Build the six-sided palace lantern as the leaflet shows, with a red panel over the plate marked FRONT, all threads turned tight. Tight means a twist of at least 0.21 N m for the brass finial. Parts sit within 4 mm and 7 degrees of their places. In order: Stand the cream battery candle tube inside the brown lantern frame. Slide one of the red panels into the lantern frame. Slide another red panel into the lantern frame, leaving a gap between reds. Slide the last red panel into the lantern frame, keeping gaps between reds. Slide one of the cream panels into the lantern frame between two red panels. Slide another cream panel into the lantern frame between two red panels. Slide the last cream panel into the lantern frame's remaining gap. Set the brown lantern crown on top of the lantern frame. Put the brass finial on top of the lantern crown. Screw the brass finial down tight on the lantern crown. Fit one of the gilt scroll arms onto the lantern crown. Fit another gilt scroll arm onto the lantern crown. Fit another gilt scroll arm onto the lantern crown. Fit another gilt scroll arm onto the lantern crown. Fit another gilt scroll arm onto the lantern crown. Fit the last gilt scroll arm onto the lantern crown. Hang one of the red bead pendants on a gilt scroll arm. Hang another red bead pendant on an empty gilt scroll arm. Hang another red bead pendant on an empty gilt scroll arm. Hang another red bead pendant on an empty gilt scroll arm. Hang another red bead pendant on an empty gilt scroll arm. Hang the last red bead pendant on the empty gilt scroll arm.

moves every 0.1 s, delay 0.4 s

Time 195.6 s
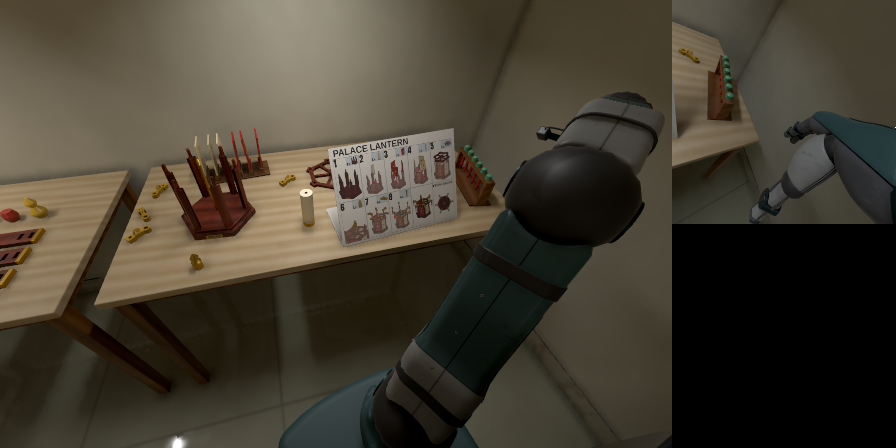C544 R633600386500600500571500570096t515488623i521606624m504606625e552542301 E477544

hold
R500499500
R500496500e500496500
R500492500e500492500
R500489500e500488500
R500486500e500485500
R500482500e500481500
R500478500e500479500
R500475500e500478500
R500474500e500478500
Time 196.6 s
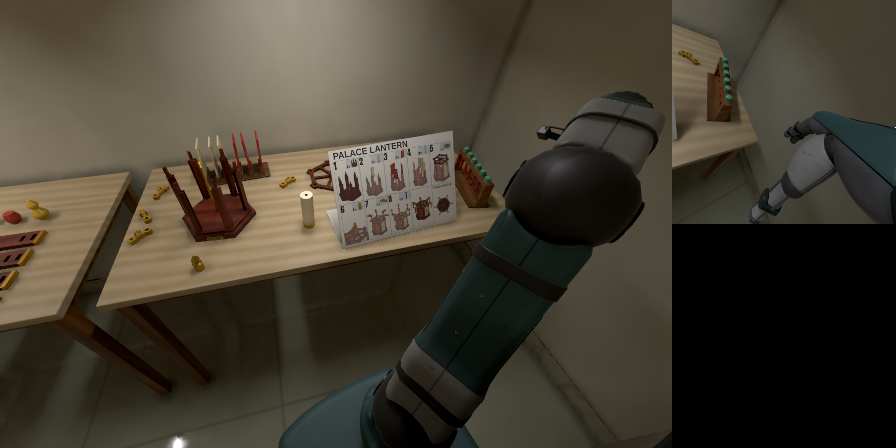C544 R633600386500600500571500570096t515488623i521606624m504606625e552542301 E477544

R500475500e500478500
R500476500e500478500
R500478500e500478500
R500479500e500478500
R500479500e500478500
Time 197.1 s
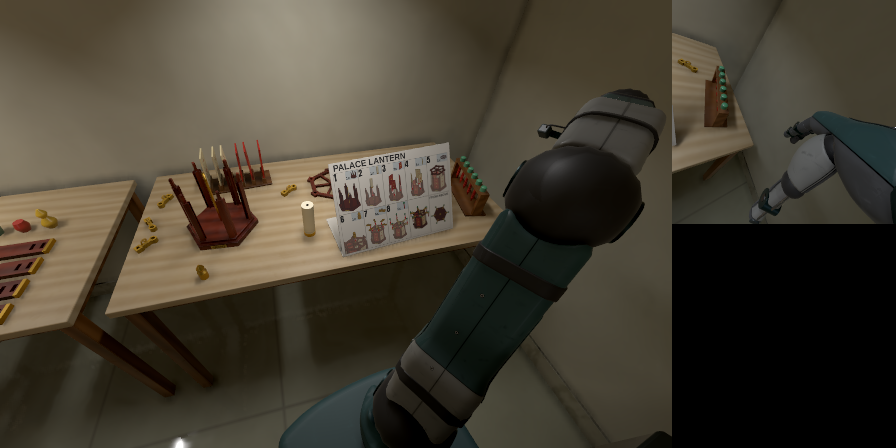C544 R633599386500600500571500570096t515488623i521606624m504606625e552542301 E477544

R500478500e500478500
R500479500e500478500
R500478500e500478500
R500477500e500478500
R500478500e500478500
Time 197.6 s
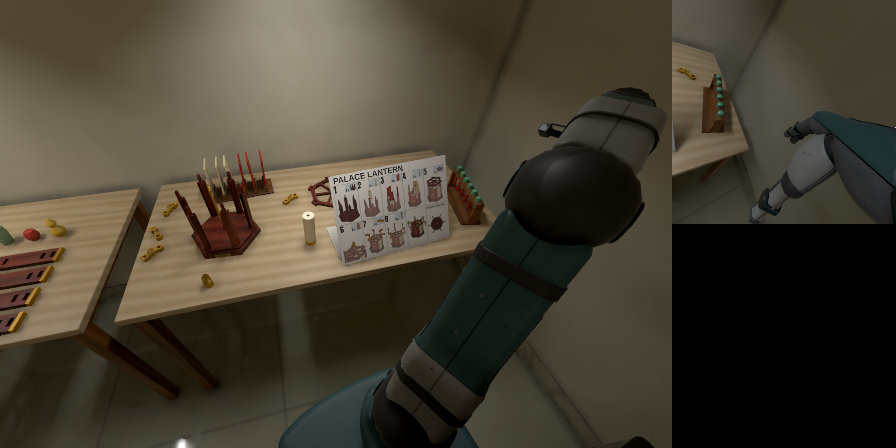C544 R633599386500600500571500570096t515488623i521606624m504606625e552542300 E477544

R500478500e500478500
R500478500e500478500
R500479500e500478500
R500478500e500478500
R500479500e500478500
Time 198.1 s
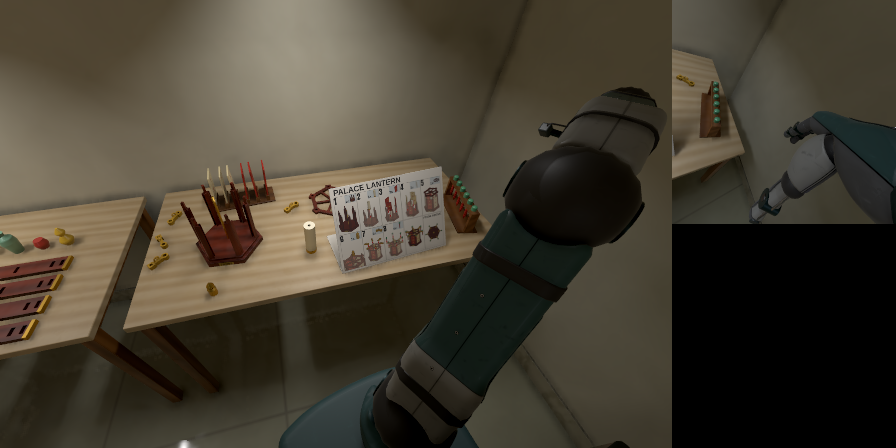C544 R633599386500600500571500570096t515488623i521606624m504606625e552542301 E477544

R500478500e500478500
R500477500e500478500
R500478500e500478500
R500479500e500478500
R499479500e500478500
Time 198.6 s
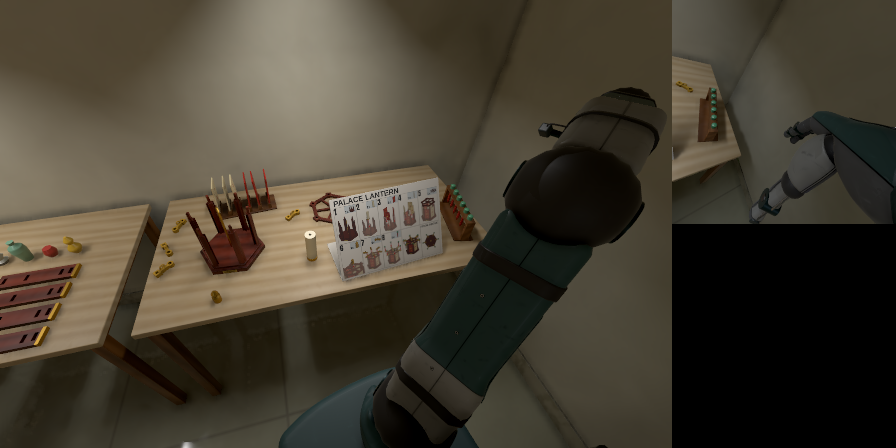C544 R633599386500600500571500570096t515488623i521606624m504606625e552542301 E477544

R499478500e500478500
R500477500e500478500
R500477500e500478500
R500479500e500478500
R500479500e500478500
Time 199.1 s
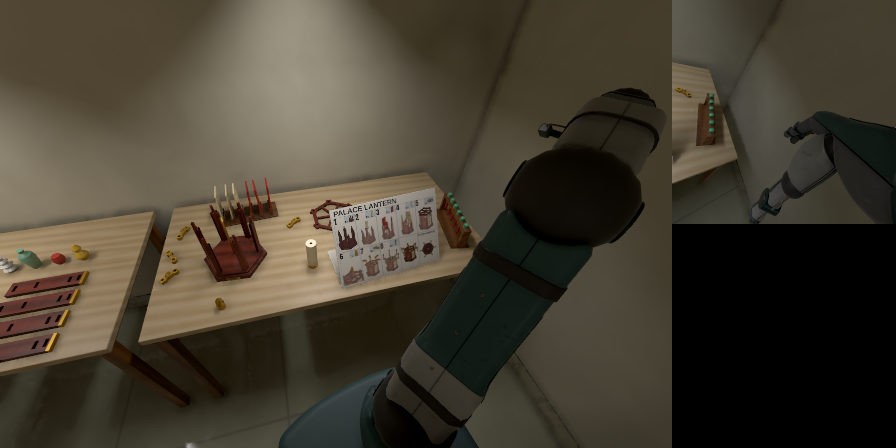C544 R633599386500600500571500570096t515488623i521606624m504606625e552542300 E477544

R500478500e500478500
R500478500e500478500
R500479500e500478500
R500480500e500478500
R500483500e500478500
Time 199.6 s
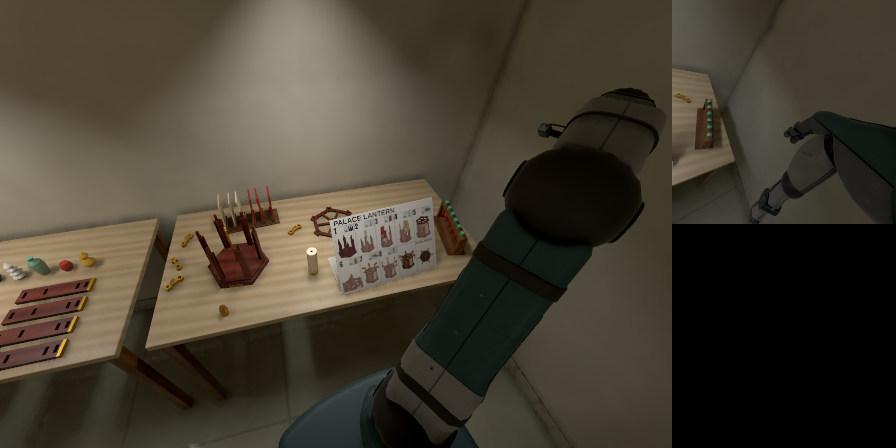C544 R633599386500600500571500570096t515488623i521606624m504606625e552542301 E477544

R500487500e500483500
R500492500e500489500
R500495500
hold
hold
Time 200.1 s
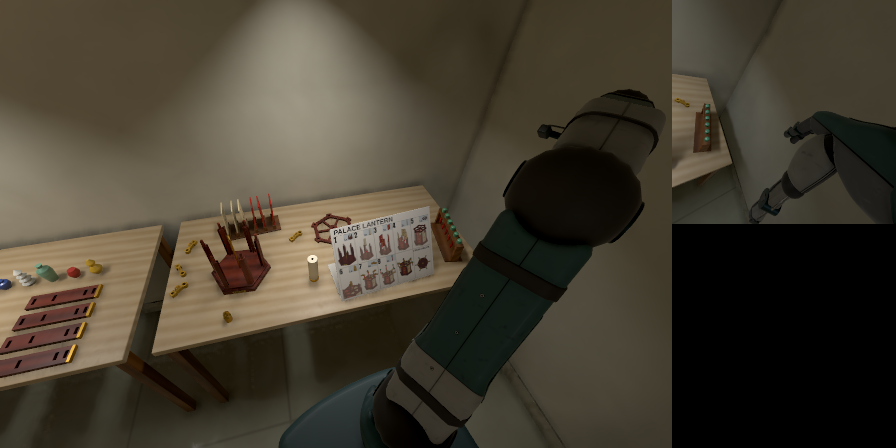C544 R633600386500600500571500570096t515488623i521606624m504606625e552542301 E477544

hold
hold
E507504
E528515
E555529
E571537
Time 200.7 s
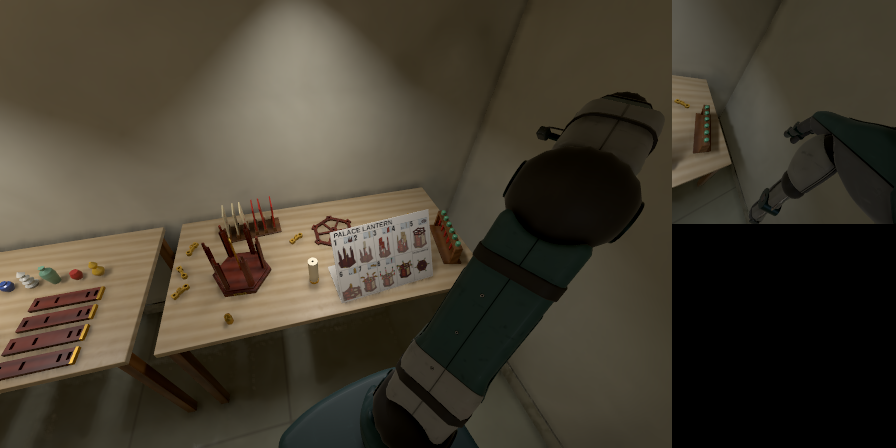C544 R633600386500600500571500570096t515488623i521606624m504606625e552542301 E477544

E566534
hold
hold
hold
hold
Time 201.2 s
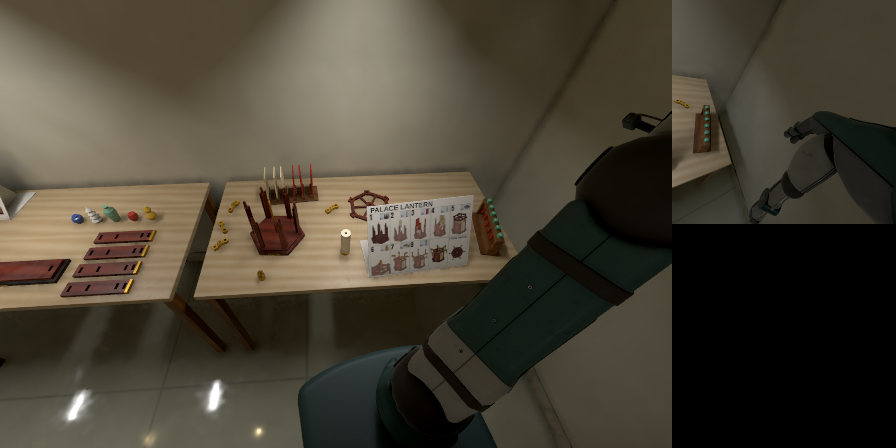C551 R663598355500600500585500553096t515488623i521606624m504606625e566540289 E489551

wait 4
Ri501500500
Rm501500500
Ri502500500m502500500
Rm502500500
hold
hold
hold
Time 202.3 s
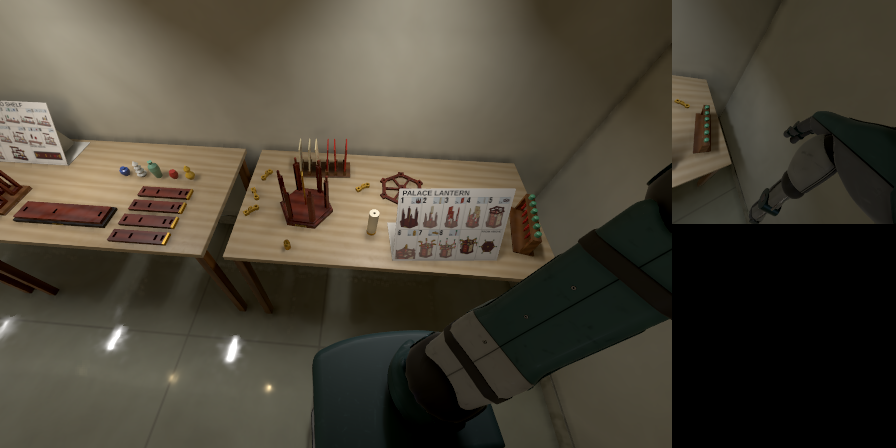C554 R675597338500600500590500544096t515488623i522605624m505606625e572539282 E495554

hold
B501500502
B503500510
B506500523
R499500501 B510500538
R499500502 B514501550
R499500502 B518501560
R499500501 B520501568
B521501573
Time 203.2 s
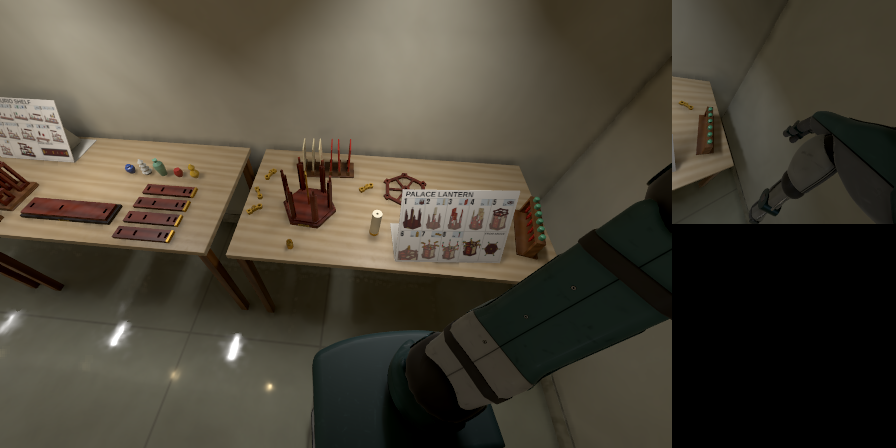C554 R675597338500600501590500544096t515488623i523606624m506606625e572539282 E495554

B522502577
R499499500 B522502577
B522502575
B520501568
R500500499 B518501561
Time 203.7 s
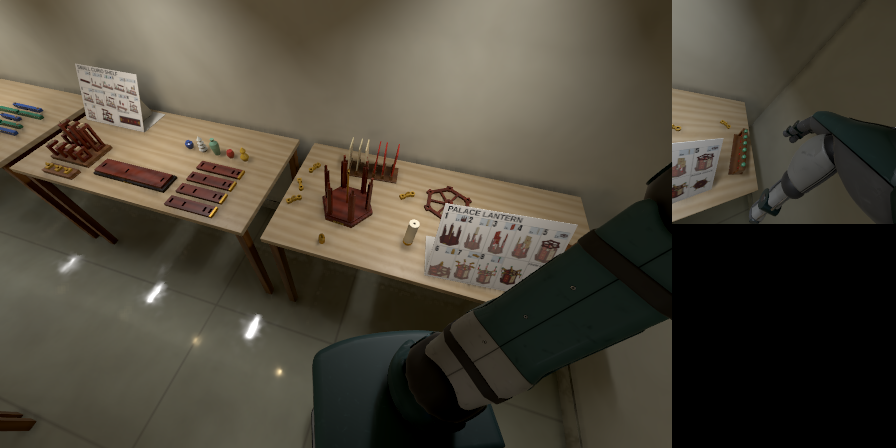C554 R675597338500600501590500544096t515488623i523606624m506606625e572538282 E495554

B515501552
R500500499 B512501541
B508500527
R501500499 B504500514
R501499498
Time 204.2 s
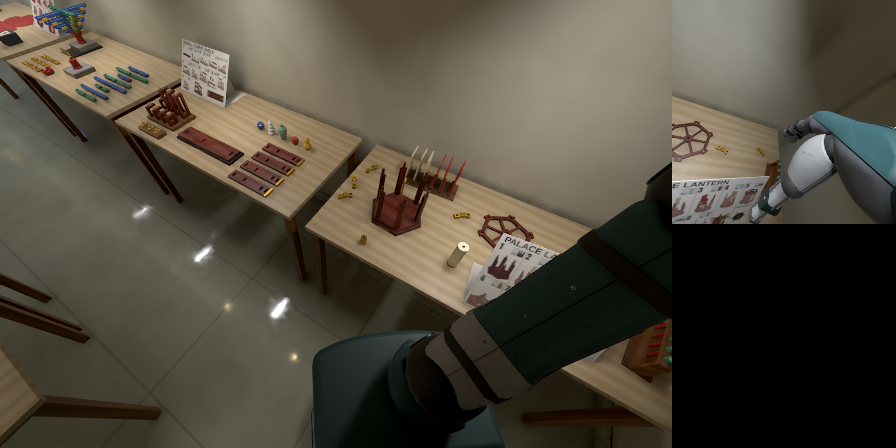C554 R675597338500600500590500544096t515488623i523606624m506606625e572538282 E495554

hold
R500500500
hold
hold
hold
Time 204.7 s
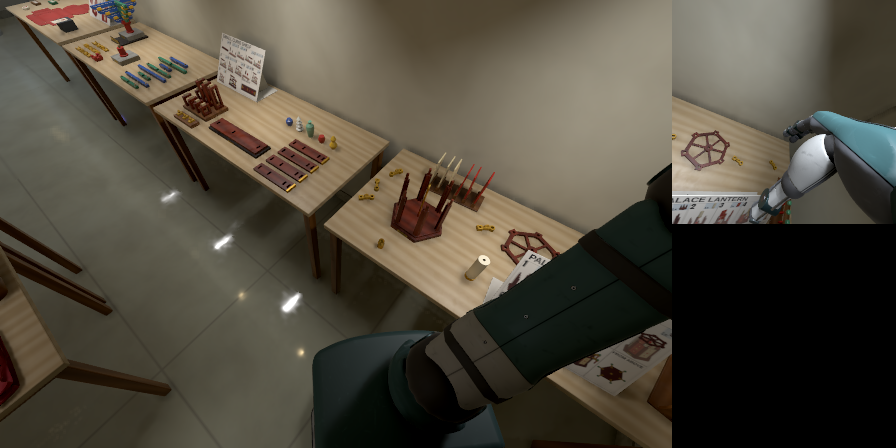C554 R675597338500600500590500544096t515488623i523606624m506606625e572538282 E495554

R495510503499497499500t500502501i501497501m500498500
R488522508498494498500t500511501i501485501m500488500
R481536512496490498500t500512501
R476545515495488497500t500512501i500488500m500488500
R473550517495486496500t500508501i500497500m500488500
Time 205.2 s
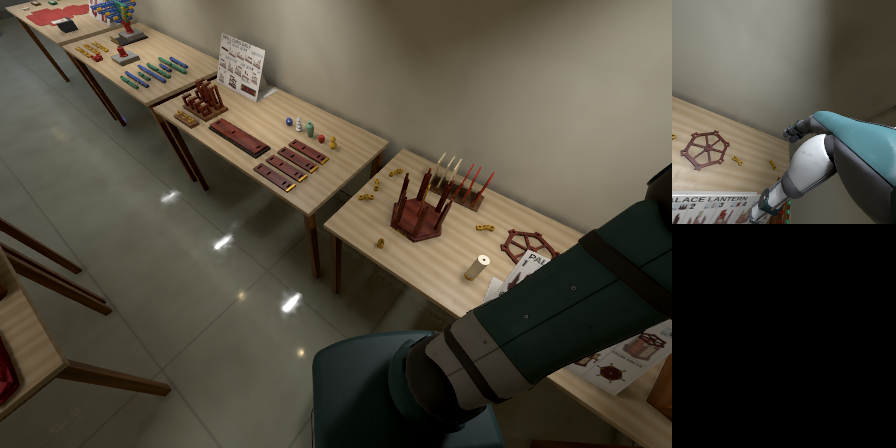C554 R675597338500600500590500544096t515488623i523606624m506606625e572538282 E495554

R472552518495486496500t500504499i500495500m500495500
R472552518495485496500t500502498m500495500
R471553519495485496500t500505499m500497500
R471553518495485496500t500504500i499497500m500494499
R471553518495485496500t500503500i500499500m500499500
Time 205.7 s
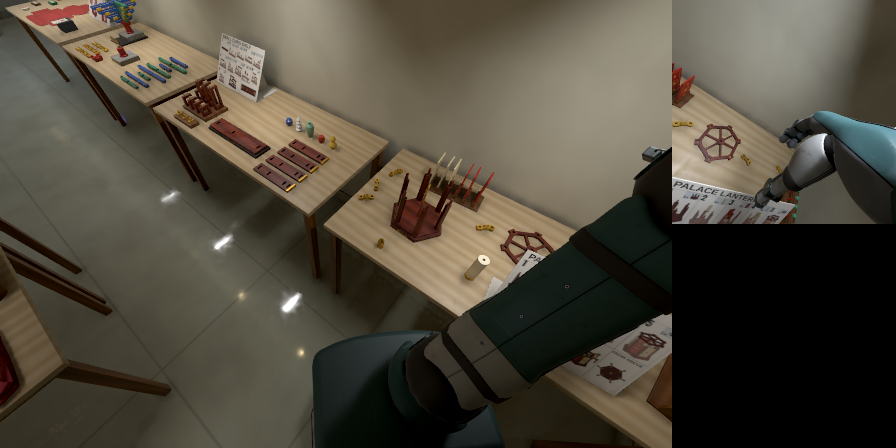C554 R666616344505600494580500560073t515503626i524590626m506591625e569538283 E495554

R472552518495485496500t500507500i500496500m500496500
R471552519495485496500t500501500i500501500m500502501
R471553518496485495500i500501500m500501500
R471553518496485495500
R471553517496485495500
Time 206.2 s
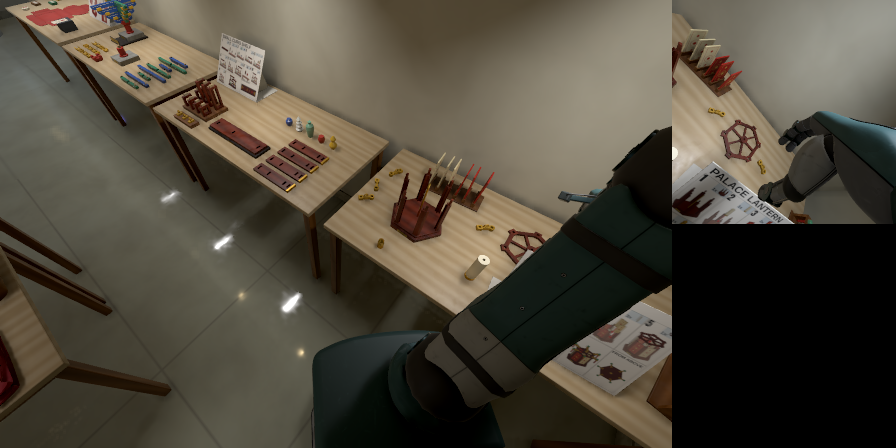C554 R652644352515598487561501579062t515507625i524585626m506584625e572541290 E495554

R472553517496485495500
R474555516497486496500
R478555514497488496500
R483551510498491497500
R488546507499494498500
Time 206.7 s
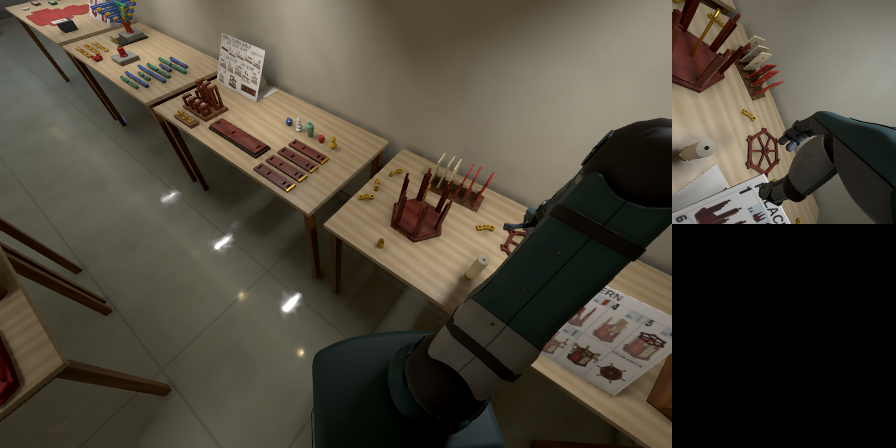C554 R638672361528595485537504593061t515509625i524585626m506585625e577550303 E495554

R493537504
R497527502
R499514500
R499504500
R499500500
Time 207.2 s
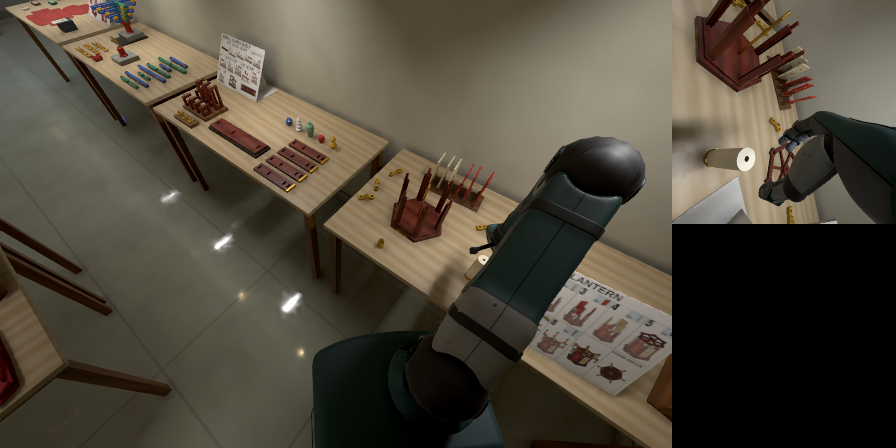C554 R628699367537592486519507598062t515509625i524585626m506585625e584567318 E495554

hold
R500501500
R501508501
R501516501
R501520500
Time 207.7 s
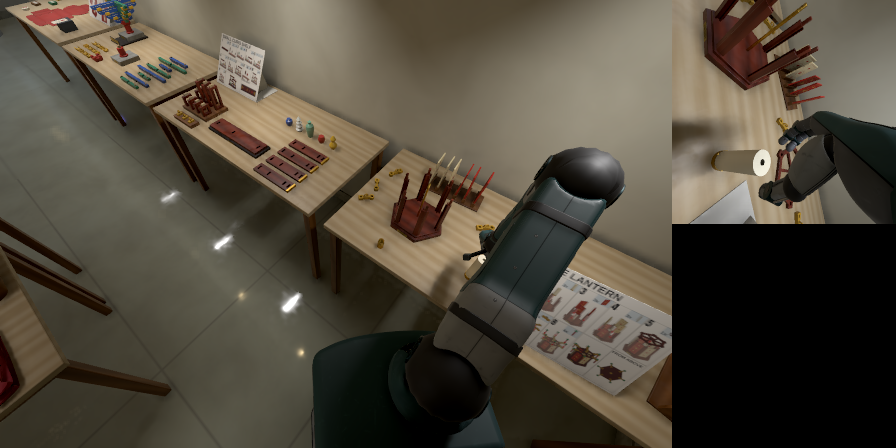C554 R628707367537592486519507598062t515509625i524585626m506585625e586573321 E495554

R501519500
R500516500
R500512500
hold
R499502500
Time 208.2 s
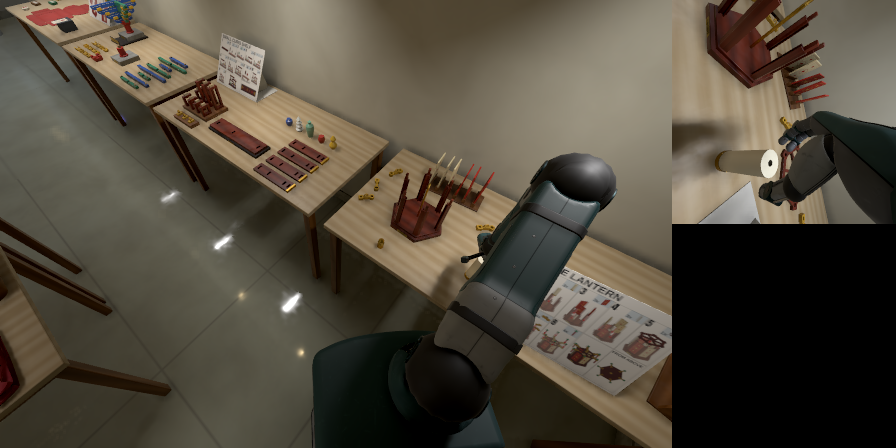C554 R628712368537592486519507598062t515509625i524585626m506585625e587577323 E495554

hold
Rt500504500i500495500m500495500
hold
Rt500504500m500495500
Rt500504500i500495500m500495500
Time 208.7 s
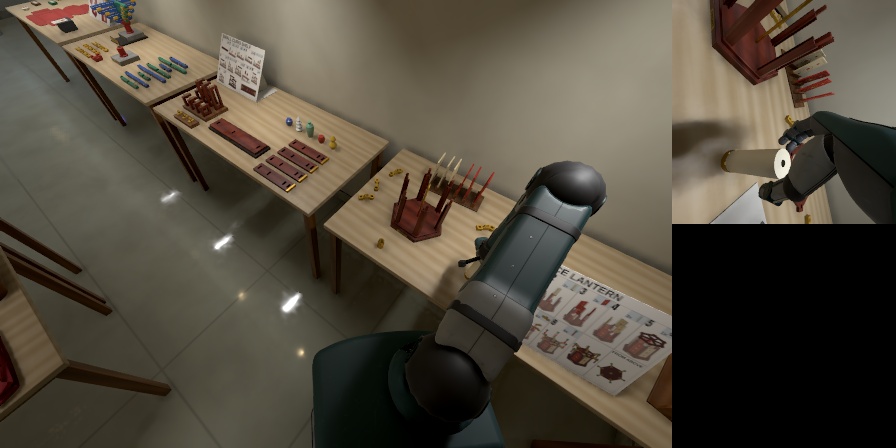C554 R628717368537592486519507598062t515509625i524585626m506585625e589582325 E495554

Rt500504500i500495500m500495500
Rt500504500i500495500m500495500
Rt500504500i500495500m500495500
Rt500504500i500494500m500495500
Rt500504500i500495500m500495500
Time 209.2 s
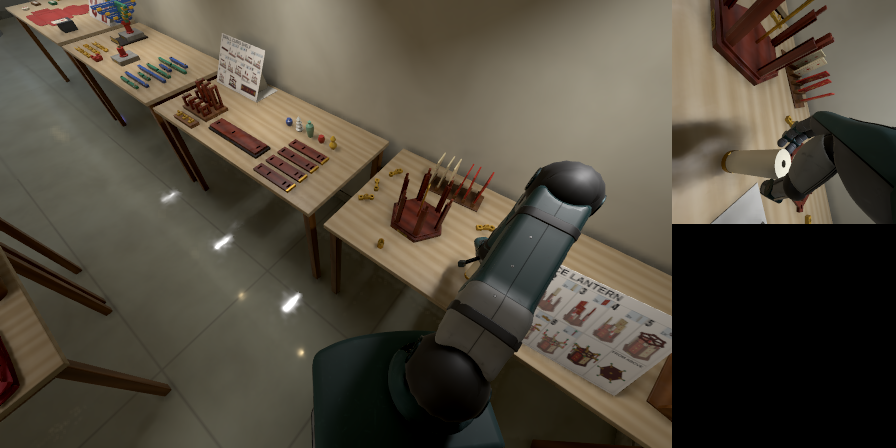C554 R628717368537592486519507598052t515513625i524580626m506579625e589582325 E495554

Rt500505500i500494500m500495500
Rt500505500i500494500m500495500
Rt500502500i500499500m500495500
Rt500505499i500497499m500498499
Rt501514497i499493498m500495498
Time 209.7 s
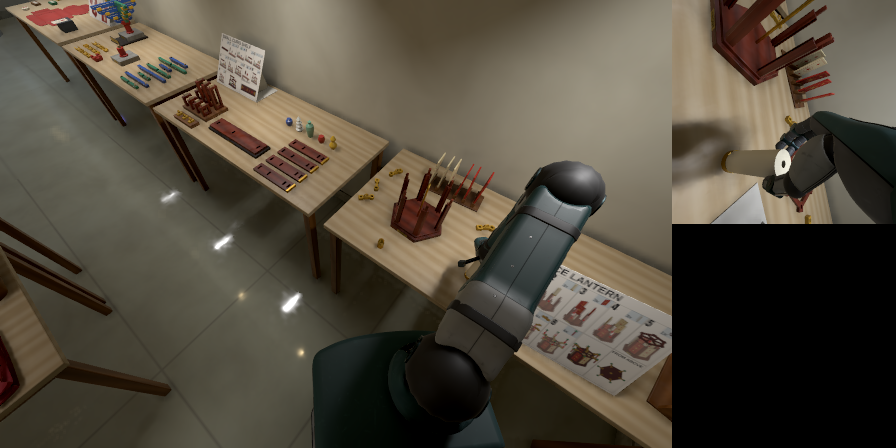C554 R628717368537592486519507598038t515519625i524571626m506572625e589582325 E495554

Rt501523494i498489497m500492496
Rt502525493i498488497m500490496
R501495500i498487497m500488496
R501488500
R500481500t501523494
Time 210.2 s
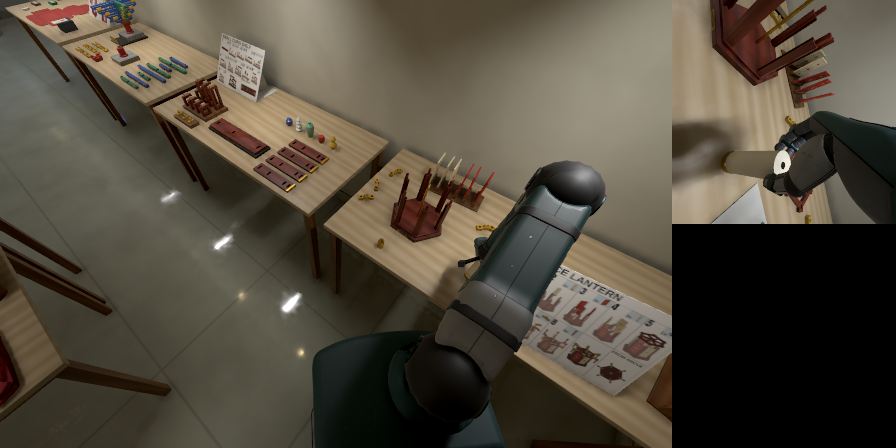C554 R628717368537592486519507598033t516521625i524569625m506568625e589582325 E495554

R499475499
R500477499
R500487499
hold
hold
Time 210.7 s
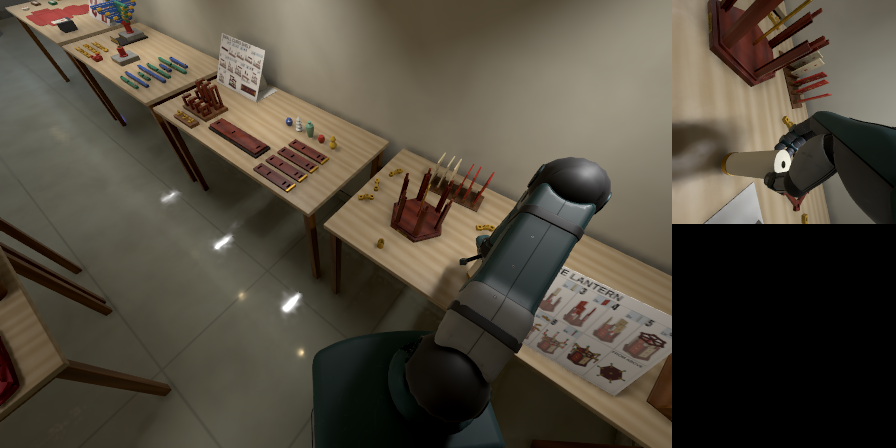C554 R628713368537592486519507598031t516523624i524568626m506568625e587578323 E495554

R500487500
R500471501
R498453503500499500500
R495443507500498500500
R491440516500497500500
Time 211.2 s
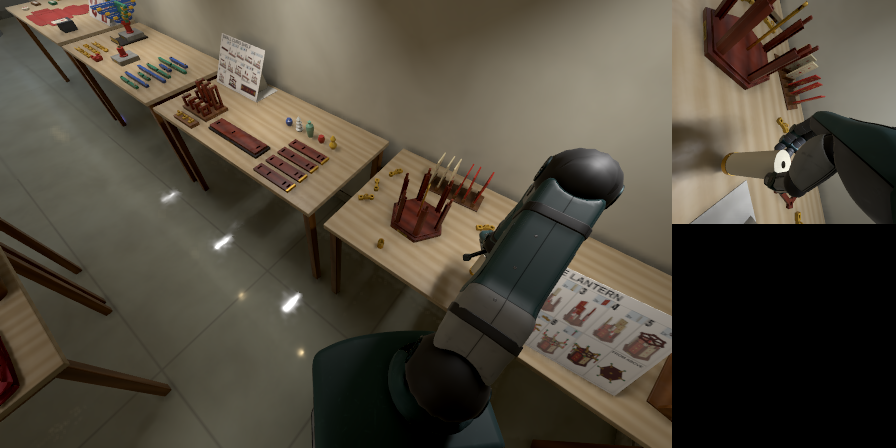C554 R628707367537592486519507598031t516522624i524568626m506568625e586573321 E495554

R486443524500495500500
R480450534500493501500
R475458541500492501500
R471466547500491501500
R469472551500491501500
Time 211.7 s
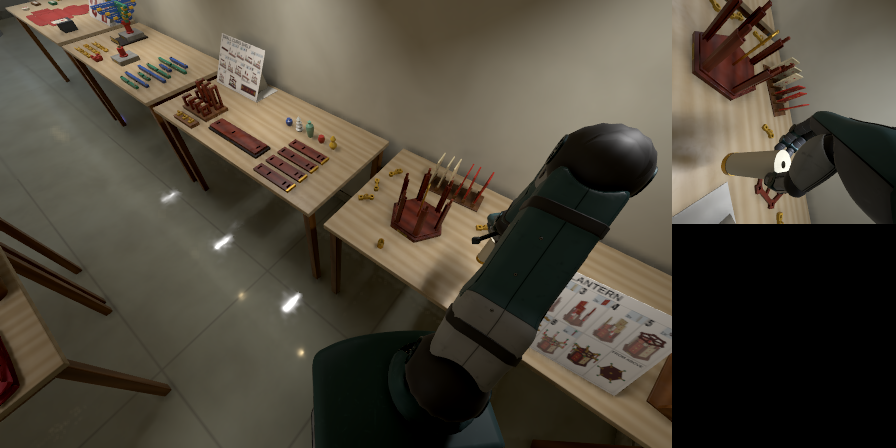C554 R626684371537592488516507598031t516522624i524568626m506568625e577556313 E495554

R468475552500491501500
R467476552501491500500
R466475552501491500500
R466476553501492501500
R466479553501493501500
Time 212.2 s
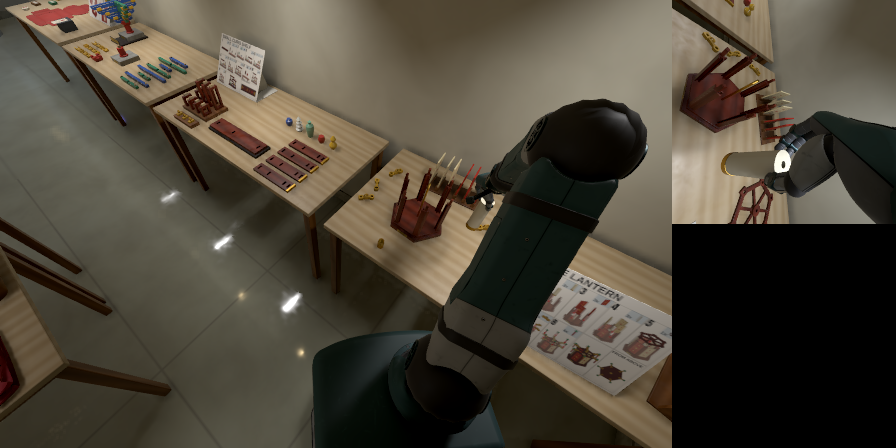C554 R613662393538592493502507600031t516522624i524568626m506568625e565550313 E495554

R467485552501493501500
R471498546500494500500
R477512537500495500500
R486522521
R494522508501499500500
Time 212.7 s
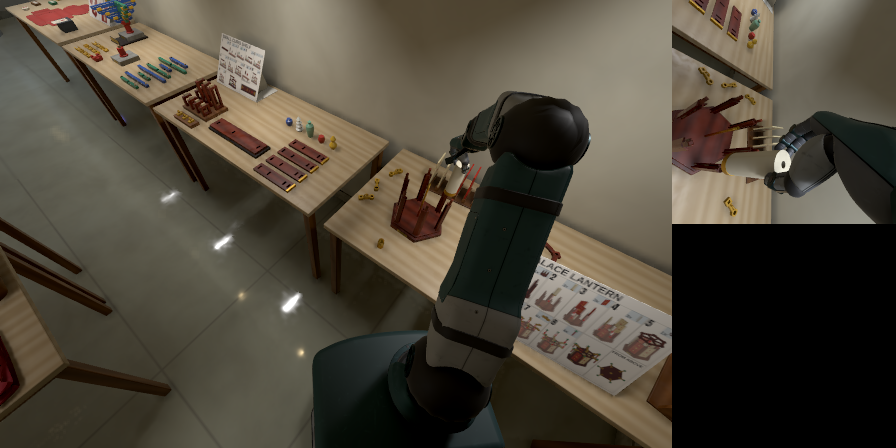C554 R597650420537593499486507599031t516522624i524568626m506568625e558554321 E495554

R498514500
hold
R499500500
hold
hold
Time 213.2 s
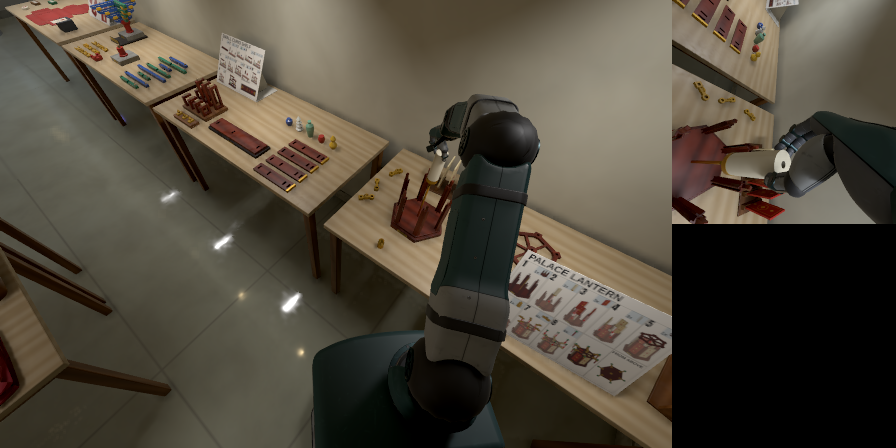C554 R587656436537593501479507598031t516522624i524568626m506568625e556565331 E495554

R500500499
R500501498501500500500
R500502499
R500504499
R500505500
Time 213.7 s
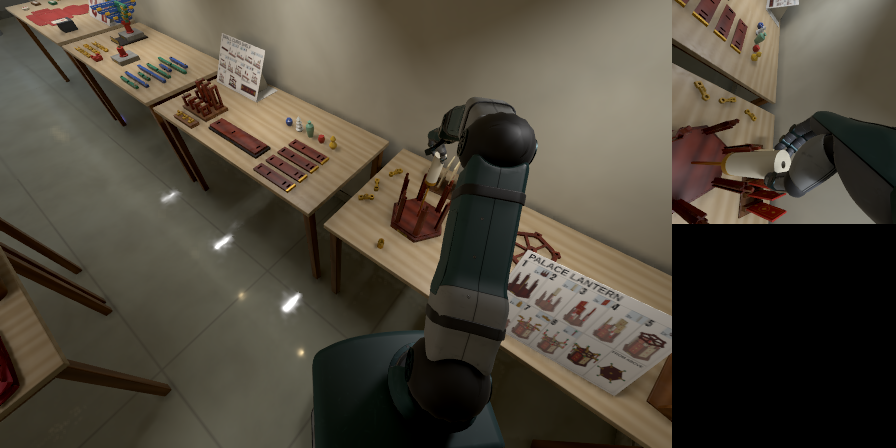C554 R587657436537593502479506598031t516522624i524568626m506568625e556566332 E495554

R500505500
R500505500
R500506499
R500506500
R500505500
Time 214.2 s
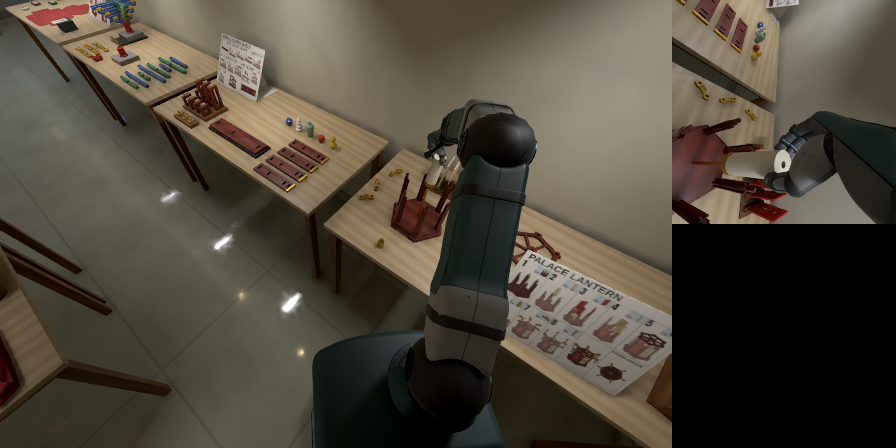C554 R587659436537593503479505598031t516522624i524568626m506568625e556566332 E495554

hold
hold
hold
hold
R500504500
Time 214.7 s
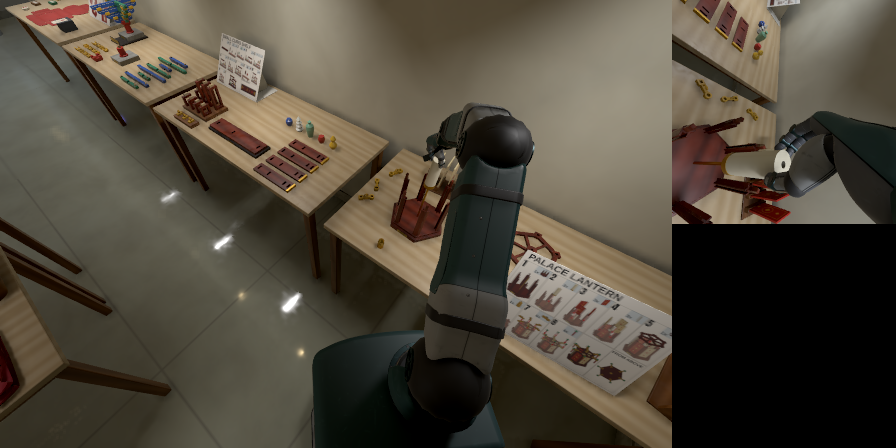C554 R587662436537593502479506598031t516522624i524568626m506568625e557567333 E495554

R500509500
R500514500
R500517500
R500524498
R500525500
R500527500
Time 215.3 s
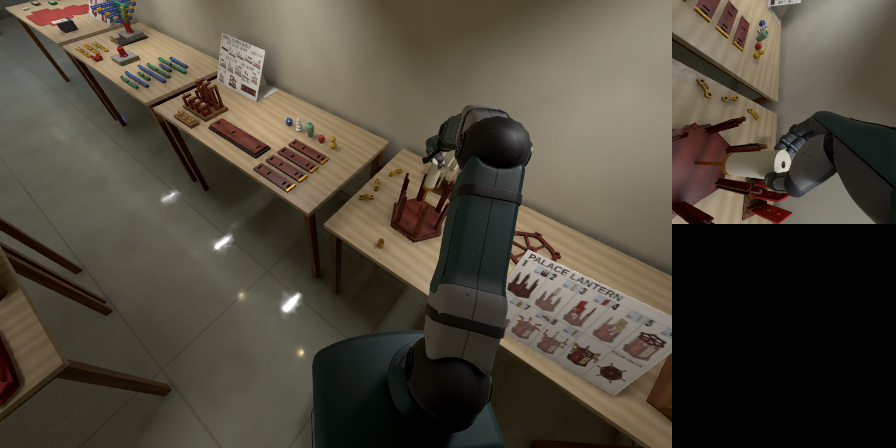C554 R587665436537593503479505598031t516522624i524568626m506568625e557568334 E495554

R500528500500500500500
R500530500
R500531500
R500531499
R500530499500500500500
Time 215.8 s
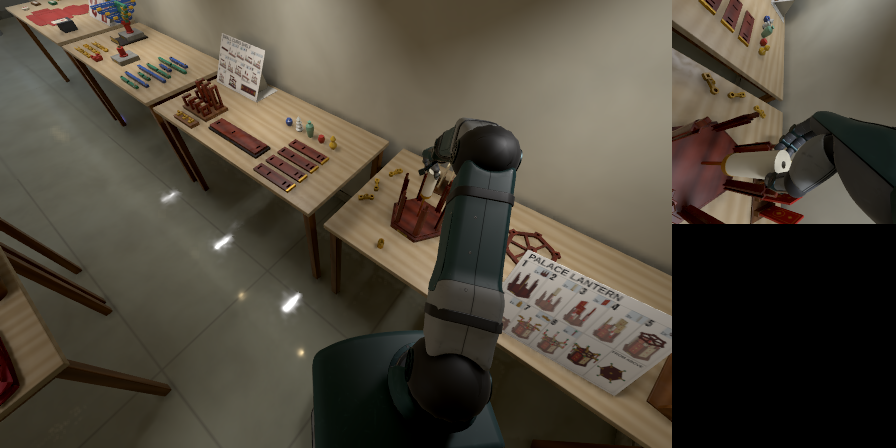C554 R587677436537593502479506598031t515522624i524568626m506568625e558574337 E495554

R500529500
R500529500
R499527500
R499524499
R500520500
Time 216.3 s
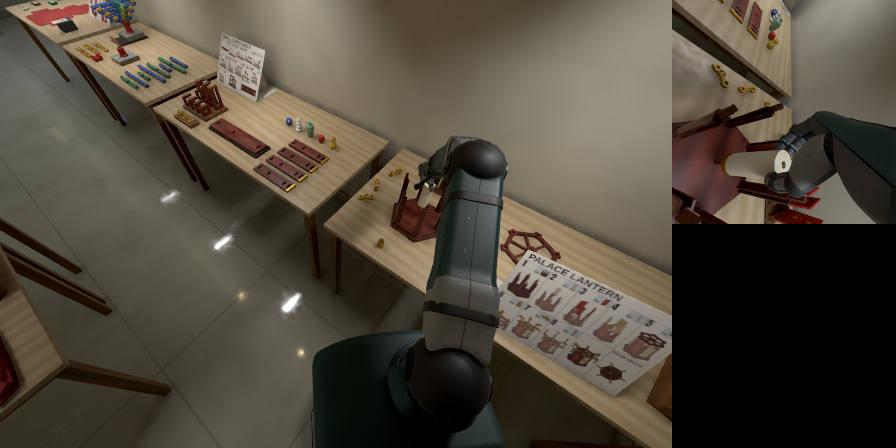C554 R587694436537593502479506598031t515522624i524568626m506568625e559585341 E495554

R500516500m499487495
R500513500
R500509500
R500505499
hold
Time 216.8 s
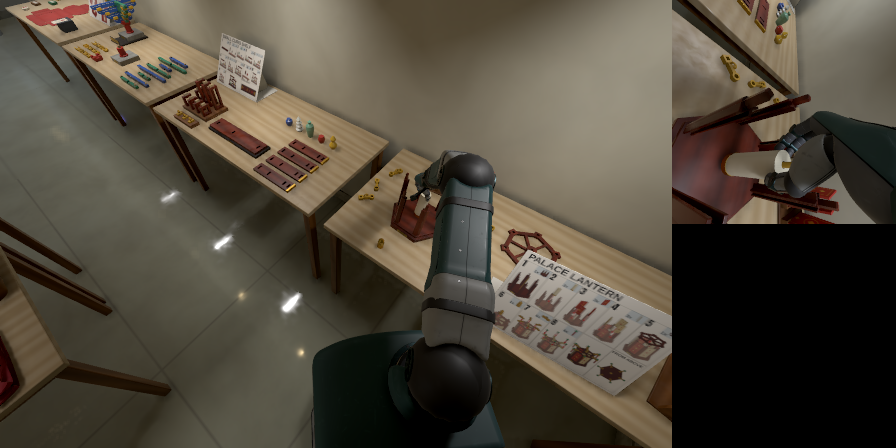C554 R587707436537593502479506598031t515522624i524568626m506568625e560595344 E495554

hold
hold
R500501500t501518496i499491497m500491496
Rt500506499i500497499m500497499
Rt500499500i500501500m500501500
Rt500497500i500503500m500503500
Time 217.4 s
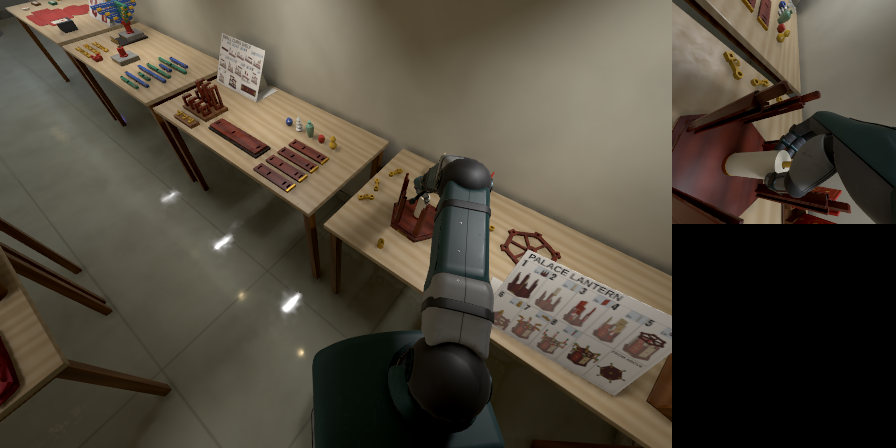C554 R587710436537593502479506598030t515522624i524567626m505568625e560598345 E495554

Rt500495500i500505500m500505500
Rt501489500i500514500m500513500
Rt500493500i500512500m501510500
Rt500497500i500507500
Rm501501500
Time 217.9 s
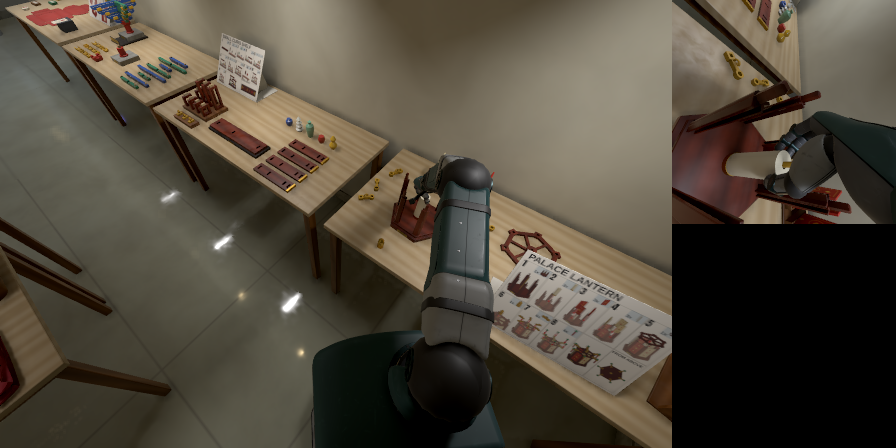C554 R587710436537593502479506598035t515520624i524570626m505570625e560598345 E495554

Ri500499500
R500499500
R500494500
R500487500
R500479500
R500472500
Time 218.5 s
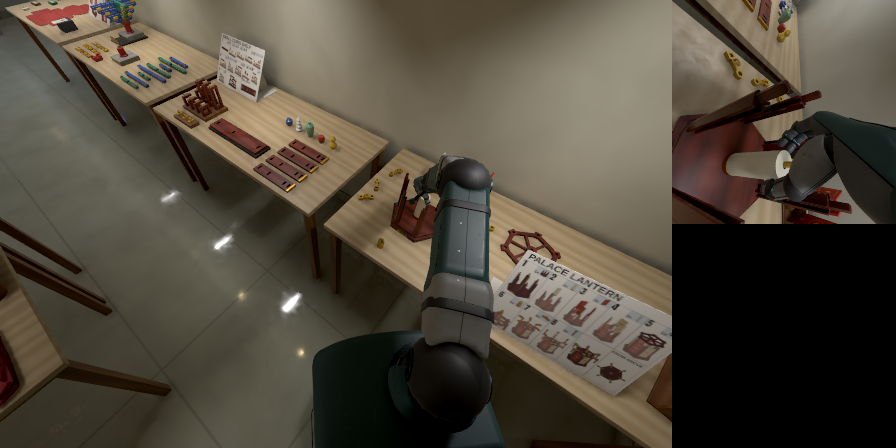C554 R587710436537593502479506598053t515513624i524581626m506581625e560598345 E495554

R500464500
R500459500
R500456500
R500456500
R500461500
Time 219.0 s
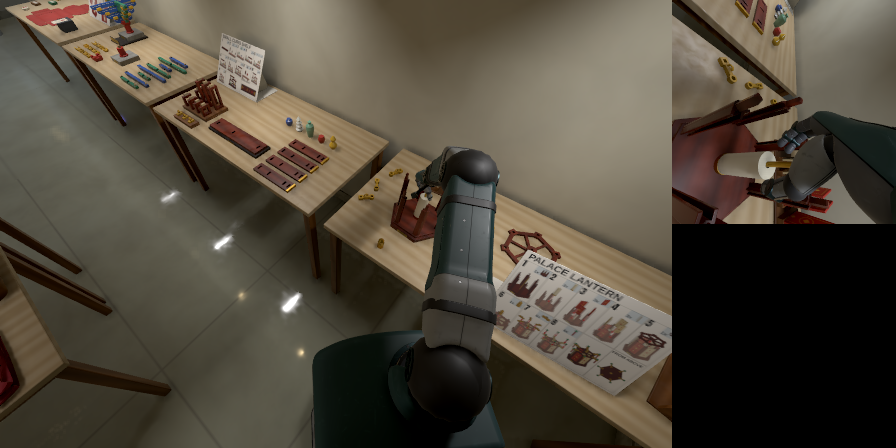C554 R587700436537593502479506598053t515513624i524581626m506581625e560592344 E495554

R500469500
R501482500
hold
hold
hold
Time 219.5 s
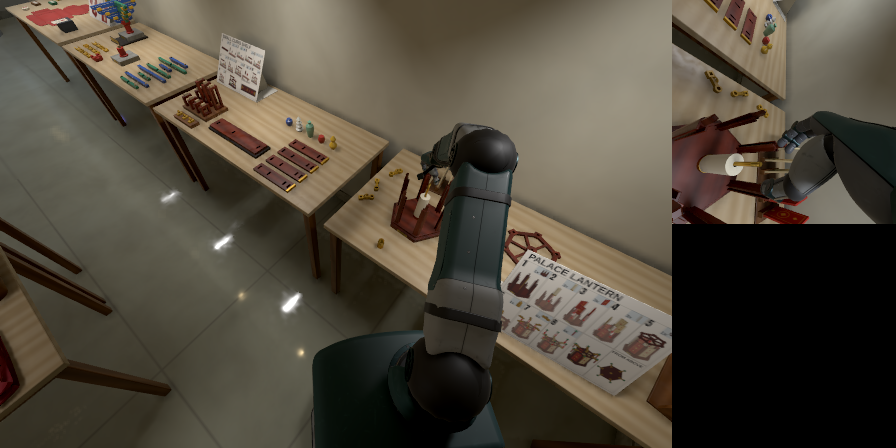C554 R587679436537593502479506598053t515513624i524581626m506581625e558577338 E495554

hold
B503500495
B508500486
B513500475
B519499465
R501501500 B524499456
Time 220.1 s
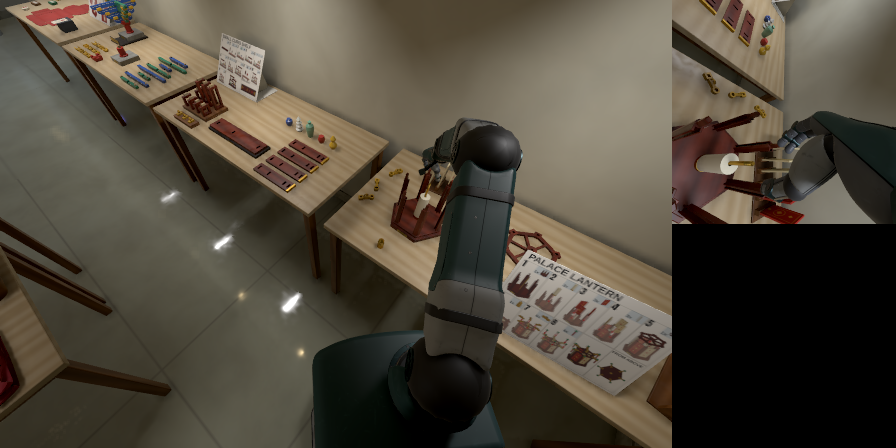C554 R587676436537593502479506598053t515513624i524581626m506581625e558574337 E495554

B529499448
R501501501 B532498441
B536498432
R502500500 B539497427
B542497423
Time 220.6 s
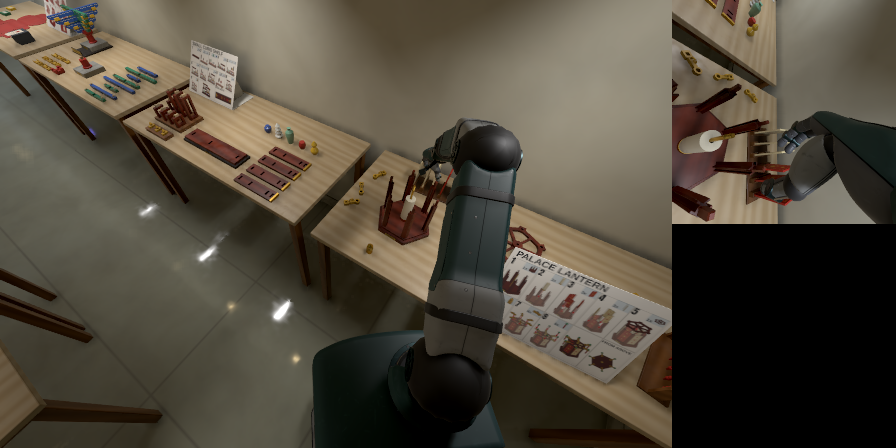C554 R587676436537593502479506598053t515513624i524581626m506581625e558574337 E495554

B544497420
B545497419
B545496417
B544496417
B543497421
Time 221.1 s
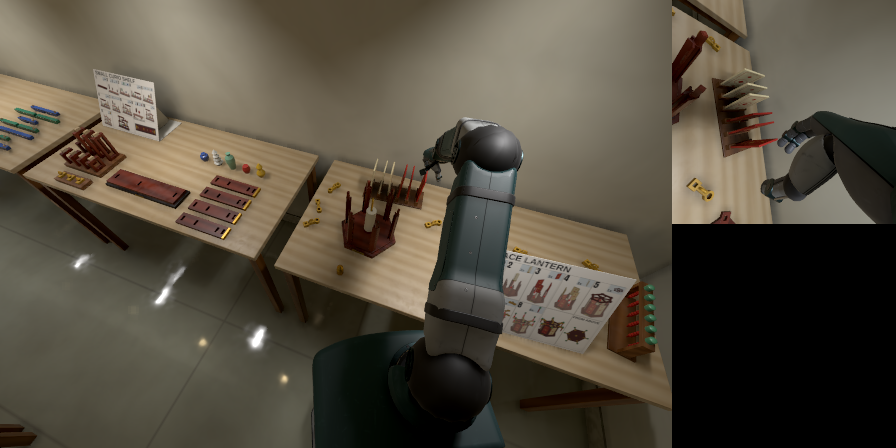C554 R588676436537593502480506598053t515513624i524581626m506581625e558574337 E495554

B541497426
B539497428
B536497433
B532498442
B528498451
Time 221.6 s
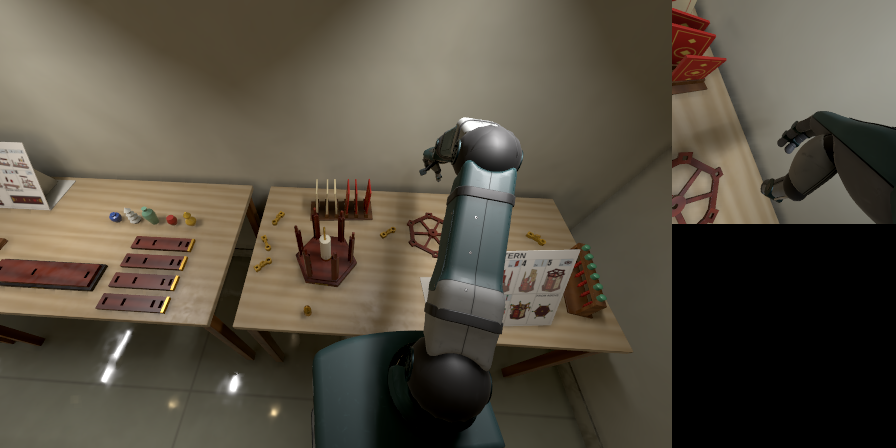C554 R588676435537593502480506598053t515513624i524581626m506581625e558574337 E495554

R499499499 B523499458
B518499467
B513499476
R499499499 B507499486
R498499500
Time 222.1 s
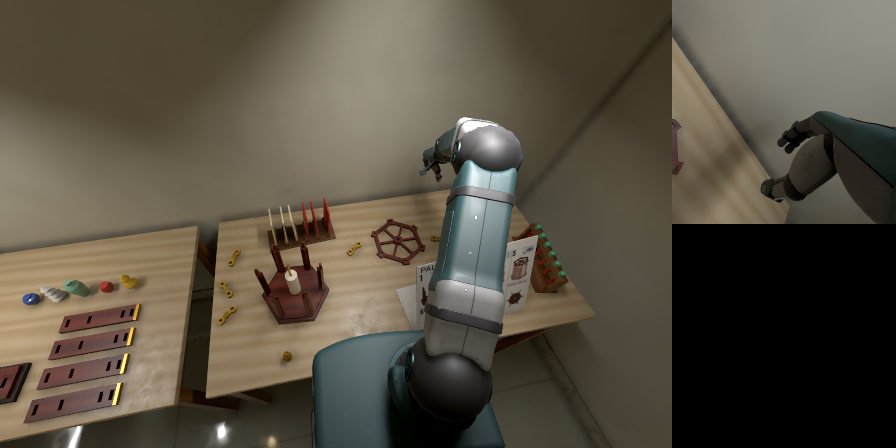C554 R588676435537593502479506598053t515513624i524581626m506581625e558574337 E495554

hold
hold
hold
hold
hold
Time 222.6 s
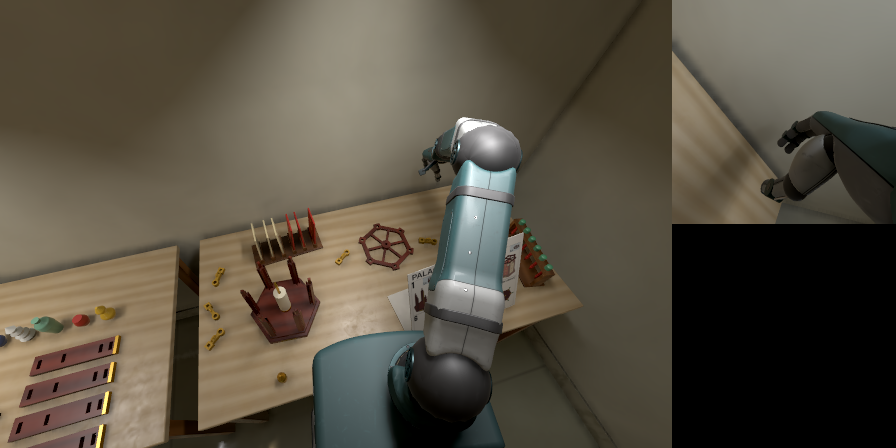C554 R587676436537593502479506598053t515513624i524581626m506581625e558574337 E495554

hold
hold
hold
R489501498499504505500t500511500i500489500m500489500 B500500500
R476501495498508510500t500504500i500498500m500498500
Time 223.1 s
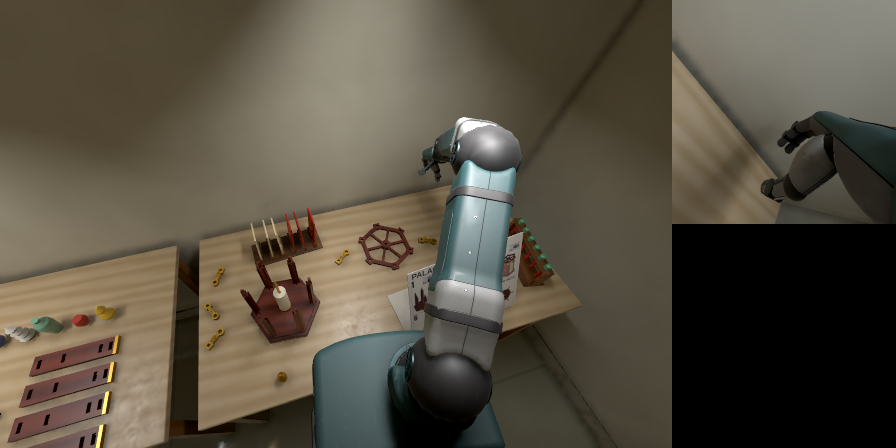C554 R587676436537593502479506598053t515513624i524581626m506581625e558574337 E495554

R461502492496513515500t501511498i499495499m500494498
R451504489495517518500t500504500i500495500m500495500
R444505488494520519500i500495500m500495500
R443504488493521519500t500501501i500496500m500496501
R442505488491522518500t500506499i500497499m500497499
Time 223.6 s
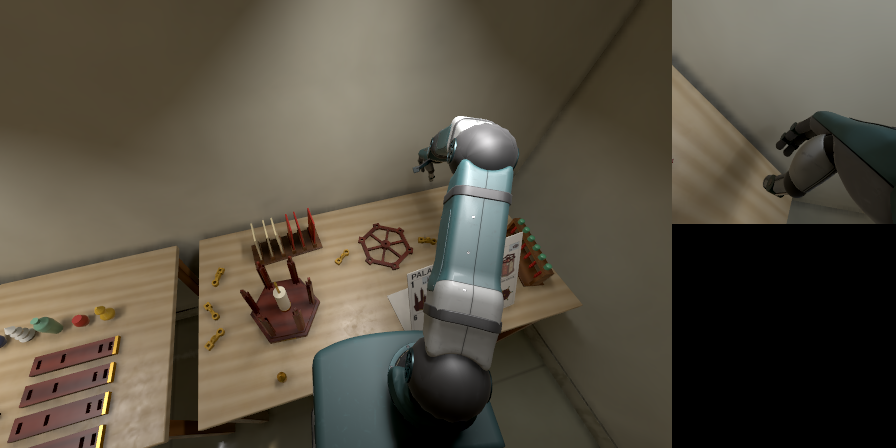C554 R580676434528596498487506599041t515519625i524575626m506575626e556574337 E495554

R442505488491522516500t501514497i499493499m500494498
R441505488490522515500t500503500i500498500m500498500
R441505487490522513500t500496501i500501501m500501501
R441506487490523512500m500503501
R441506487489523510500
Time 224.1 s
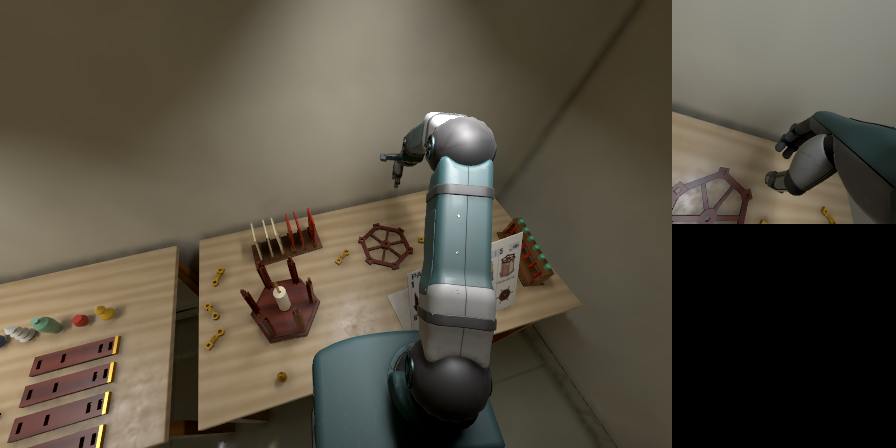C554 R550679428491598482520520596028t515526624i524569625m506569625e546571337 E495554

R441506487489523508500
R440506486489522507500
R440505486489522505500
R441507486489522503500
R442512487489522502500
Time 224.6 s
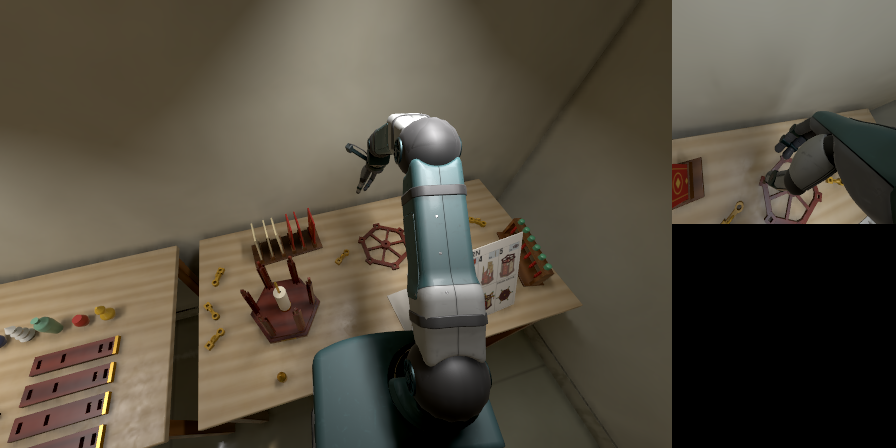C554 R518682421461588475549543576029t515525624i524569626m506569625e534571338 E495554

R444517487490521500500
R455525489492517499500
R469532492495512499500
R485532497497506499500
R495526499499502500500
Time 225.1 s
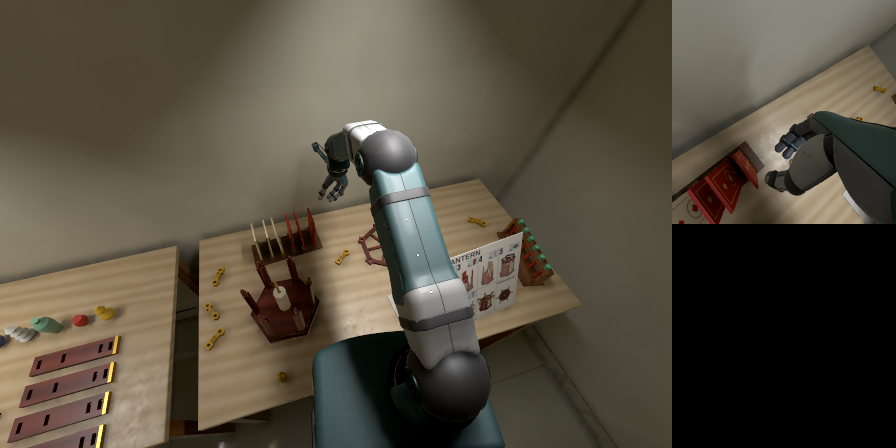C554 R486686414445581477569559541030t515525624i524569626m506569625e518577339 E495554

R500514500
hold
R500500500
hold
R500501500
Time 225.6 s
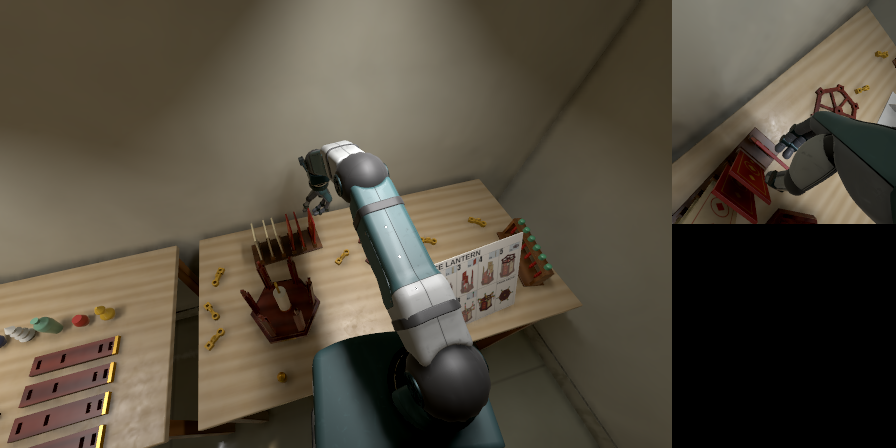C554 R475700411443580480575560526030t515525624i524569626m506569625e509591341 E495554

R501507501
R502515501
R502519501
R501519500
R500514499
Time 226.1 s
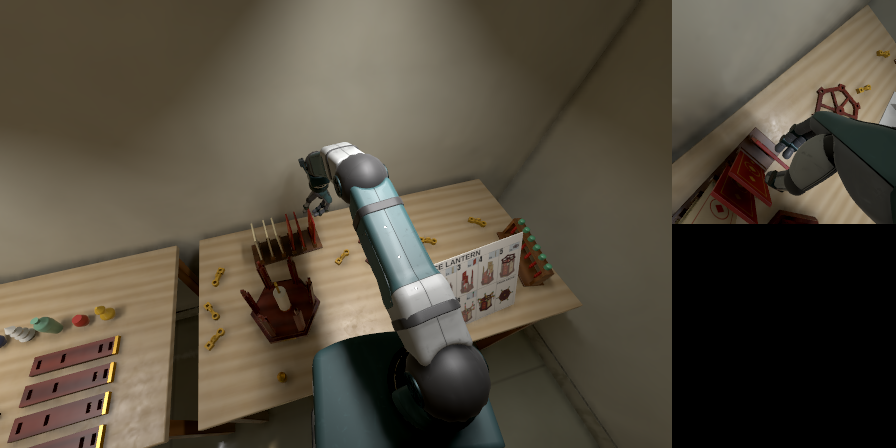C554 R475701411443580480575560527030t515525624i524569626m506569625e509592342 E495554

R500510499
R500506500
hold
hold
Rt500506500i500494500m500495500
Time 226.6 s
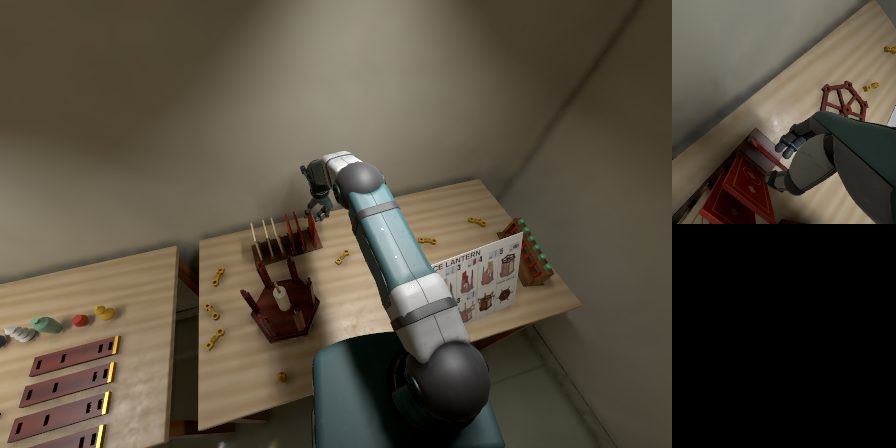C554 R475710411443580480575560527030t515525624i523569626m506569625e509598343 E495554

hold
Ri500494500
Rt500505500i500493500m500495500
Ri500494500m500495500
Rt500504500i500493499
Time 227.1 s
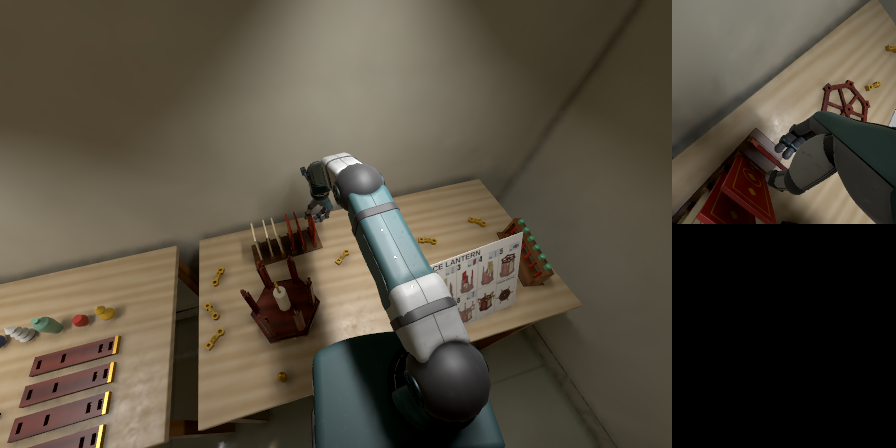C554 R475711411443580480575560527025t515527625i524566626m506567625e509599343 E495554

Rt499505500i500493499m500495500
Rt499500499i500498499m500495500
Rt500500499m500495500
Rt500503499i499498499m500500499
Rt501510498i499496499m500499499
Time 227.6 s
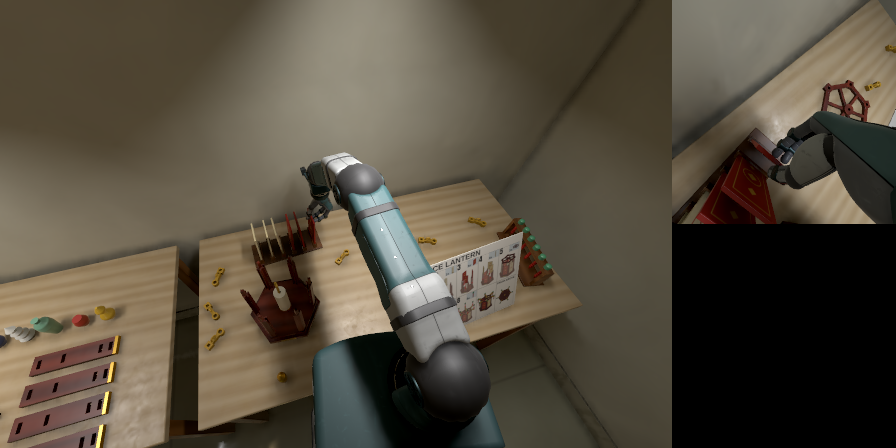C554 R475711411443580480575560527011t516533625i524558626m506560625e509599343 E495554

Rt501515497i499494499m500497498
R501499500t501516496i499492498m499494498
R501496500t501514496m499493497
R502492500i498491497
R508490502500502500500
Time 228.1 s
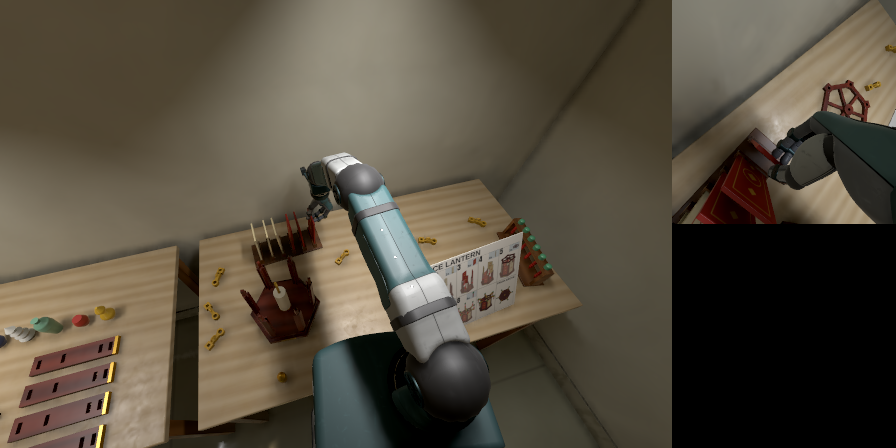C554 R475711411443580480575560527009t515534624i524557626m506558625e509599343 E495554

R516490505500503500500
R523492508500504500500
R527495509500505500500
R523491508500505500500
R514486505t501510497i498491497m500494498
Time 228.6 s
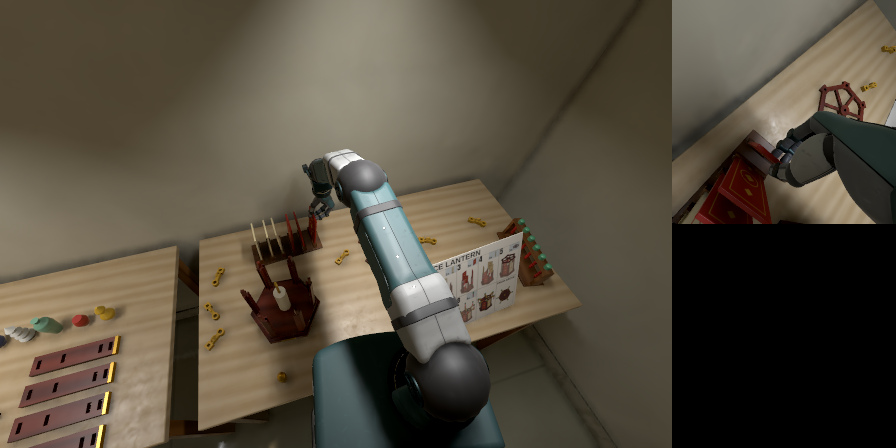C554 R478708412443580481576560525006t516536624i524556626m506558625e510597343 E495554

R506489502500501500500
R502496500
hold
hold
R500487500
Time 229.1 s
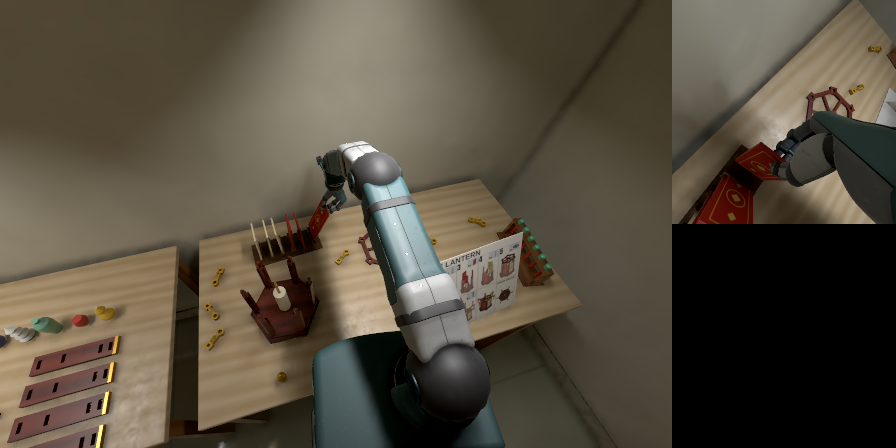C554 R488702416442580485577560520002t515538624i523555626m506556625e516593344 E495554

R500472499
R499455496500499500500
R499444491499498500500
R497441482499496500500
R496445471499494500500
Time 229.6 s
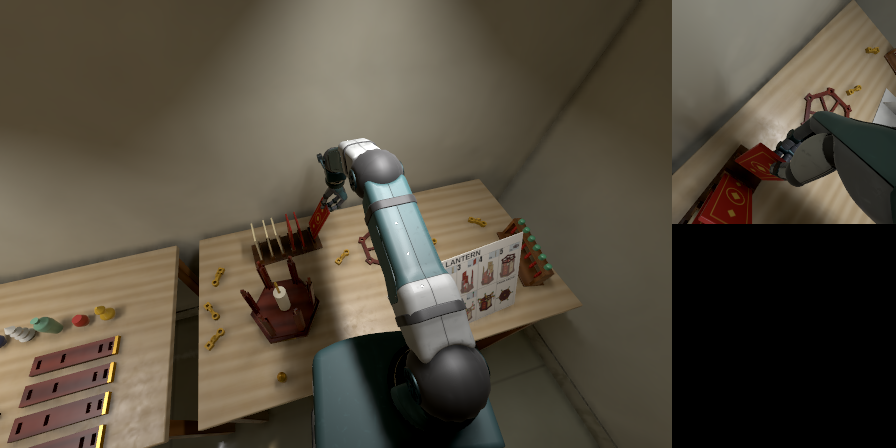C554 R488699416442580485577560520002t515538624i523554626m506556625e517591343 E495554

R494453460498492499500
R493461452497490499500
R492470446497488499500
R492477442497487499500
R492480440497486499500
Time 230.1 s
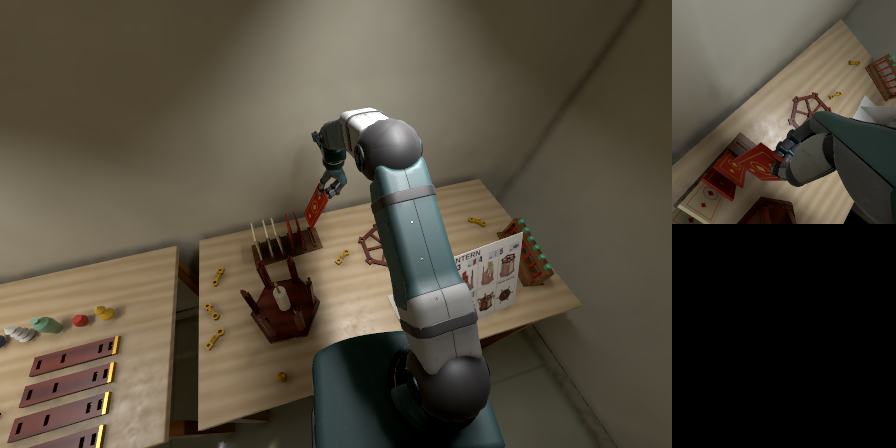C554 R487671406443580481576560525002t515538624i523554626m506556625e518569334 E495554

R492481441497486499500
R492486448497487499500
R494493458498489499500
R497506476
R500516492499498500500
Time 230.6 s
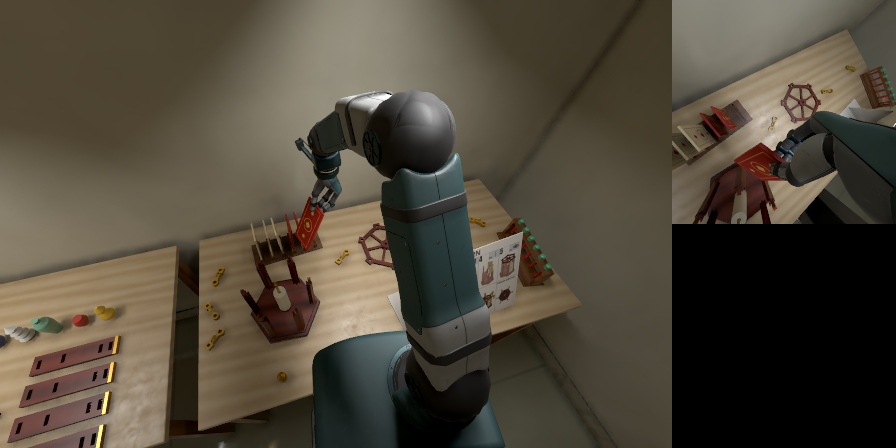C554 R483657377450579466570561538002t515538624i523554626m506556625e518549315 E495554

R500514500499499500500
hold
R500500500t500509497i499492496
hold
hold
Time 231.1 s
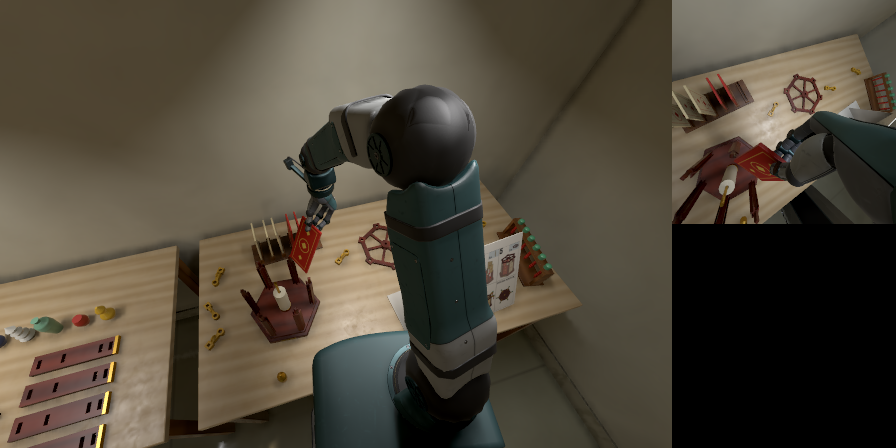C554 R481658362455579458565561545002t515538624i523554626m506556625e518542305 E495554

R501504501
R501509500
R501513499
R500516499
R500515500
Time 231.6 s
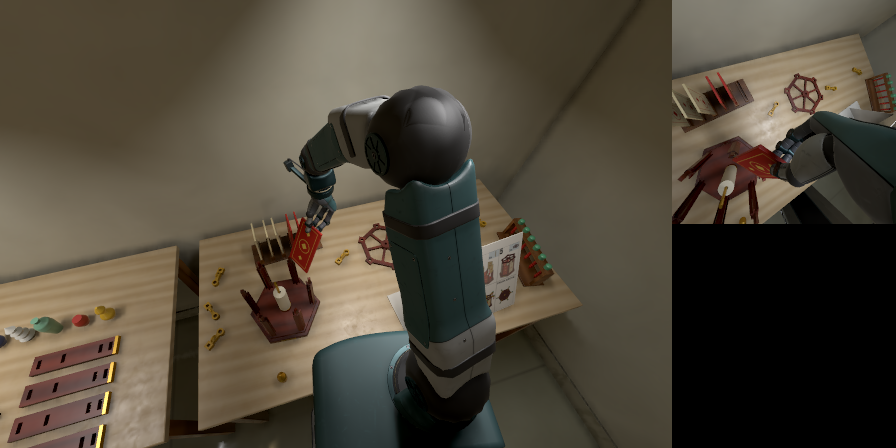C554 R481659362455579458565561545002t514537624i524553625m506556625e517543306 E495554

R500511500
hold
hold
R500500500
Rt502510497i498494498m500495497
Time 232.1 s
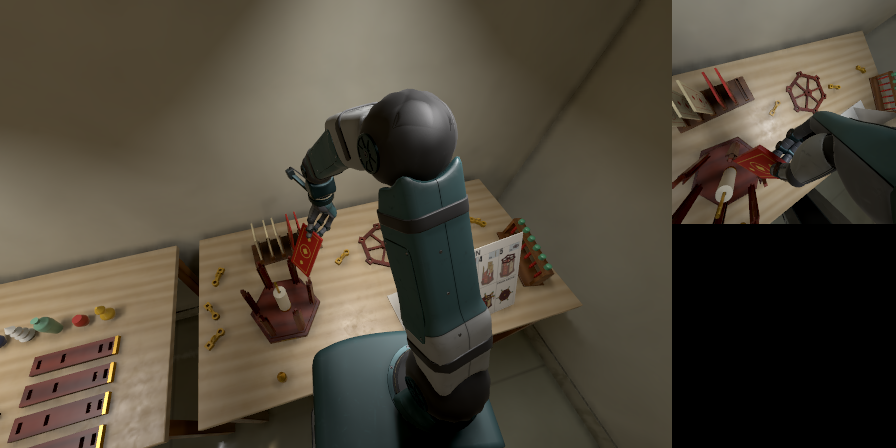C554 R481666362455579458565561545002t514537624i524553625m506556625e516546310 E495554

R501500499500501500500
R501501496500504500500
R502502494500506500500
hold
R501500498
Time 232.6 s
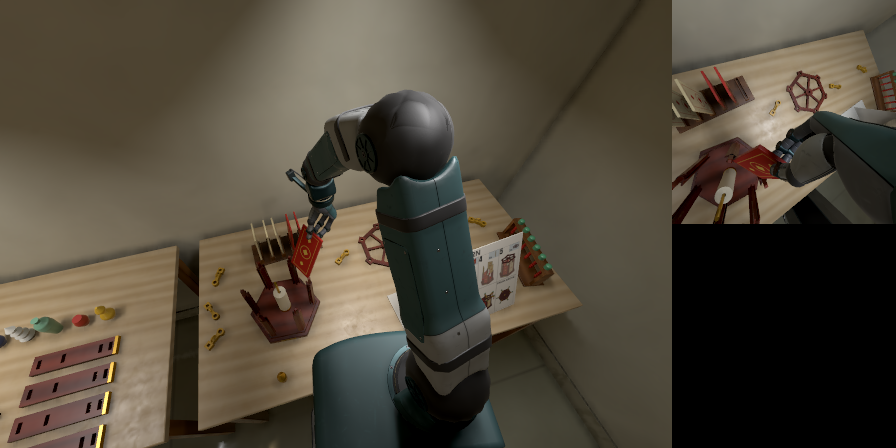C554 R481667362455579458565561545002t515537624i524553625m506555625e516546310 E495554

R500500500500500500500
R500500500
hold
R500501501500499500500
R499501502500498500500
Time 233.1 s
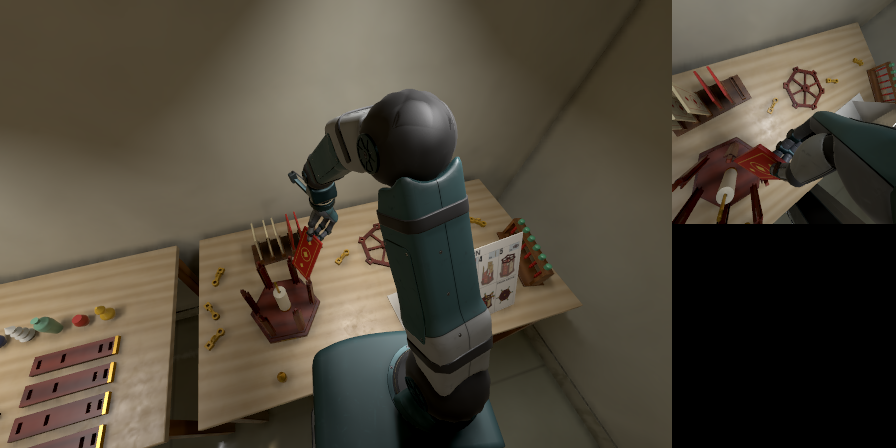C554 R481668360453579461568561542002t515537624i523553625m507555624e516545309 E495554

hold
hold
R500501500
R500502500
R501502501
R501501502
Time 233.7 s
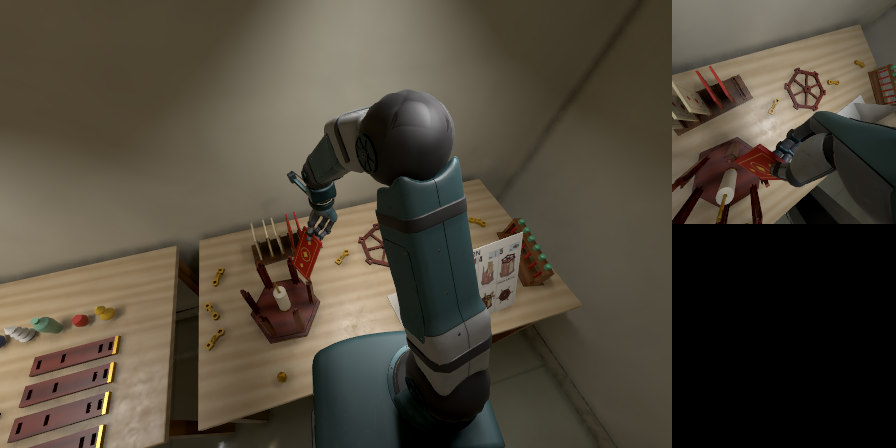C554 R481668360454579460567561543002t515537624i523553625m507555624e516546310 E495554

R501501501
hold
R500501500
hold
R500501500t502510497i498492497
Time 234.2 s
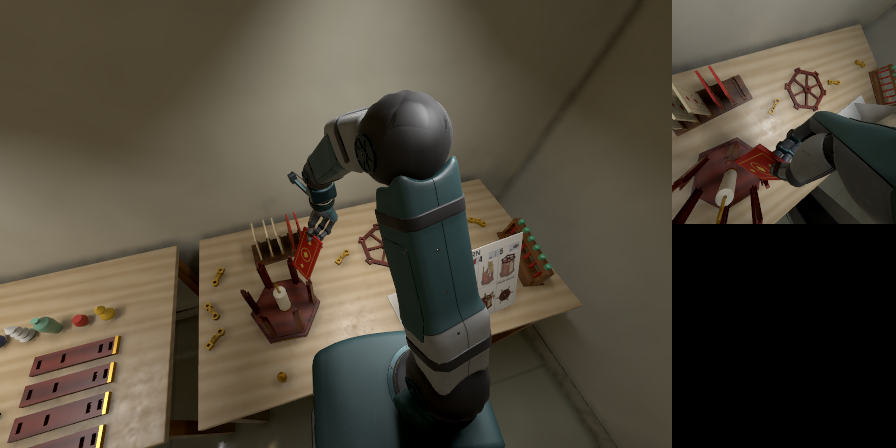C554 R481669361454579460567561543002t515537624i523553625m507555624e515546311 E495554

R500501500
R499502499
R499502498
R496500495
R493498492
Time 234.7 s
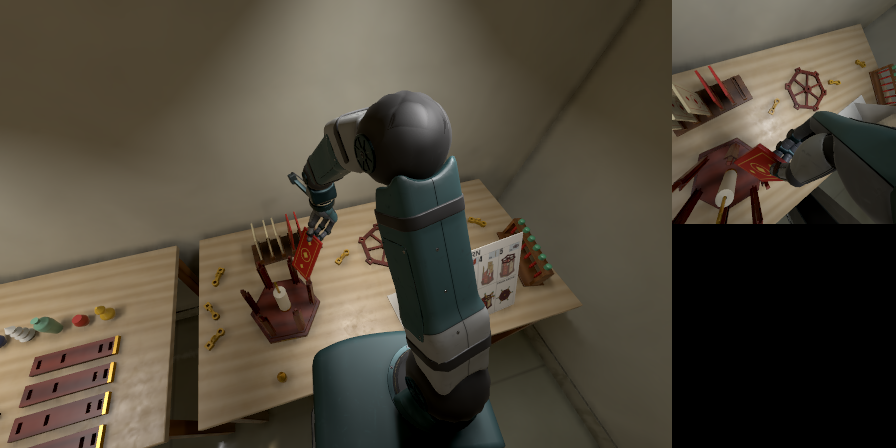C554 R481669361454579460567561543002t515537624i523553625m507555624e515547311 E495554

R491498489
R491499488
R490500488m499498499
R490502488
R490504488499499499500i499495498
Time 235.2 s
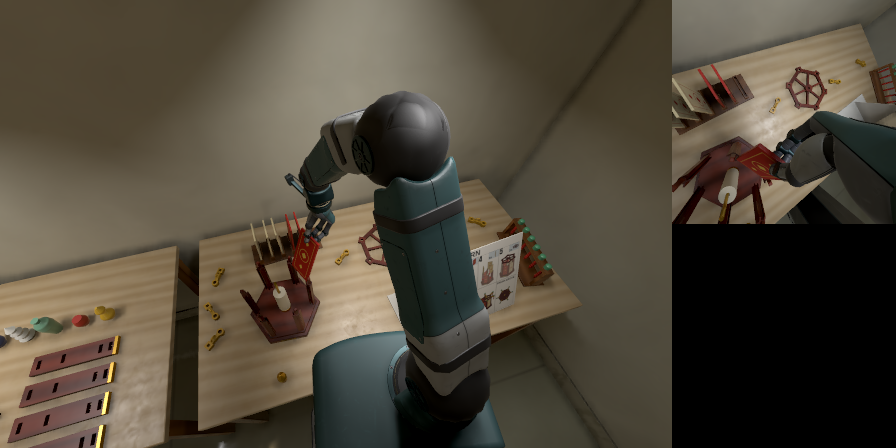C554 R479669359453579460567561543002t515536624i523553625m507554624e514546310 E495554

R490506488t501514496i499496498m500500501
R494506491
R498507494t501517494i500497499m500498499
hold
hold
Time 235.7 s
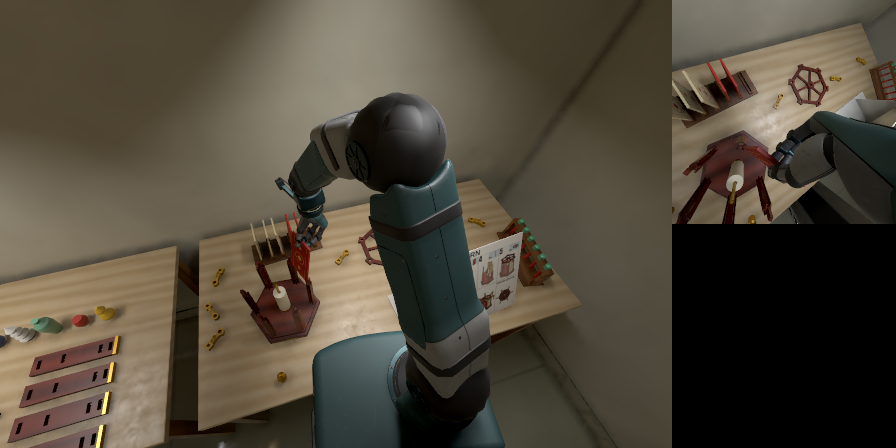C554 R474668355454579460567561543005t516533625i523551624m506553623e512545307 E495554

R501497496
R501488497
R503483501
R507483505t500511497i498493497m500495498
R513487511t500508498
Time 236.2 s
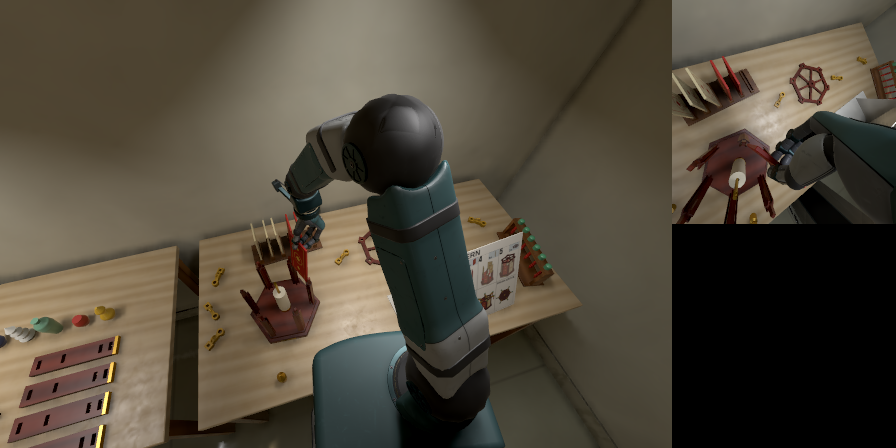C554 R472668353454579460567560543005t516533624i524551624m506555624e511545307 E495554

R516492514
R517495514t501510497
R515496512500500500500
R509497507
R503499503500500500500
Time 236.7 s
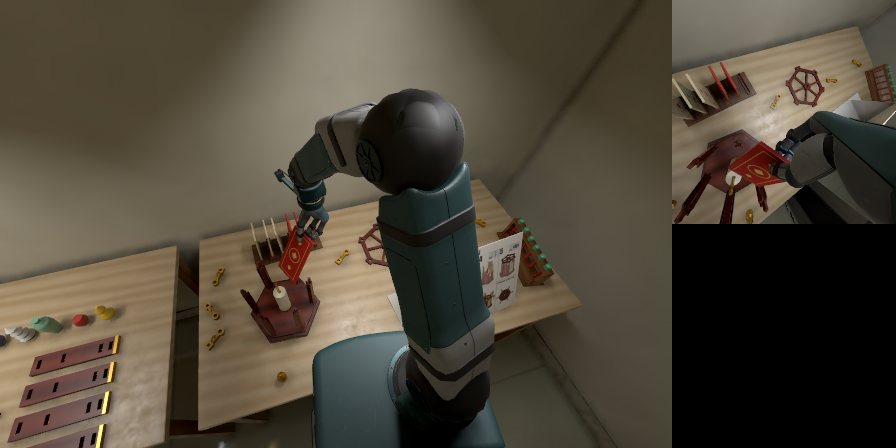C554 R476661356454579459567561543002t516537624i524553625m506555624e515542304 E495554

hold
hold
hold
hold
R501500504498499499500
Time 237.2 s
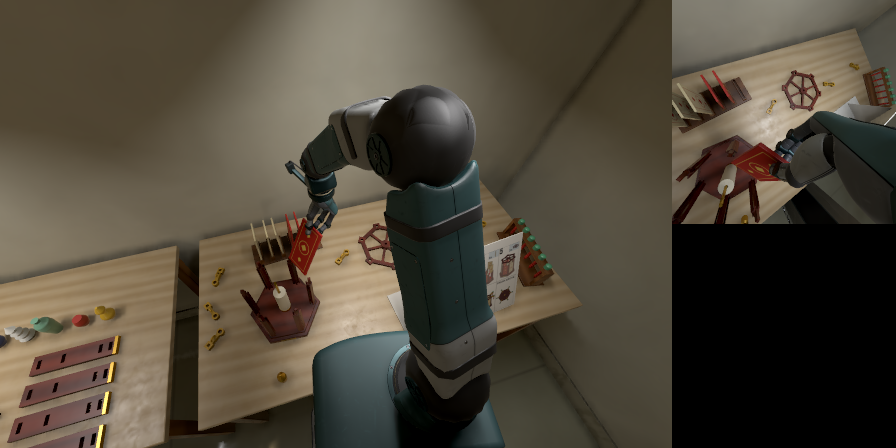C554 R481659360454579459567561543002t515536624i524552625m506555624e518542305 E495554

R501500508497499499500
R501505507498499499500
R501509503
R501515499
R500517499
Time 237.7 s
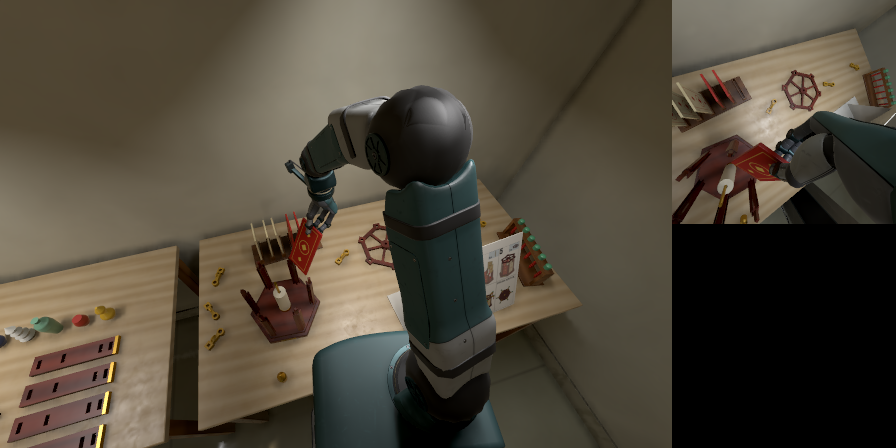C554 R481659361455579458567561542002t515536624i524552625m506555624e518543306 E495554

R500516500t502511497i498492497
R500512500
R500506500
hold
R500500500
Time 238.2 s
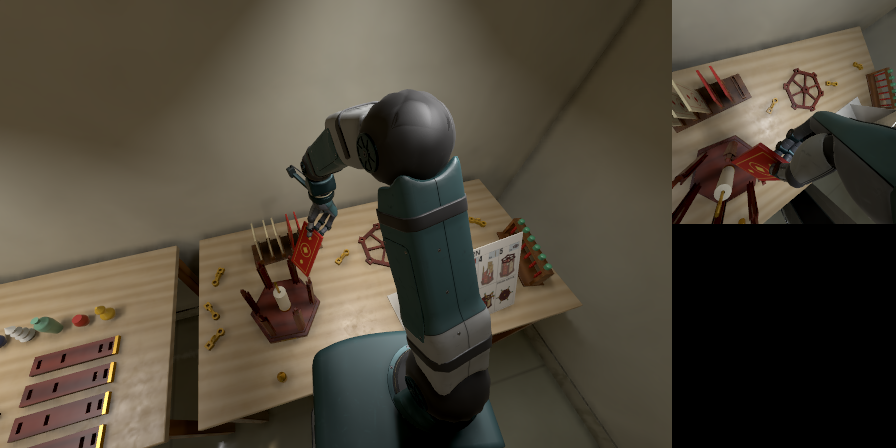C554 R481666362455578456567562542002t515536624i524552625m506555624e516546310 E495554

hold
hold
R500500499
R499501498500501500500
hold
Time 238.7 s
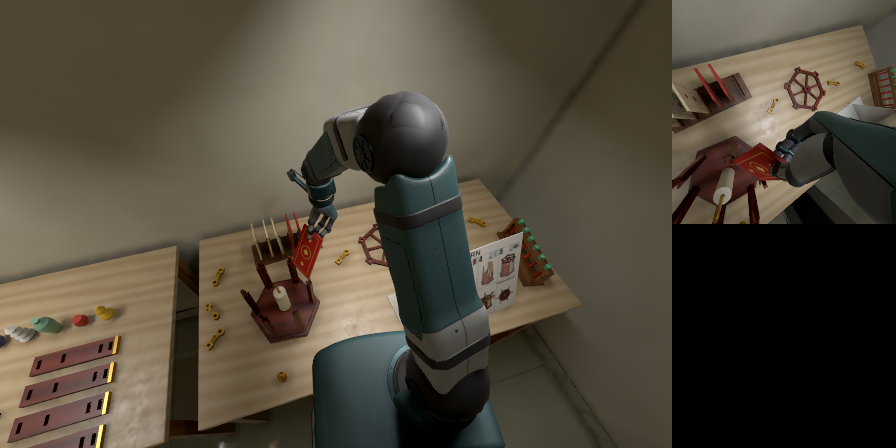C554 R481668362455578456567561542002t516536624i524552625m506555624e515547312 E495554

R500501500
Rt503510497
R501502500
R501502501
R501502501
R500501502
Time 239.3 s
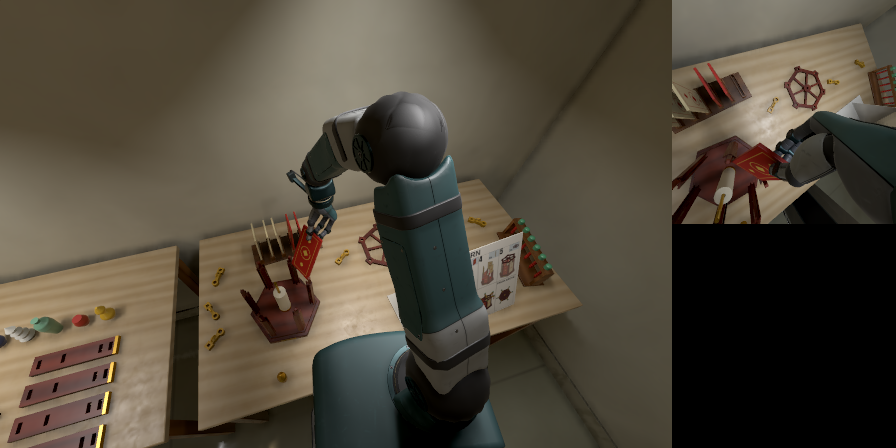C554 R481669361455578457567561542002t516536624i524552625m506555624e515547312 E495554

hold
R499500501i497491496
R499501500
R500502500
R500503500
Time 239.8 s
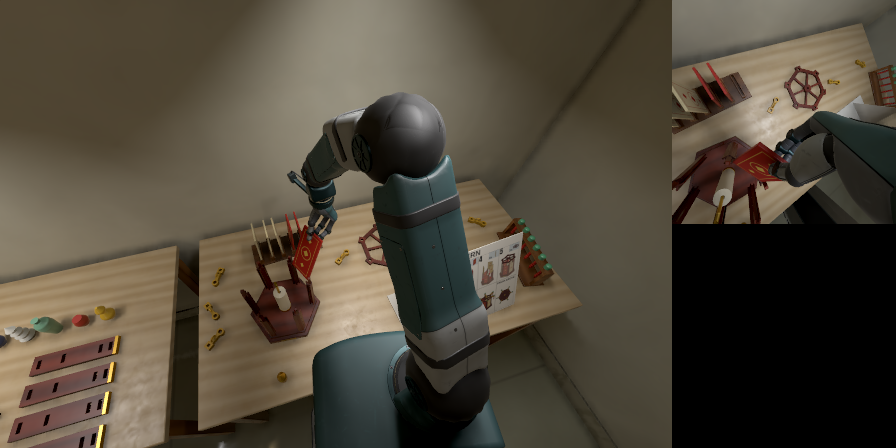C554 R481670362455578457567561542002t517536624i524552625m506554624e515548313 E495554

R500503499
hold
R501501498
R502501497500499500500
R503501496
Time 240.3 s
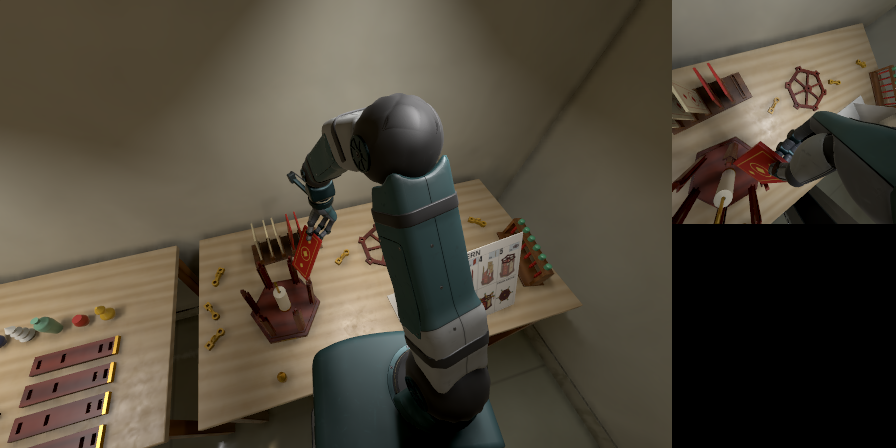C554 R481670362455578457567561542002t516536624i522552625m506554624e514549313 E495554

R502500496500499500500
R498498495500499500500
R494497493
R492497492
R492498492
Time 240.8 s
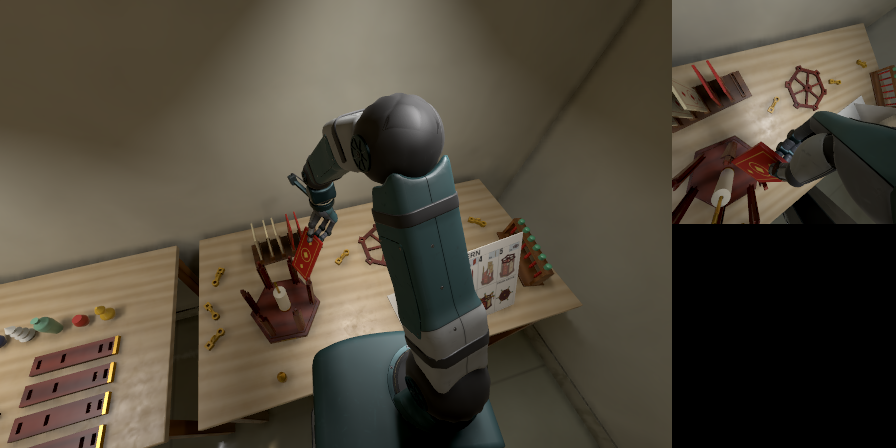C554 R482671361455578457567561542002t516536624i522552625m506554624e515548313 E495554

R493499492
R493500492
R491501491t501512497i499493497m500498500
R490502490
R489504489500500499500
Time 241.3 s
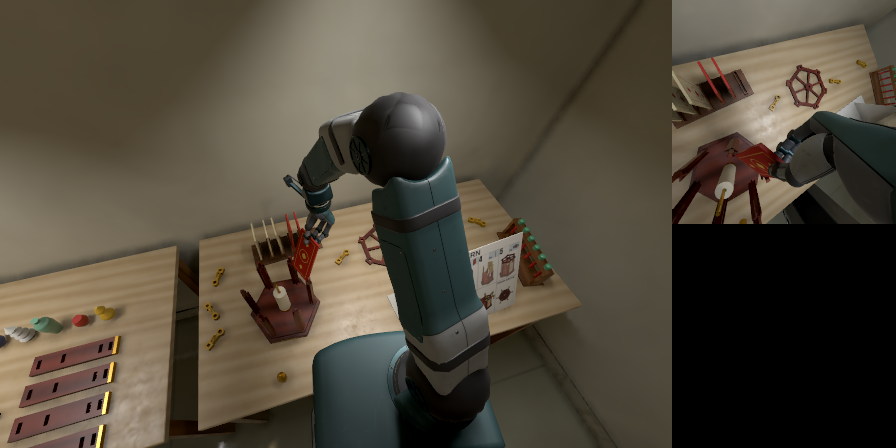C554 R479669358456578457566561543002t516535625i522551624m506553623e514547311 E495554

R490506489t501515496m500499500
R494507491
Rt500519494i500498500m500498499
R501507496
hold
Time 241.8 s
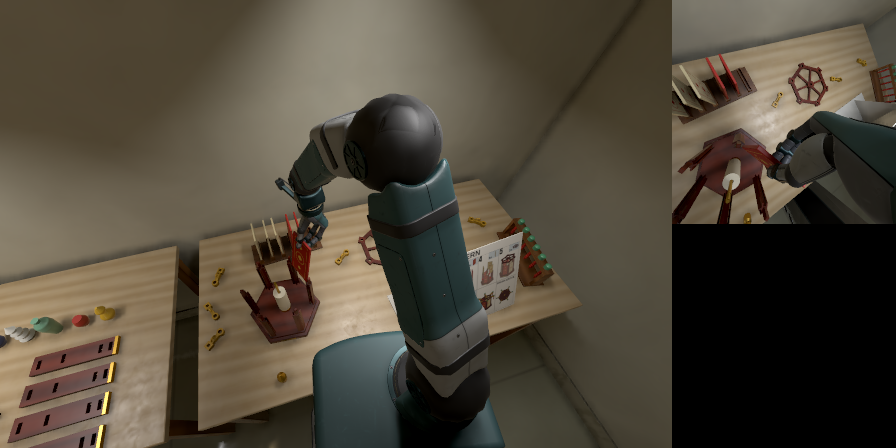C554 R474668355456579457567561543005t517532625i522550624m506553624e512546308 E495554

R501506497
R501499497
R501492497
R502486499
R504483503t498514496
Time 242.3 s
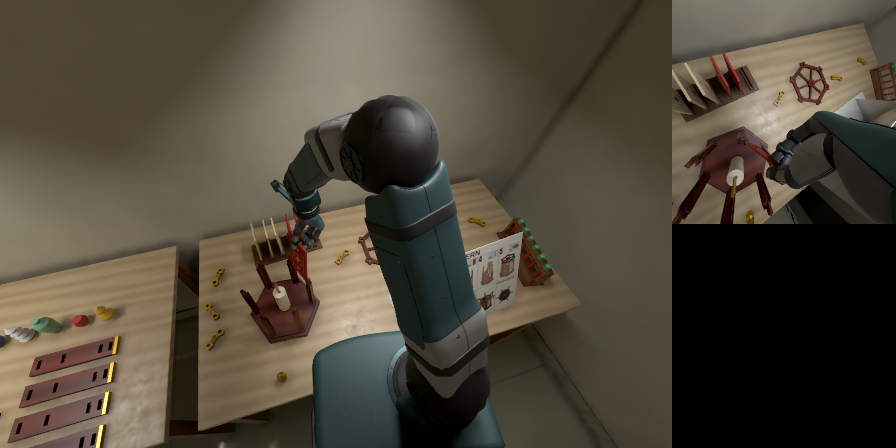C554 R472668353456579458567561543006t517531625i523551624m507554624e511546307 E495554

R508488508499500500500t500509497i498491496m499495497
R512494513
R514497515
R514497514499500500500
R513497512
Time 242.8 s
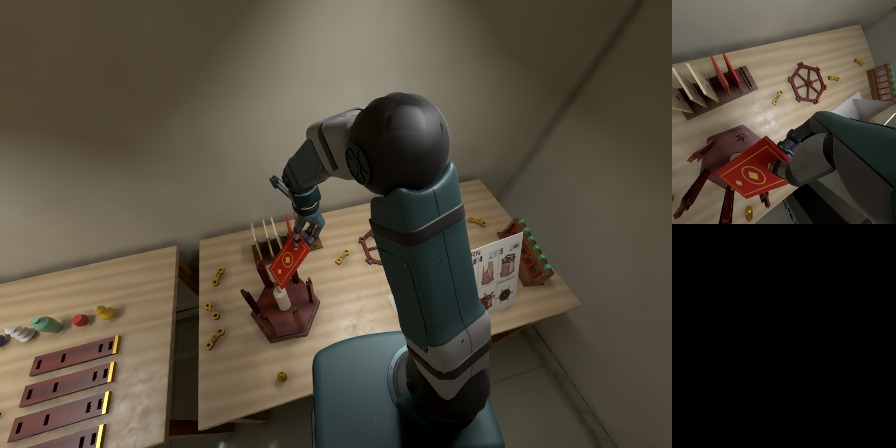C554 R473663353456579457567561543001t517538624i524554626m507555625e513544305 E495554

R511497511
R507498507500501500500
R502500502
R500500500500500500500
hold
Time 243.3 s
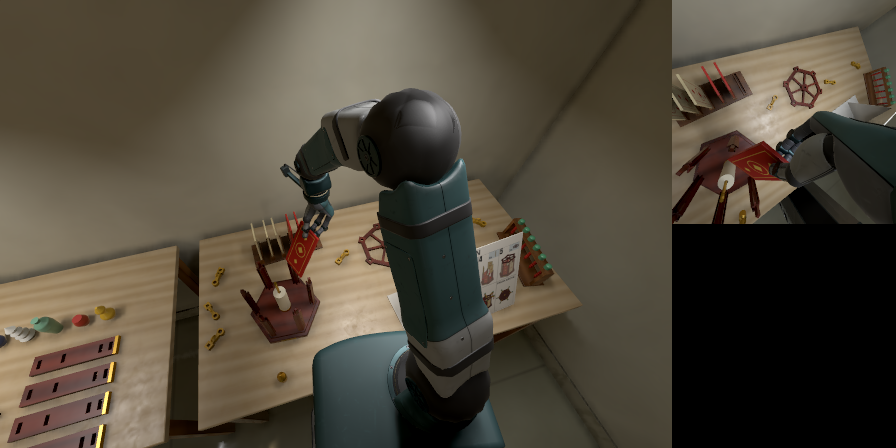C554 R480661359456578455567561542002t516537624i523552625m506554624e516544307 E495554

R500500500
hold
R501500499
R505500496502498501500
R508500493504496503500t502511497i498492497
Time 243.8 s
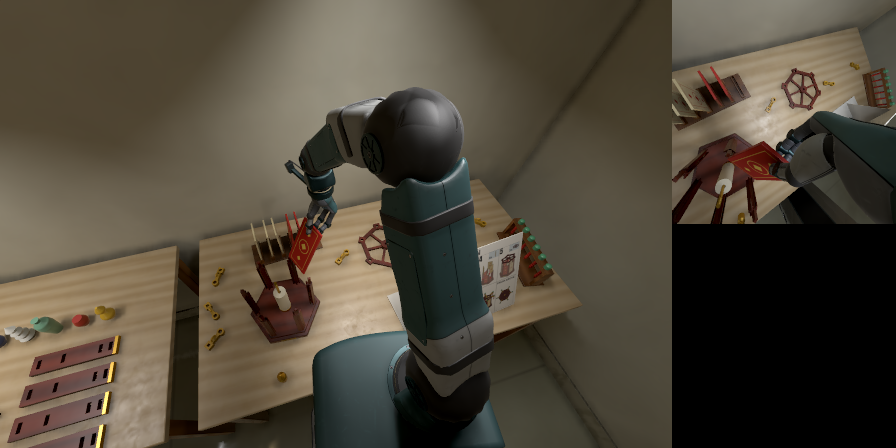C554 R481660361456578456567562541002t516536624i523552625m506554624e517544308 E495554

R507504495504497502500
R503508498
R500514501
R499517501
R500515500
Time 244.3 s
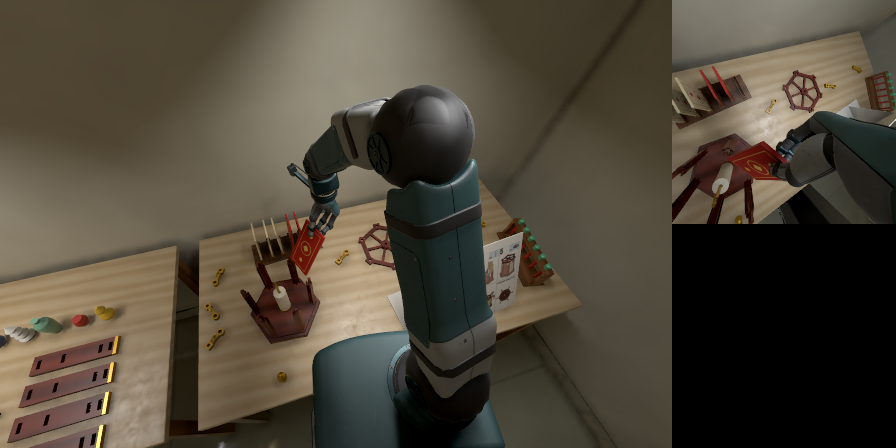C554 R483661359456579457564561546002t516536624i523553625m506554624e518543306 E495554

R500511499
R500506500
hold
hold
hold
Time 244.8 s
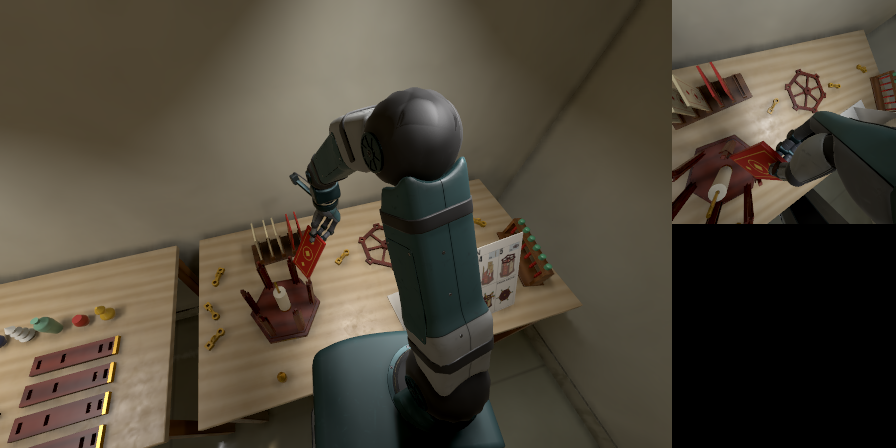C554 R484668359456579457564561546002t516536624i523553625m506554624e517545309 E495554

R498501500500499500500
R496501501500497500500t502511497i498491496
R497501501
hold
R500501500
R500501500
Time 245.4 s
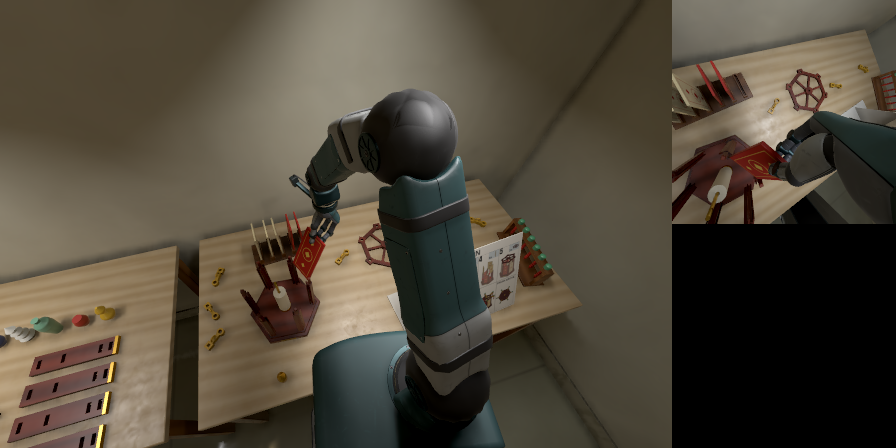C554 R483669359456579457563561547002t516536625i523553625m506554624e516546310 E495554

R501502501
hold
R501501500
R501501500
R500502499
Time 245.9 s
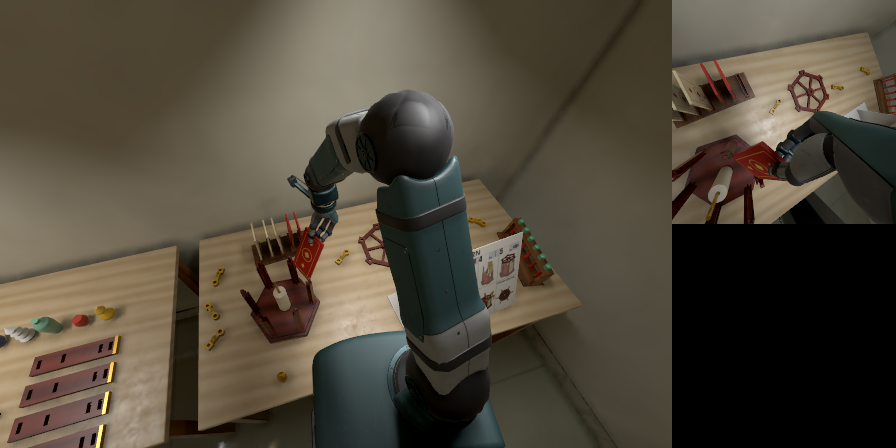C554 R482670359457579456563561548002t516536625i522552625m506553623e516546311 E495554

hold
hold
R500502499
R499503499
R498503498t502512496m500497499
R495501495
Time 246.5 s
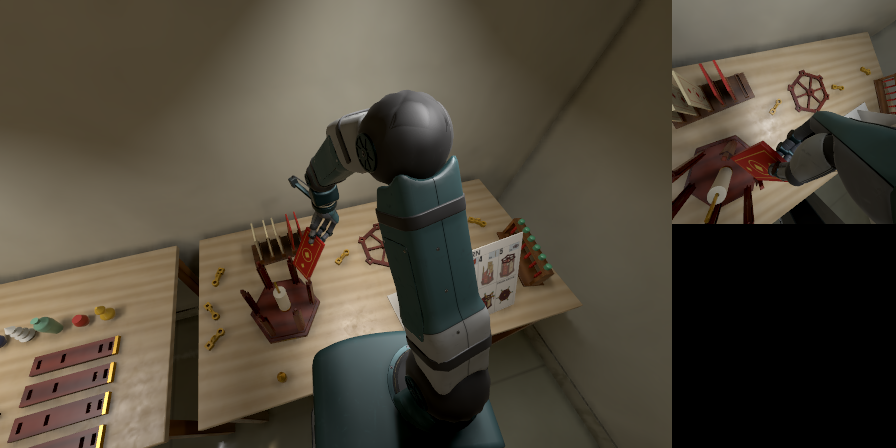C554 R483670360456579456563561548002t517536625i522552625m506553623e516547311 E495554

R492499492
R491499491
R492500492
R492499493
R492500493m500499500
R490501492
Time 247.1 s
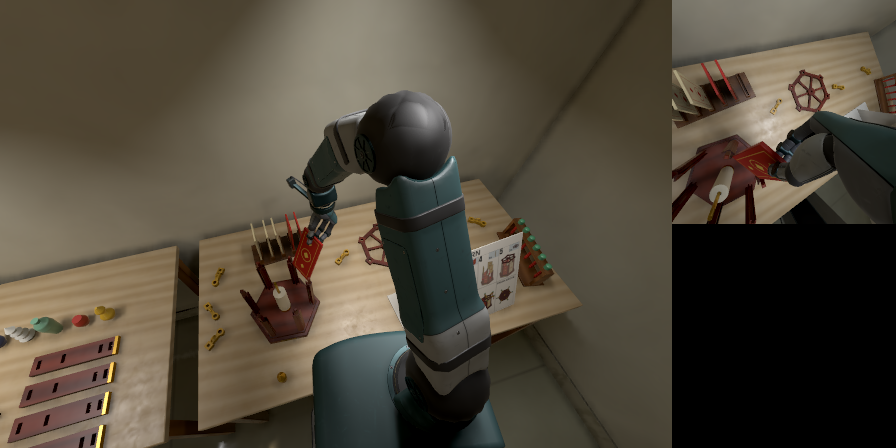C554 R481670359456579456563561548002t517535625i522551624m506552623e515546310 E495554

R489502490
R488505490
R489507490
R492507493t500518494i500497499
R495508496499500499500
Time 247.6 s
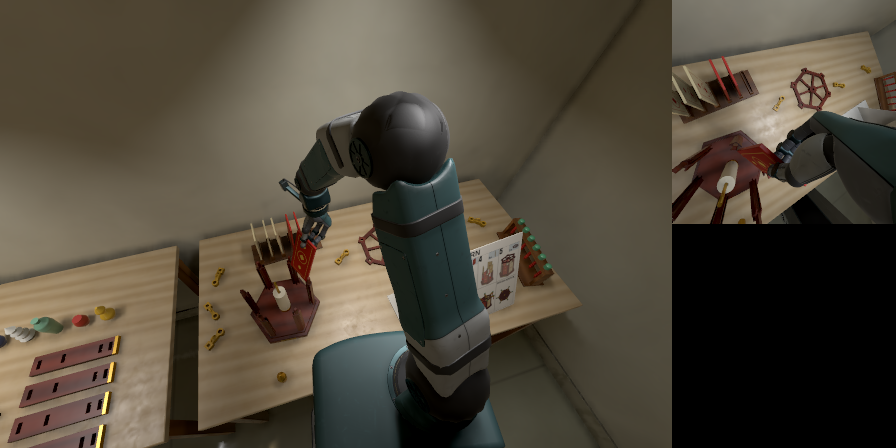C554 R477669355457579457563561548003t516534625i522551624m506552623e513545308 E495554

hold
hold
R498498498
R499490498
R502484502t501512497i499494498m499495498
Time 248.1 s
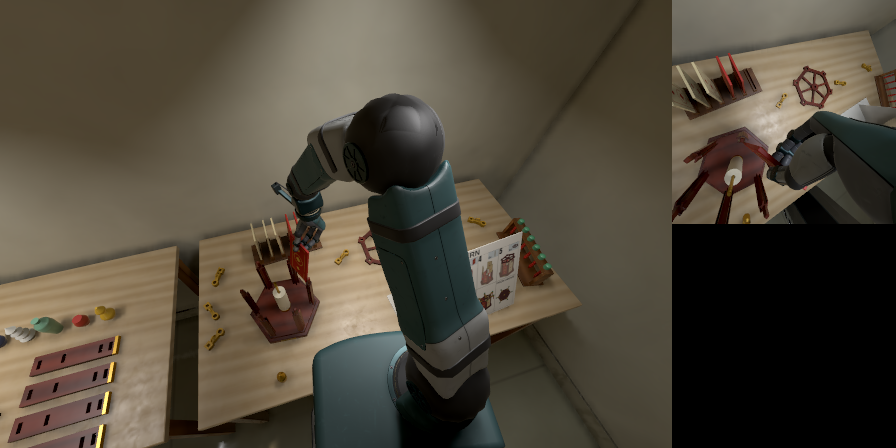C554 R473669353456579457563561548006t516531625i522550624m506553623e511545307 E495554

R509483506
R514488511
R516494515499499500500
R517497515
R515497513
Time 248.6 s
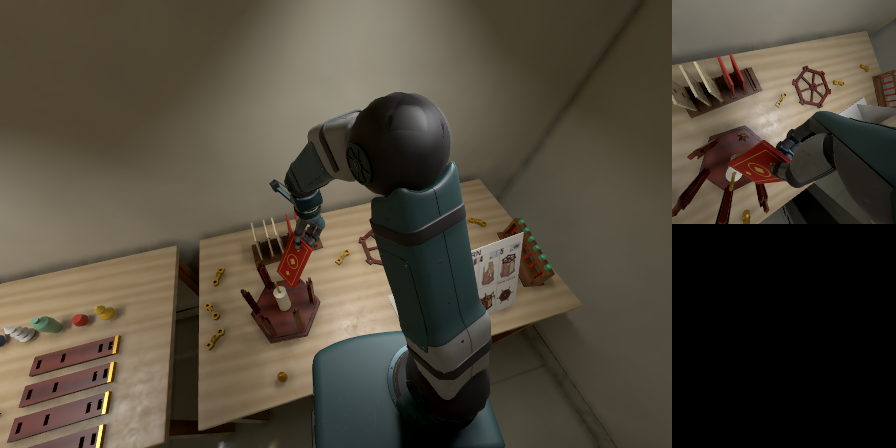C554 R474665352457579456563561548002t515538624i523553625m506555625e514543305 E495554

R510498507
R503499502500500500500
hold
hold
hold
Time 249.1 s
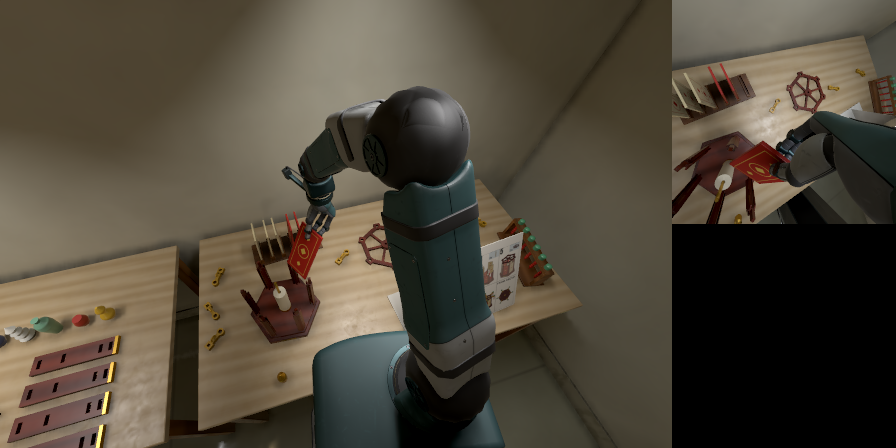C554 R481661359457578455563562548002t515537624i523553625m506554625e517543306 E495554

R501500500i498492497m500494497
hold
hold
R501500507499503499500
R501501512498506499500
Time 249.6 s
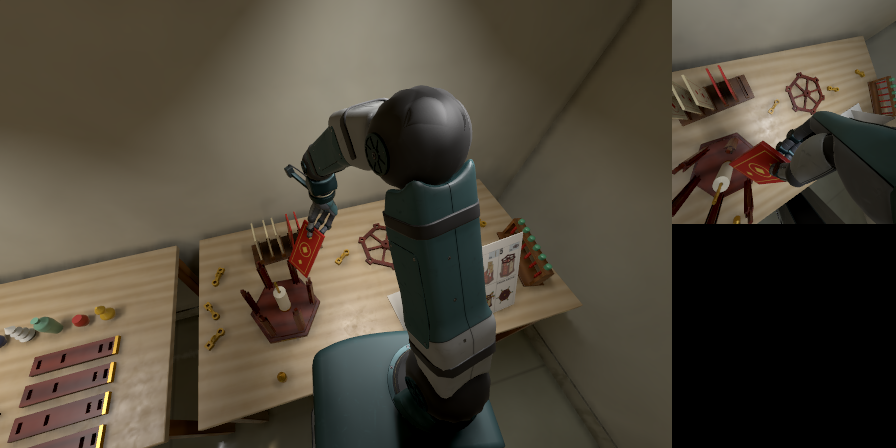C554 R482661359457578455563562548002t515537624i523552625m506554625e517543306 E495554

R501505511498505499500
R501510504
R500515500500500500500
R500518499
R500517500
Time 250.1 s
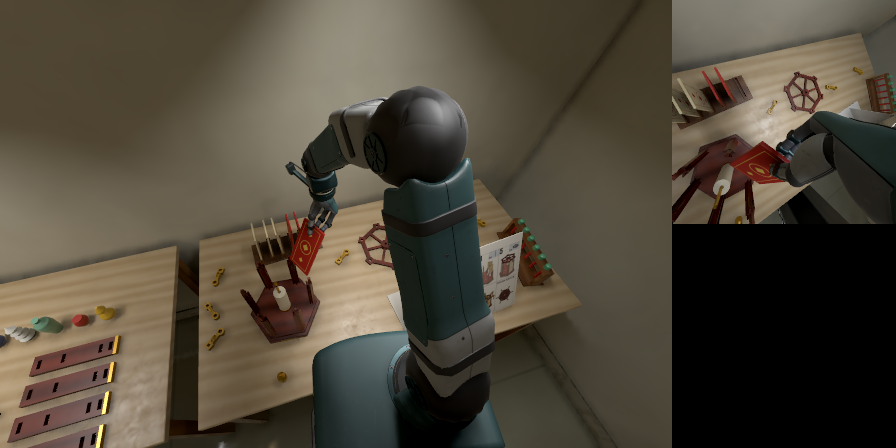C554 R482661362456578456565562544002t515536624i523552625m506554624e517544308 E495554

R500513500
R500507499
R500502499
Rt502511497
hold
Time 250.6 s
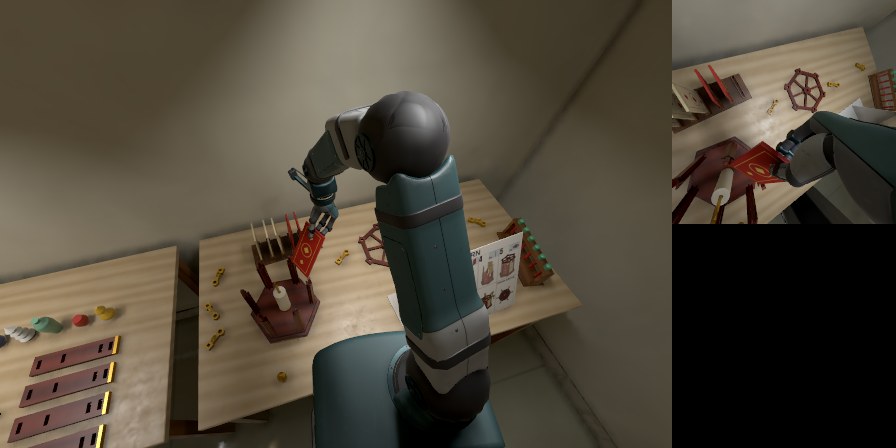C554 R482669363456578456566562543002t515536624i523552625m506554624e515548313 E495554

hold
R501500500
R501501499500501500500
R501502500
R500503500
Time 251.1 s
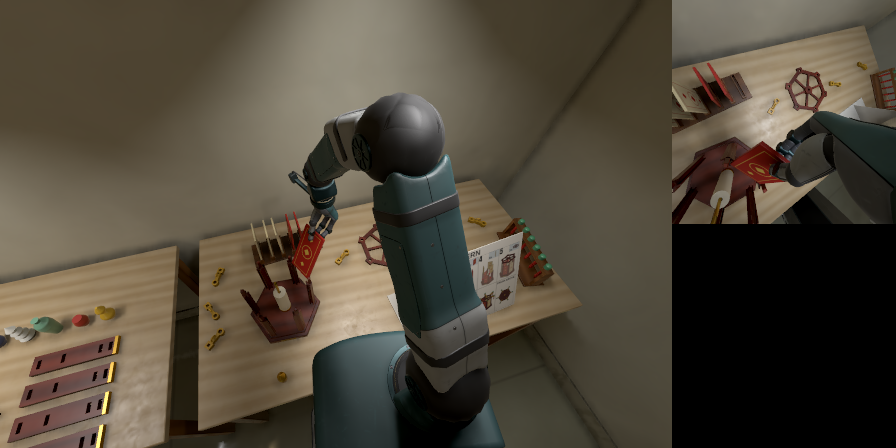C554 R482670363456578456566562543002t515536625i523552625m506554624e515549314 E495554

R501502501
R501501501
R501501502
R500501502
R499501501
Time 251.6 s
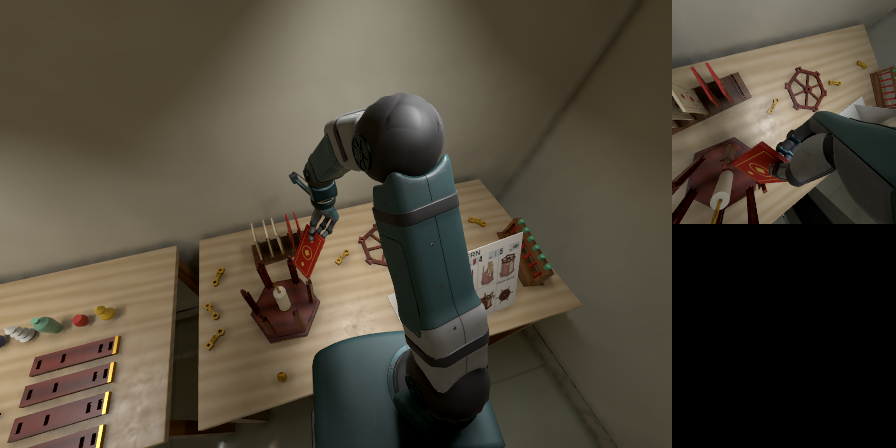C554 R482671363455578456566562542002t515536625i523552625m506554624e515549314 E495554

R499501500i498492496m500495497
R499501500
R499502500
R500502499
R500502499
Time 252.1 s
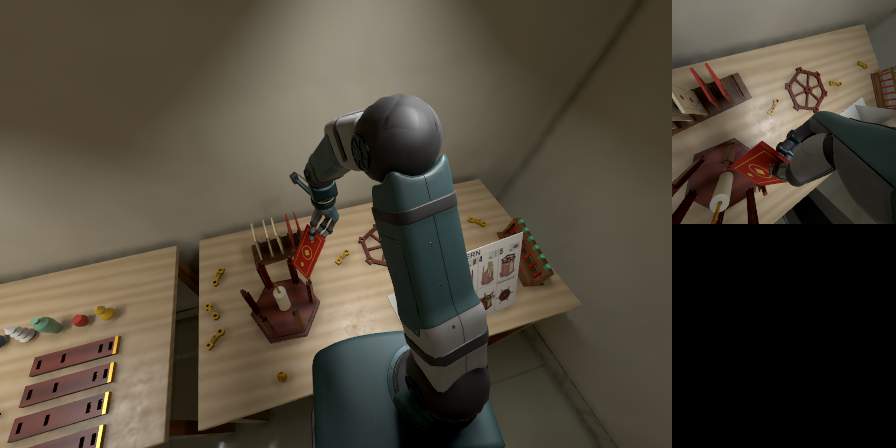C554 R482672363455578456566562542002t515536625i523552625m506554624e515550315 E495554

R501501498500499500500
R502501497
R502500497500499500500
R502500497500499500500
R498497495
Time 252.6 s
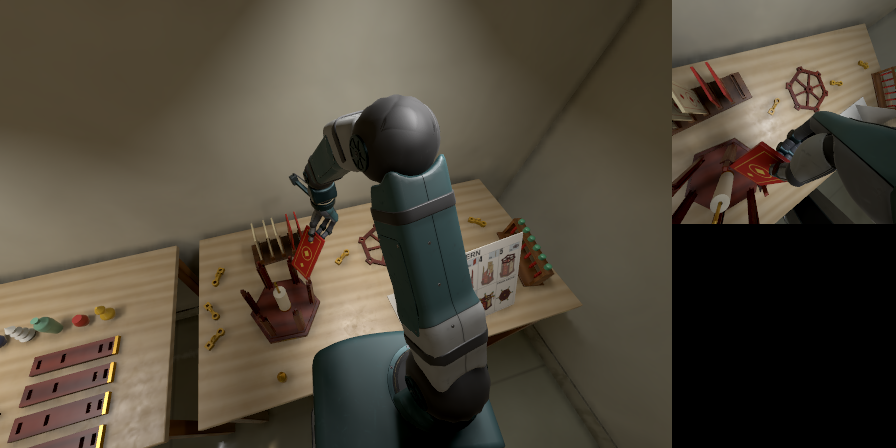C554 R482673363455578456566562542002t515536625i522552624m507554624e514550315 E495554

R494495494
R492495493
R493496493
R494497494
R494497494
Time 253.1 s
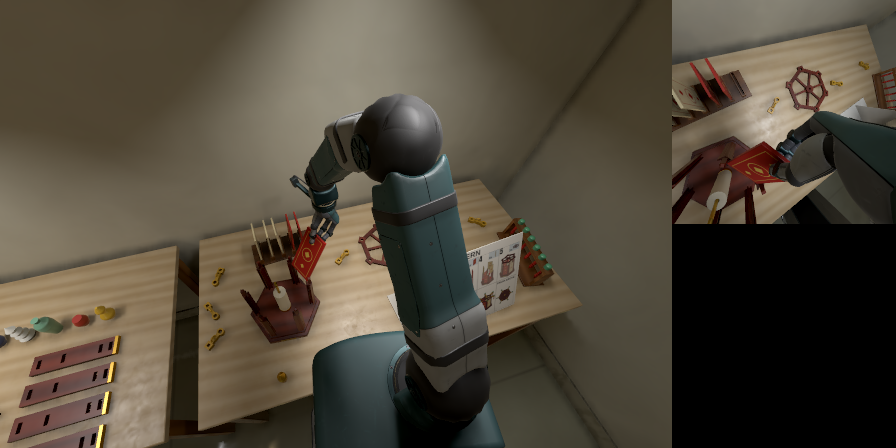C554 R482673361456578456566562544002t515536625i522552624m507554624e515549314 E495554

R493497494
R492498493
R492499493
R492500492500500500500
R491502491
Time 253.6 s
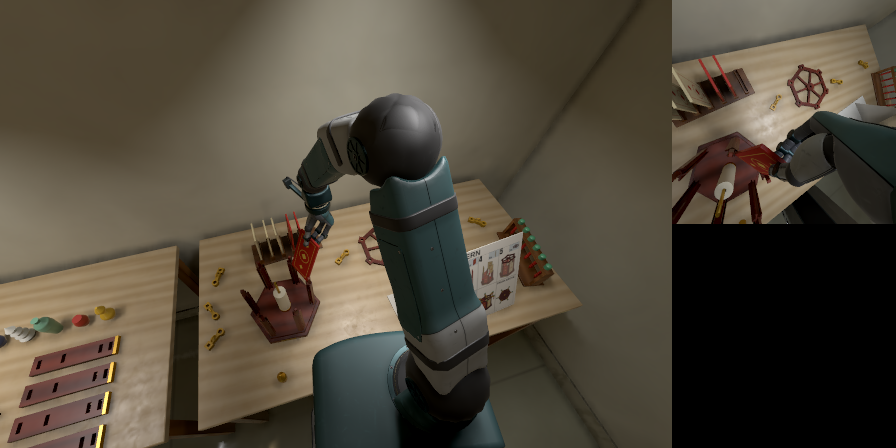C554 R479671358456578456566561544002t515535625i522552624m507553624e513548311 E495554

R492503492
R495503495t502515495i499493497m499495498
R499502499499500500500
hold
hold
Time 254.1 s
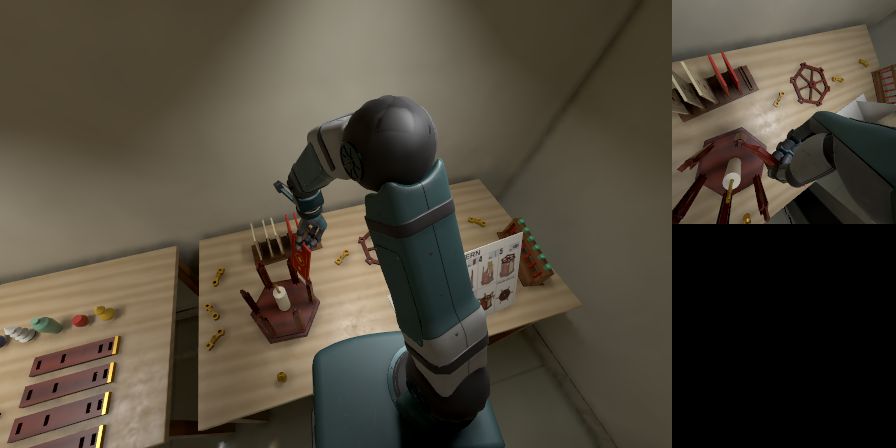C554 R473670354457579456566561544006t516533625i522552624m507555624e511547309 E495554

R501503498
R498507495500500500500
R496511495
R497514496
R499520498
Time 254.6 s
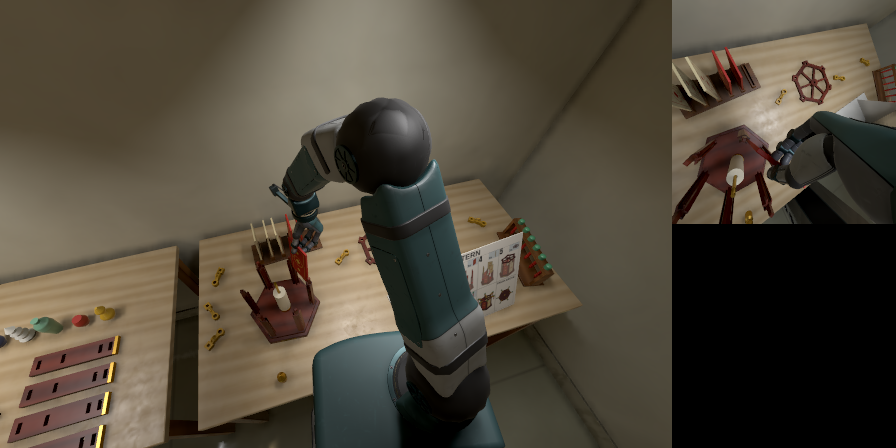C554 R472671352457579456566561544008t516531625i523553625m506556624e510547308 E495554

R502525499501501501500t502520495
R503531500502502501500
R502535500502502502500t501521494i499494498m500494499
R502537500503502502500
R501536499503503502500
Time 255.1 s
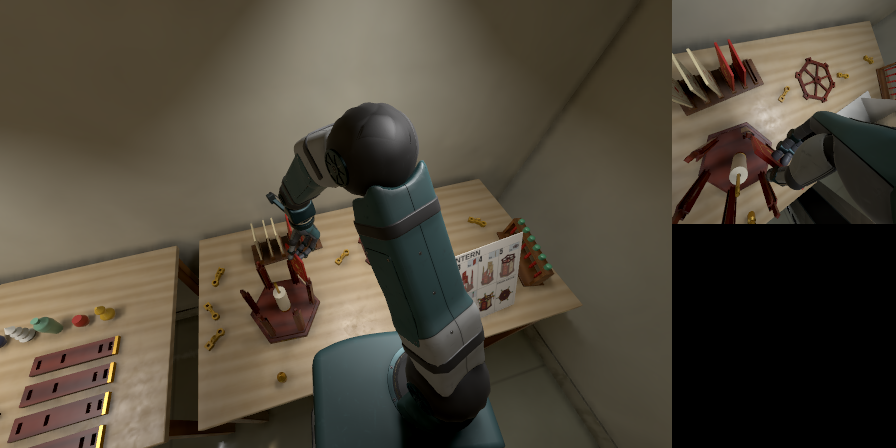C554 R469677350457579456566561545011t516529626i523554625m506557624e506549310 E495554

R500533499503503502500
R500530499
R500526499502502502500
R500522500502502502500
R500517499
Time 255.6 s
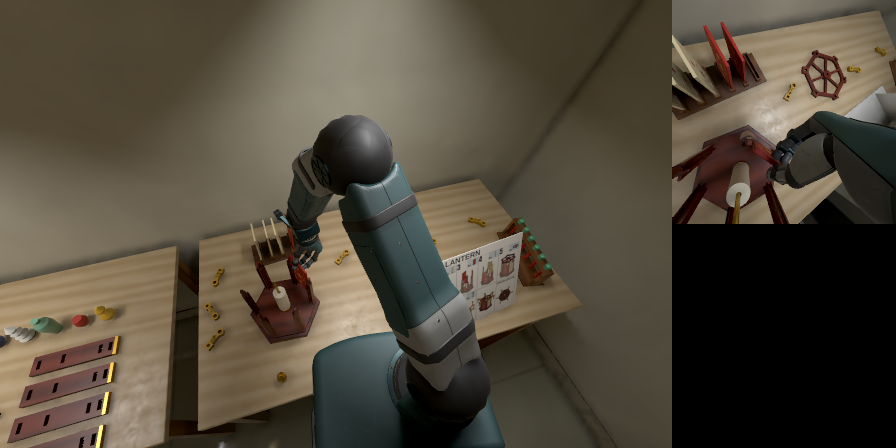C554 R470693350454580461566560545010t516531625i523554625m507558625e502558317 E495554

R500512499501501501500
R499506500t500518495i499492497m499491497
R499503500501501501500
hold
hold
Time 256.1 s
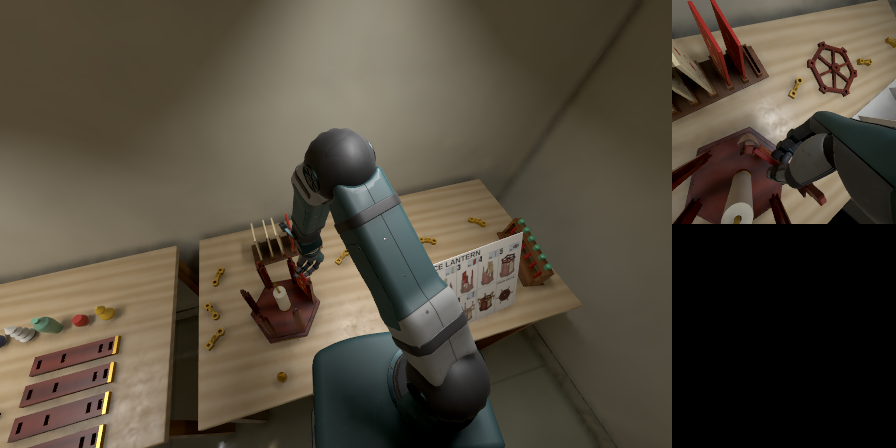C554 R470706350452580464566560545011t516531625i523554625m507559625e499566323 E495554

R500500500500500500500
hold
hold
hold
R500500500500500500500
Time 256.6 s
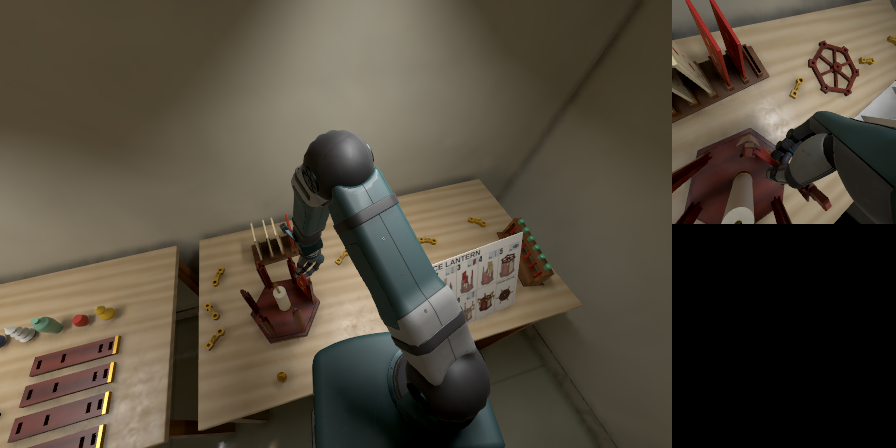C554 R470707350451580465565560546010t516530626i524553625m507558625e498566323 E495554

hold
hold
hold
R500500500500500500500
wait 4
Rt500510498i499496499m499495498
Rt500501500i500499500m500499500
Rt500498500i500502500m500502500
Rt500496500i500504500m500504500
Rt500493499i501513501m500510500
Rt499493498i500514500
Rt499497499
Rt499501499i499504499m499502500
hold
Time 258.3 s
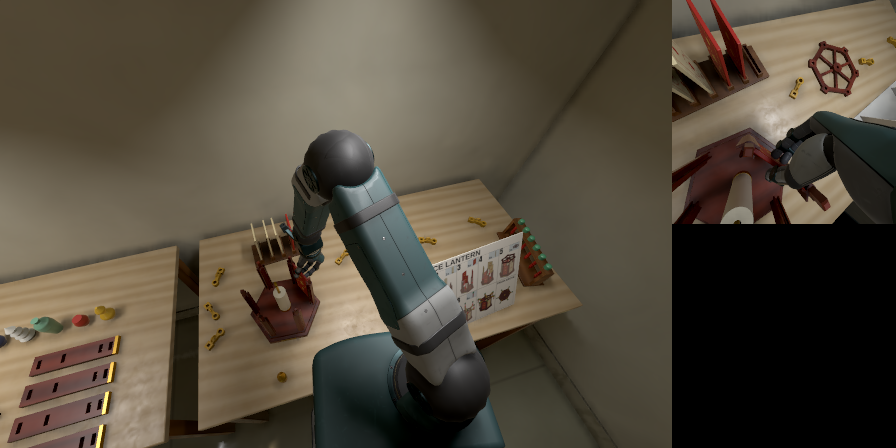C554 R470707350451580465565560546015t516528626i524556625m507560625e499566323 E495554

Ri500499500
R500497500t500501500
R499492499501501500500
R499484498
R500474499
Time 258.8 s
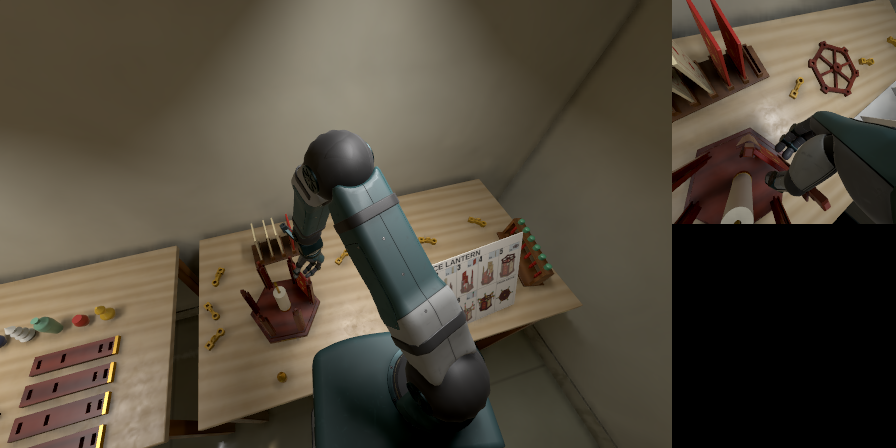C554 R470707350451580465565560546029t515524624i524569625m506568625e499566323 E495554

R500464500500500500500
R500456500
R500454500
R500460500
R500471500
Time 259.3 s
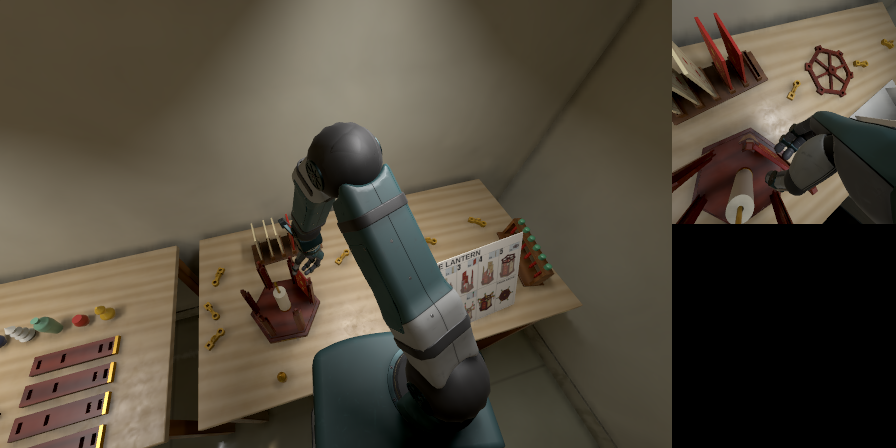C554 R470698350451580466565560546028t515525624i524568625m506568625e501561320 E495554

R500486501
hold
hold
R500500500
R499500506500501500500t500499500i500501500m500501500
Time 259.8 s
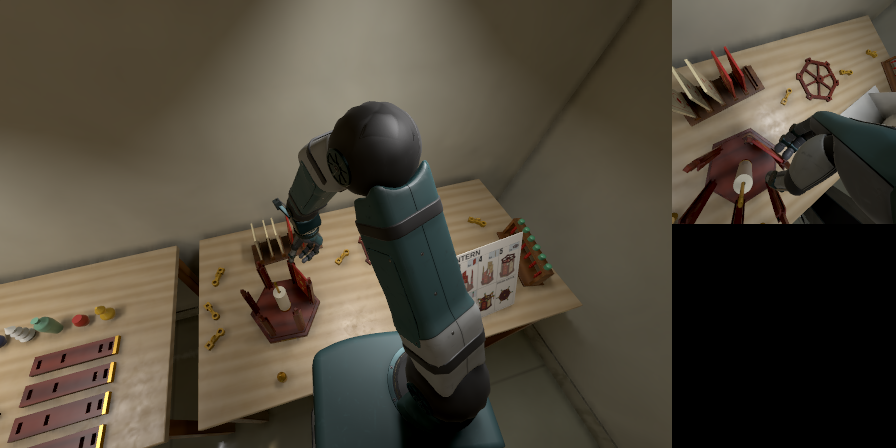C554 R470679350451580466565560546028t515525624i524568625m506568625e508548309 E495554

R497502519500504500500
R495505536500506500500
R493507552500508500500
R492507562500509500500
R492508565500509500500
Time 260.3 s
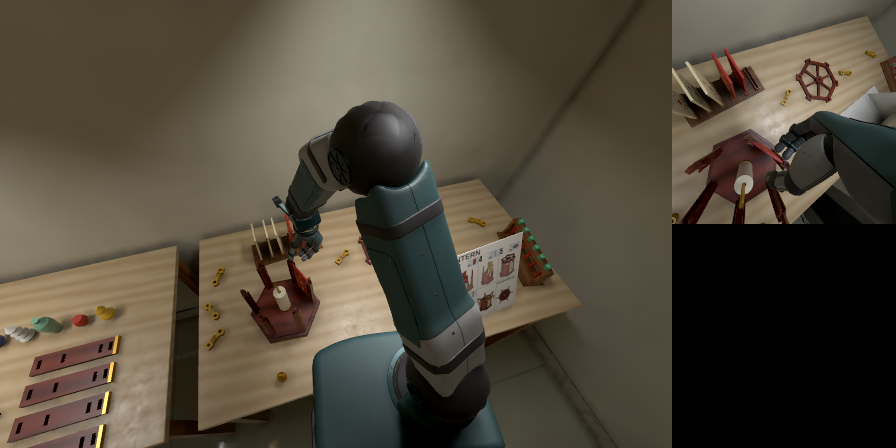C554 R470679352450580466566560545029t515525624i524568625m506569625e508548309 E495554

R491510565501509500500
R491514565501509500500
R492521559501508500500
R494531548501506500500
R495535532501504500500
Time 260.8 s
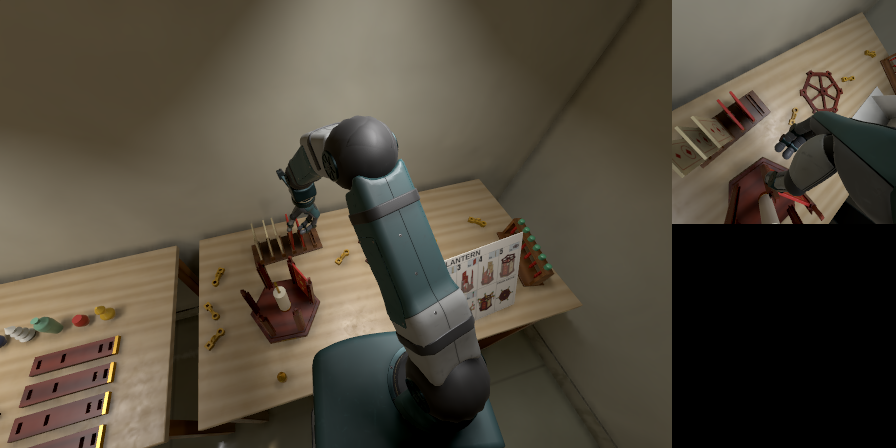C554 R466682381446580473572560534030t515524624i524569625m506569625e506561323 E495554

R497533516
R499525505
R500512500
hold
hold
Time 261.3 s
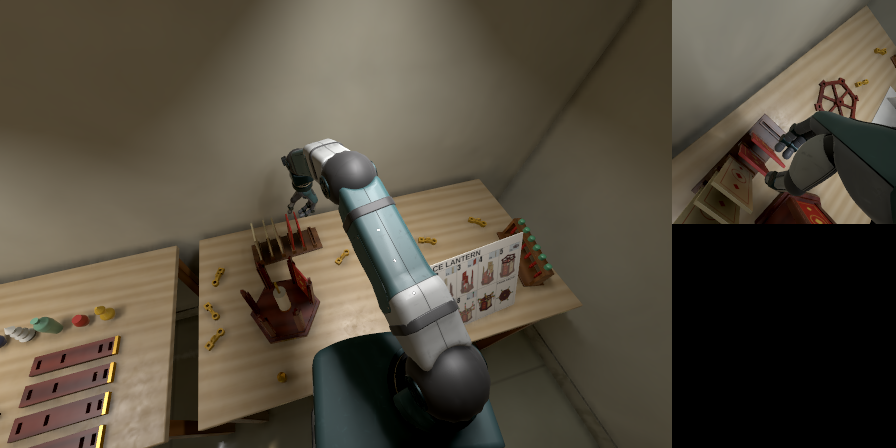C554 R462696406444580479575560526030t515524624i524569625m506569625e503587337 E495554

hold
R500512500
R500524500
R500526500
R499519500
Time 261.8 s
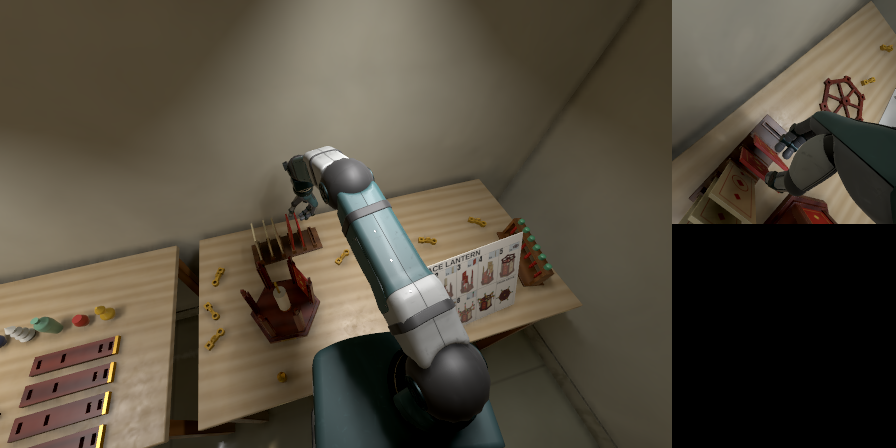C554 R462701407443580480575560527030t515524624i524569625m506569625e503592339 E495554

R500510500
hold
hold
R500500500500501500500t500505500i500495500m500495500
hold
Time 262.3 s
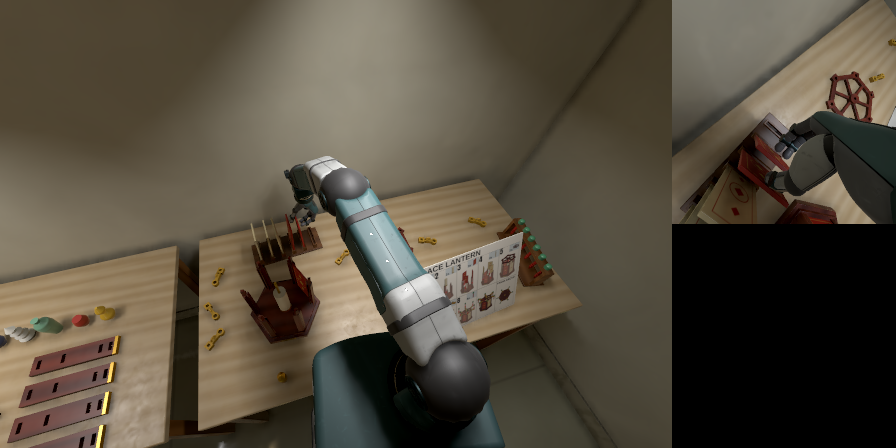C554 R462711406443580480575560527030t515524624i524569625m506569625e502599340 E495554

Rt500505500i500495500m500495500
Rt500504500i500495500m500494500
Rt500504500i500495500m500495500
Rt500504500i500495500m500494500
Rt500504500i500495500m500494500
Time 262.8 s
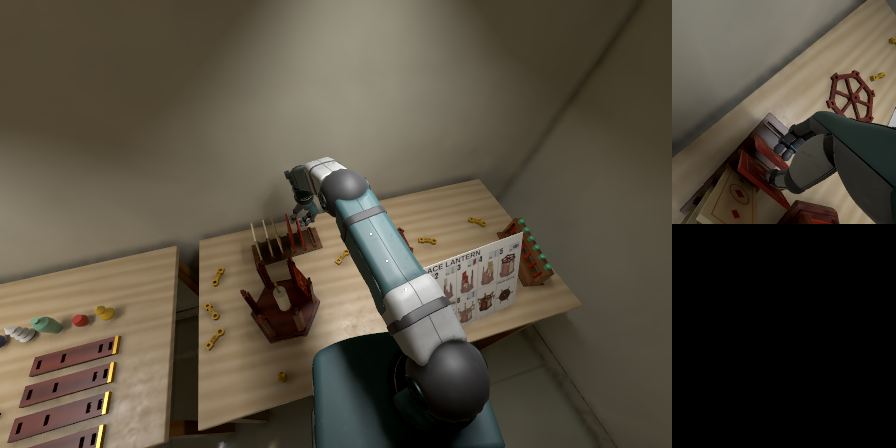C554 R462711407443580480576560526022t515528624i524565625m506565626e502600341 E495554

Rt500499500i500495500m500499499
Ri500494500m500500499
Rt500504499i499499499m500496498
Rt500511498i499498499m500495499
Rt501516496i498496498m500493498
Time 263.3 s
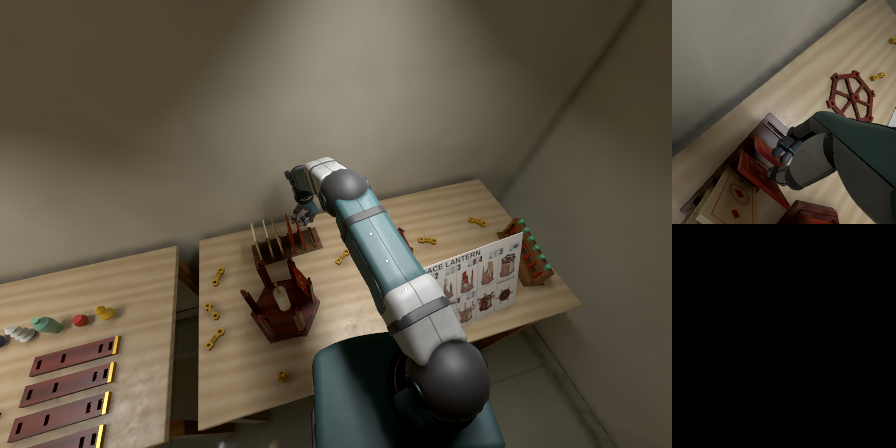C554 R462711407443580480576560526013t515531625i524558626m506559627e502600341 E495554

R500499500t501516495i499494498m500492497
R501496500
R502492501m499491496
R508489503501501500500t500513496
R515490505500503500500
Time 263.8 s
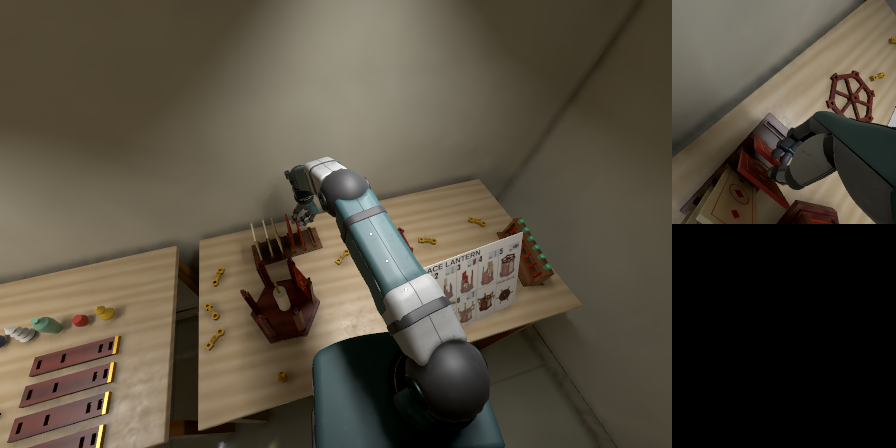C554 R462711407443580480576560526011t516532625i524556625m507559626e502600341 E495554

R523493507500505500500
R526494509500505500500
R522490508500504500500
R515486505500503500500
R507490502i498494498m500493497
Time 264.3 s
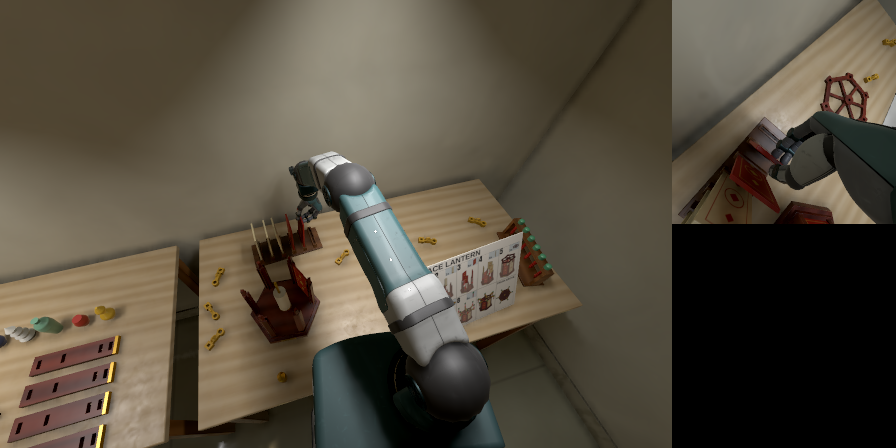C554 R467707408443580482576560524007t515535624i524556625m506558625e504597341 E495554

R502497500
Rt501508498
hold
R500497500
R500485500
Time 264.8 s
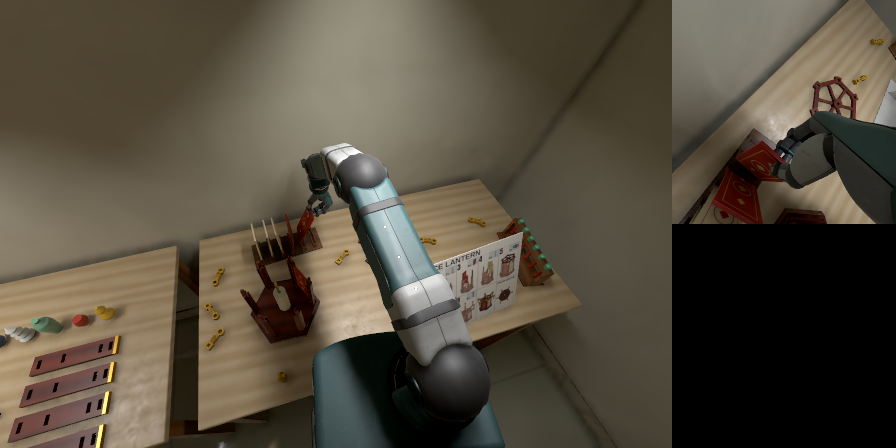C554 R475702411442580485577560520003t515537623i523555625m507554624e509592342 E495554

R500471500
R500455500
R500444500
R499438499500498500500
R498438496500496500500
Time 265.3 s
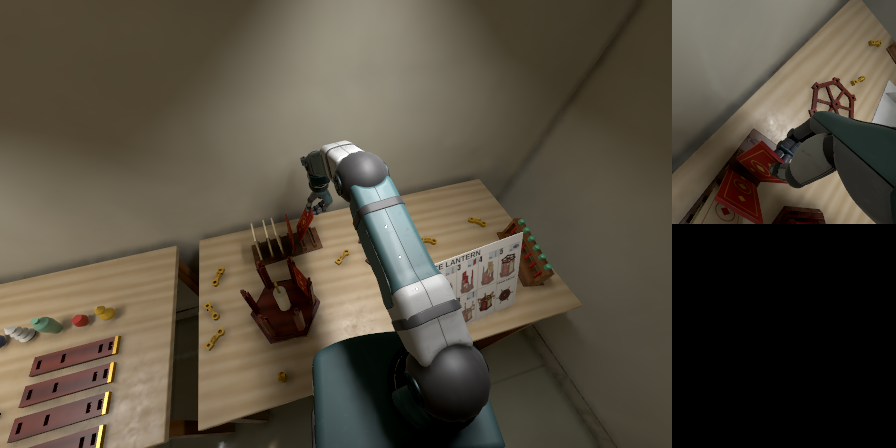C554 R475698411442580485577560520003t516537624i523555625m507554624e509590341 E495554

R492440491500490500500
R485444485500482500500
R479454479500475500500
R475466475501471500500
R473477473501469500500
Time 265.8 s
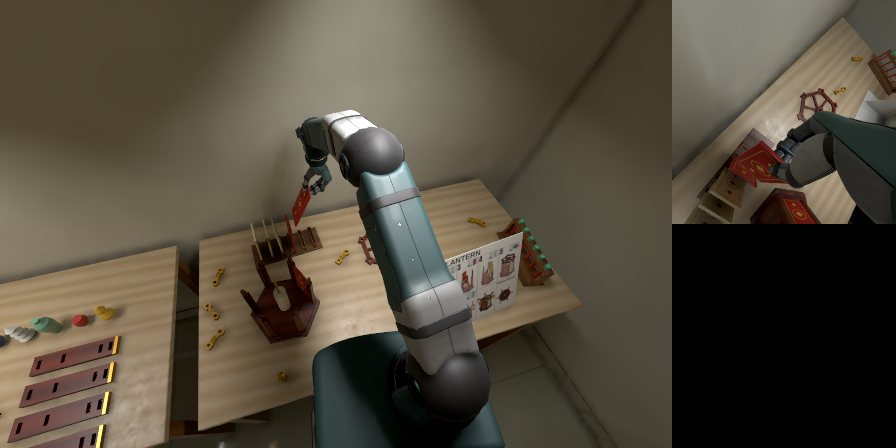C554 R474669410442580484576560523003t516537624i523555625m507554624e512573334 E495554

R474484473501468500500
R474490473501468500500
R473493473501468500500
R473494473501468500500
R473494473501469500500
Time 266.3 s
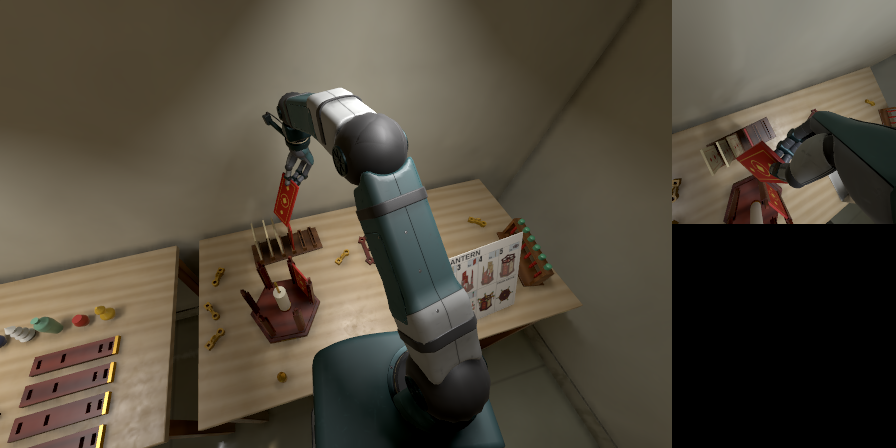C554 R463649397456580459556560557003t516537624i523555625m507554624e509561325 E495554

R474495473501469500500
R474495473501469500500
R474495472501468500500
R474495472501468500500
R474495472501469500500
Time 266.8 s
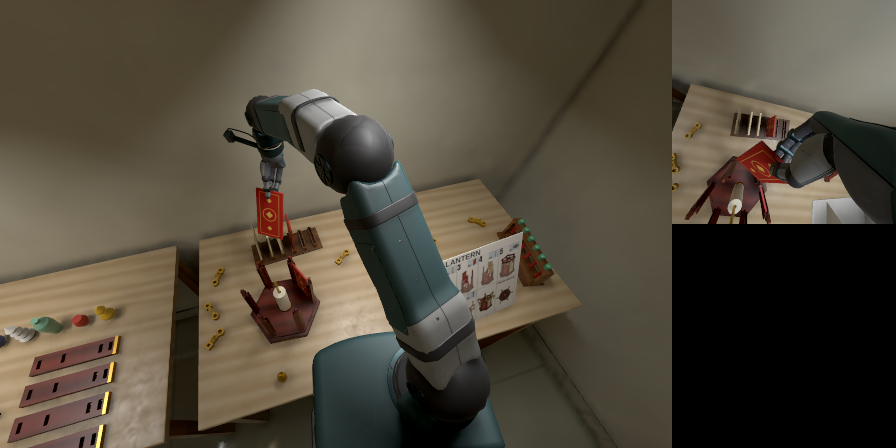C554 R450646382486581444516558580003t516537624i523555625m507554624e503558318 E495554

R474494472501469500500
R475495471502469500500
R475496471502469500500
R475498471502469499500
R475501471501469499500
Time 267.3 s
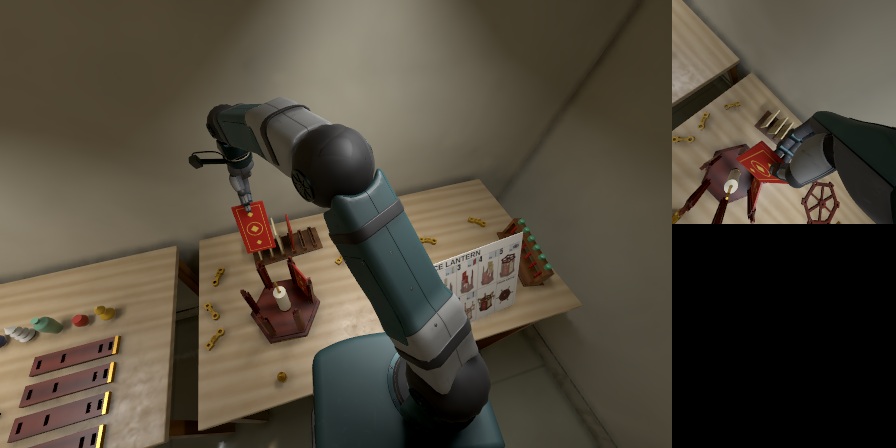C554 R437643368519583447469556577003t516537624i523555625m507554624e497557312 E495554

R476505471502469499500
R477511471502470500500t500509497i500495498m499493497
R482522476502476500500
R488531484501483500500
R494531492500491500500
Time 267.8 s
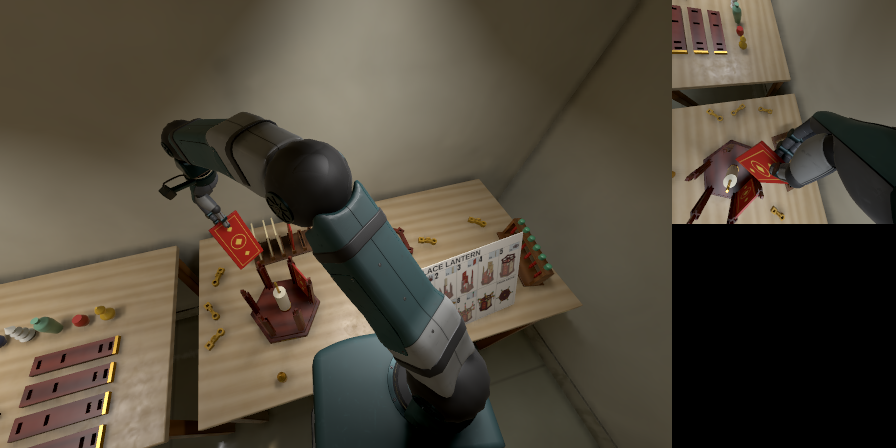C554 R425643354544584469432554549003t516537624i523555625m507554624e490557305 E495554

R498524497500497500500
R500514499
hold
hold
hold
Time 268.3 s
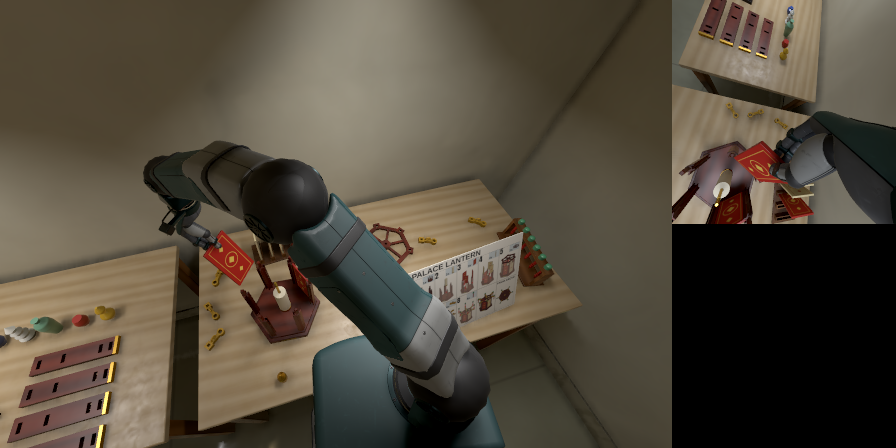C554 R418655345552584486420554525002t515537624i524554625m507553624e483561302 E495554

R503500502
R504500503500499500500
R503503502
R501508500
R500513500
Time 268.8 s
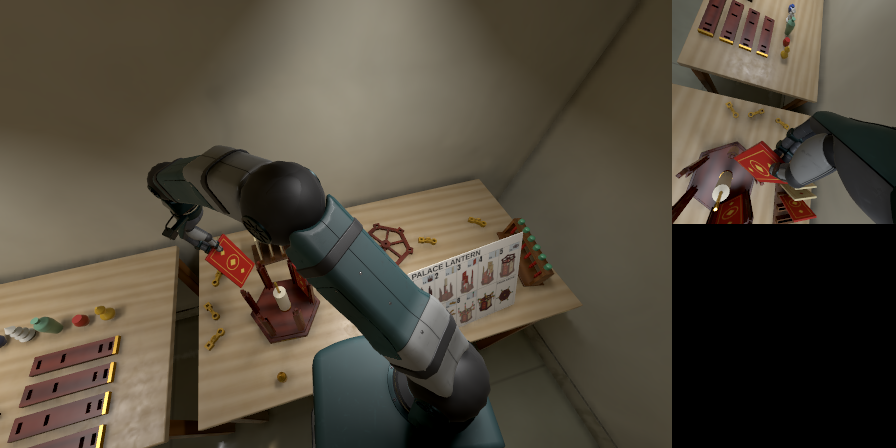C554 R418658345552584486420554526002t515537624i524554625m507553624e482562303 E495554

R500515500
R501514500
R501510500
R501505499
hold
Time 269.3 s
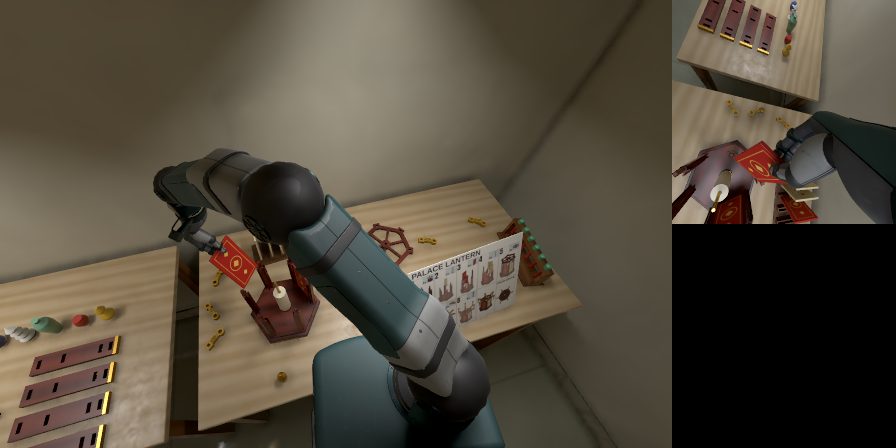C554 R419662346552584487420554525002t515537624i524554625m507553624e482563303 E495554

R500500500
hold
hold
R500501500
R500503500500499500500
R500503500
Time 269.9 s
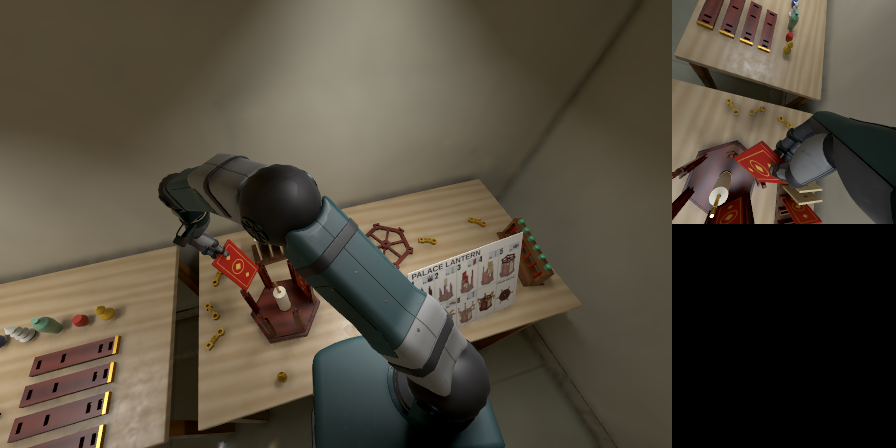C554 R419665346552584487420554525002t515537624i524554625m507553624e481565304 E495554

R500503501
R499502501
R499501500
R499500499
R499501499
R500501499
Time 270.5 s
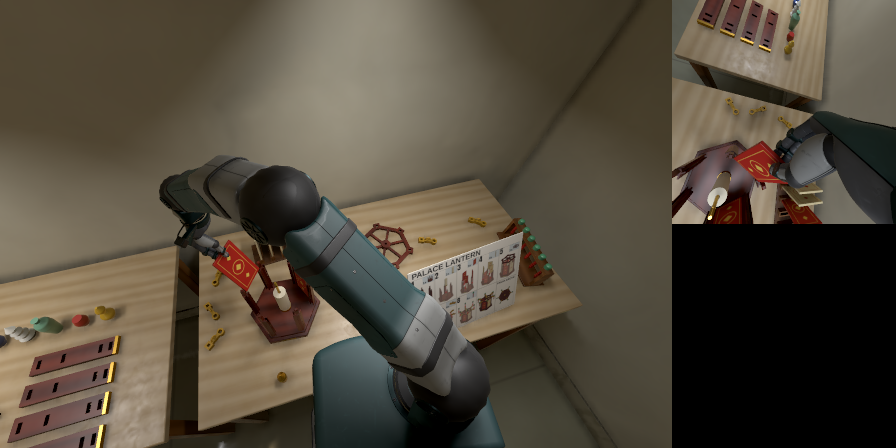C554 R419667346553584487419554524002t515537624i524554625m507553624e480566304 E495554

hold
R501500499
R501501500
R501502500
R501503501
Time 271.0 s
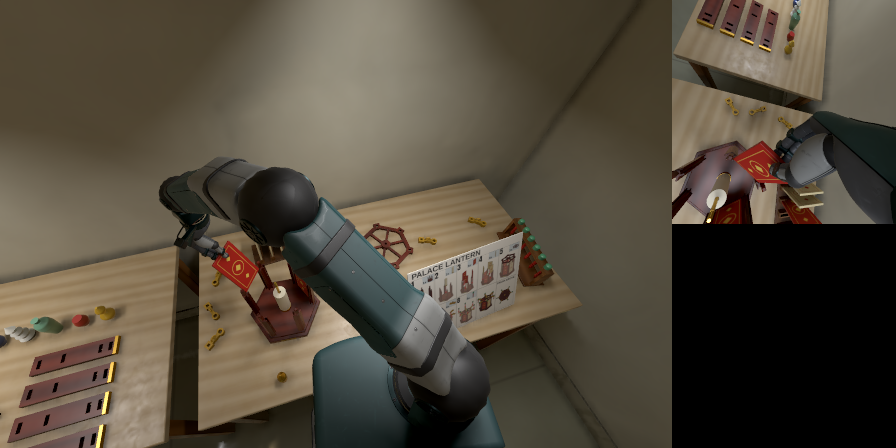C554 R419668346552584487419554524002t515537624i524554625m507553624e480566304 E495554

R501503501
R502501502
R502501502
R502501501500499500500
R506499499
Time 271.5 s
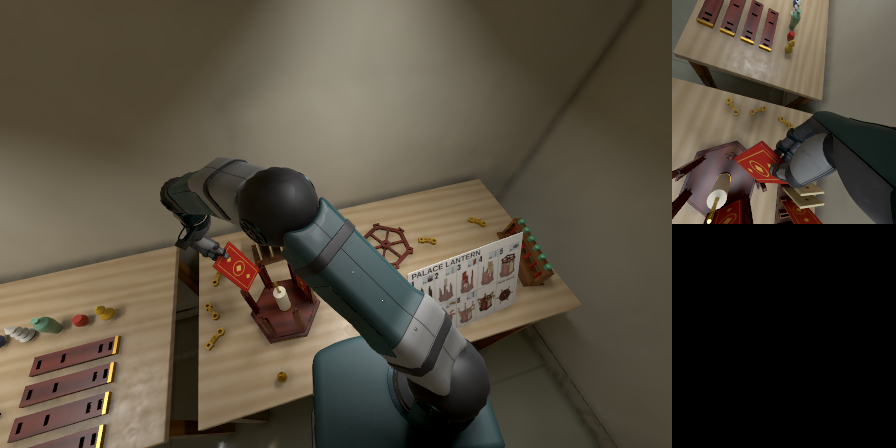C554 R419668346552584488419554524002t515537624i524554625m507553624e480566305 E495554

R511498497
R514498496
R515500495
R514502495
R513503496t500511497i499497499
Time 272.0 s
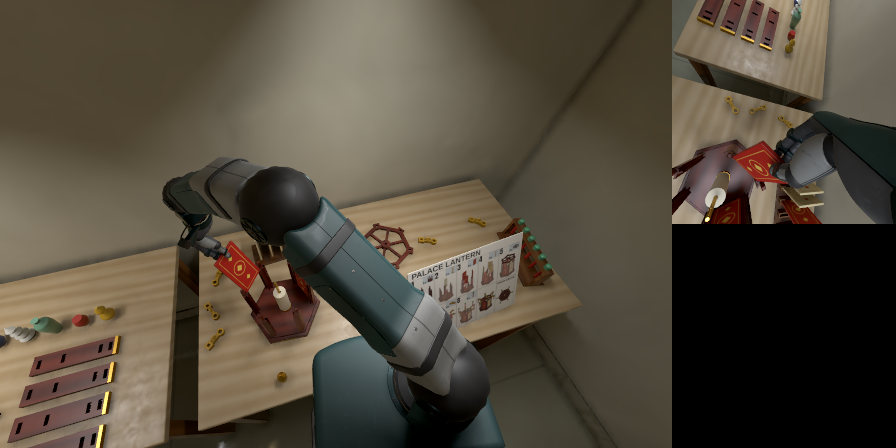C554 R420668346553584488419554524002t515536624i524554625m507553624e481566305 E495554

R509502497
hold
R501500500
hold
hold
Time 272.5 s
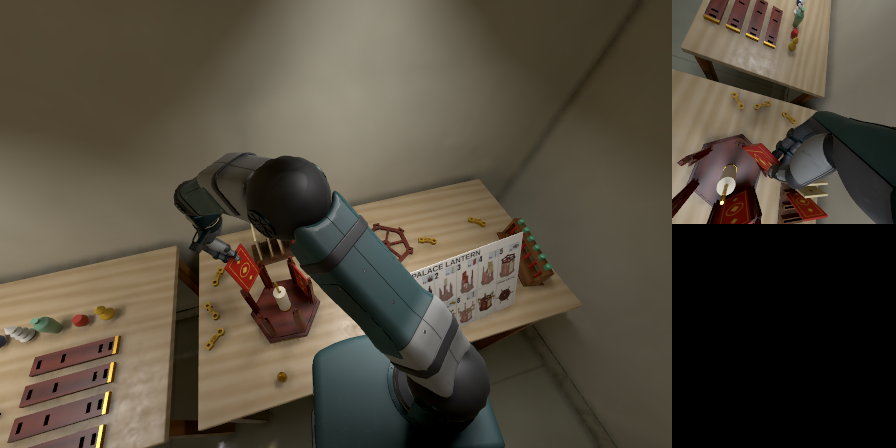C554 R427669344552584488419554524004t515534624i524553624m507553624e484561303 E495554

R505503499
R508506498
R510510497
R509513497t500514496i500498500
R506518498499500499500
R502524500499500498500
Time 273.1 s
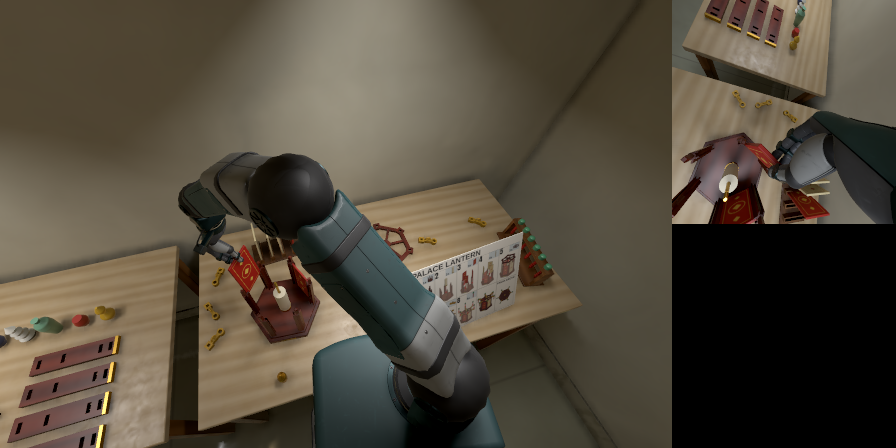C554 R429670343552584488419553524005t515533625i523553624m507553624e485560303 E495554

R501530500498500497500
R501533500498500497500m499494498
R502535500498501497500
R502535500498501497500
R502533499498500497500
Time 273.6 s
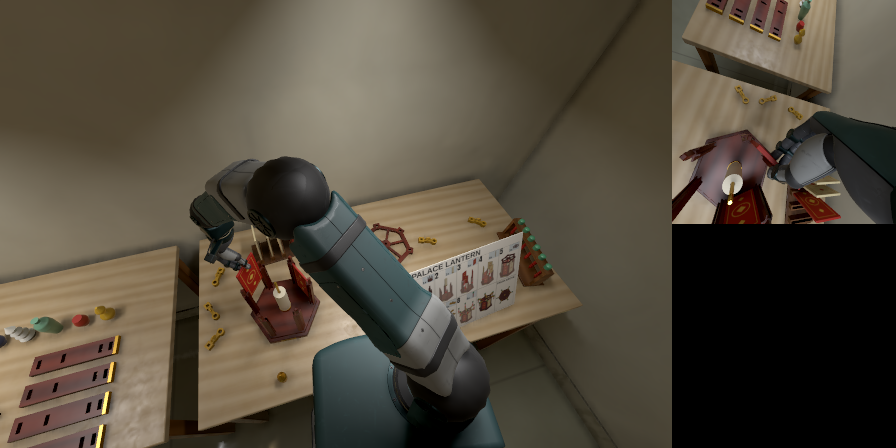C554 R431679343553584488419554524007t515532625i524553625m507554624e484562305 E495554

R502530499
R502526499499500498500
R502521499498501498500
R502516499
R503512499
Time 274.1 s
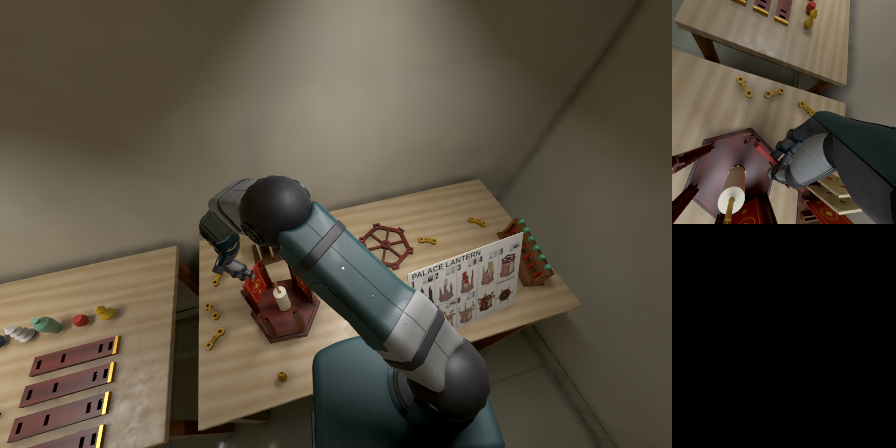C554 R431696343556582485422558523007t515532625i524554625m506554624e478574309 E495554

R503507499499500499500
hold
hold
R501500500500500500500
hold
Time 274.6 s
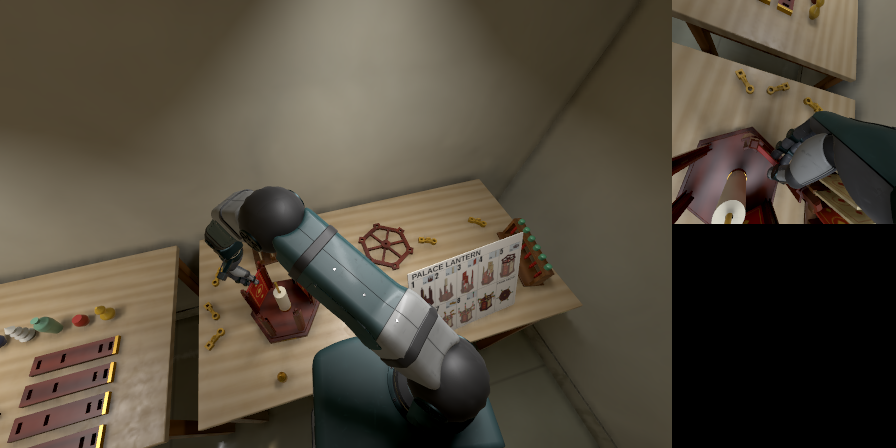C554 R431705343557581484422559523008t515532625i524554625m506554624e475582311 E495554

hold
R501500500
R500500500500500500500
hold
hold
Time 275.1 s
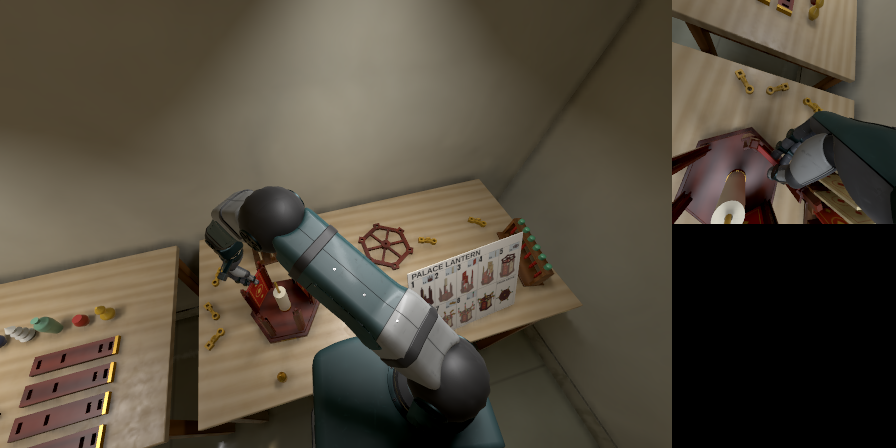C554 R431705343556581485422558523008t515532625i524554625m506554624e474582311 E495554

hold
R500500500500500500500
hold
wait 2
Rt500513496i500499499m500496498
Rt500505499i500499500m500498500
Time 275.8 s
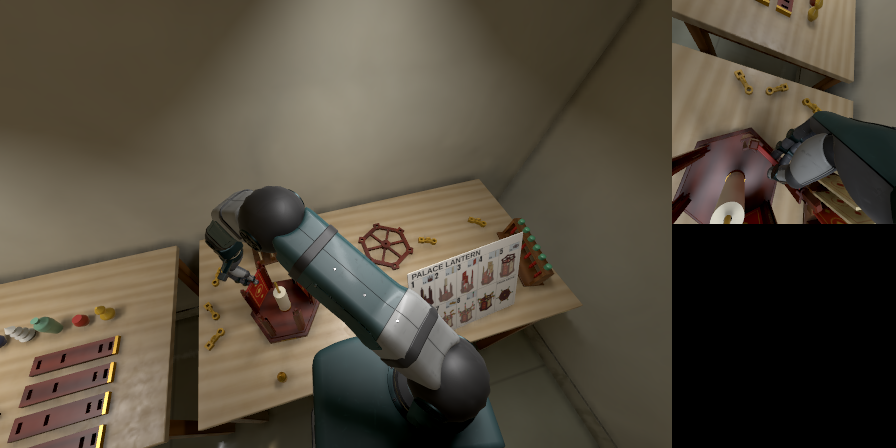C554 R431705343555582485421557523007t515532625i524554625m506554625e475581311 E495554

Rt500499500i500501500m500501500
Rt500497500i500503500m500503500
Rt500495500i500505500m500505500
Rt500490499i501515500m500513500
Rt500494499i500513500
Rt500498499i500509500
Ri499502500
Rt500502500m500501501
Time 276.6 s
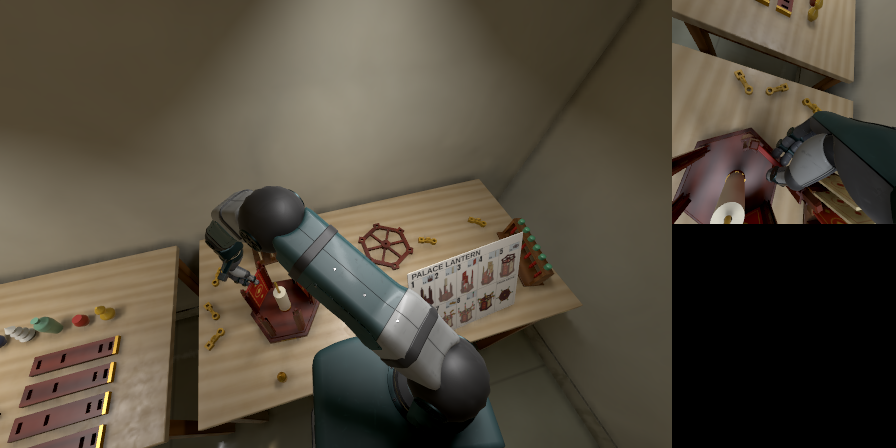C554 R431705343556582485422558523015t515528625i524558625m506558625e475581311 E495554

R501499500
R502495500498500498500
R503489499498500497500
R502480499
R501472500
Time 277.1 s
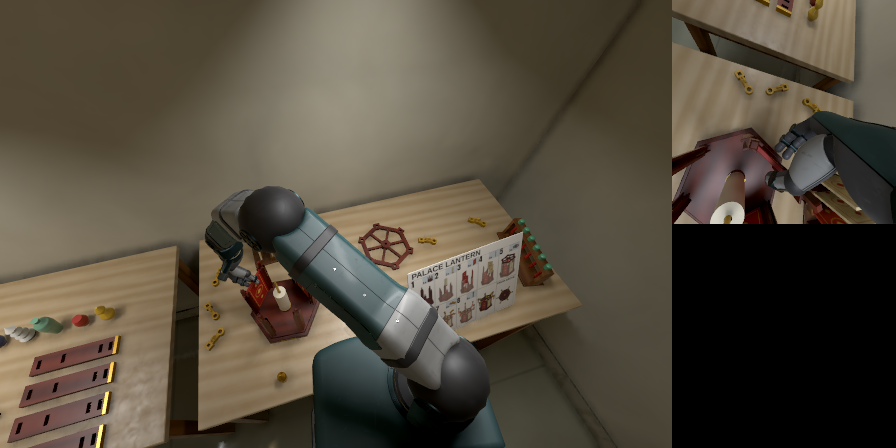C554 R431705343556582485422558523029t515524624i524568625m506568625e475581311 E495554

R500463500
R500458500
R500459500
R500466500
R500480500
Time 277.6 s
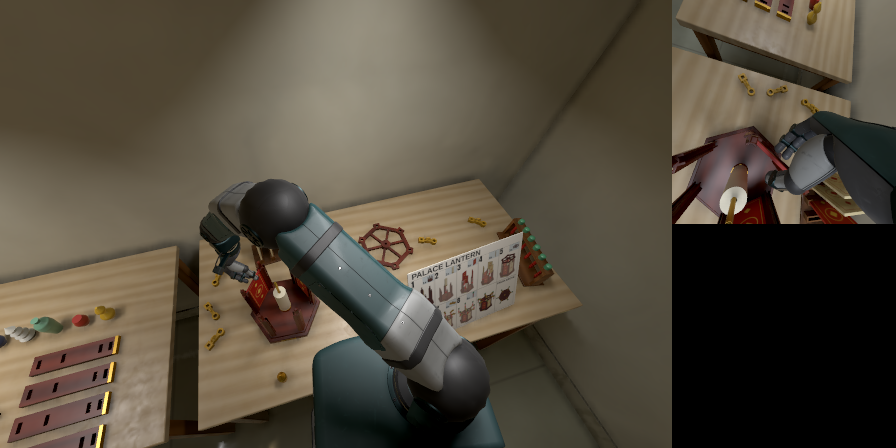C554 R432695343558580484423560522028t515525625i524568625m506568626e476577310 E495554

hold
R500499500
hold
R501500501500501500500t500499500i500501500m500501500
R503501506500506500500
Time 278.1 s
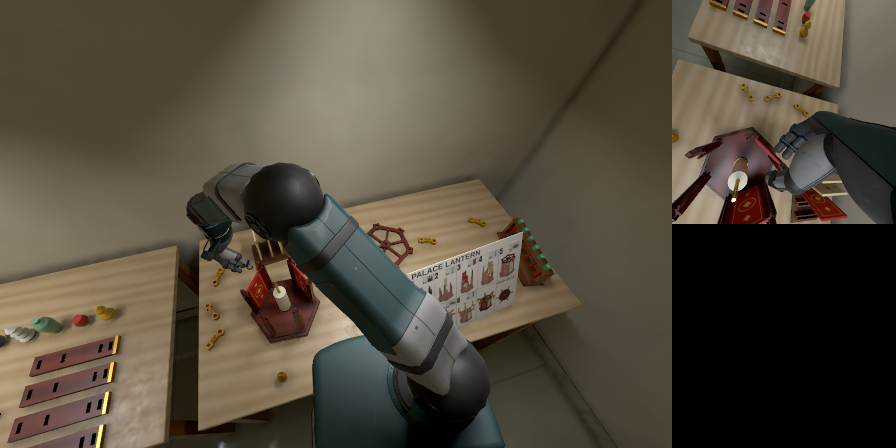C554 R431679343558580484423560522028t515525625i524568625m506568626e481566306 E495554

R505501512500514500500
R507502520500522500500
R510503526500529500500
R512503529500533500500
R512502529500533500500
R512502529500533500500
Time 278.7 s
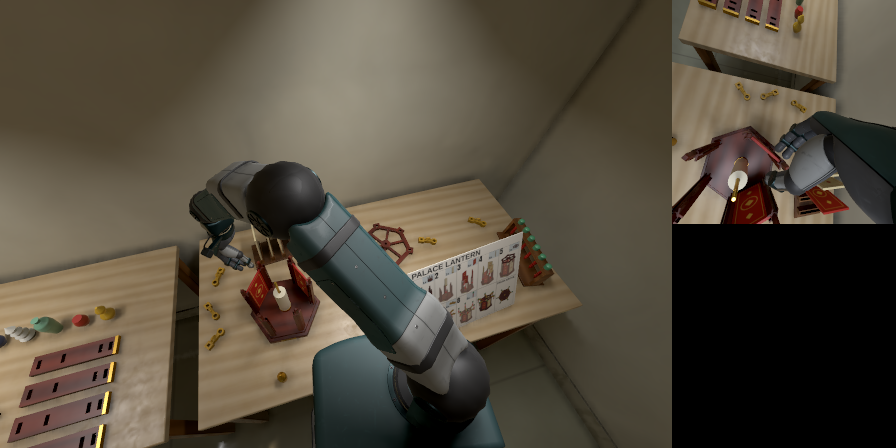C554 R432679345556580478426560529030t515524625i524569625m506569626e482566308 E495554

R512503529500533500500
R513503529500534501500
R513503528501533501500
R513503528500533500500
R514503528500533500500
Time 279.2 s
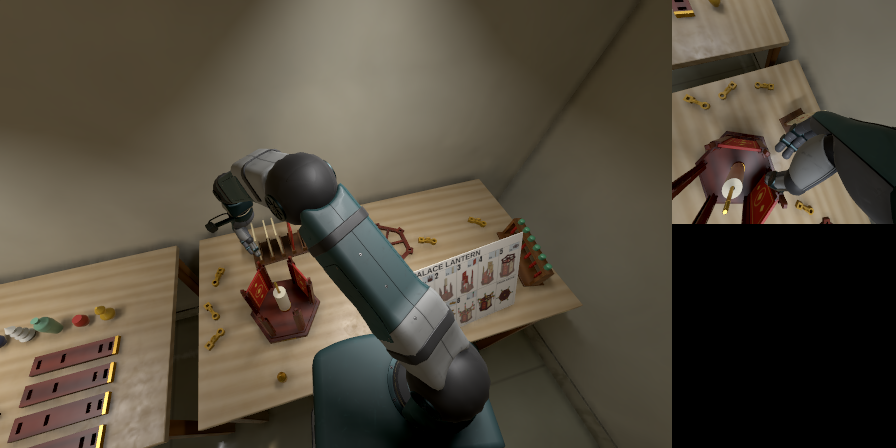C554 R437680358535580451453560565030t515524625i524569625m506569626e486570316 E495554

R513503528500534500500
R513503527500534500500
R514503527500533500500
R514504528500533500500
R513505528500533500500
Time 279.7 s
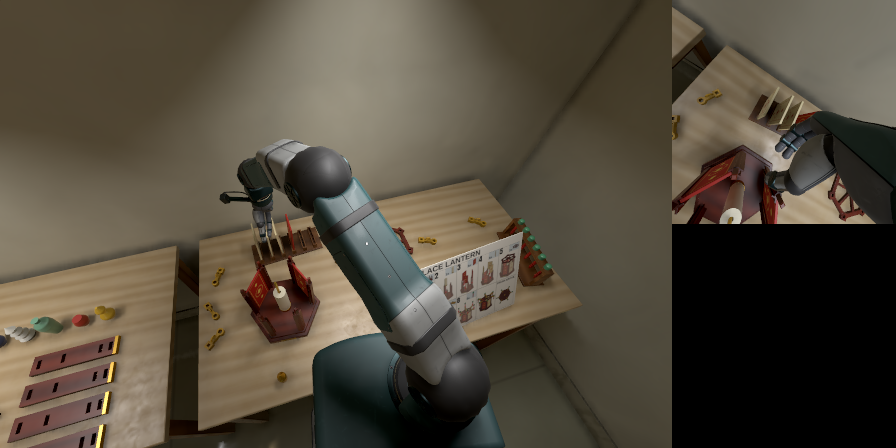C554 R443682373501580440499560580030t515524625i524569625m506569626e492573323 E495554

R513507527500533500500
R513510527501534500500
R513514527501533500500
R511521525500530500500
R509528521500526500500
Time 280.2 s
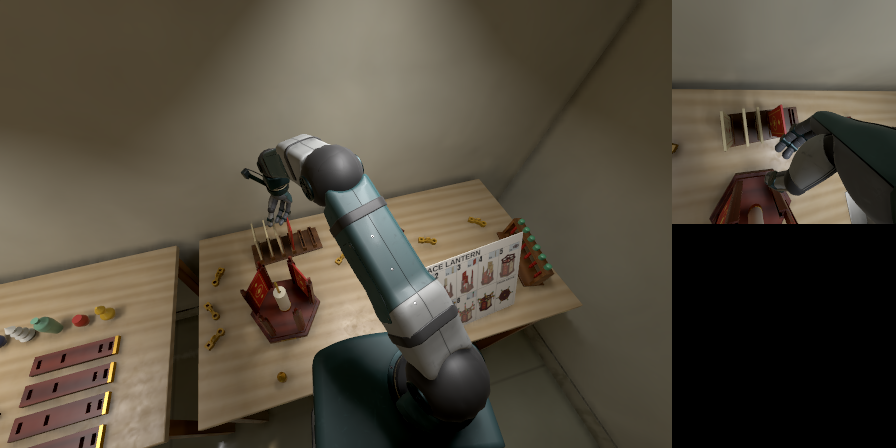C554 R449684388466580450546560565030t515524625i524569625m506569626e496578329 E495554

R506530513500517500500
R503527506501507500500
R501517501
hold
R500501500500500500500
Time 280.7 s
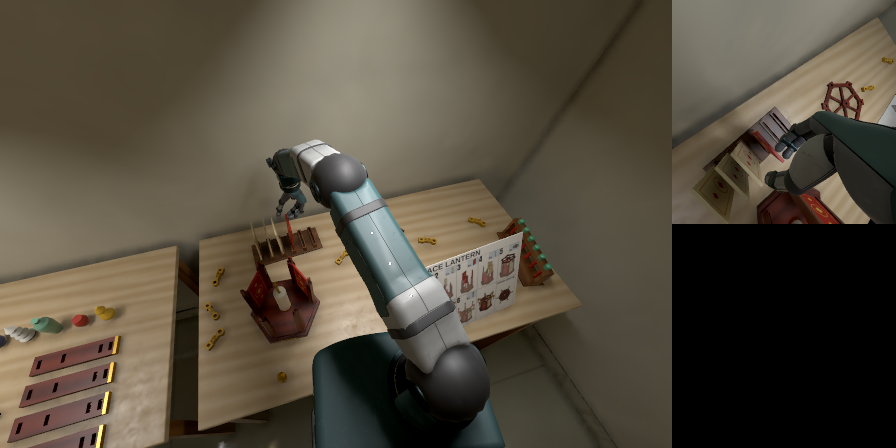C554 R454693402445580476574560531030t515524625i524569625m506569626e499588336 E495554

hold
hold
R500507499
R500515499
R500519499500501500500
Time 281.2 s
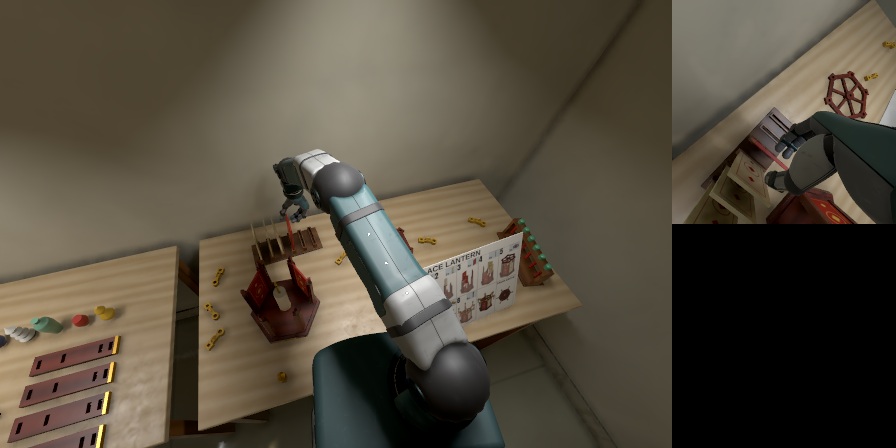C554 R455701404443580480575560527030t515524625i524569625m506569626e499593337 E495554

R500518500
R500514500
R500510500
R500506500
hold
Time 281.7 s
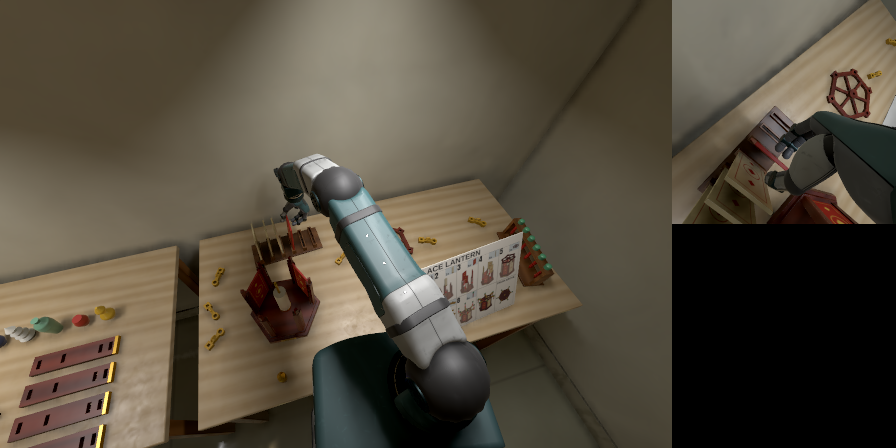C554 R455706403443580480576560526030t515524625i524569625m506569626e498597338 E495554

hold
Rt500506500i500496500m500494500
hold
Rt500506500i500496500m500494500
Rt500505500i500496500m500494500
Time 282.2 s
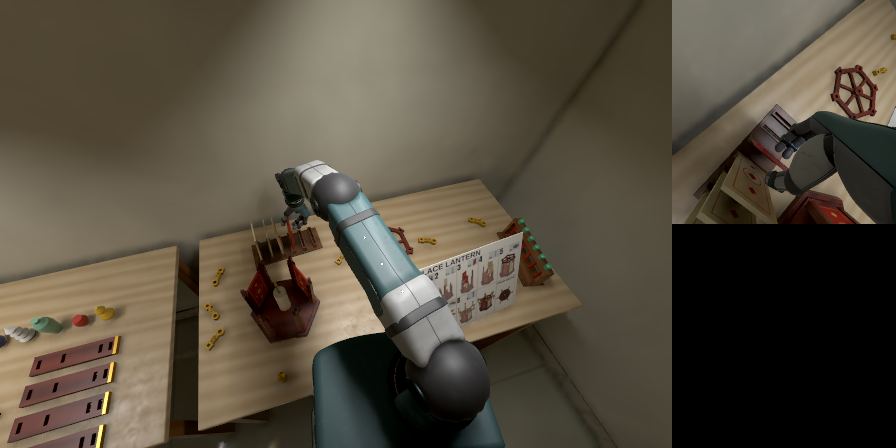C554 R454711404443580480576560526030t515524625i524569625m506569626e498601339 E495554

Rt500505500i500496500m500494500
Rt500505500i500496500m500494500
Rt499505499i500495500m500494499
Rt499500499i500495500m500499499
Ri500495500
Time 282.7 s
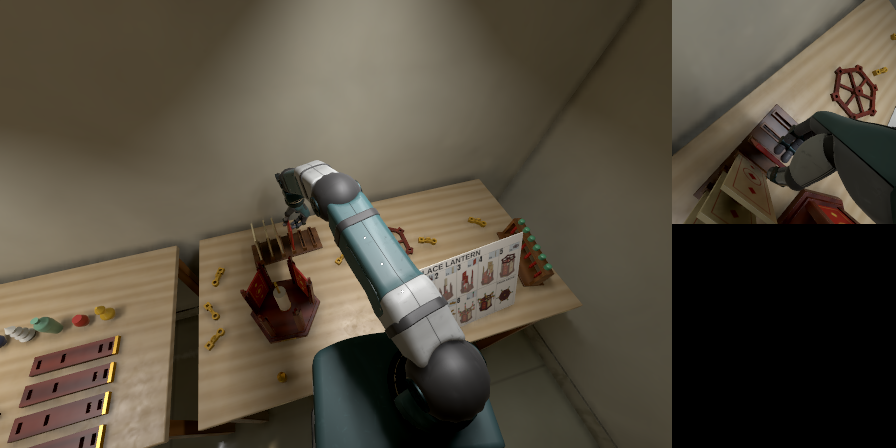C554 R455711404443580480576560526016t516531625i524564625m506561626e498601339 E495554

Ri500495500
Rt500502500i500499500m500498500
Rt501508498i499498499m500496499
Rt501513497i499496498m499494498
Rt501514496i499495498m499493497
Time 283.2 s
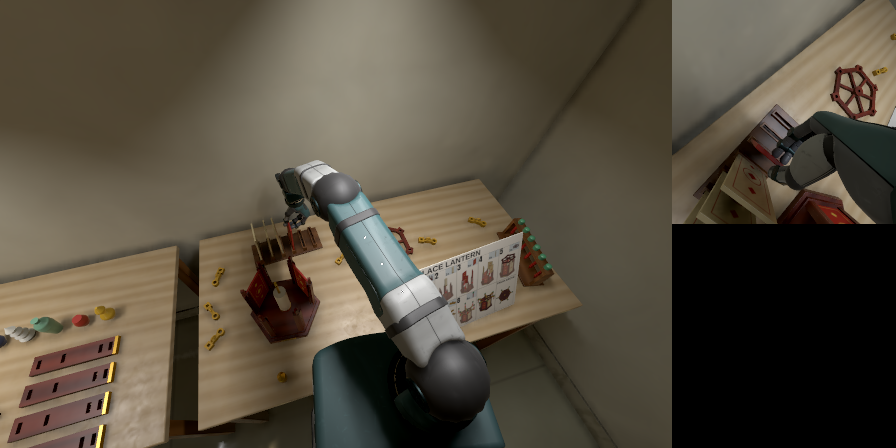C554 R455711404443580480576560526011t515532624i524557626m507558625e498601339 E495554

R500499500
R501496500
R503492501m500492496
R509490503500502500500
R516491505500503500500
R523493508500504500500
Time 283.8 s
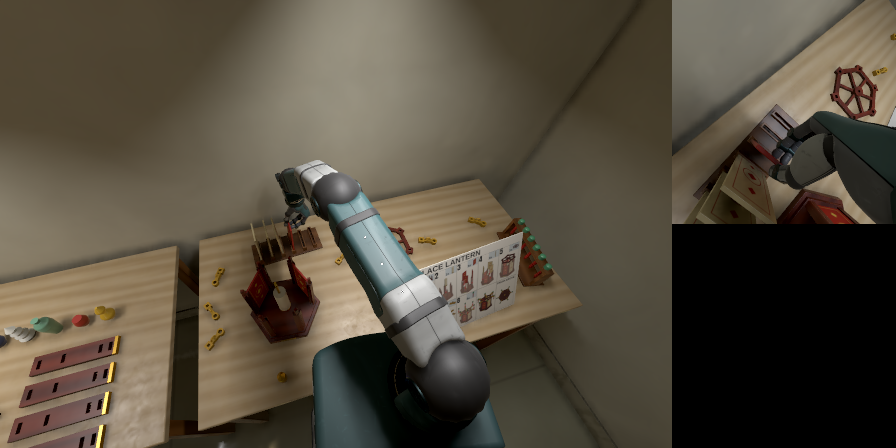C554 R455711404443580480576560526008t515534624i524556625m506558626e498601339 E495554

R527494509500505500500
R522490507500504500500i499494498m499492497
R514487505500503500500
R506490502
hold
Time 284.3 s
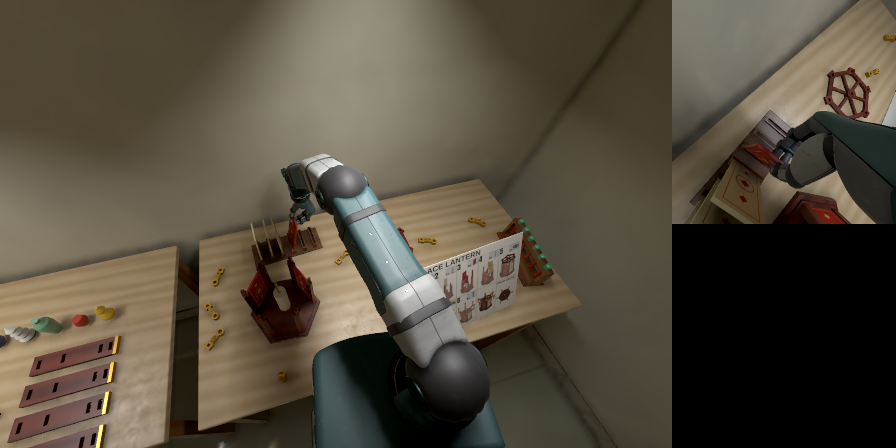C554 R461707406442580483576560523004t515537623i524556625m507557625e502596340 E495554

R501499500
hold
hold
hold
R500486500
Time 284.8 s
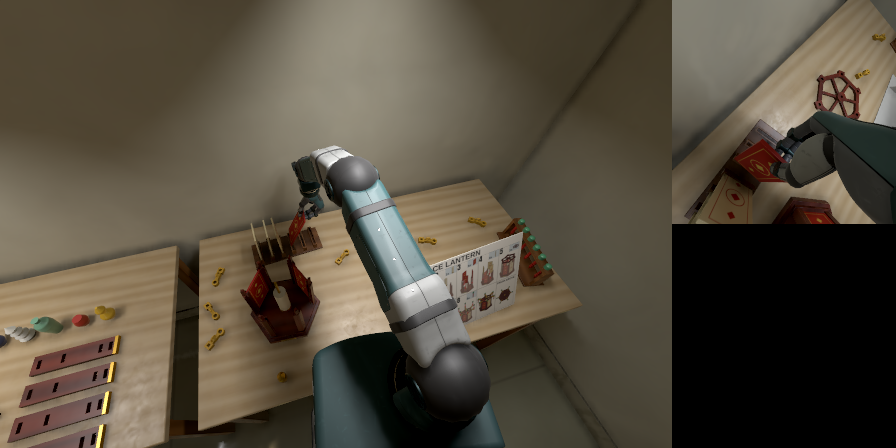C554 R468702408442580485577560520002t515538623i524556625m506555625e505592340 E495554

R500470500i498493497
R500453500
R500444499500499500500
R499438496500494500500
R499439490500488500500
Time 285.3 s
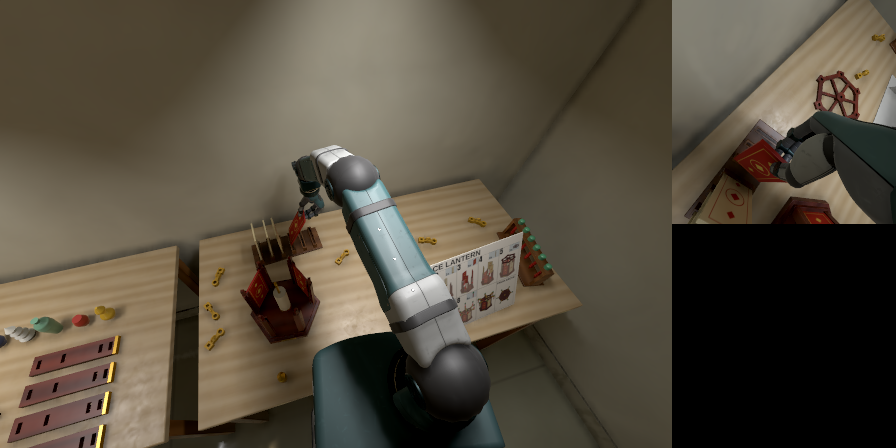C554 R468701408442580485577560519002t515538623i524556625m506555625e506590339 E495554

R499446482500479500500i499494498
R498456475500472500500
R497468473500469500500
R496477473500468500500
R496485473500467499500
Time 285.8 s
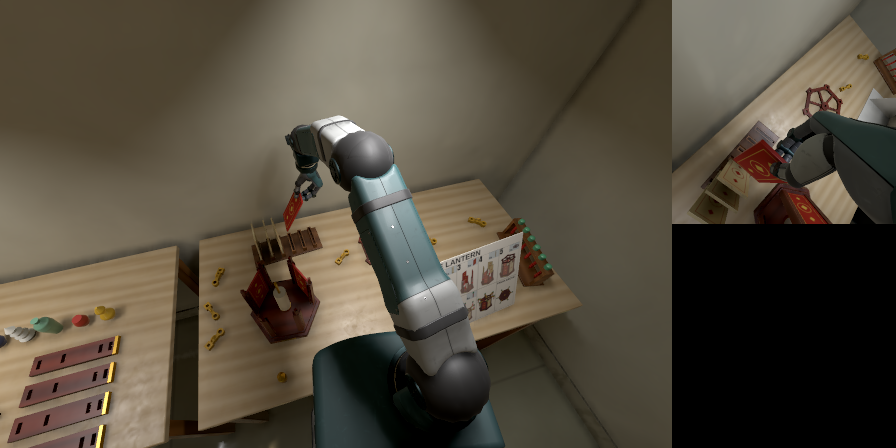C554 R467672406443580481575560526002t515538623i523555625m506555625e508572332 E495554

R497489473500467500500
R497492473500468500500
R496493472500468500500
R496495472500468500500
R495496473500468500500
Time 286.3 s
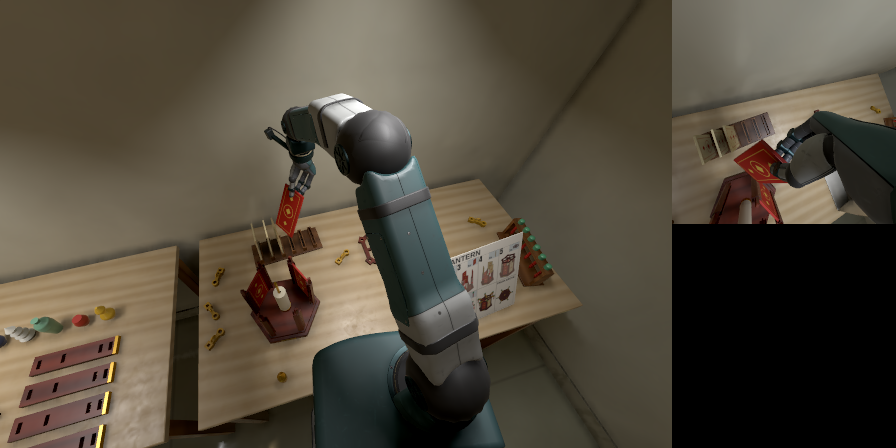C554 R466656391461580455550560562002t515538623i523555625m506555625e510558322 E495554

R495496473500468500500
R496495473500467500500
R496495472500467500500
R496496472500468500500
R496496472500468500500
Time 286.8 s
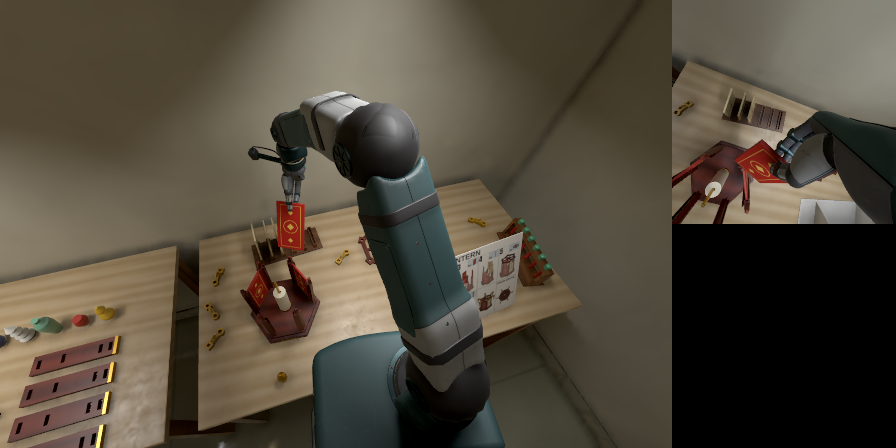C554 R466653376493581442508559580002t515538623i523555625m506555625e509552315 E495554

R496495472500468499500
R497496472500468499500
R497496472501468500500
R497496472501468500500
R497496471500468499500
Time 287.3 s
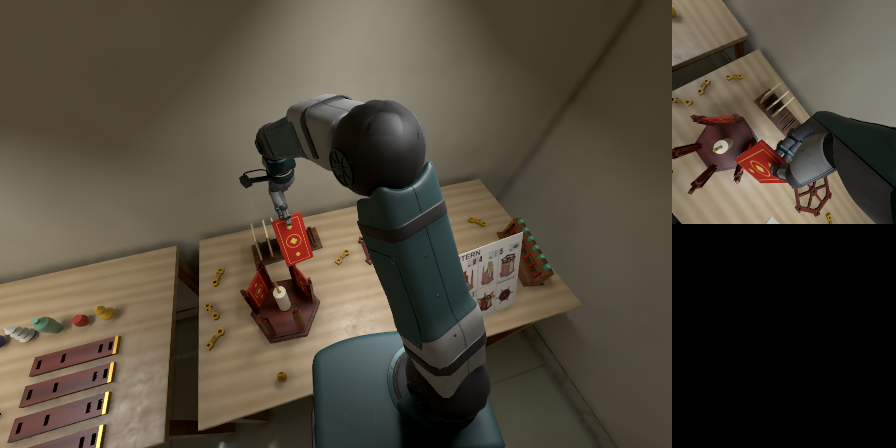C554 R465651362527581449461558572002t515538623i523555625m506555625e508547307 E495554

R497496472500468499500
R498496472500468499500
R499496472500468499500
R499496472501468500500
R499496472501469500500
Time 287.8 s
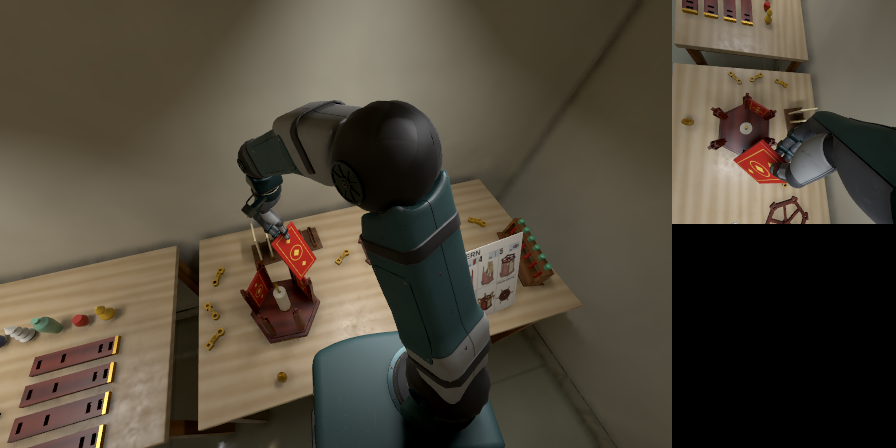C554 R464649348552582474428558539002t515538623i523555625m506555625e509542298 E495554

R499496472500469499500
R500496473500468499500t500509497
R500496473500468499500
R501496473501468499500
R501497473501468500500
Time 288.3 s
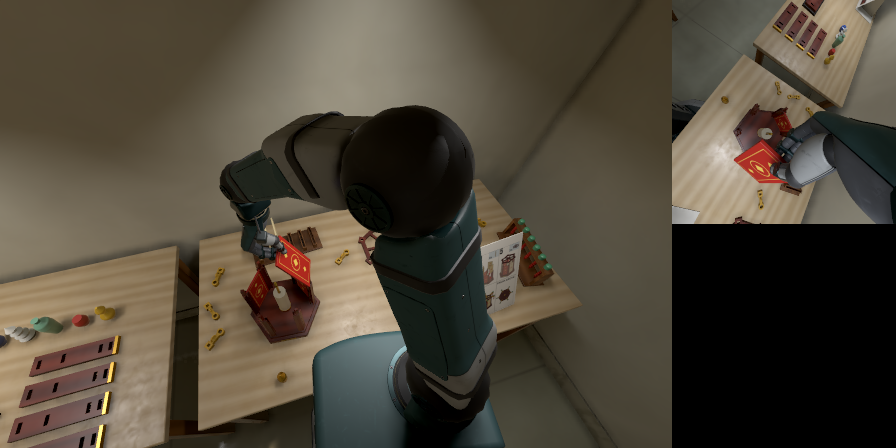C554 R463647334557581508419558493002t515538623i523555625m506555625e511537288 E495554

R501497473501468500500
R501497474500468499500
R501498474500468499500
R501500475501469499500
R502501475501469500500
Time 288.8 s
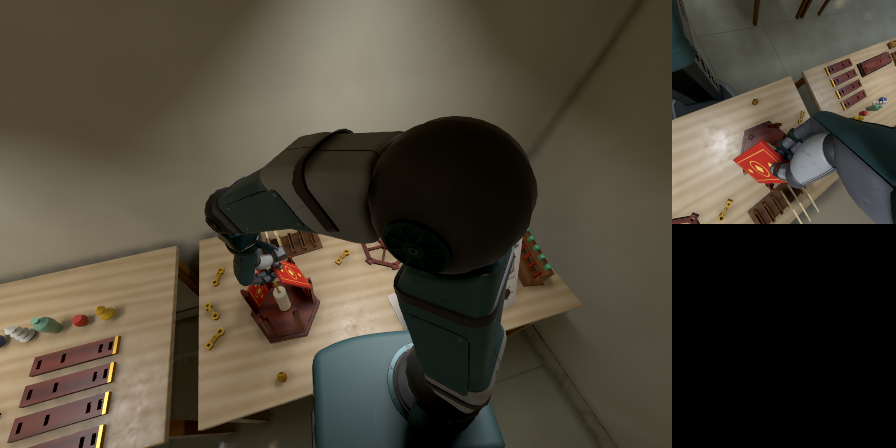C554 R463645321543580540437559450002t515538623i523555625m506555625e516533279 E495554

R503503475501468500500
R503506475501468499500
R502511476501469499500
R501521481501474500500
R501529486500481500500
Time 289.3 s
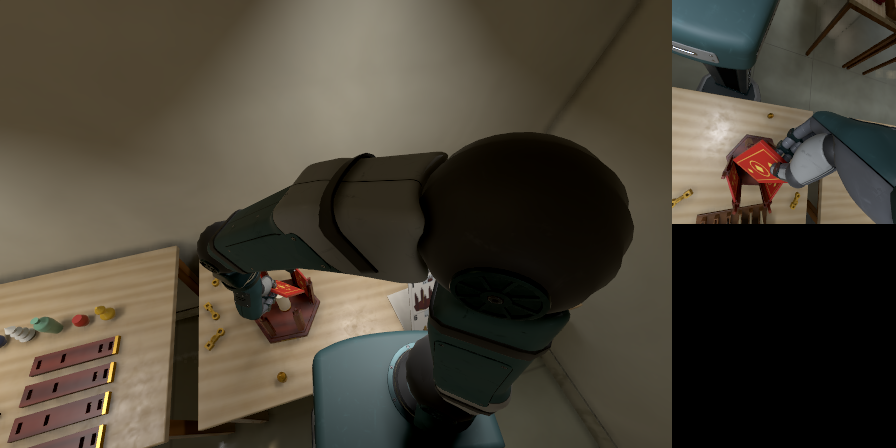C554 R462644309514579559475561424002t515538623i523555625m506555625e522531272 E495554

R500529492500490500500
R500524497
R501514499
R501505500500500500500
hold
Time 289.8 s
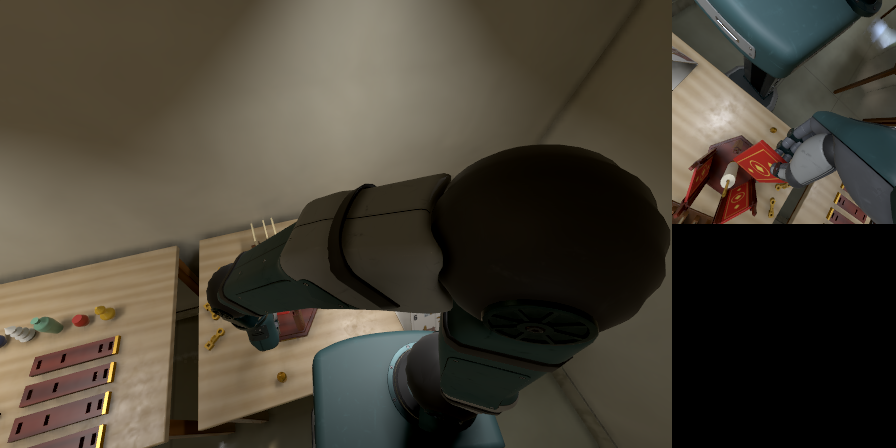C554 R462653298484579560515562423002t515538623i523555625m506555625e521531270 E495554

hold
R500503501500502500500
R500508501500503500500
R500513501
R500515501
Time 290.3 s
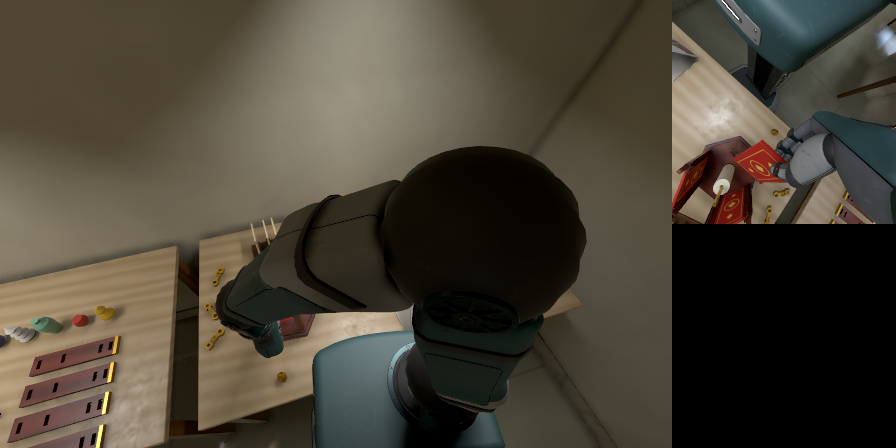C554 R462660297482579559517562423002t515538623i523555625m506555625e516532271 E495554

R500514500t500508498m499494497
R500510500
R501505500
hold
hold
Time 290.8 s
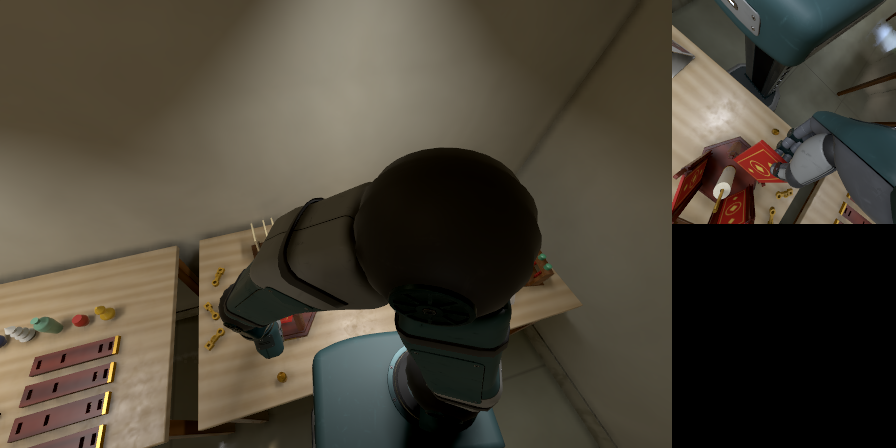C554 R462664298484579560515562423002t515538623i523555625m506555625e512534273 E495554

hold
R499500502500501500500
R498501504t500510497i500495498m500494497
hold
hold
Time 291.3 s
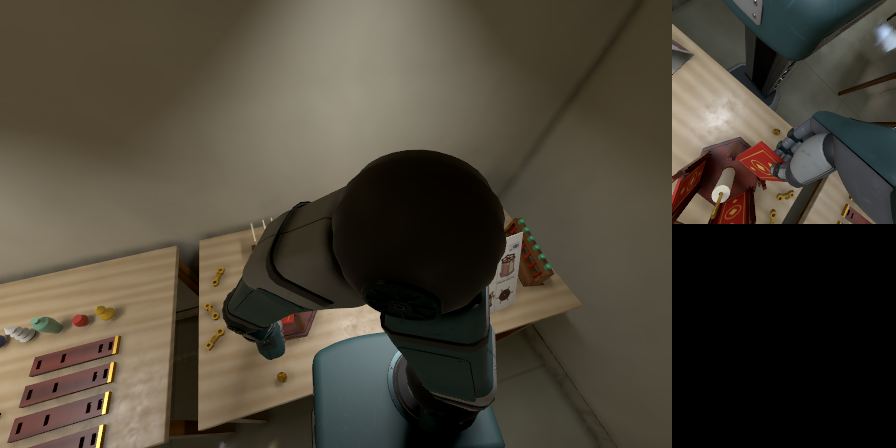C554 R462667298484579560515562423003t514537624i523554625m506554625e509535273 E495554

hold
R501502500
R501502499
R501502499
R501501499
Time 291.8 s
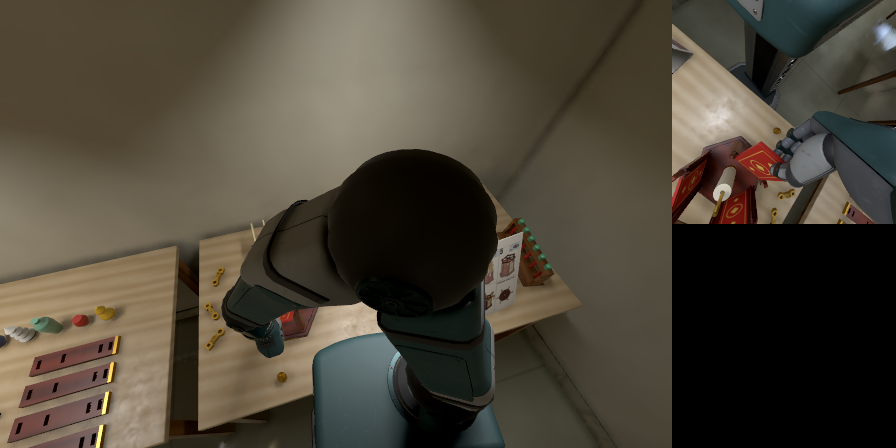C554 R461668299484579560514562423002t514537624i524554625m506554625e508535274 E495554

hold
R501501500
hold
R501501501
R501502501
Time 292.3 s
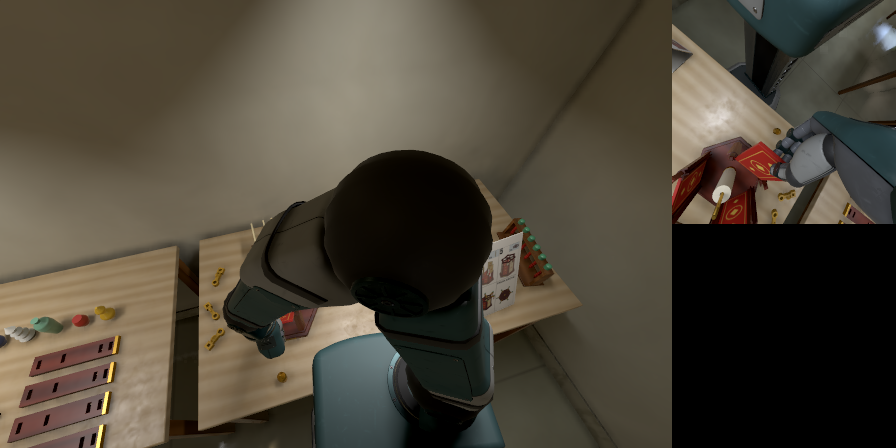C554 R461668298484579560514562423002t514537624i524554625m506554625e508535274 E495554

R500503501
R499502500
R498502500
R497501500
R496501500500499500500
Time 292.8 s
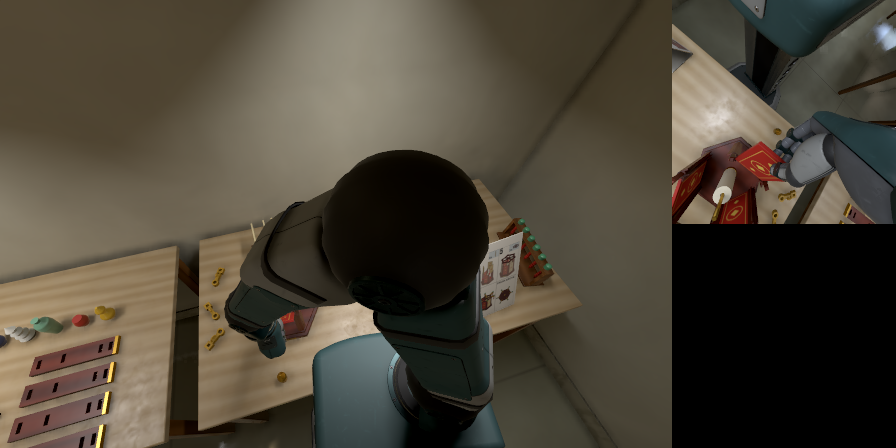C554 R462669299484579560514562423002t514537624i524554625m506554625e507535274 E495554

R496500501
R497498505t501510497
R498497510
R498497512
R498498512
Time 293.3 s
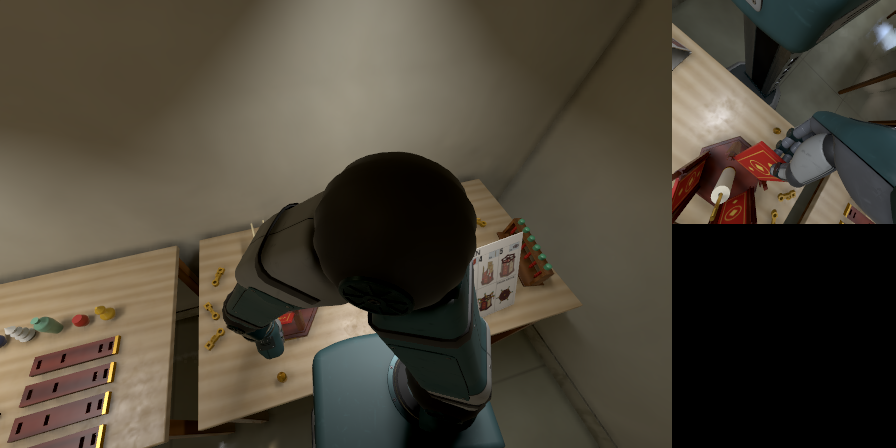C554 R460670298484579560514562423002t514537624i524554624m506554624e506536274 E495554

R497499513
R497500514t501512496i499496499
R497502515500500500500
R498503515
R499503510
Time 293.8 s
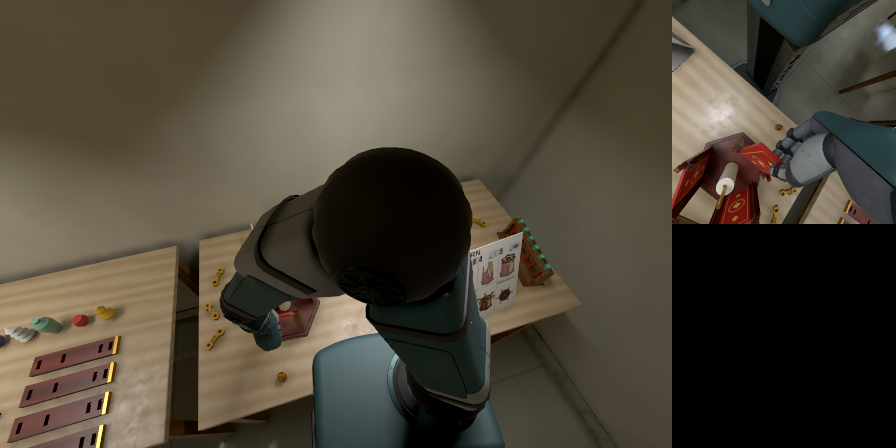C554 R459669303484578560515562423003t515536624i524554624m506554624e506536276 E495554

Ri499498499m500495499
R500500502
hold
R500501503
R499503506
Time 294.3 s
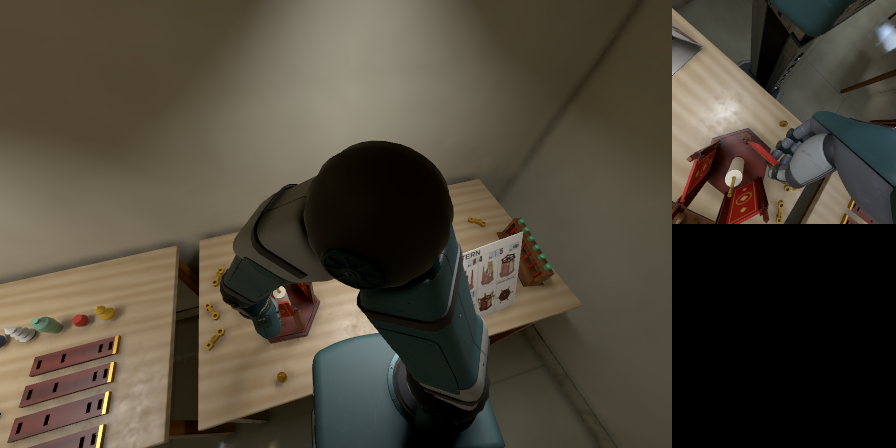C554 R458669309485579560515562423006t515533625i524553624m506554624e504537279 E495554

R499506509
R499510511
R498514510
R499519507
R500524504500500500500
R500529503
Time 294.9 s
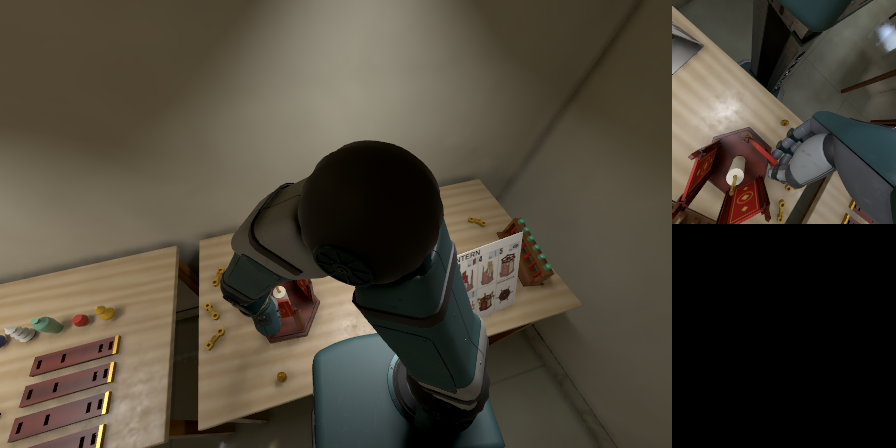C554 R458670310485579560516562423007t515532625i523554624m507555625e503538280 E495554

R500533502500501500500
R500534502500501500500
R500534502500501499500
R500532502
R501530502500500500500
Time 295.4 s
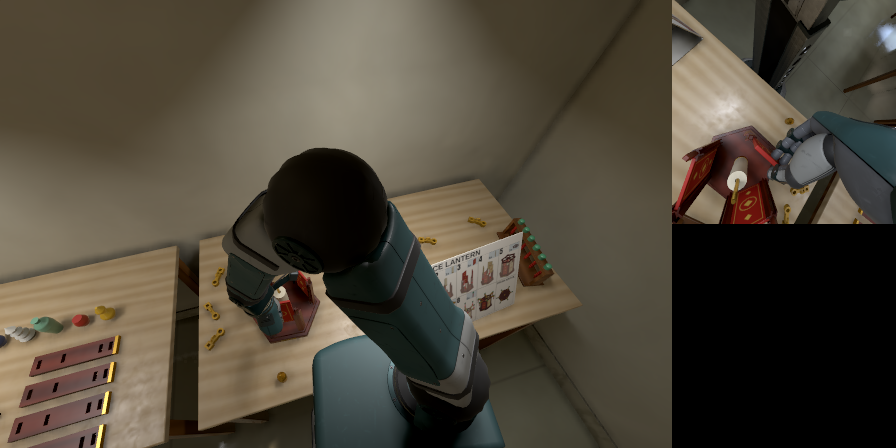C554 R457681313485579560516561423009t515532625i524554624m507556625e494544285 E495554

R500525502500500500500
R500521502
R500516502t500517495i500498500
R500512501500501500500
hold
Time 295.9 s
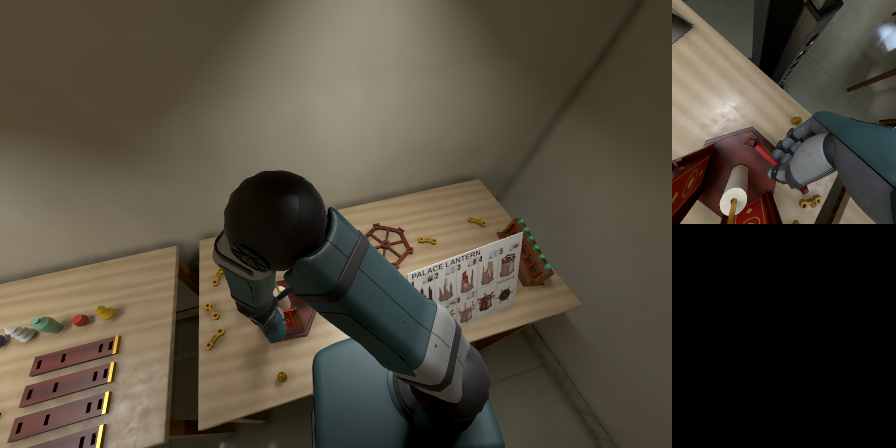C554 R457698313488580559517560422008t515532625i524554624m507556625e482556291 E495554

R501503501
R501502502
hold
R500500500500500500500
hold
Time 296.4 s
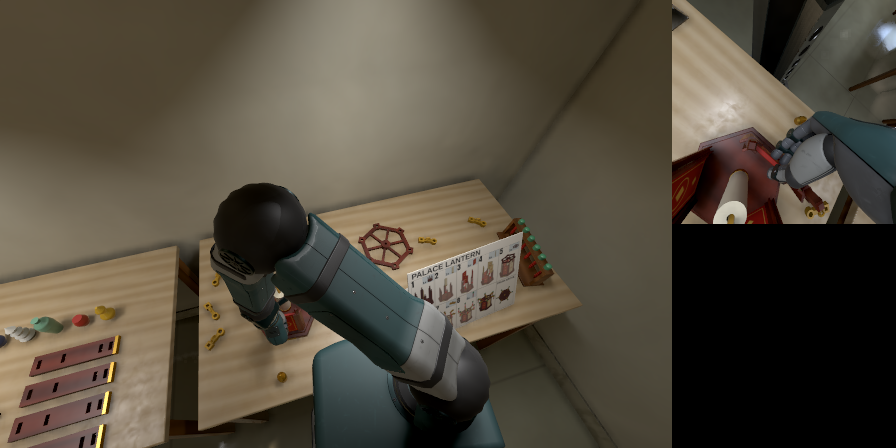C554 R457705313489580559516560422008t515532625i524554625m507556625e477561293 E495554

hold
hold
R500500500500500500500
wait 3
R500500500500500500500
hold
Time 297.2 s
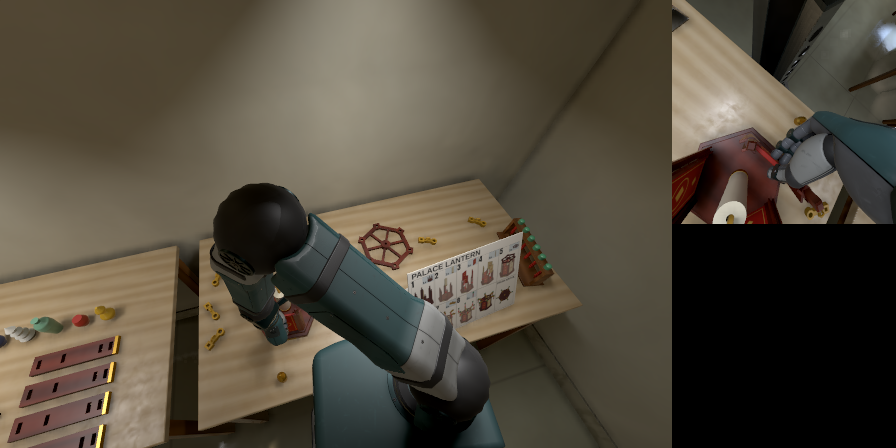C554 R457705312489580558517559421008t515532625i524554625m507556625e478561293 E495554

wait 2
Rt500517494m499494498
Rt500510497i499499499m500497499
Rt500501500i500499500m500499500
Rt500498500i500502500m500502500
Rt500496500i500504500m500504500
Rt500492499i500513501m500511500
Rt500491499i500515500m500511500
Rt500496499i500510500
Ri500503499
Rt500502500
Ri500499500
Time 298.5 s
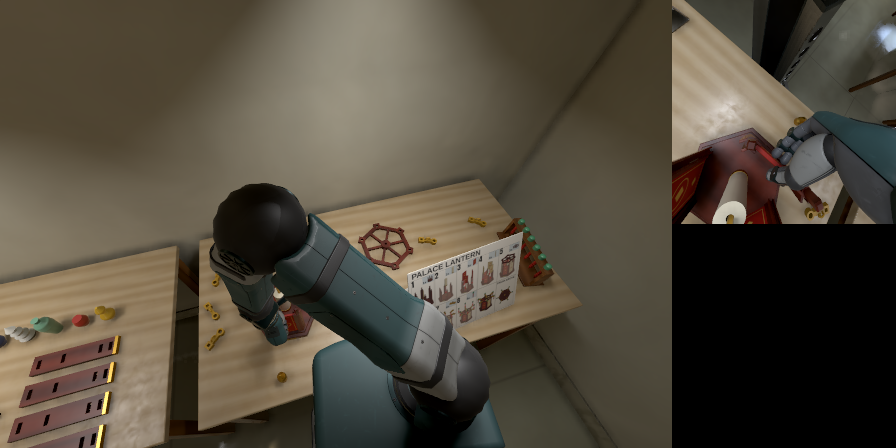C554 R457705312489581558517559421017t515528625i524559625m507560625e477561293 E495554

R501497501
R501492502501500501500
R501485502
R500476501
R500467501500500500500
R500459500
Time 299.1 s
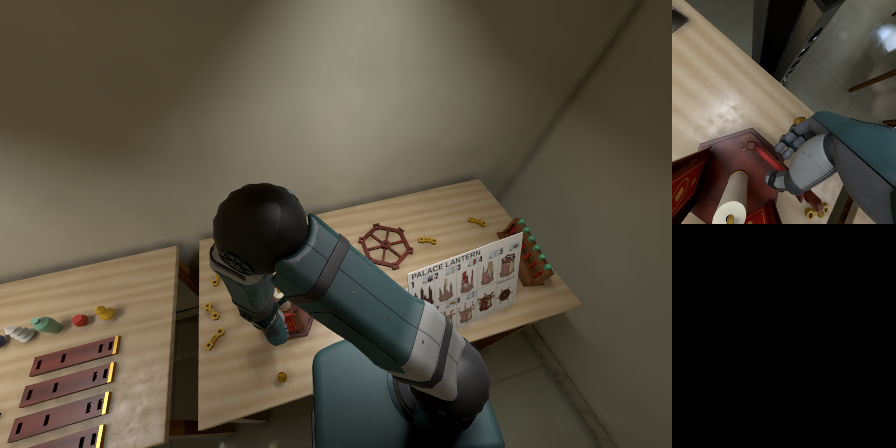C554 R457704312489580558517559421029t516525625i524568625m507568625e478561293 E495554

R500458500
R500462500
R500473500
R500486500
hold
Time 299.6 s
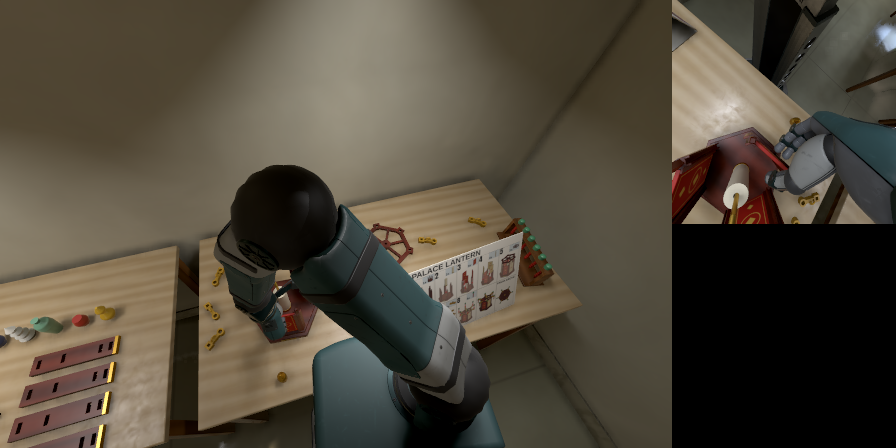C554 R457690313488580559516560422029t516525625i524568625m507568625e487550289 E495554

hold
hold
B504500503
B515500515
B531501531
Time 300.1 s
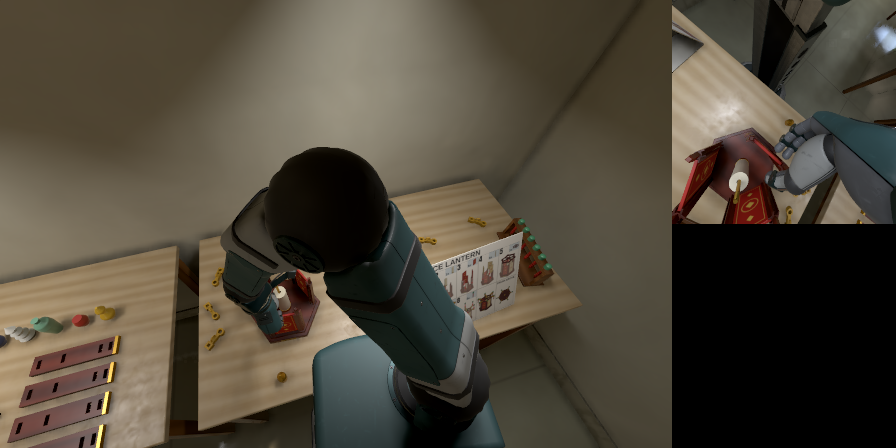C554 R457678313488580559517560422029t516525625i524568625m507568625e496543285 E495554

R499501503 B544502545
B549502549
B545502544
B533501532
B516500515
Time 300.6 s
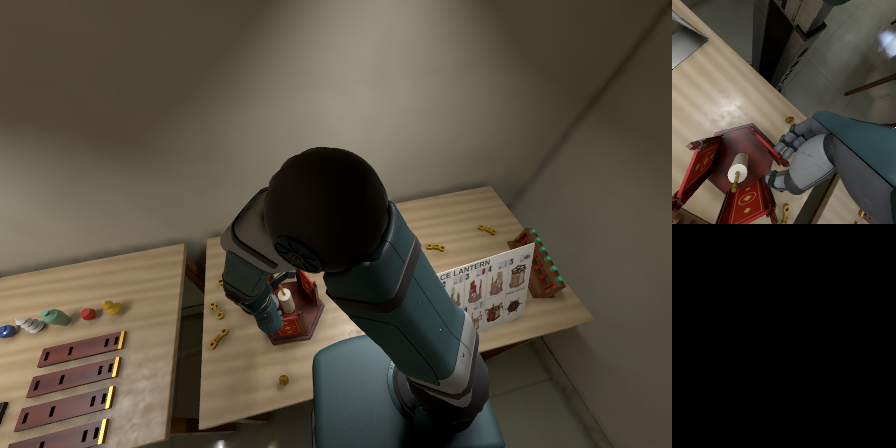C554 R457678313488580559516560422029t516525625i524568625m507568625e496543284 E495554

hold
hold
hold
hold
hold
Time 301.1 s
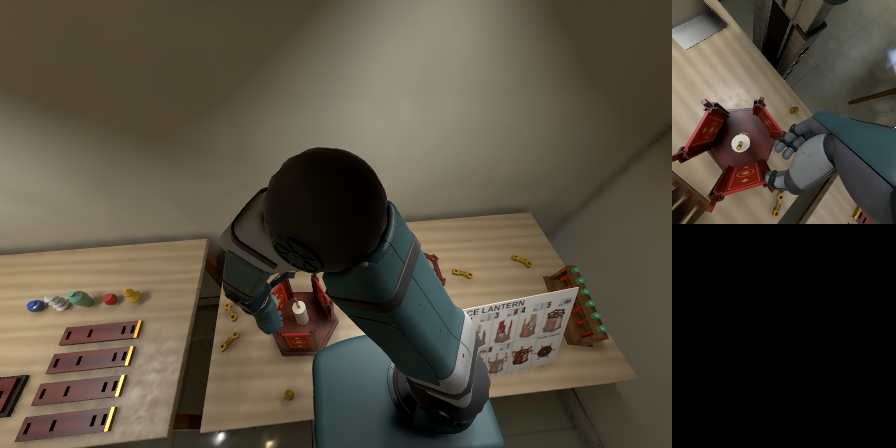C554 R457679313488580559517560421029t516525625i524568625m507568625e496543284 E495554

hold
hold
hold
hold
R499501509500506500500i500501500m500501500
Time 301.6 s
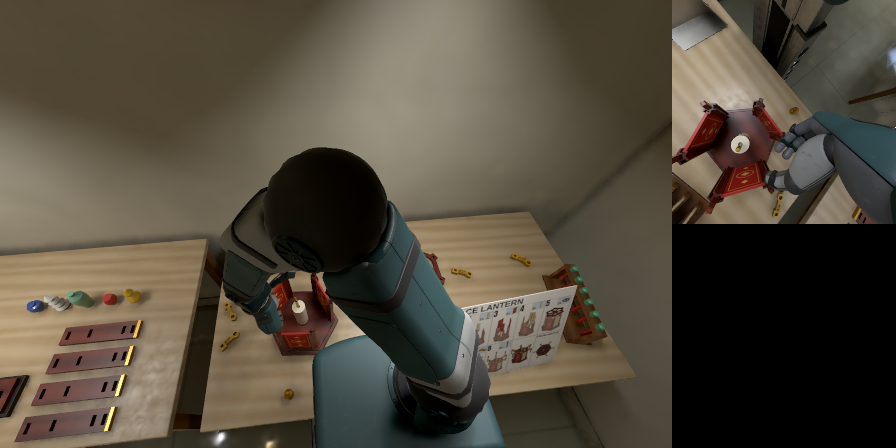C554 R457679313488580559516560422029t516525625i524568625m507568625e495543285 E495554

R497502519500514500500
R494503531500522500500
R492504540500527500500
R491504545500530500500
R491504547500531500500
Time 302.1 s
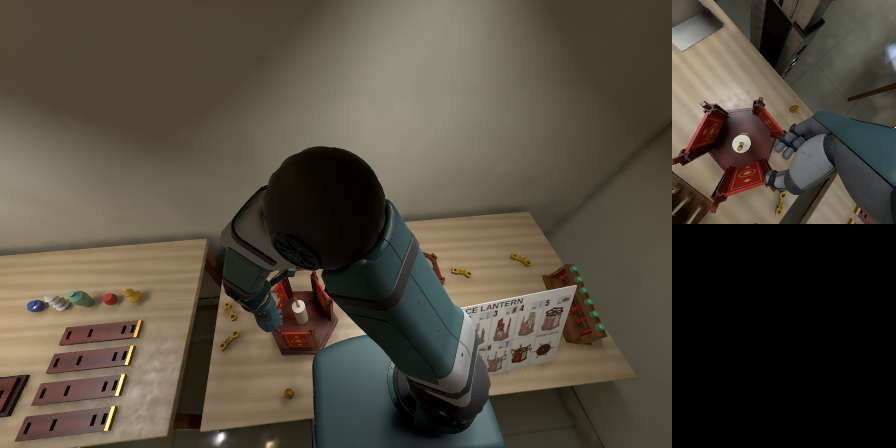C554 R457679316492580559512560421029t516525625i524569625m507569625e495544286 E495554

R491504548501531501500
R492504549501531501500
R492504550501531500500
R492505551500531500500
R491506552501531501500
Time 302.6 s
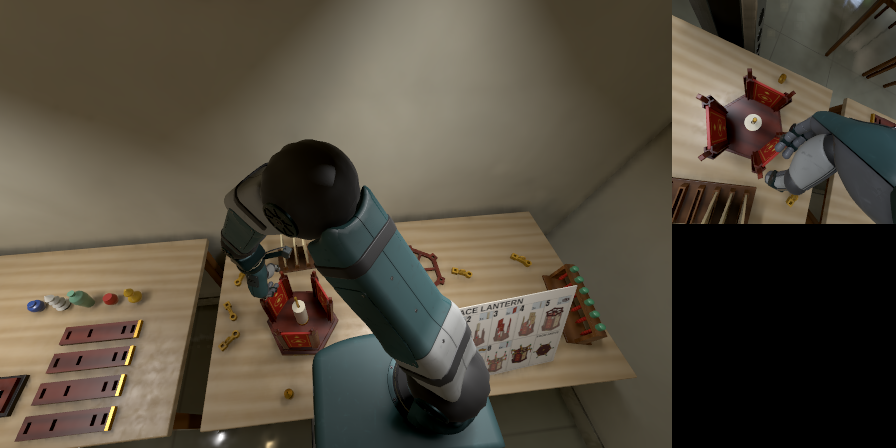C554 R454681337523580556472560425030t516525625i524569625m507569625e491551297 E495554

R491507552501531501500
R492511553501530500500
R493517553500529500500
R494526545501525501500
R495532533501518501500
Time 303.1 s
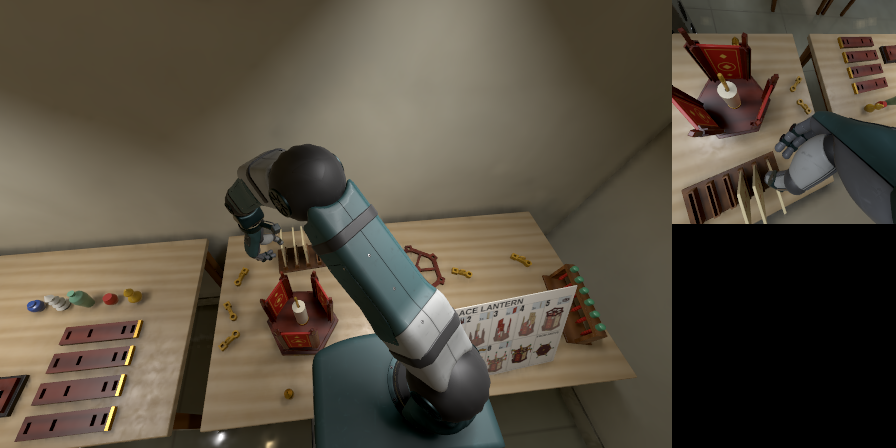C554 R451684363549580535435560453030t516525625i524569625m507569625e489564313 E495554

R497531517501510501500
R499526505
R500515500
hold
hold
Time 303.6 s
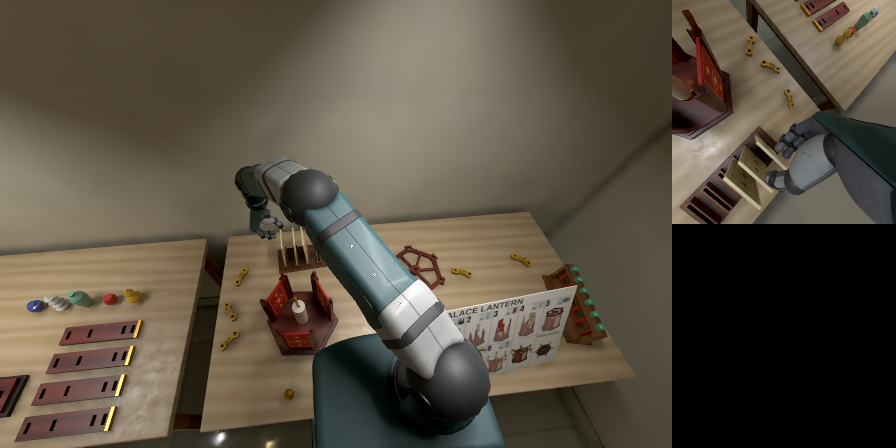C554 R448695385560580510422560485030t515525625i524569625m507569625e487588327 E495554

hold
R497508499500500500500
R495516499
R496519499
R499518500
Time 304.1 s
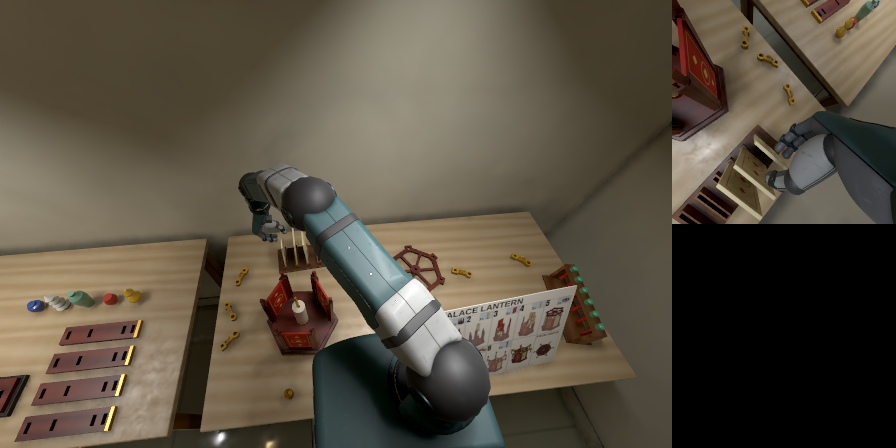C554 R448701385559580510421560487030t515525625i524569625m507569625e486594329 E495554

R500515500
R501511500
hold
R500501500
hold
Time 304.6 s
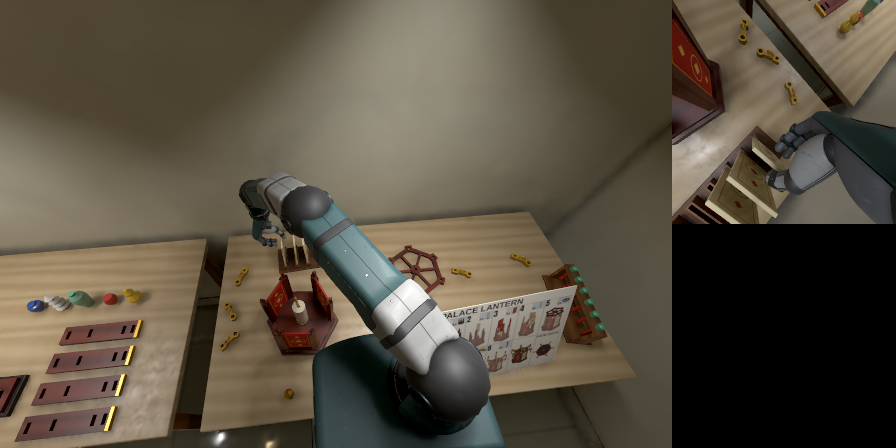C554 R447709385559580510421560487030t515525625i524569625m507569625e485600330 E495554

R500500500t500506500i500495500m500495500
hold
Rm500495500
Rt500505500i500495500m500495500
Rt499505500i500495500m500495500
Ri500495500m500495500
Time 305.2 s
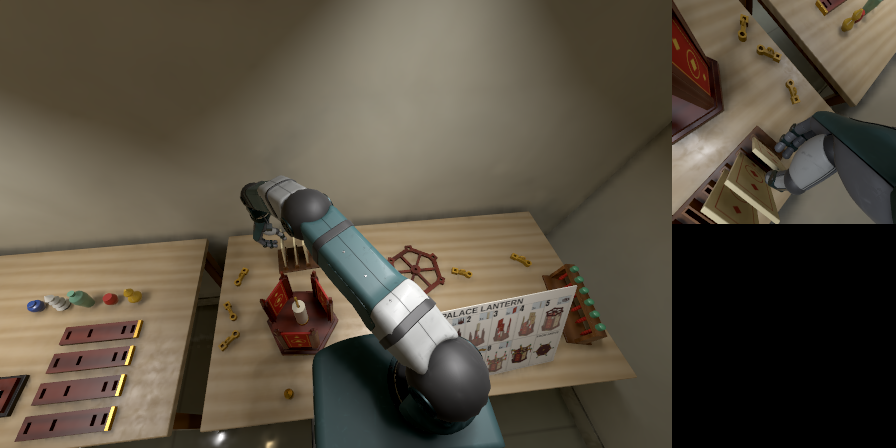C554 R446711385559580510421560487028t516526625i524568625m507569625e484603330 E495554

Rt500505500i500495500m500495500
Rt500501500i500495500m500499500
Rt500504499i500499500m500498499
Rt501509497i499498499m499496498
Rt501514495i498496497m499494497
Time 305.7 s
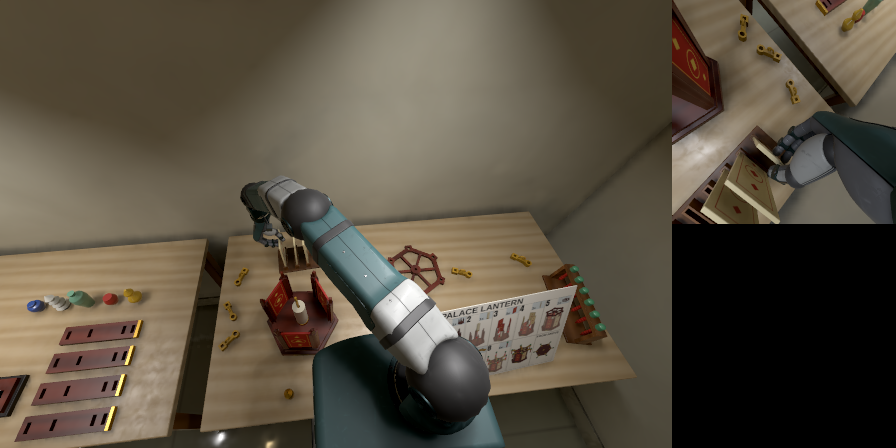C554 R447711385559580510421560487012t515533625i524561625m507561625e484603330 E495554

Rt501514495i498494497
R500498500i499494498m500493497
R500494500m500492497
R496490500
R489490498500499500500
R481492496500497500500
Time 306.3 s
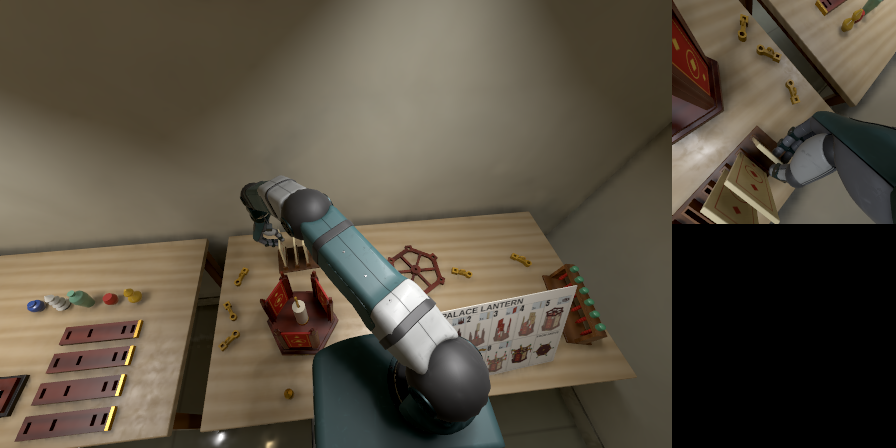C554 R446711385559580510421560487009t515536624i523559625m506560625e484603330 E495554

R474495495499495499500
R474493495499496499500t501509497
R481488496500497500500
R489487498
R496492499t500507498i499494498
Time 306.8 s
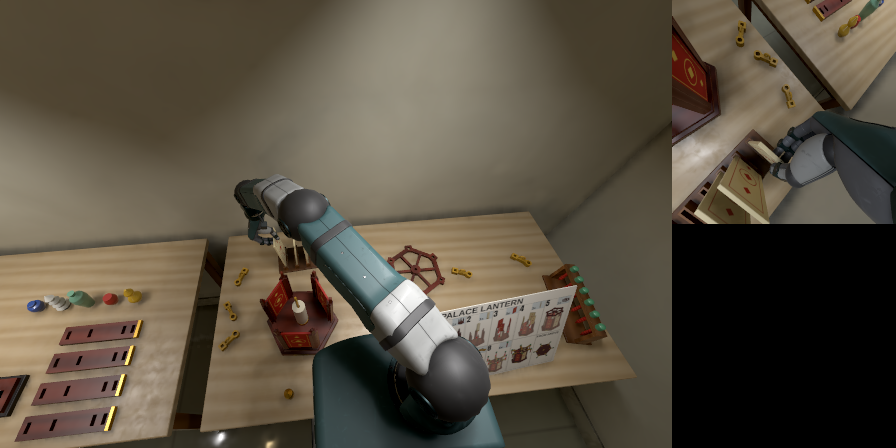C554 R442707385559580512421560486006t515538623i524558625m507559625e483602329 E495554

hold
hold
hold
R501486500
R500471500
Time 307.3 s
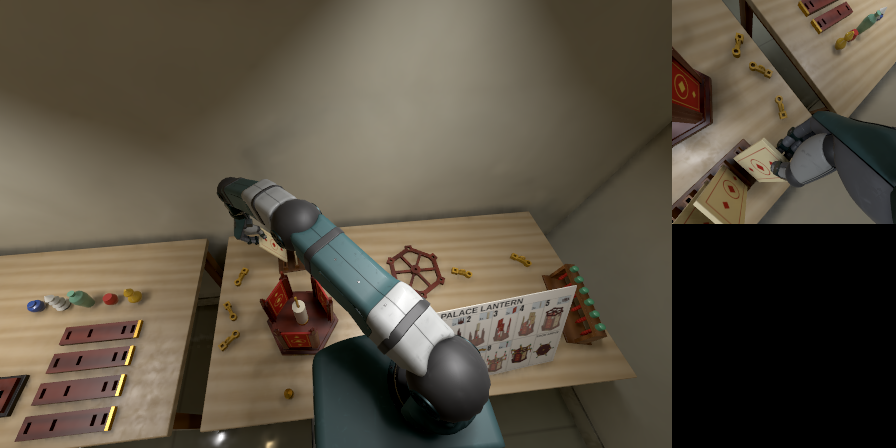C554 R433702383558580514422560482003t515540623i524558625m506557625e479606326 E495554

R500455500
R501445499
R503439498500504500500
R507439496500509500500
R513442493500518500500
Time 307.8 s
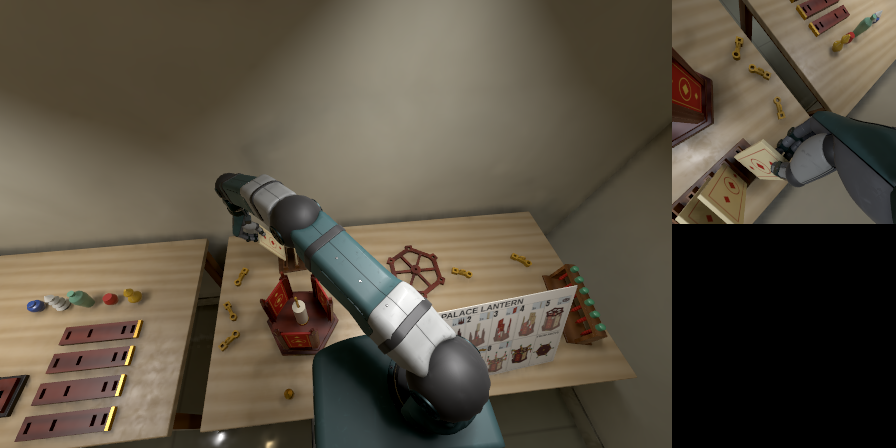C554 R433697383558580514422560482003t515539623i523557625m506557625e480601326 E495554

R519448490500525500500
R522459489500530500500
R523469488500531501500
R523477488500531501500
R524481488500532501500
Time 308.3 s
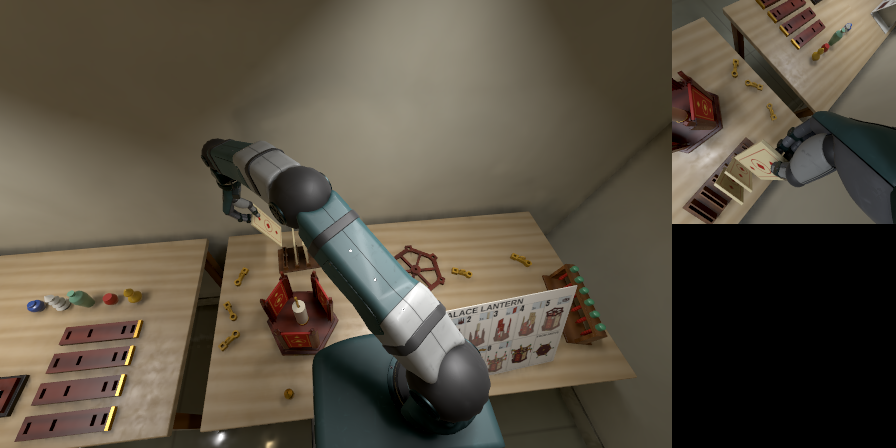C554 R436667381559580507420560493003t515539623i523557625m506557625e485579321 E495554

R524485487500532501500
R524488487500531501500
R524490488500531501500
R525491488500531501500
R525492487500531501500
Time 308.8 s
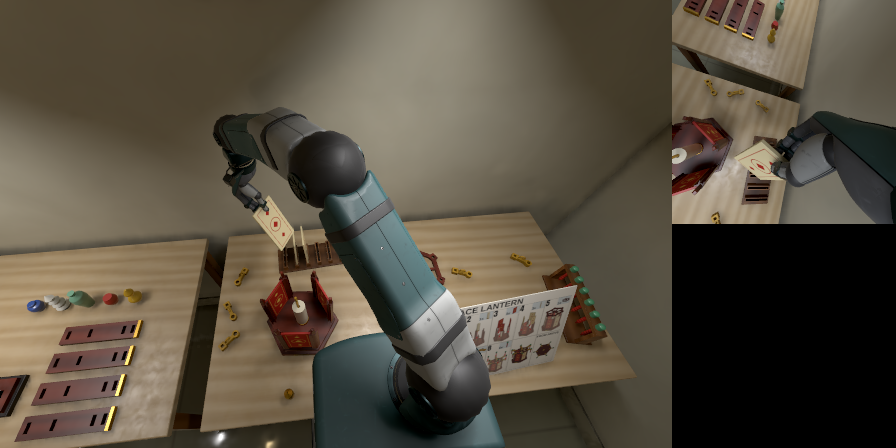C554 R448651373552581475427558537003t515539623i523557625m506557625e496560315 E495554

R525494486500531501500
R525499486500531501500
R524505487500530501500
R519516490500525501500
R514526492500518501500
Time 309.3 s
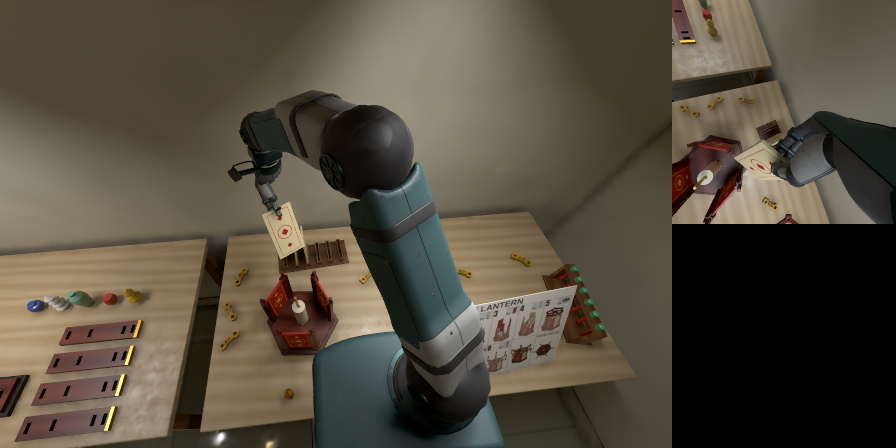C554 R459646366528583451458556571003t515539623i523557625m506557625e507548307 E495554

R507529496500509500500
R502525499
R500514500
R501504500500500500500
R501500500
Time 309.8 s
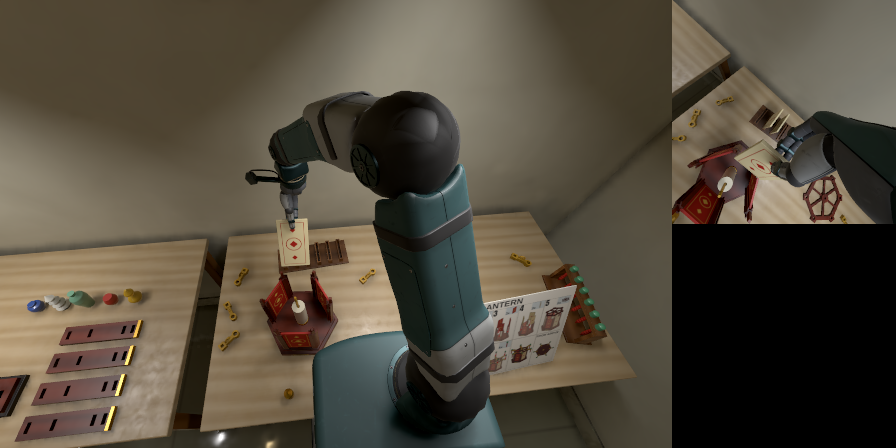C554 R469651359501583444494556583003t515539623i523557625m506557625e513542303 E495554

hold
hold
R500504501499501500500
R501508501499502500500
R501514501
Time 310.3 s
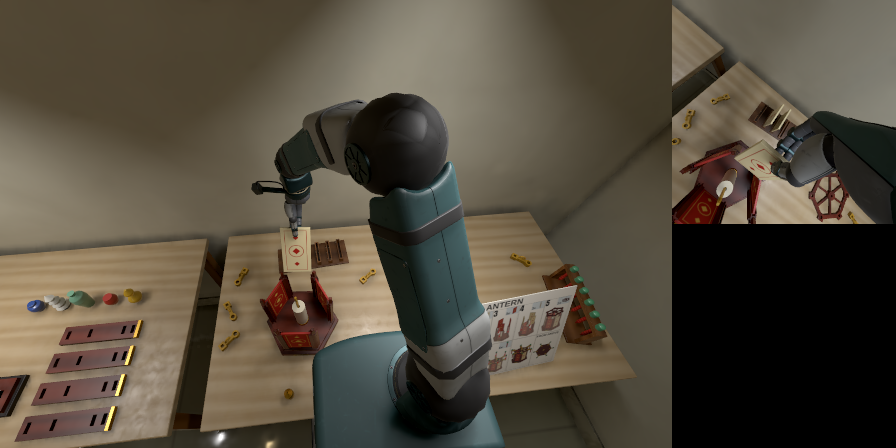C554 R470658359499583444496556583003t515539623i523557625m506557625e512544305 E495554

R501516501500501500500
R501515500
R500511500
R500506499
hold
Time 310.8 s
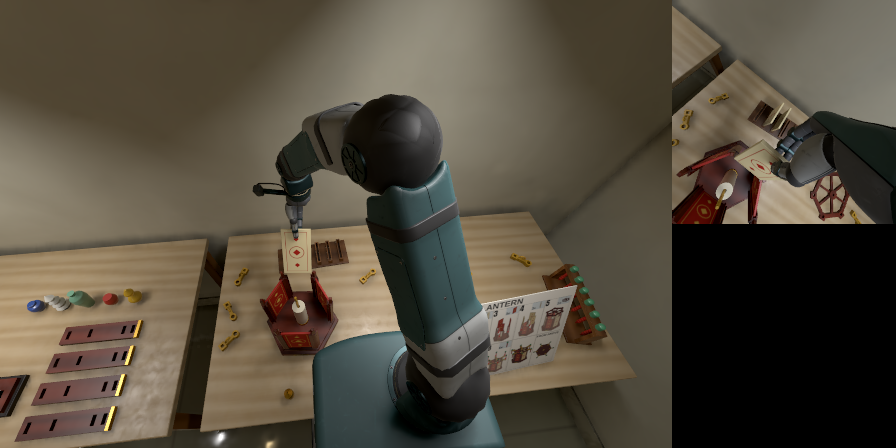C554 R470661359498582444498556583003t515539623i523557625m506557625e511546307 E495554

hold
hold
R499501501
R499502502t500506498i499494498m499494497
R499502501500501500500
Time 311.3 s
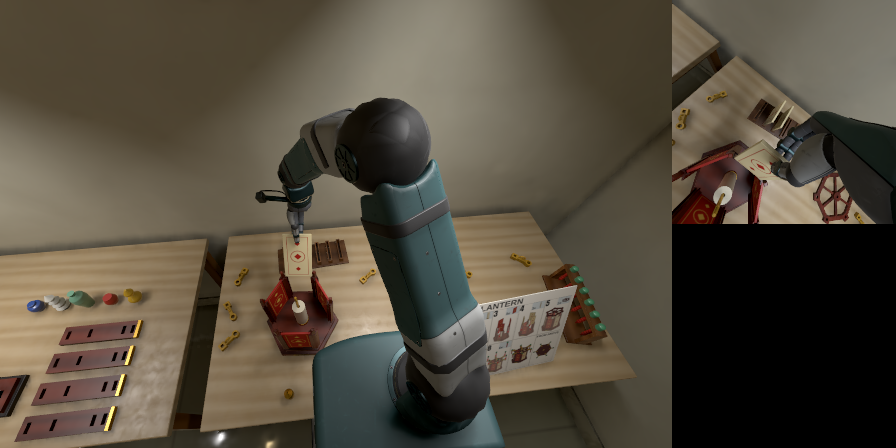C554 R470666359498582443498557582003t515539623i523557625m506557625e510547309 E495554

R500502500
R500502501
hold
R501501501
R502501500
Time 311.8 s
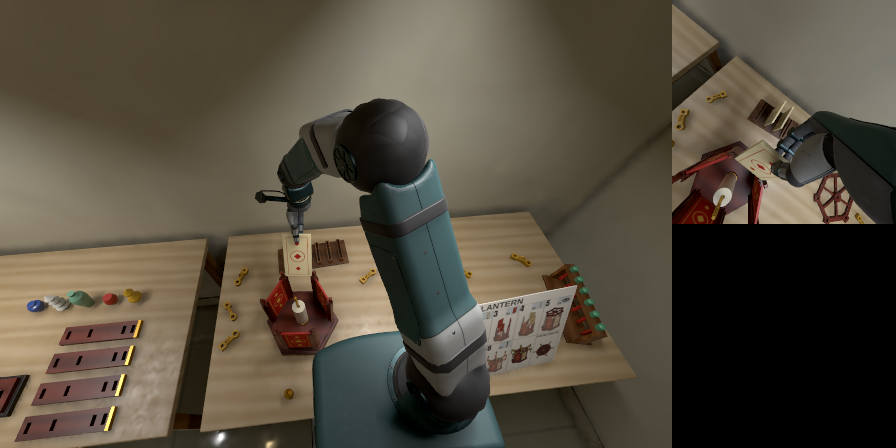C554 R470667359498582443498557582003t515539623i523556625m506557624e510548310 E495554

R502501500
hold
R501501500
R500502499t500508498m500496498
R500503499
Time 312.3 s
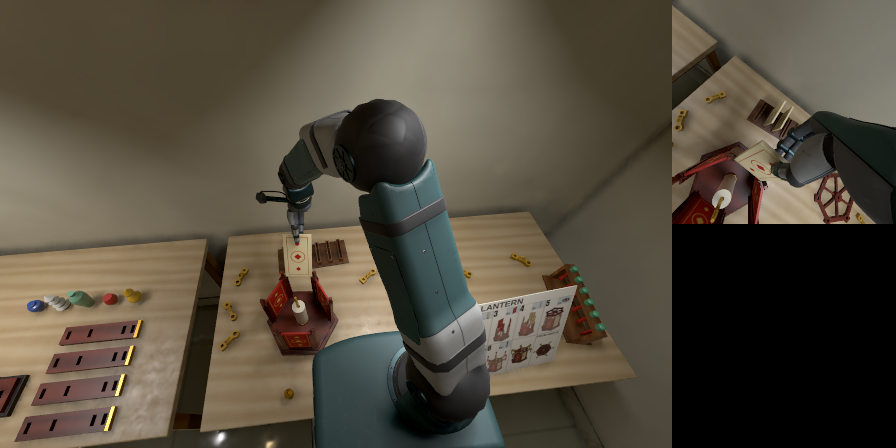C554 R470668360497582443499556583003t514539623i523556625m506556624e509548310 E495554

R499503499
R498502499
R497501499
R497501499
R497500499
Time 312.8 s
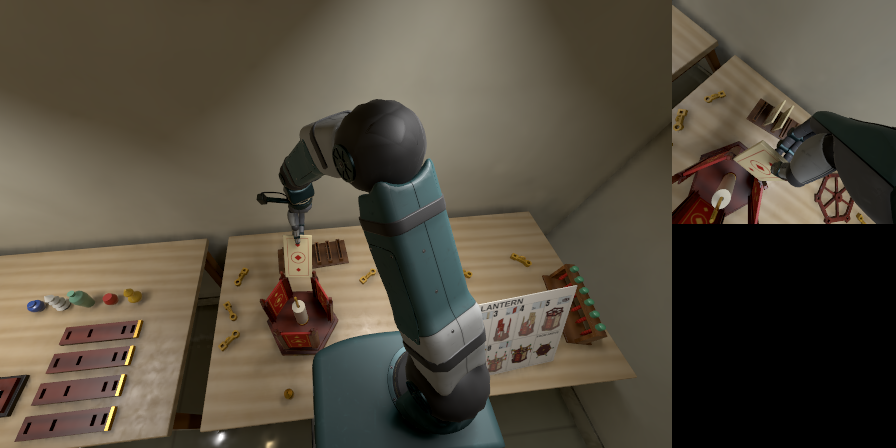C554 R470669360498582443499557582003t514539624i523556625m506556624e509549311 E495554

R498499497
R500499494
R500498492
R500498491
R500499489
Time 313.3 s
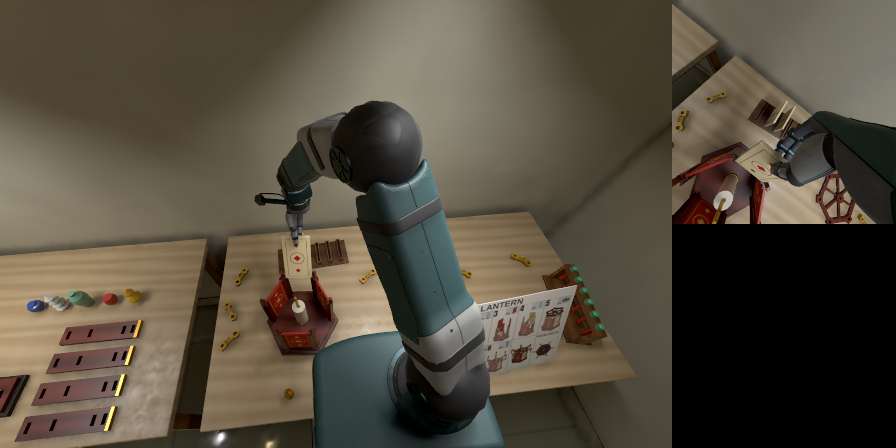C554 R469669359497582443499557582002t514539624i523556625m506556624e508549311 E495554

R501500487
R501502485
R501503486t501510496i499495498m500497499
R500503491
hold
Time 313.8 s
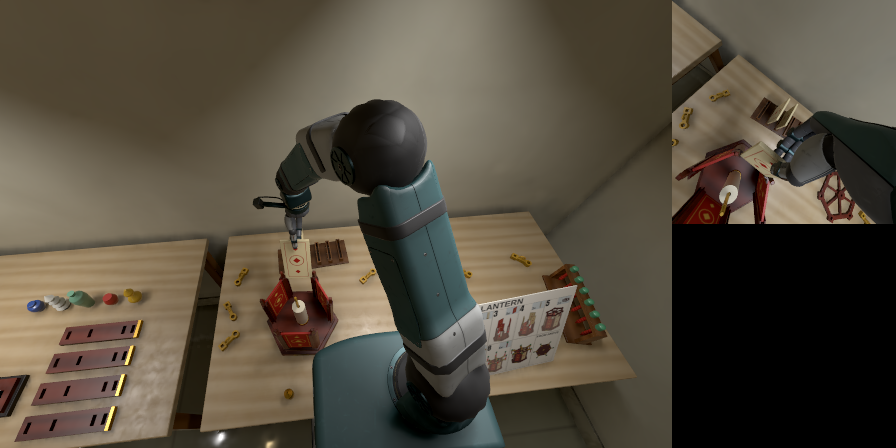C554 R468668355497582444499556583003t514538624i523556624m506556624e509547308 E495554

hold
hold
R500503495
R500507492
R500511490
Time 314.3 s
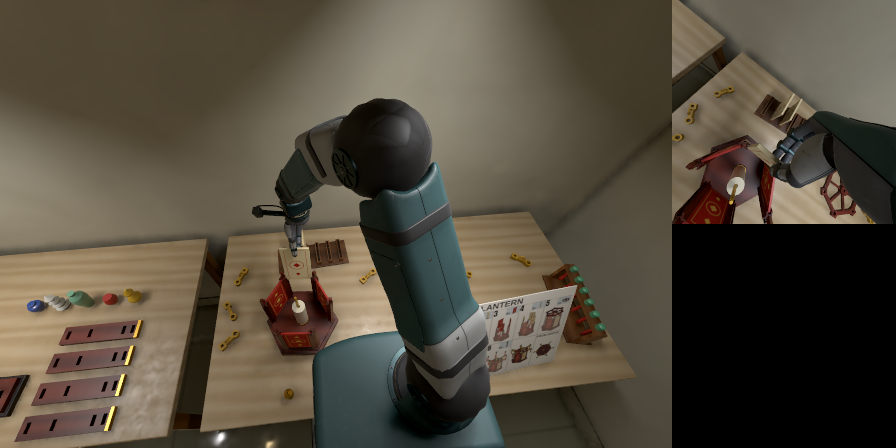C554 R469669350497583444498556583005t514536624i523555624m506556624e509546306 E495554

R500514491
R500518494499501499500
R500523496498500499500i500497499m500496499
R499530498
R499534499498500499500
R500535499498500498500
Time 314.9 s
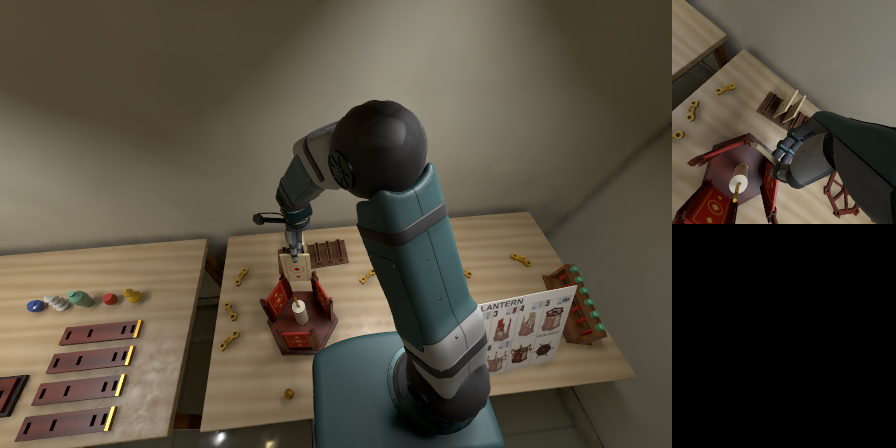C554 R469673347497583444498556583006t514535624i523555624m506557624e508546306 E495554

R500534499
R500533499498499499500
R500530499498499499500
R500525499498500499500
R500520499498500499500
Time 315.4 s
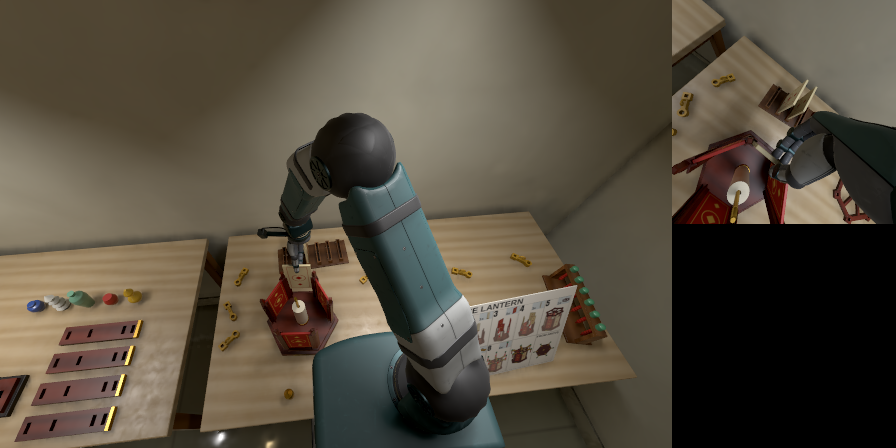C554 R469688347498582442499558582007t514534624i524555624m506558624e502555314 E495554

R500515499
R501511499
R501507500
Rt501515496
hold
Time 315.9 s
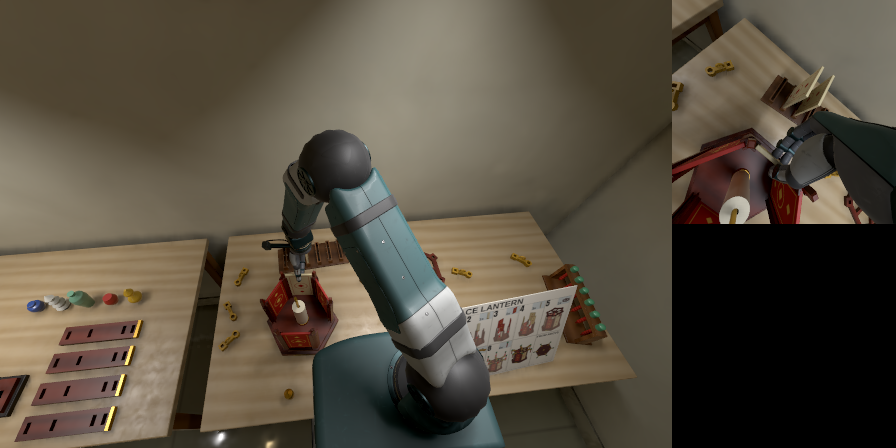C554 R468703346499580441499559580008t514534625i524555624m506558624e497565321 E495554

hold
R500500500500500500500
hold
hold
hold
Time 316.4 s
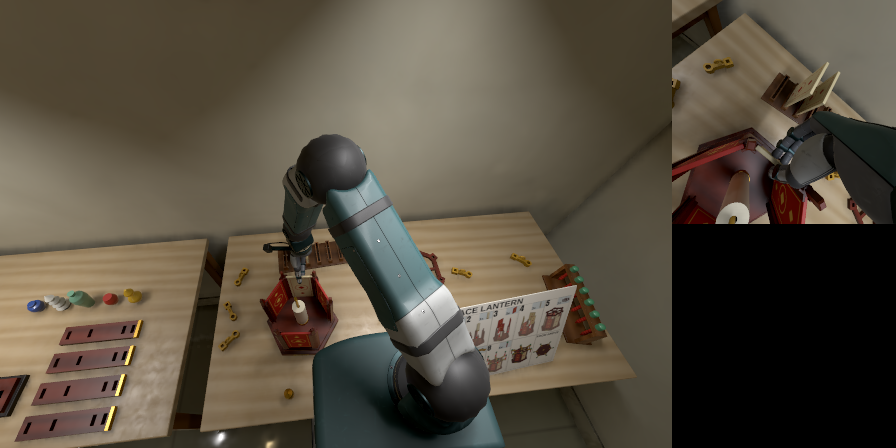C554 R469706347500580441499559580008t514533625i524555624m506558624e496567322 E495554

R500500500500500500500
hold
hold
hold
Rt501511497i499498500m500497500
Rt500503499i500499500m500499500
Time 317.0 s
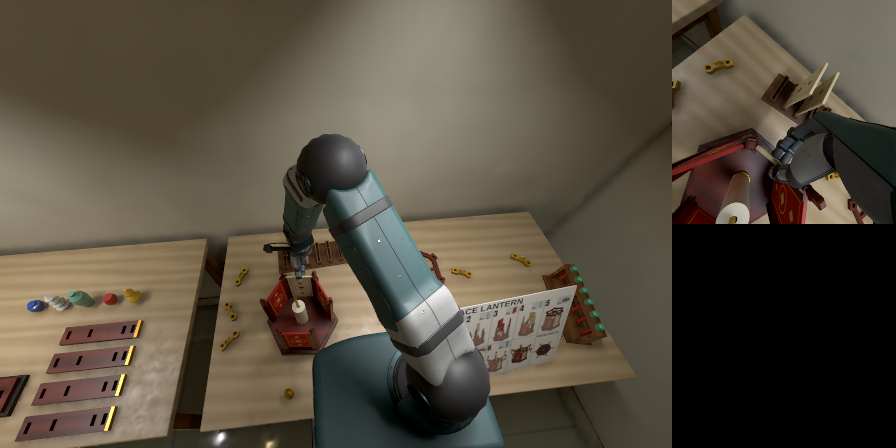C554 R469705347499581441499559581008t514534625i524555624m506558624e496567322 E495554

Rt500499500i500501500m500501500
Rt500497500i500504500m500504500
Rt500495500i500506500m500507500
Rt501491499i501513500m500509500
Rt501493499i500510501
Rt501497500i500506501m500504501
hold
Rt500501500
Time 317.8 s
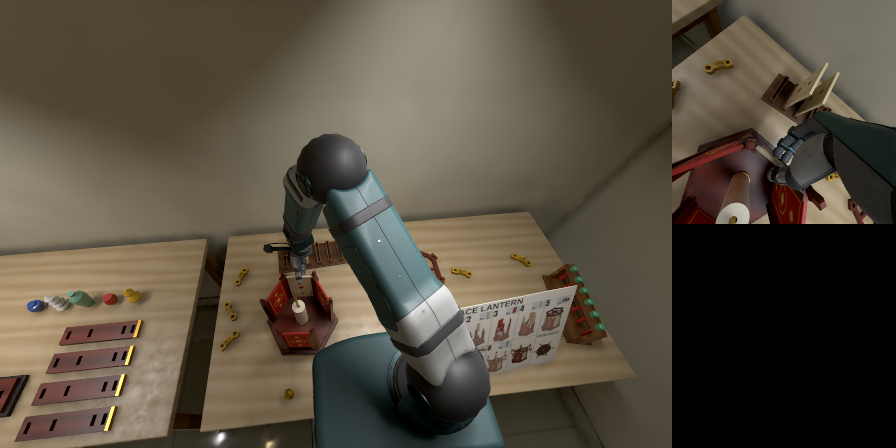C554 R469705347499581441499559581017t514529625i524560624m507562625e496567322 E495554

R500498500
R500493500498500499500
R500486499
R500477500
R501469500
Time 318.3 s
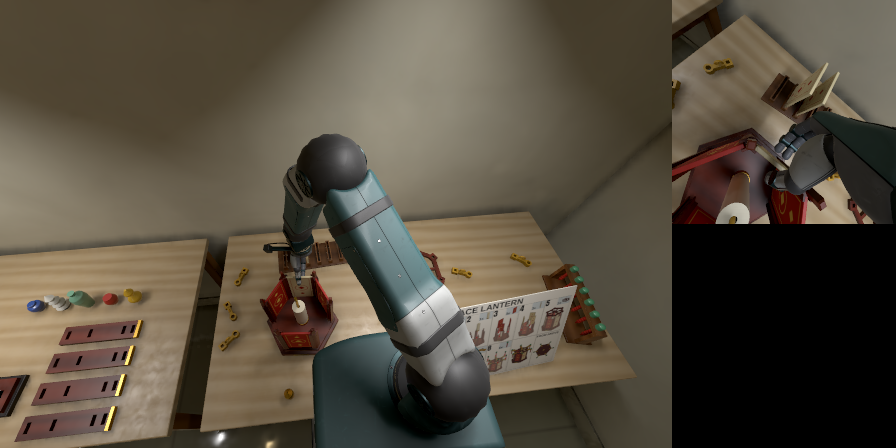C554 R469705347499581441499559581028t515525625i524568625m507568625e496567322 E495554

R501461500
R500457500
R500460500
R500468500
R500482500
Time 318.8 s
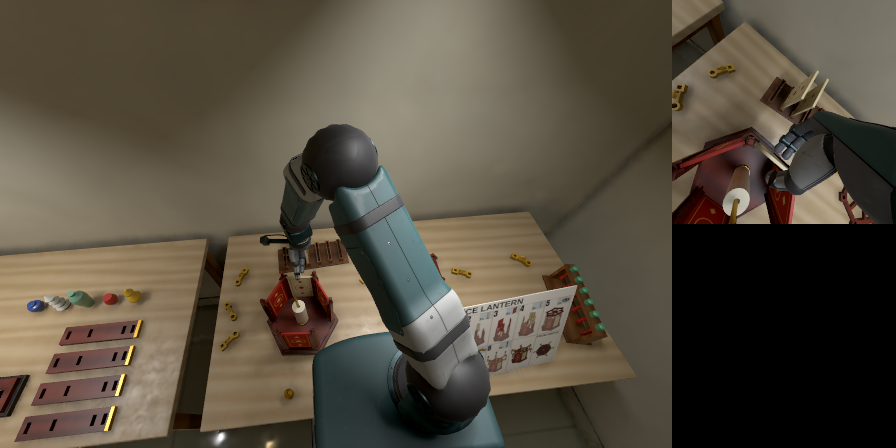C554 R469694346500580440500560580028t515525624i524568625m507568625e499561318 E495554

R500494500
hold
hold
B500500502
B500500513
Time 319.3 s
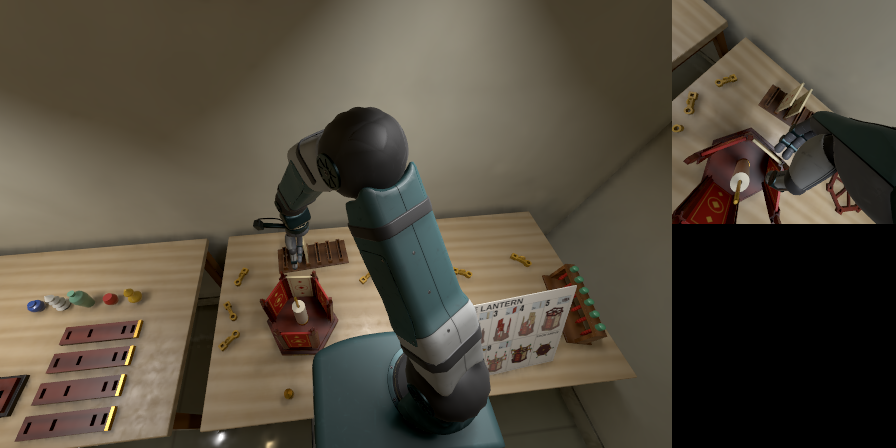C554 R469678346500580440500560580028t515525624i524568625m507568625e505550310 E495554

B500500530
R499500499 B500500547
B500500553
R499500499 B500500548
B500500532
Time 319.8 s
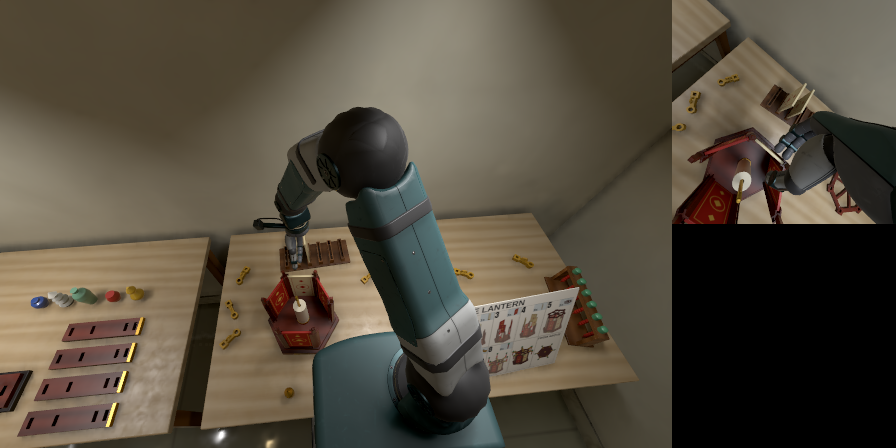C554 R469679346500580440500560580028t515525624i524568625m507568625e505550310 E495554

R501500501 B498500513
R502500501 B489500501
R502500501500500500500 B473500498
B458500497
R500498495 B449500496
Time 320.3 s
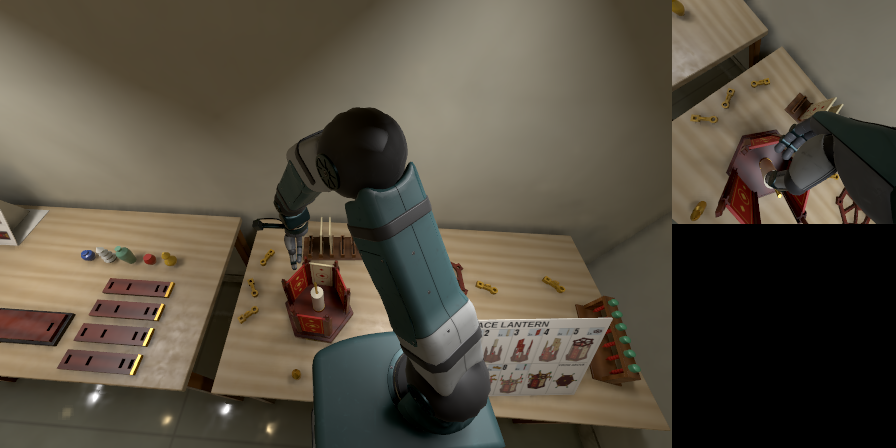C554 R468679346500580440500560580028t515525624i524568625m507568625e505550310 E495554

B447501496
B452501497
B464501499
B480500501
hold
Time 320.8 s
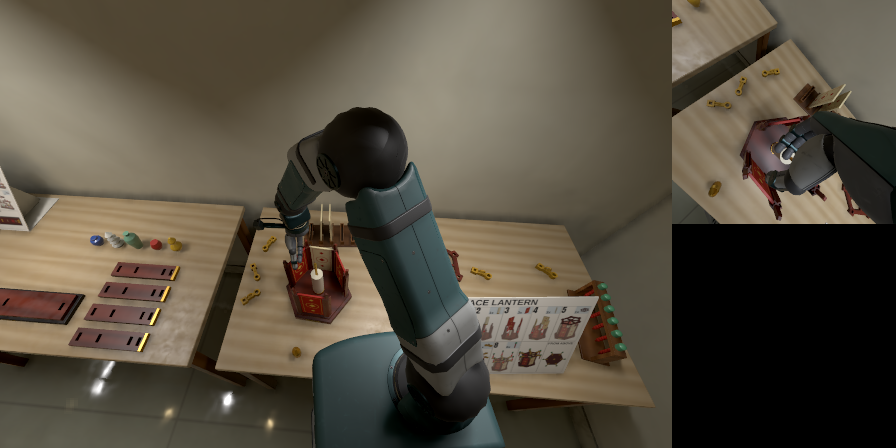C554 R469678347500580440500560580028t515525624i524568625m507568625e504550314 E495554

hold
hold
hold
hold
hold
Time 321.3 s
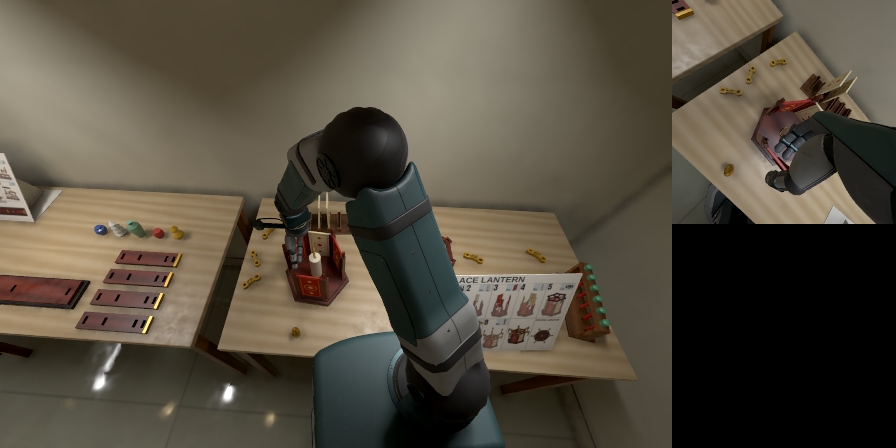C554 R469679346500580440500560580028t515525624i524568625m507568625e505550310 E495554

hold
hold
R501500501500501500500i500501500m500501500
R504500510500507500500t500499500
R507500522500514500500
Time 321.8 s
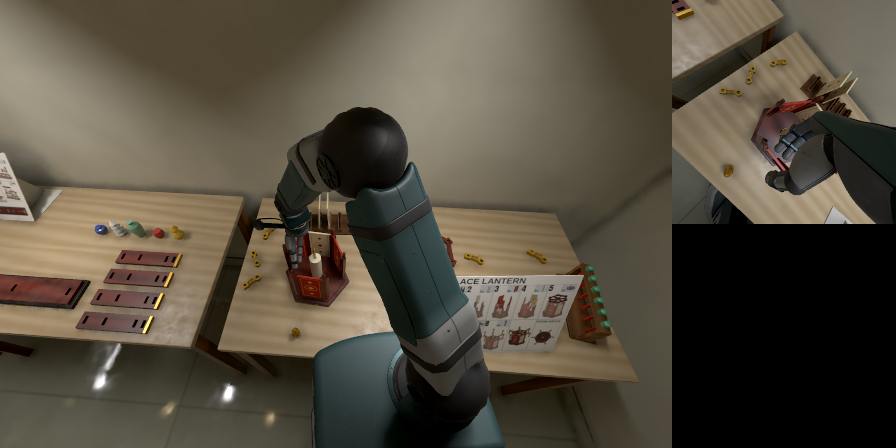C554 R469679346500580440500560580028t515525624i524568625m507568625e505550310 E495554

R511501536500522500500i500501500m500501500
R515501547500528500500
R517502552500531500500
R517501554500532500500
R517501556501533500500
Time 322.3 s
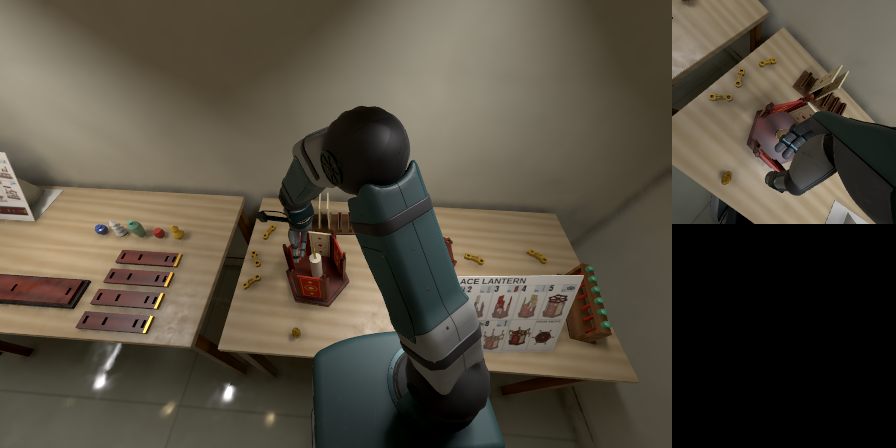C554 R470679353492580440511560579030t515524625i524569625m507569625e506551312 E495554

R518502557501533500500
R518502558501532500500
R518502559500532500500
R517502559500532500500
R517505559501531500500
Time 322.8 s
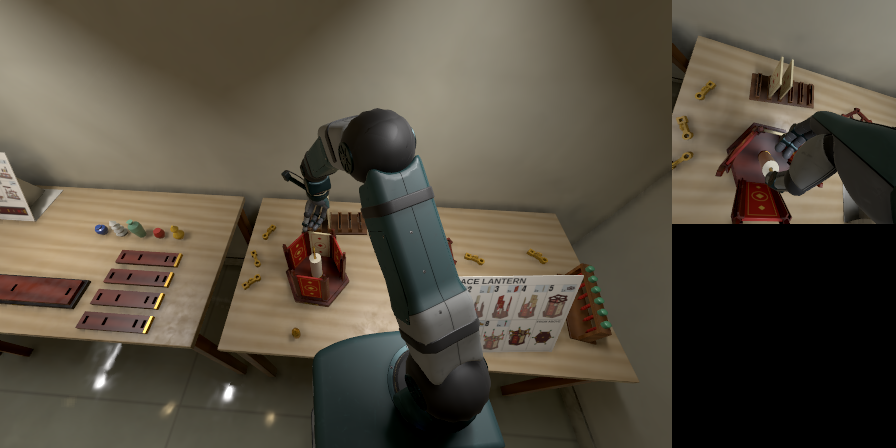C554 R478679381461580454553560560030t515524625i524569625m507569626e511559324 E495554

R516512557501530500500
R515521553501528500500
R511532541501521500500
R507539527501514500500
R503537513501507500500
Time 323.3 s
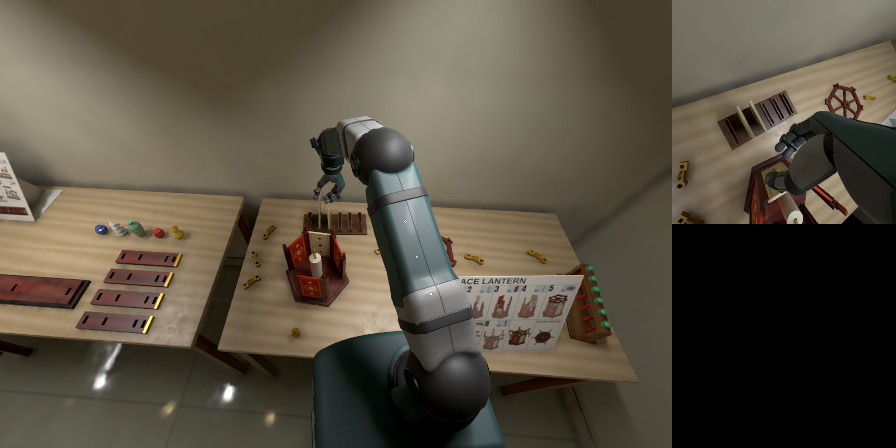C554 R487681413442580483577560521030t515524625i524569625m507569626e516575337 E495554

R500529504
R499516500
hold
hold
hold
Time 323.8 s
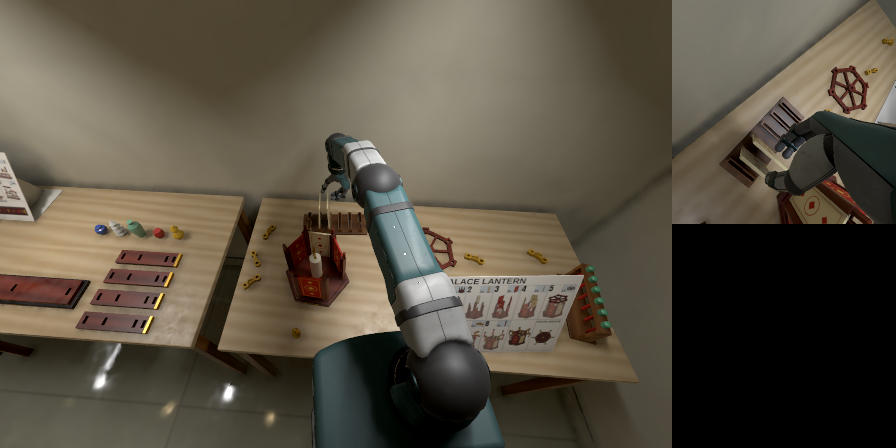C554 R491698430440580500580560499030t515524625i524569625m507569626e518602347 E495554

R500508500
R500516501500499500500
R500519501
R500518500
R500514499
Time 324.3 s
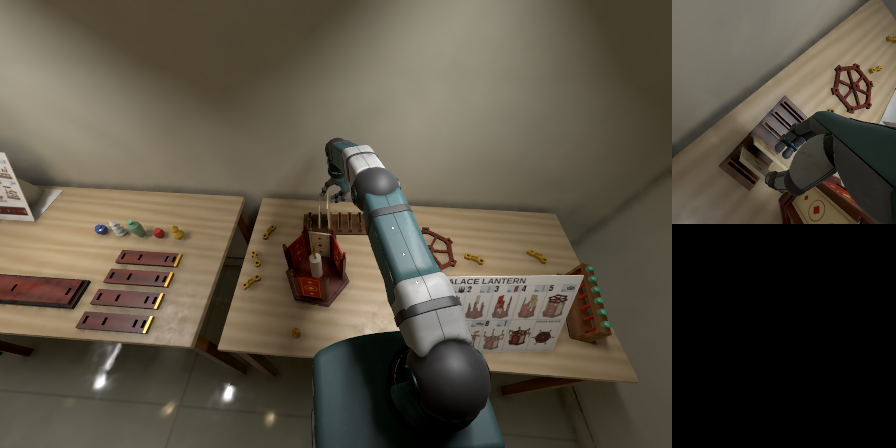C554 R491701430440580500580560499030t515524625i524569625m507569626e518605347 E495554

R500510500
R500506500
hold
hold
hold
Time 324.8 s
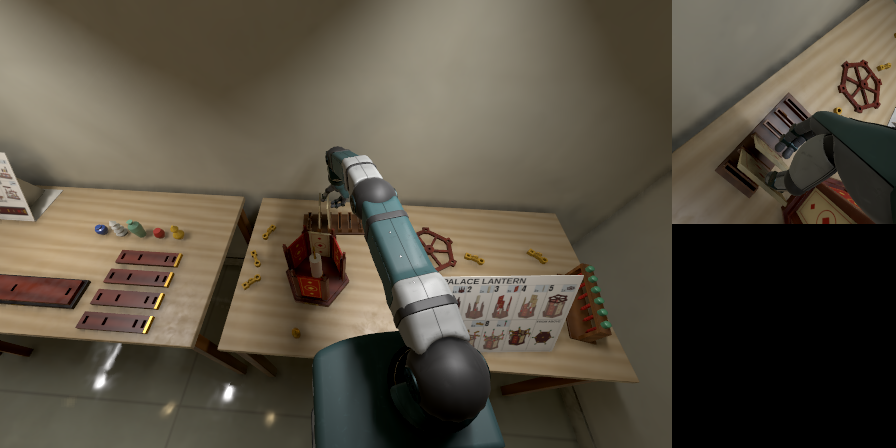C554 R491710430440580500580560500030t515524625i524569625m507569626e518613348 E495554

Rt500506500i500495500m500494500
hold
Ri500495500m500494500
Rt500505500i500495500m500494500
Rt500504500i500495500m500494500
Rt500505500i500495500m500494500
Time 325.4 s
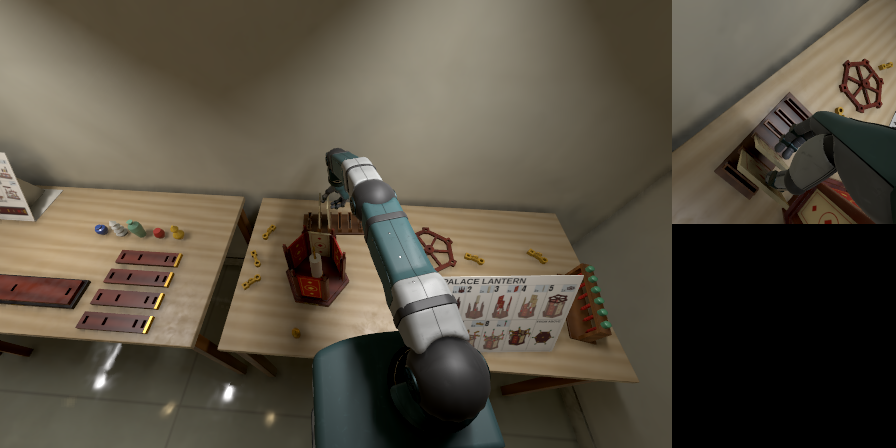C554 R491711430440580500580560500026t515526625i524567625m507567626e518614348 E495554

Rt500503500i500495500m500499500
Rt500500499i500495500
Rt500500499i500494500
Rt500507498i499498499m499495498
Rt501514497i499497498m499493498
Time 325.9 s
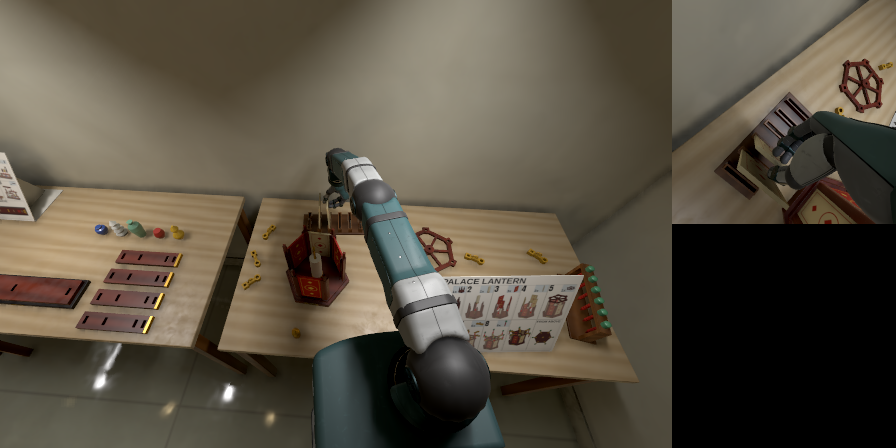C554 R491711430440580500580560500013t515532625i524560626m507560626e518614348 E495554

Rt501518495i498495497m499492497
R500497500
R501494499t501515495m500491496
R505491499t502514496
R513490500500502500500
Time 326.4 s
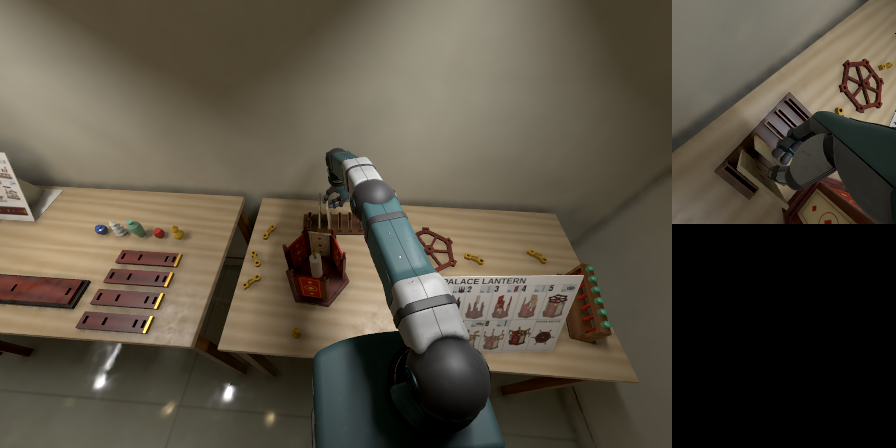C554 R491711430440580500580560500011t515532625i524557625m506559626e518614348 E495554

R521492500500504500500
R528494500500505500500t501510497i499494498
R527492500500504500500
R520487500500503500500
R510487500
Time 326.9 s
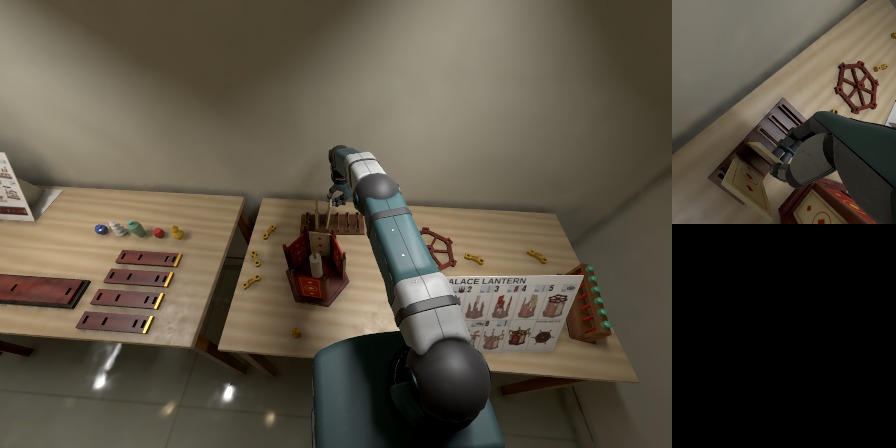C554 R495707430440580501580560499006t515537624i523557625m507558626e519610348 E495554

R504493500
hold
hold
hold
R500487499
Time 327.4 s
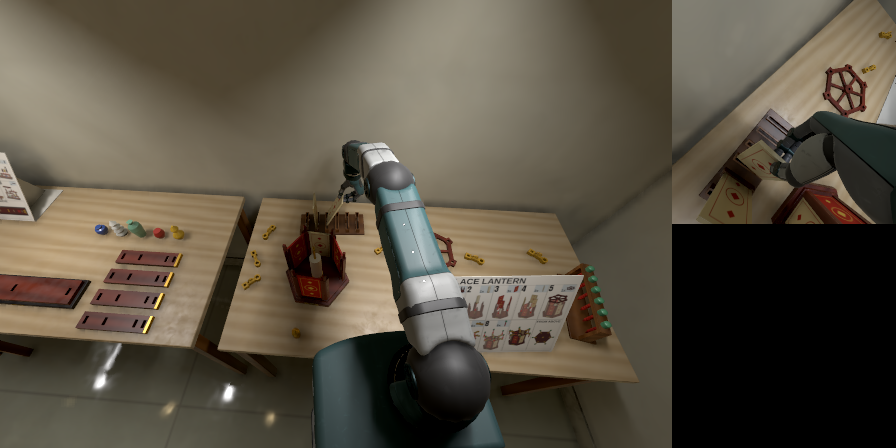C554 R505702430440580504580560494003t515538623i523556625m507556625e525602348 E495554

R500471499
R500454499
R500444496500501500500
R501439489500503500500
R501440480500505500500
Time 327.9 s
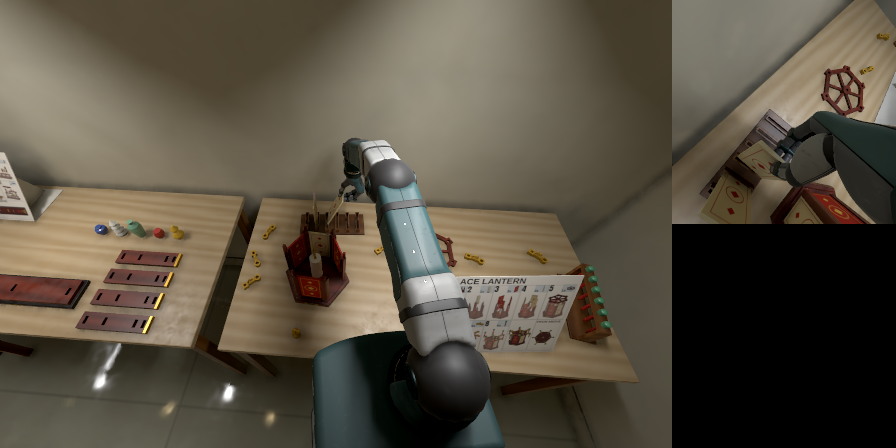C554 R505699429440580504580560494003t515538623i523556625m507556625e525600347 E495554

R502446467499507500500
R502453456499509500500
R502464447498511500500
R502473441498513500500
R502479438498513500500
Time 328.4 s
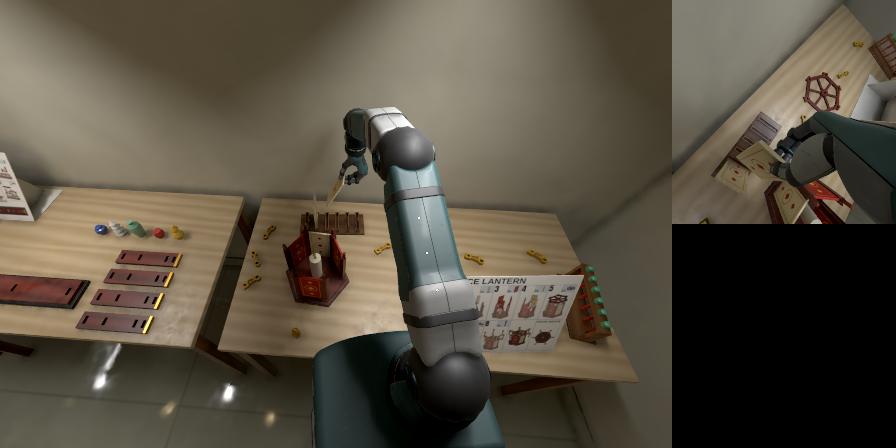C554 R505670424440580508579560490003t515538623i523556625m507556625e526577340 E495554

R502481437498513500500
R503482436498512499500
R502483436498512499500t500508498i499494498m499494497
R502483436498512499500
R502484436499512499500
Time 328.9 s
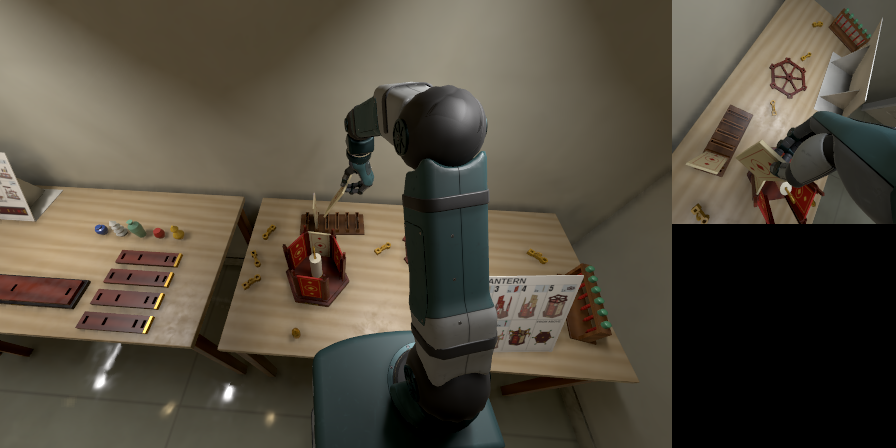C554 R506653395443580520575560473003t515538623i523556625m507556625e527549318 E495554

R503490436499511499500
R503499438498510499500
R502515453498507499500t500509497m500494498
R501529470499504499500
R500532487
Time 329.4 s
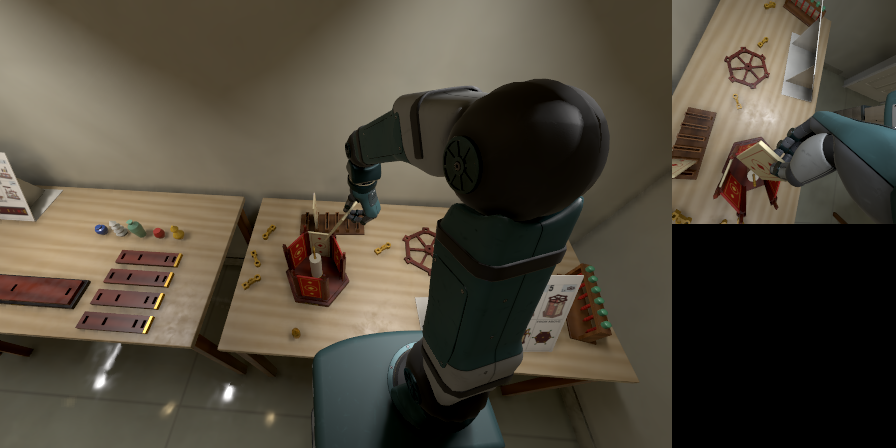C554 R508644362450581531568559456003t515538624i523555625m506555624e531533290 E495554

R500526496
R501514499499500500500
hold
R500500500
R500500500
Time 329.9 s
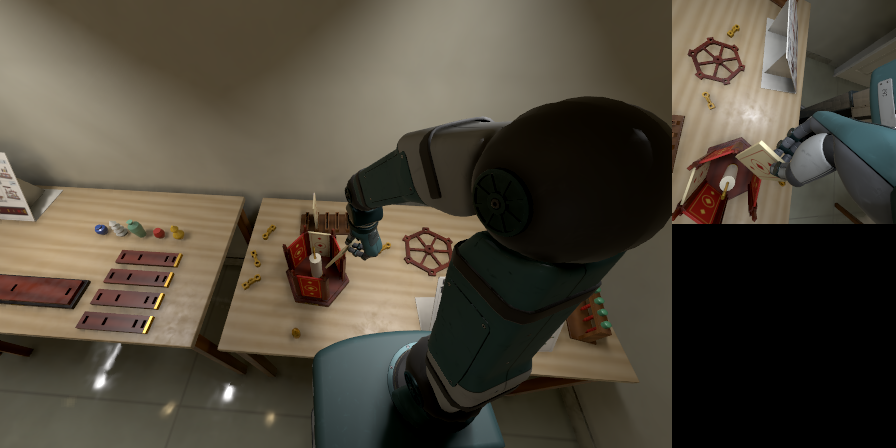C554 R508655344453581535564558449002t515538624i523555625m506555625e532531280 E495554

hold
R499499502497499499500
R497500504494498498500
R497504504494498498500
R499509502
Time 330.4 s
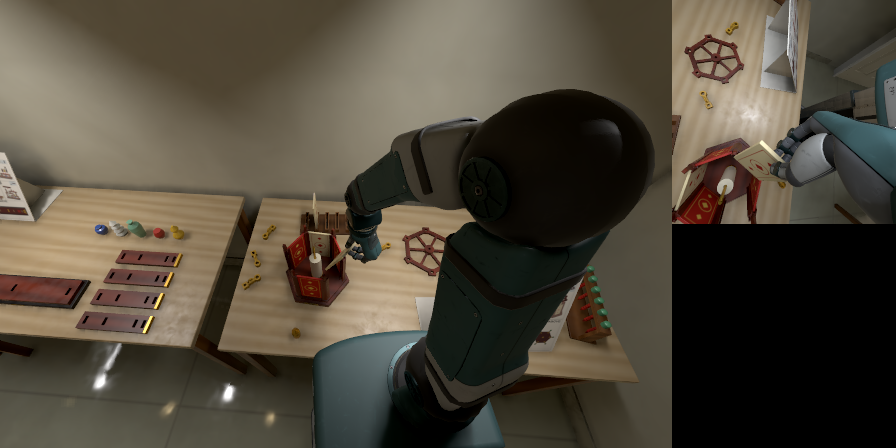C554 R508657344453582534564558449002t515538624i523555625m506555625e531532283 E495554

R500513500500500500500
R501515500
R500513500
R500510500m499493497
R500506500
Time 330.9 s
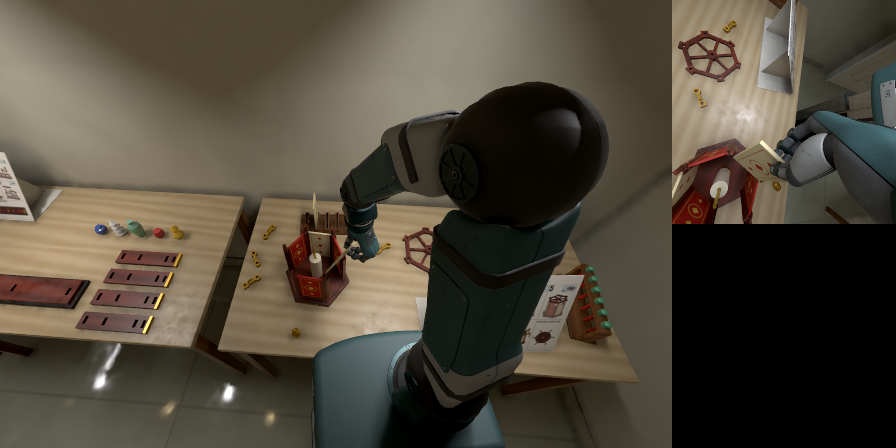C554 R507660345455585527566553447002t515538624i523555625m506555625e529533288 E495554

hold
hold
hold
R503502497501499501500
R505503495502497501500
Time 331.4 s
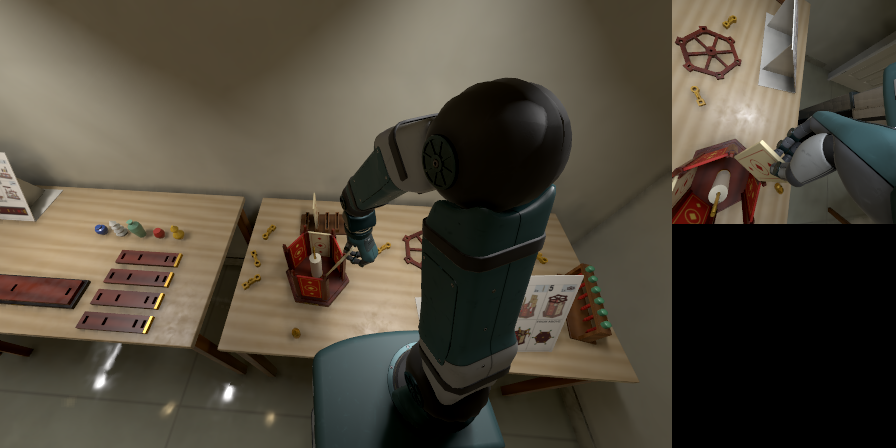C554 R507665345455585528566553447002t515538624i523555625m506554625e528535293 E495554

R504502496502498501500
hold
R500502500
R500503500
R501502500t499510497
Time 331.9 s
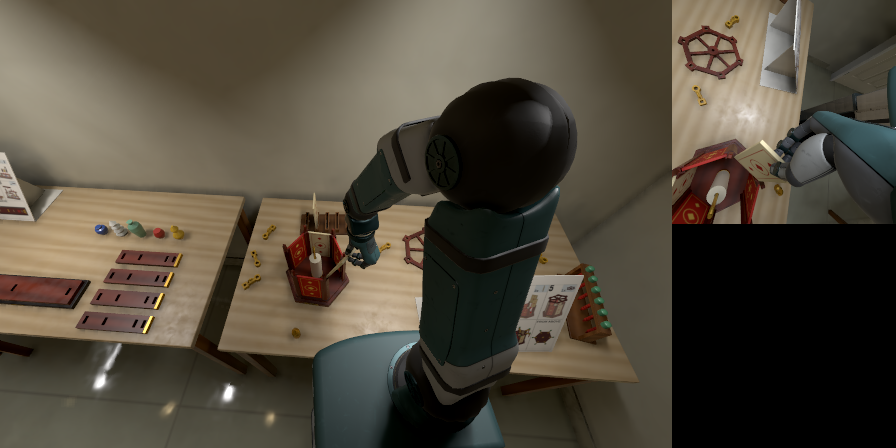C554 R509666344453584528567554449002t515537624i523555625m506554625e528535293 E495554

R502501499
R502501500
hold
R501501501
R501501501
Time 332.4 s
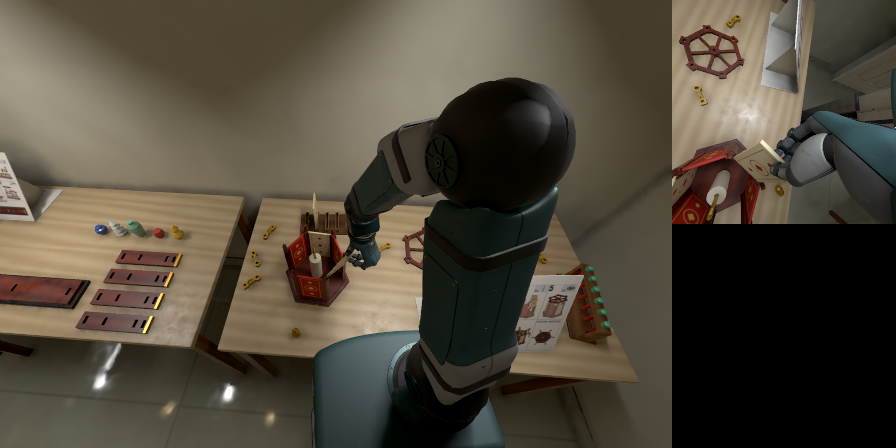C554 R509667344453583529567555450002t515537624i523555625m506554625e528535293 E495554

R500501501
R500502501
R499503500
R499503499
R498502498500499500500
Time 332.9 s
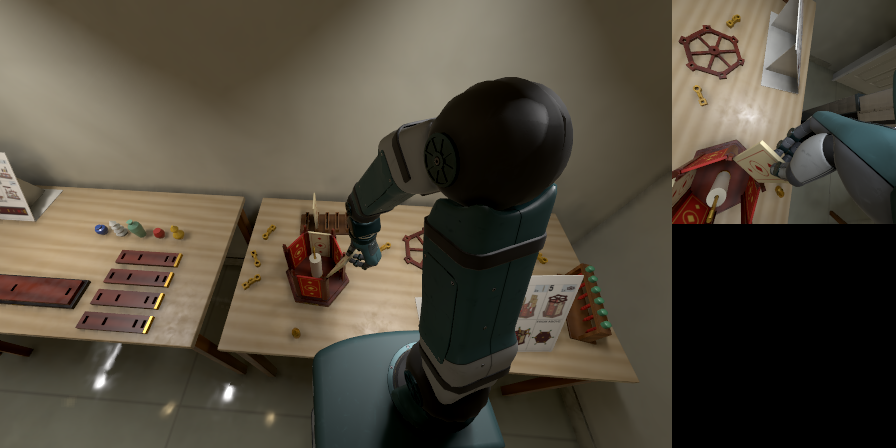C554 R509668345453583529567555450002t514538624i523555625m506554625e528535294 E495554

R498502498
R497502498
R497501498500499500500
R495500501
R494499504
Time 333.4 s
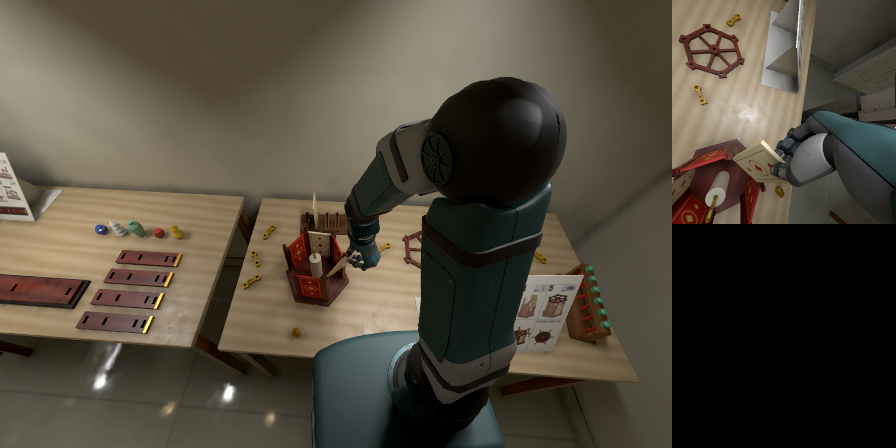C554 R509669344453583528567555450002t514537624i523555624m506554625e528535294 E495554

R493499505
R493499505
R491500507
R489501508500500500500
R488502509
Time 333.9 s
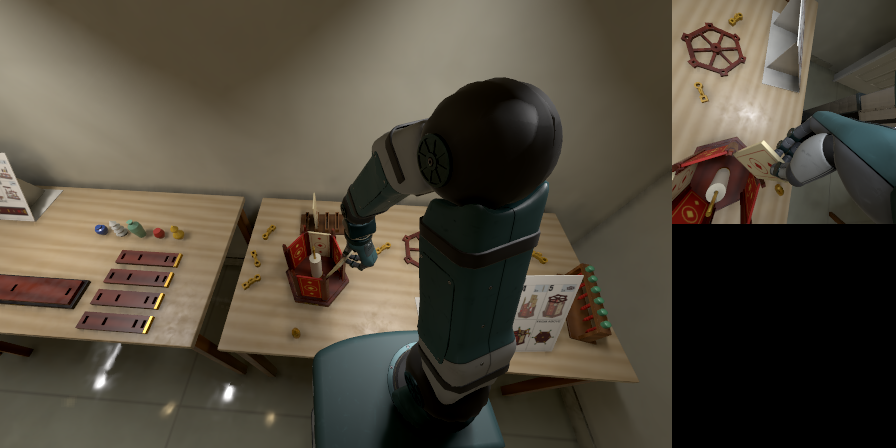C554 R506668344453583528567555451002t514537624i523555624m506554625e527535294 E495554

R489504509t500512496i500497499m500495497
R493504506
hold
hold
hold
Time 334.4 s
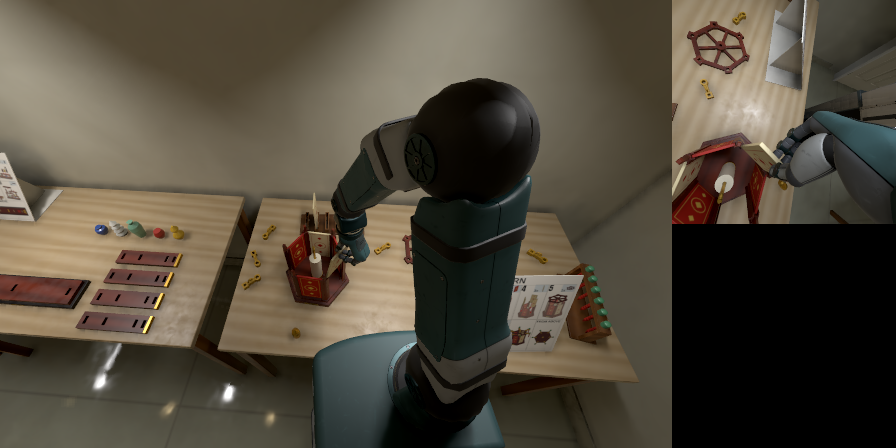C554 R502668348453584528568554450004t514535625i523554624m506553624e525536296 E495554

R497503503
R494507506
R493511507
R494513507501500500500
R497518504502500501500
R499523502t499515495i500498499
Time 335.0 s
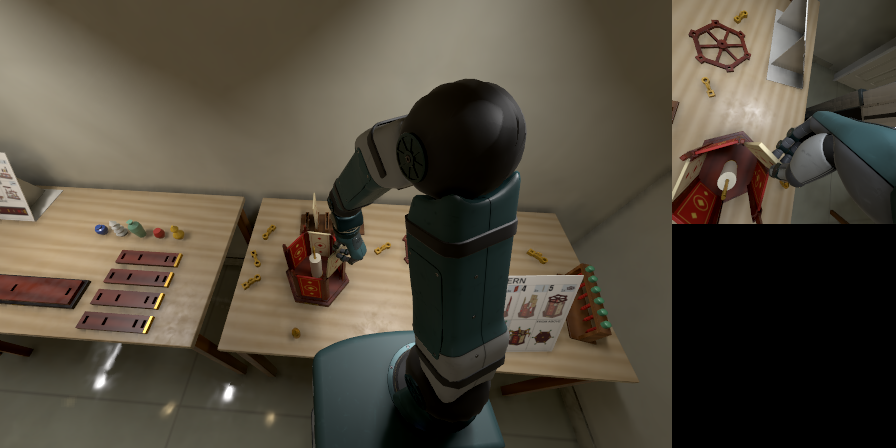C554 R500669349453584528568554450004t515535625i524554624m506554624e523538299 E495554

R500529501503500501500
R500533501503501501500
R500534500504501502500
R500534500
R500531500503500501500
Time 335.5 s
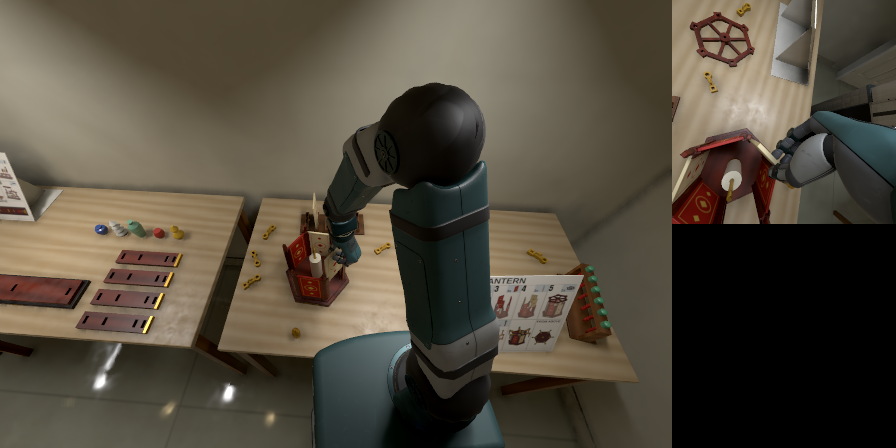C554 R498678351453584528568555451006t515533625i524554624m506555624e519542306 E495554

R500528501503501501500
R500524501503501501500
R500520500503500501500
R500515500
R500511500502500501500
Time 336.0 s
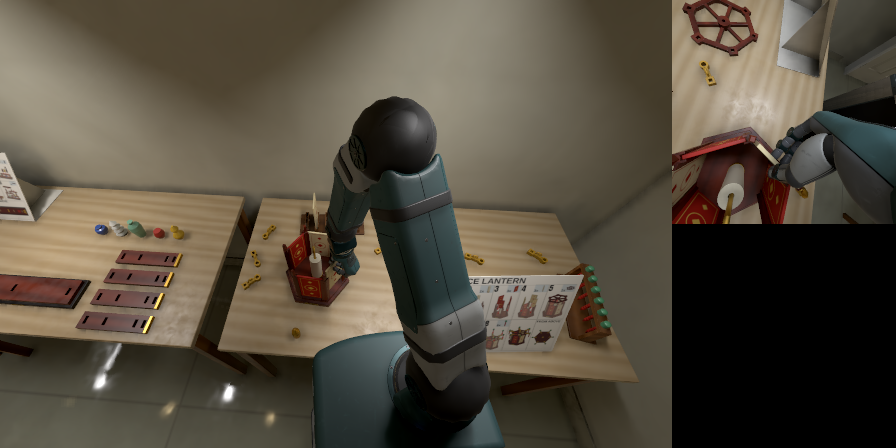C554 R498695351452582532566557452007t515533625i524555624m506555624e514553318 E495554

R500506501i499498500m500494499
hold
Rt501518494i499496499
hold
R500500500500500500500
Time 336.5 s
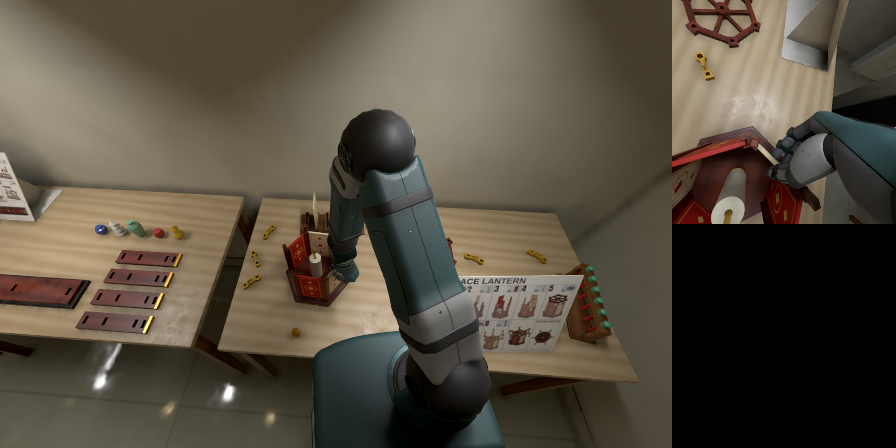C554 R498705351451581534566559453007t515533625i524555624m506555624e511560324 E495554

hold
hold
hold
R500500500500500500500t501517495m499493497
hold
Rm500492496
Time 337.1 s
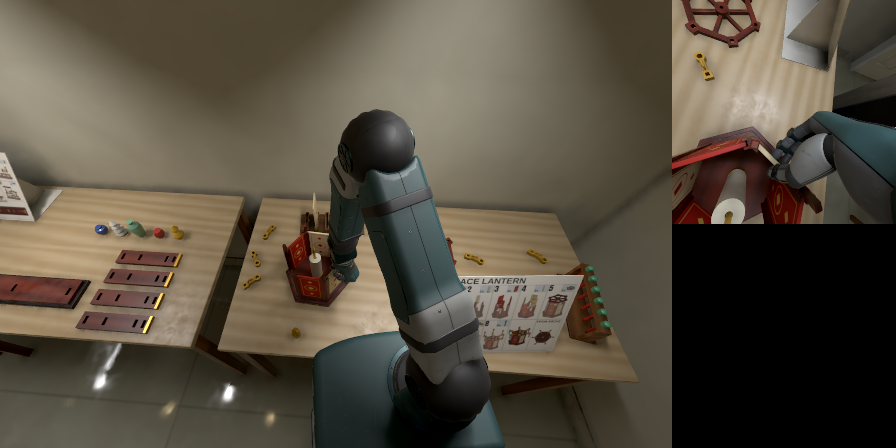C554 R498705352451581534565559453008t515533625i524555625m506556625e511560324 E495554

hold
R500500500500500500500
hold
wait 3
Rt500509497i499498499m499495498
Rt500501500i500499500m500499500
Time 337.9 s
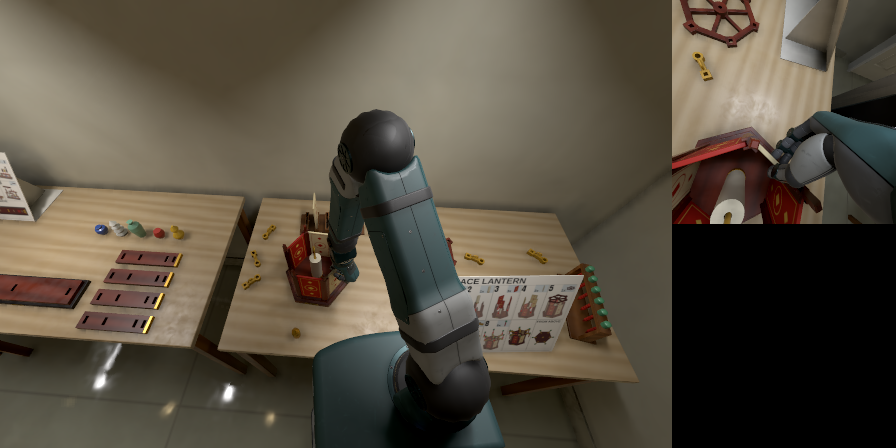C554 R498705351452581533566558452009t516531625i524555625m507556625e511560324 E495554

Rt500498500i500502500m500502500
Rt500496500i500504500m500505500
Rt500492499i501510500m500511500
Rt500491499i501514501m500511501
Rt500496499i500510501m500508500
hold
Rt500502500
hold
R500497500501500500500
R499492500502500501500
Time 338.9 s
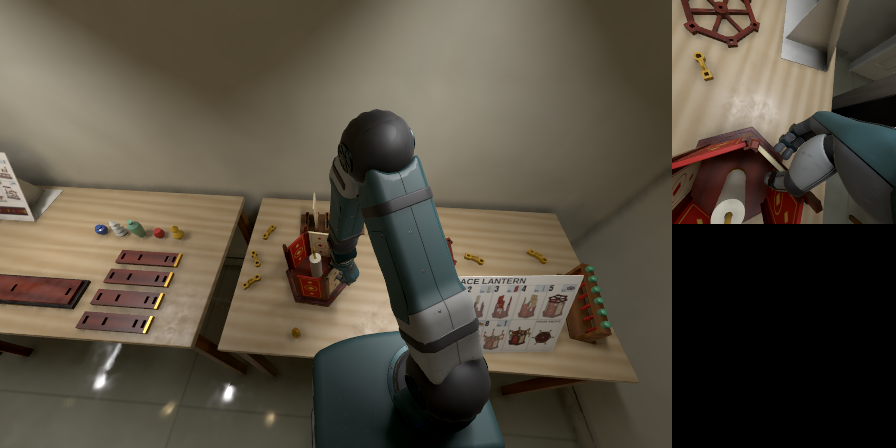C554 R498705351452581533566559452030t516524624i524568625m507568625e511560324 E495554

R499484500
R499475500
R500467500
R500460500
R500458500
R500462500
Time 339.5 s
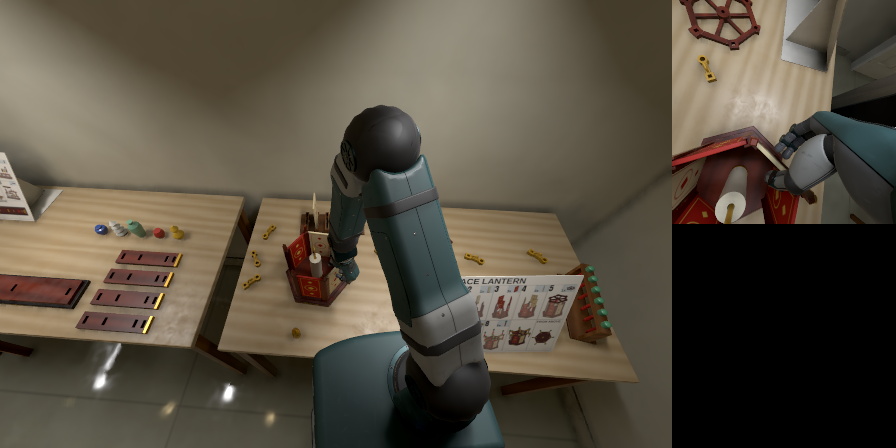C554 R498700351451580535565560453029t516525625i524568625m507568625e512557322 E495554

R500473500
R500487501
hold
hold
hold
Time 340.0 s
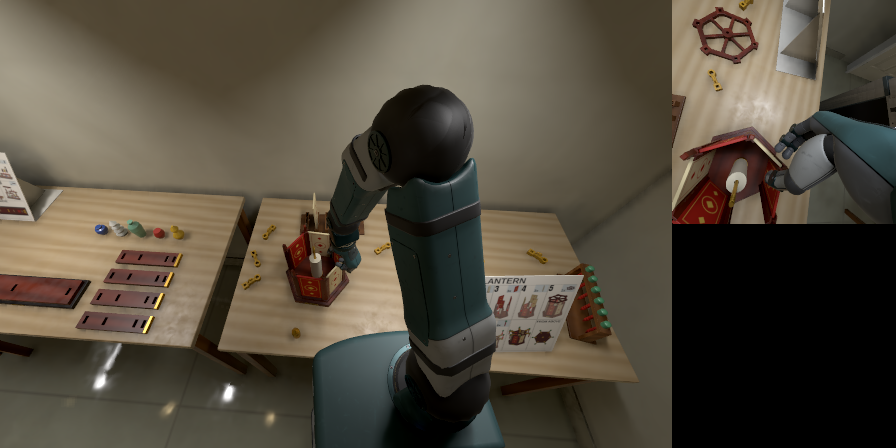C554 R498680352451580535565560453029t516525625i524568625m507568625e518543308 E495554

B504500500
B515500500
B529500500
B537500500
B534500500
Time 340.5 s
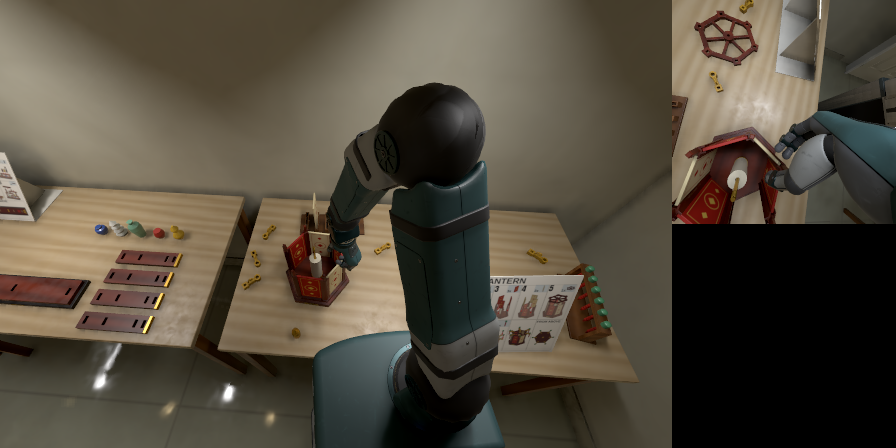C554 R498678352451580535565560453029t516525625i524568625m507568625e520542305 E495554

B520500500
hold
hold
hold
hold
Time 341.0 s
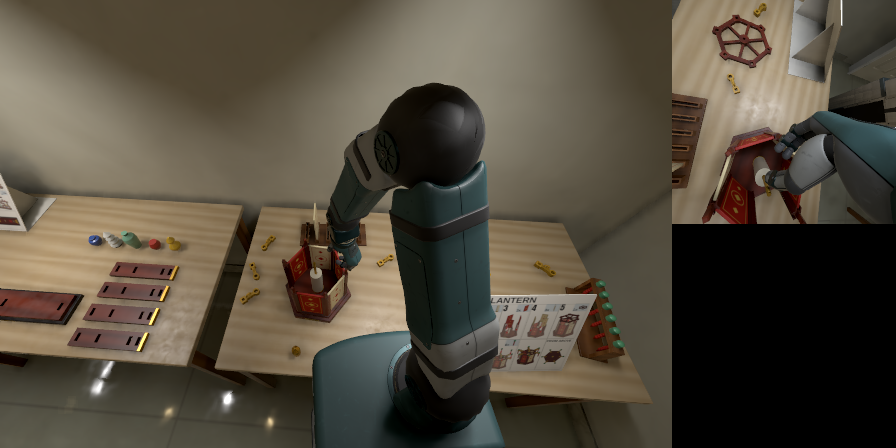C554 R498679351451580534565560453029t516525625i524568625m507568625e520542302 E495554

hold
hold
R497501512500497500500t499499500i500501500m500501500
R493503528500493500500
R490505544500489500500
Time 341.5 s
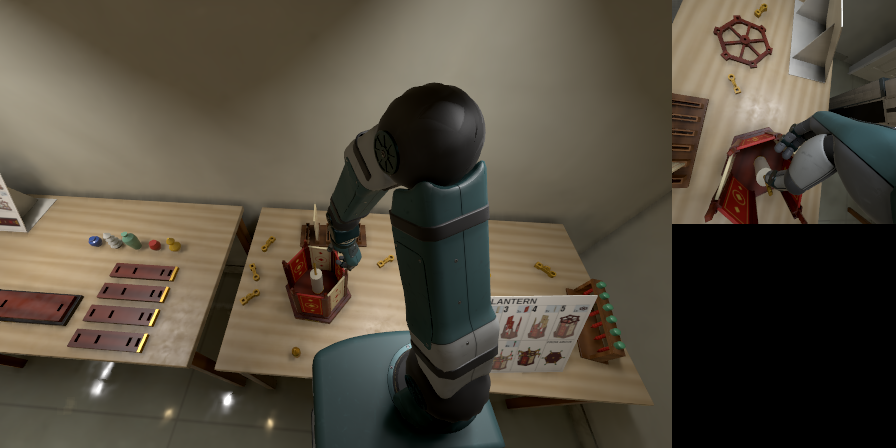C554 R498679351451580535565560453029t516525625i524568625m507568625e520542305 E495554

R487505555500486500500
R485506561500484500500
R485507562501484500500
R485507563501483501500
R484507563501483500500
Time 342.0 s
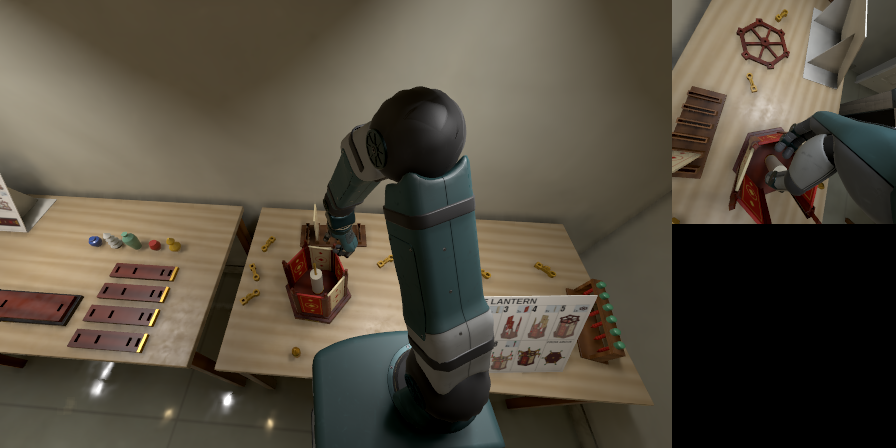C554 R494680365447580528570560461030t515524625i524569625m507569625e519546311 E495554

R484512562501483500500
R485518558501483500500
R488527548501486500500
R491533535501490500500
R496532518
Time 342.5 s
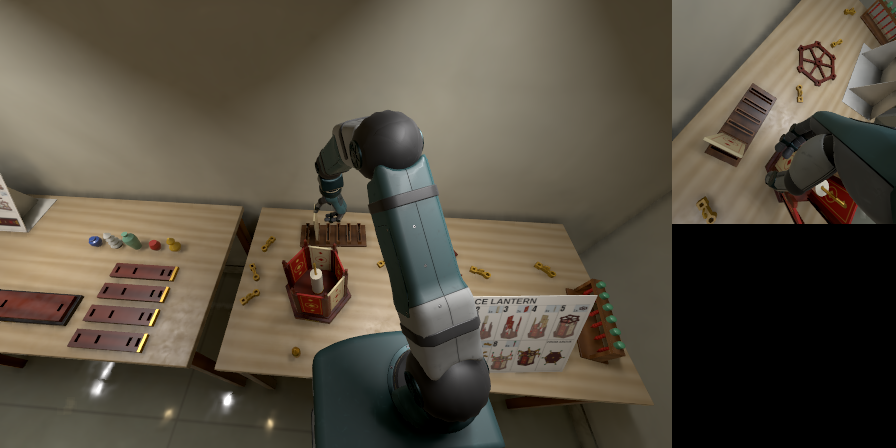C554 R486683397441580511579560484030t515524625i524569625m507569625e515563328 E495554

R499527506
R500515501
R500505500501500500500
hold
hold
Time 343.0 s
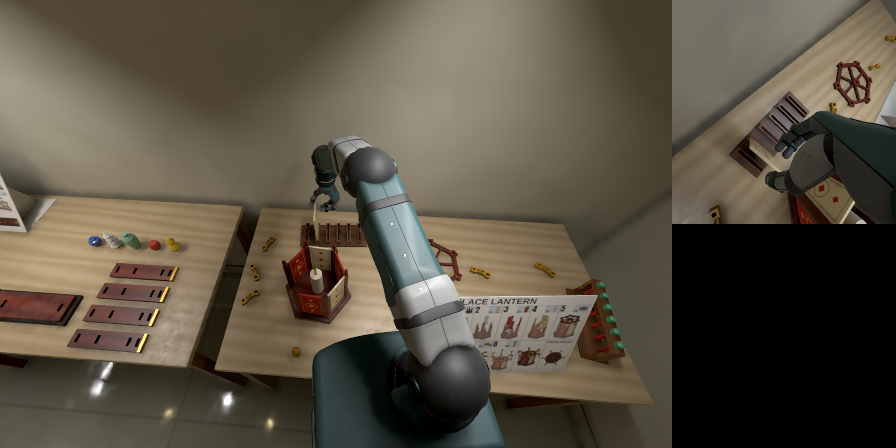C554 R482698415440580499580560499030t515524625i524569625m507569625e513588341 E495554

R495508499
R491515498
R492519498
R496518499
R499515500
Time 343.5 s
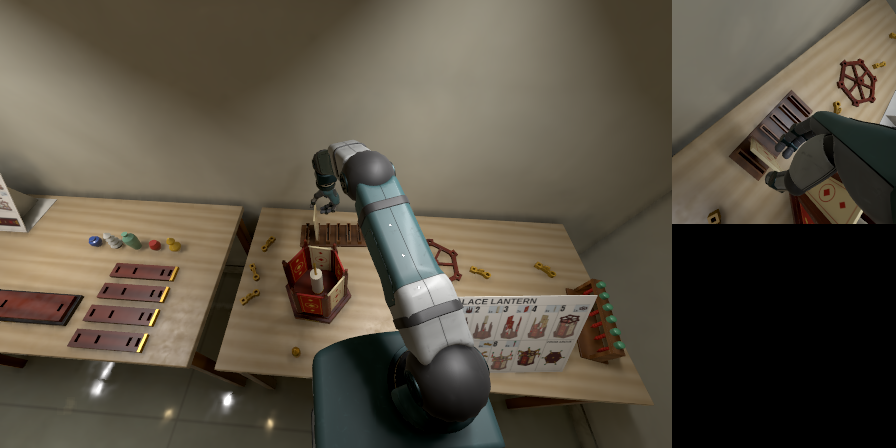C554 R481701415440580500580560500030t515524625i524569625m507569625e512591342 E495554

R500512500
R500506500
hold
hold
hold
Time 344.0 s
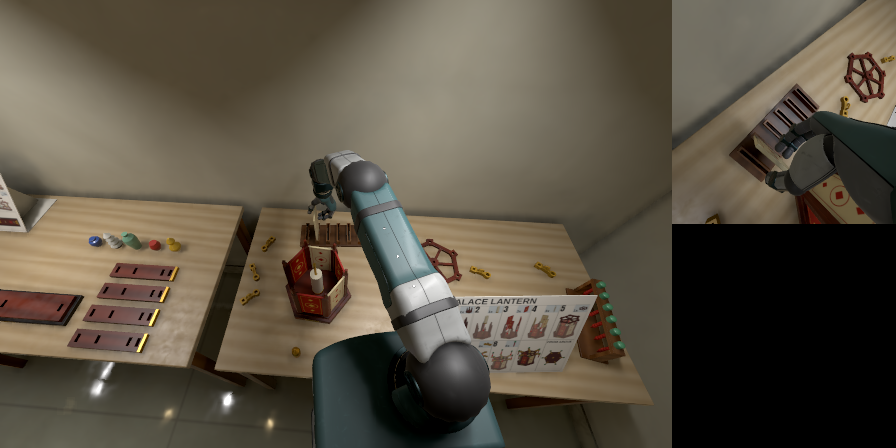C554 R479710415440580500580560500030t515524625i524569625m507569625e510598344 E495554

Rt500506500i500495500m499496500
hold
Rt500506500i500495500m500496500
Rt500505500i500495500m500496500
Rt500504500i500495500m500496500
Rt500505500i500495500m500496500
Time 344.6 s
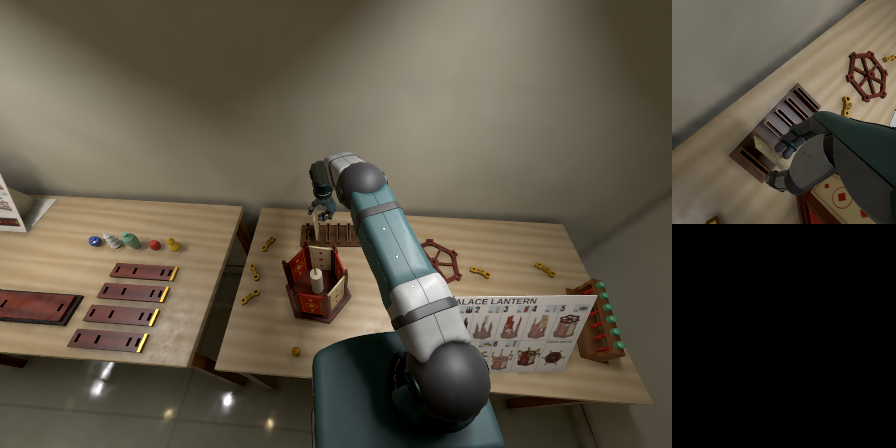C554 R479711415440580500580560500026t515527625i524567625m506568625e510599344 E495554

Rt500505500i500495500m500496500
Rt500500499i500499500m500496501
Rt500500499m500496500
Rt501507498i499496499m500499499
Rt501513497i499494498m500498498
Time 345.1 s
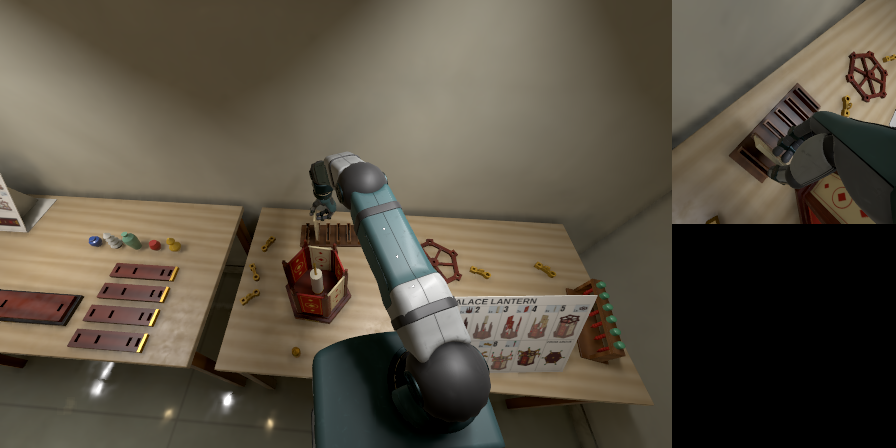C554 R479711415440580500580560500012t515533625i524560626m506561625e510599344 E495554

Rt501517495i499493497m500496497
R500498500m500494497
R501494500t501513496i498492498
R505490500i498492498
R512489500501502500500m499493497
R521491500500504500500
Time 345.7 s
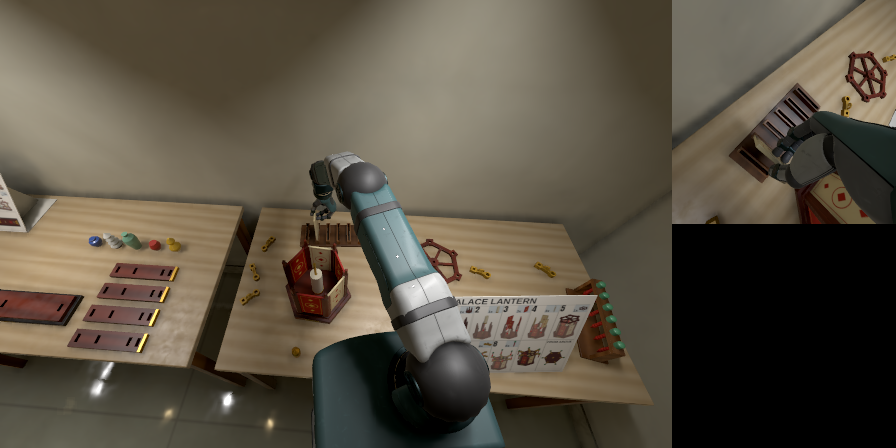C554 R479711415440580500580560500010t515535624i524559625m507561625e510599344 E495554

R528494499500505500500
R527493500500504500500
R520488500500503500500
R511487500500502500500t501507498i499493498
R505493499
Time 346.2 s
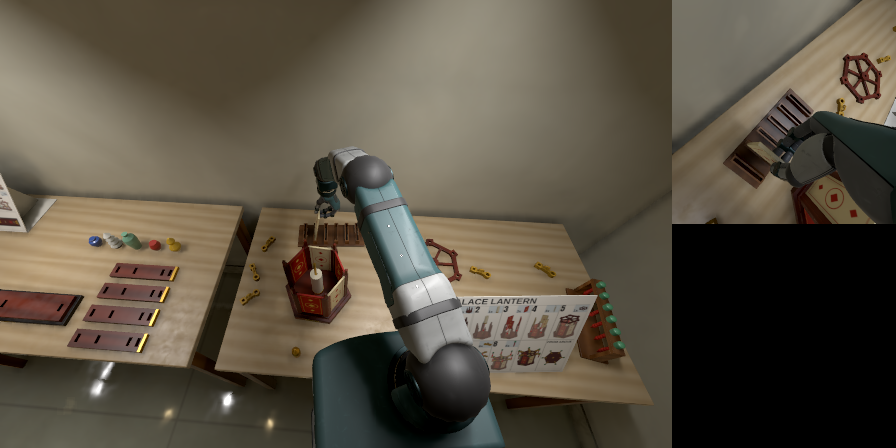C554 R484707415440580502580560497005t515539623i524558626m506559624e513594344 E495554

hold
R500500500
hold
R500492500
R500479500
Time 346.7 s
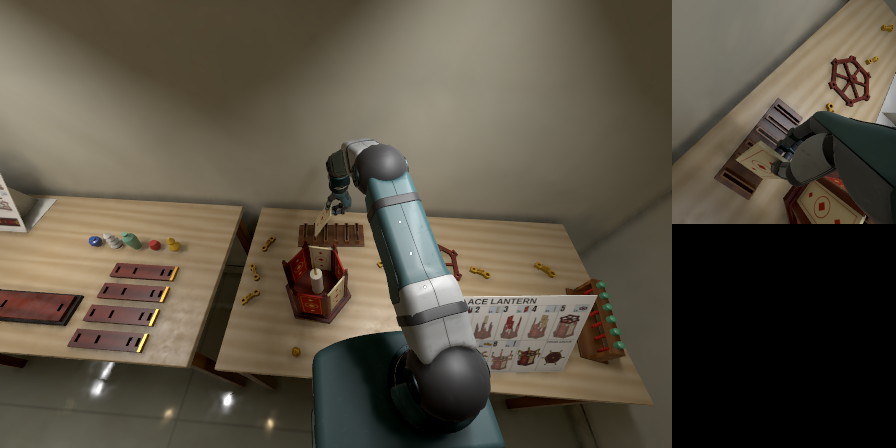C554 R492702415440580505580560494003t515540623i524557625m506558624e518588343 E495554

R500463500
R500449500
R499440498500497500500
R497437494499492500500
R492441488499485500500
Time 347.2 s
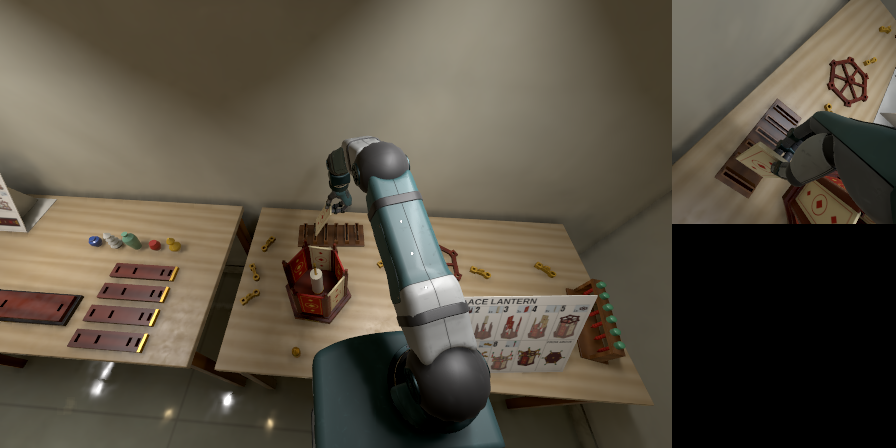C554 R493698414440580505580560493003t515539623i524556625m506558624e518585342 E495554

R488449482499476500500
R484460479499470500500t501508497i499493497
R483471477499468500500
R483480477499468500500
R484486477500468500500
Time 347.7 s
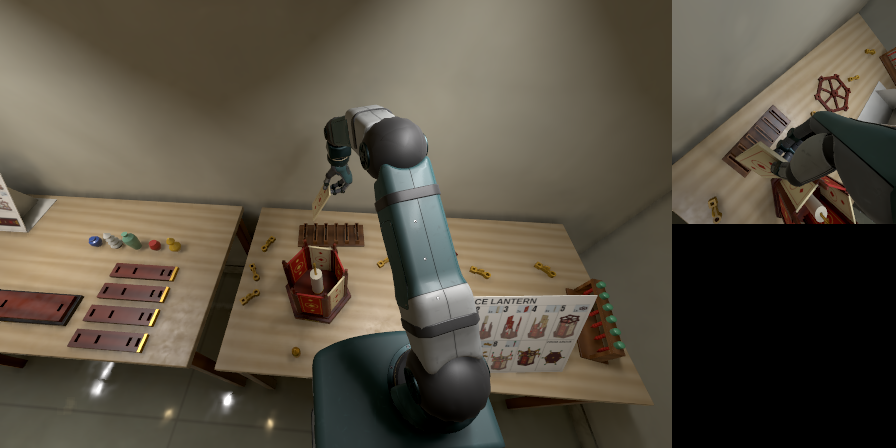C554 R491669412440580498580560502003t515539623i524556625m506558624e519567333 E495554

R483489477500468500500
R483492476499468500500
R483493477499468500500
R483494477499468500500
R483494477499468500500
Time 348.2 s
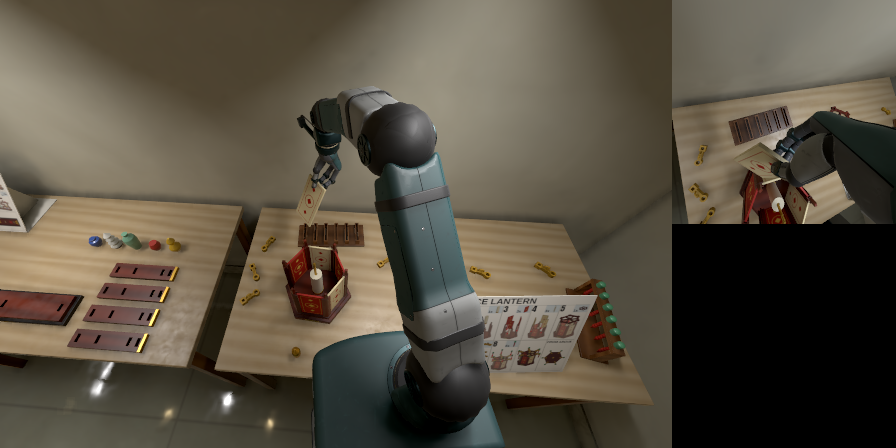C554 R483654399450580466566560544003t515539623i524555625m506558624e517557324 E495554

R483494476499468500500
R483494476500468500500
R483494477500468500500
R483495476499468500500
R483495476499468500500
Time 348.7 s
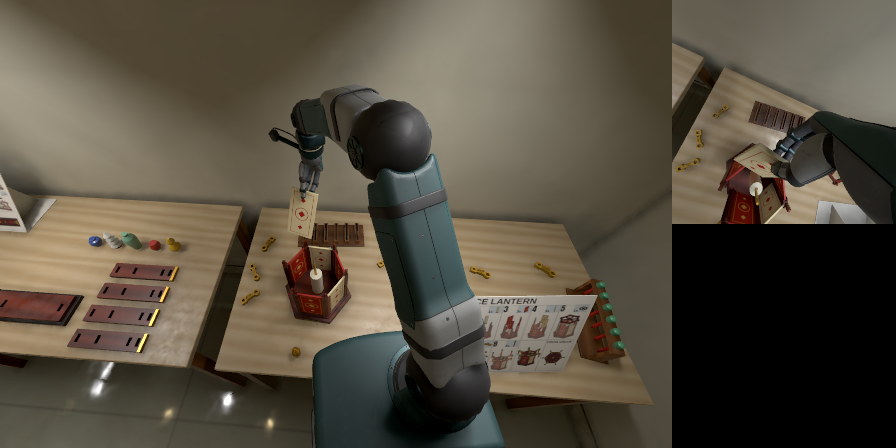C554 R474650386478579443531561573003t515539623i524555625m506558624e513554319 E495554

R483494476499468500500
R484494476499468500500
R484495476499468500500
R484495476500468501500
R484494475500468501500
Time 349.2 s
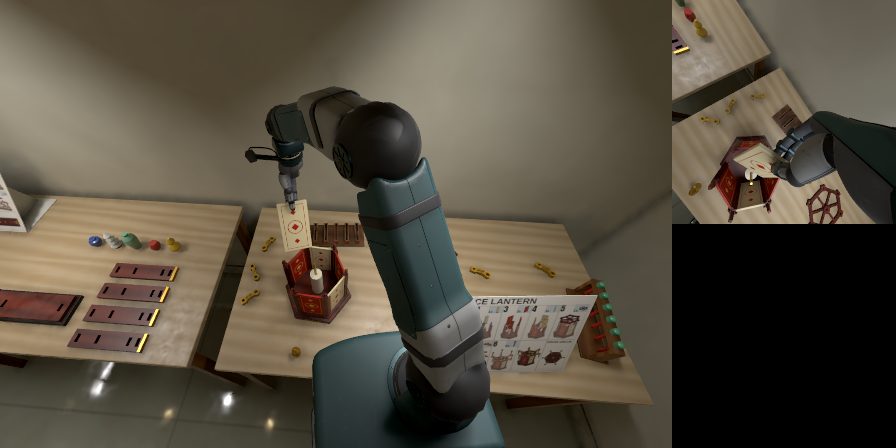C554 R467648373513579440485562577003t515539623i524555625m506558624e509551313 E495554

R485494475499469500500
R486496475499469500500
R485497475499468500500
R486498475499468500500
R486500475499468500500
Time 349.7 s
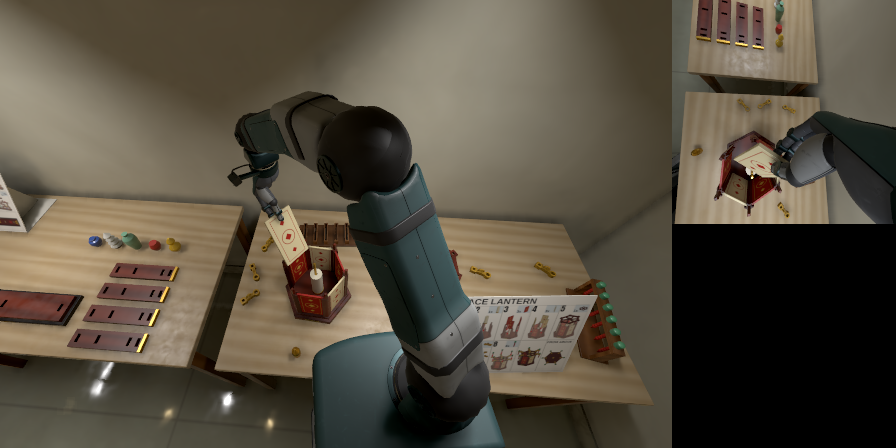C554 R459645360544579457444562555003t515539623i524555625m506558624e505548307 E495554

R487503475499469500500
R487506475499469500500
R489514477499472500500t502508498m500495499
R491525482499478500500
R495530489499486500500
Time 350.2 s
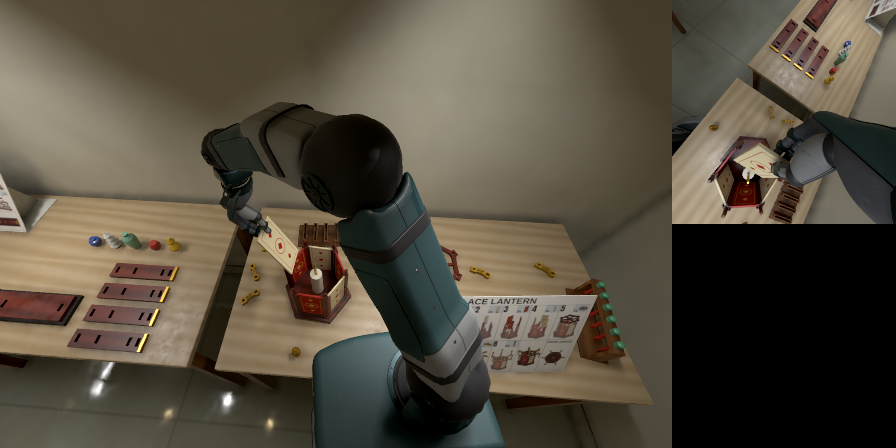C554 R452644348561578487423562514003t515539623i524555625m506558624e501546300 E495554

R498528496500494500500
R500520499
hold
hold
hold
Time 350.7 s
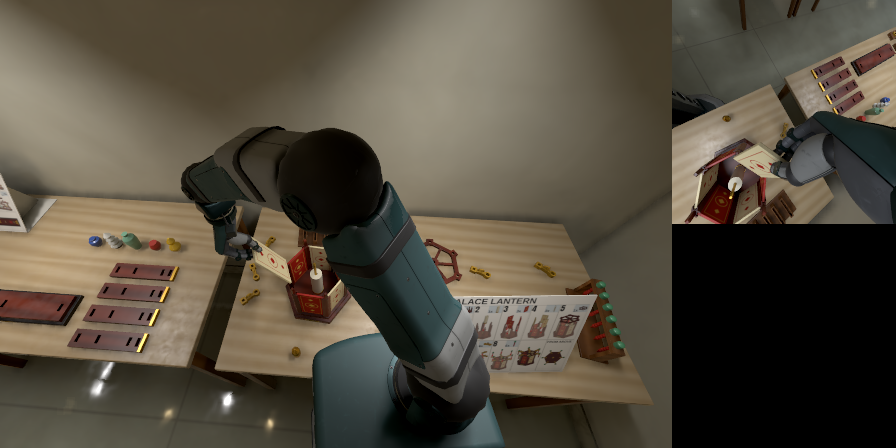C554 R447653339561578513425562478003t515539624i524555625m506557624e496548297 E495554

hold
R501500502501499502500
R501501503502499503500
R501504502
R500508501
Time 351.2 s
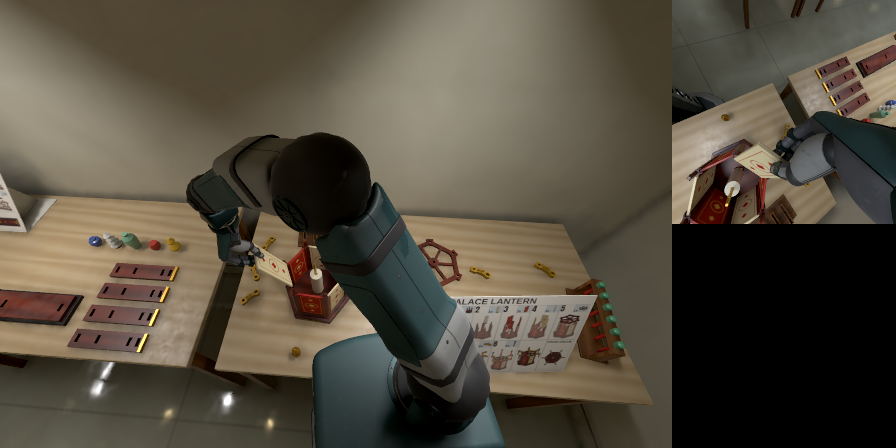C554 R446658339561578514425562478003t515539624i524555625m506557624e494549298 E495554

R500513500
R500516500
R500514500
R501511500
R501506500
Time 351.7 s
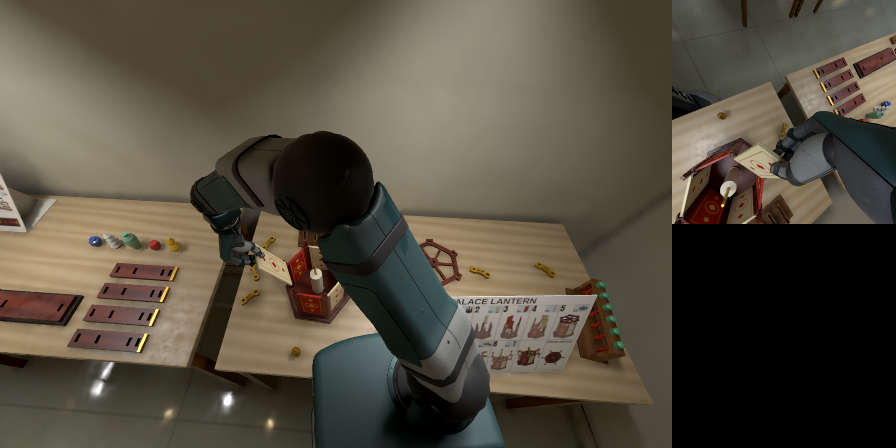C554 R446660340558580516423561478003t515539624i524555625m506557624e494549298 E495554

hold
hold
R500501499
R499502499
R499503499
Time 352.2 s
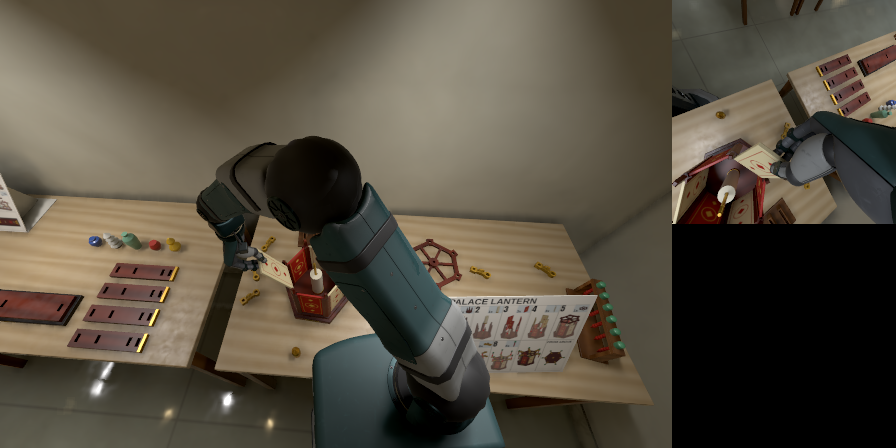C554 R447666340558580516424561478003t515539624i524555625m506557624e492552299 E495554

R500502499
R500502499
R499501500
R498501501
R499501501t502509497i498493497m499495497
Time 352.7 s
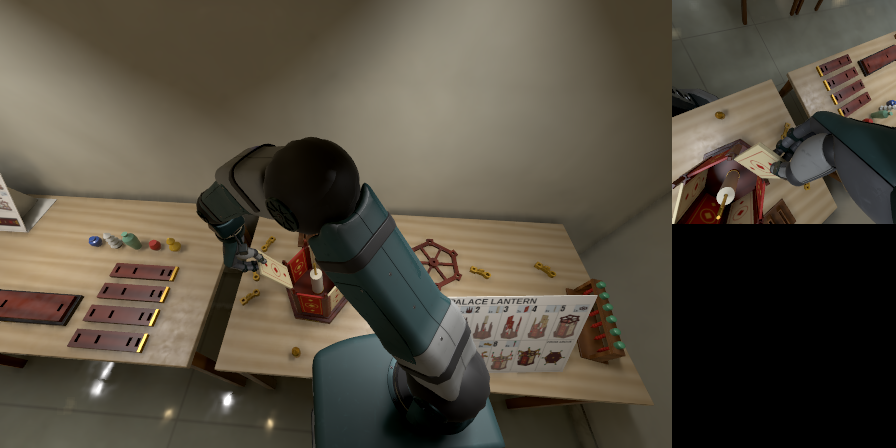C554 R446667339558580516423561478003t515539624i524555625m506557624e492552300 E495554

R500501501
hold
R500501501
R500502500
R501503500
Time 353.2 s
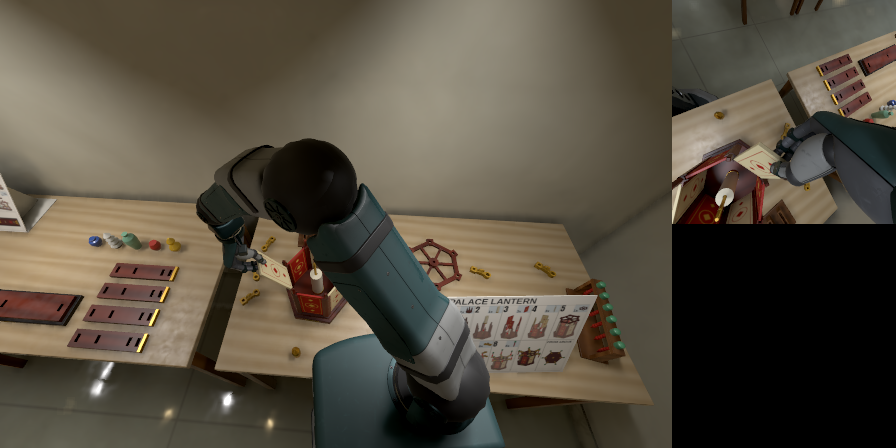C554 R446668340558580516424561478002t515539624i524555625m506557624e491553300 E495554

R501503499
R502502498
R503501497
R503501497500501501500
R503500497
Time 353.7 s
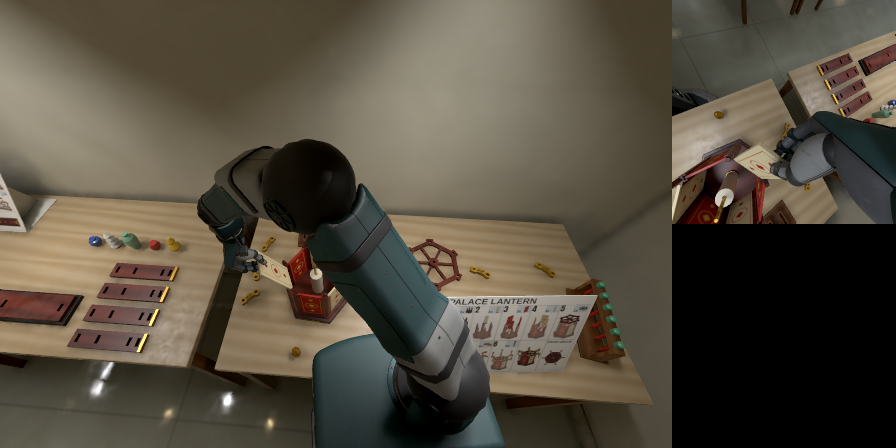C554 R446669340558580516424561478002t515538624i523555624m506556624e491553300 E495554

R505499499
R508498502500500500500
R510498504
R511498504t501510497i499495498m500497499
R512499505
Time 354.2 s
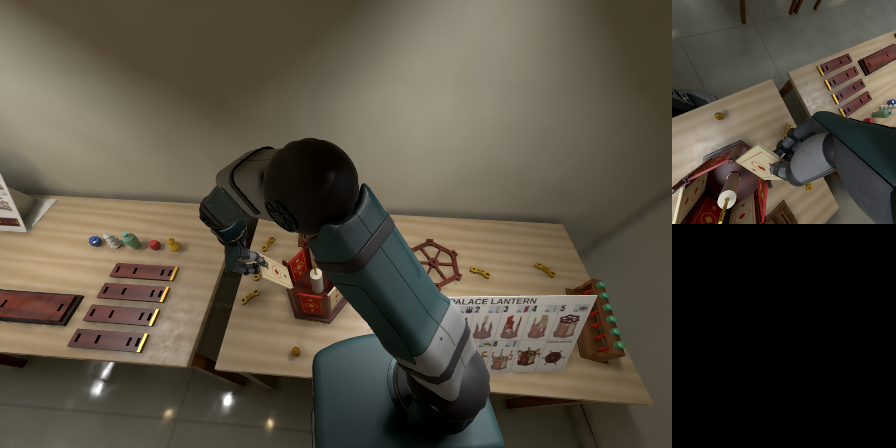C554 R447669338558580516423560479002t515538624i523554624m506556623e491552300 E495554

R513500505
R514502505
R513503505t502513496i499496499
R509503504
hold
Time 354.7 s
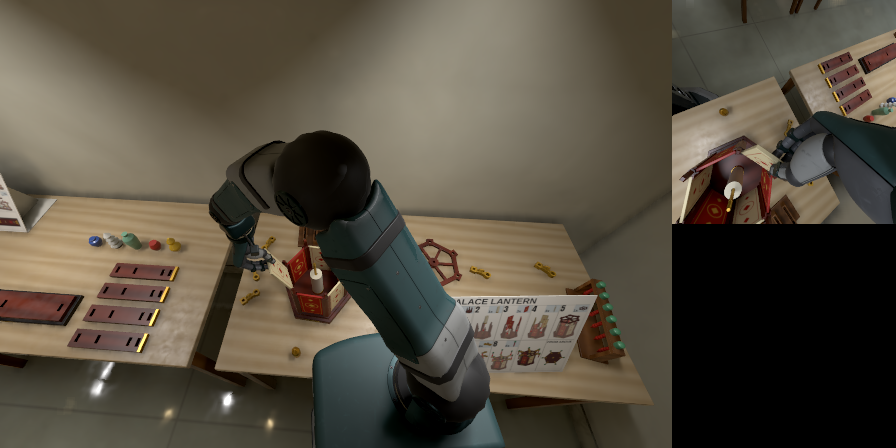C554 R452668340558580516423560479003t515537624i523554624m506556623e494550300 E495554

hold
hold
R501491500
R500482500
R497479499
R492481498
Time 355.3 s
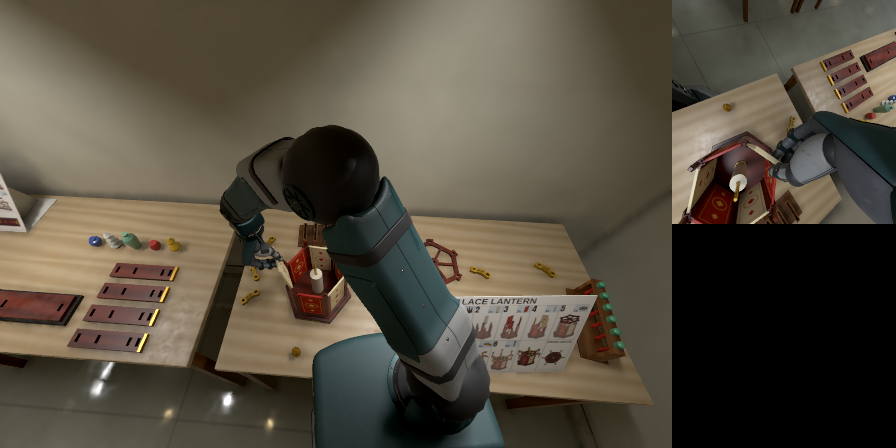C554 R456669342558580516423560479006t514535625i523554624m506558624e496549301 E495554

R486486497t501509497i499494498
R481489496
R480491496
R482492496500499499500
R489495498
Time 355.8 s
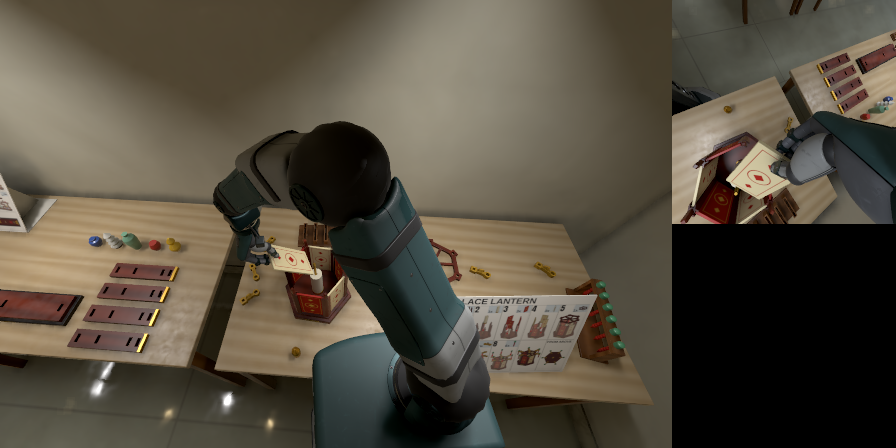C554 R455661341558580516423560479002t515540624i523555625m506557624e498547298 E495554

R496498499500500500500
hold
hold
hold
hold
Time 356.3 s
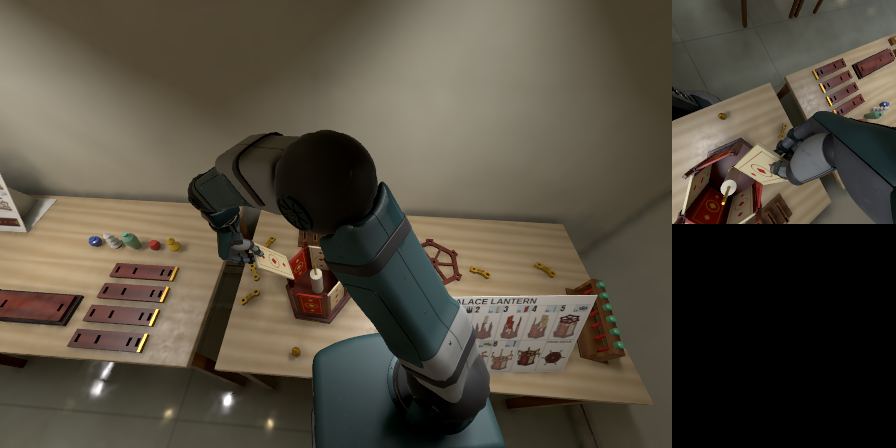C554 R446657340558580516424561478002t515539624i523555625m506557624e495548297 E495554

R500500493501501501500
R499500487502502502500
R499503489
R500507496
R500512500500500500500
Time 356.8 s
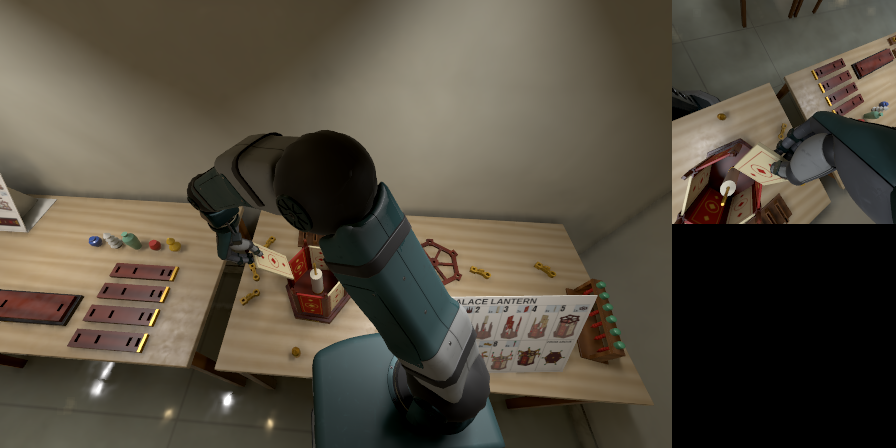C554 R446657339558580516423560478002t515539624i523555625m506557624e495548297 E495554

R500515501
R500516500
R501515500
R501512500
R501508500
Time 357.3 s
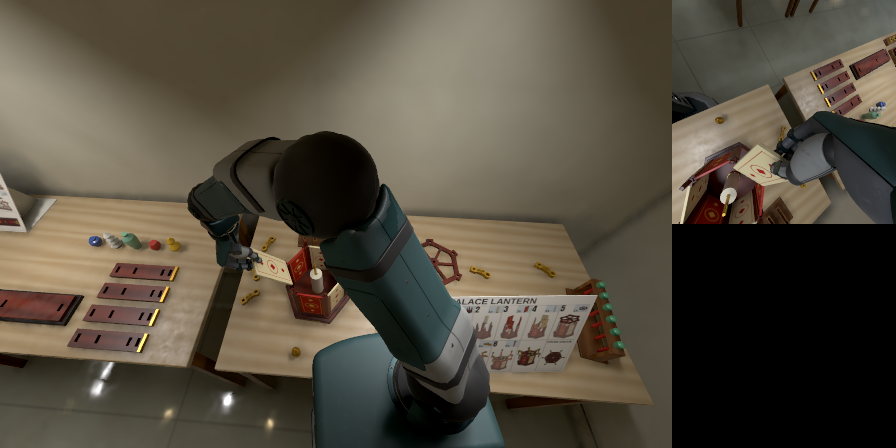C554 R445660336557581516422559481002t515539624i523555625m506557624e495547295 E495554

R500504500
hold
R500500500
hold
R500500500
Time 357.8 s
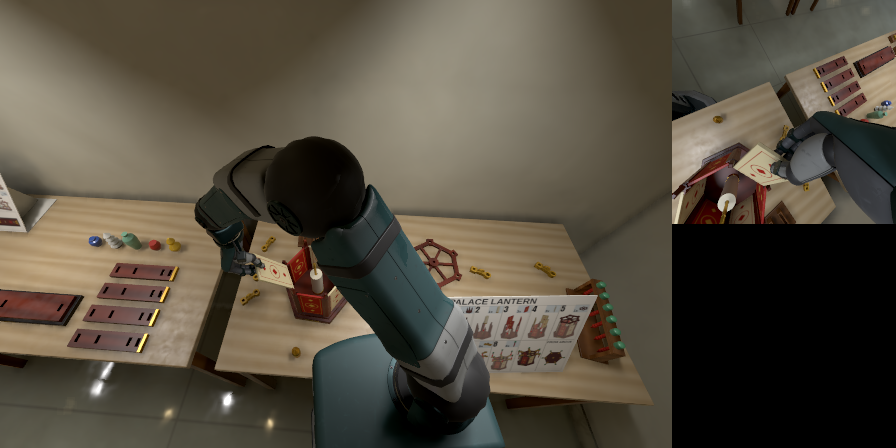C554 R446667336557581516422559481002t515539624i523555625m506557624e492550297 E495554

R499501500500501500500
R499503501
R499503501
R500503500
R500502499t500509497
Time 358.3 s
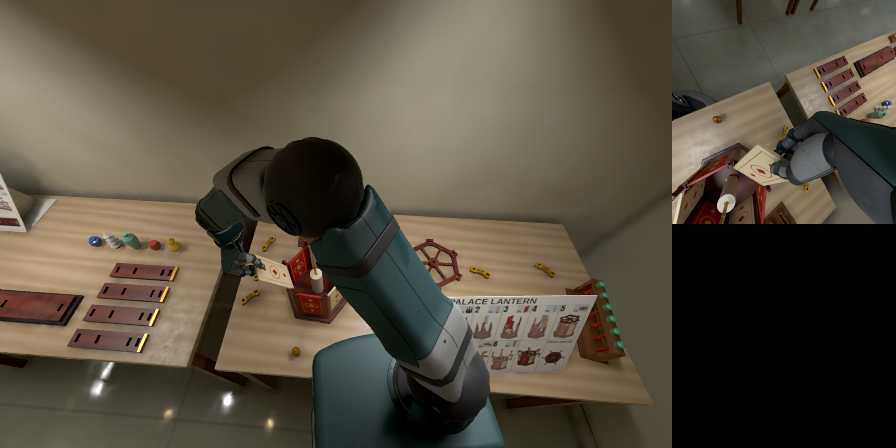C554 R445667336557581516422559481002t515539624i523555625m506557624e492550297 E495554

R499501499
R499500499
R500501499
R501501498
hold
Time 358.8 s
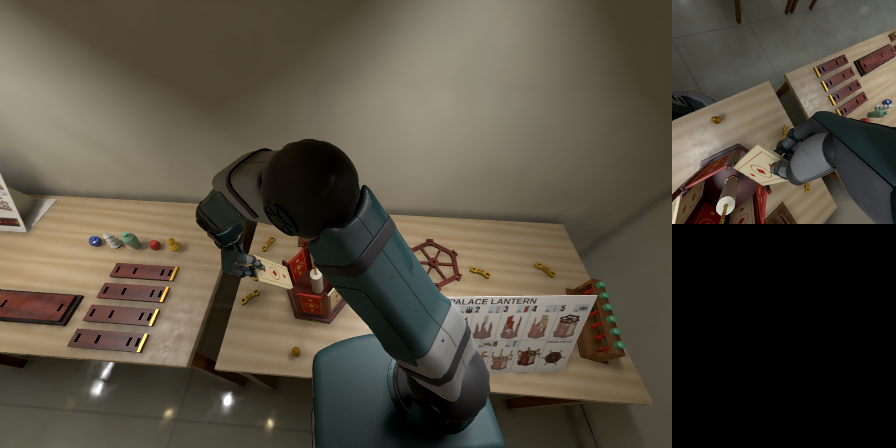C554 R445669336557581516421559481002t515539624i523555625m506557624e491551298 E495554

R501501500
hold
R501502501
R500502501
R500501502
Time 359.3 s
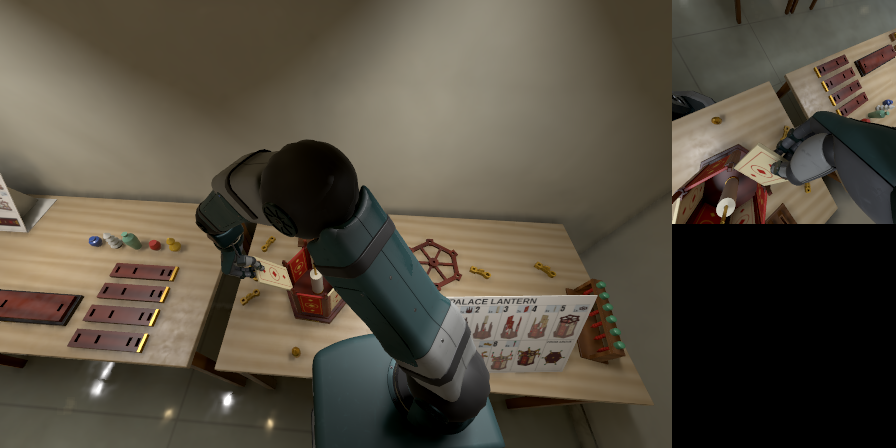C554 R445669335557581516421559481002t514539624i523555625m506557624e491551298 E495554

R500501503500499500500
R500501503
R500500503500499500500
R503498503
R507497504
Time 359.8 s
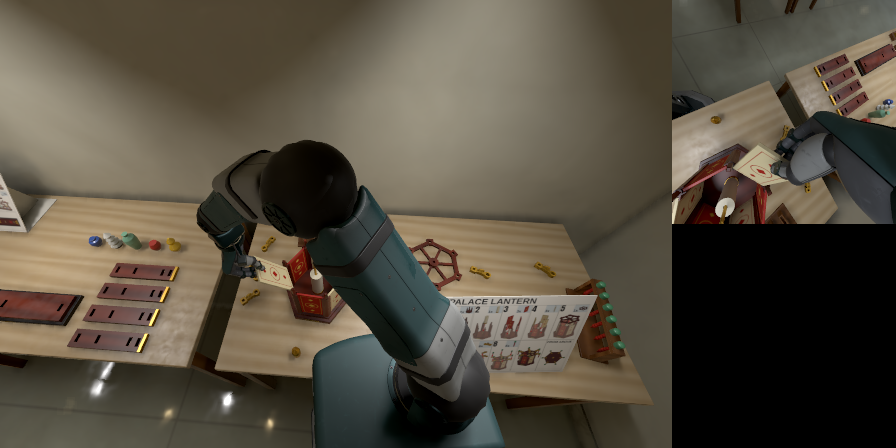C554 R445670336557581516421559481002t514539624i523555625m506557624e491552298 E495554

R510496504
R511496504
R511497504
R511498504
R512499504
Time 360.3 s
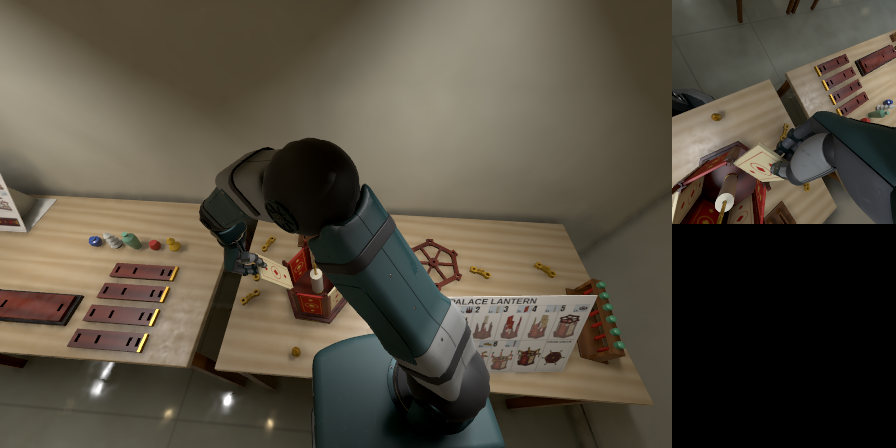C554 R447670338557581517422559480002t514539624i523555625m506557624e491552299 E495554

R513500505
R514502505
R513503505
R509503504t501513496i500497499m500497500
hold
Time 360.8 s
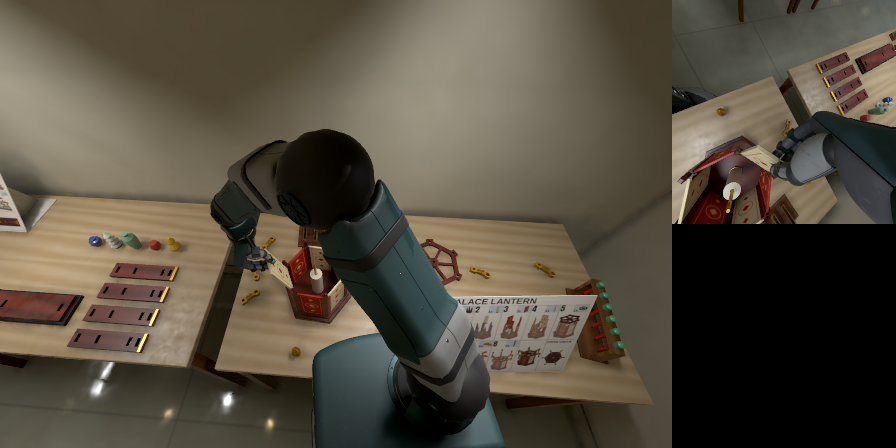C554 R452668340557581517422559481003t514537624i523554624m506556624e495549299 E495554

hold
hold
R501493500
R501485500
R499480499m500495498
R497482498
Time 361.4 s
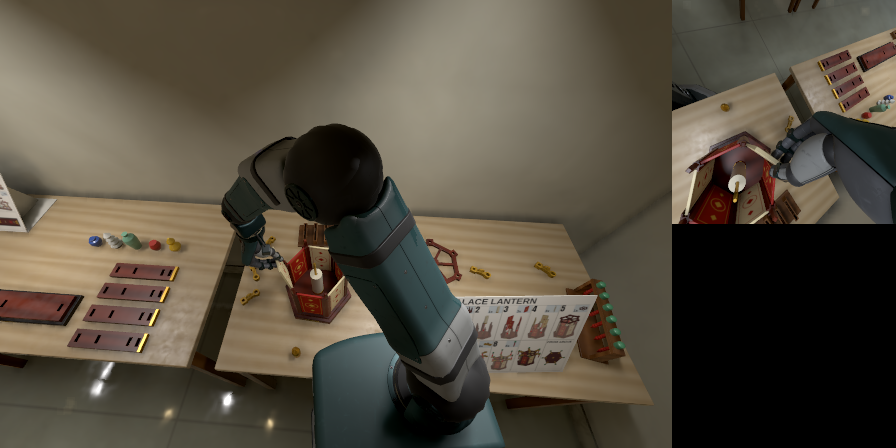C554 R456669342556581517422559480006t514535625i524554624m506558625e497549300 E495554

R491487496t502511496i499495498m500494497
R485492493
R482494491500501500500
R482495491
R484495492
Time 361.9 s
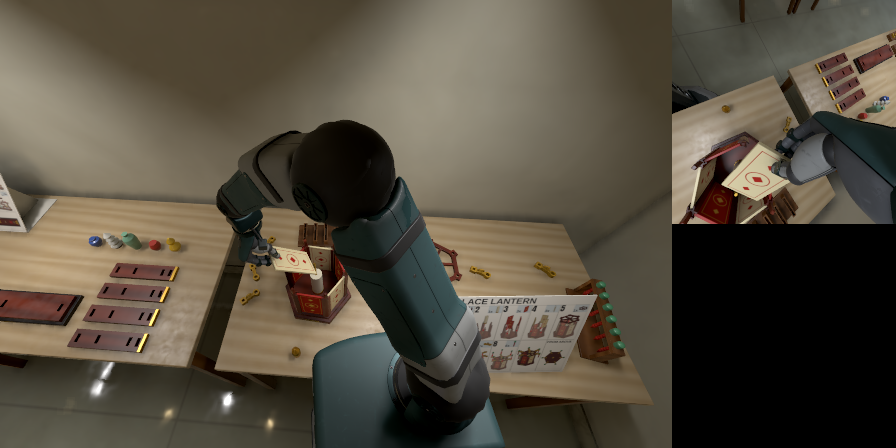C554 R456662341557581517422559480002t514540624i524555625m506558625e499546298 E495554

R486495493
R491497495500501500500
hold
hold
hold
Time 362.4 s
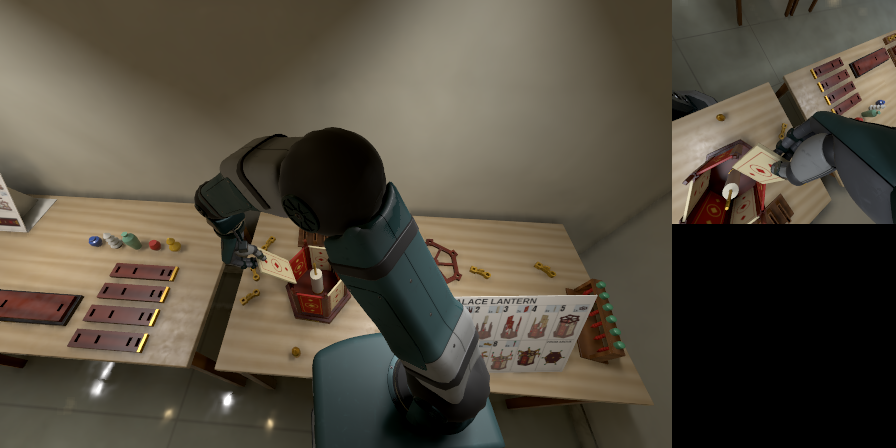C554 R447659337557581516421559481002t514539624i524555625m507557624e496547295 E495554

hold
R501504500501501502500
R502509501502501503500t503510497
R502515501502501503500
R501518500
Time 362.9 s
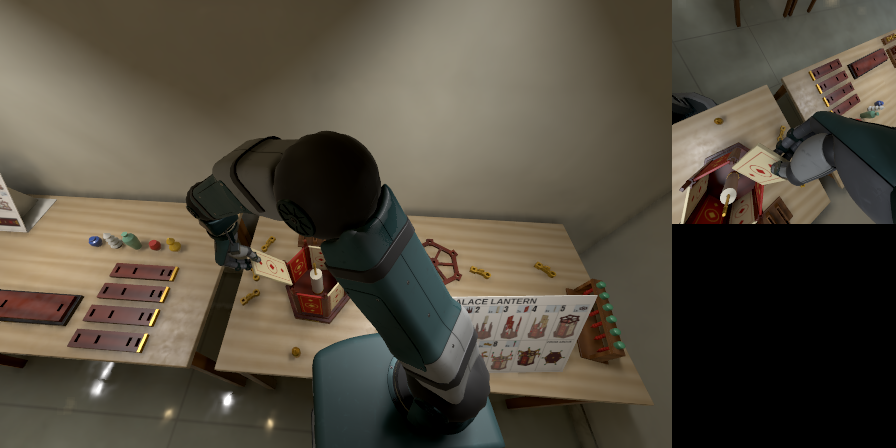C554 R445658336557581516421559482002t514539624i524555625m507557624e496547295 E495554

R501517500
R500512500
R501506500
hold
hold
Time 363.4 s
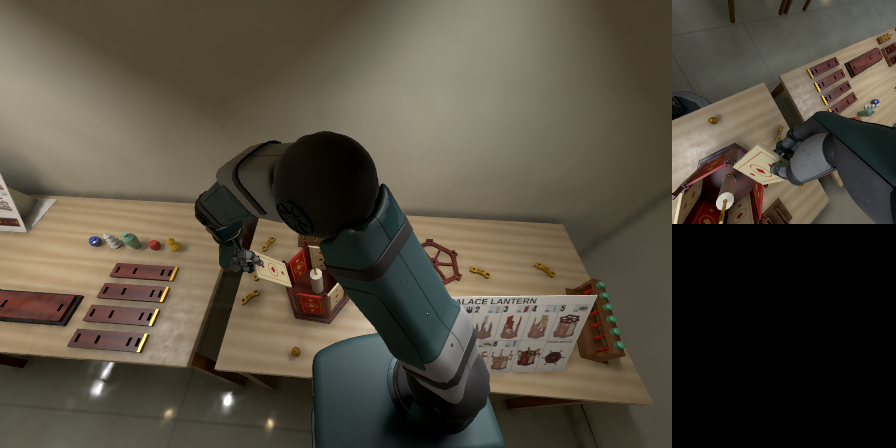C554 R445664336554582517419557484002t515539624i524555625m507557624e495548296 E495554

hold
R499501501499499499500
R498503502499498498500
R498503502499499498500
R500502500
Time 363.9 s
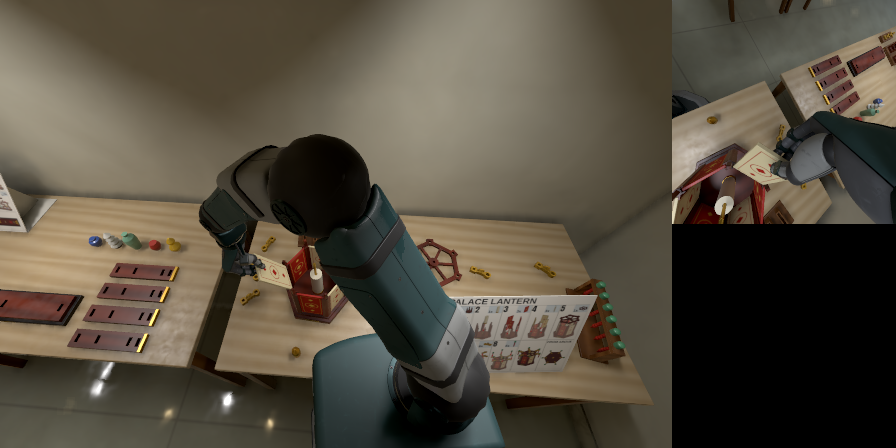C554 R446667336554582517419557484002t515539624i524555625m507557624e494549297 E495554

R500502499
hold
R499501499
R500501498
R501501498
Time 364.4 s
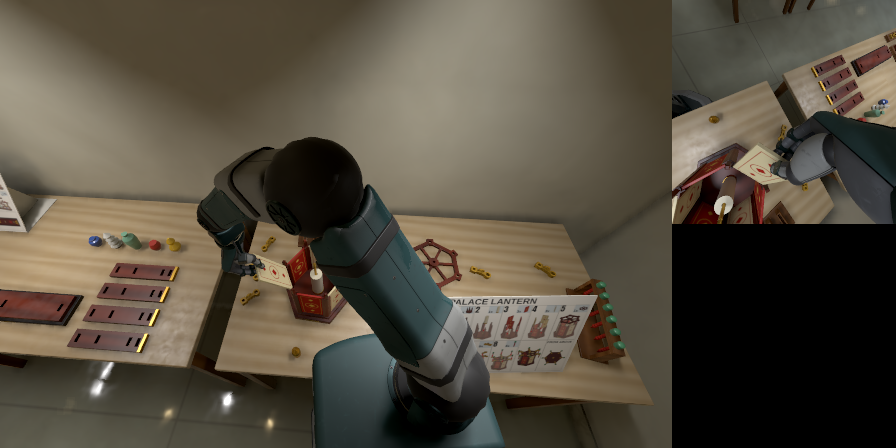C554 R445668336556581516421558482002t515539624i524555625m507557624e492551297 E495554

hold
R501501500
R501502500
R501503500
R501502501
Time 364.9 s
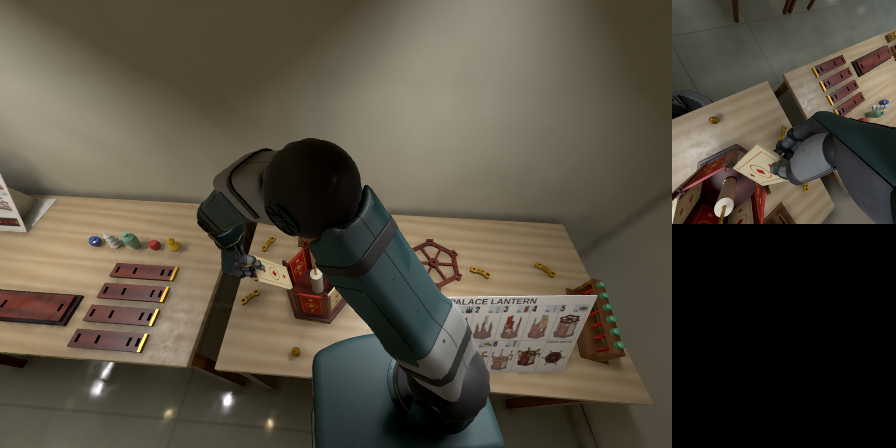C554 R445669336556581516420558482002t515539624i524555625m507557624e492551297 E495554

R500501502
R500501503500499500500
R499501504
R500500504500499500500
R504498504
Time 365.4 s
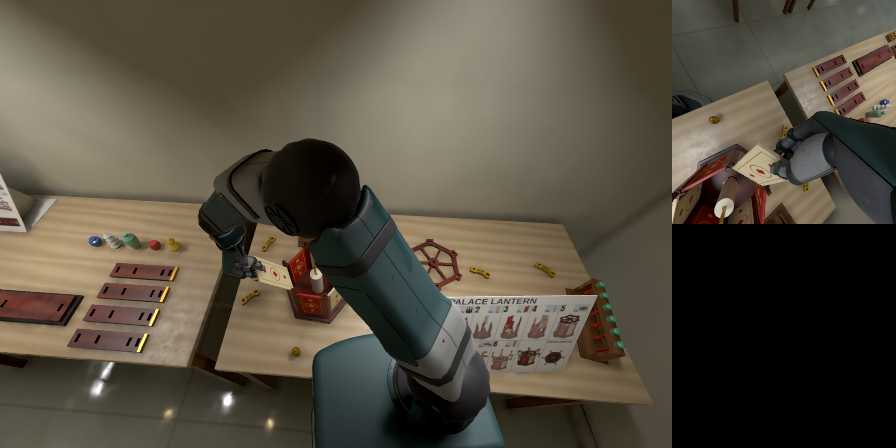C554 R445670336556581516420558482002t515539624i524555625m507557624e491551298 E495554

R508496504
R510496504
R510497504
R510498504
R510498504
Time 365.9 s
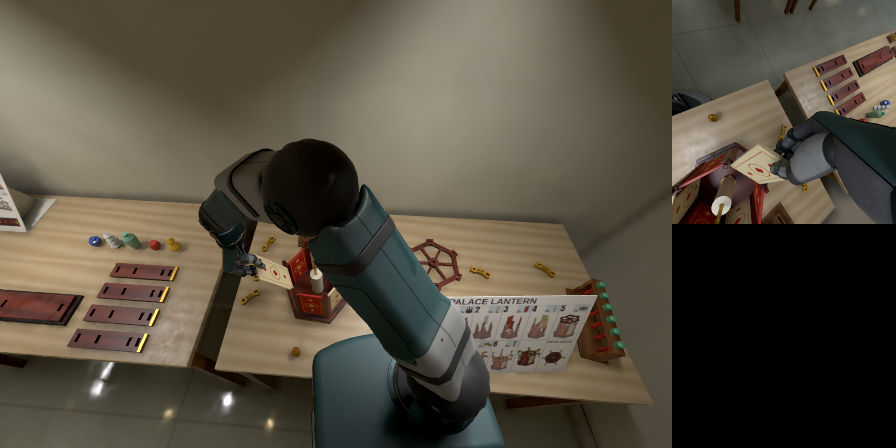C554 R445670338556581517421558481002t515539624i524554625m507557624e492552299 E495554

R512499505t504512497
R513500505
R514502506
R513504505
R509503504t503514495i499497499m499495498
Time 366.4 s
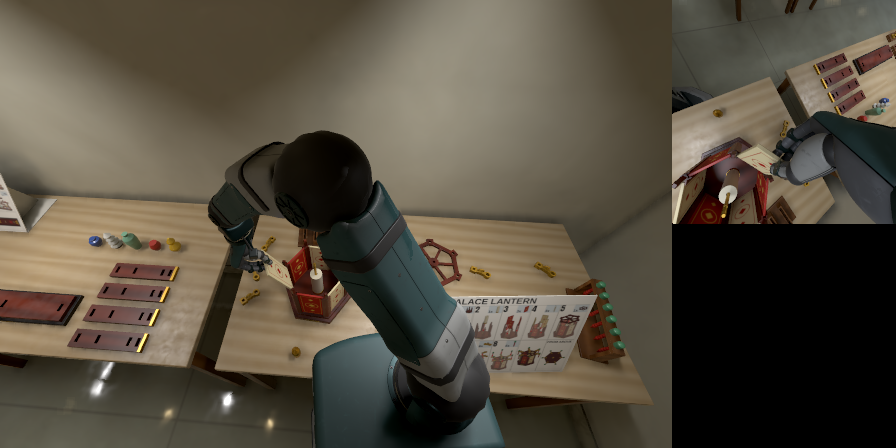C554 R450668340556581517421558481002t515538624i524554624m507556624e495549299 E495554

R504502502
hold
hold
R502493501500500500500
R501485501
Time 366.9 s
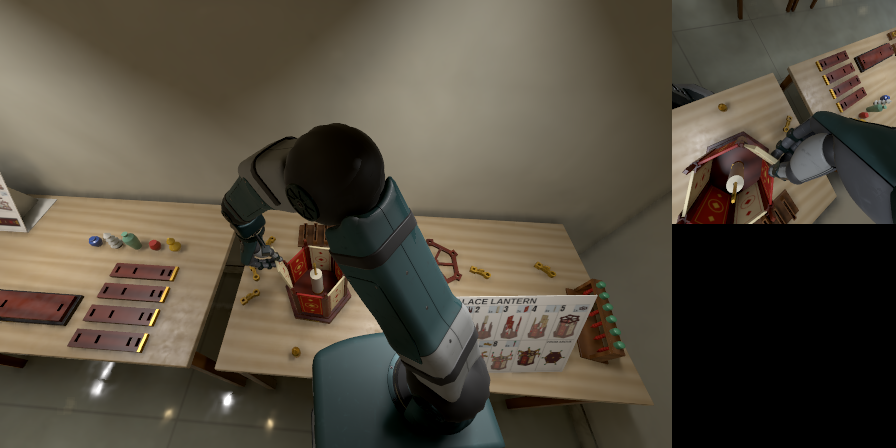C554 R456669342555581518421558481005t515535626i524554624m507557624e497548300 E495554

R500481500
R498482498
R491487496
R485492493t502510497i499493498
R483494490499501499500
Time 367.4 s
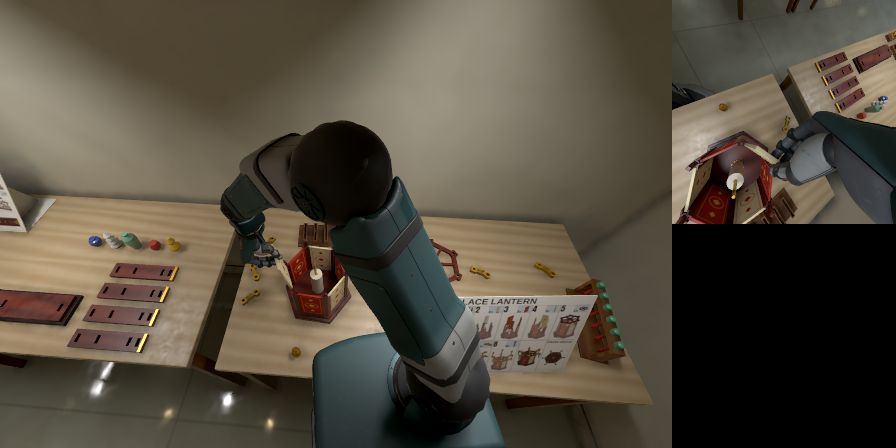C554 R456665342555581518421558481004t515537625i524554625m506557624e499547298 E495554

R483494490
R484495491500501500500
R486496493
R491497495
Rt501511496
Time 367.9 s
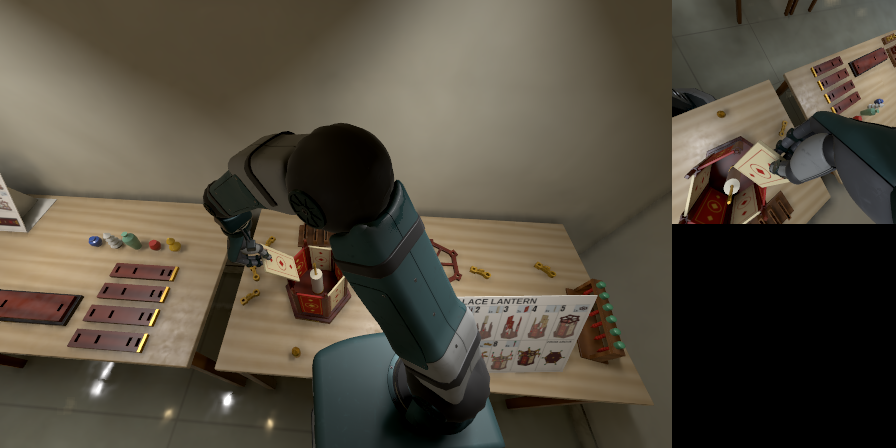C554 R450659338556581517421558481002t516539624i524555625m506556624e499546296 E495554

hold
hold
R500505499499497499500
R499511498498495497500
R499517499498495498500
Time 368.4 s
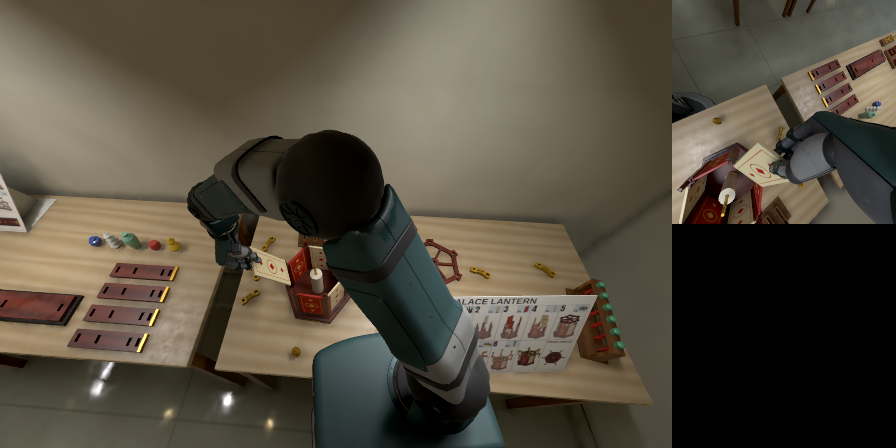C554 R445658336556581517421558482002t516539624i524555625m506556624e496546294 E495554

R500519500
R501517500500499500500
R501513500t500511496m500496499
R500507500
hold
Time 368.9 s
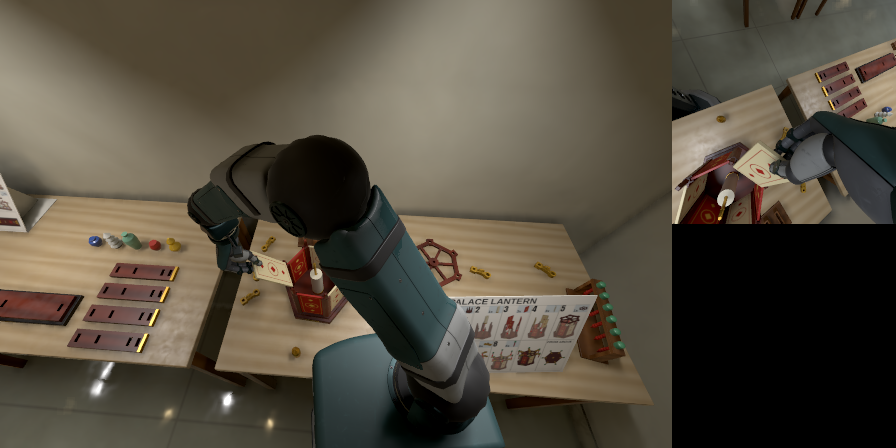C554 R445663336557580518423560476002t516539624i524555625m506556624e494549296 E495554

hold
hold
hold
R498502501500502500500
R497504502500503500500
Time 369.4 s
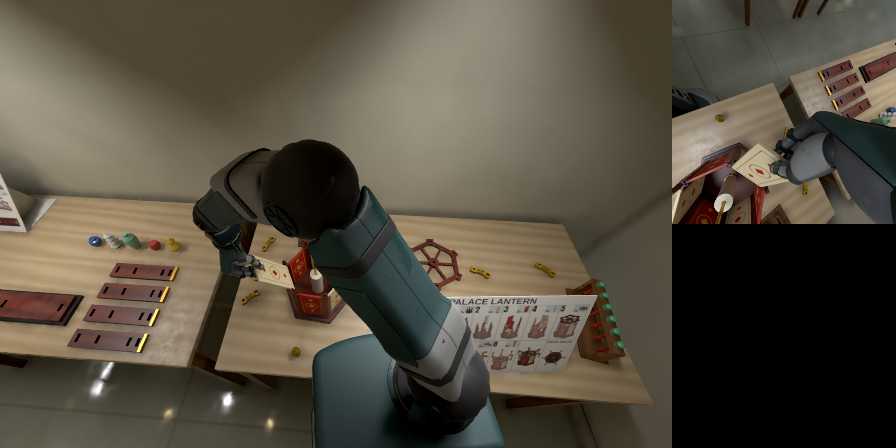C554 R445668336557580519424560476002t516539624i524555625m506556625e491551297 E495554

R497503502
R499501501
R500501500
R500502500
hold
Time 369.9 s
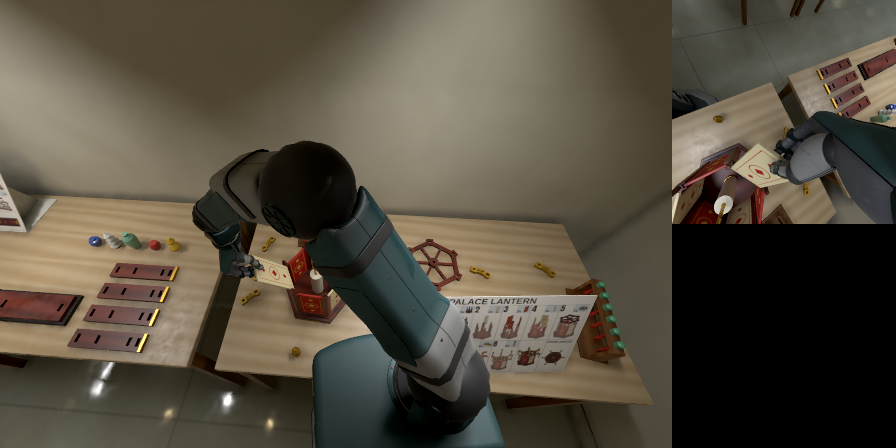C554 R444669336557580517423560478002t516539624i524555625m506557625e491552298 E495554

R499501499
hold
R500501499
hold
R501501499
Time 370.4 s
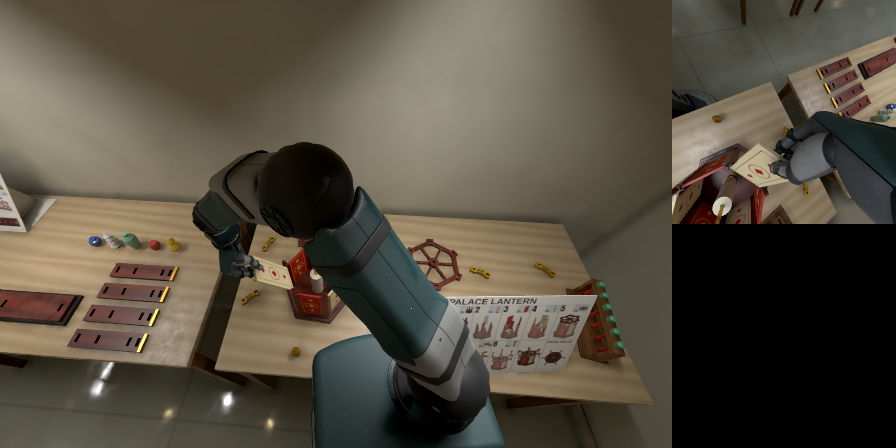C554 R444669336557580517423560478002t516539624i524555625m507557625e490553298 E495554

R501501499
R501501500
R501502501
R501502501
R501502501
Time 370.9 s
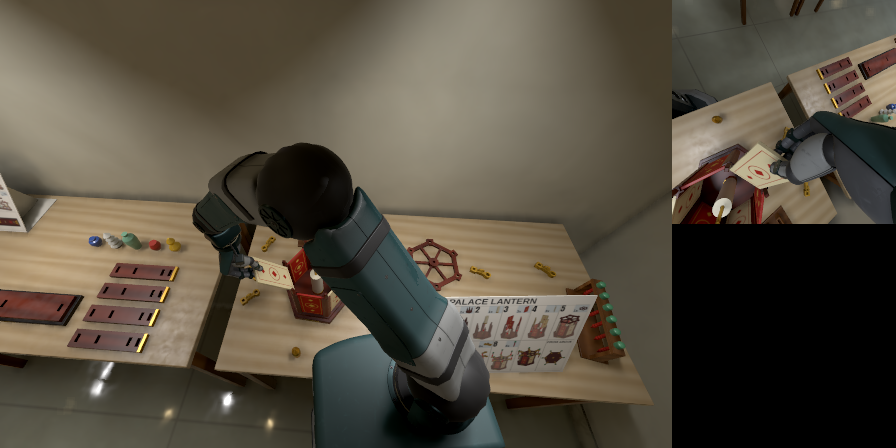C554 R444670336557580517423560478002t515539624i524555625m507557625e490553298 E495554

hold
R501501502
R502501503500499500500
R506499504
R510497504
R513496506
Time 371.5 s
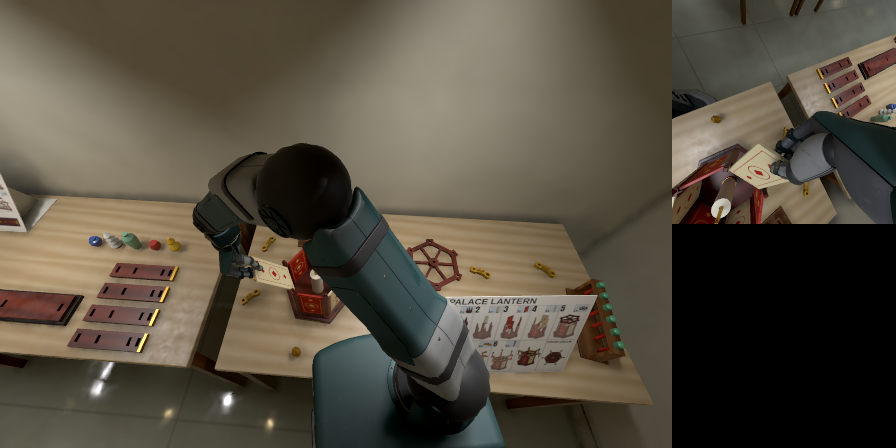C554 R443670336557580517423560478002t515539624i524555625m506557625e490553299 E495554

R514497506
R514498506
R514500506
R515501507
R516503507
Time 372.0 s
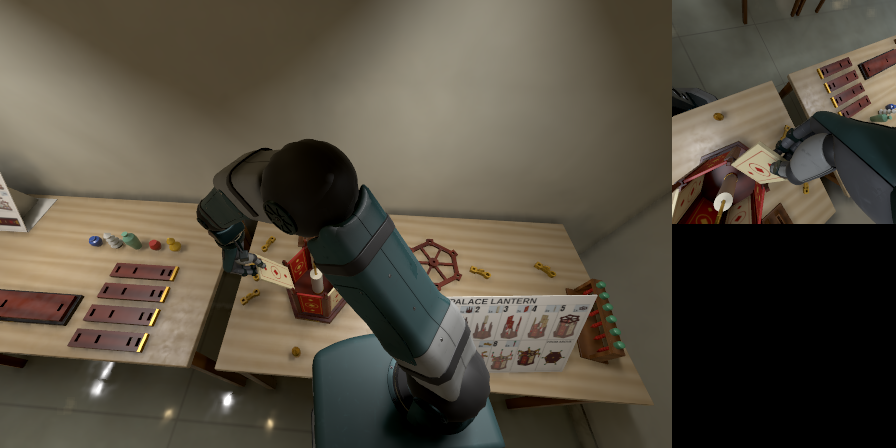C554 R446669338557580518423560478002t516539624i524554625m507556624e491552299 E495554

R516505507
R515506506t500513496i499497499
R510506505
R506505503
hold
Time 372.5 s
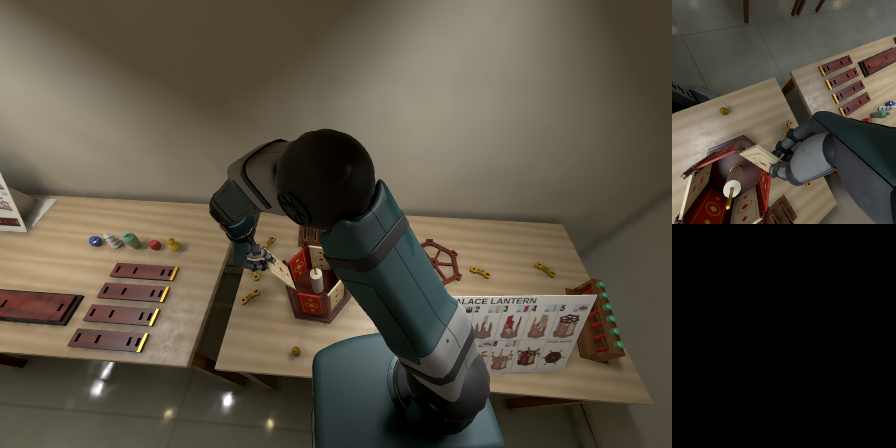C554 R453667340557580518423560478003t515537625i524553625m506556624e495549299 E495554

R501501501i499495498m499494497
R501498499
R500491499
R500484500
R498482499
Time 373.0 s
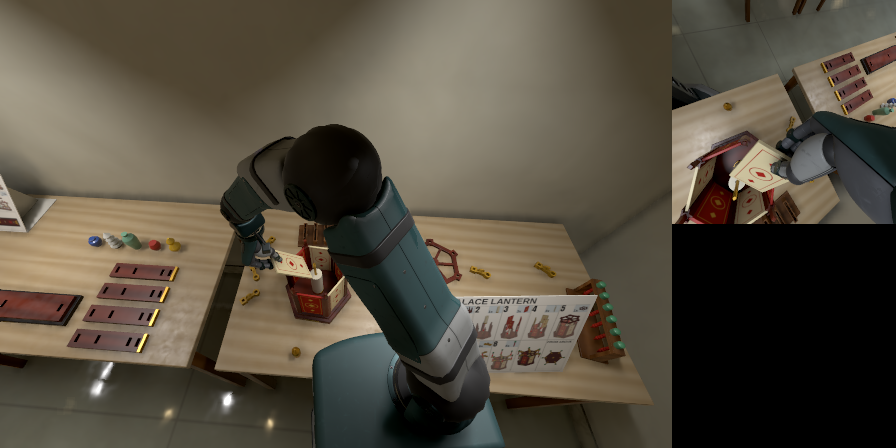C554 R457669342557580518423560478002t514539624i524555625m507557625e497549300 E495554

R495483498
R488488495
R483493493
R481496492500501499500
R481496492
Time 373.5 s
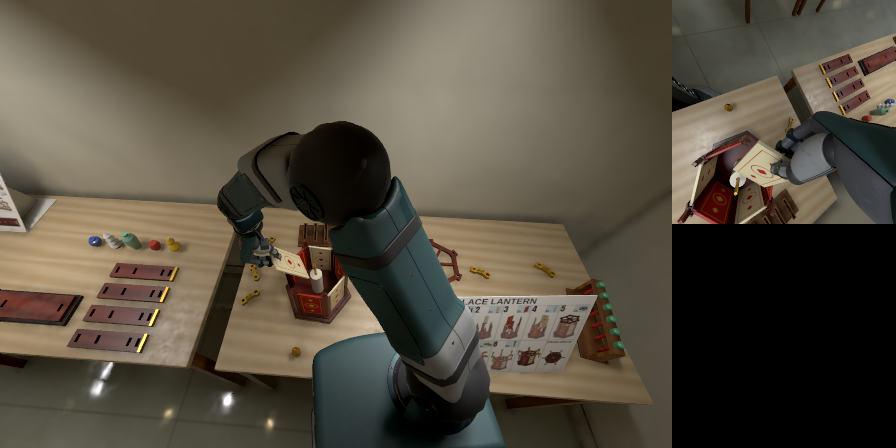C554 R456664341557580518423560478002t514539624i524554625m506557625e499547298 E495554

R482496492500501500500
R484497493
R491498496t502511496
R497499499
hold
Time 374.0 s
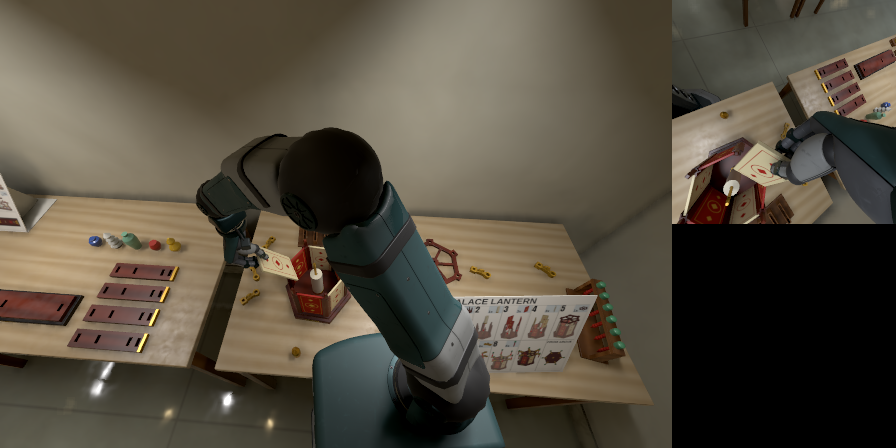C554 R448659338558580517423560478002t514539624i524554625m506557625e496547296 E495554

hold
R503500500500502500500
R505501500500504501500
R505503500501504501500
R502506500
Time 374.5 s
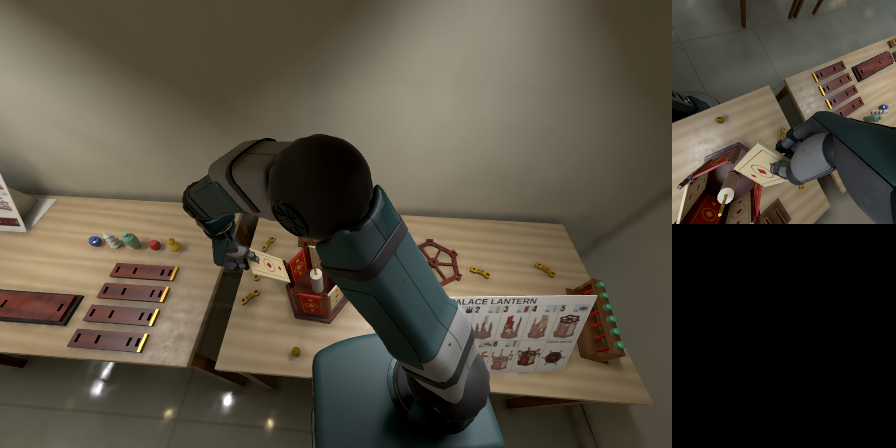C554 R444659336557580517423560478002t515539624i524554625m506557625e494548295 E495554

R501511500
R500516500
R501517500
R501515500
R500512500500500500500
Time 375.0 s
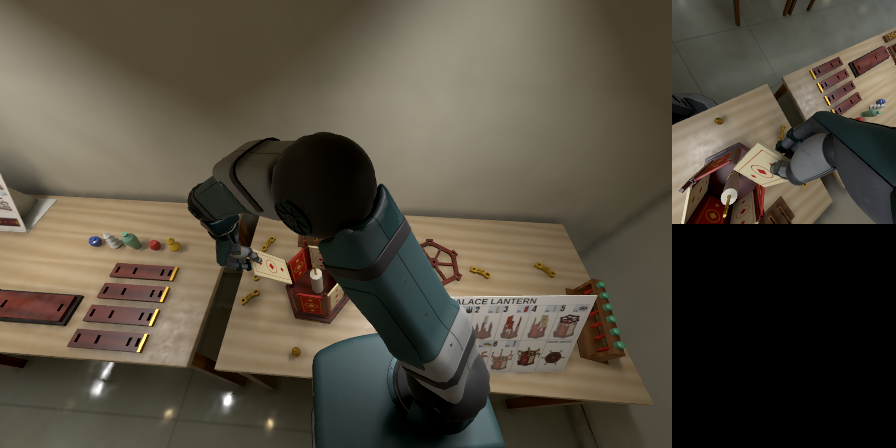C554 R445660336557581515421559482002t515539624i524554625m506556625e494548296 E495554

R500509500
R500505500
hold
hold
hold
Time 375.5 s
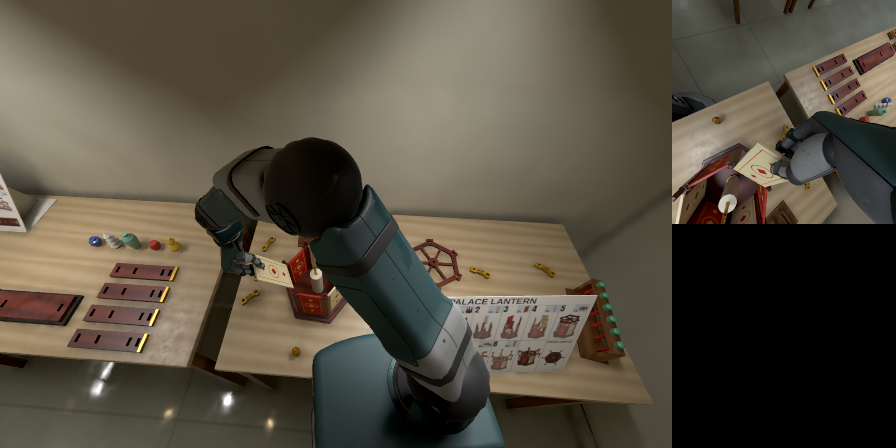C554 R445668336558580515422559482002t515539624i524554625m506556625e492551298 E495554

R500501500
R499502501
R499502501
R500502500
R500502499
R499502498
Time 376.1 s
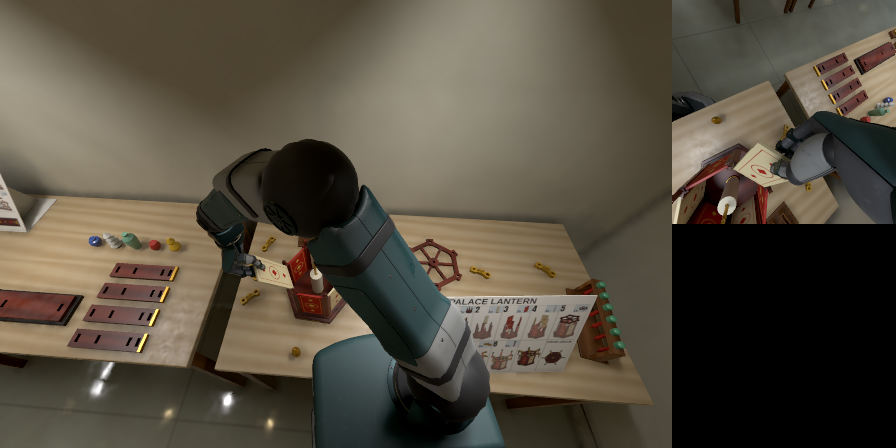C554 R445669336557580515422559482002t515539624i524554625m506556625e491552298 E495554

hold
R500501499
R501501499
hold
R501501499
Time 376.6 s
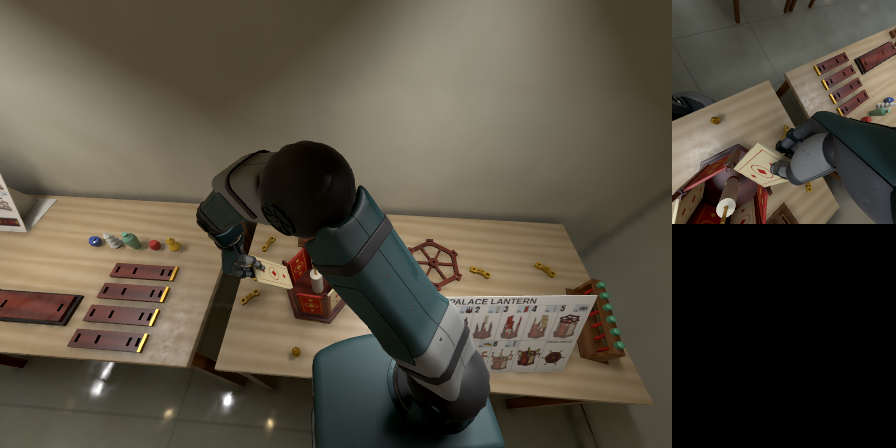C554 R445671336557580515422559482002t515539624i524554625m506556625e490552299 E495554

R501502500
R501502501t502511497i498494498
hold
R500501502
R500501503500499500500
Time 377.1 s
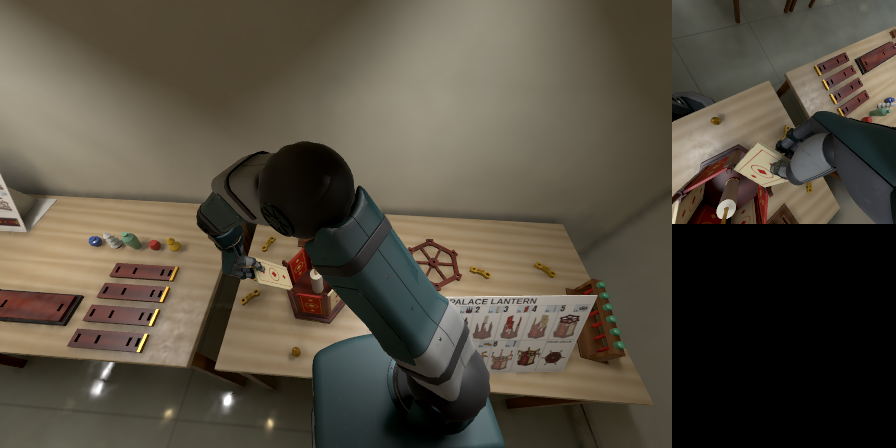C554 R445671336558580515422559482002t515539624i524554625m506556625e490553299 E495554

R500501504
R500500504500499500500
R504498504
R508496504
R511495504
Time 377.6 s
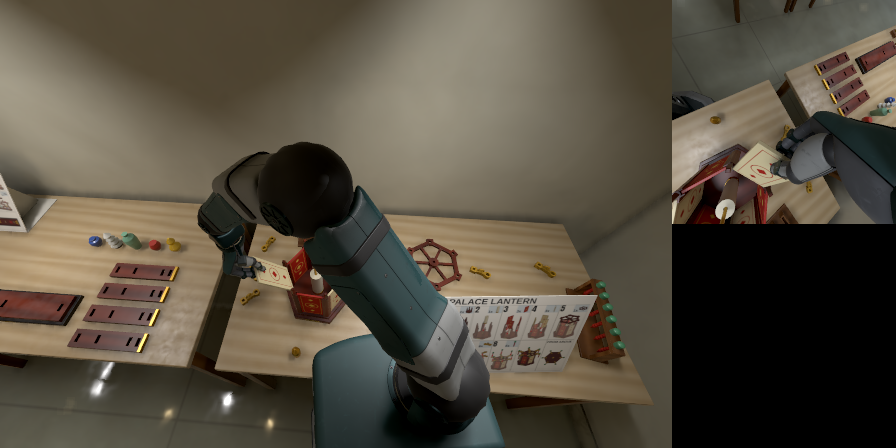C554 R445672336557580515422559482002t515539624i524554625m506556625e490553299 E495554

R512496504
R511497504
R512498505
R513499505
R513500505
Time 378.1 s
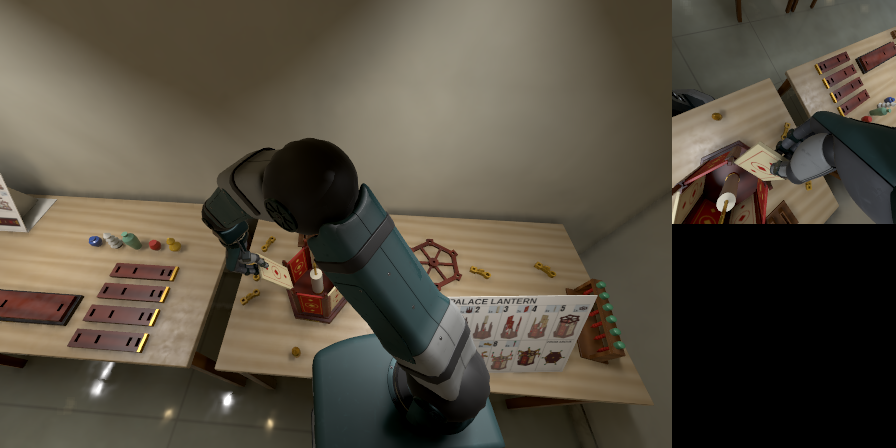C554 R447671338557580516422559481002t515538625i524554625m506556625e492552300 E495554

R513502505
R513503505
R510503504
Rt504516495i499496498m500494498
hold
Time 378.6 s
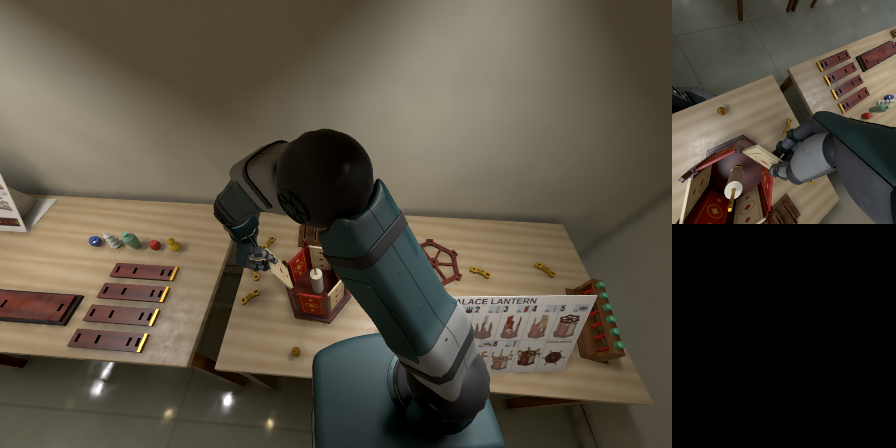C554 R453669341557581516422559481004t514536625i524554625m506557624e495550300 E495554

hold
R505504501
R508507503
R510511504
R509514504
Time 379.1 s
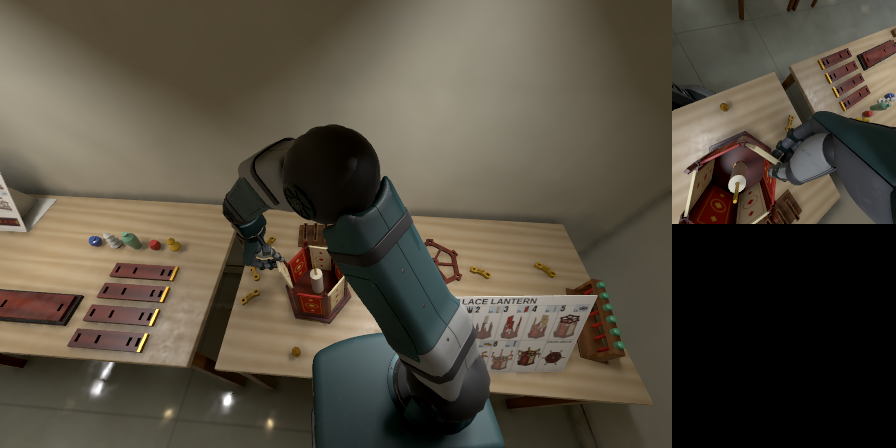C554 R457670342557581516422559481007t515535625i524554625m507558624e497549301 E495554

R506519502
R504525501
R503530501
R502534501
R502536501498501498500
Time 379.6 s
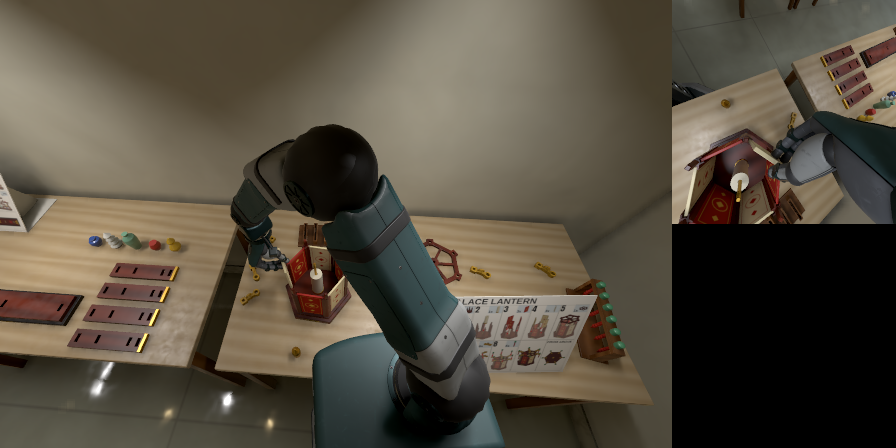C554 R459675343557581516422559481009t515534626i524555625m507560624e496550303 E495554

R502536500
R502533500
R502530500
R502525500
R502521500
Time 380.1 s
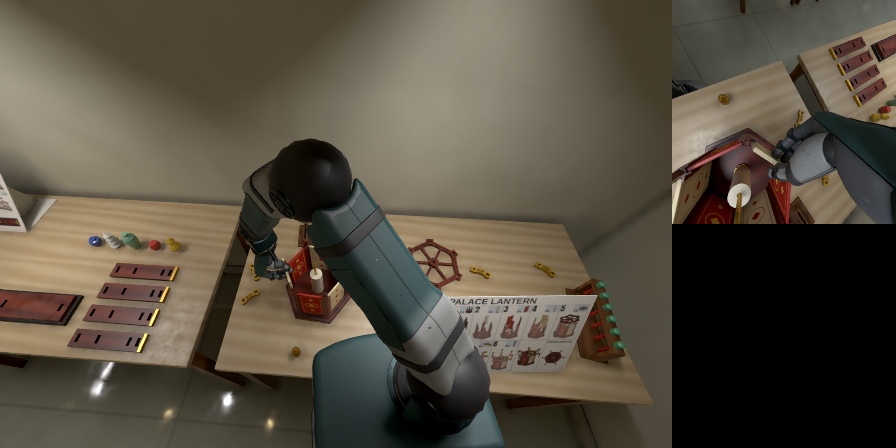C554 R460691344558580515422560481010t515533626i524555625m507560625e490559309 E495554

R501516500
R501512500
R502507500
hold
Rt502519494i499496499
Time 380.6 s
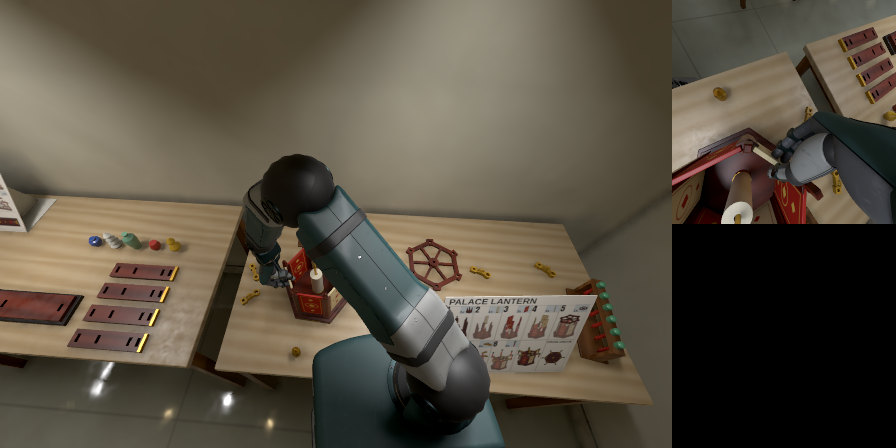C554 R460704343558580515422560481010t515533626i524555625m507560625e485569313 E495554

hold
R500500500500500500500
hold
hold
hold
Rt502516495m499494498
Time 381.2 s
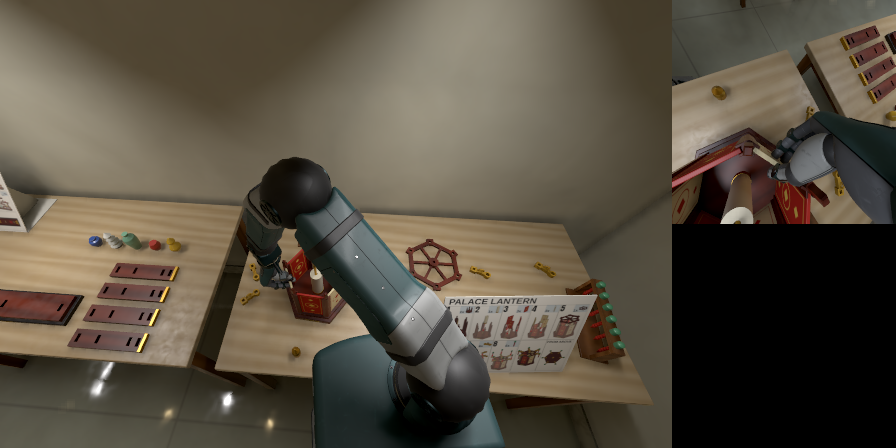C554 R460706343558580516422560481010t515533626i524555625m507559624e484571314 E495554

Rt501507498i500499499m500497499
Rt500499500i500501500m500501500
Rt500497500i500503500m500503500
Rt500496499i500505500m500506500
Rt500490499i500511500m500511501
Rt501493499i500512500m500506501
Rt500496499i500508500
Rt500501499
Rt500502500
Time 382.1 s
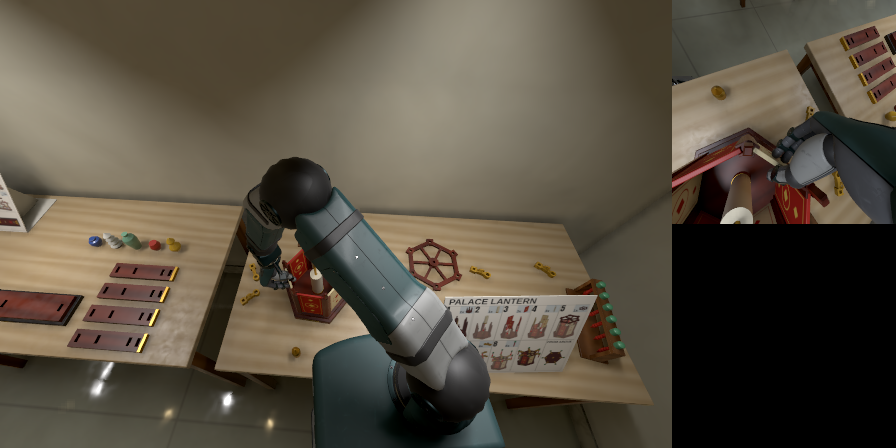C554 R460706343557580516422560481015t515530626i524558625m507562624e484571314 E495554

hold
R501495500499501499500
R501489500
R501479501
R501470500
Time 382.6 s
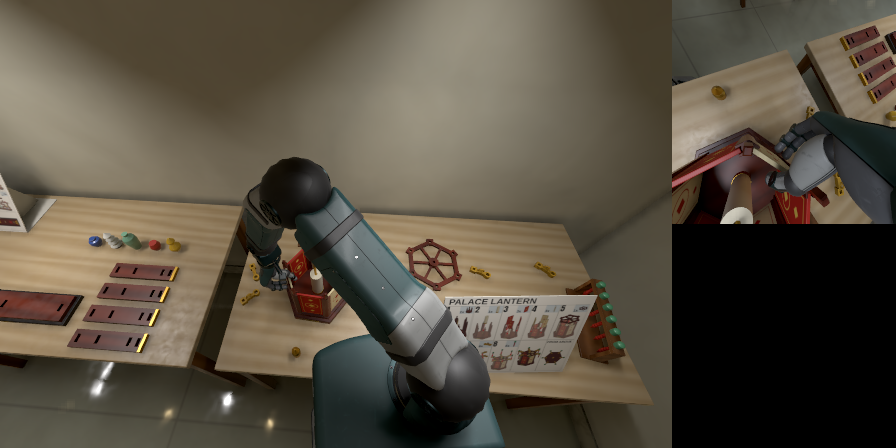C554 R460706343558580516422560481029t515524624i524568625m507568625e484571314 E495554

R500461500
R500455500
R500457500
R501463500
R501477500
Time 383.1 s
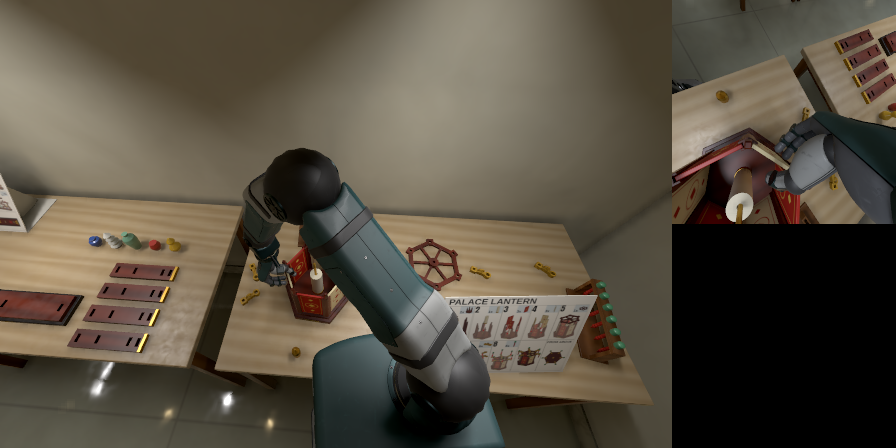C554 R460696343558580515422560481028t515525625i524568625m507568625e487565312 E495554

hold
hold
hold
R500490500
R500482500
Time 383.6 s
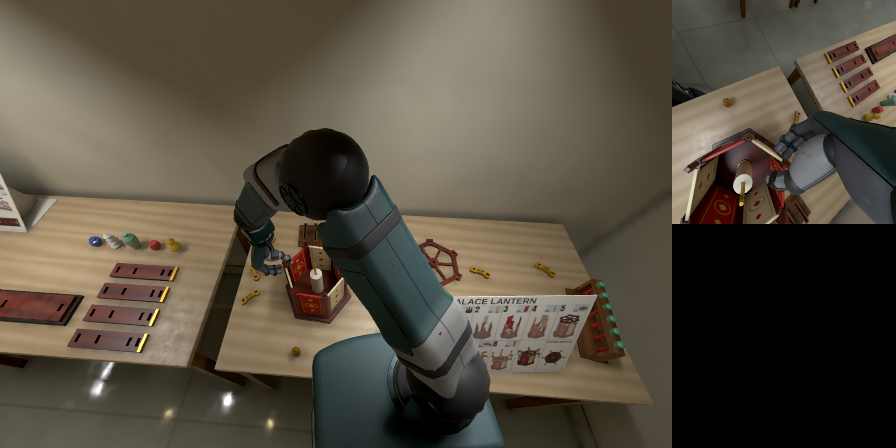C554 R460678343558580515422560481028t515525625i524568625m507568625e494553305 E495554

R500486500
R500495500
hold
R500500500
hold
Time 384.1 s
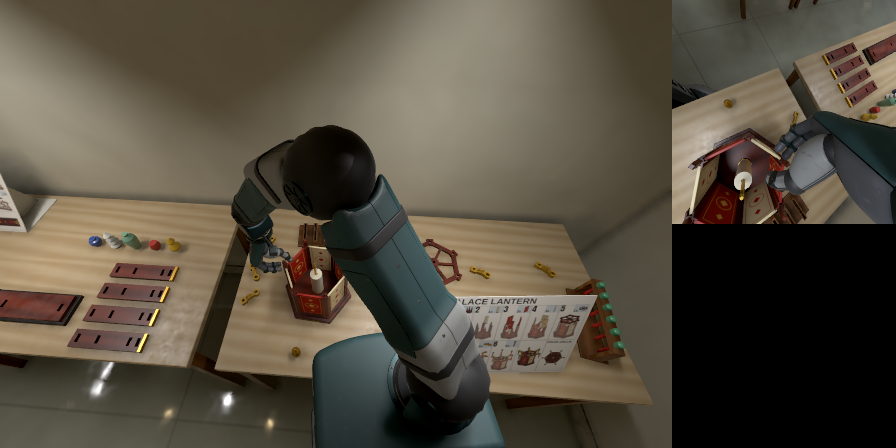C554 R460674343558580515422560481028t515525625i524568625m507568625e496551304 E495554

B499500494
B498500484
B497500471
R501500501 B496500460
B494500450
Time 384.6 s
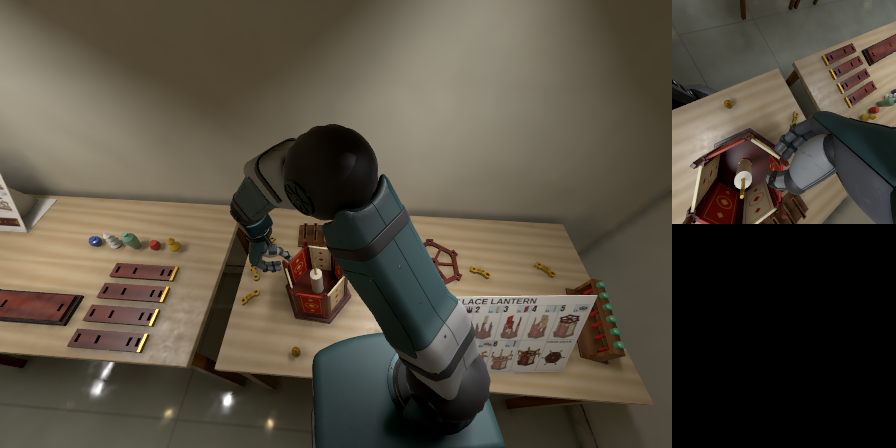C554 R460673343558580514422560481028t515525625i524568625m507568625e496551303 E495554

R501500500 B493500441
R501500500 B492500433
B492501427
R501500501 B491501422
B491501420
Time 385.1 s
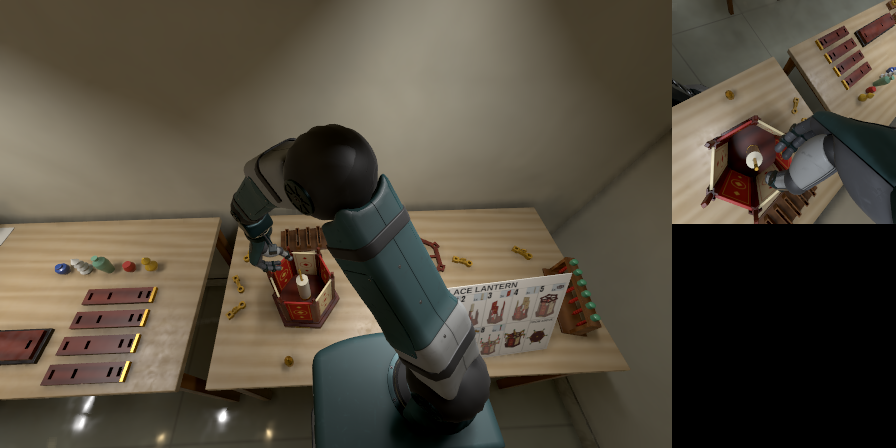C554 R460673343558580514422560481028t515525625i524568625m507568625e495551302 E495554

B491501420
B491501421
B491501423
B492501427
B492501434
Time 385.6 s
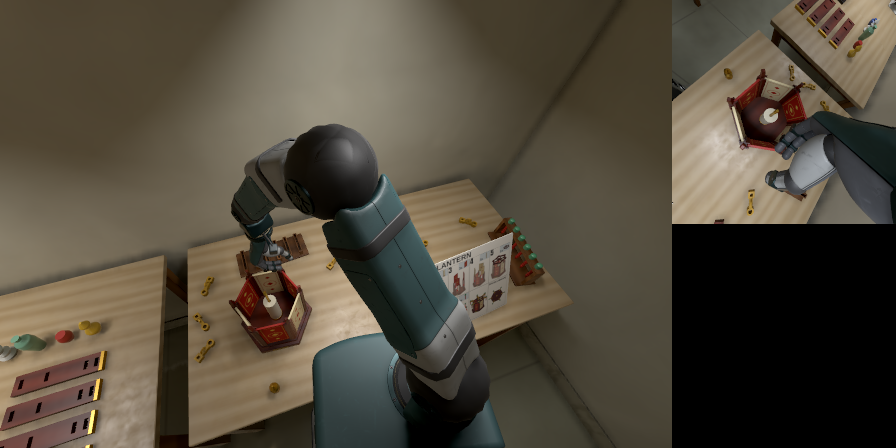C554 R460673344558580514422560481028t515525625i524568625m507568625e495551302 E495554

B493501442
B494500451
B496500461
R499500499 B497500472
B498500484
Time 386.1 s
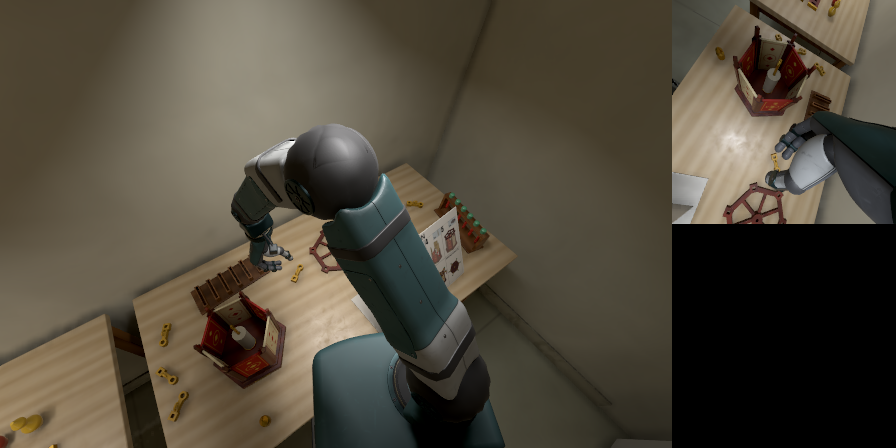C554 R460673344558580514422560481028t515525625i524568625m507568625e495551303 E495554

hold
hold
hold
hold
R503505507502506502500t500491500i500509501m500510500
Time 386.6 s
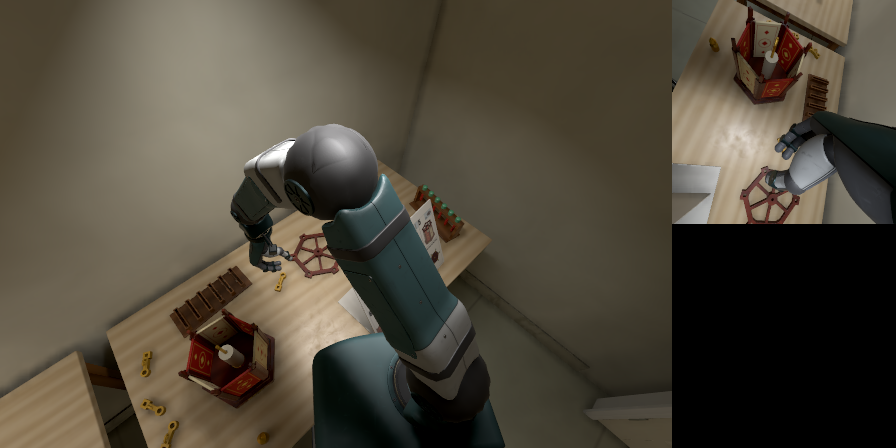C554 R460673343558580514422560481028t515525625i524568625m507568625e496551303 E495554

R506511515503512504500t500485500i500515501m500515500
R510518524505519506500
R512523530507524508500
R514526533508527510500
R514527534508528511500
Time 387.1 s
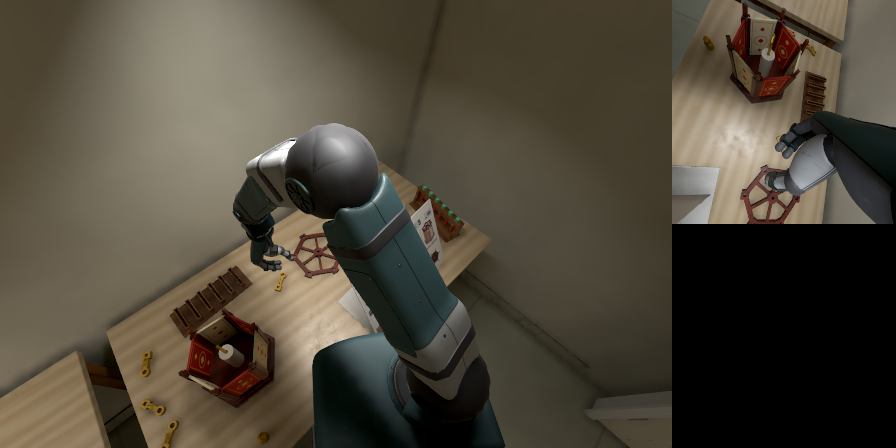C554 R461675345558581512420559486036t515521625i524573626m507573625e497551304 E495554

R515528535508528511500
R516528536508527512500
R516528536508527513500
R517529536508527513500
R517531536508527514500
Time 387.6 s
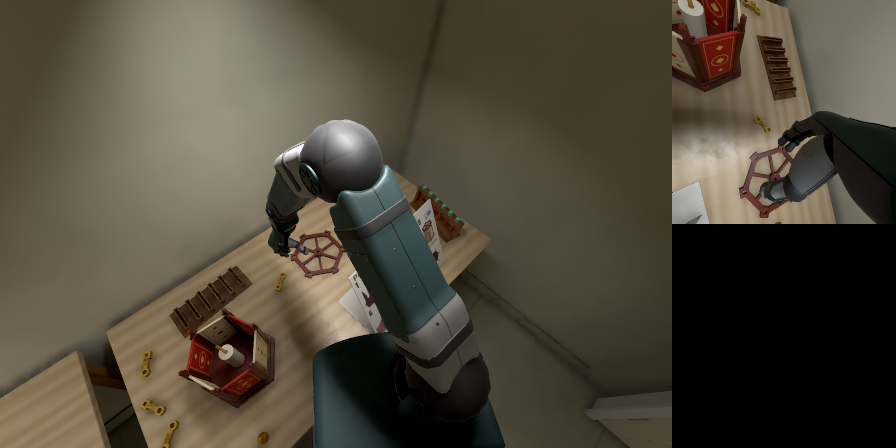C554 R467688361547588498416545531058t515510625i524583626m507583625e499556313 E495554

R517533536508526515500
R517538536508525515500
R517543534508524515500
R514545527507519512500
R510543519505512509500
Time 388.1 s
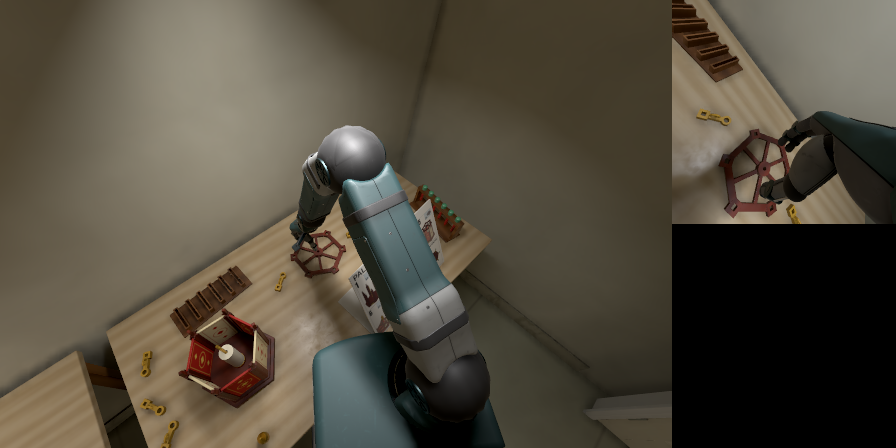C554 R474704379523597493435520573058t515510625i524583626m507583625e503567326 E495554

R506536510503506505500
R503527503
R501515500
hold
R500500500500500500500
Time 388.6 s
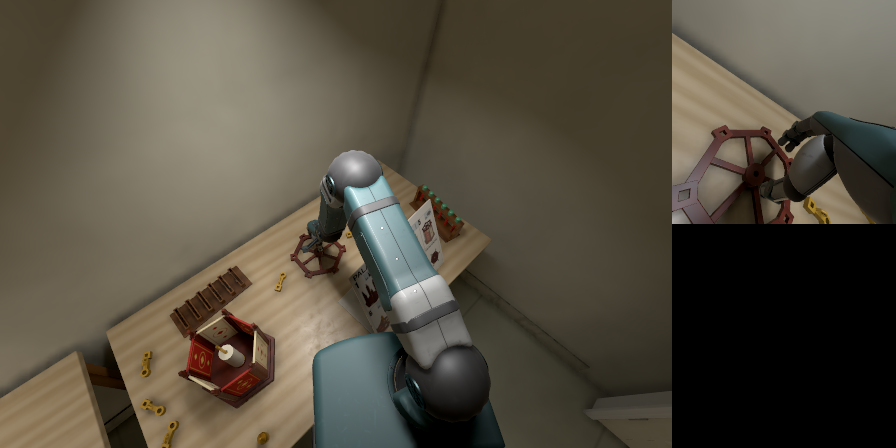C554 R480726393501600499461501592058t515510625i524583626m507583625e506588339 E495554

R500500500
hold
R500502500
R500510500
R500518500
R500522499
R500522499
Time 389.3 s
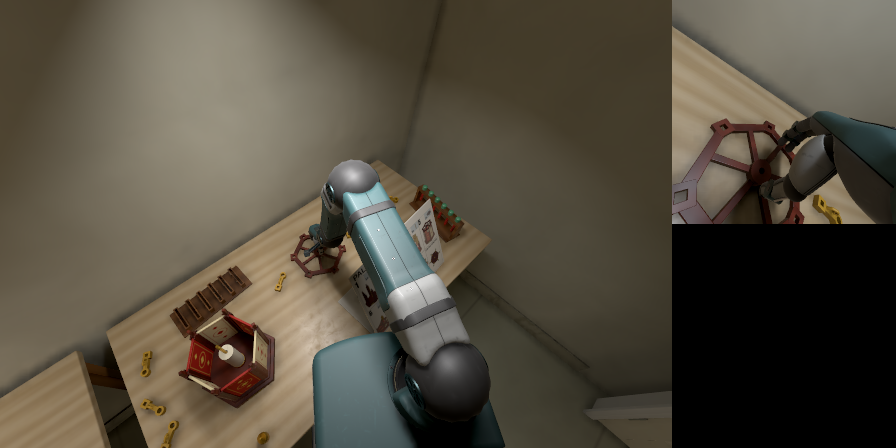C554 R480731393500600500462500592058t515510625i524583626m507583625e506595341 E495554

R500518500
R500513500
hold
hold
Rm500501501
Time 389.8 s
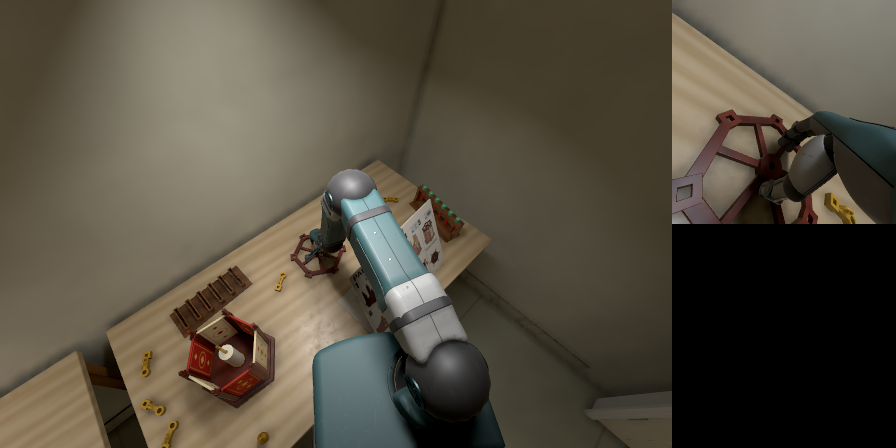C554 R480740393500600500462500592058t515510625i524583626m507583625e505603343 E495554

Rt500507500i500496500m500496501
hold
Rt500505499i500496499m500495500
R500503499t501504500i500494500m500495500
Rt501504500m500495500
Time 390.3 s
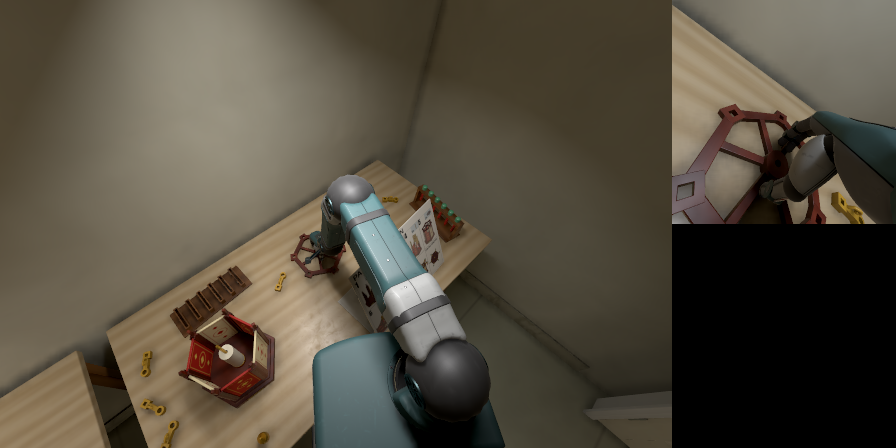C554 R480743394500600500462500592058t515510625i524583626m507582625e505606343 E495554

Ri500495500m500495500
Rt501504500i500494500
Rt502505500i500494500m499495500
Ri500494500m499495500
Rt502505500i500494500
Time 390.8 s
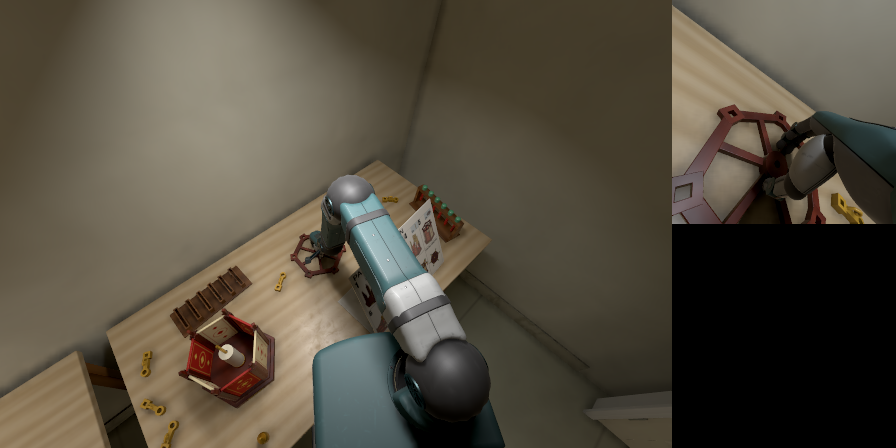C554 R480743394500600501462499592046t514516625i524575626m507579625e505607343 E495554

Rt502506500i500494500m500500501
Rt502506500i500499500
Rt502502499i500497499m501500500
Rt502507498i499494498m500497499
Rt503512498i499491498m500494499
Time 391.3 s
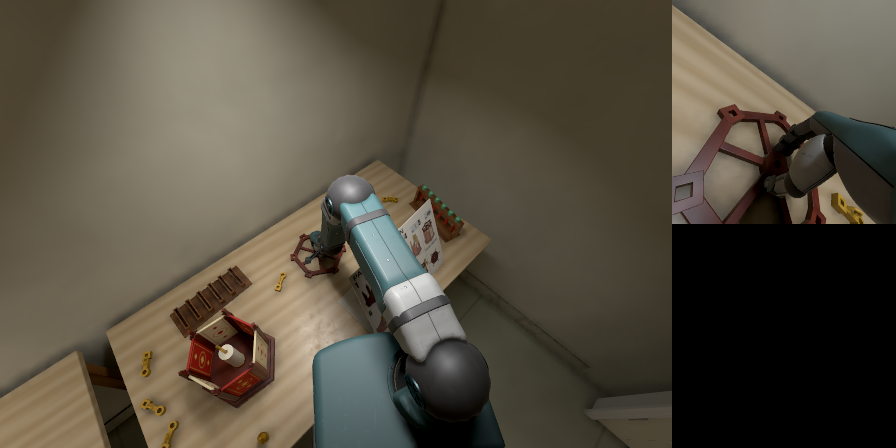C554 R480743394500600501461499592037t513519625i524567626m506575625e505607343 E495554

Rt503516497i498490498m500493499
R501500499
R500492499t504516497i498489497
R500482500i498487497
R500472500t503512498i498488497m499500500
R501465500t502510498i498489497
R501458500t502511498
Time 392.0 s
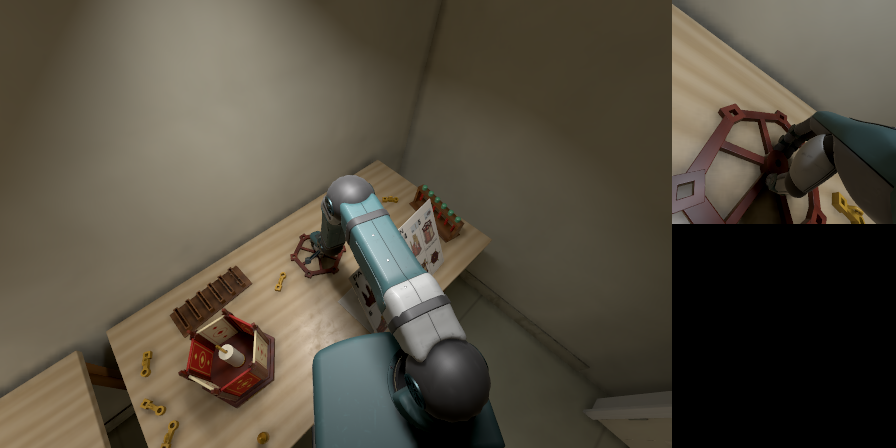C554 R480743393500600500462500592031t513523624i524567626m506569624e505607343 E495554

R500454500t502513497i498488497m500499500
R499452500t502514497m501498500
R499452500
R500452500
R500452500i498487496
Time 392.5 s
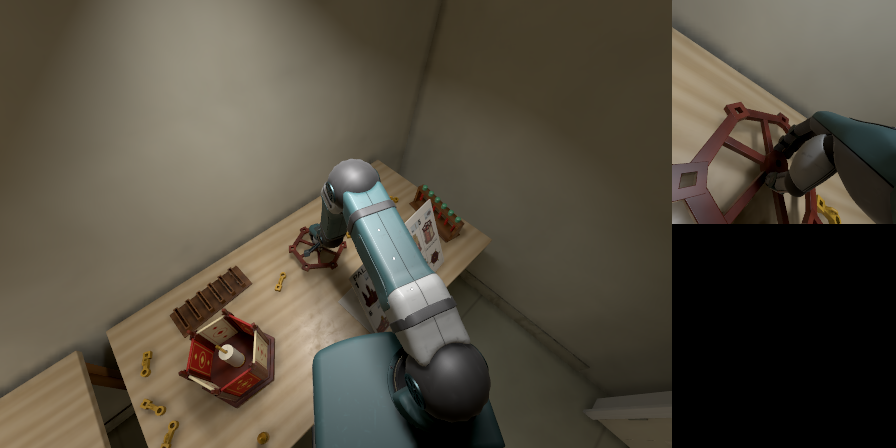C554 R480728393500600500462500592030t514523624i524567626m506570624e506592341 E495554

R500452500
R500452500
R500452500
R500453500
R500457500
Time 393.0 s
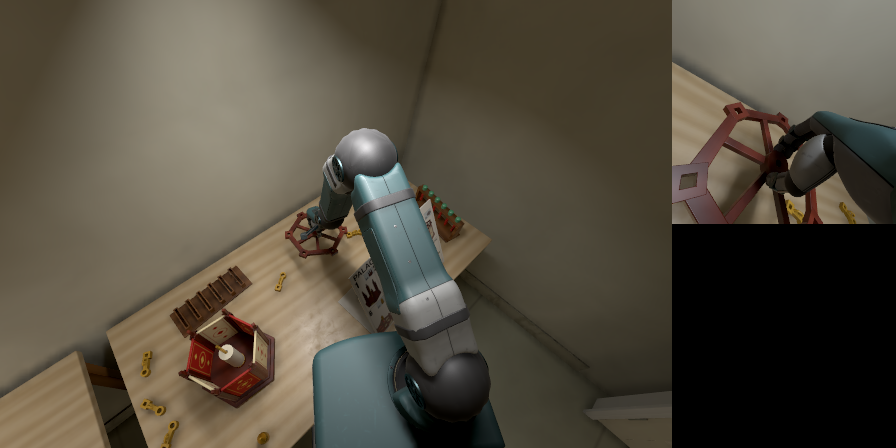C554 R480703393500600500462500592030t513523624i524567626m507569624e510571332 E495554

R500464500
R500479500
R500493500
hold
hold
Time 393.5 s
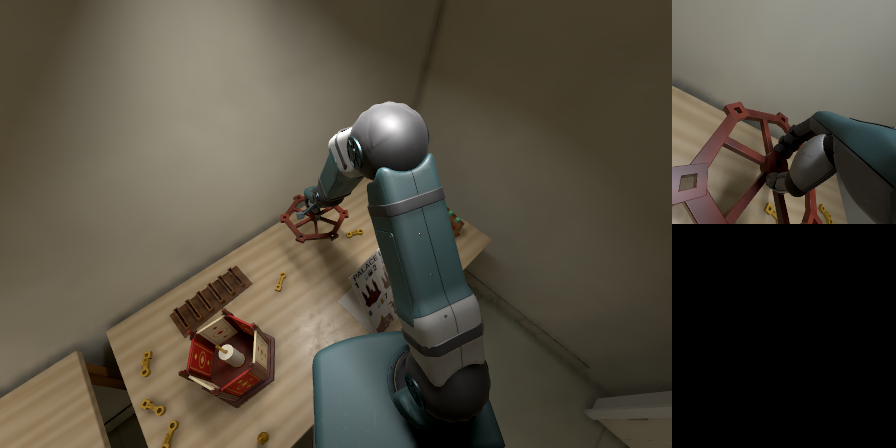C554 R480678393500600500462500592030t513523624i524567626m507569624e514554320 E495554

R500490500
R500481500
R500476500
R500477500
R500484500
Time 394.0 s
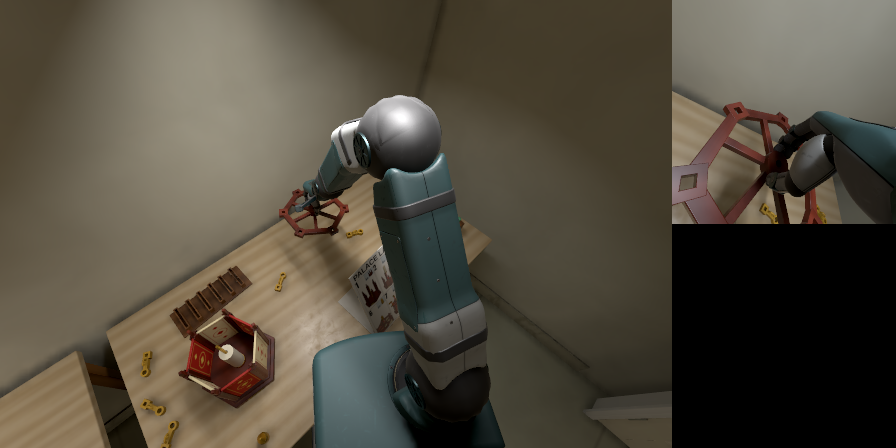C554 R480673393500600500462500592030t513523624i524567626m507569624e516551317 E495554

hold
hold
hold
hold
hold
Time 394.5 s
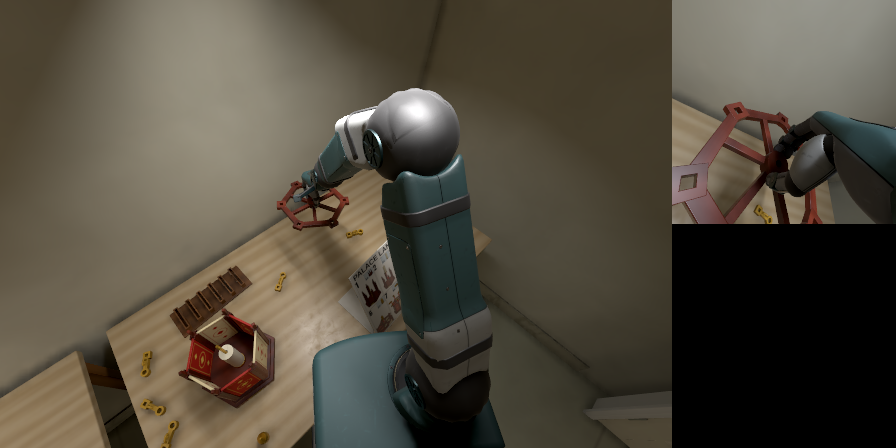C554 R480663393500600500462500592030t513523624i524567626m507569624e518547312 E495554

B495500501
B485500503
B474500507
B464500510
B455499513
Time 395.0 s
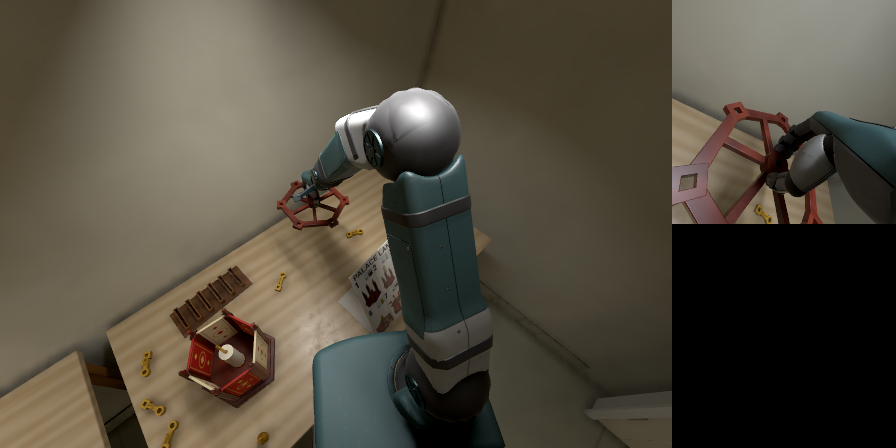C554 R480663393500600500462500592030t513523624i524567626m507569624e518547312 E495554

B447499515
B440499515
B435499515
B432499518
B430499519
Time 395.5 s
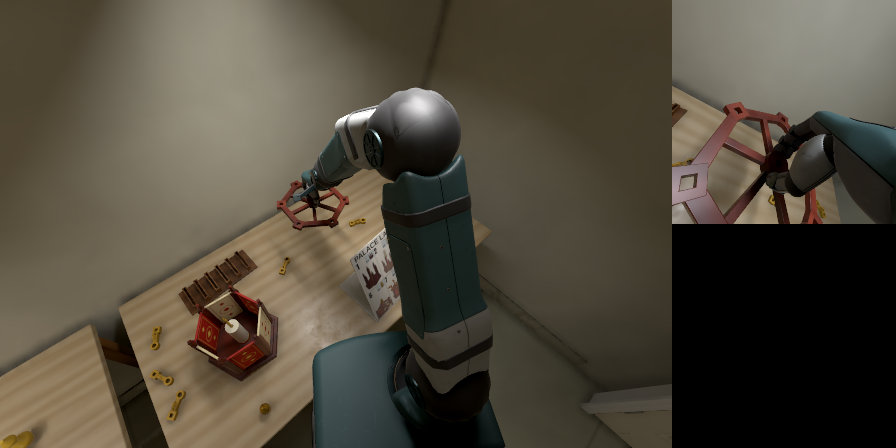C554 R480663393500600500462500592030t513523624i524567626m507569624e518547314 E495554

B430499519
B433499518
B437499517
B442499516
B449499514
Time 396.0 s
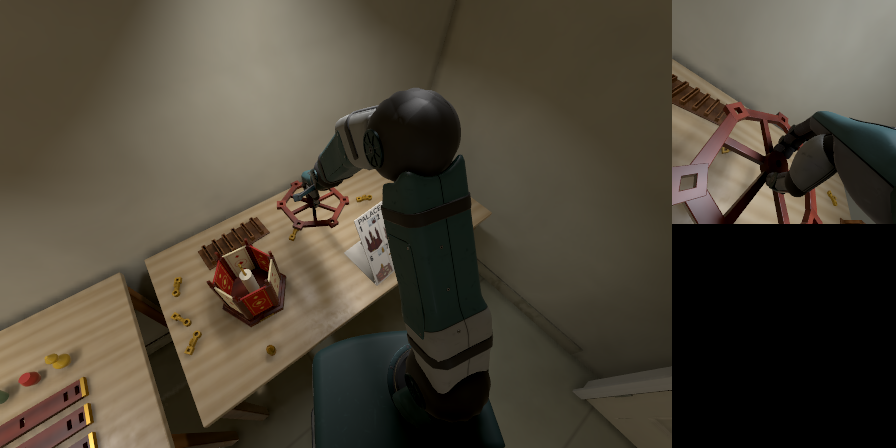C554 R480663393500600500462500592030t513523624i524567626m507569624e518547316 E495554

B457499511
B466500508
B476500505
B487500504
hold
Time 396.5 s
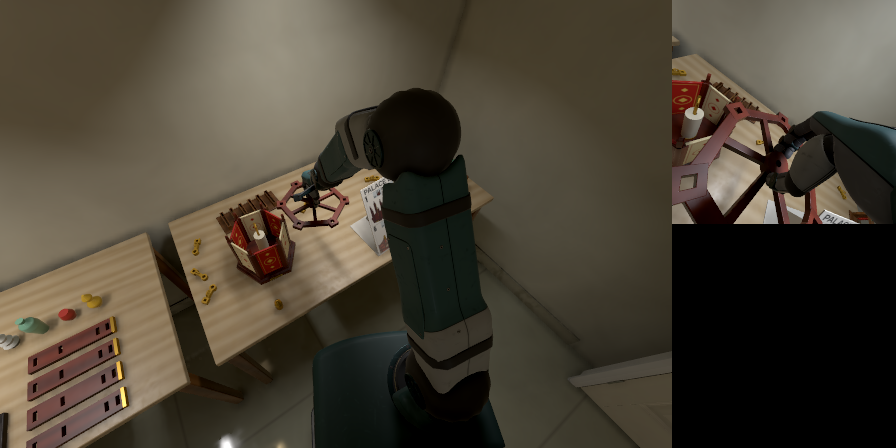C554 R480663393500600500462500592030t513523624i524567626m507569624e518547315 E495554

hold
hold
hold
hold
R488500502500497500500
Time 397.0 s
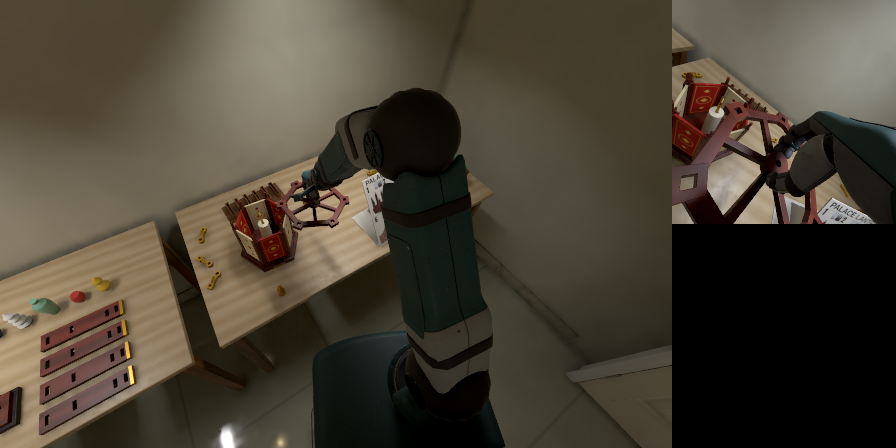C554 R480663393500600500462500592030t513523624i524567626m507569624e518547312 E495554

R473502505501494499500
R457504508502491499500
R446504509502489499500
R439505510502488499500
R437506510503489500500
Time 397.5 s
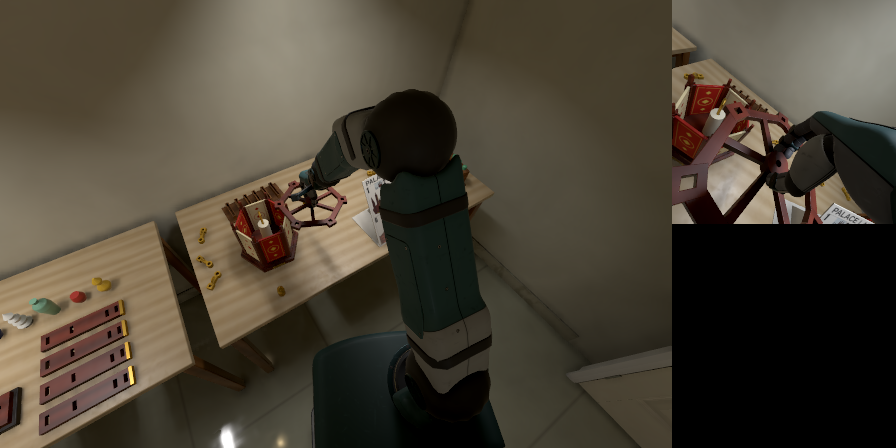C554 R476663394500600500459500591030t513523624i524567626m507569624e517547312 E495554

R438511510503489500500
R441517509503490500500
R453525507502492500500
R466530504502495500500
R482529502501497500500
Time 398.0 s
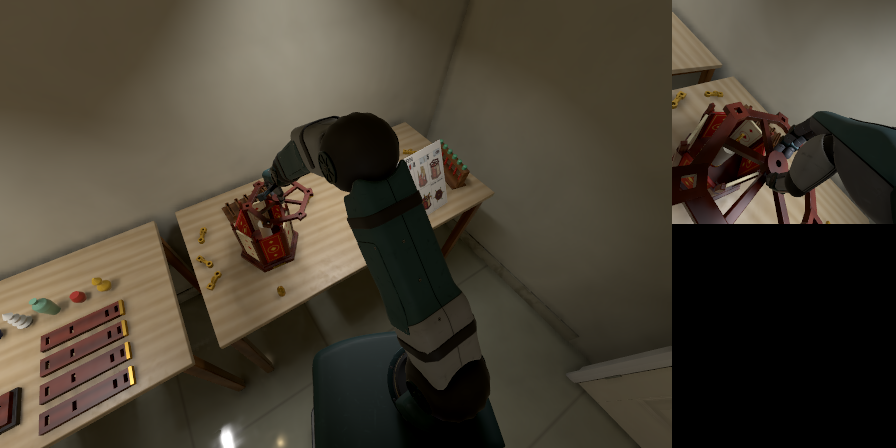C554 R448666400502600504442498582030t513523624i524567626m507569624e505557318 E495554

R493524500
R499514499501500501500
R500504499
hold
R500499500
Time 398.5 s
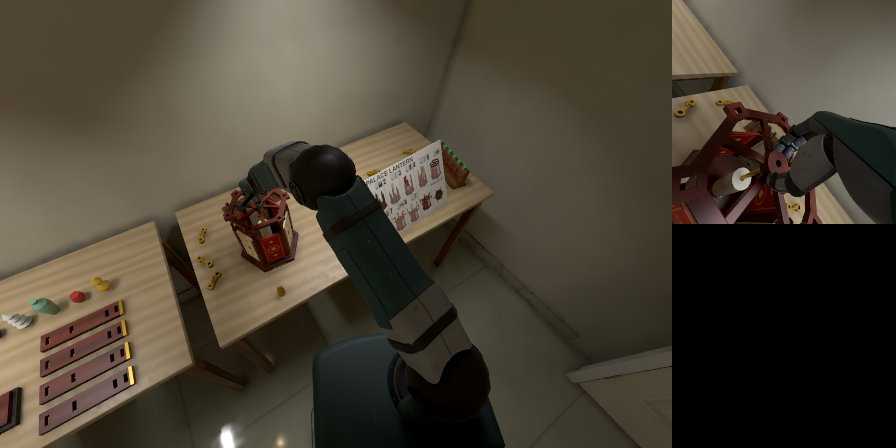C554 R430680403503600506434497575030t513523624i524567626m507569624e493573324 E495554

hold
R501501501
R501502501
R501503501
R500505500
R500505500
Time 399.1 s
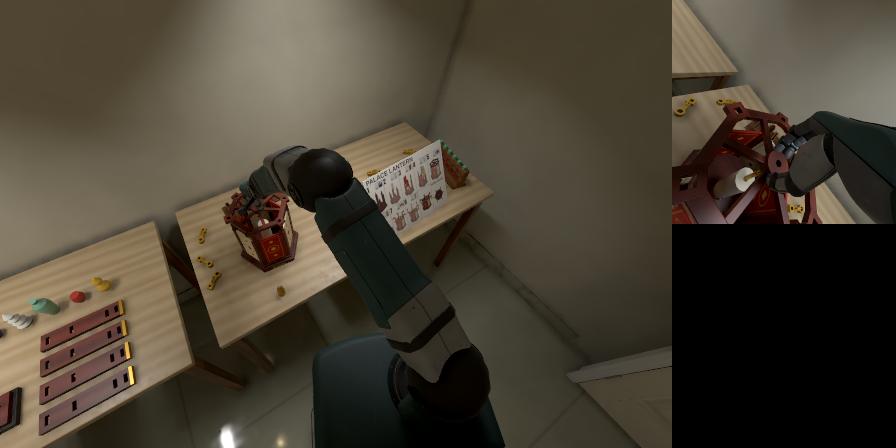C554 R429682403502600507434496575030t513523624i524567626m507569624e492576325 E495554

R500505500t504514497m499499500
R501505500
R501505499
R500505499
R500506500
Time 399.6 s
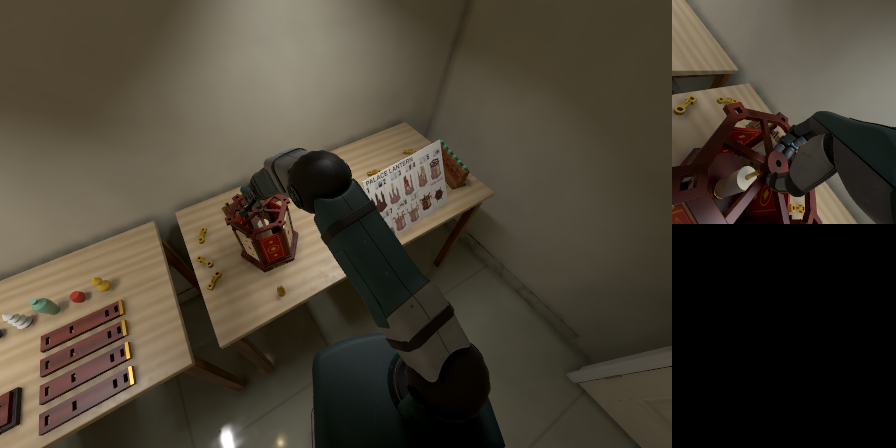C554 R430685403502600507434496575030t513523624i524567626m507569624e492577326 E495554

R500506500
R500505500
R500505500
R501505500
R501505500
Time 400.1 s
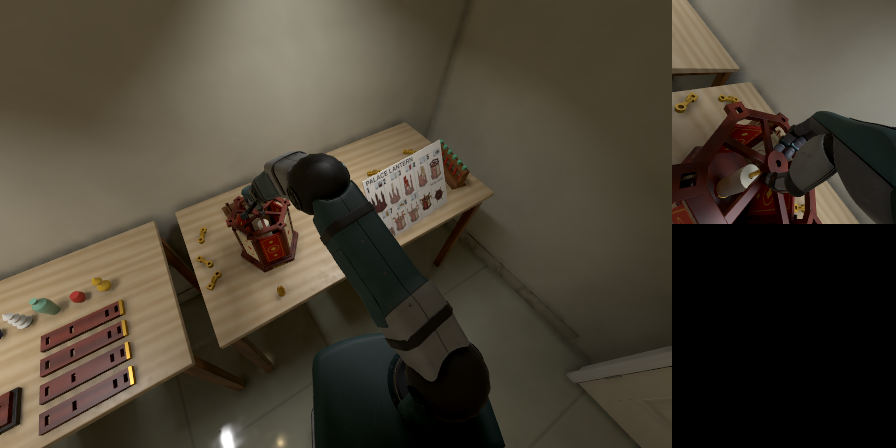C554 R430688403502600507434496575030t514523624i524567626m506569625e491579326 E495554

R500505500
R500505500
R500505500
R501505500
R501505500
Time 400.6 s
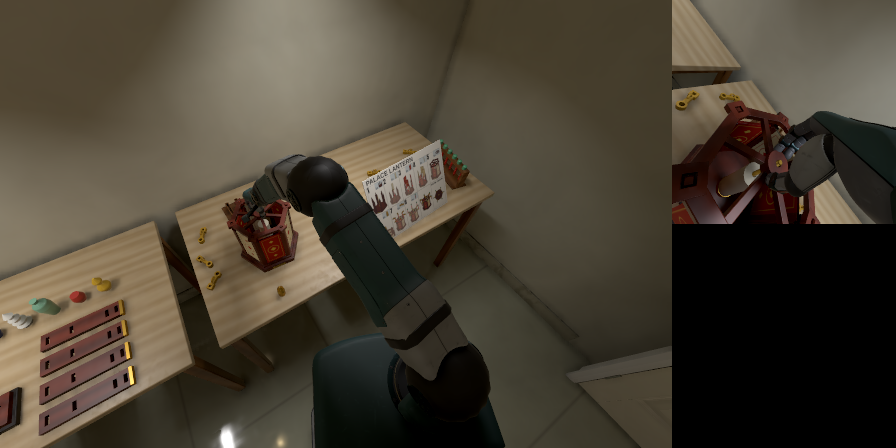C554 R430691403502600507434496575030t514523624i524567626m506569625e490581327 E495554

R500506500
R500505500t502514497
R500503500
hold
hold
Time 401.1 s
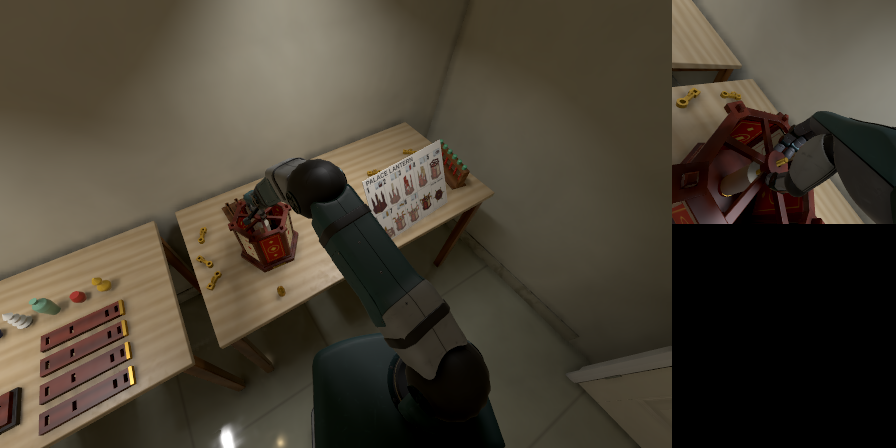C554 R430694403502600507434496575030t514523624i524567626m506569625e490583328 E495554

R501501500t501507499i499493499
Rt500499500i500499500m500499500
Rt500498500i500502500m500502500
Rt500496500i500504499m500505500
Rt501490500i500513499m500512500
Rt502489500i500515499m500508500
Rt502490500i499509500
Rt502494500i499502500
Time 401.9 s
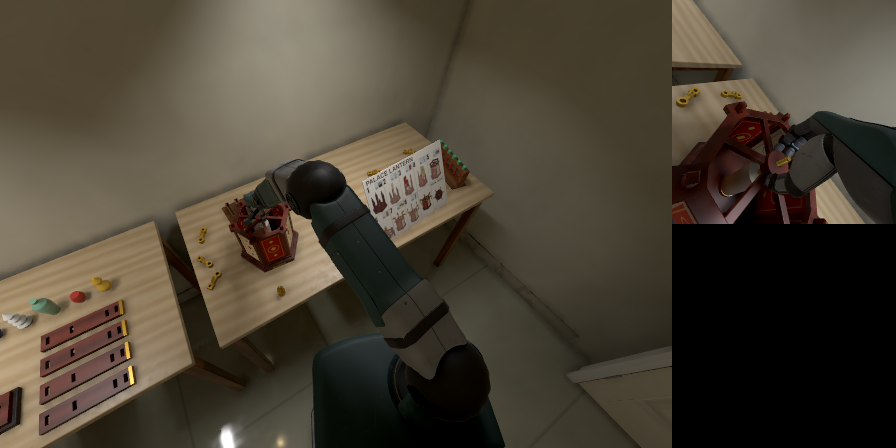C554 R430695403502600507434496575033t513521624i524568626m506570625e490584328 E495554

R500497500i500498500m501501501
R500491500t502499500i500498500
R500483500t500504500i500499500m501499500
R500475500t500510500i500498500m500496499
R500467500t499505500i500499500m500500499
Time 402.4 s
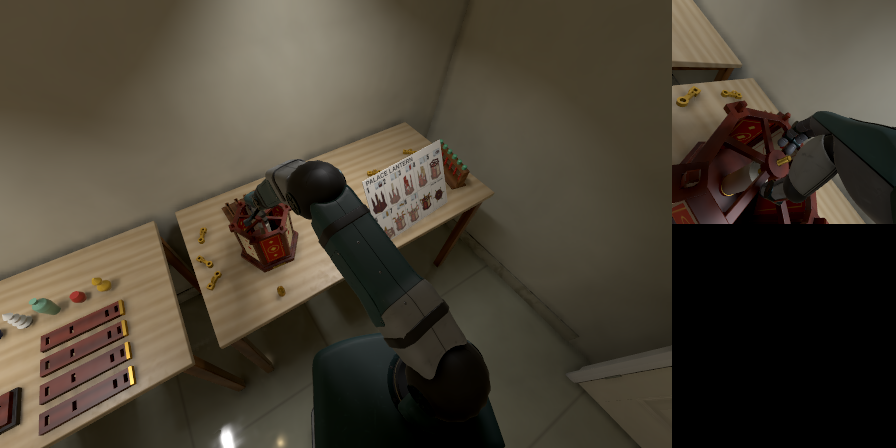C554 R430695403502600507434496575055t515510624i524581626m506579625e490584328 E495554

R500462500t500504500i500498500m500499500
R500461500t500499500i500501500m500502501
R500465500i500501500
R500476500m500501500
R500489500
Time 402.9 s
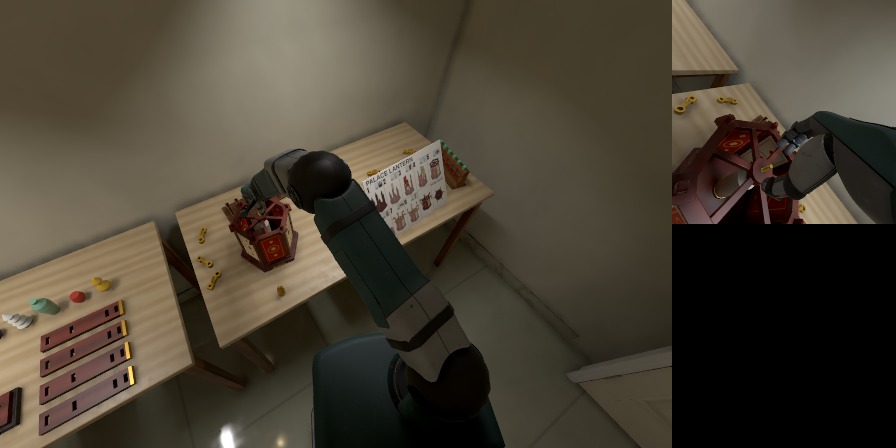C554 R430683403502600507434496575048t515516624i524579626m507578625e492577326 E495554

hold
hold
R504504489499500500500t500501500i500499500
R509509475498500500500t500505500i500497500m500498500
R514514460497499500500t500501500i500499500m499500500
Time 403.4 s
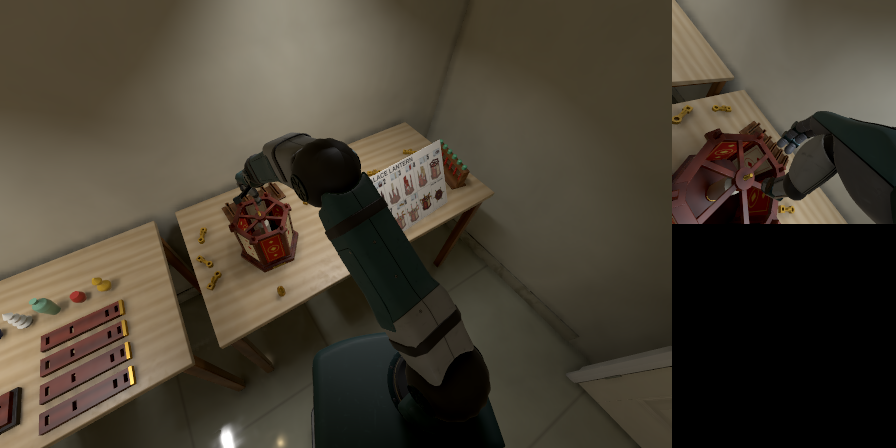C554 R430671403502600507434496575050t515515624i524579626m507579625e494569322 E495554

R517517450497499499500i500499500m500499500
R519519444496499499500
R519521443496499499500
R519525444496498499500
R518530447496498498500
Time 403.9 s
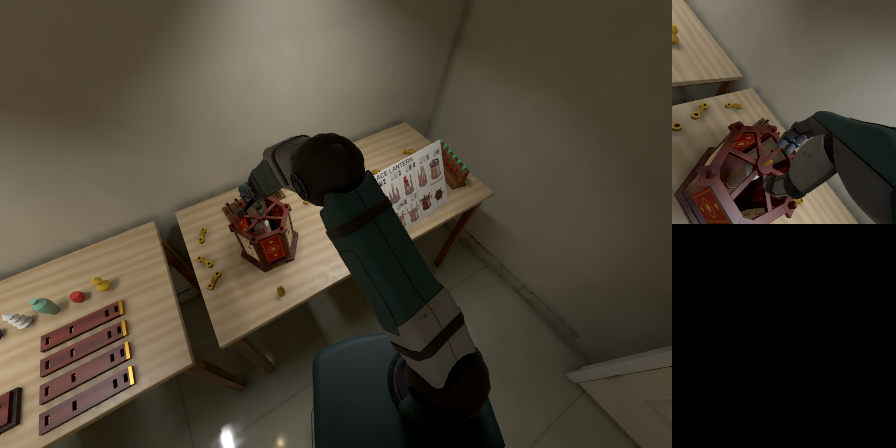C554 R434675391502600505433498575046t515517625i524578626m506578625e495565319 E495554

R515539454496498498500
R512547461497498499500
R508555471498499499500
R506559481498499499500
R503557490
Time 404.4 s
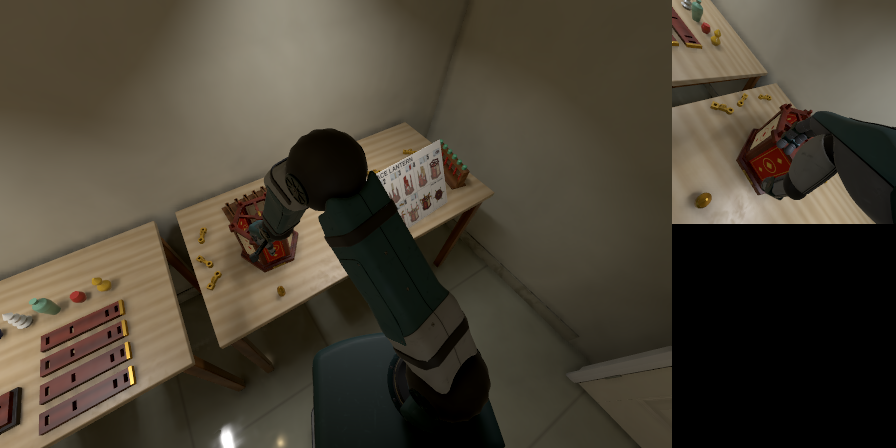C554 R444688362504600498431504572047t515516624i524578626m507578625e495558312 E495554

R501552496
R500541499
R500530500
R500515500
R500505500
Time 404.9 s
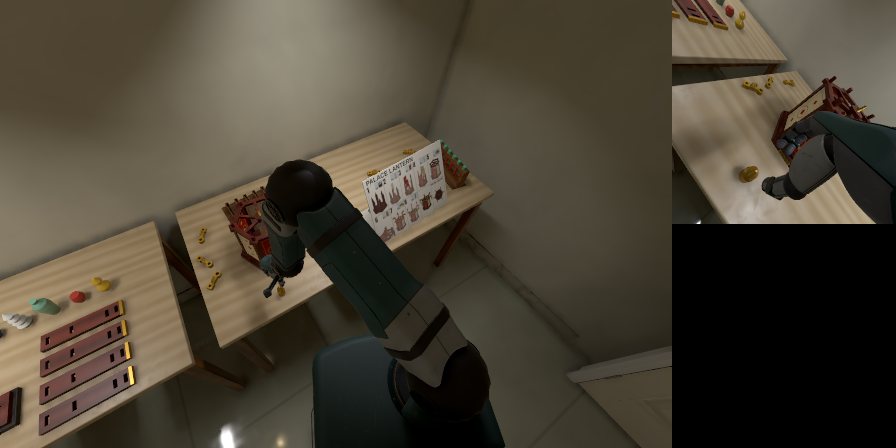C554 R447717350505600495430507571047t515516624i524578626m507578625e485575318 E495554

hold
hold
R500511501
R500523501
R501529501
R501528501
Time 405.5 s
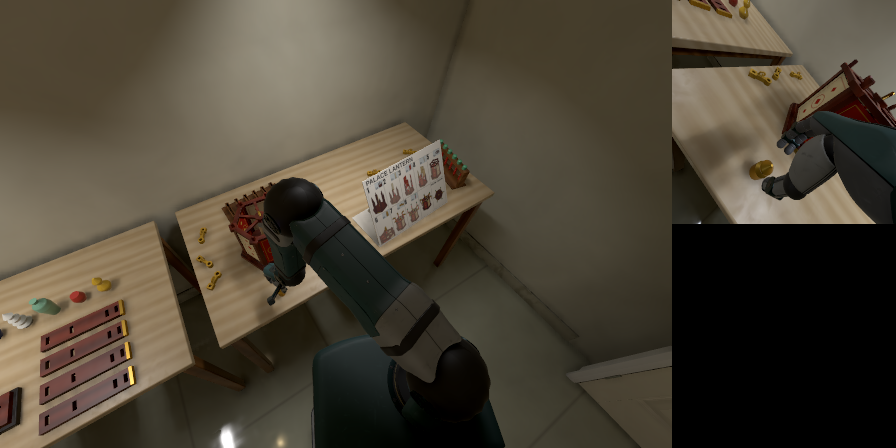C554 R447728350505600495430507571047t515516624i524578626m507578625e481588322 E495554

R501523500
R500516500
R500508500
hold
hold
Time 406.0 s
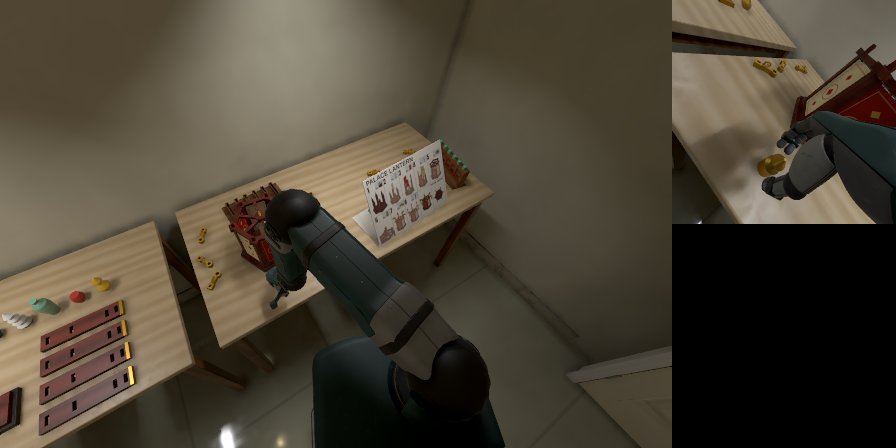C554 R447739351505600495430507571047t515516624i524578626m507578625e479598324 E495554

Rt500505500i500495500m500495500
hold
Ri500494500m500495500
Rt500504500i500494500m500495500
Rt500504500i500494500m500495500
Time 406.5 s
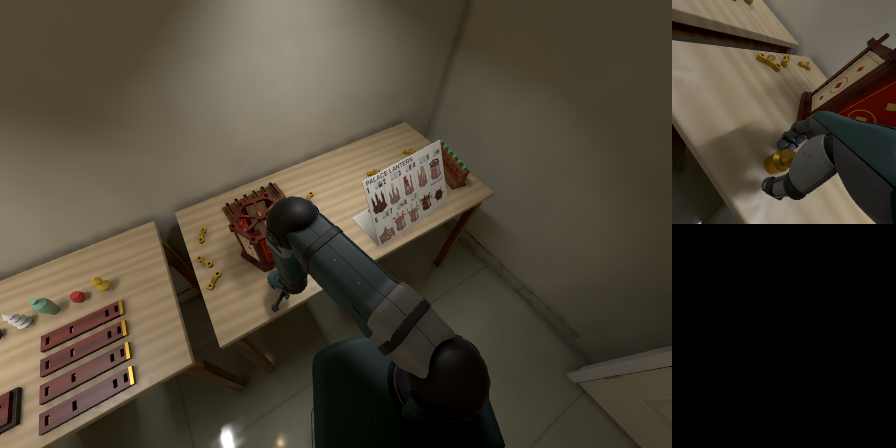C554 R447743351505600495430507571047t515516624i524578626m507578625e478602325 E495554

Rt500504500i500494500m500495500
Rt500505500i500494500m500495500
Rt500505500i500494500m500495500
Rt500505500i500494500m500495500
R500500500t499500500i500500499m500495500
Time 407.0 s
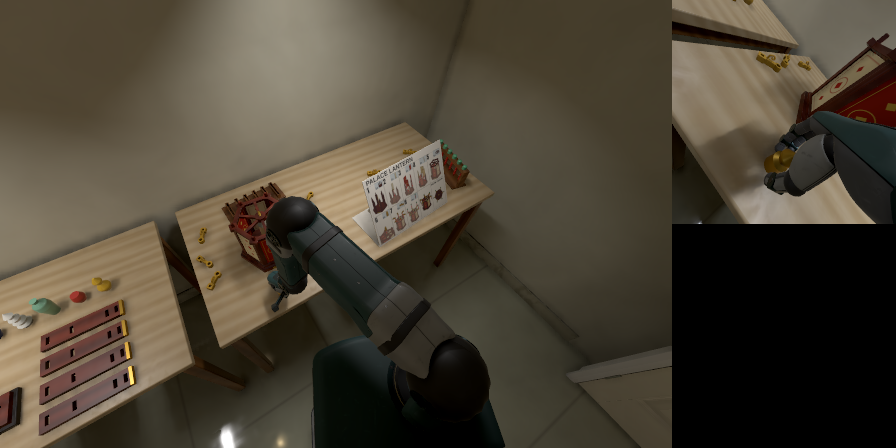C554 R447743351505600495430507571031t515523625i524568626m507570625e478602325 E495554

Rm500495500
Rt500503499i500497499m500499500
Rt501510498i499493499m500498499
Rt501515497i499492499m500497498
R500499500m500496498
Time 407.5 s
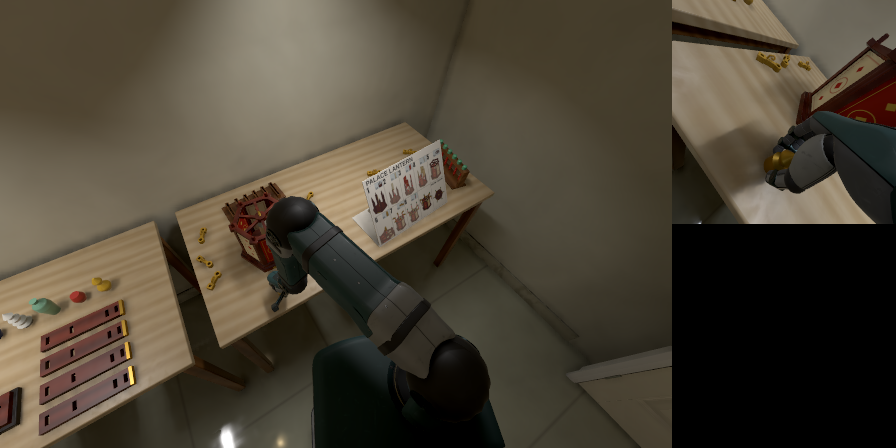C554 R447743351505600495430507571023t515526625i524564626m507563626e478602325 E495554

R500491500i499493498
R500482500
R500472500t502513497i498491498m499495498
R500465500t502513496i498491497
R500458500t502515496i498490497m499494497
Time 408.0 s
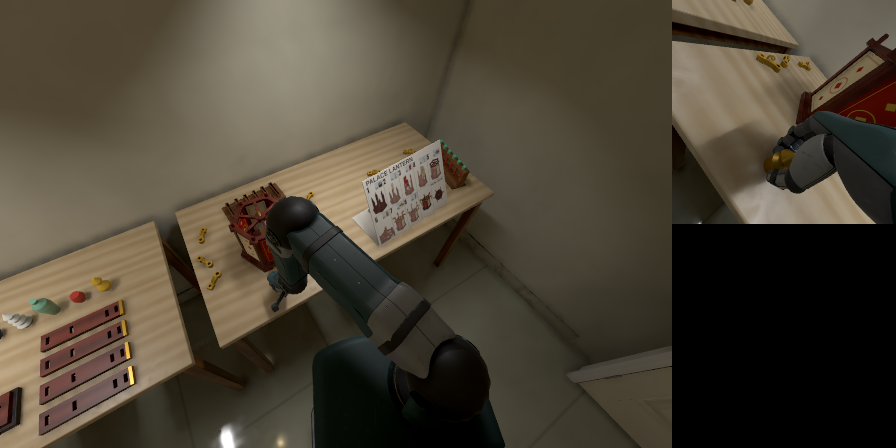C554 R447743351505600495430507571020t515528625i524563626m507562625e478602324 E495554

R500454500t502517495m500493497
R500452500
R500452500m500494498
R500452499i498489497
R500452499
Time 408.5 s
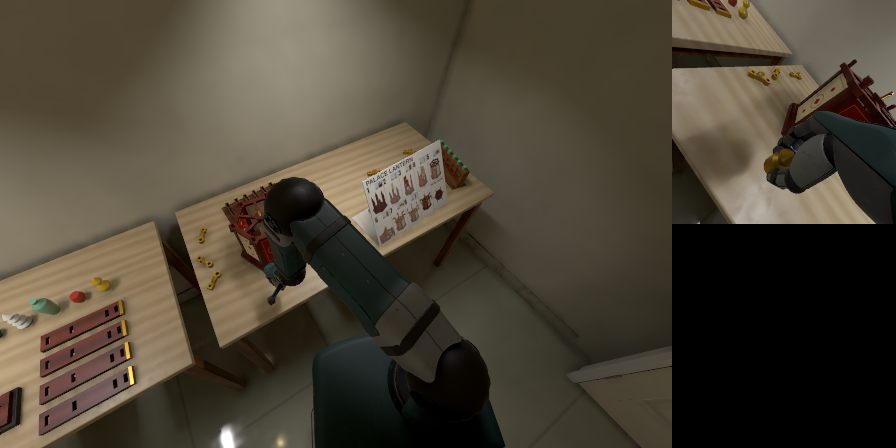C554 R447726351505600495430507571019t515528625i524562626m506562625e481588322 E495554

R500452500
R500453500
R500456500
R500463500
R500478500
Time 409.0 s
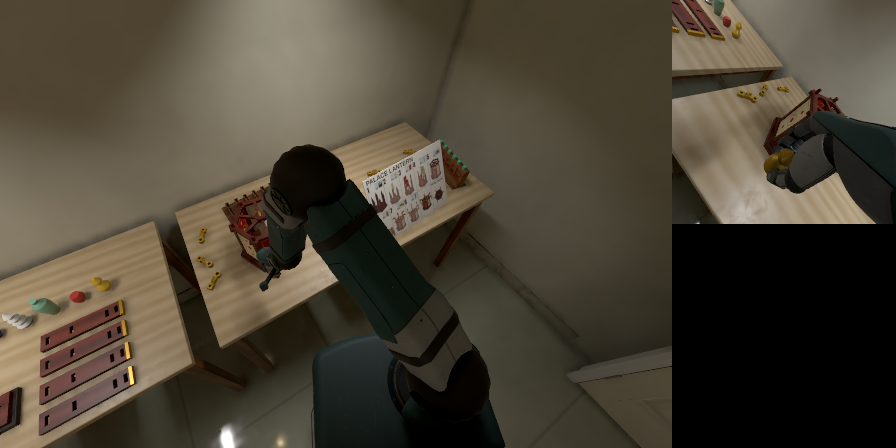C554 R447700350505600495430507571019t515528624i524562626m506562625e489566314 E495554

hold
hold
hold
Rt503516496i498489496 B501500500
B510500500
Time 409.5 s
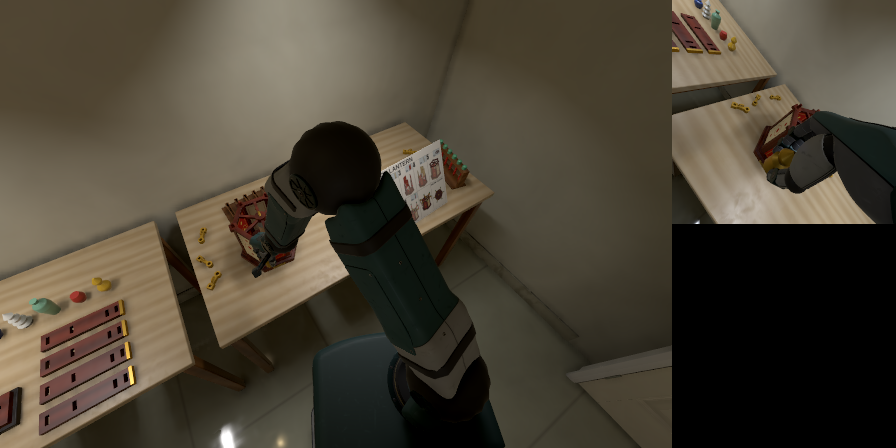C554 R447683351505600495430507571019t515528624i524562626m506562625e497551305 E495554

B525500500
B539500500
B544500499
B539500499
B525500500
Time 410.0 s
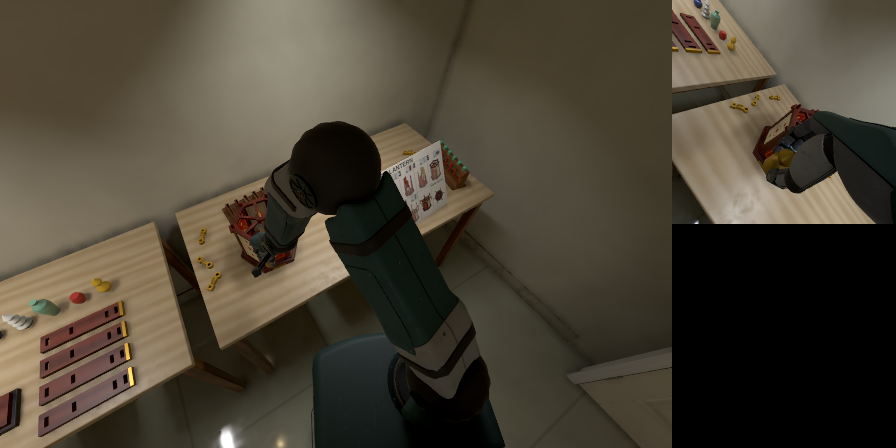C554 R447683351505600496430507571019t515528625i524562626m506562625e497551306 E495554

hold
hold
hold
hold
hold
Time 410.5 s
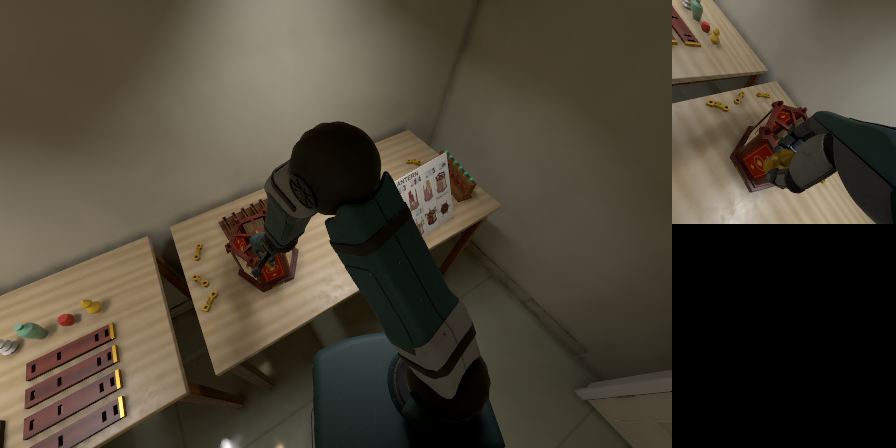C554 R447683350505600495430507571019t515528625i524562626m506561625e497551304 E495554

hold
hold
hold
hold
R495495510500502501500
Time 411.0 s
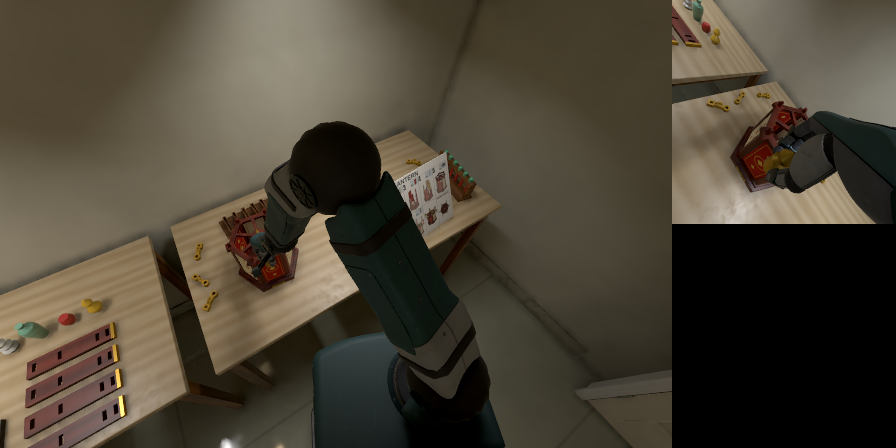C554 R447683350505600495430507571019t515528625i524562626m506561625e497551305 E495554

R490490522500503501500
R484485535500505501500
R479481545500506502500
R477481550500507503500
R477485551500506503500
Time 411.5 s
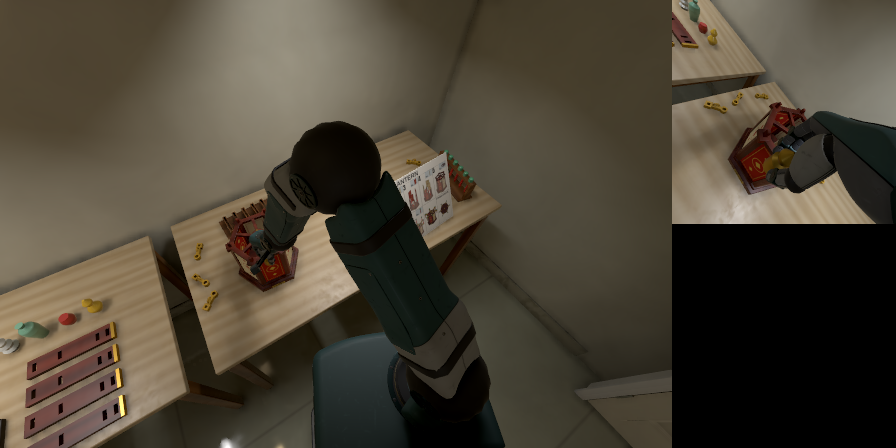C554 R446682353504600495431506572019t515528625i524562626m506561625e497552306 E495554

R481500543500505502500
R486515533500504502500
R493522518i498488495m500496498
R498521506
R500513500
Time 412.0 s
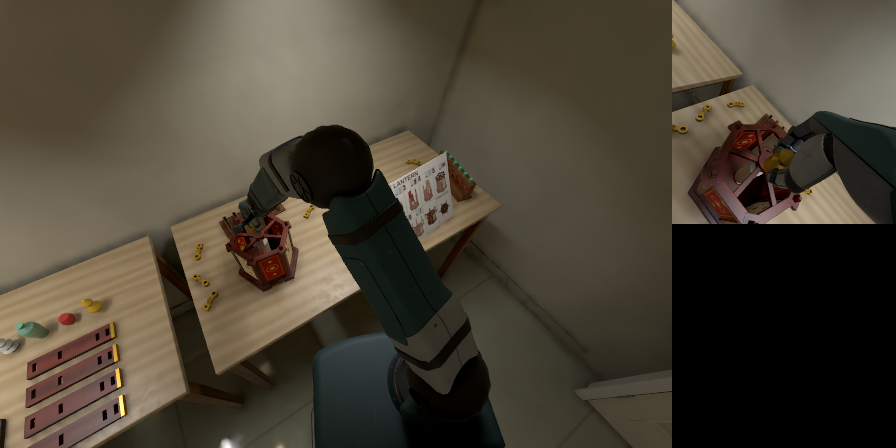C554 R434674377500600494439505579019t515528625i524562626m506561625e496557312 E495554

hold
hold
hold
hold
R501499500
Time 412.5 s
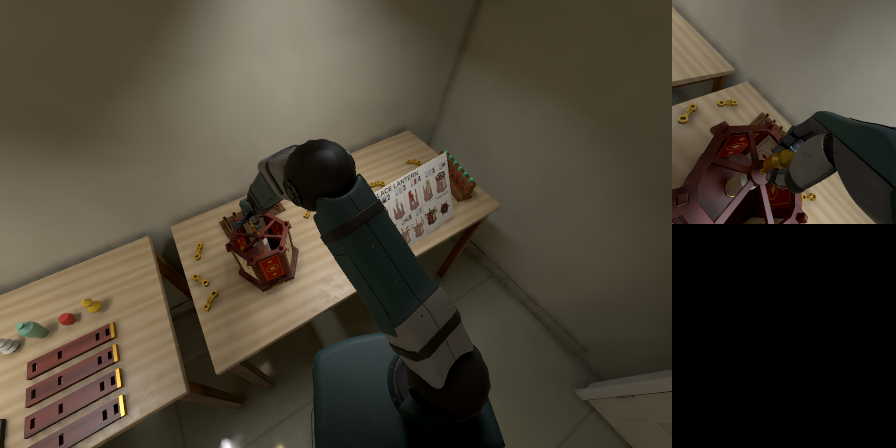C554 R431683384499600494441504580019t515528625i524562625m506562625e492567318 E495554

hold
R501499500
hold
R501499500
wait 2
R500500499500499500500
R500501499501497499500
R500502499502496498500
R500503499
R500505499
R500505500
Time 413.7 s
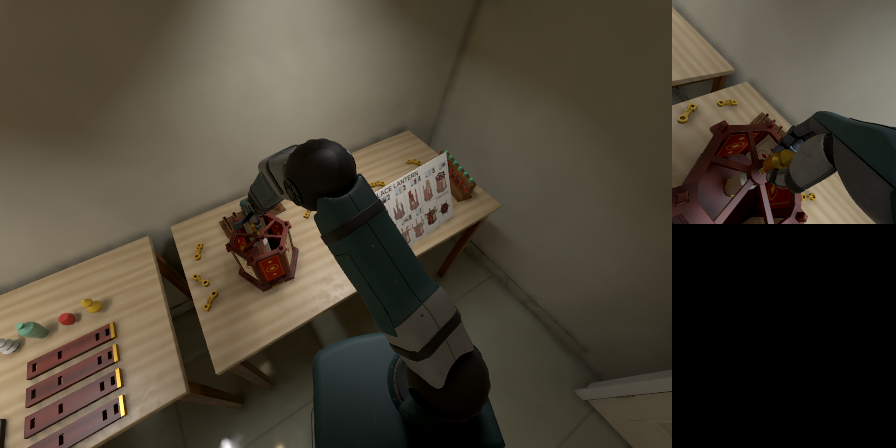C554 R432683384499600494440504580019t515528625i524562625m506562625e492567318 E495554

R499505500
R500505500
R500505500
R501505500
R500505500
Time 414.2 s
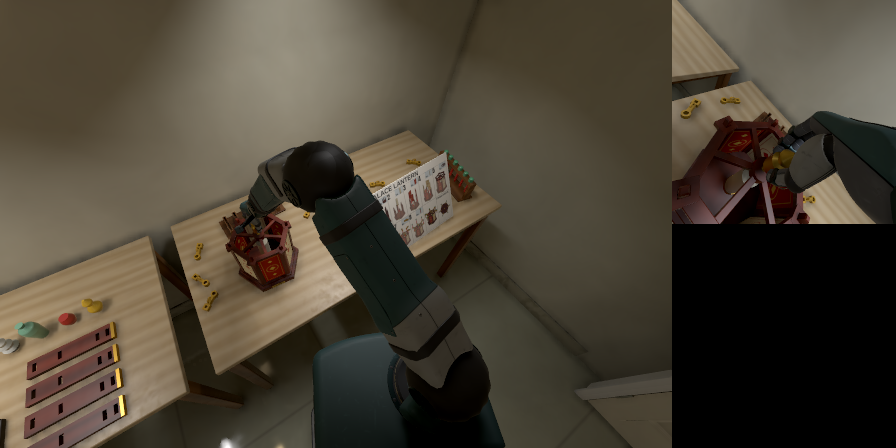C554 R432685383501600496438504578019t515528625i524562625m506562625e492568319 E495554

R500505500
R500504500
hold
hold
R501501500t501508498i499494498m500498499
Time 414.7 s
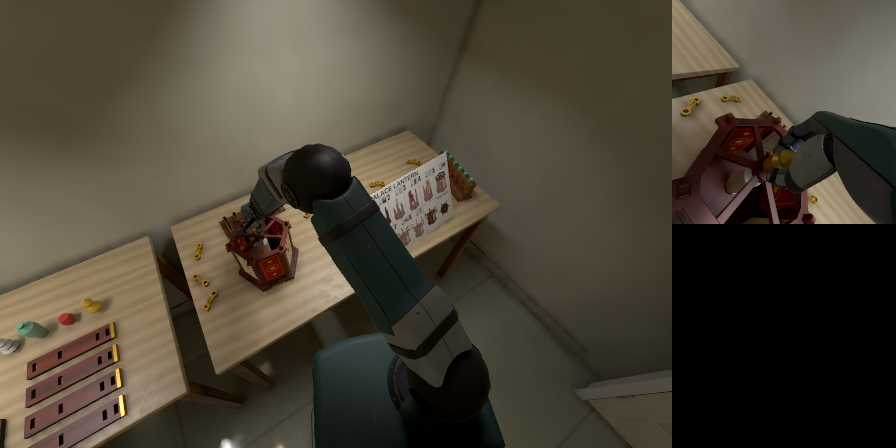C554 R432688383501600496438504578019t515528625i524562625m506562625e491570320 E495554

Rt500499500i500499500m500499500
Rt500498500i500502500m500502500
Rt500496500i500504500m500504500
Rt500491500i500511500m500512500
R500500500t500491499i500514499m500513500
Rt500494500i499509500m500509501
Rt500499500i499503500m500504500
hold
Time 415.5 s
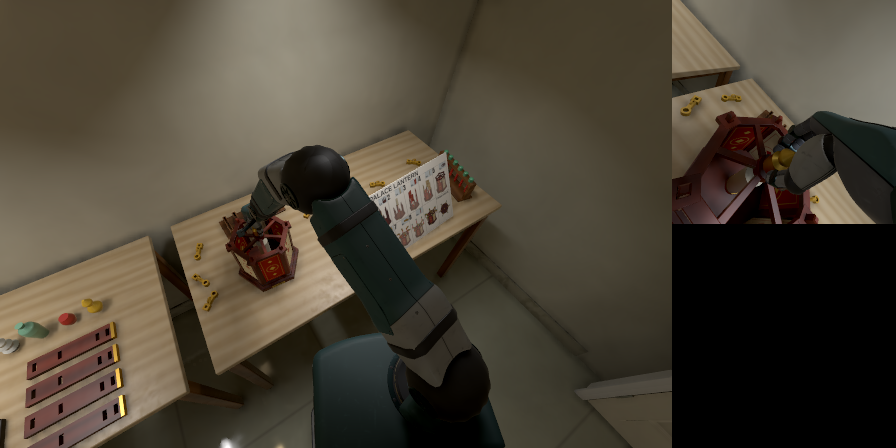C554 R432690383501600496438504578024t515525625i524564625m506563625e491571320 E495554

Ri500499500
R500496500
R500489500
R500484500
R500482499
R501486499
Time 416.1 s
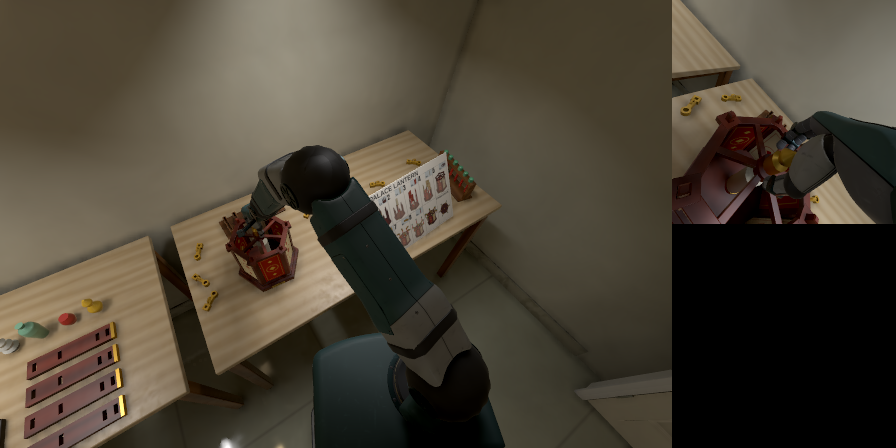C554 R432690383501600496438504578043t515518625i524575625m507576625e490571320 E495554

R500492500
hold
hold
hold
hold
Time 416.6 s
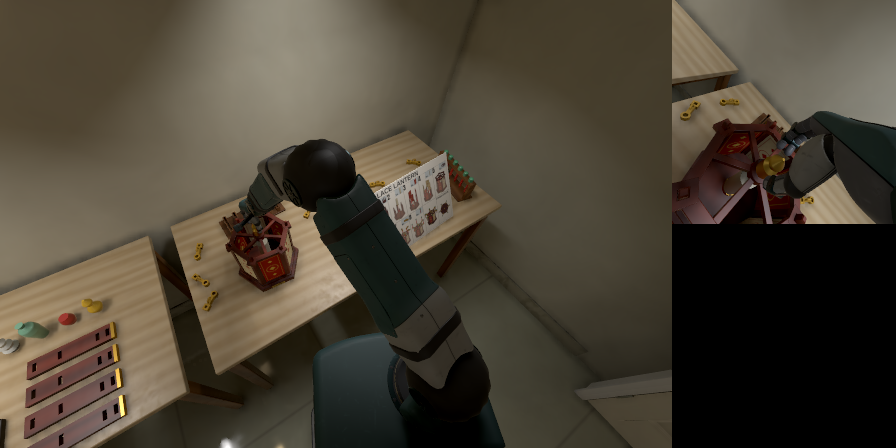C554 R432683383501600496438503578042t515518625i524575625m507576625e492566318 E495554

R500491500501494496500t500502500
R499483499503487492500t500501500m500499500
R497482498506477486500
R497488497507468481500
R497493498507463479500
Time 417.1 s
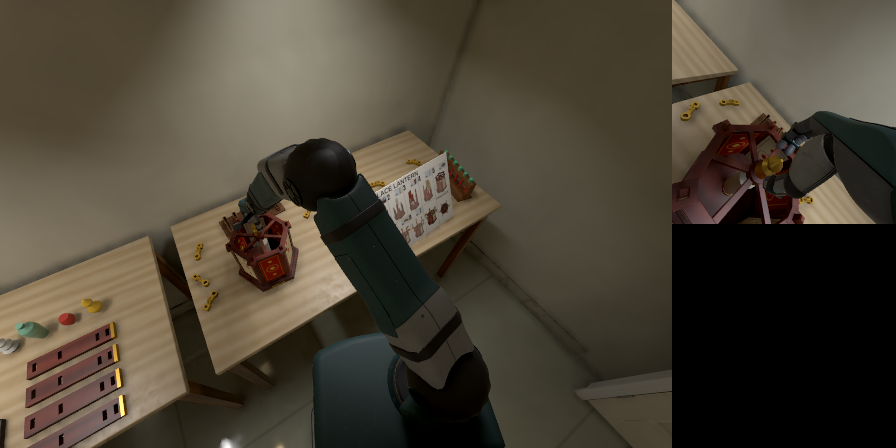C554 R432682383501600496437504578042t515518625i524575625m507576625e492566318 E495554

R498497498507461479500
R499499497507461481500
R499500496506460482500
R500500496505460482500
R501501497504459483500
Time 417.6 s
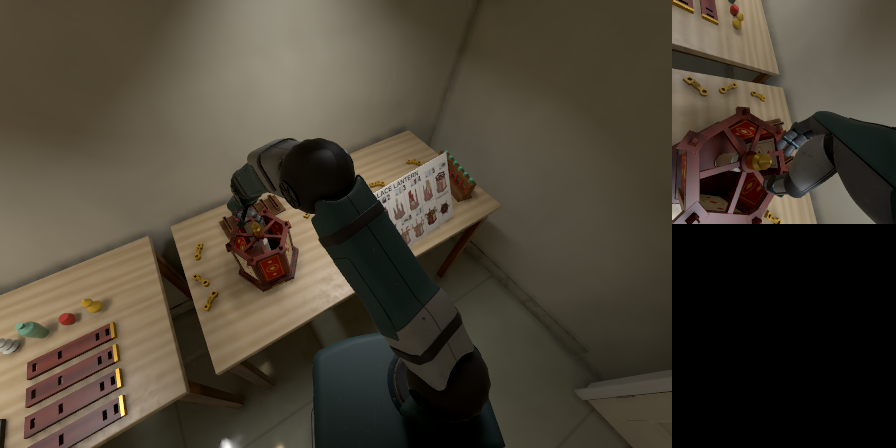C554 R432675383528595515410521538041t515519625i524575625m506575625e492564316 E495554

R501501497504458484500
R502501497503458485500
R503501498502458485500
R503501499501458486500
R503500499501457487500
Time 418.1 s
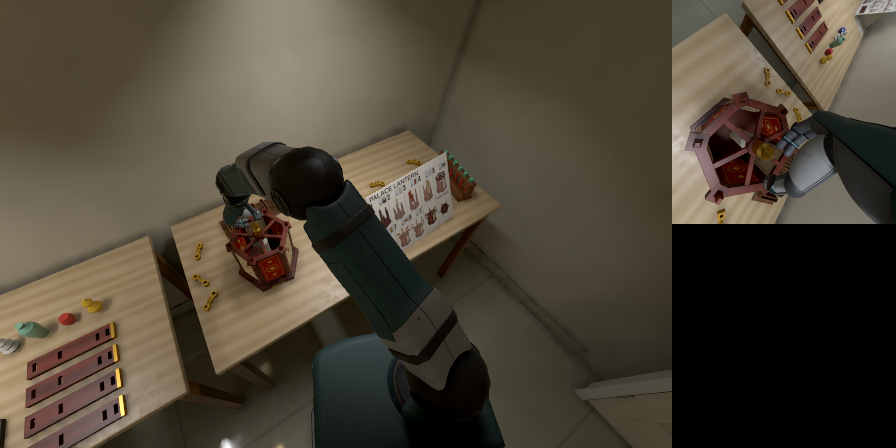C554 R432675382534581548417550475041t515519625i524575625m506575625e488567315 E495554

R504501499500457488500
R504501500498457489500
R504503501497458490500
R503505502497461492500
R503507502497466494500
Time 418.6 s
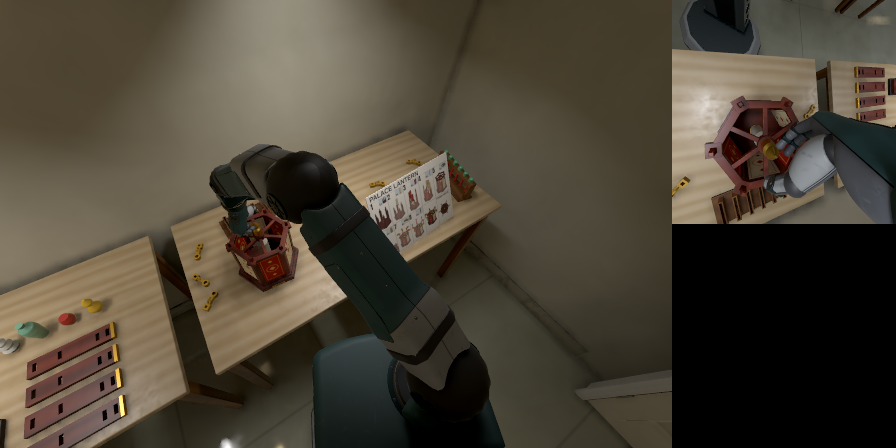C554 R432675382506573568472566431041t515519625i524575625m506575625e486569315 E495554

R503511501497474495500
R502513501497482497500
R500510501499491498500
R500504500500497500500
hold
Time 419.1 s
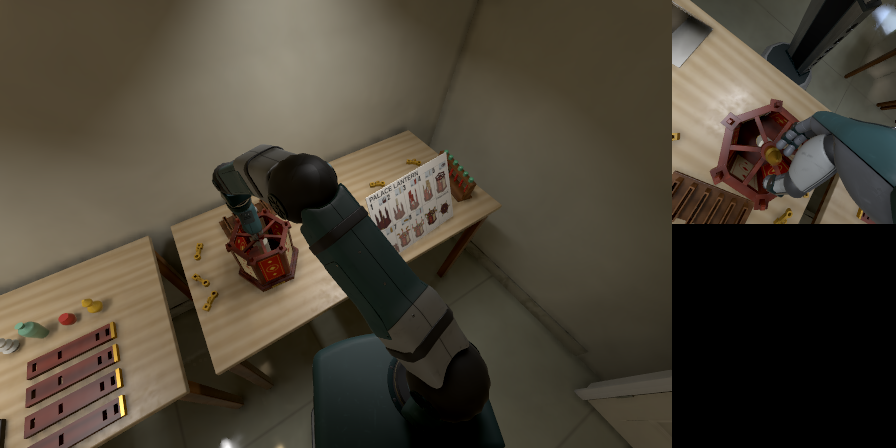C554 R432678382473578556533562429041t515519625i524575625m506575625e486572317 E495554

R500499500500500500500
hold
hold
hold
hold
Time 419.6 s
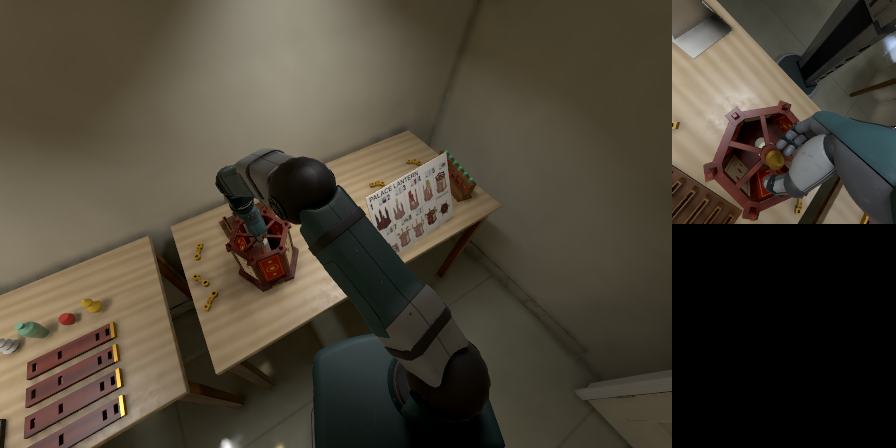C554 R432681382468580551542560432041t515519625i524575625m506575625e486574319 E495554

R501505499
R501510499
R500513500
R500512500
R501508500
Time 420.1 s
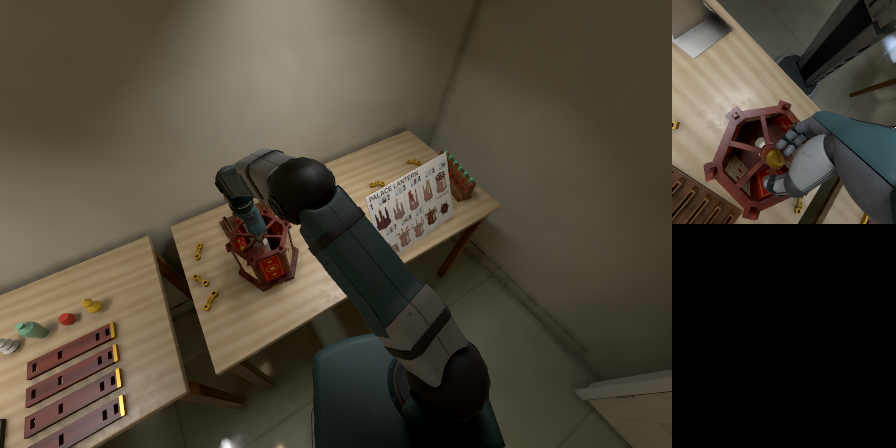C554 R432681382468580551542560432041t515519625i524575625m506575625e485575319 E495554

Rt500505500i500495500m500496500
hold
Rt500505500i500495500m500496500
Rt500505500i500495500m500496500
Rt500500499i500495500m500496500
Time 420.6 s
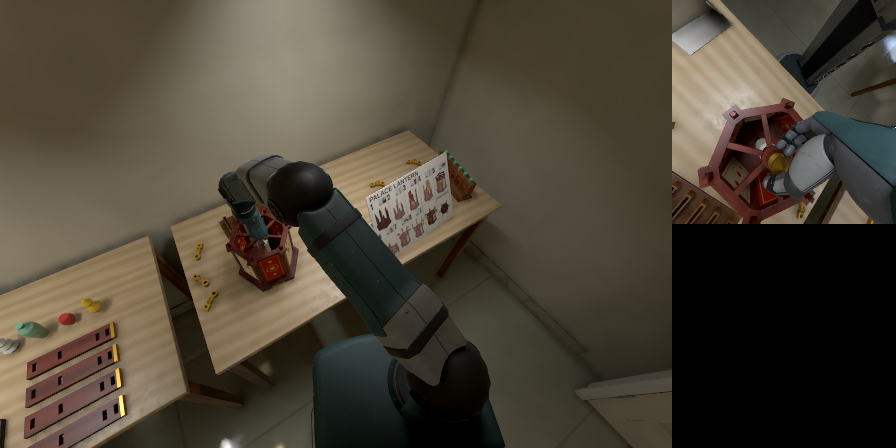C554 R432686382468580551542560432041t515519625i524575625m506575625e485577320 E495554

Ri500495500m500501500
Ri500495500m500501500
Rt500505500i500499500m500499500
Rt501510499i499498499m500496499
Rt501509499
R499500499500504500500t500507499
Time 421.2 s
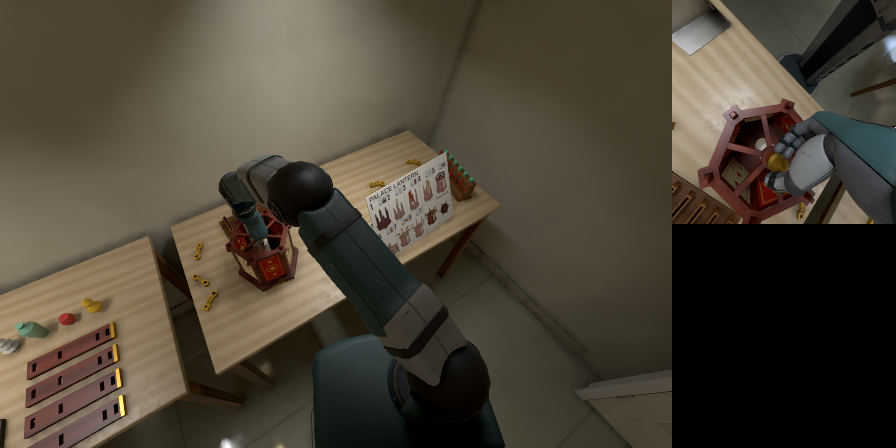C554 R432686382468580551542560432031t515522624i524567626m506570625e485577320 E495554

R497500499500523500500t500507499i500497499m500496499
R495500498500544500500t500509498m500495499
R493500499500555500500t501510498i500496499
R493500500500558500500t502510498
R494501502501558500500t502510498m499494498
R495501503501558501500t502511497i499496499m499493498
R495501505501558501500t502512497
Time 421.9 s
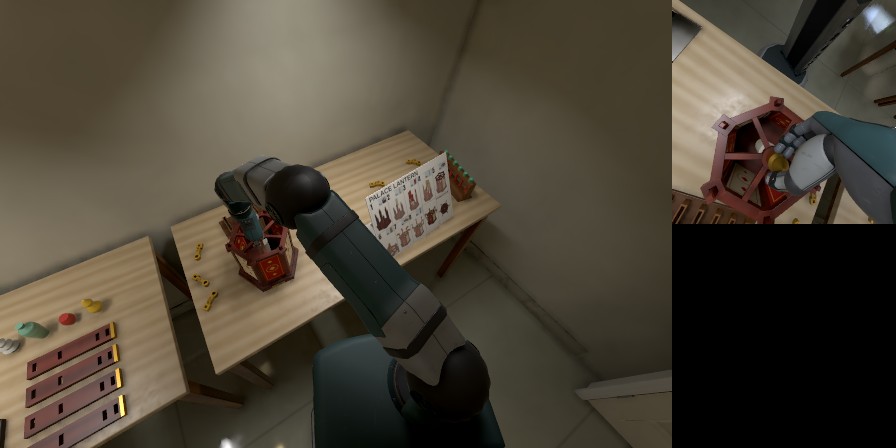C554 R432686382486580558519560422029t514524625i524566625m507570625e483580320 E495554

R496500506500558500500
R498500507500558500500
R499501507501558500500
R501501507501558500500
R503500507500558500500
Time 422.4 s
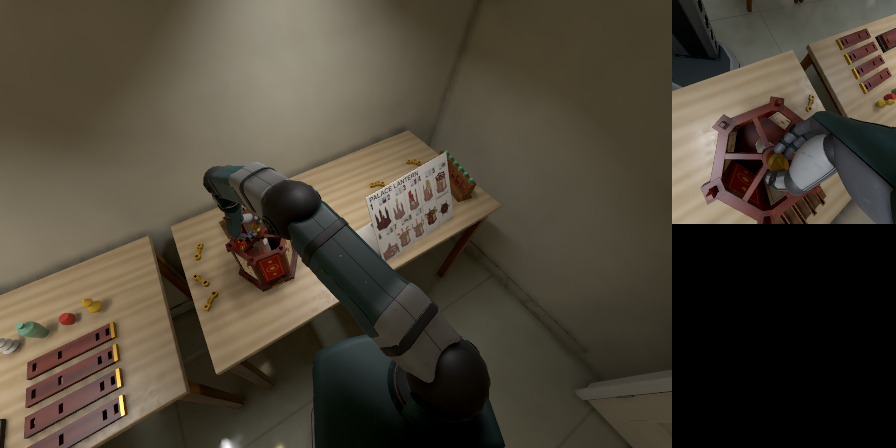C554 R431686382544580541442560445028t515525624i524566625m506570625e480590322 E495554

R504501506500558500500
R505501506500558500500
R507501505500558500500
R508501503500558500500
R508500502500558500500
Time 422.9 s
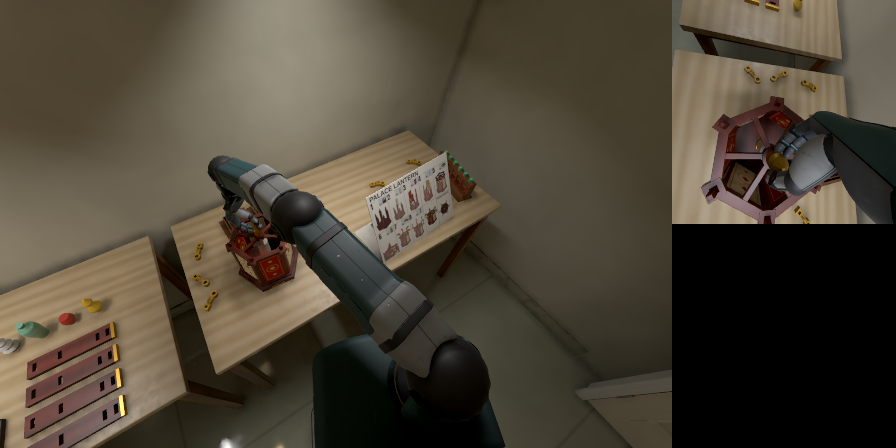C554 R431686383558580482424560523028t515525624i524566625m506570625e481600327 E495554

R508500500499558500500
R508500499499558500500
R508501497499558500500
R507500496499557500500
R506500495499558500500
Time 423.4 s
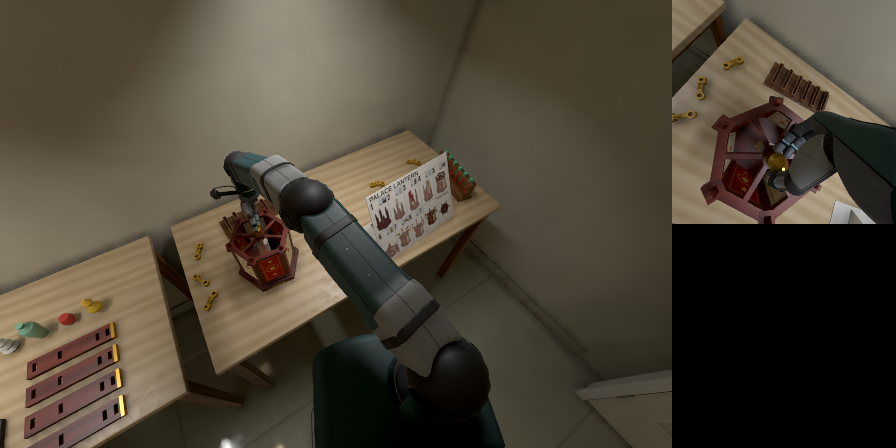C554 R431686384513580442482560578028t516525624i524566625m506570625e486594329 E495554

R505500494499558500500t500511497
R504500493499558500500
R502500493499558500500
R501500493499558500500
R499500493499557500500
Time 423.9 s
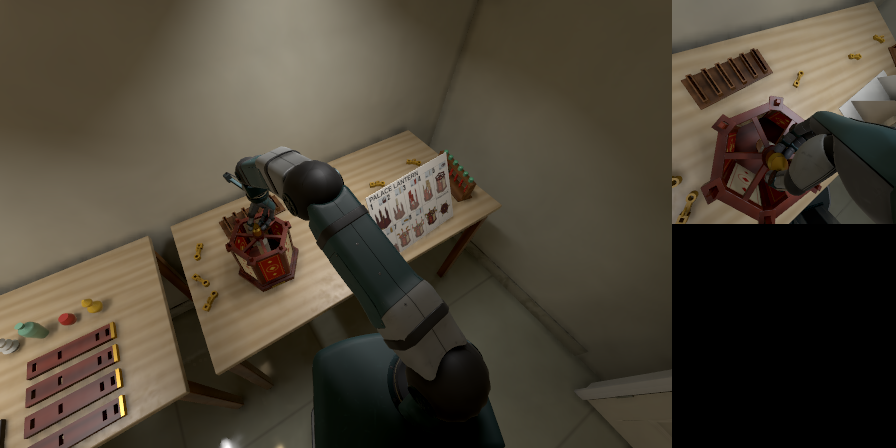C554 R432686383455580460559560554028t516525624i524566625m506570625e489582326 E495554

R498500493499554500500
R498500496500535500500
hold
R500500500500502500500
hold
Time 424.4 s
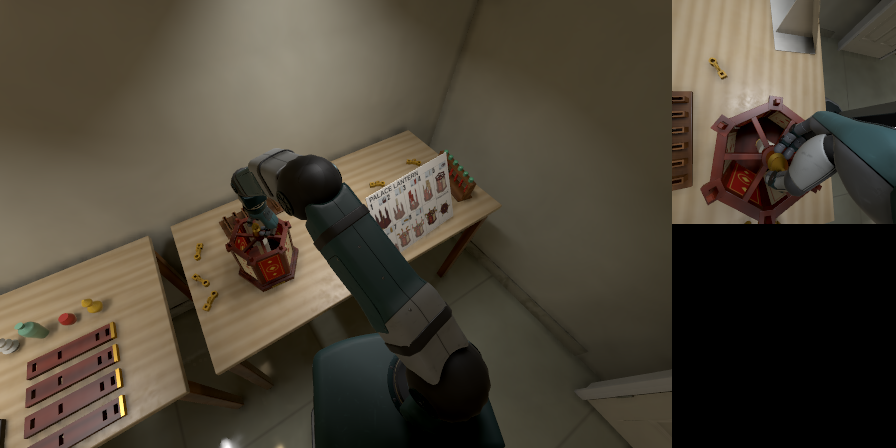C554 R433687383443580518576560476028t515524624i524566625m506569625e487576322 E495554

hold
Rt500509498i499497499m500496498
Rt500503500i500499500m500499500
Rt500499500i500501500m500501500
Rt500497500i500503500m500503500
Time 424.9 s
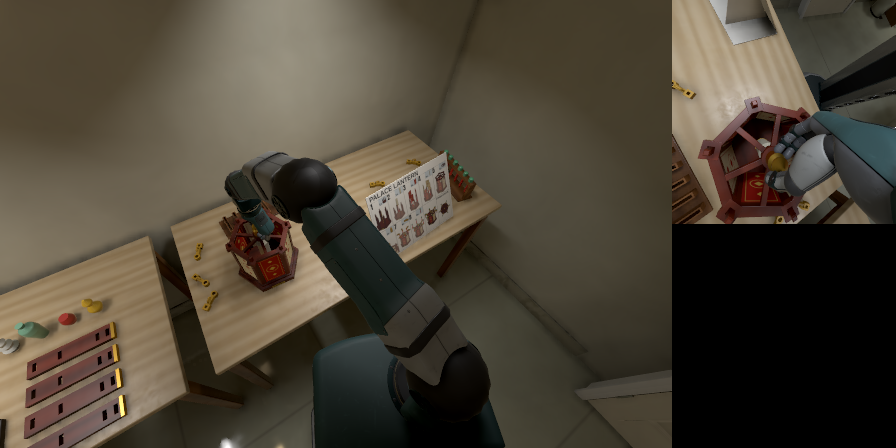C554 R433687382451580535565560453028t515524624i524566625m506569625e486577321 E495554

Rt500495500i500505500m500506500
Rt500495500i500508500m500505500
Rt500497500
Rt500499500
R501500500500496500500
R501500502500477500500
R502500505500456500500
R502500507500444500500
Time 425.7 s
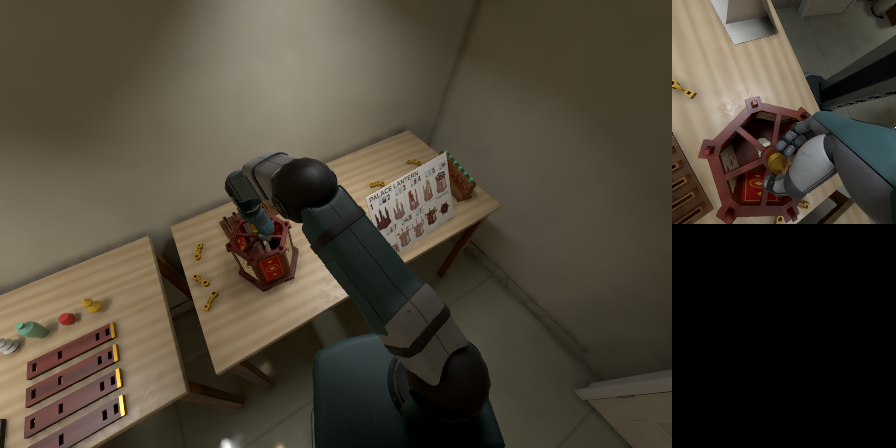C554 R433687382451580535565560454041t515519624i524573625m506575625e486577321 E495554

R501500507500442500500
R499500506500442500500
R498501506500442500500
R496500505500442501500
R495500504500442501500
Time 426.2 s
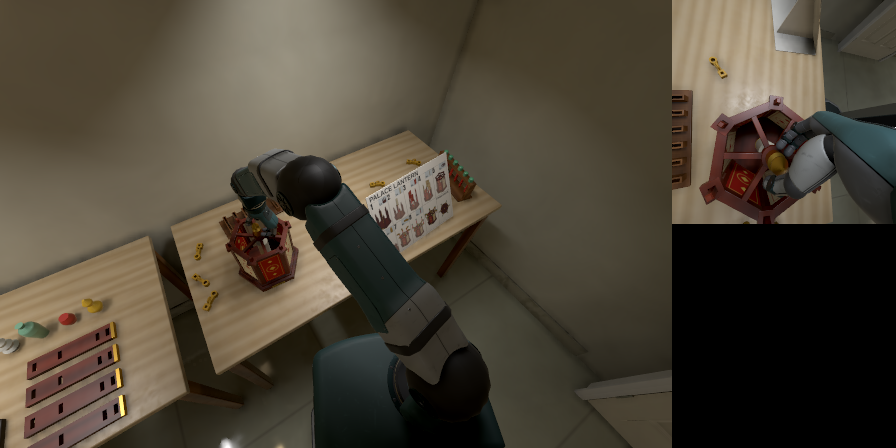C554 R433687383440580505580560493042t515518624i524575625m506575625e488577323 E495554

R494500503500442501500
R494500502500442500500
R494500501500442500500
R494500499500442501500
R494500498500442501500
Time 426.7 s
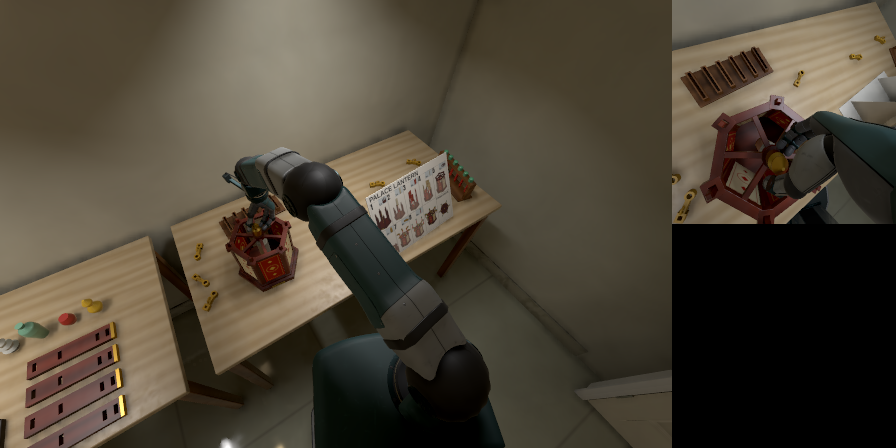C554 R432687383466580450545560566042t515518624i524575625m506575625e488585327 E495554

R495500497500442500500
R496500496500443500500
R496500494500443500500
R497499494500442500500
R499500493500442500500
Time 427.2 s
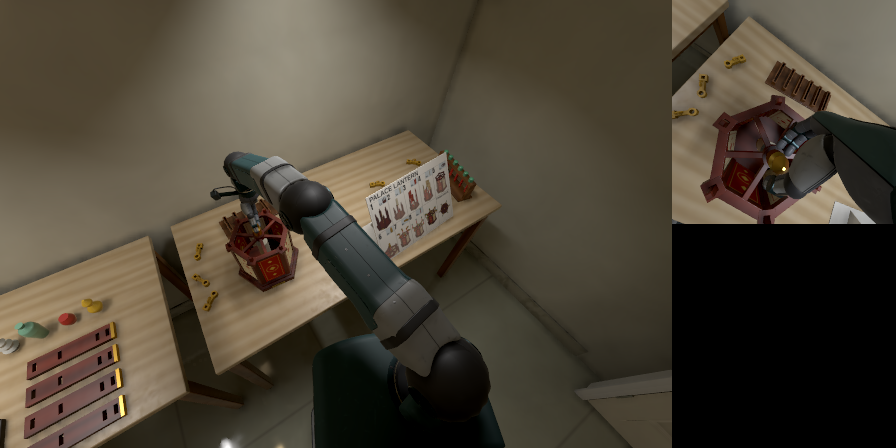C554 R431687383526580446465560572042t515518624i524575625m506575625e484597329 E495554

R501500494500442500500
R502499494500442500500
R503499494500442500500
R504500494500442500500
R505500496500443500500
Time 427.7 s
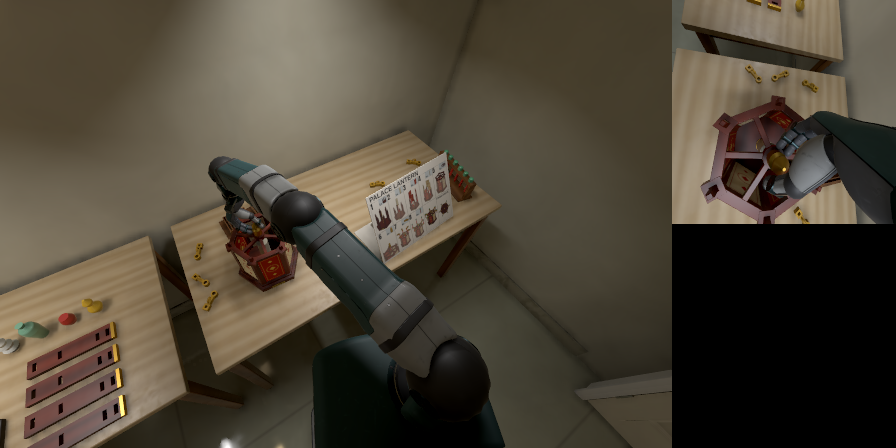C554 R431687383560580496420560506042t515518624i524575625m506575625e480599326 E495554

R506500497500442500500
R506499498500442500500
R507499499500442500500
R507500501500442500500
R506500502500446499500t500506500i500496500m501495500
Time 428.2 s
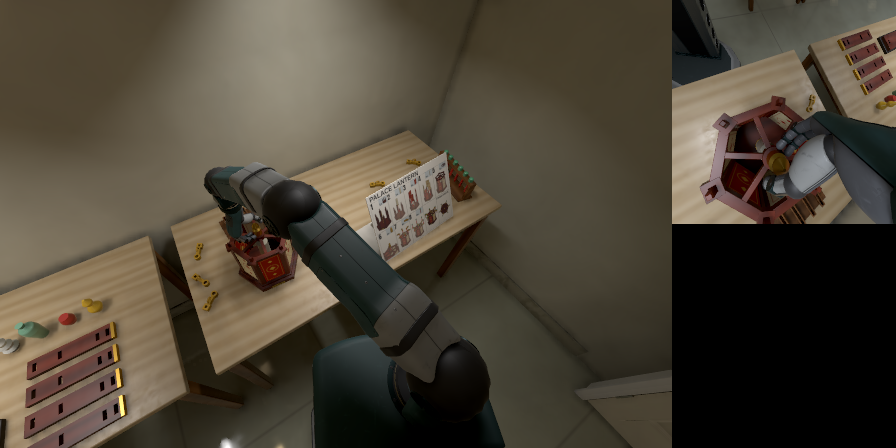C554 R431687382533580550455560434042t515518624i524575625m506575625e480588321 E495554

R503500502500466499500
R501500501500487500500
R500500500t500505500i500497500m500495500
Rt500499500i500497501m499500500
Ri500497501
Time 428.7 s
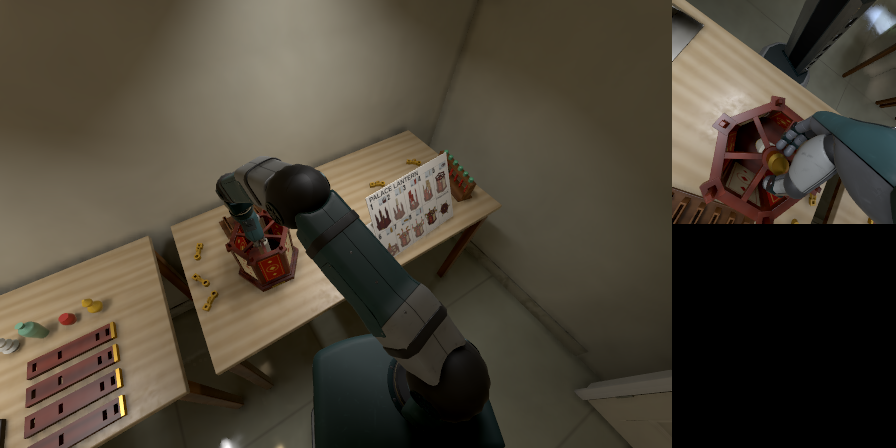C554 R432687382474580555534560428040t515519624i524574625m506574625e484578320 E495554

Ri500496501
Rt500502500i500499500m500499500
Rt500506499i499497499m500497499
Rt500507499
R499500500500504500500t500507499i499497499m500497499
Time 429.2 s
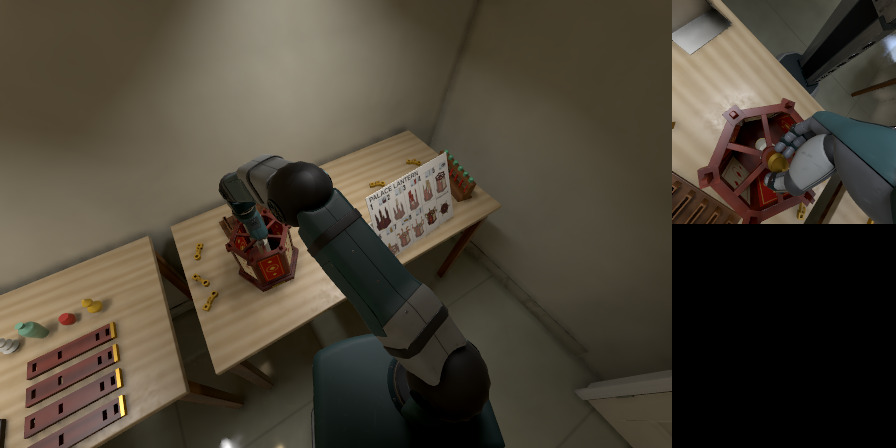C554 R432687382468580551542560432033t515522625i524569626m506571625e484578320 E495554

R497500499500523500500t501507499i500496499m500496499
R495500498500544500500t501508498m500495499
R493500499500555500500t501509498i499495499
R493500500500558500500t501508498i499496499
R494500502500558500500
R494501503501558500500t501509498i499495499m500494498
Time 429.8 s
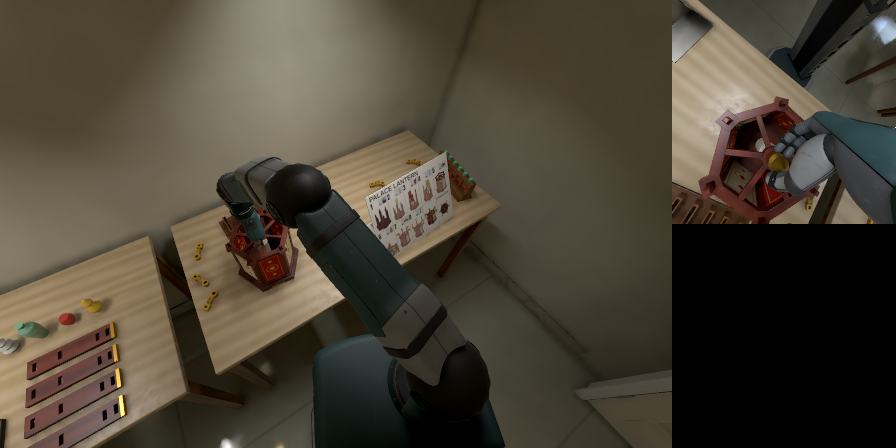C554 R432687382480580557526560425031t515524624i524568625m506571625e484579320 E495554

R495501505501558501500t501510498m500493498
R496500506501558501500t501511498
R498500507500558500500
R499500507500558500500
R501501507500558500500
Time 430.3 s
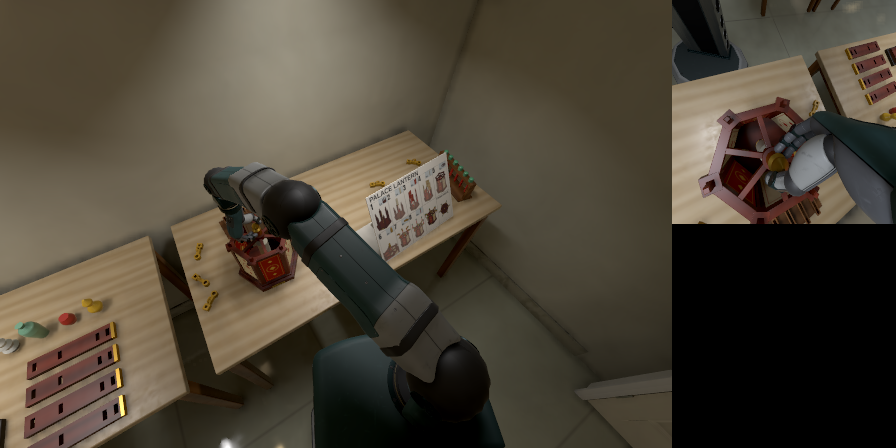C554 R431687382540580545448560439030t515524624i524567625m506571625e480589322 E495554

R503500507500558500500
R504500506500558500500t500510498
R505501506500558500500t500511498
R506501505500558500500
R507500503500558500500
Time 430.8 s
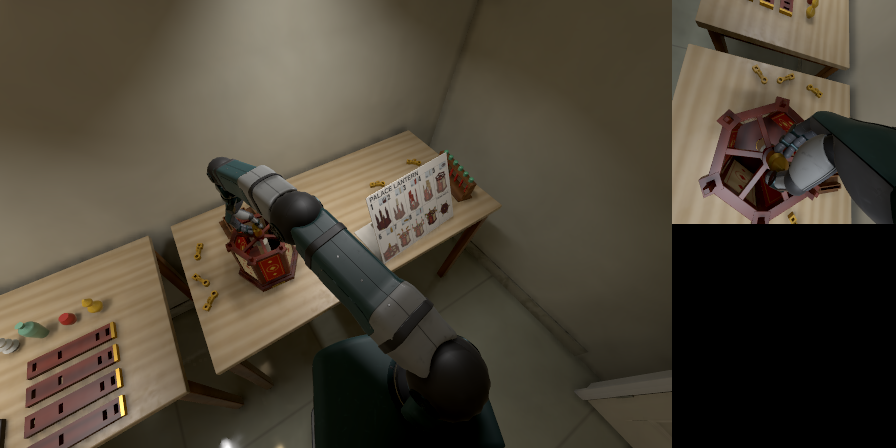C554 R431687383559580489422560515030t515525624i524567625m506571625e480600326 E495554

R508500502500558500500t501511497
R509500501500558500500
R509500499499558500500
R508500497499558500500
R507500496499558500500
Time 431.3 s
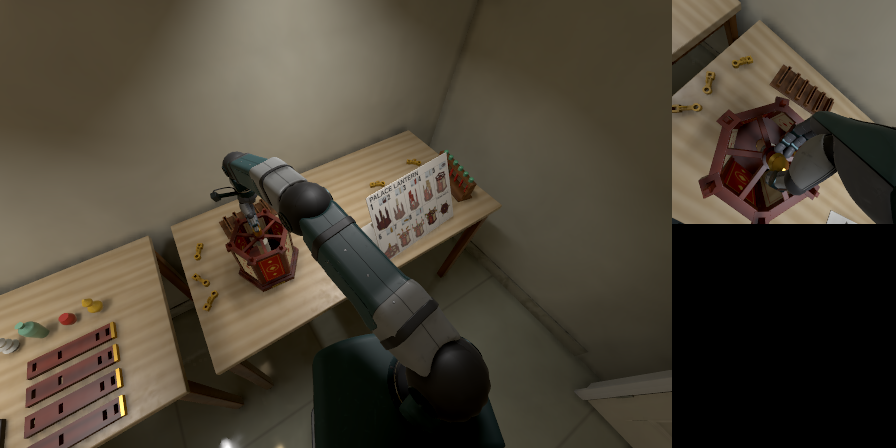C554 R431687384519580443474560576030t515525625i524567625m506571625e484597329 E495554

R506500495499558500500
R505500494499557500500
R504500493499557500500
R502500493499558500500
R501500492499558500500
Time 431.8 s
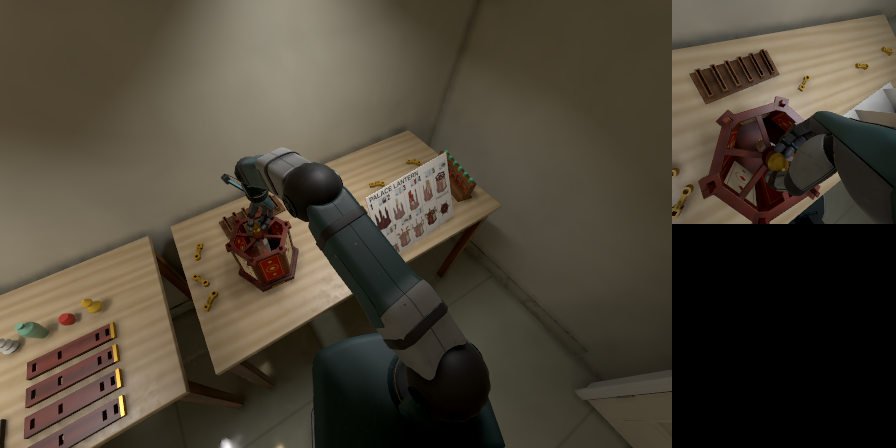C554 R432687384460580456553560560030t516524624i524567625m506571625e488584327 E495554

R499500493500558500500
R498500494500554500500t500510498i500496499
R498500496500534500500t500511498
R499500498500513500500t499508498i500498499m500495498
Ri499498499
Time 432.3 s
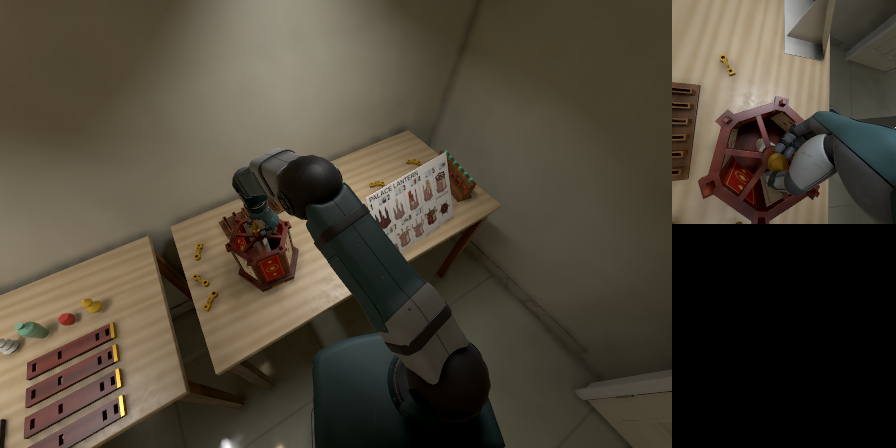C554 R433687383441580512578560484030t516524624i524567625m506571625e488577323 E495554

R500500500500500500500t500510498i499497499m500494498
Rt500508499i499498500m500495499
Rt500509499i499497500
Rt500506499i500498500m500496499
Rt500502499i500499499m500499499
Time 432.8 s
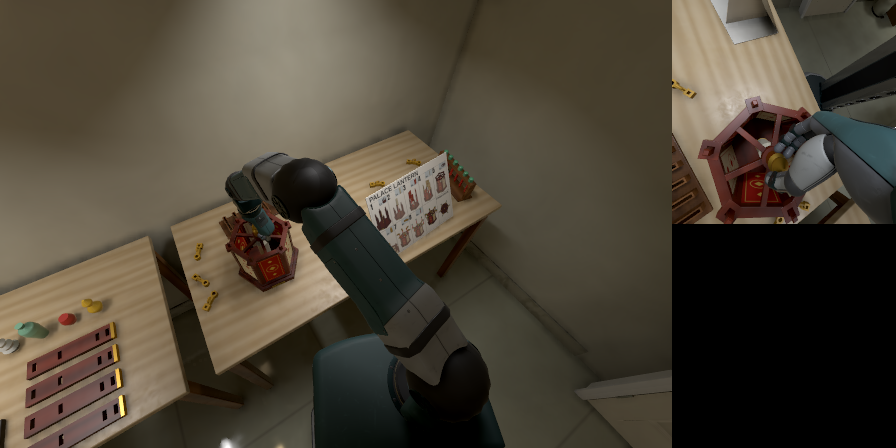C554 R433687382451580535565560454030t515524624i524567625m506571625e486577321 E495554

Rt500499500i500501500m500501500
Rt500497500i500503500m500504500
Rt500496500i500504500m500505500
Rm500502500
Ri500504500
Rm500499500
R500499500500496500500i500503500m500501500
R501499502500477500500
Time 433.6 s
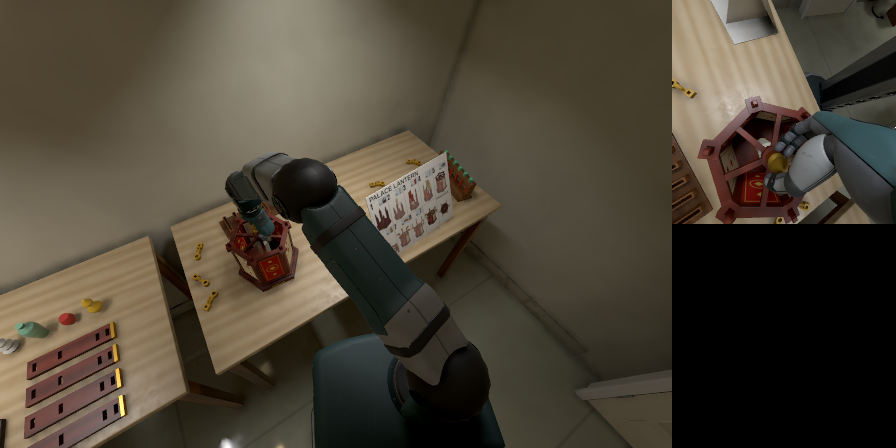C554 R433687382451580535565560454037t515520624i524570625m506574625e486577321 E495554

R502500505500456500500
R502500507500445500500
R501500507500442500500
R499500506500442500500
R498500506500442500500
R497500506500442501500
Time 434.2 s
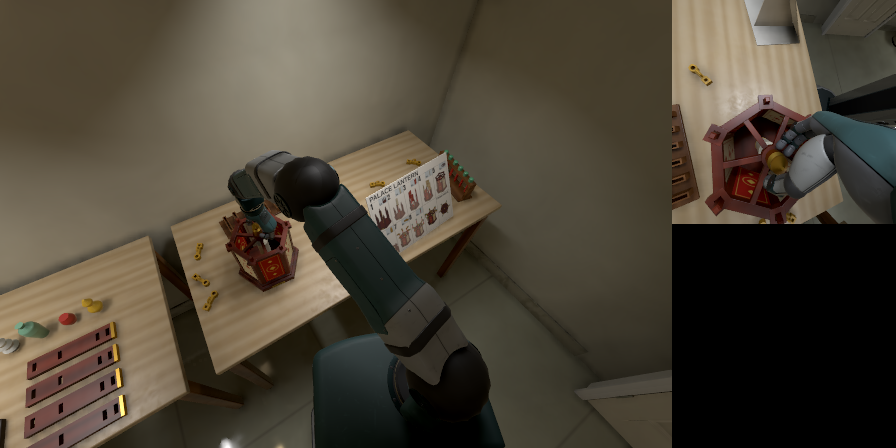C554 R432687383443580517577560477041t515519624i524575625m506575625e487577322 E495554

R496500504500442500500
R494500503500442500500
R493500502501442501500
R494500500501442501500
R494499499500442500500
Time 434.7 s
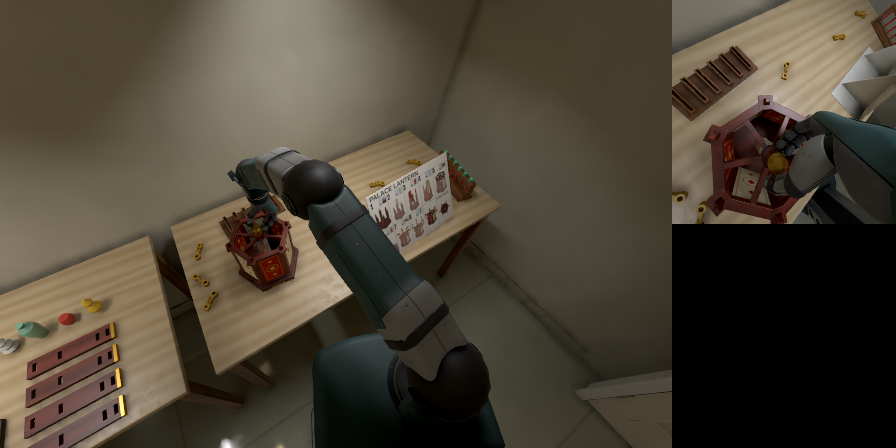C554 R432687384457580458558560555041t515519624i524575625m506575625e488583327 E495554

R494500498500443500500
R495501497500443500500
R496500495500442500500
R496500494500442500500
R497499494500442500500
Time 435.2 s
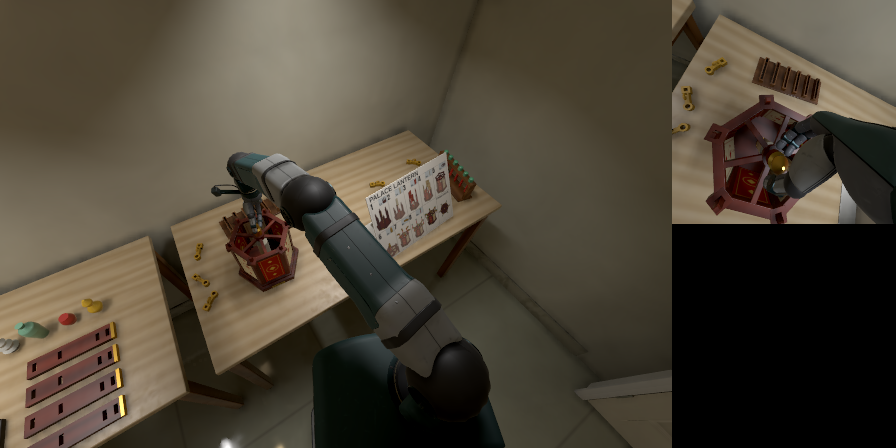C554 R431687384514580442481560578041t515519624i524575625m506575625e485595329 E495554

R499500494500442500500
R501500494500442500500
R502499494500443500500
R503499494500442500500
R504500494500442500500
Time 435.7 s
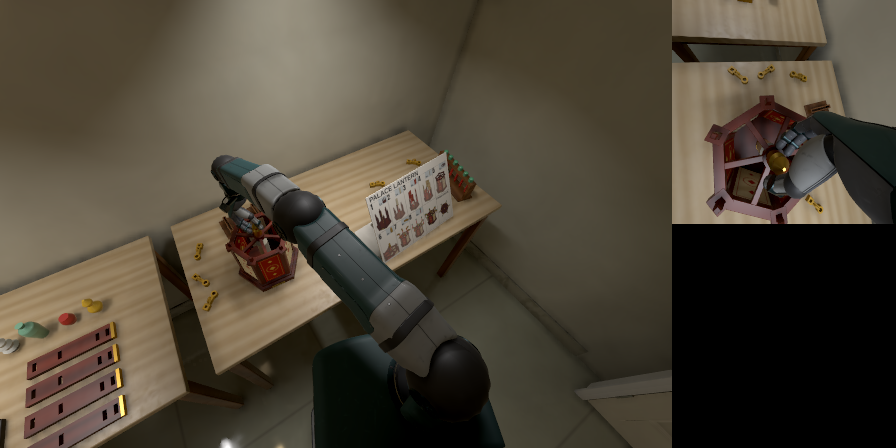C554 R431687383558580483423560522041t515519624i524575625m506575625e481600327 E495554

R505500496500442500500
R506500497500442500500
R507500498500443499500
R507499499500443499500
R506499501500442500500
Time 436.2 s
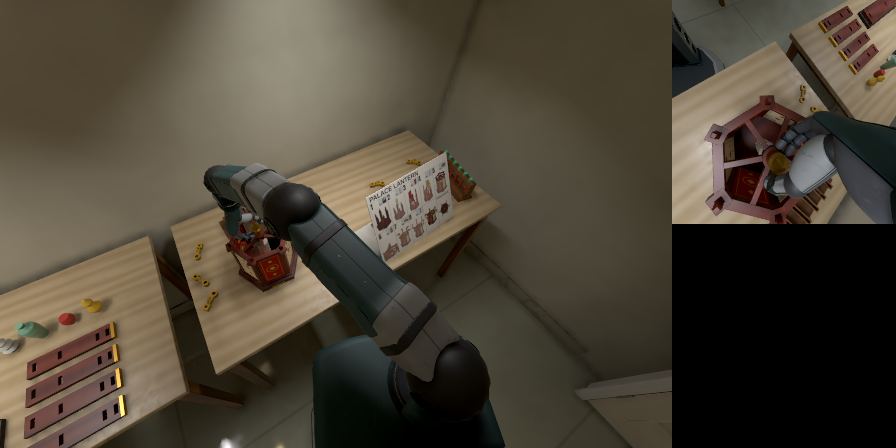C554 R431687382543580542443560444041t515519624i524575625m506575625e480590322 E495554

R506500502500446500500t500505500i499496500m500496500
R504500502500465500500
Rt500505500i500496500m500496500
Rt500504500i500496500m500496500
Rt500499500i500496500m500496500
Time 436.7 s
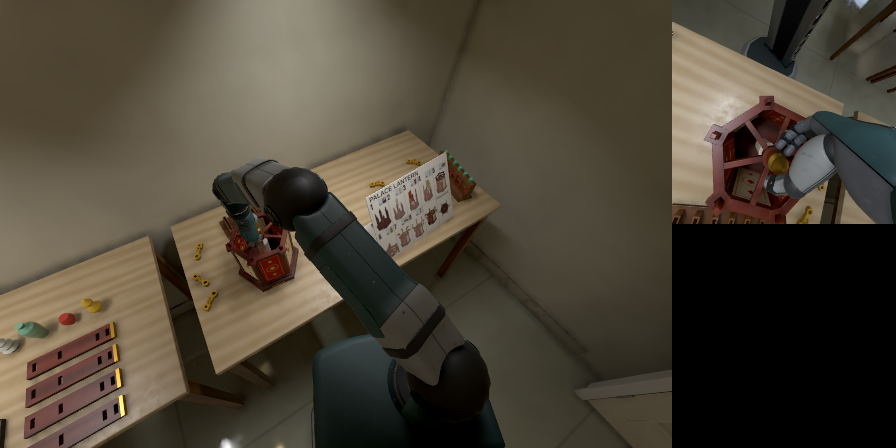C554 R432687382485580559520561423041t515519624i524575625m506575625e483579320 E495554

Ri500496500m500501500
Ri500496500
R500500500500500500500i500496500
Rt500505500i500499500m500498500
Rt500508498i499498499m500495499
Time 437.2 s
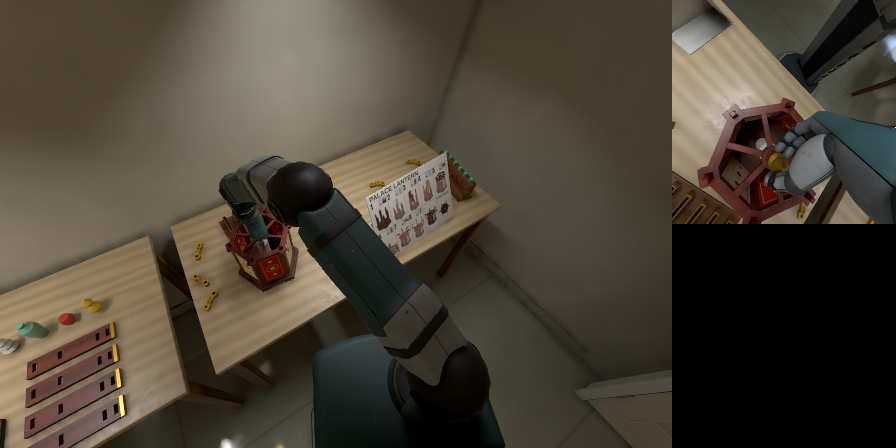C554 R432687382468580551542560432032t515522625i524568625m506570625e484578320 E495554

R499500500500504500500t500506499i499499499m500496499
R497500499500523500500t500506499i499497499m500496499
R495500498500544500500t500507499i500496499
R493500499500555500500t501508498m500495499
R493500501500558500500
R494500502500558500500t501509498i499496499m500495499
R494501503501558500500t501510498m499494498
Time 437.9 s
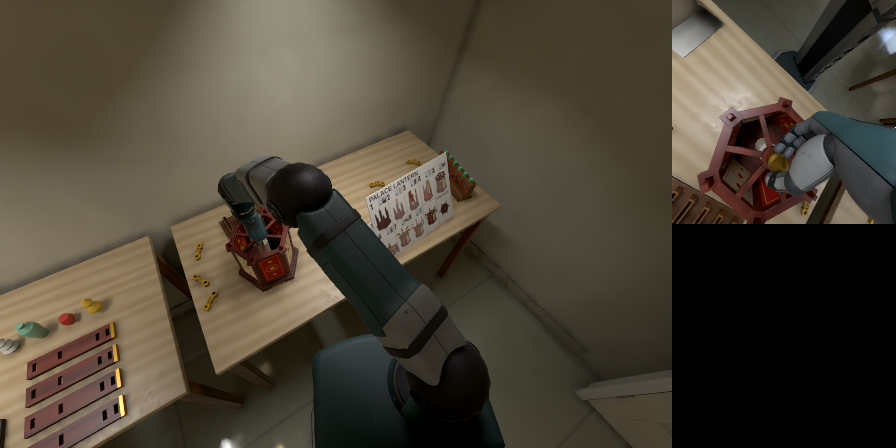C554 R432687382475580555533560427030t515524624i523567625m507570625e484579320 E495554

R495501505501558501500t502511498i499495499m499493498
R496500506501558501500t502512498
R498500507500558500500
R499501507500558500500
R501501507500558500500
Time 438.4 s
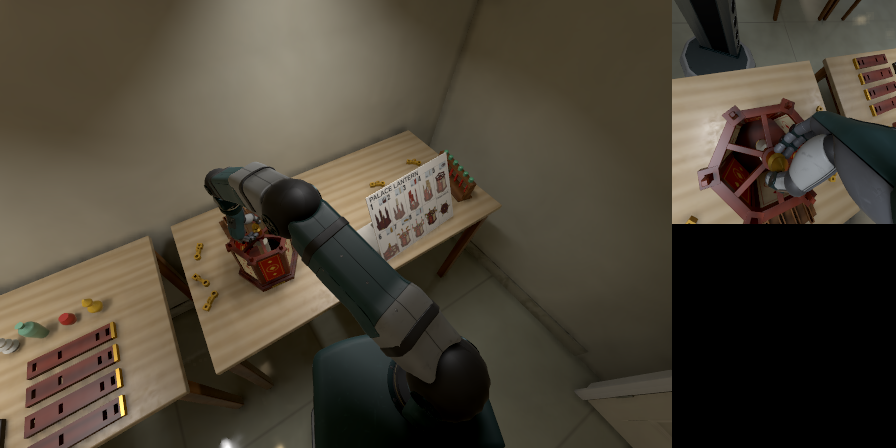C554 R431687382535580549455560434029t515524624i524566625m507570625e480589322 E495554

R502501507500558500500
R504501507500558500500
R505501506500558500500
R506501505500558500500
R507501503500558500500
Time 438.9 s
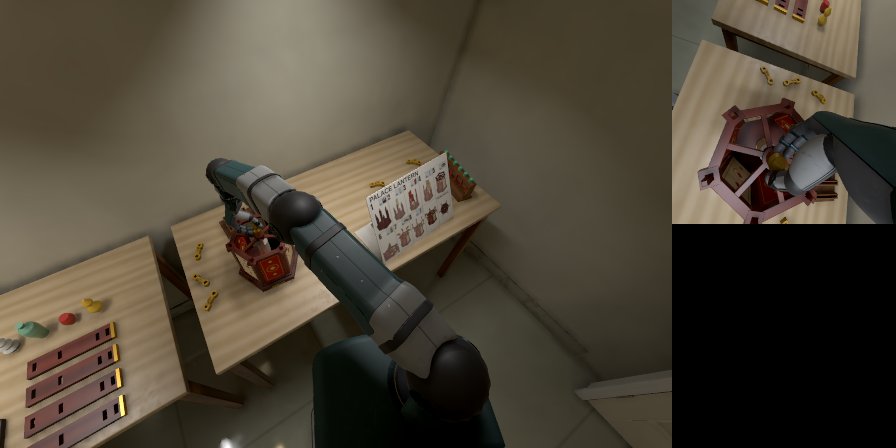C554 R431687383560580495421560506028t515525624i524566625m506570625e480600326 E495554

R508501502500558500500
R508501500500558500500
R508500499499558500500
R508500497499558500500
R507501496499558500500
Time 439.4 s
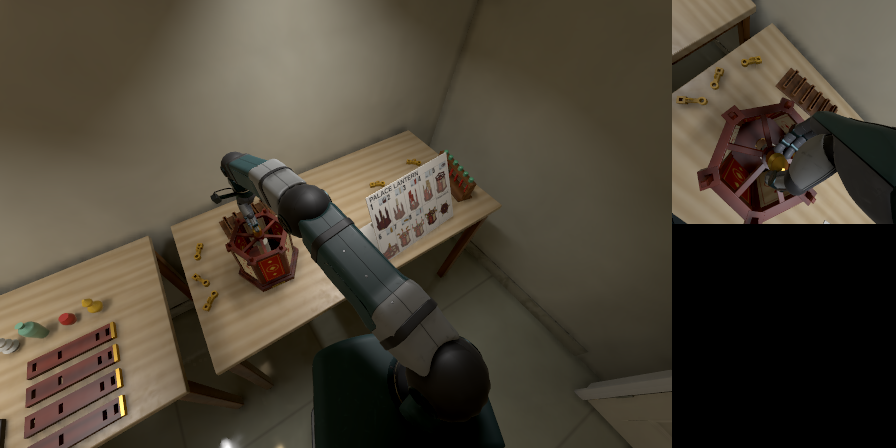C554 R431687384525580446466560573028t515525625i524566625m506569625e484597329 E495554

R506500495499558500500
R505500494499557500500
R503501493499558500500
R502500493499558500500t499511497i499496499
R500500493499558500500t500512497
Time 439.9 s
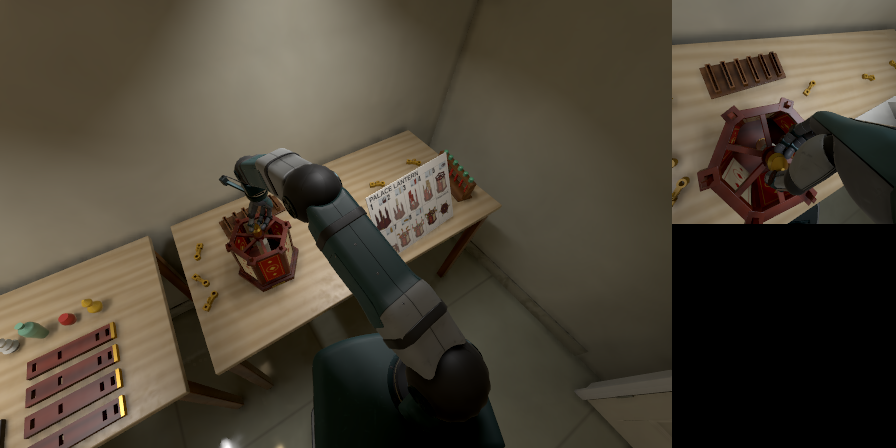C554 R432687384465580452546560565028t516524625i524566625m506569625e488584327 E495554

R499500493499557500500
R497500493500554500500t500511497m500495499
R498500496500535500500t500512497m500494499
R499500499500513500500
R499500500500502500500
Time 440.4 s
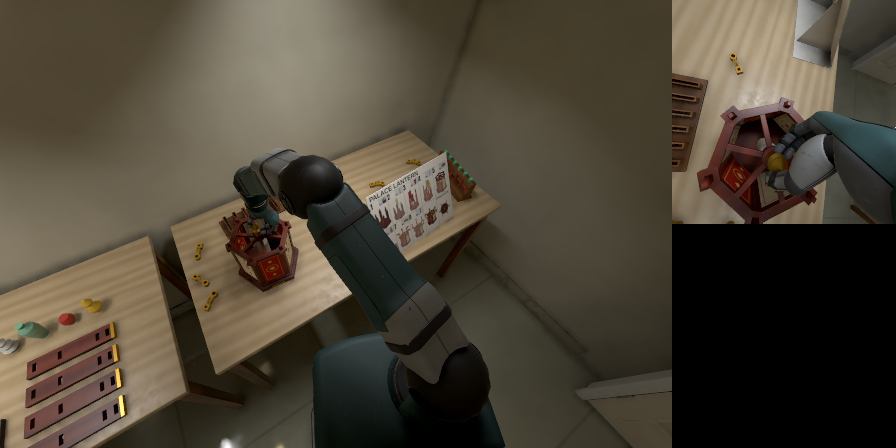C554 R433687383440580506579560492028t515524624i524565625m506569625e488577323 E495554

Rt500511497
Rt500509498i500498499m500496499
Rt500507499i500498500m500497499
Rt500502500i500499500m500499500
Rt500499500i500501500m500501500
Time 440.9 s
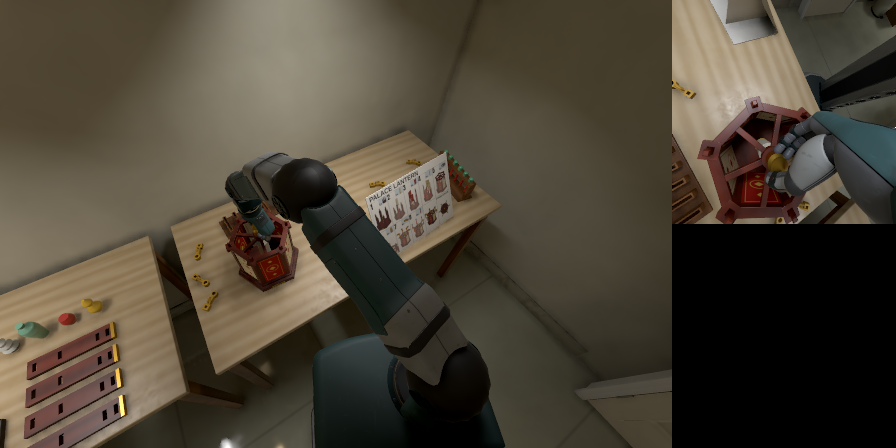C554 R433687382451580535565560453028t515524624i524565625m506569625e486577321 E495554

Rt500497500i500503500m500503500
Rt500495500i500505500m500506500
Rt500495500i499508500
Rt500497500i499508500
R501500500t500499500i500504500
R501500500500496500500
R501500503500477500500
R502501506500456500500
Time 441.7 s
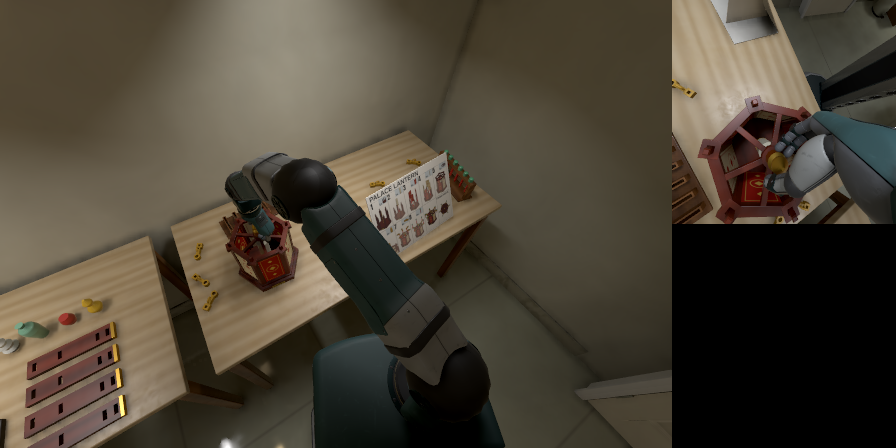C554 R432687382451580535565560454038t515519625i524571625m506574625e486577321 E495554

R502501507500445500500
R501500507500442500500
R499500506500442500500
R498500505500442500500
R496500505500442500500
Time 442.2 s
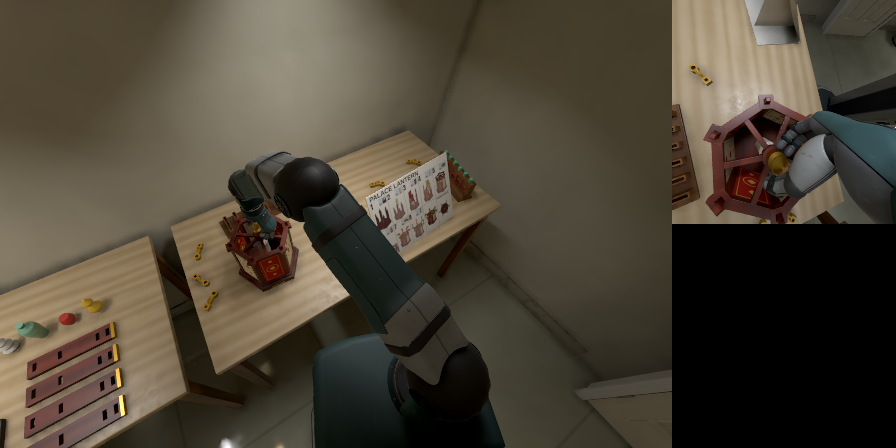C554 R432687383442580517577560477042t515518625i524575625m506575625e487577322 E495554

R495500504500442500500
R495500503500442501500
R494500502501442501500
R493500501500442501500
R494500499500442500500
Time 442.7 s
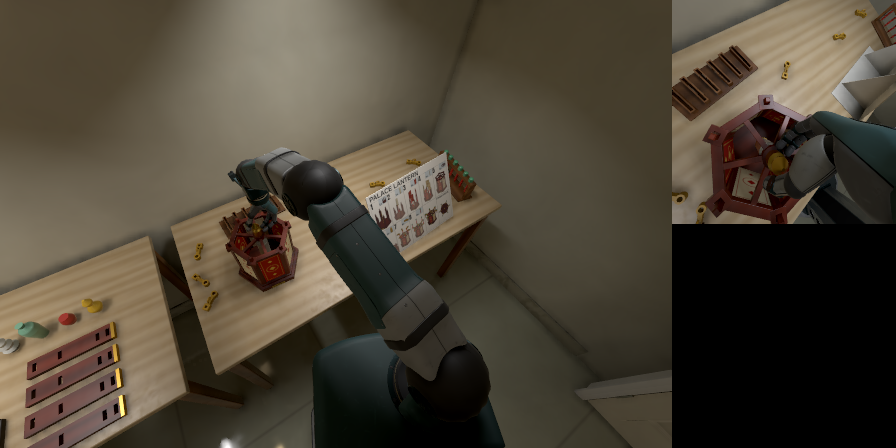C554 R432687383457580458558560554042t515518625i524575625m506575625e488584327 E495554

R494500498500442500500
R495500497500442500500
R496500496500443500500
R496500495500443500500
R497500494500442500500
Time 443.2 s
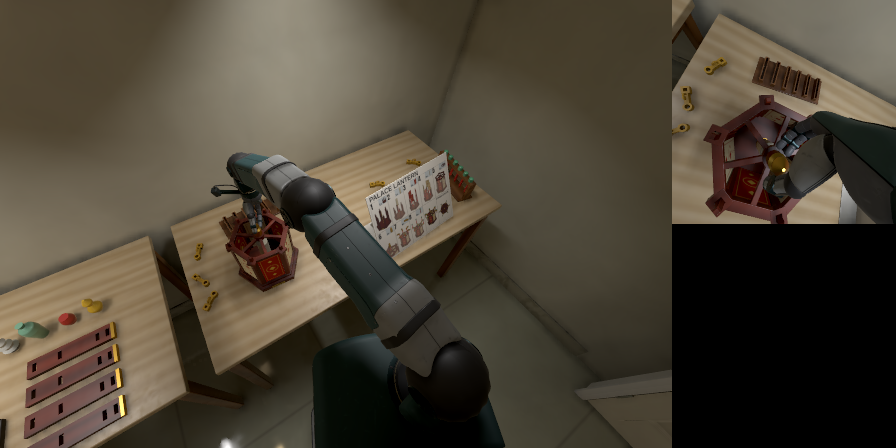C554 R431688384515580441481560577042t515518625i524575625m506575625e485596329 E495554

R499500493500442500500
R501499493500442500500
R502499494500442500500
R503499494500442500500
R504500495500442500500
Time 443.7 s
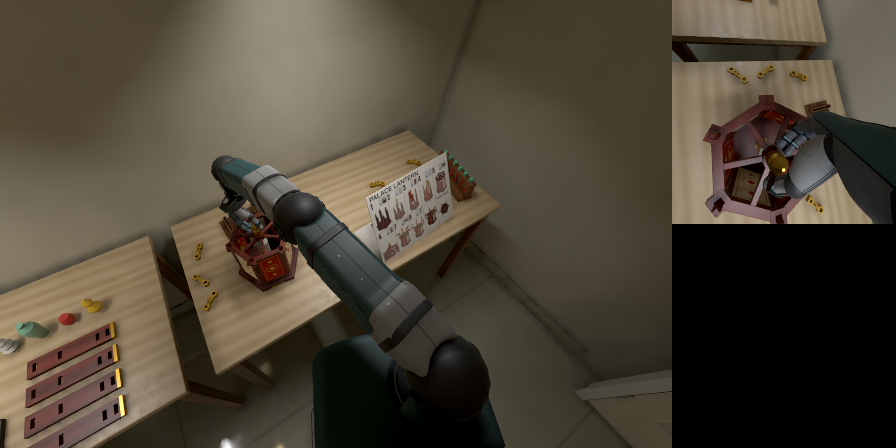C554 R431688383558580483423560522042t515518625i524575625m506575625e481601327 E495554

R505500496500442500500
R506499497500443500500
R506499498500442500500
R507500499500442500500
R507500501500442500500
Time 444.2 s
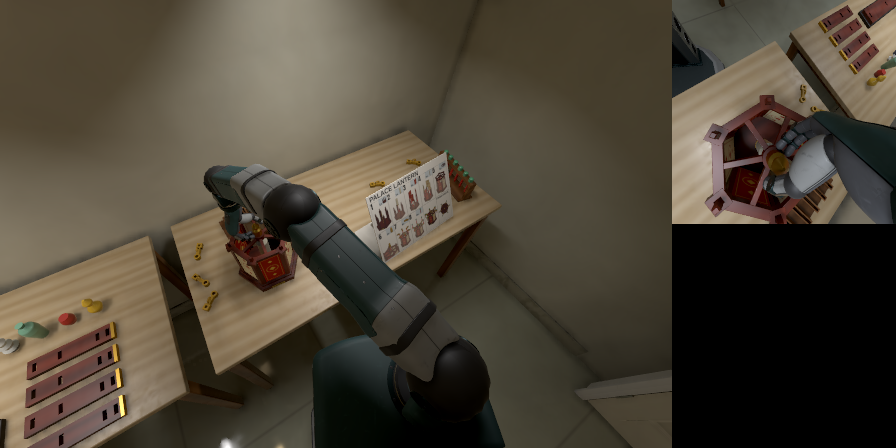C554 R431688382543580542443560444042t515518625i524575625m506575625e480591322 E495554

R506499502500447499500t500506500i500496500m500496500
R503500502500466499500
R501500501500486500500t500506500i500495500m500496500
Rt500505500i500496500m500499500
Rt500500499i500496500m501501500
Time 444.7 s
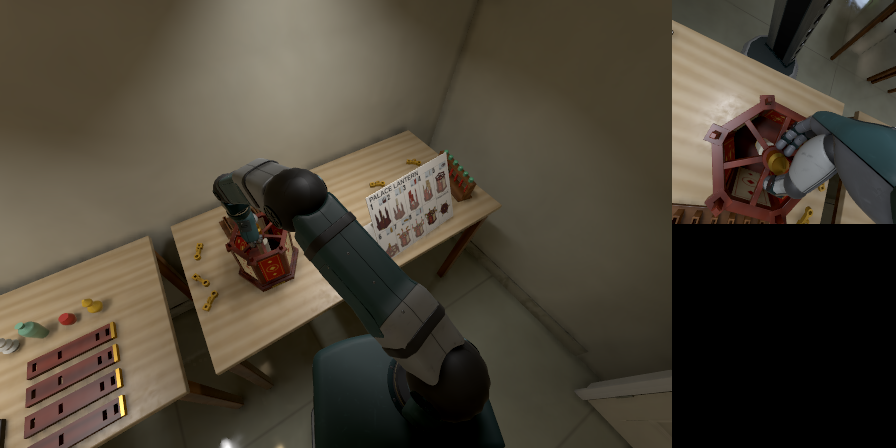C554 R432688382485580559520561423042t515518625i524575625m506575625e483580320 E495554

R500500500t500501500i499500500m501500500
Rt500505499i499499500m500497500
Rt501511498i499497499m500495499
R499500500500504500500t501513497i500495499m500494498
R497500499500524500500t501510498i500496499
R495500498500545500500t501509498
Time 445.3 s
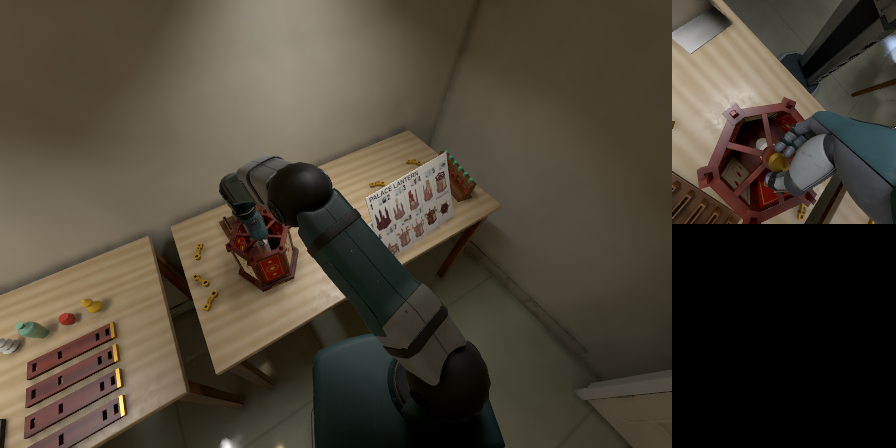C554 R432688382468580551543560433033t515523624i524570625m507572625e484578320 E495554

R494500499500555500500t502509498i499496499
R494500500500557500500t502508499i499497500m499496500
R494500502501558500500t502509498
R495501503501558501500t502510498i500496499m500495499
R495501504501558500500t502511497
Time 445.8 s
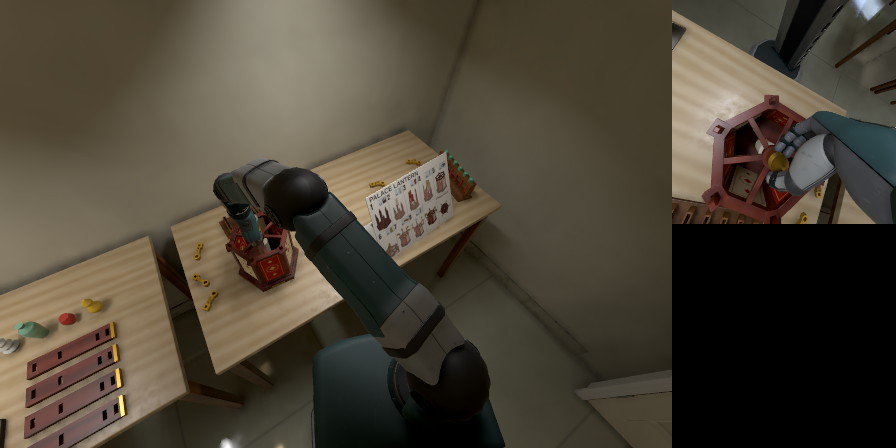C554 R432687382492580559511560421029t514525624i524569625m507571624e483581320 E495554

R496501505500558500500
R498501506500558500500
R499500506501558500500
R500500506501558500500
R501500506501558500500
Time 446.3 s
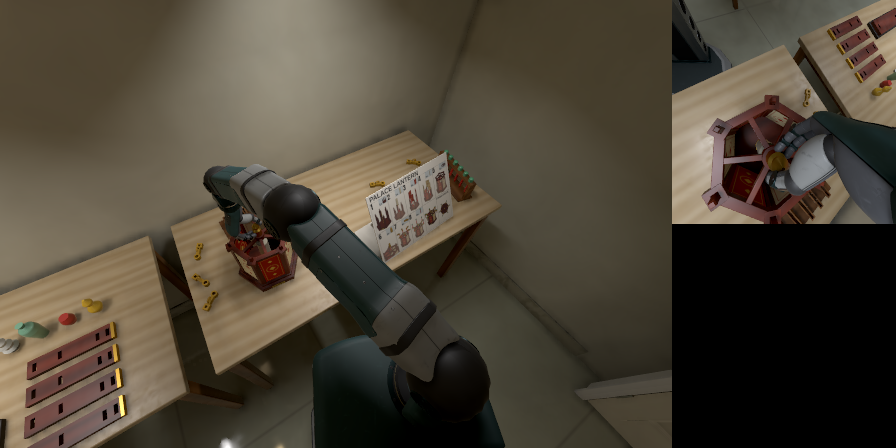C554 R431687382548580536437560451029t514525624i524568625m506570625e479592322 E495554

R503500506500558500500
R504500505500558500500
R505500505500558500500
R505500504500558500500
R506500502500558500500t503512498m499495499
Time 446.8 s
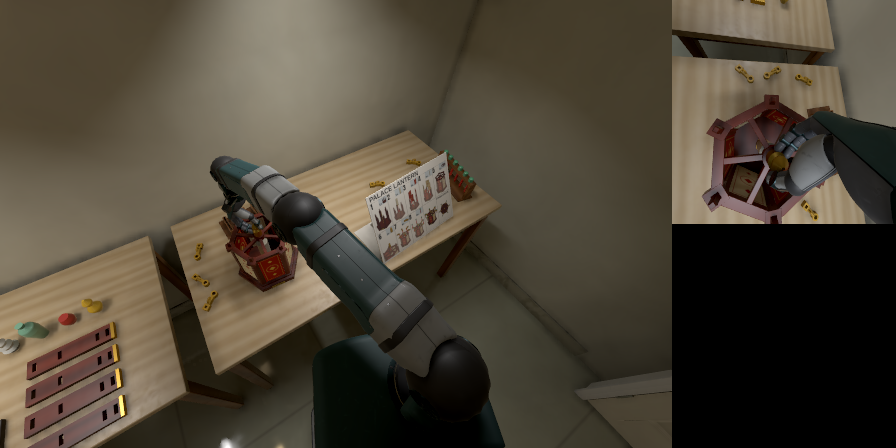C554 R431688383555580476427560531029t514525624i524568625m507570625e481601327 E495554

R506500501500558500500
R506500500500558500500
R506500499500557500500
R506500498499558500500
R505501497499558500500
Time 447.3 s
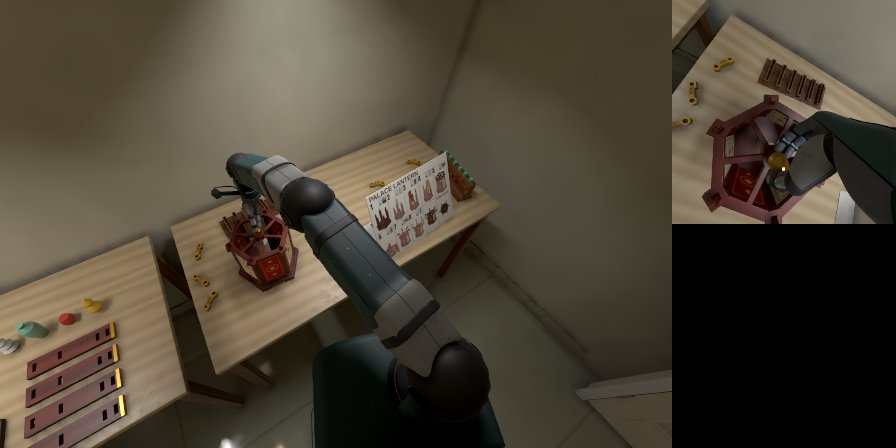C554 R432688384507580440491560580029t515526624i524568625m506570625e485595329 E495554

R504501496499558500500
R503500495499558500500
R501500494499558500500
R500500494500557500500
R499501494500558500500
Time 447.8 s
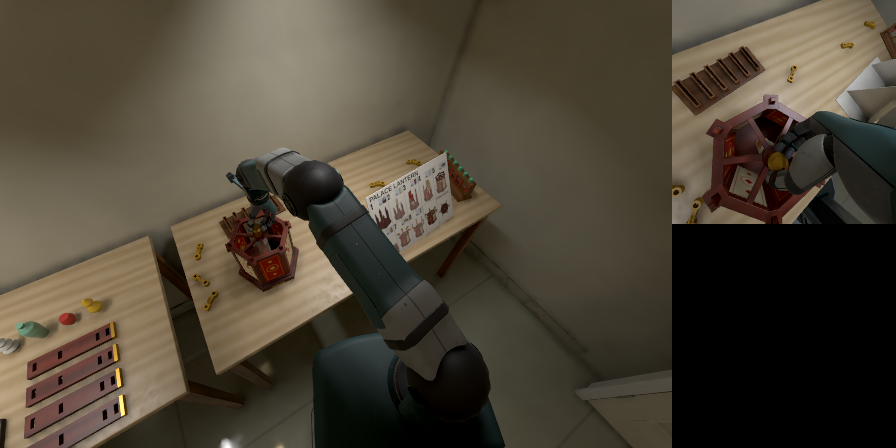C554 R432688384451580465564560548029t515525625i524568625m506570625e489583327 E495554

R498501495499554500500
R499500497500534500500
R500500499500513500500
hold
R501500500500500500500
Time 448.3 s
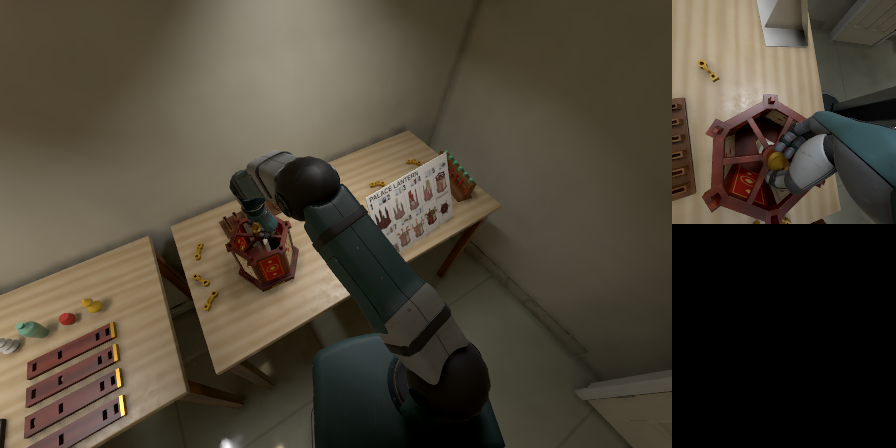C554 R432688383445580524573560468028t515525625i524568625m506570625e487577322 E495554

hold
Rt503509498i499497500m500497499
Rt501503500i500499500m500499500
Rt500499500i500501500m500501500
Rt500497500i500503500m500504500
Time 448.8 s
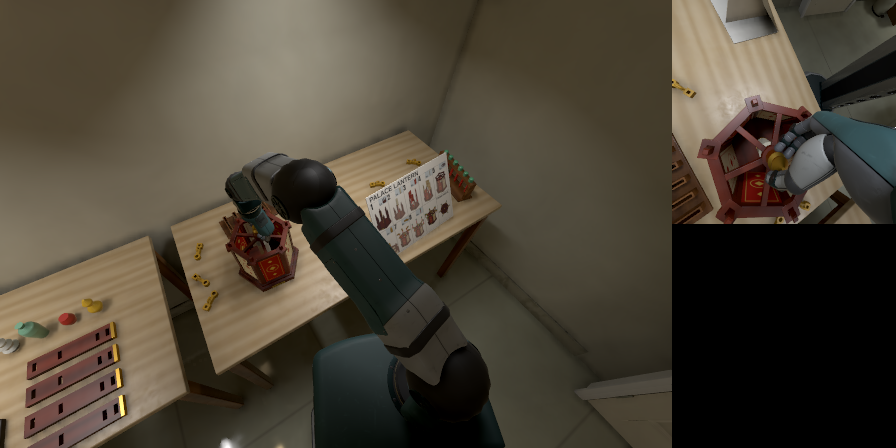C554 R432688382451580535565560454028t515526625i524568625m506570625e486577321 E495554

Rt500495500i500506500m500506500
Rt501494499m500504500
Rm501502500
Rt501498499
R500500501500496500500
R501500503500477500500t500501500
R503500505500456500500
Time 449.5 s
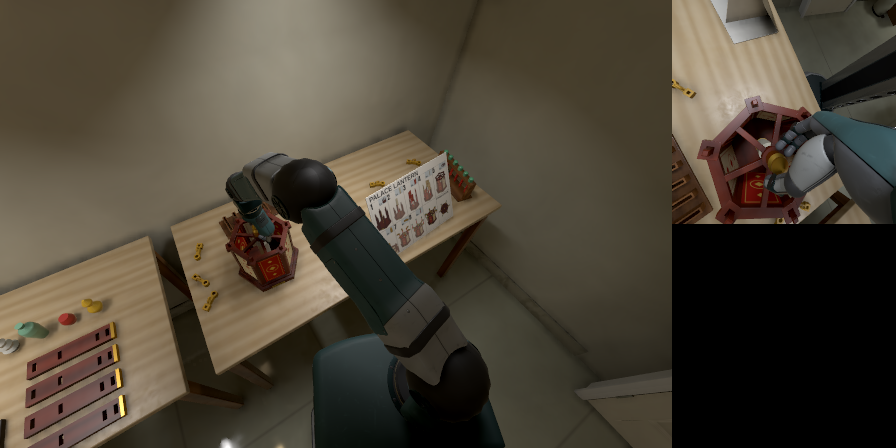C554 R433688382451580535565560454040t515519624i524574625m506575625e486577321 E495554

R503500507500445500500
R501500507500442500500
R498500506500442500500
R497500506500442500500
R497500505500442500500
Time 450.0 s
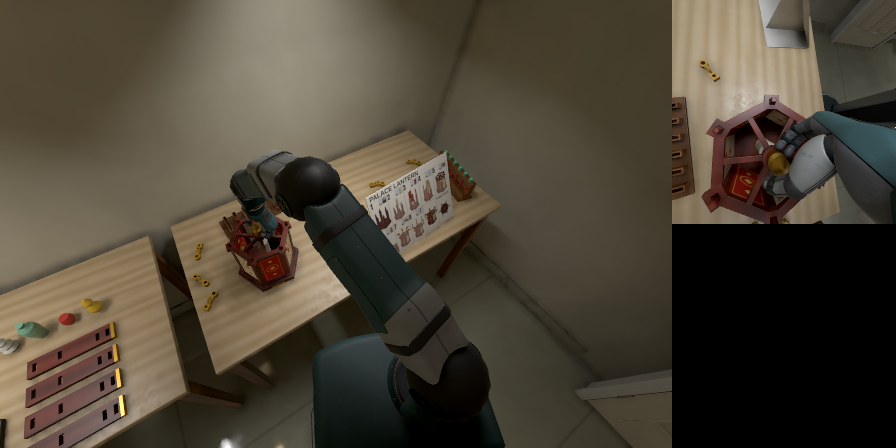C554 R433688383441580512578560485041t515518624i524574625m507575625e487577322 E495554

R496500504500442500500
R495500503500442500500
R494500502501442501500
R493500501501442501500
R493500499500442500500
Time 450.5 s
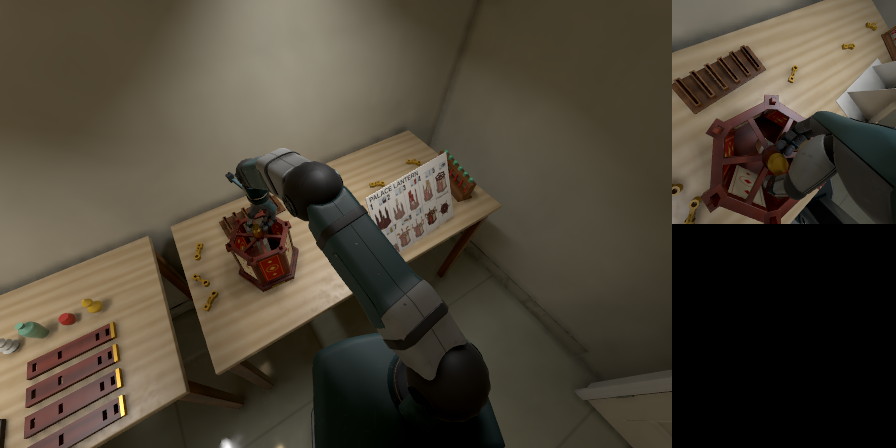C554 R432688384461580454552560560041t515519624i524574625m507575625e488584327 E495554

R494500497500443500500
R495500497500443500500
R496500496500442500500
R497500494500442500500
R497500494500442500500
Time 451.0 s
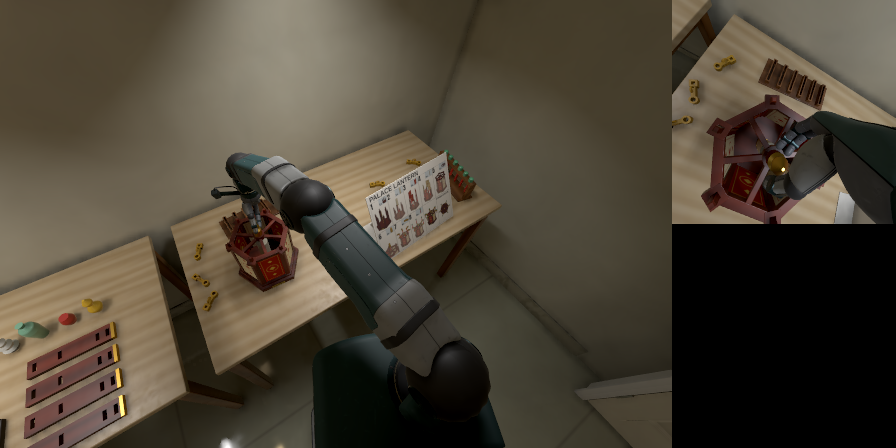C554 R431688384520580443473560575041t515519624i524574625m507575625e485596329 E495554

R499500494500442500500
R500500493500442500500
R502499494500442500500
R503499494500442500500
R504499495500442500500
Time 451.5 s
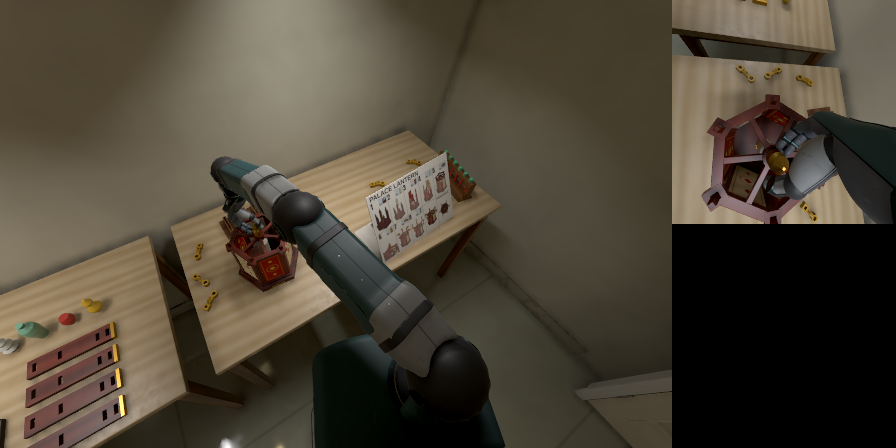C554 R431688383559580490421560514041t515519624i524574625m507575625e481601327 E495554

R505500496500443500500
R506500497500443500500
R507499498500442500500
R507499499500442499500
R506500501500442499500
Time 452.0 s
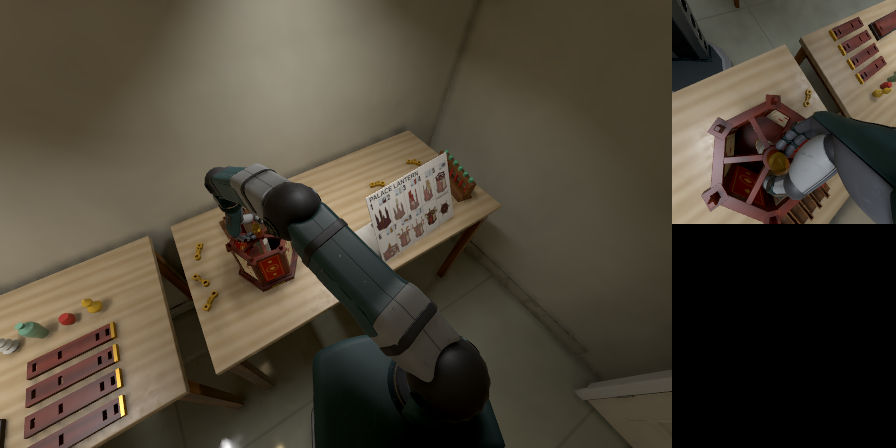C554 R431688382538580547449560439041t515519624i524574625m507575625e480591322 E495554

R506500502500446500500t500504500i499496500m500496500
R504500501500465500500
Rt500504500i500496500m500496500
Rt500503500i500496500m500496500
Rt500503500i500496500m500496500
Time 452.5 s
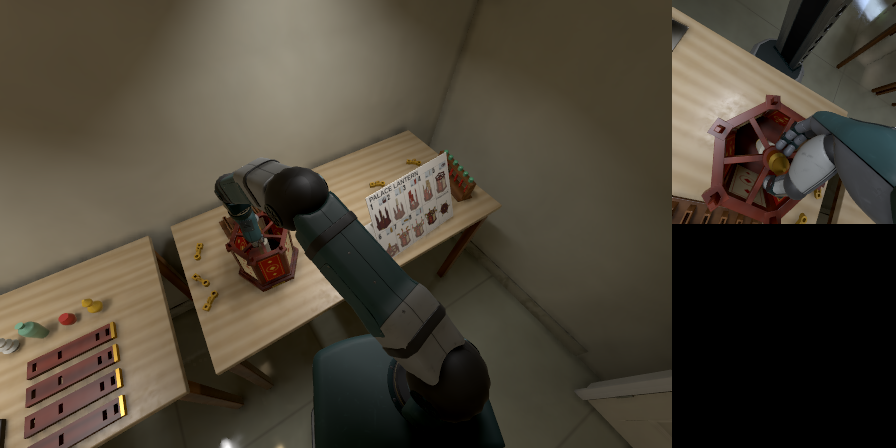C554 R432688382479580557527560425041t515519624i524574625m507575625e483580320 E495554

Rt500499500i500496500m500501500
R500500501500500500500i500496500m500501500
Rt500501500i500501500m500499500
Rt500505500i500499500m500497500
Rt500506499
R499500500500504500500i499498499m500496499
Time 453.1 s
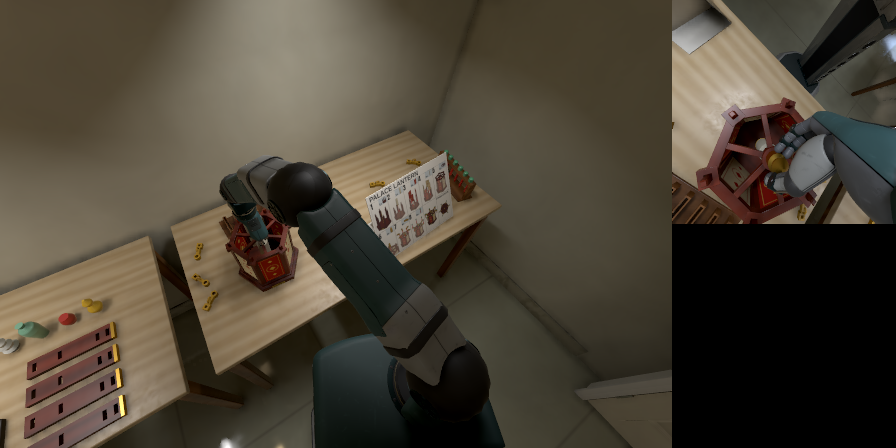C554 R432688382468580551542560432032t515522624i524567625m507570625e484578320 E495554

R497500499500522500500t500506499i499497499
R495500499500542500500t500507499m500495498
R493500499500553500500t501508498m499494498
R493500501500556500500t501508498i500497499
R494500502501556500500t501509498i500496499m499493498
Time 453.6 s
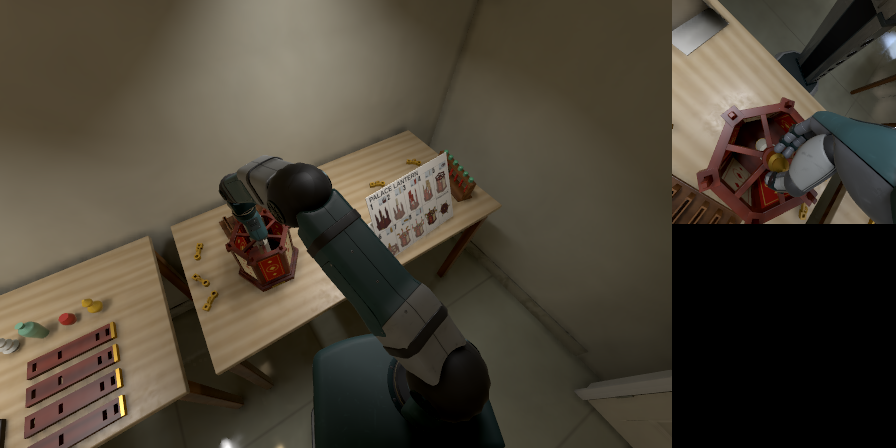C554 R432688382471580553538560430030t515524624i524567625m507571626e484578320 E495554

R494500503501556501500t501509498m500492498
R495501505501555501500
R496501506501555500500
R497500507500556500500
R499500508500556500500
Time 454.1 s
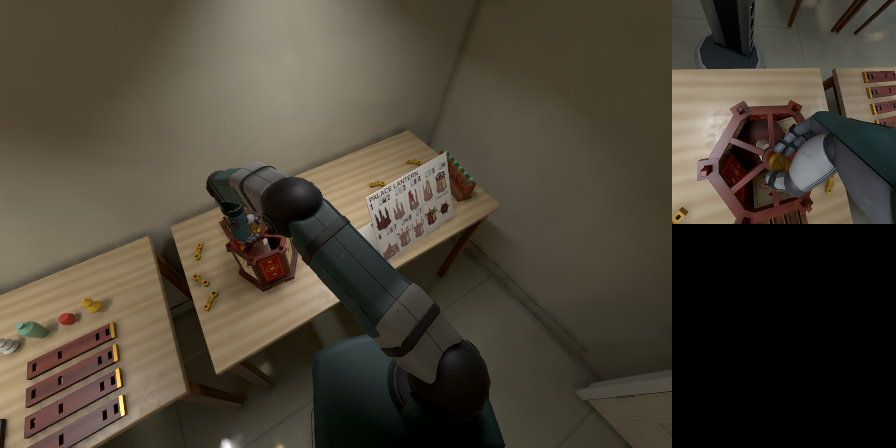C554 R432688382527580554465560428029t515525624i524566625m506571625e480586321 E495554

R500500508501556500500
R502501507501556501500
R503501508501555500500
R505500508500556500500
R507501507500556500500t505510499
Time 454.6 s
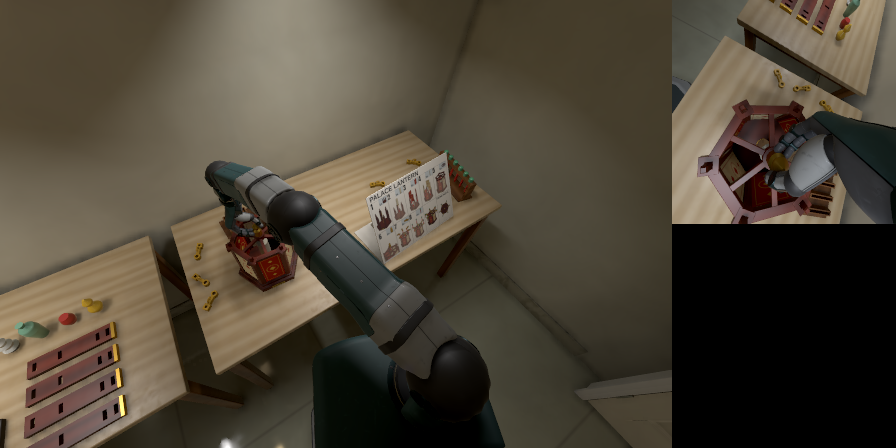C554 R431688383560580506421561491029t516524624i524566625m507571625e480598325 E495554

R507500504500552500500t506511498
R504500501500534500500
R502501500
hold
R500501499499500499500
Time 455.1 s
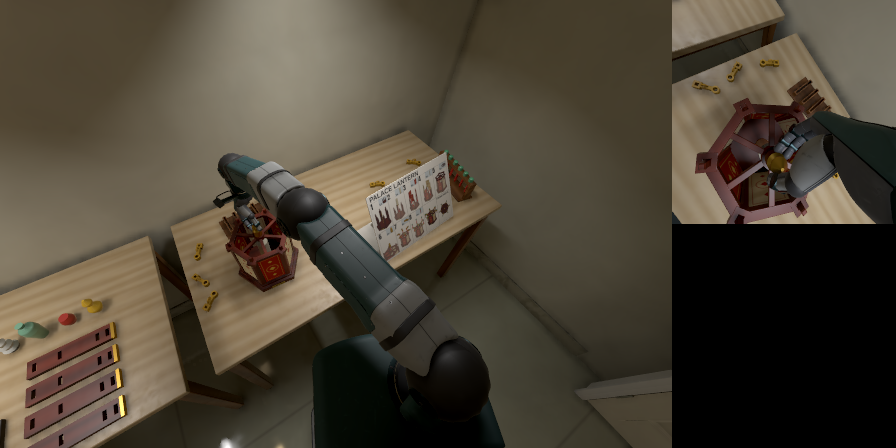C554 R431688384537580453450560563028t513524624i525566625m507568625e483600328 E495554

hold
hold
Rt504508499m500497499
Rt501503500i500499500m500499500
Rt500499500i500501500m500501500
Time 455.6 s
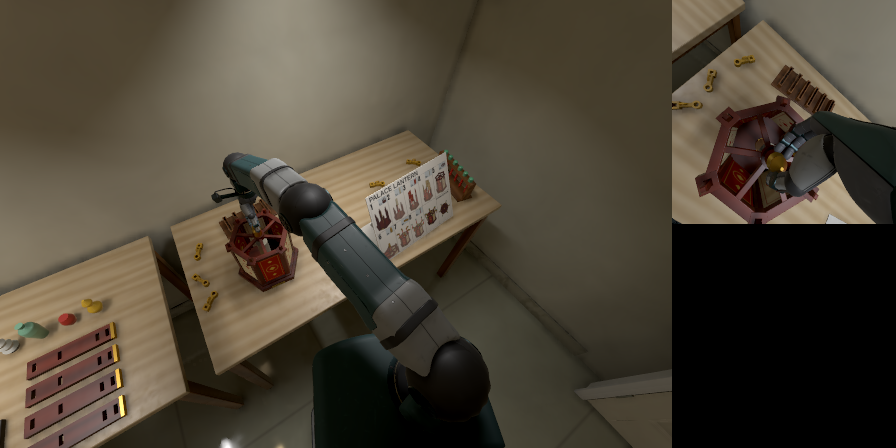C554 R431688384527580446464560572028t514524624i524566625m506568625e484598329 E495554

Rt500497500i500503500m500503500
Rt500495500i500506500m500506500
Rt501494500i500509500m500507500
Rt501496500
hold
R501499500501498501500t501500500i499501500
R500497499506491504500
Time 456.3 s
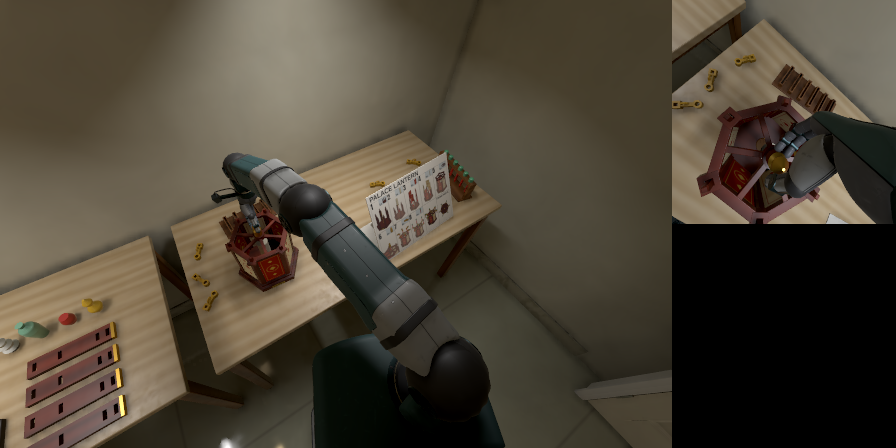C554 R431688384527580446464560571036t514520624i525570625m506572625e484598329 E495554

R500494496511483508500
R500493494514479509500
R500495494516477509500
R500498495517477508500
R500501495518478507500
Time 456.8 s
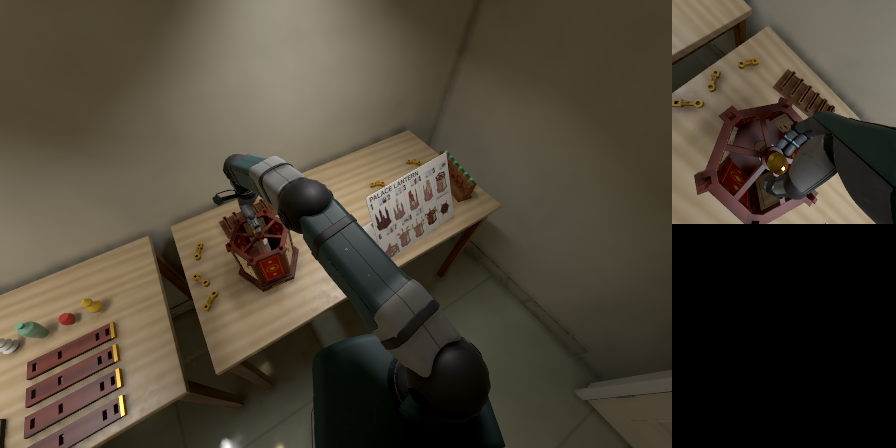C554 R431688384528584453456555571044t515518624i524576625m506576625e485594328 E495554

R501504495519478506500
R501507494519479505500
R500510495519481504500
R500511495517484503500
R500508497511490502500
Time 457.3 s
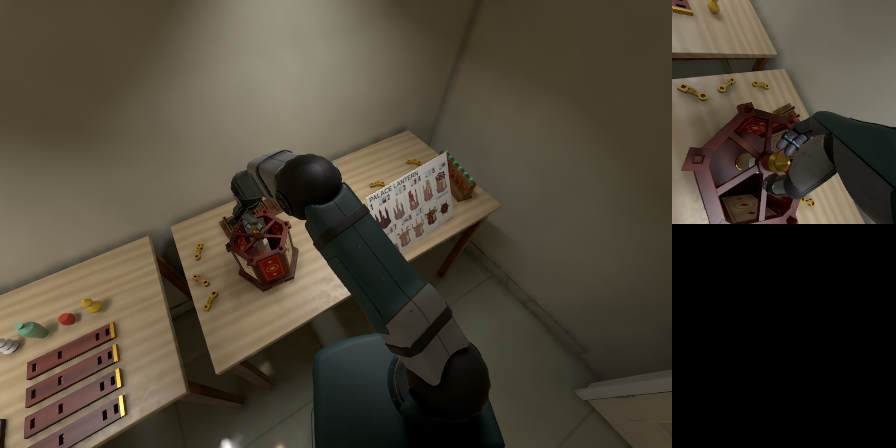C554 R431687382527596492422526558044t515518624i524576625m506576625e488575321 E495554

Rt500505500i500496500m500496500
hold
Rt500505500m500496500
Rt500504500i500497500m500496500
Rt500504500i500497500m500496500
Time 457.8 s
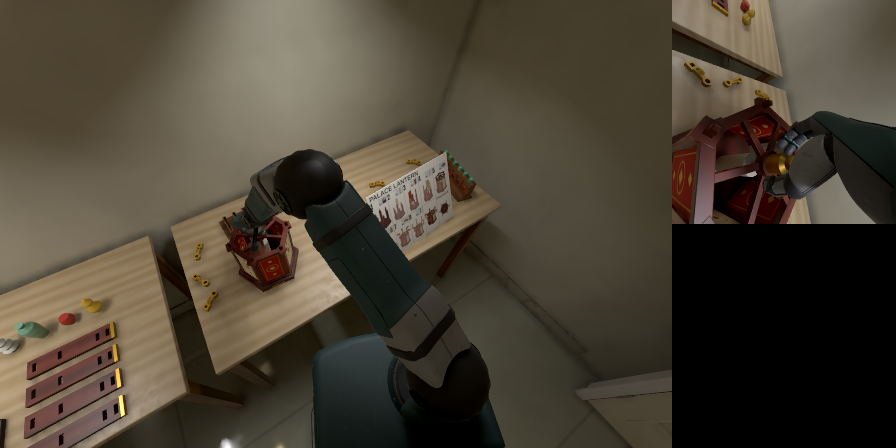C554 R431691382519595525408508539043t515518624i524576625m506576625e488571318 E495554

Rt500504500m500496500
Rt500504500i500497501m500496501
Rt500504500i500497501m500496501
Rt500504500i500496500m500495500
Rt500504500i500494500m500497500
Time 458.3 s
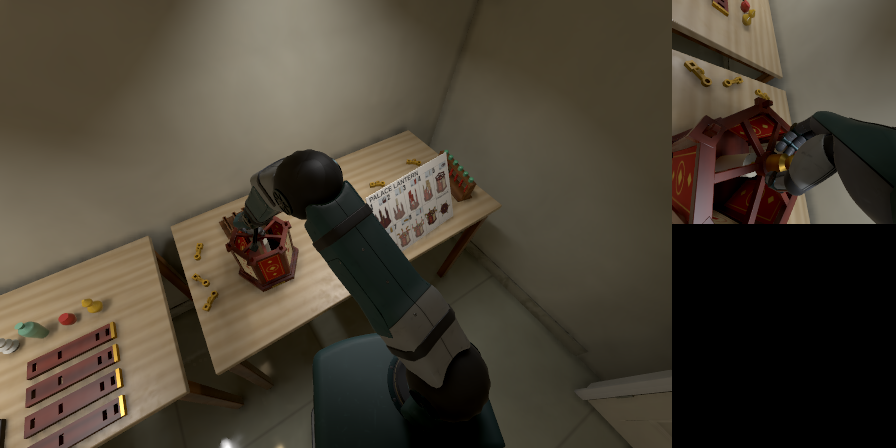C554 R431691382519595525408508539030t515525624i524570625m506569625e488571318 E495554

Rt500499500i500494500m500499499
Ri500495500
Rt500502499i500499499m500498499
Rt500511497i499496498m500494498
Rt501519494i499492497m500490496
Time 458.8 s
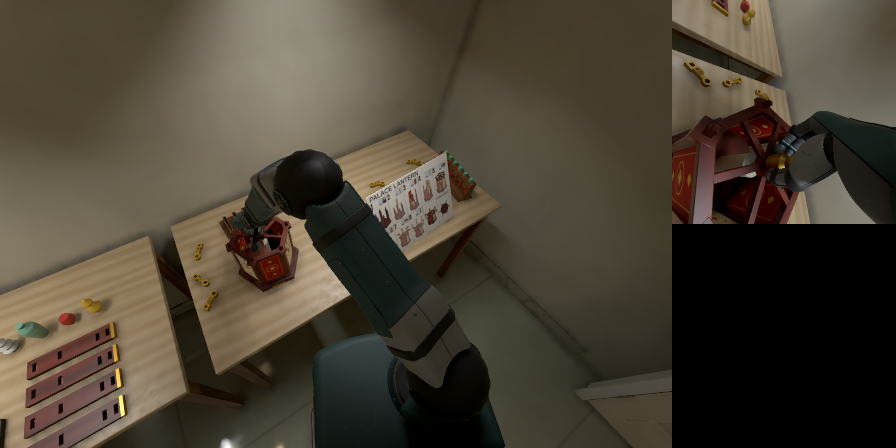C554 R431691382519595525408508539022t515529625i524565626m506566626e488571318 E495554

Rt502521494i499490497m500489496
Rm499488496
Rt501520494i498490497
R500499500499501500500t501520493
R500499501496507502500t501521493m500488495
R501499502492513504500
R501499503490516505500t502522492i498490497m500487495
R501499503490517505500
R501499503491517506500t504523492m499487495
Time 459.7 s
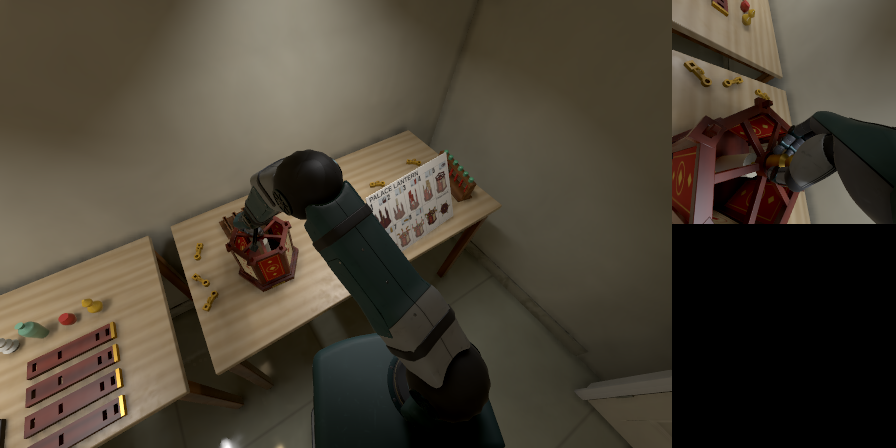C554 R431691381519595524408509539018t516531624i524562625m506565626e488571318 E495554

R502499503492517506500
R503499503493517507500
R503499503493517507500t509524492i499493498
R504499504493517507500
R504499504493517507500
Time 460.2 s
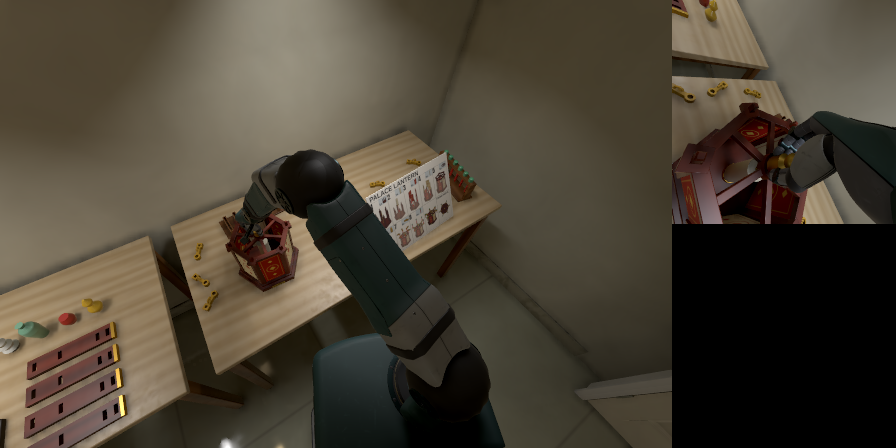C554 R431691382514599504421509561018t512530624i523560625m507565625e489572320 E495554

R504499503494517508500t511524491i499494497m498485494
R504499503494517509500
R505500503495518510500t513524491
R505500502495518510500
R505499502495517511500
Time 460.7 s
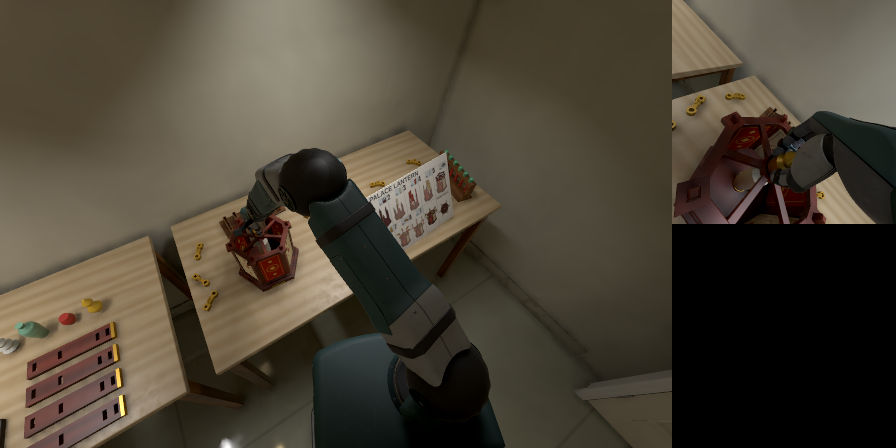C554 R431691382501599490442509581017t510530624i523559625m507566625e490572321 E495554

R505499502496516510500t515523492
R504499502497511507500
hold
Rt506520493i498494498m500483494
R504499502
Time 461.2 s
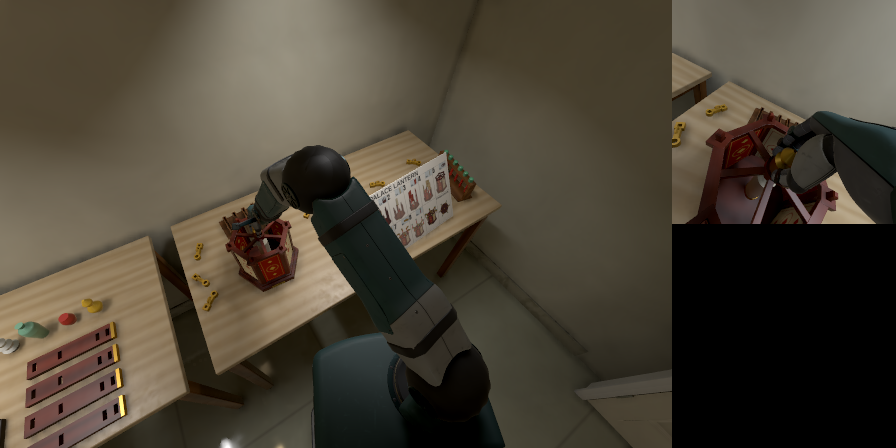C554 R431691382479597484467508594017t509531623i524559624m506567625e491571321 E495554

R501499500500500500500t502519493
hold
hold
hold
R501500500500500500500
Rt501519493m500483493
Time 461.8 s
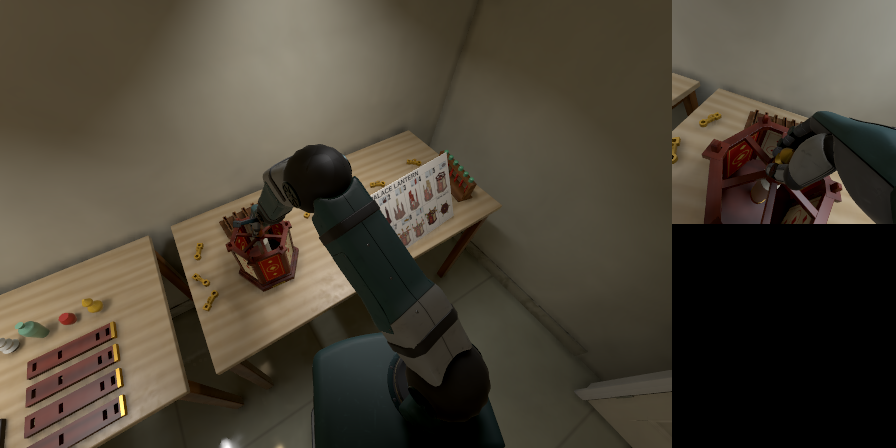C554 R431691382472595485475508596014t519533624i524558624m506567625e492571321 E495554

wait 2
Rt500518493i499496498m500484494
Rt500509497i499498499m500492497
Rt500499500i500501500m499500500
Rt500498500i500502500m500502500
Rt500496500i500504500m500504500
Rt499488500i501513500m500511500
Rt498487501i501516501m500513500
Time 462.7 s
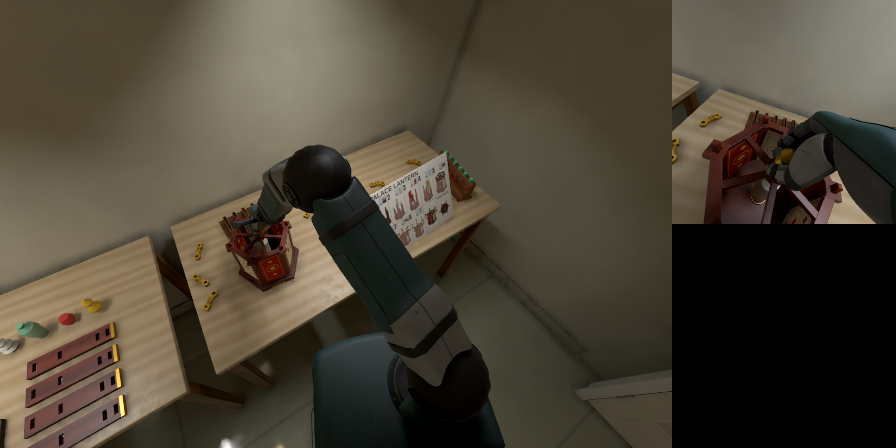C554 R431691382472595485475508596015t519532624i524558624m506567625e491571321 E495554

Rt498490500i500516500m500507500
Rt498495500i499507501m501499500
Ri499501500
hold
Rt499500500
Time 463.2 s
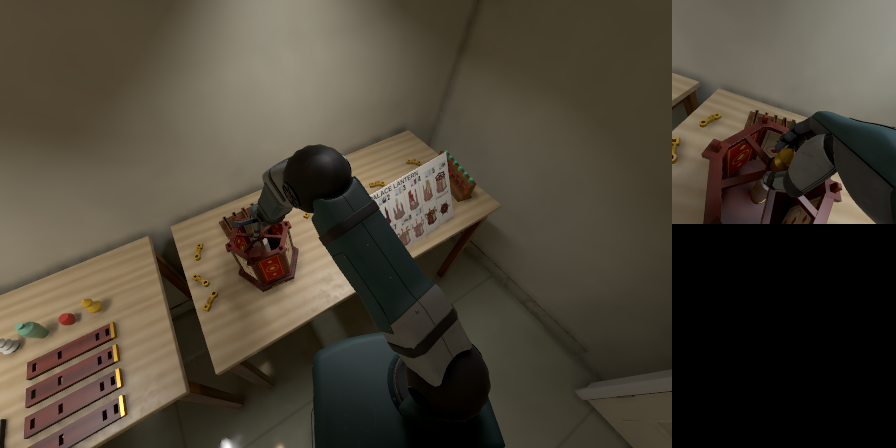C554 R431691382472595485475508596040t517521624i525572625m506579625e491571321 E495554

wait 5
R499500500499501500500
hold
hold
R501500500501498499500
R503499501504487491500
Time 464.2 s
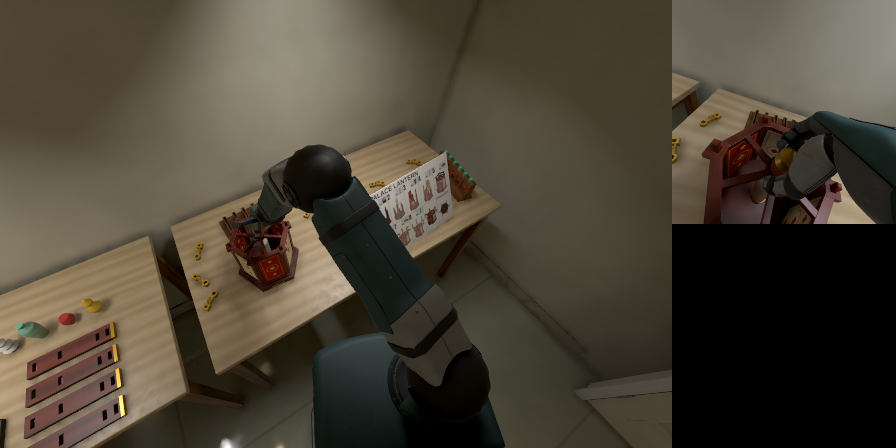C554 R431691382472595485475508596043t515518624i524576625m507576625e491571321 E495554

R504498503507475483500
R502498501510468481500
R499499498511467482500
R497500497513467484500
R497501496514467486500
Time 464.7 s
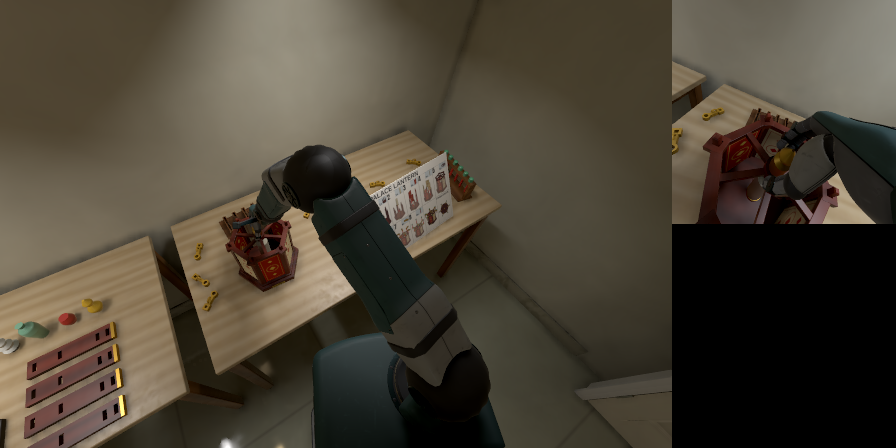C554 R431691383482597485464508593043t515518624i524576625m507576625e491571321 E495554

R498501495517467487500
R500501495517469489500
R500500496512480493500
R500500498t500504500i500496500m500495500
hold
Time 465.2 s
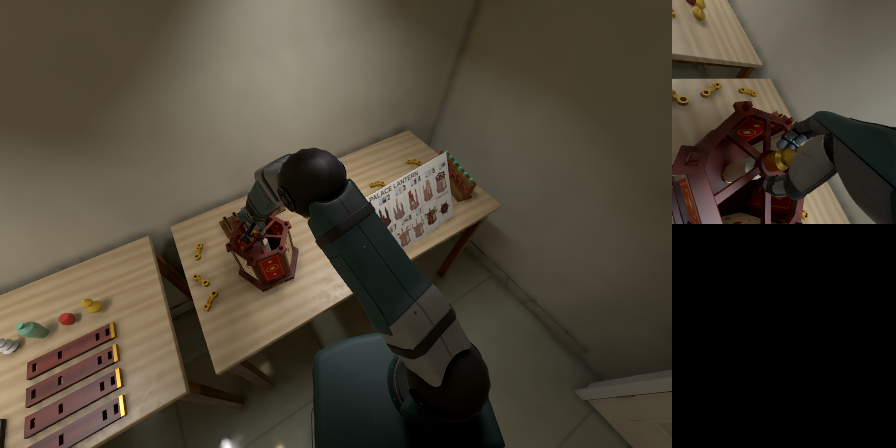C554 R432691382515599508419508559043t515518624i524576625m507576625e489572320 E495554

Rt500504500i500496500m500495500
Rt500504500i500496500m500495500
Ri500496500m500495500
Rt500504500i500496500m500495500
Rt500504500i500496500m499500500
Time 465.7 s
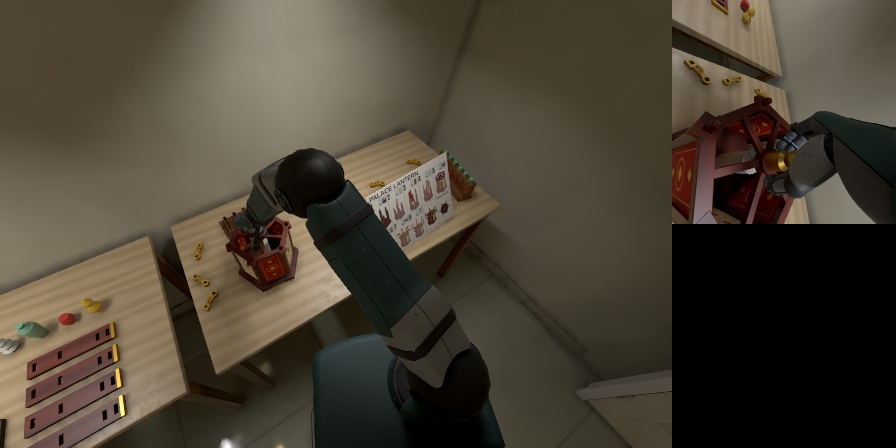C554 R432691382519595525408508539037t515521624i524572625m507572625e489570318 E495554

Rt500504500i500501500
Rt500504500m500501499
Rt500504500
Rt500504500
Rt499504500
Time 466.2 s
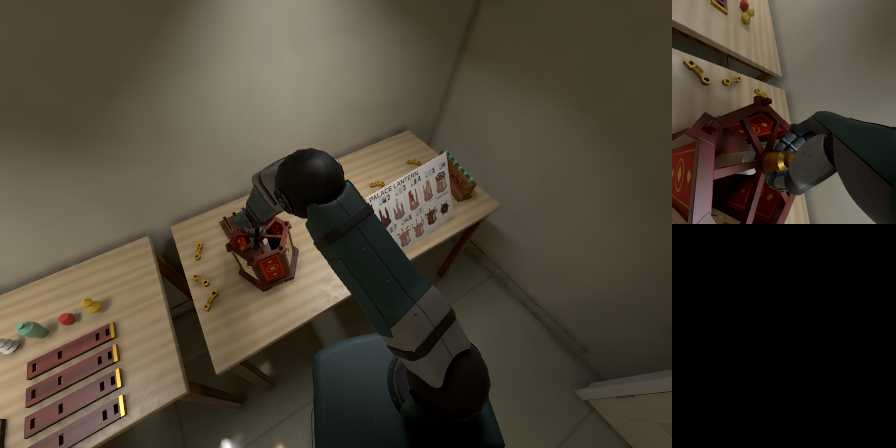C554 R432691382519595525408508539027t516526624i524568625m506568626e489570318 E495554

Rt499504500
Rt500503499i500499500m500499500
Rt501510497i499495499m500494499
Rt502514495i499492499m500492498
Rt502514495i499493498
Rt502516495i499492498m499492497
R500500500499501500500
R500499501496507502500
R500499503492513504500
R500499503491516505500
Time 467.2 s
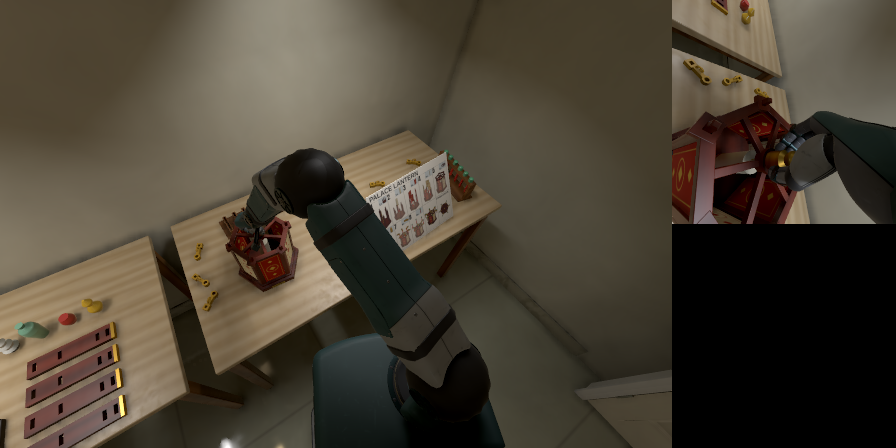C554 R432691382519595525408508539021t516532624i523568625m507568625e488571318 E495554

R500498503491517506500t503518494
R501498504491517506500t504520493i499492498m500491497
R502499504492517506500t504522492i499492498m500490497
R502499504493517507500
R502499504493517507500t506523491m499489496
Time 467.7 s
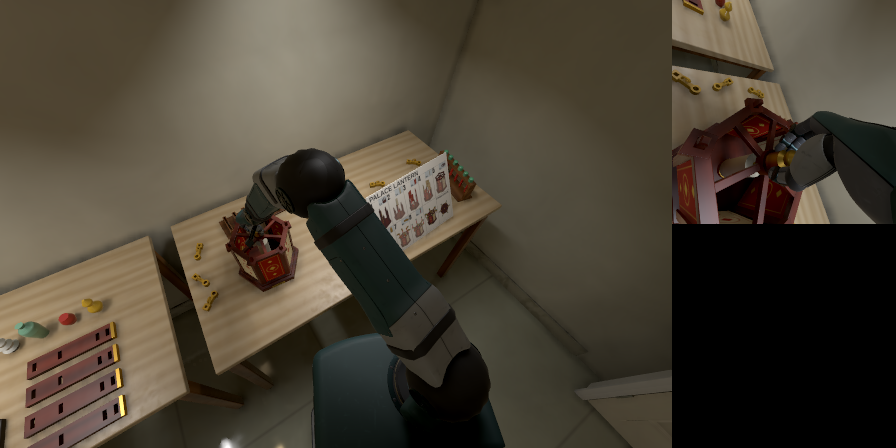C554 R432691382517598511416508554020t514532624i523567625m506567624e489571319 E495554

R503499504493517508500
R503499504494517508500
R503498504494517509500t509523491
R503498504495518509500
R504499504495518510500t512522492i498493498
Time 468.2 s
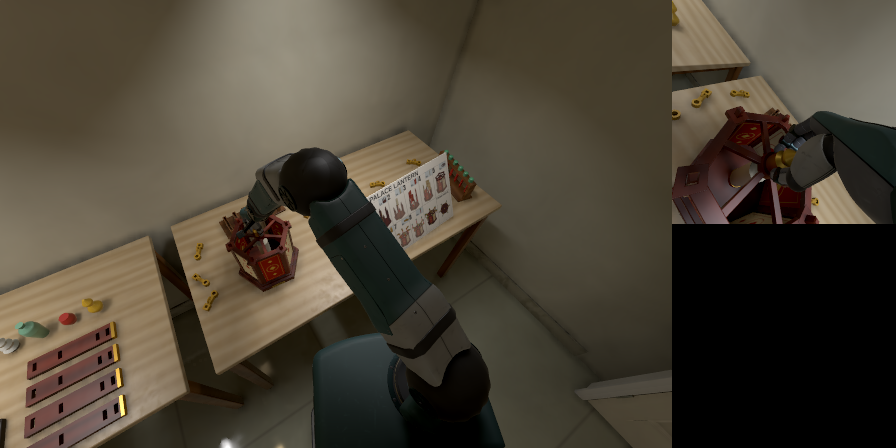C554 R432691382506600494435508576019t511532624i524565624m506567624e490572321 E495554

R505499504495517510500
R504499504496517511500
R503499503497516511500t512522492i498491497m500492497
R501499502498511507500
R500499502
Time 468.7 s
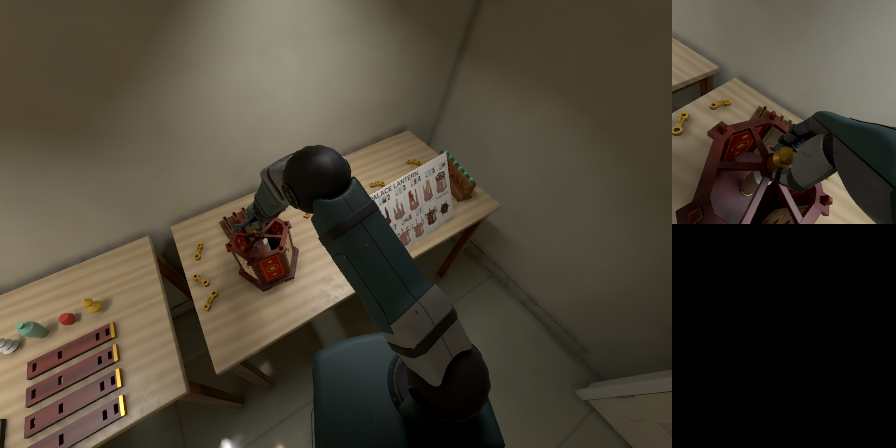C554 R432691383486598485460508591018t510533623i524566625m505566624e491571321 E495554

R500498502500501501500t513522492m500493498
R499498502
R500500500500500500500t514522492
hold
Rt515523491i498490497
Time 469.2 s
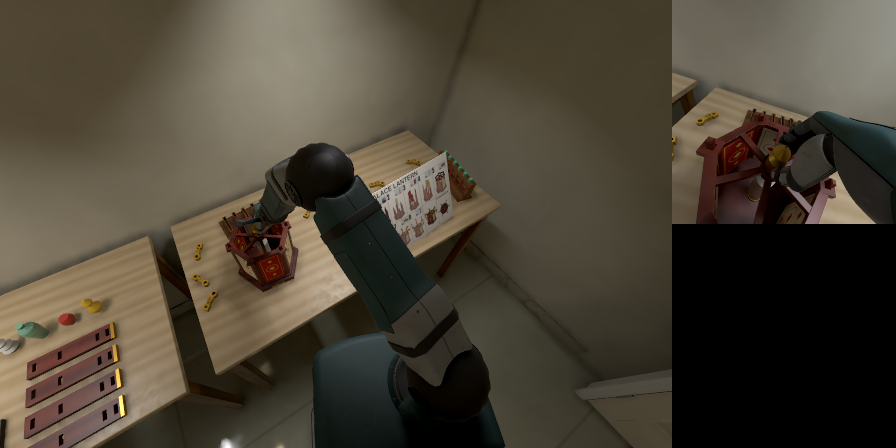C554 R433691383472595485476508597017t511533623i524566625m506564624e492570321 E495554

hold
Rt511519493i498491497m500494497
Rt505508498i499496499m500497499
Rt500499500i500501500m500501500
Rt500497500i500503500m500503500
Rt501495500i500505500m500505500
Rt503486500i500511500m500512500
Rt504484500i500507500m500508501
R500500500t503489500i499503500
Rt502497501m501501501
hold
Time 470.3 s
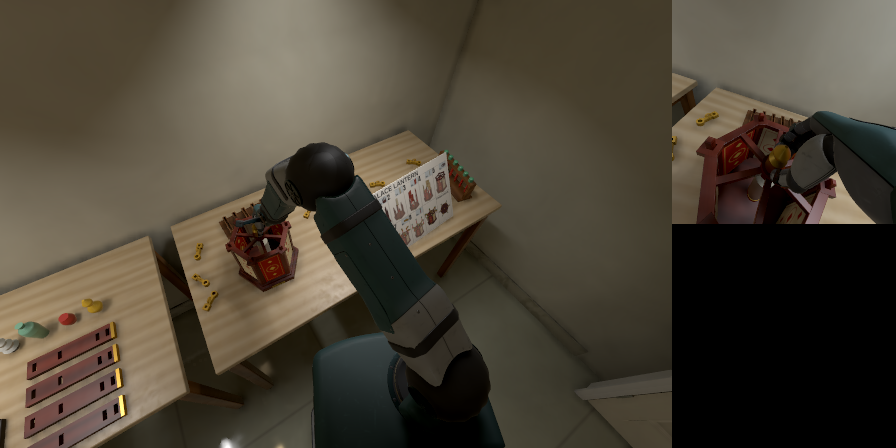C554 R433691383472595485476508597023t510530623i524569625m506567624e492570321 E495554

hold
hold
R496498501503487491500
R492497501506474483500
R491498500509468481500
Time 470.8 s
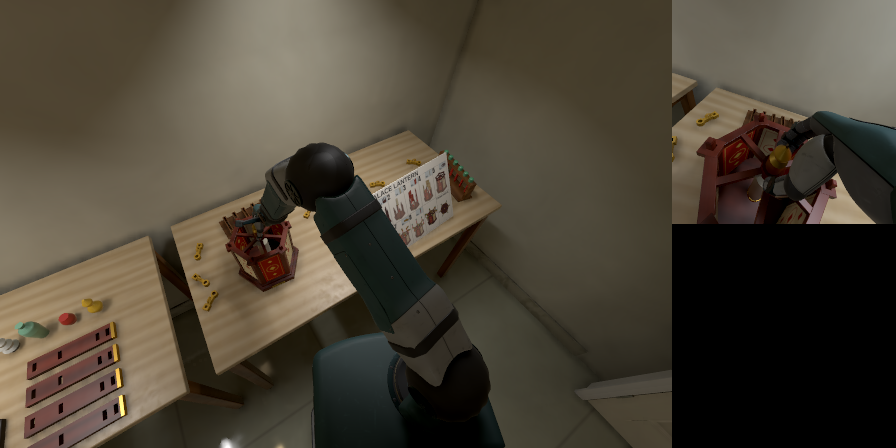C554 R433691383472595485476508597044t515517624i524576625m506576625e492570321 E495554

R495500498511467482500
R497500496513466484500
R498500496515467486500
R499500495517467488500
R499501495517469489500
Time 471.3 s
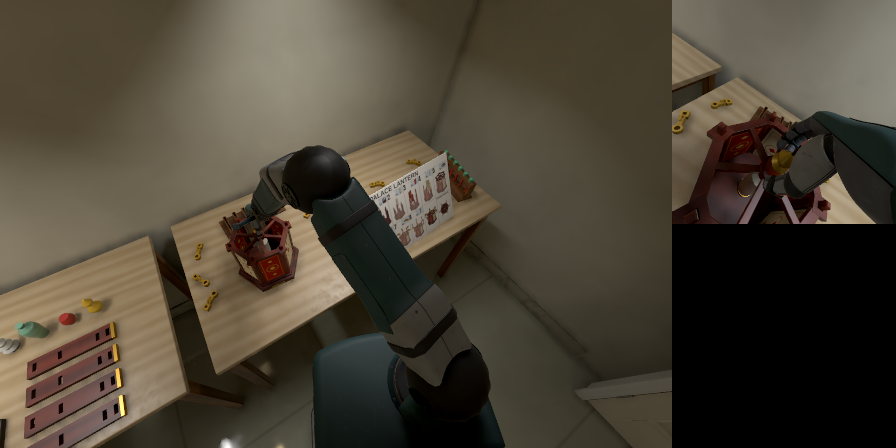C554 R431690383494599487450508586043t515518625i523575625m507576625e490572321 E495554

R500501497511480493500
R500500499t500506500i500496501m500495500
R500500500501499500500
Rt500506500i500496500m500495500
Rt500505500i500494500m500495500
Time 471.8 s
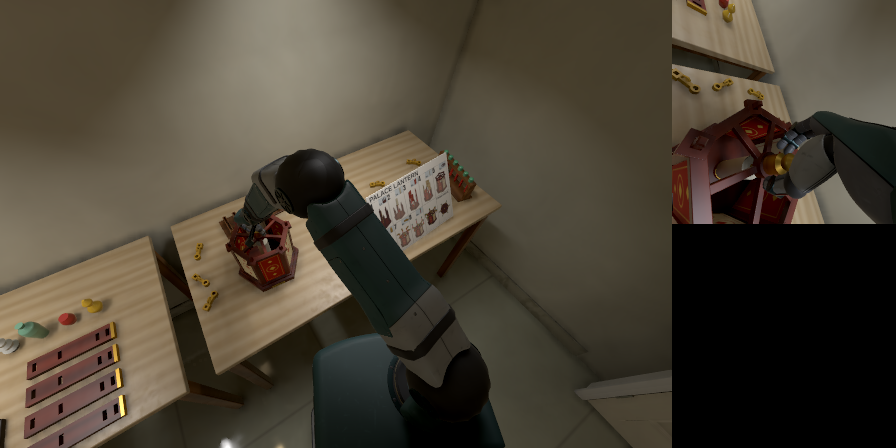C554 R431690382518596520411508545043t515518625i523575625m507576625e488571319 E495554

Rt500505500i500494500m500495500
Rt500505500i500495500m500495500
Rt500500499i500494500m500495500
Ri500494500m500495500
Ri500494500m500495500
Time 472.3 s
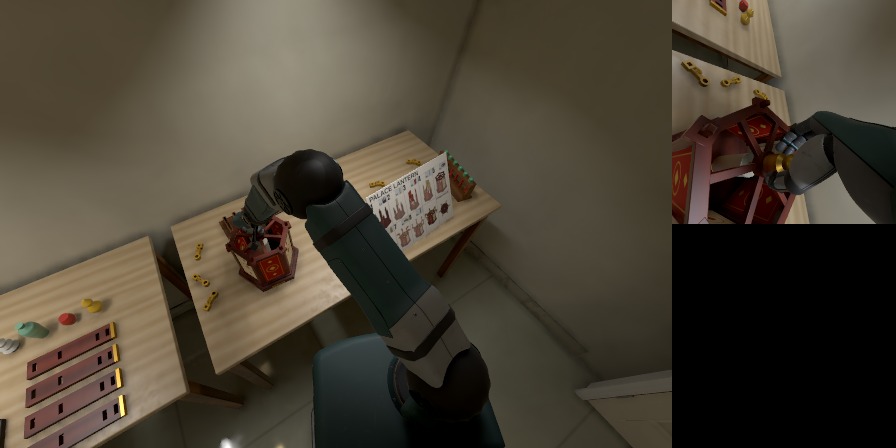C554 R431691382519595525408508539031t515525625i523571625m507570625e488571319 E495554

Rt501507499i500498499m500498499
Rt502517496i499494497m499495497
Rt503527492i498490496m499491495
Rt503527491i498488496m499489495
Rt502526491
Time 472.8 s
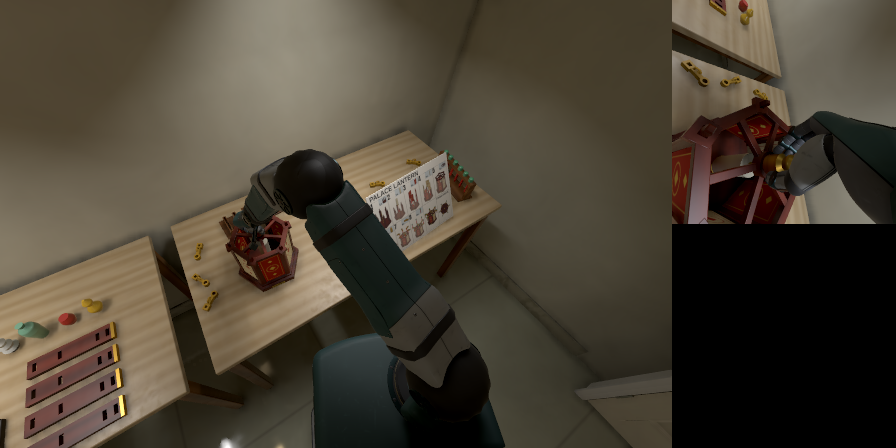C554 R431691382519595525408508539023t515525624i524562626m507563626e488571318 E495554

R500499500499501500500
R500499501495507502500
R500499502492513504500
R500499503491516505500
R500499503491516506500t503522493i498490497m500490496
R501499503491517506500t503519494i499492497m500492497
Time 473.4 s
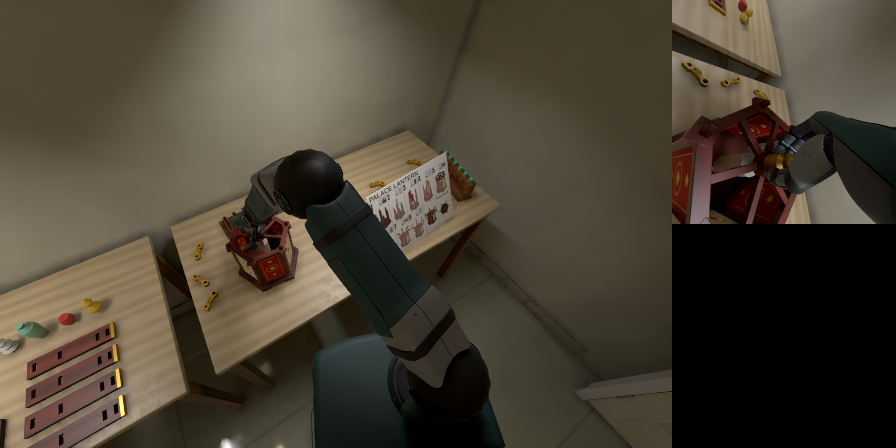C554 R431691382519595523409508541020t515528624i524563625m506563625e488571318 E495554

R501499503492517506500t505522493i499492497m500490496
R501499503492517507500t507524492i499491497m499489496
R502499503493517507500t508526491i498491497m499488495
R502499503493517507500
R503499503494517508500t510526491
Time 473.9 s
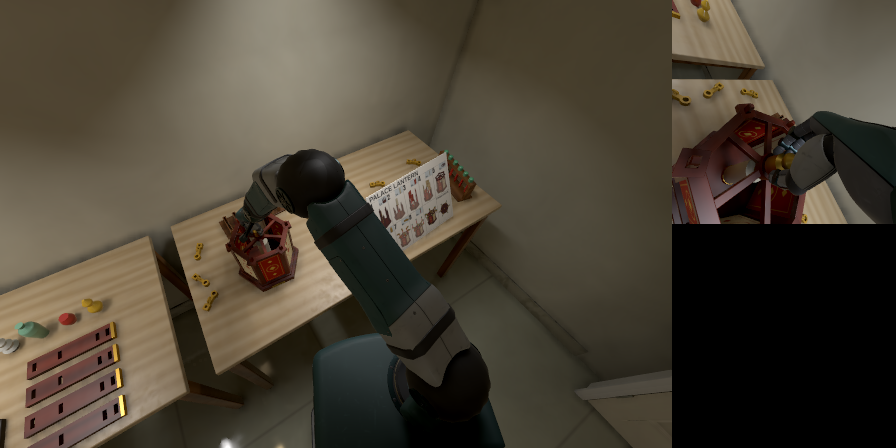C554 R431691382513599503424508564019t512528624i524560625m506563625e489572320 E495554

R503499503494517508500
R504499503494517509500t513526491m499487495
R504499503495517509500
R504499503495517510500t515526491
R505500503496517511500
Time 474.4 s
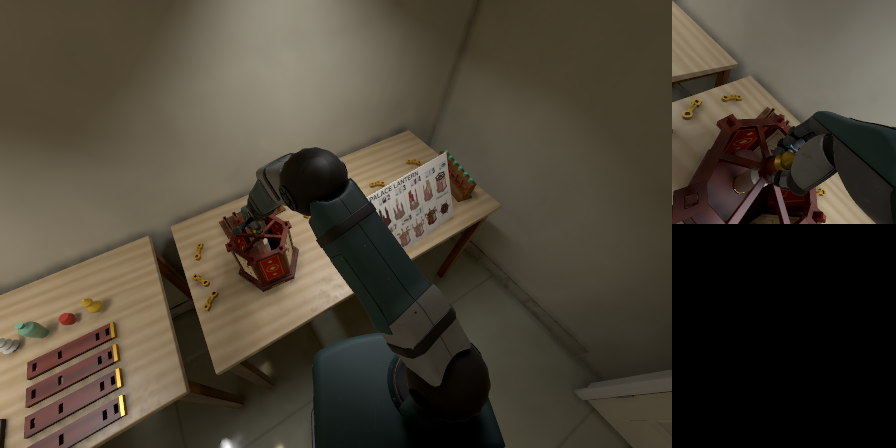C554 R431690383498599489445508583018t508529623i523558624m507564625e490572321 E495554

R505500502496516511500t517525491m499485494
R504499503497511507500
R503499503499505503500t519525492
hold
Rt520525491i497492496
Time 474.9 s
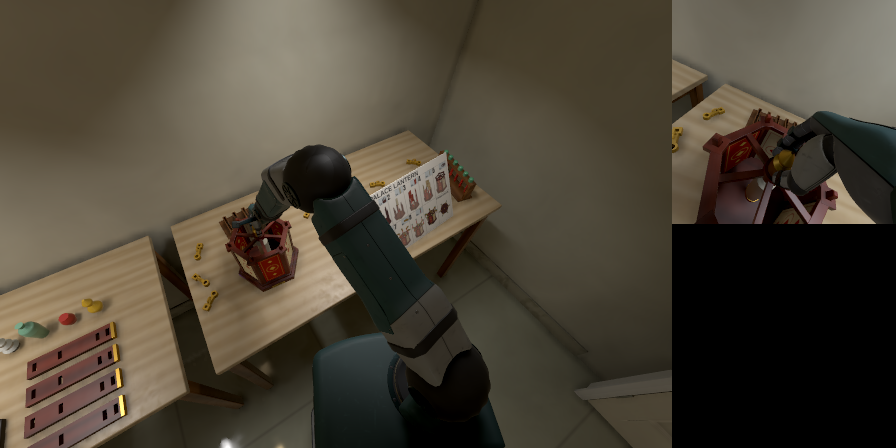C554 R431690383476596485470507595017t507530623i524558625m507565625e491571321 E495554

Rt515519494i498494497m499488495
Rt506506499i499498499m499496499
Rt500499500i500501500m500501500
Rt500497500i500502500m500503500
Rt500496500i500504500m501506500
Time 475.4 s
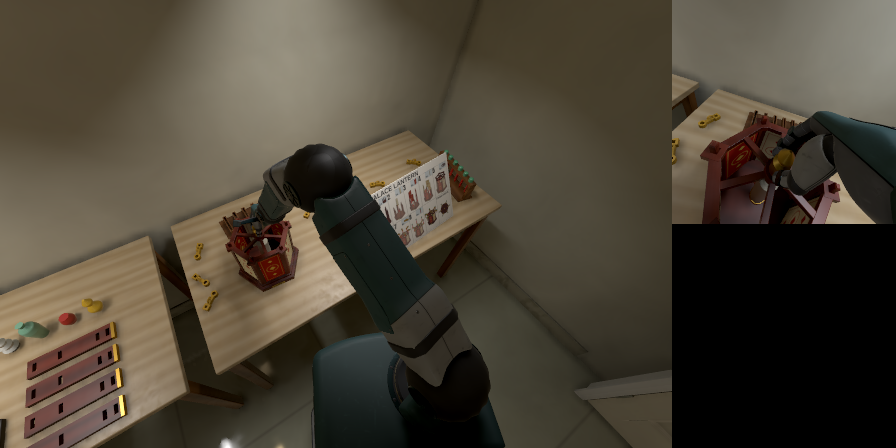C554 R431690383471595485475508597017t507530623i524559625m507565625e491571321 E495554

Rt504489500i501514500m500511500
Rt508488500i500514500m500508500
Rt507493501m499505500
Rt504499501i499504500
hold
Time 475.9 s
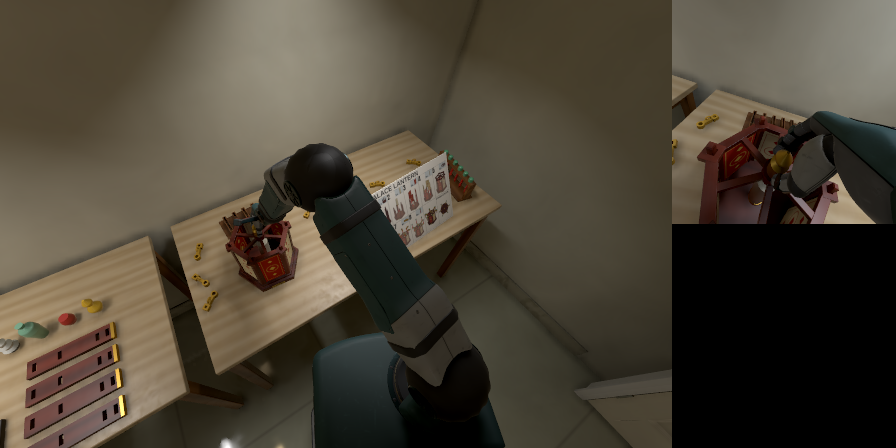C554 R431690383471595485476508597026t507525623i524563625m507569625e492570321 E495554

Rt501502500
Rt501501500
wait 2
R498501499503487491500
R496501498507473482500
R495501497509467480500
R496500497511467482500
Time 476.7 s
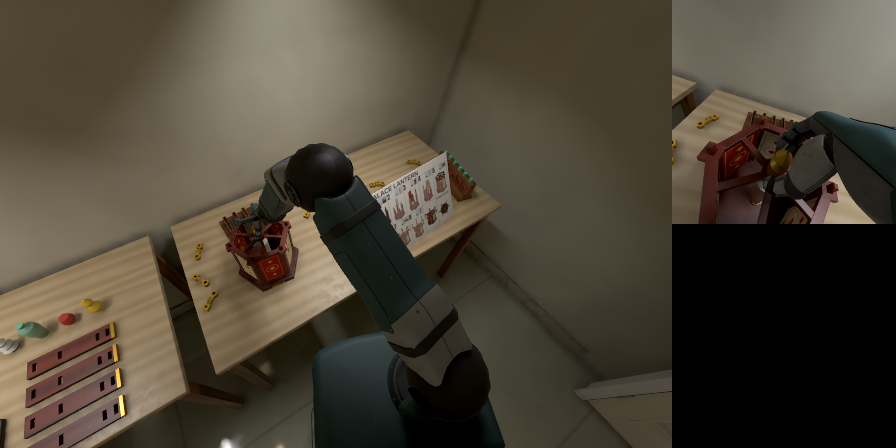C554 R431690383471595485476508597043t515518624i524576625m506576625e492570321 E495554

R497500496513467484500
R497500496514467486500
R498501495517467487500
R499501495518469489500
R500500497512480493500
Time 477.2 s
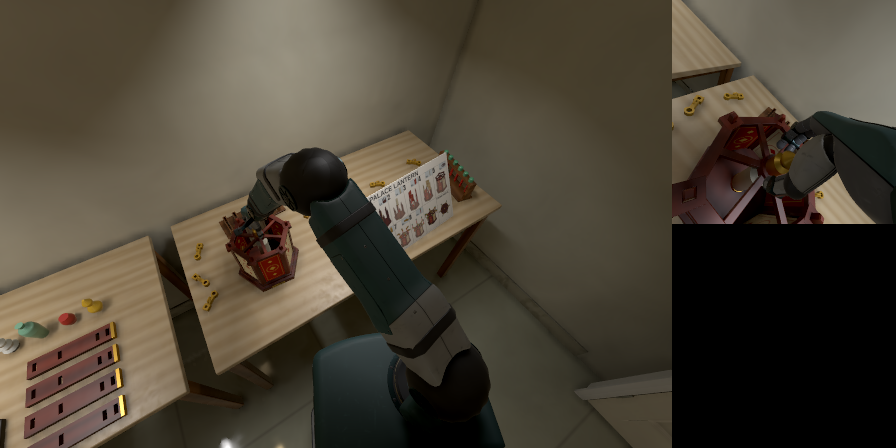C554 R431691383505600494435508576043t515518624i524576625m506576625e490572321 E495554

Rt500505500i500496500m500495500
hold
Ri500496500
R500500499500500500500t500504500i500496500m500495500
Rt500504500i500496500
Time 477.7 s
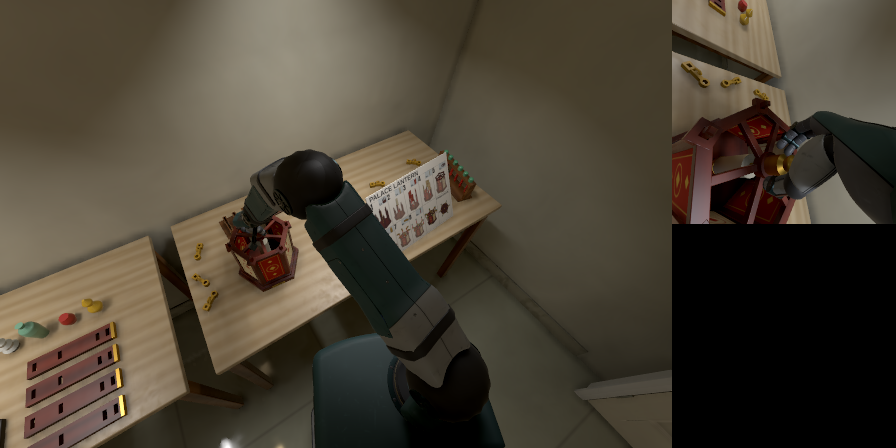C554 R431691382519595525408508539043t515518624i524576625m506576625e488571319 E495554

Rt500504500i500496500m500496500
Rt500504500i500496500m500495500
Rt500499500i500496500
Rt500499500i500496500m500495500
Ri500496500m500501500
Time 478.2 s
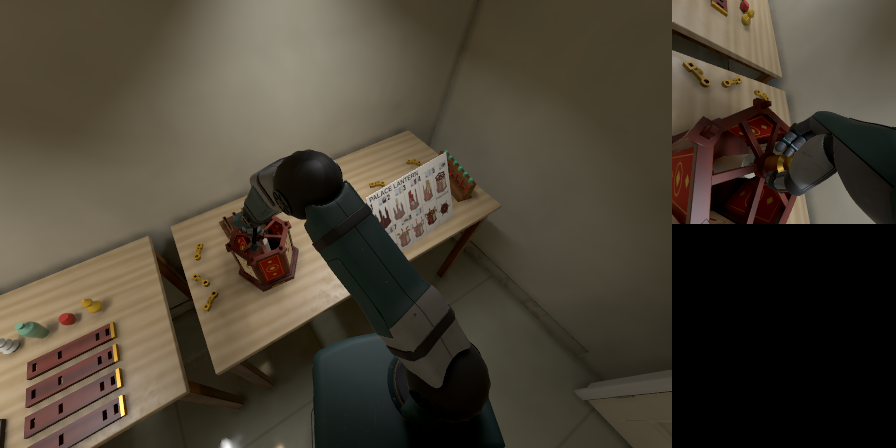C554 R431691382519595525408508539029t515525624i524569625m506568625e488571318 E495554

Ri500496500m500501500
R501500500i500496500
Ri500498500
Rt501509498i499497499m500496499
Rt501515497i499495498m500493498
hold
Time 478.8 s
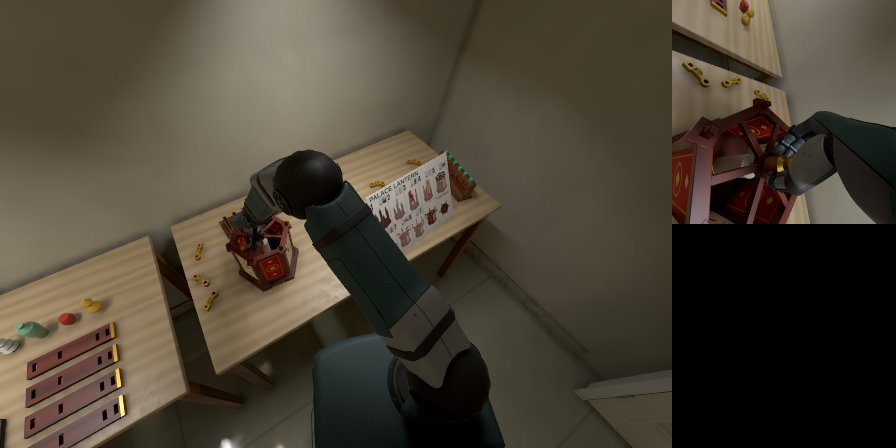C554 R431691382519595525408508539025t515524625i524563625m506565625e488571318 E495554

Rt501515496i499493498m500493497
Rt501517495i498491497m499492496
R500500500499501500500t501518494m499491496
R500500501496507502500t501519494i498490497m499490496
R500499503492513504500
R500499503490516505500i499490497
R501499503491517506500t502520494i499490497
R501499503492517506500t503523492i498489496m500489496
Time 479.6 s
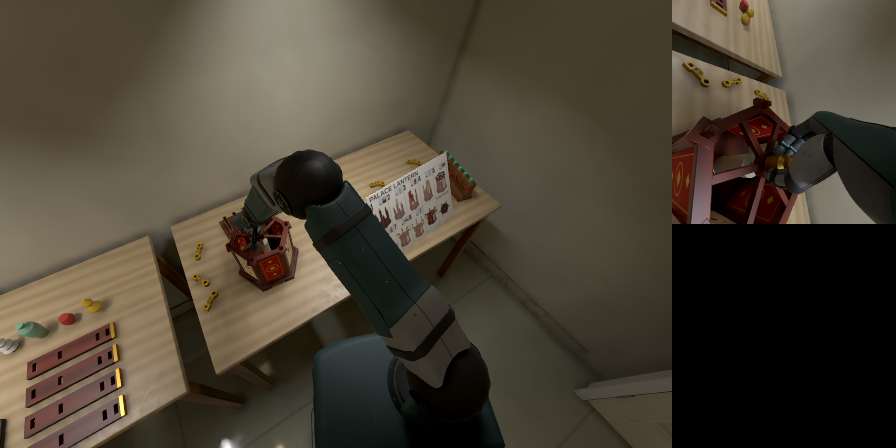C554 R431691382519595524409508540020t516528624i524562625m506564625e488571318 E495554

R501499503492517506500t505526491i498489496m500487495
R502499503493517507500t506527490i498489496
R502499503493517507500t507527490
R503499503493517507500t508527490m499486495
R503499503494517507500
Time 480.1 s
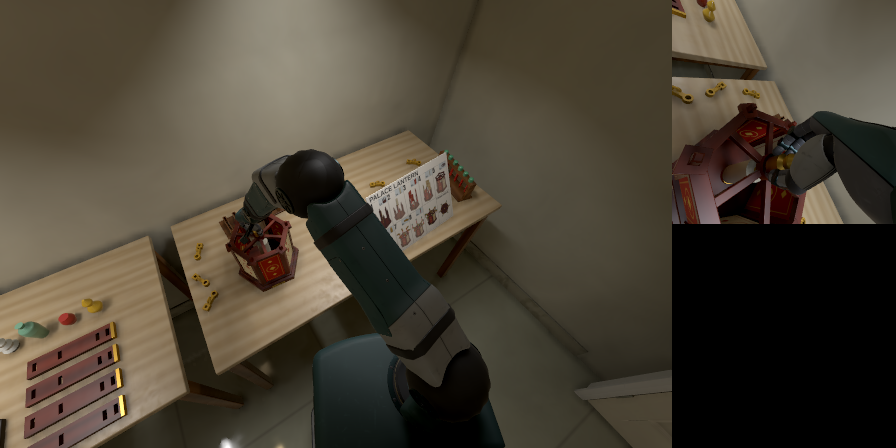C554 R431691382514599504422508562018t512529624i524560625m506564624e489572320 E495554

R503499503494517508500t511527490i498492497
R504499503495517509500
R504500503495517509500t514528490m498485494
R504500502495517510500
R505500502495518511500t516527490m497483493
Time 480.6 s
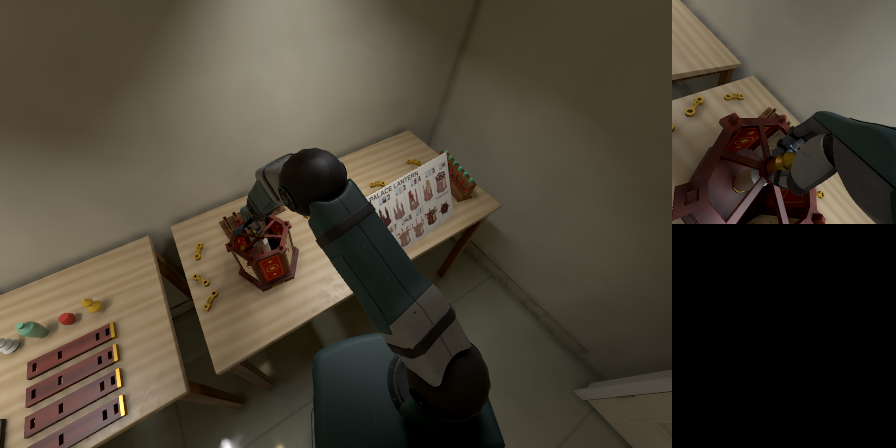C554 R431691382500599490442508581017t509529623i524557624m508564625e490572321 E495554

R505500502496517511500t517527490
R505500502497511507500t519527490m497482492
hold
hold
Rt513521494i498494497m500486494
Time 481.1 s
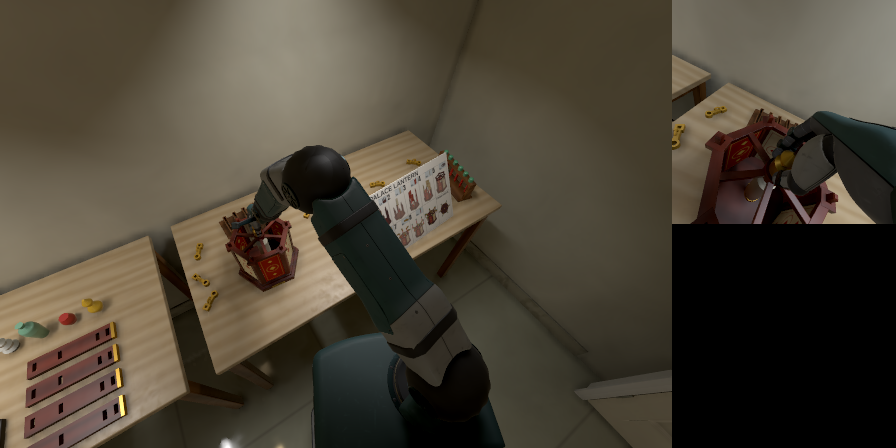C554 R430690382478596485467508594016t506530623i524556624m508566626e491571321 E495554

Rt506507499i499498499m500495498
Rt500499500i500501500m500501500
Rt500497500i500503500m500503500
Rt501495500i500505500m500504500
Rt506487500i500515500m500512499
Rt508488501i500517500m500508500
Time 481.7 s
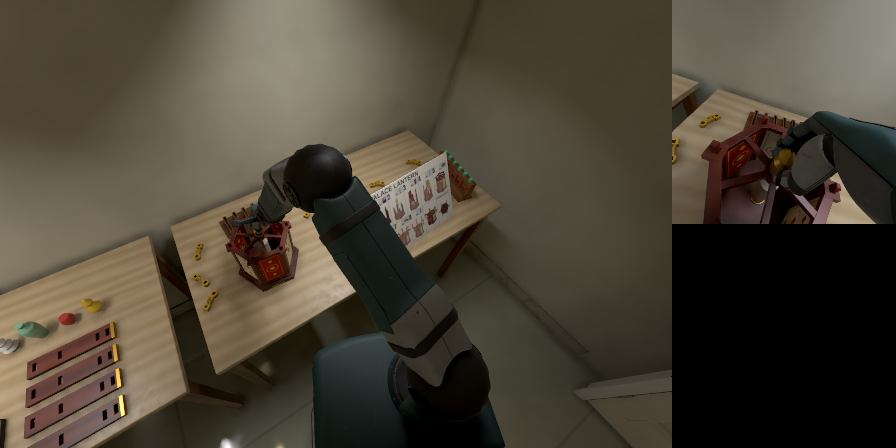C554 R431690383471595485475508597017t506530623i524557624m506567626e491571321 E495554

Rt507493501i499515500m500504500
Rt504499501i499506501
Ri499500501
hold
R500500500
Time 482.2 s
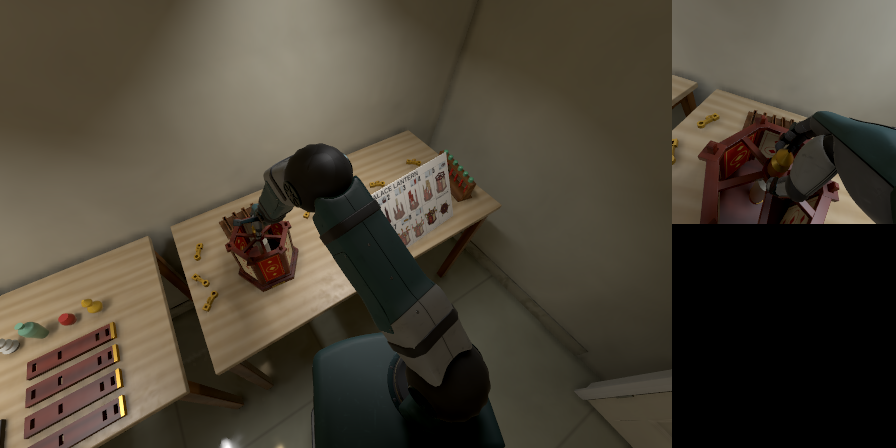C554 R431690383471594485476508597043t512517624i525574625m506577625e491571321 E495554

Rt501500500
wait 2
R500490500
R500478500
R500468500
R501464500
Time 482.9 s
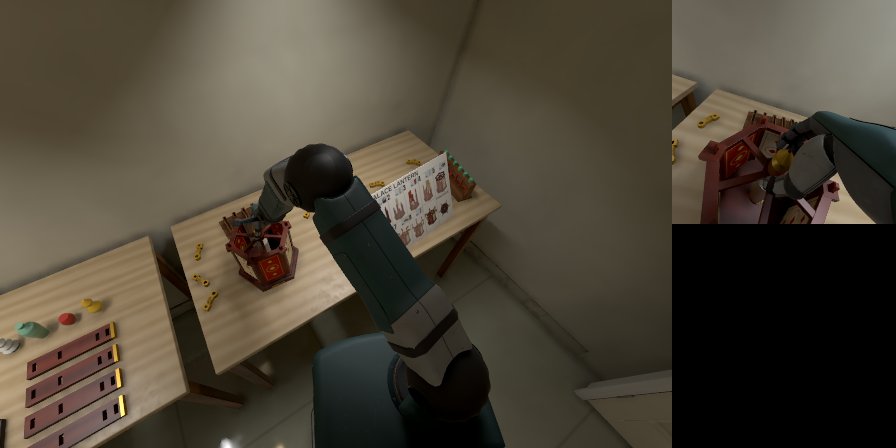C554 R431690383471595485476508597044t515518624i524576626m506576626e492571321 E495554

R501465500
R500470500
R500482499
hold
hold
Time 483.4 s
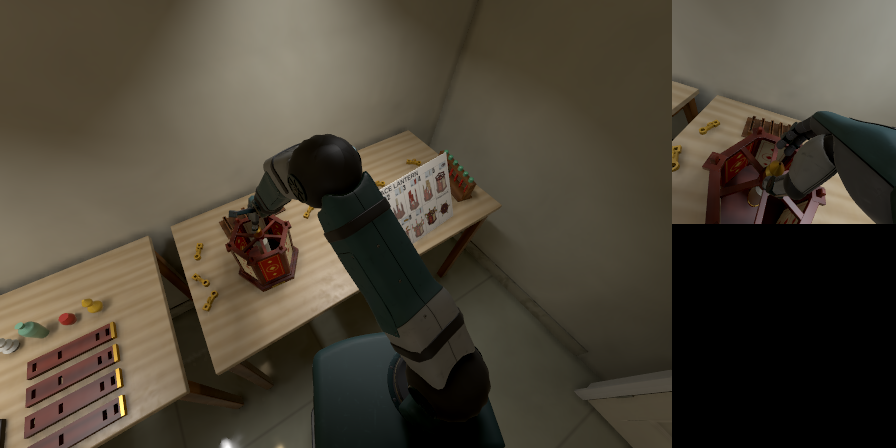C554 R431679383471594485476508597044t515518624i524576626m506576626e495563317 E495554

hold
R500500500
R500498500
R500490500
R500483500
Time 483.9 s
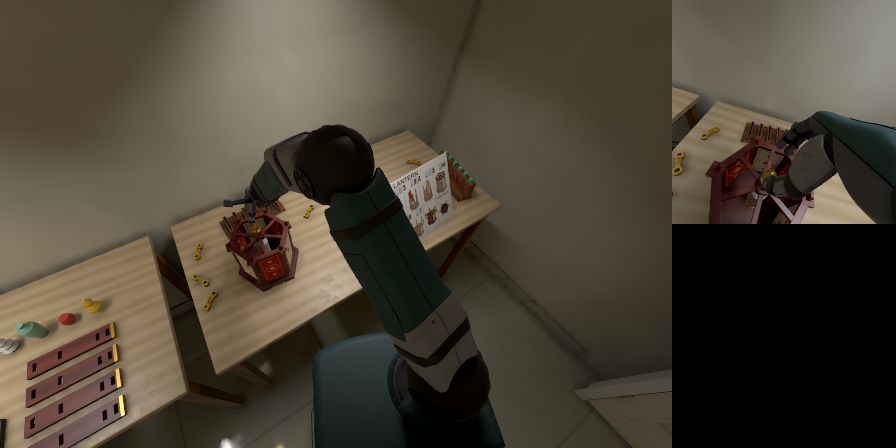C554 R431670383471595485476508597044t515518624i524576626m506576626e497558314 E495554

R500486500
hold
hold
hold
hold
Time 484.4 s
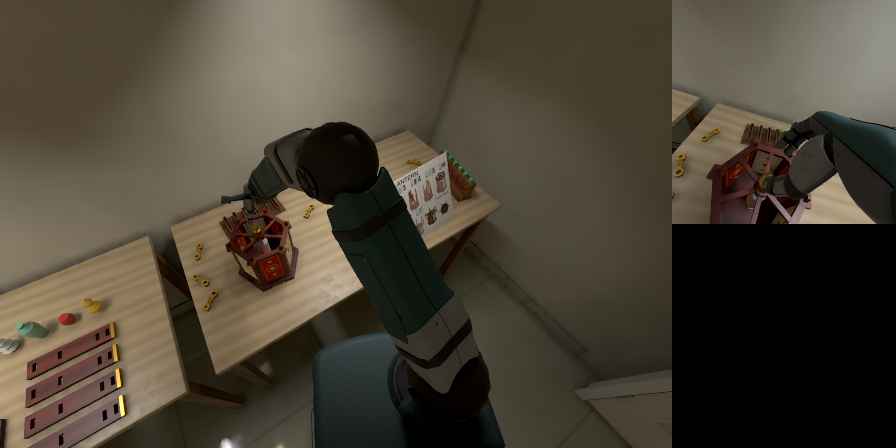C554 R431666383471594485476508597044t515518624i524576626m506576626e498557313 E495554

B501500507
B503500520
B505500537
R499500499 B506500550
R499500499 B507500561
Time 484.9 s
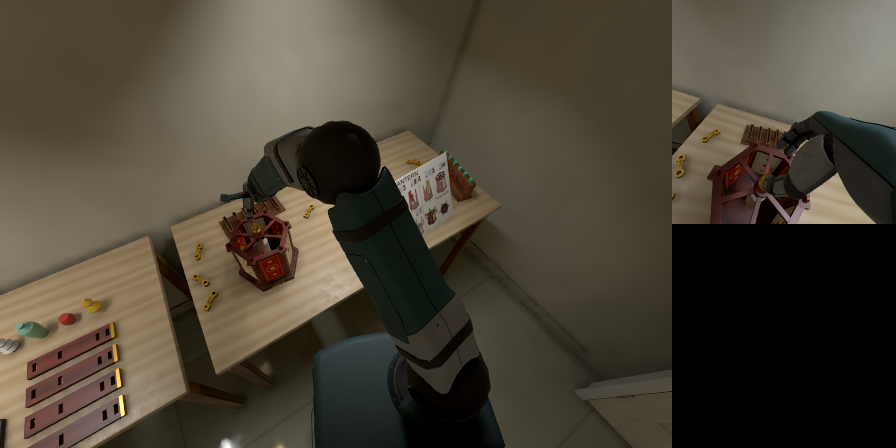C554 R431665383471595485476508597044t515518624i524576626m506576626e498556313 E495554

B508501568
R500500500 B509501574
B510501575
B510501573
B509501569
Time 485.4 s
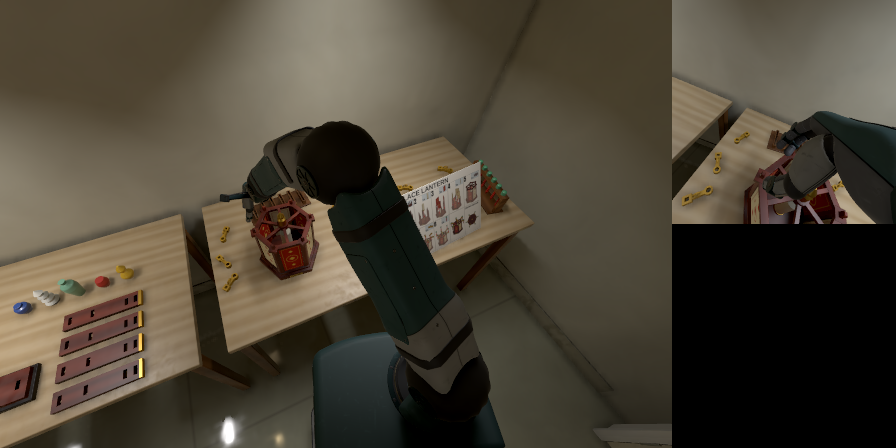C554 R431665383471594485476508597044t515518624i524576626m506576626e500556313 E495554

B507501562
B506500551
B505500538
B503500524
R501500501 B502500511
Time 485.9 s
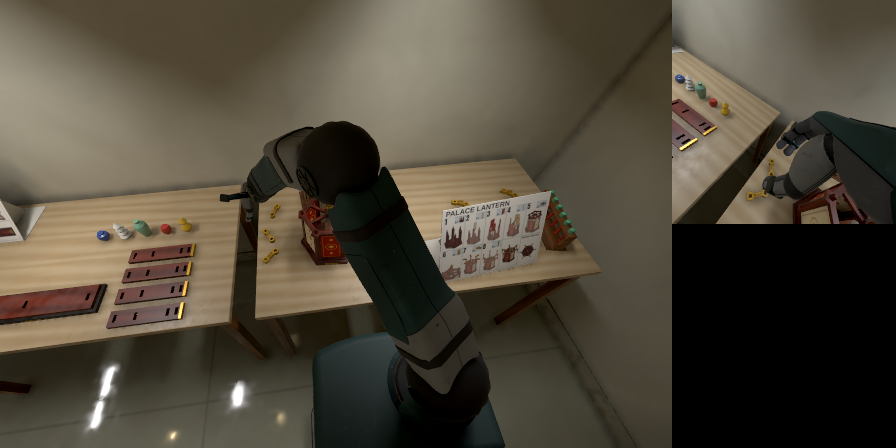C554 R431665383471594485476508597044t515518624i524576626m506576626e500556313 E495554

R502500500 B509500508
B524500515
R500501503 B540501526
R498502504 B551502535
B557502539
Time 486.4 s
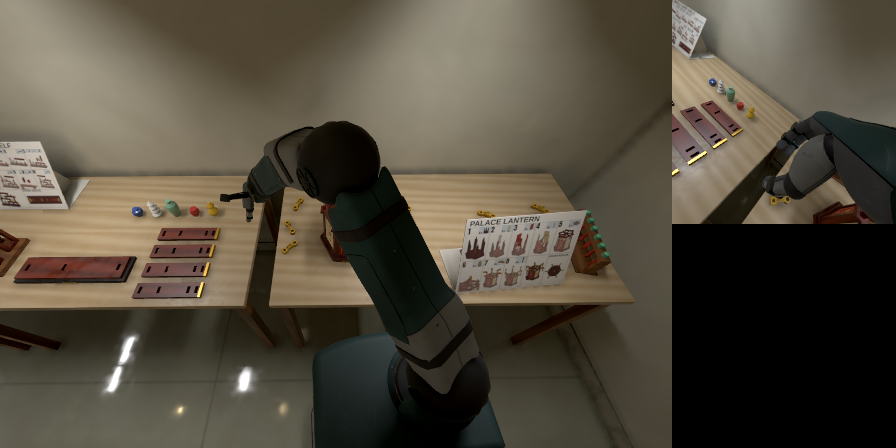C554 R431665383471595485476508597044t515518624i524576626m506576626e499556313 E495554

B557502538
B552502535
B542501529
B528501518
R501499498 B512500508
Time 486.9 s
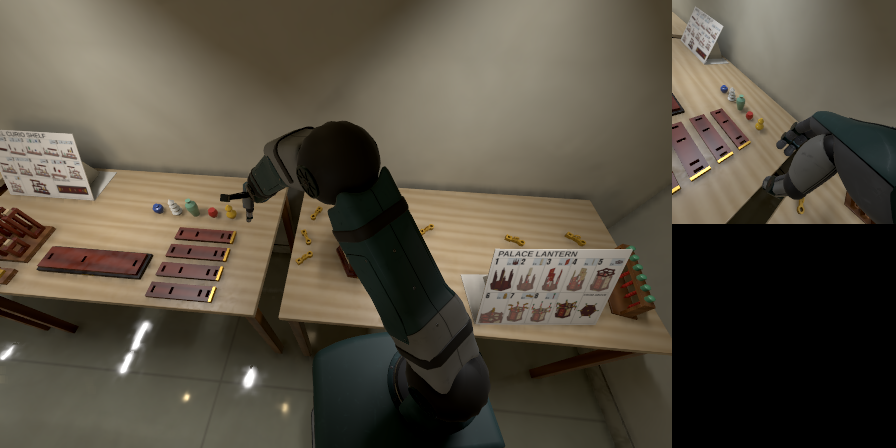C554 R431665383471594485476508597044t515518624i524576626m506576626e500556310 E495554

hold
hold
hold
hold
hold
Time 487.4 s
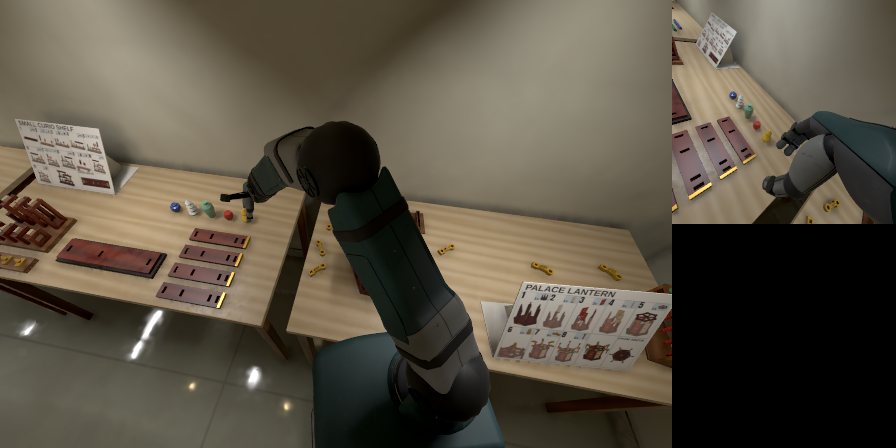C554 R431666383471595485476509597044t515518624i524576626m506576626e499556312 E495554

hold
R507508497501498499500t500501500i500499500m501499500
R516519496503496497500t500505499i500497499m500497499
R525530493504494495500t500501500i500499500m500499500
R531537490505493494500t500504500i500497500m500498500
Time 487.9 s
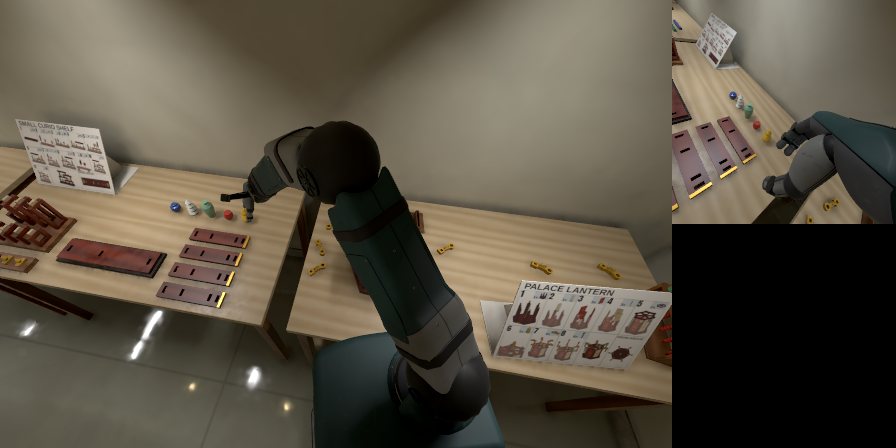C554 R431666383471595485476508597044t515518624i524576626m506576626e498556313 E495554

R535542489505492493500t500499500i500501500m501500500
R537544490506492493500t500499500
R538545490506491492500i500501500m500501500
R538545489505492492500
R536545489505492492500
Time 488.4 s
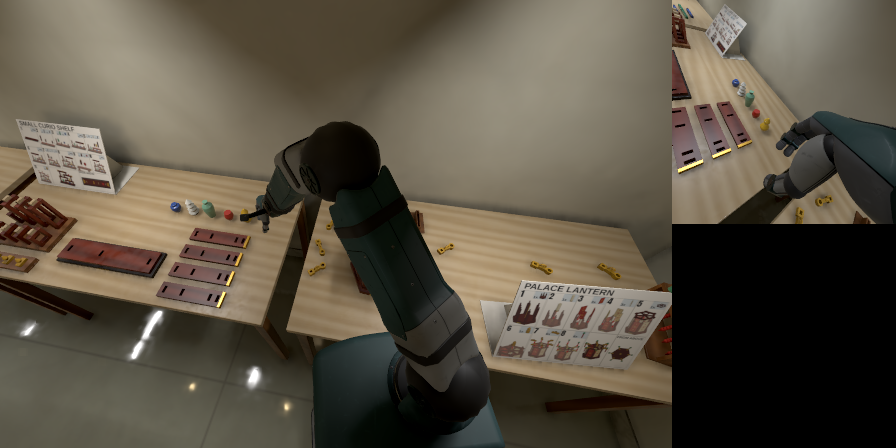C554 R443679380479597489468504594038t515521624i524573625m506574625e499558315 E495554

R535546490505493493500
R532548491505494493500
R529549492504494494500
R522547494503496495500
R515543496502497497500
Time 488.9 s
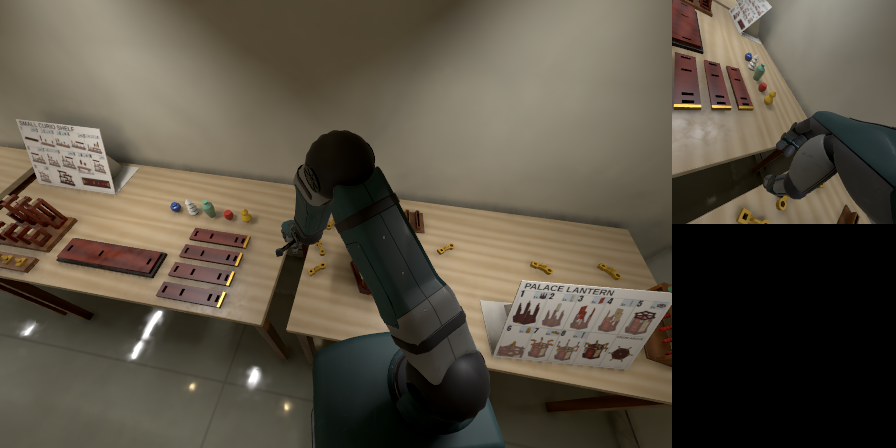C554 R462703374494600496454501589040t515519624i524574625m506575625e499567324 E495554

R508535498
R503525499
R501513500
R500505500
hold
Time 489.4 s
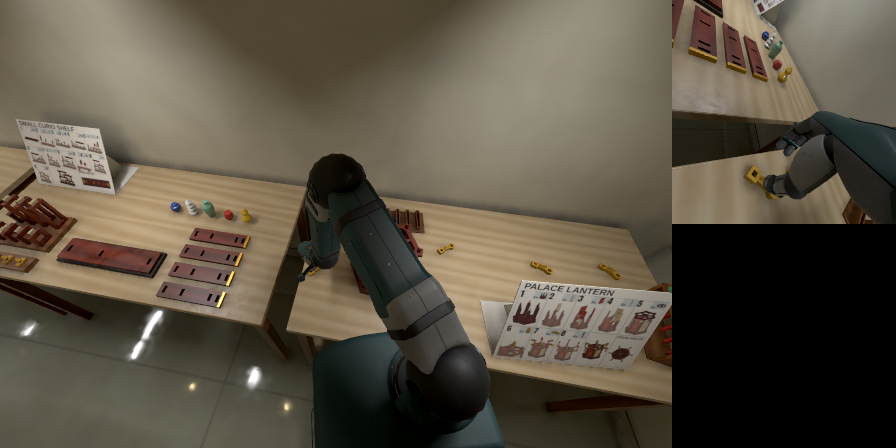C554 R474727371503600502447500585040t515519624i524574625m506575625e498586334 E495554

hold
R500509500
R500519501
R500524501
R500522501
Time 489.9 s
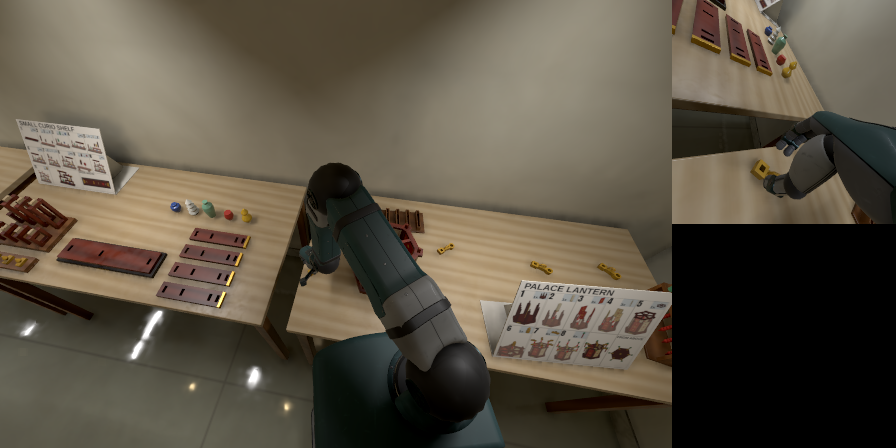C554 R474732371503600502447500585040t515519624i524574625m506575625e497593336 E495554

R500518500
R500513500
R500507500
hold
hold
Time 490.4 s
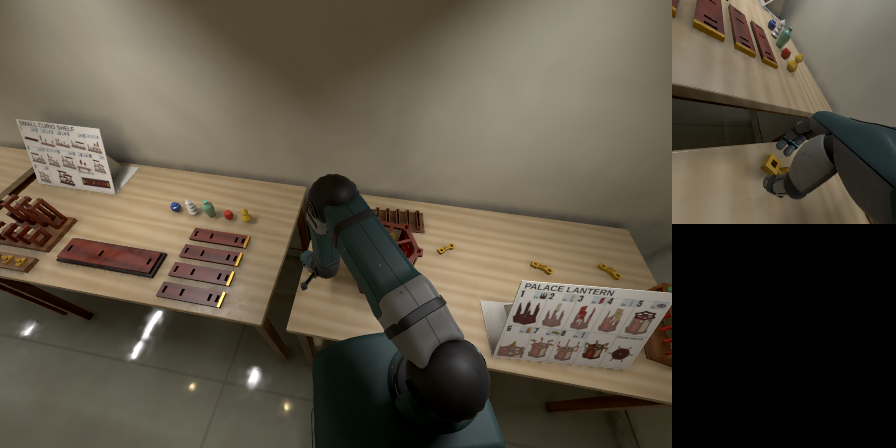C554 R474742371503600502447500585040t515519624i524574625m506575625e496601338 E495554

Rt500505500i500495500m500495500
hold
Ri500495500m500495500
Rt500503500i500495500m500495500
Rt500503500i500495500m500495500
Rt500503500i500495500m500495500
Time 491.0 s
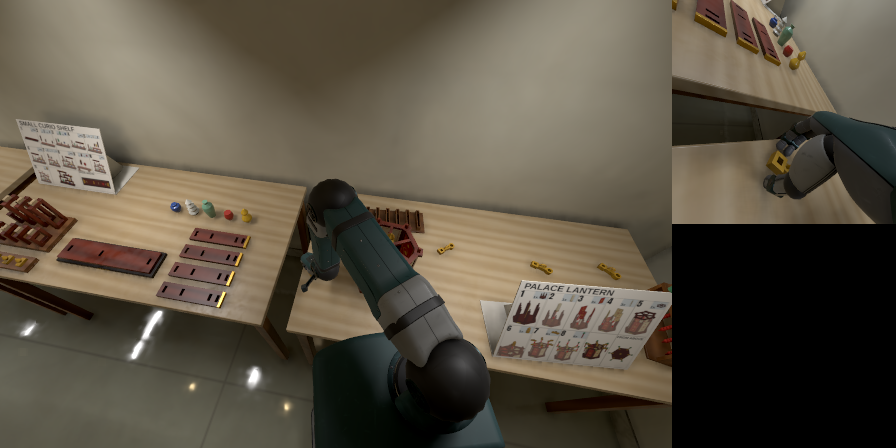C554 R474745371503600502447500585039t515520624i524573625m506574625e496605338 E495554

Rt500503500i500495500m500495500
Rt500503500i500495500m500495500
Rt500504500i500495500m500495500
Rt500499500i500494500m500499500
Rt500503499i500498499m500499499
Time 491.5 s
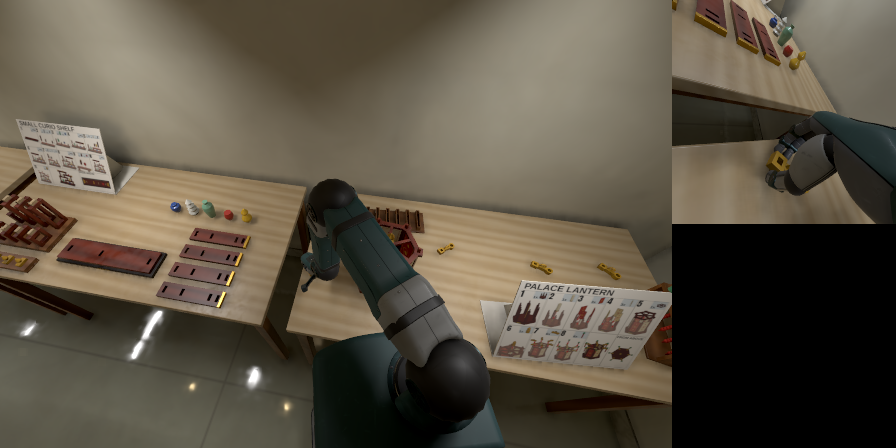C554 R474745371503600502447500585025t515526624i524565625m506565625e496605338 E495554

Rt500508498i499497498m500497498
Rt501514497i499497498m500495498
hold
R500499500i499495498m499494498
R500494500i499494498
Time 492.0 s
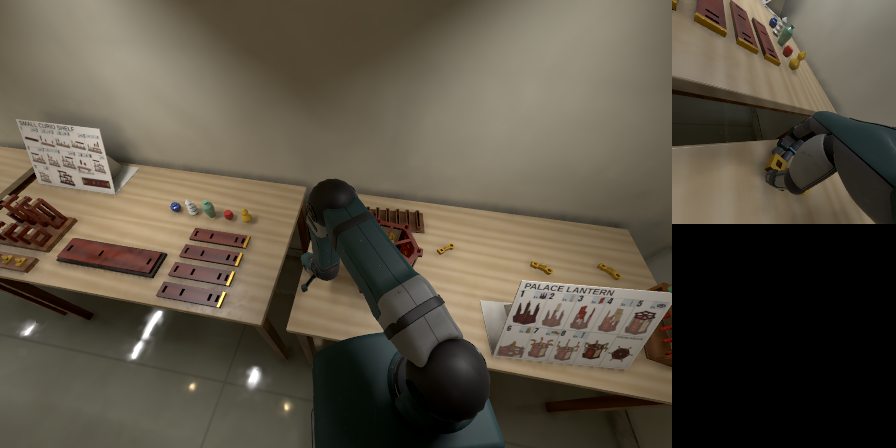C554 R474745371503600502447500585020t515526624i524560626m506562626e496605338 E495554

R500487500
R500480499
R500478499
R500485499
R500494500
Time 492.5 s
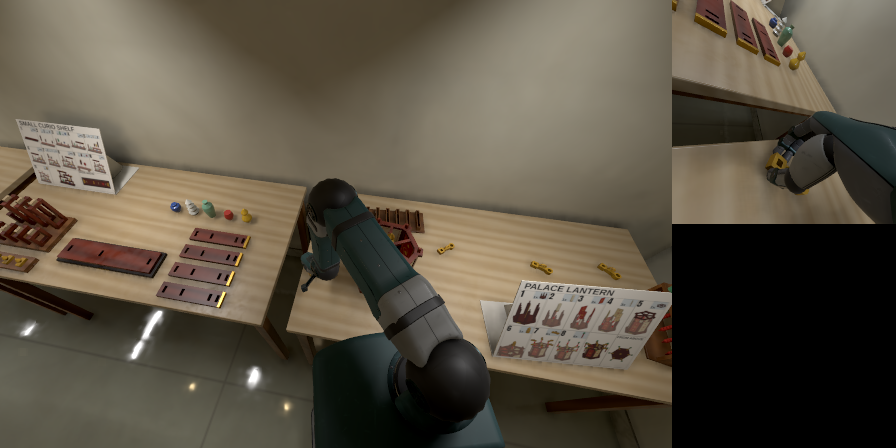C554 R474744371503600502447500585018t515529624i524561625m506561625e496604338 E495554

hold
hold
R501485500
R501468500
R500452501
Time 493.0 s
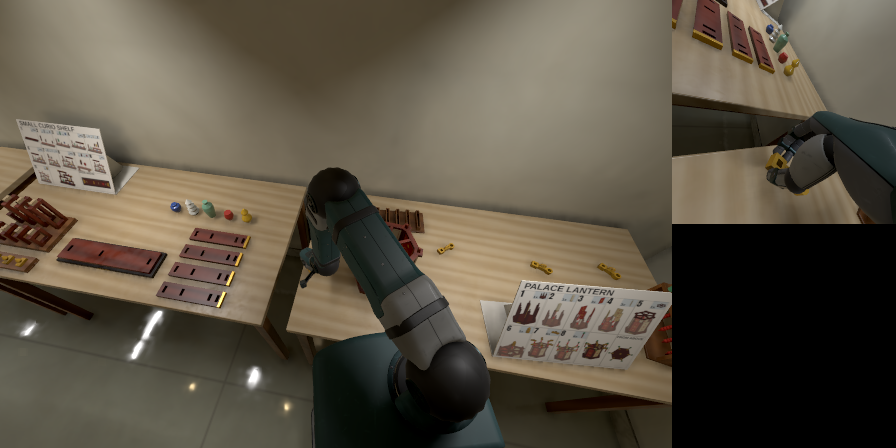C554 R474736371503600502447500585018t515528624i524561625m506561625e497596337 E495554

R500444500
R500439500
R500438500
R500438500
R502438500
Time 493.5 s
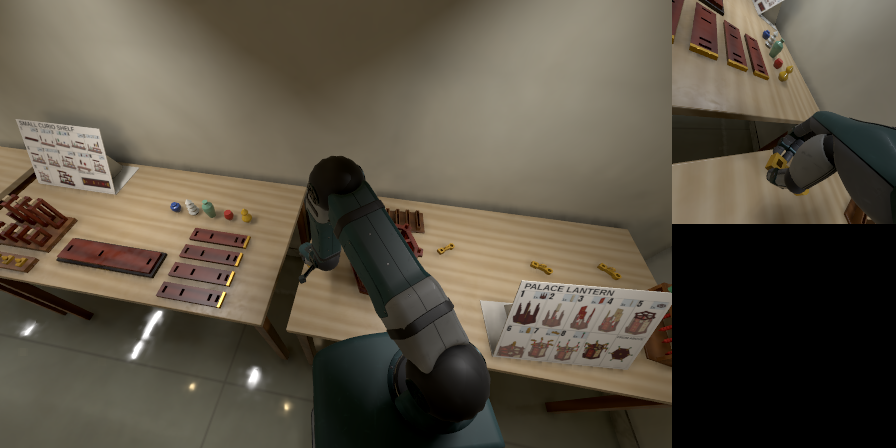C554 R474724371503600502447500585018t515528624i524561625m506561625e498585334 E495554

R507439500499501500500
R515441500499503500500
R529449499500506500500
R542458498500509500500
R553472498499511500500
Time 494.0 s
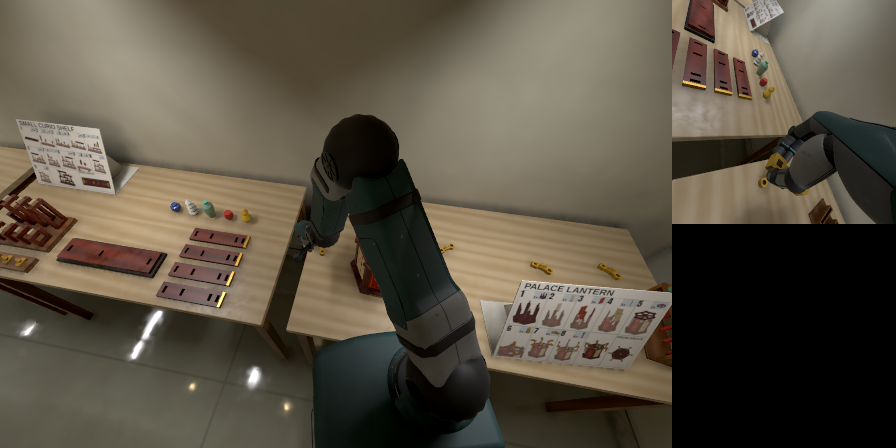C554 R474692371503600502447499585018t515528624i524561625m506561625e507557319 E495554

R560485499499513499500
R563495499499515500500
R565499499500516500500
R566501499500516499500
R567501499500517499500
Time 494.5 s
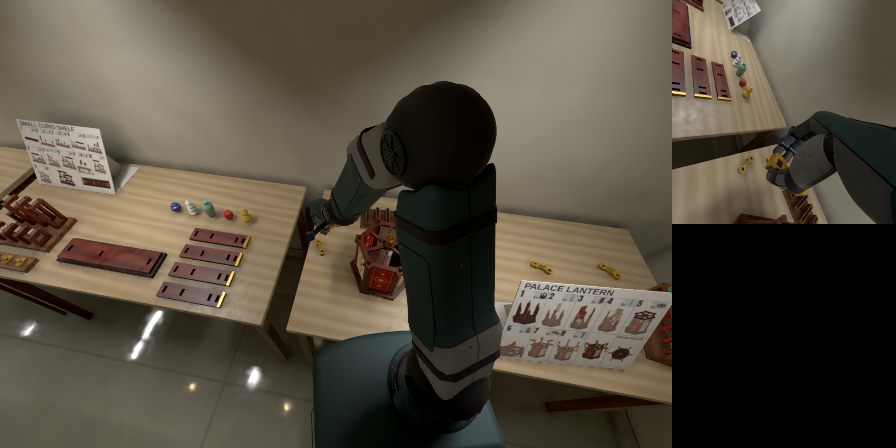C554 R491667370503600502458500591018t515528624i524561625m506561625e522540302 E495554

R567501499500517499500
R568501499500518499500
R568503498500518499500
R567507498500518499500
R564517498500517499500
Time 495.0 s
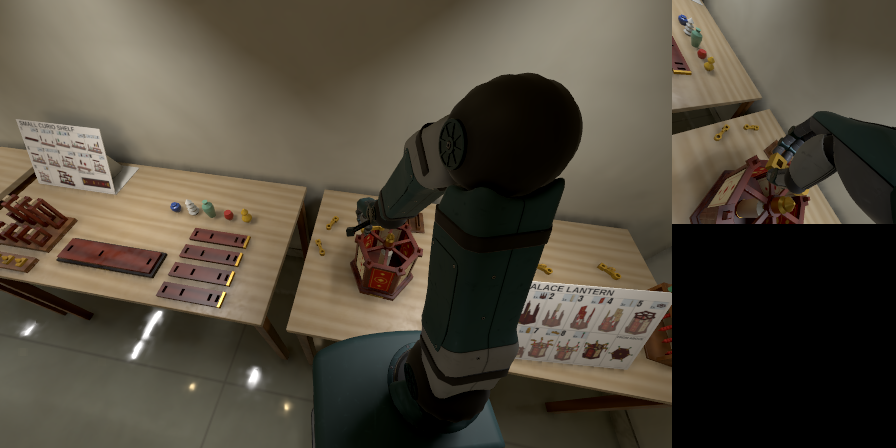C554 R522666368503600500485500599018t515528624i524561625m506561625e534536298 E495554

R558527498500515499500
R543536498499510499500
R528540499500506499500
R515536499500503499500
R506527499
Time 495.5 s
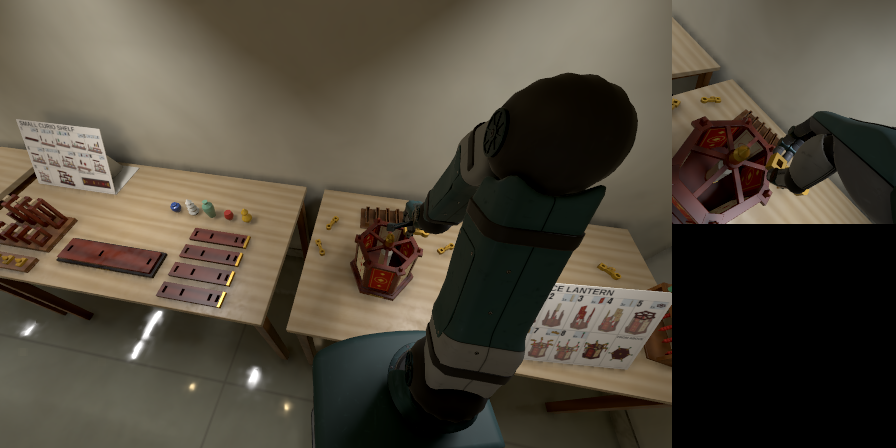C554 R554669367503600499516500599018t515528624i524561625m506561625e545537300 E495554

R502515499
hold
hold
hold
R500500501
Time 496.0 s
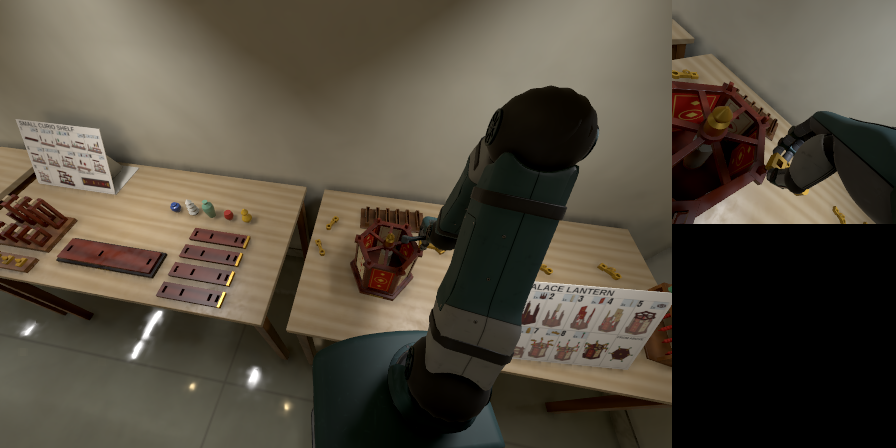C554 R567686366503600498526501596018t515528624i524561625m506561625e554548315 E495554

R499502501501500500500
R499503501
R499504501
R499505500
R500505500
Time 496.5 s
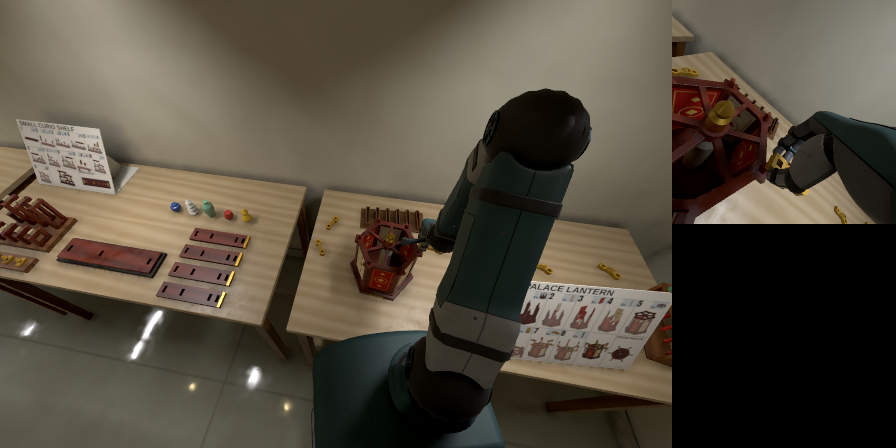C554 R567688366503600499526500597018t515528624i524561625m506561625e555549317 E495554

R500505500
R500505500
R500505500
R500506500
R500506500
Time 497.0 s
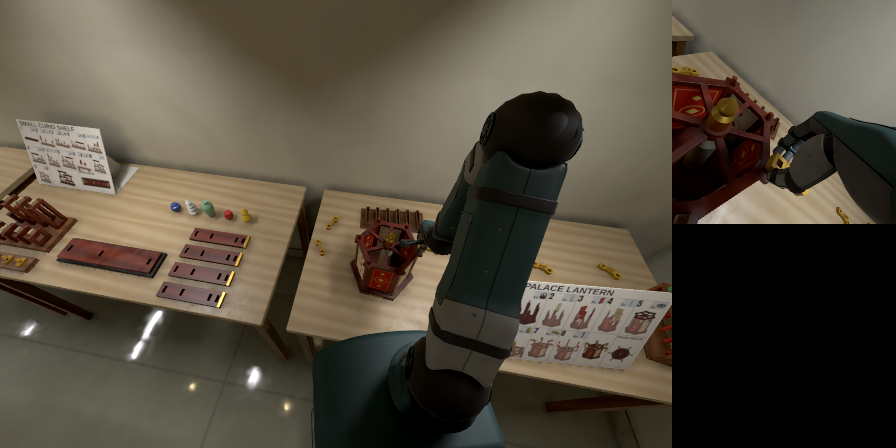C554 R567690367503600499526500597018t515528624i524561625m506561625e555551319 E495554

R500505500
R501505501
R501505500t499512497i499495499m500495498
R500504500
hold
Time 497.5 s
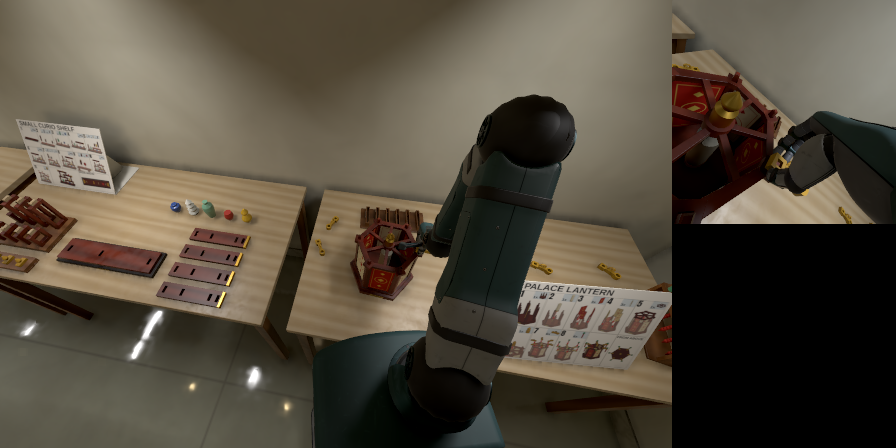C554 R567693366503600499526500597018t516528624i524561625m506561625e556554321 E495554

hold
hold
Rt500509498i500496499m500496499
Rt500503500i500499500m500499500
Rt500499500i500501500m500501500
Rt500497500i500503500m500503500
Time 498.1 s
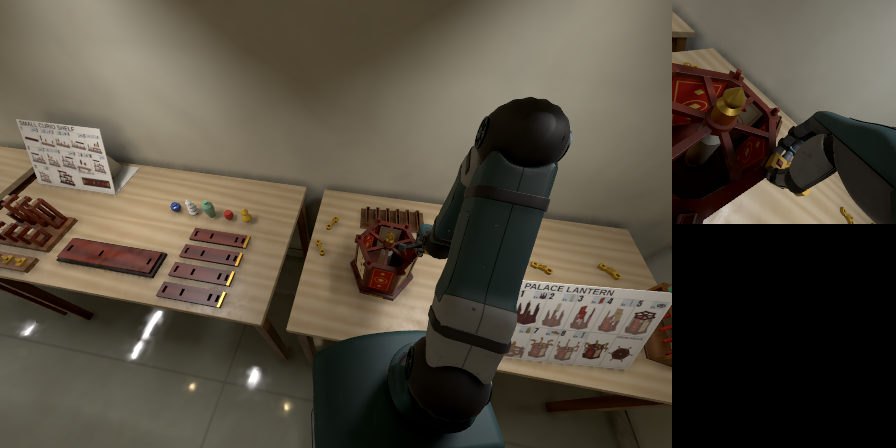C554 R567694367503600499526500597019t515528625i524561626m506561626e556555323 E495554

Rt500495500i500505500m500505500
Rt500493500i500510500m500509500
Rt500497500i500507500
hold
Rt500501500m500501500
hold
R500499500
R500494500
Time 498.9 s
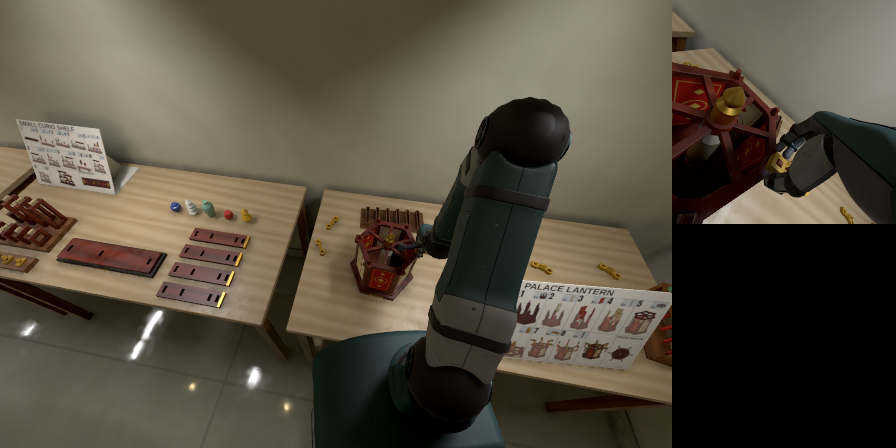C554 R567694367503600499526500597034t515522625i524570626m506570625e556555323 E495554

R500488500
R500480500
R500473500
R500466500
R500462500
R500464500
R500471499
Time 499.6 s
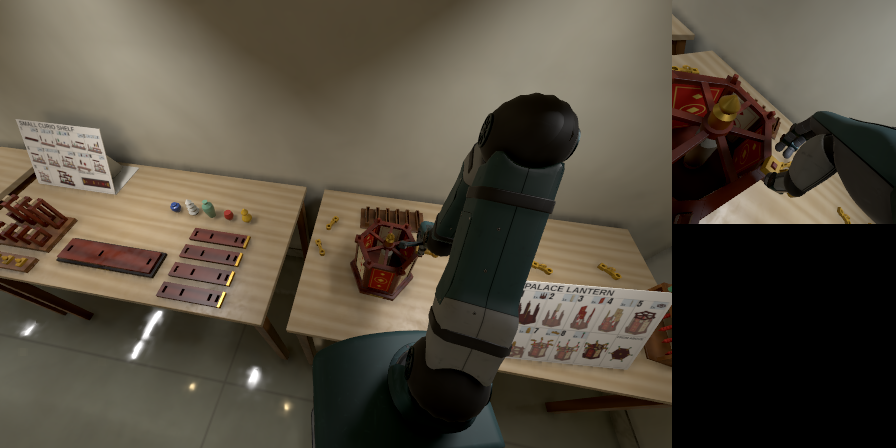C554 R567690367503600499526500597033t515522625i524571626m506571625e555551319 E495554

R500483500
hold
hold
hold
B500500498
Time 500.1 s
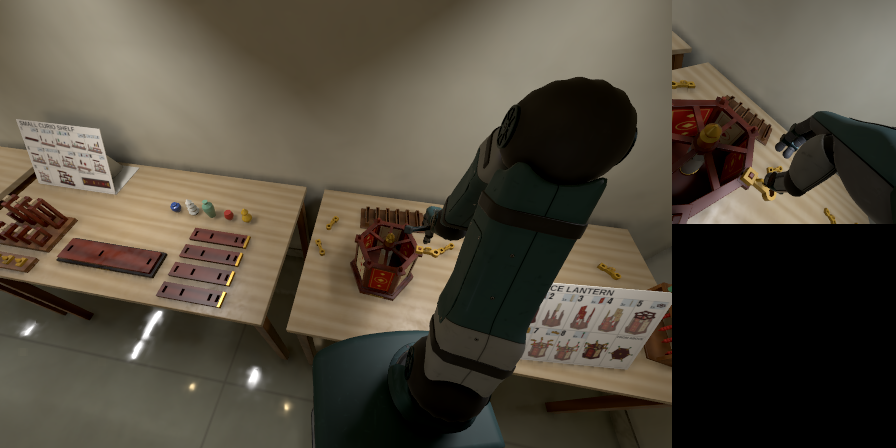C554 R567672367503600500526500597033t515522625i524571626m506571625e550539303 E495554

B501500490
B502500474
R501500500 B504500457
R502500500 B505500443
B506500435
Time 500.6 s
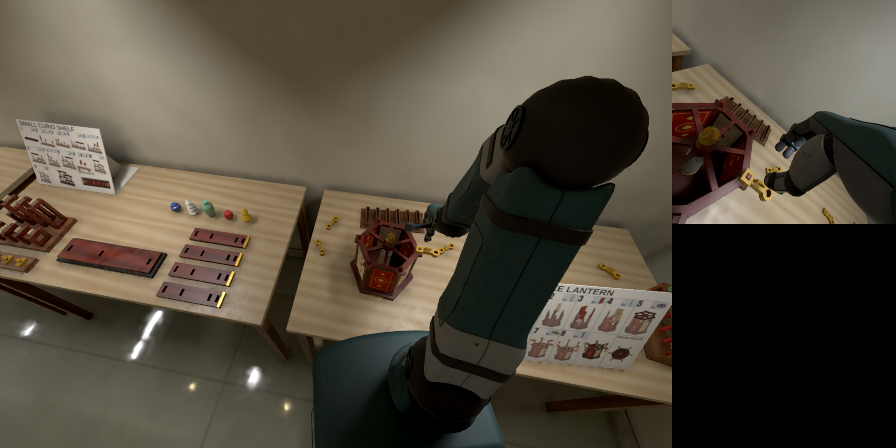C554 R567671367503600499526500597033t515522625i524571626m506571625e549539302 E495554

B506500432
B506500436
B505500446
B503500460
B502500477
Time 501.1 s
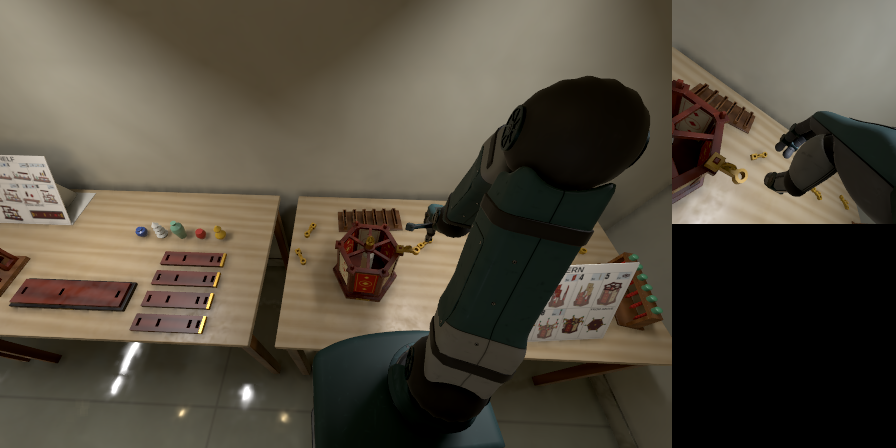C554 R567671366503600499526500596033t515522625i524571626m506571625e550539301 E495554

B504500488
R499500500 B512500482
B523499464
R501501503 B532498448
B535498444
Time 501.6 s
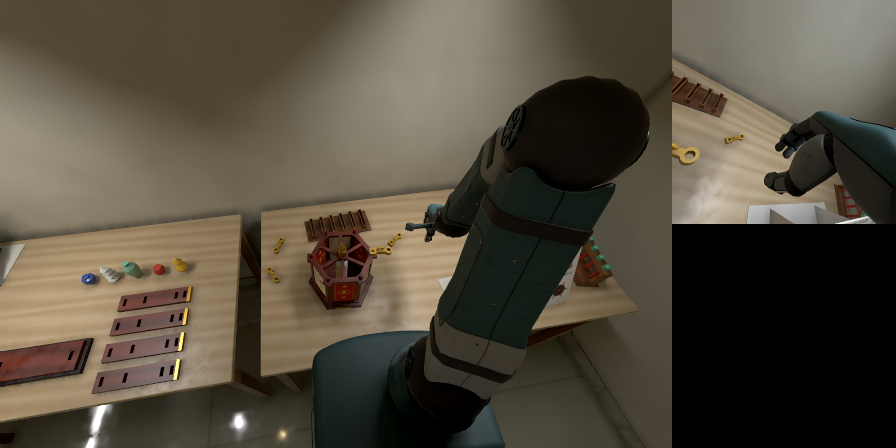C554 R567671366503600499526500596033t515522625i524571626m506571625e549539301 E495554

B531499451
B522499465
B510500484
R499499498
hold
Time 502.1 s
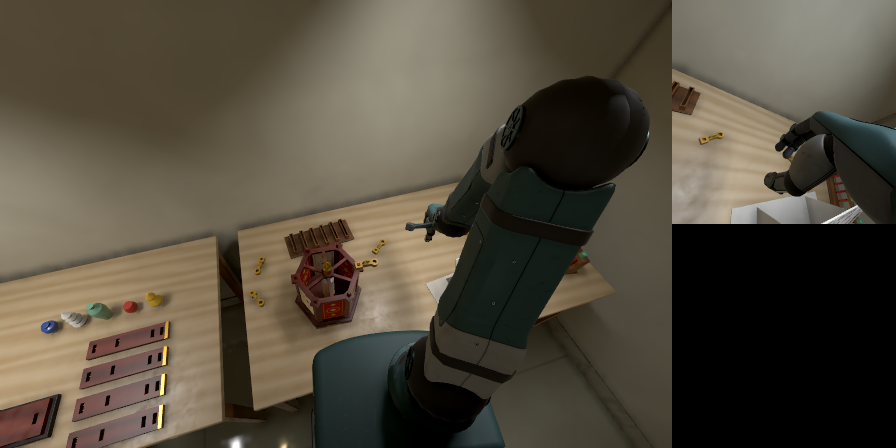C554 R567671366503600499526500596033t515522625i524571626m506571625e550539301 E495554

hold
hold
hold
hold
R506506507500499499500t500497500i500504500m500504500
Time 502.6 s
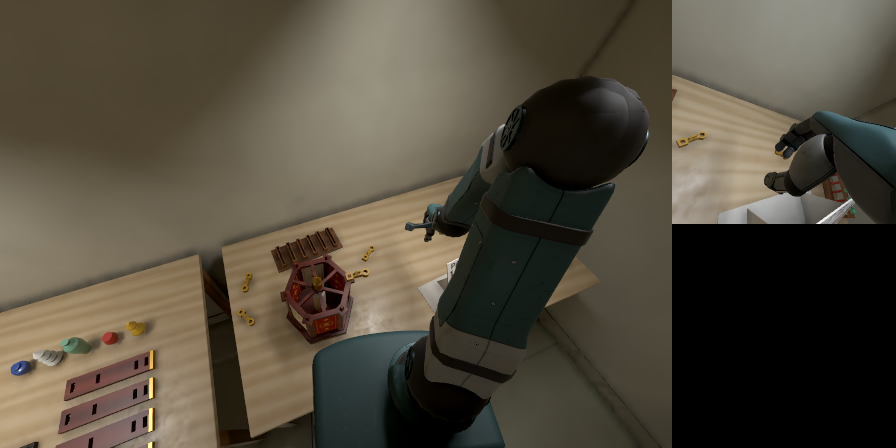C554 R567670367503600499526500597033t515522625i524571626m506571625e550539302 E495554

R514514516500499498500
R523523527499498496500
R529529533499497495500
R531532536500497494500
R533533537500497494500
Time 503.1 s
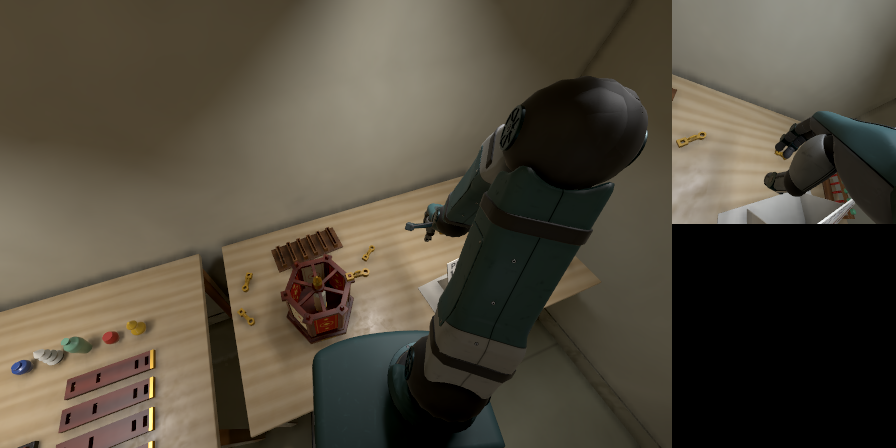C554 R568671368504600499526500597034t515522625i524571626m506571625e550539303 E495554

R533533538500496494500
R533533538499496494500
R534533538499495494500
R533533538500495493500
R533534538500495494500
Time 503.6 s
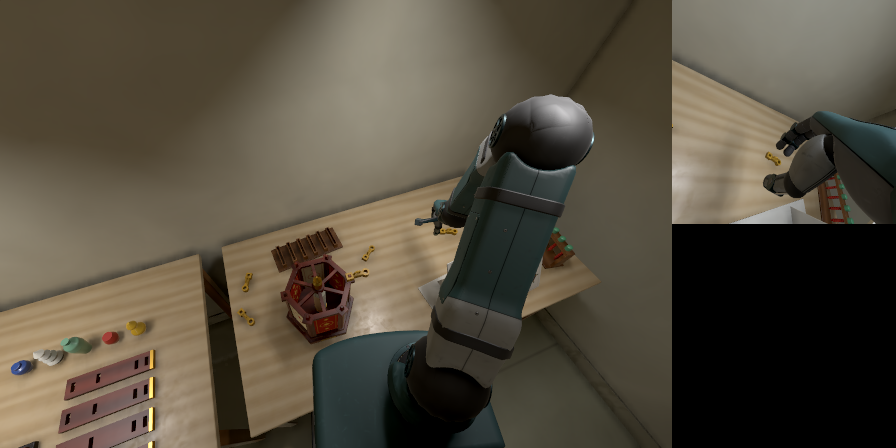C554 R582686384512599498521499598040t515520625i524575626m506575625e560554321 E495554

R532536537500495494500
R530539535500495494500
R527541531500496495500
R520542523500497496500
R513541516500498497500
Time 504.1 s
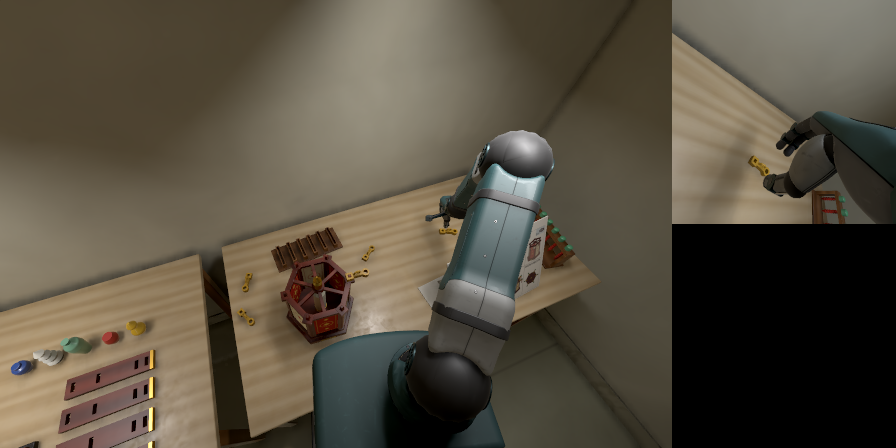C554 R600704404523597497513500599040t515520625i524575626m506575625e569577334 E495554

R507535508
R502526503
R500514501
hold
hold
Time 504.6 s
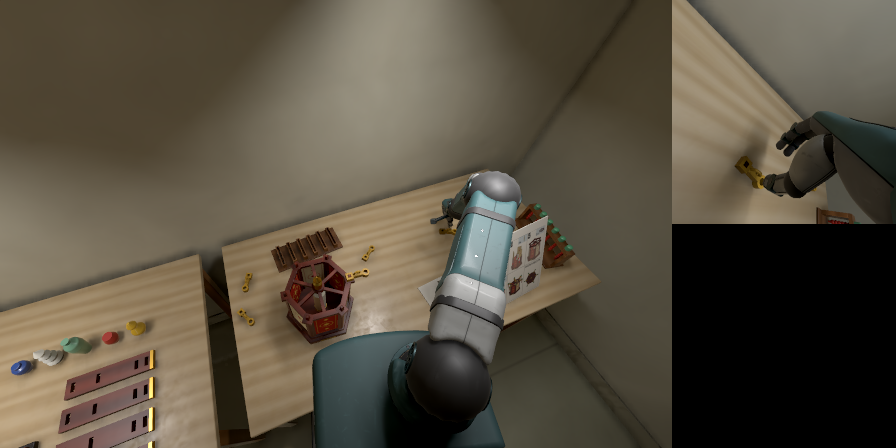C554 R612725418530595497506501600040t515520625i524575626m506575625e574605341 E495554

hold
hold
R499510500
R499520500
R499525500
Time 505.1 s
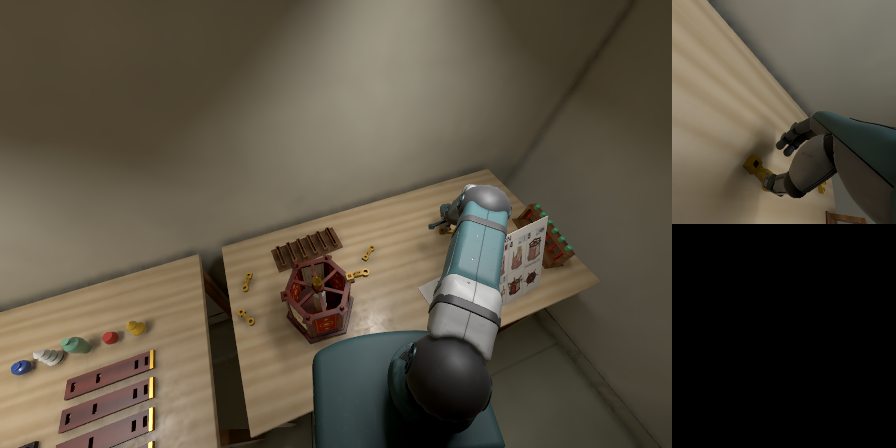C554 R613732419531595498506500600040t515520625i524575626m506575625e575612341 E495554

R500523500
R500518499
R500513500
R500507500
hold
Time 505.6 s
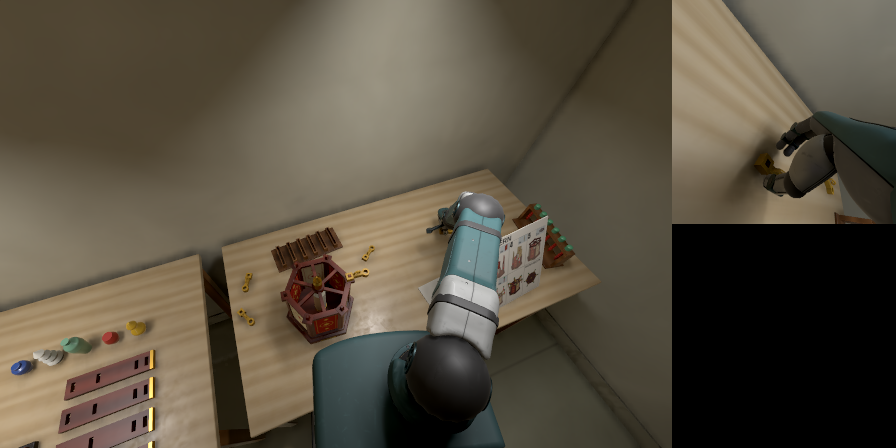C554 R613740419530595498506501600040t515520625i524575626m506575625e575619341 E495554

Rt500506500i500495500m500495500
hold
Rt500506500i500495500m500495500
Rt500505500i500494500m500495500
Rt500505500i500494500m500495500
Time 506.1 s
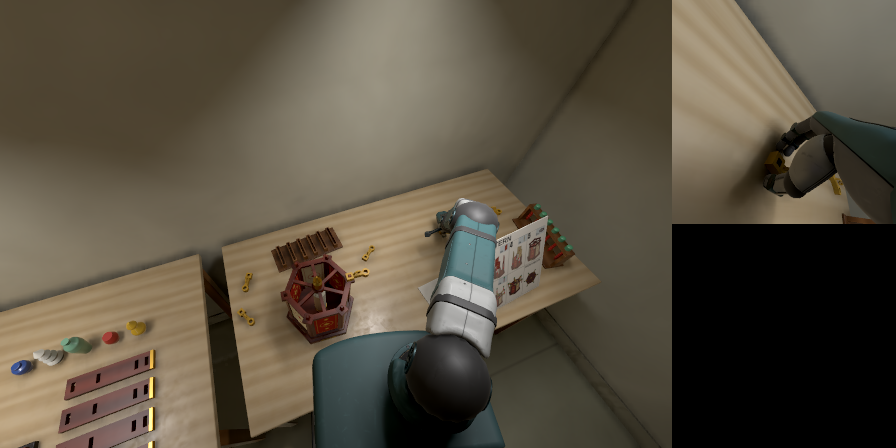C554 R613744419531595498506500600040t515520625i524574625m506575625e575625341 E495554

Rt500504500i500494500m500495500
Rt500505500i500494500m500494500
Rt500504500i500494500m500495500
Rt500499500i500493500m500499500
Rt500504499i500497499m500498499
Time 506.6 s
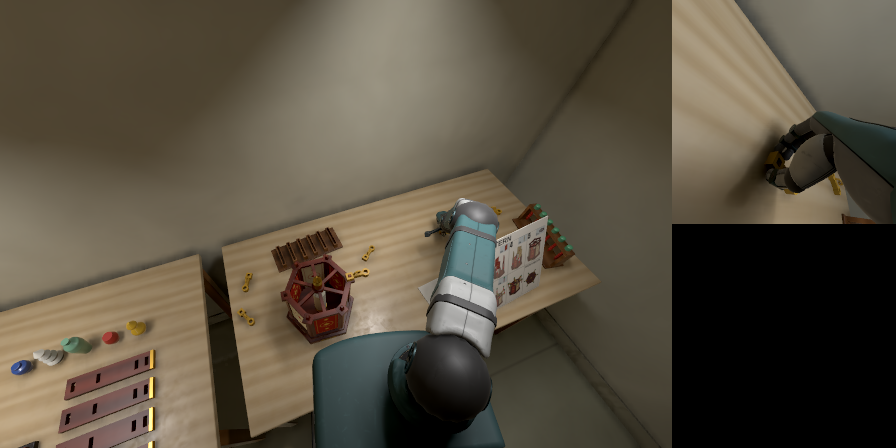C554 R613744419531595498506500600023t515528625i524567626m506566626e575625341 E495554

Rt500510497i500496498m500496498
Rt501515495i499495497m500494497
R500501499t501514496
R500495499i499493498
R500488499
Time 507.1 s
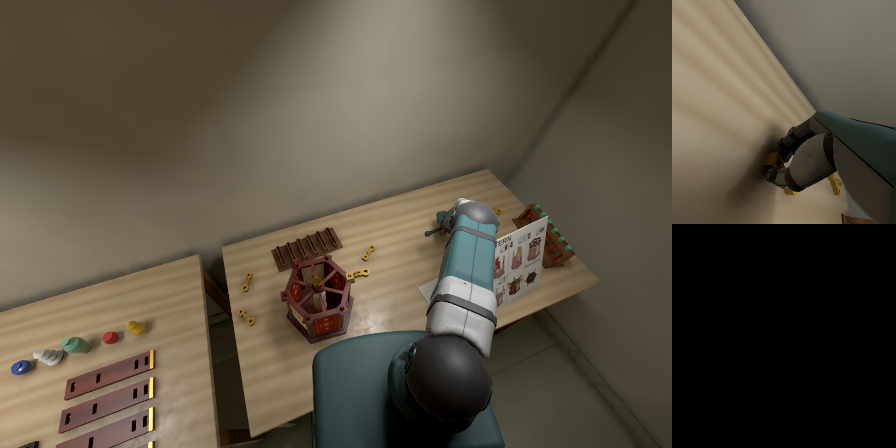C554 R613744419531595498506500600019t515529625i524563626m506563626e575625341 E495554

R501480500t501509498i499495499m500495499
R500477499
R500484500
R500494500
hold
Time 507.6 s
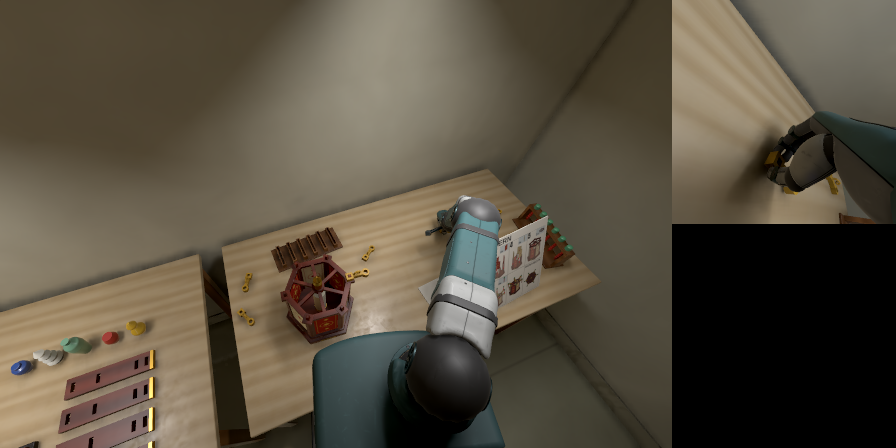C554 R613741419531595498506500600017t515531624i524563625m507563625e575622341 E495554

hold
R500485500
R500469500
R500451500
R499441499
R496436496499502502500
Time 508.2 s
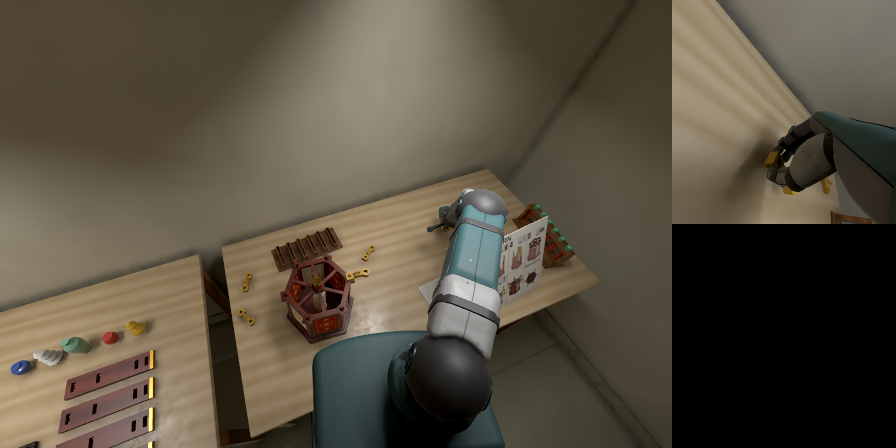C554 R613736419531595498506500600018t515530624i523563626m507563626e575616341 E495554

R490437491499505506500t501512497m499494497
R481443484497510511500i500494498
R472451476496515516500t502513496
R463464468494520519500
R457477463493523521500
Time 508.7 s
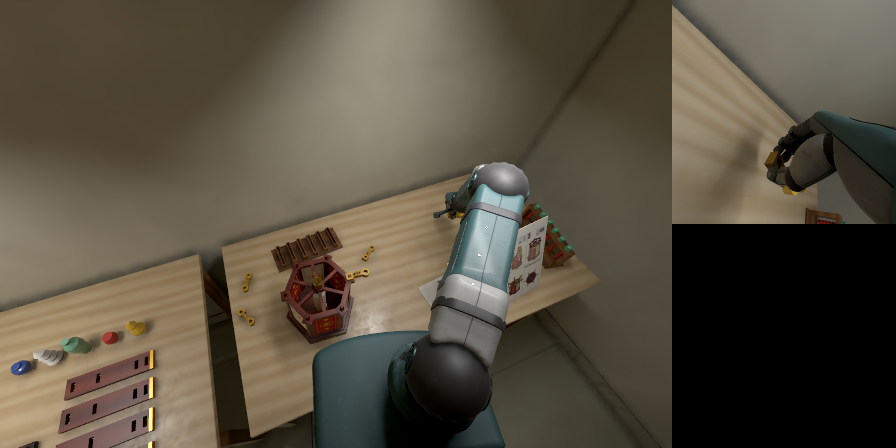C554 R612711418530595498507500600018t515530624i523563626m507563626e573593339 E495554

R454487461491525521500
R453492460490526520500
R452494460489527519500
R451494459488527517500
R451494459487527515500
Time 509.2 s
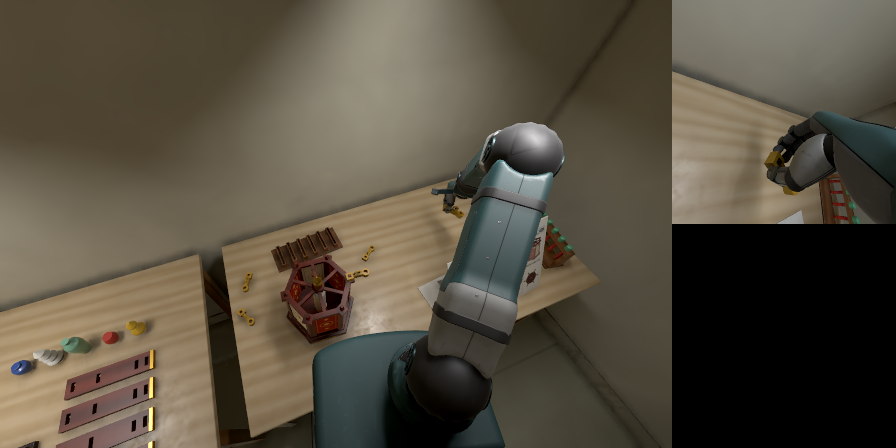C554 R595689404500599487533512594017t516531624i524563625m506563625e566567330 E495554

R450494458486526512500
R449494459485525510500
R449494459484525508500
R449494459484524505500
R449494458483522502500
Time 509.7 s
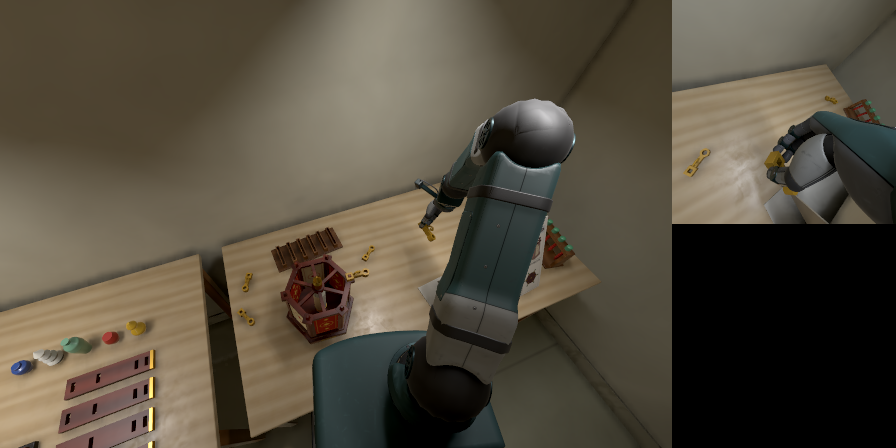C554 R569685383461590479564542565017t516531624i524563625m506563625e557555322 E495554

R448494458483520500500
R449494458483518497500
R449493459483515494500
R450493459484513491500
R449492459485511488500
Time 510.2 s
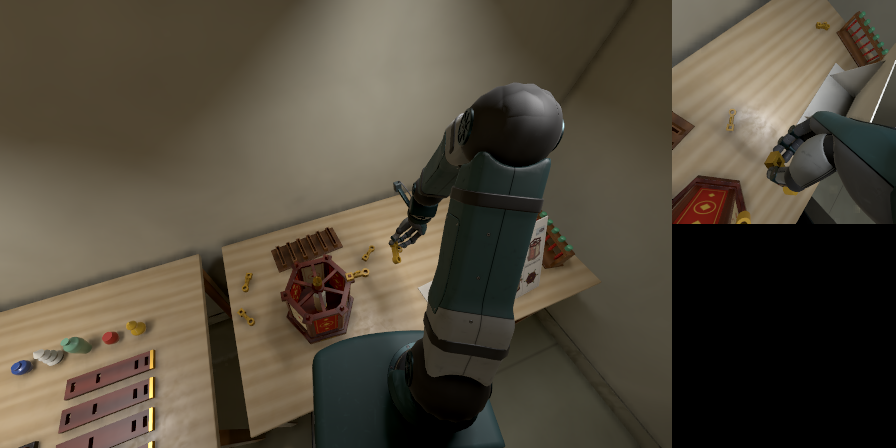C554 R542681361442578479576562520017t516531624i524563625m506563625e545547316 E495554

R450492460486508485500
R449492460488505482500
R449493460491502480500
R449497460494500478500
R450503462497499477500
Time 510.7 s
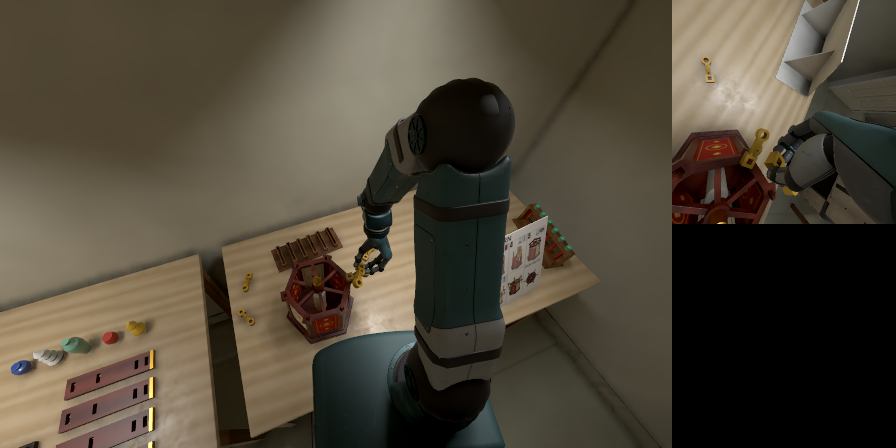C554 R514677339446579473584551482017t516531624i524563625m506563625e528544311 E495554

R458514468500498479500
R468525476502498484500
R483528488501499491500
R495525497
R501515501500500500500
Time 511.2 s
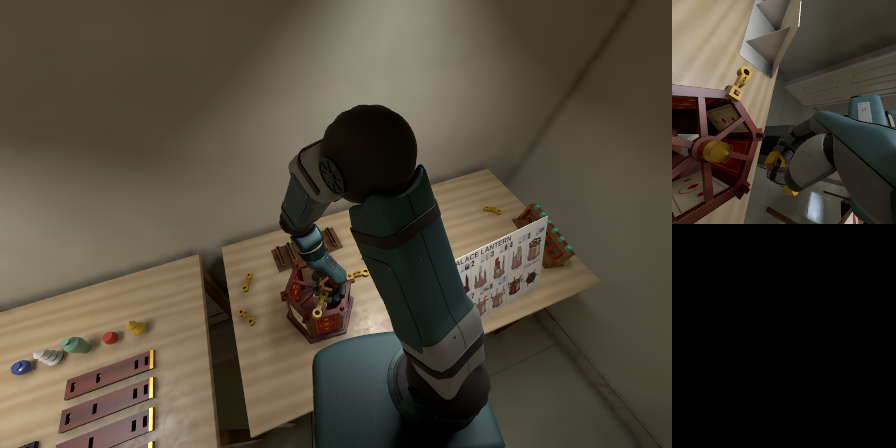C554 R487675318477590464595514474017t516531624i524563625m506563625e503548305 E495554

R501506501t500509498i499495499m500496498
hold
hold
hold
R500500500
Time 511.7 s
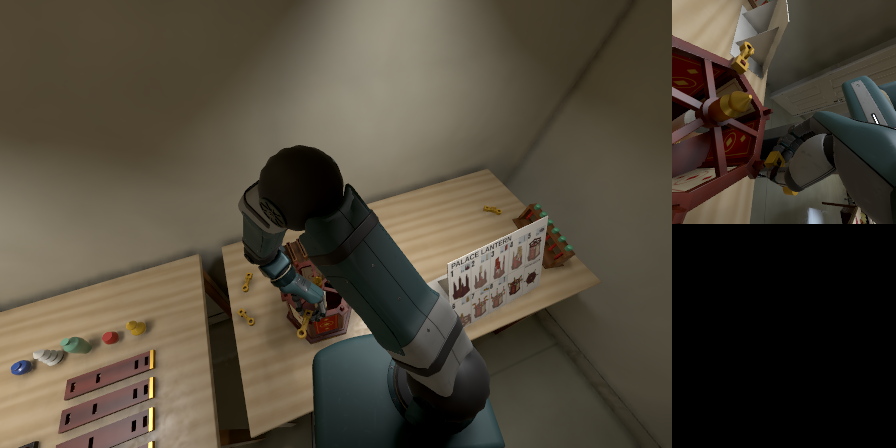C554 R479687311492593465597499476017t516531624i524563625m506563625e487559305 E495554

R499501500
R498503500
R499505500
R500505499
R501505499
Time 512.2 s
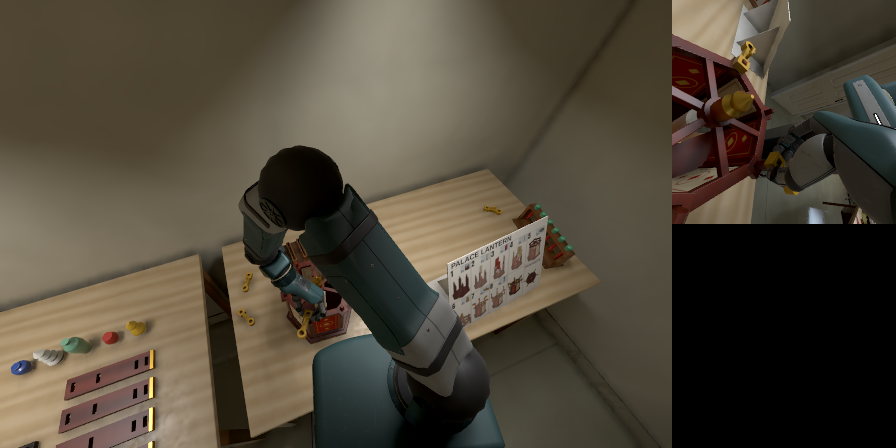C554 R479687311492593465597499476018t516530625i524563626m507563625e487559306 E495554

R500505500
R500505500
R500506500t502511497m500495499
R500506500t502510498m500496499
R501505500
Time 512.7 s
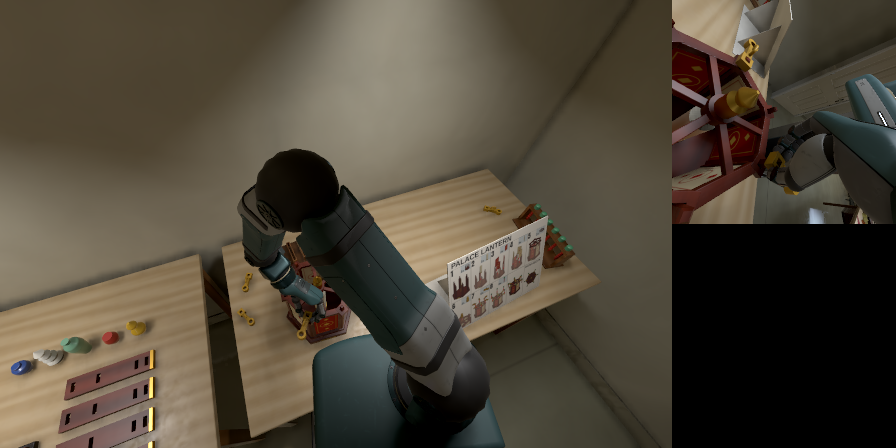C554 R478689311492593465597499476018t515530625i524563626m507563625e486561306 E495554

R501505500t501510497
R500505500
R500504499t501512497m499495498
Rt501510498m499496499
R501501500
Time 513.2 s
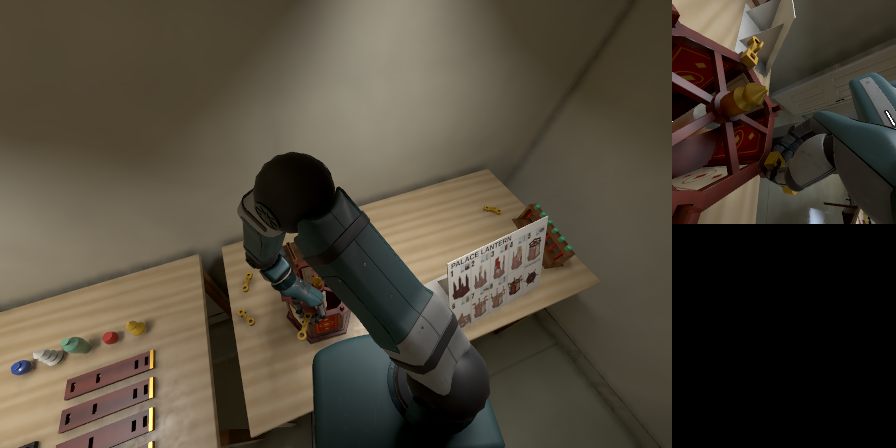C554 R478692311492593465597499476018t516530625i524563626m507563625e485563307 E495554

Rt501510497m500496498
hold
Rt501509498i499497499m500497499
Rt500503500i500499500m500499500
Rt500499500i500501500m500501500
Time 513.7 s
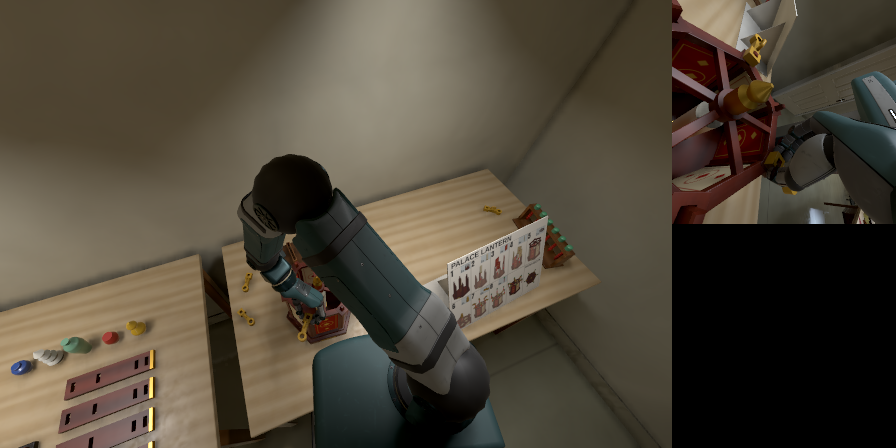C554 R478694311492593465597499476018t516530625i524563626m506563626e484564308 E495554

Rt500497500i500503500m500503500
Rt500495500i500506500m500505500
Rt500493500i500509500m500508500
Rt500495500i500509500m500506500
Rt500498500i500507500
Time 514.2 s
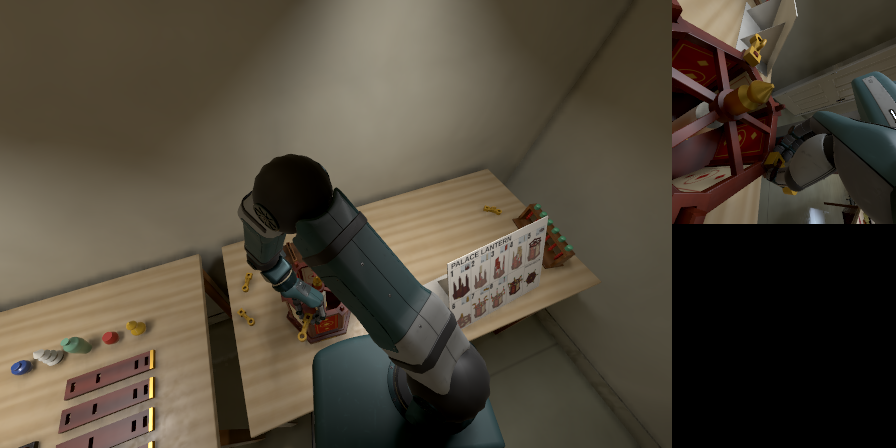C554 R478694311492593465597499476019t515529625i524563626m506563626e484564308 E495554

Ri500505500
Ri500501500
R500499500i500498500
R500494500i500496500
R500488500
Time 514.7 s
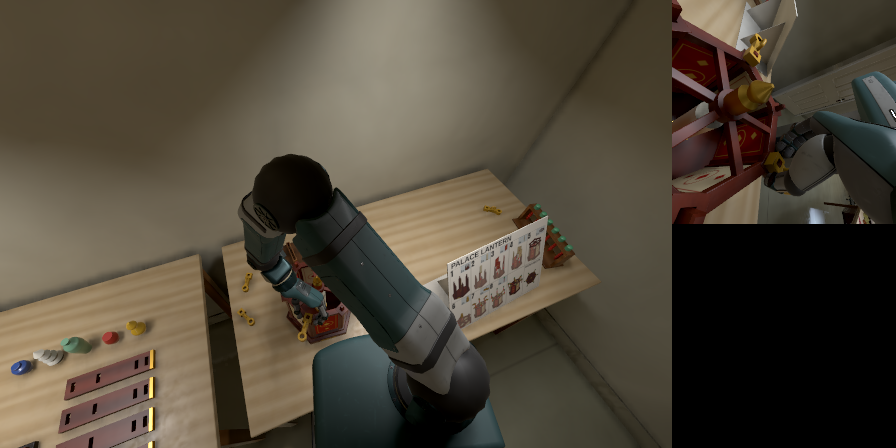C554 R478694311492593465597499476035t515522625i524573625m506571626e484564308 E495554

R500480500
R500474499
R500467499
R500463500500500500500
R500465500
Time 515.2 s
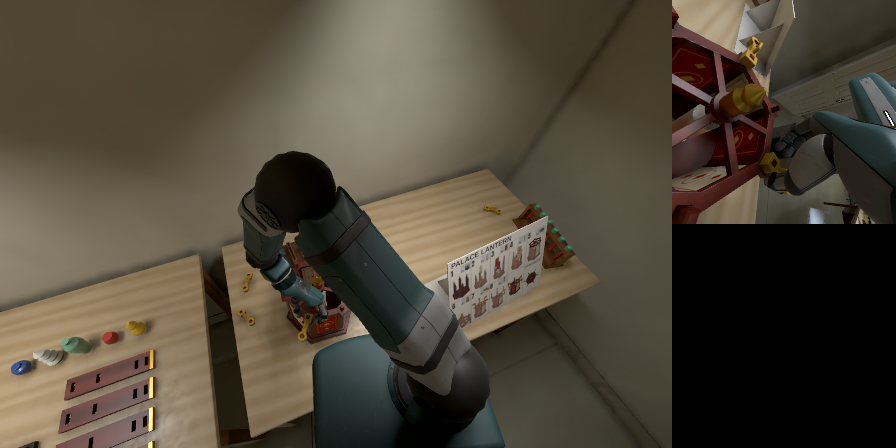C554 R478691311492593465597499476034t515522625i524571625m507571626e485563307 E495554

R501472500500500500500
R501484500
R500494500
hold
hold
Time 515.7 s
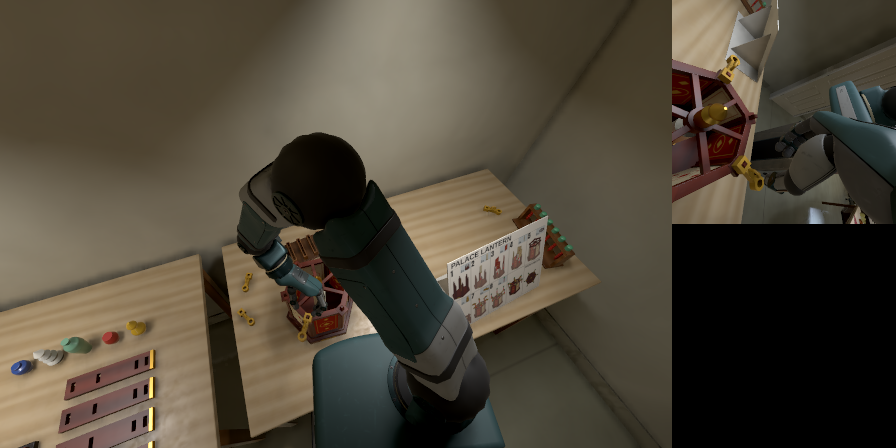C554 R478673311492594466597500476034t515522625i524571625m506571626e493552301 E495554

hold
B497500496
B491500488
B484500479
R501500499 B478501471
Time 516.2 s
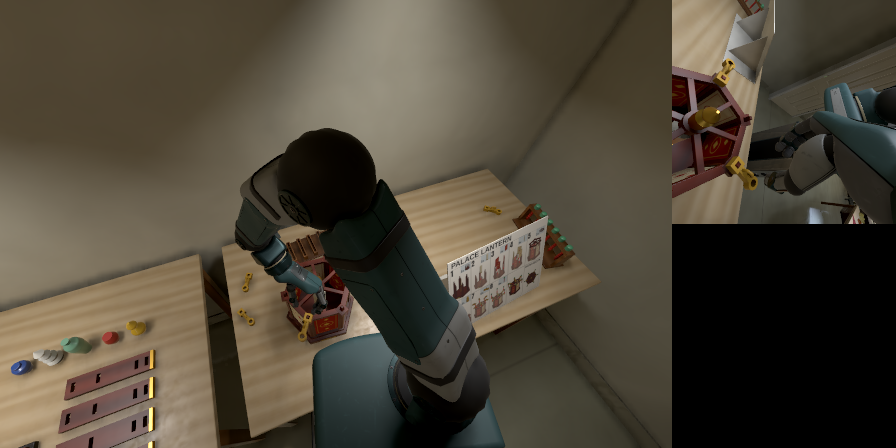C554 R478671311492594466597500476034t515522625i524571625m506571626e495549299 E495554

B472501463
B467501456
R501499500 B462502449
B457502440
B452503435
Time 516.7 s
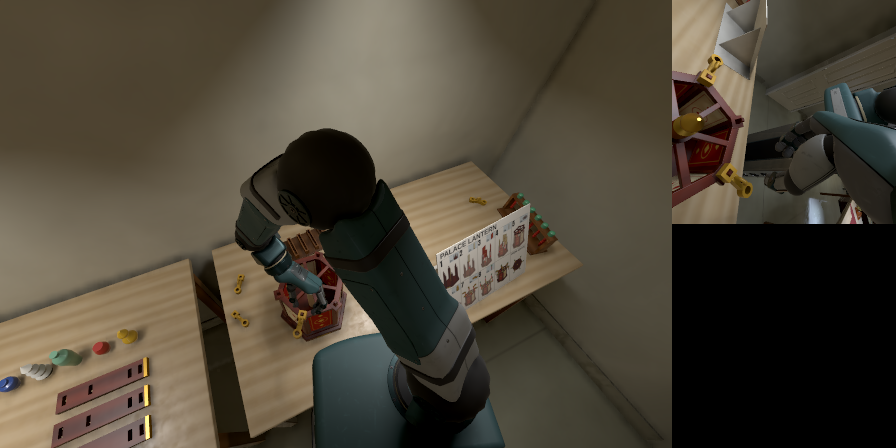C554 R478671311492594466597500476034t515522625i524571625m506571626e494549300 E495554

B448503430
B445504424
B443504421
B441504418
R500500500500500500500 B439505417
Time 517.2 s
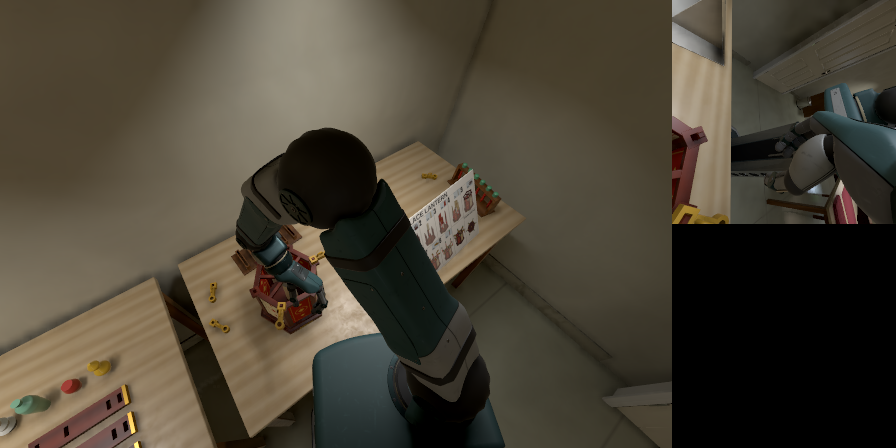C554 R479671311492593465597500476034t515522625i524571625m506571626e494549300 E495554

B439505415
R500500500 B439505416
B440505418
B442505420
B444504424
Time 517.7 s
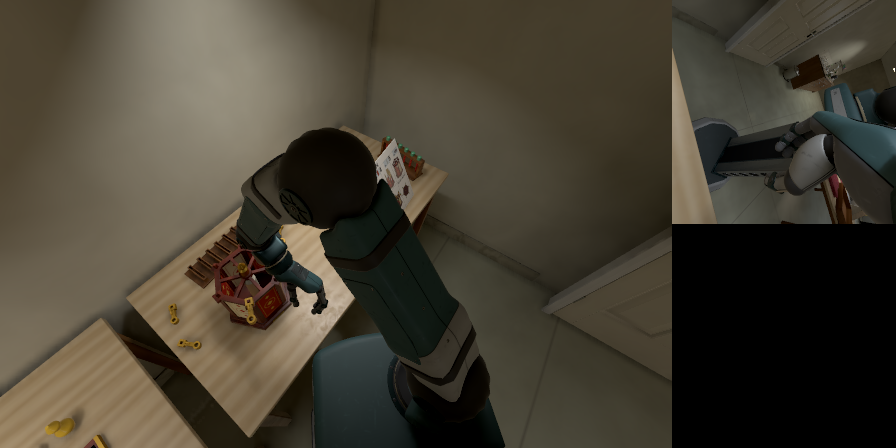C554 R479671311491593465597500476034t515522625i524571625m507571626e493549301 E495554

B447504428
B450504431
B454504436
B458503445
R499500500 B464502453
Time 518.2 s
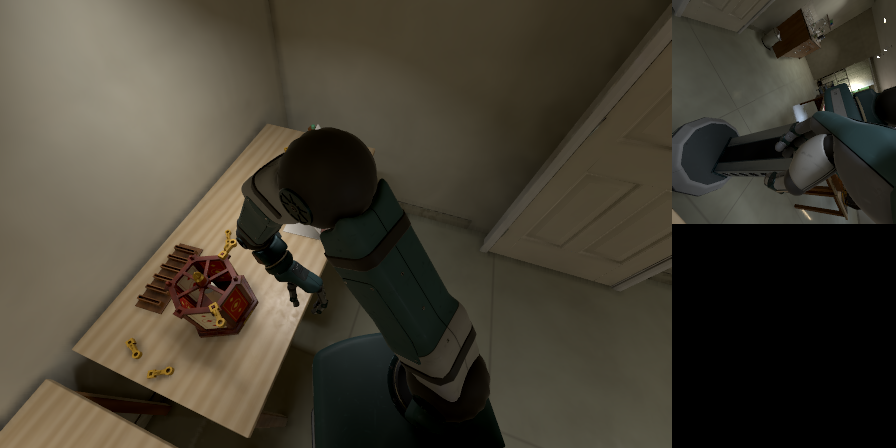C554 R479671311491593465597500476034t515522625i524571625m506571626e494549301 E495554

B470502460
B475502467
B481501476
B488501486
R499500499 B494501493
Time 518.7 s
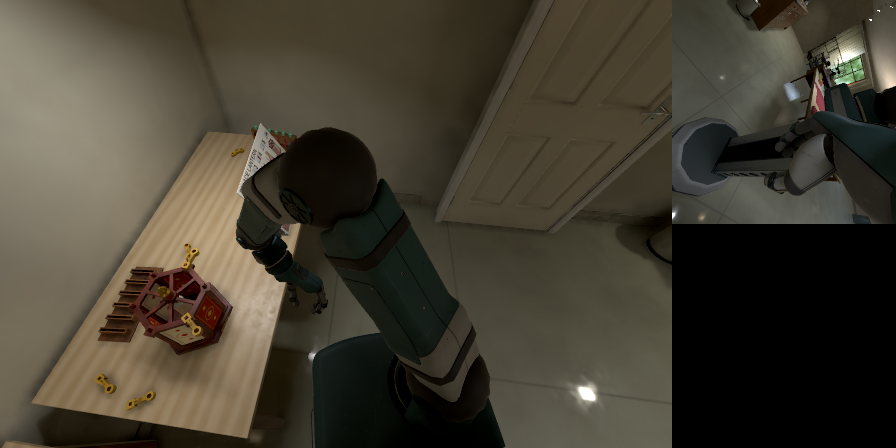C554 R478670312491594466597500476034t515522625i524571625m506571626e494549301 E495554

B501501498
B508501503
B516501506
B522501508
B529501510
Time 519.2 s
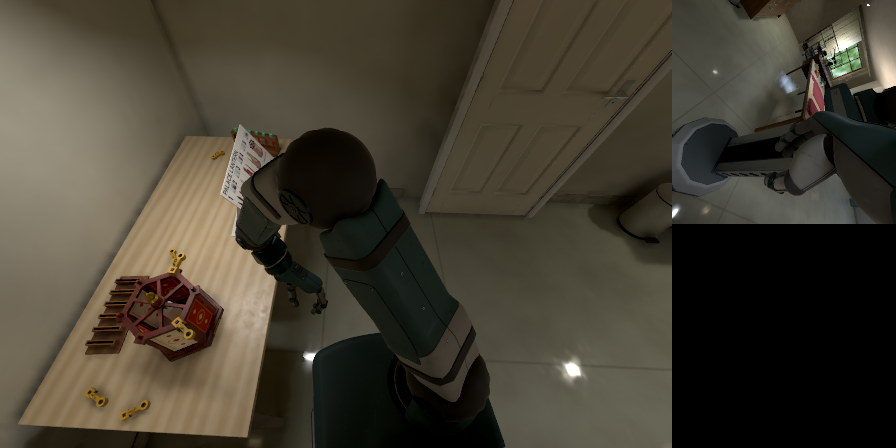C554 R478671311492594466597500476034t515522625i524571625m506571626e495549299 E495554

B536501513
B542501518
B547501522
B553501526
B558501530
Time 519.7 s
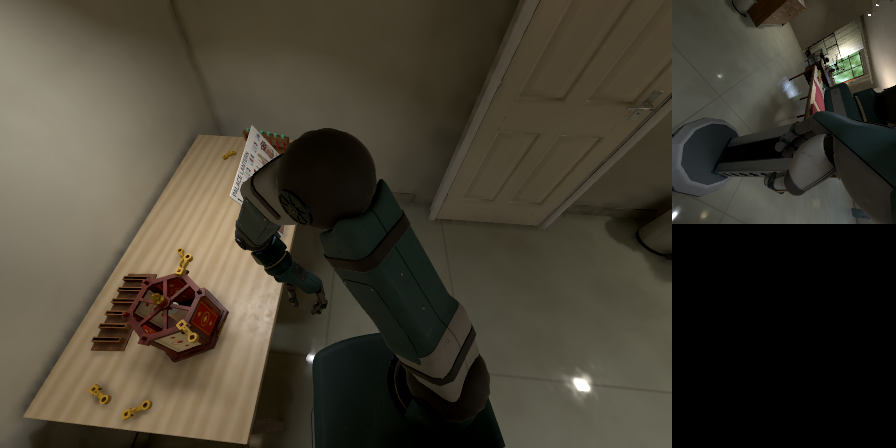C554 R478670311492594466597500476034t515522625i524571625m506571626e496549298 E495554

B562501534
B566502537
B569502540
R499500500 B571502542
B573502543
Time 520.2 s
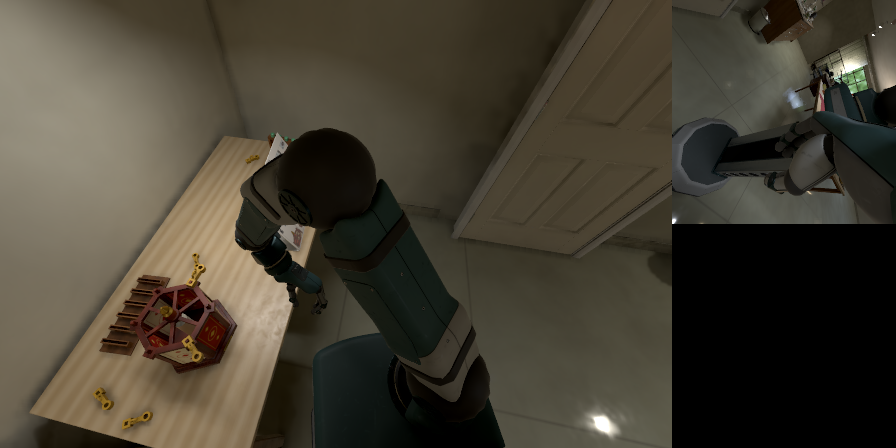C554 R478671311492594466597500476034t515522625i524571625m507571626e496549296 E495554

R500500500500500500500 B575502545
B575502545
B574503546
B572503546
B571503544
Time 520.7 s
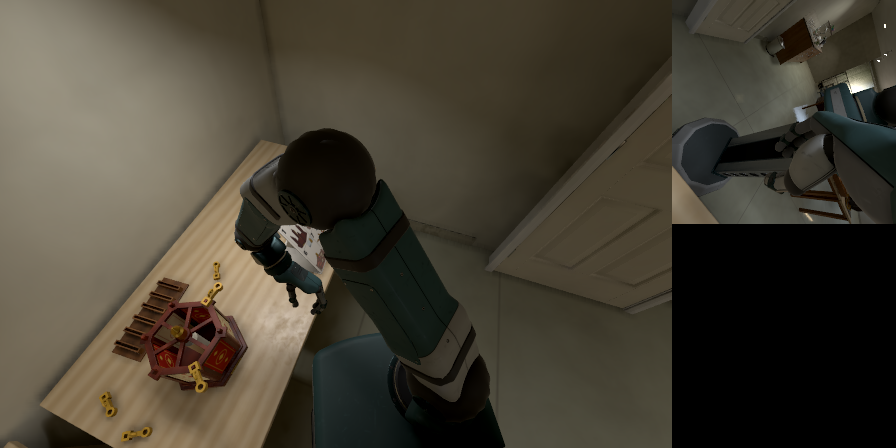C554 R478670311492594466597500476034t515522625i524571625m506571626e496549296 E495554

B569502542
B566502541
B562502539
B558502537
B553502533
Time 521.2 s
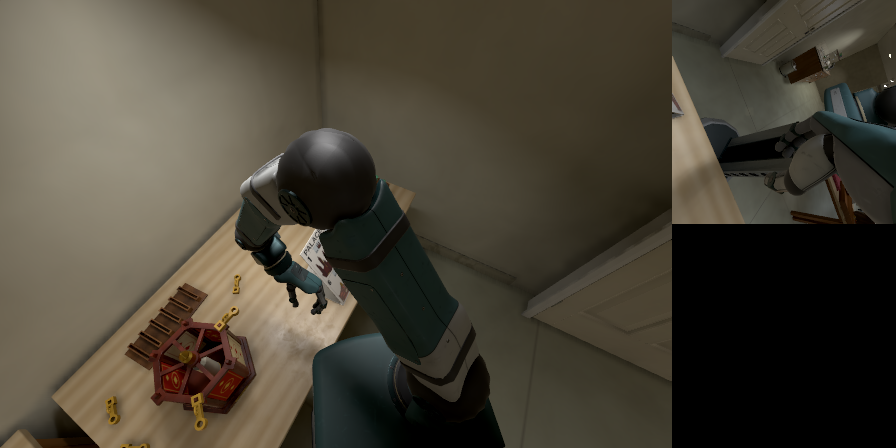C554 R478671311492594466597500476034t515522625i524571625m506571626e496549296 E495554

B547501529
B541501525
R500500499 B535501522
B529501519
B522501513
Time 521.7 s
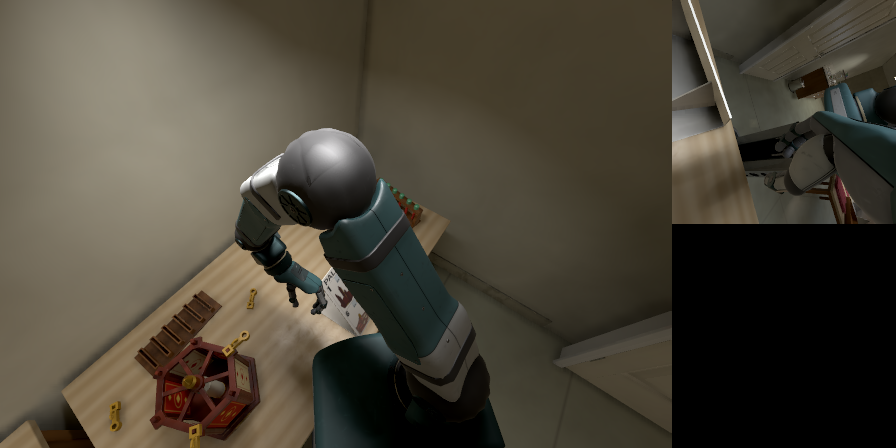C554 R478671311492594466597500476034t515522625i524571625m506571626e496549297 E495554

B515500508
B507500504
hold
hold
R497502501499495505500t500497500i500504500m500503500 B500500500
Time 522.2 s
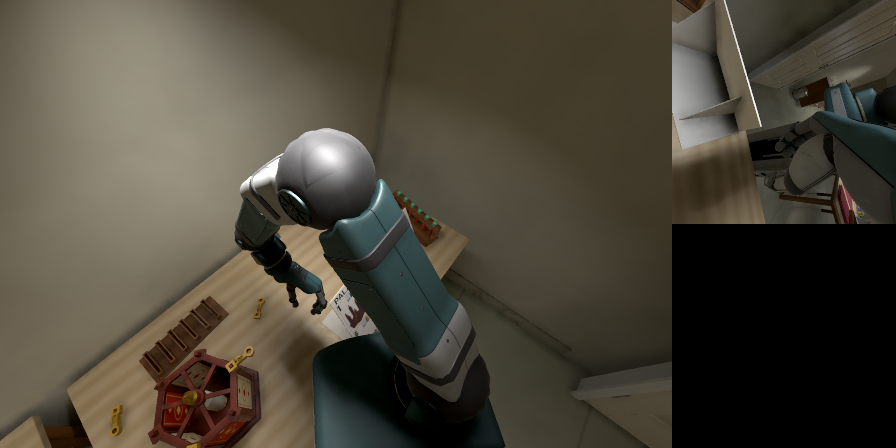C554 R478671311492594466597500476034t515522625i524571625m506571626e495549298 E495554

R493505503497490511500
R489508505496484516500i500503500
R487509506496479520500
R485510506496476521500
R484510507497475520500
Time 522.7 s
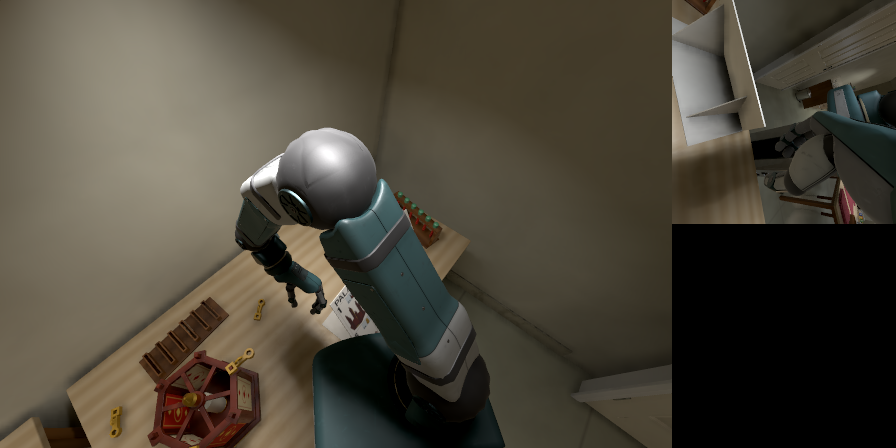C554 R477671311489593464598504480036t515521625i524572625m507573626e495549299 E495554

R483511508498474520500
R483510507500473519500
R484510506501473518500
R484510506502472517500
R483510506503471516500
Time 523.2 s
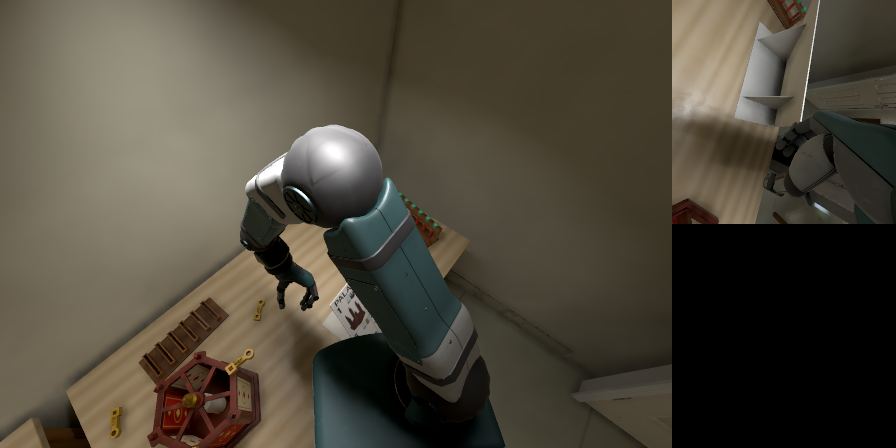C554 R469676314475583450591538518040t515520625i524574625m507574626e497548299 E495554

R483509506504470515500
R483509505505470514500
R483509505506471513500
R483509505507470512500
R483508505508470511500
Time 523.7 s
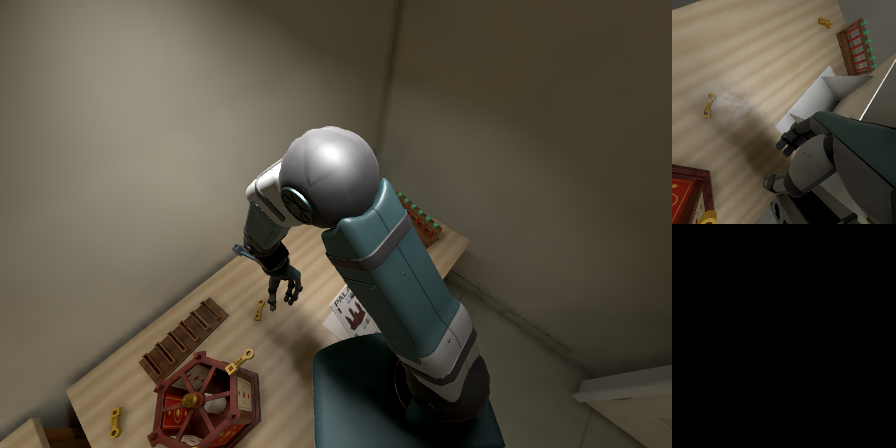C554 R460681317479577439555560558040t515520625i524574625m507574626e496549299 E495554

R483508504508470510500
R483508504509470509500
R483508504511470509500
R483508503512470509500
R483509502512471508500
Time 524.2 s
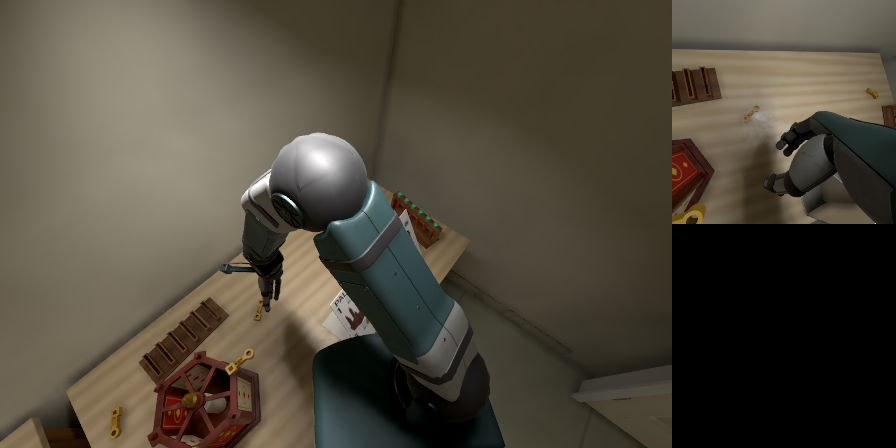C554 R452686320496581441502559581040t515520625i524574625m507574626e493551299 E495554

R483509502513471507500
R484509502514471506500
R484510501515471505500
R484513501516472505500
R485517501517472505500
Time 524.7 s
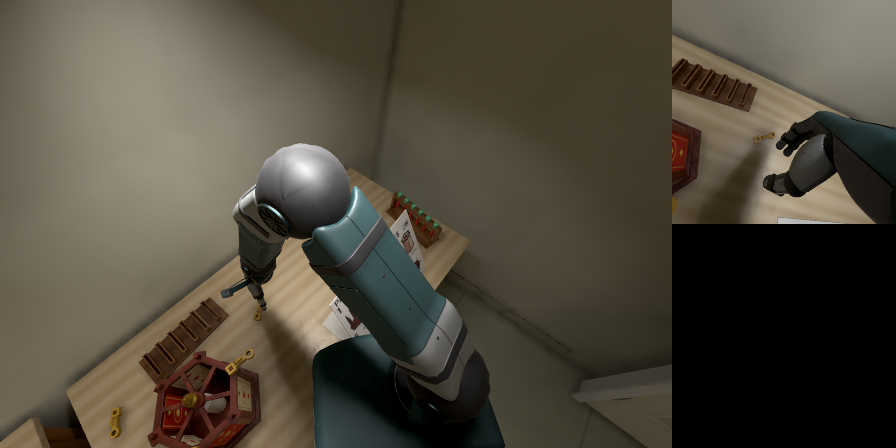C554 R443691323511592461450539577040t515519625i524574625m507574626e489554299 E495554

R485521501518473505500
R485527501519473504500
R486539501519475503500
R487549500518478503500
R491554500513485502500
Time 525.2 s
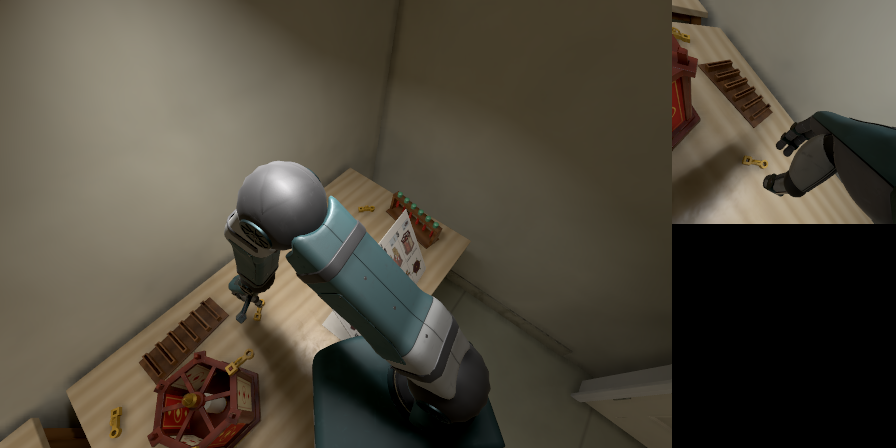C554 R435698325514599496413514548040t515519625i524574625m507574626e483559299 E495554

R496552500508491501500
R499543499
R500531499
R500516499
hold
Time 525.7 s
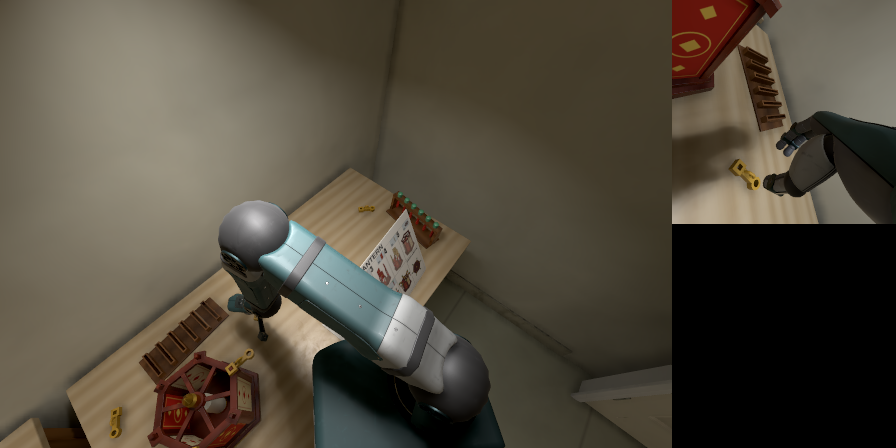C554 R429721327505596529401501514040t515519625i524574625m507574626e470580303 E495554

hold
hold
R500510501
R501520502
R501525502
R500523501
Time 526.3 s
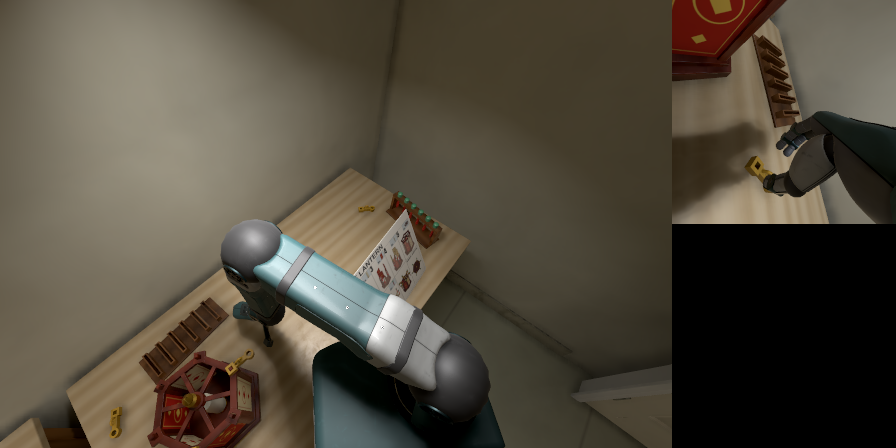C554 R428732327504595530401501512040t515519625i524574625m507574626e466594305 E495554

R500518500
R500512500
R500507500
R500502500
R501501500500500500500
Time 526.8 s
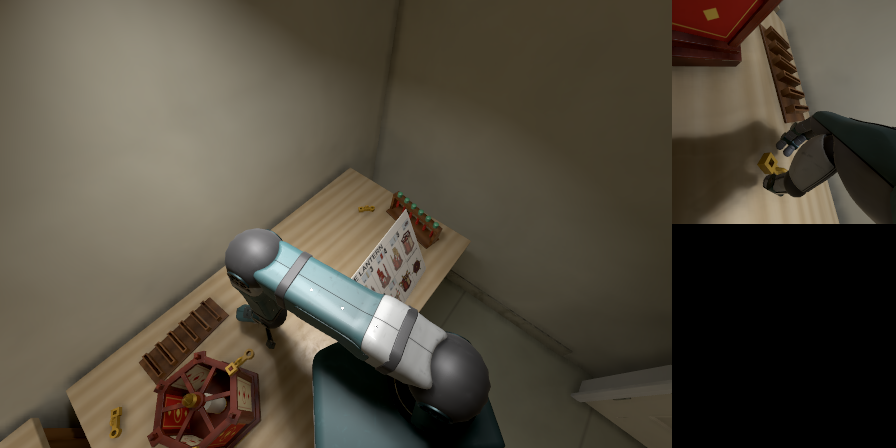C554 R428741328505595530401501513040t515519625i524574625m507574626e464602306 E495554

Rt500508499i500496500m500494499
R501501500
Ri500496500m500495500
Rt500504500i500495500m500496500
Rt500503500m500496500
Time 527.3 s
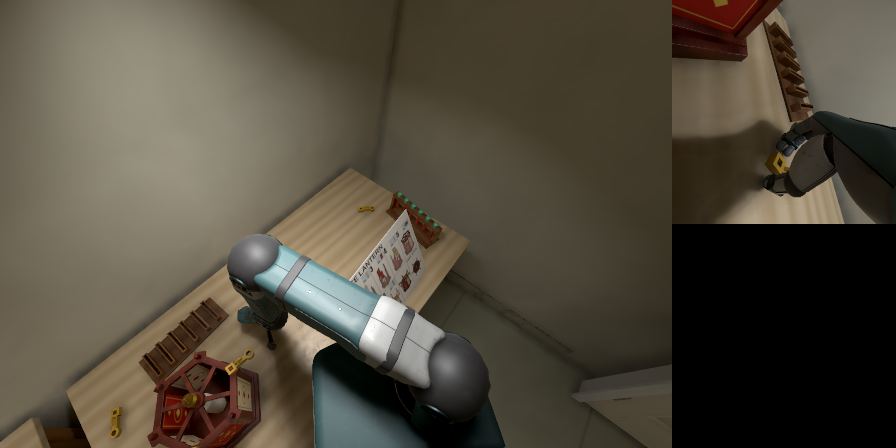C554 R428744328504595531401500513039t515520625i524573625m507574626e464606306 E495554

Rt500503500i500495500m500495500
Rt500503500i500495500m500495500
Rt500503500i500494500m500495500
Rt500499500i500494500m500501500
Ri500494500m500501500
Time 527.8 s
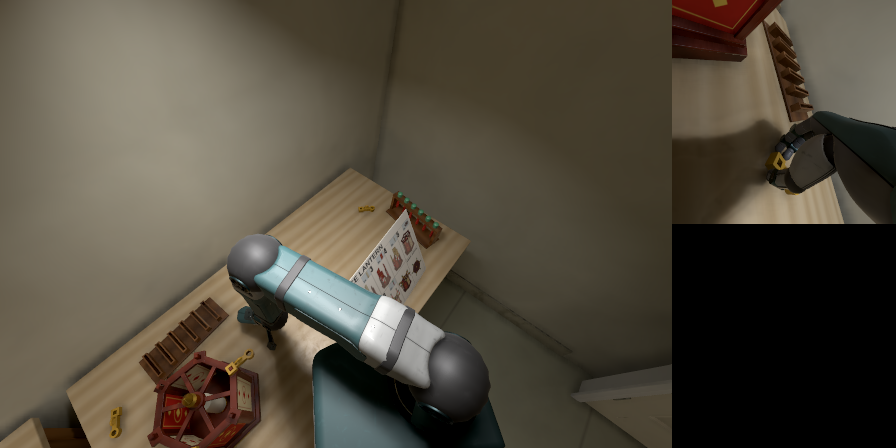C554 R428744328504595531401500513024t515528624i523569626m506566625e464606306 E495554

Ri500493500
R502502500i500492499
Rt500504499i500497498m500498499
Rt501510498i500497498m500496499
Rt502515497i499495498m500494498
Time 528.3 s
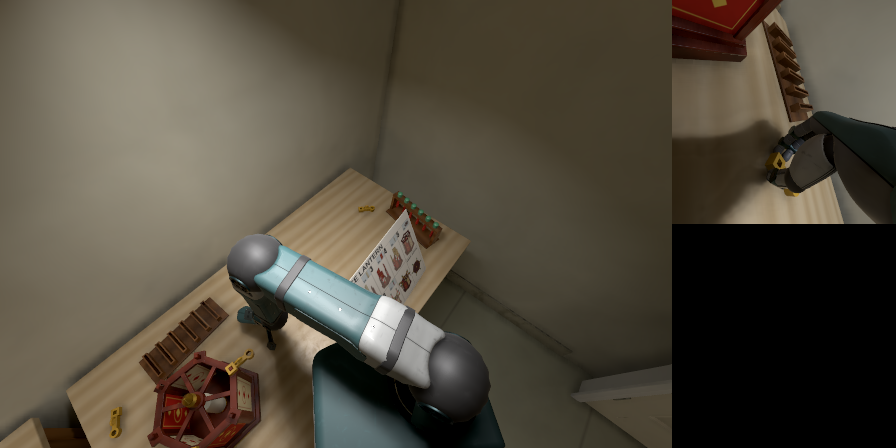C554 R428744328504595531401500513021t515528624i523564626m507564626e464606306 E495554

Rt502513497
R502500500
R501495500i499493498m499495498
R501488500
R500480500t501507498i499495498m499496498
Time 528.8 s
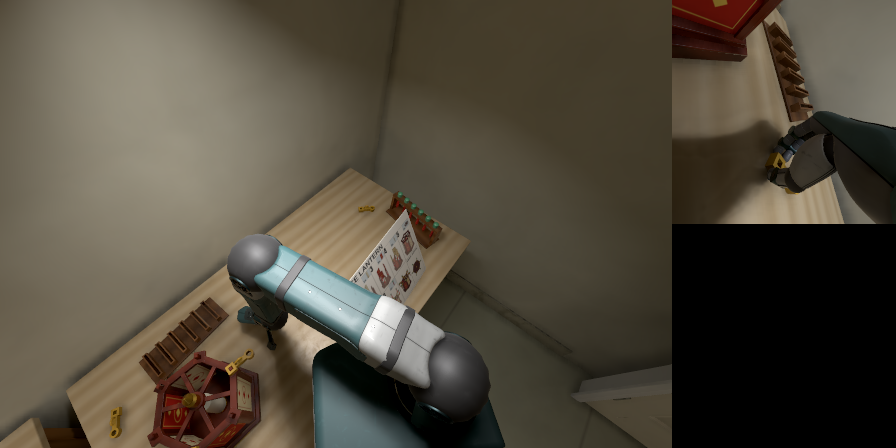C554 R428744328504595531401500513018t515530624i524562625m507563625e464606306 E495554

R501477499
R500484500m500497499
R500494500t501509498
hold
hold
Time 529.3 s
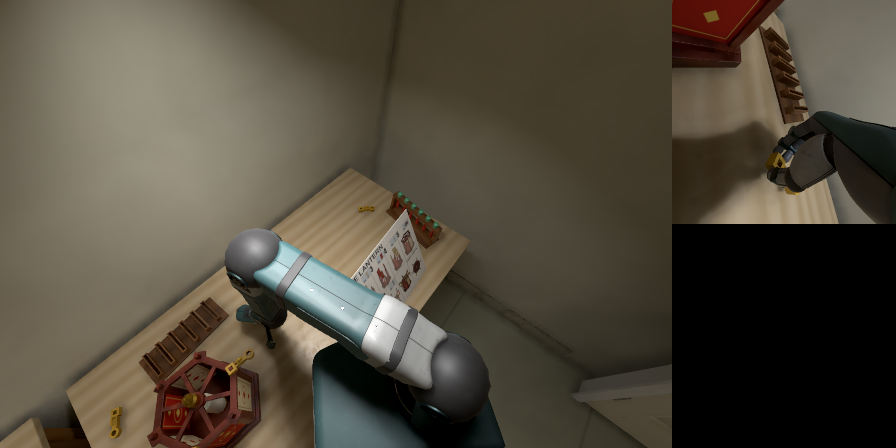C554 R428739327504595531401500513018t515529624i524562625m506563625e464601306 E495554

R500487500
R500473500
R500458500
R500448500
R499442498500499500500
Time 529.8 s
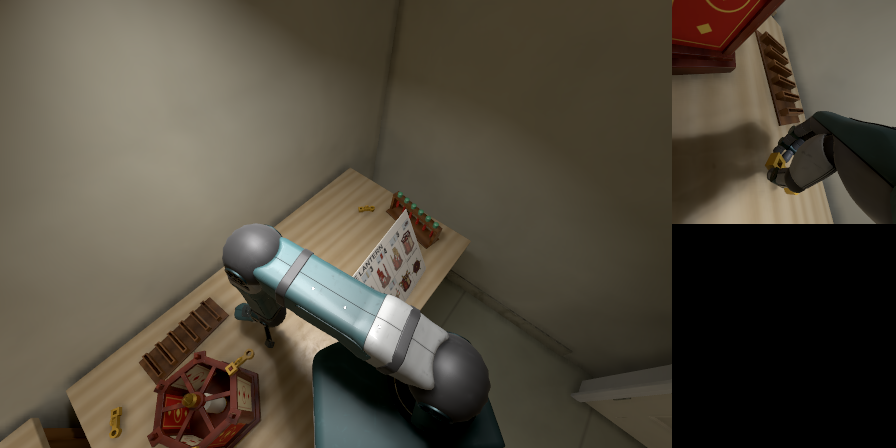C554 R428736327504595530401501513018t515530624i523562625m506563625e465597306 E495554

R498441494t501510497i500494499m500496498
R494443487500497500500t501511497m500495498
R489446480500495500500t501512497
R485452470500492499500
R481459463500491499500
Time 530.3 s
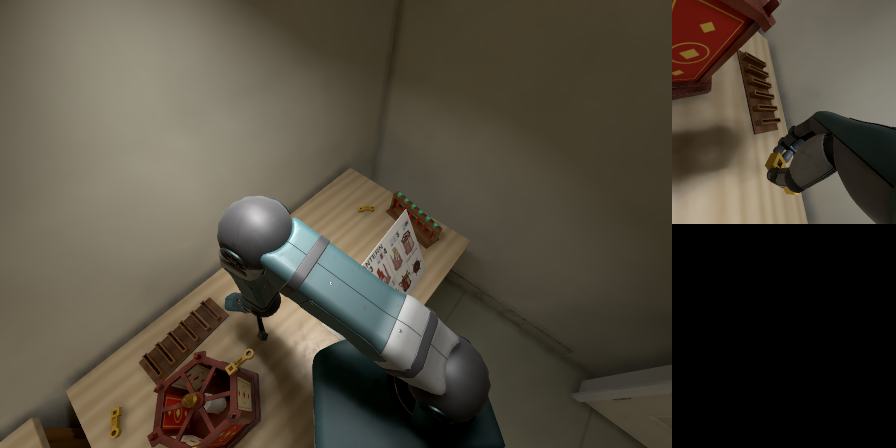C554 R428710326504595531401500512018t515530624i523562625m506563625e471576302 E495554

R478467457500490500500i498493498
R475474453499489500500
R474481449499488500500
R474489448500488500500
R479504456500490500500
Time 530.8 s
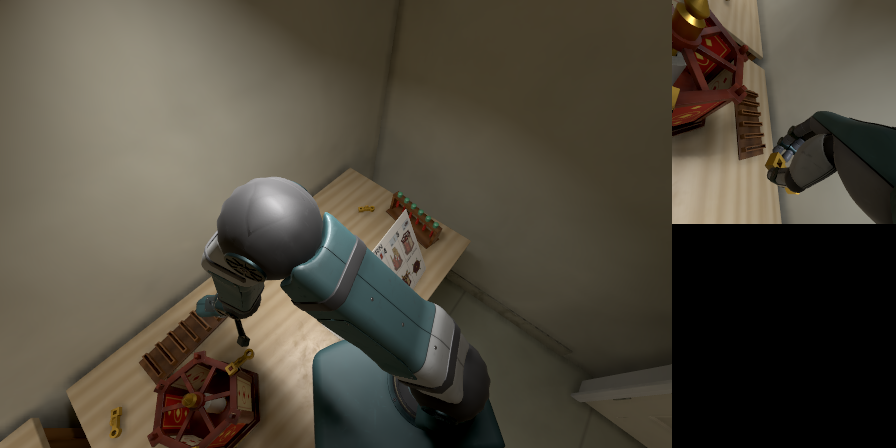C554 R420685312500595531400500499018t515530624i524562626m507563625e482554288 E495554

R484517467499493500500
R491523481
R496521492t502508498i500495499m500496499
R500513498500500501500
hold
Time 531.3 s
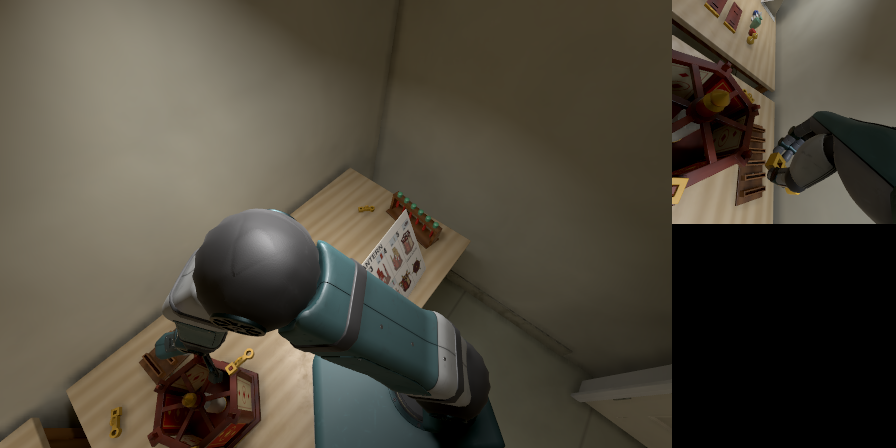C554 R408680289494595530402501480018t515530624i523562626m507563625e482551276 E495554

Rt501508498i499495498
hold
hold
R501501500500499500500
R502501500501499500500
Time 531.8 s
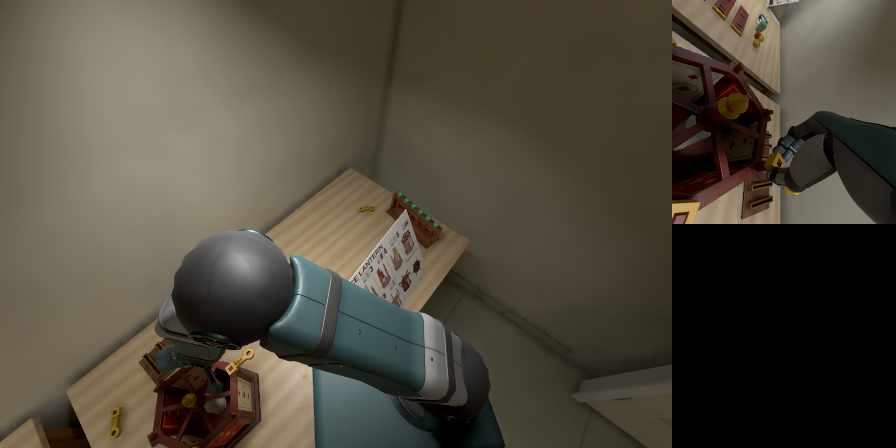C554 R406687286493595529402500478018t516530624i524562626m507563625e476557274 E495554

R501503500
R500504501
R500505501
R501505500
R501505500
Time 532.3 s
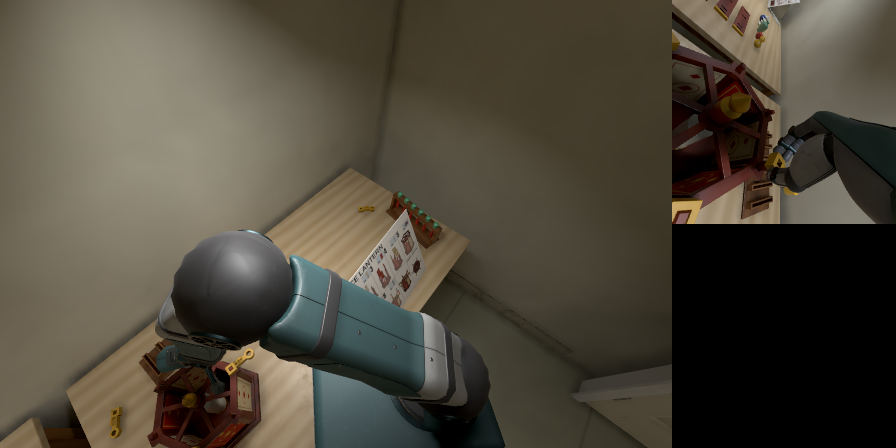C554 R407688286493595530403500477018t516530624i524562626m507563625e476557274 E495554

R500505500
R499506500
R500505500
R500505500
R500505500i499496499
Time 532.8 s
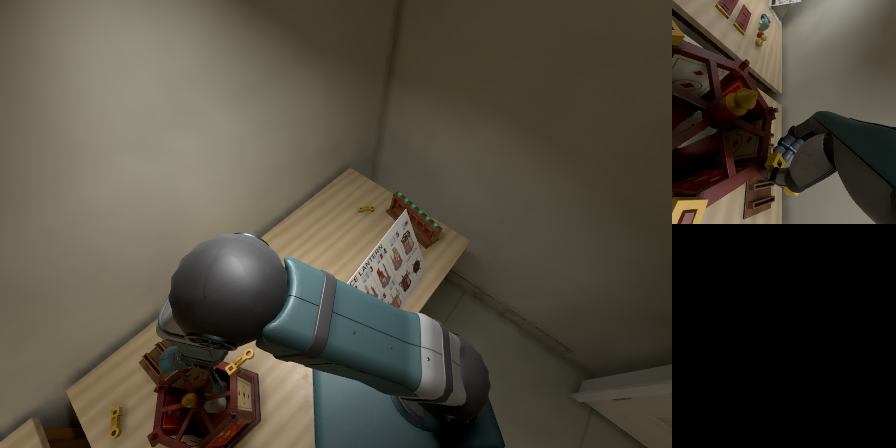C554 R407690286493595530403500477018t516529624i524562625m507562625e474559275 E495554

R499505500
R500505500
Rt500510497
Rt500509497
Rt500509498
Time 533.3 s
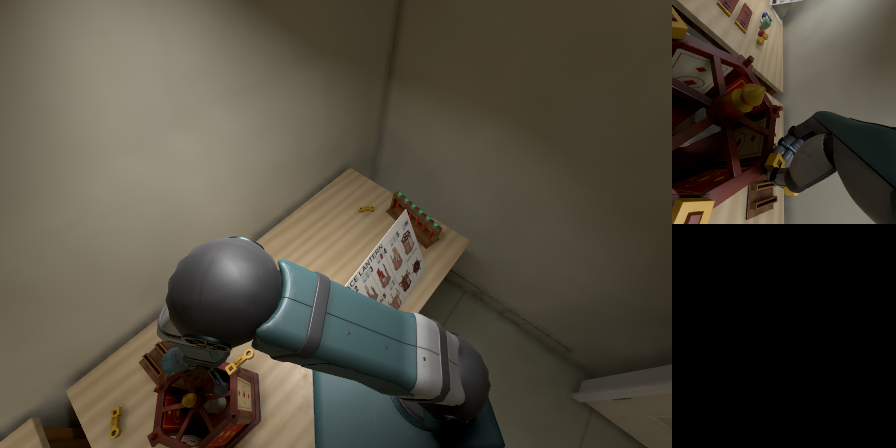C554 R407693286493595530403500477018t516529624i524562625m507562625e472561275 E495554

hold
Rt500507499i500497500m500498499
Rt500502500i500499500m500499500
Rt500499500i500501500m500501500
Rt500497500i500503500m500503500
Rt500495500i500505500m500505500
Rt500493499i500510499m500508500
Rt500497499i500510499
Rt500499500
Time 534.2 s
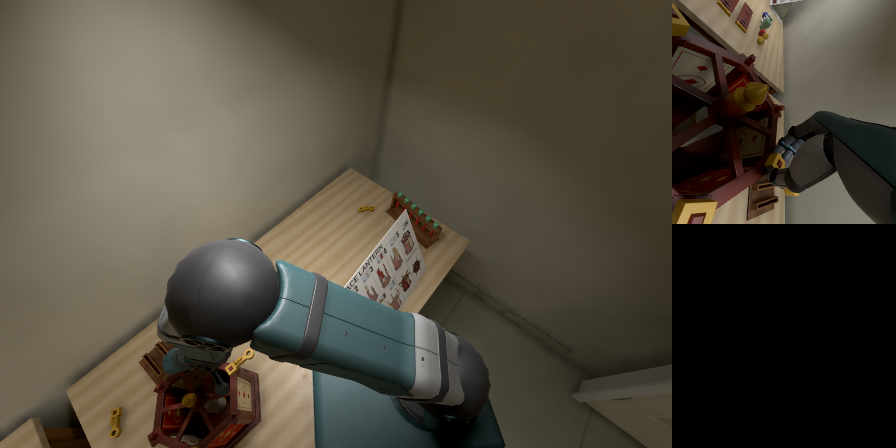C554 R407694286493595530403500477020t515528625i524563626m507563625e472562275 E495554

R500499500i500501500
R500494500
R500488500i500498501
R500480500
R500473500i500499500
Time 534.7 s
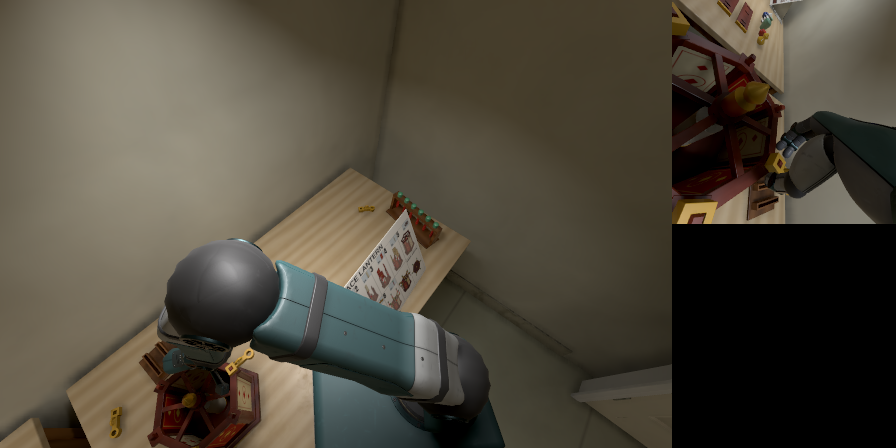C554 R407694286493595530403500477035t515522624i524573625m507571625e472562275 E495554

R500466500
R501463500
R500465500
R500471500
R500483500
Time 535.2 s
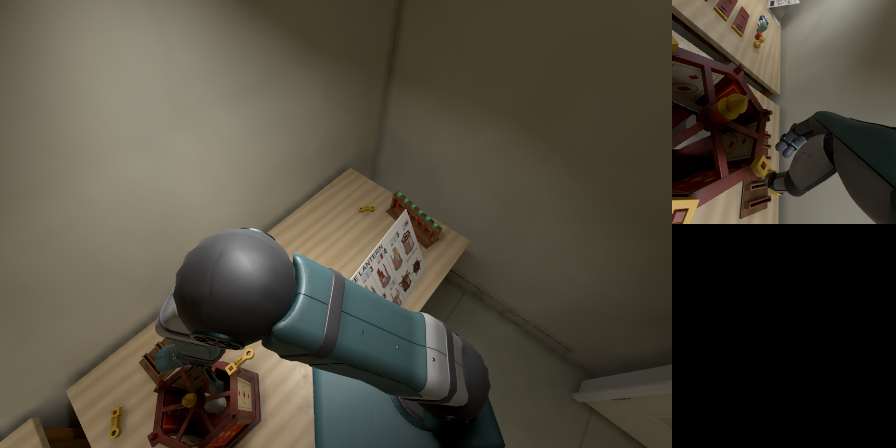C554 R407684286493595530403500477034t515523624i524571625m507571625e476556274 E495554

hold
hold
hold
hold
R500490501
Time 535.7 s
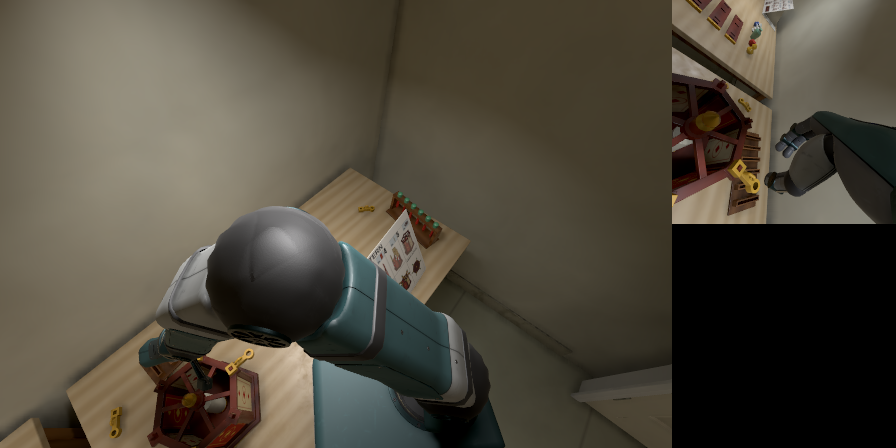C554 R407671286493595530403500477034t515523624i524571625m507571625e487547273 E495554

R500482500
R501485500
hold
hold
hold
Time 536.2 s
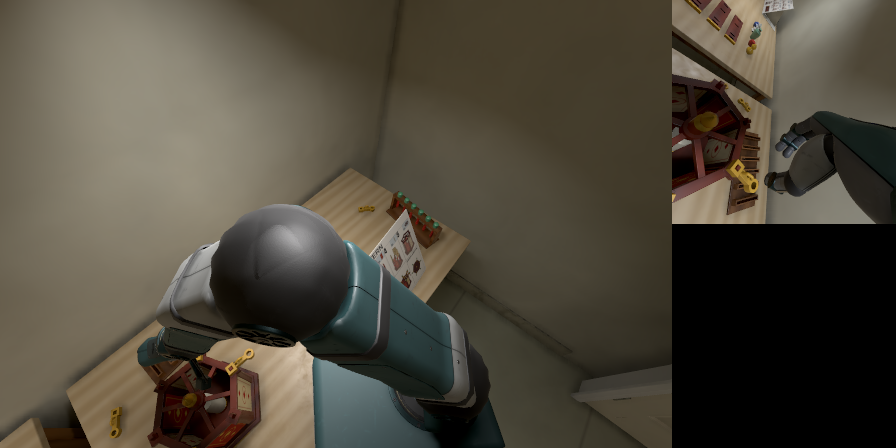C554 R407668286493595530403500477034t515523624i524571625m507571625e488546272 E495554

hold
B500500501
B498500507
B496500519
B492500533
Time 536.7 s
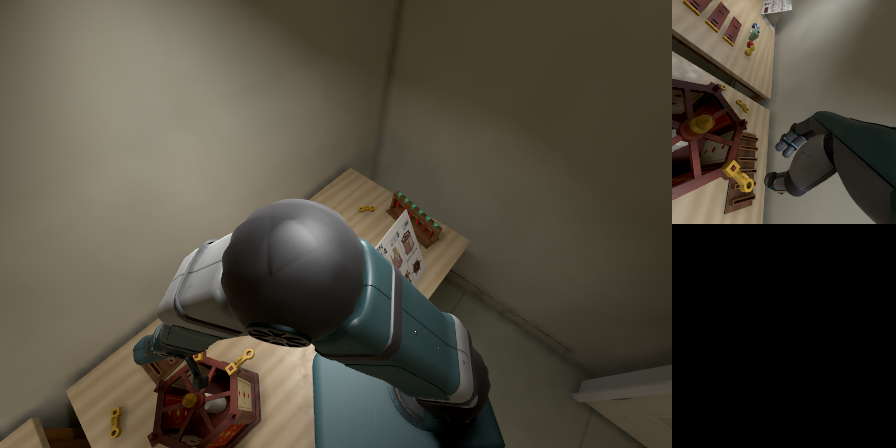C554 R407666286493595530403500477034t515523624i524571625m507571625e490544272 E495554

R500499498 B489500546
B486499557
R500500498 B484499566
R500500499 B482499572
B481499575
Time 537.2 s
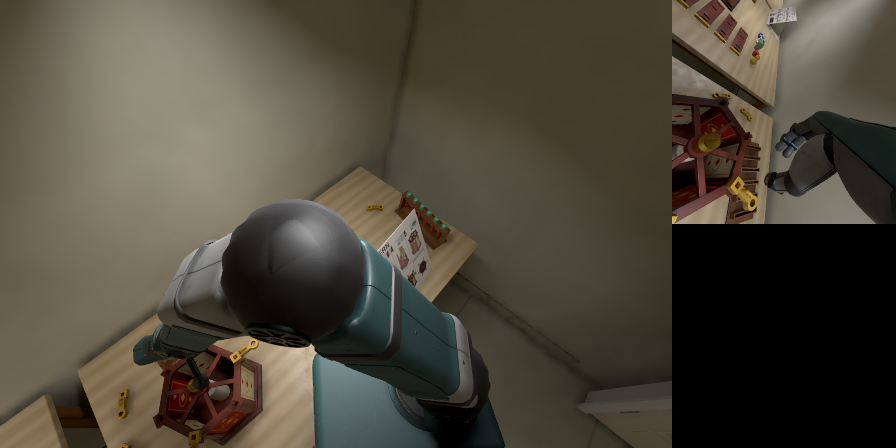C554 R407666286493595530403500477034t515523624i524571625m507571625e491544273 E495554

B480499577
B481499577
B482499574
B483499567
B485499558
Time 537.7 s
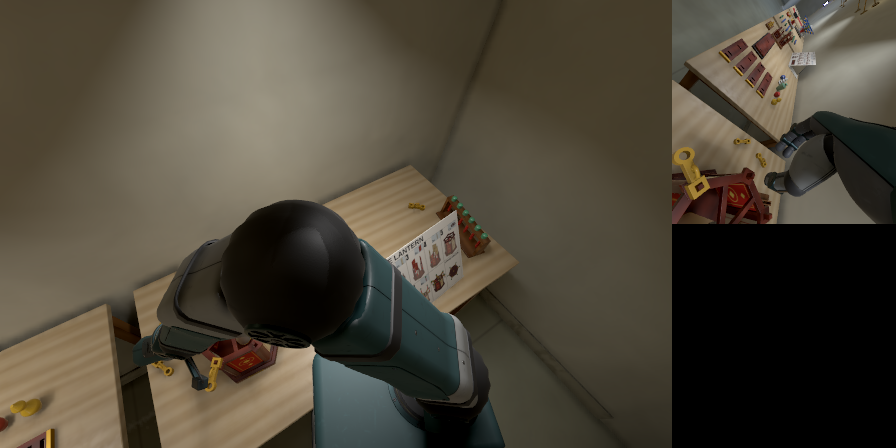C554 R407666286493595530403500477034t515523624i524571625m507571625e491544274 E495554

B488499548
B491500535
B495500521
R501500501 B499500509
R501500502 B509500504
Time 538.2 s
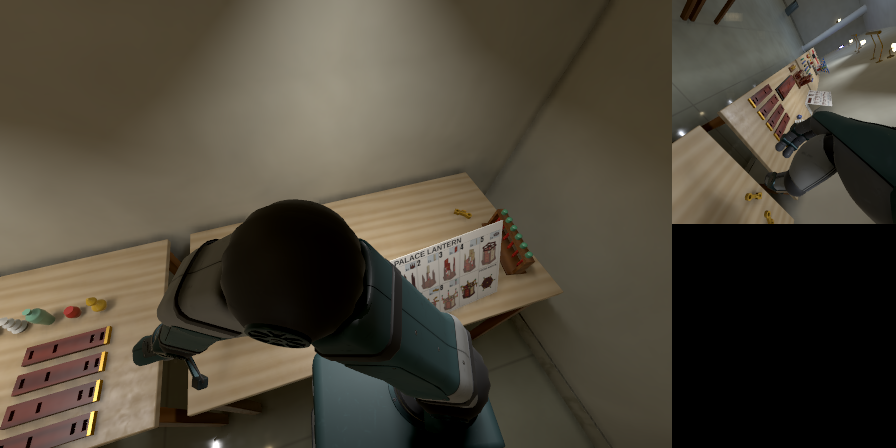C554 R407666286493595530403500477034t515523624i524571625m507571625e491544274 E495554

B523500506
B539500511
B551500516
B558501518
B559501520
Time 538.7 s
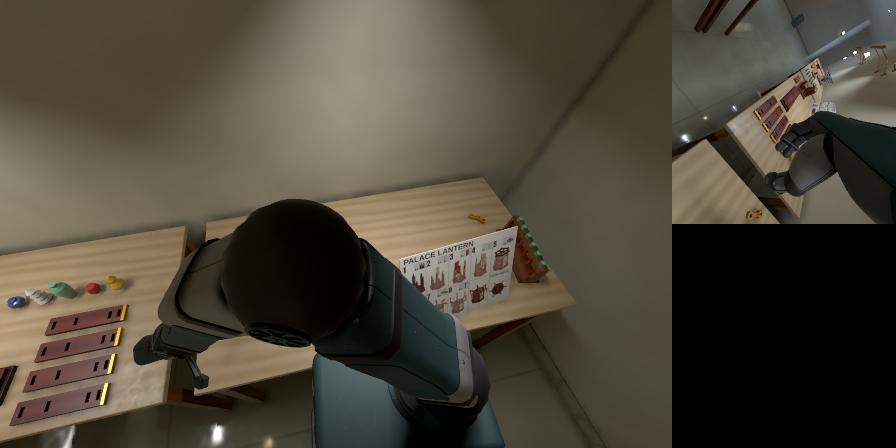C554 R407665287493595530403500477034t515523624i524571625m507571625e490544272 E495554

B556501518
B549500515
B538500511
B523500508
hold
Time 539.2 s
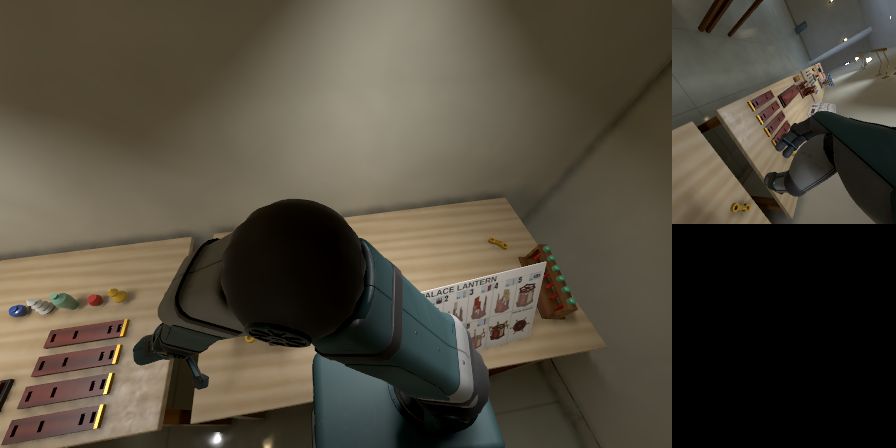C554 R407666286493595530403500477034t515523624i524571625m507571625e491544269 E495554

hold
hold
hold
hold
hold
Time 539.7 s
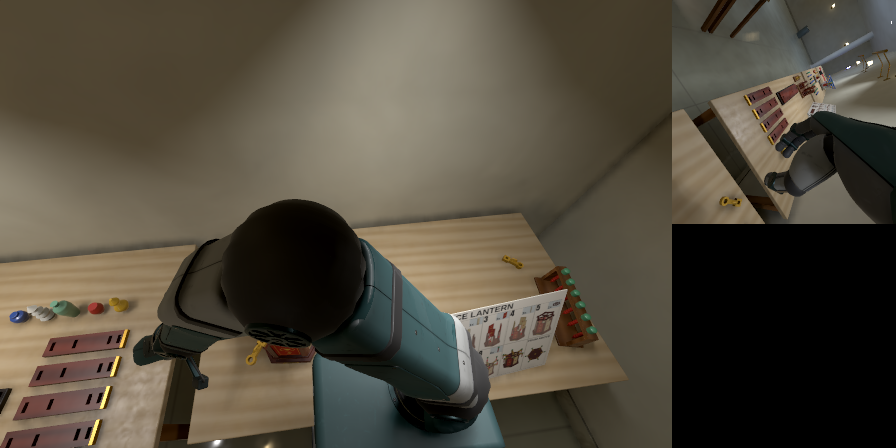C554 R407666286493595530403500477034t515523624i524571625m507571625e490544272 E495554

hold
R499507512500503500500t500497500i500503500m499503500
R497516526499506500500
R495525540499509500500t500497500
R495531550499511500500m500501500
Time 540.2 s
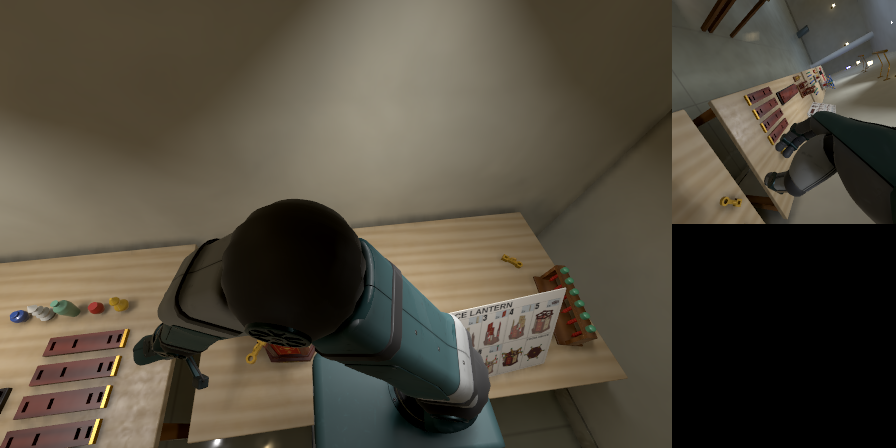C554 R407666286493595530403500477034t515523624i524571625m507571625e490544272 E495554

R495535556499512500500
R495535558499512500500
R495535558499512500500
R495535558499512501500
R495535558499512501500
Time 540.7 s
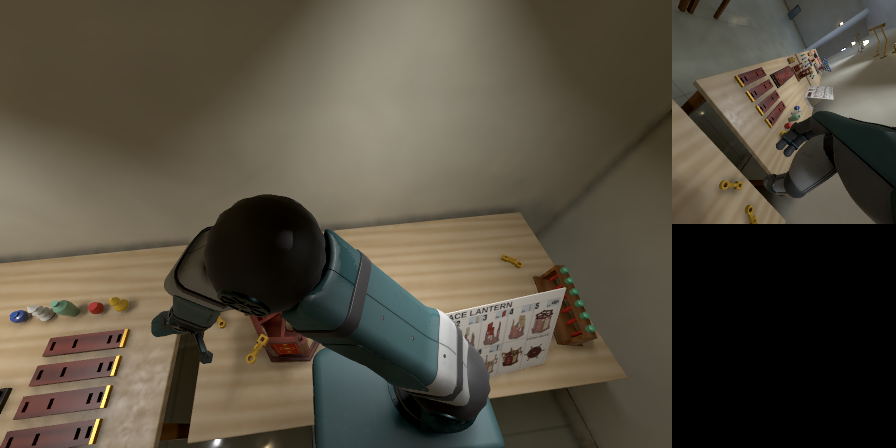C554 R405677304498596529400500491039t515520624i524574625m506574625e483551279 E495554

R495536559499511500500
R495536558499510500500
R495537557499510501500
R496539555499509501500
R496542551500508501500
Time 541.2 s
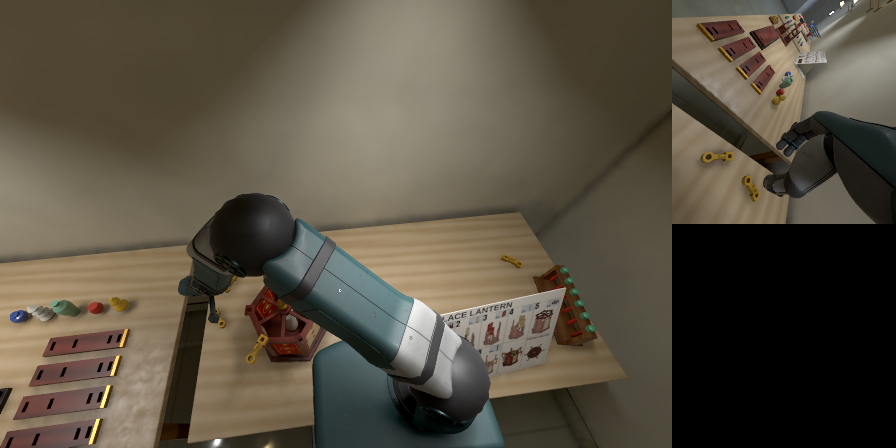C554 R402696333504596526401500513040t515520624i524574625m506574625e473568296 E495554

R497545541500506501500
R498546529500505501500
R499539515
R500530506
R500516501
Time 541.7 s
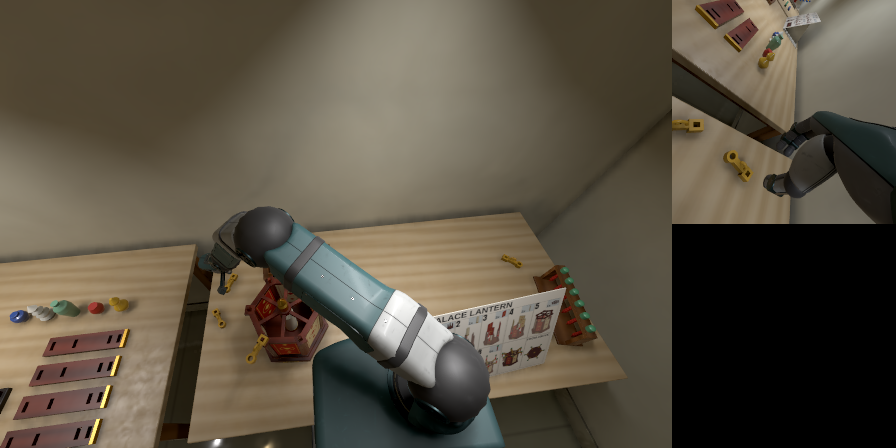C554 R400717360508597523404501529040t515520624i524574625m506574625e470593311 E495554

hold
hold
R500500500
R500502500
R500510500
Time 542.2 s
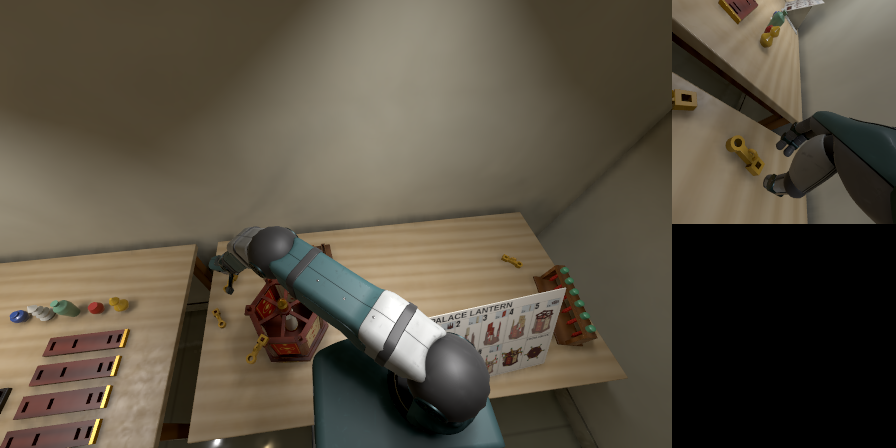C554 R400732366508597523405500532040t515520624i524574625m506574625e469612315 E495554

R499518500
R499523500
R499523500
R500518500
R500513500
R500507500
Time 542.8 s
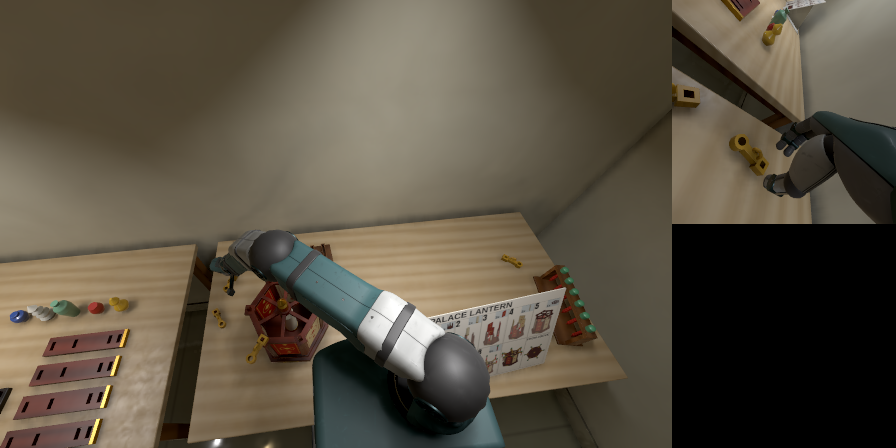C554 R399736366508597523405500532040t515520624i524574625m506574625e469616315 E495554

hold
hold
Rt500506500i500496500m500495500
hold
Rm500495500
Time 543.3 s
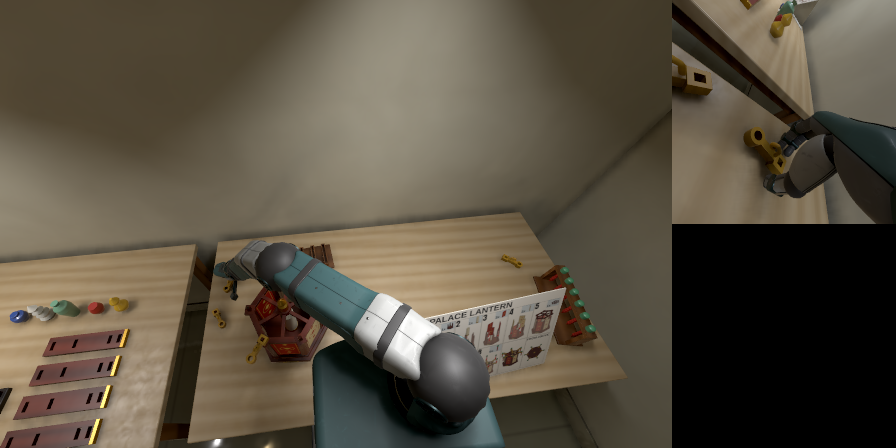C554 R399745366508597523405500532039t515520624i524574625m506574625e470626315 E495554

Rt500505500i500496500m500495500
Rt500504500i500496500m500495500
Rt500504500i500496500m500495500
Rt500504500i500496500m500495500
Rt500504500i500496500m500495500
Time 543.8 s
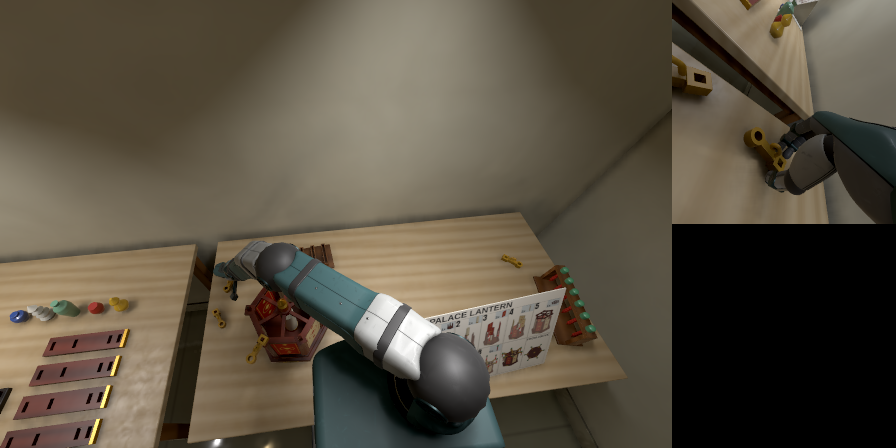C554 R399745366507597523405500532030t515525624i523570625m506569625e470626315 E495554

Rt500499500i500496500m501500500
Ri500495500m500501500
Ri500495500
Ri500495500
Rt500505499i500499499m500497499
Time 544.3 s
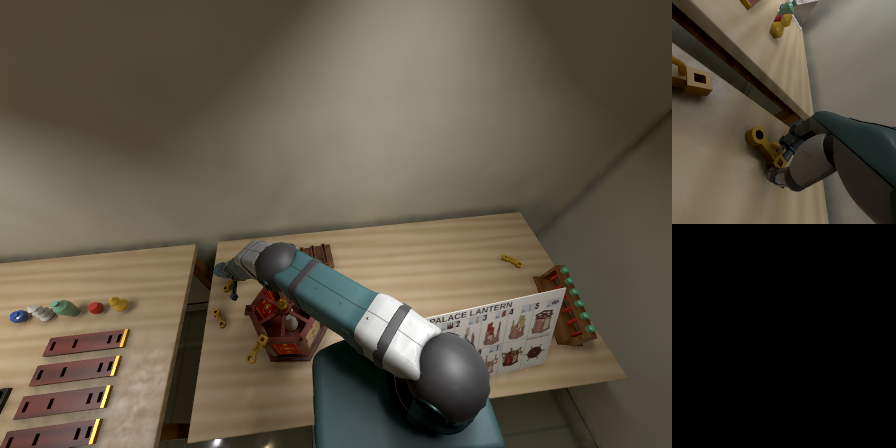C554 R399745366507597523405500532020t516529625i523565625m506563626e470626315 E495554

Rt501510498i500498499m500495498
R501501500t501514496i499496498m500494497
hold
R501499500t501512497i499494498m500494498
R501491500
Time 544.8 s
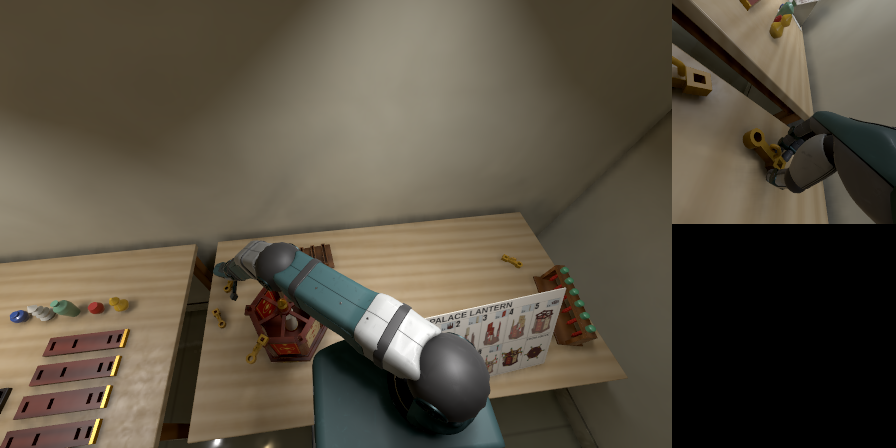C554 R399745366507597523405500532020t515528625i524562625m506563625e470625315 E495554

R500481501t500509498i500495499m500495499
R500471501t500508498i500496499m499496499
R500466500
R500460500
R500456500t501508498i499496499
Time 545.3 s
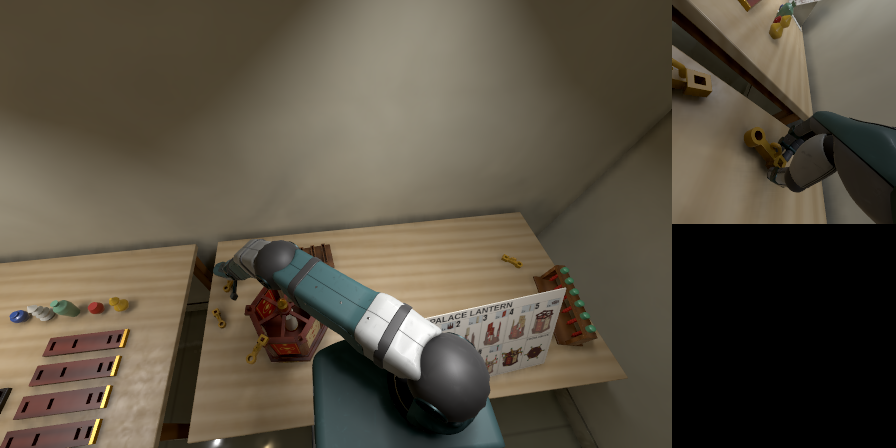C554 R399742366508597523405500532018t515530624i524563625m507563625e470624315 E495554

R500453500
R500453500t501510498i499495499m500495498
R500453500t501509498
R500453501t501508498i499496499m500496498
R500453501
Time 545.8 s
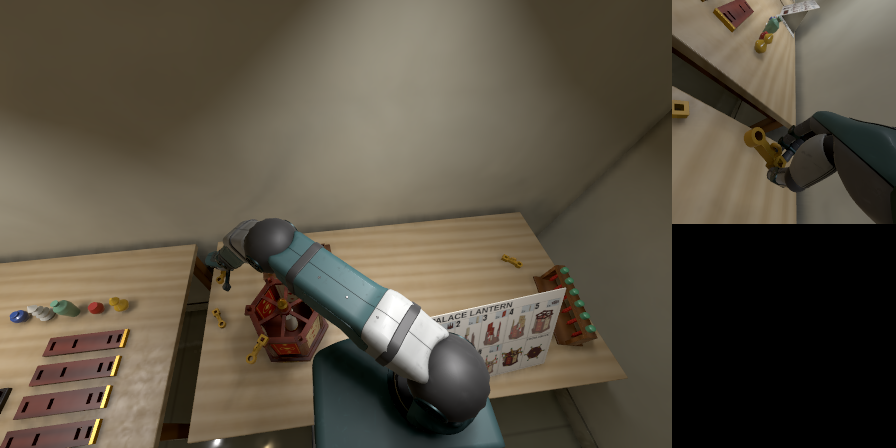C554 R399722366507597523405499532018t515530624i524563625m506563625e469605315 E495554

R501453500
R501453500
R500453500
R500453501
R500454500
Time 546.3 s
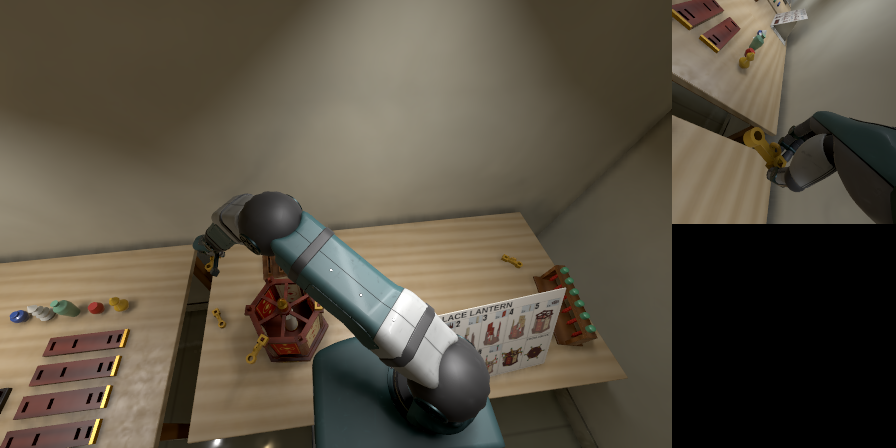C554 R399698366507597523405500532018t516530624i523563626m506562625e473585312 E495554

R501458500
R501465500
R500479501
hold
hold
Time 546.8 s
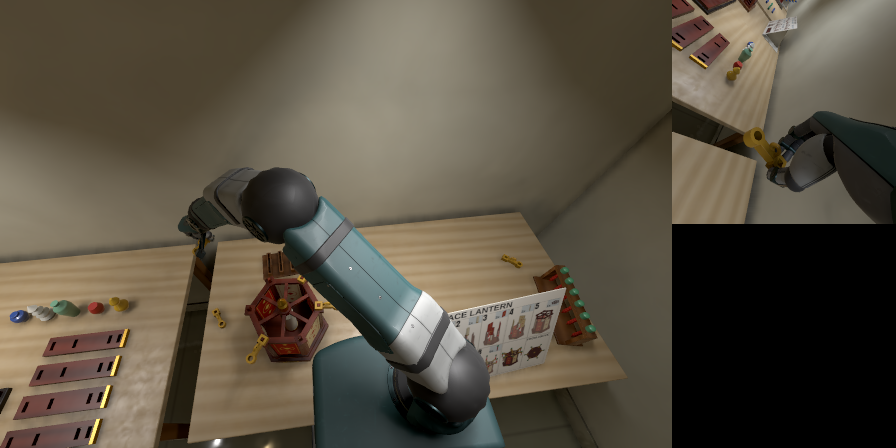C554 R399673366507597523405500532018t516530624i523563626m506562625e480569307 E495554

hold
hold
B498500497
B495500490
B491500481
B488500473
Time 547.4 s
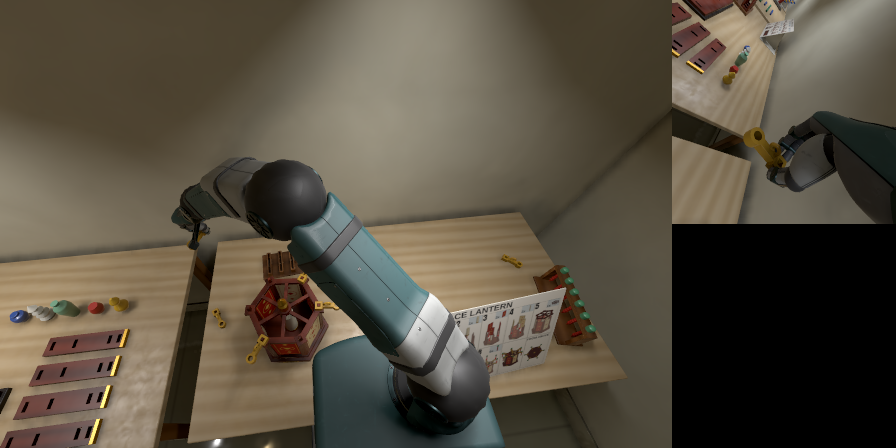C554 R399666366508597523405500532018t516530624i523563626m506562625e483564305 E495554

R501500500 B484501466
R501500500 B481501459
B478501453
R501499500t499508498m500497499 B475501447
B472502441
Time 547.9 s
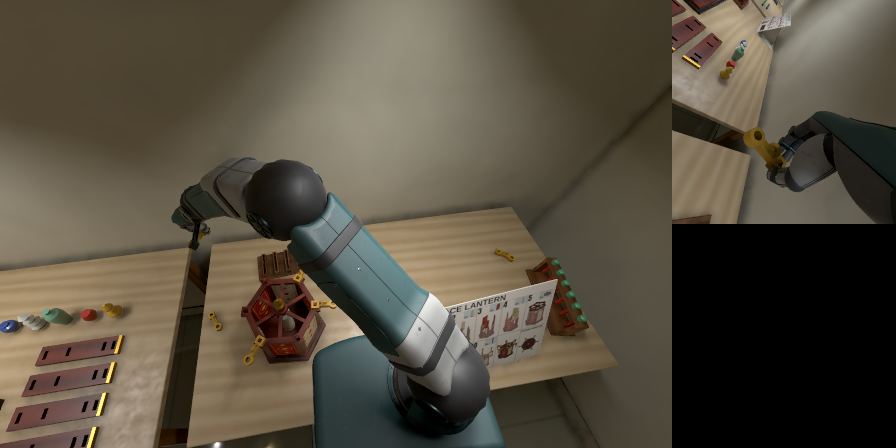C554 R399666366508597523405500532018t516530624i523563626m506562625e482564305 E495554

B469502435
B467502431
B464502427
R501500500 B463503422
B461503419
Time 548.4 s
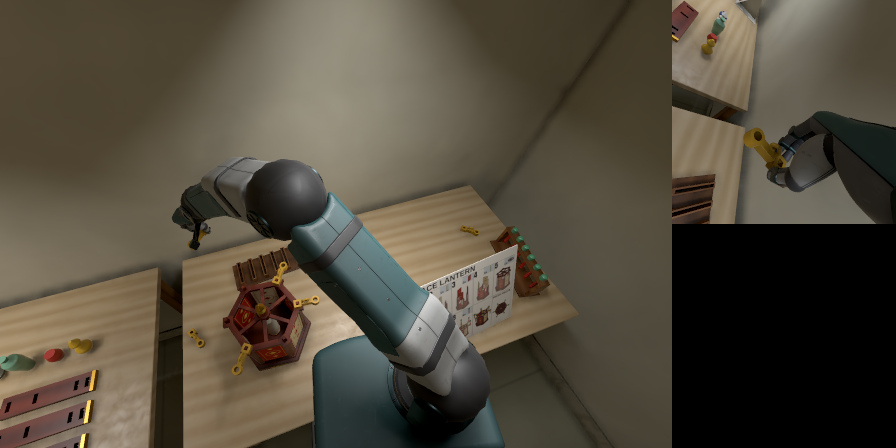C554 R400666367508597523405500532018t515530624i523563626m506563625e483564305 E495554

B460503417
B459503416
R500499500 B459504413
B459504413
Rt502508498m500496499 B459504415
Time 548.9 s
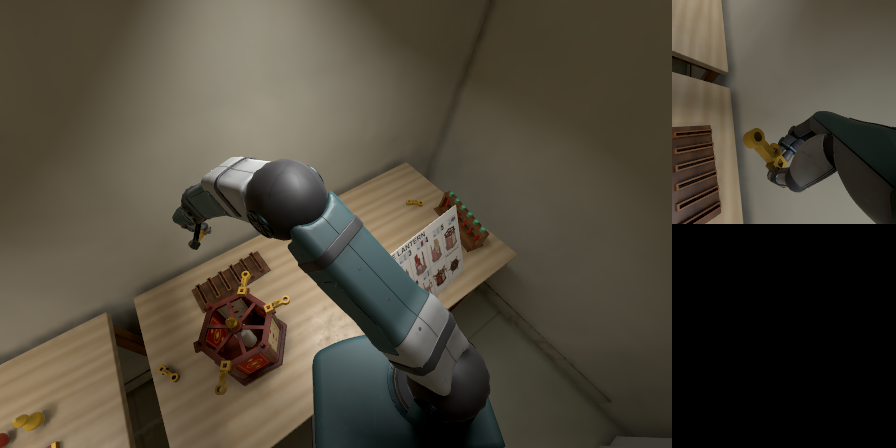C554 R400666367508597523405500532018t515530624i523563625m506563625e483564305 E495554

B459504417
B459504418
B460503420
B462503423
B463503424
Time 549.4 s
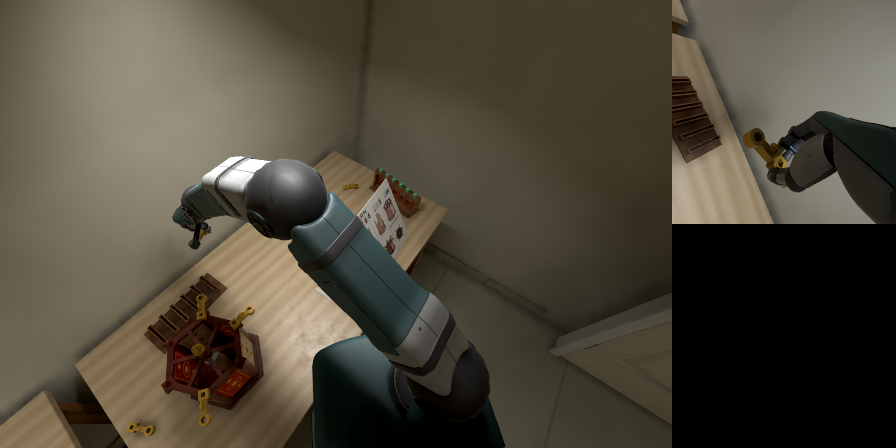C554 R400666367508597523405500532018t515530624i523563625m506563625e482564305 E495554

R500500500 B465503428
B468503434
B470502439
B473502445
B476502450
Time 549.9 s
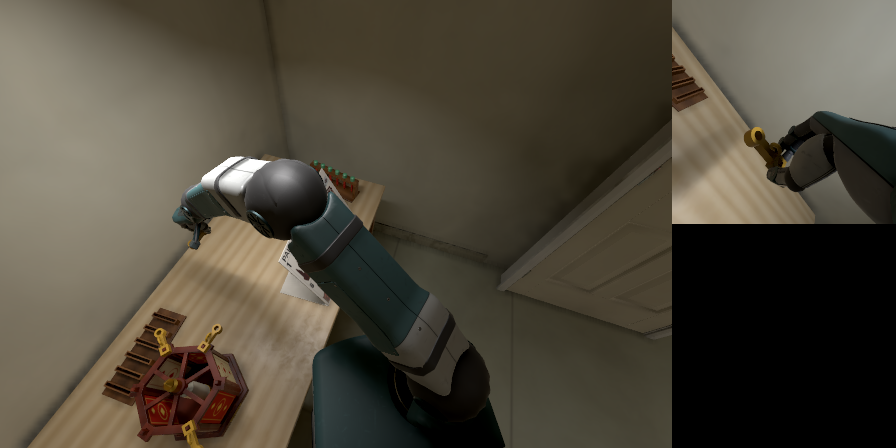C554 R400666367508597523405500532018t516530624i523563626m506563625e483564306 E495554

R500500500 B479502455
B482502463
R499500500 B485501470
B489501477
R500500500 B492501483
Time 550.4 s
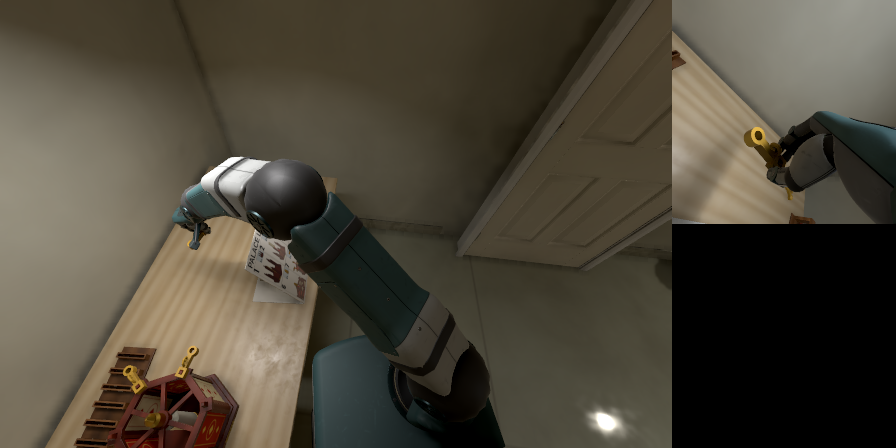C554 R400666367508597523405500532018t516530624i523563626m506563625e483564306 E495554

R500500499 B496501490
B497501496
B492501501
B483501506
R501499499 B473501513
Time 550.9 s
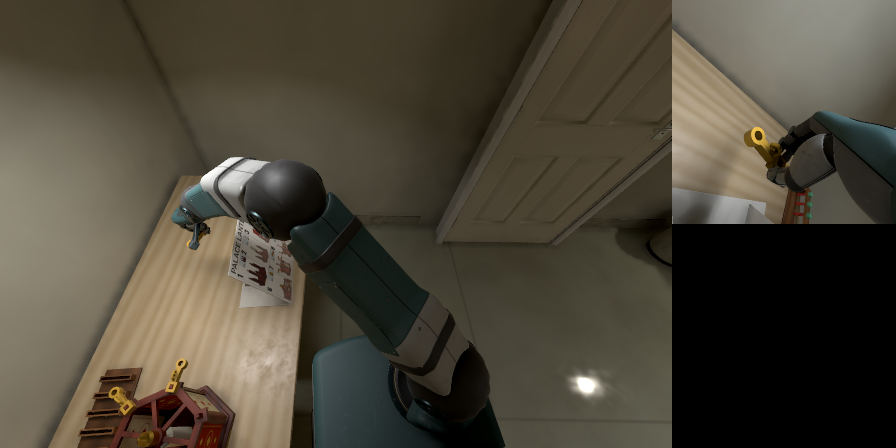C554 R399666366508597523405500532018t516530624i523563626m506563625e482564306 E495554

B464500522
R500499498 B456499528
B449499531
R500499499 B443498531
B437498534
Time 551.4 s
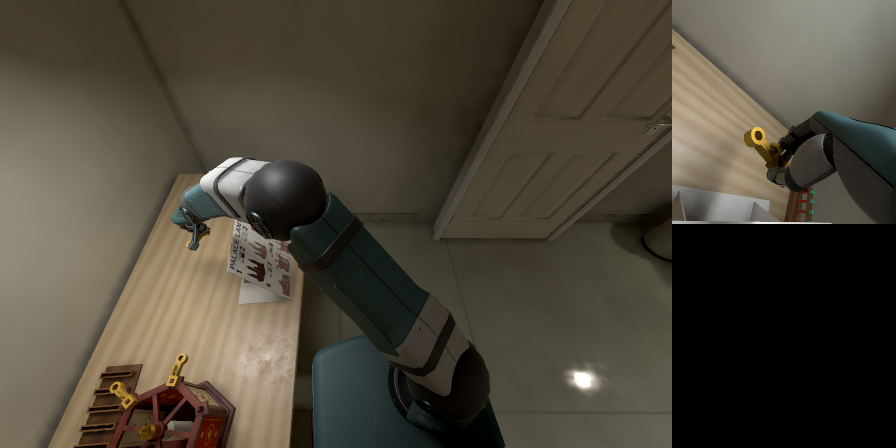C554 R399666366508597523405500532018t516530624i523563626m506563625e482564305 E495554

B433497536
B430497536
Rt500508498 B428496536
B427496534
B428496533
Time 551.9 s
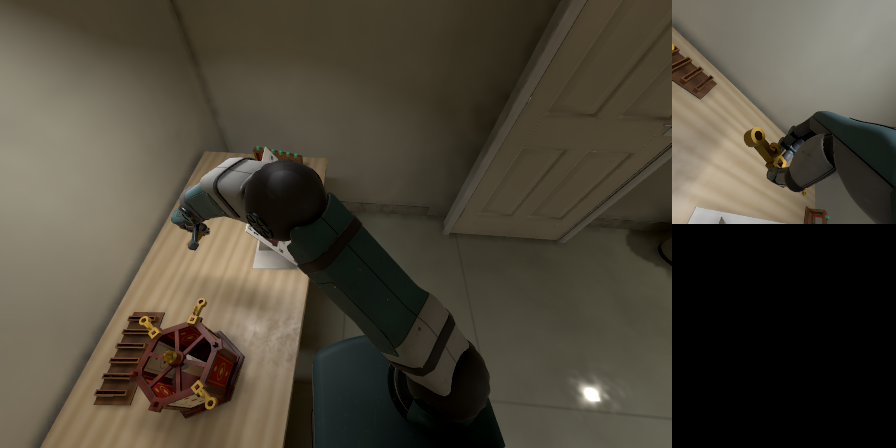C554 R399666366508597523405500532018t516530624i523563626m506563625e482564305 E495554

B430497530
B434497527
B439497525
B445497523
B451498518
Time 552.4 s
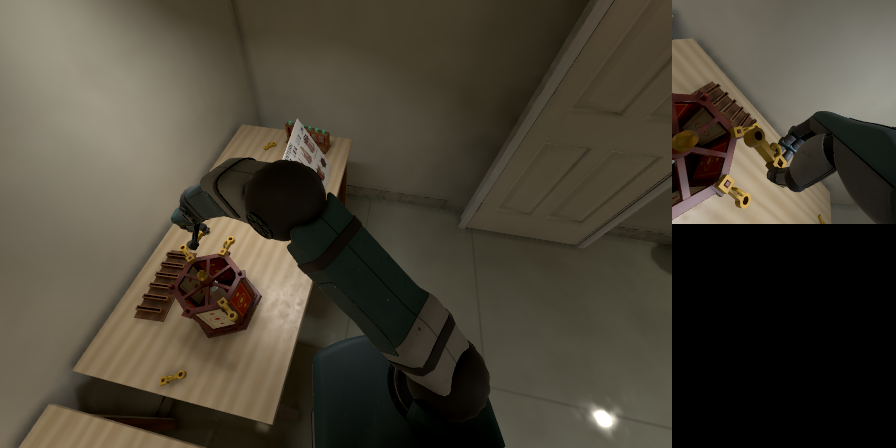C554 R399666366508597523405500532018t515530624i523563626m506563625e482564305 E495554

R501500501 B459498514
B467499511
B476499508
B485499504
hold
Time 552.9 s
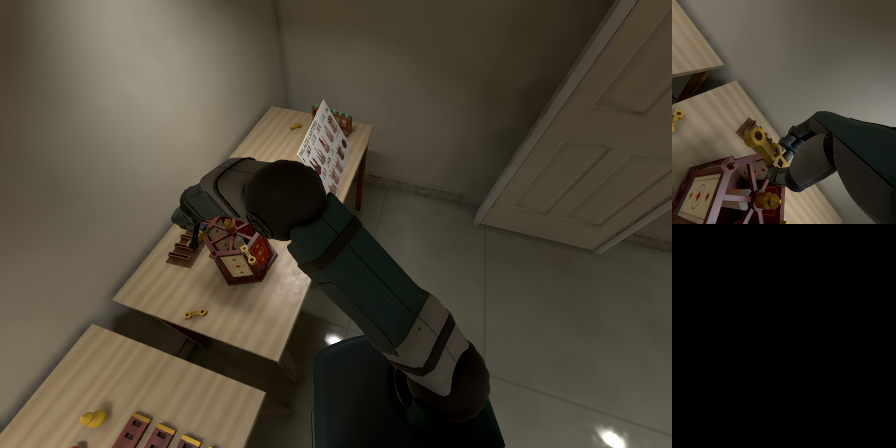C554 R399666366508597523405500532018t515530624i523563626m506563625e483564306 E495554

hold
hold
hold
hold
hold
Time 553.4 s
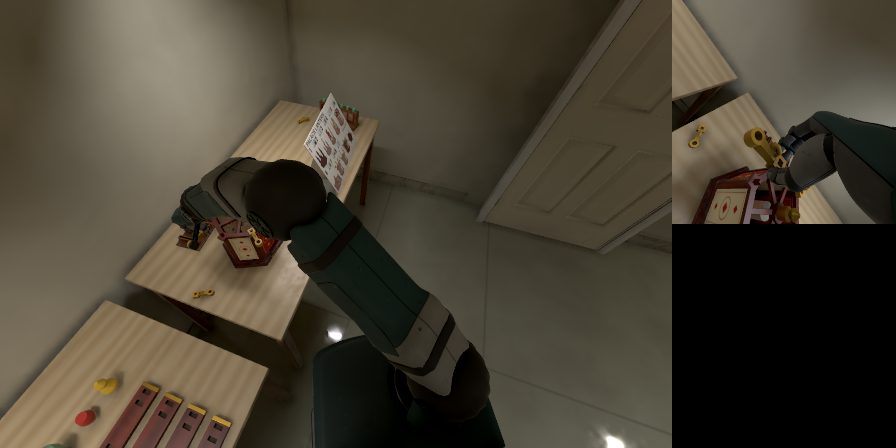C554 R399666366508597523405500532018t515530624i523563626m506563625e482564306 E495554

hold
R500501501 B500500500
R501508505500501500500
R501516512500502500500
R501527520500503501500
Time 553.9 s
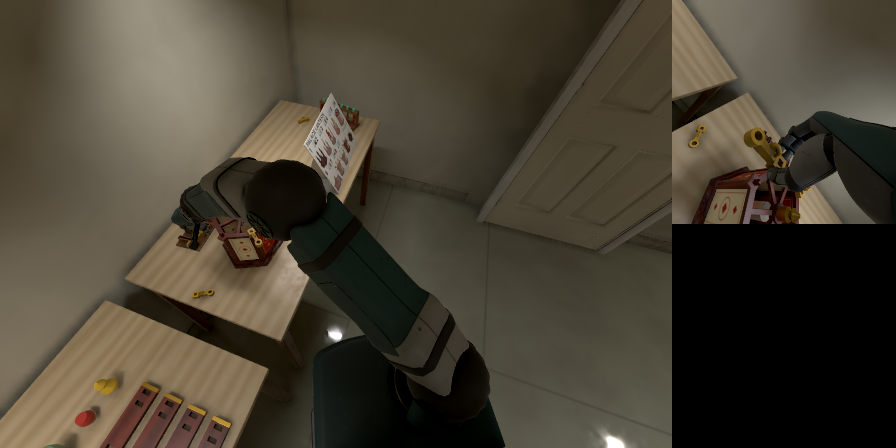C554 R399666366508597523405500532018t515530624i523563626m506563625e482564305 E495554

R501534525500504501500
R502535525500504501500
R502530523500504501500t500509497i500495498m500495498
R502522518t500511497i500494498
R502516513501502501500t500508498i500496498m500496498
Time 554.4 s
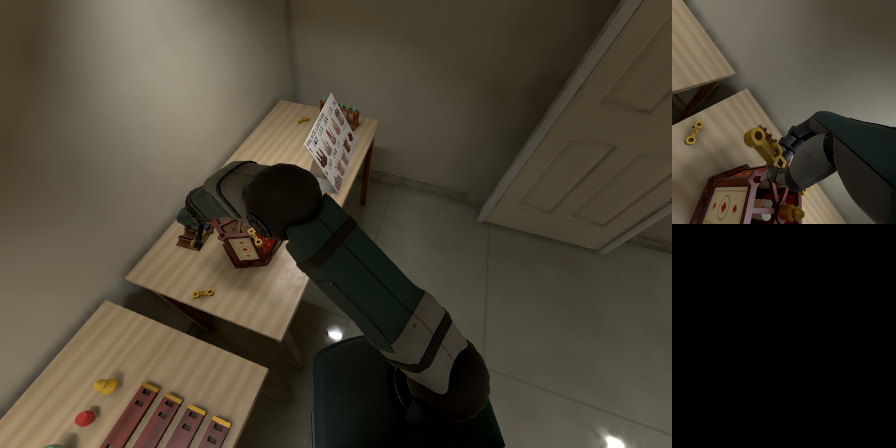C554 R399672371508597523406500534018t515530624i523563626m506563625e481569309 E495554

R501509507i499496499
hold
Rt501508498
hold
hold
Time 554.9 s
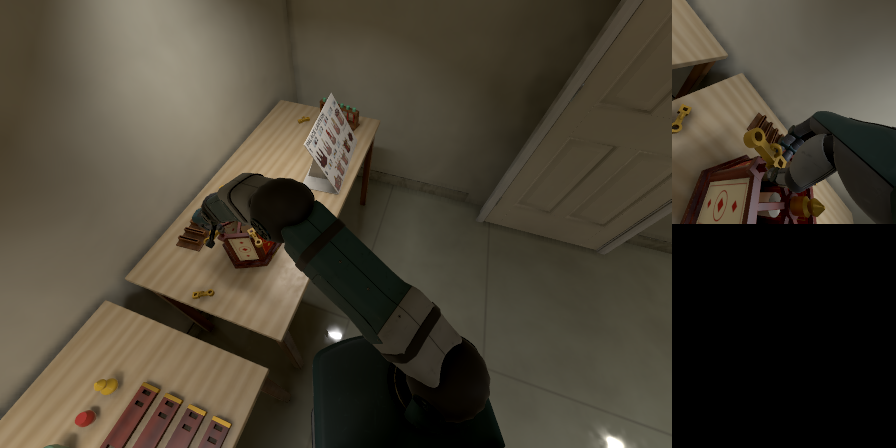C554 R400687381508597522408499540018t515530624i524562625m507563625e478582316 E495554

R500500499499501500500
R500500499498502500500
R500502499
R500504500
R500505500
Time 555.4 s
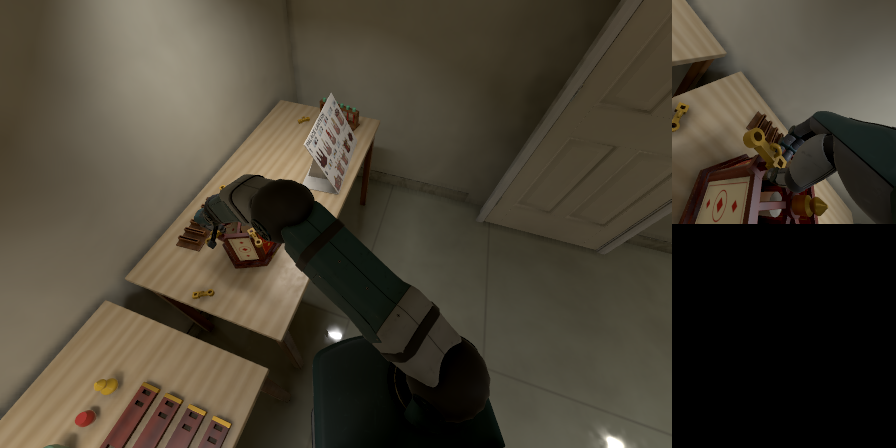C554 R400687382508597523408498540018t515530624i523562625m507563625e478583316 E495554

R500505500
R500505500
R500505500
R500505500
R500505500
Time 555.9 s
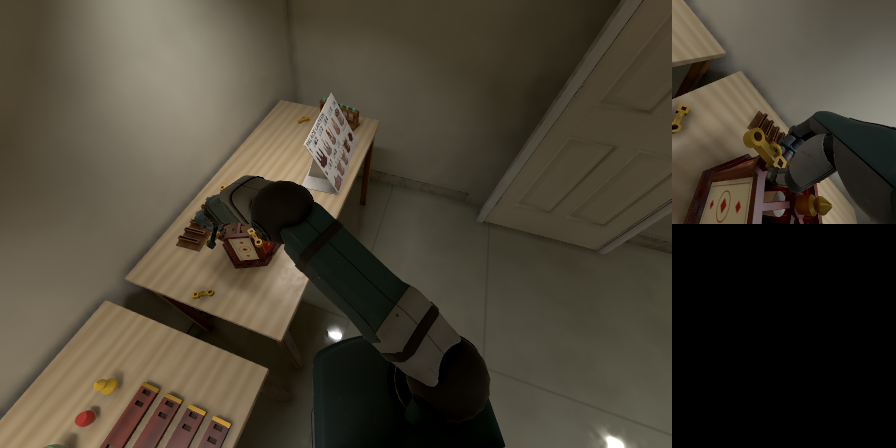C554 R400689382508598521409499542018t515530624i523562625m507563625e477584316 E495554

R500505500
R500505500
R500505500
R500504500
R500503500
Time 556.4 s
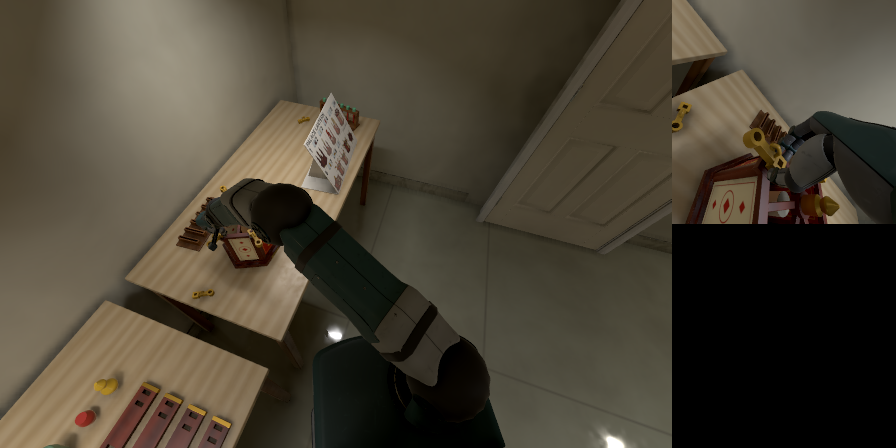C554 R400692382508598521409499542018t515529624i523562625m507562625e477586317 E495554

hold
hold
hold
Rt501504499i500498499m500498499
Rt499500500i500499500m500499500
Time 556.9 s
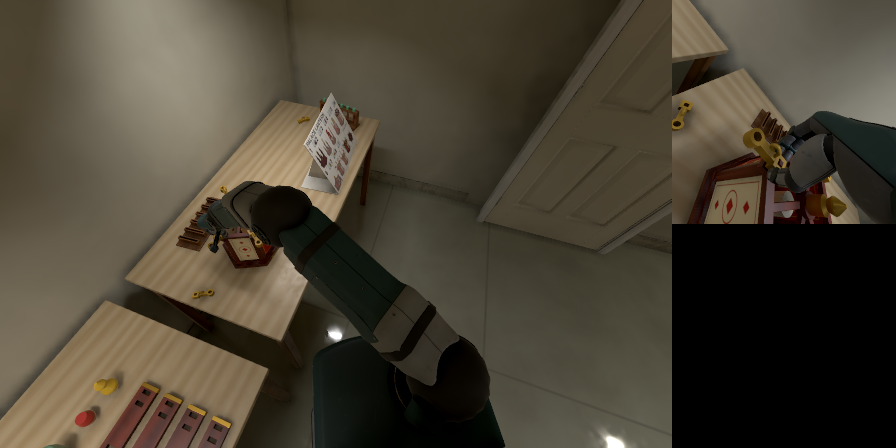C554 R400694382508598521409499542018t515529624i523562625m507562625e476587317 E495554

Rt500498500i500502500m500502500
Rt500496500i500505500m500505500
Rt500494500i500508500m500508500
hold
Rt500497500
hold
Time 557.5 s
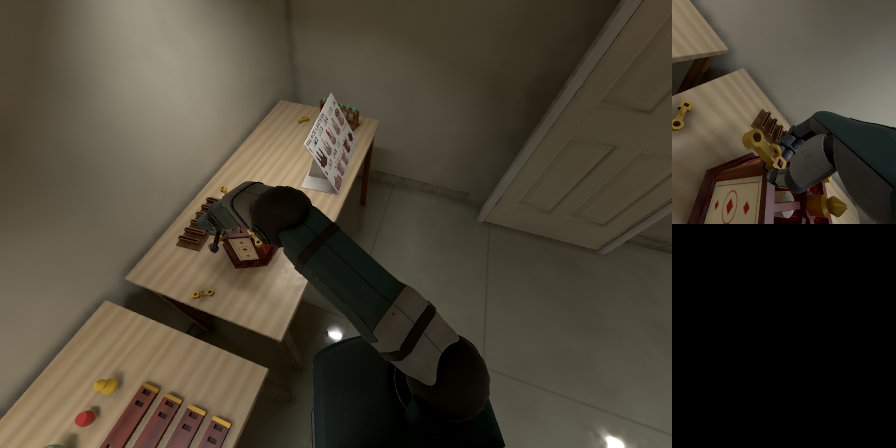C554 R400694382508598521409499542021t515527625i524563625m507564625e476588317 E495554

R500496500
R500491500
R500484500
R501477500
R501470499
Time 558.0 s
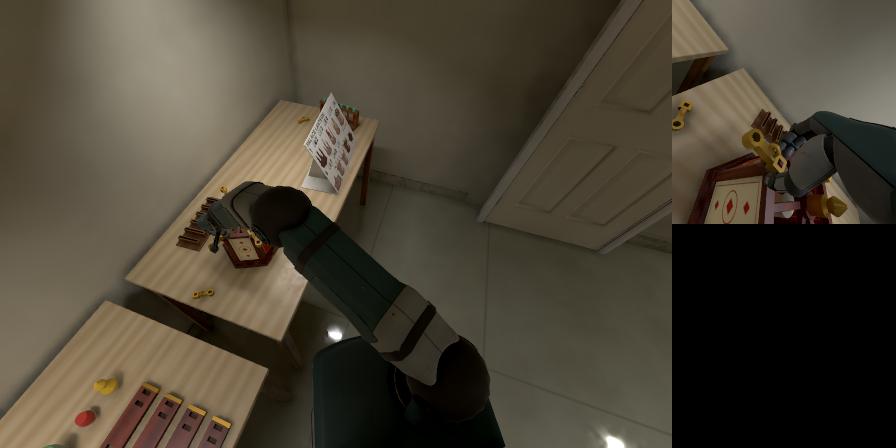C554 R400694382508598521409499542033t515522624i524571625m507571625e476588317 E495554

R500464500
R500463500
R501467500
R500477500
R500489500
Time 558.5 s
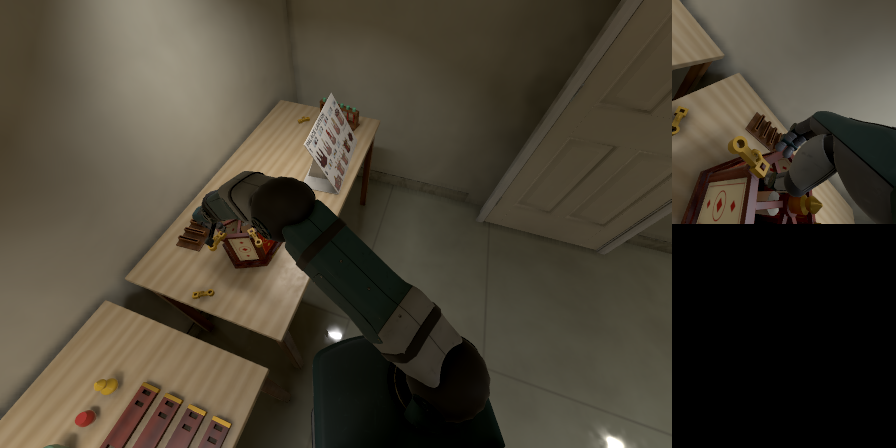C554 R400683382508598521409498542034t515522624i524571625m507571625e478581316 E495554

hold
hold
R500490500
R500482500
R500485500
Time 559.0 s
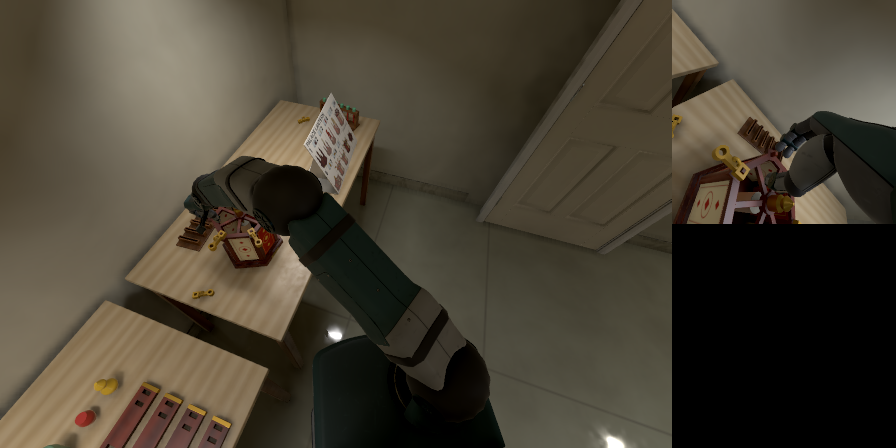C554 R400671381508598521409499542034t515522624i524571625m507571625e481573313 E495554

hold
hold
R500500501
hold
B505500498
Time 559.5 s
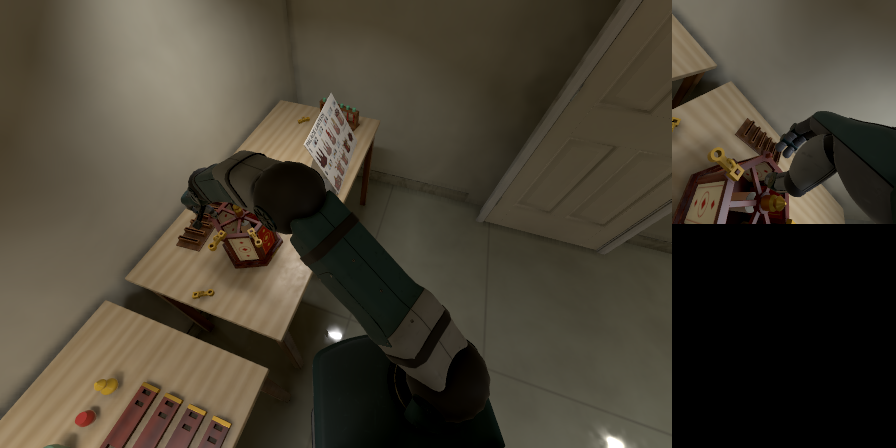C554 R400666382508598521409499542034t515522624i524571625m507571625e482571312 E495554

B513500493
B523500488
B532500484
B541499480
B549499476
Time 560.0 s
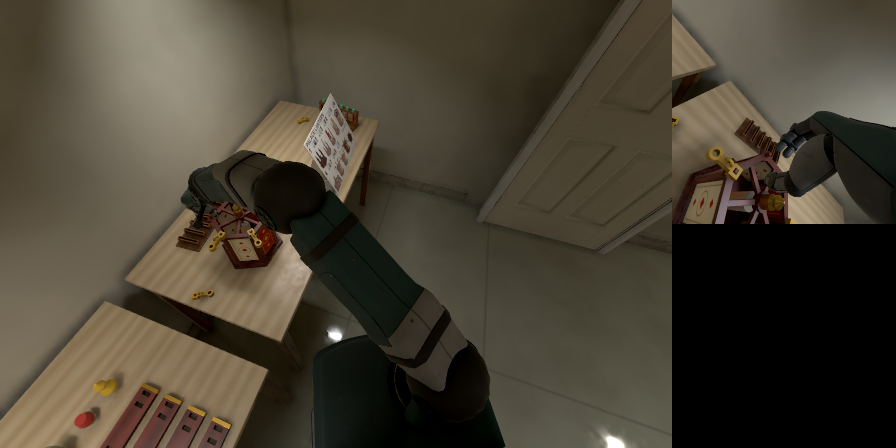C554 R400665382508597521409499542034t515522624i524571625m507571625e482571312 E495554

R501500501 B556499473
B561499471
B565498466
B568498464
R501500501 B571498464
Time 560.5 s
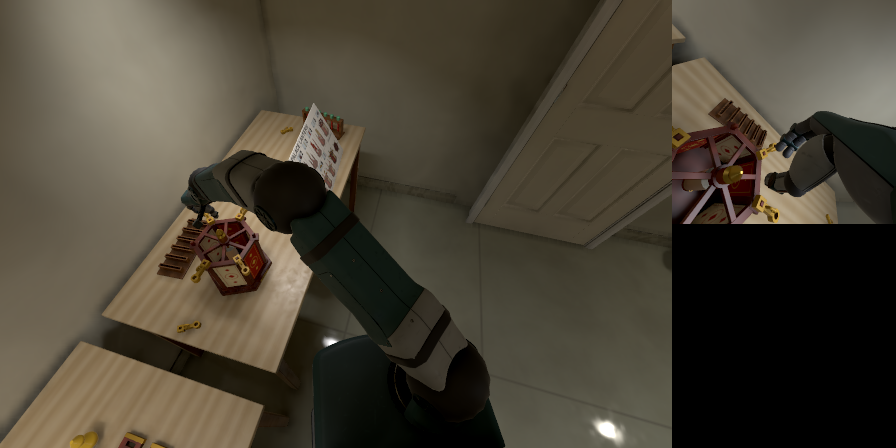C554 R400666382508597521409499542034t515522624i524571625m507571625e482571309 E495554

B572498464
B571498463
B568498465
B565498467
B560498469
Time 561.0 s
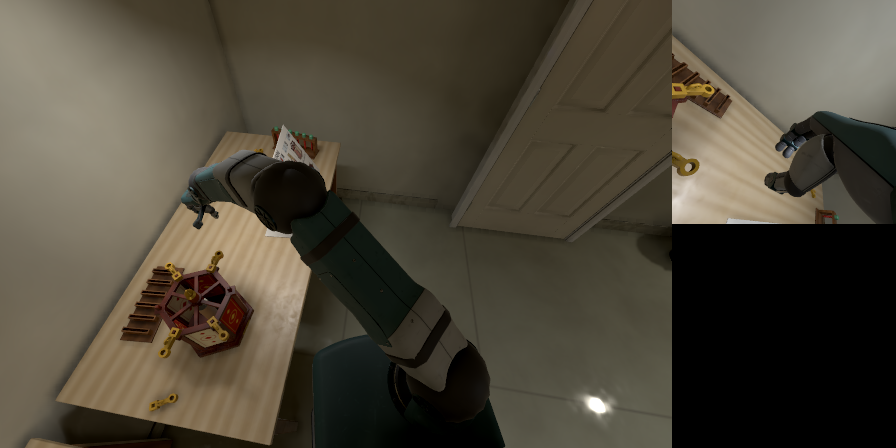C554 R401666382508597521409499542034t515522624i524571625m507571625e482570308 E495554

B555498472
B548499477
R500499499 B540499481
B531499484
R500499498 B521499488
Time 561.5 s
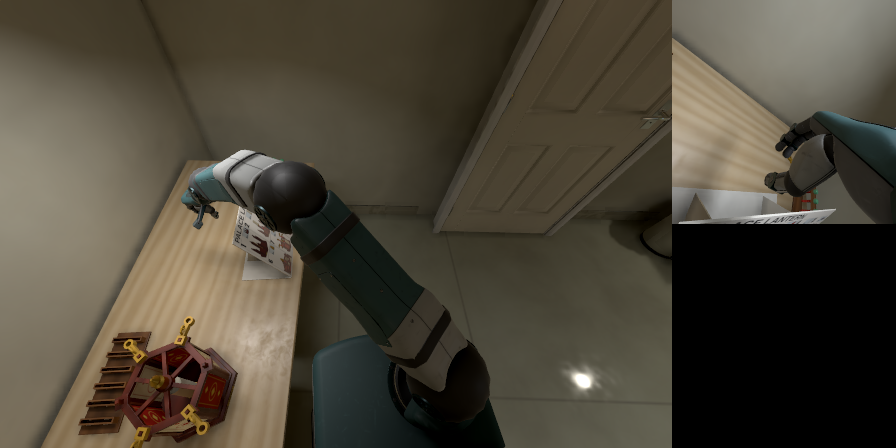C554 R401666382508598521409499542034t515522624i524571625m507571625e482570308 E495554

B512499495
B505499499
B506499502
B513500505
B522500510
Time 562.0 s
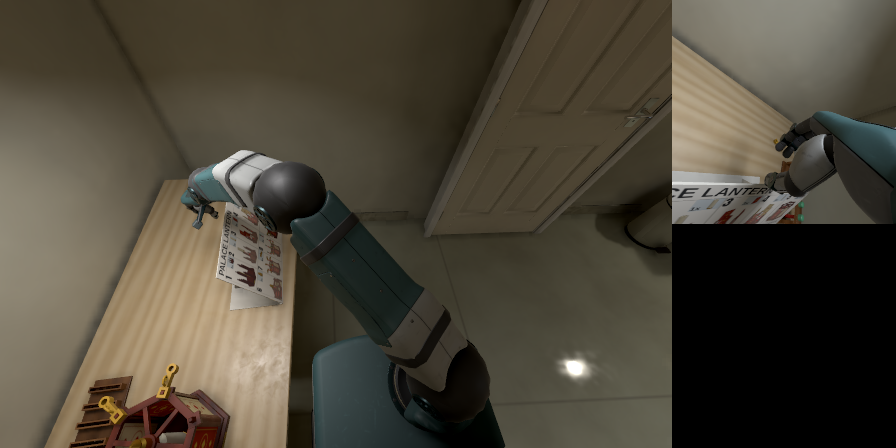C554 R400666381508598520409499542034t515522624i524571625m507571625e482571311 E495554

B530500514
B537500517
B544501521
R499500500 B550501524
B556501525
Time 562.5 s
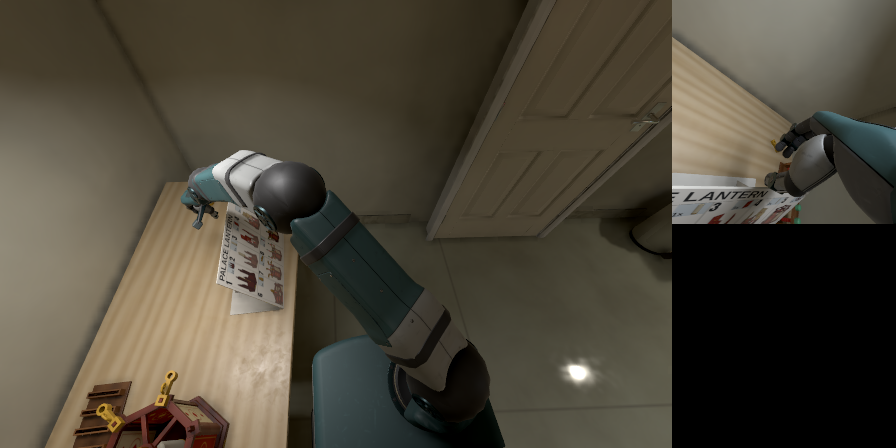C554 R400666382508598521409499542034t515522624i524571625m507571625e483571311 E495554

B561501526
B565502529
B568502530
B571502530
B573502530
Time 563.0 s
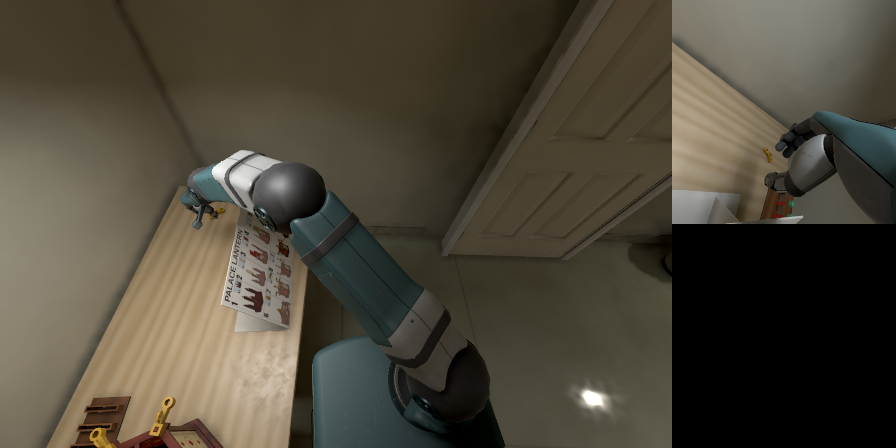C554 R400666382508598521409499542034t515522624i524571625m507571625e483571310 E495554

B574503531
B573503531
B573502530
B571502528
B569502528
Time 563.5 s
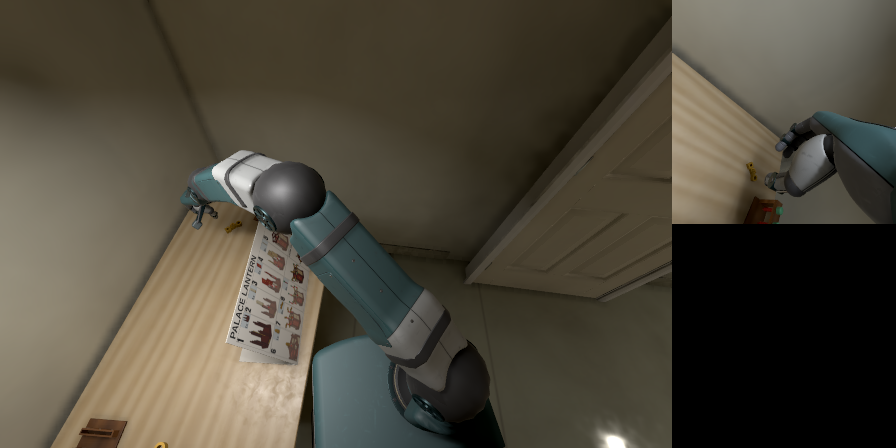C554 R400666381508598521409499542034t515522624i524571625m507571625e483571309 E495554

B566502527
B561502524
B556502522
B551501519
B545501516
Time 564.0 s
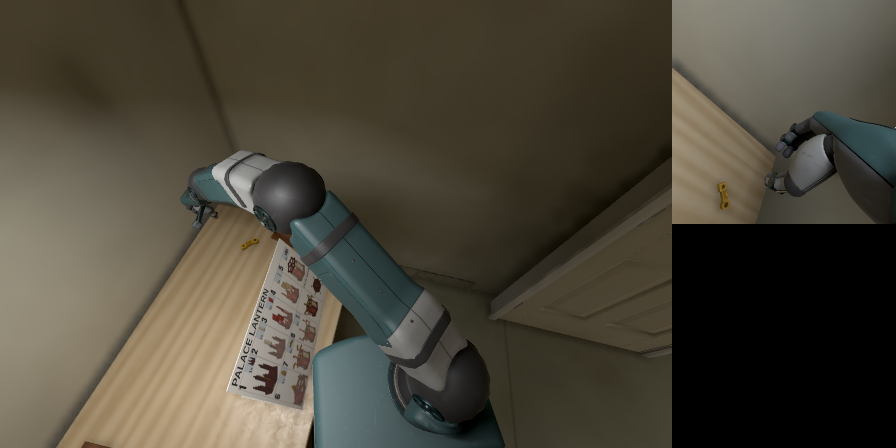C554 R400666381508598520409499542034t515522624i524571625m507571625e483571309 E495554

R501500500 B538501515
B531501513
R501499499 B523501509
B515501505
B507501502
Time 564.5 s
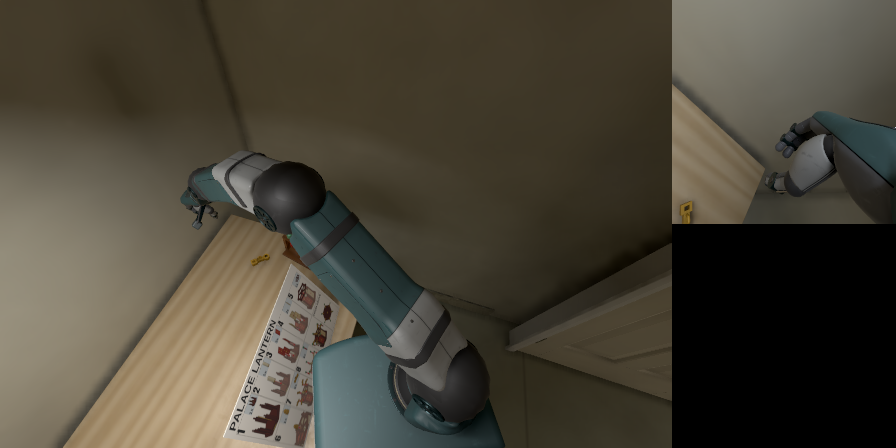C554 R400666381508598520409499542034t515522624i524571625m507571625e483571310 E495554

hold
hold
hold
hold
R504511500498503501500t500498500i500502500m500502500 B500500500
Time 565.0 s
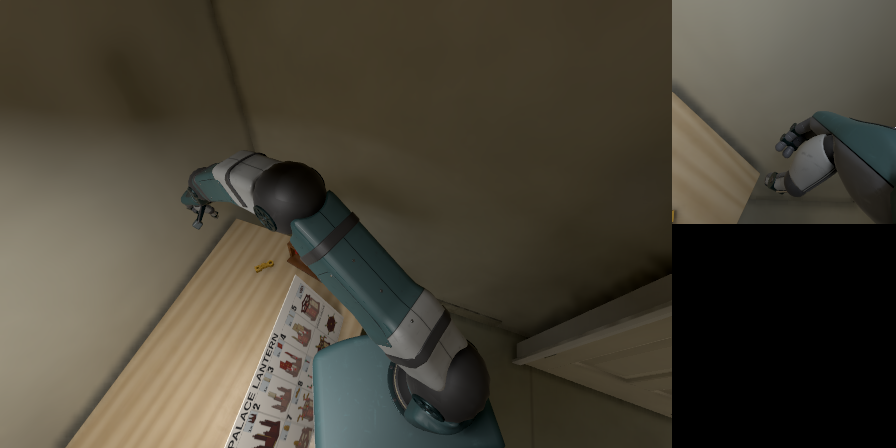C554 R400666381508598520409499542034t515522624i524571625m507571625e482571312 E495554

R508523498496507503500t500497500i500504500m500503500
R513538497494511505500i500503500
R516549497493514507500
R519555497492516508500
R520556497491516508500
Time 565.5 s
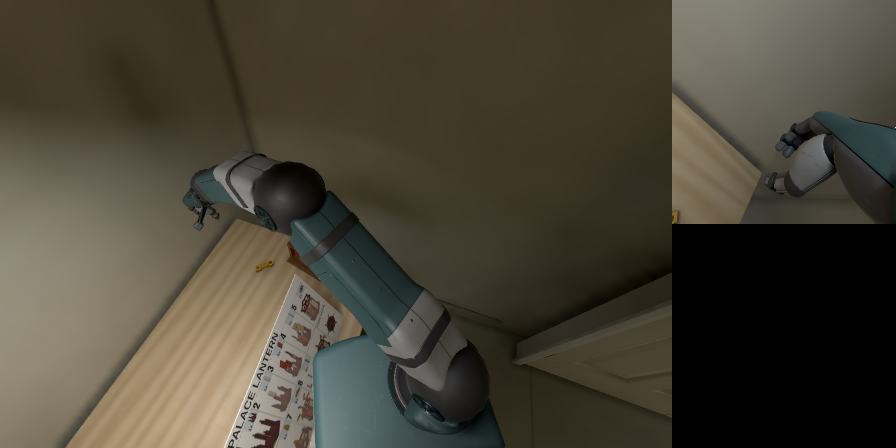C554 R401669381508598519410499544035t515522624i524572625m507572625e482571313 E495554

R520556496491516508500
R520557496491516508500
R520557497492516508500
R519556497492516508500
R518550496493515507500
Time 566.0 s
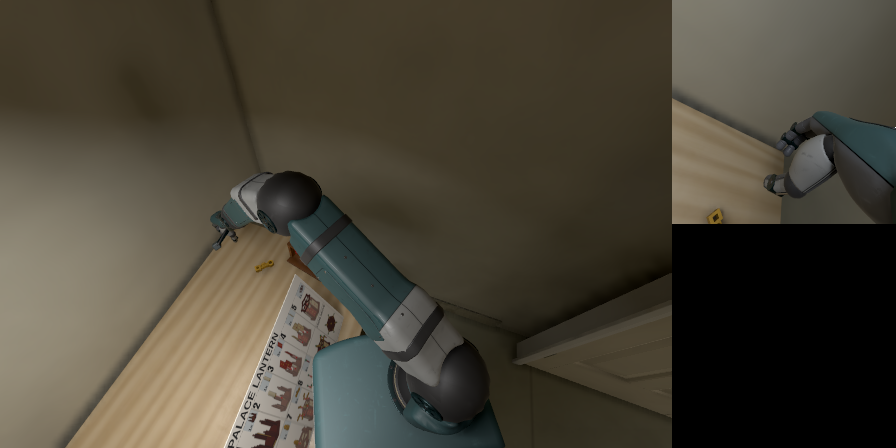C554 R410695379498600504426496567039t515520624i524574625m507574625e480580317 E495554

R516544497494513506500
R513534498495510505500
R509525499497507504500
R505513499498504502500
hold
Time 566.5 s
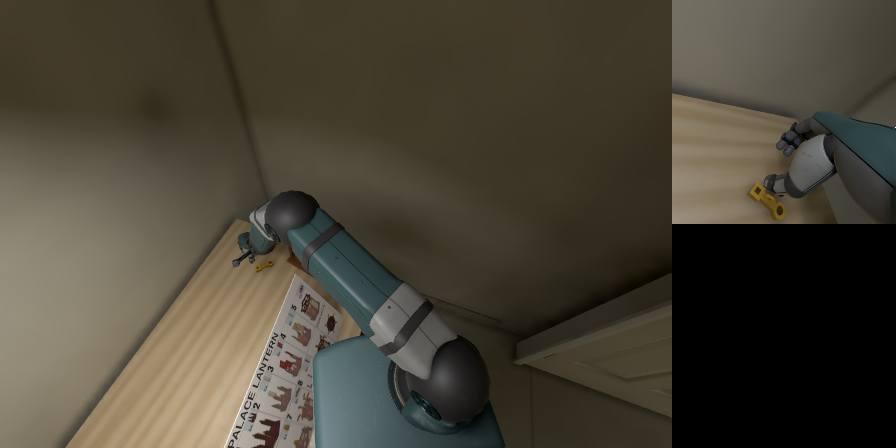C554 R419724376483598492448498585039t515520624i524574625m507574625e479597324 E495554

hold
hold
hold
R501510500
R501520500
R501524500
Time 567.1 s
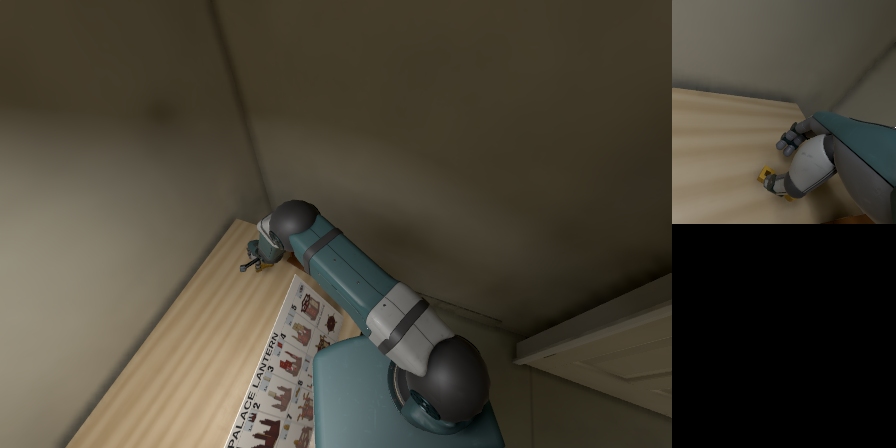C554 R422732376478597489456500590039t515520624i524574625m507574625e479606326 E495554

R500522501
R500518500
R501513500
R501507500
hold
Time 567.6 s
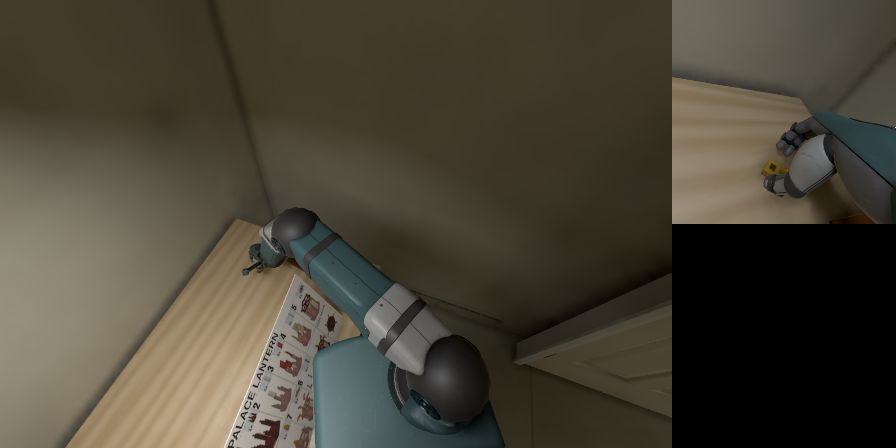C554 R422740376478597489456500590039t515520624i524574625m507574625e479612326 E495554

hold
R500500500t500506500i500495500m499496500
hold
Rt500506500i500495500m500496500
Rt500505500i500495500m500496500
Rt500504500i500495500m500496500
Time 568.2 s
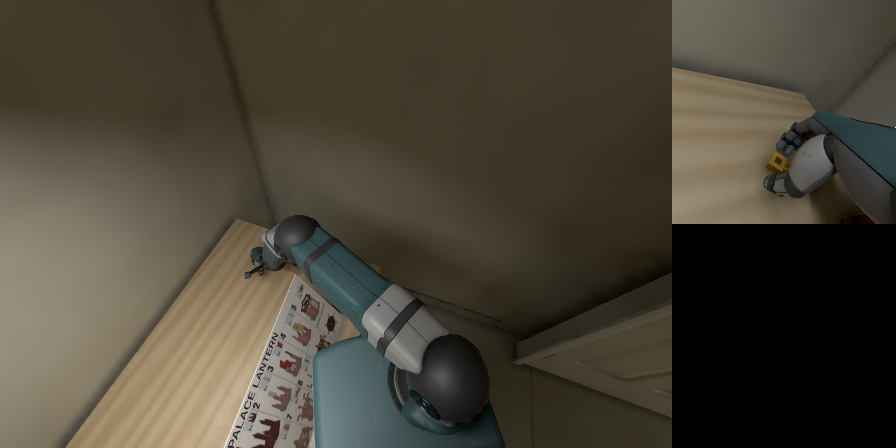C554 R422745376478597489456500590039t515520624i524574625m507574625e479618326 E495554

Rt500504500i500495500m500496500
Rt500504500i500495500m500496500
Rt500504500i500495500m500496500
Rt500499500i500500499m500496501
Rt500501499i500498499m500501500
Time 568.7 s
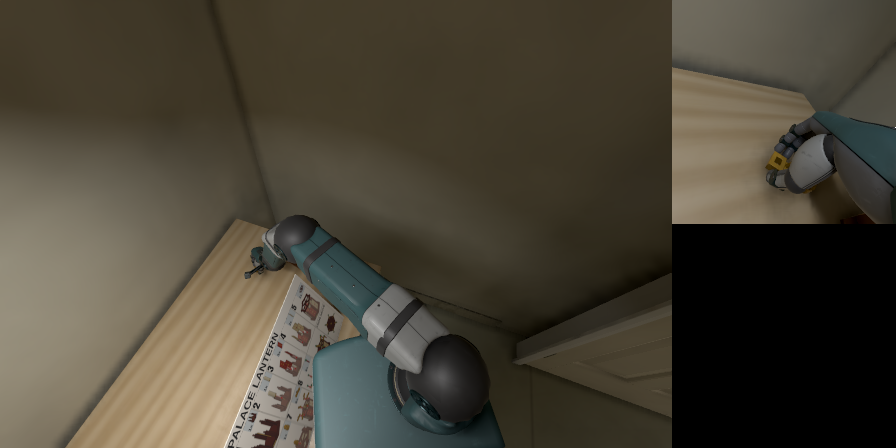C554 R422745376478597489456500590025t515528624i524566625m506568625e479618326 E495554

Rt501506498i499497499m500499499
Rt501512497i499495499m500498498
R500499500t501514497i499494499m500495499
R500491500m500495499
R500481500t501511497i499493498
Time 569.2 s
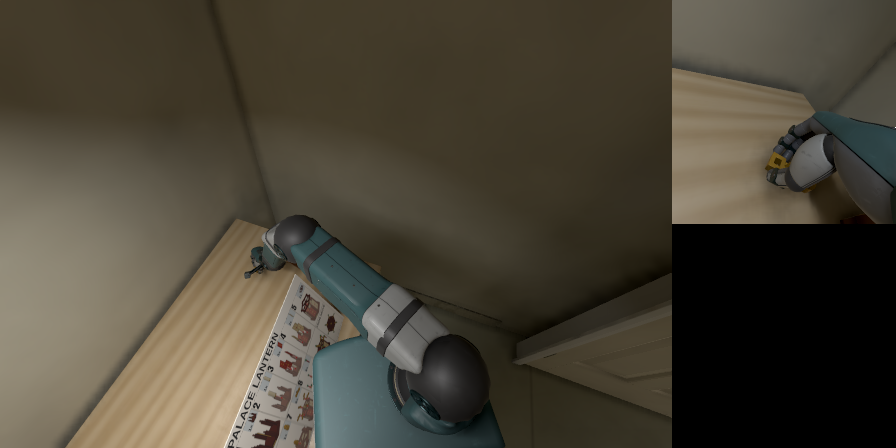C554 R422744376478597489456500590021t515528625i524563625m506564626e479617326 E495554

R500472500m499495498
R500466500
R500460500
R500456500
R500454500
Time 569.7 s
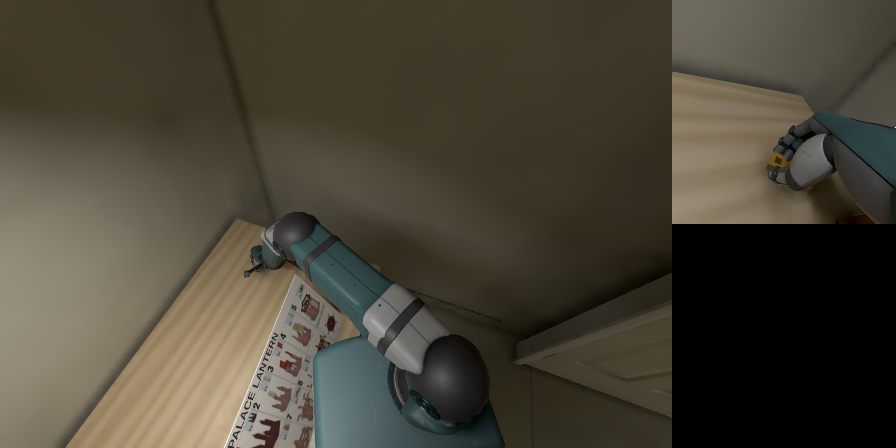C554 R422741376478597489456500590018t515531624i524563626m507564625e479614326 E495554

R500453500
R500453500
R499453500
R499453500
R500453500
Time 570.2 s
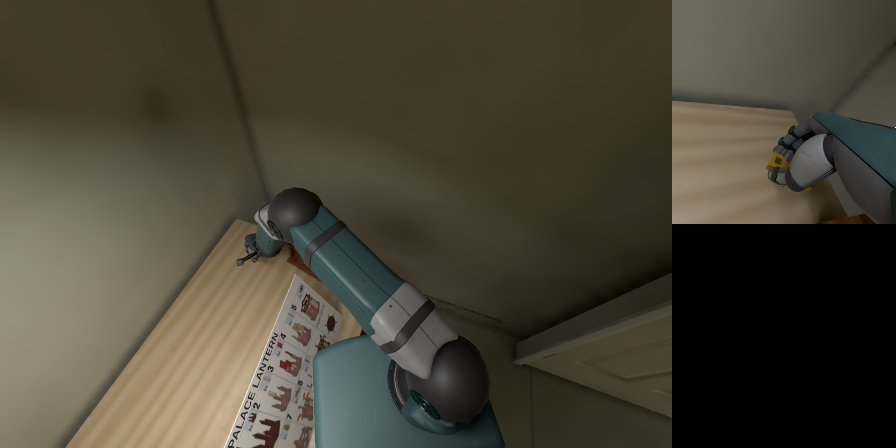C554 R422720376478597490456500590018t514531624i524563625m506564625e480594324 E495554

R500453500
R500454500
R500454499
R500454499
R499458500
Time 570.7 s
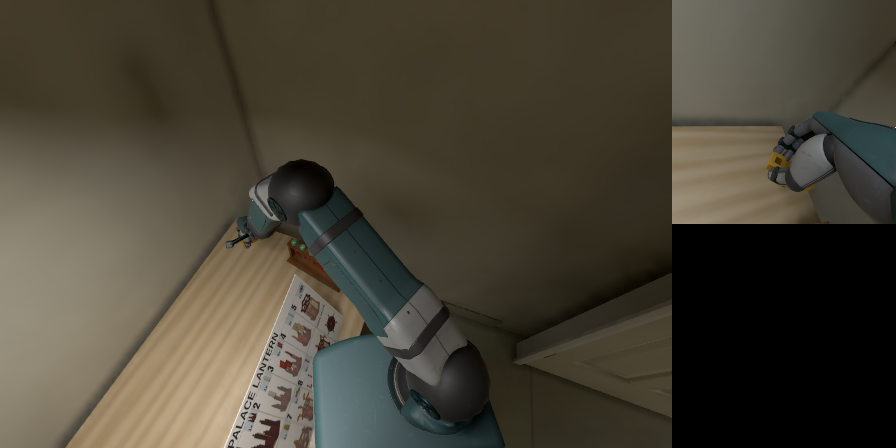C554 R422695376478597490456500590018t514531624i524563625m506564625e486575319 E495554

R499465500
R500480500
R500493500
hold
hold
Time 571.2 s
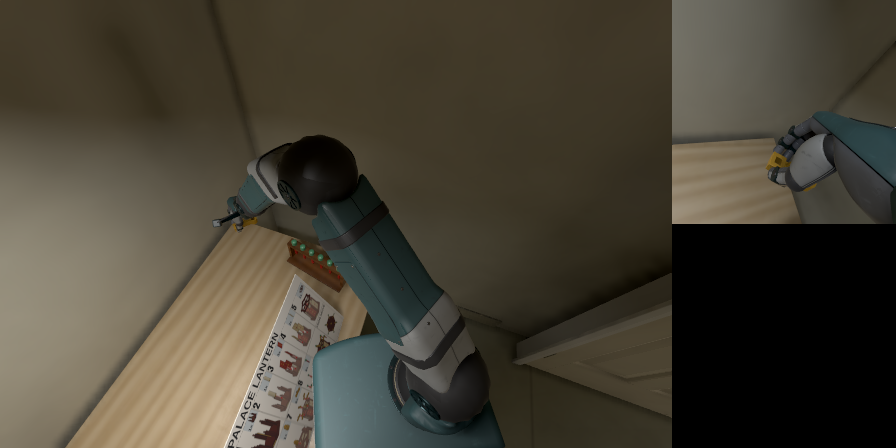C554 R422671376478597490456500590018t514531624i524563625m506564625e493559312 E495554

hold
B496500498
B489500496
B480500492
B472500489
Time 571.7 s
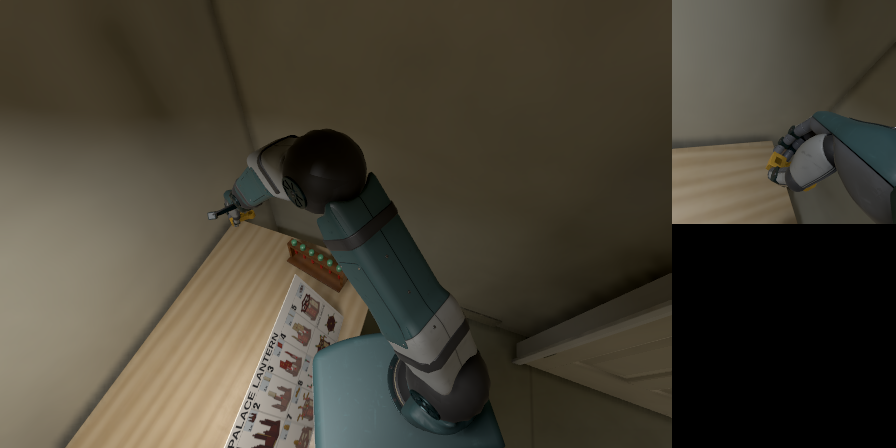C554 R422666376478597489456500590018t514531624i524563625m506564625e494557310 E495554

B465500486
B458501483
B452501480
R501499500 B446501478
R501499499 B440501477
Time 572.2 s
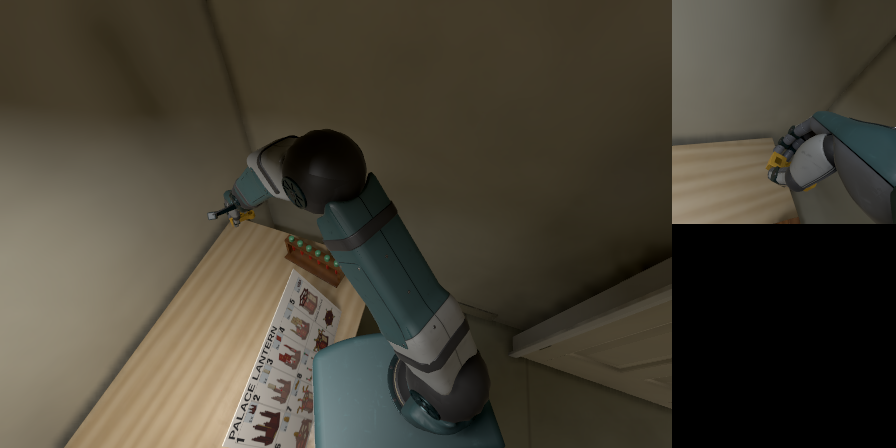C554 R422666376478597489456500590018t514531624i524563625m506564625e494557310 E495554

Rt502511497m500495497 B435501474
B432502472
B430502471
B428502471
B426502471
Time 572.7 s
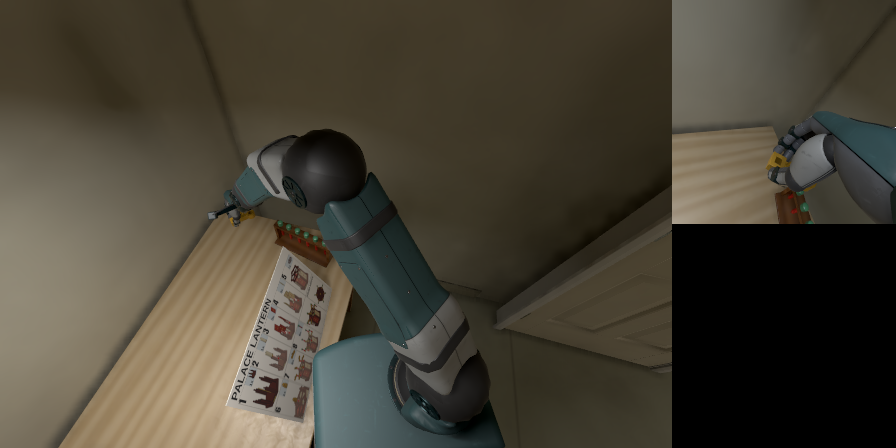C554 R422666376478597489456500590018t514531624i524563625m506564625e494557310 E495554

B426502470
B427502471
B429502472
R500500501 B432502472
B436502474
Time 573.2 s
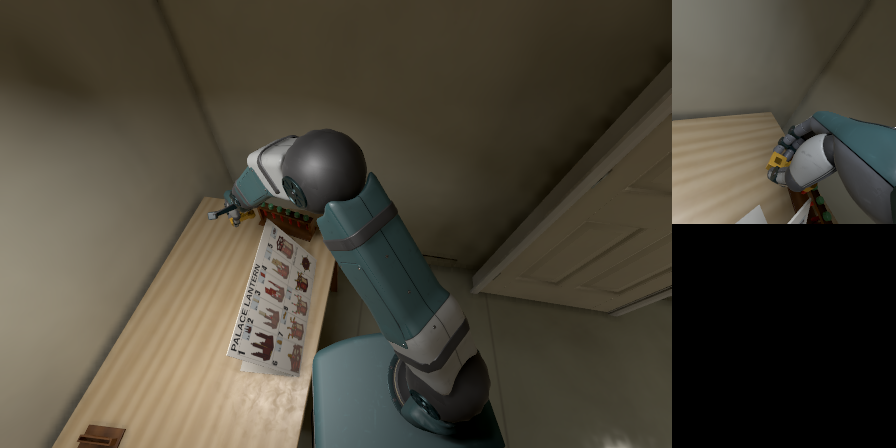C554 R422666376478597489456500590018t515531624i524563625m506564624e494557310 E495554

B440502476
B445501479
B451501482
R499500500 B457501483
B464501485
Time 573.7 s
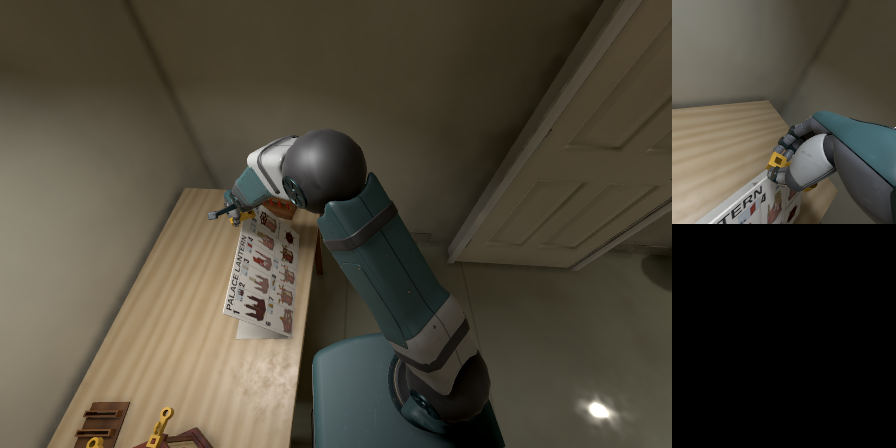C554 R422666376478597489456500590018t515531624i524563625m506564624e494557310 E495554

B472501489
B481500493
B489500496
B495500498
B495500498
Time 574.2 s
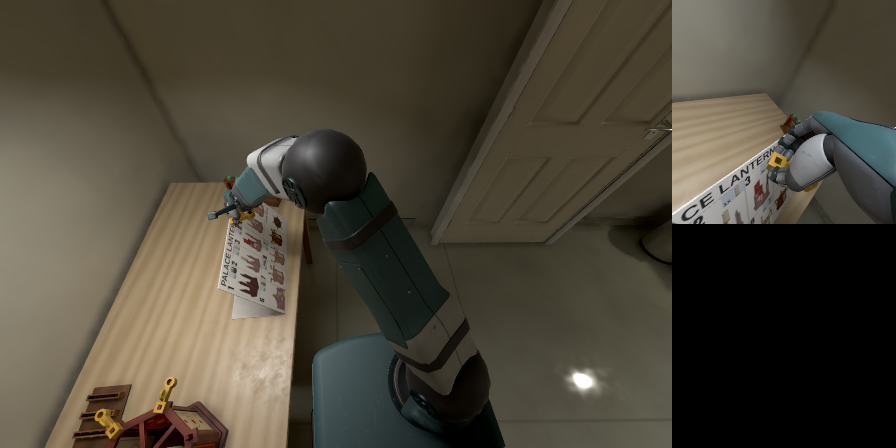C554 R422666376478597489456500590018t515531624i524563625m506564624e494557310 E495554

B489500498
B480500498
B473500498
B466500499
B459500499
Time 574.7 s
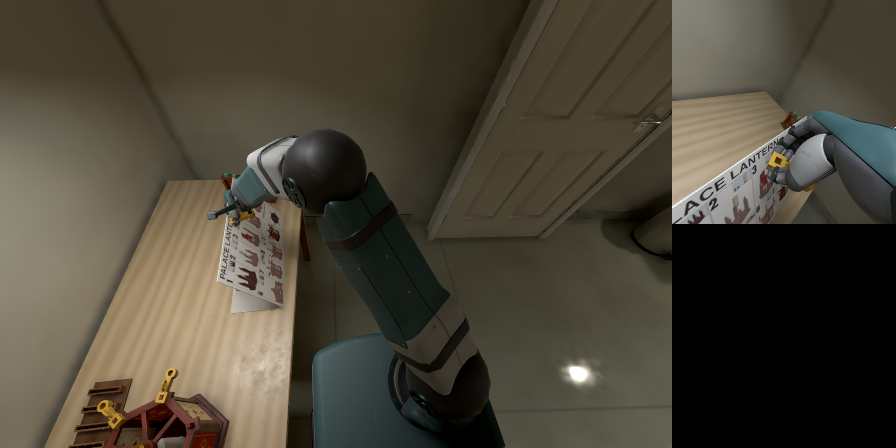C554 R422666376478597489456500590018t515531624i524563625m506564624e494557309 E495554

B453500498
R501499498 B448500498
B442500497
B437500497
B434500496
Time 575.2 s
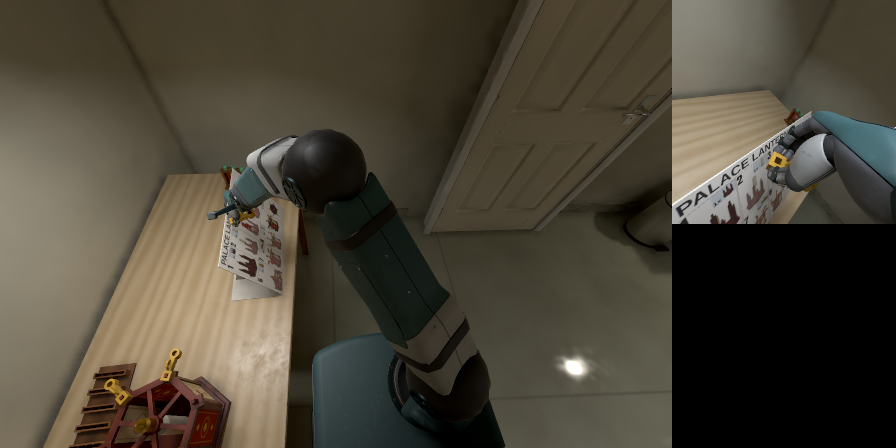C554 R422666376478597489456500590018t515531624i524563625m506564624e494557309 E495554

Rt500512497m500496499 B431500496
B429501496
B427501496
B425500497
B425500498
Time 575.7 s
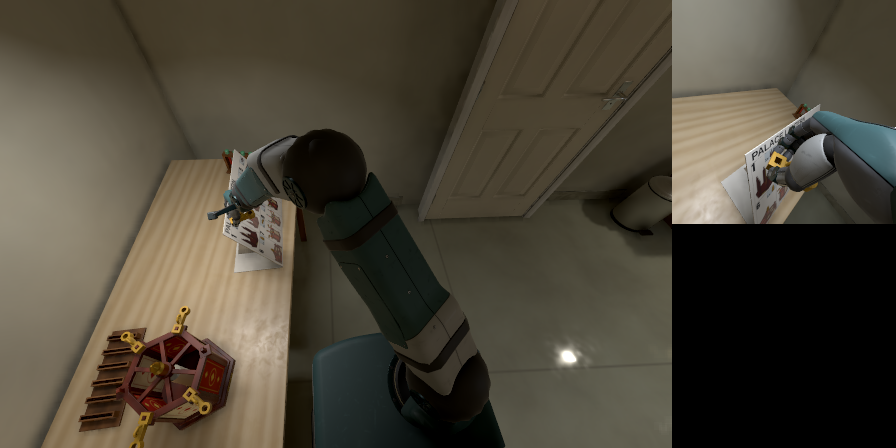C554 R422666376478597489456500590018t515531624i524563625m506564624e494557310 E495554

B426500496
B428501495
B430501496
B434500497
Rt502511496 B437500498
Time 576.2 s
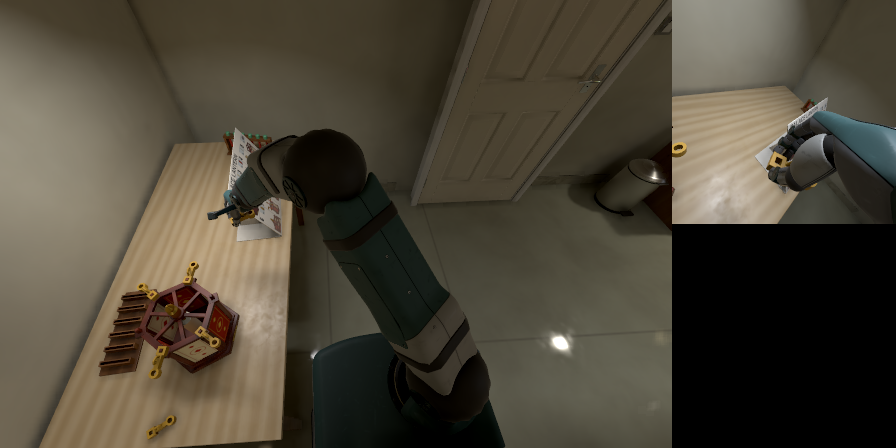C554 R422666376478597489456500590018t514531624i524563625m506564625e494557310 E495554

B441500497
B446500496
B453500497
B459500497
B465500498
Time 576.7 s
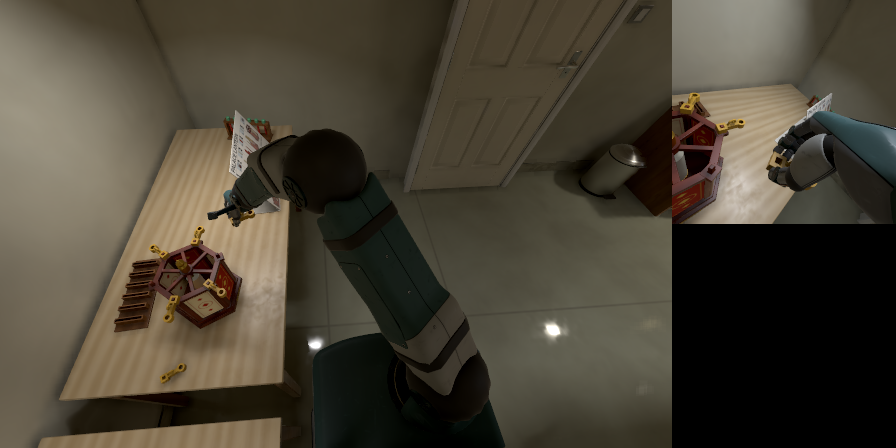C554 R422666376478597489456500590018t514531624i524563625m506564625e494557310 E495554

B472500499
B479500499
Rt503511497m500495498 B486500499
hold
hold
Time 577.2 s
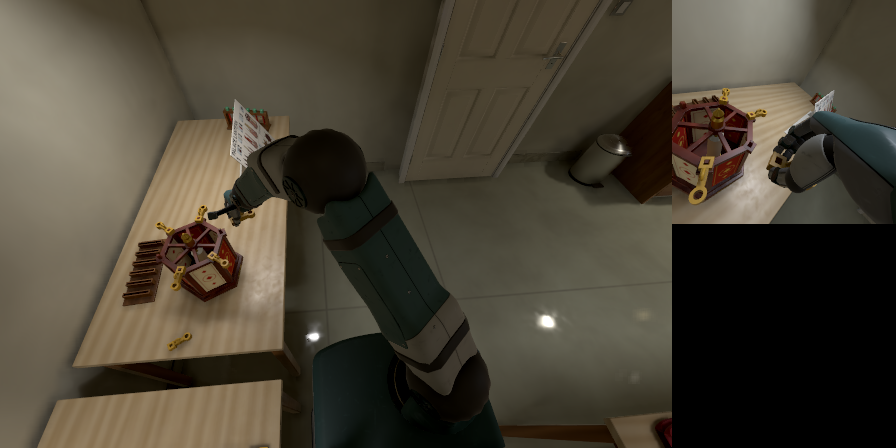C554 R422666376478597489456500590018t514531624i524563625m506564625e494557310 E495554

hold
hold
hold
R492503505
R483507513
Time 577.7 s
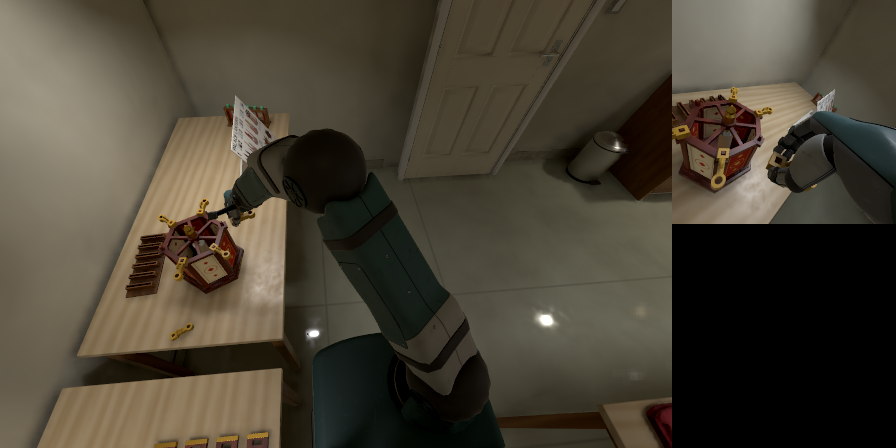C554 R422666376478597489456500590018t515531624i524563625m507564624e494557310 E495554

R472511522500500501500
R465514527
R462519529501499501500
R463524528
R471529522
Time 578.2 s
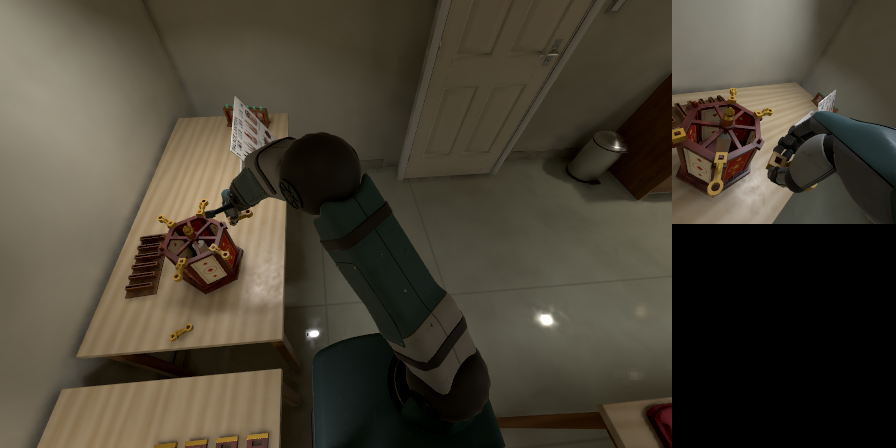C554 R418667378478597489456500590018t515531624i524563625m507564624e492560312 E495554

R482530514501500502500
R491526506
R497520502
R500512501
hold
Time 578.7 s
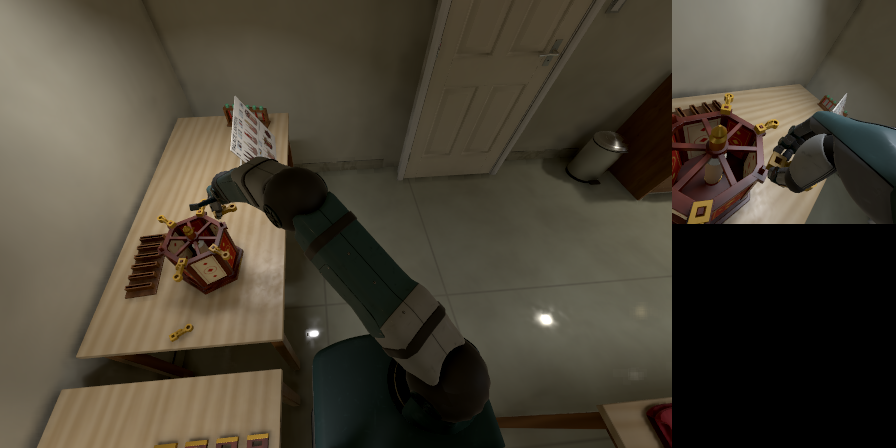C554 R401678392478597489455500589018t515531624i524563625m507564624e482582320 E495554

hold
hold
hold
R501502500
R501503500501500501500t501511497
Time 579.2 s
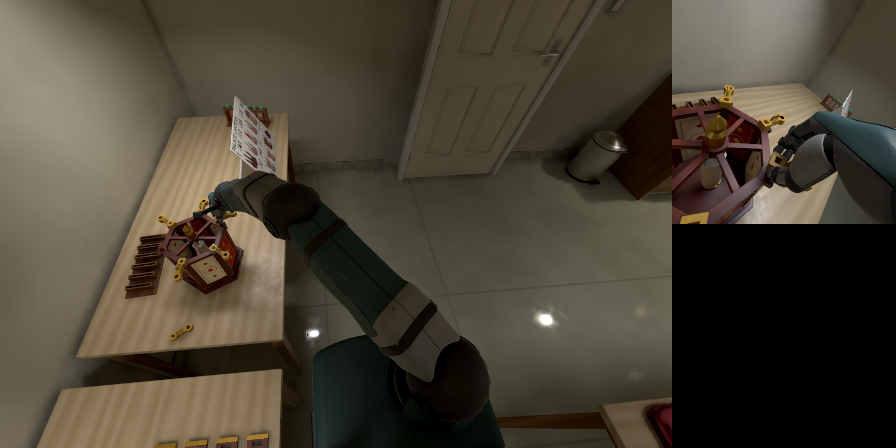C554 R398687393476597490455498589018t515531624i524563625m507564624e480591322 E495554

R501504500
R500504500500500500500
R500505500
R500505500
R500505500
R500505500
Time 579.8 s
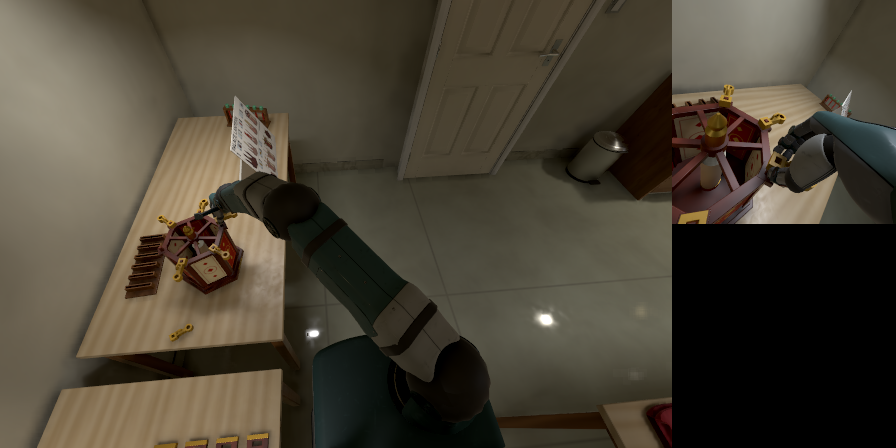C554 R398688394475596491455497589018t515531624i524563625m507564624e480591322 E495554

R500505500
R500505500
R501505500
R501505500
R500504500
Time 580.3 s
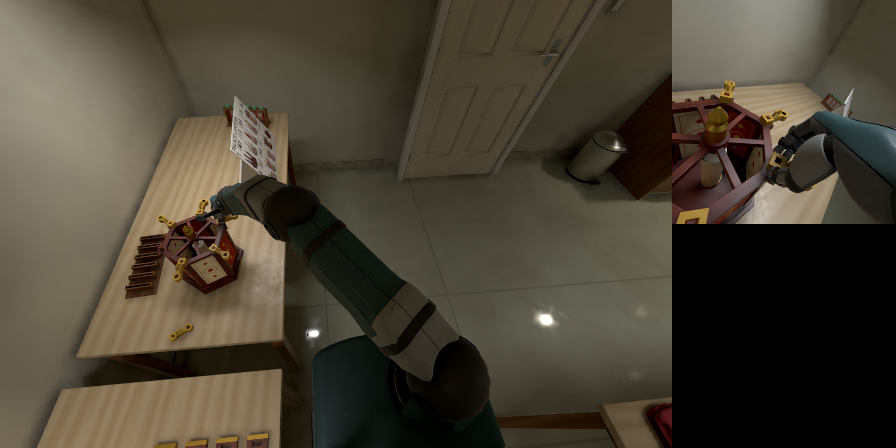C554 R398691394476597490455498589018t515531624i524563625m507564624e479593323 E495554

R500503500
hold
hold
hold
Rt500505499i500497499m500497499
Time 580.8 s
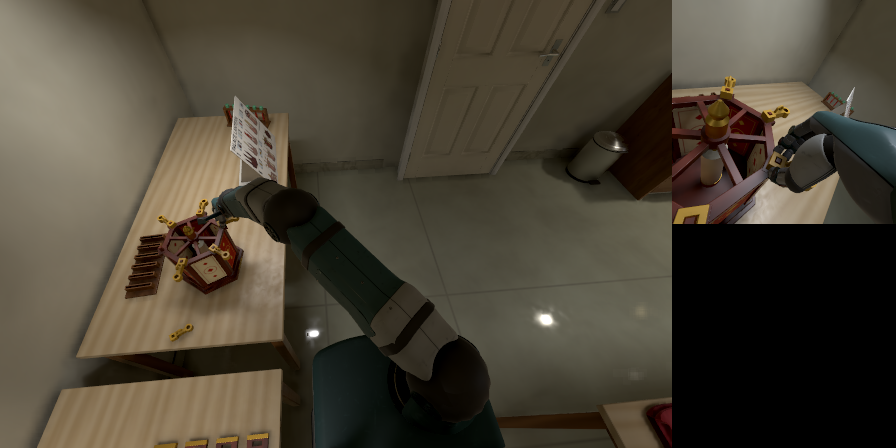C554 R398694394476597490455498589018t515531624i524563625m507564624e479595323 E495554

Rt500501500i500499500m500499500
Rt500498500i500502500m500502500
Rt500496500i500504500m500505500
Rt500494500i500508500m500507500
Rt501494500m500505500
Rt501496500i500504500
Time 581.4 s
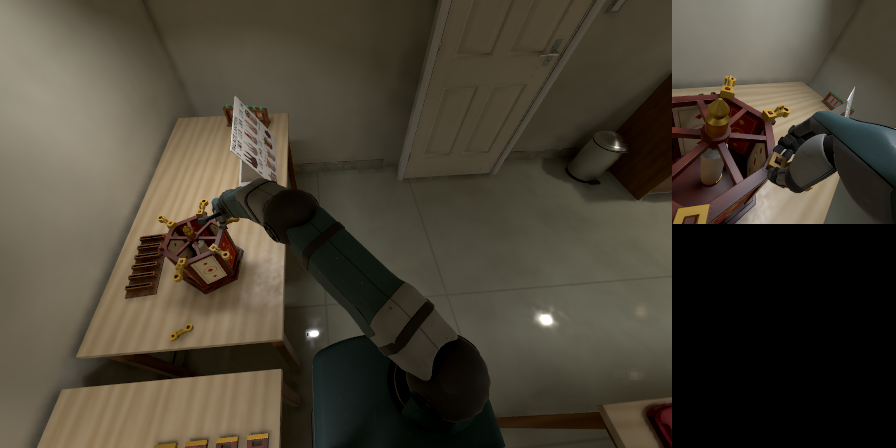C554 R398694393476597490455498589019t515530624i524563625m507564625e479595323 E495554

Rm500500501
R500497500
R500491500
R500483500
R500476500
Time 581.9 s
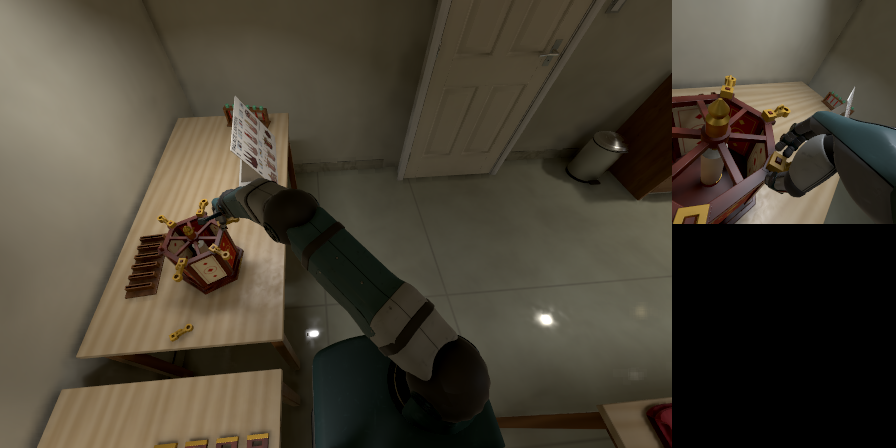C554 R398694393476597490455498589033t515523624i524571625m507571625e479595323 E495554

R501470500
R500464500
R500463500
R500466500
R500476500
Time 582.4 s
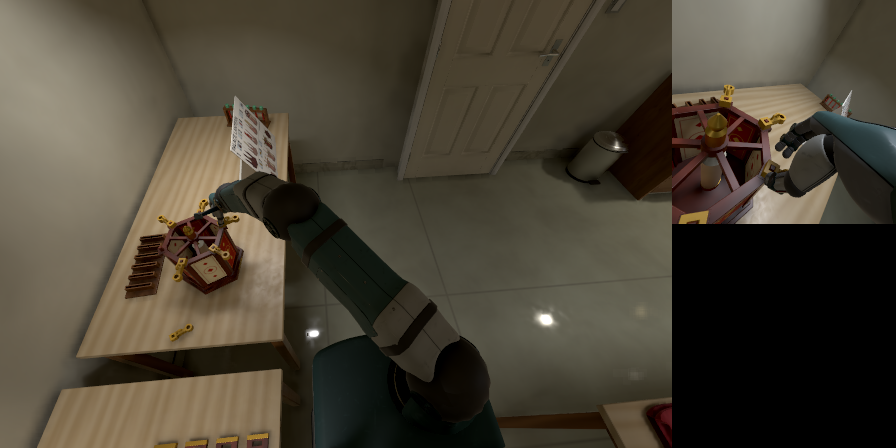C554 R398686394476596490455497589033t515523624i524571625m507570626e480591322 E495554

R500489500
hold
R500500500
hold
R500494500
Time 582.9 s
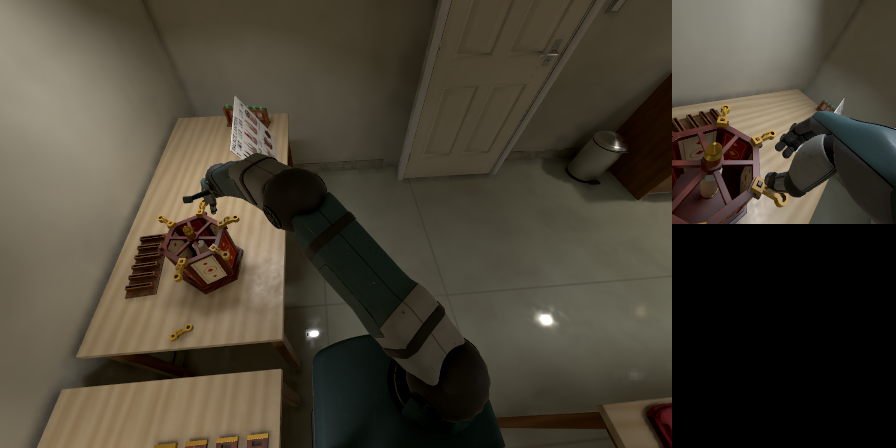C554 R398671394476596491455497589033t515523624i524571625m507570626e482580320 E495554

R500485500
R500483500
hold
hold
hold
hold
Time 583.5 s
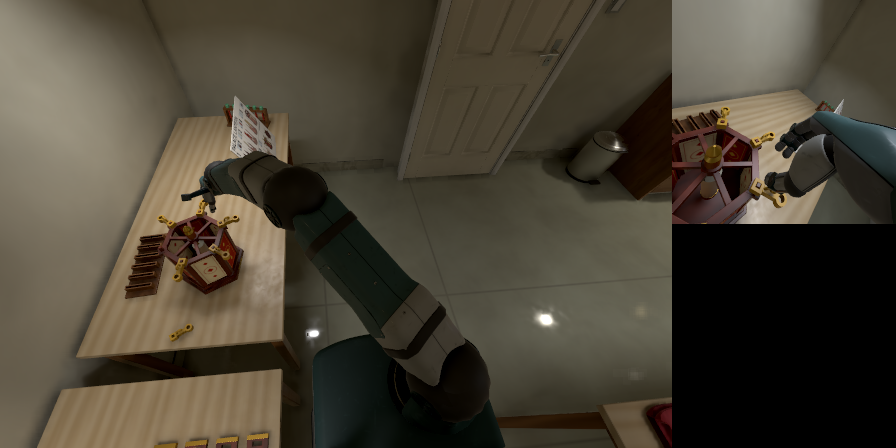C554 R398668393476597490455498589033t515523624i524571625m507570626e483579319 E495554

R501499500 B500500504
B499500514
B497500529
R499500499 B495500543
R499500498 B494500556
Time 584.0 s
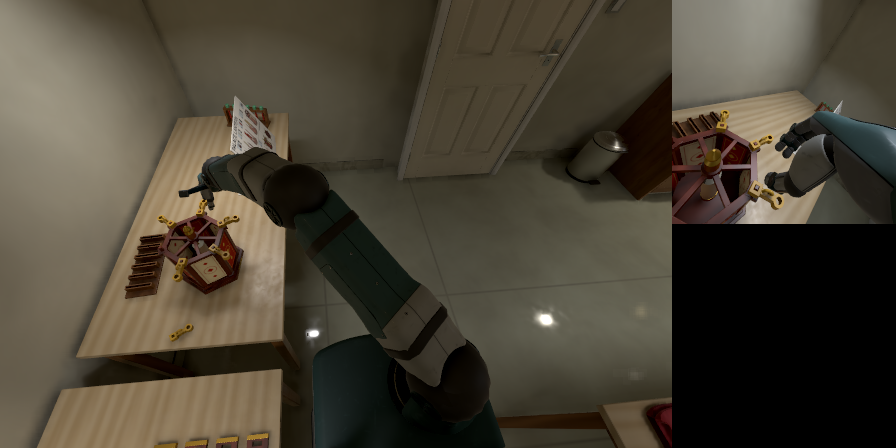C554 R398666394476597490455498589033t515523624i524571625m507570626e483577319 E495554

B494500565
R500500499 B493500572
B493499575
R500499499 B493499575
B493499572
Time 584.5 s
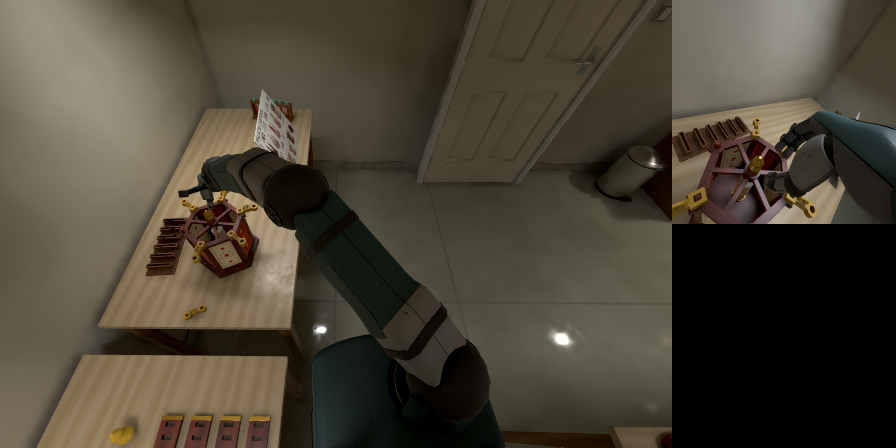C554 R398666393476597490455498589033t515523624i524571625m507570626e483578319 E495554

B493500565
B494500556
B496500544
R501500501 B497500530
R501500502 B498500515
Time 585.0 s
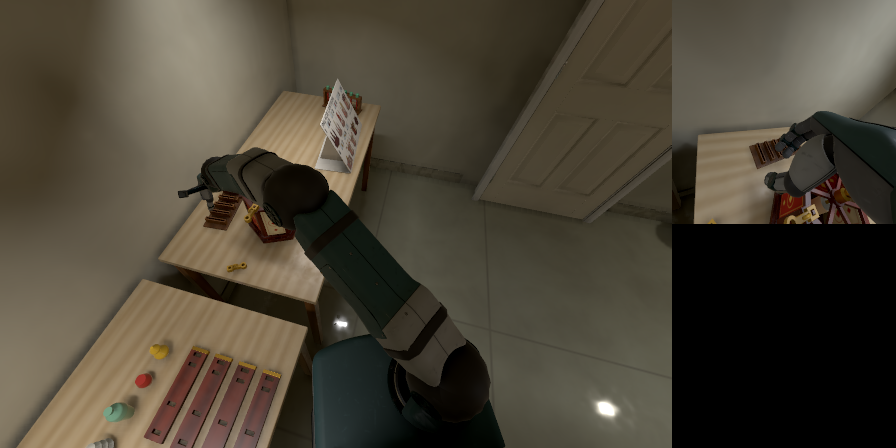C554 R398666393476597490455498589033t515523624i524571625m507570626e483577319 E495554

R502500502
hold
hold
hold
hold
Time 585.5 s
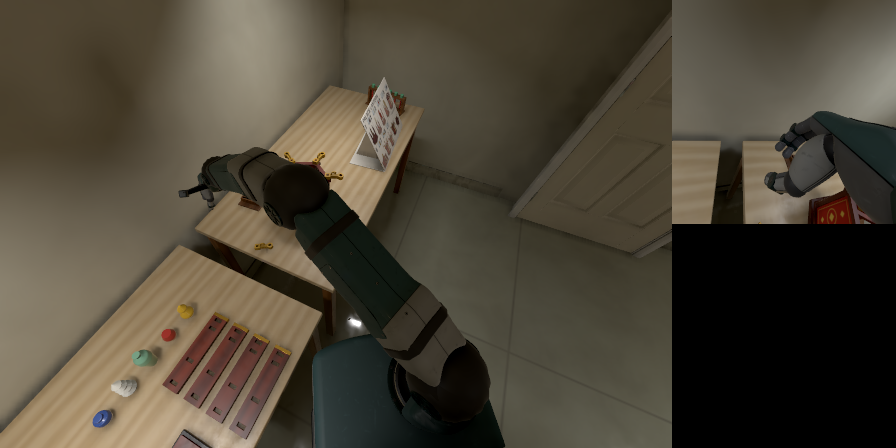C554 R398666394476597490455498589033t515523624i524571625m507570626e483577319 E495554

R505510501499502500500t500501500i500499500m500499499
R510522503498503500500t500505500i500497500m500497499
R515537505497505501500t500503500m500498500
R518546507496507501500t500503500m500498500
R521552507496508501500t500499500m500501500
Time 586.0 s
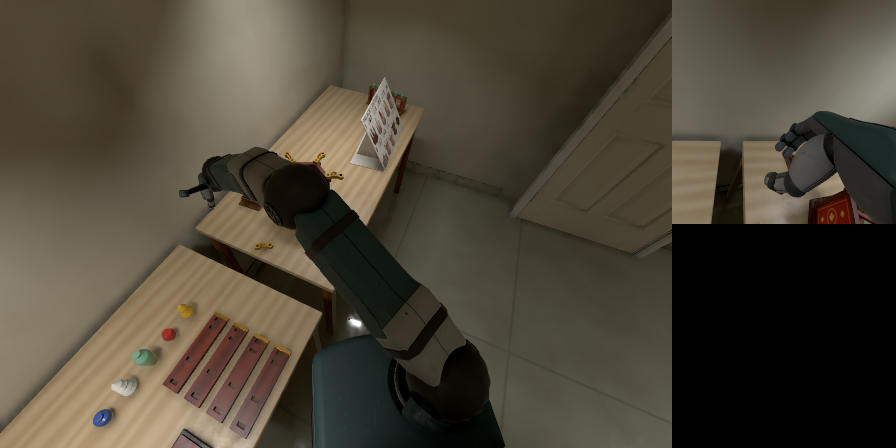C554 R398666394476597490455498589033t515523624i524571625m507570626e483577319 E495554

R522553507496508501500t499500500m499500500
R523554508496508501500
R523554508496508501500m500499500
R523554508496509501500
R522552507496509501500
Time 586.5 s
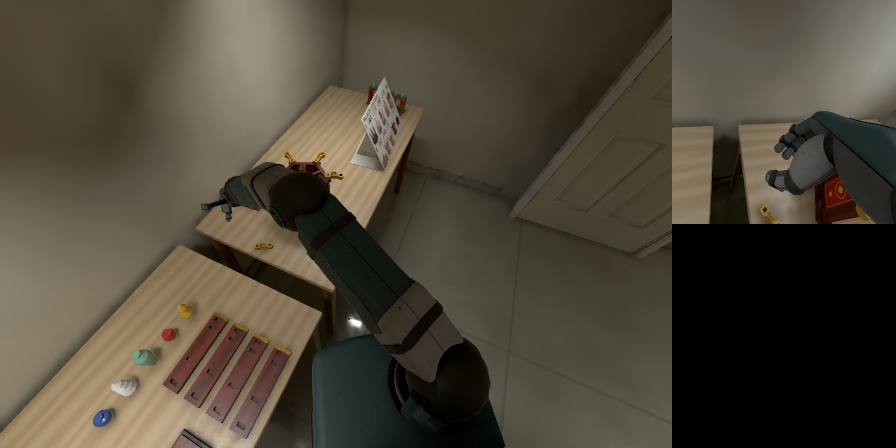C554 R407688396473595487466503594027t515526624i524568625m507568625e483586323 E495554

R520547507496508501500
R518541506497507501500
R514532504498505501500
R511524503499504501500
R506512503499502500500
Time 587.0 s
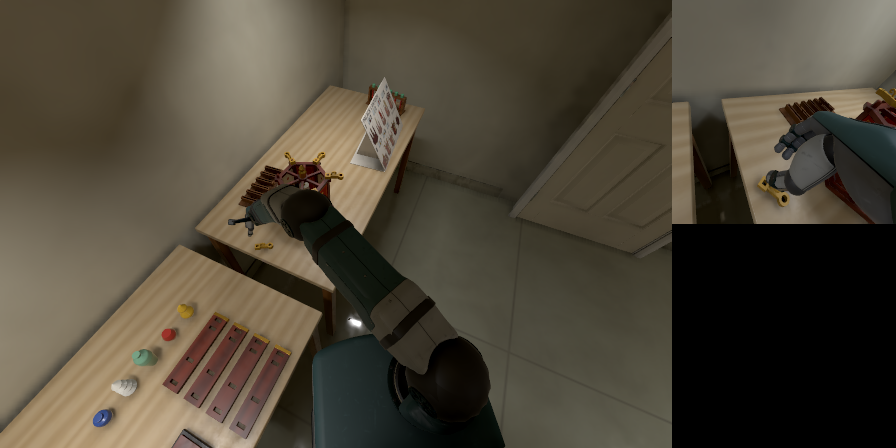C554 R418716400469594484480510597027t515526624i524568625m507568625e484603330 E495554

R503504501
hold
hold
hold
hold
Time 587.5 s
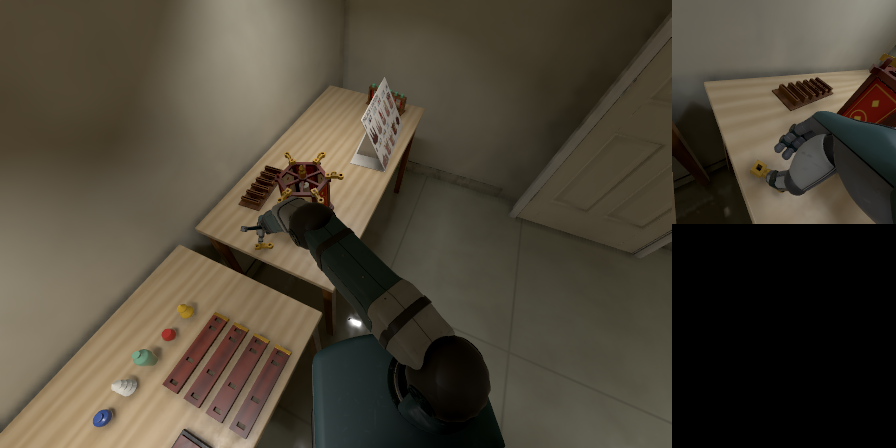C554 R423729402467593483487514598027t515526624i524568625m507568625e486615332 E495554

R499510500
R499520500
R499525500
R500522500
R501518500
R500513500
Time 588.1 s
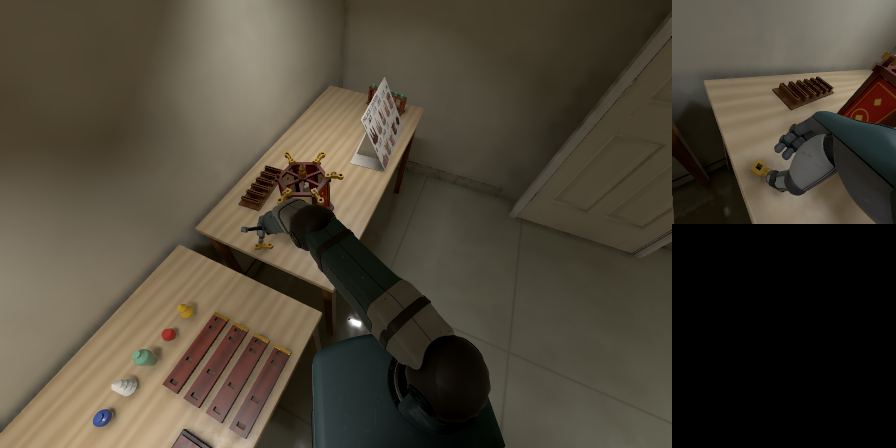C554 R423731402467593482487514598027t515526624i524568625m507568625e486617333 E495554

R500507501
hold
hold
Rt500504500i500495500m500496500
hold
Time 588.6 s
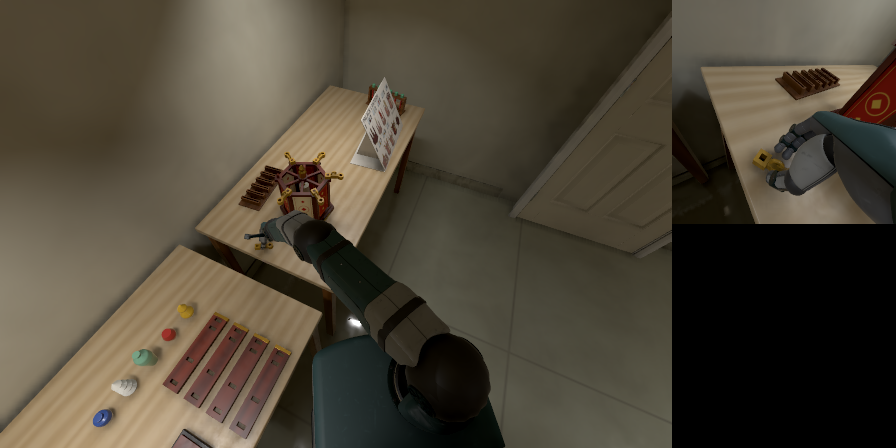C554 R423741401467593482487514598027t515526624i524568625m507568625e487629331 E495554

Ri500495500m500496500
Rt500504500i500495500m500495500
Ri500495500
Rt500503500i500495500m500495500
Rt500504500i500494500m500495500
Ri500494500m500495500
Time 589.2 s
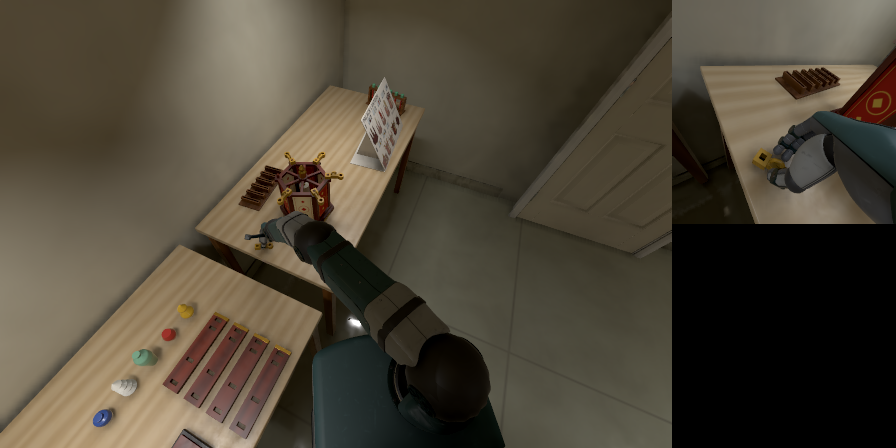C554 R423741402467593483487514598019t515529624i524563625m507564625e487630331 E495554

Rt500504500i500494500m500495500
Rt500504500i500495499m500495500
Rt500499500m500495500
Rt501503499i499498499m500499499
Rt501508497i499497499m499499498
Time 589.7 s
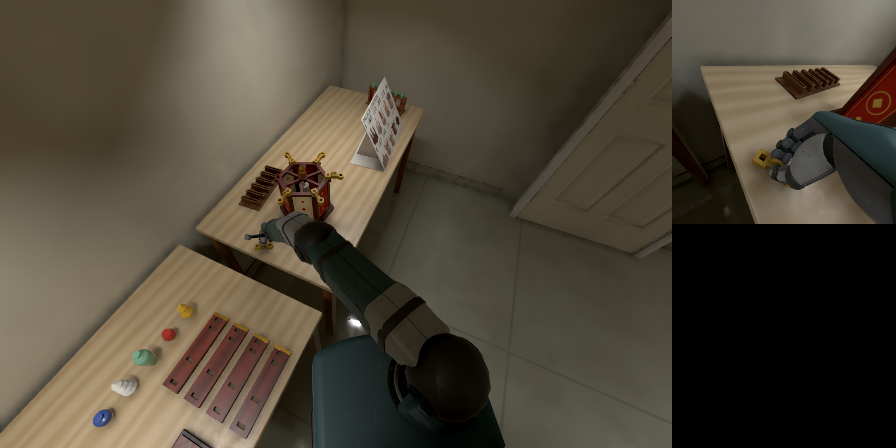C554 R423741402467593483487514598007t515534624i524555626m507557625e487630331 E495554

Rt501511497i499497499m499499498
R500499499
R500494499i498495499m500497499
R500488500i498495498
R500480500i498494498
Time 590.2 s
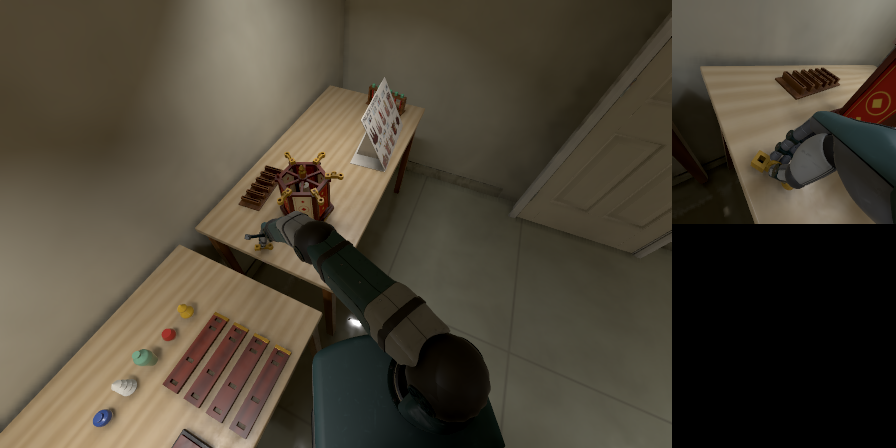C554 R423741402467593483487514598003t515535624i524552625m507553625e487629331 E495554

R501477500
R501484500
R500494500500500500500
hold
hold
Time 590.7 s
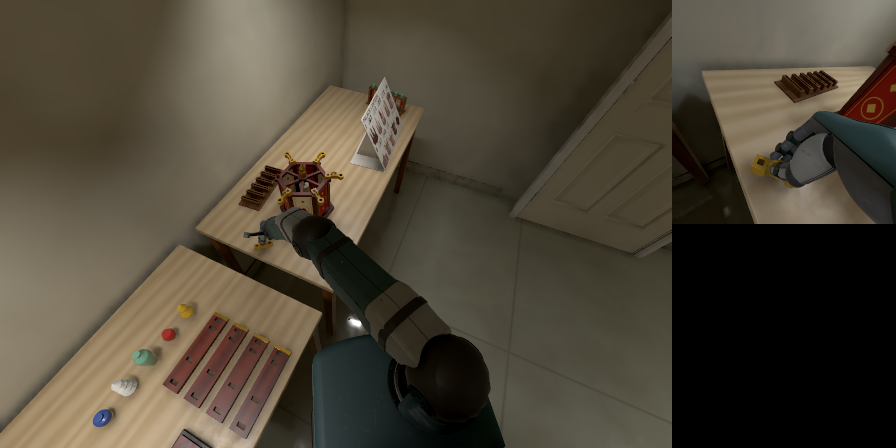C554 R423736401467593483487514598000t515537624i524552626m506554625e486624332 E495554

hold
hold
R500487500
R500472500
R500455500
R501445500
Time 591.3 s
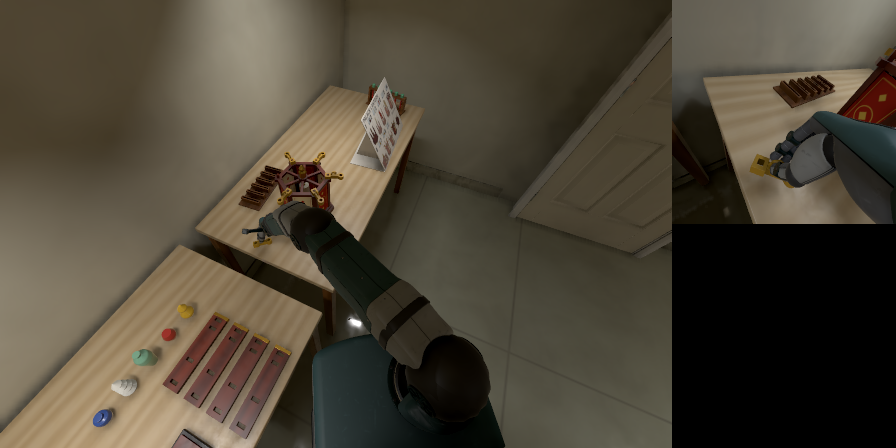C554 R423732402467593483487514598000t515537624i524552626m506554625e486619332 E495554

R500438500
R500437499
R500437499
R499438500
R499440500
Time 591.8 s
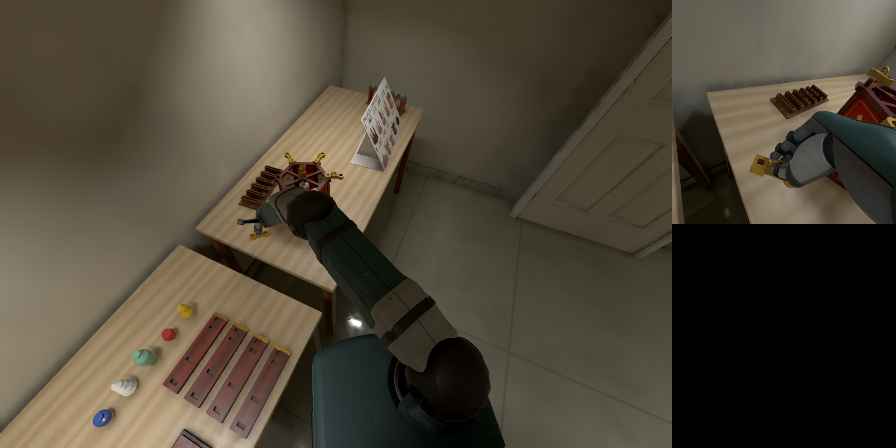C554 R423716402467593483487513598000t515537624i524552626m506554625e487603332 E495554

R499444500
R500453499
R500463500
R500479500
hold
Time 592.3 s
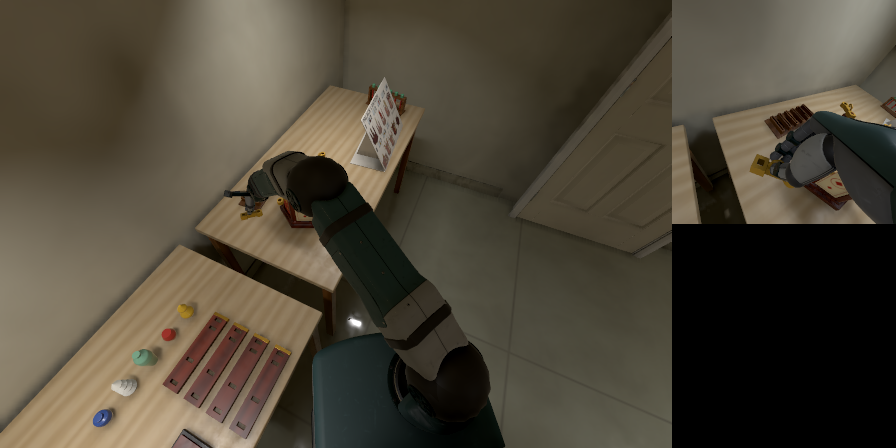C554 R423683402467593483487513598000t515537624i524552626m506554625e491579326 E495554

hold
hold
hold
hold
B500500497
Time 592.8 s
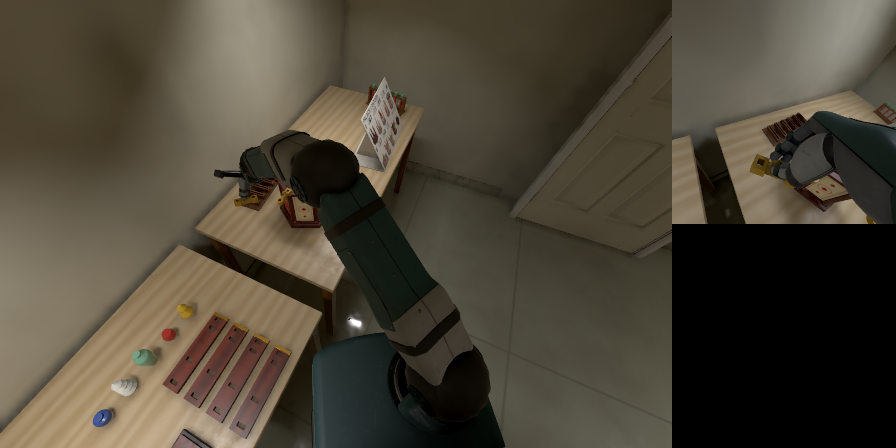C554 R424667401467593483487513598000t515537624i524552626m506554625e494570322 E495554

B500500487
B500500472
R501500501 B500500456
R502500502 B500500444
B500500435
B500500429
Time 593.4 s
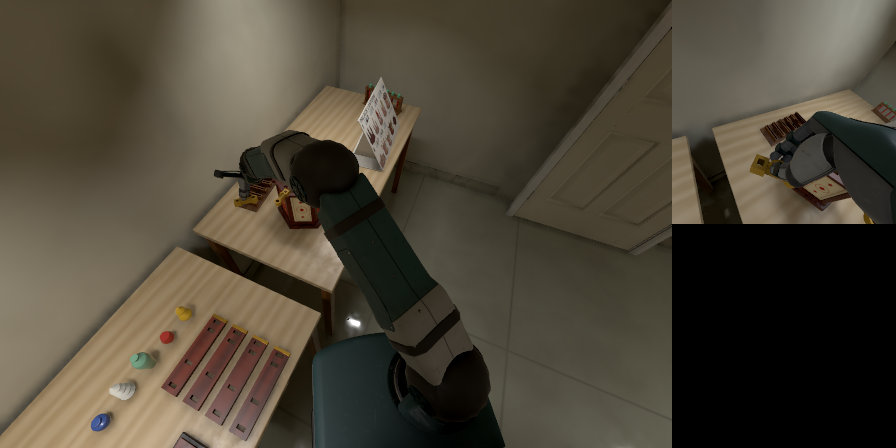C554 R424667402467593483487513598000t515537624i524552626m506554625e493570322 E495554

B500500425
R501499500 B500500425
B500500428
B500500435
B500500445
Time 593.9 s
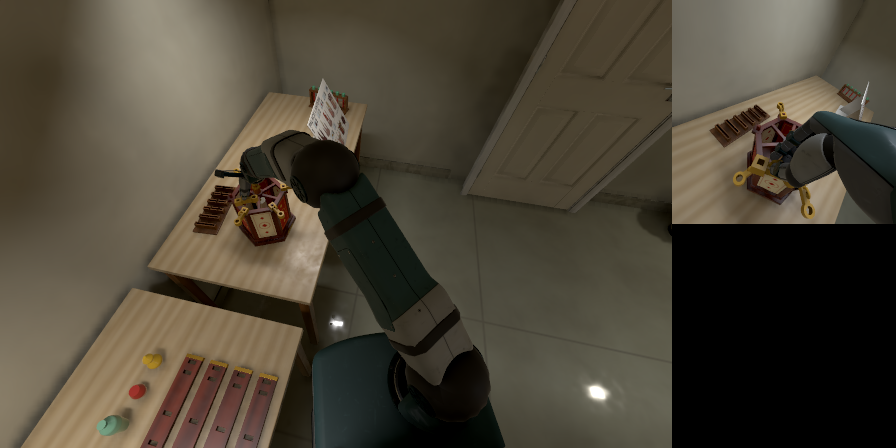C554 R424667402467593483487513598000t515537624i524552626m506554625e492570321 E495554

R499500499 B500500457
B500500470
B500500485
R499500499 B504500496
B514500501
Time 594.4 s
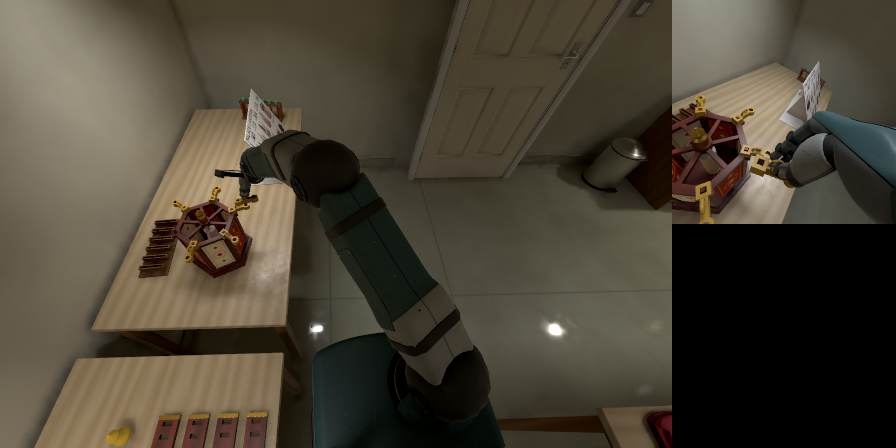C554 R424667402467593483487514598000t515537624i524552626m506554625e493570322 E495554

B528500501
B540500500
B550500500
B558500500
B564500500
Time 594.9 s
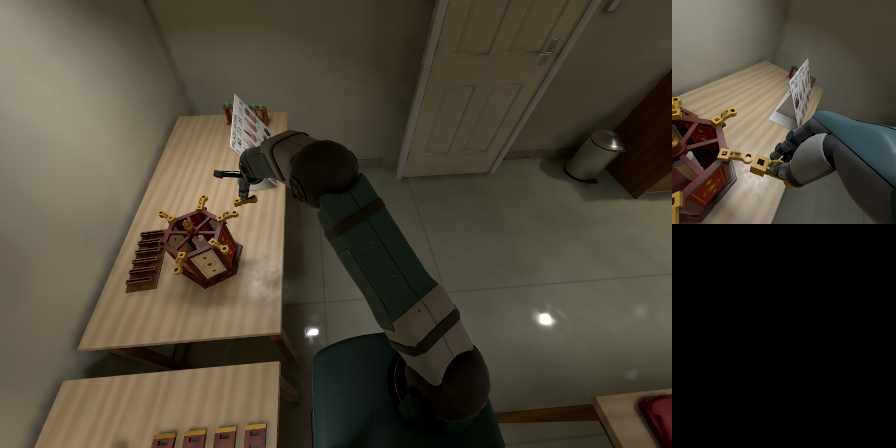C554 R423667402467593483487513598000t515537624i524552626m506554625e494570322 E495554

B565500499
B565500499
B561500500
B556500500
B547500500
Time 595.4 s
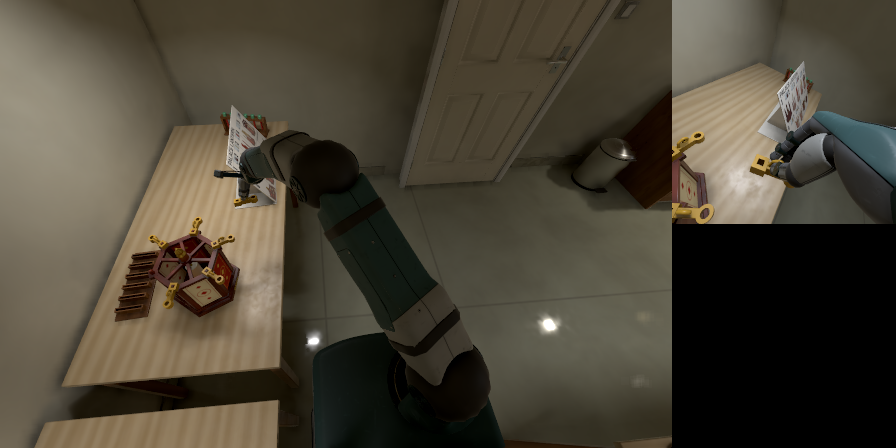C554 R423667402467593483487513598000t515537624i524552626m506554625e494570319 E495554

B536500500
B523500500
B511500500
hold
hold
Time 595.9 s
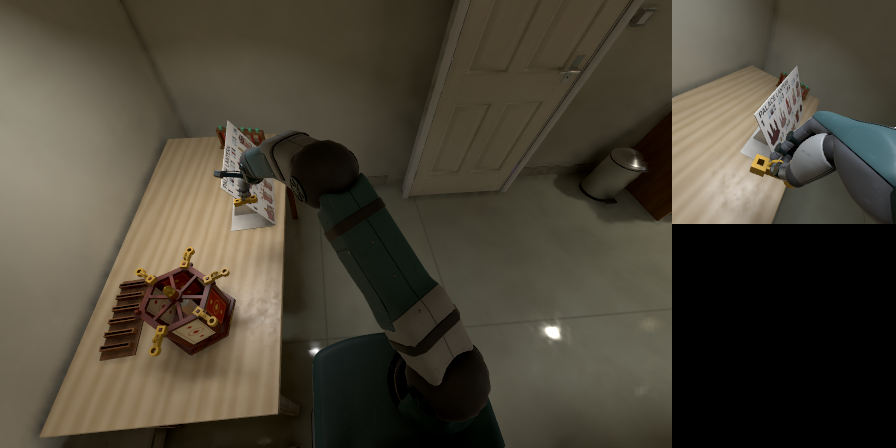C554 R423668401467593483487514598000t515537624i524552626m506554625e494570320 E495554

hold
hold
R499500492500495496500
R497500481501488492500
R495501470501481488500
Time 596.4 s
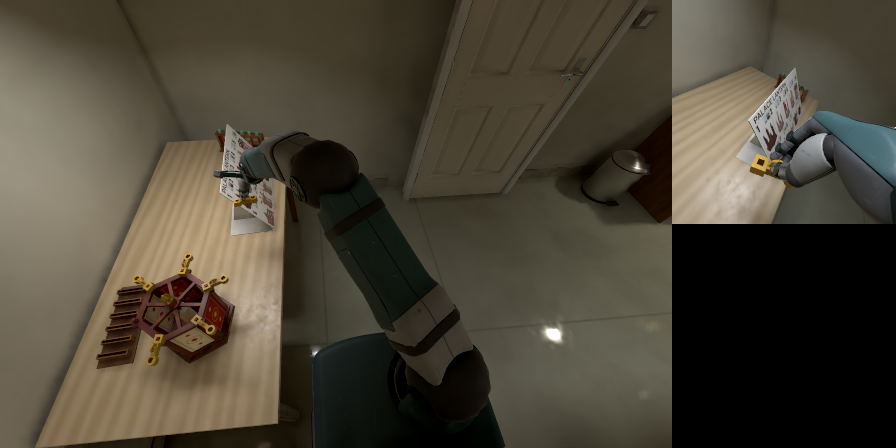C554 R423667401467593483487514598000t515537624i524552626m506554625e494570323 E495554

R494502463501476486500
R493502459501473485500
R493502457500472485500
R493503457500471485500
R492503457500471486500
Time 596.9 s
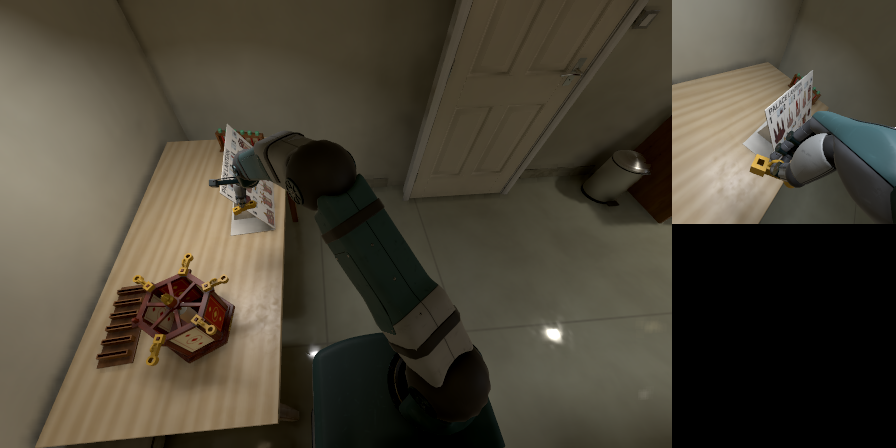C554 R423668392483596478469515594000t515537624i524552626m506554625e493568320 E495554

R492503457500471487500
R493502457499470488500
R494503458499470488500
R494503458499470489500
R494503458499470489500
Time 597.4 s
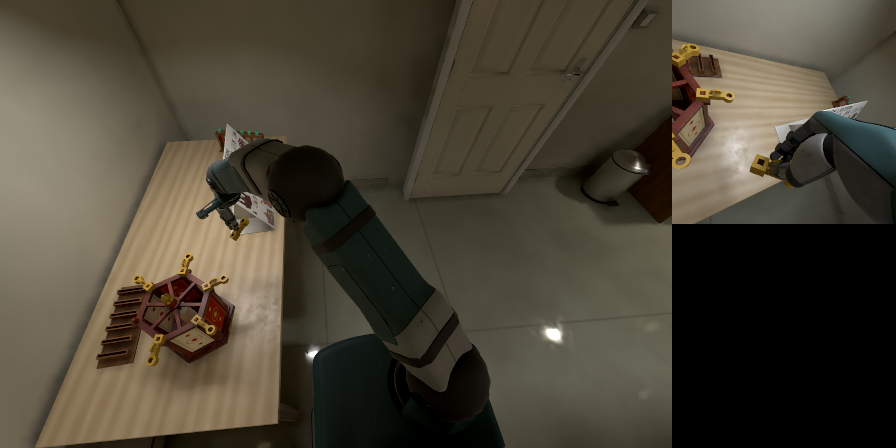C554 R421669370520596480431528567000t515537624i524552626m506554625e488565313 E495554

R495503458498470490500
R496503459498470490500
R496503459498469491500
R496503459498469491500
R496503459497470491500
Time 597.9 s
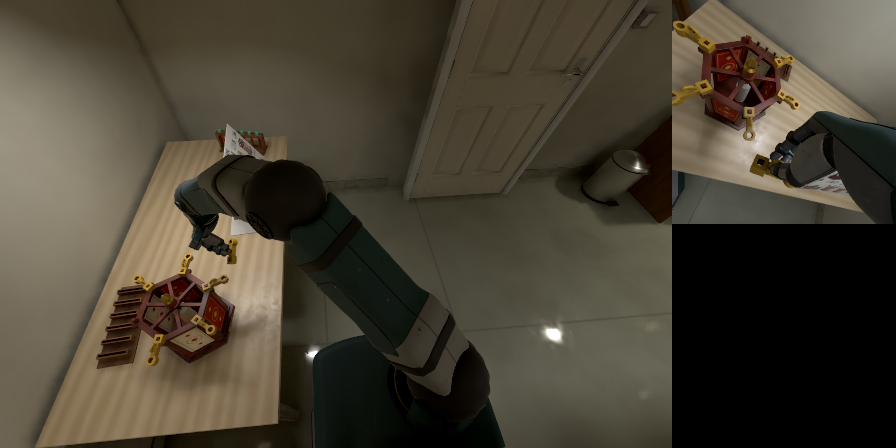C554 R418671349545589498413545522000t515537624i524552626m506554625e482564305 E495554

R497503460497470491500
R497503460497469492500
R498503460496469492500
R498503461496469492500
R498502462496470492500
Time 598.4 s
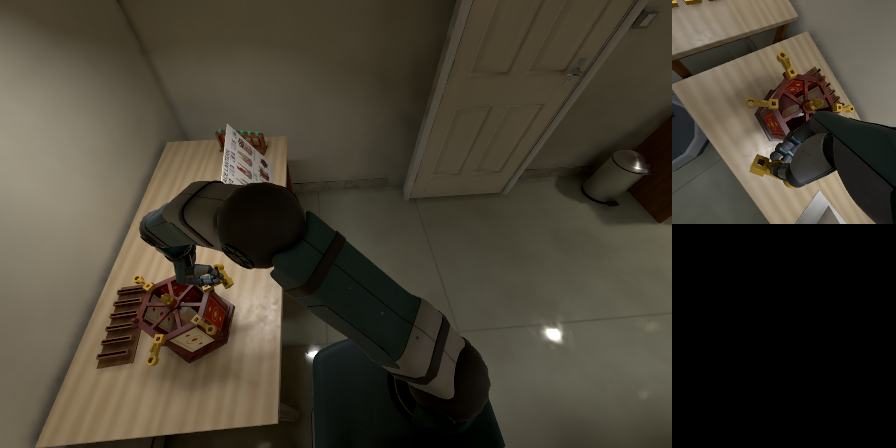C554 R417672329554581523424558473000t515537624i524552626m506554625e477564296 E495554

R499502462495470493500
R500502462495469493500
R500503462494469492500
R499503463494470492500
R499503464494470492500
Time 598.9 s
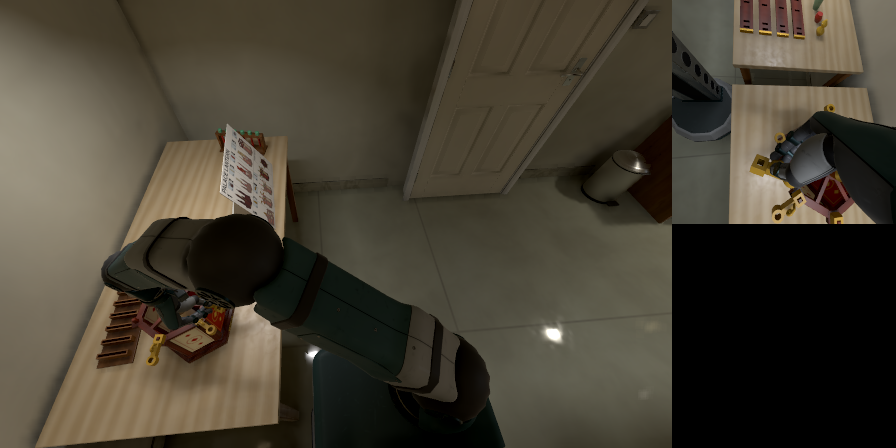C554 R415673309545577546460563434000t515537624i524552626m506554625e471566286 E495554

R499503464493470492500
R499506464493470492500
R499512464492470492500
R499519464492471492500
R499531466492472492500
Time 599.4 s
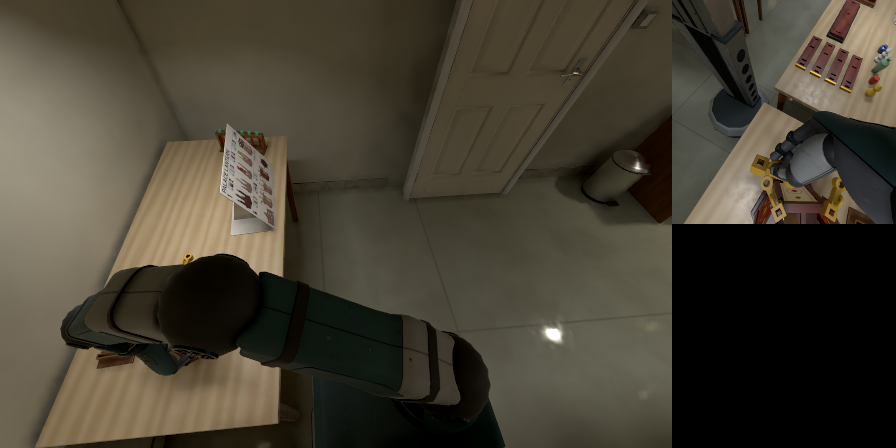C554 R414675289526578557511556418000t515537624i524552626m506554625e467569275 E495554

R499543469492475492500
R499554479494483494500
R500560489497491497500
R500563497498496500500
R500562500
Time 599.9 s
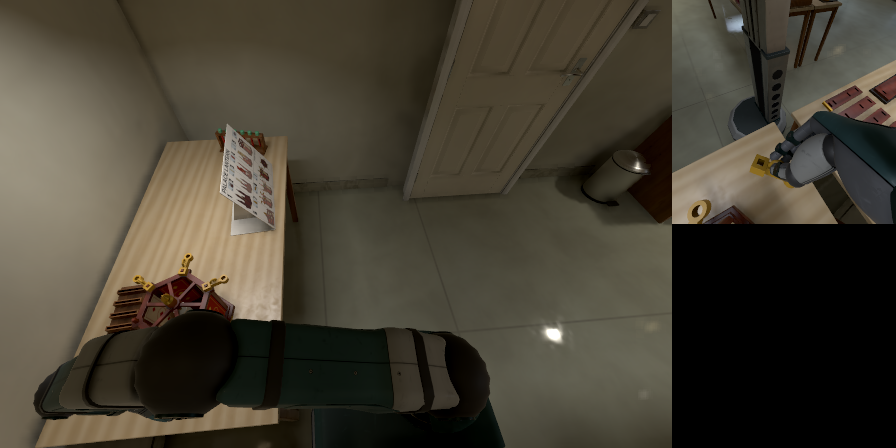C554 R412686270507584554560540431000t515537624i524552626m506554625e461578263 E495554

R500558501
R501551501
R501540501
R500529500t502506498m500496498
R500516500500500500500
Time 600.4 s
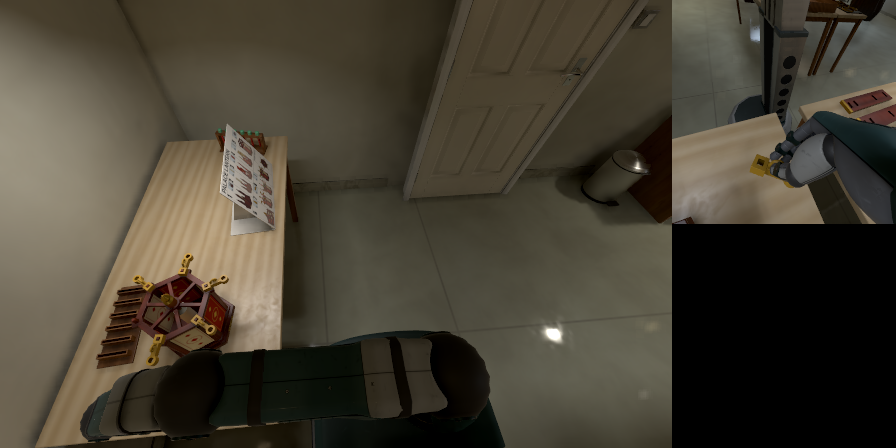C554 R412718265504586551570534437000t515537624i524552626m506554625e453603258 E495554

hold
hold
R500499500500500501500
hold
hold
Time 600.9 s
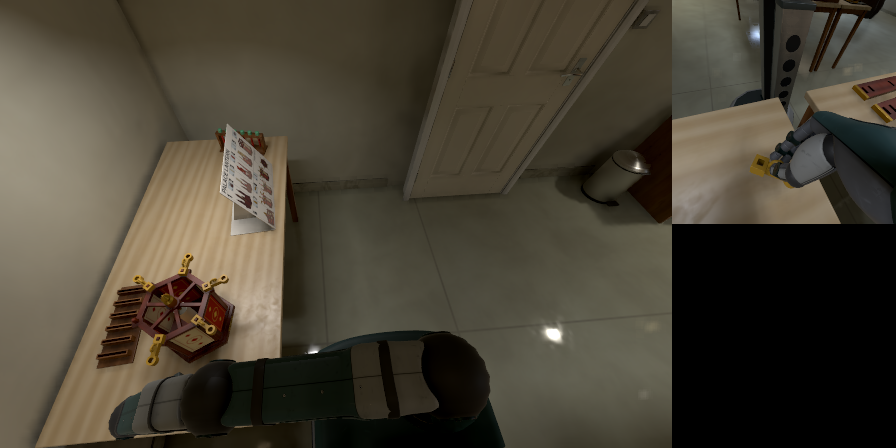C554 R412734265505586551570534437001t515537624i524551626m507553625e453622259 E495554

R500506500
R500513500
R500515500
R500513500
hold
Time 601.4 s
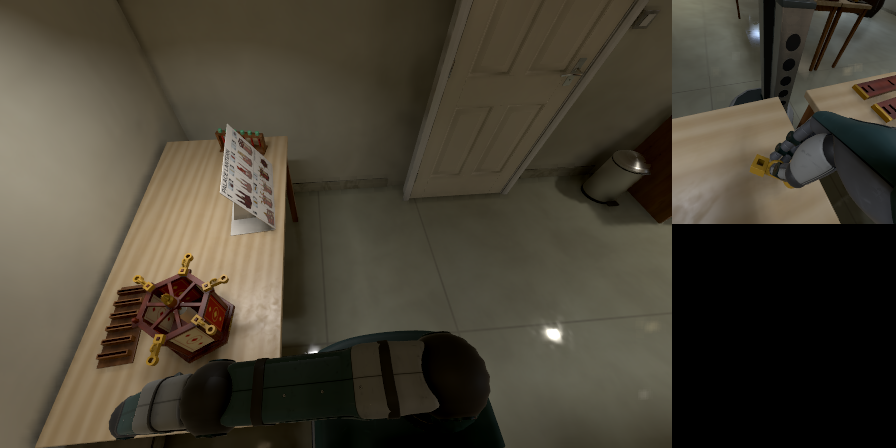C554 R412734265504586551570534437001t515537624i524551626m507553625e453621259 E495554

R501502500
hold
hold
R500500500t501505498i499496498m499498499
Rt500502500i500499500m500499500
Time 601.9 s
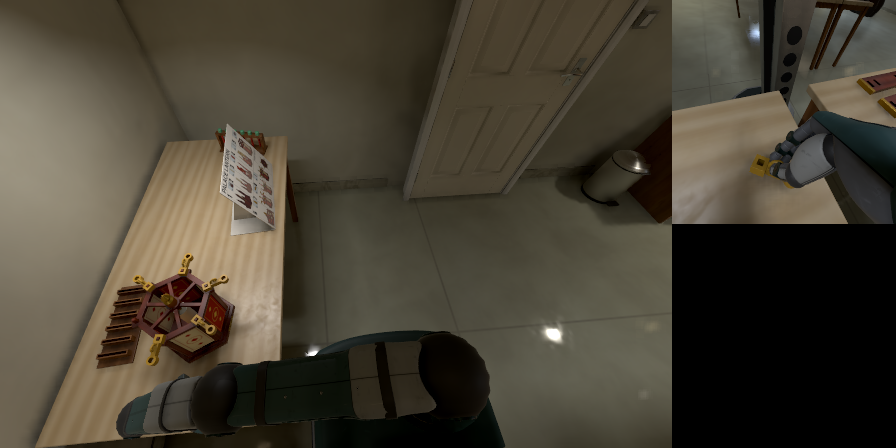C554 R412740265504586551570534437001t515537624i524551626m507553625e454628259 E495554

Rt500499500i500501500m500501500
Rt500497500i500503500m501503500
Rt500495500i500507501m500505500
Rt501485500i500517500m500515500
Rt501489500i499514500
Rt500494500i500511499
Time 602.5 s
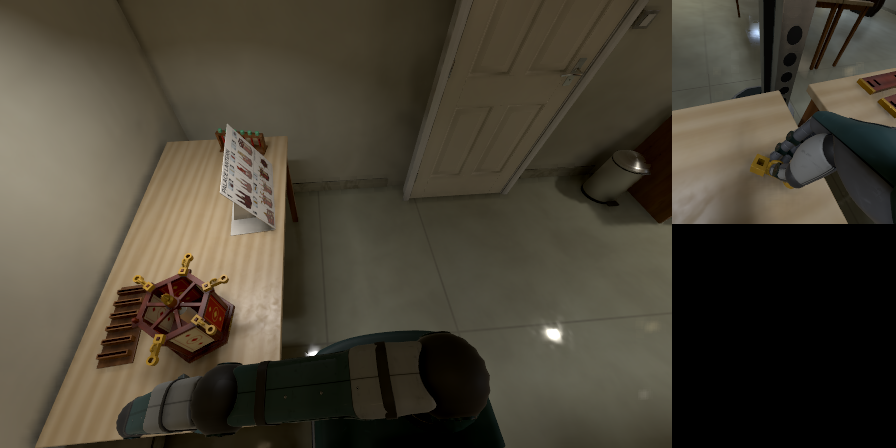C554 R412740265504586551570534437002t515536624i524552626m507554625e454628259 E495554

Ri500504499
hold
R500498500t500495500i500505500m500505500
R500490500
R500480500
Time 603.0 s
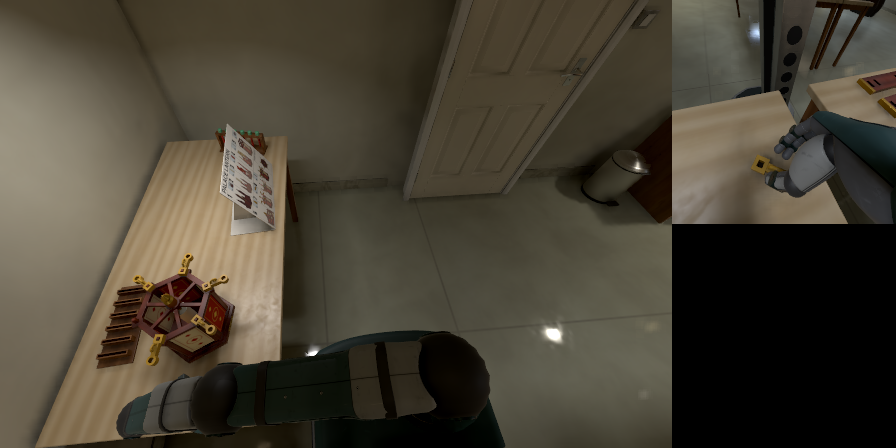C554 R412740265504586551570534437030t515523624i523568626m507569625e454628259 E495554

R500469500i500502500
R500463500
R500464500
R501470500
R501482500
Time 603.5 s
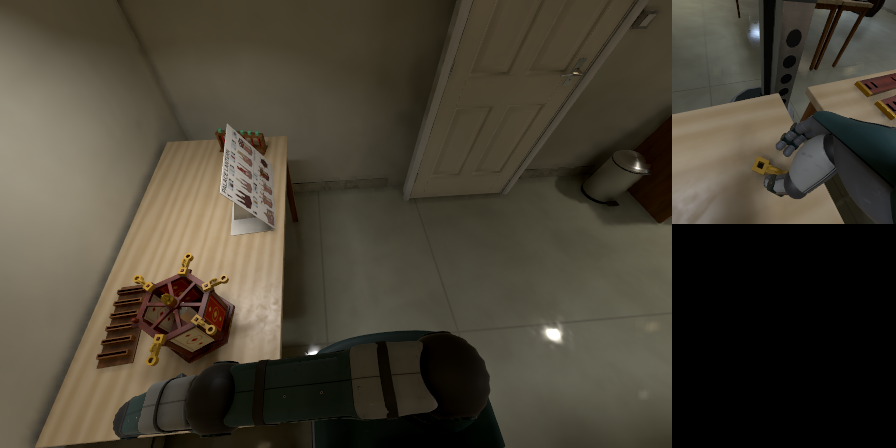C554 R412736265504586551570534437039t515520624i524573625m507574625e453623259 E495554

hold
R500499500
hold
R500498500
R500488500
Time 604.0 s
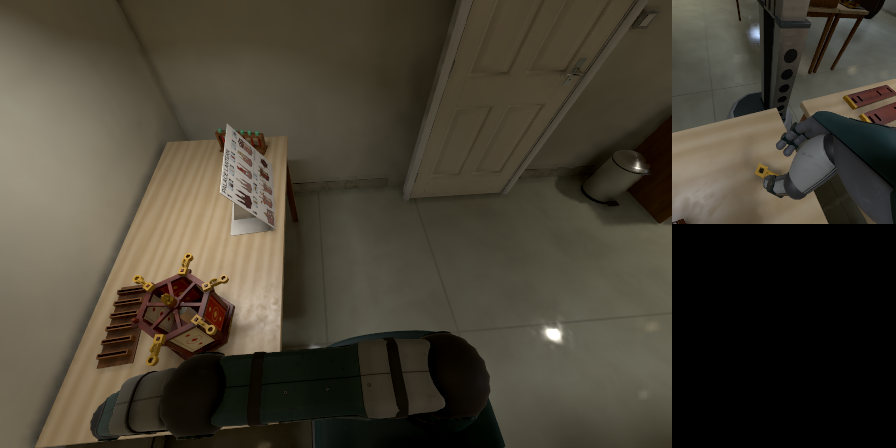C554 R412720265503586551570535437040t515519624i524574625m507574625e453607258 E495554

R500474500
R500459500
R501447500
R501441500
R500440500
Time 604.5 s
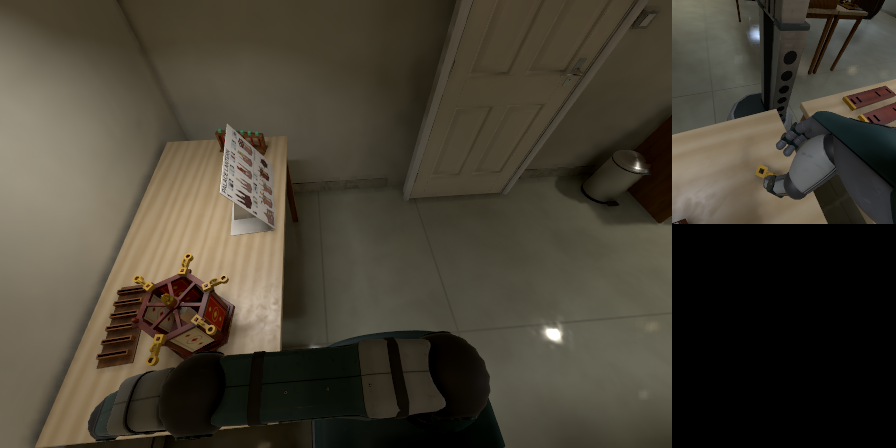C554 R412718265504586551570534437040t515519624i524574625m507574625e453606258 E495554

R500442500500500499500
R500445500
R500454500
R500465500
R501481500
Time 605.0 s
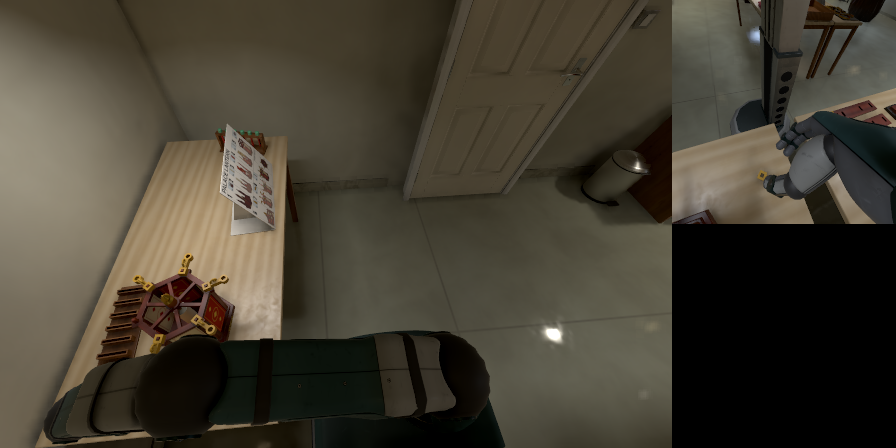C554 R412691265503586551570535437040t515519624i524574625m507574625e458585259 E495554

hold
R500500499
hold
hold
B506500501
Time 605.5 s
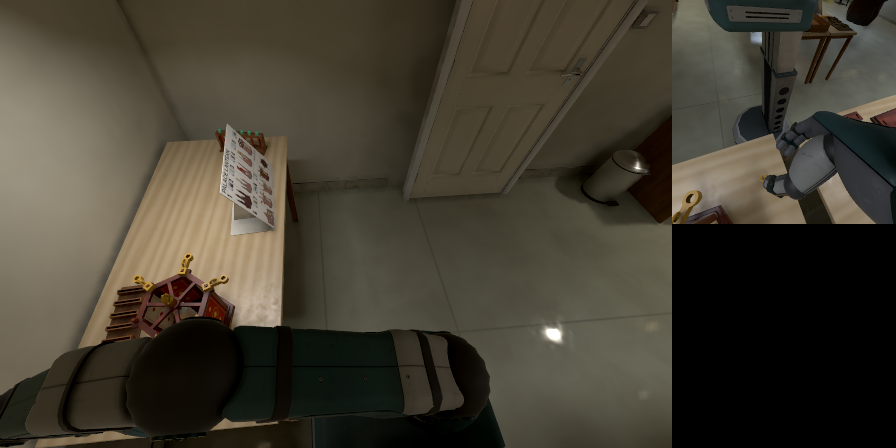C554 R412670265504586551570534437040t515519624i524574625m507574625e464572259 E495554

B516500503
R500500502 B528500506
B538500508
B547500510
B555501512
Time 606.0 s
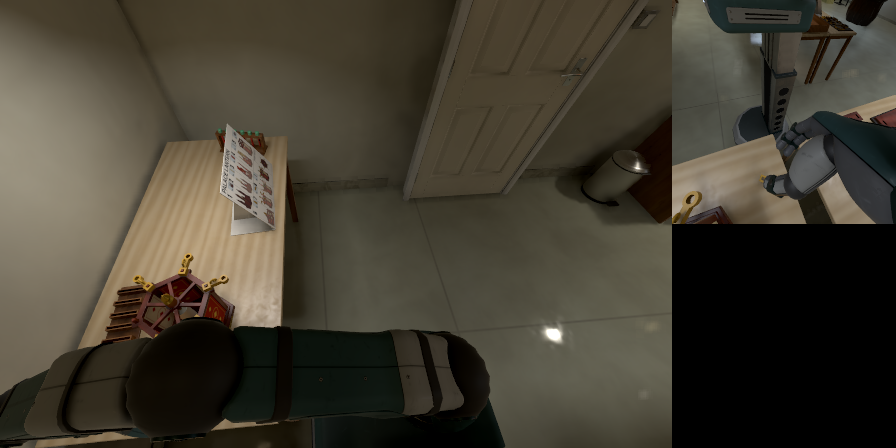C554 R412670265504586551570534437040t515519624i524574625m507574625e464573260 E495554

B562501514
B566501514
B569501513
B569501514
B567501513
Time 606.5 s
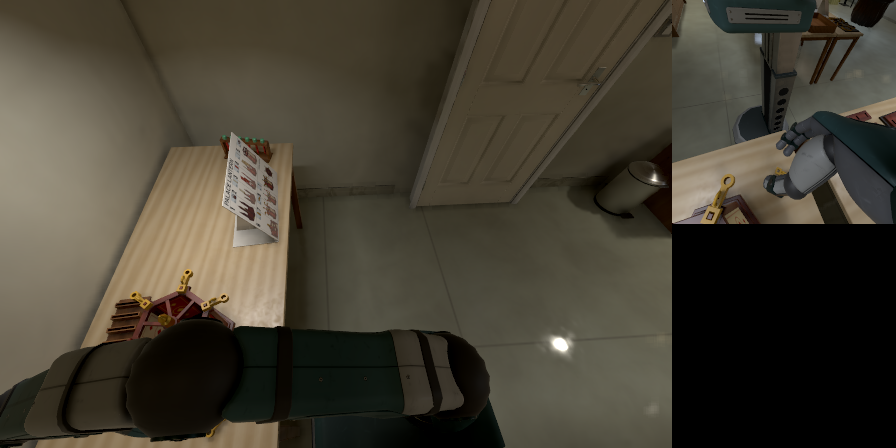C554 R412670265504586551570534437040t515519624i524574625m507574625e464573260 E495554

B563501513
B557501512
B550501510
B541500507
B531500505
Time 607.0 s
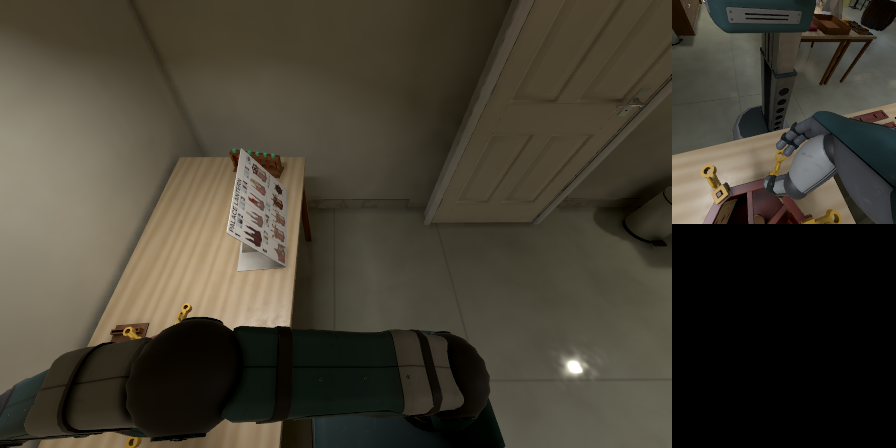C554 R412670265504586551570534437040t515519624i524574625m507574625e464573259 E495554

B519500504
hold
B500500506
B498500514
B498500524
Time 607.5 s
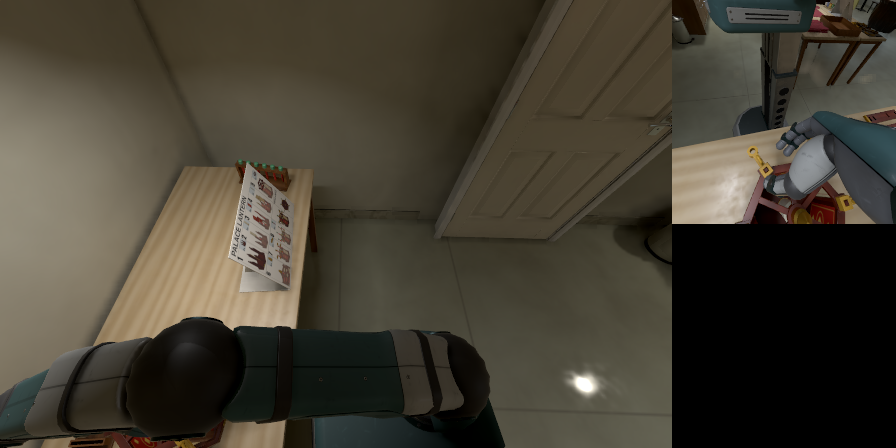C554 R412670264504586551570534437040t515519624i524574625m507574625e464573258 E495554

B497500533
R500500499 B496500542
B495500551
R501499498 B495500558
R501499499 B494500565
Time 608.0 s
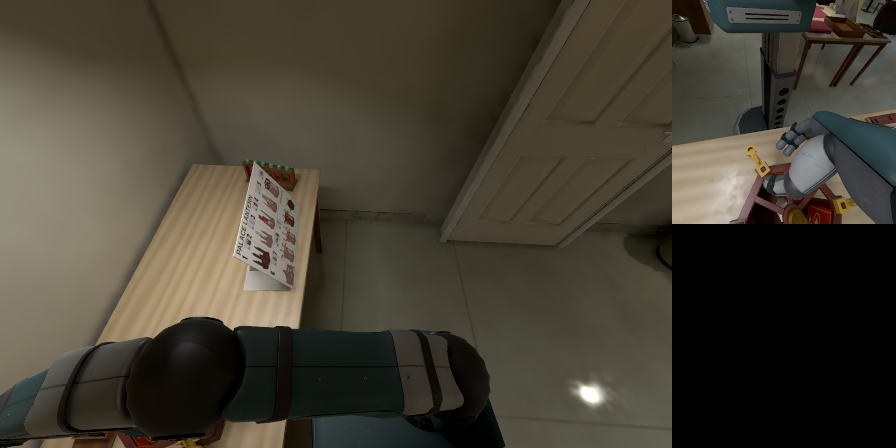C554 R412670265504586551570534437040t515519624i524574625m507574625e464573259 E495554

B493500571
R500500499 B493500576
B493499580
B492499582
B492499584
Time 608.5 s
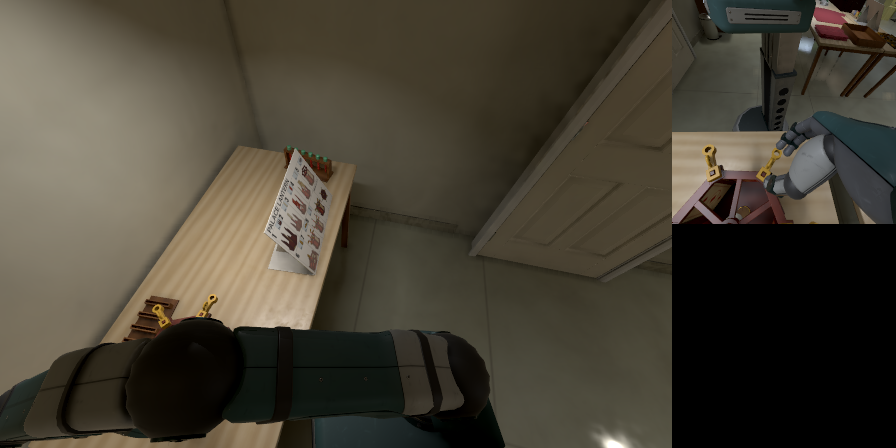C554 R412670264504586551570534437040t515519624i524574625m507574625e464572259 E495554

R501500499 B492499584
B492499583
B492499580
B493499577
B493499574
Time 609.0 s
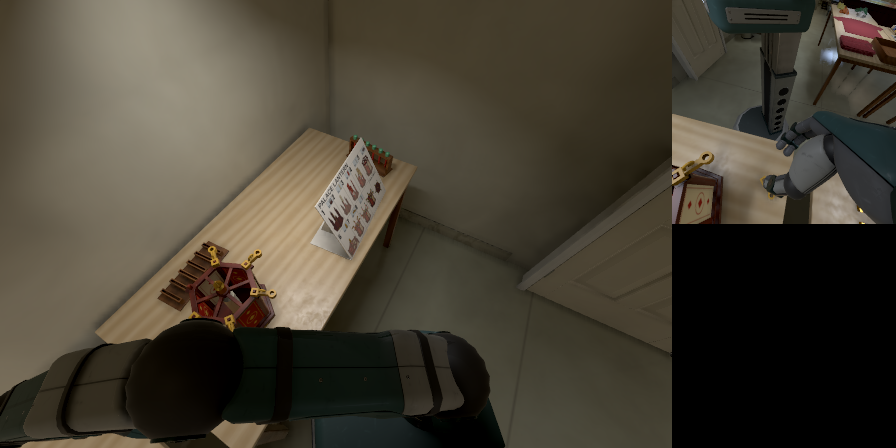C554 R412670264504586551570534437040t515519624i524574625m507574625e464573259 E495554

B493499568
B494500561
B495500553
R500499502 B496500546
B497500538
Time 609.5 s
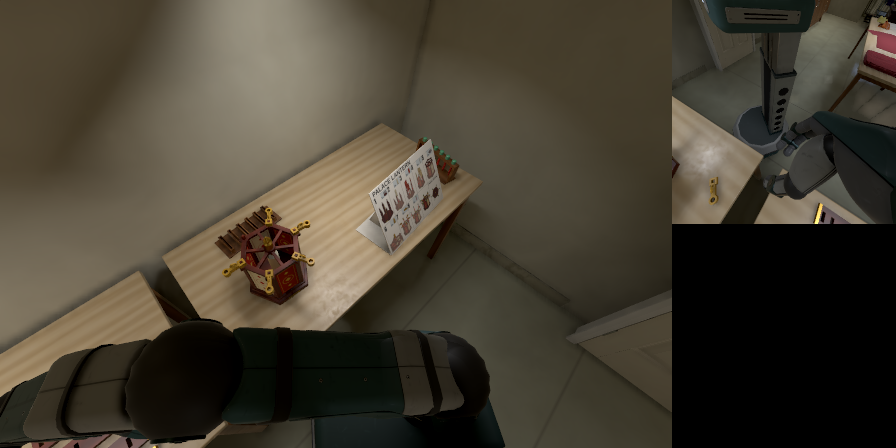C554 R412670264504586551570534438040t515519624i524574625m507574625e464573259 E495554

R500500501 B497500528
B498500518
R501500502 B499500508
hold
hold
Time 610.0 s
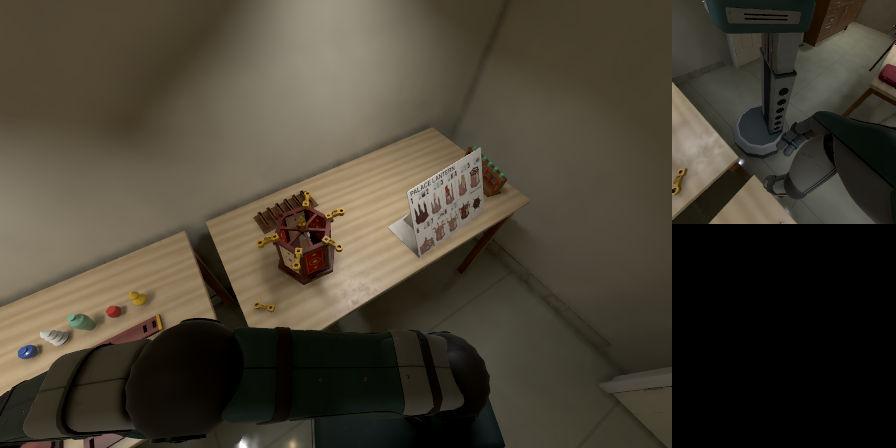C554 R411670264504586551570534438040t515519624i524574625m507574625e464573259 E495554

hold
hold
R503504507502505503500t500490500i500510500m500510500
R505509515504512507500t500479500i500522500m500522500
R508514524505519511500t500476500i500525500m500525500
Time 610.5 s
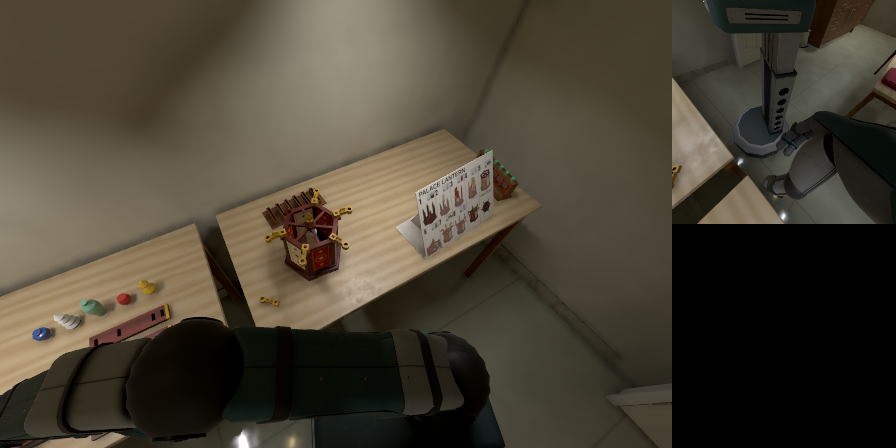C554 R412670265504586551570534437040t515519624i524574625m507574625e464572259 E495554

R510518530506523513500t500482500
R511520533506526515500
R510520533506528515500
R510519533505528515500
R510519533505528514500
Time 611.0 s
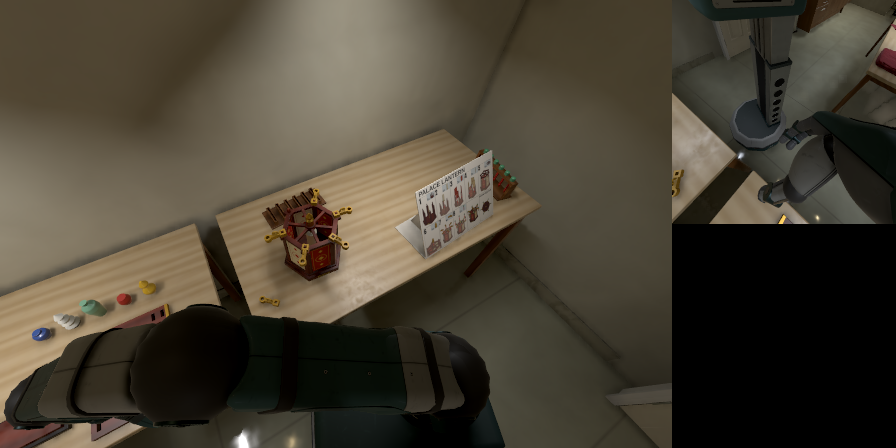C554 R414673270505584555556543429077t515502625i524594626m507593625e466569262 E495554

R511519533504528514500
R510519533503528514500
R510519533503528514500
R510519532502528515500
R510519532502528515500
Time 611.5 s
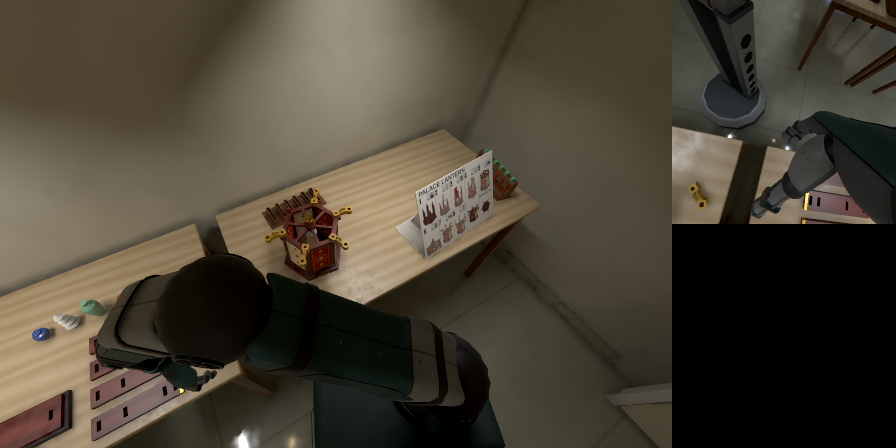C554 R419684288513580559503559419093t515493624i524601625m507601625e470563273 E495554

R510518533501528515500
R511518534501528515500
R511519534500528515500
R511519534500528516500
R511519534500527516500
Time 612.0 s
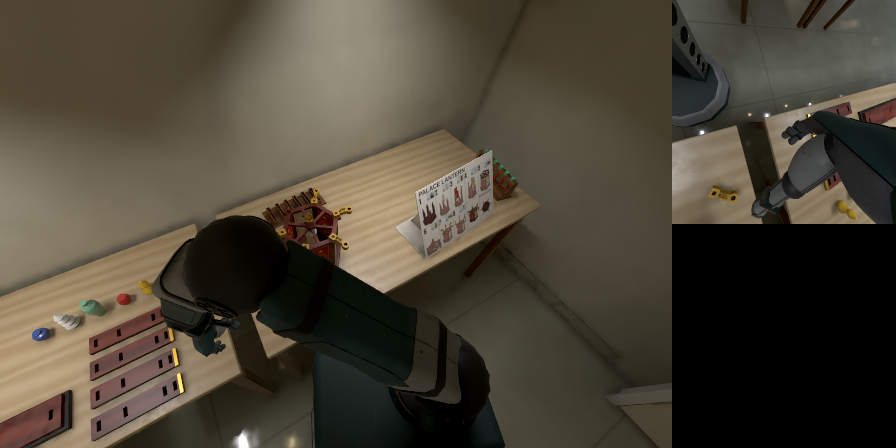C554 R425694305522581554449556435093t515493624i524601625m507601625e473562283 E495554

R512520534500527517500
R512522534499527517500
R513527535499526518500
R512532534499525518500
R511537530499521516500
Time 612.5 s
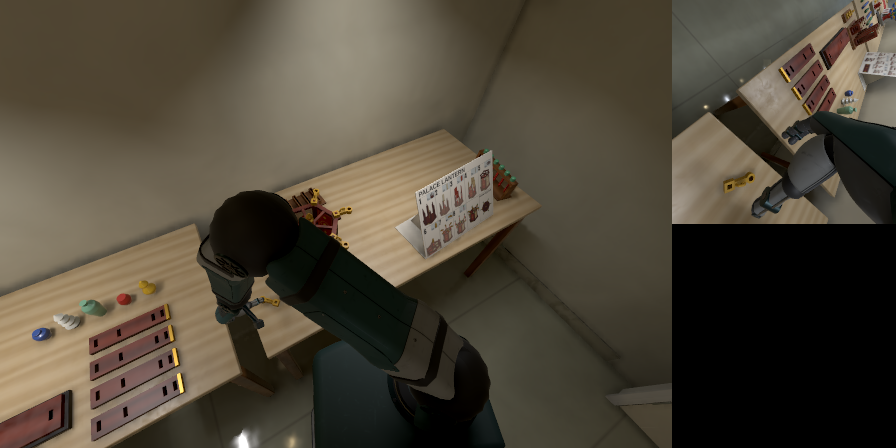C554 R431705322523588542411536473093t515493624i524601625m507601625e475566295 E495554

R509540523500516513500
R505537513500509507500
R502529505
R500516501
hold
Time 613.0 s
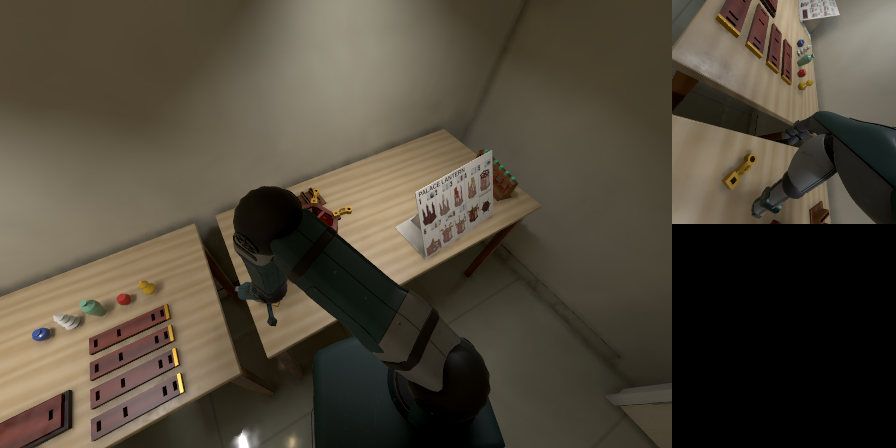C554 R436720339512594531402506518093t515493624i524601625m507601625e474581310 E495554

hold
hold
R500510499
R499520499
R499524499
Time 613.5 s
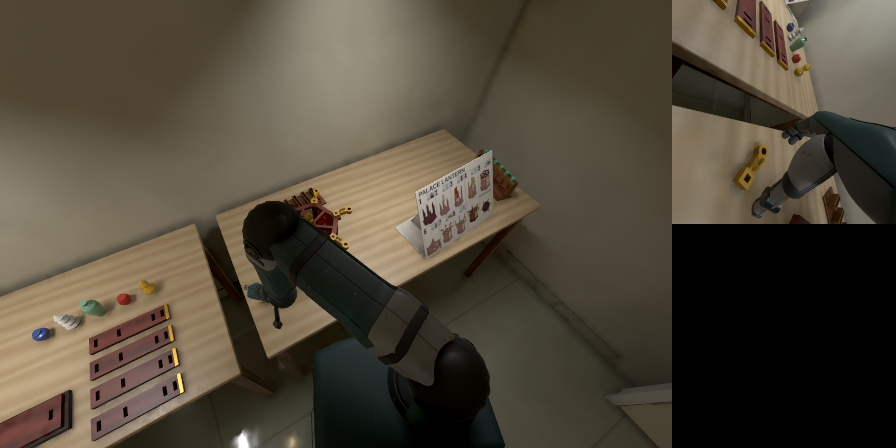C554 R437732342508595530403500525093t515493624i524601625m507601625e472594315 E495554

R499523500
R500518500
R500513500
R500507499
hold
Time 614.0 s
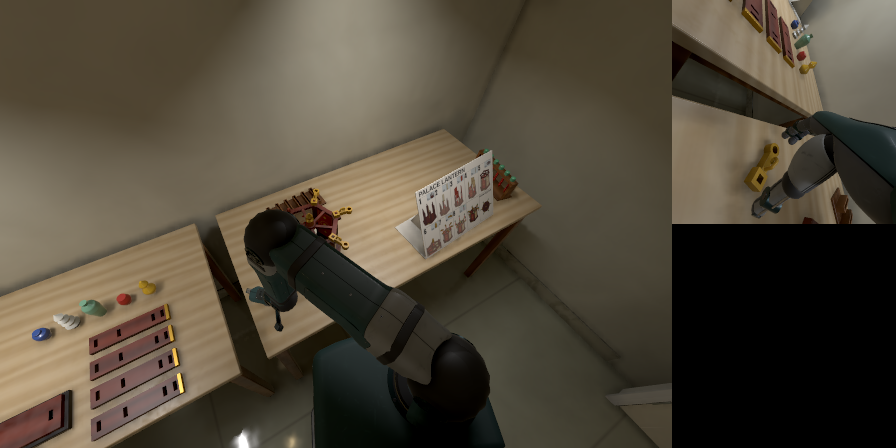C554 R437740342508595530403501525093t515493624i524601625m507601625e471600315 E495554

hold
Rt500505500i500495500m500494500
hold
Ri500496500m500494500
Rt500504500i500496500m500494501
Rt500504500i500496500m500494500
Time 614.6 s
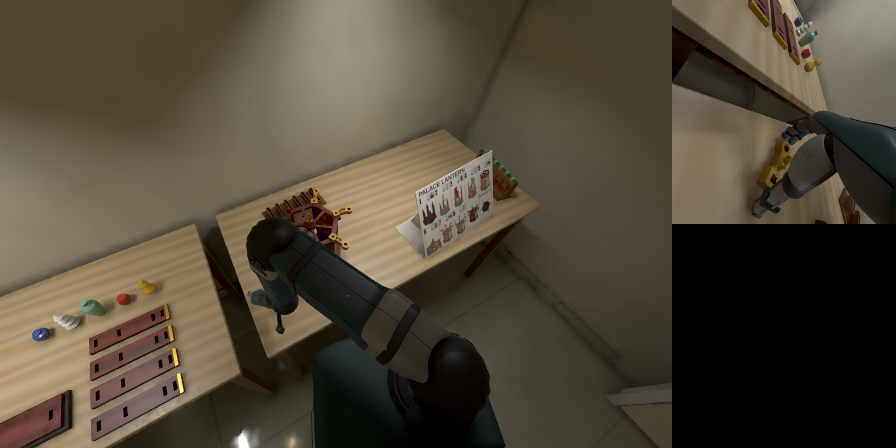C554 R437745342508595530403500525093t515493624i524601625m507601625e470606316 E495554

Rt500504500i500496500m500495500
Rt500504500i500496500m500495500
Rt500504500i500495500m500495500
Rt500504500m500495500
Rt500499500i500495500m500501500
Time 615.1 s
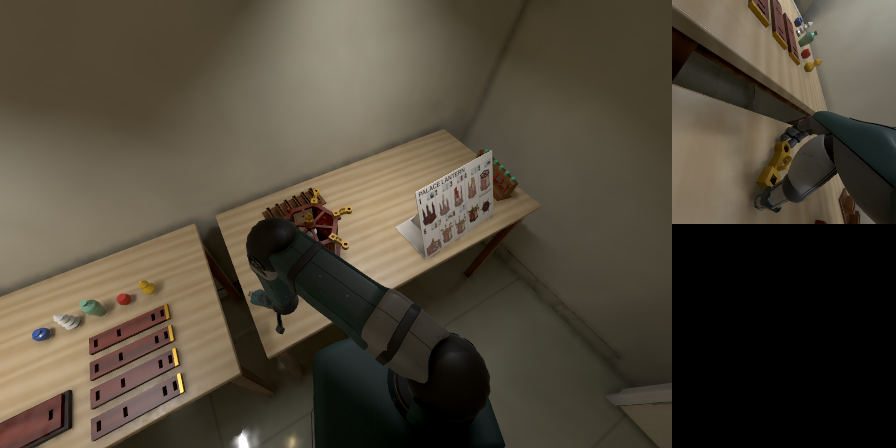C554 R437745342508595530403500525078t515500625i524594626m507591625e470606316 E495554

Ri500495500m500501500
Ri500495500
Rt500501500i501500500
Rt500506500i500499500m500497500
Rt501511500i500497500m500495499
Rt501513500i500494500m500494499
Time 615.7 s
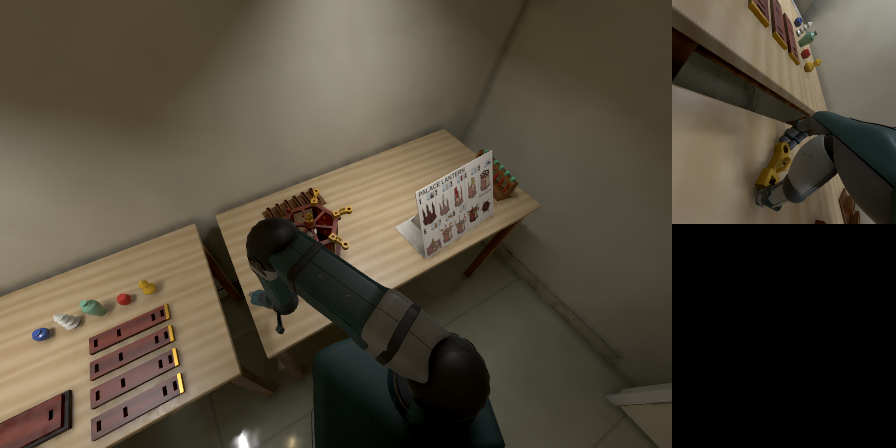C554 R437745342508595530403500525071t515502624i523588625m507588625e470606316 E495554

R500499501
R500494501t500513500i500492500m500493499
R500487500
R500480500
R500478500m500493500
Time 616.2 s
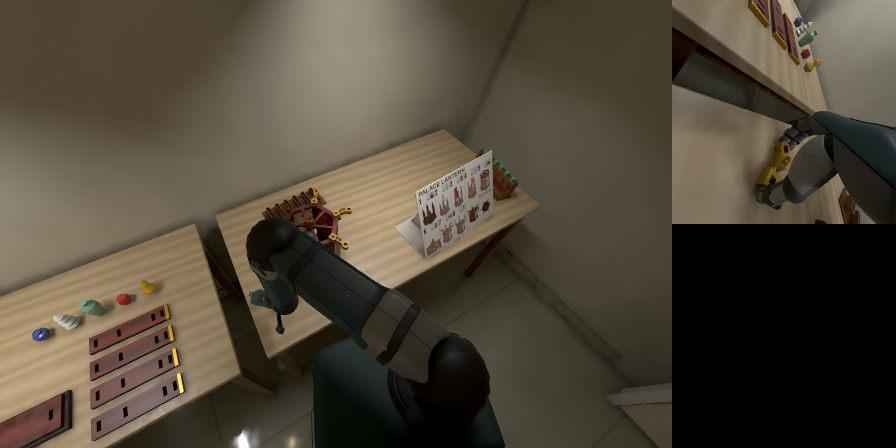C554 R437745342508595530403500525068t515504624i524587625m507587625e470606316 E495554

R500484501
R500494500500500500500
hold
R500500500
R500497500
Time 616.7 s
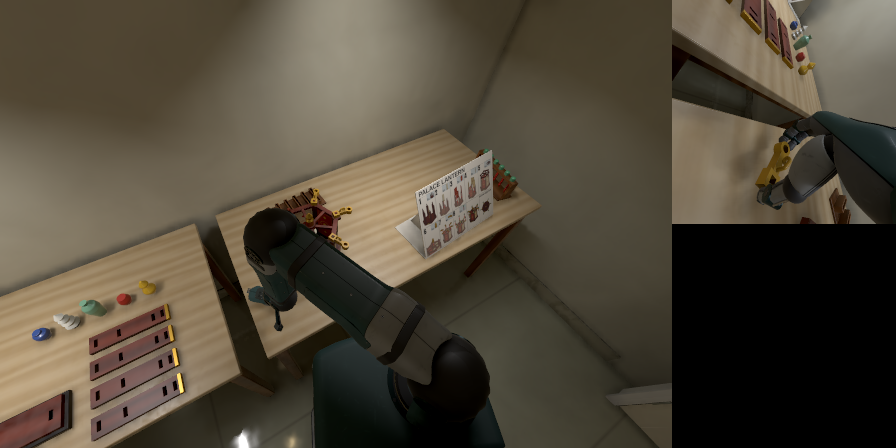C554 R437736342508595530403500525068t515504624i524587625m507586625e471599315 E495554

R500484500
R500469500
R501452500
R501440501
R501434503
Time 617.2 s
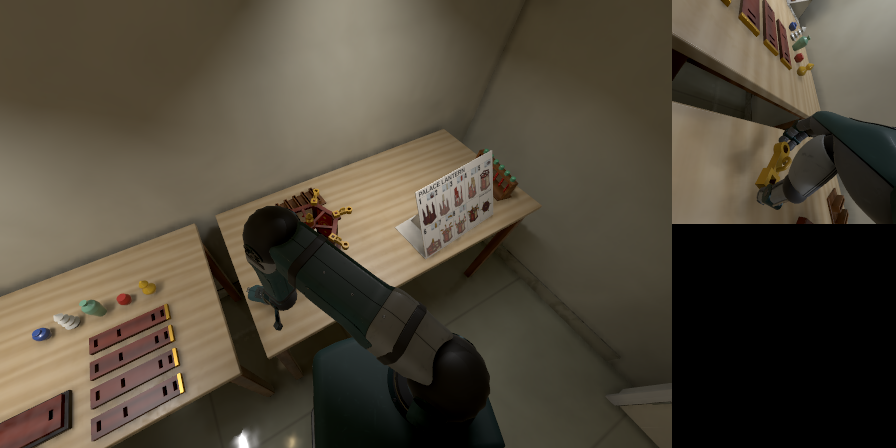C554 R437735342508595530403500525067t515504624i524587625m507586625e471597315 E495554

R501434507500501500500
R503437518500504500500
R506443530499506500500
R508453544499509500500
R509464554500510500500
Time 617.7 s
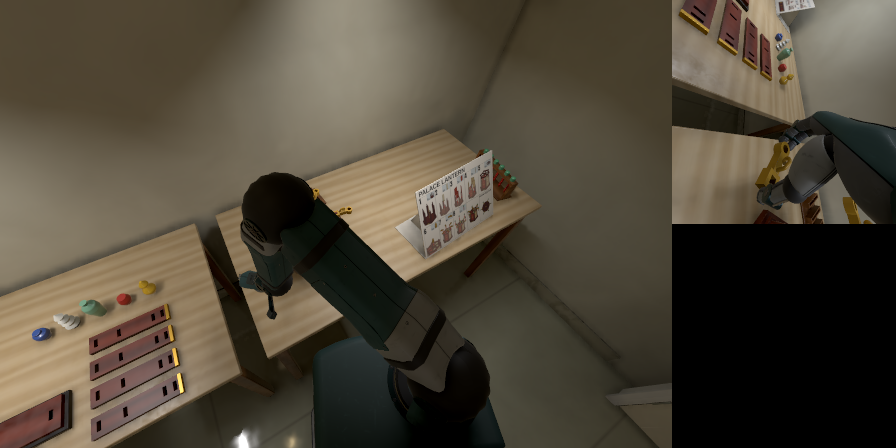C554 R437707342508595531403500525067t515504624i524587625m507586625e478573310 E495554

R511475562500511500500
R512483566500511500500
R513487567500511500500
R513489567500510500500
R513493567500509500500t502513500i499493500
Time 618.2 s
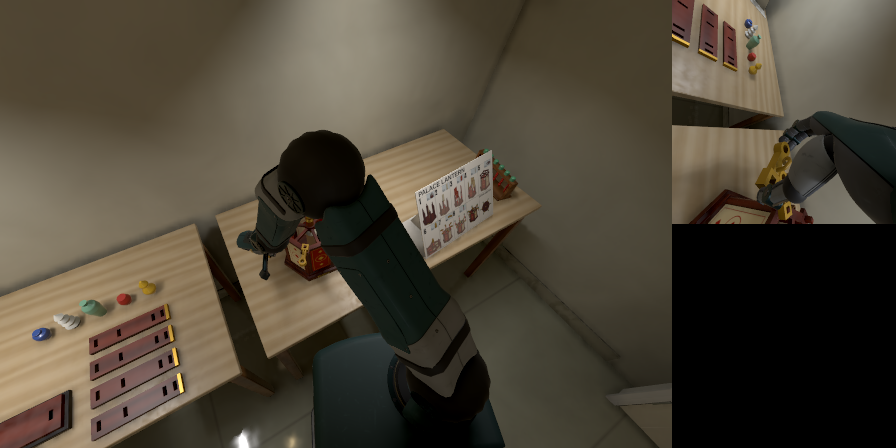C554 R440681362512595529408500538067t515504624i524587625m507586625e493555307 E495554

R512498565500509500500
R511510556500507501500
R509522543501505501500
R505528524501503500500
R502526510
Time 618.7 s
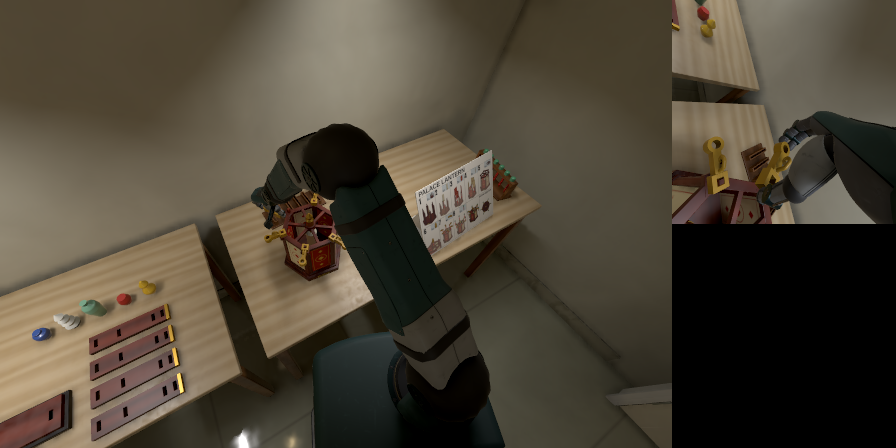C554 R447676397517595525416501555067t516504624i524587625m507586625e499561318 E495554

R501515501
R501505499t499513500m500494499
hold
R500501500
hold
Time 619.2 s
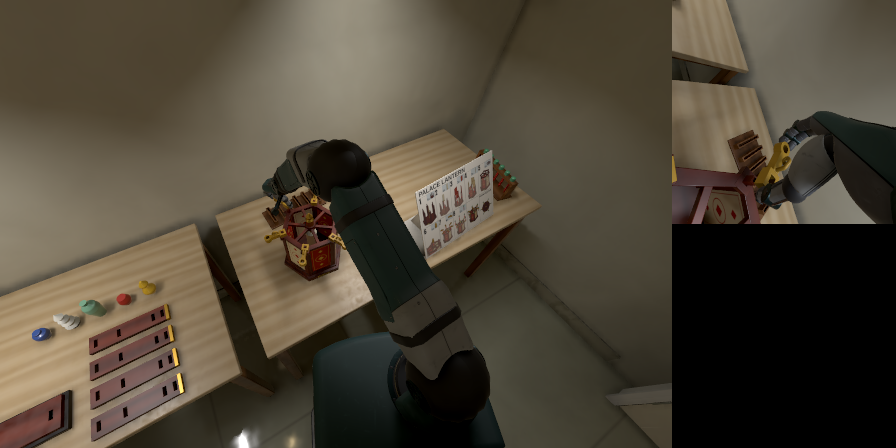C554 R450687412519595523420501560067t516504624i524587625m507586625e499575329 E495554

R499501499
R499502498500499499500
R499504499
R499505500
R500505500
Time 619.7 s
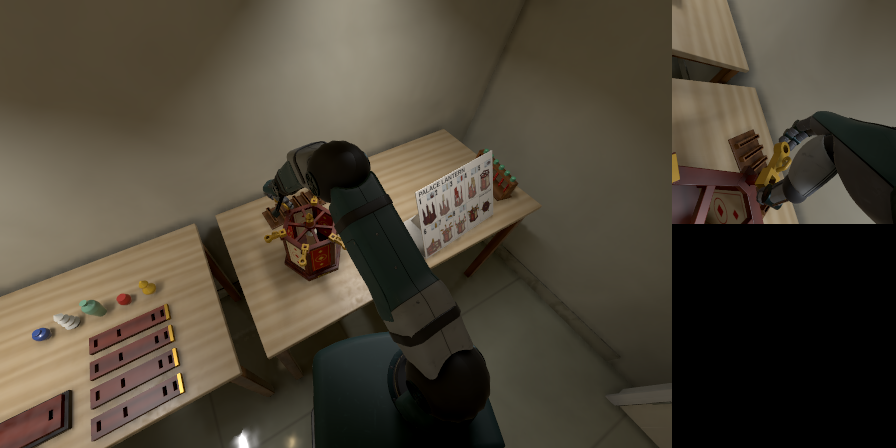C554 R450687412518595524420500560067t515504624i524587625m507586625e499576330 E495554

R500504500
R500504500
R500505500
R500505500
R500505499
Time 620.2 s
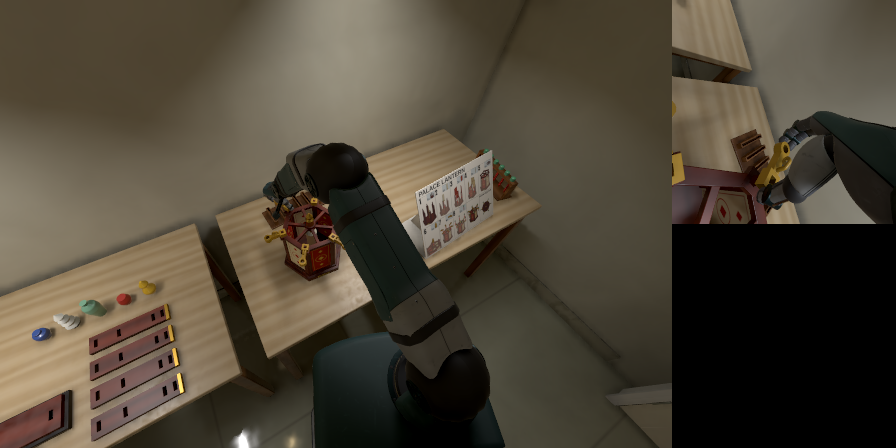C554 R450689412519595524420501560067t515504624i524587625m507586625e498577330 E495554

R500505499
R500506500
R500505500
R500504500
R500503500
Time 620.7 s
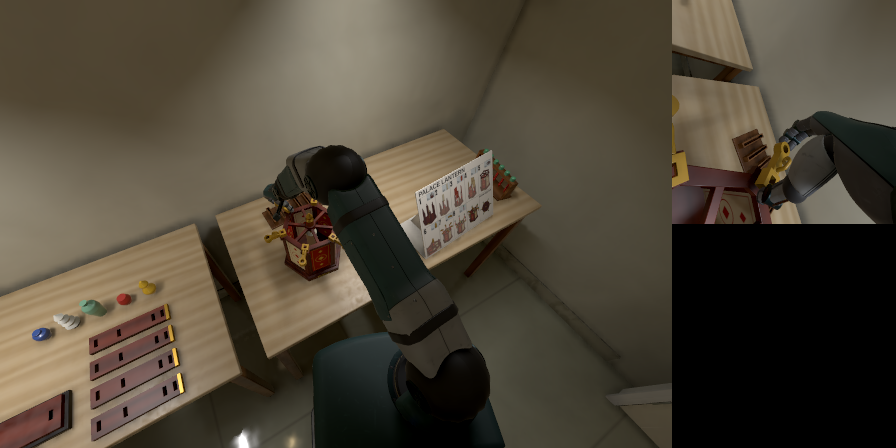C554 R449692412519595524420501560067t515504624i524587625m507586625e498579331 E495554

hold
hold
hold
Rt500506500i499496500m500497500
Rt500499500i500499500m500499500
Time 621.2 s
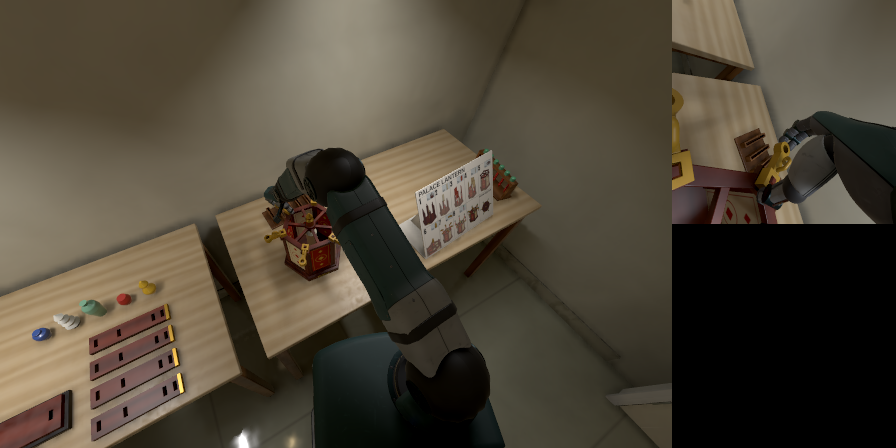C554 R449694412519595524420501560067t515504624i524587625m507586625e497580331 E495554

Rt500498500i500502500m500502500
Rt500496500i500505500m500505500
Rt500492500i500509500m500512500
Rt500493500i500509500
Rt500497500m500506500
Rt500501500
R501496500
R501491500
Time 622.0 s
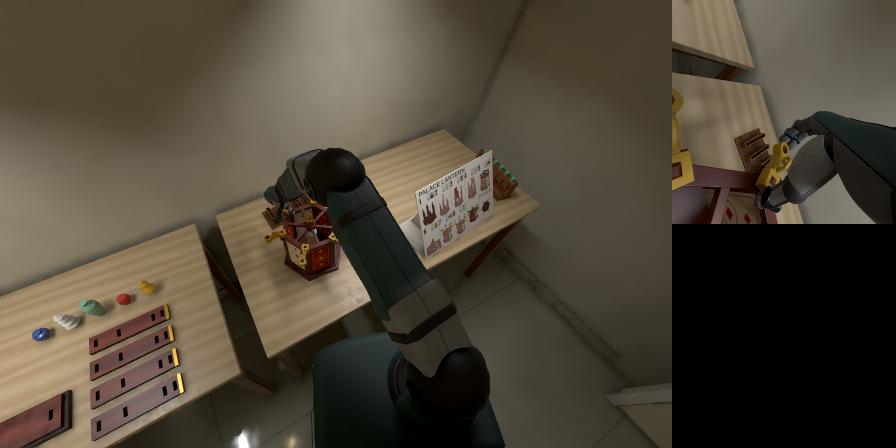C554 R449694412519595524420501560078t515499624i524591625m507591626e497581331 E495554

R500484500
R500477499
R500470499
R500463500
R500463500
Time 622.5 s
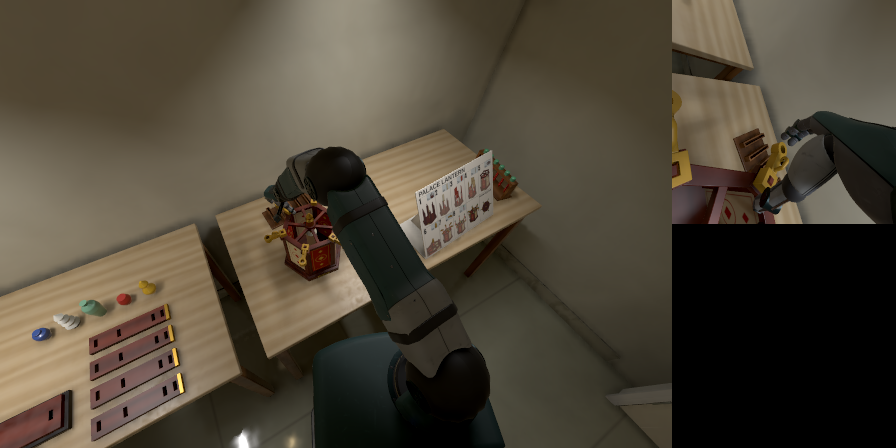C554 R450693412519595524420501560086t515496624i524597625m507598626e498579331 E495554

R500467500
R500477501
R500489501
hold
R500500500
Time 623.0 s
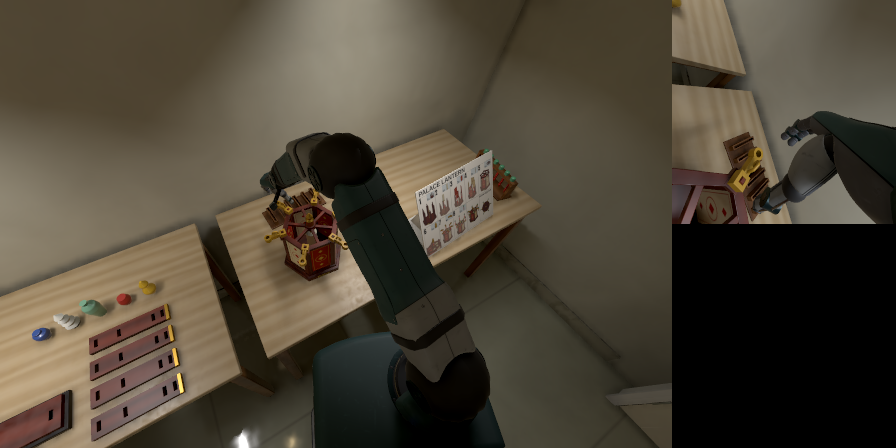C554 R449677412519595524420501560086t515496624i524597625m507598626e500569326 E495554

hold
hold
R501490500
R501482500
R500485500
hold
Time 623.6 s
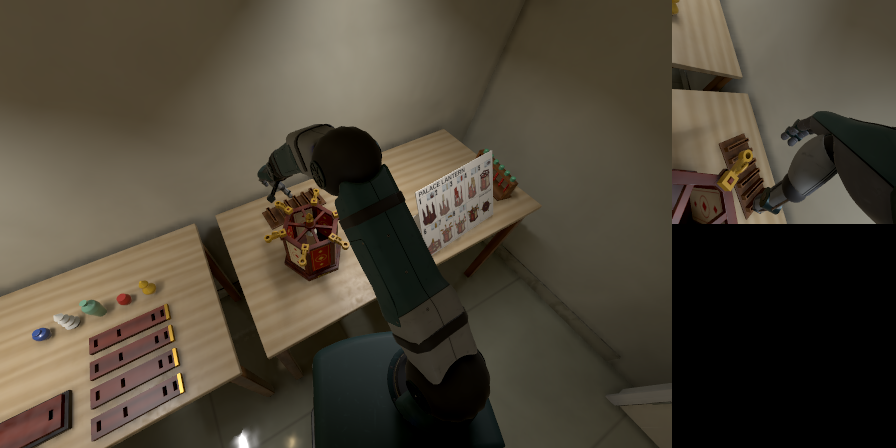C554 R449671412519595524420501560086t515496624i524597625m507598626e501566325 E495554

hold
hold
hold
B501500496
B503500487
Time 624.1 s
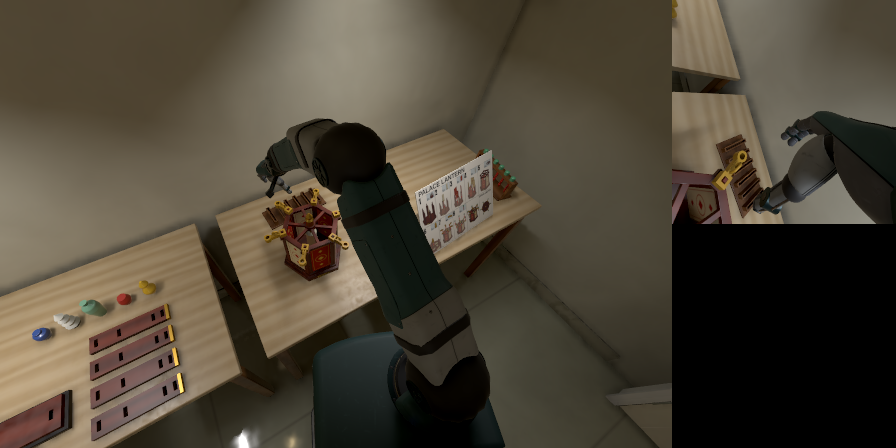C554 R449665412519595524420501560086t515496624i524597625m507598626e502564323 E495554

B504500476
R502500501 B506500466
B508500457
B510500449
R500501501 B511499441
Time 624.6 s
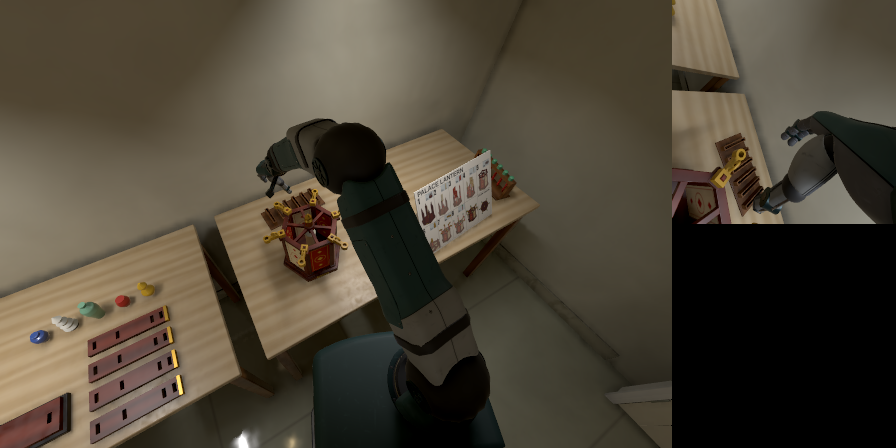C554 R450665412519595524420501560086t515496624i524597625m507598626e503564323 E495554

R501500501 B512499435
B513499429
B514499425
R501500500 B515499421
B516499418
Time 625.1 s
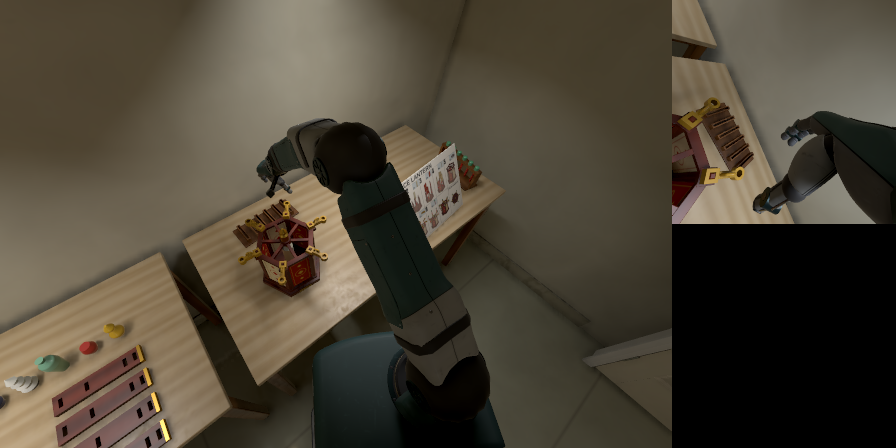C554 R450666412519595524420501560086t515496624i524597625m507598626e503564323 E495554

B516499416
B516499416
B515499417
B515499419
B515499422
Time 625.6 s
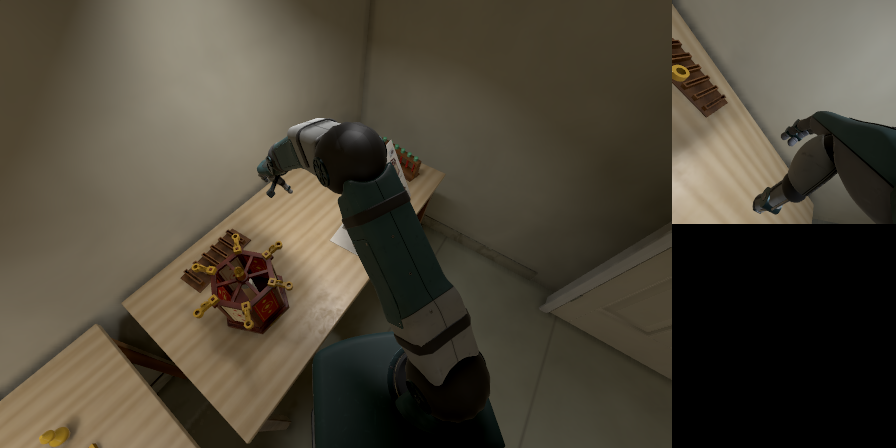C554 R450666412519595524420501560086t515496624i524597625m507598626e503563323 E495554

B514499427
B512499433
B511499440
R500499499 B510499447
B509499455
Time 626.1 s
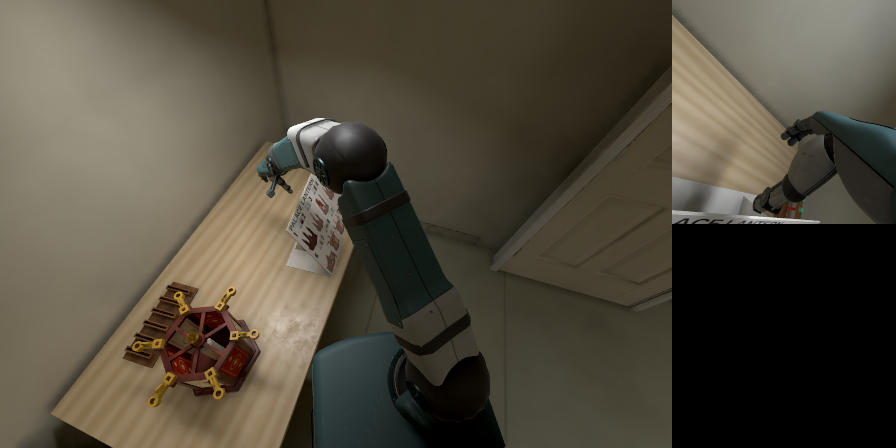C554 R450666412519595524420501560086t515496624i524597625m507598626e503563323 E495554

B507499464
R500500499 B505499473
R499500499 B503500483
R499500499 B502500493
B506500505
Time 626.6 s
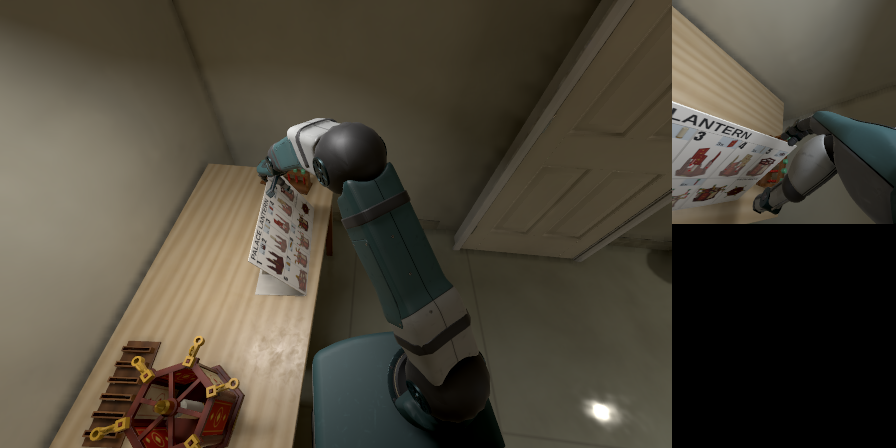C554 R450666412519595524420501560086t515496624i524597625m507598626e503563323 E495554

B515500517
R500500501 B527500532
R498501502 B538501545
B547502558
B555503566
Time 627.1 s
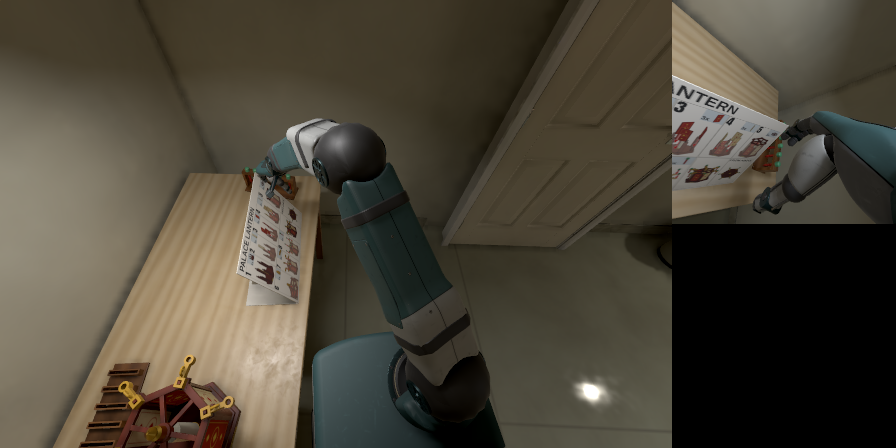C554 R450666412519595524420501560086t515496624i524597625m507598626e502564323 E495554

R499500500 B562504572
B566505577
R499501501 B568505579
R499500499500500500500 B567505577
B565505574
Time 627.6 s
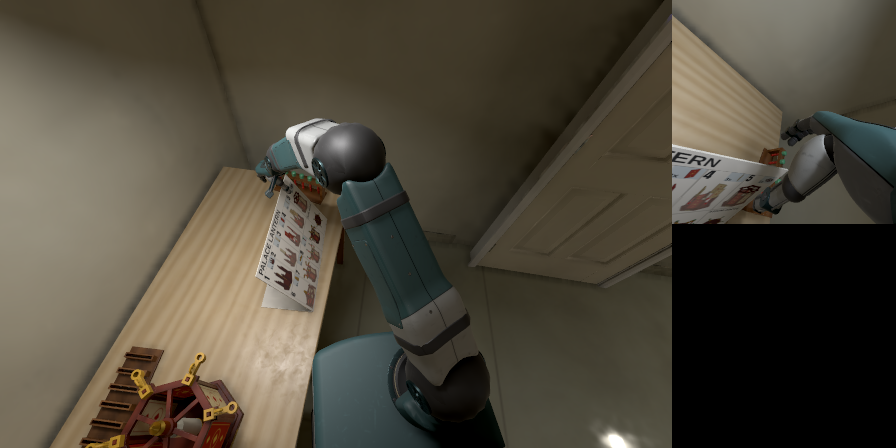C554 R449665412519595524420501559086t515496624i524597625m507598626e502564323 E495554

B560504570
B554504561
B546503551
B536502539
R501499499 B524501526
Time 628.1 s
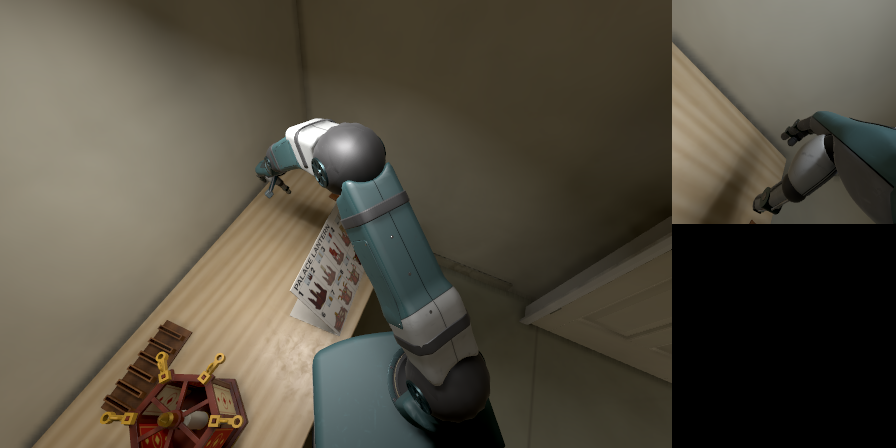C554 R449666411519595524420501559086t515496624i524597625m507598626e502564323 E495554

R502499499 B512501514
R502499499
hold
hold
hold
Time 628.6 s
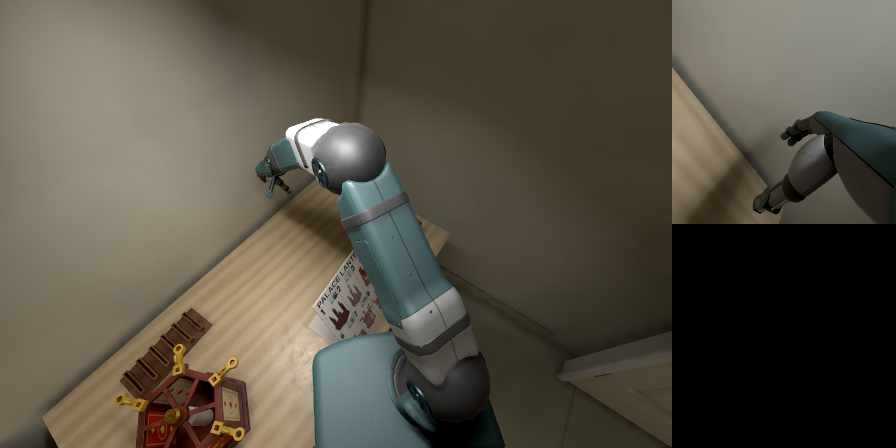C554 R449666411519595524420501560086t515496624i524597625m507598626e502563322 E495554

hold
hold
R502500500t500501500i500499500m500499500
R512503504499503501500t500512500i500488500m500488500
R524506508499507502500t500512500i500488500
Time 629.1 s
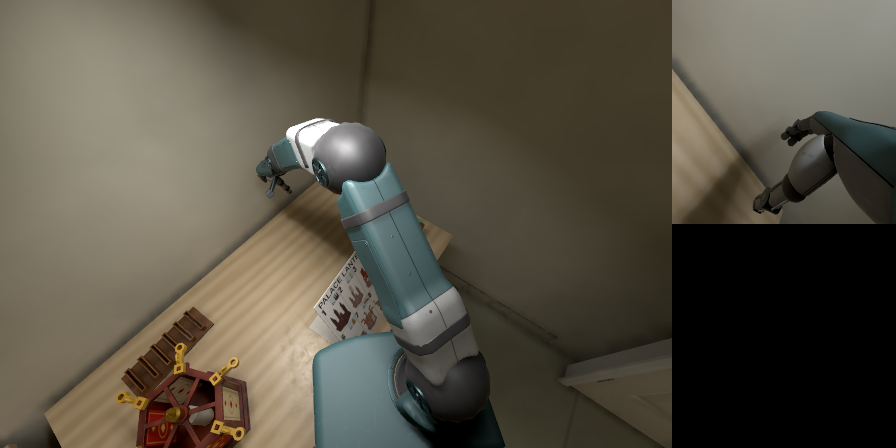C554 R449666412519595524420501560086t515496624i524597625m507598626e502564323 E495554

R539509513498511503500t500511500i500488500m500489500
R550512517497514503500t500511500i500488500m500488500
R556514519497516504500t500511500i500488500m500488500
R558515520498516504500t500510500i500488500m500488500
R559514520498517504500t500509500i500495500m500494500
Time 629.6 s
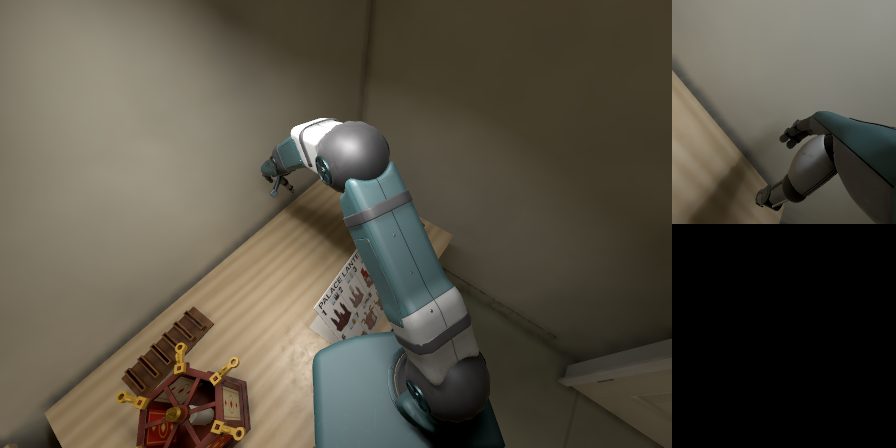C554 R454667413519596522423501563069t515505625i524588625m507589626e504563324 E495554

R560514520497517504500t500508500i500495500m500494500
R560514520498517504500t500501499m500497499
R560515520498516504500t500502500m500497500
R559515520499516504500t500502499i500498499m500498499
R559514519499517504500t500508499i500497499m500496499
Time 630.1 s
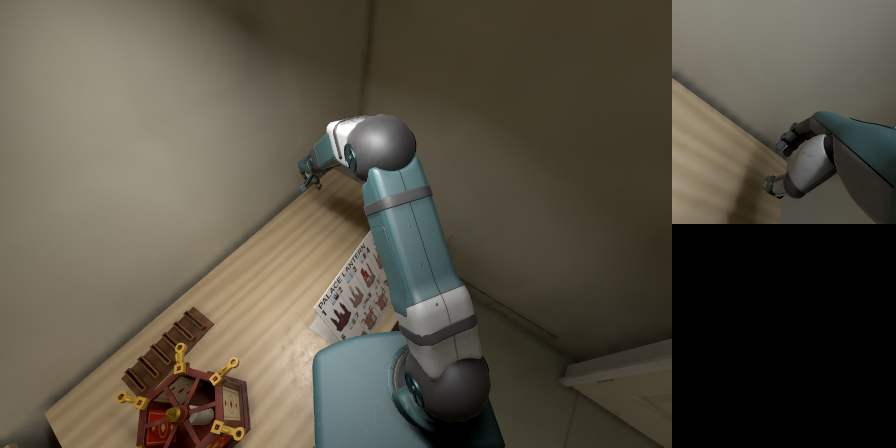C554 R482674422517598513443499582039t515519625i524572626m507573626e515565330 E495554

R560514519499517505500t500501500i500499500m500499500
R560515519499516504500t500503500i500498500m500498500
R560515519499516504500t500498501i500502501m500502501
R559517518499516504500
R557521518500515504500
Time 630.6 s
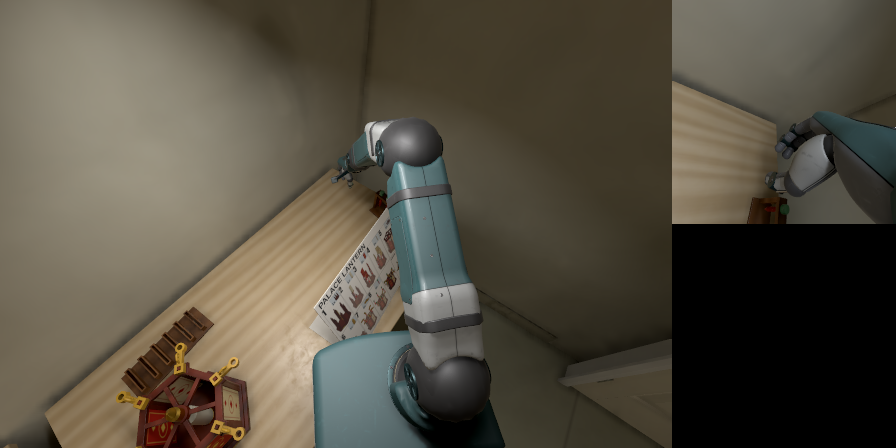C554 R512682432511599505471499596029t515525624i524568625m507568625e527571337 E495554

R554526517500514504500t500499500
R543532513500511503500
R530536508500507502500
R515533504501503501500
R506526501501501500500
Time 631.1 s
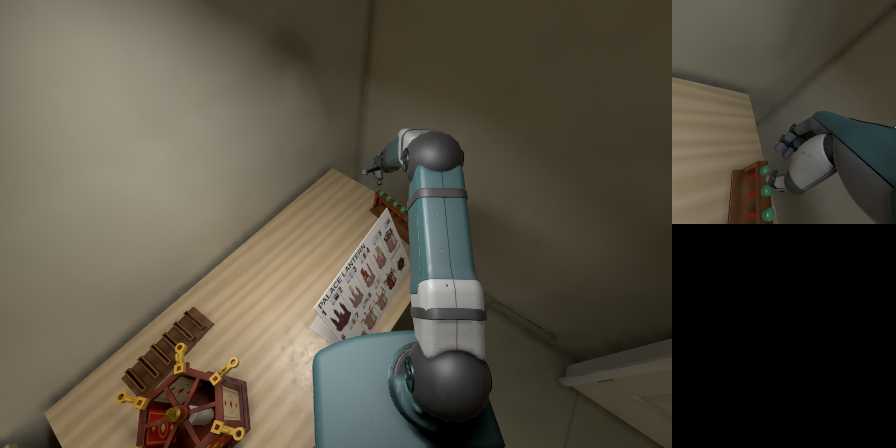C554 R542691441503600500500500600029t515525624i524569626m507569625e541583344 E495554

R501514500
R500505500
R500500500
hold
R500501499
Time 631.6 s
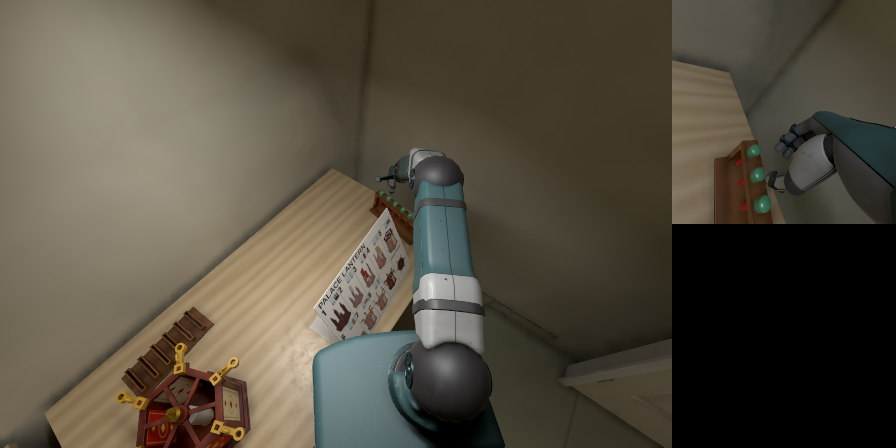C554 R555707445500600500512500599030t515524624i524569626m507569626e547599348 E495554

R499508497
R498515495
R499519495
R499518497
R500515499
R500511500
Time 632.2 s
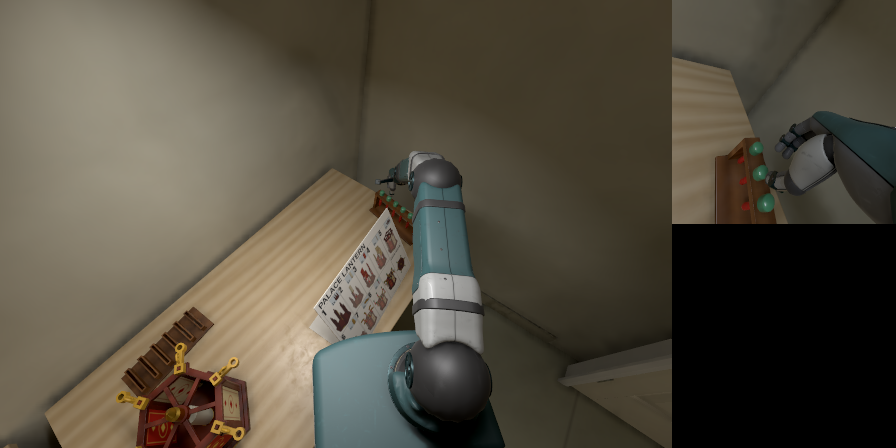C554 R555710445500600500512500599030t515524624i524569626m507569626e547601348 E495554

R500506500
hold
hold
Rt500505500i500494500m500494500
hold
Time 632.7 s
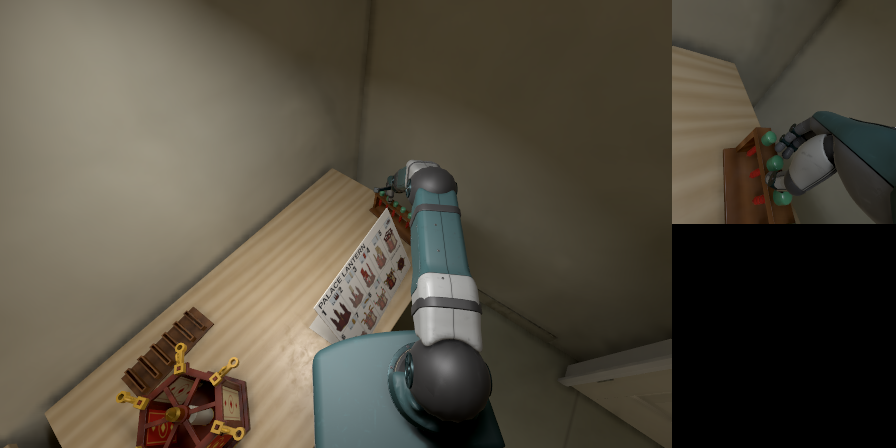C554 R555718444500600500512500599030t515524624i524569626m507569626e547607349 E495554

Rt500505500i500493500m500494500
Rt500504500i500493500m500494500
Rt500504500i500494500m500494500
Rt500504500i500493500m500494500
Rt500502499i500497499m500499499
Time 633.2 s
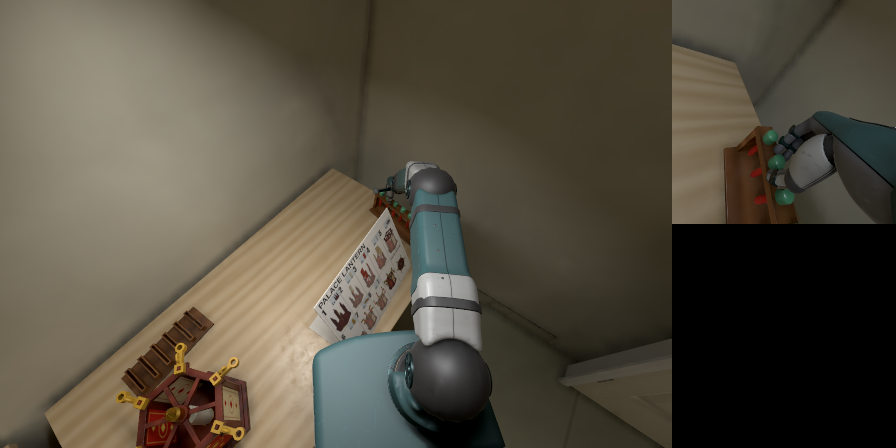C554 R555719443500600500512500599021t515528624i524564626m507564626e547607349 E495554

Rt500507498i499496498m500498498
Rt501512496i498495497m499496497
Rt501513497m499495498
R500498500t501513497i499494498m499494498
R500491500t501512497i499493498
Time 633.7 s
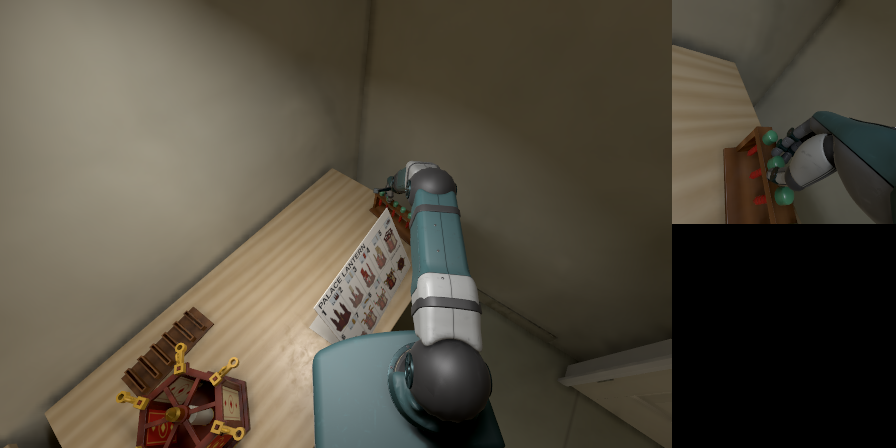C554 R555718443500600500512500599015t515529625i524559626m507560626e547607349 E495554

R500483500
R500476500
R500470500
R500464500
R500459500
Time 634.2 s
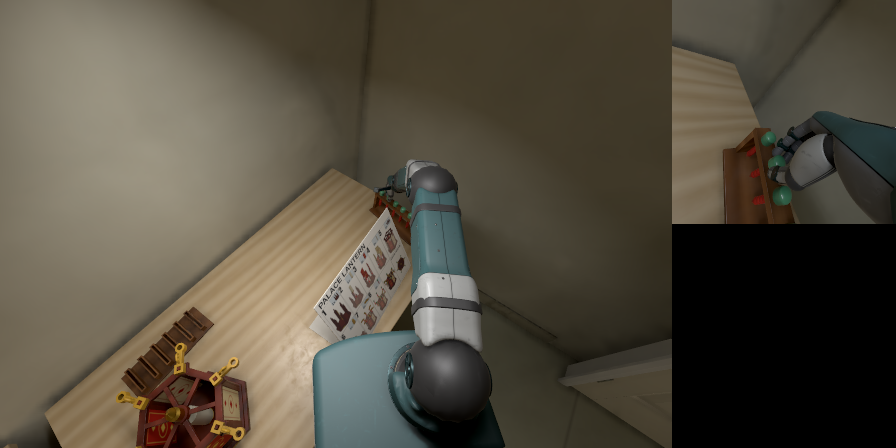C554 R555716443500600500512500599013t515532624i524559626m506559625e547606349 E495554

R500456500
R500456500
R500456500
R500456500
R500456500
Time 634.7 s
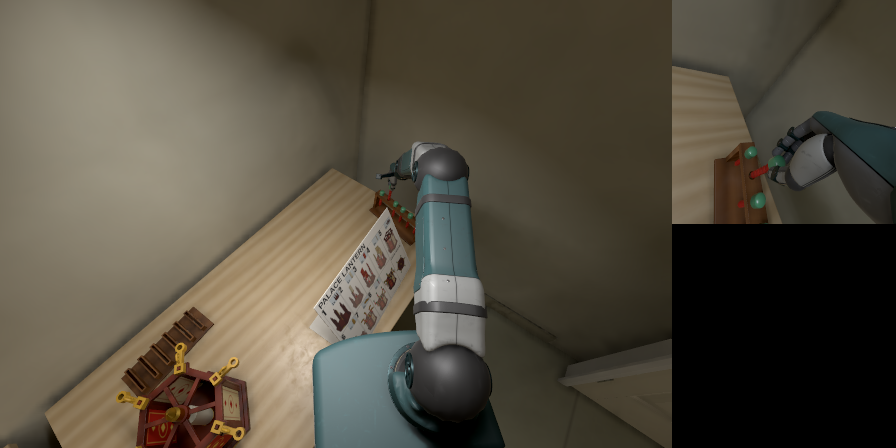C554 R555698443500600501512499599013t515532624i524559626m506559625e547592346 E495554

R500456501
R500456500
R500457500
R500461500
R500467500
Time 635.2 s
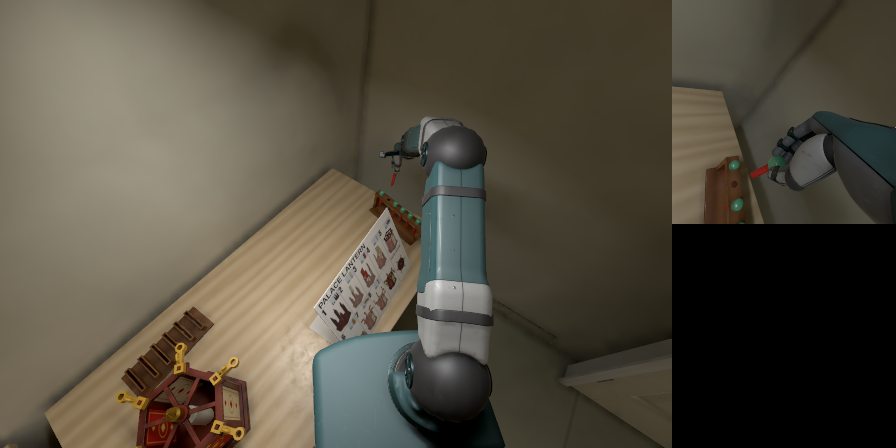C554 R555675443500600500512500599013t515532624i524559626m506559625e546577341 E495554

R500481500
R500493500
hold
hold
B500500500
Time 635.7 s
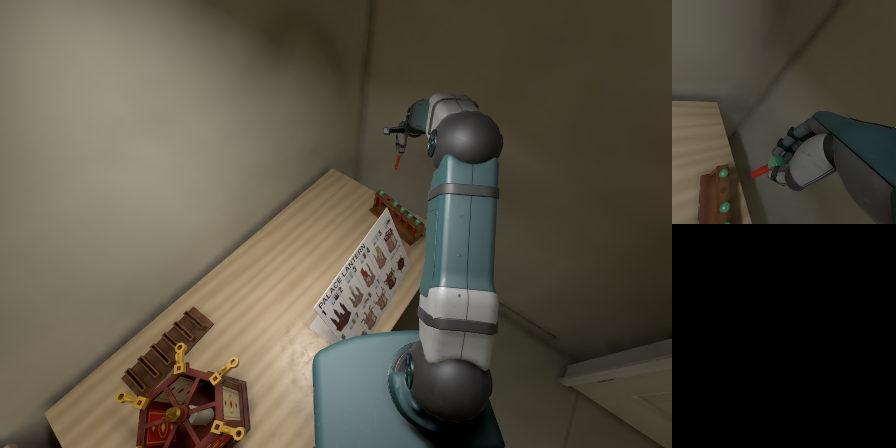C554 R555655443500600500512500599013t515532624i524559626m506559625e546567335 E495554

B497500504
B492500513
B485500526
R499499499 B479499540
R498499499 B474498552
R498499499 B469498562
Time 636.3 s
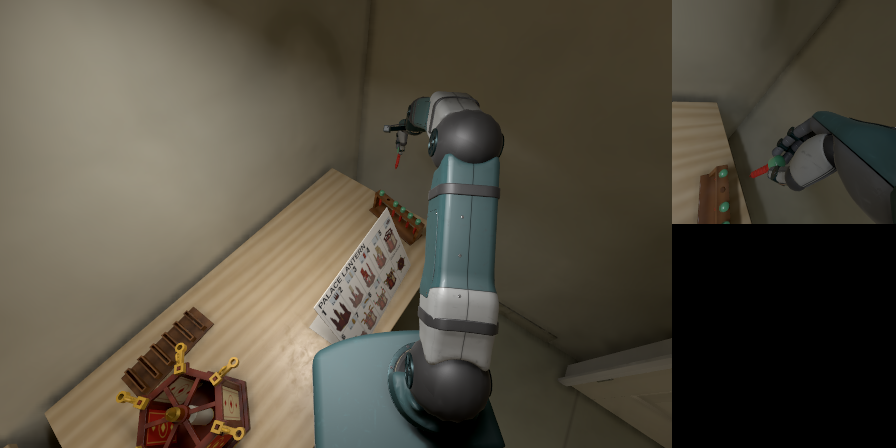C554 R555655443500600500512500599013t515532624i524559626m506559625e546566334 E495554

B463497570
R500499499 B458496578
B454495584
R499499499 B452494586
B449494588
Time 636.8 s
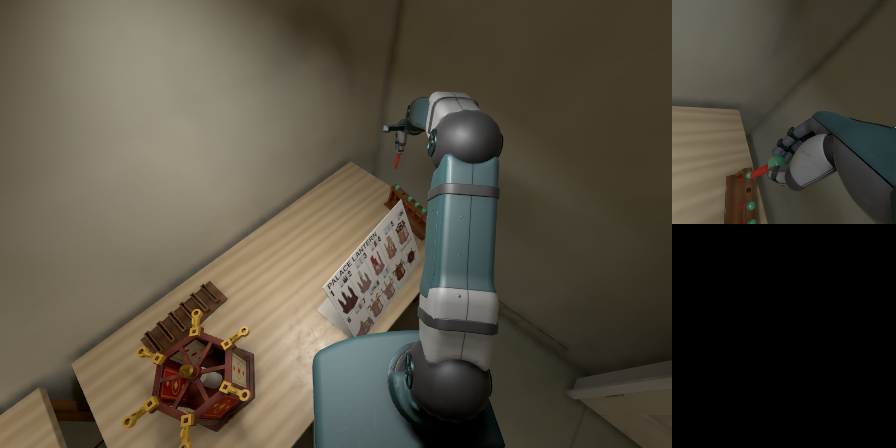C554 R554655443500600500511500599013t515532624i524559626m506559625e546566334 E495554

B447493588
B446493587
B446493586
B447493582
B448494579
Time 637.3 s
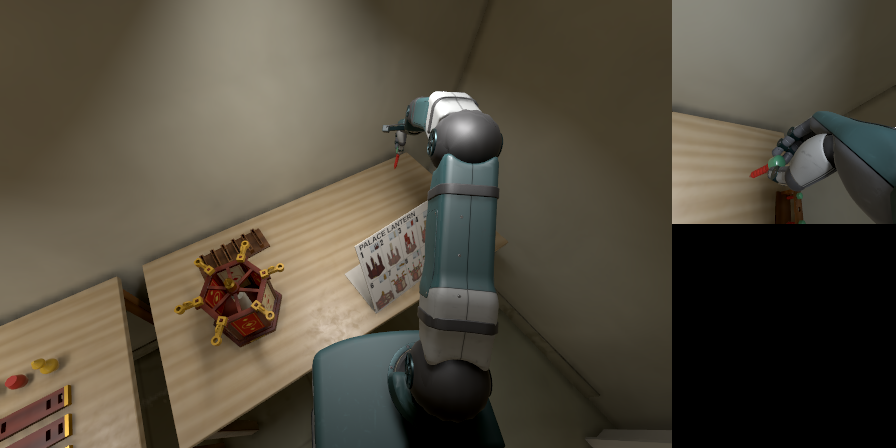C554 R554655443500600500511500599013t515532624i524559626m506559625e546566334 E495554

B450494573
R501500500 B453495569
B457495565
R501500501500500500500 B461496558
B465496551
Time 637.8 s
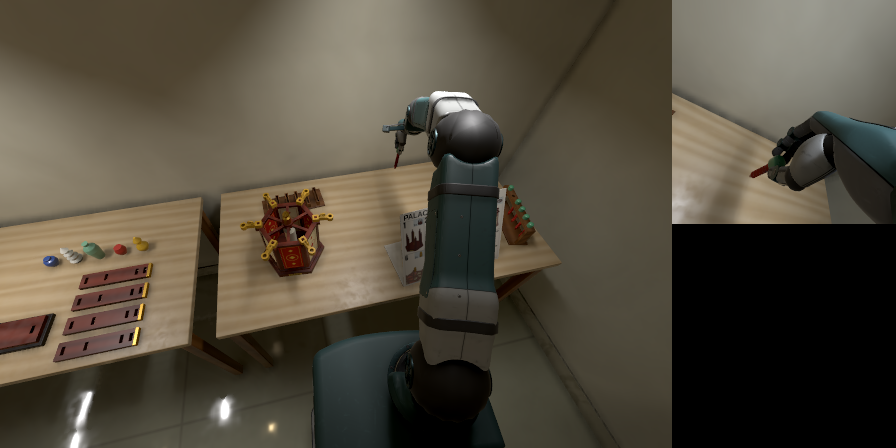C554 R554655444500600500511500599013t515532624i524559626m506559625e546566334 E495554

B470497542
R500501500 B476497533
R501501501 B482497522
B487498514
R502501501 B494498505
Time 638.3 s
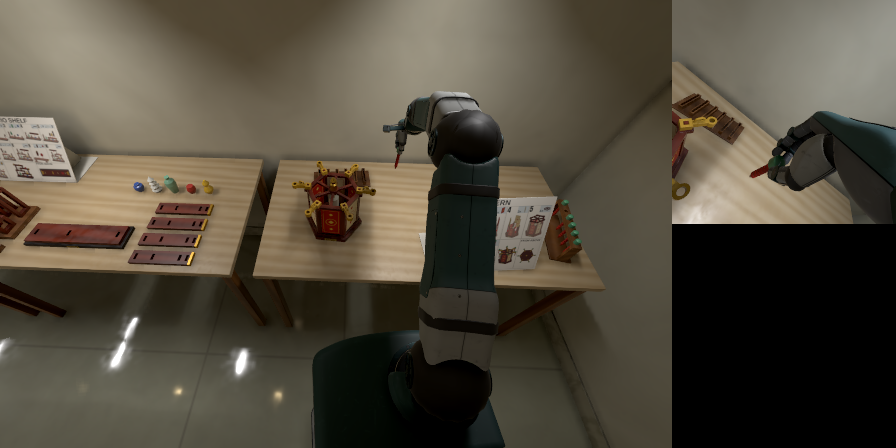C554 R554654444500600500511500599013t515532624i524559626m506559625e546566334 E495554

hold
hold
hold
R499499499
hold
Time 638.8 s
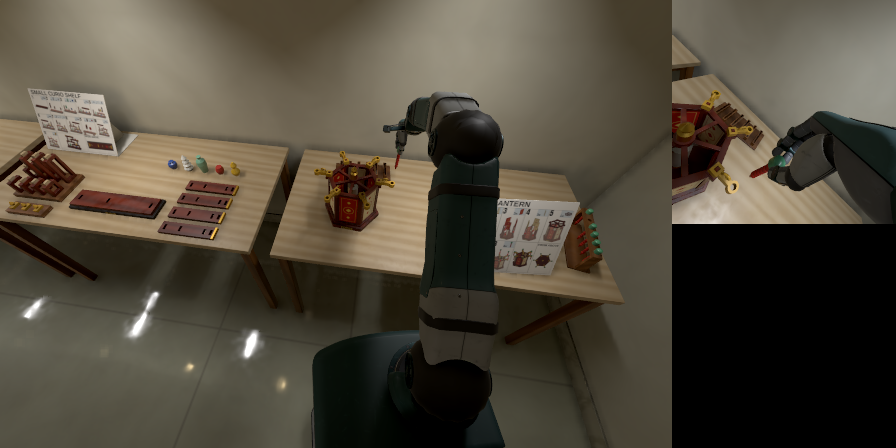C554 R555654444500600500511500599013t515532624i524559626m506559625e546566335 E495554

hold
hold
hold
hold
hold
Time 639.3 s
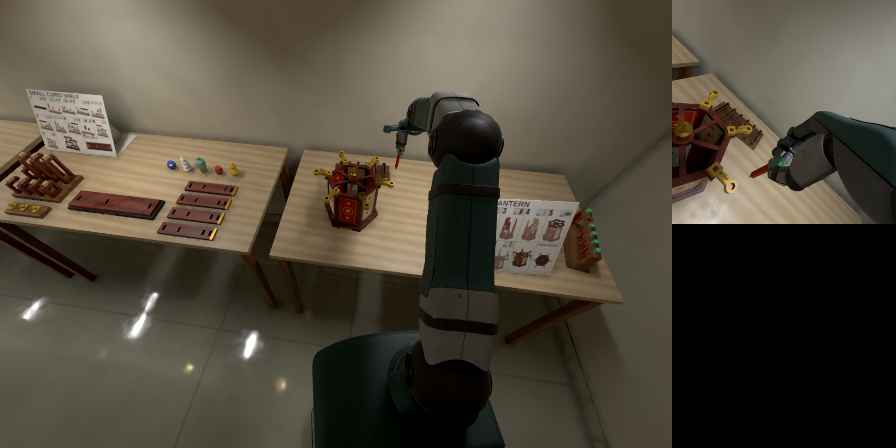C554 R555655444500600500511500599013t515532624i524559626m506559625e546566334 E495554

R499508499 B500500500
R499517497
R498524495499500500500
R498526494
R498523495
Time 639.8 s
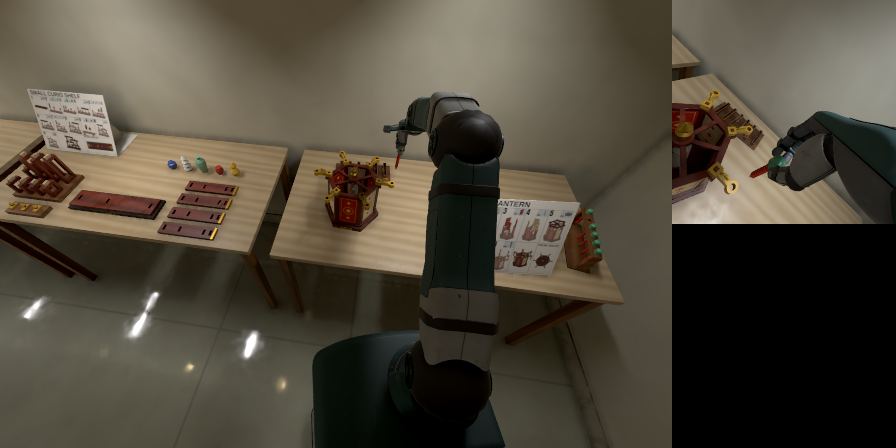C554 R554655443500600500511500599013t515532624i524559626m506559625e546566334 E495554

R498517497
R499509498499500500500
hold
R500500500500500500500
hold
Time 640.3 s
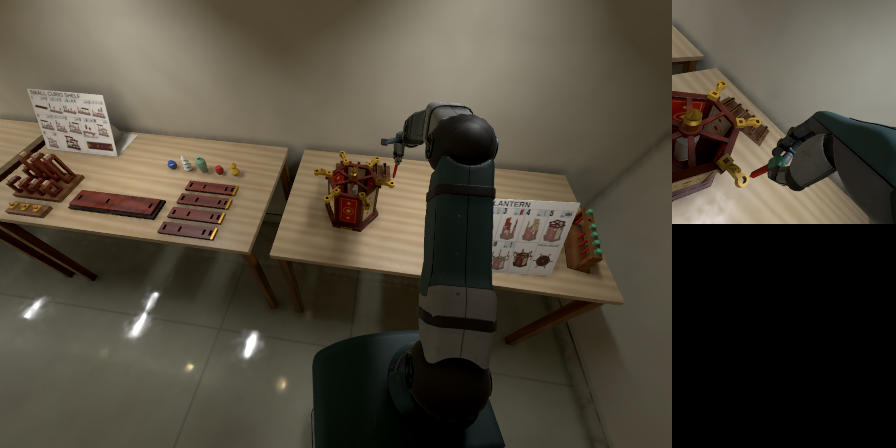C554 R554666441500600499511501599013t515532624i524559626m506559625e546569336 E495554

hold
R500501500
R499503500
R499506500
R500508500
R500511500t500512496m501495498
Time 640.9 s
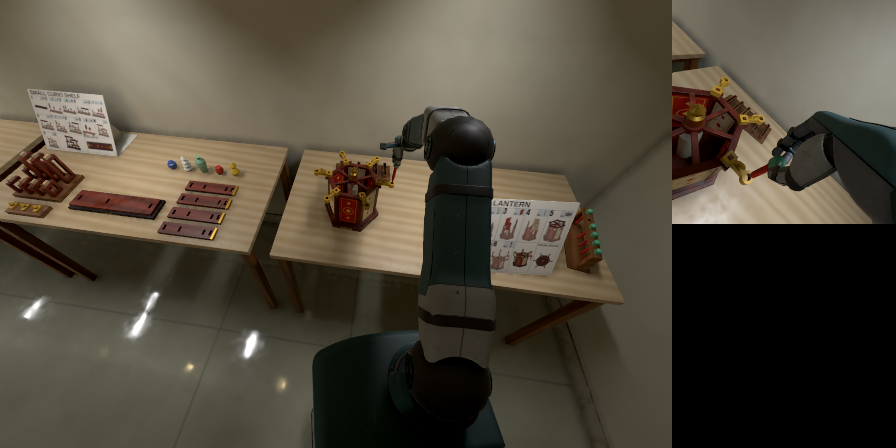C554 R553668441500600499511501599013t515532624i524559626m506559625e546570337 E495554

R500511500
R500507500
hold
hold
hold
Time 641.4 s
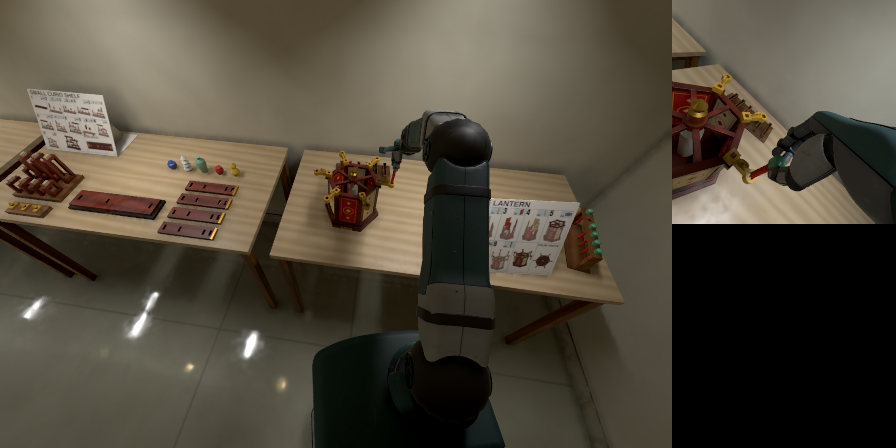C554 R553673441500600499511501599013t515532624i524559626m507560626e546572338 E495554

R500508500
R500517500
R500525500
R500526500
R500525500
R500521500
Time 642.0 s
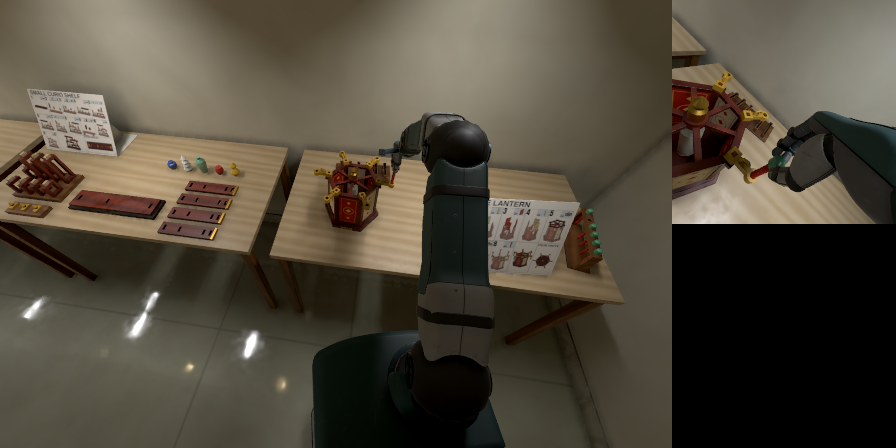C554 R553675441500600499511501599013t514531624i524559626m507560626e546574339 E495554

R500516500
R500512499
R500506500t502512497
Rt502509497i499495498m499496498
Rt500503499i500498499m500499499
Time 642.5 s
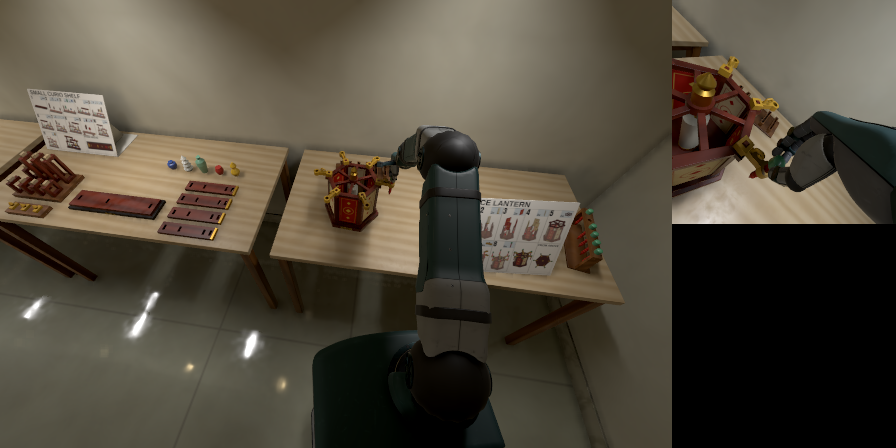C554 R553687441500600499511501599013t514531624i524559626m507560626e546581343 E495554

Rt500499500i500501500m500501500
Rt499497500i500503500m501503500
Rt500495500i500505500m500505500
Rt500494500i500509500m500508500
Rt501497500i500506500m499506500
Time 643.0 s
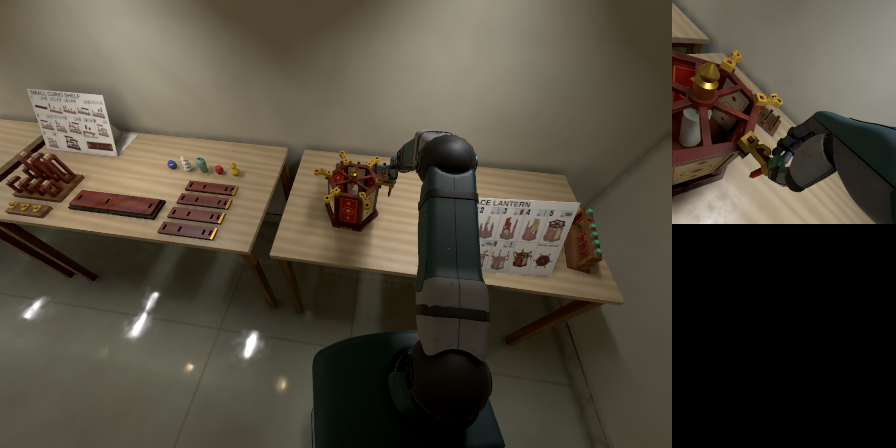C554 R553691441500600499511501599014t515531624i524559625m507560625e546583343 E495554

Rt501500500m499503500
R500499500m499500500
R500494500m500499500
R500488500
R500480500
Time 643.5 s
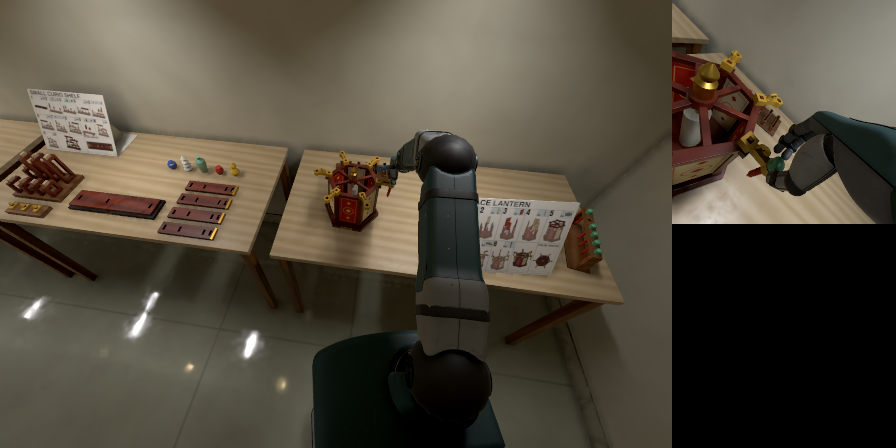C554 R553690441500600499511501599028t515525624i524567625m507568625e546583343 E495554

R500474500
R500472500
R500473500
R500483500
hold
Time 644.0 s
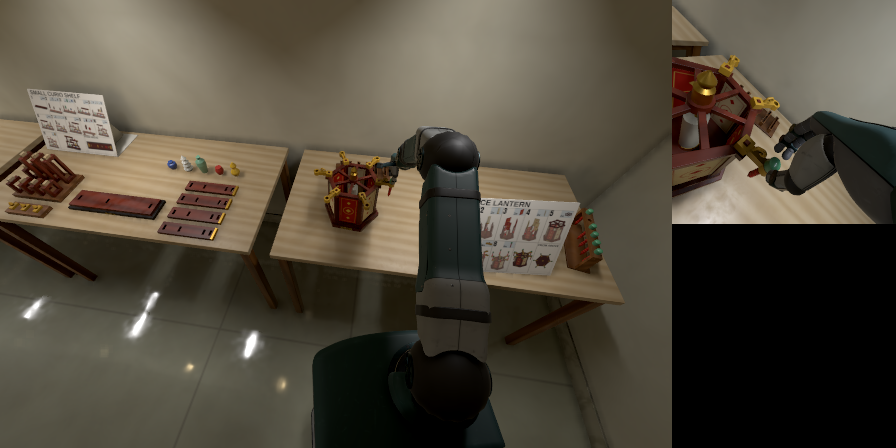C554 R553686441500600499511501599027t515526624i524568625m507567625e546580342 E495554

R500500500
hold
R500498500
R500491500
R500483500
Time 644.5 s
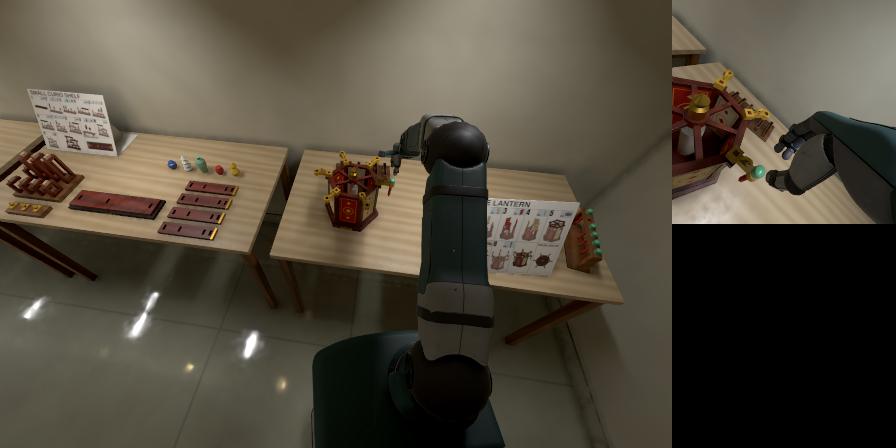C554 R553675441500600499511501599027t515526624i524568625m507567625e546574339 E495554

R500477499
R500476500
R500485500
R500494501
hold
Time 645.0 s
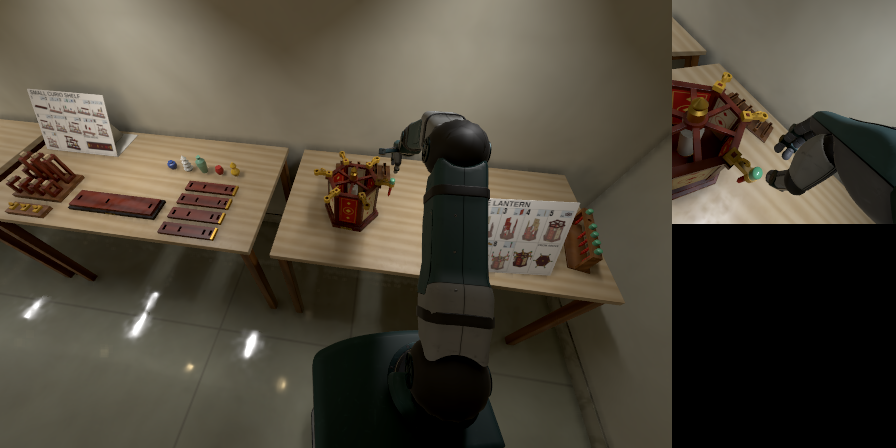C554 R553672441500600499511501599027t515526624i524568625m507567625e546572338 E495554

hold
hold
B500500494
B500500483
B500500469
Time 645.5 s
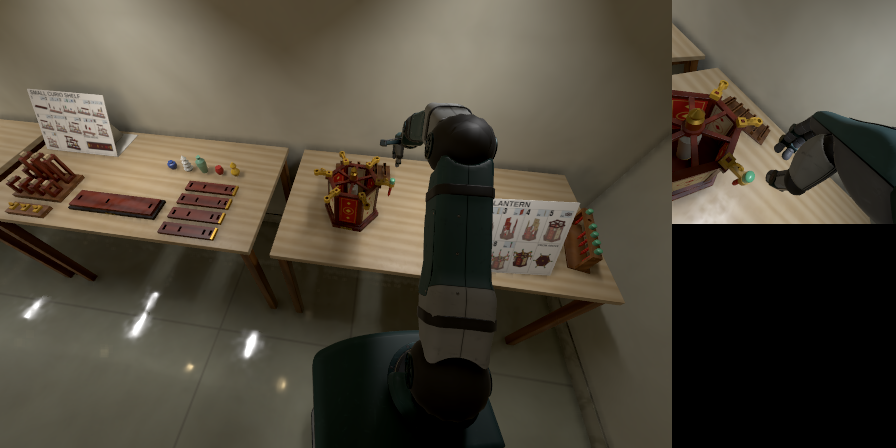C554 R553666441500600499511501599027t515526624i524568625m507567625e545569336 E495554

R502500500 B500500456
B500500446
R501500500 B500500437
B500500431
R501500499 B500500425
B500500422
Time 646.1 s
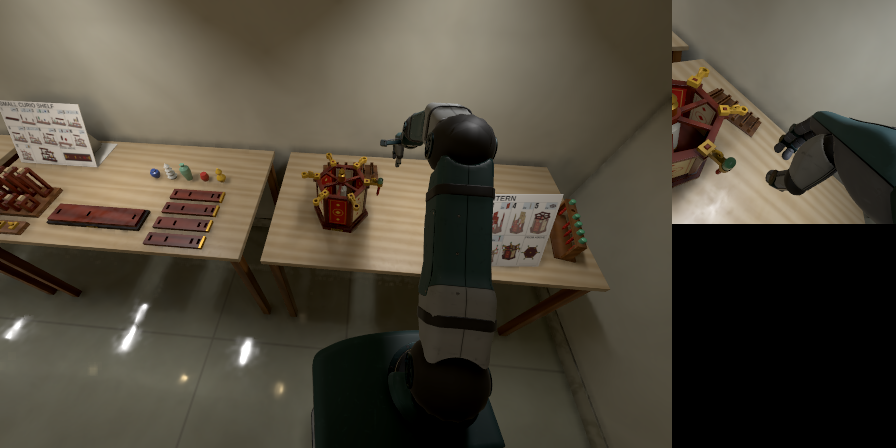C554 R553666441500600499511501599027t515526624i524568625m507567625e546569336 E495554

B500500420
B499500421
B499500425
B500500431
B500500438
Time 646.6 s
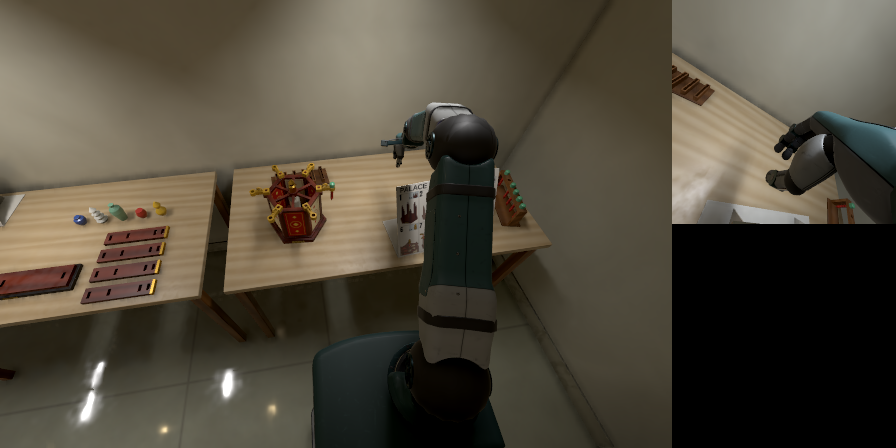C554 R554666441500600499511501599027t515526624i524568625m507567625e546569336 E495554

B500500447
R500500500 B500500458
R499499500 B500500470
B499500483
R498500500 B501500494
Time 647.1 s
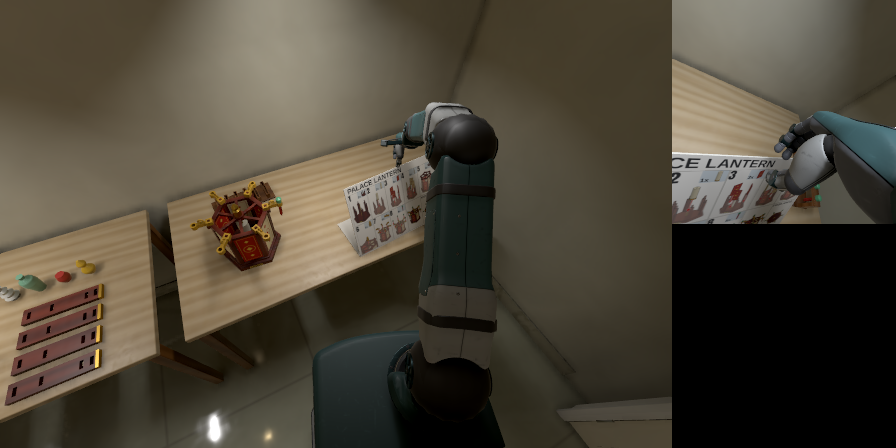C554 R554666441500600499511501599027t515526624i524568625m507567625e546569336 E495554

B508500500
B519500501
B530500501
B540500502
B549500502
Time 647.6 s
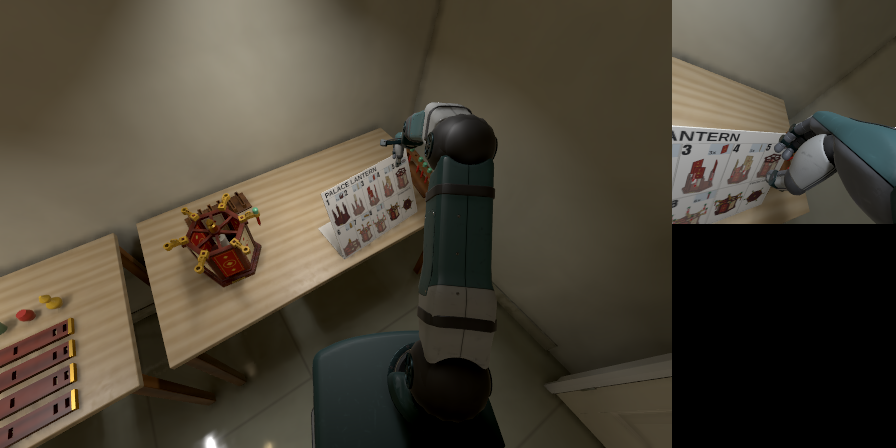C554 R553665441500600499511501599027t515526624i524568625m507567625e545569336 E495554

B557500502
B562500501
B566500501
B569500501
B570500500
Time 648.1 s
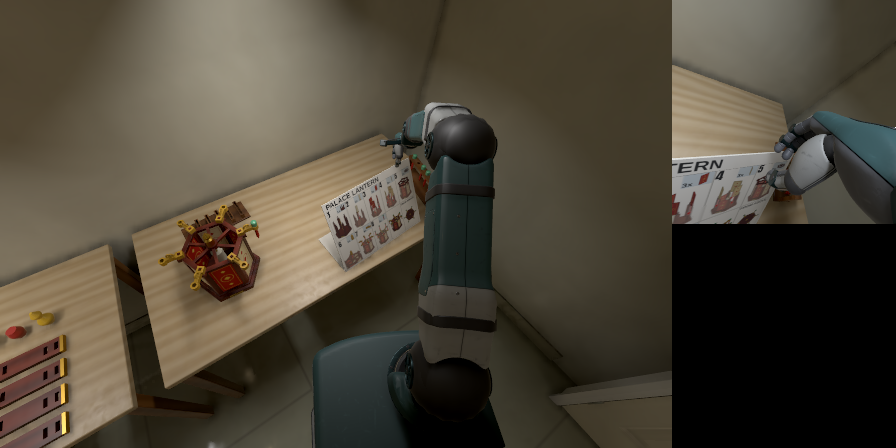C554 R553665441500600499511501599027t515526624i524568625m507567625e545569337 E495554

B568500500
B564500500
B558500500
B552500500
B543500500
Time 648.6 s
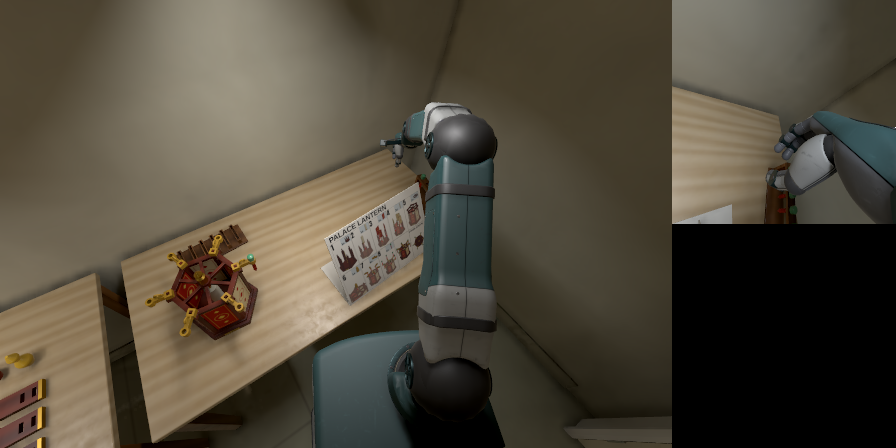C554 R553665441500600499511501599027t515526624i524568625m507567625e545569336 E495554

B534500500
B523500500
B512500500
hold
hold
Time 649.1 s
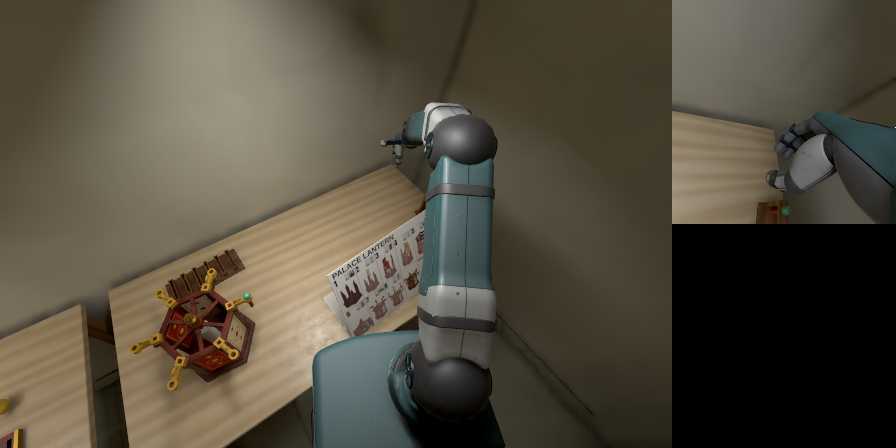C554 R553666441500600499511501599027t515526624i524568625m507567625e546569336 E495554

hold
hold
hold
hold
hold
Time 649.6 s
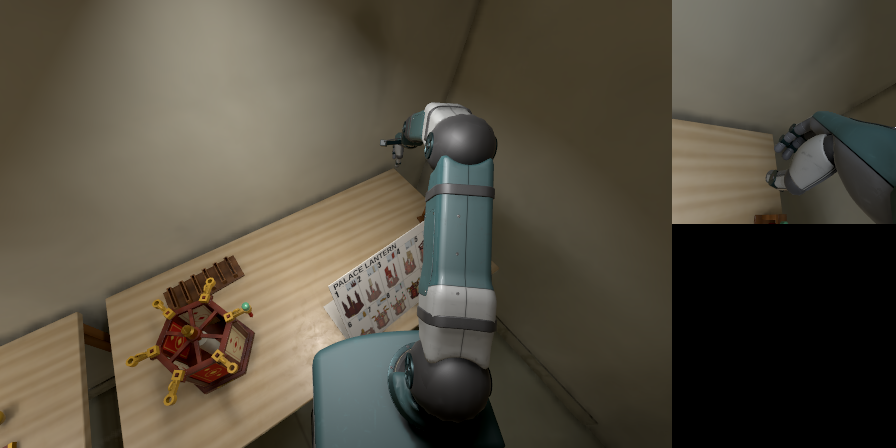C554 R553665441500600499511501599027t515526624i524568625m507567625e545569336 E495554

hold
R502501500t500499500i499501500m500502500
R512507499500502500500t500498500
R526515498500504500500i500501500
R541524497500507500500i500501500
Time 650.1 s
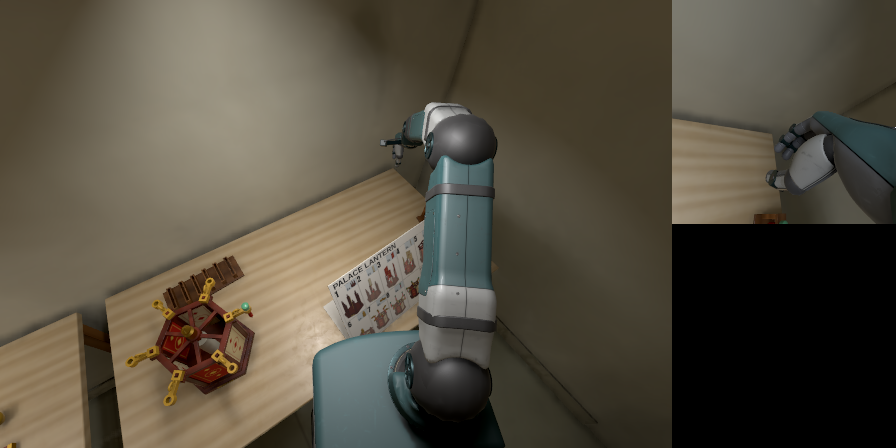C554 R553666441500600499511501599027t515526624i524568625m507567625e545569336 E495554

R553529496501508500500
R558533494501509500500
R559535494501509500500
R557538495500509500500
R553542496500508500500
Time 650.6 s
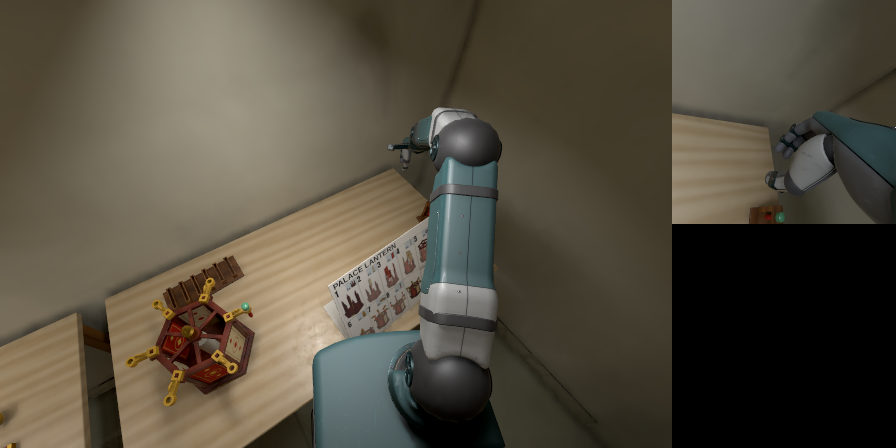C554 R563671440499600499517501599030t515524624i524569625m507569625e550572338 E495554

R543545496501506499500
R532545496501504499500
R518539498
R507531499
R501517499
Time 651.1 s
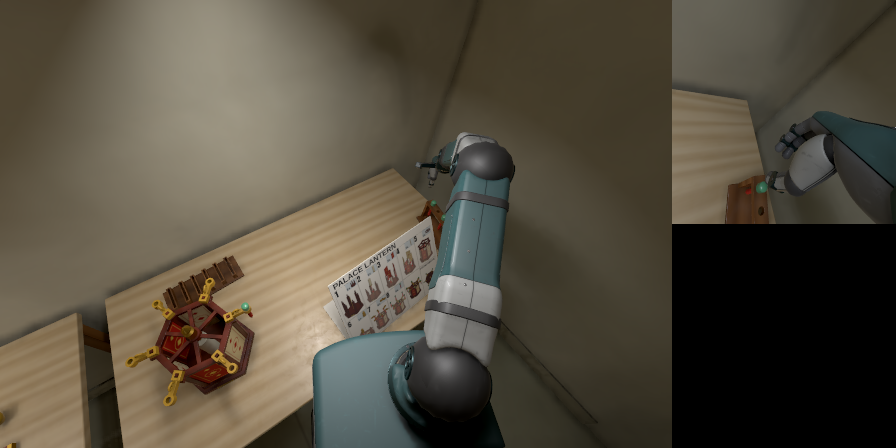C554 R591691438499600499532501595030t515524624i524569625m507569625e563587341 E495554

hold
hold
hold
hold
R501512501
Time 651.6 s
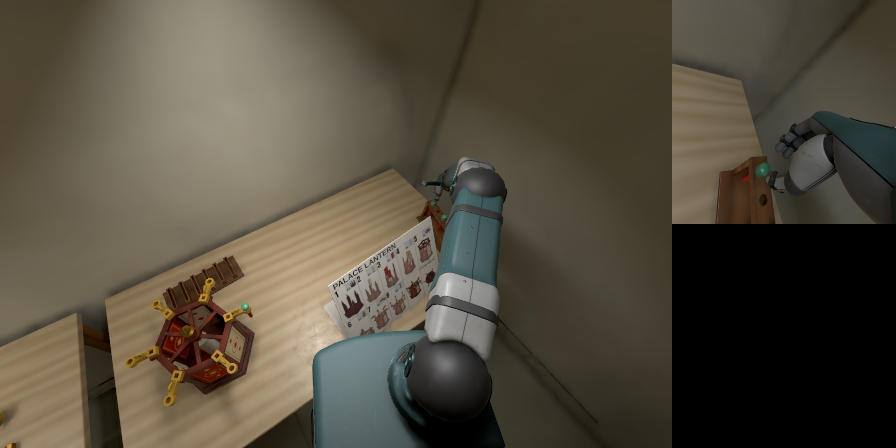C554 R600709436500600500536500593030t515524624i524569625m507569625e568602343 E495554

R501523501
R500526501
R500519501
R500510500
hold
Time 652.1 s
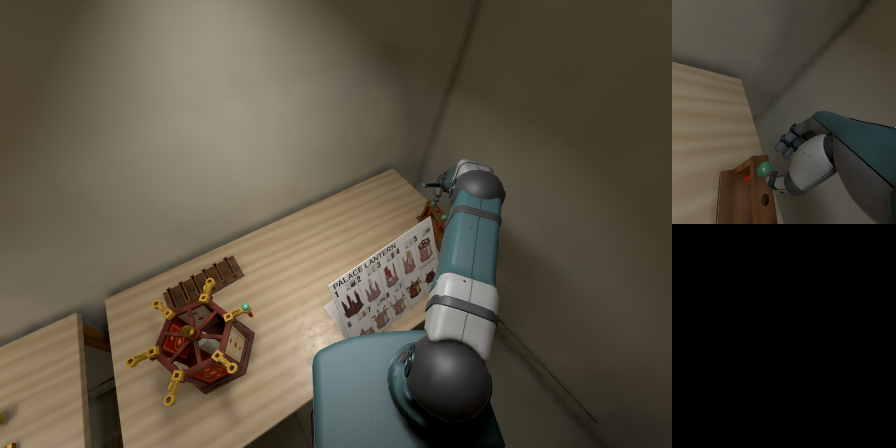C554 R601712437500600500536500593030t515524624i524569625m507569625e568604344 E495554

hold
Rt500504500i500495500m500495500
hold
Rt500504500i500495500m500494500
Rt500504500i500494500m500494500
Ri500495500m500494500
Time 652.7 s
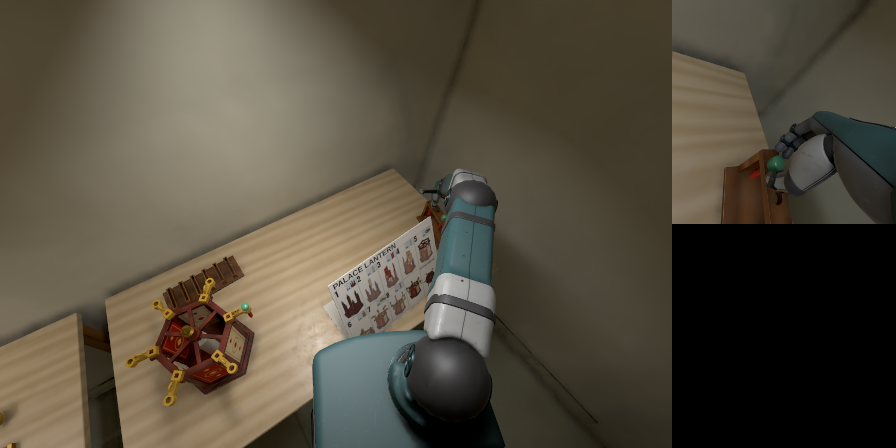C554 R600718437500600500536500593030t515524624i524569625m507569625e568612344 E495554

Rt500504500i500494500m500494500
Rt500499500i500494499m500499499
Rt500501500i500499500m500498499
Rt500506498i499498499m500497498
Rt501512497i499497499m499495498
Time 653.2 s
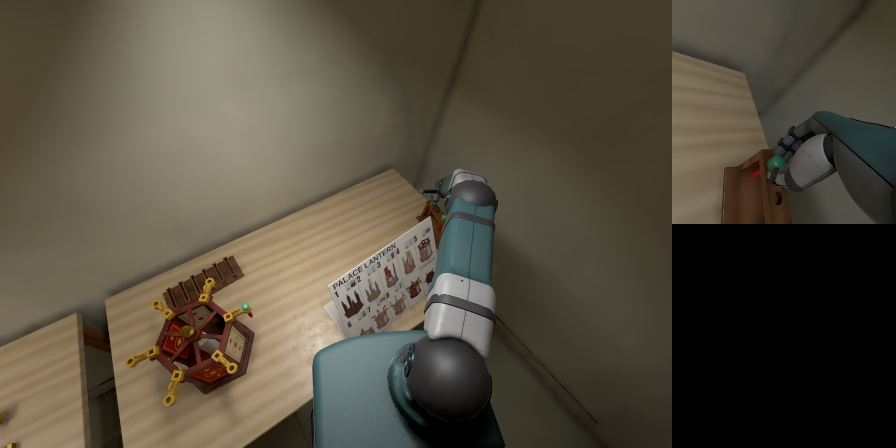C554 R600718437500600500536500593016t515529624i524561626m507560626e568611344 E495554

R500499500t501510498m499496499
R500494500m499495499
R500487500i499495498m500495498
R500479500
R500473499
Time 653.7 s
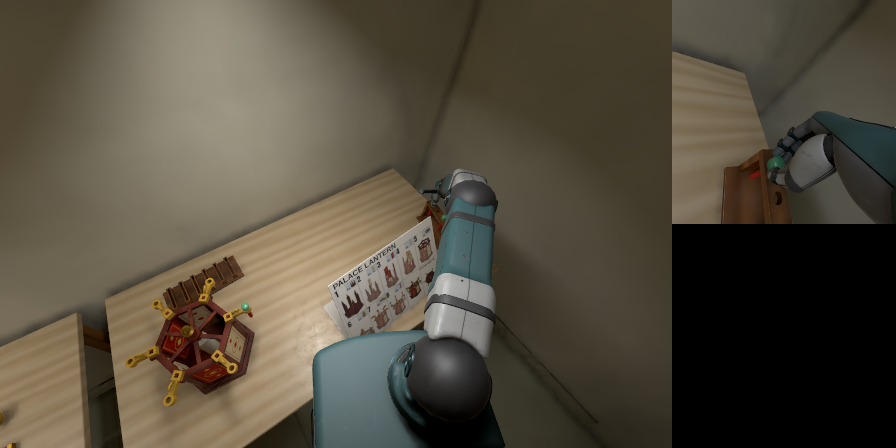C554 R600718437500600500536500593014t515530624i524559626m506559625e568611344 E495554

R500466500t501509497
R500463500t501510497
R500465500
R500471499
R500483499m500495498
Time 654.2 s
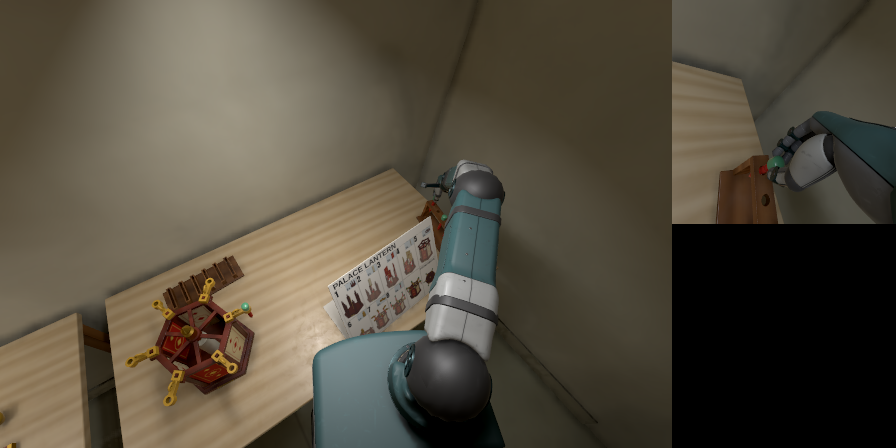C554 R600709437500600500536500593014t515530624i524559625m506558625e568604343 E495554

R500493500t501510497
Rt501511497
hold
R498500499i499495498
R488498494500499500500
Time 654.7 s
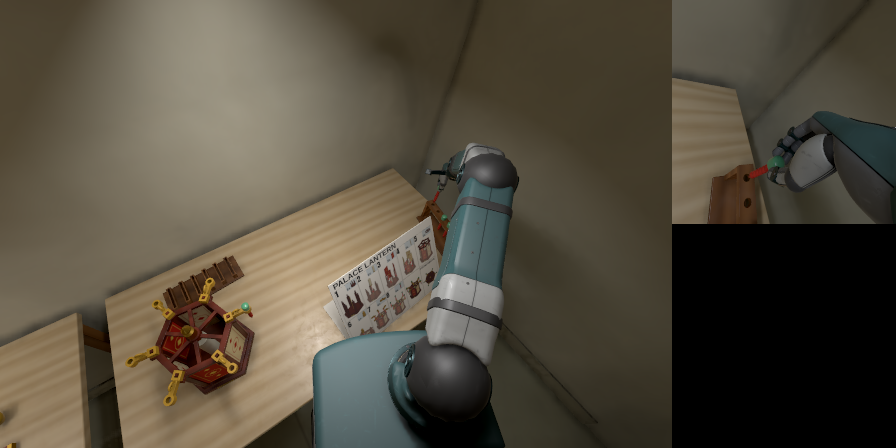C554 R600695437500600500536500593013t515530624i524559625m506558625e567592341 E495554

R475495488500497500500m499494498
R459491480500495500500
R448489474500493500500
R443487471500492500500
R441487471499492500500
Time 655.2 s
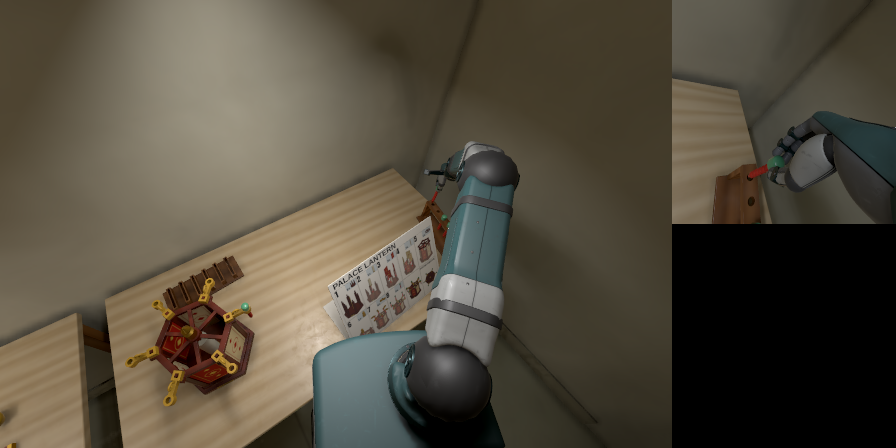C554 R597694435500600500535500594013t515531624i524559625m507558625e566590341 E495554

R440488471499491500500
R440488471499490500500
R439488471499490500500
R439488471500490501500
R439488471500489500500
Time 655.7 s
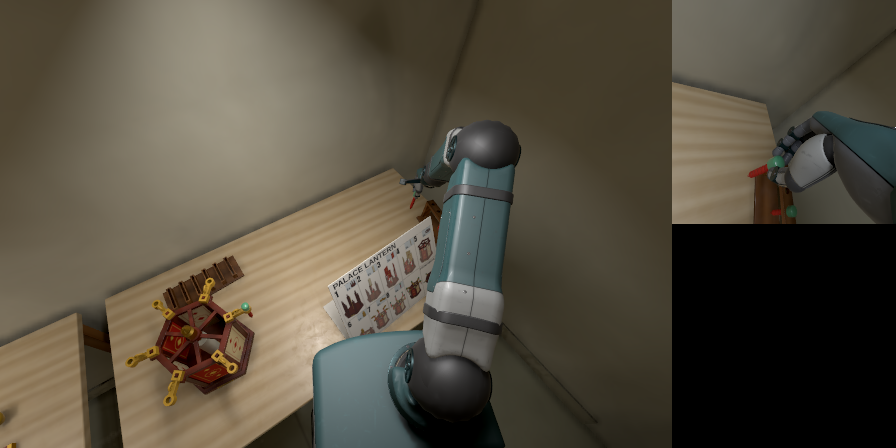C554 R570688422500600501522499598013t515531624i524559625m506558625e555571336 E495554

R438488471499488500500
R438488471499488500500
R438488471499487500500
R438487471500487500500
R438487471500487501500
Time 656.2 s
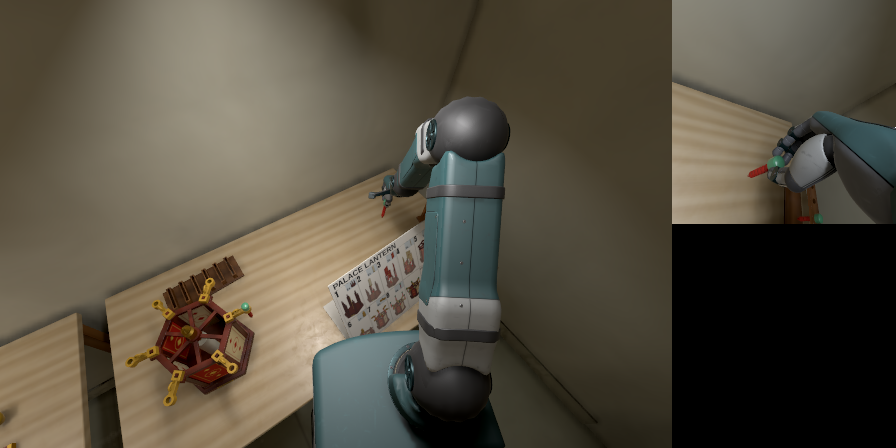C554 R539682406501600501503499600013t515531624i524559625m506558625e541558328 E495554

R437488471499486501500
R437488471499485500500
R437487471500485500500
R438488470500485500500
R438488470500485501500
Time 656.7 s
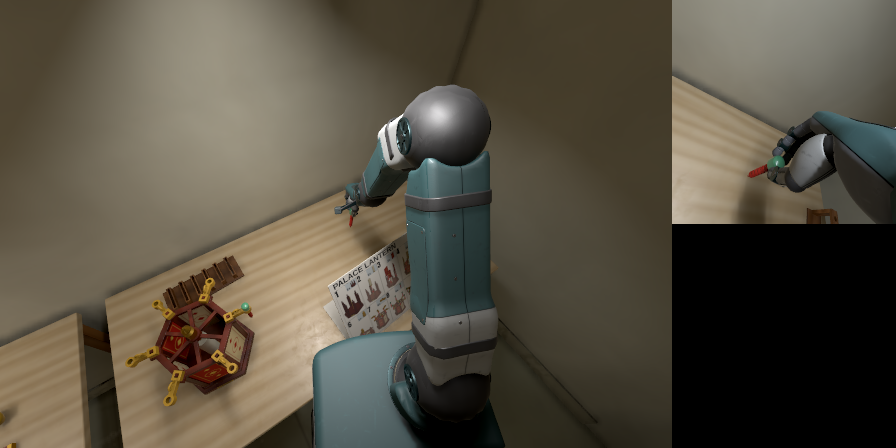C554 R509675391501600501479499598013t515531624i524559625m506558625e528549318 E495554

R437487470500485501500t500511497i499495499m500494497
R437487470499485500500
R437488469499485500500
R437487469500485501500
R437487469500486501500
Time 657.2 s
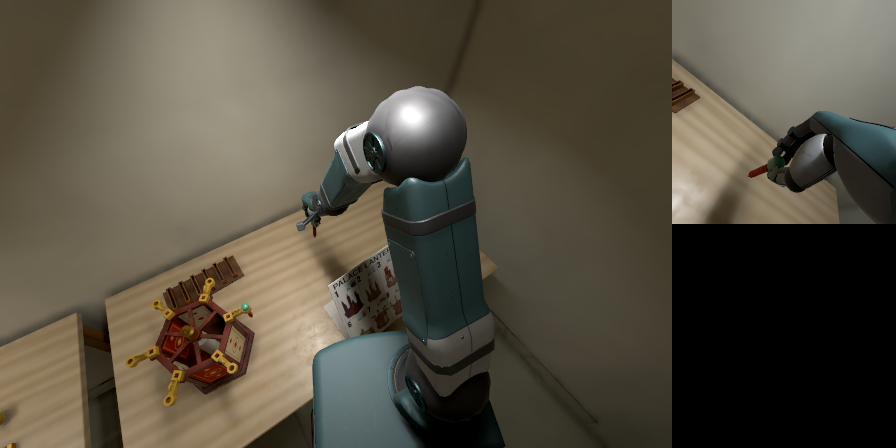C554 R478669376501600502454499589013t515531624i524559625m506558625e517544308 E495554

R437487469500486501500
R437488469500486500500
R437488469500487500500
R437488468500487501500
R438491468500488501500
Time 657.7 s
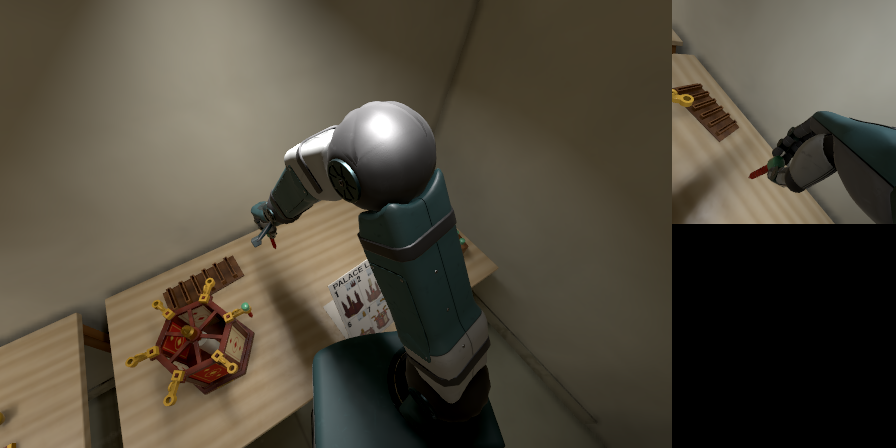C554 R447662361500600501432499574013t515531624i524559625m506558625e508543300 E495554

R440497469500489500500
R448510473500491500500
R460522479500493501500
R477526487500496501500
R490524494
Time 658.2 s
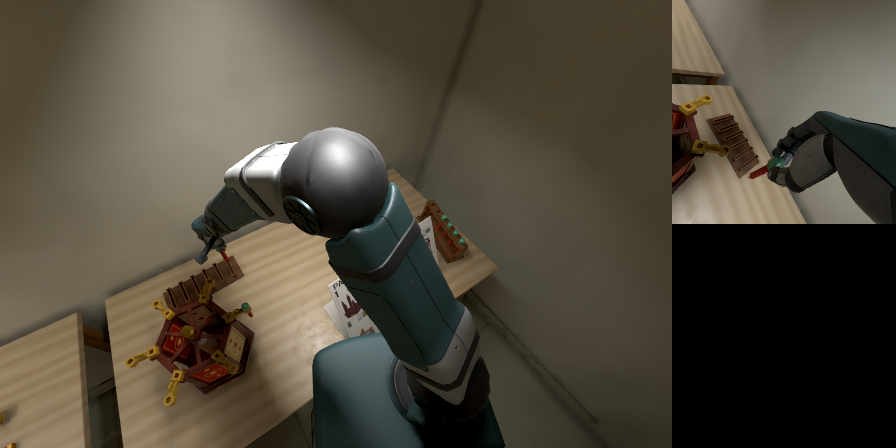C554 R416657346500600502417499556013t515531624i524559625m506558625e497546294 E495554

R498514498
R500506499
hold
hold
R501501500
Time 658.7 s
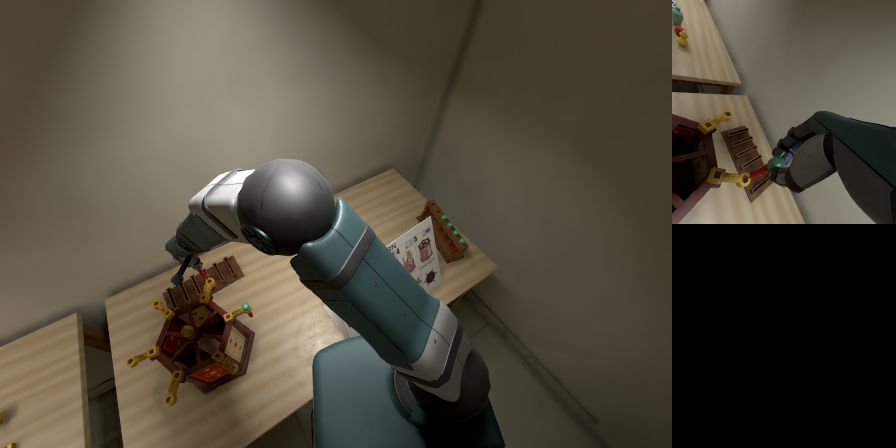C554 R401668339500600501413499549013t515531624i524559625m506558625e485555295 E495554

R501502500
R501505500
R501508500
R501511500
R500511500
R500507500
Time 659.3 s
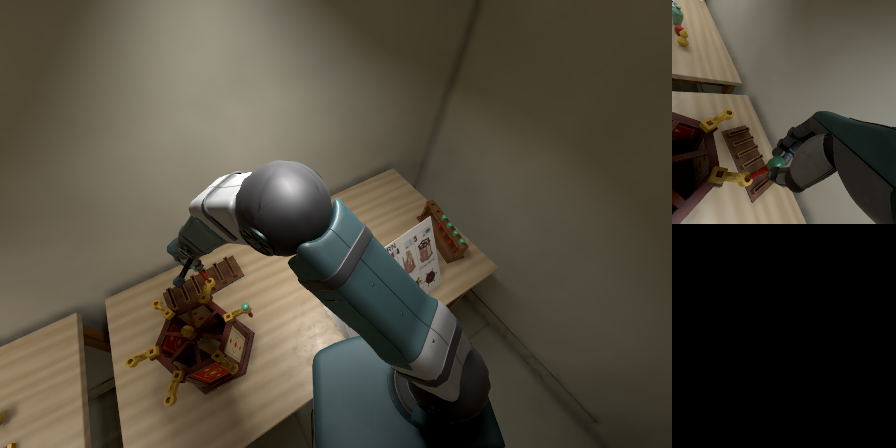C554 R402669339500600501413499549013t515531624i524559625m506558625e484556295 E495554

hold
hold
hold
R500508500
R500517500
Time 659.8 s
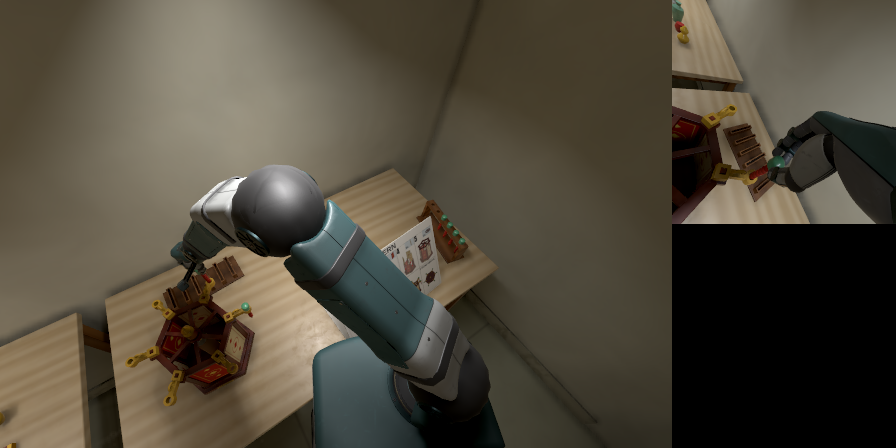C554 R402673339500600501413499549013t515531624i524559625m506558625e482558296 E495554

R500524500
R500526500
R501525500
R501521500
R501516500
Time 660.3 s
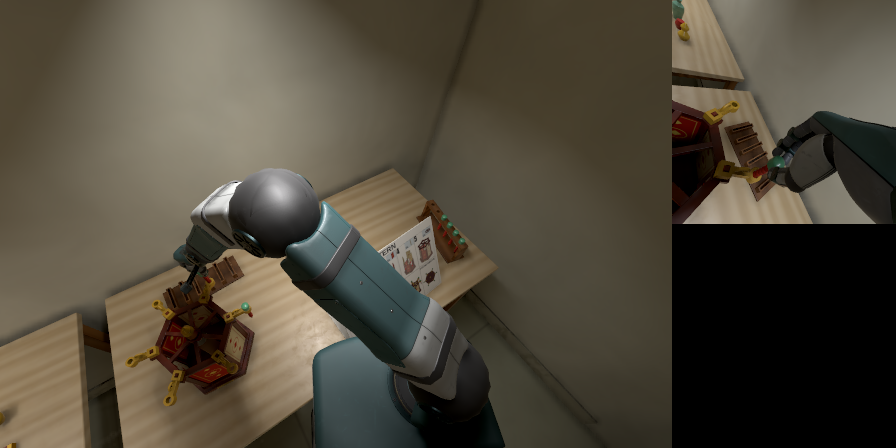C554 R402678339500600501413499549013t515531624i524559625m506558625e481560297 E495554

R500511501
R500506500
Rt500508498i499496499m500496498
Rt500503499i500499499m500498499
Rt500499500i500501500m500501500
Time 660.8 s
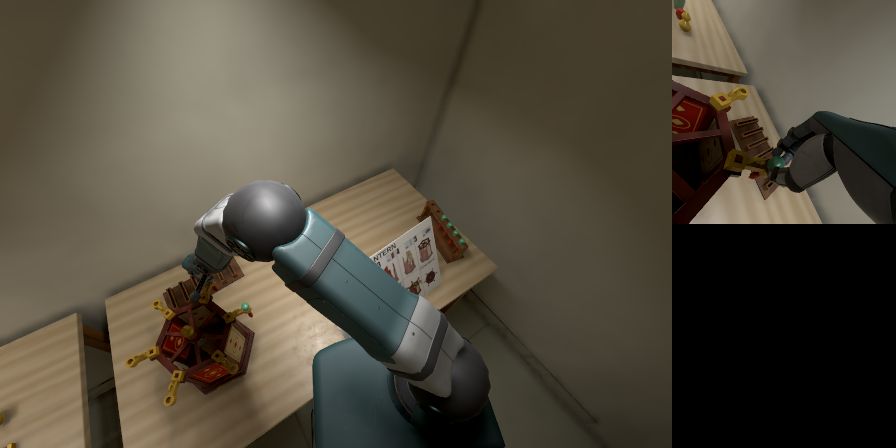C554 R402689339500600501413499549013t515531624i524559625m506558625e476567300 E495554

Rt500497500i500503500m500503500
Rt500495500i500505500m500505500
Rt500494500i500508500m500509500
Rt500498500i500506500m500507500
Rt500501500m500504500
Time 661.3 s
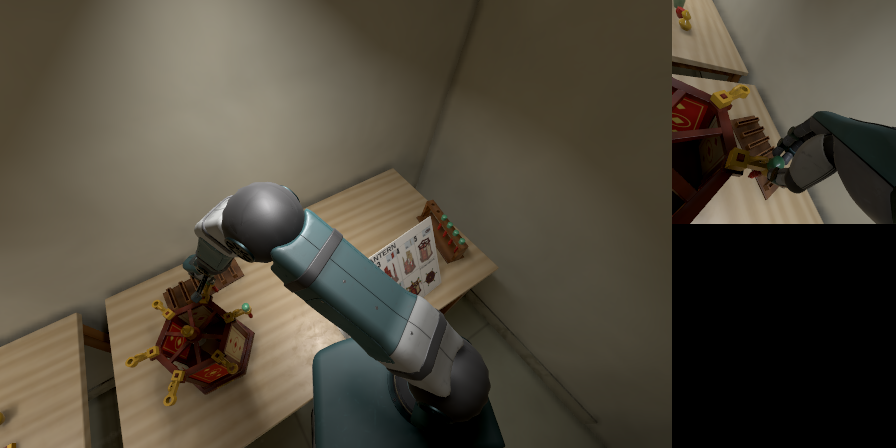C554 R402690339500600501413499549016t515529624i524560625m506559625e476568300 E495554

R500499500
R500494500
R501488500
R501480500
R500475500
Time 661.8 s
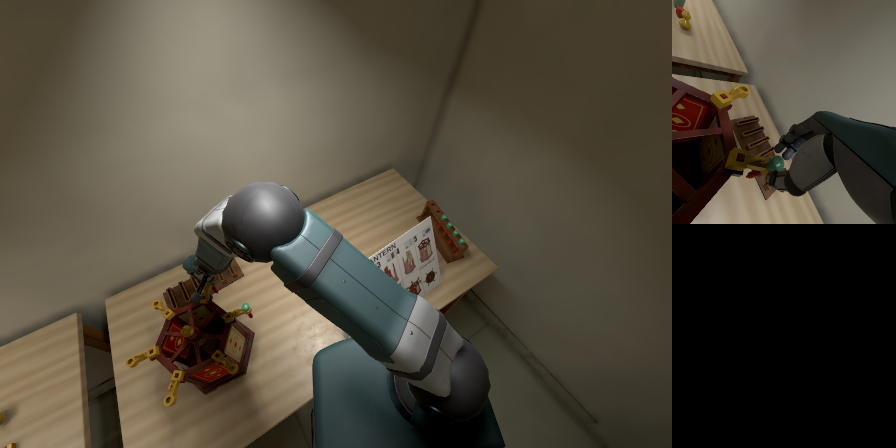C554 R402690339500600501413499549027t515525624i524568625m506568625e476568300 E495554

R500472500
R501474500
R500484500
R500494500
hold
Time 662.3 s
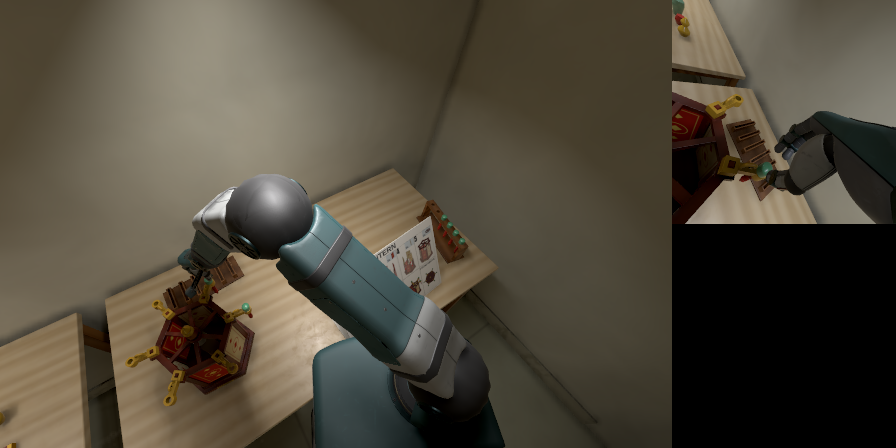C554 R402681339499600502413499549027t515526624i524568625m506568625e479563299 E495554

hold
B501500501
B509500504
B524500510
B540501517
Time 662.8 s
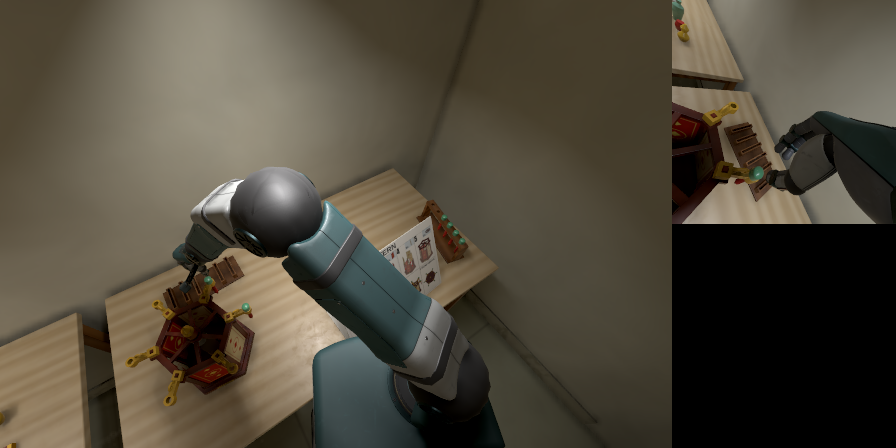C554 R402676339500600501413499549027t515526624i524568625m506568625e482559297 E495554

B550501521
B553501522
B548501519
B536501516
B520500508
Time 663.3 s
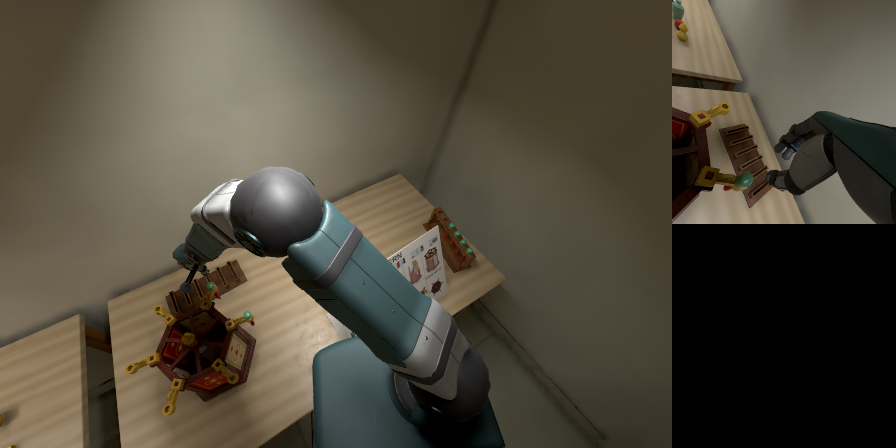C554 R402676339500600502413499549027t515526624i524568625m506568625e482559295 E495554

hold
hold
hold
hold
hold
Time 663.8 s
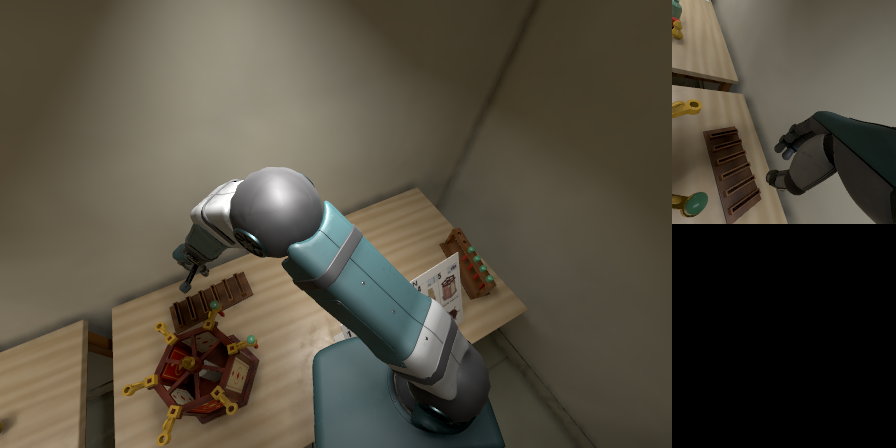C554 R402676338500600501413499549027t515526624i524568625m506568625e482559296 E495554

hold
hold
hold
R502500502t500499500i500501500m500501500
R511501508500502500500t500498500m500502500
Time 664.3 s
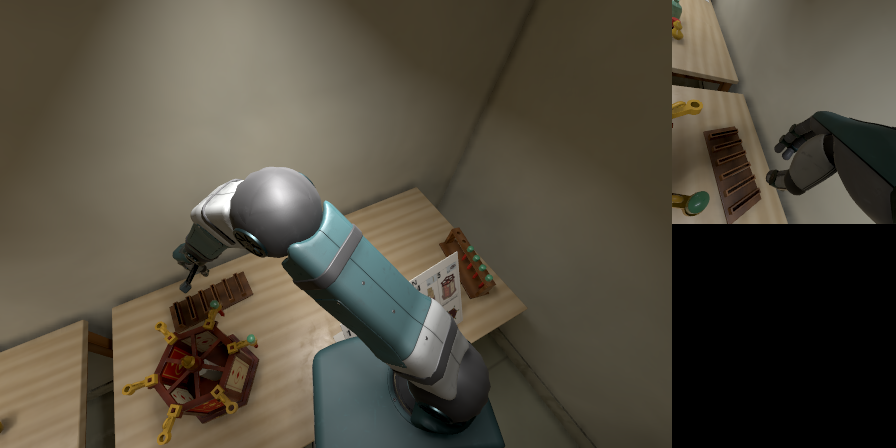C554 R402676339500600501413499549027t515526624i524568625m506568625e482559297 E495554

R523502516500505500500i500501500
R537503526500508500500i500501500
R548504533500510500500
R554504535500512500500
R556504535500513500500
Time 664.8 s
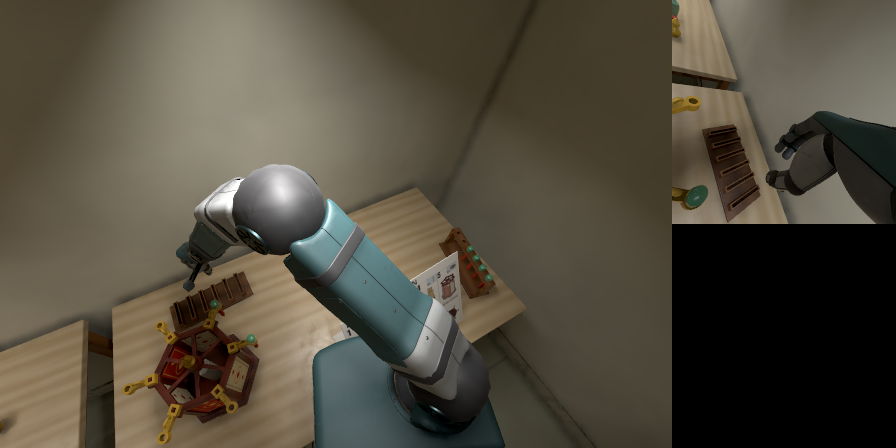C554 R405676341500600502414499550029t515525624i524568625m506569625e482559298 E495554

R558505534500513500500
R559505533500513499500
R560505531500513499500
R561505530500513499500
R562505528500514499500
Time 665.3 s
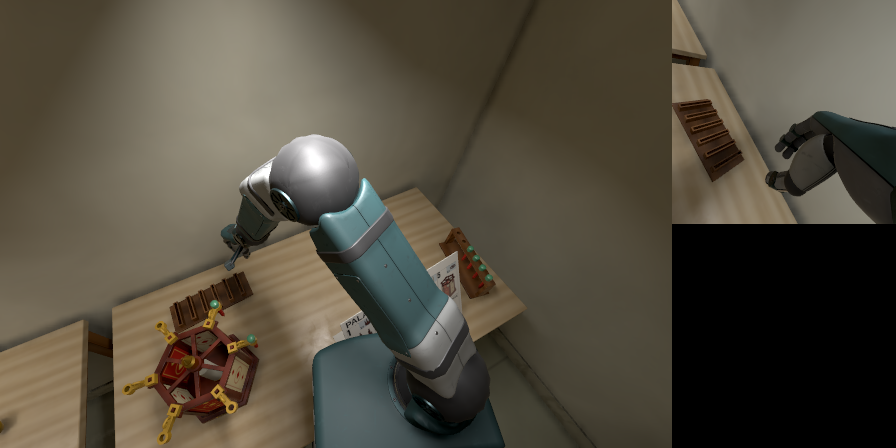C554 R430678357499600501426499567030t515524624i524569626m506570625e492555304 E495554

R563504526500514500500
R564504525500514500500
R564505523500514499500
R565505521500515499500
R566504520500515500500
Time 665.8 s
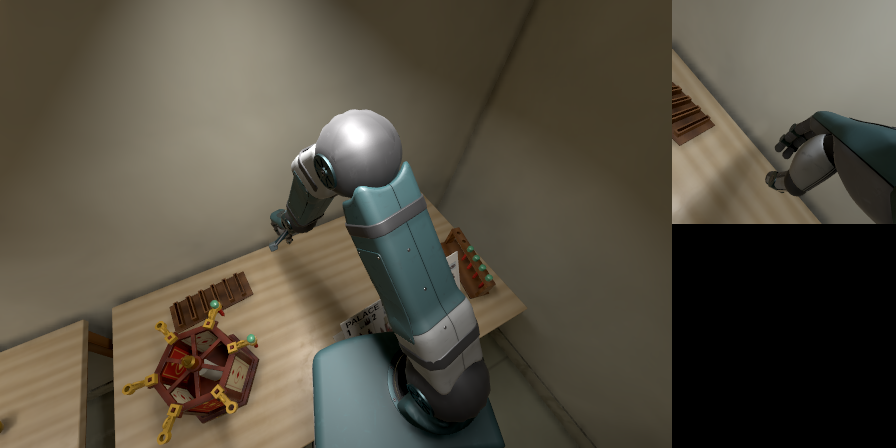C554 R461681371500600501444499583030t515524624i524569626m506570625e504552312 E495554

R567504518500515500500
R567504517500515499500
R567505515500515499500
R567505512500515499500
R568505510500515500500
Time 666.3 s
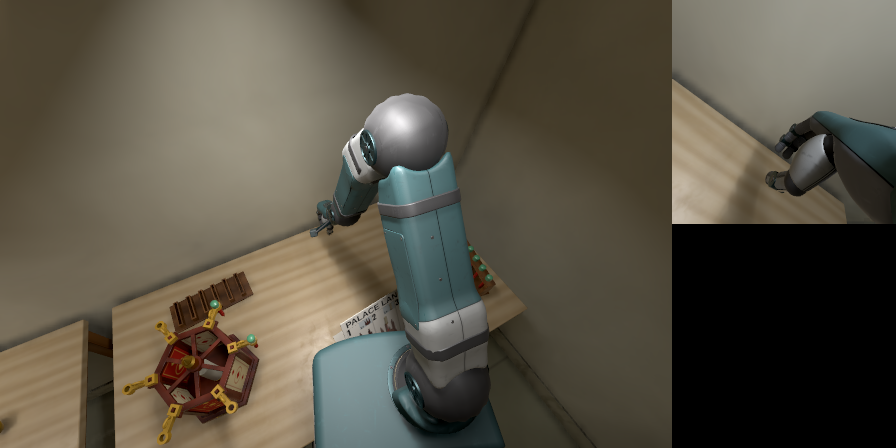C554 R494683382500600500468499595030t515524624i524569626m506570625e518551318 E495554

R569505509500515500500
R569505507500515499500
R569505505500515499500
R569504504500515500500
R569504502500515500500
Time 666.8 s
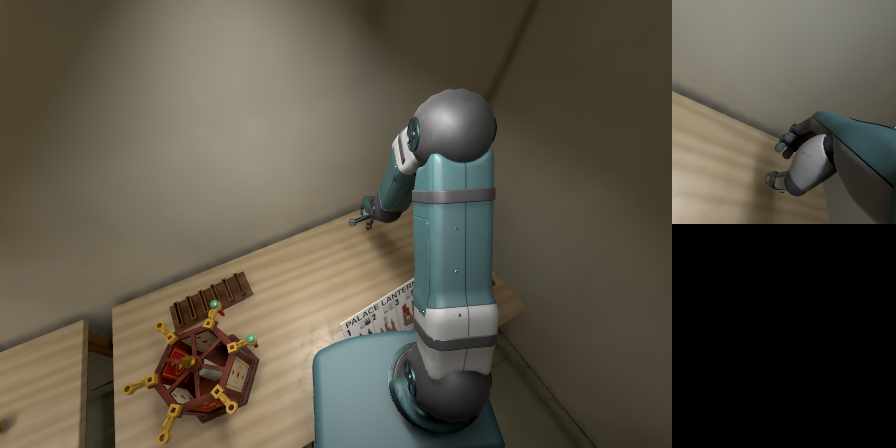C554 R527685388500600500495500600030t515524624i524569626m506570625e533552323 E495554

R569505500500514499500
R569505498500514499500
R568505496500514499500
R568505494500514500500
R568505492500514500500
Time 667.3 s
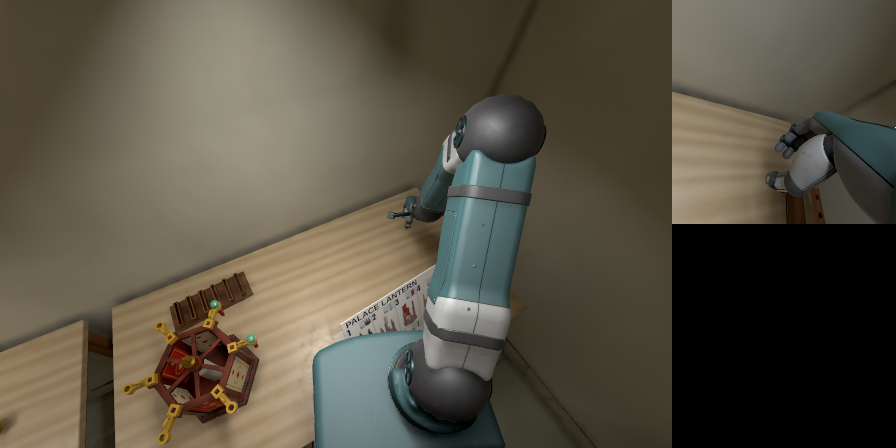C554 R562688390500600500522500597030t515524624i524569626m506570625e549555325 E495554

R568506490500513499500
R566510488500512499500
R563516487500512499500
R552525489500510500500
R539533491500507500500
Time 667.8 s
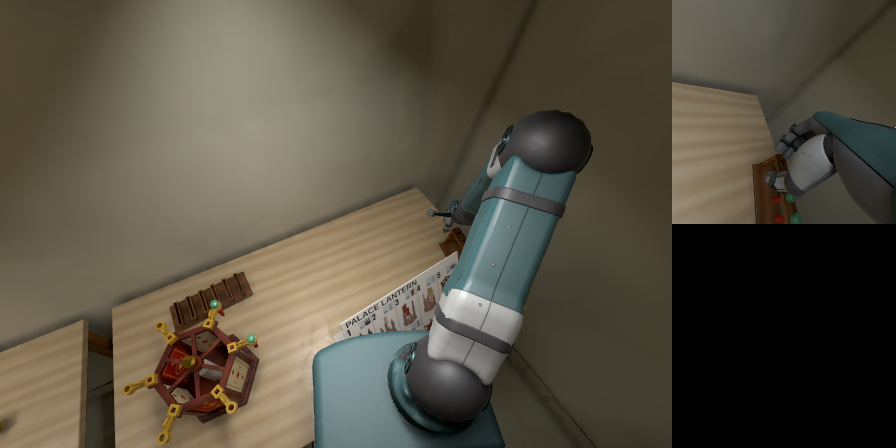C554 R596691387499600500546500589030t515524624i524569626m506570625e566560323 E495554

R521533494500504499500
R508527497
R502516499
hold
hold
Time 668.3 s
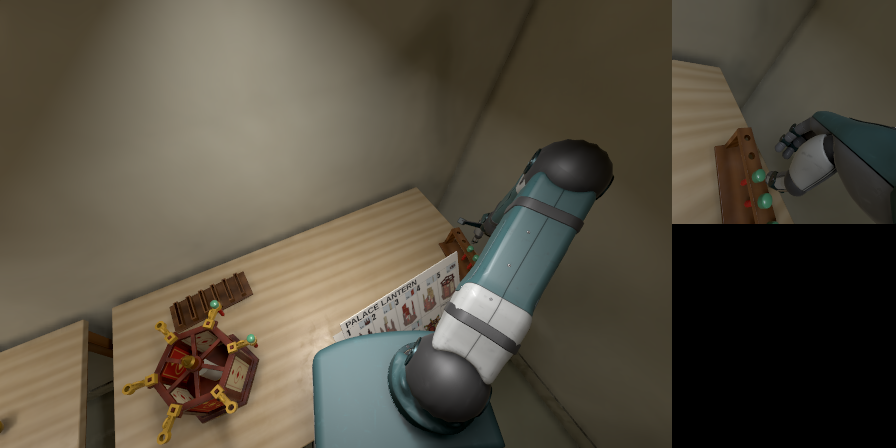C554 R622703382499600500561501579030t515524624i524569626m506570625e581571323 E495554

hold
R499507500
R499516500500500500500
R499520500
R500518500
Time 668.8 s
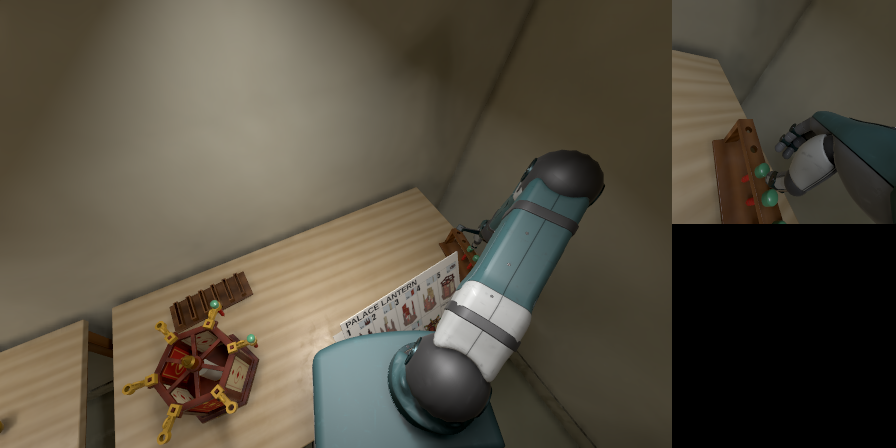C554 R623708381500600500561500579030t515524624i524569626m506570625e584577325 E495554

R500514499
R500510499
R500506500
hold
R500500500
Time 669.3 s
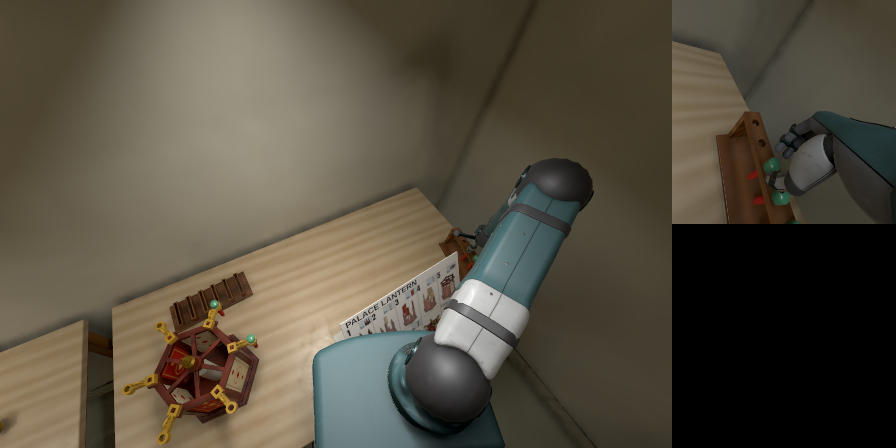C554 R623716381500600500561500579030t515524624i524569626m506570625e586583327 E495554

Rt500505500i500495500m500495500
hold
Ri500494500m500495500
Rt500504500i500494500m500495500
Rt500503500i500494500m500495500
Rt500503500i500494500m500495500
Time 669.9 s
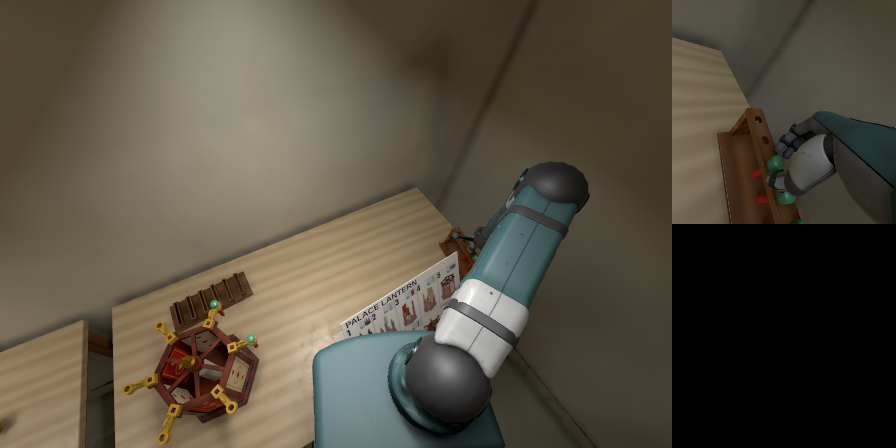C554 R623718381500600500561500579029t515525624i524569626m506569625e587585328 E495554

Rt500499500i500499500m500495500
Rm500497500
Rt501505499i499496499m500499499
Rt501511497i499494498m500498498
R500499500t501509498i499495499m500499499
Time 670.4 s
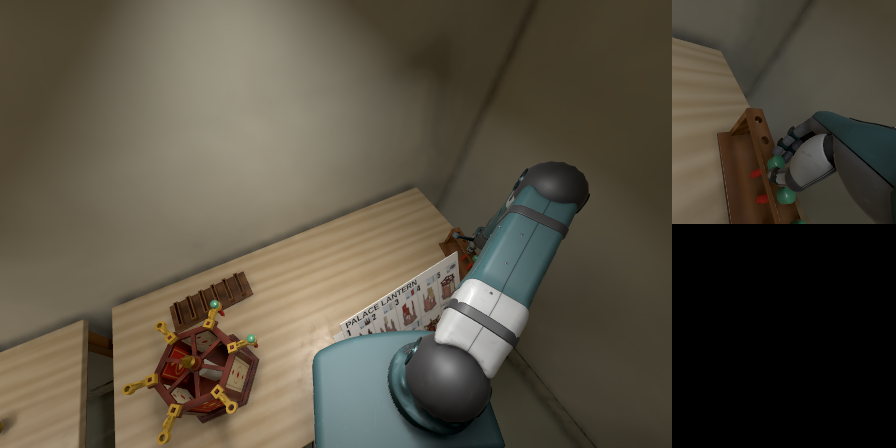C554 R623718381500600500561500579016t515530624i524560626m506561626e586585328 E495554

R500494500t501509498m500497499
R500487500i499495498
R499478500i499494498
R499472500
R500466500m500497498
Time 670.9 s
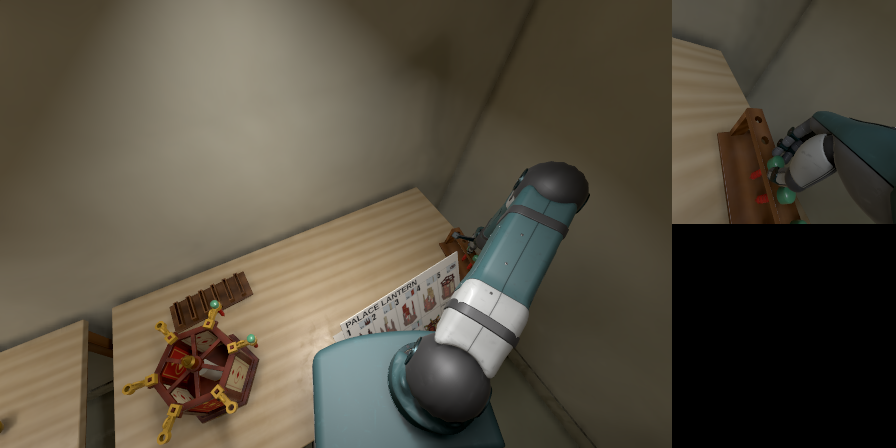C554 R623718381500600500561500579014t515531624i524559626m506560625e586585328 E495554

R501461501
R500458500
R500458500
R500463500
R500470501
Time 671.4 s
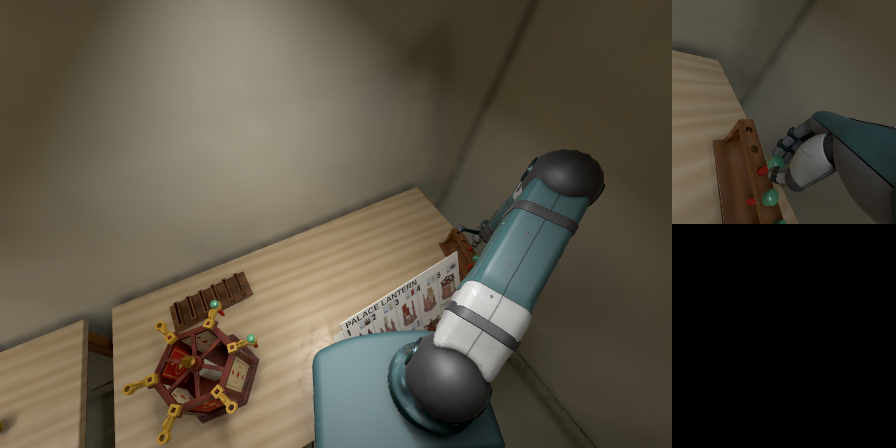C554 R623706381500600500561500579014t515531624i524559626m506559625e584575324 E495554

R500483501
R500494500
hold
hold
hold
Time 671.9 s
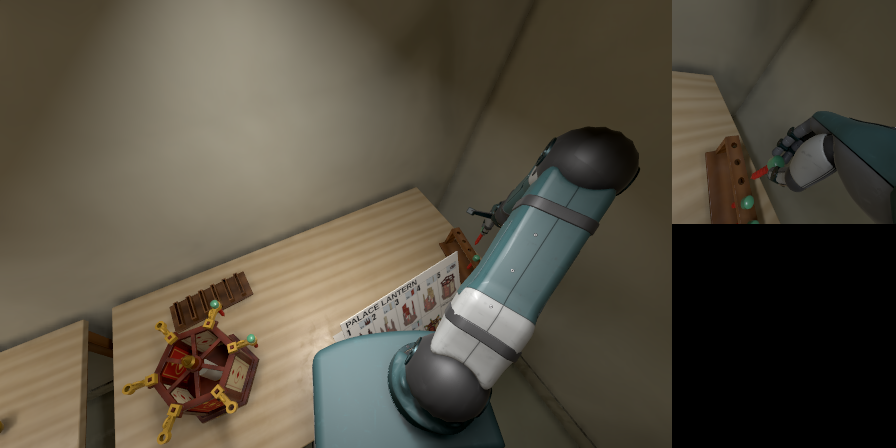C554 R623686381500600500561500579014t515531624i524559626m506559625e578561317 E495554

B499500506
B496500517
B494500531
R499499500 B491500543
B490499553
R499500501 B488499562
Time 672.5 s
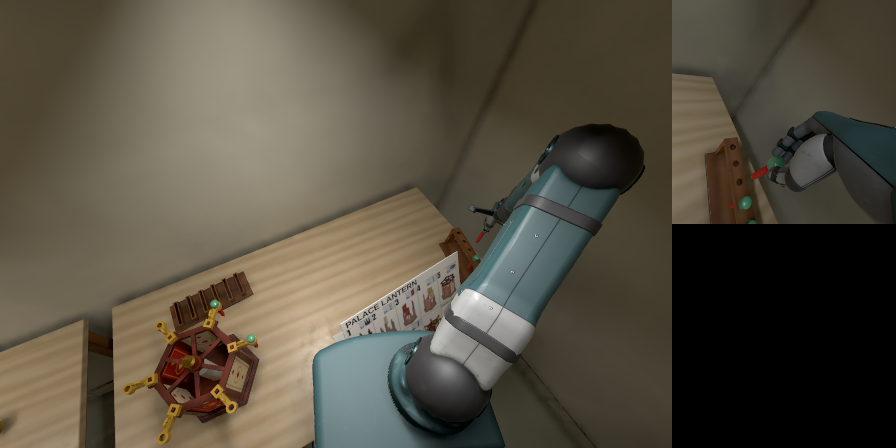C554 R623685381500600500561500579014t515531624i524559626m506559625e577560316 E495554

B486499569
B485499574
R499499499 B485499577
B485499579
B484499578
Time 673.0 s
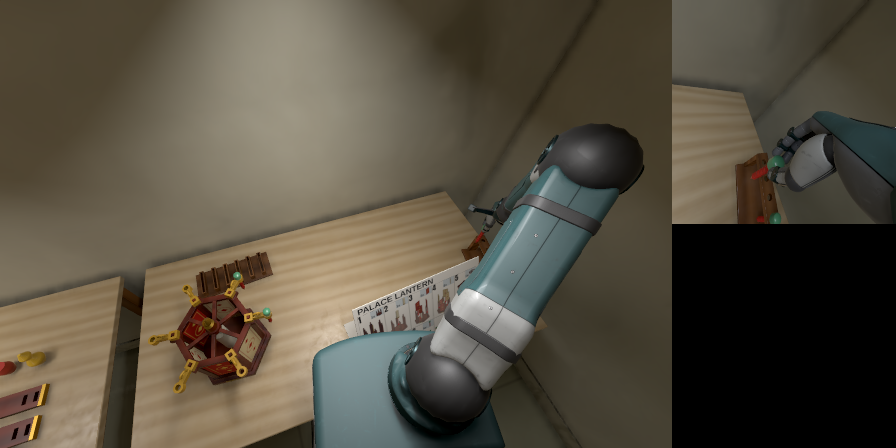C554 R622685382500600500561500579014t515531624i524559626m506559625e577560316 E495554

R500500500 B485499575
B486499569
B488499562
B490499553
R501500500 B492499542
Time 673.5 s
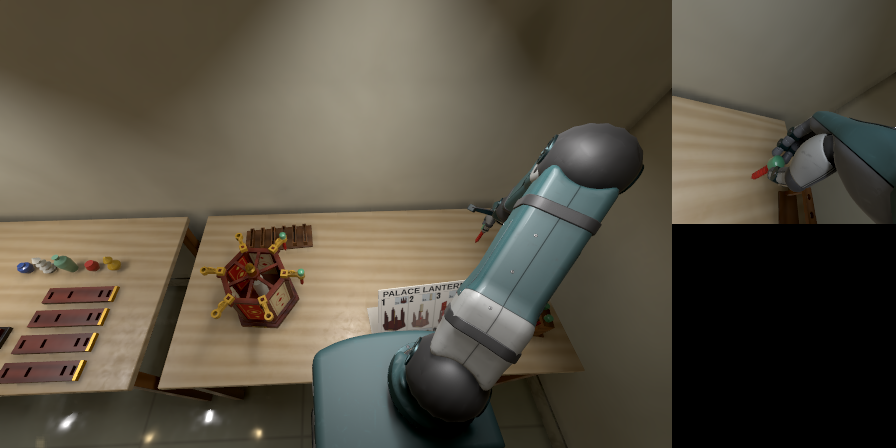C554 R622685381500600500561500579014t515531624i524559626m506559625e577560316 E495554

Rt501509498m500498500 B494500530
B497500518
R500500500
R501500500
hold
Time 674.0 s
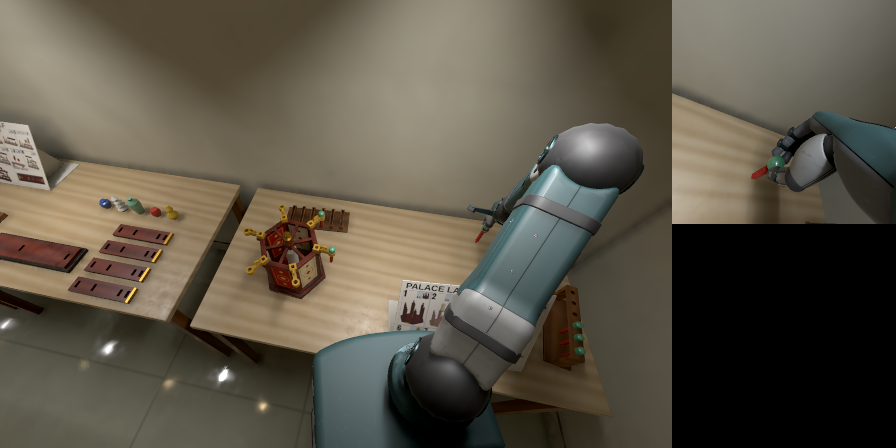C554 R622685382500600500561500579014t515531624i524559626m506559625e578560317 E495554

Rm500496499
Rm500496498
Rt501509497
Ri499493498
Rt501508498i499494498m499498499
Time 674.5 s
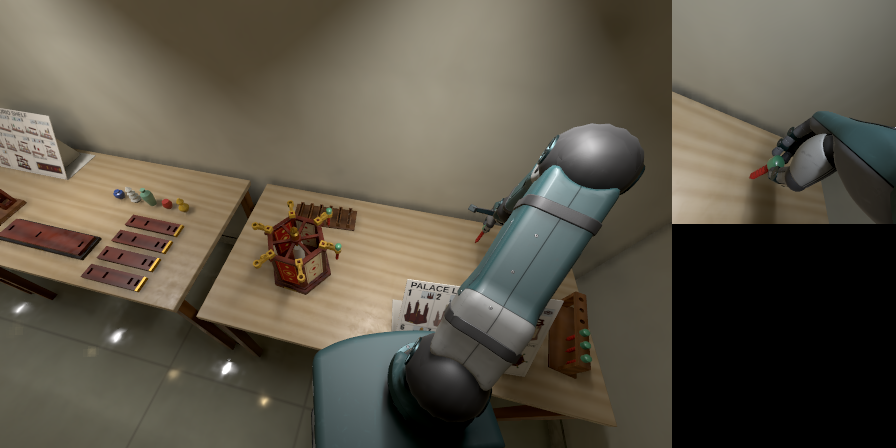C554 R623685381500600500561500579014t515531624i524559626m507560626e578560316 E495554

hold
hold
R496486499
R488472498500498500500
R471465496500496500500
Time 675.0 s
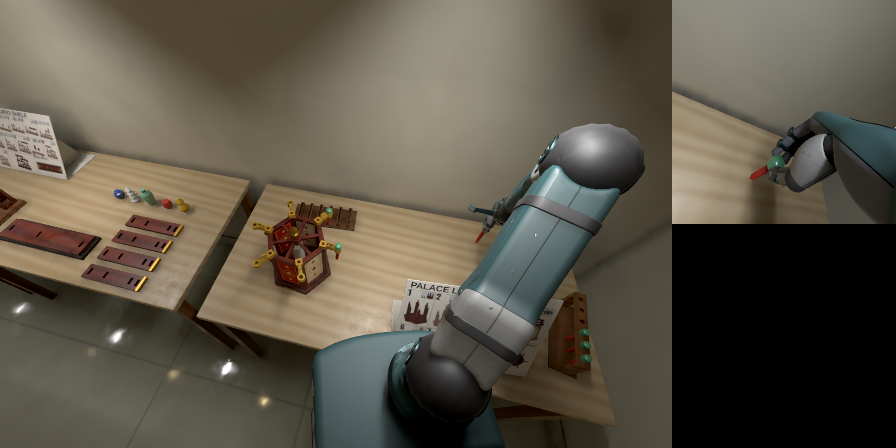C554 R623685381500600500561500579014t515531624i524559626m507560625e578560316 E495554

R453468493500493500500t502509498m500497499
R442476492500491501500t502510497
R436485491500490501500t502511497i498493498
R433491491500489501500t502512496m500496498
R432493491500488501500t502511497i498492497
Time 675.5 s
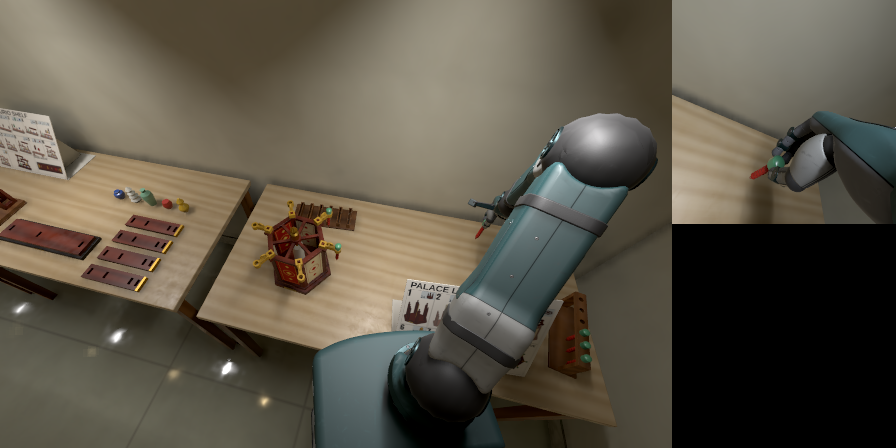C554 R617676381500600500559500581014t515531624i524559626m506560625e572553312 E495554

R431494491499487501500
R431494492499486501500
R430494492500485501500
R430494491500485501500
R430494491500484501500
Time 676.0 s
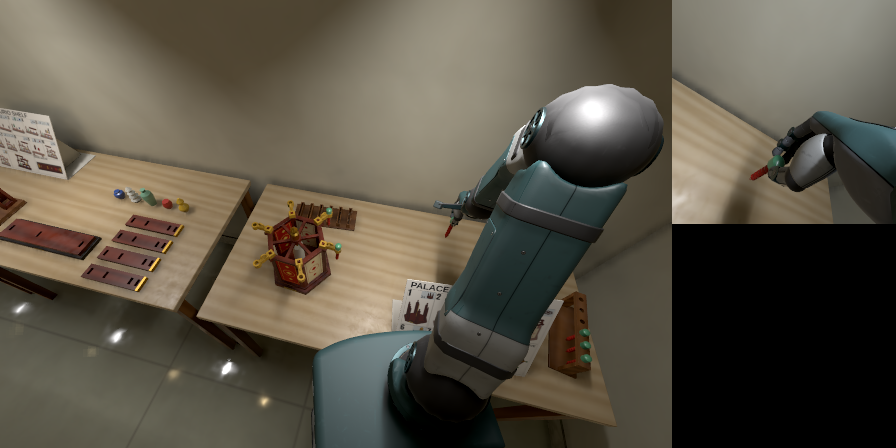C554 R585667376500600501543500590013t515532624i524560626m506559625e556541304 E495554

R430494491499483501500
R429494491499483501500
R429494491500483502500
R429494491500482502500
R428494490499482501500
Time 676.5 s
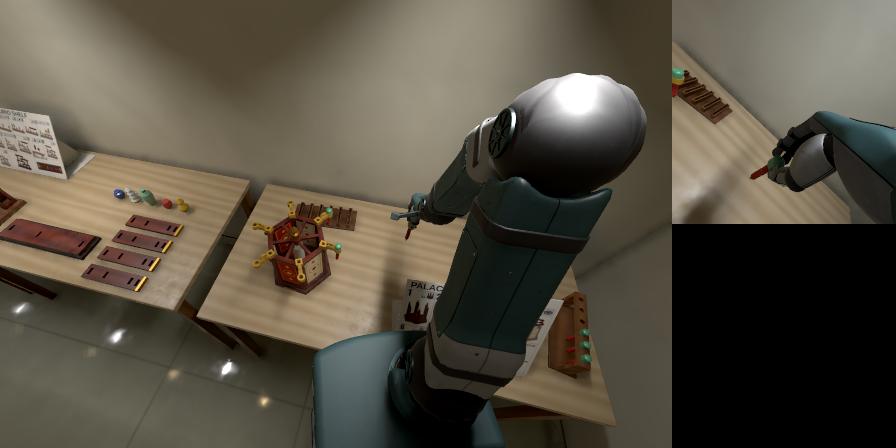C554 R551664371499600500517500598013t515531624i524559626m506559625e543536297 E495554

R428494490499482501500
R428494490500482501500
R429494490500483501500
R428494489500484502500
R428494489499484501500
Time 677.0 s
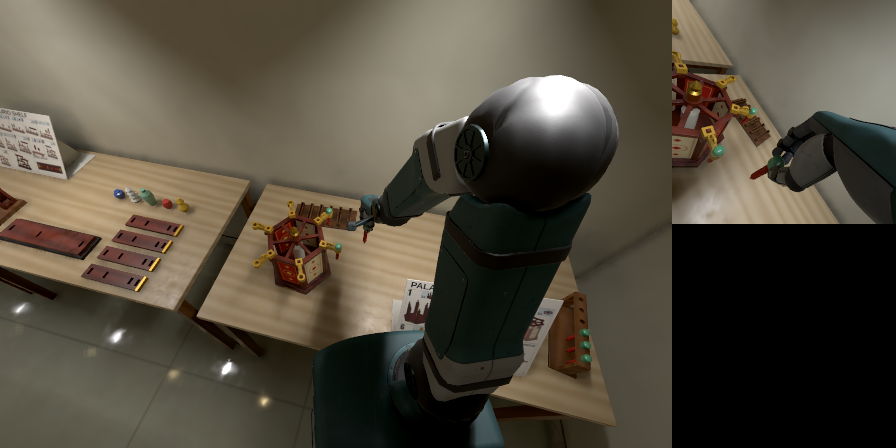C554 R517661366498600499486501599013t515531624i524559626m506559625e533534292 E495554

R428494488499484501500
R429494488499485501500
R429495488500486501500
R429498488500487501500
R432504488500488501500
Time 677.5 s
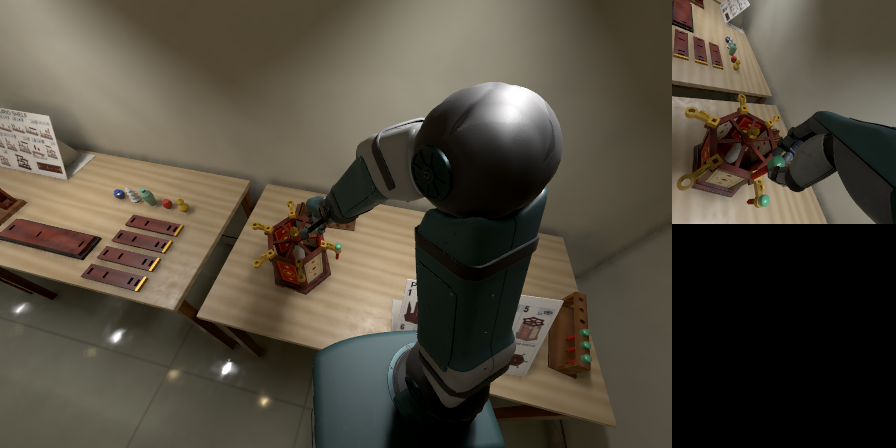C554 R482658362498600498457501590013t515531624i524559626m506559625e524535291 E495554

R442516490499491501500
R455526492500494501500t501511497m500497499
R473529494500496501500
R488525497
R497515498
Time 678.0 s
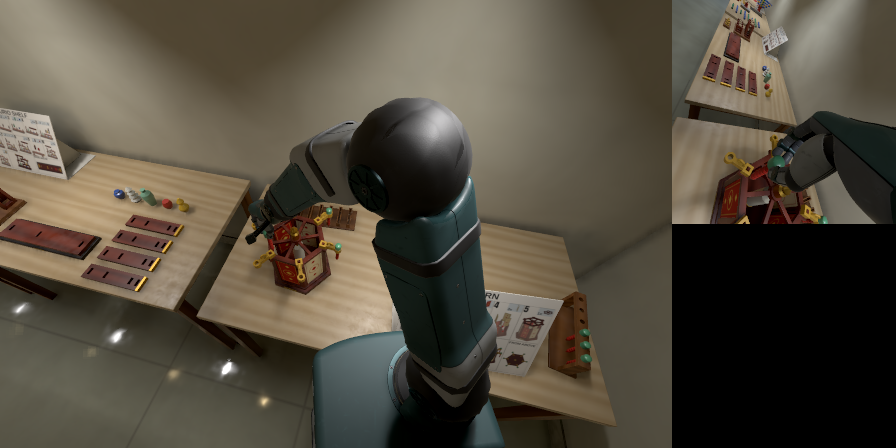C554 R447656357499600497436502577013t515531624i524559626m506559625e510539294 E495554

hold
hold
hold
R500502501
R501504502
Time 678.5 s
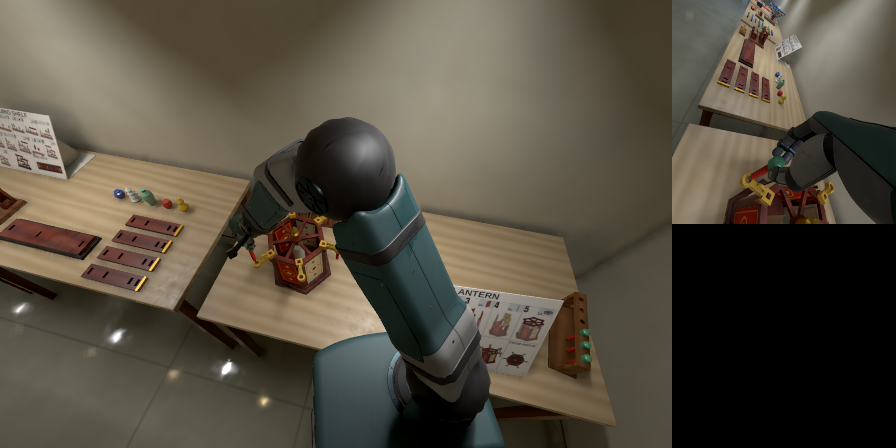C554 R435668355498600496431502572013t515531624i524559626m506559625e500547300 E495554

R501506502
R501508500
R500511499
R500512499
R500508500
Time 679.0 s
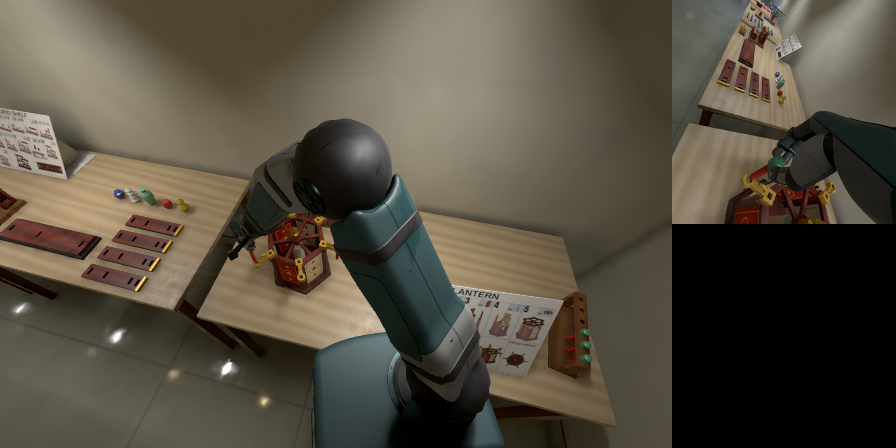C554 R435669355498600496431501572013t515531624i524559626m506559625e499548301 E495554

hold
hold
hold
R500508500
R500516500
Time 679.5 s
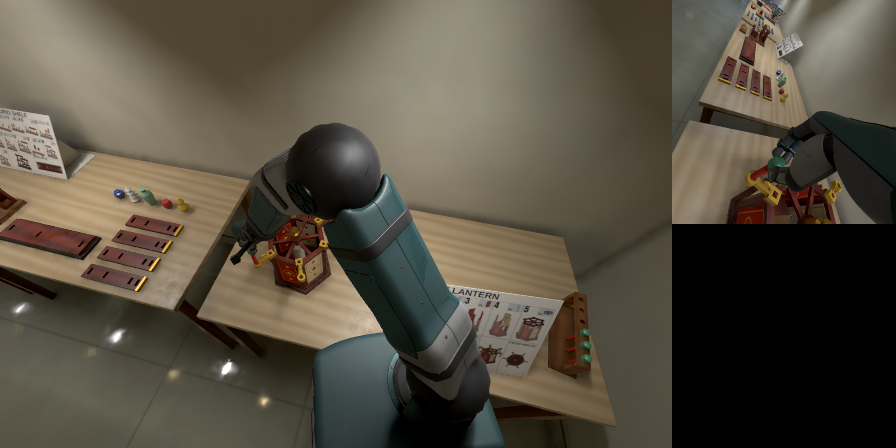C554 R435674355498600496431501572013t515531624i524559626m506559625e497550303 E495554

R500524499
R501526499
R501525499
R500521500
R500516499
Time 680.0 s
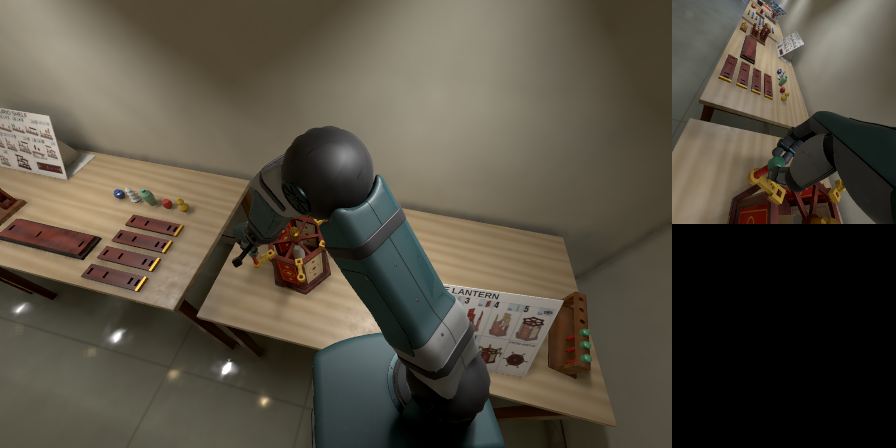C554 R435678355498600496431501572013t515531624i524559626m506559625e495552304 E495554

R500512499
hold
R501502500t501508498i499494498m500498499
Rt500503500i500498500m500499500
Rt500499500i500501500m500501500
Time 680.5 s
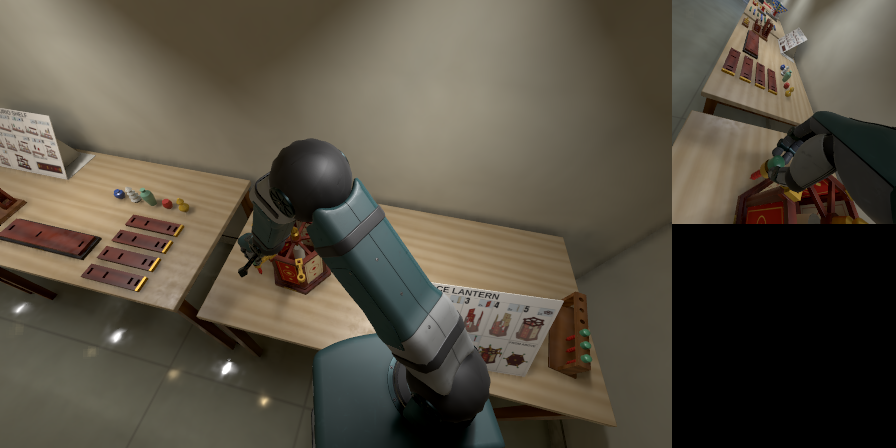C554 R435690354498600496431501572013t515531624i524559626m506559625e490559309 E495554

Rt500497500i500503500m500503500
Rt500495500i500505500m500506500
Rt501494500i500508499m500508500
Rt501498500i500506500m500505500
Ri500503500
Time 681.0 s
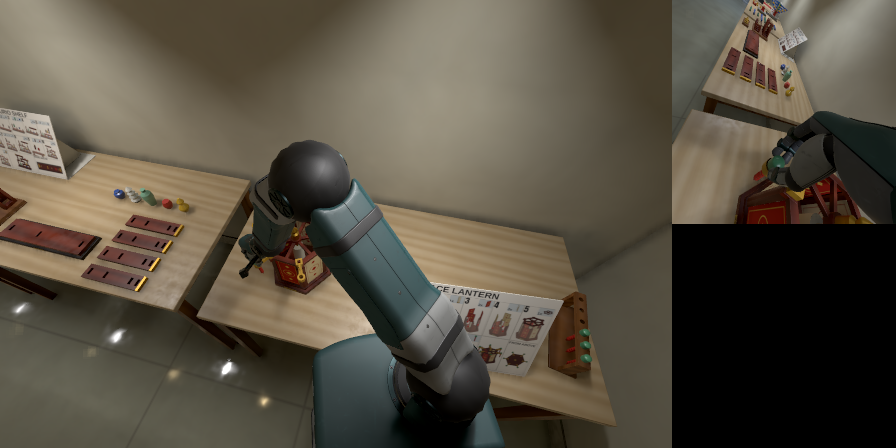C554 R435691354498600496431501572016t514530624i524560626m506560625e490560310 E495554

R500498500
R500494500
R500488500
R500480500
R500474500
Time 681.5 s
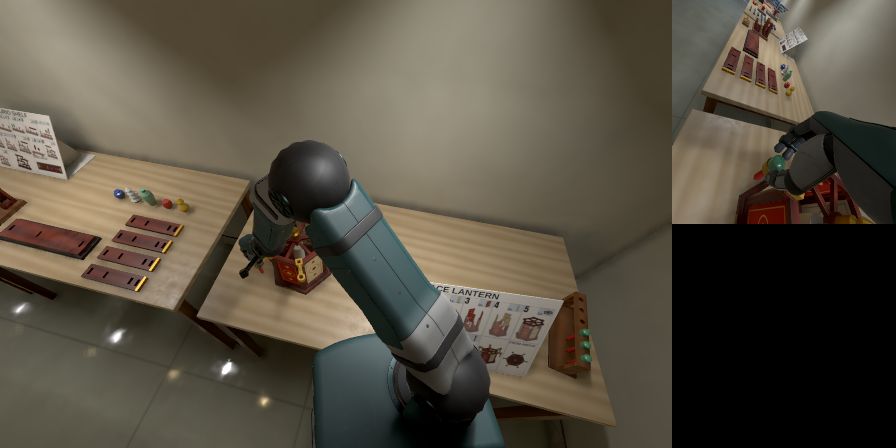C554 R435691354498600496431501572027t515526624i524568626m506567625e490560310 E495554

R500472500
R500473500
R500483500
hold
hold
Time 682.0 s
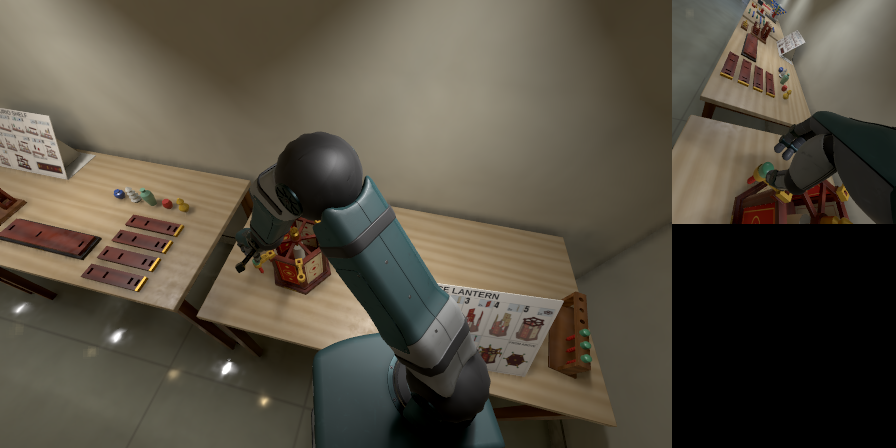C554 R435682354498600496431501572027t515526624i524568626m506567625e493555306 E495554

R500500500
R500498500
R500491500
R500483500
R501477500
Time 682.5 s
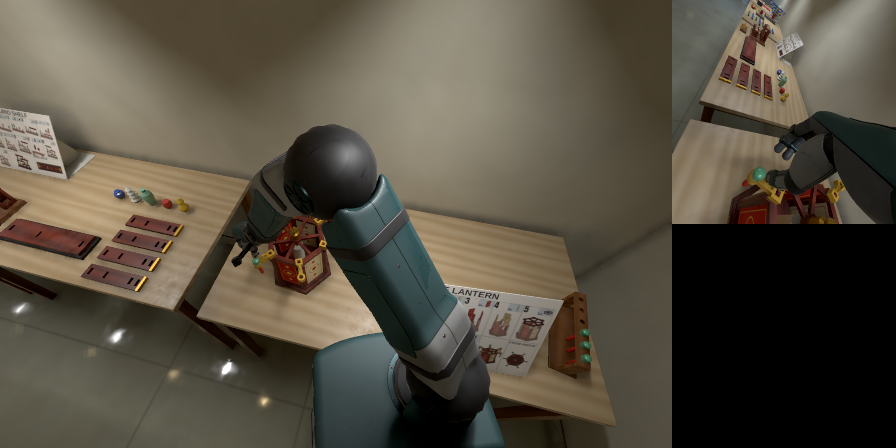C554 R435676354498600496431501572027t515526624i524568626m506567625e496551303 E495554

R501476499
R500485500
R500495500
hold
R500500500
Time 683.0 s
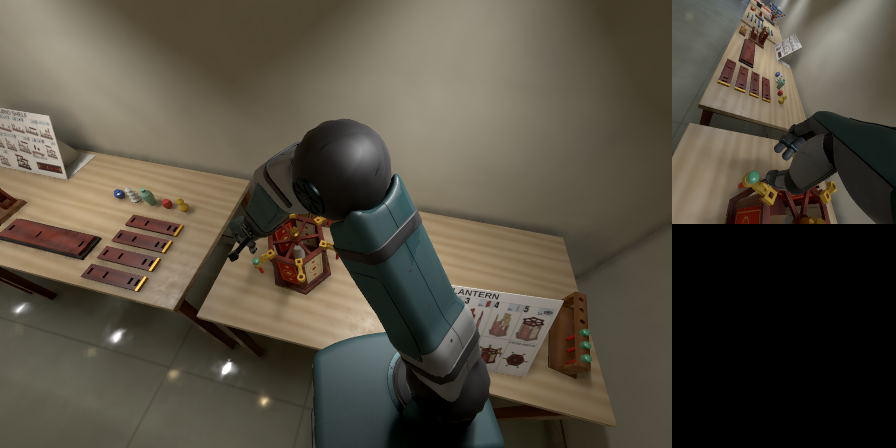C554 R435668354498600496431501572027t515526624i524568626m506567625e499548301 E495554

hold
B501500494
B504500483
B506500468
R501500502 B509500456
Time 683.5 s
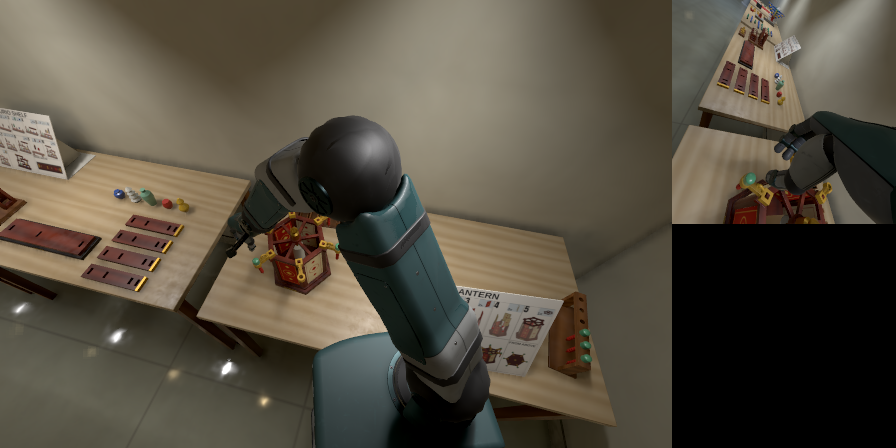C554 R435666354498600496431501572027t515526624i524568626m506567625e501546299 E495554

B511499446
R501500501 B513499438
R501500501 B514499431
B515499425
B515499422
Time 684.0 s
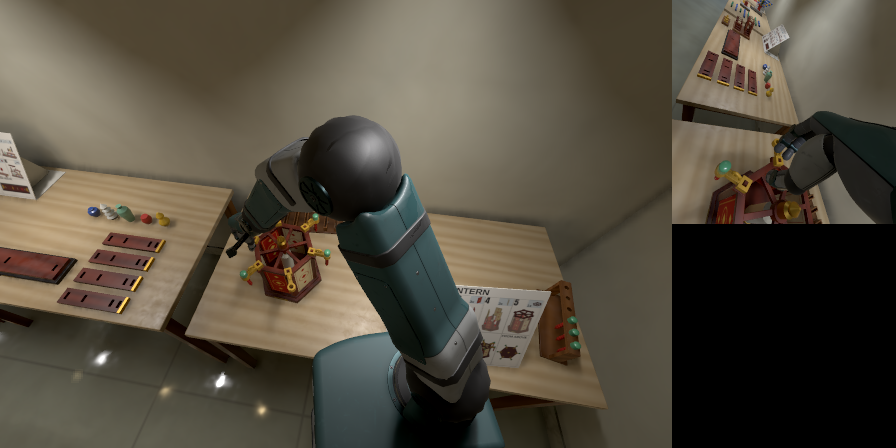C554 R435666355498600496431501572027t515526624i524568626m506567625e500546298 E495554

R501500500 B515499421
B516499422
B515499425
B514499431
B512499439
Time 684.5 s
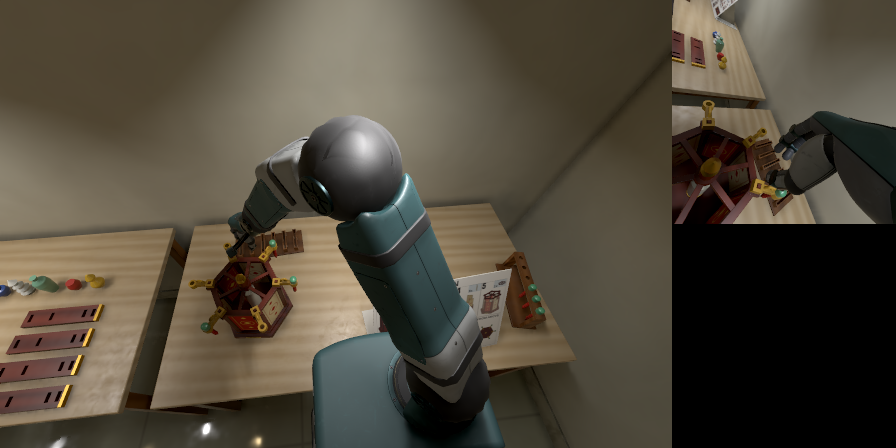C554 R435666355498600496431501572027t515526624i524568626m506567625e500546297 E495554

B511499449
B508499460
R500500500 B506500471
R500500499 B503500484
R499499498
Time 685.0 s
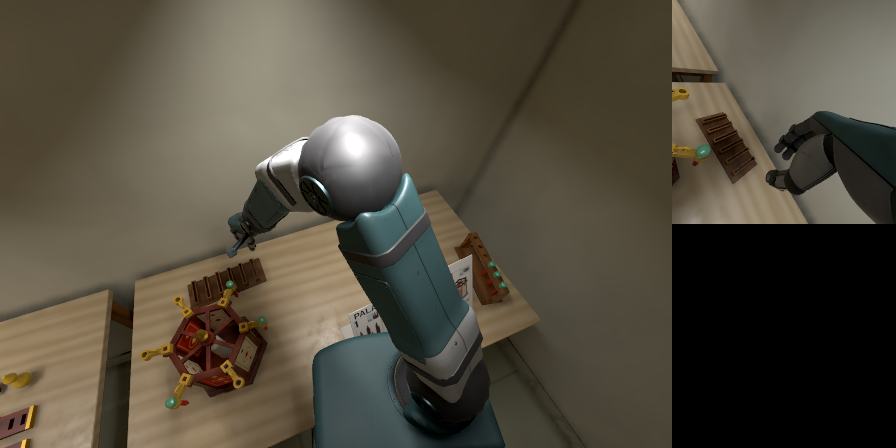C554 R435666354498600496431501572027t515526624i524568626m506567625e500546298 E495554

hold
hold
hold
hold
R512501505500502500500t500498500i500502500m500502500
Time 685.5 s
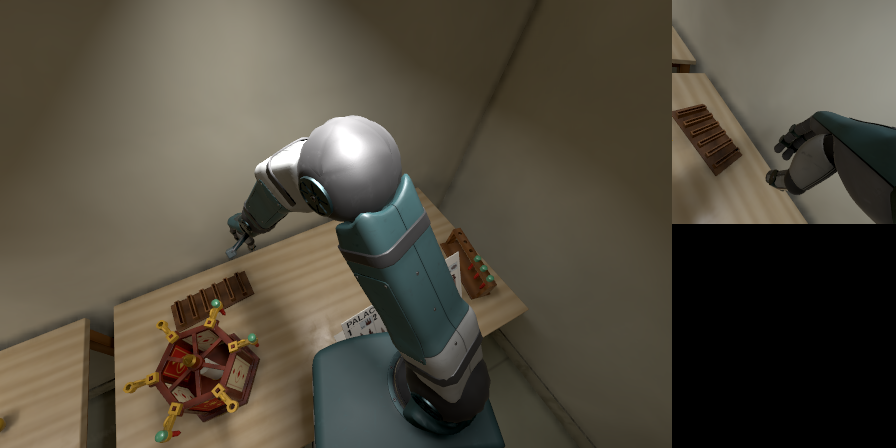C554 R435666354498600496431501572027t515526624i524568626m506567625e501546299 E495554

R526501511501504499500
R542502517501506499500
R553503521501508499500
R559503522502510498500
R562503522502510498500
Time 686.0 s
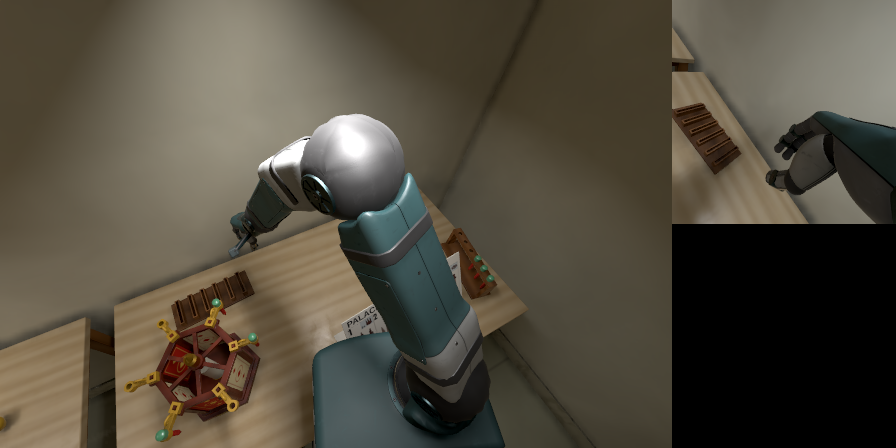C554 R438666356498600496432501574028t515525624i524568626m506568625e502546299 E495554

R564503520501511498500
R565504518501511498500
R565503517501511498500
R566503515501512497500
R567503513501512497500
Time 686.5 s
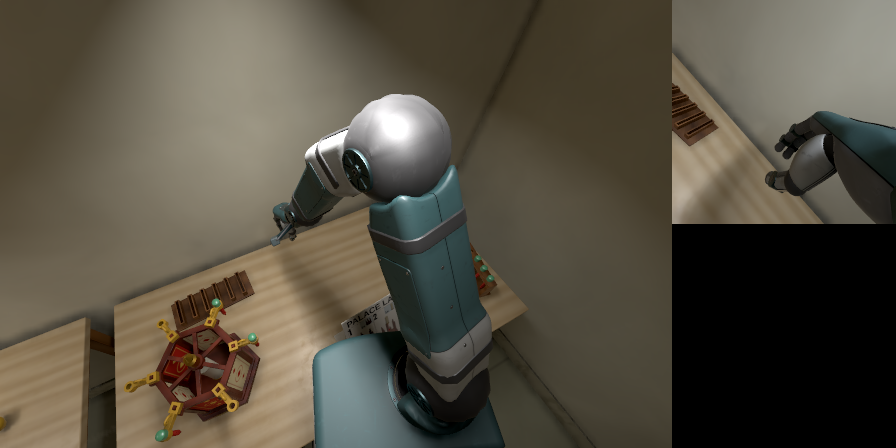C554 R466667365500600499445501584030t515524624i524569626m506569625e512542302 E495554

R568503511501513497500
R568503509501513497500
R568503507501513497500
R568504505501513497500
R569504504500514497500
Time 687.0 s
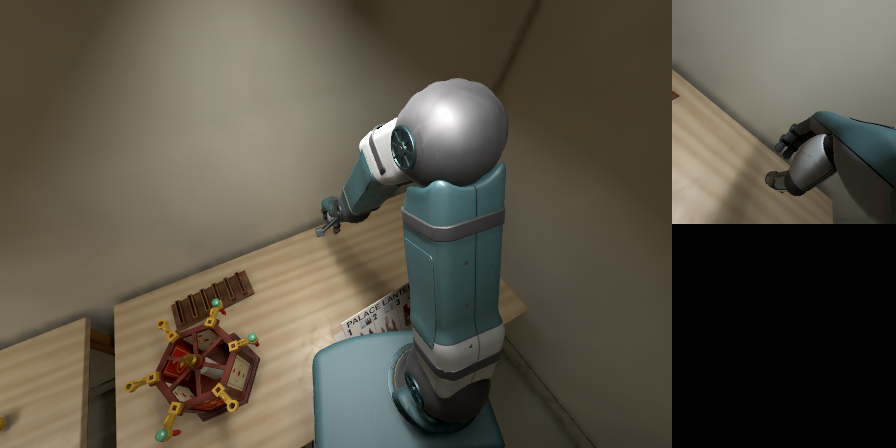C554 R499669372504600500464501593030t515524624i524569626m506569625e524540304 E495554

R569504501500514497500
R569503498500514497500
R569503496500513497500
R569503495500513497500
R569503493500513497500
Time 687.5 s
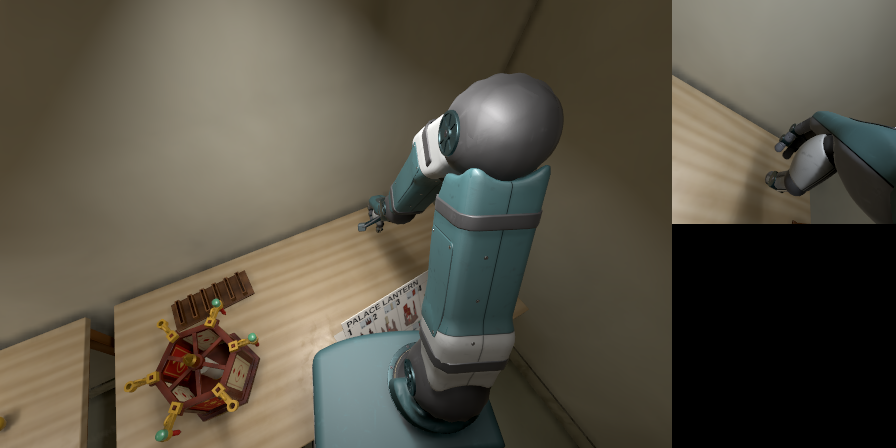C554 R533671375507600500488501599030t515524624i524569626m506569625e536540306 E495554

R568503491500513497500
R568503489499513497500
R568504487499513497500
R568504485499513497500
R567503482499513497500
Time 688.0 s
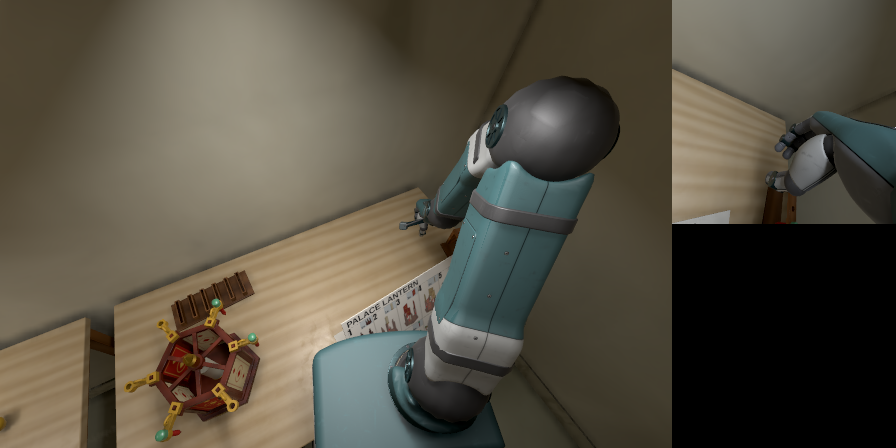C554 R566672372512599497512501599030t515524624i524569626m506569625e548541306 E495554

R566504480499512497500
R564506479499511497500
R561514477498511498500
R558523477498510498500
R548537480499508498500
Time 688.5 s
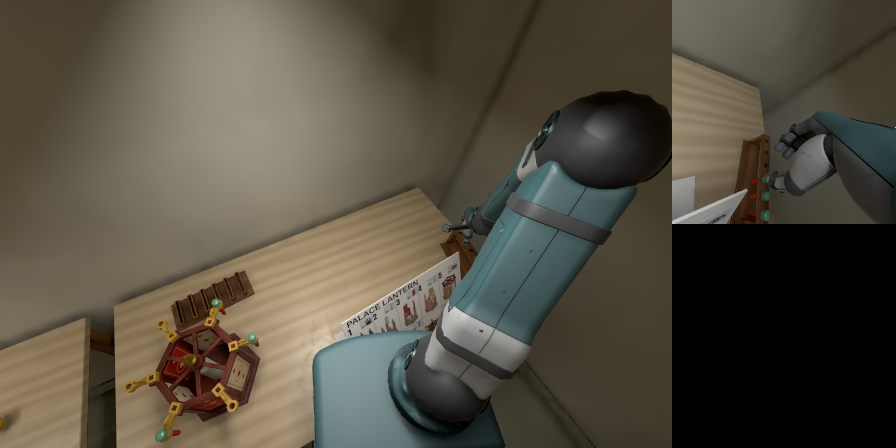C554 R599674364514599493535502594030t515524624i524569626m506569625e562543305 E495554

R536548484499506498500
R522553490
R512551495
R505542498
R501530499
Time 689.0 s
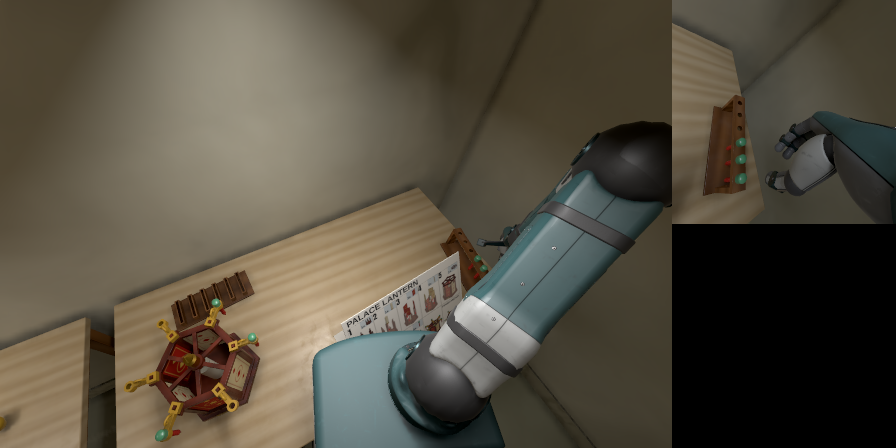C554 R627687354515598488550503586030t515524624i524569626m506569625e578552306 E495554

R500516499
hold
hold
hold
R499512500
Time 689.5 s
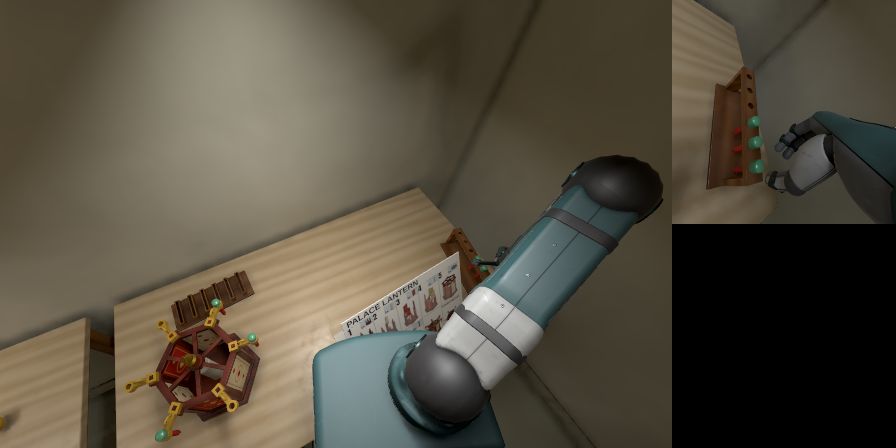C554 R631708352516598486552504585030t515524624i524569626m506569625e591570314 E495554

R499523500
R500525501
R500519501
R500510500
hold
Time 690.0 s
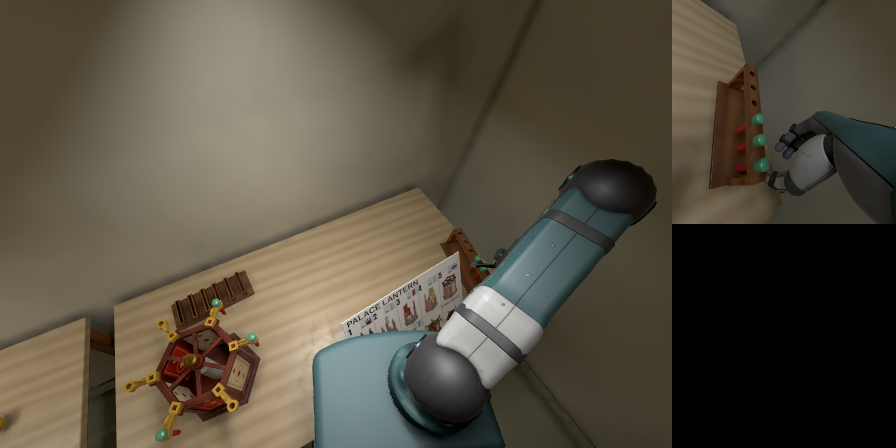C554 R631712352516598486552503585030t515524624i524569626m506569625e592573315 E495554

hold
Rt500505500i500494500m500495500
hold
Rt500505500i500494500
Rt500504500i500494500m500495500
Rt500504500i500494500m500495500
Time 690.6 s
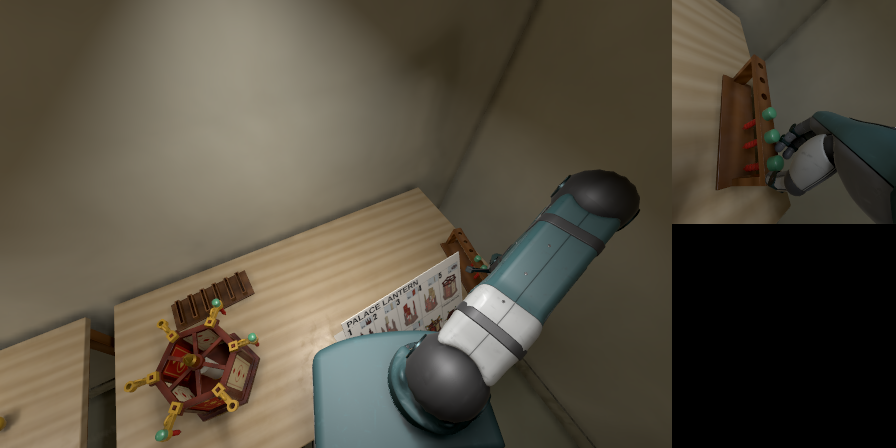C554 R631718352516598487552503585030t515524624i524569626m506569625e595580318 E495554

Rt500504500i500493499
Rt500499500i500499499m500495500
Rm500495500
Rm500498500
Rt501508498i499496499m500500499
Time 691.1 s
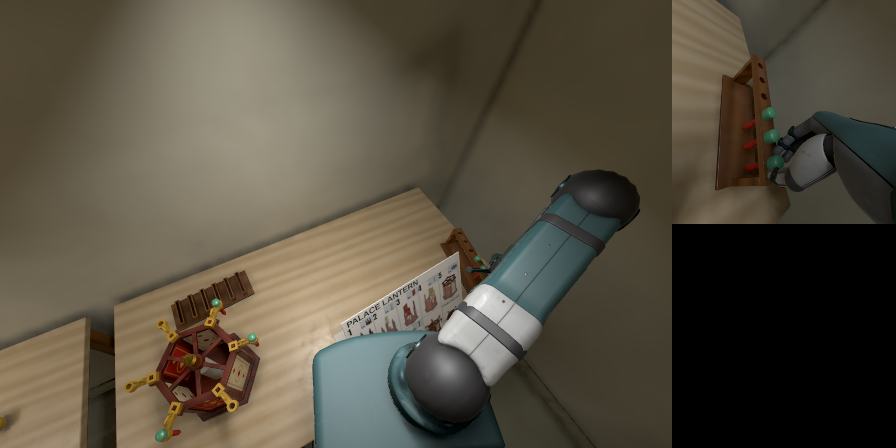C554 R631718352516598487552503585017t515530624i524561626m506562625e595580317 E495554

Rt501513497i499494499m500499498
Rt500509498i499496499m500499499
R500499500i499495499m500497499
R500494500t501508498i499494498
R500487500t501509498m500496498
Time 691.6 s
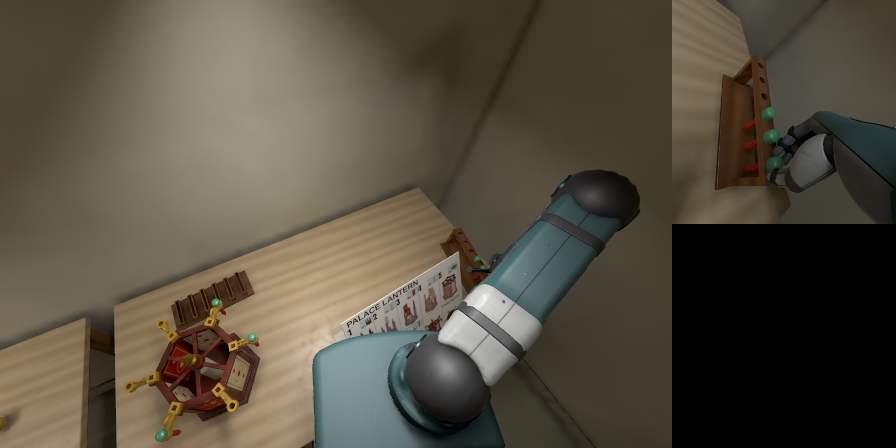C554 R631718352516598487552503585016t515529625i524560625m506558626e595580317 E495554

R500480500
R500474500
R500467500t502510498
R501462500
R500465500t502510497
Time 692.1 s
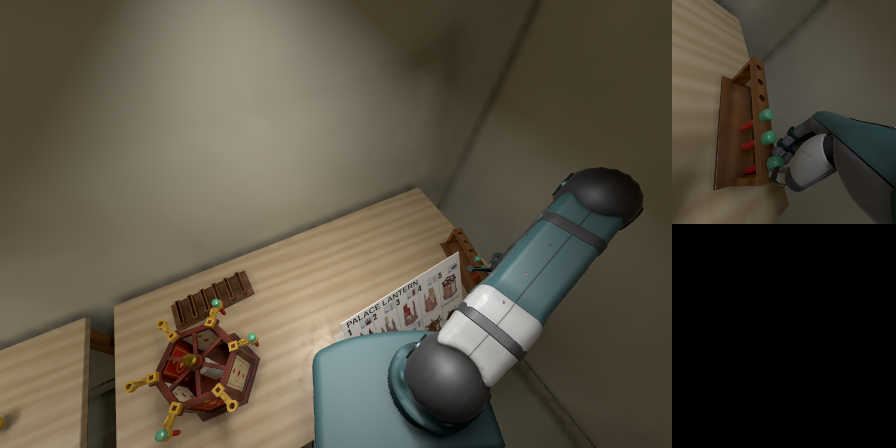C554 R631716352516598487552503585013t514531624i524559625m506559625e594578317 E495554

R500471500i498494498
R500483500t501511497
Ri498493498m500496498
hold
hold
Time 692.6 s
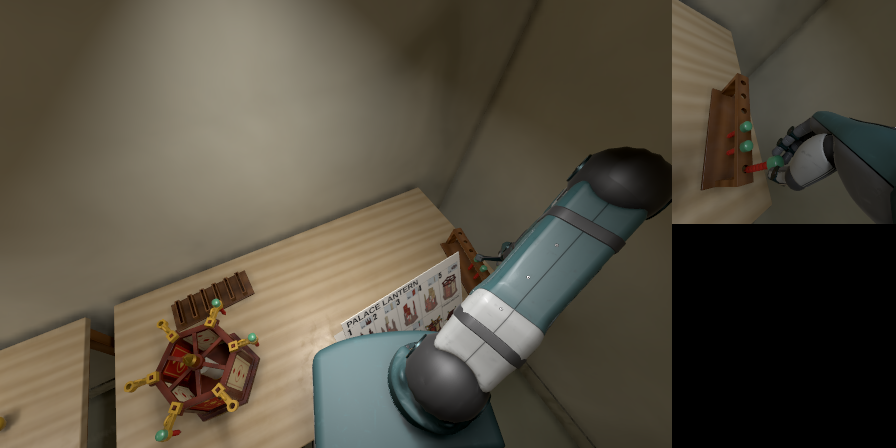C554 R631699352516598487552503585013t515531625i525559625m506559625e588564311 E495554

hold
R500487500
R500471500t502512497
R497455501i499492498
R491445503500498500500
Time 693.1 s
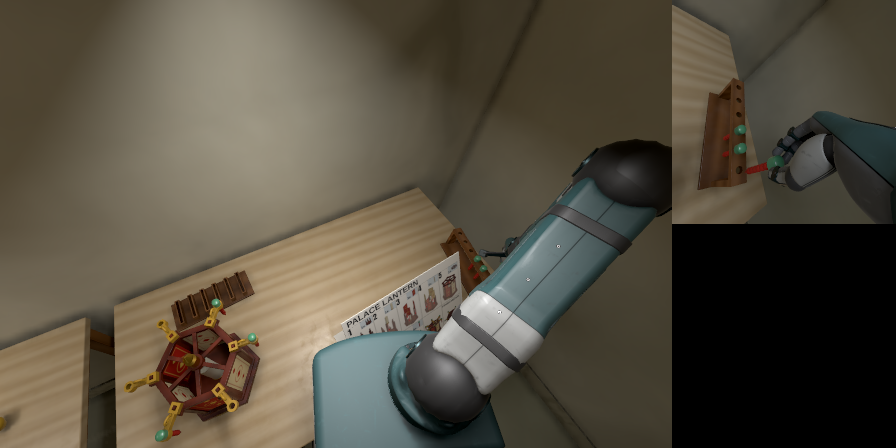C554 R631695352516598487552503585013t515531624i524559626m506559625e586560309 E495554

R480444508500496500500m500495498
R468450513500493500500
R455464517500491501500
R445478519500488501500
R440490520500487501500
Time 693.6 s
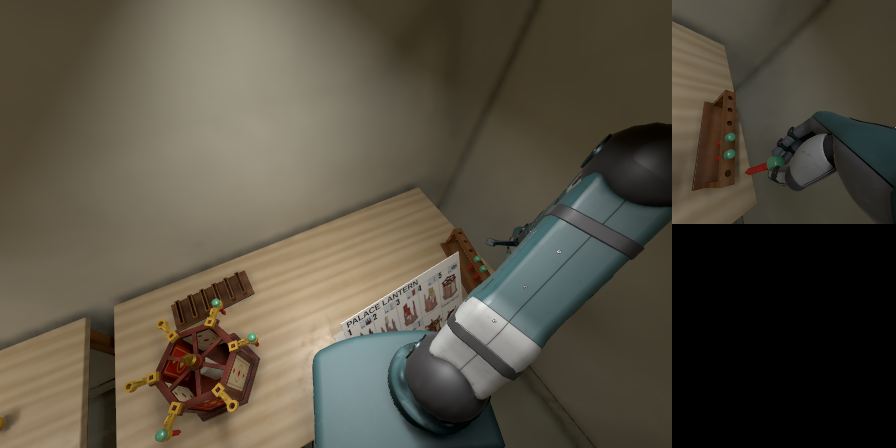C554 R629678353516598487551503586013t515531624i524559626m506559625e577549302 E495554

R437496519500486501500
R435498518500485501500
R434498516500485501500
R433498514500485501500
R433499512500485501500
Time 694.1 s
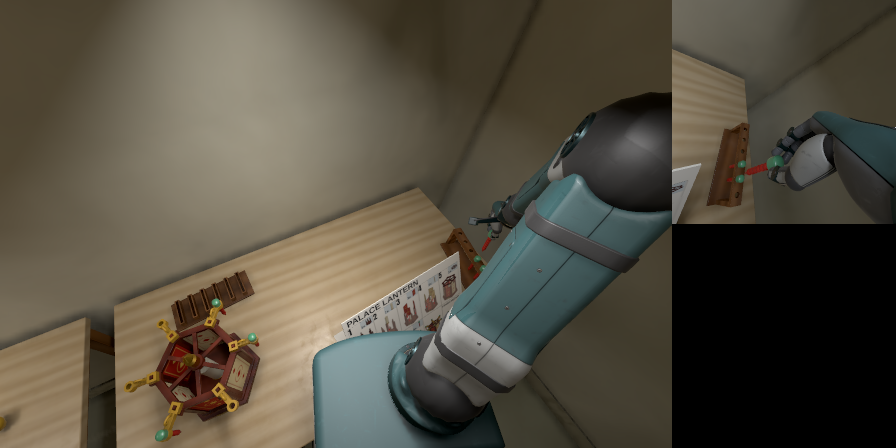C554 R606661361518598490535503594013t515531624i524559626m507559625e559538294 E495554

R432499511501484501500
R431499509500484501500
R430498506500484501500
R430499504500483501500
R431499502500483501500
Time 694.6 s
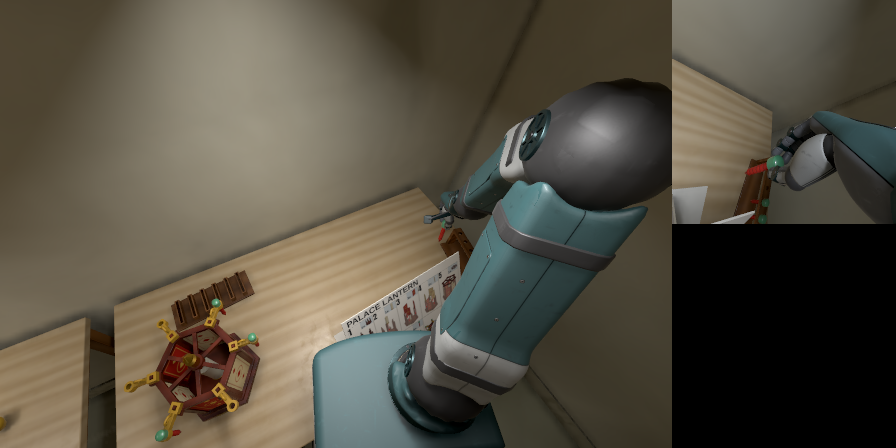C554 R574660368519598495509503600013t515531624i524559626m507559625e548535293 E495554

R431499500500483502500
R430498498500484502500
R430498496500483502500
R430498494500483501500
R431499492500483501500
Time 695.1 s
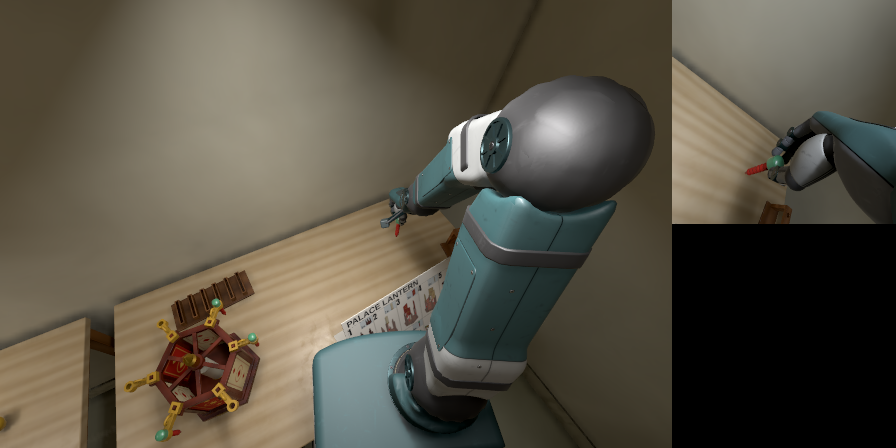C554 R541659371519598501479503598013t515531624i524559626m507559625e539534292 E495554

R431499490500484501500
R431499488499484501500
R431499485499485501500i498491497m499496499
R432499484500485502500
R433498482500485502500
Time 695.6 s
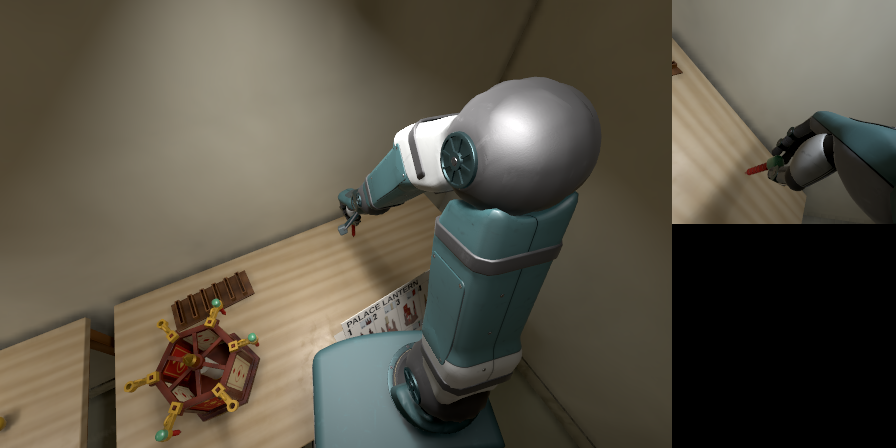C554 R507657369517598506451503587013t515531624i524559626m507559625e530534292 E495554

R434499479499486501500
R434499477499486501500
R435499476500486501500
R436499474500487501500
R437499472499487501500
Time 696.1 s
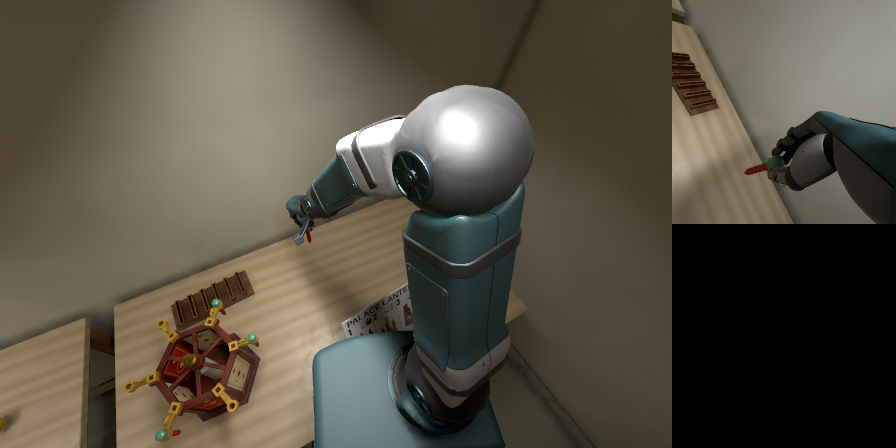C554 R474656363513599510429503570013t515531624i524559626m506559625e520536292 E495554

R438499471499488501500
R439499469500488501500
R440499467500488501500
R441499465500489501500
R442499463499489501500
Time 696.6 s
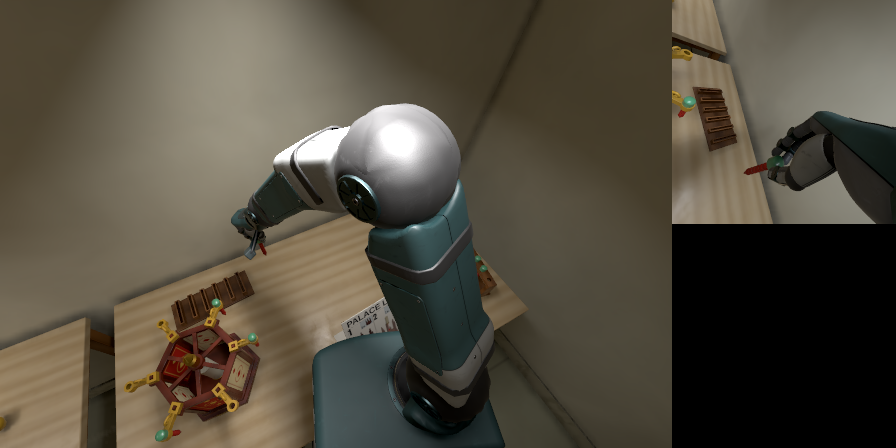C554 R441655351511599511414503551013t515531624i524559626m506559625e508539292 E495554

R444499462499489501500
R445499461499490501500
R447500459499490501500
R449504457499490501500
R452510458499491501500
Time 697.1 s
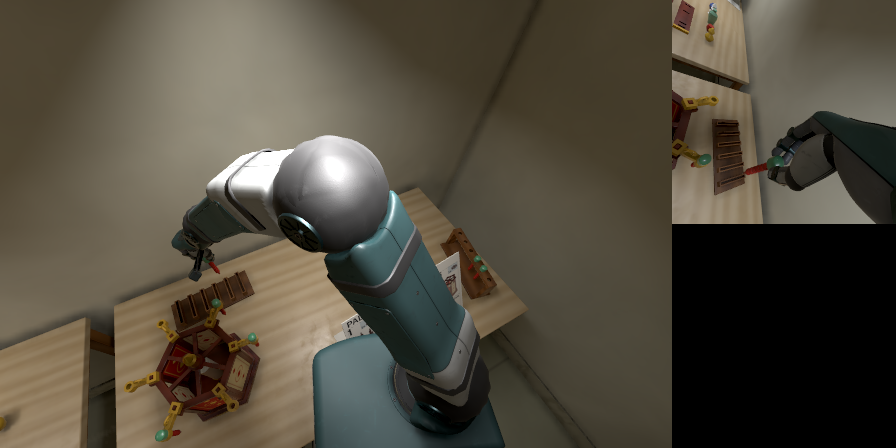C554 R411654336507599512405503532013t515531624i524559626m506559625e495545289 E495554

R461520464500493501500
R472528472500495501500
R485529484500497501500
R494525493
R499515498
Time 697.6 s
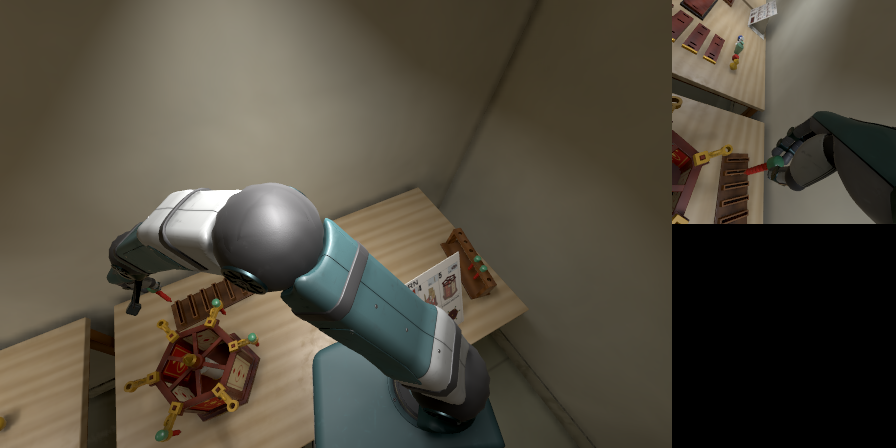C554 R384656316505599512401503515013t515531624i524559626m506559625e481554284 E495554

hold
hold
hold
R499500499
R498502498
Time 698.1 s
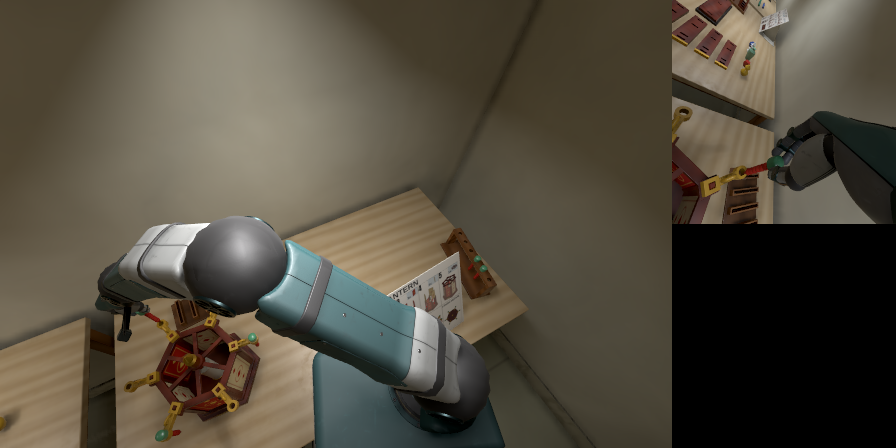C554 R377668308504599512401503510013t515531624i524559626m506559625e472563283 E495554

R499505499
R500508500
R501511500
R501512500
hold
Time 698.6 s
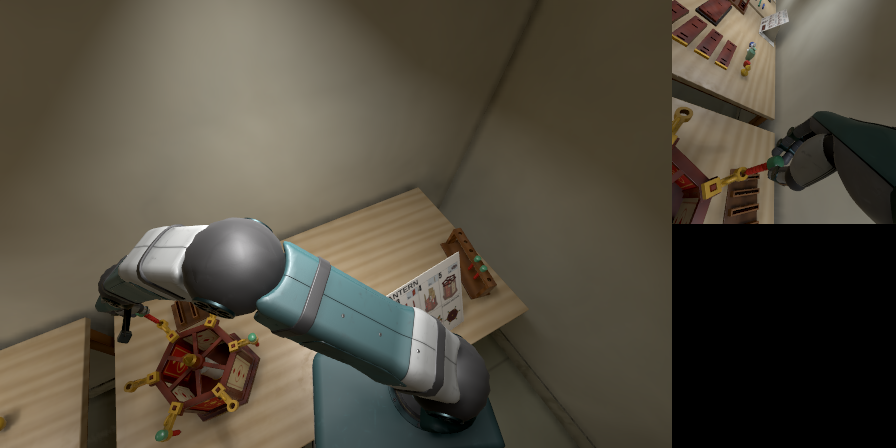C554 R376669307503599512401502510013t515531624i524559626m506559625e472563283 E495554

R500502500
hold
hold
R500508500
R501517500
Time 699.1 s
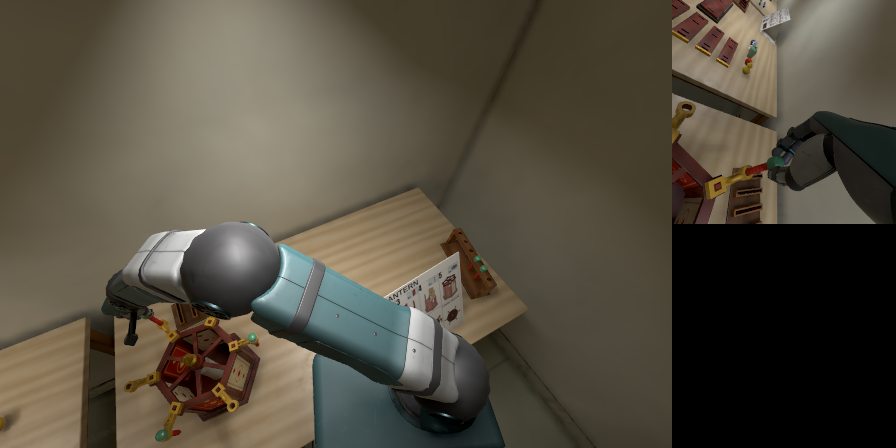C554 R376673308503599512401502510013t515531624i524559626m506559625e470566283 E495554

R501524500
R501526500
R501525499
R501521500
R501516500
R500511500
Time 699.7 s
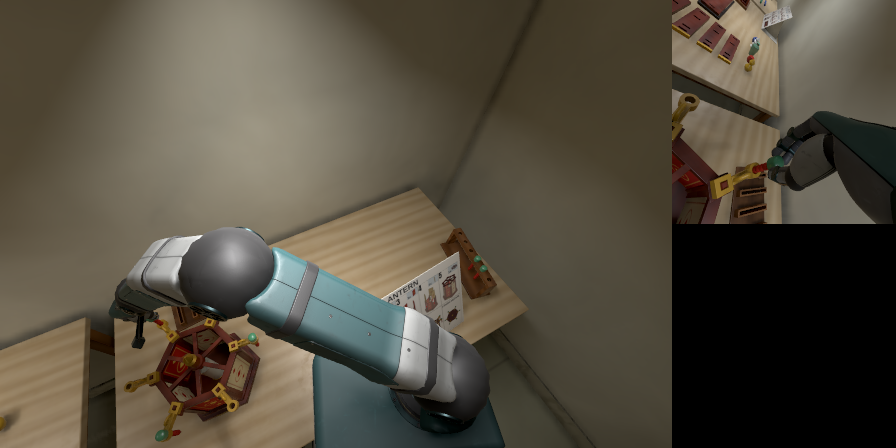C554 R376681308504599512401502510013t515531624i524559626m506559625e468569284 E495554

R500506500
Rt501508498i498493497m500498499
Rt500503499i499498499m500499499
Rt500499500i500501500m500501500
Rt500497500i500503500m500503500
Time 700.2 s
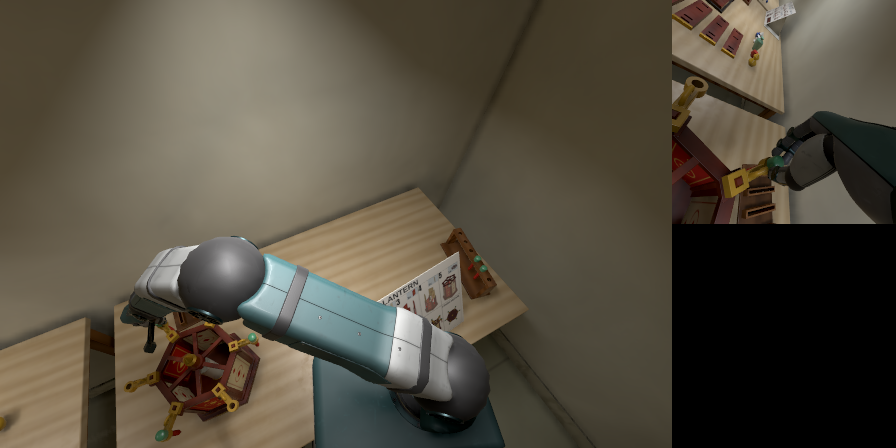C554 R376690307504599512401502510013t515531624i524559626m506559625e465575285 E495554

Rt500495500i500505500m500505500
Rt501494500i500509500m500508500
Rt501498500i500507500m500506500
Ri500503500
R500499499m501501500
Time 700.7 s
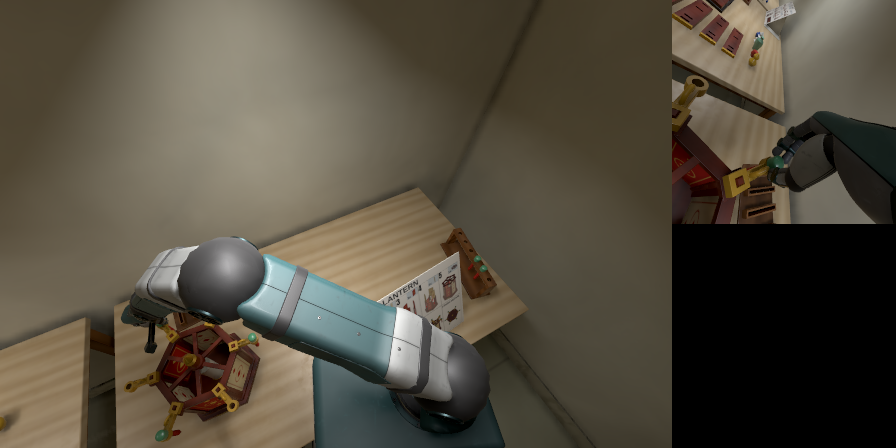C554 R376690308503599512401502510018t514529625i524561626m506561625e465576285 E495554

R500494499
R500488500
R501480500
R501475500
R500473500
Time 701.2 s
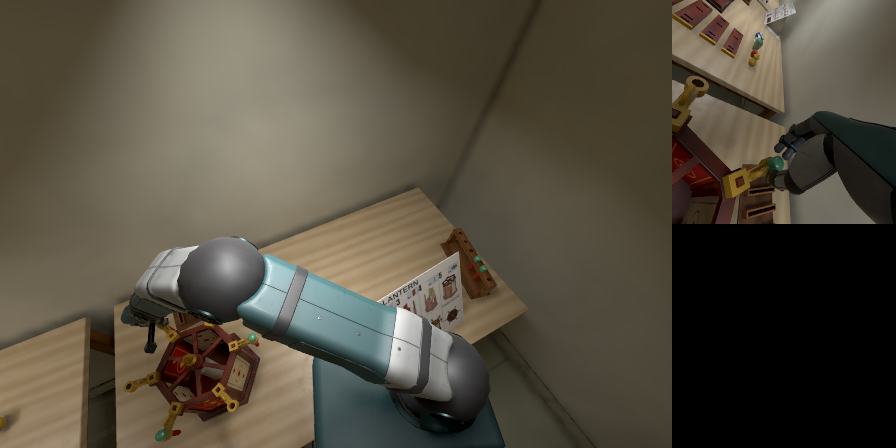C554 R376690307503599512401502510027t515526625i524568626m506568625e465575285 E495554

R500475500
R500483500
hold
hold
hold
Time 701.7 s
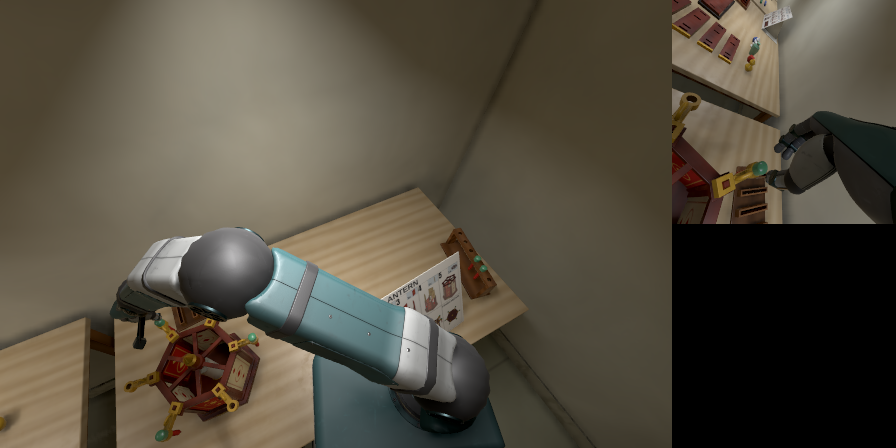C554 R376678307503599512401502510027t515526625i524567626m507568625e468569284 E495554

hold
R509500510500502500500t500498500i500502500m500502500
R520501521500505500500
R533503532499508500500
R541503539499510499500
R547504542499511499500
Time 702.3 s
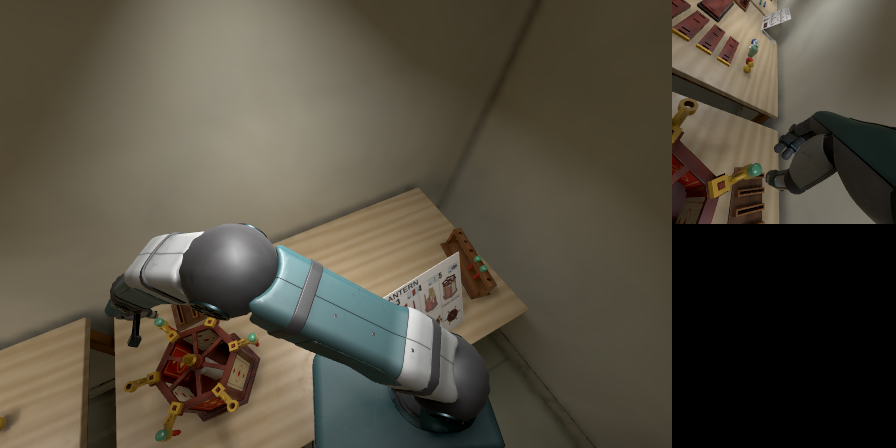C554 R376676307503599512401502510027t515526625i524567626m507568625e470567283 E495554

R549504543499512500500
R552504542499512500500
R553503541499512499500
R554503540499513499500
R555504539499513500500
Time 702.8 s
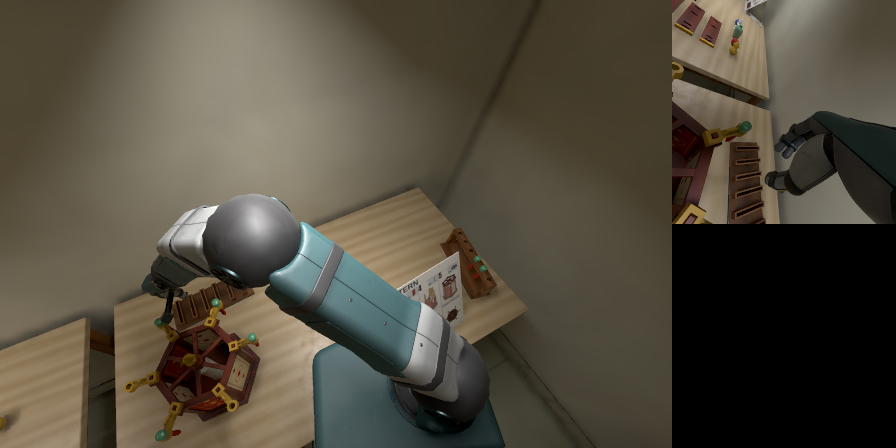C554 R394677323505599510403503524031t515524625i524569626m507570625e477561290 E495554

R556504537499513500500
R557504535499514500500
R558504533499514500500
R559504532499514500500
R560503531499515500500
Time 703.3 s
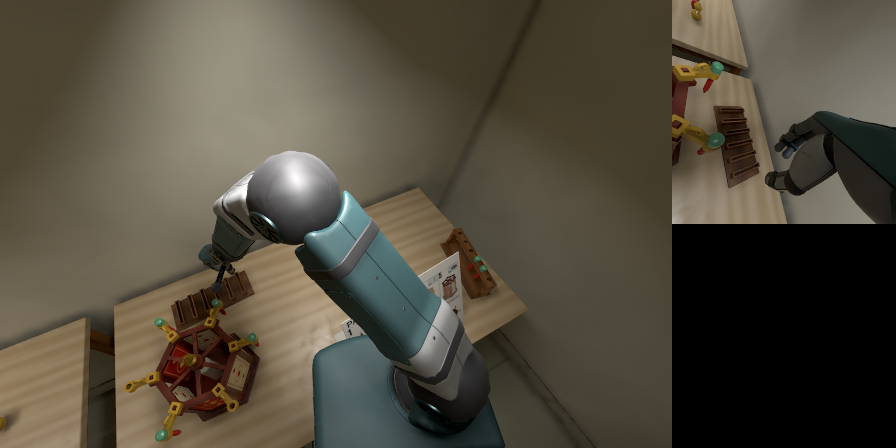C554 R421679343507599507411503546031t515524625i524569626m507570625e488555299 E495554

R562504529499515500500
R562504527499515500500
R563504526499515500500
R564504524499516500500
R565503523499516500500
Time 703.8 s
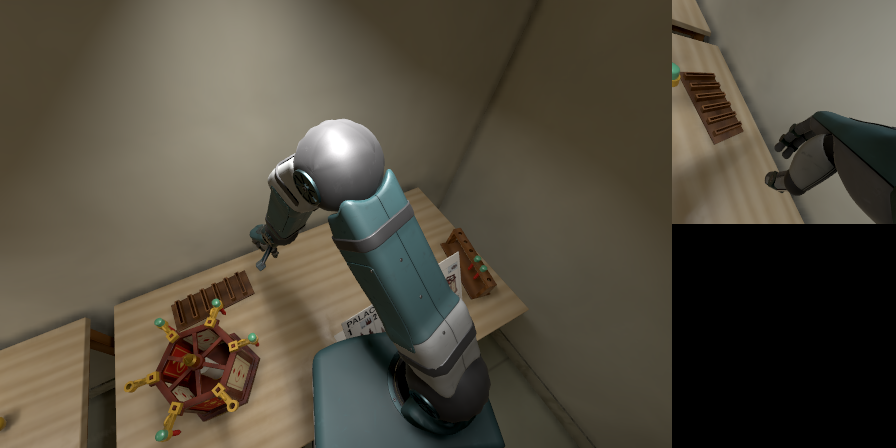C554 R451681359508600503426504567031t515524625i524569626m507570625e500551307 E495554

R565503521499516500500
R566504519499516500500
R567504517500517500500
R567504515500517500500
R567504513499517500500
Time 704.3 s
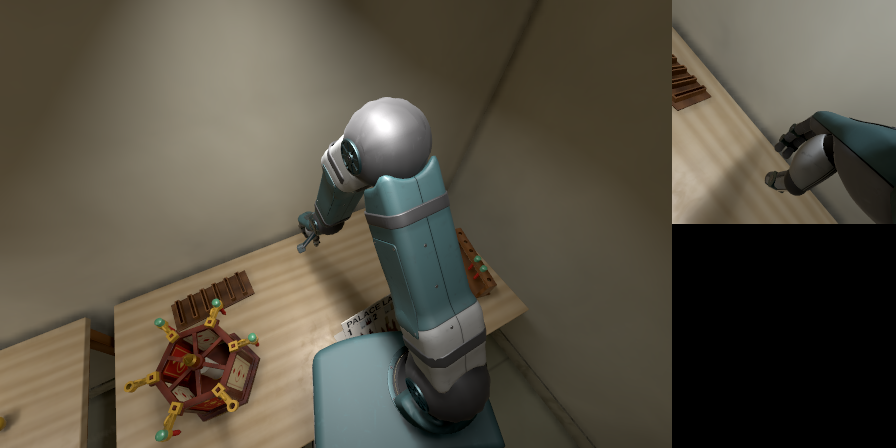C554 R482683371508600499448505586031t515524625i524569626m507570625e513550314 E495554

R568504512499517500500
R568504510500517500500
R569504508500517500500
R569504505500517500500
R569504504499517501500
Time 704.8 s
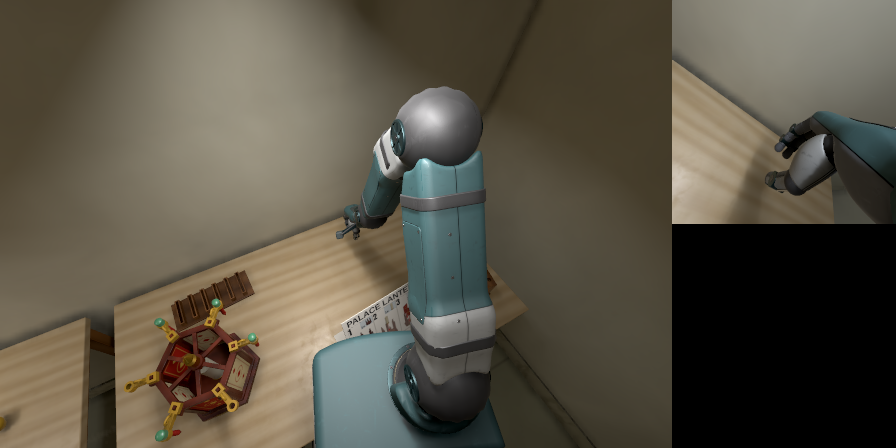C554 R515685378506600495477506597031t515524625i524569626m507570625e528550320 E495554

R569504502500517501500
R569504500500517500500
R569504498500516500500
R569504497500516500500
R569504494500516501500
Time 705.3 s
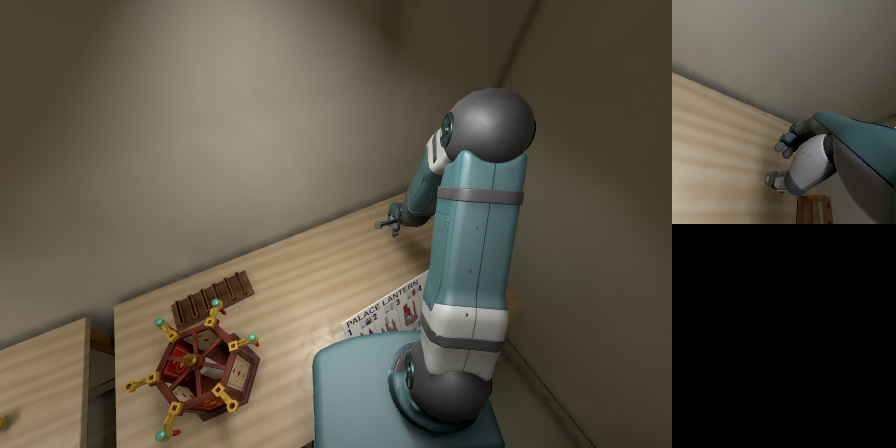C554 R549687381503600493508507599031t515524625i524569626m507570625e545552322 E495554

R568504492500516501500
R568504490500515501500
R567506489500515500500
R566510487500514500500
R563515486500513500500
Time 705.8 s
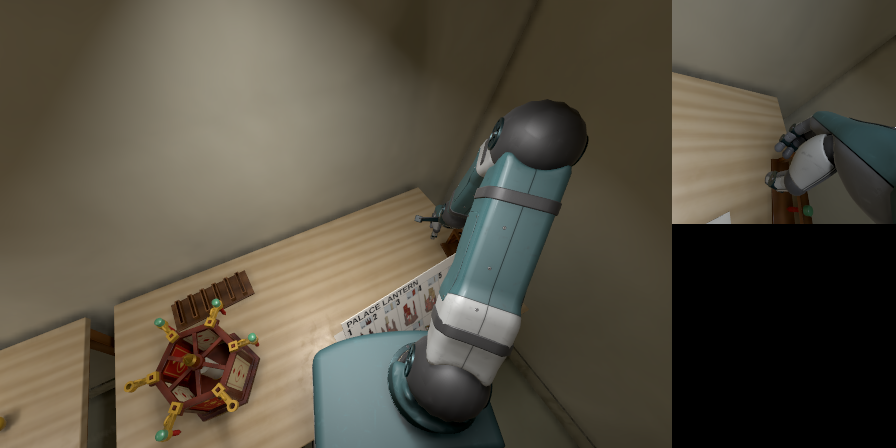C554 R583690380499600492537508593031t515524625i524569626m507570625e562555321 E495554

R552525487500511500500
R538533489500508500500
R520533494500504500500
R508527497
R502516499
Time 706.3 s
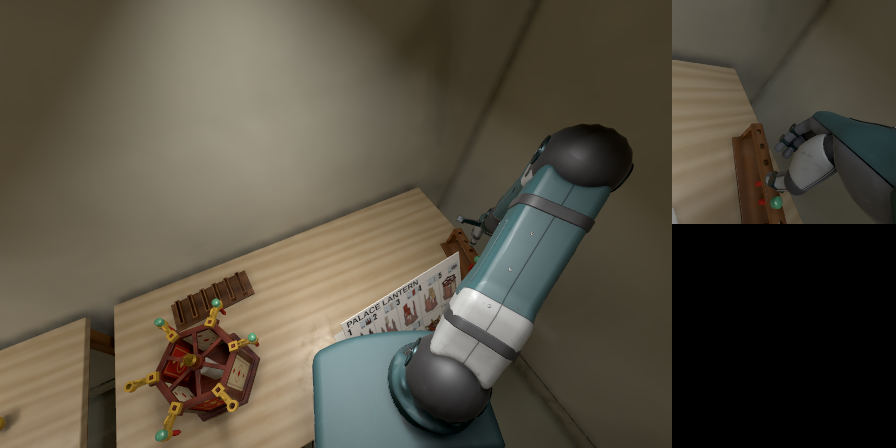C554 R616694374495600493560509580031t515524625i524569626m507570625e578562318 E495554

hold
hold
hold
R500508499
R500516499
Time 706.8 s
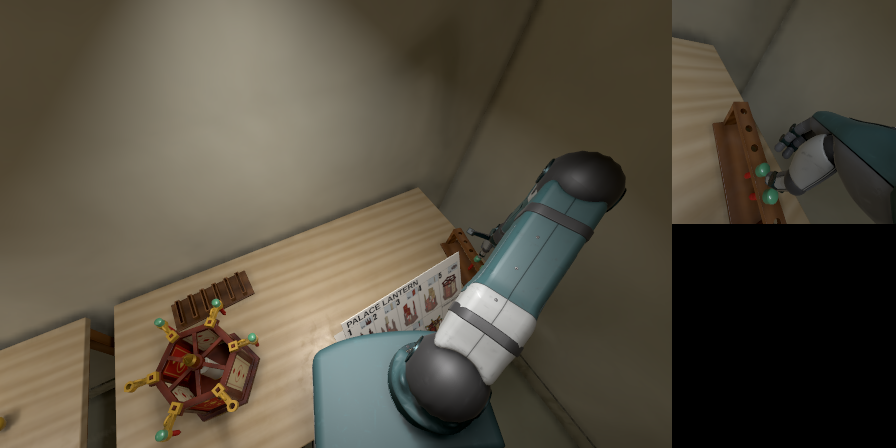C554 R626708371494600493566509575031t515524625i524569626m507570625e587574321 E495554

R500519499
R500518499
R499515499
R500511500
hold
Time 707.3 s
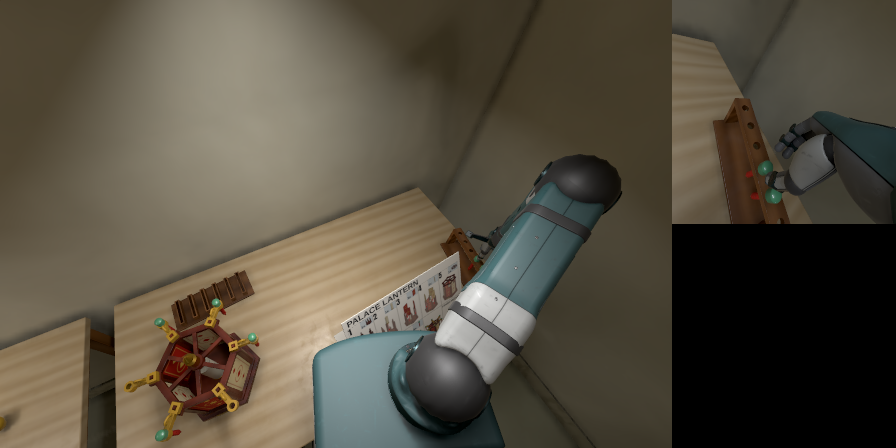C554 R626712371494600493566509575031t515524625i524569626m507570625e588577322 E495554

hold
hold
Rt500506500i500493500m500495500
hold
Rt500506500i500493500m500495500
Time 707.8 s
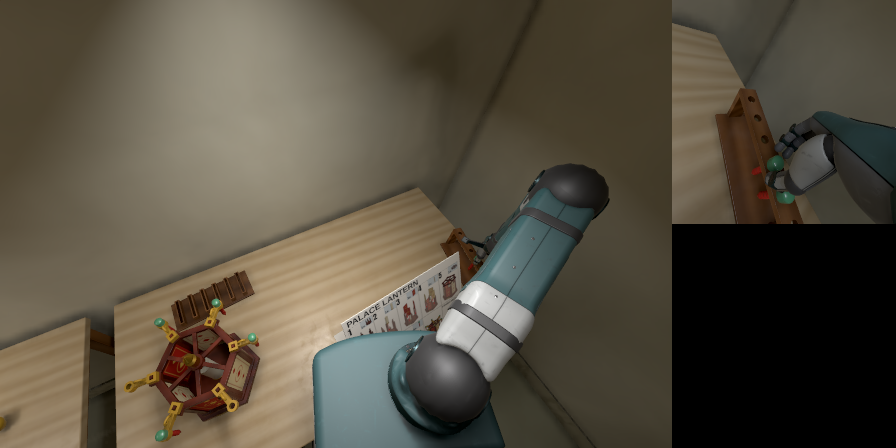C554 R626718371494600493566509575031t515524625i524569626m507570625e590583324 E495554

Rt500505500i500493500m500495500
Rt500505500i500493500m500495500
Rt500500499i499498500m500495500
Ri499499499m500495500
Rt501504499i499495499m500499500
Rt501510498i499493498m500499499
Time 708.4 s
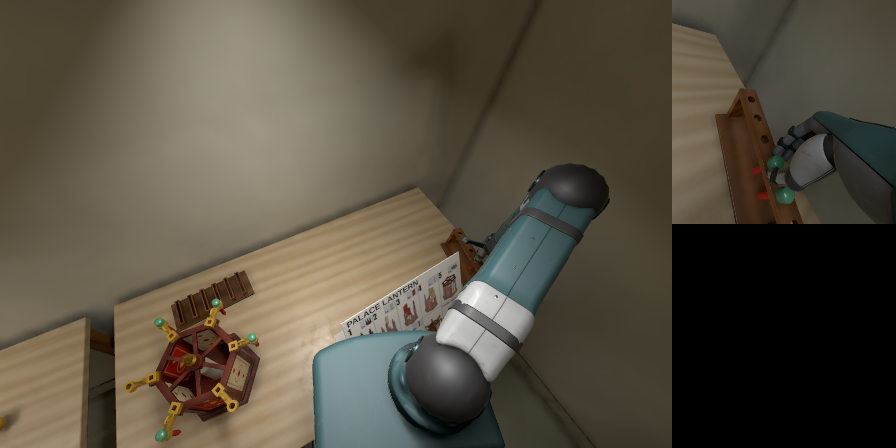C554 R626718371494600493566509575018t515530625i524562626m507564625e590583324 E495554

Rt501513497i499492498m499498498
R500496500t501512497
R500487500
R500478500m500496499
R500472500
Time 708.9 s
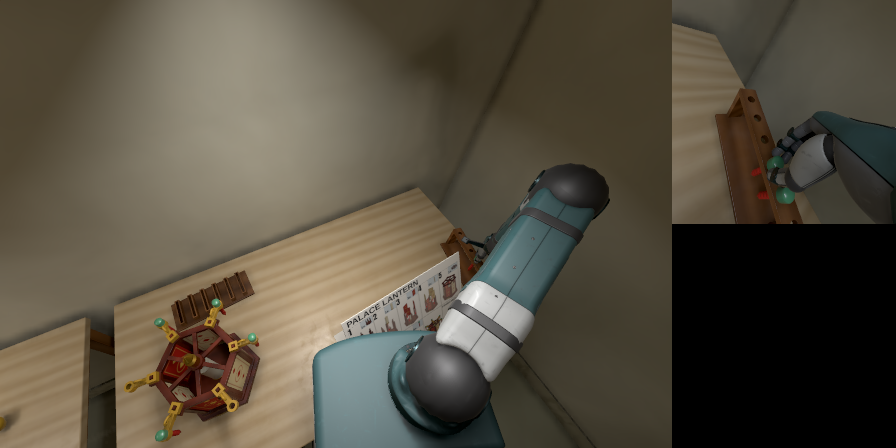C554 R626718371494600493566509575015t515530625i524559626m507560626e590583324 E495554

R500467500
R500461500t502511497
R500458500t502512497i498492497
R500456500m500496498
R500456500t503512497
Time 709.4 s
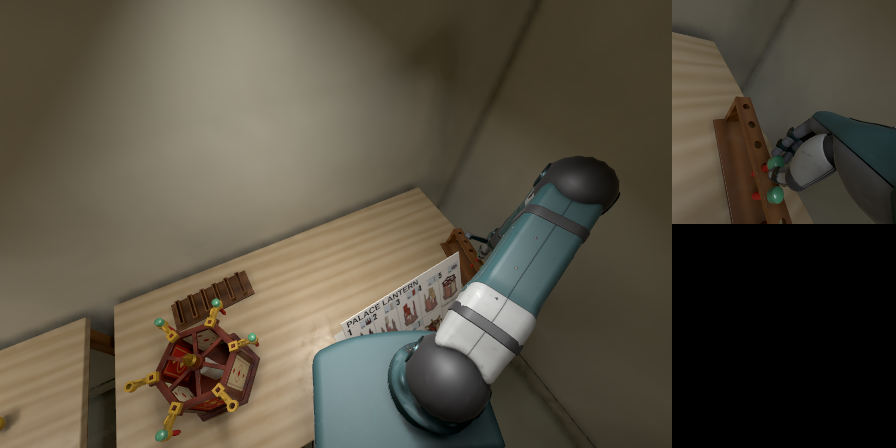C554 R626710371494600494566509575013t514531624i525559626m506560625e588576322 E495554

R500456500t503513497
R500456500
R500455500
R500456500i498491497
R500456500t503513496m500495498
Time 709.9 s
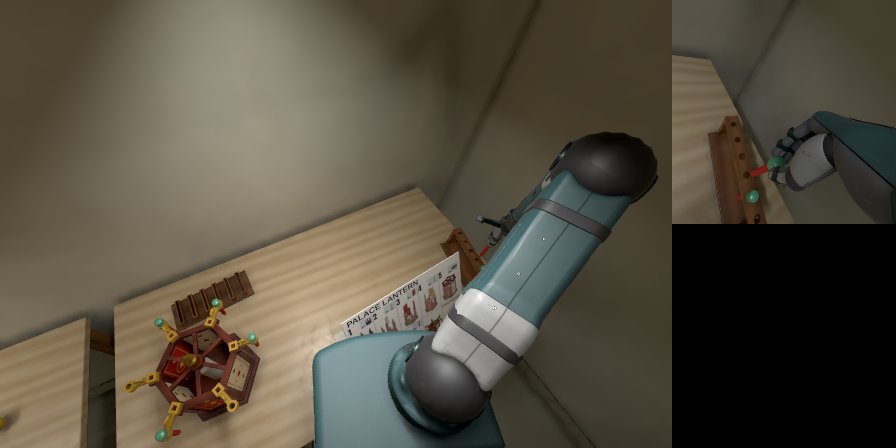C554 R626688371495600494566508575013t514531624i524559626m506559625e581560314 E495554

R500456500
R500456501
R500459501
R500463500
R501474500
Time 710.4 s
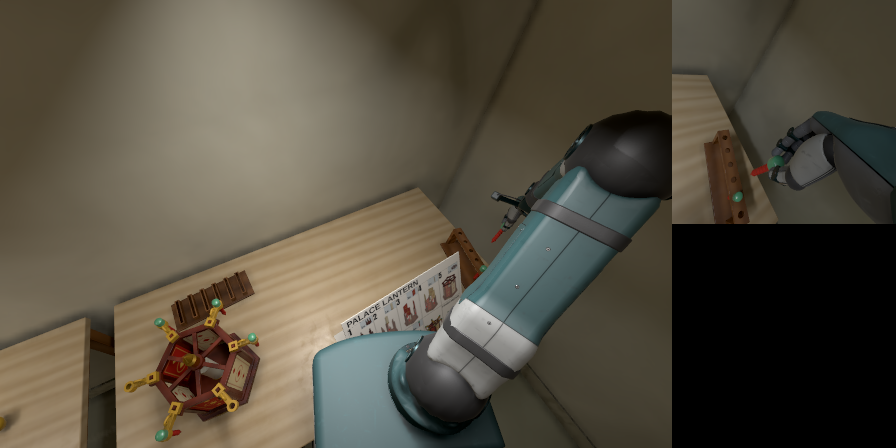C554 R626665371495600494566509575013t514532625i524559626m506560625e572547304 E495554

R501488500
hold
hold
hold
B498500501
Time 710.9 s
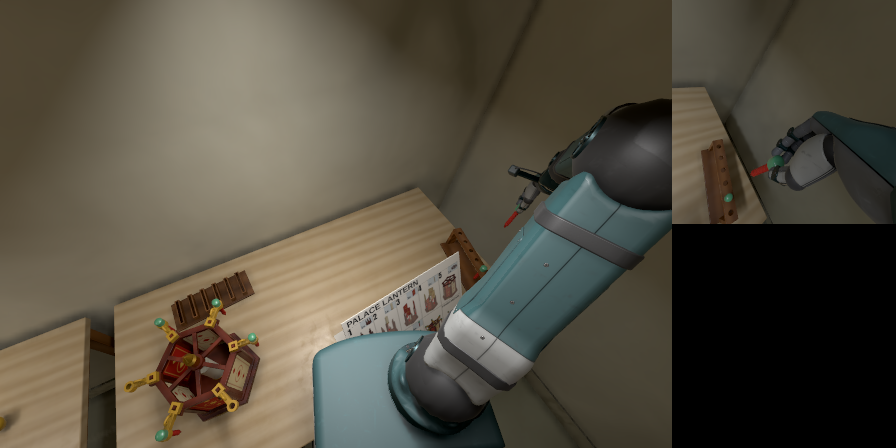C554 R626645371494600493566509575013t514532624i524559626m507560625e565540296 E495554

B490500506
B479500513
B468499521
R499498497 B458499527
B450499531
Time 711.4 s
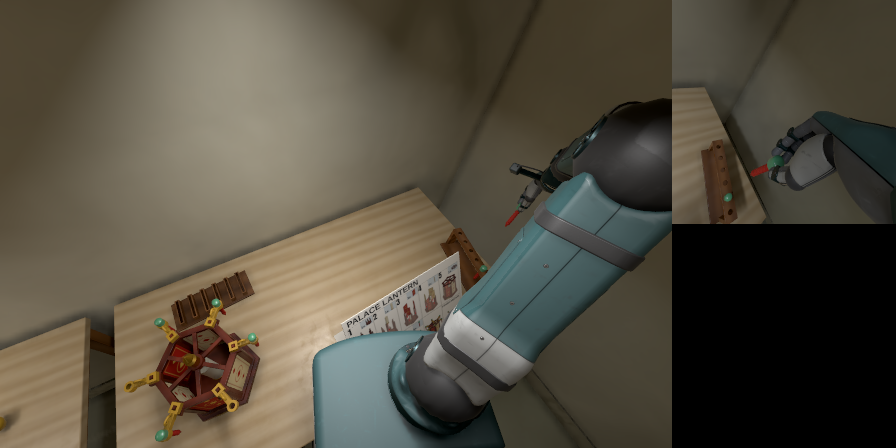C554 R626645371494600493566509575013t514532624i524559626m507560625e565540296 E495554

B443498535
B437498540
B433497541
B431497541
R500500501 B431497541
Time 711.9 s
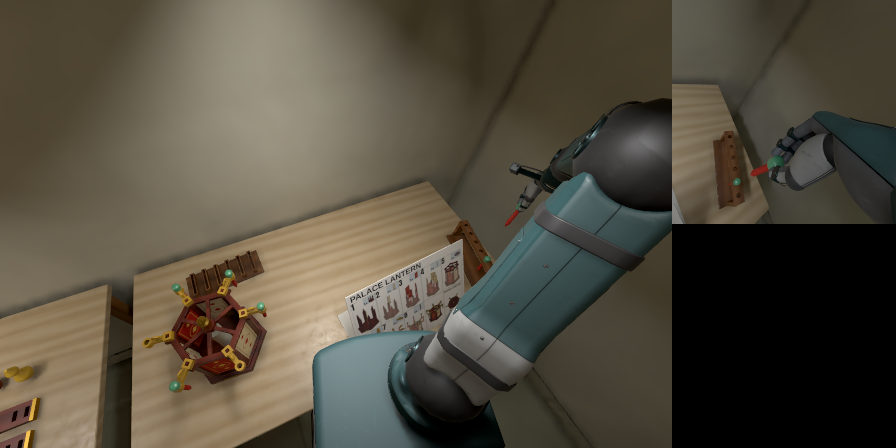C554 R626645371494600493566509575013t514532624i524559626m507560625e565540295 E495554

R500500501 B433498539
B437498538
B442498536
B449498532
B457499525
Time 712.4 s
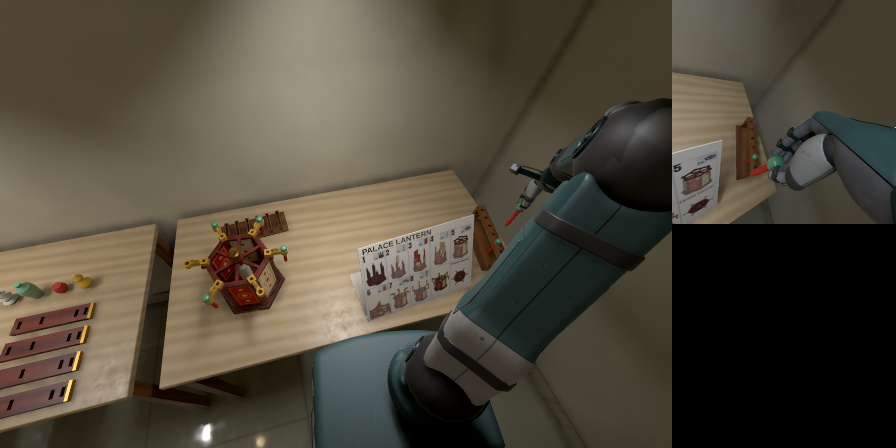C554 R626645371494600493566509575013t514532624i524559626m507560625e565540296 E495554

B467499519
B478499513
R501501501 B490499507
B499499505
B505500513
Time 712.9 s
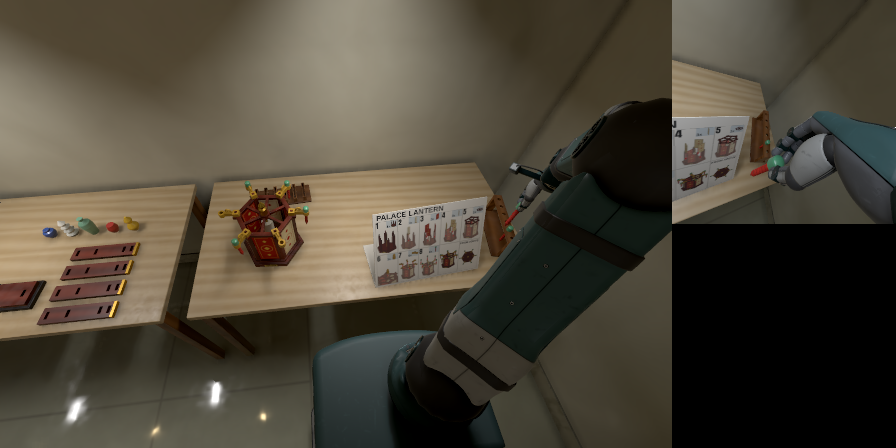C554 R626644371494600494566509575013t514532624i524559626m507560625e565540296 E495554

B510500527
R499499501 B514500540
R498500502 B518500552
B521501562
B524501571
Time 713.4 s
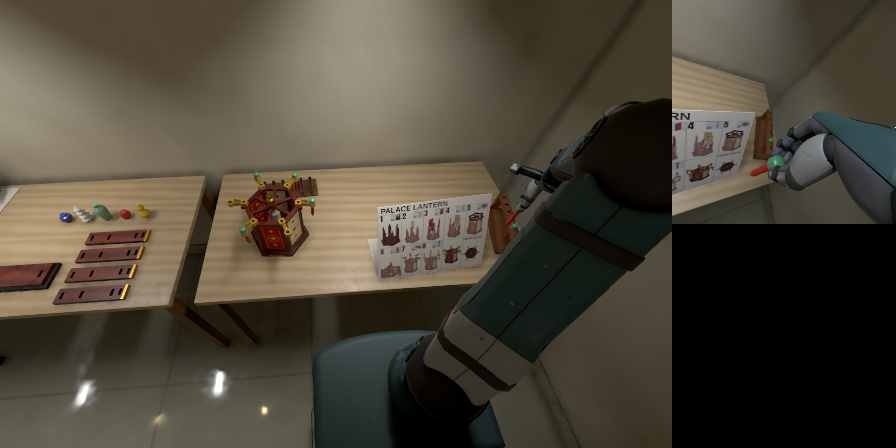C554 R626645371494600493566509575013t514532624i524559626m507560625e565540296 E495554

B525501576
R499499500 B527502580
B528502582
B528502581
B526502577
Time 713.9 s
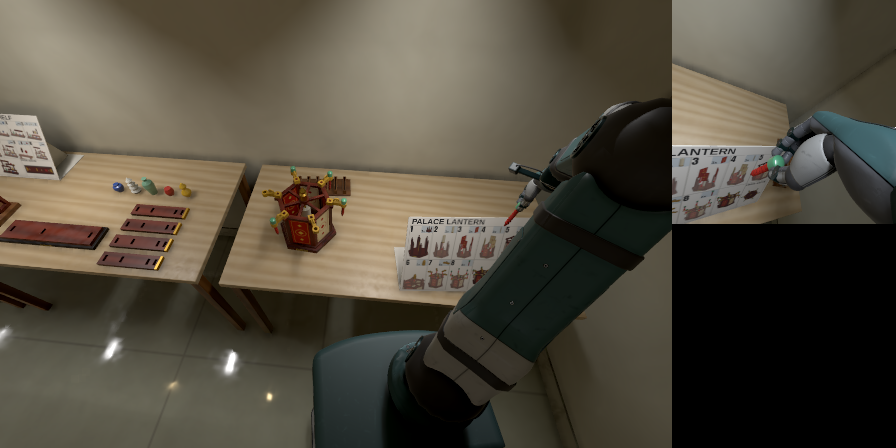C554 R626645371494600493566509575013t514532624i524559626m507560625e565540296 E495554

B524502573
B522502565
B519501555
R500500500 B516501544
R501500499 B511501532
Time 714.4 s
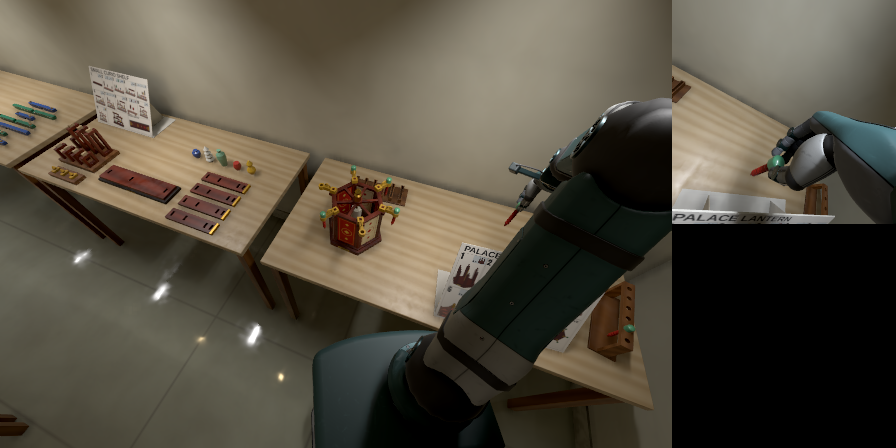C554 R626645371494600493566509575013t514532624i524559626m507560625e565540295 E495554

B507500519
hold
R501500499
hold
hold
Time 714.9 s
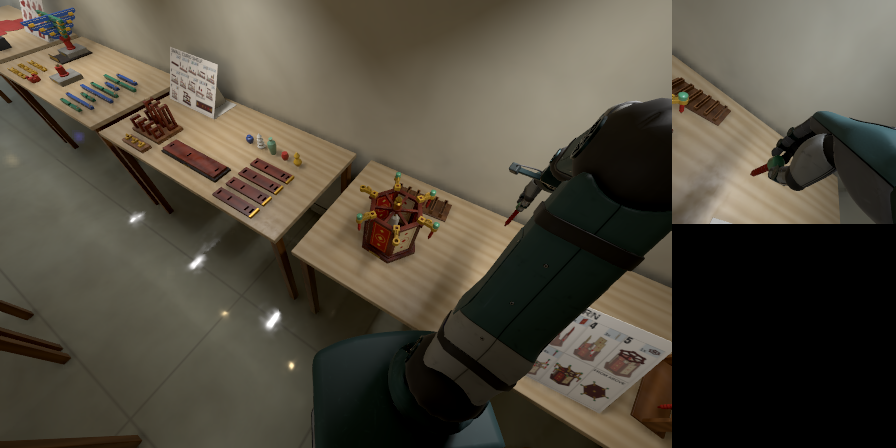C554 R626645371494600493566509575013t514532624i524559626m507560625e565540295 E495554

hold
R489501507500497500500
R477502515500494500500
R463503524500491500500
R454504530501489500500
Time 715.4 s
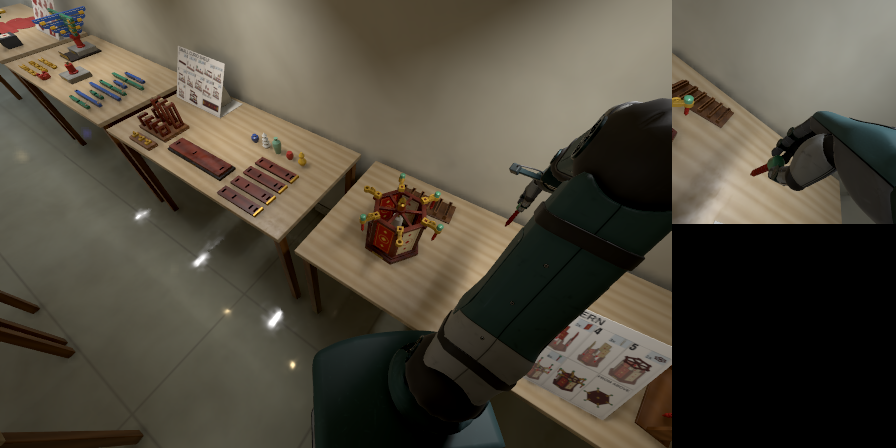C554 R626645371494600493566509575013t514532624i524559626m507560625e565540296 E495554

R448504533501487500500
R446504535501487500500
R445504535501487500500
R444504536501487500500
R444504535501487500500
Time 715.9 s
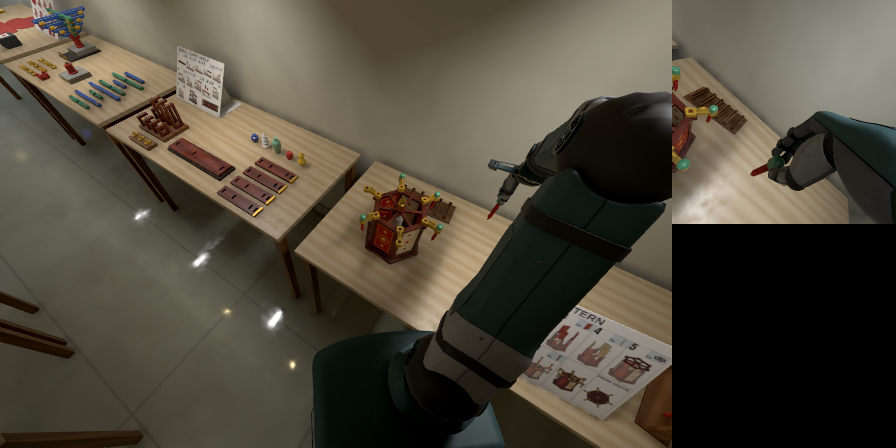C554 R613646380496600493556508582013t514532624i524559626m507560625e561540299 E495554

R444504535501487500500
R444505535501488500500
R444505536501488500500
R444504535501488500500
R445504535501489500500
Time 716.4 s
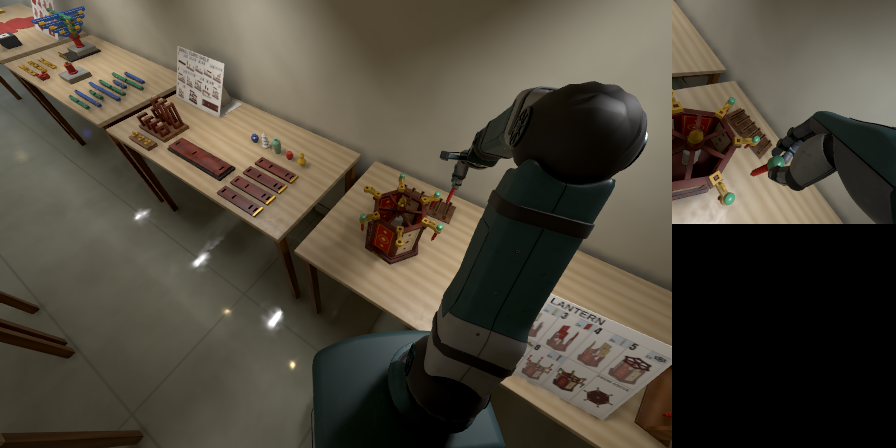C554 R586648398498600493535507593013t514532624i524559626m507560625e554542307 E495554

R445505534501489500500
R445506534501490500500
R446510534501491500500
R449516532501491500500
R459525525501493500500
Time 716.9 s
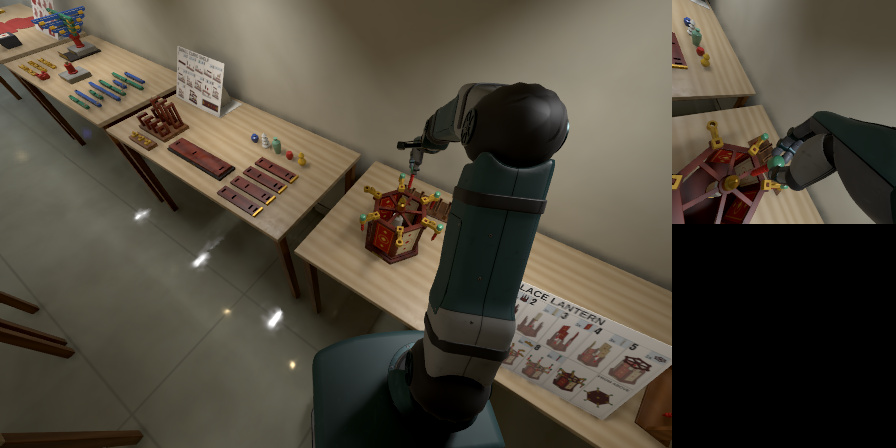C554 R558651416500600494514506599013t514532624i524559626m507560625e546548317 E495554

R470531518501495500500
R484530510
R494524503
R499514500
hold
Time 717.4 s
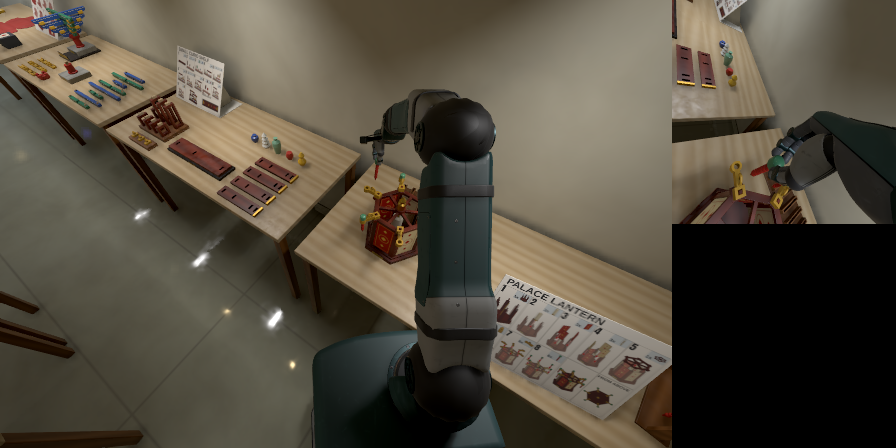C554 R533658433501600494497506600013t514532624i524559626m507560625e537560330 E495554

hold
hold
R500501499
R500502498500500500500
R500505499
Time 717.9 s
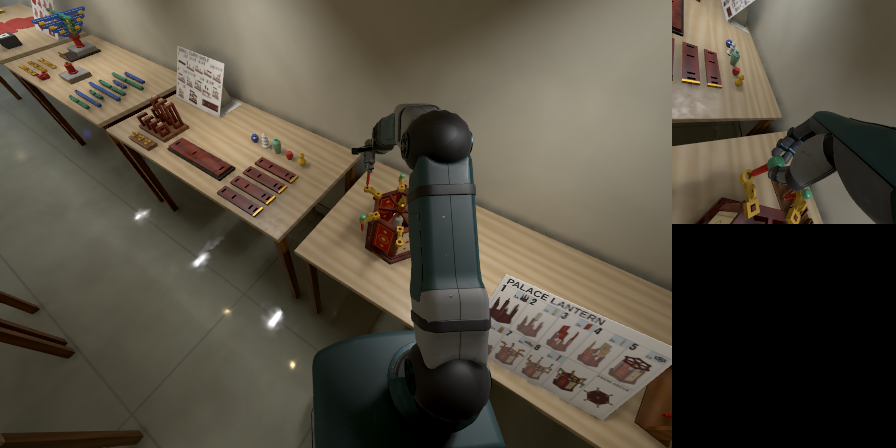C554 R528668435501600495495505600013t514532624i524559626m507560625e535567335 E495554

R500508500
R500511500
R500511500
R500507500
R500503500
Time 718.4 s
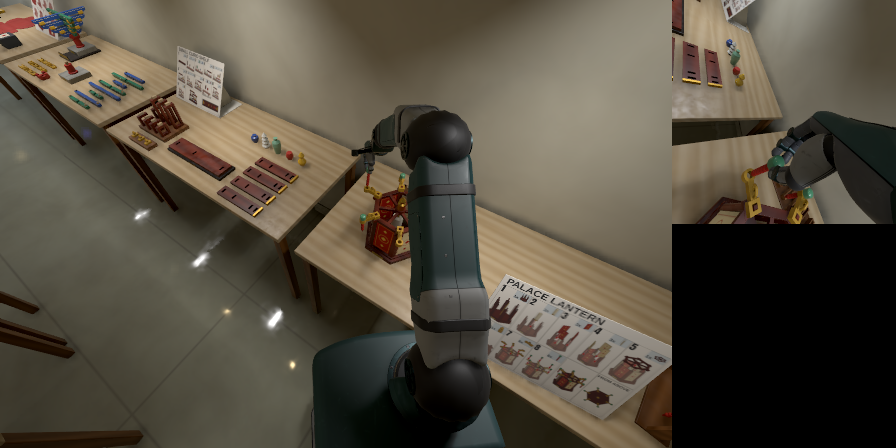C554 R528670435501600495495505600013t514532624i524559626m507560625e535567335 E495554

hold
hold
R500508500
R500517500
R501524500
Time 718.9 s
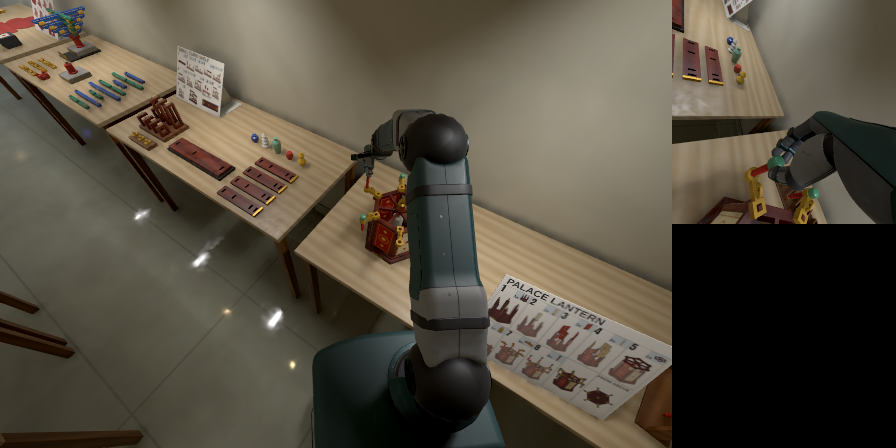C554 R528673435501600495495505600013t514532624i524559626m507560625e535569337 E495554

R501526500
R500525499
R500521499
R500516500
R501511500
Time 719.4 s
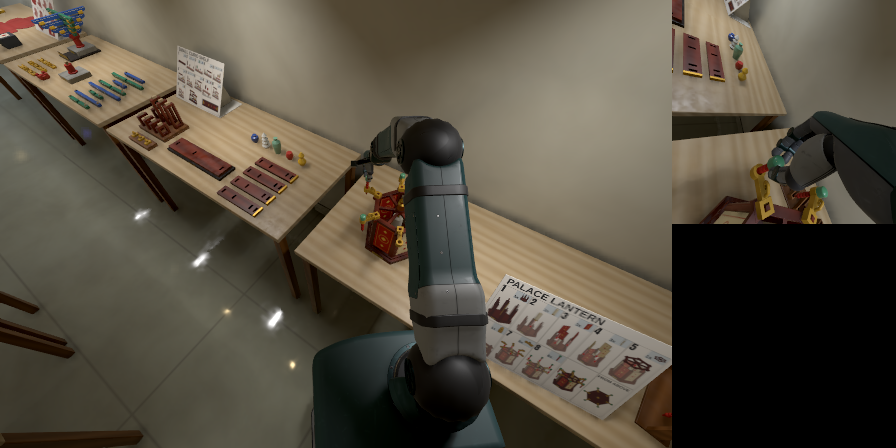C554 R528681435501600495495505600013t514532624i524559626m507560625e535572339 E495554

R500506500
Rt503510498i499493498m499496498
R500500500t501503499i500498499m500499499
Rt500499500i500501500m500501500
Rt500497500i500503500m501504500
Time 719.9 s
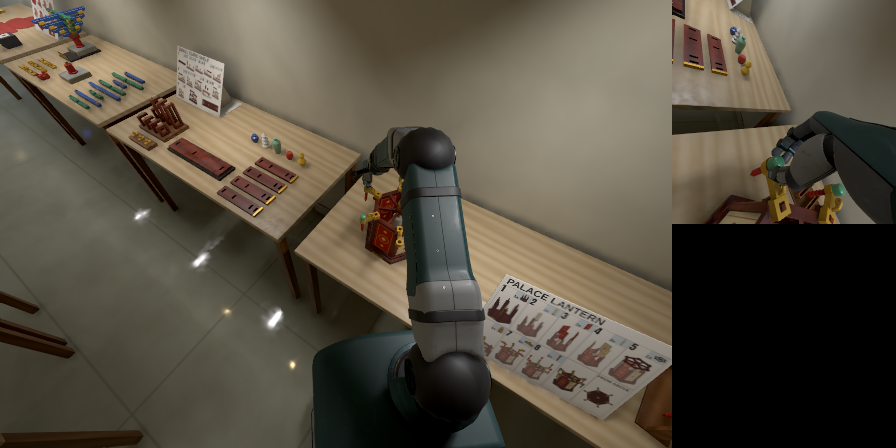C554 R528690435501600495495505600013t514532624i524559626m507560625e535579342 E495554

Rt500495500i500505500m500505500
Rt500493499i499510499m500508500
Rt501497499i499507499m500505500
Rt501500500i499503500
R500499500
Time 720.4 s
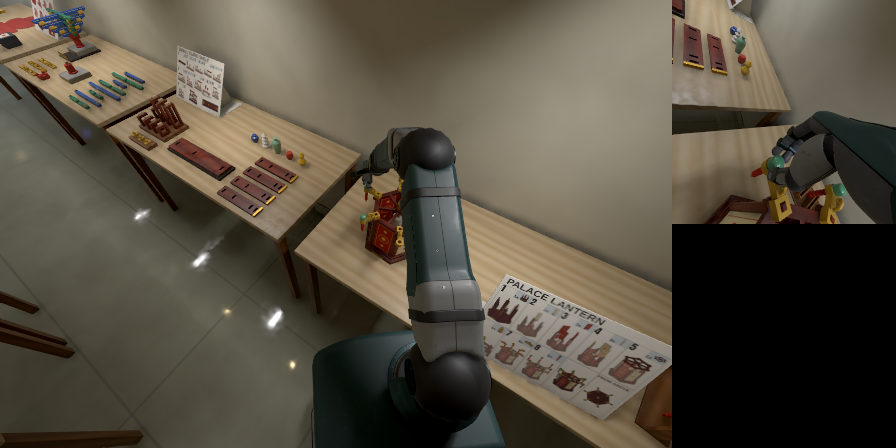C554 R528690435501600495495505600017t514529625i525561626m507562625e535579342 E495554

R500494500i500499500
R500488500
R500481500
R500475500
R500472500
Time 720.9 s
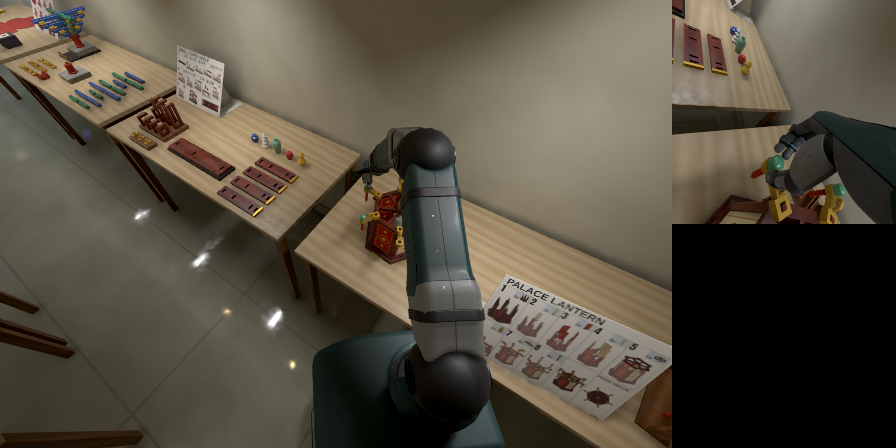C554 R528690435501600495495505600027t515526624i524568626m507568625e535579342 E495554

R500474500
R500484500
R500494500
hold
hold
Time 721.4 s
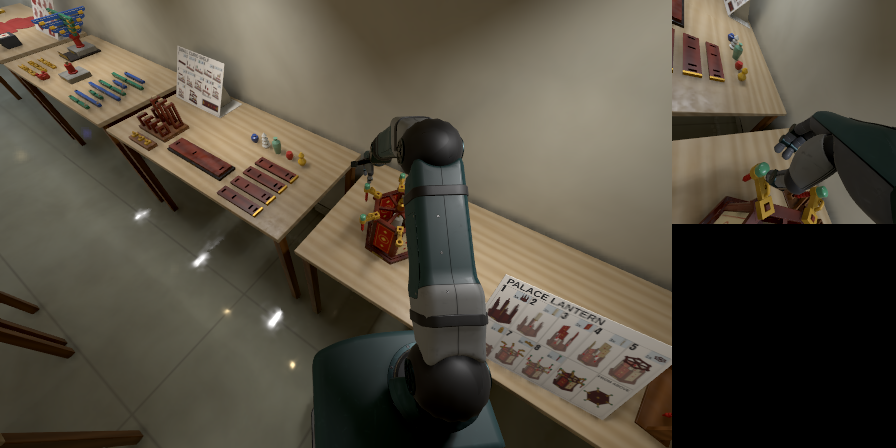C554 R528678435501600495495505600026t515526624i524567625m507568625e535572339 E495554

hold
R500490500
R500482500
R500485500
hold
hold
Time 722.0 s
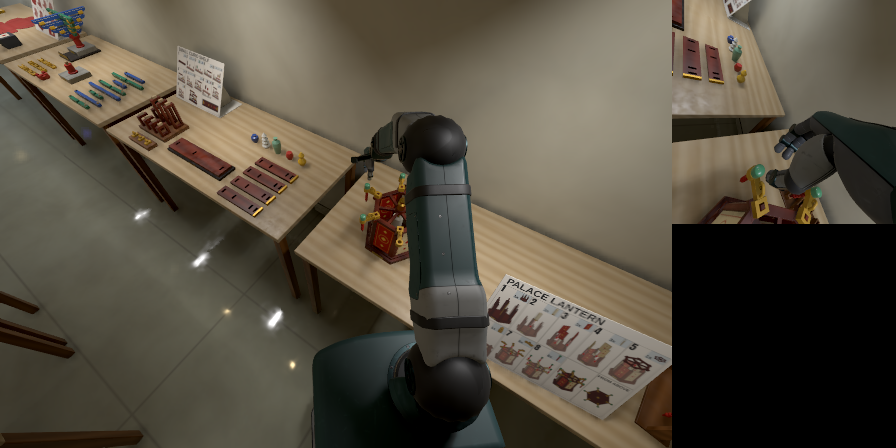C554 R528675435501600495495505600026t515526624i524567625m507568625e535570337 E495554

R500500500
hold
B498500494
B495500483
B492500469
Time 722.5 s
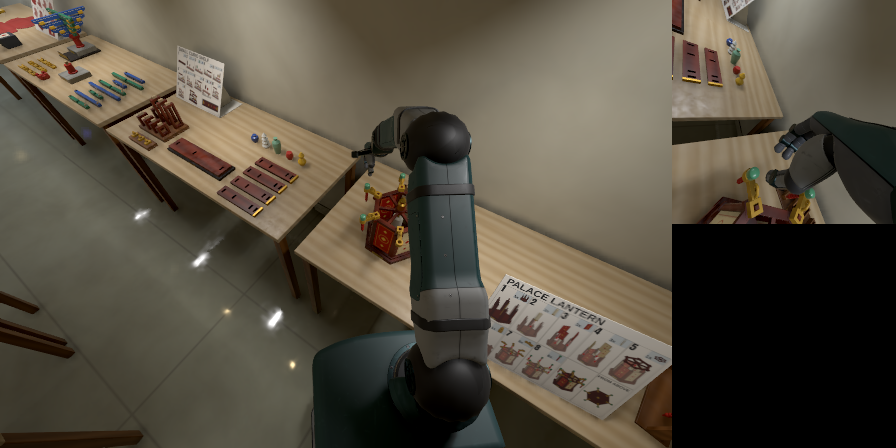C554 R528671435501600495495505600026t515526624i524567625m507568625e535568336 E495554

R502499499 B489500457
R502500500 B486501446
R502500500 B483501437
B481501430
B480501424
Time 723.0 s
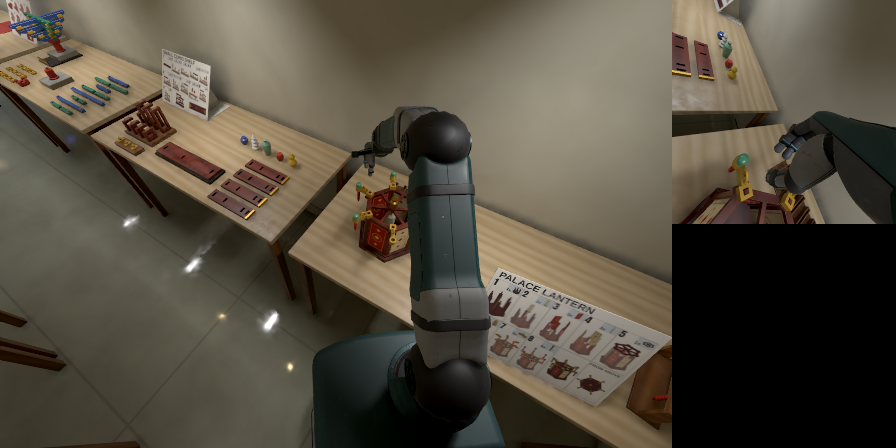C554 R528671435501600495495505600026t515526624i524567625m507568625e534567336 E495554

B479502419
B478502418
R501500500 B478502420
B479502424
B481502429
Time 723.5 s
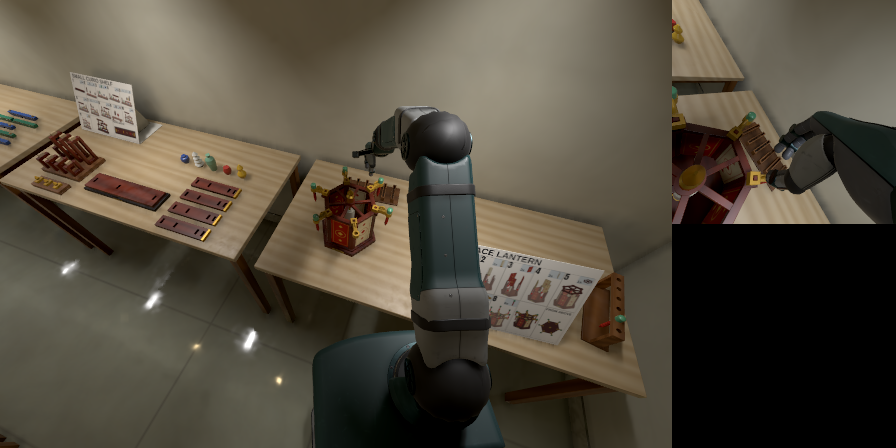C554 R529671435501600495495505600026t515526624i524567625m507568625e533568337 E495554

B483501436
R499500500 B485501445
B488501455
B491501466
B494501479
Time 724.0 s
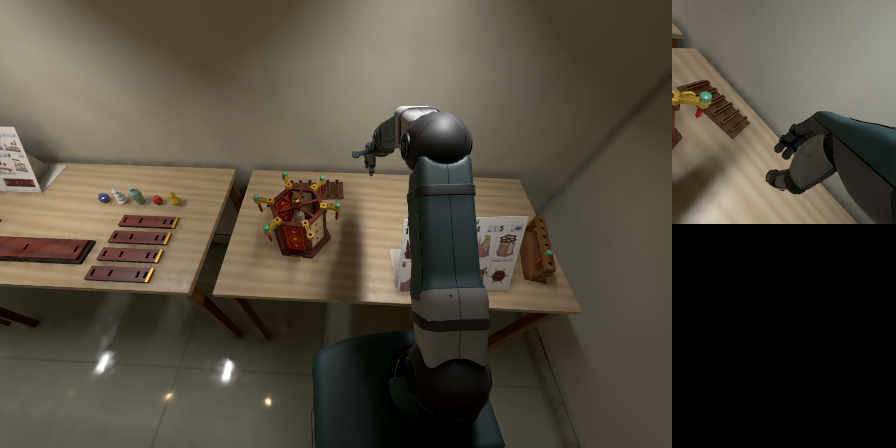C554 R529671435501600495495505600026t515526624i524567625m507568625e533568337 E495554

R499501501 B497500491
R498500500 B501500493
B504500483
R501500501 B507500468
R503501501 B510500455
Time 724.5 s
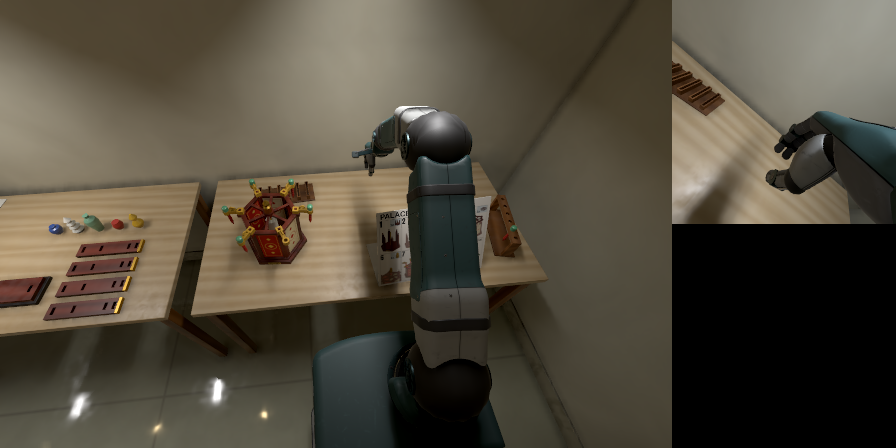C554 R529671435501600495495505600026t515526624i524567625m507568625e535568336 E495554

B512500445
B513500436
R501500500 B515499428
B517499423
B517499421
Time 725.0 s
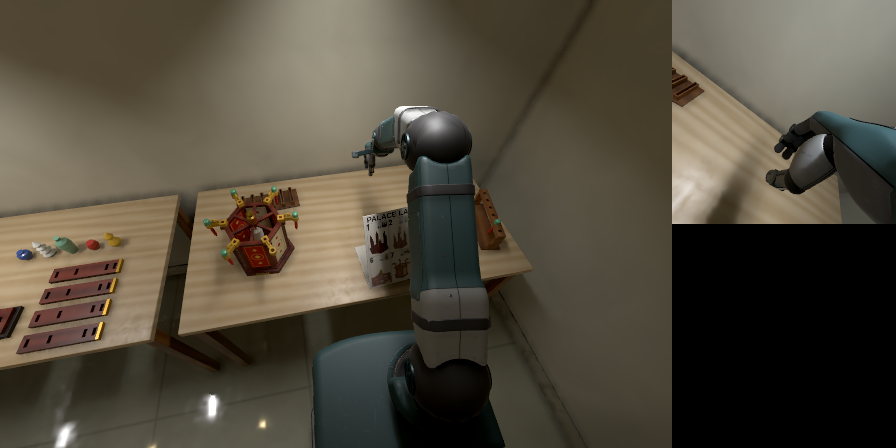C554 R529671435501600495495505600026t515526624i524567625m507568625e534568335 E495554

B517499421
B516499422
B516499426
B514499433
B513499442
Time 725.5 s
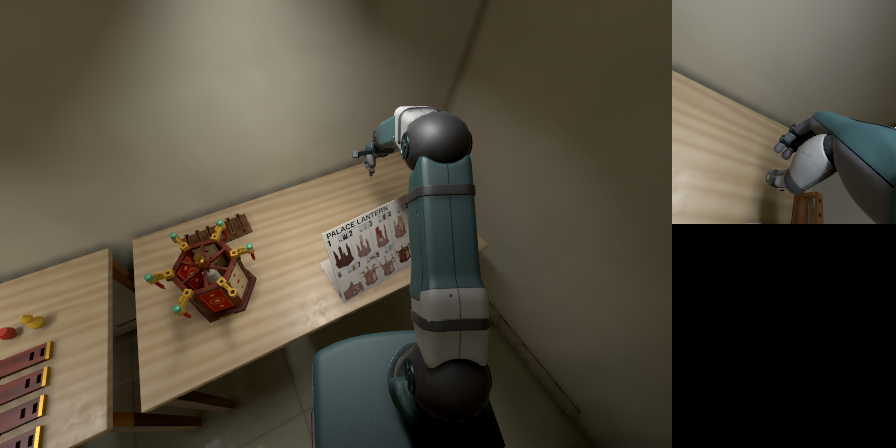C554 R529671435501600495495505600026t515526624i524567625m507568625e533568334 E495554

B510500453
R499499499 B508500465
B505500478
B502500491
R499500500
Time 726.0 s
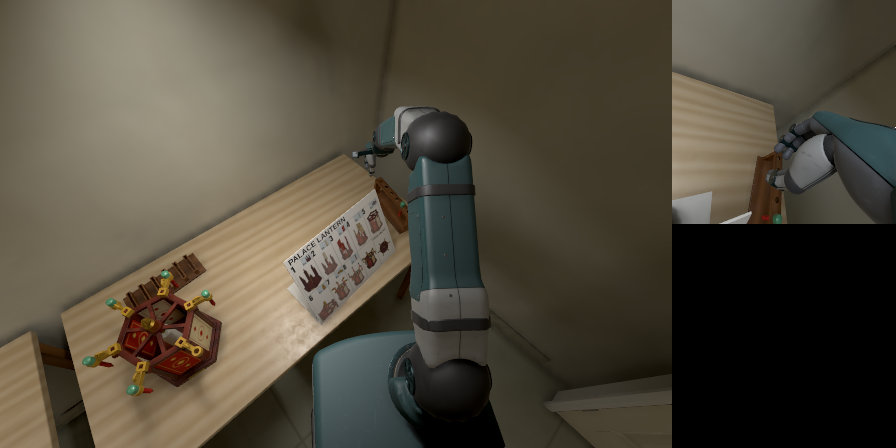C554 R529671435501600495495505600026t515526624i524567625m507568625e534568335 E495554

hold
hold
hold
hold
hold
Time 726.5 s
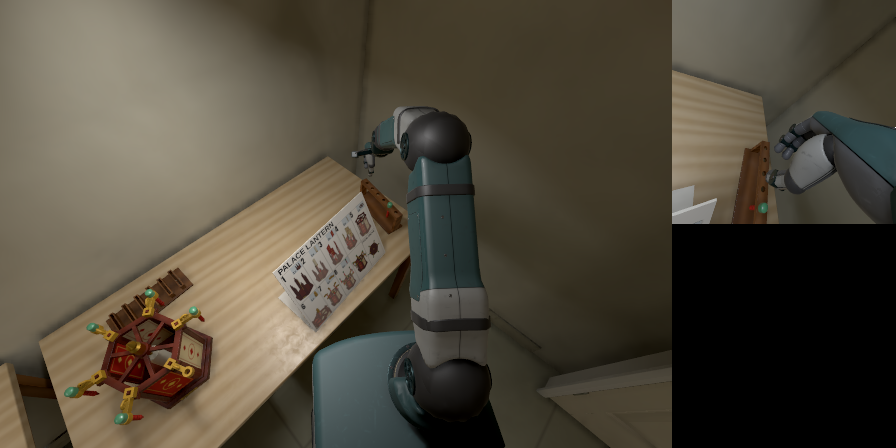C554 R528671435501600495495505600026t515526624i524567625m507568625e535568336 E495554

R507510500501499499500t500498500i500502500m500502500
R514521500502498497500
R523534500504497495500
R529543500505496494500
R533549499505495493500
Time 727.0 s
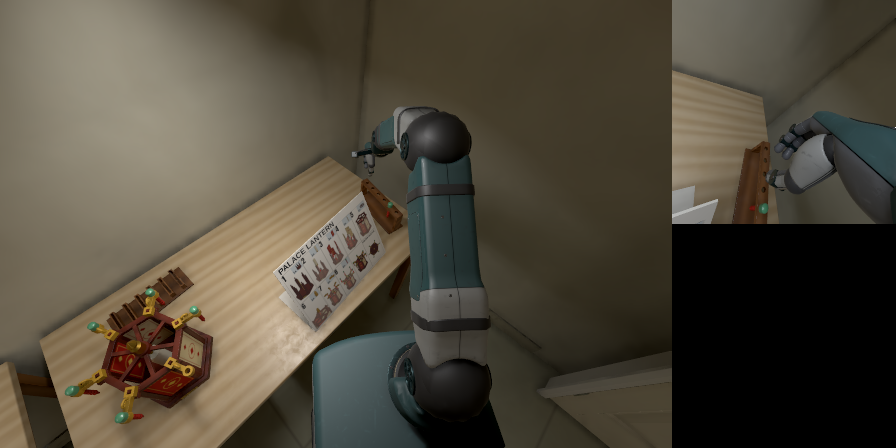C554 R529671435501600495495505600027t515526624i524568625m507568625e535568336 E495554

R534549499505495492500
R531545499505496492500
R527539499504496493500
R522531499503497495500
R516523500502498496500
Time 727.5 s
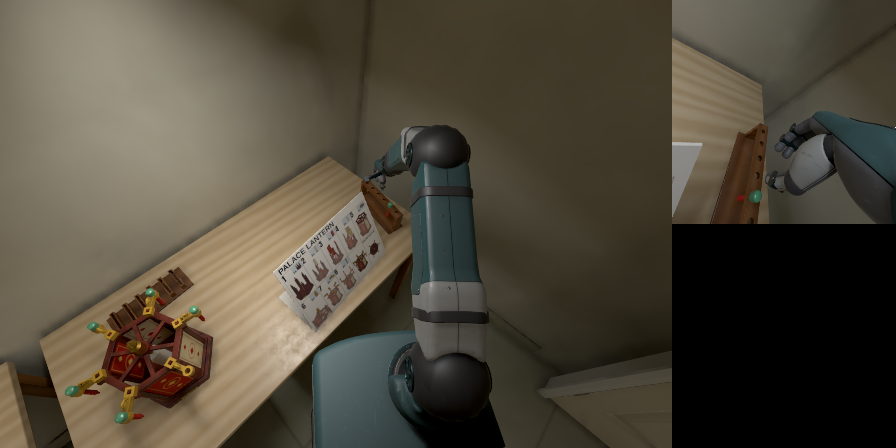C554 R543691435512599503488499599030t515524624i524569625m507570625e540577341 E495554

R509512500
R503503500501500499500
hold
hold
R500508500
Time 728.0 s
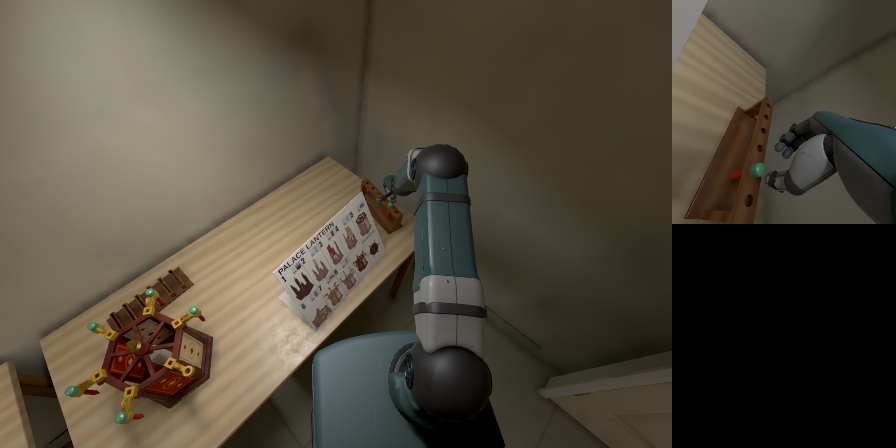C554 R554709435521597509483495598030t515524624i524569625m507570625e546590346 E495554

R500516500
R500520499
R500518499
R500514500
R500510500
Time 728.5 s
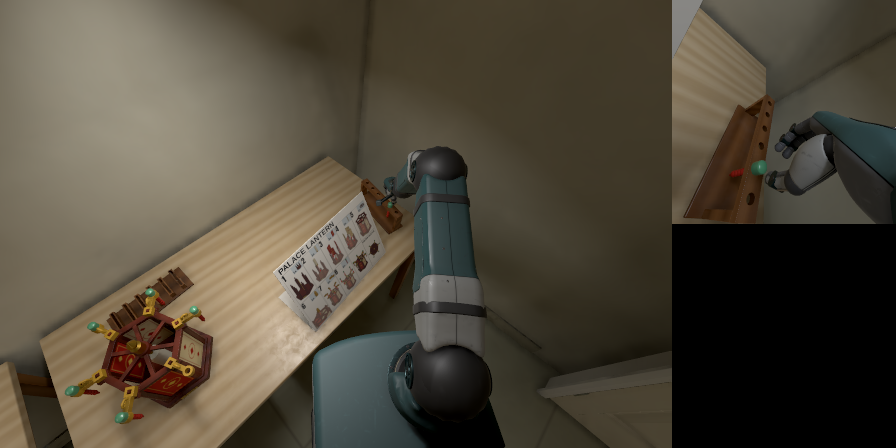C554 R555711435522597509483494598030t515524624i524569625m507570625e546592346 E495554

R500505500
R500502500
hold
hold
Rt500506500i500495500m500496500
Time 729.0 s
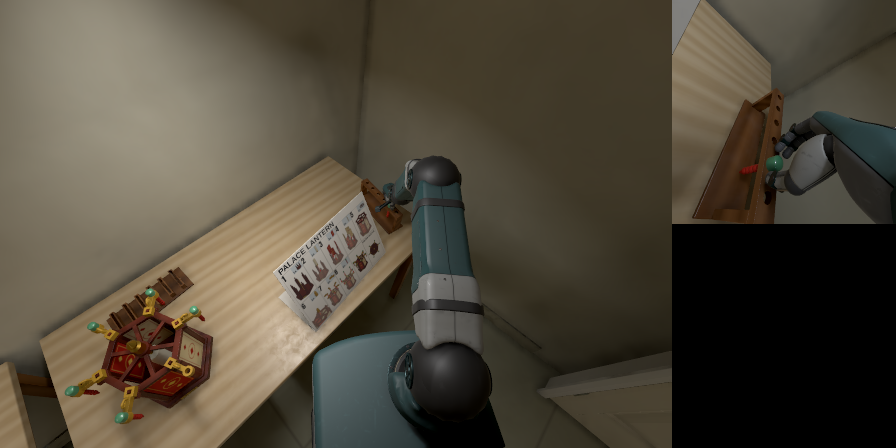C554 R555718435522597509483494598030t515524624i524569625m507570625e546599348 E495554

hold
Ri500495500m500496500
Rt500505500i500495500m500495500
Rt500504500i500495500
Rt500504500i500495500m500495500
Rt500500499i500499500m500495500
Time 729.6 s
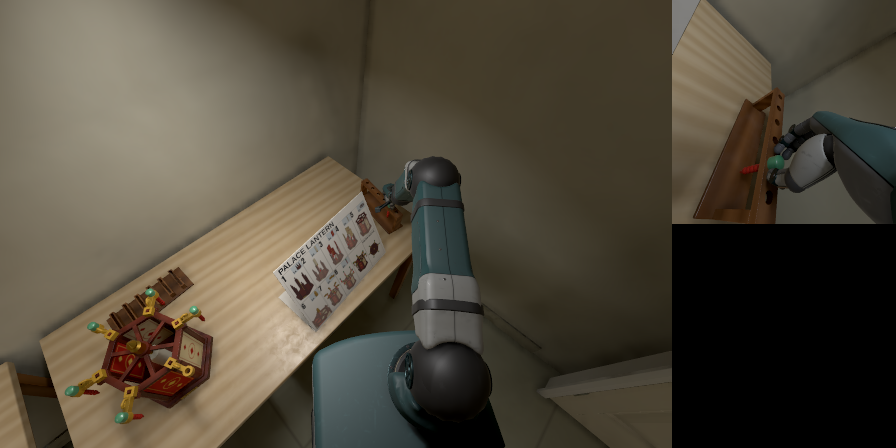C554 R555719435522597509483494598022t515529625i524565625m507566625e546599348 E495554

Rt500502499i499498499m499500500
Rt501508498i499496499m499499499
Rt501513497i499495498m499498498
R500499500t501510498i499495499
R500493500
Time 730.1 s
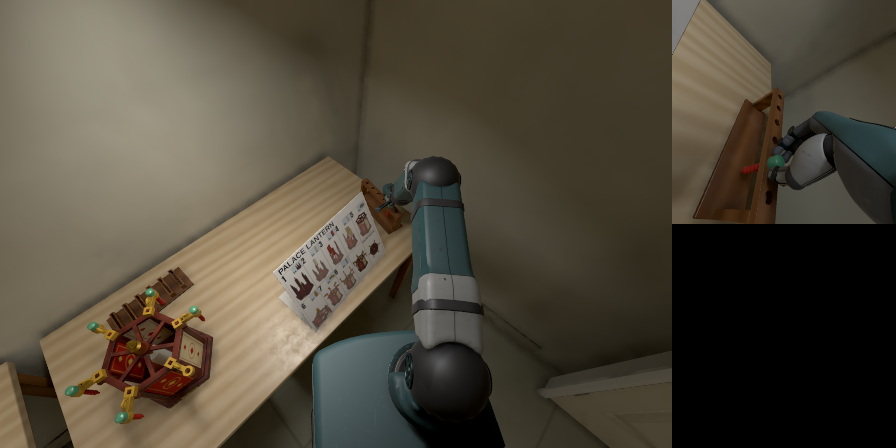C554 R555719435522597509483494598016t515531625i524561626m507561626e546599348 E495554

R500486500
R500478500i499494498m500497499
R500472500
R500466500t501509497m500496499
R500461499
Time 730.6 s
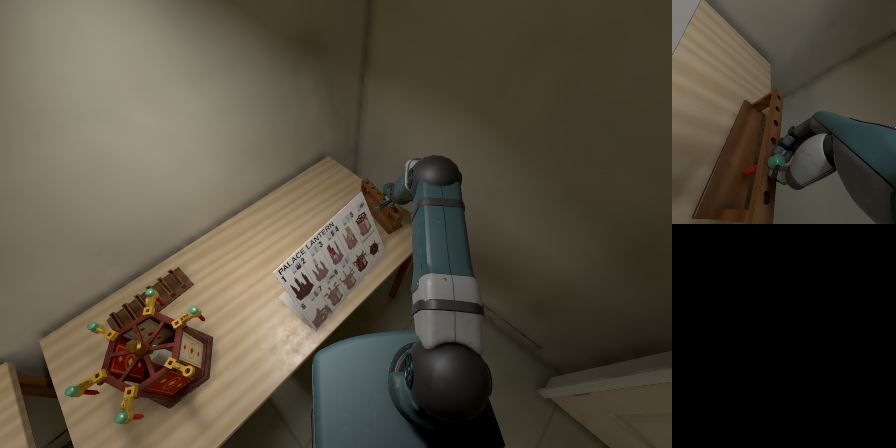C554 R555717435522597509483494598014t515533624i524561626m506562625e546598348 E495554

R500458499t501510497
R500458500i499494498
R500462500
R500470500
R500482500t502511497m500496498
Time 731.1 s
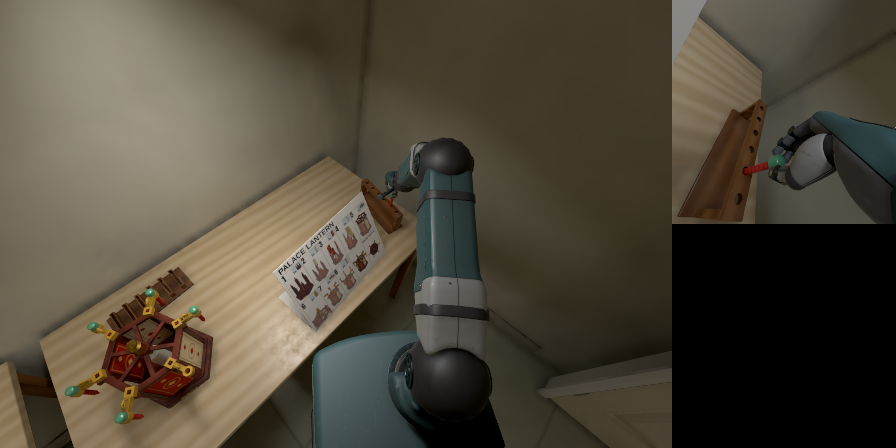C554 R555700435522597510483494598014t514533624i524561626m506562625e546586344 E495554

hold
hold
Ri499493498
Rt502512497
B507500504
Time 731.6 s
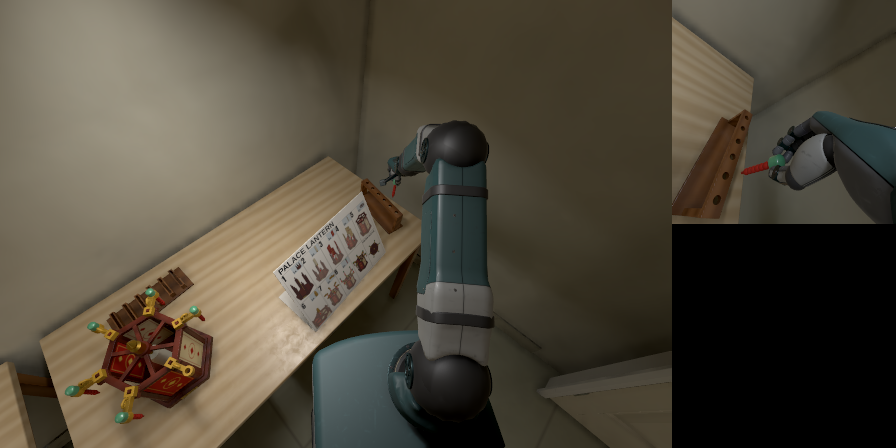C554 R554685435522597510483494598013t514533624i524561625m506561625e545573339 E495554

B518500510
B532500518
B543501525
R499501502 B553501531
B560502534
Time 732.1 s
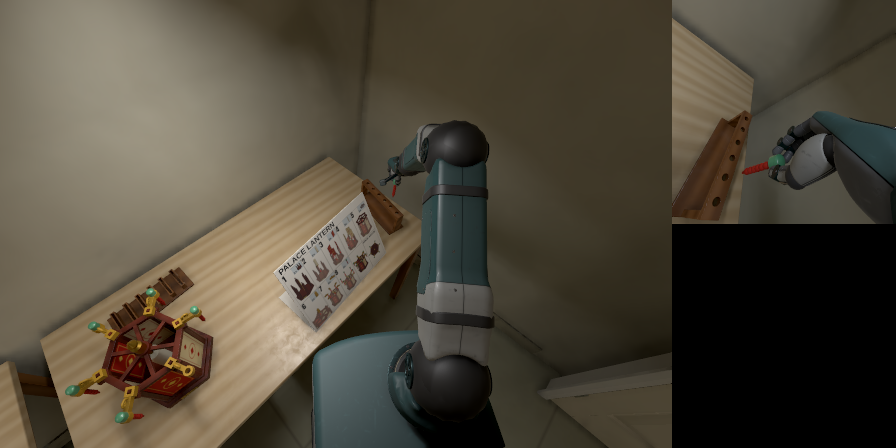C554 R554684435522597510483494598013t514533624i525561626m506562625e546573339 E495554

B564502536
R499501501 B565502538
R499500500500500500500 B564502536
B559502535
B552502530
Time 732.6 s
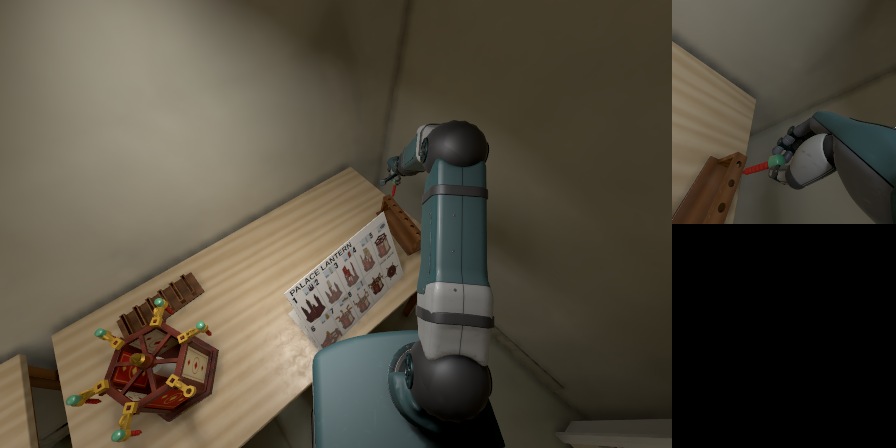C554 R554685435521597510483494598013t514533624i525561626m506562625e547573336 E495554

B543501524
R501499498 B532501517
R502499498 B518501510
hold
hold
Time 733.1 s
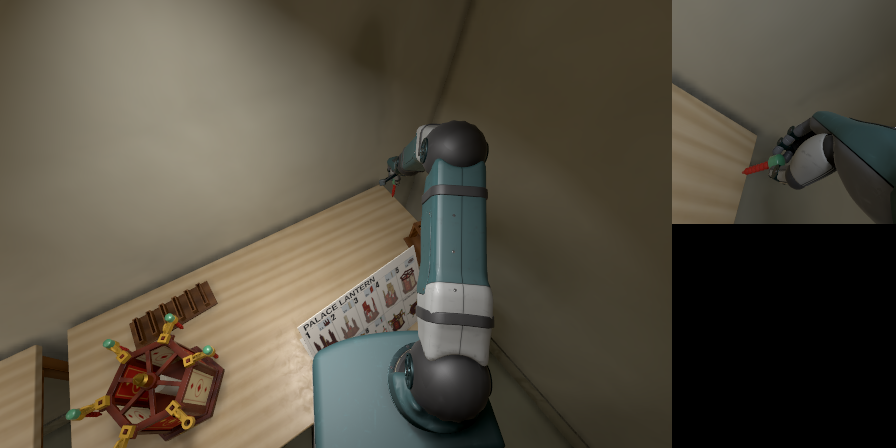C554 R554685435522597509483494598013t514533624i525561626m506562625e546573336 E495554

hold
hold
hold
hold
hold
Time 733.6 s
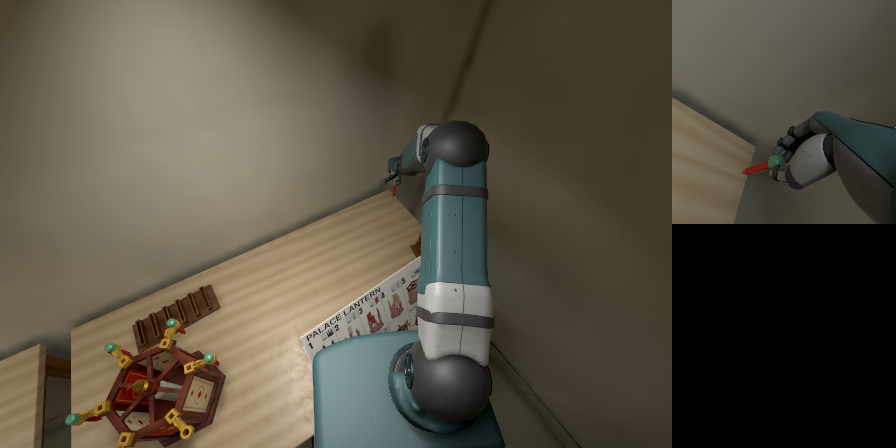C554 R555685435522597510483494598013t514533624i525561626m506562625e545573339 E495554

R488498494500498500500 B500500500
R474497488500496500500
R460494480500494500500
R450492473500492500500
R445491469500491500500
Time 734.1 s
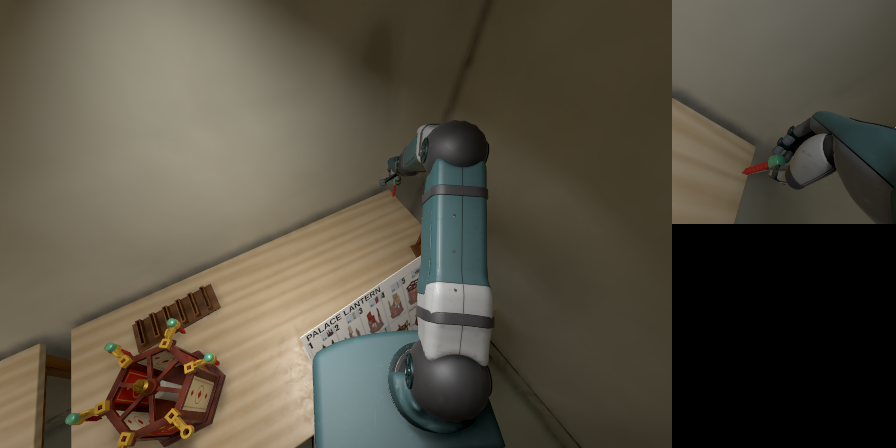C554 R554685435522597509483494598013t514533624i525561626m506562625e545573339 E495554

R444492467500490500500
R445492465499490501500
R445492463499490501500i498492497
R446492462499489501500
R447492461500489500500
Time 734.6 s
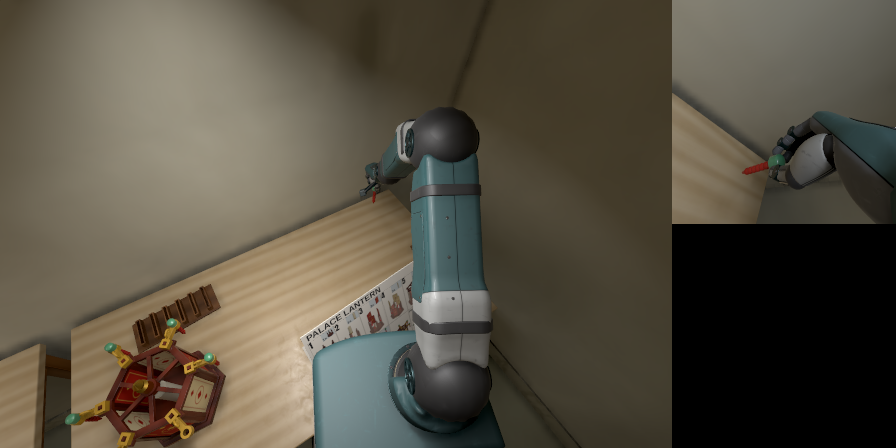C554 R531681422520597513469494595013t514533624i525561626m506562625e536565334 E495554

R448492459500489500500
R449492457499488501500
R450492456499488501500
R451492455499488501500
R453492453499487500500
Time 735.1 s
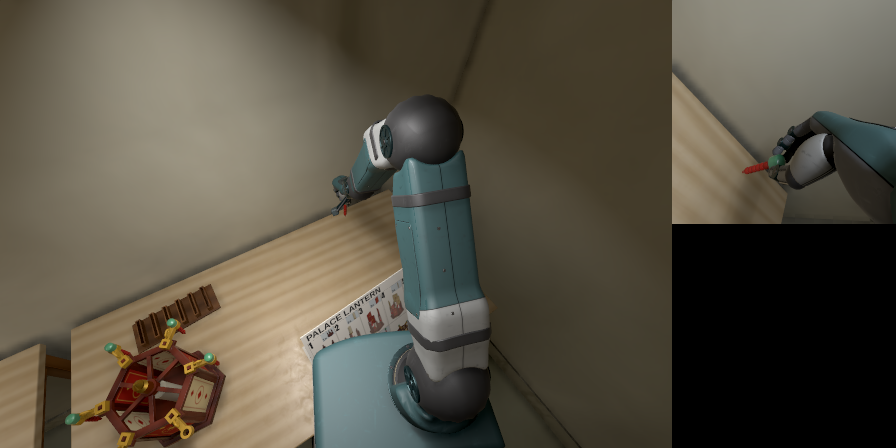C554 R503677403517597516451494587013t514533624i524560625m506561625e525555324 E495554

R454492451499487500500
R455492450499487501500
R456492449499486501500
R457492448499486501500
R459492447499486501500
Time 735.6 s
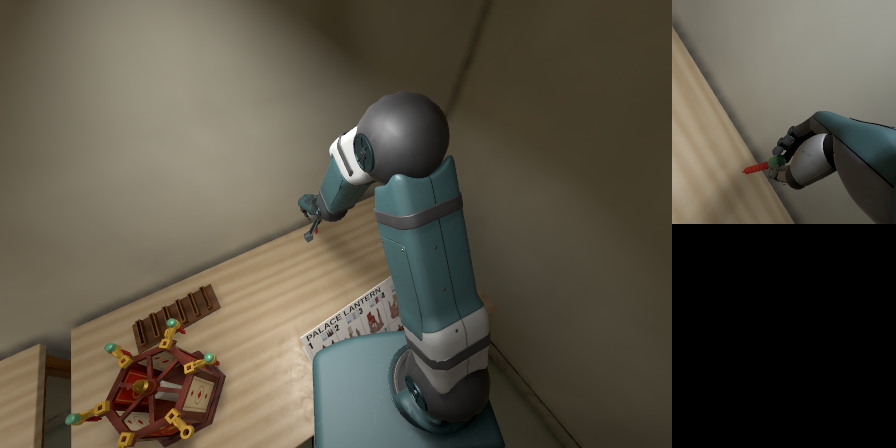C554 R479673380513597519433494574013t514533624i524560625m506561625e515547312 E495554

R460492445499485501500
R461492444499485500500
R463492443499485500500
R465492442499485501500
R467492441499484501500
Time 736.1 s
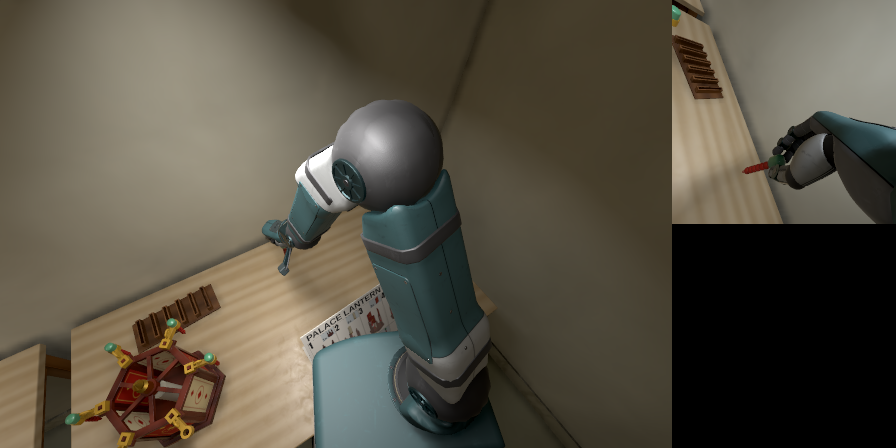C554 R458669353507598521417494556013t514533624i524560625m506561625e509542299 E495554

R468491440499484500500
R469491439499484500500
R470491438499484501500
R473492437499484501500
R475491437499484500500
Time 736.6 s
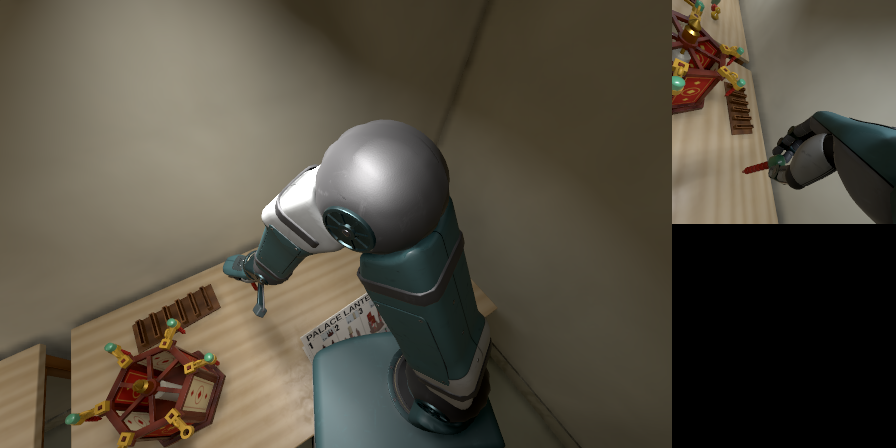C554 R440665325501598522405494530013t514533624i524560625m506561625e506538286 E495554

R476490436499484500500
R478491435499484500500
R480491434499485500500
R481491434499485500500
R483494433499485500500
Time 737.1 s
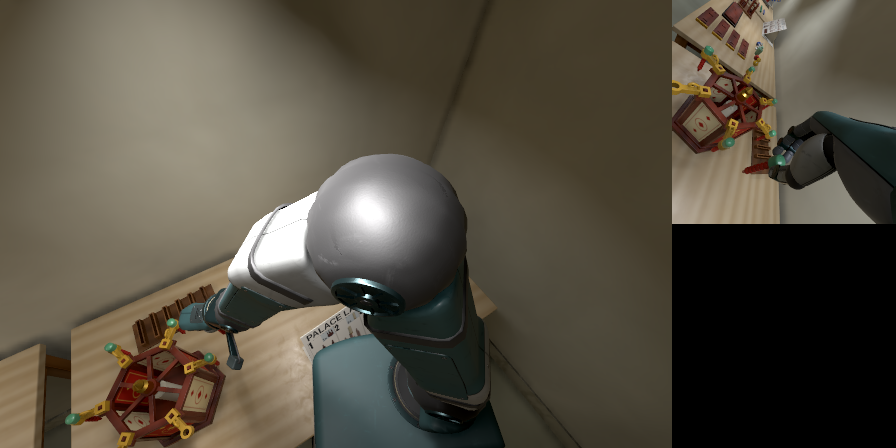C554 R426660294495598520400494502013t514533624i524560625m506561625e505536275 E495554

R485500434499486500500
R489513444499489500500
R493524458499492500500
R496528475499495501500
R499525489
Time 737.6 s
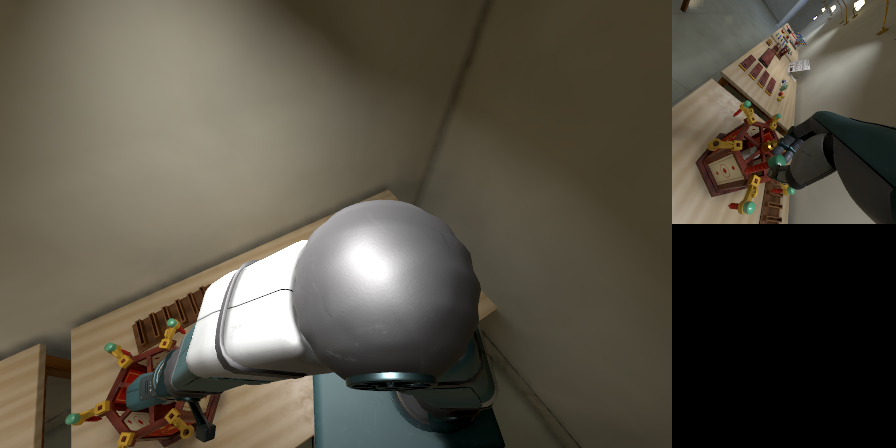C554 R416656262490598518403495475013t514533624i524560625m506561625e504536265 E495554

R500514496
hold
R500500499
hold
hold
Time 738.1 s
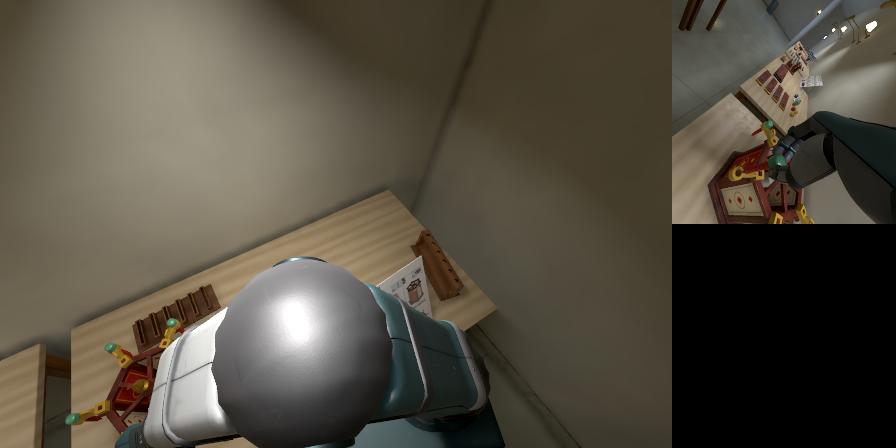C554 R414668247488598516407494465013t514533624i524560625m506561625e493542259 E495554

R500502501
R501504501
R501507501
R500509501
R500511500
R500511500
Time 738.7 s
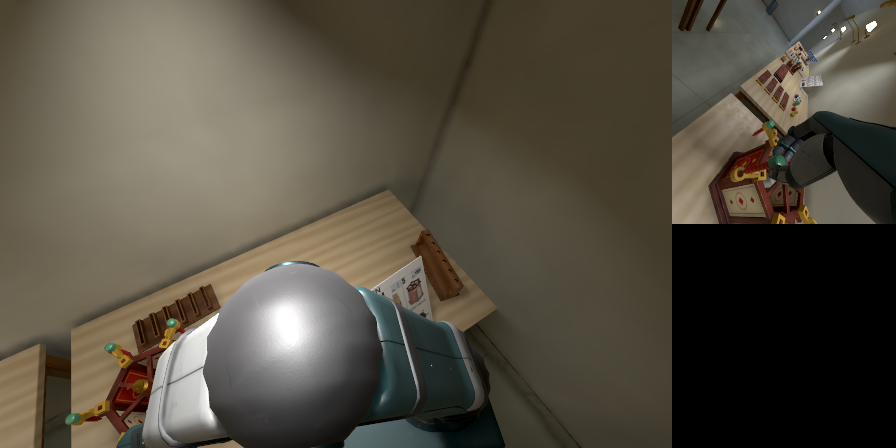C554 R414669247488598515406494465013t514533624i524560625m506561625e492543258 E495554

R500507500
hold
hold
hold
R500508500
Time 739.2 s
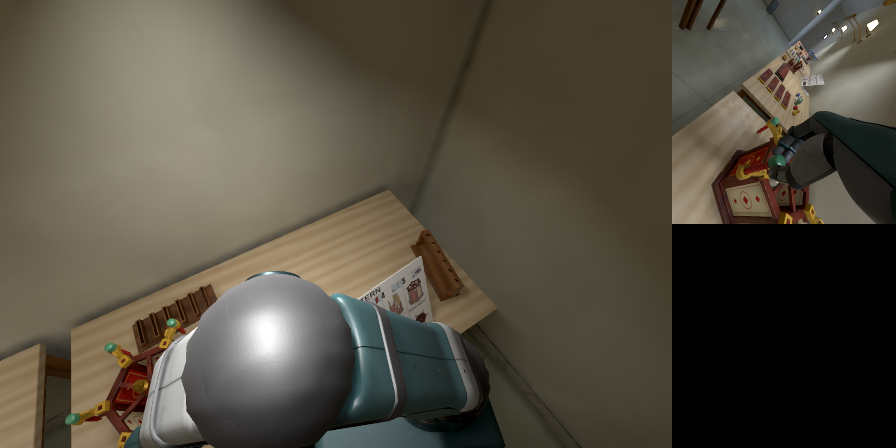C554 R414674247488598516406494465013t514533624i524560625m506561625e488546258 E495554

R500517500
R500524500
R500526500
R501525500
R501522500
R500516500
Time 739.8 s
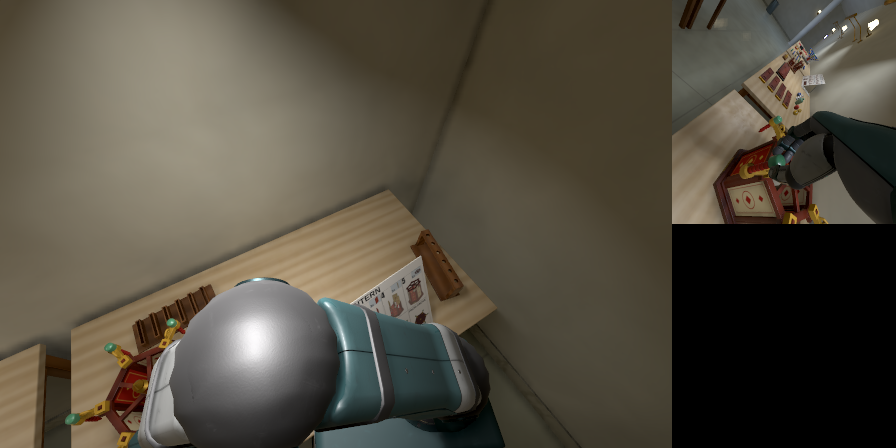C554 R413677247488598516406494465013t514533624i524560625m506561625e485548258 E495554

R500511500
R500506500
Rt502509497i498494498m500497499
Rt501503499i499498499m500499500
Rt500499500i500501500m500501500
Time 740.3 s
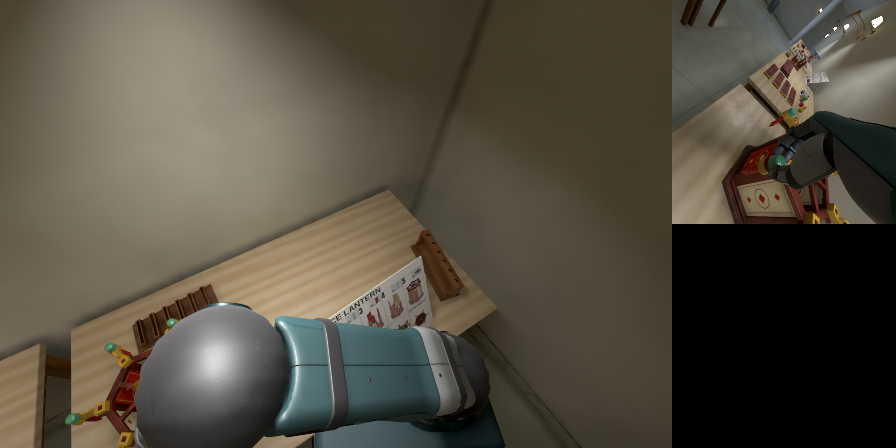C554 R414689247488598516406494465013t514533624i524560625m506561625e476556256 E495554

Rt500497500i501503500m500504500
Rt500495500i501505500m500506500
Rt501494500i500506500m500507501
Rt501496500
Ri499502500m500501501
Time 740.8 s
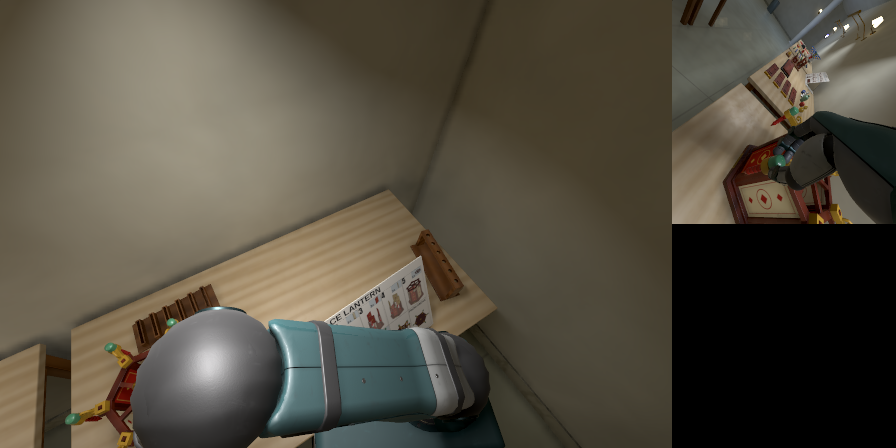C554 R413691247488598516407494465015t514532625i524561625m506561624e475557256 E495554

R501499500m500499500
R501494500
R500487500
R500479500
R500474500
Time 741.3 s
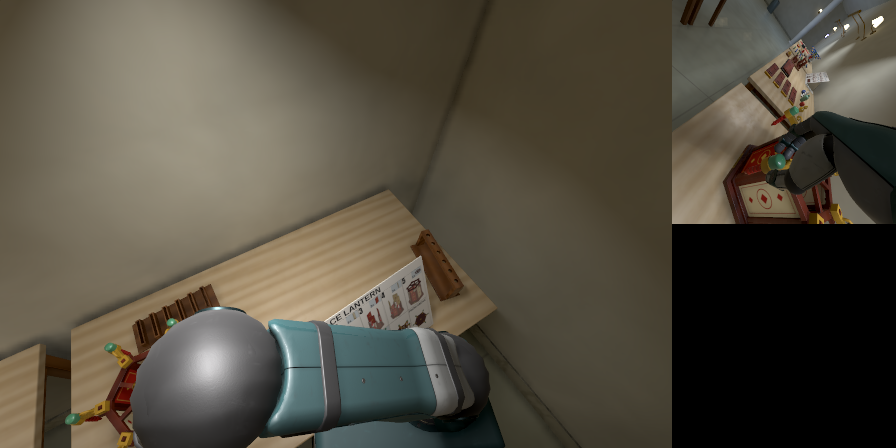C554 R413691247488598516406494465028t515526625i524568625m506569625e475557256 E495554

R500471500
R501473501
R501483501
R500494500
hold
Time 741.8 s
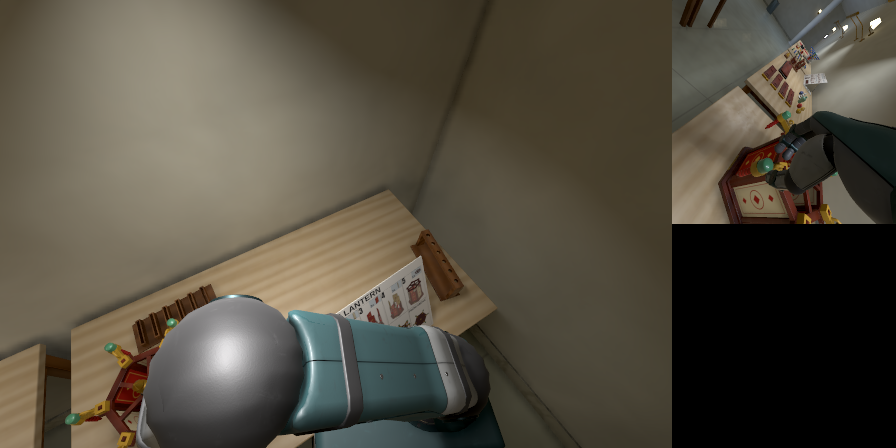C554 R413683247488598515407494465027t515526624i524568625m506568625e481552257 E495554

hold
R508494493497502498500t500494500i500506500m500506500
R517488485494503496500t500482500i500518500m500518500
R526483476492505495500t500471500i500529500m500529500
R530481472491505494500t500469499i500532499m500528501
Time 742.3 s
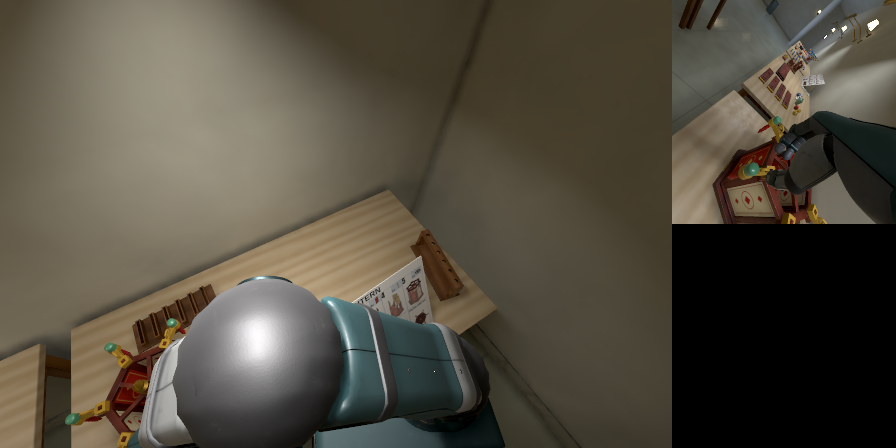C554 R414676247488598515406494465027t515526624i524568625m506568625e486547258 E495554

R527482474492505494500m500523499
R521486480494504495500t500488498m500512499
R512492488497502497500
hold
hold
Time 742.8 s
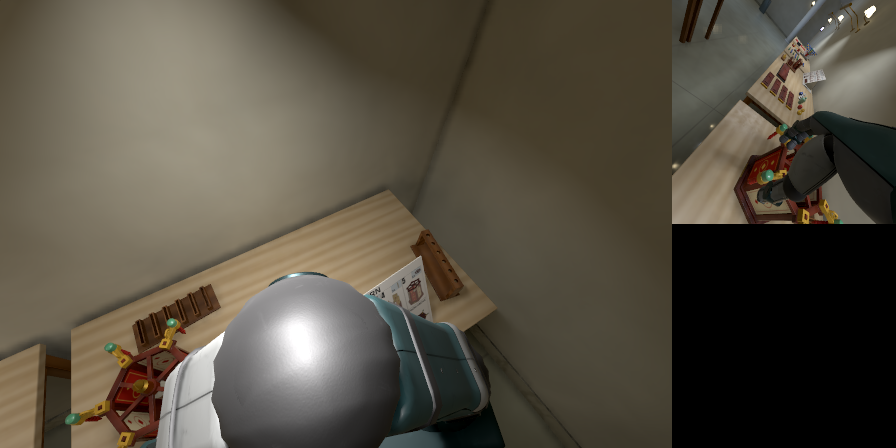C554 R423669238495600506404497472080t515500625i524596626m506594626e495541256 E495554

hold
R500500499500500500500
hold
R500500499
hold
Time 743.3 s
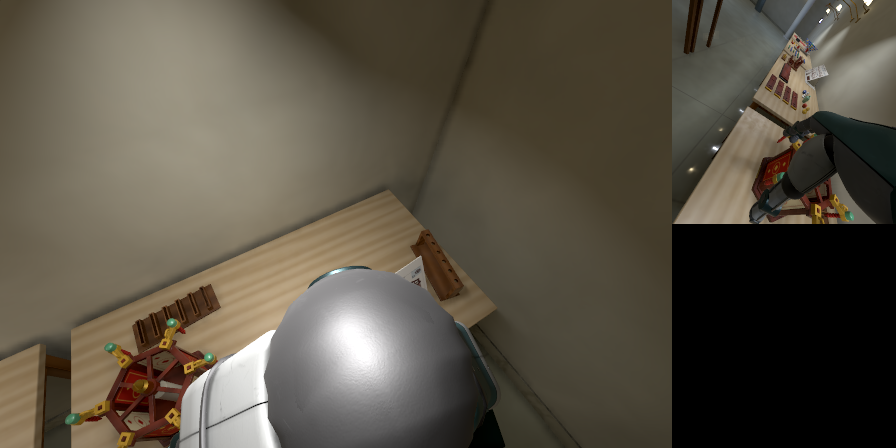C554 R429665233500600500403500475096t515488623i524606624m506606625e501538255 E495554

hold
hold
hold
hold
hold
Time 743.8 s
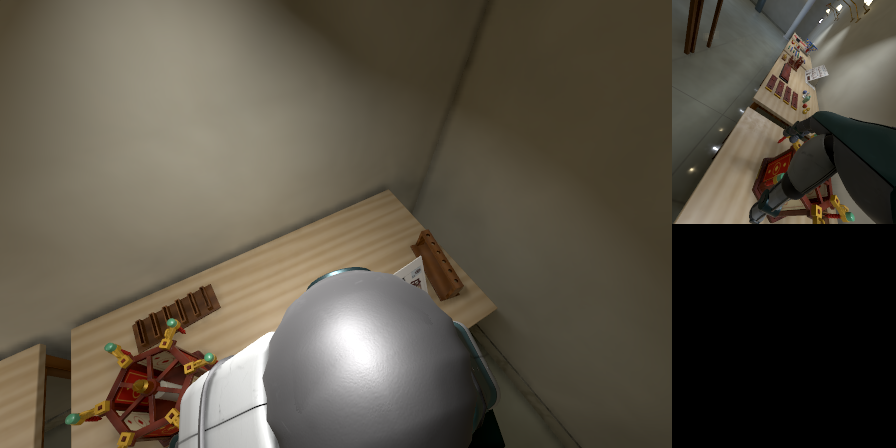C554 R429666232500600500403500475096t515488623i524606624m506606625e501538255 E495554

hold
hold
hold
hold
hold
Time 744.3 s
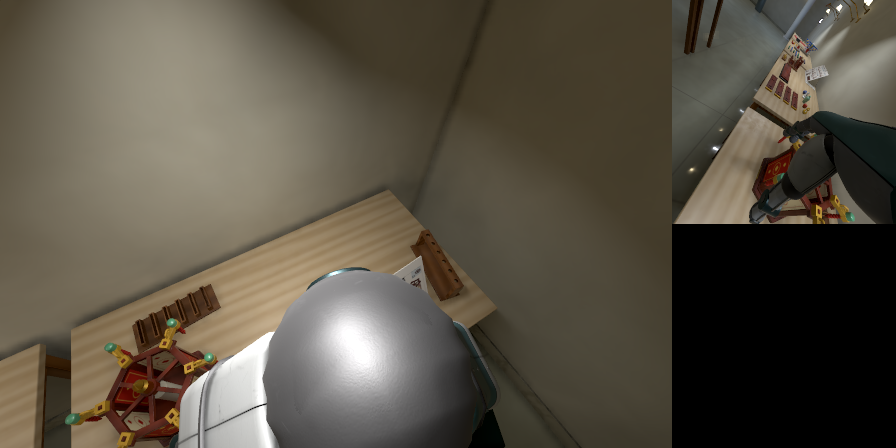C554 R429666232500600500403500475096t515488623i524606624m506606625e501538255 E495554

done
